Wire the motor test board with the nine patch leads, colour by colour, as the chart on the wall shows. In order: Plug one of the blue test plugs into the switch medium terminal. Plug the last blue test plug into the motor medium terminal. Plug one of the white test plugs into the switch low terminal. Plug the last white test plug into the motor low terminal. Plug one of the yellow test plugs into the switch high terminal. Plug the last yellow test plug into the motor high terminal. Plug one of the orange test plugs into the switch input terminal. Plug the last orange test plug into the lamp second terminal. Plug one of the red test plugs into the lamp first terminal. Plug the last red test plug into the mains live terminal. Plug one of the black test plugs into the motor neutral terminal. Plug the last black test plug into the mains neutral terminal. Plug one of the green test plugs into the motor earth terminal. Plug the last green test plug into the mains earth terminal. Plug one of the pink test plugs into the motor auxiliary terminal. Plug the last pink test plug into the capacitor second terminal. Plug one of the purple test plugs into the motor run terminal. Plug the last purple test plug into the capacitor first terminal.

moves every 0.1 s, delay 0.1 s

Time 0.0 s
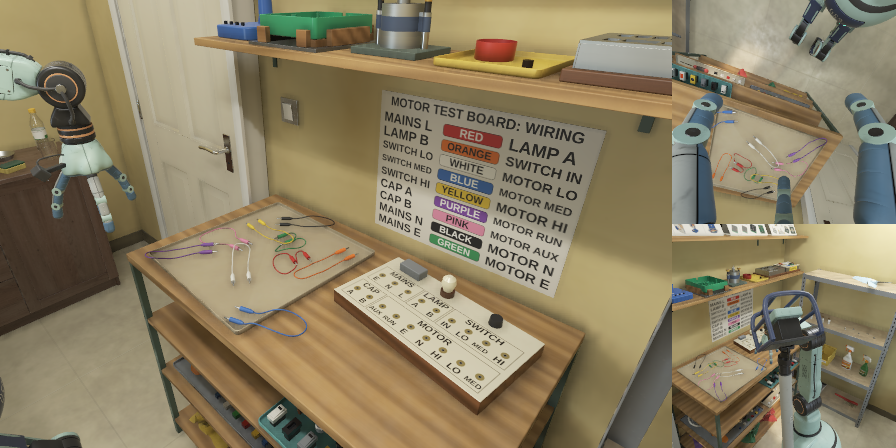C529 R378601444500600499439500580142t500418647i571541647m429541647e301528406

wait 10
R500497500
R500490500e500491500
R501481500e500481500
R502475501e500476500
R501474501500500500500e500476499
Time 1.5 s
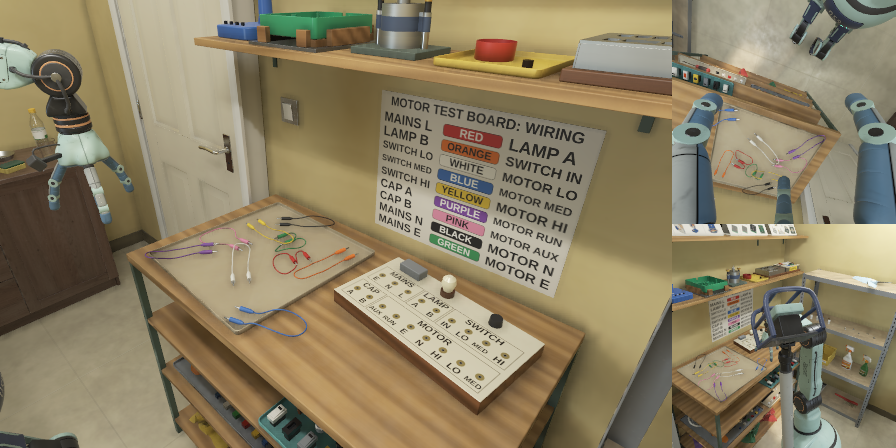C529 R378597443500600500439500580142t500418647i571541647m429541647e301524406

R500476501e499477499
R500479500e500477500
R500485500e501477500
R500493499e501480500
hold
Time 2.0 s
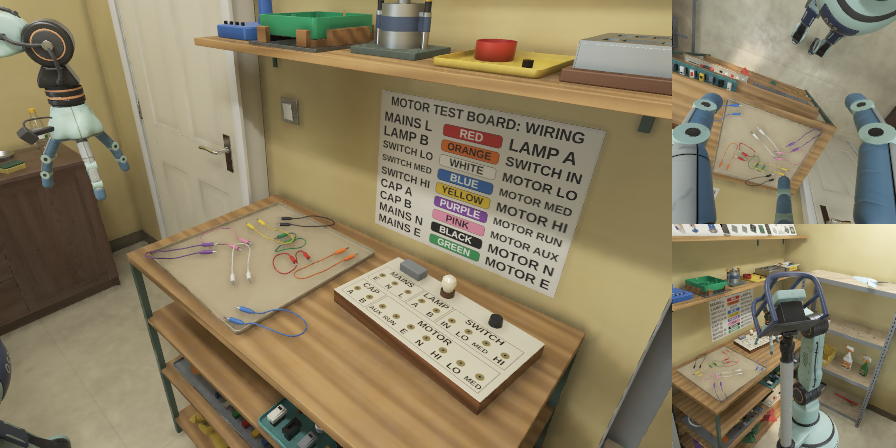C529 R378584444500600500440500580142t500418647i571541647m429541647e301511406

R499502499
hold
hold
hold
R496505510500504500500t500512500i490494500m510494500
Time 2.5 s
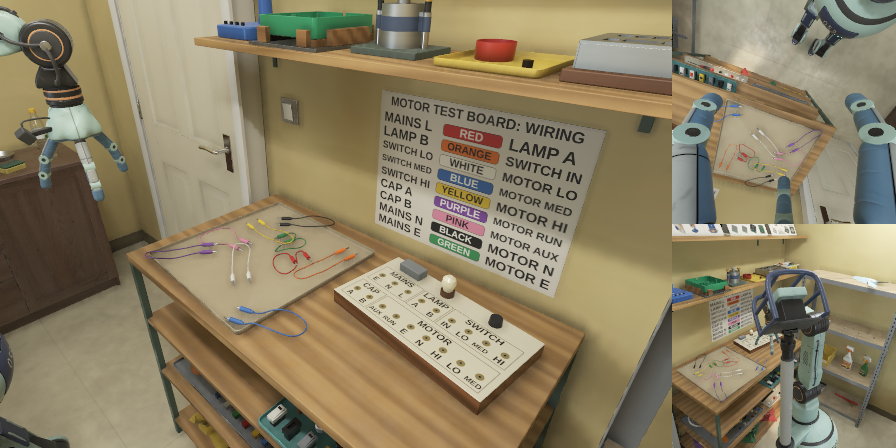C529 R378584443500600500439500580142t500418647i571541647m429541647e301509406

R488511518500509500500
R480517527500514500500t500510499i491495499m509495499
R476521533500518500500t500506499i491495499m509495499
R475524538501520501500t500506500i490495500m510495500
R473525540501521501500t500506500i490494500m510494500
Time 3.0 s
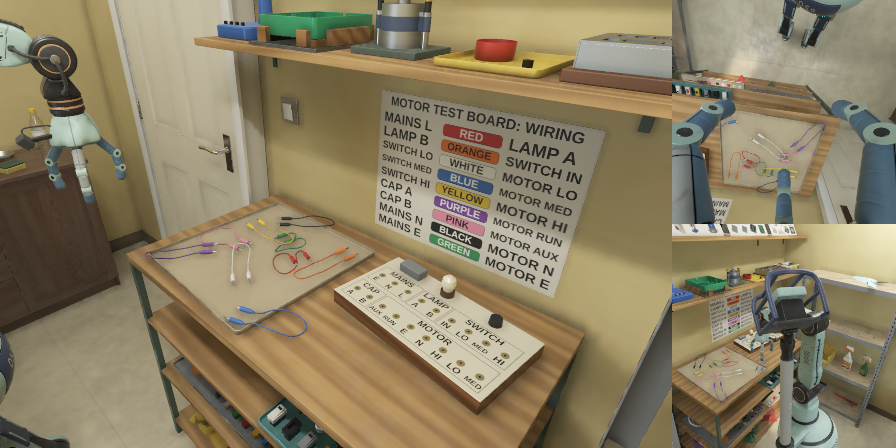C529 R369593456500600499460501592115t500433646i556532646m444532646e302509405

R472526540501521500500t500506500i489494500m511494500
R471526541501521500500t500507500i490494500m510494500
R472526540501521501500t500508500i490494499m510494499
R472526541501521501500t500509500i490494495m510494495
R472526541502521501500t500509500i490494491m510494491
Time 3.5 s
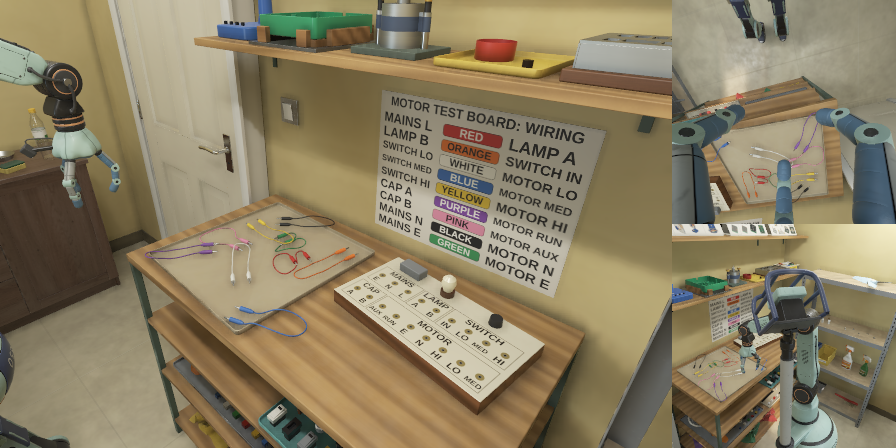C529 R355606476500600499495501600087t500443647i542524646m458524646e308510412

R471526541502522500500t500509500i488493488m512493488
R472526541501521500500t500511495i489494491m511494491
R473526540501521501500t500512491i490494495m510494495
R474525538501520501500t500512489i492495498m508495498
R476522534501518501500t500512491
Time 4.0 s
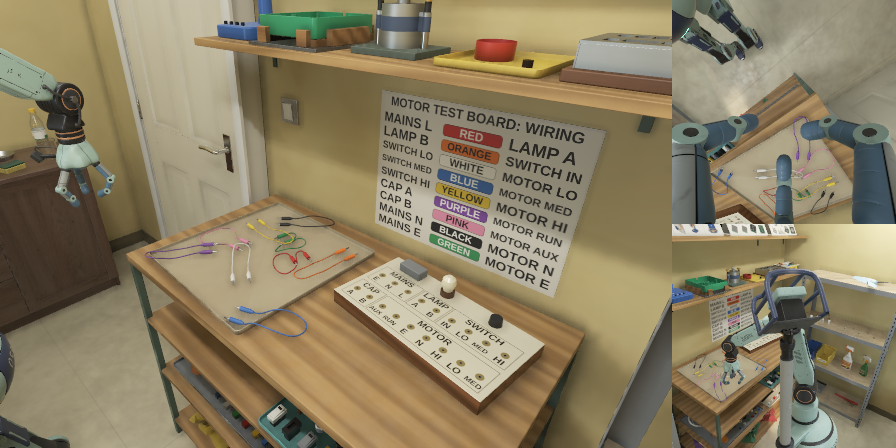C529 R339621500500600499537501593045t500462640i523513633m477513633e314513428

R481517527501514501500t500509495i495497500m505497500
R487512520501510500500t500507498
R494506510501505500500t500505499
R498502503t500505500
Rt500506500i499500500
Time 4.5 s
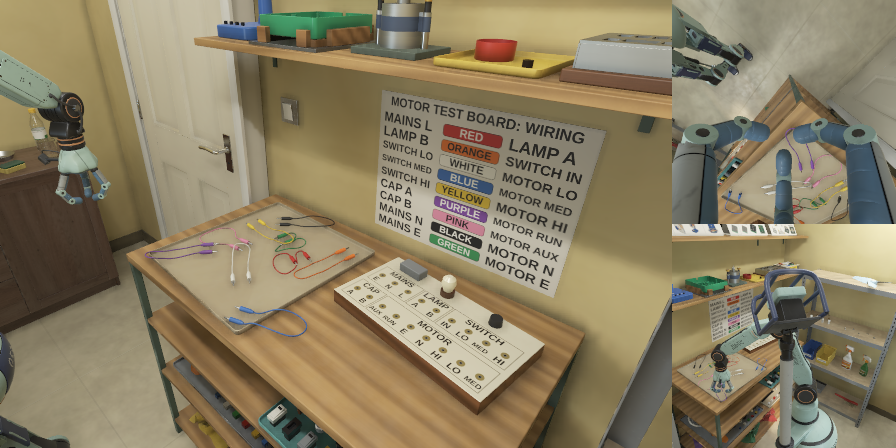C529 R332628511500600499554501584027t500475633i517510633m483510633e314518440

Rt500504499i496498498m504498498
Rt500501500i499500500m501500500
Rt500503498i495497497m506497497 B501499500
Rt500501501i501501501m499501501 B502496501
Rt500501501i502501501m498501501 B502493501
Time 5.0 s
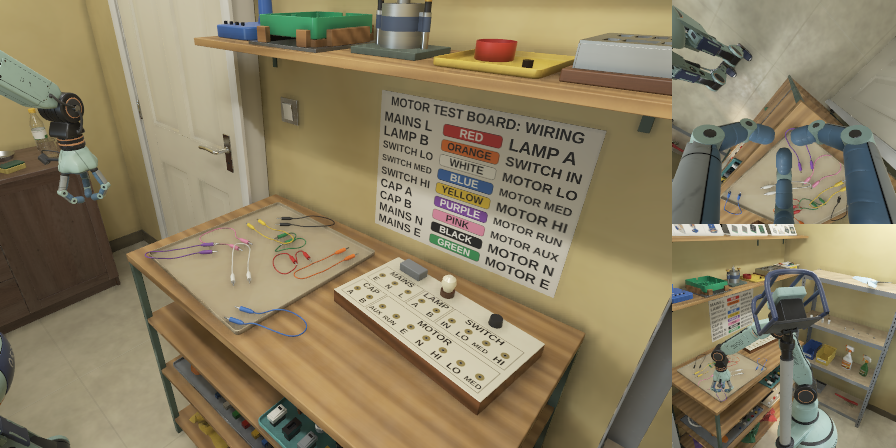C529 R332628511500600500554500584017t500481632i514508631m487508631e314518440

B503491502
B505489502
B506486503
B507483503
B508481503
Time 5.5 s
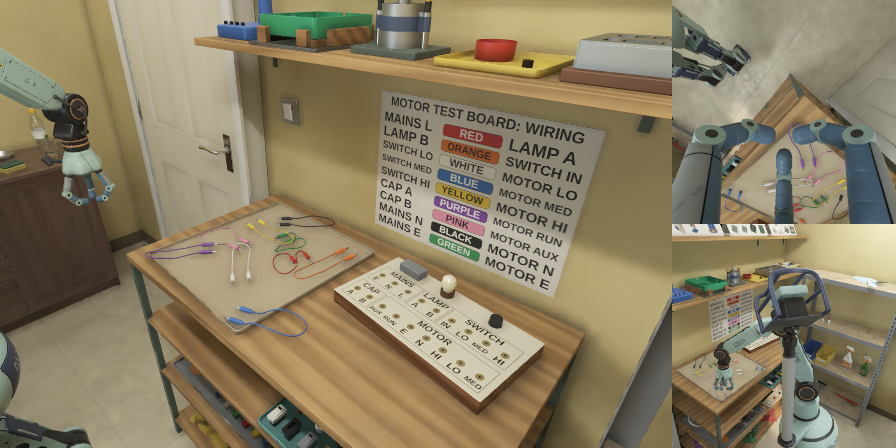C529 R336628508500600500553500585021t500481633i516509633m484509633e319518437

B510479504
B510477505
B511475505
B512473505
B512471505
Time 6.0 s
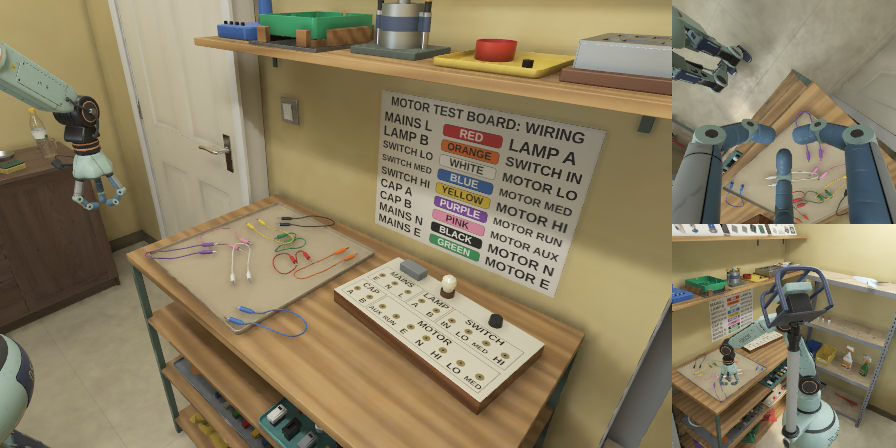C529 R347628501500600500552500585021t500481633i516509633m484509633e330518431

B513469506
B514467506
B515466506
B515465507
B516464507
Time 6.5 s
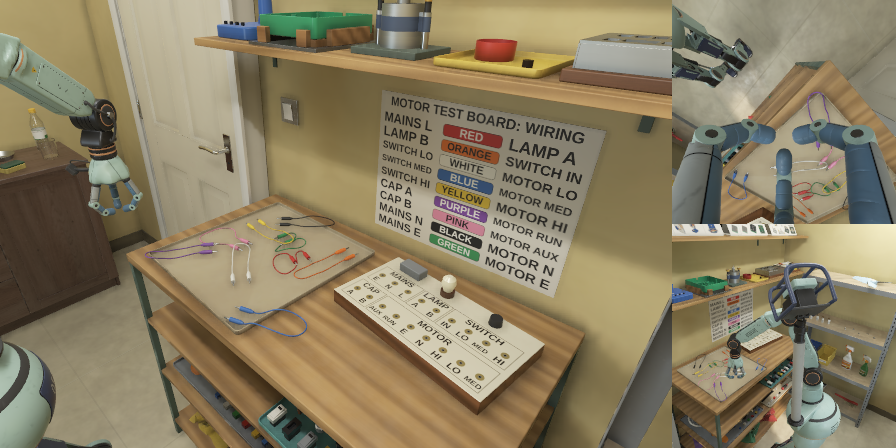C529 R361628493500600500550500587021t500481633i516509633m484509633e346518422

B516462507
B516462507
B517461508
B517460508
B517461507
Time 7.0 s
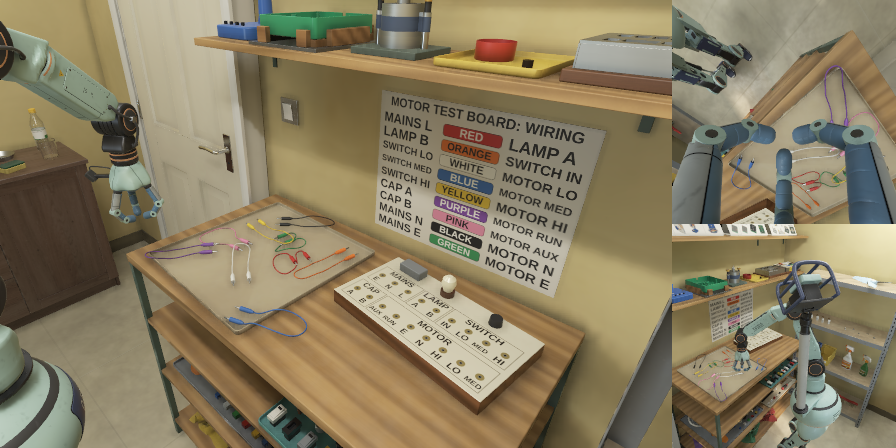C529 R379628483500600500547500588021t500481633i516509633m484509633e365518413

B518460507
B517460507
B517460508
B517461508
B517461508
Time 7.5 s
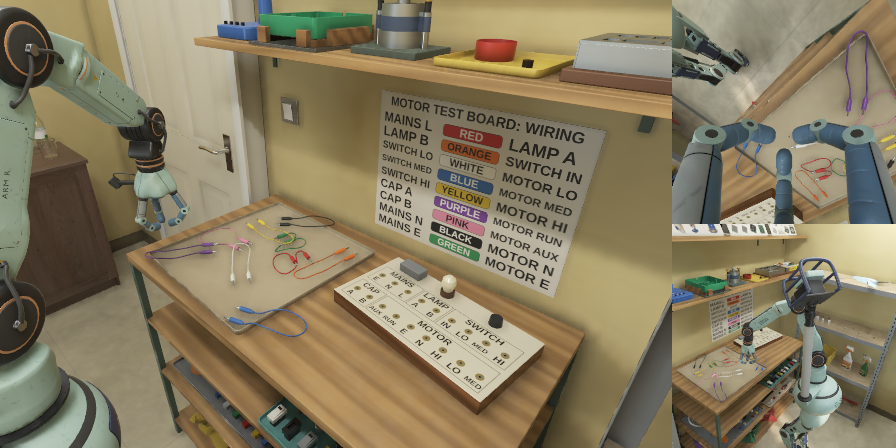C529 R397628474500600500545500589021t500481633i516509633m484509633e385518403

B516462507
B516463507
B516464507
B515465506
B514466506
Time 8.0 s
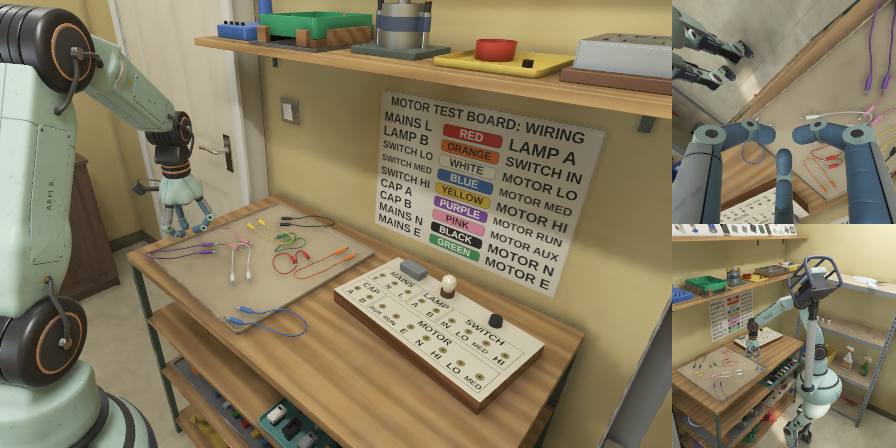C529 R414628466500600500542500591021t500481633i516509633m484509633e404518394

B514468506
B513470506
B513471506
B512473505
B511475504
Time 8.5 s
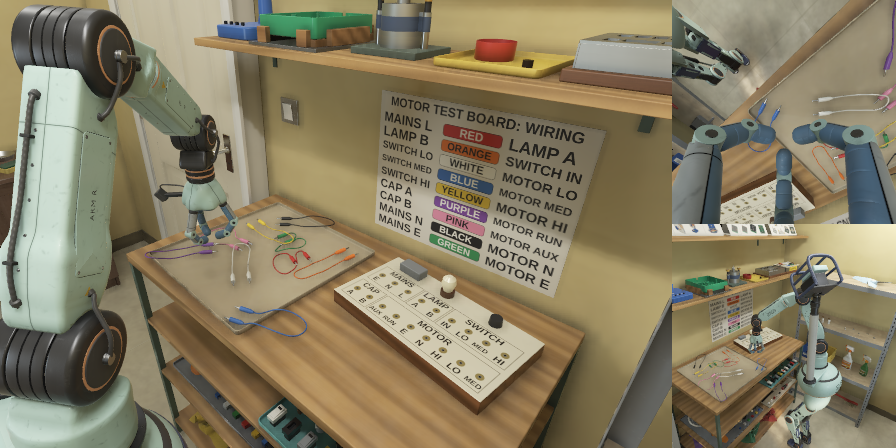C529 R429628459500600500540500591021t500481633i516509633m484509633e421518387

B509478504
B508480504
B508482504
B507484503
B506487502
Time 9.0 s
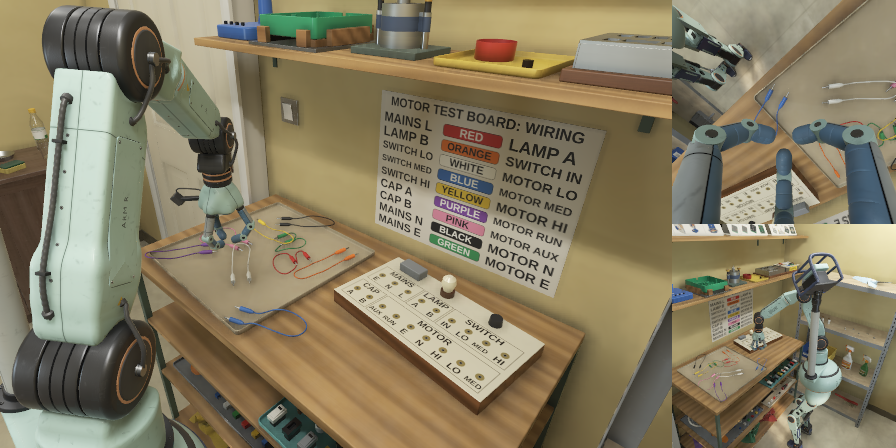C529 R438628455500600500539500592021t500481633i516509633m484509633e433518383

B504490502
B503492502
B502494501
hold
hold
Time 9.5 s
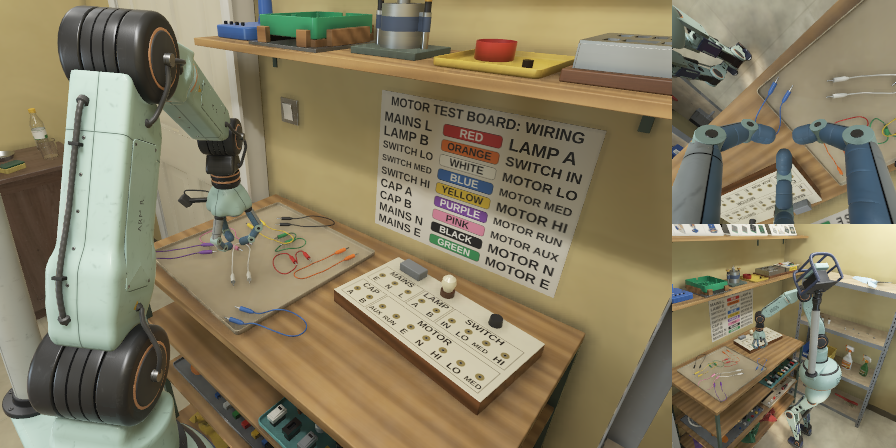C529 R443628453500600500539500592021t500481633i516509633m484509633e438518381

hold
hold
hold
hold
hold
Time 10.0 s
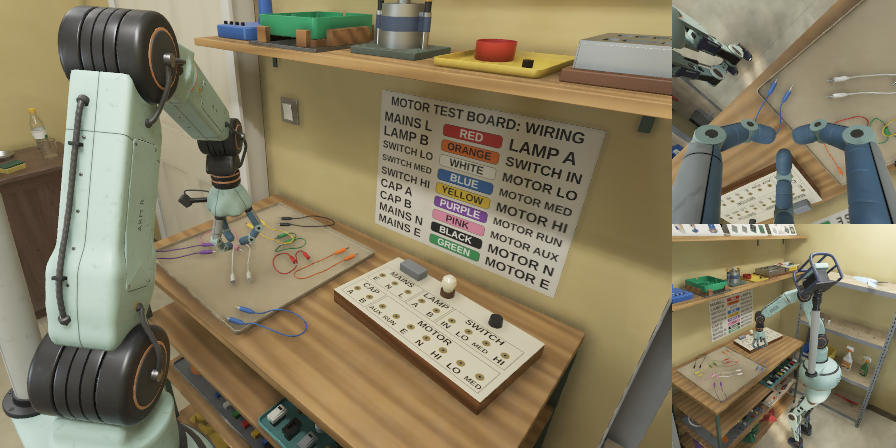C529 R443628453500600500539500592021t500481633i516509633m484509633e438518381

hold
R501510503500500502500
R503520506501500504500
R504529509501500506500
R504531510501500507500
R504528509501500506500
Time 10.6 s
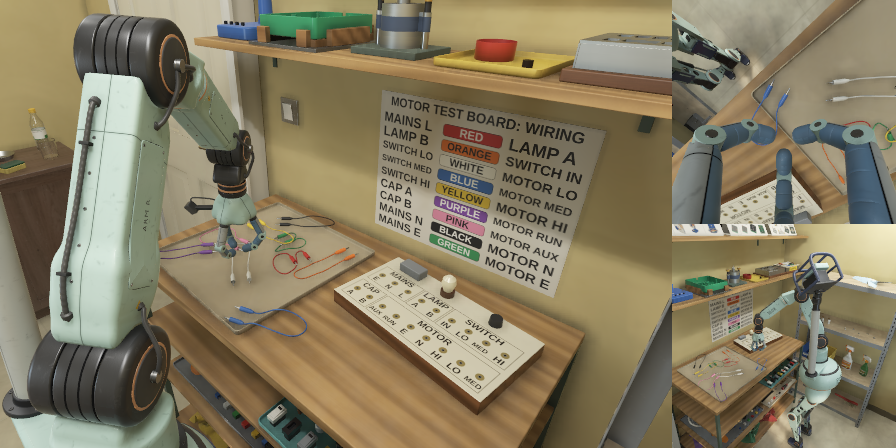C529 R444636456495600500539502592022t500481633i516509633m484509633e440521386

R503521507501500505500
R502511503
R501503501
hold
hold
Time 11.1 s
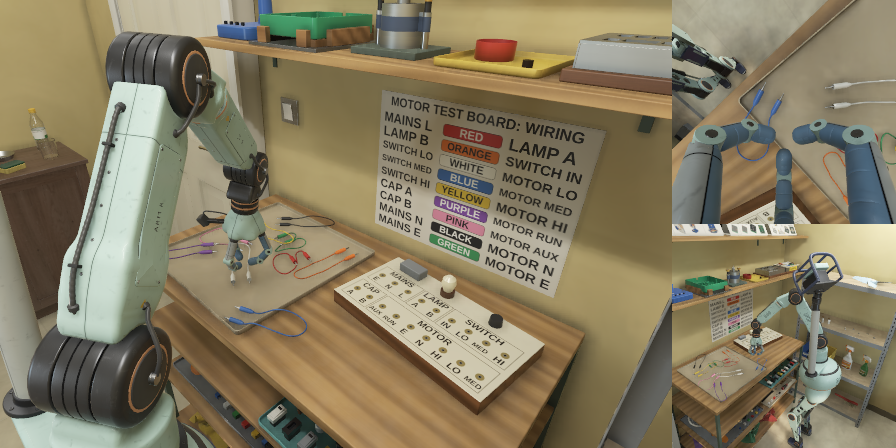C529 R445645459487599501538504592022t500481633i516509633m484509633e443525393

R499512498
R499526497
R500538496
R500543496
R500537496
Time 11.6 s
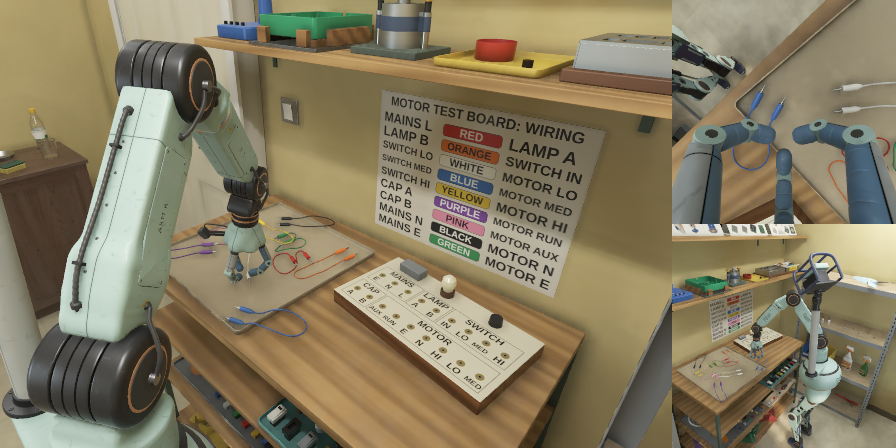C529 R445655458487599501538504592022t500481633i516509633m484509633e444529398

R500526497
R500514498
R500505499
hold
hold
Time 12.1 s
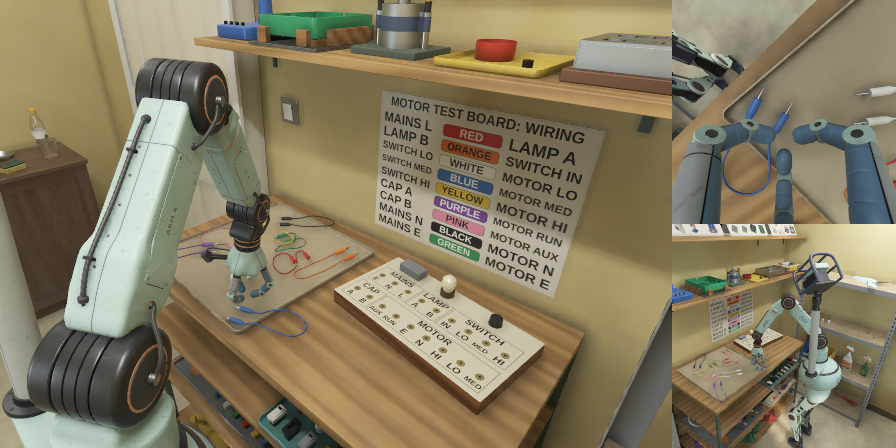C529 R445667456487599501538504592022t500481633i516509633m484509633e445535404

R500510500499499500500
R500520500498500501500
R501522501498500501500
R501518501498500501500
R500516500
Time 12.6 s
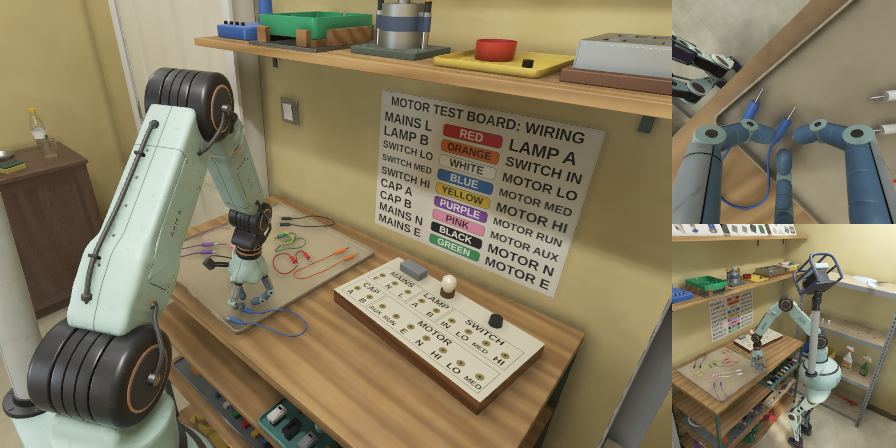C529 R445674456486599499538506592022t500481633i516509633m484509633e446539409

R500514499
R500508500
R500503500
Rm498501502
hold
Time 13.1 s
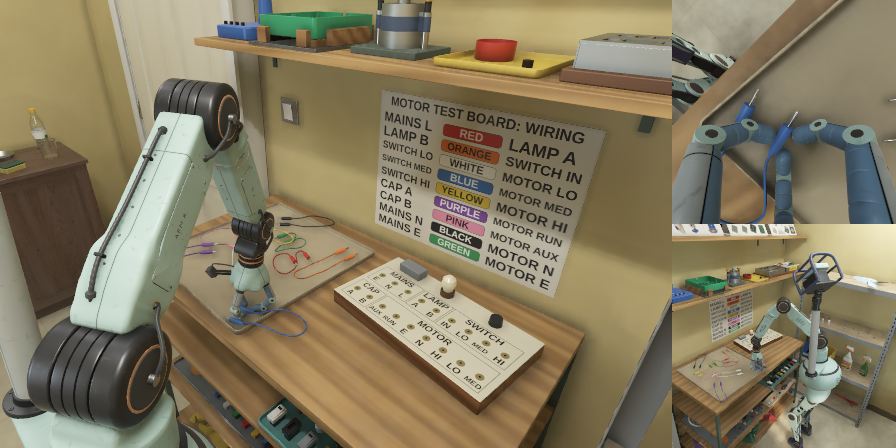C529 R445679456486599498538507592020t500481633i516509633m485508631e447543412

Rm498502503
Rt500505500i496498500m502499503
Rm502499502
Rt500505500i496497500m502499502
R499503500500500500500t500503497i496497497m502499499
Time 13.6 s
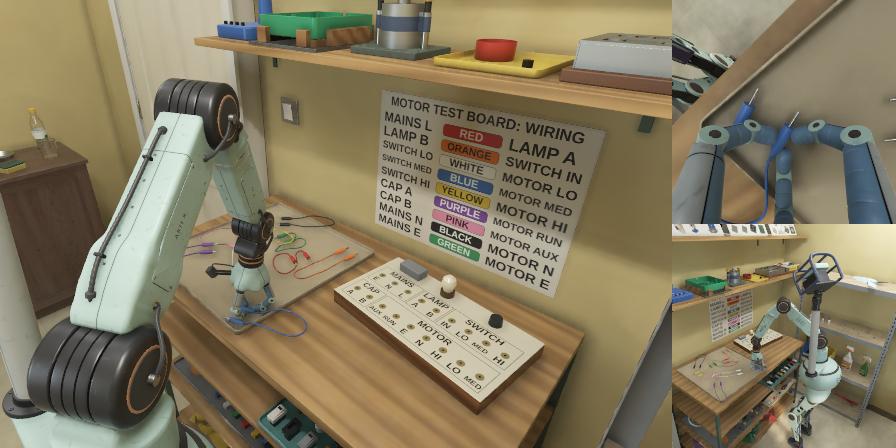C529 R445679456486599498538507592017t500484633i515509633m486508631e447543412

Rt500510492i488492490m511493492
Rt500516488i481488482m518489485
Rt500517488i482488483m519488484
Rt500518488i487487486m516487485
Rm514486487
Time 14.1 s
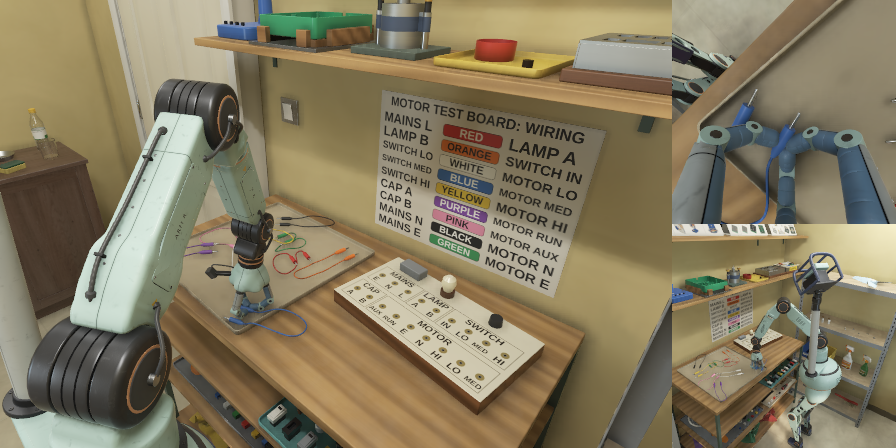C529 R445679456486599498538507592007t500486631i506508629m493508628e447543412

Ri488486487
R500500500t500517488m513485485
R499497500
R499493500
R499487500500501500500
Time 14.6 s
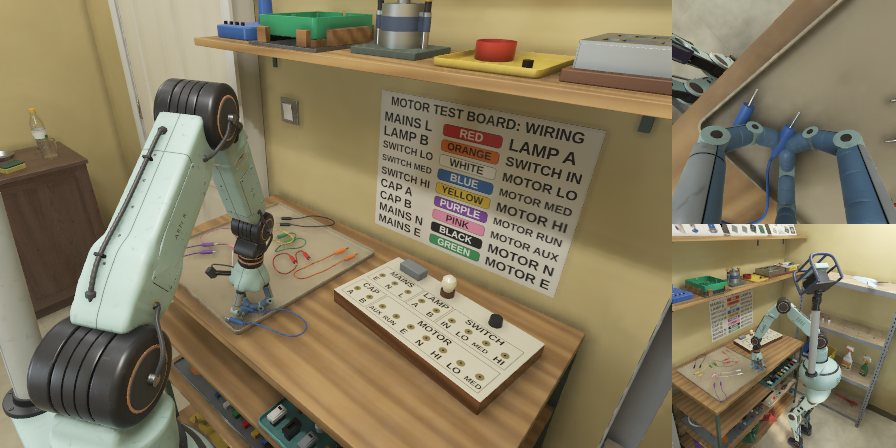C529 R445679456486599498538507592006t500486631i505508630m493508629e447543412

R499482499500502499500i489485486m513484484
R498476499500502499500
R497471499500503499500
R497465500499503499500
R497460499499504499500i490485487
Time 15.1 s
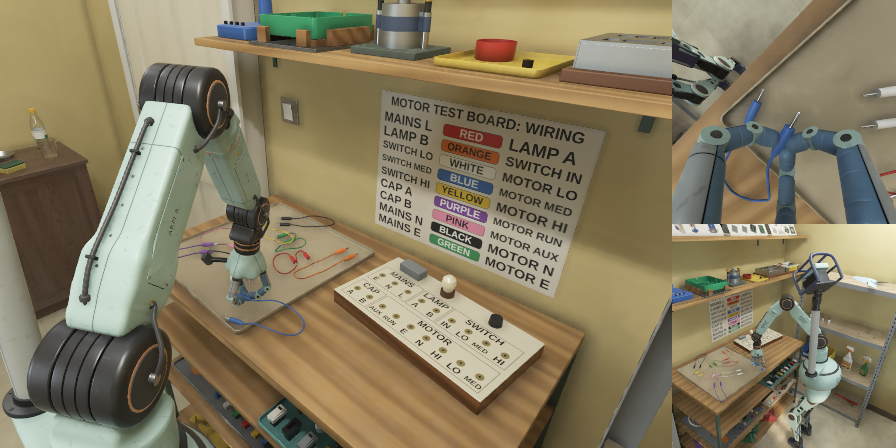C529 R444668456488599499541506591006t500486631i505508630m493508629e445536405

R496455499499505498500
R495450499499505498500
R494444499500505498500
R494441499500506498500i491485488m512483484
R495440498499507497500
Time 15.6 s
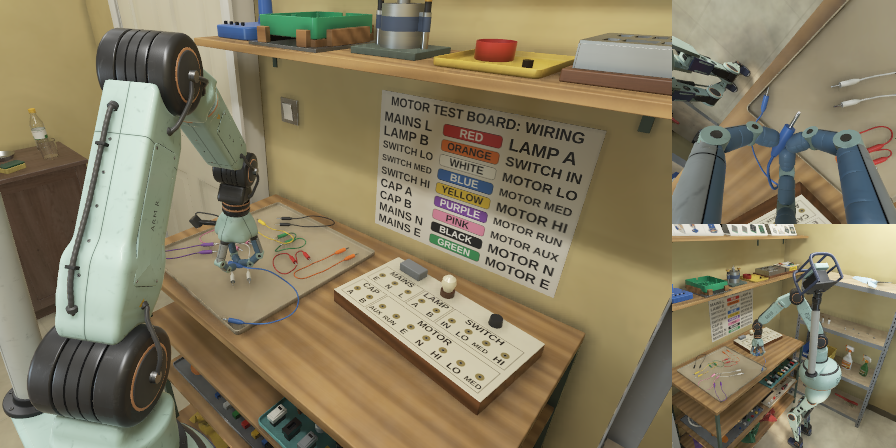C529 R442642456491600500549505587006t500486631i506508630m493508629e440523390

R495440498499507497500
R497443497499507498500
R500446495499506498500i492484488m511483484
R506452491499505498500
R511456488499506498500
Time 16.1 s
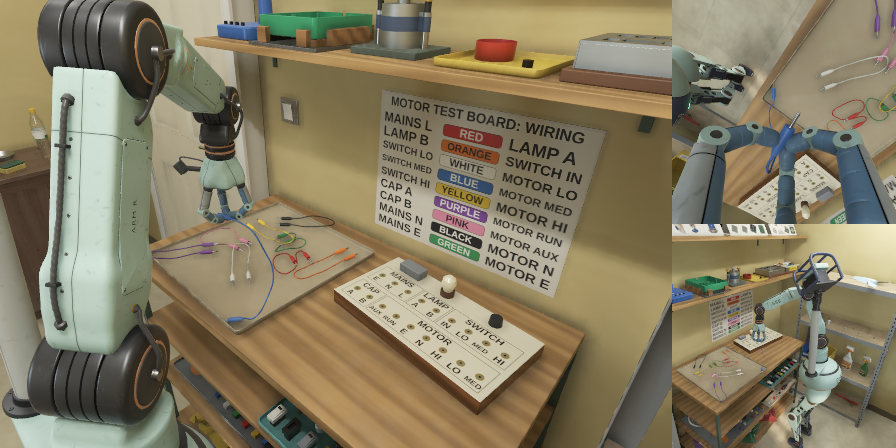C529 R440610454496600500560502580006t500486631i505507630m493508629e437515373

R516462485500506498500i493484489m511482484
R521467482500505499500
R526473478499504499500
R531478476499503499500
R536485473500503499500i494484490
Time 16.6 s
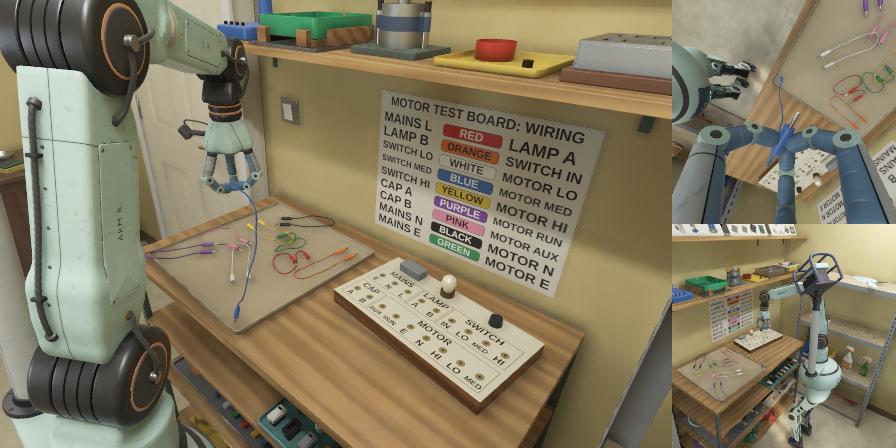C529 R450590445499600500568501573006t500486631i506507630m493507629e437511360

R541489469500503499500
R546493466499503499500
R548497465499502499500
R550499464499502499500t500518487i495484491m510481484
R550499464499502499500
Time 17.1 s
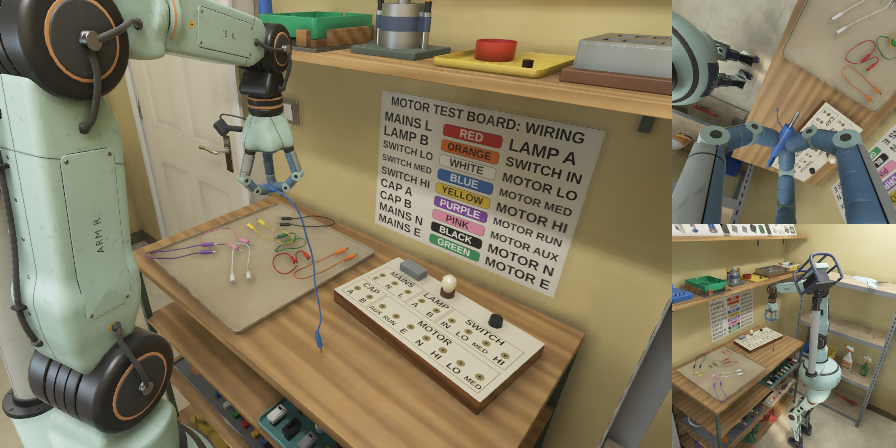C529 R473584427499600501572500570006t500486631i506507630m493507630e436509349

R550498464499502499500
R549498464499502499500
R550499464499502499500i496484491
R550499464499502499500
R548499465499502499500
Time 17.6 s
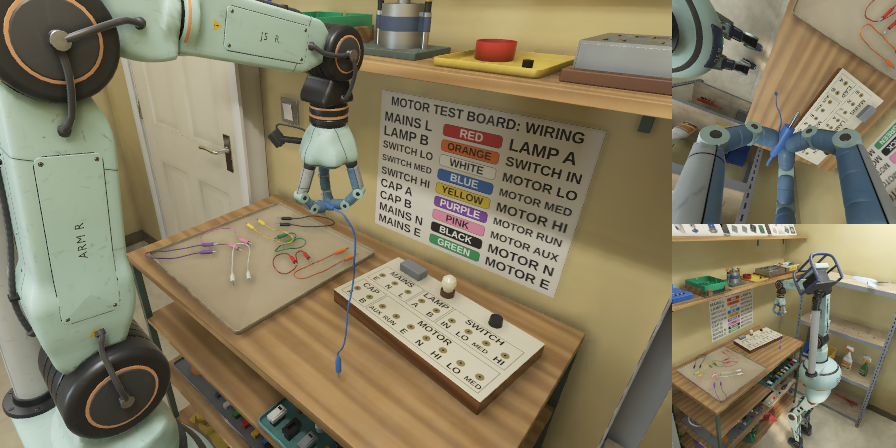C529 R499583408499600501574501567006t500486631i506507630m493507630e436509349

R545499467499502498500
R540500471499502498500i497483492m509482484
R536500475
R531500479500501499500
R526500482
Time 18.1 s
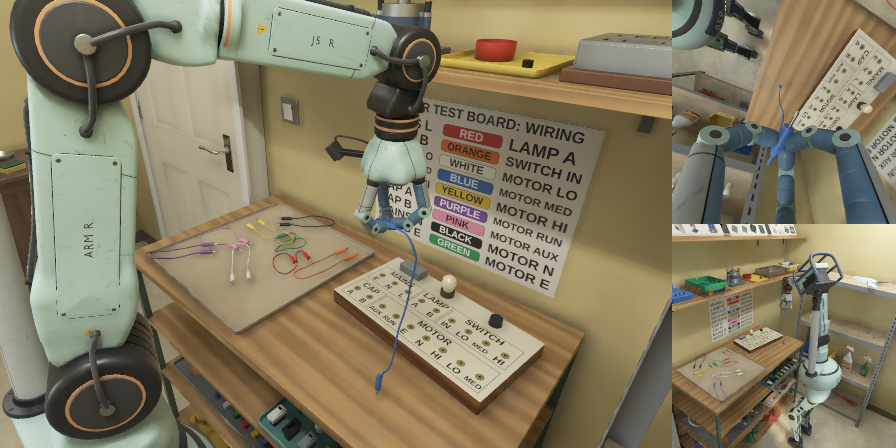C529 R522582390499600500577500564006t500486632i506506631m493507630e445511353

R521499485499501499500
R517500488
R512500492
R507500494
hold
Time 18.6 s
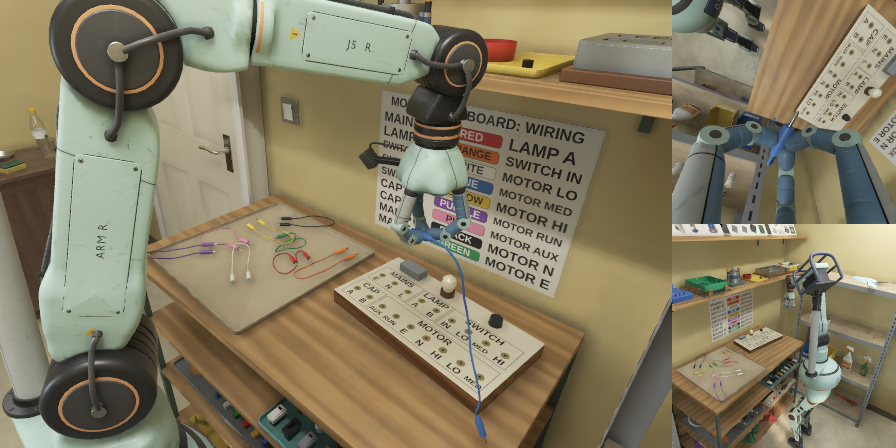C529 R533582383500600500578500563006t500486632i506506631m493507630e451512354

R501500499
hold
R500500500500501500500
hold
hold
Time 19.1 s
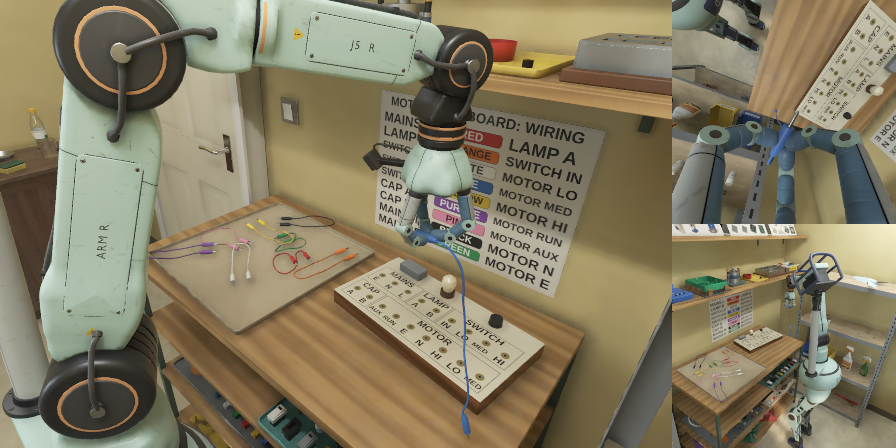C529 R534582382500600500578500563006t500486632i506506631m493507630e452512354

hold
hold
hold
hold
hold
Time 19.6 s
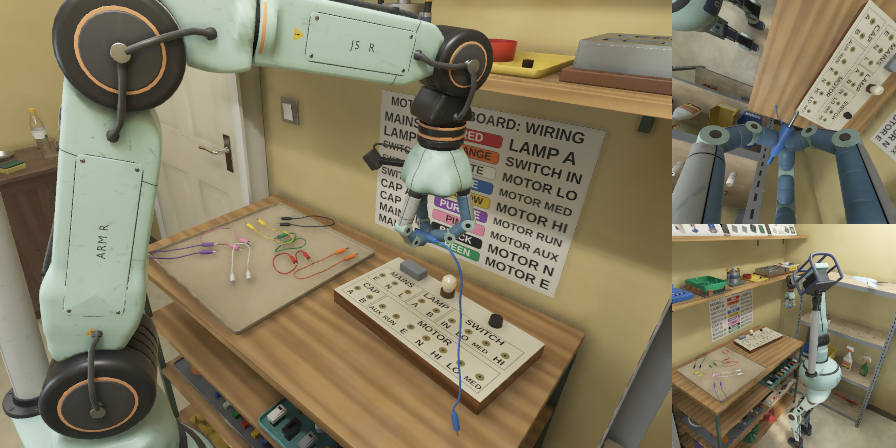C529 R534582382500600500578500563006t500486632i506506631m493507630e452512354

hold
hold
hold
R500502500
R500505501
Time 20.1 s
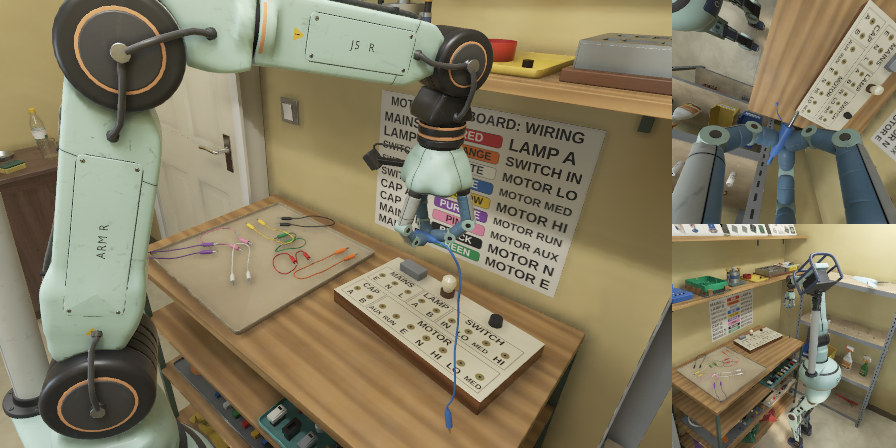C529 R534582382500600500578500563006t500486632i506506631m493507630e452512354

R500510501
R501514500
R502517500
R503520502
R507524504
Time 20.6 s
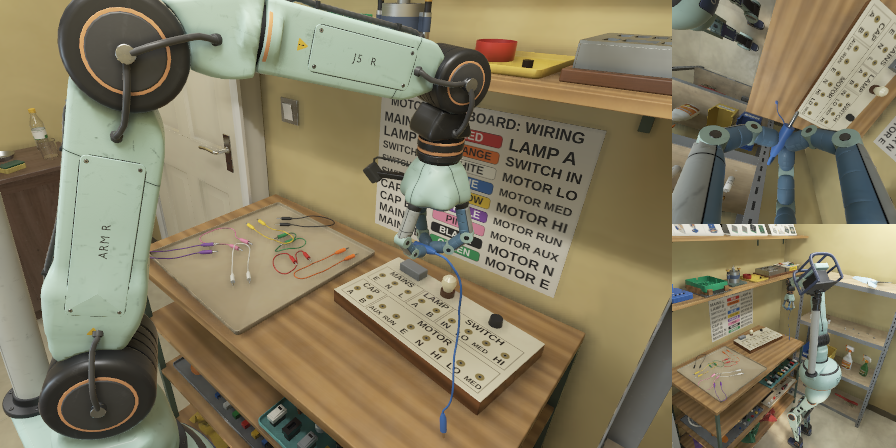C529 R534588382500600500578500563006t500486632i506506631m493507630e453513354

R511526505
R516529507
R520533510
R525534512
R530534514
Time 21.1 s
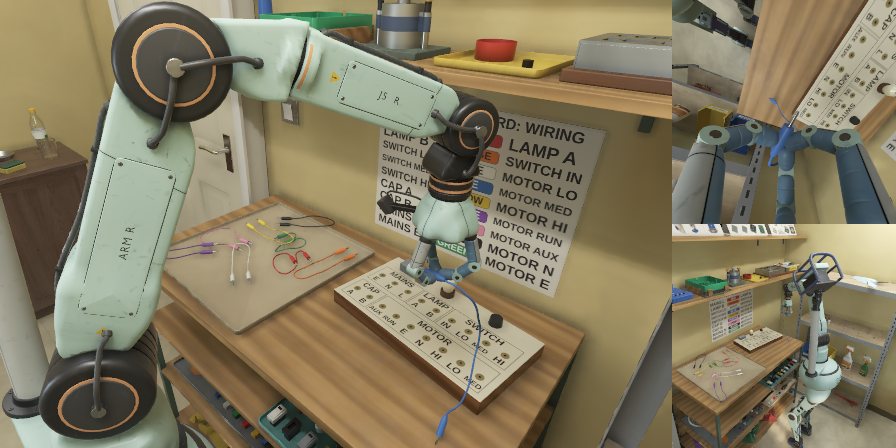C529 R541603386500600500578500563006t500486632i506506631m493507630e462516358

R535534517499500498500
R538533519498499497500
R541532521497499495500
R543531522495499492500
R542531523492498489500
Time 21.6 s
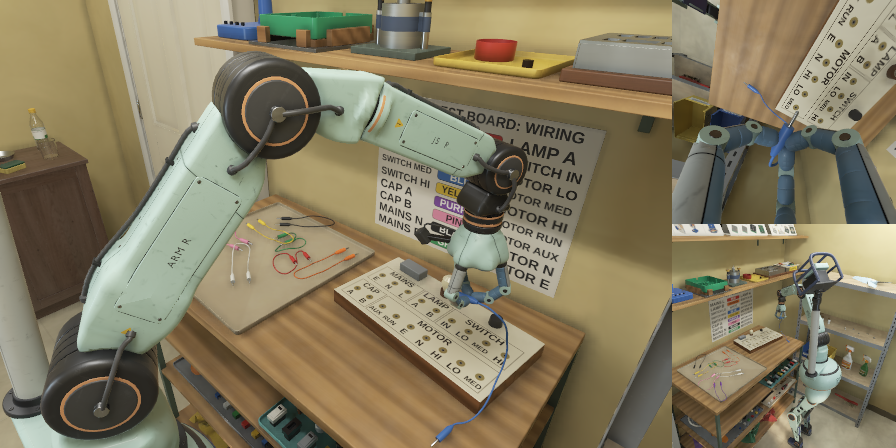C529 R560621395503600496577500563006t500486632i506506631m493507630e482529367

R538531523489498487500
R534532522488498485500
R529532520487498484500
R525531517486498483500
R521531516486498483500
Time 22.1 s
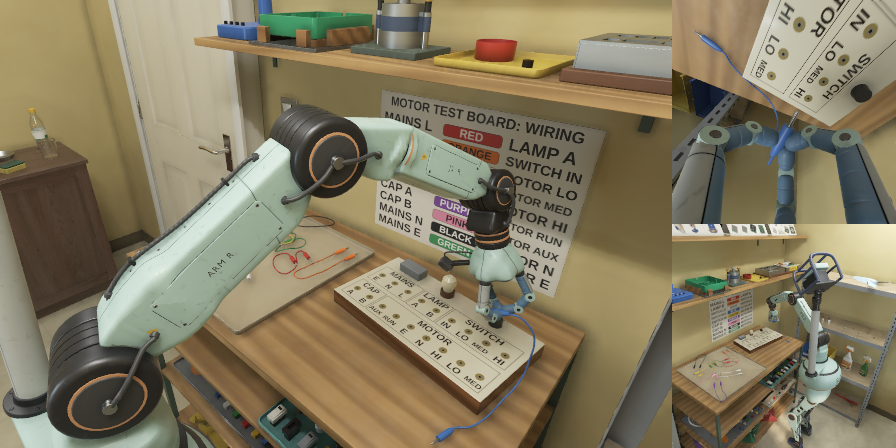C529 R581639406525594477575496567006t500486632i506506631m493507630e494547381

R515528514487498484500
R511525512487498484500
R507521509488499486500
R503518507490499489500
R501515505493499491500
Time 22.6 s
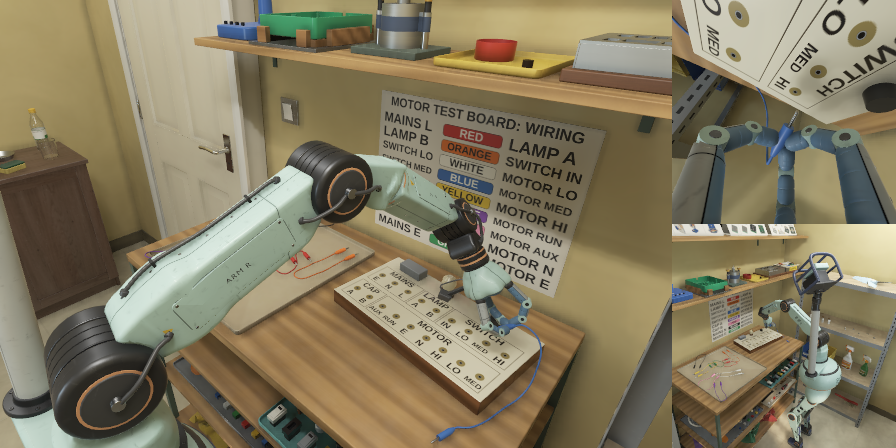C529 R589653412549576457571493570006t500486632i506506631m493507630e497563394

R499512504495500493500
R499508502497500496500
R499505501
hold
R500501500499500500500
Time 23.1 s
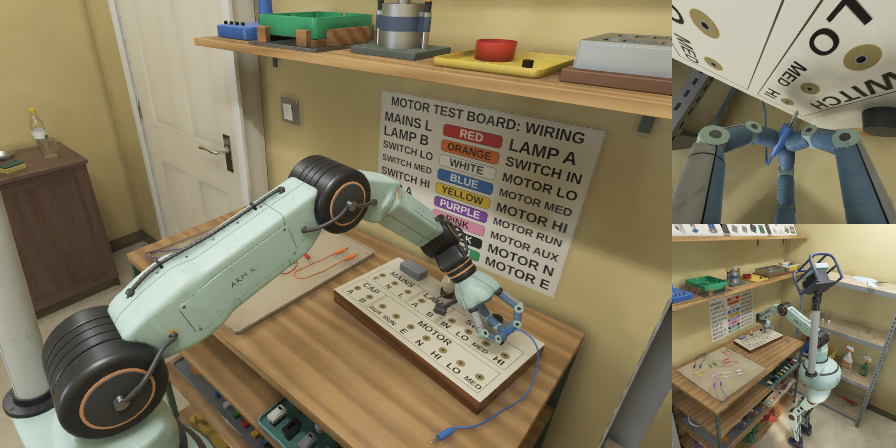C529 R589659414557567452570492571006t500486632i506506631m493507630e497570398

hold
hold
R498506503501501499500
R497512506502501498500
R498512505
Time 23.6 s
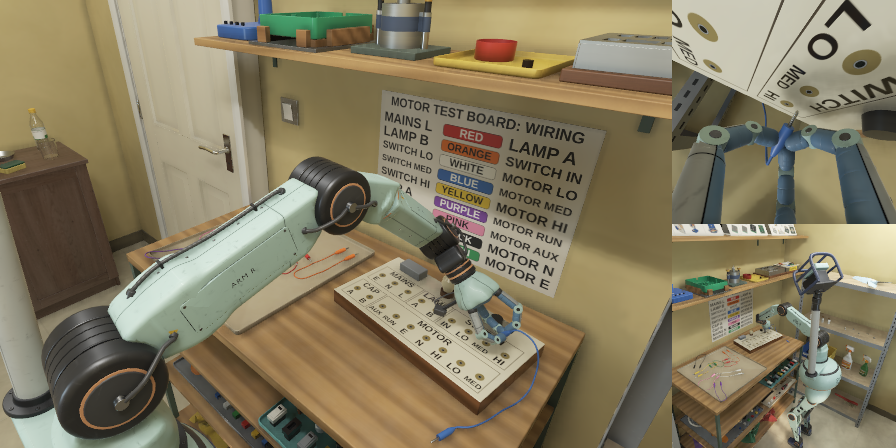C529 R589660414557566451570492571006t500486632i506506631m493507630e497571399

R499508502501500499500
hold
hold
hold
R499500500
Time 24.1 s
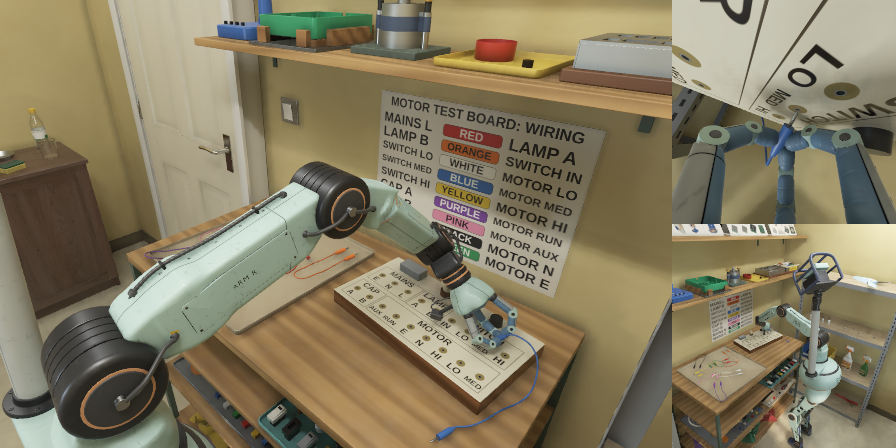C529 R588664415558566452570489571006t500486632i506506631m493507630e497573400

R498499500
R498499500
R498500500
R498501501
R499502501
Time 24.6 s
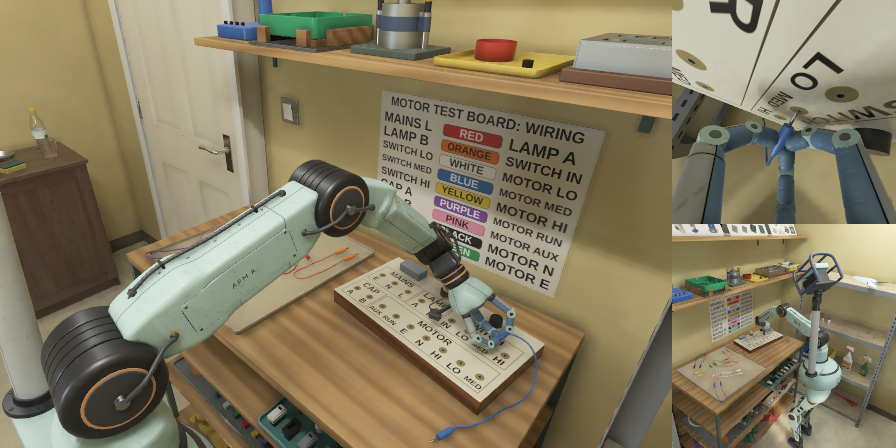C529 R587663415558566452570490571006t500486632i506506631m493507630e496572400

hold
R499502500
hold
R500501500
hold
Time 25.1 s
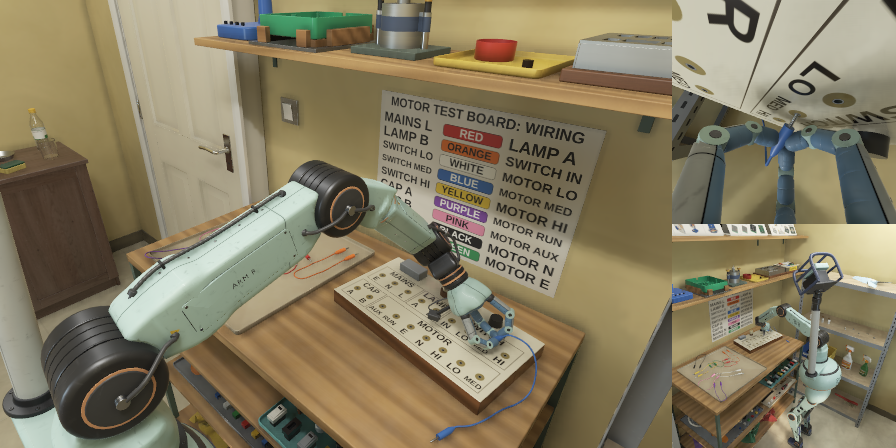C529 R587664416558566452570489570006t500486632i506506631m493507630e496572400

hold
R499502500t499518486i498483491m510482484
R499503500
R499503501499500501500
R499502502498500501500
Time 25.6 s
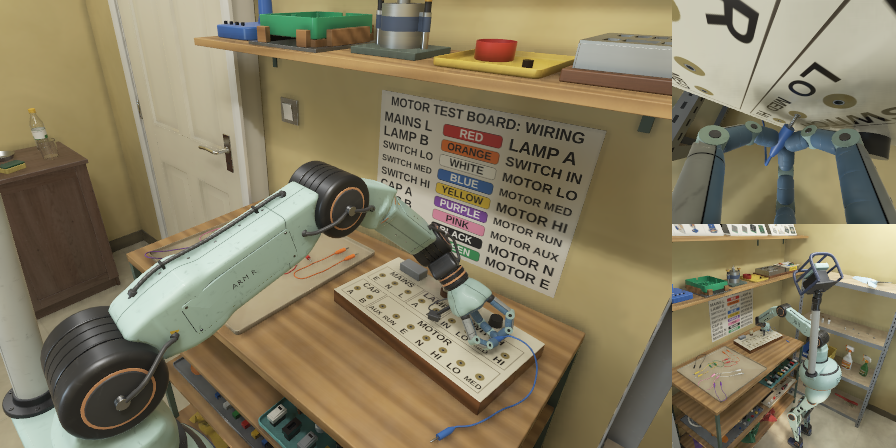C529 R587664416558566452570489570006t500485631i506506630m493507630e496573400

R498502503498500502500
R497502504499500503500
R497502504500501503500
R497502505500501503500
R496502505500501504500
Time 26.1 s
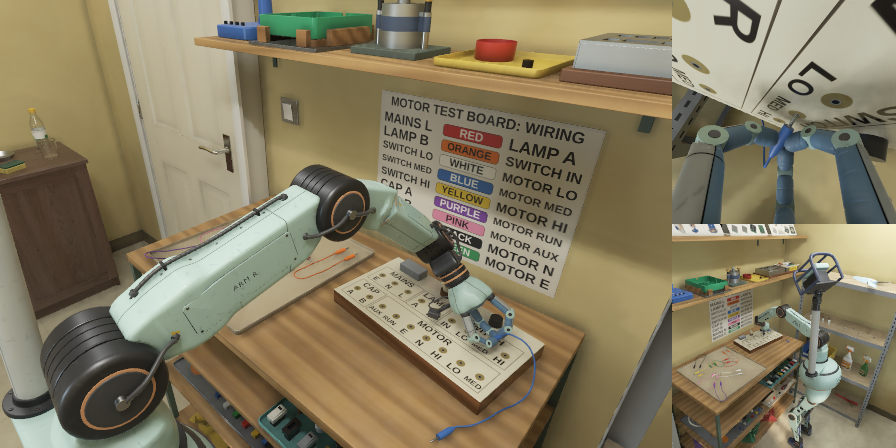C529 R587664416554568450571494570006t500485631i506506630m493506629e497574400

R496502505500502504500
R496502506500502504500
R495502506501502504500
R494502507502502504500
R495503507502503503500
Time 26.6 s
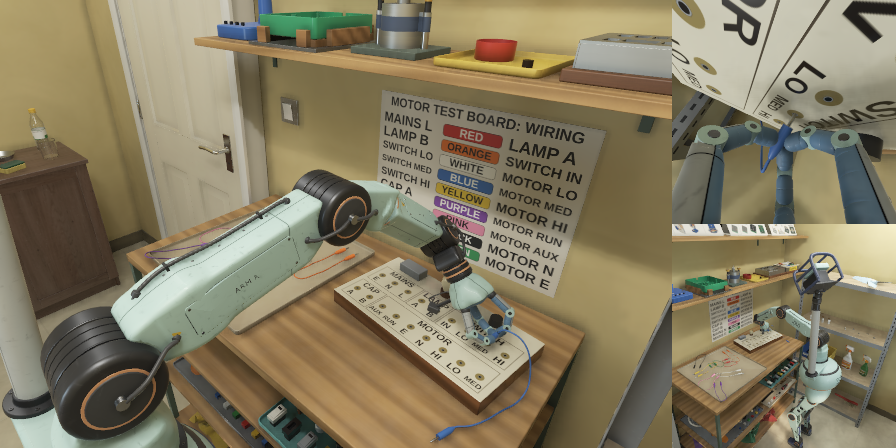C529 R586664417548571449574498567006t500485631i505506631m492505629e497577401

R496503506502503503500
R497503505502503503500t499519486i499484492m511486486
R498504503502502503500t500518489i483490485m515495488
R499503502503501503500t500514493m517496488
R499503501503500502500t500500505i498503505m501504506
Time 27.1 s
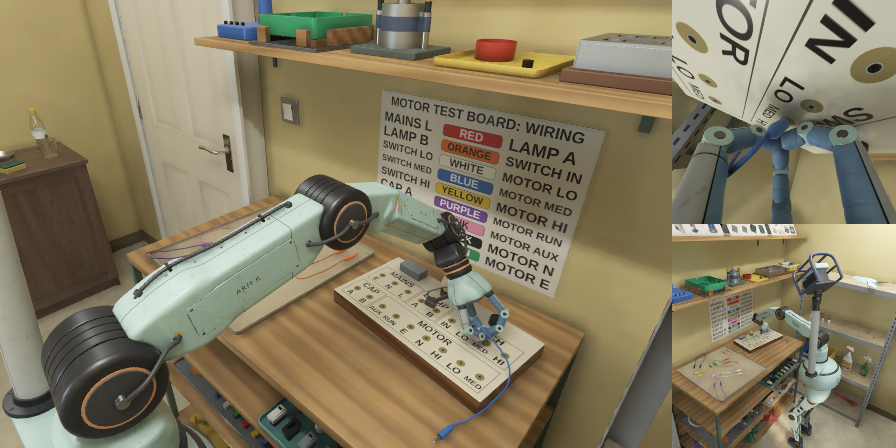C529 R584665420542575449577500564000t500492628i507501628m494501628e498579401

R499504501503500502500t500501504m501501505
R499503501503500502500t500503502i497500502m502500503
R500502501502500502500t500506500i495498500m504498501
Rt500507498i494497499m505498499
Rt500508498m506497499
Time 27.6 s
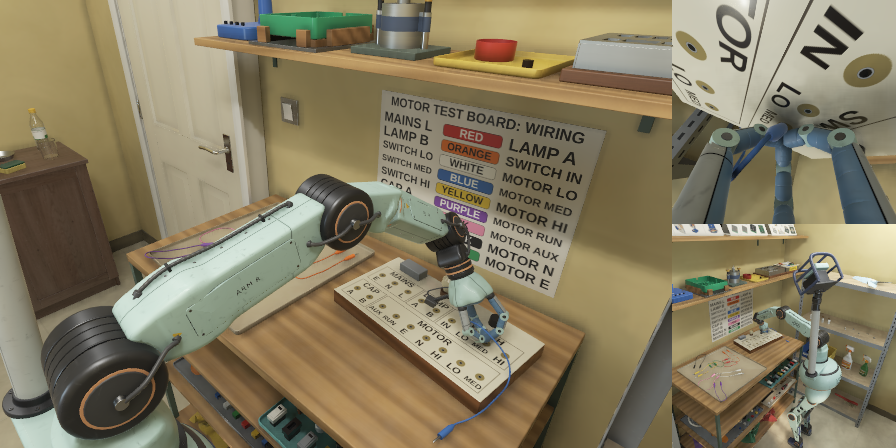C529 R583667420539579453577500564000t500492635i506503635m493503634e498578400

R500500500t500509493i490495492m510495492
Rt500516486i481489481m519489482
Rt500522479i474485471m525485472
Rt500522480i474485471m525485472
Rt500521481i475485472m525485473
hold
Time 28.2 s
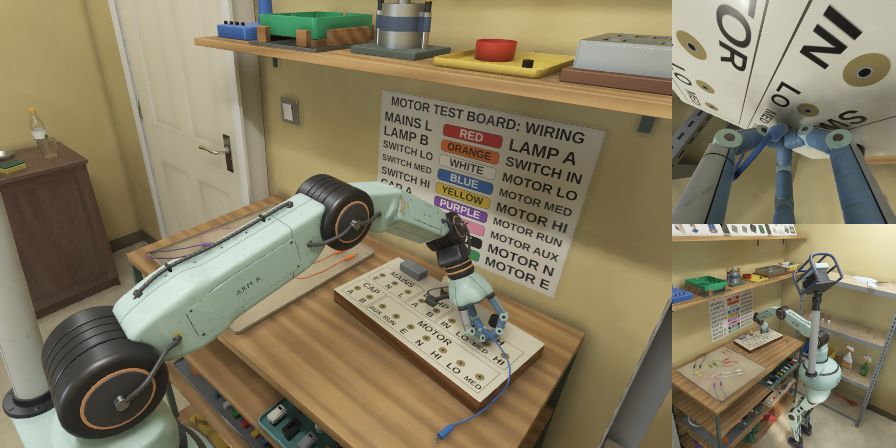C529 R583667420539579453577500564000t500495634i505504634m495504634e498579400

hold
hold
hold
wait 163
R500498500t500518484i478486476m522487477
R500494500t500504493i491494488m509494489
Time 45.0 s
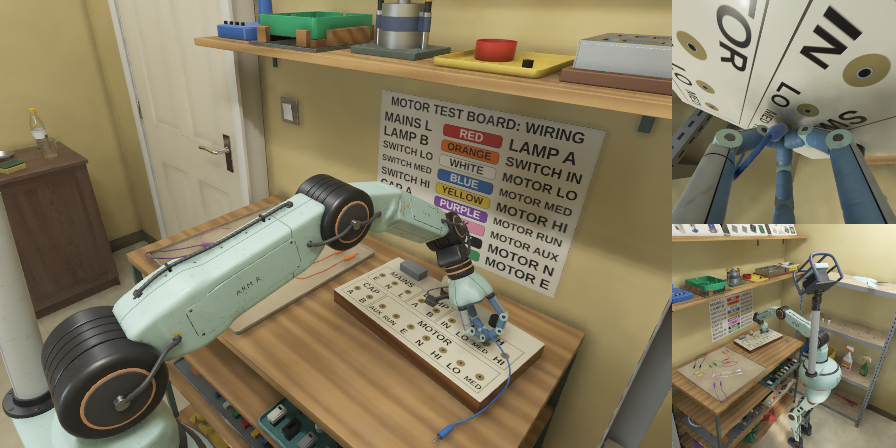C529 R583667420539579453577500564000t500495634i505504634m495504634e498579400

R500486500t500489498i508504497m492504497
R500477500t500485498i515508499m486508499
R500470500t500485500
R500469500
R500480500
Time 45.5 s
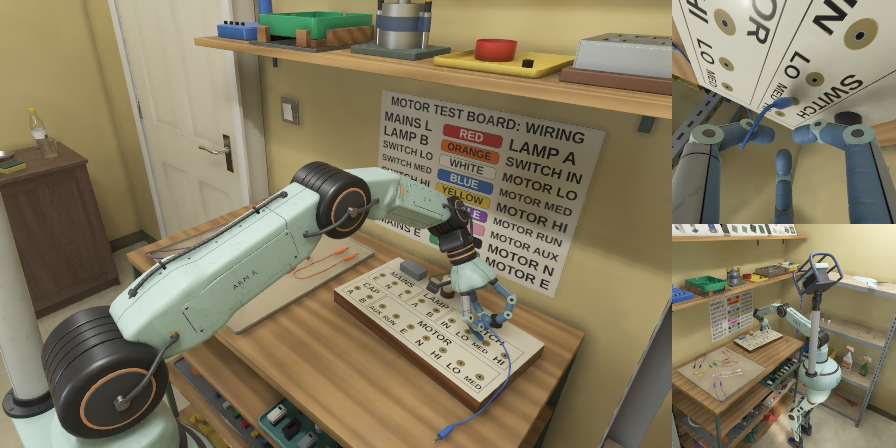C529 R583657420539579453577500564022t500480632i516509632m484509632e497573399

R500492500
hold
hold
Rt500501500
hold
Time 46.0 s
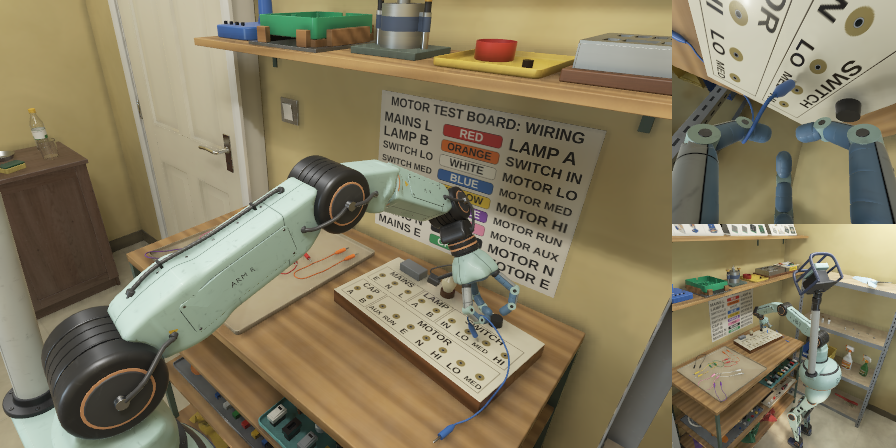C529 R583652420539579453577500564030t500476632i520511633m481511632e496570398

hold
Rt500490505i493496502m507496502
Rt500490505i505503505m498501505
Ri507504505m496503505
Rt500497502i510506506m492505506
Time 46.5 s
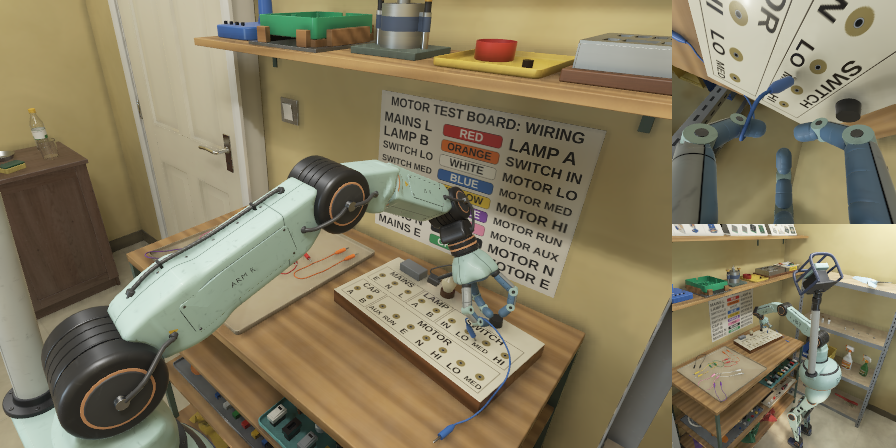C529 R583652420539579453577500564034t500469637i520511636m482510636e496570399

Ri507504505m494504505
Ri505503504m495503504
Ri505503504m495503504
Ri505503504m495503504
Rt500497502i505503503m495503503
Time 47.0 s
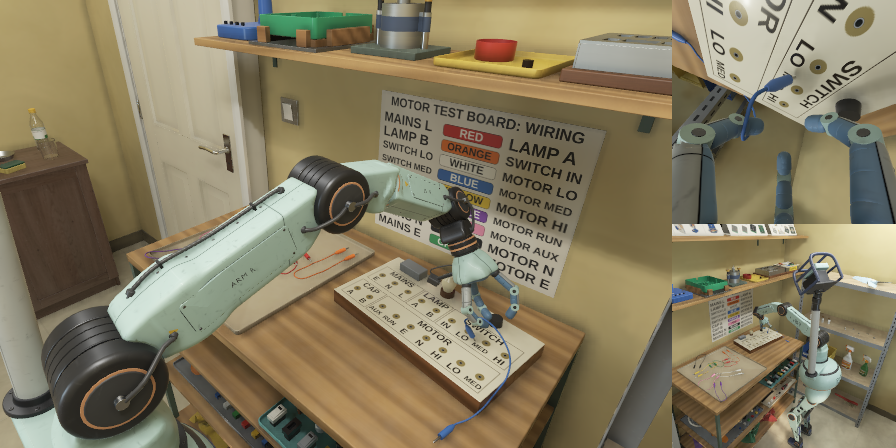C529 R583652420539579453577500564050t500467639i530517643m473516643e496570399

Rt500493506i504502502m496502502
Rt500491506
Rt500492505
hold
hold
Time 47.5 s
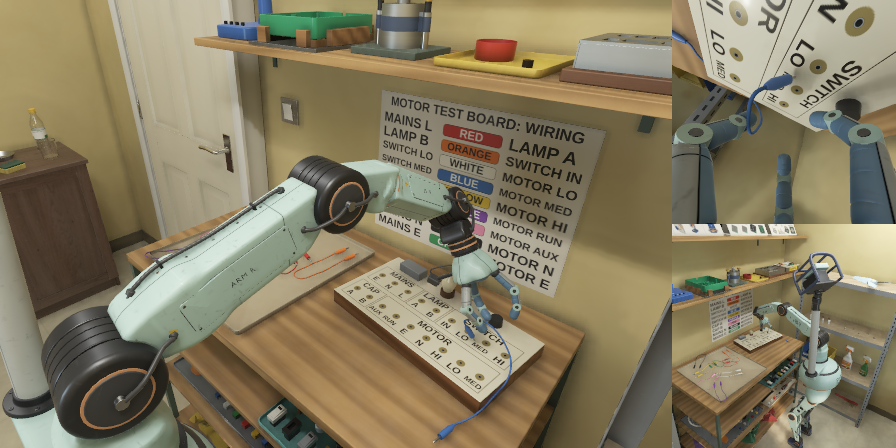C529 R583652420539579453577500564065t500456646i536520647m468519646e496570399

hold
Rt500487500
Rt500483500
Rt500485500
Rt500489500
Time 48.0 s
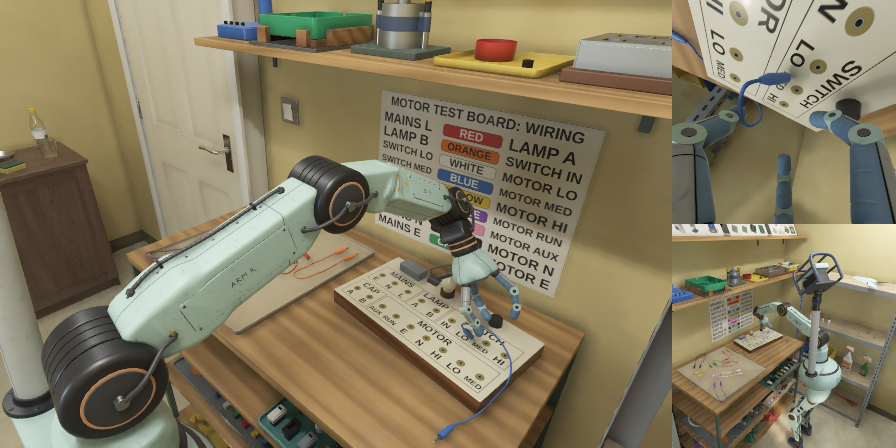C529 R583652420539579453577500564073t500444647i536520647m468519646e496570399

Rt500492500
Rt500492500
Rt500493500
Rt500493500
Rt500493500
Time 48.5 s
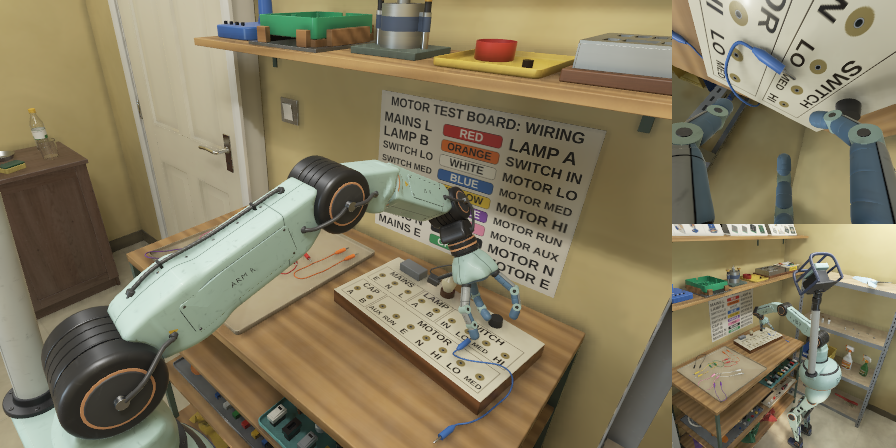C529 R583652420539579453577500564084t500428647i536520647m468519646e496570399

hold
hold
hold
R498499499507506498500t500510500i497499493m500500493
R495497498514513496500t500523500i492496486m505497487
R492495497520520495500t500522500i492496488m505497488
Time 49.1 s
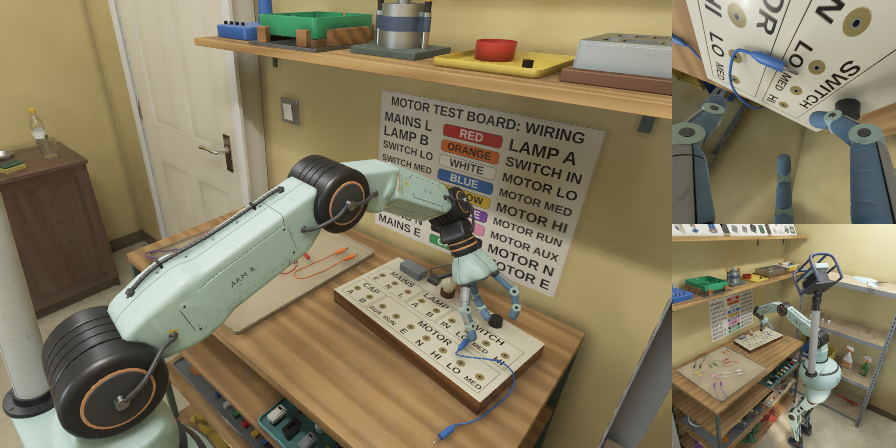C529 R583652420538580454579497561085t500425647i535520645m468518644e496569398

R490495496524525495500t500518499i492495493m507496493
R489494495527530496500t500513500i491495498m508495498
R489493495528532498500t500512496i490494499m510494499
R489493495528534501500t500512492i495497500m505497500
R488494495526534503500t500510490i496498500m504498500
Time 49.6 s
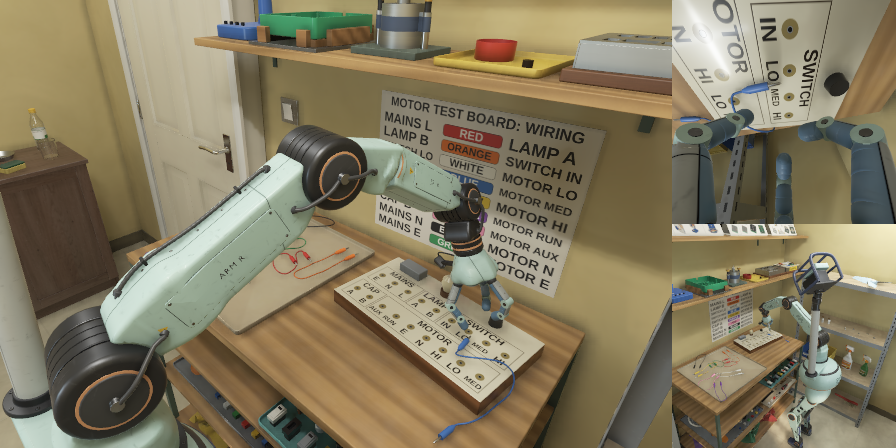C529 R577650419529593477596472509045t500455646i520512633m480512633e494554389

R489495495524533504500t500514490
R490496495522531506500t500512493
R492502496519526506500t500511497
R494510497514520506500t500507499
R496517498508512504500t500505500
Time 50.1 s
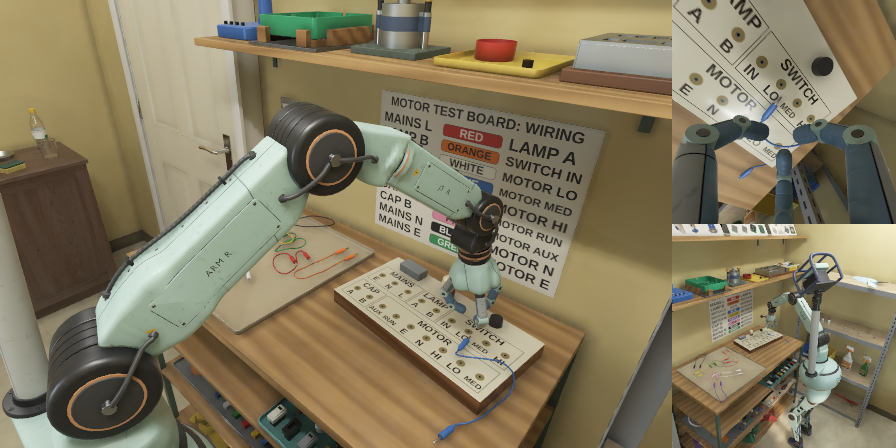C529 R571648417517598505582489444026t500475633i517510633m483510633e493544378

R498522499503505502500t500500499i498499499m502499499
R500522500t500503497i494496496m506496496
R500520500t500502500i501500500m499500500
R500512500i502501501m498501501
hold
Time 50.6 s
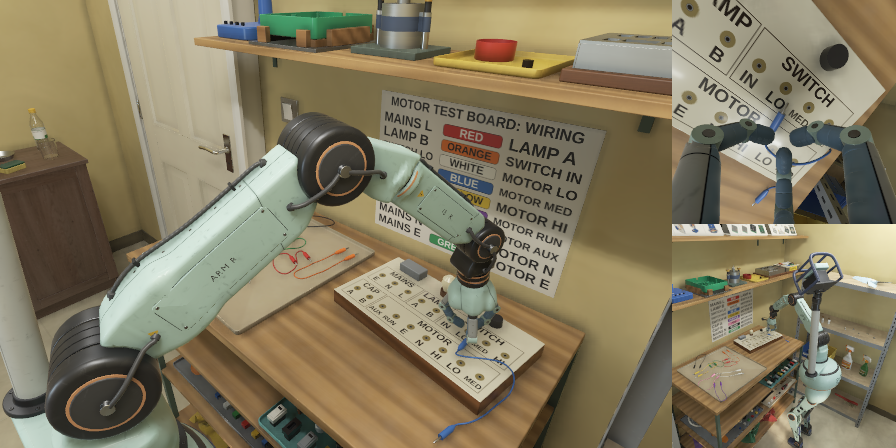C529 R570659417514598510576496435017t500481631i513508631m487508631e496548378

hold
hold
R500509500500502500500
R499517501500503500500
R499518501
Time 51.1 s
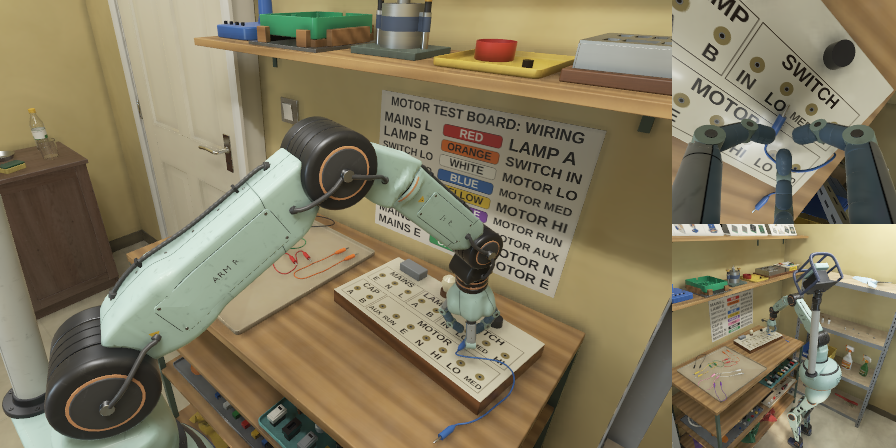C529 R570662417514598510575496433021t500481633i516509632m484509632e497549379

R500515501500501500500
R500514500
R500513500
R500508500
hold
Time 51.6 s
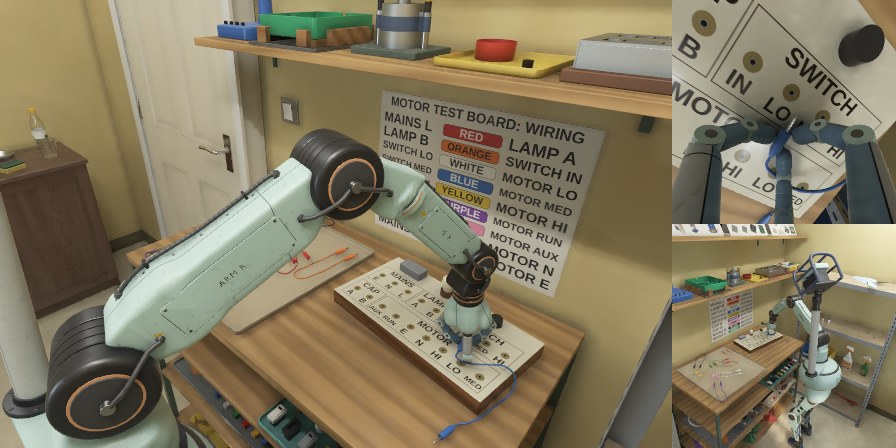C529 R570670417514598510574496432021t500481633i516509632m484509631e499554380

hold
Rm499501502
Rt500505500i496498500m503498501
R500502500
Rt500505500i496498500m503498501
Rt500504497i496497497m504497498
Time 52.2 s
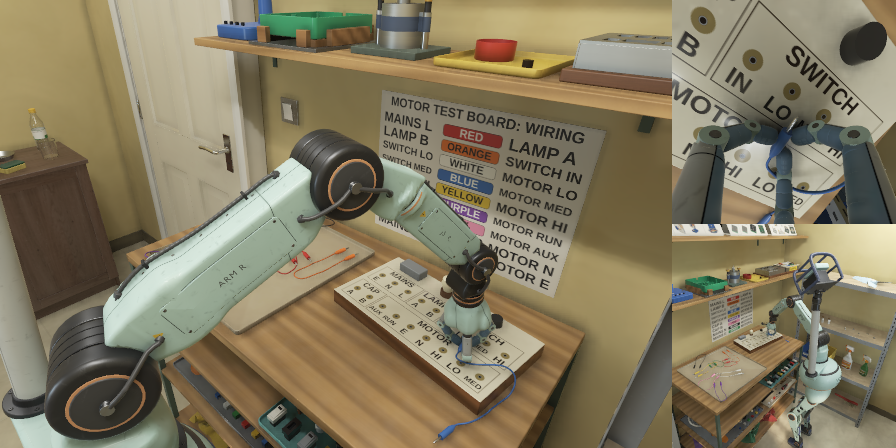C529 R570670417514598510574496433017t500484633i514509633m486509632e500554380

R501503501t500511493i487491490m513492491
Rt500517487i480487481m520487482
R500496500t500518487i481487482m520487482
R500485500i485487485m515488486
R500472500
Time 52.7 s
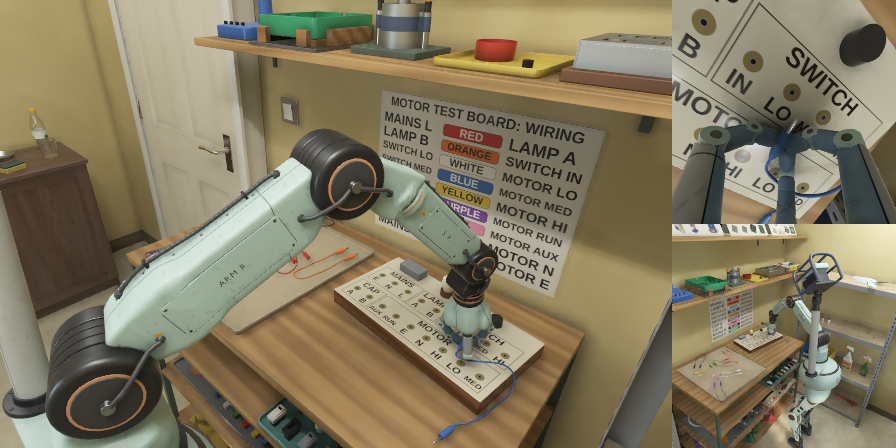C529 R570669417514598510574496433006t500486631i506507628m493508628e499554380

R500462500
R502458499498495499500t500518487
R506459498494487497500
R511468498489477495500
R515483498485469493500
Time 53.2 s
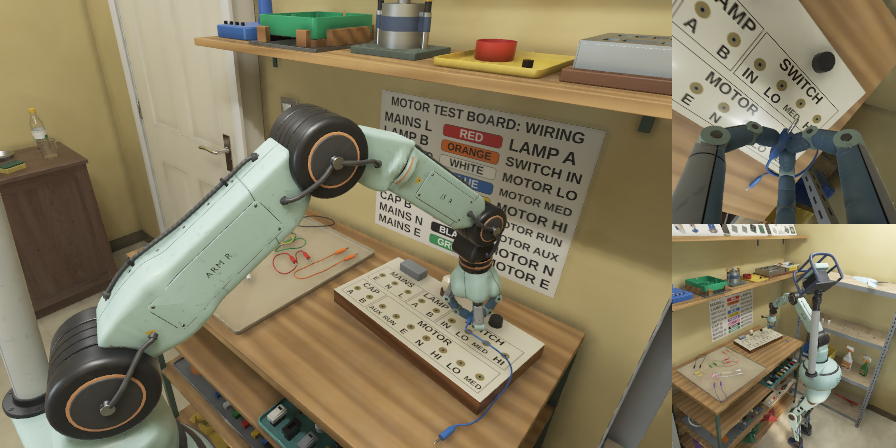C529 R572648416517598507582490444006t500486632i506507629m494508629e494545378

R517495497482465494500
R518498497480464495500
R518498497479464496500
R518499497479465498500
R517499497478465500500
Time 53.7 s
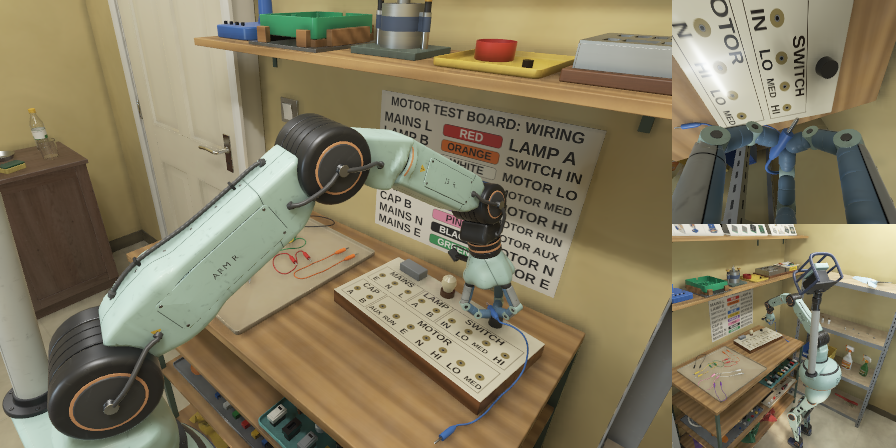C529 R581645414527595487596474513006t500486632i506507629m494508629e495549382

R517499496477465501500
R515504497475469499500
R510514501474476494500
R503523505475485489500
R497531507479494484500
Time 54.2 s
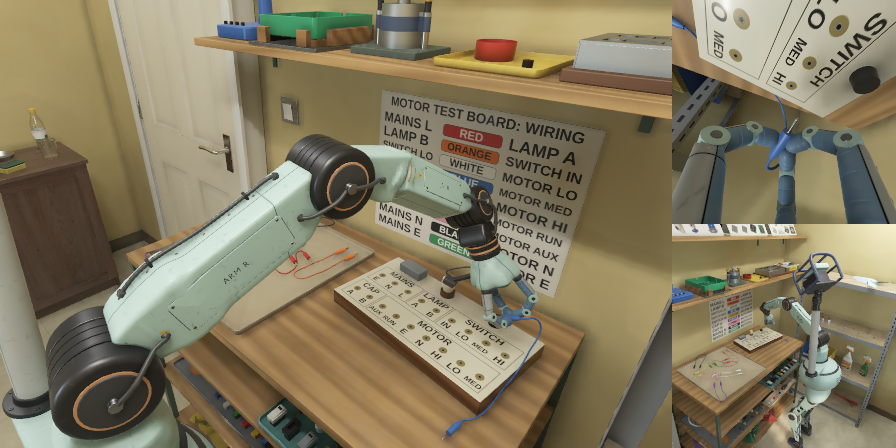C529 R589647412540585467575490566006t500486632i506507629m494508629e497558389

R494531508486499485500
R494526507493500491500
R496517504498500496500
R498508501500500498500
hold
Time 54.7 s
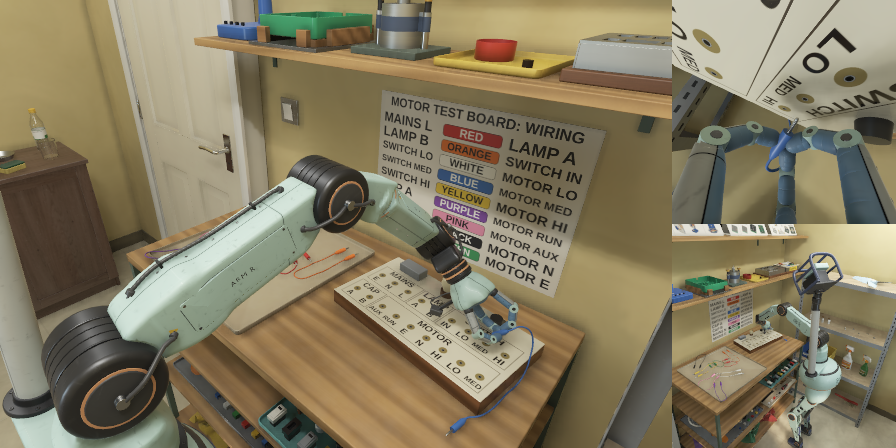C529 R588660415557567452569493572006t500486632i506507629m494508629e496570399

hold
hold
R502507500
R503513501501501499500
R503513501
R501508500
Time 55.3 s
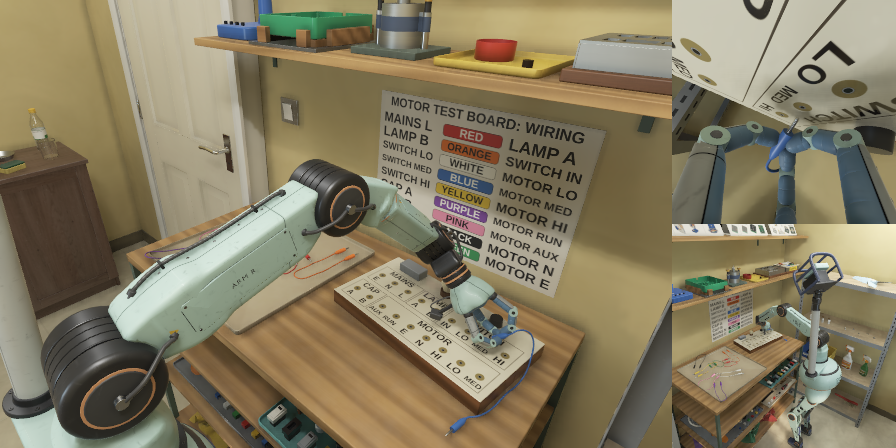C529 R588663415558566452569492572006t500486632i506507629m494508629e497572399

R500504499
R500501500
hold
hold
R499500500
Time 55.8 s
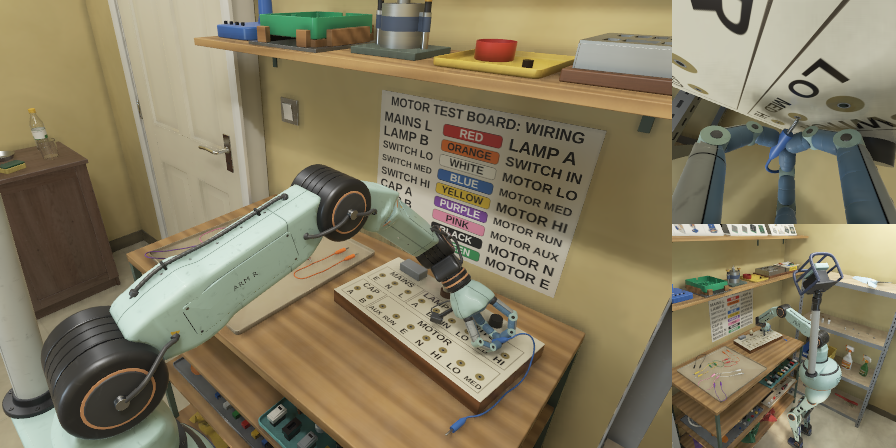C529 R589665415558566452569491571006t500486632i506507629m494508629e497574400

R498499500
R497499501
hold
R499501500
R499502500
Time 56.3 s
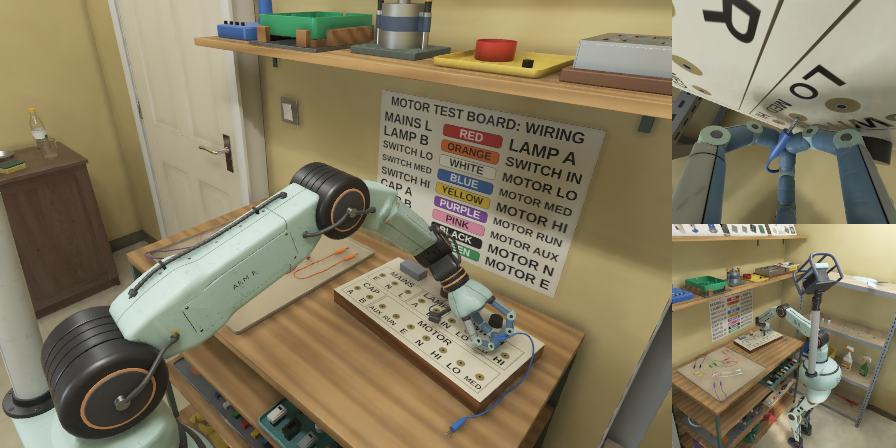C529 R588665415558566452569491571006t500486632i506507629m494508629e497573400

R499503501
R499502501
R499502500
hold
hold
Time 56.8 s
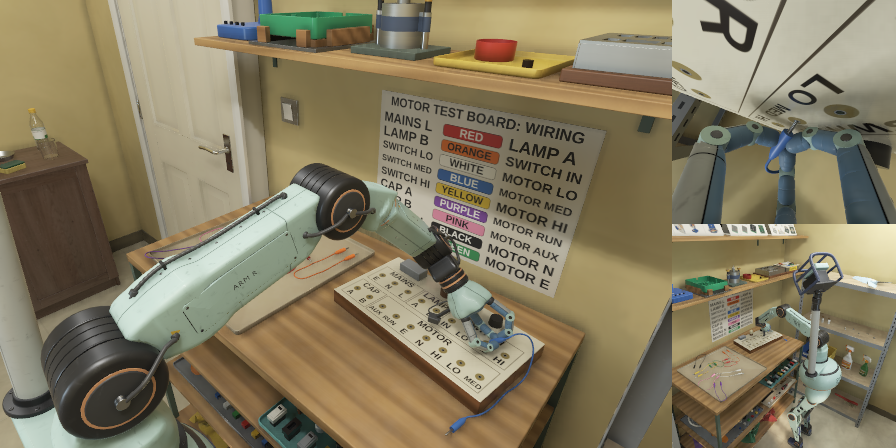C529 R587666415558566452569491571006t500486632i506507629m493508629e497574400

R499502501
hold
R499502501498501499500
R499502501496502497500
R498502502494501495500
R498502503493501495500
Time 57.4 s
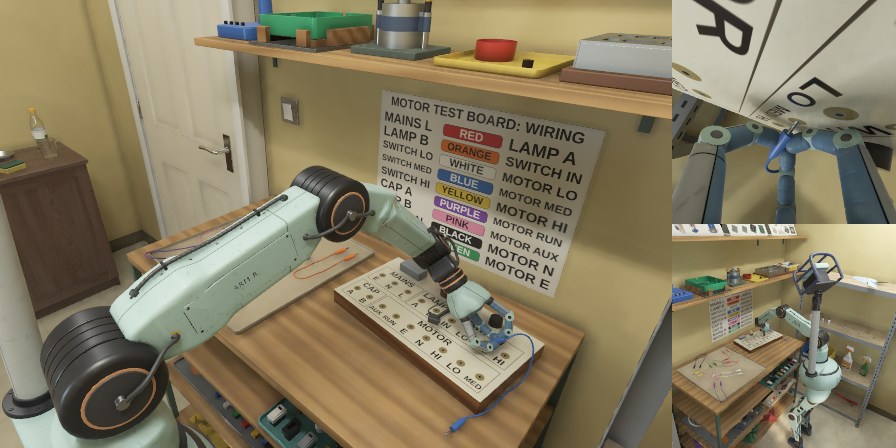C529 R587666415558564450570491571006t500486632i506507629m493508629e497575401

R498502503495501498500
R498503503499501502500
R498503503500501504500
R497502504501501505500
R496502505502501505500
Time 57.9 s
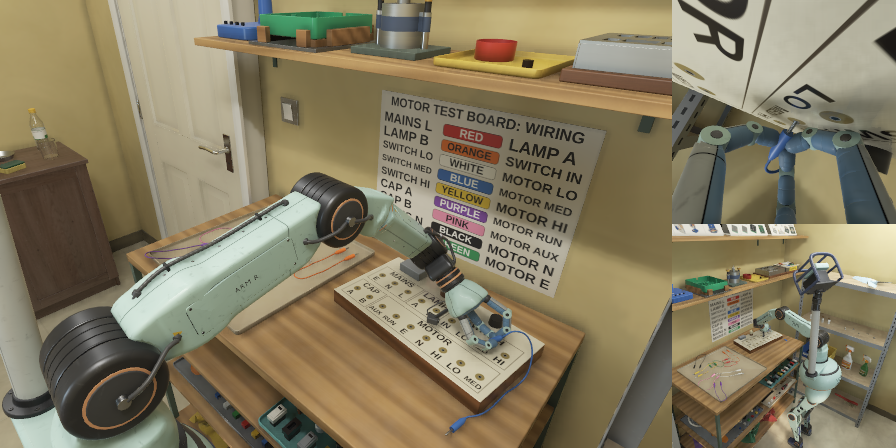C529 R587665416558560445571495570006t500486632i505507629m493508629e496579403

R496502505502502505500
R496502505503502505500
R496502506503502505500
R497502506503502505500
R497502505504503505500
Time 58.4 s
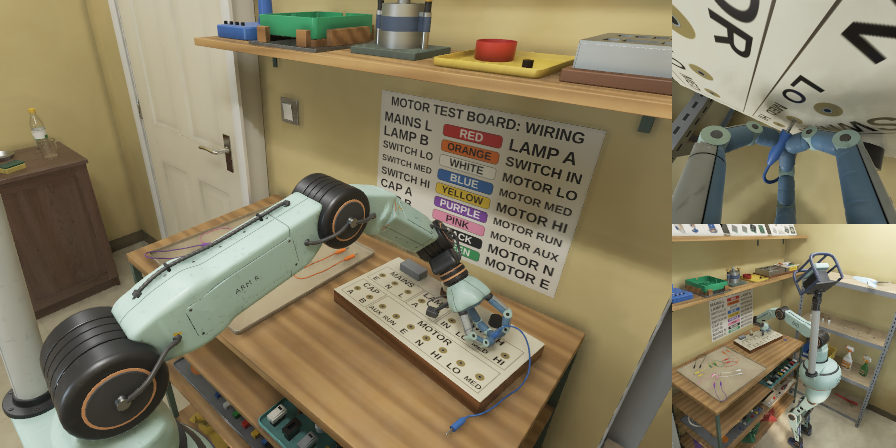C529 R585665417551567446574498567006t500486632i505507629m493508629e497579402

R498504503504503505500t500519487i484487484m516487485
R498503504504503505500
R497505504504502504500
R497507504504501503500
R497508504503500503500
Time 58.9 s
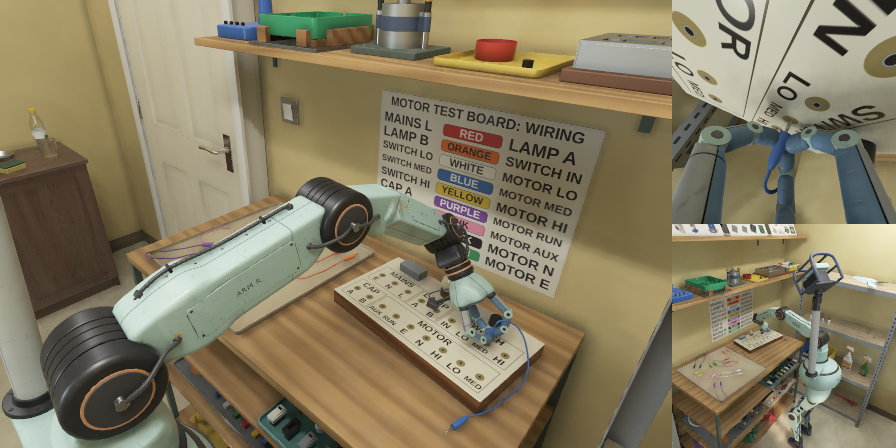C529 R585665418543574448577500564005t500486633i505507629m493507629e498580401

R496509505503500503500
R496511505503500503500
R496512505503500503500
R497511504
R498511503
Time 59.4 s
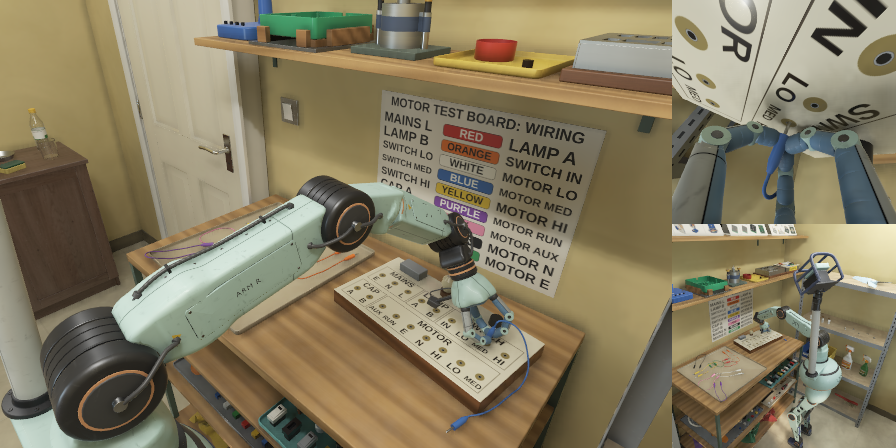C529 R584666419539579453577500564005t500486633i504507629m492507629e499579400

hold
R498510503500500500500
hold
hold
R497506503
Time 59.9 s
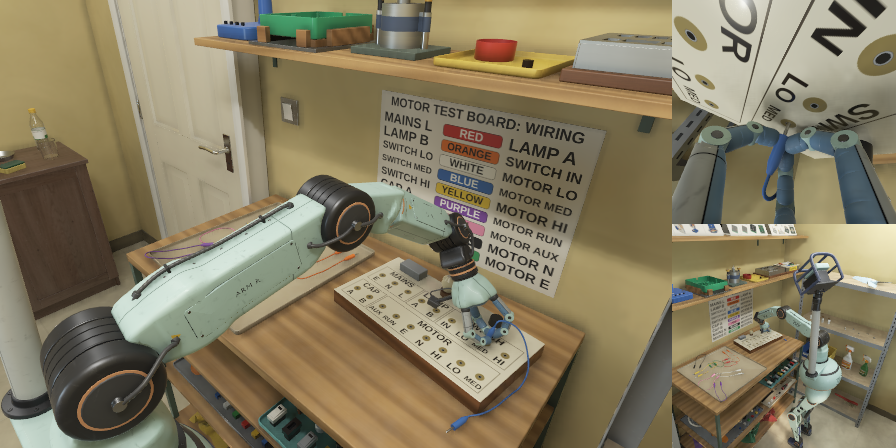C529 R584666419539580454577499564005t500486632i504507629m492507629e499578399

R497502503
R498498503t500520486i485487483m518487484
R498495503
hold
R498496503t500521484i483486481m519486482
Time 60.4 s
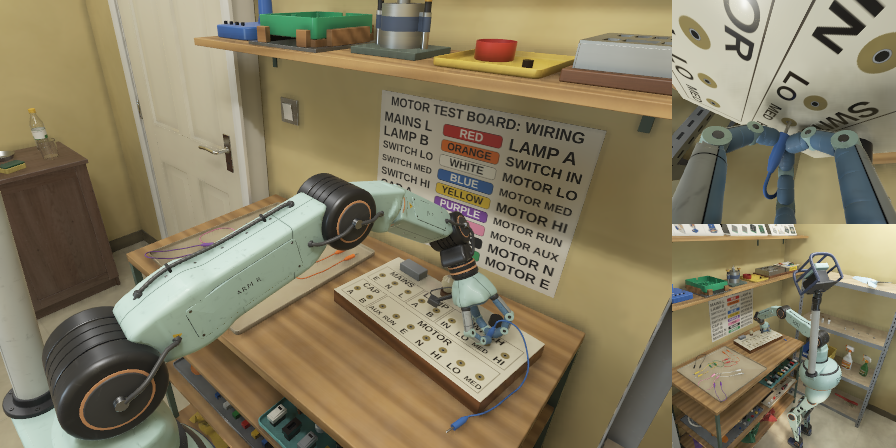C529 R584666419538580454577500564005t500487634i504507630m493507630e499577399

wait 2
R497498504
R497500504
R497501505
R496501505
R496502505
R496503506
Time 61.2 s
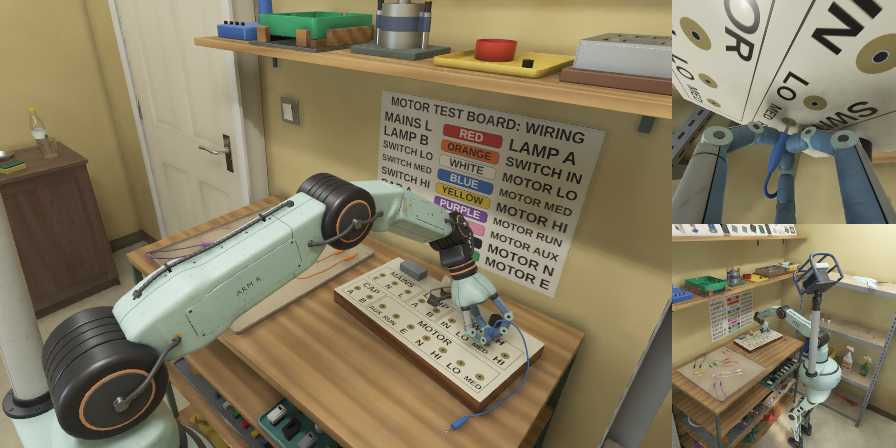C529 R584666419538580453577500564005t500487634i504507631m493507631e499577399

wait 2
R496503505t500519486i486487484m516488485
R497503504t500516489i489489488m513489489
Rt500515490i491490490m511491491
Rt500514491i492491492m510491492
Rt500513492i494491493m509492493
Rt500512492i494492493m508492494
Ri495492494m507493494
Rt500511493m507493495
Ri496492495
Rm506493495
R497502504t500513492i494491493m508492494
R497501504t500518487i487488486m515488487
Rt500522483i483485480m520486481
R498500505t500522482m520486480
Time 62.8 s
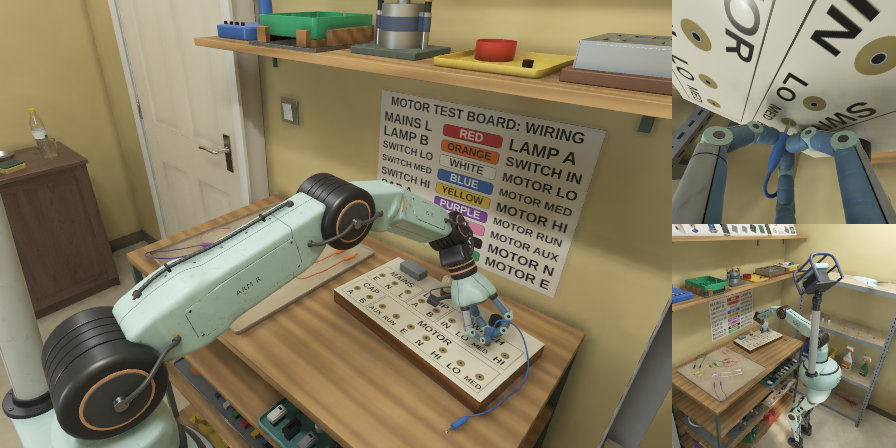C529 R584666419538580454577500564005t500487635i504507631m493507631e499578399

R499500505
R499500506m520486480
R499500506
hold
hold
R498500505
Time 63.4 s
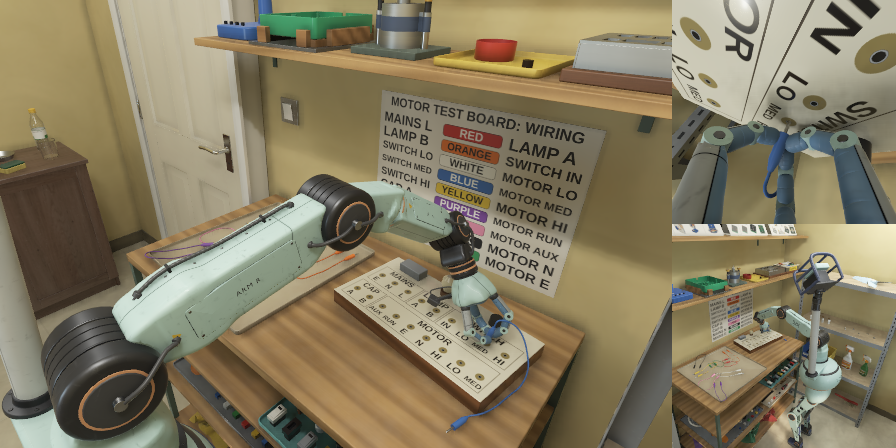C529 R584666419538580453577500563005t500486635i504507631m493507631e499578399

R497500504
R495500503
R494500502
hold
hold
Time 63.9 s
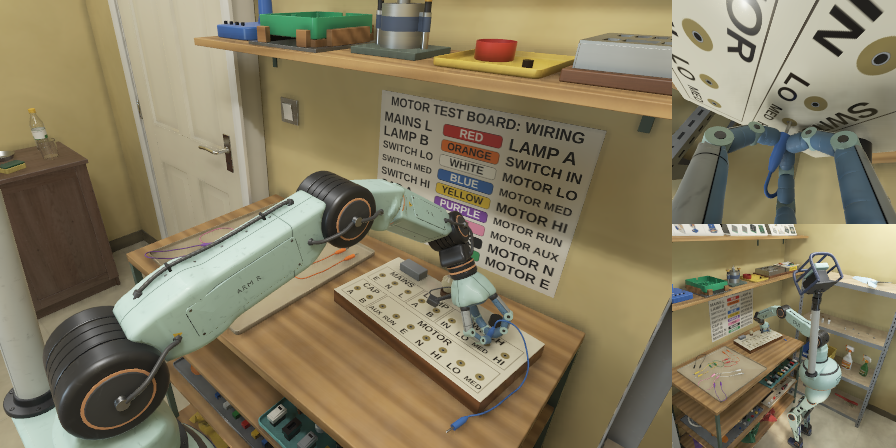C529 R584666419539580454577500564005t500487634i504508631m493508631e499577399

R497500504i482484479
R498501505
hold
hold
R498500503
R499500501
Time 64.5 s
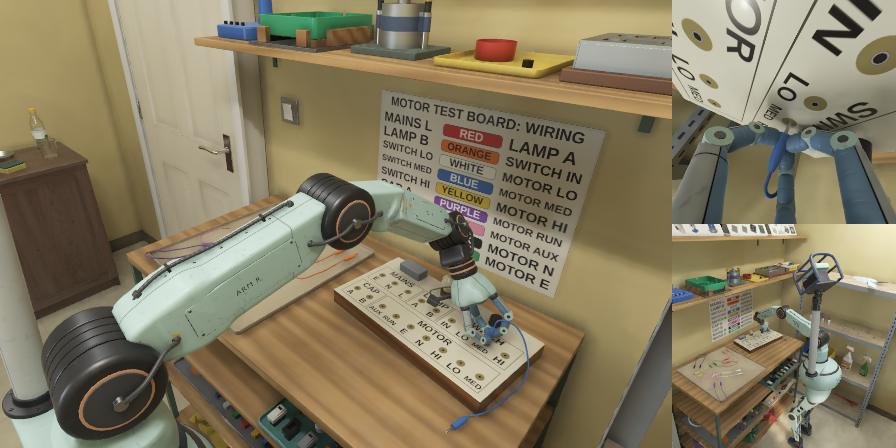C529 R584666419538580453577500564005t500487635i504508631m493507631e499577399

R500500500
R501499500
R501499499
R502499499t500520484i483485481m518486482
Rt500517488i487488487m514489488
R501499499t500519486i485487484m516488485
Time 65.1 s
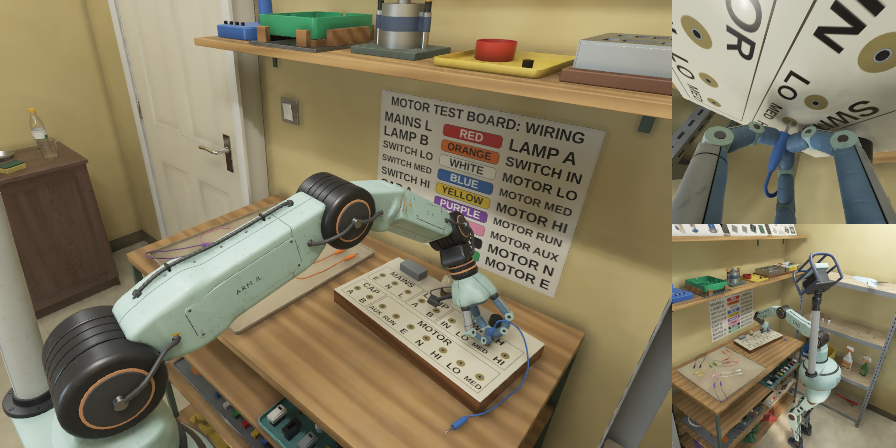C529 R584666418538580454577500564005t500487635i504507631m493507631e499577399

Rt500521484i483486482m518487483
Rt500522482i481484479m520485480
hold
R500500500498500498500
R499501502496500496500
R498501503494500495500
R497502503494500495500t500519485i485487484m516488484
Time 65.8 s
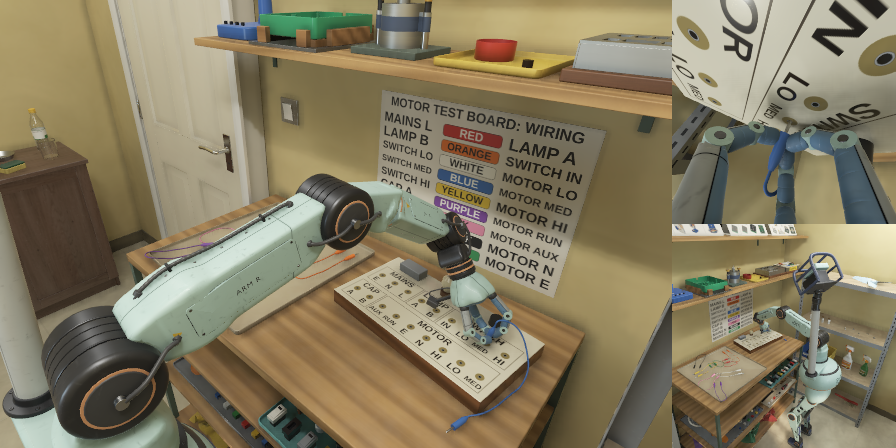C529 R584666419541576450577500563005t500487635i505507631m493507631e499578400

R497502504494500495500
R496502504495500496500t500521484i483485482m518486482
R496502505497499497500t500522482i482484479m520485480
R496502505498500498500m520485479
hold
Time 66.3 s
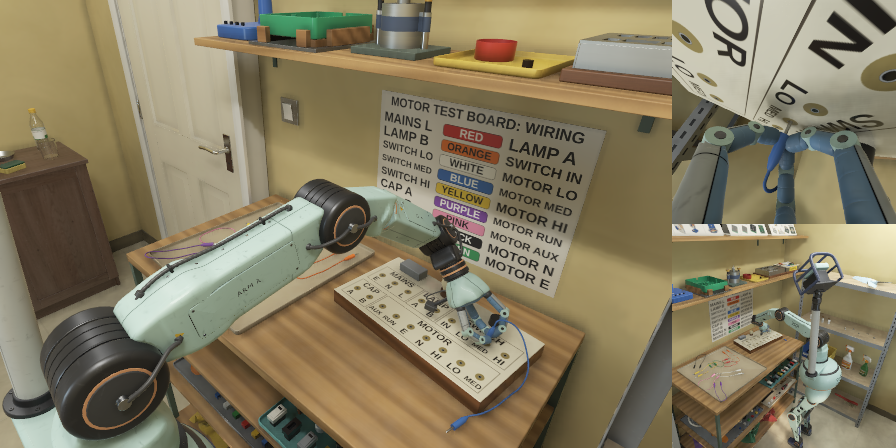C529 R584665419546569444577500564005t500487635i504507632m493507632e497582403

hold
R498501503501499501500
R500501500503499502500
R501501499505500503500
R501500498506500505500
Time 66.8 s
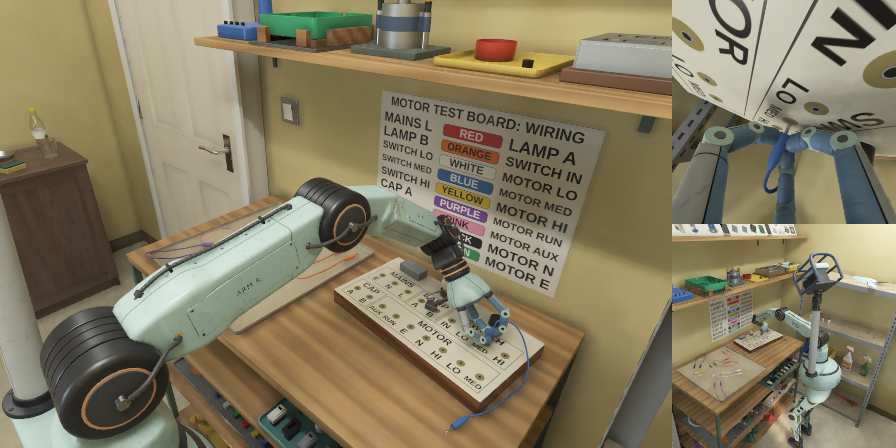C529 R584665419545571446577500564005t500487635i504507632m493507631e497581402

R502500498507500506500
R503499497507500506500t500521484i483485481m518486482
R503498497506500505500t500522483i482485480m519486481
R504497496505500504500t500522482i481485479m520486480
hold
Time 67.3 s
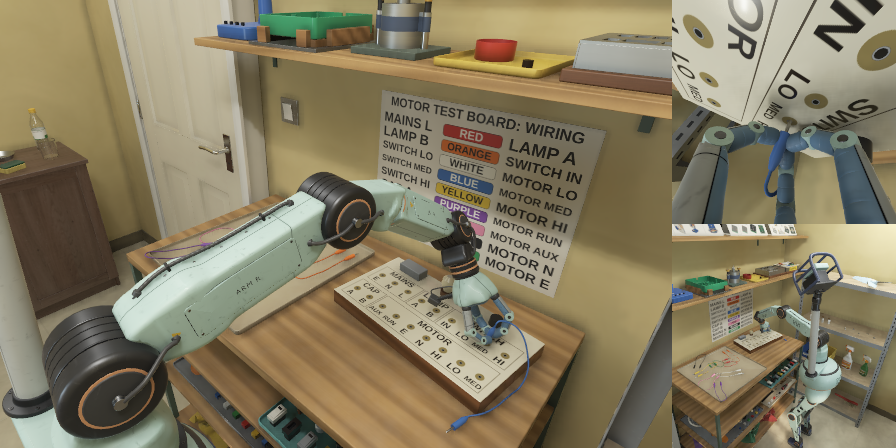C529 R584666418537582455577500564004t500487635i505507632m494507631e499577399

hold
R501498498501500500500
hold
R501498497
Rm517487481
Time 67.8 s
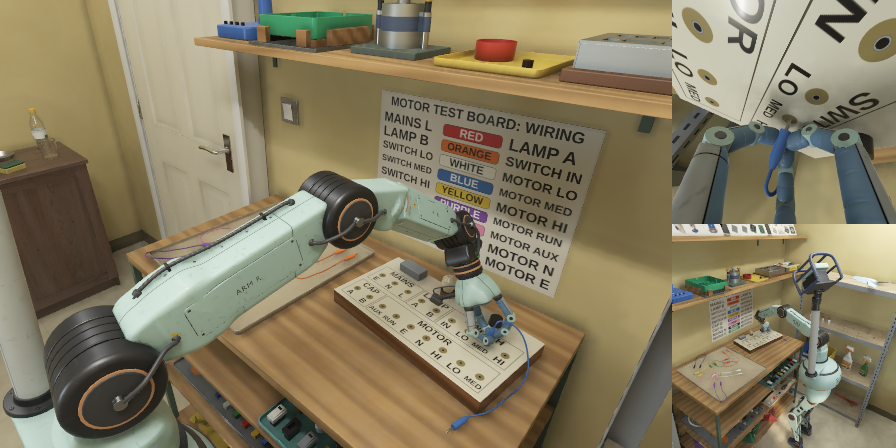C529 R585665418536583457577500564003t500487635i507506631m496505631e500576397

R499500499t500516486i486490486m511491487
R498501501t500503494i499497497m498498497
R498501501t500494497i509503501m488504501
R498501501501500502500t500493498i511504503m488504503
R498498500508500507500t500494499i512504503m489505503
R500495498516500513500t500497500m495502502
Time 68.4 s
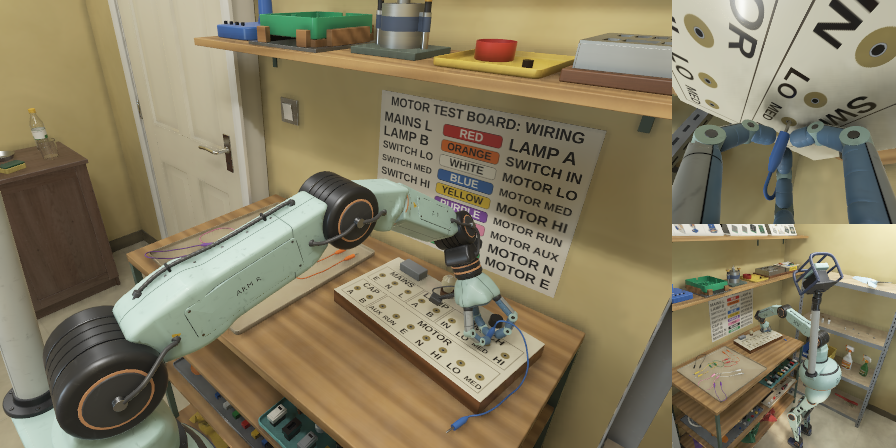C529 R584666419534584459577500564020t500481632i515509632m486509632e500576397

R501494496520500517500t500499500i502500500
R501495497521500517500t500501500i499499500
R501495498521500517500
R501494498520500516500
R501496499513500510500
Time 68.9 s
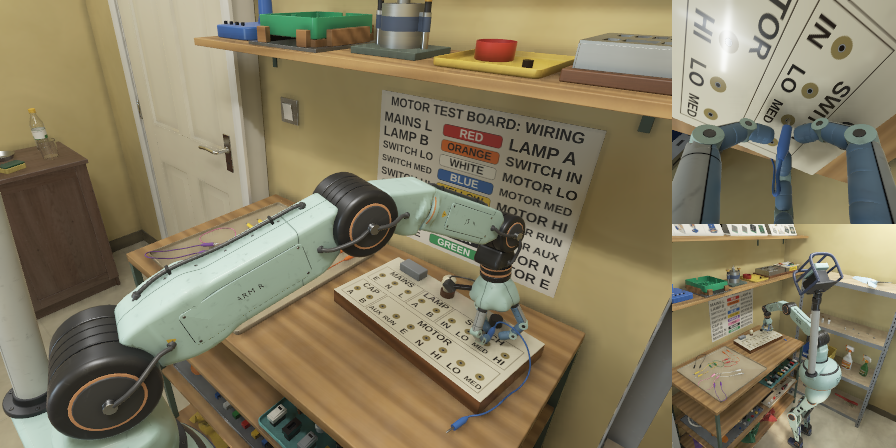C529 R583663418507599492577500563025t500480632i518510633m482510633e506572386

R500499499506500504500
hold
hold
R500500500t500505500i495498500m505498500
R500499501
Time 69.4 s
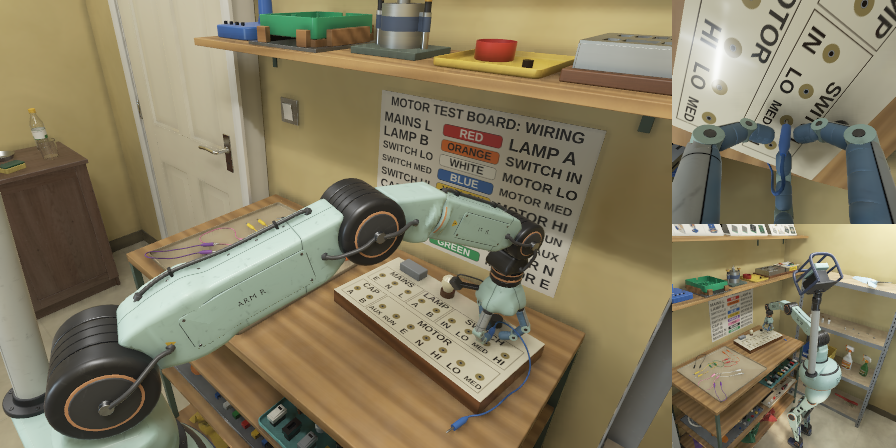C529 R583663418501600500577499563024t500480632i517510633m482510633e508573382

R500499501i495498500m505497500
Rt500504500i495497499m505497499
Ri496497500m505497500
Rt500504500i500499500m505497500
R499500501498500499500t500499500m505497500
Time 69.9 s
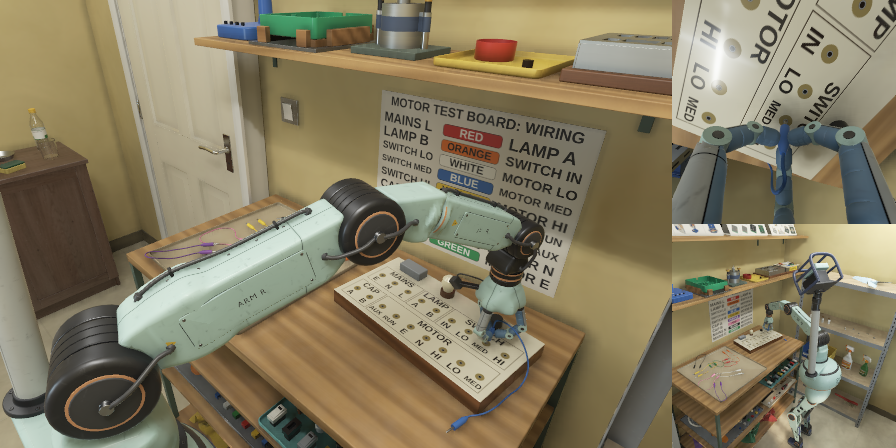C529 R583663419500600500577499563009t500487633i511507633m490506633e508573383

R498500502497500498500t500504498i494496496m505497496
R498500504496500497500t500511493i484491489m513492488
R498500504495500496500t500514490i481490484m516491484
R497501503494500495500
R498500502494500495500
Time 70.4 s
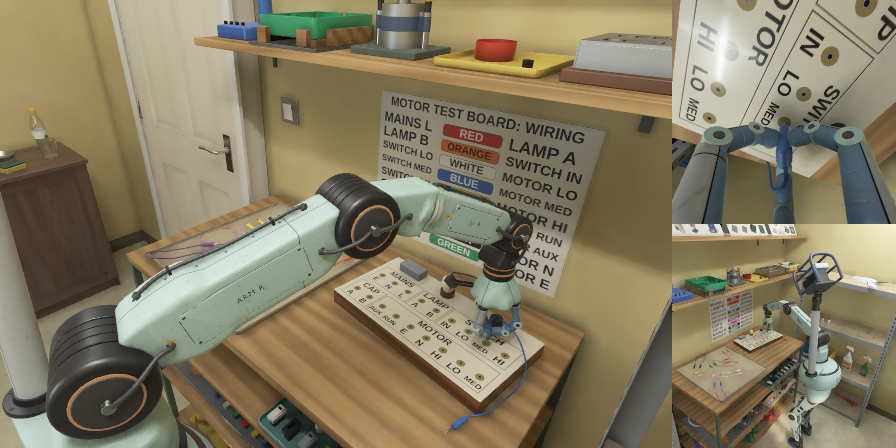C529 R582663420506600493577500563006t500488632i511506633m492505632e507572385

R498500502495500496500i482489485m515491486
R499500501497500497500
R499500501498500498500
hold
R500500500
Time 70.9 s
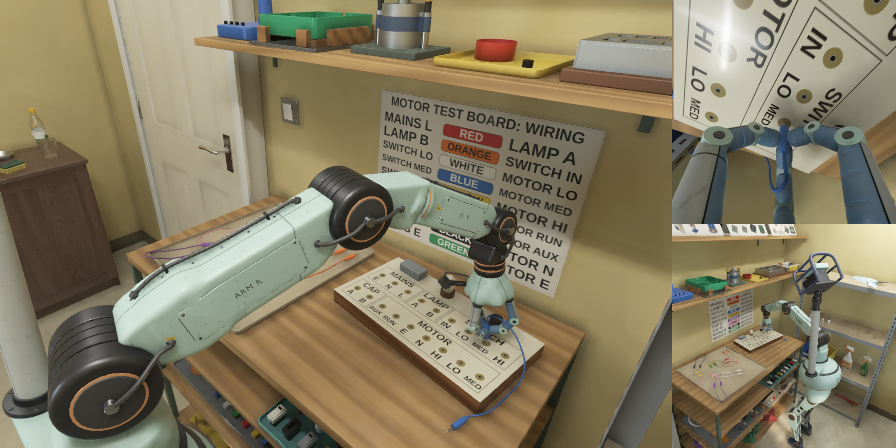C529 R582663420511598487577499563006t500488632i511506633m492505632e504570388

hold
R500500499501500501500
R501500499504500503500
R502500498507500506500
R502500497508500508500
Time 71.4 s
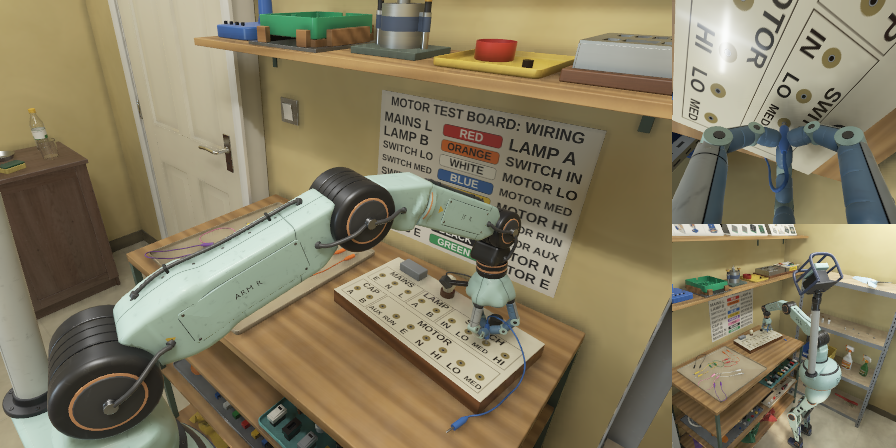C529 R582663420508599491577499563006t500488632i511506633m492505632e505570387

R502500498508500507500
R500502499506500504500
R500503499
R499503500
R499505501t500515489i480488482m517490484
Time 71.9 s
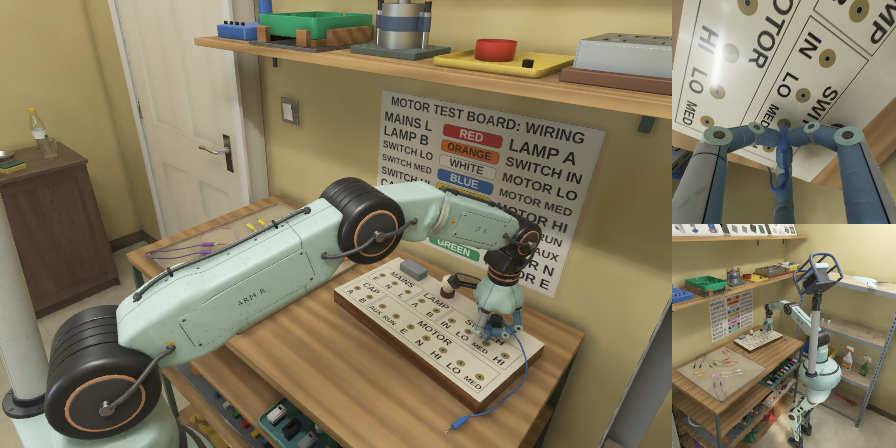C529 R582663420500600500578499563006t500488632i511506633m492505632e508573383

R500506501t500516488i478487480m519488482
R500506500t500518486i476486477m521487479
hold
R499502500
hold
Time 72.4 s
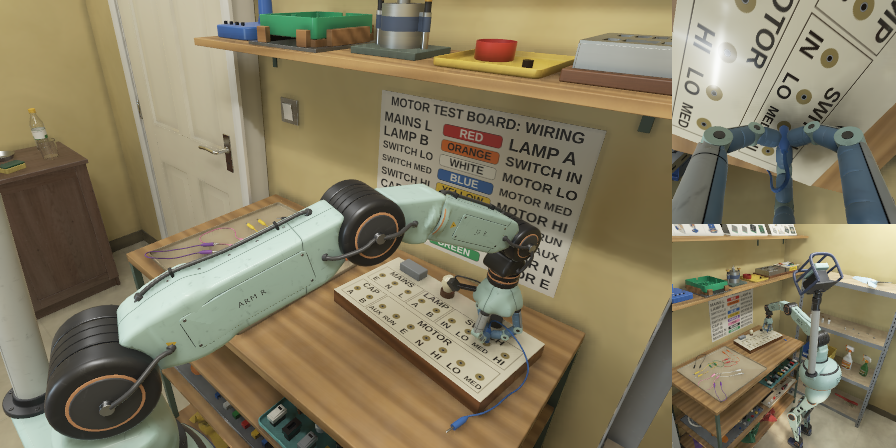C529 R582665420500600500578499563006t500488632i511506633m492505632e508574383

hold
R500505501
R499509501
R499511500
R499513500
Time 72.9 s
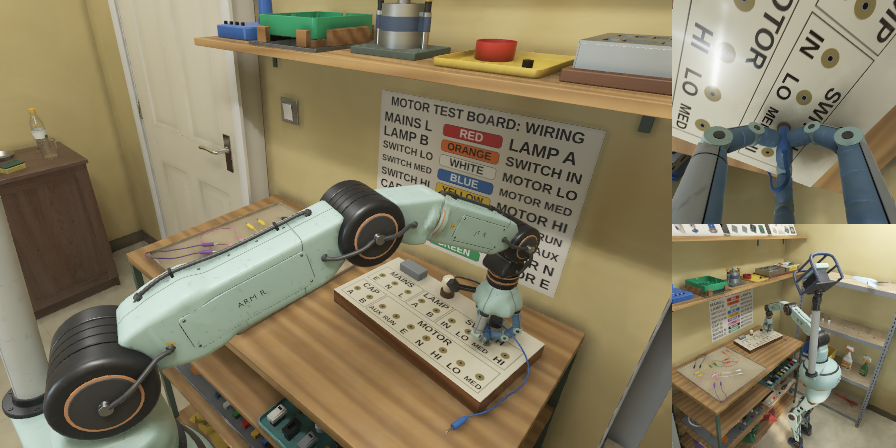C529 R582665420501600501578499563006t500488632i511506633m492505632e508574383

R499516500
R499515501
hold
hold
R499510500
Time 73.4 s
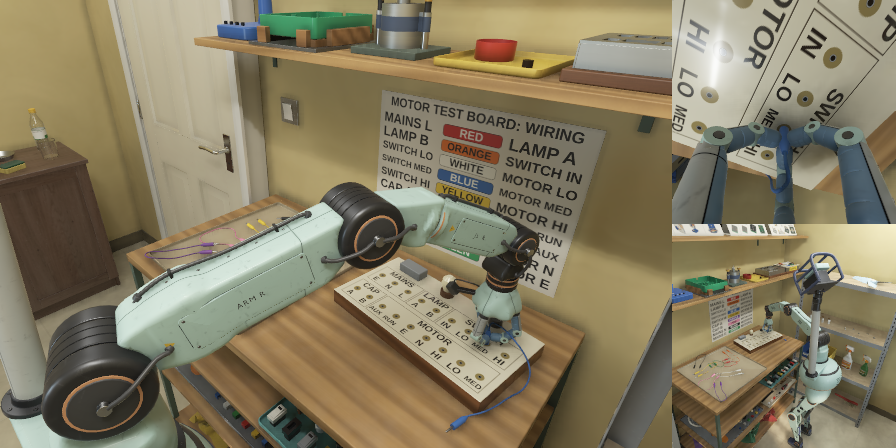C529 R582667420501600501578499563007t500488632i511507632m492505631e509575383

R499505500
R499501501
R499499501
R499498501
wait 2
R499499500t500516488i478487479m519488481
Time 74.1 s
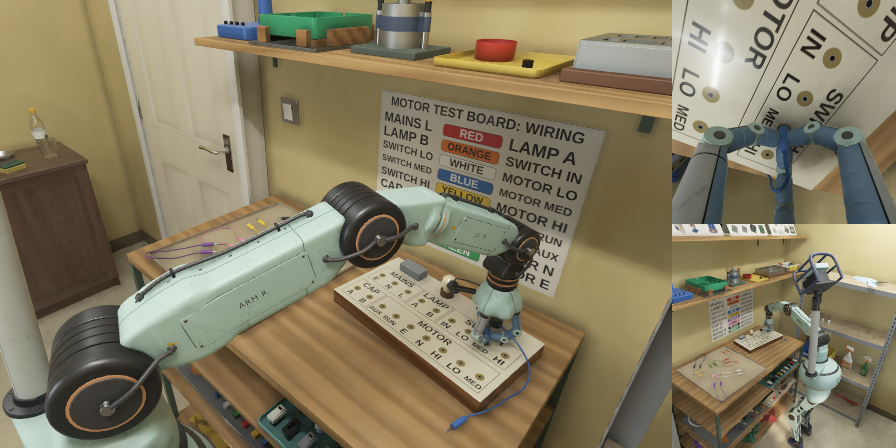C529 R582666420500600500578500563006t500488632i511506633m492505632e508575383

Rt500506494i489493489m508495491
Rt500494500i503501498m494503499
R499497500t500489502i509504500m489506501
R500489500t500489502i510505501m488507502
R500481500t500494500i507504501
R500474500t500499499i502502500m497501500
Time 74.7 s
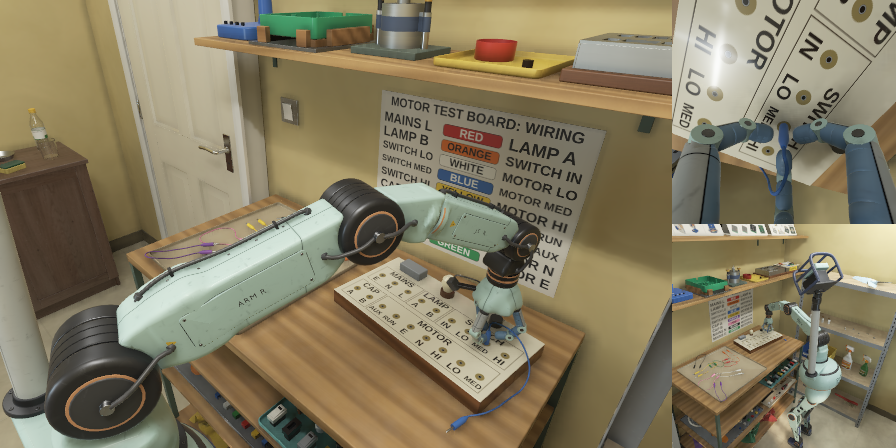C529 R582663420500600500578499563027t500478634i518510633m482511633e508573383

R500473500
R500482500m501499500
hold
hold
hold
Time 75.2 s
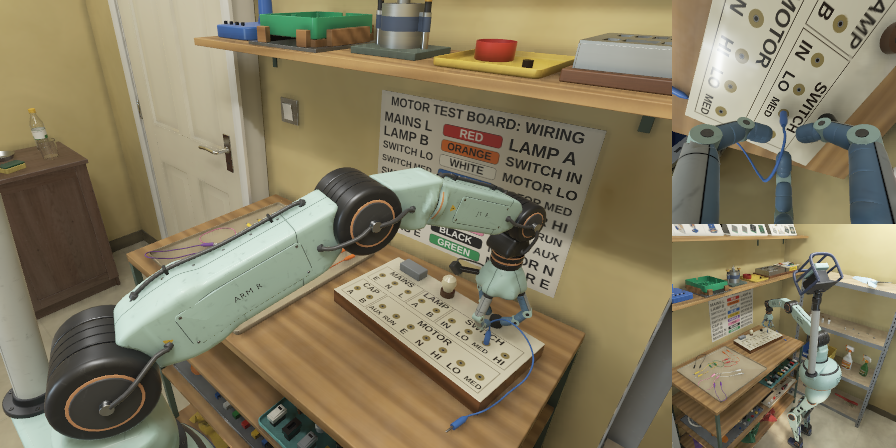C529 R582654420500600500578500563029t500478633i519511633m481511633e507569382

hold
Rt500490505i501500505m499501505
Ri505503505m497502505
Ri506503505m496502505
Rt500497502i507504505m495503505
Ri506503504m495503504
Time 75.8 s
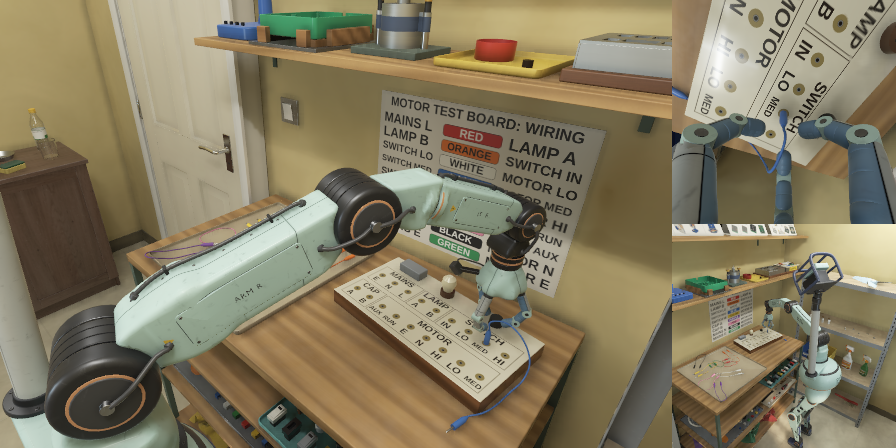C529 R582654420500600500578500563040t500468637i523514638m478513638e507569382

Ri505503504m495503504
Ri505503504m495503504
Ri505503504m495503504
Rt500496503i505503503m496502503
Rt500491507
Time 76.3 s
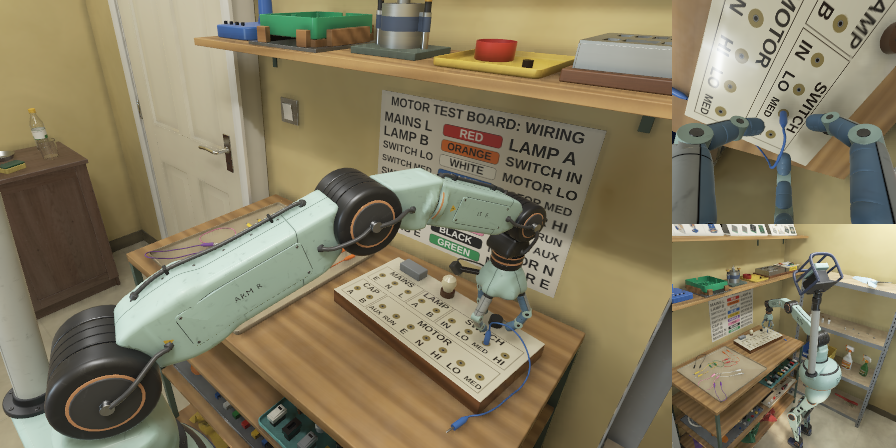C529 R582654420500600500578500563054t500468639i532519645m470518645e507569382

Rt500489507i502501501
hold
R500498500
R500488500
R498476498500498500500
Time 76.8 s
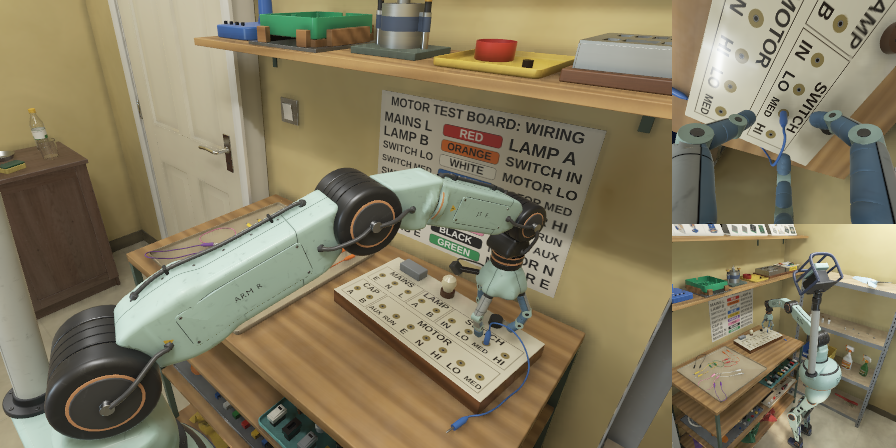C529 R582654420500600500578500563066t500456647i536521647m467519647e507569382

R492472487500490500500
R484475475500481500500
R477486464499473500500
R471498455499466500500
R469504452499464501500
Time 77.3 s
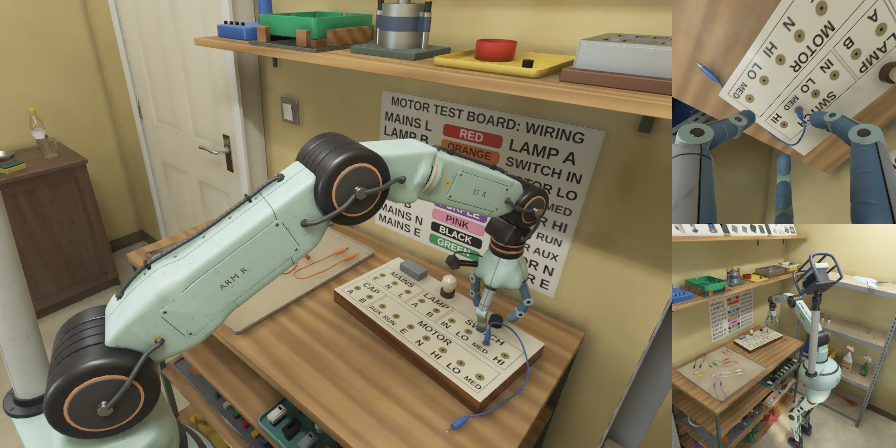C529 R576642410501600500558499581066t500455647i536521647m467519647e500552376

R469504452499463501500
R469505452499462500500
R469505452500463500500
R469507452499463501500
R471511454499465501500
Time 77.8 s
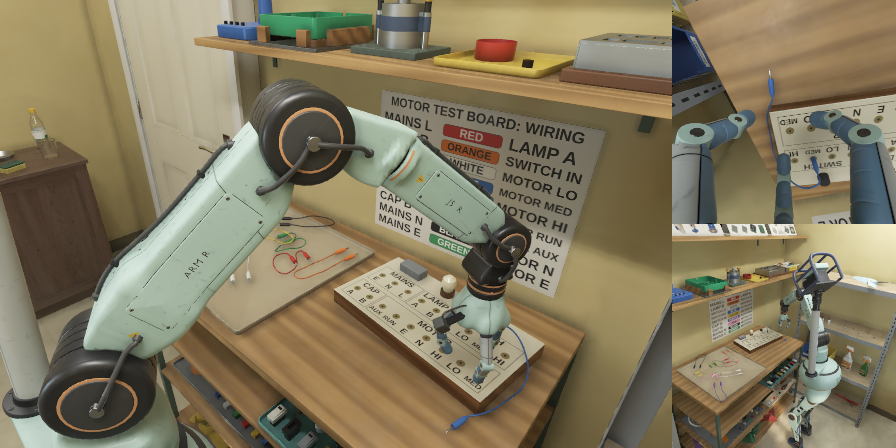C529 R559645384501600501492499600066t500455647i536521647m467519647e489534364

R478523466499473500500
R486533479499483500500
R494534490499491500500
R499526497
R500515500
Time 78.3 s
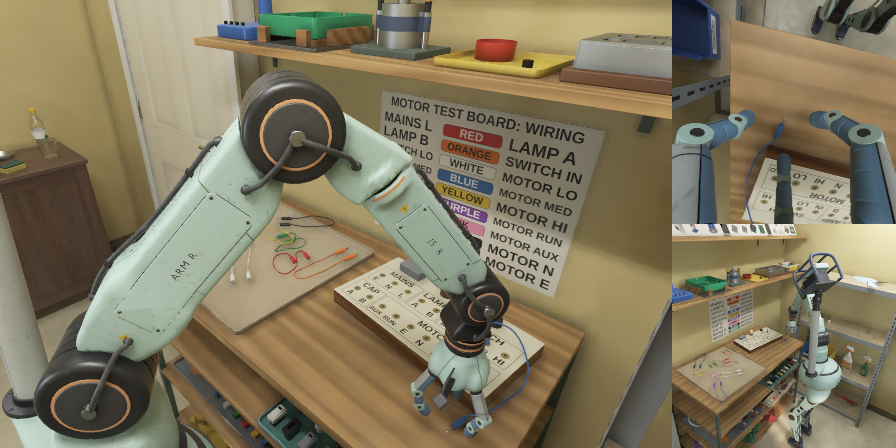C529 R548658368500600500451500587066t500455647i536521647m467519647e489532358

hold
hold
hold
Rt500510500i491495500m491506500
Rt500512504i493496503m483510501
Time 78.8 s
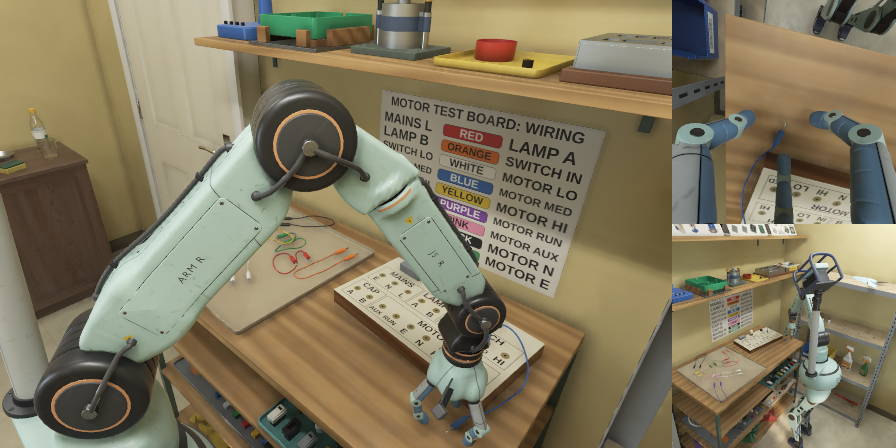C529 R548661368500600500451500587066t500455647i536521647m467519647e491534359

Rt500519499i483490495m483510500
Rt500527491i483490494
Rt500529488i483490493m495503499
Rt500524489i484491491
Rt500519490i485491490
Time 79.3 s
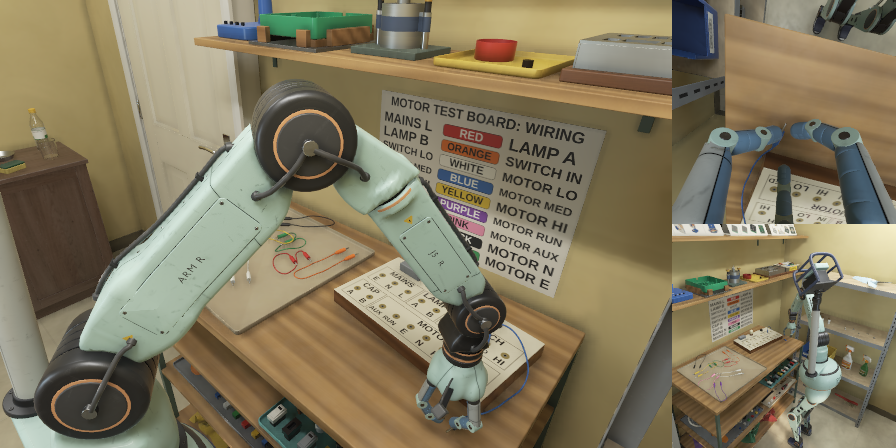C529 R548661368500600500451500587038t500493639i513507641m449529647e491534359

Rt500518490i486492489
Rt500517489i487491489
Rt500517488
Rt500516487i488488489
Rt500516484
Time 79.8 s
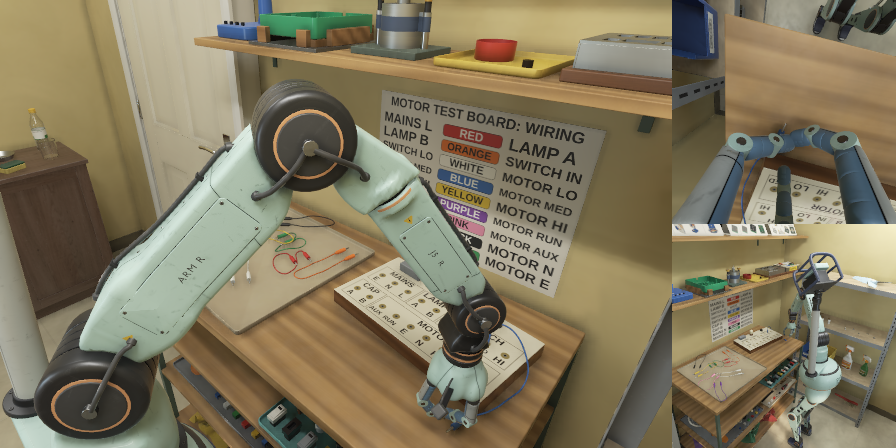C529 R548661368500600500451500587037t500506636i508512639m448530647e491534359

R499501500t500514486i489486489
R497508501t500513490
R496515503t500512490
R498518503
R499519501t500511491i489486490
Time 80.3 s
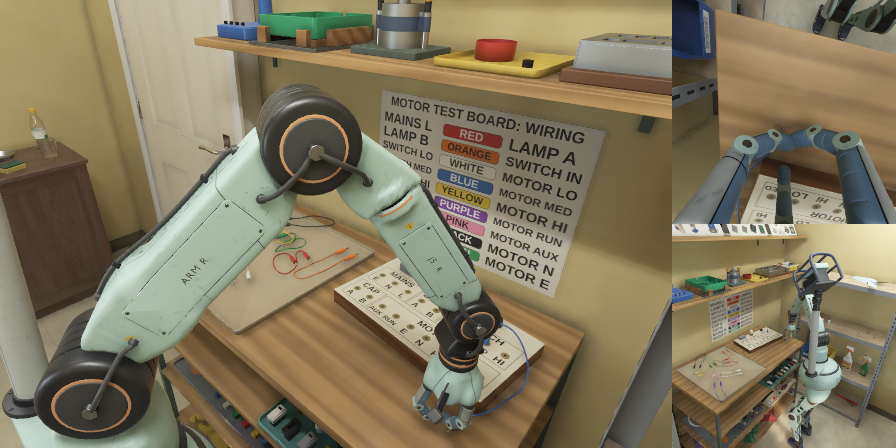C529 R547666369500600500451500587038t500506636i508512638m448530647e492535360

R500519500
R500519499
R501516497500500500500
R501512494
R501506490
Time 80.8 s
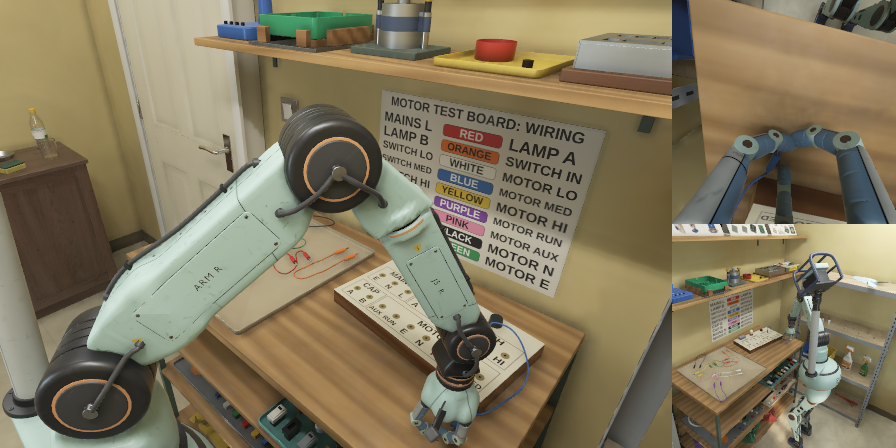C529 R547675368500600500451500587038t500507636i509512638m448530647e497541361

R501502487
R502500486i489486490
R502500485
R502500485t500511491
R502500485t500511490
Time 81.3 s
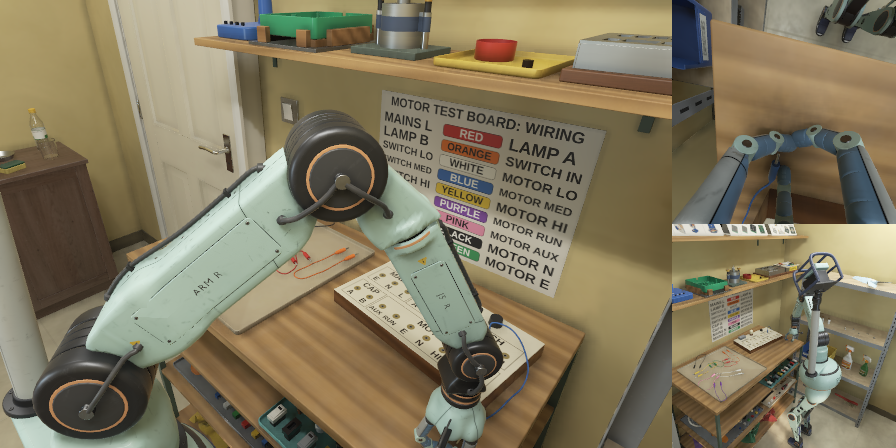C529 R548676361500600500451500587039t500508636i509513638m448530647e499542357

R502499486t500510491
R501497488t500509492
R500489494
R500481500
R500478503
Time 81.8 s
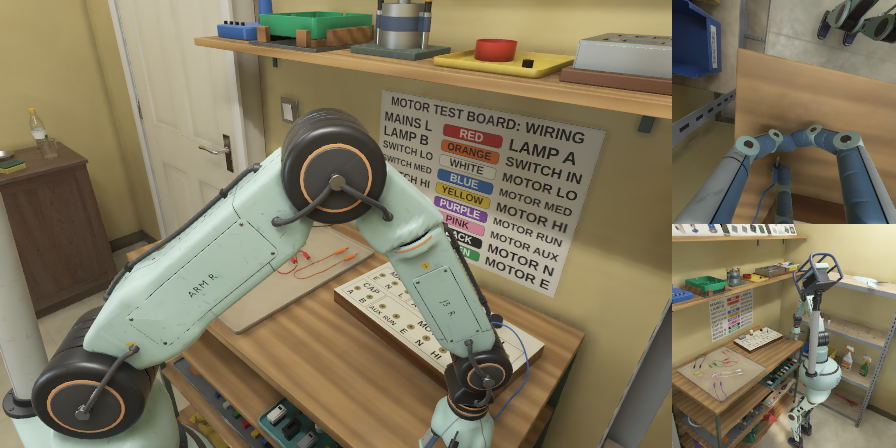C529 R549673355500600500451500587039t500507636i509512638m448530647e498540354

R499480503
R500488502
hold
hold
hold
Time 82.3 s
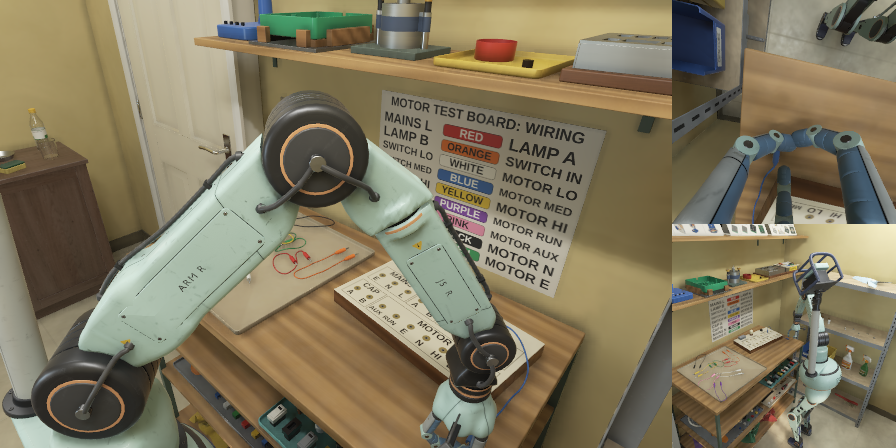C529 R549666356500600500451500587039t500508636i509512638m448530647e494536354

R503501503499499501500t500498495i501496494m523486494
R506502507499498502500t500474497i508498495m534481488
R508503508499497503500i508499496m529483487
R508503508498498503500t500481499i506500499
R508502508498498502500t500493499
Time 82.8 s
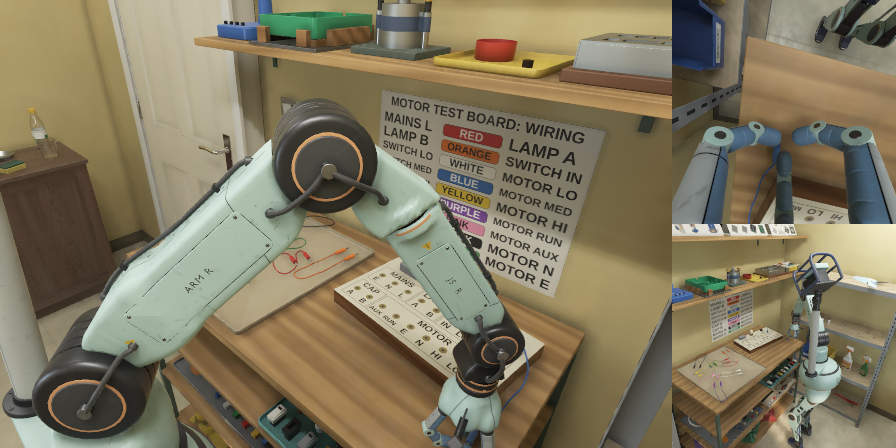C529 R551667359497600498448500586022t500485633i516510633m480511635e496538355

R508502508498497502500
R508502508499497502500i499499499
R507503508499498502500
R507503507499498502500
R507503507499498502500
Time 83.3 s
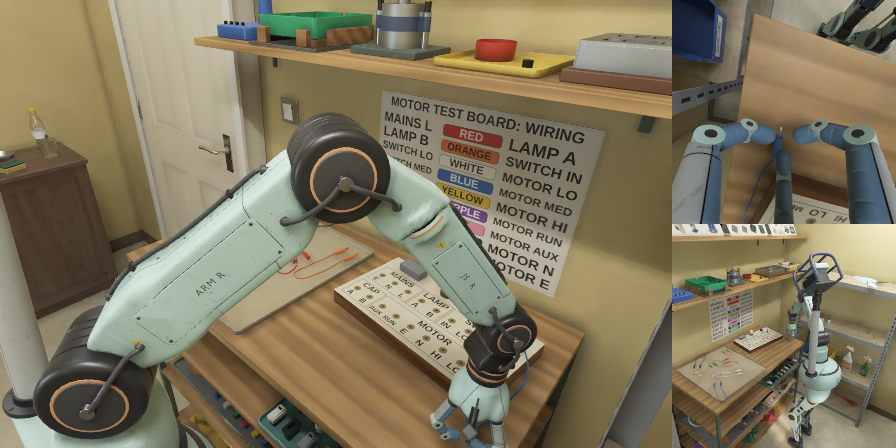C529 R556668363493600495445500583023t500481632i516510632m483510633e500543358

hold
R502500502
R501500501500500500500
hold
R501501501499499501500
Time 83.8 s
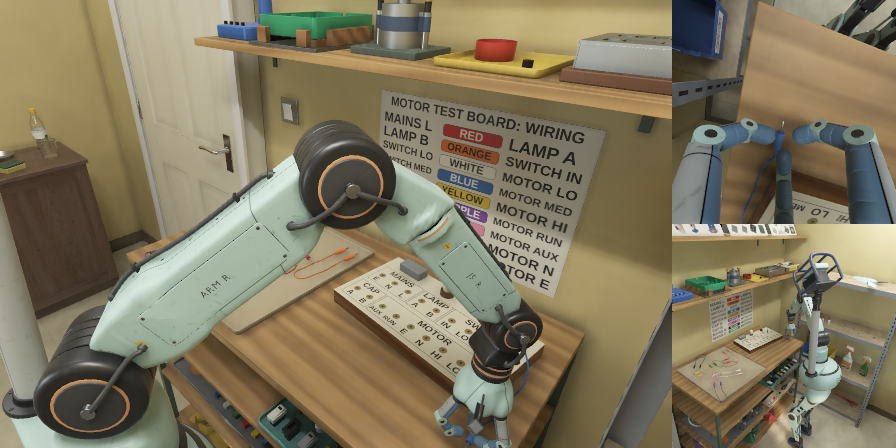C529 R557669365491599494443500582022t500481632i516510632m483510633e501545360

hold
hold
R501500500
R501500501
hold
R501500501
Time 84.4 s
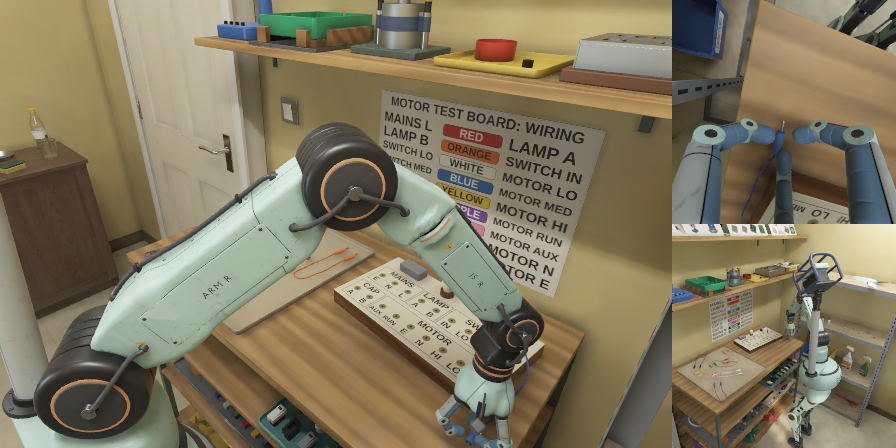C529 R558669365490599493443500582022t500481632i516510632m483510633e502546360

hold
R501501501
hold
R501501500500499501500
hold
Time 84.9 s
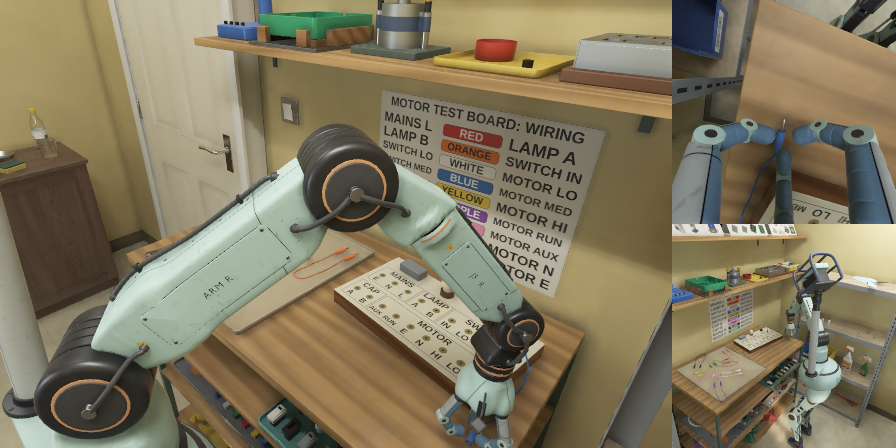C529 R558669365490599493443500582022t500481632i516510632m483510633e502547360

R500501500500500500500
hold
hold
R500501500
hold
R500500500
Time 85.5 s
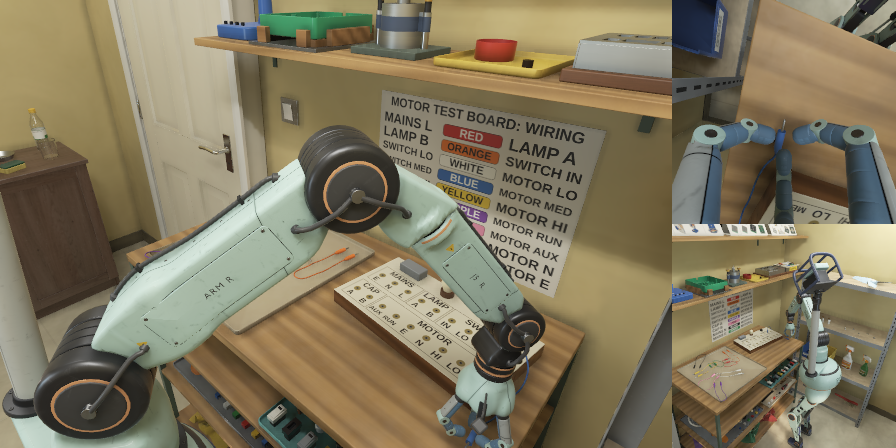C529 R558670365490599493442500582022t500481632i516510632m483510633e503547360

R500500501500499500500
R501500503500492500500
R502500506500484500500
R503500509500477499500
R504500510499474499500
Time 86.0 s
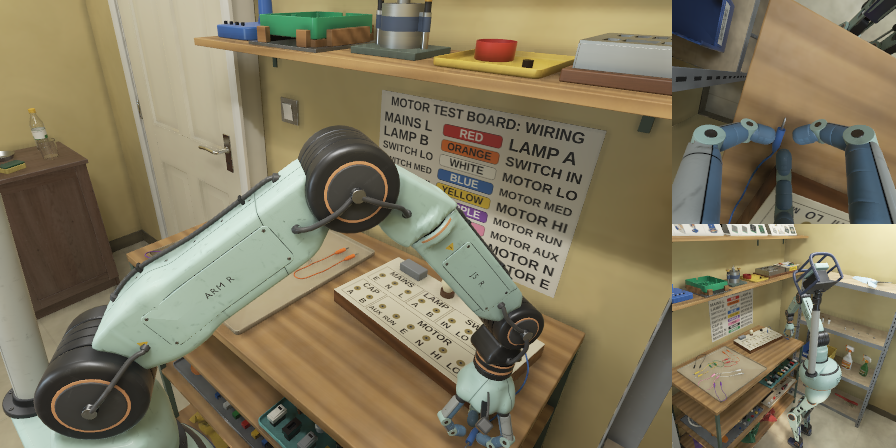C529 R559670367491599492433500574022t500481632i516510632m483510633e502547361

R504500508499477500500
R503500506499483500500
R501500503500491500500
hold
R500500500
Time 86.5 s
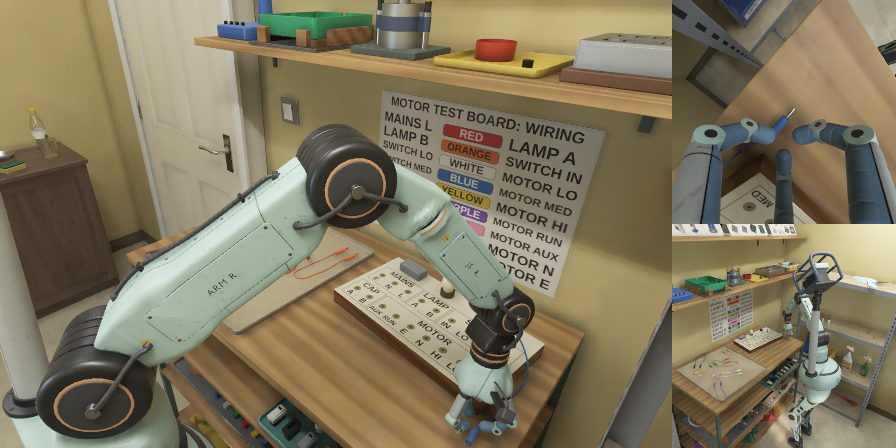C529 R560670370495599488411501546022t500481632i516510632m483510633e502548364

hold
R500501500
R500508501500499500500
R501516501500498500500
R501518501500498500500
R501516501
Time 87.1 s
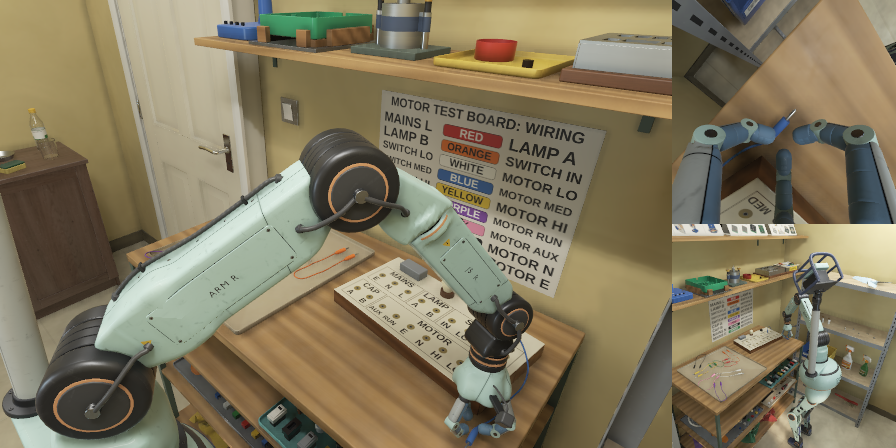C529 R560674371495599489410500544022t500481632i516510632m483510633e503550365

R500514501
R500512500
R500508500
hold
hold
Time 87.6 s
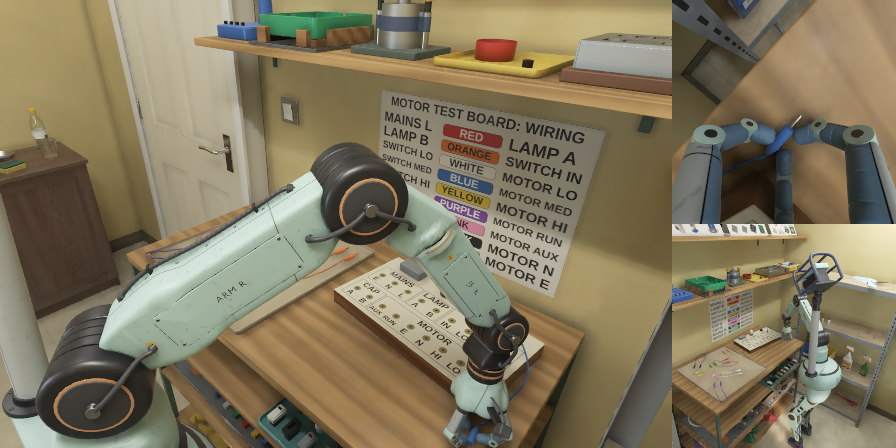C529 R561680371495599489410500544022t500481632i516510632m484509631e506554366

Rt500505500i496498500m503498501
hold
Rt500502500i496497500
R499502499t500498500i496497500m498501501
Ri496497500m498501501
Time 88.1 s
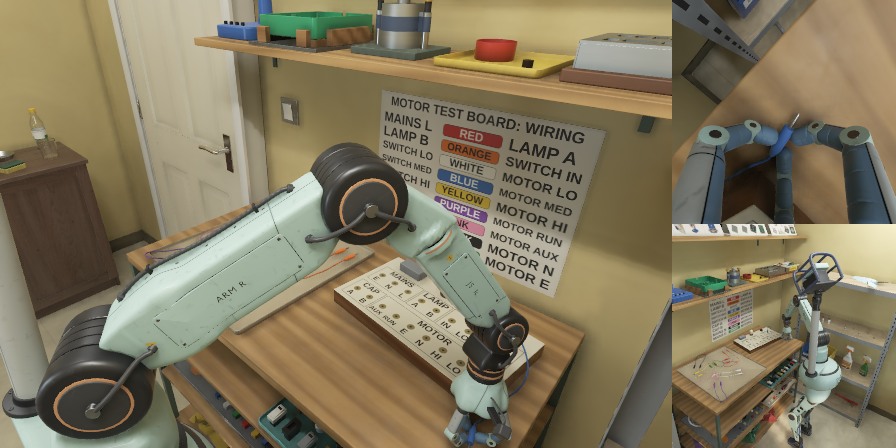C529 R561680371495599489410500544016t500484633i514509633m487508631e506554366

Ri496497500
Ri500499499
Rt500507496i492494493m508496496
Rt500514491i484490485m516491488
Rt500518488i480487481m520488483
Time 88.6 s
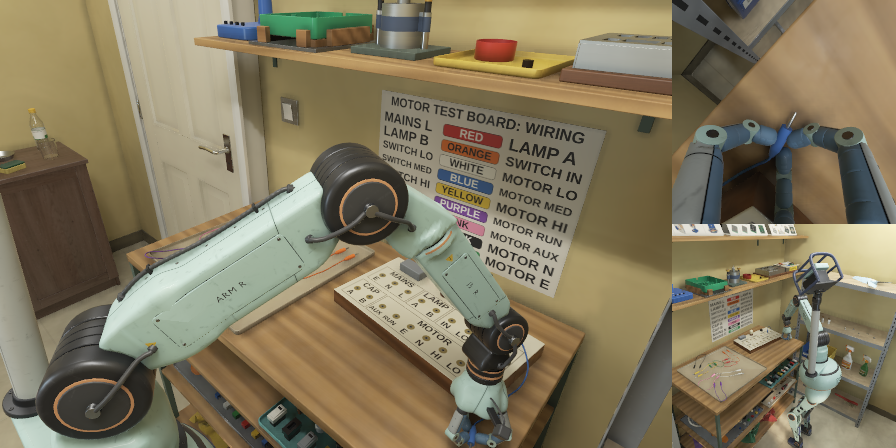C529 R561680371495599489410501544013t500483632i509506632m487508630e506554366

Ri485487484m514489487
Rt500517490i485486485m516489486
hold
Ri485485483
R500499500
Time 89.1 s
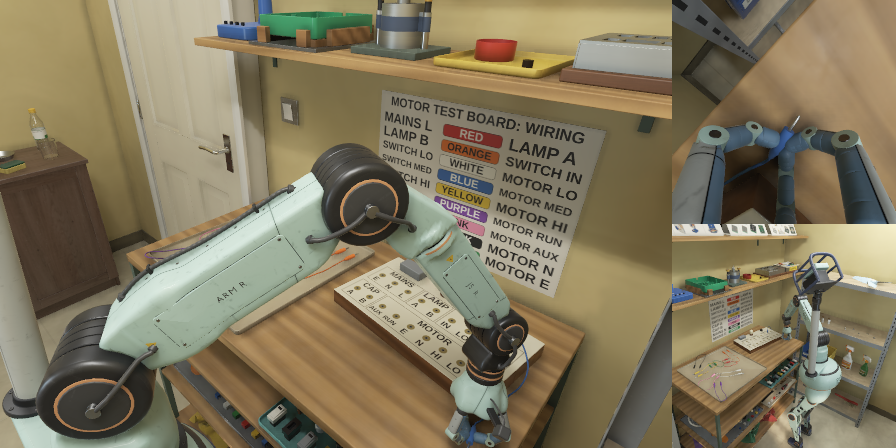C529 R561680371495599489410500544006t500486630i505507630m493507630e506554366

R500490500t500515490i483486481m515488484
R500478500
R500466500
R500459500
R500454500
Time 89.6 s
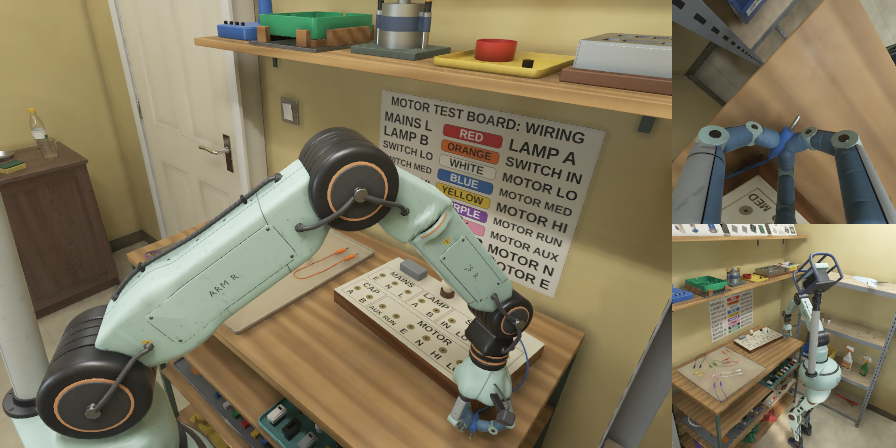C529 R560672371495599489410501544006t500486630i504507630m493507630e503549365

R501454501499502499500
R504457504498511496500
R508463507497522493500
R511478510497531489500
R512491513497537486500
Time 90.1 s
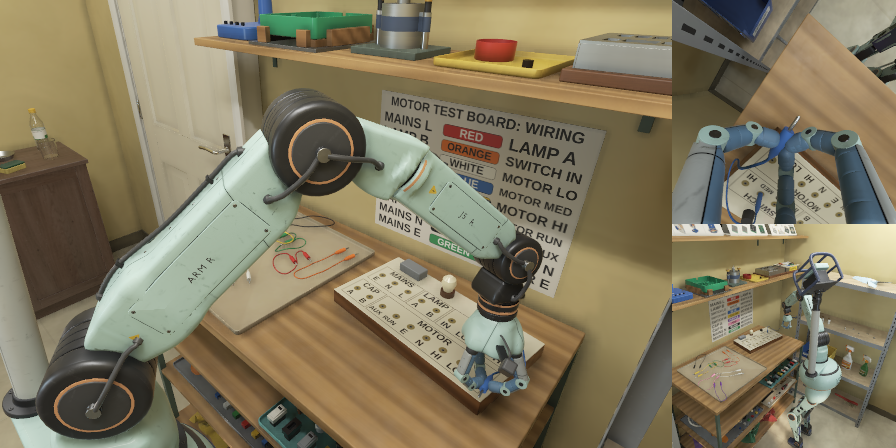C529 R563647373501599486423509563006t500486630i504507630m493507630e493537363

R513498513498539485500
R513499513500539484500
R513499513501539483500
R513499513502538482500
R513499513504537482500
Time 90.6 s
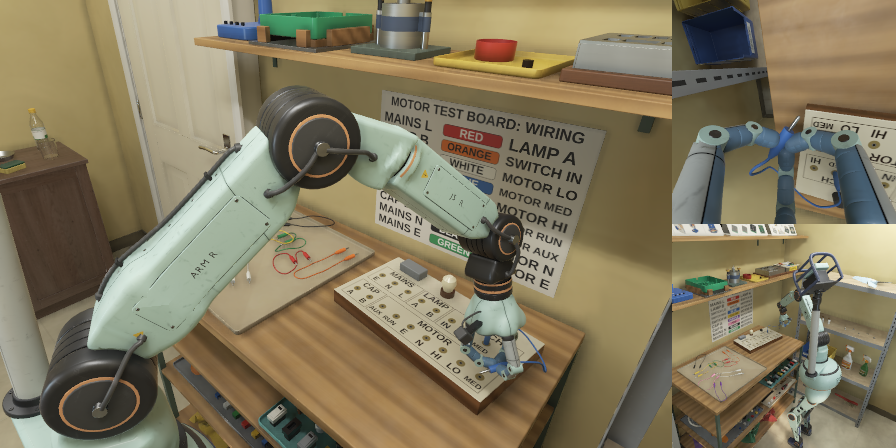C529 R571645380517596478489524596006t500486630i504507630m493507630e491537368

R513499513505537481500
R513499513506537480500
R513501513507535479500
R509508512504530477500
R504517512499523475500
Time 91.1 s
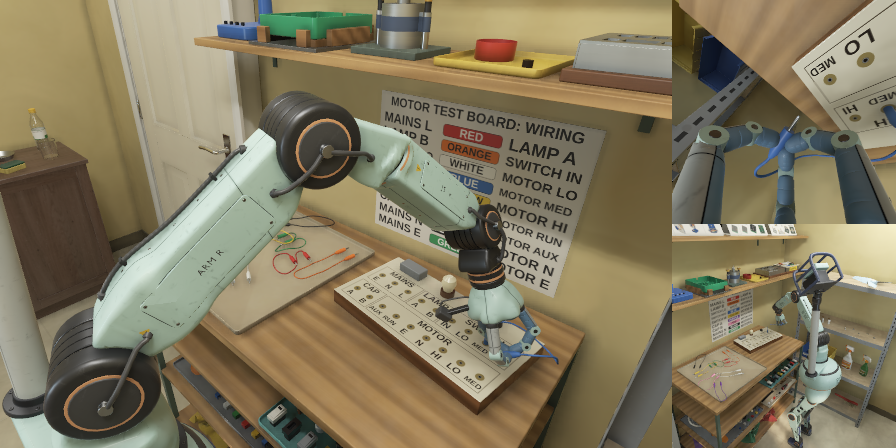C529 R578645386532590471552508585006t500486630i504507630m493507630e491540374

R499526512492512476500
R495533511487505478500
R494530508490501485500
R495523505495499493500
R497512502
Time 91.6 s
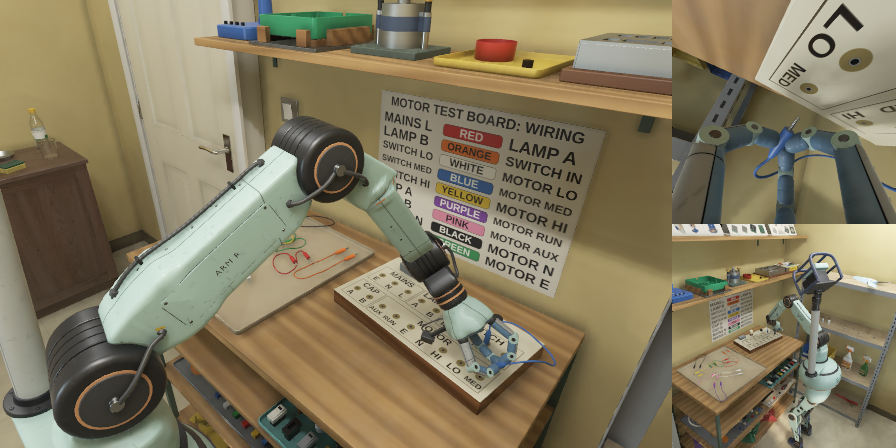C529 R578659391557567452569492572006t500486630i504507630m493507630e493552388

R499504500
hold
hold
hold
R500505501498499502500
R501510503496497503500
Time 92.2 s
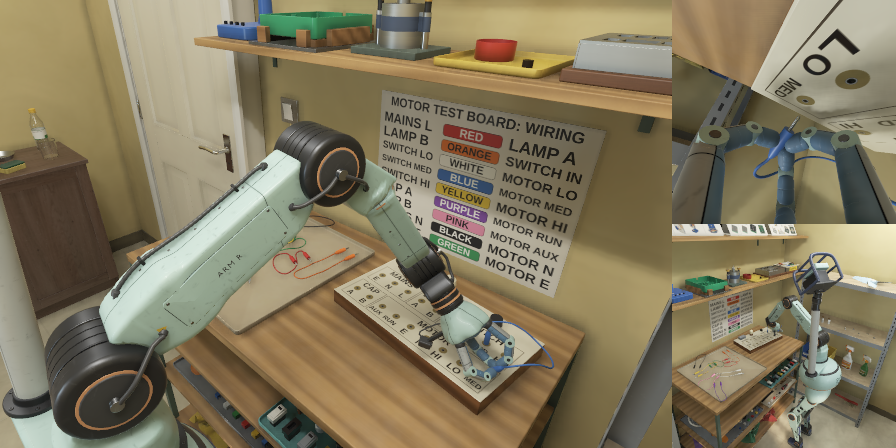C529 R577661392557566452569493572006t500486630i504507630m493507630e494554389

R501511503497497502500
R500507501
R500504500
hold
hold
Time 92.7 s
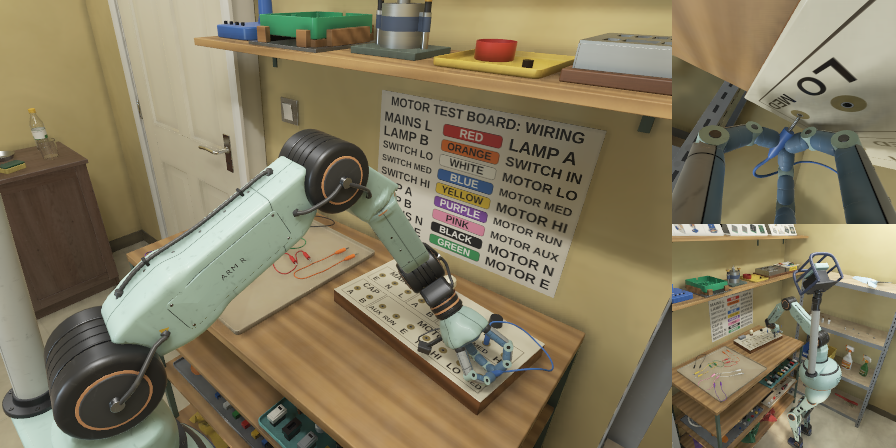C529 R578665392557566451567497575006t500486630i504507630m492507630e495557391

R498500500
R497499501
hold
R498500500
R498501500
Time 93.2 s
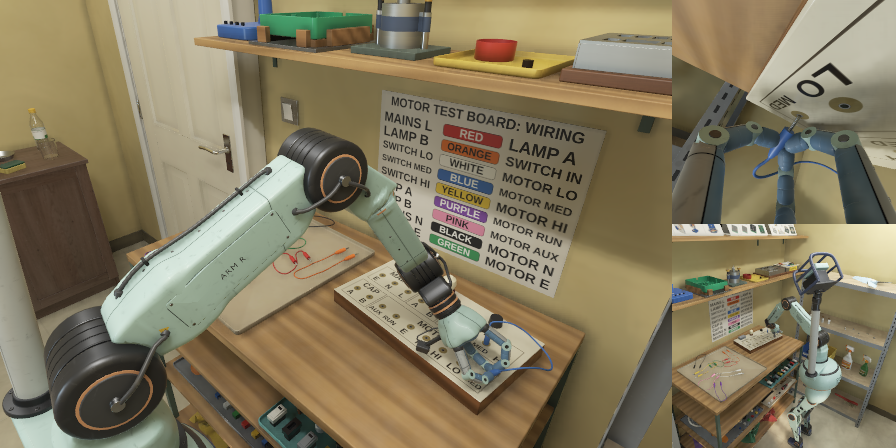C529 R577664393557566452567497575006t500486630i504507630m492507630e495557391

R499502501
R499503501
hold
hold
R499502500
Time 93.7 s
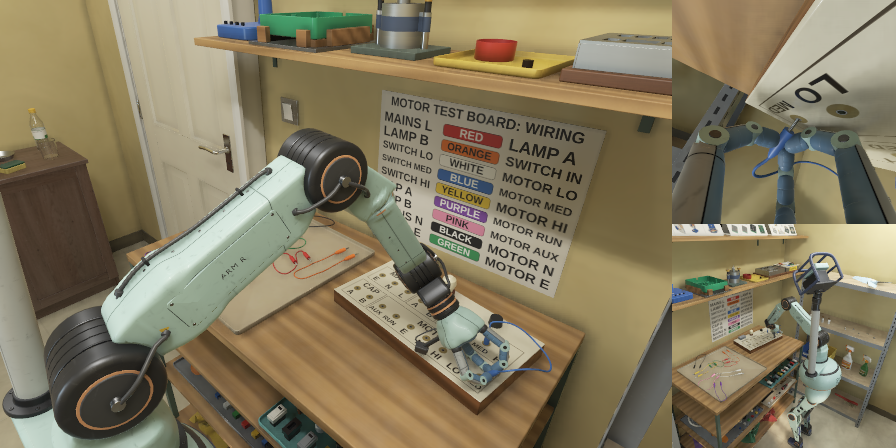C529 R576665393557566452567497575006t500486630i504507630m492507630e495557391

hold
hold
R500503500i485486482
hold
R499503502498499501500
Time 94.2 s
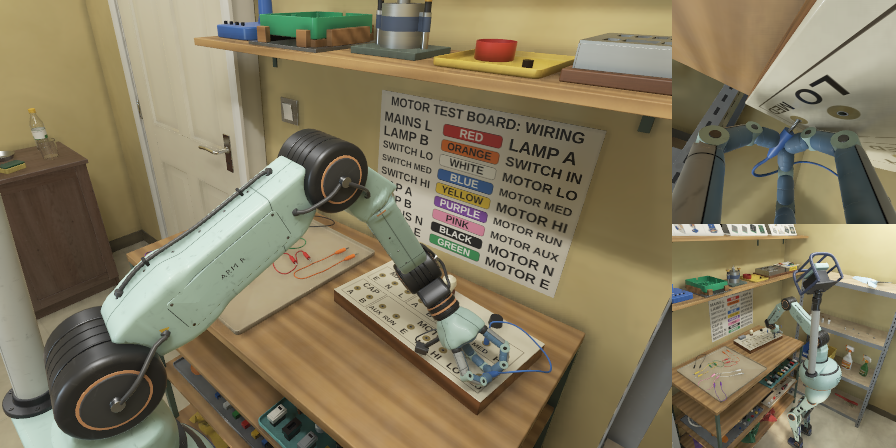C529 R576665393557566452567497574006t500486630i504507630m492507630e495557391

R498503503497499502500
R498503503497501503500
R498503503499502503500
R497503504500502503500
R497503504500503503500
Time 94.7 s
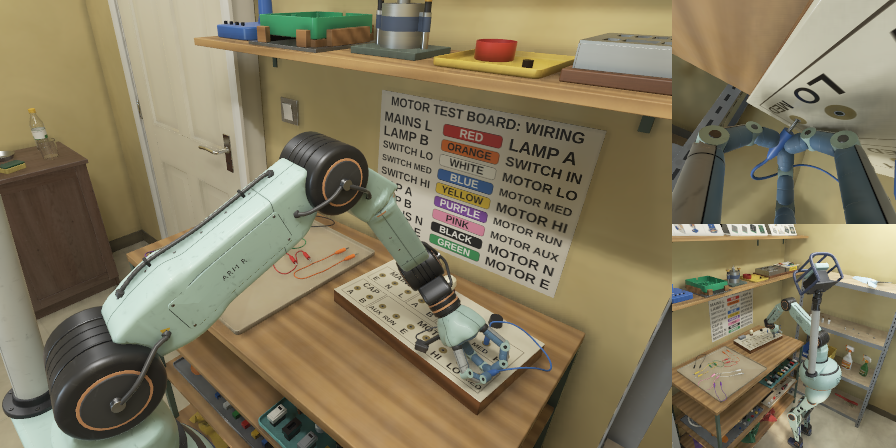C529 R576665393554567449568502574006t500486630i503507630m492507630e495558392

R497503504500503504500
R497503505500503504500
R496503505501504503500i485486481
R496503505501504503500
R497503505501504503500
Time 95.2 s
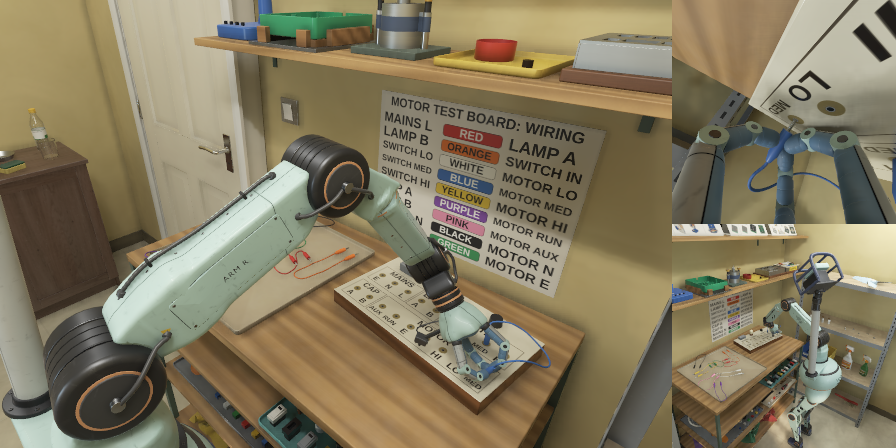C529 R575665394546570446572505569006t500486630i503507630m491507630e496560392

R497503505502505502500
R497503505503505502500
R497503505503505502500
Rt500516489
hold
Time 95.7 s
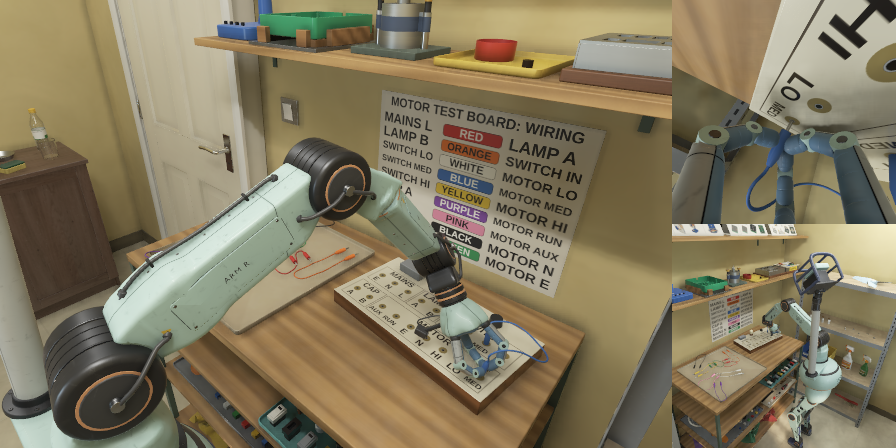C529 R574665395539574445577506563006t500486631i502507630m491507630e496561392

hold
hold
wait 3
R498503503
R498503504
R498504504
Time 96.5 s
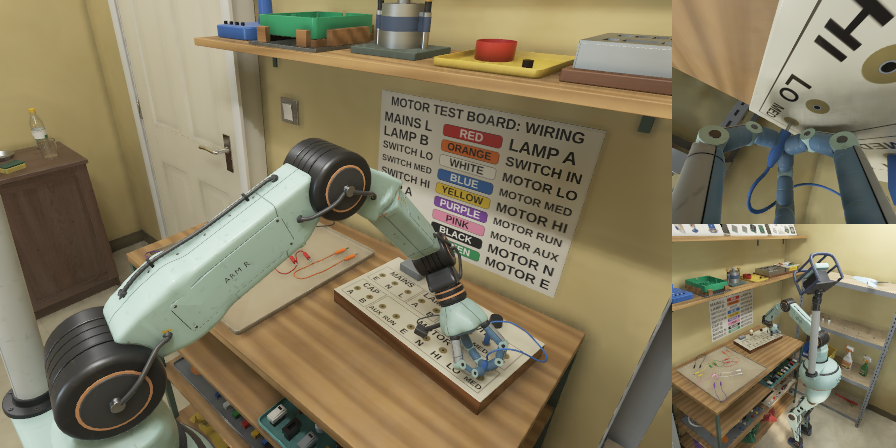C529 R573665396539574445577506563006t500486631i502507630m491507630e496561392

R498504504
R498505503502500501500
R499505502503500502500
R499504502503500503500
R500505501503500503500
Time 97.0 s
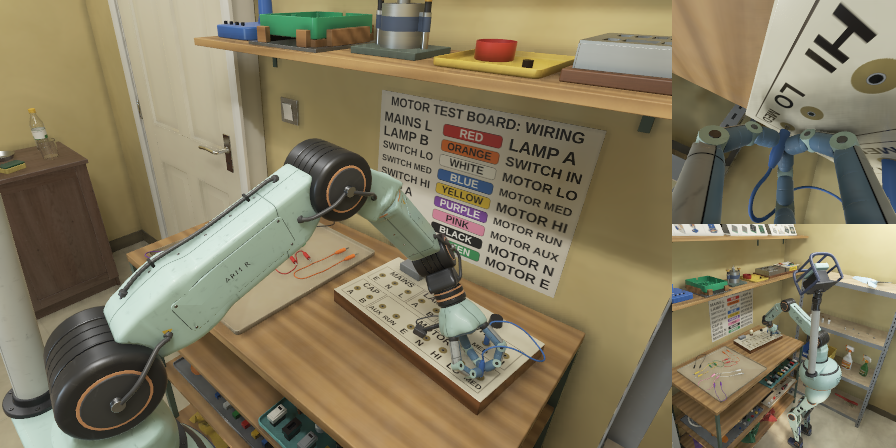C529 R573667396538576447577506563006t500486631i502507630m491507630e496561392

R500505501504500503500
R500506501504500502500i486486482
hold
R500505501500500501500i487486482
hold
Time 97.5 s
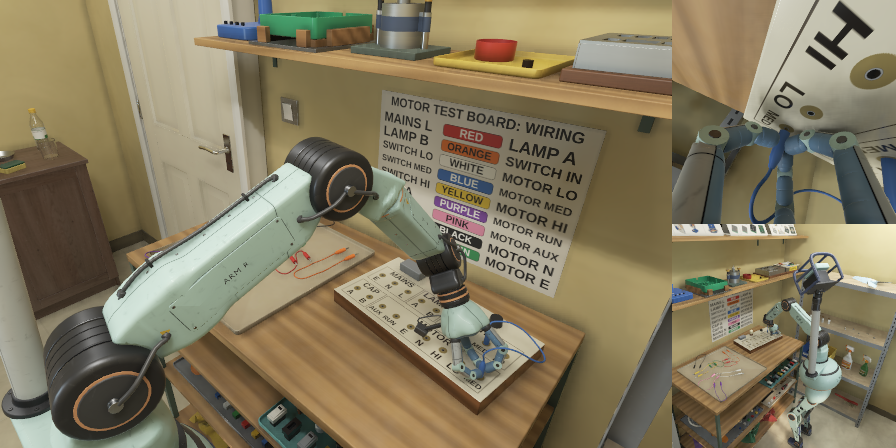C529 R573667396536580451577505564006t500486631i502507630m491507630e497560391

hold
Rt500512492i489490487m514491488
Rt500504497i496496496m505497496
Rt500499500i501500500m499500500
Rt500497500i503502500m498501500
Rt500495500i506503500m497502500
Rt500494501i516506502m496503502
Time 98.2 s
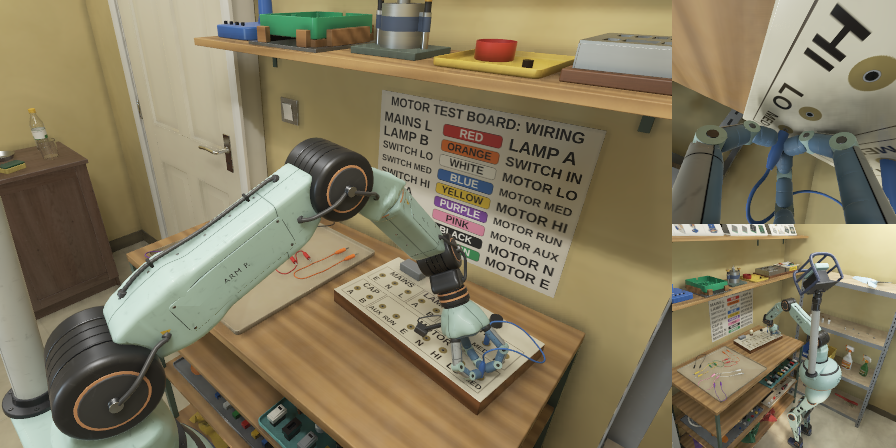C529 R573668397535580451577505564009t500483631i501507630m489507629e497560391

Ri519507503m495503503
Rt500500501i523506504m495502504
R499504502501500501500t500502501i524505506m496501504
R498502501509501507500i525505509
R498500500518501514500i525507510m499500501
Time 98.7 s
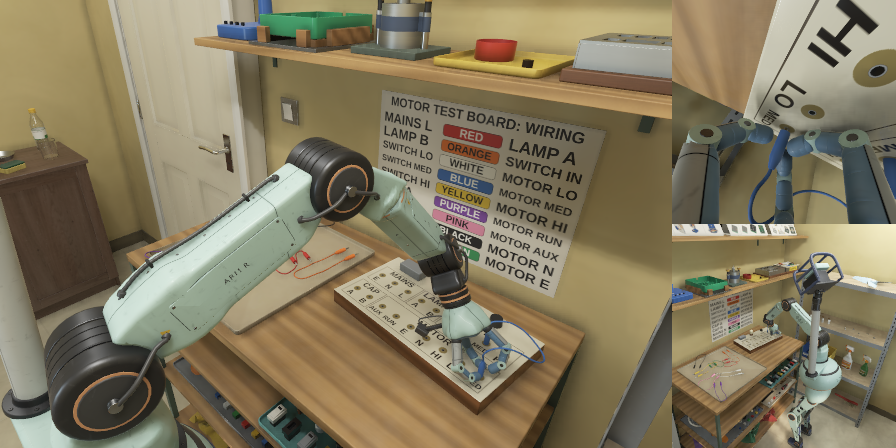C529 R573667396535581452577505563018t500479632i507509625m484510632e497560390

R499498499522500517500i524505509
R500497498523500517500i518502506
R500494498524500516500i509500503
R501493498522500515500i493497499
R501495499515500510500i485496497
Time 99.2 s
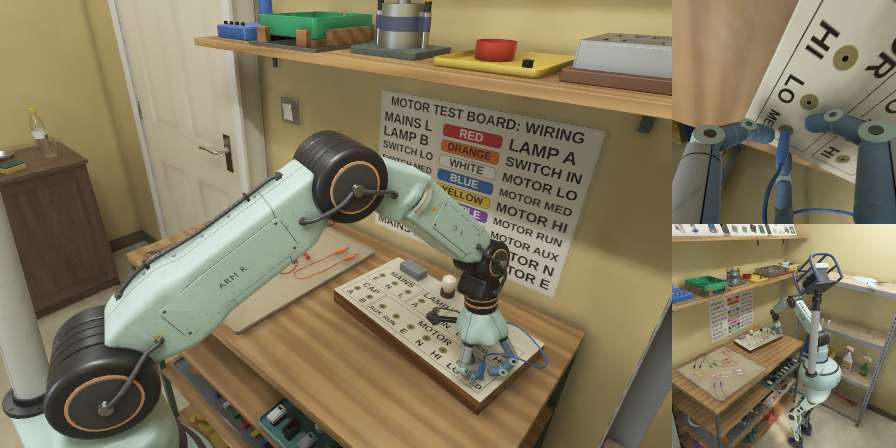C529 R571666397509599487577502564035t500480633i534514636m483510633e501554377

Ri486497497
Ri491498498
hold
hold
hold
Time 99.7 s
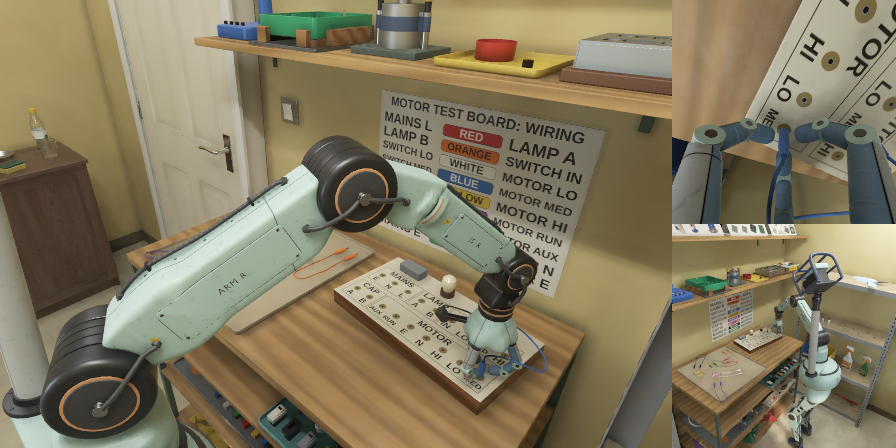C529 R571665397500600500577500564024t500480633i518510633m483510633e503554373

hold
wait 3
Rt500504500i495497500m504498500
hold
Rt500504500i495497500m504498500
Rt500504500i495497500m504498500
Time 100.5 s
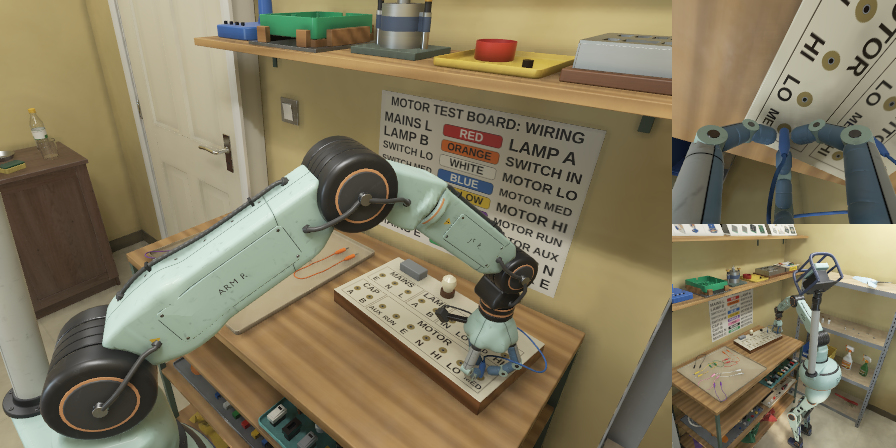C529 R571665397500600500577500564017t500483633i514508633m486508633e503554373

Rt500504500i495497500m504498500
Rt500504500m504497500
Rt500501499i497498498m503498499
Rt500507495i489494491m511494492
Rt500513491i482490485m517490486
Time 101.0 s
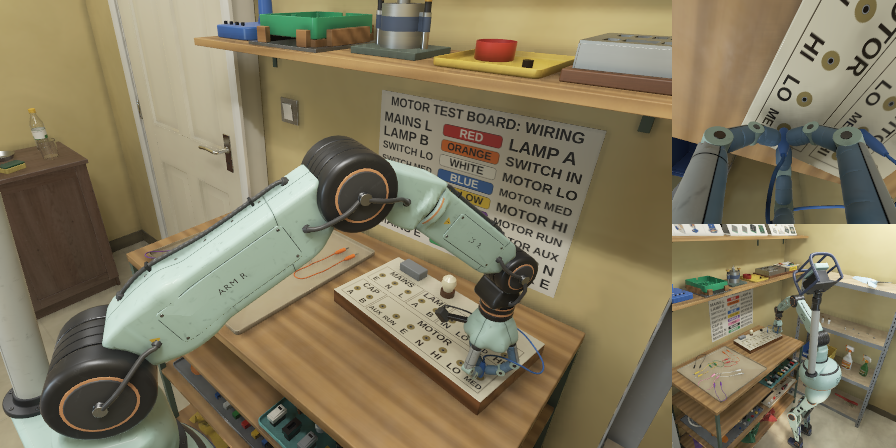C529 R571665397500600500577500564009t500487633i510506634m489506634e503554373

Rt500510494i486492489m513493490
R500500500t500508494i487493490
R500503499t500508495i488493491m512493491
R500507499t500507495m511494492
R500510499t500508495
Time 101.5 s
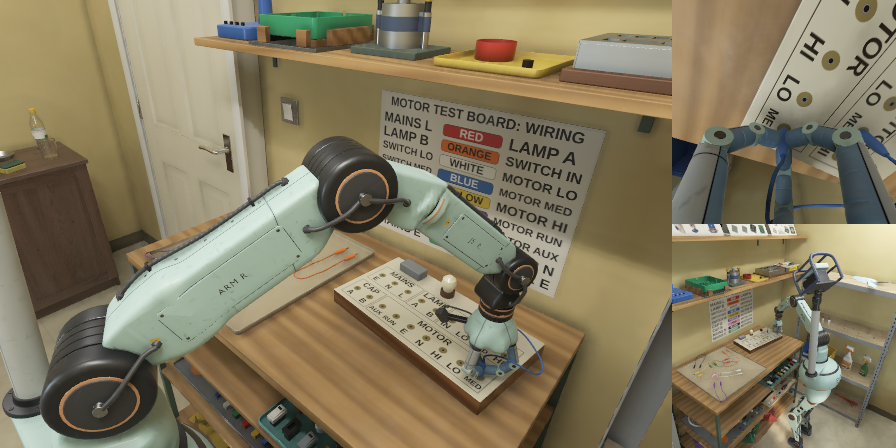C529 R572665397500600500577500564006t500489632i509505633m490506632e503554373

R500513499i487492490m513493491
R500515499t500511493i484491487m515491488
R500514499t500512492i482490485m517490486
R500513499t500513491i481489484m518490485
R500513499t500515491i479488483m520489484
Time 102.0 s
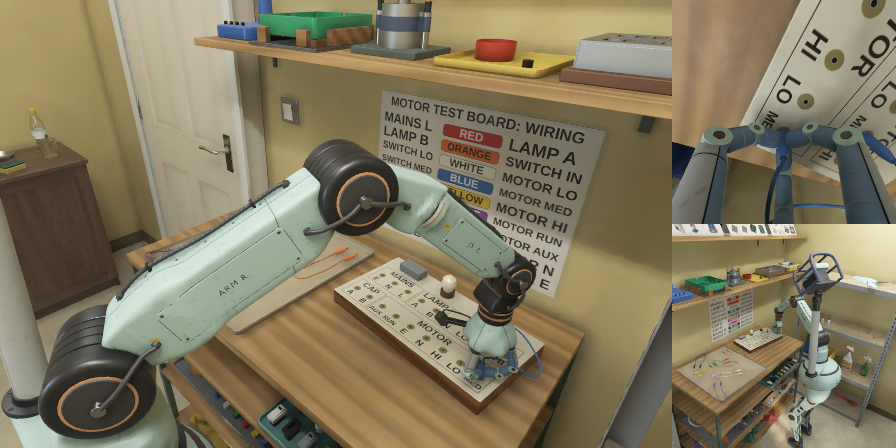C529 R572667397501600500577499564007t500489631i510505632m490506631e504555373

Rt500515489i478488481m521488482
Rt500516489
R500512499
R500508499
R500504499
R500501499
R500499499
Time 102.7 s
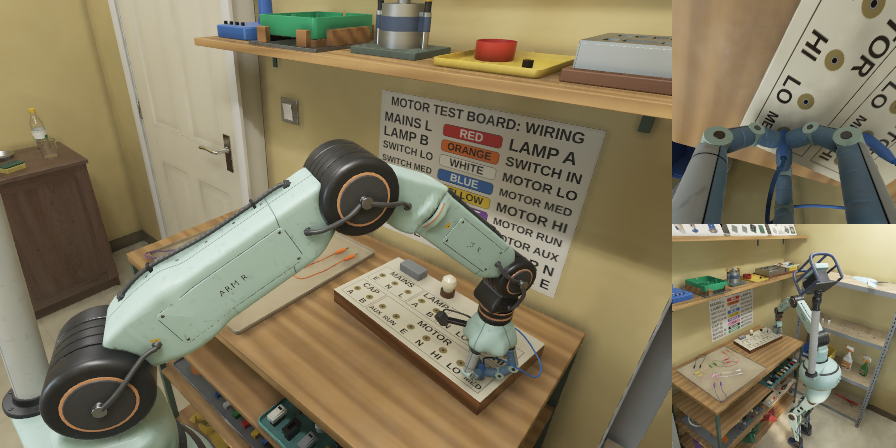C529 R572667397500600500577500564007t500489631i510505632m490506632e504555373

R500499499t500514490i479488482m520488483
R500499499t500513490i480489483m519489484
Rt500512491i482489484m517489485
Rt500511492i483490486m516490487
Rt500510493
R500500499t500506495i489494491m510494491
Rt500496499i500500497m500500497
R500499499t500490502i509505500m492504500
R500496499t500489502i510506500m491505501
R499486500t500493501i509506501m491505502
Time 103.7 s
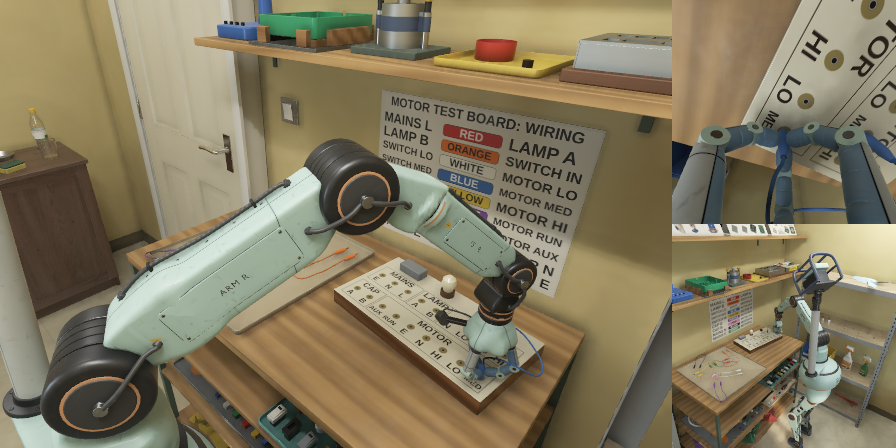C529 R572667397500600500577500564013t500485632i512507632m488507631e504555373

R498477502i504502501m496502501
R493473509
R489474514
R491484510i499500500
hold
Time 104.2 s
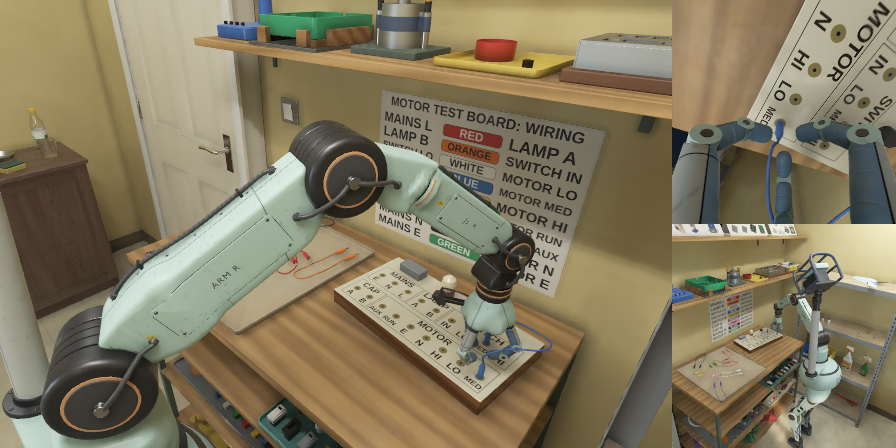C529 R569655400500600500577500564029t500478633i520511633m480511633e499548373

R500500500
hold
hold
hold
hold
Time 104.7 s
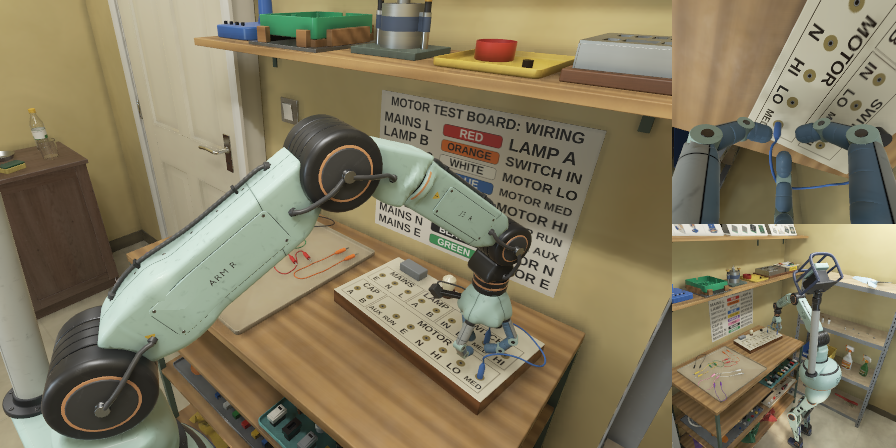C529 R568654401500600500577500564029t500478633i519511633m480511633e498547373

hold
hold
Rt500490505i493496502m507496502
Ri506503505m498502505
Ri508504505m495503505
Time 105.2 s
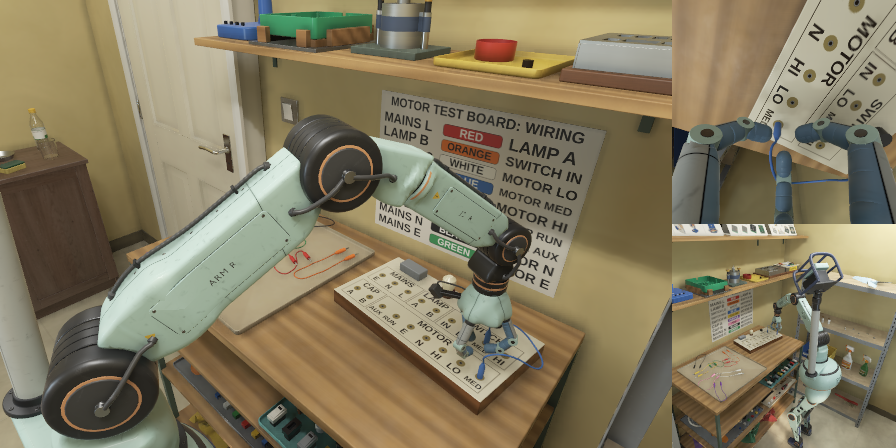C529 R568654401500600500577500564028t500475634i518511634m482510634e498547373

Rt500497502i511506506m492505506
Ri507504505m494503505
Ri506503504m495503504
Ri506503504m494503504
Rt500499500i506503504m494503504
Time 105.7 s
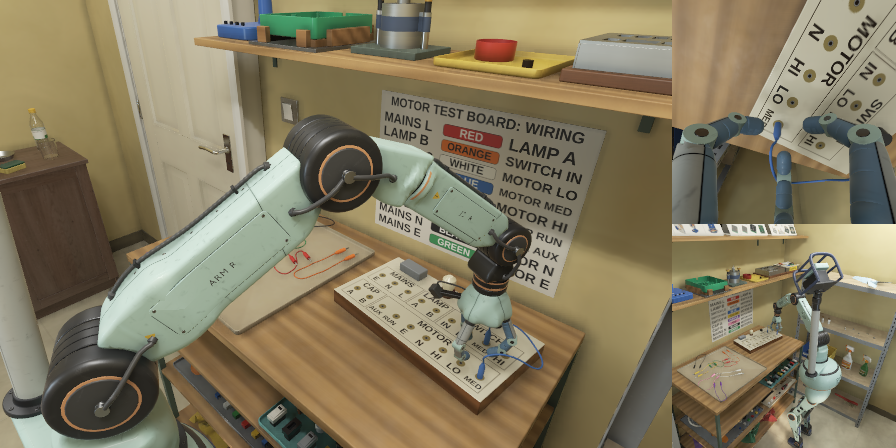C529 R568654401500600500577500564047t500467639i528516642m475515642e498547373

Rt500496503i505503503m495503503
Rt500491507i503502502m497502502
Rt500489507
hold
R499500502
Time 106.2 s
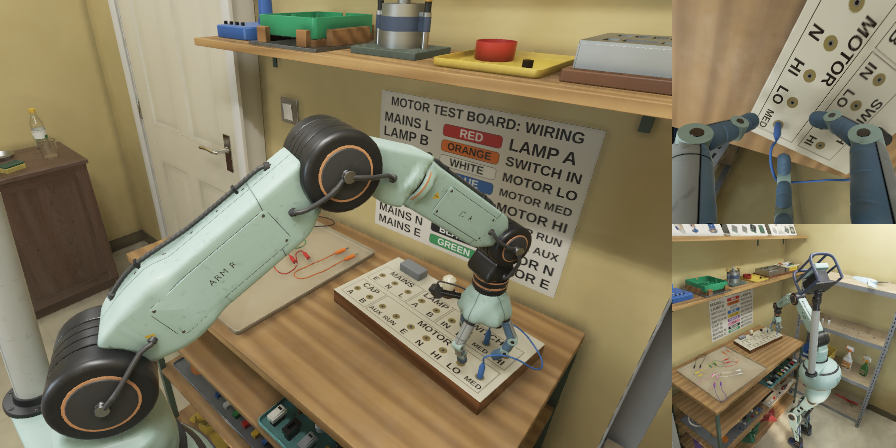C529 R568654401500600500577500564064t500458646i536520647m468519646e498547373

R493497509
R485491517
R480480523
R477472525500498500500
R470474527500491500500
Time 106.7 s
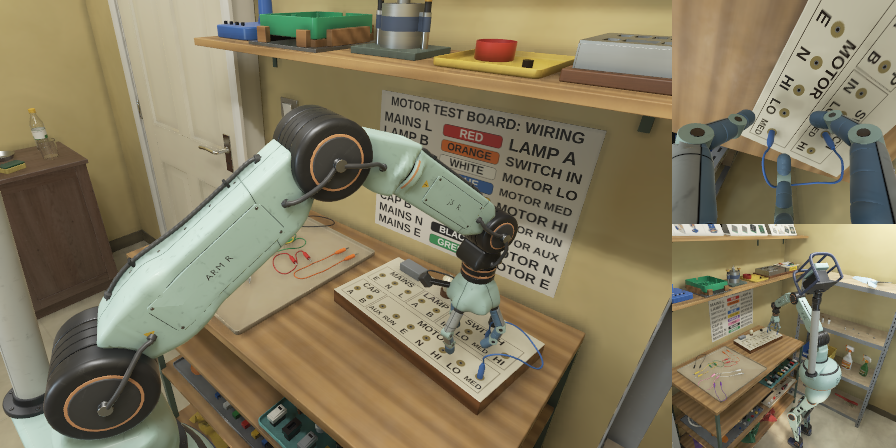C529 R564651406500600500577500564067t500455647i536520647m467519647e494544376

R461482528499482500500
R455491528499475500500
R452497528499472500500
R451500528498471500500
R450501529498471501500
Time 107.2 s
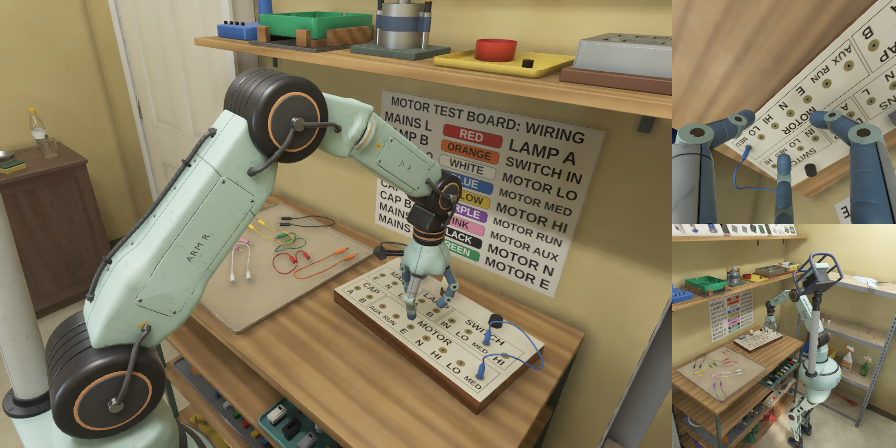C529 R544641421501600499555500583067t500455647i536520647m467519647e480533380

R450501529498470501500
R451501528499471501500
R451500528499471501500
R451500528498471501500
R451500529498471501500
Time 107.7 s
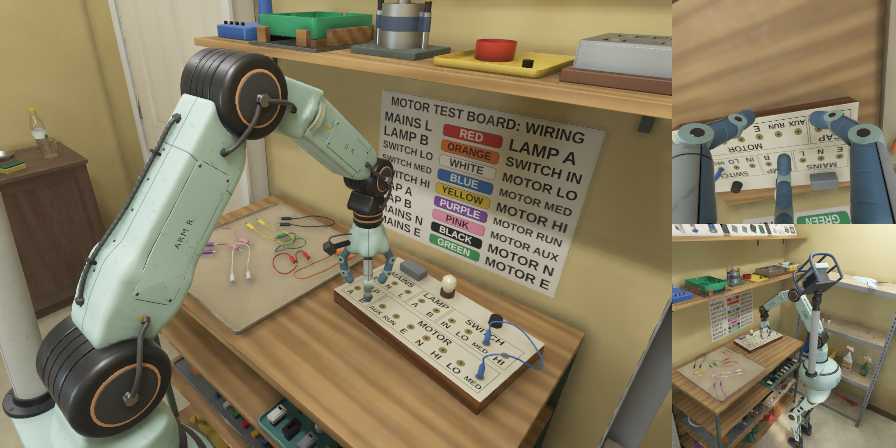C529 R514642438503600497497504600067t500455647i536520647m467519647e467529386

R450501529498471501500
R452501528498471501500
R451501528498471502500
R450501529498471502500
R452501528498471502500
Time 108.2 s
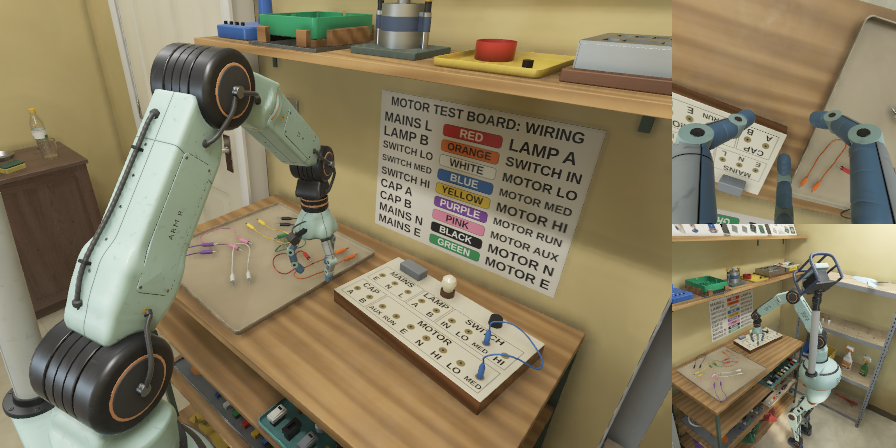C529 R487642454504600494444507582067t500455647i536520647m467519647e456529393

R451501528498471502500
R451500528498471502500
R450500529498471502500
R451501528497471503500
R452501528497471503500
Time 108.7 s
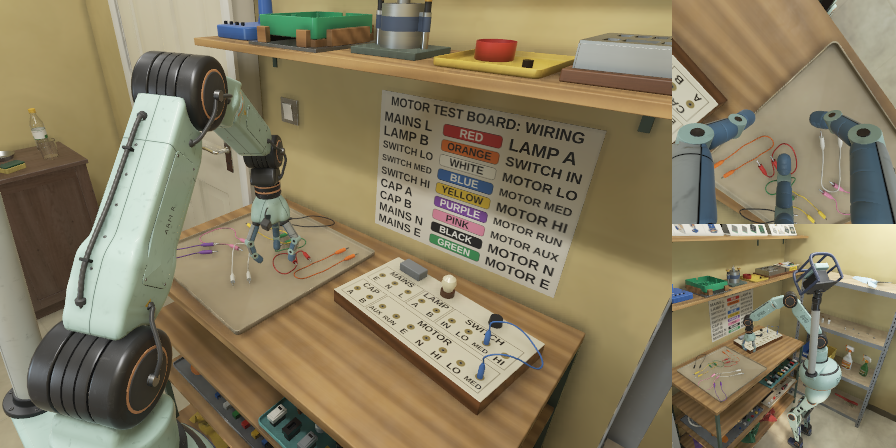C529 R461642469505600492409508540067t500455647i536520647m467519647e445533402

R452501528498472502500
R453501527498473502500
R457501524498475503500
R467500519499480503500
R477500513499486502500
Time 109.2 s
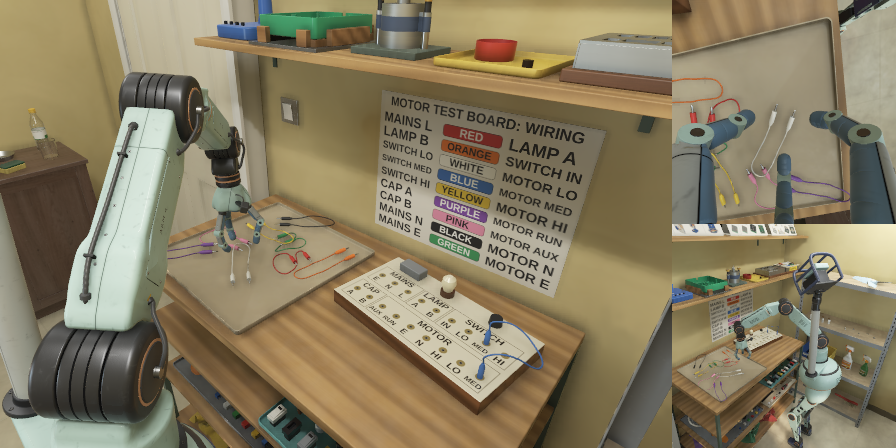C529 R437643483506599489400506494067t500455647i536520647m467519647e433542413

R489500506500493501500
R496500502
hold
hold
R501510501t500505495i497499493m500500493
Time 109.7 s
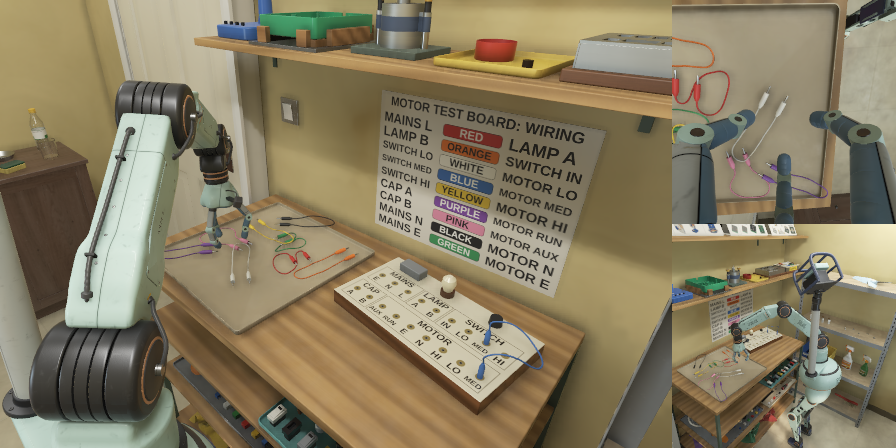C529 R429643487506599489403503476067t500455647i536520647m467519647e430544415

R500520501t500510492i492496486m505497486
R500525500t500512488i492496488m505497488
R500525500t500512490i492495493m507496493
R500526500i491495498m508495498
R500525500t500504498i490494499m510494499
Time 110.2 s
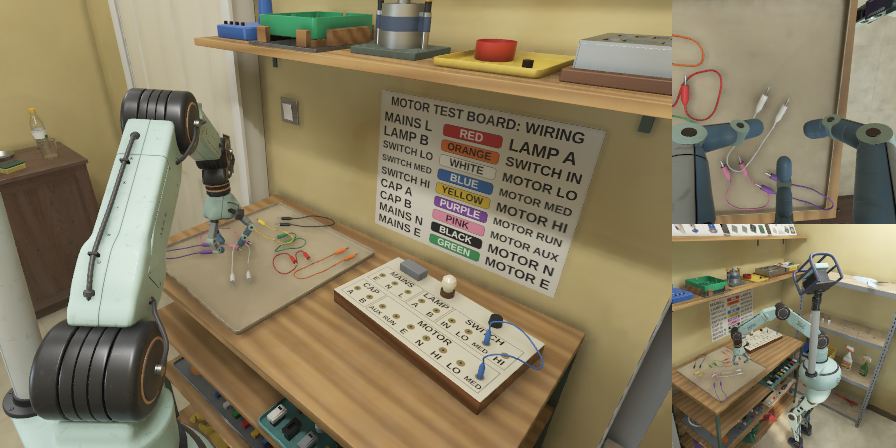C529 R429652488506599489403503476045t500469635i526515634m474515633e430548418

R500524500t500503500i495497500m505497500
R500525500t500505500i496498500m504498500
R500524500t500507500i498499500m502499500
R500521500
R500512500t500501500
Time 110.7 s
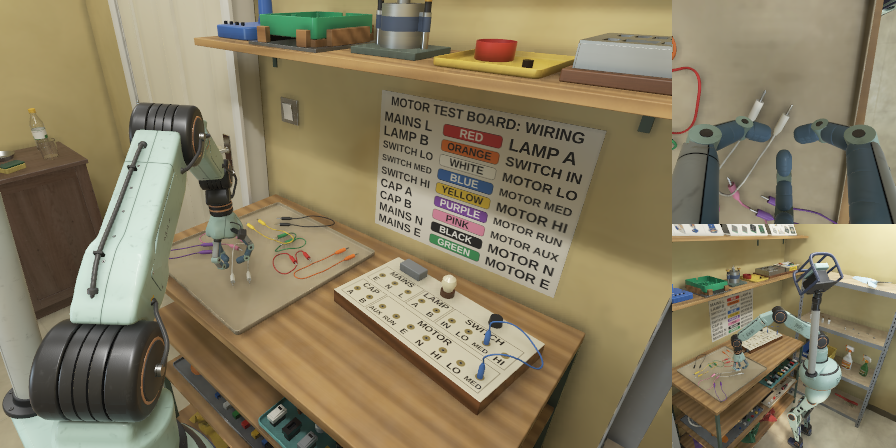C529 R429666488506599489403503476026t500477633i517510633m483510633e430555422

Rt500501498i496497497m504497497
Rt500500499i500499500m501500500
Rt500503499i497498498m504498498
R500502500499500500500t500501501i502501501m498501501
R498509501497500501500
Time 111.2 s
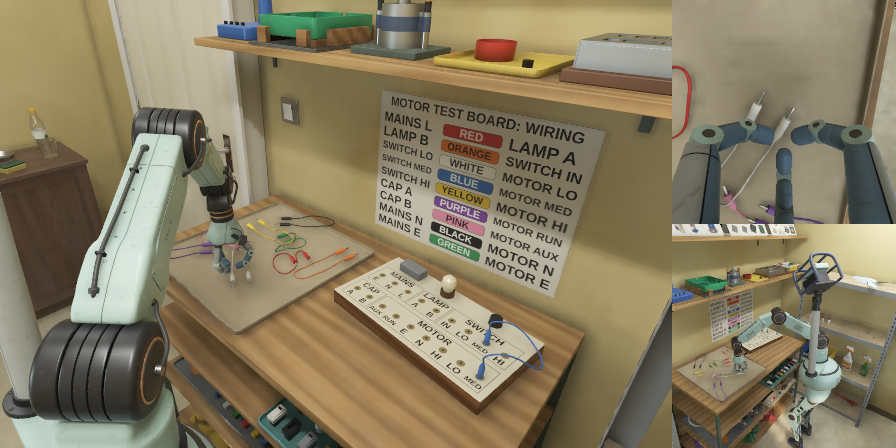C529 R429669487506599489403503476020t500480632i515508632m485509632e430556423

R496516501495499501500
R496517501496499501500
R498516500498499501500
R499514500
R500512500
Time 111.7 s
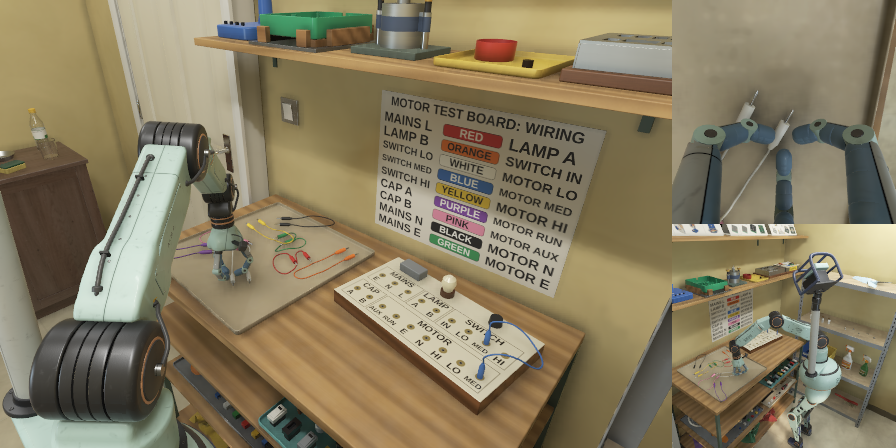C529 R428676488505598483403500475022t500481632i516509632m484509632e429564427

R500507500
R500503500
hold
Rm499501502
Rm498501503
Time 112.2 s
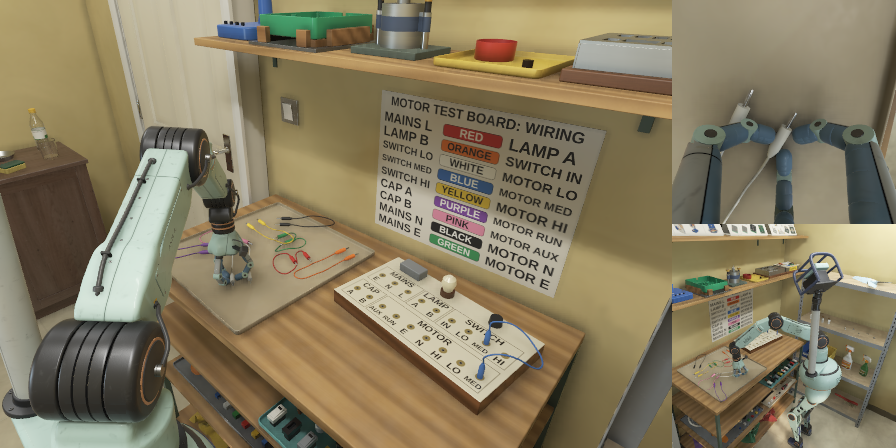C529 R427679488504599484403500474021t500481632i516509632m485509631e429566428

Rt500505500i496498500m502499502
hold
R501503499t500505500i496498500m503498502
Rt500502498i496498498m502498499
Rt500509493i488492490m510493492
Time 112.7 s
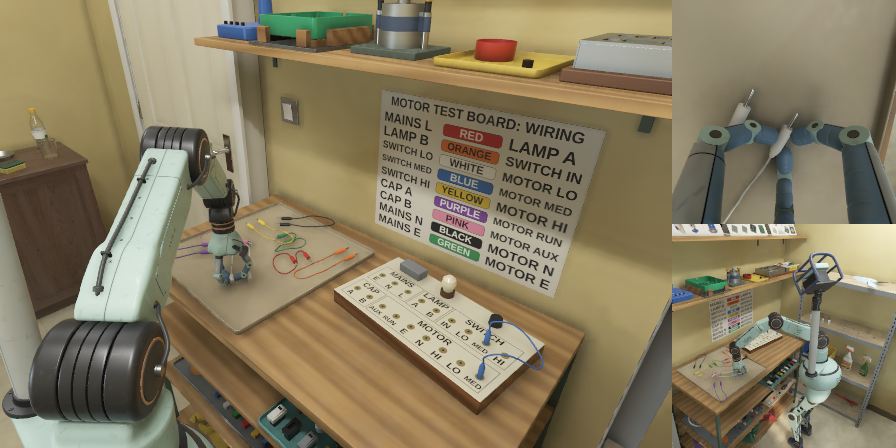C529 R428679488504599484403500474015t500484633i514508633m487508631e429566428

Rt500515488i481488482m518489484
Rt500517488i483487483m518488484
R500497500500501500500t500517489i487486487m514487487
R500492500500503500500i488486487
R500486501500505499500m513486487
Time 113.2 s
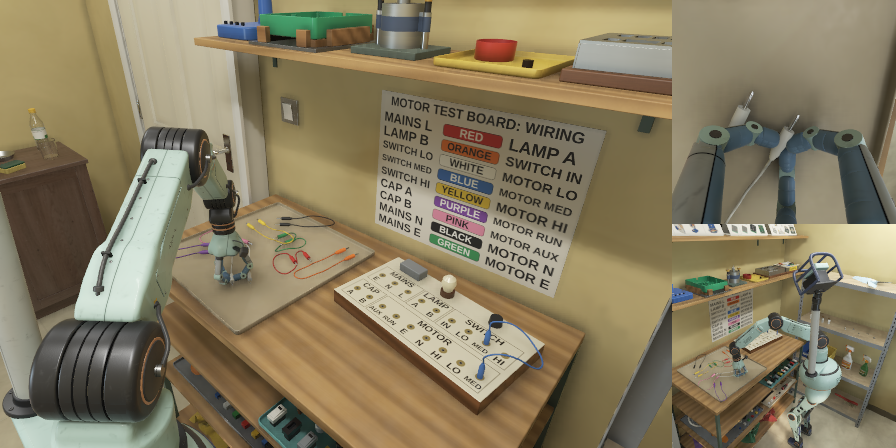C529 R428679488504599484403500475007t500486630i506508629m493508629e430566428

R501482501501508499500i488485485m513486485
R501476502501511498500
R502471502501515498500
R502464503502519498500
R502459503503522498500
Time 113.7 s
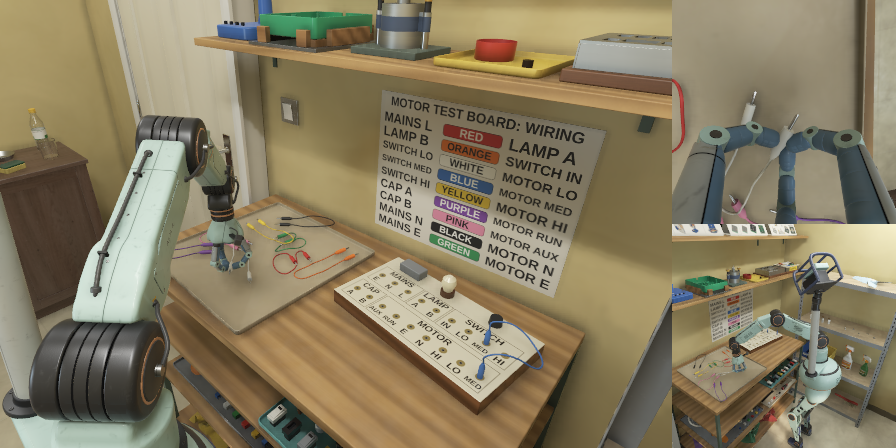C529 R428668489504599485400503493006t500486631i506508630m493508629e430559425

R503454503503525497500i489484486m512485485
R503447504503529497500
R503443505503533497500
R504441505503535498500
R504439505504537498500
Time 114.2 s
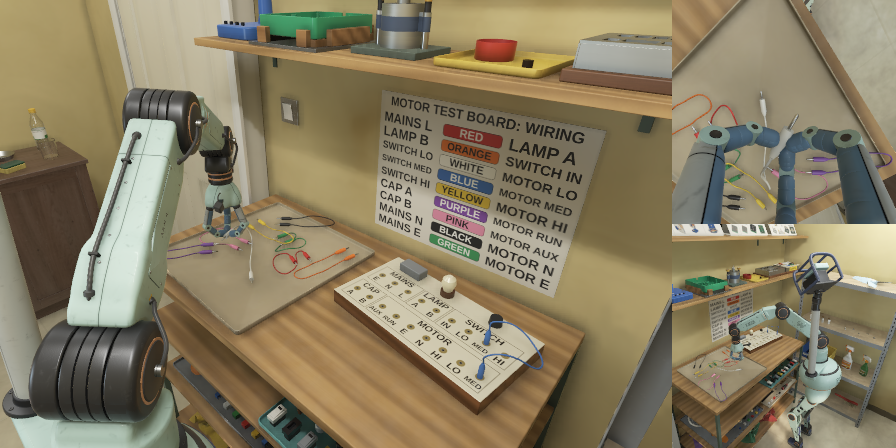C529 R430641491503599490410507543006t500486631i506508630m493508629e431546417

R505440504504538498500
R507443501503537498500i490484486
R510445498503536499500
R513452493502532500500
R516457488502530500500i491483487m511484486
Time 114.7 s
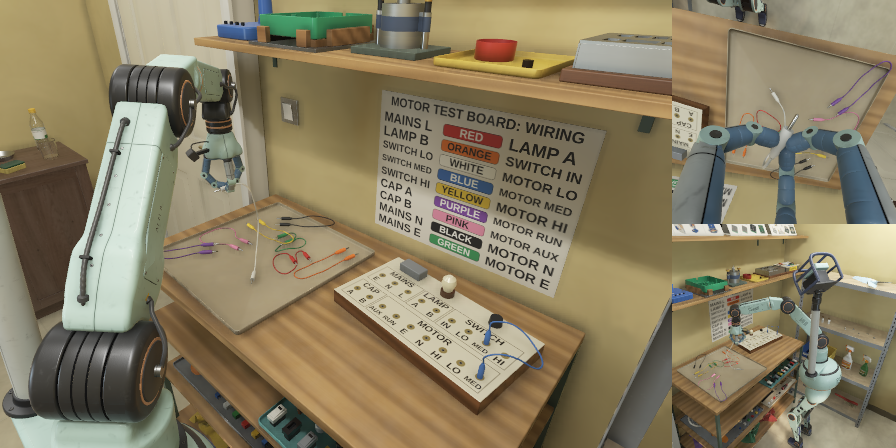C529 R433609492501600496459504591006t500486631i506507630m493508629e433537408

R520463484502528500500
R523469479501525500500
R527474474501522500500
R530479469501519500500
R534484464500517500500i492483487m510484485
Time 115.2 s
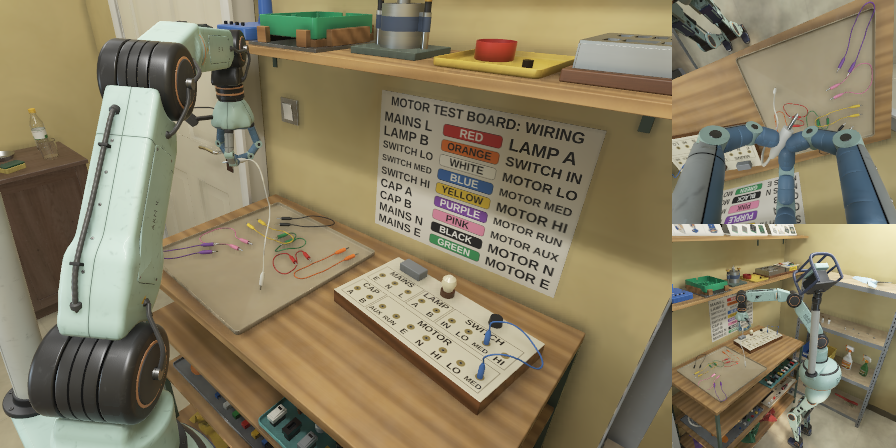C529 R444590483500600500508500600006t500486631i506507630m493507630e438527396

R536490460500515500500
R539494456500513500500
R541497454499511499500
R541498454499510499500i493483488
R541498454499510500500
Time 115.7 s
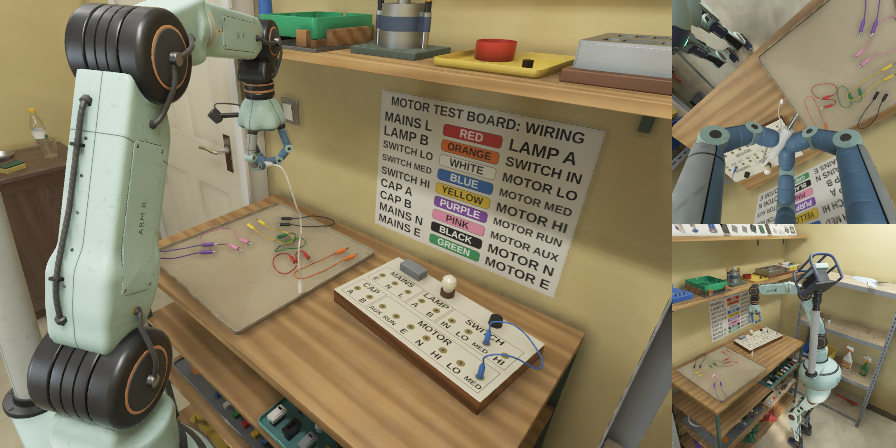C529 R465585460500600501535499594006t500486631i506507630m493507630e442516376

R541498453499510500500
R542498453499510499500
R542498454499510499500i494482488m509483485
R541498454499510499500
R542498453499511500500
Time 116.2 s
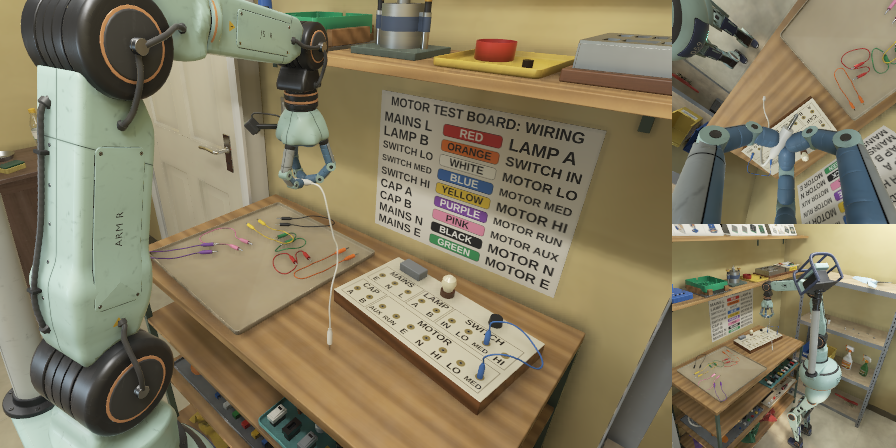C529 R487584435500600501552499585006t500486631i506507630m493507630e442512360

R542498454499510500500
R540499456499509499500i495482489
R538499458499509499500
R533499463499508499500
R529499468499507499500
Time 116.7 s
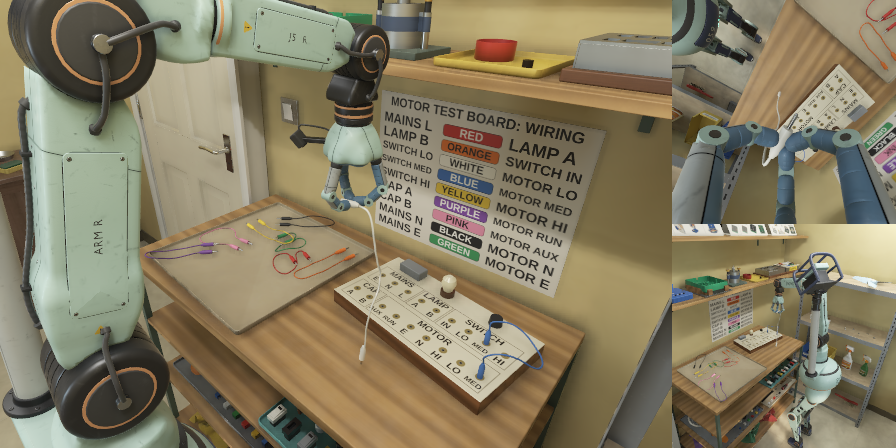C529 R508583410499600501568500574006t500486631i506507630m494507630e442511354

R526499473499506499500
R522499477499506500500i496482489m508482485
R518499481499505500500
R514500484499503499500
R510499489499502499500
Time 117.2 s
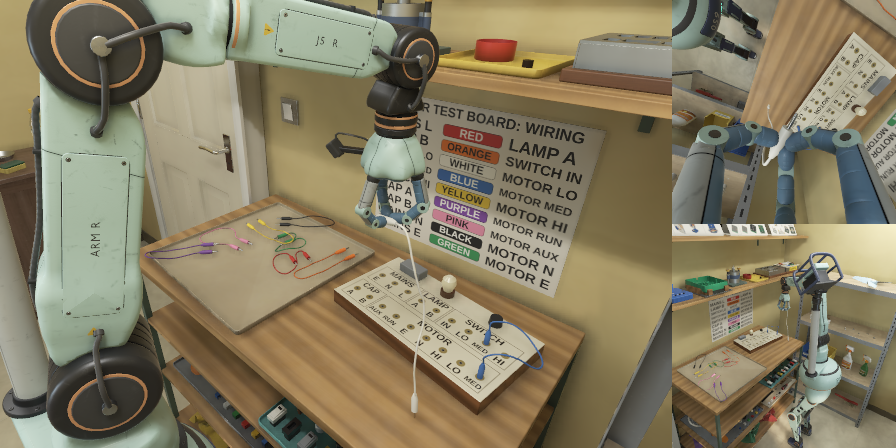C529 R521582395499600501576500565006t500485631i506506630m494507630e445511354

R506499493
R503500497
hold
hold
hold
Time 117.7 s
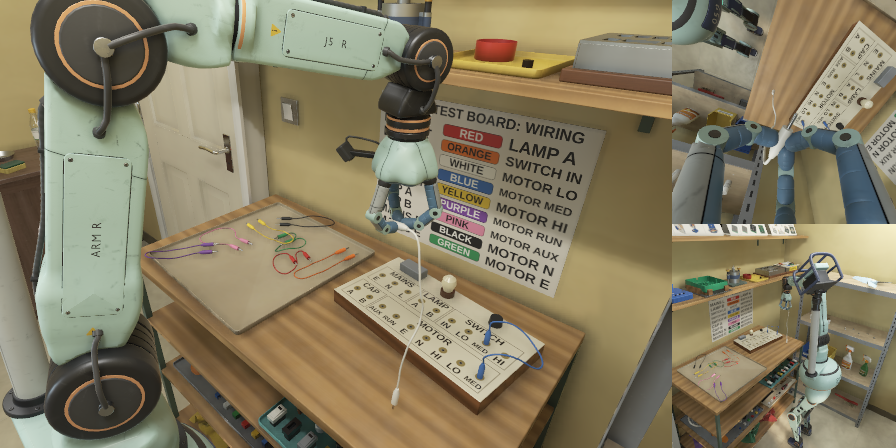C529 R524582392500600500577500564006t500485631i506506630m494506630e446511354

hold
hold
hold
hold
hold
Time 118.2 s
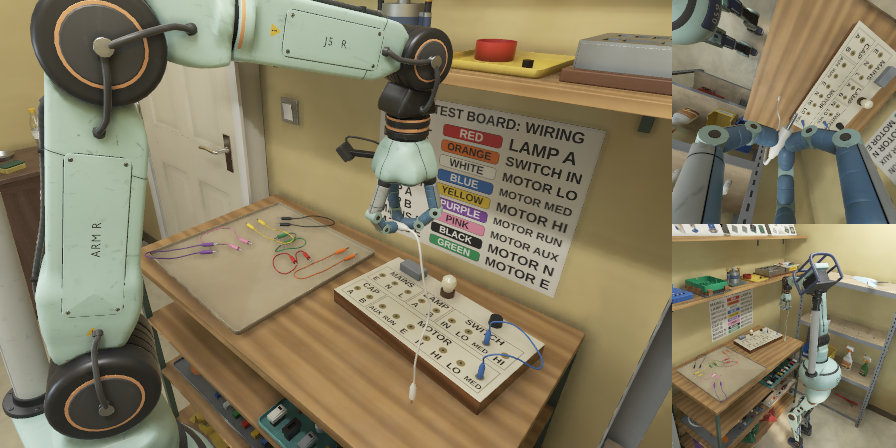C529 R524582392500600500577500564006t500485631i506506630m494506630e446511354

hold
hold
hold
R500502500
R500505500
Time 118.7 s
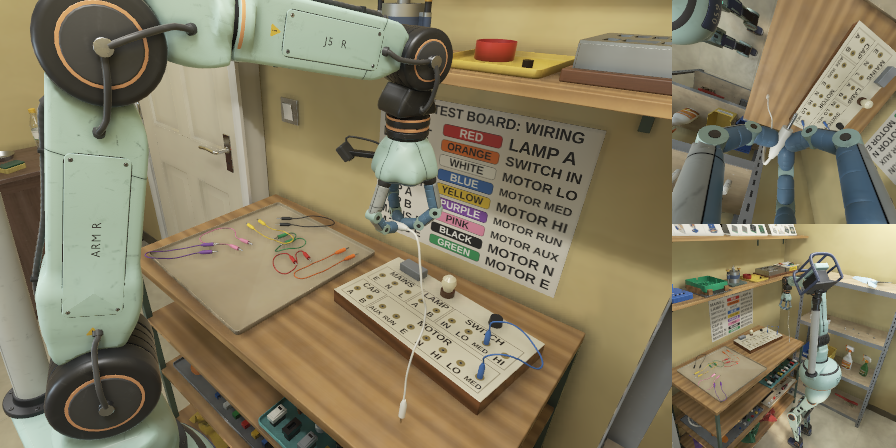C529 R524582392500600500577500564006t500485631i506506630m494506630e446511354

R500510500
R501514500
R502518501
R504521502
R507524503
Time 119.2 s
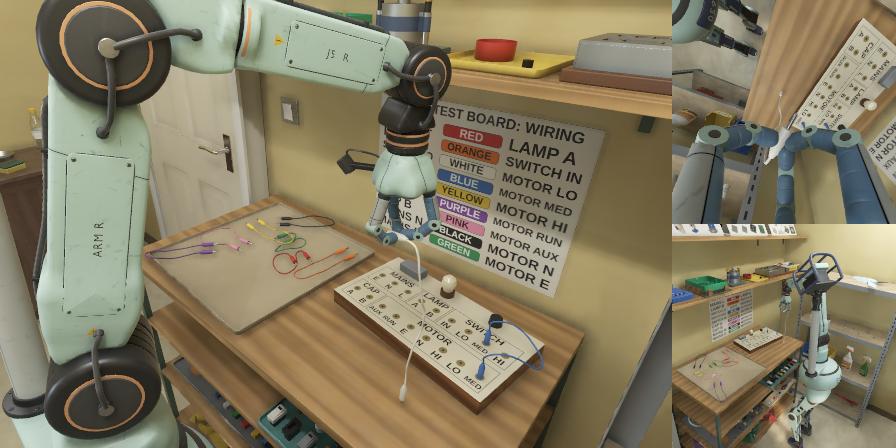C529 R525587392500600500577500564006t500485631i506506630m494506630e448511354

R511526505
R515530508
R519532510
R525534513
R530535515
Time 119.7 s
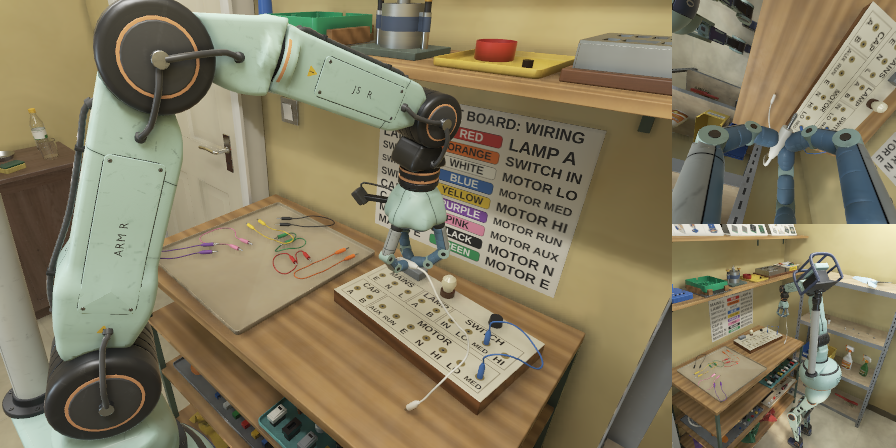C529 R532604395500600500577500564006t500485631i506506630m494506630e457515359

R534535517500500498500
R538533519499500497500
R540532521496499495500
R542532522494499492500
R542533523492499489500
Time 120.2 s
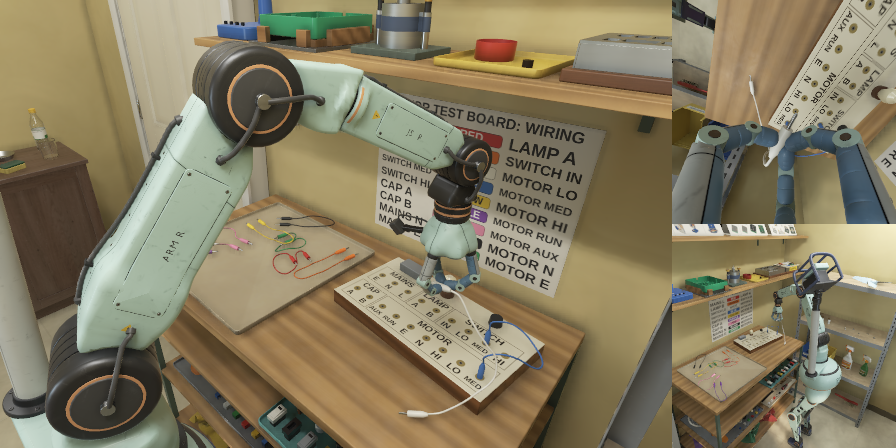C529 R551622404503600497577500564006t500485631i506506630m494506630e477527370

R539532523490498486500
R535533522488498484500
R530533521487498484500
R524531518487498484500
R520530516486498483500
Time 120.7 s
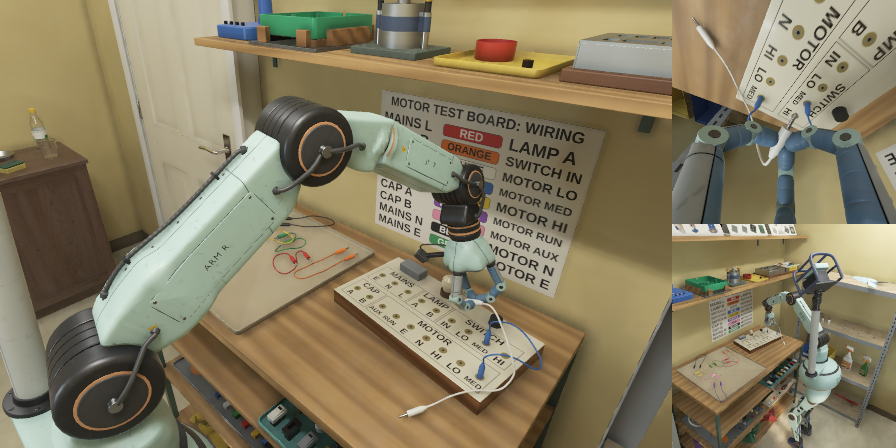C529 R571641416525594477574496567006t500485631i506506630m494506629e490546385

R515528514486498483500
R511525512487498485500t500518487i496483490
R507522510489498486500
R504519507490499488500
R501515506492499490500
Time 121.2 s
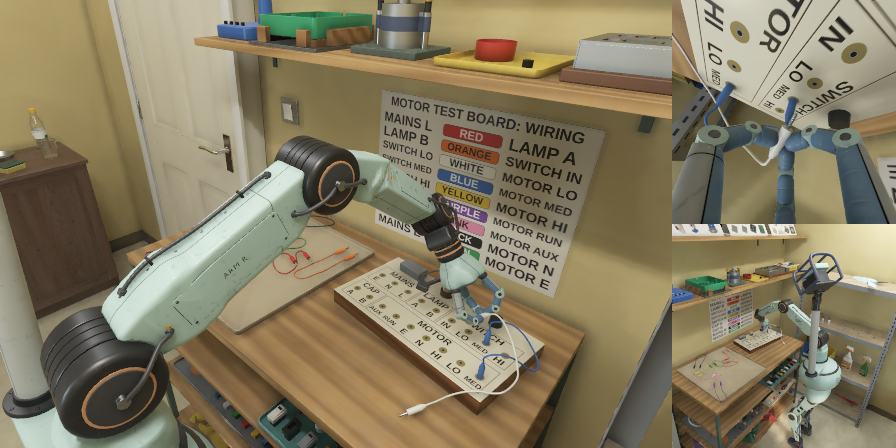C529 R580655422549576458570493571006t500485631i506506630m494506629e492563399

R499512504495499493500
R499508502
R500504500499500498500
R500502500
hold
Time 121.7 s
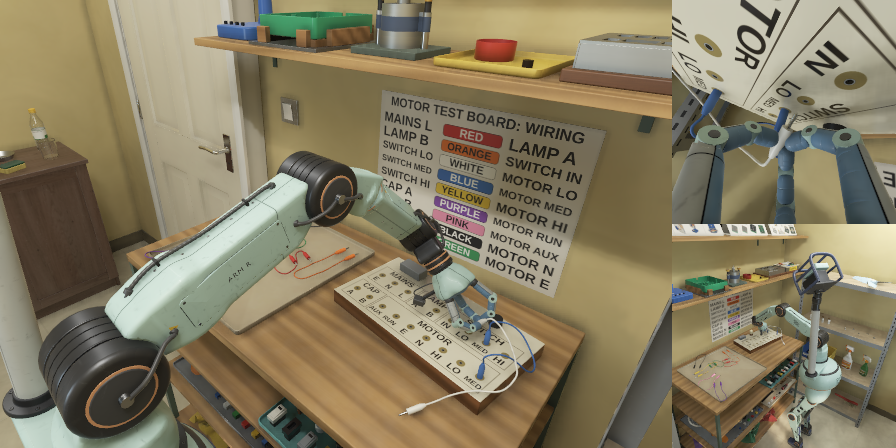C529 R580660424558567453569492572006t500485631i506506630m494506629e492570403

hold
R502504502
R504508503500501500500
R503508502
R502506501
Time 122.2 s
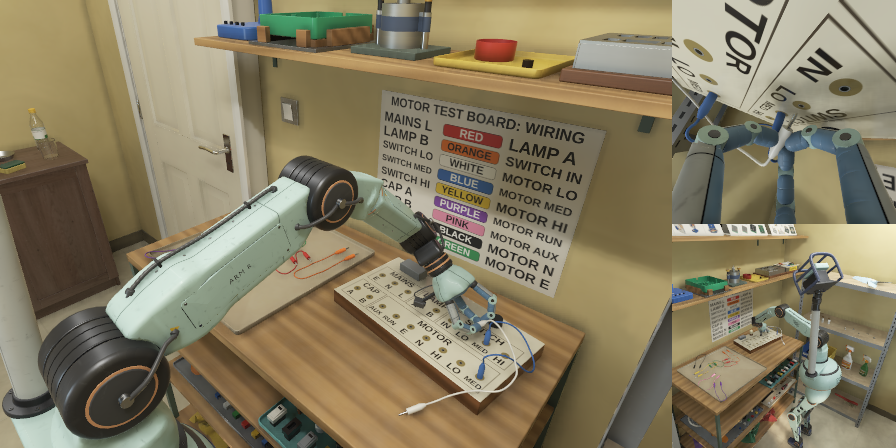C529 R581662424557566452569492572006t500485631i506506630m494506629e492573404

R500504500
hold
hold
hold
hold
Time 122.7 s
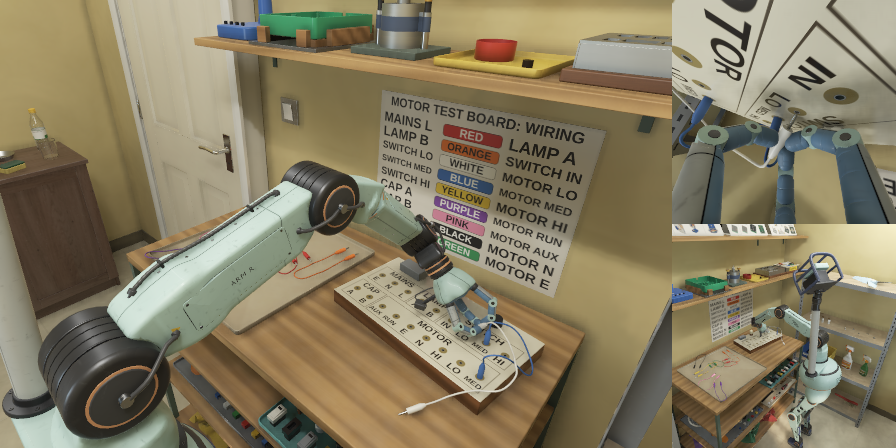C529 R581664425557566452570492571006t500485631i506506630m493506629e493574404

hold
hold
R500501500501501499500
R500501500502502498500
R499501500
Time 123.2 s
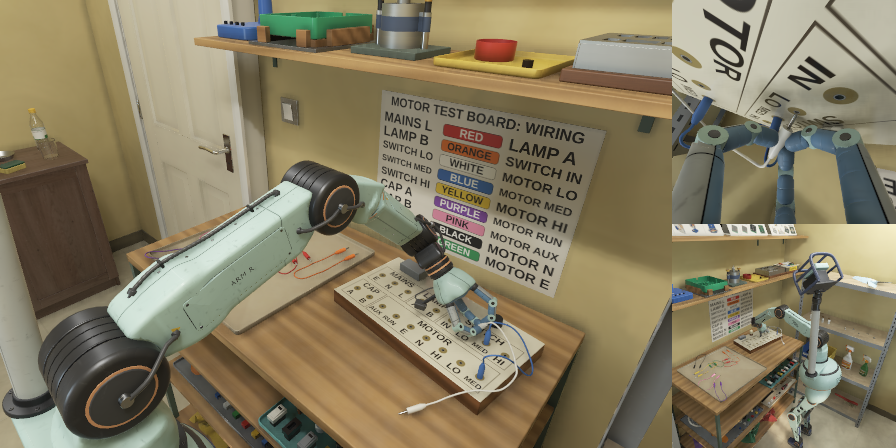C529 R581664425557566452570491571006t500485631i506506630m493506629e493574404

R498501501
R498502502
hold
R499502501
R500502500
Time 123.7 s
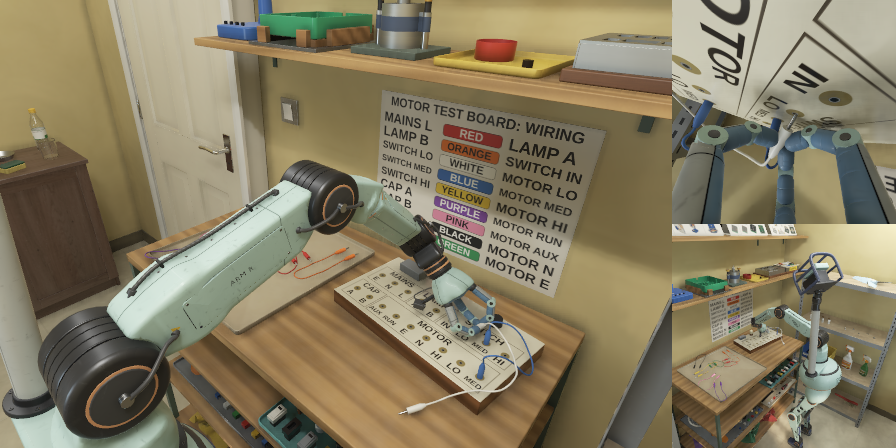C529 R580664425558566452571489570006t500485631i506506630m494506629e493574405

hold
hold
hold
R501502500
R500503500
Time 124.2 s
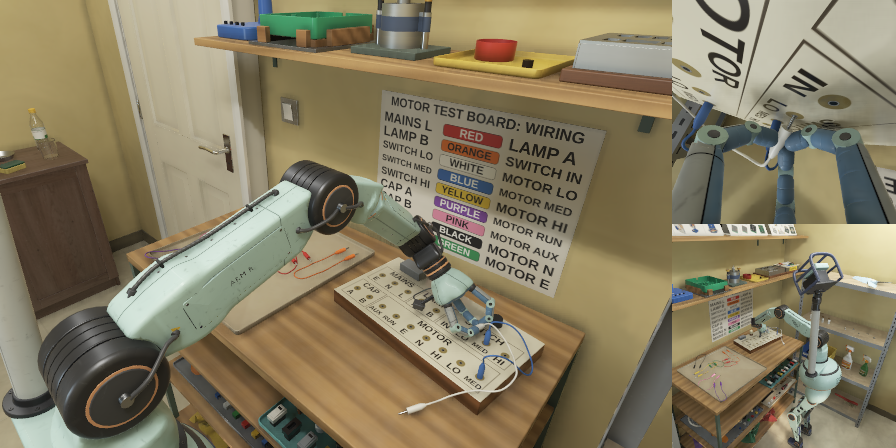C529 R580665425558566452571489570006t500485631i507506630m494506629e493574405

R499503501499500500500
R498502502498500500500
R498502503498500501500
R498502503499500502500
R497502503499501503500
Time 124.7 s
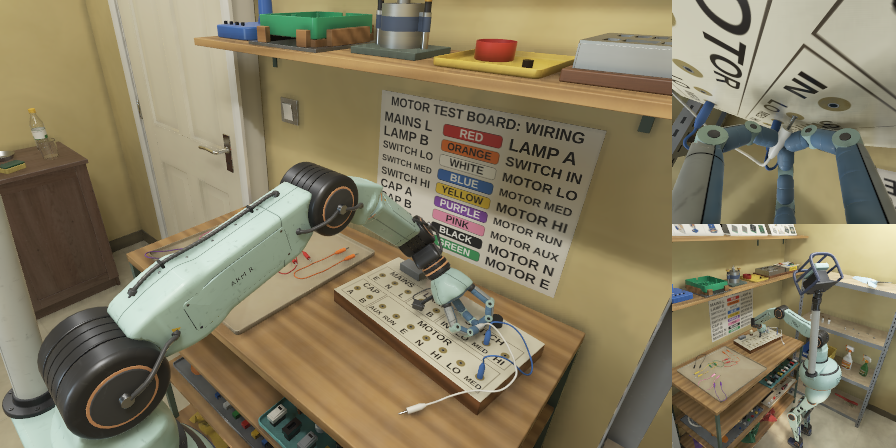C529 R580665425557566451571491570006t500485631i506506630m493506629e493575405

R497502504500501503500
R497503504500501504500
R496502504500502504500
R496502505501502504500
R496502506501502504500
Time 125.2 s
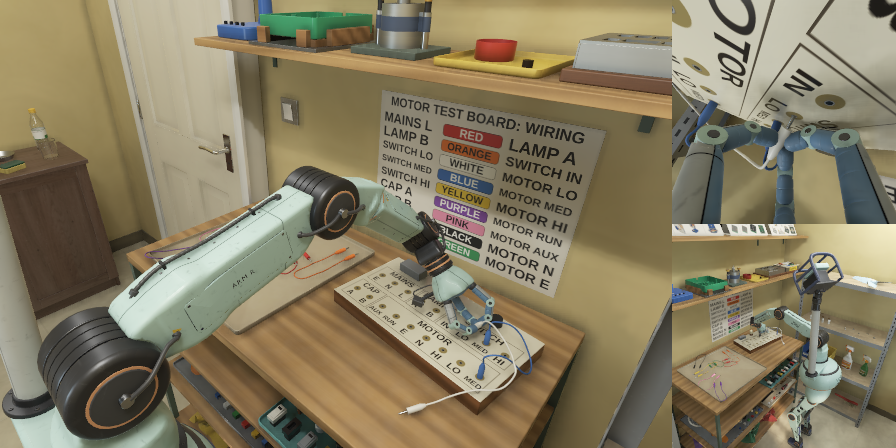C529 R579665426553568450572495569006t500485631i506506631m493506630e493577406

R495503505501502504500
R495503506502503504500
R495503506502503504500
R496504506502503503500
R497504505502502502500i498483490m510486487
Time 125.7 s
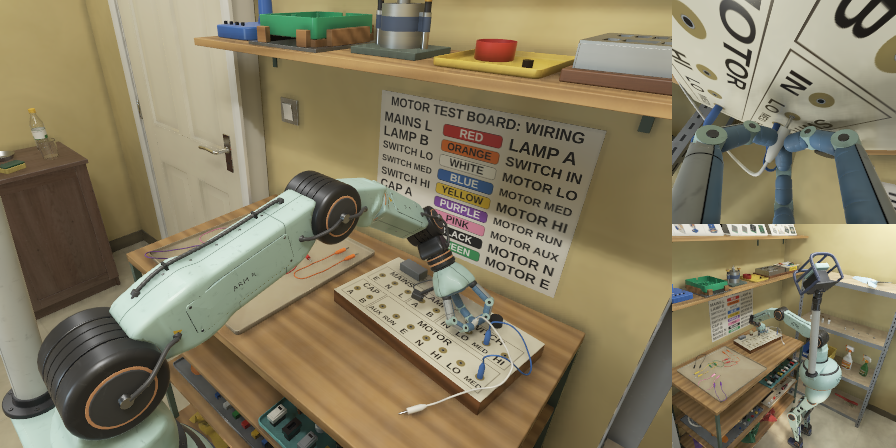C529 R578664427545573448576499565006t500484631i505506631m492504629e494579406

hold
hold
R499504505
R498504506
hold
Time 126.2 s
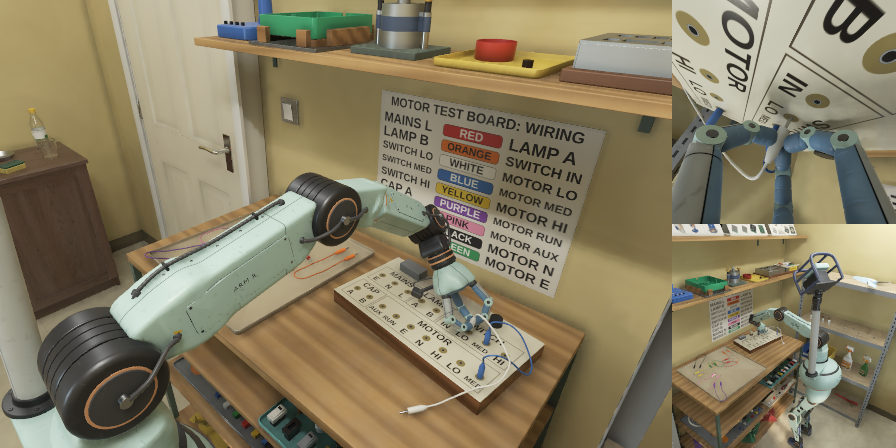C529 R577664427543574449577499564006t500483632i504506630m492504629e494580406

R498505505
R498506504501500501500t499520486i500483491
R499507504503500502500
R500508502504500503500
R500506501504500503500t499521485
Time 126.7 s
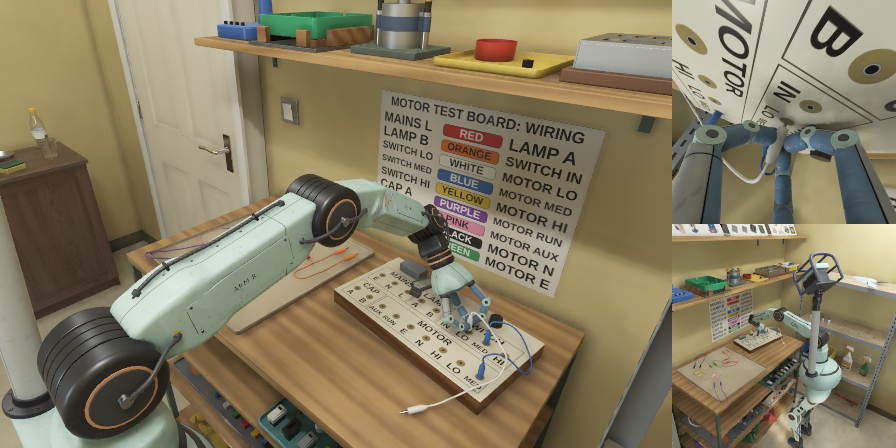C529 R577666429542575450577500564006t500483632i505506630m492503629e494581406

R500506501504500503500
R500507501503500502500
R500507501
R500507501501500501500
hold
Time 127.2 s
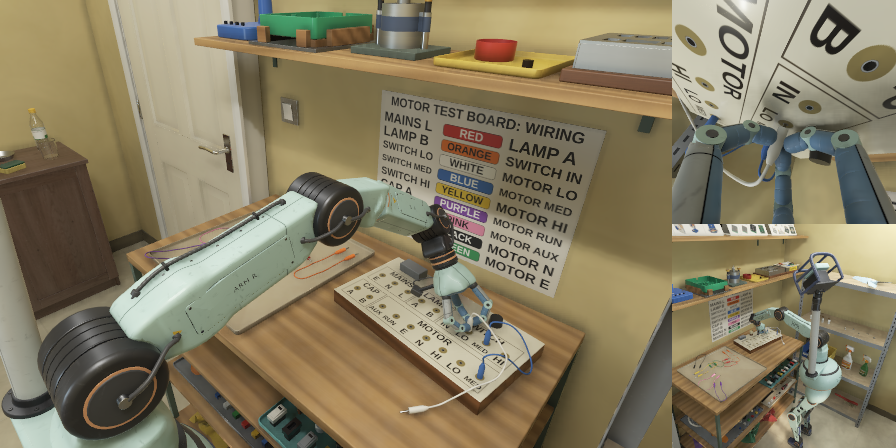C529 R577666429539579453577499564006t500483632i504506630m492504629e495579405

hold
Rt499516489i499488495m508490491
Rt500506497i499497499m503496498
Rt500499500i501500500m499500500
Rt500497500i503501500m498501500
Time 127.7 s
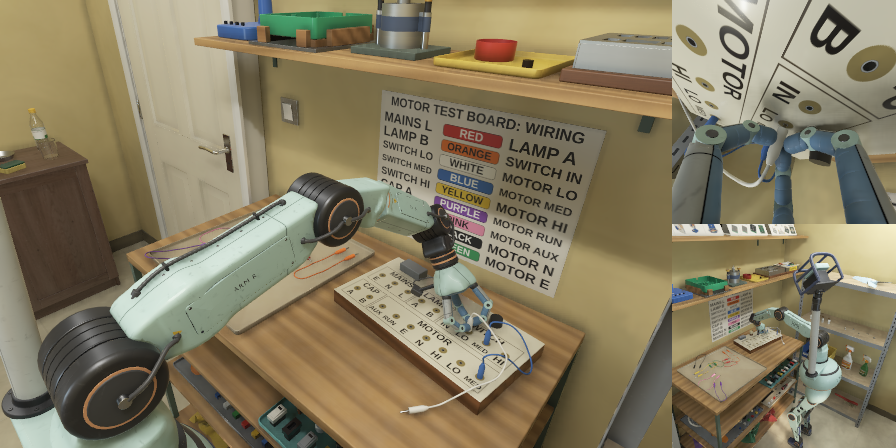C529 R577666429539580453577500564007t500483632i504506629m491504629e495580404

Rt500495500i505502500m496501500
Rt500495500i513505502m494504502
Rt500498501i516505504m493505503
Rt500502501i518506506m495504503
R500503501501500501500i518505507m498502502
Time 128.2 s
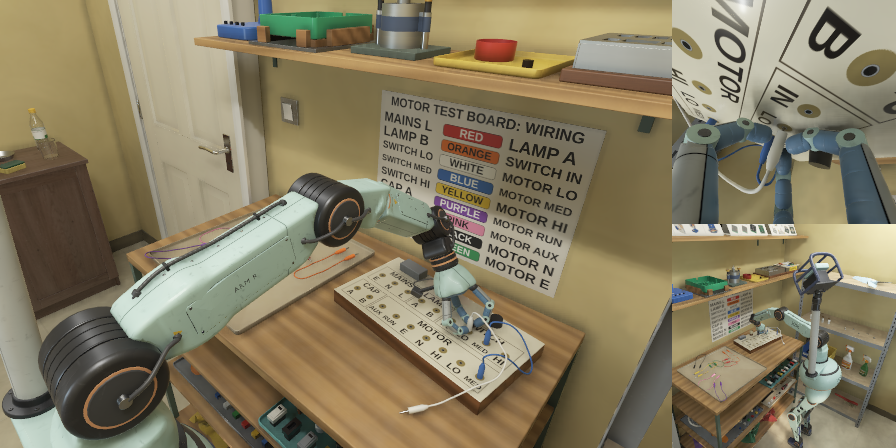C529 R577667429539580454577499564018t500477632i507508627m485508631e495579404

R499502501509500508500i519505507
R498500500517500515500i519505508
R498498498520500518500i517504507
R499496497521500519500
R500495498522500519500i501500501
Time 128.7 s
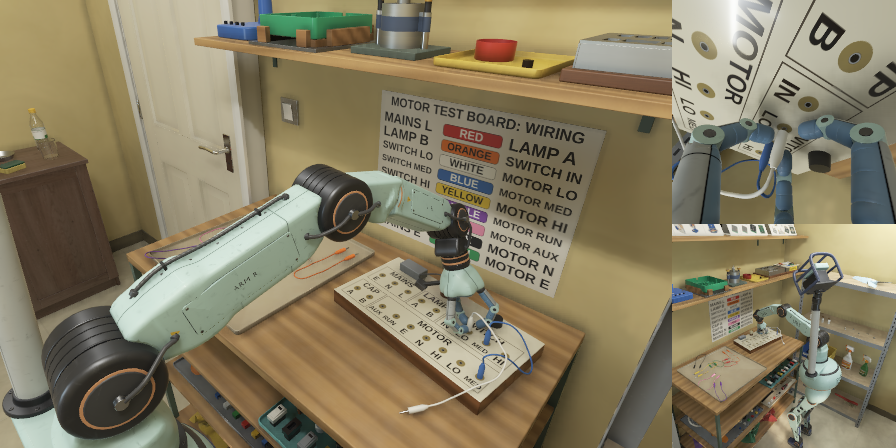C529 R576667429526591469577499563028t500480633i523512634m483510633e498573398

R500494498521499517500i491498498
R500496498514499511500i489497497
R500498499506500504500
Ri495498498
hold
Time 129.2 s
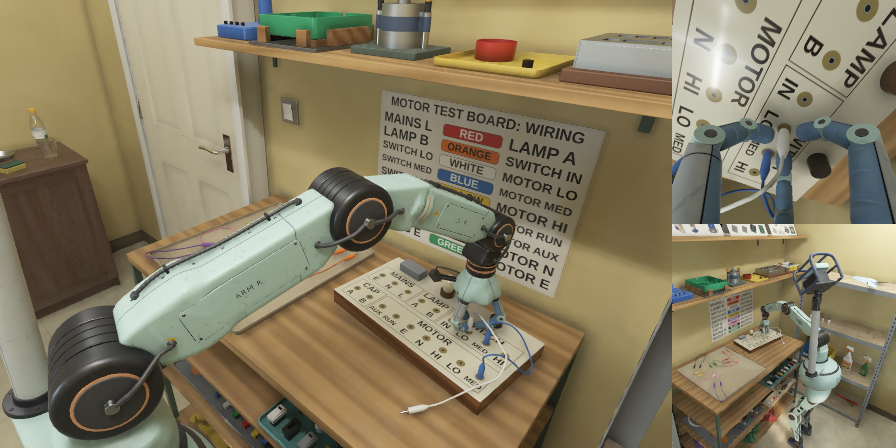C529 R575665429501600500577500564026t500480633i520511634m483510633e504571388

hold
Rt500504500i495498500m504497500
hold
Rt500504500i496498500m504497500
Rt500504500i495497500m505498500
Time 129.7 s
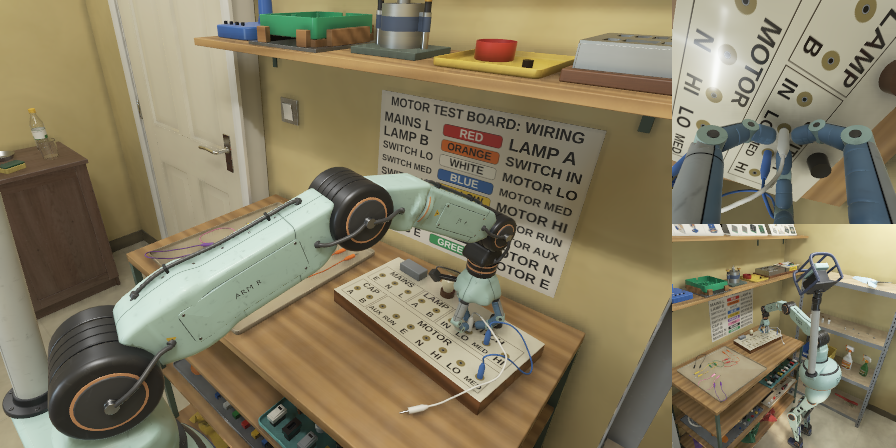C529 R575665429500600500577499563018t500483633i514509633m485508633e504571388

Rt500504500m505498500
Rt500505500i496497500m504498500
Rt500502498i496497497m504497497
Rt500508493i487493489m512493489
Rt500513489i481489482m519489482
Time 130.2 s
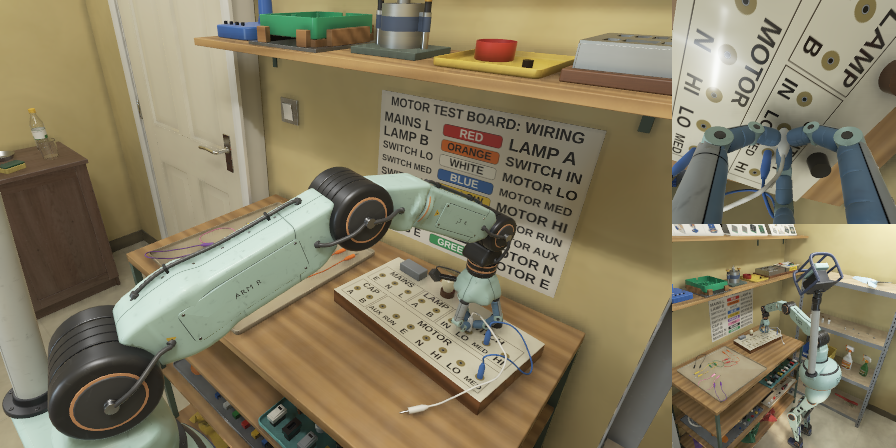C529 R575665429500600500577499563008t500487633i510506633m490506633e504571388

Ri483490484m518490484
R500500500t500510493i484491487m516491487
R500503500t500508494i488493490m513493490
R499507499
R499510499i487493489
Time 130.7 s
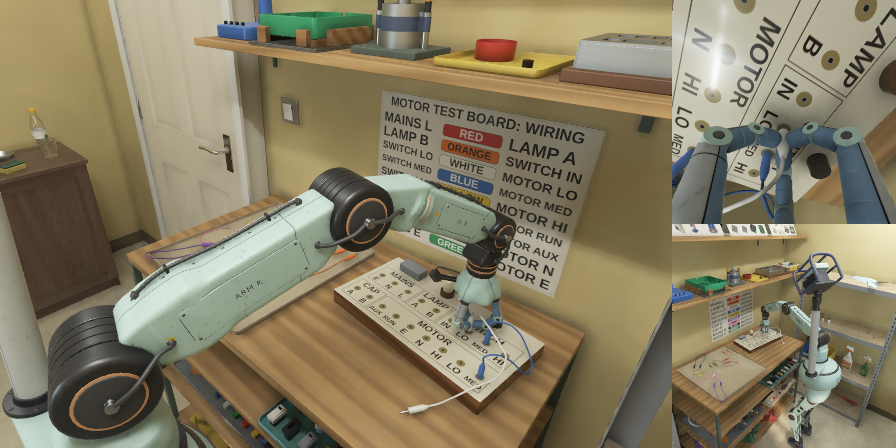C529 R575666429501600500577499563007t500488632i509505632m490506632e504571388

R500512499t500510493i484491487m516491487
R499515500t500513491i481489484m519489484
R499516500t500515490i479488481m521488481
R499513499t500515489
hold
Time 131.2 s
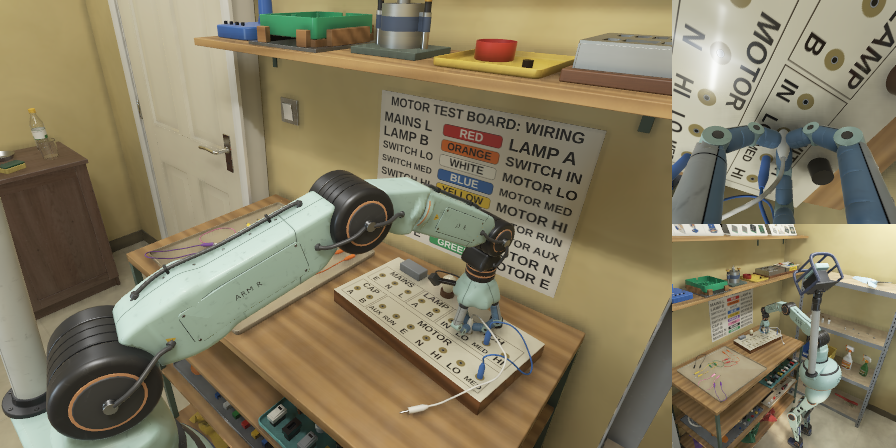C529 R575668429501600501577499563007t500488630i510506631m490506631e505572388

hold
R499508499
R499504499
R499501499
R499499499
R499499499
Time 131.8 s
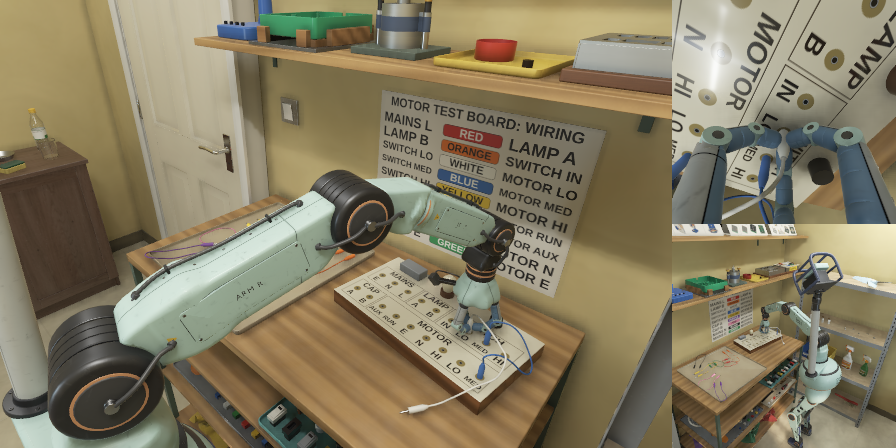C529 R575668429501600500577499563007t500488631i510506631m490506631e505572388

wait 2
Rt500507495i489493491m511493491
Rt500500499i499500500m501500500
Rt500498500i502501500m498501500
R499497500t500496500i504502500m496502500
R500489500t500491501i508504500m492504500
R500480500i508504500m491504500
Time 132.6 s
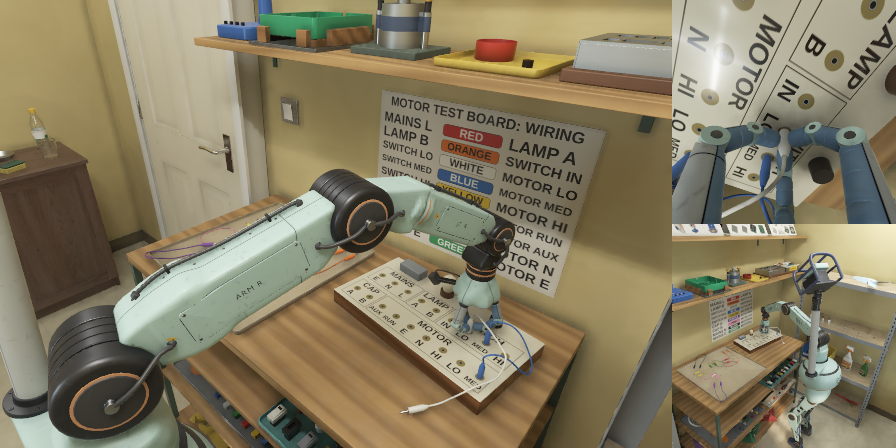C529 R575667429500600500577500563012t500486631i512507632m488508632e505571388

R500472499t500495501m494503500
R499471499
R500481500i501500500m500500501
hold
hold
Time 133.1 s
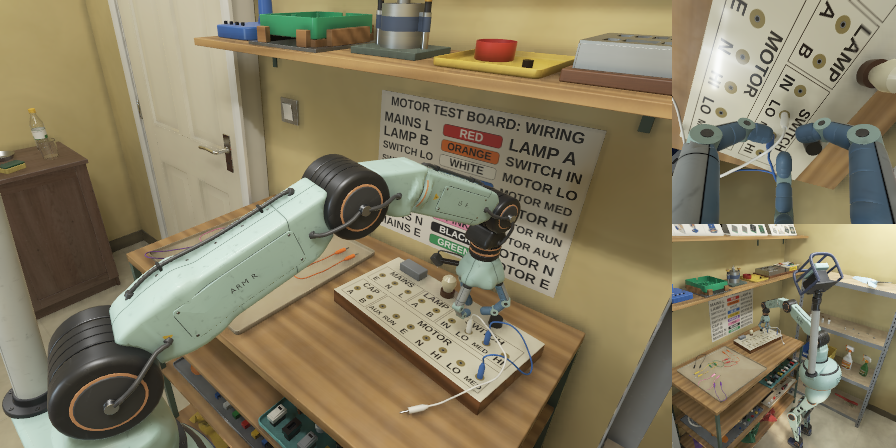C529 R574654428501600500577499563028t500478632i519511632m480511632e503565387

R500500500
Rt500489505i492496502m507496502
Ri505503505m497502505
Ri507504505m495503505
Rt500497502i510506506m492505506
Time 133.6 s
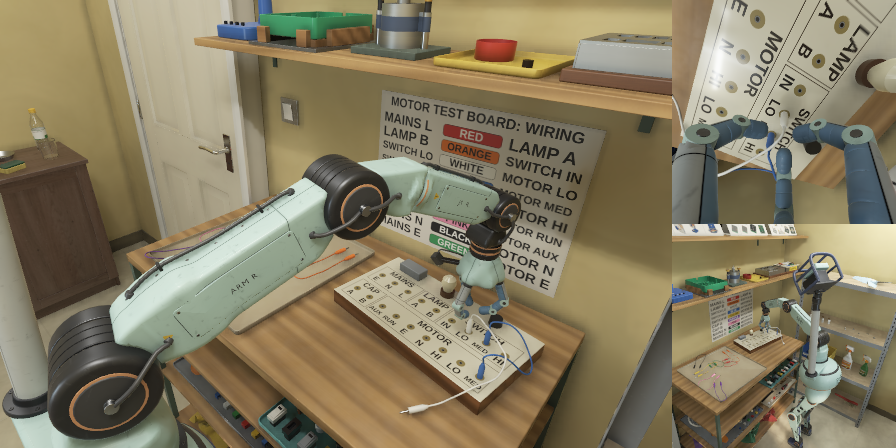C529 R575654429501600500577499563030t500470636i517510635m483510636e503565387

Ri507504505m493504505
Ri506503504m494503504
Ri506503504m494503504
Ri505503504m495503504
Rt500497502i505503503m495503503
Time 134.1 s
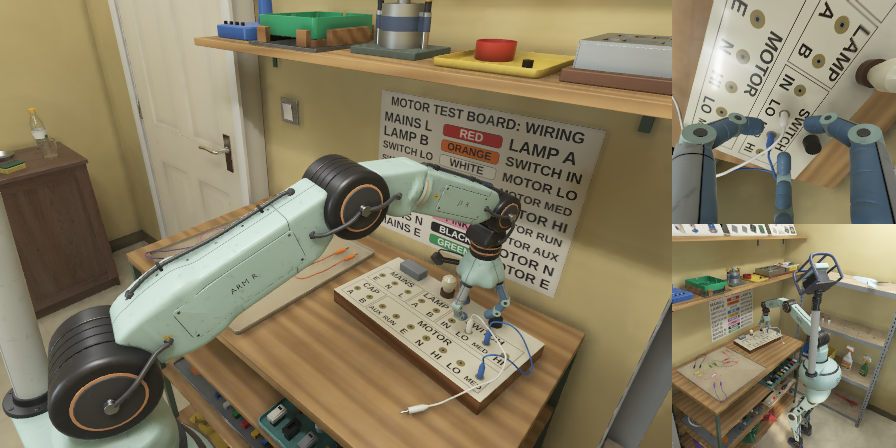C529 R575654429500600500577500563050t500467639i530517643m472516643e503565387

Rt500492506i504503503
Rt500490507m499501501
Rt500491505
hold
R500498500t500503496i497498493m500500493
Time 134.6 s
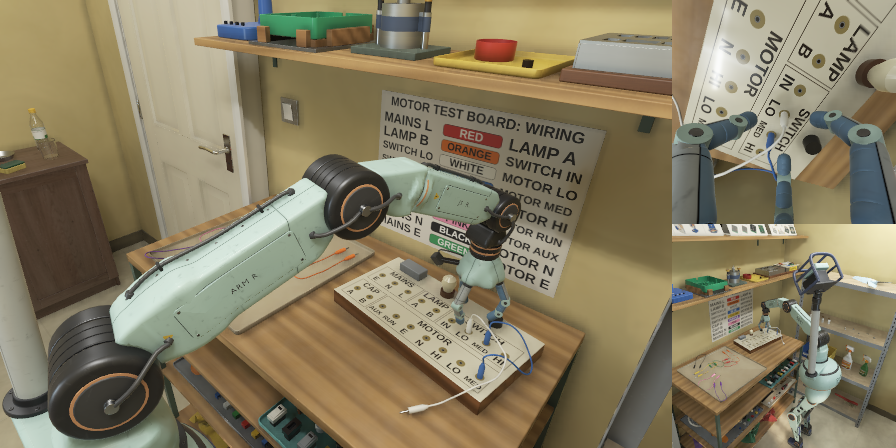C529 R575654429500600500577500563066t500457646i536521647m467519647e503565387

R500489500t500510492i492495486m505497486
R499479499500499500500t500513487i492495487m505497487
R493473492500495501500t500512491i492495493m507496493
R486472483500490502500i491495498m509495498
R478484471501483504500i490495500m510494500
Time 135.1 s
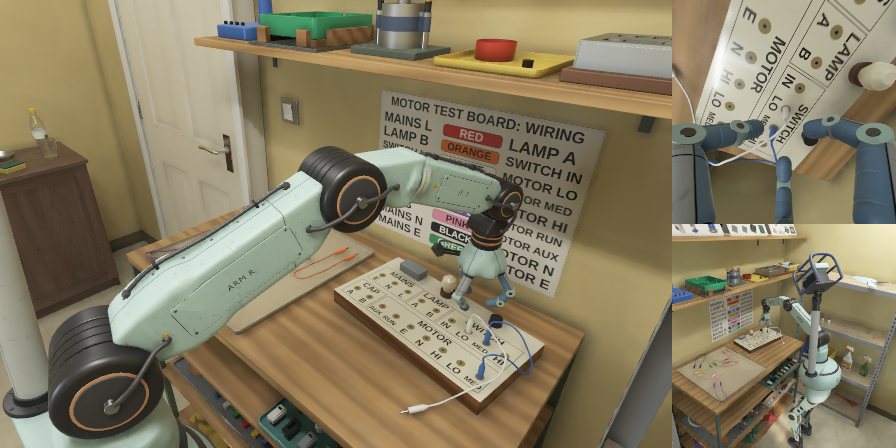C529 R573647427500600500575500566045t500469634i526515633m474515633e501560385

R472498463501478505500t500503499i495497499m505497499
R469504459501476505500t500505499i496498499m504498499
R468505458502475504500t500507500m502499500
R468505458502475504500t500504500
R468505458502475505500t500504500
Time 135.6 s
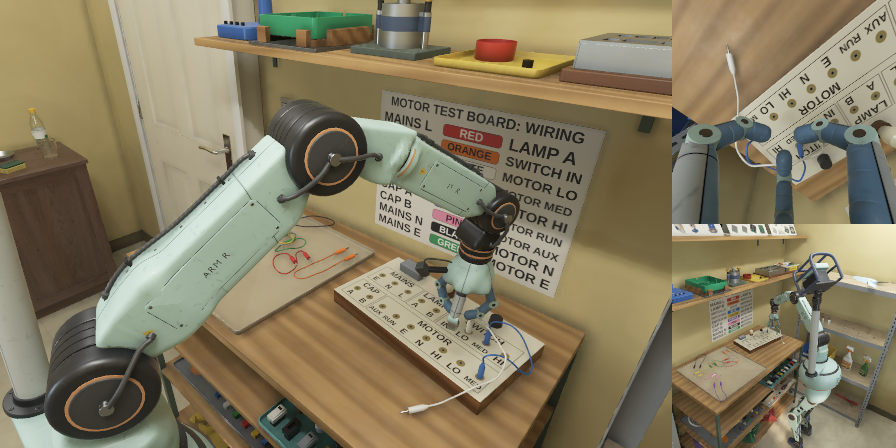C529 R558644408493600502544501590026t500477633i517510632m483510632e492542375

R469506460503476505500t500502499i495497498m504497498
R469510460503476505500t500499500i500499500m500499500
R475522467502480504500t500501500m499500500
R482535477502486503500i502501501
R491542488501492502500t500501500
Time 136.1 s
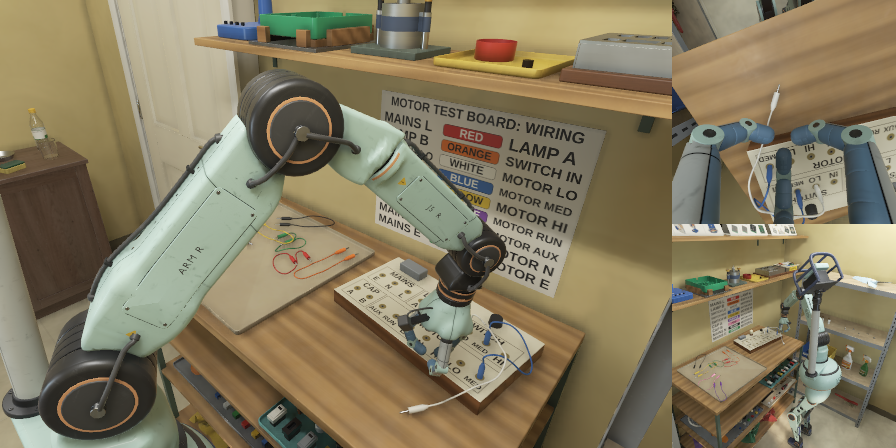C529 R541650387484599503501497600021t500480632i515509632m484508632e487533365

R497542495
R500535499
R500525500
R500512501
hold
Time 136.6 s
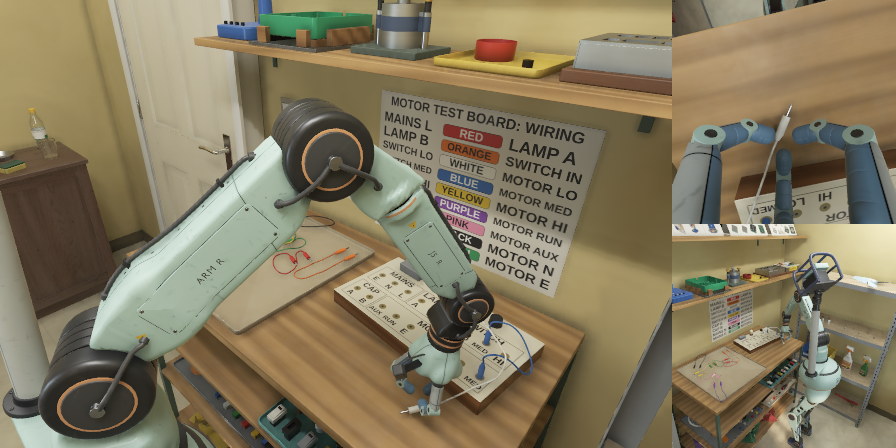C529 R539669384482598503494496600022t500481632i516509632m483509632e496541367

R500500500
hold
R500502500500499500500
R500508503500494500500
R499515506500488500500
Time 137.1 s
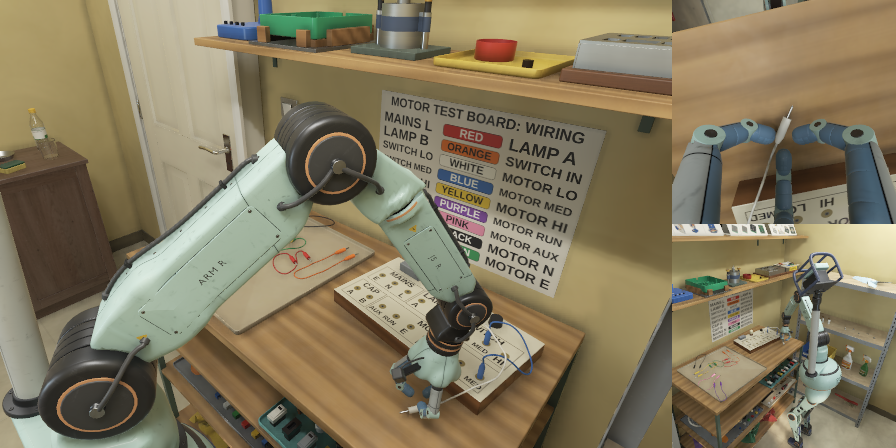C529 R539671384482598502493496600022t500481632i516509632m483509632e496542367

R499517506500489500500
R500516504500493500500
R500515501
R500513500
R500507500
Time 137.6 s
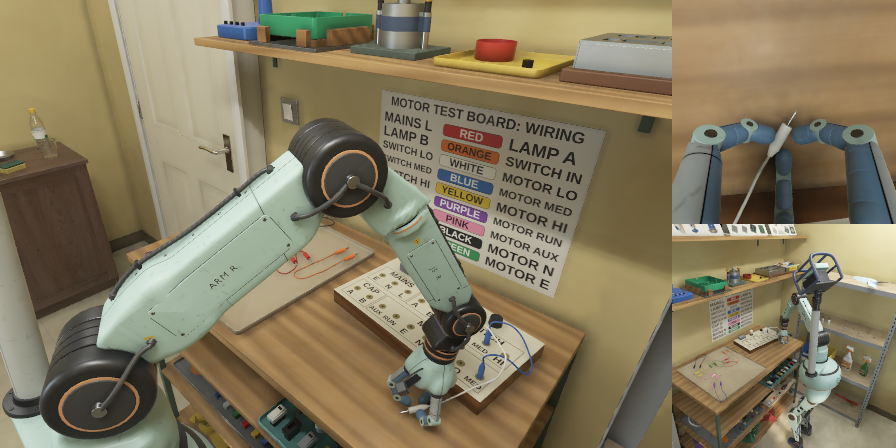C529 R538679386482598500479496598022t500481632i516509632m484509632e500548370

hold
Rm498501502
Rm498501503
Rt500500501
Rt500504501i496498501m502499503
Ri496498500m502499502
Rt500505500i495498500m503498501
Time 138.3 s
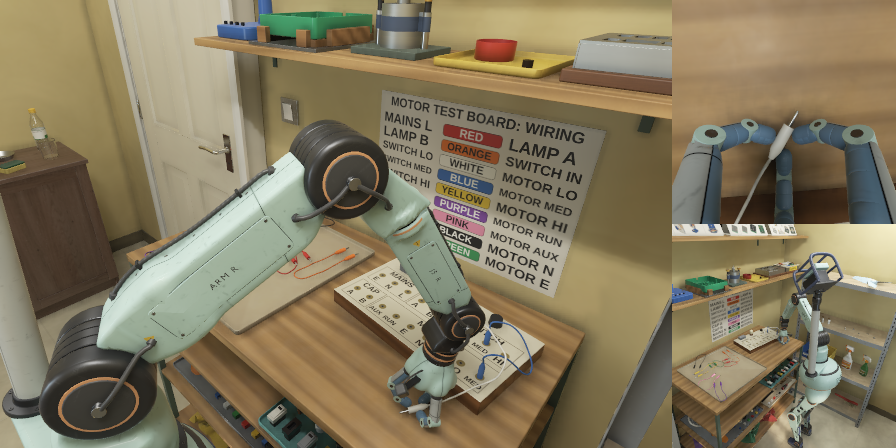C529 R539680386483598500479496598020t500481632i516509632m485509631e500548371

Rt500500499i499499499m499500501
Rt500506496i491494493m508495495
Rt500513491i483489485m516490488
Rt500517488i480487481m520488483
R499502500500500500500i486488488m515489486
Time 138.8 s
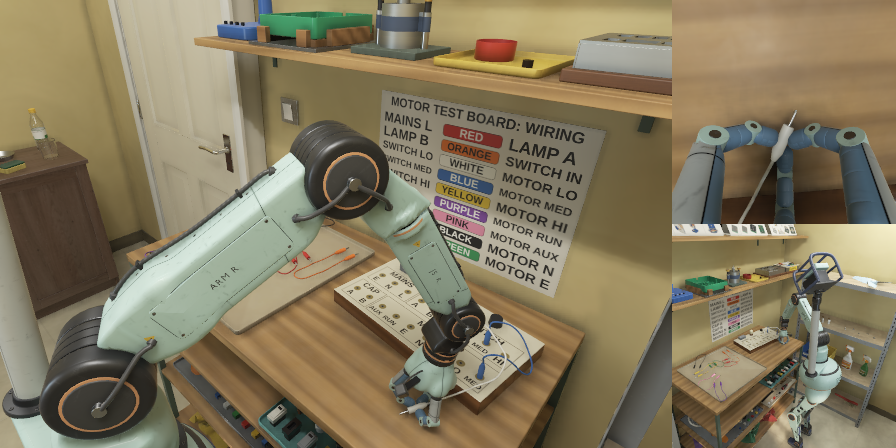C529 R539680386482598500479496598011t500485631i510507630m489507630e500549371

Rt500518488m514489488
Rt500517489i488487490
R500500500m513488487
R500492501
R500481501t500518486
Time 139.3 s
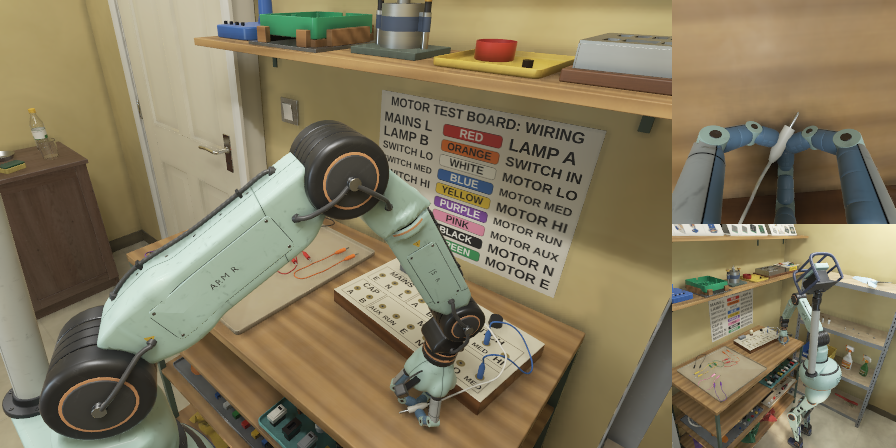C529 R539680386482598500479496598005t500486632i506507628m493506629e500548371

R502469503t500516488i493488493m509490490
R504461504t500514490i496489495m507491492
R505456505i496489496
R506454506499501500500t500516488i494488494m509490491
R511456508497506496500t500518486i492487492m511488488
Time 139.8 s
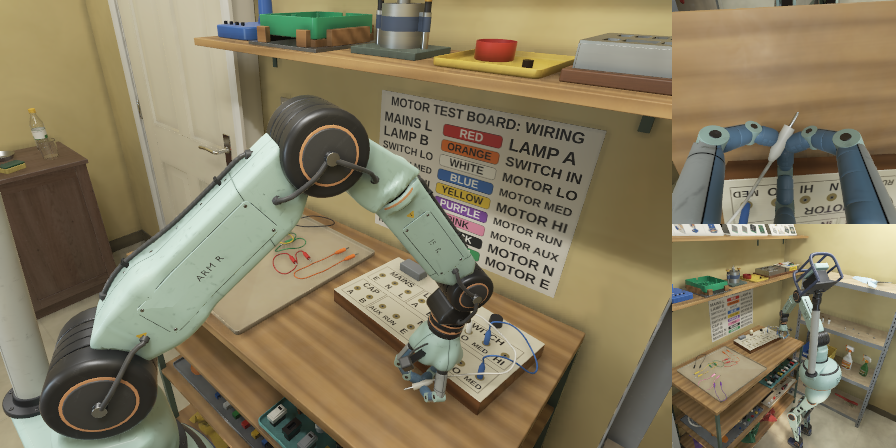C529 R540663388483598500479496598005t500485632i506506629m493506629e493539369

R518462509494513492500t500520484i490486490m513487486
R526474510491523486500
R532488510489530482500t500519484i491485490
R534495510490532478500t500518485m512487486
R534498510492532476500
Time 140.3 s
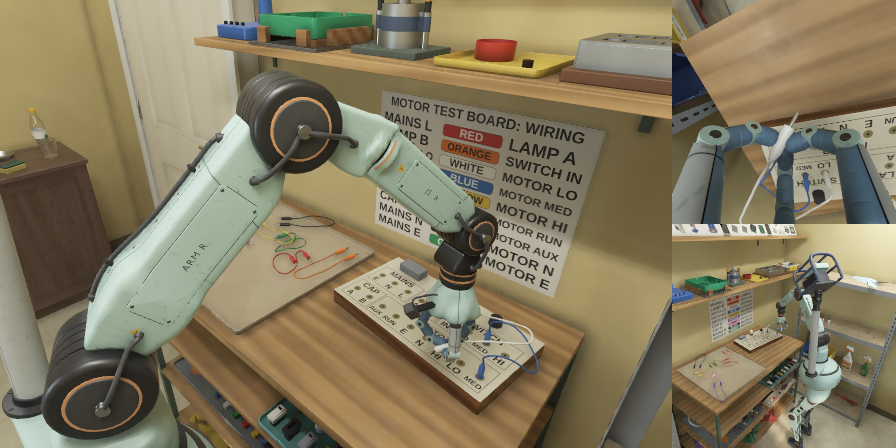C529 R552646392501599490512510599005t500485632i506506629m493505629e486534371

R533499510495531474500t500519484i491485491
R531502510496529473500
R524510510494524471500i492485492
R514520510491516472500
R504527510488508475500
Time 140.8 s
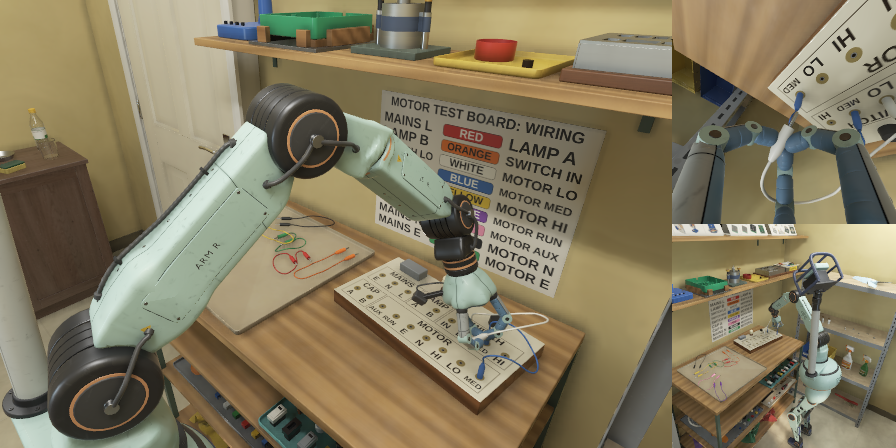C529 R570647396536588468565501576005t500485632i506506629m493505629e487540380

R497532509487502479500t500519483i493485492m511487486
R495529508491500487500
R495523506495499494500i494485493m511487487
R497513502t500516486i499487497m507489491
Rt500515488i501488499m504490493
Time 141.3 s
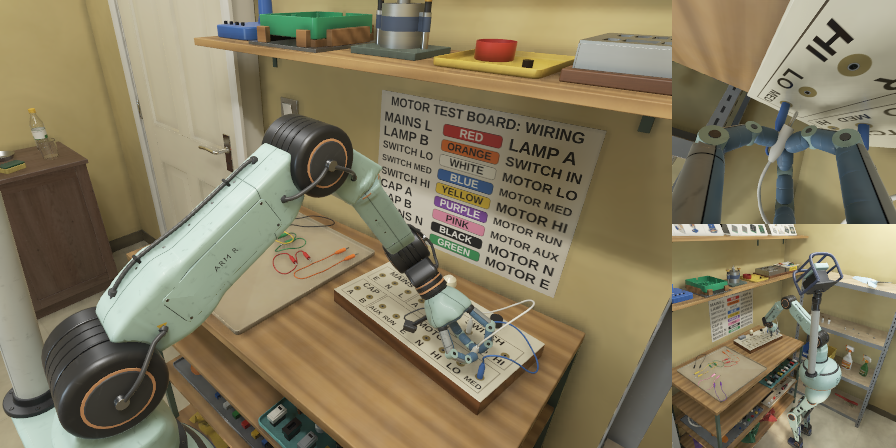C529 R570660400557567452569492572005t500485632i506506629m493505629e490553394

Ri501489499
Rt500517486m504490493
hold
R499501501500501501500
R497502505496503504500
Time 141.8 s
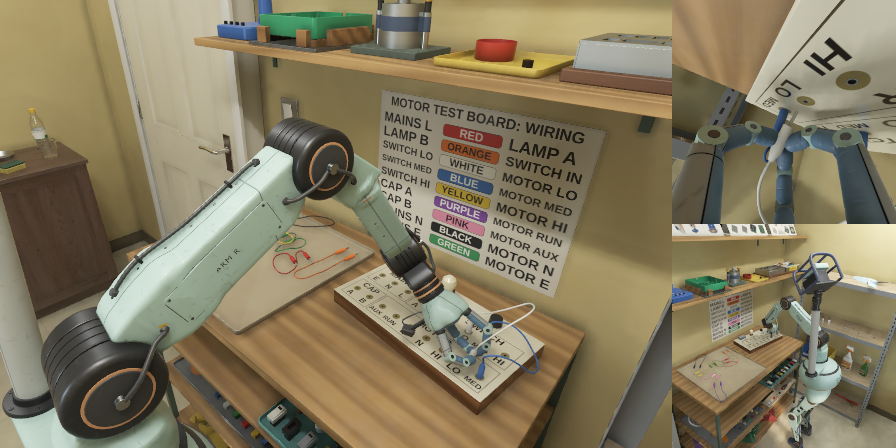C529 R570661400558566452569492572006t500485632i506506629m493505629e490554394

R495503509492505508500
R496506509494504507500i501489499m504489492
R498507505497501504500
R499504501499500501500
hold
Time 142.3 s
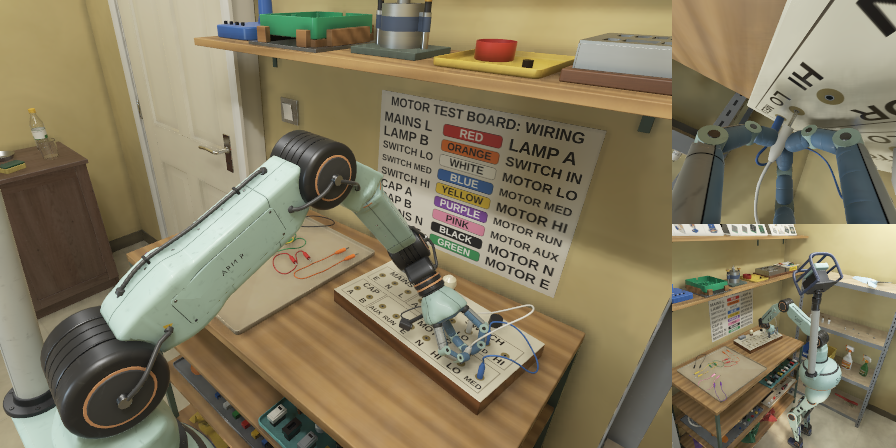C529 R568663403549567444573505569006t500485632i506506629m493505629e491560398

hold
hold
hold
hold
R500501500
R500502500
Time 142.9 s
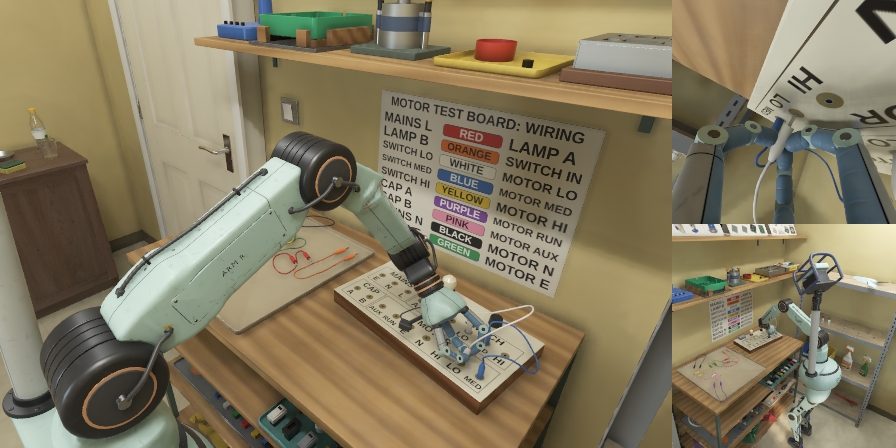C529 R568663403549567444573505568006t500485632i506506629m493505629e491560398

Rt500517485i501490500
hold
hold
R500501500
R500502500t500517486
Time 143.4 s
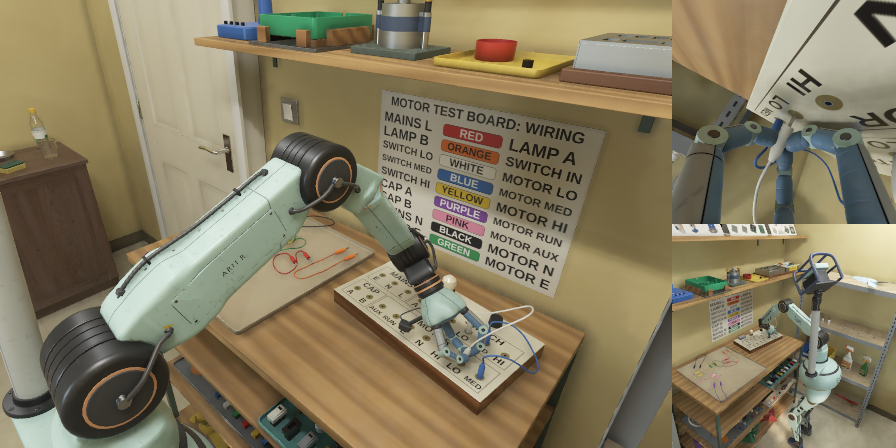C529 R568664403549567444573505568006t500485631i506506629m492505629e491560398

hold
Rt500518484i499488498m507487490
Rt500519483i497487497m509486489
Rt500520482i495486495m511485486
hold
R500501500i497486496m510486487
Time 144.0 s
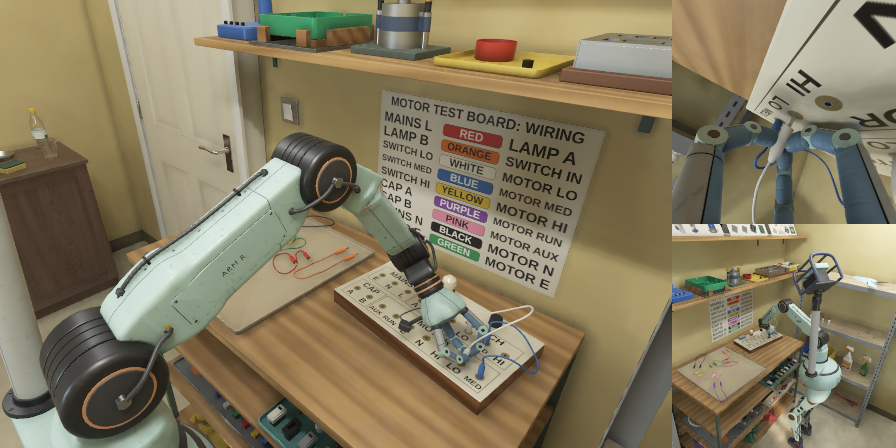C529 R568664403549567444573505568005t500485631i506506629m493505629e491561398

R499500501
R498500501
R498500501
R499501501t500520481i498485497
Rt500519483i500486498m508486489
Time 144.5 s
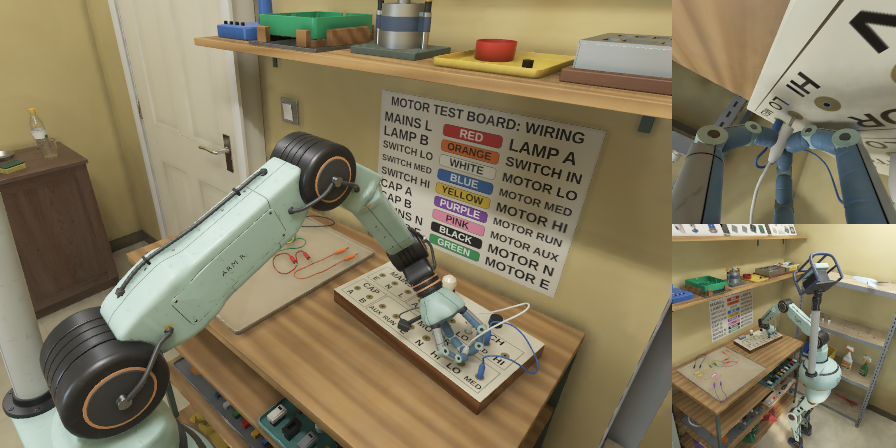C529 R568664404549567444573505568005t500485631i506506629m493504629e491560398

Rt500516486i502489500m505489492
Rt500518484i500487498m507488490
R500500500t500520483i498486497m509487488
Rt500520482i497485496m510486487
hold
Rt500518485i501488499m506488491
Rt500516487i502490500m504490493
hold
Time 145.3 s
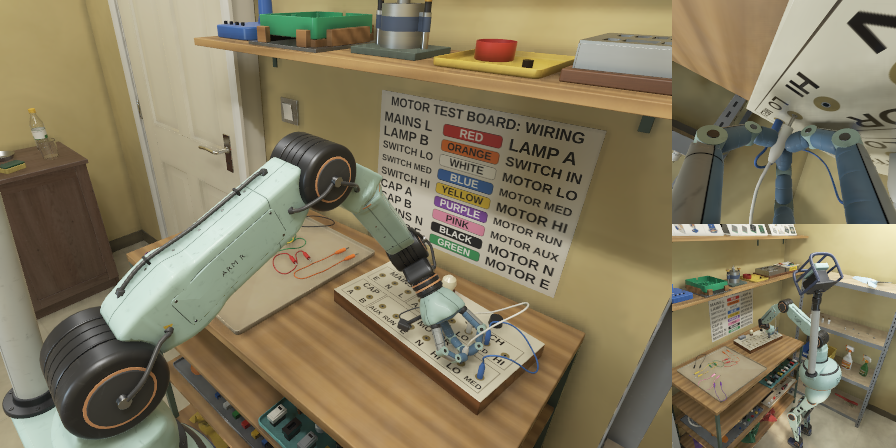C529 R568664404549567444573505568005t500485631i506506629m493504629e491560398

hold
Rt500517485i502489499m505489492
R499499500
R498499501
R497500502
Rt500518484i499487497m507488490
Rt500520483i497486496m509488489
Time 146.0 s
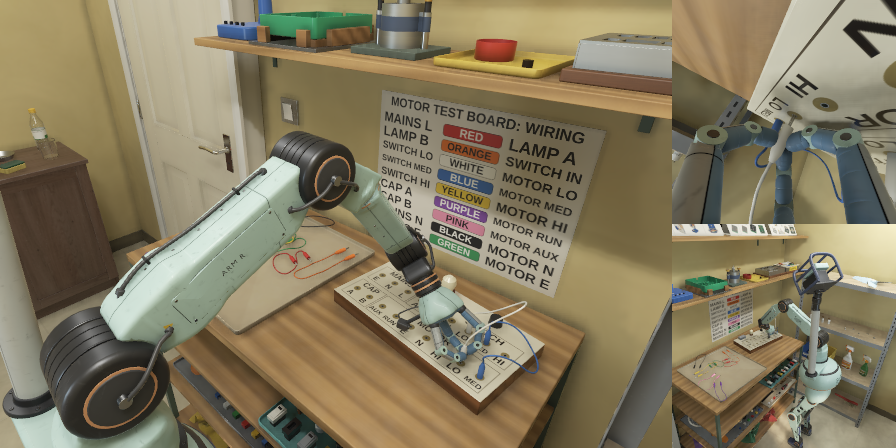C529 R567664404549567444573505568006t500485630i507506630m492503629e491560398

Rt500521482i494484493m511488487
Rt500519483
Rt500519484i495484493
Ri496484494
hold
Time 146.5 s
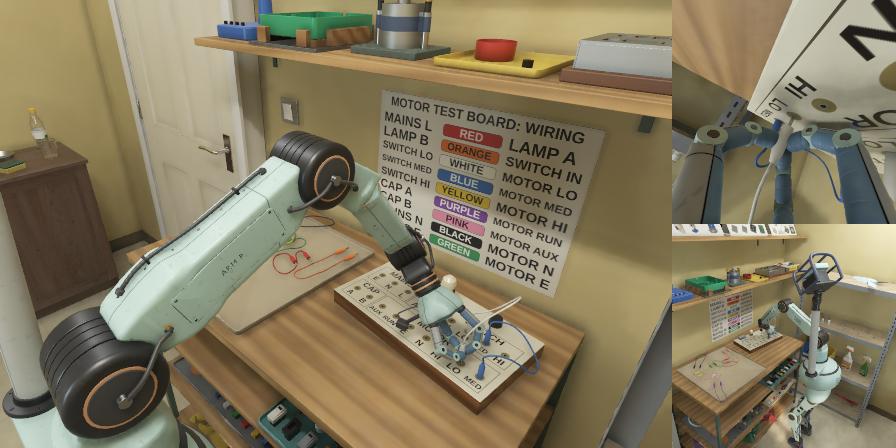C529 R567664404549567444573505568005t500486630i506506630m493503629e490560399

hold
hold
Ri497483494m510488488
Rt500518485i498485496m508489490
R500501500t500519484i496483494m510488488
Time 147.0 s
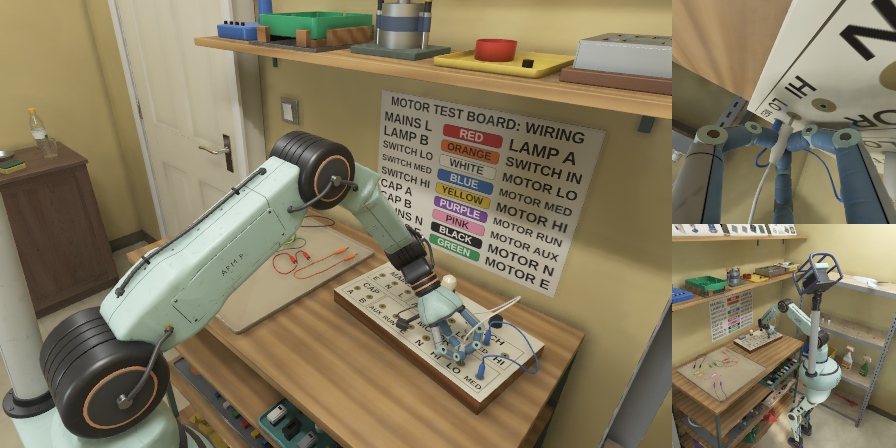C529 R567664404549567444573505568005t500486630i507506630m493503629e490560399

R500502500
R500503499500501501500i497483494
R501503499502502502500
R502502499503502502500
R501502500504503503500
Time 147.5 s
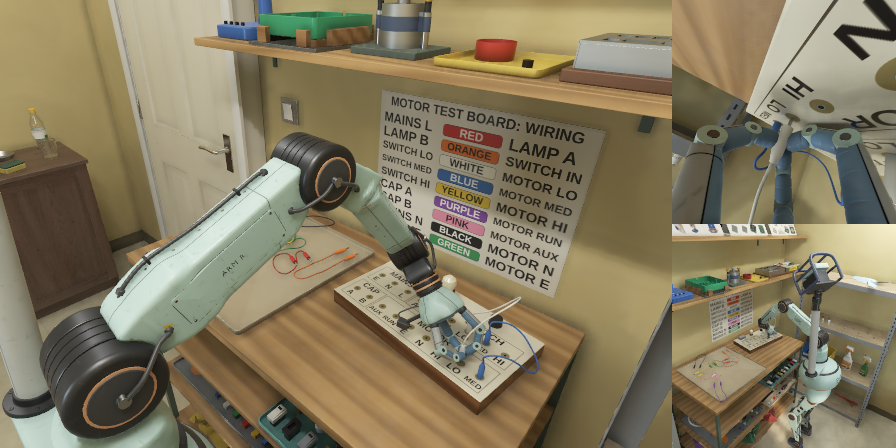C529 R567664404547569444574505567005t500486630i506506630m493503629e491561398

R500502501504503504500
R499502501505504504500
R499502501505503503500
hold
hold
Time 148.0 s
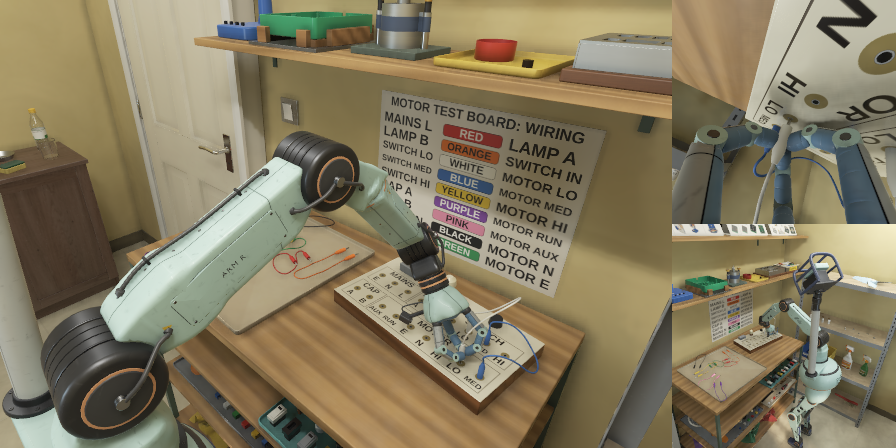C529 R567665405540575447577504563002t500487629i507506630m494500627e492560396

Rt499520484i492480490m515495488
hold
Rt499519485i491480489m515494487
Rt499518485i490479487m515493485
Rt500516491i480486479
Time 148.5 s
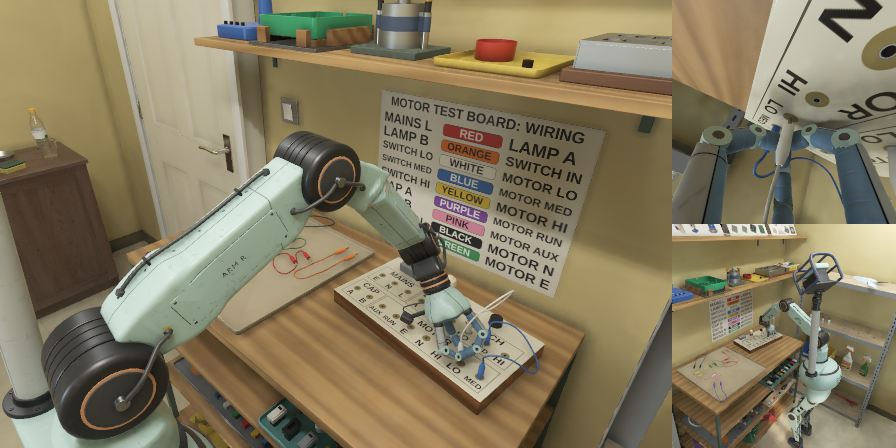C529 R567665404539576448577503563000t500491628i507506631m496501628e492559396

Rm516492484
Rt500497504i498496502m501501504
Rt500501501i497494498m504499499
Rt500509495i489489489m512494490
Rt500517487i481485477m520491479
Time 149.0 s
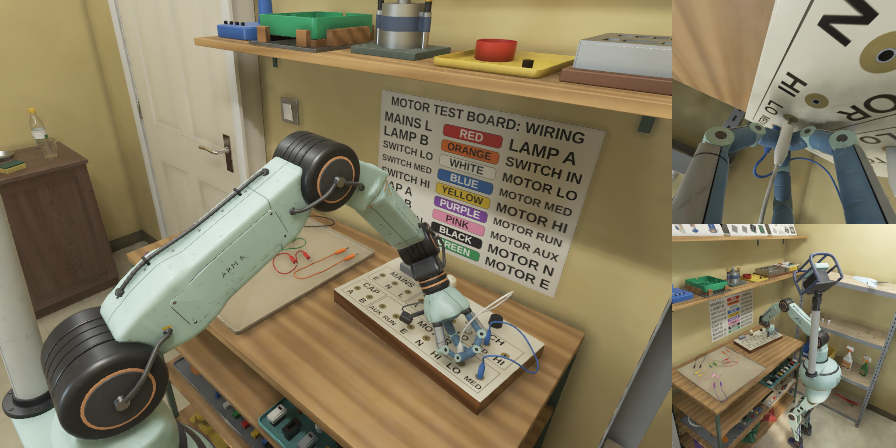C529 R567665405539576448577504563000t500489632i505506633m495501632e492559396

Rt500516487i481485477m520491479
R498502502t500517487i481485478m522490479
R498502503
R498502503
R498503503501500501500
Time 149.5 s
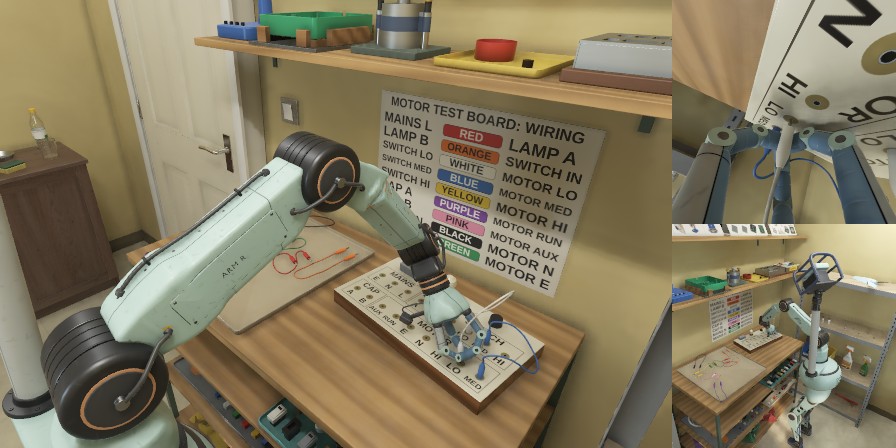C529 R567665404539575448577504563000t500492631i503506632m494501631e492560396

R498505503502500501500
R499506503502500502500
R499507502502500502500
R499508502503500502500
R499507502
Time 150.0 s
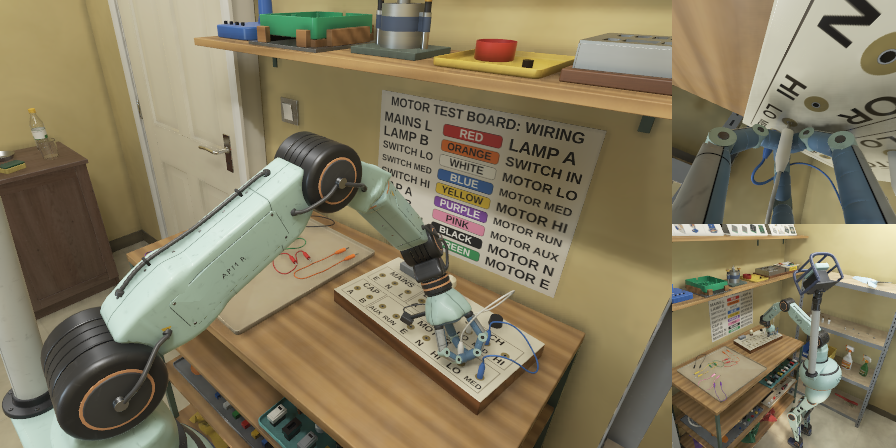C529 R567666404537578450577504563000t500492631i503506631m494501631e493559395

R498505503501500501500
R498504503i481485478
hold
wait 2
R499502501t500515488i482486479
R500500499t500509493i489490487m514495488
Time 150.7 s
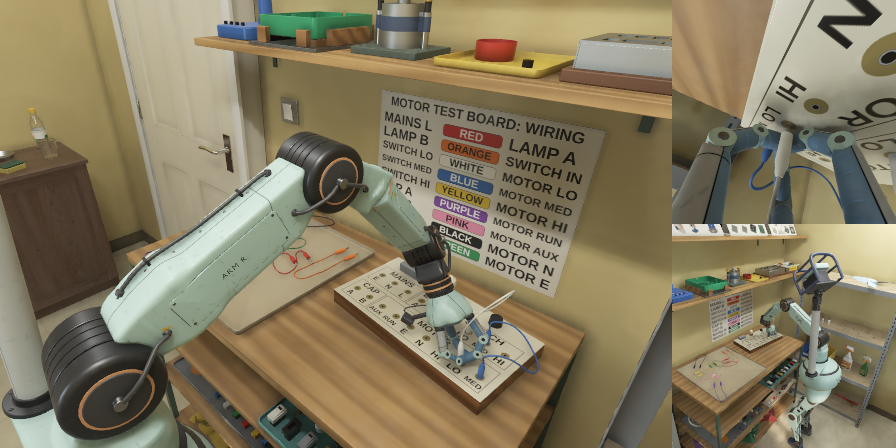C529 R567667404536580452577503563000t500492631i502506632m494501631e493559395

Rt500496499i504499496m499503497
R499500500501500501500t500489501i513505500m489509501
R498499501509500507500t500489502i513505502m489509502
R498496501518500513500t500492502i511503503
R498494501523501517500i509501503
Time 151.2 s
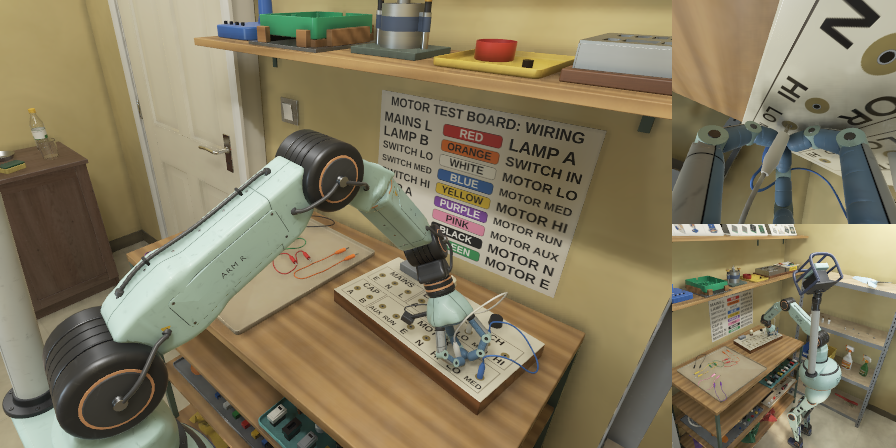C529 R567667404534582454577504563010t500485631i508508629m489506630e494557392

R498494501523500517500i503500501
R498494502524500517500
R498494502523500516500
R500496501515500510500
hold
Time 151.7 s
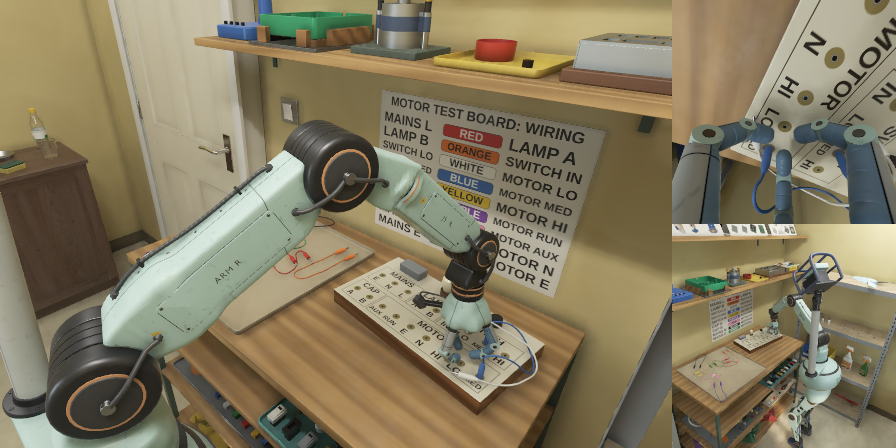C529 R564664406504600495577500563024t500479633i518510633m483510632e498551379

hold
R499500500500500501500
hold
hold
R498491496500503500500
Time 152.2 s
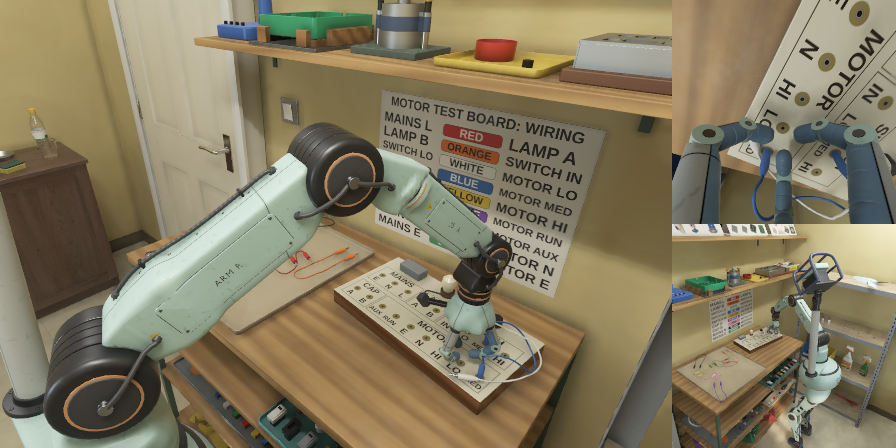C529 R564664406500600500577500563024t500479633i518510633m483510632e499551377

R495483492500506500500
R495485487500513500500
R496494483500519500500
R497499481500522500500
R498501481500521500500
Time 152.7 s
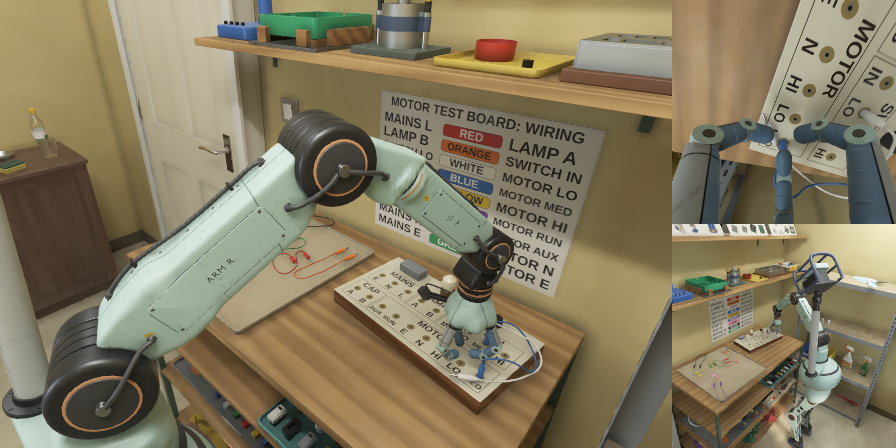C529 R562659401500600500588500548024t500480633i518510633m483510632e496546374

R501507484500514500500
R504513488500507500500
R504510494
hold
R499500500500500500500
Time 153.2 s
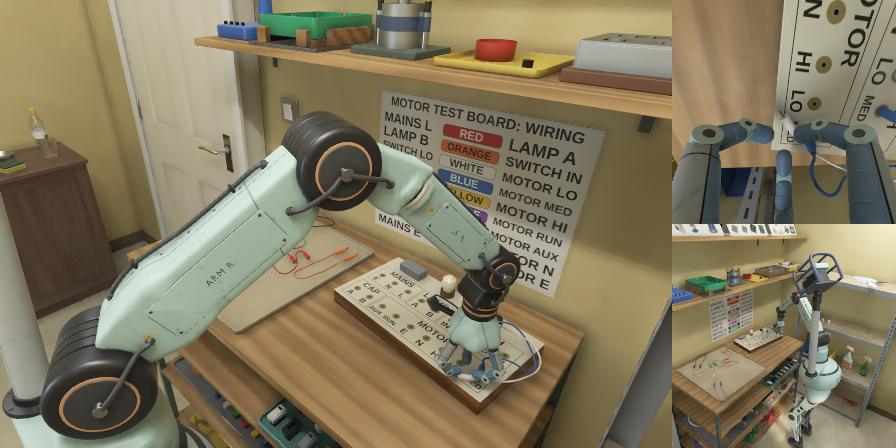C529 R563662394500600500596500527024t500480633i518510633m483510632e498546371

R499500500
R500502500
R501509501500498500500
R501517501500497500500
R501519501500498500500
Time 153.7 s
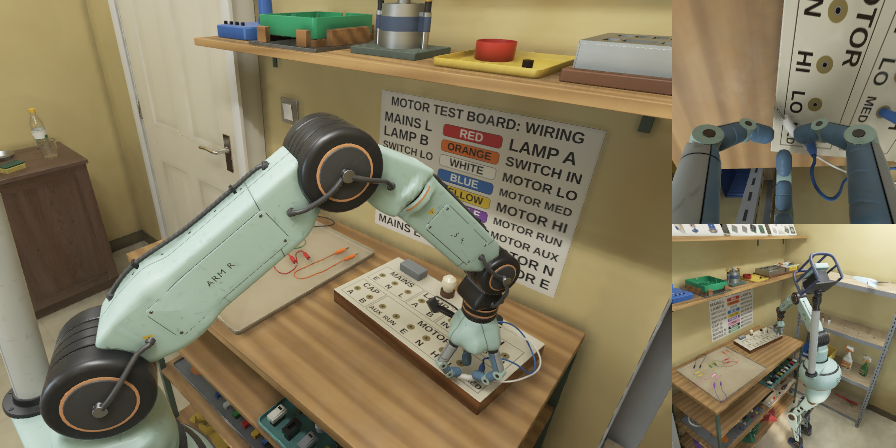C529 R563663394501600500596499528024t500480633i518510633m483510632e498547371

R500515501
R500508500
hold
hold
hold
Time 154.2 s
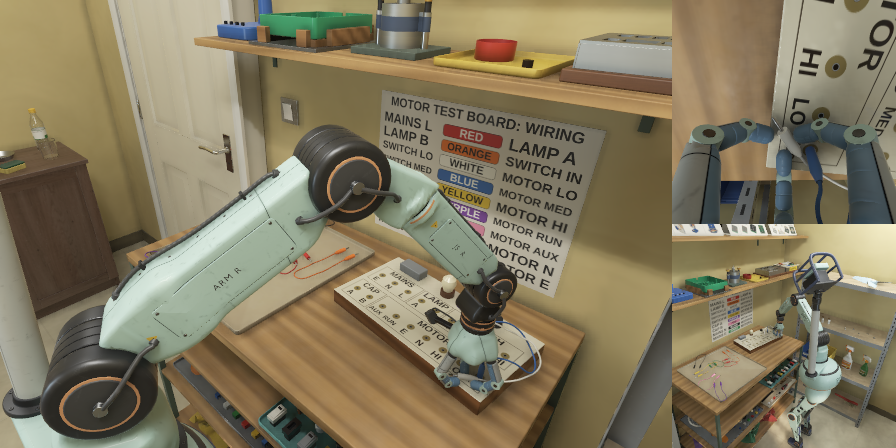C529 R563670394500600500595499530024t500480633i518510633m483510632e501550372

hold
hold
Rt500506500i495498500m504498500
hold
Rt500505500i495497500m504498500
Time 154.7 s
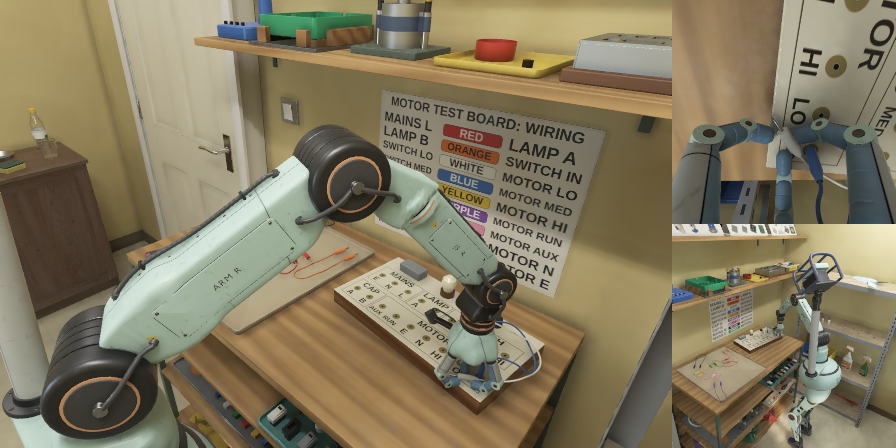C529 R563670394500600500595499530022t500481633i517510633m483510632e501550372

R500501500t500499500i500499500m504498500
Rm504497500
Ri500500499m505497500
Rt500502499i497498498m502500499
Rt500505497i493496495m505498495
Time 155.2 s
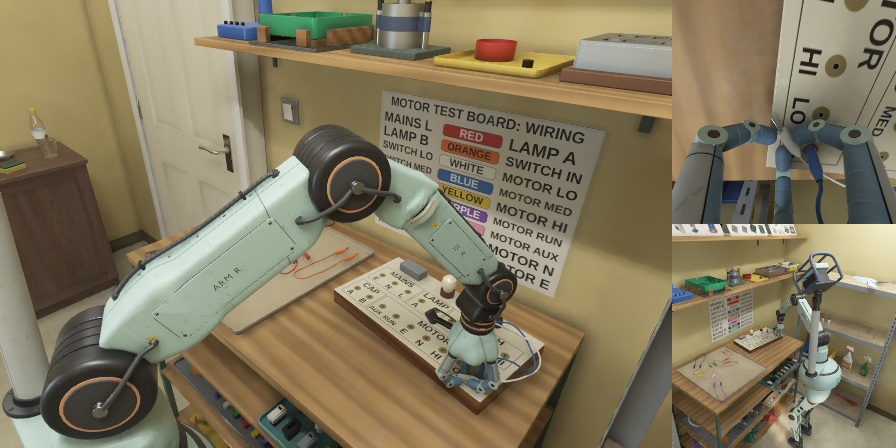C529 R563670394501600500595499530016t500483633i515509633m488506633e501550372

Rt500508496i489494493m509496493
Rt500507496i488493493m510495493
Rt500506497i488493493
hold
hold
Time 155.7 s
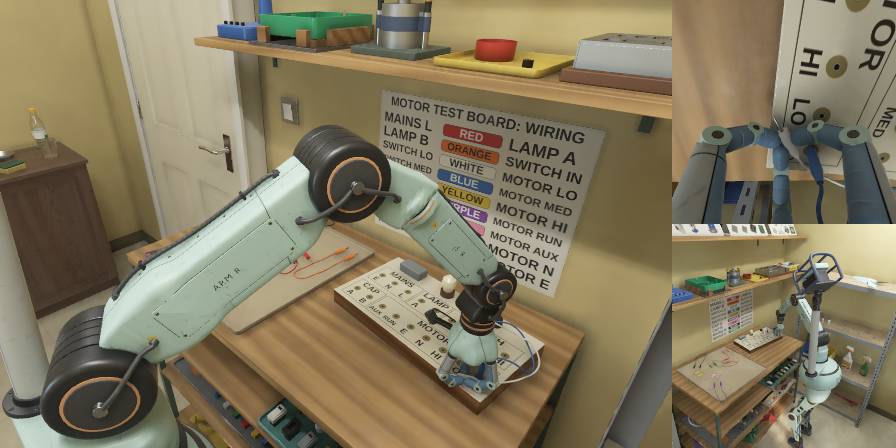C529 R563670394500600500595499530009t500488631i513508632m491501630e501550372

Rm508501496
R499500501
R498500503i490492493
R497499506
R496499509
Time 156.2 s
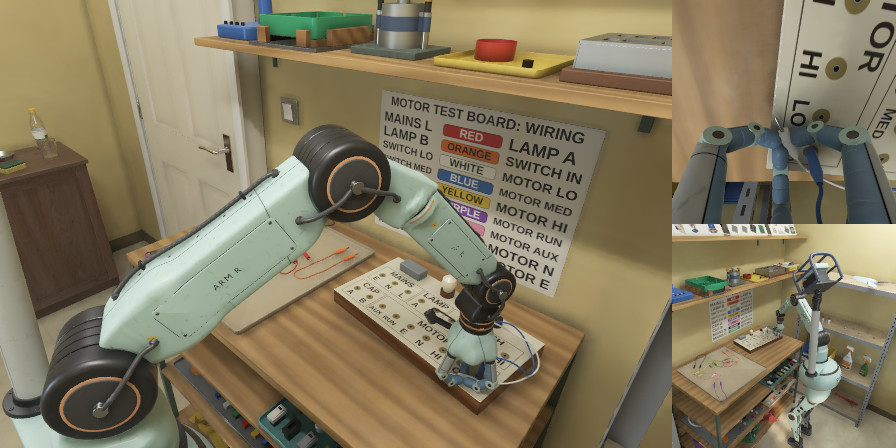C529 R563670394500600500595499530008t500488631i513508632m491501630e501550372

R495500511
R495500511
R495500509
hold
Rm508503496
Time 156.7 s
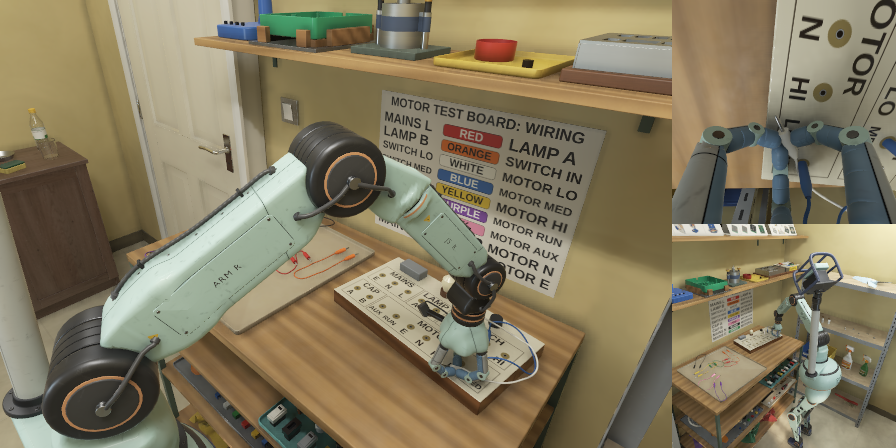C529 R560670400500600500595499530008t500488631i513508632m491500630e499550375

hold
hold
Rt500503498i493493495m506502497
R500500501t500501499i497498498m502501499
Rt500499500i501500500m499501500
Rt500497500i502501500m497502500
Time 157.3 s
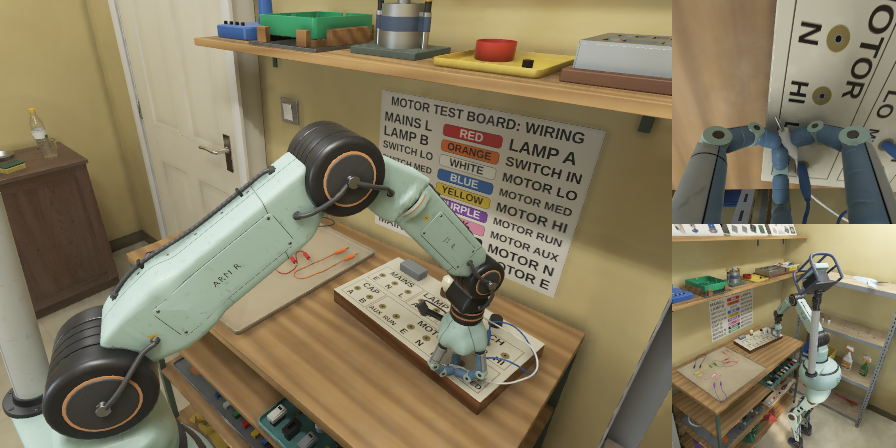C529 R560670400501600500595499530008t500488631i513509632m491500630e499550375

Rt500495500i503502500m496503500
hold
Rt500498500i502501500
hold
hold
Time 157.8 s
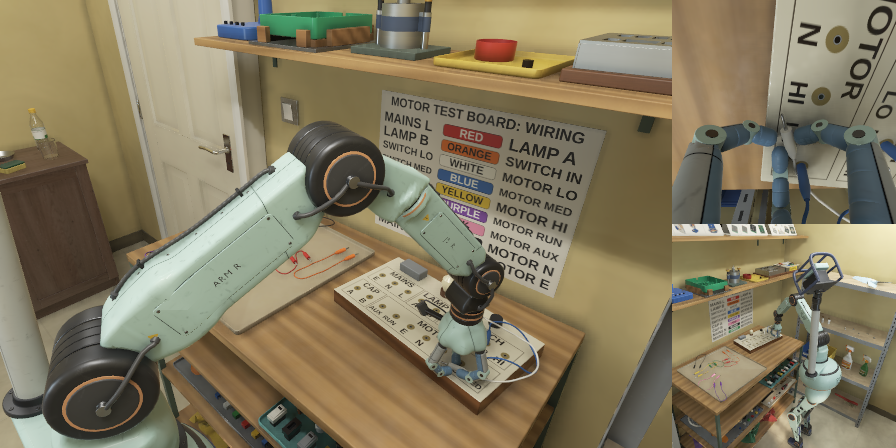C529 R560670400501600500595499530017t500483631i516511632m487503630e499550375

Ri499499499
R500498500
R500491500i498499500
R500484500500498501500
R500484500500492502500t500499501i500499501m498503502
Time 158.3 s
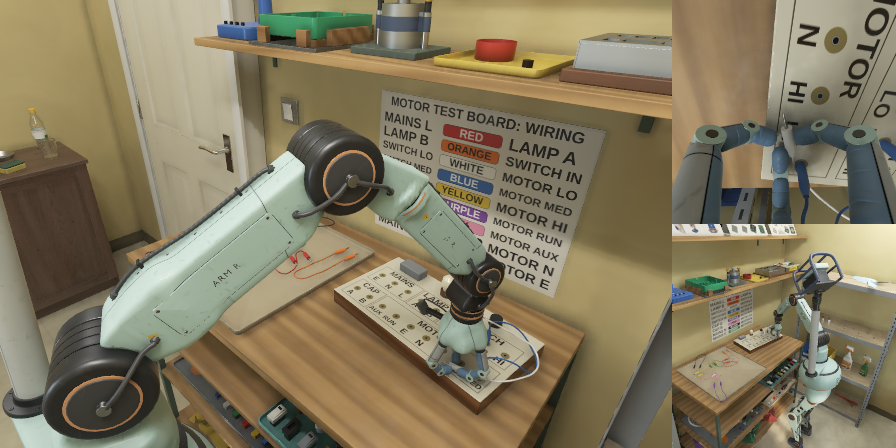C529 R560669400501600500595499530017t500483631i516510632m486503630e499549375

R501488501500486502500m497505502
R501492501501482503500t500498501
R501496501501480503500m499503501
R502498502502479503500t500499501m499502501
R501498502502479503500m500502501
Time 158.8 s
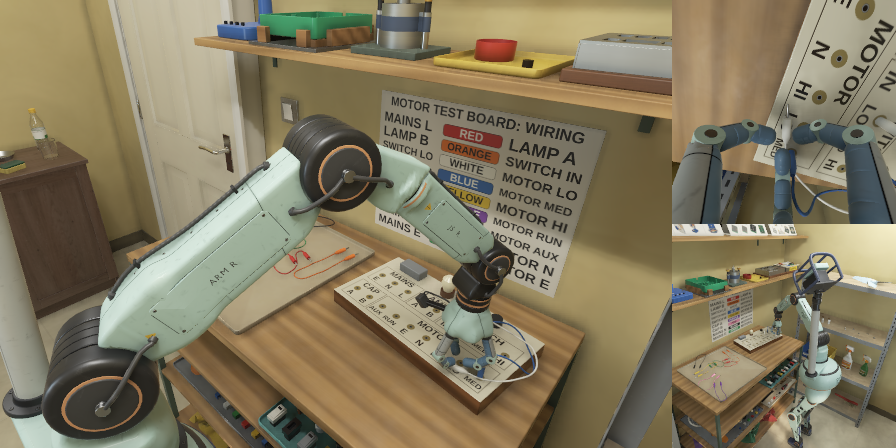C529 R560663400496600501584503554021t500481632i516509633m484508632e498548374

R501497502502479503500m500503501
R502498503502479503500
R502498503503479503500m500505501
R502498504503479503500
R502497504503478502500m501508502
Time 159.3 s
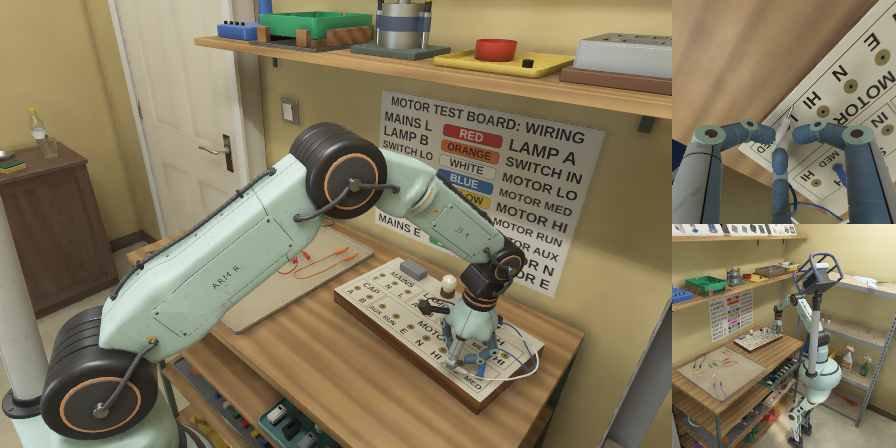C529 R560661401489599503557504582021t500481633i516509633m483504632e500550373

R502498504503478502500m501509502
R501499502503481503500m500507501
R501499501503484503500m499500500
R501498500502491501500m499497499
R500500500501497500500
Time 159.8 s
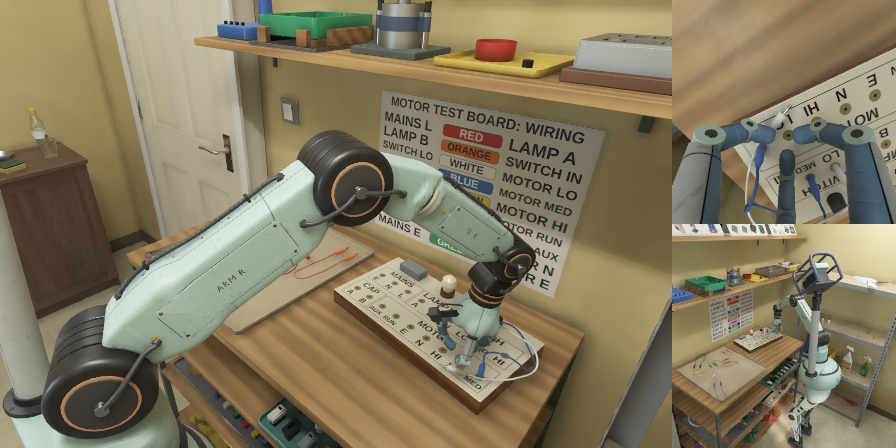C529 R561660402483599504524500597023t500481633i516509633m484513633e502553374

hold
hold
R499500498500507500500
R498499497500513500500
R498499496500515500500
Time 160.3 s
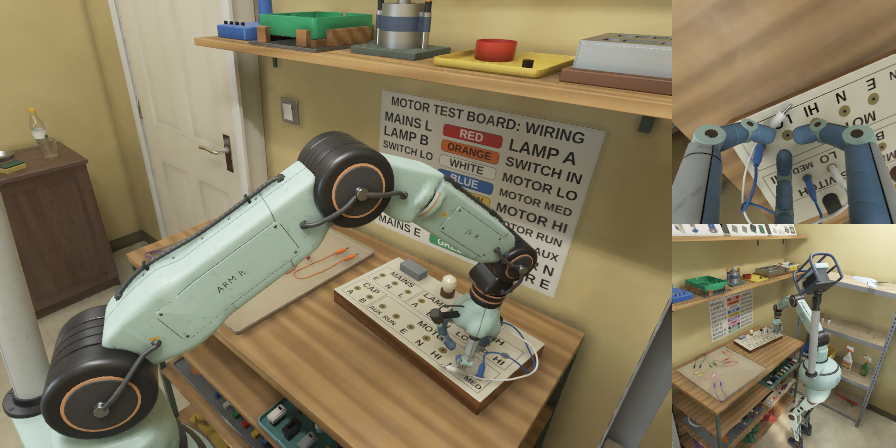C529 R561660402483598505525499597022t500481633i516509633m483510633e502552373

R499500497500513500500
R499500498500508500500
hold
hold
hold
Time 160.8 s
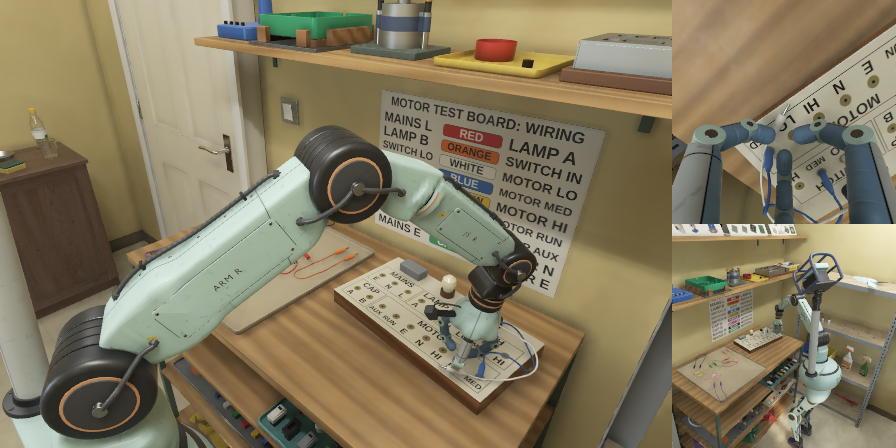C529 R560660401485599508542499591022t500481633i516509633m483510633e501550372

R501508499501492500500
R502515497502485499500
R503518497502486499500
R502516498502491499500
R501515499501495499500
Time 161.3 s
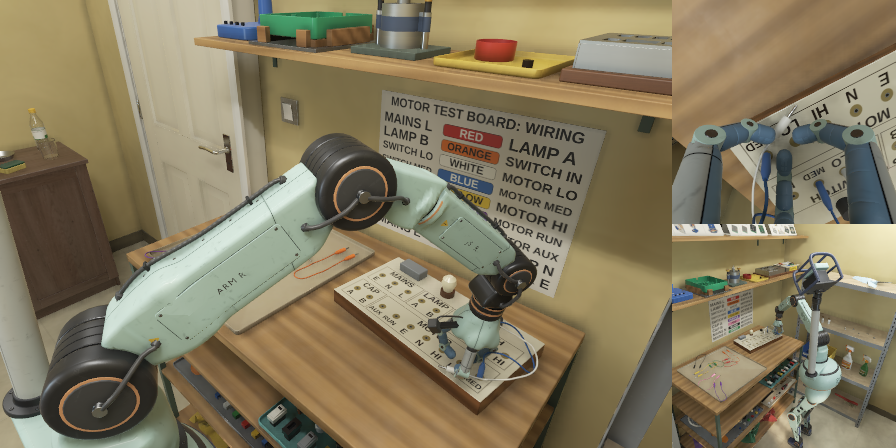C529 R561665400484598507527497596022t500481633i516509633m483510633e503554372

R500513499
R500509500
Rm500499500
hold
Rm500499502
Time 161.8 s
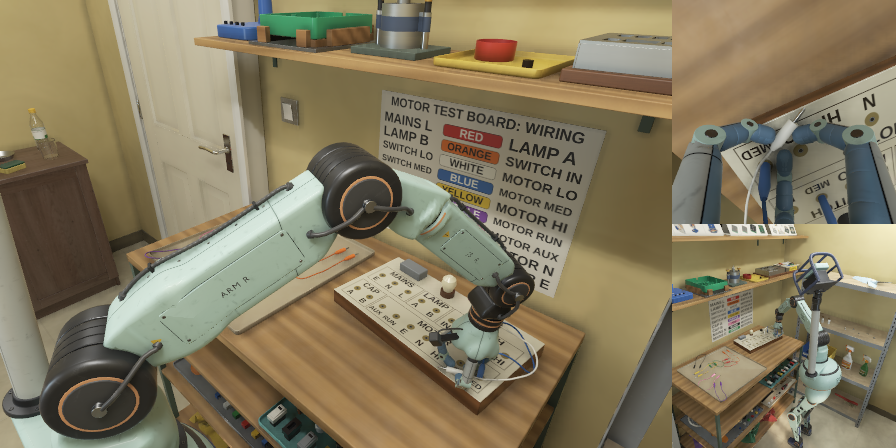C529 R561670400485599508523496597022t500481632i516509633m484510631e505556372

Rt500505500i496497500m502498502
Rm503498501
Rt500499500i495497500m503498501
Ri495497500m503497501
Rt500498500i495497499m503497501
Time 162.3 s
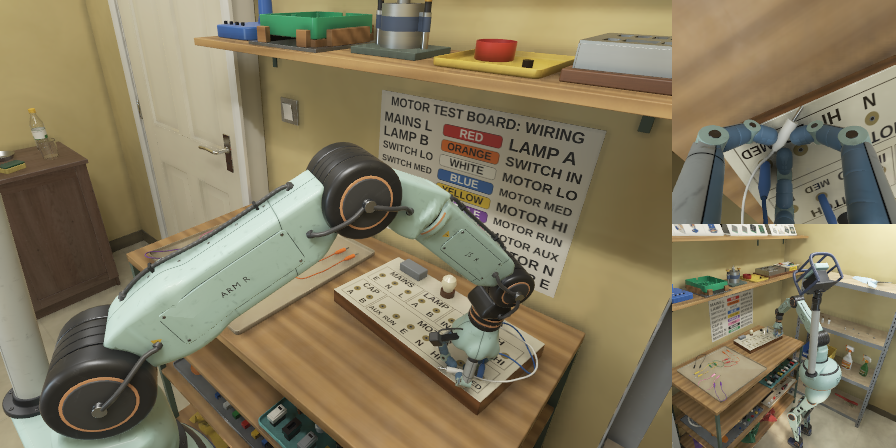C529 R562670400485599508523496597016t500483633i513508633m486509632e505556372

Ri495497499m503498501
Ri495497499m504498501
Ri495496499m504498500
Ri495496499m504497500
Rm504497500
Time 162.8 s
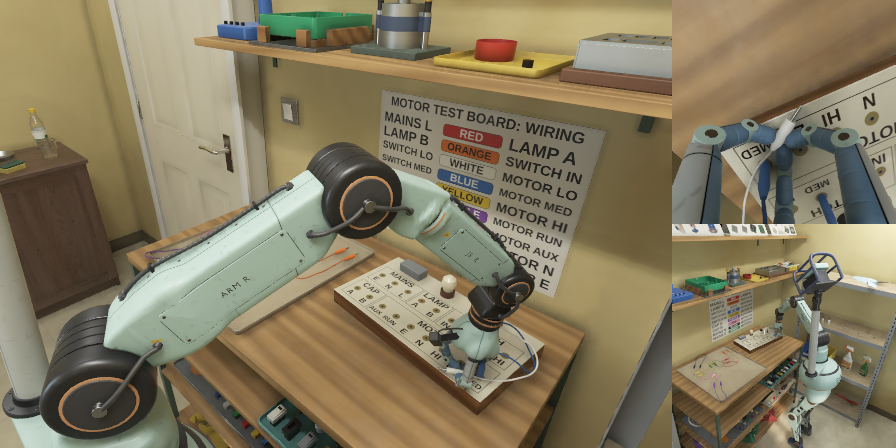C529 R562670400485599508523496597010t500481632i507506633m490506632e505556372

hold
Rt500504499i495495496m503498498
Rt500511494i487490487m512493490
Rt500517489i480486478m519489481
Rt500518487i478485476m520488479
Rt500518488i479485478m521488479
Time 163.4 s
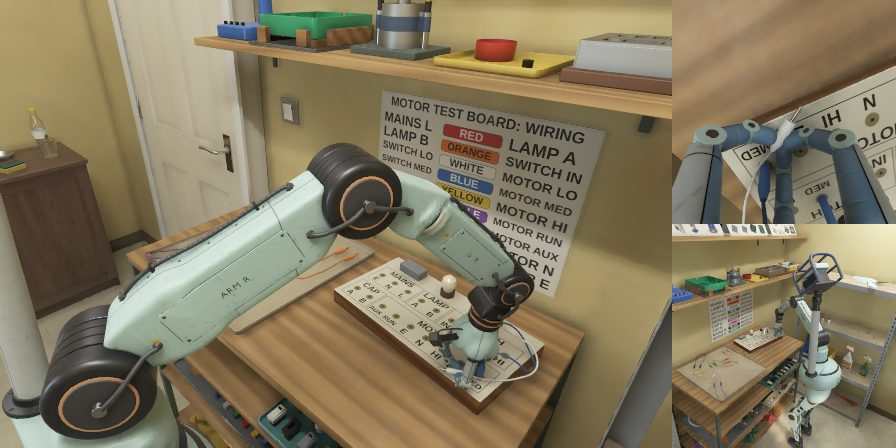C529 R561670400485599508523496597005t500483632i504505632m493504631e505556372

hold
hold
R499500500
R499492500
R499481500
R500468500
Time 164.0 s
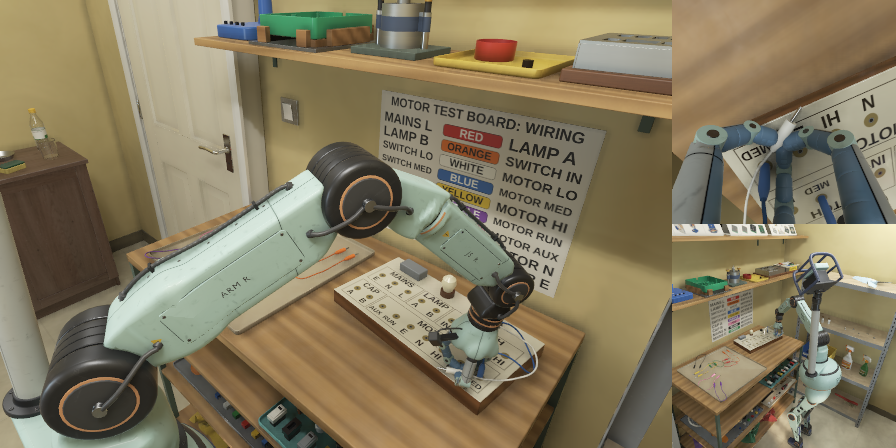C529 R561669400485599508523496597004t500484631i504505632m493504632e504555372

R501460499499501500500
R503458499495505496500
R507461499491511490500
R510473499487518482500
R512488498484523477500
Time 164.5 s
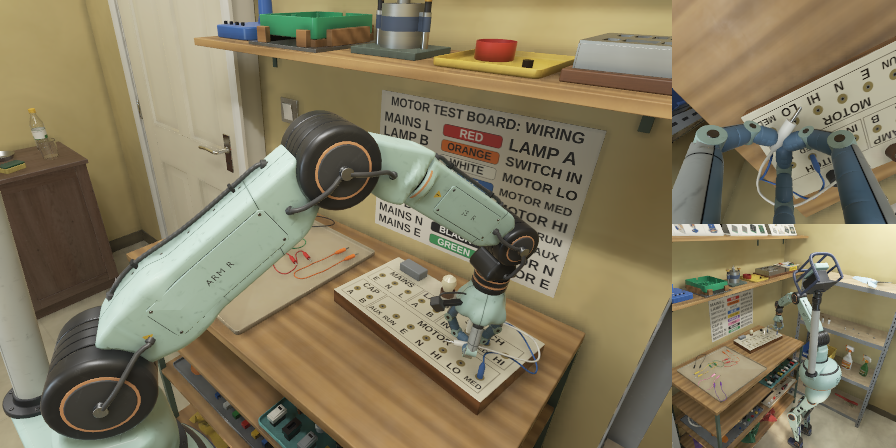C529 R563649399493600502531501595004t500484631i504505632m493504632e496544371

R514496498484525473500i480485478m521488477
R514501499485524470500
R509509502486518470500
R504519505486511472500
R499528507485506475500
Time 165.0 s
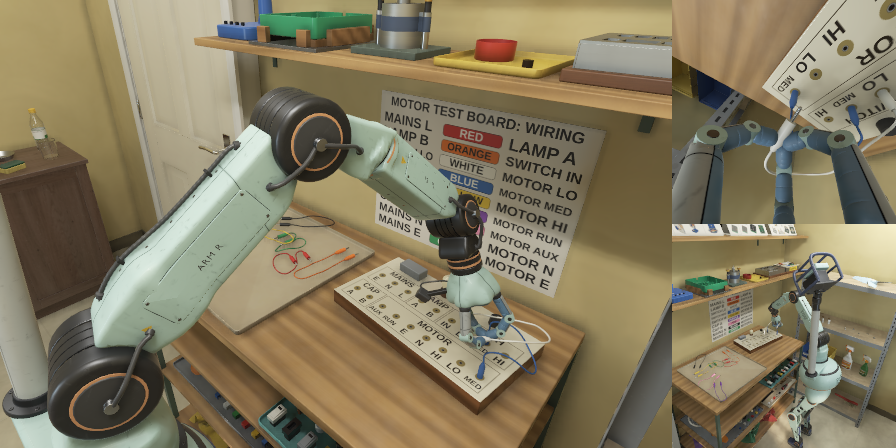C529 R571647397535589470567499574004t500484631i504505632m493504632e488540380

R495532509485502479500
R494528508490499487500
R495523505495499494500
R497513502
Rt500517489i481485479m522488476
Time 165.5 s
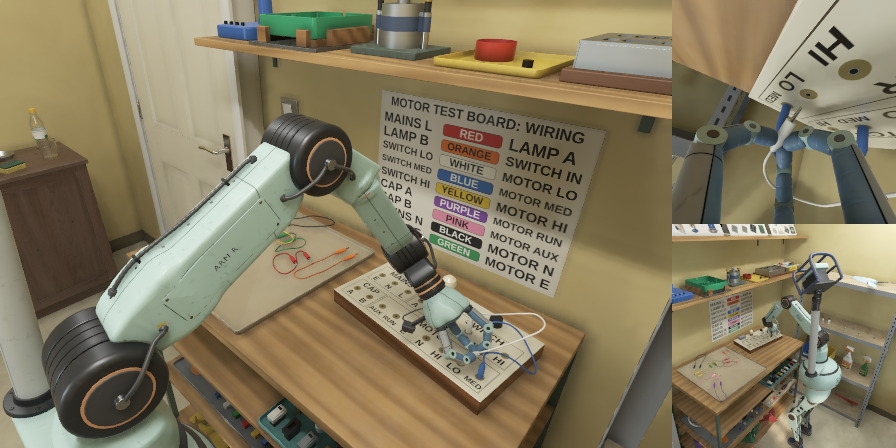C529 R570660400557567452569493572004t500484631i504505632m493504632e489553394

hold
hold
hold
R504501501499499501500
R507502502497498502500
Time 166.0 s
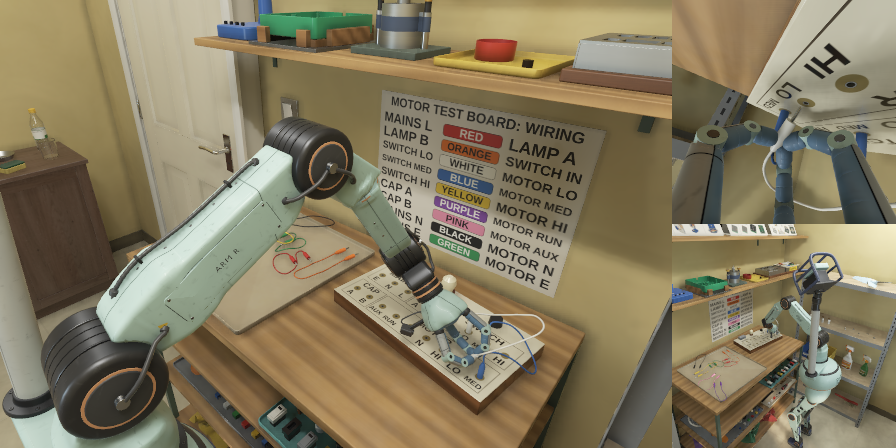C529 R570661401557567452569493572004t500484631i504505632m493504632e490554394

R505504501498498502500
R502505501
hold
Ri481484480m522487475
hold
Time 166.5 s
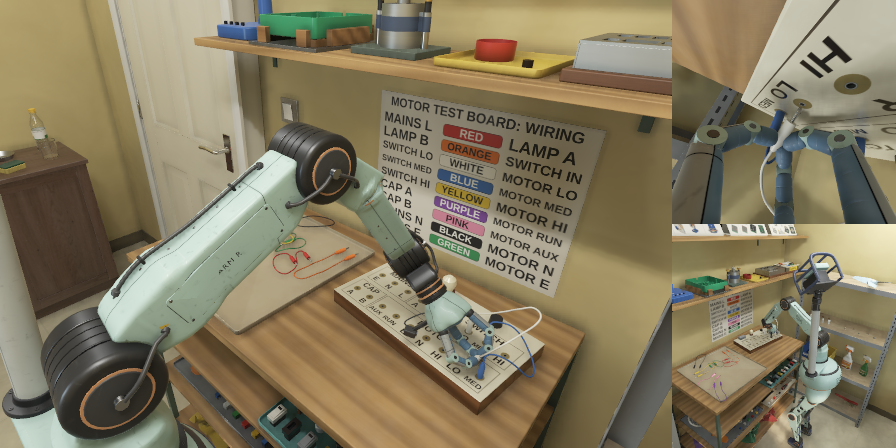C529 R572662401557567452567496574004t500484631i504505632m493504632e491556395

hold
hold
hold
R499500500
R498499501500500499500
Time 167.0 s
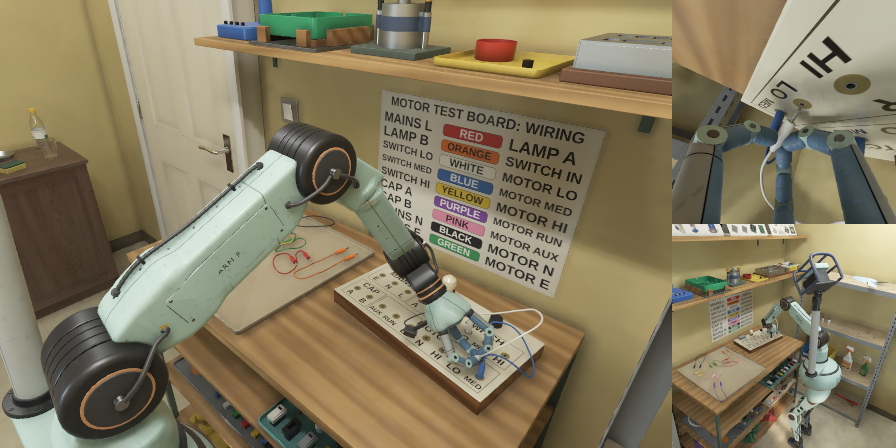C529 R571662401557567452567496574004t500484632i504505632m493504632e491556395

R497500501i482484481m523488474
hold
R498502501t500517488i482484480m521488478
hold
R499503501
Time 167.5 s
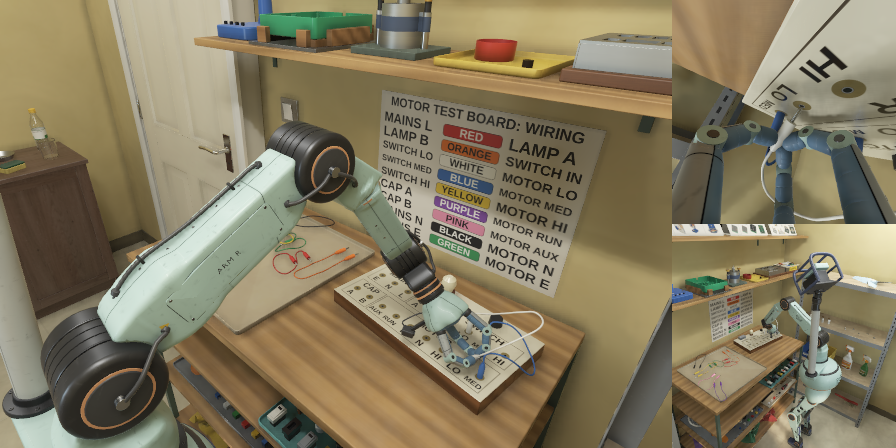C529 R570662401557566452567495574004t500484631i503505632m493504632e490555395

R499503501
R499503501
hold
Rt500515490i484485483m519489480
Rt500517488i482484480m521488478
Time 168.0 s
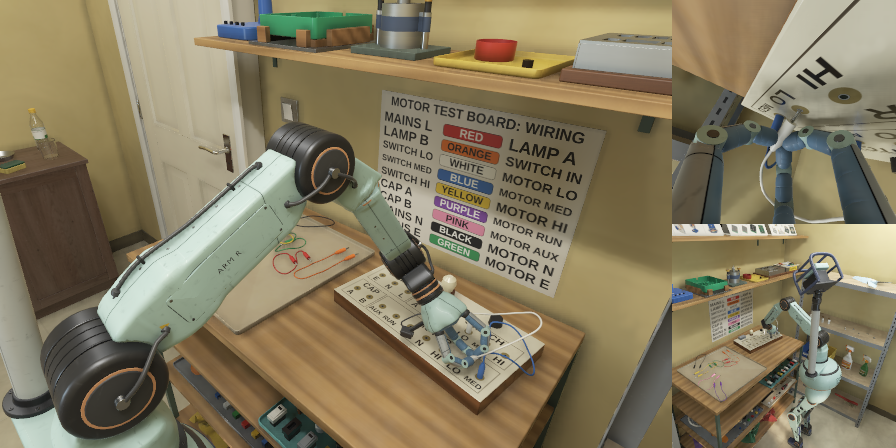C529 R570663402557566452567495574004t500484631i504505632m493504632e490556395

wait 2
R501502500
R500503500
R499503501499500502500
R498503503498500504500
R497503504498501504500
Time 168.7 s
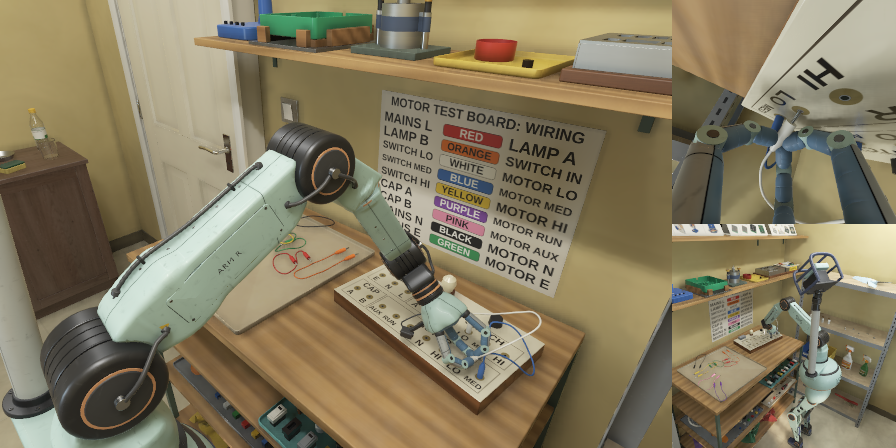C529 R570663402557567452567496574004t500484631i503505632m492504632e490556395

R497503504499502503500
R496503505500502503500
R496503505500503504500
R496503506501504504500i483484481
R496503506501504504500
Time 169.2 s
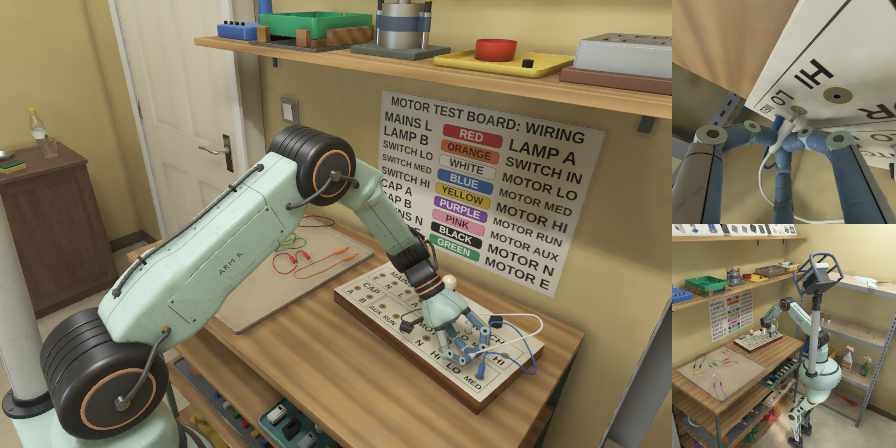C529 R569663403550569448570502571004t500484632i503505632m492504632e491557396

R495504506501504503500
R495504506502504503500
R496504506503505502500
R496505505502505502500
hold
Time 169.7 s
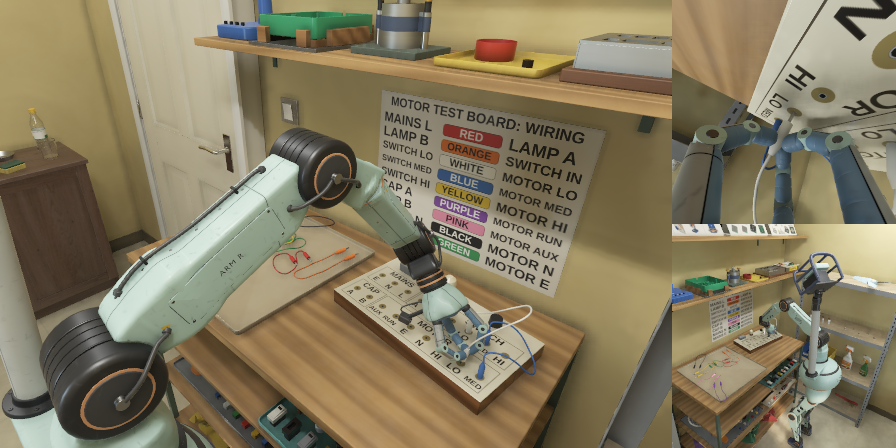C529 R567663404543573447576504565005t500483632i502505632m491504632e491558396

R498504503501501501500
R499504502t500517488i481485476
hold
hold
hold
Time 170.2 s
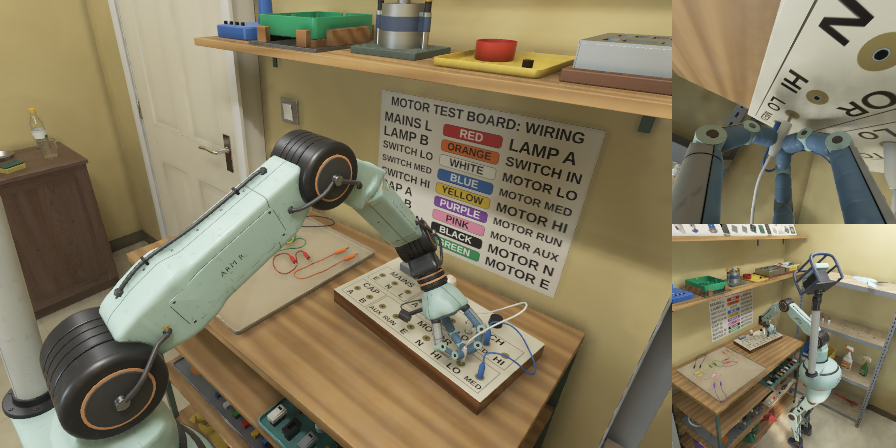C529 R566663405540574446577504563005t500484632i501505632m491504632e491559397

R499504503
hold
R499504504
R499504503501500500500
R499504503502500501500
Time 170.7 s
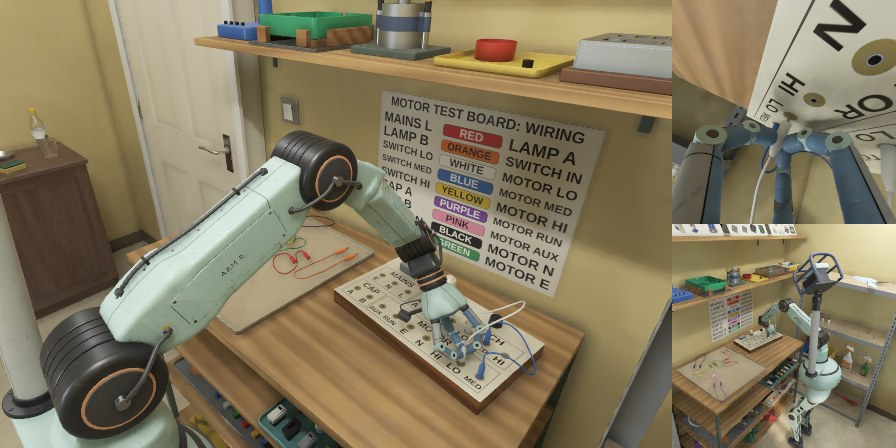C529 R566664406540574446577504563005t500483632i501505632m491504632e491560397

R499504502503500502500
R499505502504500502500
R500506501504500503500
R500507500503500503500
R500507500503500503500
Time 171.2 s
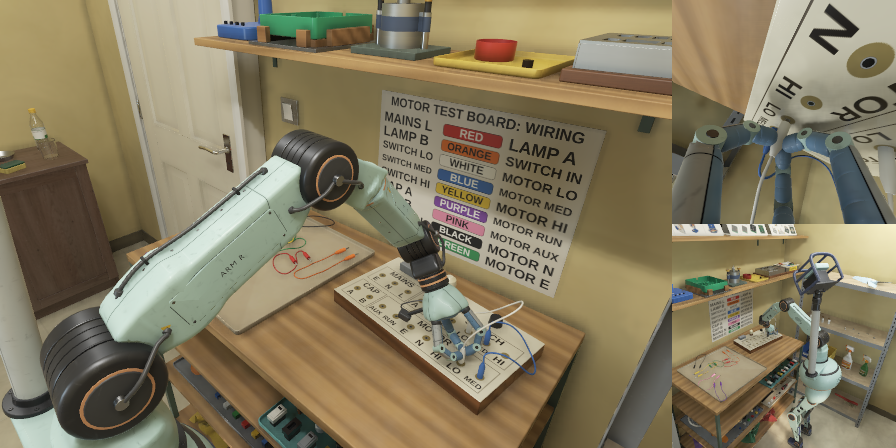C529 R566665406538578450577504563005t500483632i501505632m491504632e492559396

hold
R500506501t500517489
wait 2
Rt500513492i485488483m518490484
Rt500505498i494495495m507496496
Rt500499500i501500500m499500500
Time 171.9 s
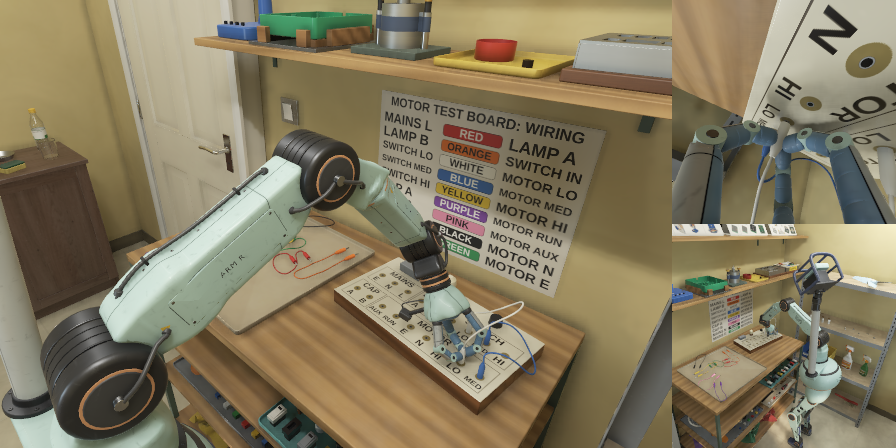C529 R566665406536579451577504564005t500483632i501505632m491504632e492559395

Rt500497500i503501500m498501500
Rt500495500i504502500m497502500
Rt500492501i514506500m494505500
Rt500495501i513504500
Rt500501501
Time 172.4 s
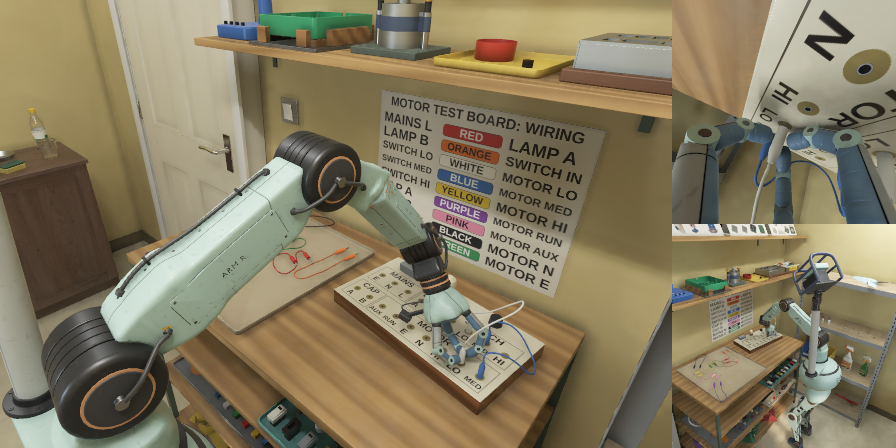C529 R566666406536580451577504564019t500476632i509509632m485508633e493559395

Rt500505500i509501501
Ri509501502
R500502500502500501500i510501503
R499501499510500507500i510501503
R498499498518500514500i510502504
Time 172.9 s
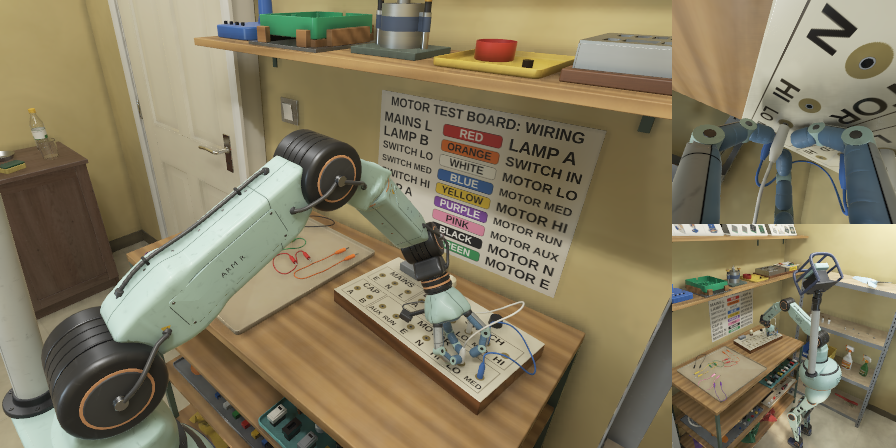C529 R566666406535582454577503563021t500480633i513509630m483510633e493558395

R498498497522500517500i509501503
R499497497523500517500i501500501
R500497498523500517500i496500499
R500496498522501516500i495500499
R500497499515500510500
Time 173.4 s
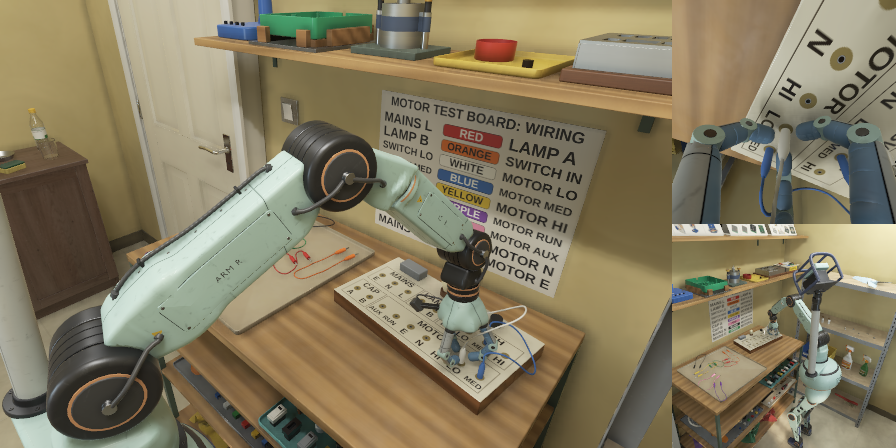C529 R564666406507599491577501564026t500480632i520511633m483510633e497551381

hold
hold
hold
Rt500504500i495497500m505497500
hold
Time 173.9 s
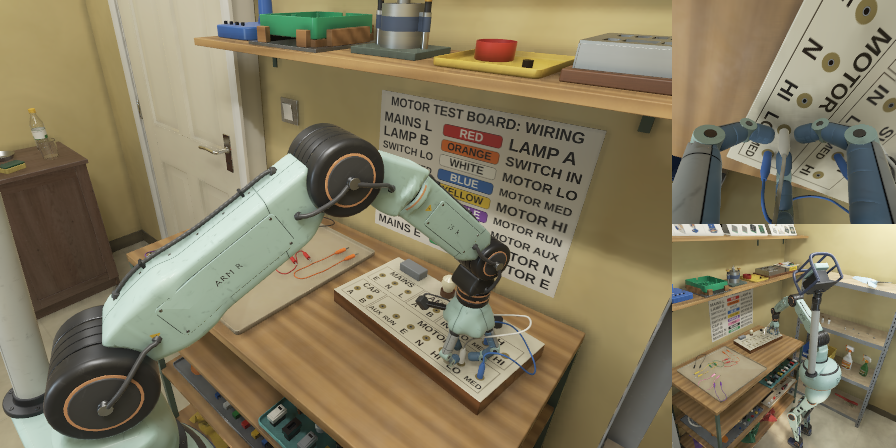C529 R564665406501600500577500564024t500480632i518510633m483510633e499551377

Rt500504500i495497500m505497500
Rt500504500i495497499m505497499
Rt500504500i495497499m505497499
Rt500504500i496498500m500500499
Rt500500499i499499499m502499499
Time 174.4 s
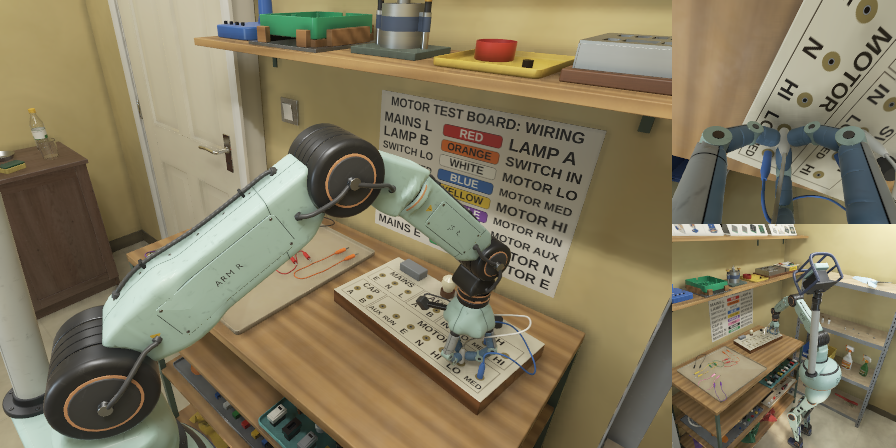C529 R564665406501600500577500564009t500487633i511506633m489506633e499551377

Rt500506496i490495493m511494493
Rt500511492i484491487m517490487
hold
R500500500i486492489
Rt500509494m515492489
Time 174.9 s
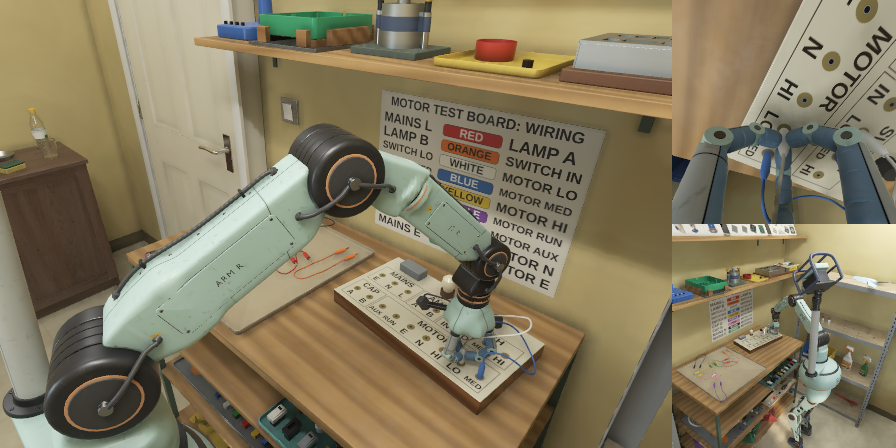C529 R564665406501600500577500564007t500489632i510505632m490505632e499551377

hold
R500503500i487493490
R499507500t500508495m514493490
R499510499t500509494m514492489
R499513499500500501500t500510494i485492489m516491488
R499515500t500512492i483490486m518490485
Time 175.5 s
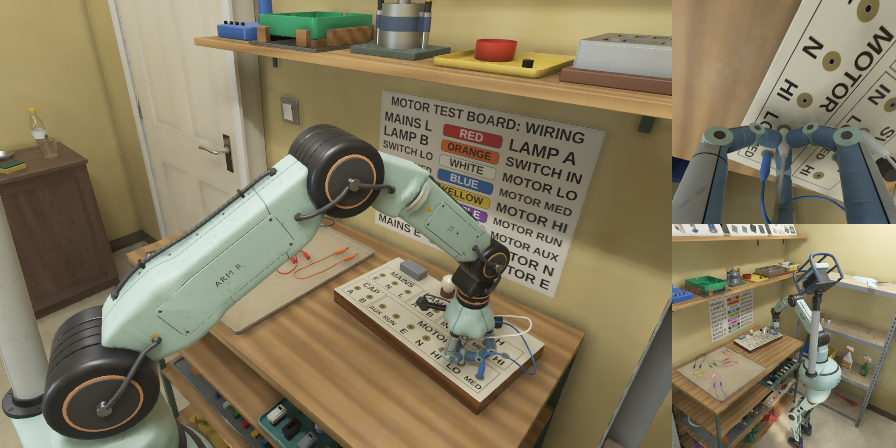C529 R564666406501600500577499564007t500489631i510506632m490505632e500552377

R499514500i482489485m519489484
Rt500513491i481489484m520489483
R499514500t500515490i479488482m522488482
Rt500516489i478487481m523487480
Ri478487480
R499513500
R499509500
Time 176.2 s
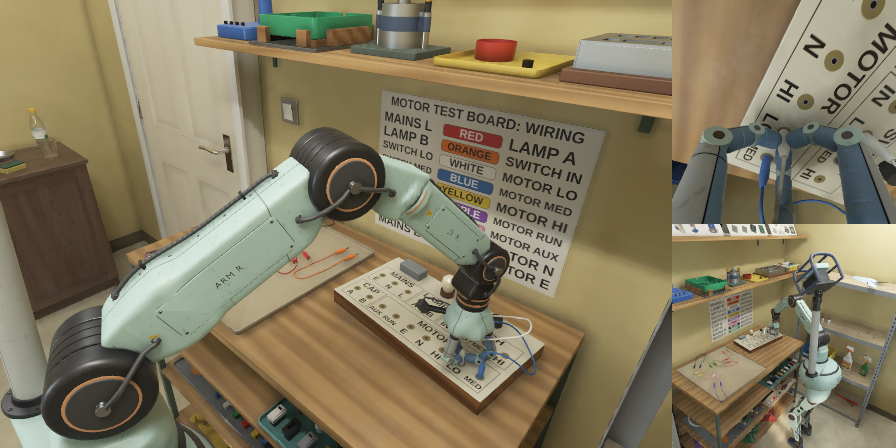C529 R564667406501600500577499564007t500489630i510506631m489505631e500553378

R499505500
R499502499
R499499499
Rt500515489i479488481
Rt500514489i480488482m522488481
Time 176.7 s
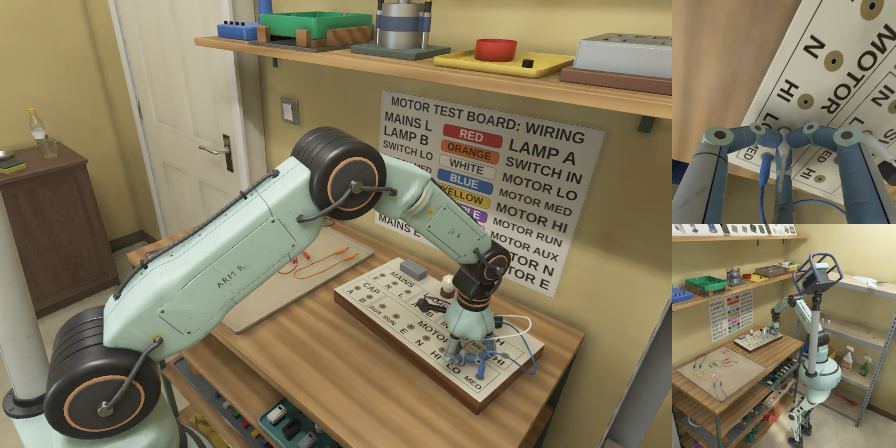C529 R564667406500600500577500564006t500489631i510506632m490506632e500552377

Rt500513490i481489483m520489482
R499500500t500512491i482489484m519489484
Rt500512492i483490486m518490485
Rt500506495i488493490m513493490
R499501500t500497499i500500497m501500497
R499500500t500489502i508505500m492505500
R499496500t500489502i510506501m491506500
R499486500i509505502m491506501
R498477502i504502501m496502501
R493474508m499500501
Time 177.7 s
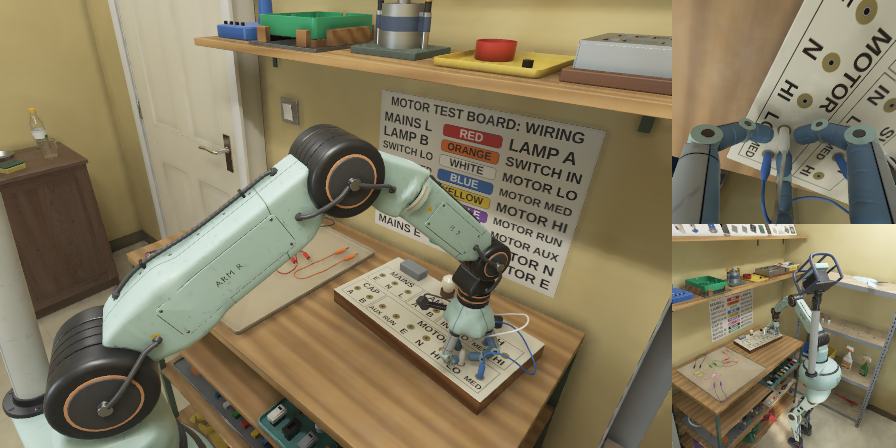C529 R564664406500600500577500564027t500478633i518511632m482511632e499551377

R489474514
R491485510t500501500
hold
hold
R501500500
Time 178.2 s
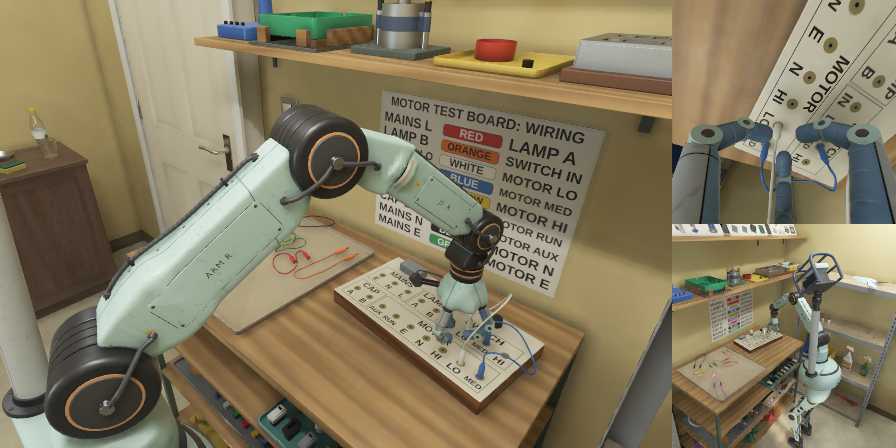C529 R560654410500600500577500564029t500478633i519511633m481511633e494545378

hold
hold
hold
hold
hold
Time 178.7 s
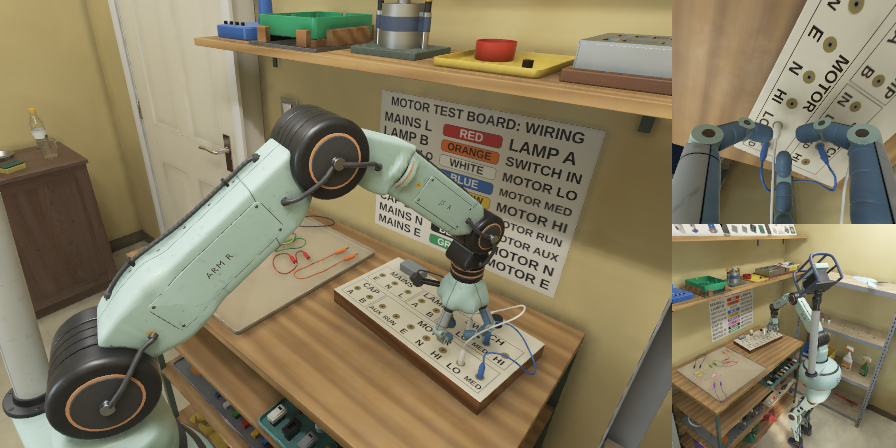C529 R560654410500600500577500564028t500478633i519511633m481511633e494545378

hold
Rt500489504i496498503m504498503
Rt500489505i505503505m497502505
Ri507504505m496503505
Ri509505505m493504505
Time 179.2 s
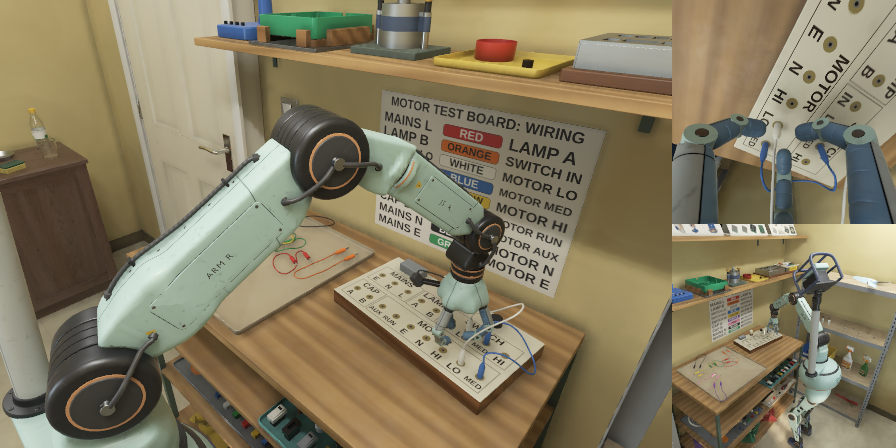C529 R561654410500600500577500564036t500469637i521512636m480511637e494545378

Rt500499501i506503505m494503505
Ri505503504m495503504
Ri505503504m495503504
Ri505503504m495503504
Rt500497502i505503503m495503503
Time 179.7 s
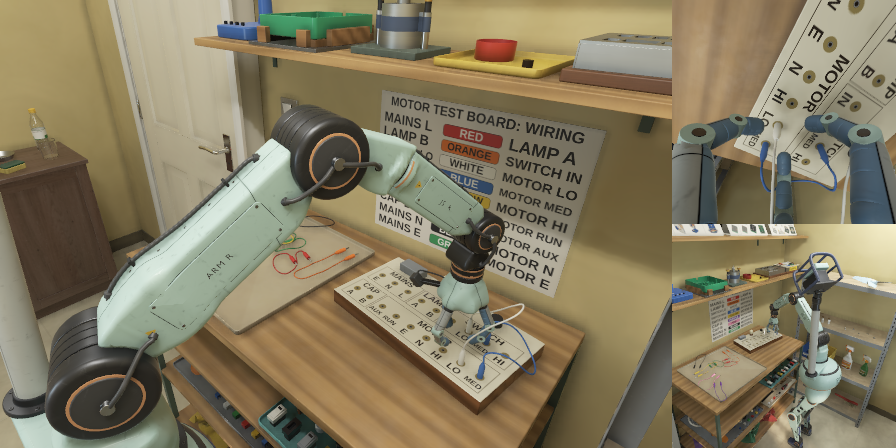C529 R560654410500600500577500564051t500467639i531518644m471517644e494545378

Rt500493506i504502502
Rt500491506
Rt500491505
R499499501
R493497508
R486492516
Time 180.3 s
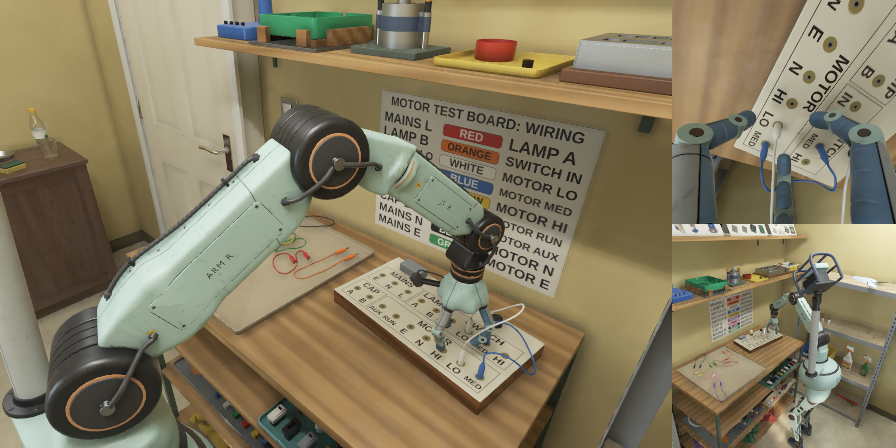C529 R560654410500600500577500564066t500455646i535520646m468519646e494545378

R481482522
R479474526
R476474530501500501500
R473479535
R470489539502501501500
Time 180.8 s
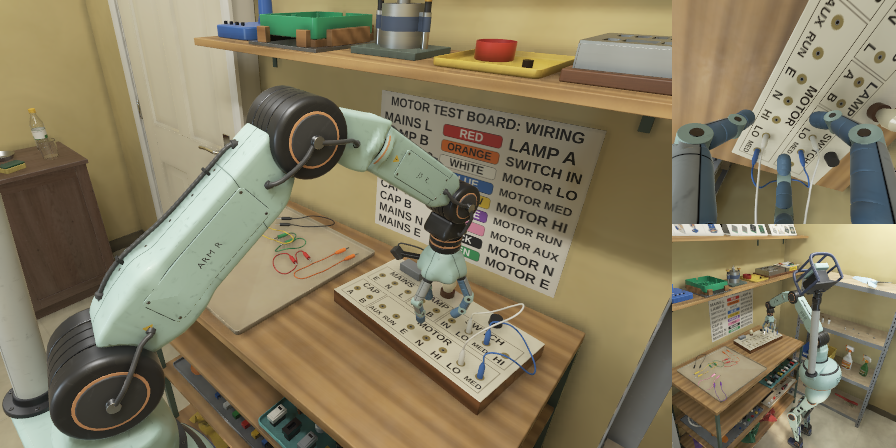C529 R552646421501600500577499564066t500455647i535520646m468519646e486539381

R468496543502501501500
R467500543502500502500
R466501544503500502500
R467501543
R467500544503501501500
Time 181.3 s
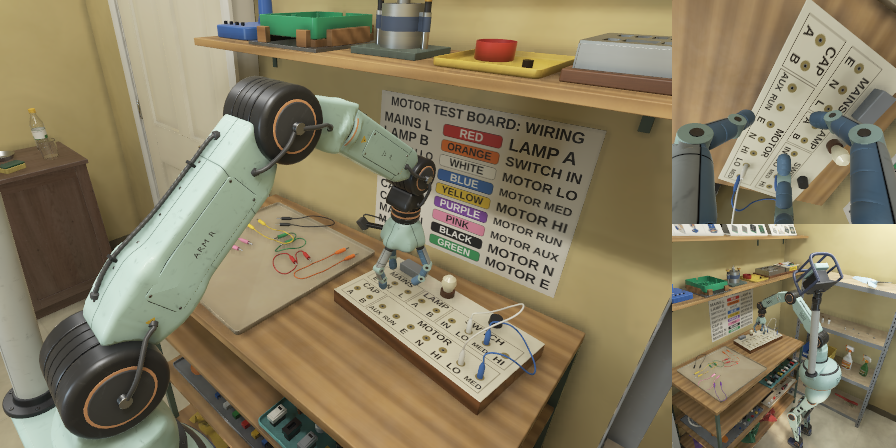C529 R533641445498600504578499563066t500455647i535520646m468519646e478539390

R467500543503500502500
R467500543503500502500
R467500544
R468500543502500501500
R467501544503501502500
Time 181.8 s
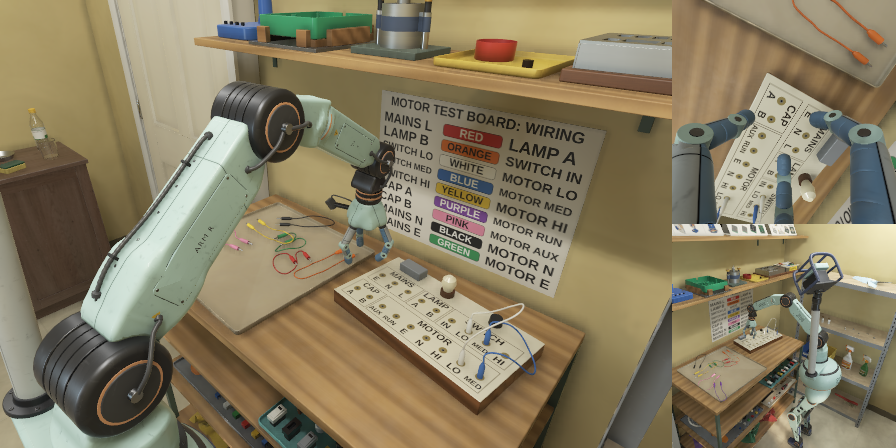C529 R517641467497600507578498562066t500455647i535520646m468519646e472542400

R467500543503501502500
R467500543503500501500
R467500543503500501500
R467500544503500501500
R469500542503500501500
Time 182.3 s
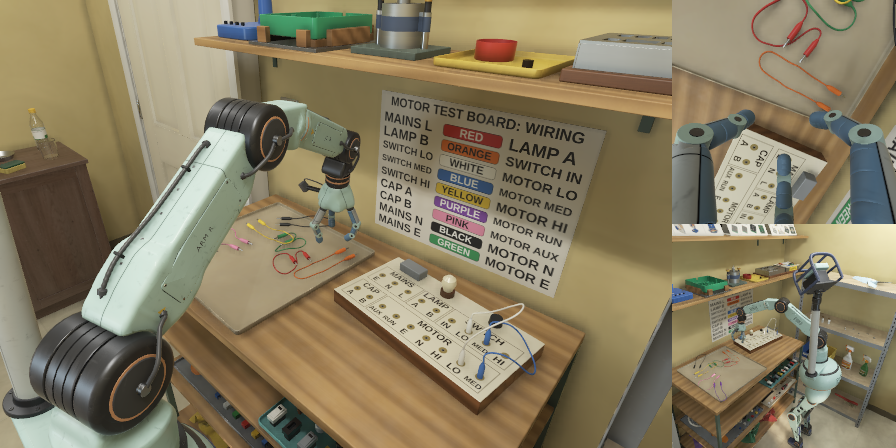C529 R497641493494599512579497561066t500455647i535520646m468519646e465551412

R470500540503500501500
R473501535502500501500
R478501528502500501500
R485500520
R493499510501501501500
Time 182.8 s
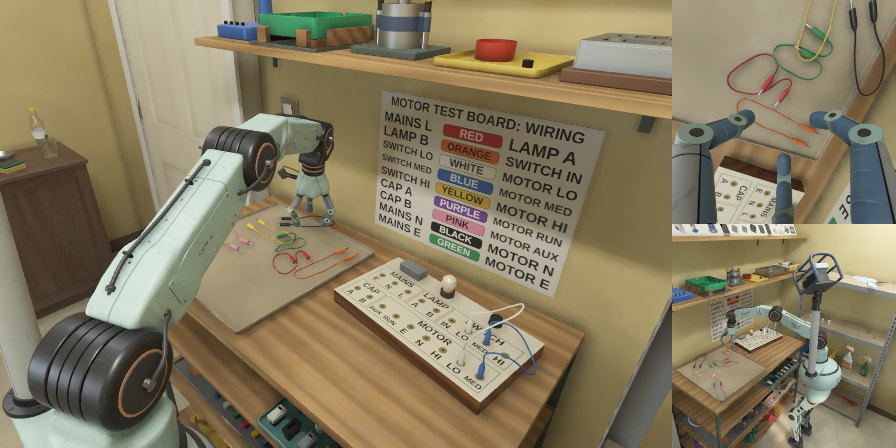C529 R482642513493599515579496561066t500455647i535520646m468519646e458566423

R498500503
hold
hold
hold
B500502500
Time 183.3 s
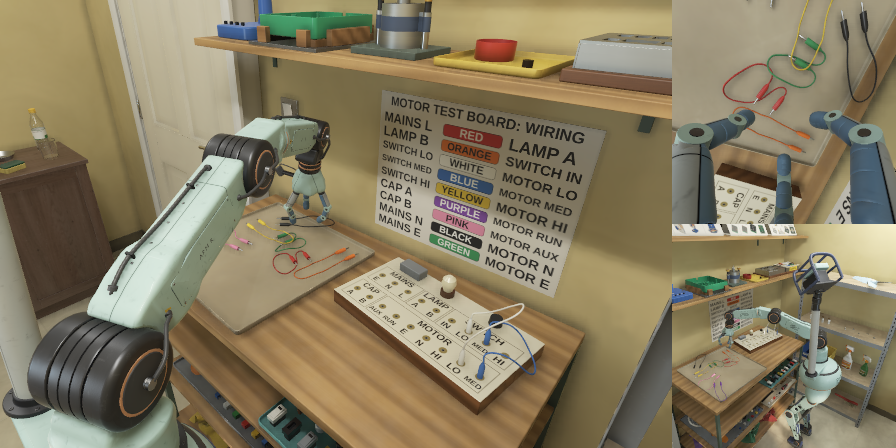C529 R480641516492598516580497560066t500455647i535520646m468519646e458568424

B500506500
B500511500
B500516500
B500520500
B501523500
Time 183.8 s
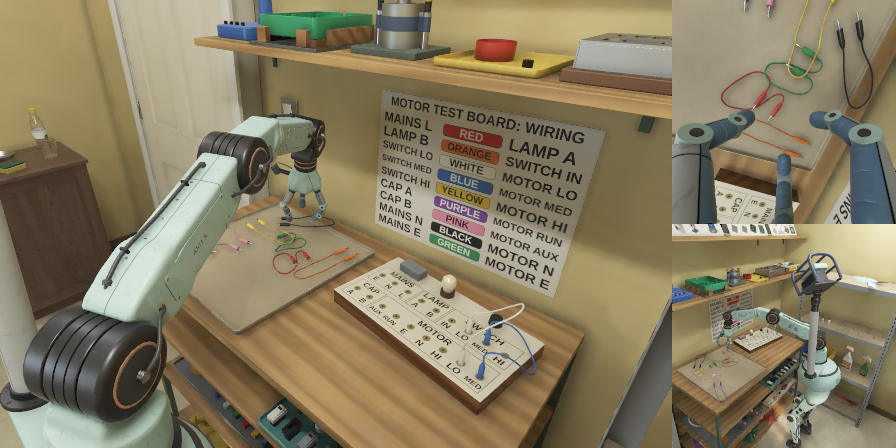C529 R476641520492598516580497560066t500455647i535520646m468519646e455568427

B501526500
B500529500
B500532500
B501535500
B501537500
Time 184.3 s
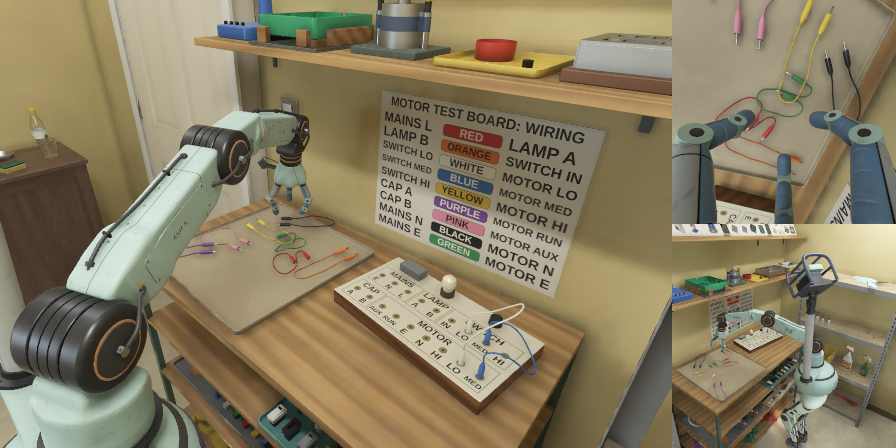C529 R465641530492598516580497560066t500455647i535520646m468519646e444568437

B501538500
B500538500
B500537500
B501536500
B501536500
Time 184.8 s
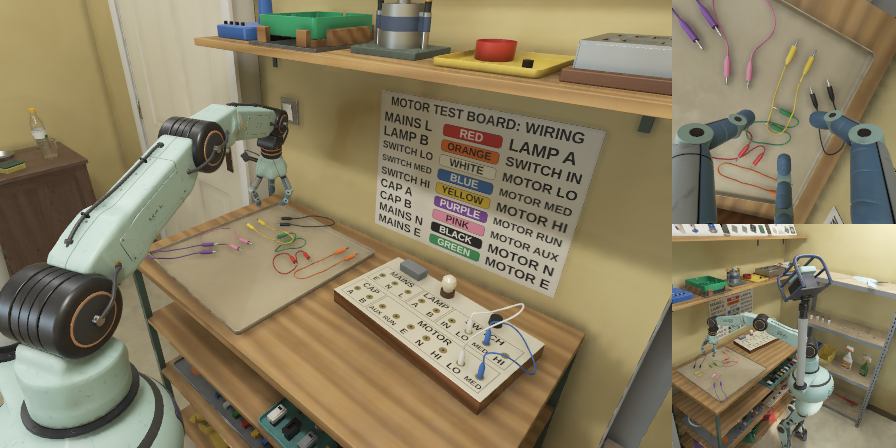C529 R450641545492598516580496560066t500455647i535520646m468519646e429568452

B501534500
B500532500
B500529500
B500526500
B501522500
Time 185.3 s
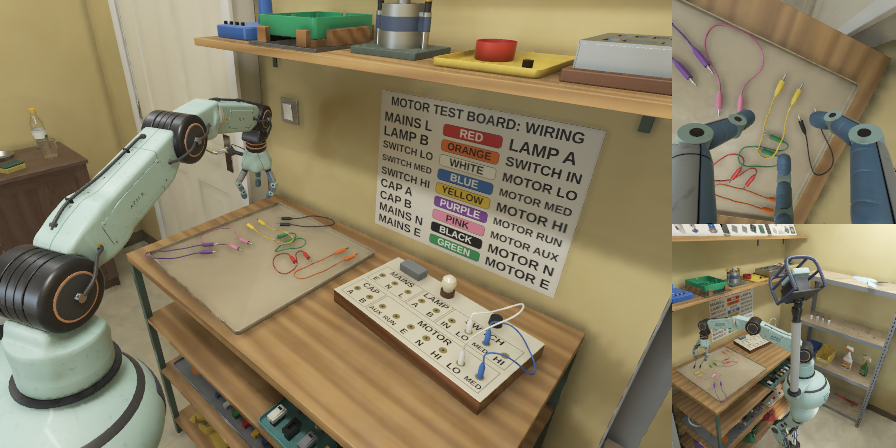C529 R437641557492598516580496560066t500455647i535520646m468519646e416568464

B501519500
B500515500
B500510500
B500505500
hold
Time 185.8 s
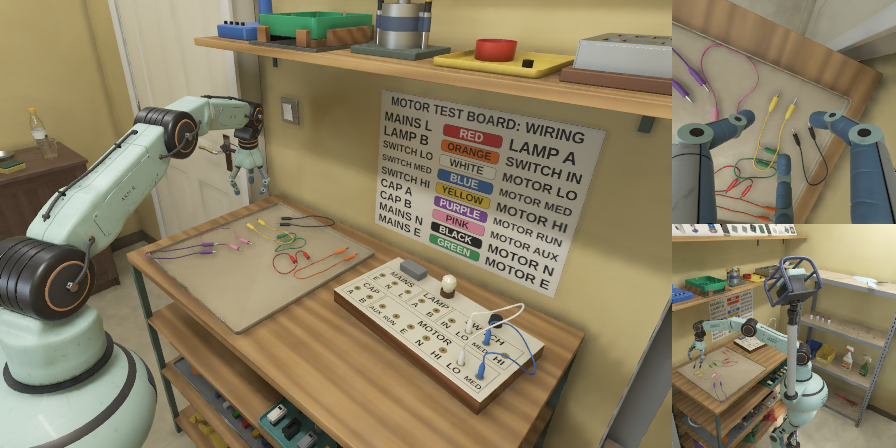C529 R432642563492598516580497560066t500455647i535520646m468519646e410568471

hold
hold
hold
hold
R500509500t500507494i493496488m504498488
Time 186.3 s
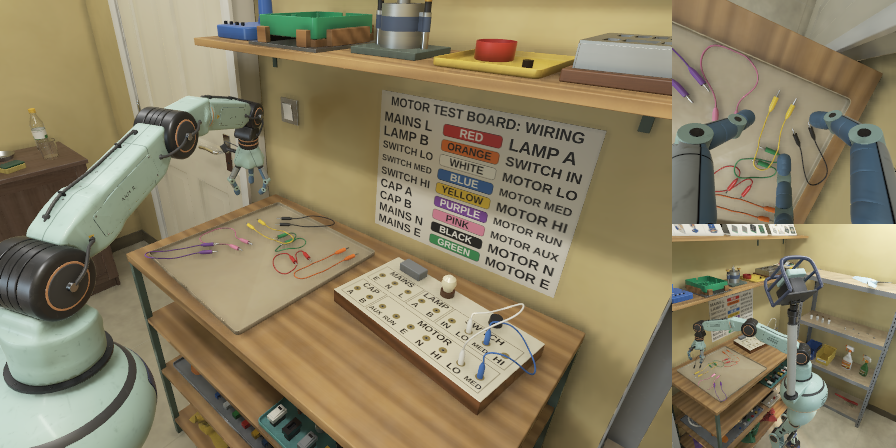C529 R432641563492598516580497560066t500455647i535520646m468519646e409568471

R500517500t500511489i492495486m505497486
R500521500t500512487i493496489m505497489
R499522500t500510492i492495496m507496496
R499522500i491495499m510494499
R500522500t500505499i495497500m506496500
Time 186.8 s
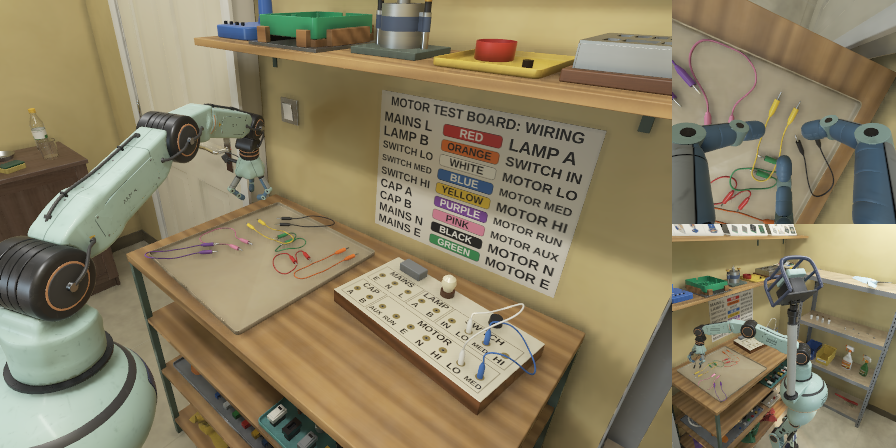C529 R431651563492598516580497560040t500471633i524513633m476514633e410571472

R500521499t500505500i495497500m504497500
R499522499t500506500i496498500m503498500
R499522500i499500500m501500500
R500521500t500506497i494497496m506497496
R500520500t500503500i499499500m501500500
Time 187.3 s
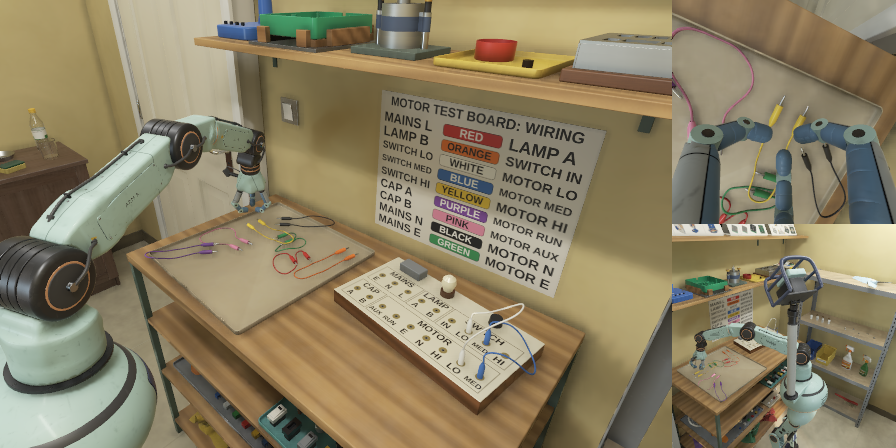C529 R431663562492598516580497561025t500478633i517510633m483510632e410575473

R500517500t500503498i494496497m506497497
R499511500t500500501i502501502m498501502
R500504500t500500501
hold
hold
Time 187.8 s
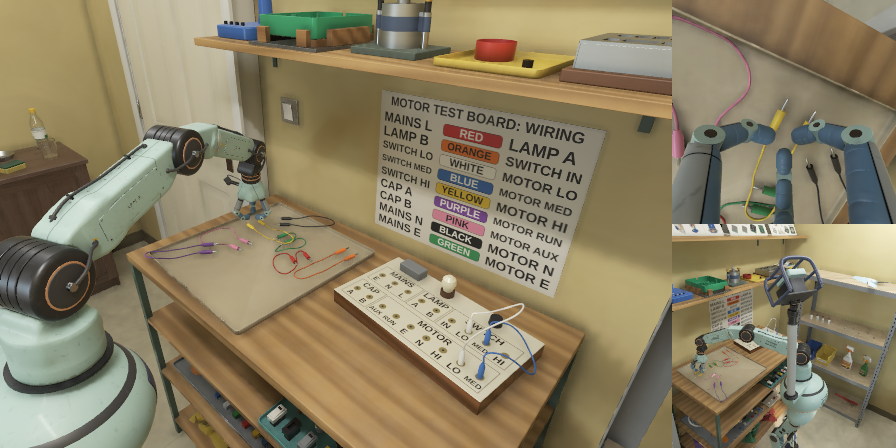C529 R431669562492598516580497560021t500481632i516509632m484509632e410579474

R497508501500497500500
R495516501500495500500
R495519501500496500500
R497516501500497500500
R499514501
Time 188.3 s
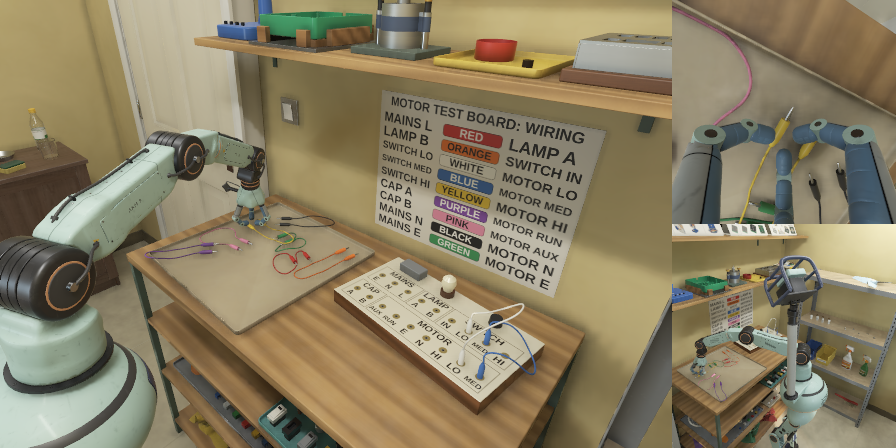C529 R429675563491598515576497565022t500481633i517509633m484510633e410583475

R500513500
R500507500
hold
hold
hold
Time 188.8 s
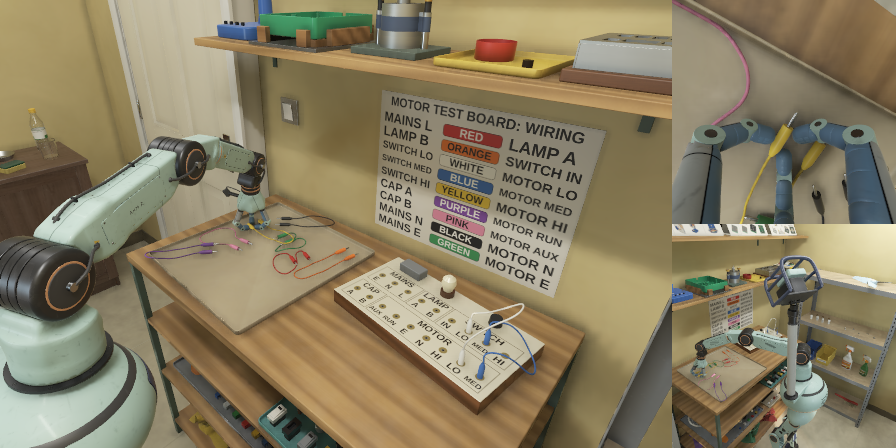C529 R429679563491598515576497565022t500481633i517509633m484509632e410586476

hold
Rt500505500i495497500m503498501
hold
Rt500505500i495497500m503498501
Rt500503498i496498497m503498499
Rt500509493i488492489m511493491
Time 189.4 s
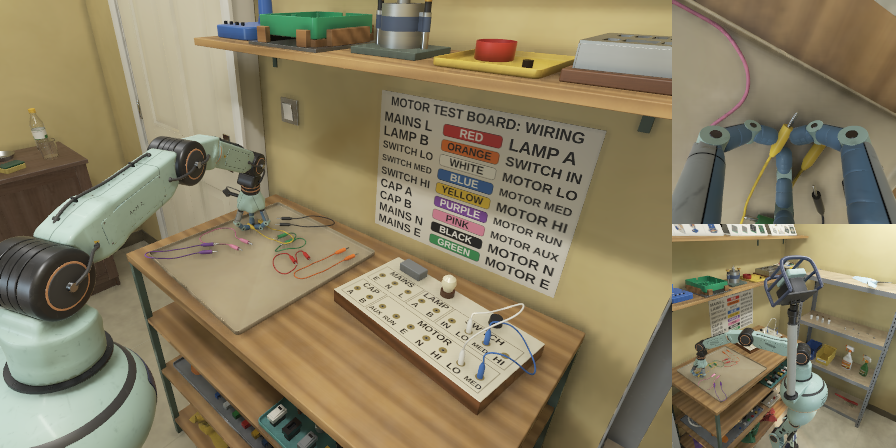C529 R429679563491598515576497565015t500484633i513508634m487508632e410586476

Rt500515488i481488481m519489483
Rt500517487i482487482m519487482
Rt500513492i492488491m510489491
Rt500511493i495489493m507490493
hold
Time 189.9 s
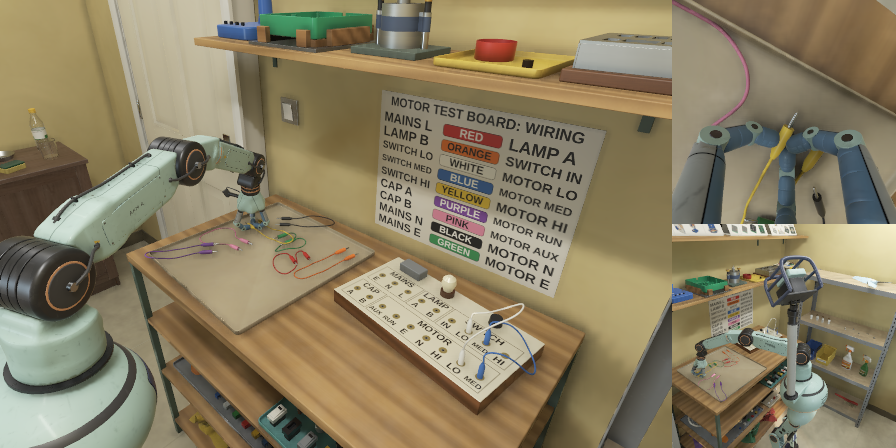C529 R429679563491598515576497565007t500486631i506508629m493508629e410586476

R500498500i495488492m506489492
R500496499
R498491498
R497486497t500512492i496488493
R495480496
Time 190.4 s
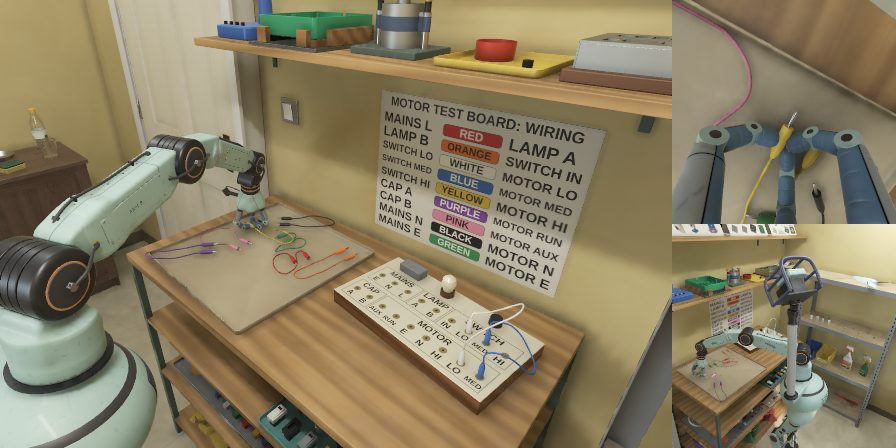C529 R429678562491598515576497565007t500486631i506508630m493508629e410584476

R493477495499500499500
R491471493498501499500
R490466491497501499500t500513491i497487494m505488493
R489460490t500514490i496486493m506488492
R486455489498500499500t500515489i495486492m507487491
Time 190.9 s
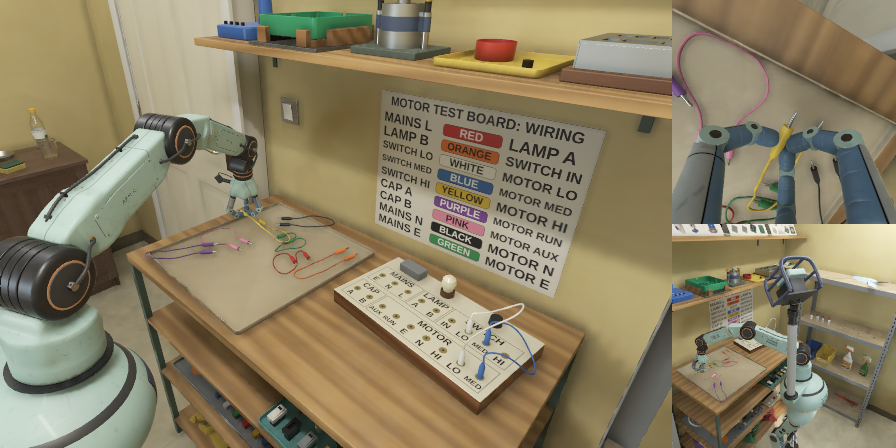C529 R426666560493599514576497565007t500486631i506508630m493508629e407571473

R484451487497500499500t500517487i493485489m509486488
R483447486497500499500t500518486i492484488m511485486
R483446485496500499500t500516487
R482444484496500499500i492483488
R481445483496500499500i493483488m510485486
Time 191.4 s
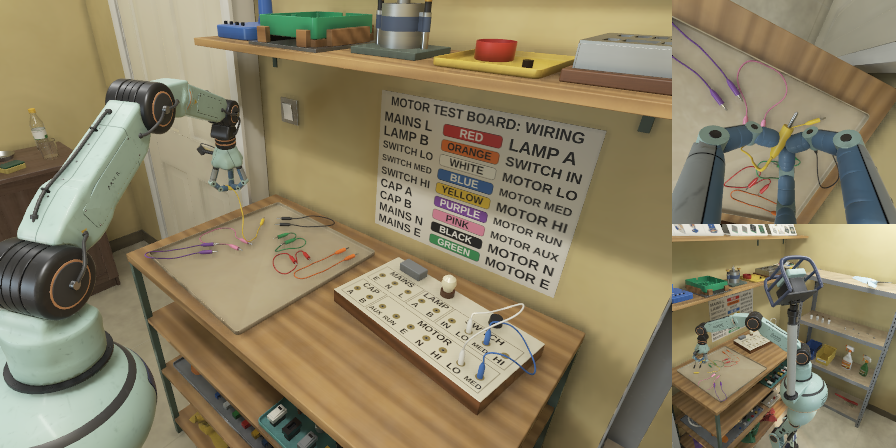C529 R418639553495599510576497565007t500486631i505508630m493508629e401551464

R481445483497500498500
R485448482497501498500
R488452480496501499500
R494456477i494483490m510485487
R498460474497500499500
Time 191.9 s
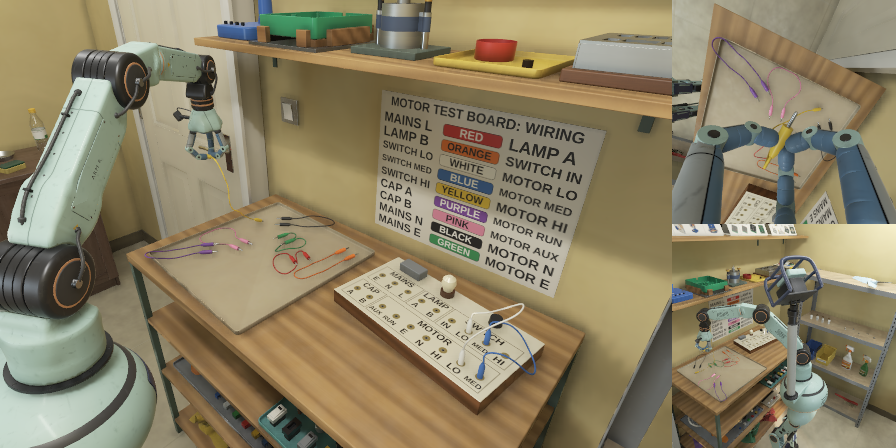C529 R408608542498600504577499564006t500485631i505507630m493507629e395537454

R504465471
R508470469498500500500
R514475465498500500500i495483489m509485486
R520481463498500499500
R525486461i496483490m509485487
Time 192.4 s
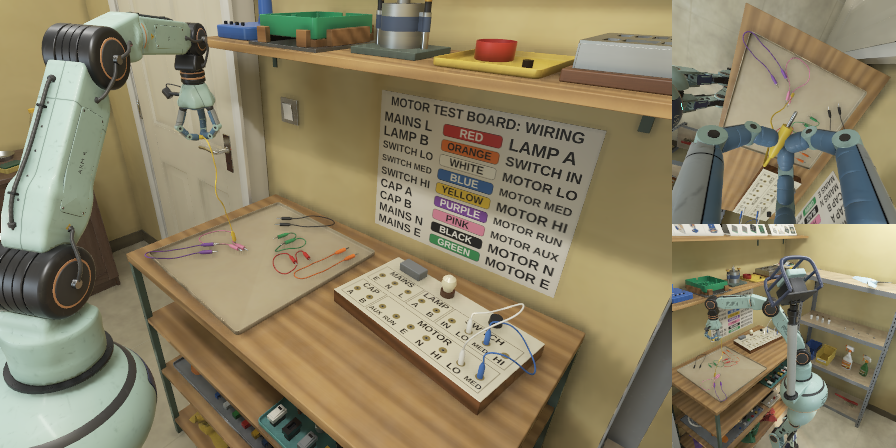C529 R411590526499600501577500564006t500485631i505507630m493506630e395525439

R529490458
R533493456
R537496453
R538498453i497482491m508485487
R538498453
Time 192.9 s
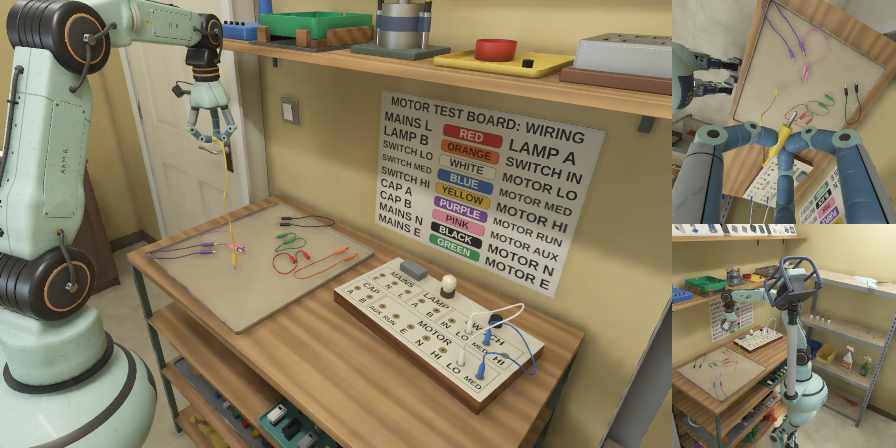C529 R427585502500600501577500564006t500485631i505507630m493506630e396516421

R538498453
R539498453499501499500
R538498454
R538498454
R539498453i498483492m508484487
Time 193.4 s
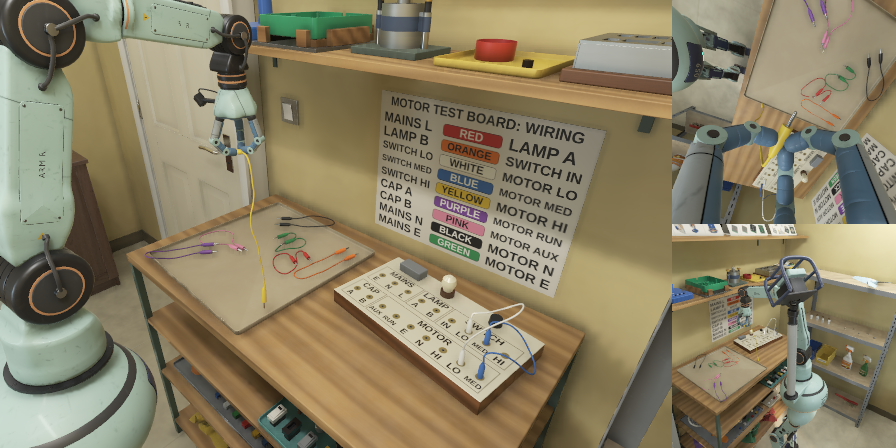C529 R448584477500600501577500564006t500484631i505506630m493506630e396512407

R539499454
R537499455
R535498457
R532498462
R529499466
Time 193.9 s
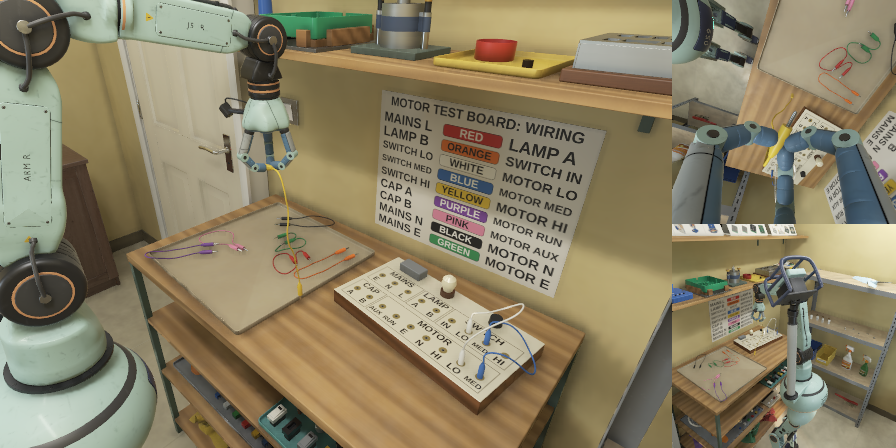C529 R467583451499600501577500564006t500484631i505506630m493506630e397511402

R526499470
R523499473
R518499479
R514499483
R510500487
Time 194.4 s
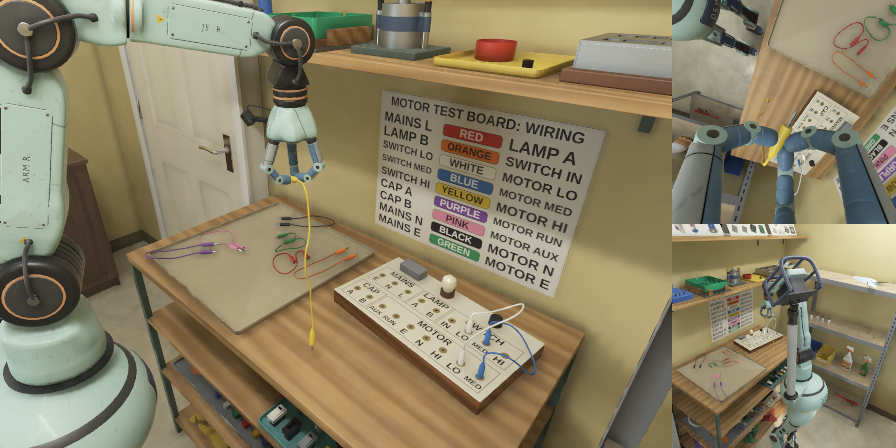C529 R481582436499600501577500564006t500484631i505506630m493506630e401512401

R508500491
R505500495
hold
hold
hold
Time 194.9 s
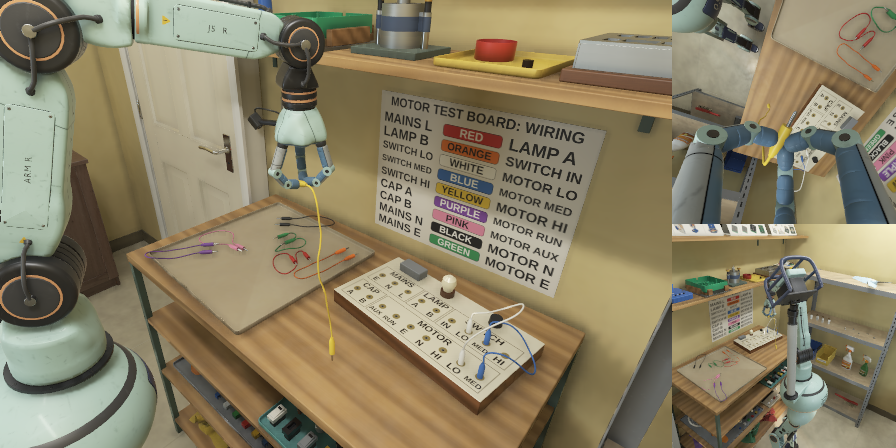C529 R484582431500600500577500564006t500484631i505506630m493506630e403512401

hold
hold
Rt500518486i499483492
hold
hold
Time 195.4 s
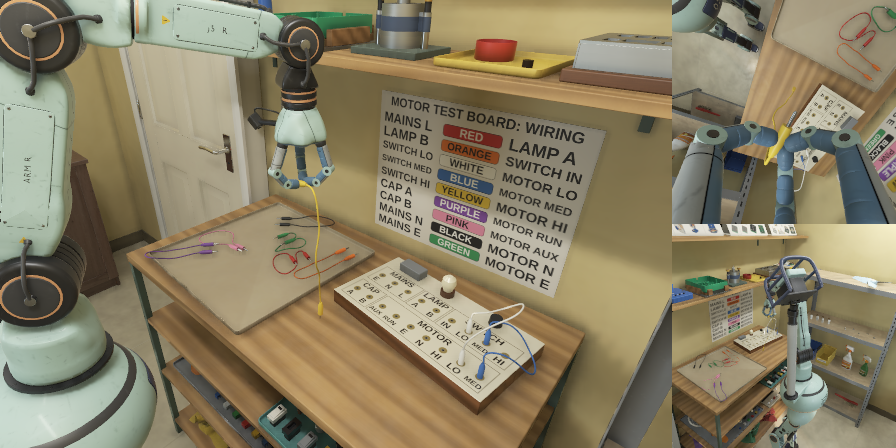C529 R484582431500600500577500564006t500484631i505506630m493506630e403512401

hold
hold
hold
B500498500
B500494500
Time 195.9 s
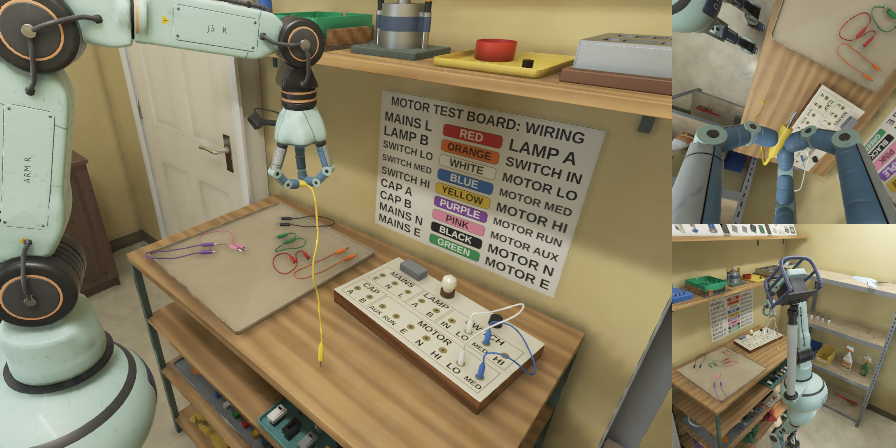C529 R484582431500600500577500564006t500485631i506506630m493506630e403512401

B500490500
R501500499 B500486500
B500481500
B500477500
B500474501
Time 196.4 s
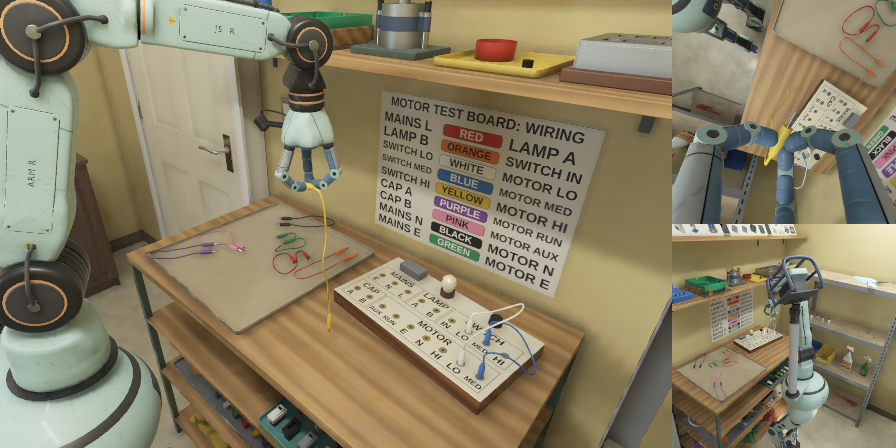C529 R488582427500600500577500564006t500485631i506506630m493506630e407512396

B501471501
B501468500
B500466500
B500464501
B500464501
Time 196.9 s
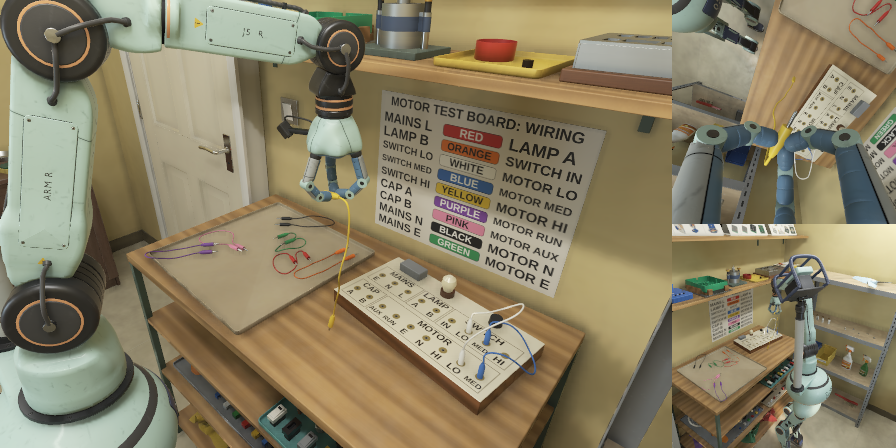C529 R501582417500600500577500564006t500485631i506506630m493506630e419512386

B500462500
B500463500
B501463500
B501464501
B500465501
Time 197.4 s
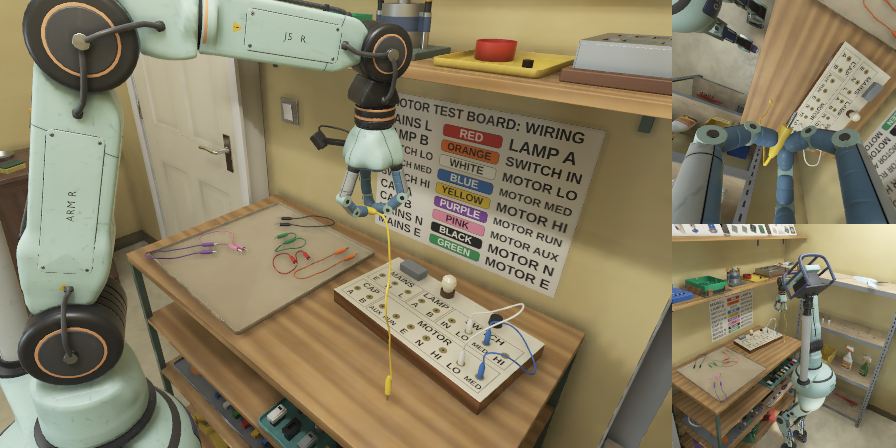C529 R514582404500600500577500564006t500485631i506506630m493506630e434512372

B500467500
B500471500
B500474500
B500477501
B501480500
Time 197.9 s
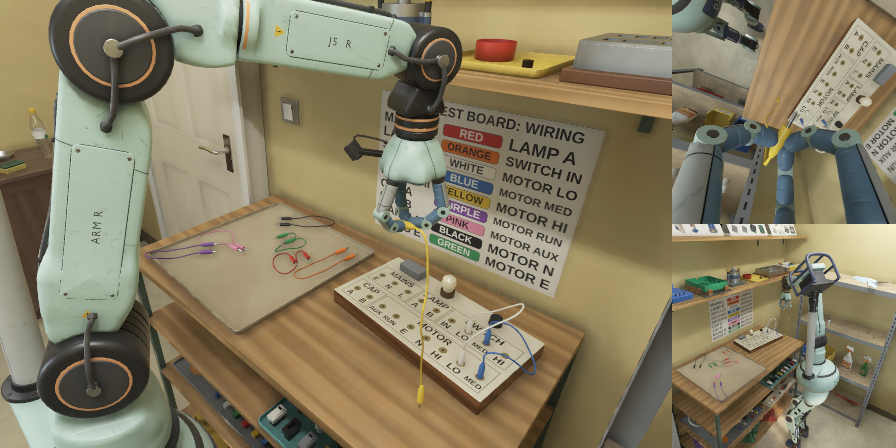C529 R528582391500600500577500564006t500485631i506506630m493506630e447512360

B501483500
B500488500
B500493500
hold
hold
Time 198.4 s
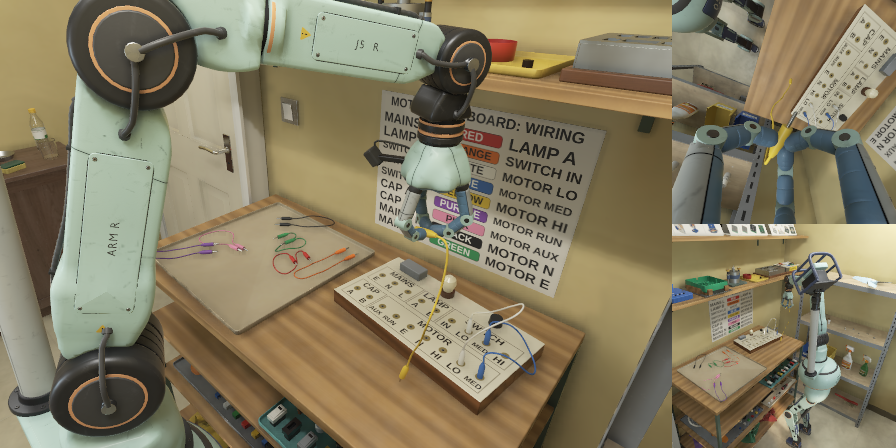C529 R534582386500600500577500564006t500485631i506506630m493506630e453512355

hold
hold
hold
hold
hold
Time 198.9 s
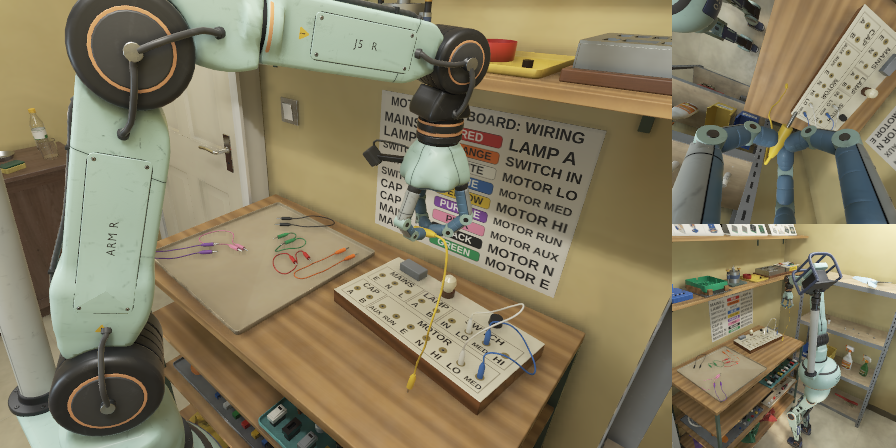C529 R534582386500600500577500564006t500485631i506506630m493506630e453512355

hold
hold
hold
hold
hold
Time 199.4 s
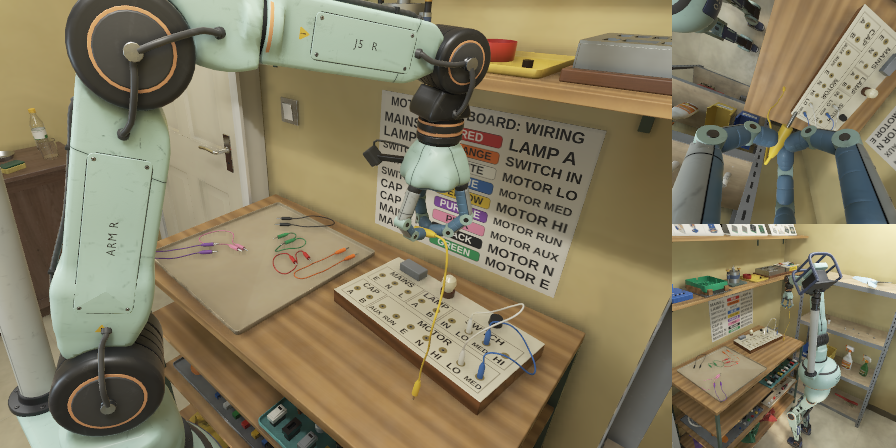C529 R534582386500600500577500564006t500485631i506506630m493506630e453512355

R500502500
R500505500
R500509500
R500512499
R500516499t499518486i500484493m509484486
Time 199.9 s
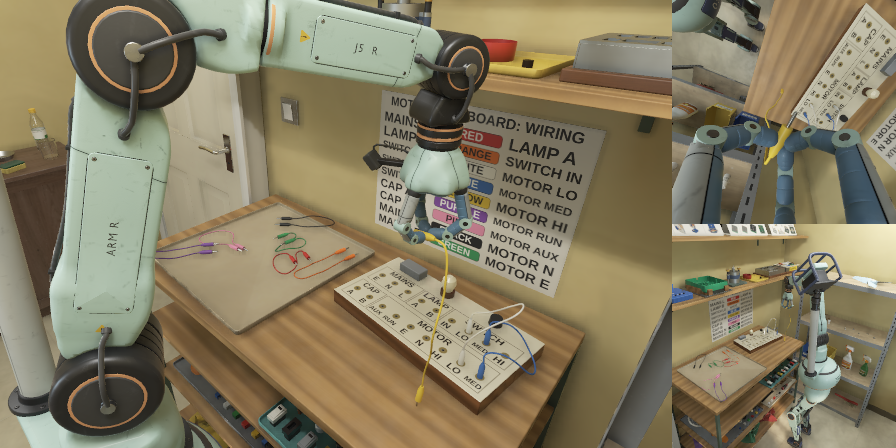C529 R534584386500600500577500564006t500485631i506506630m493506630e453512355

R502520500
R505523501
R509525502
R513528503
R517530504
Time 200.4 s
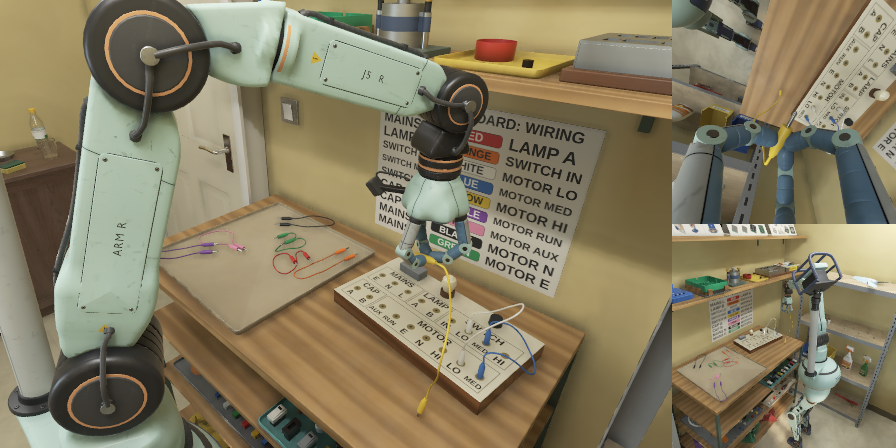C529 R536595386500600500577500564006t500485630i506506630m493506629e457513357

R522532505500501500500
R527532507
R532532508500500499500
R536531509
R540530511498500497500
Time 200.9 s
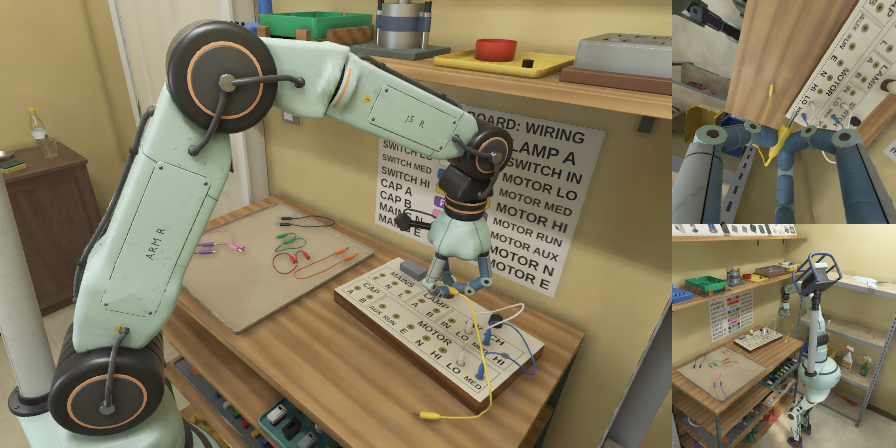C529 R549613389499600500577501563006t500485630i506506630m493506629e472521362

R543529513497499495500
R545528514495499493500
R544527513493499491500
R541529514491498488500
R538530514489498486500
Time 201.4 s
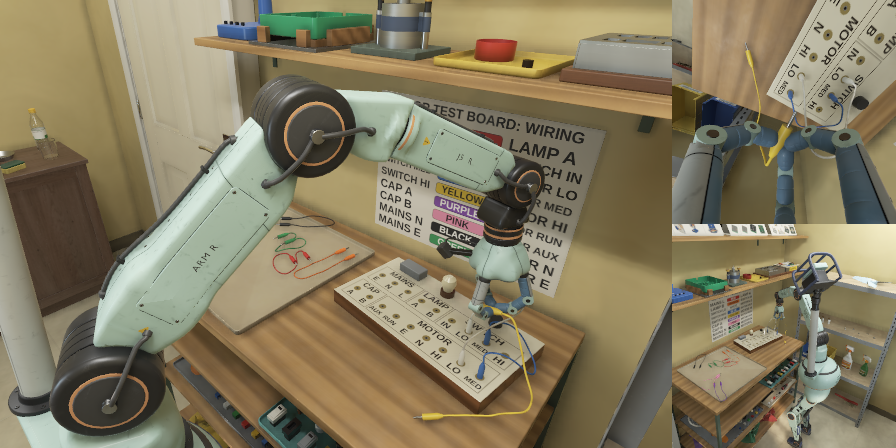C529 R572628395508599492576499564006t500485630i506506630m493506629e491536371

R532530514488498485500
R527531513487498484500t500519489i483488482m516489484
R522530512486498483500
R518528511486498483500
R513526510487498484500t500519488i483486481m517487482
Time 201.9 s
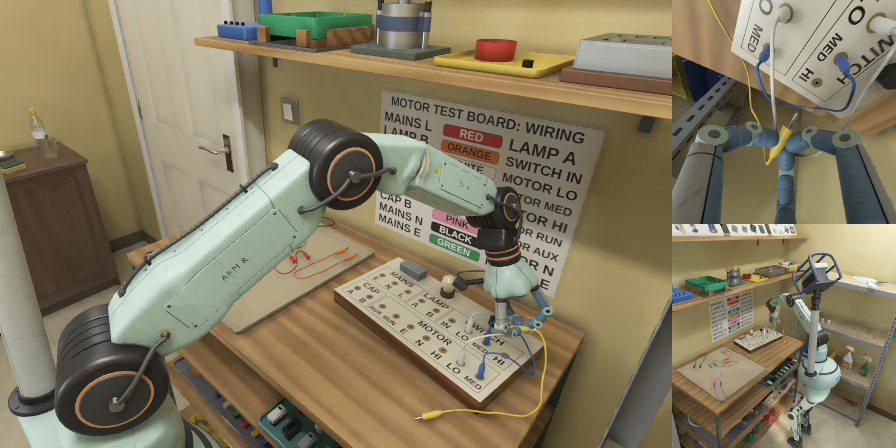C529 R590645401533590471573495568006t500486631i505507630m493508630e499552383

R509523508488498486500
R505520507489499487500
R503517506491499489500
R500515505494499492500
R499511503496500495500
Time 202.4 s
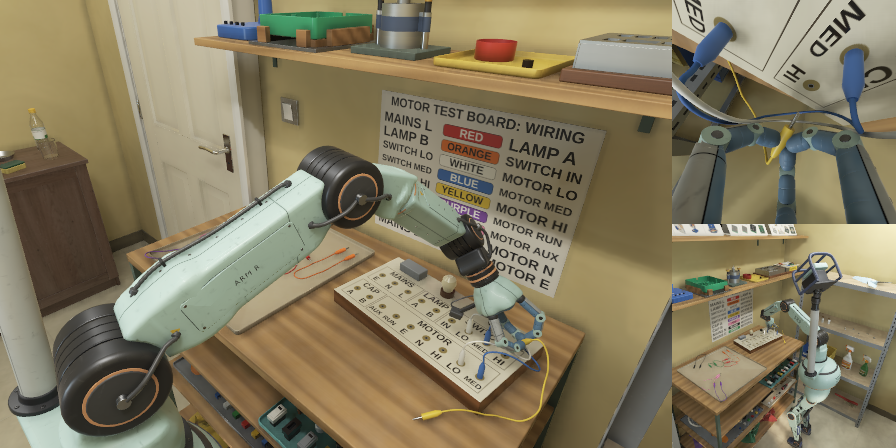C529 R595657405553571455570493571006t500487631i505508631m493508630e501565393

R499507501497500497500
R499505501
hold
R500501500
hold
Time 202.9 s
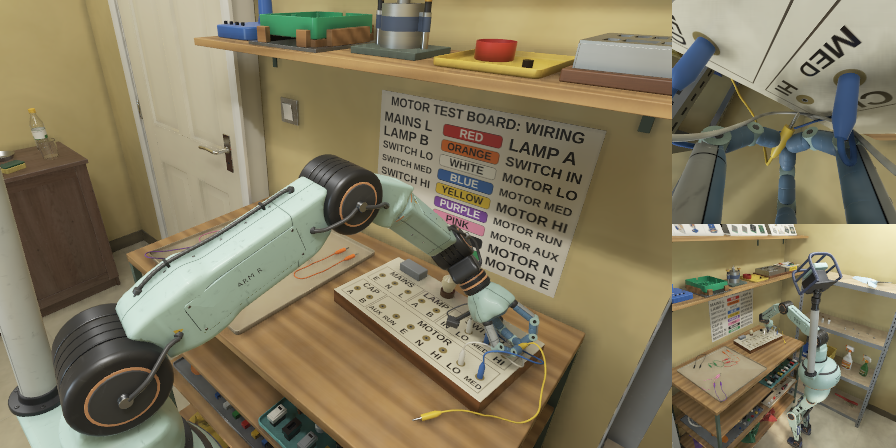C529 R595660406557567452569493572006t500487631i505508631m493508630e501568395

hold
hold
R501505501
R501509501
R501509501
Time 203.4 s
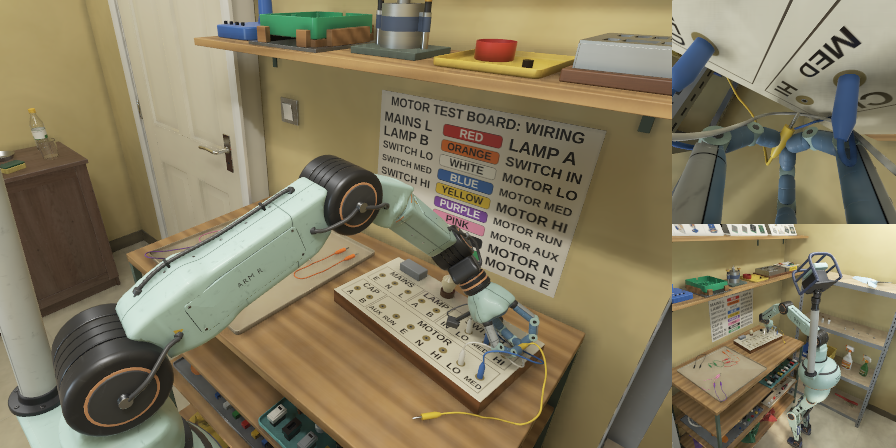C529 R595661406557567452569493572006t500487631i505508631m493508630e501569395

R501507501
hold
hold
hold
R499500500500501499500
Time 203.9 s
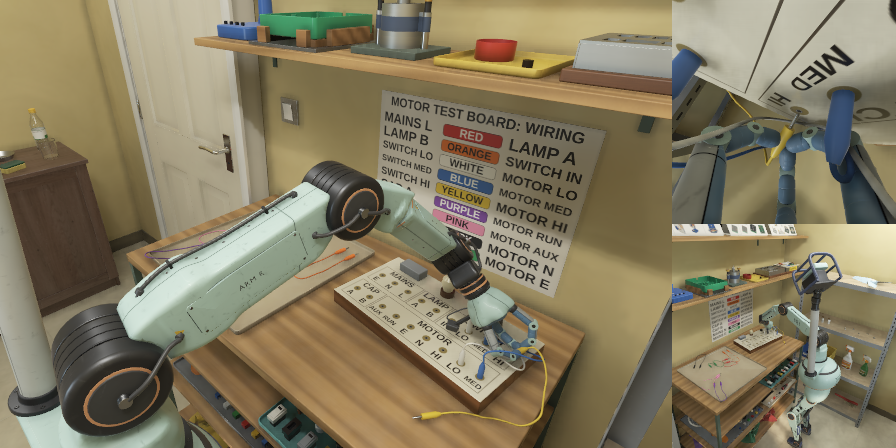C529 R595664406557567452569493572006t500487631i505508631m493508630e502571396

R498499500501501498500
R498500500501501498500
R498500500
R498502500
R499503500
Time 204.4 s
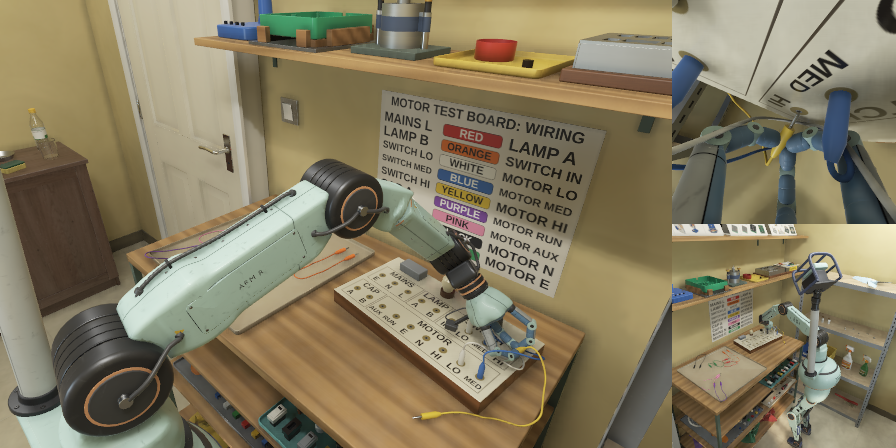C529 R594663407557567452570490570006t500487631i505508631m493508630e501570396

R499503500
hold
R500502500
R500502500
hold
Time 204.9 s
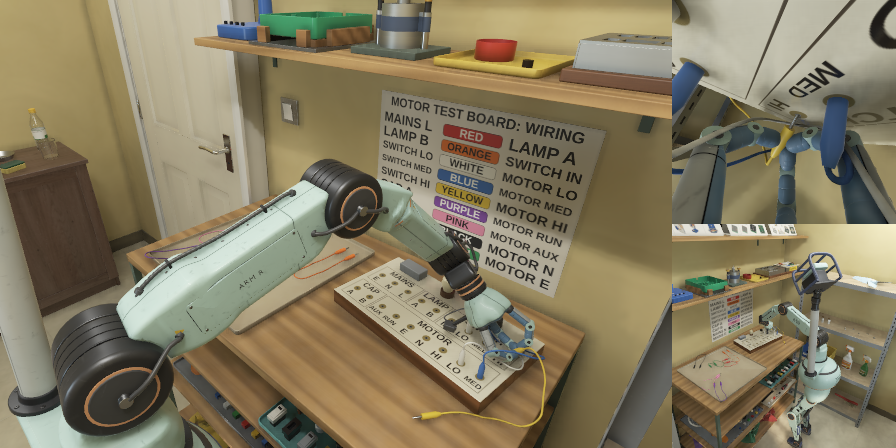C529 R594664407557567452570490570006t500487631i505508631m493508630e501571396

hold
R500503500
hold
R500503501498499501500
R499503503498499503500
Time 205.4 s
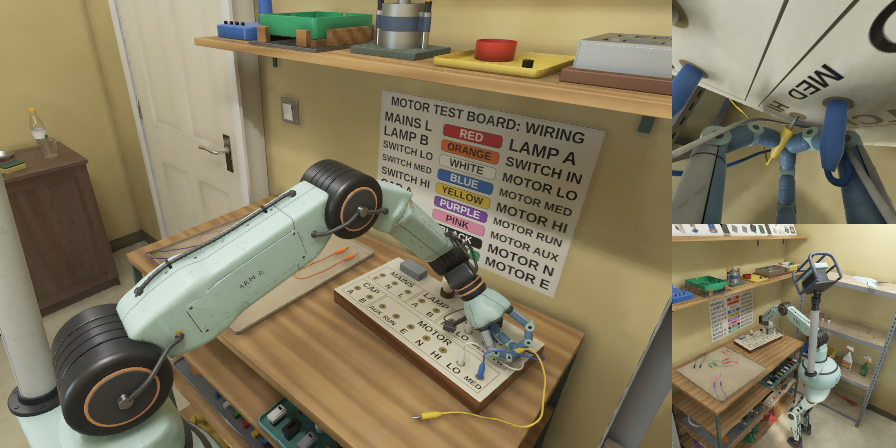C529 R594665407557567452570490571006t500487631i505508631m493508630e501571396

R498503504498500504500
R497503504499501503500
R497503504500502503500
R497503505500502504500
R496503506500502504500
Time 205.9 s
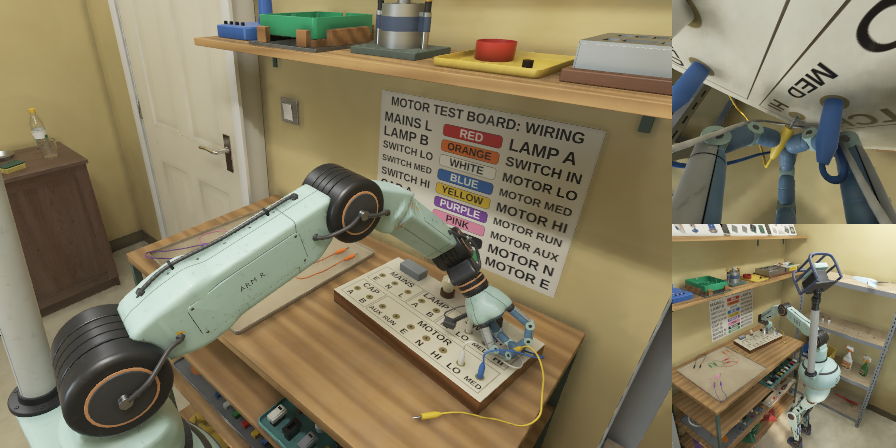C529 R593664407552569450572496570006t500487632i504508631m493508631e502572396

R495503506500502503500
R496503507501503503500
R496504507501504503500
R496504507502504503500
R496505507502503503500t500519486i484484480m519485481
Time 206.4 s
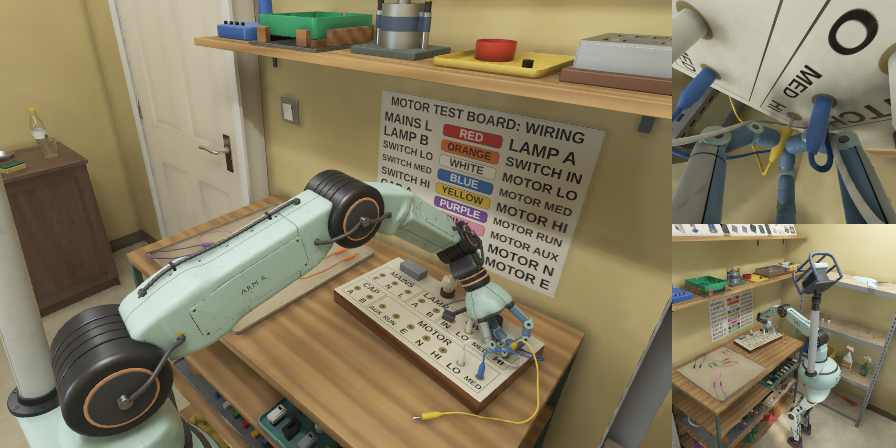C529 R592664409546572448575499566006t500487632i503508631m492508631e502575397

R498505506502502502500
hold
R500502502
Rt500520486
hold
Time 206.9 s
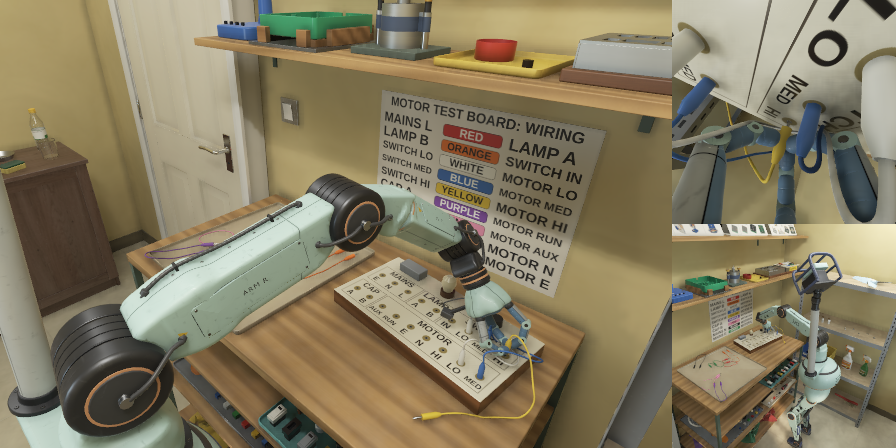C529 R591665410542574448577500563006t500487632i504508631m492508631e503577398

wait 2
R499501502
R499502502
R499503503501500501500
R500504503503500502500
R500505502504500503500
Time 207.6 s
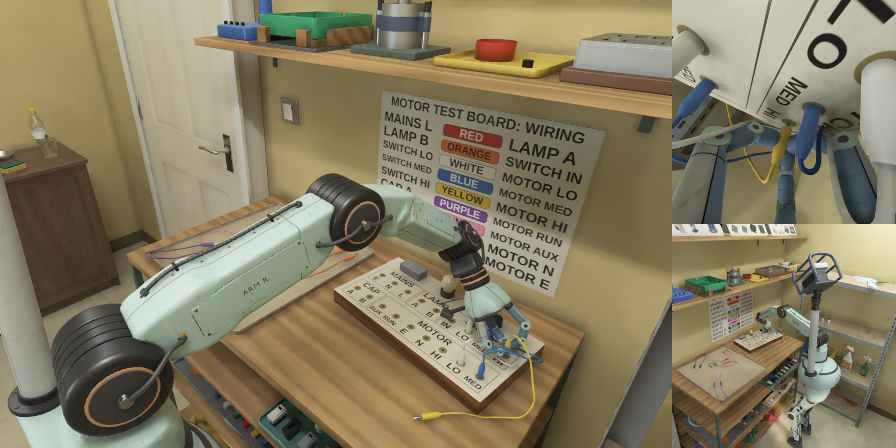C529 R591666410542575448577500563006t500487633i503508631m492508631e503577398

R500506501503500503500
R500507501503500503500
R500507501503500502500
hold
R500507502501500501500
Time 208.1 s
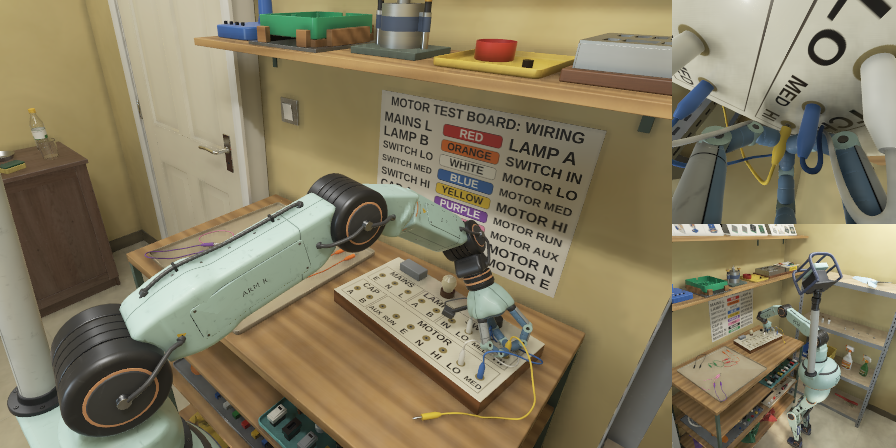C529 R591666410539579452577500563006t500487633i503508631m492508631e504576396

R500507502501500501500
hold
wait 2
Rt500514490i490488487m513489488
Rt500503497i503496497m501496497
Rt500494500i513502501m492502501
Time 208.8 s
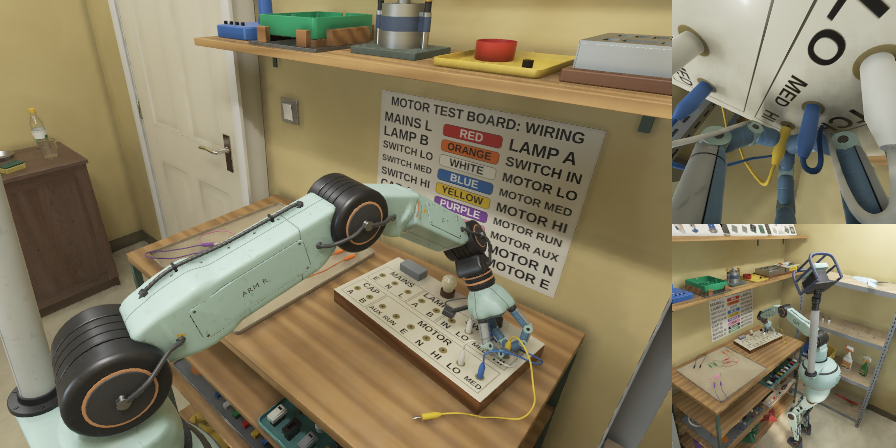C529 R591667410538580453577500563006t500487633i503508631m492508631e504576396

Rt500494500i515503502m491502502
Rt500494501i516505504
Ri518505505
Rt500499500i519505506m498501501
R499503503501500502500t500501500i520506507
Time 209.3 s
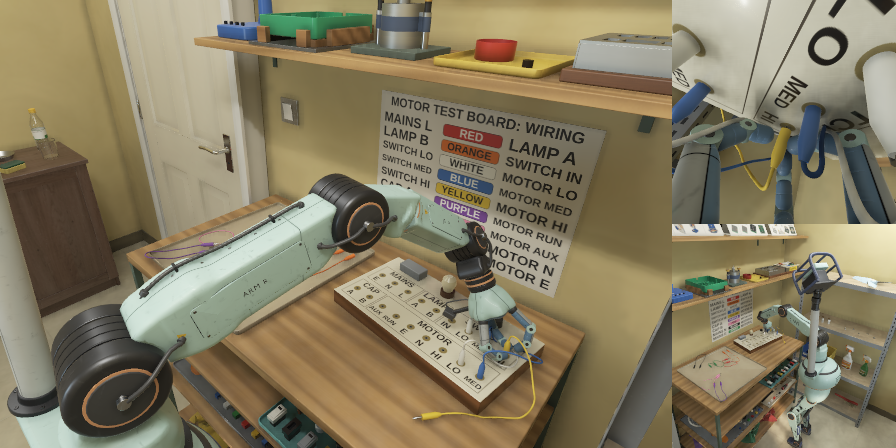C529 R591667410538580454577499563018t500479633i506509627m484509632e504576395

R498502503508500508500i522506508
R498500502517500515500i523506508
R498498502521499518500i523503508
R499496501522499518500i519502506
R499495499522499518500i511500503
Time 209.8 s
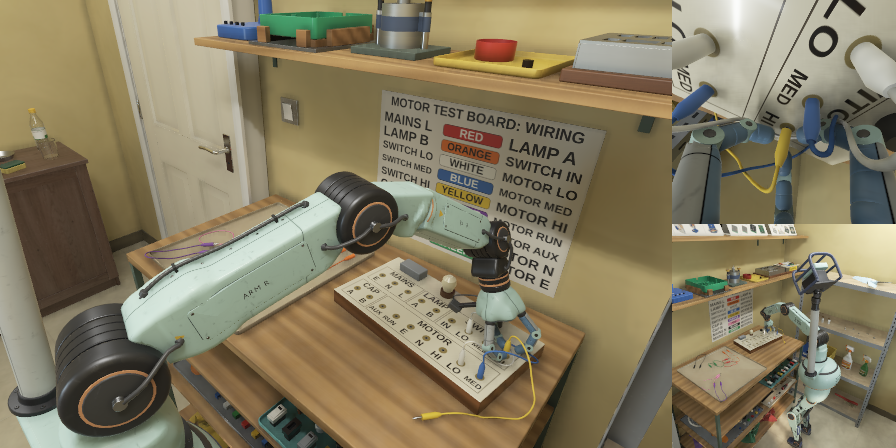C529 R590667410522593472578500563028t500480633i523513634m483510632e507573389

R500495498521499517500t500503499i507504501m503498499
R501496499514500511500t500510495i486496494m512493493
Rt500515490i473490486m519489485
Rt500515490i471487482m519489483
Rt500512494i485493488m514492490
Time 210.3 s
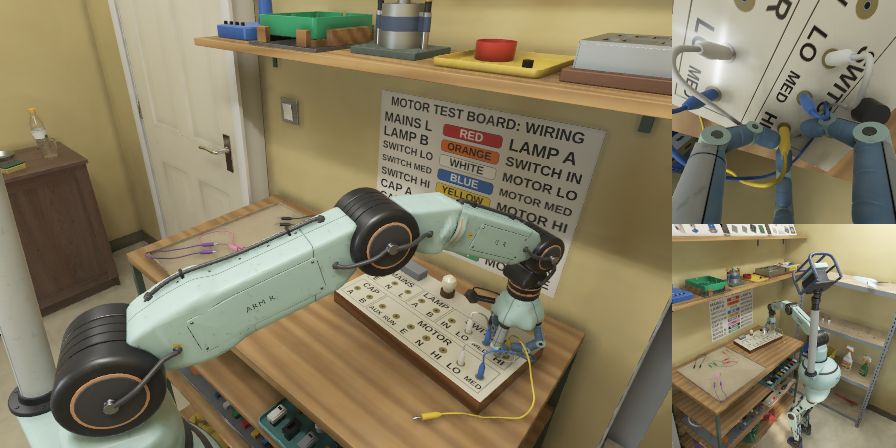C529 R589665411500600499578500563014t500488629i520510631m491505628e513575380

Rt500509497i497499497m510493494
Rt500507499i499500500m507494497
Rt500512494i492496495m514490490
Rt500516490i487493491m518488484
Rt500517489i486492490m519487483
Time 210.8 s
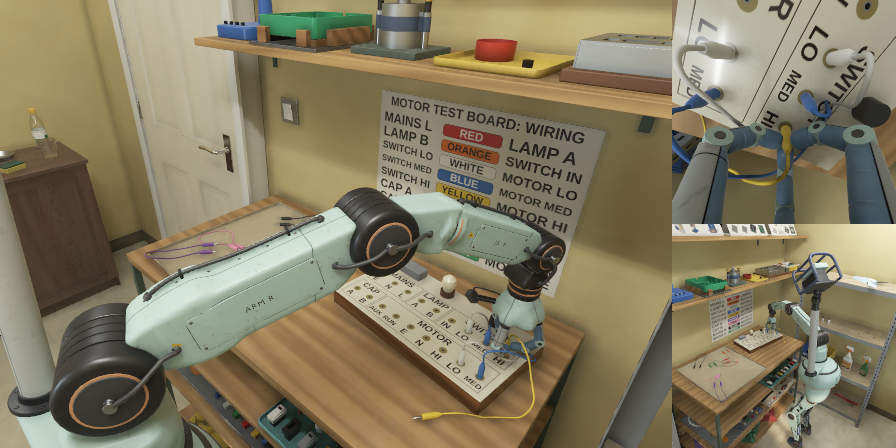C529 R589665410500600500578500563007t500490631i514508628m493506630e513575379

R500503502t500517488i486491489m520487482
R500506502t500517487i485491488
R500510501t500518487m521486481
R500514501
R500517501
R500518502
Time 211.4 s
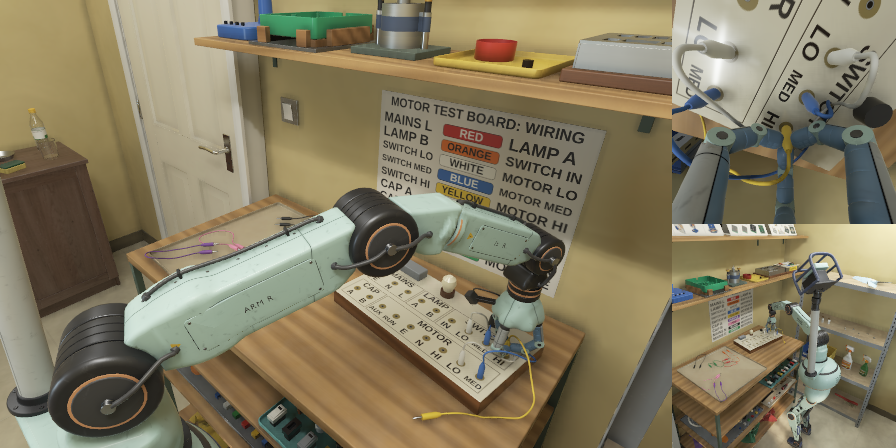C529 R589666410501600500577500563007t500491632i514509628m493506631e513575379

R499517502
hold
hold
hold
hold
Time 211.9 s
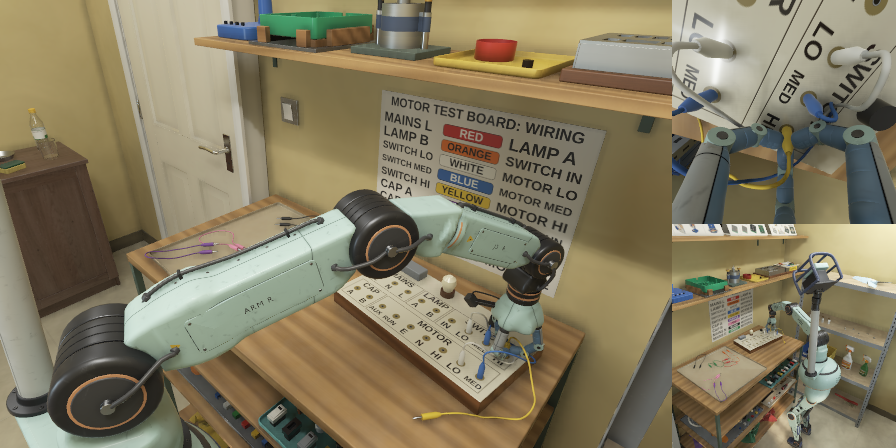C529 R589667410501600500577499563007t500491631i514509627m493506630e513576379

R500510503
R500504503
R499501503
R499498503
hold
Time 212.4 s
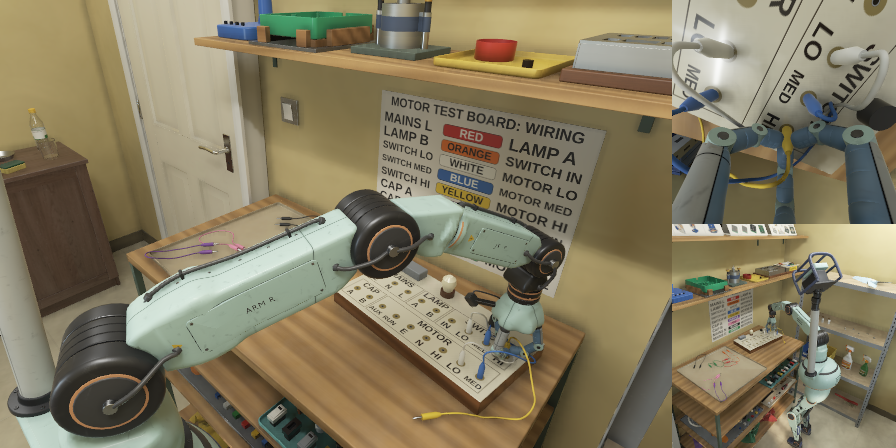C529 R589667410500600500578500563007t500491633i514509629m493506632e513576379

Ri485491489m520487480
Rt500516487i487492490m519488482
R500499502t500515489i488493492m517488485
Ri489493492m517489485
Rt500508492i492495495m510493490
R499501502t500496497i499499500m498500497
R499500502t500488500i505502503m489505500
R499497502t500487502i506503504m487507501
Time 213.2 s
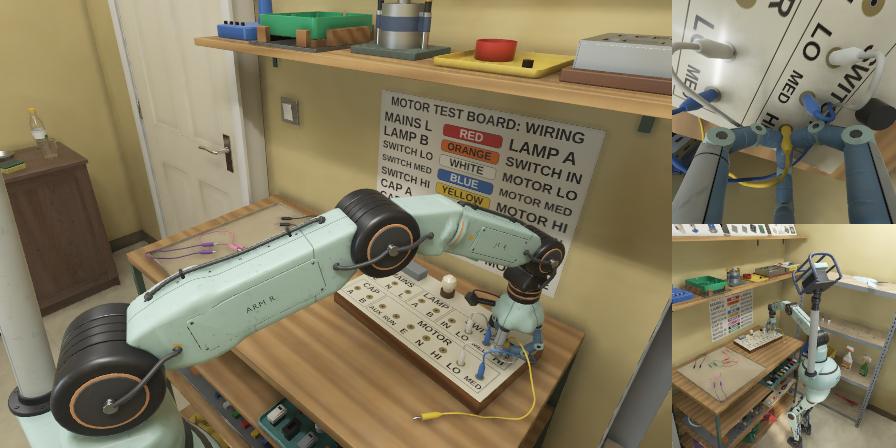C529 R589667410500600500577500563009t500488632i514508629m491505631e513576379

R500489500t500490501m489506502
R500481499t500497500m495503501
R500474499t500500499m499500500
R500471500
R500482500
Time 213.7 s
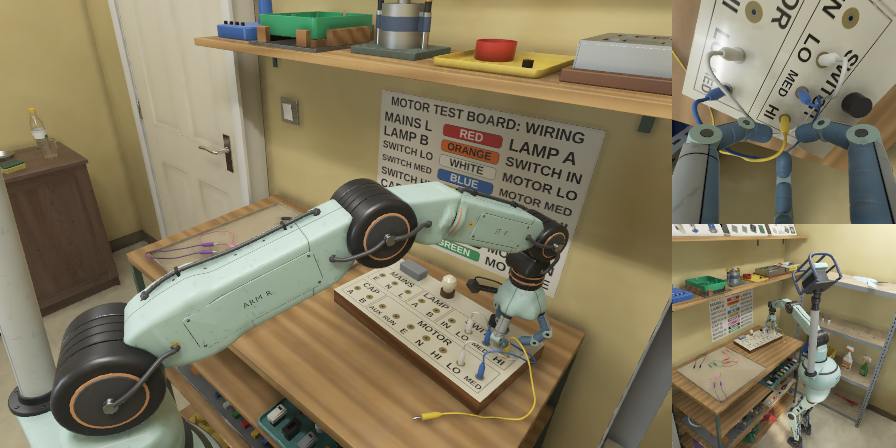C529 R589657411500600500578500563029t500478633i519511633m480511633e512572379

R500494500m501500500
hold
hold
Rt500489505i493496502m507496502
Ri506503505m497501505
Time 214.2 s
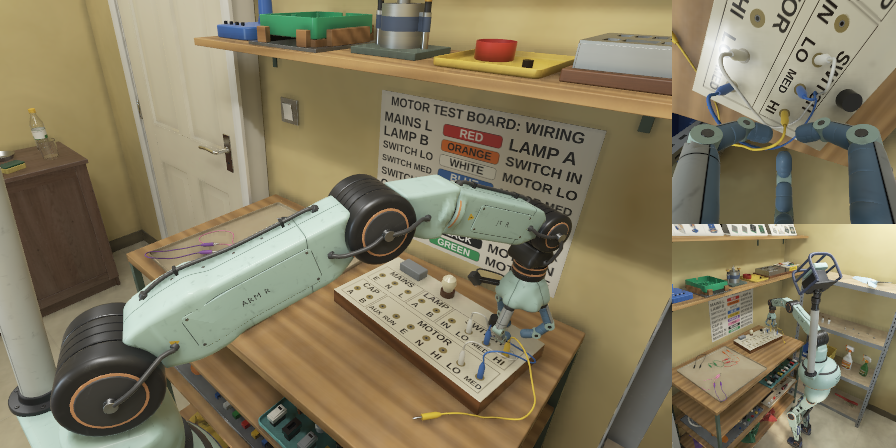C529 R589654411500600500578500563028t500477633i519511633m481511633e511570379

Ri508505505m495503505
Rt500497502i510506506m492505506
Ri507504505m494504505
Ri506503504m495503504
Ri506503504m495503504
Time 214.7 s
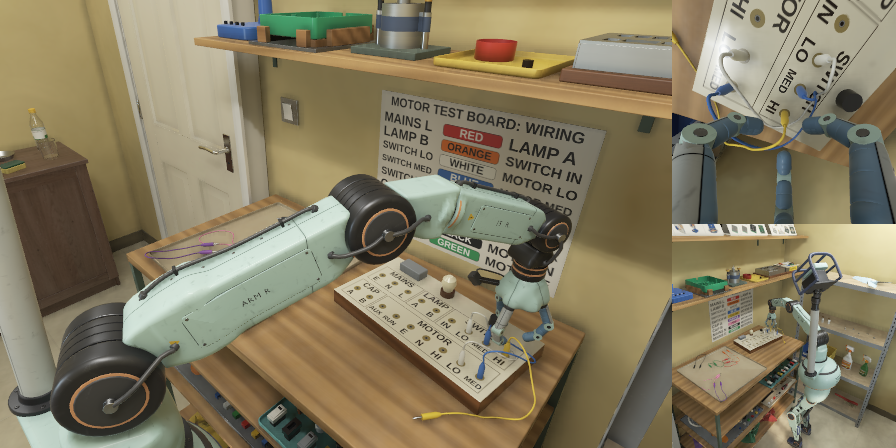C529 R589654411500600500578500563047t500467638i528516642m475515641e511570379

Ri506503504m495503504
Rt500497503i505503503m495503504
Rt500492506
Rt500490507m498501501
Rt500492504
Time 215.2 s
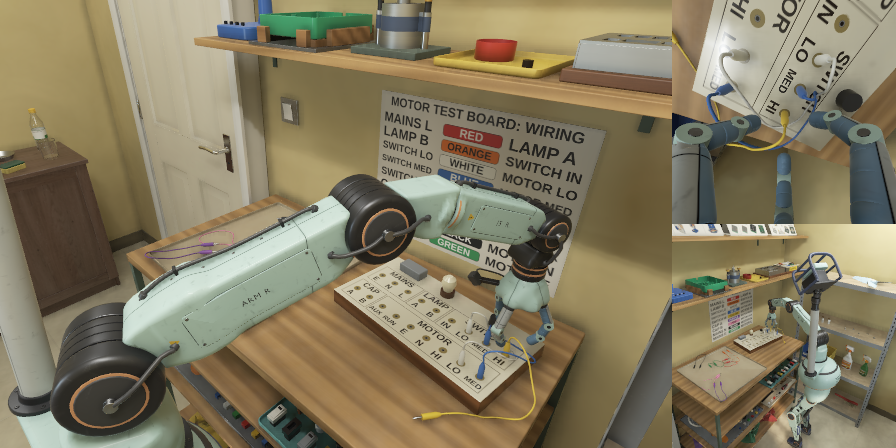C529 R589654411500600500578500563060t500463642i535520646m468519647e511570379

R500498500t500501498i497499493m499500493
R500488500t500509492i492496486m505497486
R498477499501498500500t500512487i492496488m505497488
R488472492502492501500t500511490i492495493m507496493
R477474484502484502500t500507495i491495498m508495498
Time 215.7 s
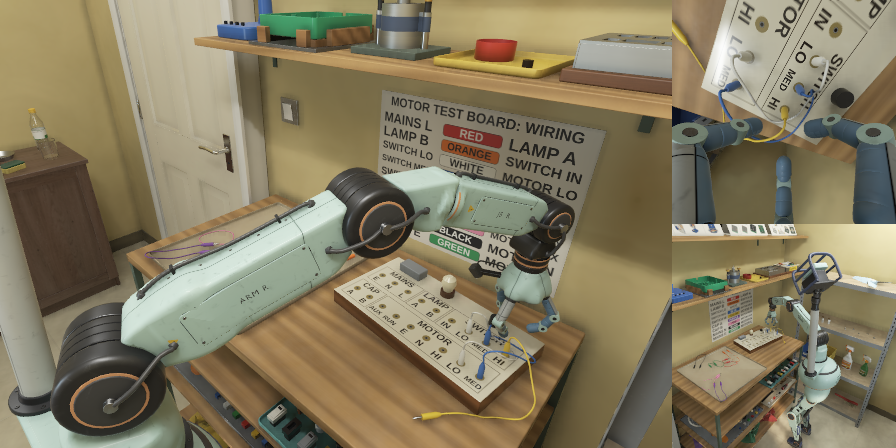C529 R588648410500600501576499565047t500468635i527516634m473516634e510567378

R465486476503476503500i491494499m510494499
R457499471505471504500t500503500i496497500m505497500
R454505469506469504500t500505500i496498500m504498500
R453506468507468503500t500507500
R453505469507468502500
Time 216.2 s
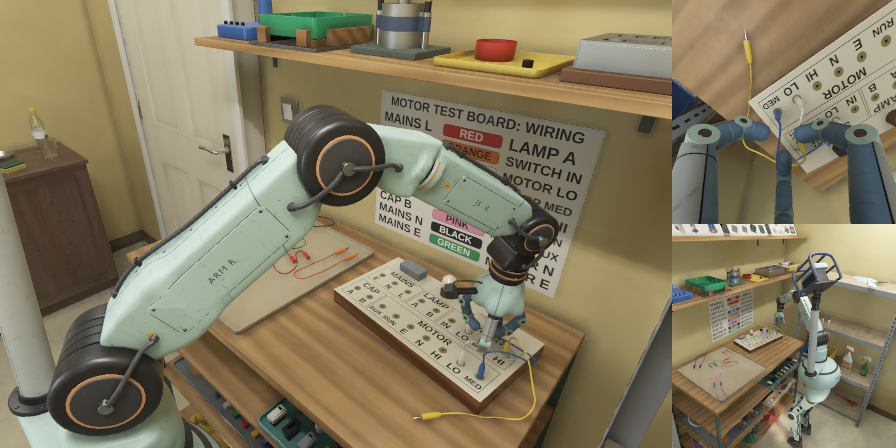C529 R567644396493599508535495593027t500476633i518510633m482510633e499543369

R455508470507469501500t500500499m501499499
R459520472506472501500t500502498i495497497m505497497
R467532478505477501500t500499500i500499500m501500500
R481542488503486501500t500503499i497498498m504498498
R494545496501495501500t500501501i502501501m498501501
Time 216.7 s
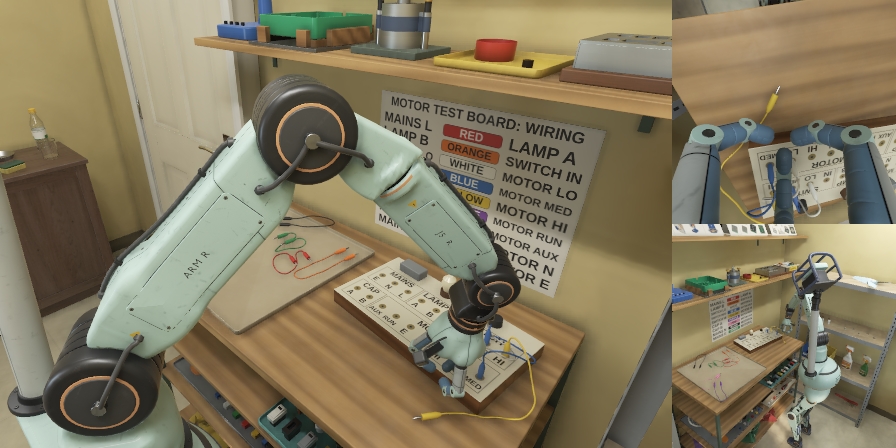C529 R545655382486598515487483598020t500479632i515508632m486508632e491533361

R499538499
R500527499t500500501
R500514500
hold
R500500500
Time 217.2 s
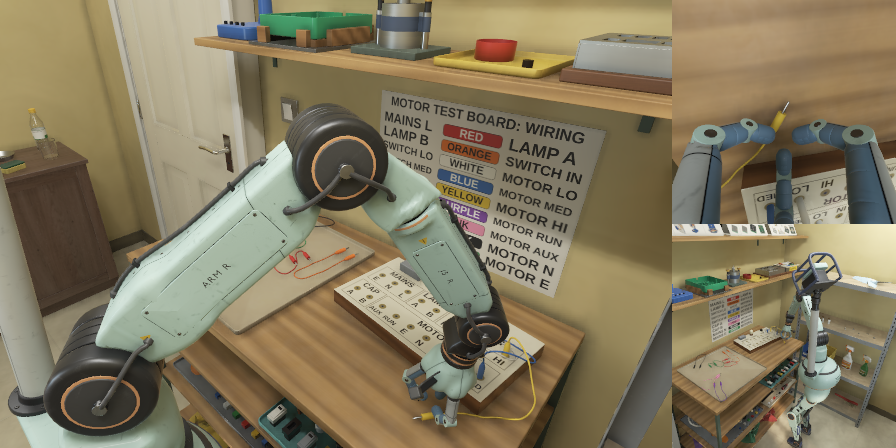C529 R544670382485598515485483597021t500481633i516509632m484509632e499541363

hold
R500501500500499500500
R499507501499492499500
R499514502499486497500
R499517502499486497500
R499517501499489498500
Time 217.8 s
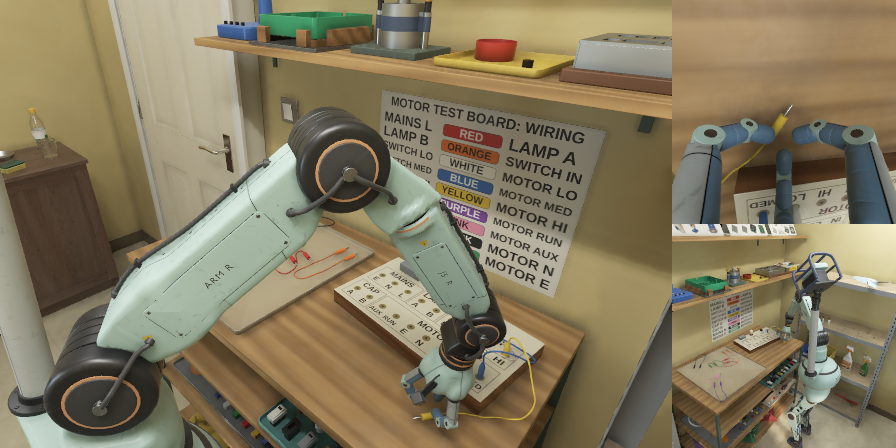C529 R544673382486598513474484595021t500481633i516509632m484509632e500543364

R499516500499494499500
R500514500
R500509500
hold
hold
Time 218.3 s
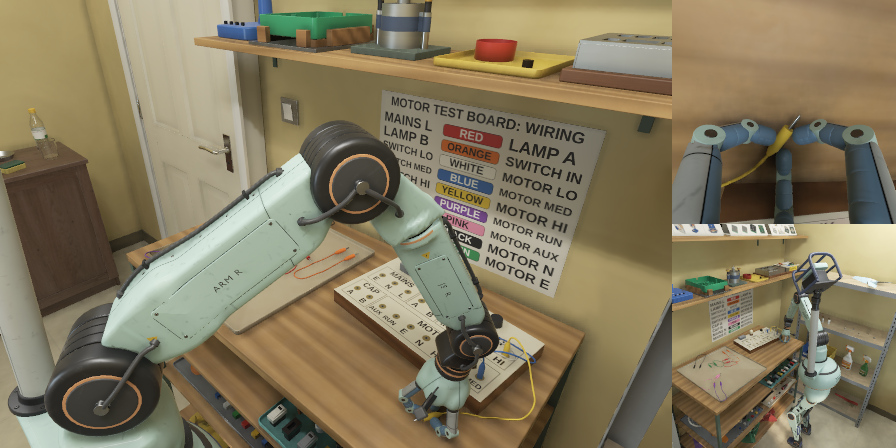C529 R544680382486599510464486592021t500482631i516509632m484509632e503547366

Rt500503502i496498501m504498501
hold
Rt500498502i496497500m504498500
R499503501i495496499m500500499
Rt500497501i495496499
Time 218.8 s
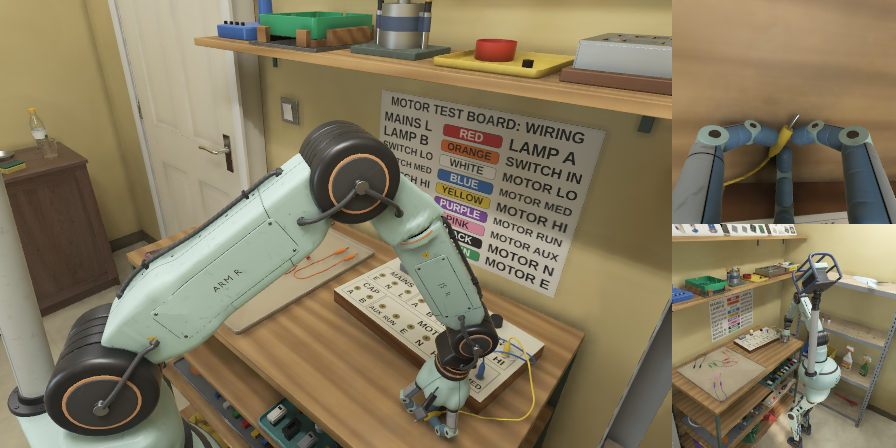C529 R544680382487599510464486592016t500484631i513509634m487508633e503547366

Ri495496500m499500500
Ri495496499
Ri495496499
Ri495496499
Rt500501500i496496496m504498497
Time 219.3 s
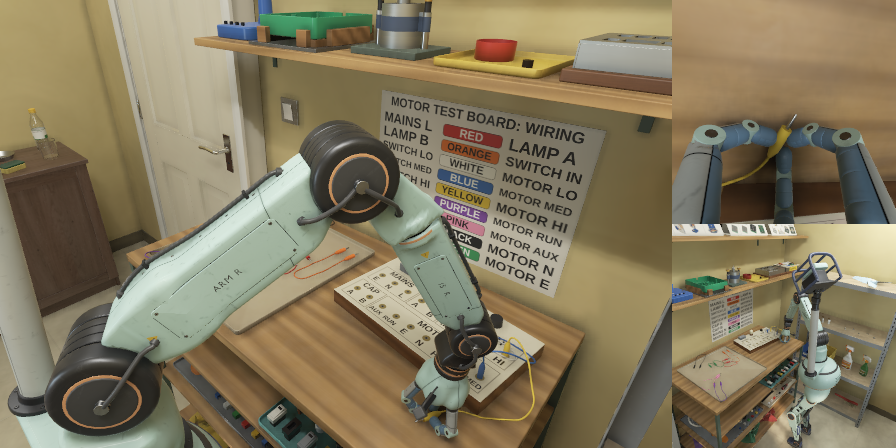C529 R544680382487599510464486592013t500483631i508506634m486508632e503547366

Rt500508496i488491488m513492490
Rt500515492i481487480m520488483
Rt500516490i481486479m517489485
Rt500516491i482486480m518489484
hold
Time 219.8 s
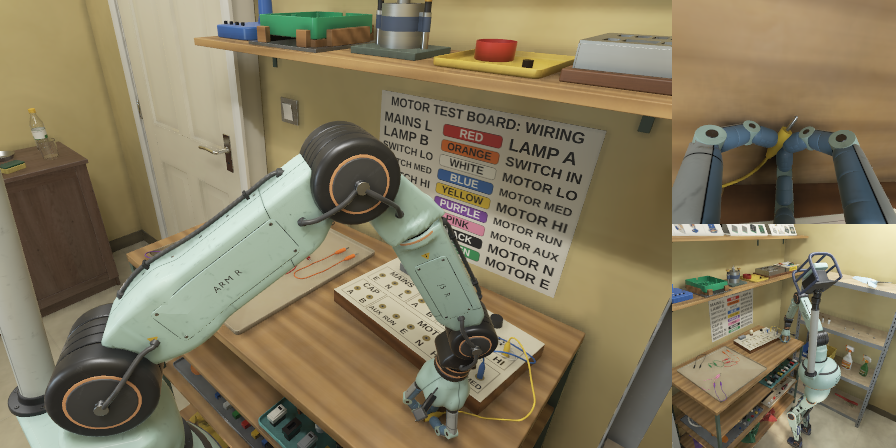C529 R544680382486599510464486592005t500484630i503505630m491506630e503547366

hold
R500500501
R500490501
R501478501
R502466501
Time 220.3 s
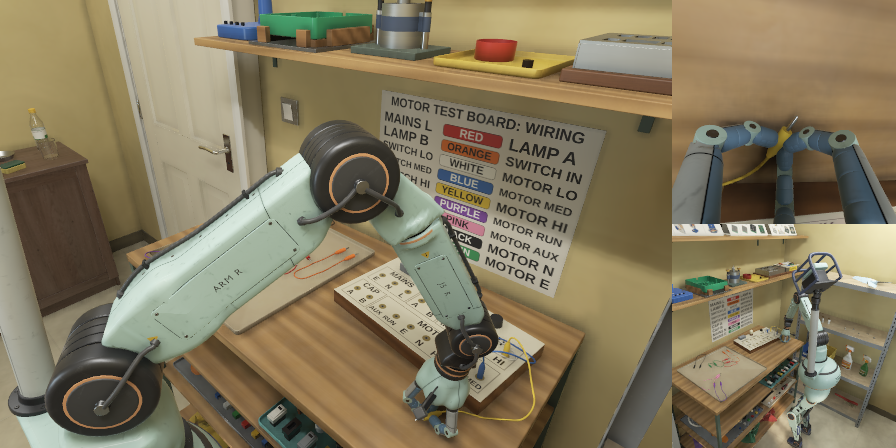C529 R544679382486599510464486592005t500484630i503505631m492506630e502546366

R503458502
R503455502
R505454504499502500500
R509457510495510497500
R513463516491520493500
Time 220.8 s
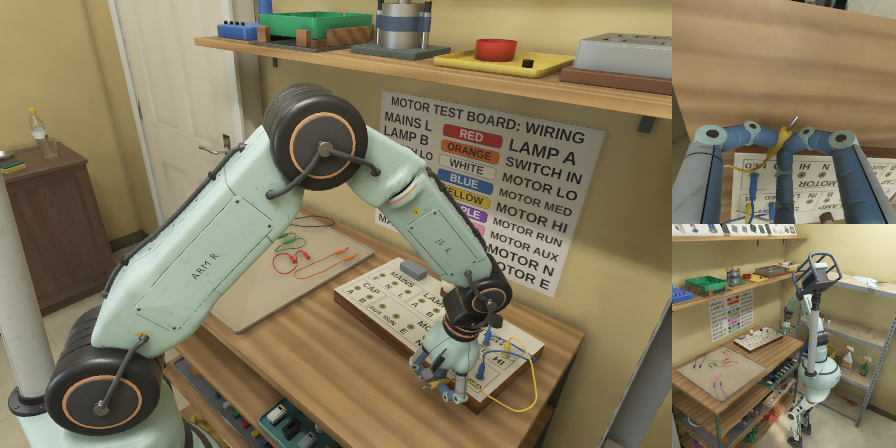C529 R546656384487599510465486593005t500485630i503505631m492506630e492535363

R516477521488529488500
R519490524488534484500
R519498526489536482500
R519499526491536480500
R518499525494536478500
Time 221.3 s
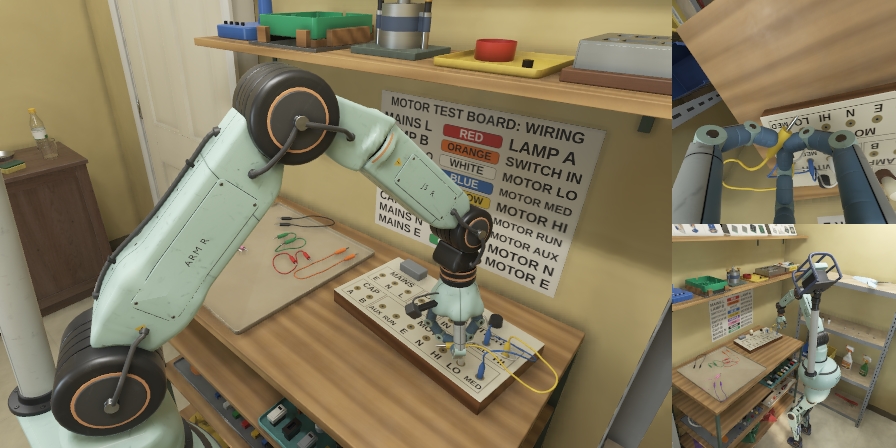C529 R555645394511599490517508598005t500485630i503505631m492506630e485532372

R517500524496534476500
R513508522494528473500
R508517519491520473500
R501527516488512473500
R495533512486504477500
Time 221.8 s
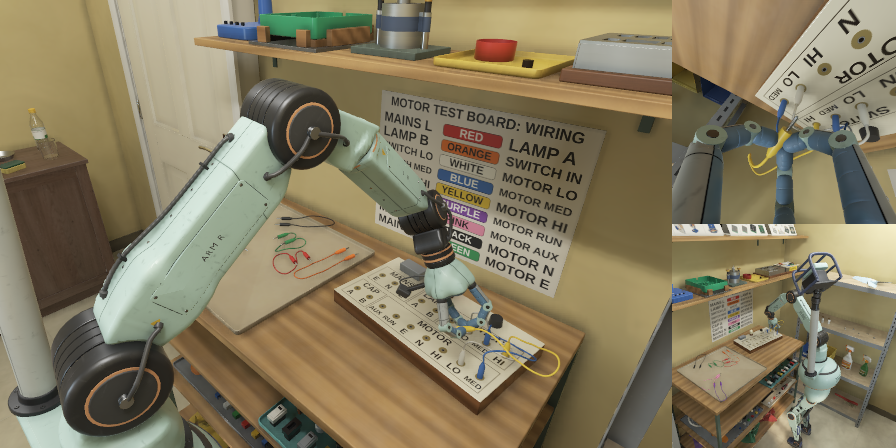C529 R564648405541584465567498574005t500485630i503505631m492506630e485540387

R494530508490500486500
R495523504495500494500
R497513500
R499505500500500499500
hold
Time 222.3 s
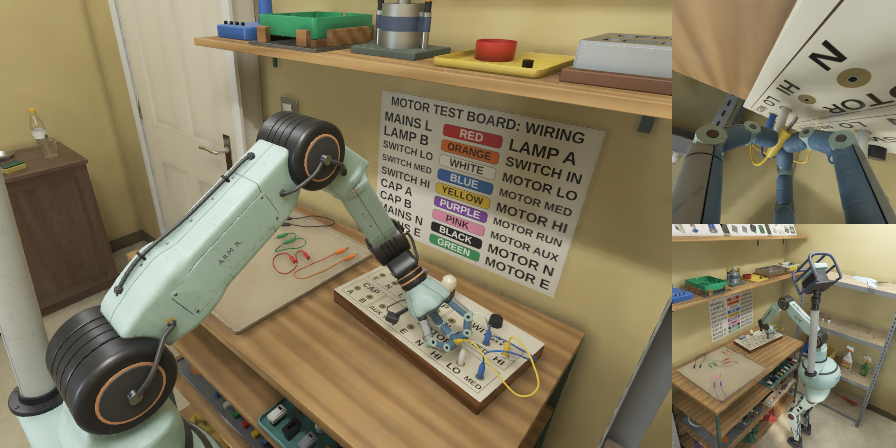C529 R563660409557566452569493572005t500485630i503505631m492506630e487553399

hold
hold
hold
R502505501498499501500
R504510503497498502500
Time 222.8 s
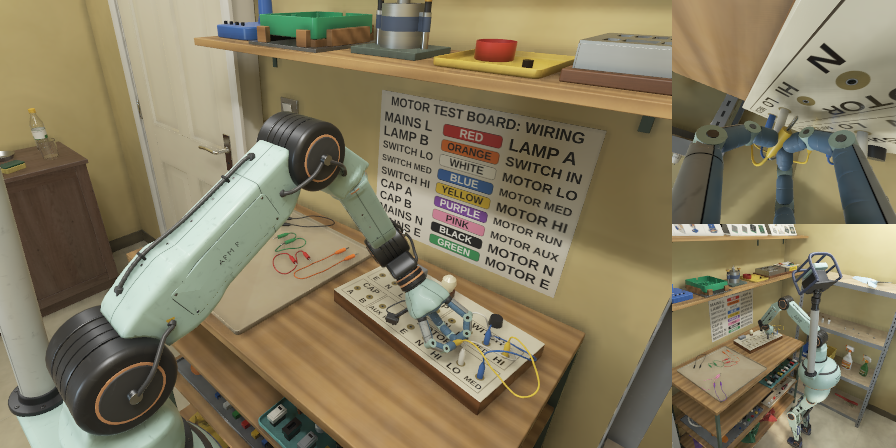C529 R563661409558566452569492572005t500485630i503505631m492506630e487553400

R503511503498498502500
R501508501
R501504500
hold
R500501500
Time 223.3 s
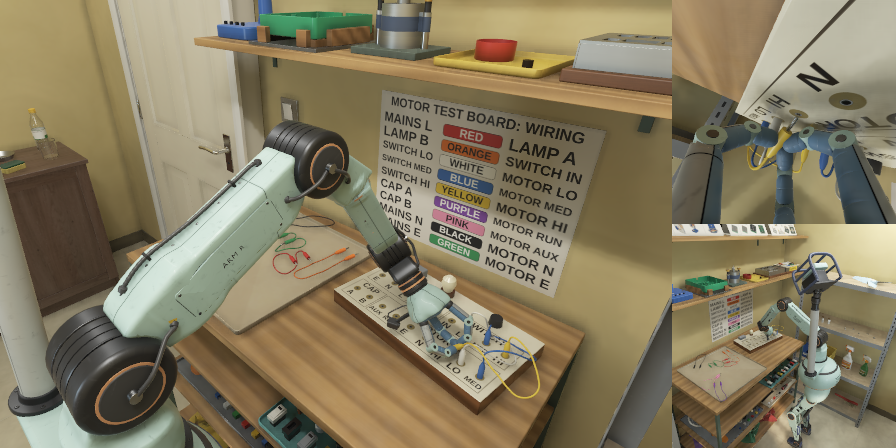C529 R564665410557566451567496574005t500485630i503505631m492506630e488557401

hold
Rt500516490i483486481
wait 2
R498500501
R496499502
R496500502
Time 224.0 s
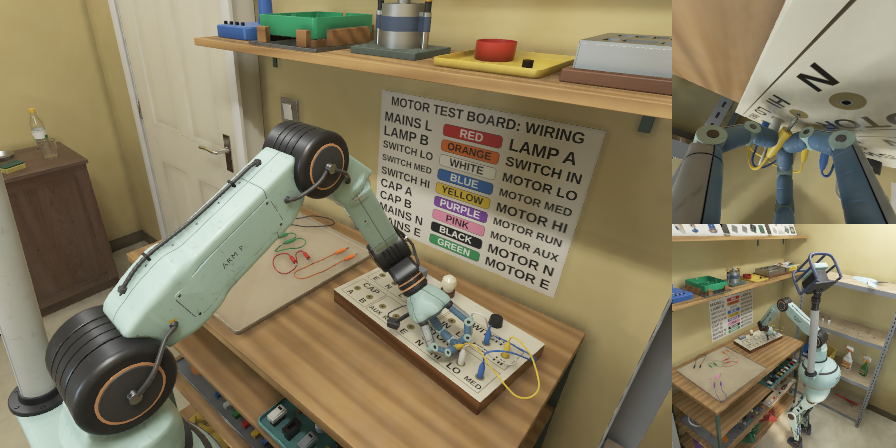C529 R564665410557566452567496574005t500485630i503506631m492506630e488557401

R497500501
R498501501
R499502501
R499502500
R499502500
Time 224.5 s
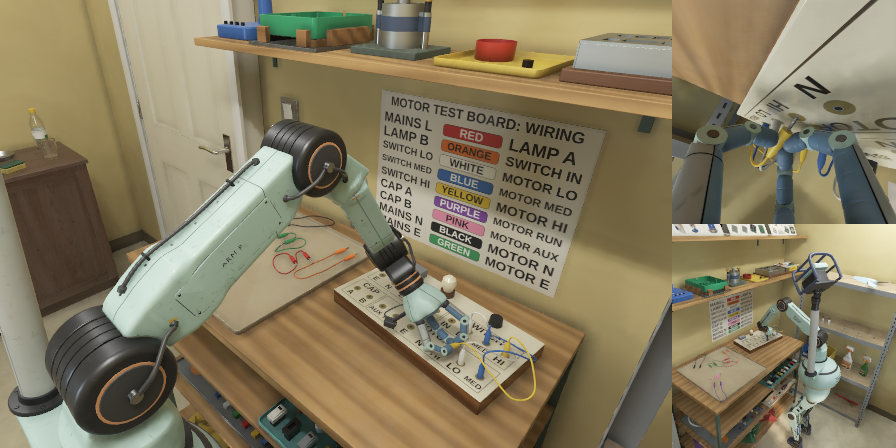C529 R562665411557566452567496574005t500485630i503506631m492506630e487557402

hold
hold
hold
R499502500
R499503500
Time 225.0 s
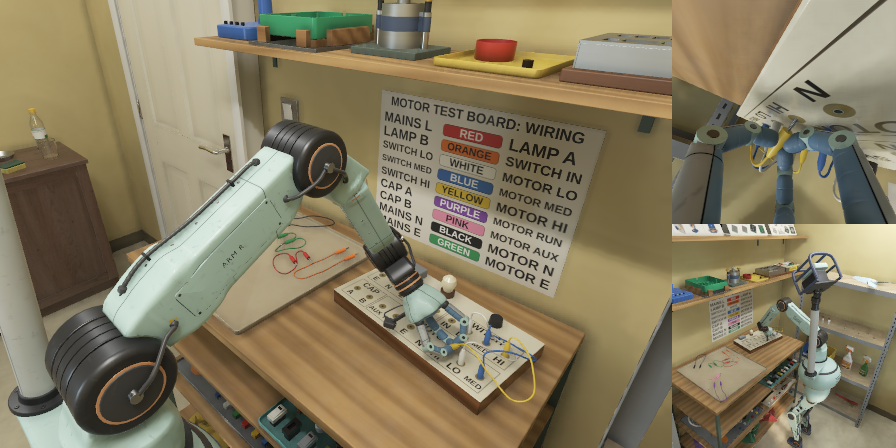C529 R562665411557566452567496574005t500485630i503506631m492506630e487557402

R499503501498500498500
R499502502496501497500
R498502502496502499500
R498502503497502501500
R497502503499502502500
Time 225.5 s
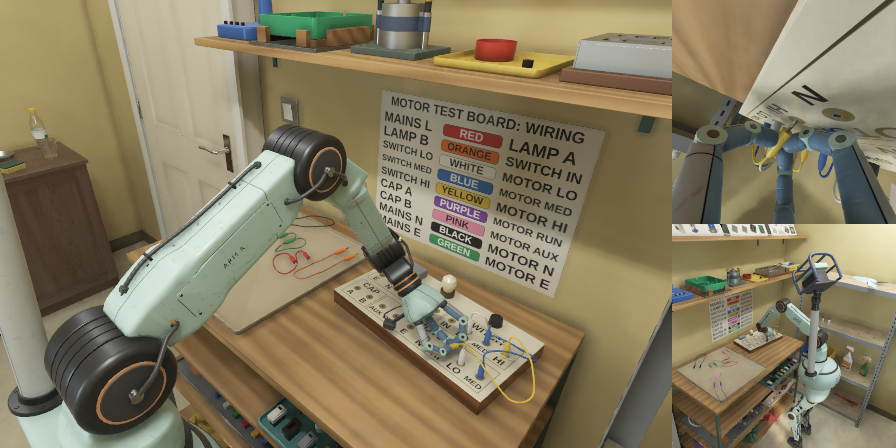C529 R562665411558563448568497573005t500485630i503506631m492506630e488559403

R497502504500502504500
R497502504501502505500
R497502505501502504500t500516488i484485481m518489482
R496502505502503504500
R496502505502504505500
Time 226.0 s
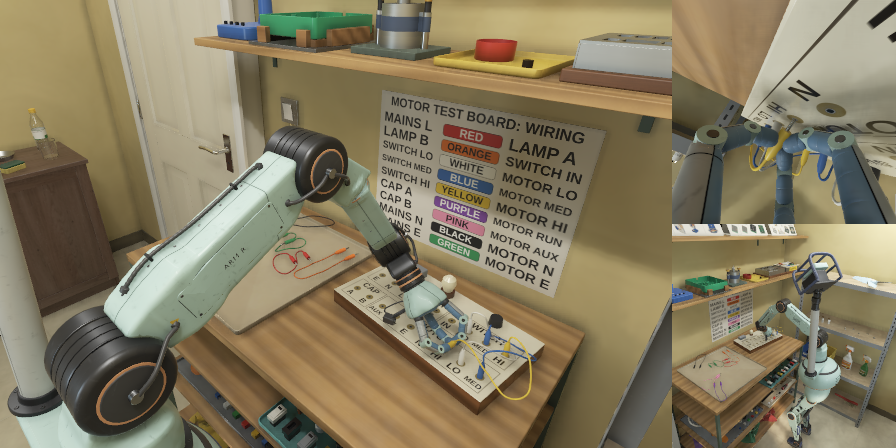C529 R561665412551567446572502570005t500485630i502505631m491506631e488559403

R496502505503504504500
R496503506503504504500
R497503505503504504500i483486479
R498503505504504503500
R498503504503503502500
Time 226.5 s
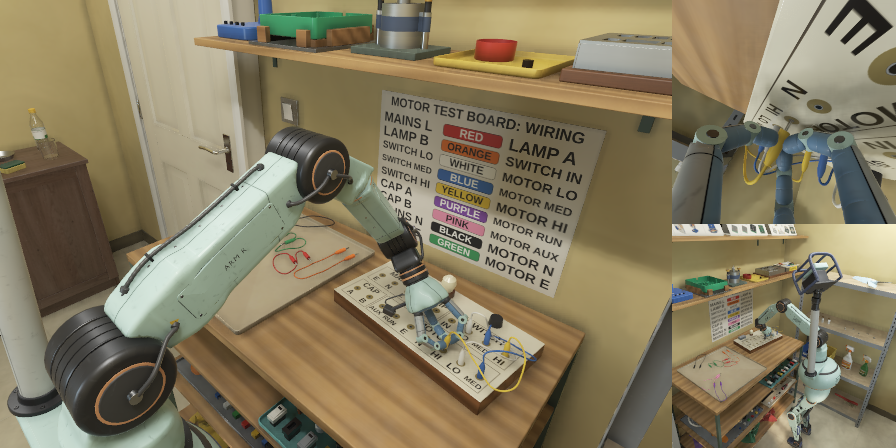C529 R560665413542573446576504564006t500485630i502506631m491506631e489560403

hold
hold
hold
hold
hold
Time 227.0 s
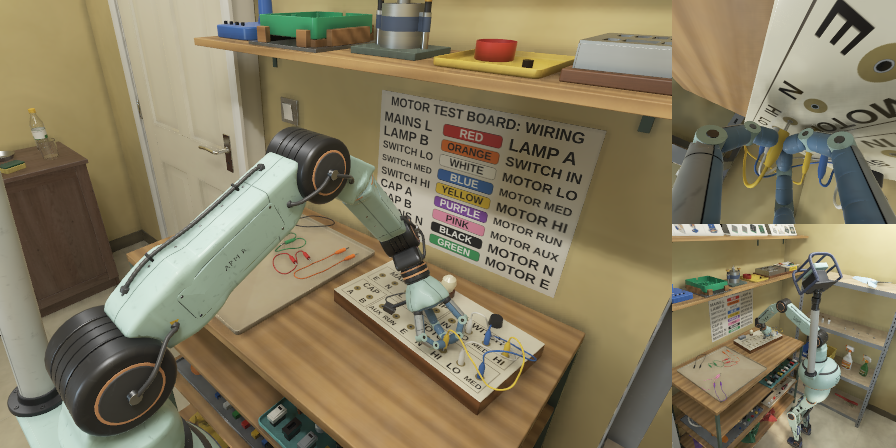C529 R559665414540574446578504563006t500485630i501506631m491506631e489560402

hold
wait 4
R499503503
R498504503
R498504503
R498504504
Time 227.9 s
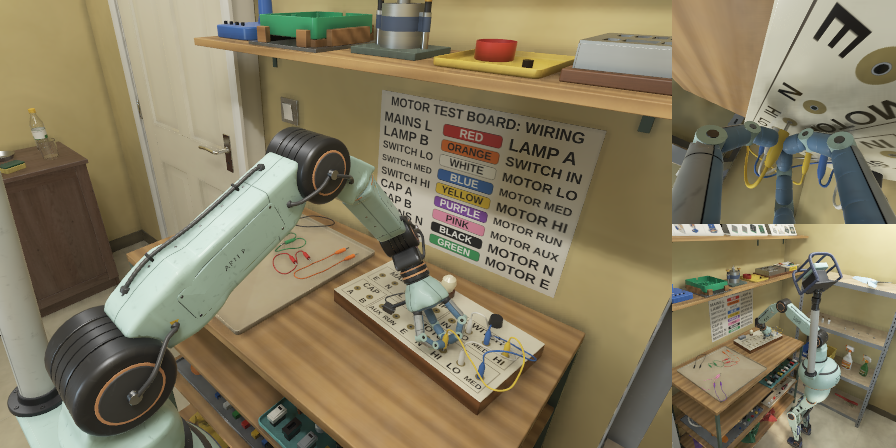C529 R559665414540574446578504563006t500485630i501506631m490506631e489560403

R498505503502500501500
R499506502503500502500
R500505501503500503500
R500504501503500503500
R500505501503500503500
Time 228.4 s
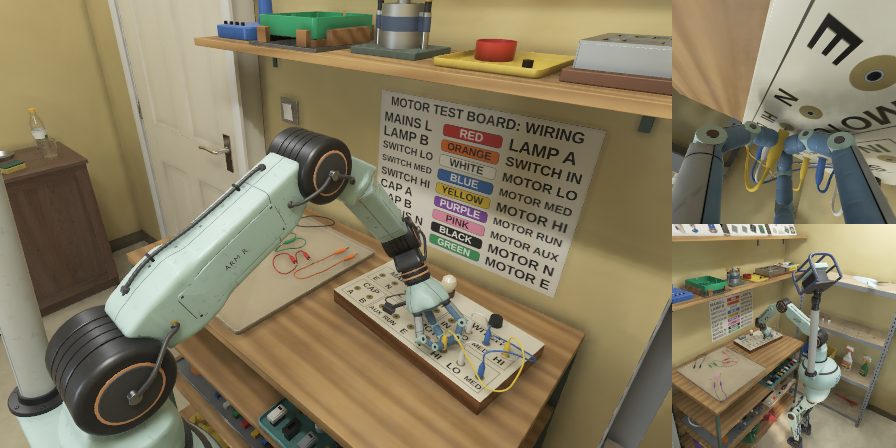C529 R559667414538577449577504563006t500485630i501506631m490506631e489560402

R500506501503500502500
R500506501503500502500
hold
hold
Rt500513492i487489485m515491487
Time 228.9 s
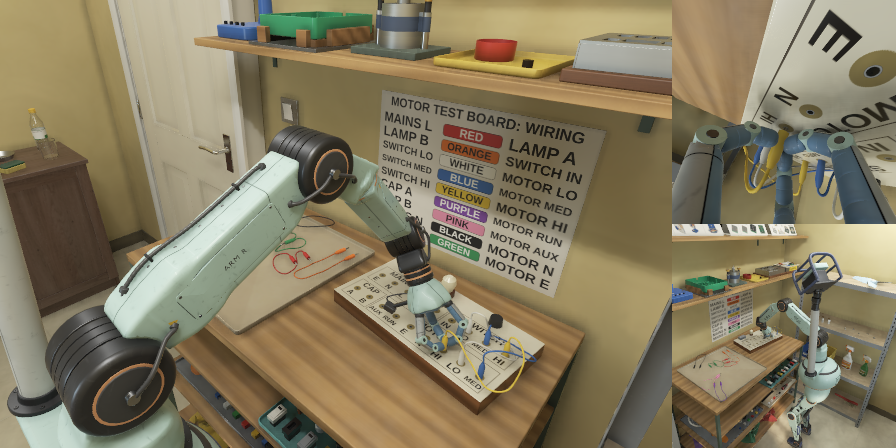C529 R559667414536580452577504563006t500485630i501506631m490506631e490558401

Rt500504497i495496495m506497496
Rt500499500i501500500m499500500
Rt500497500i503501500m498501500
Rt500495500i505503500m497502500
Rt500493501i517506501m495503501
Rt500495502i520508502m495503503
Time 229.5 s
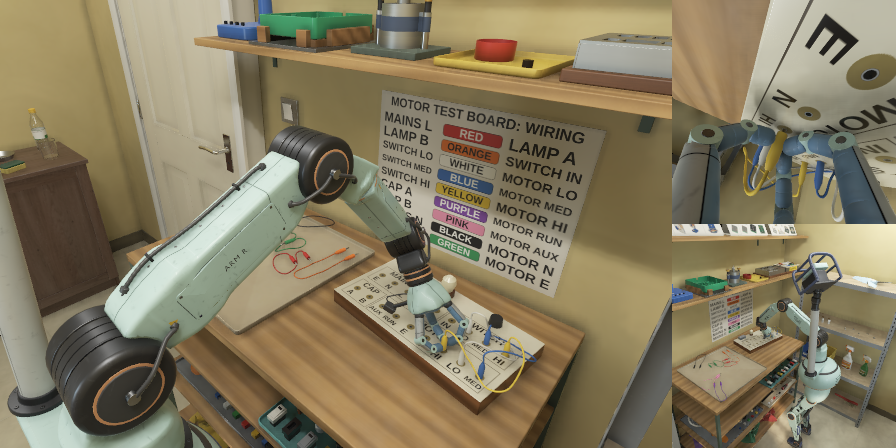C529 R559668414536580452577503563011t500480630i501507629m488507629e490559401

Rt500501502i522508503
R499504502501500501500i523508506
R498502501508500507500i525506508
R498499500517500514500i526505509
R499497499521500517500i523505509
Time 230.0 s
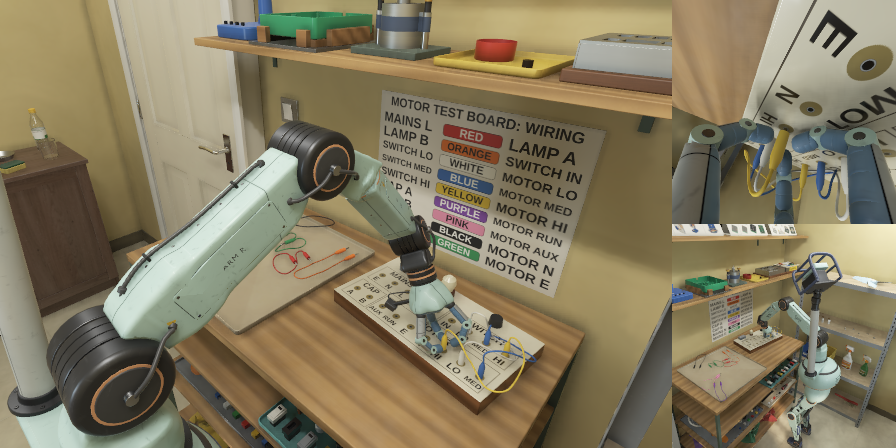C529 R558667414530587460577502563023t500480632i514512628m483510632e490556398

R500496498522500517500i516502506
R501494498523500517500i506500503
R501493498522500516500i490496499
R501495499515500511500i485496497
Ri486496497
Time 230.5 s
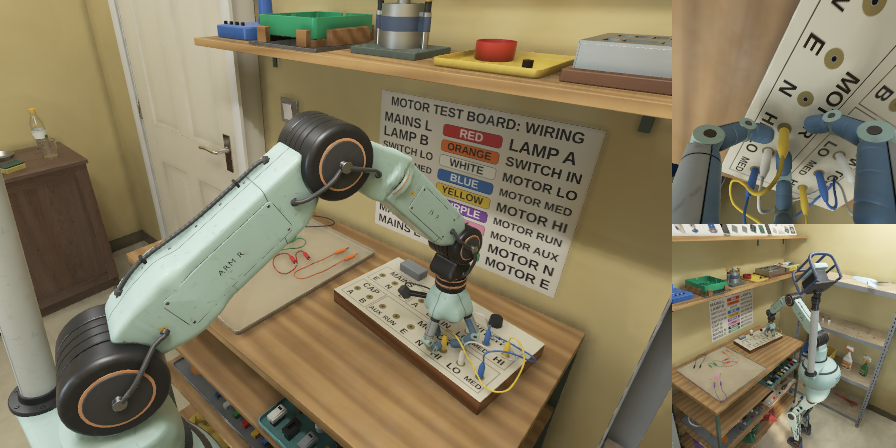C529 R557665415504600495577500563033t500480632i531514636m483510632e496549384

hold
hold
R500500499t500503500i495498499m504498500
Rt500504500i495498500
Rt500504500i496498500m504498500
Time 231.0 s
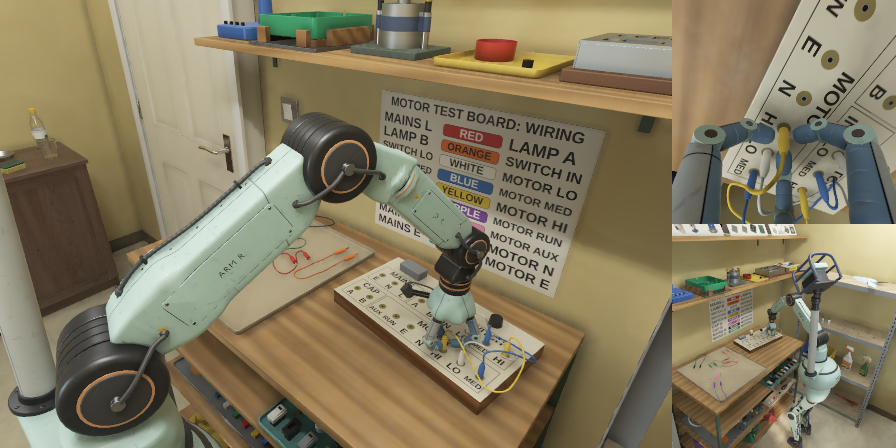C529 R557665415500600500577500563022t500480633i517510633m484509632e497549382

Rt500504500i496498500m504498500
R500500500t500504500i496497500m504498500
Rt500504500i496497500m504498500
Rt500504500i496498500m503498500
Rt500503497i495497496m504497496
Rt500509493i487493489m513492489
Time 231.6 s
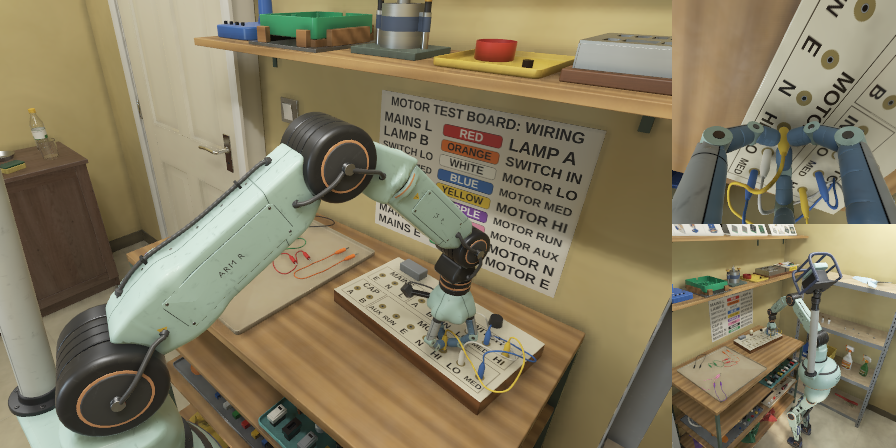C529 R557665415500600500577500563009t500487633i511506633m490506633e497549382

Rt500514488i481489481m519489481
Rt500513490i482490484m518490484
hold
Rm517490485
R500503500t500512491i483490484
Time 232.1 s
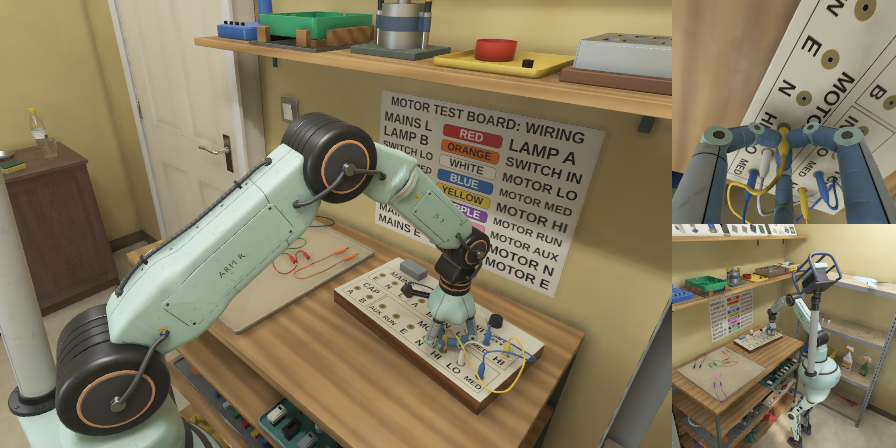C529 R557665415500600500577500563007t500488632i510506632m491505632e497549382

R499506499
R499510499
R500513500
R500514500t500513491i482489484m518490484
R499513500t500514489i480488482m520489482
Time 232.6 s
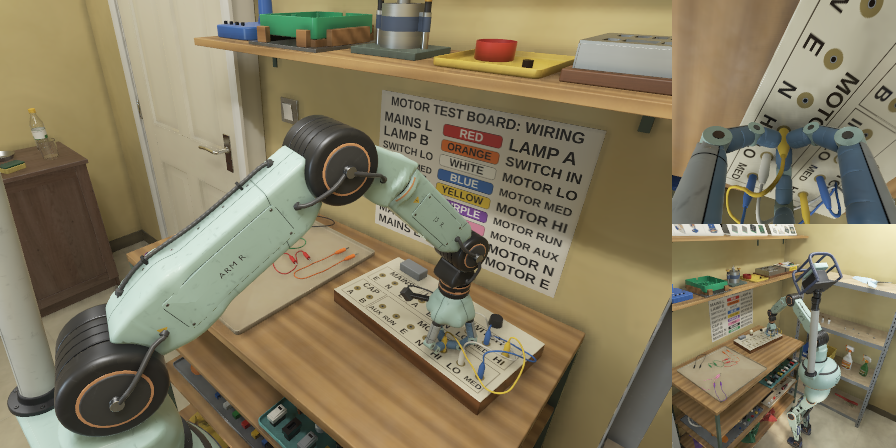C529 R557667415500600500577500563007t500488631i510506631m491505631e498550383

R499513499t500516489i479488481m520488481
hold
hold
R499508499
R499503499
R499500499
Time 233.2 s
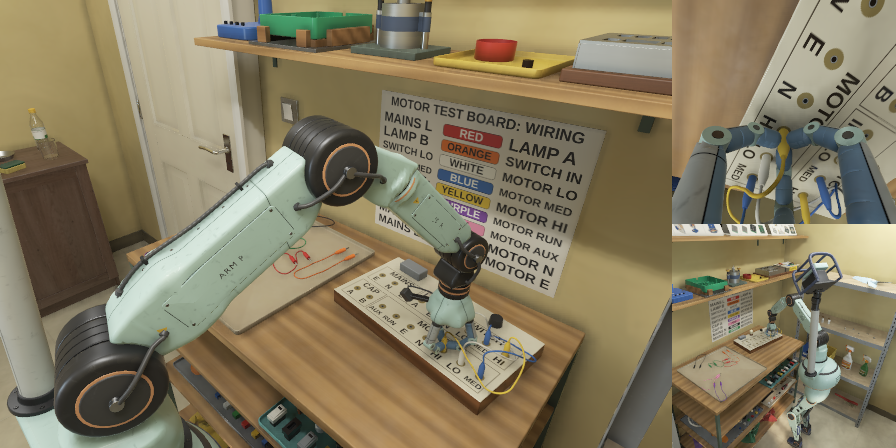C529 R557667415500600500577500564007t500488631i510506631m491505631e498550383

R499498499
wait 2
R500499500t500511492i484490487m516491487
Rt500504497i494496496m506496496
R500498500t500499500i501500500m499500500
R500496500t500497500i503502500m497502500
R499486500t500495500i504503500m496503500
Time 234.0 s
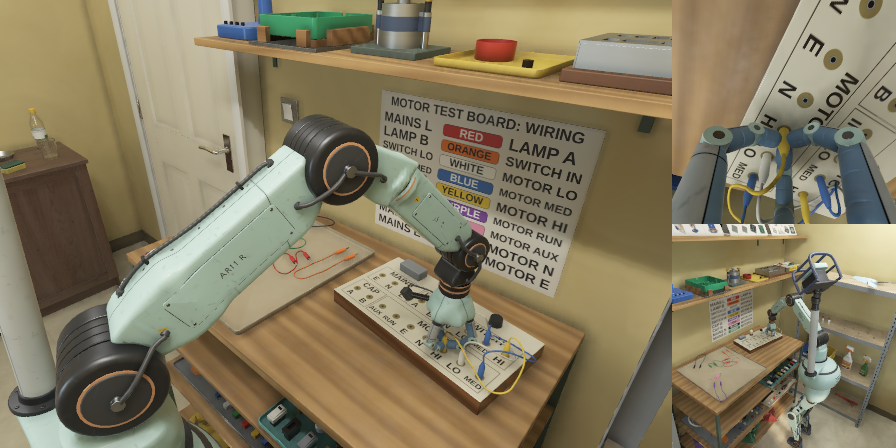C529 R557667415500600500577500563008t500488632i510507632m490506632e497550382

R497476502t500490501i508505500m491505500
R492473508t500492500i507503500m493504500
R489475513t500496500
R492484510m498501501
R497495504i500500501m499500501
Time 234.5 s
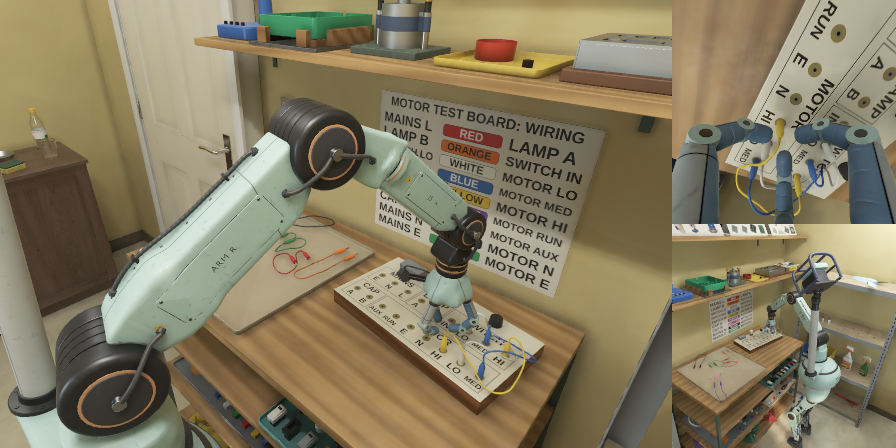C529 R554655418500600500577500563027t500478632i519511632m482511632e492543382

hold
hold
Rt500489506i502501505m499501505
Ri506504505m497501504
Rt500492504i507504505m497502505
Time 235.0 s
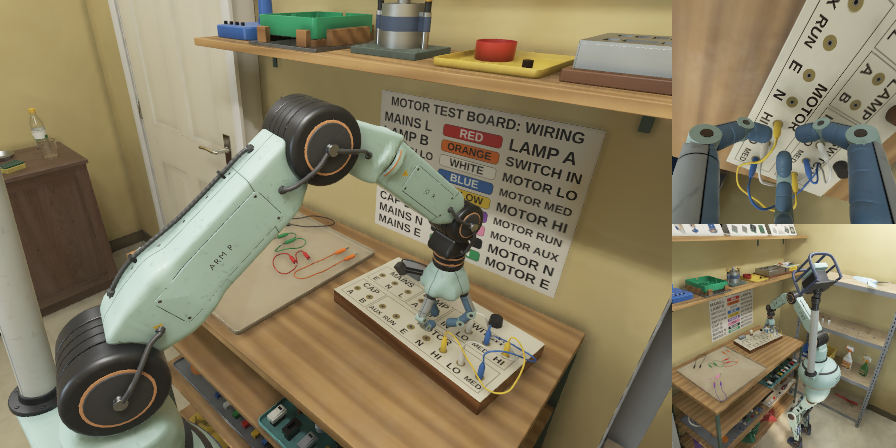C529 R554654419500600500577500563031t500475634i519511634m480511634e491543382

Ri507504505m496503505
Ri506503504m496503504
Ri505503504m495503504
Ri505503504m495503504
Rt500499501i505503504m495502504
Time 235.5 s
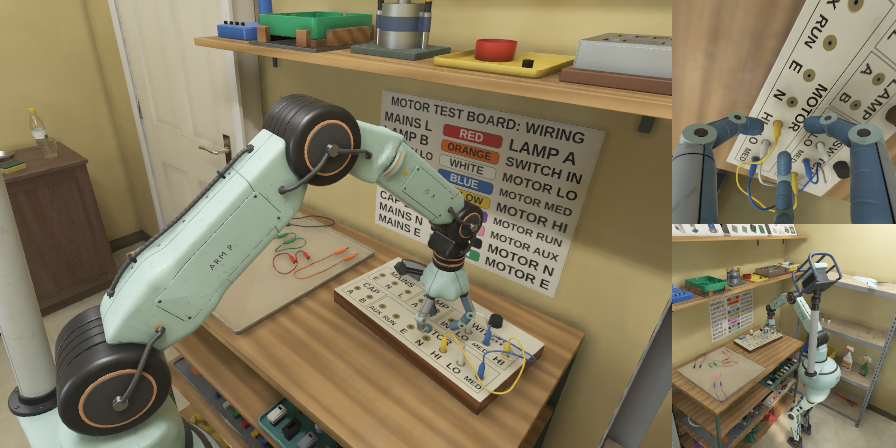C529 R554654419500600500577500563048t500467638i529517642m474515642e492543382

Rt500496503i505503503m495502503
Rt500492506
Rt500491507
Rt500492505m499501501
R499499502
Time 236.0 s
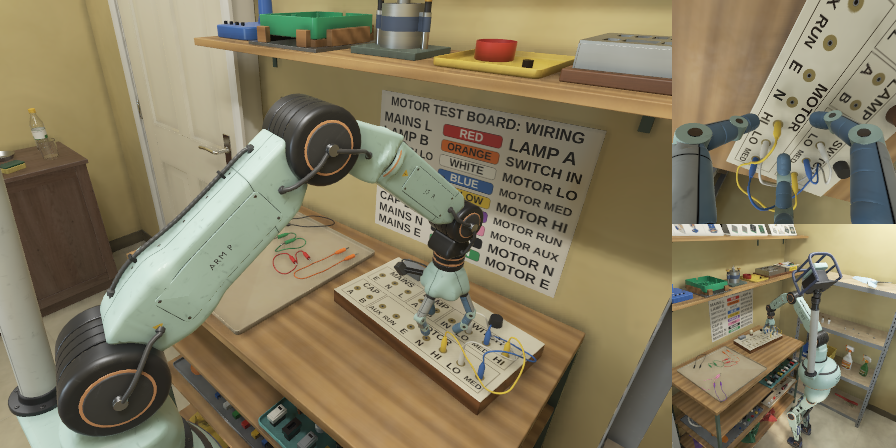C529 R554654419500600500577500563063t500459644i536521646m468518646e492543382

R492496509
R485492517
R481481523
R480472527500502500500
R481473536501512499500
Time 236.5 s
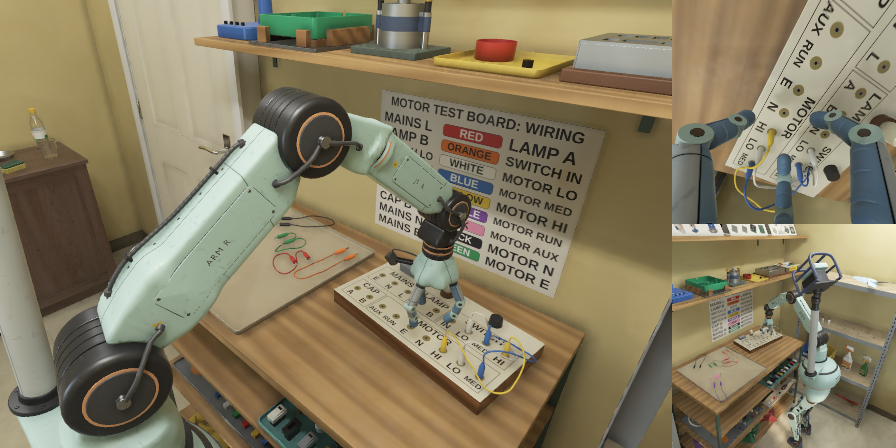C529 R548650425500600500577500563067t500455647i536521646m467519647e487540384

R483481546502522499500
R485491551503529499500
R486498554503533498500
R486501555504534498500
R485501555505534499500
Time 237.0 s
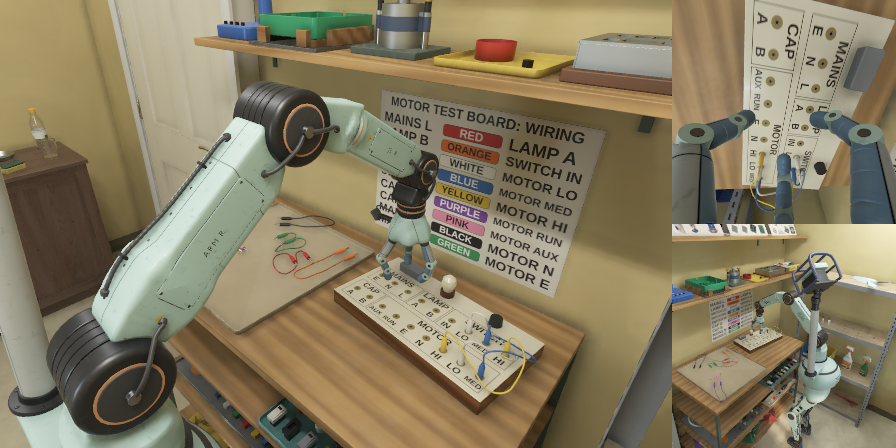C529 R539641450504600502597496526067t500455647i536521646m467519647e481542393

R485500556505535499500
R486500555505534499500
R486501554506534499500
R486501555507534499500
R487501552507532500500
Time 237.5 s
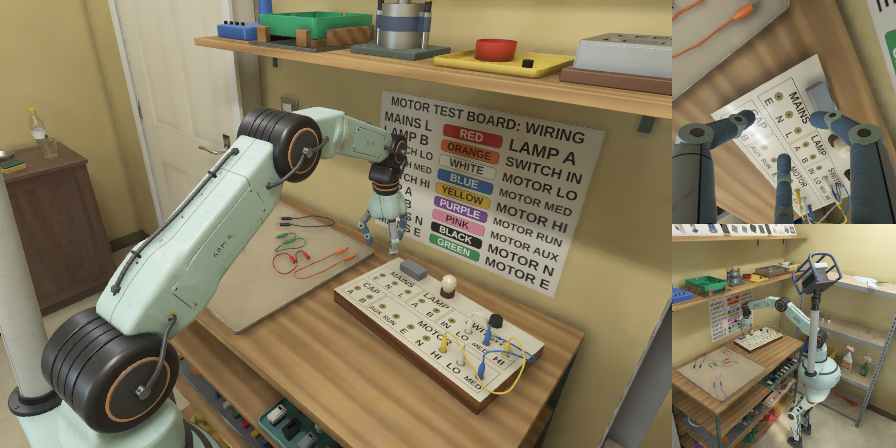C529 R532641480509599506592494462067t500455647i536521646m467519647e478555408

R488501548506530500500
R491501538505524500500
R493501527504516500500
R497500514503508499500
hold
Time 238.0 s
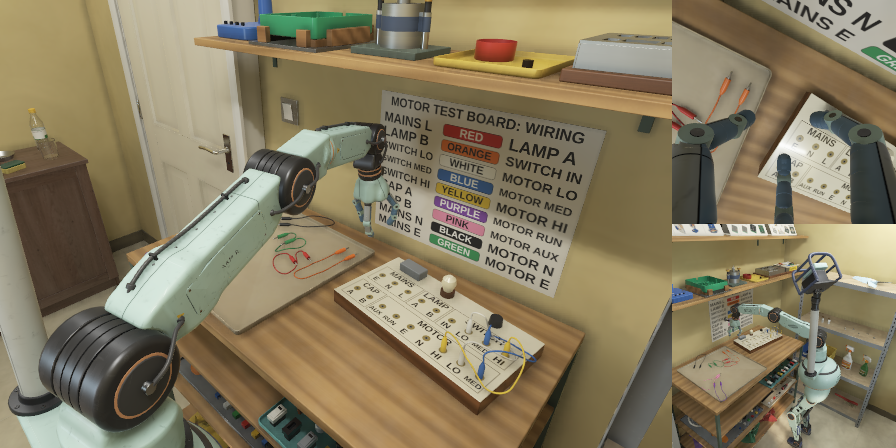C529 R526641503513599510564499423067t500455647i536521646m467519647e475576421

R500499500501500500500
hold
hold
B500501500
B500504500
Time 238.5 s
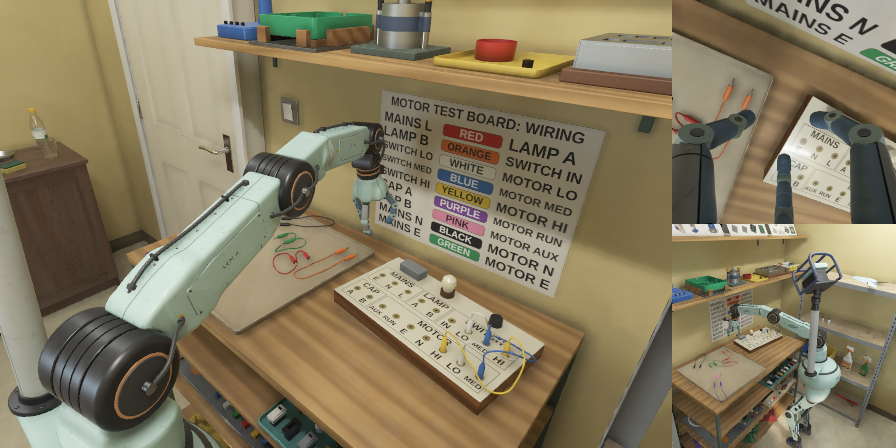C529 R526641504514598511562500421067t500455647i536521646m467519647e475576421

B500511499
B500519499
B500525499
B500530499
B500532498
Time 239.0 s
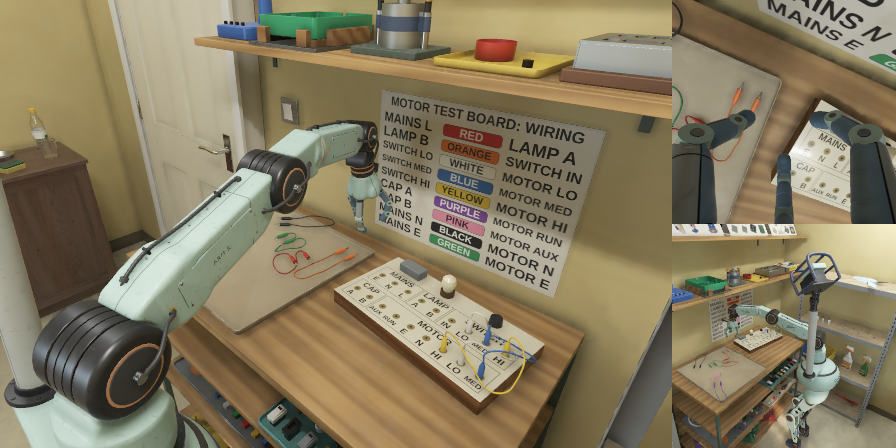C529 R521641509514598511562500421067t500455647i536521646m467519647e470576426

B501531498
B501529498
B500525499
B500520499
B500512499
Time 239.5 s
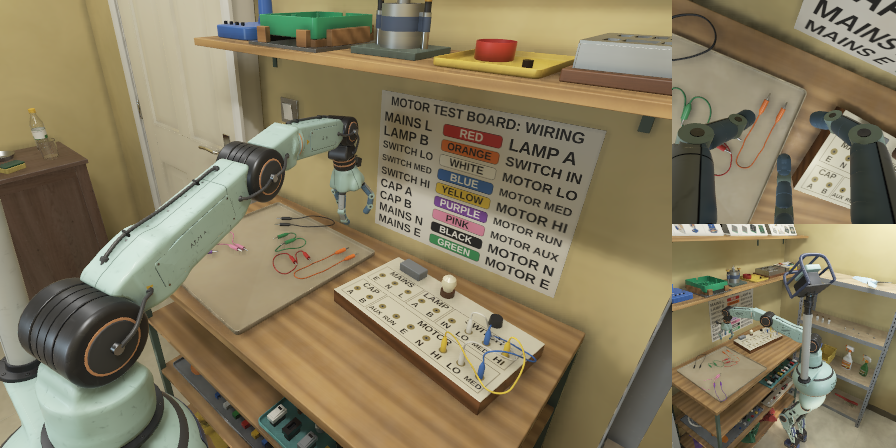C529 R510641520514598511561500421067t500455647i536521646m467519647e459576437

hold
hold
hold
hold
hold
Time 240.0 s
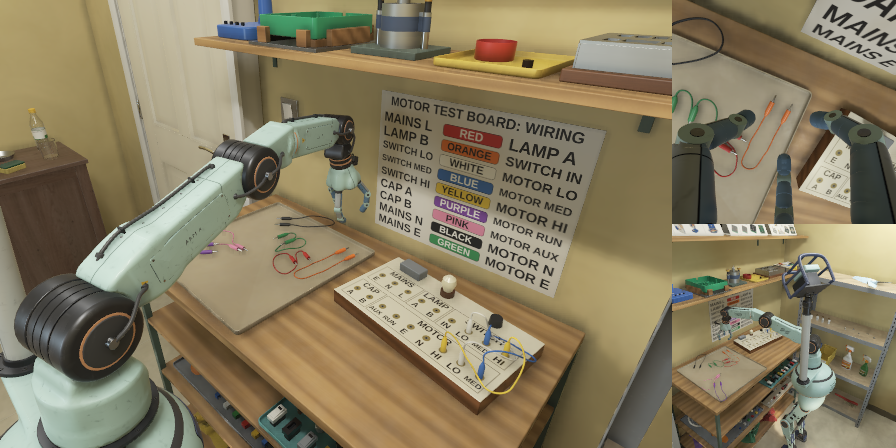C529 R509641521514598511561500421067t500455647i536521646m467519647e457576439

hold
hold
R500509500t500505495i496498492m501499492
R499517501t500510491i492495486m505497486
R498522501t500512487i492495488m505497488
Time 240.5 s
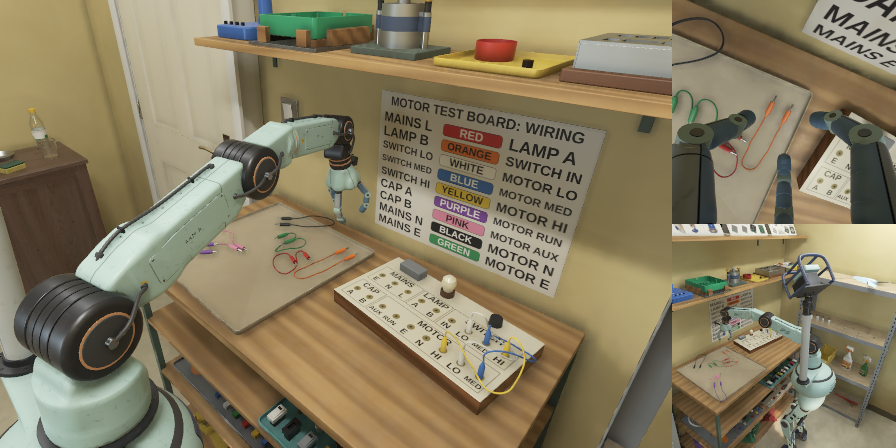C529 R509642521514598511561500421064t500457646i534520645m468518645e457576439

R498521501t500511491i492495494m507496494
R499522500t500507495i491495498m509495498
R499522501i491495499m507496499
R499522501t500504499i495497499m505497499
R498522501500499500500t500506500i496498500m504498500
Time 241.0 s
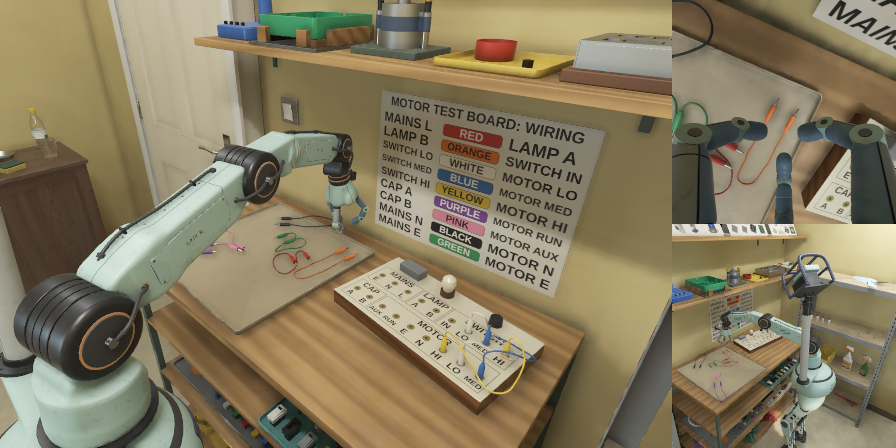C529 R508654522514598511561500421034t500472633i520512633m479512633e457580440

R498522501t500507500m503498500
R499522501
R499520501t500499500
R499517500t500502498i495497497m505497497
R499510500t500502500i501500500m501500500
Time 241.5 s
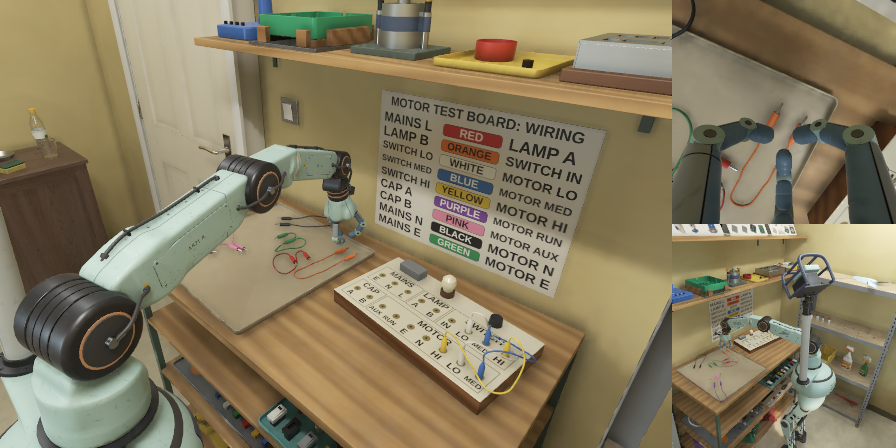C529 R507666522514598511562500421023t500479633i516510633m483510633e457585441

R500503500t500503499i497498498m504498498
Rt500501501i502501501m498501501
hold
R500502500
R497509501
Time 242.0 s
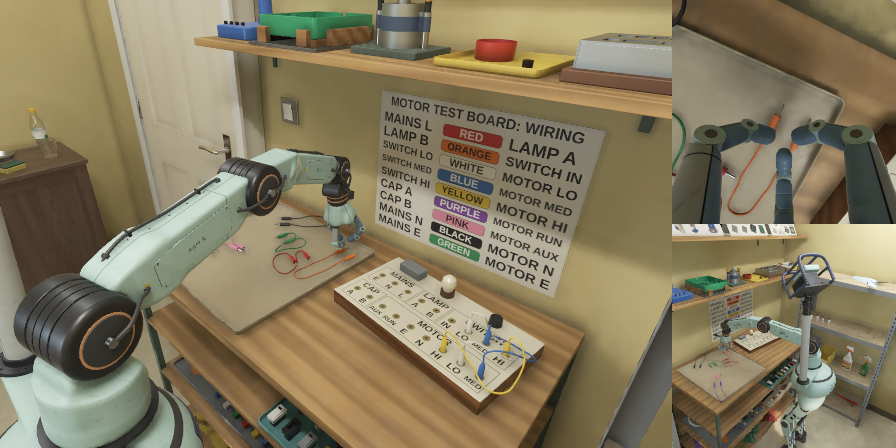C529 R507669522514598511562500421020t500481633i516509632m485509632e457586441

R495516502500499500500
R496518502
R498516502
R499514501
R500513500
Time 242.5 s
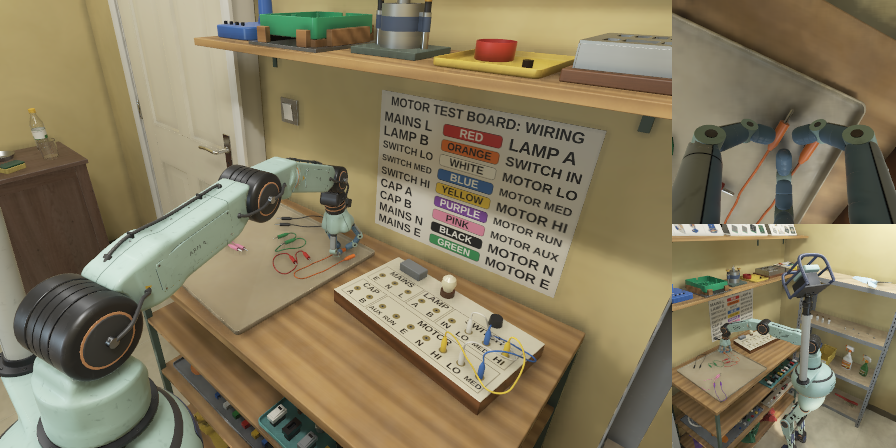C529 R505677523514598511562500422021t500481633i516509632m484509632e457590443

R500507500
hold
Rm499501502
Rm498501502
Rt500505500i496498501m502498502
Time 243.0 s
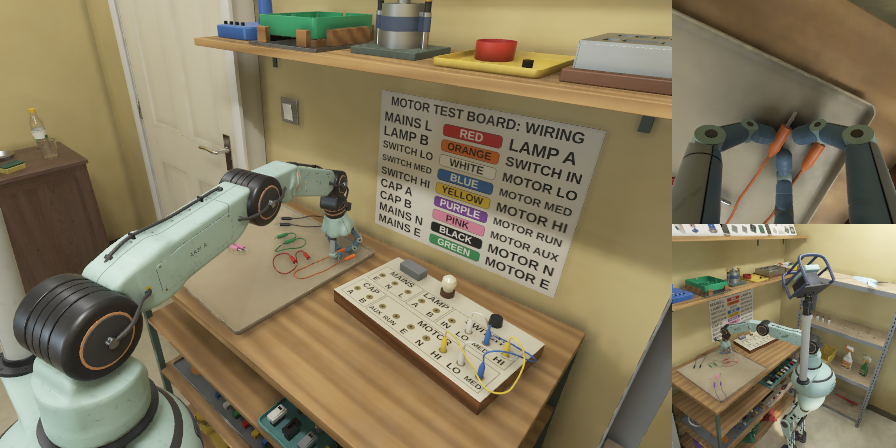C529 R505679523514598511562500422021t500481633i516509632m485509631e457592443

R501503500
Rt500505500i496498500m503498501
Rt500499500m499501501
Rt500506495i491494493m508496495
Rt500513490i484490486m516491488
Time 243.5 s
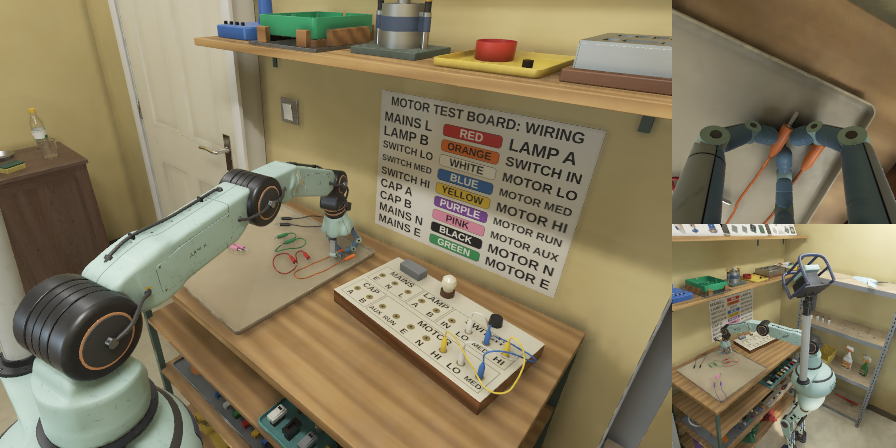C529 R505679523514598511563500422015t500484633i512508633m487508632e457593443

R500502500t500518486i480487480m520487481
R499497499500499500500t500517488i485487484m515487485
R498493498499498500500t500518489i487485486m514486486
R497488497499497500500
R495483495499496500500
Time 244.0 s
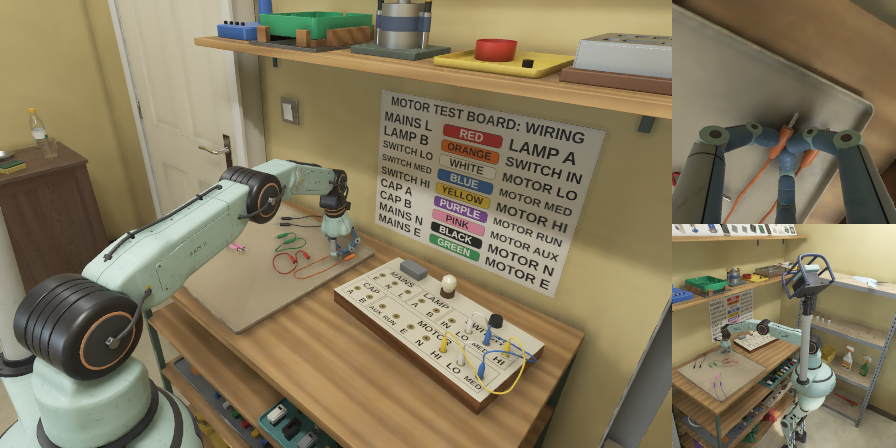C529 R505678523514598511564500423007t500486631i506508630m493508629e456591443

R493478492499495500500t500517488i487484484m514485484
R490475489498493501500
R488469486498491501500
R486465484497490500500
R483460482497488500500
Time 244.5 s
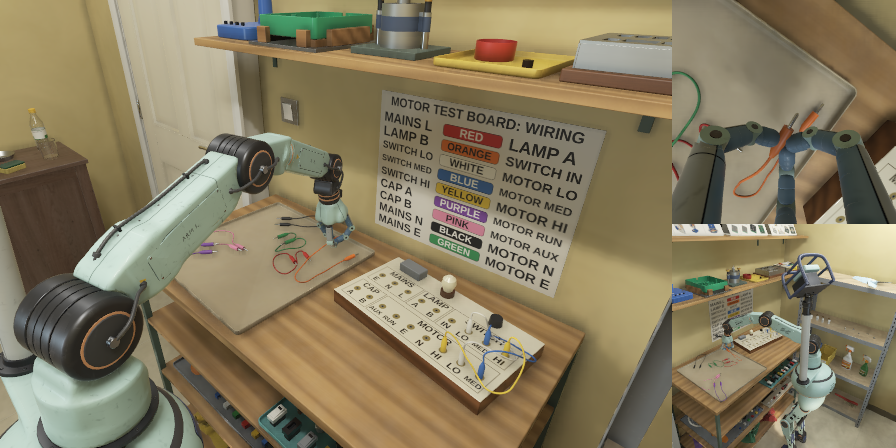C529 R500664517512599510574498432006t500486631i505508631m493508630e454573439

R481456480497486501500i488483484m513484483
R479451478496484502500
R477449476496483502500
R476448475496482501500i489483485
R475448474495481501500
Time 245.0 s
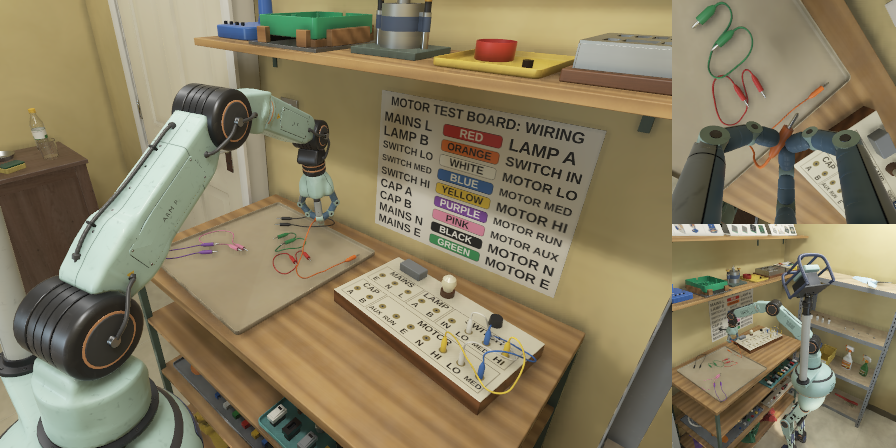C529 R488638505508599508590496456006t500486631i505508631m493507630e448548428

R475447473495481502500
R476448473496481502500
R478451472497482502500i490483486m512484484
R481453471497482502500
R487457469497483502500
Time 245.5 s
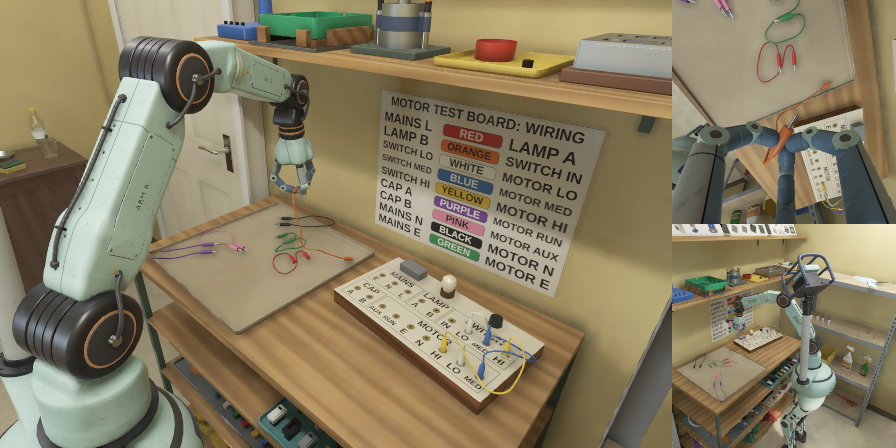C529 R475611490504600504599496490006t500486631i505508631m493507630e438529412

R492461467497483502500
R498465465497484502500t500518487i491482486
R504469463497485502500
R510474459498486501500
R515479458498488501500i492482487m511483484
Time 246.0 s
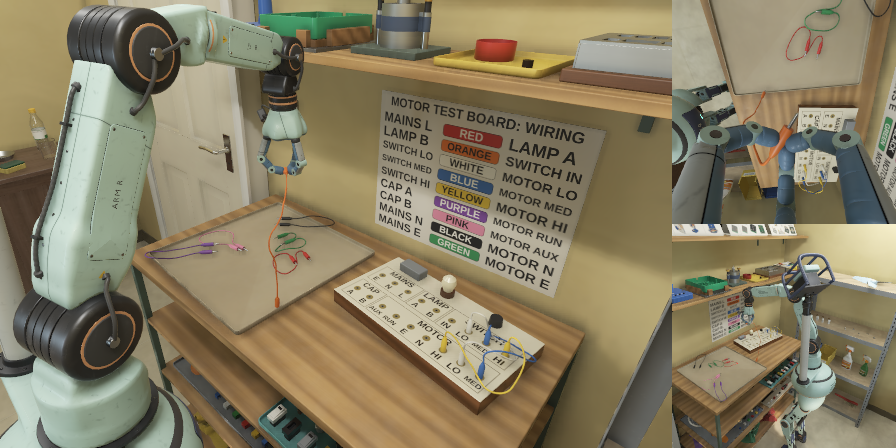C529 R473592471501600502598499520006t500486631i505508631m493507630e432518395

R522483455498488501500
R528487454499489500500
R533492451499490500500
R536495450499490500500i493481488
R538497450499490500500
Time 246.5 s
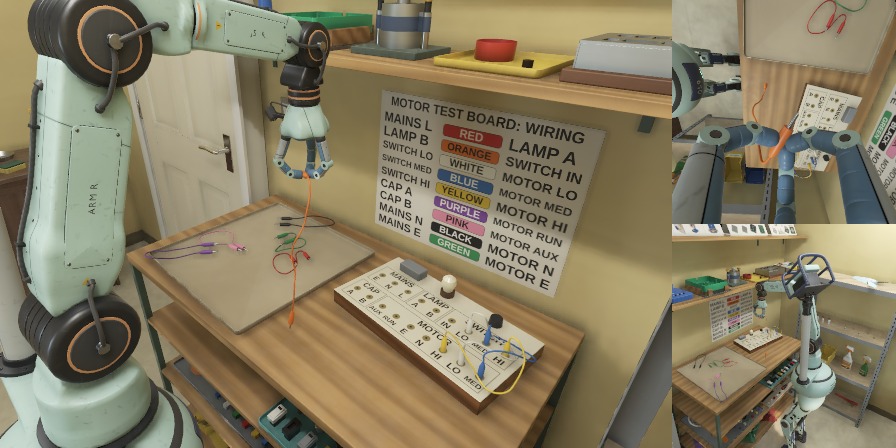C529 R487585445499600501592500540006t500486631i505508631m493507630e430513381

R539497450499491499500
R537498452499492499500
R534497456499492499500i495481488m510482484
R532498460499493499500
R528499465499494500500
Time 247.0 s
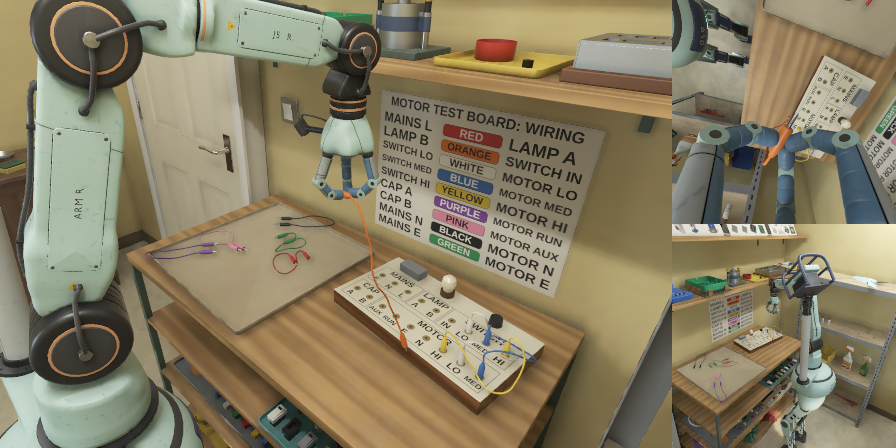C529 R506583420500600501584500555006t500486632i505507631m493507630e431512376

R524499469499495500500
R520498475499495499500
R516499479499496499500
R513499483499497499500i496481489m509482484
R510499488
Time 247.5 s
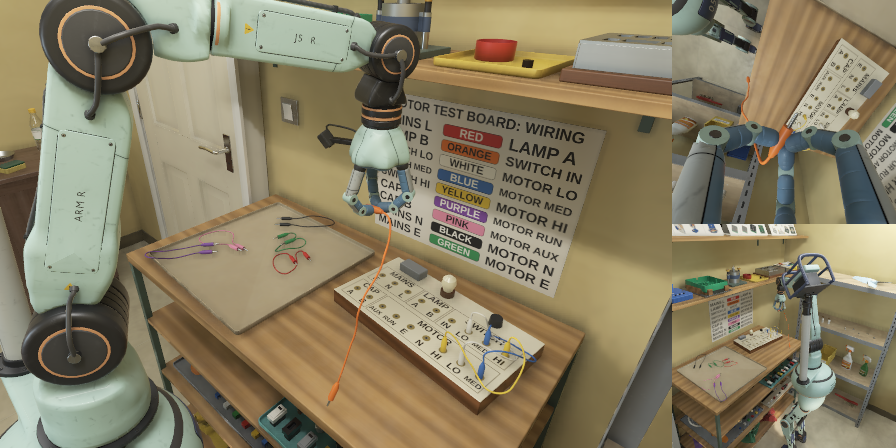C529 R517582405499600500578500562006t500486632i505507631m493507630e436513374

R506500493499499500500
R503500497
hold
hold
hold
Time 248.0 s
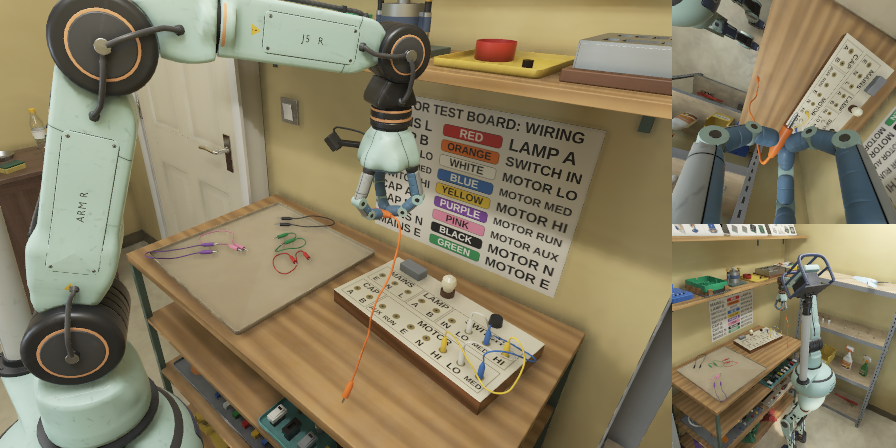C529 R519582402499600500577501563006t500485632i505507631m493507630e438513374

hold
hold
hold
hold
hold
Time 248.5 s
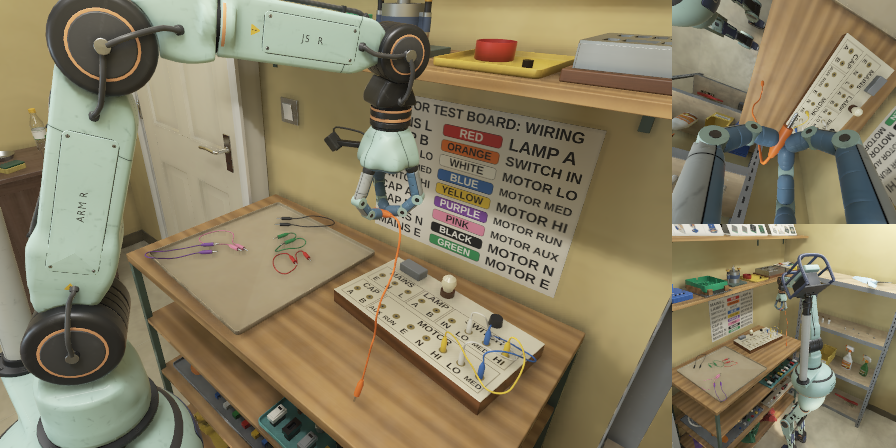C529 R519582402500600499577501563006t500485632i505507631m493507630e438513374

hold
hold
R500502500
R500506500
R500510500
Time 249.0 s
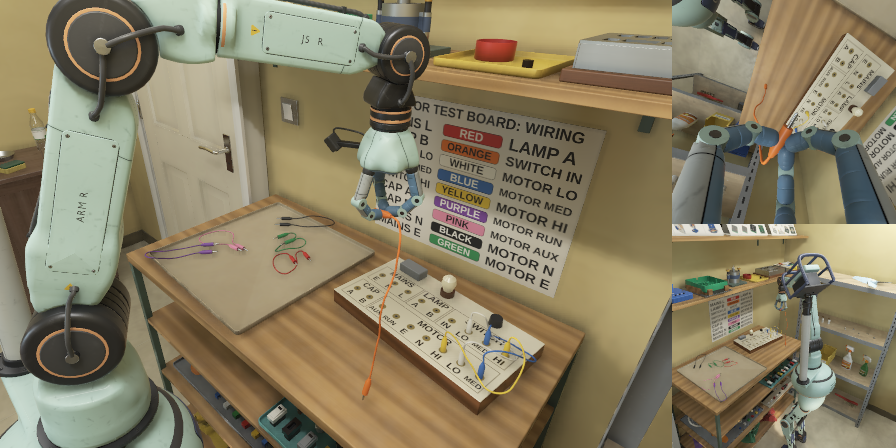C529 R519583402500600499577501563006t500485632i505507631m493507630e438513374

R500513500
R501517500
R504521501
R507524503
R510527506
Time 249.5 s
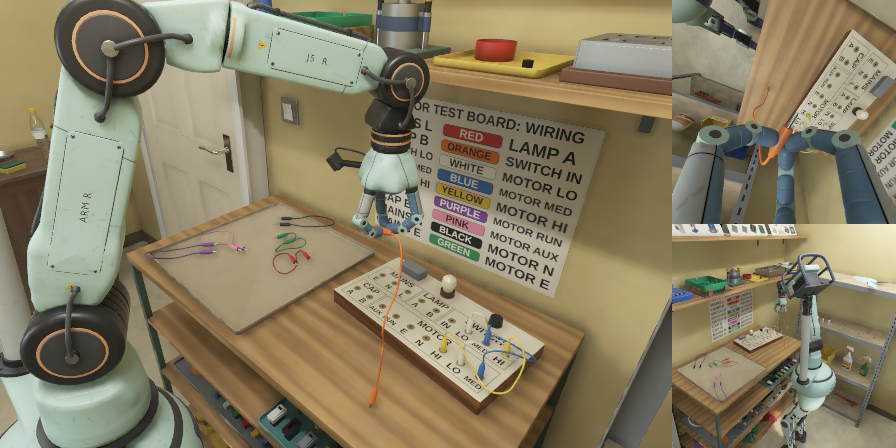C529 R520591402500600499577501563006t500485632i505507631m493507630e439514375

R515530508
R520532509
R525533511
R528535514
R533535516500500498500
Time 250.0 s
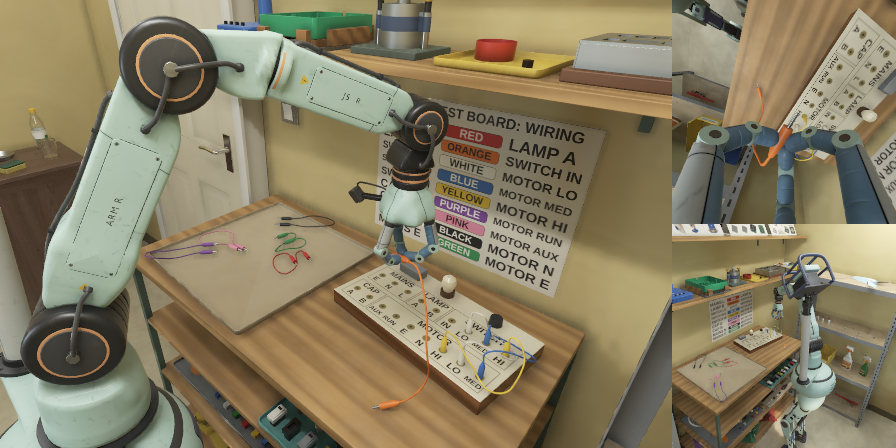C529 R531609408499600499577501563006t500485632i505507631m493507630e451520379

R537533518499499496500
R540533520496499494500
R541533522494499492500
R540532523492498489500
R537532522490498487500
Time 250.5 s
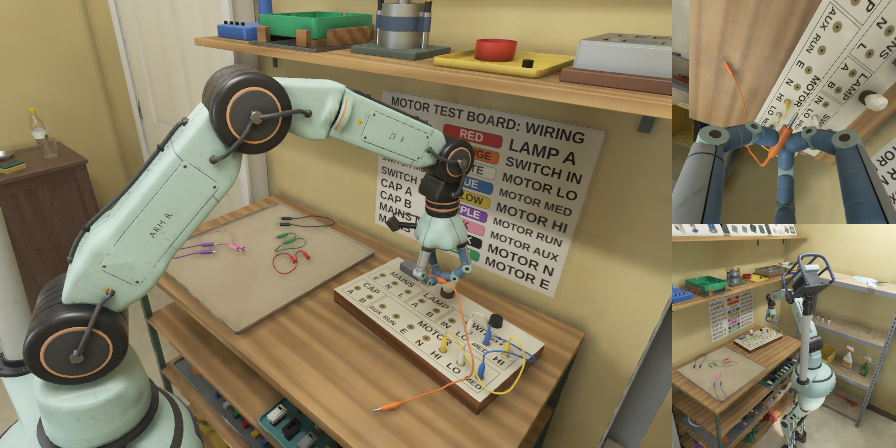C529 R552628418508599492576499565006t500485632i505507631m493507630e470535389

R533533521488498485500
R529534520487498484500
R523532518486498483500
R519531515486498483500
R514528513486498484500t499519486i496482490m510482484
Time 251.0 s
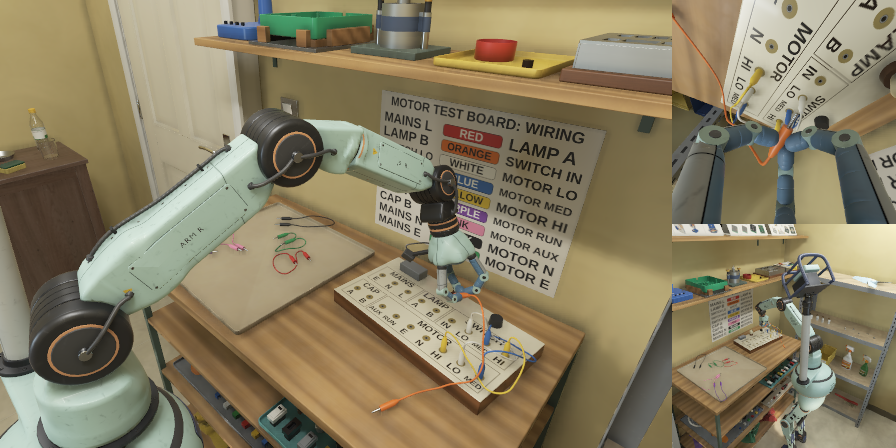C529 R568646427534589470573496568006t500485631i505507631m493506630e479553403

R510524512487498484500
R507522510489499486500
R503519507491499488500
R501515504493499491500
R499512504495499494500
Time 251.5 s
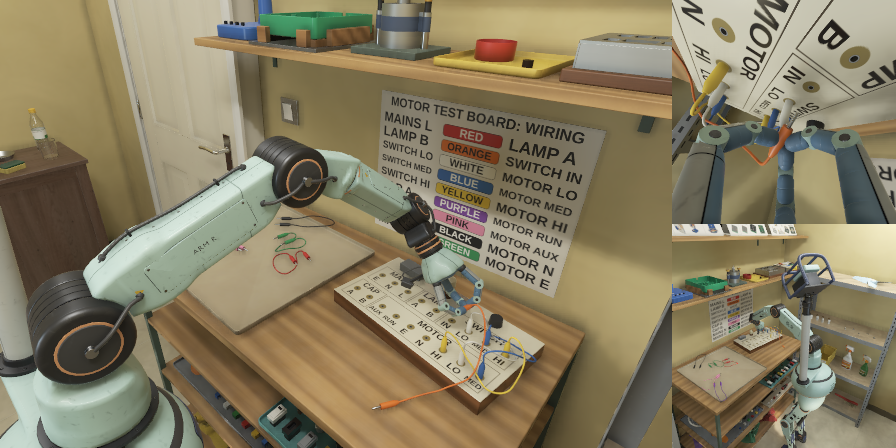C529 R573657432554571455570493571006t500485632i506507631m493506630e480567414

R499507502497500496500
R499505501
R499503501499500499500
hold
hold
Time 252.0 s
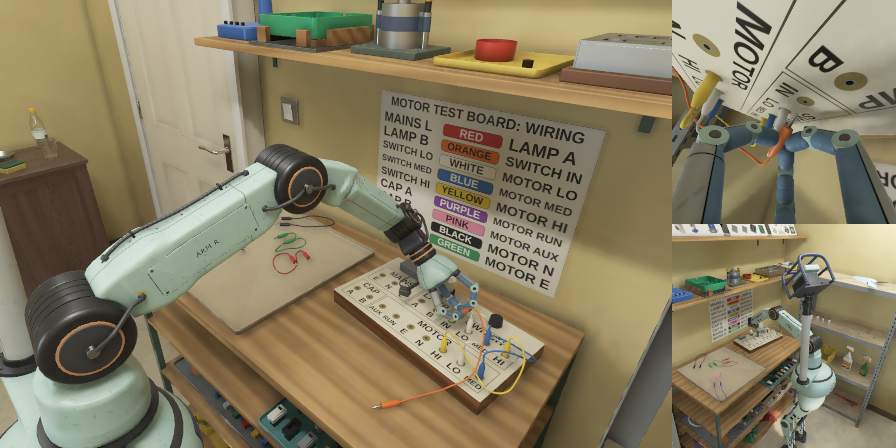C529 R573661433557566452569493572006t500485632i506507631m493506630e480572417

hold
R503503501499499502500
R506506501497498503500
R505507501
R502506501
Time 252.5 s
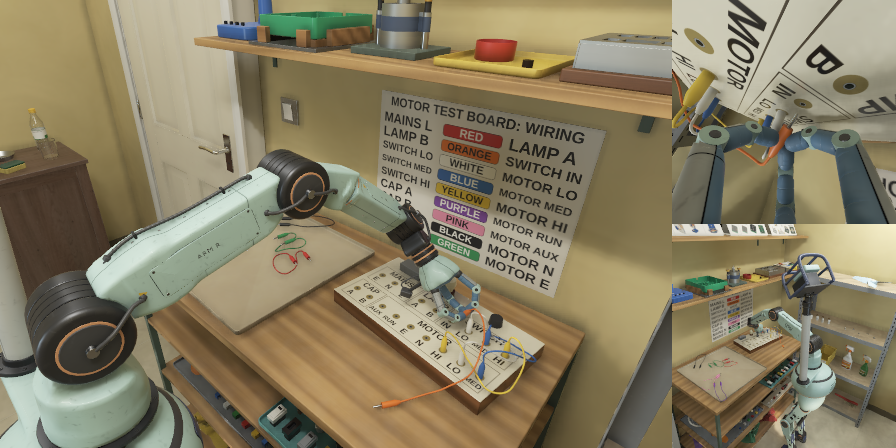C529 R574662433556566451568496573006t500485632i506507631m493506630e481574418

R500503500
hold
hold
hold
R498499501
R495498503
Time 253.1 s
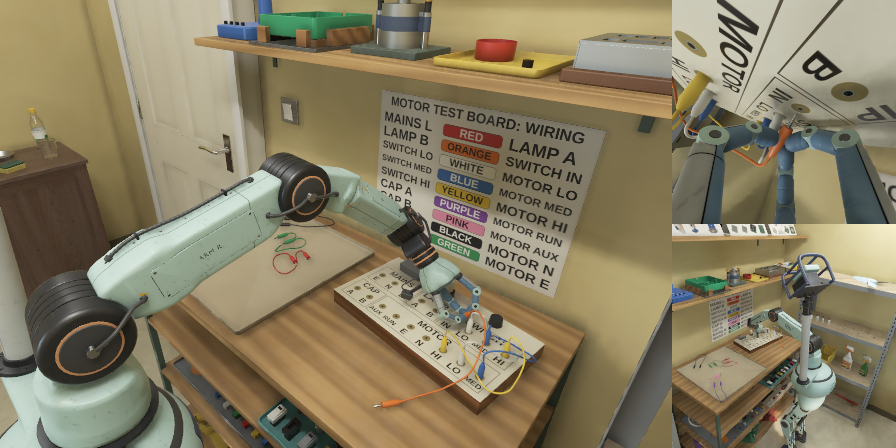C529 R574663433556566451568496573006t500485632i506507631m493506630e481576418

R494499503
R495500503
R497501502
R499502501
R499502500
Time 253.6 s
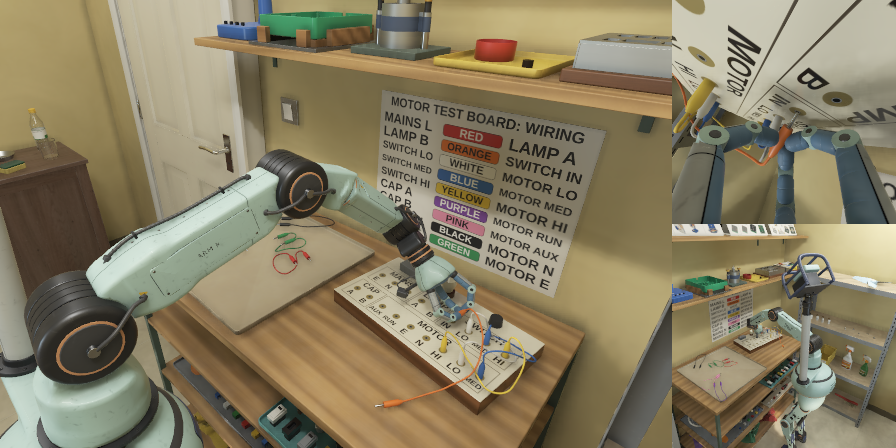C529 R572663435557566451568496573006t500485632i506507631m493506630e480575419

R499502500
hold
R500502500t500518488i484487481m516488483
hold
hold
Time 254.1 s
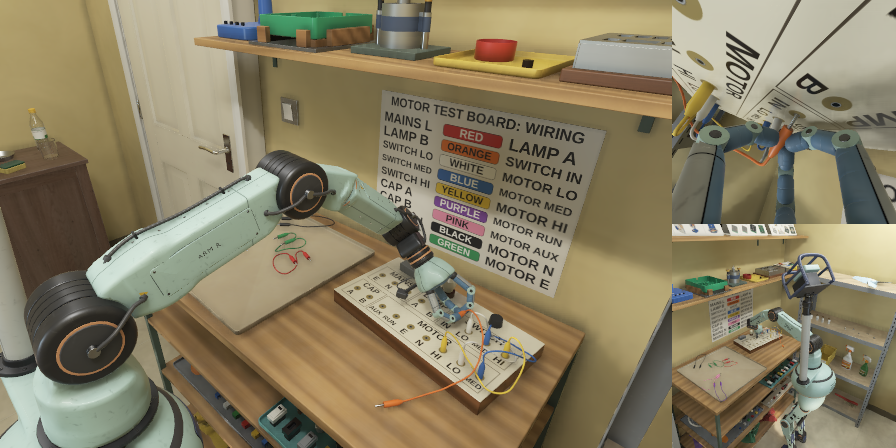C529 R572664434556566451568496573006t500486631i505507631m493507630e480575419

hold
R500502501
R500503501
R499503501500501501500
R499503501500501502500
R498503502500501503500
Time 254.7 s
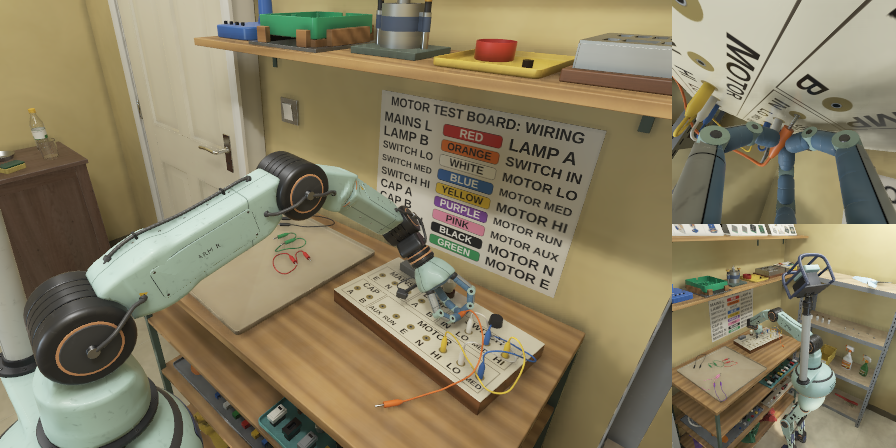C529 R572664434556567451569497573006t500486631i505508631m493507630e480575419

R498503504500502503500
R497503504500503503500
R497503505500503504500
R496503505501503504500
R496503506501503503500
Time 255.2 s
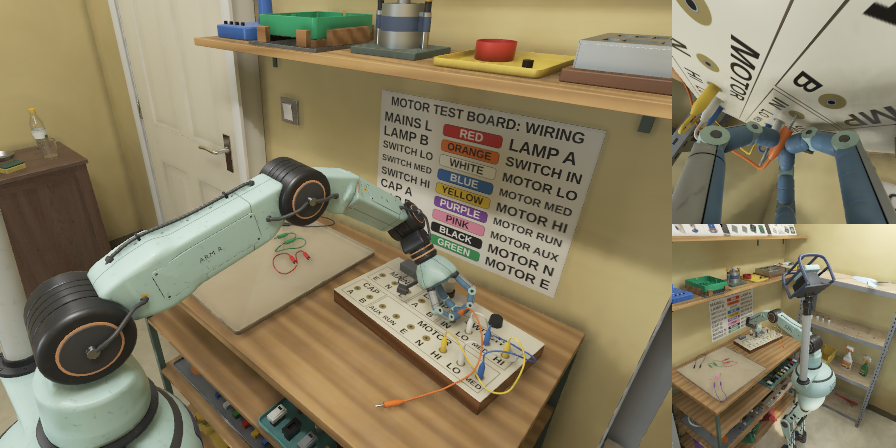C529 R571664435549570448572501570006t500486631i504508631m493507630e481578419

R496504506501504503500
R496504506502504503500
R496505507502504503500
R496506507502504502500
R497506506502503502500
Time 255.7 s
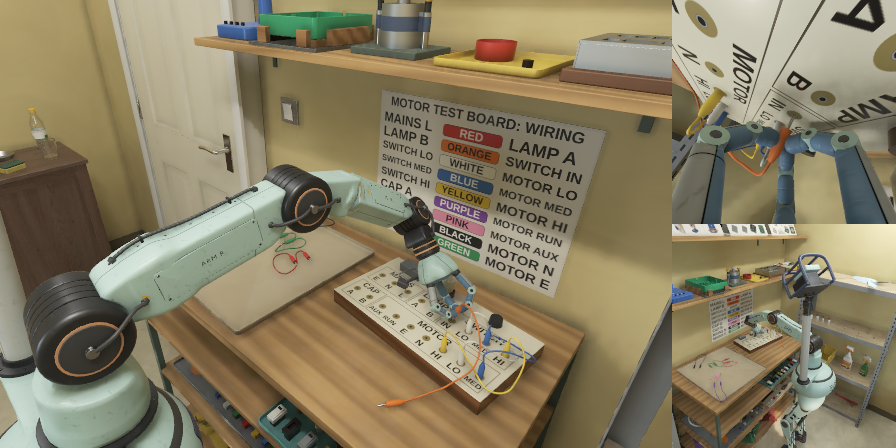C529 R570664436542573447577503564006t500486632i503508631m492507630e482582420

hold
hold
R499506503
hold
hold
R498506504
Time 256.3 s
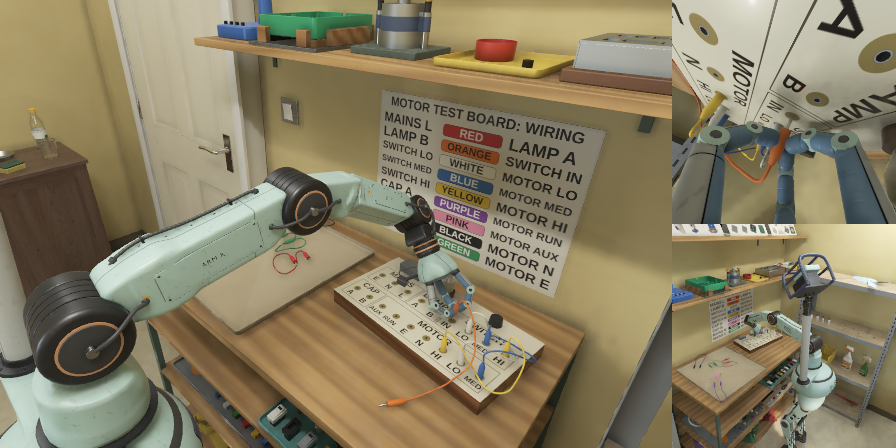C529 R569664437541574447578503563006t500486632i503508631m492507630e482583420

hold
R498507504
R498509504502500501500
R499510503503500502500
R501508501503500502500
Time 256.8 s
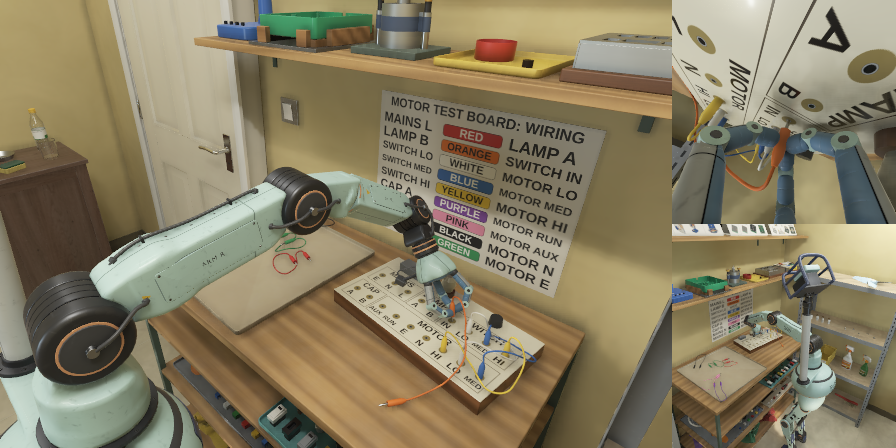C529 R569665438540575448578502563006t500486632i503508630m492507630e482583420

R501508500503500503500
R501509500503500503500
R501509500503500503500
R500507501
hold
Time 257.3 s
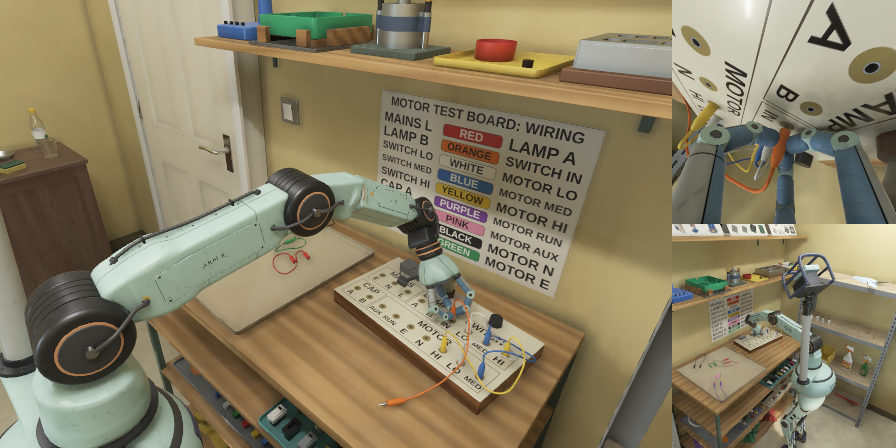C529 R569667437536580452578503563006t500486632i503508630m492507630e483583419

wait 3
Rt500509494i492492492m509493492
Rt500499500i499500500m501500500
Rt500498500i502501500m498501500
Rt500496500i504502500m497502500
Rt500494500i511504500m495503500
Rt500494501i514504502m494502502
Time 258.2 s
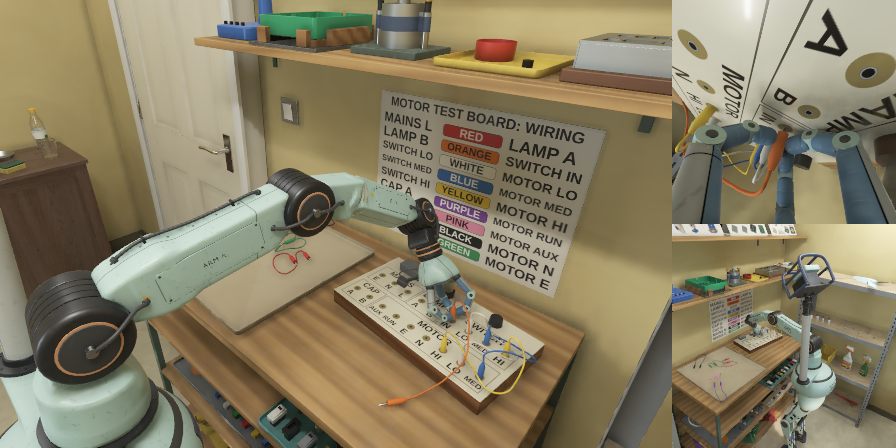C529 R569667438536580452578503563010t500483632i504508630m490508630e483583419

Rt500498501i516505504m494502503
R500502501500500500500t500501500i517505505
R499502501505500504500t500502500i518505506
R499500500514500511500i518504506
R499499498520500516500i517503506
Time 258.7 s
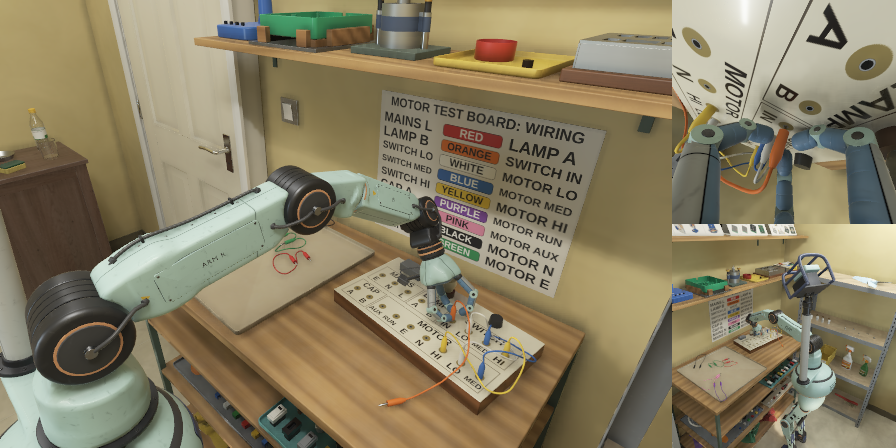C529 R569667438533584457578502563023t500480632i514512629m484510632e484582417

R500497498522500518500i513500505
R500494498523500518500i500498501
R500493498523500518500i492497499
R500495498518499514500i490498498
R501498499510499507500
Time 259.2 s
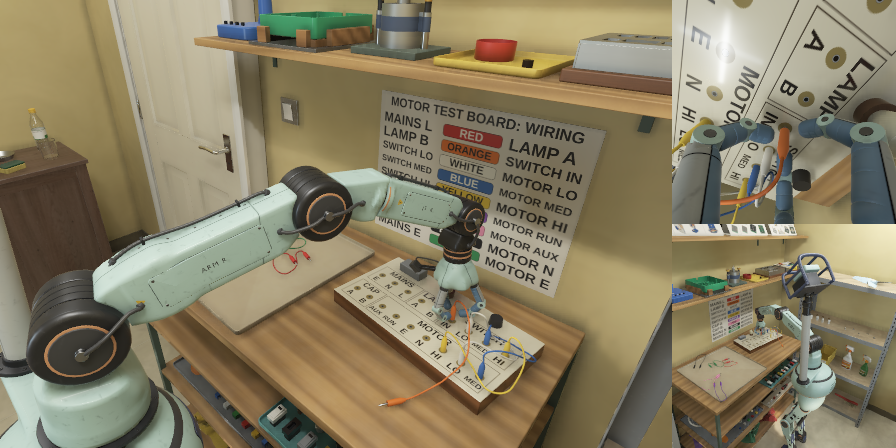C529 R568665437503600494578501563027t500480633i523511634m483510632e491577405

hold
Ri498499499
hold
Rt500504500i495497499m504497500
hold
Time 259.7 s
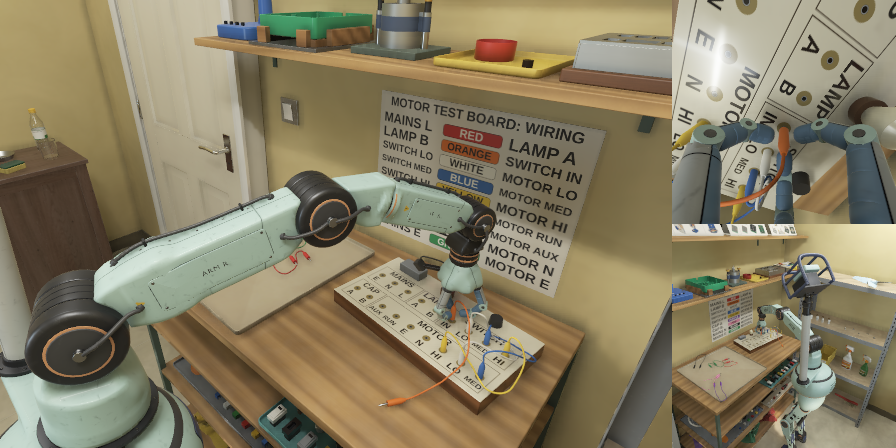C529 R568665438500600500577500564024t500480633i517510633m483510632e492578402

Rt500504500i496498500m504497500
Rt500504500i496498500m504498500
Rt500504500i496498500m504498500
Rt500504500i496498500m504498500
Rt500500499i500499500m500499500
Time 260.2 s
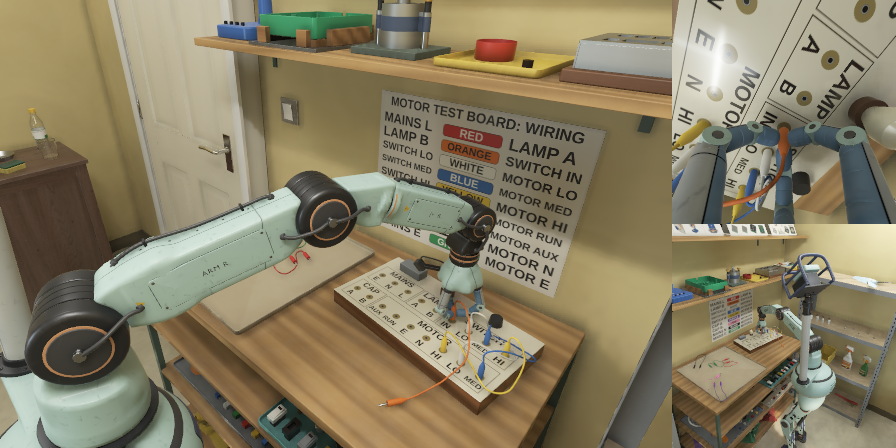C529 R568665438500600500577500564010t500486633i511507632m489507633e492578402

Rt500506495i492495493m508495493
Rt500512490i484490485m516491485
Rt500516488i480488480m520489480
Ri480488481
Rm520489481
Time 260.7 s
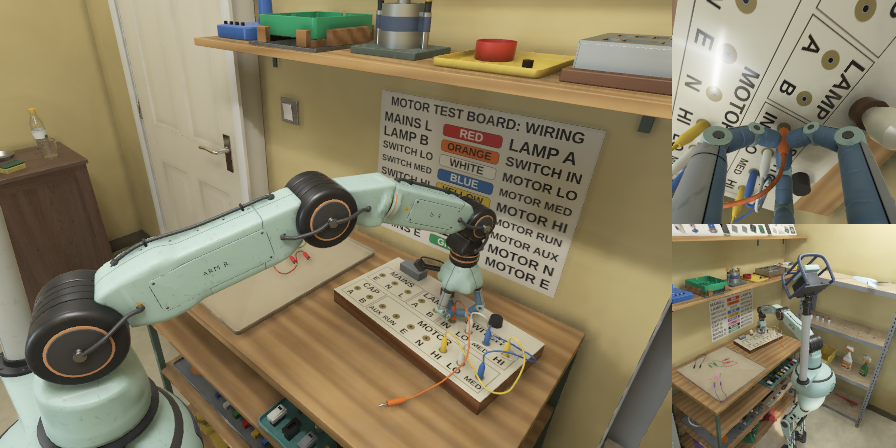C529 R568665438500600500577501564007t500488631i510506631m491505631e492578402

R500501500
R500504500m519489482
R499507499t500514490i480489482
R499510499
R500513500
R500515500
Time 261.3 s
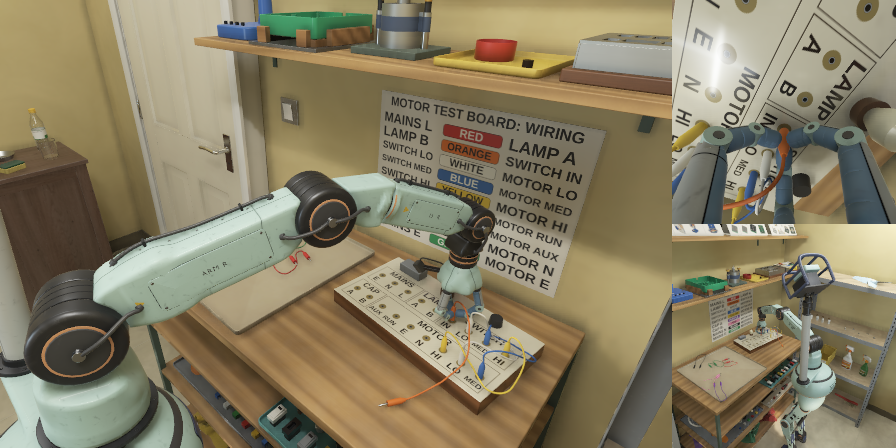C529 R568666438500600500577500564007t500488631i510506631m491506631e493578402

R500514500
Rt500515489i479488482m520488482
hold
hold
R499507499
R499503499
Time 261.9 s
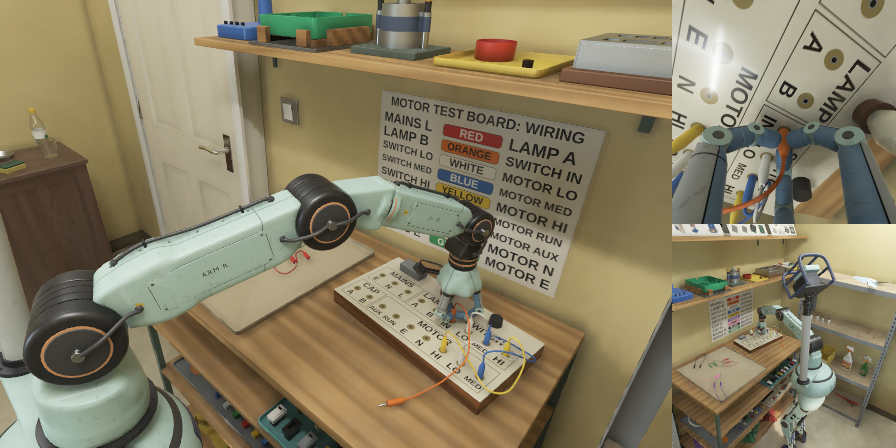C529 R568667438500600500577500564007t500488631i510506631m491506631e493579402

R500500499
R500498500
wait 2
Rt500513489i481489482m518489482
Rt500513490i482489483m518490483
R499498499i482490484m517490484
Rt500512491
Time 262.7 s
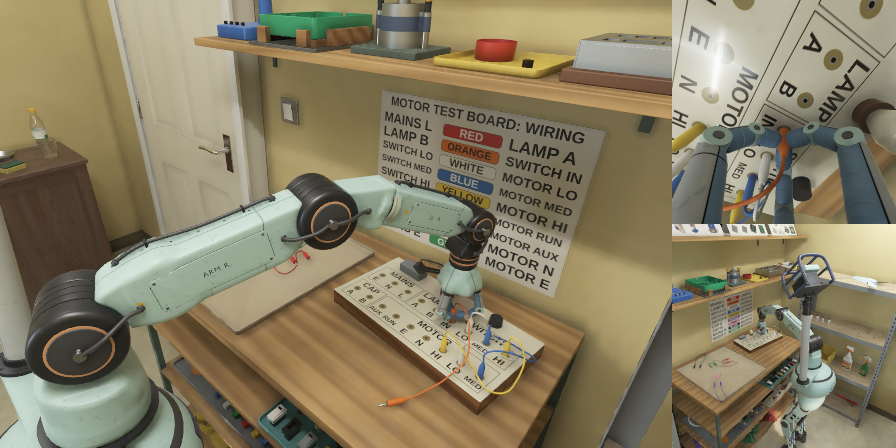C529 R568667438500600500577500564007t500488631i510506632m491505632e493579402

Ri483490484
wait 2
Rt500506496i491494493m509495493
Rt500501500i499500500m501500500
Rt500498500i502501500m498501500
R500497500t500496500i503502500m496502500
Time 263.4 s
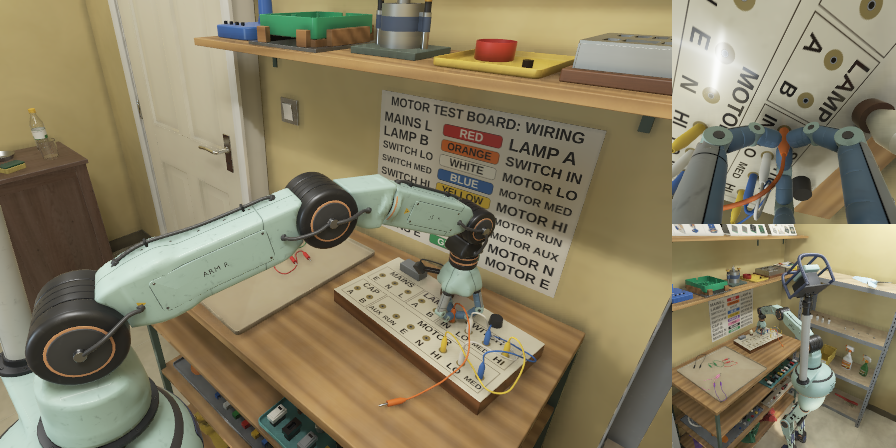C529 R568667438500600500577500564007t500488632i510506632m491506632e493578402

R500489500t500490499i508504499m491504499
R500480500t500491500i508504500m492504500
R499473499t500495501i505503501
R500472500
R500482500
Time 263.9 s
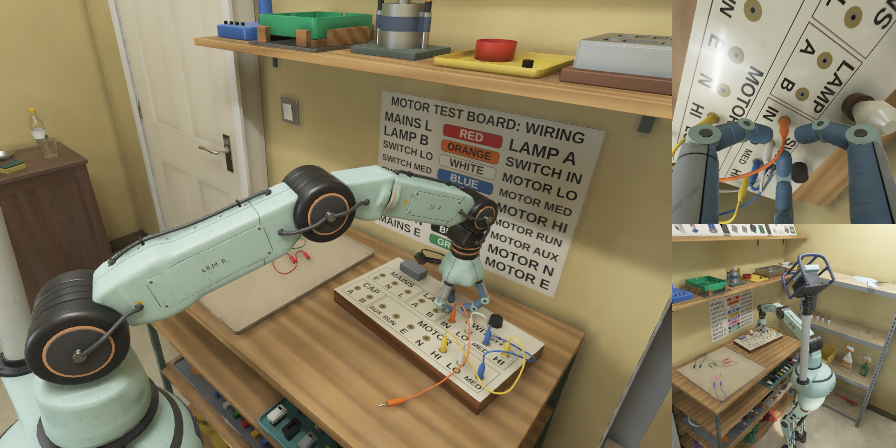C529 R568659437500600500577500564027t500478632i519511632m482510632e492574401

R500494500
hold
hold
hold
hold
R500502500
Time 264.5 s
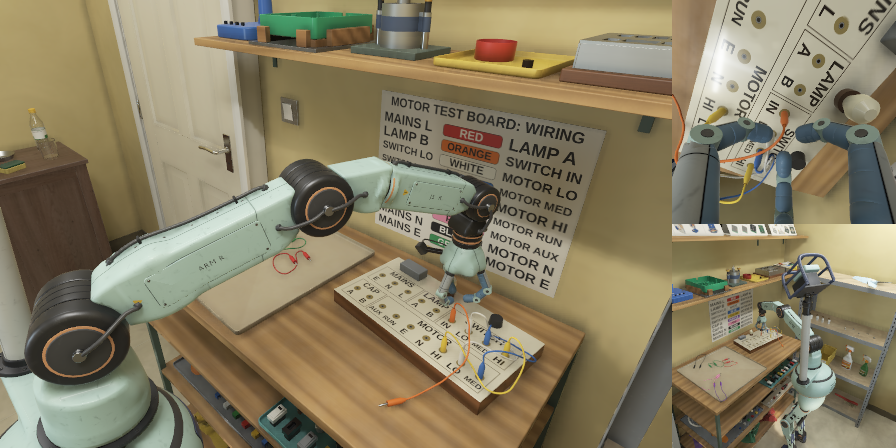C529 R568654437500600500577500564028t500478633i519511633m481511632e491573401

hold
hold
hold
Rt500489505i502501504m499501504
Ri506503505m498502505
Ri506503505m497502505
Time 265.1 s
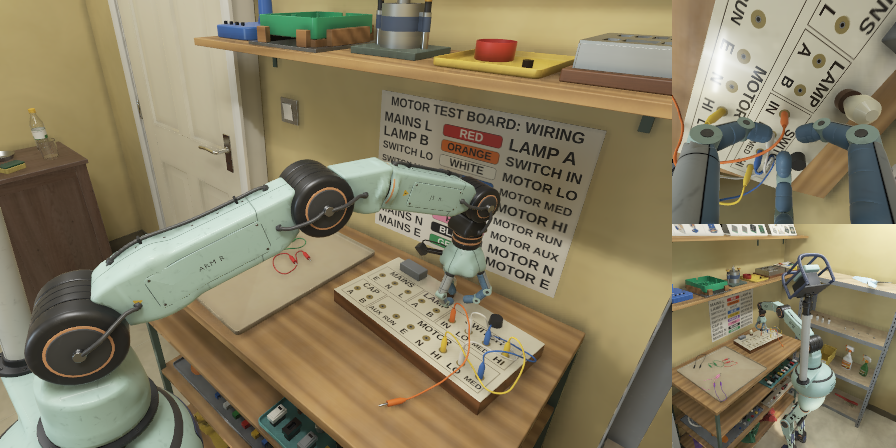C529 R568654437500600500577501564031t500475634i520512634m480511633e491573401

Rt500497502i507503505m496502505
Rt500499501i506503505m496502505
Ri505503504m495502504
Ri505503504m495503504
Ri505503504m495503504
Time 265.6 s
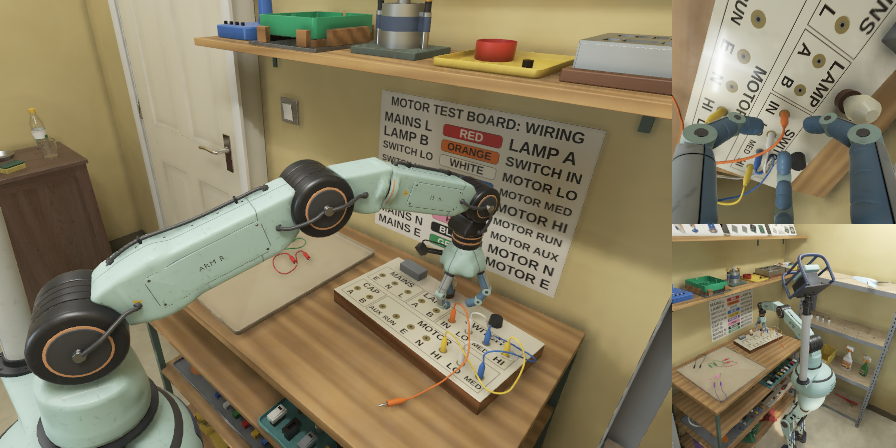C529 R568654437500600500577500564048t500467638i529516642m474515642e491573401

Rt500497503i505503503m495503504
Rt500492506
Rt500490507m498501501
Rt500492504
R500498500t500501498i498499493m499500493
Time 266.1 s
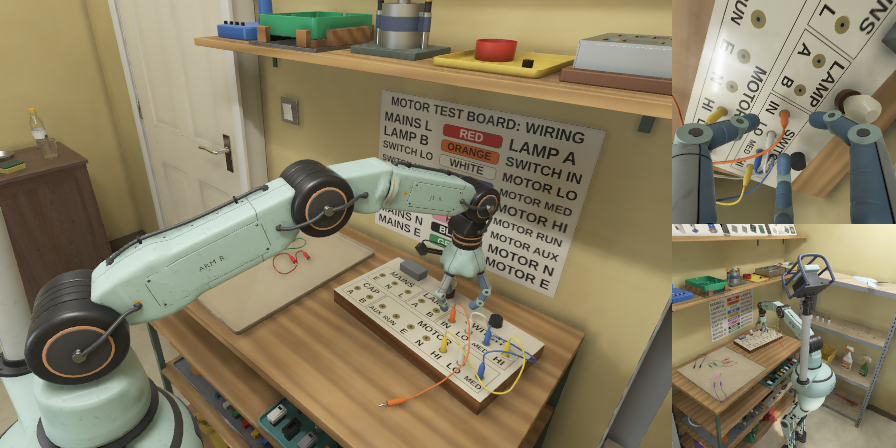C529 R568654437500600500577500564063t500459645i535520646m468519647e491573401

R500488500t500509492i492496486m505497486
R499478498500499500500t500512488i492496488m505497488
R493472491500494501500t500511490i492495493m507496493
R485473481500487502500i491495498m509495498
R476484469500478503500t500504498i491494499m510495499
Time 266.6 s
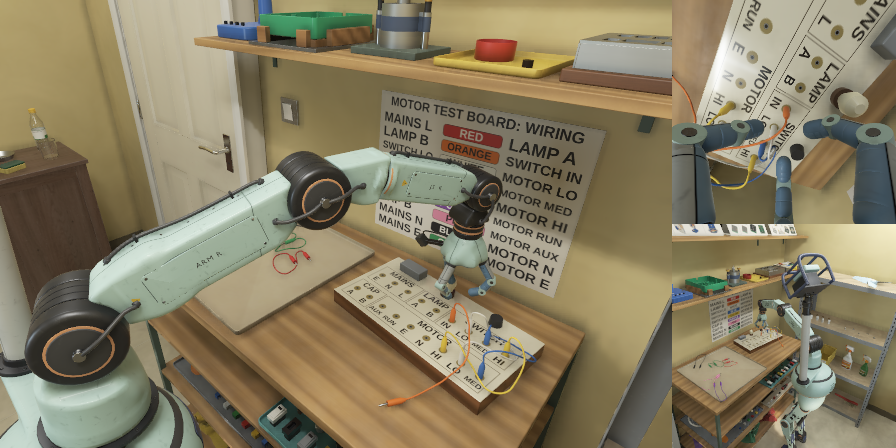C529 R566646436499600500575501567045t500469634i526515633m474515633e489567400

R469498461500472504500t500503500i495497500m505498500
R466504458501470505500t500505500i496498500m504498500
R466505457501469505500t500507500
R466505457501469505500t500505500
R466505457502470506500t500501500
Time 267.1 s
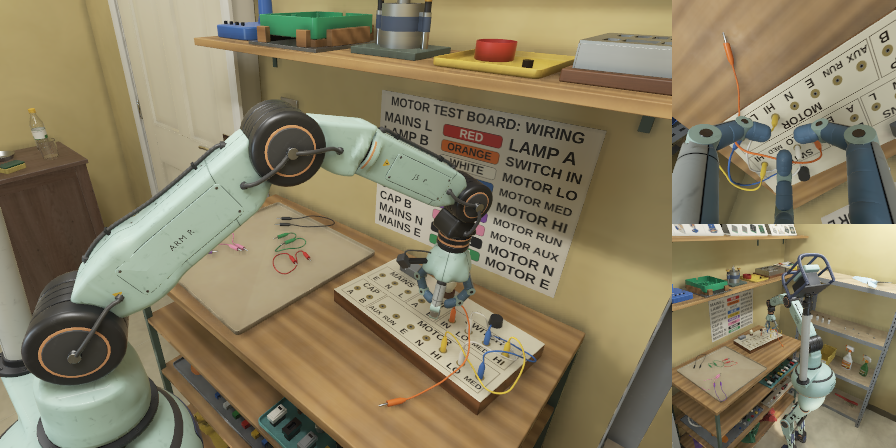C529 R550644416493600500533503594026t500477633i517510633m483510633e480545389

R467505458502470506500t500501498i496497497m504497497
R468508458503470505500t500500499i500499500m500499500
R473521465503475504500t500503499i497498498m503498498
R479534474502481504500t500501501i502501501m498501501
R489543485500489503500
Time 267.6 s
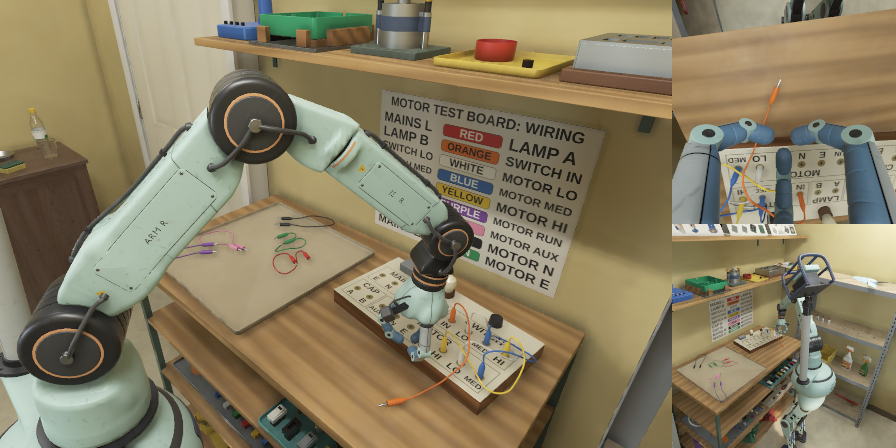C529 R532649394485599499480498598020t500480632i515508631m485508632e474535380

R497543495
R500536499i501501501
R500525500
R500512500
hold
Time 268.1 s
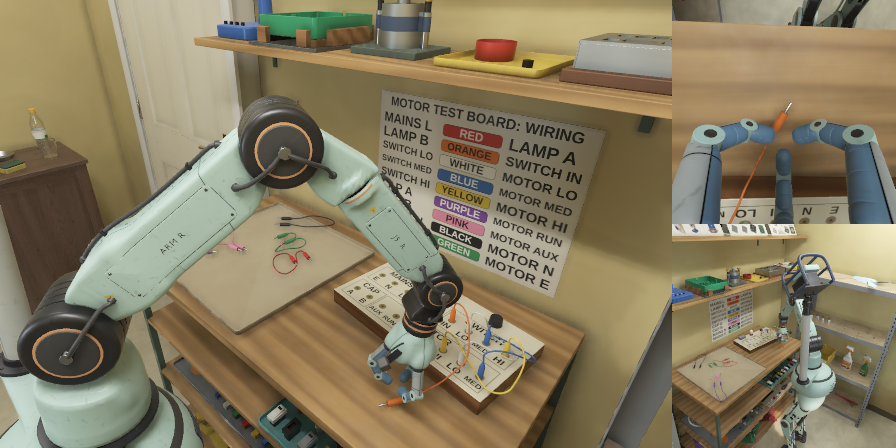C529 R529669390482598498471497596022t500481632i516509633m484509632e482544381

R500500501
hold
R500500500
hold
R500505500
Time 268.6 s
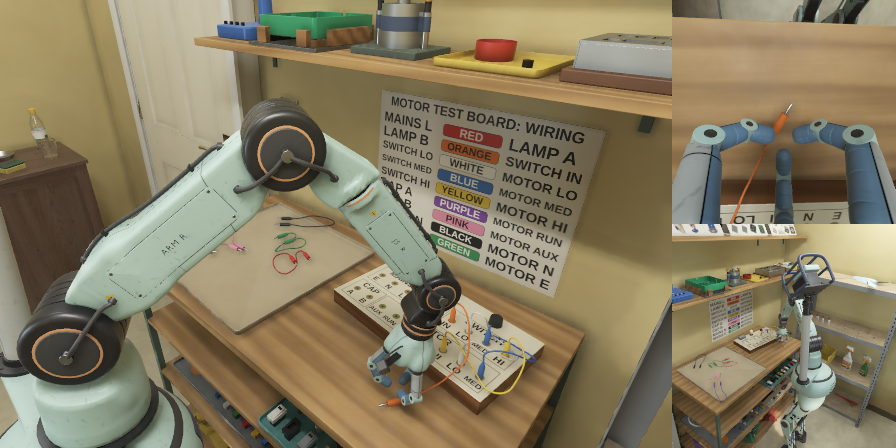C529 R529670390482598498471497596022t500481632i516509633m484509632e482544381

R499513499500501500500
R498517499500502500500
R499517499
R499515500500501500500
R500514500
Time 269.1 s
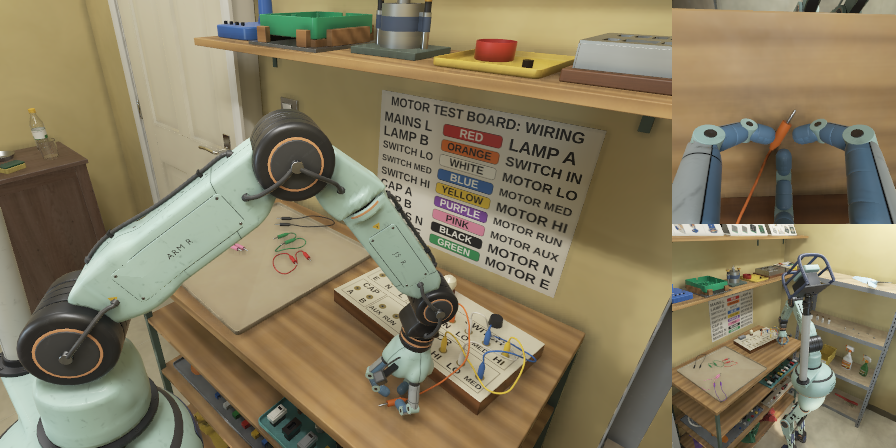C529 R528677390482598498473497596022t500481632i516509633m484509632e485548381

R500510500
R500504500
hold
R499503500500500500500m498501503
hold
hold
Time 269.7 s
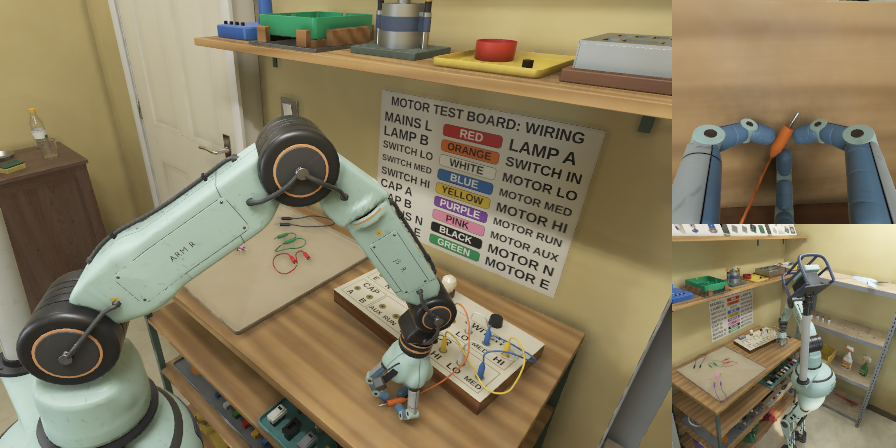C529 R529680390483598498473497596021t500481632i516509633m485509631e486550382

Rt500505500i496498500m502499502
hold
Ri495497500
Rt500502498i496497497m502499499
Rt500508494i488492490m510493493
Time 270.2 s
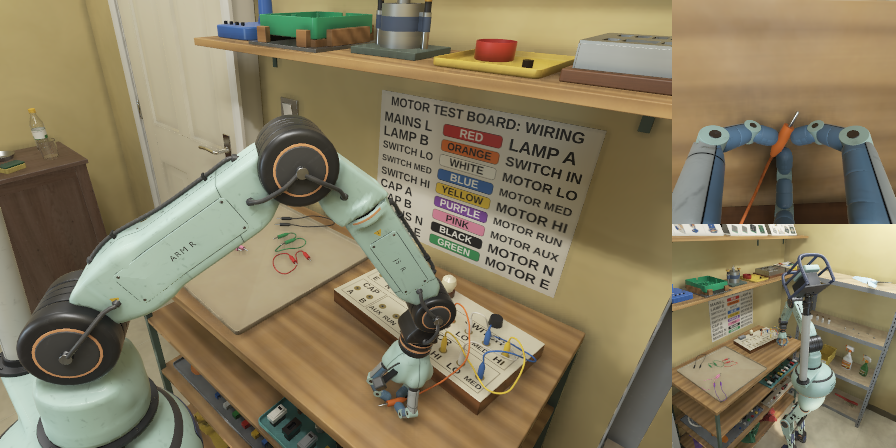C529 R529680390483599498473497596015t500484632i513508633m487508631e486550382

Rt500515489i481488482m518489485
Rt500516489i482488483m518488484
Rt500517490i486487487m515487487
Rt500513493i492489491m510489491
Rt500512494i493489492m509489492
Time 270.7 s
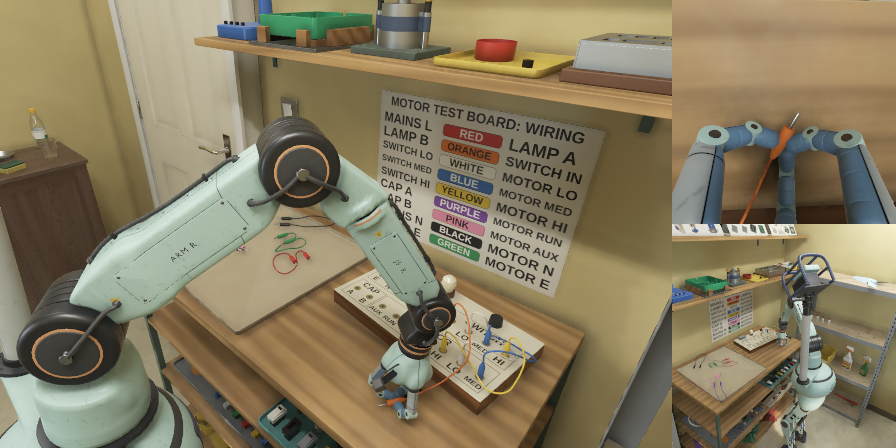C529 R528680390483598498473497596007t500486630i506508629m493508628e487550382

R500495500t500514491i491487489m510488488
R501485501t500516490i489486487m512486486
R503474504t500515491i491487489m510487488
R506464508t500512493i495488493m507489492
R508459511
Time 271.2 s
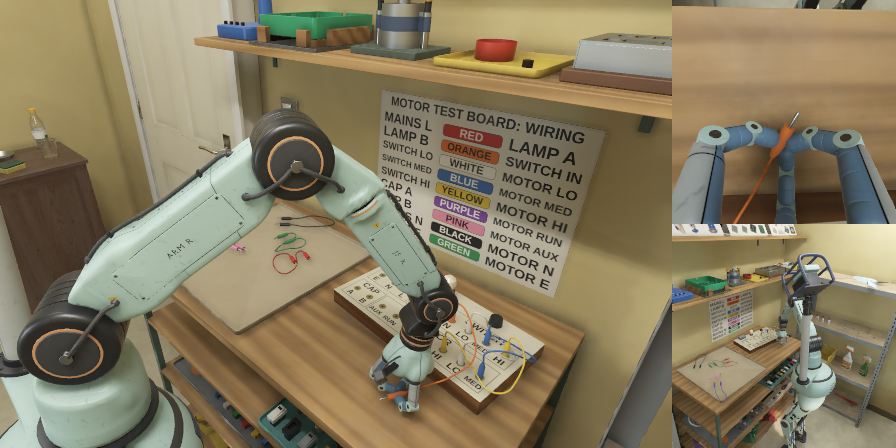C529 R529674390483598498473497596006t500486631i505507630m493507629e484547382

R509456512t500514491i494488491m508488490
R511457515500501500500t500516490i492486490m510487488
R512460520500504499500t500517488i490485488m512485486
R514469529499509498500t500518487i490485487m512485485
R517479541498514496500t500516489i492486489m511486487
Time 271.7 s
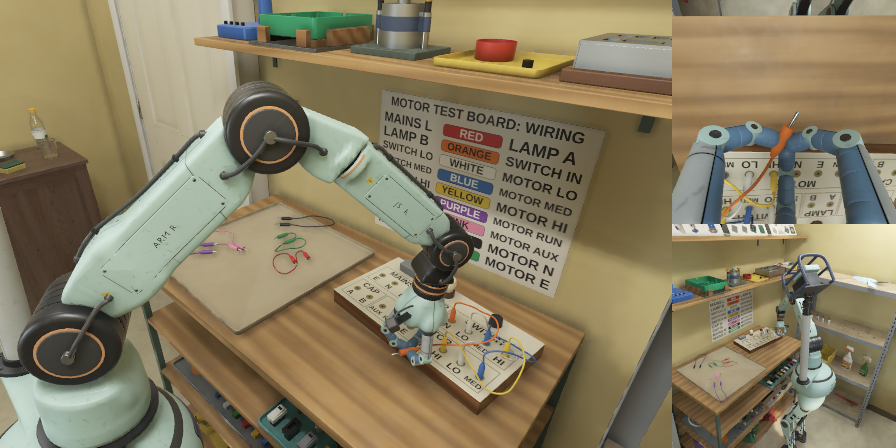C529 R534653397483599498474497597006t500486631i506507630m493507629e477538383

R517489547498518495500t500513492i496487492m507487490
R517494550499520494500t500514490i494486490m509486487
R518497550499521493500t500517487i492485488m511485485
R519498550499522493500t500518486i491484487m512485484
R523498545497524489500t500517488
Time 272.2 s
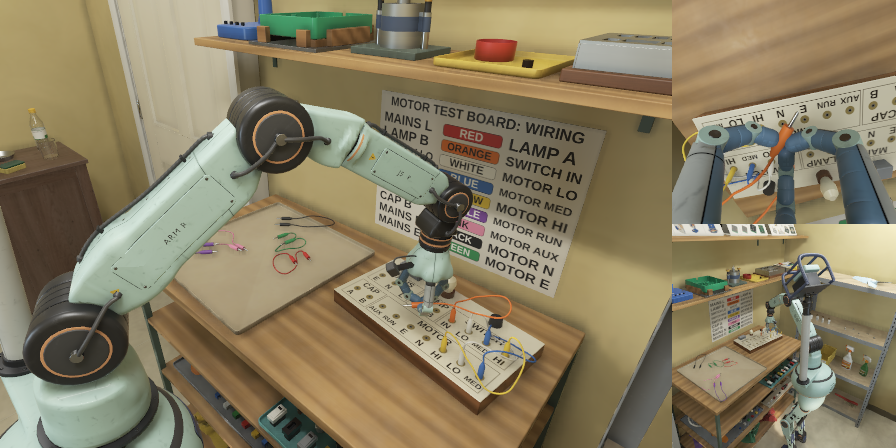C529 R544645423493600498508502600006t500486631i505507630m493507629e477544393

R529499535493528483500i492484488
R533500522490529477500
R534502509489528474500
R529507502488524472500
R522516502486518470500i493484489m511484485
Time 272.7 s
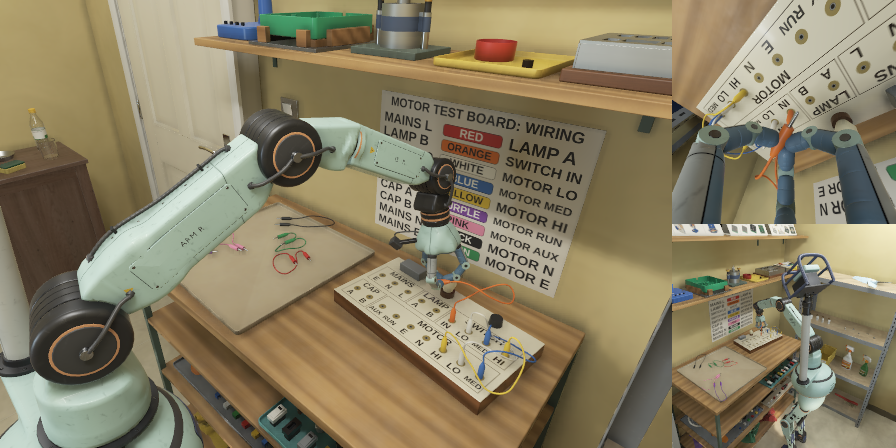C529 R561644438521596481557503582006t500486631i506507630m493507629e478554406

R511524505484511472500
R500531507484504475500
R495532507487500482500
R495527506492499490500i494484490
R497517503t500516489i496484491m509484486
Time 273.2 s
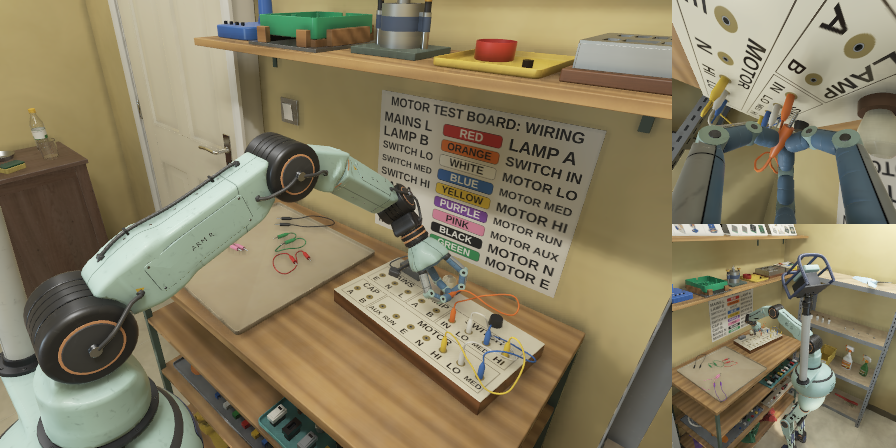C529 R567656441554570454570493571006t500486631i506507630m493507629e476568420

R498508501499500499500t500512492i501487496m504486491
hold
Rt500513492
Rt500515490i500488495
hold
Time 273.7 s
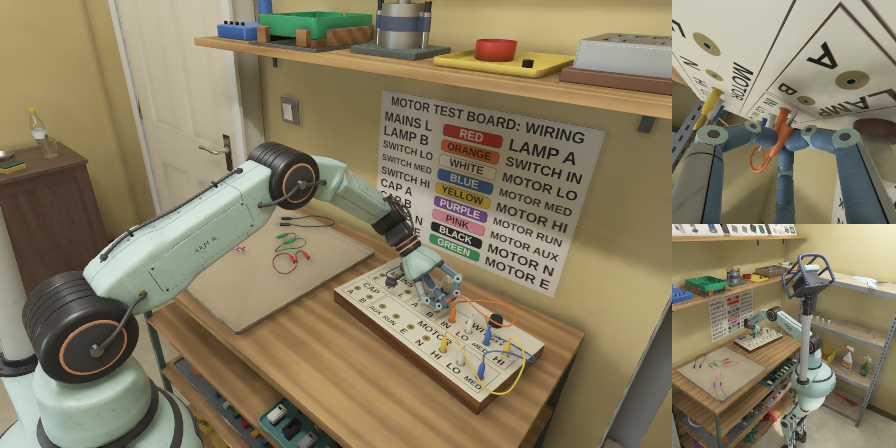C529 R566661441557566452569493572006t500485631i506506631m493506630e476572422

hold
hold
hold
hold
hold
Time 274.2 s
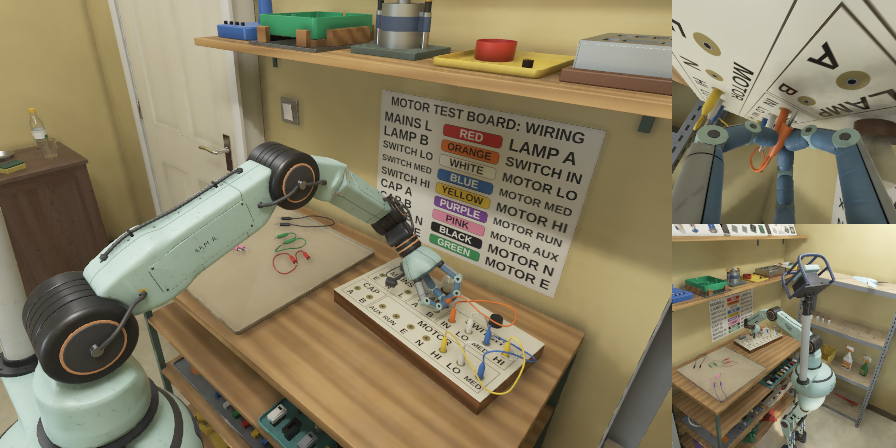C529 R566661441557567452569493572006t500485631i506506631m493506629e476572422

hold
hold
hold
hold
hold
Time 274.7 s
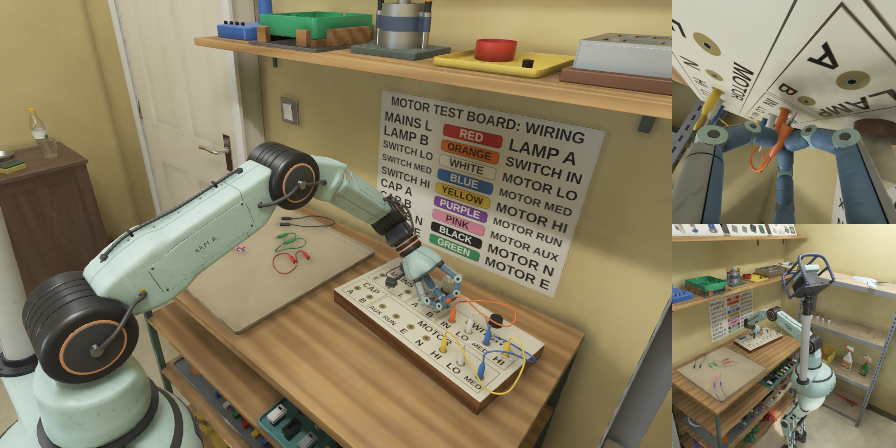C529 R566661441557567452569493572006t500485631i506506630m493506629e476572422

hold
hold
hold
hold
R502504501
R504507503501501499500
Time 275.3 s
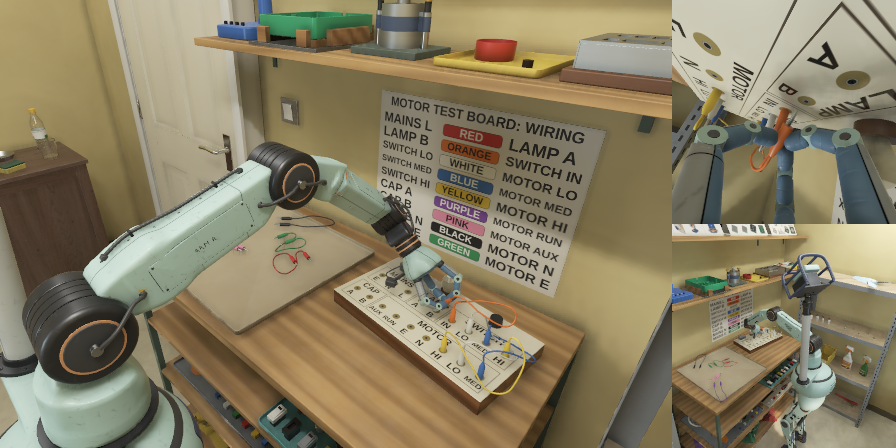C529 R566661441557567452569493572006t500484631i507506630m493506629e476572422

R503508503
R501506501
R500503500
Rt500516488m505487491
Rt500518487i497487493m507486489
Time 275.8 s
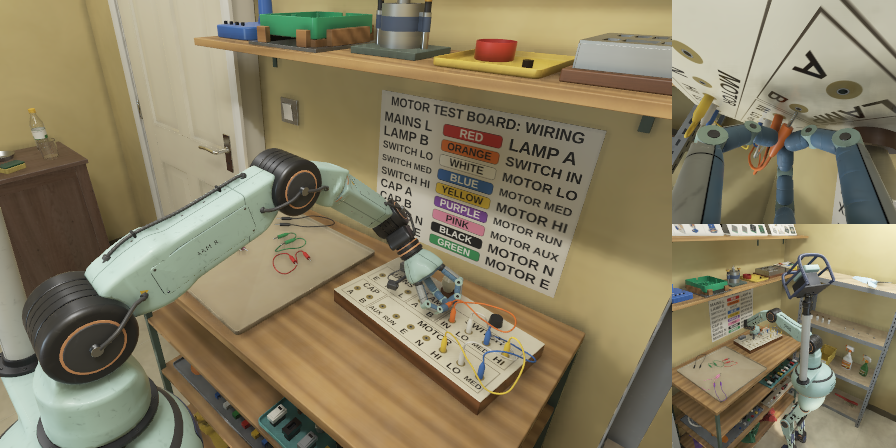C529 R567663442557566452570491571006t500484631i506506630m493506629e477575423

Rt500519486i495485491m509485487
Rm510485486
hold
hold
R499500501
R498499502499499501500
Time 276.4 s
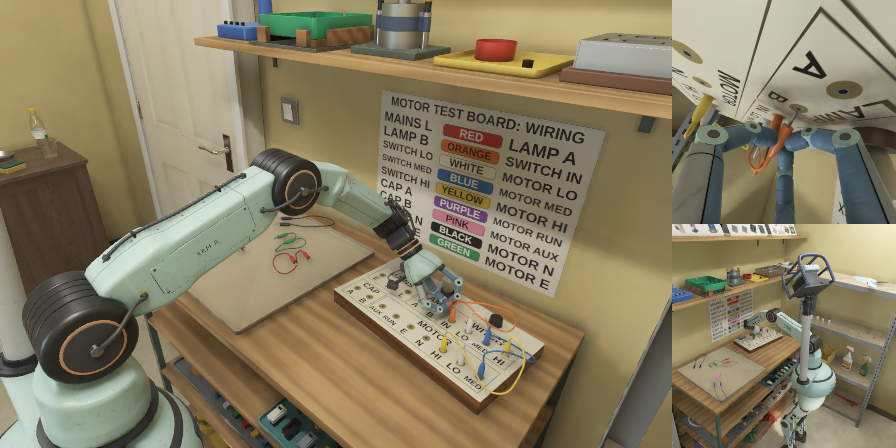C529 R567663442557567452570491571006t500485631i506506630m493506629e477575422

R497500503
R497500502t499517487i498485493m507485488
R498501501t499514490i501488496m504488492
R499502500
R500503500
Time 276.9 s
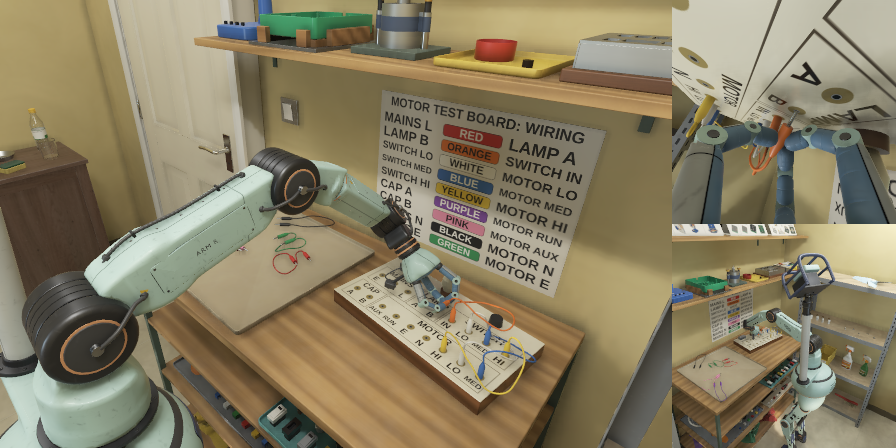C529 R566663443557567452569493572006t500485631i507506631m493506629e476575423

R500502501t499516489
hold
R500501500
hold
hold
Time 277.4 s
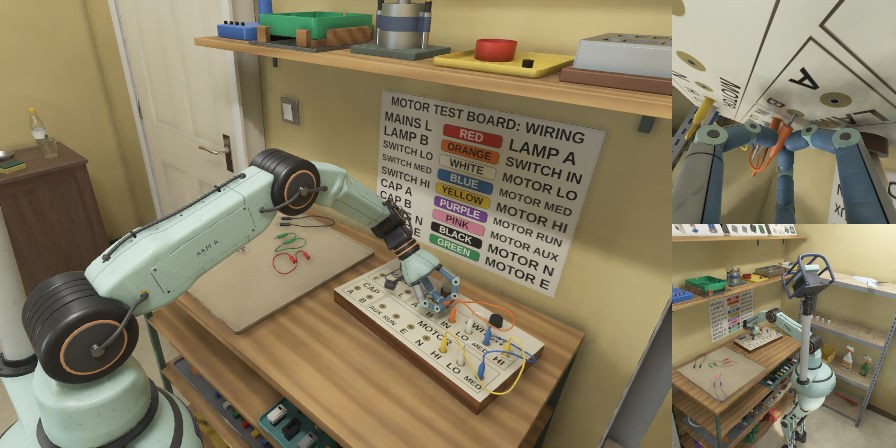C529 R566664443557567452569493572006t500485631i507506630m493506629e476576423

R500502500t499517487i497487493m507486489
R500503500t499519486i495485491m509485487
R499503501m510484486
R498503501500501501500
R498503502500502502500
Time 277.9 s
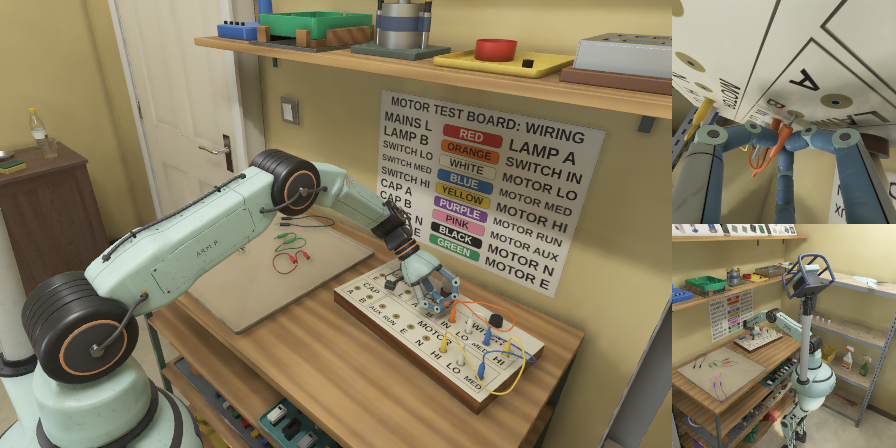C529 R566664443557567452569493572006t500485630i506506630m493506629e477576423

R498503503500502503500
R497503504500502504500
R497502504500502504500i497484492
R496503505500502504500
R496503505500502504500
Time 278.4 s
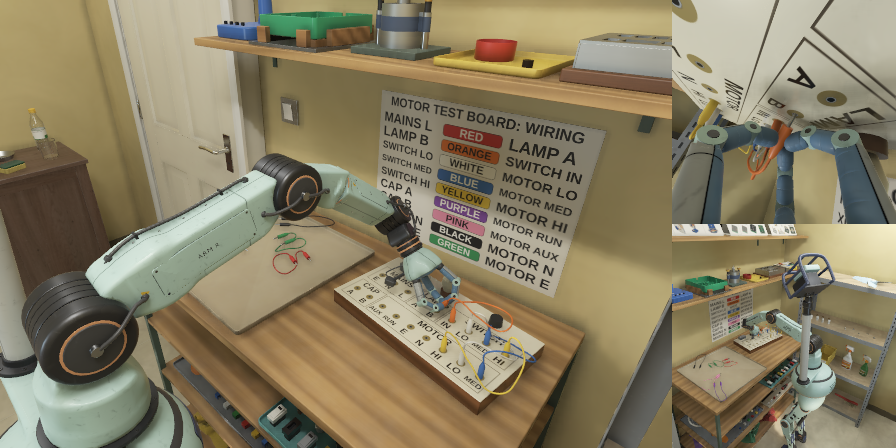C529 R565664443551570450572497569006t500485631i505506631m492506629e477578423

R496503506501503503500
R496503506502504503500t499519486i499484492m510484486
R495504506502504503500
R495504506502503503500
R496504506
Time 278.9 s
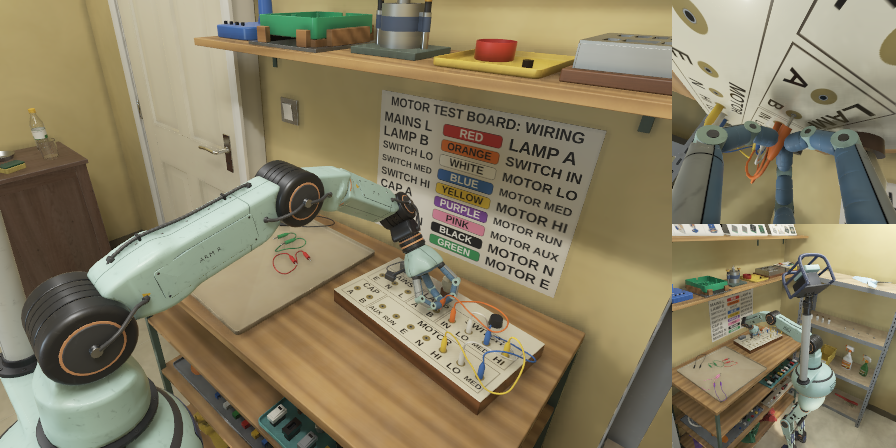C529 R564664444544573448577500564006t500484631i505506631m492505629e478581424

R497504506501501501500t500518488i486488481m516491484
hold
hold
Ri487488484
hold
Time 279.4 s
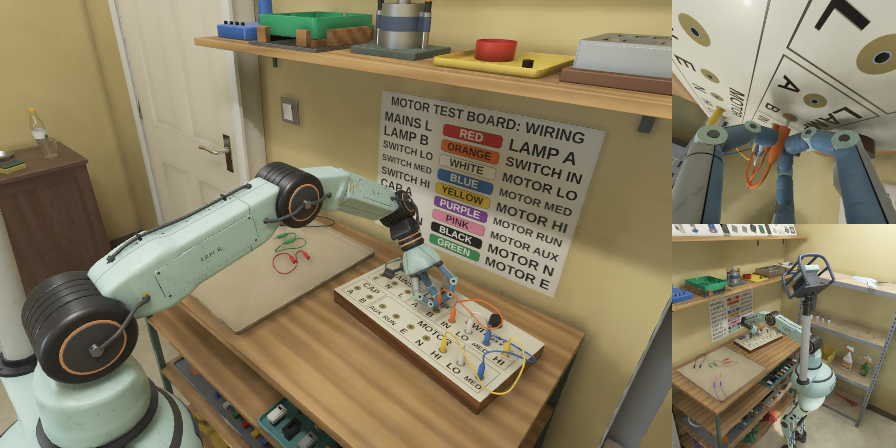C529 R563664446542574448577500564006t500485631i504507629m492506629e478582424

hold
R499502502
R498502504
R498503505
R498504504
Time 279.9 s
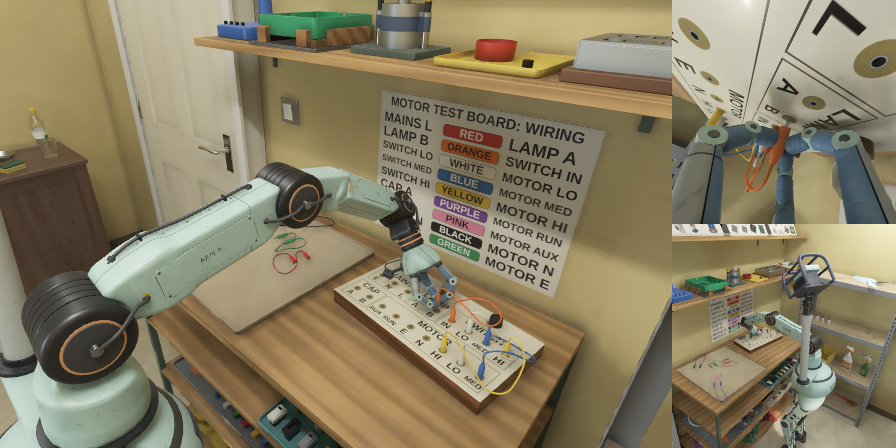C529 R562665446542574448577500563006t500485631i504507629m492506629e478583424

R498504504501500501500
R499505503503500502500
R499506502504500503500
R500507502503500503500
R500506502503500503500
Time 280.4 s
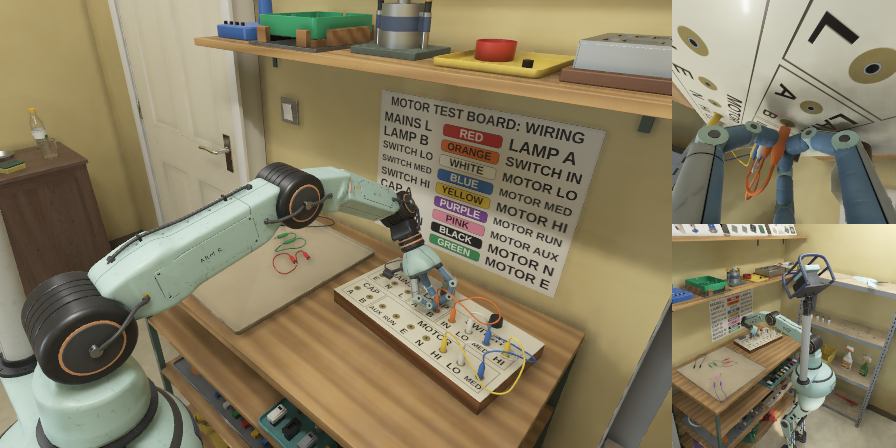C529 R562666446540577451578500563006t500485631i504507629m492506629e478582424

R500507503503500502500
R500506503502500501500
hold
Rm516490485
R499505503
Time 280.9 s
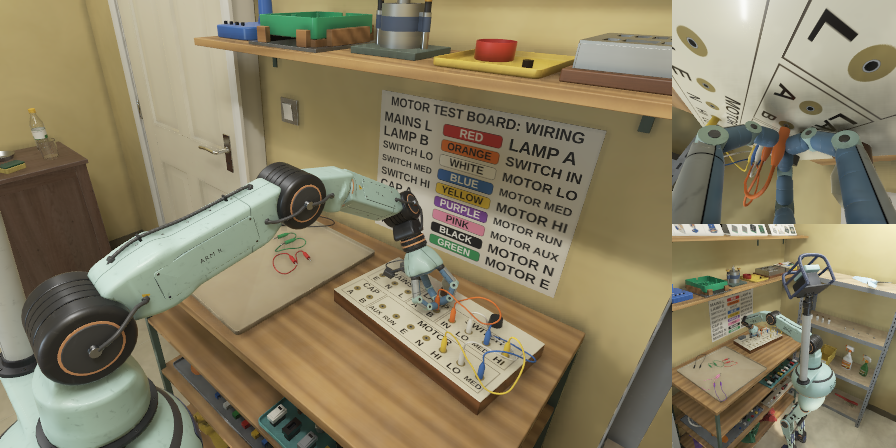C529 R562667446538580453578500563006t500485631i504507629m492506629e479582423

Rt500513492i490491489m513492490
Rt500505498i496496497m505497497
Rt500499500i501500500m499500500
Rt500497500i503501500m498501500
Rt500495500i505502500m496502500
Rt500495500i512504502m494503502
Rt500496501i515505504m495503503
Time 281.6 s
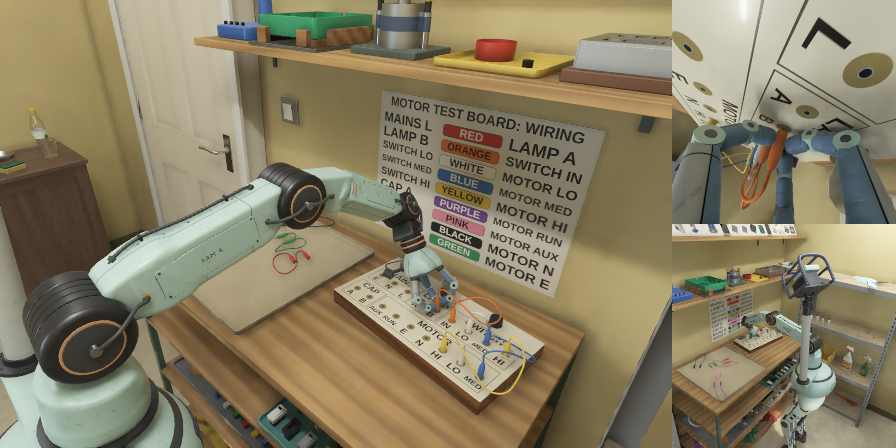C529 R562668447538580453578500563011t500481631i504508628m489507629e479582423

Rt500500501i517505505m496502503
R500502501502500502500i517505506
R499501500509499508500i518504506
R499500499517499515500t500501500i518503506m499500500
R499498497521500518500i516502506m499500500
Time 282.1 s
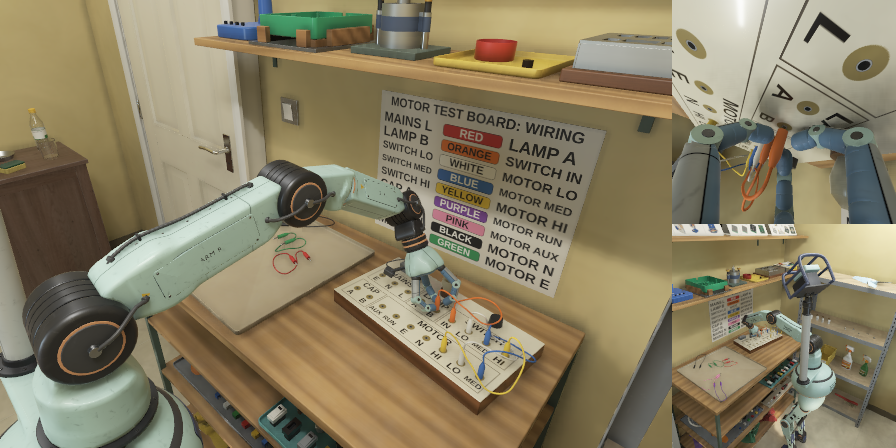C529 R562667447534584458577500563022t500479632i513511630m484510632e480579421

R500496497521500518500i510500504
R501494497522499519500i498499500
R501495497521499518500i491498498
R501496498514500511500i490498497
R500498500506500504500i493498498
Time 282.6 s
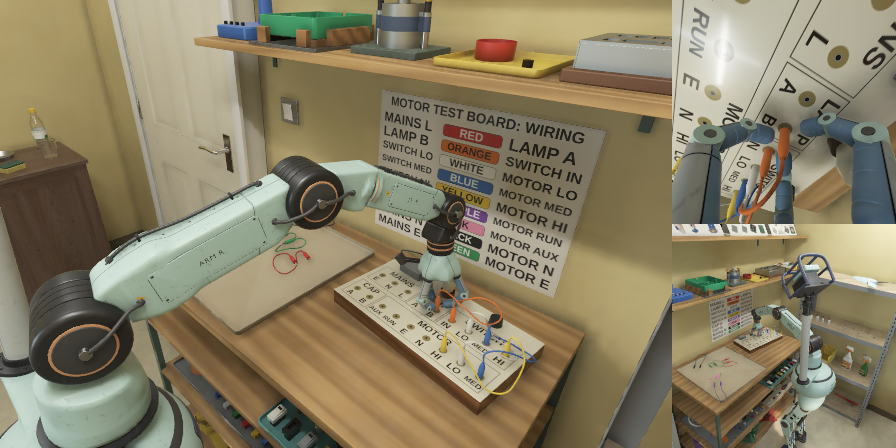C529 R561666446503600495577501564029t500480632i525512634m483510632e488574408

hold
R500500500
Rt500504500i495498500m504498500
hold
Rt500504500i495498500m504498500
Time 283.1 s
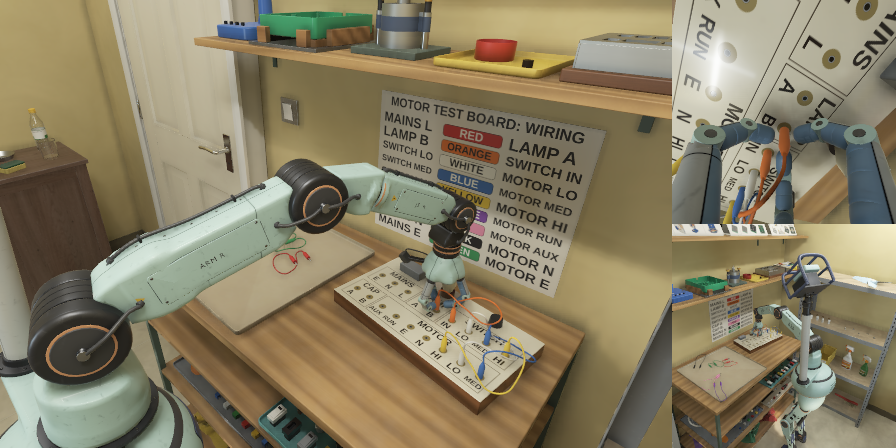C529 R561665446500600500577500564022t500481632i517510633m483510632e489574406

Rt500504500i495497500m504497500
Rt500504500i496497500m504497500
Rt500504500i496497500m504497500
Rt500499500i499499499m501500500
Rt500506495i490494492m508495493
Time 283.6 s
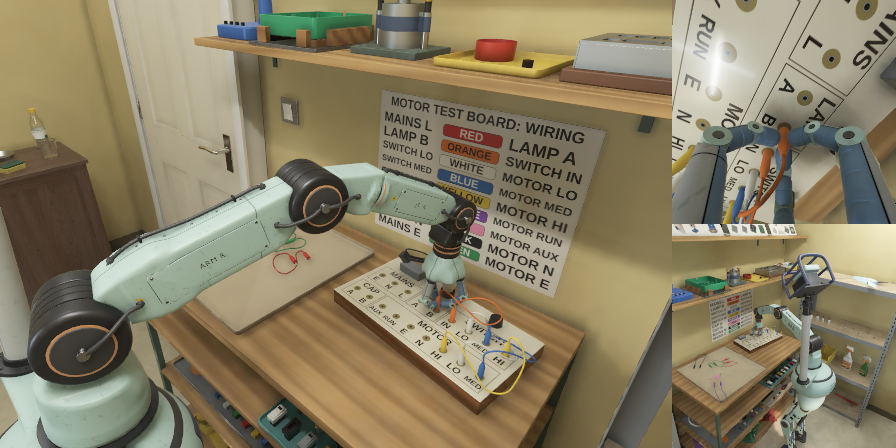C529 R561665446500600500577500564009t500487633i511507633m489506633e489574406

Rt500511492i484491486m515492487
Ri485491487m514492488
Ri486492488
Rm513493490
R500500500t500509494
R500503500i486492489m512493490
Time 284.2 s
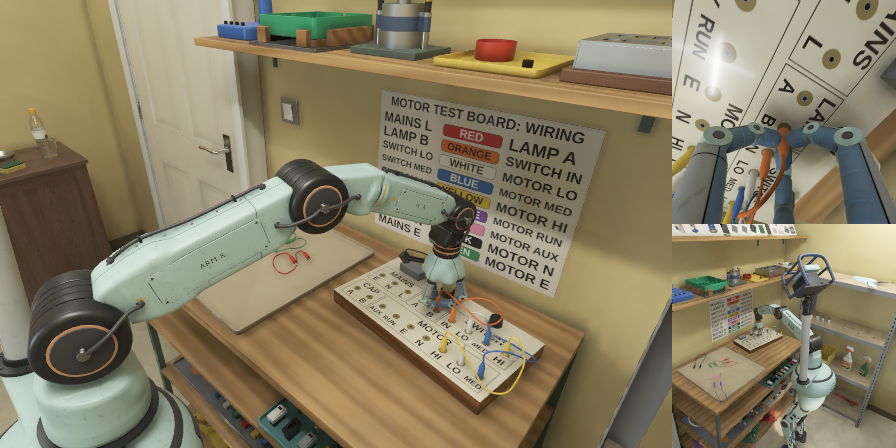C529 R561666446500600500577500564007t500488631i510506632m491505631e489574406

R500506499
R499509499t500509493i486491488m513493489
R499512499t500511492i484490486m515492487
R500514499t500513491i481488483m518490485
R500515499t500515490i479487481m520489483
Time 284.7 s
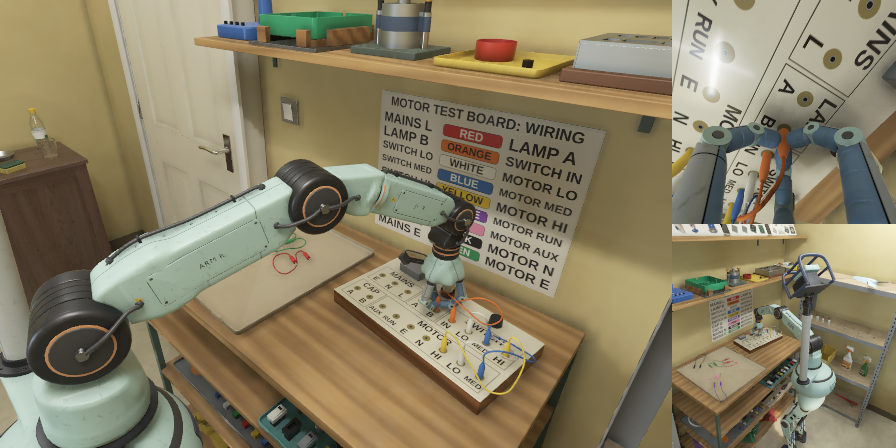C529 R561666446500600500577499564007t500488631i510506631m490505631e489575406

R500512499t500515489i479487480m520489481
hold
hold
R500507499
R500503499
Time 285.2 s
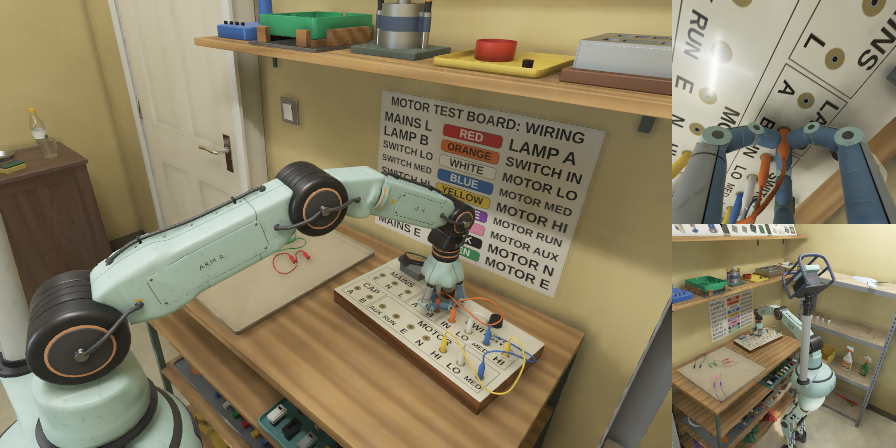C529 R561668446500600501577499564007t500488630i510506631m490505630e489576407

R500500499
R500498499
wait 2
R500499499t500508495i488493491m511494492
Rt500500499i499500500m501500500
R500498499t500498500i502501500m498501500
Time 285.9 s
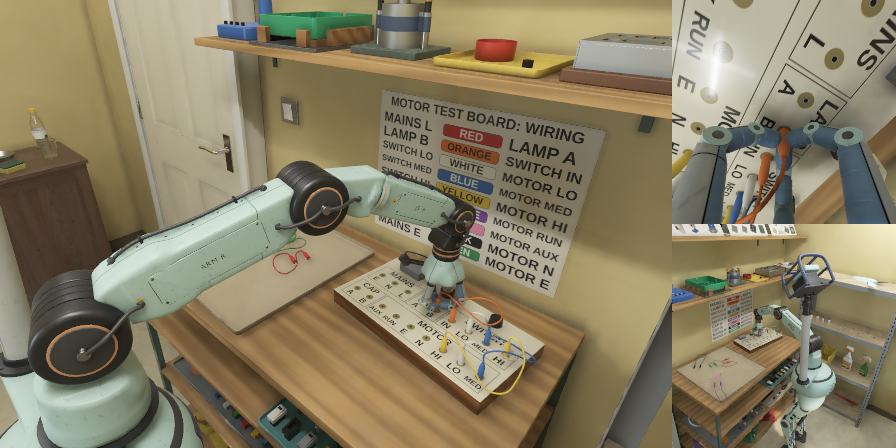C529 R561667446500600500577500564007t500488631i510506632m491505631e489575406

R499496499t500496500i504502500m496502500
R499486500t500491500i508504499m492504499
R498477502t500492501i508504500m492504501
R493473509t500495501i505503500
R488475514i502501501
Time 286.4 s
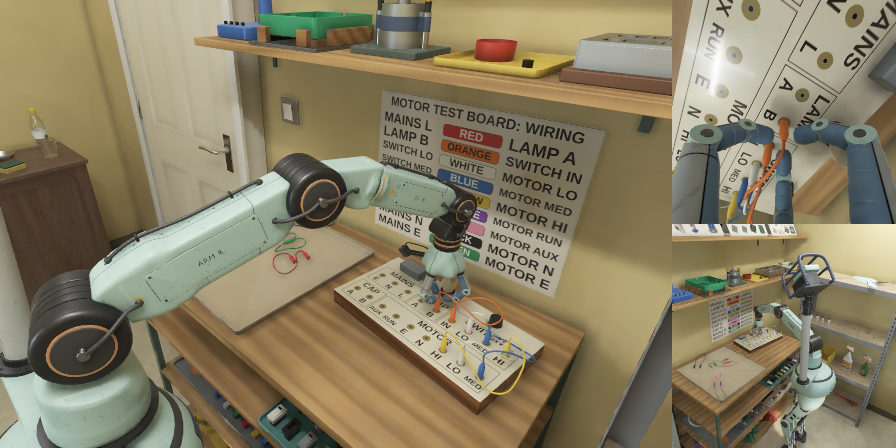C529 R560660447500600500577500564025t500479632i518511632m483509631e488572406

R491484510m499501501
R497495503
hold
hold
Rt500489506i501501505m499501505
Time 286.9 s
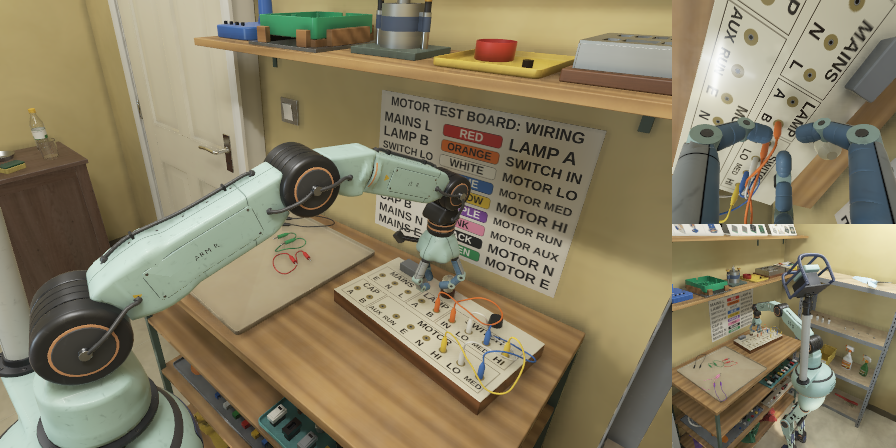C529 R557654450500600500577500564028t500478632i519511633m481511633e485568407

Ri505503505m497502505
R500500500i506503505m496502505
Ri507504505m495503505
Ri506503505m495503505
Ri506503504m495503504
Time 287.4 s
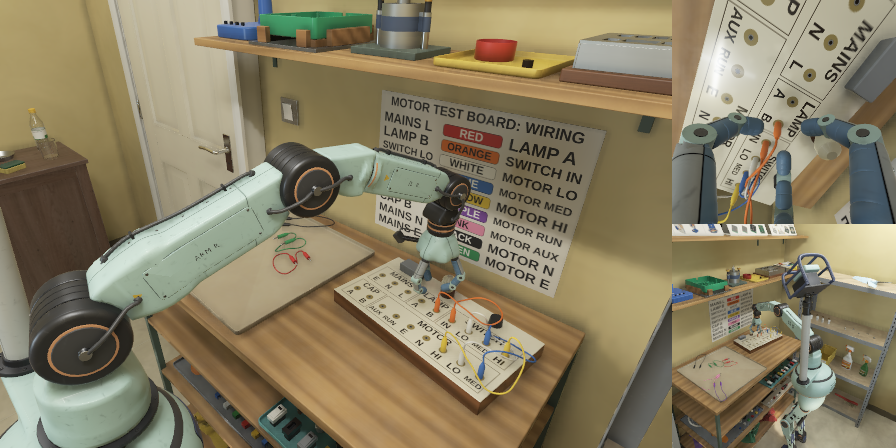C529 R557654450500600500577500564043t500467638i525515639m477513639e485568407

Ri506503504m495503504
Ri506503504m495503504
Rt500496504i505503503m495503503
Rt500491507
Rt500489507
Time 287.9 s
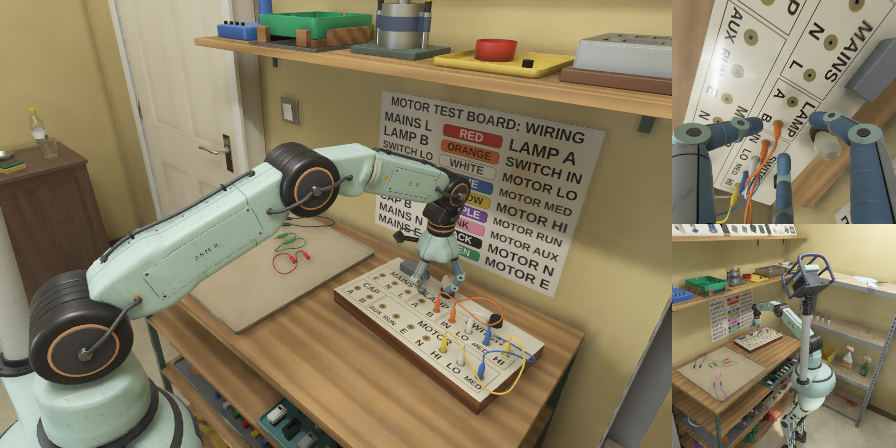C529 R557654450500600500577500564059t500465641i535520646m468518646e485568407

hold
R499499502
R493497509
R486492517
R481481522
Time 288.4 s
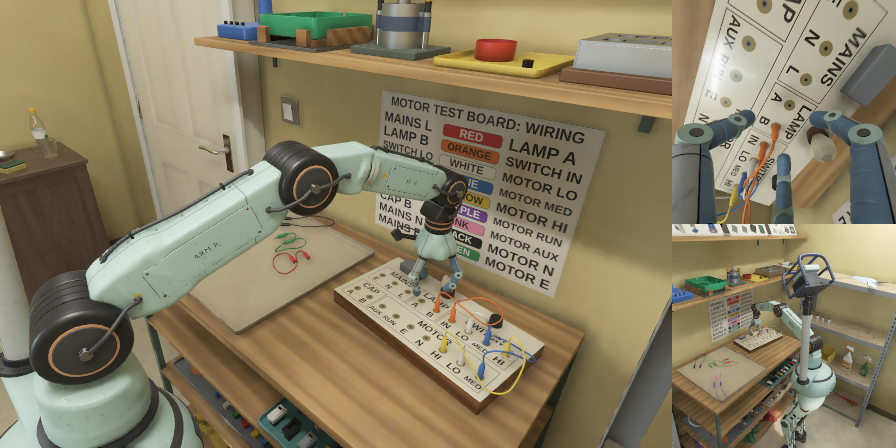C529 R555653453500600500577500564067t500455646i536520647m467519646e485567408

R478472525500498500500
R471473526499486500500
R465481526499472500500
R462490526498463499500
R461497525498459499500
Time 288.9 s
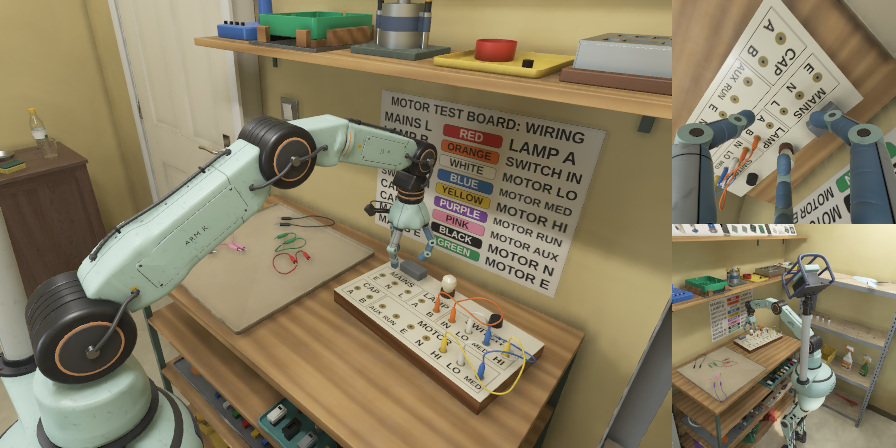C529 R540642467501600499557500582067t500455646i536520647m467519646e476558413

R460501525498457500500
R460501524498457500500
R460501525498457500500
R460500525497457500500
R461501524497458500500
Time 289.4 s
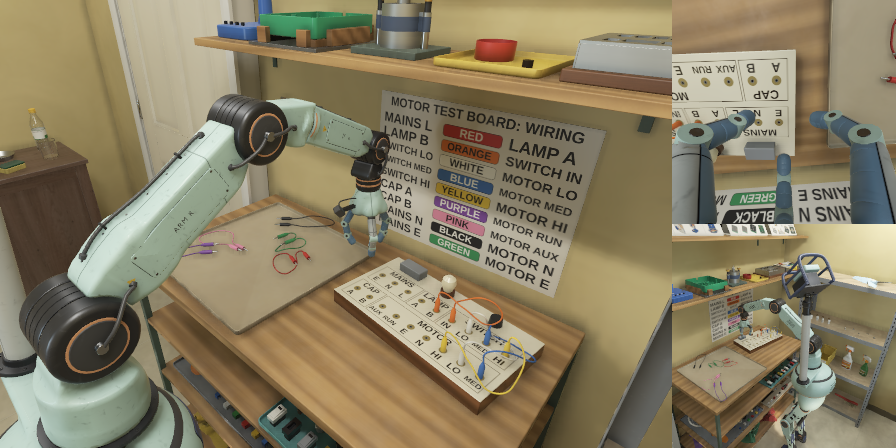C529 R518642480504600497479504598067t500455646i536520647m467519646e464551419

R460501524497457501500
R461501524496458501500
R460501525496457501500
R461501524497458502500
R461501524496458502500
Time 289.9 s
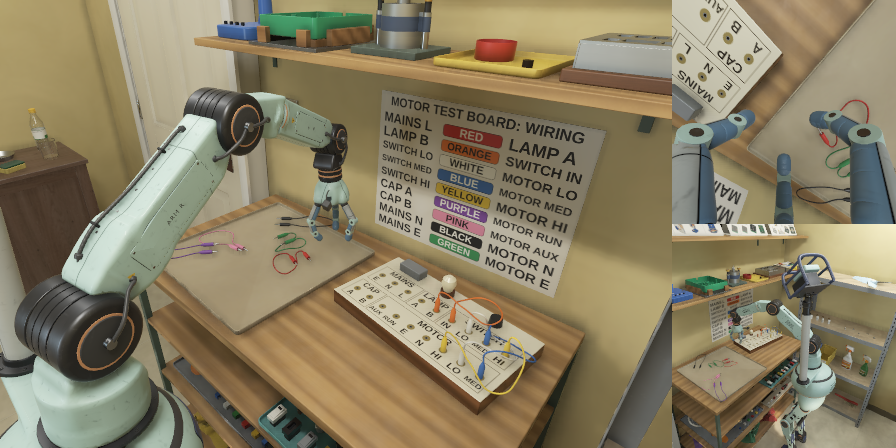C529 R497642494506600494415509552067t500455646i536520647m467519646e453550426

R460501525496457502500
R461501524496458502500
R463501522496461502500
R467500521497465502500
R474500516497472502500
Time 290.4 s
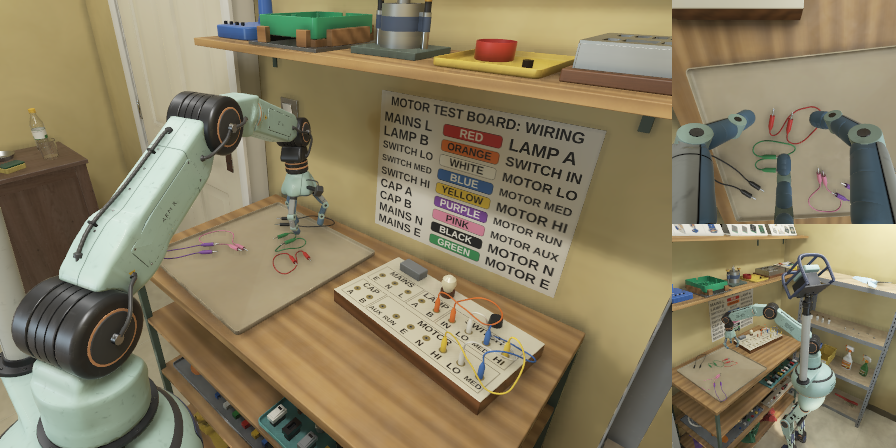C529 R476643506508599491403506477067t500455646i536520647m467519646e443553434

R481501511498480501500
R491501506499490501500
hold
hold
hold
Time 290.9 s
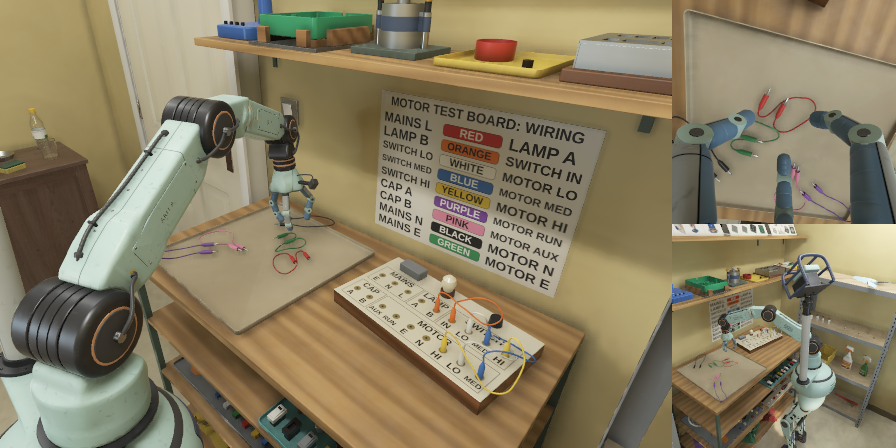C529 R469643511509599491412503453067t500455646i536520647m467519646e439555437

R500510500t500505496i497499493m500500493
R500520500t500510492i492496486m505497486
R500525500t500512488i492495488m506497488
R500525500t500512490i492495493m507496493
R500525500i491495498m509495498
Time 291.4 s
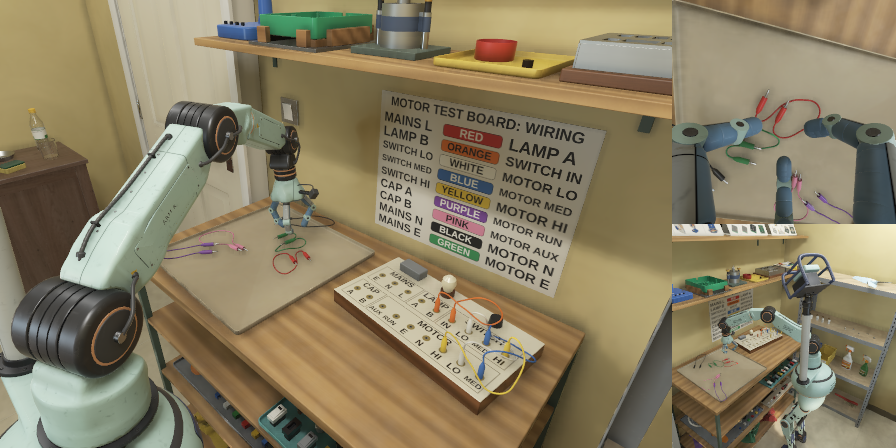C529 R470651511509599490412503453047t500467636i527516634m473515634e439558439

R500526500i490494499m510494499
R500526500t500503500i495497500m505497500
R500525500t500505500i496498500m504498500
R500523500t500507500
R500520500
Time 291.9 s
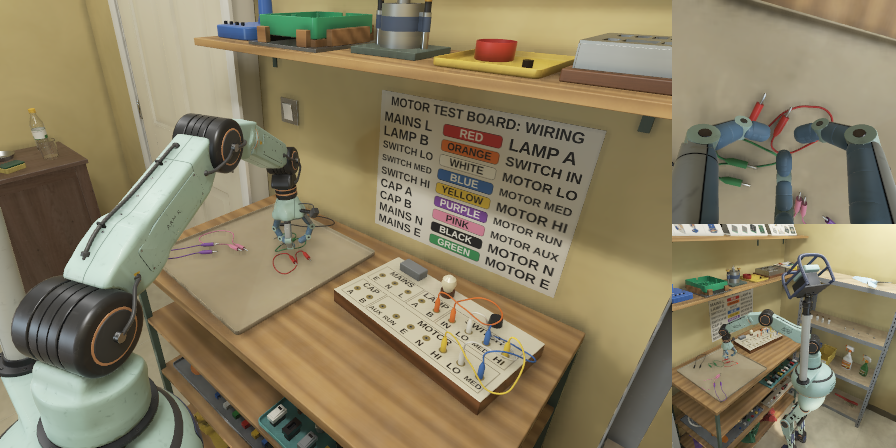C529 R470665511509599490412503453027t500476633i517510633m483510633e440564442

R500512500t500500499
Rt500502498i496497497m504497497
Rt500499500i500499500m500499500
Rt500503499i497498498m503498498
R500501500500499500500t500501501i502501501m498501501
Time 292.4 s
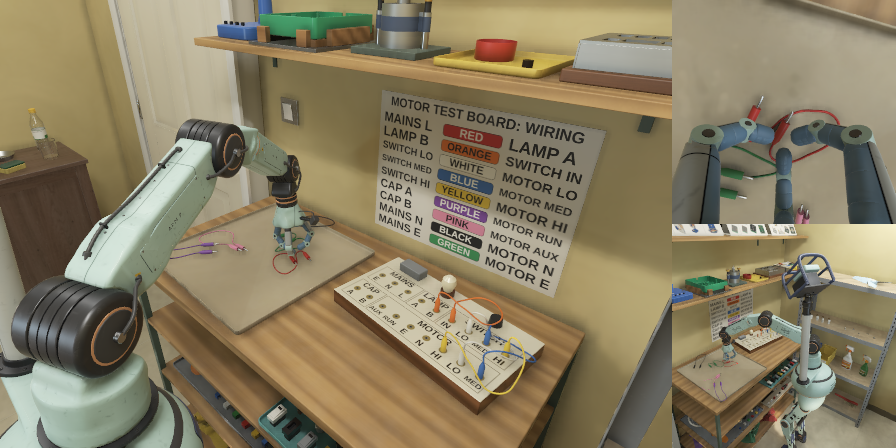C529 R470669510509599491412503453020t500479632i515508632m485508632e441567443

R498508500497498500500
R497516499495497500500t500500501
R497518499496498500500m499501501
R498515499498499500500
R499514499
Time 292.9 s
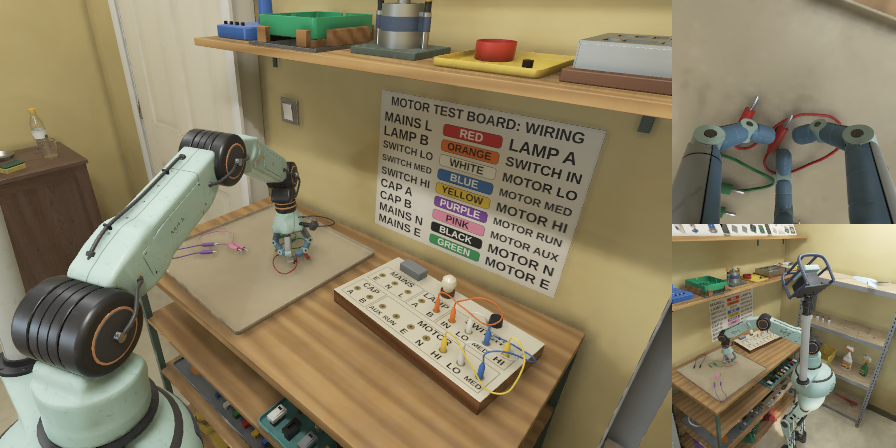C529 R468676510509599486413501450022t500481633i516509632m484509632e440573445

R500512500
R500508500
hold
R500504500499500500500
hold
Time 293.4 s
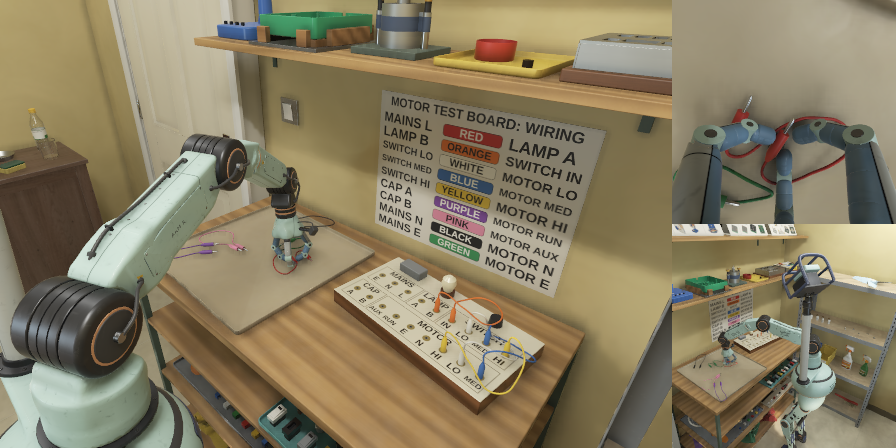C529 R468679510509599486413501450021t500481632i516509632m485509631e440575446

Rm498500502
hold
R499501501t500499502
R499499502m497501503
R498500504
R498502504
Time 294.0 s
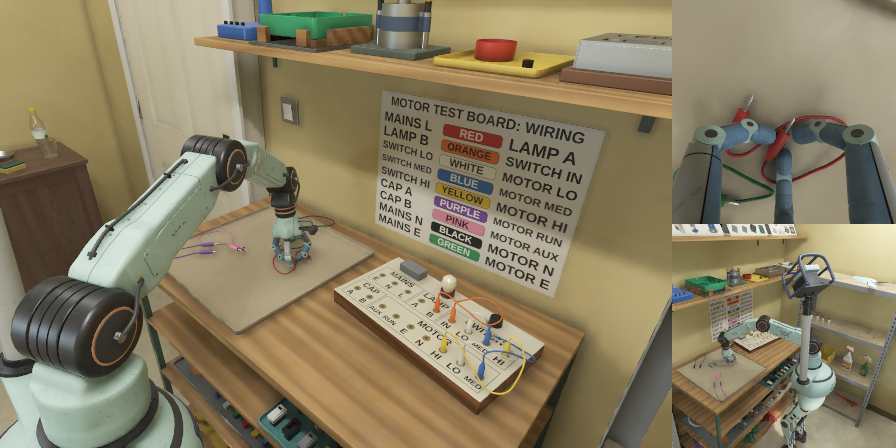C529 R468678510509598485413500450021t500481632i516509632m484509632e440576446

R499504502
R499505501m497501502
hold
hold
R500504500t500504501i496498500m502498502
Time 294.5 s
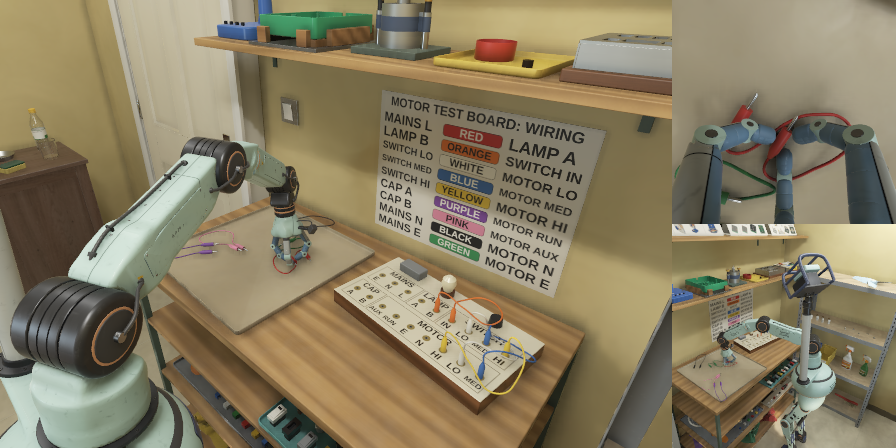C529 R468679511509598485413501450021t500481632i516509632m485509632e440577447

R500503500t500504500m503498501
Rt500504500i496498500m504497500
R500503500t500499500i500501500m502499500
Rt500506497i491495494m508495495
Rt500513492i483489486m516490487
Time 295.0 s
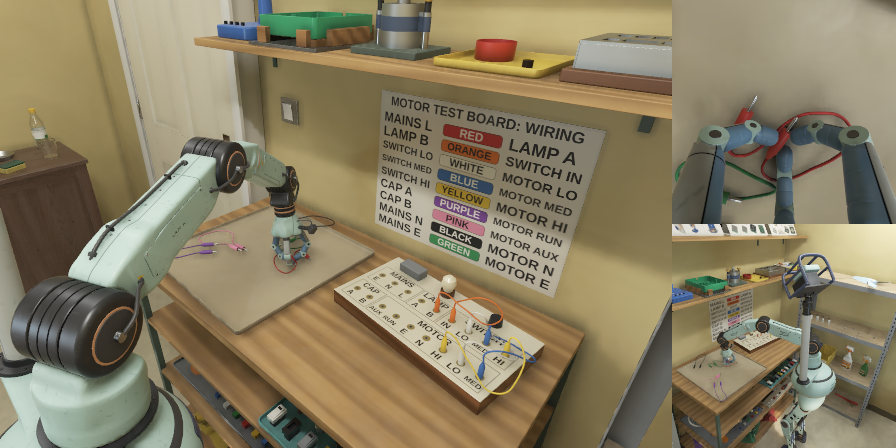C529 R468679511509598485413501450015t500484632i514508633m488508632e440577447

R499500500500501500500t500517488i478486479m520487480
R499496499500502500500t500517489i479486480
R498490498501505500500i480486480m516487482
R497483498502508499500m515486483
R495478497502511499500
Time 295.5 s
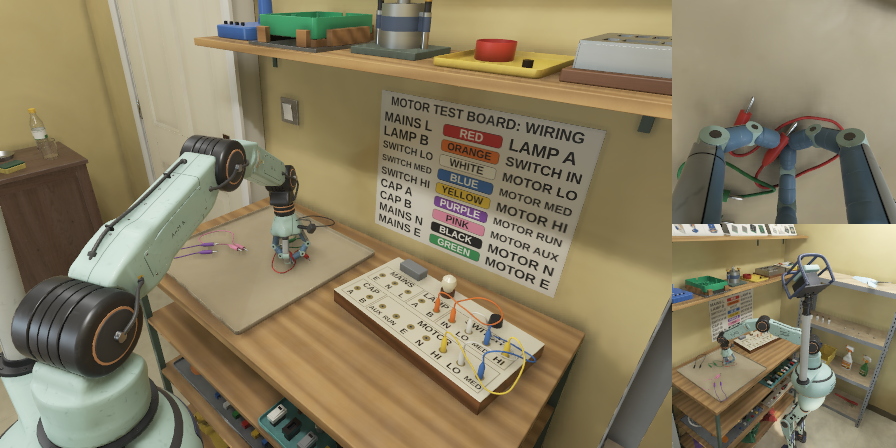C529 R467677511509599485411501454008t500486630i509509631m495508630e440575446

R494472496502515499500
R492467495502519499500
R491462494503522498500
R489457493503525498500
R487452493503529498500
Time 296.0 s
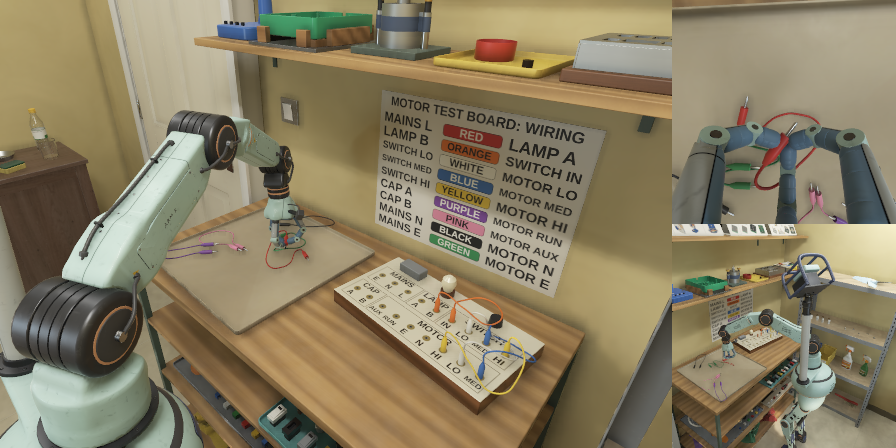C529 R463661509508599488402506483008t500487630i509509631m495508630e437561441

R486448492504533499500
R486445491504535499500
R485443490504537499500
R484443490504538499500
R485445489503538500500
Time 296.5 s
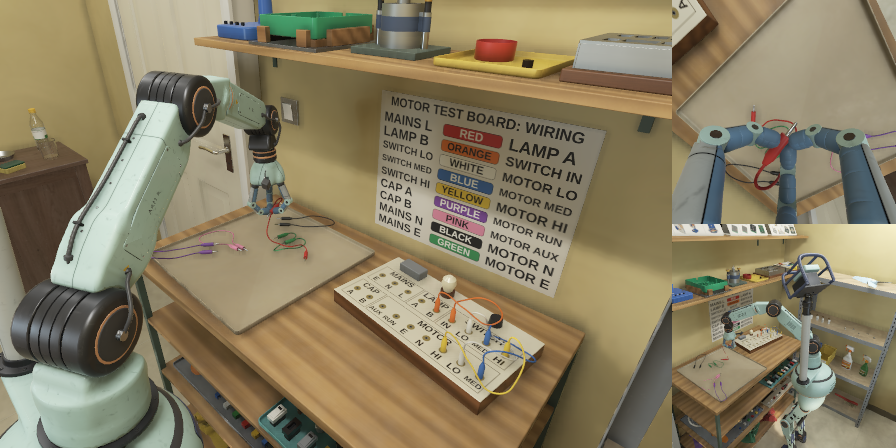C529 R456632505505600493411508545008t500487630i509509631m495508630e432542429

R488447487503538500500
R492451484503536501500
R496454482502535501500
R501459479501533501500
R506464476501530501500
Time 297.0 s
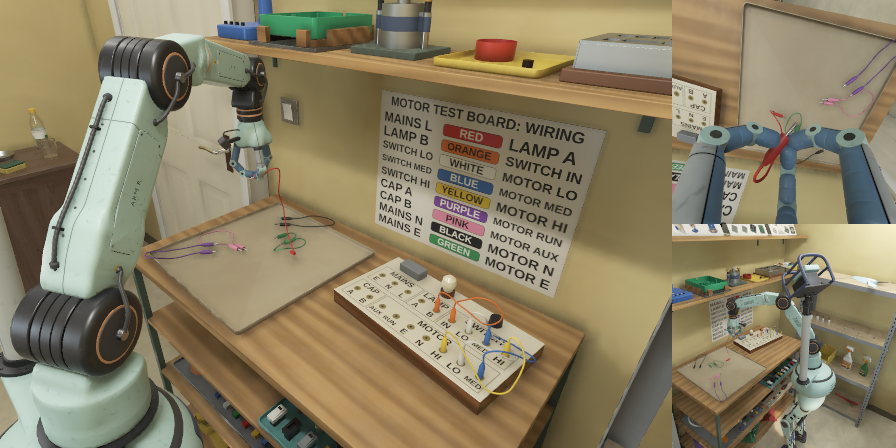C529 R450604497502600497461503592008t500487630i509509631m495508630e428528415

R511469471501528501500
R516474468501526500500
R521480465501524500500
R525485462500521500500
R530490459500519501500
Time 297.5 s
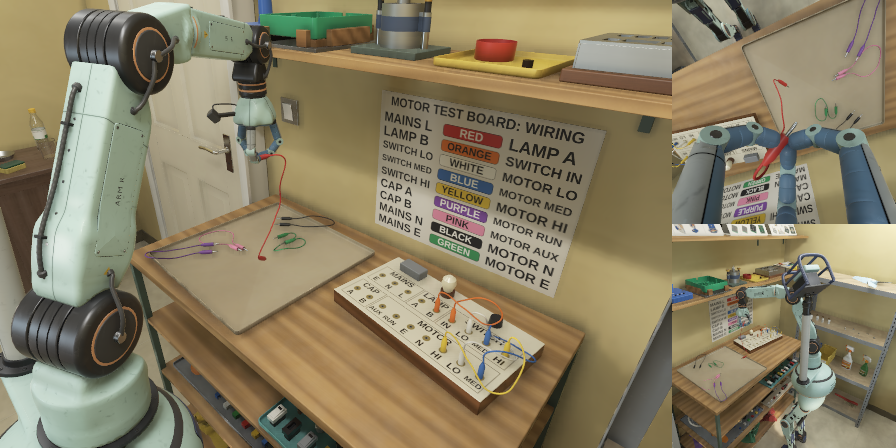C529 R457588481500600500512500599008t500487630i509509631m495508630e428518399

R534493457500518500500
R536495455499516500500
R538497454499515500500
R538498455499515500500
R538497454499516499500
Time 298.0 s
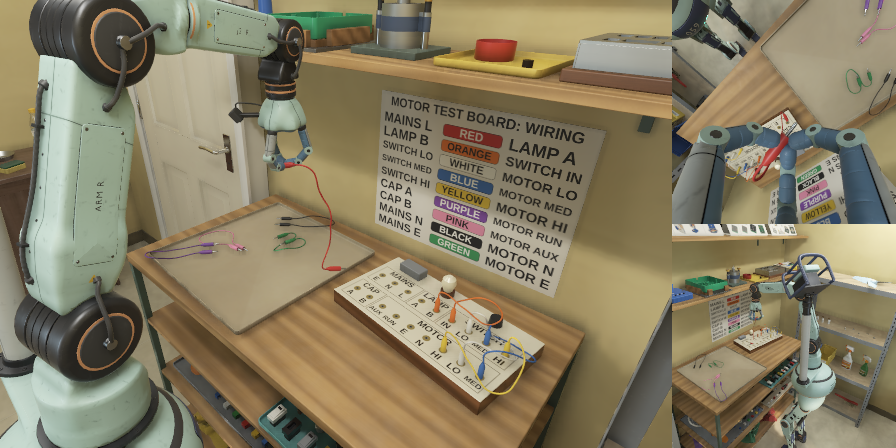C529 R473584459499600501541500591008t500487630i509509631m495508630e428513384

R536498456499515499500
R534498459499513499500
R530498464499511499500
R527498468499511499500
R524499473499510500500
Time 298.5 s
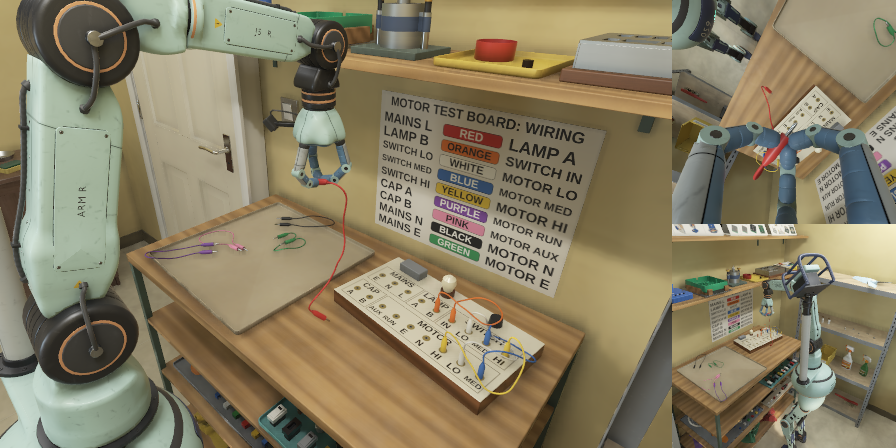C529 R494583434499600500566500575008t500487630i509509631m495508630e429512377

R521499477499508500500
R516499481499506499500
R512499484500505499500
R508500489500503500500
R506500494499502500500
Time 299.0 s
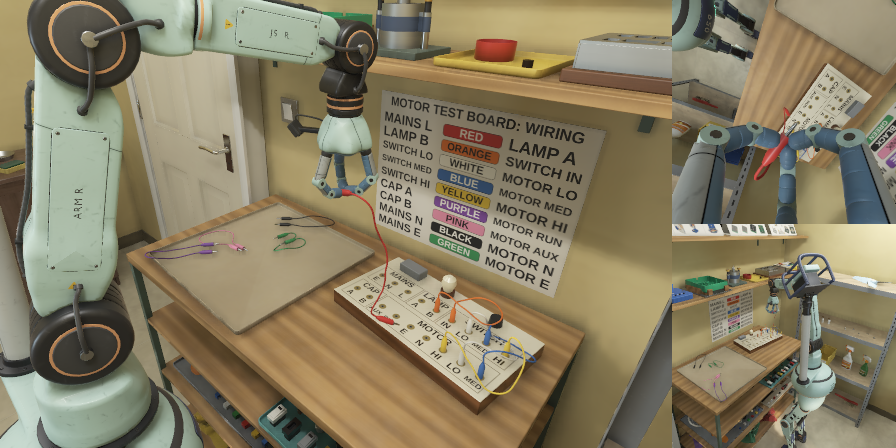C529 R503583422500600500575500566008t500487630i509509631m495508630e431512375

R503500497
R501500499
hold
hold
hold
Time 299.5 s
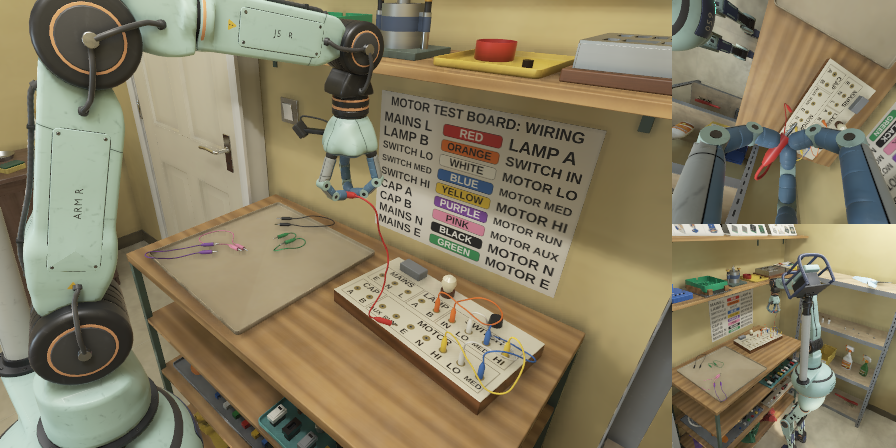C529 R505583420500600500577501564008t500487630i509509631m495508630e431512375

hold
hold
hold
hold
hold
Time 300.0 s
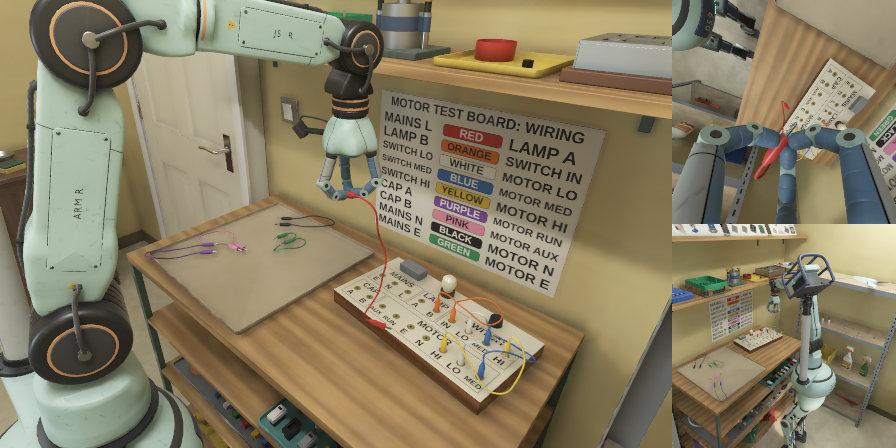C529 R505583420500600499577501564008t500487630i509509631m495508630e431512375

hold
R500503500
R500506500
R500509500
R500513500
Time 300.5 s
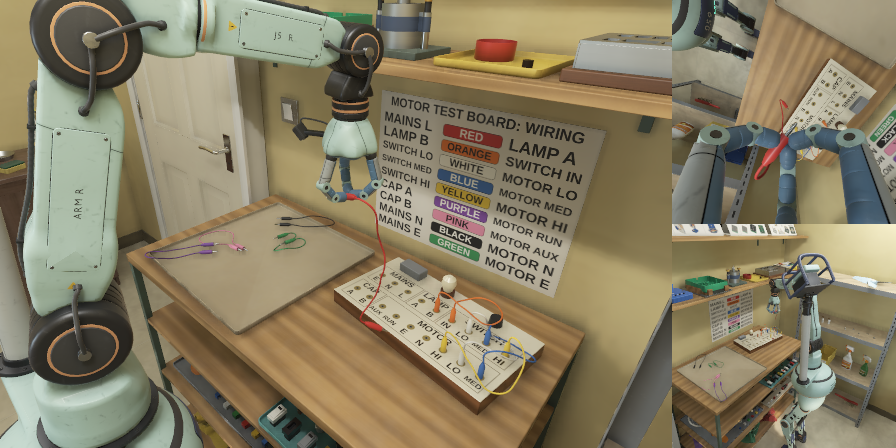C529 R505584420500600499577501564008t500487630i509509631m495508630e431512375

R501517501
R503521502
R507524503
R511527505
R516529508
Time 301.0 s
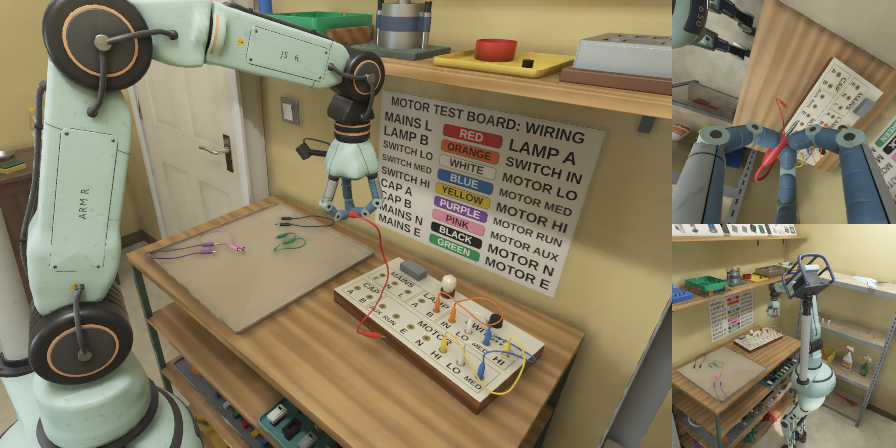C529 R507594420499600499577501564008t500487630i509509631m495508630e434513377

R520531510
R524534512
R528535513
R533535516500500498500
R537533518499500496500
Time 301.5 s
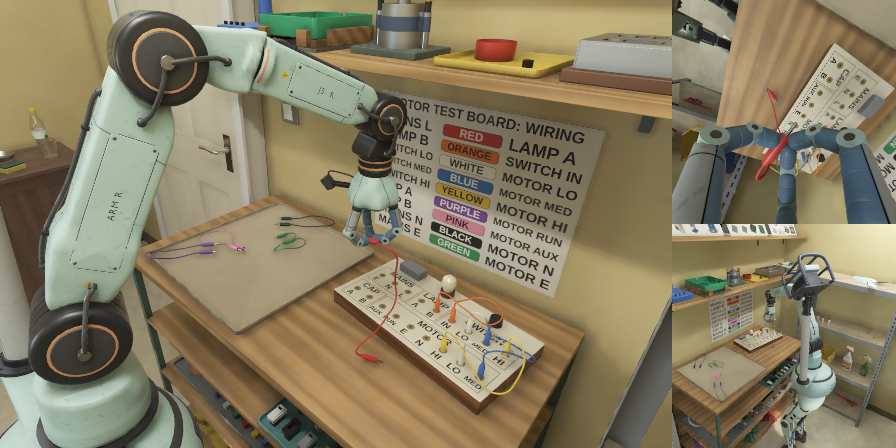C529 R517610425499600499577501564008t500487630i509509631m495508630e448520385

R540533520496499494500
R541532521494498492500
R540533523492498489500
R537533523490498487500
R533533521488498485500
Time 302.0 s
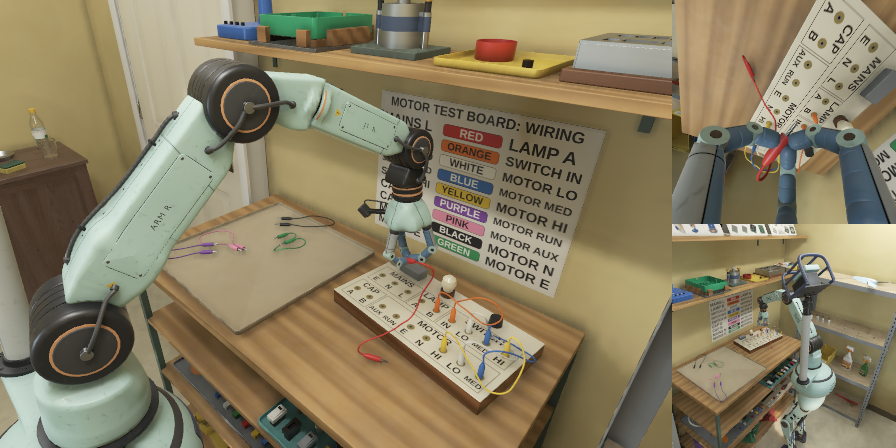C529 R540630436510599490576499565007t500487630i509509631m495508630e466536399

R529533519487498484500
R523531518487498483500
R518530516486498483500
R514528514486498483500
R510525512487498484500
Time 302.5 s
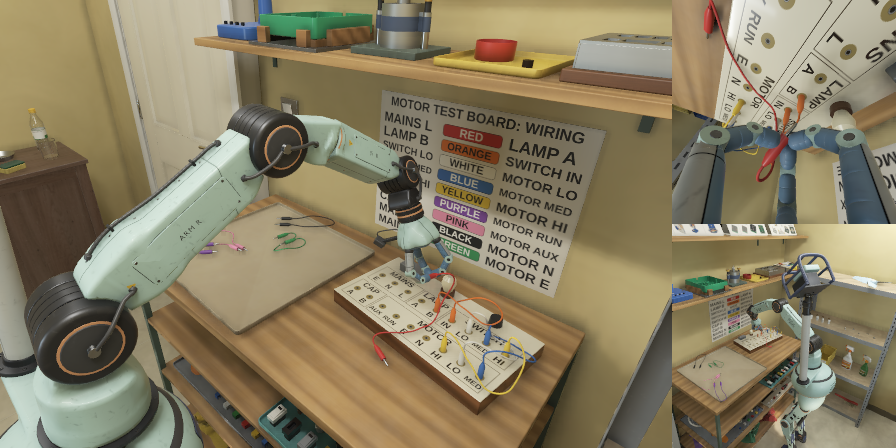C529 R555647445536588468572495569007t500487630i509509631m495508630e473555414

R507522509489499486500
R503519507491499488500
R500515505493499491500
R499512504495500494500
R499508503497500497500
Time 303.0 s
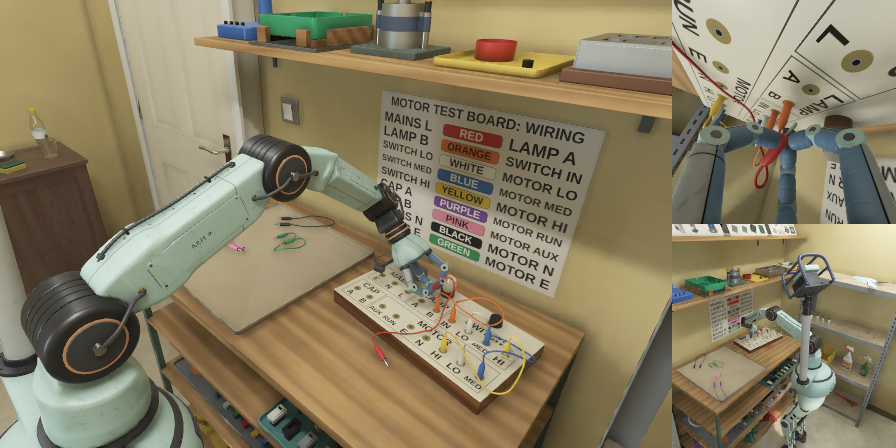C529 R559658449555570454569493572007t500487630i509509631m495508630e473570425

R499505501498500498500
hold
R500501500
hold
hold
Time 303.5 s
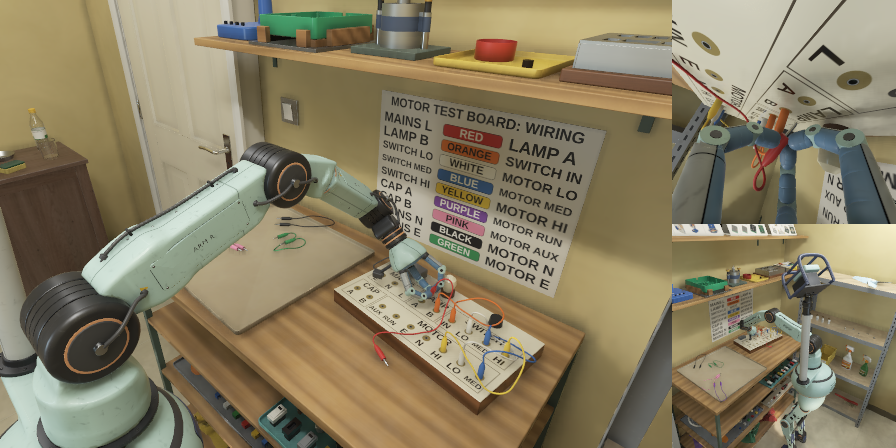C529 R559661450557566451569493572007t500487630i509509631m495508630e472574426

R498496500507500507500
R495493500513501513500
R494491499516501517500
R492492500518501519500
R487496504519502520500
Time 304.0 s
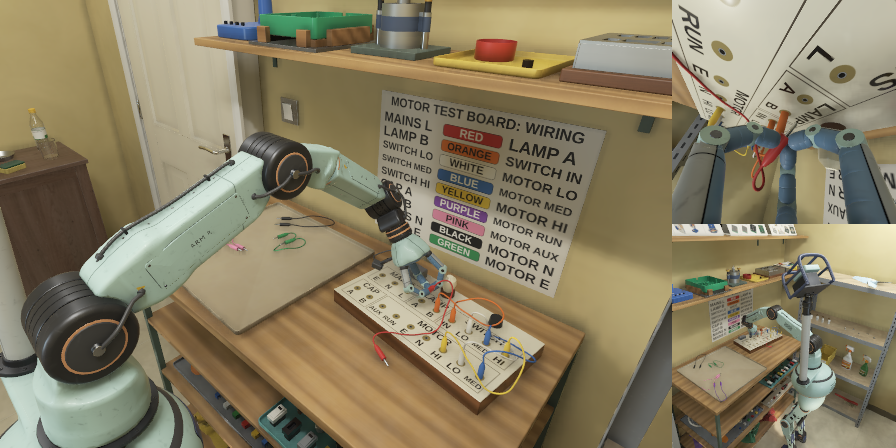C529 R557659450545581462571493570007t500487630i509509631m495508630e473566422

R482502507518502520500
R478506509519501520500
R476508509519501520500
R476509509518502520500
R477510509518502519500
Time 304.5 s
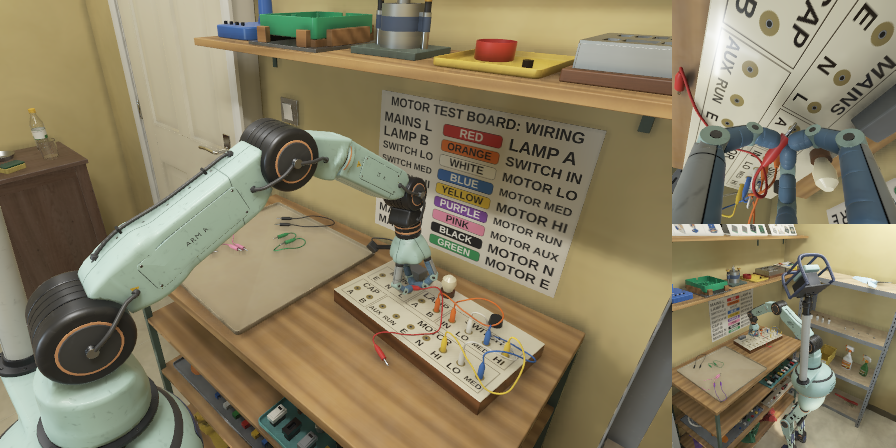C529 R547660454515598489575496566007t500487630i509509631m495508630e477559413

R482512508514501514500
R489513505509500509500t500515491i482485481m515486481
R494516502504500506500
R498515500
R500509500501500501500
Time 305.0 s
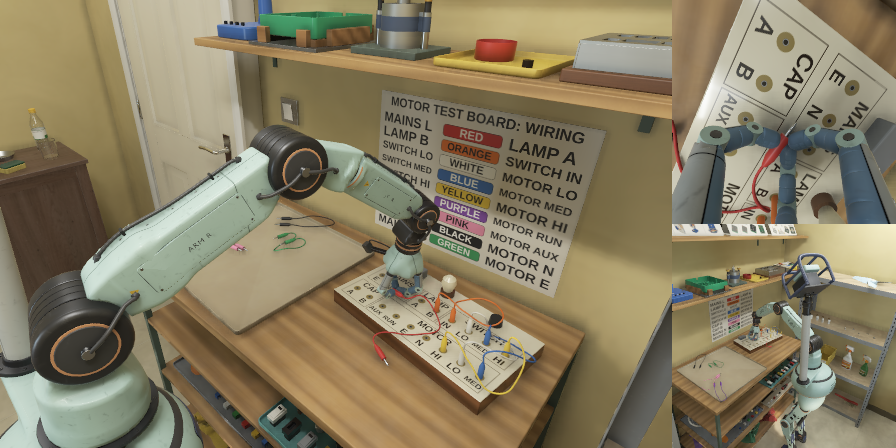C529 R537668459489599513577500564007t500487630i508509631m495508630e481562409

hold
hold
R500500500
Rt500512493i486488486m512489486
Rt500504498i495496496m505496496
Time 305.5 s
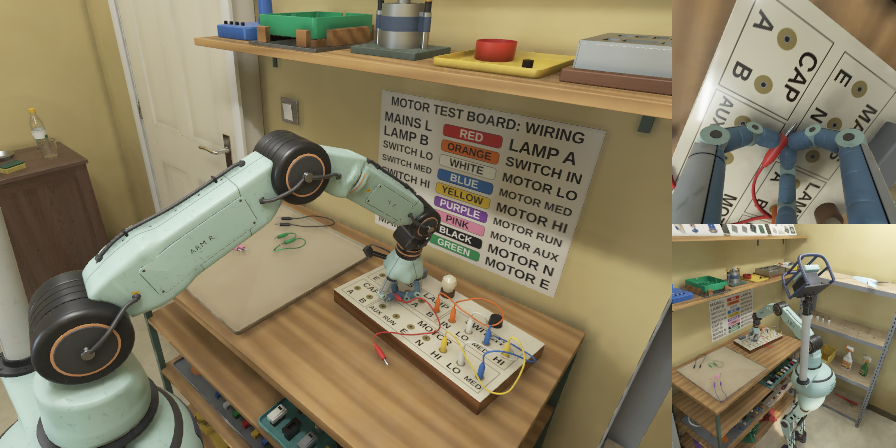C529 R537670459488598514577500564007t500487630i508509631m495508630e482563409

Rt500499500i501500500m499500500
Rt500497500i503501500m497501500
Rt500496500i504502500m496502500
hold
Rt500498500
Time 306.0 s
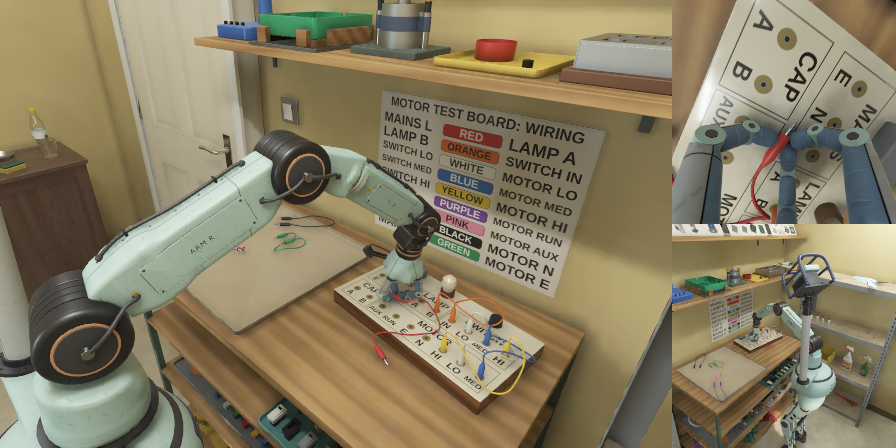C529 R537670459488598514577500564014t500483630i512511632m493510630e482563409

hold
hold
hold
hold
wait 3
R502499498500505500500m499500500
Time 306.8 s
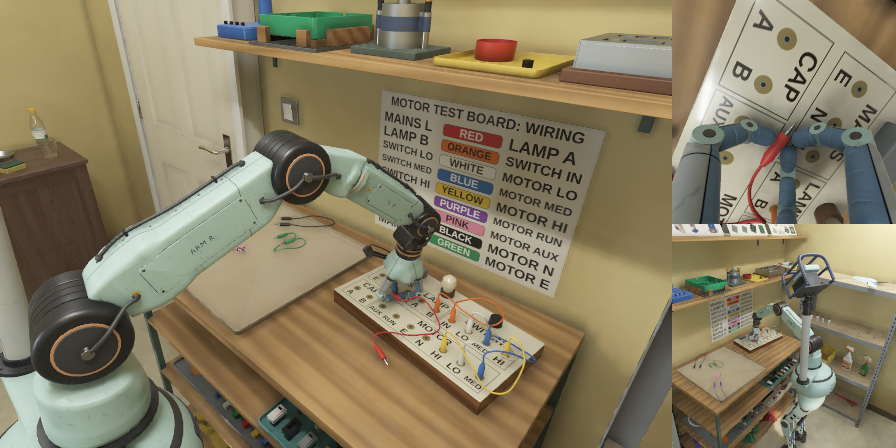C529 R537670459488598514577500564017t500482630i513511632m491511631e482563409

R504498496500509500500
R505499494500510500500
R504501495500509500500i502500500m496501500
R503502497500506500500t500500501i503499500m495500501
R502503499t500500502m494500502
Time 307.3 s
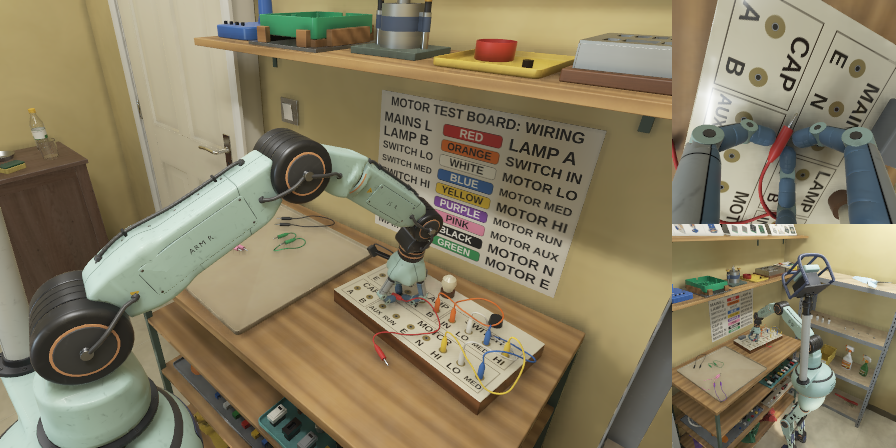C529 R538670457490598515585500553018t500482630i513511632m490511631e482562408

Ri502499501
Rt500499501m496500502
hold
Rm495500502
Rt500495500i505503500m489503503
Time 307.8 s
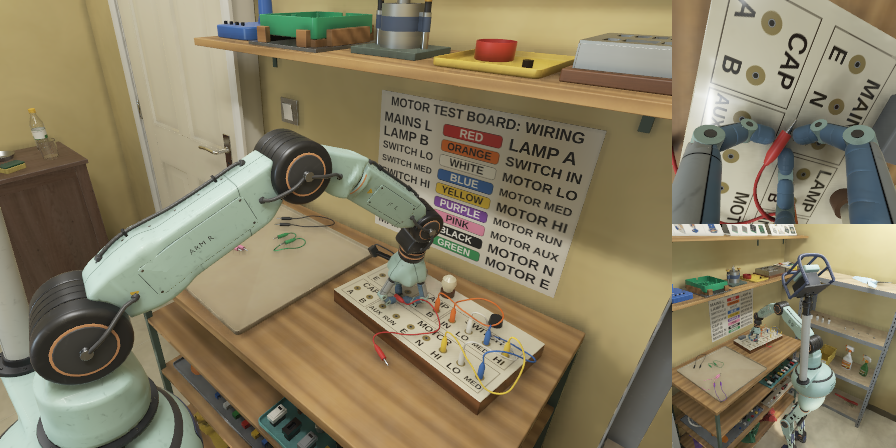C529 R539670457491598515586500551020t500481632i516510633m487510631e482562408

R500500499t500494500m487504503
R500498499i504502500m487504503
Rm489504503
Ri501500500
hold
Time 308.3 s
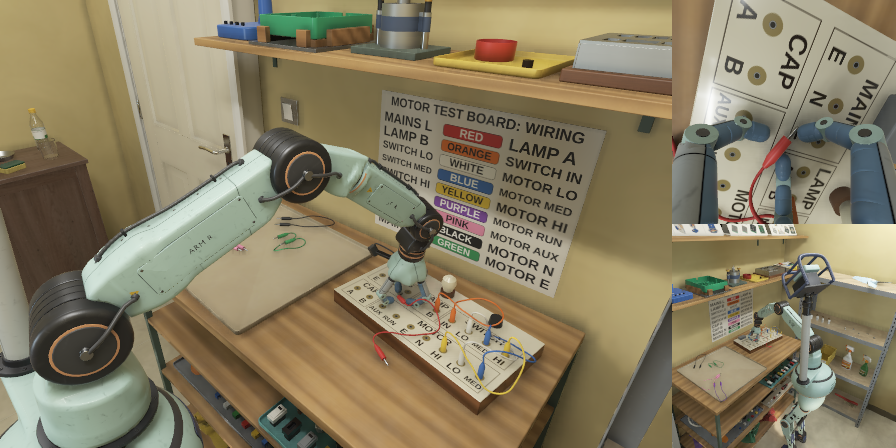C529 R539669456491598515586500551035t500475632i521513633m476513632e482562408

Rm496502502
R501501498
R503501497m497501503
R504501496m498501503
R504501496
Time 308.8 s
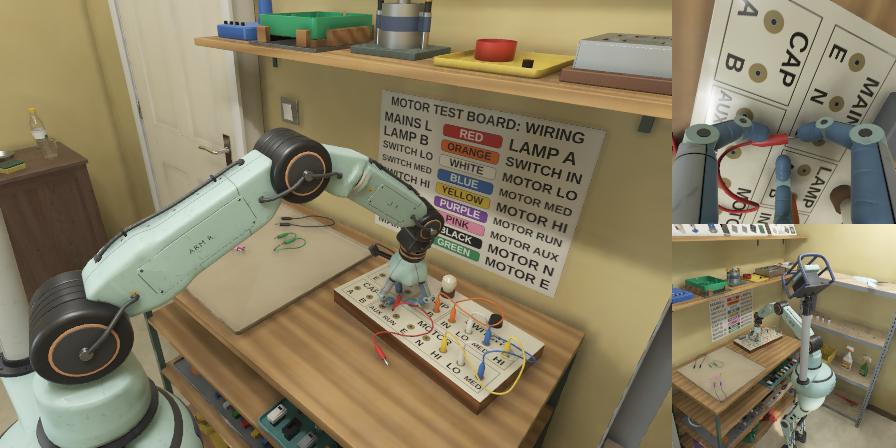C529 R539669456491598515586500551036t500475632i521513633m476513633e482562407

Rm498501502
hold
hold
Rm498501502
hold
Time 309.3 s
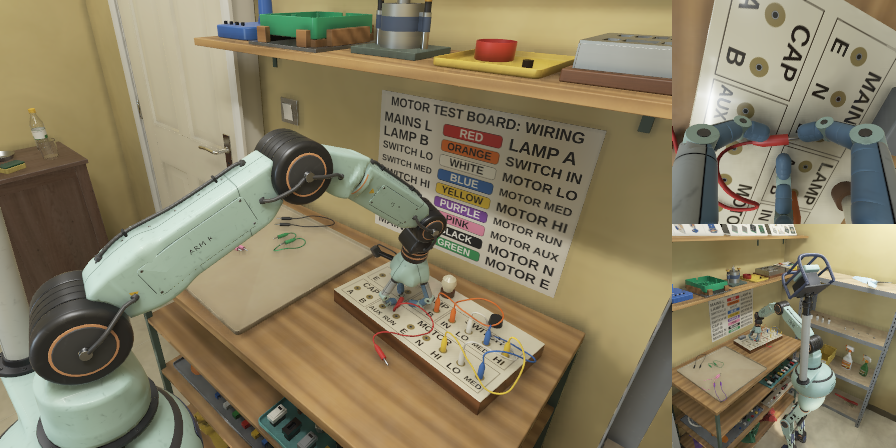C529 R540669455491598515586500551035t500475632i521513633m477513633e483562407

R500496500m498501501
R500486500
R500480499500504500500m500500499
R499482499499511500500m502499499
R499489499498517500500m502499499
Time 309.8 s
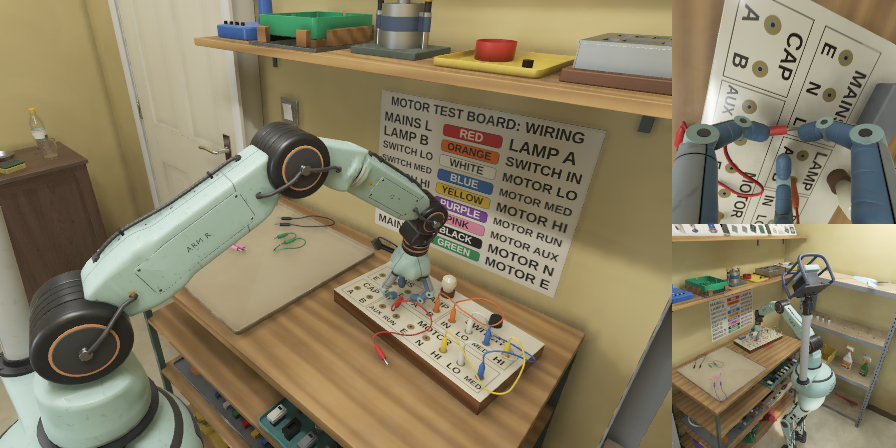C529 R540663455492598515588500547036t500475632i521513633m476513634e481559406

R500494498498520500500
R500497497499521500500
R500497498500521500500
R500497498500521499500
R499497498499521499500
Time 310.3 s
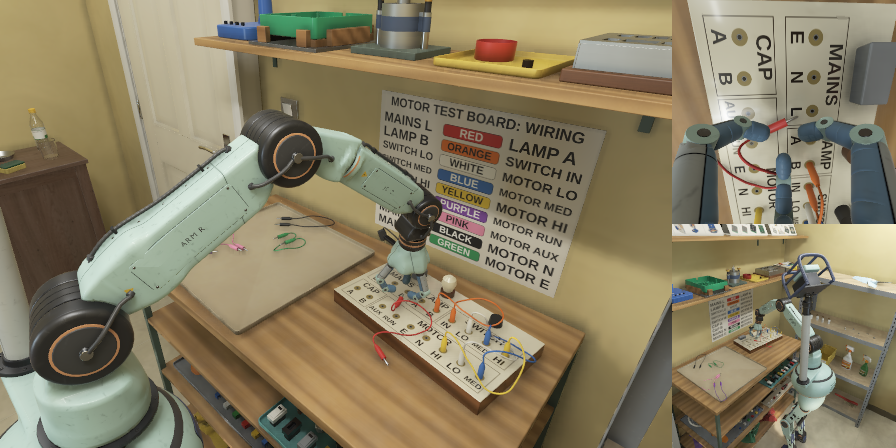C529 R540660454498599515599500510035t500475632i521513633m478512633e479554405

R499497498500520500500
R500497497501520500500
R500497497501521500500
R500497498501521500500
R500498498501520500500
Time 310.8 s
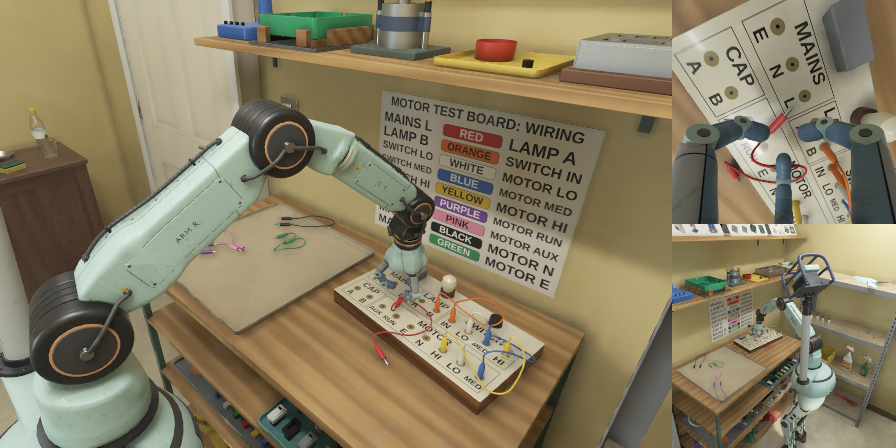C529 R540659452504599516597500475035t500475632i521513633m478512633e476549404

R500498498501518500500
R500498499501512500500
R500499500500506499500
hold
hold
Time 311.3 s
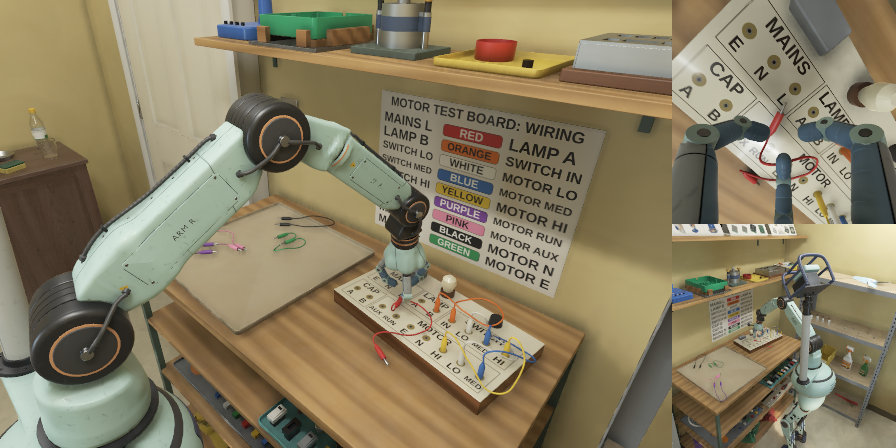C529 R540658452509598515587500450035t500475632i521513633m478512633e474547404

hold
R499507499500494500500t500505501i496497500m505498500
R498514499499488499500
R499516499499488498500t500504500
R499516500499490498500t500503498i494497497m506497497
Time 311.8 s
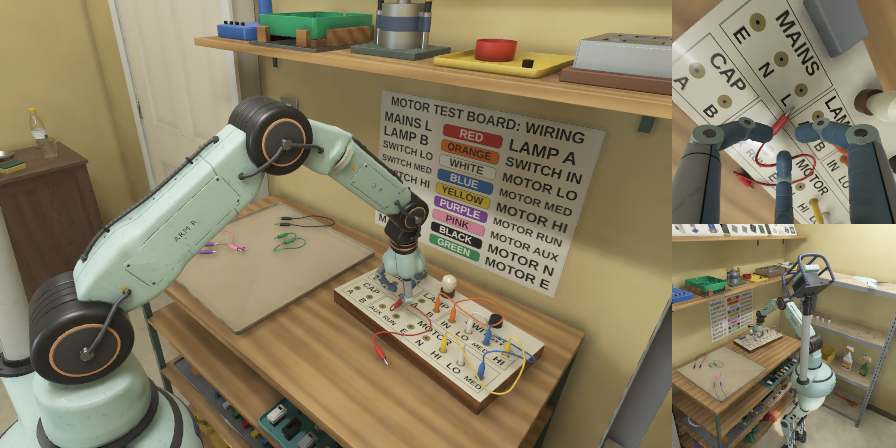C529 R540662452508598515591499460026t500479633i518510633m482511633e475548404

R499515499500493499500t500499499i499500499m501499499
R500514500500497500500t500503498i494497497m506496497
R500512500t500500501i502501501m498501501
R500512500m497502502
R500507500
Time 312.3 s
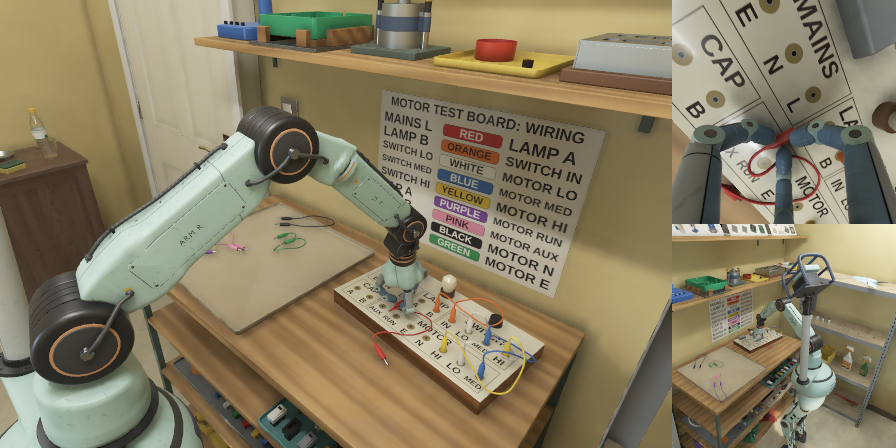C529 R540669451508598515594497467019t500481632i514508629m485508631e477552406

R499506499i504503505m497502502
Ri505503506m497502501
Ri505504507
Rt500495500i510506507m494503501
R500502500i511507508m494503501
R500498500i512508509m494503501
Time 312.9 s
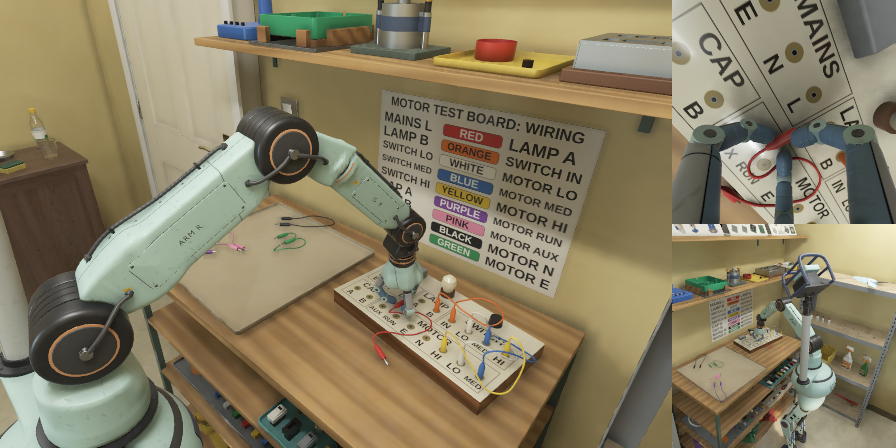C529 R540669451509598516594497467024t500479633i515508628m481511633e477553406

R501496501i512508508m496502500
R501496501500502501500i510506506m499501500
R501496500500514501500i499499499m502499499
R502497498501527501500i494496496
R502500498501532501500
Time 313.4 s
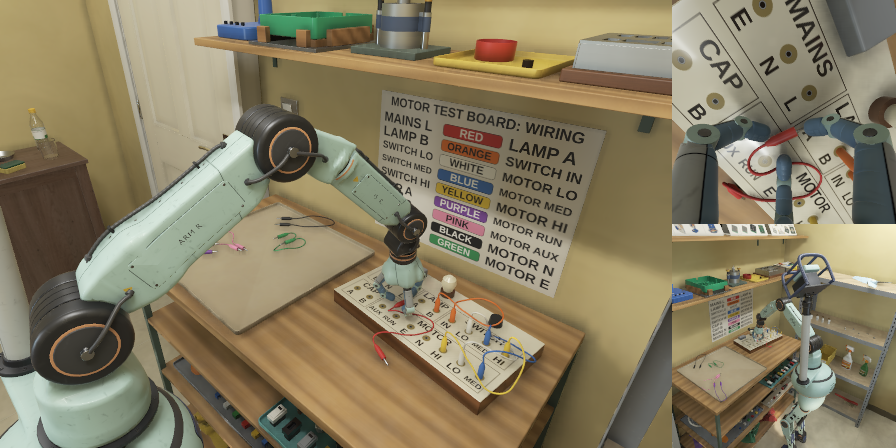C529 R540667451509598515591498459040t500475633i528516637m476514633e477551405

R502501498501531501500m501499500
R501502499501520501500m501499500
R501502500
hold
hold
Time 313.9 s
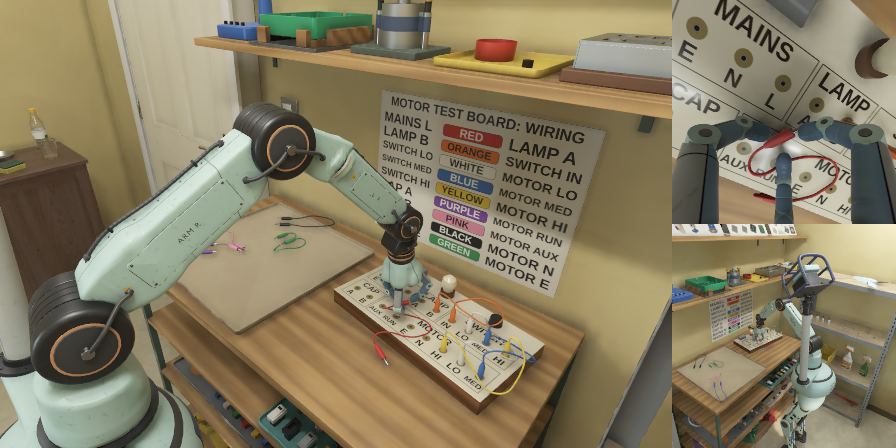C529 R541668450513598512566500425034t500475633i522513633m479512633e476551406

hold
R500492500
R500485500500501500500
R499483499500505500500
R500485499500509500500
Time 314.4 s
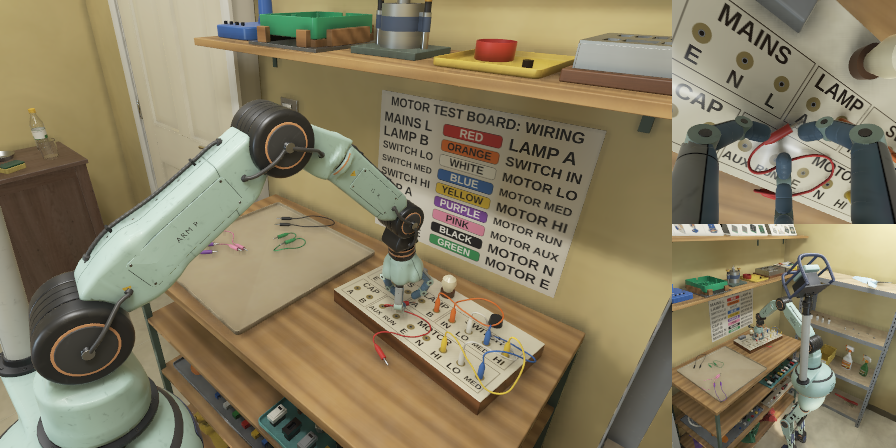C529 R541664450513598512566500425033t500475633i522512633m479512633e475550405

R500488499500513500500
R500491499500516501500
R500494499499515501500
R501495499499513500500
R501497499500508499500
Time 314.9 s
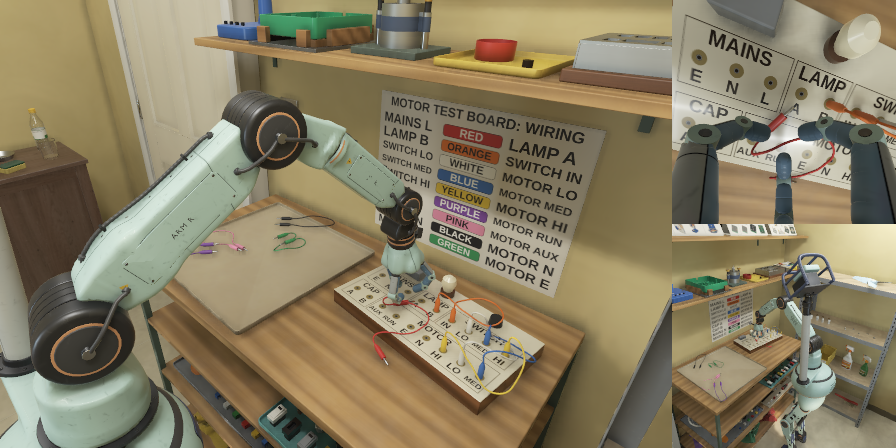C529 R541658450515599508547500411033t500475633i522512633m479512633e473546405

hold
R499500500500500500500
hold
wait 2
Rt500496500i503502499m496502500
hold
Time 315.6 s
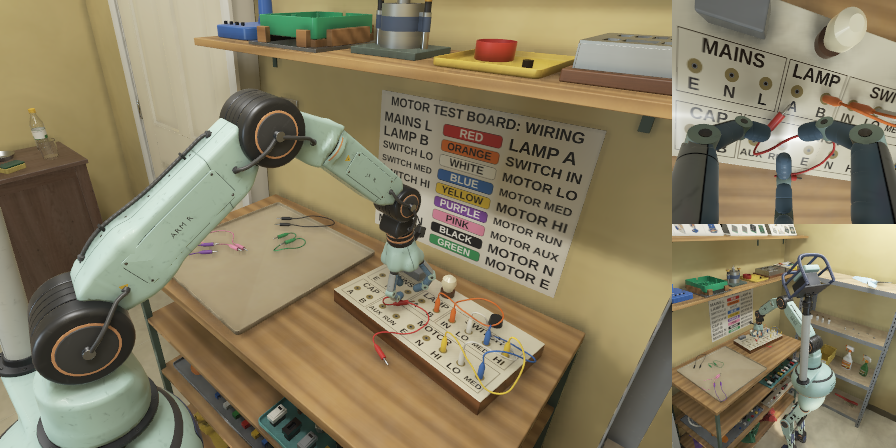C529 R541658450516598507540500408033t500475633i522512633m479512633e472546405

Ri503502500m497502500
hold
Rt500499500
hold
R499504500499501500500
R495510499498502499500
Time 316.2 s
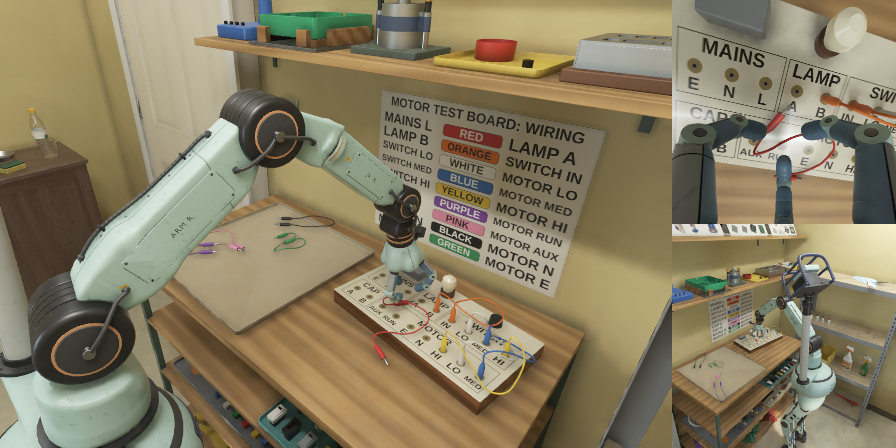C529 R541658450516598507540500409042t500471633i525515633m475514633e472546405

R494515498498502499500
R497519499
R500520499499500500500
R501518500
R500513500
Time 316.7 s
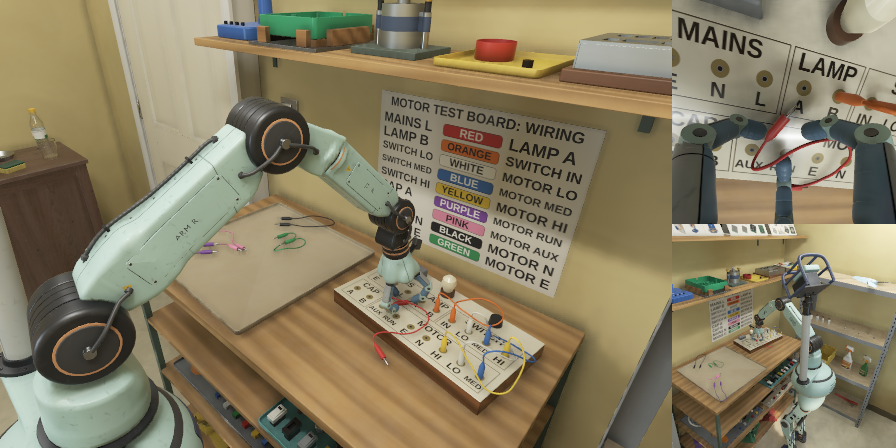C529 R540666449517598504538497408042t500471633i525515633m475514633e473549407

hold
hold
hold
hold
R500500501501503500500t500506500i496497500m504498500
R500500501501506500500
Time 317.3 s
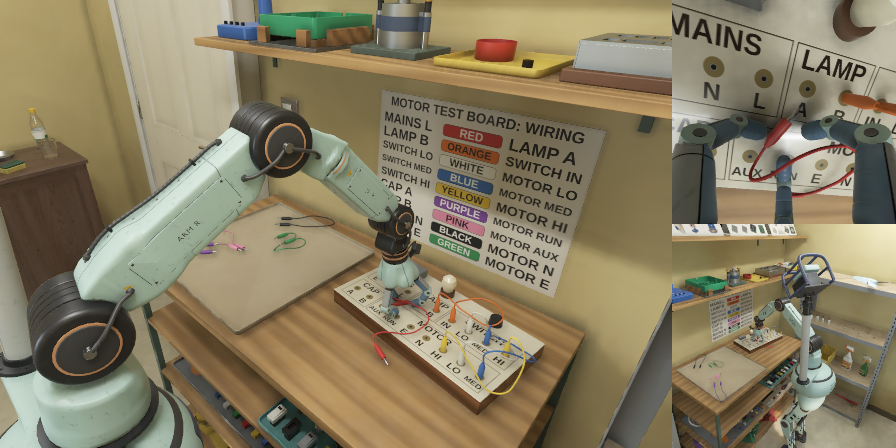C529 R540669449517598504538497408042t500471633i525515633m475514633e474551408

R501501502501507501500i495497500m504497500
R501501502501507501500t500503500i495498500m504497500
R501502501501506500500i496498500m504497500
R501502501501504500500t500503500
R500502501t500500499i497498499m503499499
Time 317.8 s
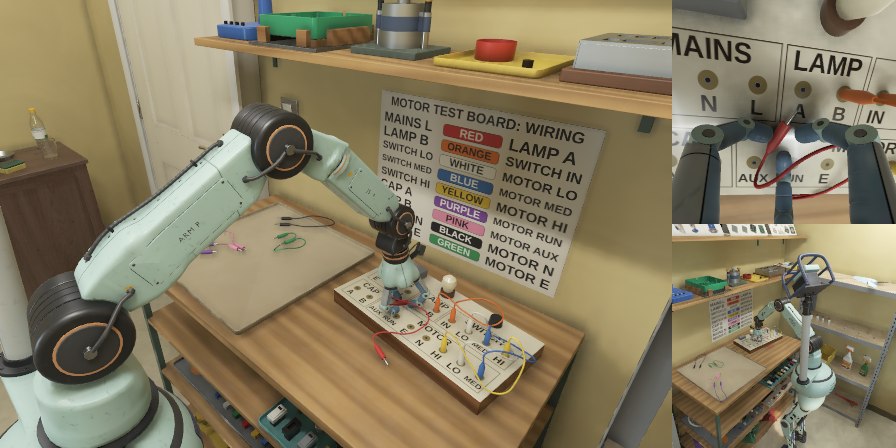C529 R540669450517598504527499404027t500478633i518511633m481510632e475552409

R501503501500501500500t500505496i491495494m509495495
R501503501t500510494i485491490m515492491
Rt500510495m513492491
Rt500498503i507503505m493503505
Rt500497503i512504506m489504506
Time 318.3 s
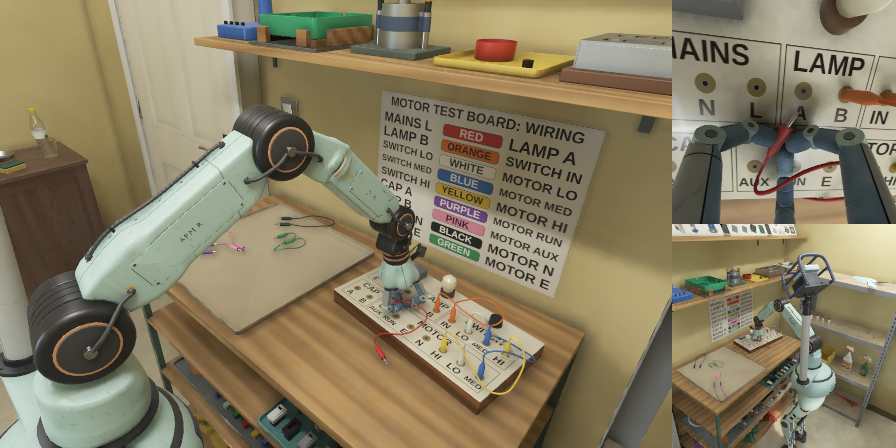C529 R540670450517599504525499403009t500483630i507507627m492506627e475553409

Rt500497503i514504506m488505506
Rt500498502i505502502m493503503
Rt500500501i500501500m494503503
R499502499t500507500i495498499m500500503
R499503499i495497499m502499502
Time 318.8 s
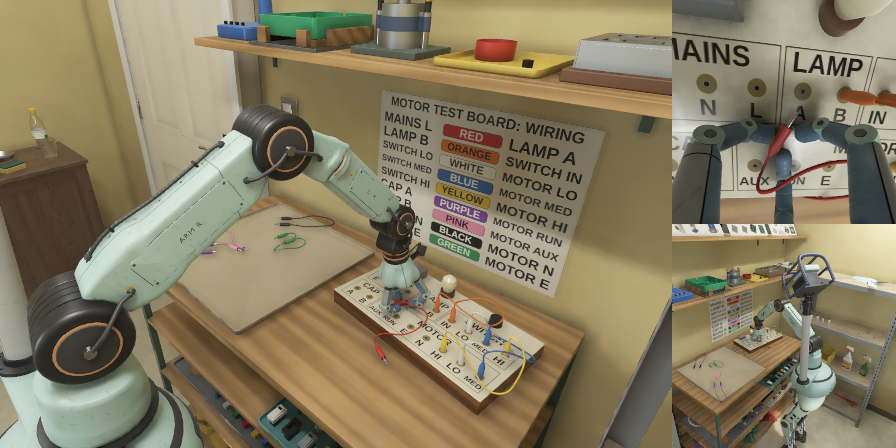C529 R540670450517598504525500403023t500480633i519511633m485509631e475553409

R500504499i495497499m503498501
Rt500499499i496497500m498501501
Rt500504497i496497497m503498498
Rt500511493i488492490m512493492
R500501501t500517488i482489483m519489485
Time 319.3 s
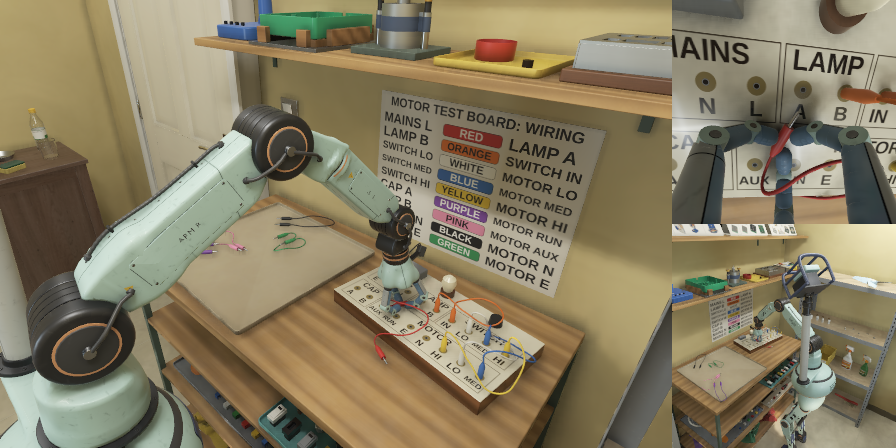C529 R540670450517599504525499403014t500485632i512508632m487508630e475553409

R500490500t500518488i482488483m519487484
R501476500t500516489i488488488m514487487
R500463500t500512493i495489493m507488493
R501456500499497500500
R504458499495487498500m507487492
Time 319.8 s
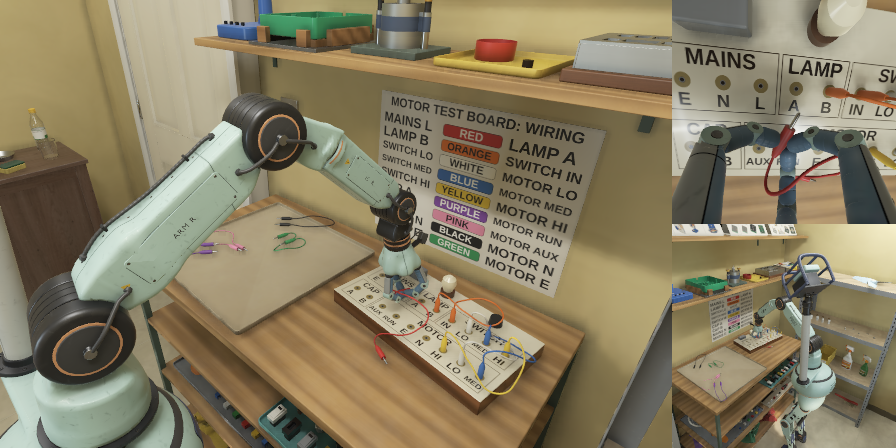C529 R540659450517598504526499403007t500487631i506508630m494509629e472548407

R509465499491475497500t500514491i493487491m508486490
R512480499487467497500t500517489i486487485m514487486
R514491499484462497500t500518488i484486483m516486484
R515498499483460498500
R515500499483460499500t500518488
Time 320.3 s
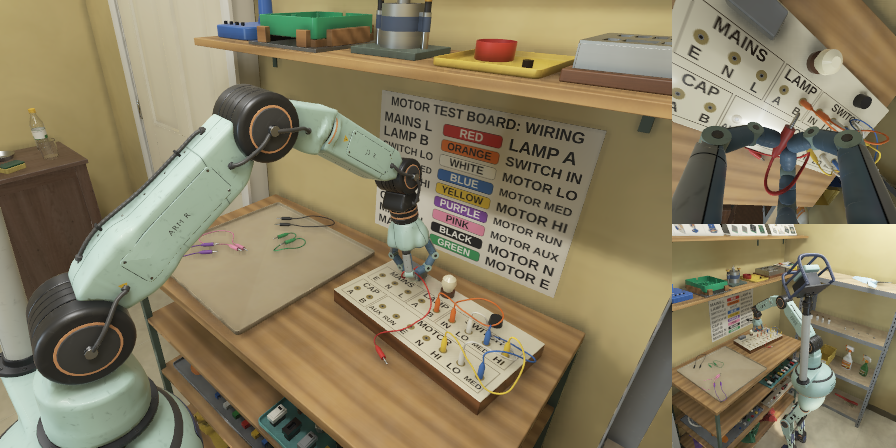C529 R545646449522597495567482428007t500487631i506509630m494509630e470544406

R515499499482459500500m516485483
R514499499481460500500
R514499499480461501500
R514500498480462503500
R515499499480462505500
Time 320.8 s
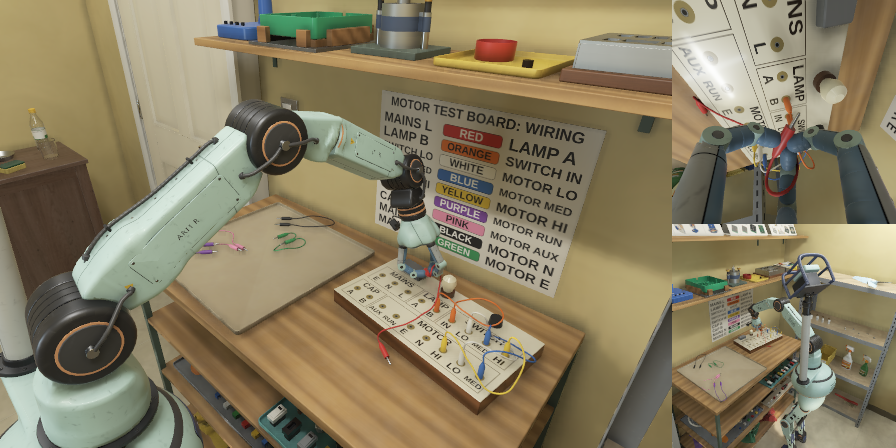C529 R554645448531593480595471510006t500488631i506509631m494509630e472551411

R514500499479463505500
R511507501476468501500
R507515503475474497500
R501526506476485489500
R495533508480495483500
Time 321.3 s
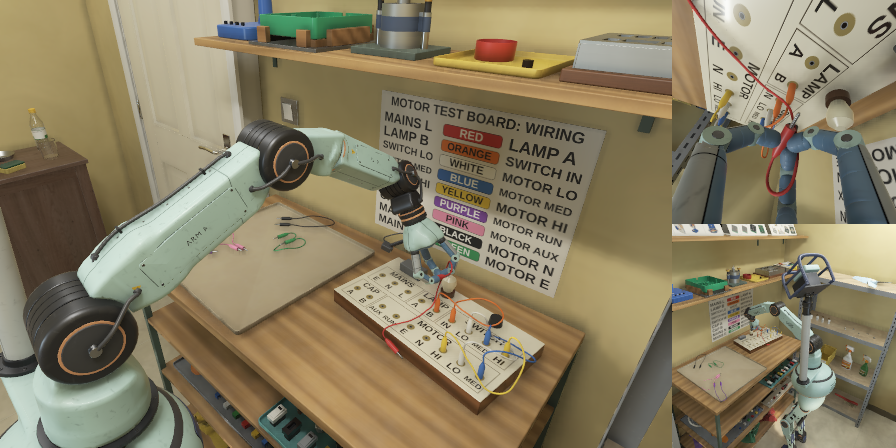C529 R561649448544582462572493569006t500488631i506509631m494509630e474561417

R493532508488499486500
R495524506495500493500
R498513502
R499505500500500499500
R499501500
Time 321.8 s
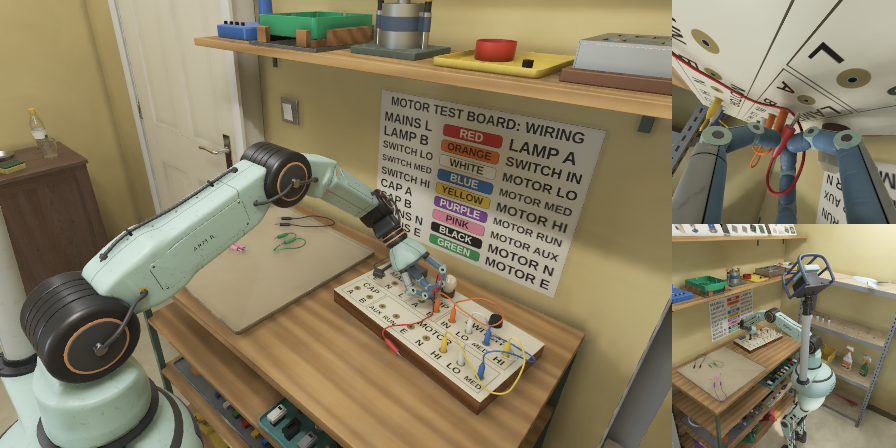C529 R559661450557567452569493572006t500488631i506509631m494509630e472573426

hold
hold
R502504500
R503507501500501499500
R502508501
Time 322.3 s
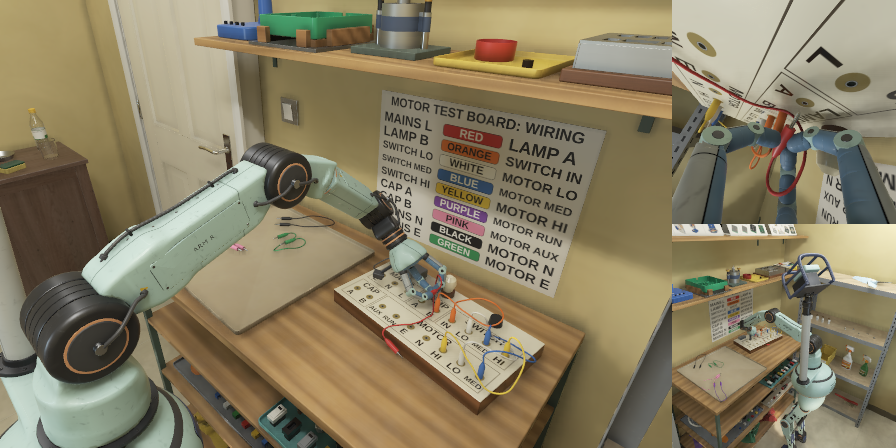C529 R559662450557567452569493572006t500488631i506509631m494509630e472574426

R501506501
R500503500501500500500
hold
hold
R500501500
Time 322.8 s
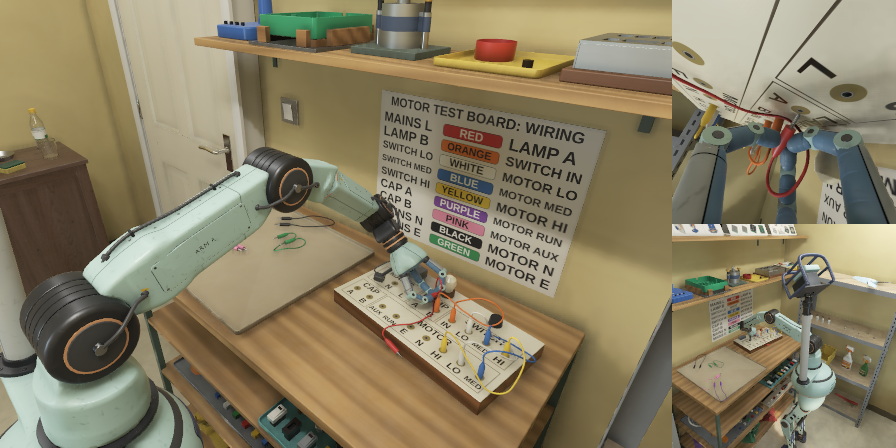C529 R560664451557566452569491571006t500488631i506509630m494509630e473576427

hold
R500502500
hold
R500502500
hold
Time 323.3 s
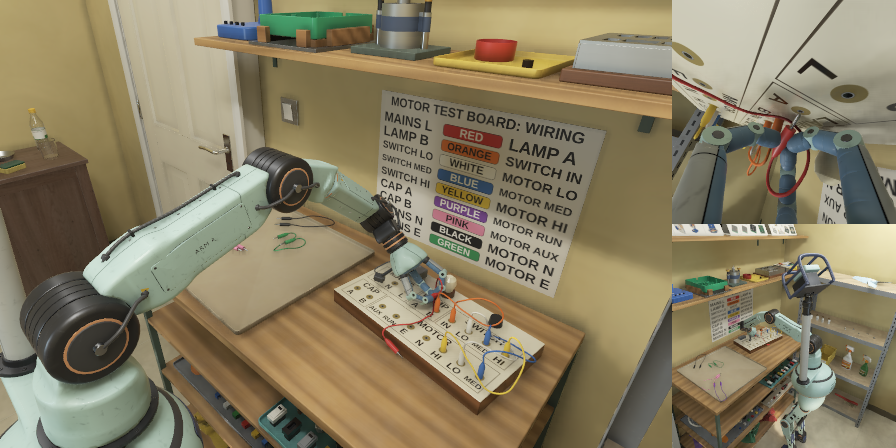C529 R560664450557567452570491571006t500488631i506509630m494509630e473576427

R500502501
hold
hold
R498501501499500501500
R497500502498499501500
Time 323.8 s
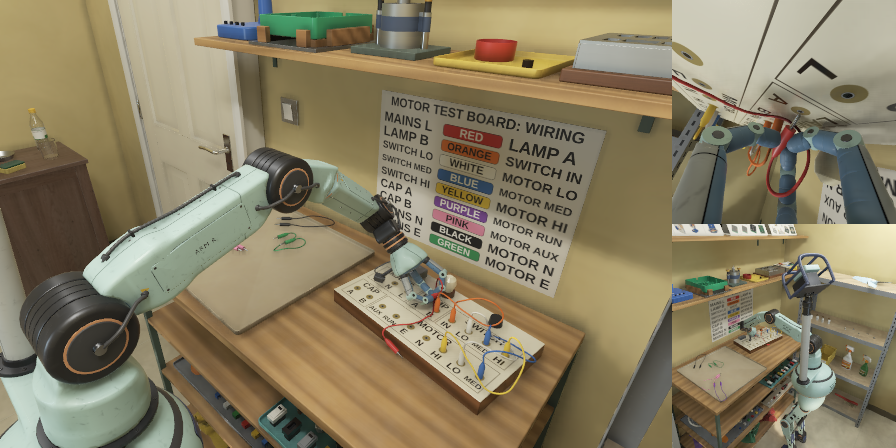C529 R560664450557567452570492571006t500488631i506509630m494509630e473576427

R497500502
R496501502
R497502501
R499502501
R500502500
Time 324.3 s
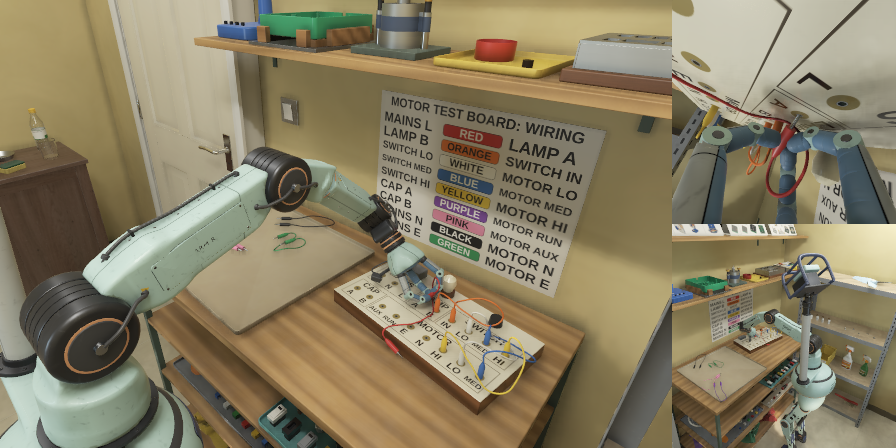C529 R558664451557566452569493572006t500488631i506509631m494509630e472576427

R499502500
hold
hold
hold
R500503500
R500504500
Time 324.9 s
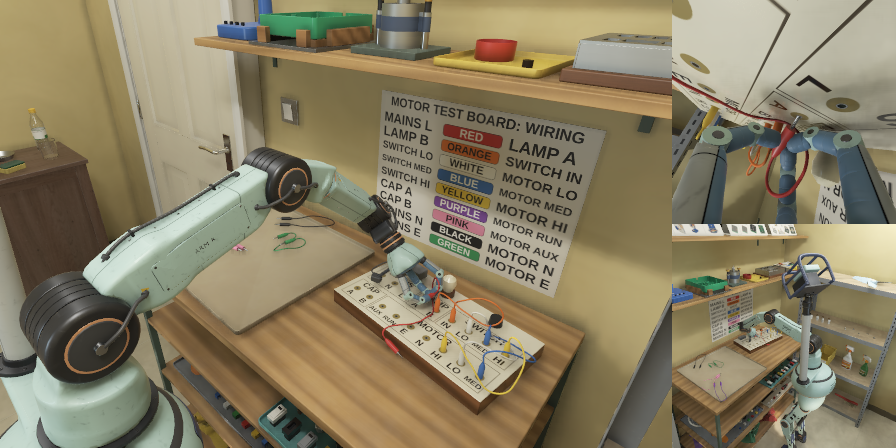C529 R558665451557566452569493572006t500488631i506509631m494509630e472576428

R499503501499501500500
hold
R498503502499501502500
R497502503499501503500
R497502504500501503500
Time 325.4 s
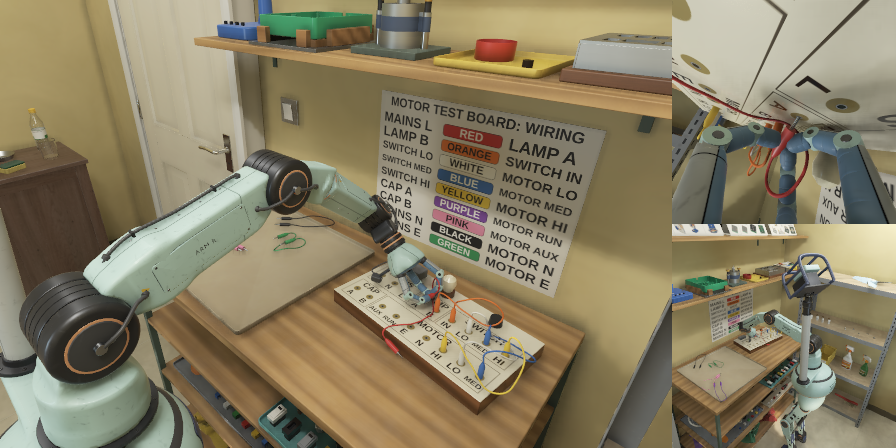C529 R558665451556566450570494571006t500488631i505509631m494509630e473578428

R497503504500501503500
R497503504500502503500
R496503505500502504500t500519487i484485481
R495502506501502504500
R496503506501503503500m517485481
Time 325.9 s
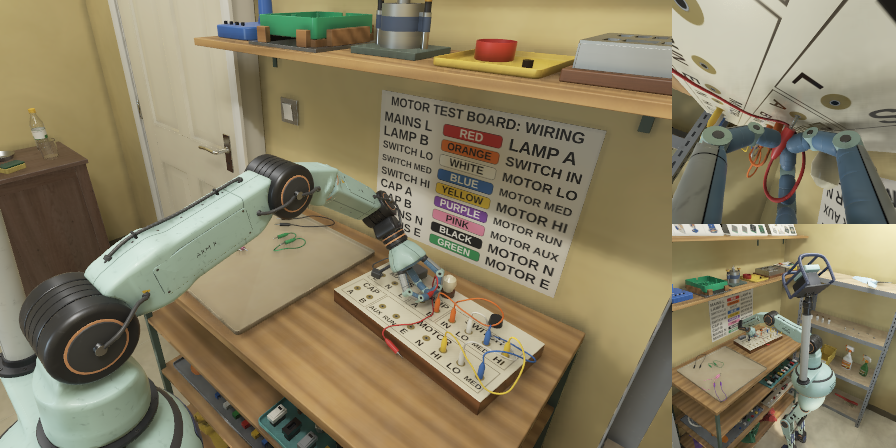C529 R557664452550569449572498569006t500488631i505509631m493509631e473580428

R496503506501503503500
R496504506502503503500
R496504506502503503500
R496505506502503503500
R497505506502502502500
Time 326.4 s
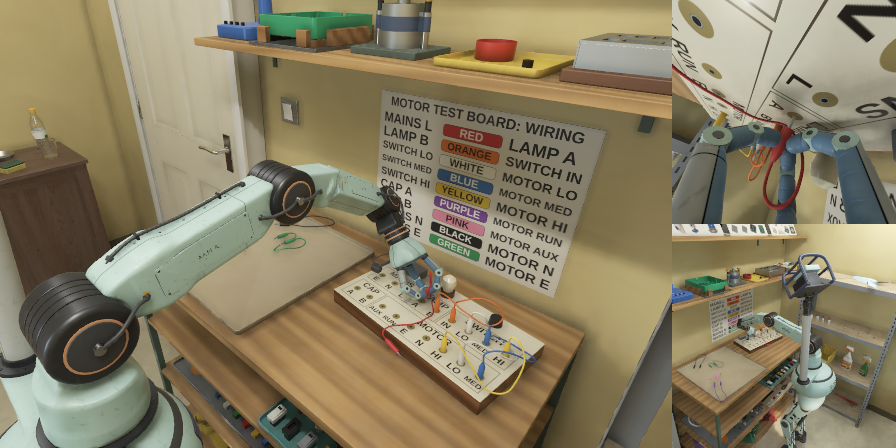C529 R556664453544573448576501565006t500487632i504509631m493509631e474583428

R498505504501501501500
hold
R499504503
hold
hold
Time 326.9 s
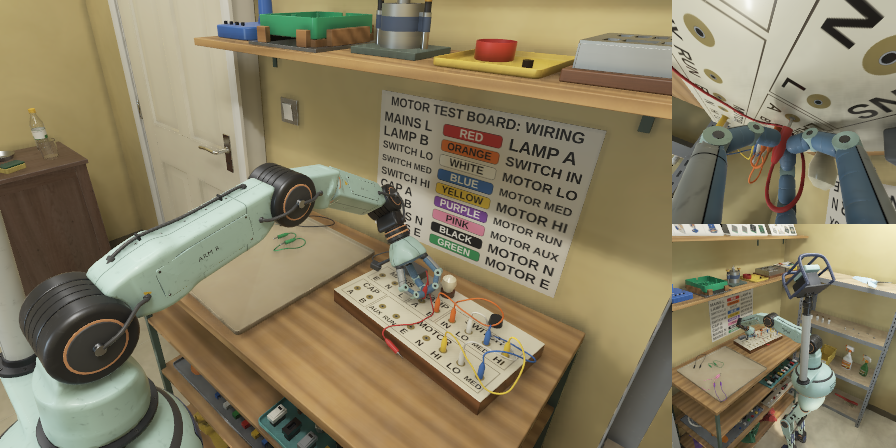C529 R555664454542574448578501563006t500487632i504509631m493509631e474584429

hold
hold
R499504503
R498504504
R498505505m518485481
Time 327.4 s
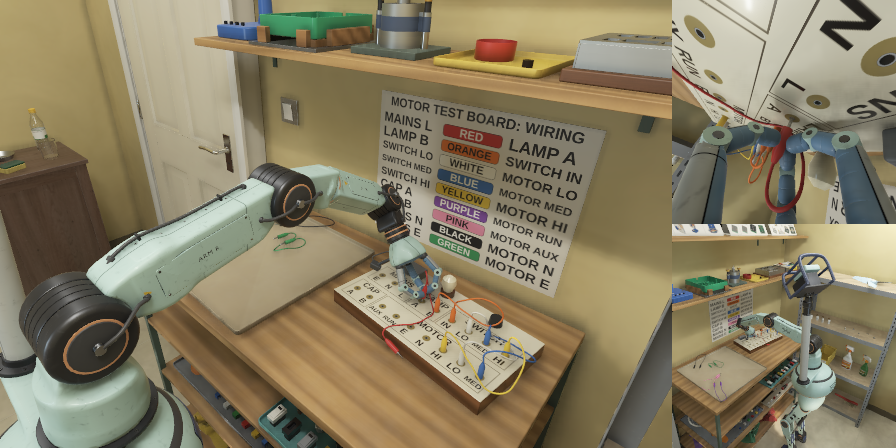C529 R555664454542574448578501563006t500487632i504509631m493508631e474585429

R498505505
R498506504502500501500
R499504503503500502500t500520485
R499505502504500503500
R500506502504500503500
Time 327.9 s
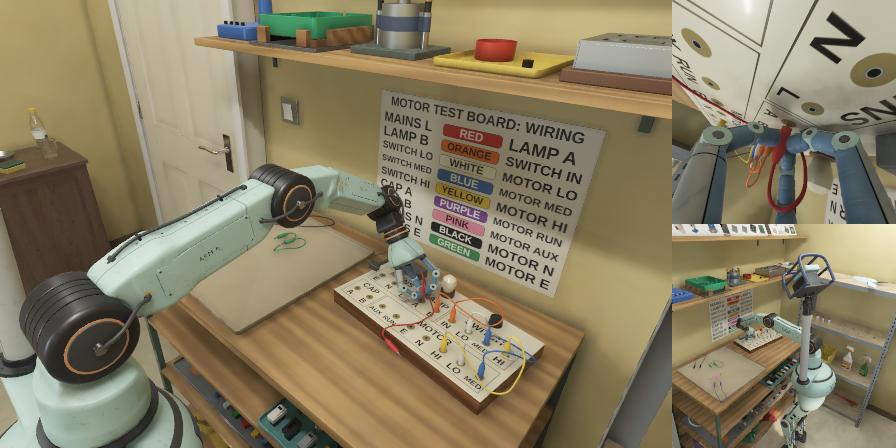C529 R554666455541575448578501563006t500487633i504509631m493508631e474585429

R500507501503500503500
R500507501503500502500
hold
R500506502501500501500
hold
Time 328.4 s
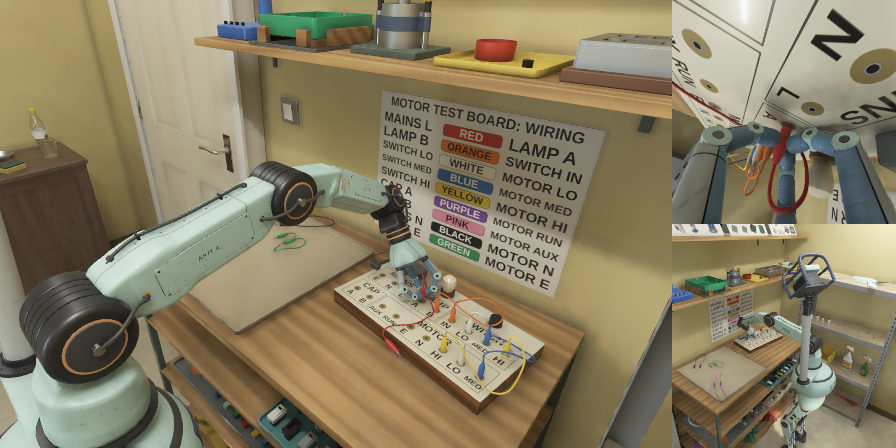C529 R554666455538579452578500563006t500487633i504509631m493508631e475583427

hold
Rt500516489i487489486m515488486
Rt500506497i495495496m506495496
Rt500499500i501500500m499500500
Rt500497500i503501500m498501500
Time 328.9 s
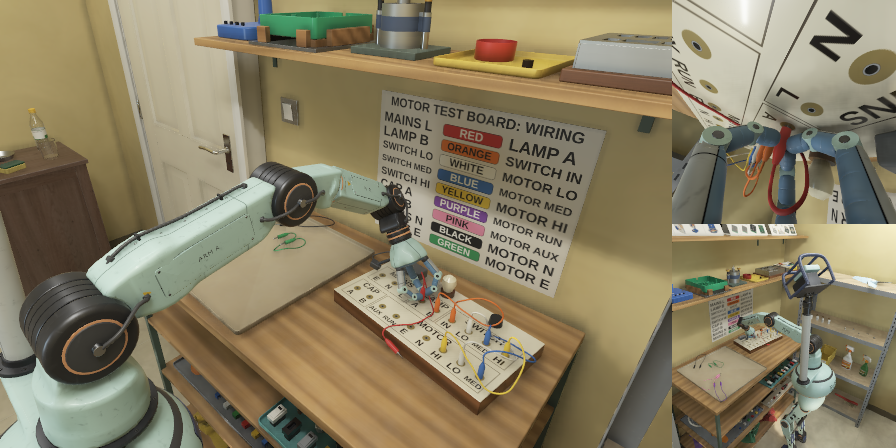C529 R554667455538580453578501563007t500487633i504509631m493509631e475583427

Rt500495500i505502500m496502500
Rt500493500i512503501m494502501
Rt500494500i515504502m493501502
Rt500498500i516505503
Rt500501500i517504505
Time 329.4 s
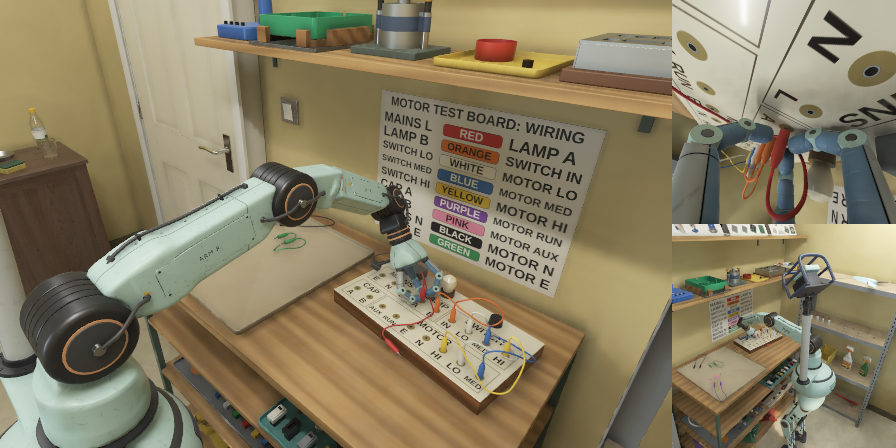C529 R555667455537580453578500563019t500478633i508510628m485510632e475583427

Ri517504506m498500501
R499504502501499502500i518504507
R499502501509499508500i519503507
R499500500517499515500i520503507
R500499498520499518500i518501506
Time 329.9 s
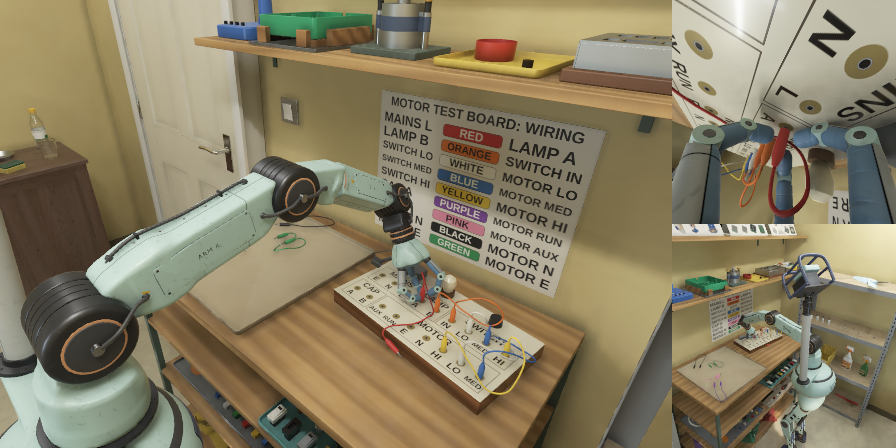C529 R554667455531587462578500563025t500480633i518512632m483510633e476580425

R501497497521500518500
R501496497522500518500i504499502
R502495497521500517500i490498498
R501496498514500511500i487498497
Ri489498497
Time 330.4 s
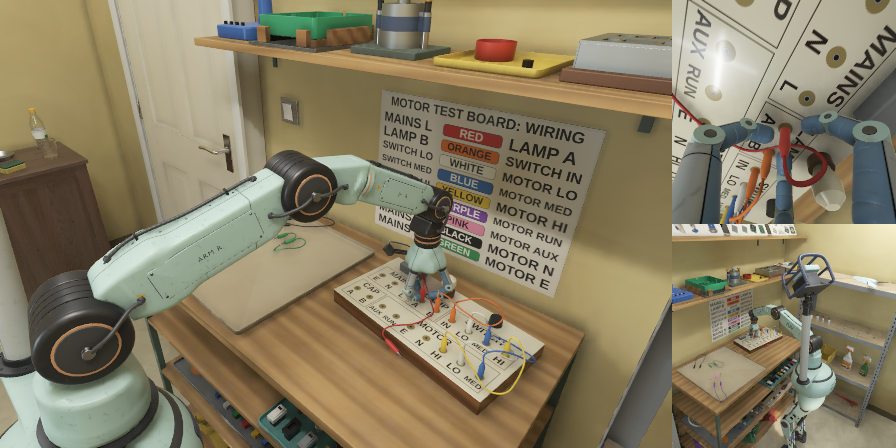C529 R554666455501600497577501563030t500480633i526512635m483510633e484573412

Ri494499498
hold
Rt500504500i495498500m504497500
Ri495497500
Rt500504500m504497500
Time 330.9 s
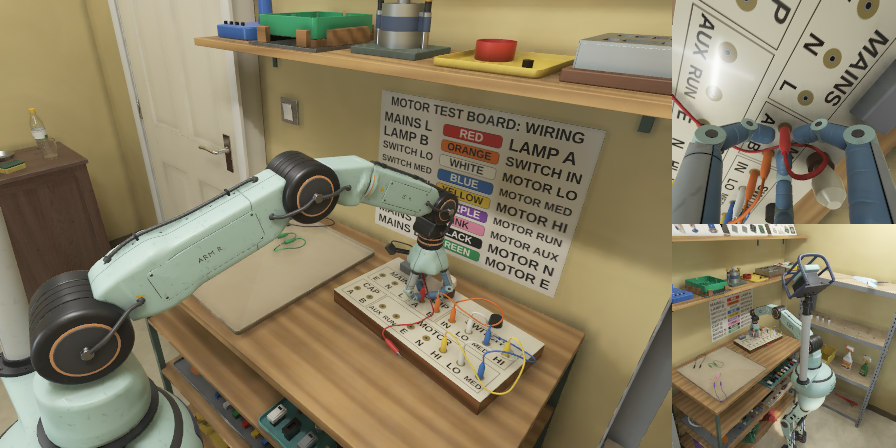C529 R553666455500600500577500563020t500482633i516509633m485509633e485572411

Rt500504500i495497500m505497500
Rt500504500i495497500
Rt500505500m504498500
Rt500500499i498499498m501500499
Rt500506495i490494492m509495493
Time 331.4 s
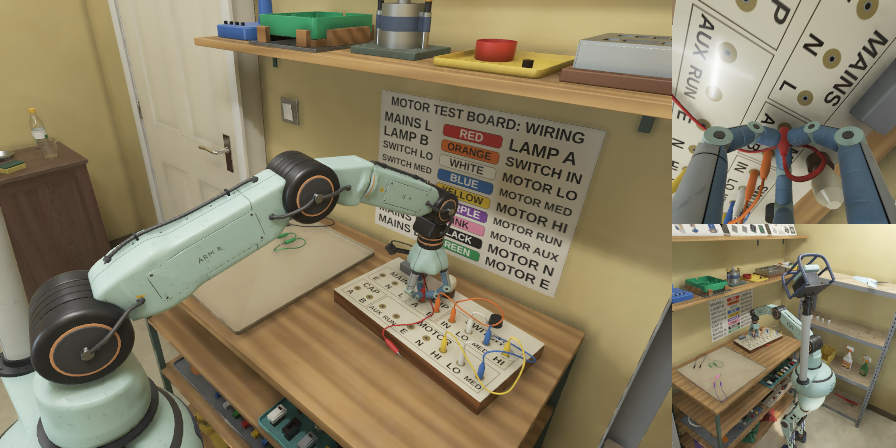C529 R553665455500600500577500563009t500487633i511507634m490506633e485572411

Rt500510491i485491486m515492487
Rt500509493i486492488m513492489
R500500499i486492489m512493490
R500503499
R500507499t500509494i485491488m514493489
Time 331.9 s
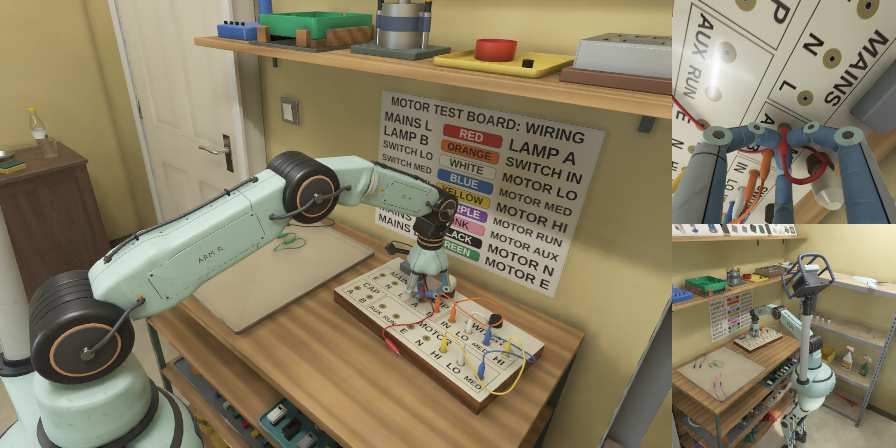C529 R553666455500600500577500563007t500488631i510506632m491505631e485572411

R500510499t500511492i483490486m515492487
R500512499t500513491i481489483m518490484
R500514499t500514490i479488481m519489483
R500514499t500515489i478487480m520489482
R500513499m520489481
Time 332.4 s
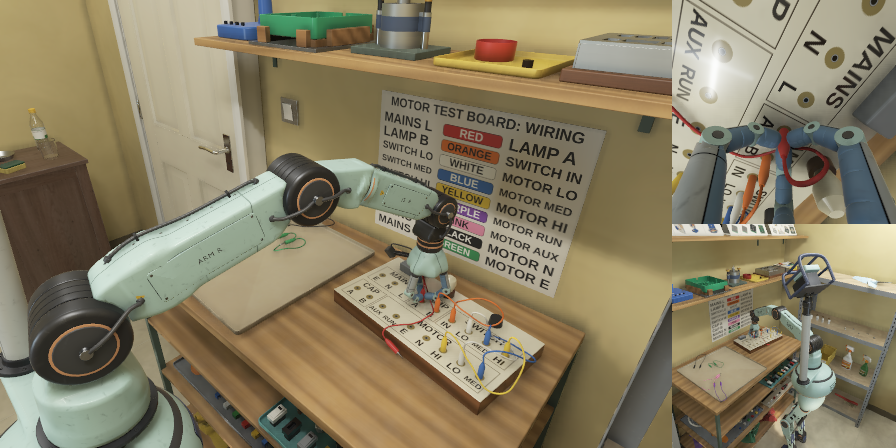C529 R554667455500600500577500563007t500488631i511506631m491505631e486574411

hold
hold
R500508499
R500504499
R500501499
R500498499
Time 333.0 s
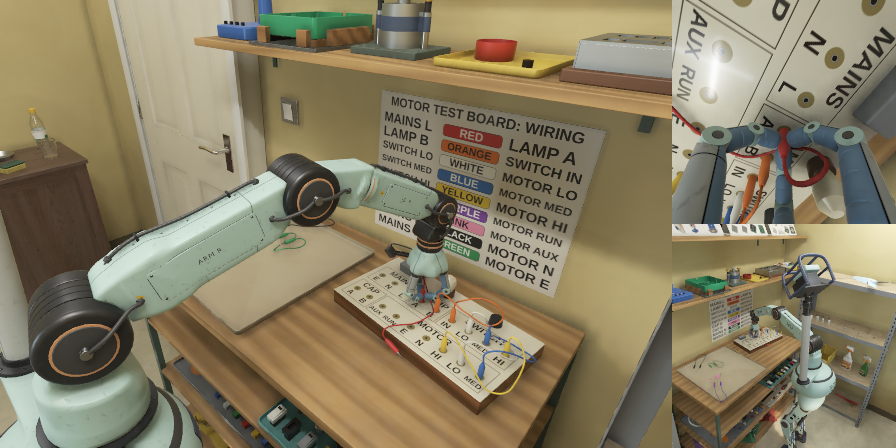C529 R554667455500600500577500563007t500488631i510506632m491505631e486574411

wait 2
R500499499t500511492i483490486m515491487
Rt500504497i494496496m506497496
Rt500499500i501500500m499500500
R500497499t500497500i503501500m497502500
R500489499t500495500i504502500m496502500
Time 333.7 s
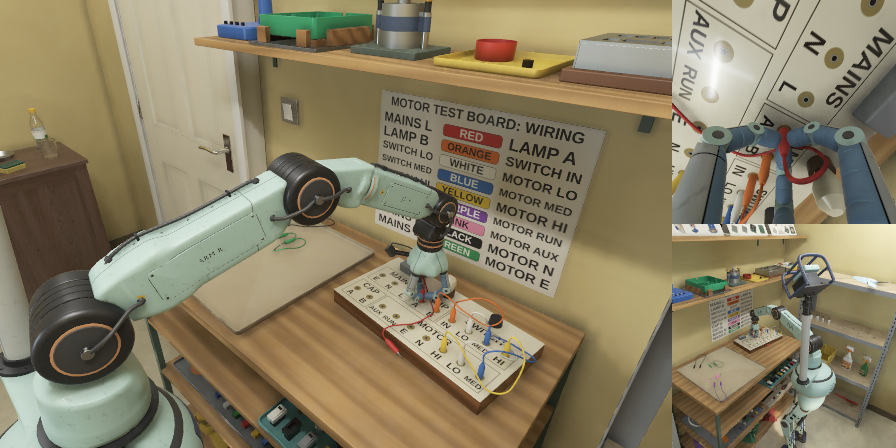C529 R553667455500600500577500563008t500488631i511506633m491505632e485573411

R499480500t500490500i508505499m491505500
R499473500t500493501
R500471500i504502500m495503501
R500480500
Rm499501501
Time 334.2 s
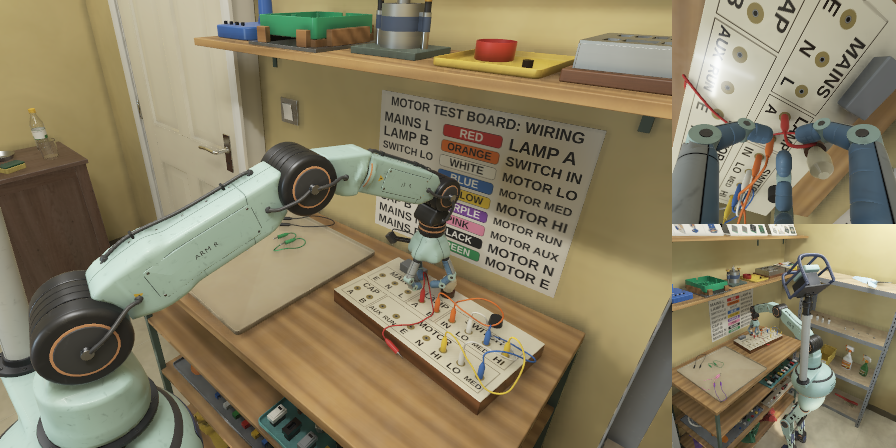C529 R553656455500600500577500563027t500478632i519511632m482510632e484568410

R500500500
hold
Rt500489505i492496502m507496502
Ri505503505m497502505
Rt500492504i507505505m495503505
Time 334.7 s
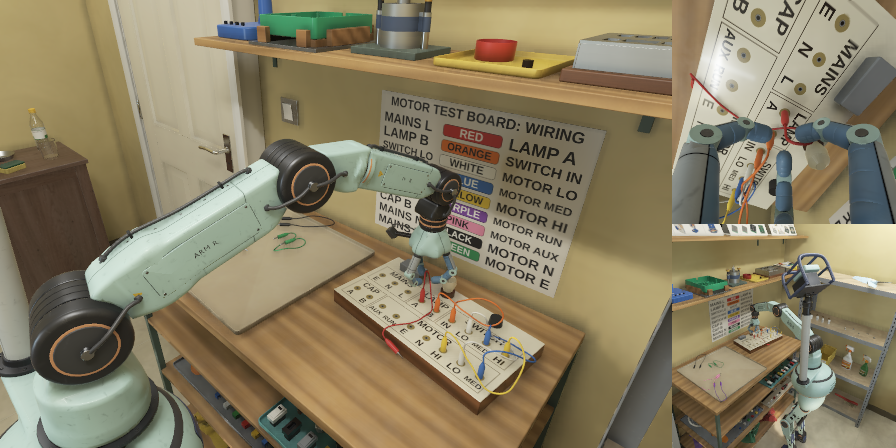C529 R553654455500600500577500563028t500477633i519511633m481511633e484567410

Ri510506506m492505506
Rt500499501i507504505m493504505
Ri506503504m494503504
Ri506503504m494503504
Ri505503504m495503504
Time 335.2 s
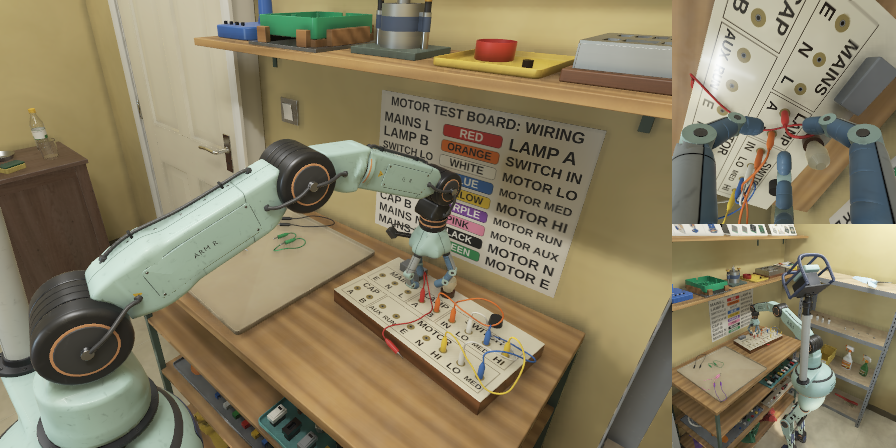C529 R553654455500600500577500563048t500467638i528516642m474515642e484567410

Rt500498502i505503503m495503503
Rt500493506i504502502m497502502
Rt500491506
Rt500492505i501501501
Rt500495503
R500498500
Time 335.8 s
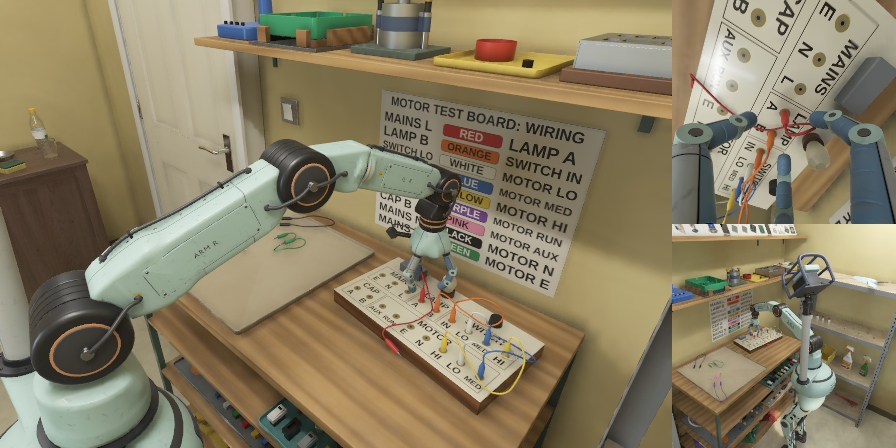C529 R553654455500600500577500563065t500457646i536520646m467519646e484567410

R500488500
R499478499500498500500
R493475495500488500500
R485480490500477500500
R479494485500467500500
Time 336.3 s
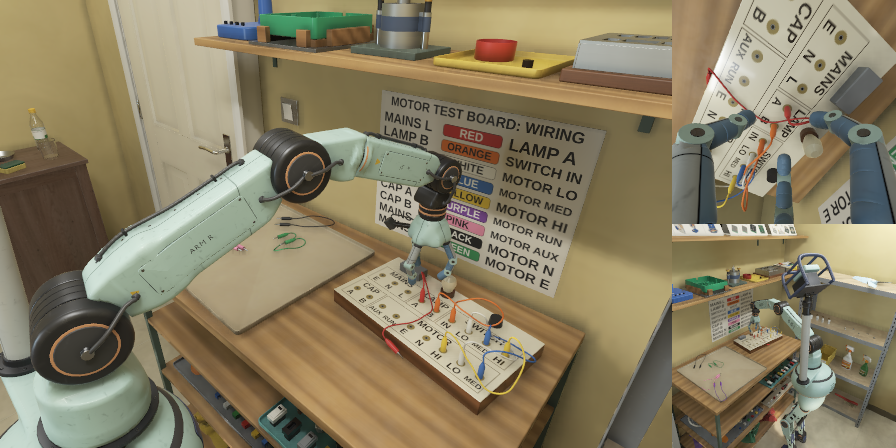C529 R552647454500600500572500569066t500455647i536521647m467519646e482562408

R475508482500460500500
R475514482500460500500
R478512483500464500500
R483510487499471500500
R487507491499478500500
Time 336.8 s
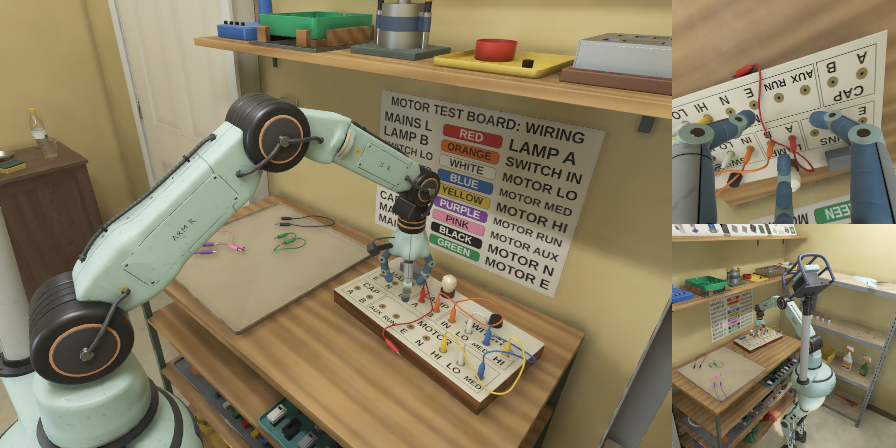C529 R540649445500600501513499599066t500455647i536521647m467519646e474547403

R493504495500488500500
hold
hold
hold
Rt500485500i490494502m508495502
Ri489493500m512493499
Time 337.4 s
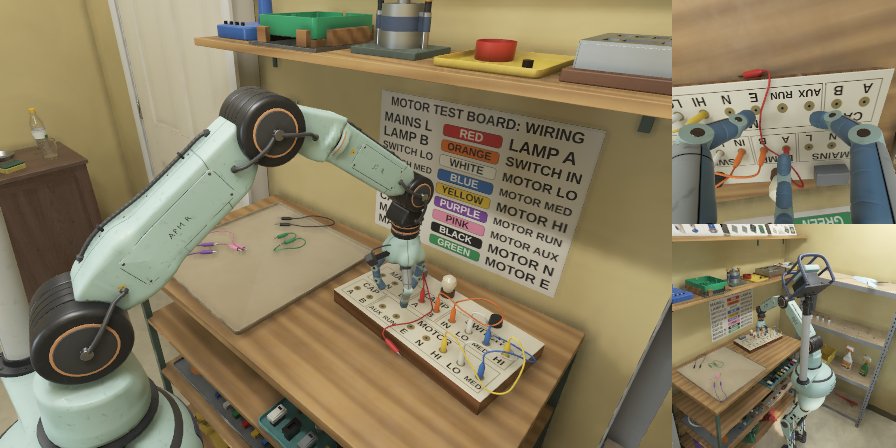C529 R536651443500600500492500600066t500455647i536521647m467519646e473544402

Ri483490495m517490494
Ri483490494m517490493
Ri483491493m516491492
Ri484491491m515491490
Ri485491490m514492489
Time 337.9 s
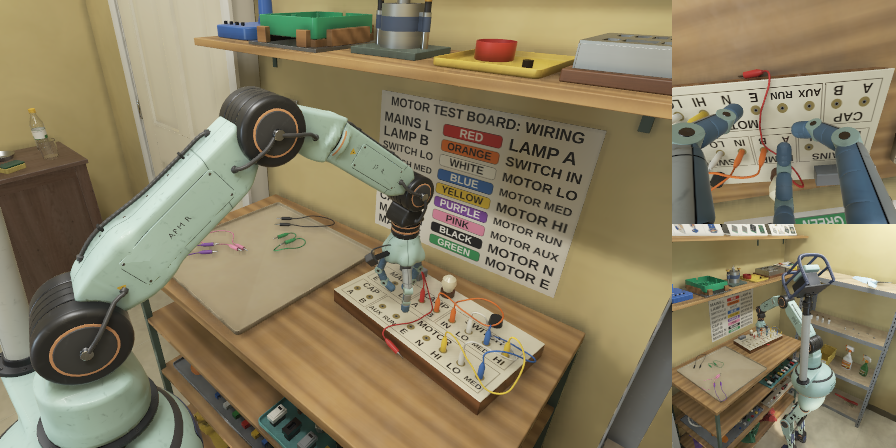C529 R536651443500600500492500600042t500441647i513508642m489506641e473545402

Ri486492489m513492488
Ri486493488m514494488
Ri485495488m514495488
Ri485496488m515497488
Ri485497488m515497488
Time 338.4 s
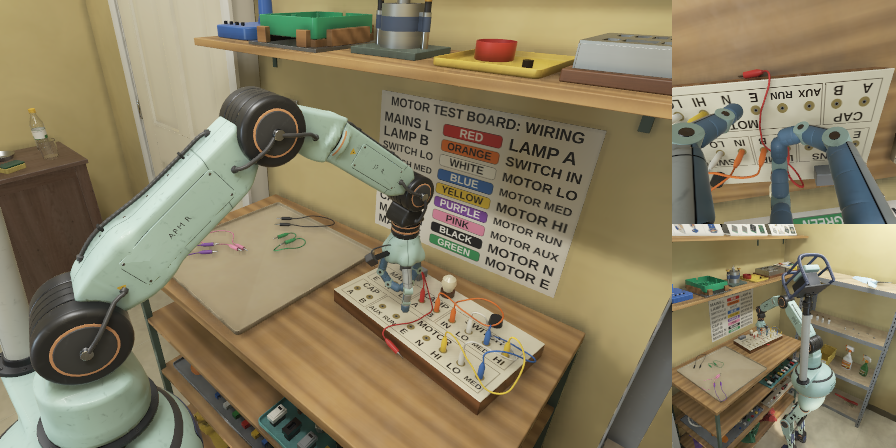C529 R536651443500600500492500600032t500441647i506498635m495497633e473545402

R500502500i485497488m515498488
R500511500i485497488m515498488
R500520501i485498488m515498488
R500523501t500502500i485498488m516499488
R500522501t500503499m516499487
R500521500500500500500t500504499i485498488
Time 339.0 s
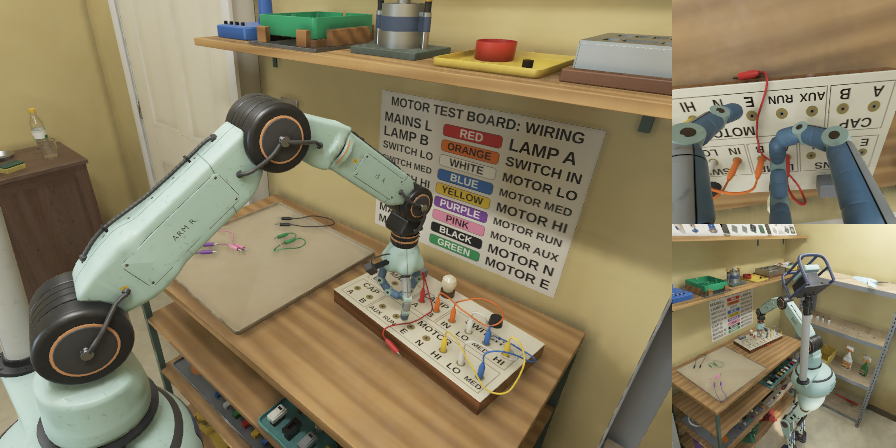C529 R536658443500600500492500600033t500441647i505496632m495495632e475548404

R500519501t500504499
R497513506t500504499i485498488
R493507512t500503499i485498488
R491502516t500502498
R491500517
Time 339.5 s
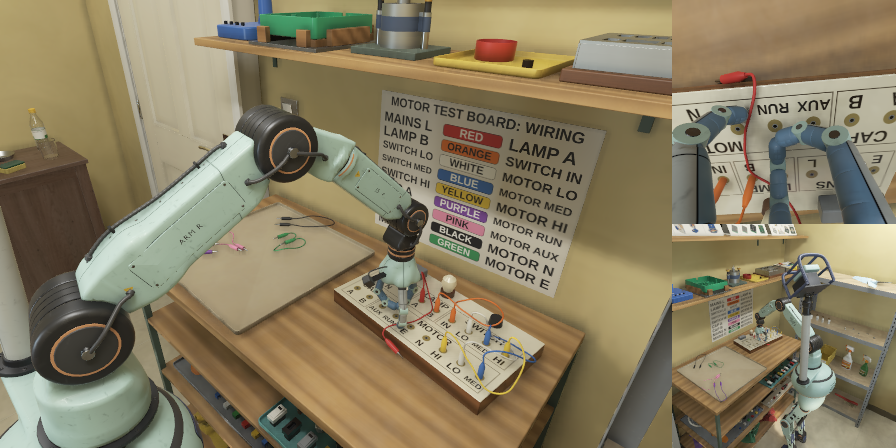C529 R535666446500600500492500600029t500447645i505496632m495495631e476552407

R492500518t500502499i485499488
R494500519t500503499
R497500519
R500500520
R501500520
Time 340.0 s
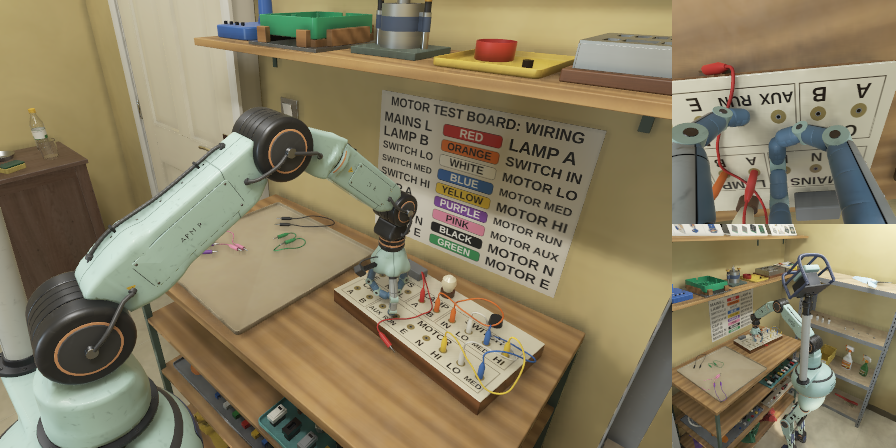C529 R531666456500600500492500600027t500450643i506496631m495495631e474555412

R501500520
R503501519
R506500518
R508500518
R509500518500500500500t500499500
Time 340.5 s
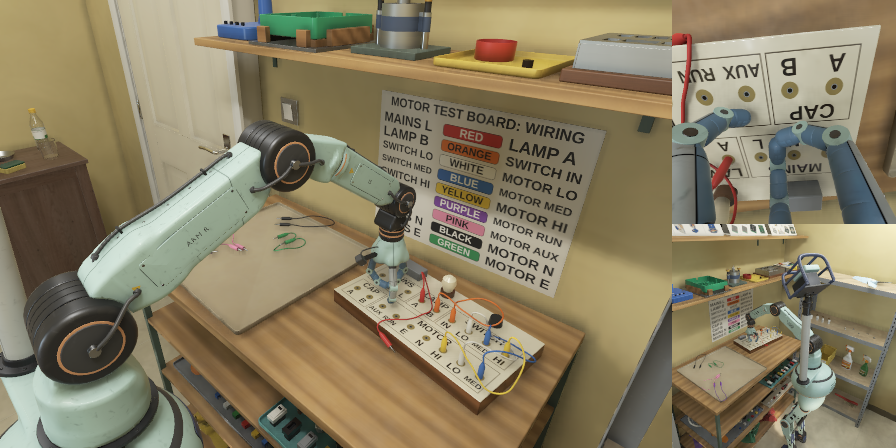C529 R533666466500600500492500600026t500451643i506496631m495495631e475562417

R509500518
R509499517
R507495514
R505489509
R502481504
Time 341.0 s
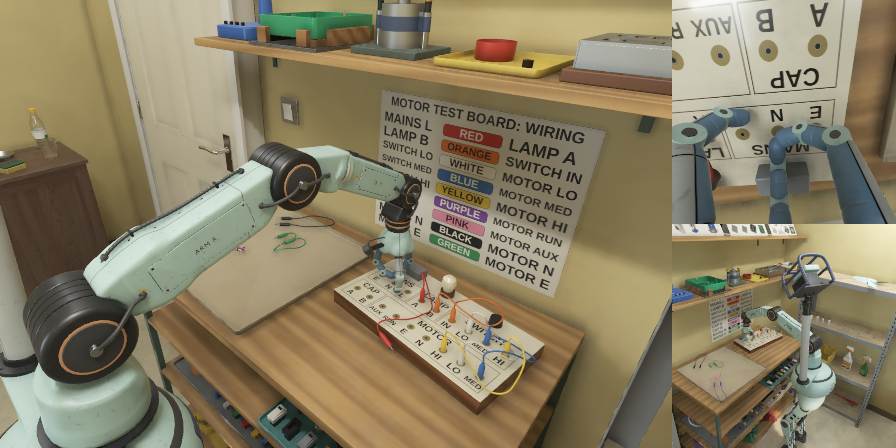C529 R538665475500600499492501600027t500450643i506496631m495495631e477572421

R500476500
R499474498
R499479498
R499488499
hold
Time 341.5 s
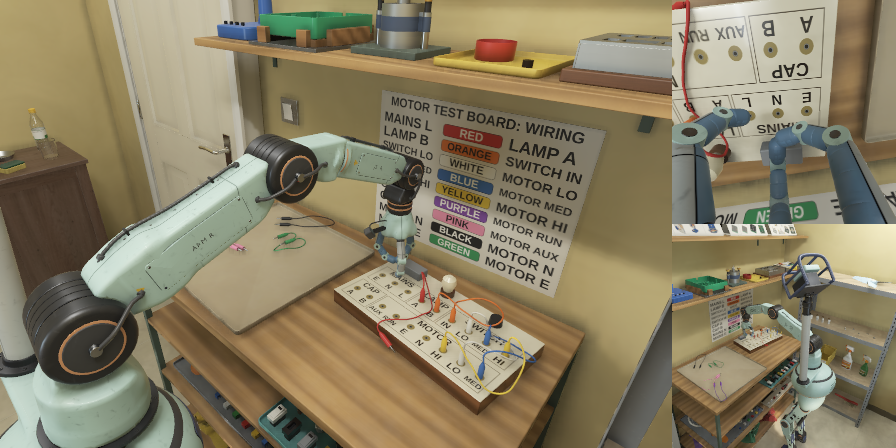C529 R538654476500600500492500600027t500450643i506496631m495495631e476567420

R500500500
hold
R500500498
R499502488
R497504477
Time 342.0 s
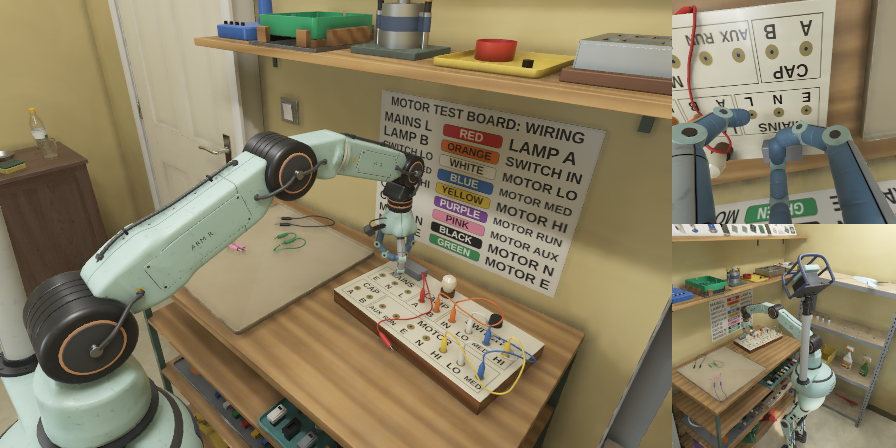C529 R538653475500600500492500600027t500450643i506496631m495495631e476567420

R495505469
R494507464
R494507462
R495507462
R495508465
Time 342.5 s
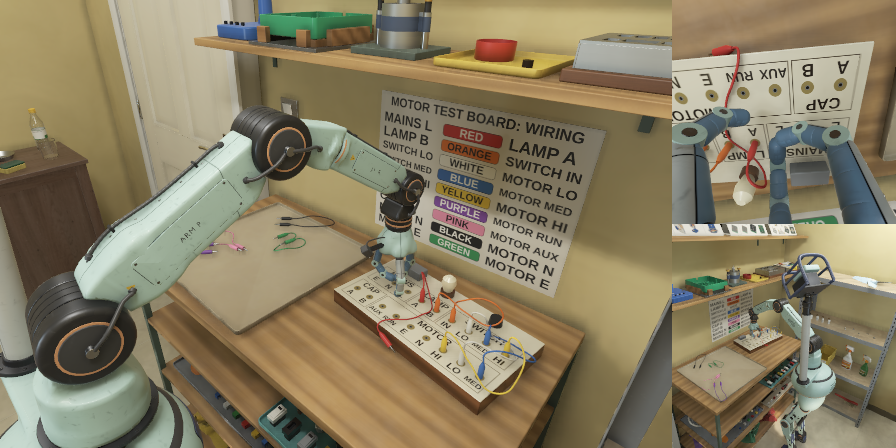C529 R535656457500600500492500600027t500450643i506496631m495495631e474554411

R496509470
R498513481
R499517492
R499520498
R499519500
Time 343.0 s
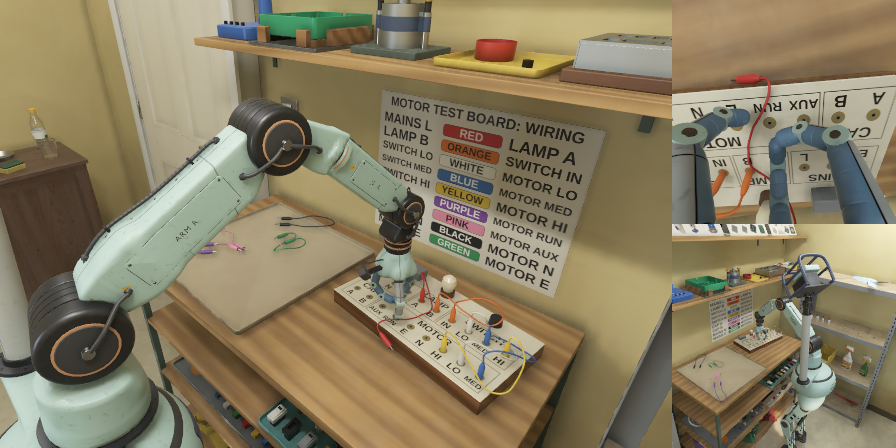C529 R533663446500600500492500600027t500450643i506496631m495495631e474549406

R498513504
R496507508
R494504512t500504498
R492504515
R492503515t500507499
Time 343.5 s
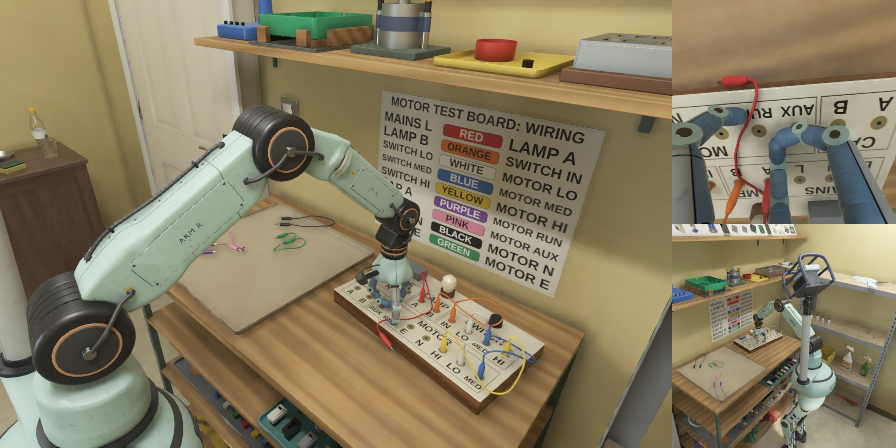C529 R532668449500600499492501600029t500447641i506496631m495495631e475553409

R493502515t500509499
R495502515t500510498
R497502516t500510498
R498501516t500508498
R500500516t500505498
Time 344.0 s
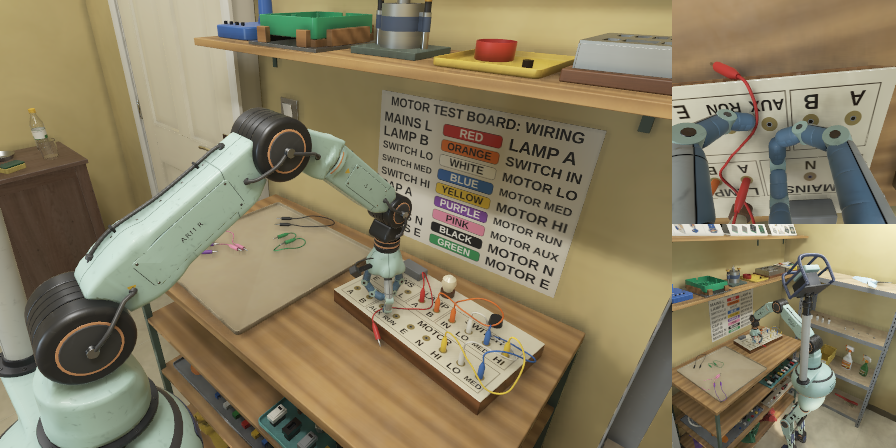C529 R529668457500600499492501600022t500458639i506496631m495495631e474555412

R501500515t500498501
R501500514t500492503
R501500514t500492504
R502502516t500495503
R505503516t500499502
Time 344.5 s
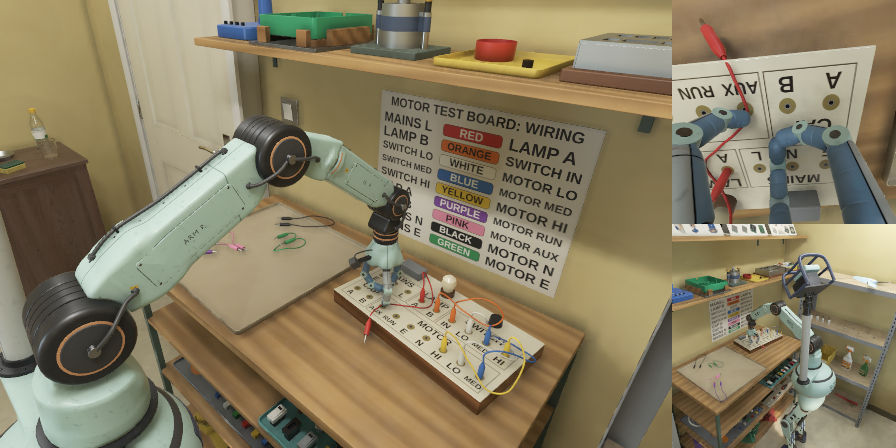C529 R529668464500600499493501600028t500449641i506496631m495495631e474559416

R508504515t500503502
R510504515
R511504516
R512504518
R513504518t500513501
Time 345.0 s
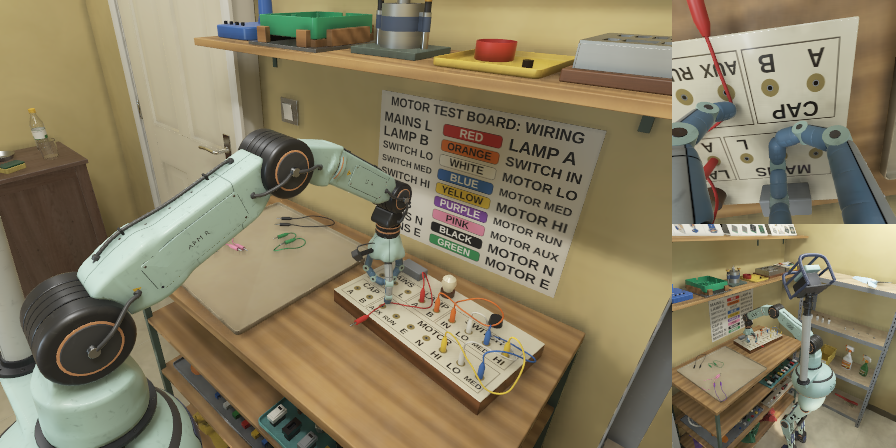C529 R531668470499600497495503600038t500433643i506496631m495495631e475566420

R514504518t500514502
R514503518t500515503
R509504511t500511501
Rt500509500
R501504501
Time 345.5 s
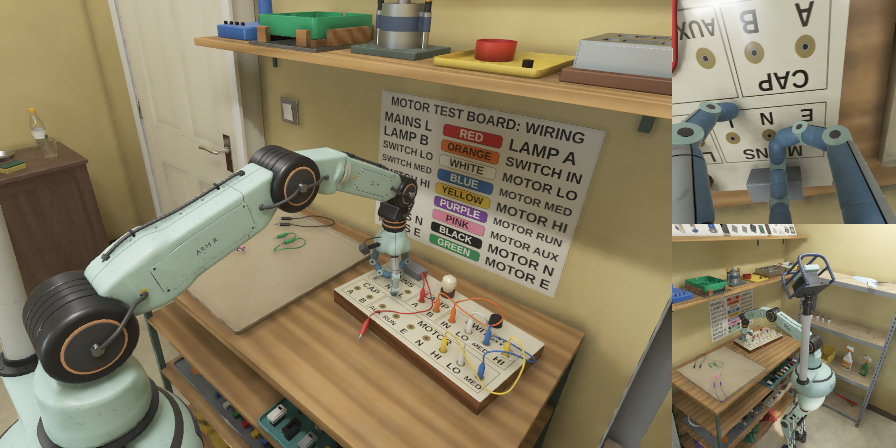C529 R536667477500600498494502600036t500437644i506496631m495495631e476574423

hold
R501502503t500539492i499505496m501505496
R501492503t500553482i513511501m487514502
R500481500502498500500t500545480i513510502
R495474489502492499500t500511494i509509503
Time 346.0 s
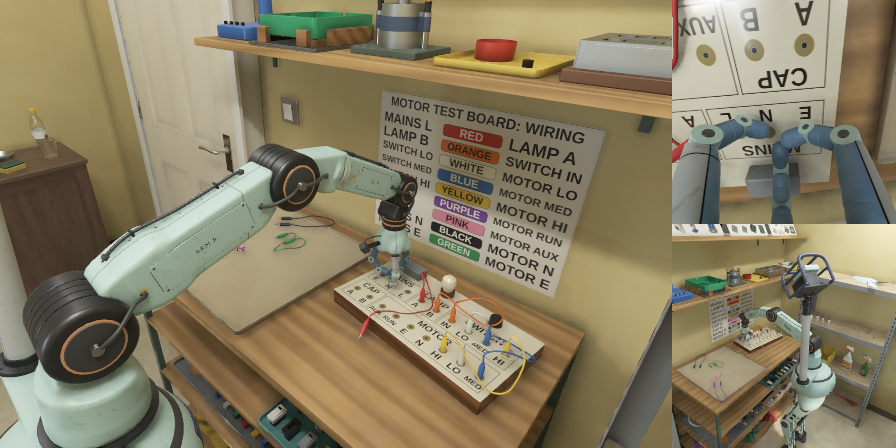C529 R536665477500600499492501600011t500482632i511503631m490503630e476573422

R489477477503484498500t500495504i503505501m496504501
R482487464503475497500t500491506
R477496455503467496500i500501500
R475501450502464495500i499500500m501501500
R474502448502462494500i499500500
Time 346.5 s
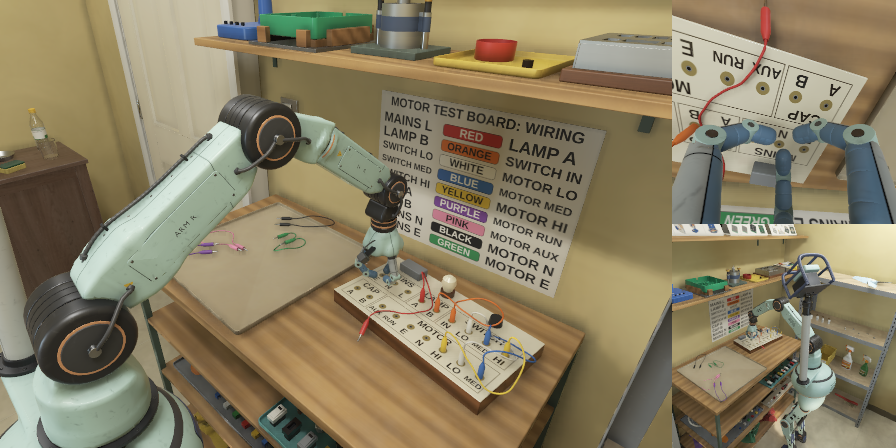C529 R527658460505600506451497587022t500482632i517509632m483509632e470550412

R474502450501463494500m501500500
R476504454500466494500
R481511462500472494500
R487518473500481496500
R493522486499490498500
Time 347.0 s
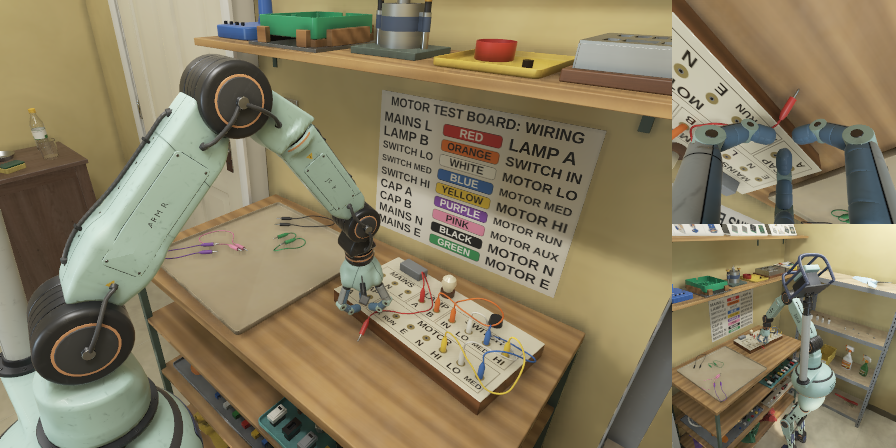C529 R515661437511598513410504544021t500481632i516509632m484509632e462533398

R498521496
R499514500
hold
hold
hold
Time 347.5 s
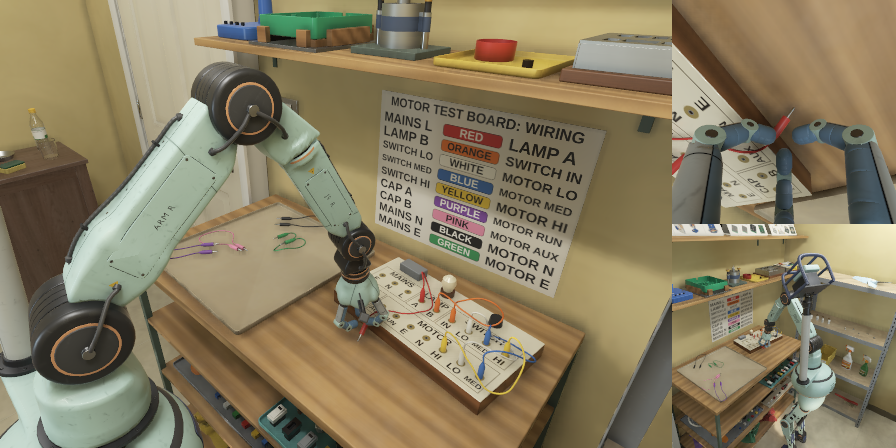C529 R514668435511598513408505539021t500481632i516509632m484509632e465535399

R499510500500501501500
R499519500499503501500
R499520500
R499516500500501500500
R500514500
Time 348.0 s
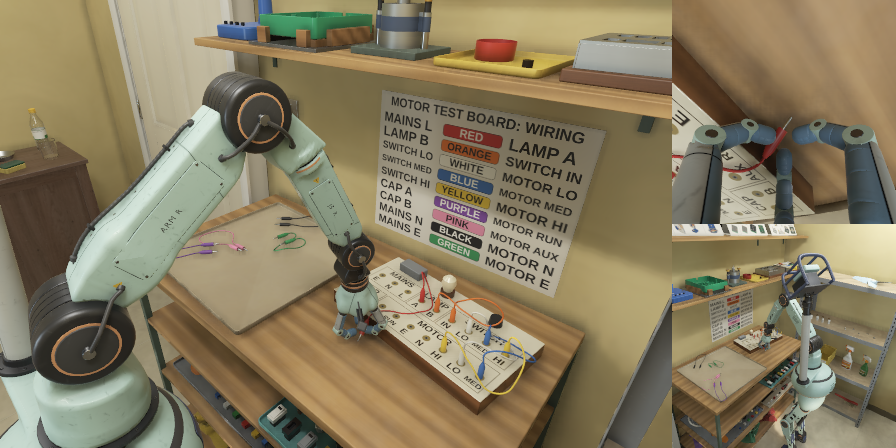C529 R514675435511599512409505542021t500481632i516509632m484509632e468539402

R501512500
R501507500
R500502500
hold
hold
R500500501t500505500i496498500m504497500
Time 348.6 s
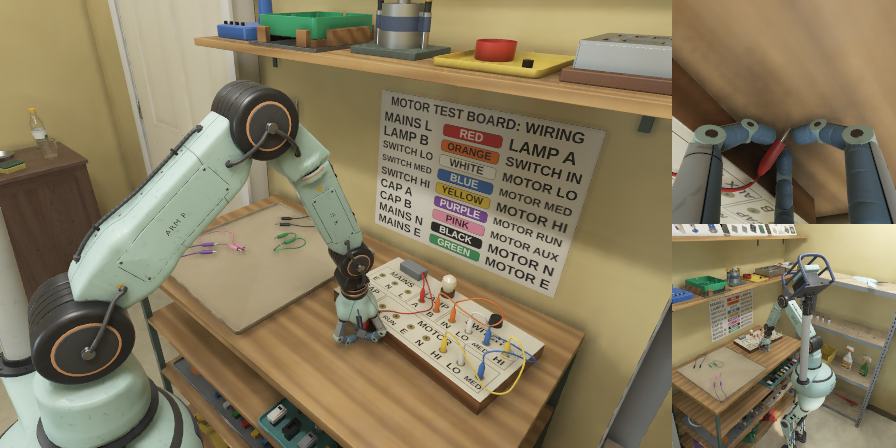C529 R514679435511599512409505542021t500481632i516509632m484509632e470542403

R501500502
R500500502t500504500i496498500m504498500
R500500501t500499500i500500501
Rt500503498i496497497m505497497
R499500499t500507495i491495493m509494493
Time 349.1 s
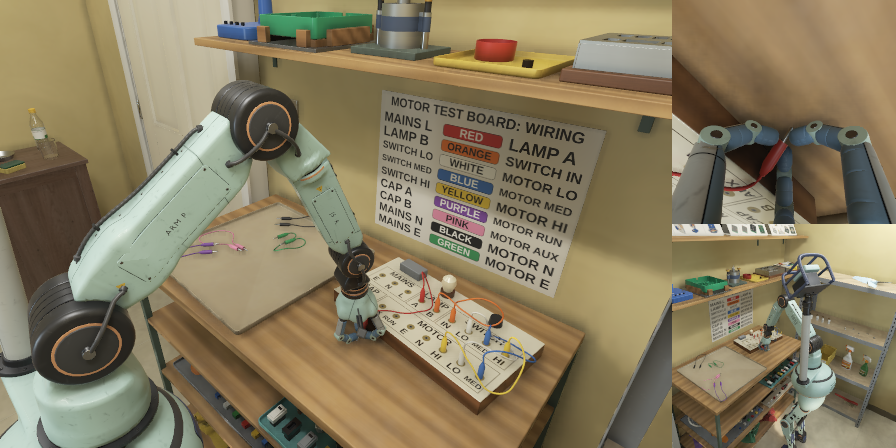C529 R514679435511599512409505542014t500485633i513508633m488507633e470543403

R496498497499501501500t500510493i488493490m511493490
R492495493498503502500t500509494i492494494m509493492
R487497488496506504500t500510495m507494495
R484500485493508507500i494494497
R485502486493508507500m507493495
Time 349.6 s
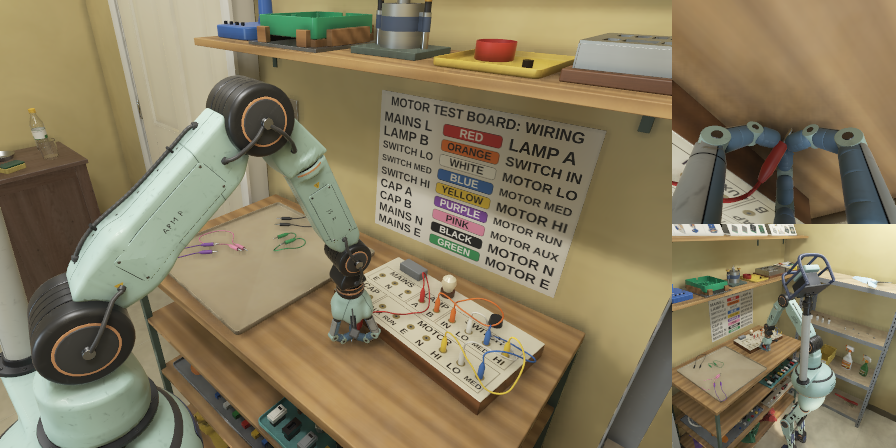C529 R509678431507600507412502548006t500487631i508506629m492506630e469541403

R487504489494506505500t500509494i494493496
R490506492496503503500
R494507495
R497505497500501501500t500510493i495492496m507492494
hold
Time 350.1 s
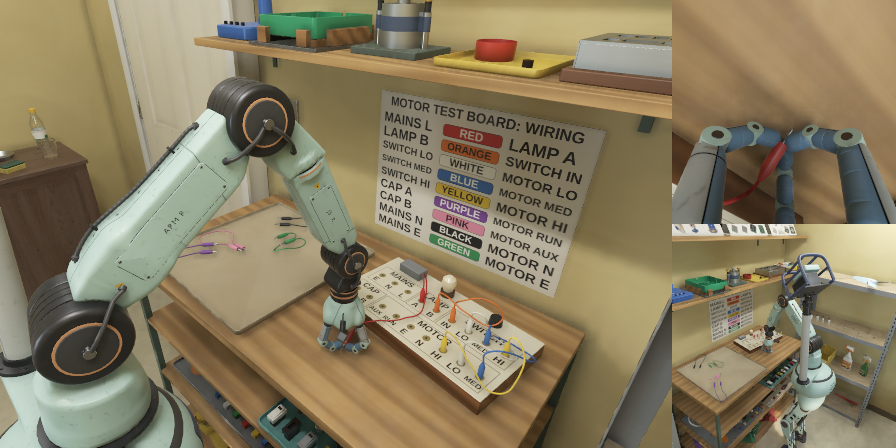C529 R504680427500600500416501554005t500487632i507506629m492506630e469541403

hold
Rt500507495i497495498m505494495
Rt500502499i499498500m502498499
Rt500499500i501500500m499500500
Rt500497500i503502500m497502500
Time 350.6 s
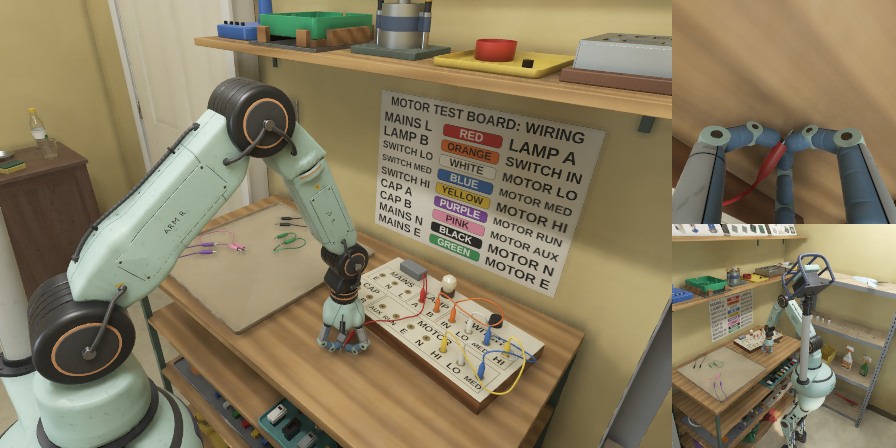C529 R504680426500600500416500555006t500486632i507506629m492506631e469541403

Rt500495500i504502500m496502499
R500502500t500494501i508503502m493503501
Rt500494502i508502503m493503502
Rt500494503
Rt500495503i503501502m495502503
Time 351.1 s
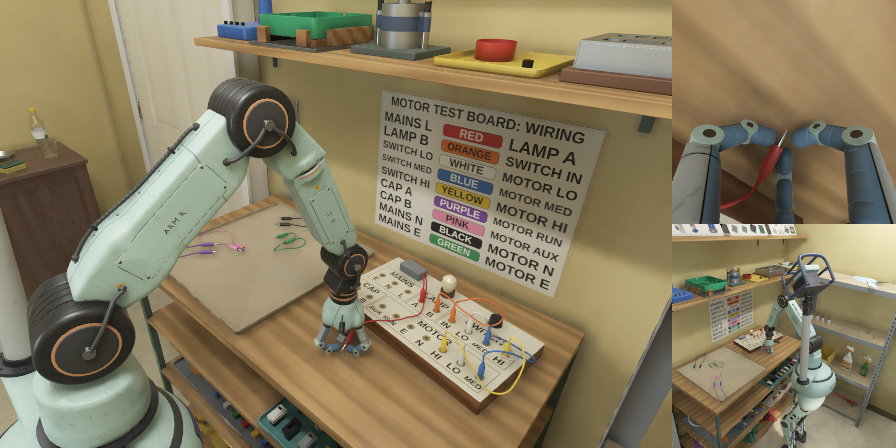C529 R504680426500600500416500555019t500481631i515509631m486509631e469542403

Rm495502503
Rt500496503i502501502
R501502502
R503502503t500497503i502501503
R504502505t500498502i501501502
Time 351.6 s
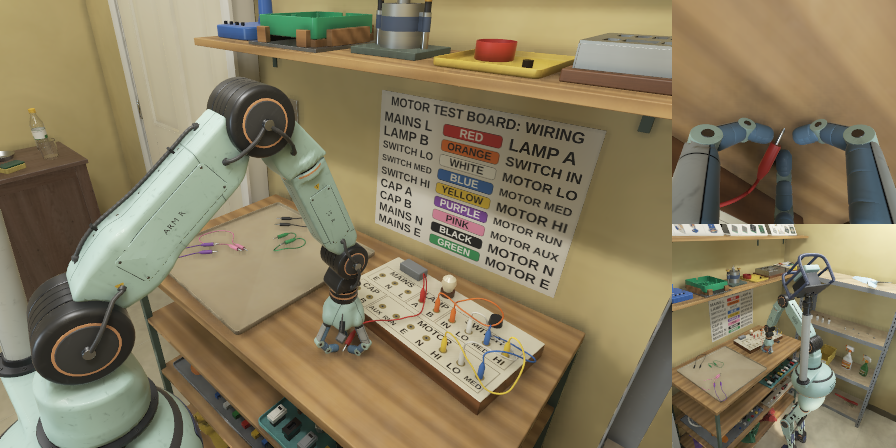C529 R504680427500600500416500555024t500479632i517510632m483510632e469541403

R504503506t500503500i497498499m503498499
R504504506t500506497i493497496m507496496
R504504505t500507497i492496495m508495495
R502503503i495497497m505497497
R501502502t500501501i499499500m501499500
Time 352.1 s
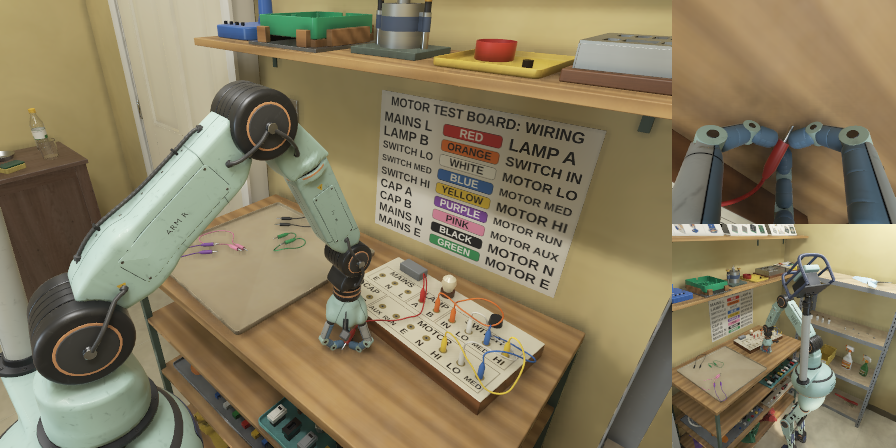C529 R506681429500600500416500555011t500485629i511507629m489506629e469543404

Rt500497503i504502504m495503504
hold
Rm496502503
Rt500498502i502501502m498501502
Rt500497502i505503502m497502502
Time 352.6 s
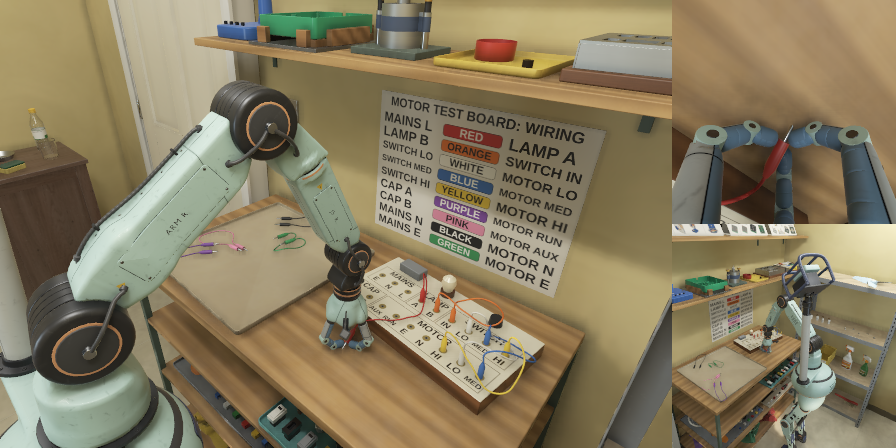C529 R506681429500600500416500555014t500484630i512507630m487508630e469543405

R500501500t500495502i506504502m495503502
R500500500t500491503i509505502m492505502
R500500500t500490503i509505502m491505502
R501499500t500492502i507504501m493504501
R501499500t500494502i506503501m494503501
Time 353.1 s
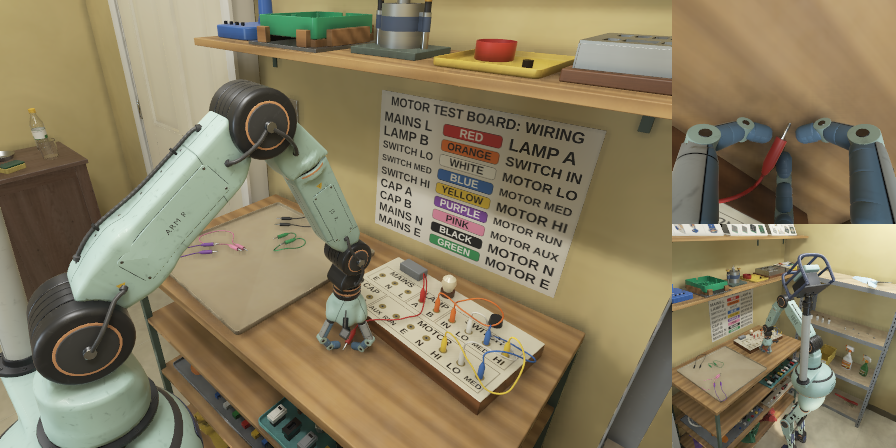C529 R506680429500600500416500555029t500477632i519511632m481511632e469543404

R501499500t500496500i503502500m497502500
Rt500497500i501500500m499500500
Rt500500499i499500500m501500500
hold
Rt500502500
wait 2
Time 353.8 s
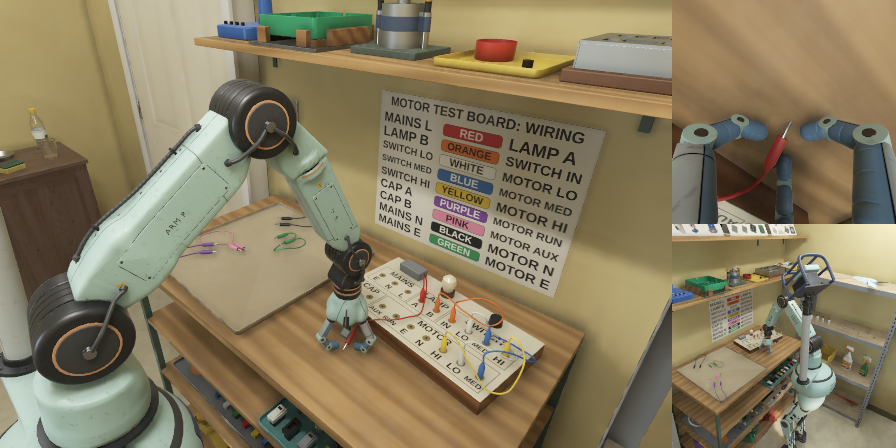C529 R506680429500600500416500555039t500472633i523514633m476514633e469542404

R501499501502500499500t500505500i496497500m504497500
R502498502504501497500
R502498502505501496500t500504500i496497500m504497500
R502498502505501496500t500503500i497498500m504498500
R502498503506501497500t500500499i498499499m502499499
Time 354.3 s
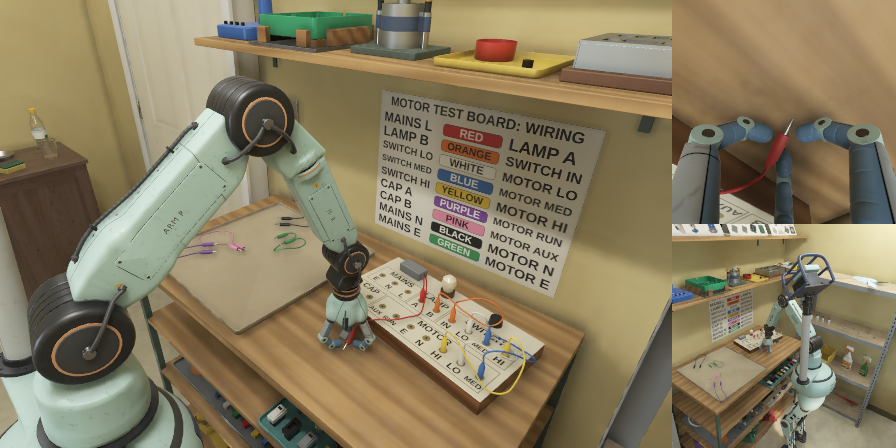C529 R507679430504600506417500556029t500478633i519511633m481511633e468541403

R502498502505501497500t500506496i490495494m510495494
Rt500501499i496498498m504498498
R500500500501500499500t500506497i492495495m509495495
Rt500499502i504502503m496502503
hold
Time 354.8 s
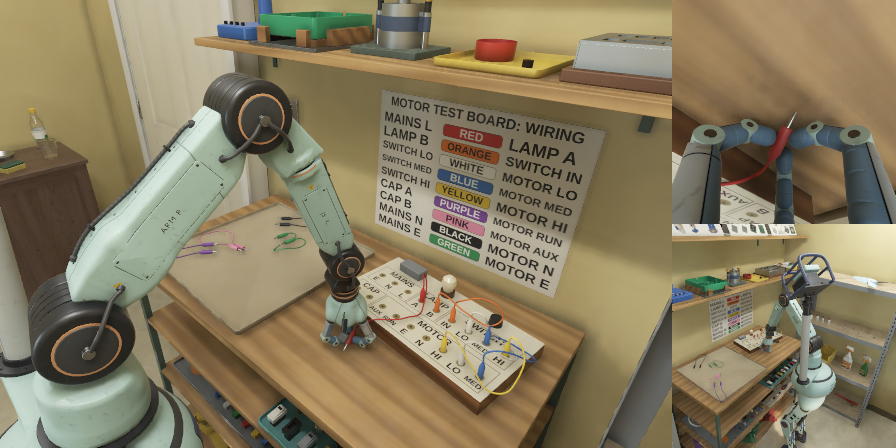C529 R508678431508599511417500556014t500482630i511507629m489507629e468540402

Rt500497502i507504504m493503504
Rt500499501i503502502m497502502
hold
hold
hold
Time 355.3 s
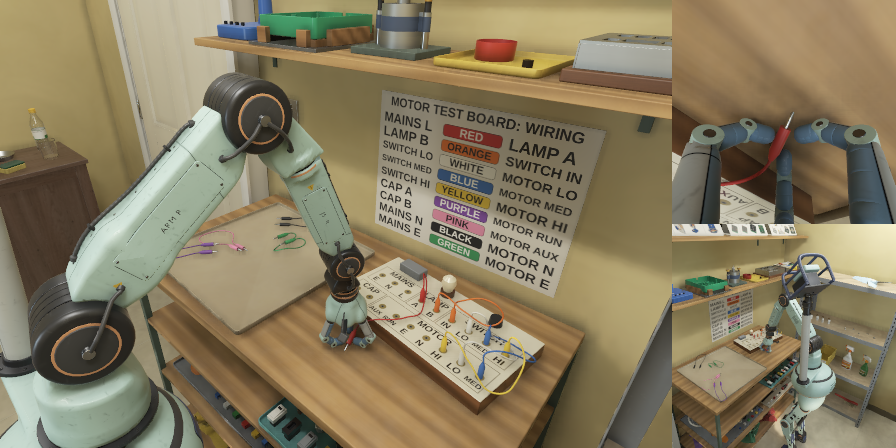C529 R508678431508599511417500556025t500480633i518510633m483510633e468540402

hold
R500499500t500506500i495497500m505497500
R500498500
Rt500505500i495497500m505497500
Rt500500499i499499499m501499499
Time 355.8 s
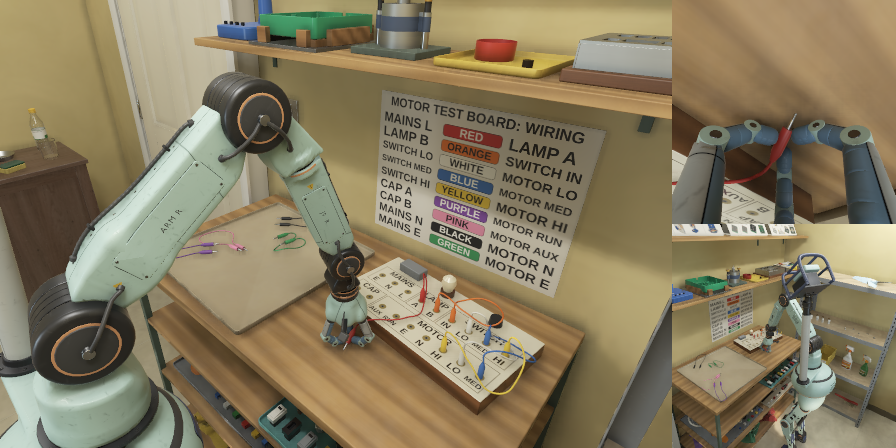C529 R508678431508599511417500556017t500484633i514509633m486509634e468539402

Rt500506495i491494493m509494492
Rt500513490i483490485m517489484
R501502501498500502500t500517487i480487481m521487480
R501504501496500503500i487488487m514489487
R500505501495500504500t500518487i487488489m513489490
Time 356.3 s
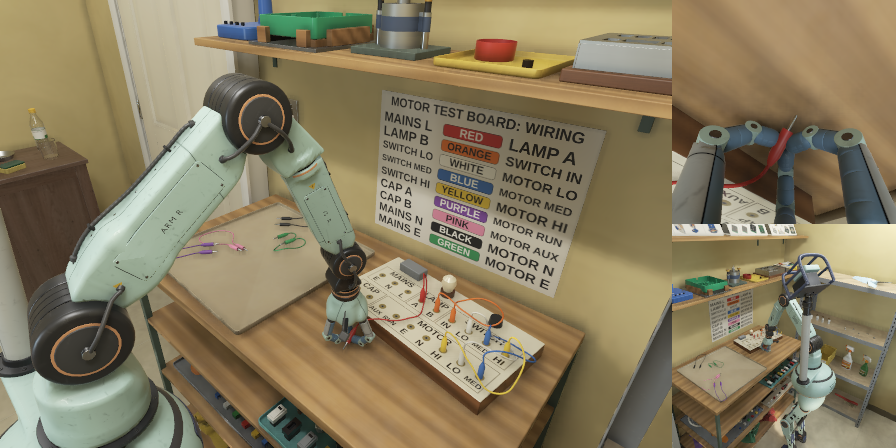C529 R508678431507599510417500556006t500485631i506507628m494506627e468540402

R500506501495500504500
R501506501495500503500i488488489
R500506500495500503500
R500505500t500518486i488487488m512488489
hold
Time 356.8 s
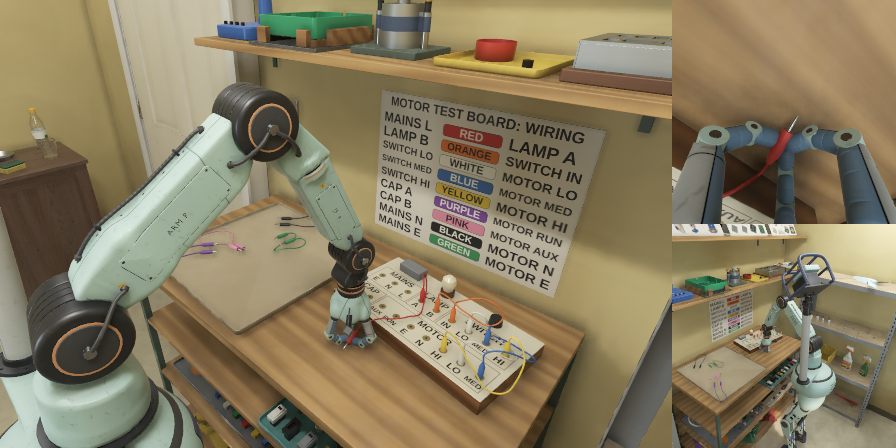C529 R508680432500600500417500556005t500486632i506507629m494506628e470544405

R500503500500500500500
Ri489486488m512487489
hold
R500501499
R500492499t500518485m511487490
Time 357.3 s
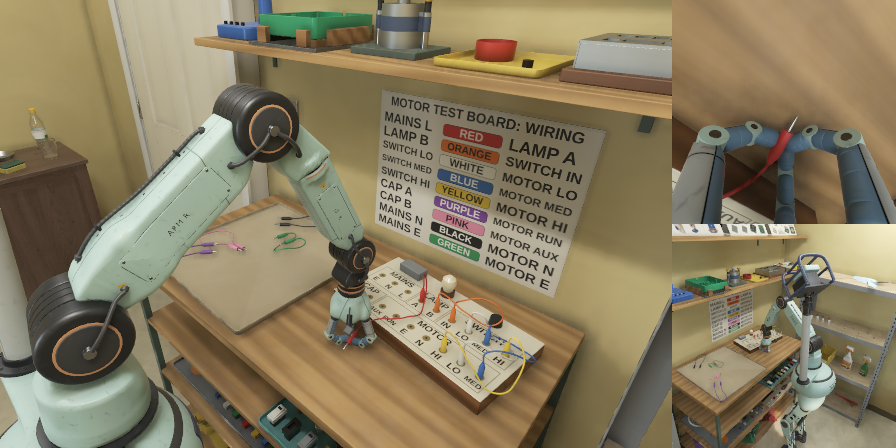C529 R508680432500600499417500556005t500486631i506506629m494506628e470544405

R499479500
R499465500i490485488m510487490
R500456500
R501450500
R503450502499503500500t500519484i490485489m509487491
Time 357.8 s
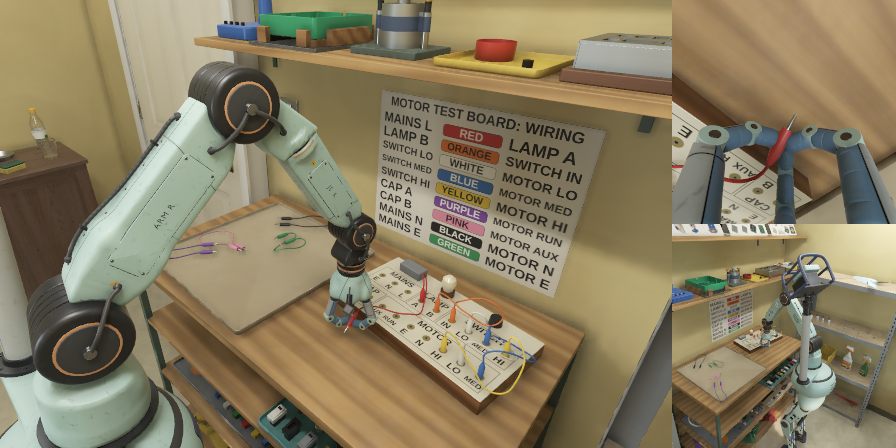C529 R508667431500600500417500556005t500485632i507506629m494505629e464535401

R512456507498514497500
R523467513496526494500
R531481518495535491500
R536493521496540489500t500520482i491485489m508487491
R537499522498542487500
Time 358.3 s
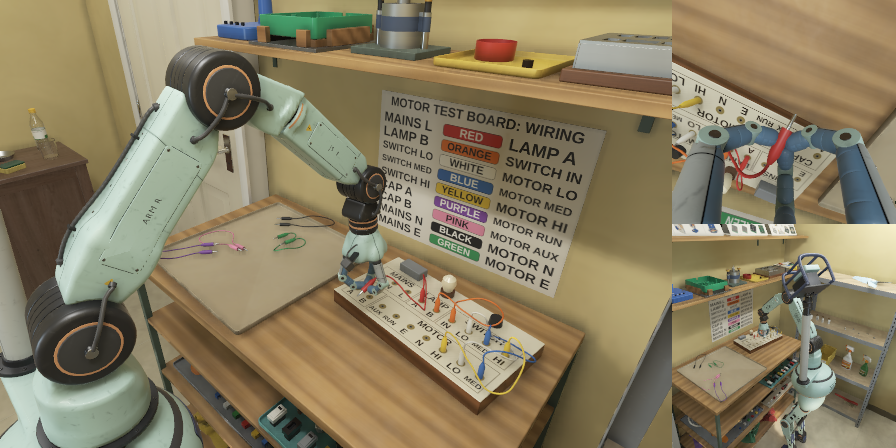C529 R519646437510599492449512585005t500485632i506506629m494505629e458530399

R537499521499541486500
R536499521500541484500i492484489m507487492
R536499521501540483500
R537499522503540481500
R536501521504539479500
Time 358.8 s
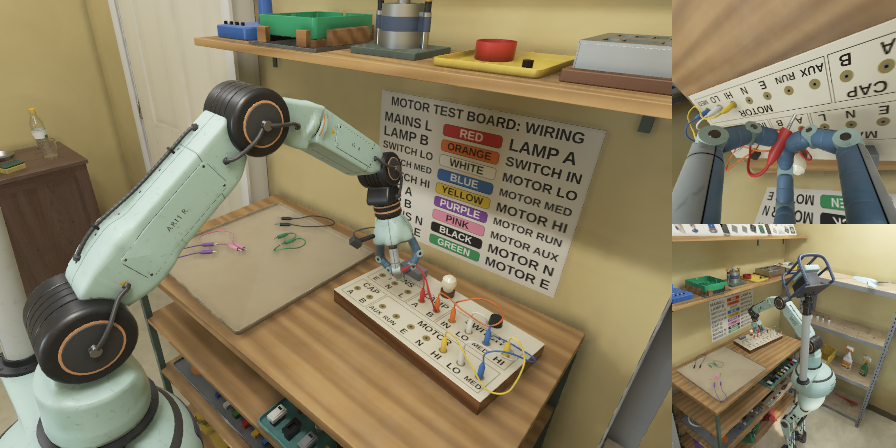C529 R540645448525594478527515595005t500485632i507506629m494505629e466544410

R531507520503534476500t500520481i493484490m506487493
R523515519499526474500
R511526516492516474500
R499534512487506476500
R494531509490500484500i494484490m505487494
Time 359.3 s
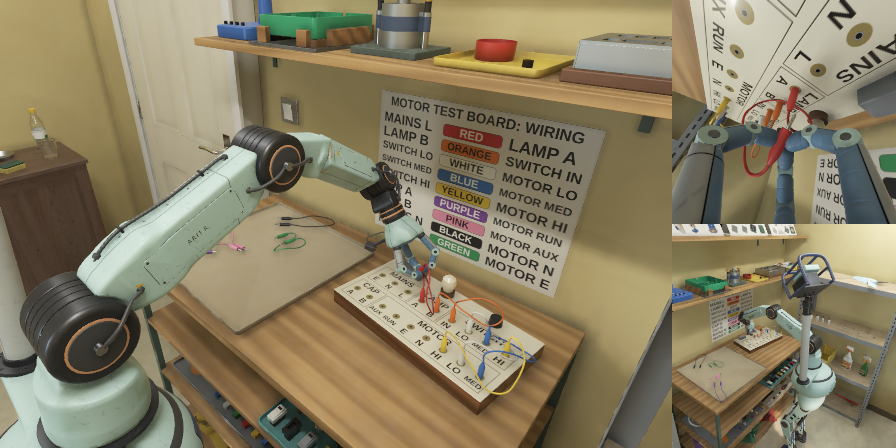C529 R553652457549576457570495571005t500485632i507506629m494505629e470565424

R494525506494499492500t500520487i483488483m517488484
R497514502
hold
hold
hold
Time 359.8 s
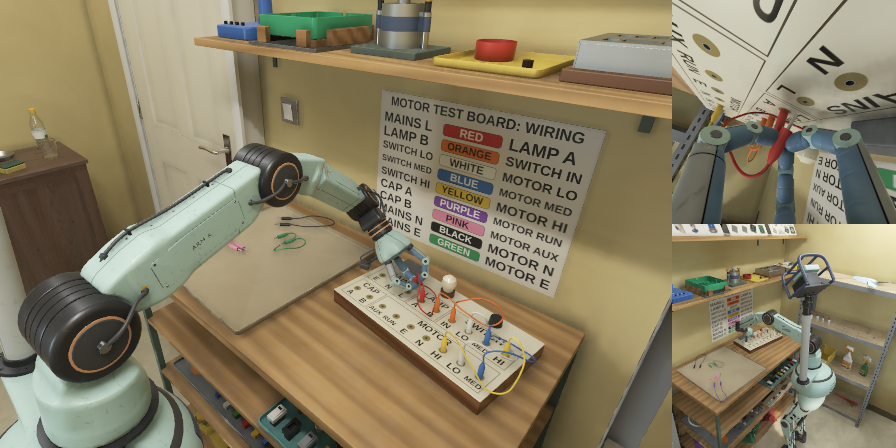C529 R551661459557566452569493572005t500485633i506506629m494506629e468576431

R502505502499501502500
R504509504498502503500
R503510503498501503500
R501508501
hold
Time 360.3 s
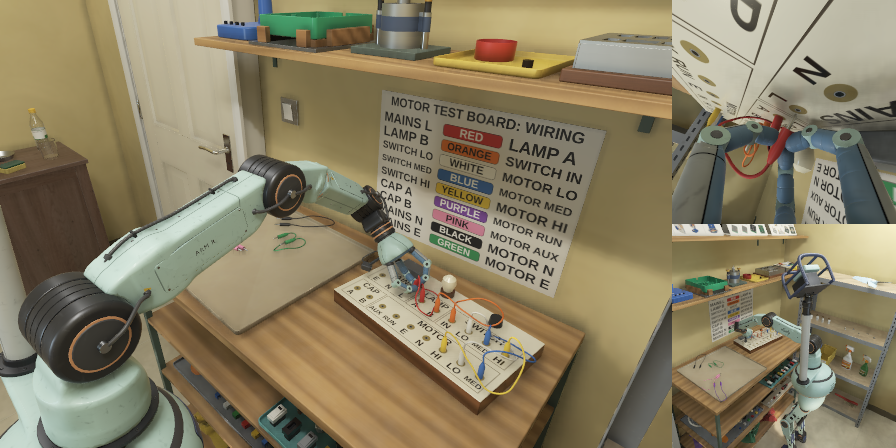C529 R552664461554567449570497571005t500485633i506506629m494506629e469582432

hold
hold
R498501502500501500500
R496500503500502499500
R496500504
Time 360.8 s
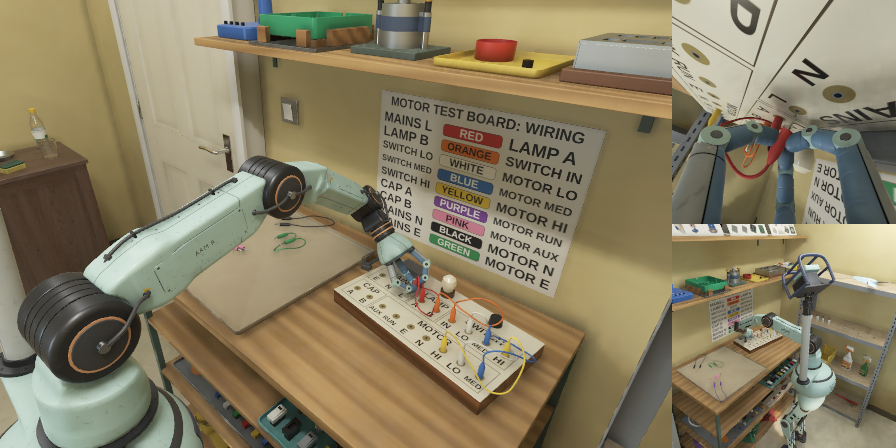C529 R552663461554567449571496570005t500486633i506506629m494506629e469582432

R496501504
R497503503
R498504502
R498505502
hold
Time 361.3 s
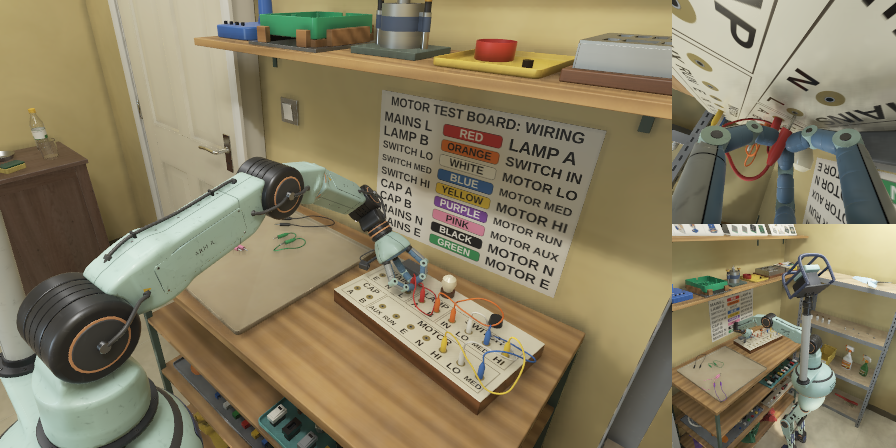C529 R550664462554567449572496570005t500486633i506506629m494506629e468583433

hold
R499505501
hold
hold
R500503502498500502500
R500500502497500504500
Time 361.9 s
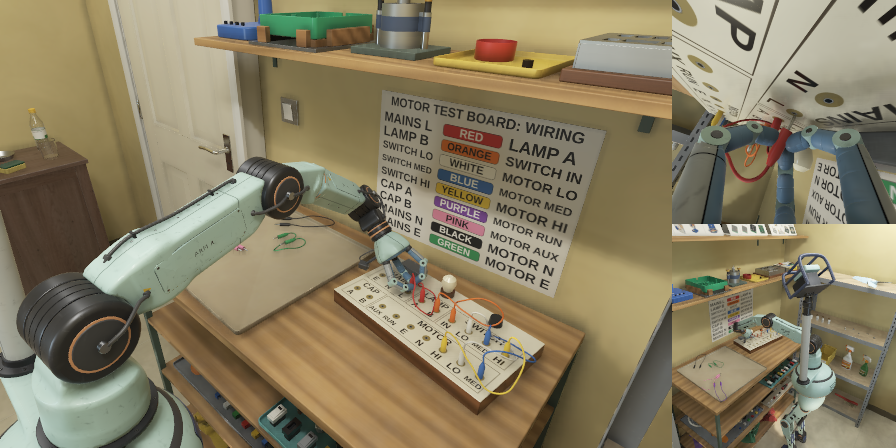C529 R550664462554567449572496570005t500486633i506506629m494506629e468583433

hold
R499500500
R499500499
R500501499
R499503500
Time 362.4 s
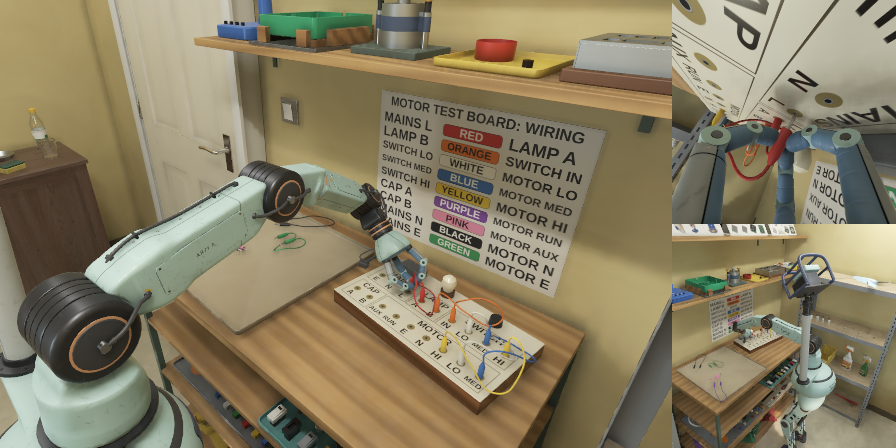C529 R550663462552567447572500570005t500486633i506506629m494505629e469585433

R499505500
R498505501
hold
R500502501
hold
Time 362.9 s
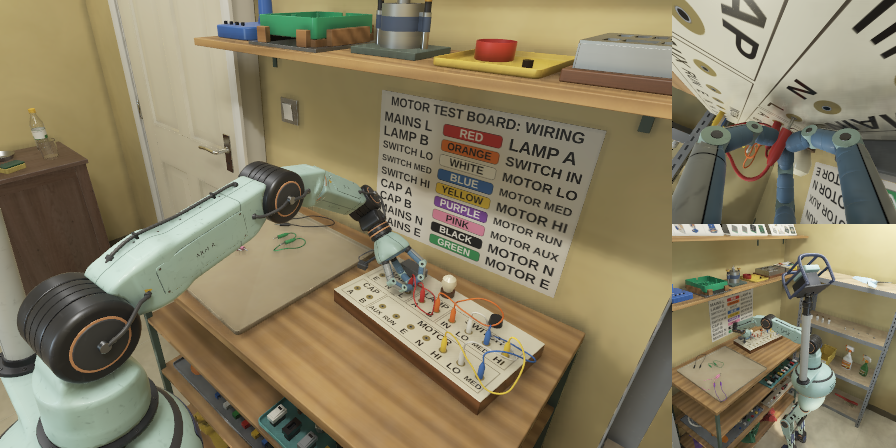C529 R549664462552567447572500570004t500486633i506506629m494505629e468585434

hold
R500503500
R500504500
R501505501499502503500
R501505501499504506500
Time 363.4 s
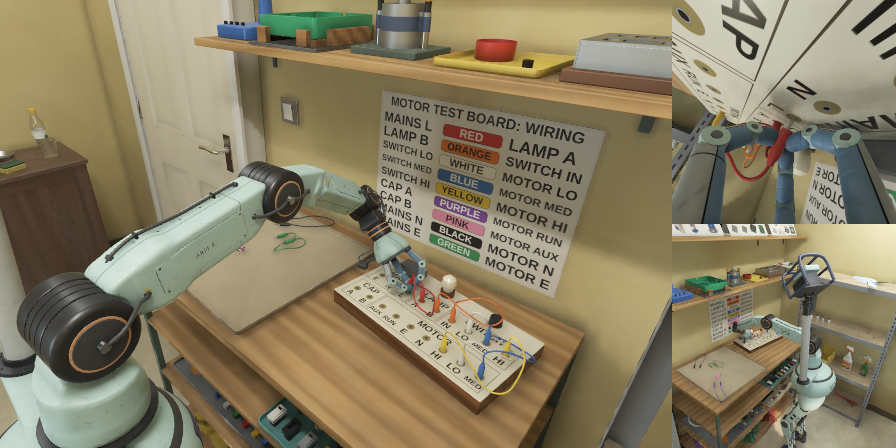C529 R549665462552567447572500570004t500486633i506506629m494505629e468586434

R500505501501505506500
R499505502503504504500
R499505502504503503500
R499505502505503503500
hold
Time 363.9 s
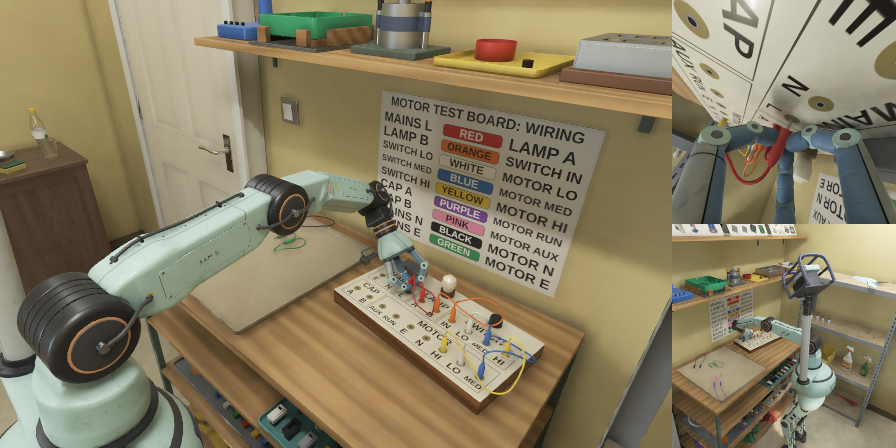C529 R549665463542573446576504565004t500486633i506506629m494505629e471592433

R499504501502501501500
R499503501
hold
hold
R498503502
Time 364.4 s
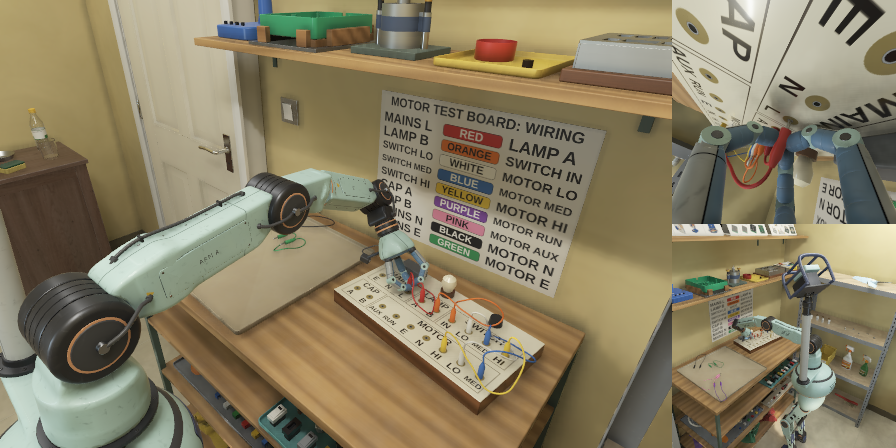C529 R549666463540575448577503563004t500486633i506506629m495505629e471591433

R497504503
R497503504
R497502504
R498504503501500501500
R498505503502500502500
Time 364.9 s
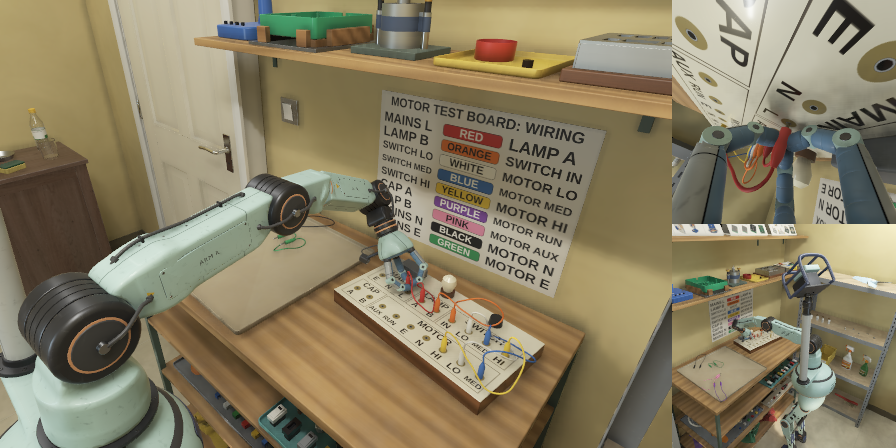C529 R548666463540575448578503563003t500487633i507506629m495504629e471592433

R498507503502500503500
R498508502502500503500
R498509502502500502500
R498509502502500502500t500519486i482487483m517489484
R498509502
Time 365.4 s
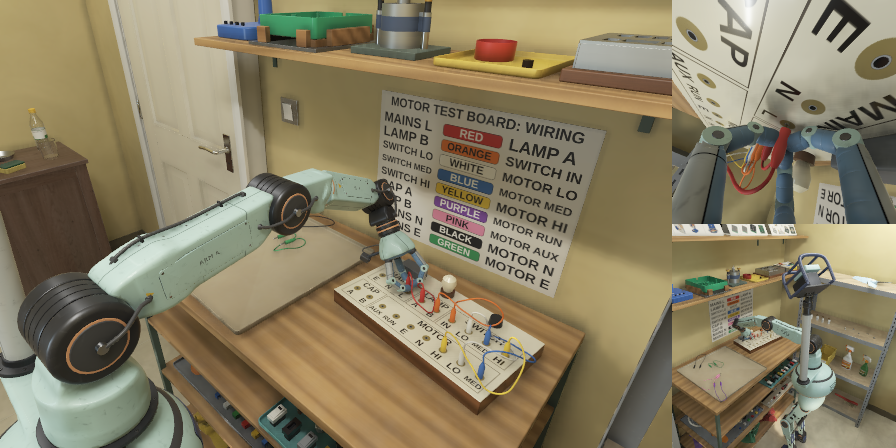C529 R548667464537579451577503563003t500487633i506506629m494504629e472591432

R498509502500500501500
hold
hold
Rt500517487i484488485m515490485
Rt500508493i494494494m505496494
Rt500497499i507501501m493503502
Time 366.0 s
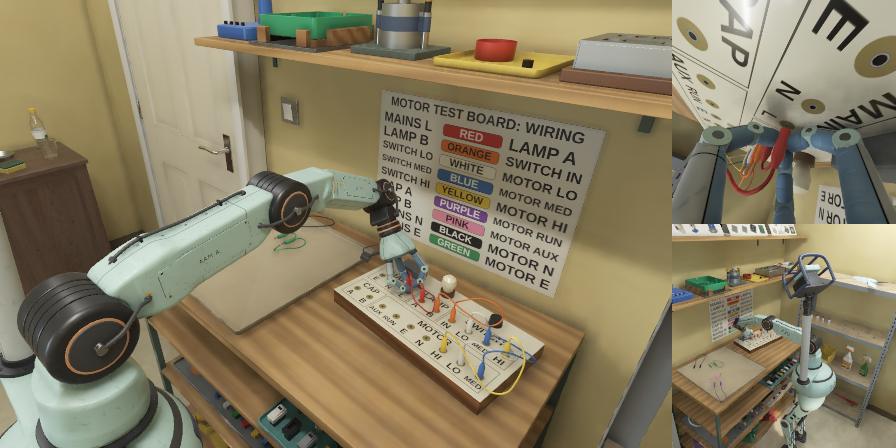C529 R548667464536580452578503563003t500487633i506506630m494504629e472590432

Rt500493500i511504503m489506503
Rt500494500i514505504m490505504
Rt500496500i517506506
Rt500499500i520507508m495503503
Ri523508509
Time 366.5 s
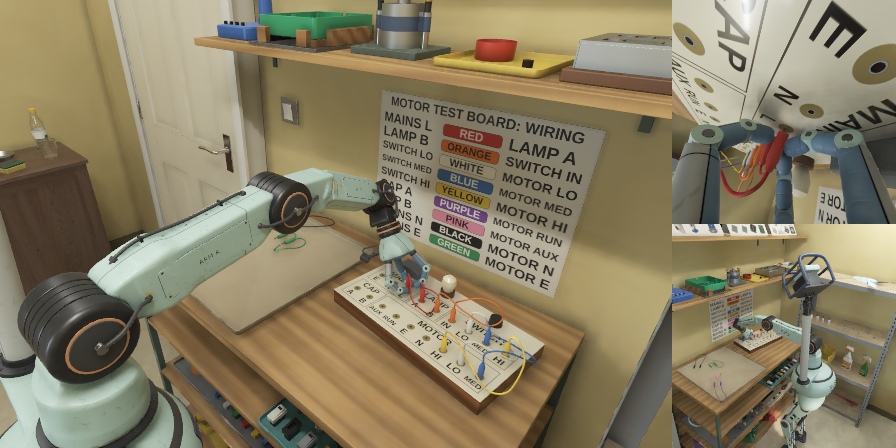C529 R548668464536580452578503563015t500479633i504507626m485509631e472590432

Rt500501500i525508510
Ri527509510m498500501
R499504502504500504500i528509511
R498502501513500511500i530509511
R498500500519500516500i529508509
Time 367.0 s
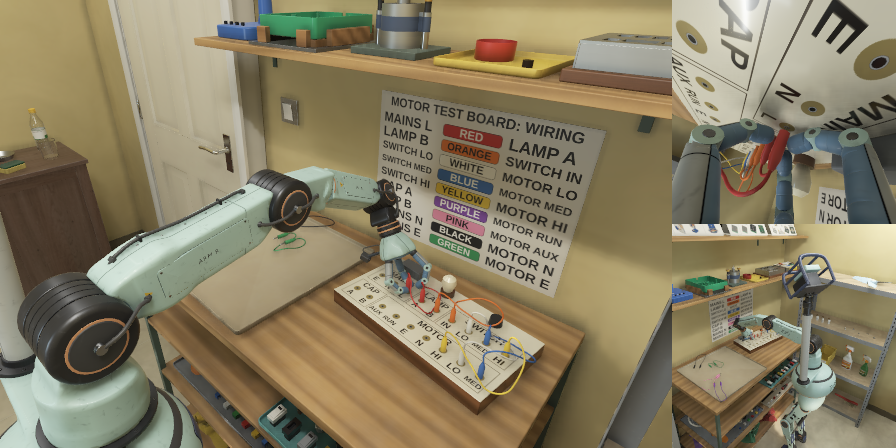C529 R548667464534583455578502563020t500480633i510509629m482511633e473587431

R498498499522500517500i525505506
R499496498523500517500i516502504m499500500
R499494498523500518500i507501502
R500494498518500514500i487496498m500499499
R501497499510500507500i481495495
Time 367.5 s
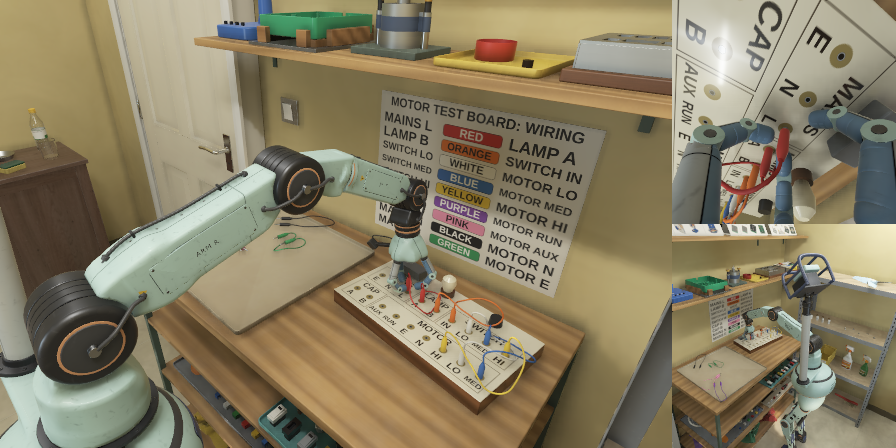C529 R546666464506599492577501563039t500480633i538515638m482511633e480572418

Ri483495495
hold
hold
Rt500502500i495498499m504498500
Rt500503500i495498500
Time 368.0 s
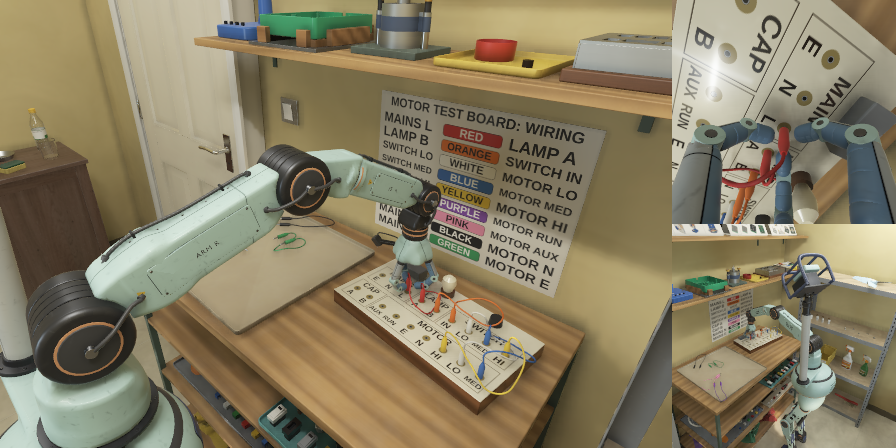C529 R546665464500600500577500563025t500480633i518510633m482510632e481571415

Rt500504500m504498500
Rt500504500i496498500m504498500
Rt500504500i496497500m504498500
Rt500504500i496497500m504498500
Rt500504500i498499500m503498500
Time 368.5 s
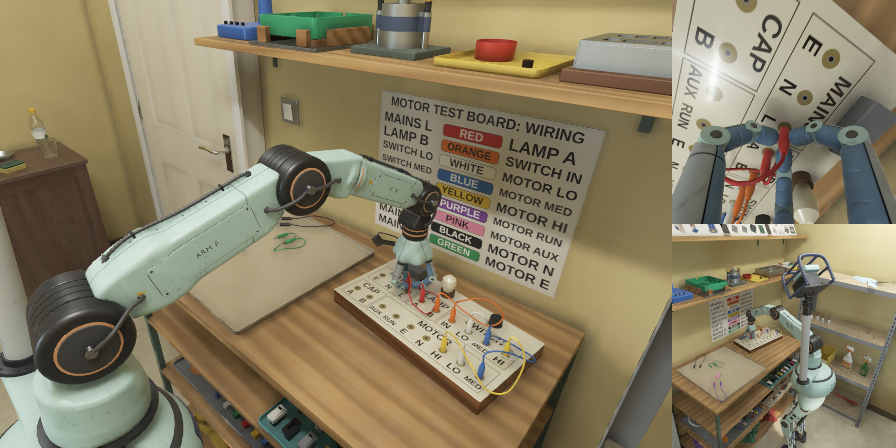C529 R546665464500600500577500563012t500485633i512507633m488507632e481571415

Rt500504497i494497496m504497497
Rt500510493i486492489m513492490
Rt500512491i483490486m515491487
Rt500511493i485490488m514492489
Rt500510493i485491488m513493490
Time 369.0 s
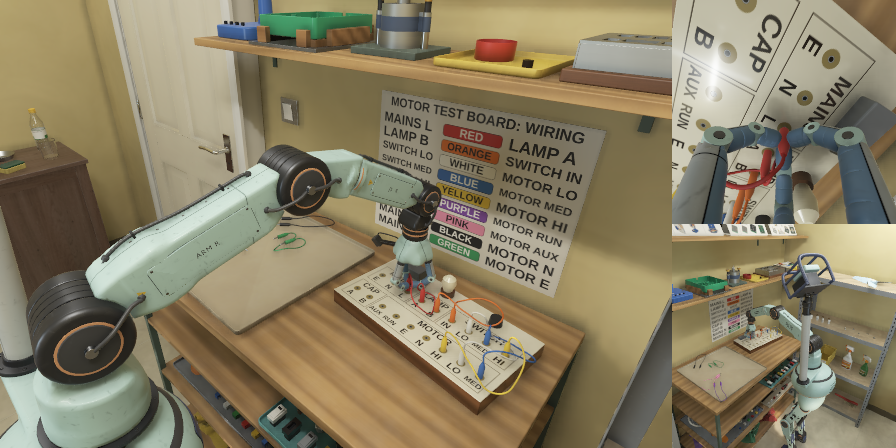C529 R546665464500600500577500563007t500488632i510506632m491505631e481571415

R500501499i486491489
R500505499m512493490
R500508499t500509494i486492490m512493491
R499511499t500510493i485491488m513492490
R499513500t500511493i484490487m514492489
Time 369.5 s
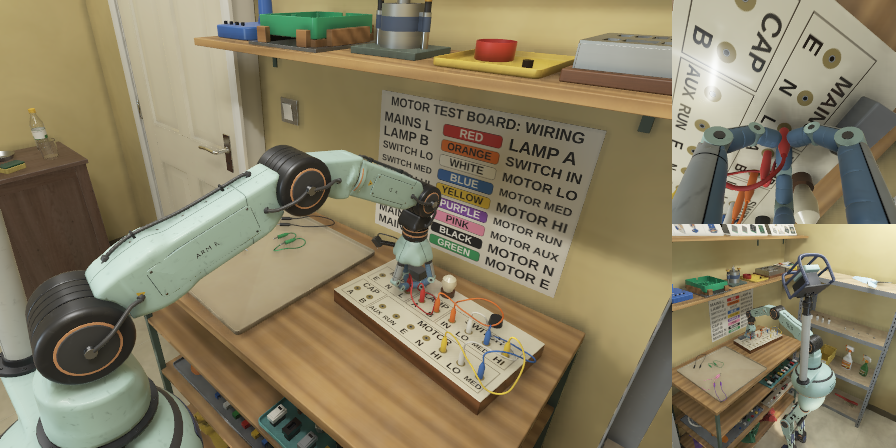C529 R546666464500600501577500563007t500488632i510507632m491505631e482572415

R500515500t500513491i482489485m516491486
R500513499i481488484m517490486
R500512499t500514490m517490485
Ri480488483m518489484
Rt500515490
Ri479487482m519489484
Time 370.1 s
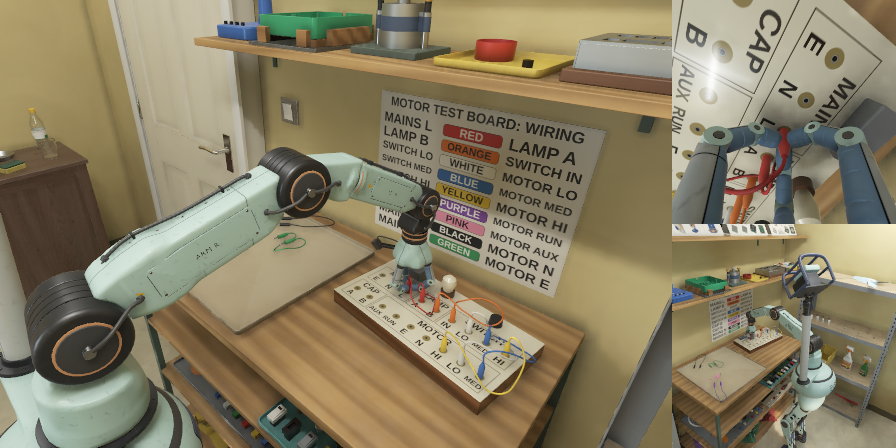C529 R546668464500600501577499563007t500488631i510507632m491505631e482572416

R500509499
R500505499
R500502499
R500499499
R500499499t500514490i480488483m517490485
R500499499t500513491i481488484
Rt500512491i482489485m515491486
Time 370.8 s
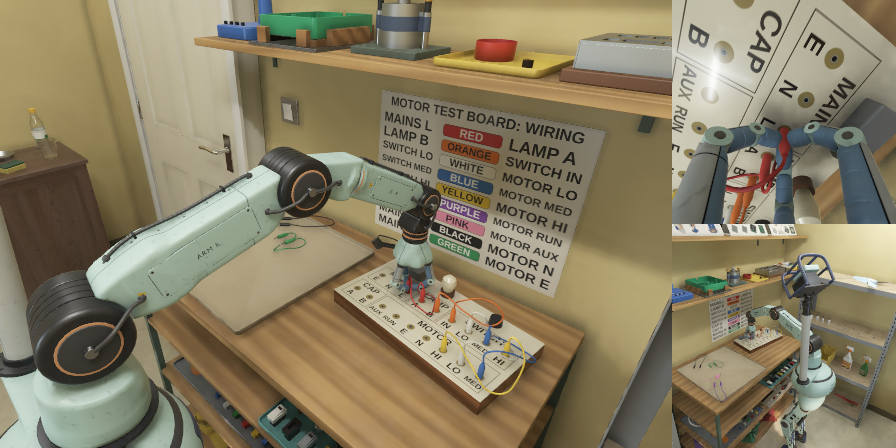C529 R546667464500600500577500563006t500489632i510507633m492505632e482572415

Rt500511492i483490486m514491488
Rt500511493i484490487m514492489
Rt500509494i486491489m512493491
R500500499t500501497i495496494m503498495
Rt500492499i505502498m493503499
R500499499t500490501i509504500m489506501
R499491500t500490502i509505501m489506502
R499480501t500495501i506503501m491505502
R495474505t500499500i502501500m494503501
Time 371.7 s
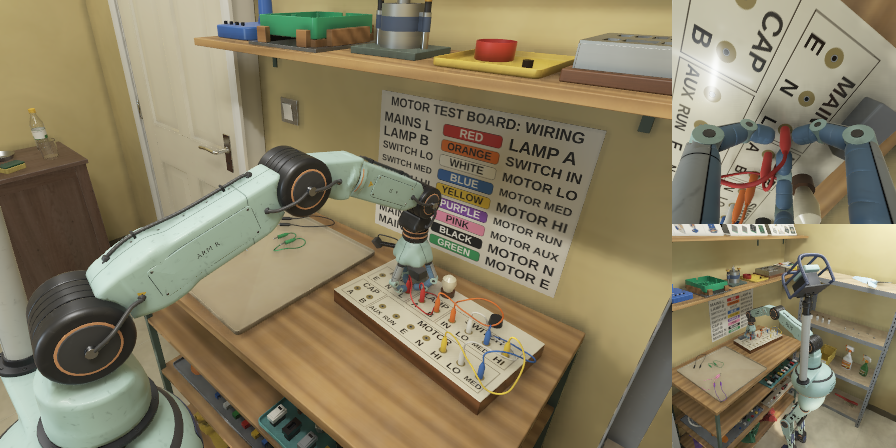C529 R546666464500600500577500563025t500479633i518510632m483510632e481571415

R490472512
R489479513i499500500m501499500
R494490507m503498499
R499498501
hold
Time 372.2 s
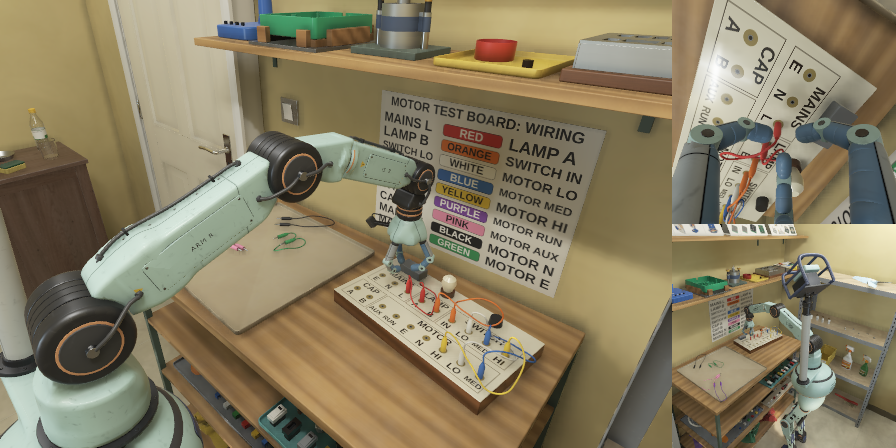C529 R542654468500600500577500563030t500478633i519511633m479512633e478565416

hold
Rt500489505i501501505m498501505
Ri506503506
Ri507503505m497502504
Ri508504505m496502505
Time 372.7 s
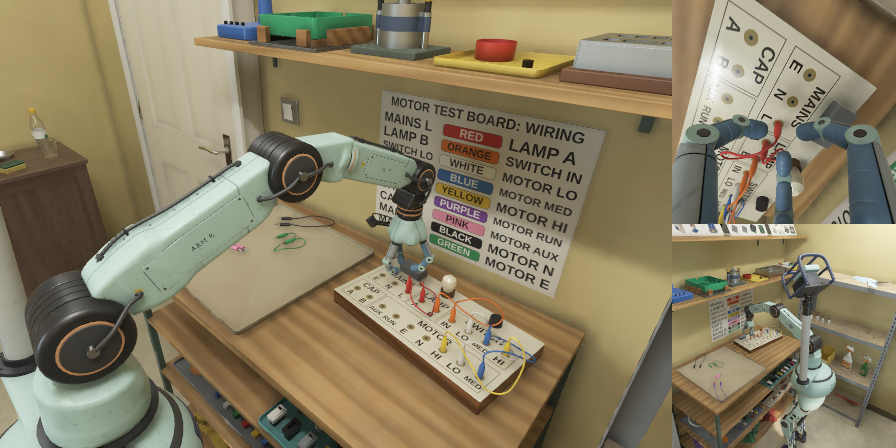C529 R543654468500600500577500563037t500470637i521513637m479512636e478566416

Rt500499501i506504505m496502505
Ri505503504m496502504
Ri505503504m495503504
Ri505503503m495503504
Rt500497503i505503503m495503504
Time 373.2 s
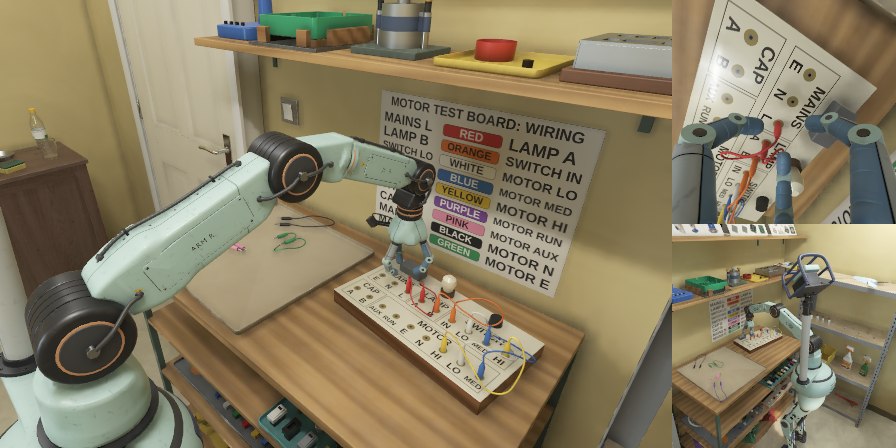C529 R543654468500600500577500563051t500467639i531518644m473516643e478566416

Rt500492506
Rt500490507
Rt500492504
R499500502t500496502
R492497509
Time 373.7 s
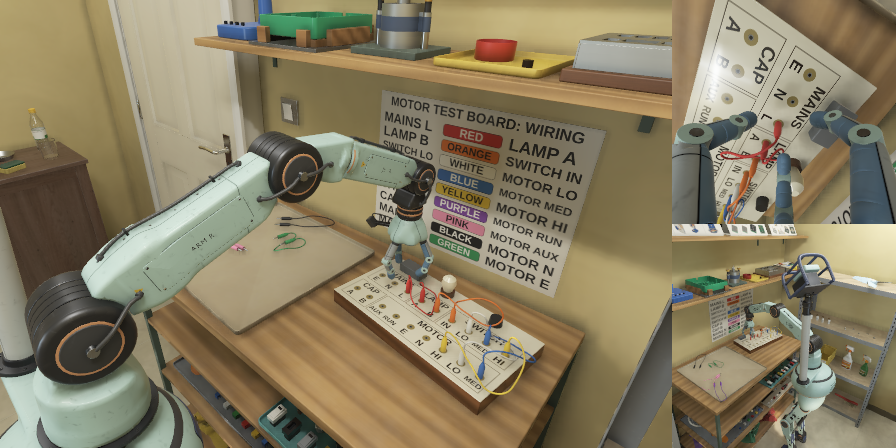C529 R543654468500600500577500563065t500457646i536521647m467518647e478566416

R485491518
R480479524
R478471527501498500500
R476474534504490501500
R474482542507482503500
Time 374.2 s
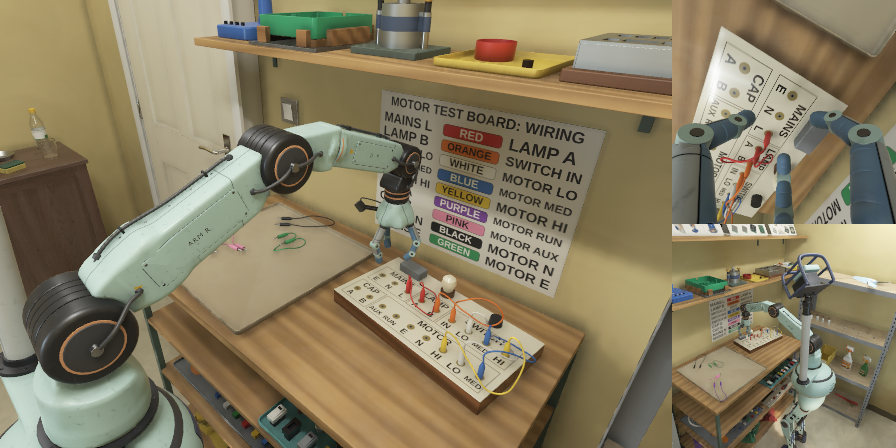C529 R535646478500600501577499564066t500455647i536521647m467518647e473563420

R473492547510477503500
R474499548512475502500
R474501546513476501500
R476501543512477500500
R481500534510482500500
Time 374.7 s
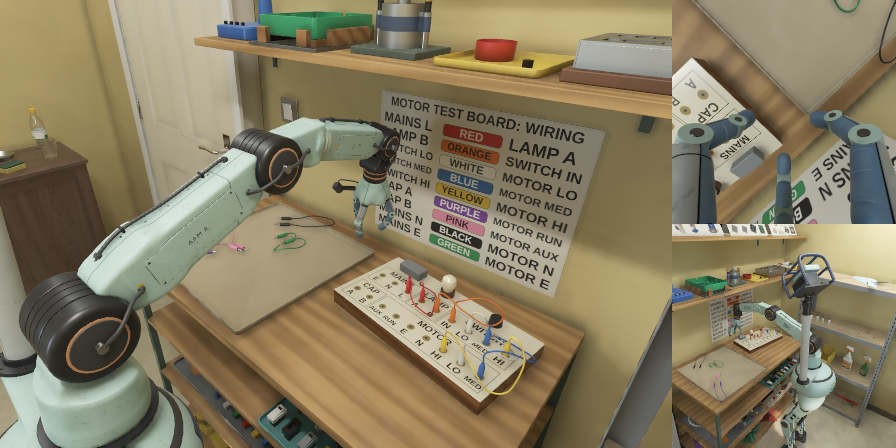C529 R520641503493598517545488588066t500455647i536521647m468519647e468568427

R487500525508487500500
R494500513
R498501504502498500500
hold
R500500499500500500500
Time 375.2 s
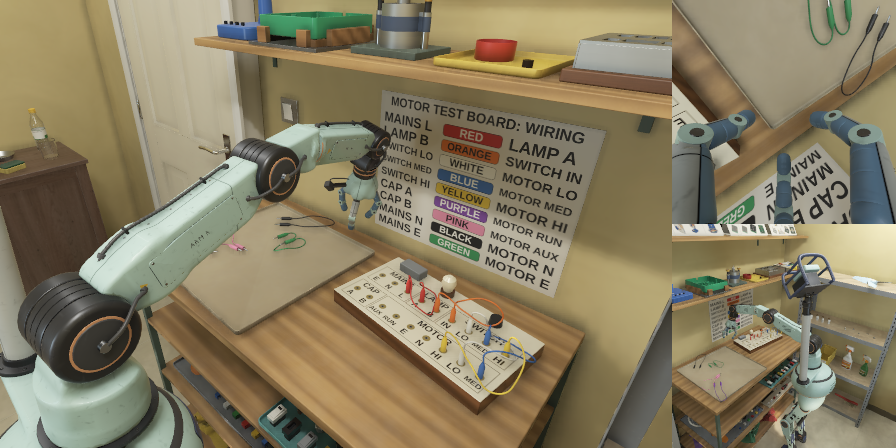C529 R514641515489596526526477594066t500455647i536521647m468519647e467573431

hold
R500500500 B500502500
B500505500
B500510500
B500514500
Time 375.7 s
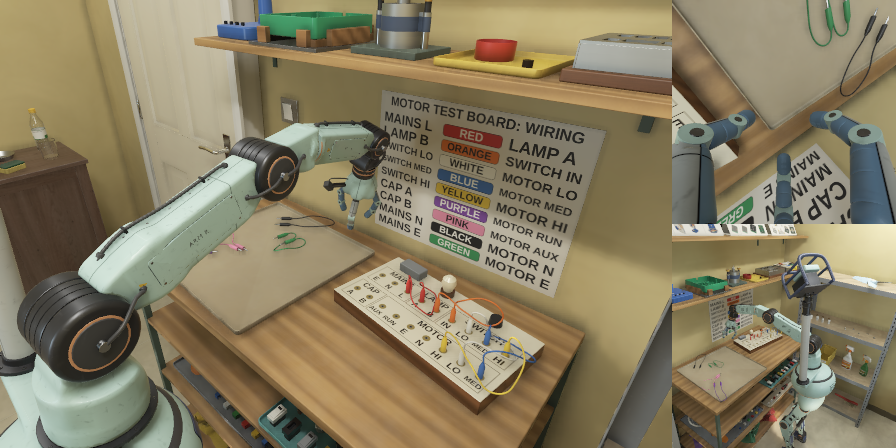C529 R513641515489596526526477594066t500455647i536521647m468519647e466573431

B499518500
B499522500
B499525500
B500527500
B500530500
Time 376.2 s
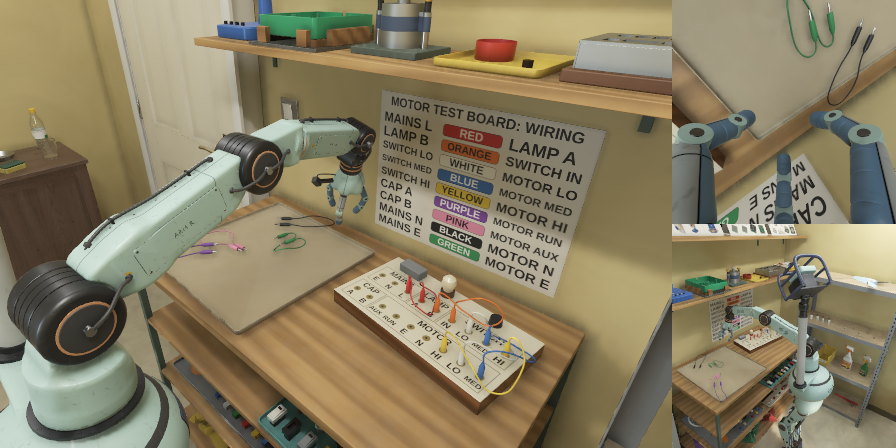C529 R504641523489596526526477594066t500455647i536521647m468519647e459573438

B499533500
B499535501
B499536501
B499537500
B499538500
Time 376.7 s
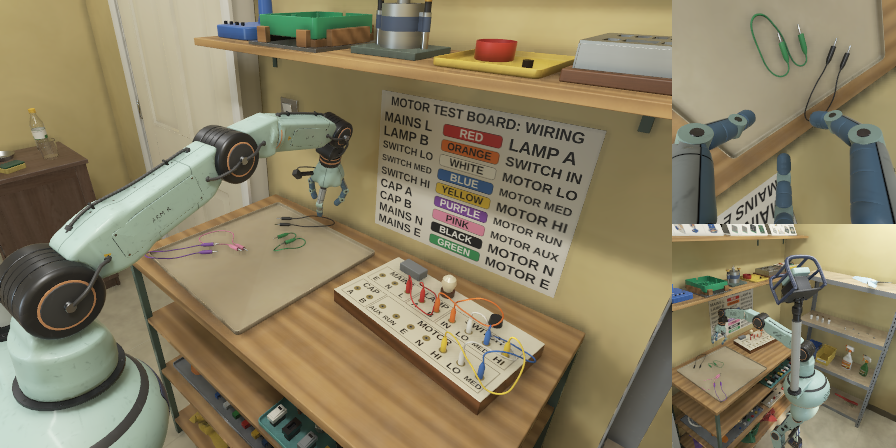C529 R490641536489596526526477594066t500455647i536521647m468519647e445573450

B499538500
B499538500
B499537500
B499536500
B499535500
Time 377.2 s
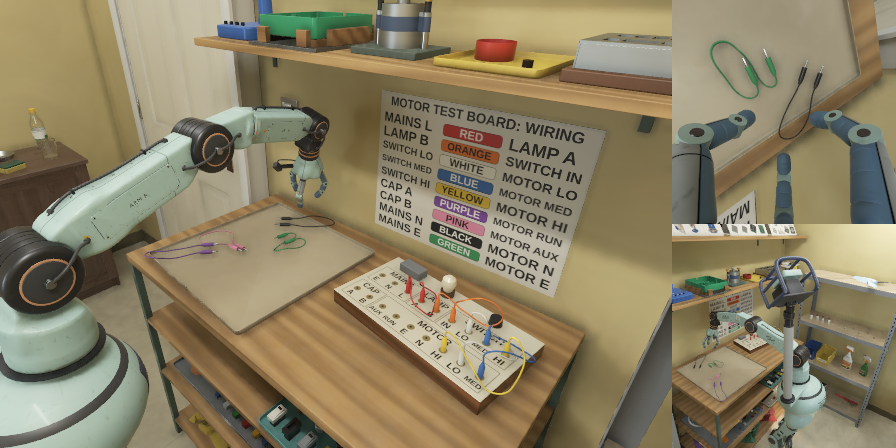C529 R475641550489596526526477594066t500455647i536521647m468519647e430573464

B499532500
B499530500
B500527500
B500524500
B500521501
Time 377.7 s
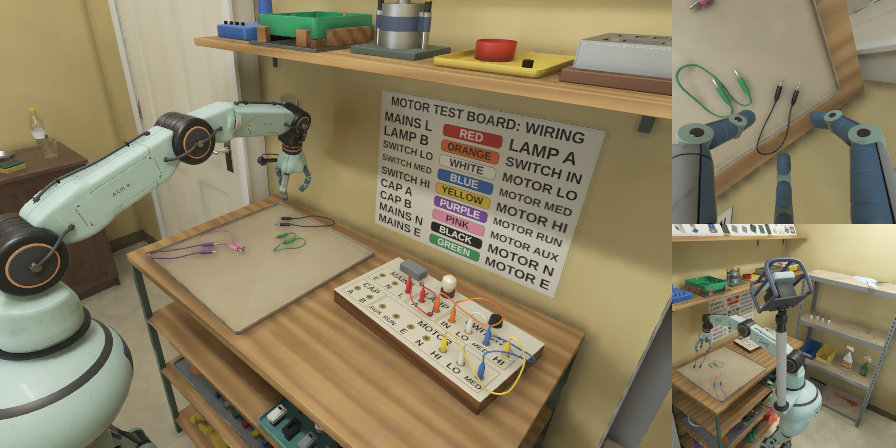C529 R462641561489596526526477594066t500455647i536521647m468519647e417573476

B499517501
B499513500
B500509500
B500505500
hold
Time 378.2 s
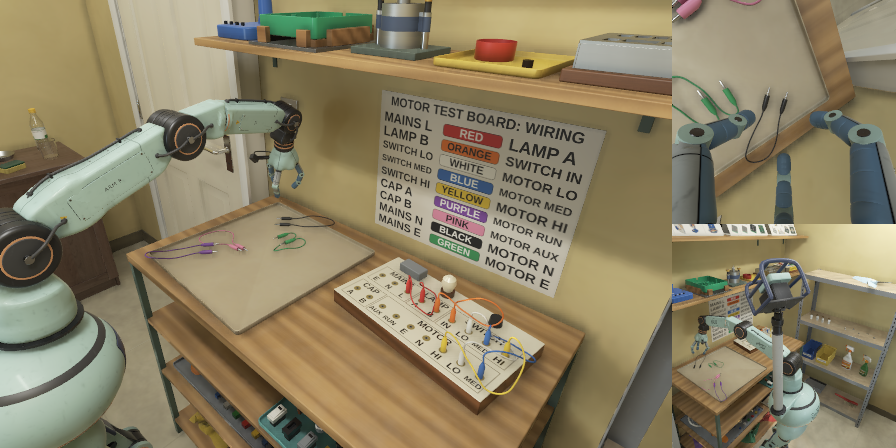C529 R457641566489596526526477594066t500455647i536521647m468519647e410573481

hold
hold
hold
hold
R501510500t500507494i493496487m504498487
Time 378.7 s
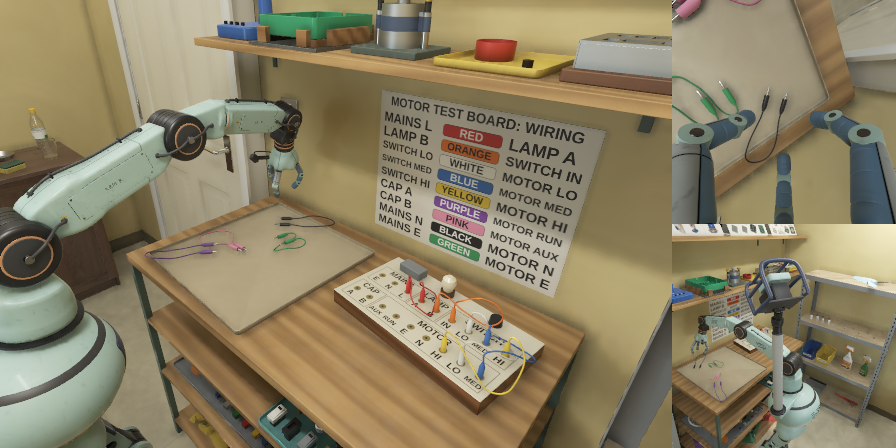C529 R457641566489596526526477594066t500455647i536521647m468519647e410573481

R502521500t500511490i492495486m505497486
R502526501t500512488i493496489m504498489
R502525502t500510492i492495496m507496496
R502525501i491495499m508495499
R502525501t500504498i495497499m505497499
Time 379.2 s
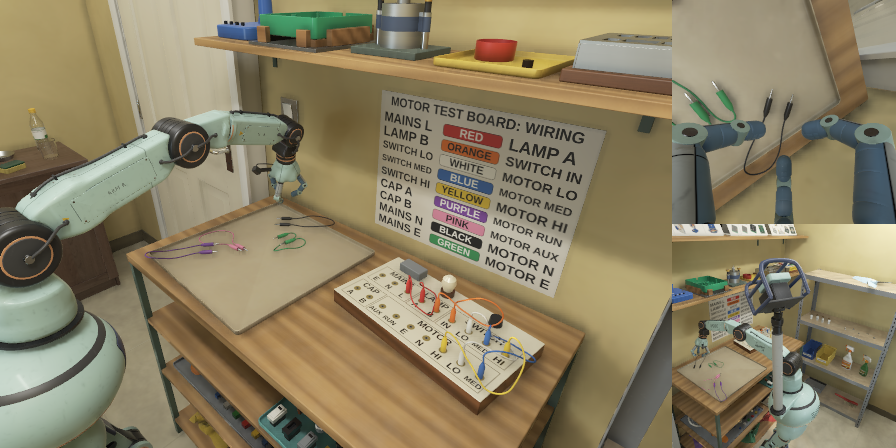C529 R458653566489596526526478594040t500471634i524514633m476514633e411578483

R502527501t500504500i495497500m505497500
R503525501t500505500i496498500m504498500
R503524501t500505500i499499500m501500500
R502521501t500506497i494497496m506497496
R501513500t500504500i499499500m501499500
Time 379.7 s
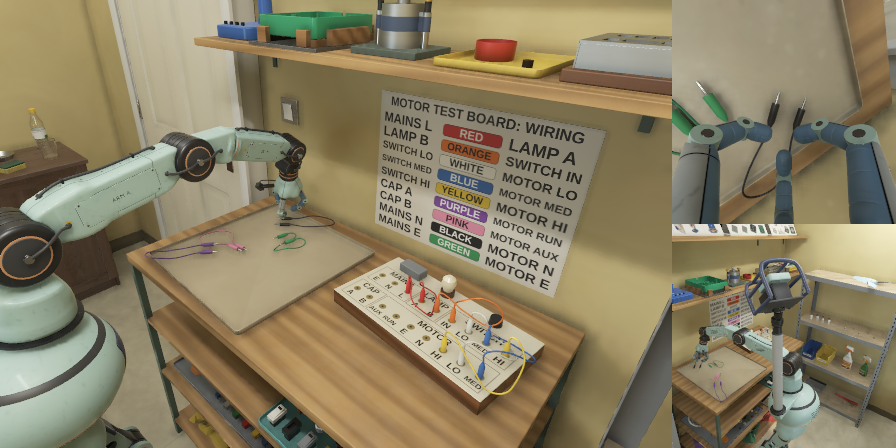C529 R459665567489596526526478594026t500477633i518510633m482510633e413586484

Rt500503498i493496497m507496497
R500500500t500500501i501501502m499501502
Rt500500501
R499501501
R497508501
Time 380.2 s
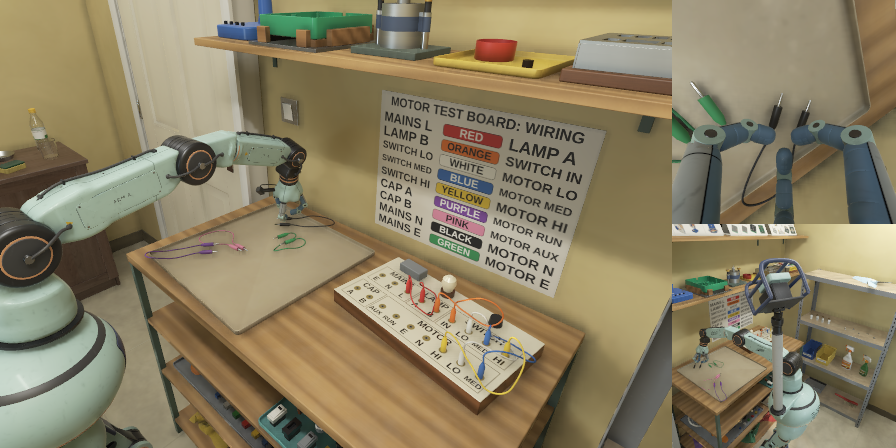C529 R459669567489596526526477594020t500481632i515509632m485509632e413589484

R495515502m499500500
R495517502500499500500
R496516501
R498515500
R499513500
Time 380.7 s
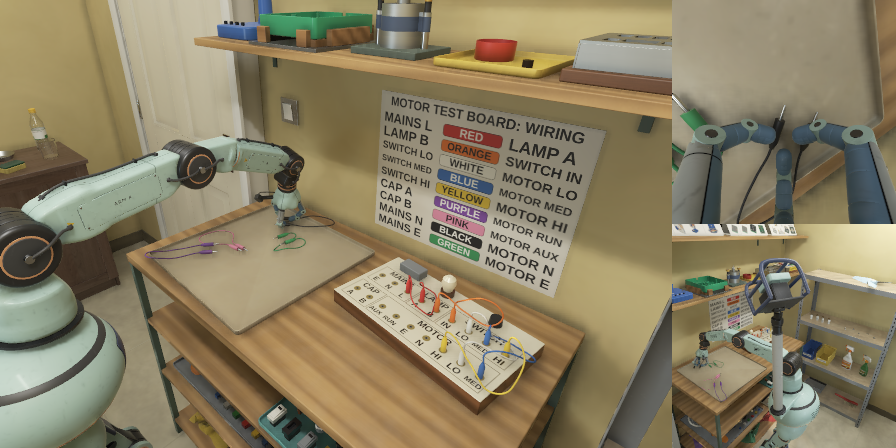C529 R457676567488596526525477594021t500481633i516509633m484509633e412592485

R500508500
hold
hold
Rt500498502
Rt500504501i496497500m504498500
hold
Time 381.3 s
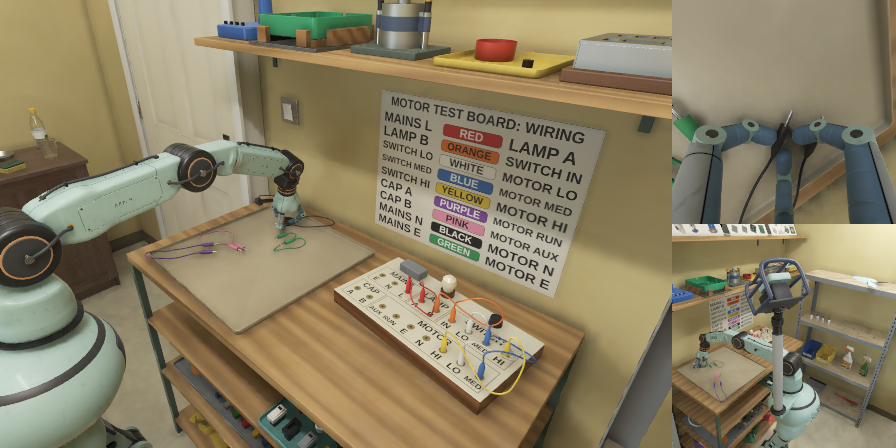C529 R457678567489596526525478594021t500482632i516509633m484509633e412594485

Ri495497500m504497500
Rt500498501i495497500m499500500
Ri495496499m499500499
Rt500503498i495496495m506496496
Rt500510494i487492488m515491489
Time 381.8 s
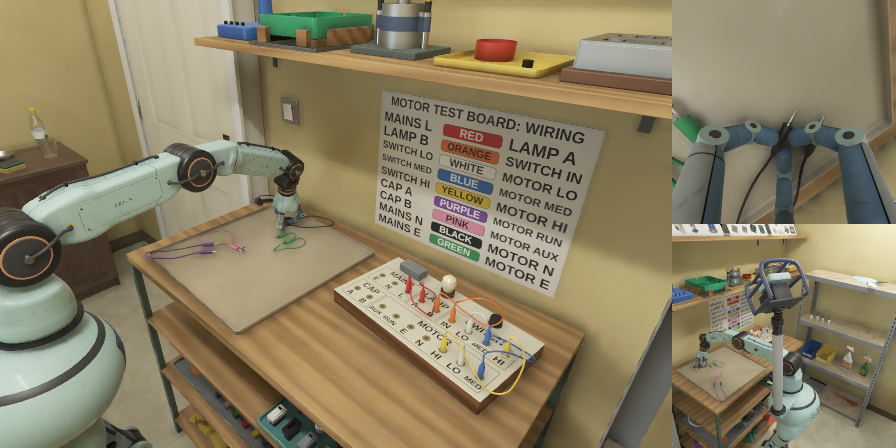C529 R457678567489596526525477594014t500484632i511507634m485509633e412594485

Rt500516489i481487480m521487482
Rt500518488i482486480m518487483
Ri486485483m515486485
Rt500517489i486484484
hold
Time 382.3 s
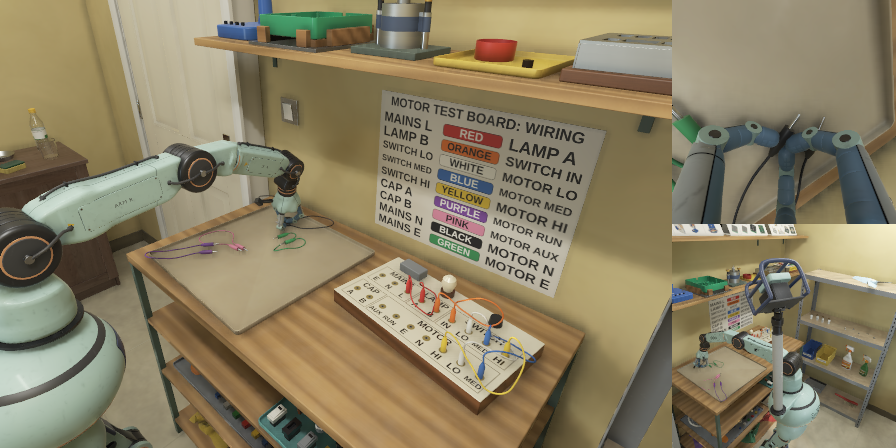C529 R457679567488596526525478594007t500486631i505508630m493508630e412594485

R500500501
R499497500i487483482m514485483
R497492499
R495487497499501500500
R493482495498502500500t500518488i488482483m514485484
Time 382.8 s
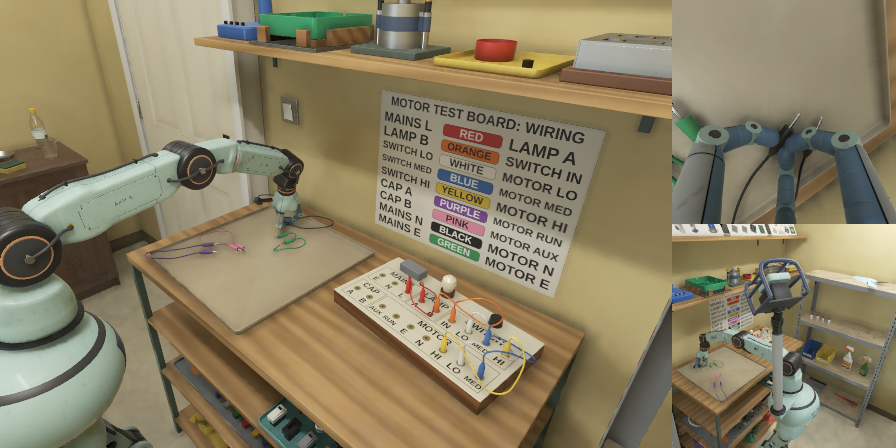C529 R456677567488596526525477594006t500485631i505508631m493507631e412591485

R490478493498503500500
R488473491498503500500
R485469489497503500500
R482465487496504500500
R480460486496505500500t500518487i489482484m513485485
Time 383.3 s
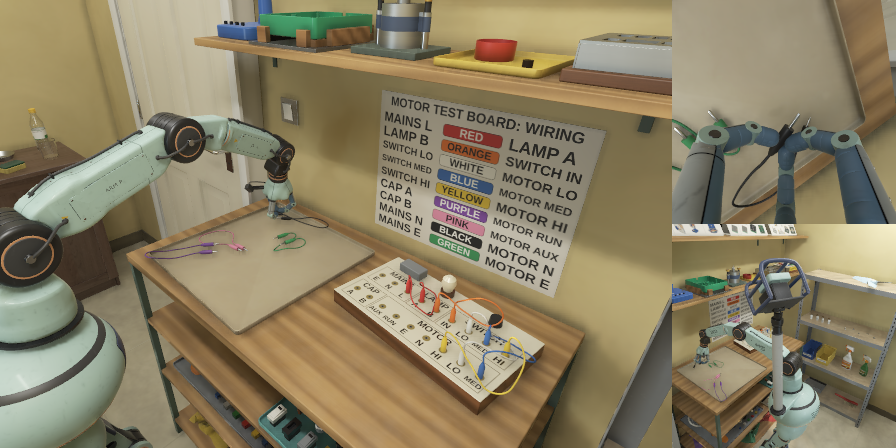C529 R451666564490597524529480594006t500485631i505507631m493507631e408573483

R477455484496506500500
R475453482495506500500
R473451481494507500500i490481484m512484485
R471451480494507500500
R471451480494507500500
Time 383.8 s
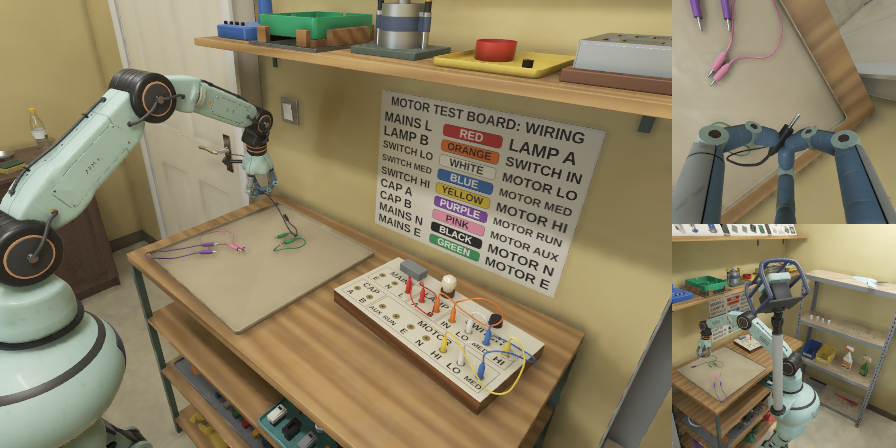C529 R439643555493598518539486591006t500485631i505507631m493507631e397548475

R471450480495507500500
R472451480495507499500t500518486i491480484m511484485
R473452479494507499500
R476455477494507500500
R481457476495507500500t500519486i492480485m510484486
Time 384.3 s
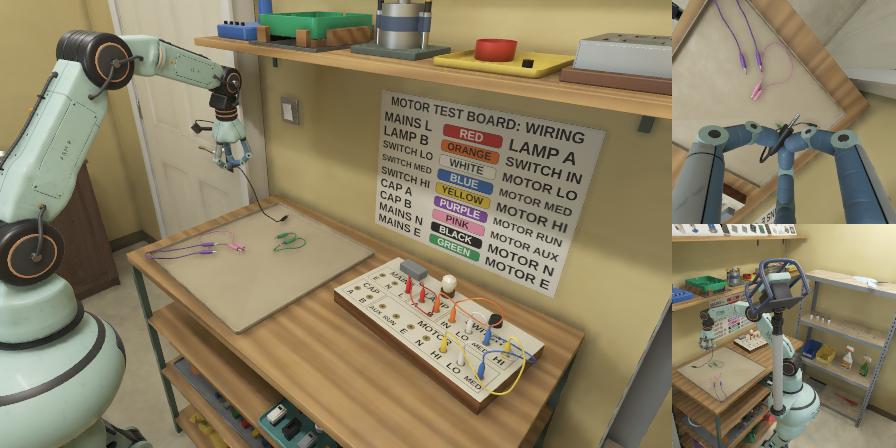C529 R422614542497600509552494585006t500485631i505507631m493507631e384529463

R487461473496507499500
R492465471496507499500
R498470468496506500500i493480486
R505475466497506500500
R512478464498505500500
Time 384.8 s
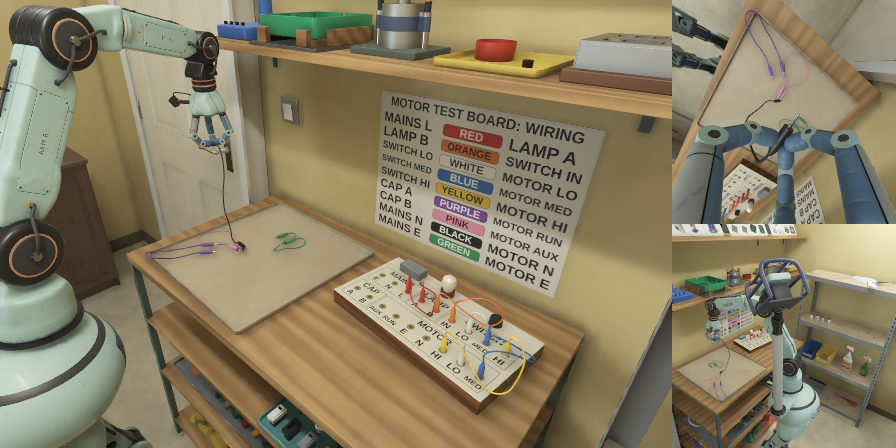C529 R416594527499600503562498578006t500485631i505507631m493507631e377519449

R517482460498505500500t500519485m509484487
R522487459498505500500
R528491456498505500500
R533494454499504500500
R535496454499504499500i494480486m508483486
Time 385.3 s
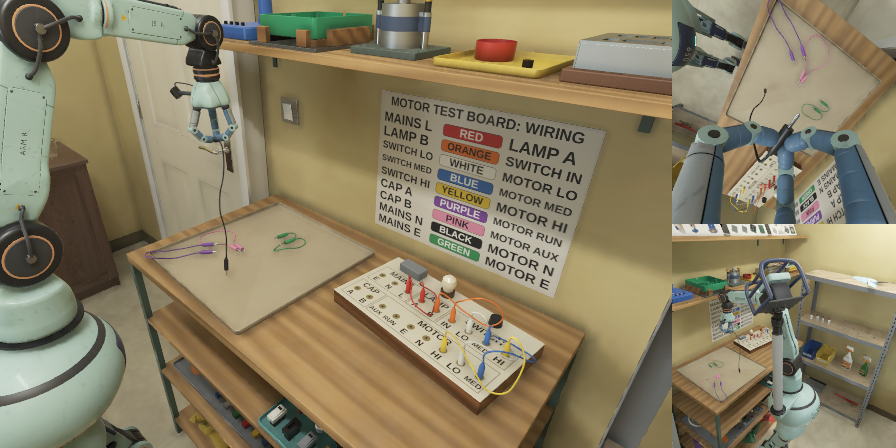C529 R426585505500600501569500572006t500485631i505507631m493507631e374514436

R536497455499504499500
R534498457499504500500
R531498461499503500500i494481487m508482487
R528498465499503499500
R524498469
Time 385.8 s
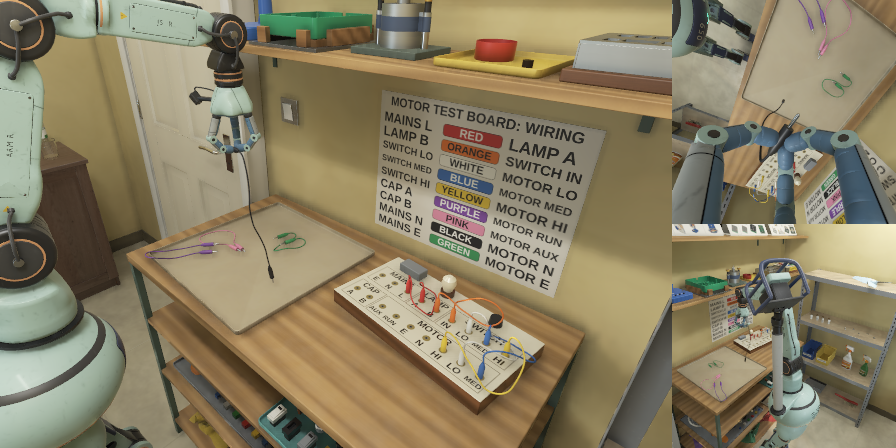C529 R444583481499600501574500567006t500485631i505507631m493506631e375513429

R521498474499502499500
R518499478
R514499482499502500500
R510499487
R507500491
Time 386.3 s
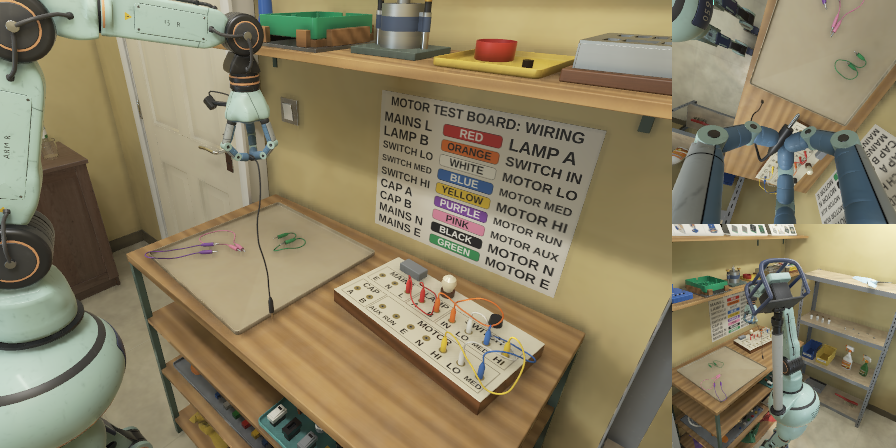C529 R455583467500600500577500564006t500485631i505507631m493506631e378513427

R504500495
hold
hold
hold
hold
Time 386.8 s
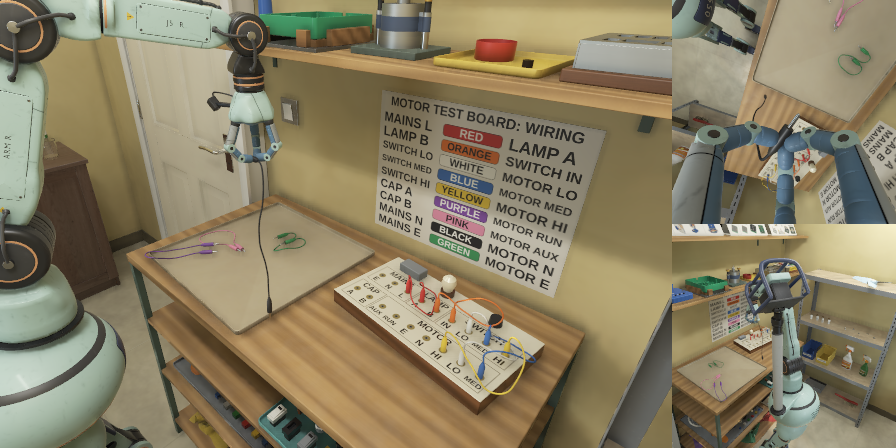C529 R457582465500600500577500564006t500485631i505507631m493506631e379513427

hold
hold
hold
hold
hold
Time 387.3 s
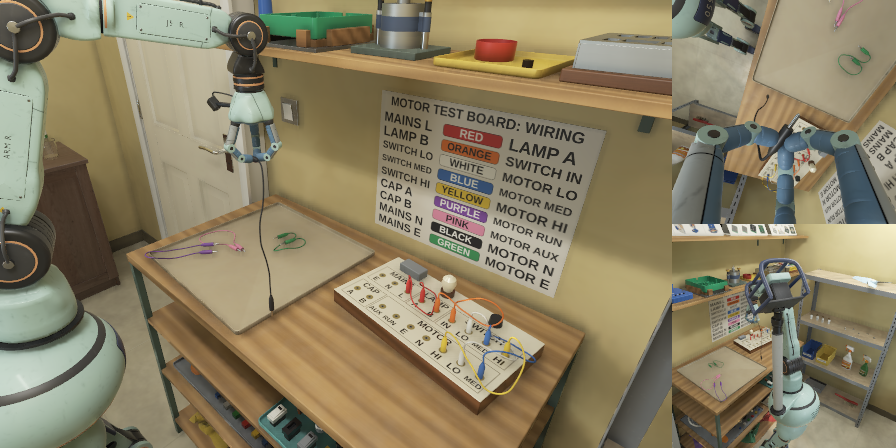C529 R457582465500600500577500564006t500485631i505507631m493506631e379513427

hold
hold
B500499500
Rt500520484i495481488 B500495500
B500490500
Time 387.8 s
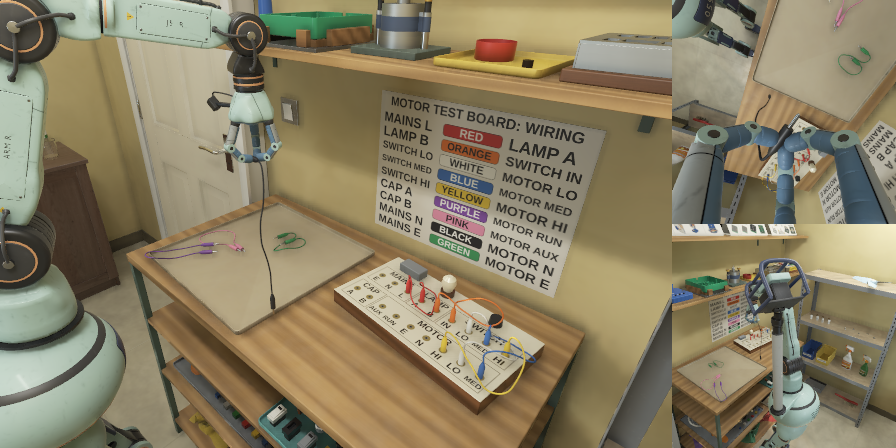C529 R457582465500600500577500564006t500485631i505507631m493506631e379513427

B500484500
B501479501
B501475501
B501472501
B501469501
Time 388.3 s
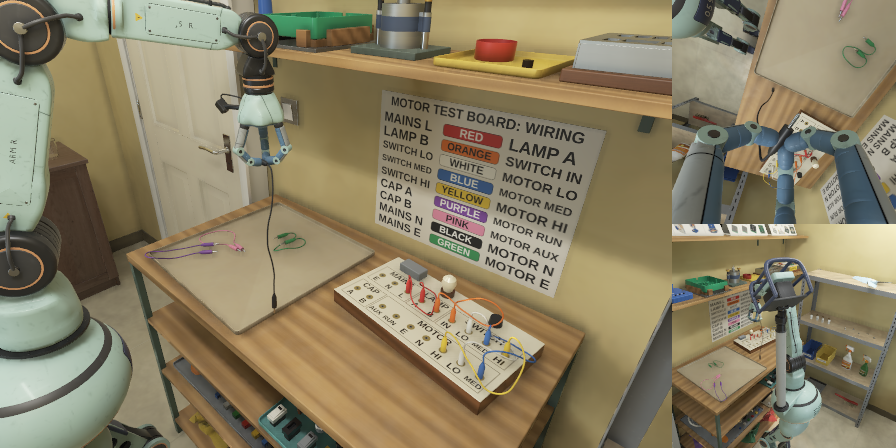C529 R464582459500600500577500564006t500485631i505507631m493506631e386513421

B501466501
B501464501
B501463501
B501464501
R500500500 B501465501
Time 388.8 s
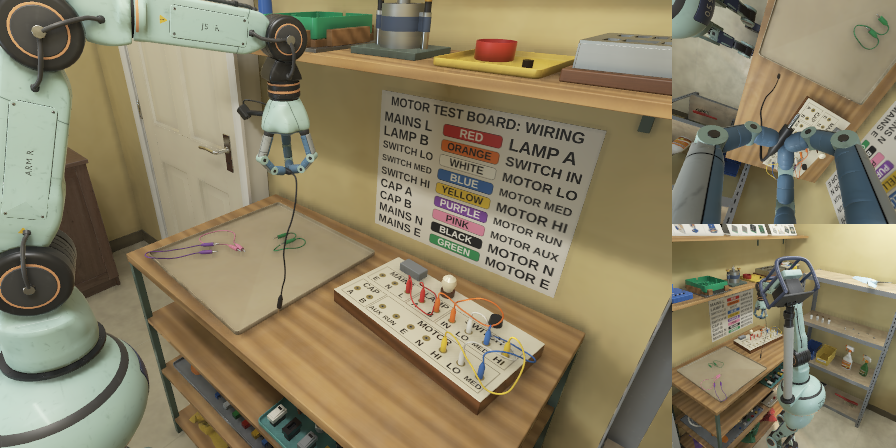C529 R477582447500600500577500564006t500485631i505507631m493506631e400513409

B501467501
B501470500
B500474500
B500477501
B501482501
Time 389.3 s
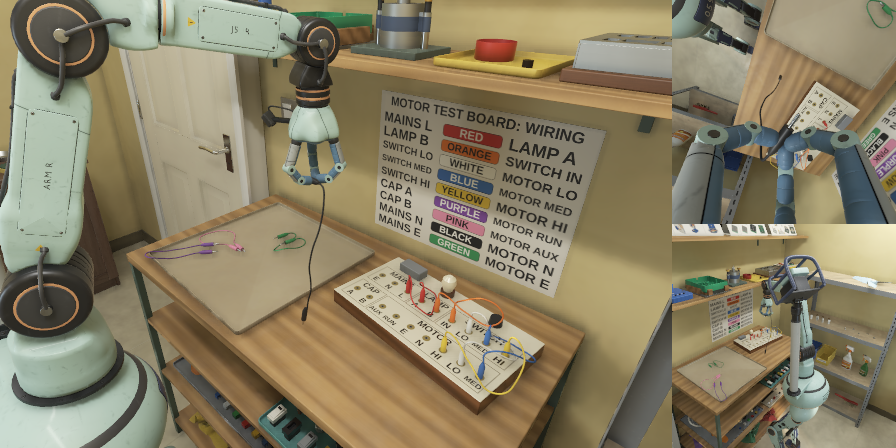C529 R490582436500600500577500564006t500485631i505507631m493506631e413513397

B501487500
B500493500
hold
hold
hold
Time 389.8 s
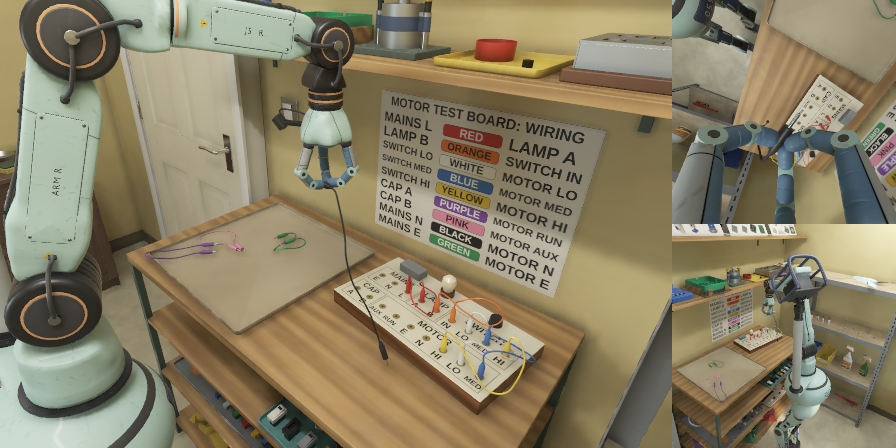C529 R495582432500600500576500565006t500485631i505507631m493506631e417513393

hold
hold
hold
hold
Rt500520483m507482488
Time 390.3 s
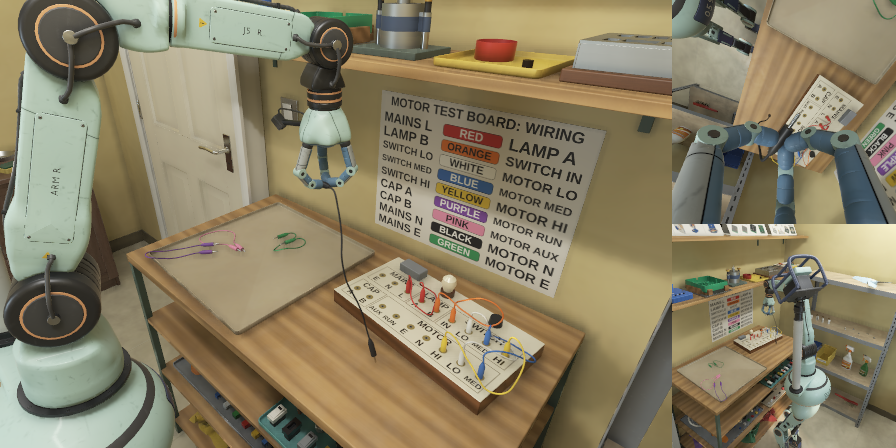C529 R495582432500600500576500565006t500485631i505507631m493506631e417513393

hold
hold
hold
hold
hold
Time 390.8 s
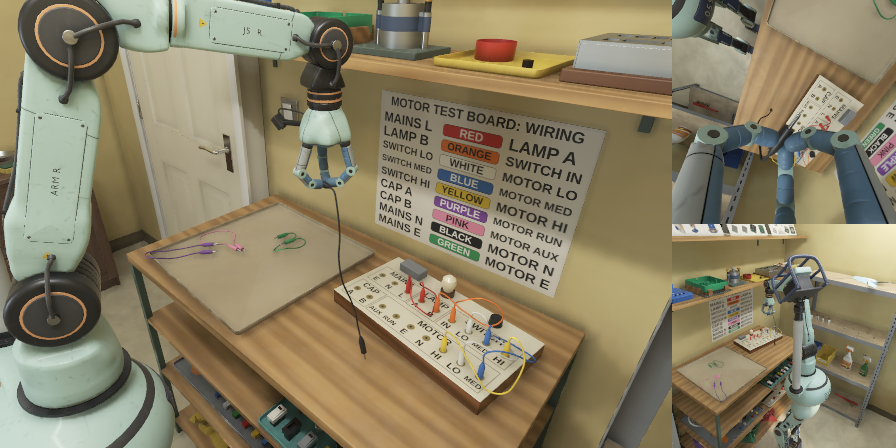C529 R495582432500600500576500565006t500485631i505507632m493506631e417513393

hold
hold
R500502500
R500506499
R500510499
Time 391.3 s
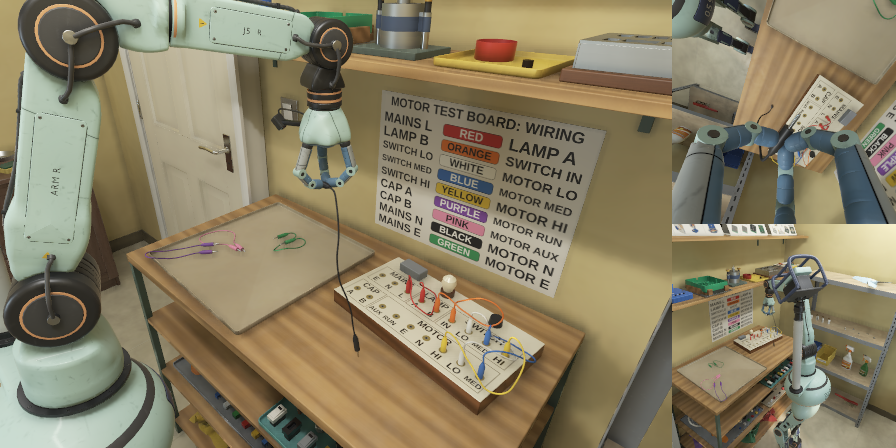C529 R495582432500600500576500565006t500485631i505507632m493506631e417513393

R500513499
R501517499
R503521498
R508524496500501500500
R512526495
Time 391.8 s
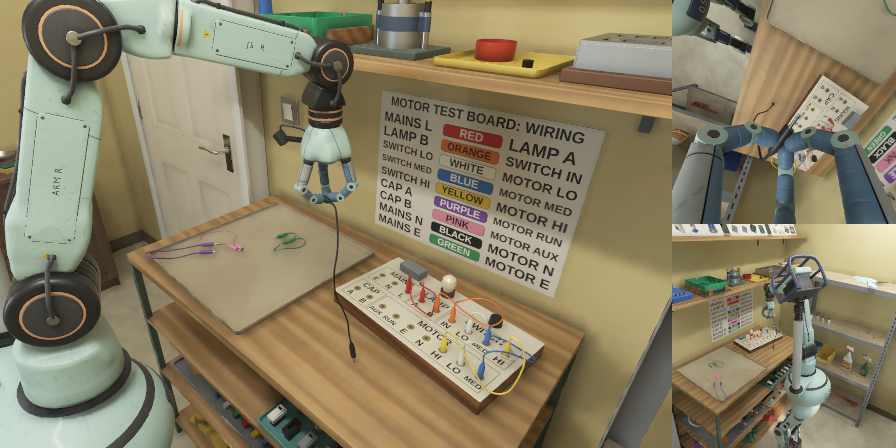C529 R495591431500600500576501565006t500485631i505507632m493506631e419514394

R517530494
R522532494
R528534492
R532534491500500499500
R537534490499500498500
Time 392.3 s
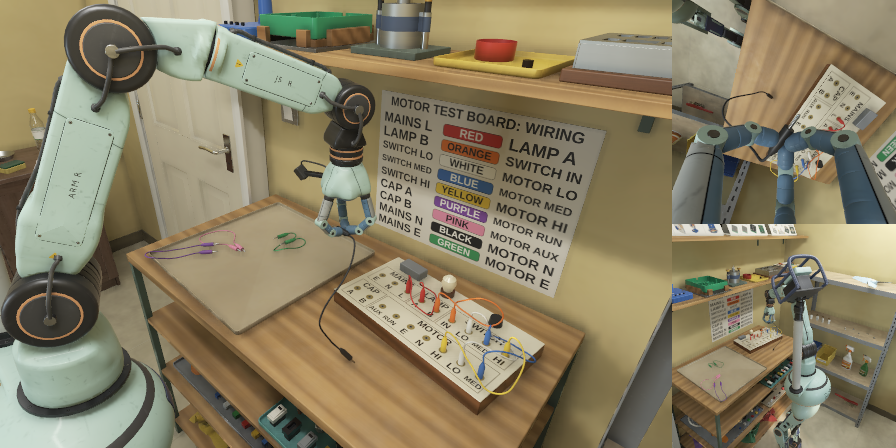C529 R506608428499600500577501564006t500485631i505507632m493506631e430518397

R541533490498500496500
R545533490496500494500
R548532490494499492500
R546531491492498490500
R543532492490498487500
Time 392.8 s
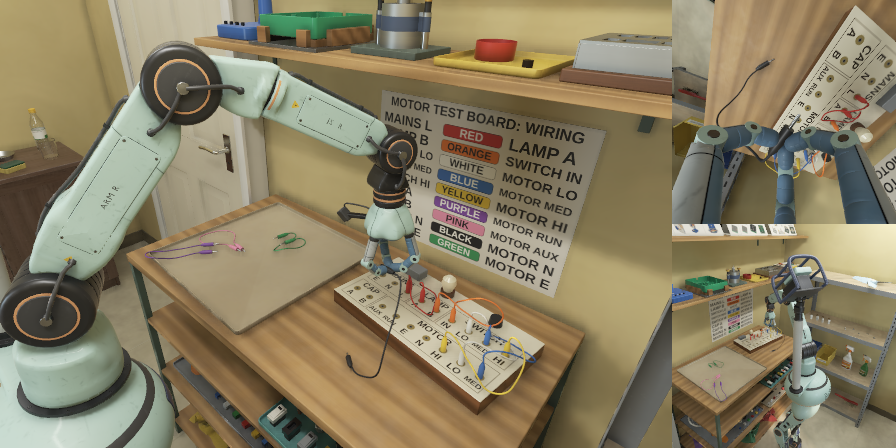C529 R529626422506600494577499564006t500485631i505507632m493506631e448530401

R538532494488498485500
R534533496486498484500
R528532498486498483500
R523531499486498483500
R517528500486498484500
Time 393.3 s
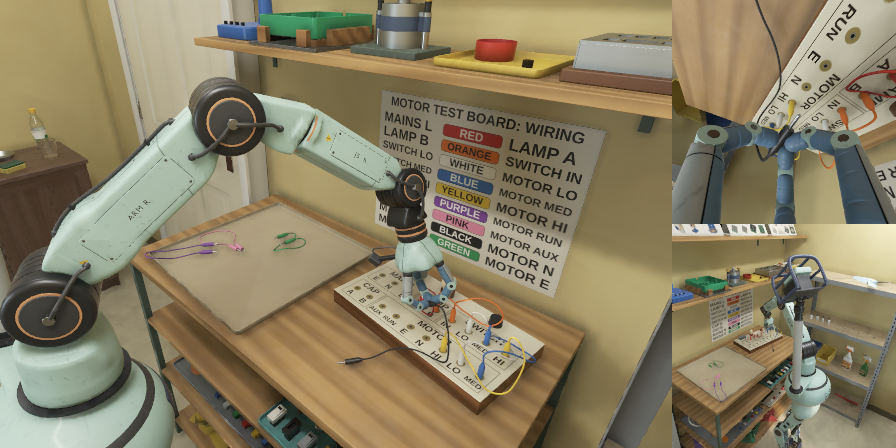C529 R549644418531591473573496568006t500485631i505507632m493506631e459543408

R512526501486498484500
R508523503488499485500
R505519504490499488500
R502515503492499491500
R499512503495499493500
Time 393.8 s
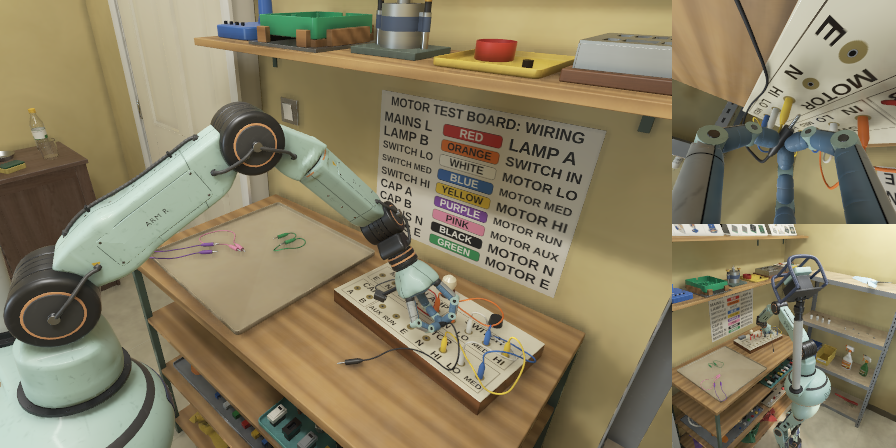C529 R556657418552573455570493571006t500486630i505507632m493506631e464554417

R499508502497500496500
R499505502
hold
R500500500500500499500
hold
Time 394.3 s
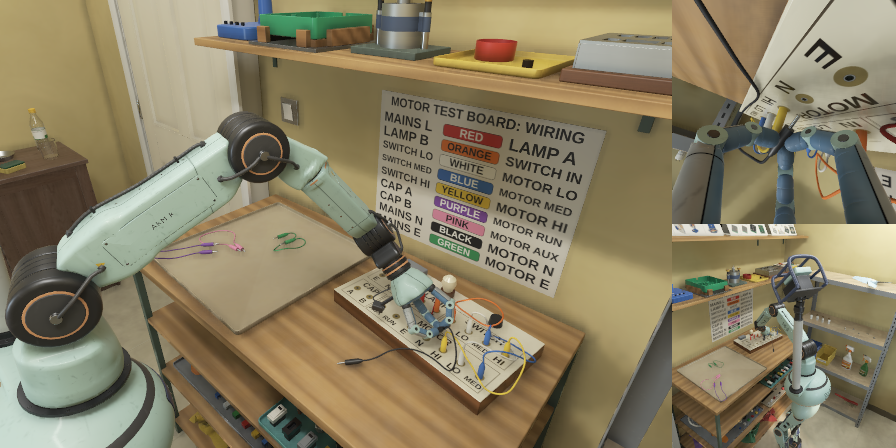C529 R556660419557567452569493572006t500486630i505507632m493506631e465558420

hold
hold
hold
hold
hold
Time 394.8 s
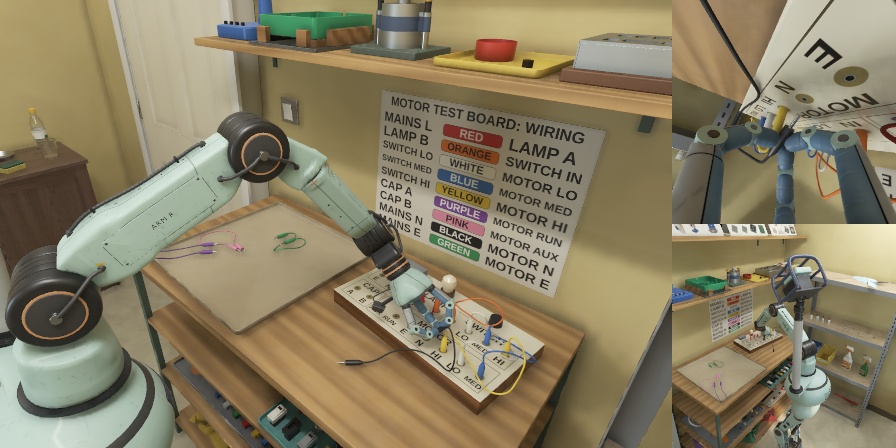C529 R556660419557566452569492572006t500485630i505507632m493506631e465558420

hold
hold
hold
hold
hold
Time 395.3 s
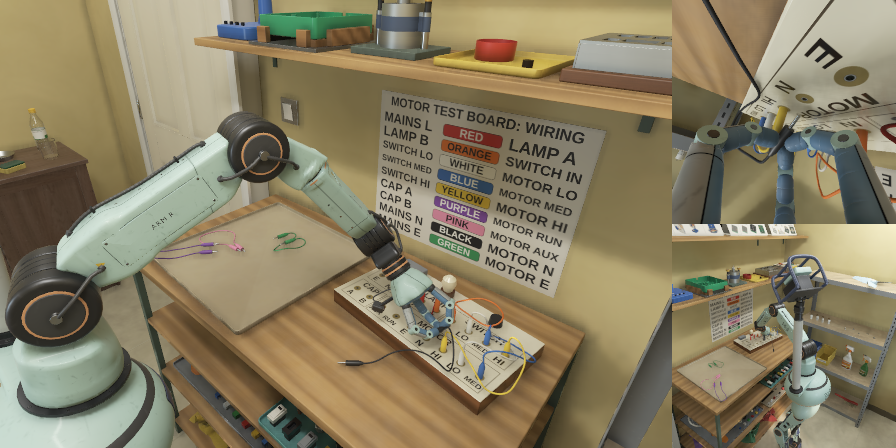C529 R556660419557566452569492572006t500485630i505507632m493506631e465558420

R500505501497497503500
R500509503495495505500
R500510503
R500507501499499501500
R500504500
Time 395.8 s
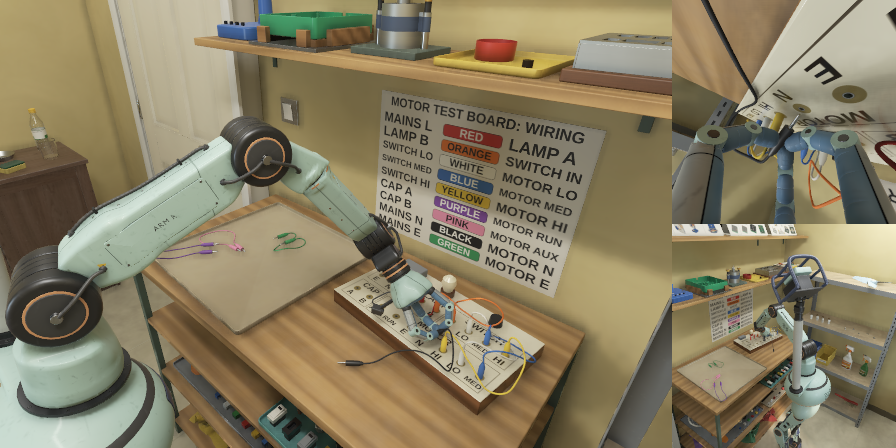C529 R556663419557566451566499575006t500485630i505507632m493506631e466561421

hold
hold
hold
hold
R498500500499499500500
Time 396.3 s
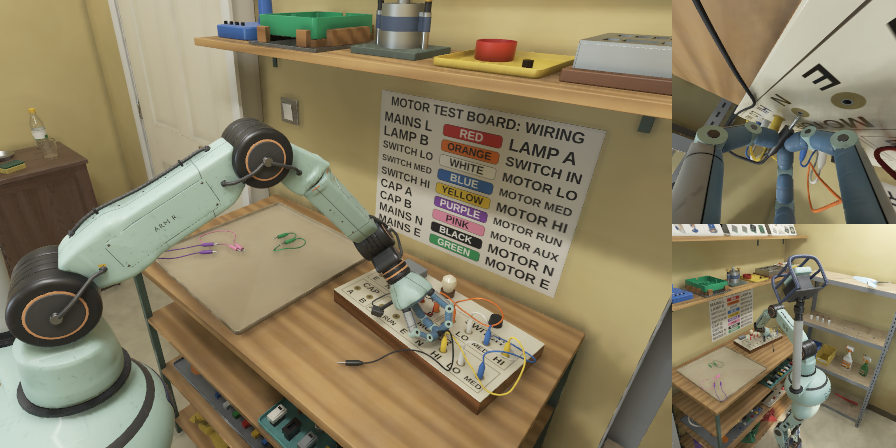C529 R556664419557567451566499575005t500486630i505507632m492506631e466561421

R497499501498498501500
R496500501
R497500501500500500500
R498501501
R499502501
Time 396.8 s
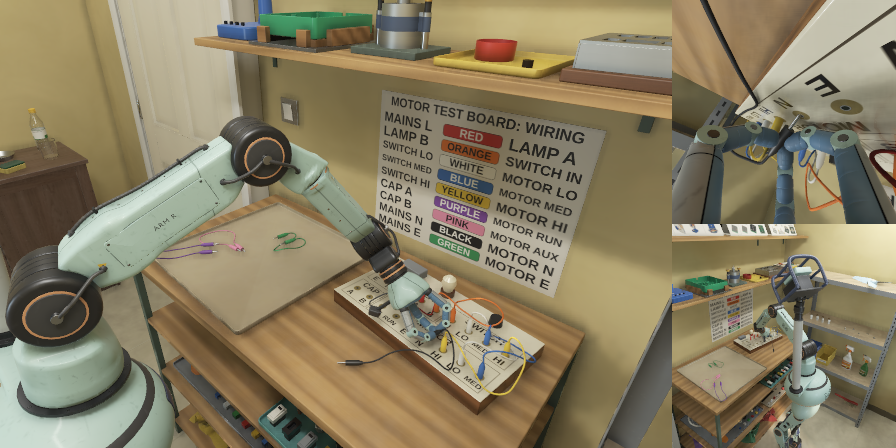C529 R555664420557566451565501576005t500485630i505507632m493506631e465560421

R499502500
R499503500
hold
Rm508483487
R499503501
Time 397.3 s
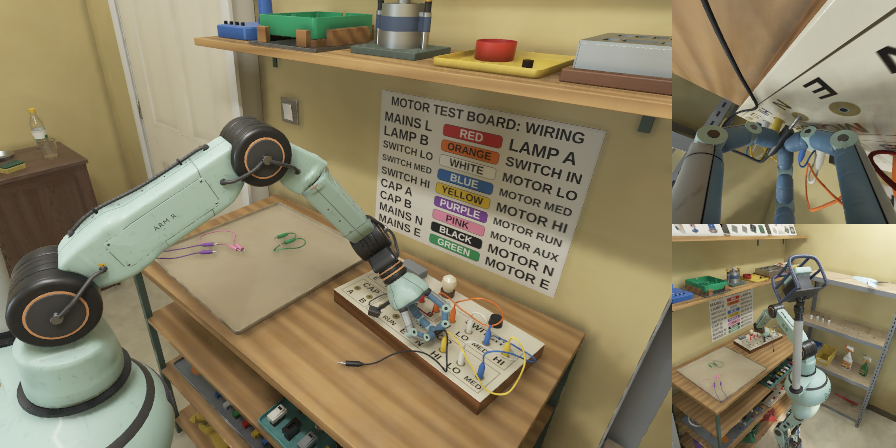C529 R554664420557566451565500576005t500485630i505507632m492506631e465561421

hold
hold
hold
R499504500
R499505501
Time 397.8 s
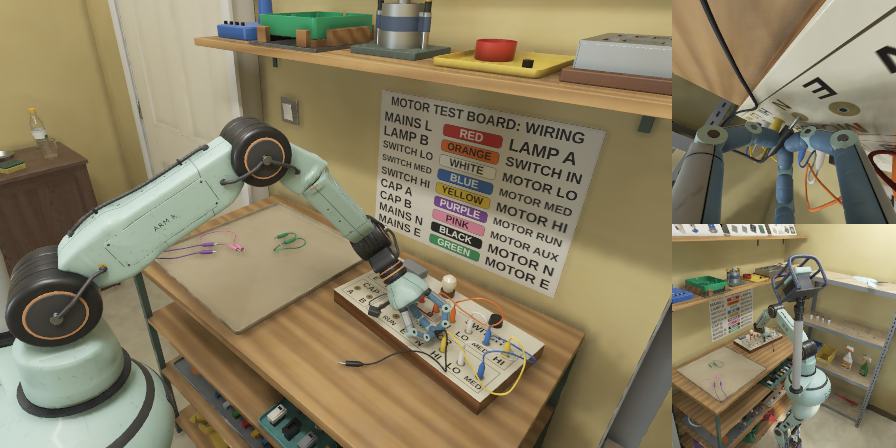C529 R554664420557566451565500576005t500485630i505506632m492506631e465561421

R499504502498500502500
R499503503497500505500
R498502503497502505500
R497502504499503504500
R496502504500504503500
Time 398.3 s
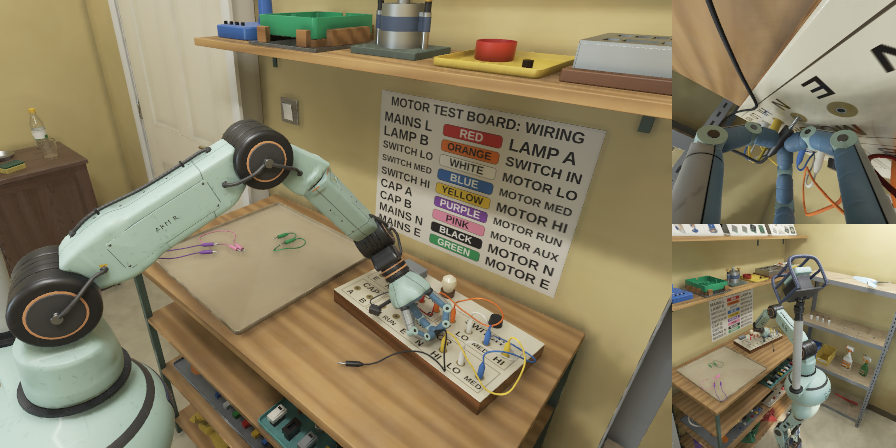C529 R555665420553567449566506575005t500485630i504506632m492506631e466563422

R496502505500504503500
R496502506501504504500
R495502506501505504500
R495503507502506503500
R495503507502506502500
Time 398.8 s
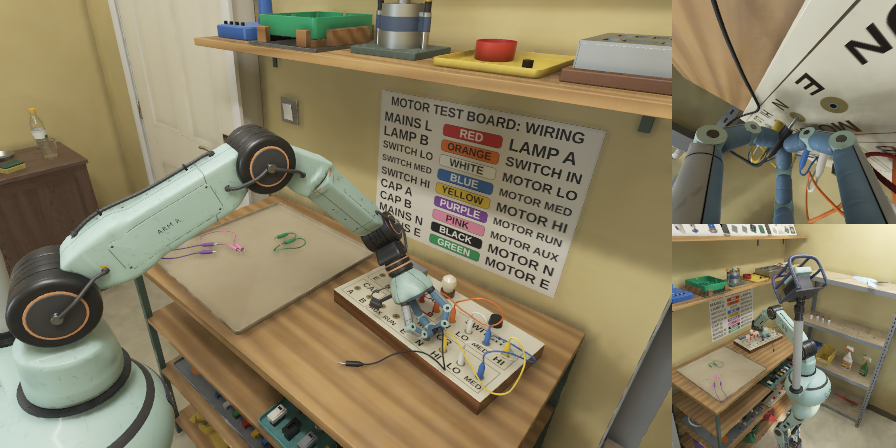C529 R553664421545570445571509570005t500485631i503506632m491505631e467565423

R496503507503506502500
R497504507504505502500t500521488i485486480m521490481
R497504506
R498504505501501501500
hold
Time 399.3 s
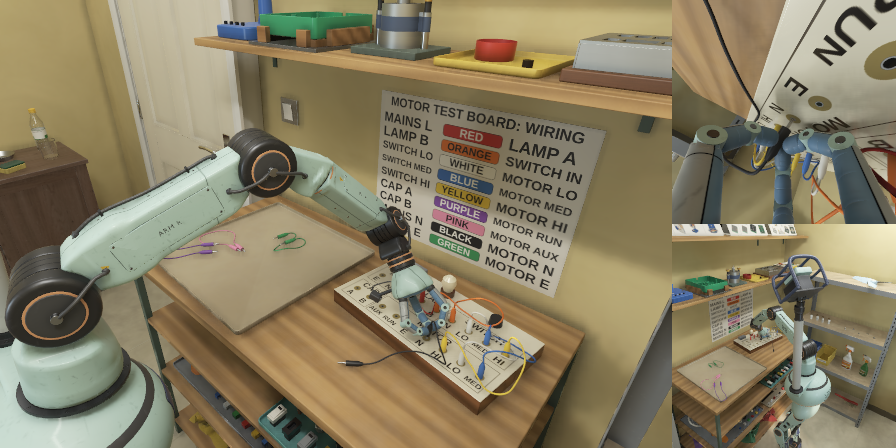C529 R552664422538574444577508563006t500485632i501507631m490504631e467566423

Ri485485479m522488480
hold
hold
hold
hold
R499505504
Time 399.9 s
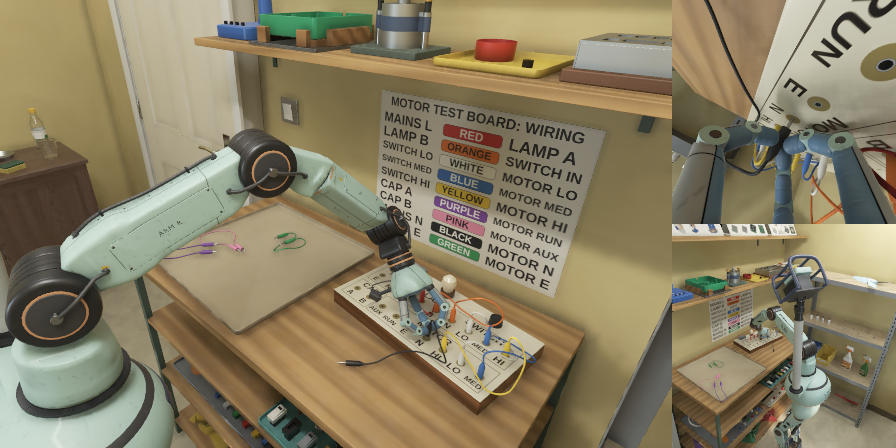C529 R551664423537574444577509563006t500485632i501507632m491505631e467567423

R499505505
R499506505
R499507505502500501500
R499508504503500502500
R501507502504500502500
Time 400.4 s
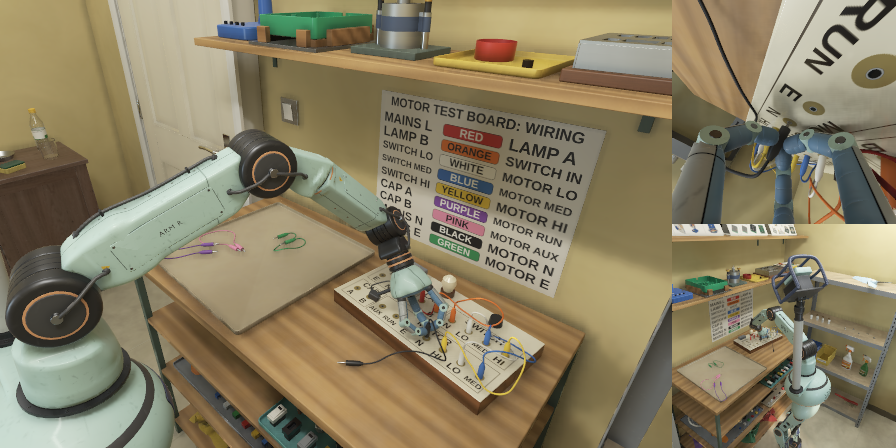C529 R551666423537575444577509563006t500485633i501507632m491505631e467567424

R501507501504500502500
R501508501504501503500
R501509501504500503500
hold
hold
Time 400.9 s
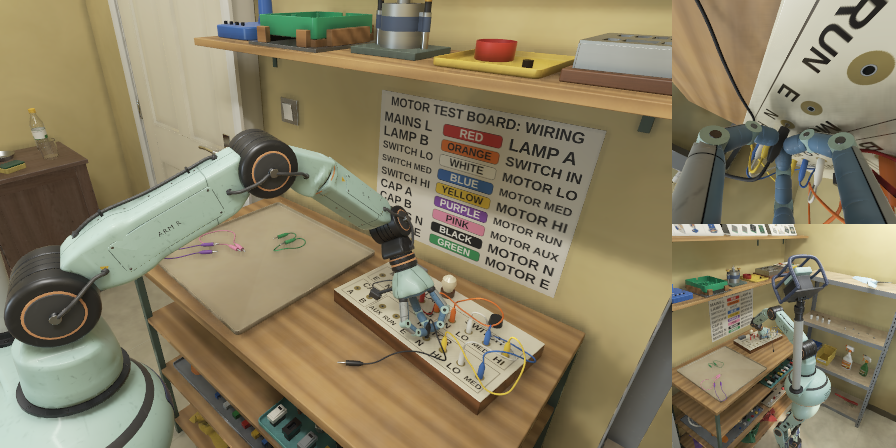C529 R551666424534579449577508563006t500485633i501507631m490505631e468567422

hold
Rt500515490i491489486m516491487
Rt500504496i504496496m503499496
Rt500496500i514502501m493504501
Rt500495501i515503502m491505503
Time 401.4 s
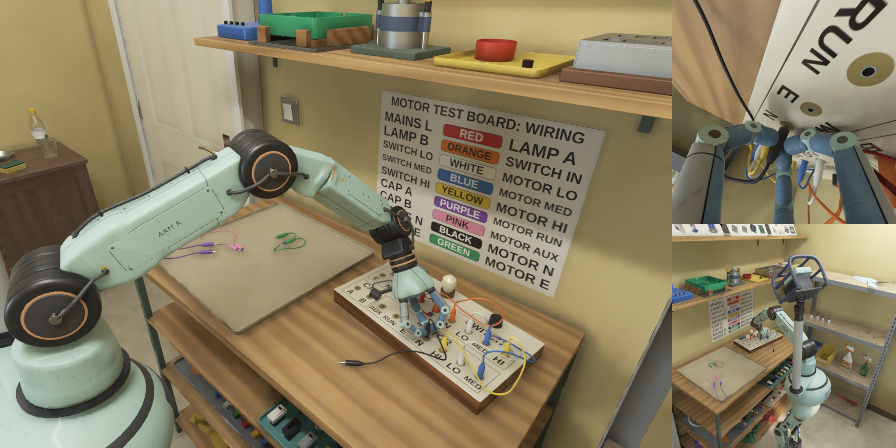C529 R551667424534579449577508564008t500484631i504508630m491506630e468566422

Rt500495501i514505503m491505503
R500504500t500497501i516505506m496502502
Rt500499500i518505506m499500500
R499504501501500502500t500501500i519505508
R499502500509501507500i521506508m501500500
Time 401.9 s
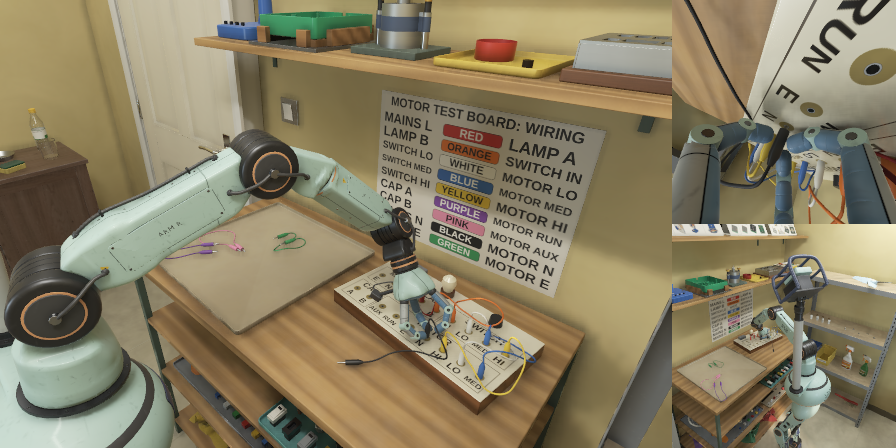C529 R552667423533580450577508563019t500479633i508508627m482510633e468567422

R498500500518501513500i522506508m501500500
R499498499523501515500i520505507
R500496498525501516500i514503505
R500493497525501516500i502500501
R500493497524500515500i490497498
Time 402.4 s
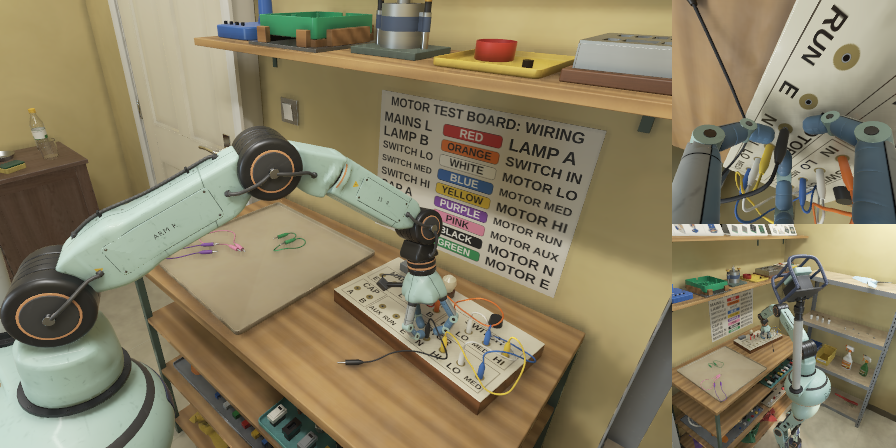C529 R550666424514596477577504563032t500480633i530514636m483510633e471562411

R501496499515500509500i487497496
R501498500506500503500i490497497
hold
hold
Rt500504500i495497500m504497500
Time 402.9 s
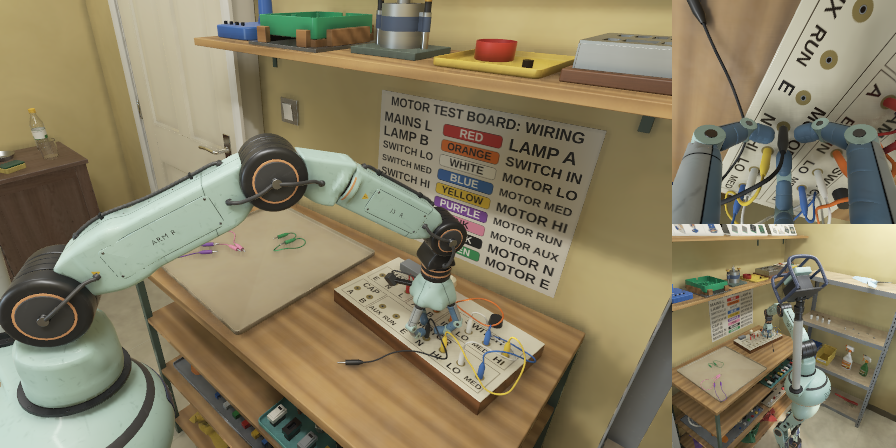C529 R550664424500600500577500564024t500480633i518510633m483510633e474563404

hold
Rt500504500i495497500m505497500
Rt500504500i495497500m505498500
Rt500504500i495497500m505498500
Rt500504500m504498500
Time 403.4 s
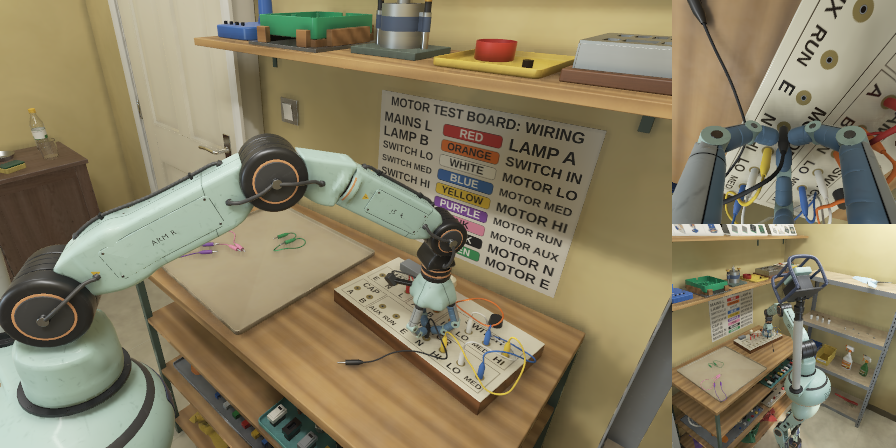C529 R550664424500600500577500563012t500485633i512507633m488507633e474563404

Rt500502498i495498496m504497497
Rt500508493i487493488m512493489
Rt500514489i481489482m519489482
Rt500513490i482490484m518490484
R500500500
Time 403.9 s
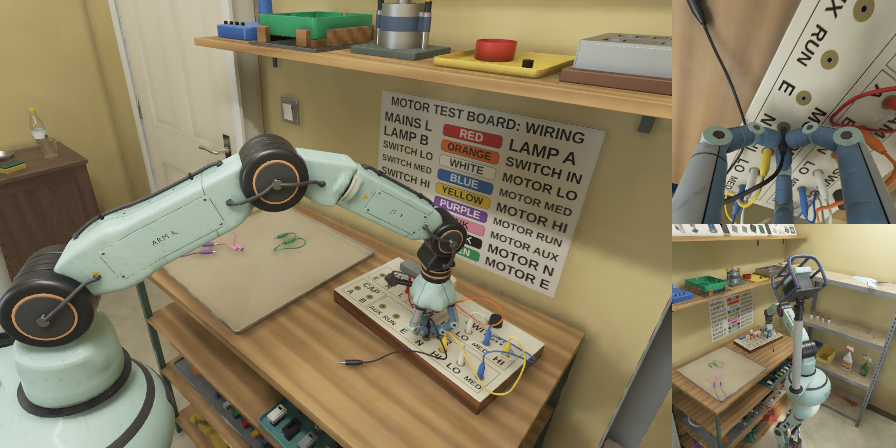C529 R550665424500600500577500563007t500488632i509505632m490505632e475563404

R499503500t500512491
R499506499
R499510499
R499513500
R499515500
R500515499t500513491i481489483m519489483
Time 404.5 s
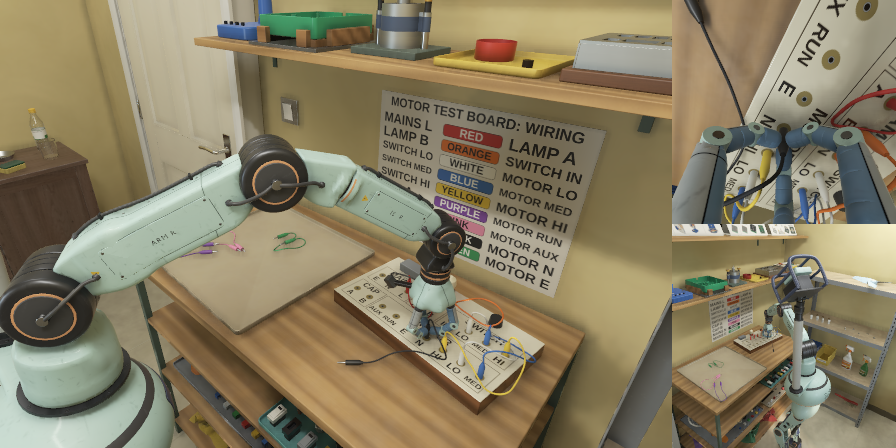C529 R550666424501600500577499563007t500488631i509505632m490506632e475564404

R499513499t500514490i480488482m520489482
Rt500515490i479488481m521488481
Rt500515489i478487480
hold
R500512499
R500508499
R499503499
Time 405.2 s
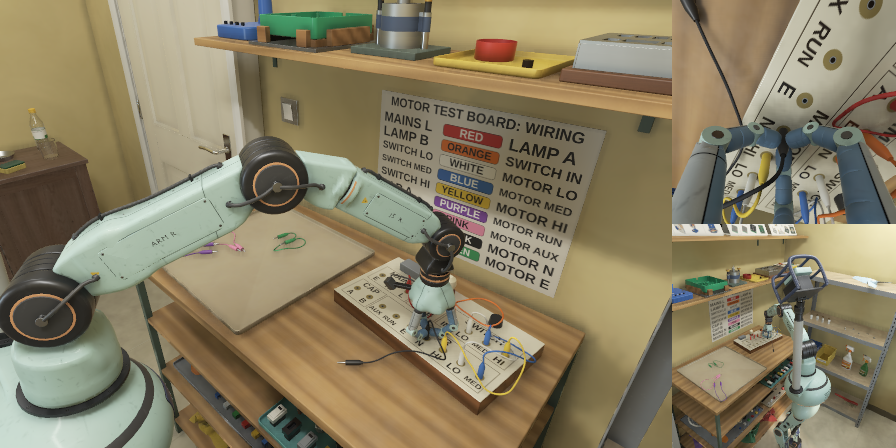C529 R550667424501600500577499564007t500488630i510505631m490506631e475564404

R499500499
R499498499
hold
R500498499t500514489i479488480
Rt500514490i480488481m520488481
Rt500513490i481489482m519489482
Rt500510493i485491487m515491487
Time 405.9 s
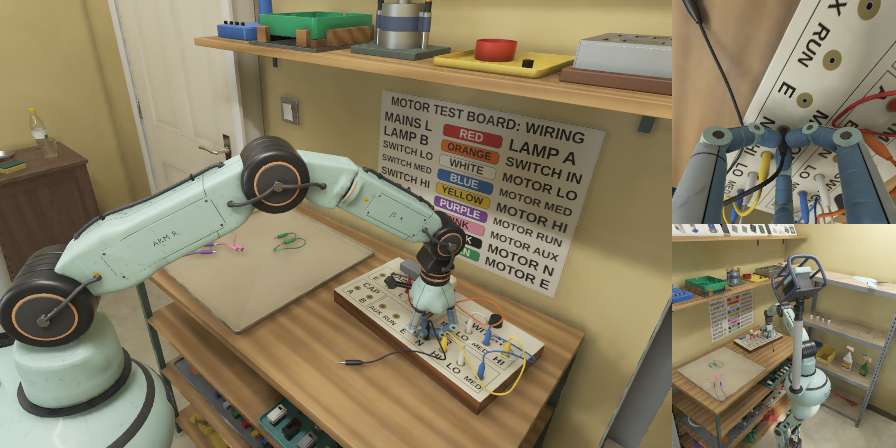C529 R550666424500600500577500563006t500488631i509506632m490506632e475564404

Rt500503497i494497496m506497496
R500499499t500499500i501500500m499500500
Rt500497500i503502500m497502500
R499498500t500495500i504502500m496502500
R499490500t500490501i509505499m491505500
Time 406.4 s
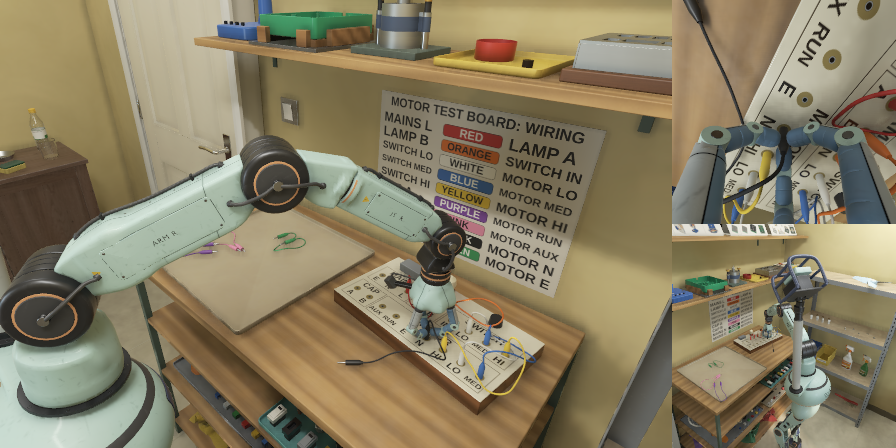C529 R550666423500600500577500563010t500486632i511506633m489506632e475564404

R500482500t500493501i508504500m493504500
R500474500i505503500
R500472500
R499481500
hold
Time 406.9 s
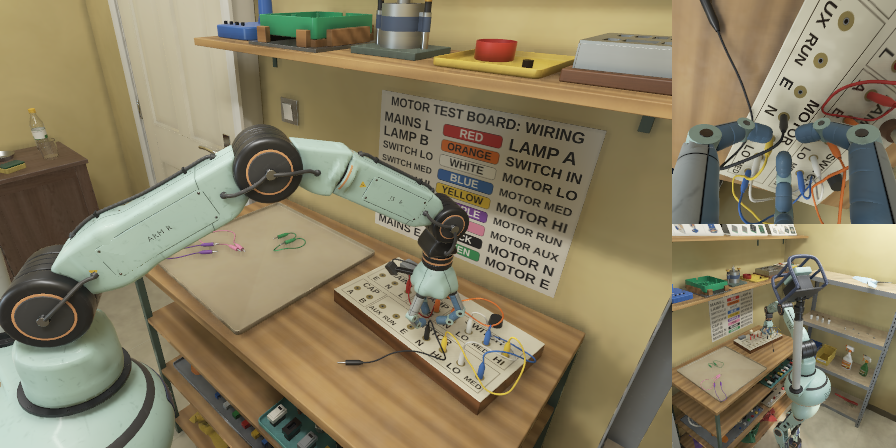C529 R550657423500600500577500563028t500478632i519511632m481511632e472558403

hold
hold
Rt500489505i493496502m507496502
Ri505503505m498501504
Rt500492504i507504505m496503505
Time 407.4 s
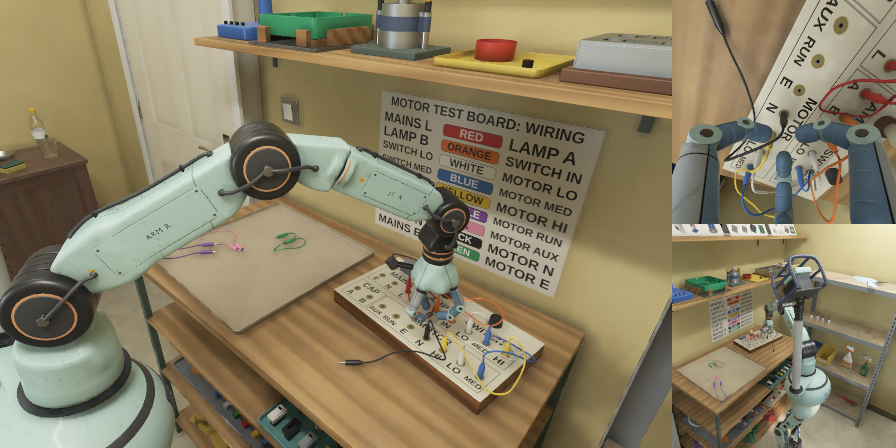C529 R550654423500600500577500563028t500475634i518510633m482510633e472558403

Ri510506506m493504506
Rt500499501i507504505m494503505
Ri506503504m495503504
Ri505503504m495503504
Ri505503504m495503504
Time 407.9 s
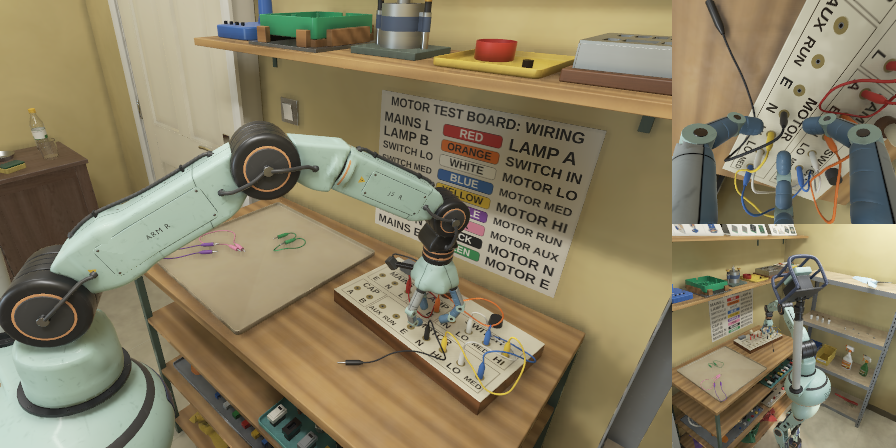C529 R550654423500600500577500563047t500467638i528516641m475514641e472558403

Rt500499501i505503504m495503504
Rt500496504i504502503m496503503
Rt500491507m497502502
Rt500490506i501501500
R500498500t500498500i498499493m499500493
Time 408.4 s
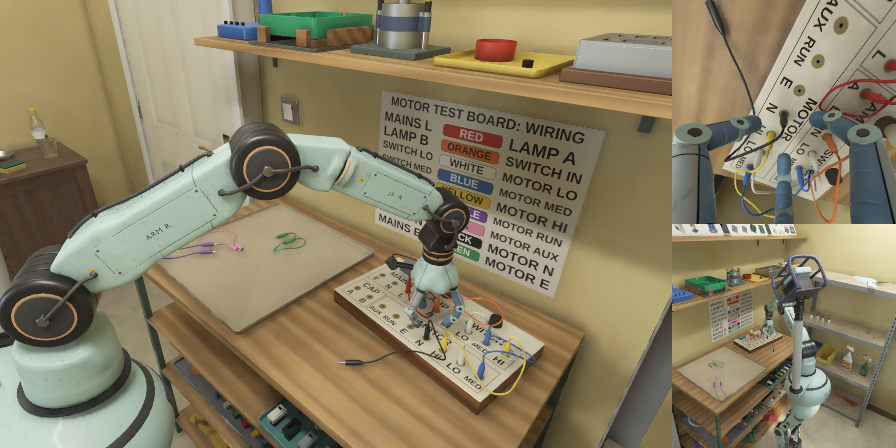C529 R550654423500600500577500563059t500464642i535520647m468518646e472558403

R500488500t500508493i492496486m505497486
R498477499500499500500t500512488i492495488m505497488
R487472498500491502500t500511490i492495493m507496493
R472475496501482504500i491495498m508495498
R458487494502473505500t500503498m510494499
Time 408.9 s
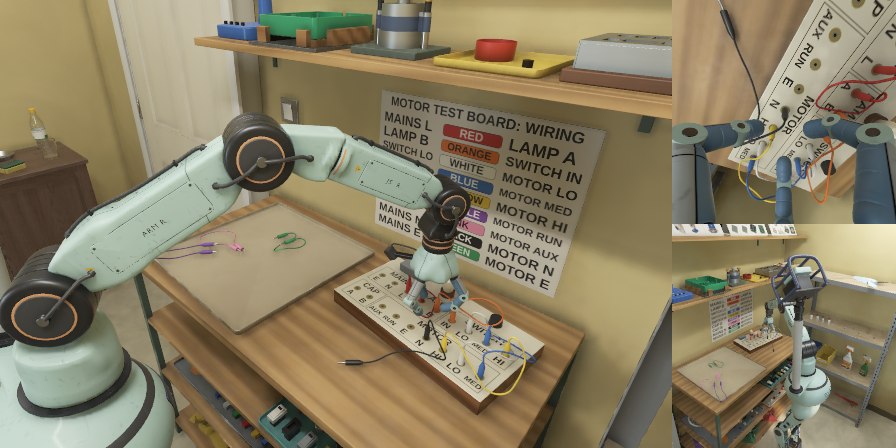C529 R547646423499600500574501568045t500470634i526515634m474515633e469553402

R448501493503467506500t500503499m505497499
R445508493504465507500t500506500i496497500m504498500
R447511493504465507500t500507500m502499500
R453522493504469506500
R462535495504475505500t500501500i499500499
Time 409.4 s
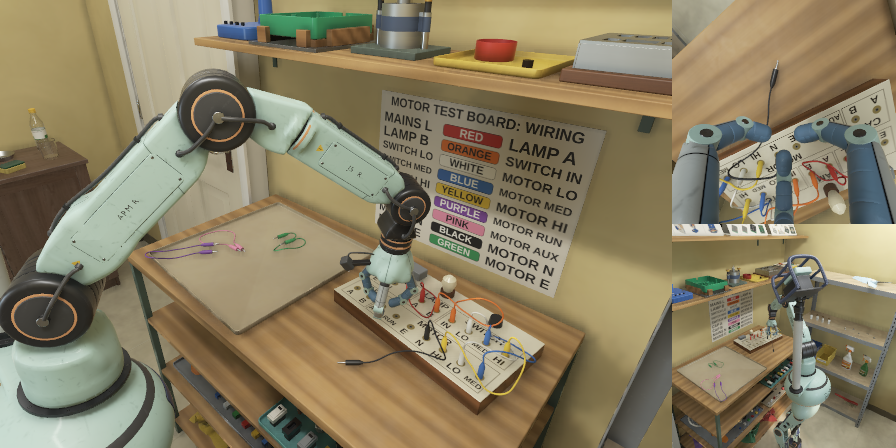C529 R521645420488599503524500597026t500478633i518510633m483510633e457537400

R479543497503486503500t500501499i495497497m505497498
R493545499501495502500t500502500i499500500m501500500
R499538500t500503499i496498498m504498498
R500527500500500500500t500501501i502501501m498501501
R499514500
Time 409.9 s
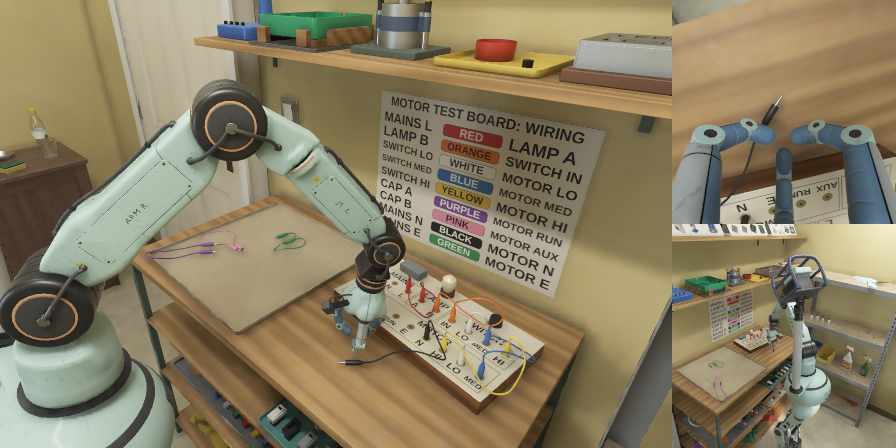C529 R510665418482598503500497600019t500481632i515508632m486508632e462543402

hold
R500500500
hold
R500501499
R499508495500502500500
R499515491500503500500
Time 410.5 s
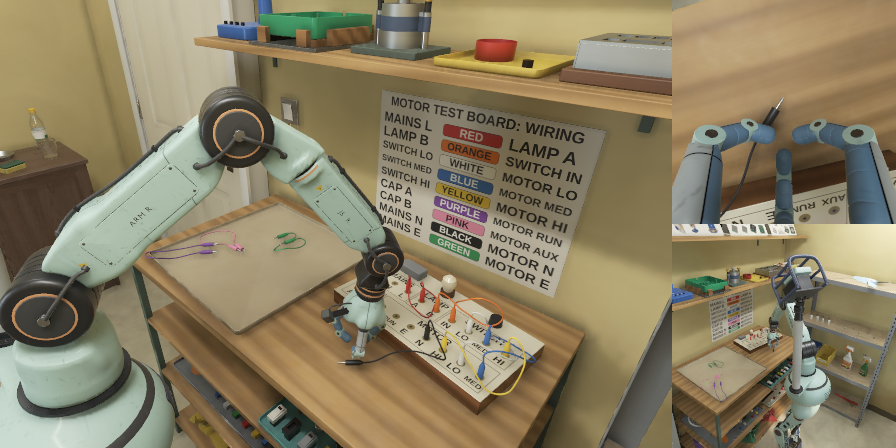C529 R510670418483598503500496600021t500481633i516509632m484509633e463545402

R499517491500503500500
R499516494500502500500
R500515498
R500513499
R500508500
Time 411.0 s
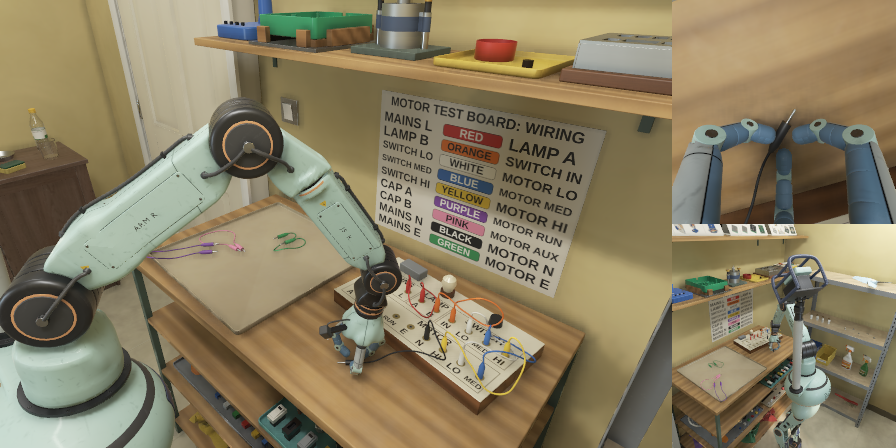C529 R509678415483598504504496600021t500481633i516509632m484509633e467549401

hold
hold
Rm498500502
Rt500505500i496498500m502498501
hold
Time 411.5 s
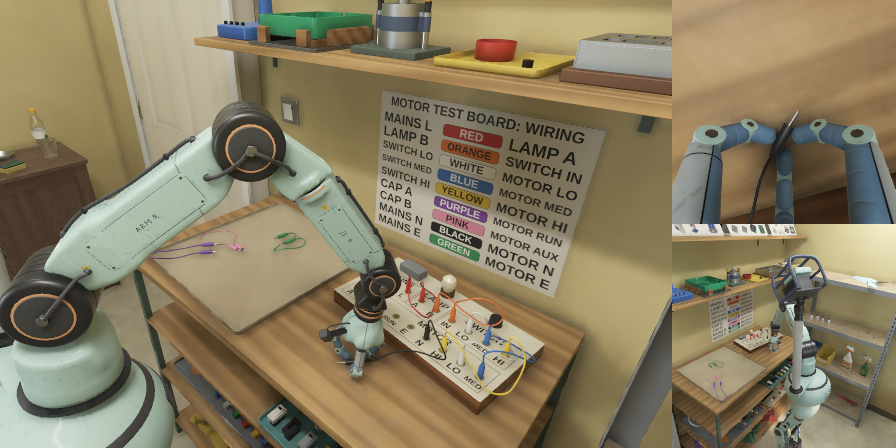C529 R509680415483599504504496600020t500482632i516509632m485509631e467550401

Rt500505500i496498500m503498501
Rt500502498i496497497m503498499
Rt500509494i488492490m511493492
Rt500515489i481488482m518488484
Rt500516488i482488483m518488483
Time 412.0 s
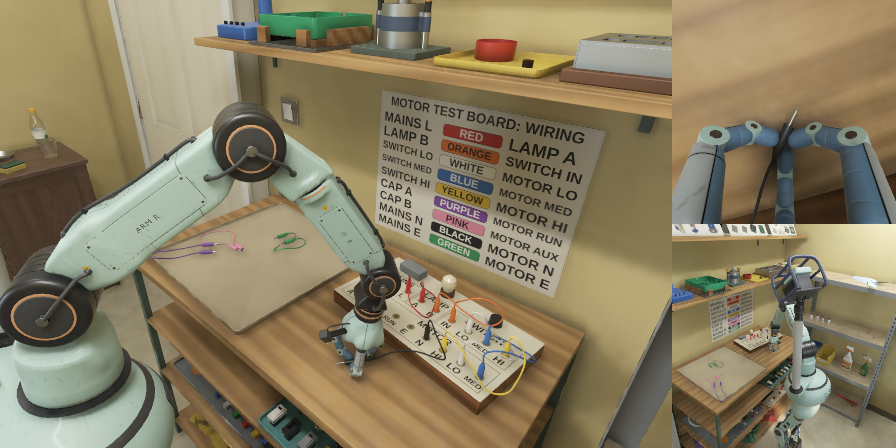C529 R509680415483598504504496600009t500486631i509507629m490508629e467550401

Rt500517488i487488488m515487487
hold
Rt500516490i489489491m513488489
R500495500t500517488i489487489m513487487
R500485500
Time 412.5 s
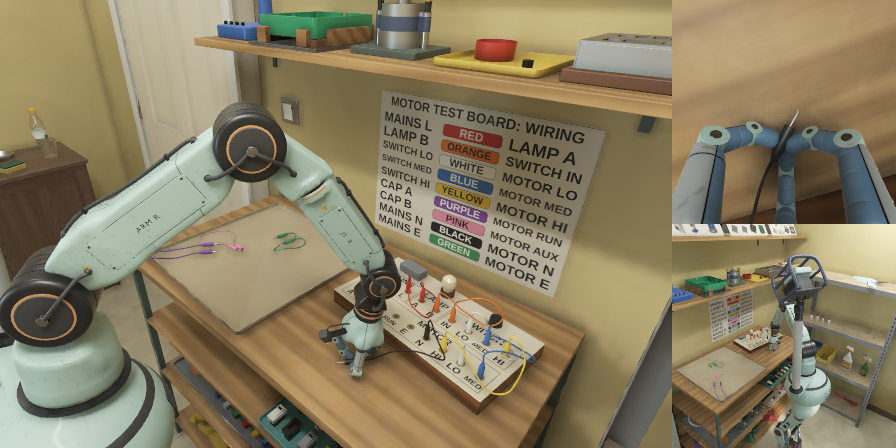C529 R509680415483598504504497600006t500486632i506507628m493507629e467550401

R500472500t500515489i493489493m509489490
R500461500t500513491i496490495m506490493
R500455500
R500453500t500516489i494488494m508488491
R505454507498502498500t500518486i492487491m510487488
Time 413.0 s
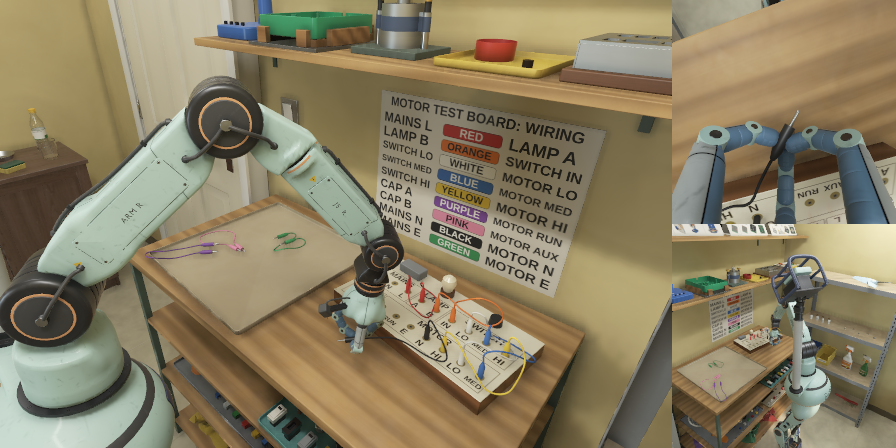C529 R509661415483599504504496600006t500486632i506507629m493507629e460540399

R512460518496506495500t500519485i491486490m512486486
R520471530495509491500t500519484
R526486539493512488500t500518485
R529495543493513486500t500515488i496488494m508488490
R531498545493514484500t500514489i498488496m507489492
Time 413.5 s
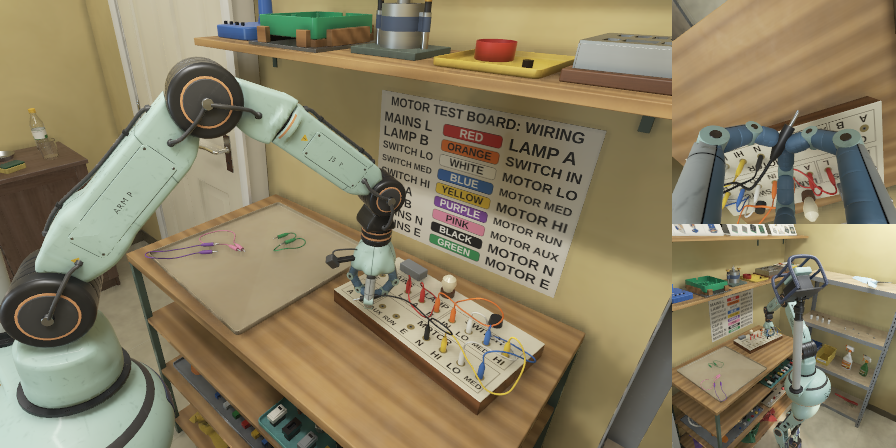C529 R520646429499600496520504598006t500486632i506506629m493506629e452534404

R531499545494514483500t500517486i496487494m509488489
R531499546495514482500t500520483i494486492m511487487
R531499546496514482500i493486492m511486487
R531500545497513482500t500519484
R528505543496512480500t500519485
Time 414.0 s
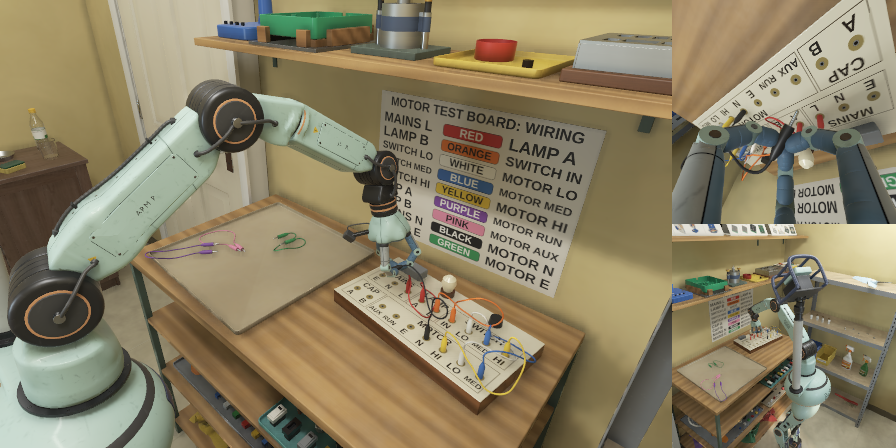C529 R537644453526595483546504589005t500485632i506506629m493506629e455545419

R523513539494510476500
R513522530491507473500t500519484i494485493
R501531519488503474500
R494533511490500479500
R493529506494499488500i496485494
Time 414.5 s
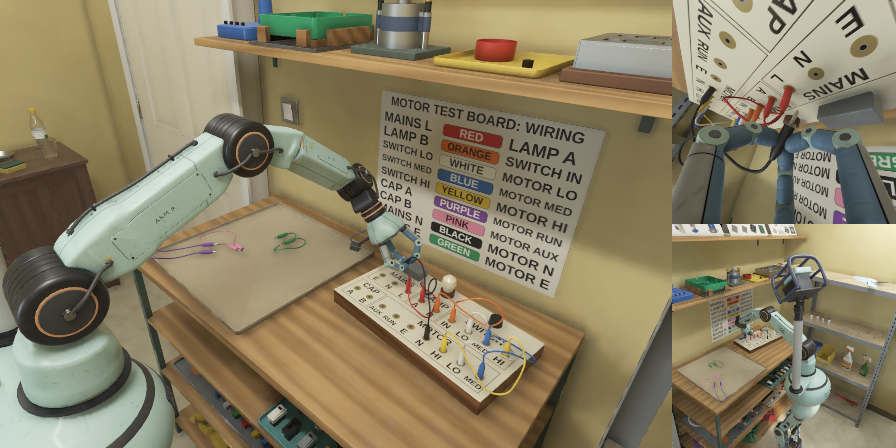C529 R546654468559572464557494582005t500485632i506506629m493506629e455563437

R496519502t500518485i498486496m509486489
Rt500515488i502489499m504488493
R499502500500500499500
Rt500516487
Rt500517486i502490499
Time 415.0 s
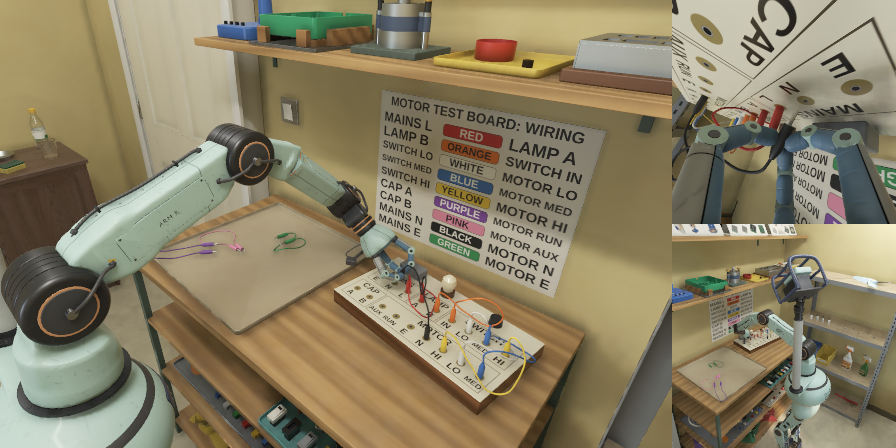C529 R544660469565566463556492583006t500485632i506506629m493505629e454569441

hold
R500501501498501502500
R499503505495502504500
R499506506495502504500
R499507504
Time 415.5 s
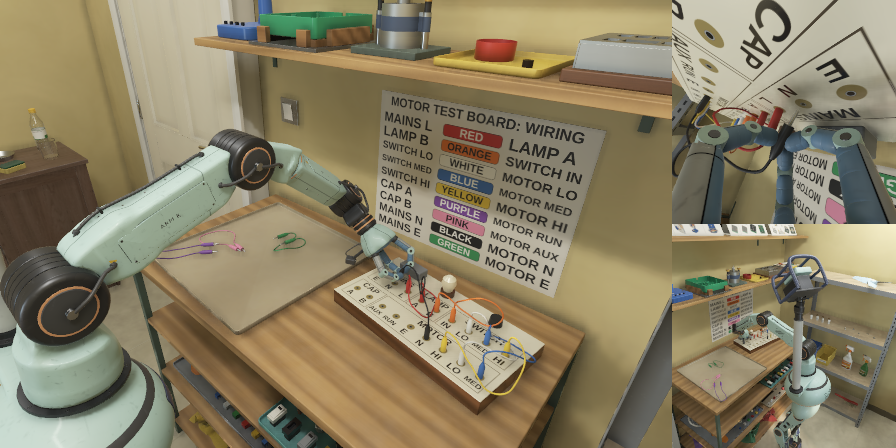C529 R544661471562567458557498582006t500485632i506506629m493506630e454572443

R500505501
R500502500
hold
hold
R500501500
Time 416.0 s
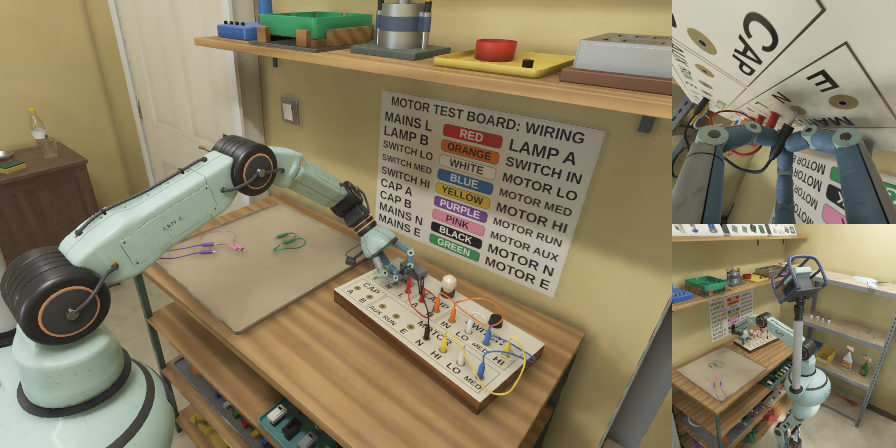C529 R544663471561567457558499582006t500485632i506506629m493506630e455576444

R500502500
hold
hold
hold
R500501500t500517485i503490500
R500502500
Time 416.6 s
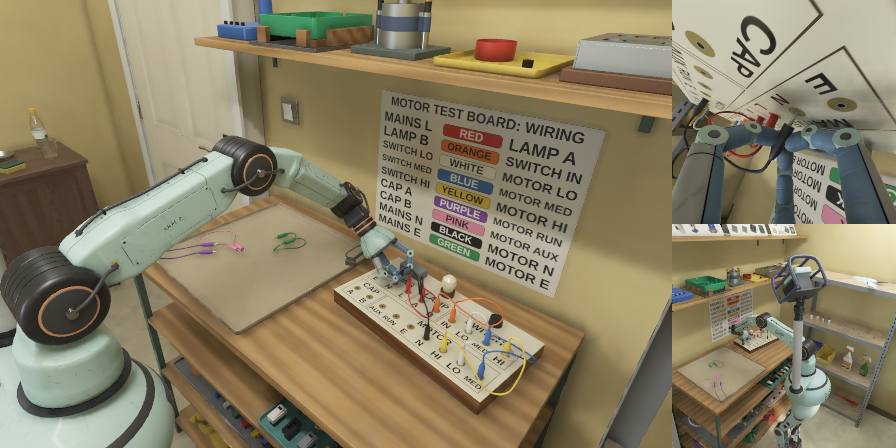C529 R544663471561567457558499582006t500485632i506506629m493506630e455576444

hold
hold
R500500499503499497500
R499498498506499495500
R499498498505499497500
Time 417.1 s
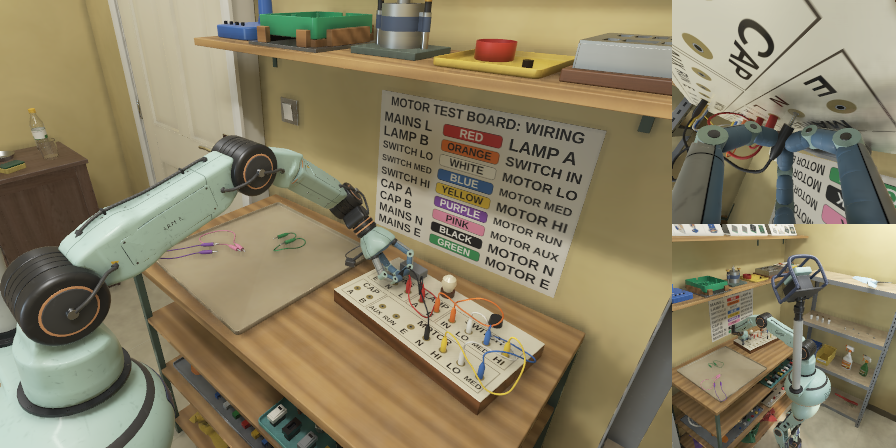C529 R544664471562566459557497582006t500485631i507506629m493506630e454575444

R500500499t500518485i502489499m505487491
R501502500500500500500t500517486i503490500m504488493
R501502500
hold
hold
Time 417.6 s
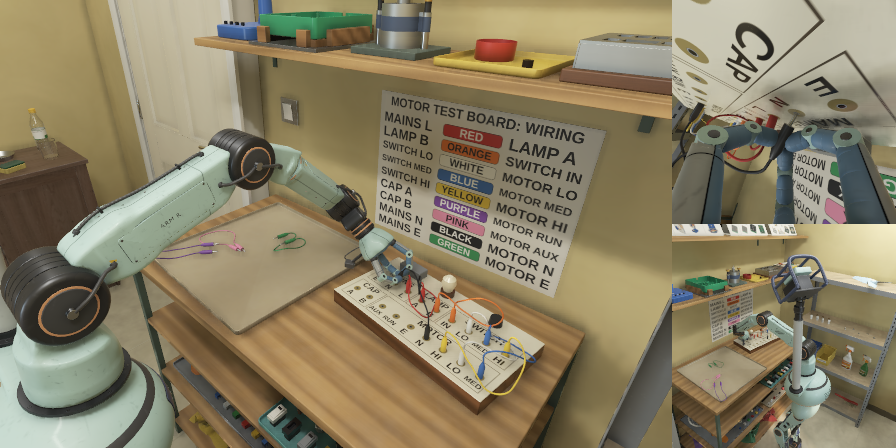C529 R544664471564566462557492582006t500485632i507506629m493506630e454572443

R500501500
Rt500518485i502489499m505487491
Rt500519483i500488498m507486489
Rt500520482i498487496m509485487
Ri497486496m510485487
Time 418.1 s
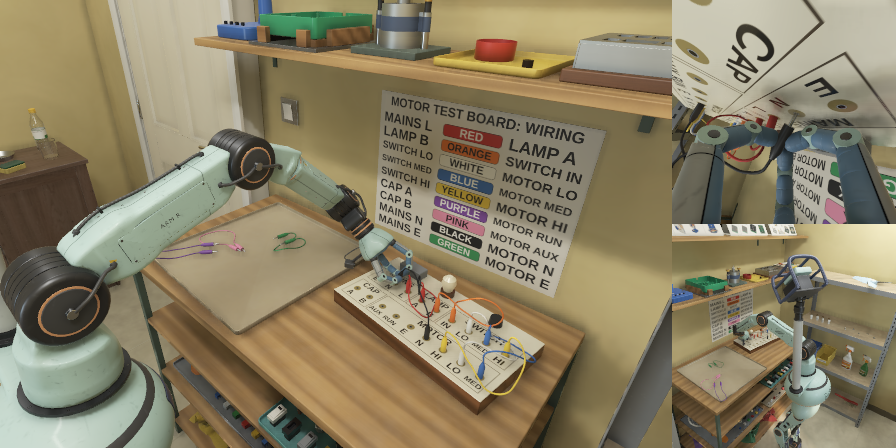C529 R544664471564566462557492582006t500485631i506506629m493506629e454572443

hold
Ri498486497
R500502500
R500503500
R500503501499500501500
R499503502498500503500t499520482i500486498
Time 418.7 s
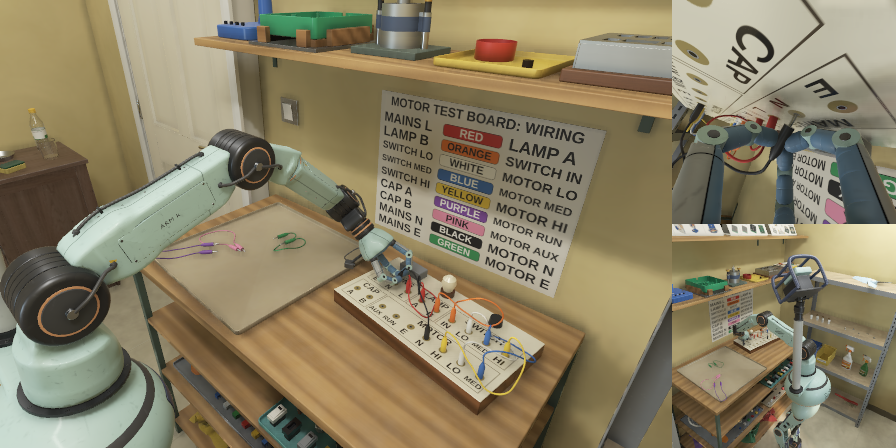C529 R543664471564566462557492582005t500485631i506506629m493505629e454572443

R498503503499501504500
R497503503499502504500
R497503503499502503500
R497503503500503503500t499520481i501486498m509484487
R497503503500503504500
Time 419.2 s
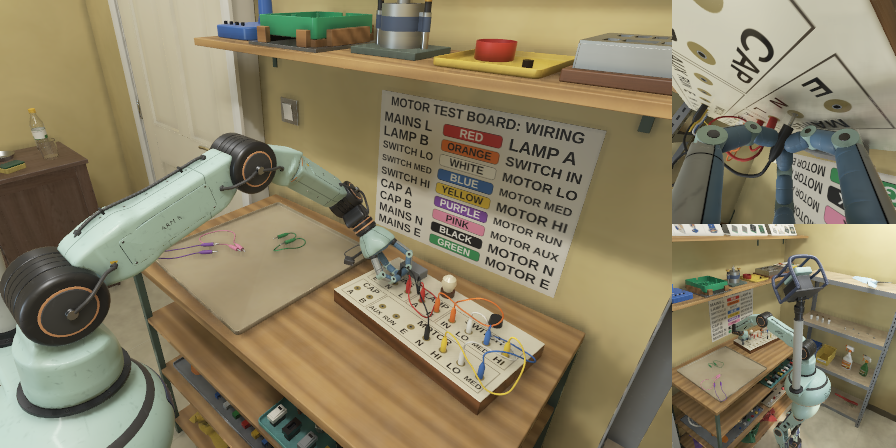C529 R543664471560569459559497581005t500485631i505505629m492505629e455575443

R497504504500503504500
R497504504501504504500
R497503504502504504500
R498502503
Rt499519484i500484497m510488488
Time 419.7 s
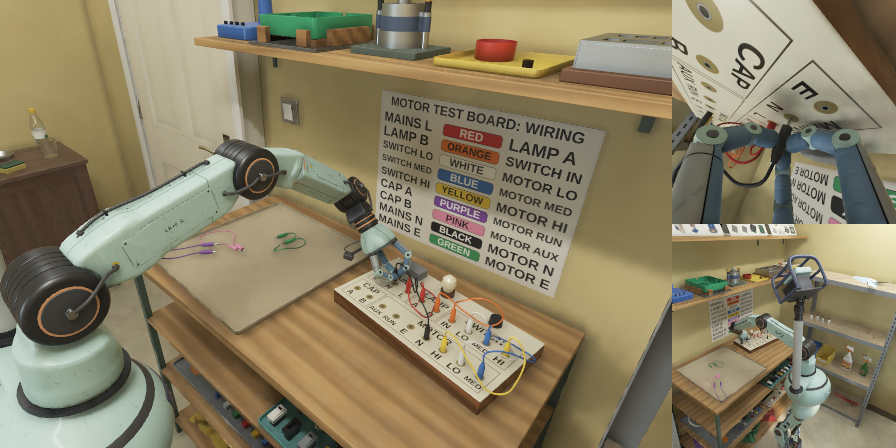C529 R541664473553573457564500577005t500486630i505506629m492503629e455578444

Rt499519484i498483495m509493491
Rt499519487i493478489m518497487
hold
Rt499518486i492477487
hold
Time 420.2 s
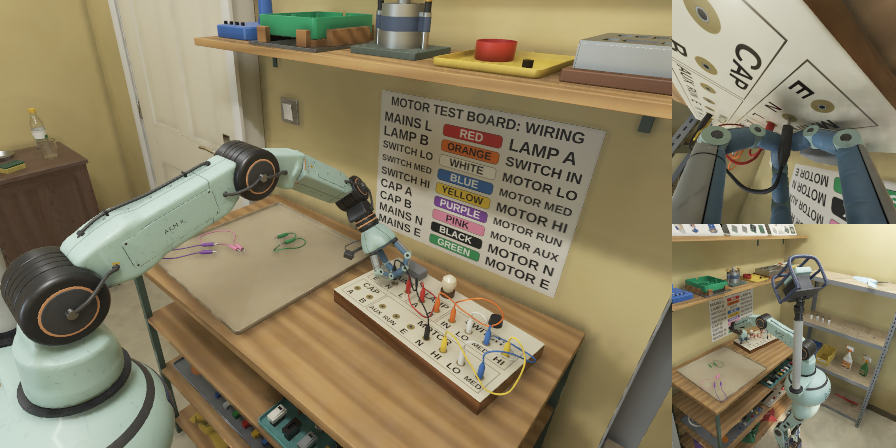C529 R541664473551574457565500576002t500490628i507508632m493499628e456578444

Rt499518486m517495485
R498503501t499517486
Rt499517486i492477486
R498505501500501501500t499517486
R498506501501501502500t499517487
R499508501502500503500t499517487
R499509500502499504500t499517487
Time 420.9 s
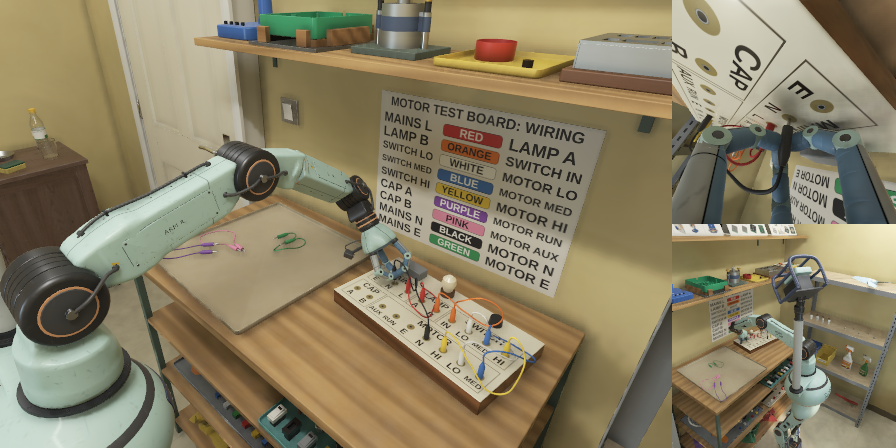C529 R541665473550575458565499576002t500490628i506508631m493499628e456579444

R499509500502500504500t499517487
R499510500502500503500t499517487
Rt500516492i485487483m518494485
Ri485488483
Rt500515491i484488483m519493484
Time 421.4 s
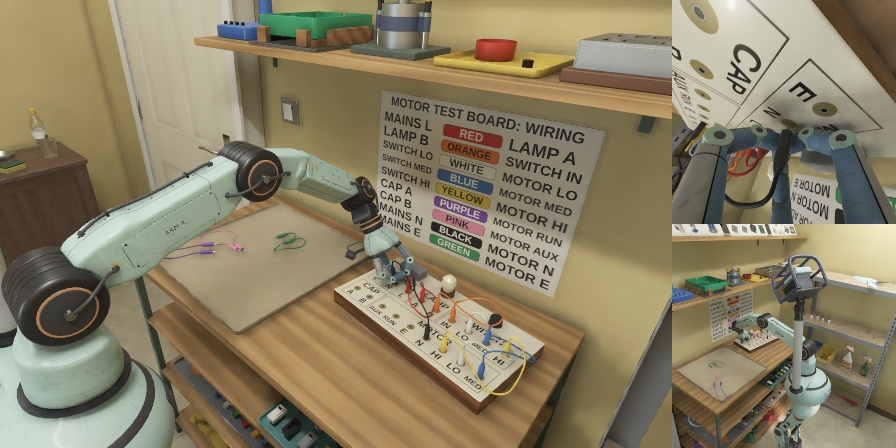C529 R542667472546580461565500576000t500492629i503505629m493500629e457578442

Rt500515490i484486482m520492483
R498504504500500500500i484487482
Rt500509493i490491487m514495488
Rt500498499i502498497m502502498
Rt500490502i511503501m493507502
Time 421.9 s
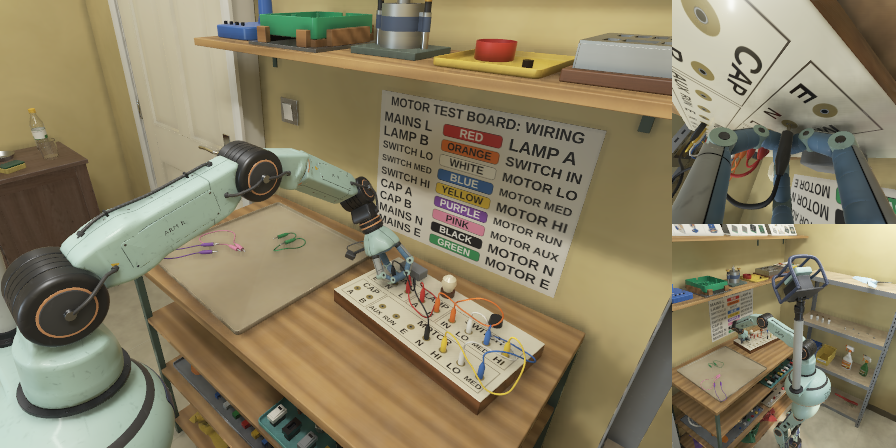C529 R542667472546580461565500576000t500493630i502506630m493501630e457578442

Rt500489503i512504503m492508503
Rt500491502i511503503
Rt500495501i511503504
Rt500499501i512502505
Rt500502500i513502505
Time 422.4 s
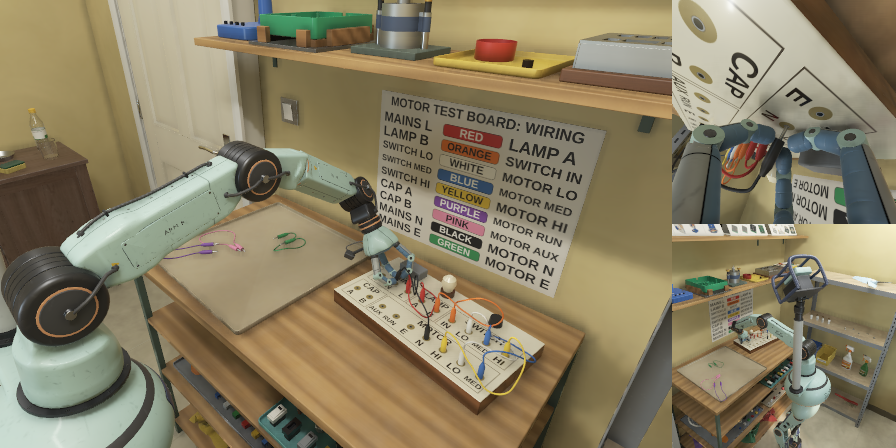C529 R541667473546580461565499576016t500481633i507509629m485508632e457578442

R498501501i514502505
R496499501i515502505
R495497502i515501506
R495496502500500502500i513500505
R497496500507500510500i510499504
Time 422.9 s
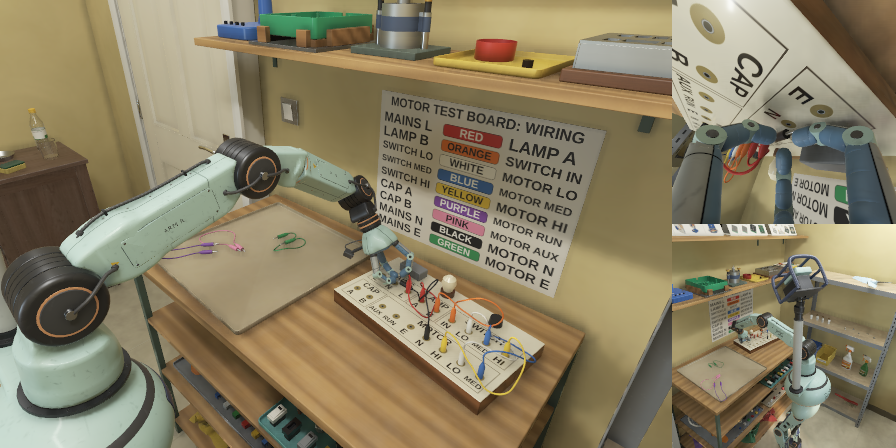C529 R540666473546580461565499576020t500482633i516510632m485509632e456576442

R499497499514500517500i506499502
R502497498518500521500i498499499
R502497499519499522500i492500497
R502497499519499522500i491500497
R502497499518499521500
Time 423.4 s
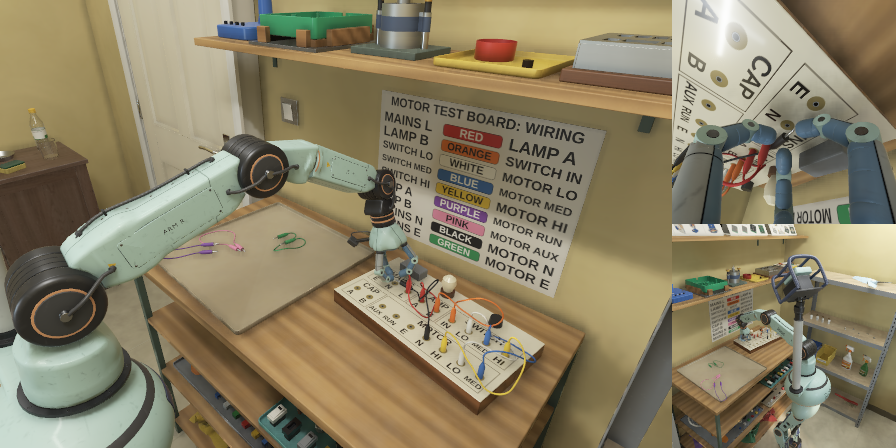C529 R539665473520597483565500576023t500482633i521509635m485509632e462573434

R502498500512499513500
R501499500505500505500
hold
hold
R508500496505503502500t500499500i501500500m499501500
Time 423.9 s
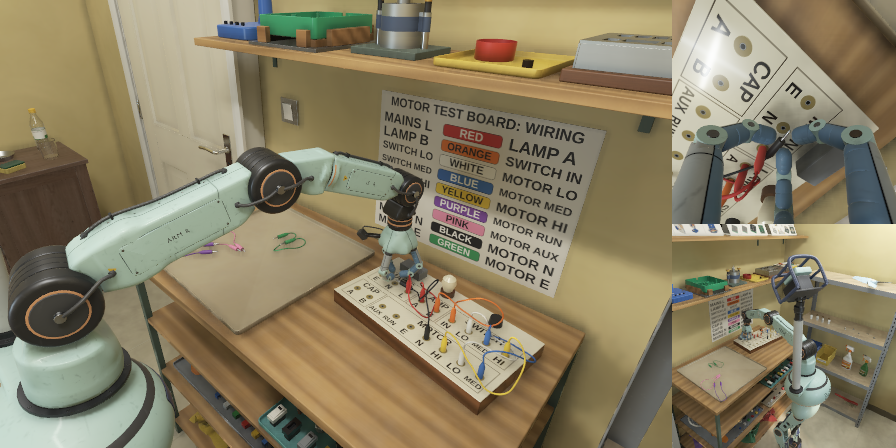C529 R538664474500600500565500576020t500482633i516509633m485509632e468577428

R515500493510506505500
R516503492511506506500
R514506493510505504500
R509508496506504502500
R504510498
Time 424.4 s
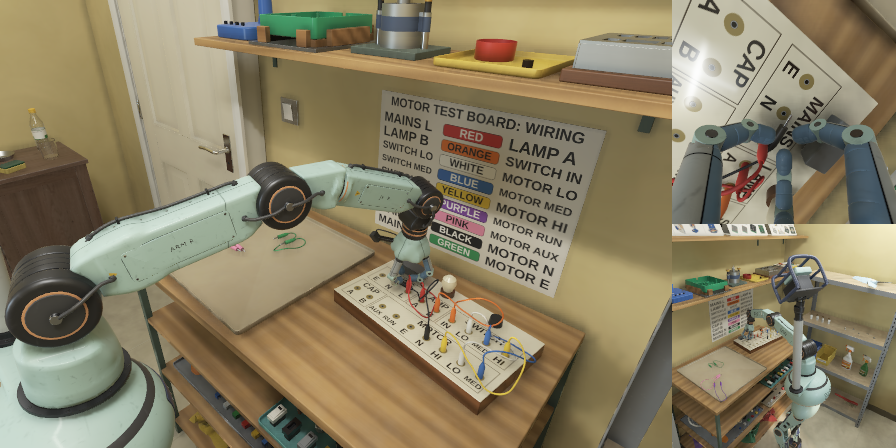C529 R545665471494599515571494570022t500481633i516509633m484510632e474582422

R501511499501500501500
R501511499
R501507499
hold
Rm499500501
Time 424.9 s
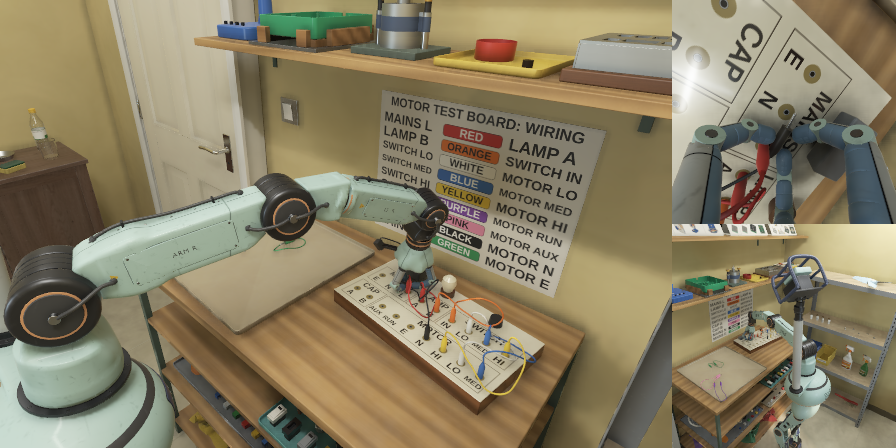C529 R546670471493598517572493569021t500481633i516509633m484509632e475587421

hold
Rt500505500i495497500m503498501
R500502500
Rt500505500i495497500m504497501
R499503500t500502498i496497497m503497498
Rt500509493i487492489m512492491
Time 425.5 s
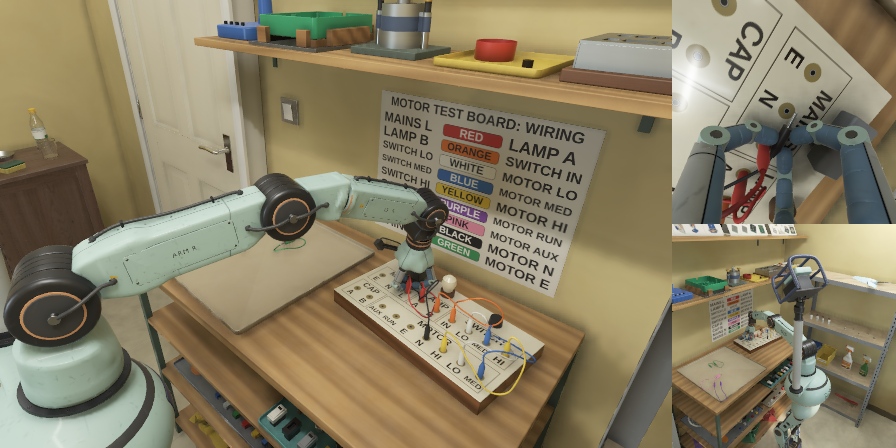C529 R546670470493598517572493569015t500485633i513508634m486509633e475587421

Rt500515488i481488481m519488483
R499500501500500499500t500517488i481487481m520487482
R498492502498500497500t500518488i486485485m515487486
R497484502495499493500i487484485m514487486
R498484501490498486500t500516490i489485487m512487488
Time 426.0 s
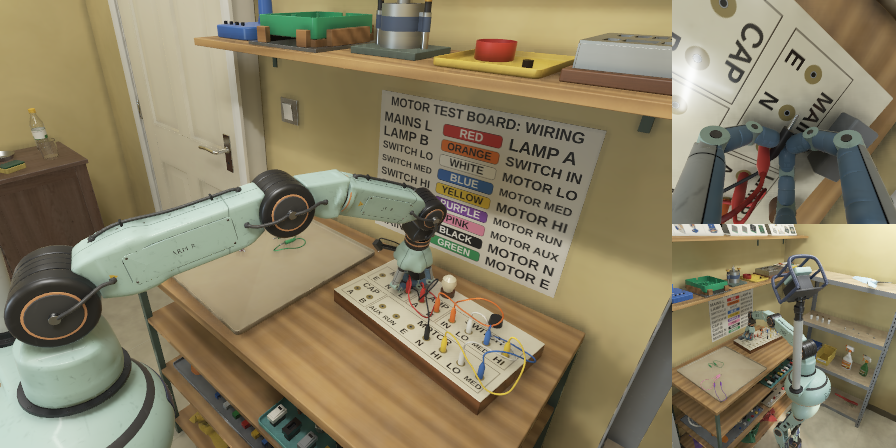C529 R545669471495599516572493569007t500486631i505508630m493508629e474584422

R498488499485497480500t500513492i492486490m509489491
R498490499482497477500t500515490i491485487m511487488
R498490500481496477500t500517488i489483485m513486486
R498491500480496477500t500518487i488483484m513486485
R498492499479497476500
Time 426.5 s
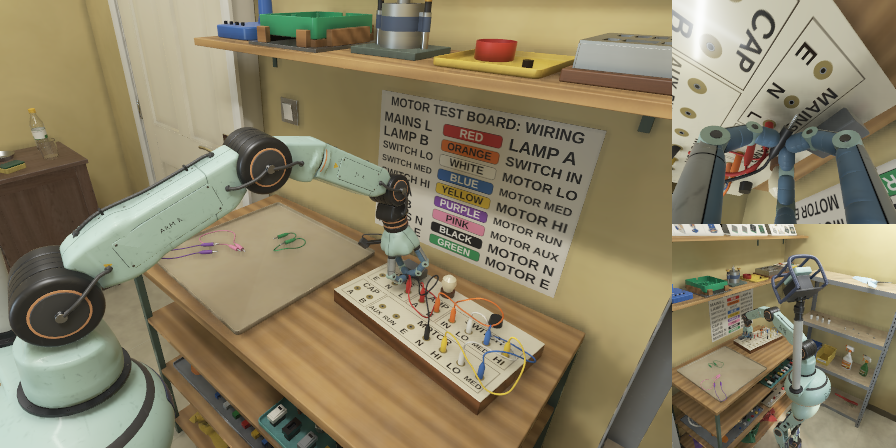C529 R545662470528596491565488575006t500486631i505508631m493507630e463567429

R499491500480497477500t500517488
R499493500481498478500i489482484
R498501501485499483500
R497509503490499490500
R498508502495500495500
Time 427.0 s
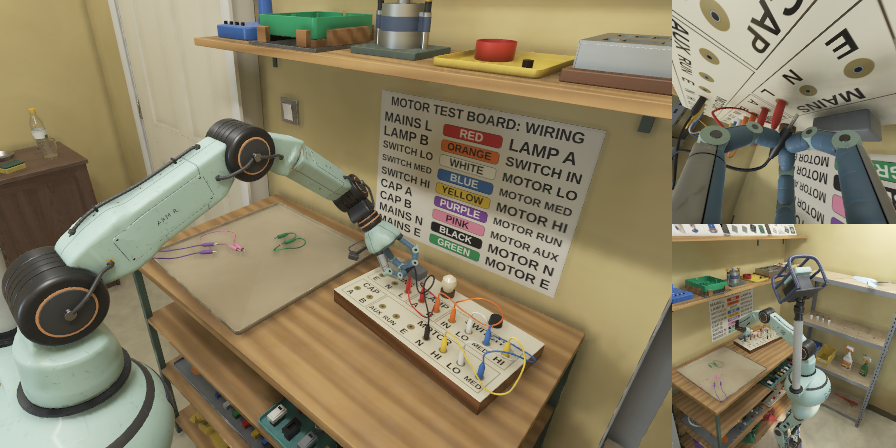C529 R545659469562571465556492582006t500486631i505508631m493507630e455567439

R499503501
Ri490481484m512486485
hold
R500501500
R501505502499499501500t500514490i495483489m507487490
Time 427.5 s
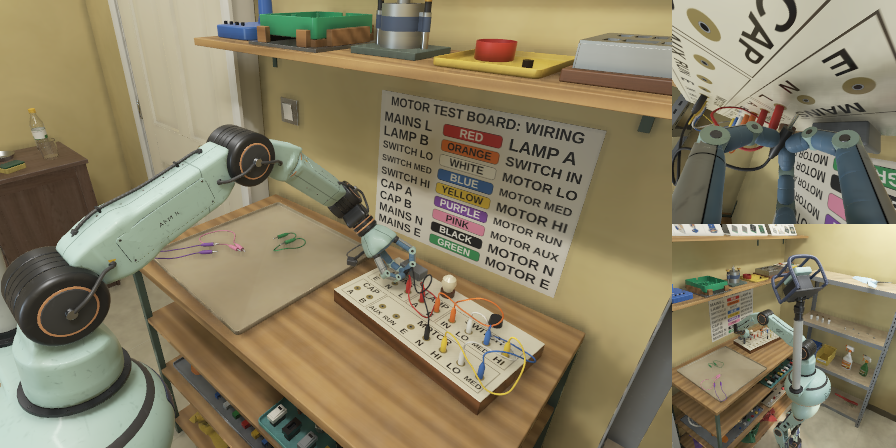C529 R545660469565566462556493583006t500486631i505508631m493507630e454570441

R502510503497498502500t500513491i498484491m505489492
R502510502
R501507501t500514491i498484492
hold
Rt500515490i497484491m505488491
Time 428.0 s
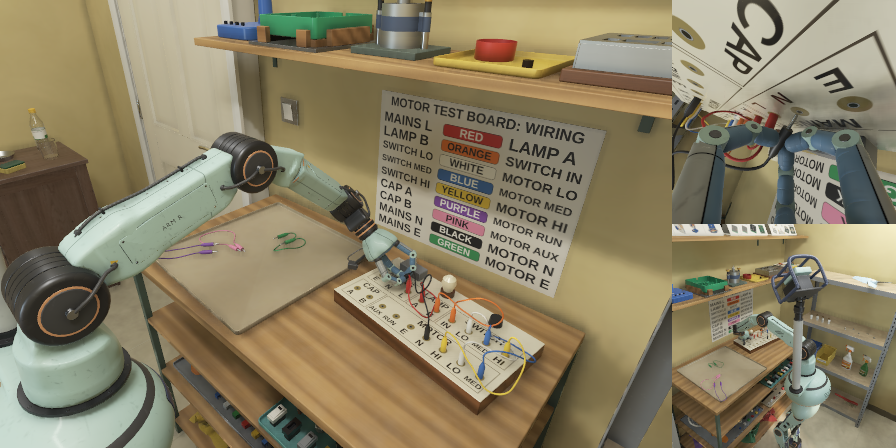C529 R546664470564566462554496584006t500486631i505507631m493507630e455574442

R500502501i487488485m513490486
Rt500517489i485487483m515489484
Rt500517488i485487482m516488483
R499502500
R497500501502501499500
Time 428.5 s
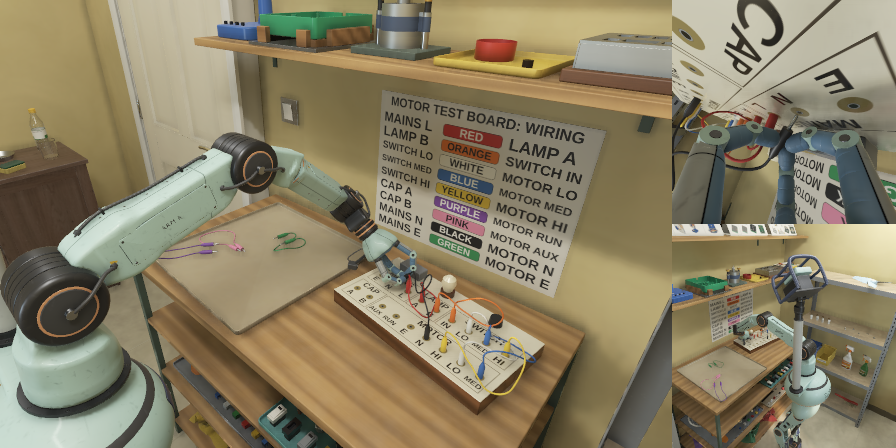C529 R546664470564566462554496584006t500486631i505508630m493507630e455574442

R496499502503501498500
R496500502502501498500
R496500501
R497501501
R499502501
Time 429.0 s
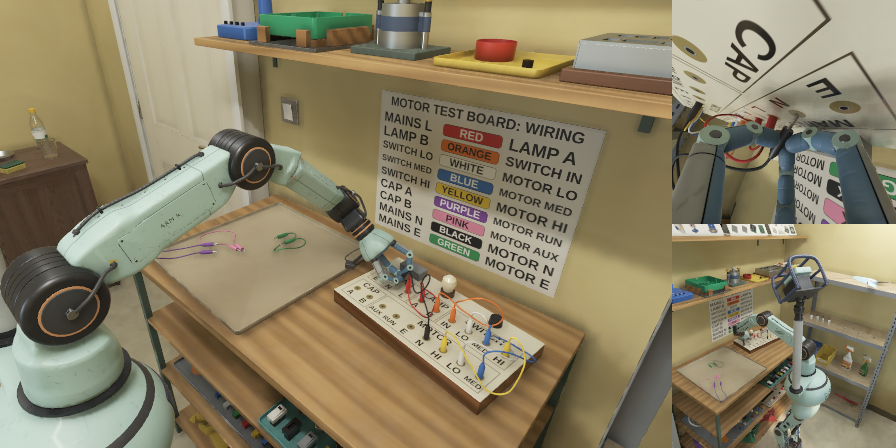C529 R544664471565566463555492583006t500486631i505508630m493508630e454572443

R499503501
hold
hold
R500502501
hold
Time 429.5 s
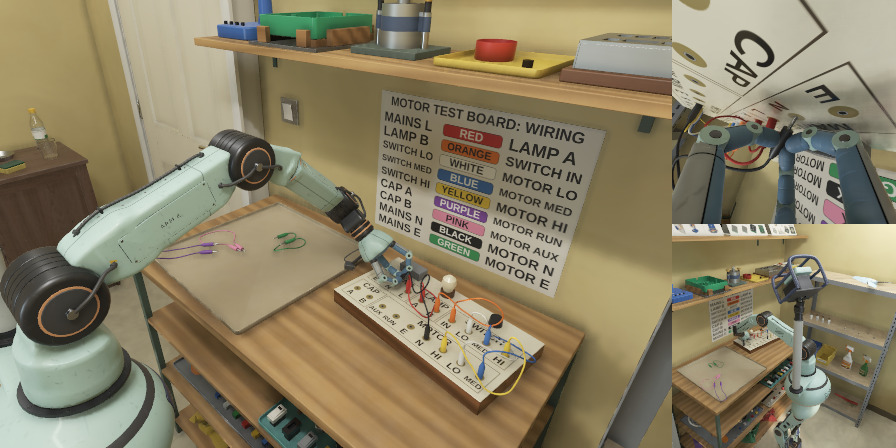C529 R544665471565566463555492583006t500486631i505508630m493508630e454573443

hold
R499503501
R499504501
R499504501499500501500
R498503502499500502500
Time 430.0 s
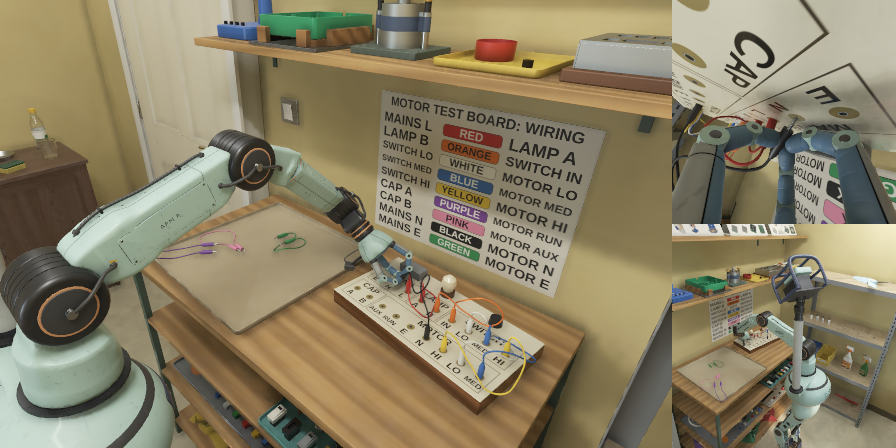C529 R544665471565566463555492583006t500486631i504508630m493508630e454573443

R497503503499501503500
R497503503499502503500
R496503504499502503500
R495503504500502504500
R495503505500502504500
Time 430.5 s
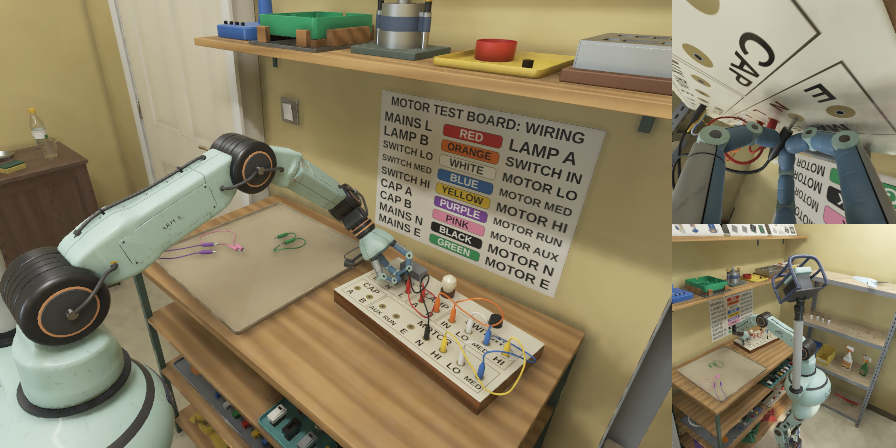C529 R543665471561568460558497582006t500486631i504508630m493507630e454575443

R496503505500503504500
R496504505500503504500
R495504505501503504500
R495505506502504504500
R495505506502504503500
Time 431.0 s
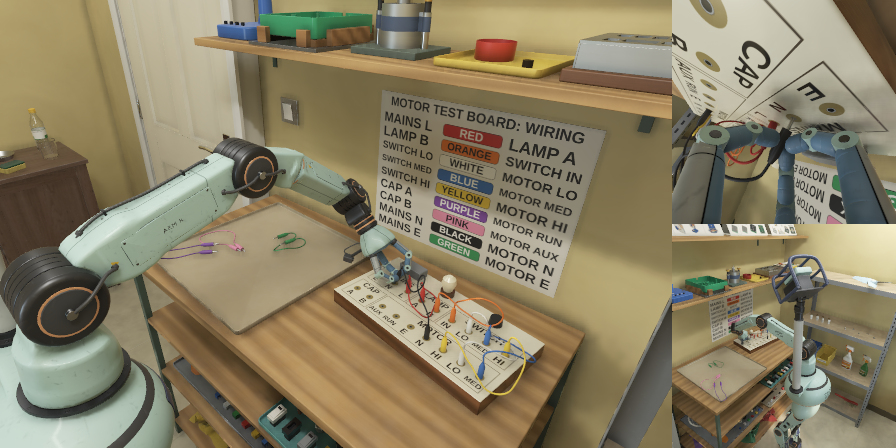C529 R541664472554572457562500578006t500486631i504508630m492508630e455577444

hold
hold
Rt500517488i486486482
R499503502
hold
hold
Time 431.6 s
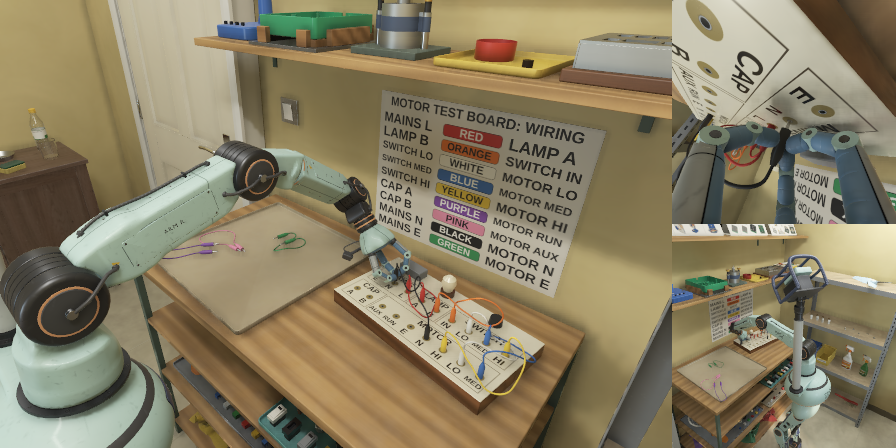C529 R540665473551574456564500576006t500486631i504508630m492508630e455579444

hold
R499504503
R498505503
R498505502501500502500
R499504502503500503500
R500505502503500503500
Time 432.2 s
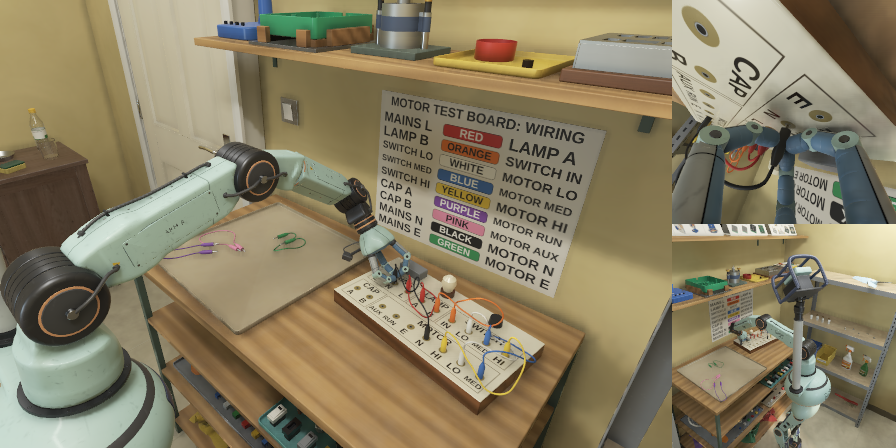C529 R540666473550575457564501576006t500486631i504508630m492508630e455579444

R500506501503500503500
R500507501503500503500
R500507501503500503500
hold
hold
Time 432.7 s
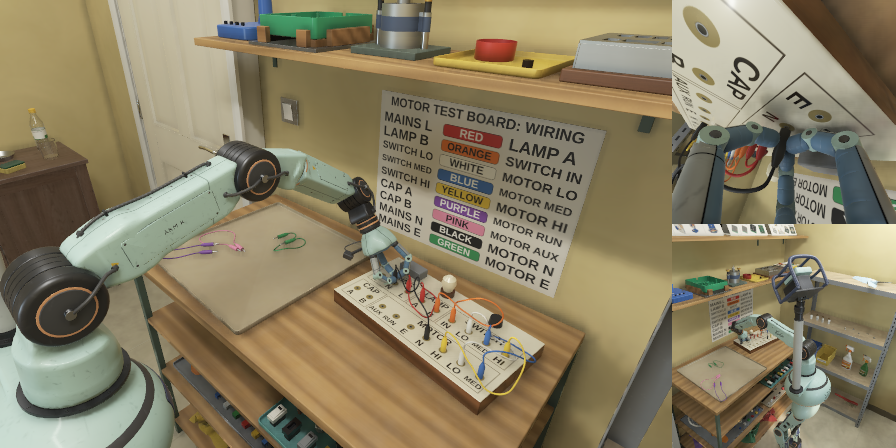C529 R540667473547579461564500576006t500486631i504508630m492508630e457578443

Rt500513492i488490487m513490488
R500506501500500501500t500505497i496496496m505496496
Rt500499500i501500500m499500500
Rt500497500i503501500m498501500
Rt500495500i505503500m496502500
Rt500494501i514504502m494503502
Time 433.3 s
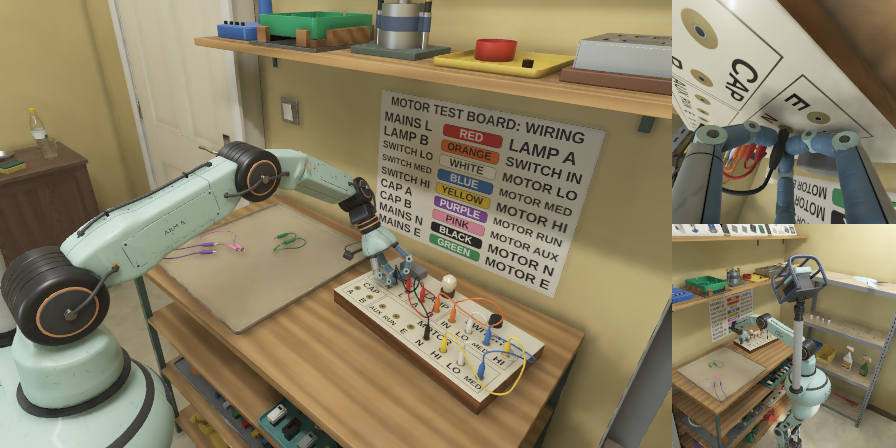C529 R540668473546580461564500576009t500483631i503508630m490508629e457579443

Rt500495501i516505503m494502503
Rt500499501i520504504m494502504
R499503502501500502500i521504506
R499502501507500509500t500502500i521506507m498500501
R499500500514500517500t500501500i521505508
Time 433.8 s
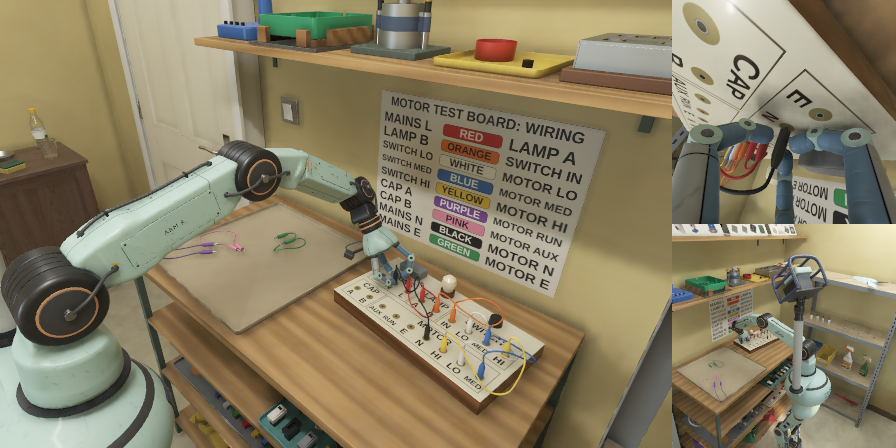C529 R540667473544582463565500576020t500479632i510510627m484510632e457578442

R499498499517500522500i520503508
R500496498518500522500i514500505
R500494498519500522500i504499502
R500494498518500520500i490497498
R501496499511499513500i487497497
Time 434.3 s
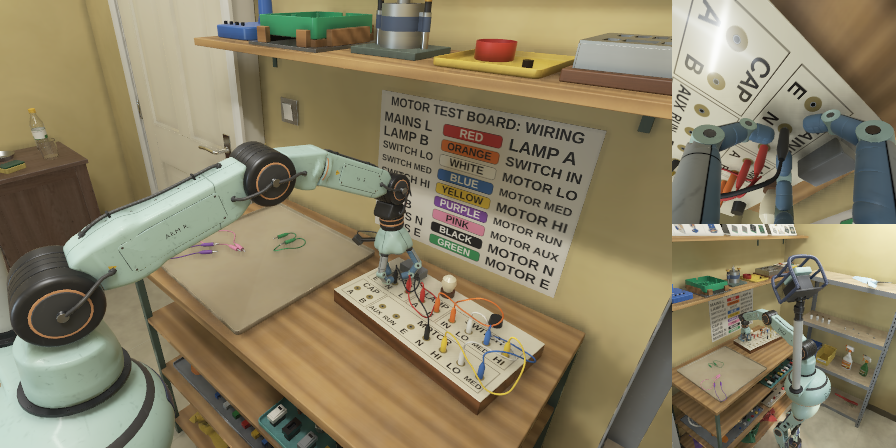C529 R539666473508599493565500576033t500480632i531513636m483510632e465575432

Ri489498497
hold
hold
Rt500503500i495497499m504498500
Ri496497500
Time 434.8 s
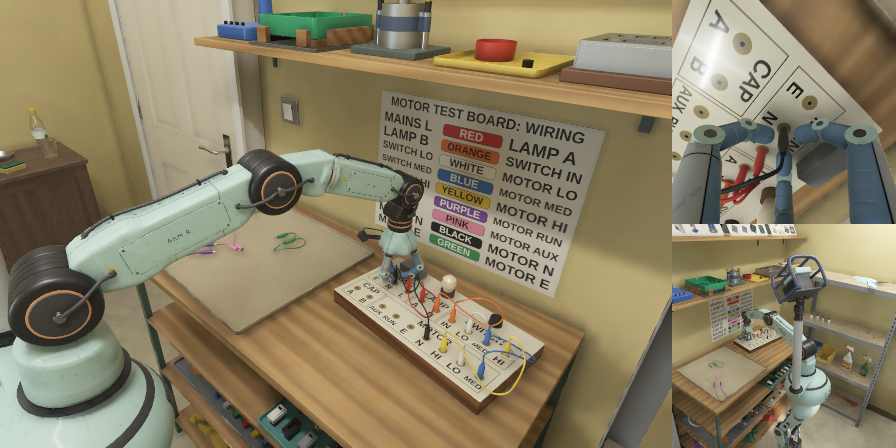C529 R539665473500600499565500576024t500480632i518510633m483510632e468578428

Rt500503500i496498500m504498500
Rt500504500i496498500m504497500
Rt500504500i496498500m504497500
Rt500504500i496498500m504497500
Rt500504500i496498500
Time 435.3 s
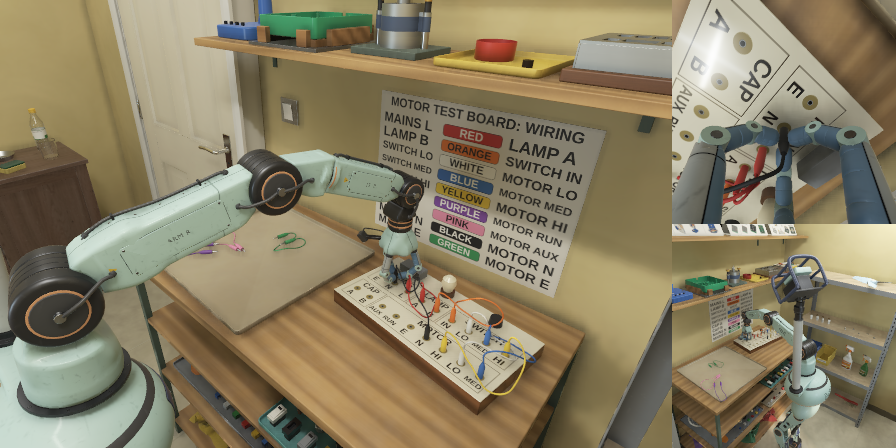C529 R539665473500600499565500576010t500486632i512507633m489506633e469578428

Rt500500499i499499499m501500499
Rt500506495i491495492m509495492
Rt500512491i483490485m517490485
Rt500515489i480489482m520489482
Ri480488481m520489481
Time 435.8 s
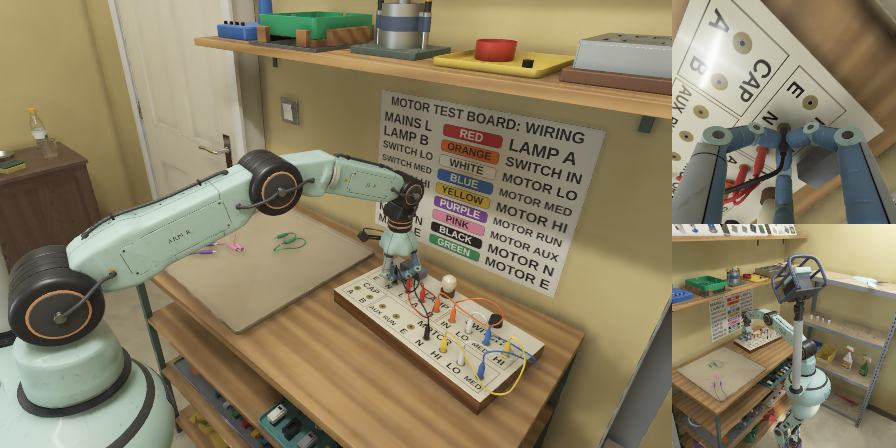C529 R539665473500600499565500576007t500488631i510506632m491505631e469578428

R500501500
R500503500i480489482m519489483
R500507499
R500510499t500513490i481489483
R499513500
R499516500500500501500
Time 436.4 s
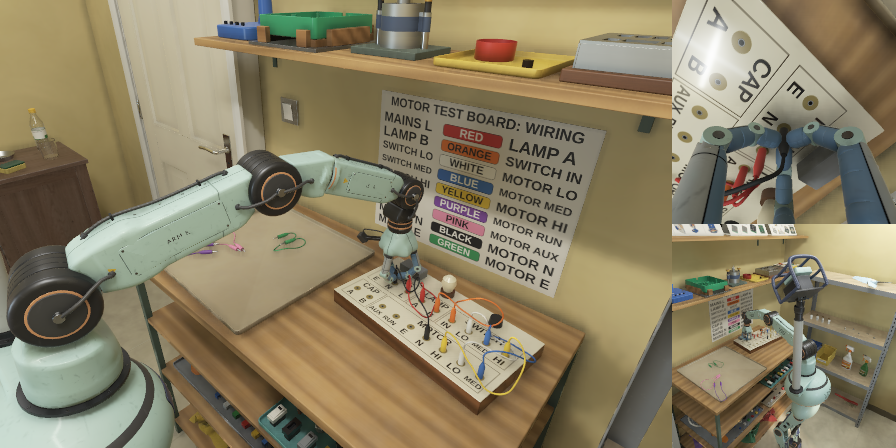C529 R539666473501600500565500576007t500488631i510506631m491505631e469578428

R500515499t500514490i480489482
R500514499t500515489i479488481m520488481
Rm521488481
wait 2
R499509499
R499504499
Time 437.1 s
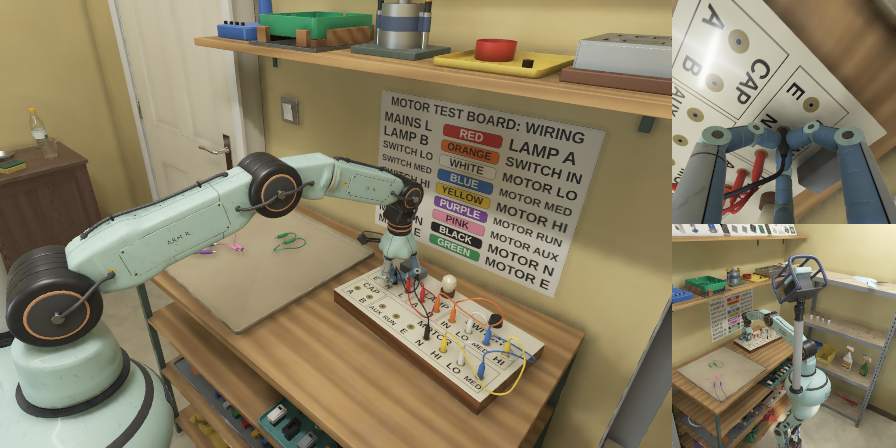C529 R539667473501600500565499576007t500488630i510506631m491505631e469579428

R500501499
R500498499
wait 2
Rt500511492i483490486m516491486
Rt500504498i494496496m506496496
R499498500t500499500i501500500m499500500
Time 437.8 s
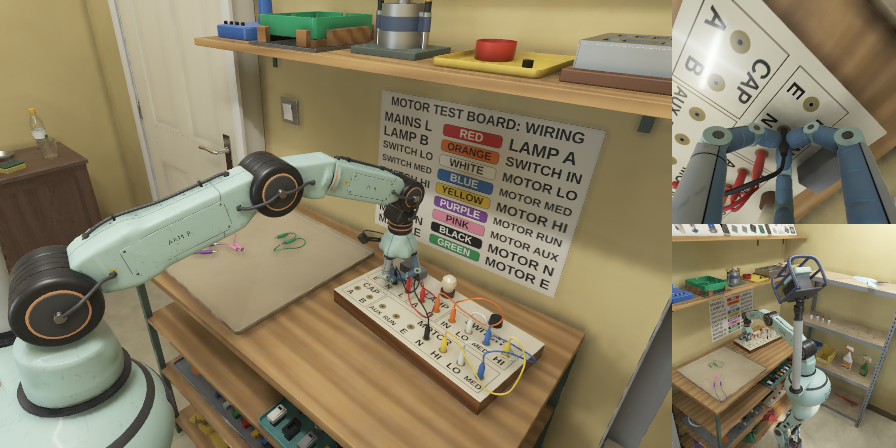C529 R539667473500600500565500576007t500488631i510506632m491505632e469579428

R499496500t500497500i503502500m497502500
R499487500t500495500i504503500m496503500
R497477501t500490501i508505500m491505500
R491473507t500493500
R486475512t500496500i504502500m495503500
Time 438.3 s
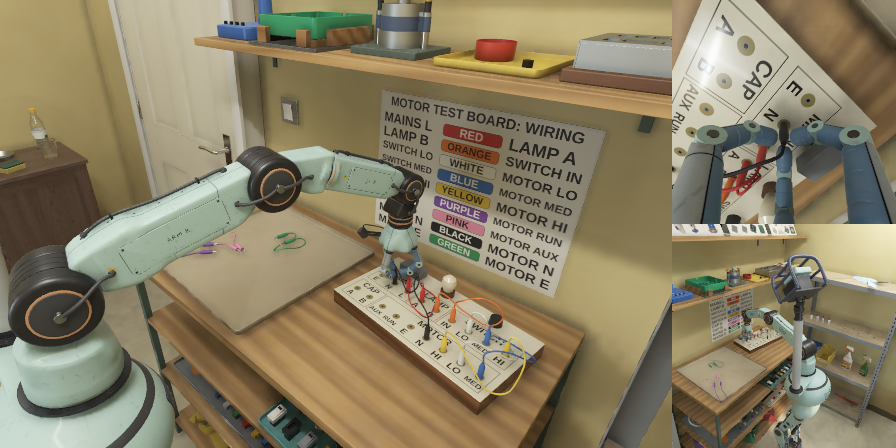C529 R538661474500600500565500576019t500482632i515509632m486508632e468575428

R490484509
hold
hold
hold
Rt500490506i493496502m507495502
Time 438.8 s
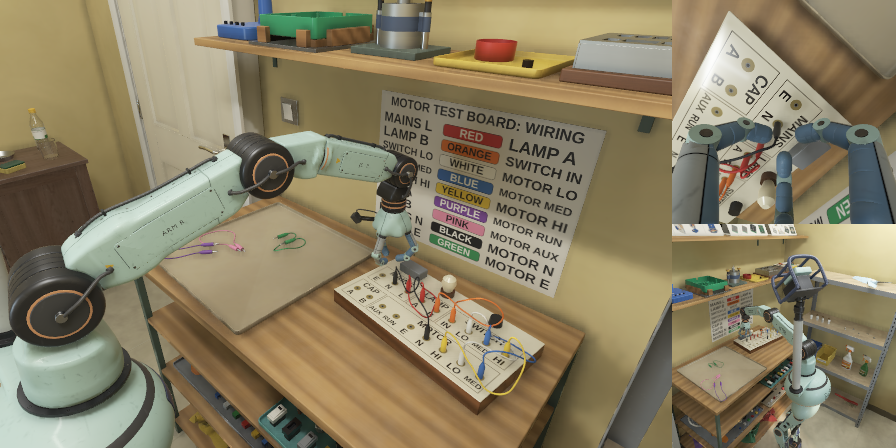C529 R535654477500600500565500576028t500478632i519511632m481511632e465570429

Ri506503506m498501505
Rt500492504m496502505
Ri511506506m492505506
Rt500498501i508505505m493504505
Rt500499501i506504505m494503505
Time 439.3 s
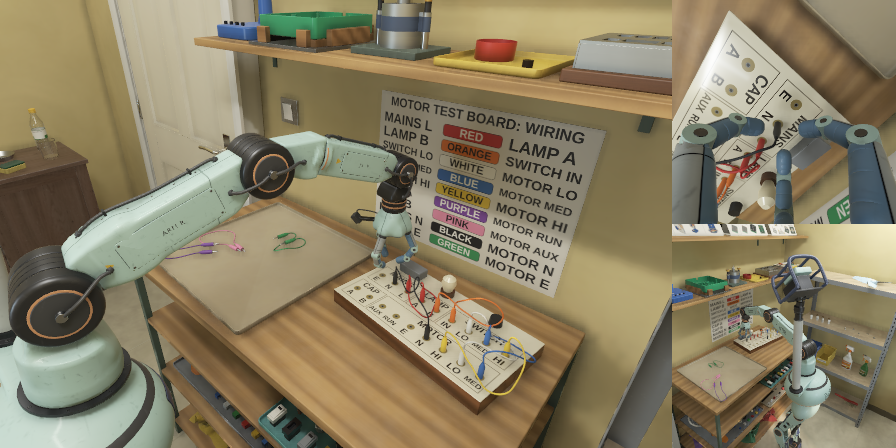C529 R535654477500600500565500576041t500468638i524514639m479512638e465570429

Ri506503504m495503504
Ri506503504m495503504
Rt500498502i505503503m495503504
Rt500493506
Rt500492506
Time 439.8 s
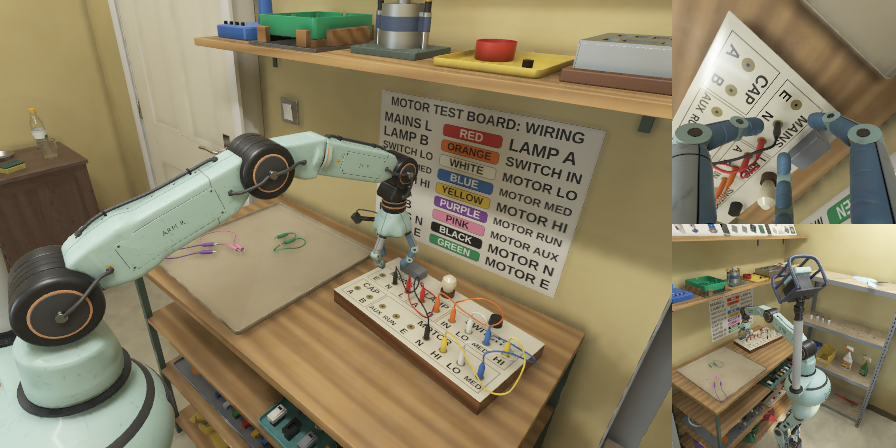C529 R535654477500600500565500576056t500466639i534520646m469518645e465570429

Rt500492505
R498500501t500494502
R491497507t500497501
R483491515
R477480520
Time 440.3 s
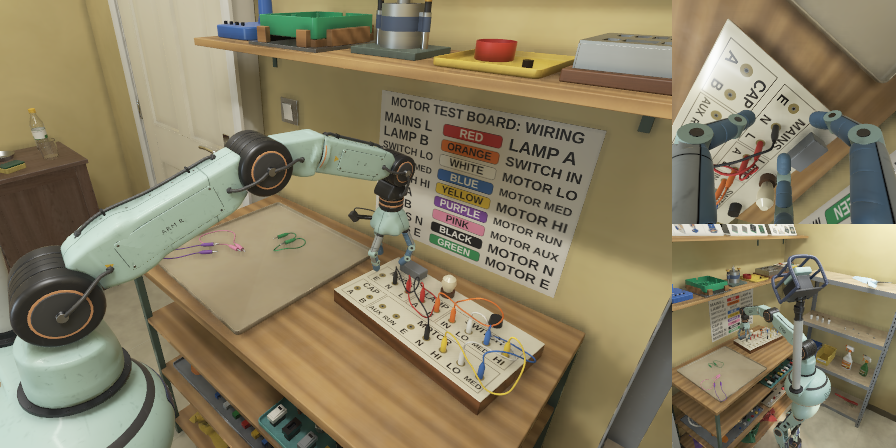C529 R533654478500600500565500576066t500455646i535520647m468519647e464569430

R474471522500497500500
R471473524499485501500
R470482527498471502500
R469491530498462503500
R468498530498458504500
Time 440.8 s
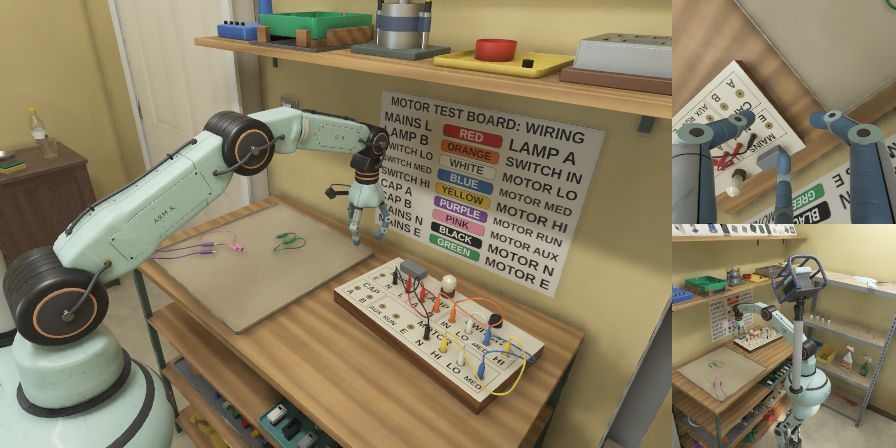C529 R517641492499600498539502592066t500455647i535521647m468519647e456562435

R468501529498456505500
R469501529498456505500
R471501527499460505500
R474500524500464505500
R480500518500471504500
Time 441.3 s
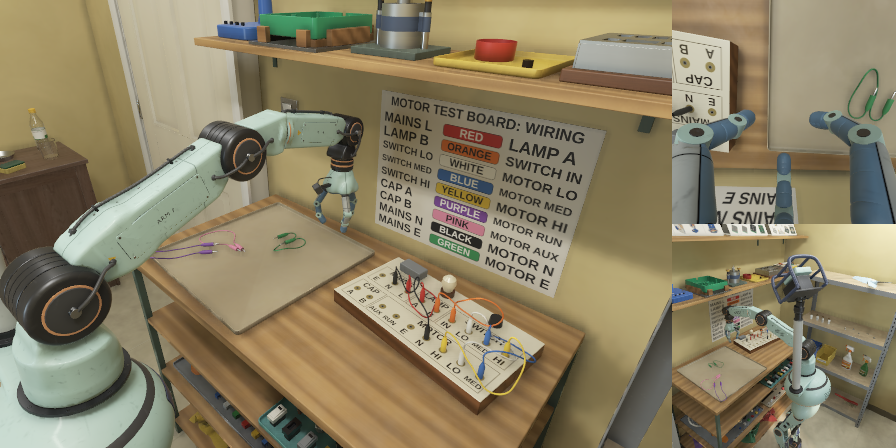C529 R500641508494599492462505592066t500455647i535521647m468519647e450569445

R485501513500479503500
R492500507500489502500
hold
R500500500
hold
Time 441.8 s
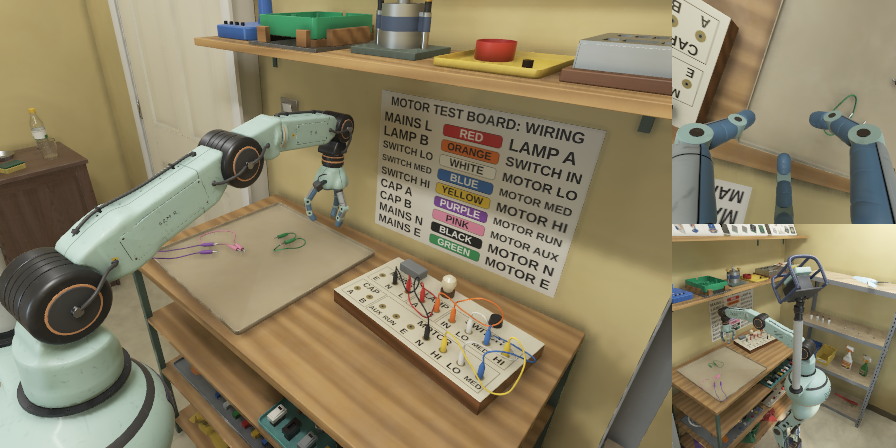C529 R495641512492599490439503579066t500455647i535521647m468519647e447575449

hold
B500503500
B500508500
B500513500
B500519499
B500524499
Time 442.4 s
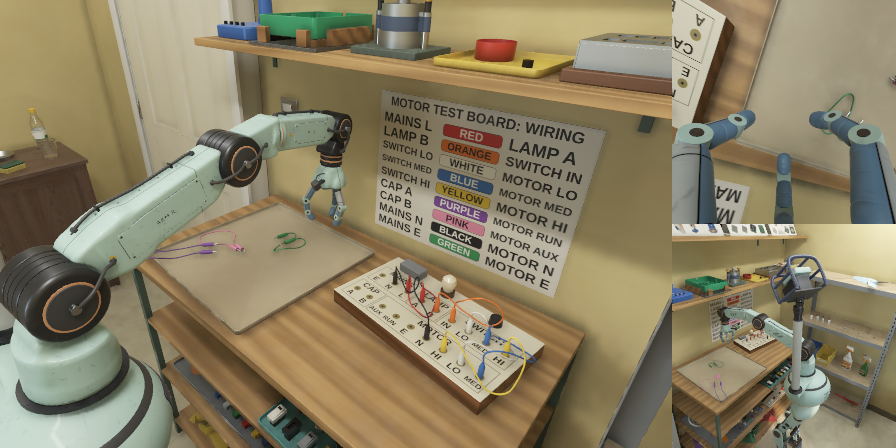C529 R493641514492599490439503579066t500455647i535521647m468519647e445575451

B499527499
B499530499
B500533499
B500535499
B500536499
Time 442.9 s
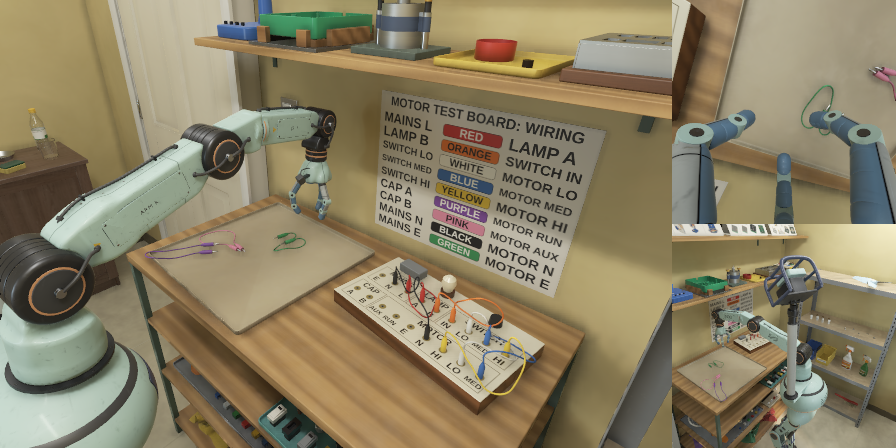C529 R482641524492599490440503580066t500455647i535521647m468519647e434575461

B499537499
B499536499
B500533499
B500530499
B500528499
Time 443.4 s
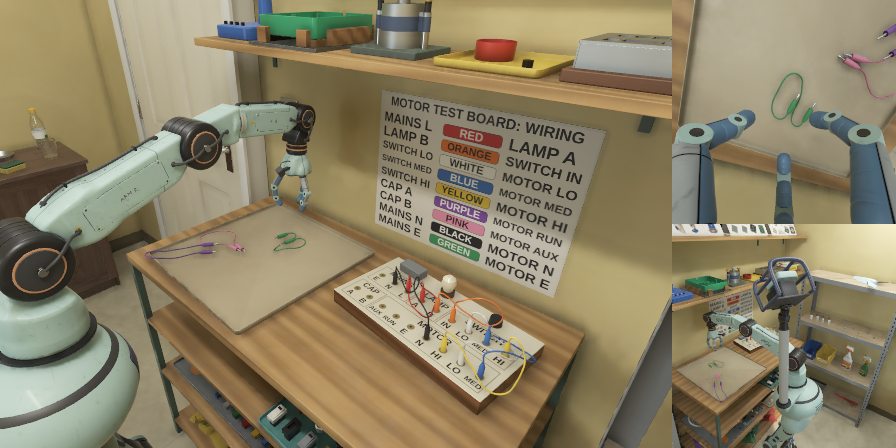C529 R468641537492599490440503580066t500455647i535521647m468519647e420575474

B500524499
B500520499
B499515500
B499509500
B500504500
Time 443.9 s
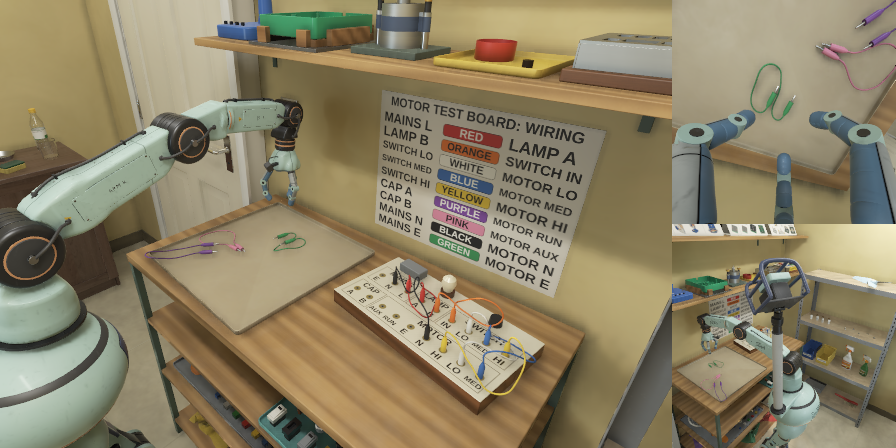C529 R459641545492599490440503580066t500455647i535521647m468519647e411575482

hold
hold
hold
hold
R499508501t500504496i499499494m498501494
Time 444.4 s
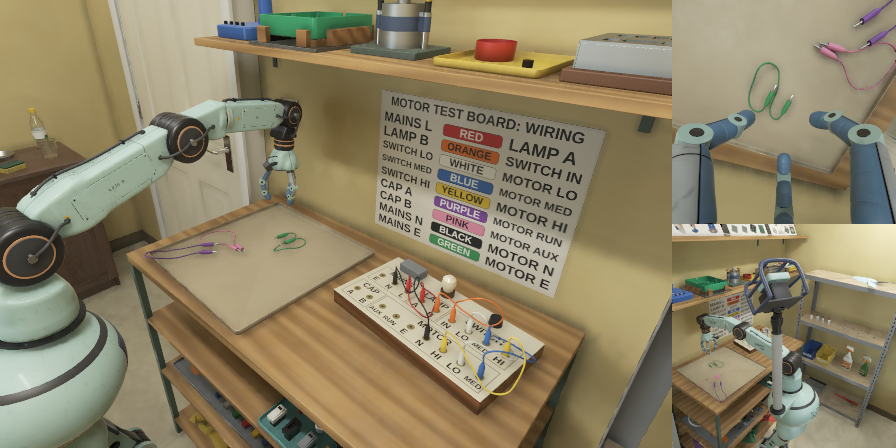C529 R459641546492599490440503580066t500455647i535521647m468519647e410575483

R500517501t500509492i492495486m505497486
R500522501t500512488
R500523501t500512490i492495492m507496492
R499522501i491495498m508495498
R499521501t500504498i490494499m510494499
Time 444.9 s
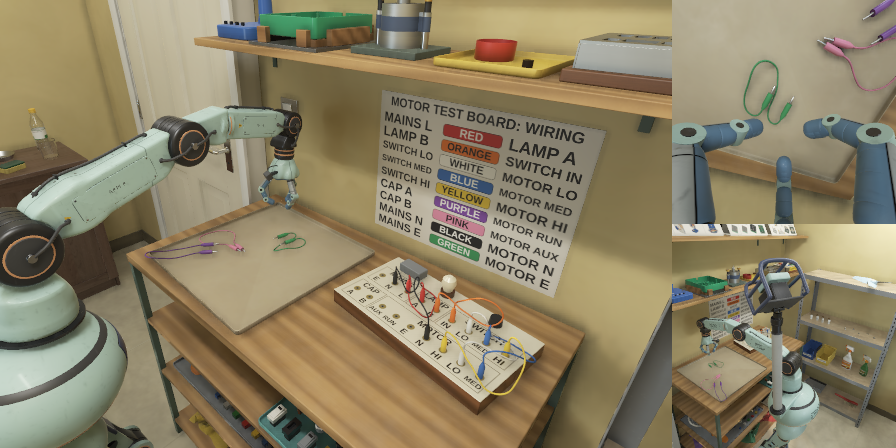C529 R458650546492599490440503580046t500469635i527515633m474515633e411577484

R499522502500499500500t500503500i495498500m505497500
R500523502t500505500i496498500m504498500
R500521502t500508500m502499500
R500521501t500505500
R499520501t500501500
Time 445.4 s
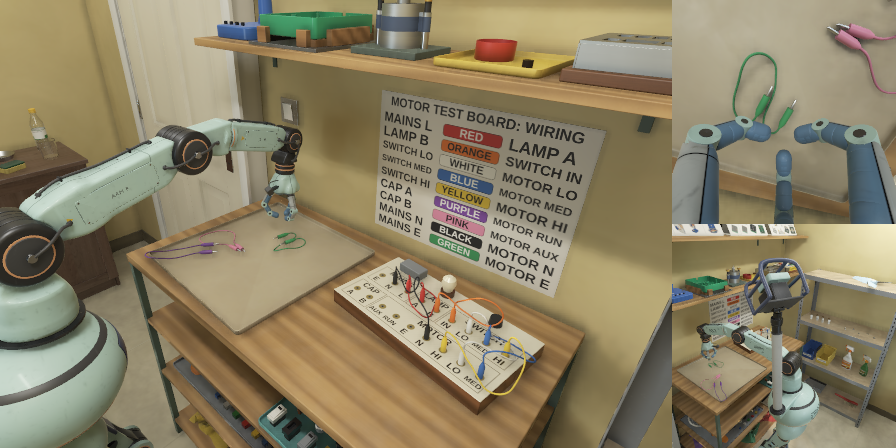C529 R458662547492599490439503579026t500477633i517510633m482510633e411583485

R500518501t500502498i495497497m505497497
R500510500t500500499i500499500m501500500
Rt500503499i496498498m504498498
R500500500t500501501i502501501m498501501
hold
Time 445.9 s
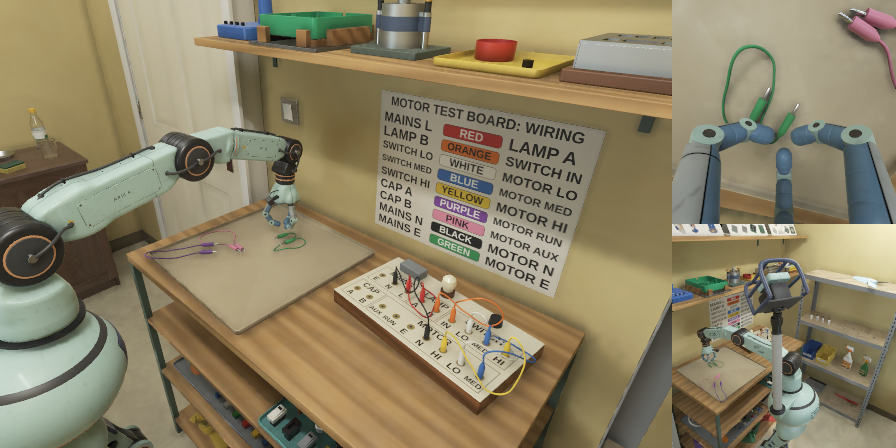C529 R458669547492599490439503579019t500480632i515508632m486508632e412587486

R499502501
R497508501501500501500
R495516502502499501500
R495517502502499501500
R496515501501500501500
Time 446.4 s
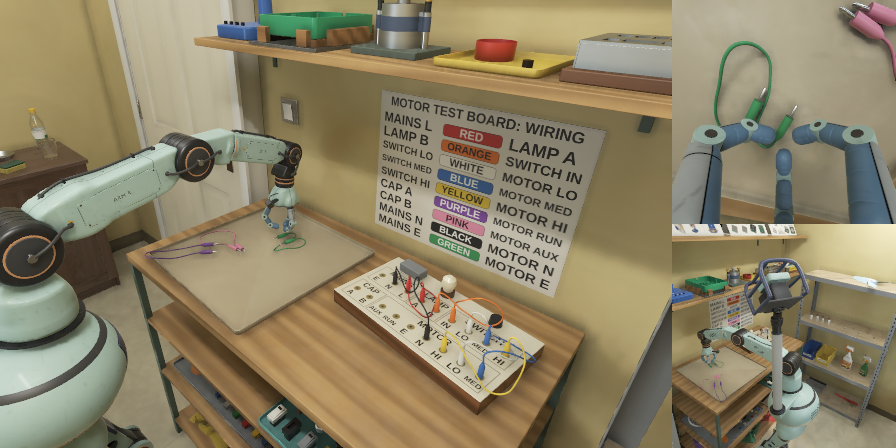C529 R457673548491599491439502579021t500481633i516509632m484509632e411588486

R499514500
R500513500
R500508500
hold
hold
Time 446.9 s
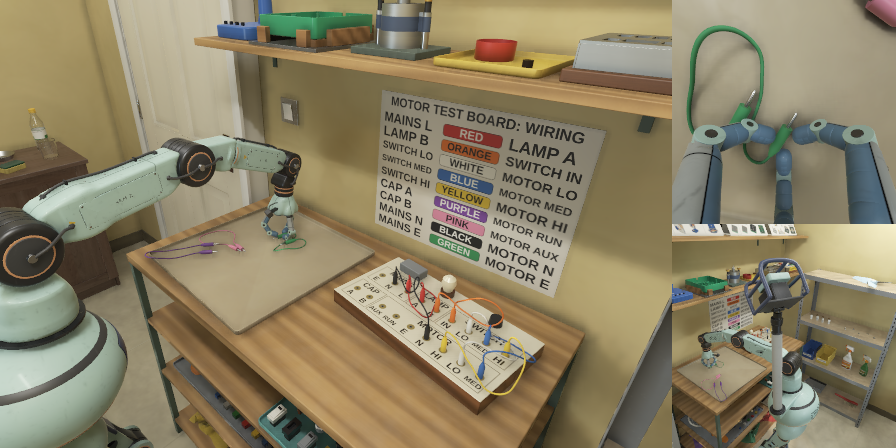C529 R456679548491599492439500579021t500481633i516509632m484509632e412591487

Rm499501502
R500502500t500505500i496498500m503499501
hold
Rt500505500i496498500m503498501
R499503499t500502498i497498497m503498498
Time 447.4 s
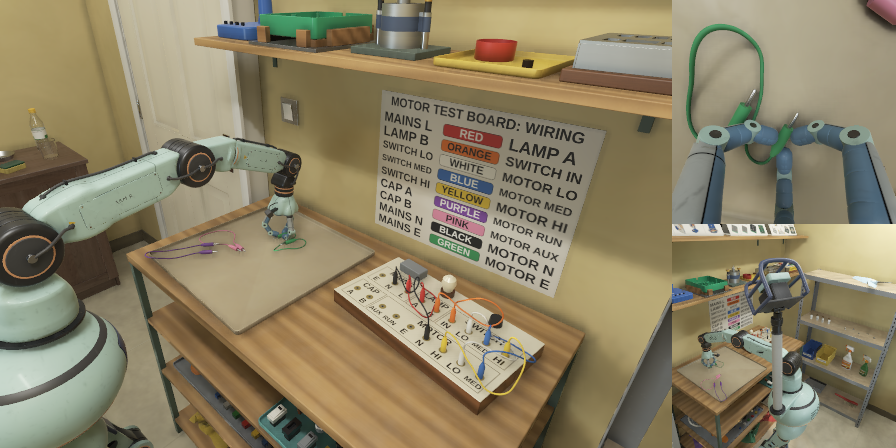C529 R456679548491599492439500579016t500484633i514508633m486508632e412591487

Rt500509493i488492490m511493491
Rt500515489i481488483m518488484
R500499500t500516489i482488484m518488484
R499495499t500517489i487487487m514487487
R498490498500502500500i488486487m513486487
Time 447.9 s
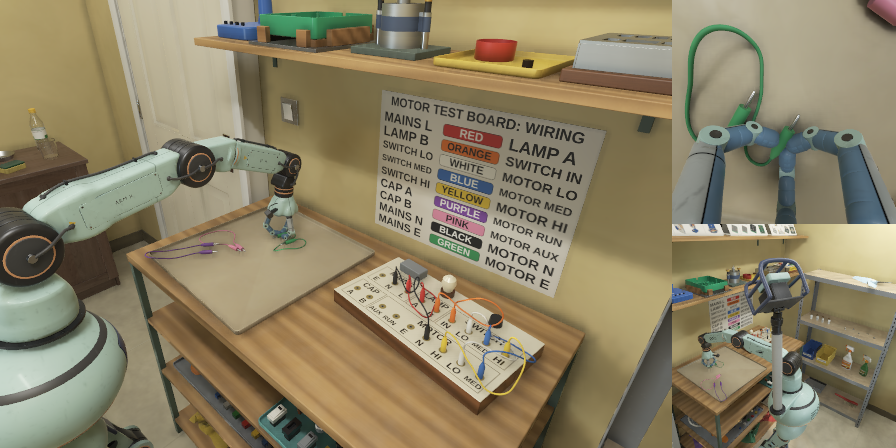C529 R456680548491599492439500579007t500486630i506508629m493508628e412591487

R497486496500503500500
R496481494500505499500
R494476492500507499500
R492470490500508499500
R491466488500510499500t500517488i488485486m512485486
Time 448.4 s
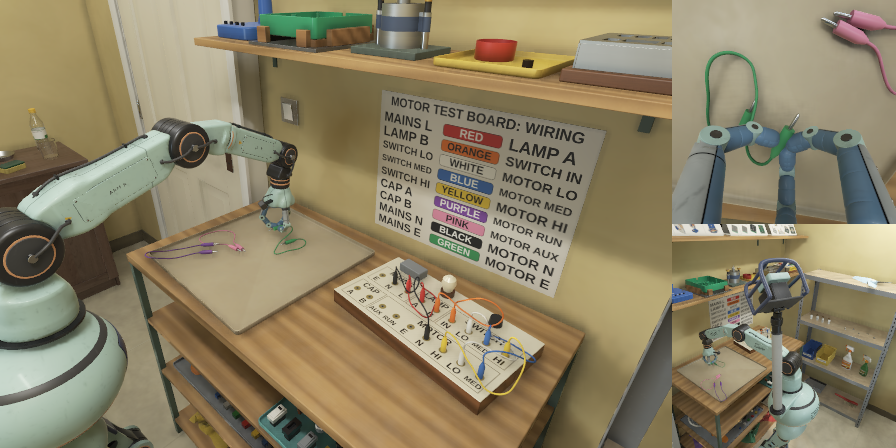C529 R453669545491599493446501584006t500486631i506508630m493508629e410578485

R489461486499512498500
R487457484499513498500
R486452482500515498500
R484449480500516499500
R483446479499518499500i490485486m512484485
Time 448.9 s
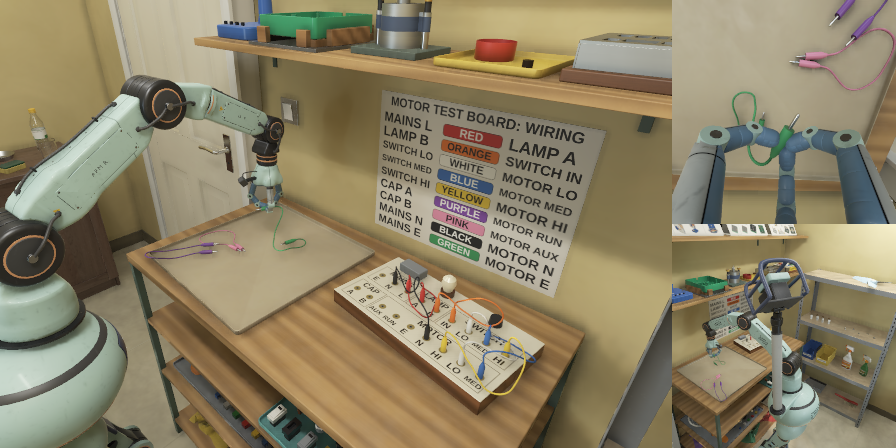C529 R448649538494600495466502594006t500486631i506507630m493508630e404553476

R483446478499519498500
R483447478499519498500
R482447478500518499500
R484448476500518499500
R487450474500519499500i491484487m511484486
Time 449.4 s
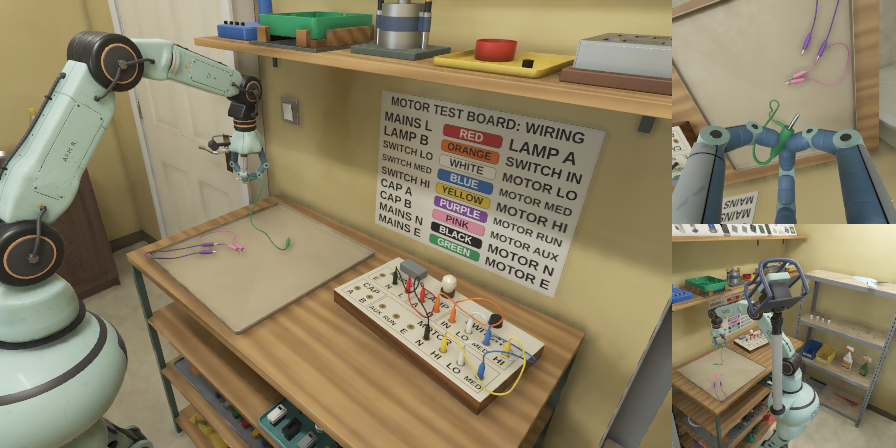C529 R437617524497600498503502600006t500486631i506507630m493508630e392531460

R491455473500519499500
R495459471499518499500
R500463468499518499500
R505468465500517499500
R510472462500517500500i492484487m510483485
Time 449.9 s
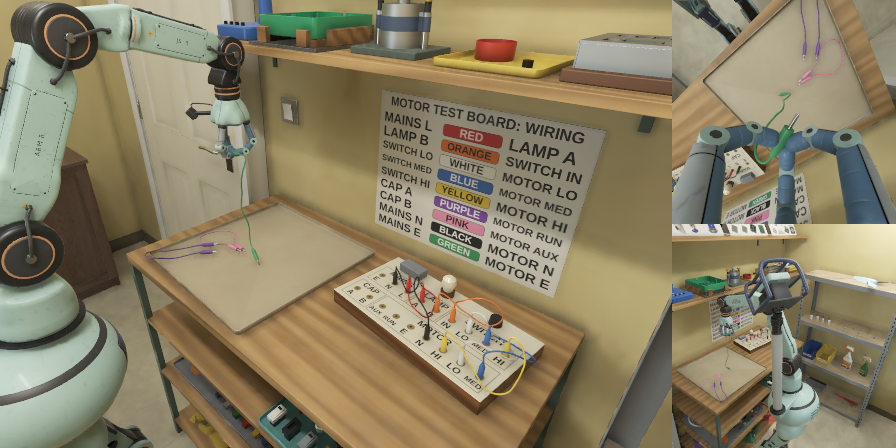C529 R434595508499600499537501593006t500486631i506507630m494507630e381518444

R515477460500517500500
R519482460500516500500
R521487460499514500500
R522491462499513500500i493484488m509483486
R523494464499512499500
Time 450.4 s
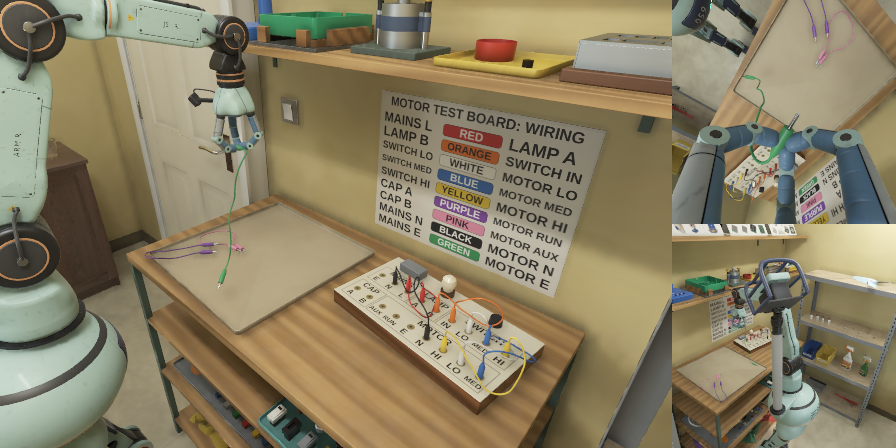C529 R444584486499600501563500578006t500486631i506507630m494507630e377513432

R521497468499510500500
R518498473499508500500
R516498478499507500500
R513498482500506499500i494483488m508482486
R509499486500504499500
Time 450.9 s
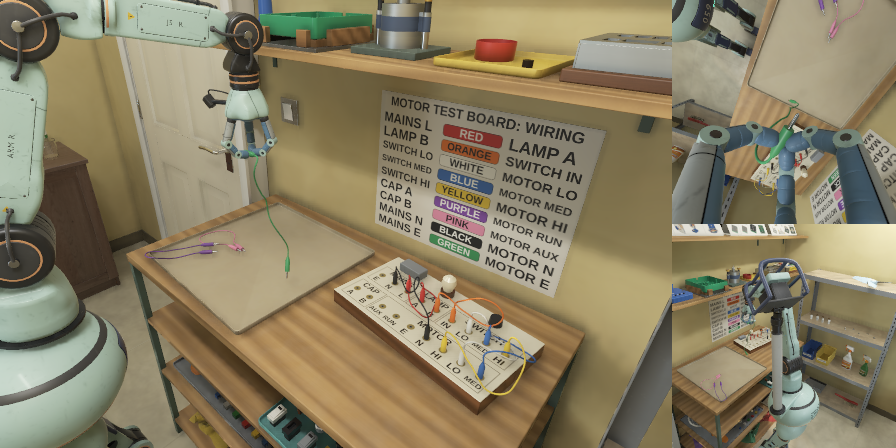C529 R454583471499600500575500566006t500486631i506507630m494507630e379513428

R506499490499502500500
R504500495499501500500
Ri495483489m507482486
hold
hold
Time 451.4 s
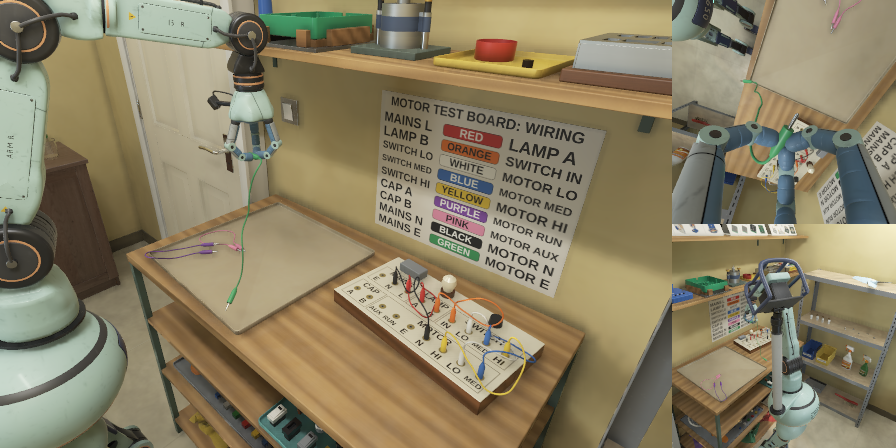C529 R456582467500600500577500564006t500486631i506507630m494507630e379513428

hold
hold
hold
hold
hold
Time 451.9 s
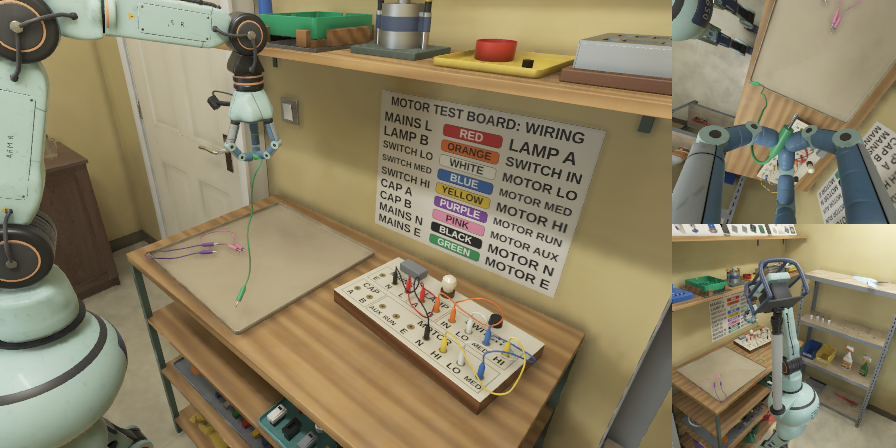C529 R456582467500600500577500564006t500485631i506506630m494507630e379513428

hold
hold
hold
B500498500
B500494500
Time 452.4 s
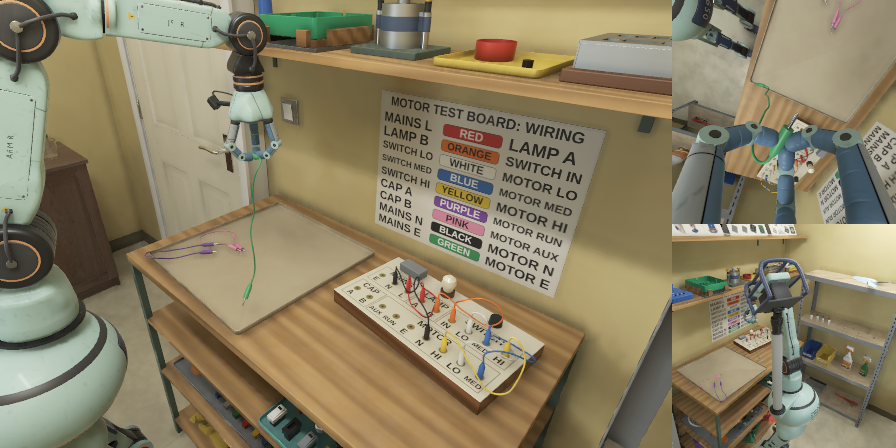C529 R456582467500600500577500564006t500485631i506506630m494507630e379513428

B500488500
B500481500
B501476500
B501471500
B500468500
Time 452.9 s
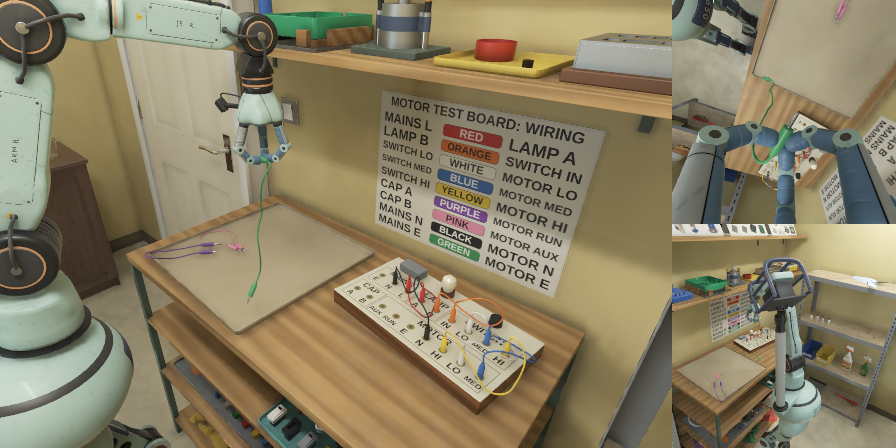C529 R463582461500600500577500564006t500485631i506506630m494507630e385513422

B500467500
B501465500
B501465500
R501500500t500518486m507482487 B500466500
B500469500
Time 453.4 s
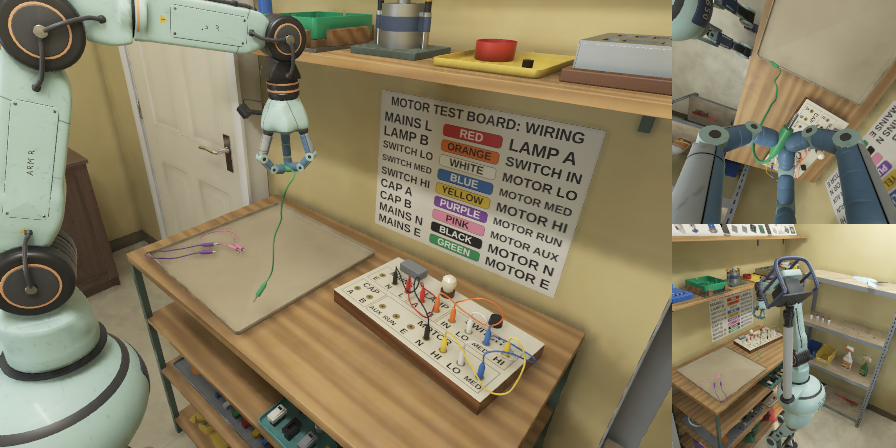C529 R477582449500600500577500564006t500485631i506506630m494507630e398513410

B500473500
B500476500
B501481500
B501487500
B500493500
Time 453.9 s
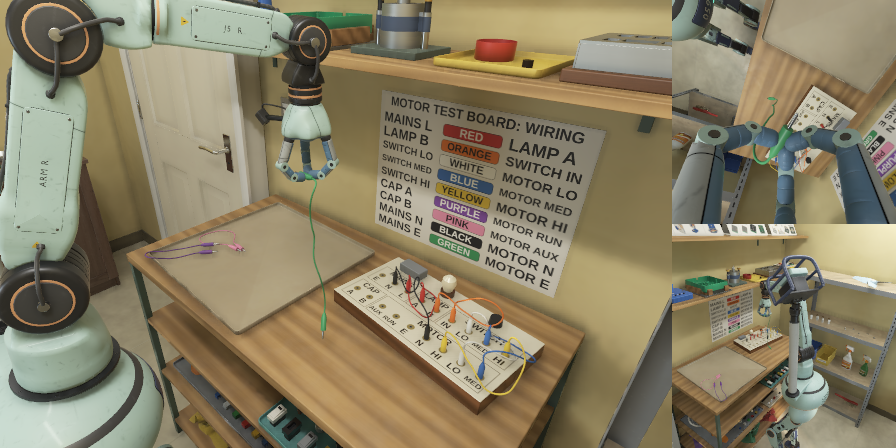C529 R487582439500600500577500564006t500485631i506506630m494507629e409513400

hold
hold
hold
Rt500518487i496483490m507483487
hold
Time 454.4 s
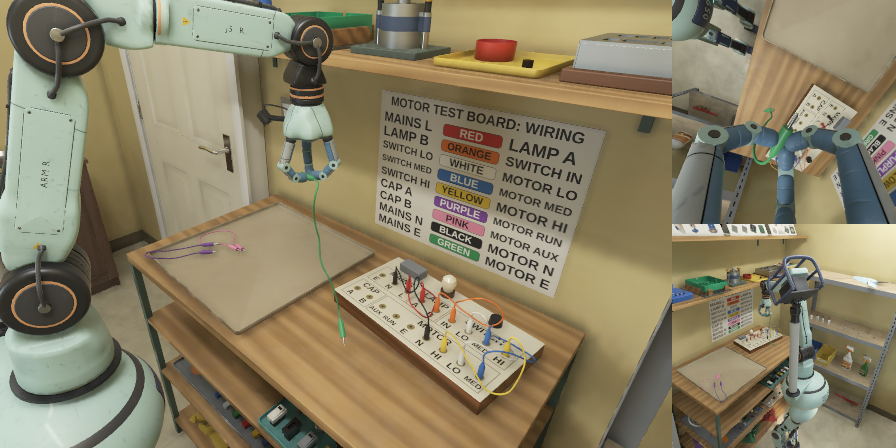C529 R487582439500600500577500564006t500485631i506506630m494507629e410513399

hold
hold
hold
hold
hold
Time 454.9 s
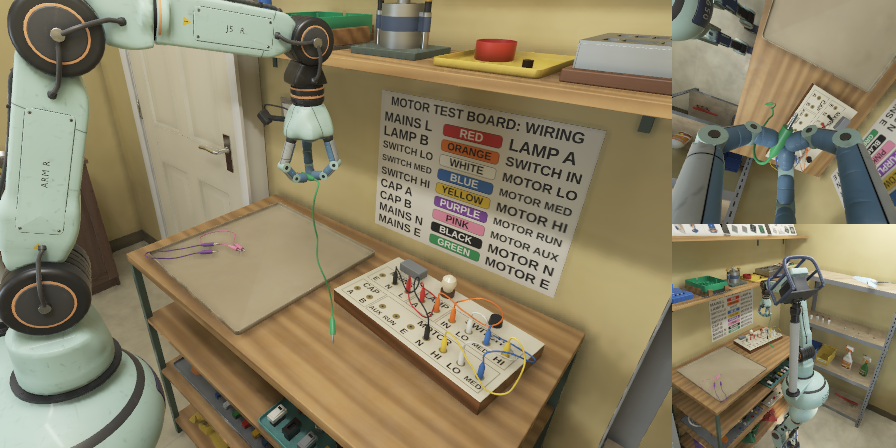C529 R487582439500600500577500564006t500485631i506506630m494507629e410513399

hold
hold
hold
hold
hold
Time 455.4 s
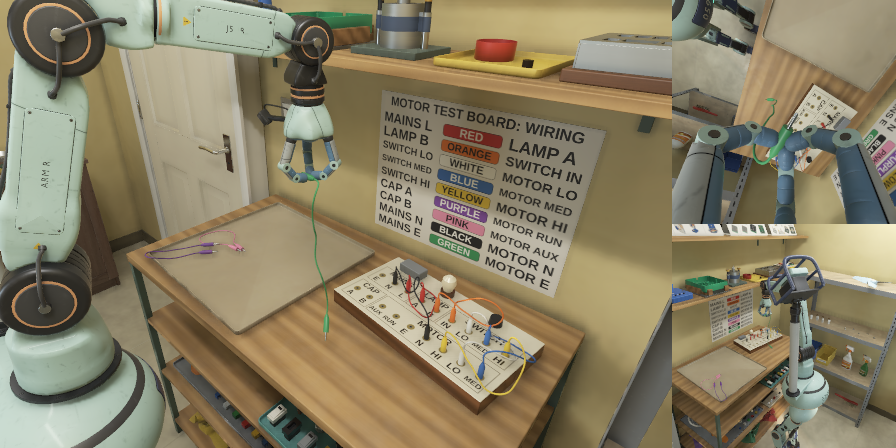C529 R487582439500600500577500564006t500485631i506506630m494507629e410513399

R500502500
R500505500
R500509500
R500512500
R501516500
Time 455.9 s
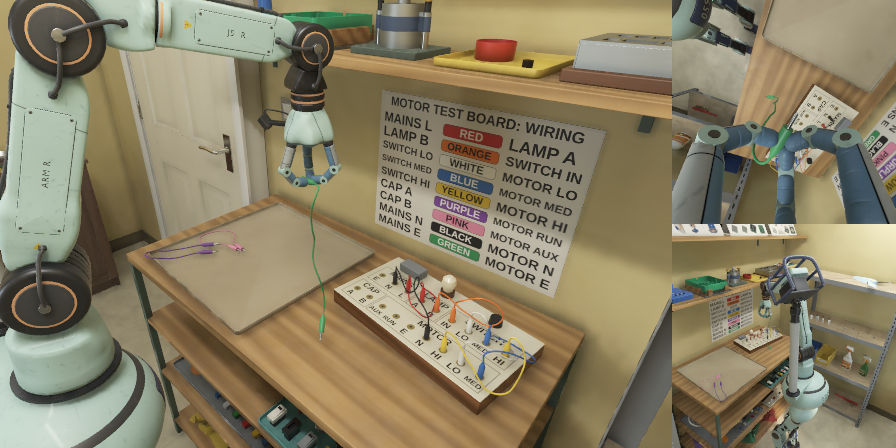C529 R487585439500600500577500564006t500485631i506506630m494507629e410513399

R502519499
R505522498
R508525498
R513528497
R518530496
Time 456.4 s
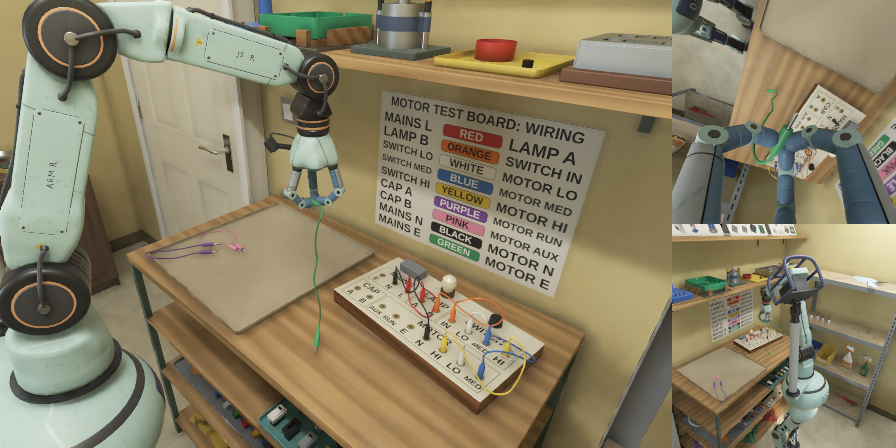C529 R490597438500600500577500564006t500485631i506506630m494507629e413514400

R523532495
R527533493
R533532492
R536530492500500498500
R540529491498500497500
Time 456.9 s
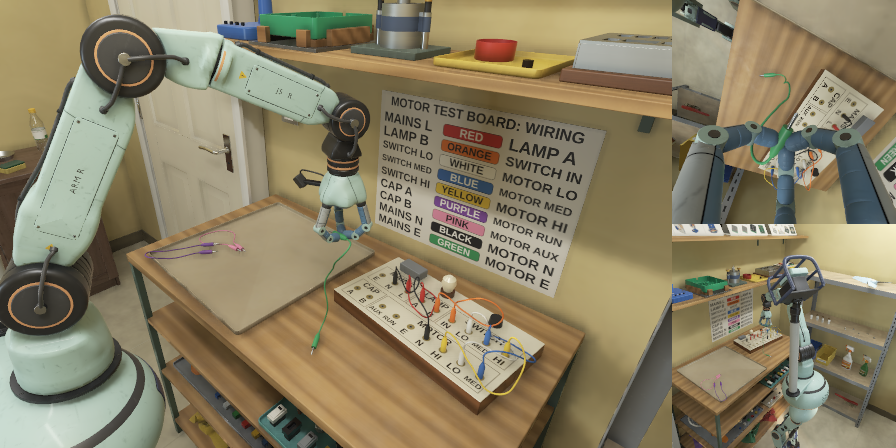C529 R505615435499600500577501564006t500485631i506506630m494507629e427521404

R544528490497500495500
R545528491495499493500
R545528491493498491500
R541529492491498489500
R538530493489498486500
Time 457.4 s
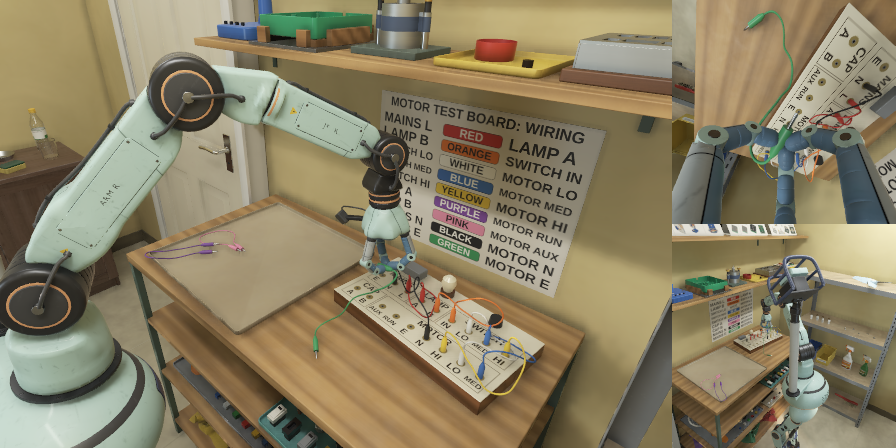C529 R528630429510599491576498565006t500485631i506506630m494507629e445533408

R533530495487498484500
R528530497486498484500
R522530499486498483500
R518529500486498483500
R513526502486499485500
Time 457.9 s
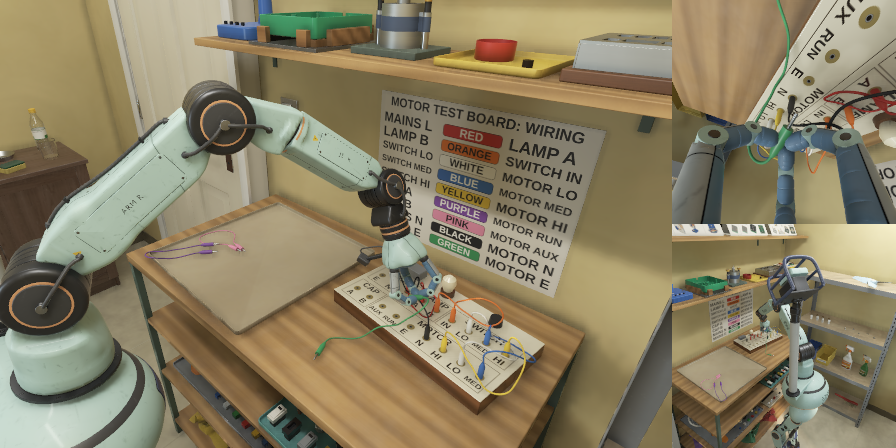C529 R545647426536588469572495569006t500485631i507506630m494506629e453545416

R509523503487499486500t500519488i483488482m516488483
R506520503489499487500
R502517503492499489500
R500514503494499492500
R499510503496499494500
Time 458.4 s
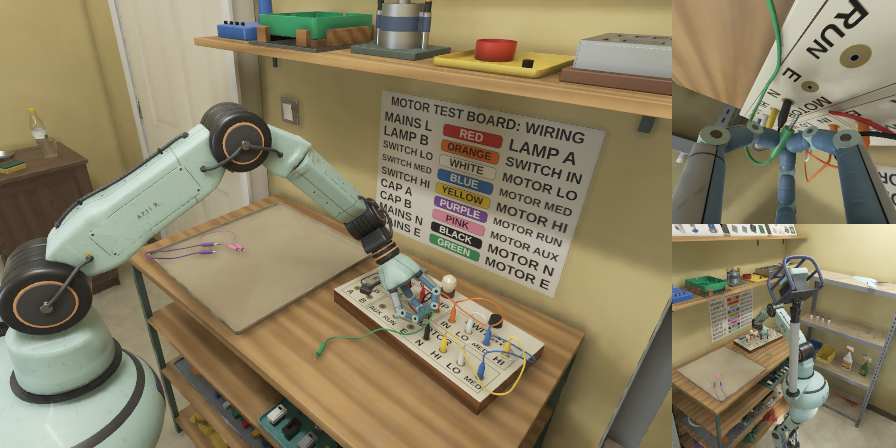C529 R549658427554570454570493572006t500487631i506508630m494508630e457556424

R499508502497500497500
R499505501
hold
hold
hold
R500505501501501499500
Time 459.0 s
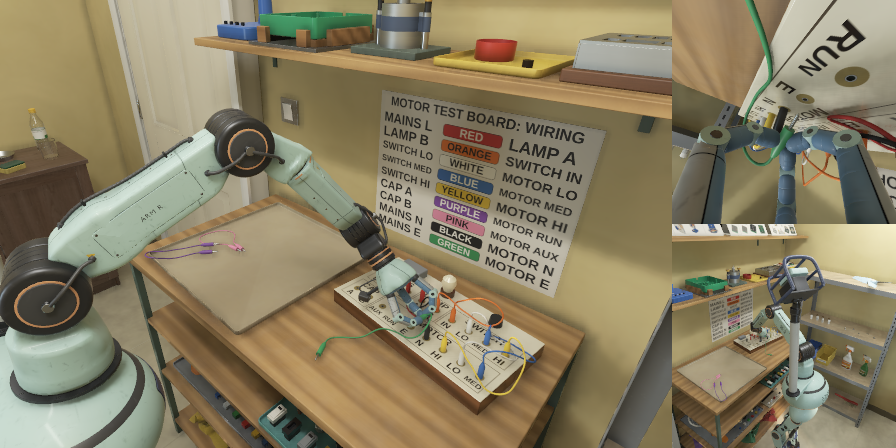C529 R549660427557567452569493572006t500487631i506508630m494508630e457559427

R500510501501501498500
R501510501501501499500
R501507500
hold
hold
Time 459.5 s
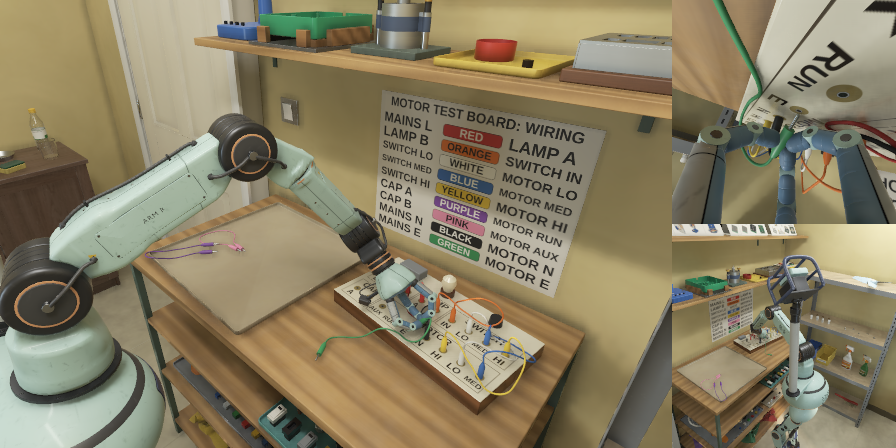C529 R549664428557566452570491571006t500487631i506508630m494508630e459561428

R500501500
hold
hold
R499500500
R498499500
hold
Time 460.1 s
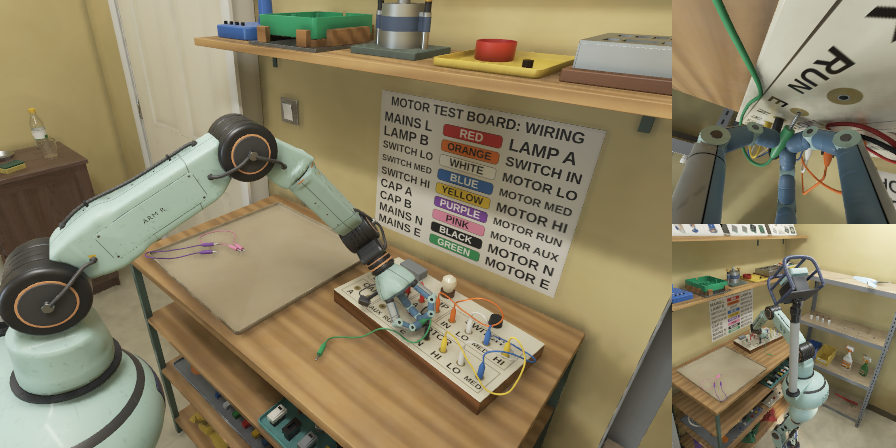C529 R548664428557566452570491571006t500487631i506508630m494508630e458561428

R499500501
R499501501
R498502500
R499503500
R499502501
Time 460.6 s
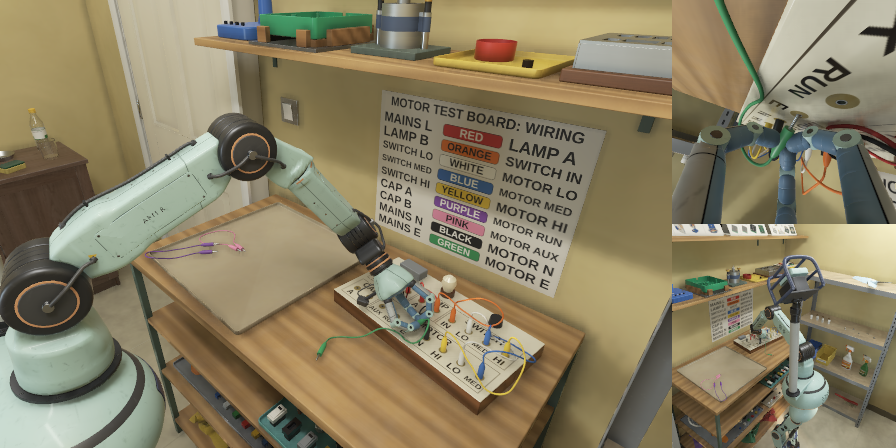C529 R548664428557566452570491571006t500487631i506508630m494508630e458561428

hold
R500501500
hold
hold
R500502500
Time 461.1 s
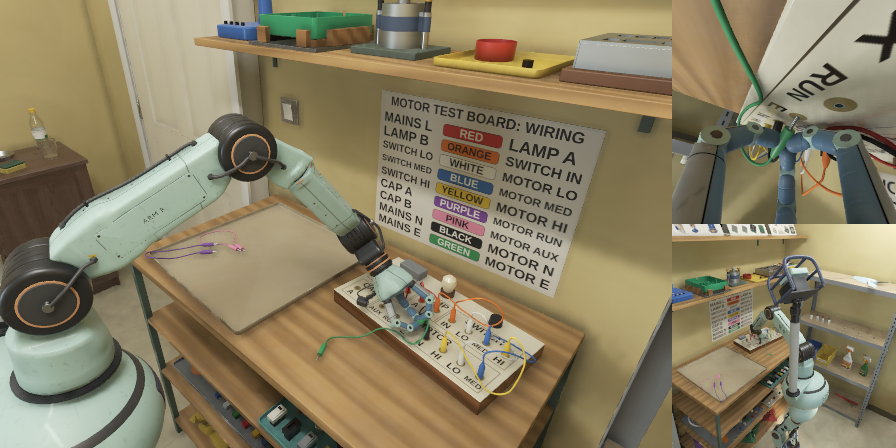C529 R548665428557566452570491571006t500487631i506508630m494508630e458561428

R500503500
R499503501498500500500
R498503502497500500500
R498502503498500501500
R498502504499501502500
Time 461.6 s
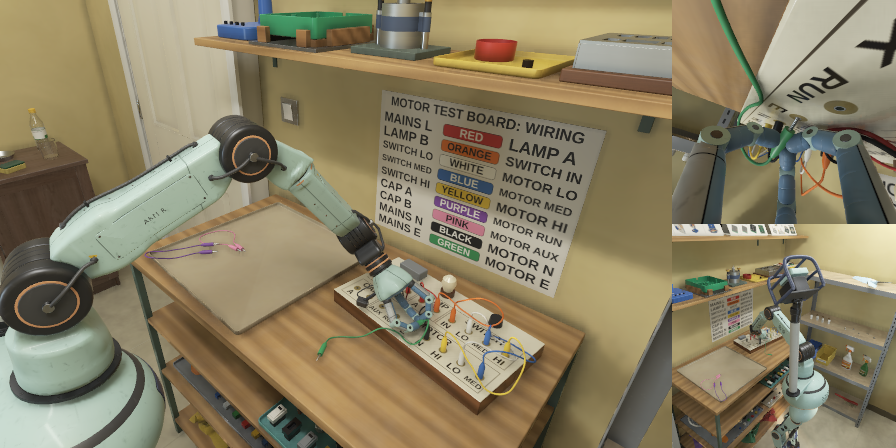C529 R547665428557565450570492571006t500487631i505508630m493508630e458562429

R497502504499501503500
R497502504500501504500
R497502505501501504500
R496502505501502504500
R496502506501502504500
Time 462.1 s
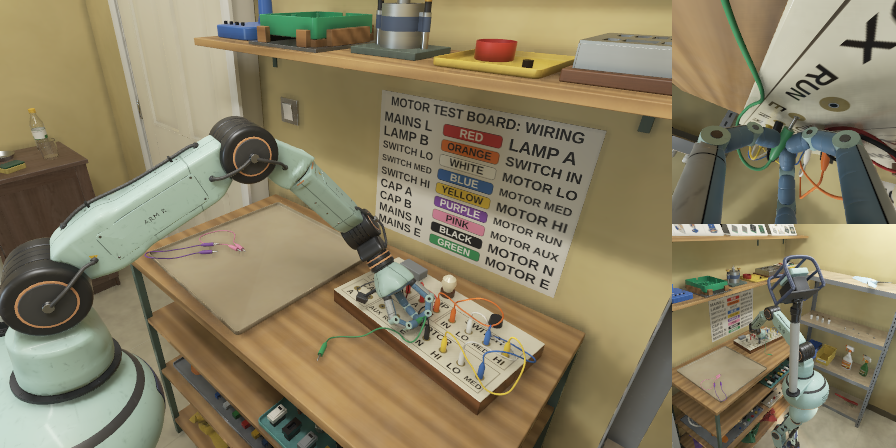C529 R547665429553568449572496570006t500487631i505508630m493508630e458563429

R496503506501502504500
R497503506501503503500
R496503506502503503500
R496503507502503503500
R497504506503503503500
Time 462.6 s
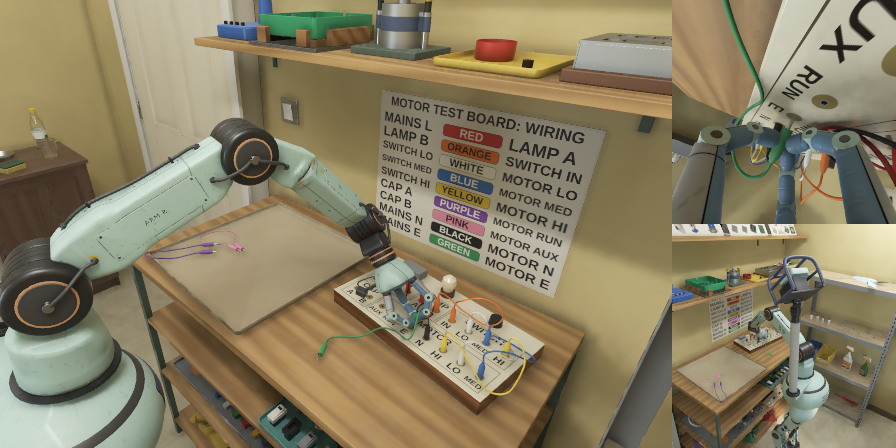C529 R545665430546572448576499566006t500487631i504508631m493508630e459564429

R498503505502502502500
hold
Rt500519487i485485481m518486482
hold
Ri484485481
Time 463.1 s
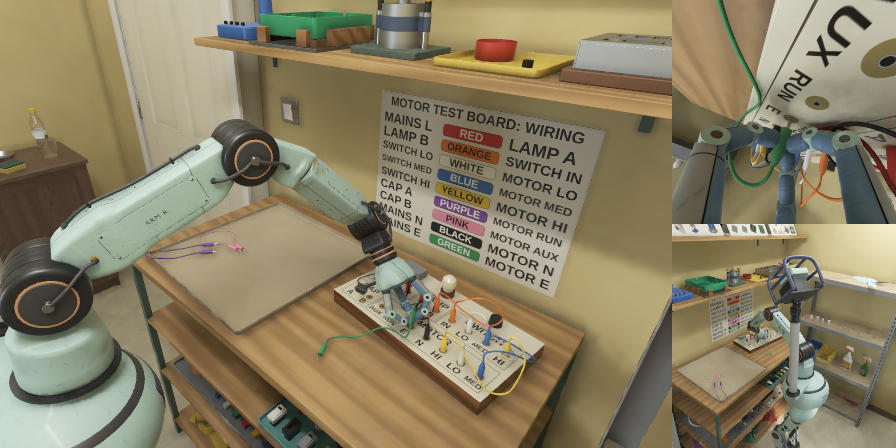C529 R545665431543574448577500564006t500487632i504508631m493508630e459564430

hold
hold
R499503503m518486482
R498503503
R498504504
R498504504
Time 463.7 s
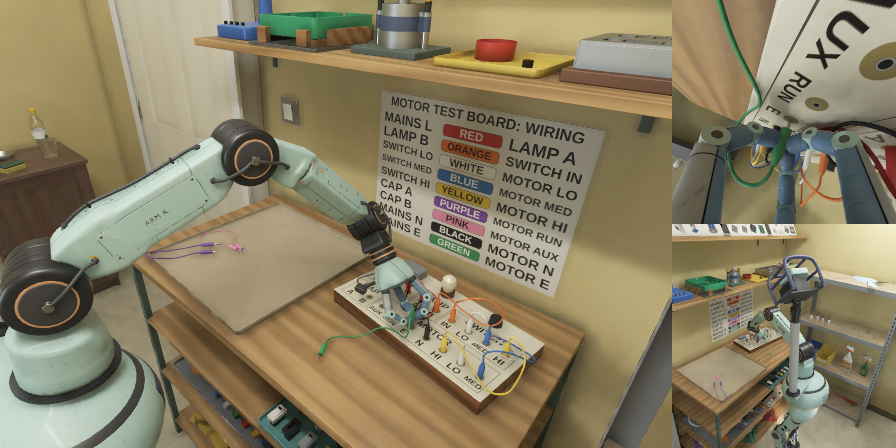C529 R544665431543574448577500564006t500487632i504508631m493508630e459564430

R498505504502500502500
R499505503503500502500
R500505502503500502500
R500505502503500503500
R500506502504500503500
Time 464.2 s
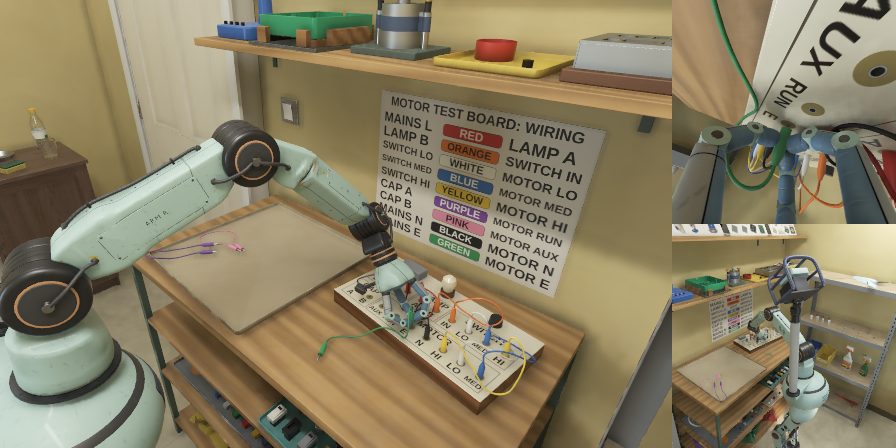C529 R544666432541577450577500563006t500487632i504508631m493508630e459564429

R500506501504500503500
R500506501t500520486
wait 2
Rt500519486i484487481
Rt500514491i489490488m513490488
Rt500502497i502498497m501497497
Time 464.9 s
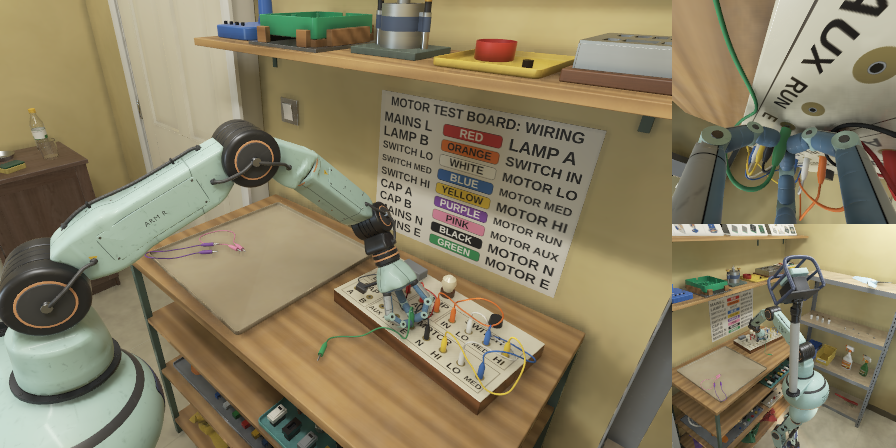C529 R544667432538580453577500563006t500487632i504508631m493508630e460564428

Rt500494501i512501502m491502502
Rt500493501i514502503m490502503
Rt500494501i516502503
Ri516504505
Rt500499500i518504506
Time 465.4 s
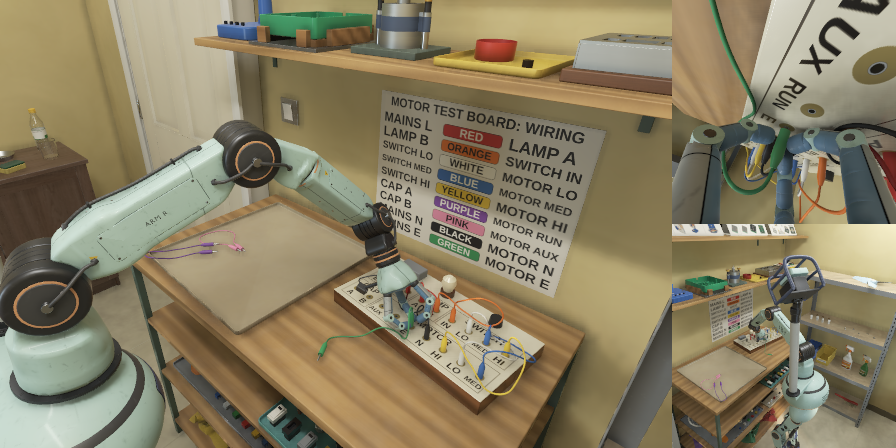C529 R544667432538580454577500563015t500481633i506509629m486509632e460564428

R499503502501500502500t500501500i518504506m498500500
R498502502508500508500i520504506
R498500501516499515500i520504507
R499498499521499518500i519502506
R500497499522499518500i513501504
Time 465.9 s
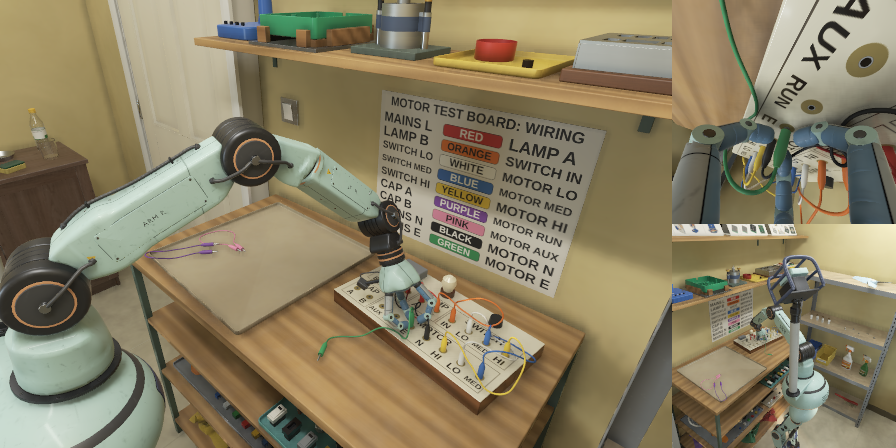C529 R543667432529589464578500563026t500480633i519512632m482510632e461562423

R500495499522500518500i503500501
R500495499522500518500i491498498m500500501
R501496499515499511500i488498497
R501498500i490498497
R500500501501500501500
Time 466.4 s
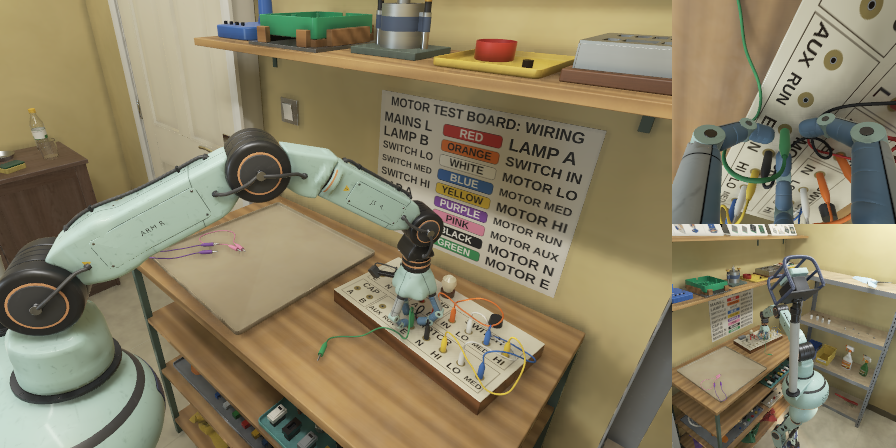C529 R543665432501600499577500563028t500480633i523511634m482510633e467563411

Ri497499499
hold
Rt500504500i496498500m505498500
Ri496498500
Rt500504500i496498500m505497499
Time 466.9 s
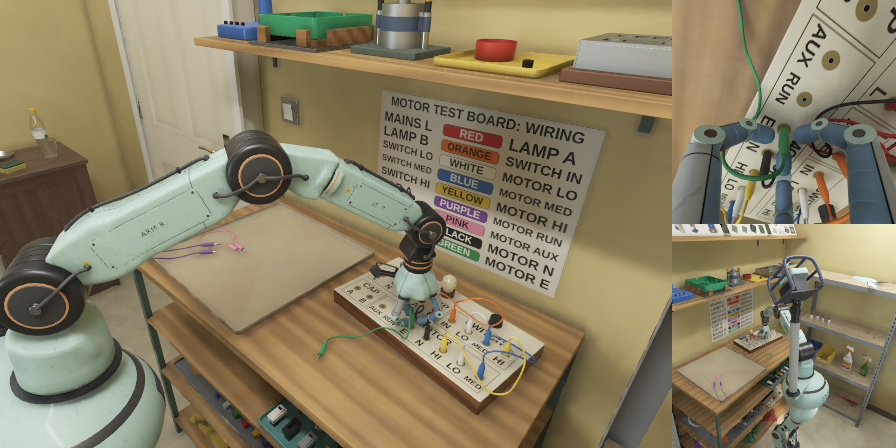C529 R543665432500600500577500563022t500481633i517509632m483509633e468564411

Rt500504500i496498500m505497499
R500500500t500504500i496498500m505497500
Rt500504500i496498500
Rt500499500i499500500m501499500
Rt500507495i490494493m510494492
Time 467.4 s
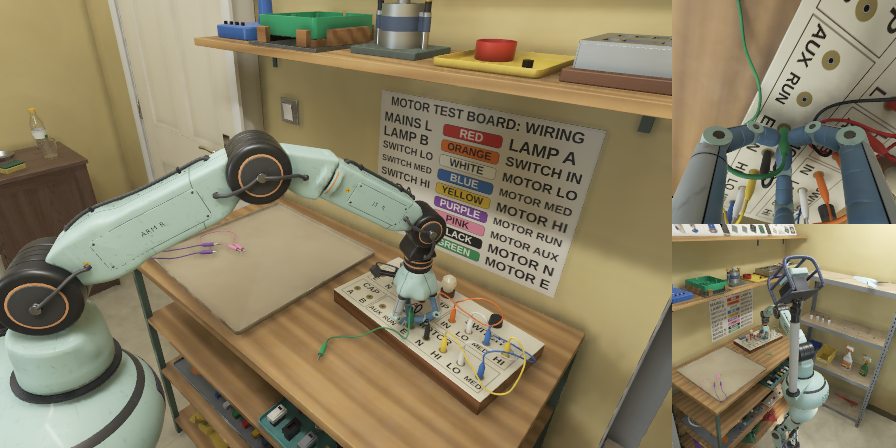C529 R543665432500600500577500563009t500487633i511507633m490506633e468564411

Rt500512491i484491487m516490486
Rt500512492
Rt500510493i486492489m515492488
Rt500510494m514492489
Ri487492490
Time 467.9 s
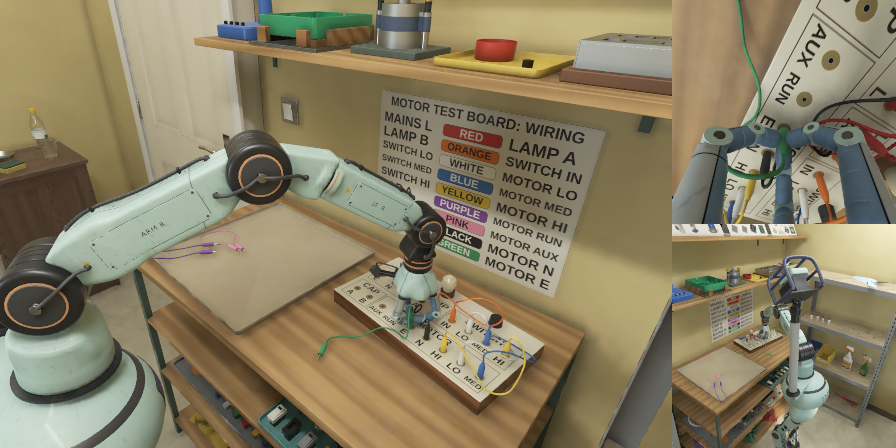C529 R543665432500600500577500563006t500489632i510506632m491505632e468564411

R499503500t500509494m513492490
R499507500i488493490
R499510500i487492490
R500513500t500510493i486492489m515491488
R500515500t500512492i484490487m517490486
R499514500t500514491i482489485m519489484
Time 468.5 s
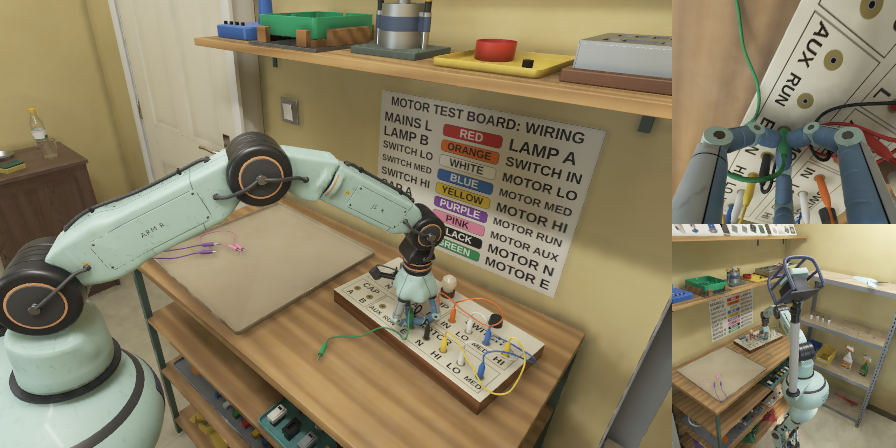C529 R543667432501600500577500563007t500488631i510506631m491505632e468565411

R499513500t500515490i480488483m520488482
Rt500516489i480488482m521488481
Ri479488482
Rm522488481
R499512500
R499508500
R499503500
R499500500
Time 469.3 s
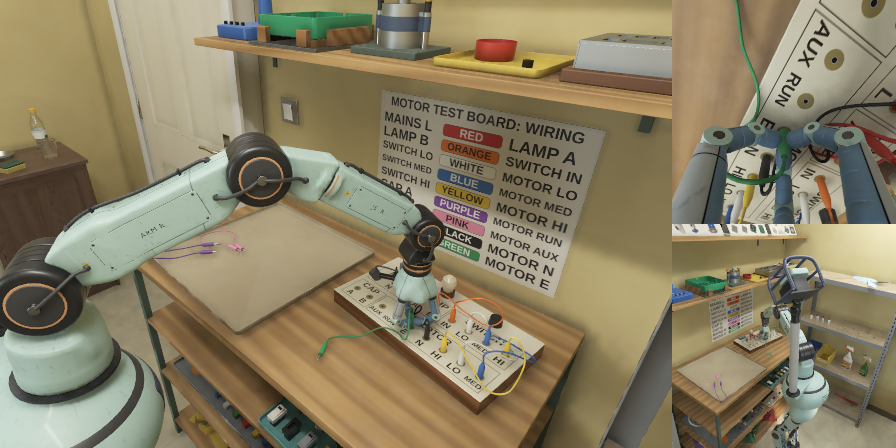C529 R543667432501600500577499563007t500489631i510506631m491505632e468565411

R499498500
R499498500t500514490i481488483m520488482
Ri482489484m519489483
Rt500512492i483489486m517489485
Rt500511492i485490487m516490486
Rt500510493i485491488m516491487
Rt500506495i491494492m510494491
Rt500496499i501500497m499500497
Rt500489502i508504500m491505500
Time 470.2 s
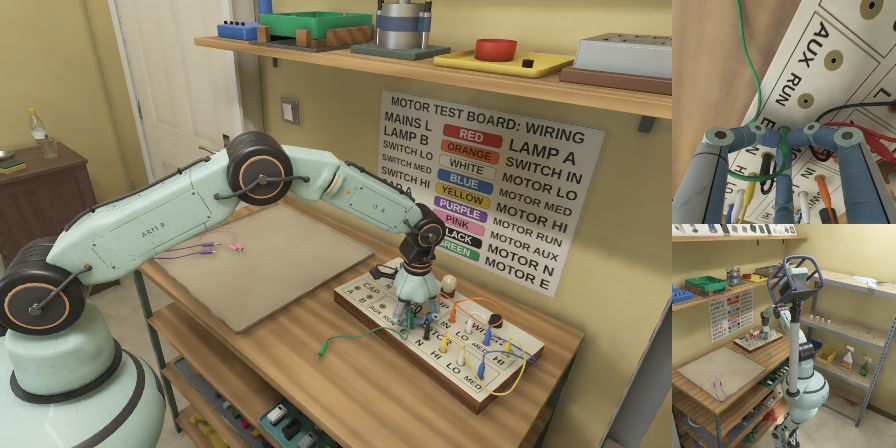C529 R543667432500600500577500563006t500489632i510507632m491506633e468564411

R500497500t500489502i510505501m490505501
R500488500t500493501m490505501
R500480500m493504500
R500474499t500500499i501500500m498501500
R500471499m501499500
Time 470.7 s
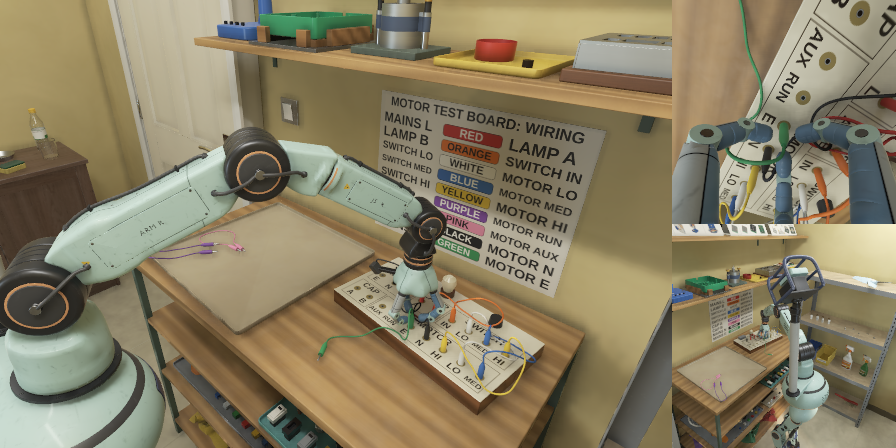C529 R542662433500600500577500563030t500478633i519512633m479512632e467562411

R499481500m502499500
R500494500
hold
hold
Rt500489505i493496502m507496502
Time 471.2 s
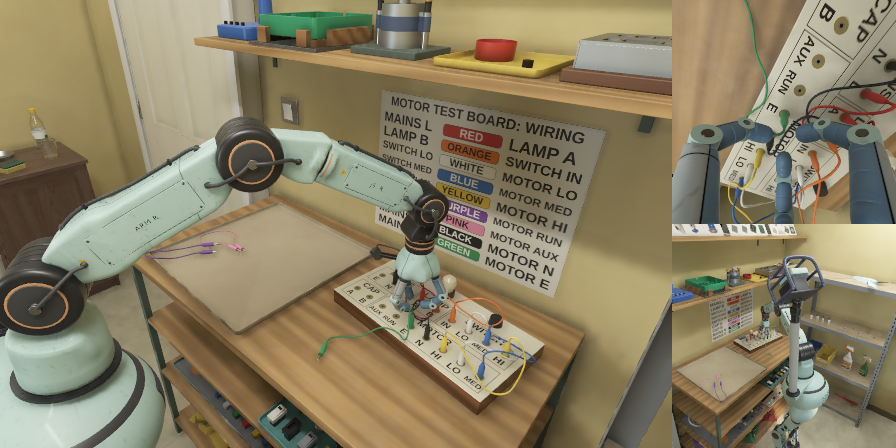C529 R542654432500600500577500563029t500478632i520511633m480511632e465558410

Ri505503505m498501505
Ri507504506m496502505
Rt500497502i510506506m493504506
Ri507504505m494504505
Ri506504504m494503504
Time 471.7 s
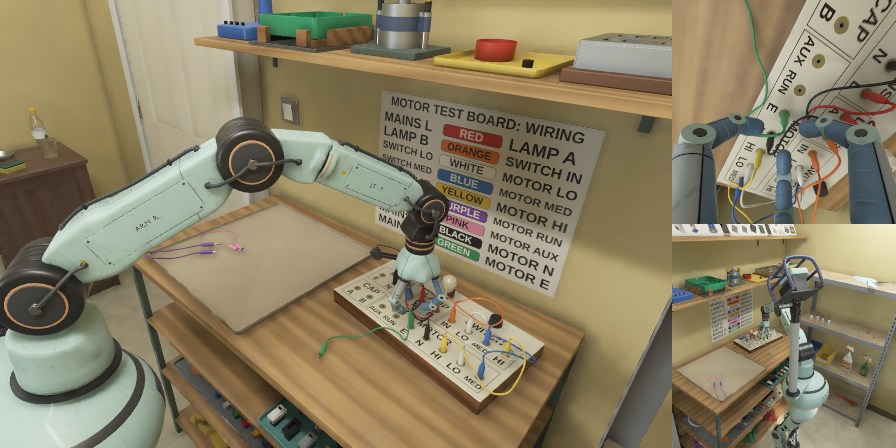C529 R542654432500600500577500563041t500467638i525514639m478512638e465558410

Ri506504504m494503504
Ri506503504m495503504
Rt500497502i505503503m495503503
Rt500492506m497502502
Rt500490507i502501501
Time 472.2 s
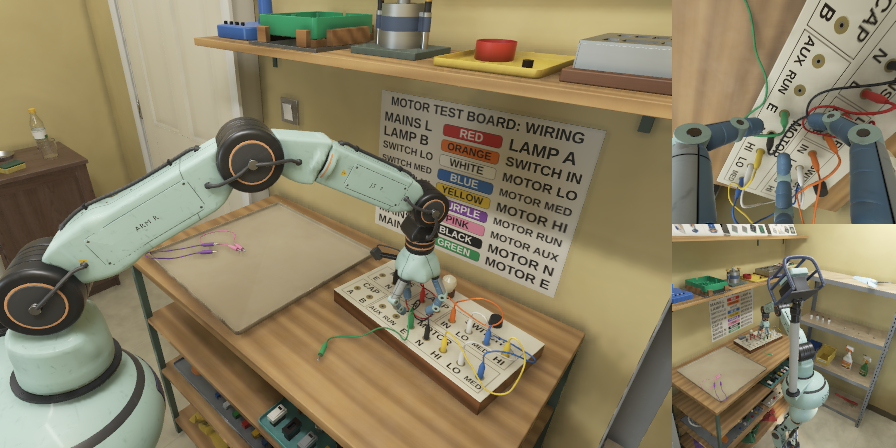C529 R542654432500600500577500563056t500466639i534520646m470517645e465558410

Rt500492505m499501501
R500498500t500501498i498499493m499501493
R500488500t500509492i492495486m505497486
R498476500500498500500t500512487i492495487m505497488
R490471499499488501500t500511490i492495493m508496493
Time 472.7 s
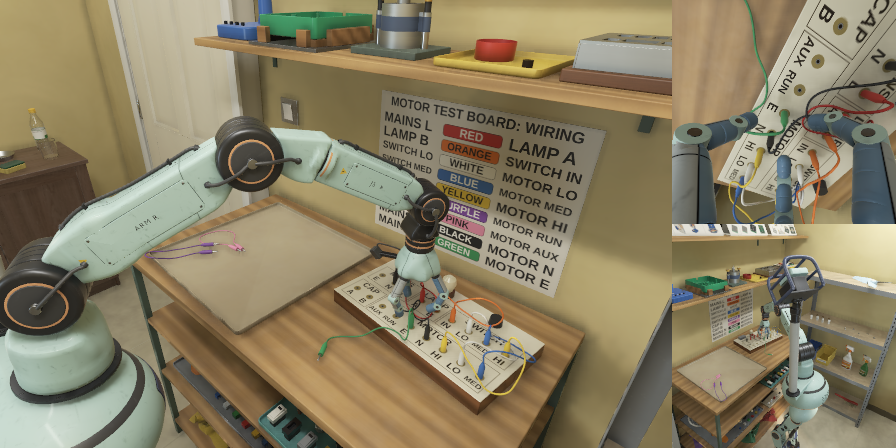C529 R542653432500600500577500563061t500459644i533519643m469518642e464557410

R481474497498477501500i491495498m509495498
R472485496498466502500t500504499i490495500m510494500
R466497495498459503500t500503500i495497500m504497500
R464504495497457504500t500506500i496498500m503498500
R465504495497456504500t500507500
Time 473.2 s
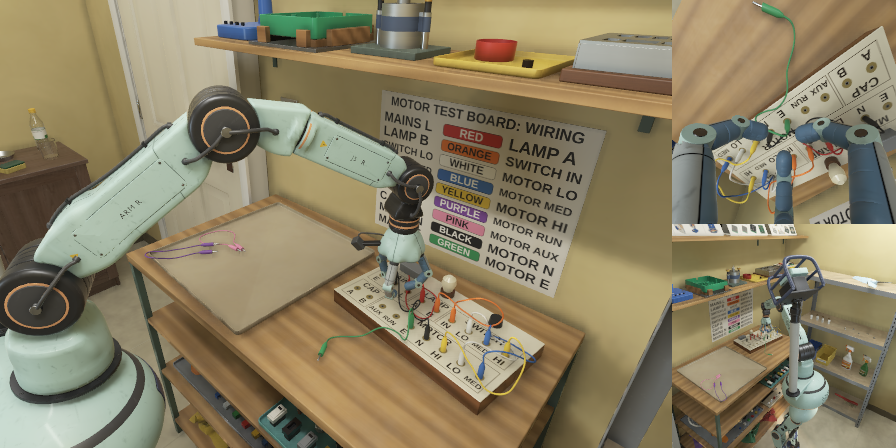C529 R531642431499600497539503592030t500473633i518511633m482510633e456544409

R465503495498456505500
R464503495498457506500t500499499i499499499m501499499
R463504495498456506500t500502498i495497497m505497497
R464504495499456506500t500499500i500499500m501500500
R464504495499456507500t500503499i497498498m503498498
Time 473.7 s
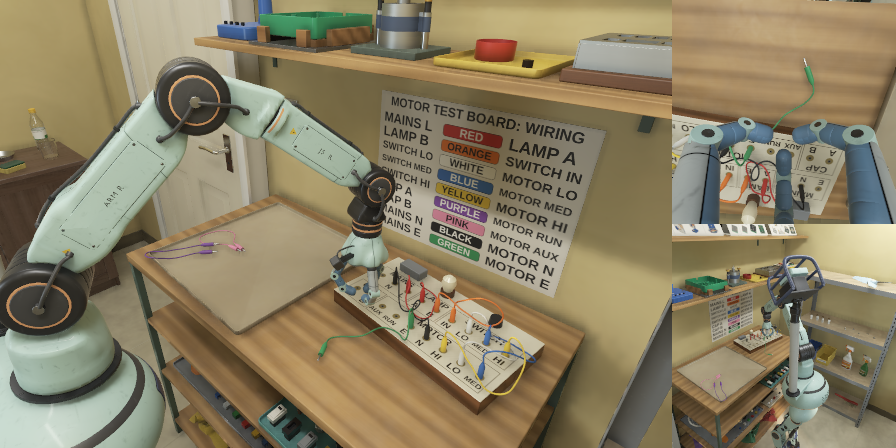C529 R511644428495599491458507591022t500479632i515509632m484509632e445534409

R465506495499457507500t500501501i502501501m498501501
R467518495500460507500m498501501
R473532496500467507500
R484543497500480505500
R495545499500492502500
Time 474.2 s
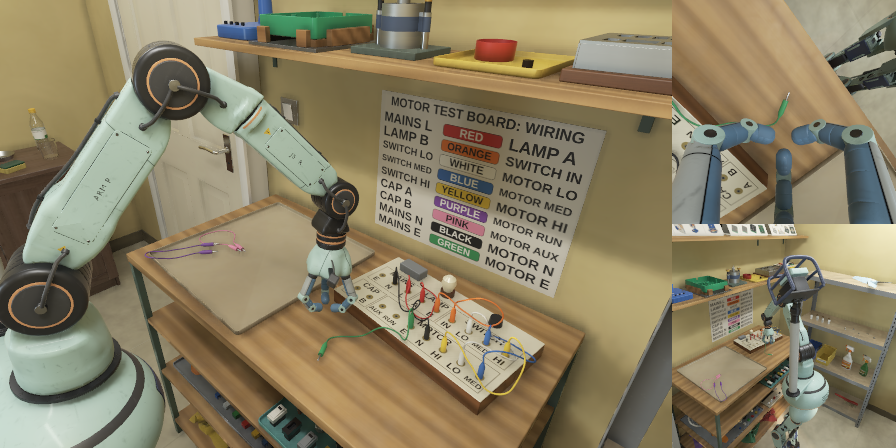C529 R494650425492599486409499542021t500481632i516509632m484509632e440530411

R499538500
R500528500
R500514500
hold
R500500500
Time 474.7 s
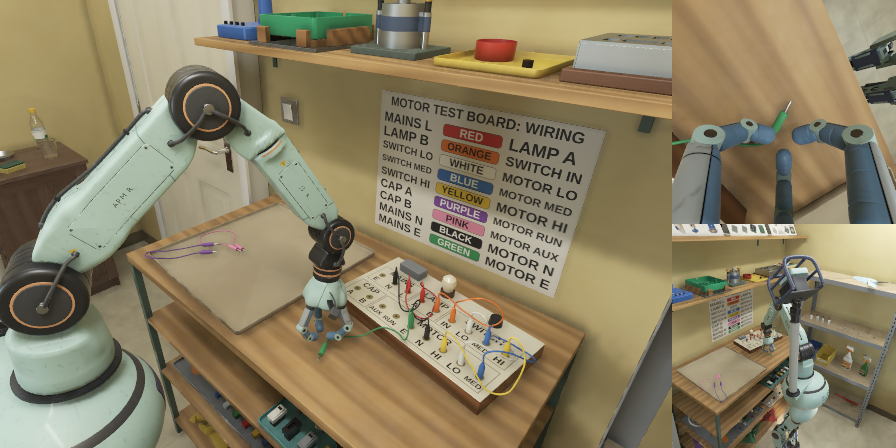C529 R492670425491598484405496530022t500481633i516509632m484509632e448539415

hold
R500501500
R499508499
R499516497
R499518497
R500516499
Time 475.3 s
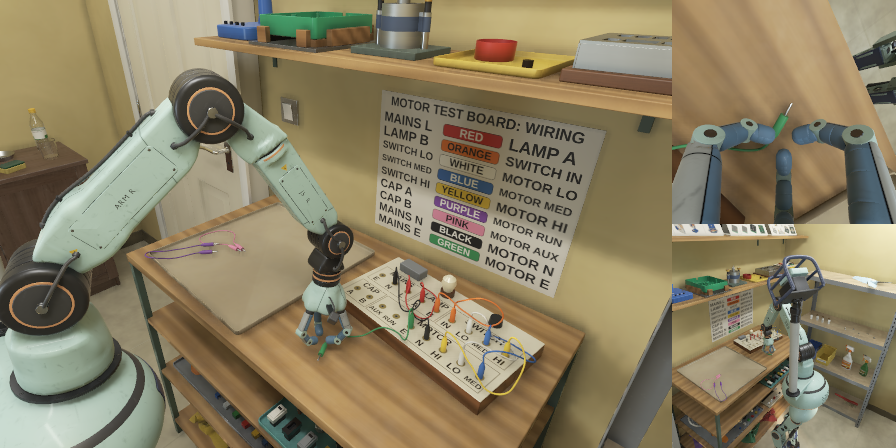C529 R491674424491598485405496530022t500481633i516509632m484509632e450541415

R500514499
R500512500
R500507500
hold
Rm499501502
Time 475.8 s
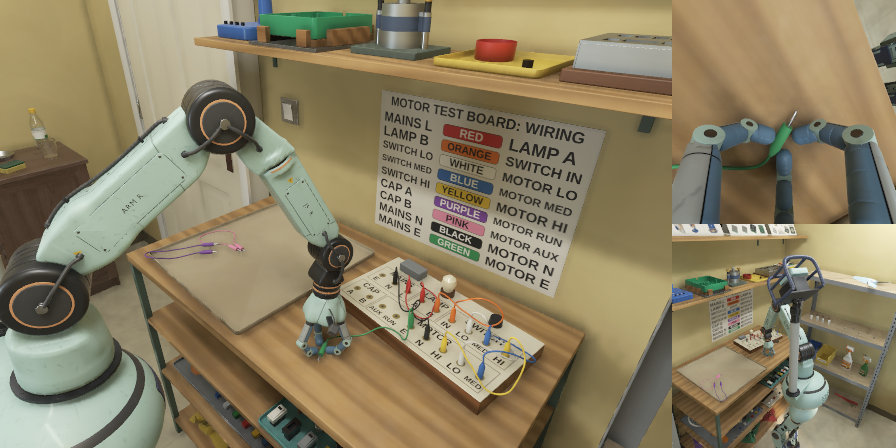C529 R491680424491598485405496530021t500481632i516509632m485509631e453545416

Rm498501503
Rt500505500i496498500m502499502
hold
Ri496498500
Rt500499500i500499500m499500501
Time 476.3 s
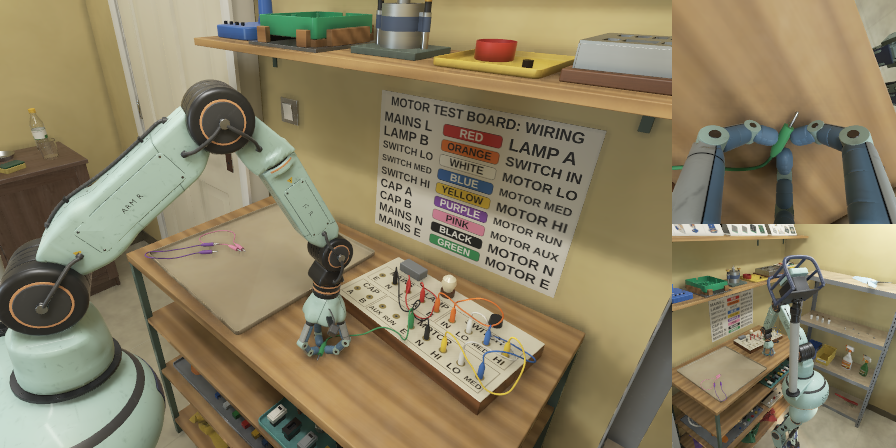C529 R491680424491598485405496530016t500484632i513508633m486509631e453545416

Rt500506496i492494494m507495496
Rt500513491i484490485m515490488
Rt500517488i479488480m520488483
Ri484488484m516488485
Rt500513493i491488491m509489492
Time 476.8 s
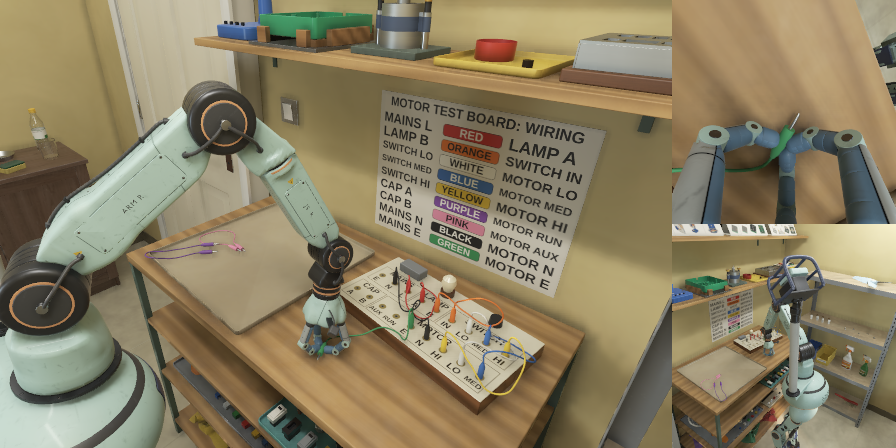C529 R491680424491598485405496530007t500486630i506508629m493508628e453545416

Rt500511495i494489493m507490493
R500498500i494488493m507489493
R500490500i494488492m507489492
R500479500
R501467500
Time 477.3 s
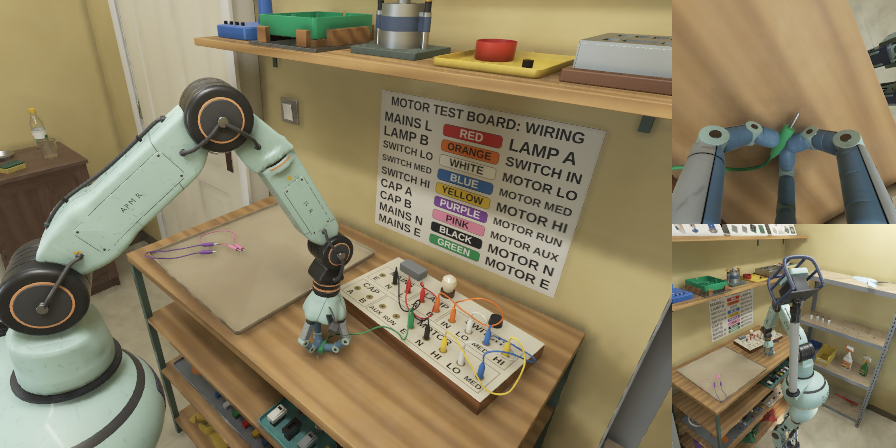C529 R491677424491598485405496530006t500486631i505508630m493508630e452544416

R502459500t500512493i495488492
R503454501
R505454503500502499500t500514491i493486490m509487489
R511457510499509496500t500516489i491485487m510486487
R518464519498519492500t500518488i489484486m512485485
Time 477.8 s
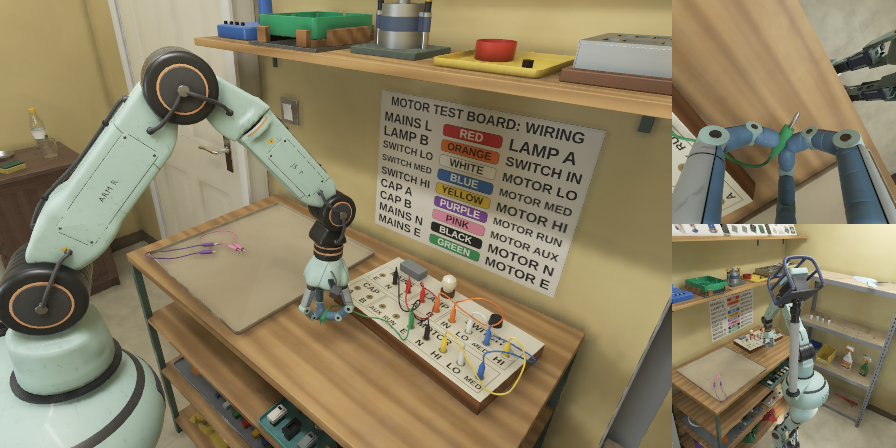C529 R493654425493599485406498533006t500486631i506507630m493507629e442532411

R526478528497528488500t500517488
R531491535498535485500t500516489i490484486
R534497539500538483500
R533499538501538482500
R533499537503538481500
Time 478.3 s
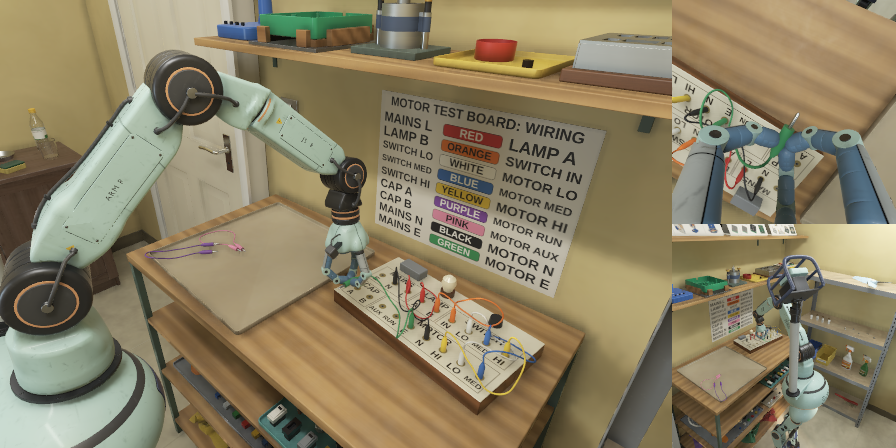C529 R509645442509598481442520579006t500486630i505507630m493507630e441534417

R534499538505538480500
R533499538507537480500i491483486m511485485
R533500539508538480500
R533500538510537480500
R532501537510534479500
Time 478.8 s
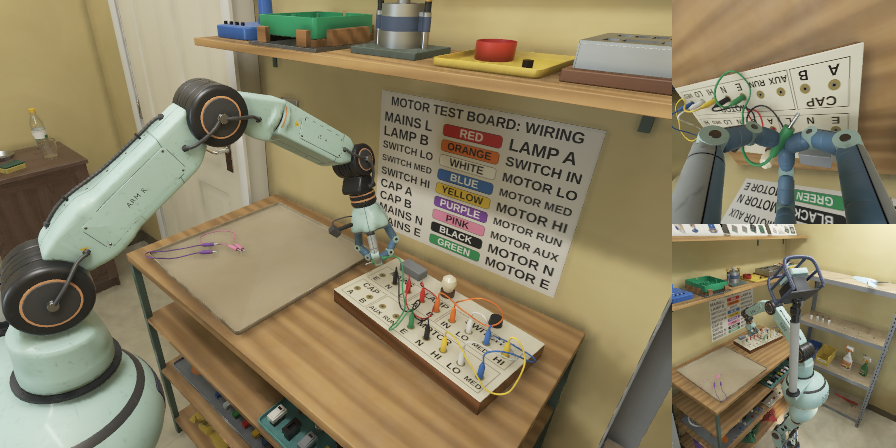C529 R528645463529593478517518597006t500486630i505507630m493507630e446546429

R526508533508529476500i492483487
R518518529504523473500
R506527520497513472500
R496533512491504476500
R493530507493500484500i493482487m510484485
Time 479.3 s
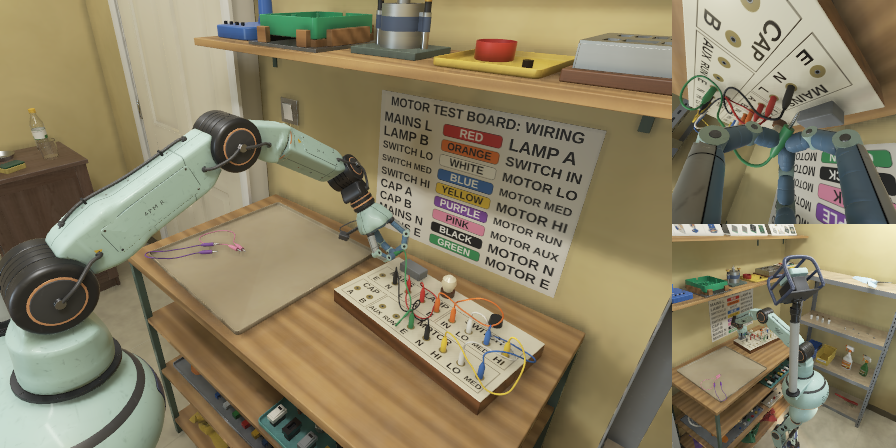C529 R539652477557575466557494582006t500486630i505507630m493507629e448564443

R495524505497499492500
R497513502t500515490i495483489m508485487
Rt500512493i500486494m504487491
hold
hold
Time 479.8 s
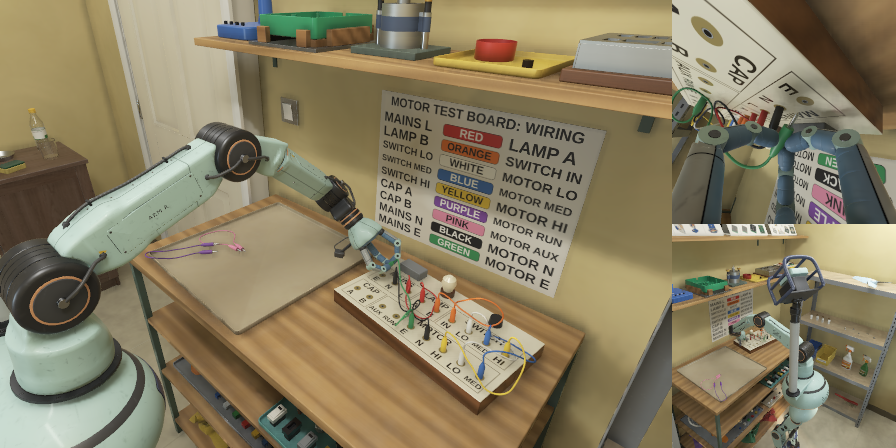C529 R537660478565566463556492583006t500485631i506506630m493507629e447571449

R504505500t500514492
R507510501
R505510501
R502507501
R501503501
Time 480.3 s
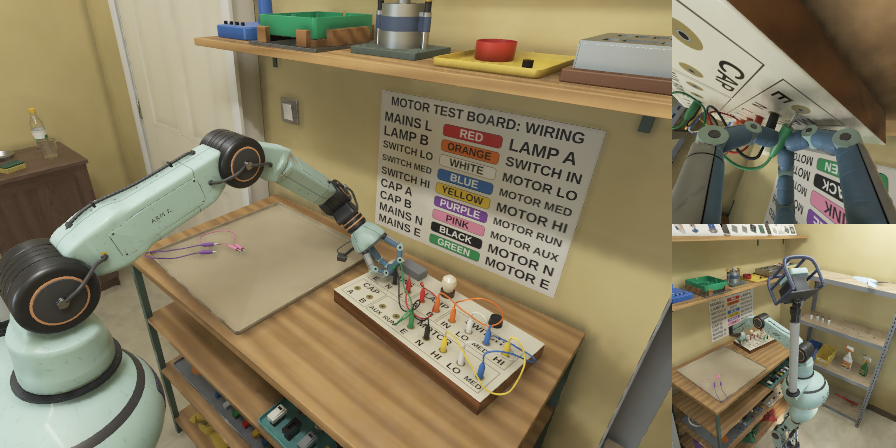C529 R539664479565567463556492583006t500485631i506506630m493507629e448574449

Ri498487493m505487491
Rt500516490i496486491m507485488
Rt500517489i494484489m509484486
Ri493484488m510484485
R498501501501501499500
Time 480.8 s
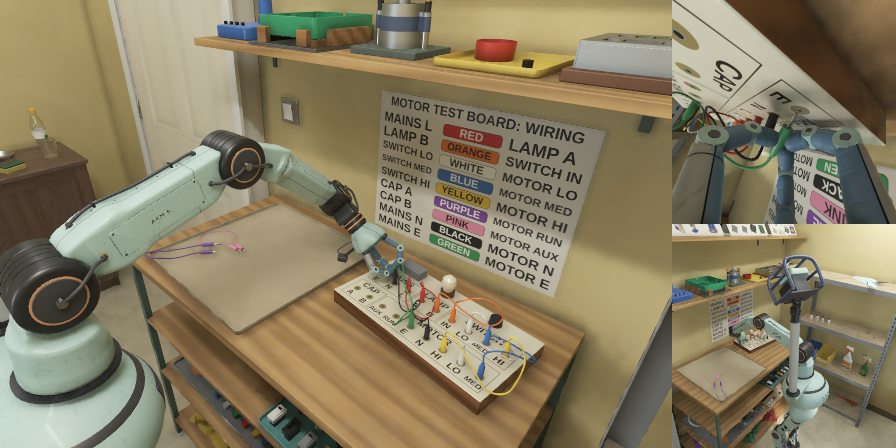C529 R539664479565567463556492583006t500485631i506506630m493507629e448575449

R496500501502502498500
R496500502
R496501503
R497502502t500514492i498486493m505486490
R498502500t500512493i499487494m504487492
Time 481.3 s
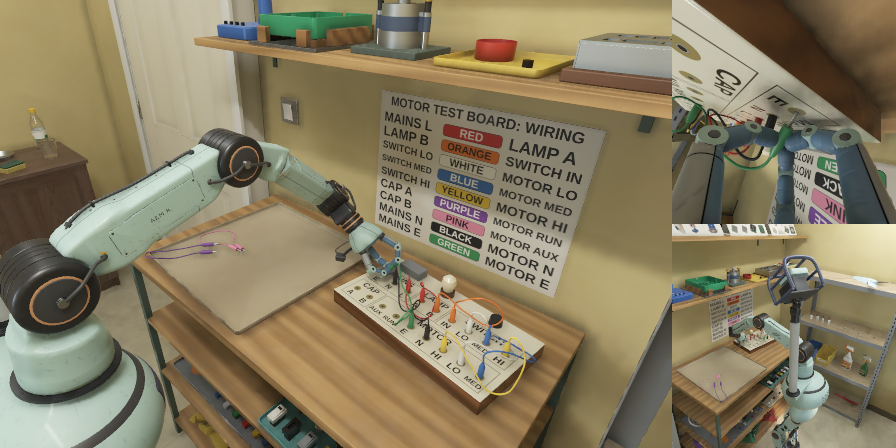C529 R537664480565566463557489582006t500485631i506506630m493507629e447574450

R499502500
R499502500t500514492
hold
R500502501t500516490i497486492m506486489
R500502501t500517489i495485490m508485487
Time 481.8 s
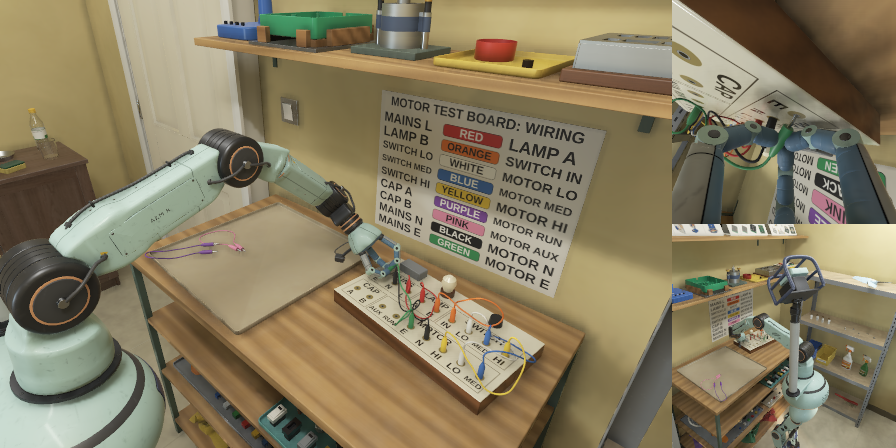C529 R537664479565566463557489582006t500485631i506506630m493506630e447574450

Rt500518488i493484488m510484485
Rt500517489
Ri494484489
hold
R499504500
hold
R499504501499500502500
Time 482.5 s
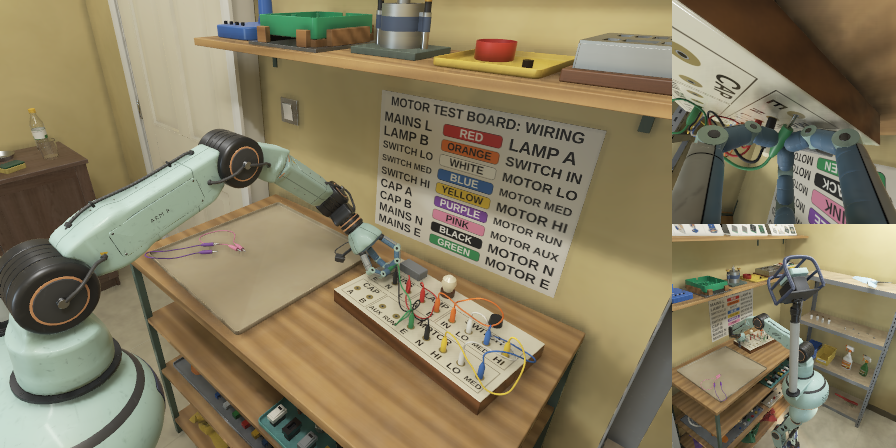C529 R537665479565566463557489582006t500485630i506506630m493506629e447575450

R498503502498500503500i495483489m509484485
R497503503498500503500
R496503503499501503500
R496503503499502504500
R496503504499502504500i497483490
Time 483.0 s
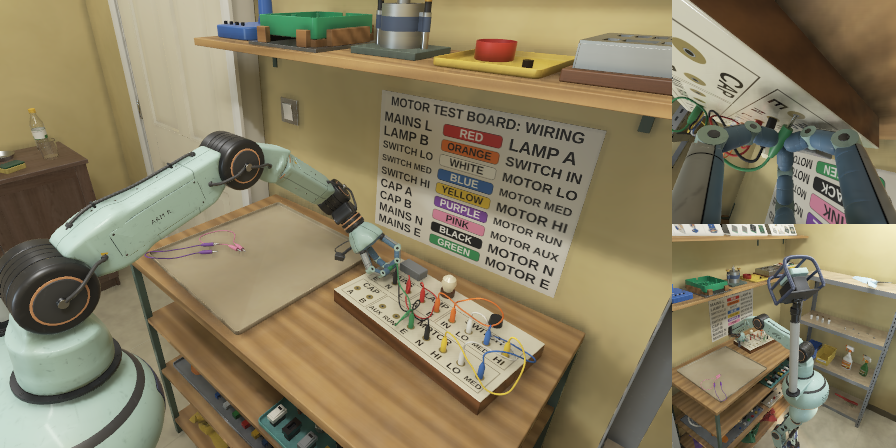C529 R537665480562568461558493582006t500485631i505506630m492506630e447576450

R495503505499502504500
R494503505500502504500
R494503505500503504500
R495504505500503504500
R495504506501503503500
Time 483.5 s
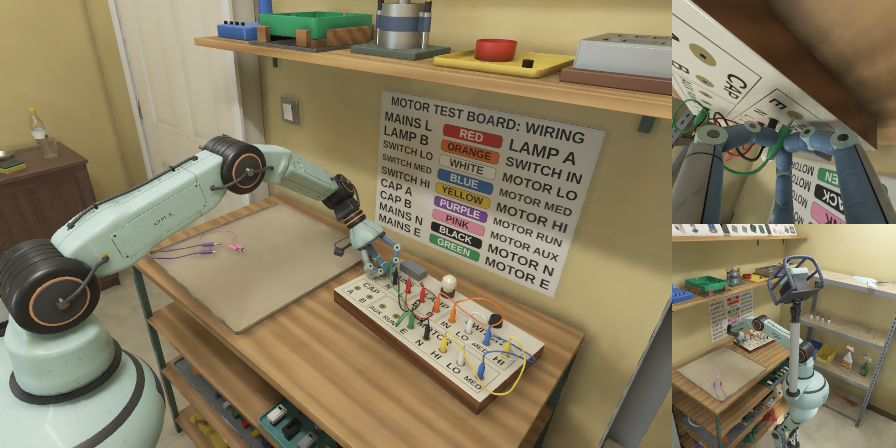C529 R535664480556572458561498579006t500484631i504506631m491505629e448579451

R495505506502504503500
Rt499519487m510486486
hold
hold
R498504504
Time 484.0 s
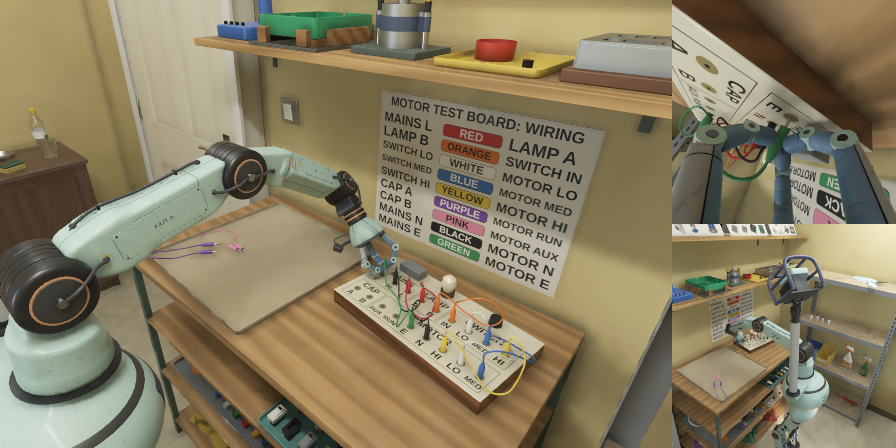C529 R534664482551574457565500576006t500483632i504506630m491503629e448581451

R498504505
R497505505
Rt499520486i500483491m511487487
R498506504502500502500
R498507503503500503500
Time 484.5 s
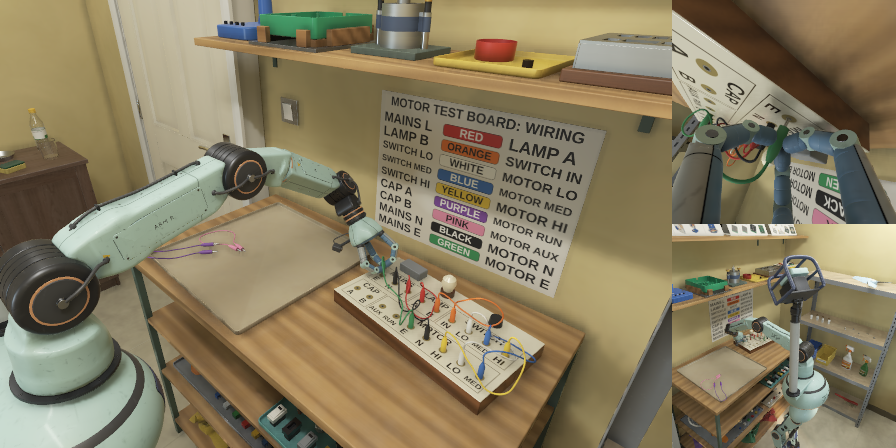C529 R534665482551574456565500576006t500483632i504505630m491503629e448582452

R500507501503501503500
R500508501503500503500
R500509501503500503500t499520486i500484493m510489489
R500509501502500503500
hold
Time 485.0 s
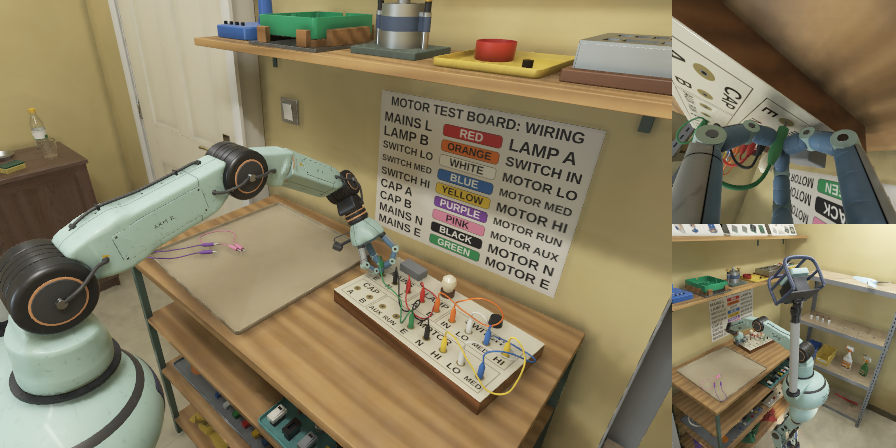C529 R533666483548578460565499576005t500483632i503505628m491502627e449581450

Rt499520485i501484494m510489490
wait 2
Rt500511494i500492498m505494496
Rt500499500i499500500m501500500
Rt500498500i502501500m499501500
Rt500496500i504502500m497501500
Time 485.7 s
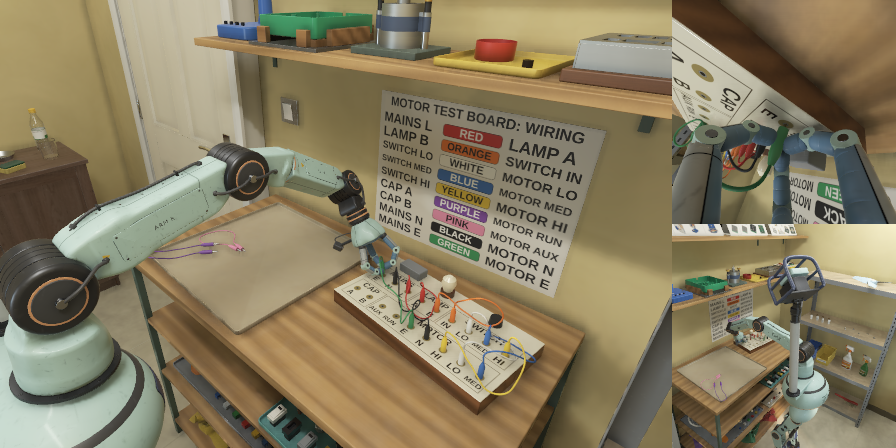C529 R534667483546580461565500576006t500482632i503505628m491502628e450582450

Rt500496500i504502500m497501500
Ri505502501
Rt500500499i505502502
R500502501500500500500t500502500i506502503
R499501500504500505500t500502500i506502503
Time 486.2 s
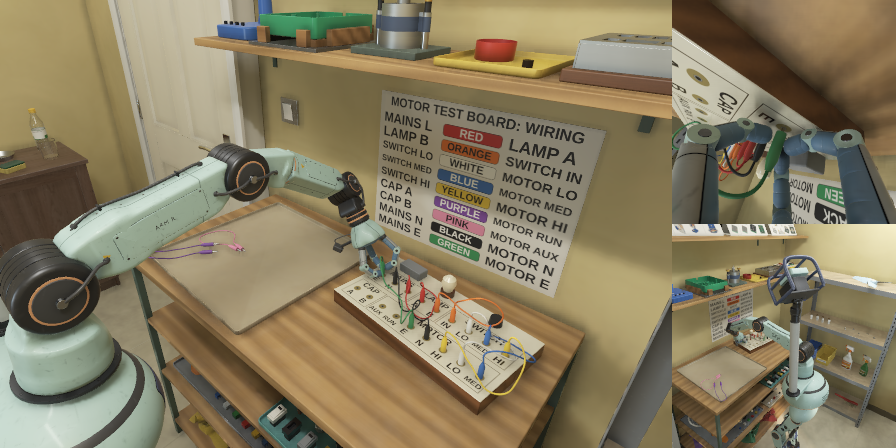C529 R533668483546580461565500576013t500478632i504506626m487504628e450582450

R499498499511500514500i507503503m500500499
R499496497516500520500i507502504
R500493497519500522500i503501502
R499493497519500522500i498499500
R500493498520500522500i497499499
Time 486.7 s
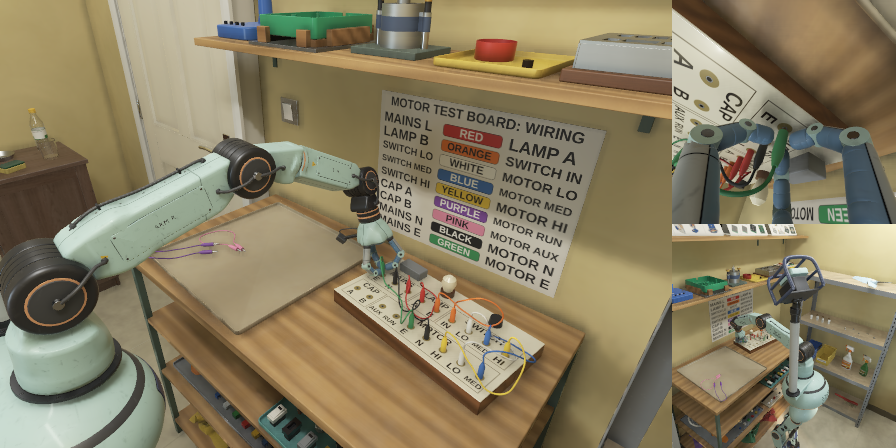C529 R532667482524595479565500576016t500480632i511509630m487504628e455577443

R500495499516499518500i503501500m498502502
R500497499508499509500i505502501m498503502
Ri505502502m498503503
Rt500500501i504501502m498503503
Ri503500502m498503502
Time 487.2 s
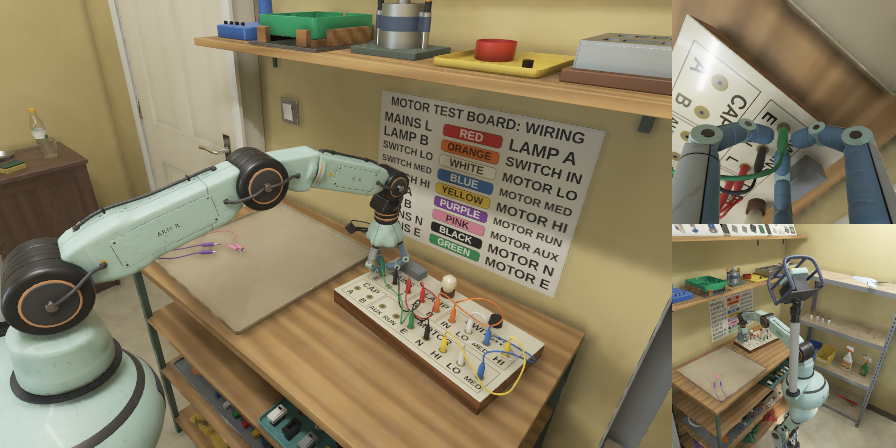C529 R531665482500600500565500576019t500480632i513509630m485506629e461579436

Rt500506501i498497502m503500502
hold
Rt500505500i496497500m504498501
Rt500505500i495497500m504497500
Rt500504500i495497500m505497500
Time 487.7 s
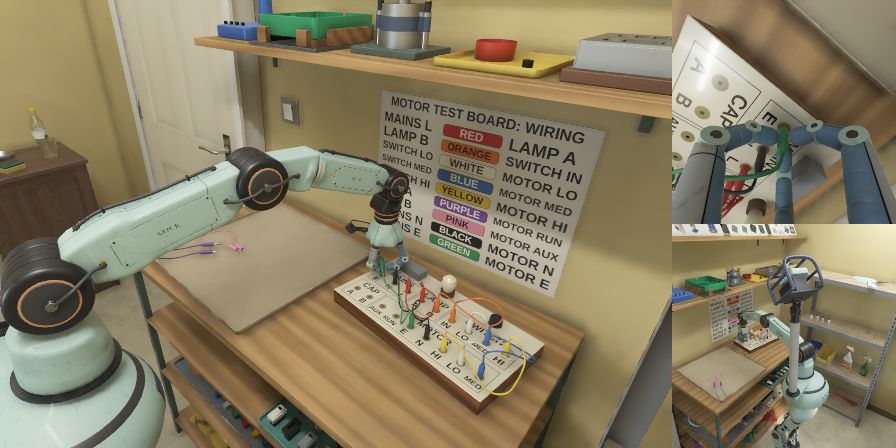C529 R531665482500600500565500576015t500485633i513508633m487508633e461579436

Rt500502500i499499500m502499500
Rt500505495i492495493m509495493
Rt500511490i484491485m516491485
Rt500513489i483490483m518490483
Rt500511491i484491486m516490485
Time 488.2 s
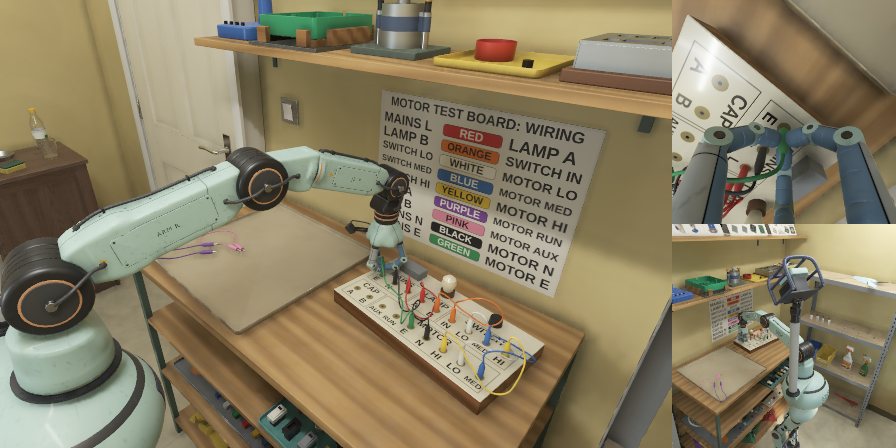C529 R531665482500600500565500576007t500488632i510505632m490506632e461579436

R500501500m517490485
R500504500
R500508499t500512492
R500511499i483491485m517489484
R499513499
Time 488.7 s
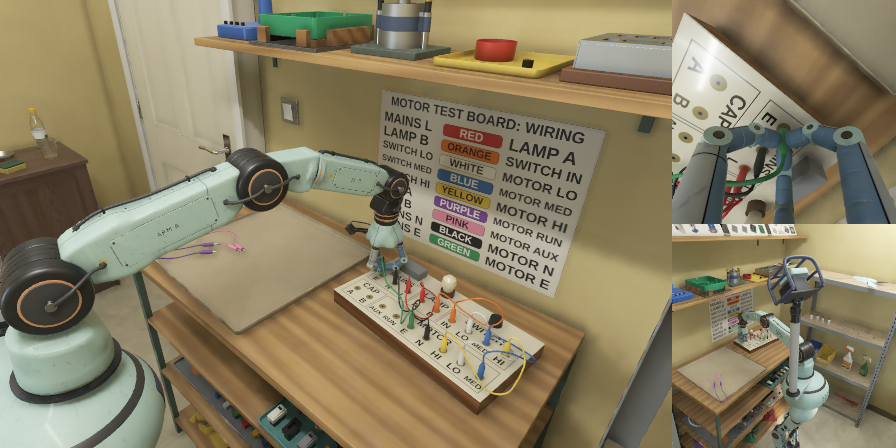C529 R531665482501600500565499576007t500489631i510505631m490506632e461580436

R499515500t500513491i482490485m518489484
R500514500t500513490i481490484m519489483
Rt500514489i480489482m520489482
Rt500515489m521488481
Ri479489481
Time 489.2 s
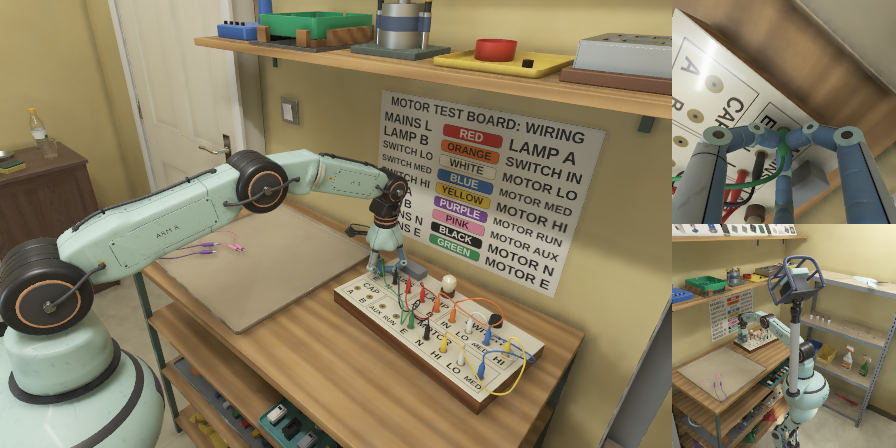C529 R531667482501600501565499576007t500488631i510505631m490506631e462581436

hold
R499509499
R499505499
R500501499
R500499499
R500498499
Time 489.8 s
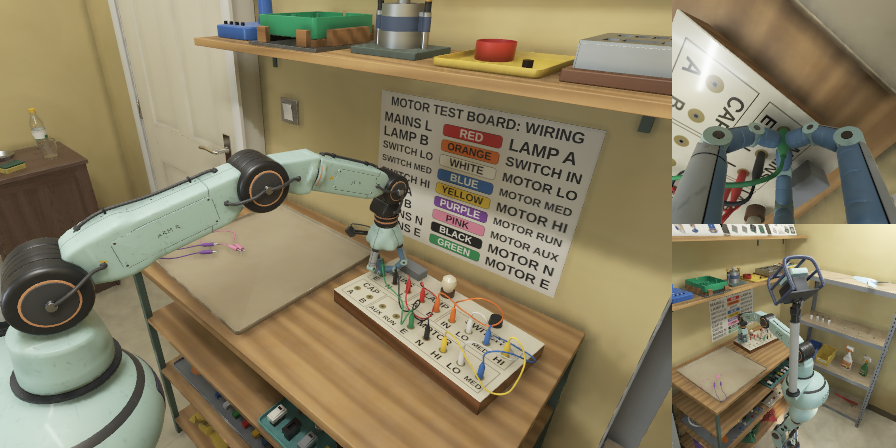C529 R531667482500600500565500576007t500489631i510505631m490506632e462581436

hold
R500498500t500514489i481489481m520488481
Rt500513490i481489483m519489482
Ri482490483m519489483
Rm518489483
R499498499i482490484
R499496499
Rt500512491i483490484m518489484
hold
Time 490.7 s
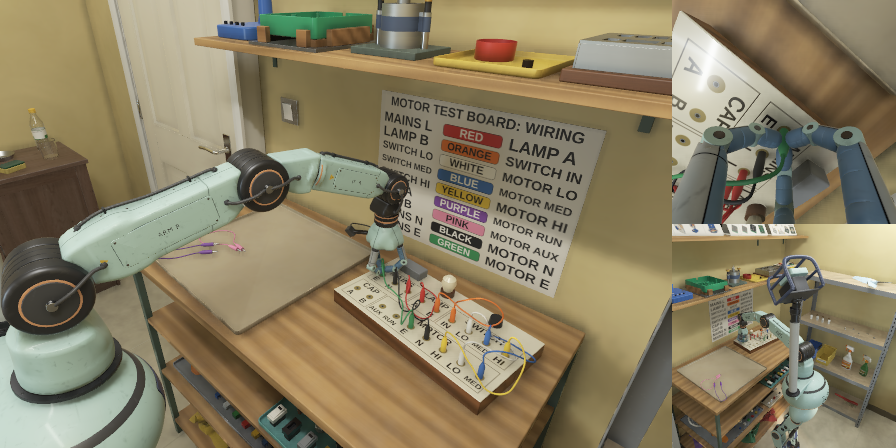C529 R531667482500600500565500576007t500489631i510505632m490506632e462580436

Rm517490484
hold
Rt500509493i486492488m514492488
Rt500504498i494497496m506496496
R499498500t500499500i501500500m499500500
R499498500t500497500i503501500m497501500
R499496500t500495499i504502499m496502499
R499487500t500490500i509505500m492505499
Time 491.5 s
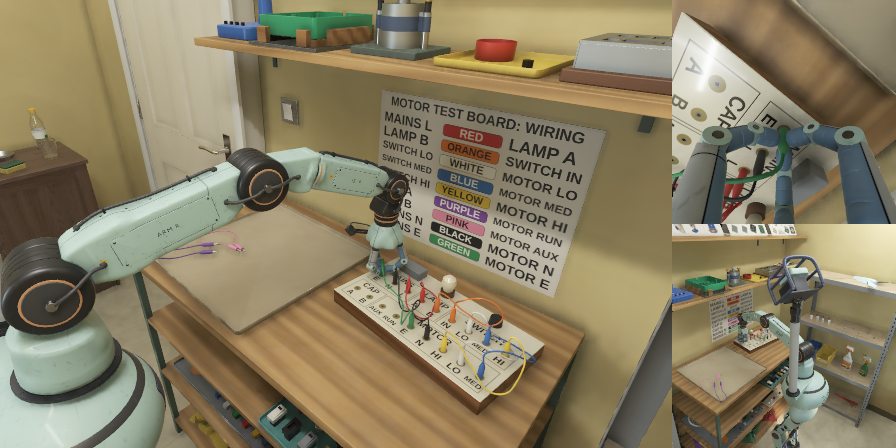C529 R531666482500600500565500576010t500487632i511506632m488507633e461580436

R498479501t500493501i507505501m493504500
R492474506
R486475511m499501501
R489484509
R496494504
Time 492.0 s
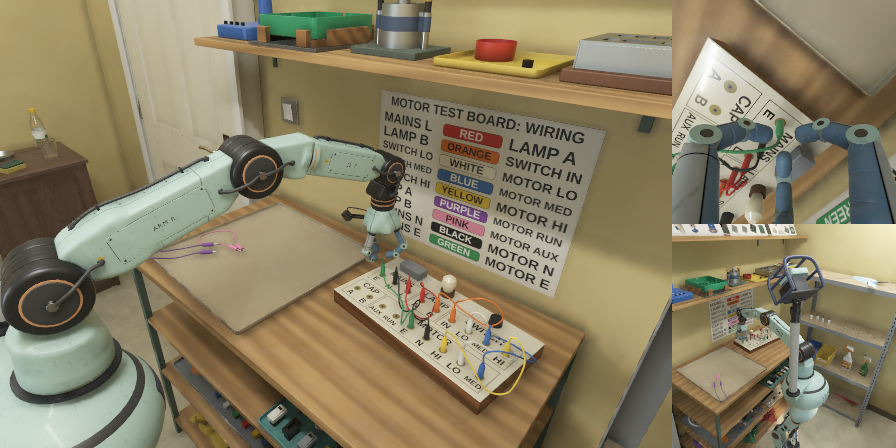C529 R528655485501600500565499576028t500478633i519511633m481511632e458572436

hold
hold
hold
hold
R500501500
R500502500
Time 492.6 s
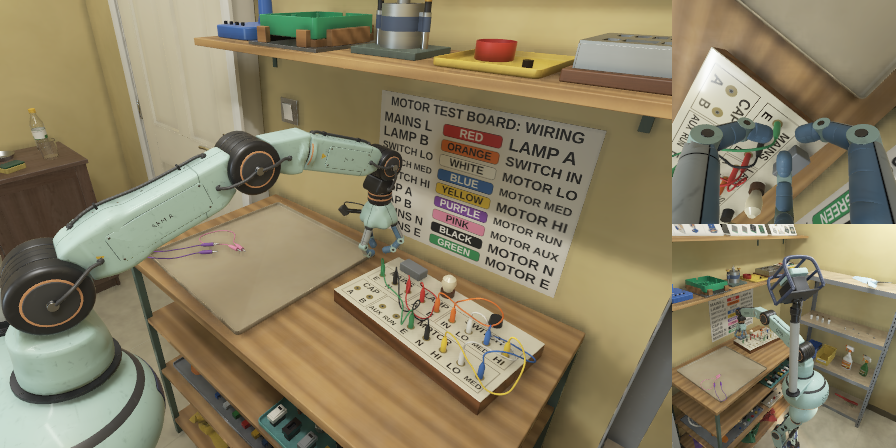C529 R527653486500600500565500576028t500478633i519511633m481511633e458572436

hold
hold
hold
Rt500489505i500500504m500500504
Ri506503505m497501505
Ri506504505m496502505
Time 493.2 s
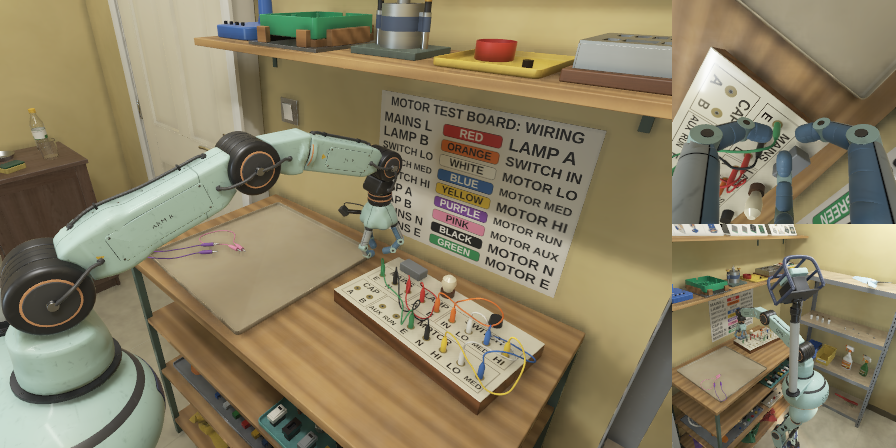C529 R527654486500600500565500576030t500475634i519511634m481511634e458572437

Rt500497502i507504505m495503505
Rt500499501i506503505m495503505
Ri505503504m495503504
Ri505503504m494503504
Ri505503504m494503504
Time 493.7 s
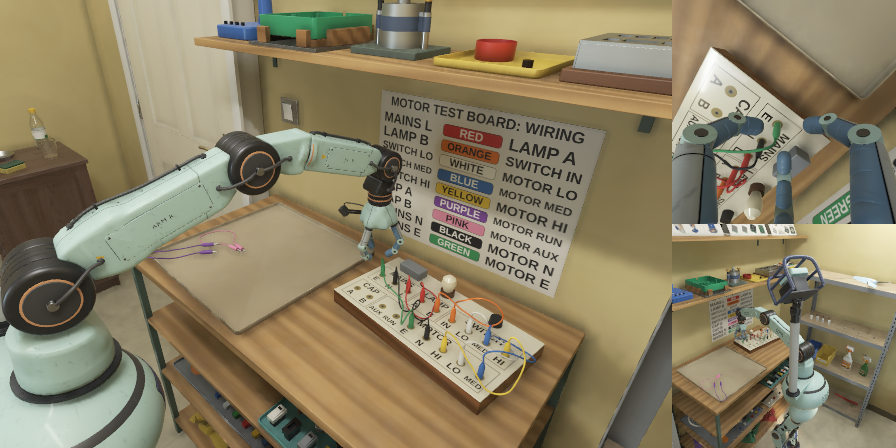C529 R527654486500600500565500576048t500467638i529516642m474515642e458572437

Rt500496503i506503503m495503503
Rt500491507i504502502
Rt500490507
Rt500492504
R499500501
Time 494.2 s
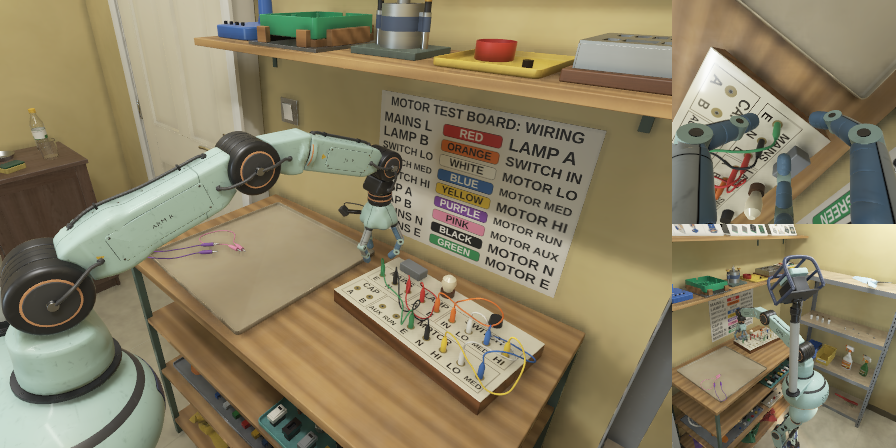C529 R527654486500600500565500576064t500459645i536520646m468519646e458572437

R492497507
R484492513
R479483518
R475476520500498500500
R469475519500488500500
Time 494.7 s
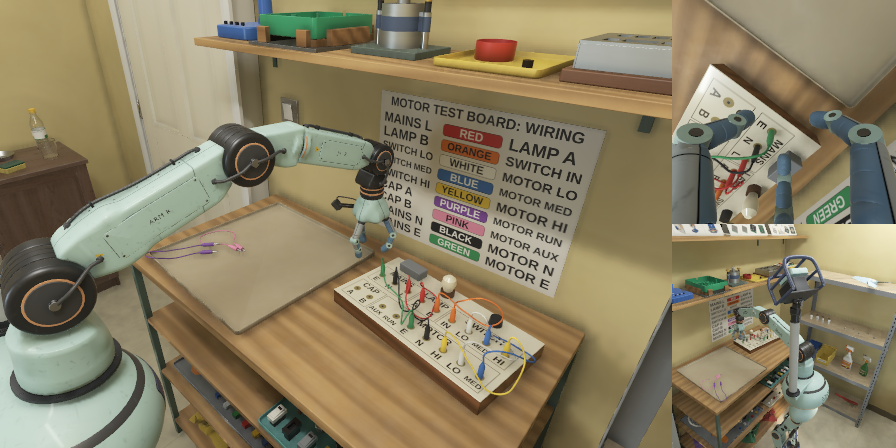C529 R521650491501600500565500576066t500455646i536520647m468519646e454568439

R463479519500477501500
R459488518500468501500
R457498517500462500500
R456502516500459500500
R455502516499459500500
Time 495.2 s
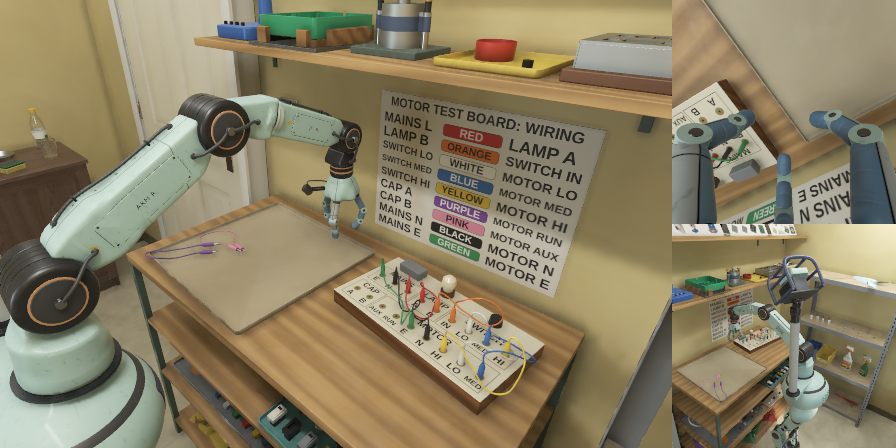C529 R504642500500600500532499595066t500455646i536520647m468519646e443554441

R455502517500459500500
R456503517500460500500
R456503516500460500500
R455502517500459500500
R456502516500460501500
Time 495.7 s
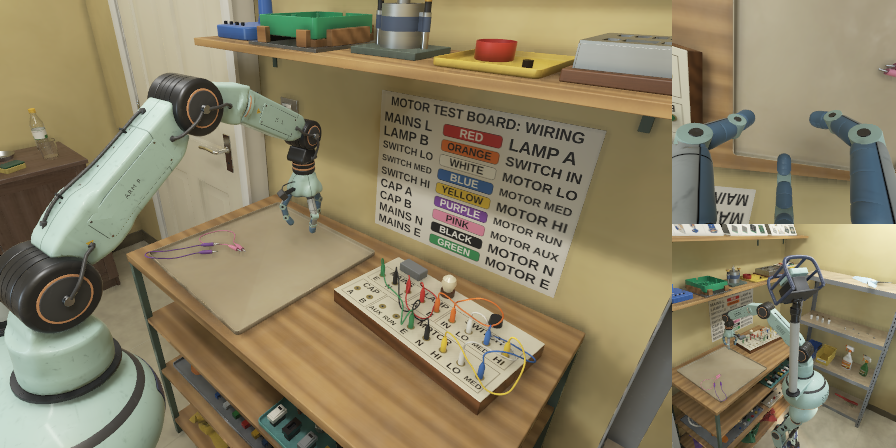C529 R479643509501600500456500590066t500455646i536520647m468519646e430546445

R456502516499459501500
R455503516500459500500
R455503517500459500500
R456503517500459500500
R456503516500460500500
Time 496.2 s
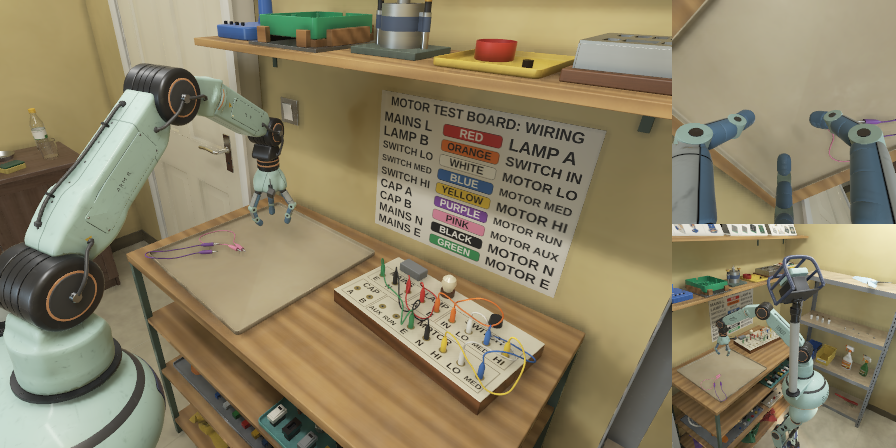C529 R452645519500600500403500525066t500455646i536520647m468519646e419543449

R456505516500460500500
R458509516500461501500
R469520512500471501500
R481531507500483500500
R492530503501492500500
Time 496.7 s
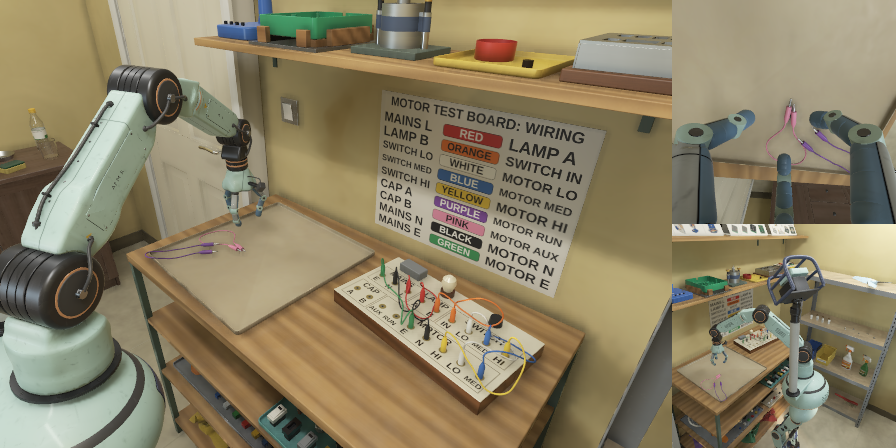C529 R430650528500600500410500457066t500455646i536520647m468519646e410546454

R498523501
R500512500
hold
hold
hold
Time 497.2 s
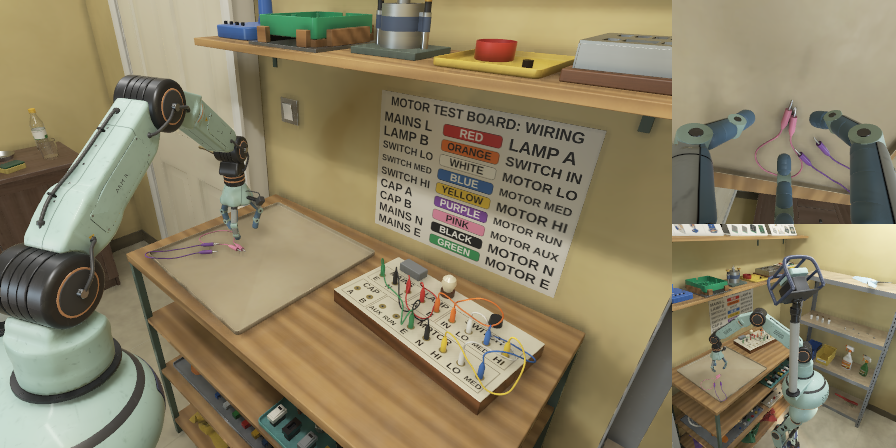C529 R428660529500600500413500450066t500455646i536520647m468519646e410550458

Rt500517501i491495502m482510501
Rt500513503i489494500
Rt500523496i483490495m485509500
Rt500527490i483490494m493504499
Rt500526489i483491493
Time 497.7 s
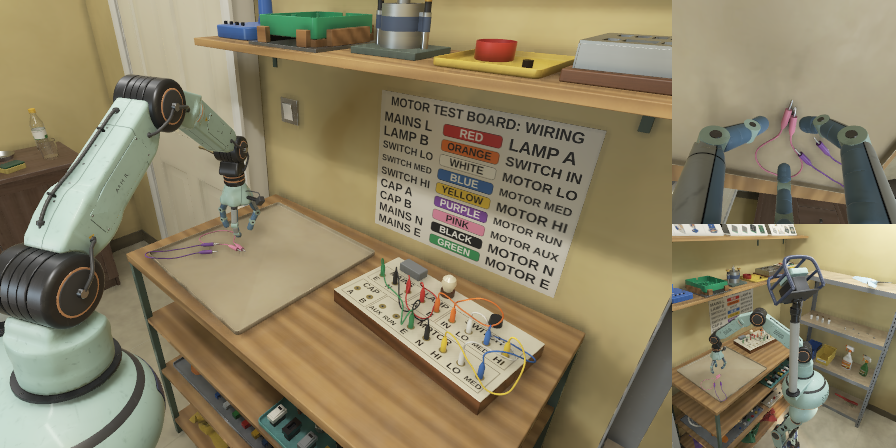C529 R428660529500600500413500451054t500477646i522512645m450529647e410550458

Rt500521490i484491491
Rt500518491i485492490
Rt500517490i486492489
Rt500517489i487490489
Rt500517488
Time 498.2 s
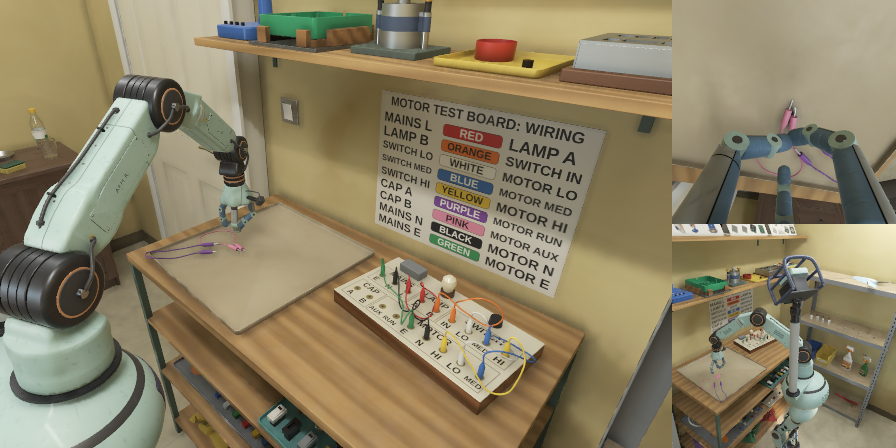C529 R428660529500600500413500451033t500502635i508509639m448530647e410550458

Rt500517487i488488489
Rt500516484i489487490
R500502500499500499500t500513488
R500508499496500493500t500512490i489485490
R499515500493500488500
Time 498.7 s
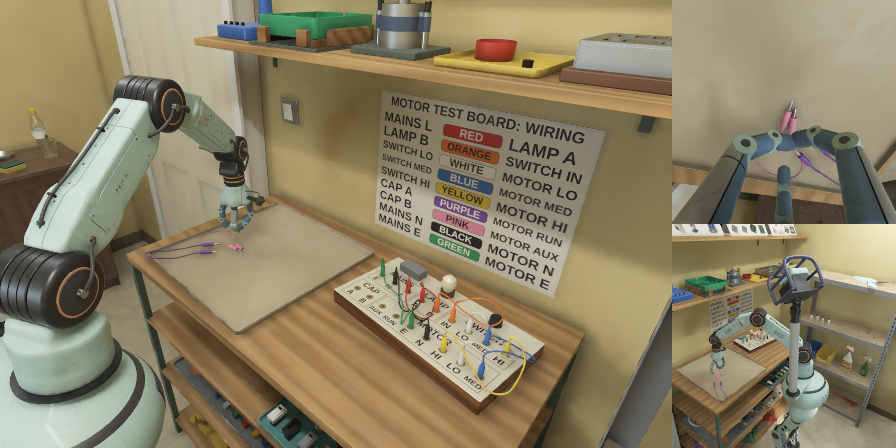C529 R428661528502600499413501451038t500506636i508513638m448530647e410550458

R498519500493500489500
R499520500496500494500
R500519500
R501518499500500499500t500512489
R505512496t500511490
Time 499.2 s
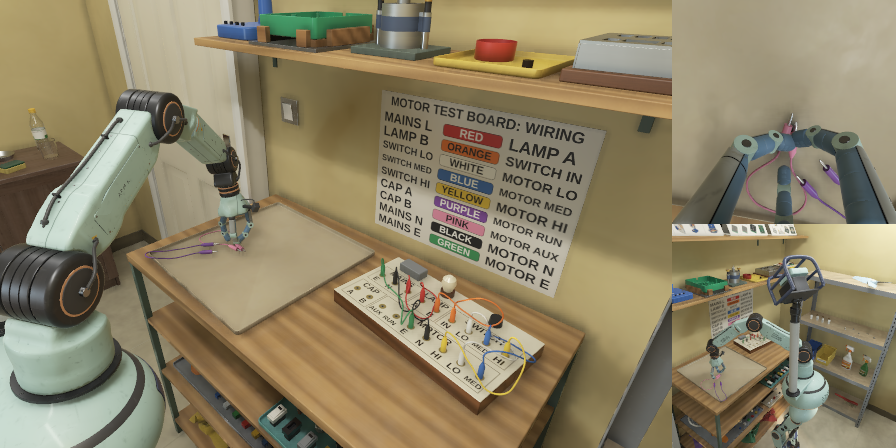C529 R428670528514599491414508450038t500507637i508513639m448530647e406558464

R509505492t500511491
R512500490
R513501491t500510491m501499500
R514500494t500510492
R515500497m502499500
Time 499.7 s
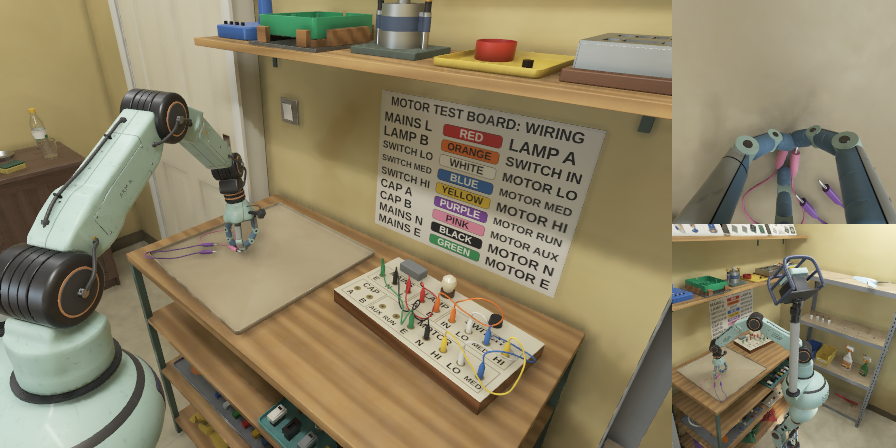C529 R434673524515599491414509450038t500506637i508512639m447530646e409557463

R515500500m503499501
R515500502m501500500
R514500505
R513500506m499500500
R510494505t500510491i489486490
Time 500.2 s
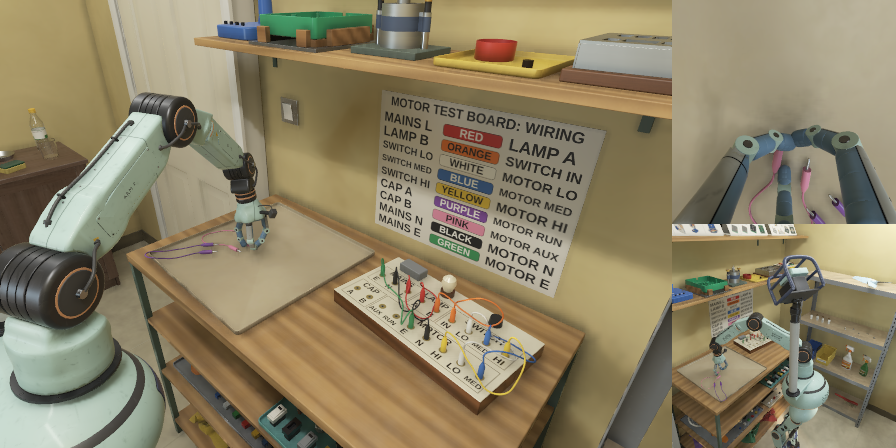C529 R442673525515599491414508450038t500507637i508512639m449530647e413559463

R507487503m498500500
R502480501t500510491m499500500
R499476500t500511491
R498475499t500511490
R498479498t500510491
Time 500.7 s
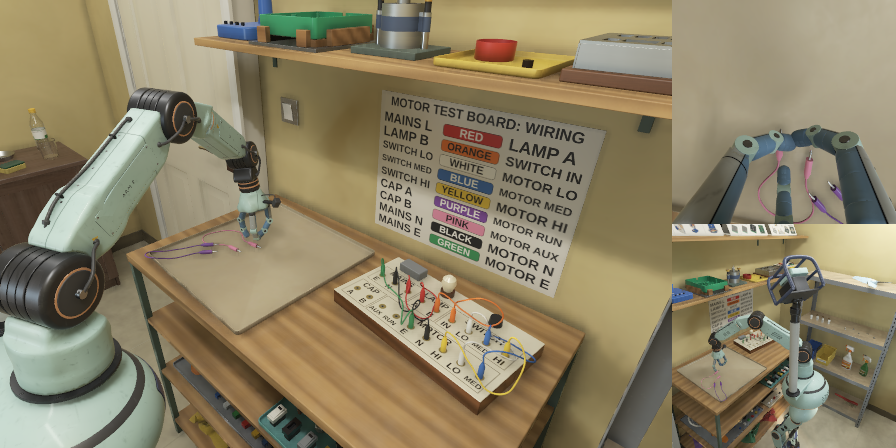C529 R444664526515598491414509450039t500507637i508513639m448530647e413557461

R499488499t500509492
hold
R500500500
hold
R499501500500499500500t500498495i500495493m524487494
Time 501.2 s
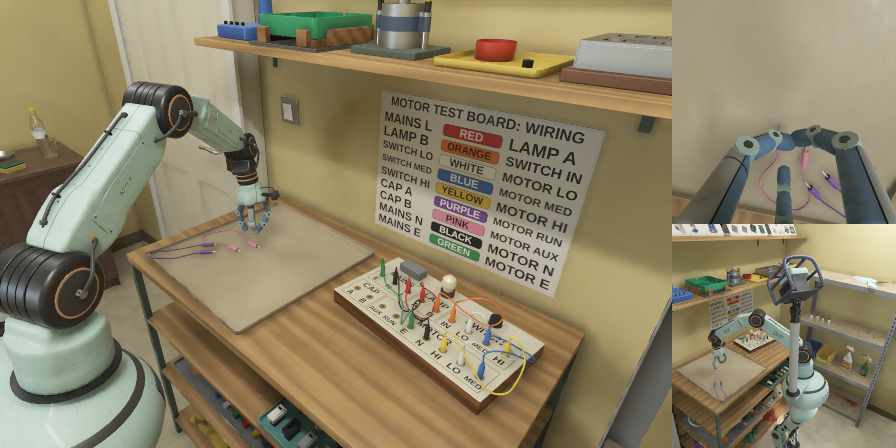C529 R443659526515598491414509450038t500507637i508512639m448530647e413553459

R495506504499493501500t500475498i508499494m534481489
R490511508497485502500t500476498i508499495m530483486
R485516511496479502500t500483497i506500498
R483518512496476502500t500493498
R484516510497478502500
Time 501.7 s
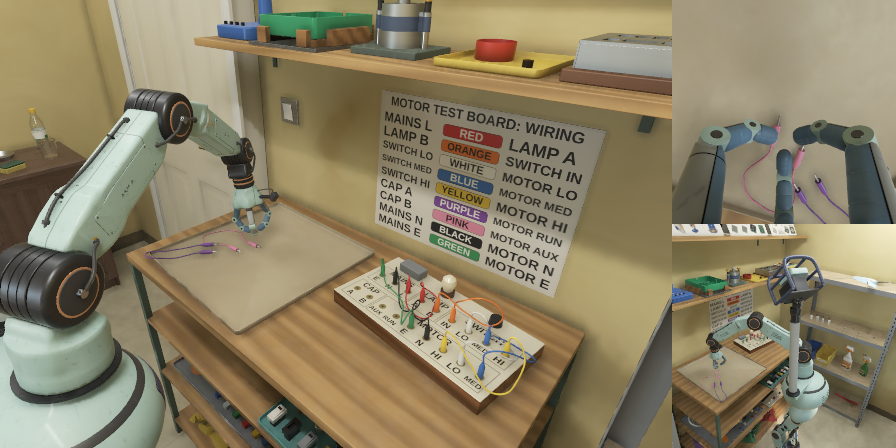C529 R438665529515598490428504430021t500483633i516510633m483510633e411557462

R488512507498484502500i500499500
R494506504499491501500
hold
R500500500
R500500500
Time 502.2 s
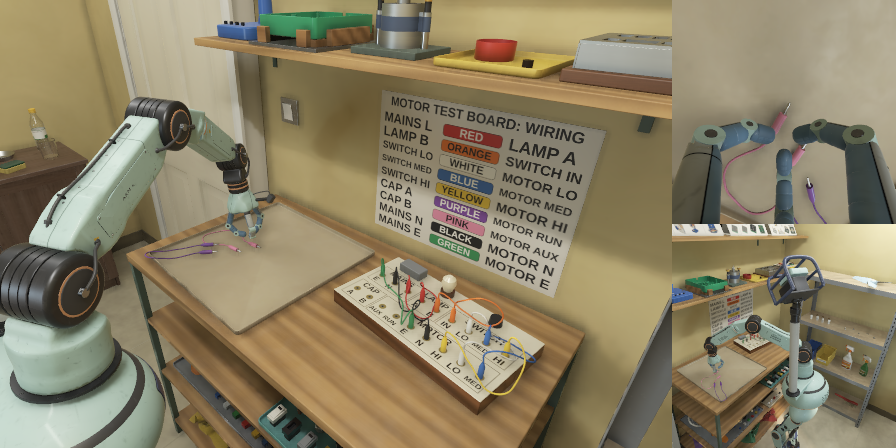C529 R434669532514598490444500417022t500481633i517509633m484510632e409562465

R500501500
R500509501498499500500
R501516501496498499500
R501518501496498499500
R500516501
R500514500
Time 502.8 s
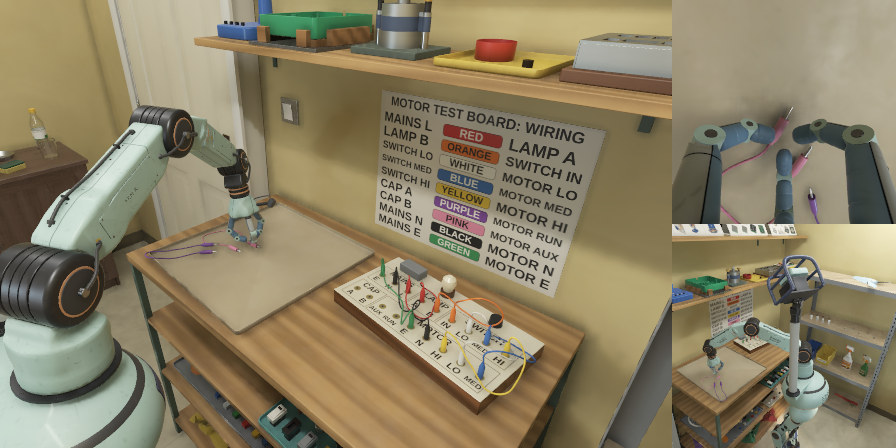C529 R434674532515598486446497416022t500481633i517509633m484510632e409568468

R500512500
R500507500
R500503500m499500501
hold
Rm498500503
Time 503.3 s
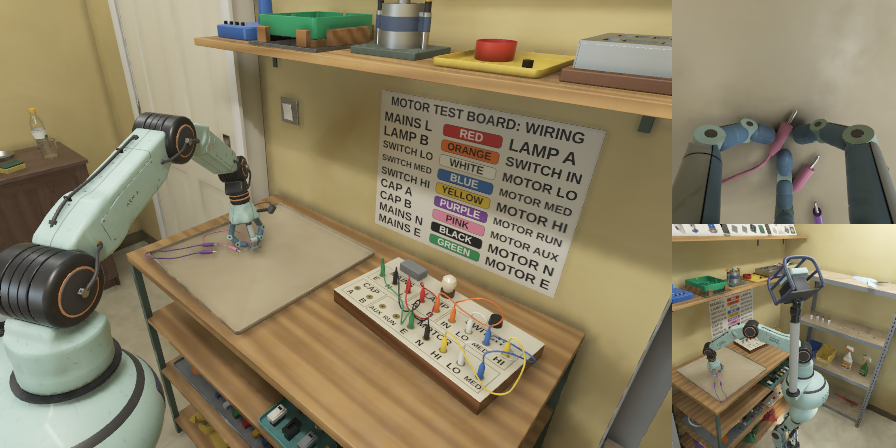C529 R434679532515598486446497416021t500481633i517509633m485509631e409571469

Rt500505500i496498500m502498502
hold
R501503500t500505500i496498500m502498502
Rt500500499i499499499m499500501
Rt500506495i491494493m507495495
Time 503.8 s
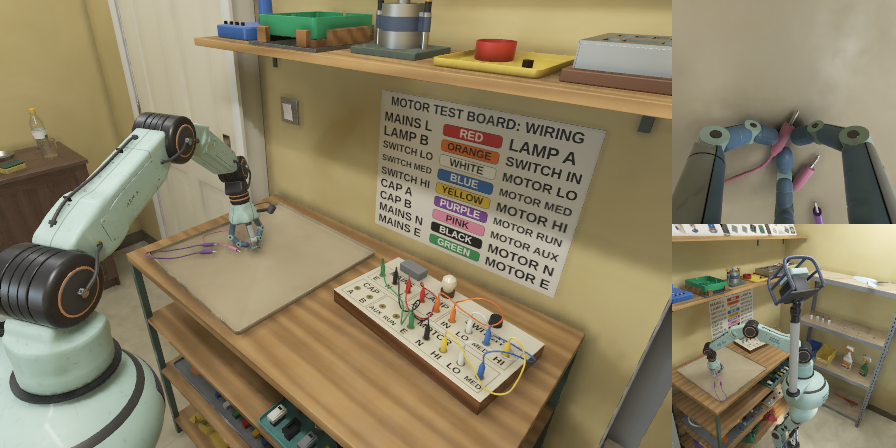C529 R434679532515598486446497416015t500485633i513508633m487508631e409571469

Rt500513491i483489486m515491488
Rt500517487i480487481m519488483
R500497500500501500500t500516489i485487485m516488485
R499493500500503500500t500516490i489487488m513487488
R498487500501506499500t500512494i494489493m508489493
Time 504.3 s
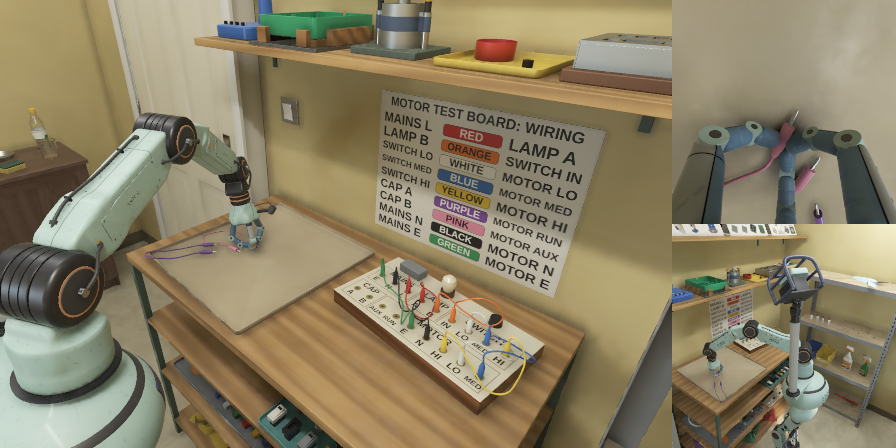C529 R434679532515598486445497416007t500486630i505508629m493508629e409571469

R496482500502509499500m508489492
R494477499503513499500i494488492m508488491
R493473499503517499500t500513492
R491467500504521499500
R489463500505525499500t500514491i494487491m509487490
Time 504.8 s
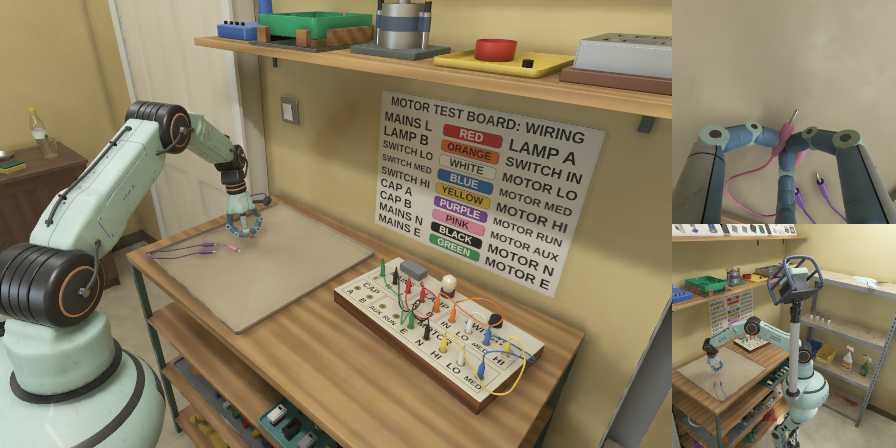C529 R432668532514598487429501429006t500486631i505507630m493508630e408563466

R487457499505530499500t500516490i492486489m511486488
R486452499505534499500t500518488i490485487m513485485
R485448499506538499500t500519487i489485486m513485484
R483444499506541499500t500518488
R481442499506544500500t500517488i490484486m513484484
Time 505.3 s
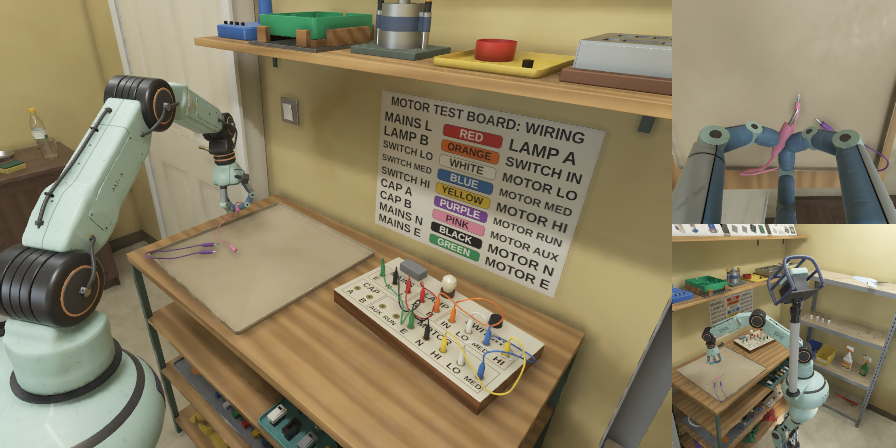C529 R425644532511599491402509481006t500486631i505507630m493507630e404549458

R482444499506544501500
R483446498505544501500
R486447496504544501500
R490450493504543501500
R494455490503540501500i491484487
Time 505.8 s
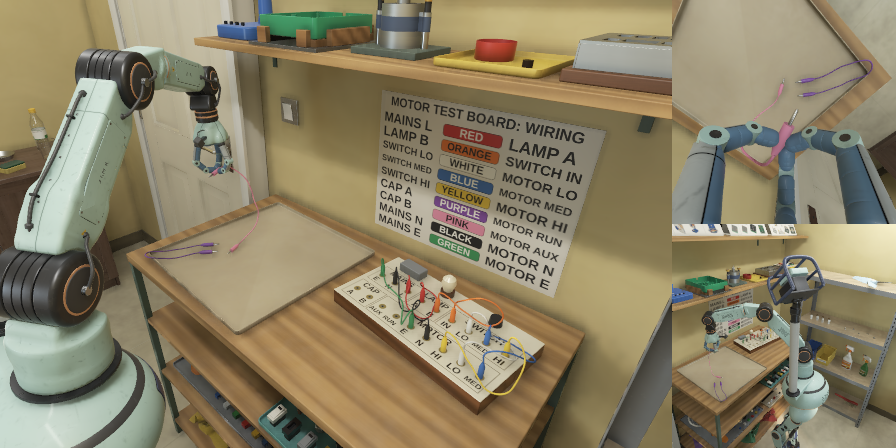C529 R415614531505600496421507560006t500486631i505507630m493507630e400536449

R500460485502537502500
R505465482502534502500
R511469477502532501500
R516474473501529501500i492484488m512484484
R521481469500525501500
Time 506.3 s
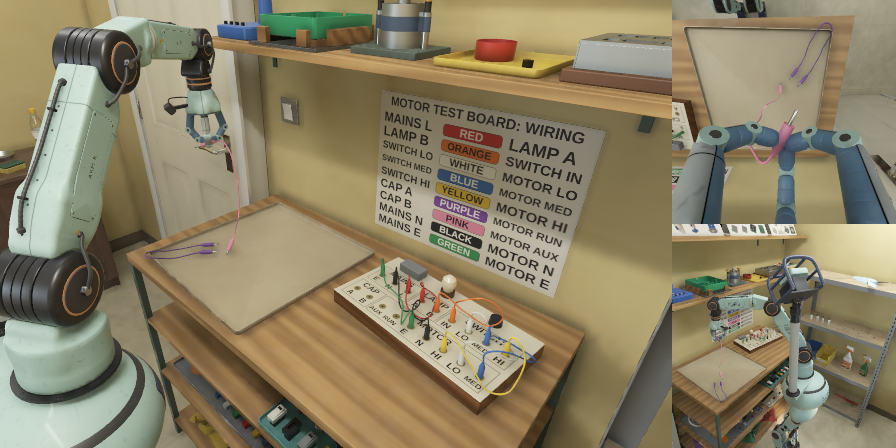C529 R416592522502600499477501597006t500486631i505507630m493507630e400526437

R527485465500524501500t500516489i495484490m510484486
R532490462500521501500t500518488i493483488m512483484
R536493459500518500500
R538496457500516500500t500516489i496484491m509484486
R539497455499516500500t500518488i494483489m511483484
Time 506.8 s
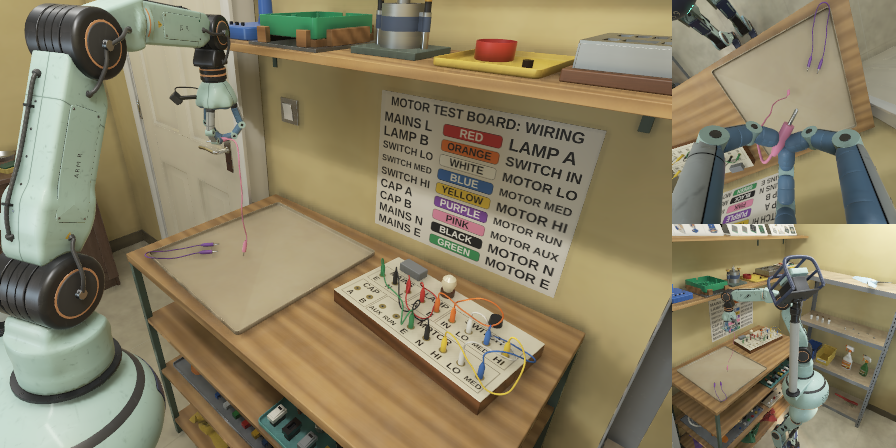C529 R431585503500600501519499598006t500486631i505507630m493507630e403518420

R540497455499516500500
R540498455499516499500
R541498455499516499500t500518487
R540498455499516499500
R538498458499515500500
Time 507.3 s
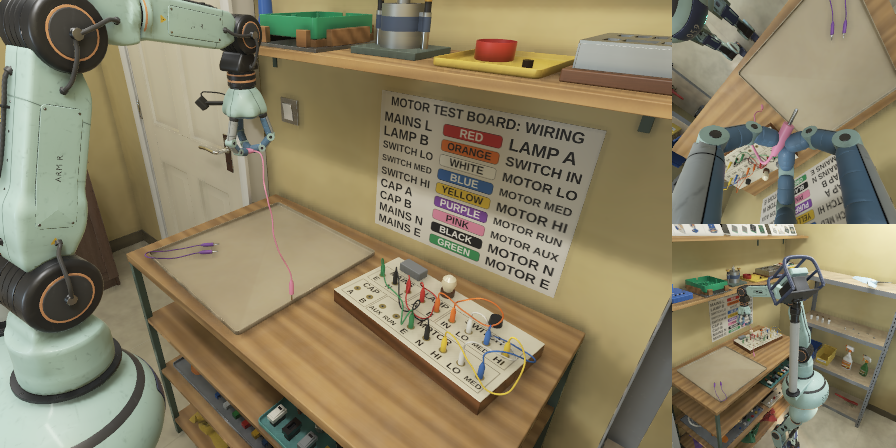C529 R453584478500600501548500588006t500486631i506507630m493507630e404513406

R535498461499514500500i495483490m510482484
R532498465499512499500
R529499469499511499500
R525499473499509499500
R521499477499508499500t500516489i498484492m509483486
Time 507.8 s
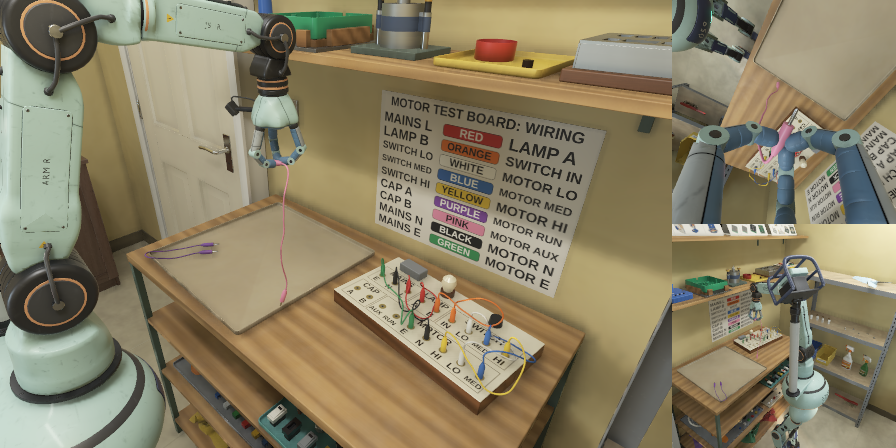C529 R471583457500600501569500573006t500486631i506507631m493507630e405512401

R516499482499506500500t500515490i499485493m507484488
R513500486500505500500t500513492i501487495m505486490
R510500490500504499500
R506500494t500514491
R502499497499501500500t500515490i499488494
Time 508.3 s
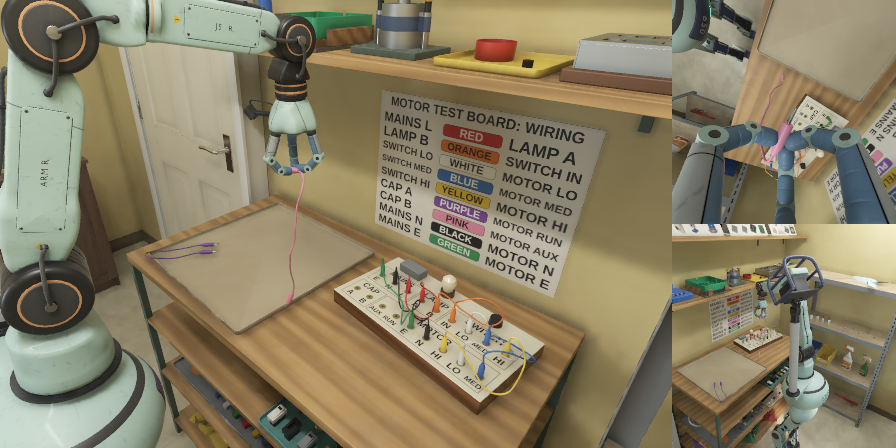C529 R480582448500600500577500564006t500485632i507506631m493507630e407512400

hold
R500500500
hold
hold
hold
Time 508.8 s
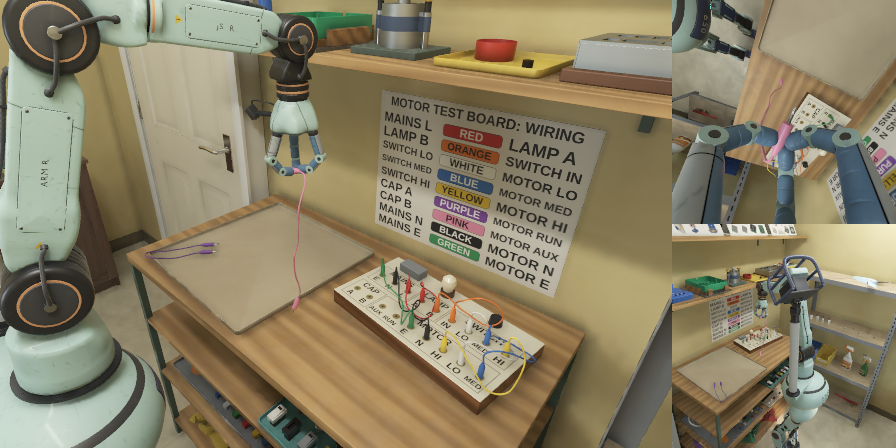C529 R480582447500600500577500563006t500485631i507506631m493507630e407513400

hold
hold
hold
hold
hold
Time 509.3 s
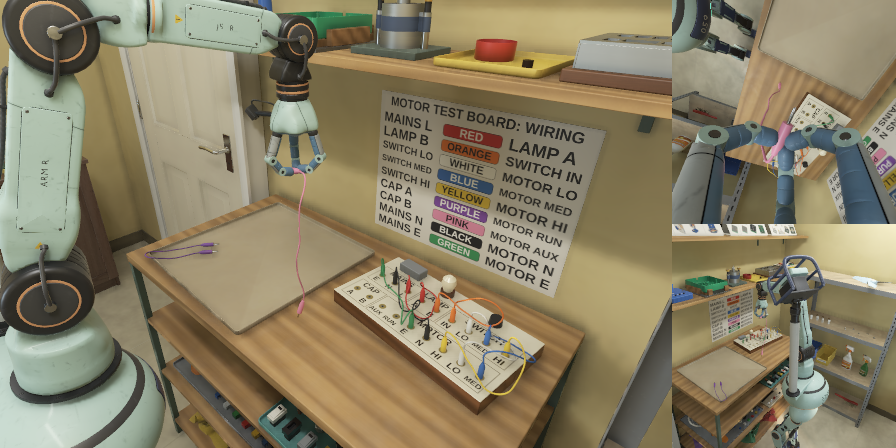C529 R480582447500600500577500563006t500485632i507506631m493506629e407513400

hold
R500502500
R500505500
R500510500
R500513500t499516489m505487492
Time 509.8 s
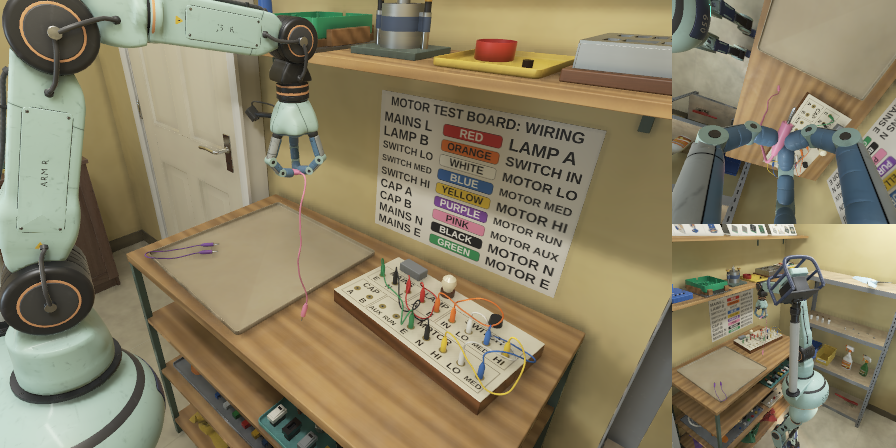C529 R480583447500600500577500563006t500485632i507505630m493506629e408513400

R502516500
R503520500
R507524500
R510527499
R515530499
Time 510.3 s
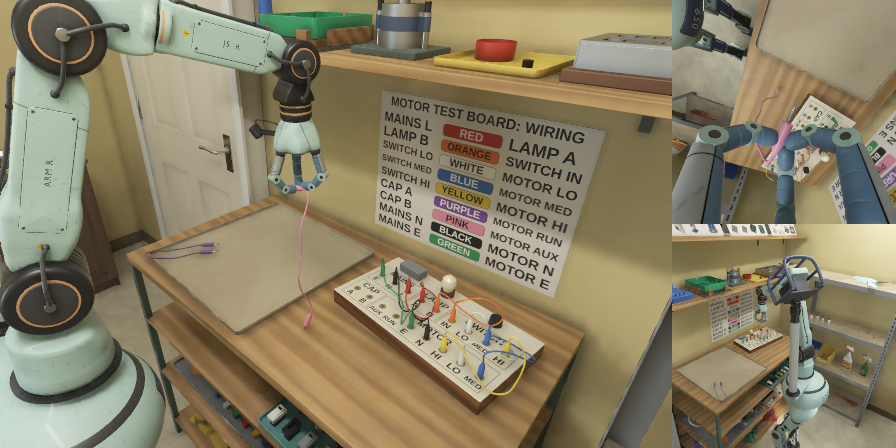C529 R482593447500600500577500564006t500485632i507505630m493506629e410513401

R520532498t499517487i498488494m506486491
R525534498
R529534498500500499500t499518487i496487493m508485489
R533535497499500498500t499519486i494486491m509484487
R537534497498499496500t499519485i493485490m510483486
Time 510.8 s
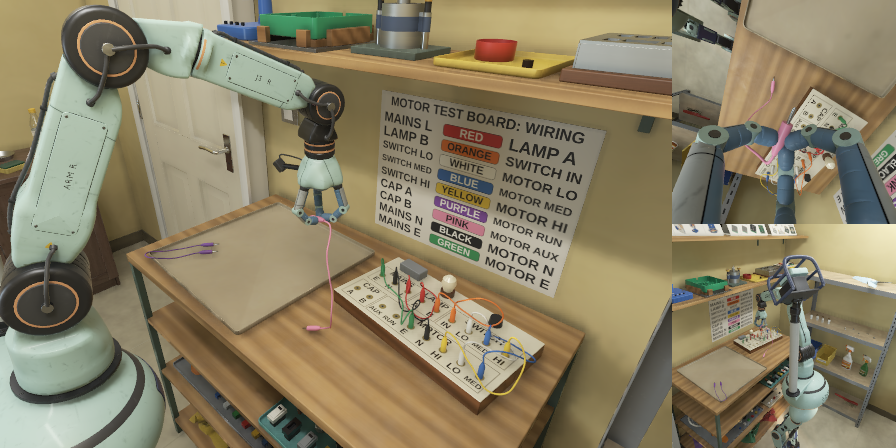C529 R492609446500600499577501564006t500485632i507505630m493506629e422519407

R541534497496499494500
R542533498494499492500
R541533498491498489500
R538533499489498486500
R533533501488498484500
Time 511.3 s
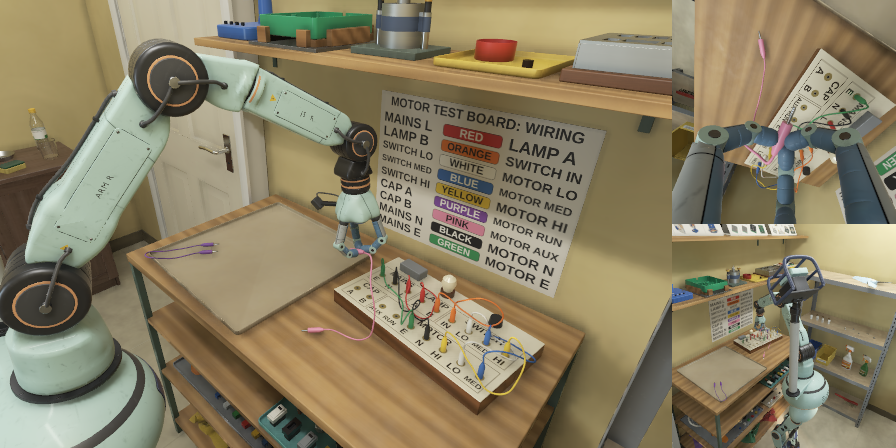C529 R513628444508599492576499565006t500485632i507505631m494506629e439531414

R528532502487498484500i494485490m509483486
R524532502486498484500
R519530503486498484500
R514527504486498484500
R510525503487498484500i495485491m509482486
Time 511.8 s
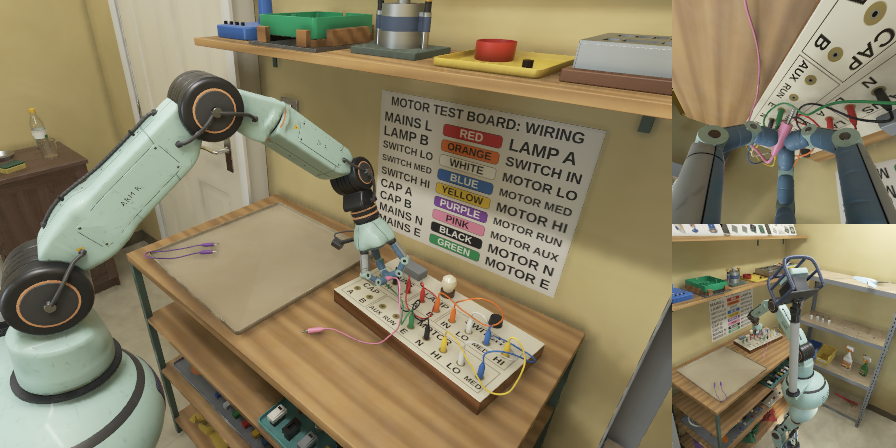C529 R531647444537587468572495569006t500485632i507505631m494506629e447544425

R505521504489499486500
R502518504491499489500
R501515504493499491500t500520487i482488481m516488483
R499511503495500493500t500517490i485490486m513490488
R499507502t500515492i488491488m511491490
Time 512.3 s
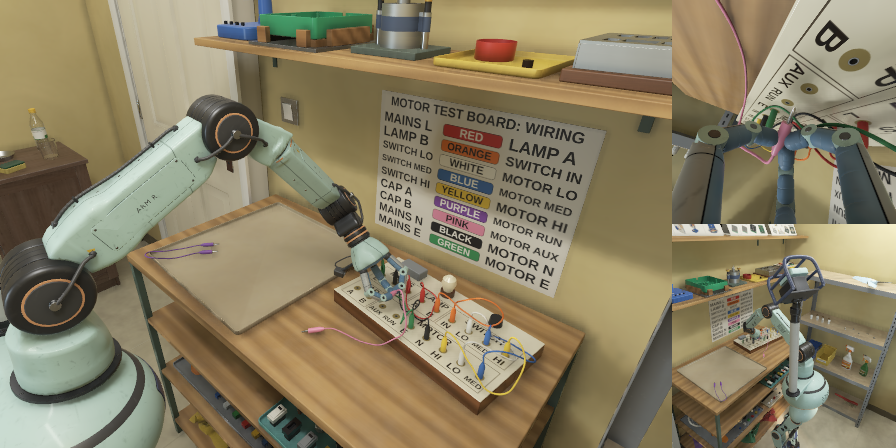C529 R534658445555569454569493572006t500485632i507506631m494507629e449555435

R499505501499500499500i488490488
Rt500515491m511489489
hold
R500500500
hold
R500501500500500499500
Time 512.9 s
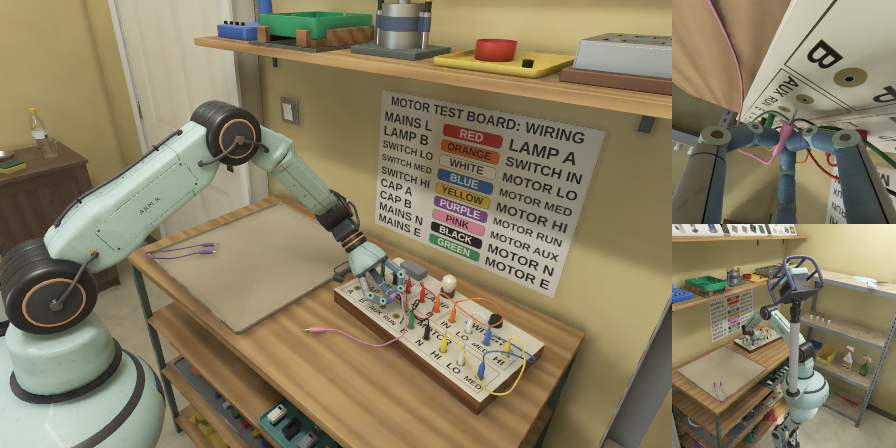C529 R534660445557567452569492572006t500486632i506507631m494508630e450558437

R501502500501501498500
R502504501503503497500
R502505501
R501505500
hold
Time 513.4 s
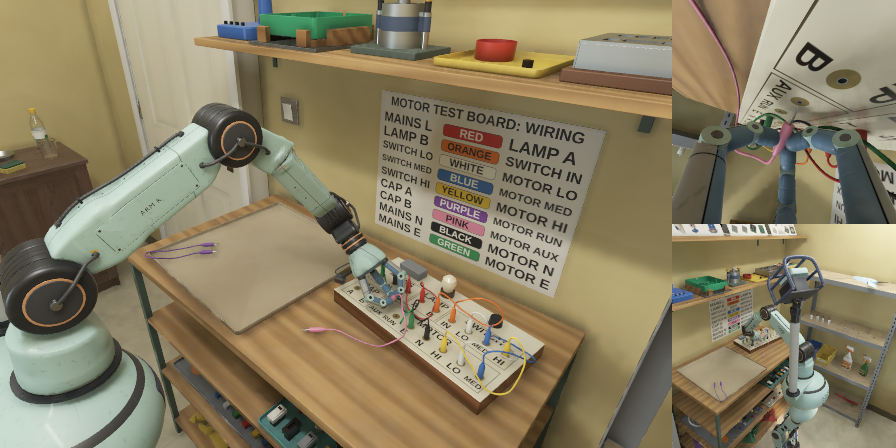C529 R535662446558566452571488570006t500486632i506507631m494508630e450559437

R500502500
R500501500
hold
hold
R500501500
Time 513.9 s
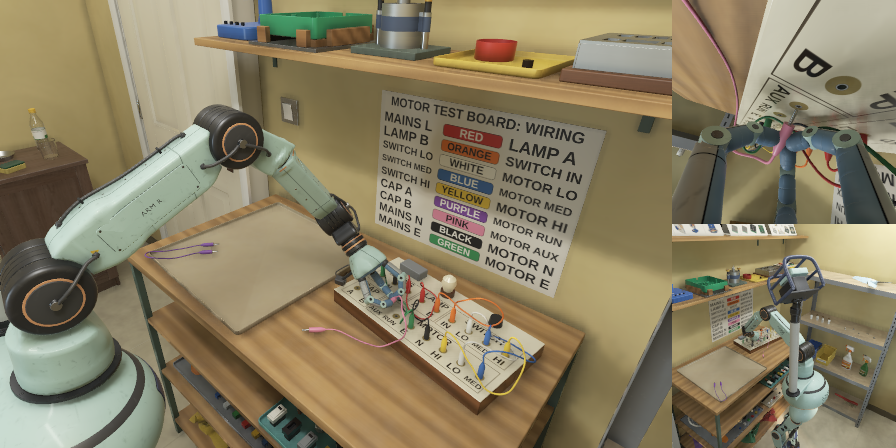C529 R535663446558566452571488570006t500486632i506508631m494508631e450560437

R500502500
hold
Rt500516489i486487485m514487486
Rt500518488i484486483m516486484
Rt500519486i482485480m517485481
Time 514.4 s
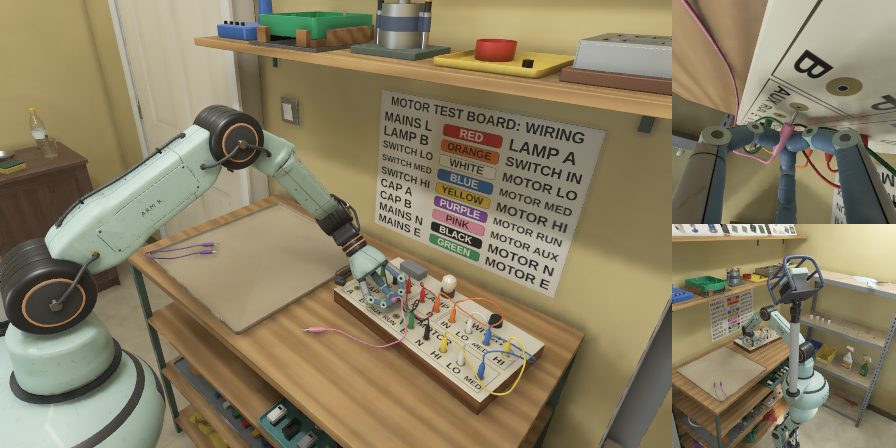C529 R535663445558566452571488570006t500487632i506508631m494508631e451560437

hold
R499500501501501499500
R497499501502502498500
R497499501
R498500501t500516490i486487485m514487486
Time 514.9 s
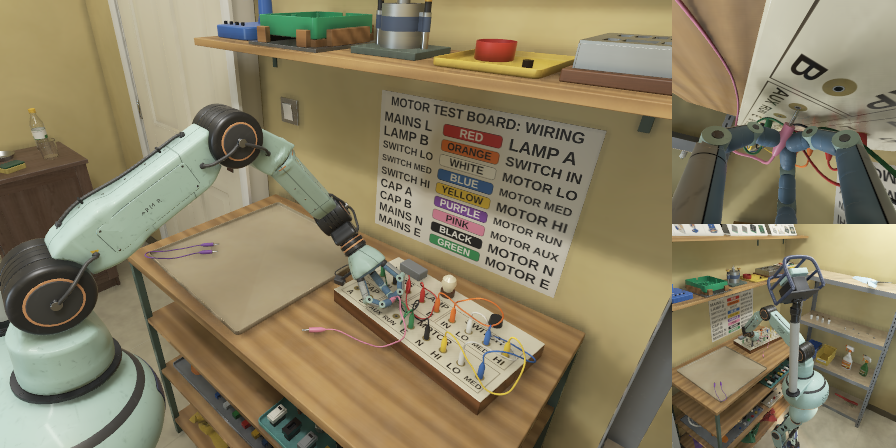C529 R534663446558566453572486568006t500487632i505508631m494508631e450559437

R498501501500501500500t500514491i488488487m512488488
R499502500
R499503500
hold
R500502501
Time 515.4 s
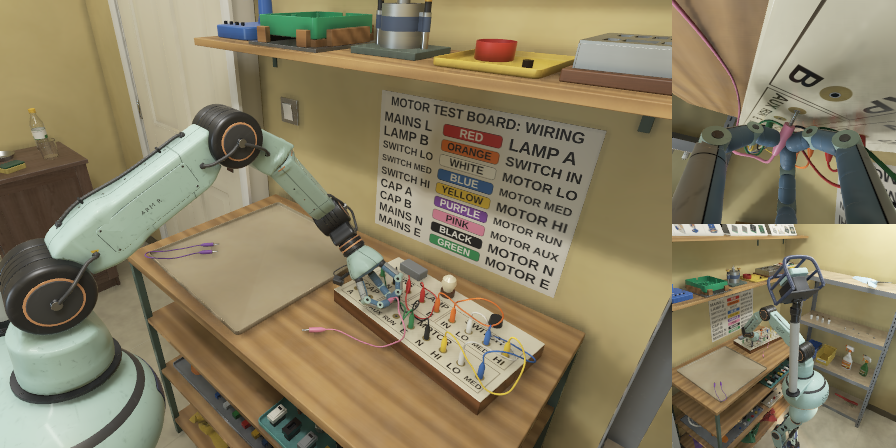C529 R533664446558566452572486568006t500487632i506508631m494508631e450559438

hold
R500501500
Rt500516490i486487485m514487486
Rt500518488i484486482m516486483
Rt500519486i482485479m518485480
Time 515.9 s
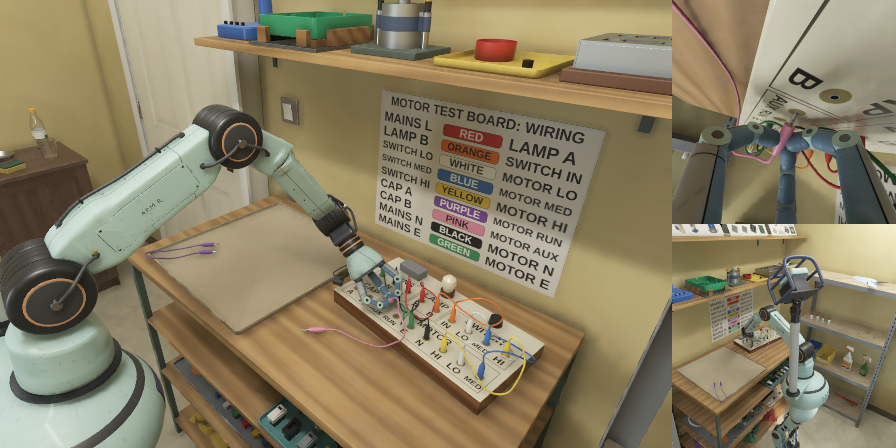C529 R533664446558566452572486568006t500487632i505508631m494508631e450560438

hold
R500502500
R500503500
R499503501
R498502503499500501500
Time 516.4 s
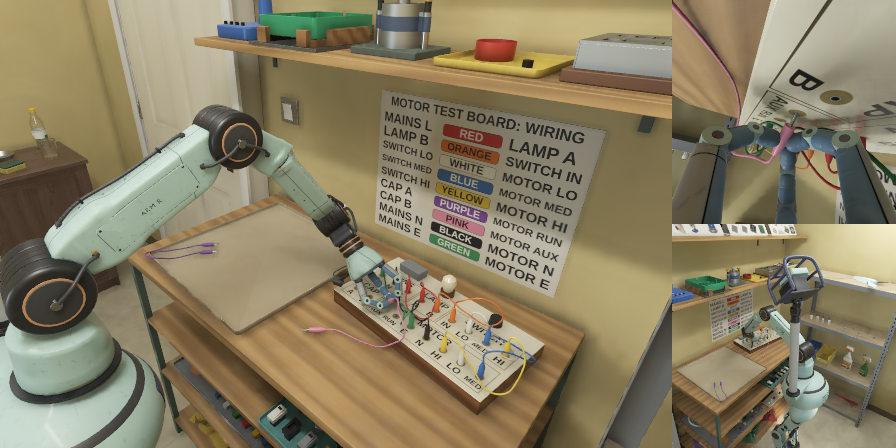C529 R533664446558566452572486568006t500487632i505508631m494509631e450560438

R498502504498500502500
R498502504499500503500
R497502505500500503500
R497502505500500503500
R496502506499500504500
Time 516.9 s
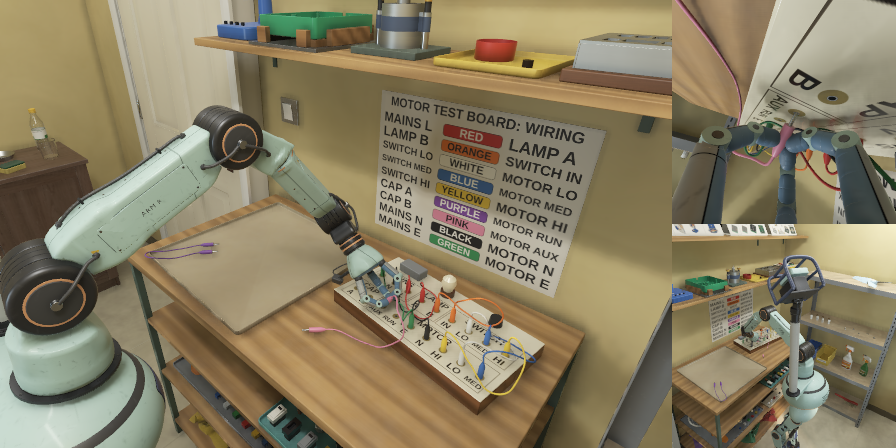C529 R532664447555568451573490568006t500487632i505508631m494509631e450560438

R496502506499501505500
R496503506500501505500
R496503506501501504500
R496503507501502504500
R496504507501503504500
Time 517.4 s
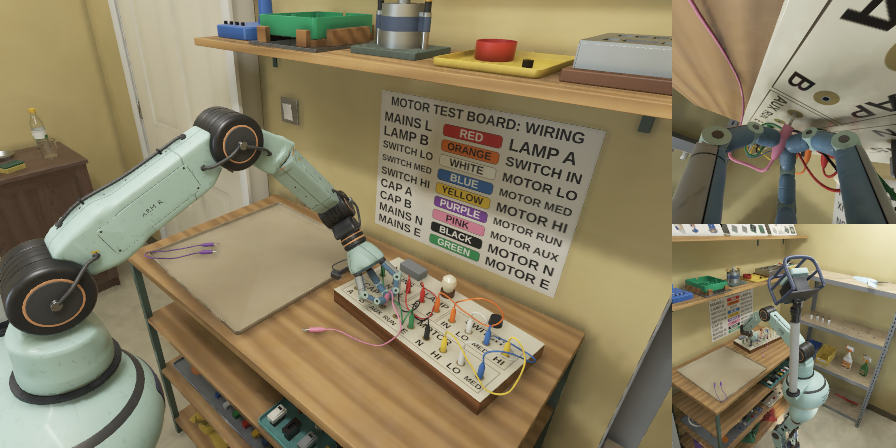C529 R531664448549571450574496567006t500487632i504508631m493509631e450561439

R497503506501503504500
R497504506501502504500
R498504504501502503500
Rt500520486
R499501502
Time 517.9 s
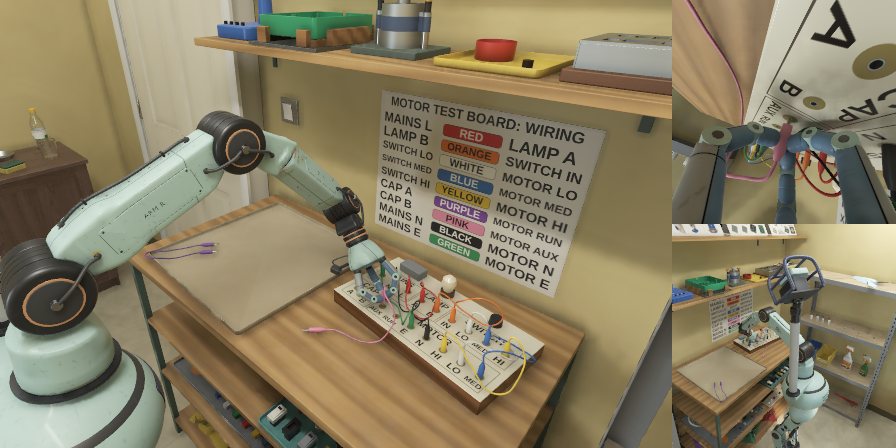C529 R530664450543574448578500563006t500487633i504508631m494508631e451563439

hold
Rt500520485
hold
R499501502
hold
R499502503
R499503503502500501500
R499504502503500502500
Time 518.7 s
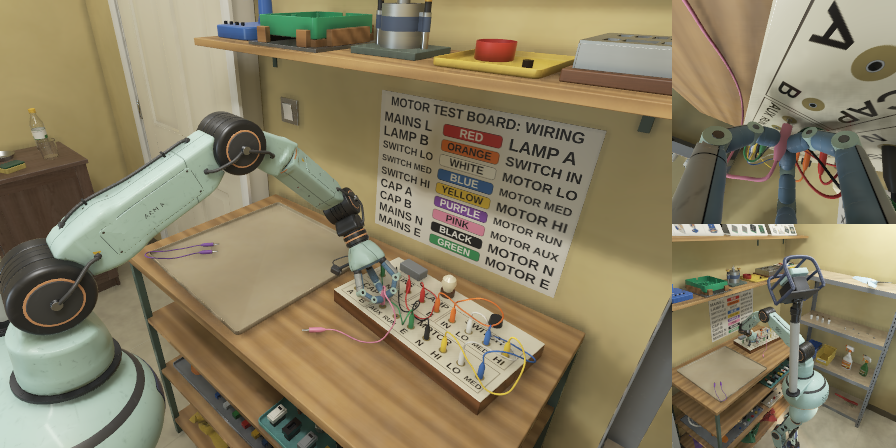C529 R530665450543574448578500563006t500487633i504508631m494508631e451563439

R499505502503500502500
R499506502504499503500
R499507502504499503500
R500507502503500503500
hold
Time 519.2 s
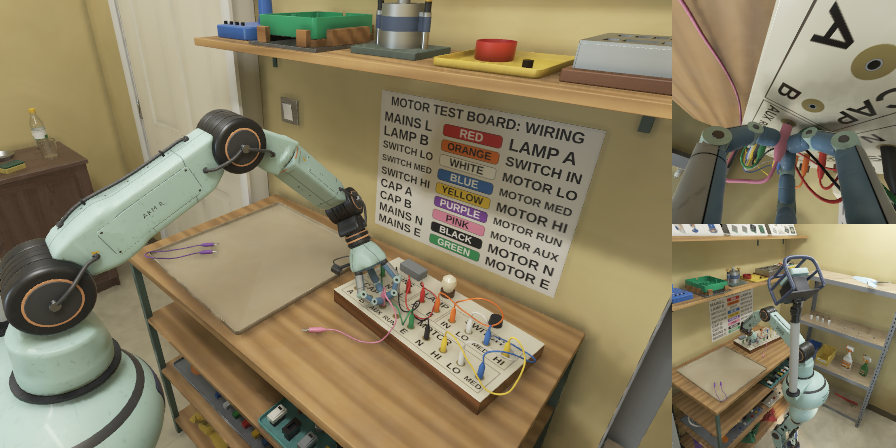C529 R530666450540579453577499563006t500487633i504508631m493508631e452562438

R499506502
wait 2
Rt500518487i484487482m517487483
Rt500509493i494493492m507493492
Rt500497499i507501500m495500500
Rt500493501i512504502m490503502
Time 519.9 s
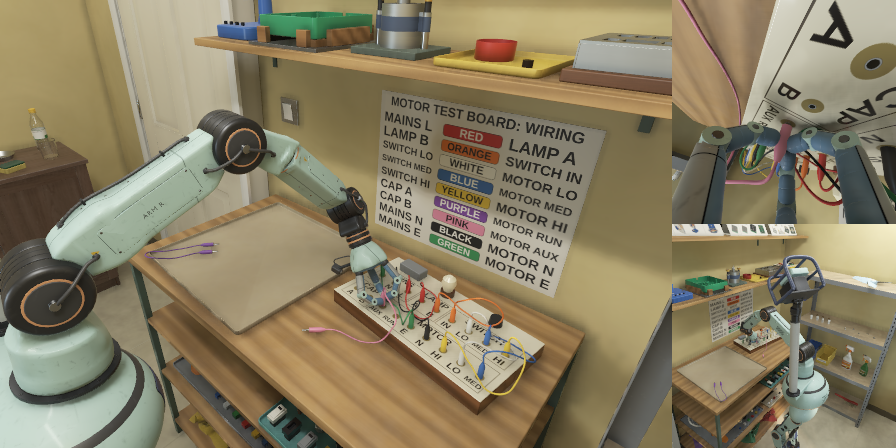C529 R530666450539579453577499563007t500486632i504508631m493509630e452562437

Rt500493501m491502503
Rt500495500i512503503m493501502
Rt500499500i515501505
Ri516501505
R499501502505500504500t500501500i517501505
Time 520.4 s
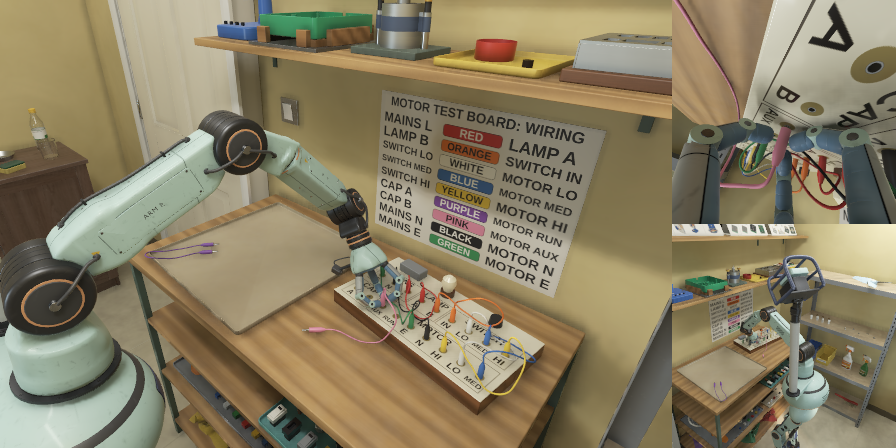C529 R530667450539580454578499563020t500479633i510510629m483510633e452562437

R498500501514500512500i517502505
R498499499520499517500i517502505
R500497499521499519500
R501495498522499519500i498500500
R500495498523499519500i491500498
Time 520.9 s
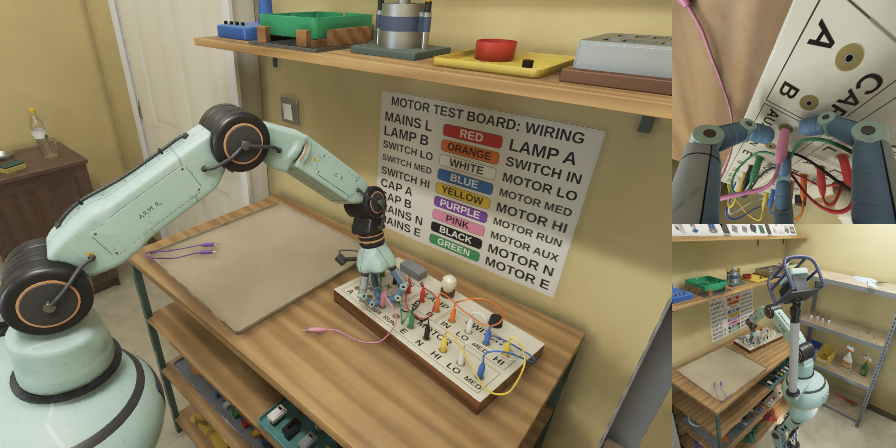C529 R528666450516596479578500563031t500480633i528511635m482510633e455557429

R500496499519499514500i491499498
R501498500509500507500
Ri497499499
R500500500501500501500
Ri499500500
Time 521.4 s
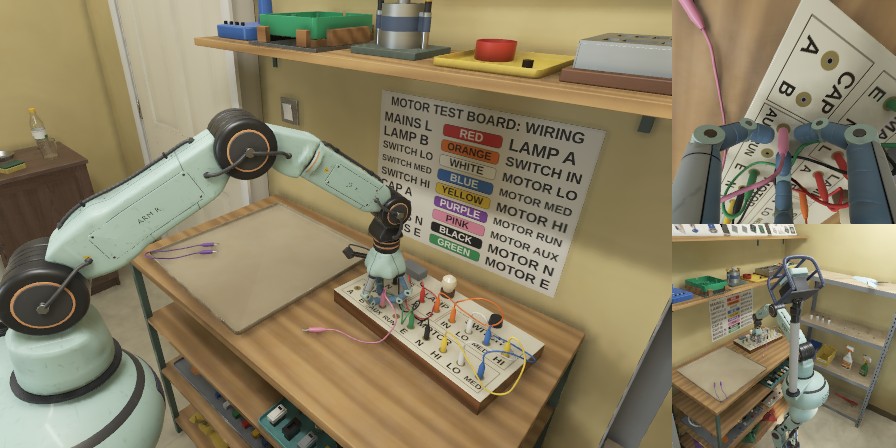C529 R528665451500600500577500563024t500480633i518510633m482510633e460557421

hold
Rt500505500i496498500m505498500
hold
Rt500505500i495498500m505498500
Rt500504500i495498500m505497500
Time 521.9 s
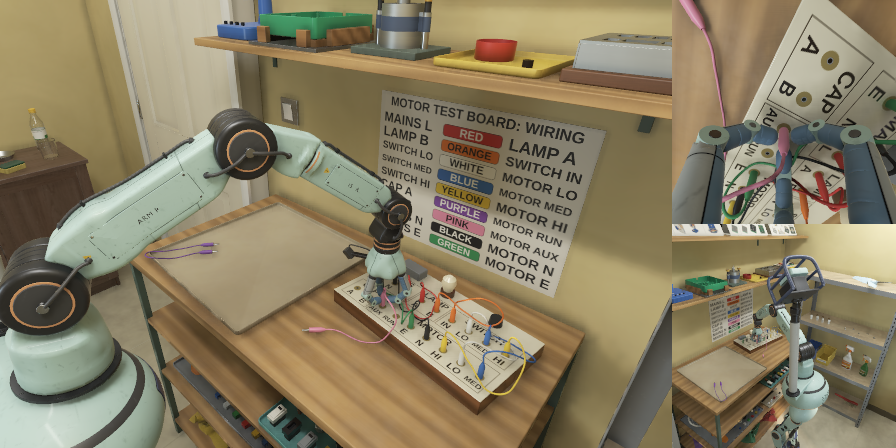C529 R528665450500600500577500563016t500484633i514508633m486508633e460557420

Rt500504500i496497500m505497500
Rt500504500i496497500
Rt500503498i495497497m505497496
Rt500509493i487493490m513492489
Rt500511492i484491487m516491487
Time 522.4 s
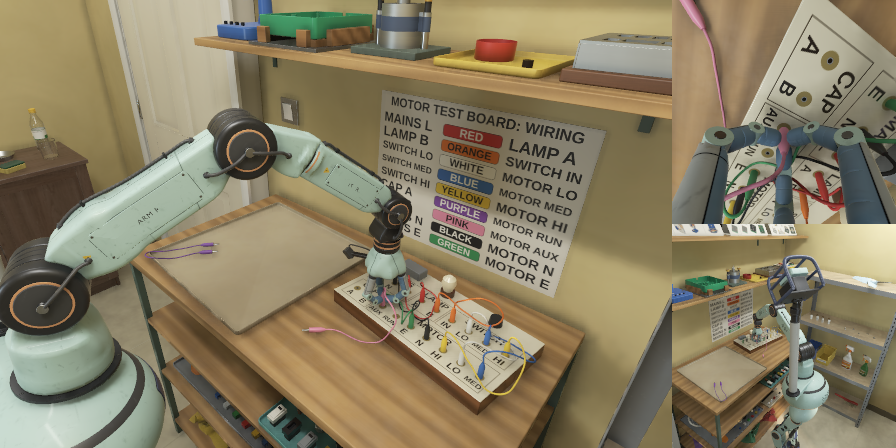C529 R528665450500600500577500563008t500488633i511506633m490506634e460557420

Rt500510494i487492490m514492490
Rt500509494m513492490
Ri488493491m513493491
R499502500t500508495m512493492
R499505500i489494492
R499509500i489493492
R500512500i488493491m513493491
R500514500t500510494i486492490m514492489
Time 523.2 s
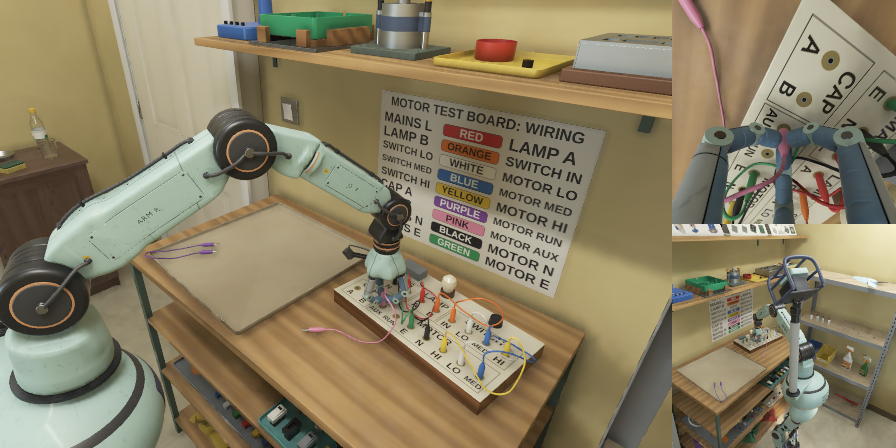C529 R528665450501600500577499563006t500489632i510506632m490506633e460557420

R500514500t500511493i485491488m516491488
R499514500t500512492i484491487m517491487
Rt500513491i483490486m518490485
Rt500514491i481489485m519489484
Rt500515490i480488484m521488483
Rt500516489i479488482m522487481
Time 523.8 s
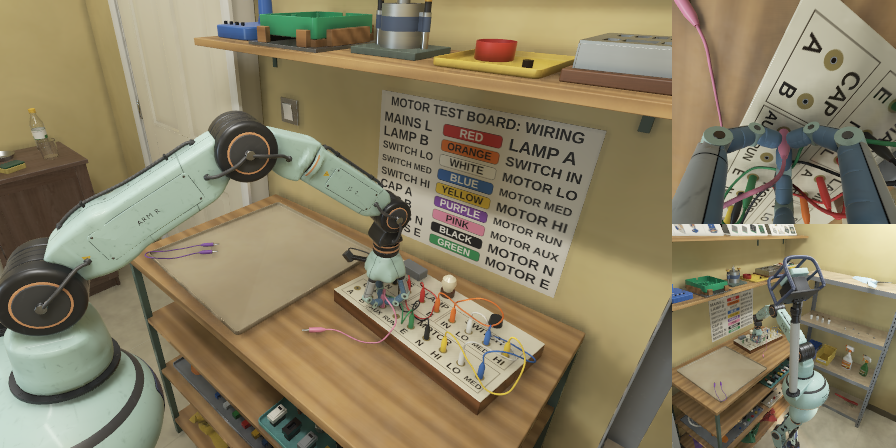C529 R528667450501600501577499563007t500489631i510506631m490506631e461558421

R499511500
R499506500
R499501500
R499498500
R499497500t500515489i480488482m521488481
Rt500514490i481489484m519489483
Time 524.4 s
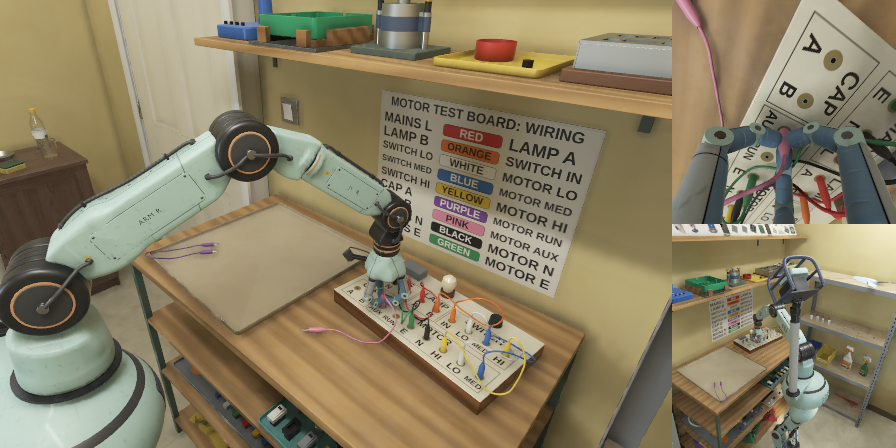C529 R528667450500600500577500563006t500489632i510506632m490506633e460558420

Rt500512491i483490486m518489485
Rt500511492i484490487m516490486
Rt500510493i485491489m515491488
Rt500509494i487492490m513492489
Rt500501497i496497495m505497494
Rt500492500i506503499m495503499
Rt500489500i509505500m491505500
R500493500t500490501i510506501m490506501
R500485500t500496501i506503501m494504501
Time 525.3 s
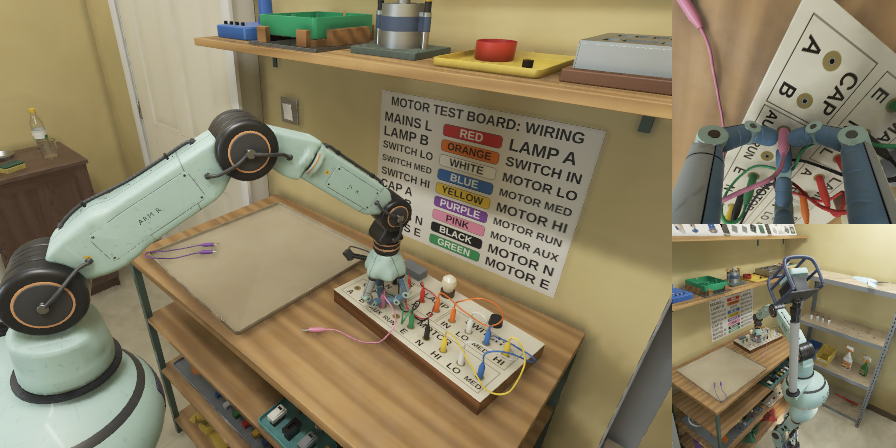C529 R528666450500600500577500563017t500482632i514508632m486508632e460557420

R500476500t500499500i502501500
R500471499
R500476499m501500500
R500488500
hold
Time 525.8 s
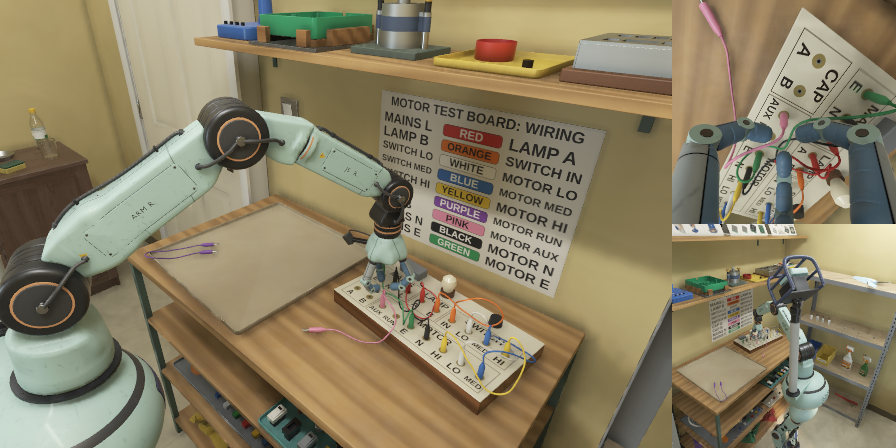C529 R528654450500600500577500563029t500478632i519511632m480512633e457552419

hold
hold
Rt500490505i501501505m498501505
Ri505503505m497501505
Ri506503505m496502505
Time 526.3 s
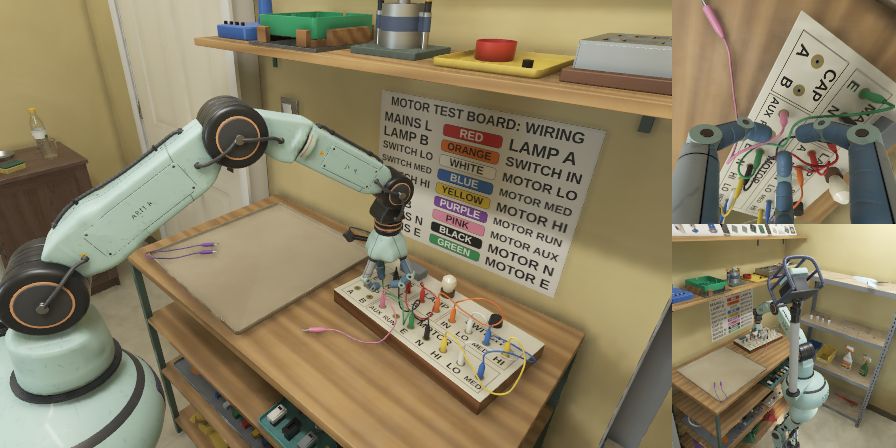C529 R528654450500600500577500563031t500475634i520511634m481512634e457551419

Rt500497502i507504505m495502505
Rm495503504
Ri505503504m495503504
Ri505503504m495503504
Ri505503504m495503504
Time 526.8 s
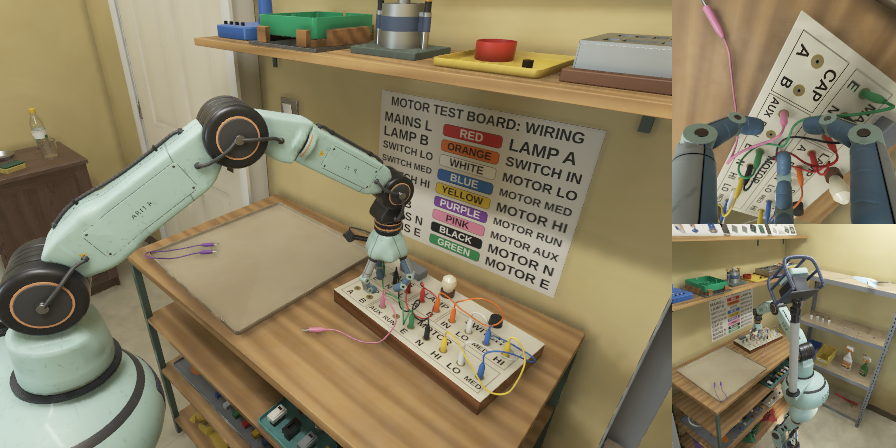C529 R528654450500600500577500563047t500467638i528516641m474515642e457552419

Rt500496503i505503503m496502503
Rt500491506i504502502
Rt500490507
Rt500492505
R500498500t500501498i497499493m499501493
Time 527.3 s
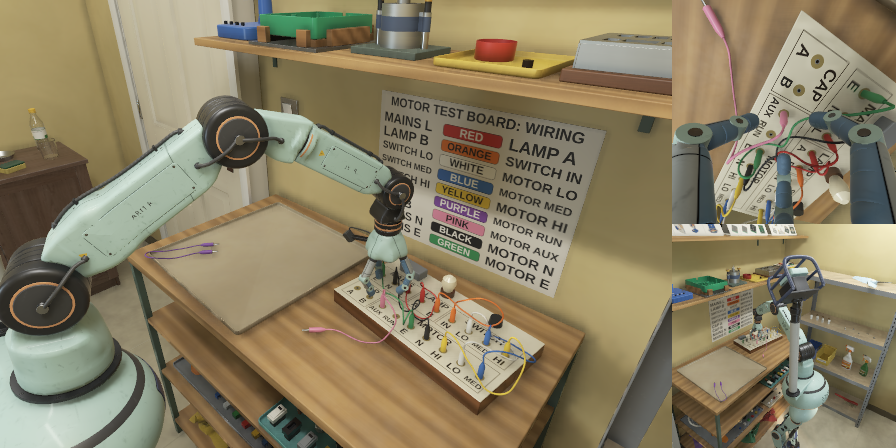C529 R528654450500600500577500563062t500461643i535520646m468518646e457552419

R500488500t500509492i492496486m505498486
R497477499500498500500t500512487i492496488m505497488
R485472496500491502500t500511490i492495493m507496493
R472475493501482503500t500507494i491495498m509495498
R459488491502473505500t500504498i490494499m510494499
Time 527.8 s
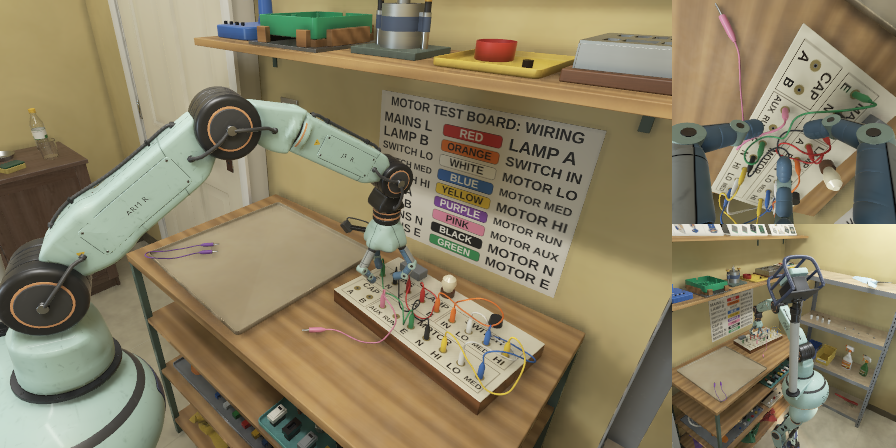C529 R525645450499600500573500568045t500469634i526515633m474515633e454546417

R449501488503468507500t500504500i496497500m504497500
R445508487504465507500t500506500i496498500m504498500
R445511487504465507500t500507500i498499500m502499500
R453521489504470506500
R462534491504475505500t500499500
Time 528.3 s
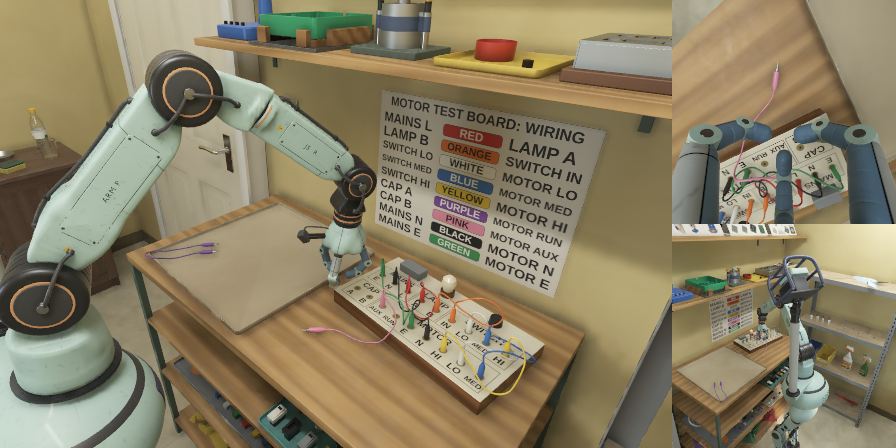C529 R502644444489599503530500595027t500477633i518510632m482510633e442532413

R479543495503486503500t500502498i495497497m505497497
R492546498501495501500t500499500i500499500m500499500
R498539499t500503499i497498498m504498498
R500528500t500501501i502501502m498501502
R500514500500500500500m498501501
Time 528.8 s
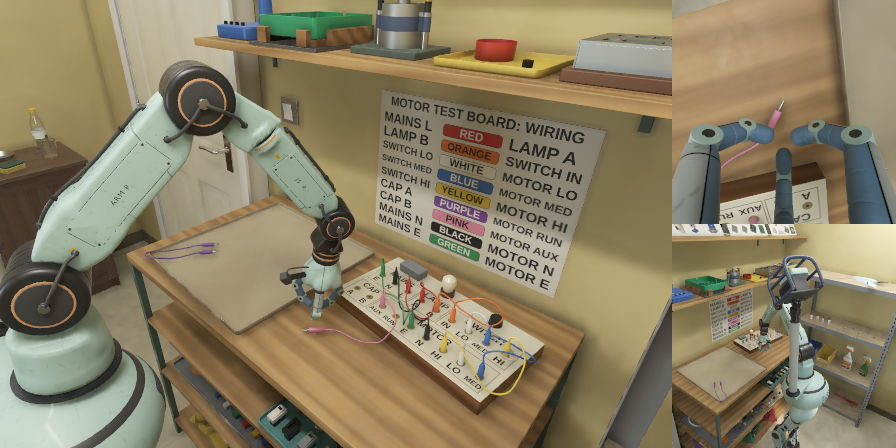C529 R488666441483598504500496600020t500480632i515508631m486508631e447538416

hold
hold
hold
hold
R501509499500497500500
R501517498500495500500
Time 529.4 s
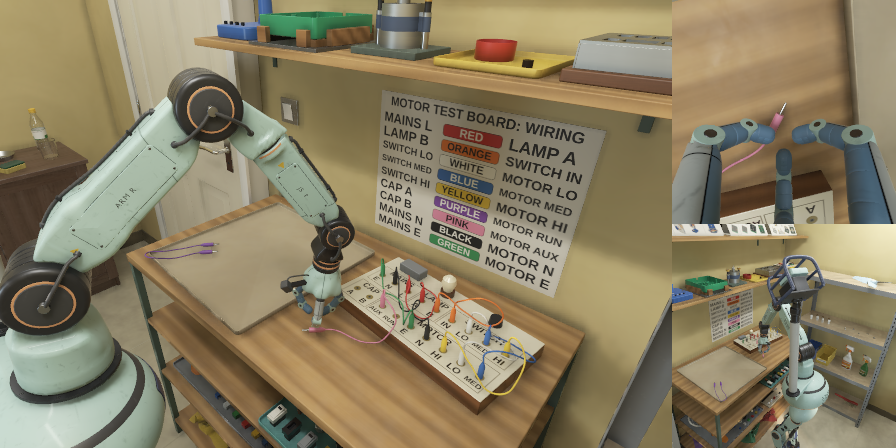C529 R488670441483598504500496600022t500481633i516509633m484509632e448540417

R501518498500496500500
R501515499500498500500
R500514499
R500512500
R500507500
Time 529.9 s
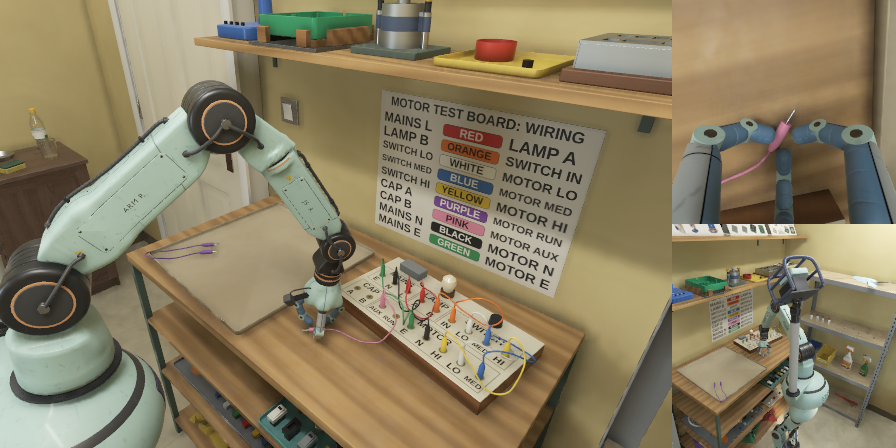C529 R488678440482598502494496600022t500481633i516509633m484509632e453546419

R500503500
hold
Rm498501502
Rt500505500i495498500m502499502
hold
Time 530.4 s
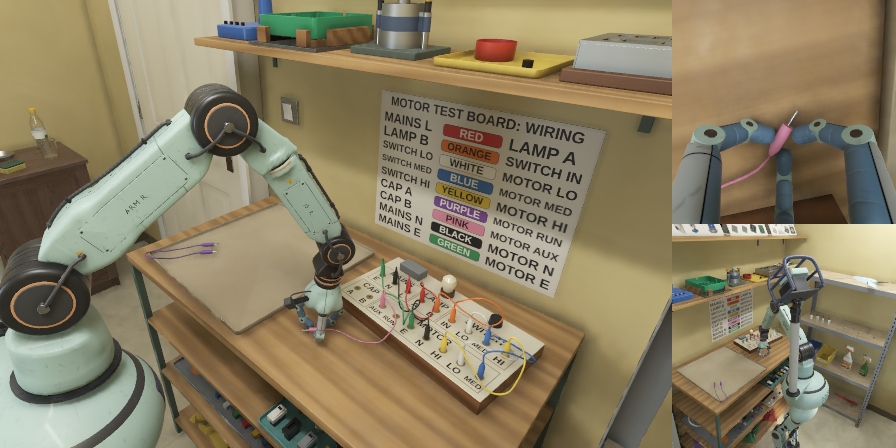C529 R488680440483598503494496600021t500481632i516509633m485509631e453547419

R499503500t500505500i495497499m503498501
Rt500500499i499499499m499500501
Rt500506496i491494493m507495495
Rt500513491i483489485m515490488
R499500499t500517488i480487481m520488483
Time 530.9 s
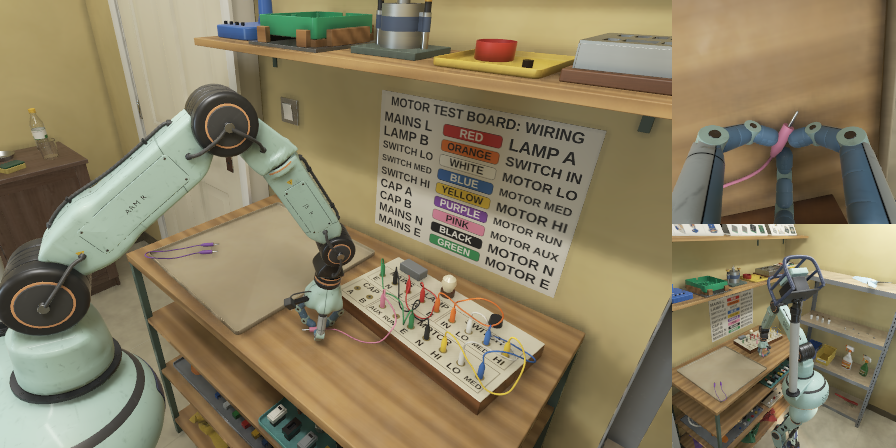C529 R488680440483598503494496600011t500485631i509507631m489507630e453547419

R499489500i485487485m516488486
R500476500t500517489i487486486
R500464500m514487486
R500456500i487485485
R500451500
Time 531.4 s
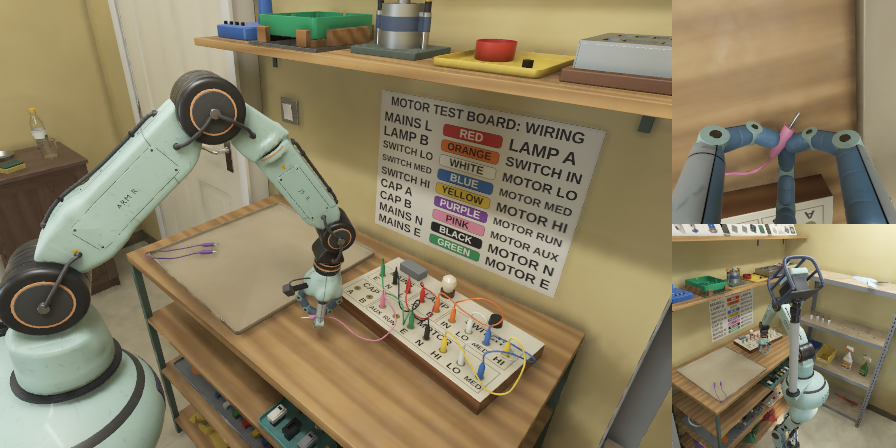C529 R488668440483598503494496600006t500486631i505508630m493507630e449541417

R503452501498502499500i488484484m514486484
R516458505494510493500
R531466509490519487500
R542480513488526482500
R549492515488530478500
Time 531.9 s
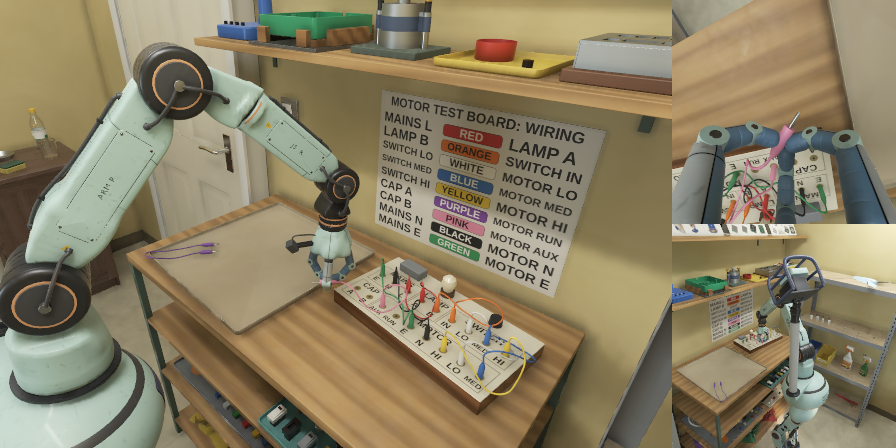C529 R498646443496600494514506599006t500486631i505507630m493507630e439531414

R553497516490532473500i489484485
R552500516492531471500
R543507516492526469500
R532516515490520468500i489483485m513485484
R516527514487511470500
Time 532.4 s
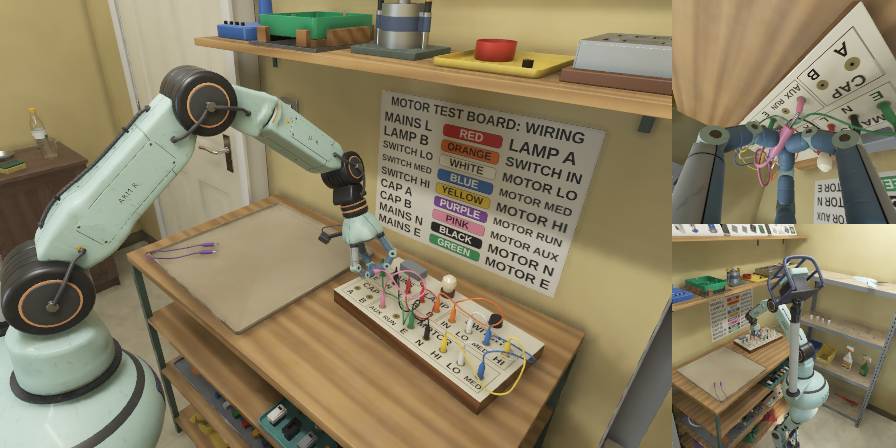C529 R525646450536588468566501575006t500486631i505507630m493507630e443541426

R501533511485503476500
R495532509489500484500t500517488i490483486m513485485
R495525506495500492500
R497515502
R498506500499499499500
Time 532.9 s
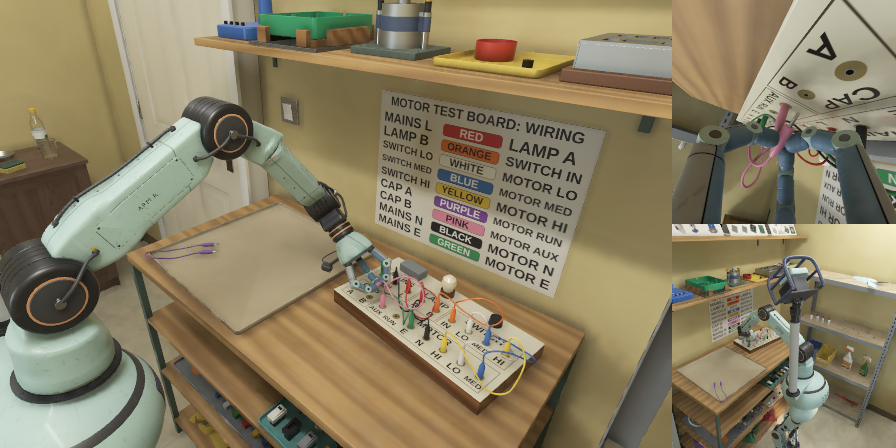C529 R527659454557567452569492572006t500486631i505507630m493507630e445557441

Ri491483487
hold
hold
R503504500500500501500
R505508501i492482487m511485484
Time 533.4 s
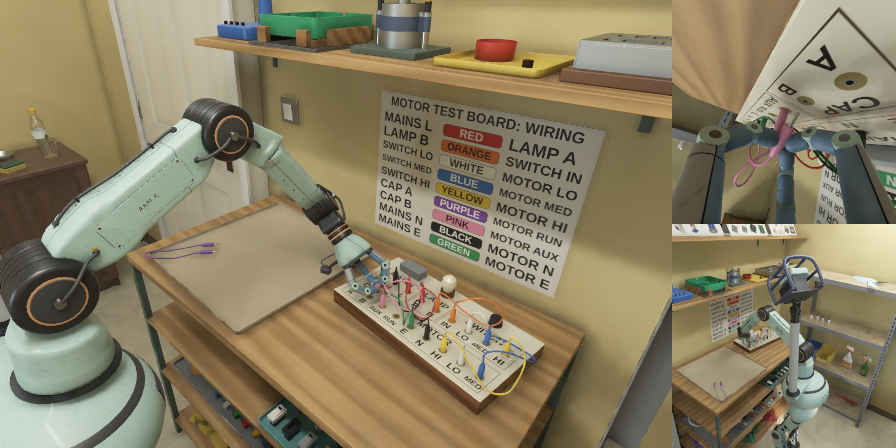C529 R526660454558566452569492572006t500486631i505507631m493507630e445558442

R504508501
R501506500
R500504500t500518488i483486481m517488483
hold
R500501500
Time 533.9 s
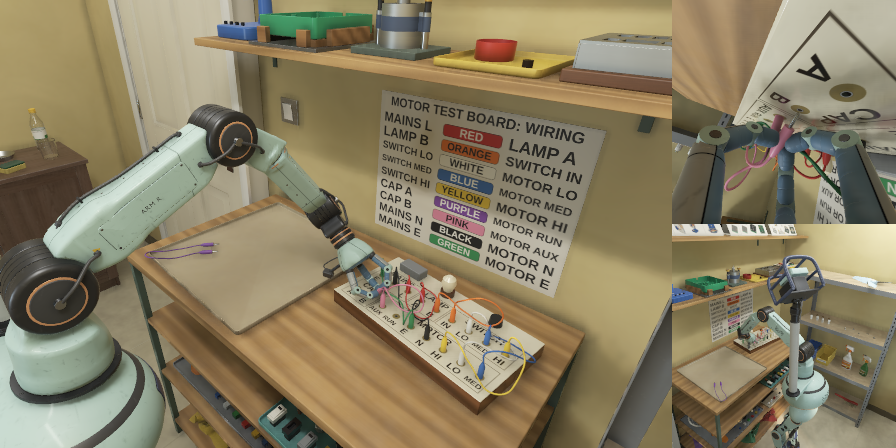C529 R528663455557566452569493572006t500486631i505507630m493507630e447560442

hold
R500501500499500500500
R498500501499499501500
R497499503499499501500
R496499503499499501500
R497500502
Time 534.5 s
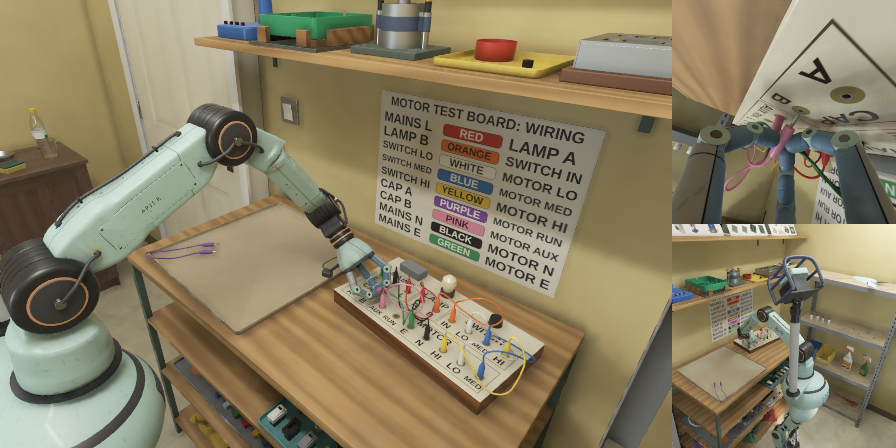C529 R527663455557567452568494573006t500487631i505508631m493508630e446560442

R498501501
R498502501
R499502501
R499502500
hold
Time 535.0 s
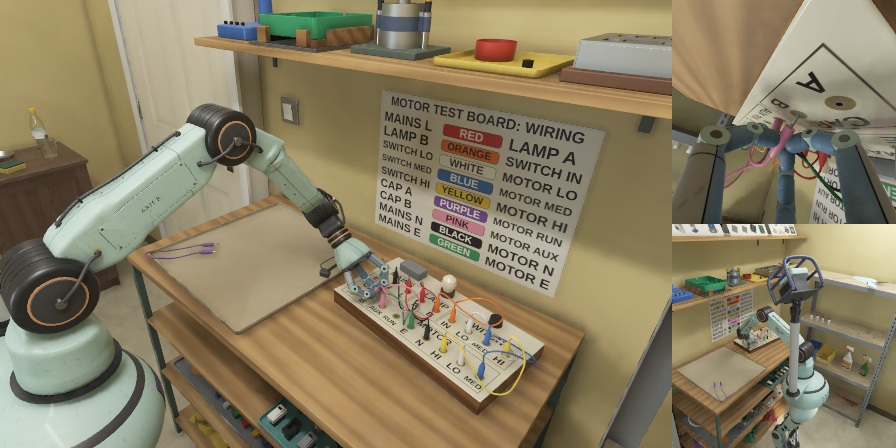C529 R526664456557567452568495573006t500487631i505508631m493508630e446560443

R500501500
hold
hold
R499502501
R499503501
R499503501499500501500
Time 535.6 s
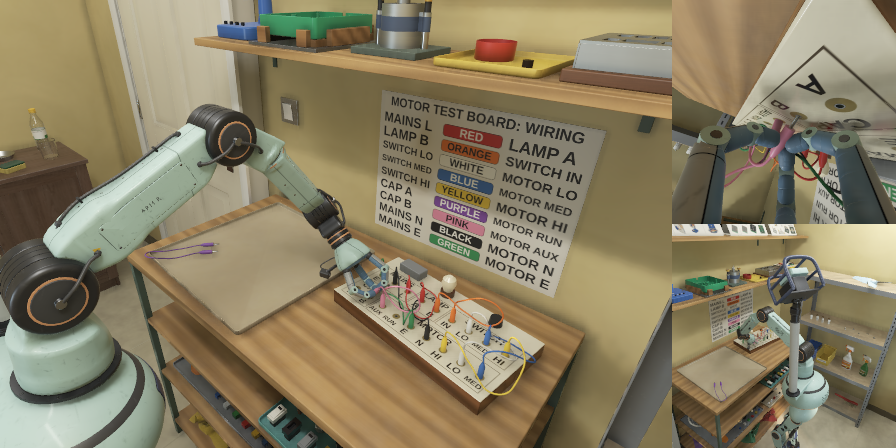C529 R526664455557567452568495573006t500487631i504508631m493508630e446561443

R499503502499500502500
R498503503499501503500
R497503504500502504500
R497503505500502504500
R496503505500503503500
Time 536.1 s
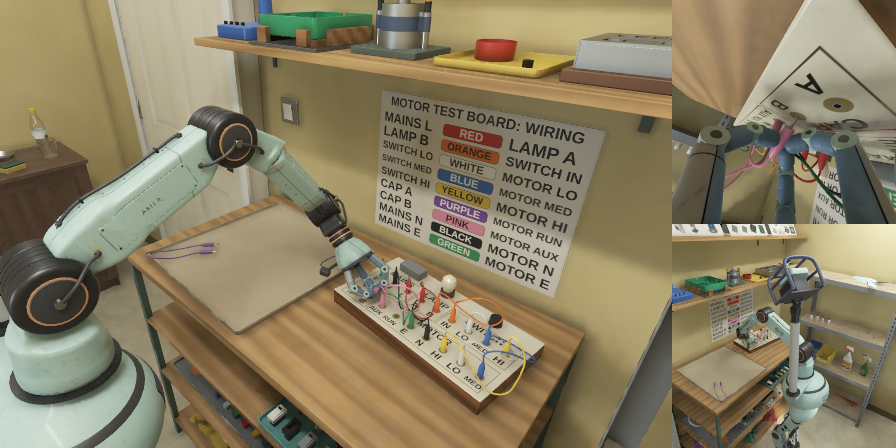C529 R525664456554568450569498572006t500487631i504508631m492507630e446562443

R496503505500503503500
R496503506501503504500
R496503506501504504500
R496504506502505503500
R496504506502505503500
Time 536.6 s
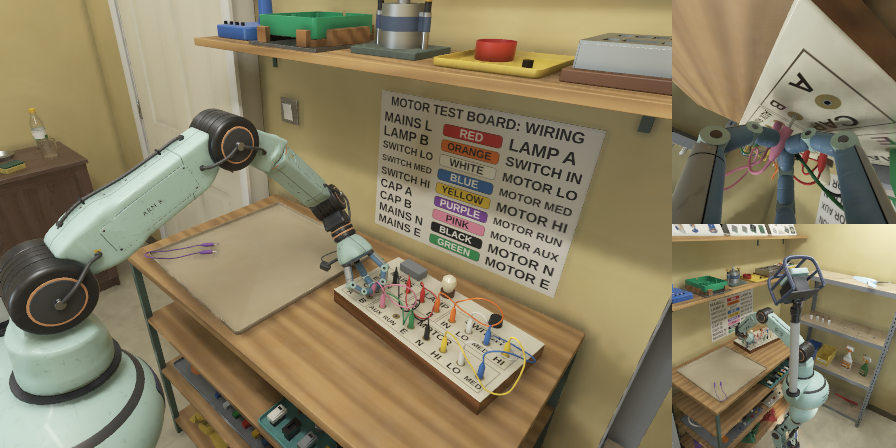C529 R524664457547571448573502568006t500486632i503508631m492508631e447563444

R496505506502504502500
R498505505502502501500
R498504503501501501500
R499503502t500519487m518487482
hold
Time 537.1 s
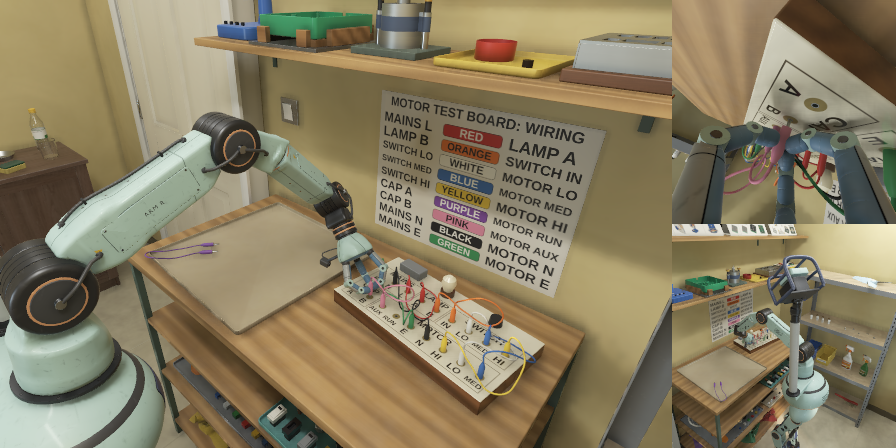C529 R523665459542574447577503564006t500486632i503508631m492508631e448565444

hold
hold
R499501502
hold
R498502503501500500500
R498503503502500501500
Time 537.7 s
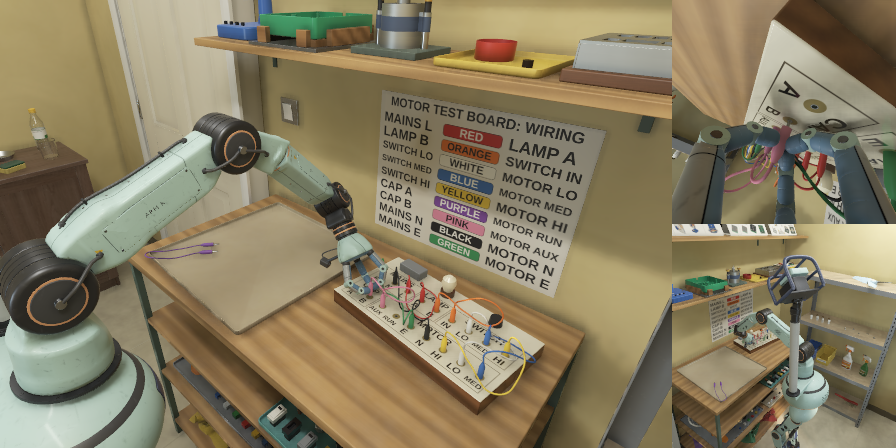C529 R523665459541574447577503564006t500486632i503508631m492508631e448565444

R499504502503500502500
R500505501503500503500
R500506501503500503500
R500507501504500503500i484484480m519486481
R500507500504500503500
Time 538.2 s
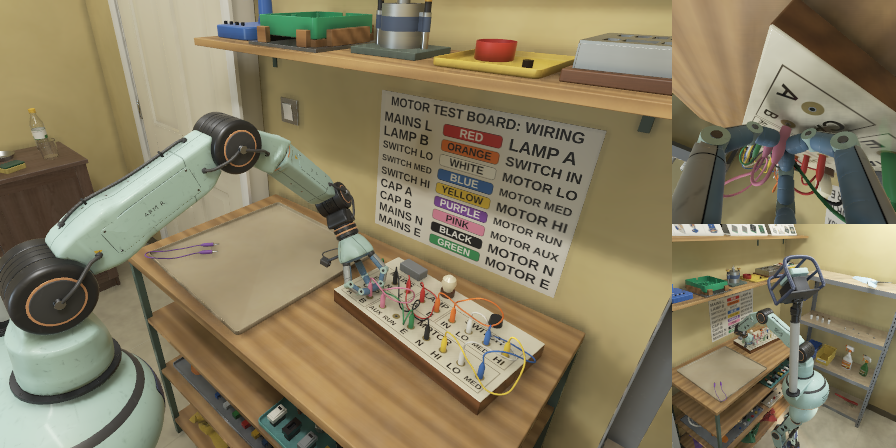C529 R523666459539577450577503564006t500486632i503508631m492508631e448564443

hold
hold
hold
Ri484485481
Rt500514491i490488487m513490488
Rt500503497i503496496m501497497
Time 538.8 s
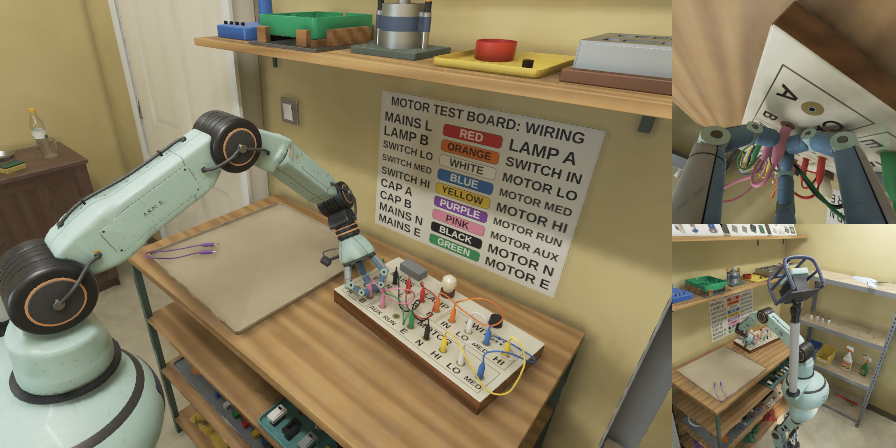C529 R523666459537580452577502564006t500486632i503508631m492507631e449563442

Rt500495500i513502501m492502501
R500505501t500494501i514502502m491502502
Rt500494502i514502503m492503503
Ri514504505m496502502
Rt500499500i516504506
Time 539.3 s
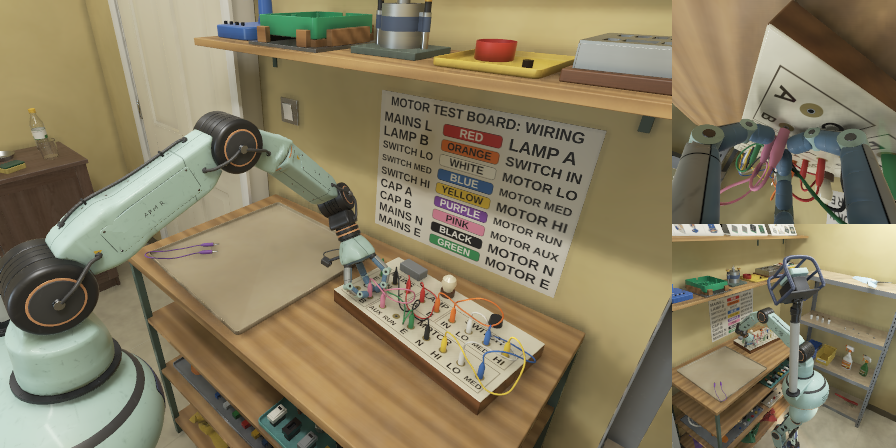C529 R523667459537580453577502564018t500480633i507509628m483510632e449564442

R499503501501500501500t500501500i517504507
R499501501509500508500i518504507
R498500500517500515500i519504507
R499498498521500517500i518502506
R500496498522500518500
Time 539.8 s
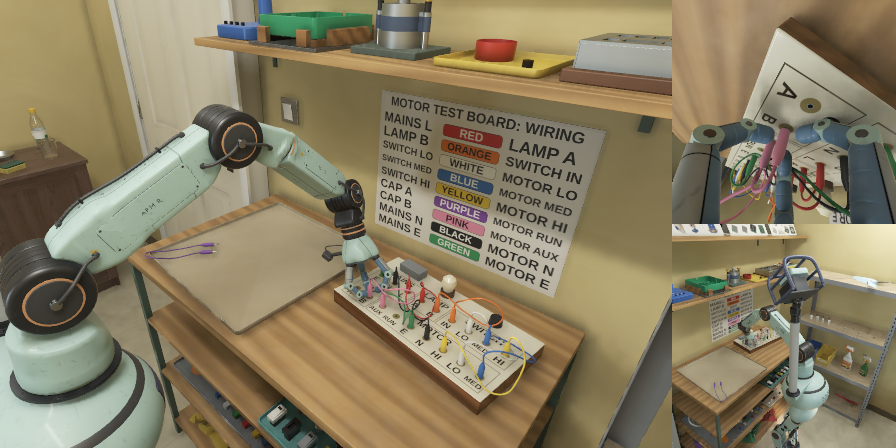C529 R522667459525591467577502564028t500480633i522512634m482510633e450559438

R500494498523500518500i500499500
R500495499523500517500i491498498
R501497499514500510500i489498497
R501498500506500504500
hold
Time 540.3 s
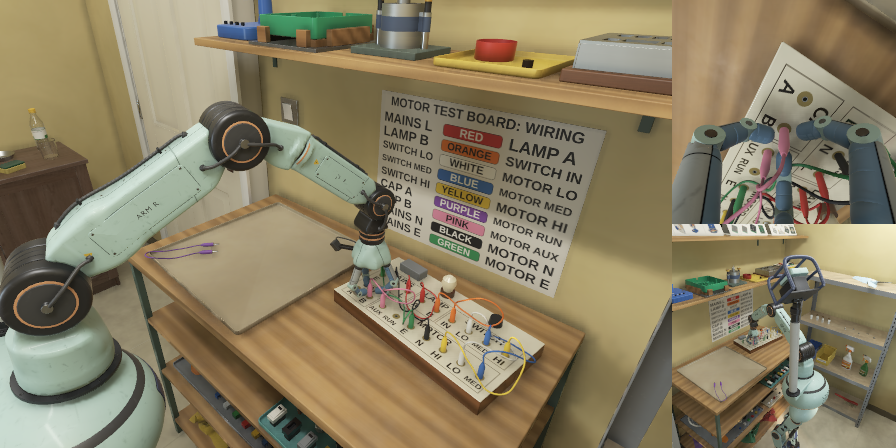C529 R521665459501600499577500564026t500480633i520511634m482510633e456555425

R500500500
hold
hold
R500500499
hold
hold
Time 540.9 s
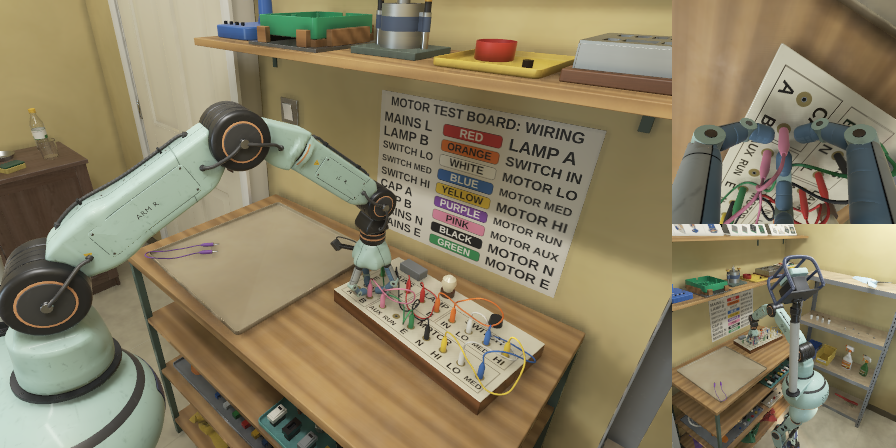C529 R521665459500600500577500564025t500480633i518510633m482510633e456555425

Rt500504500i495497500m504497500
hold
Rt500504500i495497500m505497500
Rt500504500i495497500m505498500
Rt500504500i495497500m505498500
Rt500505500m504498500
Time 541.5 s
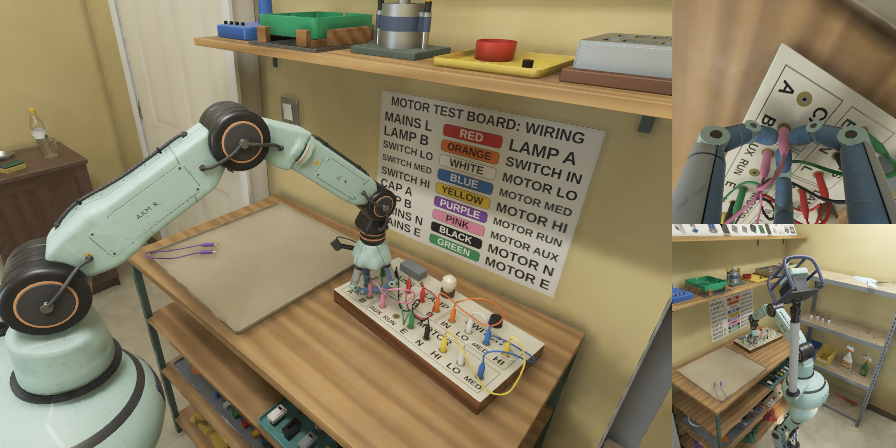C529 R521665459500600500577500564013t500485633i512507633m488507633e456555425

Rt500503498i495497497m505497497
Rt500510493i486492489m514492489
Rt500515488i479488481m520488481
Rt500513490i481490483m518489484
R500501500t500512491i483490485m517490486
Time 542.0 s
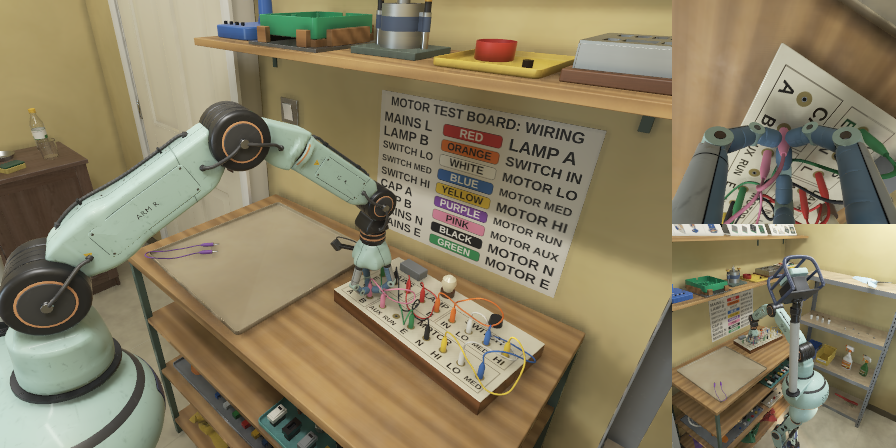C529 R521665459500600500577500564006t500489632i510505633m490506633e456555425

R500503499t500511493i484491487m516491488
R500507499t500510493i485491488m515491488
R499510499m514492489
R499513500i486492489
R499515500i485492489
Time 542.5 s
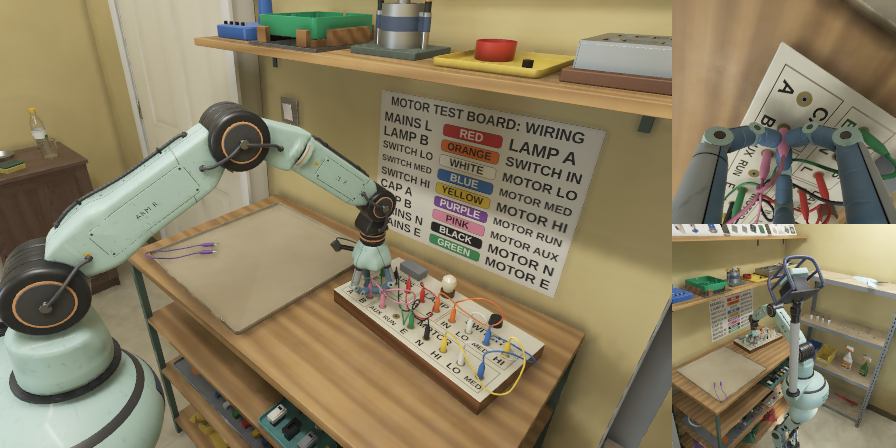C529 R521666459501600501577499564006t500489632i510505632m490506632e457555425

R500513499t500511493i484491488m515491488
R500513499t500513492i482490485m518490486
R500513499t500514491i480489483m519489484
Rt500515490i479488482m520488483
hold
Rm521488483
R500508499
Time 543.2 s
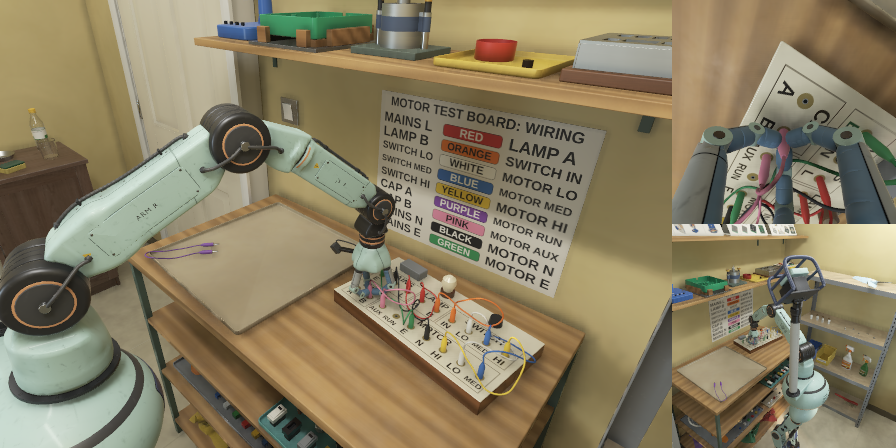C529 R521667459501600501577499564007t500489631i510505632m490506631e457556425

R499503499
R499500499
R500498499
R500498499t500513490i480489483m519489484
Rt500512492i482490485m517489486
Rt500511493i483491487m515490487
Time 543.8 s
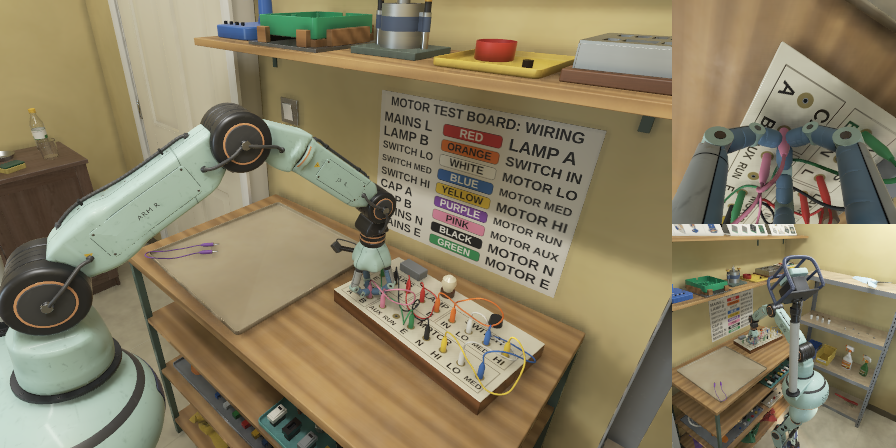C529 R521667459500600500577500564006t500489632i510505633m491506633e457556425

Rt500510493i485491488m514491488
Rt500509494i485492489m514492489
Rt500505495i491495492m508495492
R499500500t500496499i501501497m498500497
R499499500t500490501i508505499m491504499
R500495499t500489502i510506500m490505501
R499486500t500493501
R498478502i504502501m497502501
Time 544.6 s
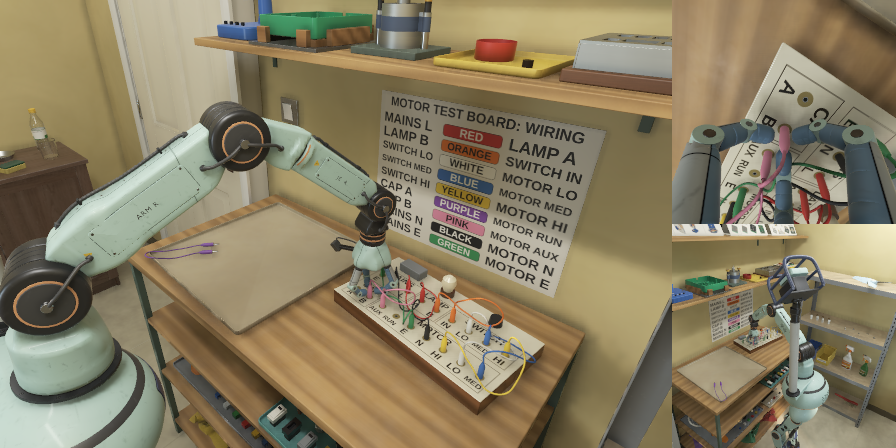C529 R521665459500600500577500564025t500479633i517510632m483510632e457555425

R493474509t500500499i501501500
R488475514
R491484510
hold
R500500500
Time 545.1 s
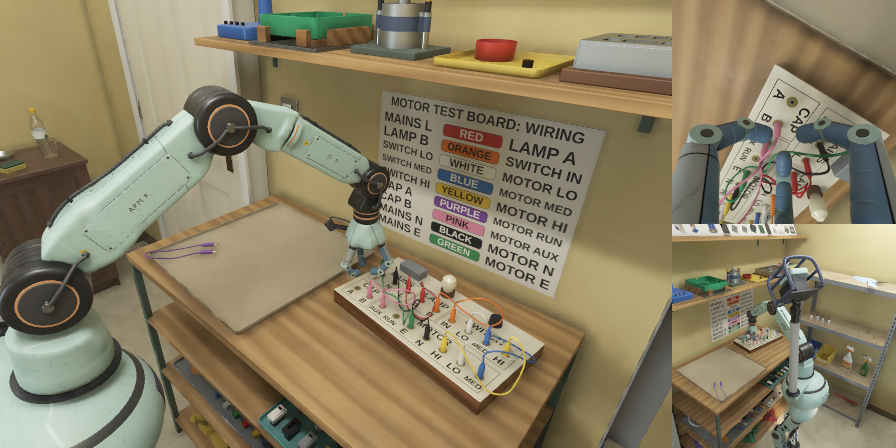C529 R517654463501600500577500564028t500478632i519511632m481511633e452549425

hold
hold
hold
R500501501
hold
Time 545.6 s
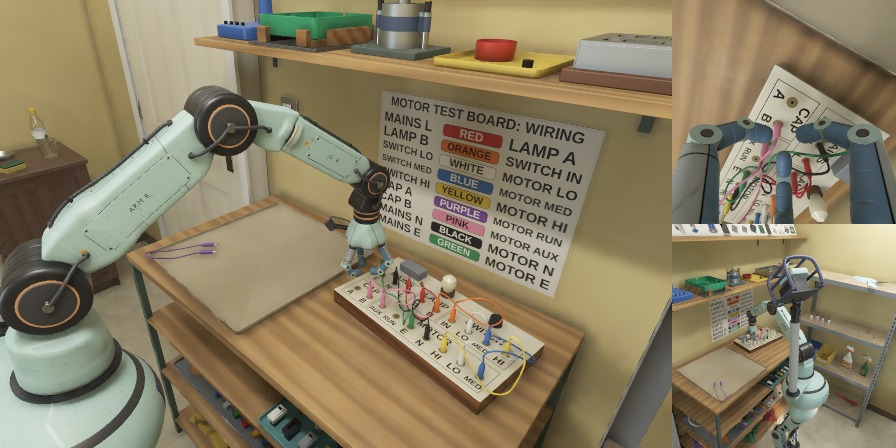C529 R517654463500600500577500564028t500478632i519511632m481511633e451549425

hold
hold
Rt500489505i501500504m499501504
Ri505503505m497502505
Rt500492504i505503505m497502505
Ri506503505m496502505
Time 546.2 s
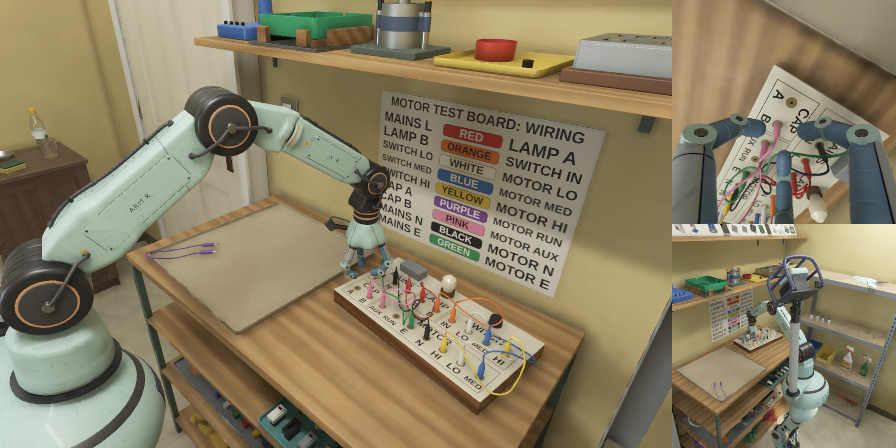C529 R517654464500600500577500564039t500468637i522513636m479512637e452549425

Rt500499501i505503504m496502504
Ri505503504m495503504
Ri505503504m495503504
Ri505503504m495503504
Rt500499502i505503504m495503504
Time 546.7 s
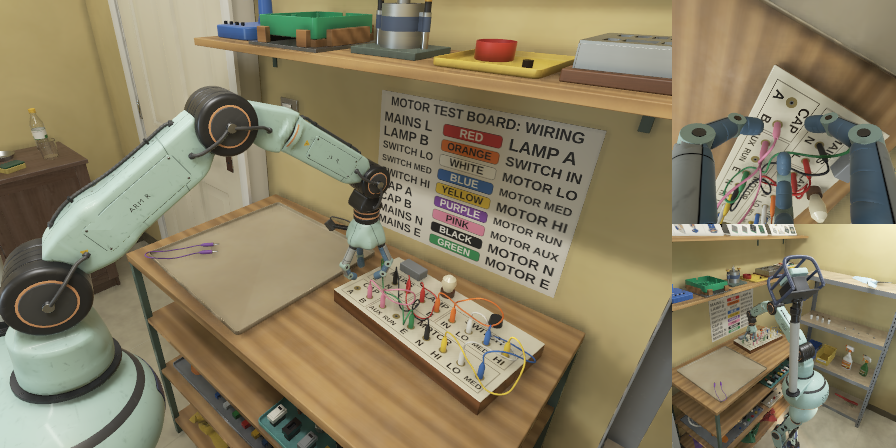C529 R517654464500600500577500564051t500467638i531518643m472516644e452549425

Rt500495504i504503502
Rt500491507i503502502
Rt500490506
R499499501
R492496509
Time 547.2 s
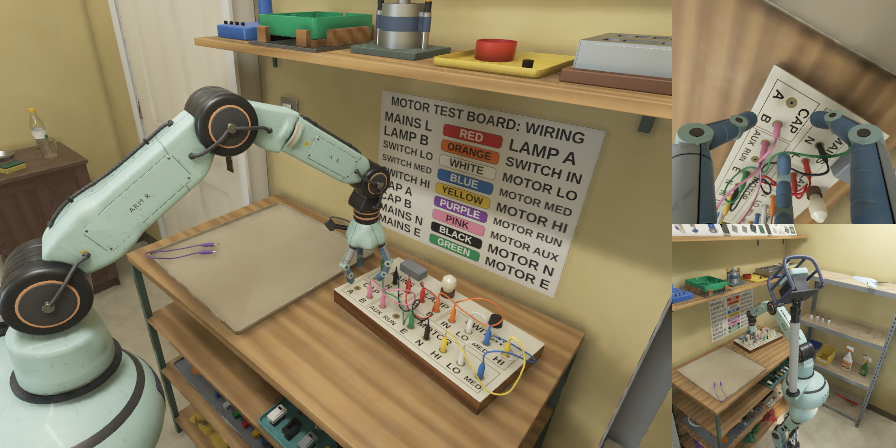C529 R517654464500600500577500564066t500456646i536521647m467519647e452549425

R485491518
R480481523
R477472525500502500500
R468473525500509500500
R458481524501517500500
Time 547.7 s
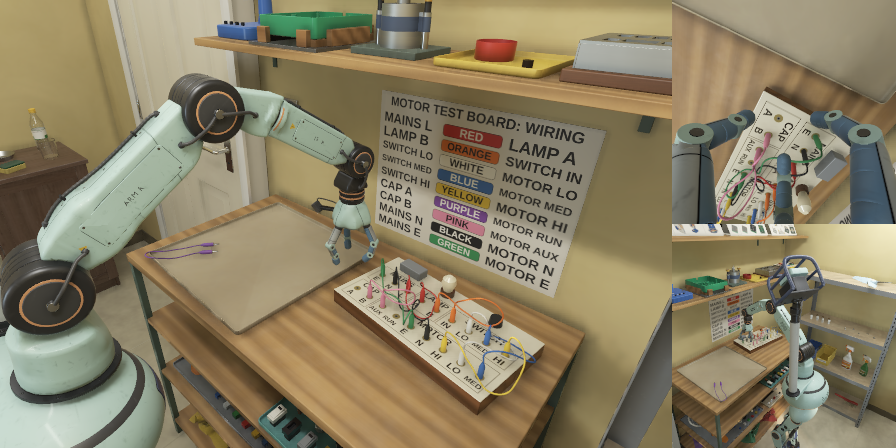C529 R508645474501600500579499561067t500455647i536521647m467519647e445544428

R451491523502523499500
R449497523502526499500
R448500522502526500500
R447501523502527500500
R448501523502527500500
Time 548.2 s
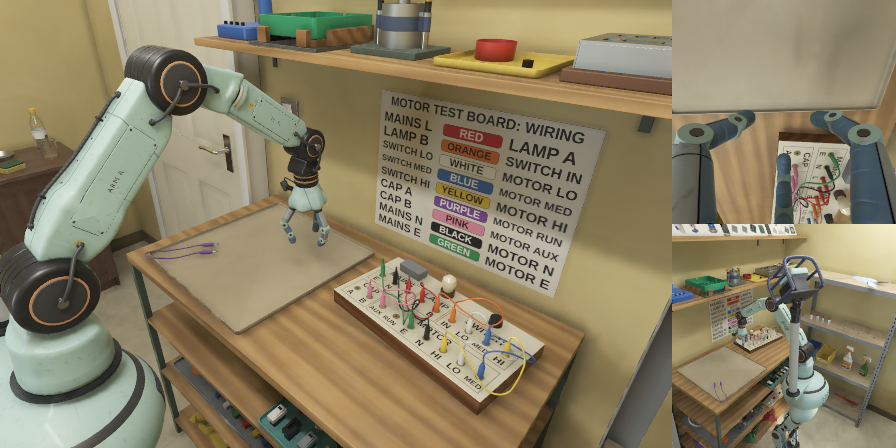C529 R481641487504600502598496521067t500455647i536521647m467519647e430534430

R448501522503527500500
R448501522503527501500
R448500522503527501500
R447501523503527501500
R447501523503527500500
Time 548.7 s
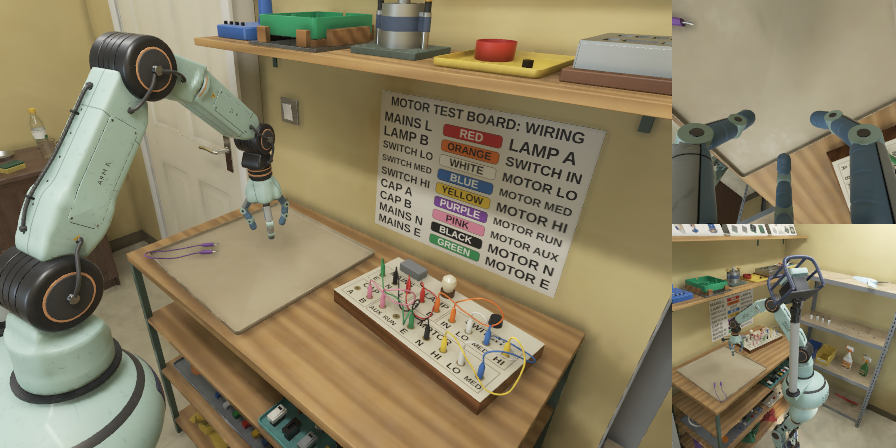C529 R452642499506600505595496470067t500455647i536521647m467519647e417529433

R447501522503527500500
R448501522504527501500
R448501522504527502500
R449501522504526501500
R450500522504526501500
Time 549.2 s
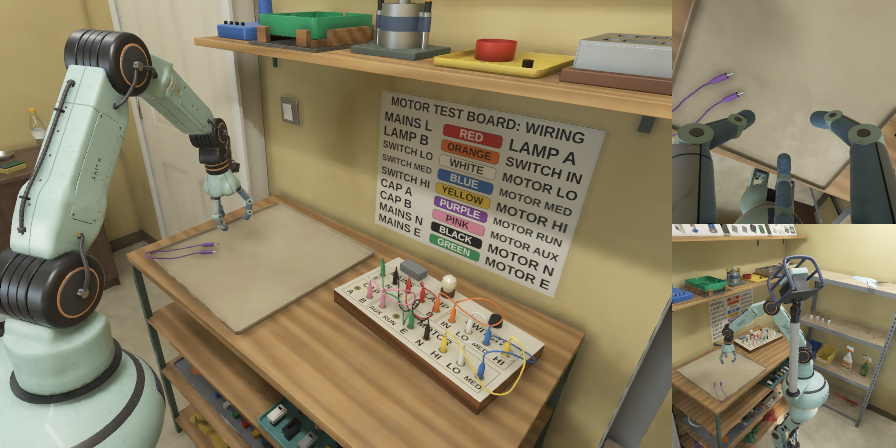C529 R427642511509599507572498431067t500455647i536521647m467519647e405528438

R455500519503523501500
R464501515503518502500
R476501511503513501500
R487500505
R496500501500502501500
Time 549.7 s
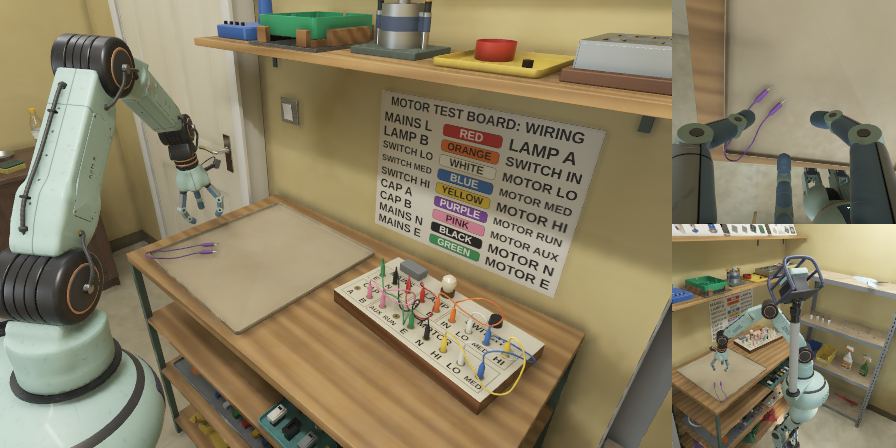C529 R404642520511599509540504408067t500455647i536521647m467519647e395530443

hold
hold
R500510500t500505496i497498493m500500493
R500521500t500510492i492495486m505497486
R500525501t500512487i492495487m505497487
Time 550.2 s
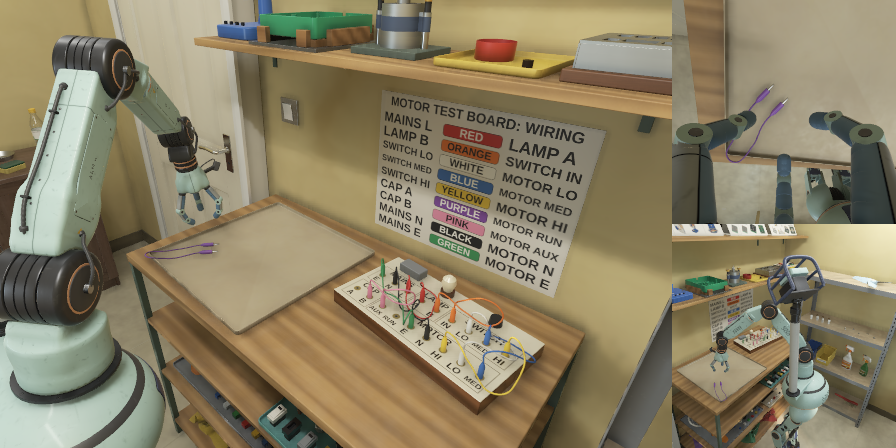C529 R404645520510599509540504408061t500459644i533519643m469518643e395531444

R500525500t500511490i492495493m507496493
R500525500t500507495i491495498m508495498
R500525500t500504498i490494499m510494499
R501525500t500503499i495497499m505497499
R501525500t500505500i496498500m504498500
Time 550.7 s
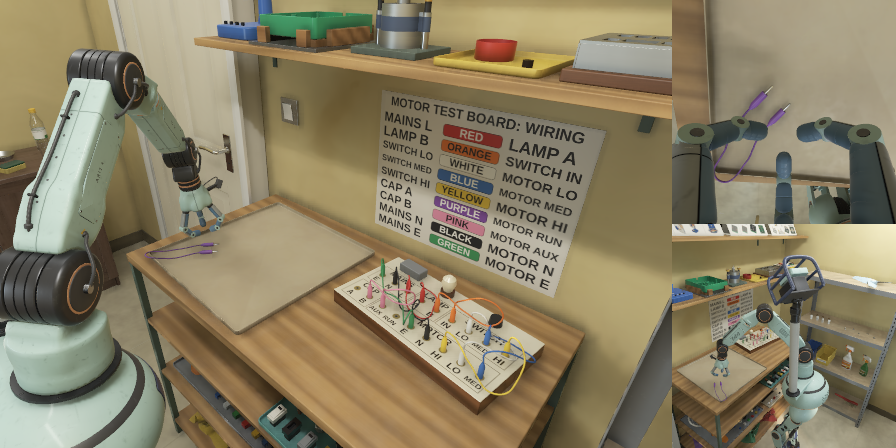C529 R404659520510599508540504408032t500472633i519511633m481511633e396537451

R500523500t500507500i498499500
R500520500t500505500
R500513499t500504500
R500504500t500502498i495497497m505497497
Rt500499500i499500500m501500500
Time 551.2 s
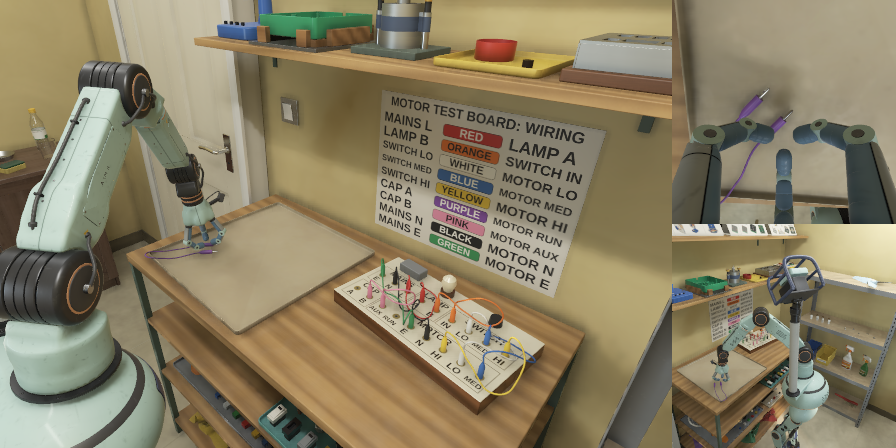C529 R404669520510599509540504408023t500480633i517510633m483510633e396543456

Rt500501500i501500500m499500500
R499501500t500501501i502501501m498501501
R497508501502502504500
R495516501503504507500
R496518501503503506500
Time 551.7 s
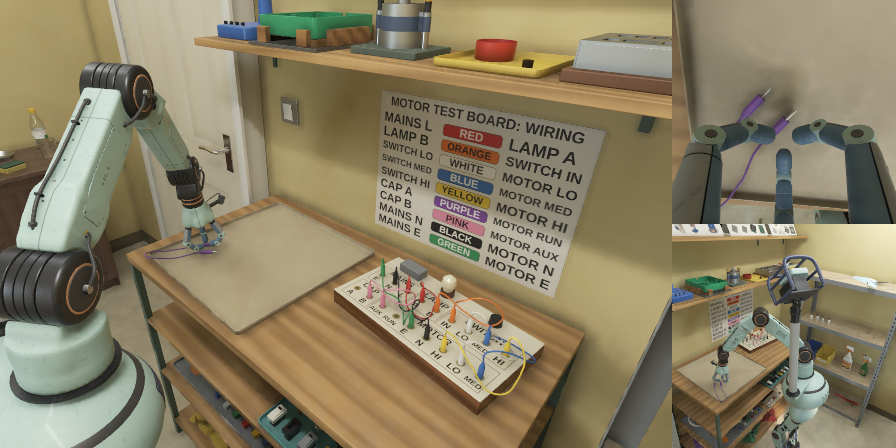C529 R403671521507599510538507408021t500481633i516509632m484509632e396544456

R497516501502502504500
R498514500
R499513500
R500508500
hold
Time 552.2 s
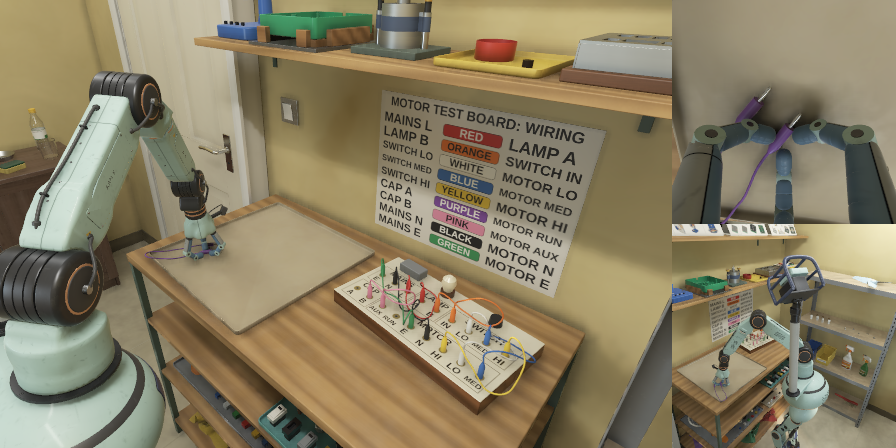C529 R402679521502599512535511407021t500481633i516509632m485509631e398548459

hold
Rm498501503
Rm498502503
Rt500505500i496498501m502499502
hold
Rt500500499m503499502
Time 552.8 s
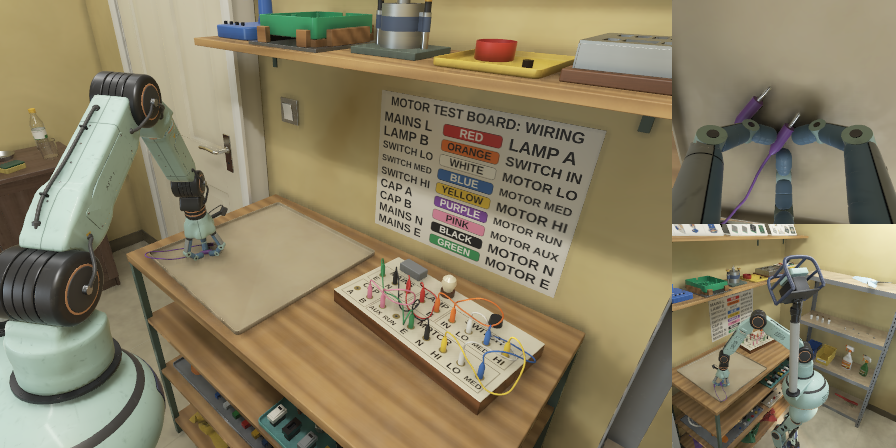C529 R402679521502599512535511407019t500482633i516509632m485508631e398548460

Rt500503498i497498498m502499499
Rt500510493i488493491m511494492
Rt500517489i482489484m517490486
Rt500517488i482488483m518488484
Rt500518489i486486486m515487486
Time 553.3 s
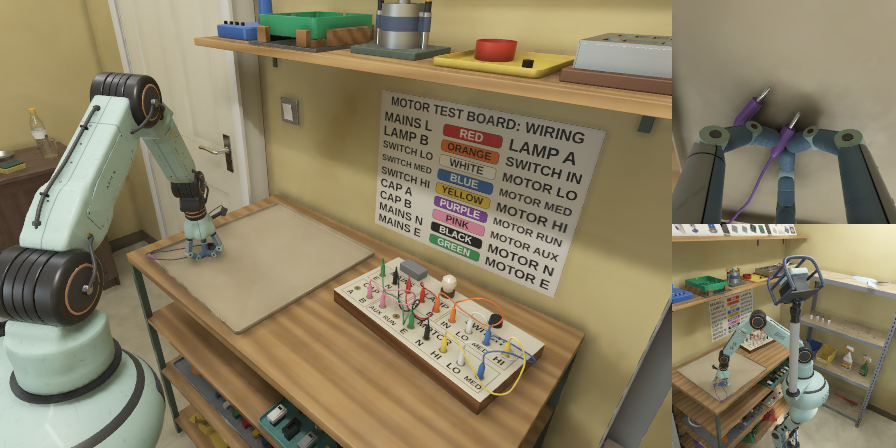C529 R402680521502599512535511407007t500486631i506508629m493508629e398549460

Ri488486486m514486486
Rt500517489
R500499500i488485485m513485485
R500496501500499500500
R499490501500497500500
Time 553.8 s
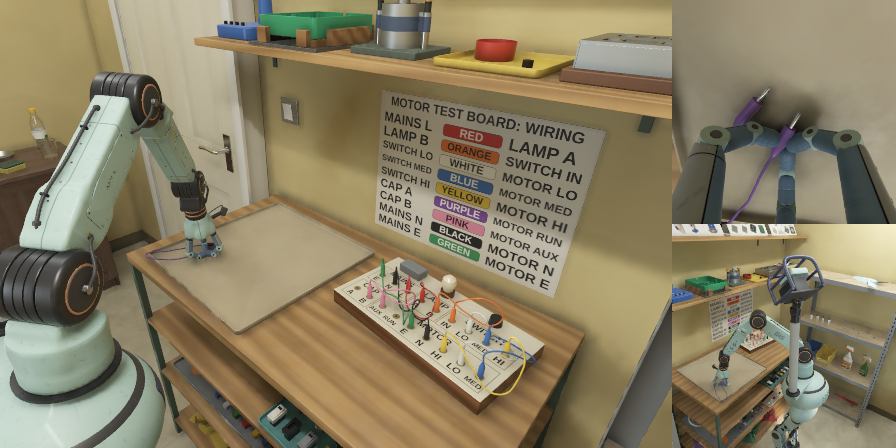C529 R402679521502599512535511407006t500486631i506508630m493508629e398549460

R499485502500495500500
R498480503499494500500
R497474504499492499500
R497468506499489499500i489484486m512484485
R496463507498486499500
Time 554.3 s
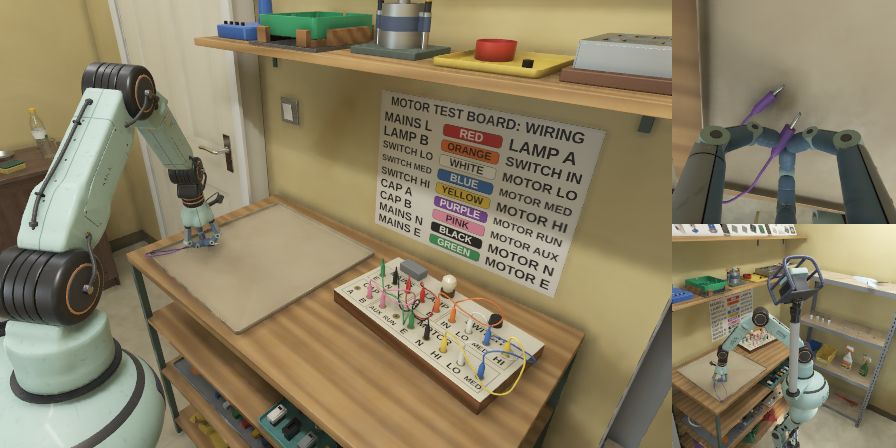C529 R401669522502599512546510412006t500486631i506508630m493508629e397544456

R496458508498483498500
R495453508498481498500
R495448509497480498500
R494442511497477499500
R493442511497476499500i490484486
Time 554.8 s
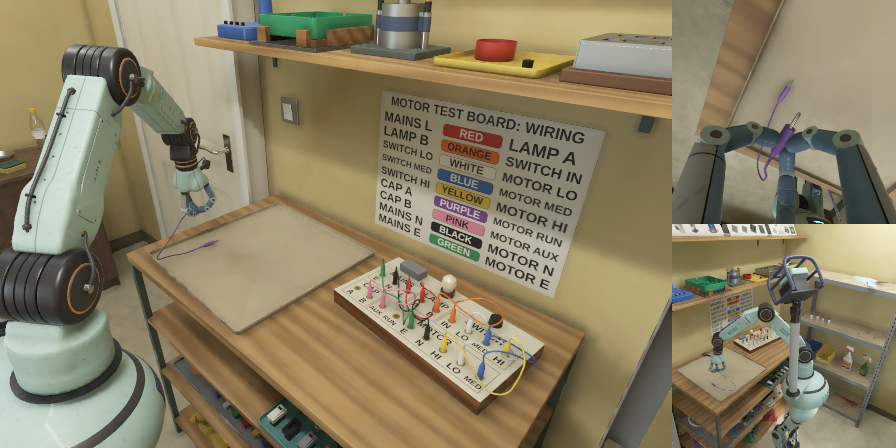C529 R398643527502600508573504432006t500486631i505507630m493508630e395535449

R493441512497475499500
R495442511497474499500i491484487m511483485
R497446508497475499500
R500449504498476499500
R504454500498478499500
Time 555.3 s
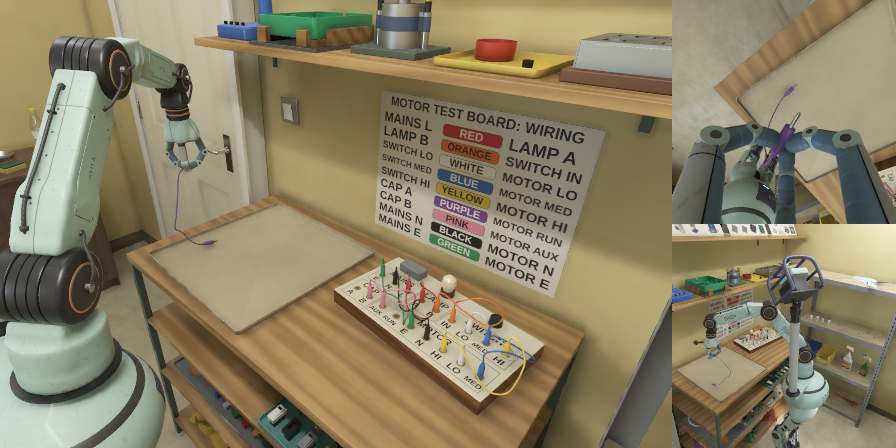C529 R396612532501600504596500473006t500486631i505507630m493507630e393532445

R509458495498480500500
R514464489498481500500i492483487
R518470484498483500500
R523474479499485500500
R528480473499486500500i493483488m510483484
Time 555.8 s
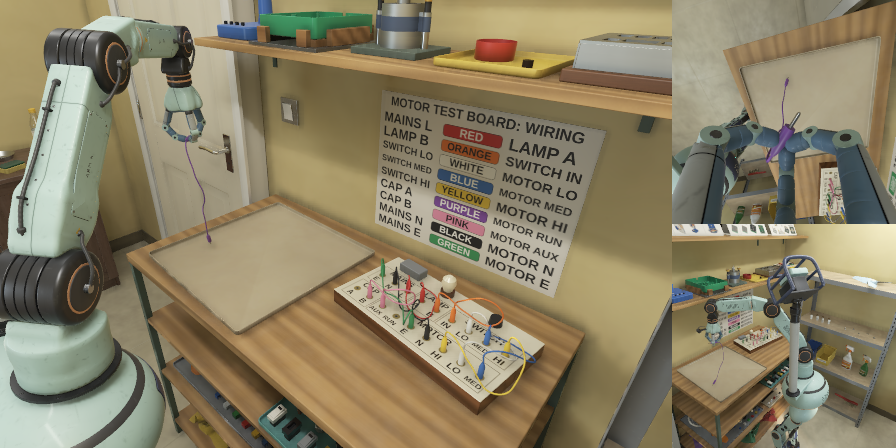C529 R403591527500600501600500509006t500486631i506507630m493507630e395528440

R532485468499488500500
R536490464499490499500
R540494460499491499500
R542496457499492500500i494483489m509482485
R542498456499493500500
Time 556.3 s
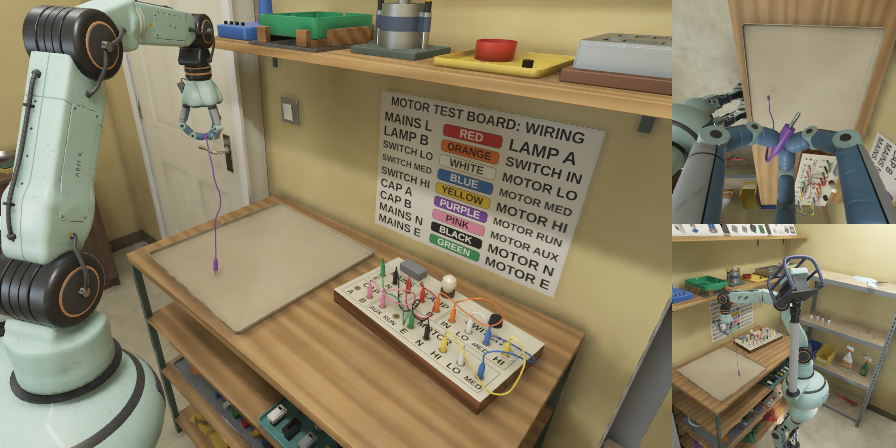C529 R419585510500600501596500528006t500486631i506507630m493507630e400519425

R542498456499493499500
R542498456500492499500
R543498456500492500500
R543499456499493500500i495483490
R543499457499493499500
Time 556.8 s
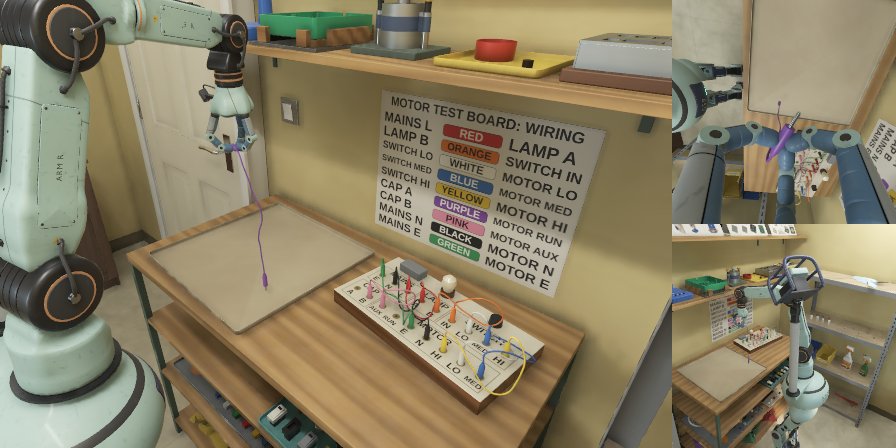C529 R445584483499600501590500544006t500486631i506507630m493507630e402513408

R542498457499493499500
R541498458499493499500
R540499460499493499500
R537499464499494499500
R533499467499494499500i495482489m508482485
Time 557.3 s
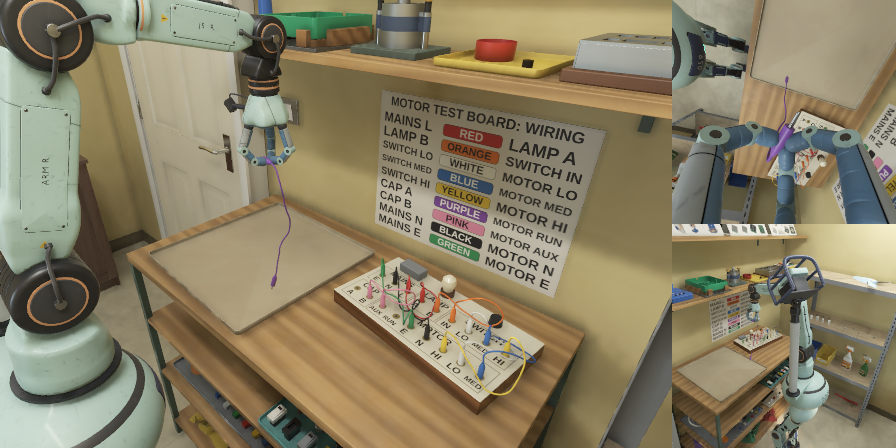C529 R466583460499600501583500555006t500486631i506507630m493507630e403512401

R529499471499495499500
R524499476499496499500
R519499481499497499500
R516499484500497499500
R512500488500498500500
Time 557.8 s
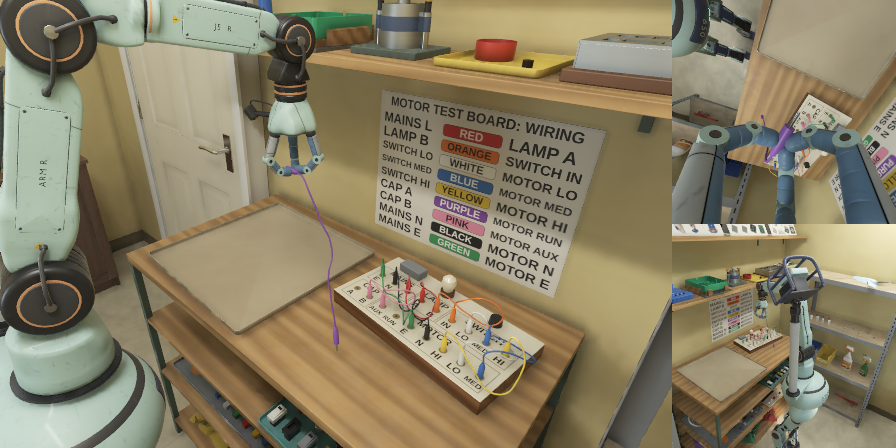C529 R479583447500600500579500562006t500486631i506507630m493507630e407512399

R509500491
R505500495
R501500499499499499500
R500500500
hold
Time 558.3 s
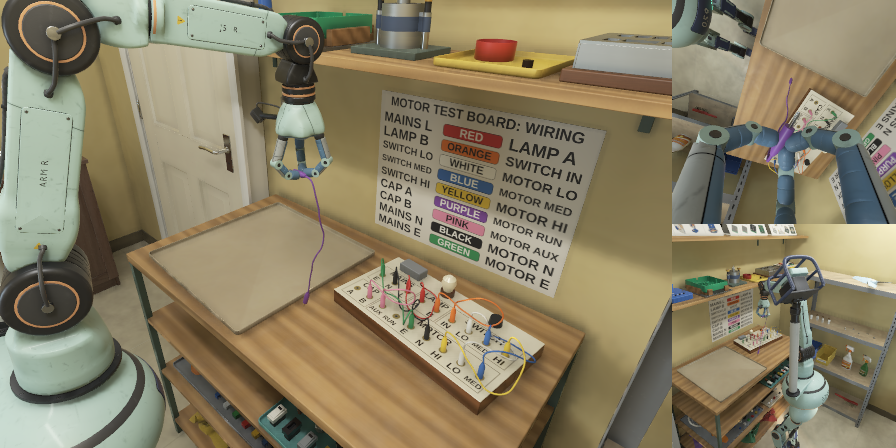C529 R483583443500600500577500564006t500486631i506507630m493507630e408513399

hold
hold
hold
hold
hold
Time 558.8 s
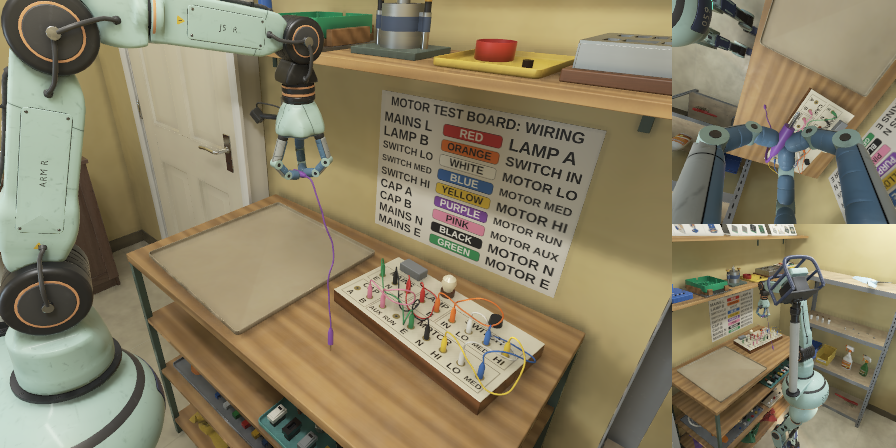C529 R483583443500600500577500564006t500486631i506507630m493507630e408513399

hold
hold
hold
R500502500
R500505500
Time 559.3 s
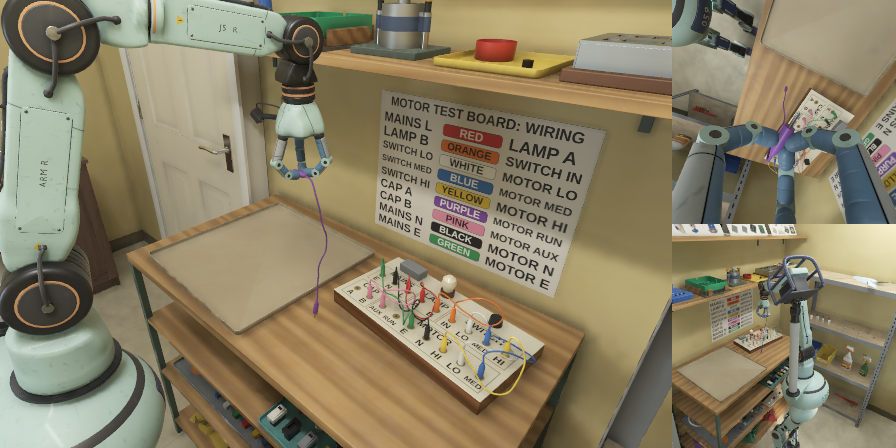C529 R483583443500600500577500564006t500486631i506507630m493507630e408513399

R500509500
R500513500
R501517500
R503521500
R508524499
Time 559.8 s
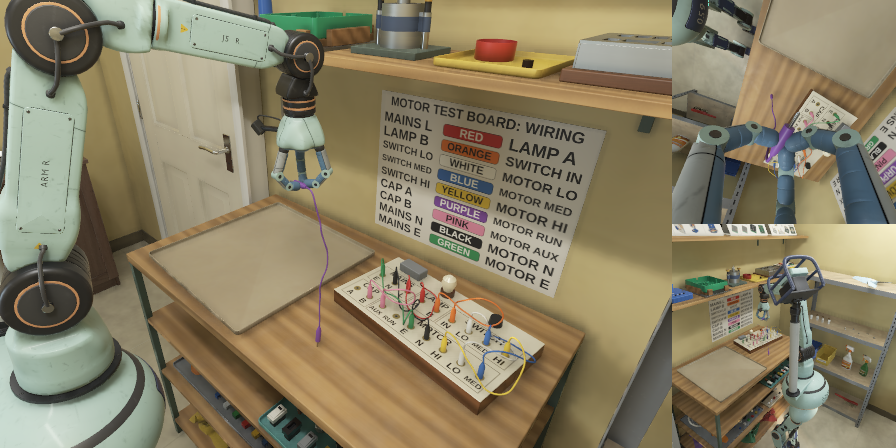C529 R483588443500600500577500564006t500486631i506507630m493507630e409513400

R512527498
R517530498
R521532497
R526533496
R531535495
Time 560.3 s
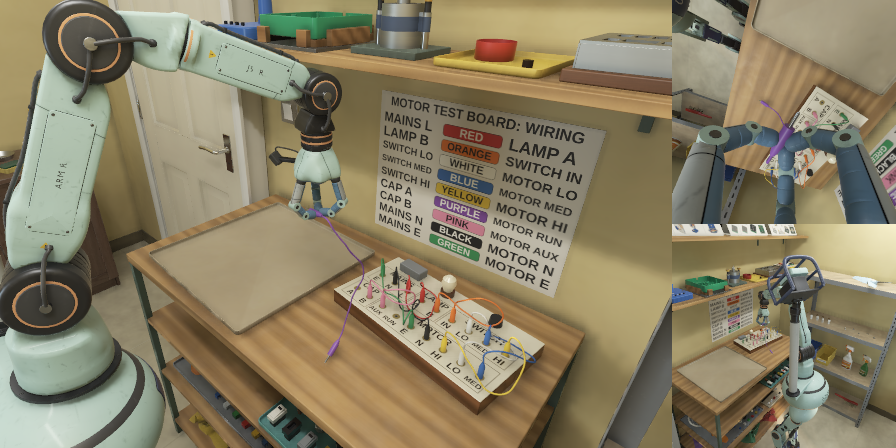C529 R492605442500600500577500564006t500486631i506507630m493507630e417516403

R536535494499500498500
R539533494498500497500
R543533494496499494500
R545532494494499492500
R543532495492499489500
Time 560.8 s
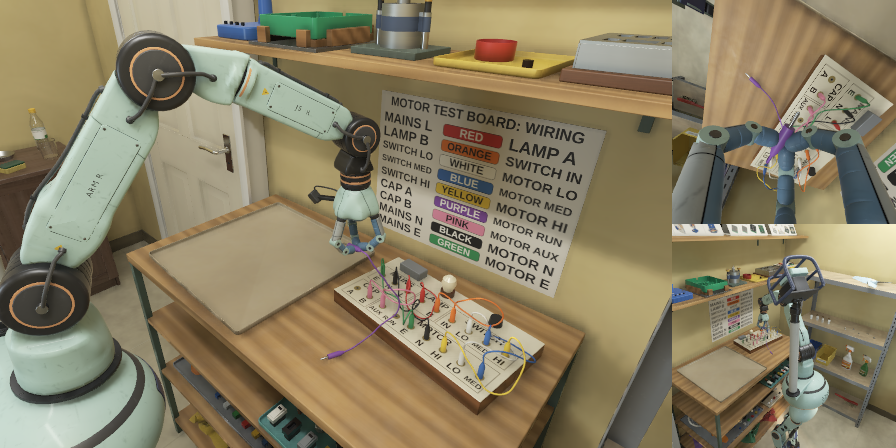C529 R513624438505600495576499564006t500486631i506507630m493507630e435526409

R541533495489498487500i496482490m509482485
R536532497488498485500
R532533499487498483500
R526532500486498483500
R520530501486498484500
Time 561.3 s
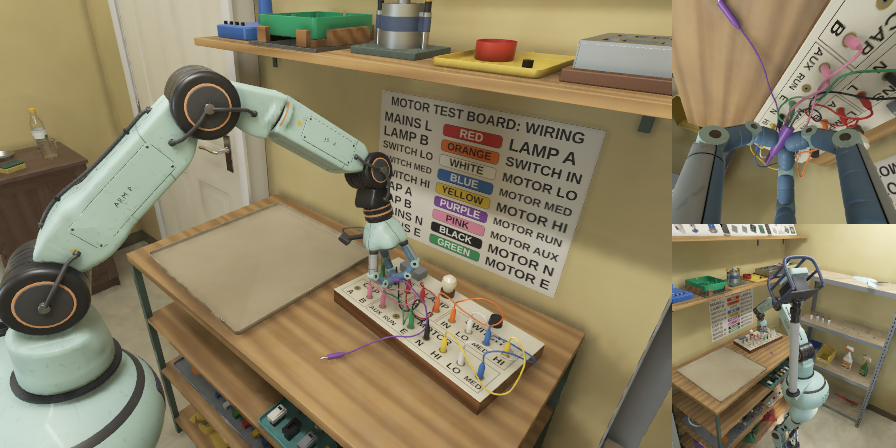C529 R534642435529593475574495567006t500485631i506506630m494507630e447539417

R516528502486498484500
R512525503486498484500t500519487i483488481m516488483
R507522503488498486500
R503519503490499488500
R501515504493500491500
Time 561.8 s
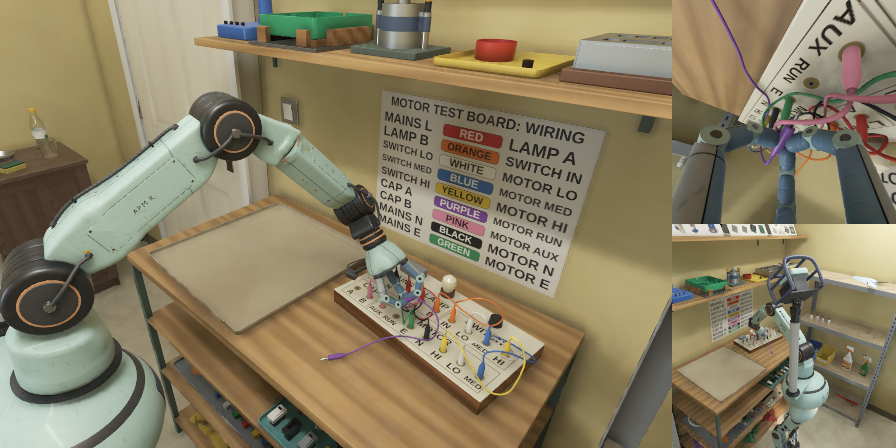C529 R541656435551574456570494571006t500487631i506508630m494508630e452552427

R500511504495500494500
R499507502497499496500
R499505501
hold
hold
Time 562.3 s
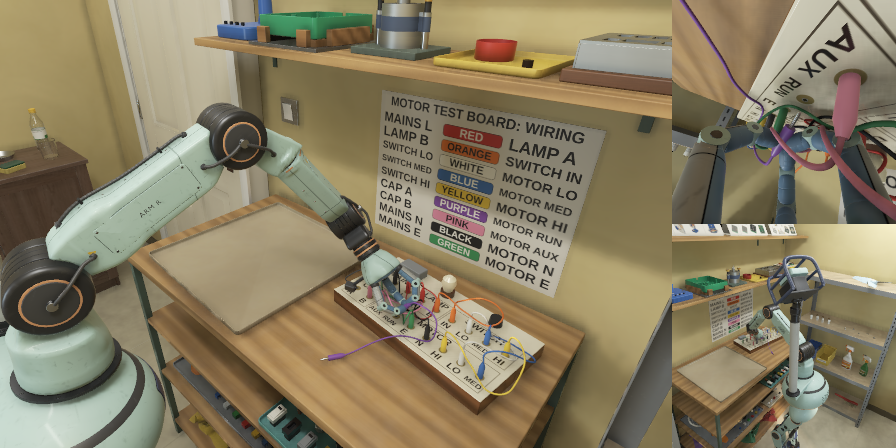C529 R541660437557567452569493572006t500487631i506508630m494508630e453557432

R500500500
hold
R500501500
R501504500
R503508499500501499500
R503509499
R501507500500500500500
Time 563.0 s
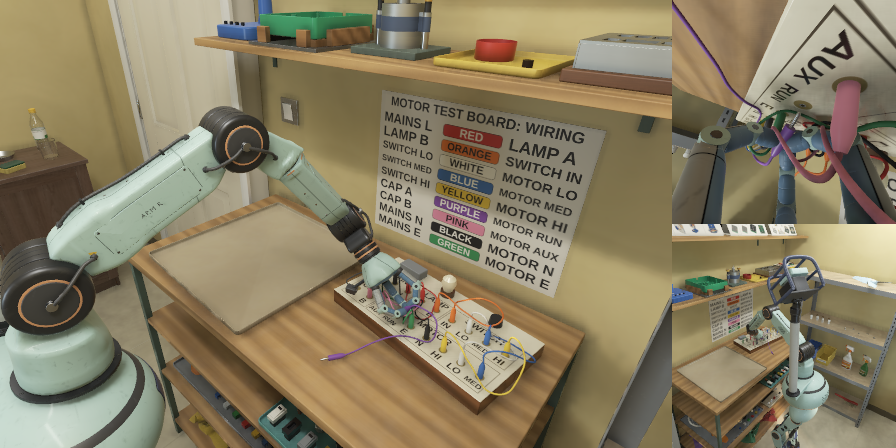C529 R542663436557566452569492572006t500487631i506508630m494508630e454559432

R500503500
hold
hold
R501501500
hold
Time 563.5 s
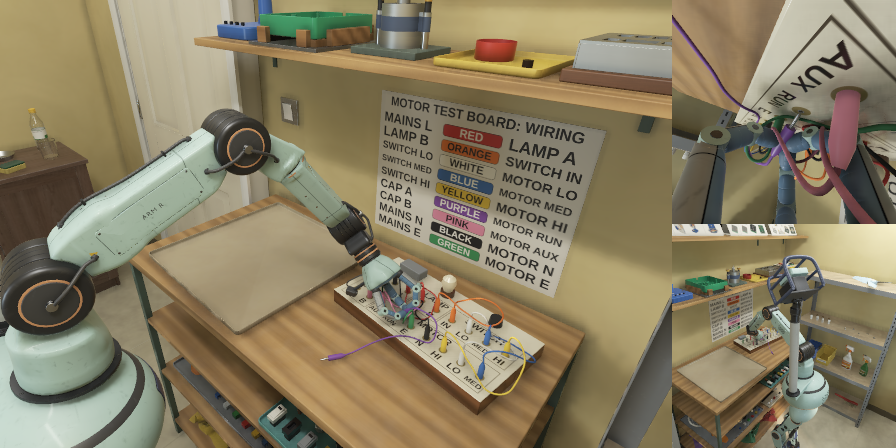C529 R542664436557567452569492572006t500487631i505508630m494508630e455560433

R499500500
R498499501
R499499501500501499500
R499500501
R499501501500500500500
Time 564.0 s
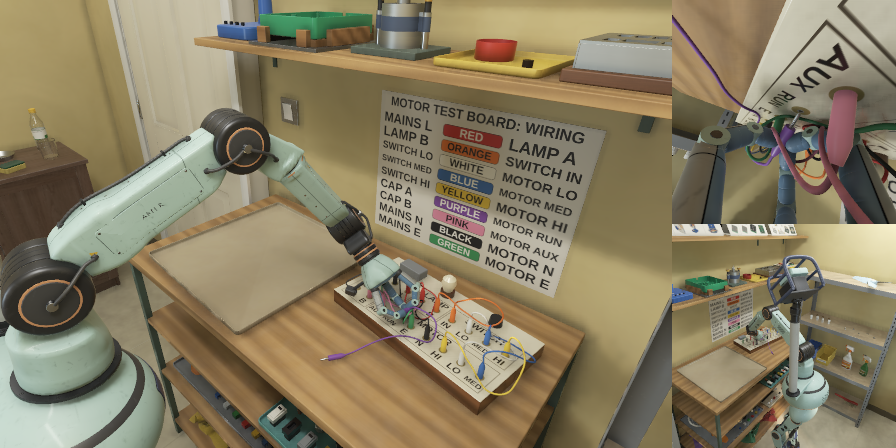C529 R541664437557566452570491571006t500487631i506508630m494508630e454560433

R499502501
R499502500
R499502500
hold
R500502500
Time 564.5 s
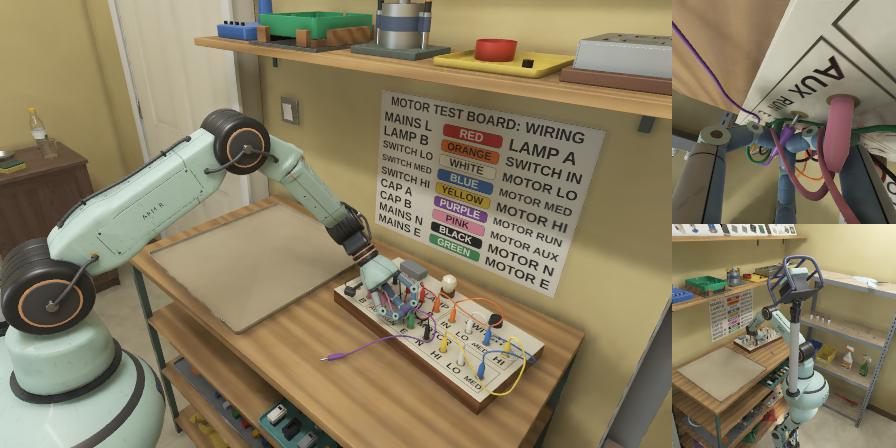C529 R541664437557566452570492571006t500487631i505508630m494508630e454560433

hold
hold
R500502500
hold
R499503501498500498500
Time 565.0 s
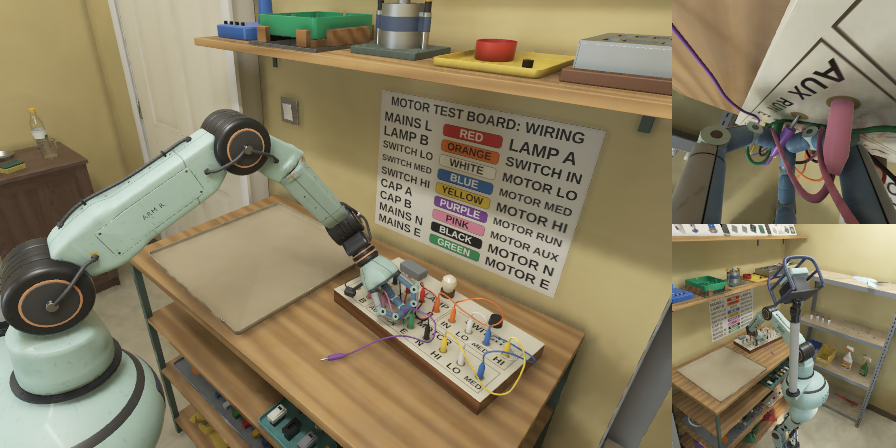C529 R541665437557566452570492571006t500487631i505508630m494508630e454561433

R498503502495501497500
R498502503496501499500
R498502503498501501500
R497503503499501503500
R497503504500501504500
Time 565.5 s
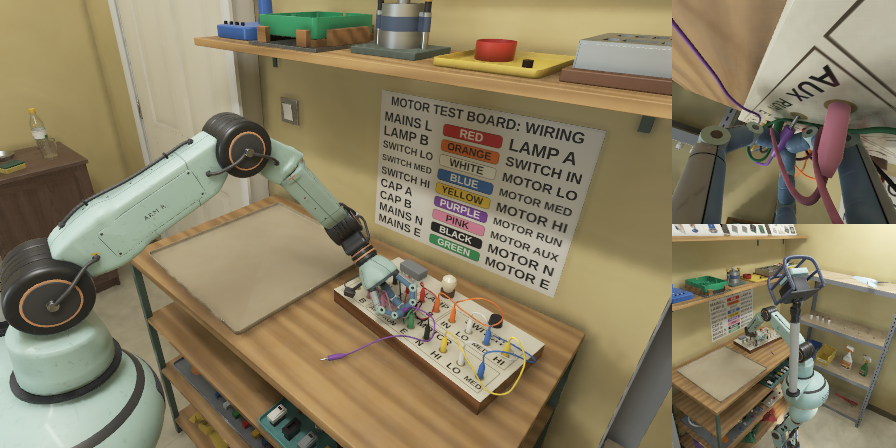C529 R540664437558563448570494571006t500487631i505508630m493508630e454562435

R496502505501502504500
R496502505501502505500
R496503505501502505500
R496503506502503504500
R496503506503503504500
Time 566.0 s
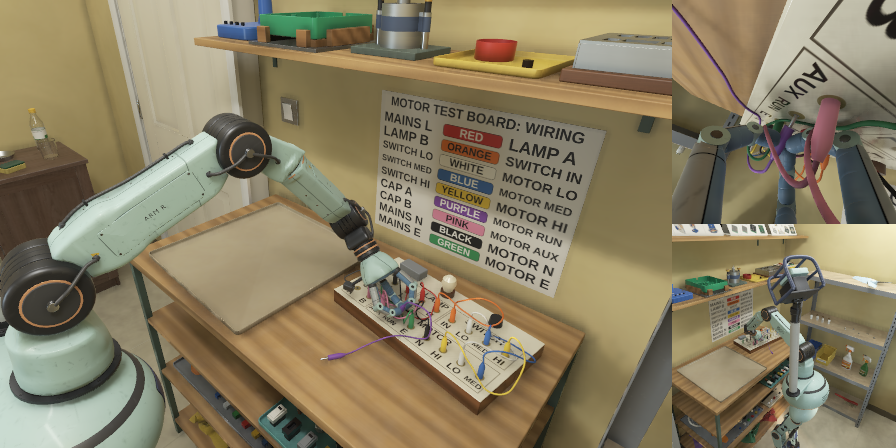C529 R539664438551568447573498568006t500487631i504508630m493508630e455563435

R496503506503503505500
R496503506503503504500
R497504505503503503500t500519487i484485481m517486482
R498504504503502502500
R499503503
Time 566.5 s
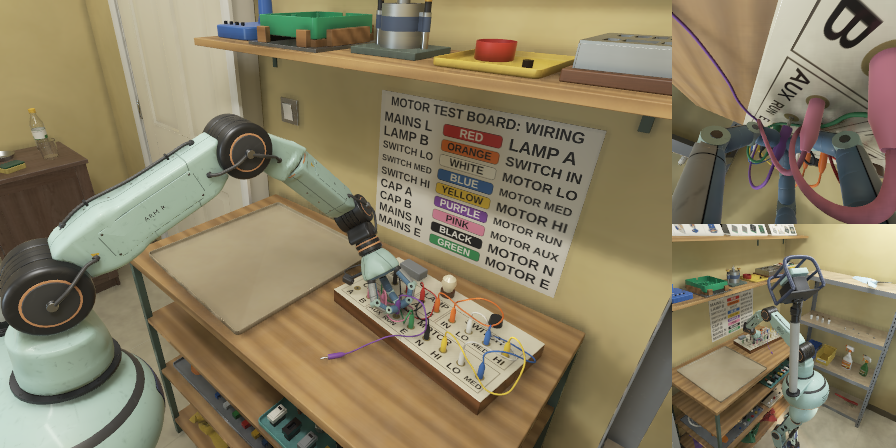C529 R537664440543574448577500564006t500487632i504508631m493508630e455563435

hold
R500501502500500501500
hold
hold
hold
R499501502
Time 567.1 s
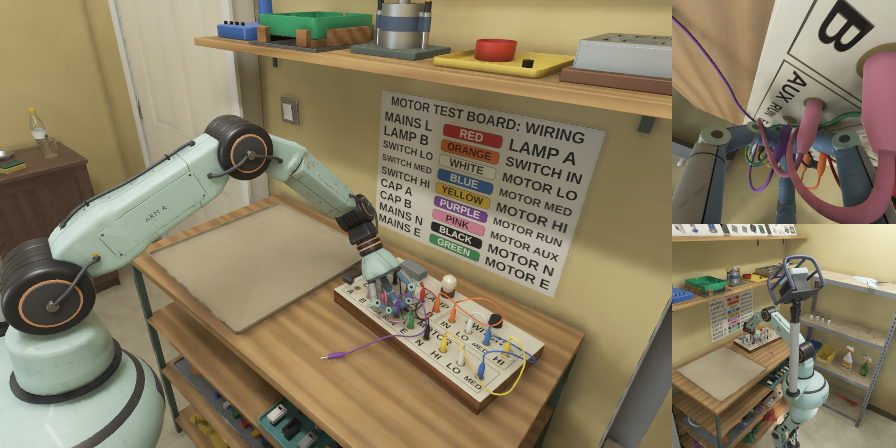C529 R537665441542574448577501564006t500487632i504508631m493508630e455564435

hold
R499502502
R499503502502501501500
R499504502503500502500
R500505501503500502500
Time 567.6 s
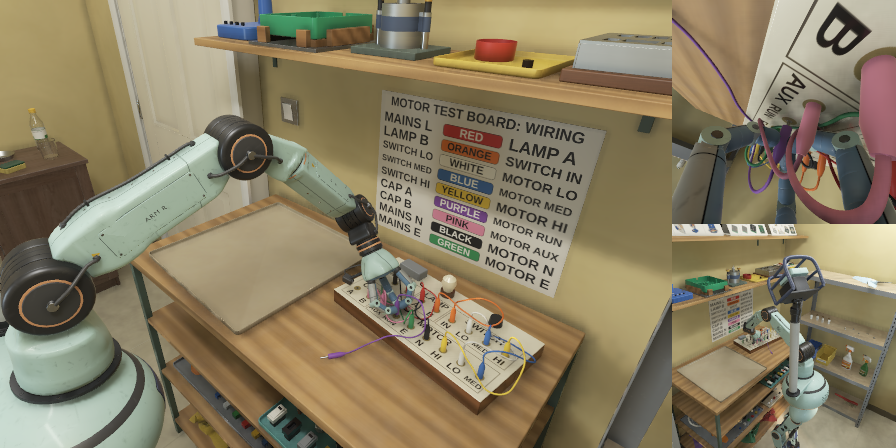C529 R537665441542575449577500563006t500487632i504508631m493508630e455564434

R500506501503500502500
R500506501504500503500
R501507500503500503500
R500506501502500502500
R500506501
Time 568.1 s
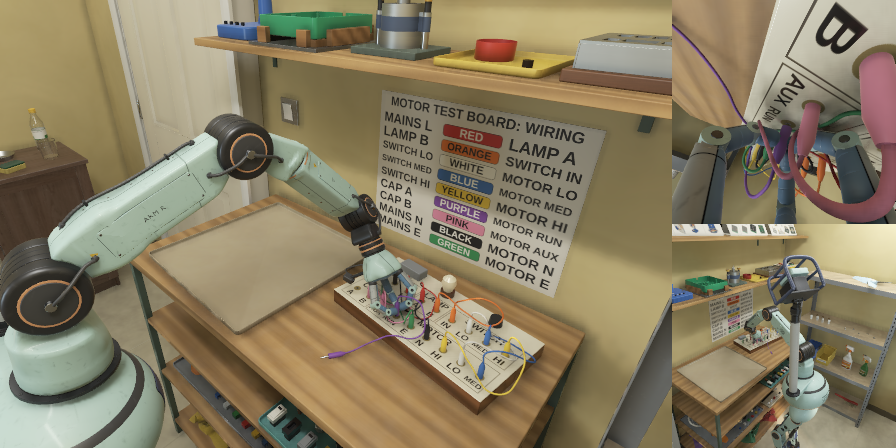C529 R537666441539579453577500564006t500487632i504508631m493508630e456563433

hold
Rm518486482
hold
Rt500514491i489490488m512490488
Rt500503497i502498497m500497497
Rt500494501i511503502m491502502
Rt500493501i513504503m491502503
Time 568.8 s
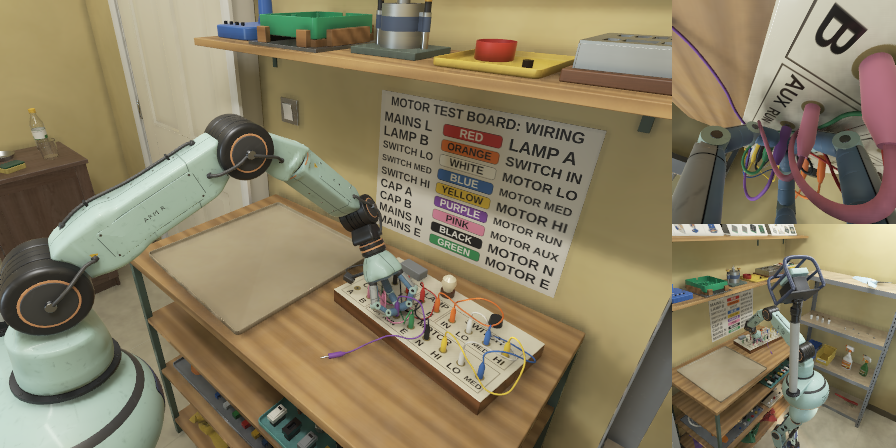C529 R537667441538580454577500564007t500486631i504509630m492508629e456563433

Rt500494502i515504504m492502504
Rt500497500i516504505
Rt500499500i519502506
Rt500501500i519501506
Rt500501500i520501506
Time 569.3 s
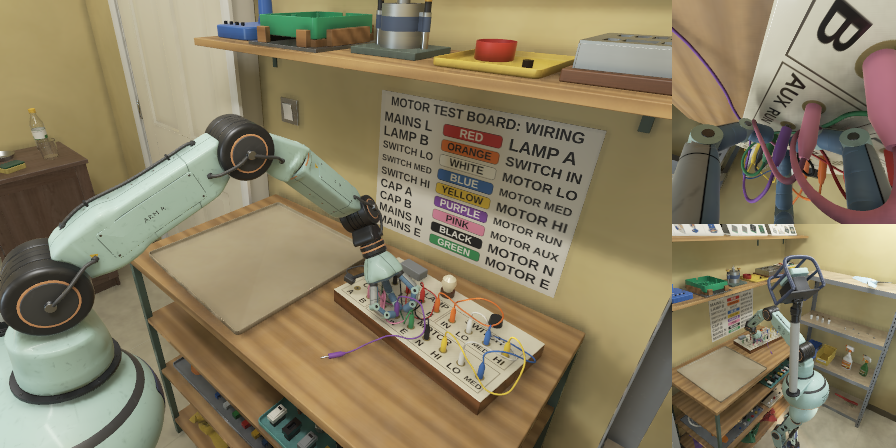C529 R537667440538580454577499563020t500479633i509510629m483510633e456563432

R498504503501500502500i521502507
R497502502508500508500i522502507
R497500502516499515500i523502507
R497499501520499518500i521501506
R498498500522499519500
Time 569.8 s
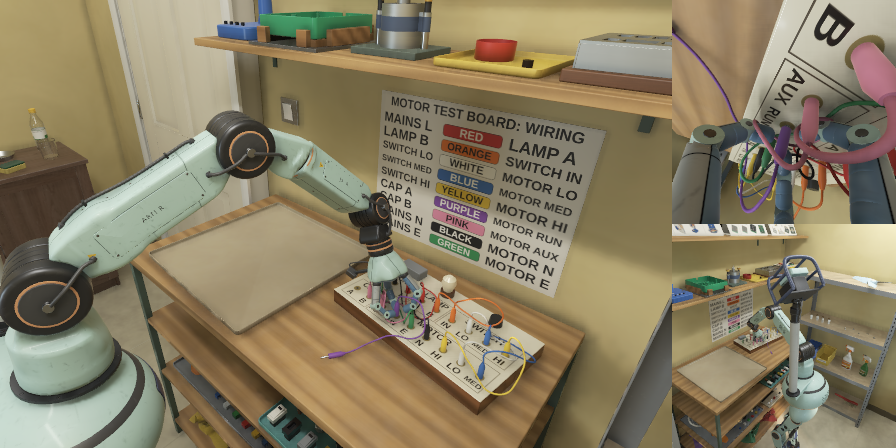C529 R537667441526591468578500563027t500480633i523511634m483510633e458560428

R499496499523499518500i507500502
R500495499522499517500t500506497i495502498m507496495
R500497499514500511500t500512493i479496491m516491489
Rt500517489i471490483m521488482
R500500501501500501500t500515492i478490482m518490486
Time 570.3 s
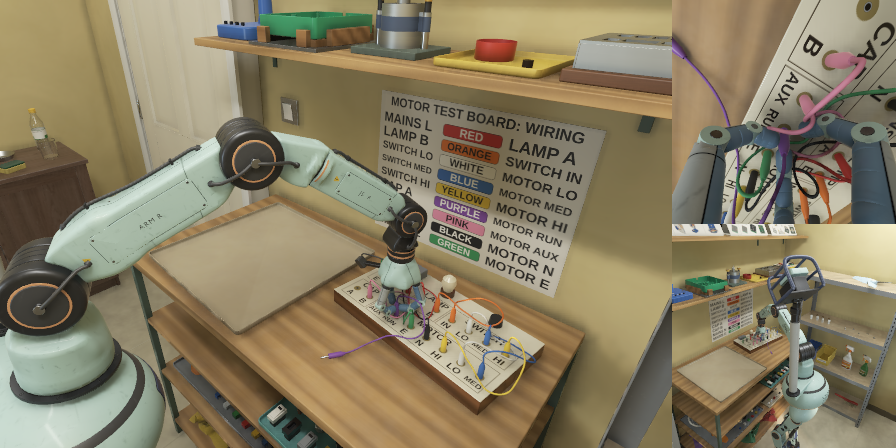C529 R535666441501600500578500563014t500488629i520510632m491506628e464560416

Rt500511496i493497494m513491491
Rt500507498i499500499m510493495
Rt500507498m509492495
Rt500513493i493496495m516489488
Rt500516489i488493491m520487482
R499502502t500517488i487492490m520486481
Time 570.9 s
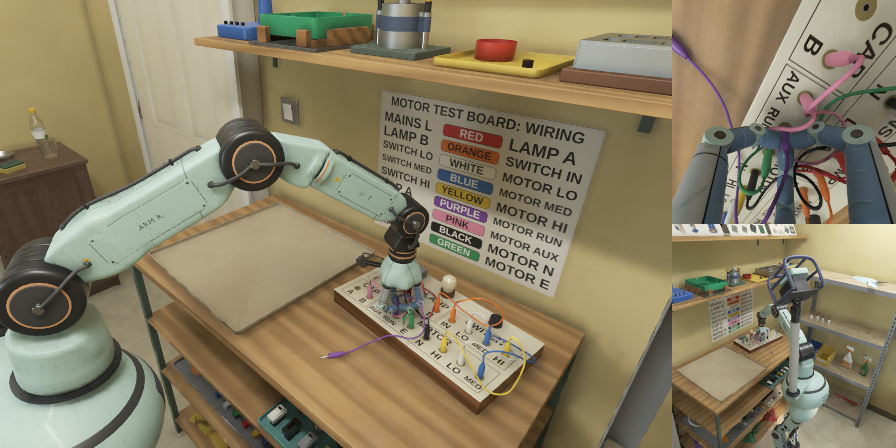C529 R535665441500600500578500563008t500490631i513508627m492507630e464560416

Rt500517488m521485481
R499506503m521485480
R499509503t500518487i486492489
R499512503
R500515503
R500517503
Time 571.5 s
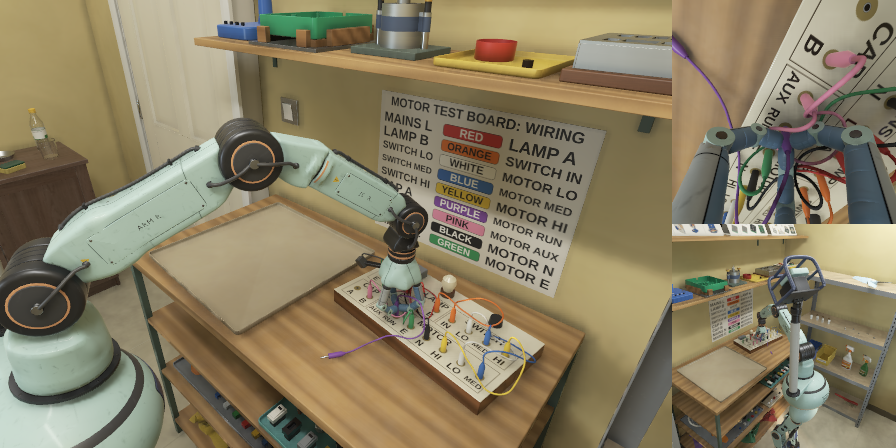C529 R535665441501600500578499563007t500490631i513508627m492507631e464560416

R499517503
R499514503
hold
hold
R499507503
R499503503
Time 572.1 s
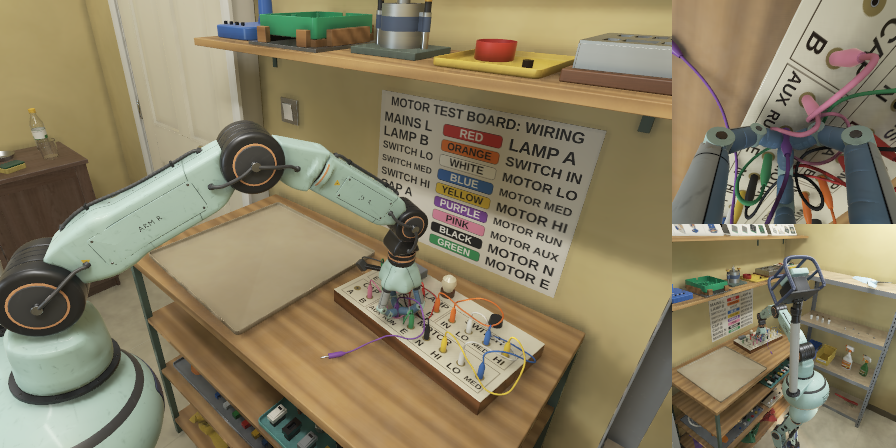C529 R535667441501600500578499563007t500490631i513508627m492506631e465561416

R499500503
R499498503
hold
hold
Rt500517487i487492490m521486481
Rt500511491i491494494m514490487
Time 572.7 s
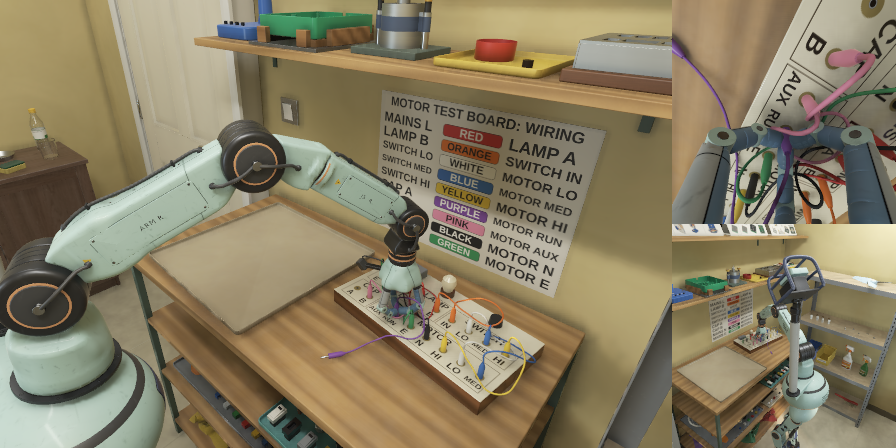C529 R535667441500600500578500563007t500491633i513508629m493506632e464561416

Rt500498497i499499500m500498496
R499497503t500489499i506502503m490504500
R499489503t500487500i507503504m488506501
R499480501t500489501m489506502
R500474499t500496501m495503501
R500471499m499500500
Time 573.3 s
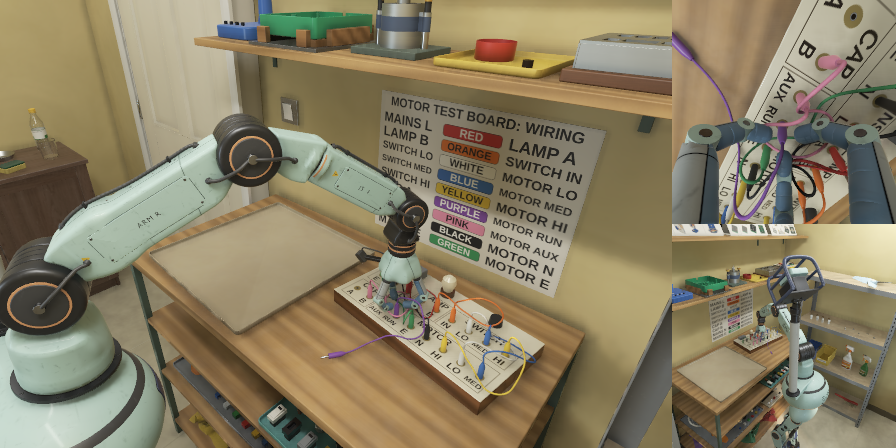C529 R535660442500600500577500563029t500477633i519511632m481511633e463558416

R500481500t500501500
Rt500501500
hold
hold
Rt500490504i493496502m508496502
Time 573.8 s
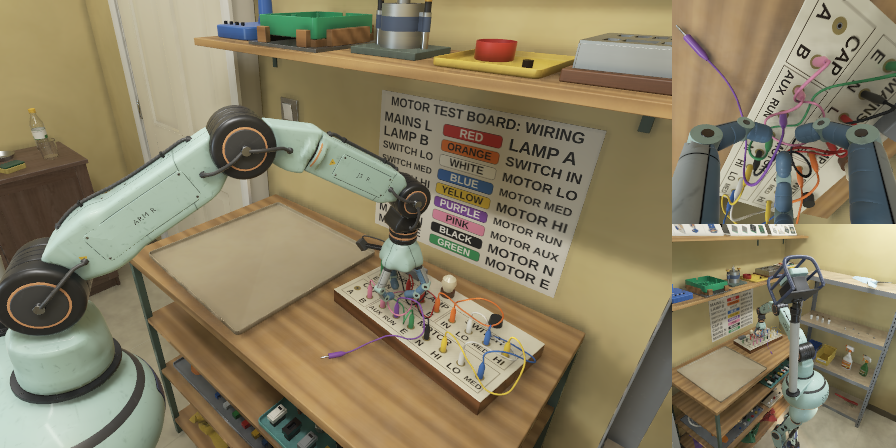C529 R535654442500600500578500563028t500478633i519511633m480511633e461555415

Rt500490505i506503506m498502505
R500500500i508505505m495503505
Rt500497502i511506506m492505506
Ri508505505m493504505
Ri506503504m494503504
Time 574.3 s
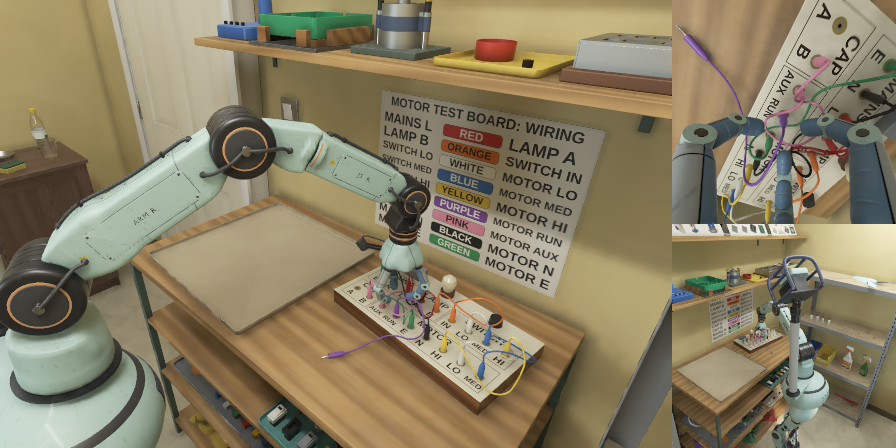C529 R535654442500600500578500563044t500467638i526515640m477514640e461555415

Ri505503504m494503504
Rt500499500i505503504m495503504
Rt500496503i505503503m495503503
Rt500491507m497502502
Rt500490507
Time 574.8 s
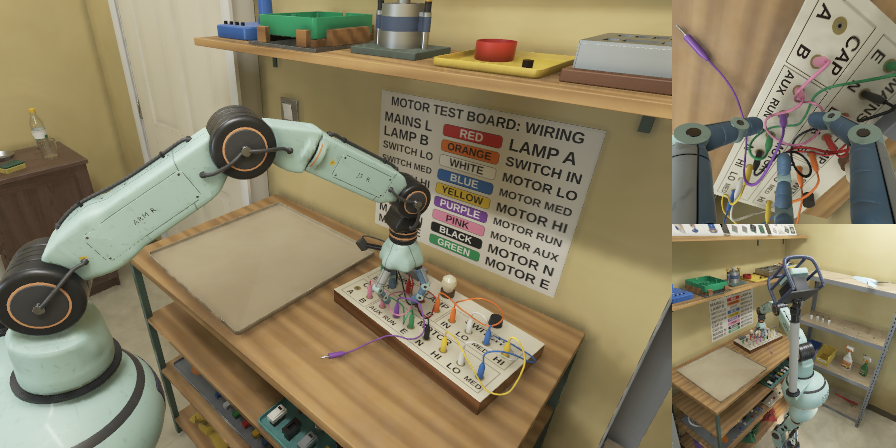C529 R535654442500600500578500563057t500466640i534519646m469518646e461555415

Rt500492504
R500498500t500501497i497499493m500500493
R500489500t500509492i492496486m505497486
R499479499500498500500t500512487i492496488m506497488
R492473494500492501500t500512490i492495493m507496493
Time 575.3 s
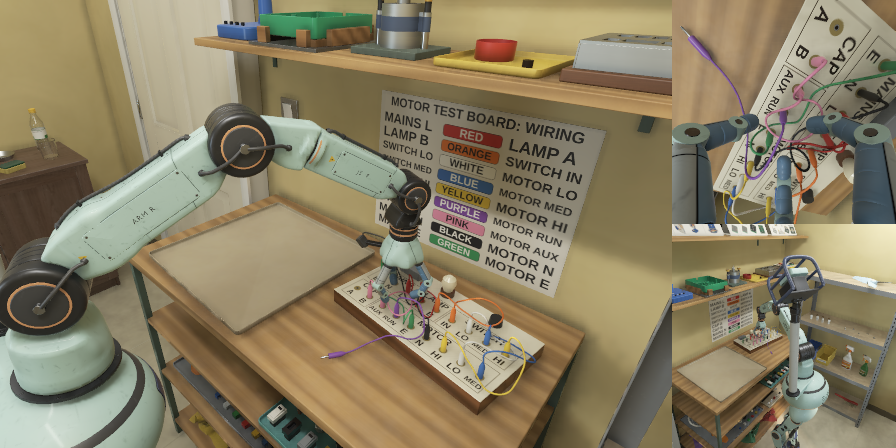C529 R535651442500600500577500563053t500463640i529517636m471517636e460554415

R483473489500484503500t500507495i491495498m509495498
R471485482500473504500t500504499i490494500m509494500
R463499476501464506500t500503500i496497500m504497500
R459505473502461507500t500505500i496498500m504498500
R459506473502460507500t500507500
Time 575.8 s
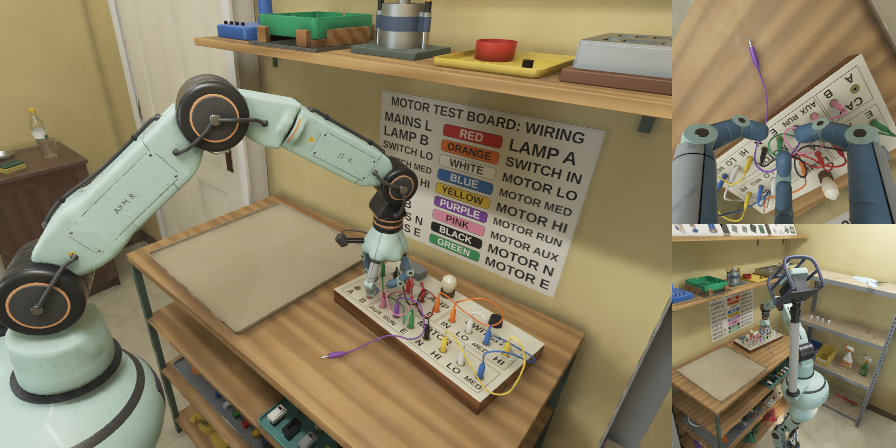C529 R521643433494600500541503591030t500474633i518510633m481511633e453541410

R459508474503460506500
R460513475503462506500t500500499i499499499m501499499
R467525479503469506500t500502498i496497497m504497497
R478537486502478505500t500499500i500499500m500499500
R489544493501488503500t500503499i497498498m503498498
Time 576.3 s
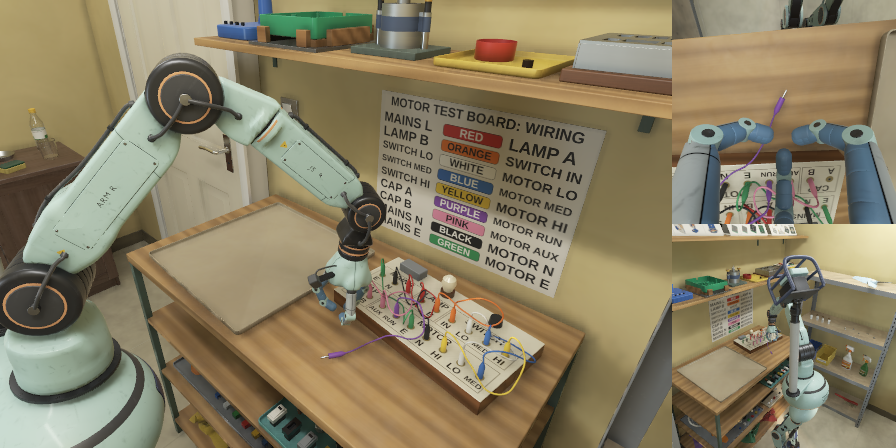C529 R502650421485599499480498598022t500479632i515509632m484509632e446533405

R497541498t500501501i502501501m498501501
R500533500
R500523500t500500501
R500512500i501501501m499501501
R500504500
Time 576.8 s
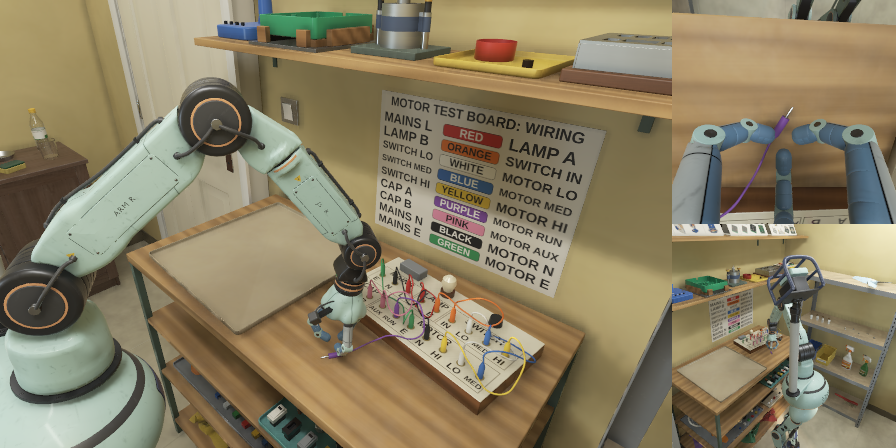C529 R499669419482598498470496595022t500481633i516509632m484509632e454542407

hold
hold
R500508502500502500500
R500516504500504500500
R500519504
R500516503
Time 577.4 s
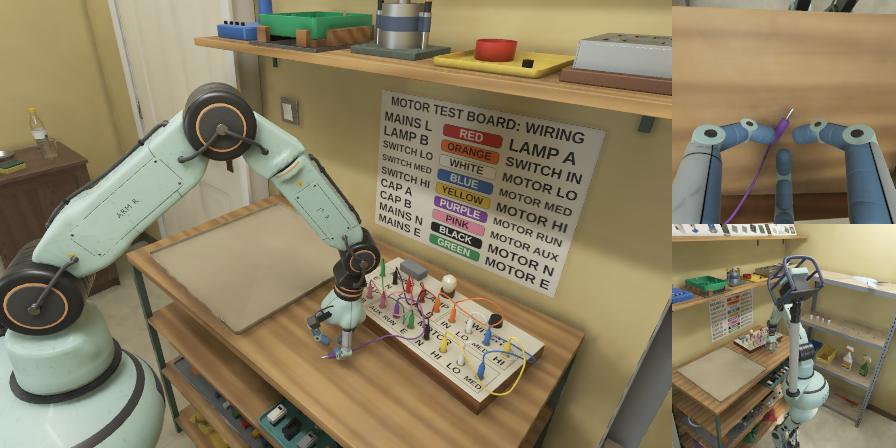C529 R499673420482598498472497596022t500481633i516509633m483509633e456545408

R499514501500501500500
R500512500
R500507500
hold
R499503499500500500500
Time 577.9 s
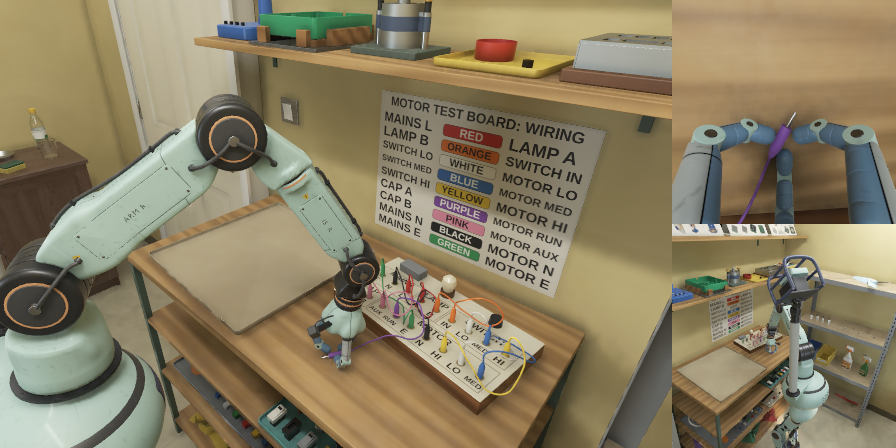C529 R499680421482598499474497597021t500481632i516509633m485509631e459549409

Rm498500502
Rm497500503
R499503500t500505500i496498500m501498502
Rm502498502
Ri496497500
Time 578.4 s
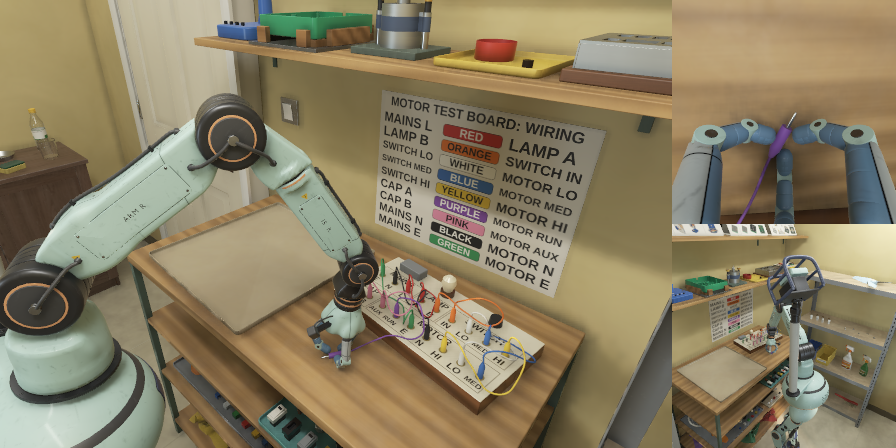C529 R499680421483599499474497597020t500482632i516509633m485509631e459549409

Rt500502498i496497497m502498499
Rt500508494i488493490m510493493
Rt500515489i481489482m518489485
Rt500516489i482488483m518488484
Rt500515491i489487489m512488489
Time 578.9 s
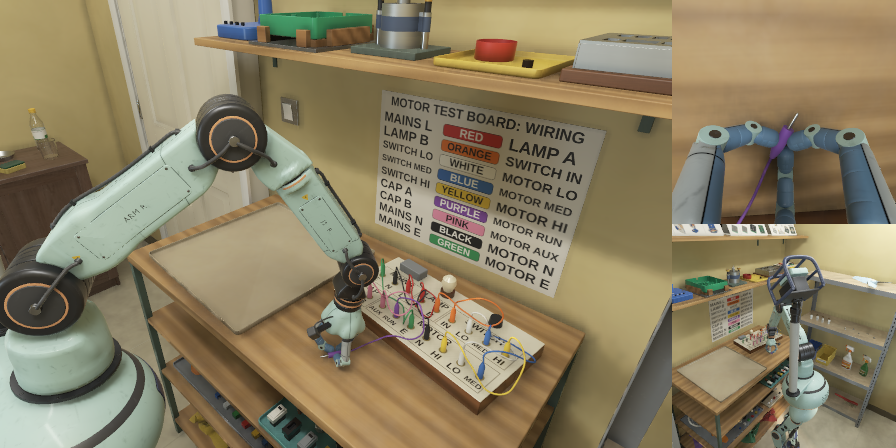C529 R499680421483598499474497597007t500486630i506508629m492508628e459549409

R500500500t500511495i494489494m507490494
Rm507490493
R500499500t500513493i492487490m509488490
R500491500t500515491i490486488m511487488
R500480500t500514491i491486489m510487488
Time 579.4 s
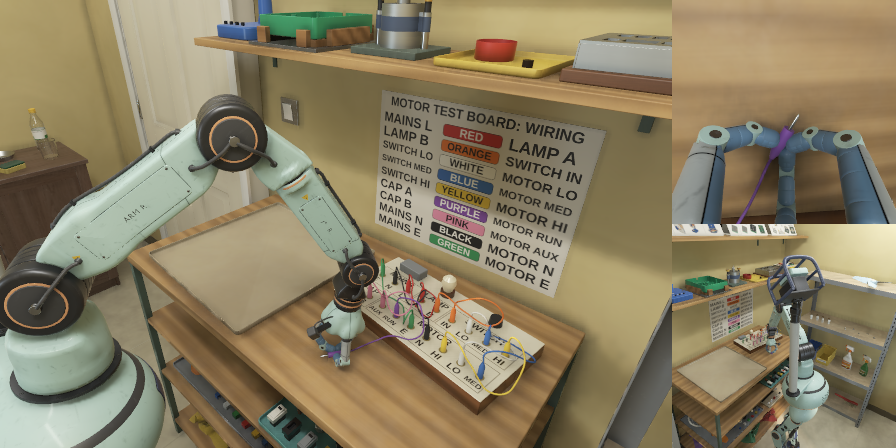C529 R499680421482598499474497597007t500486630i505508630m493508629e459549409

R500468500t500512493i495488492m507489491
R500459500i495487492
R500455500t500513492i495487491m508488490
R500455501500501500500t500515490i493485489m510487488
R505457509497507496500t500517489i491484487m511486486
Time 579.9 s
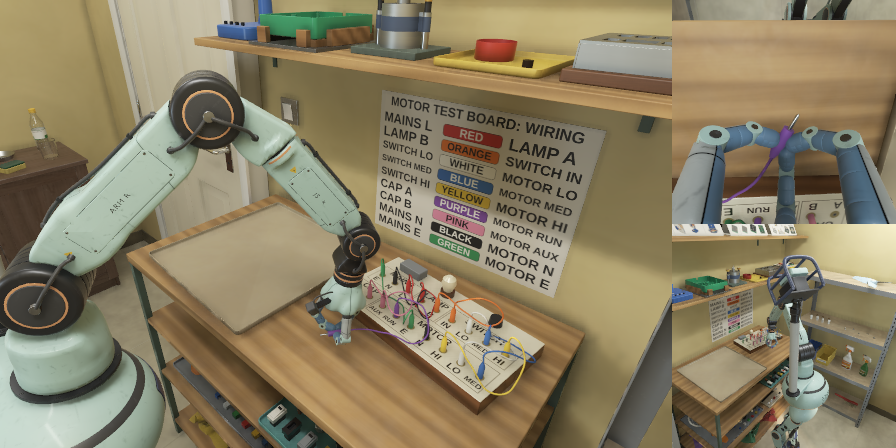C529 R499662421483599499474497597006t500486631i505508630m493508629e451538407

R510462520493515492500t500517488i490484486m512485485
R516474533491523486500t500516489
R521488542490530481500
R523496545491533479500
R524498546493534477500t500514491i493484489m510486487
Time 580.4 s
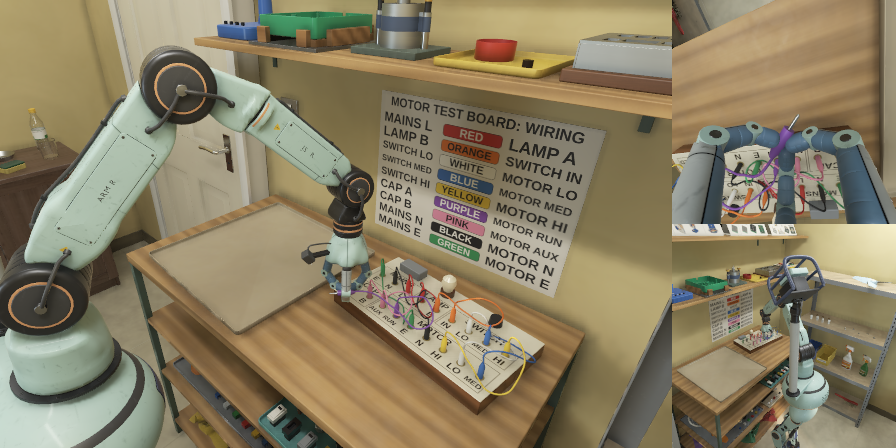C529 R506646433501599489508511599006t500486630i505507630m493507629e441532412

R524499546496533474500t500516489i491483487m512485485
R522501544497531472500i492483487
R516509537495524472500
R510519531492518472500m511485485
R502528521489509474500
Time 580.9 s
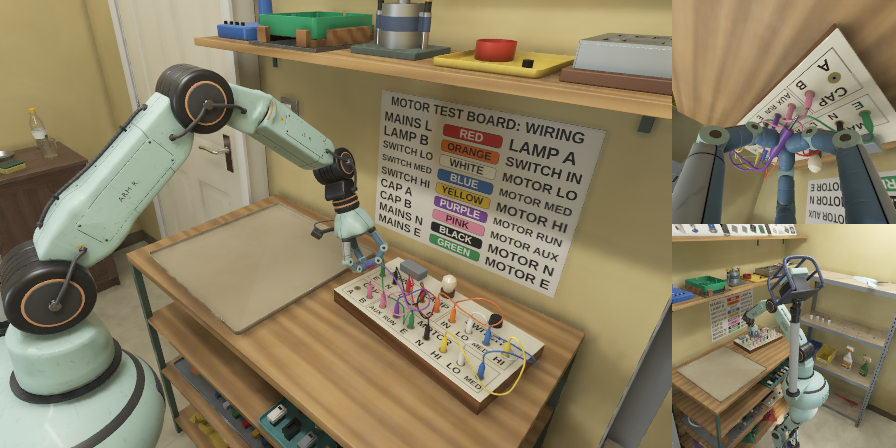C529 R519646456535588468564502577006t500486630i505507630m493507629e441542430

R496533513487503478500
R494529507491500486500i493483488
R495523505495499493500
R498512502t500515490i495483490m509485487
Rt500511493i500486494m504487491
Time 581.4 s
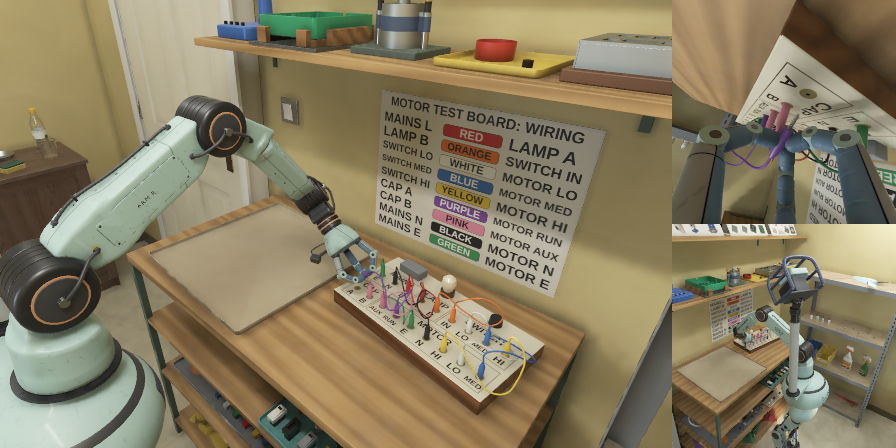C529 R519658463557567453569492572006t500486630i505507630m493507629e441558446

hold
Rt500513493i500487495
Rt500515491m504487491
hold
hold
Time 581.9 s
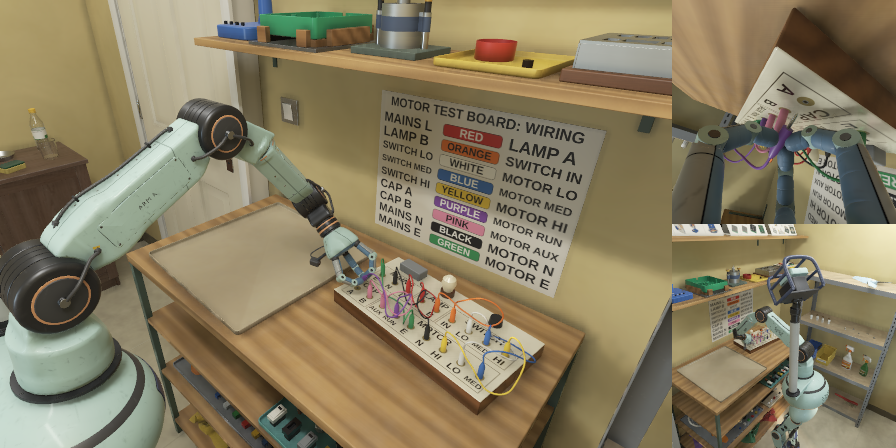C529 R519660463558566452569492572006t500485631i506506630m493506629e441559446

R501504501
R503509502499501501500
R502510502
R501507501
hold
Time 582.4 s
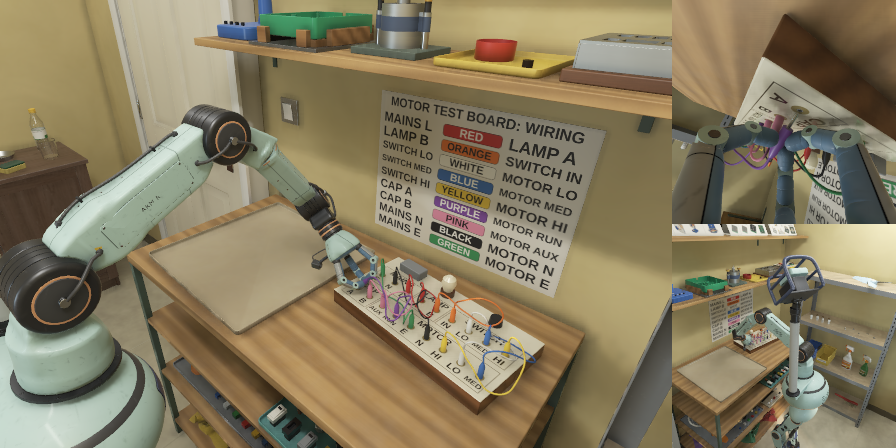C529 R520663464557566451570494572006t500485631i506506630m493506629e442562447

R500501500
Rt500516490i498486493m506486489
Rt500517488i495485491m508485487
Rt500518488i493484489m510484485
R499500501i494484489
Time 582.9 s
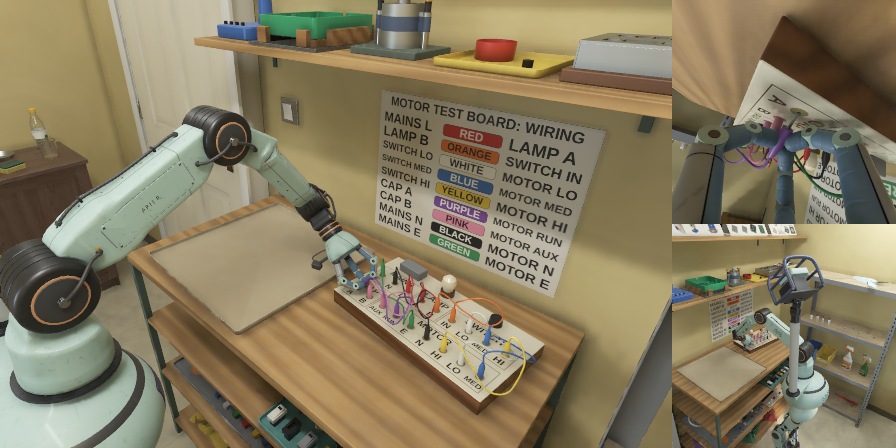C529 R520664464557566451569494572006t500485630i506506630m493506629e443562447

R498499502
hold
R499500501t500514491i499486493m506486489
R499501501t500513493i500488495m504488492
R499502501
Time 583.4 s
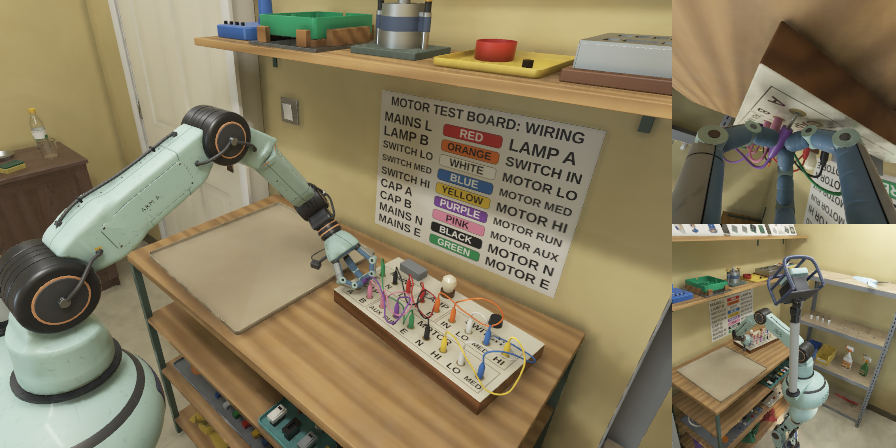C529 R519664464557566451569494572006t500485631i506506630m493506629e442562448

R499502500t500514492
R499502500
hold
hold
R500501500t500516490i498486493m506486489
Rt500518488i496485491m508485487
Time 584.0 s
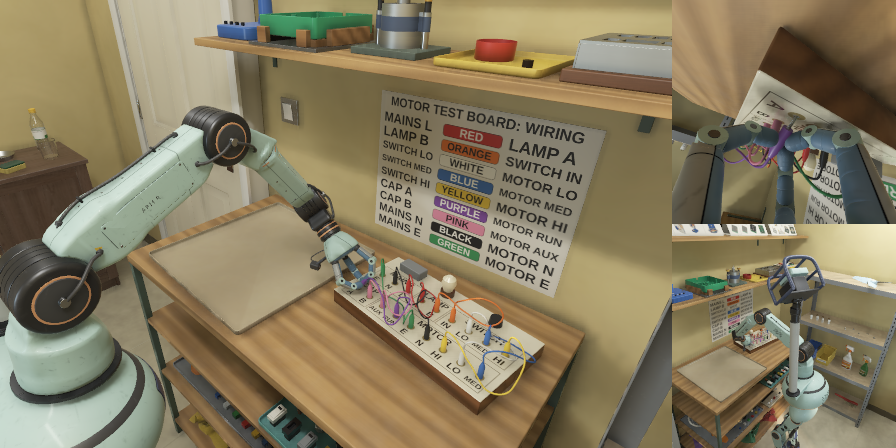C529 R519665465557566451569493572006t500485631i506506630m493506630e442563448

Ri494484489m510484485
hold
hold
R499502501t500517489i485488482m515489484
R499503501
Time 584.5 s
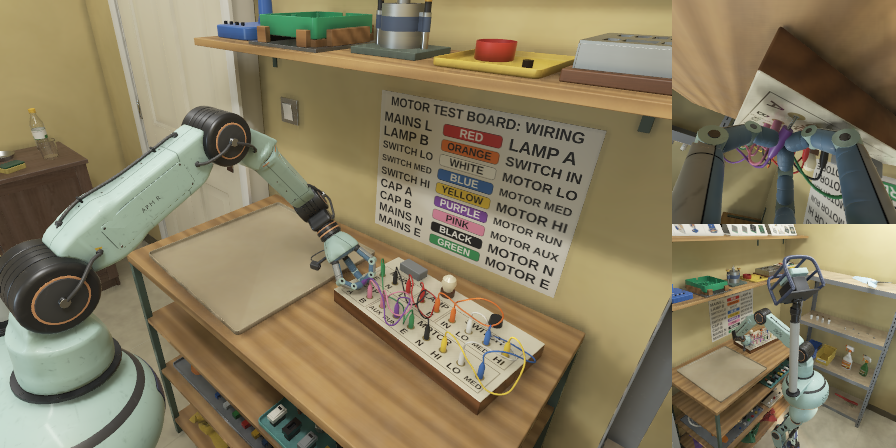C529 R519665465557566451569494572006t500485630i506506630m493506629e442563448

R499503501500500501500
R499502502499500503500
R498502503499501503500
R498502504500502503500
R497502504500502503500
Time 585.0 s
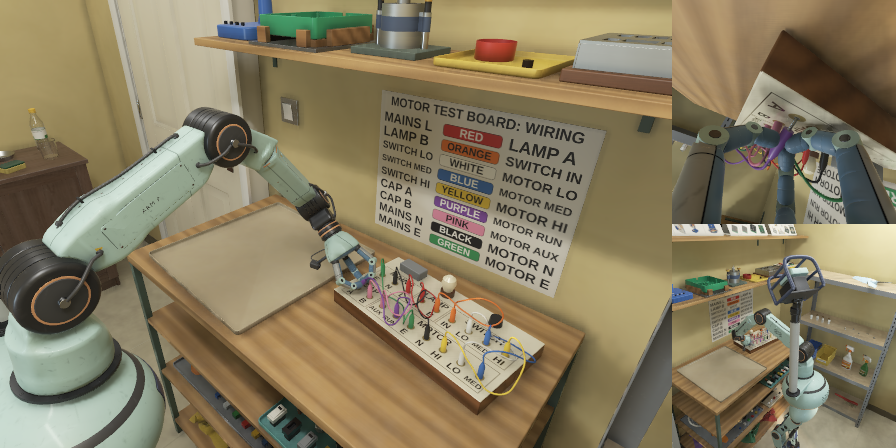C529 R518665465554568450570497571006t500486630i504507630m493507629e443563448

R497502505500502504500
R496502506501503504500
R496502506501503503500
R496503506501503503500
R496503506501504503500
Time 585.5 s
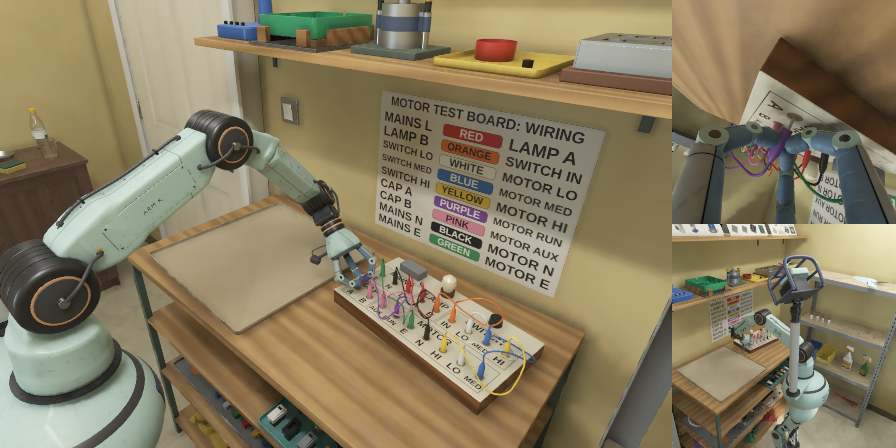C529 R517665466547571448574500568006t500486631i504508630m492507629e443564448

R497503506502505503500
R496503506503504503500
R497501505502502501500
R499502503
Ri487487483
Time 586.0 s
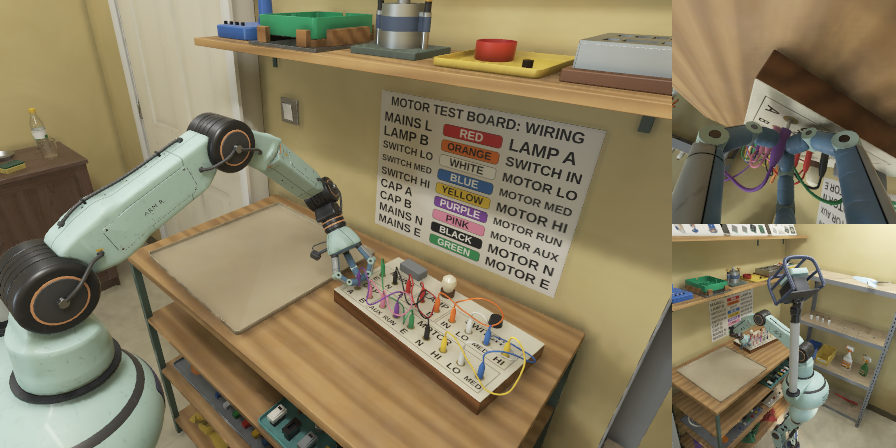C529 R516665467542574447577502563006t500486631i504508630m492507629e444566449

hold
hold
R499502503
R498502503
R498503504
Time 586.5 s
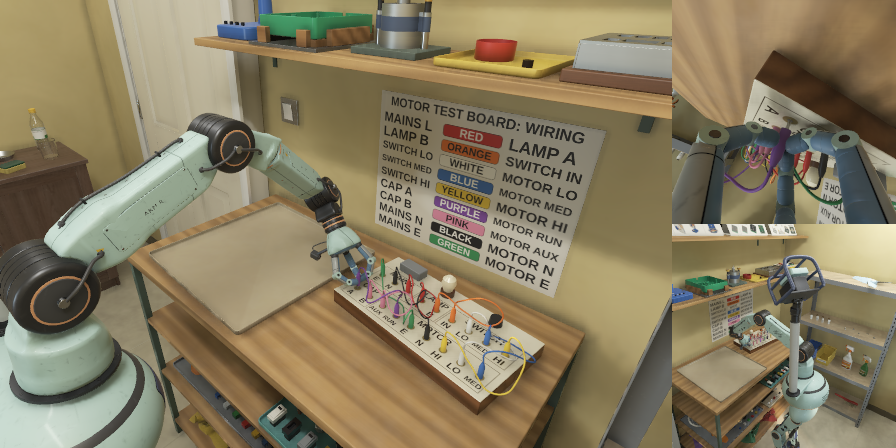C529 R516665467542574447578502563006t500486631i504508630m492507629e444566449

R498503504
R498504504502500501500
R499505503503501502500
R499505502503501503500t500517488
R499506502503500503500
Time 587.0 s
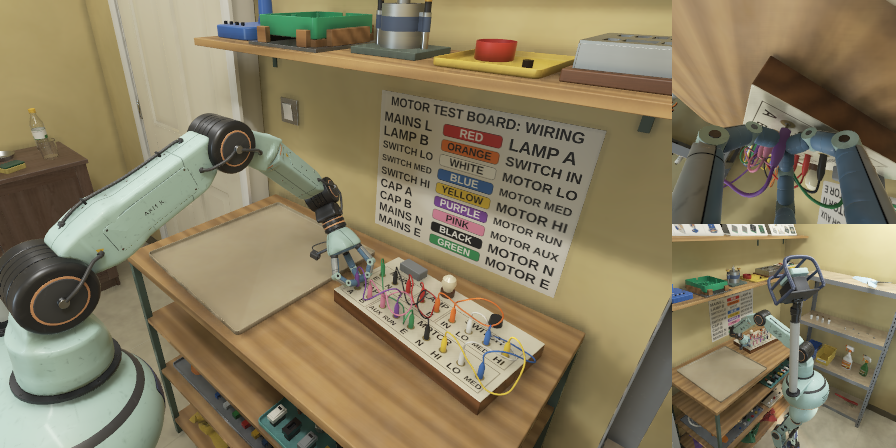C529 R515666468540576448578501563006t500486631i504508630m492507629e444566449

R499506502504500503500
R500506502504500502500
R500506502
hold
hold
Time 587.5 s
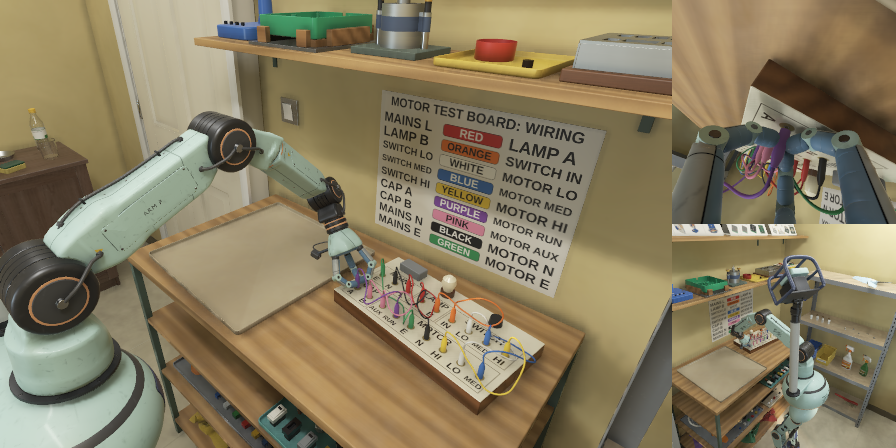C529 R516667468537580452578501563006t500486631i504507629m492507629e445565447

hold
Rt500513491i489490488m512491489
Rt500505498i496496497m505497497
Rt500499500i501500500m499500500
Rt500497500i503501500m498501500
Rt500495500i505502500m496502500
Rt500495500i513504502m495502502
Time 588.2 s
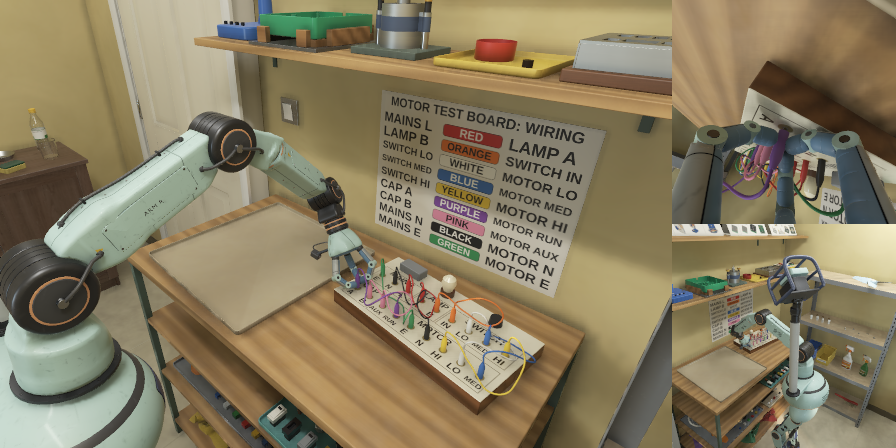C529 R515668468537580452578501563008t500484631i503508630m491508629e445565447

Rt500496501i516505504m494502504
Rt500500501i518506504
R499503501501500502500i519506506m496501502
R498501501509500508500i521506507
R498499501517499514500i521505508
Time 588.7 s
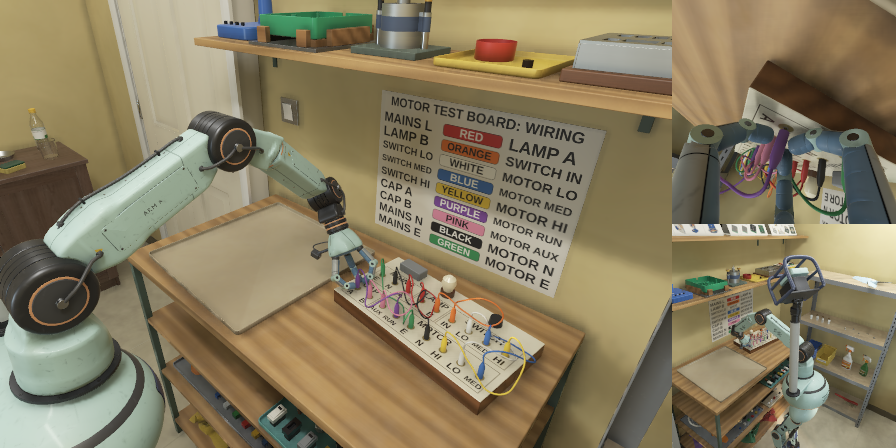C529 R515667468536581454578501562019t500480632i508510627m484510632e445564446

R498497500521499518500i520504508
R498495499522500519500i513500505
R499493499523500518500i499497500
R499493499522500516500i490496497
R500495499514500510500i488497497
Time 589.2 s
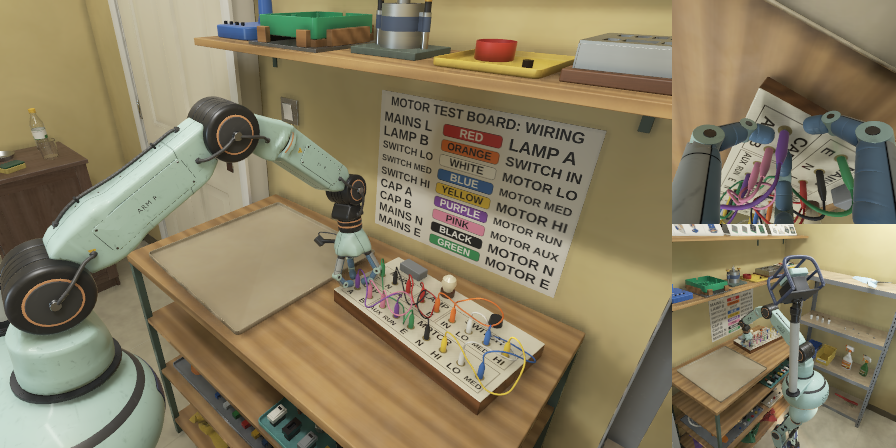C529 R513666469509599487578501563032t500480632i530513636m483510632e450555434

hold
R500500501
R500500501501500501500
hold
hold
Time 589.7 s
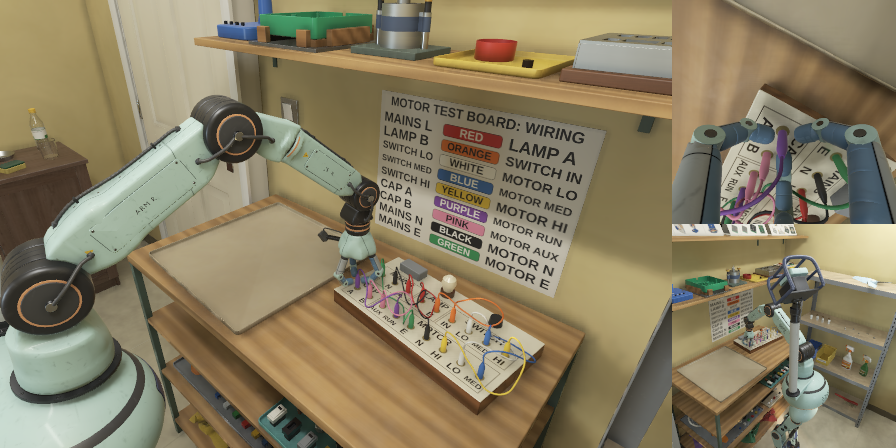C529 R513665469500600500578500563024t500480632i518510633m483510632e452554430

Rt500504500i495497500m504498500
hold
Ri495497500m504498500
Rt500504500i495497500m502499500
Rt500504500i495497500m499500500
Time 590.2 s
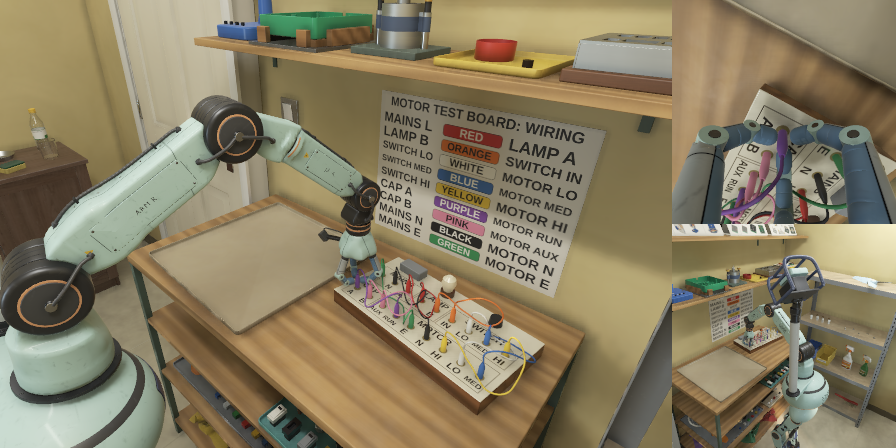C529 R513665469500600500578500563016t500484632i513508633m486508632e452554429

Rt500504500
Rt500504500
Rt500503497i494496495m508496496
Rt500506495i490494491m513493492
Ri490494491m513493491
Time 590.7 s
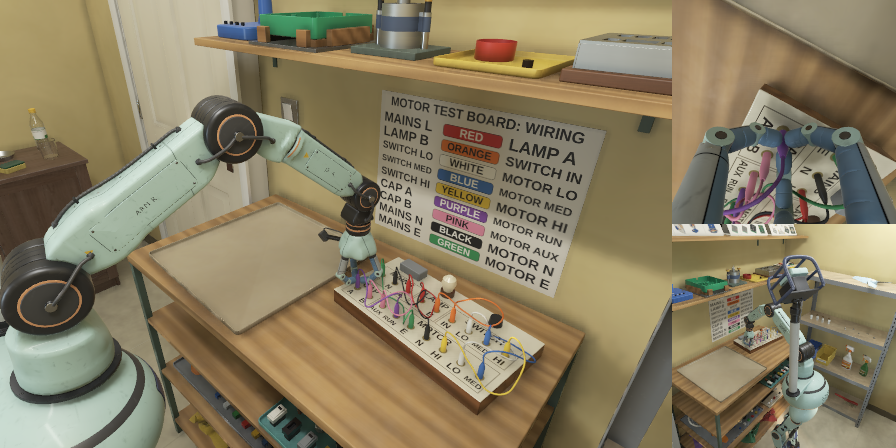C529 R513665469500600500578500563008t500489632i508504632m486508632e452554429

Rt500507495i489495491m512493491
Rt500509493i487494489m514491489
R500501499
R501505498
R502510497
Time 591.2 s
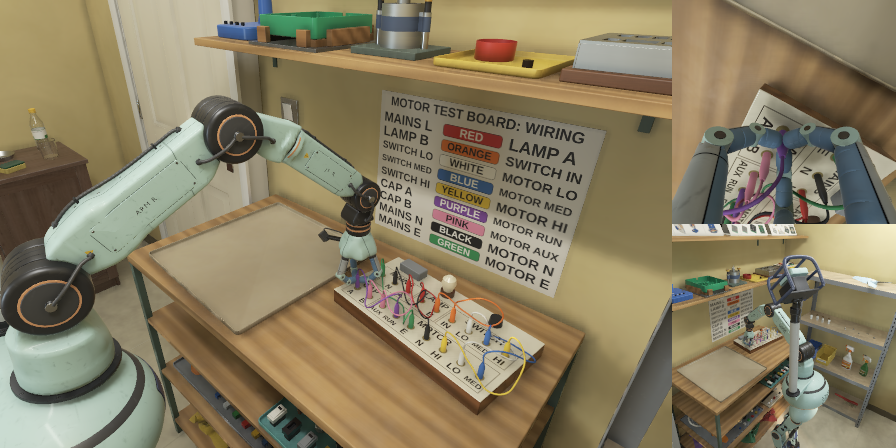C529 R513665469500600500578500563007t500489631i508504631m487508632e452554429

R502513498t500510492i485493487m517490486
R502516498t500513491i481491484m519488484
R501518499t500514490i480489482m521488483
R501516499t500515489i479489481
R501515498
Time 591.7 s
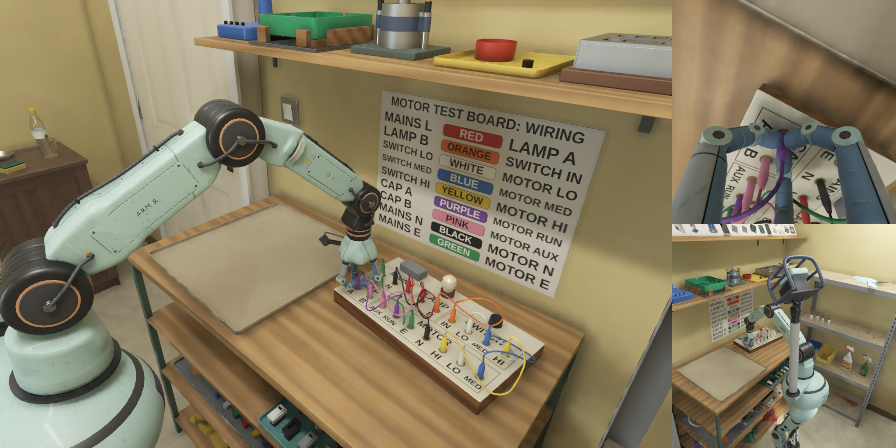C529 R513668469500600501578499563007t500489630i509504630m488507630e454556430

hold
hold
R501509498
R501504498
R501501498
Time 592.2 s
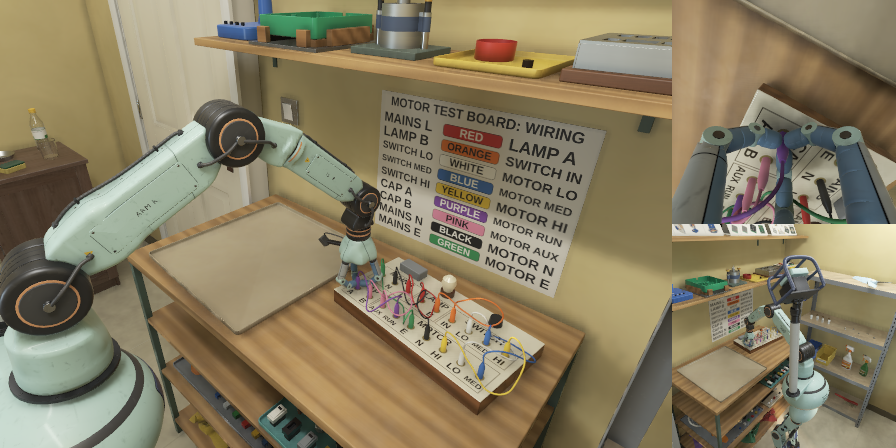C529 R513668469500600500578500563007t500489630i509504630m488507630e454556430

R501498498
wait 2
Rt500511491i484491486m516491487
Rt500504497i494497496m506496496
R501498498t500499500i501500500m499500500
R501495499t500497500i503502500m497502500
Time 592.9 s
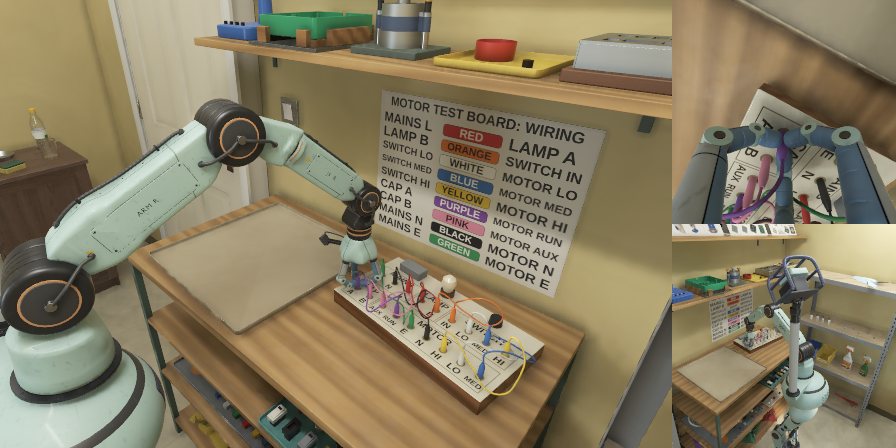C529 R514667468500600500578500563007t500489631i509504632m488507631e453555430

R501485499t500495500i504503500m495502500
R499475501t500490501i509507500m492505501
R493471508m495502501
R488474514t500495501i505504501
R491484511t500499500
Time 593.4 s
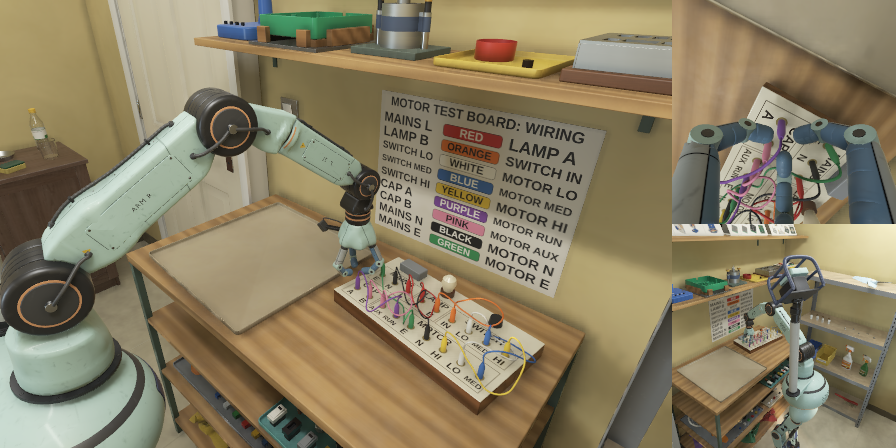C529 R512656471500600500578500563027t500478633i518510632m481511632e450550428

hold
hold
R500500500
Rt500489505i493496502m508496502
Ri506503505m498502505
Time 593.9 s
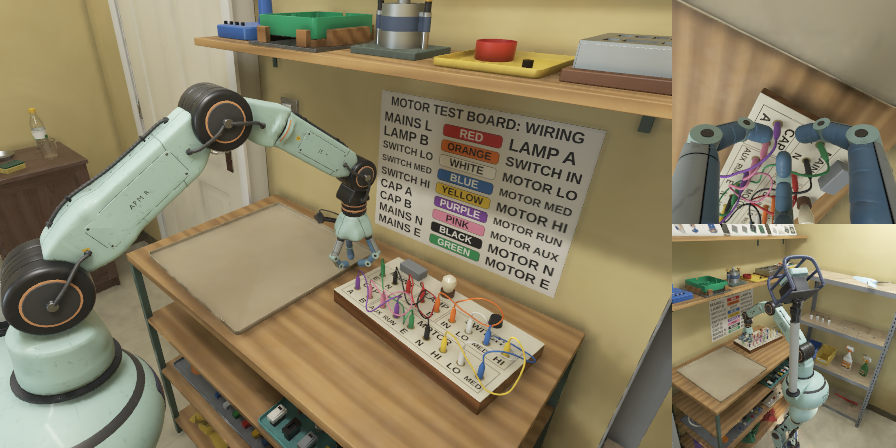C529 R510654472500600500578500563028t500477633i519511633m481511632e448548429

Rt500492504i508504506m495503505
Ri511506506m492505506
Rt500499501i507504505m494504505
Ri506504504m495503504
Ri506503504m494503504
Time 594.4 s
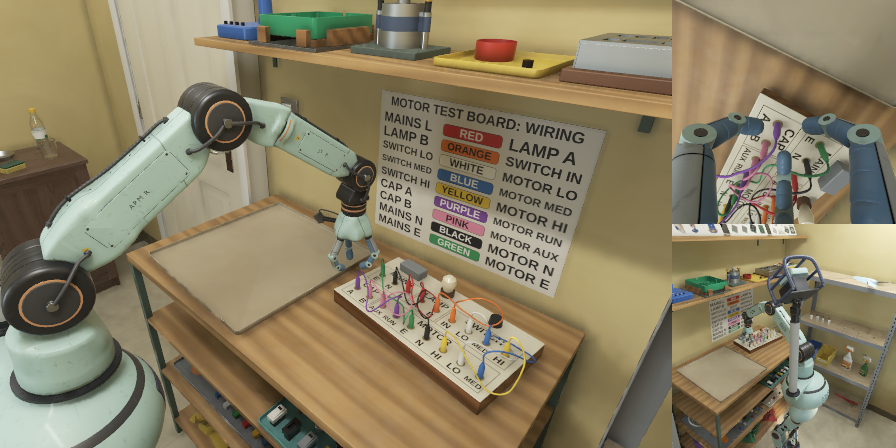C529 R510654472500600500578500563045t500467638i527515641m476514640e448548429

Ri506503504m495503504
Rt500497502i505503503m495503503
Rt500493506m496502503
Rt500491507
Rt500491505
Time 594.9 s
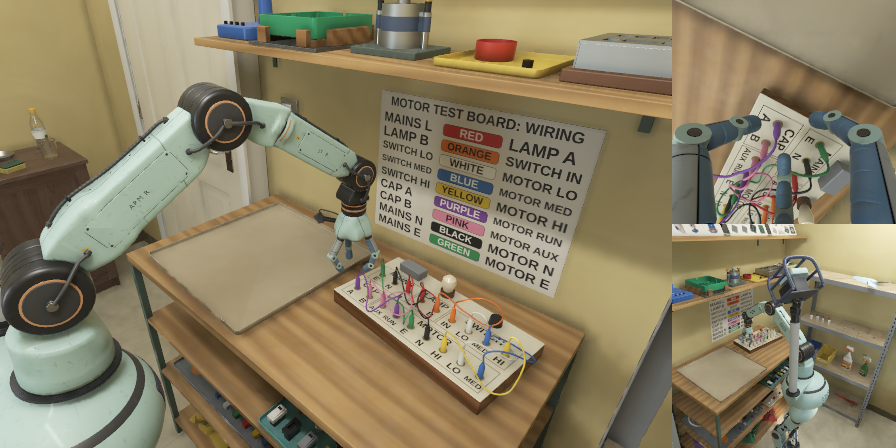C529 R510654472500600500578500563061t500462643i535520646m468519646e448548429

hold
R499500501t500493501i508504500m490506500
R494497508t500492500i511506500m487508500
R488493515t500493500
R483485521
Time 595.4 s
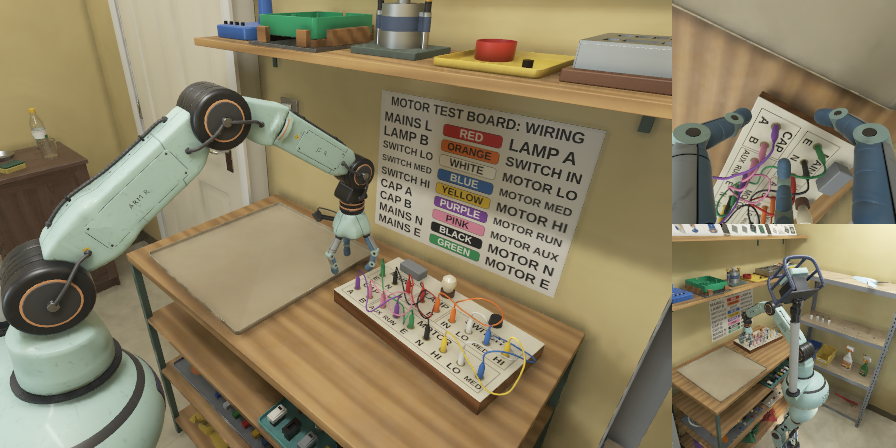C529 R508653475500600500578500563083t500449647i543524647m458525647e447548430

R480477521
R478471507
R476469491
R474476474
R473483463
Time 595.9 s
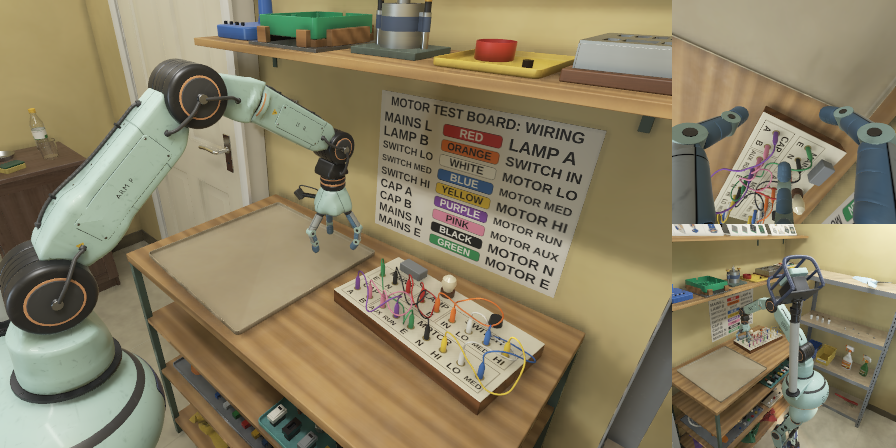C529 R497639478500600501578499563089t500447647i546526646m455527647e438539429

R472487458
R472487458
R473487459
R473488458
R474489461
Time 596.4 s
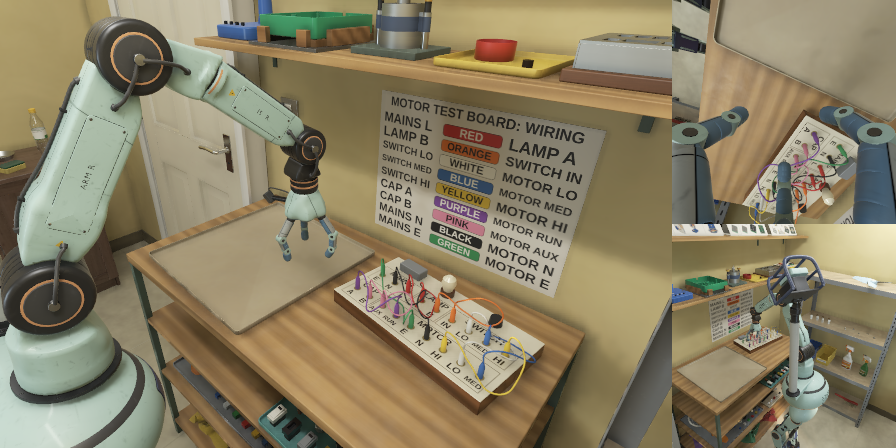C529 R482632455501600501578499563090t500447647i546526646m455527647e424522414

R478490466
R483492474
R488495482
R494497491
R498499497
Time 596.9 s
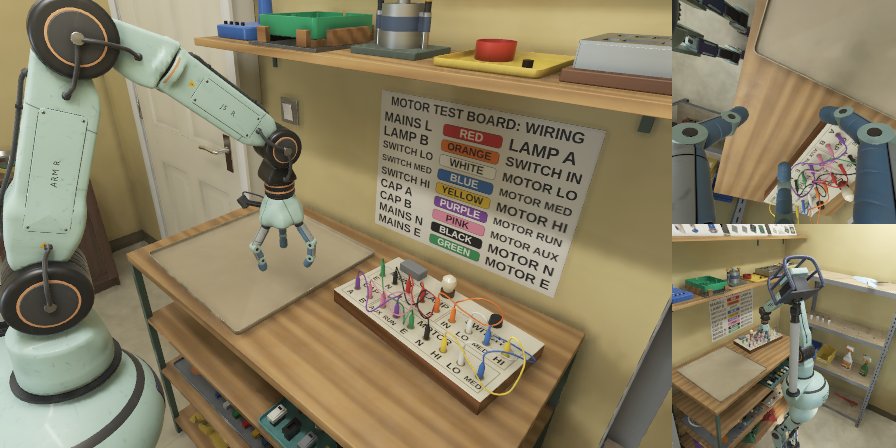C529 R472628441500600501578499563090t500447647i546526646m455527647e412514403

R500500499499500500500
hold
hold
hold
hold
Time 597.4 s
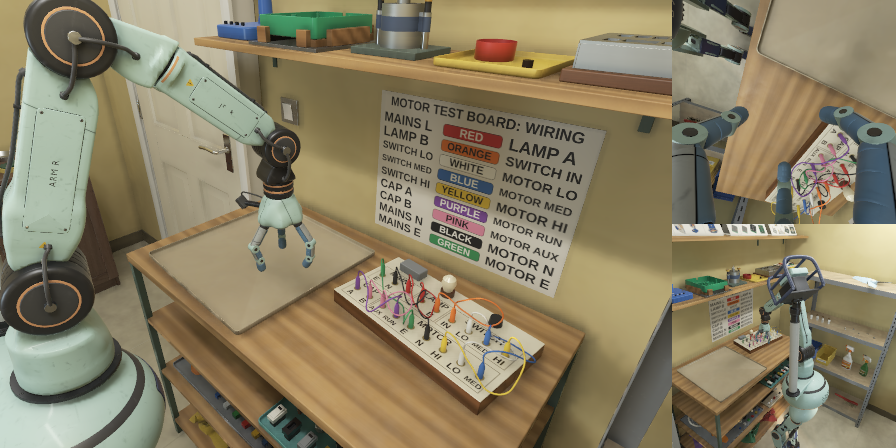C529 R472627440500600500578500563090t500447647i546526646m455527647e412514402

hold
hold
hold
hold
hold
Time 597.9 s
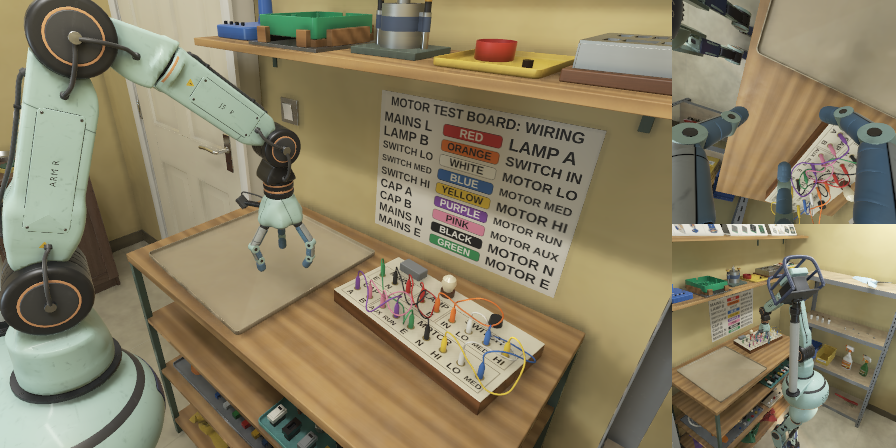C529 R472627441500600500578500563090t500447647i546526646m455527647e412514402

done
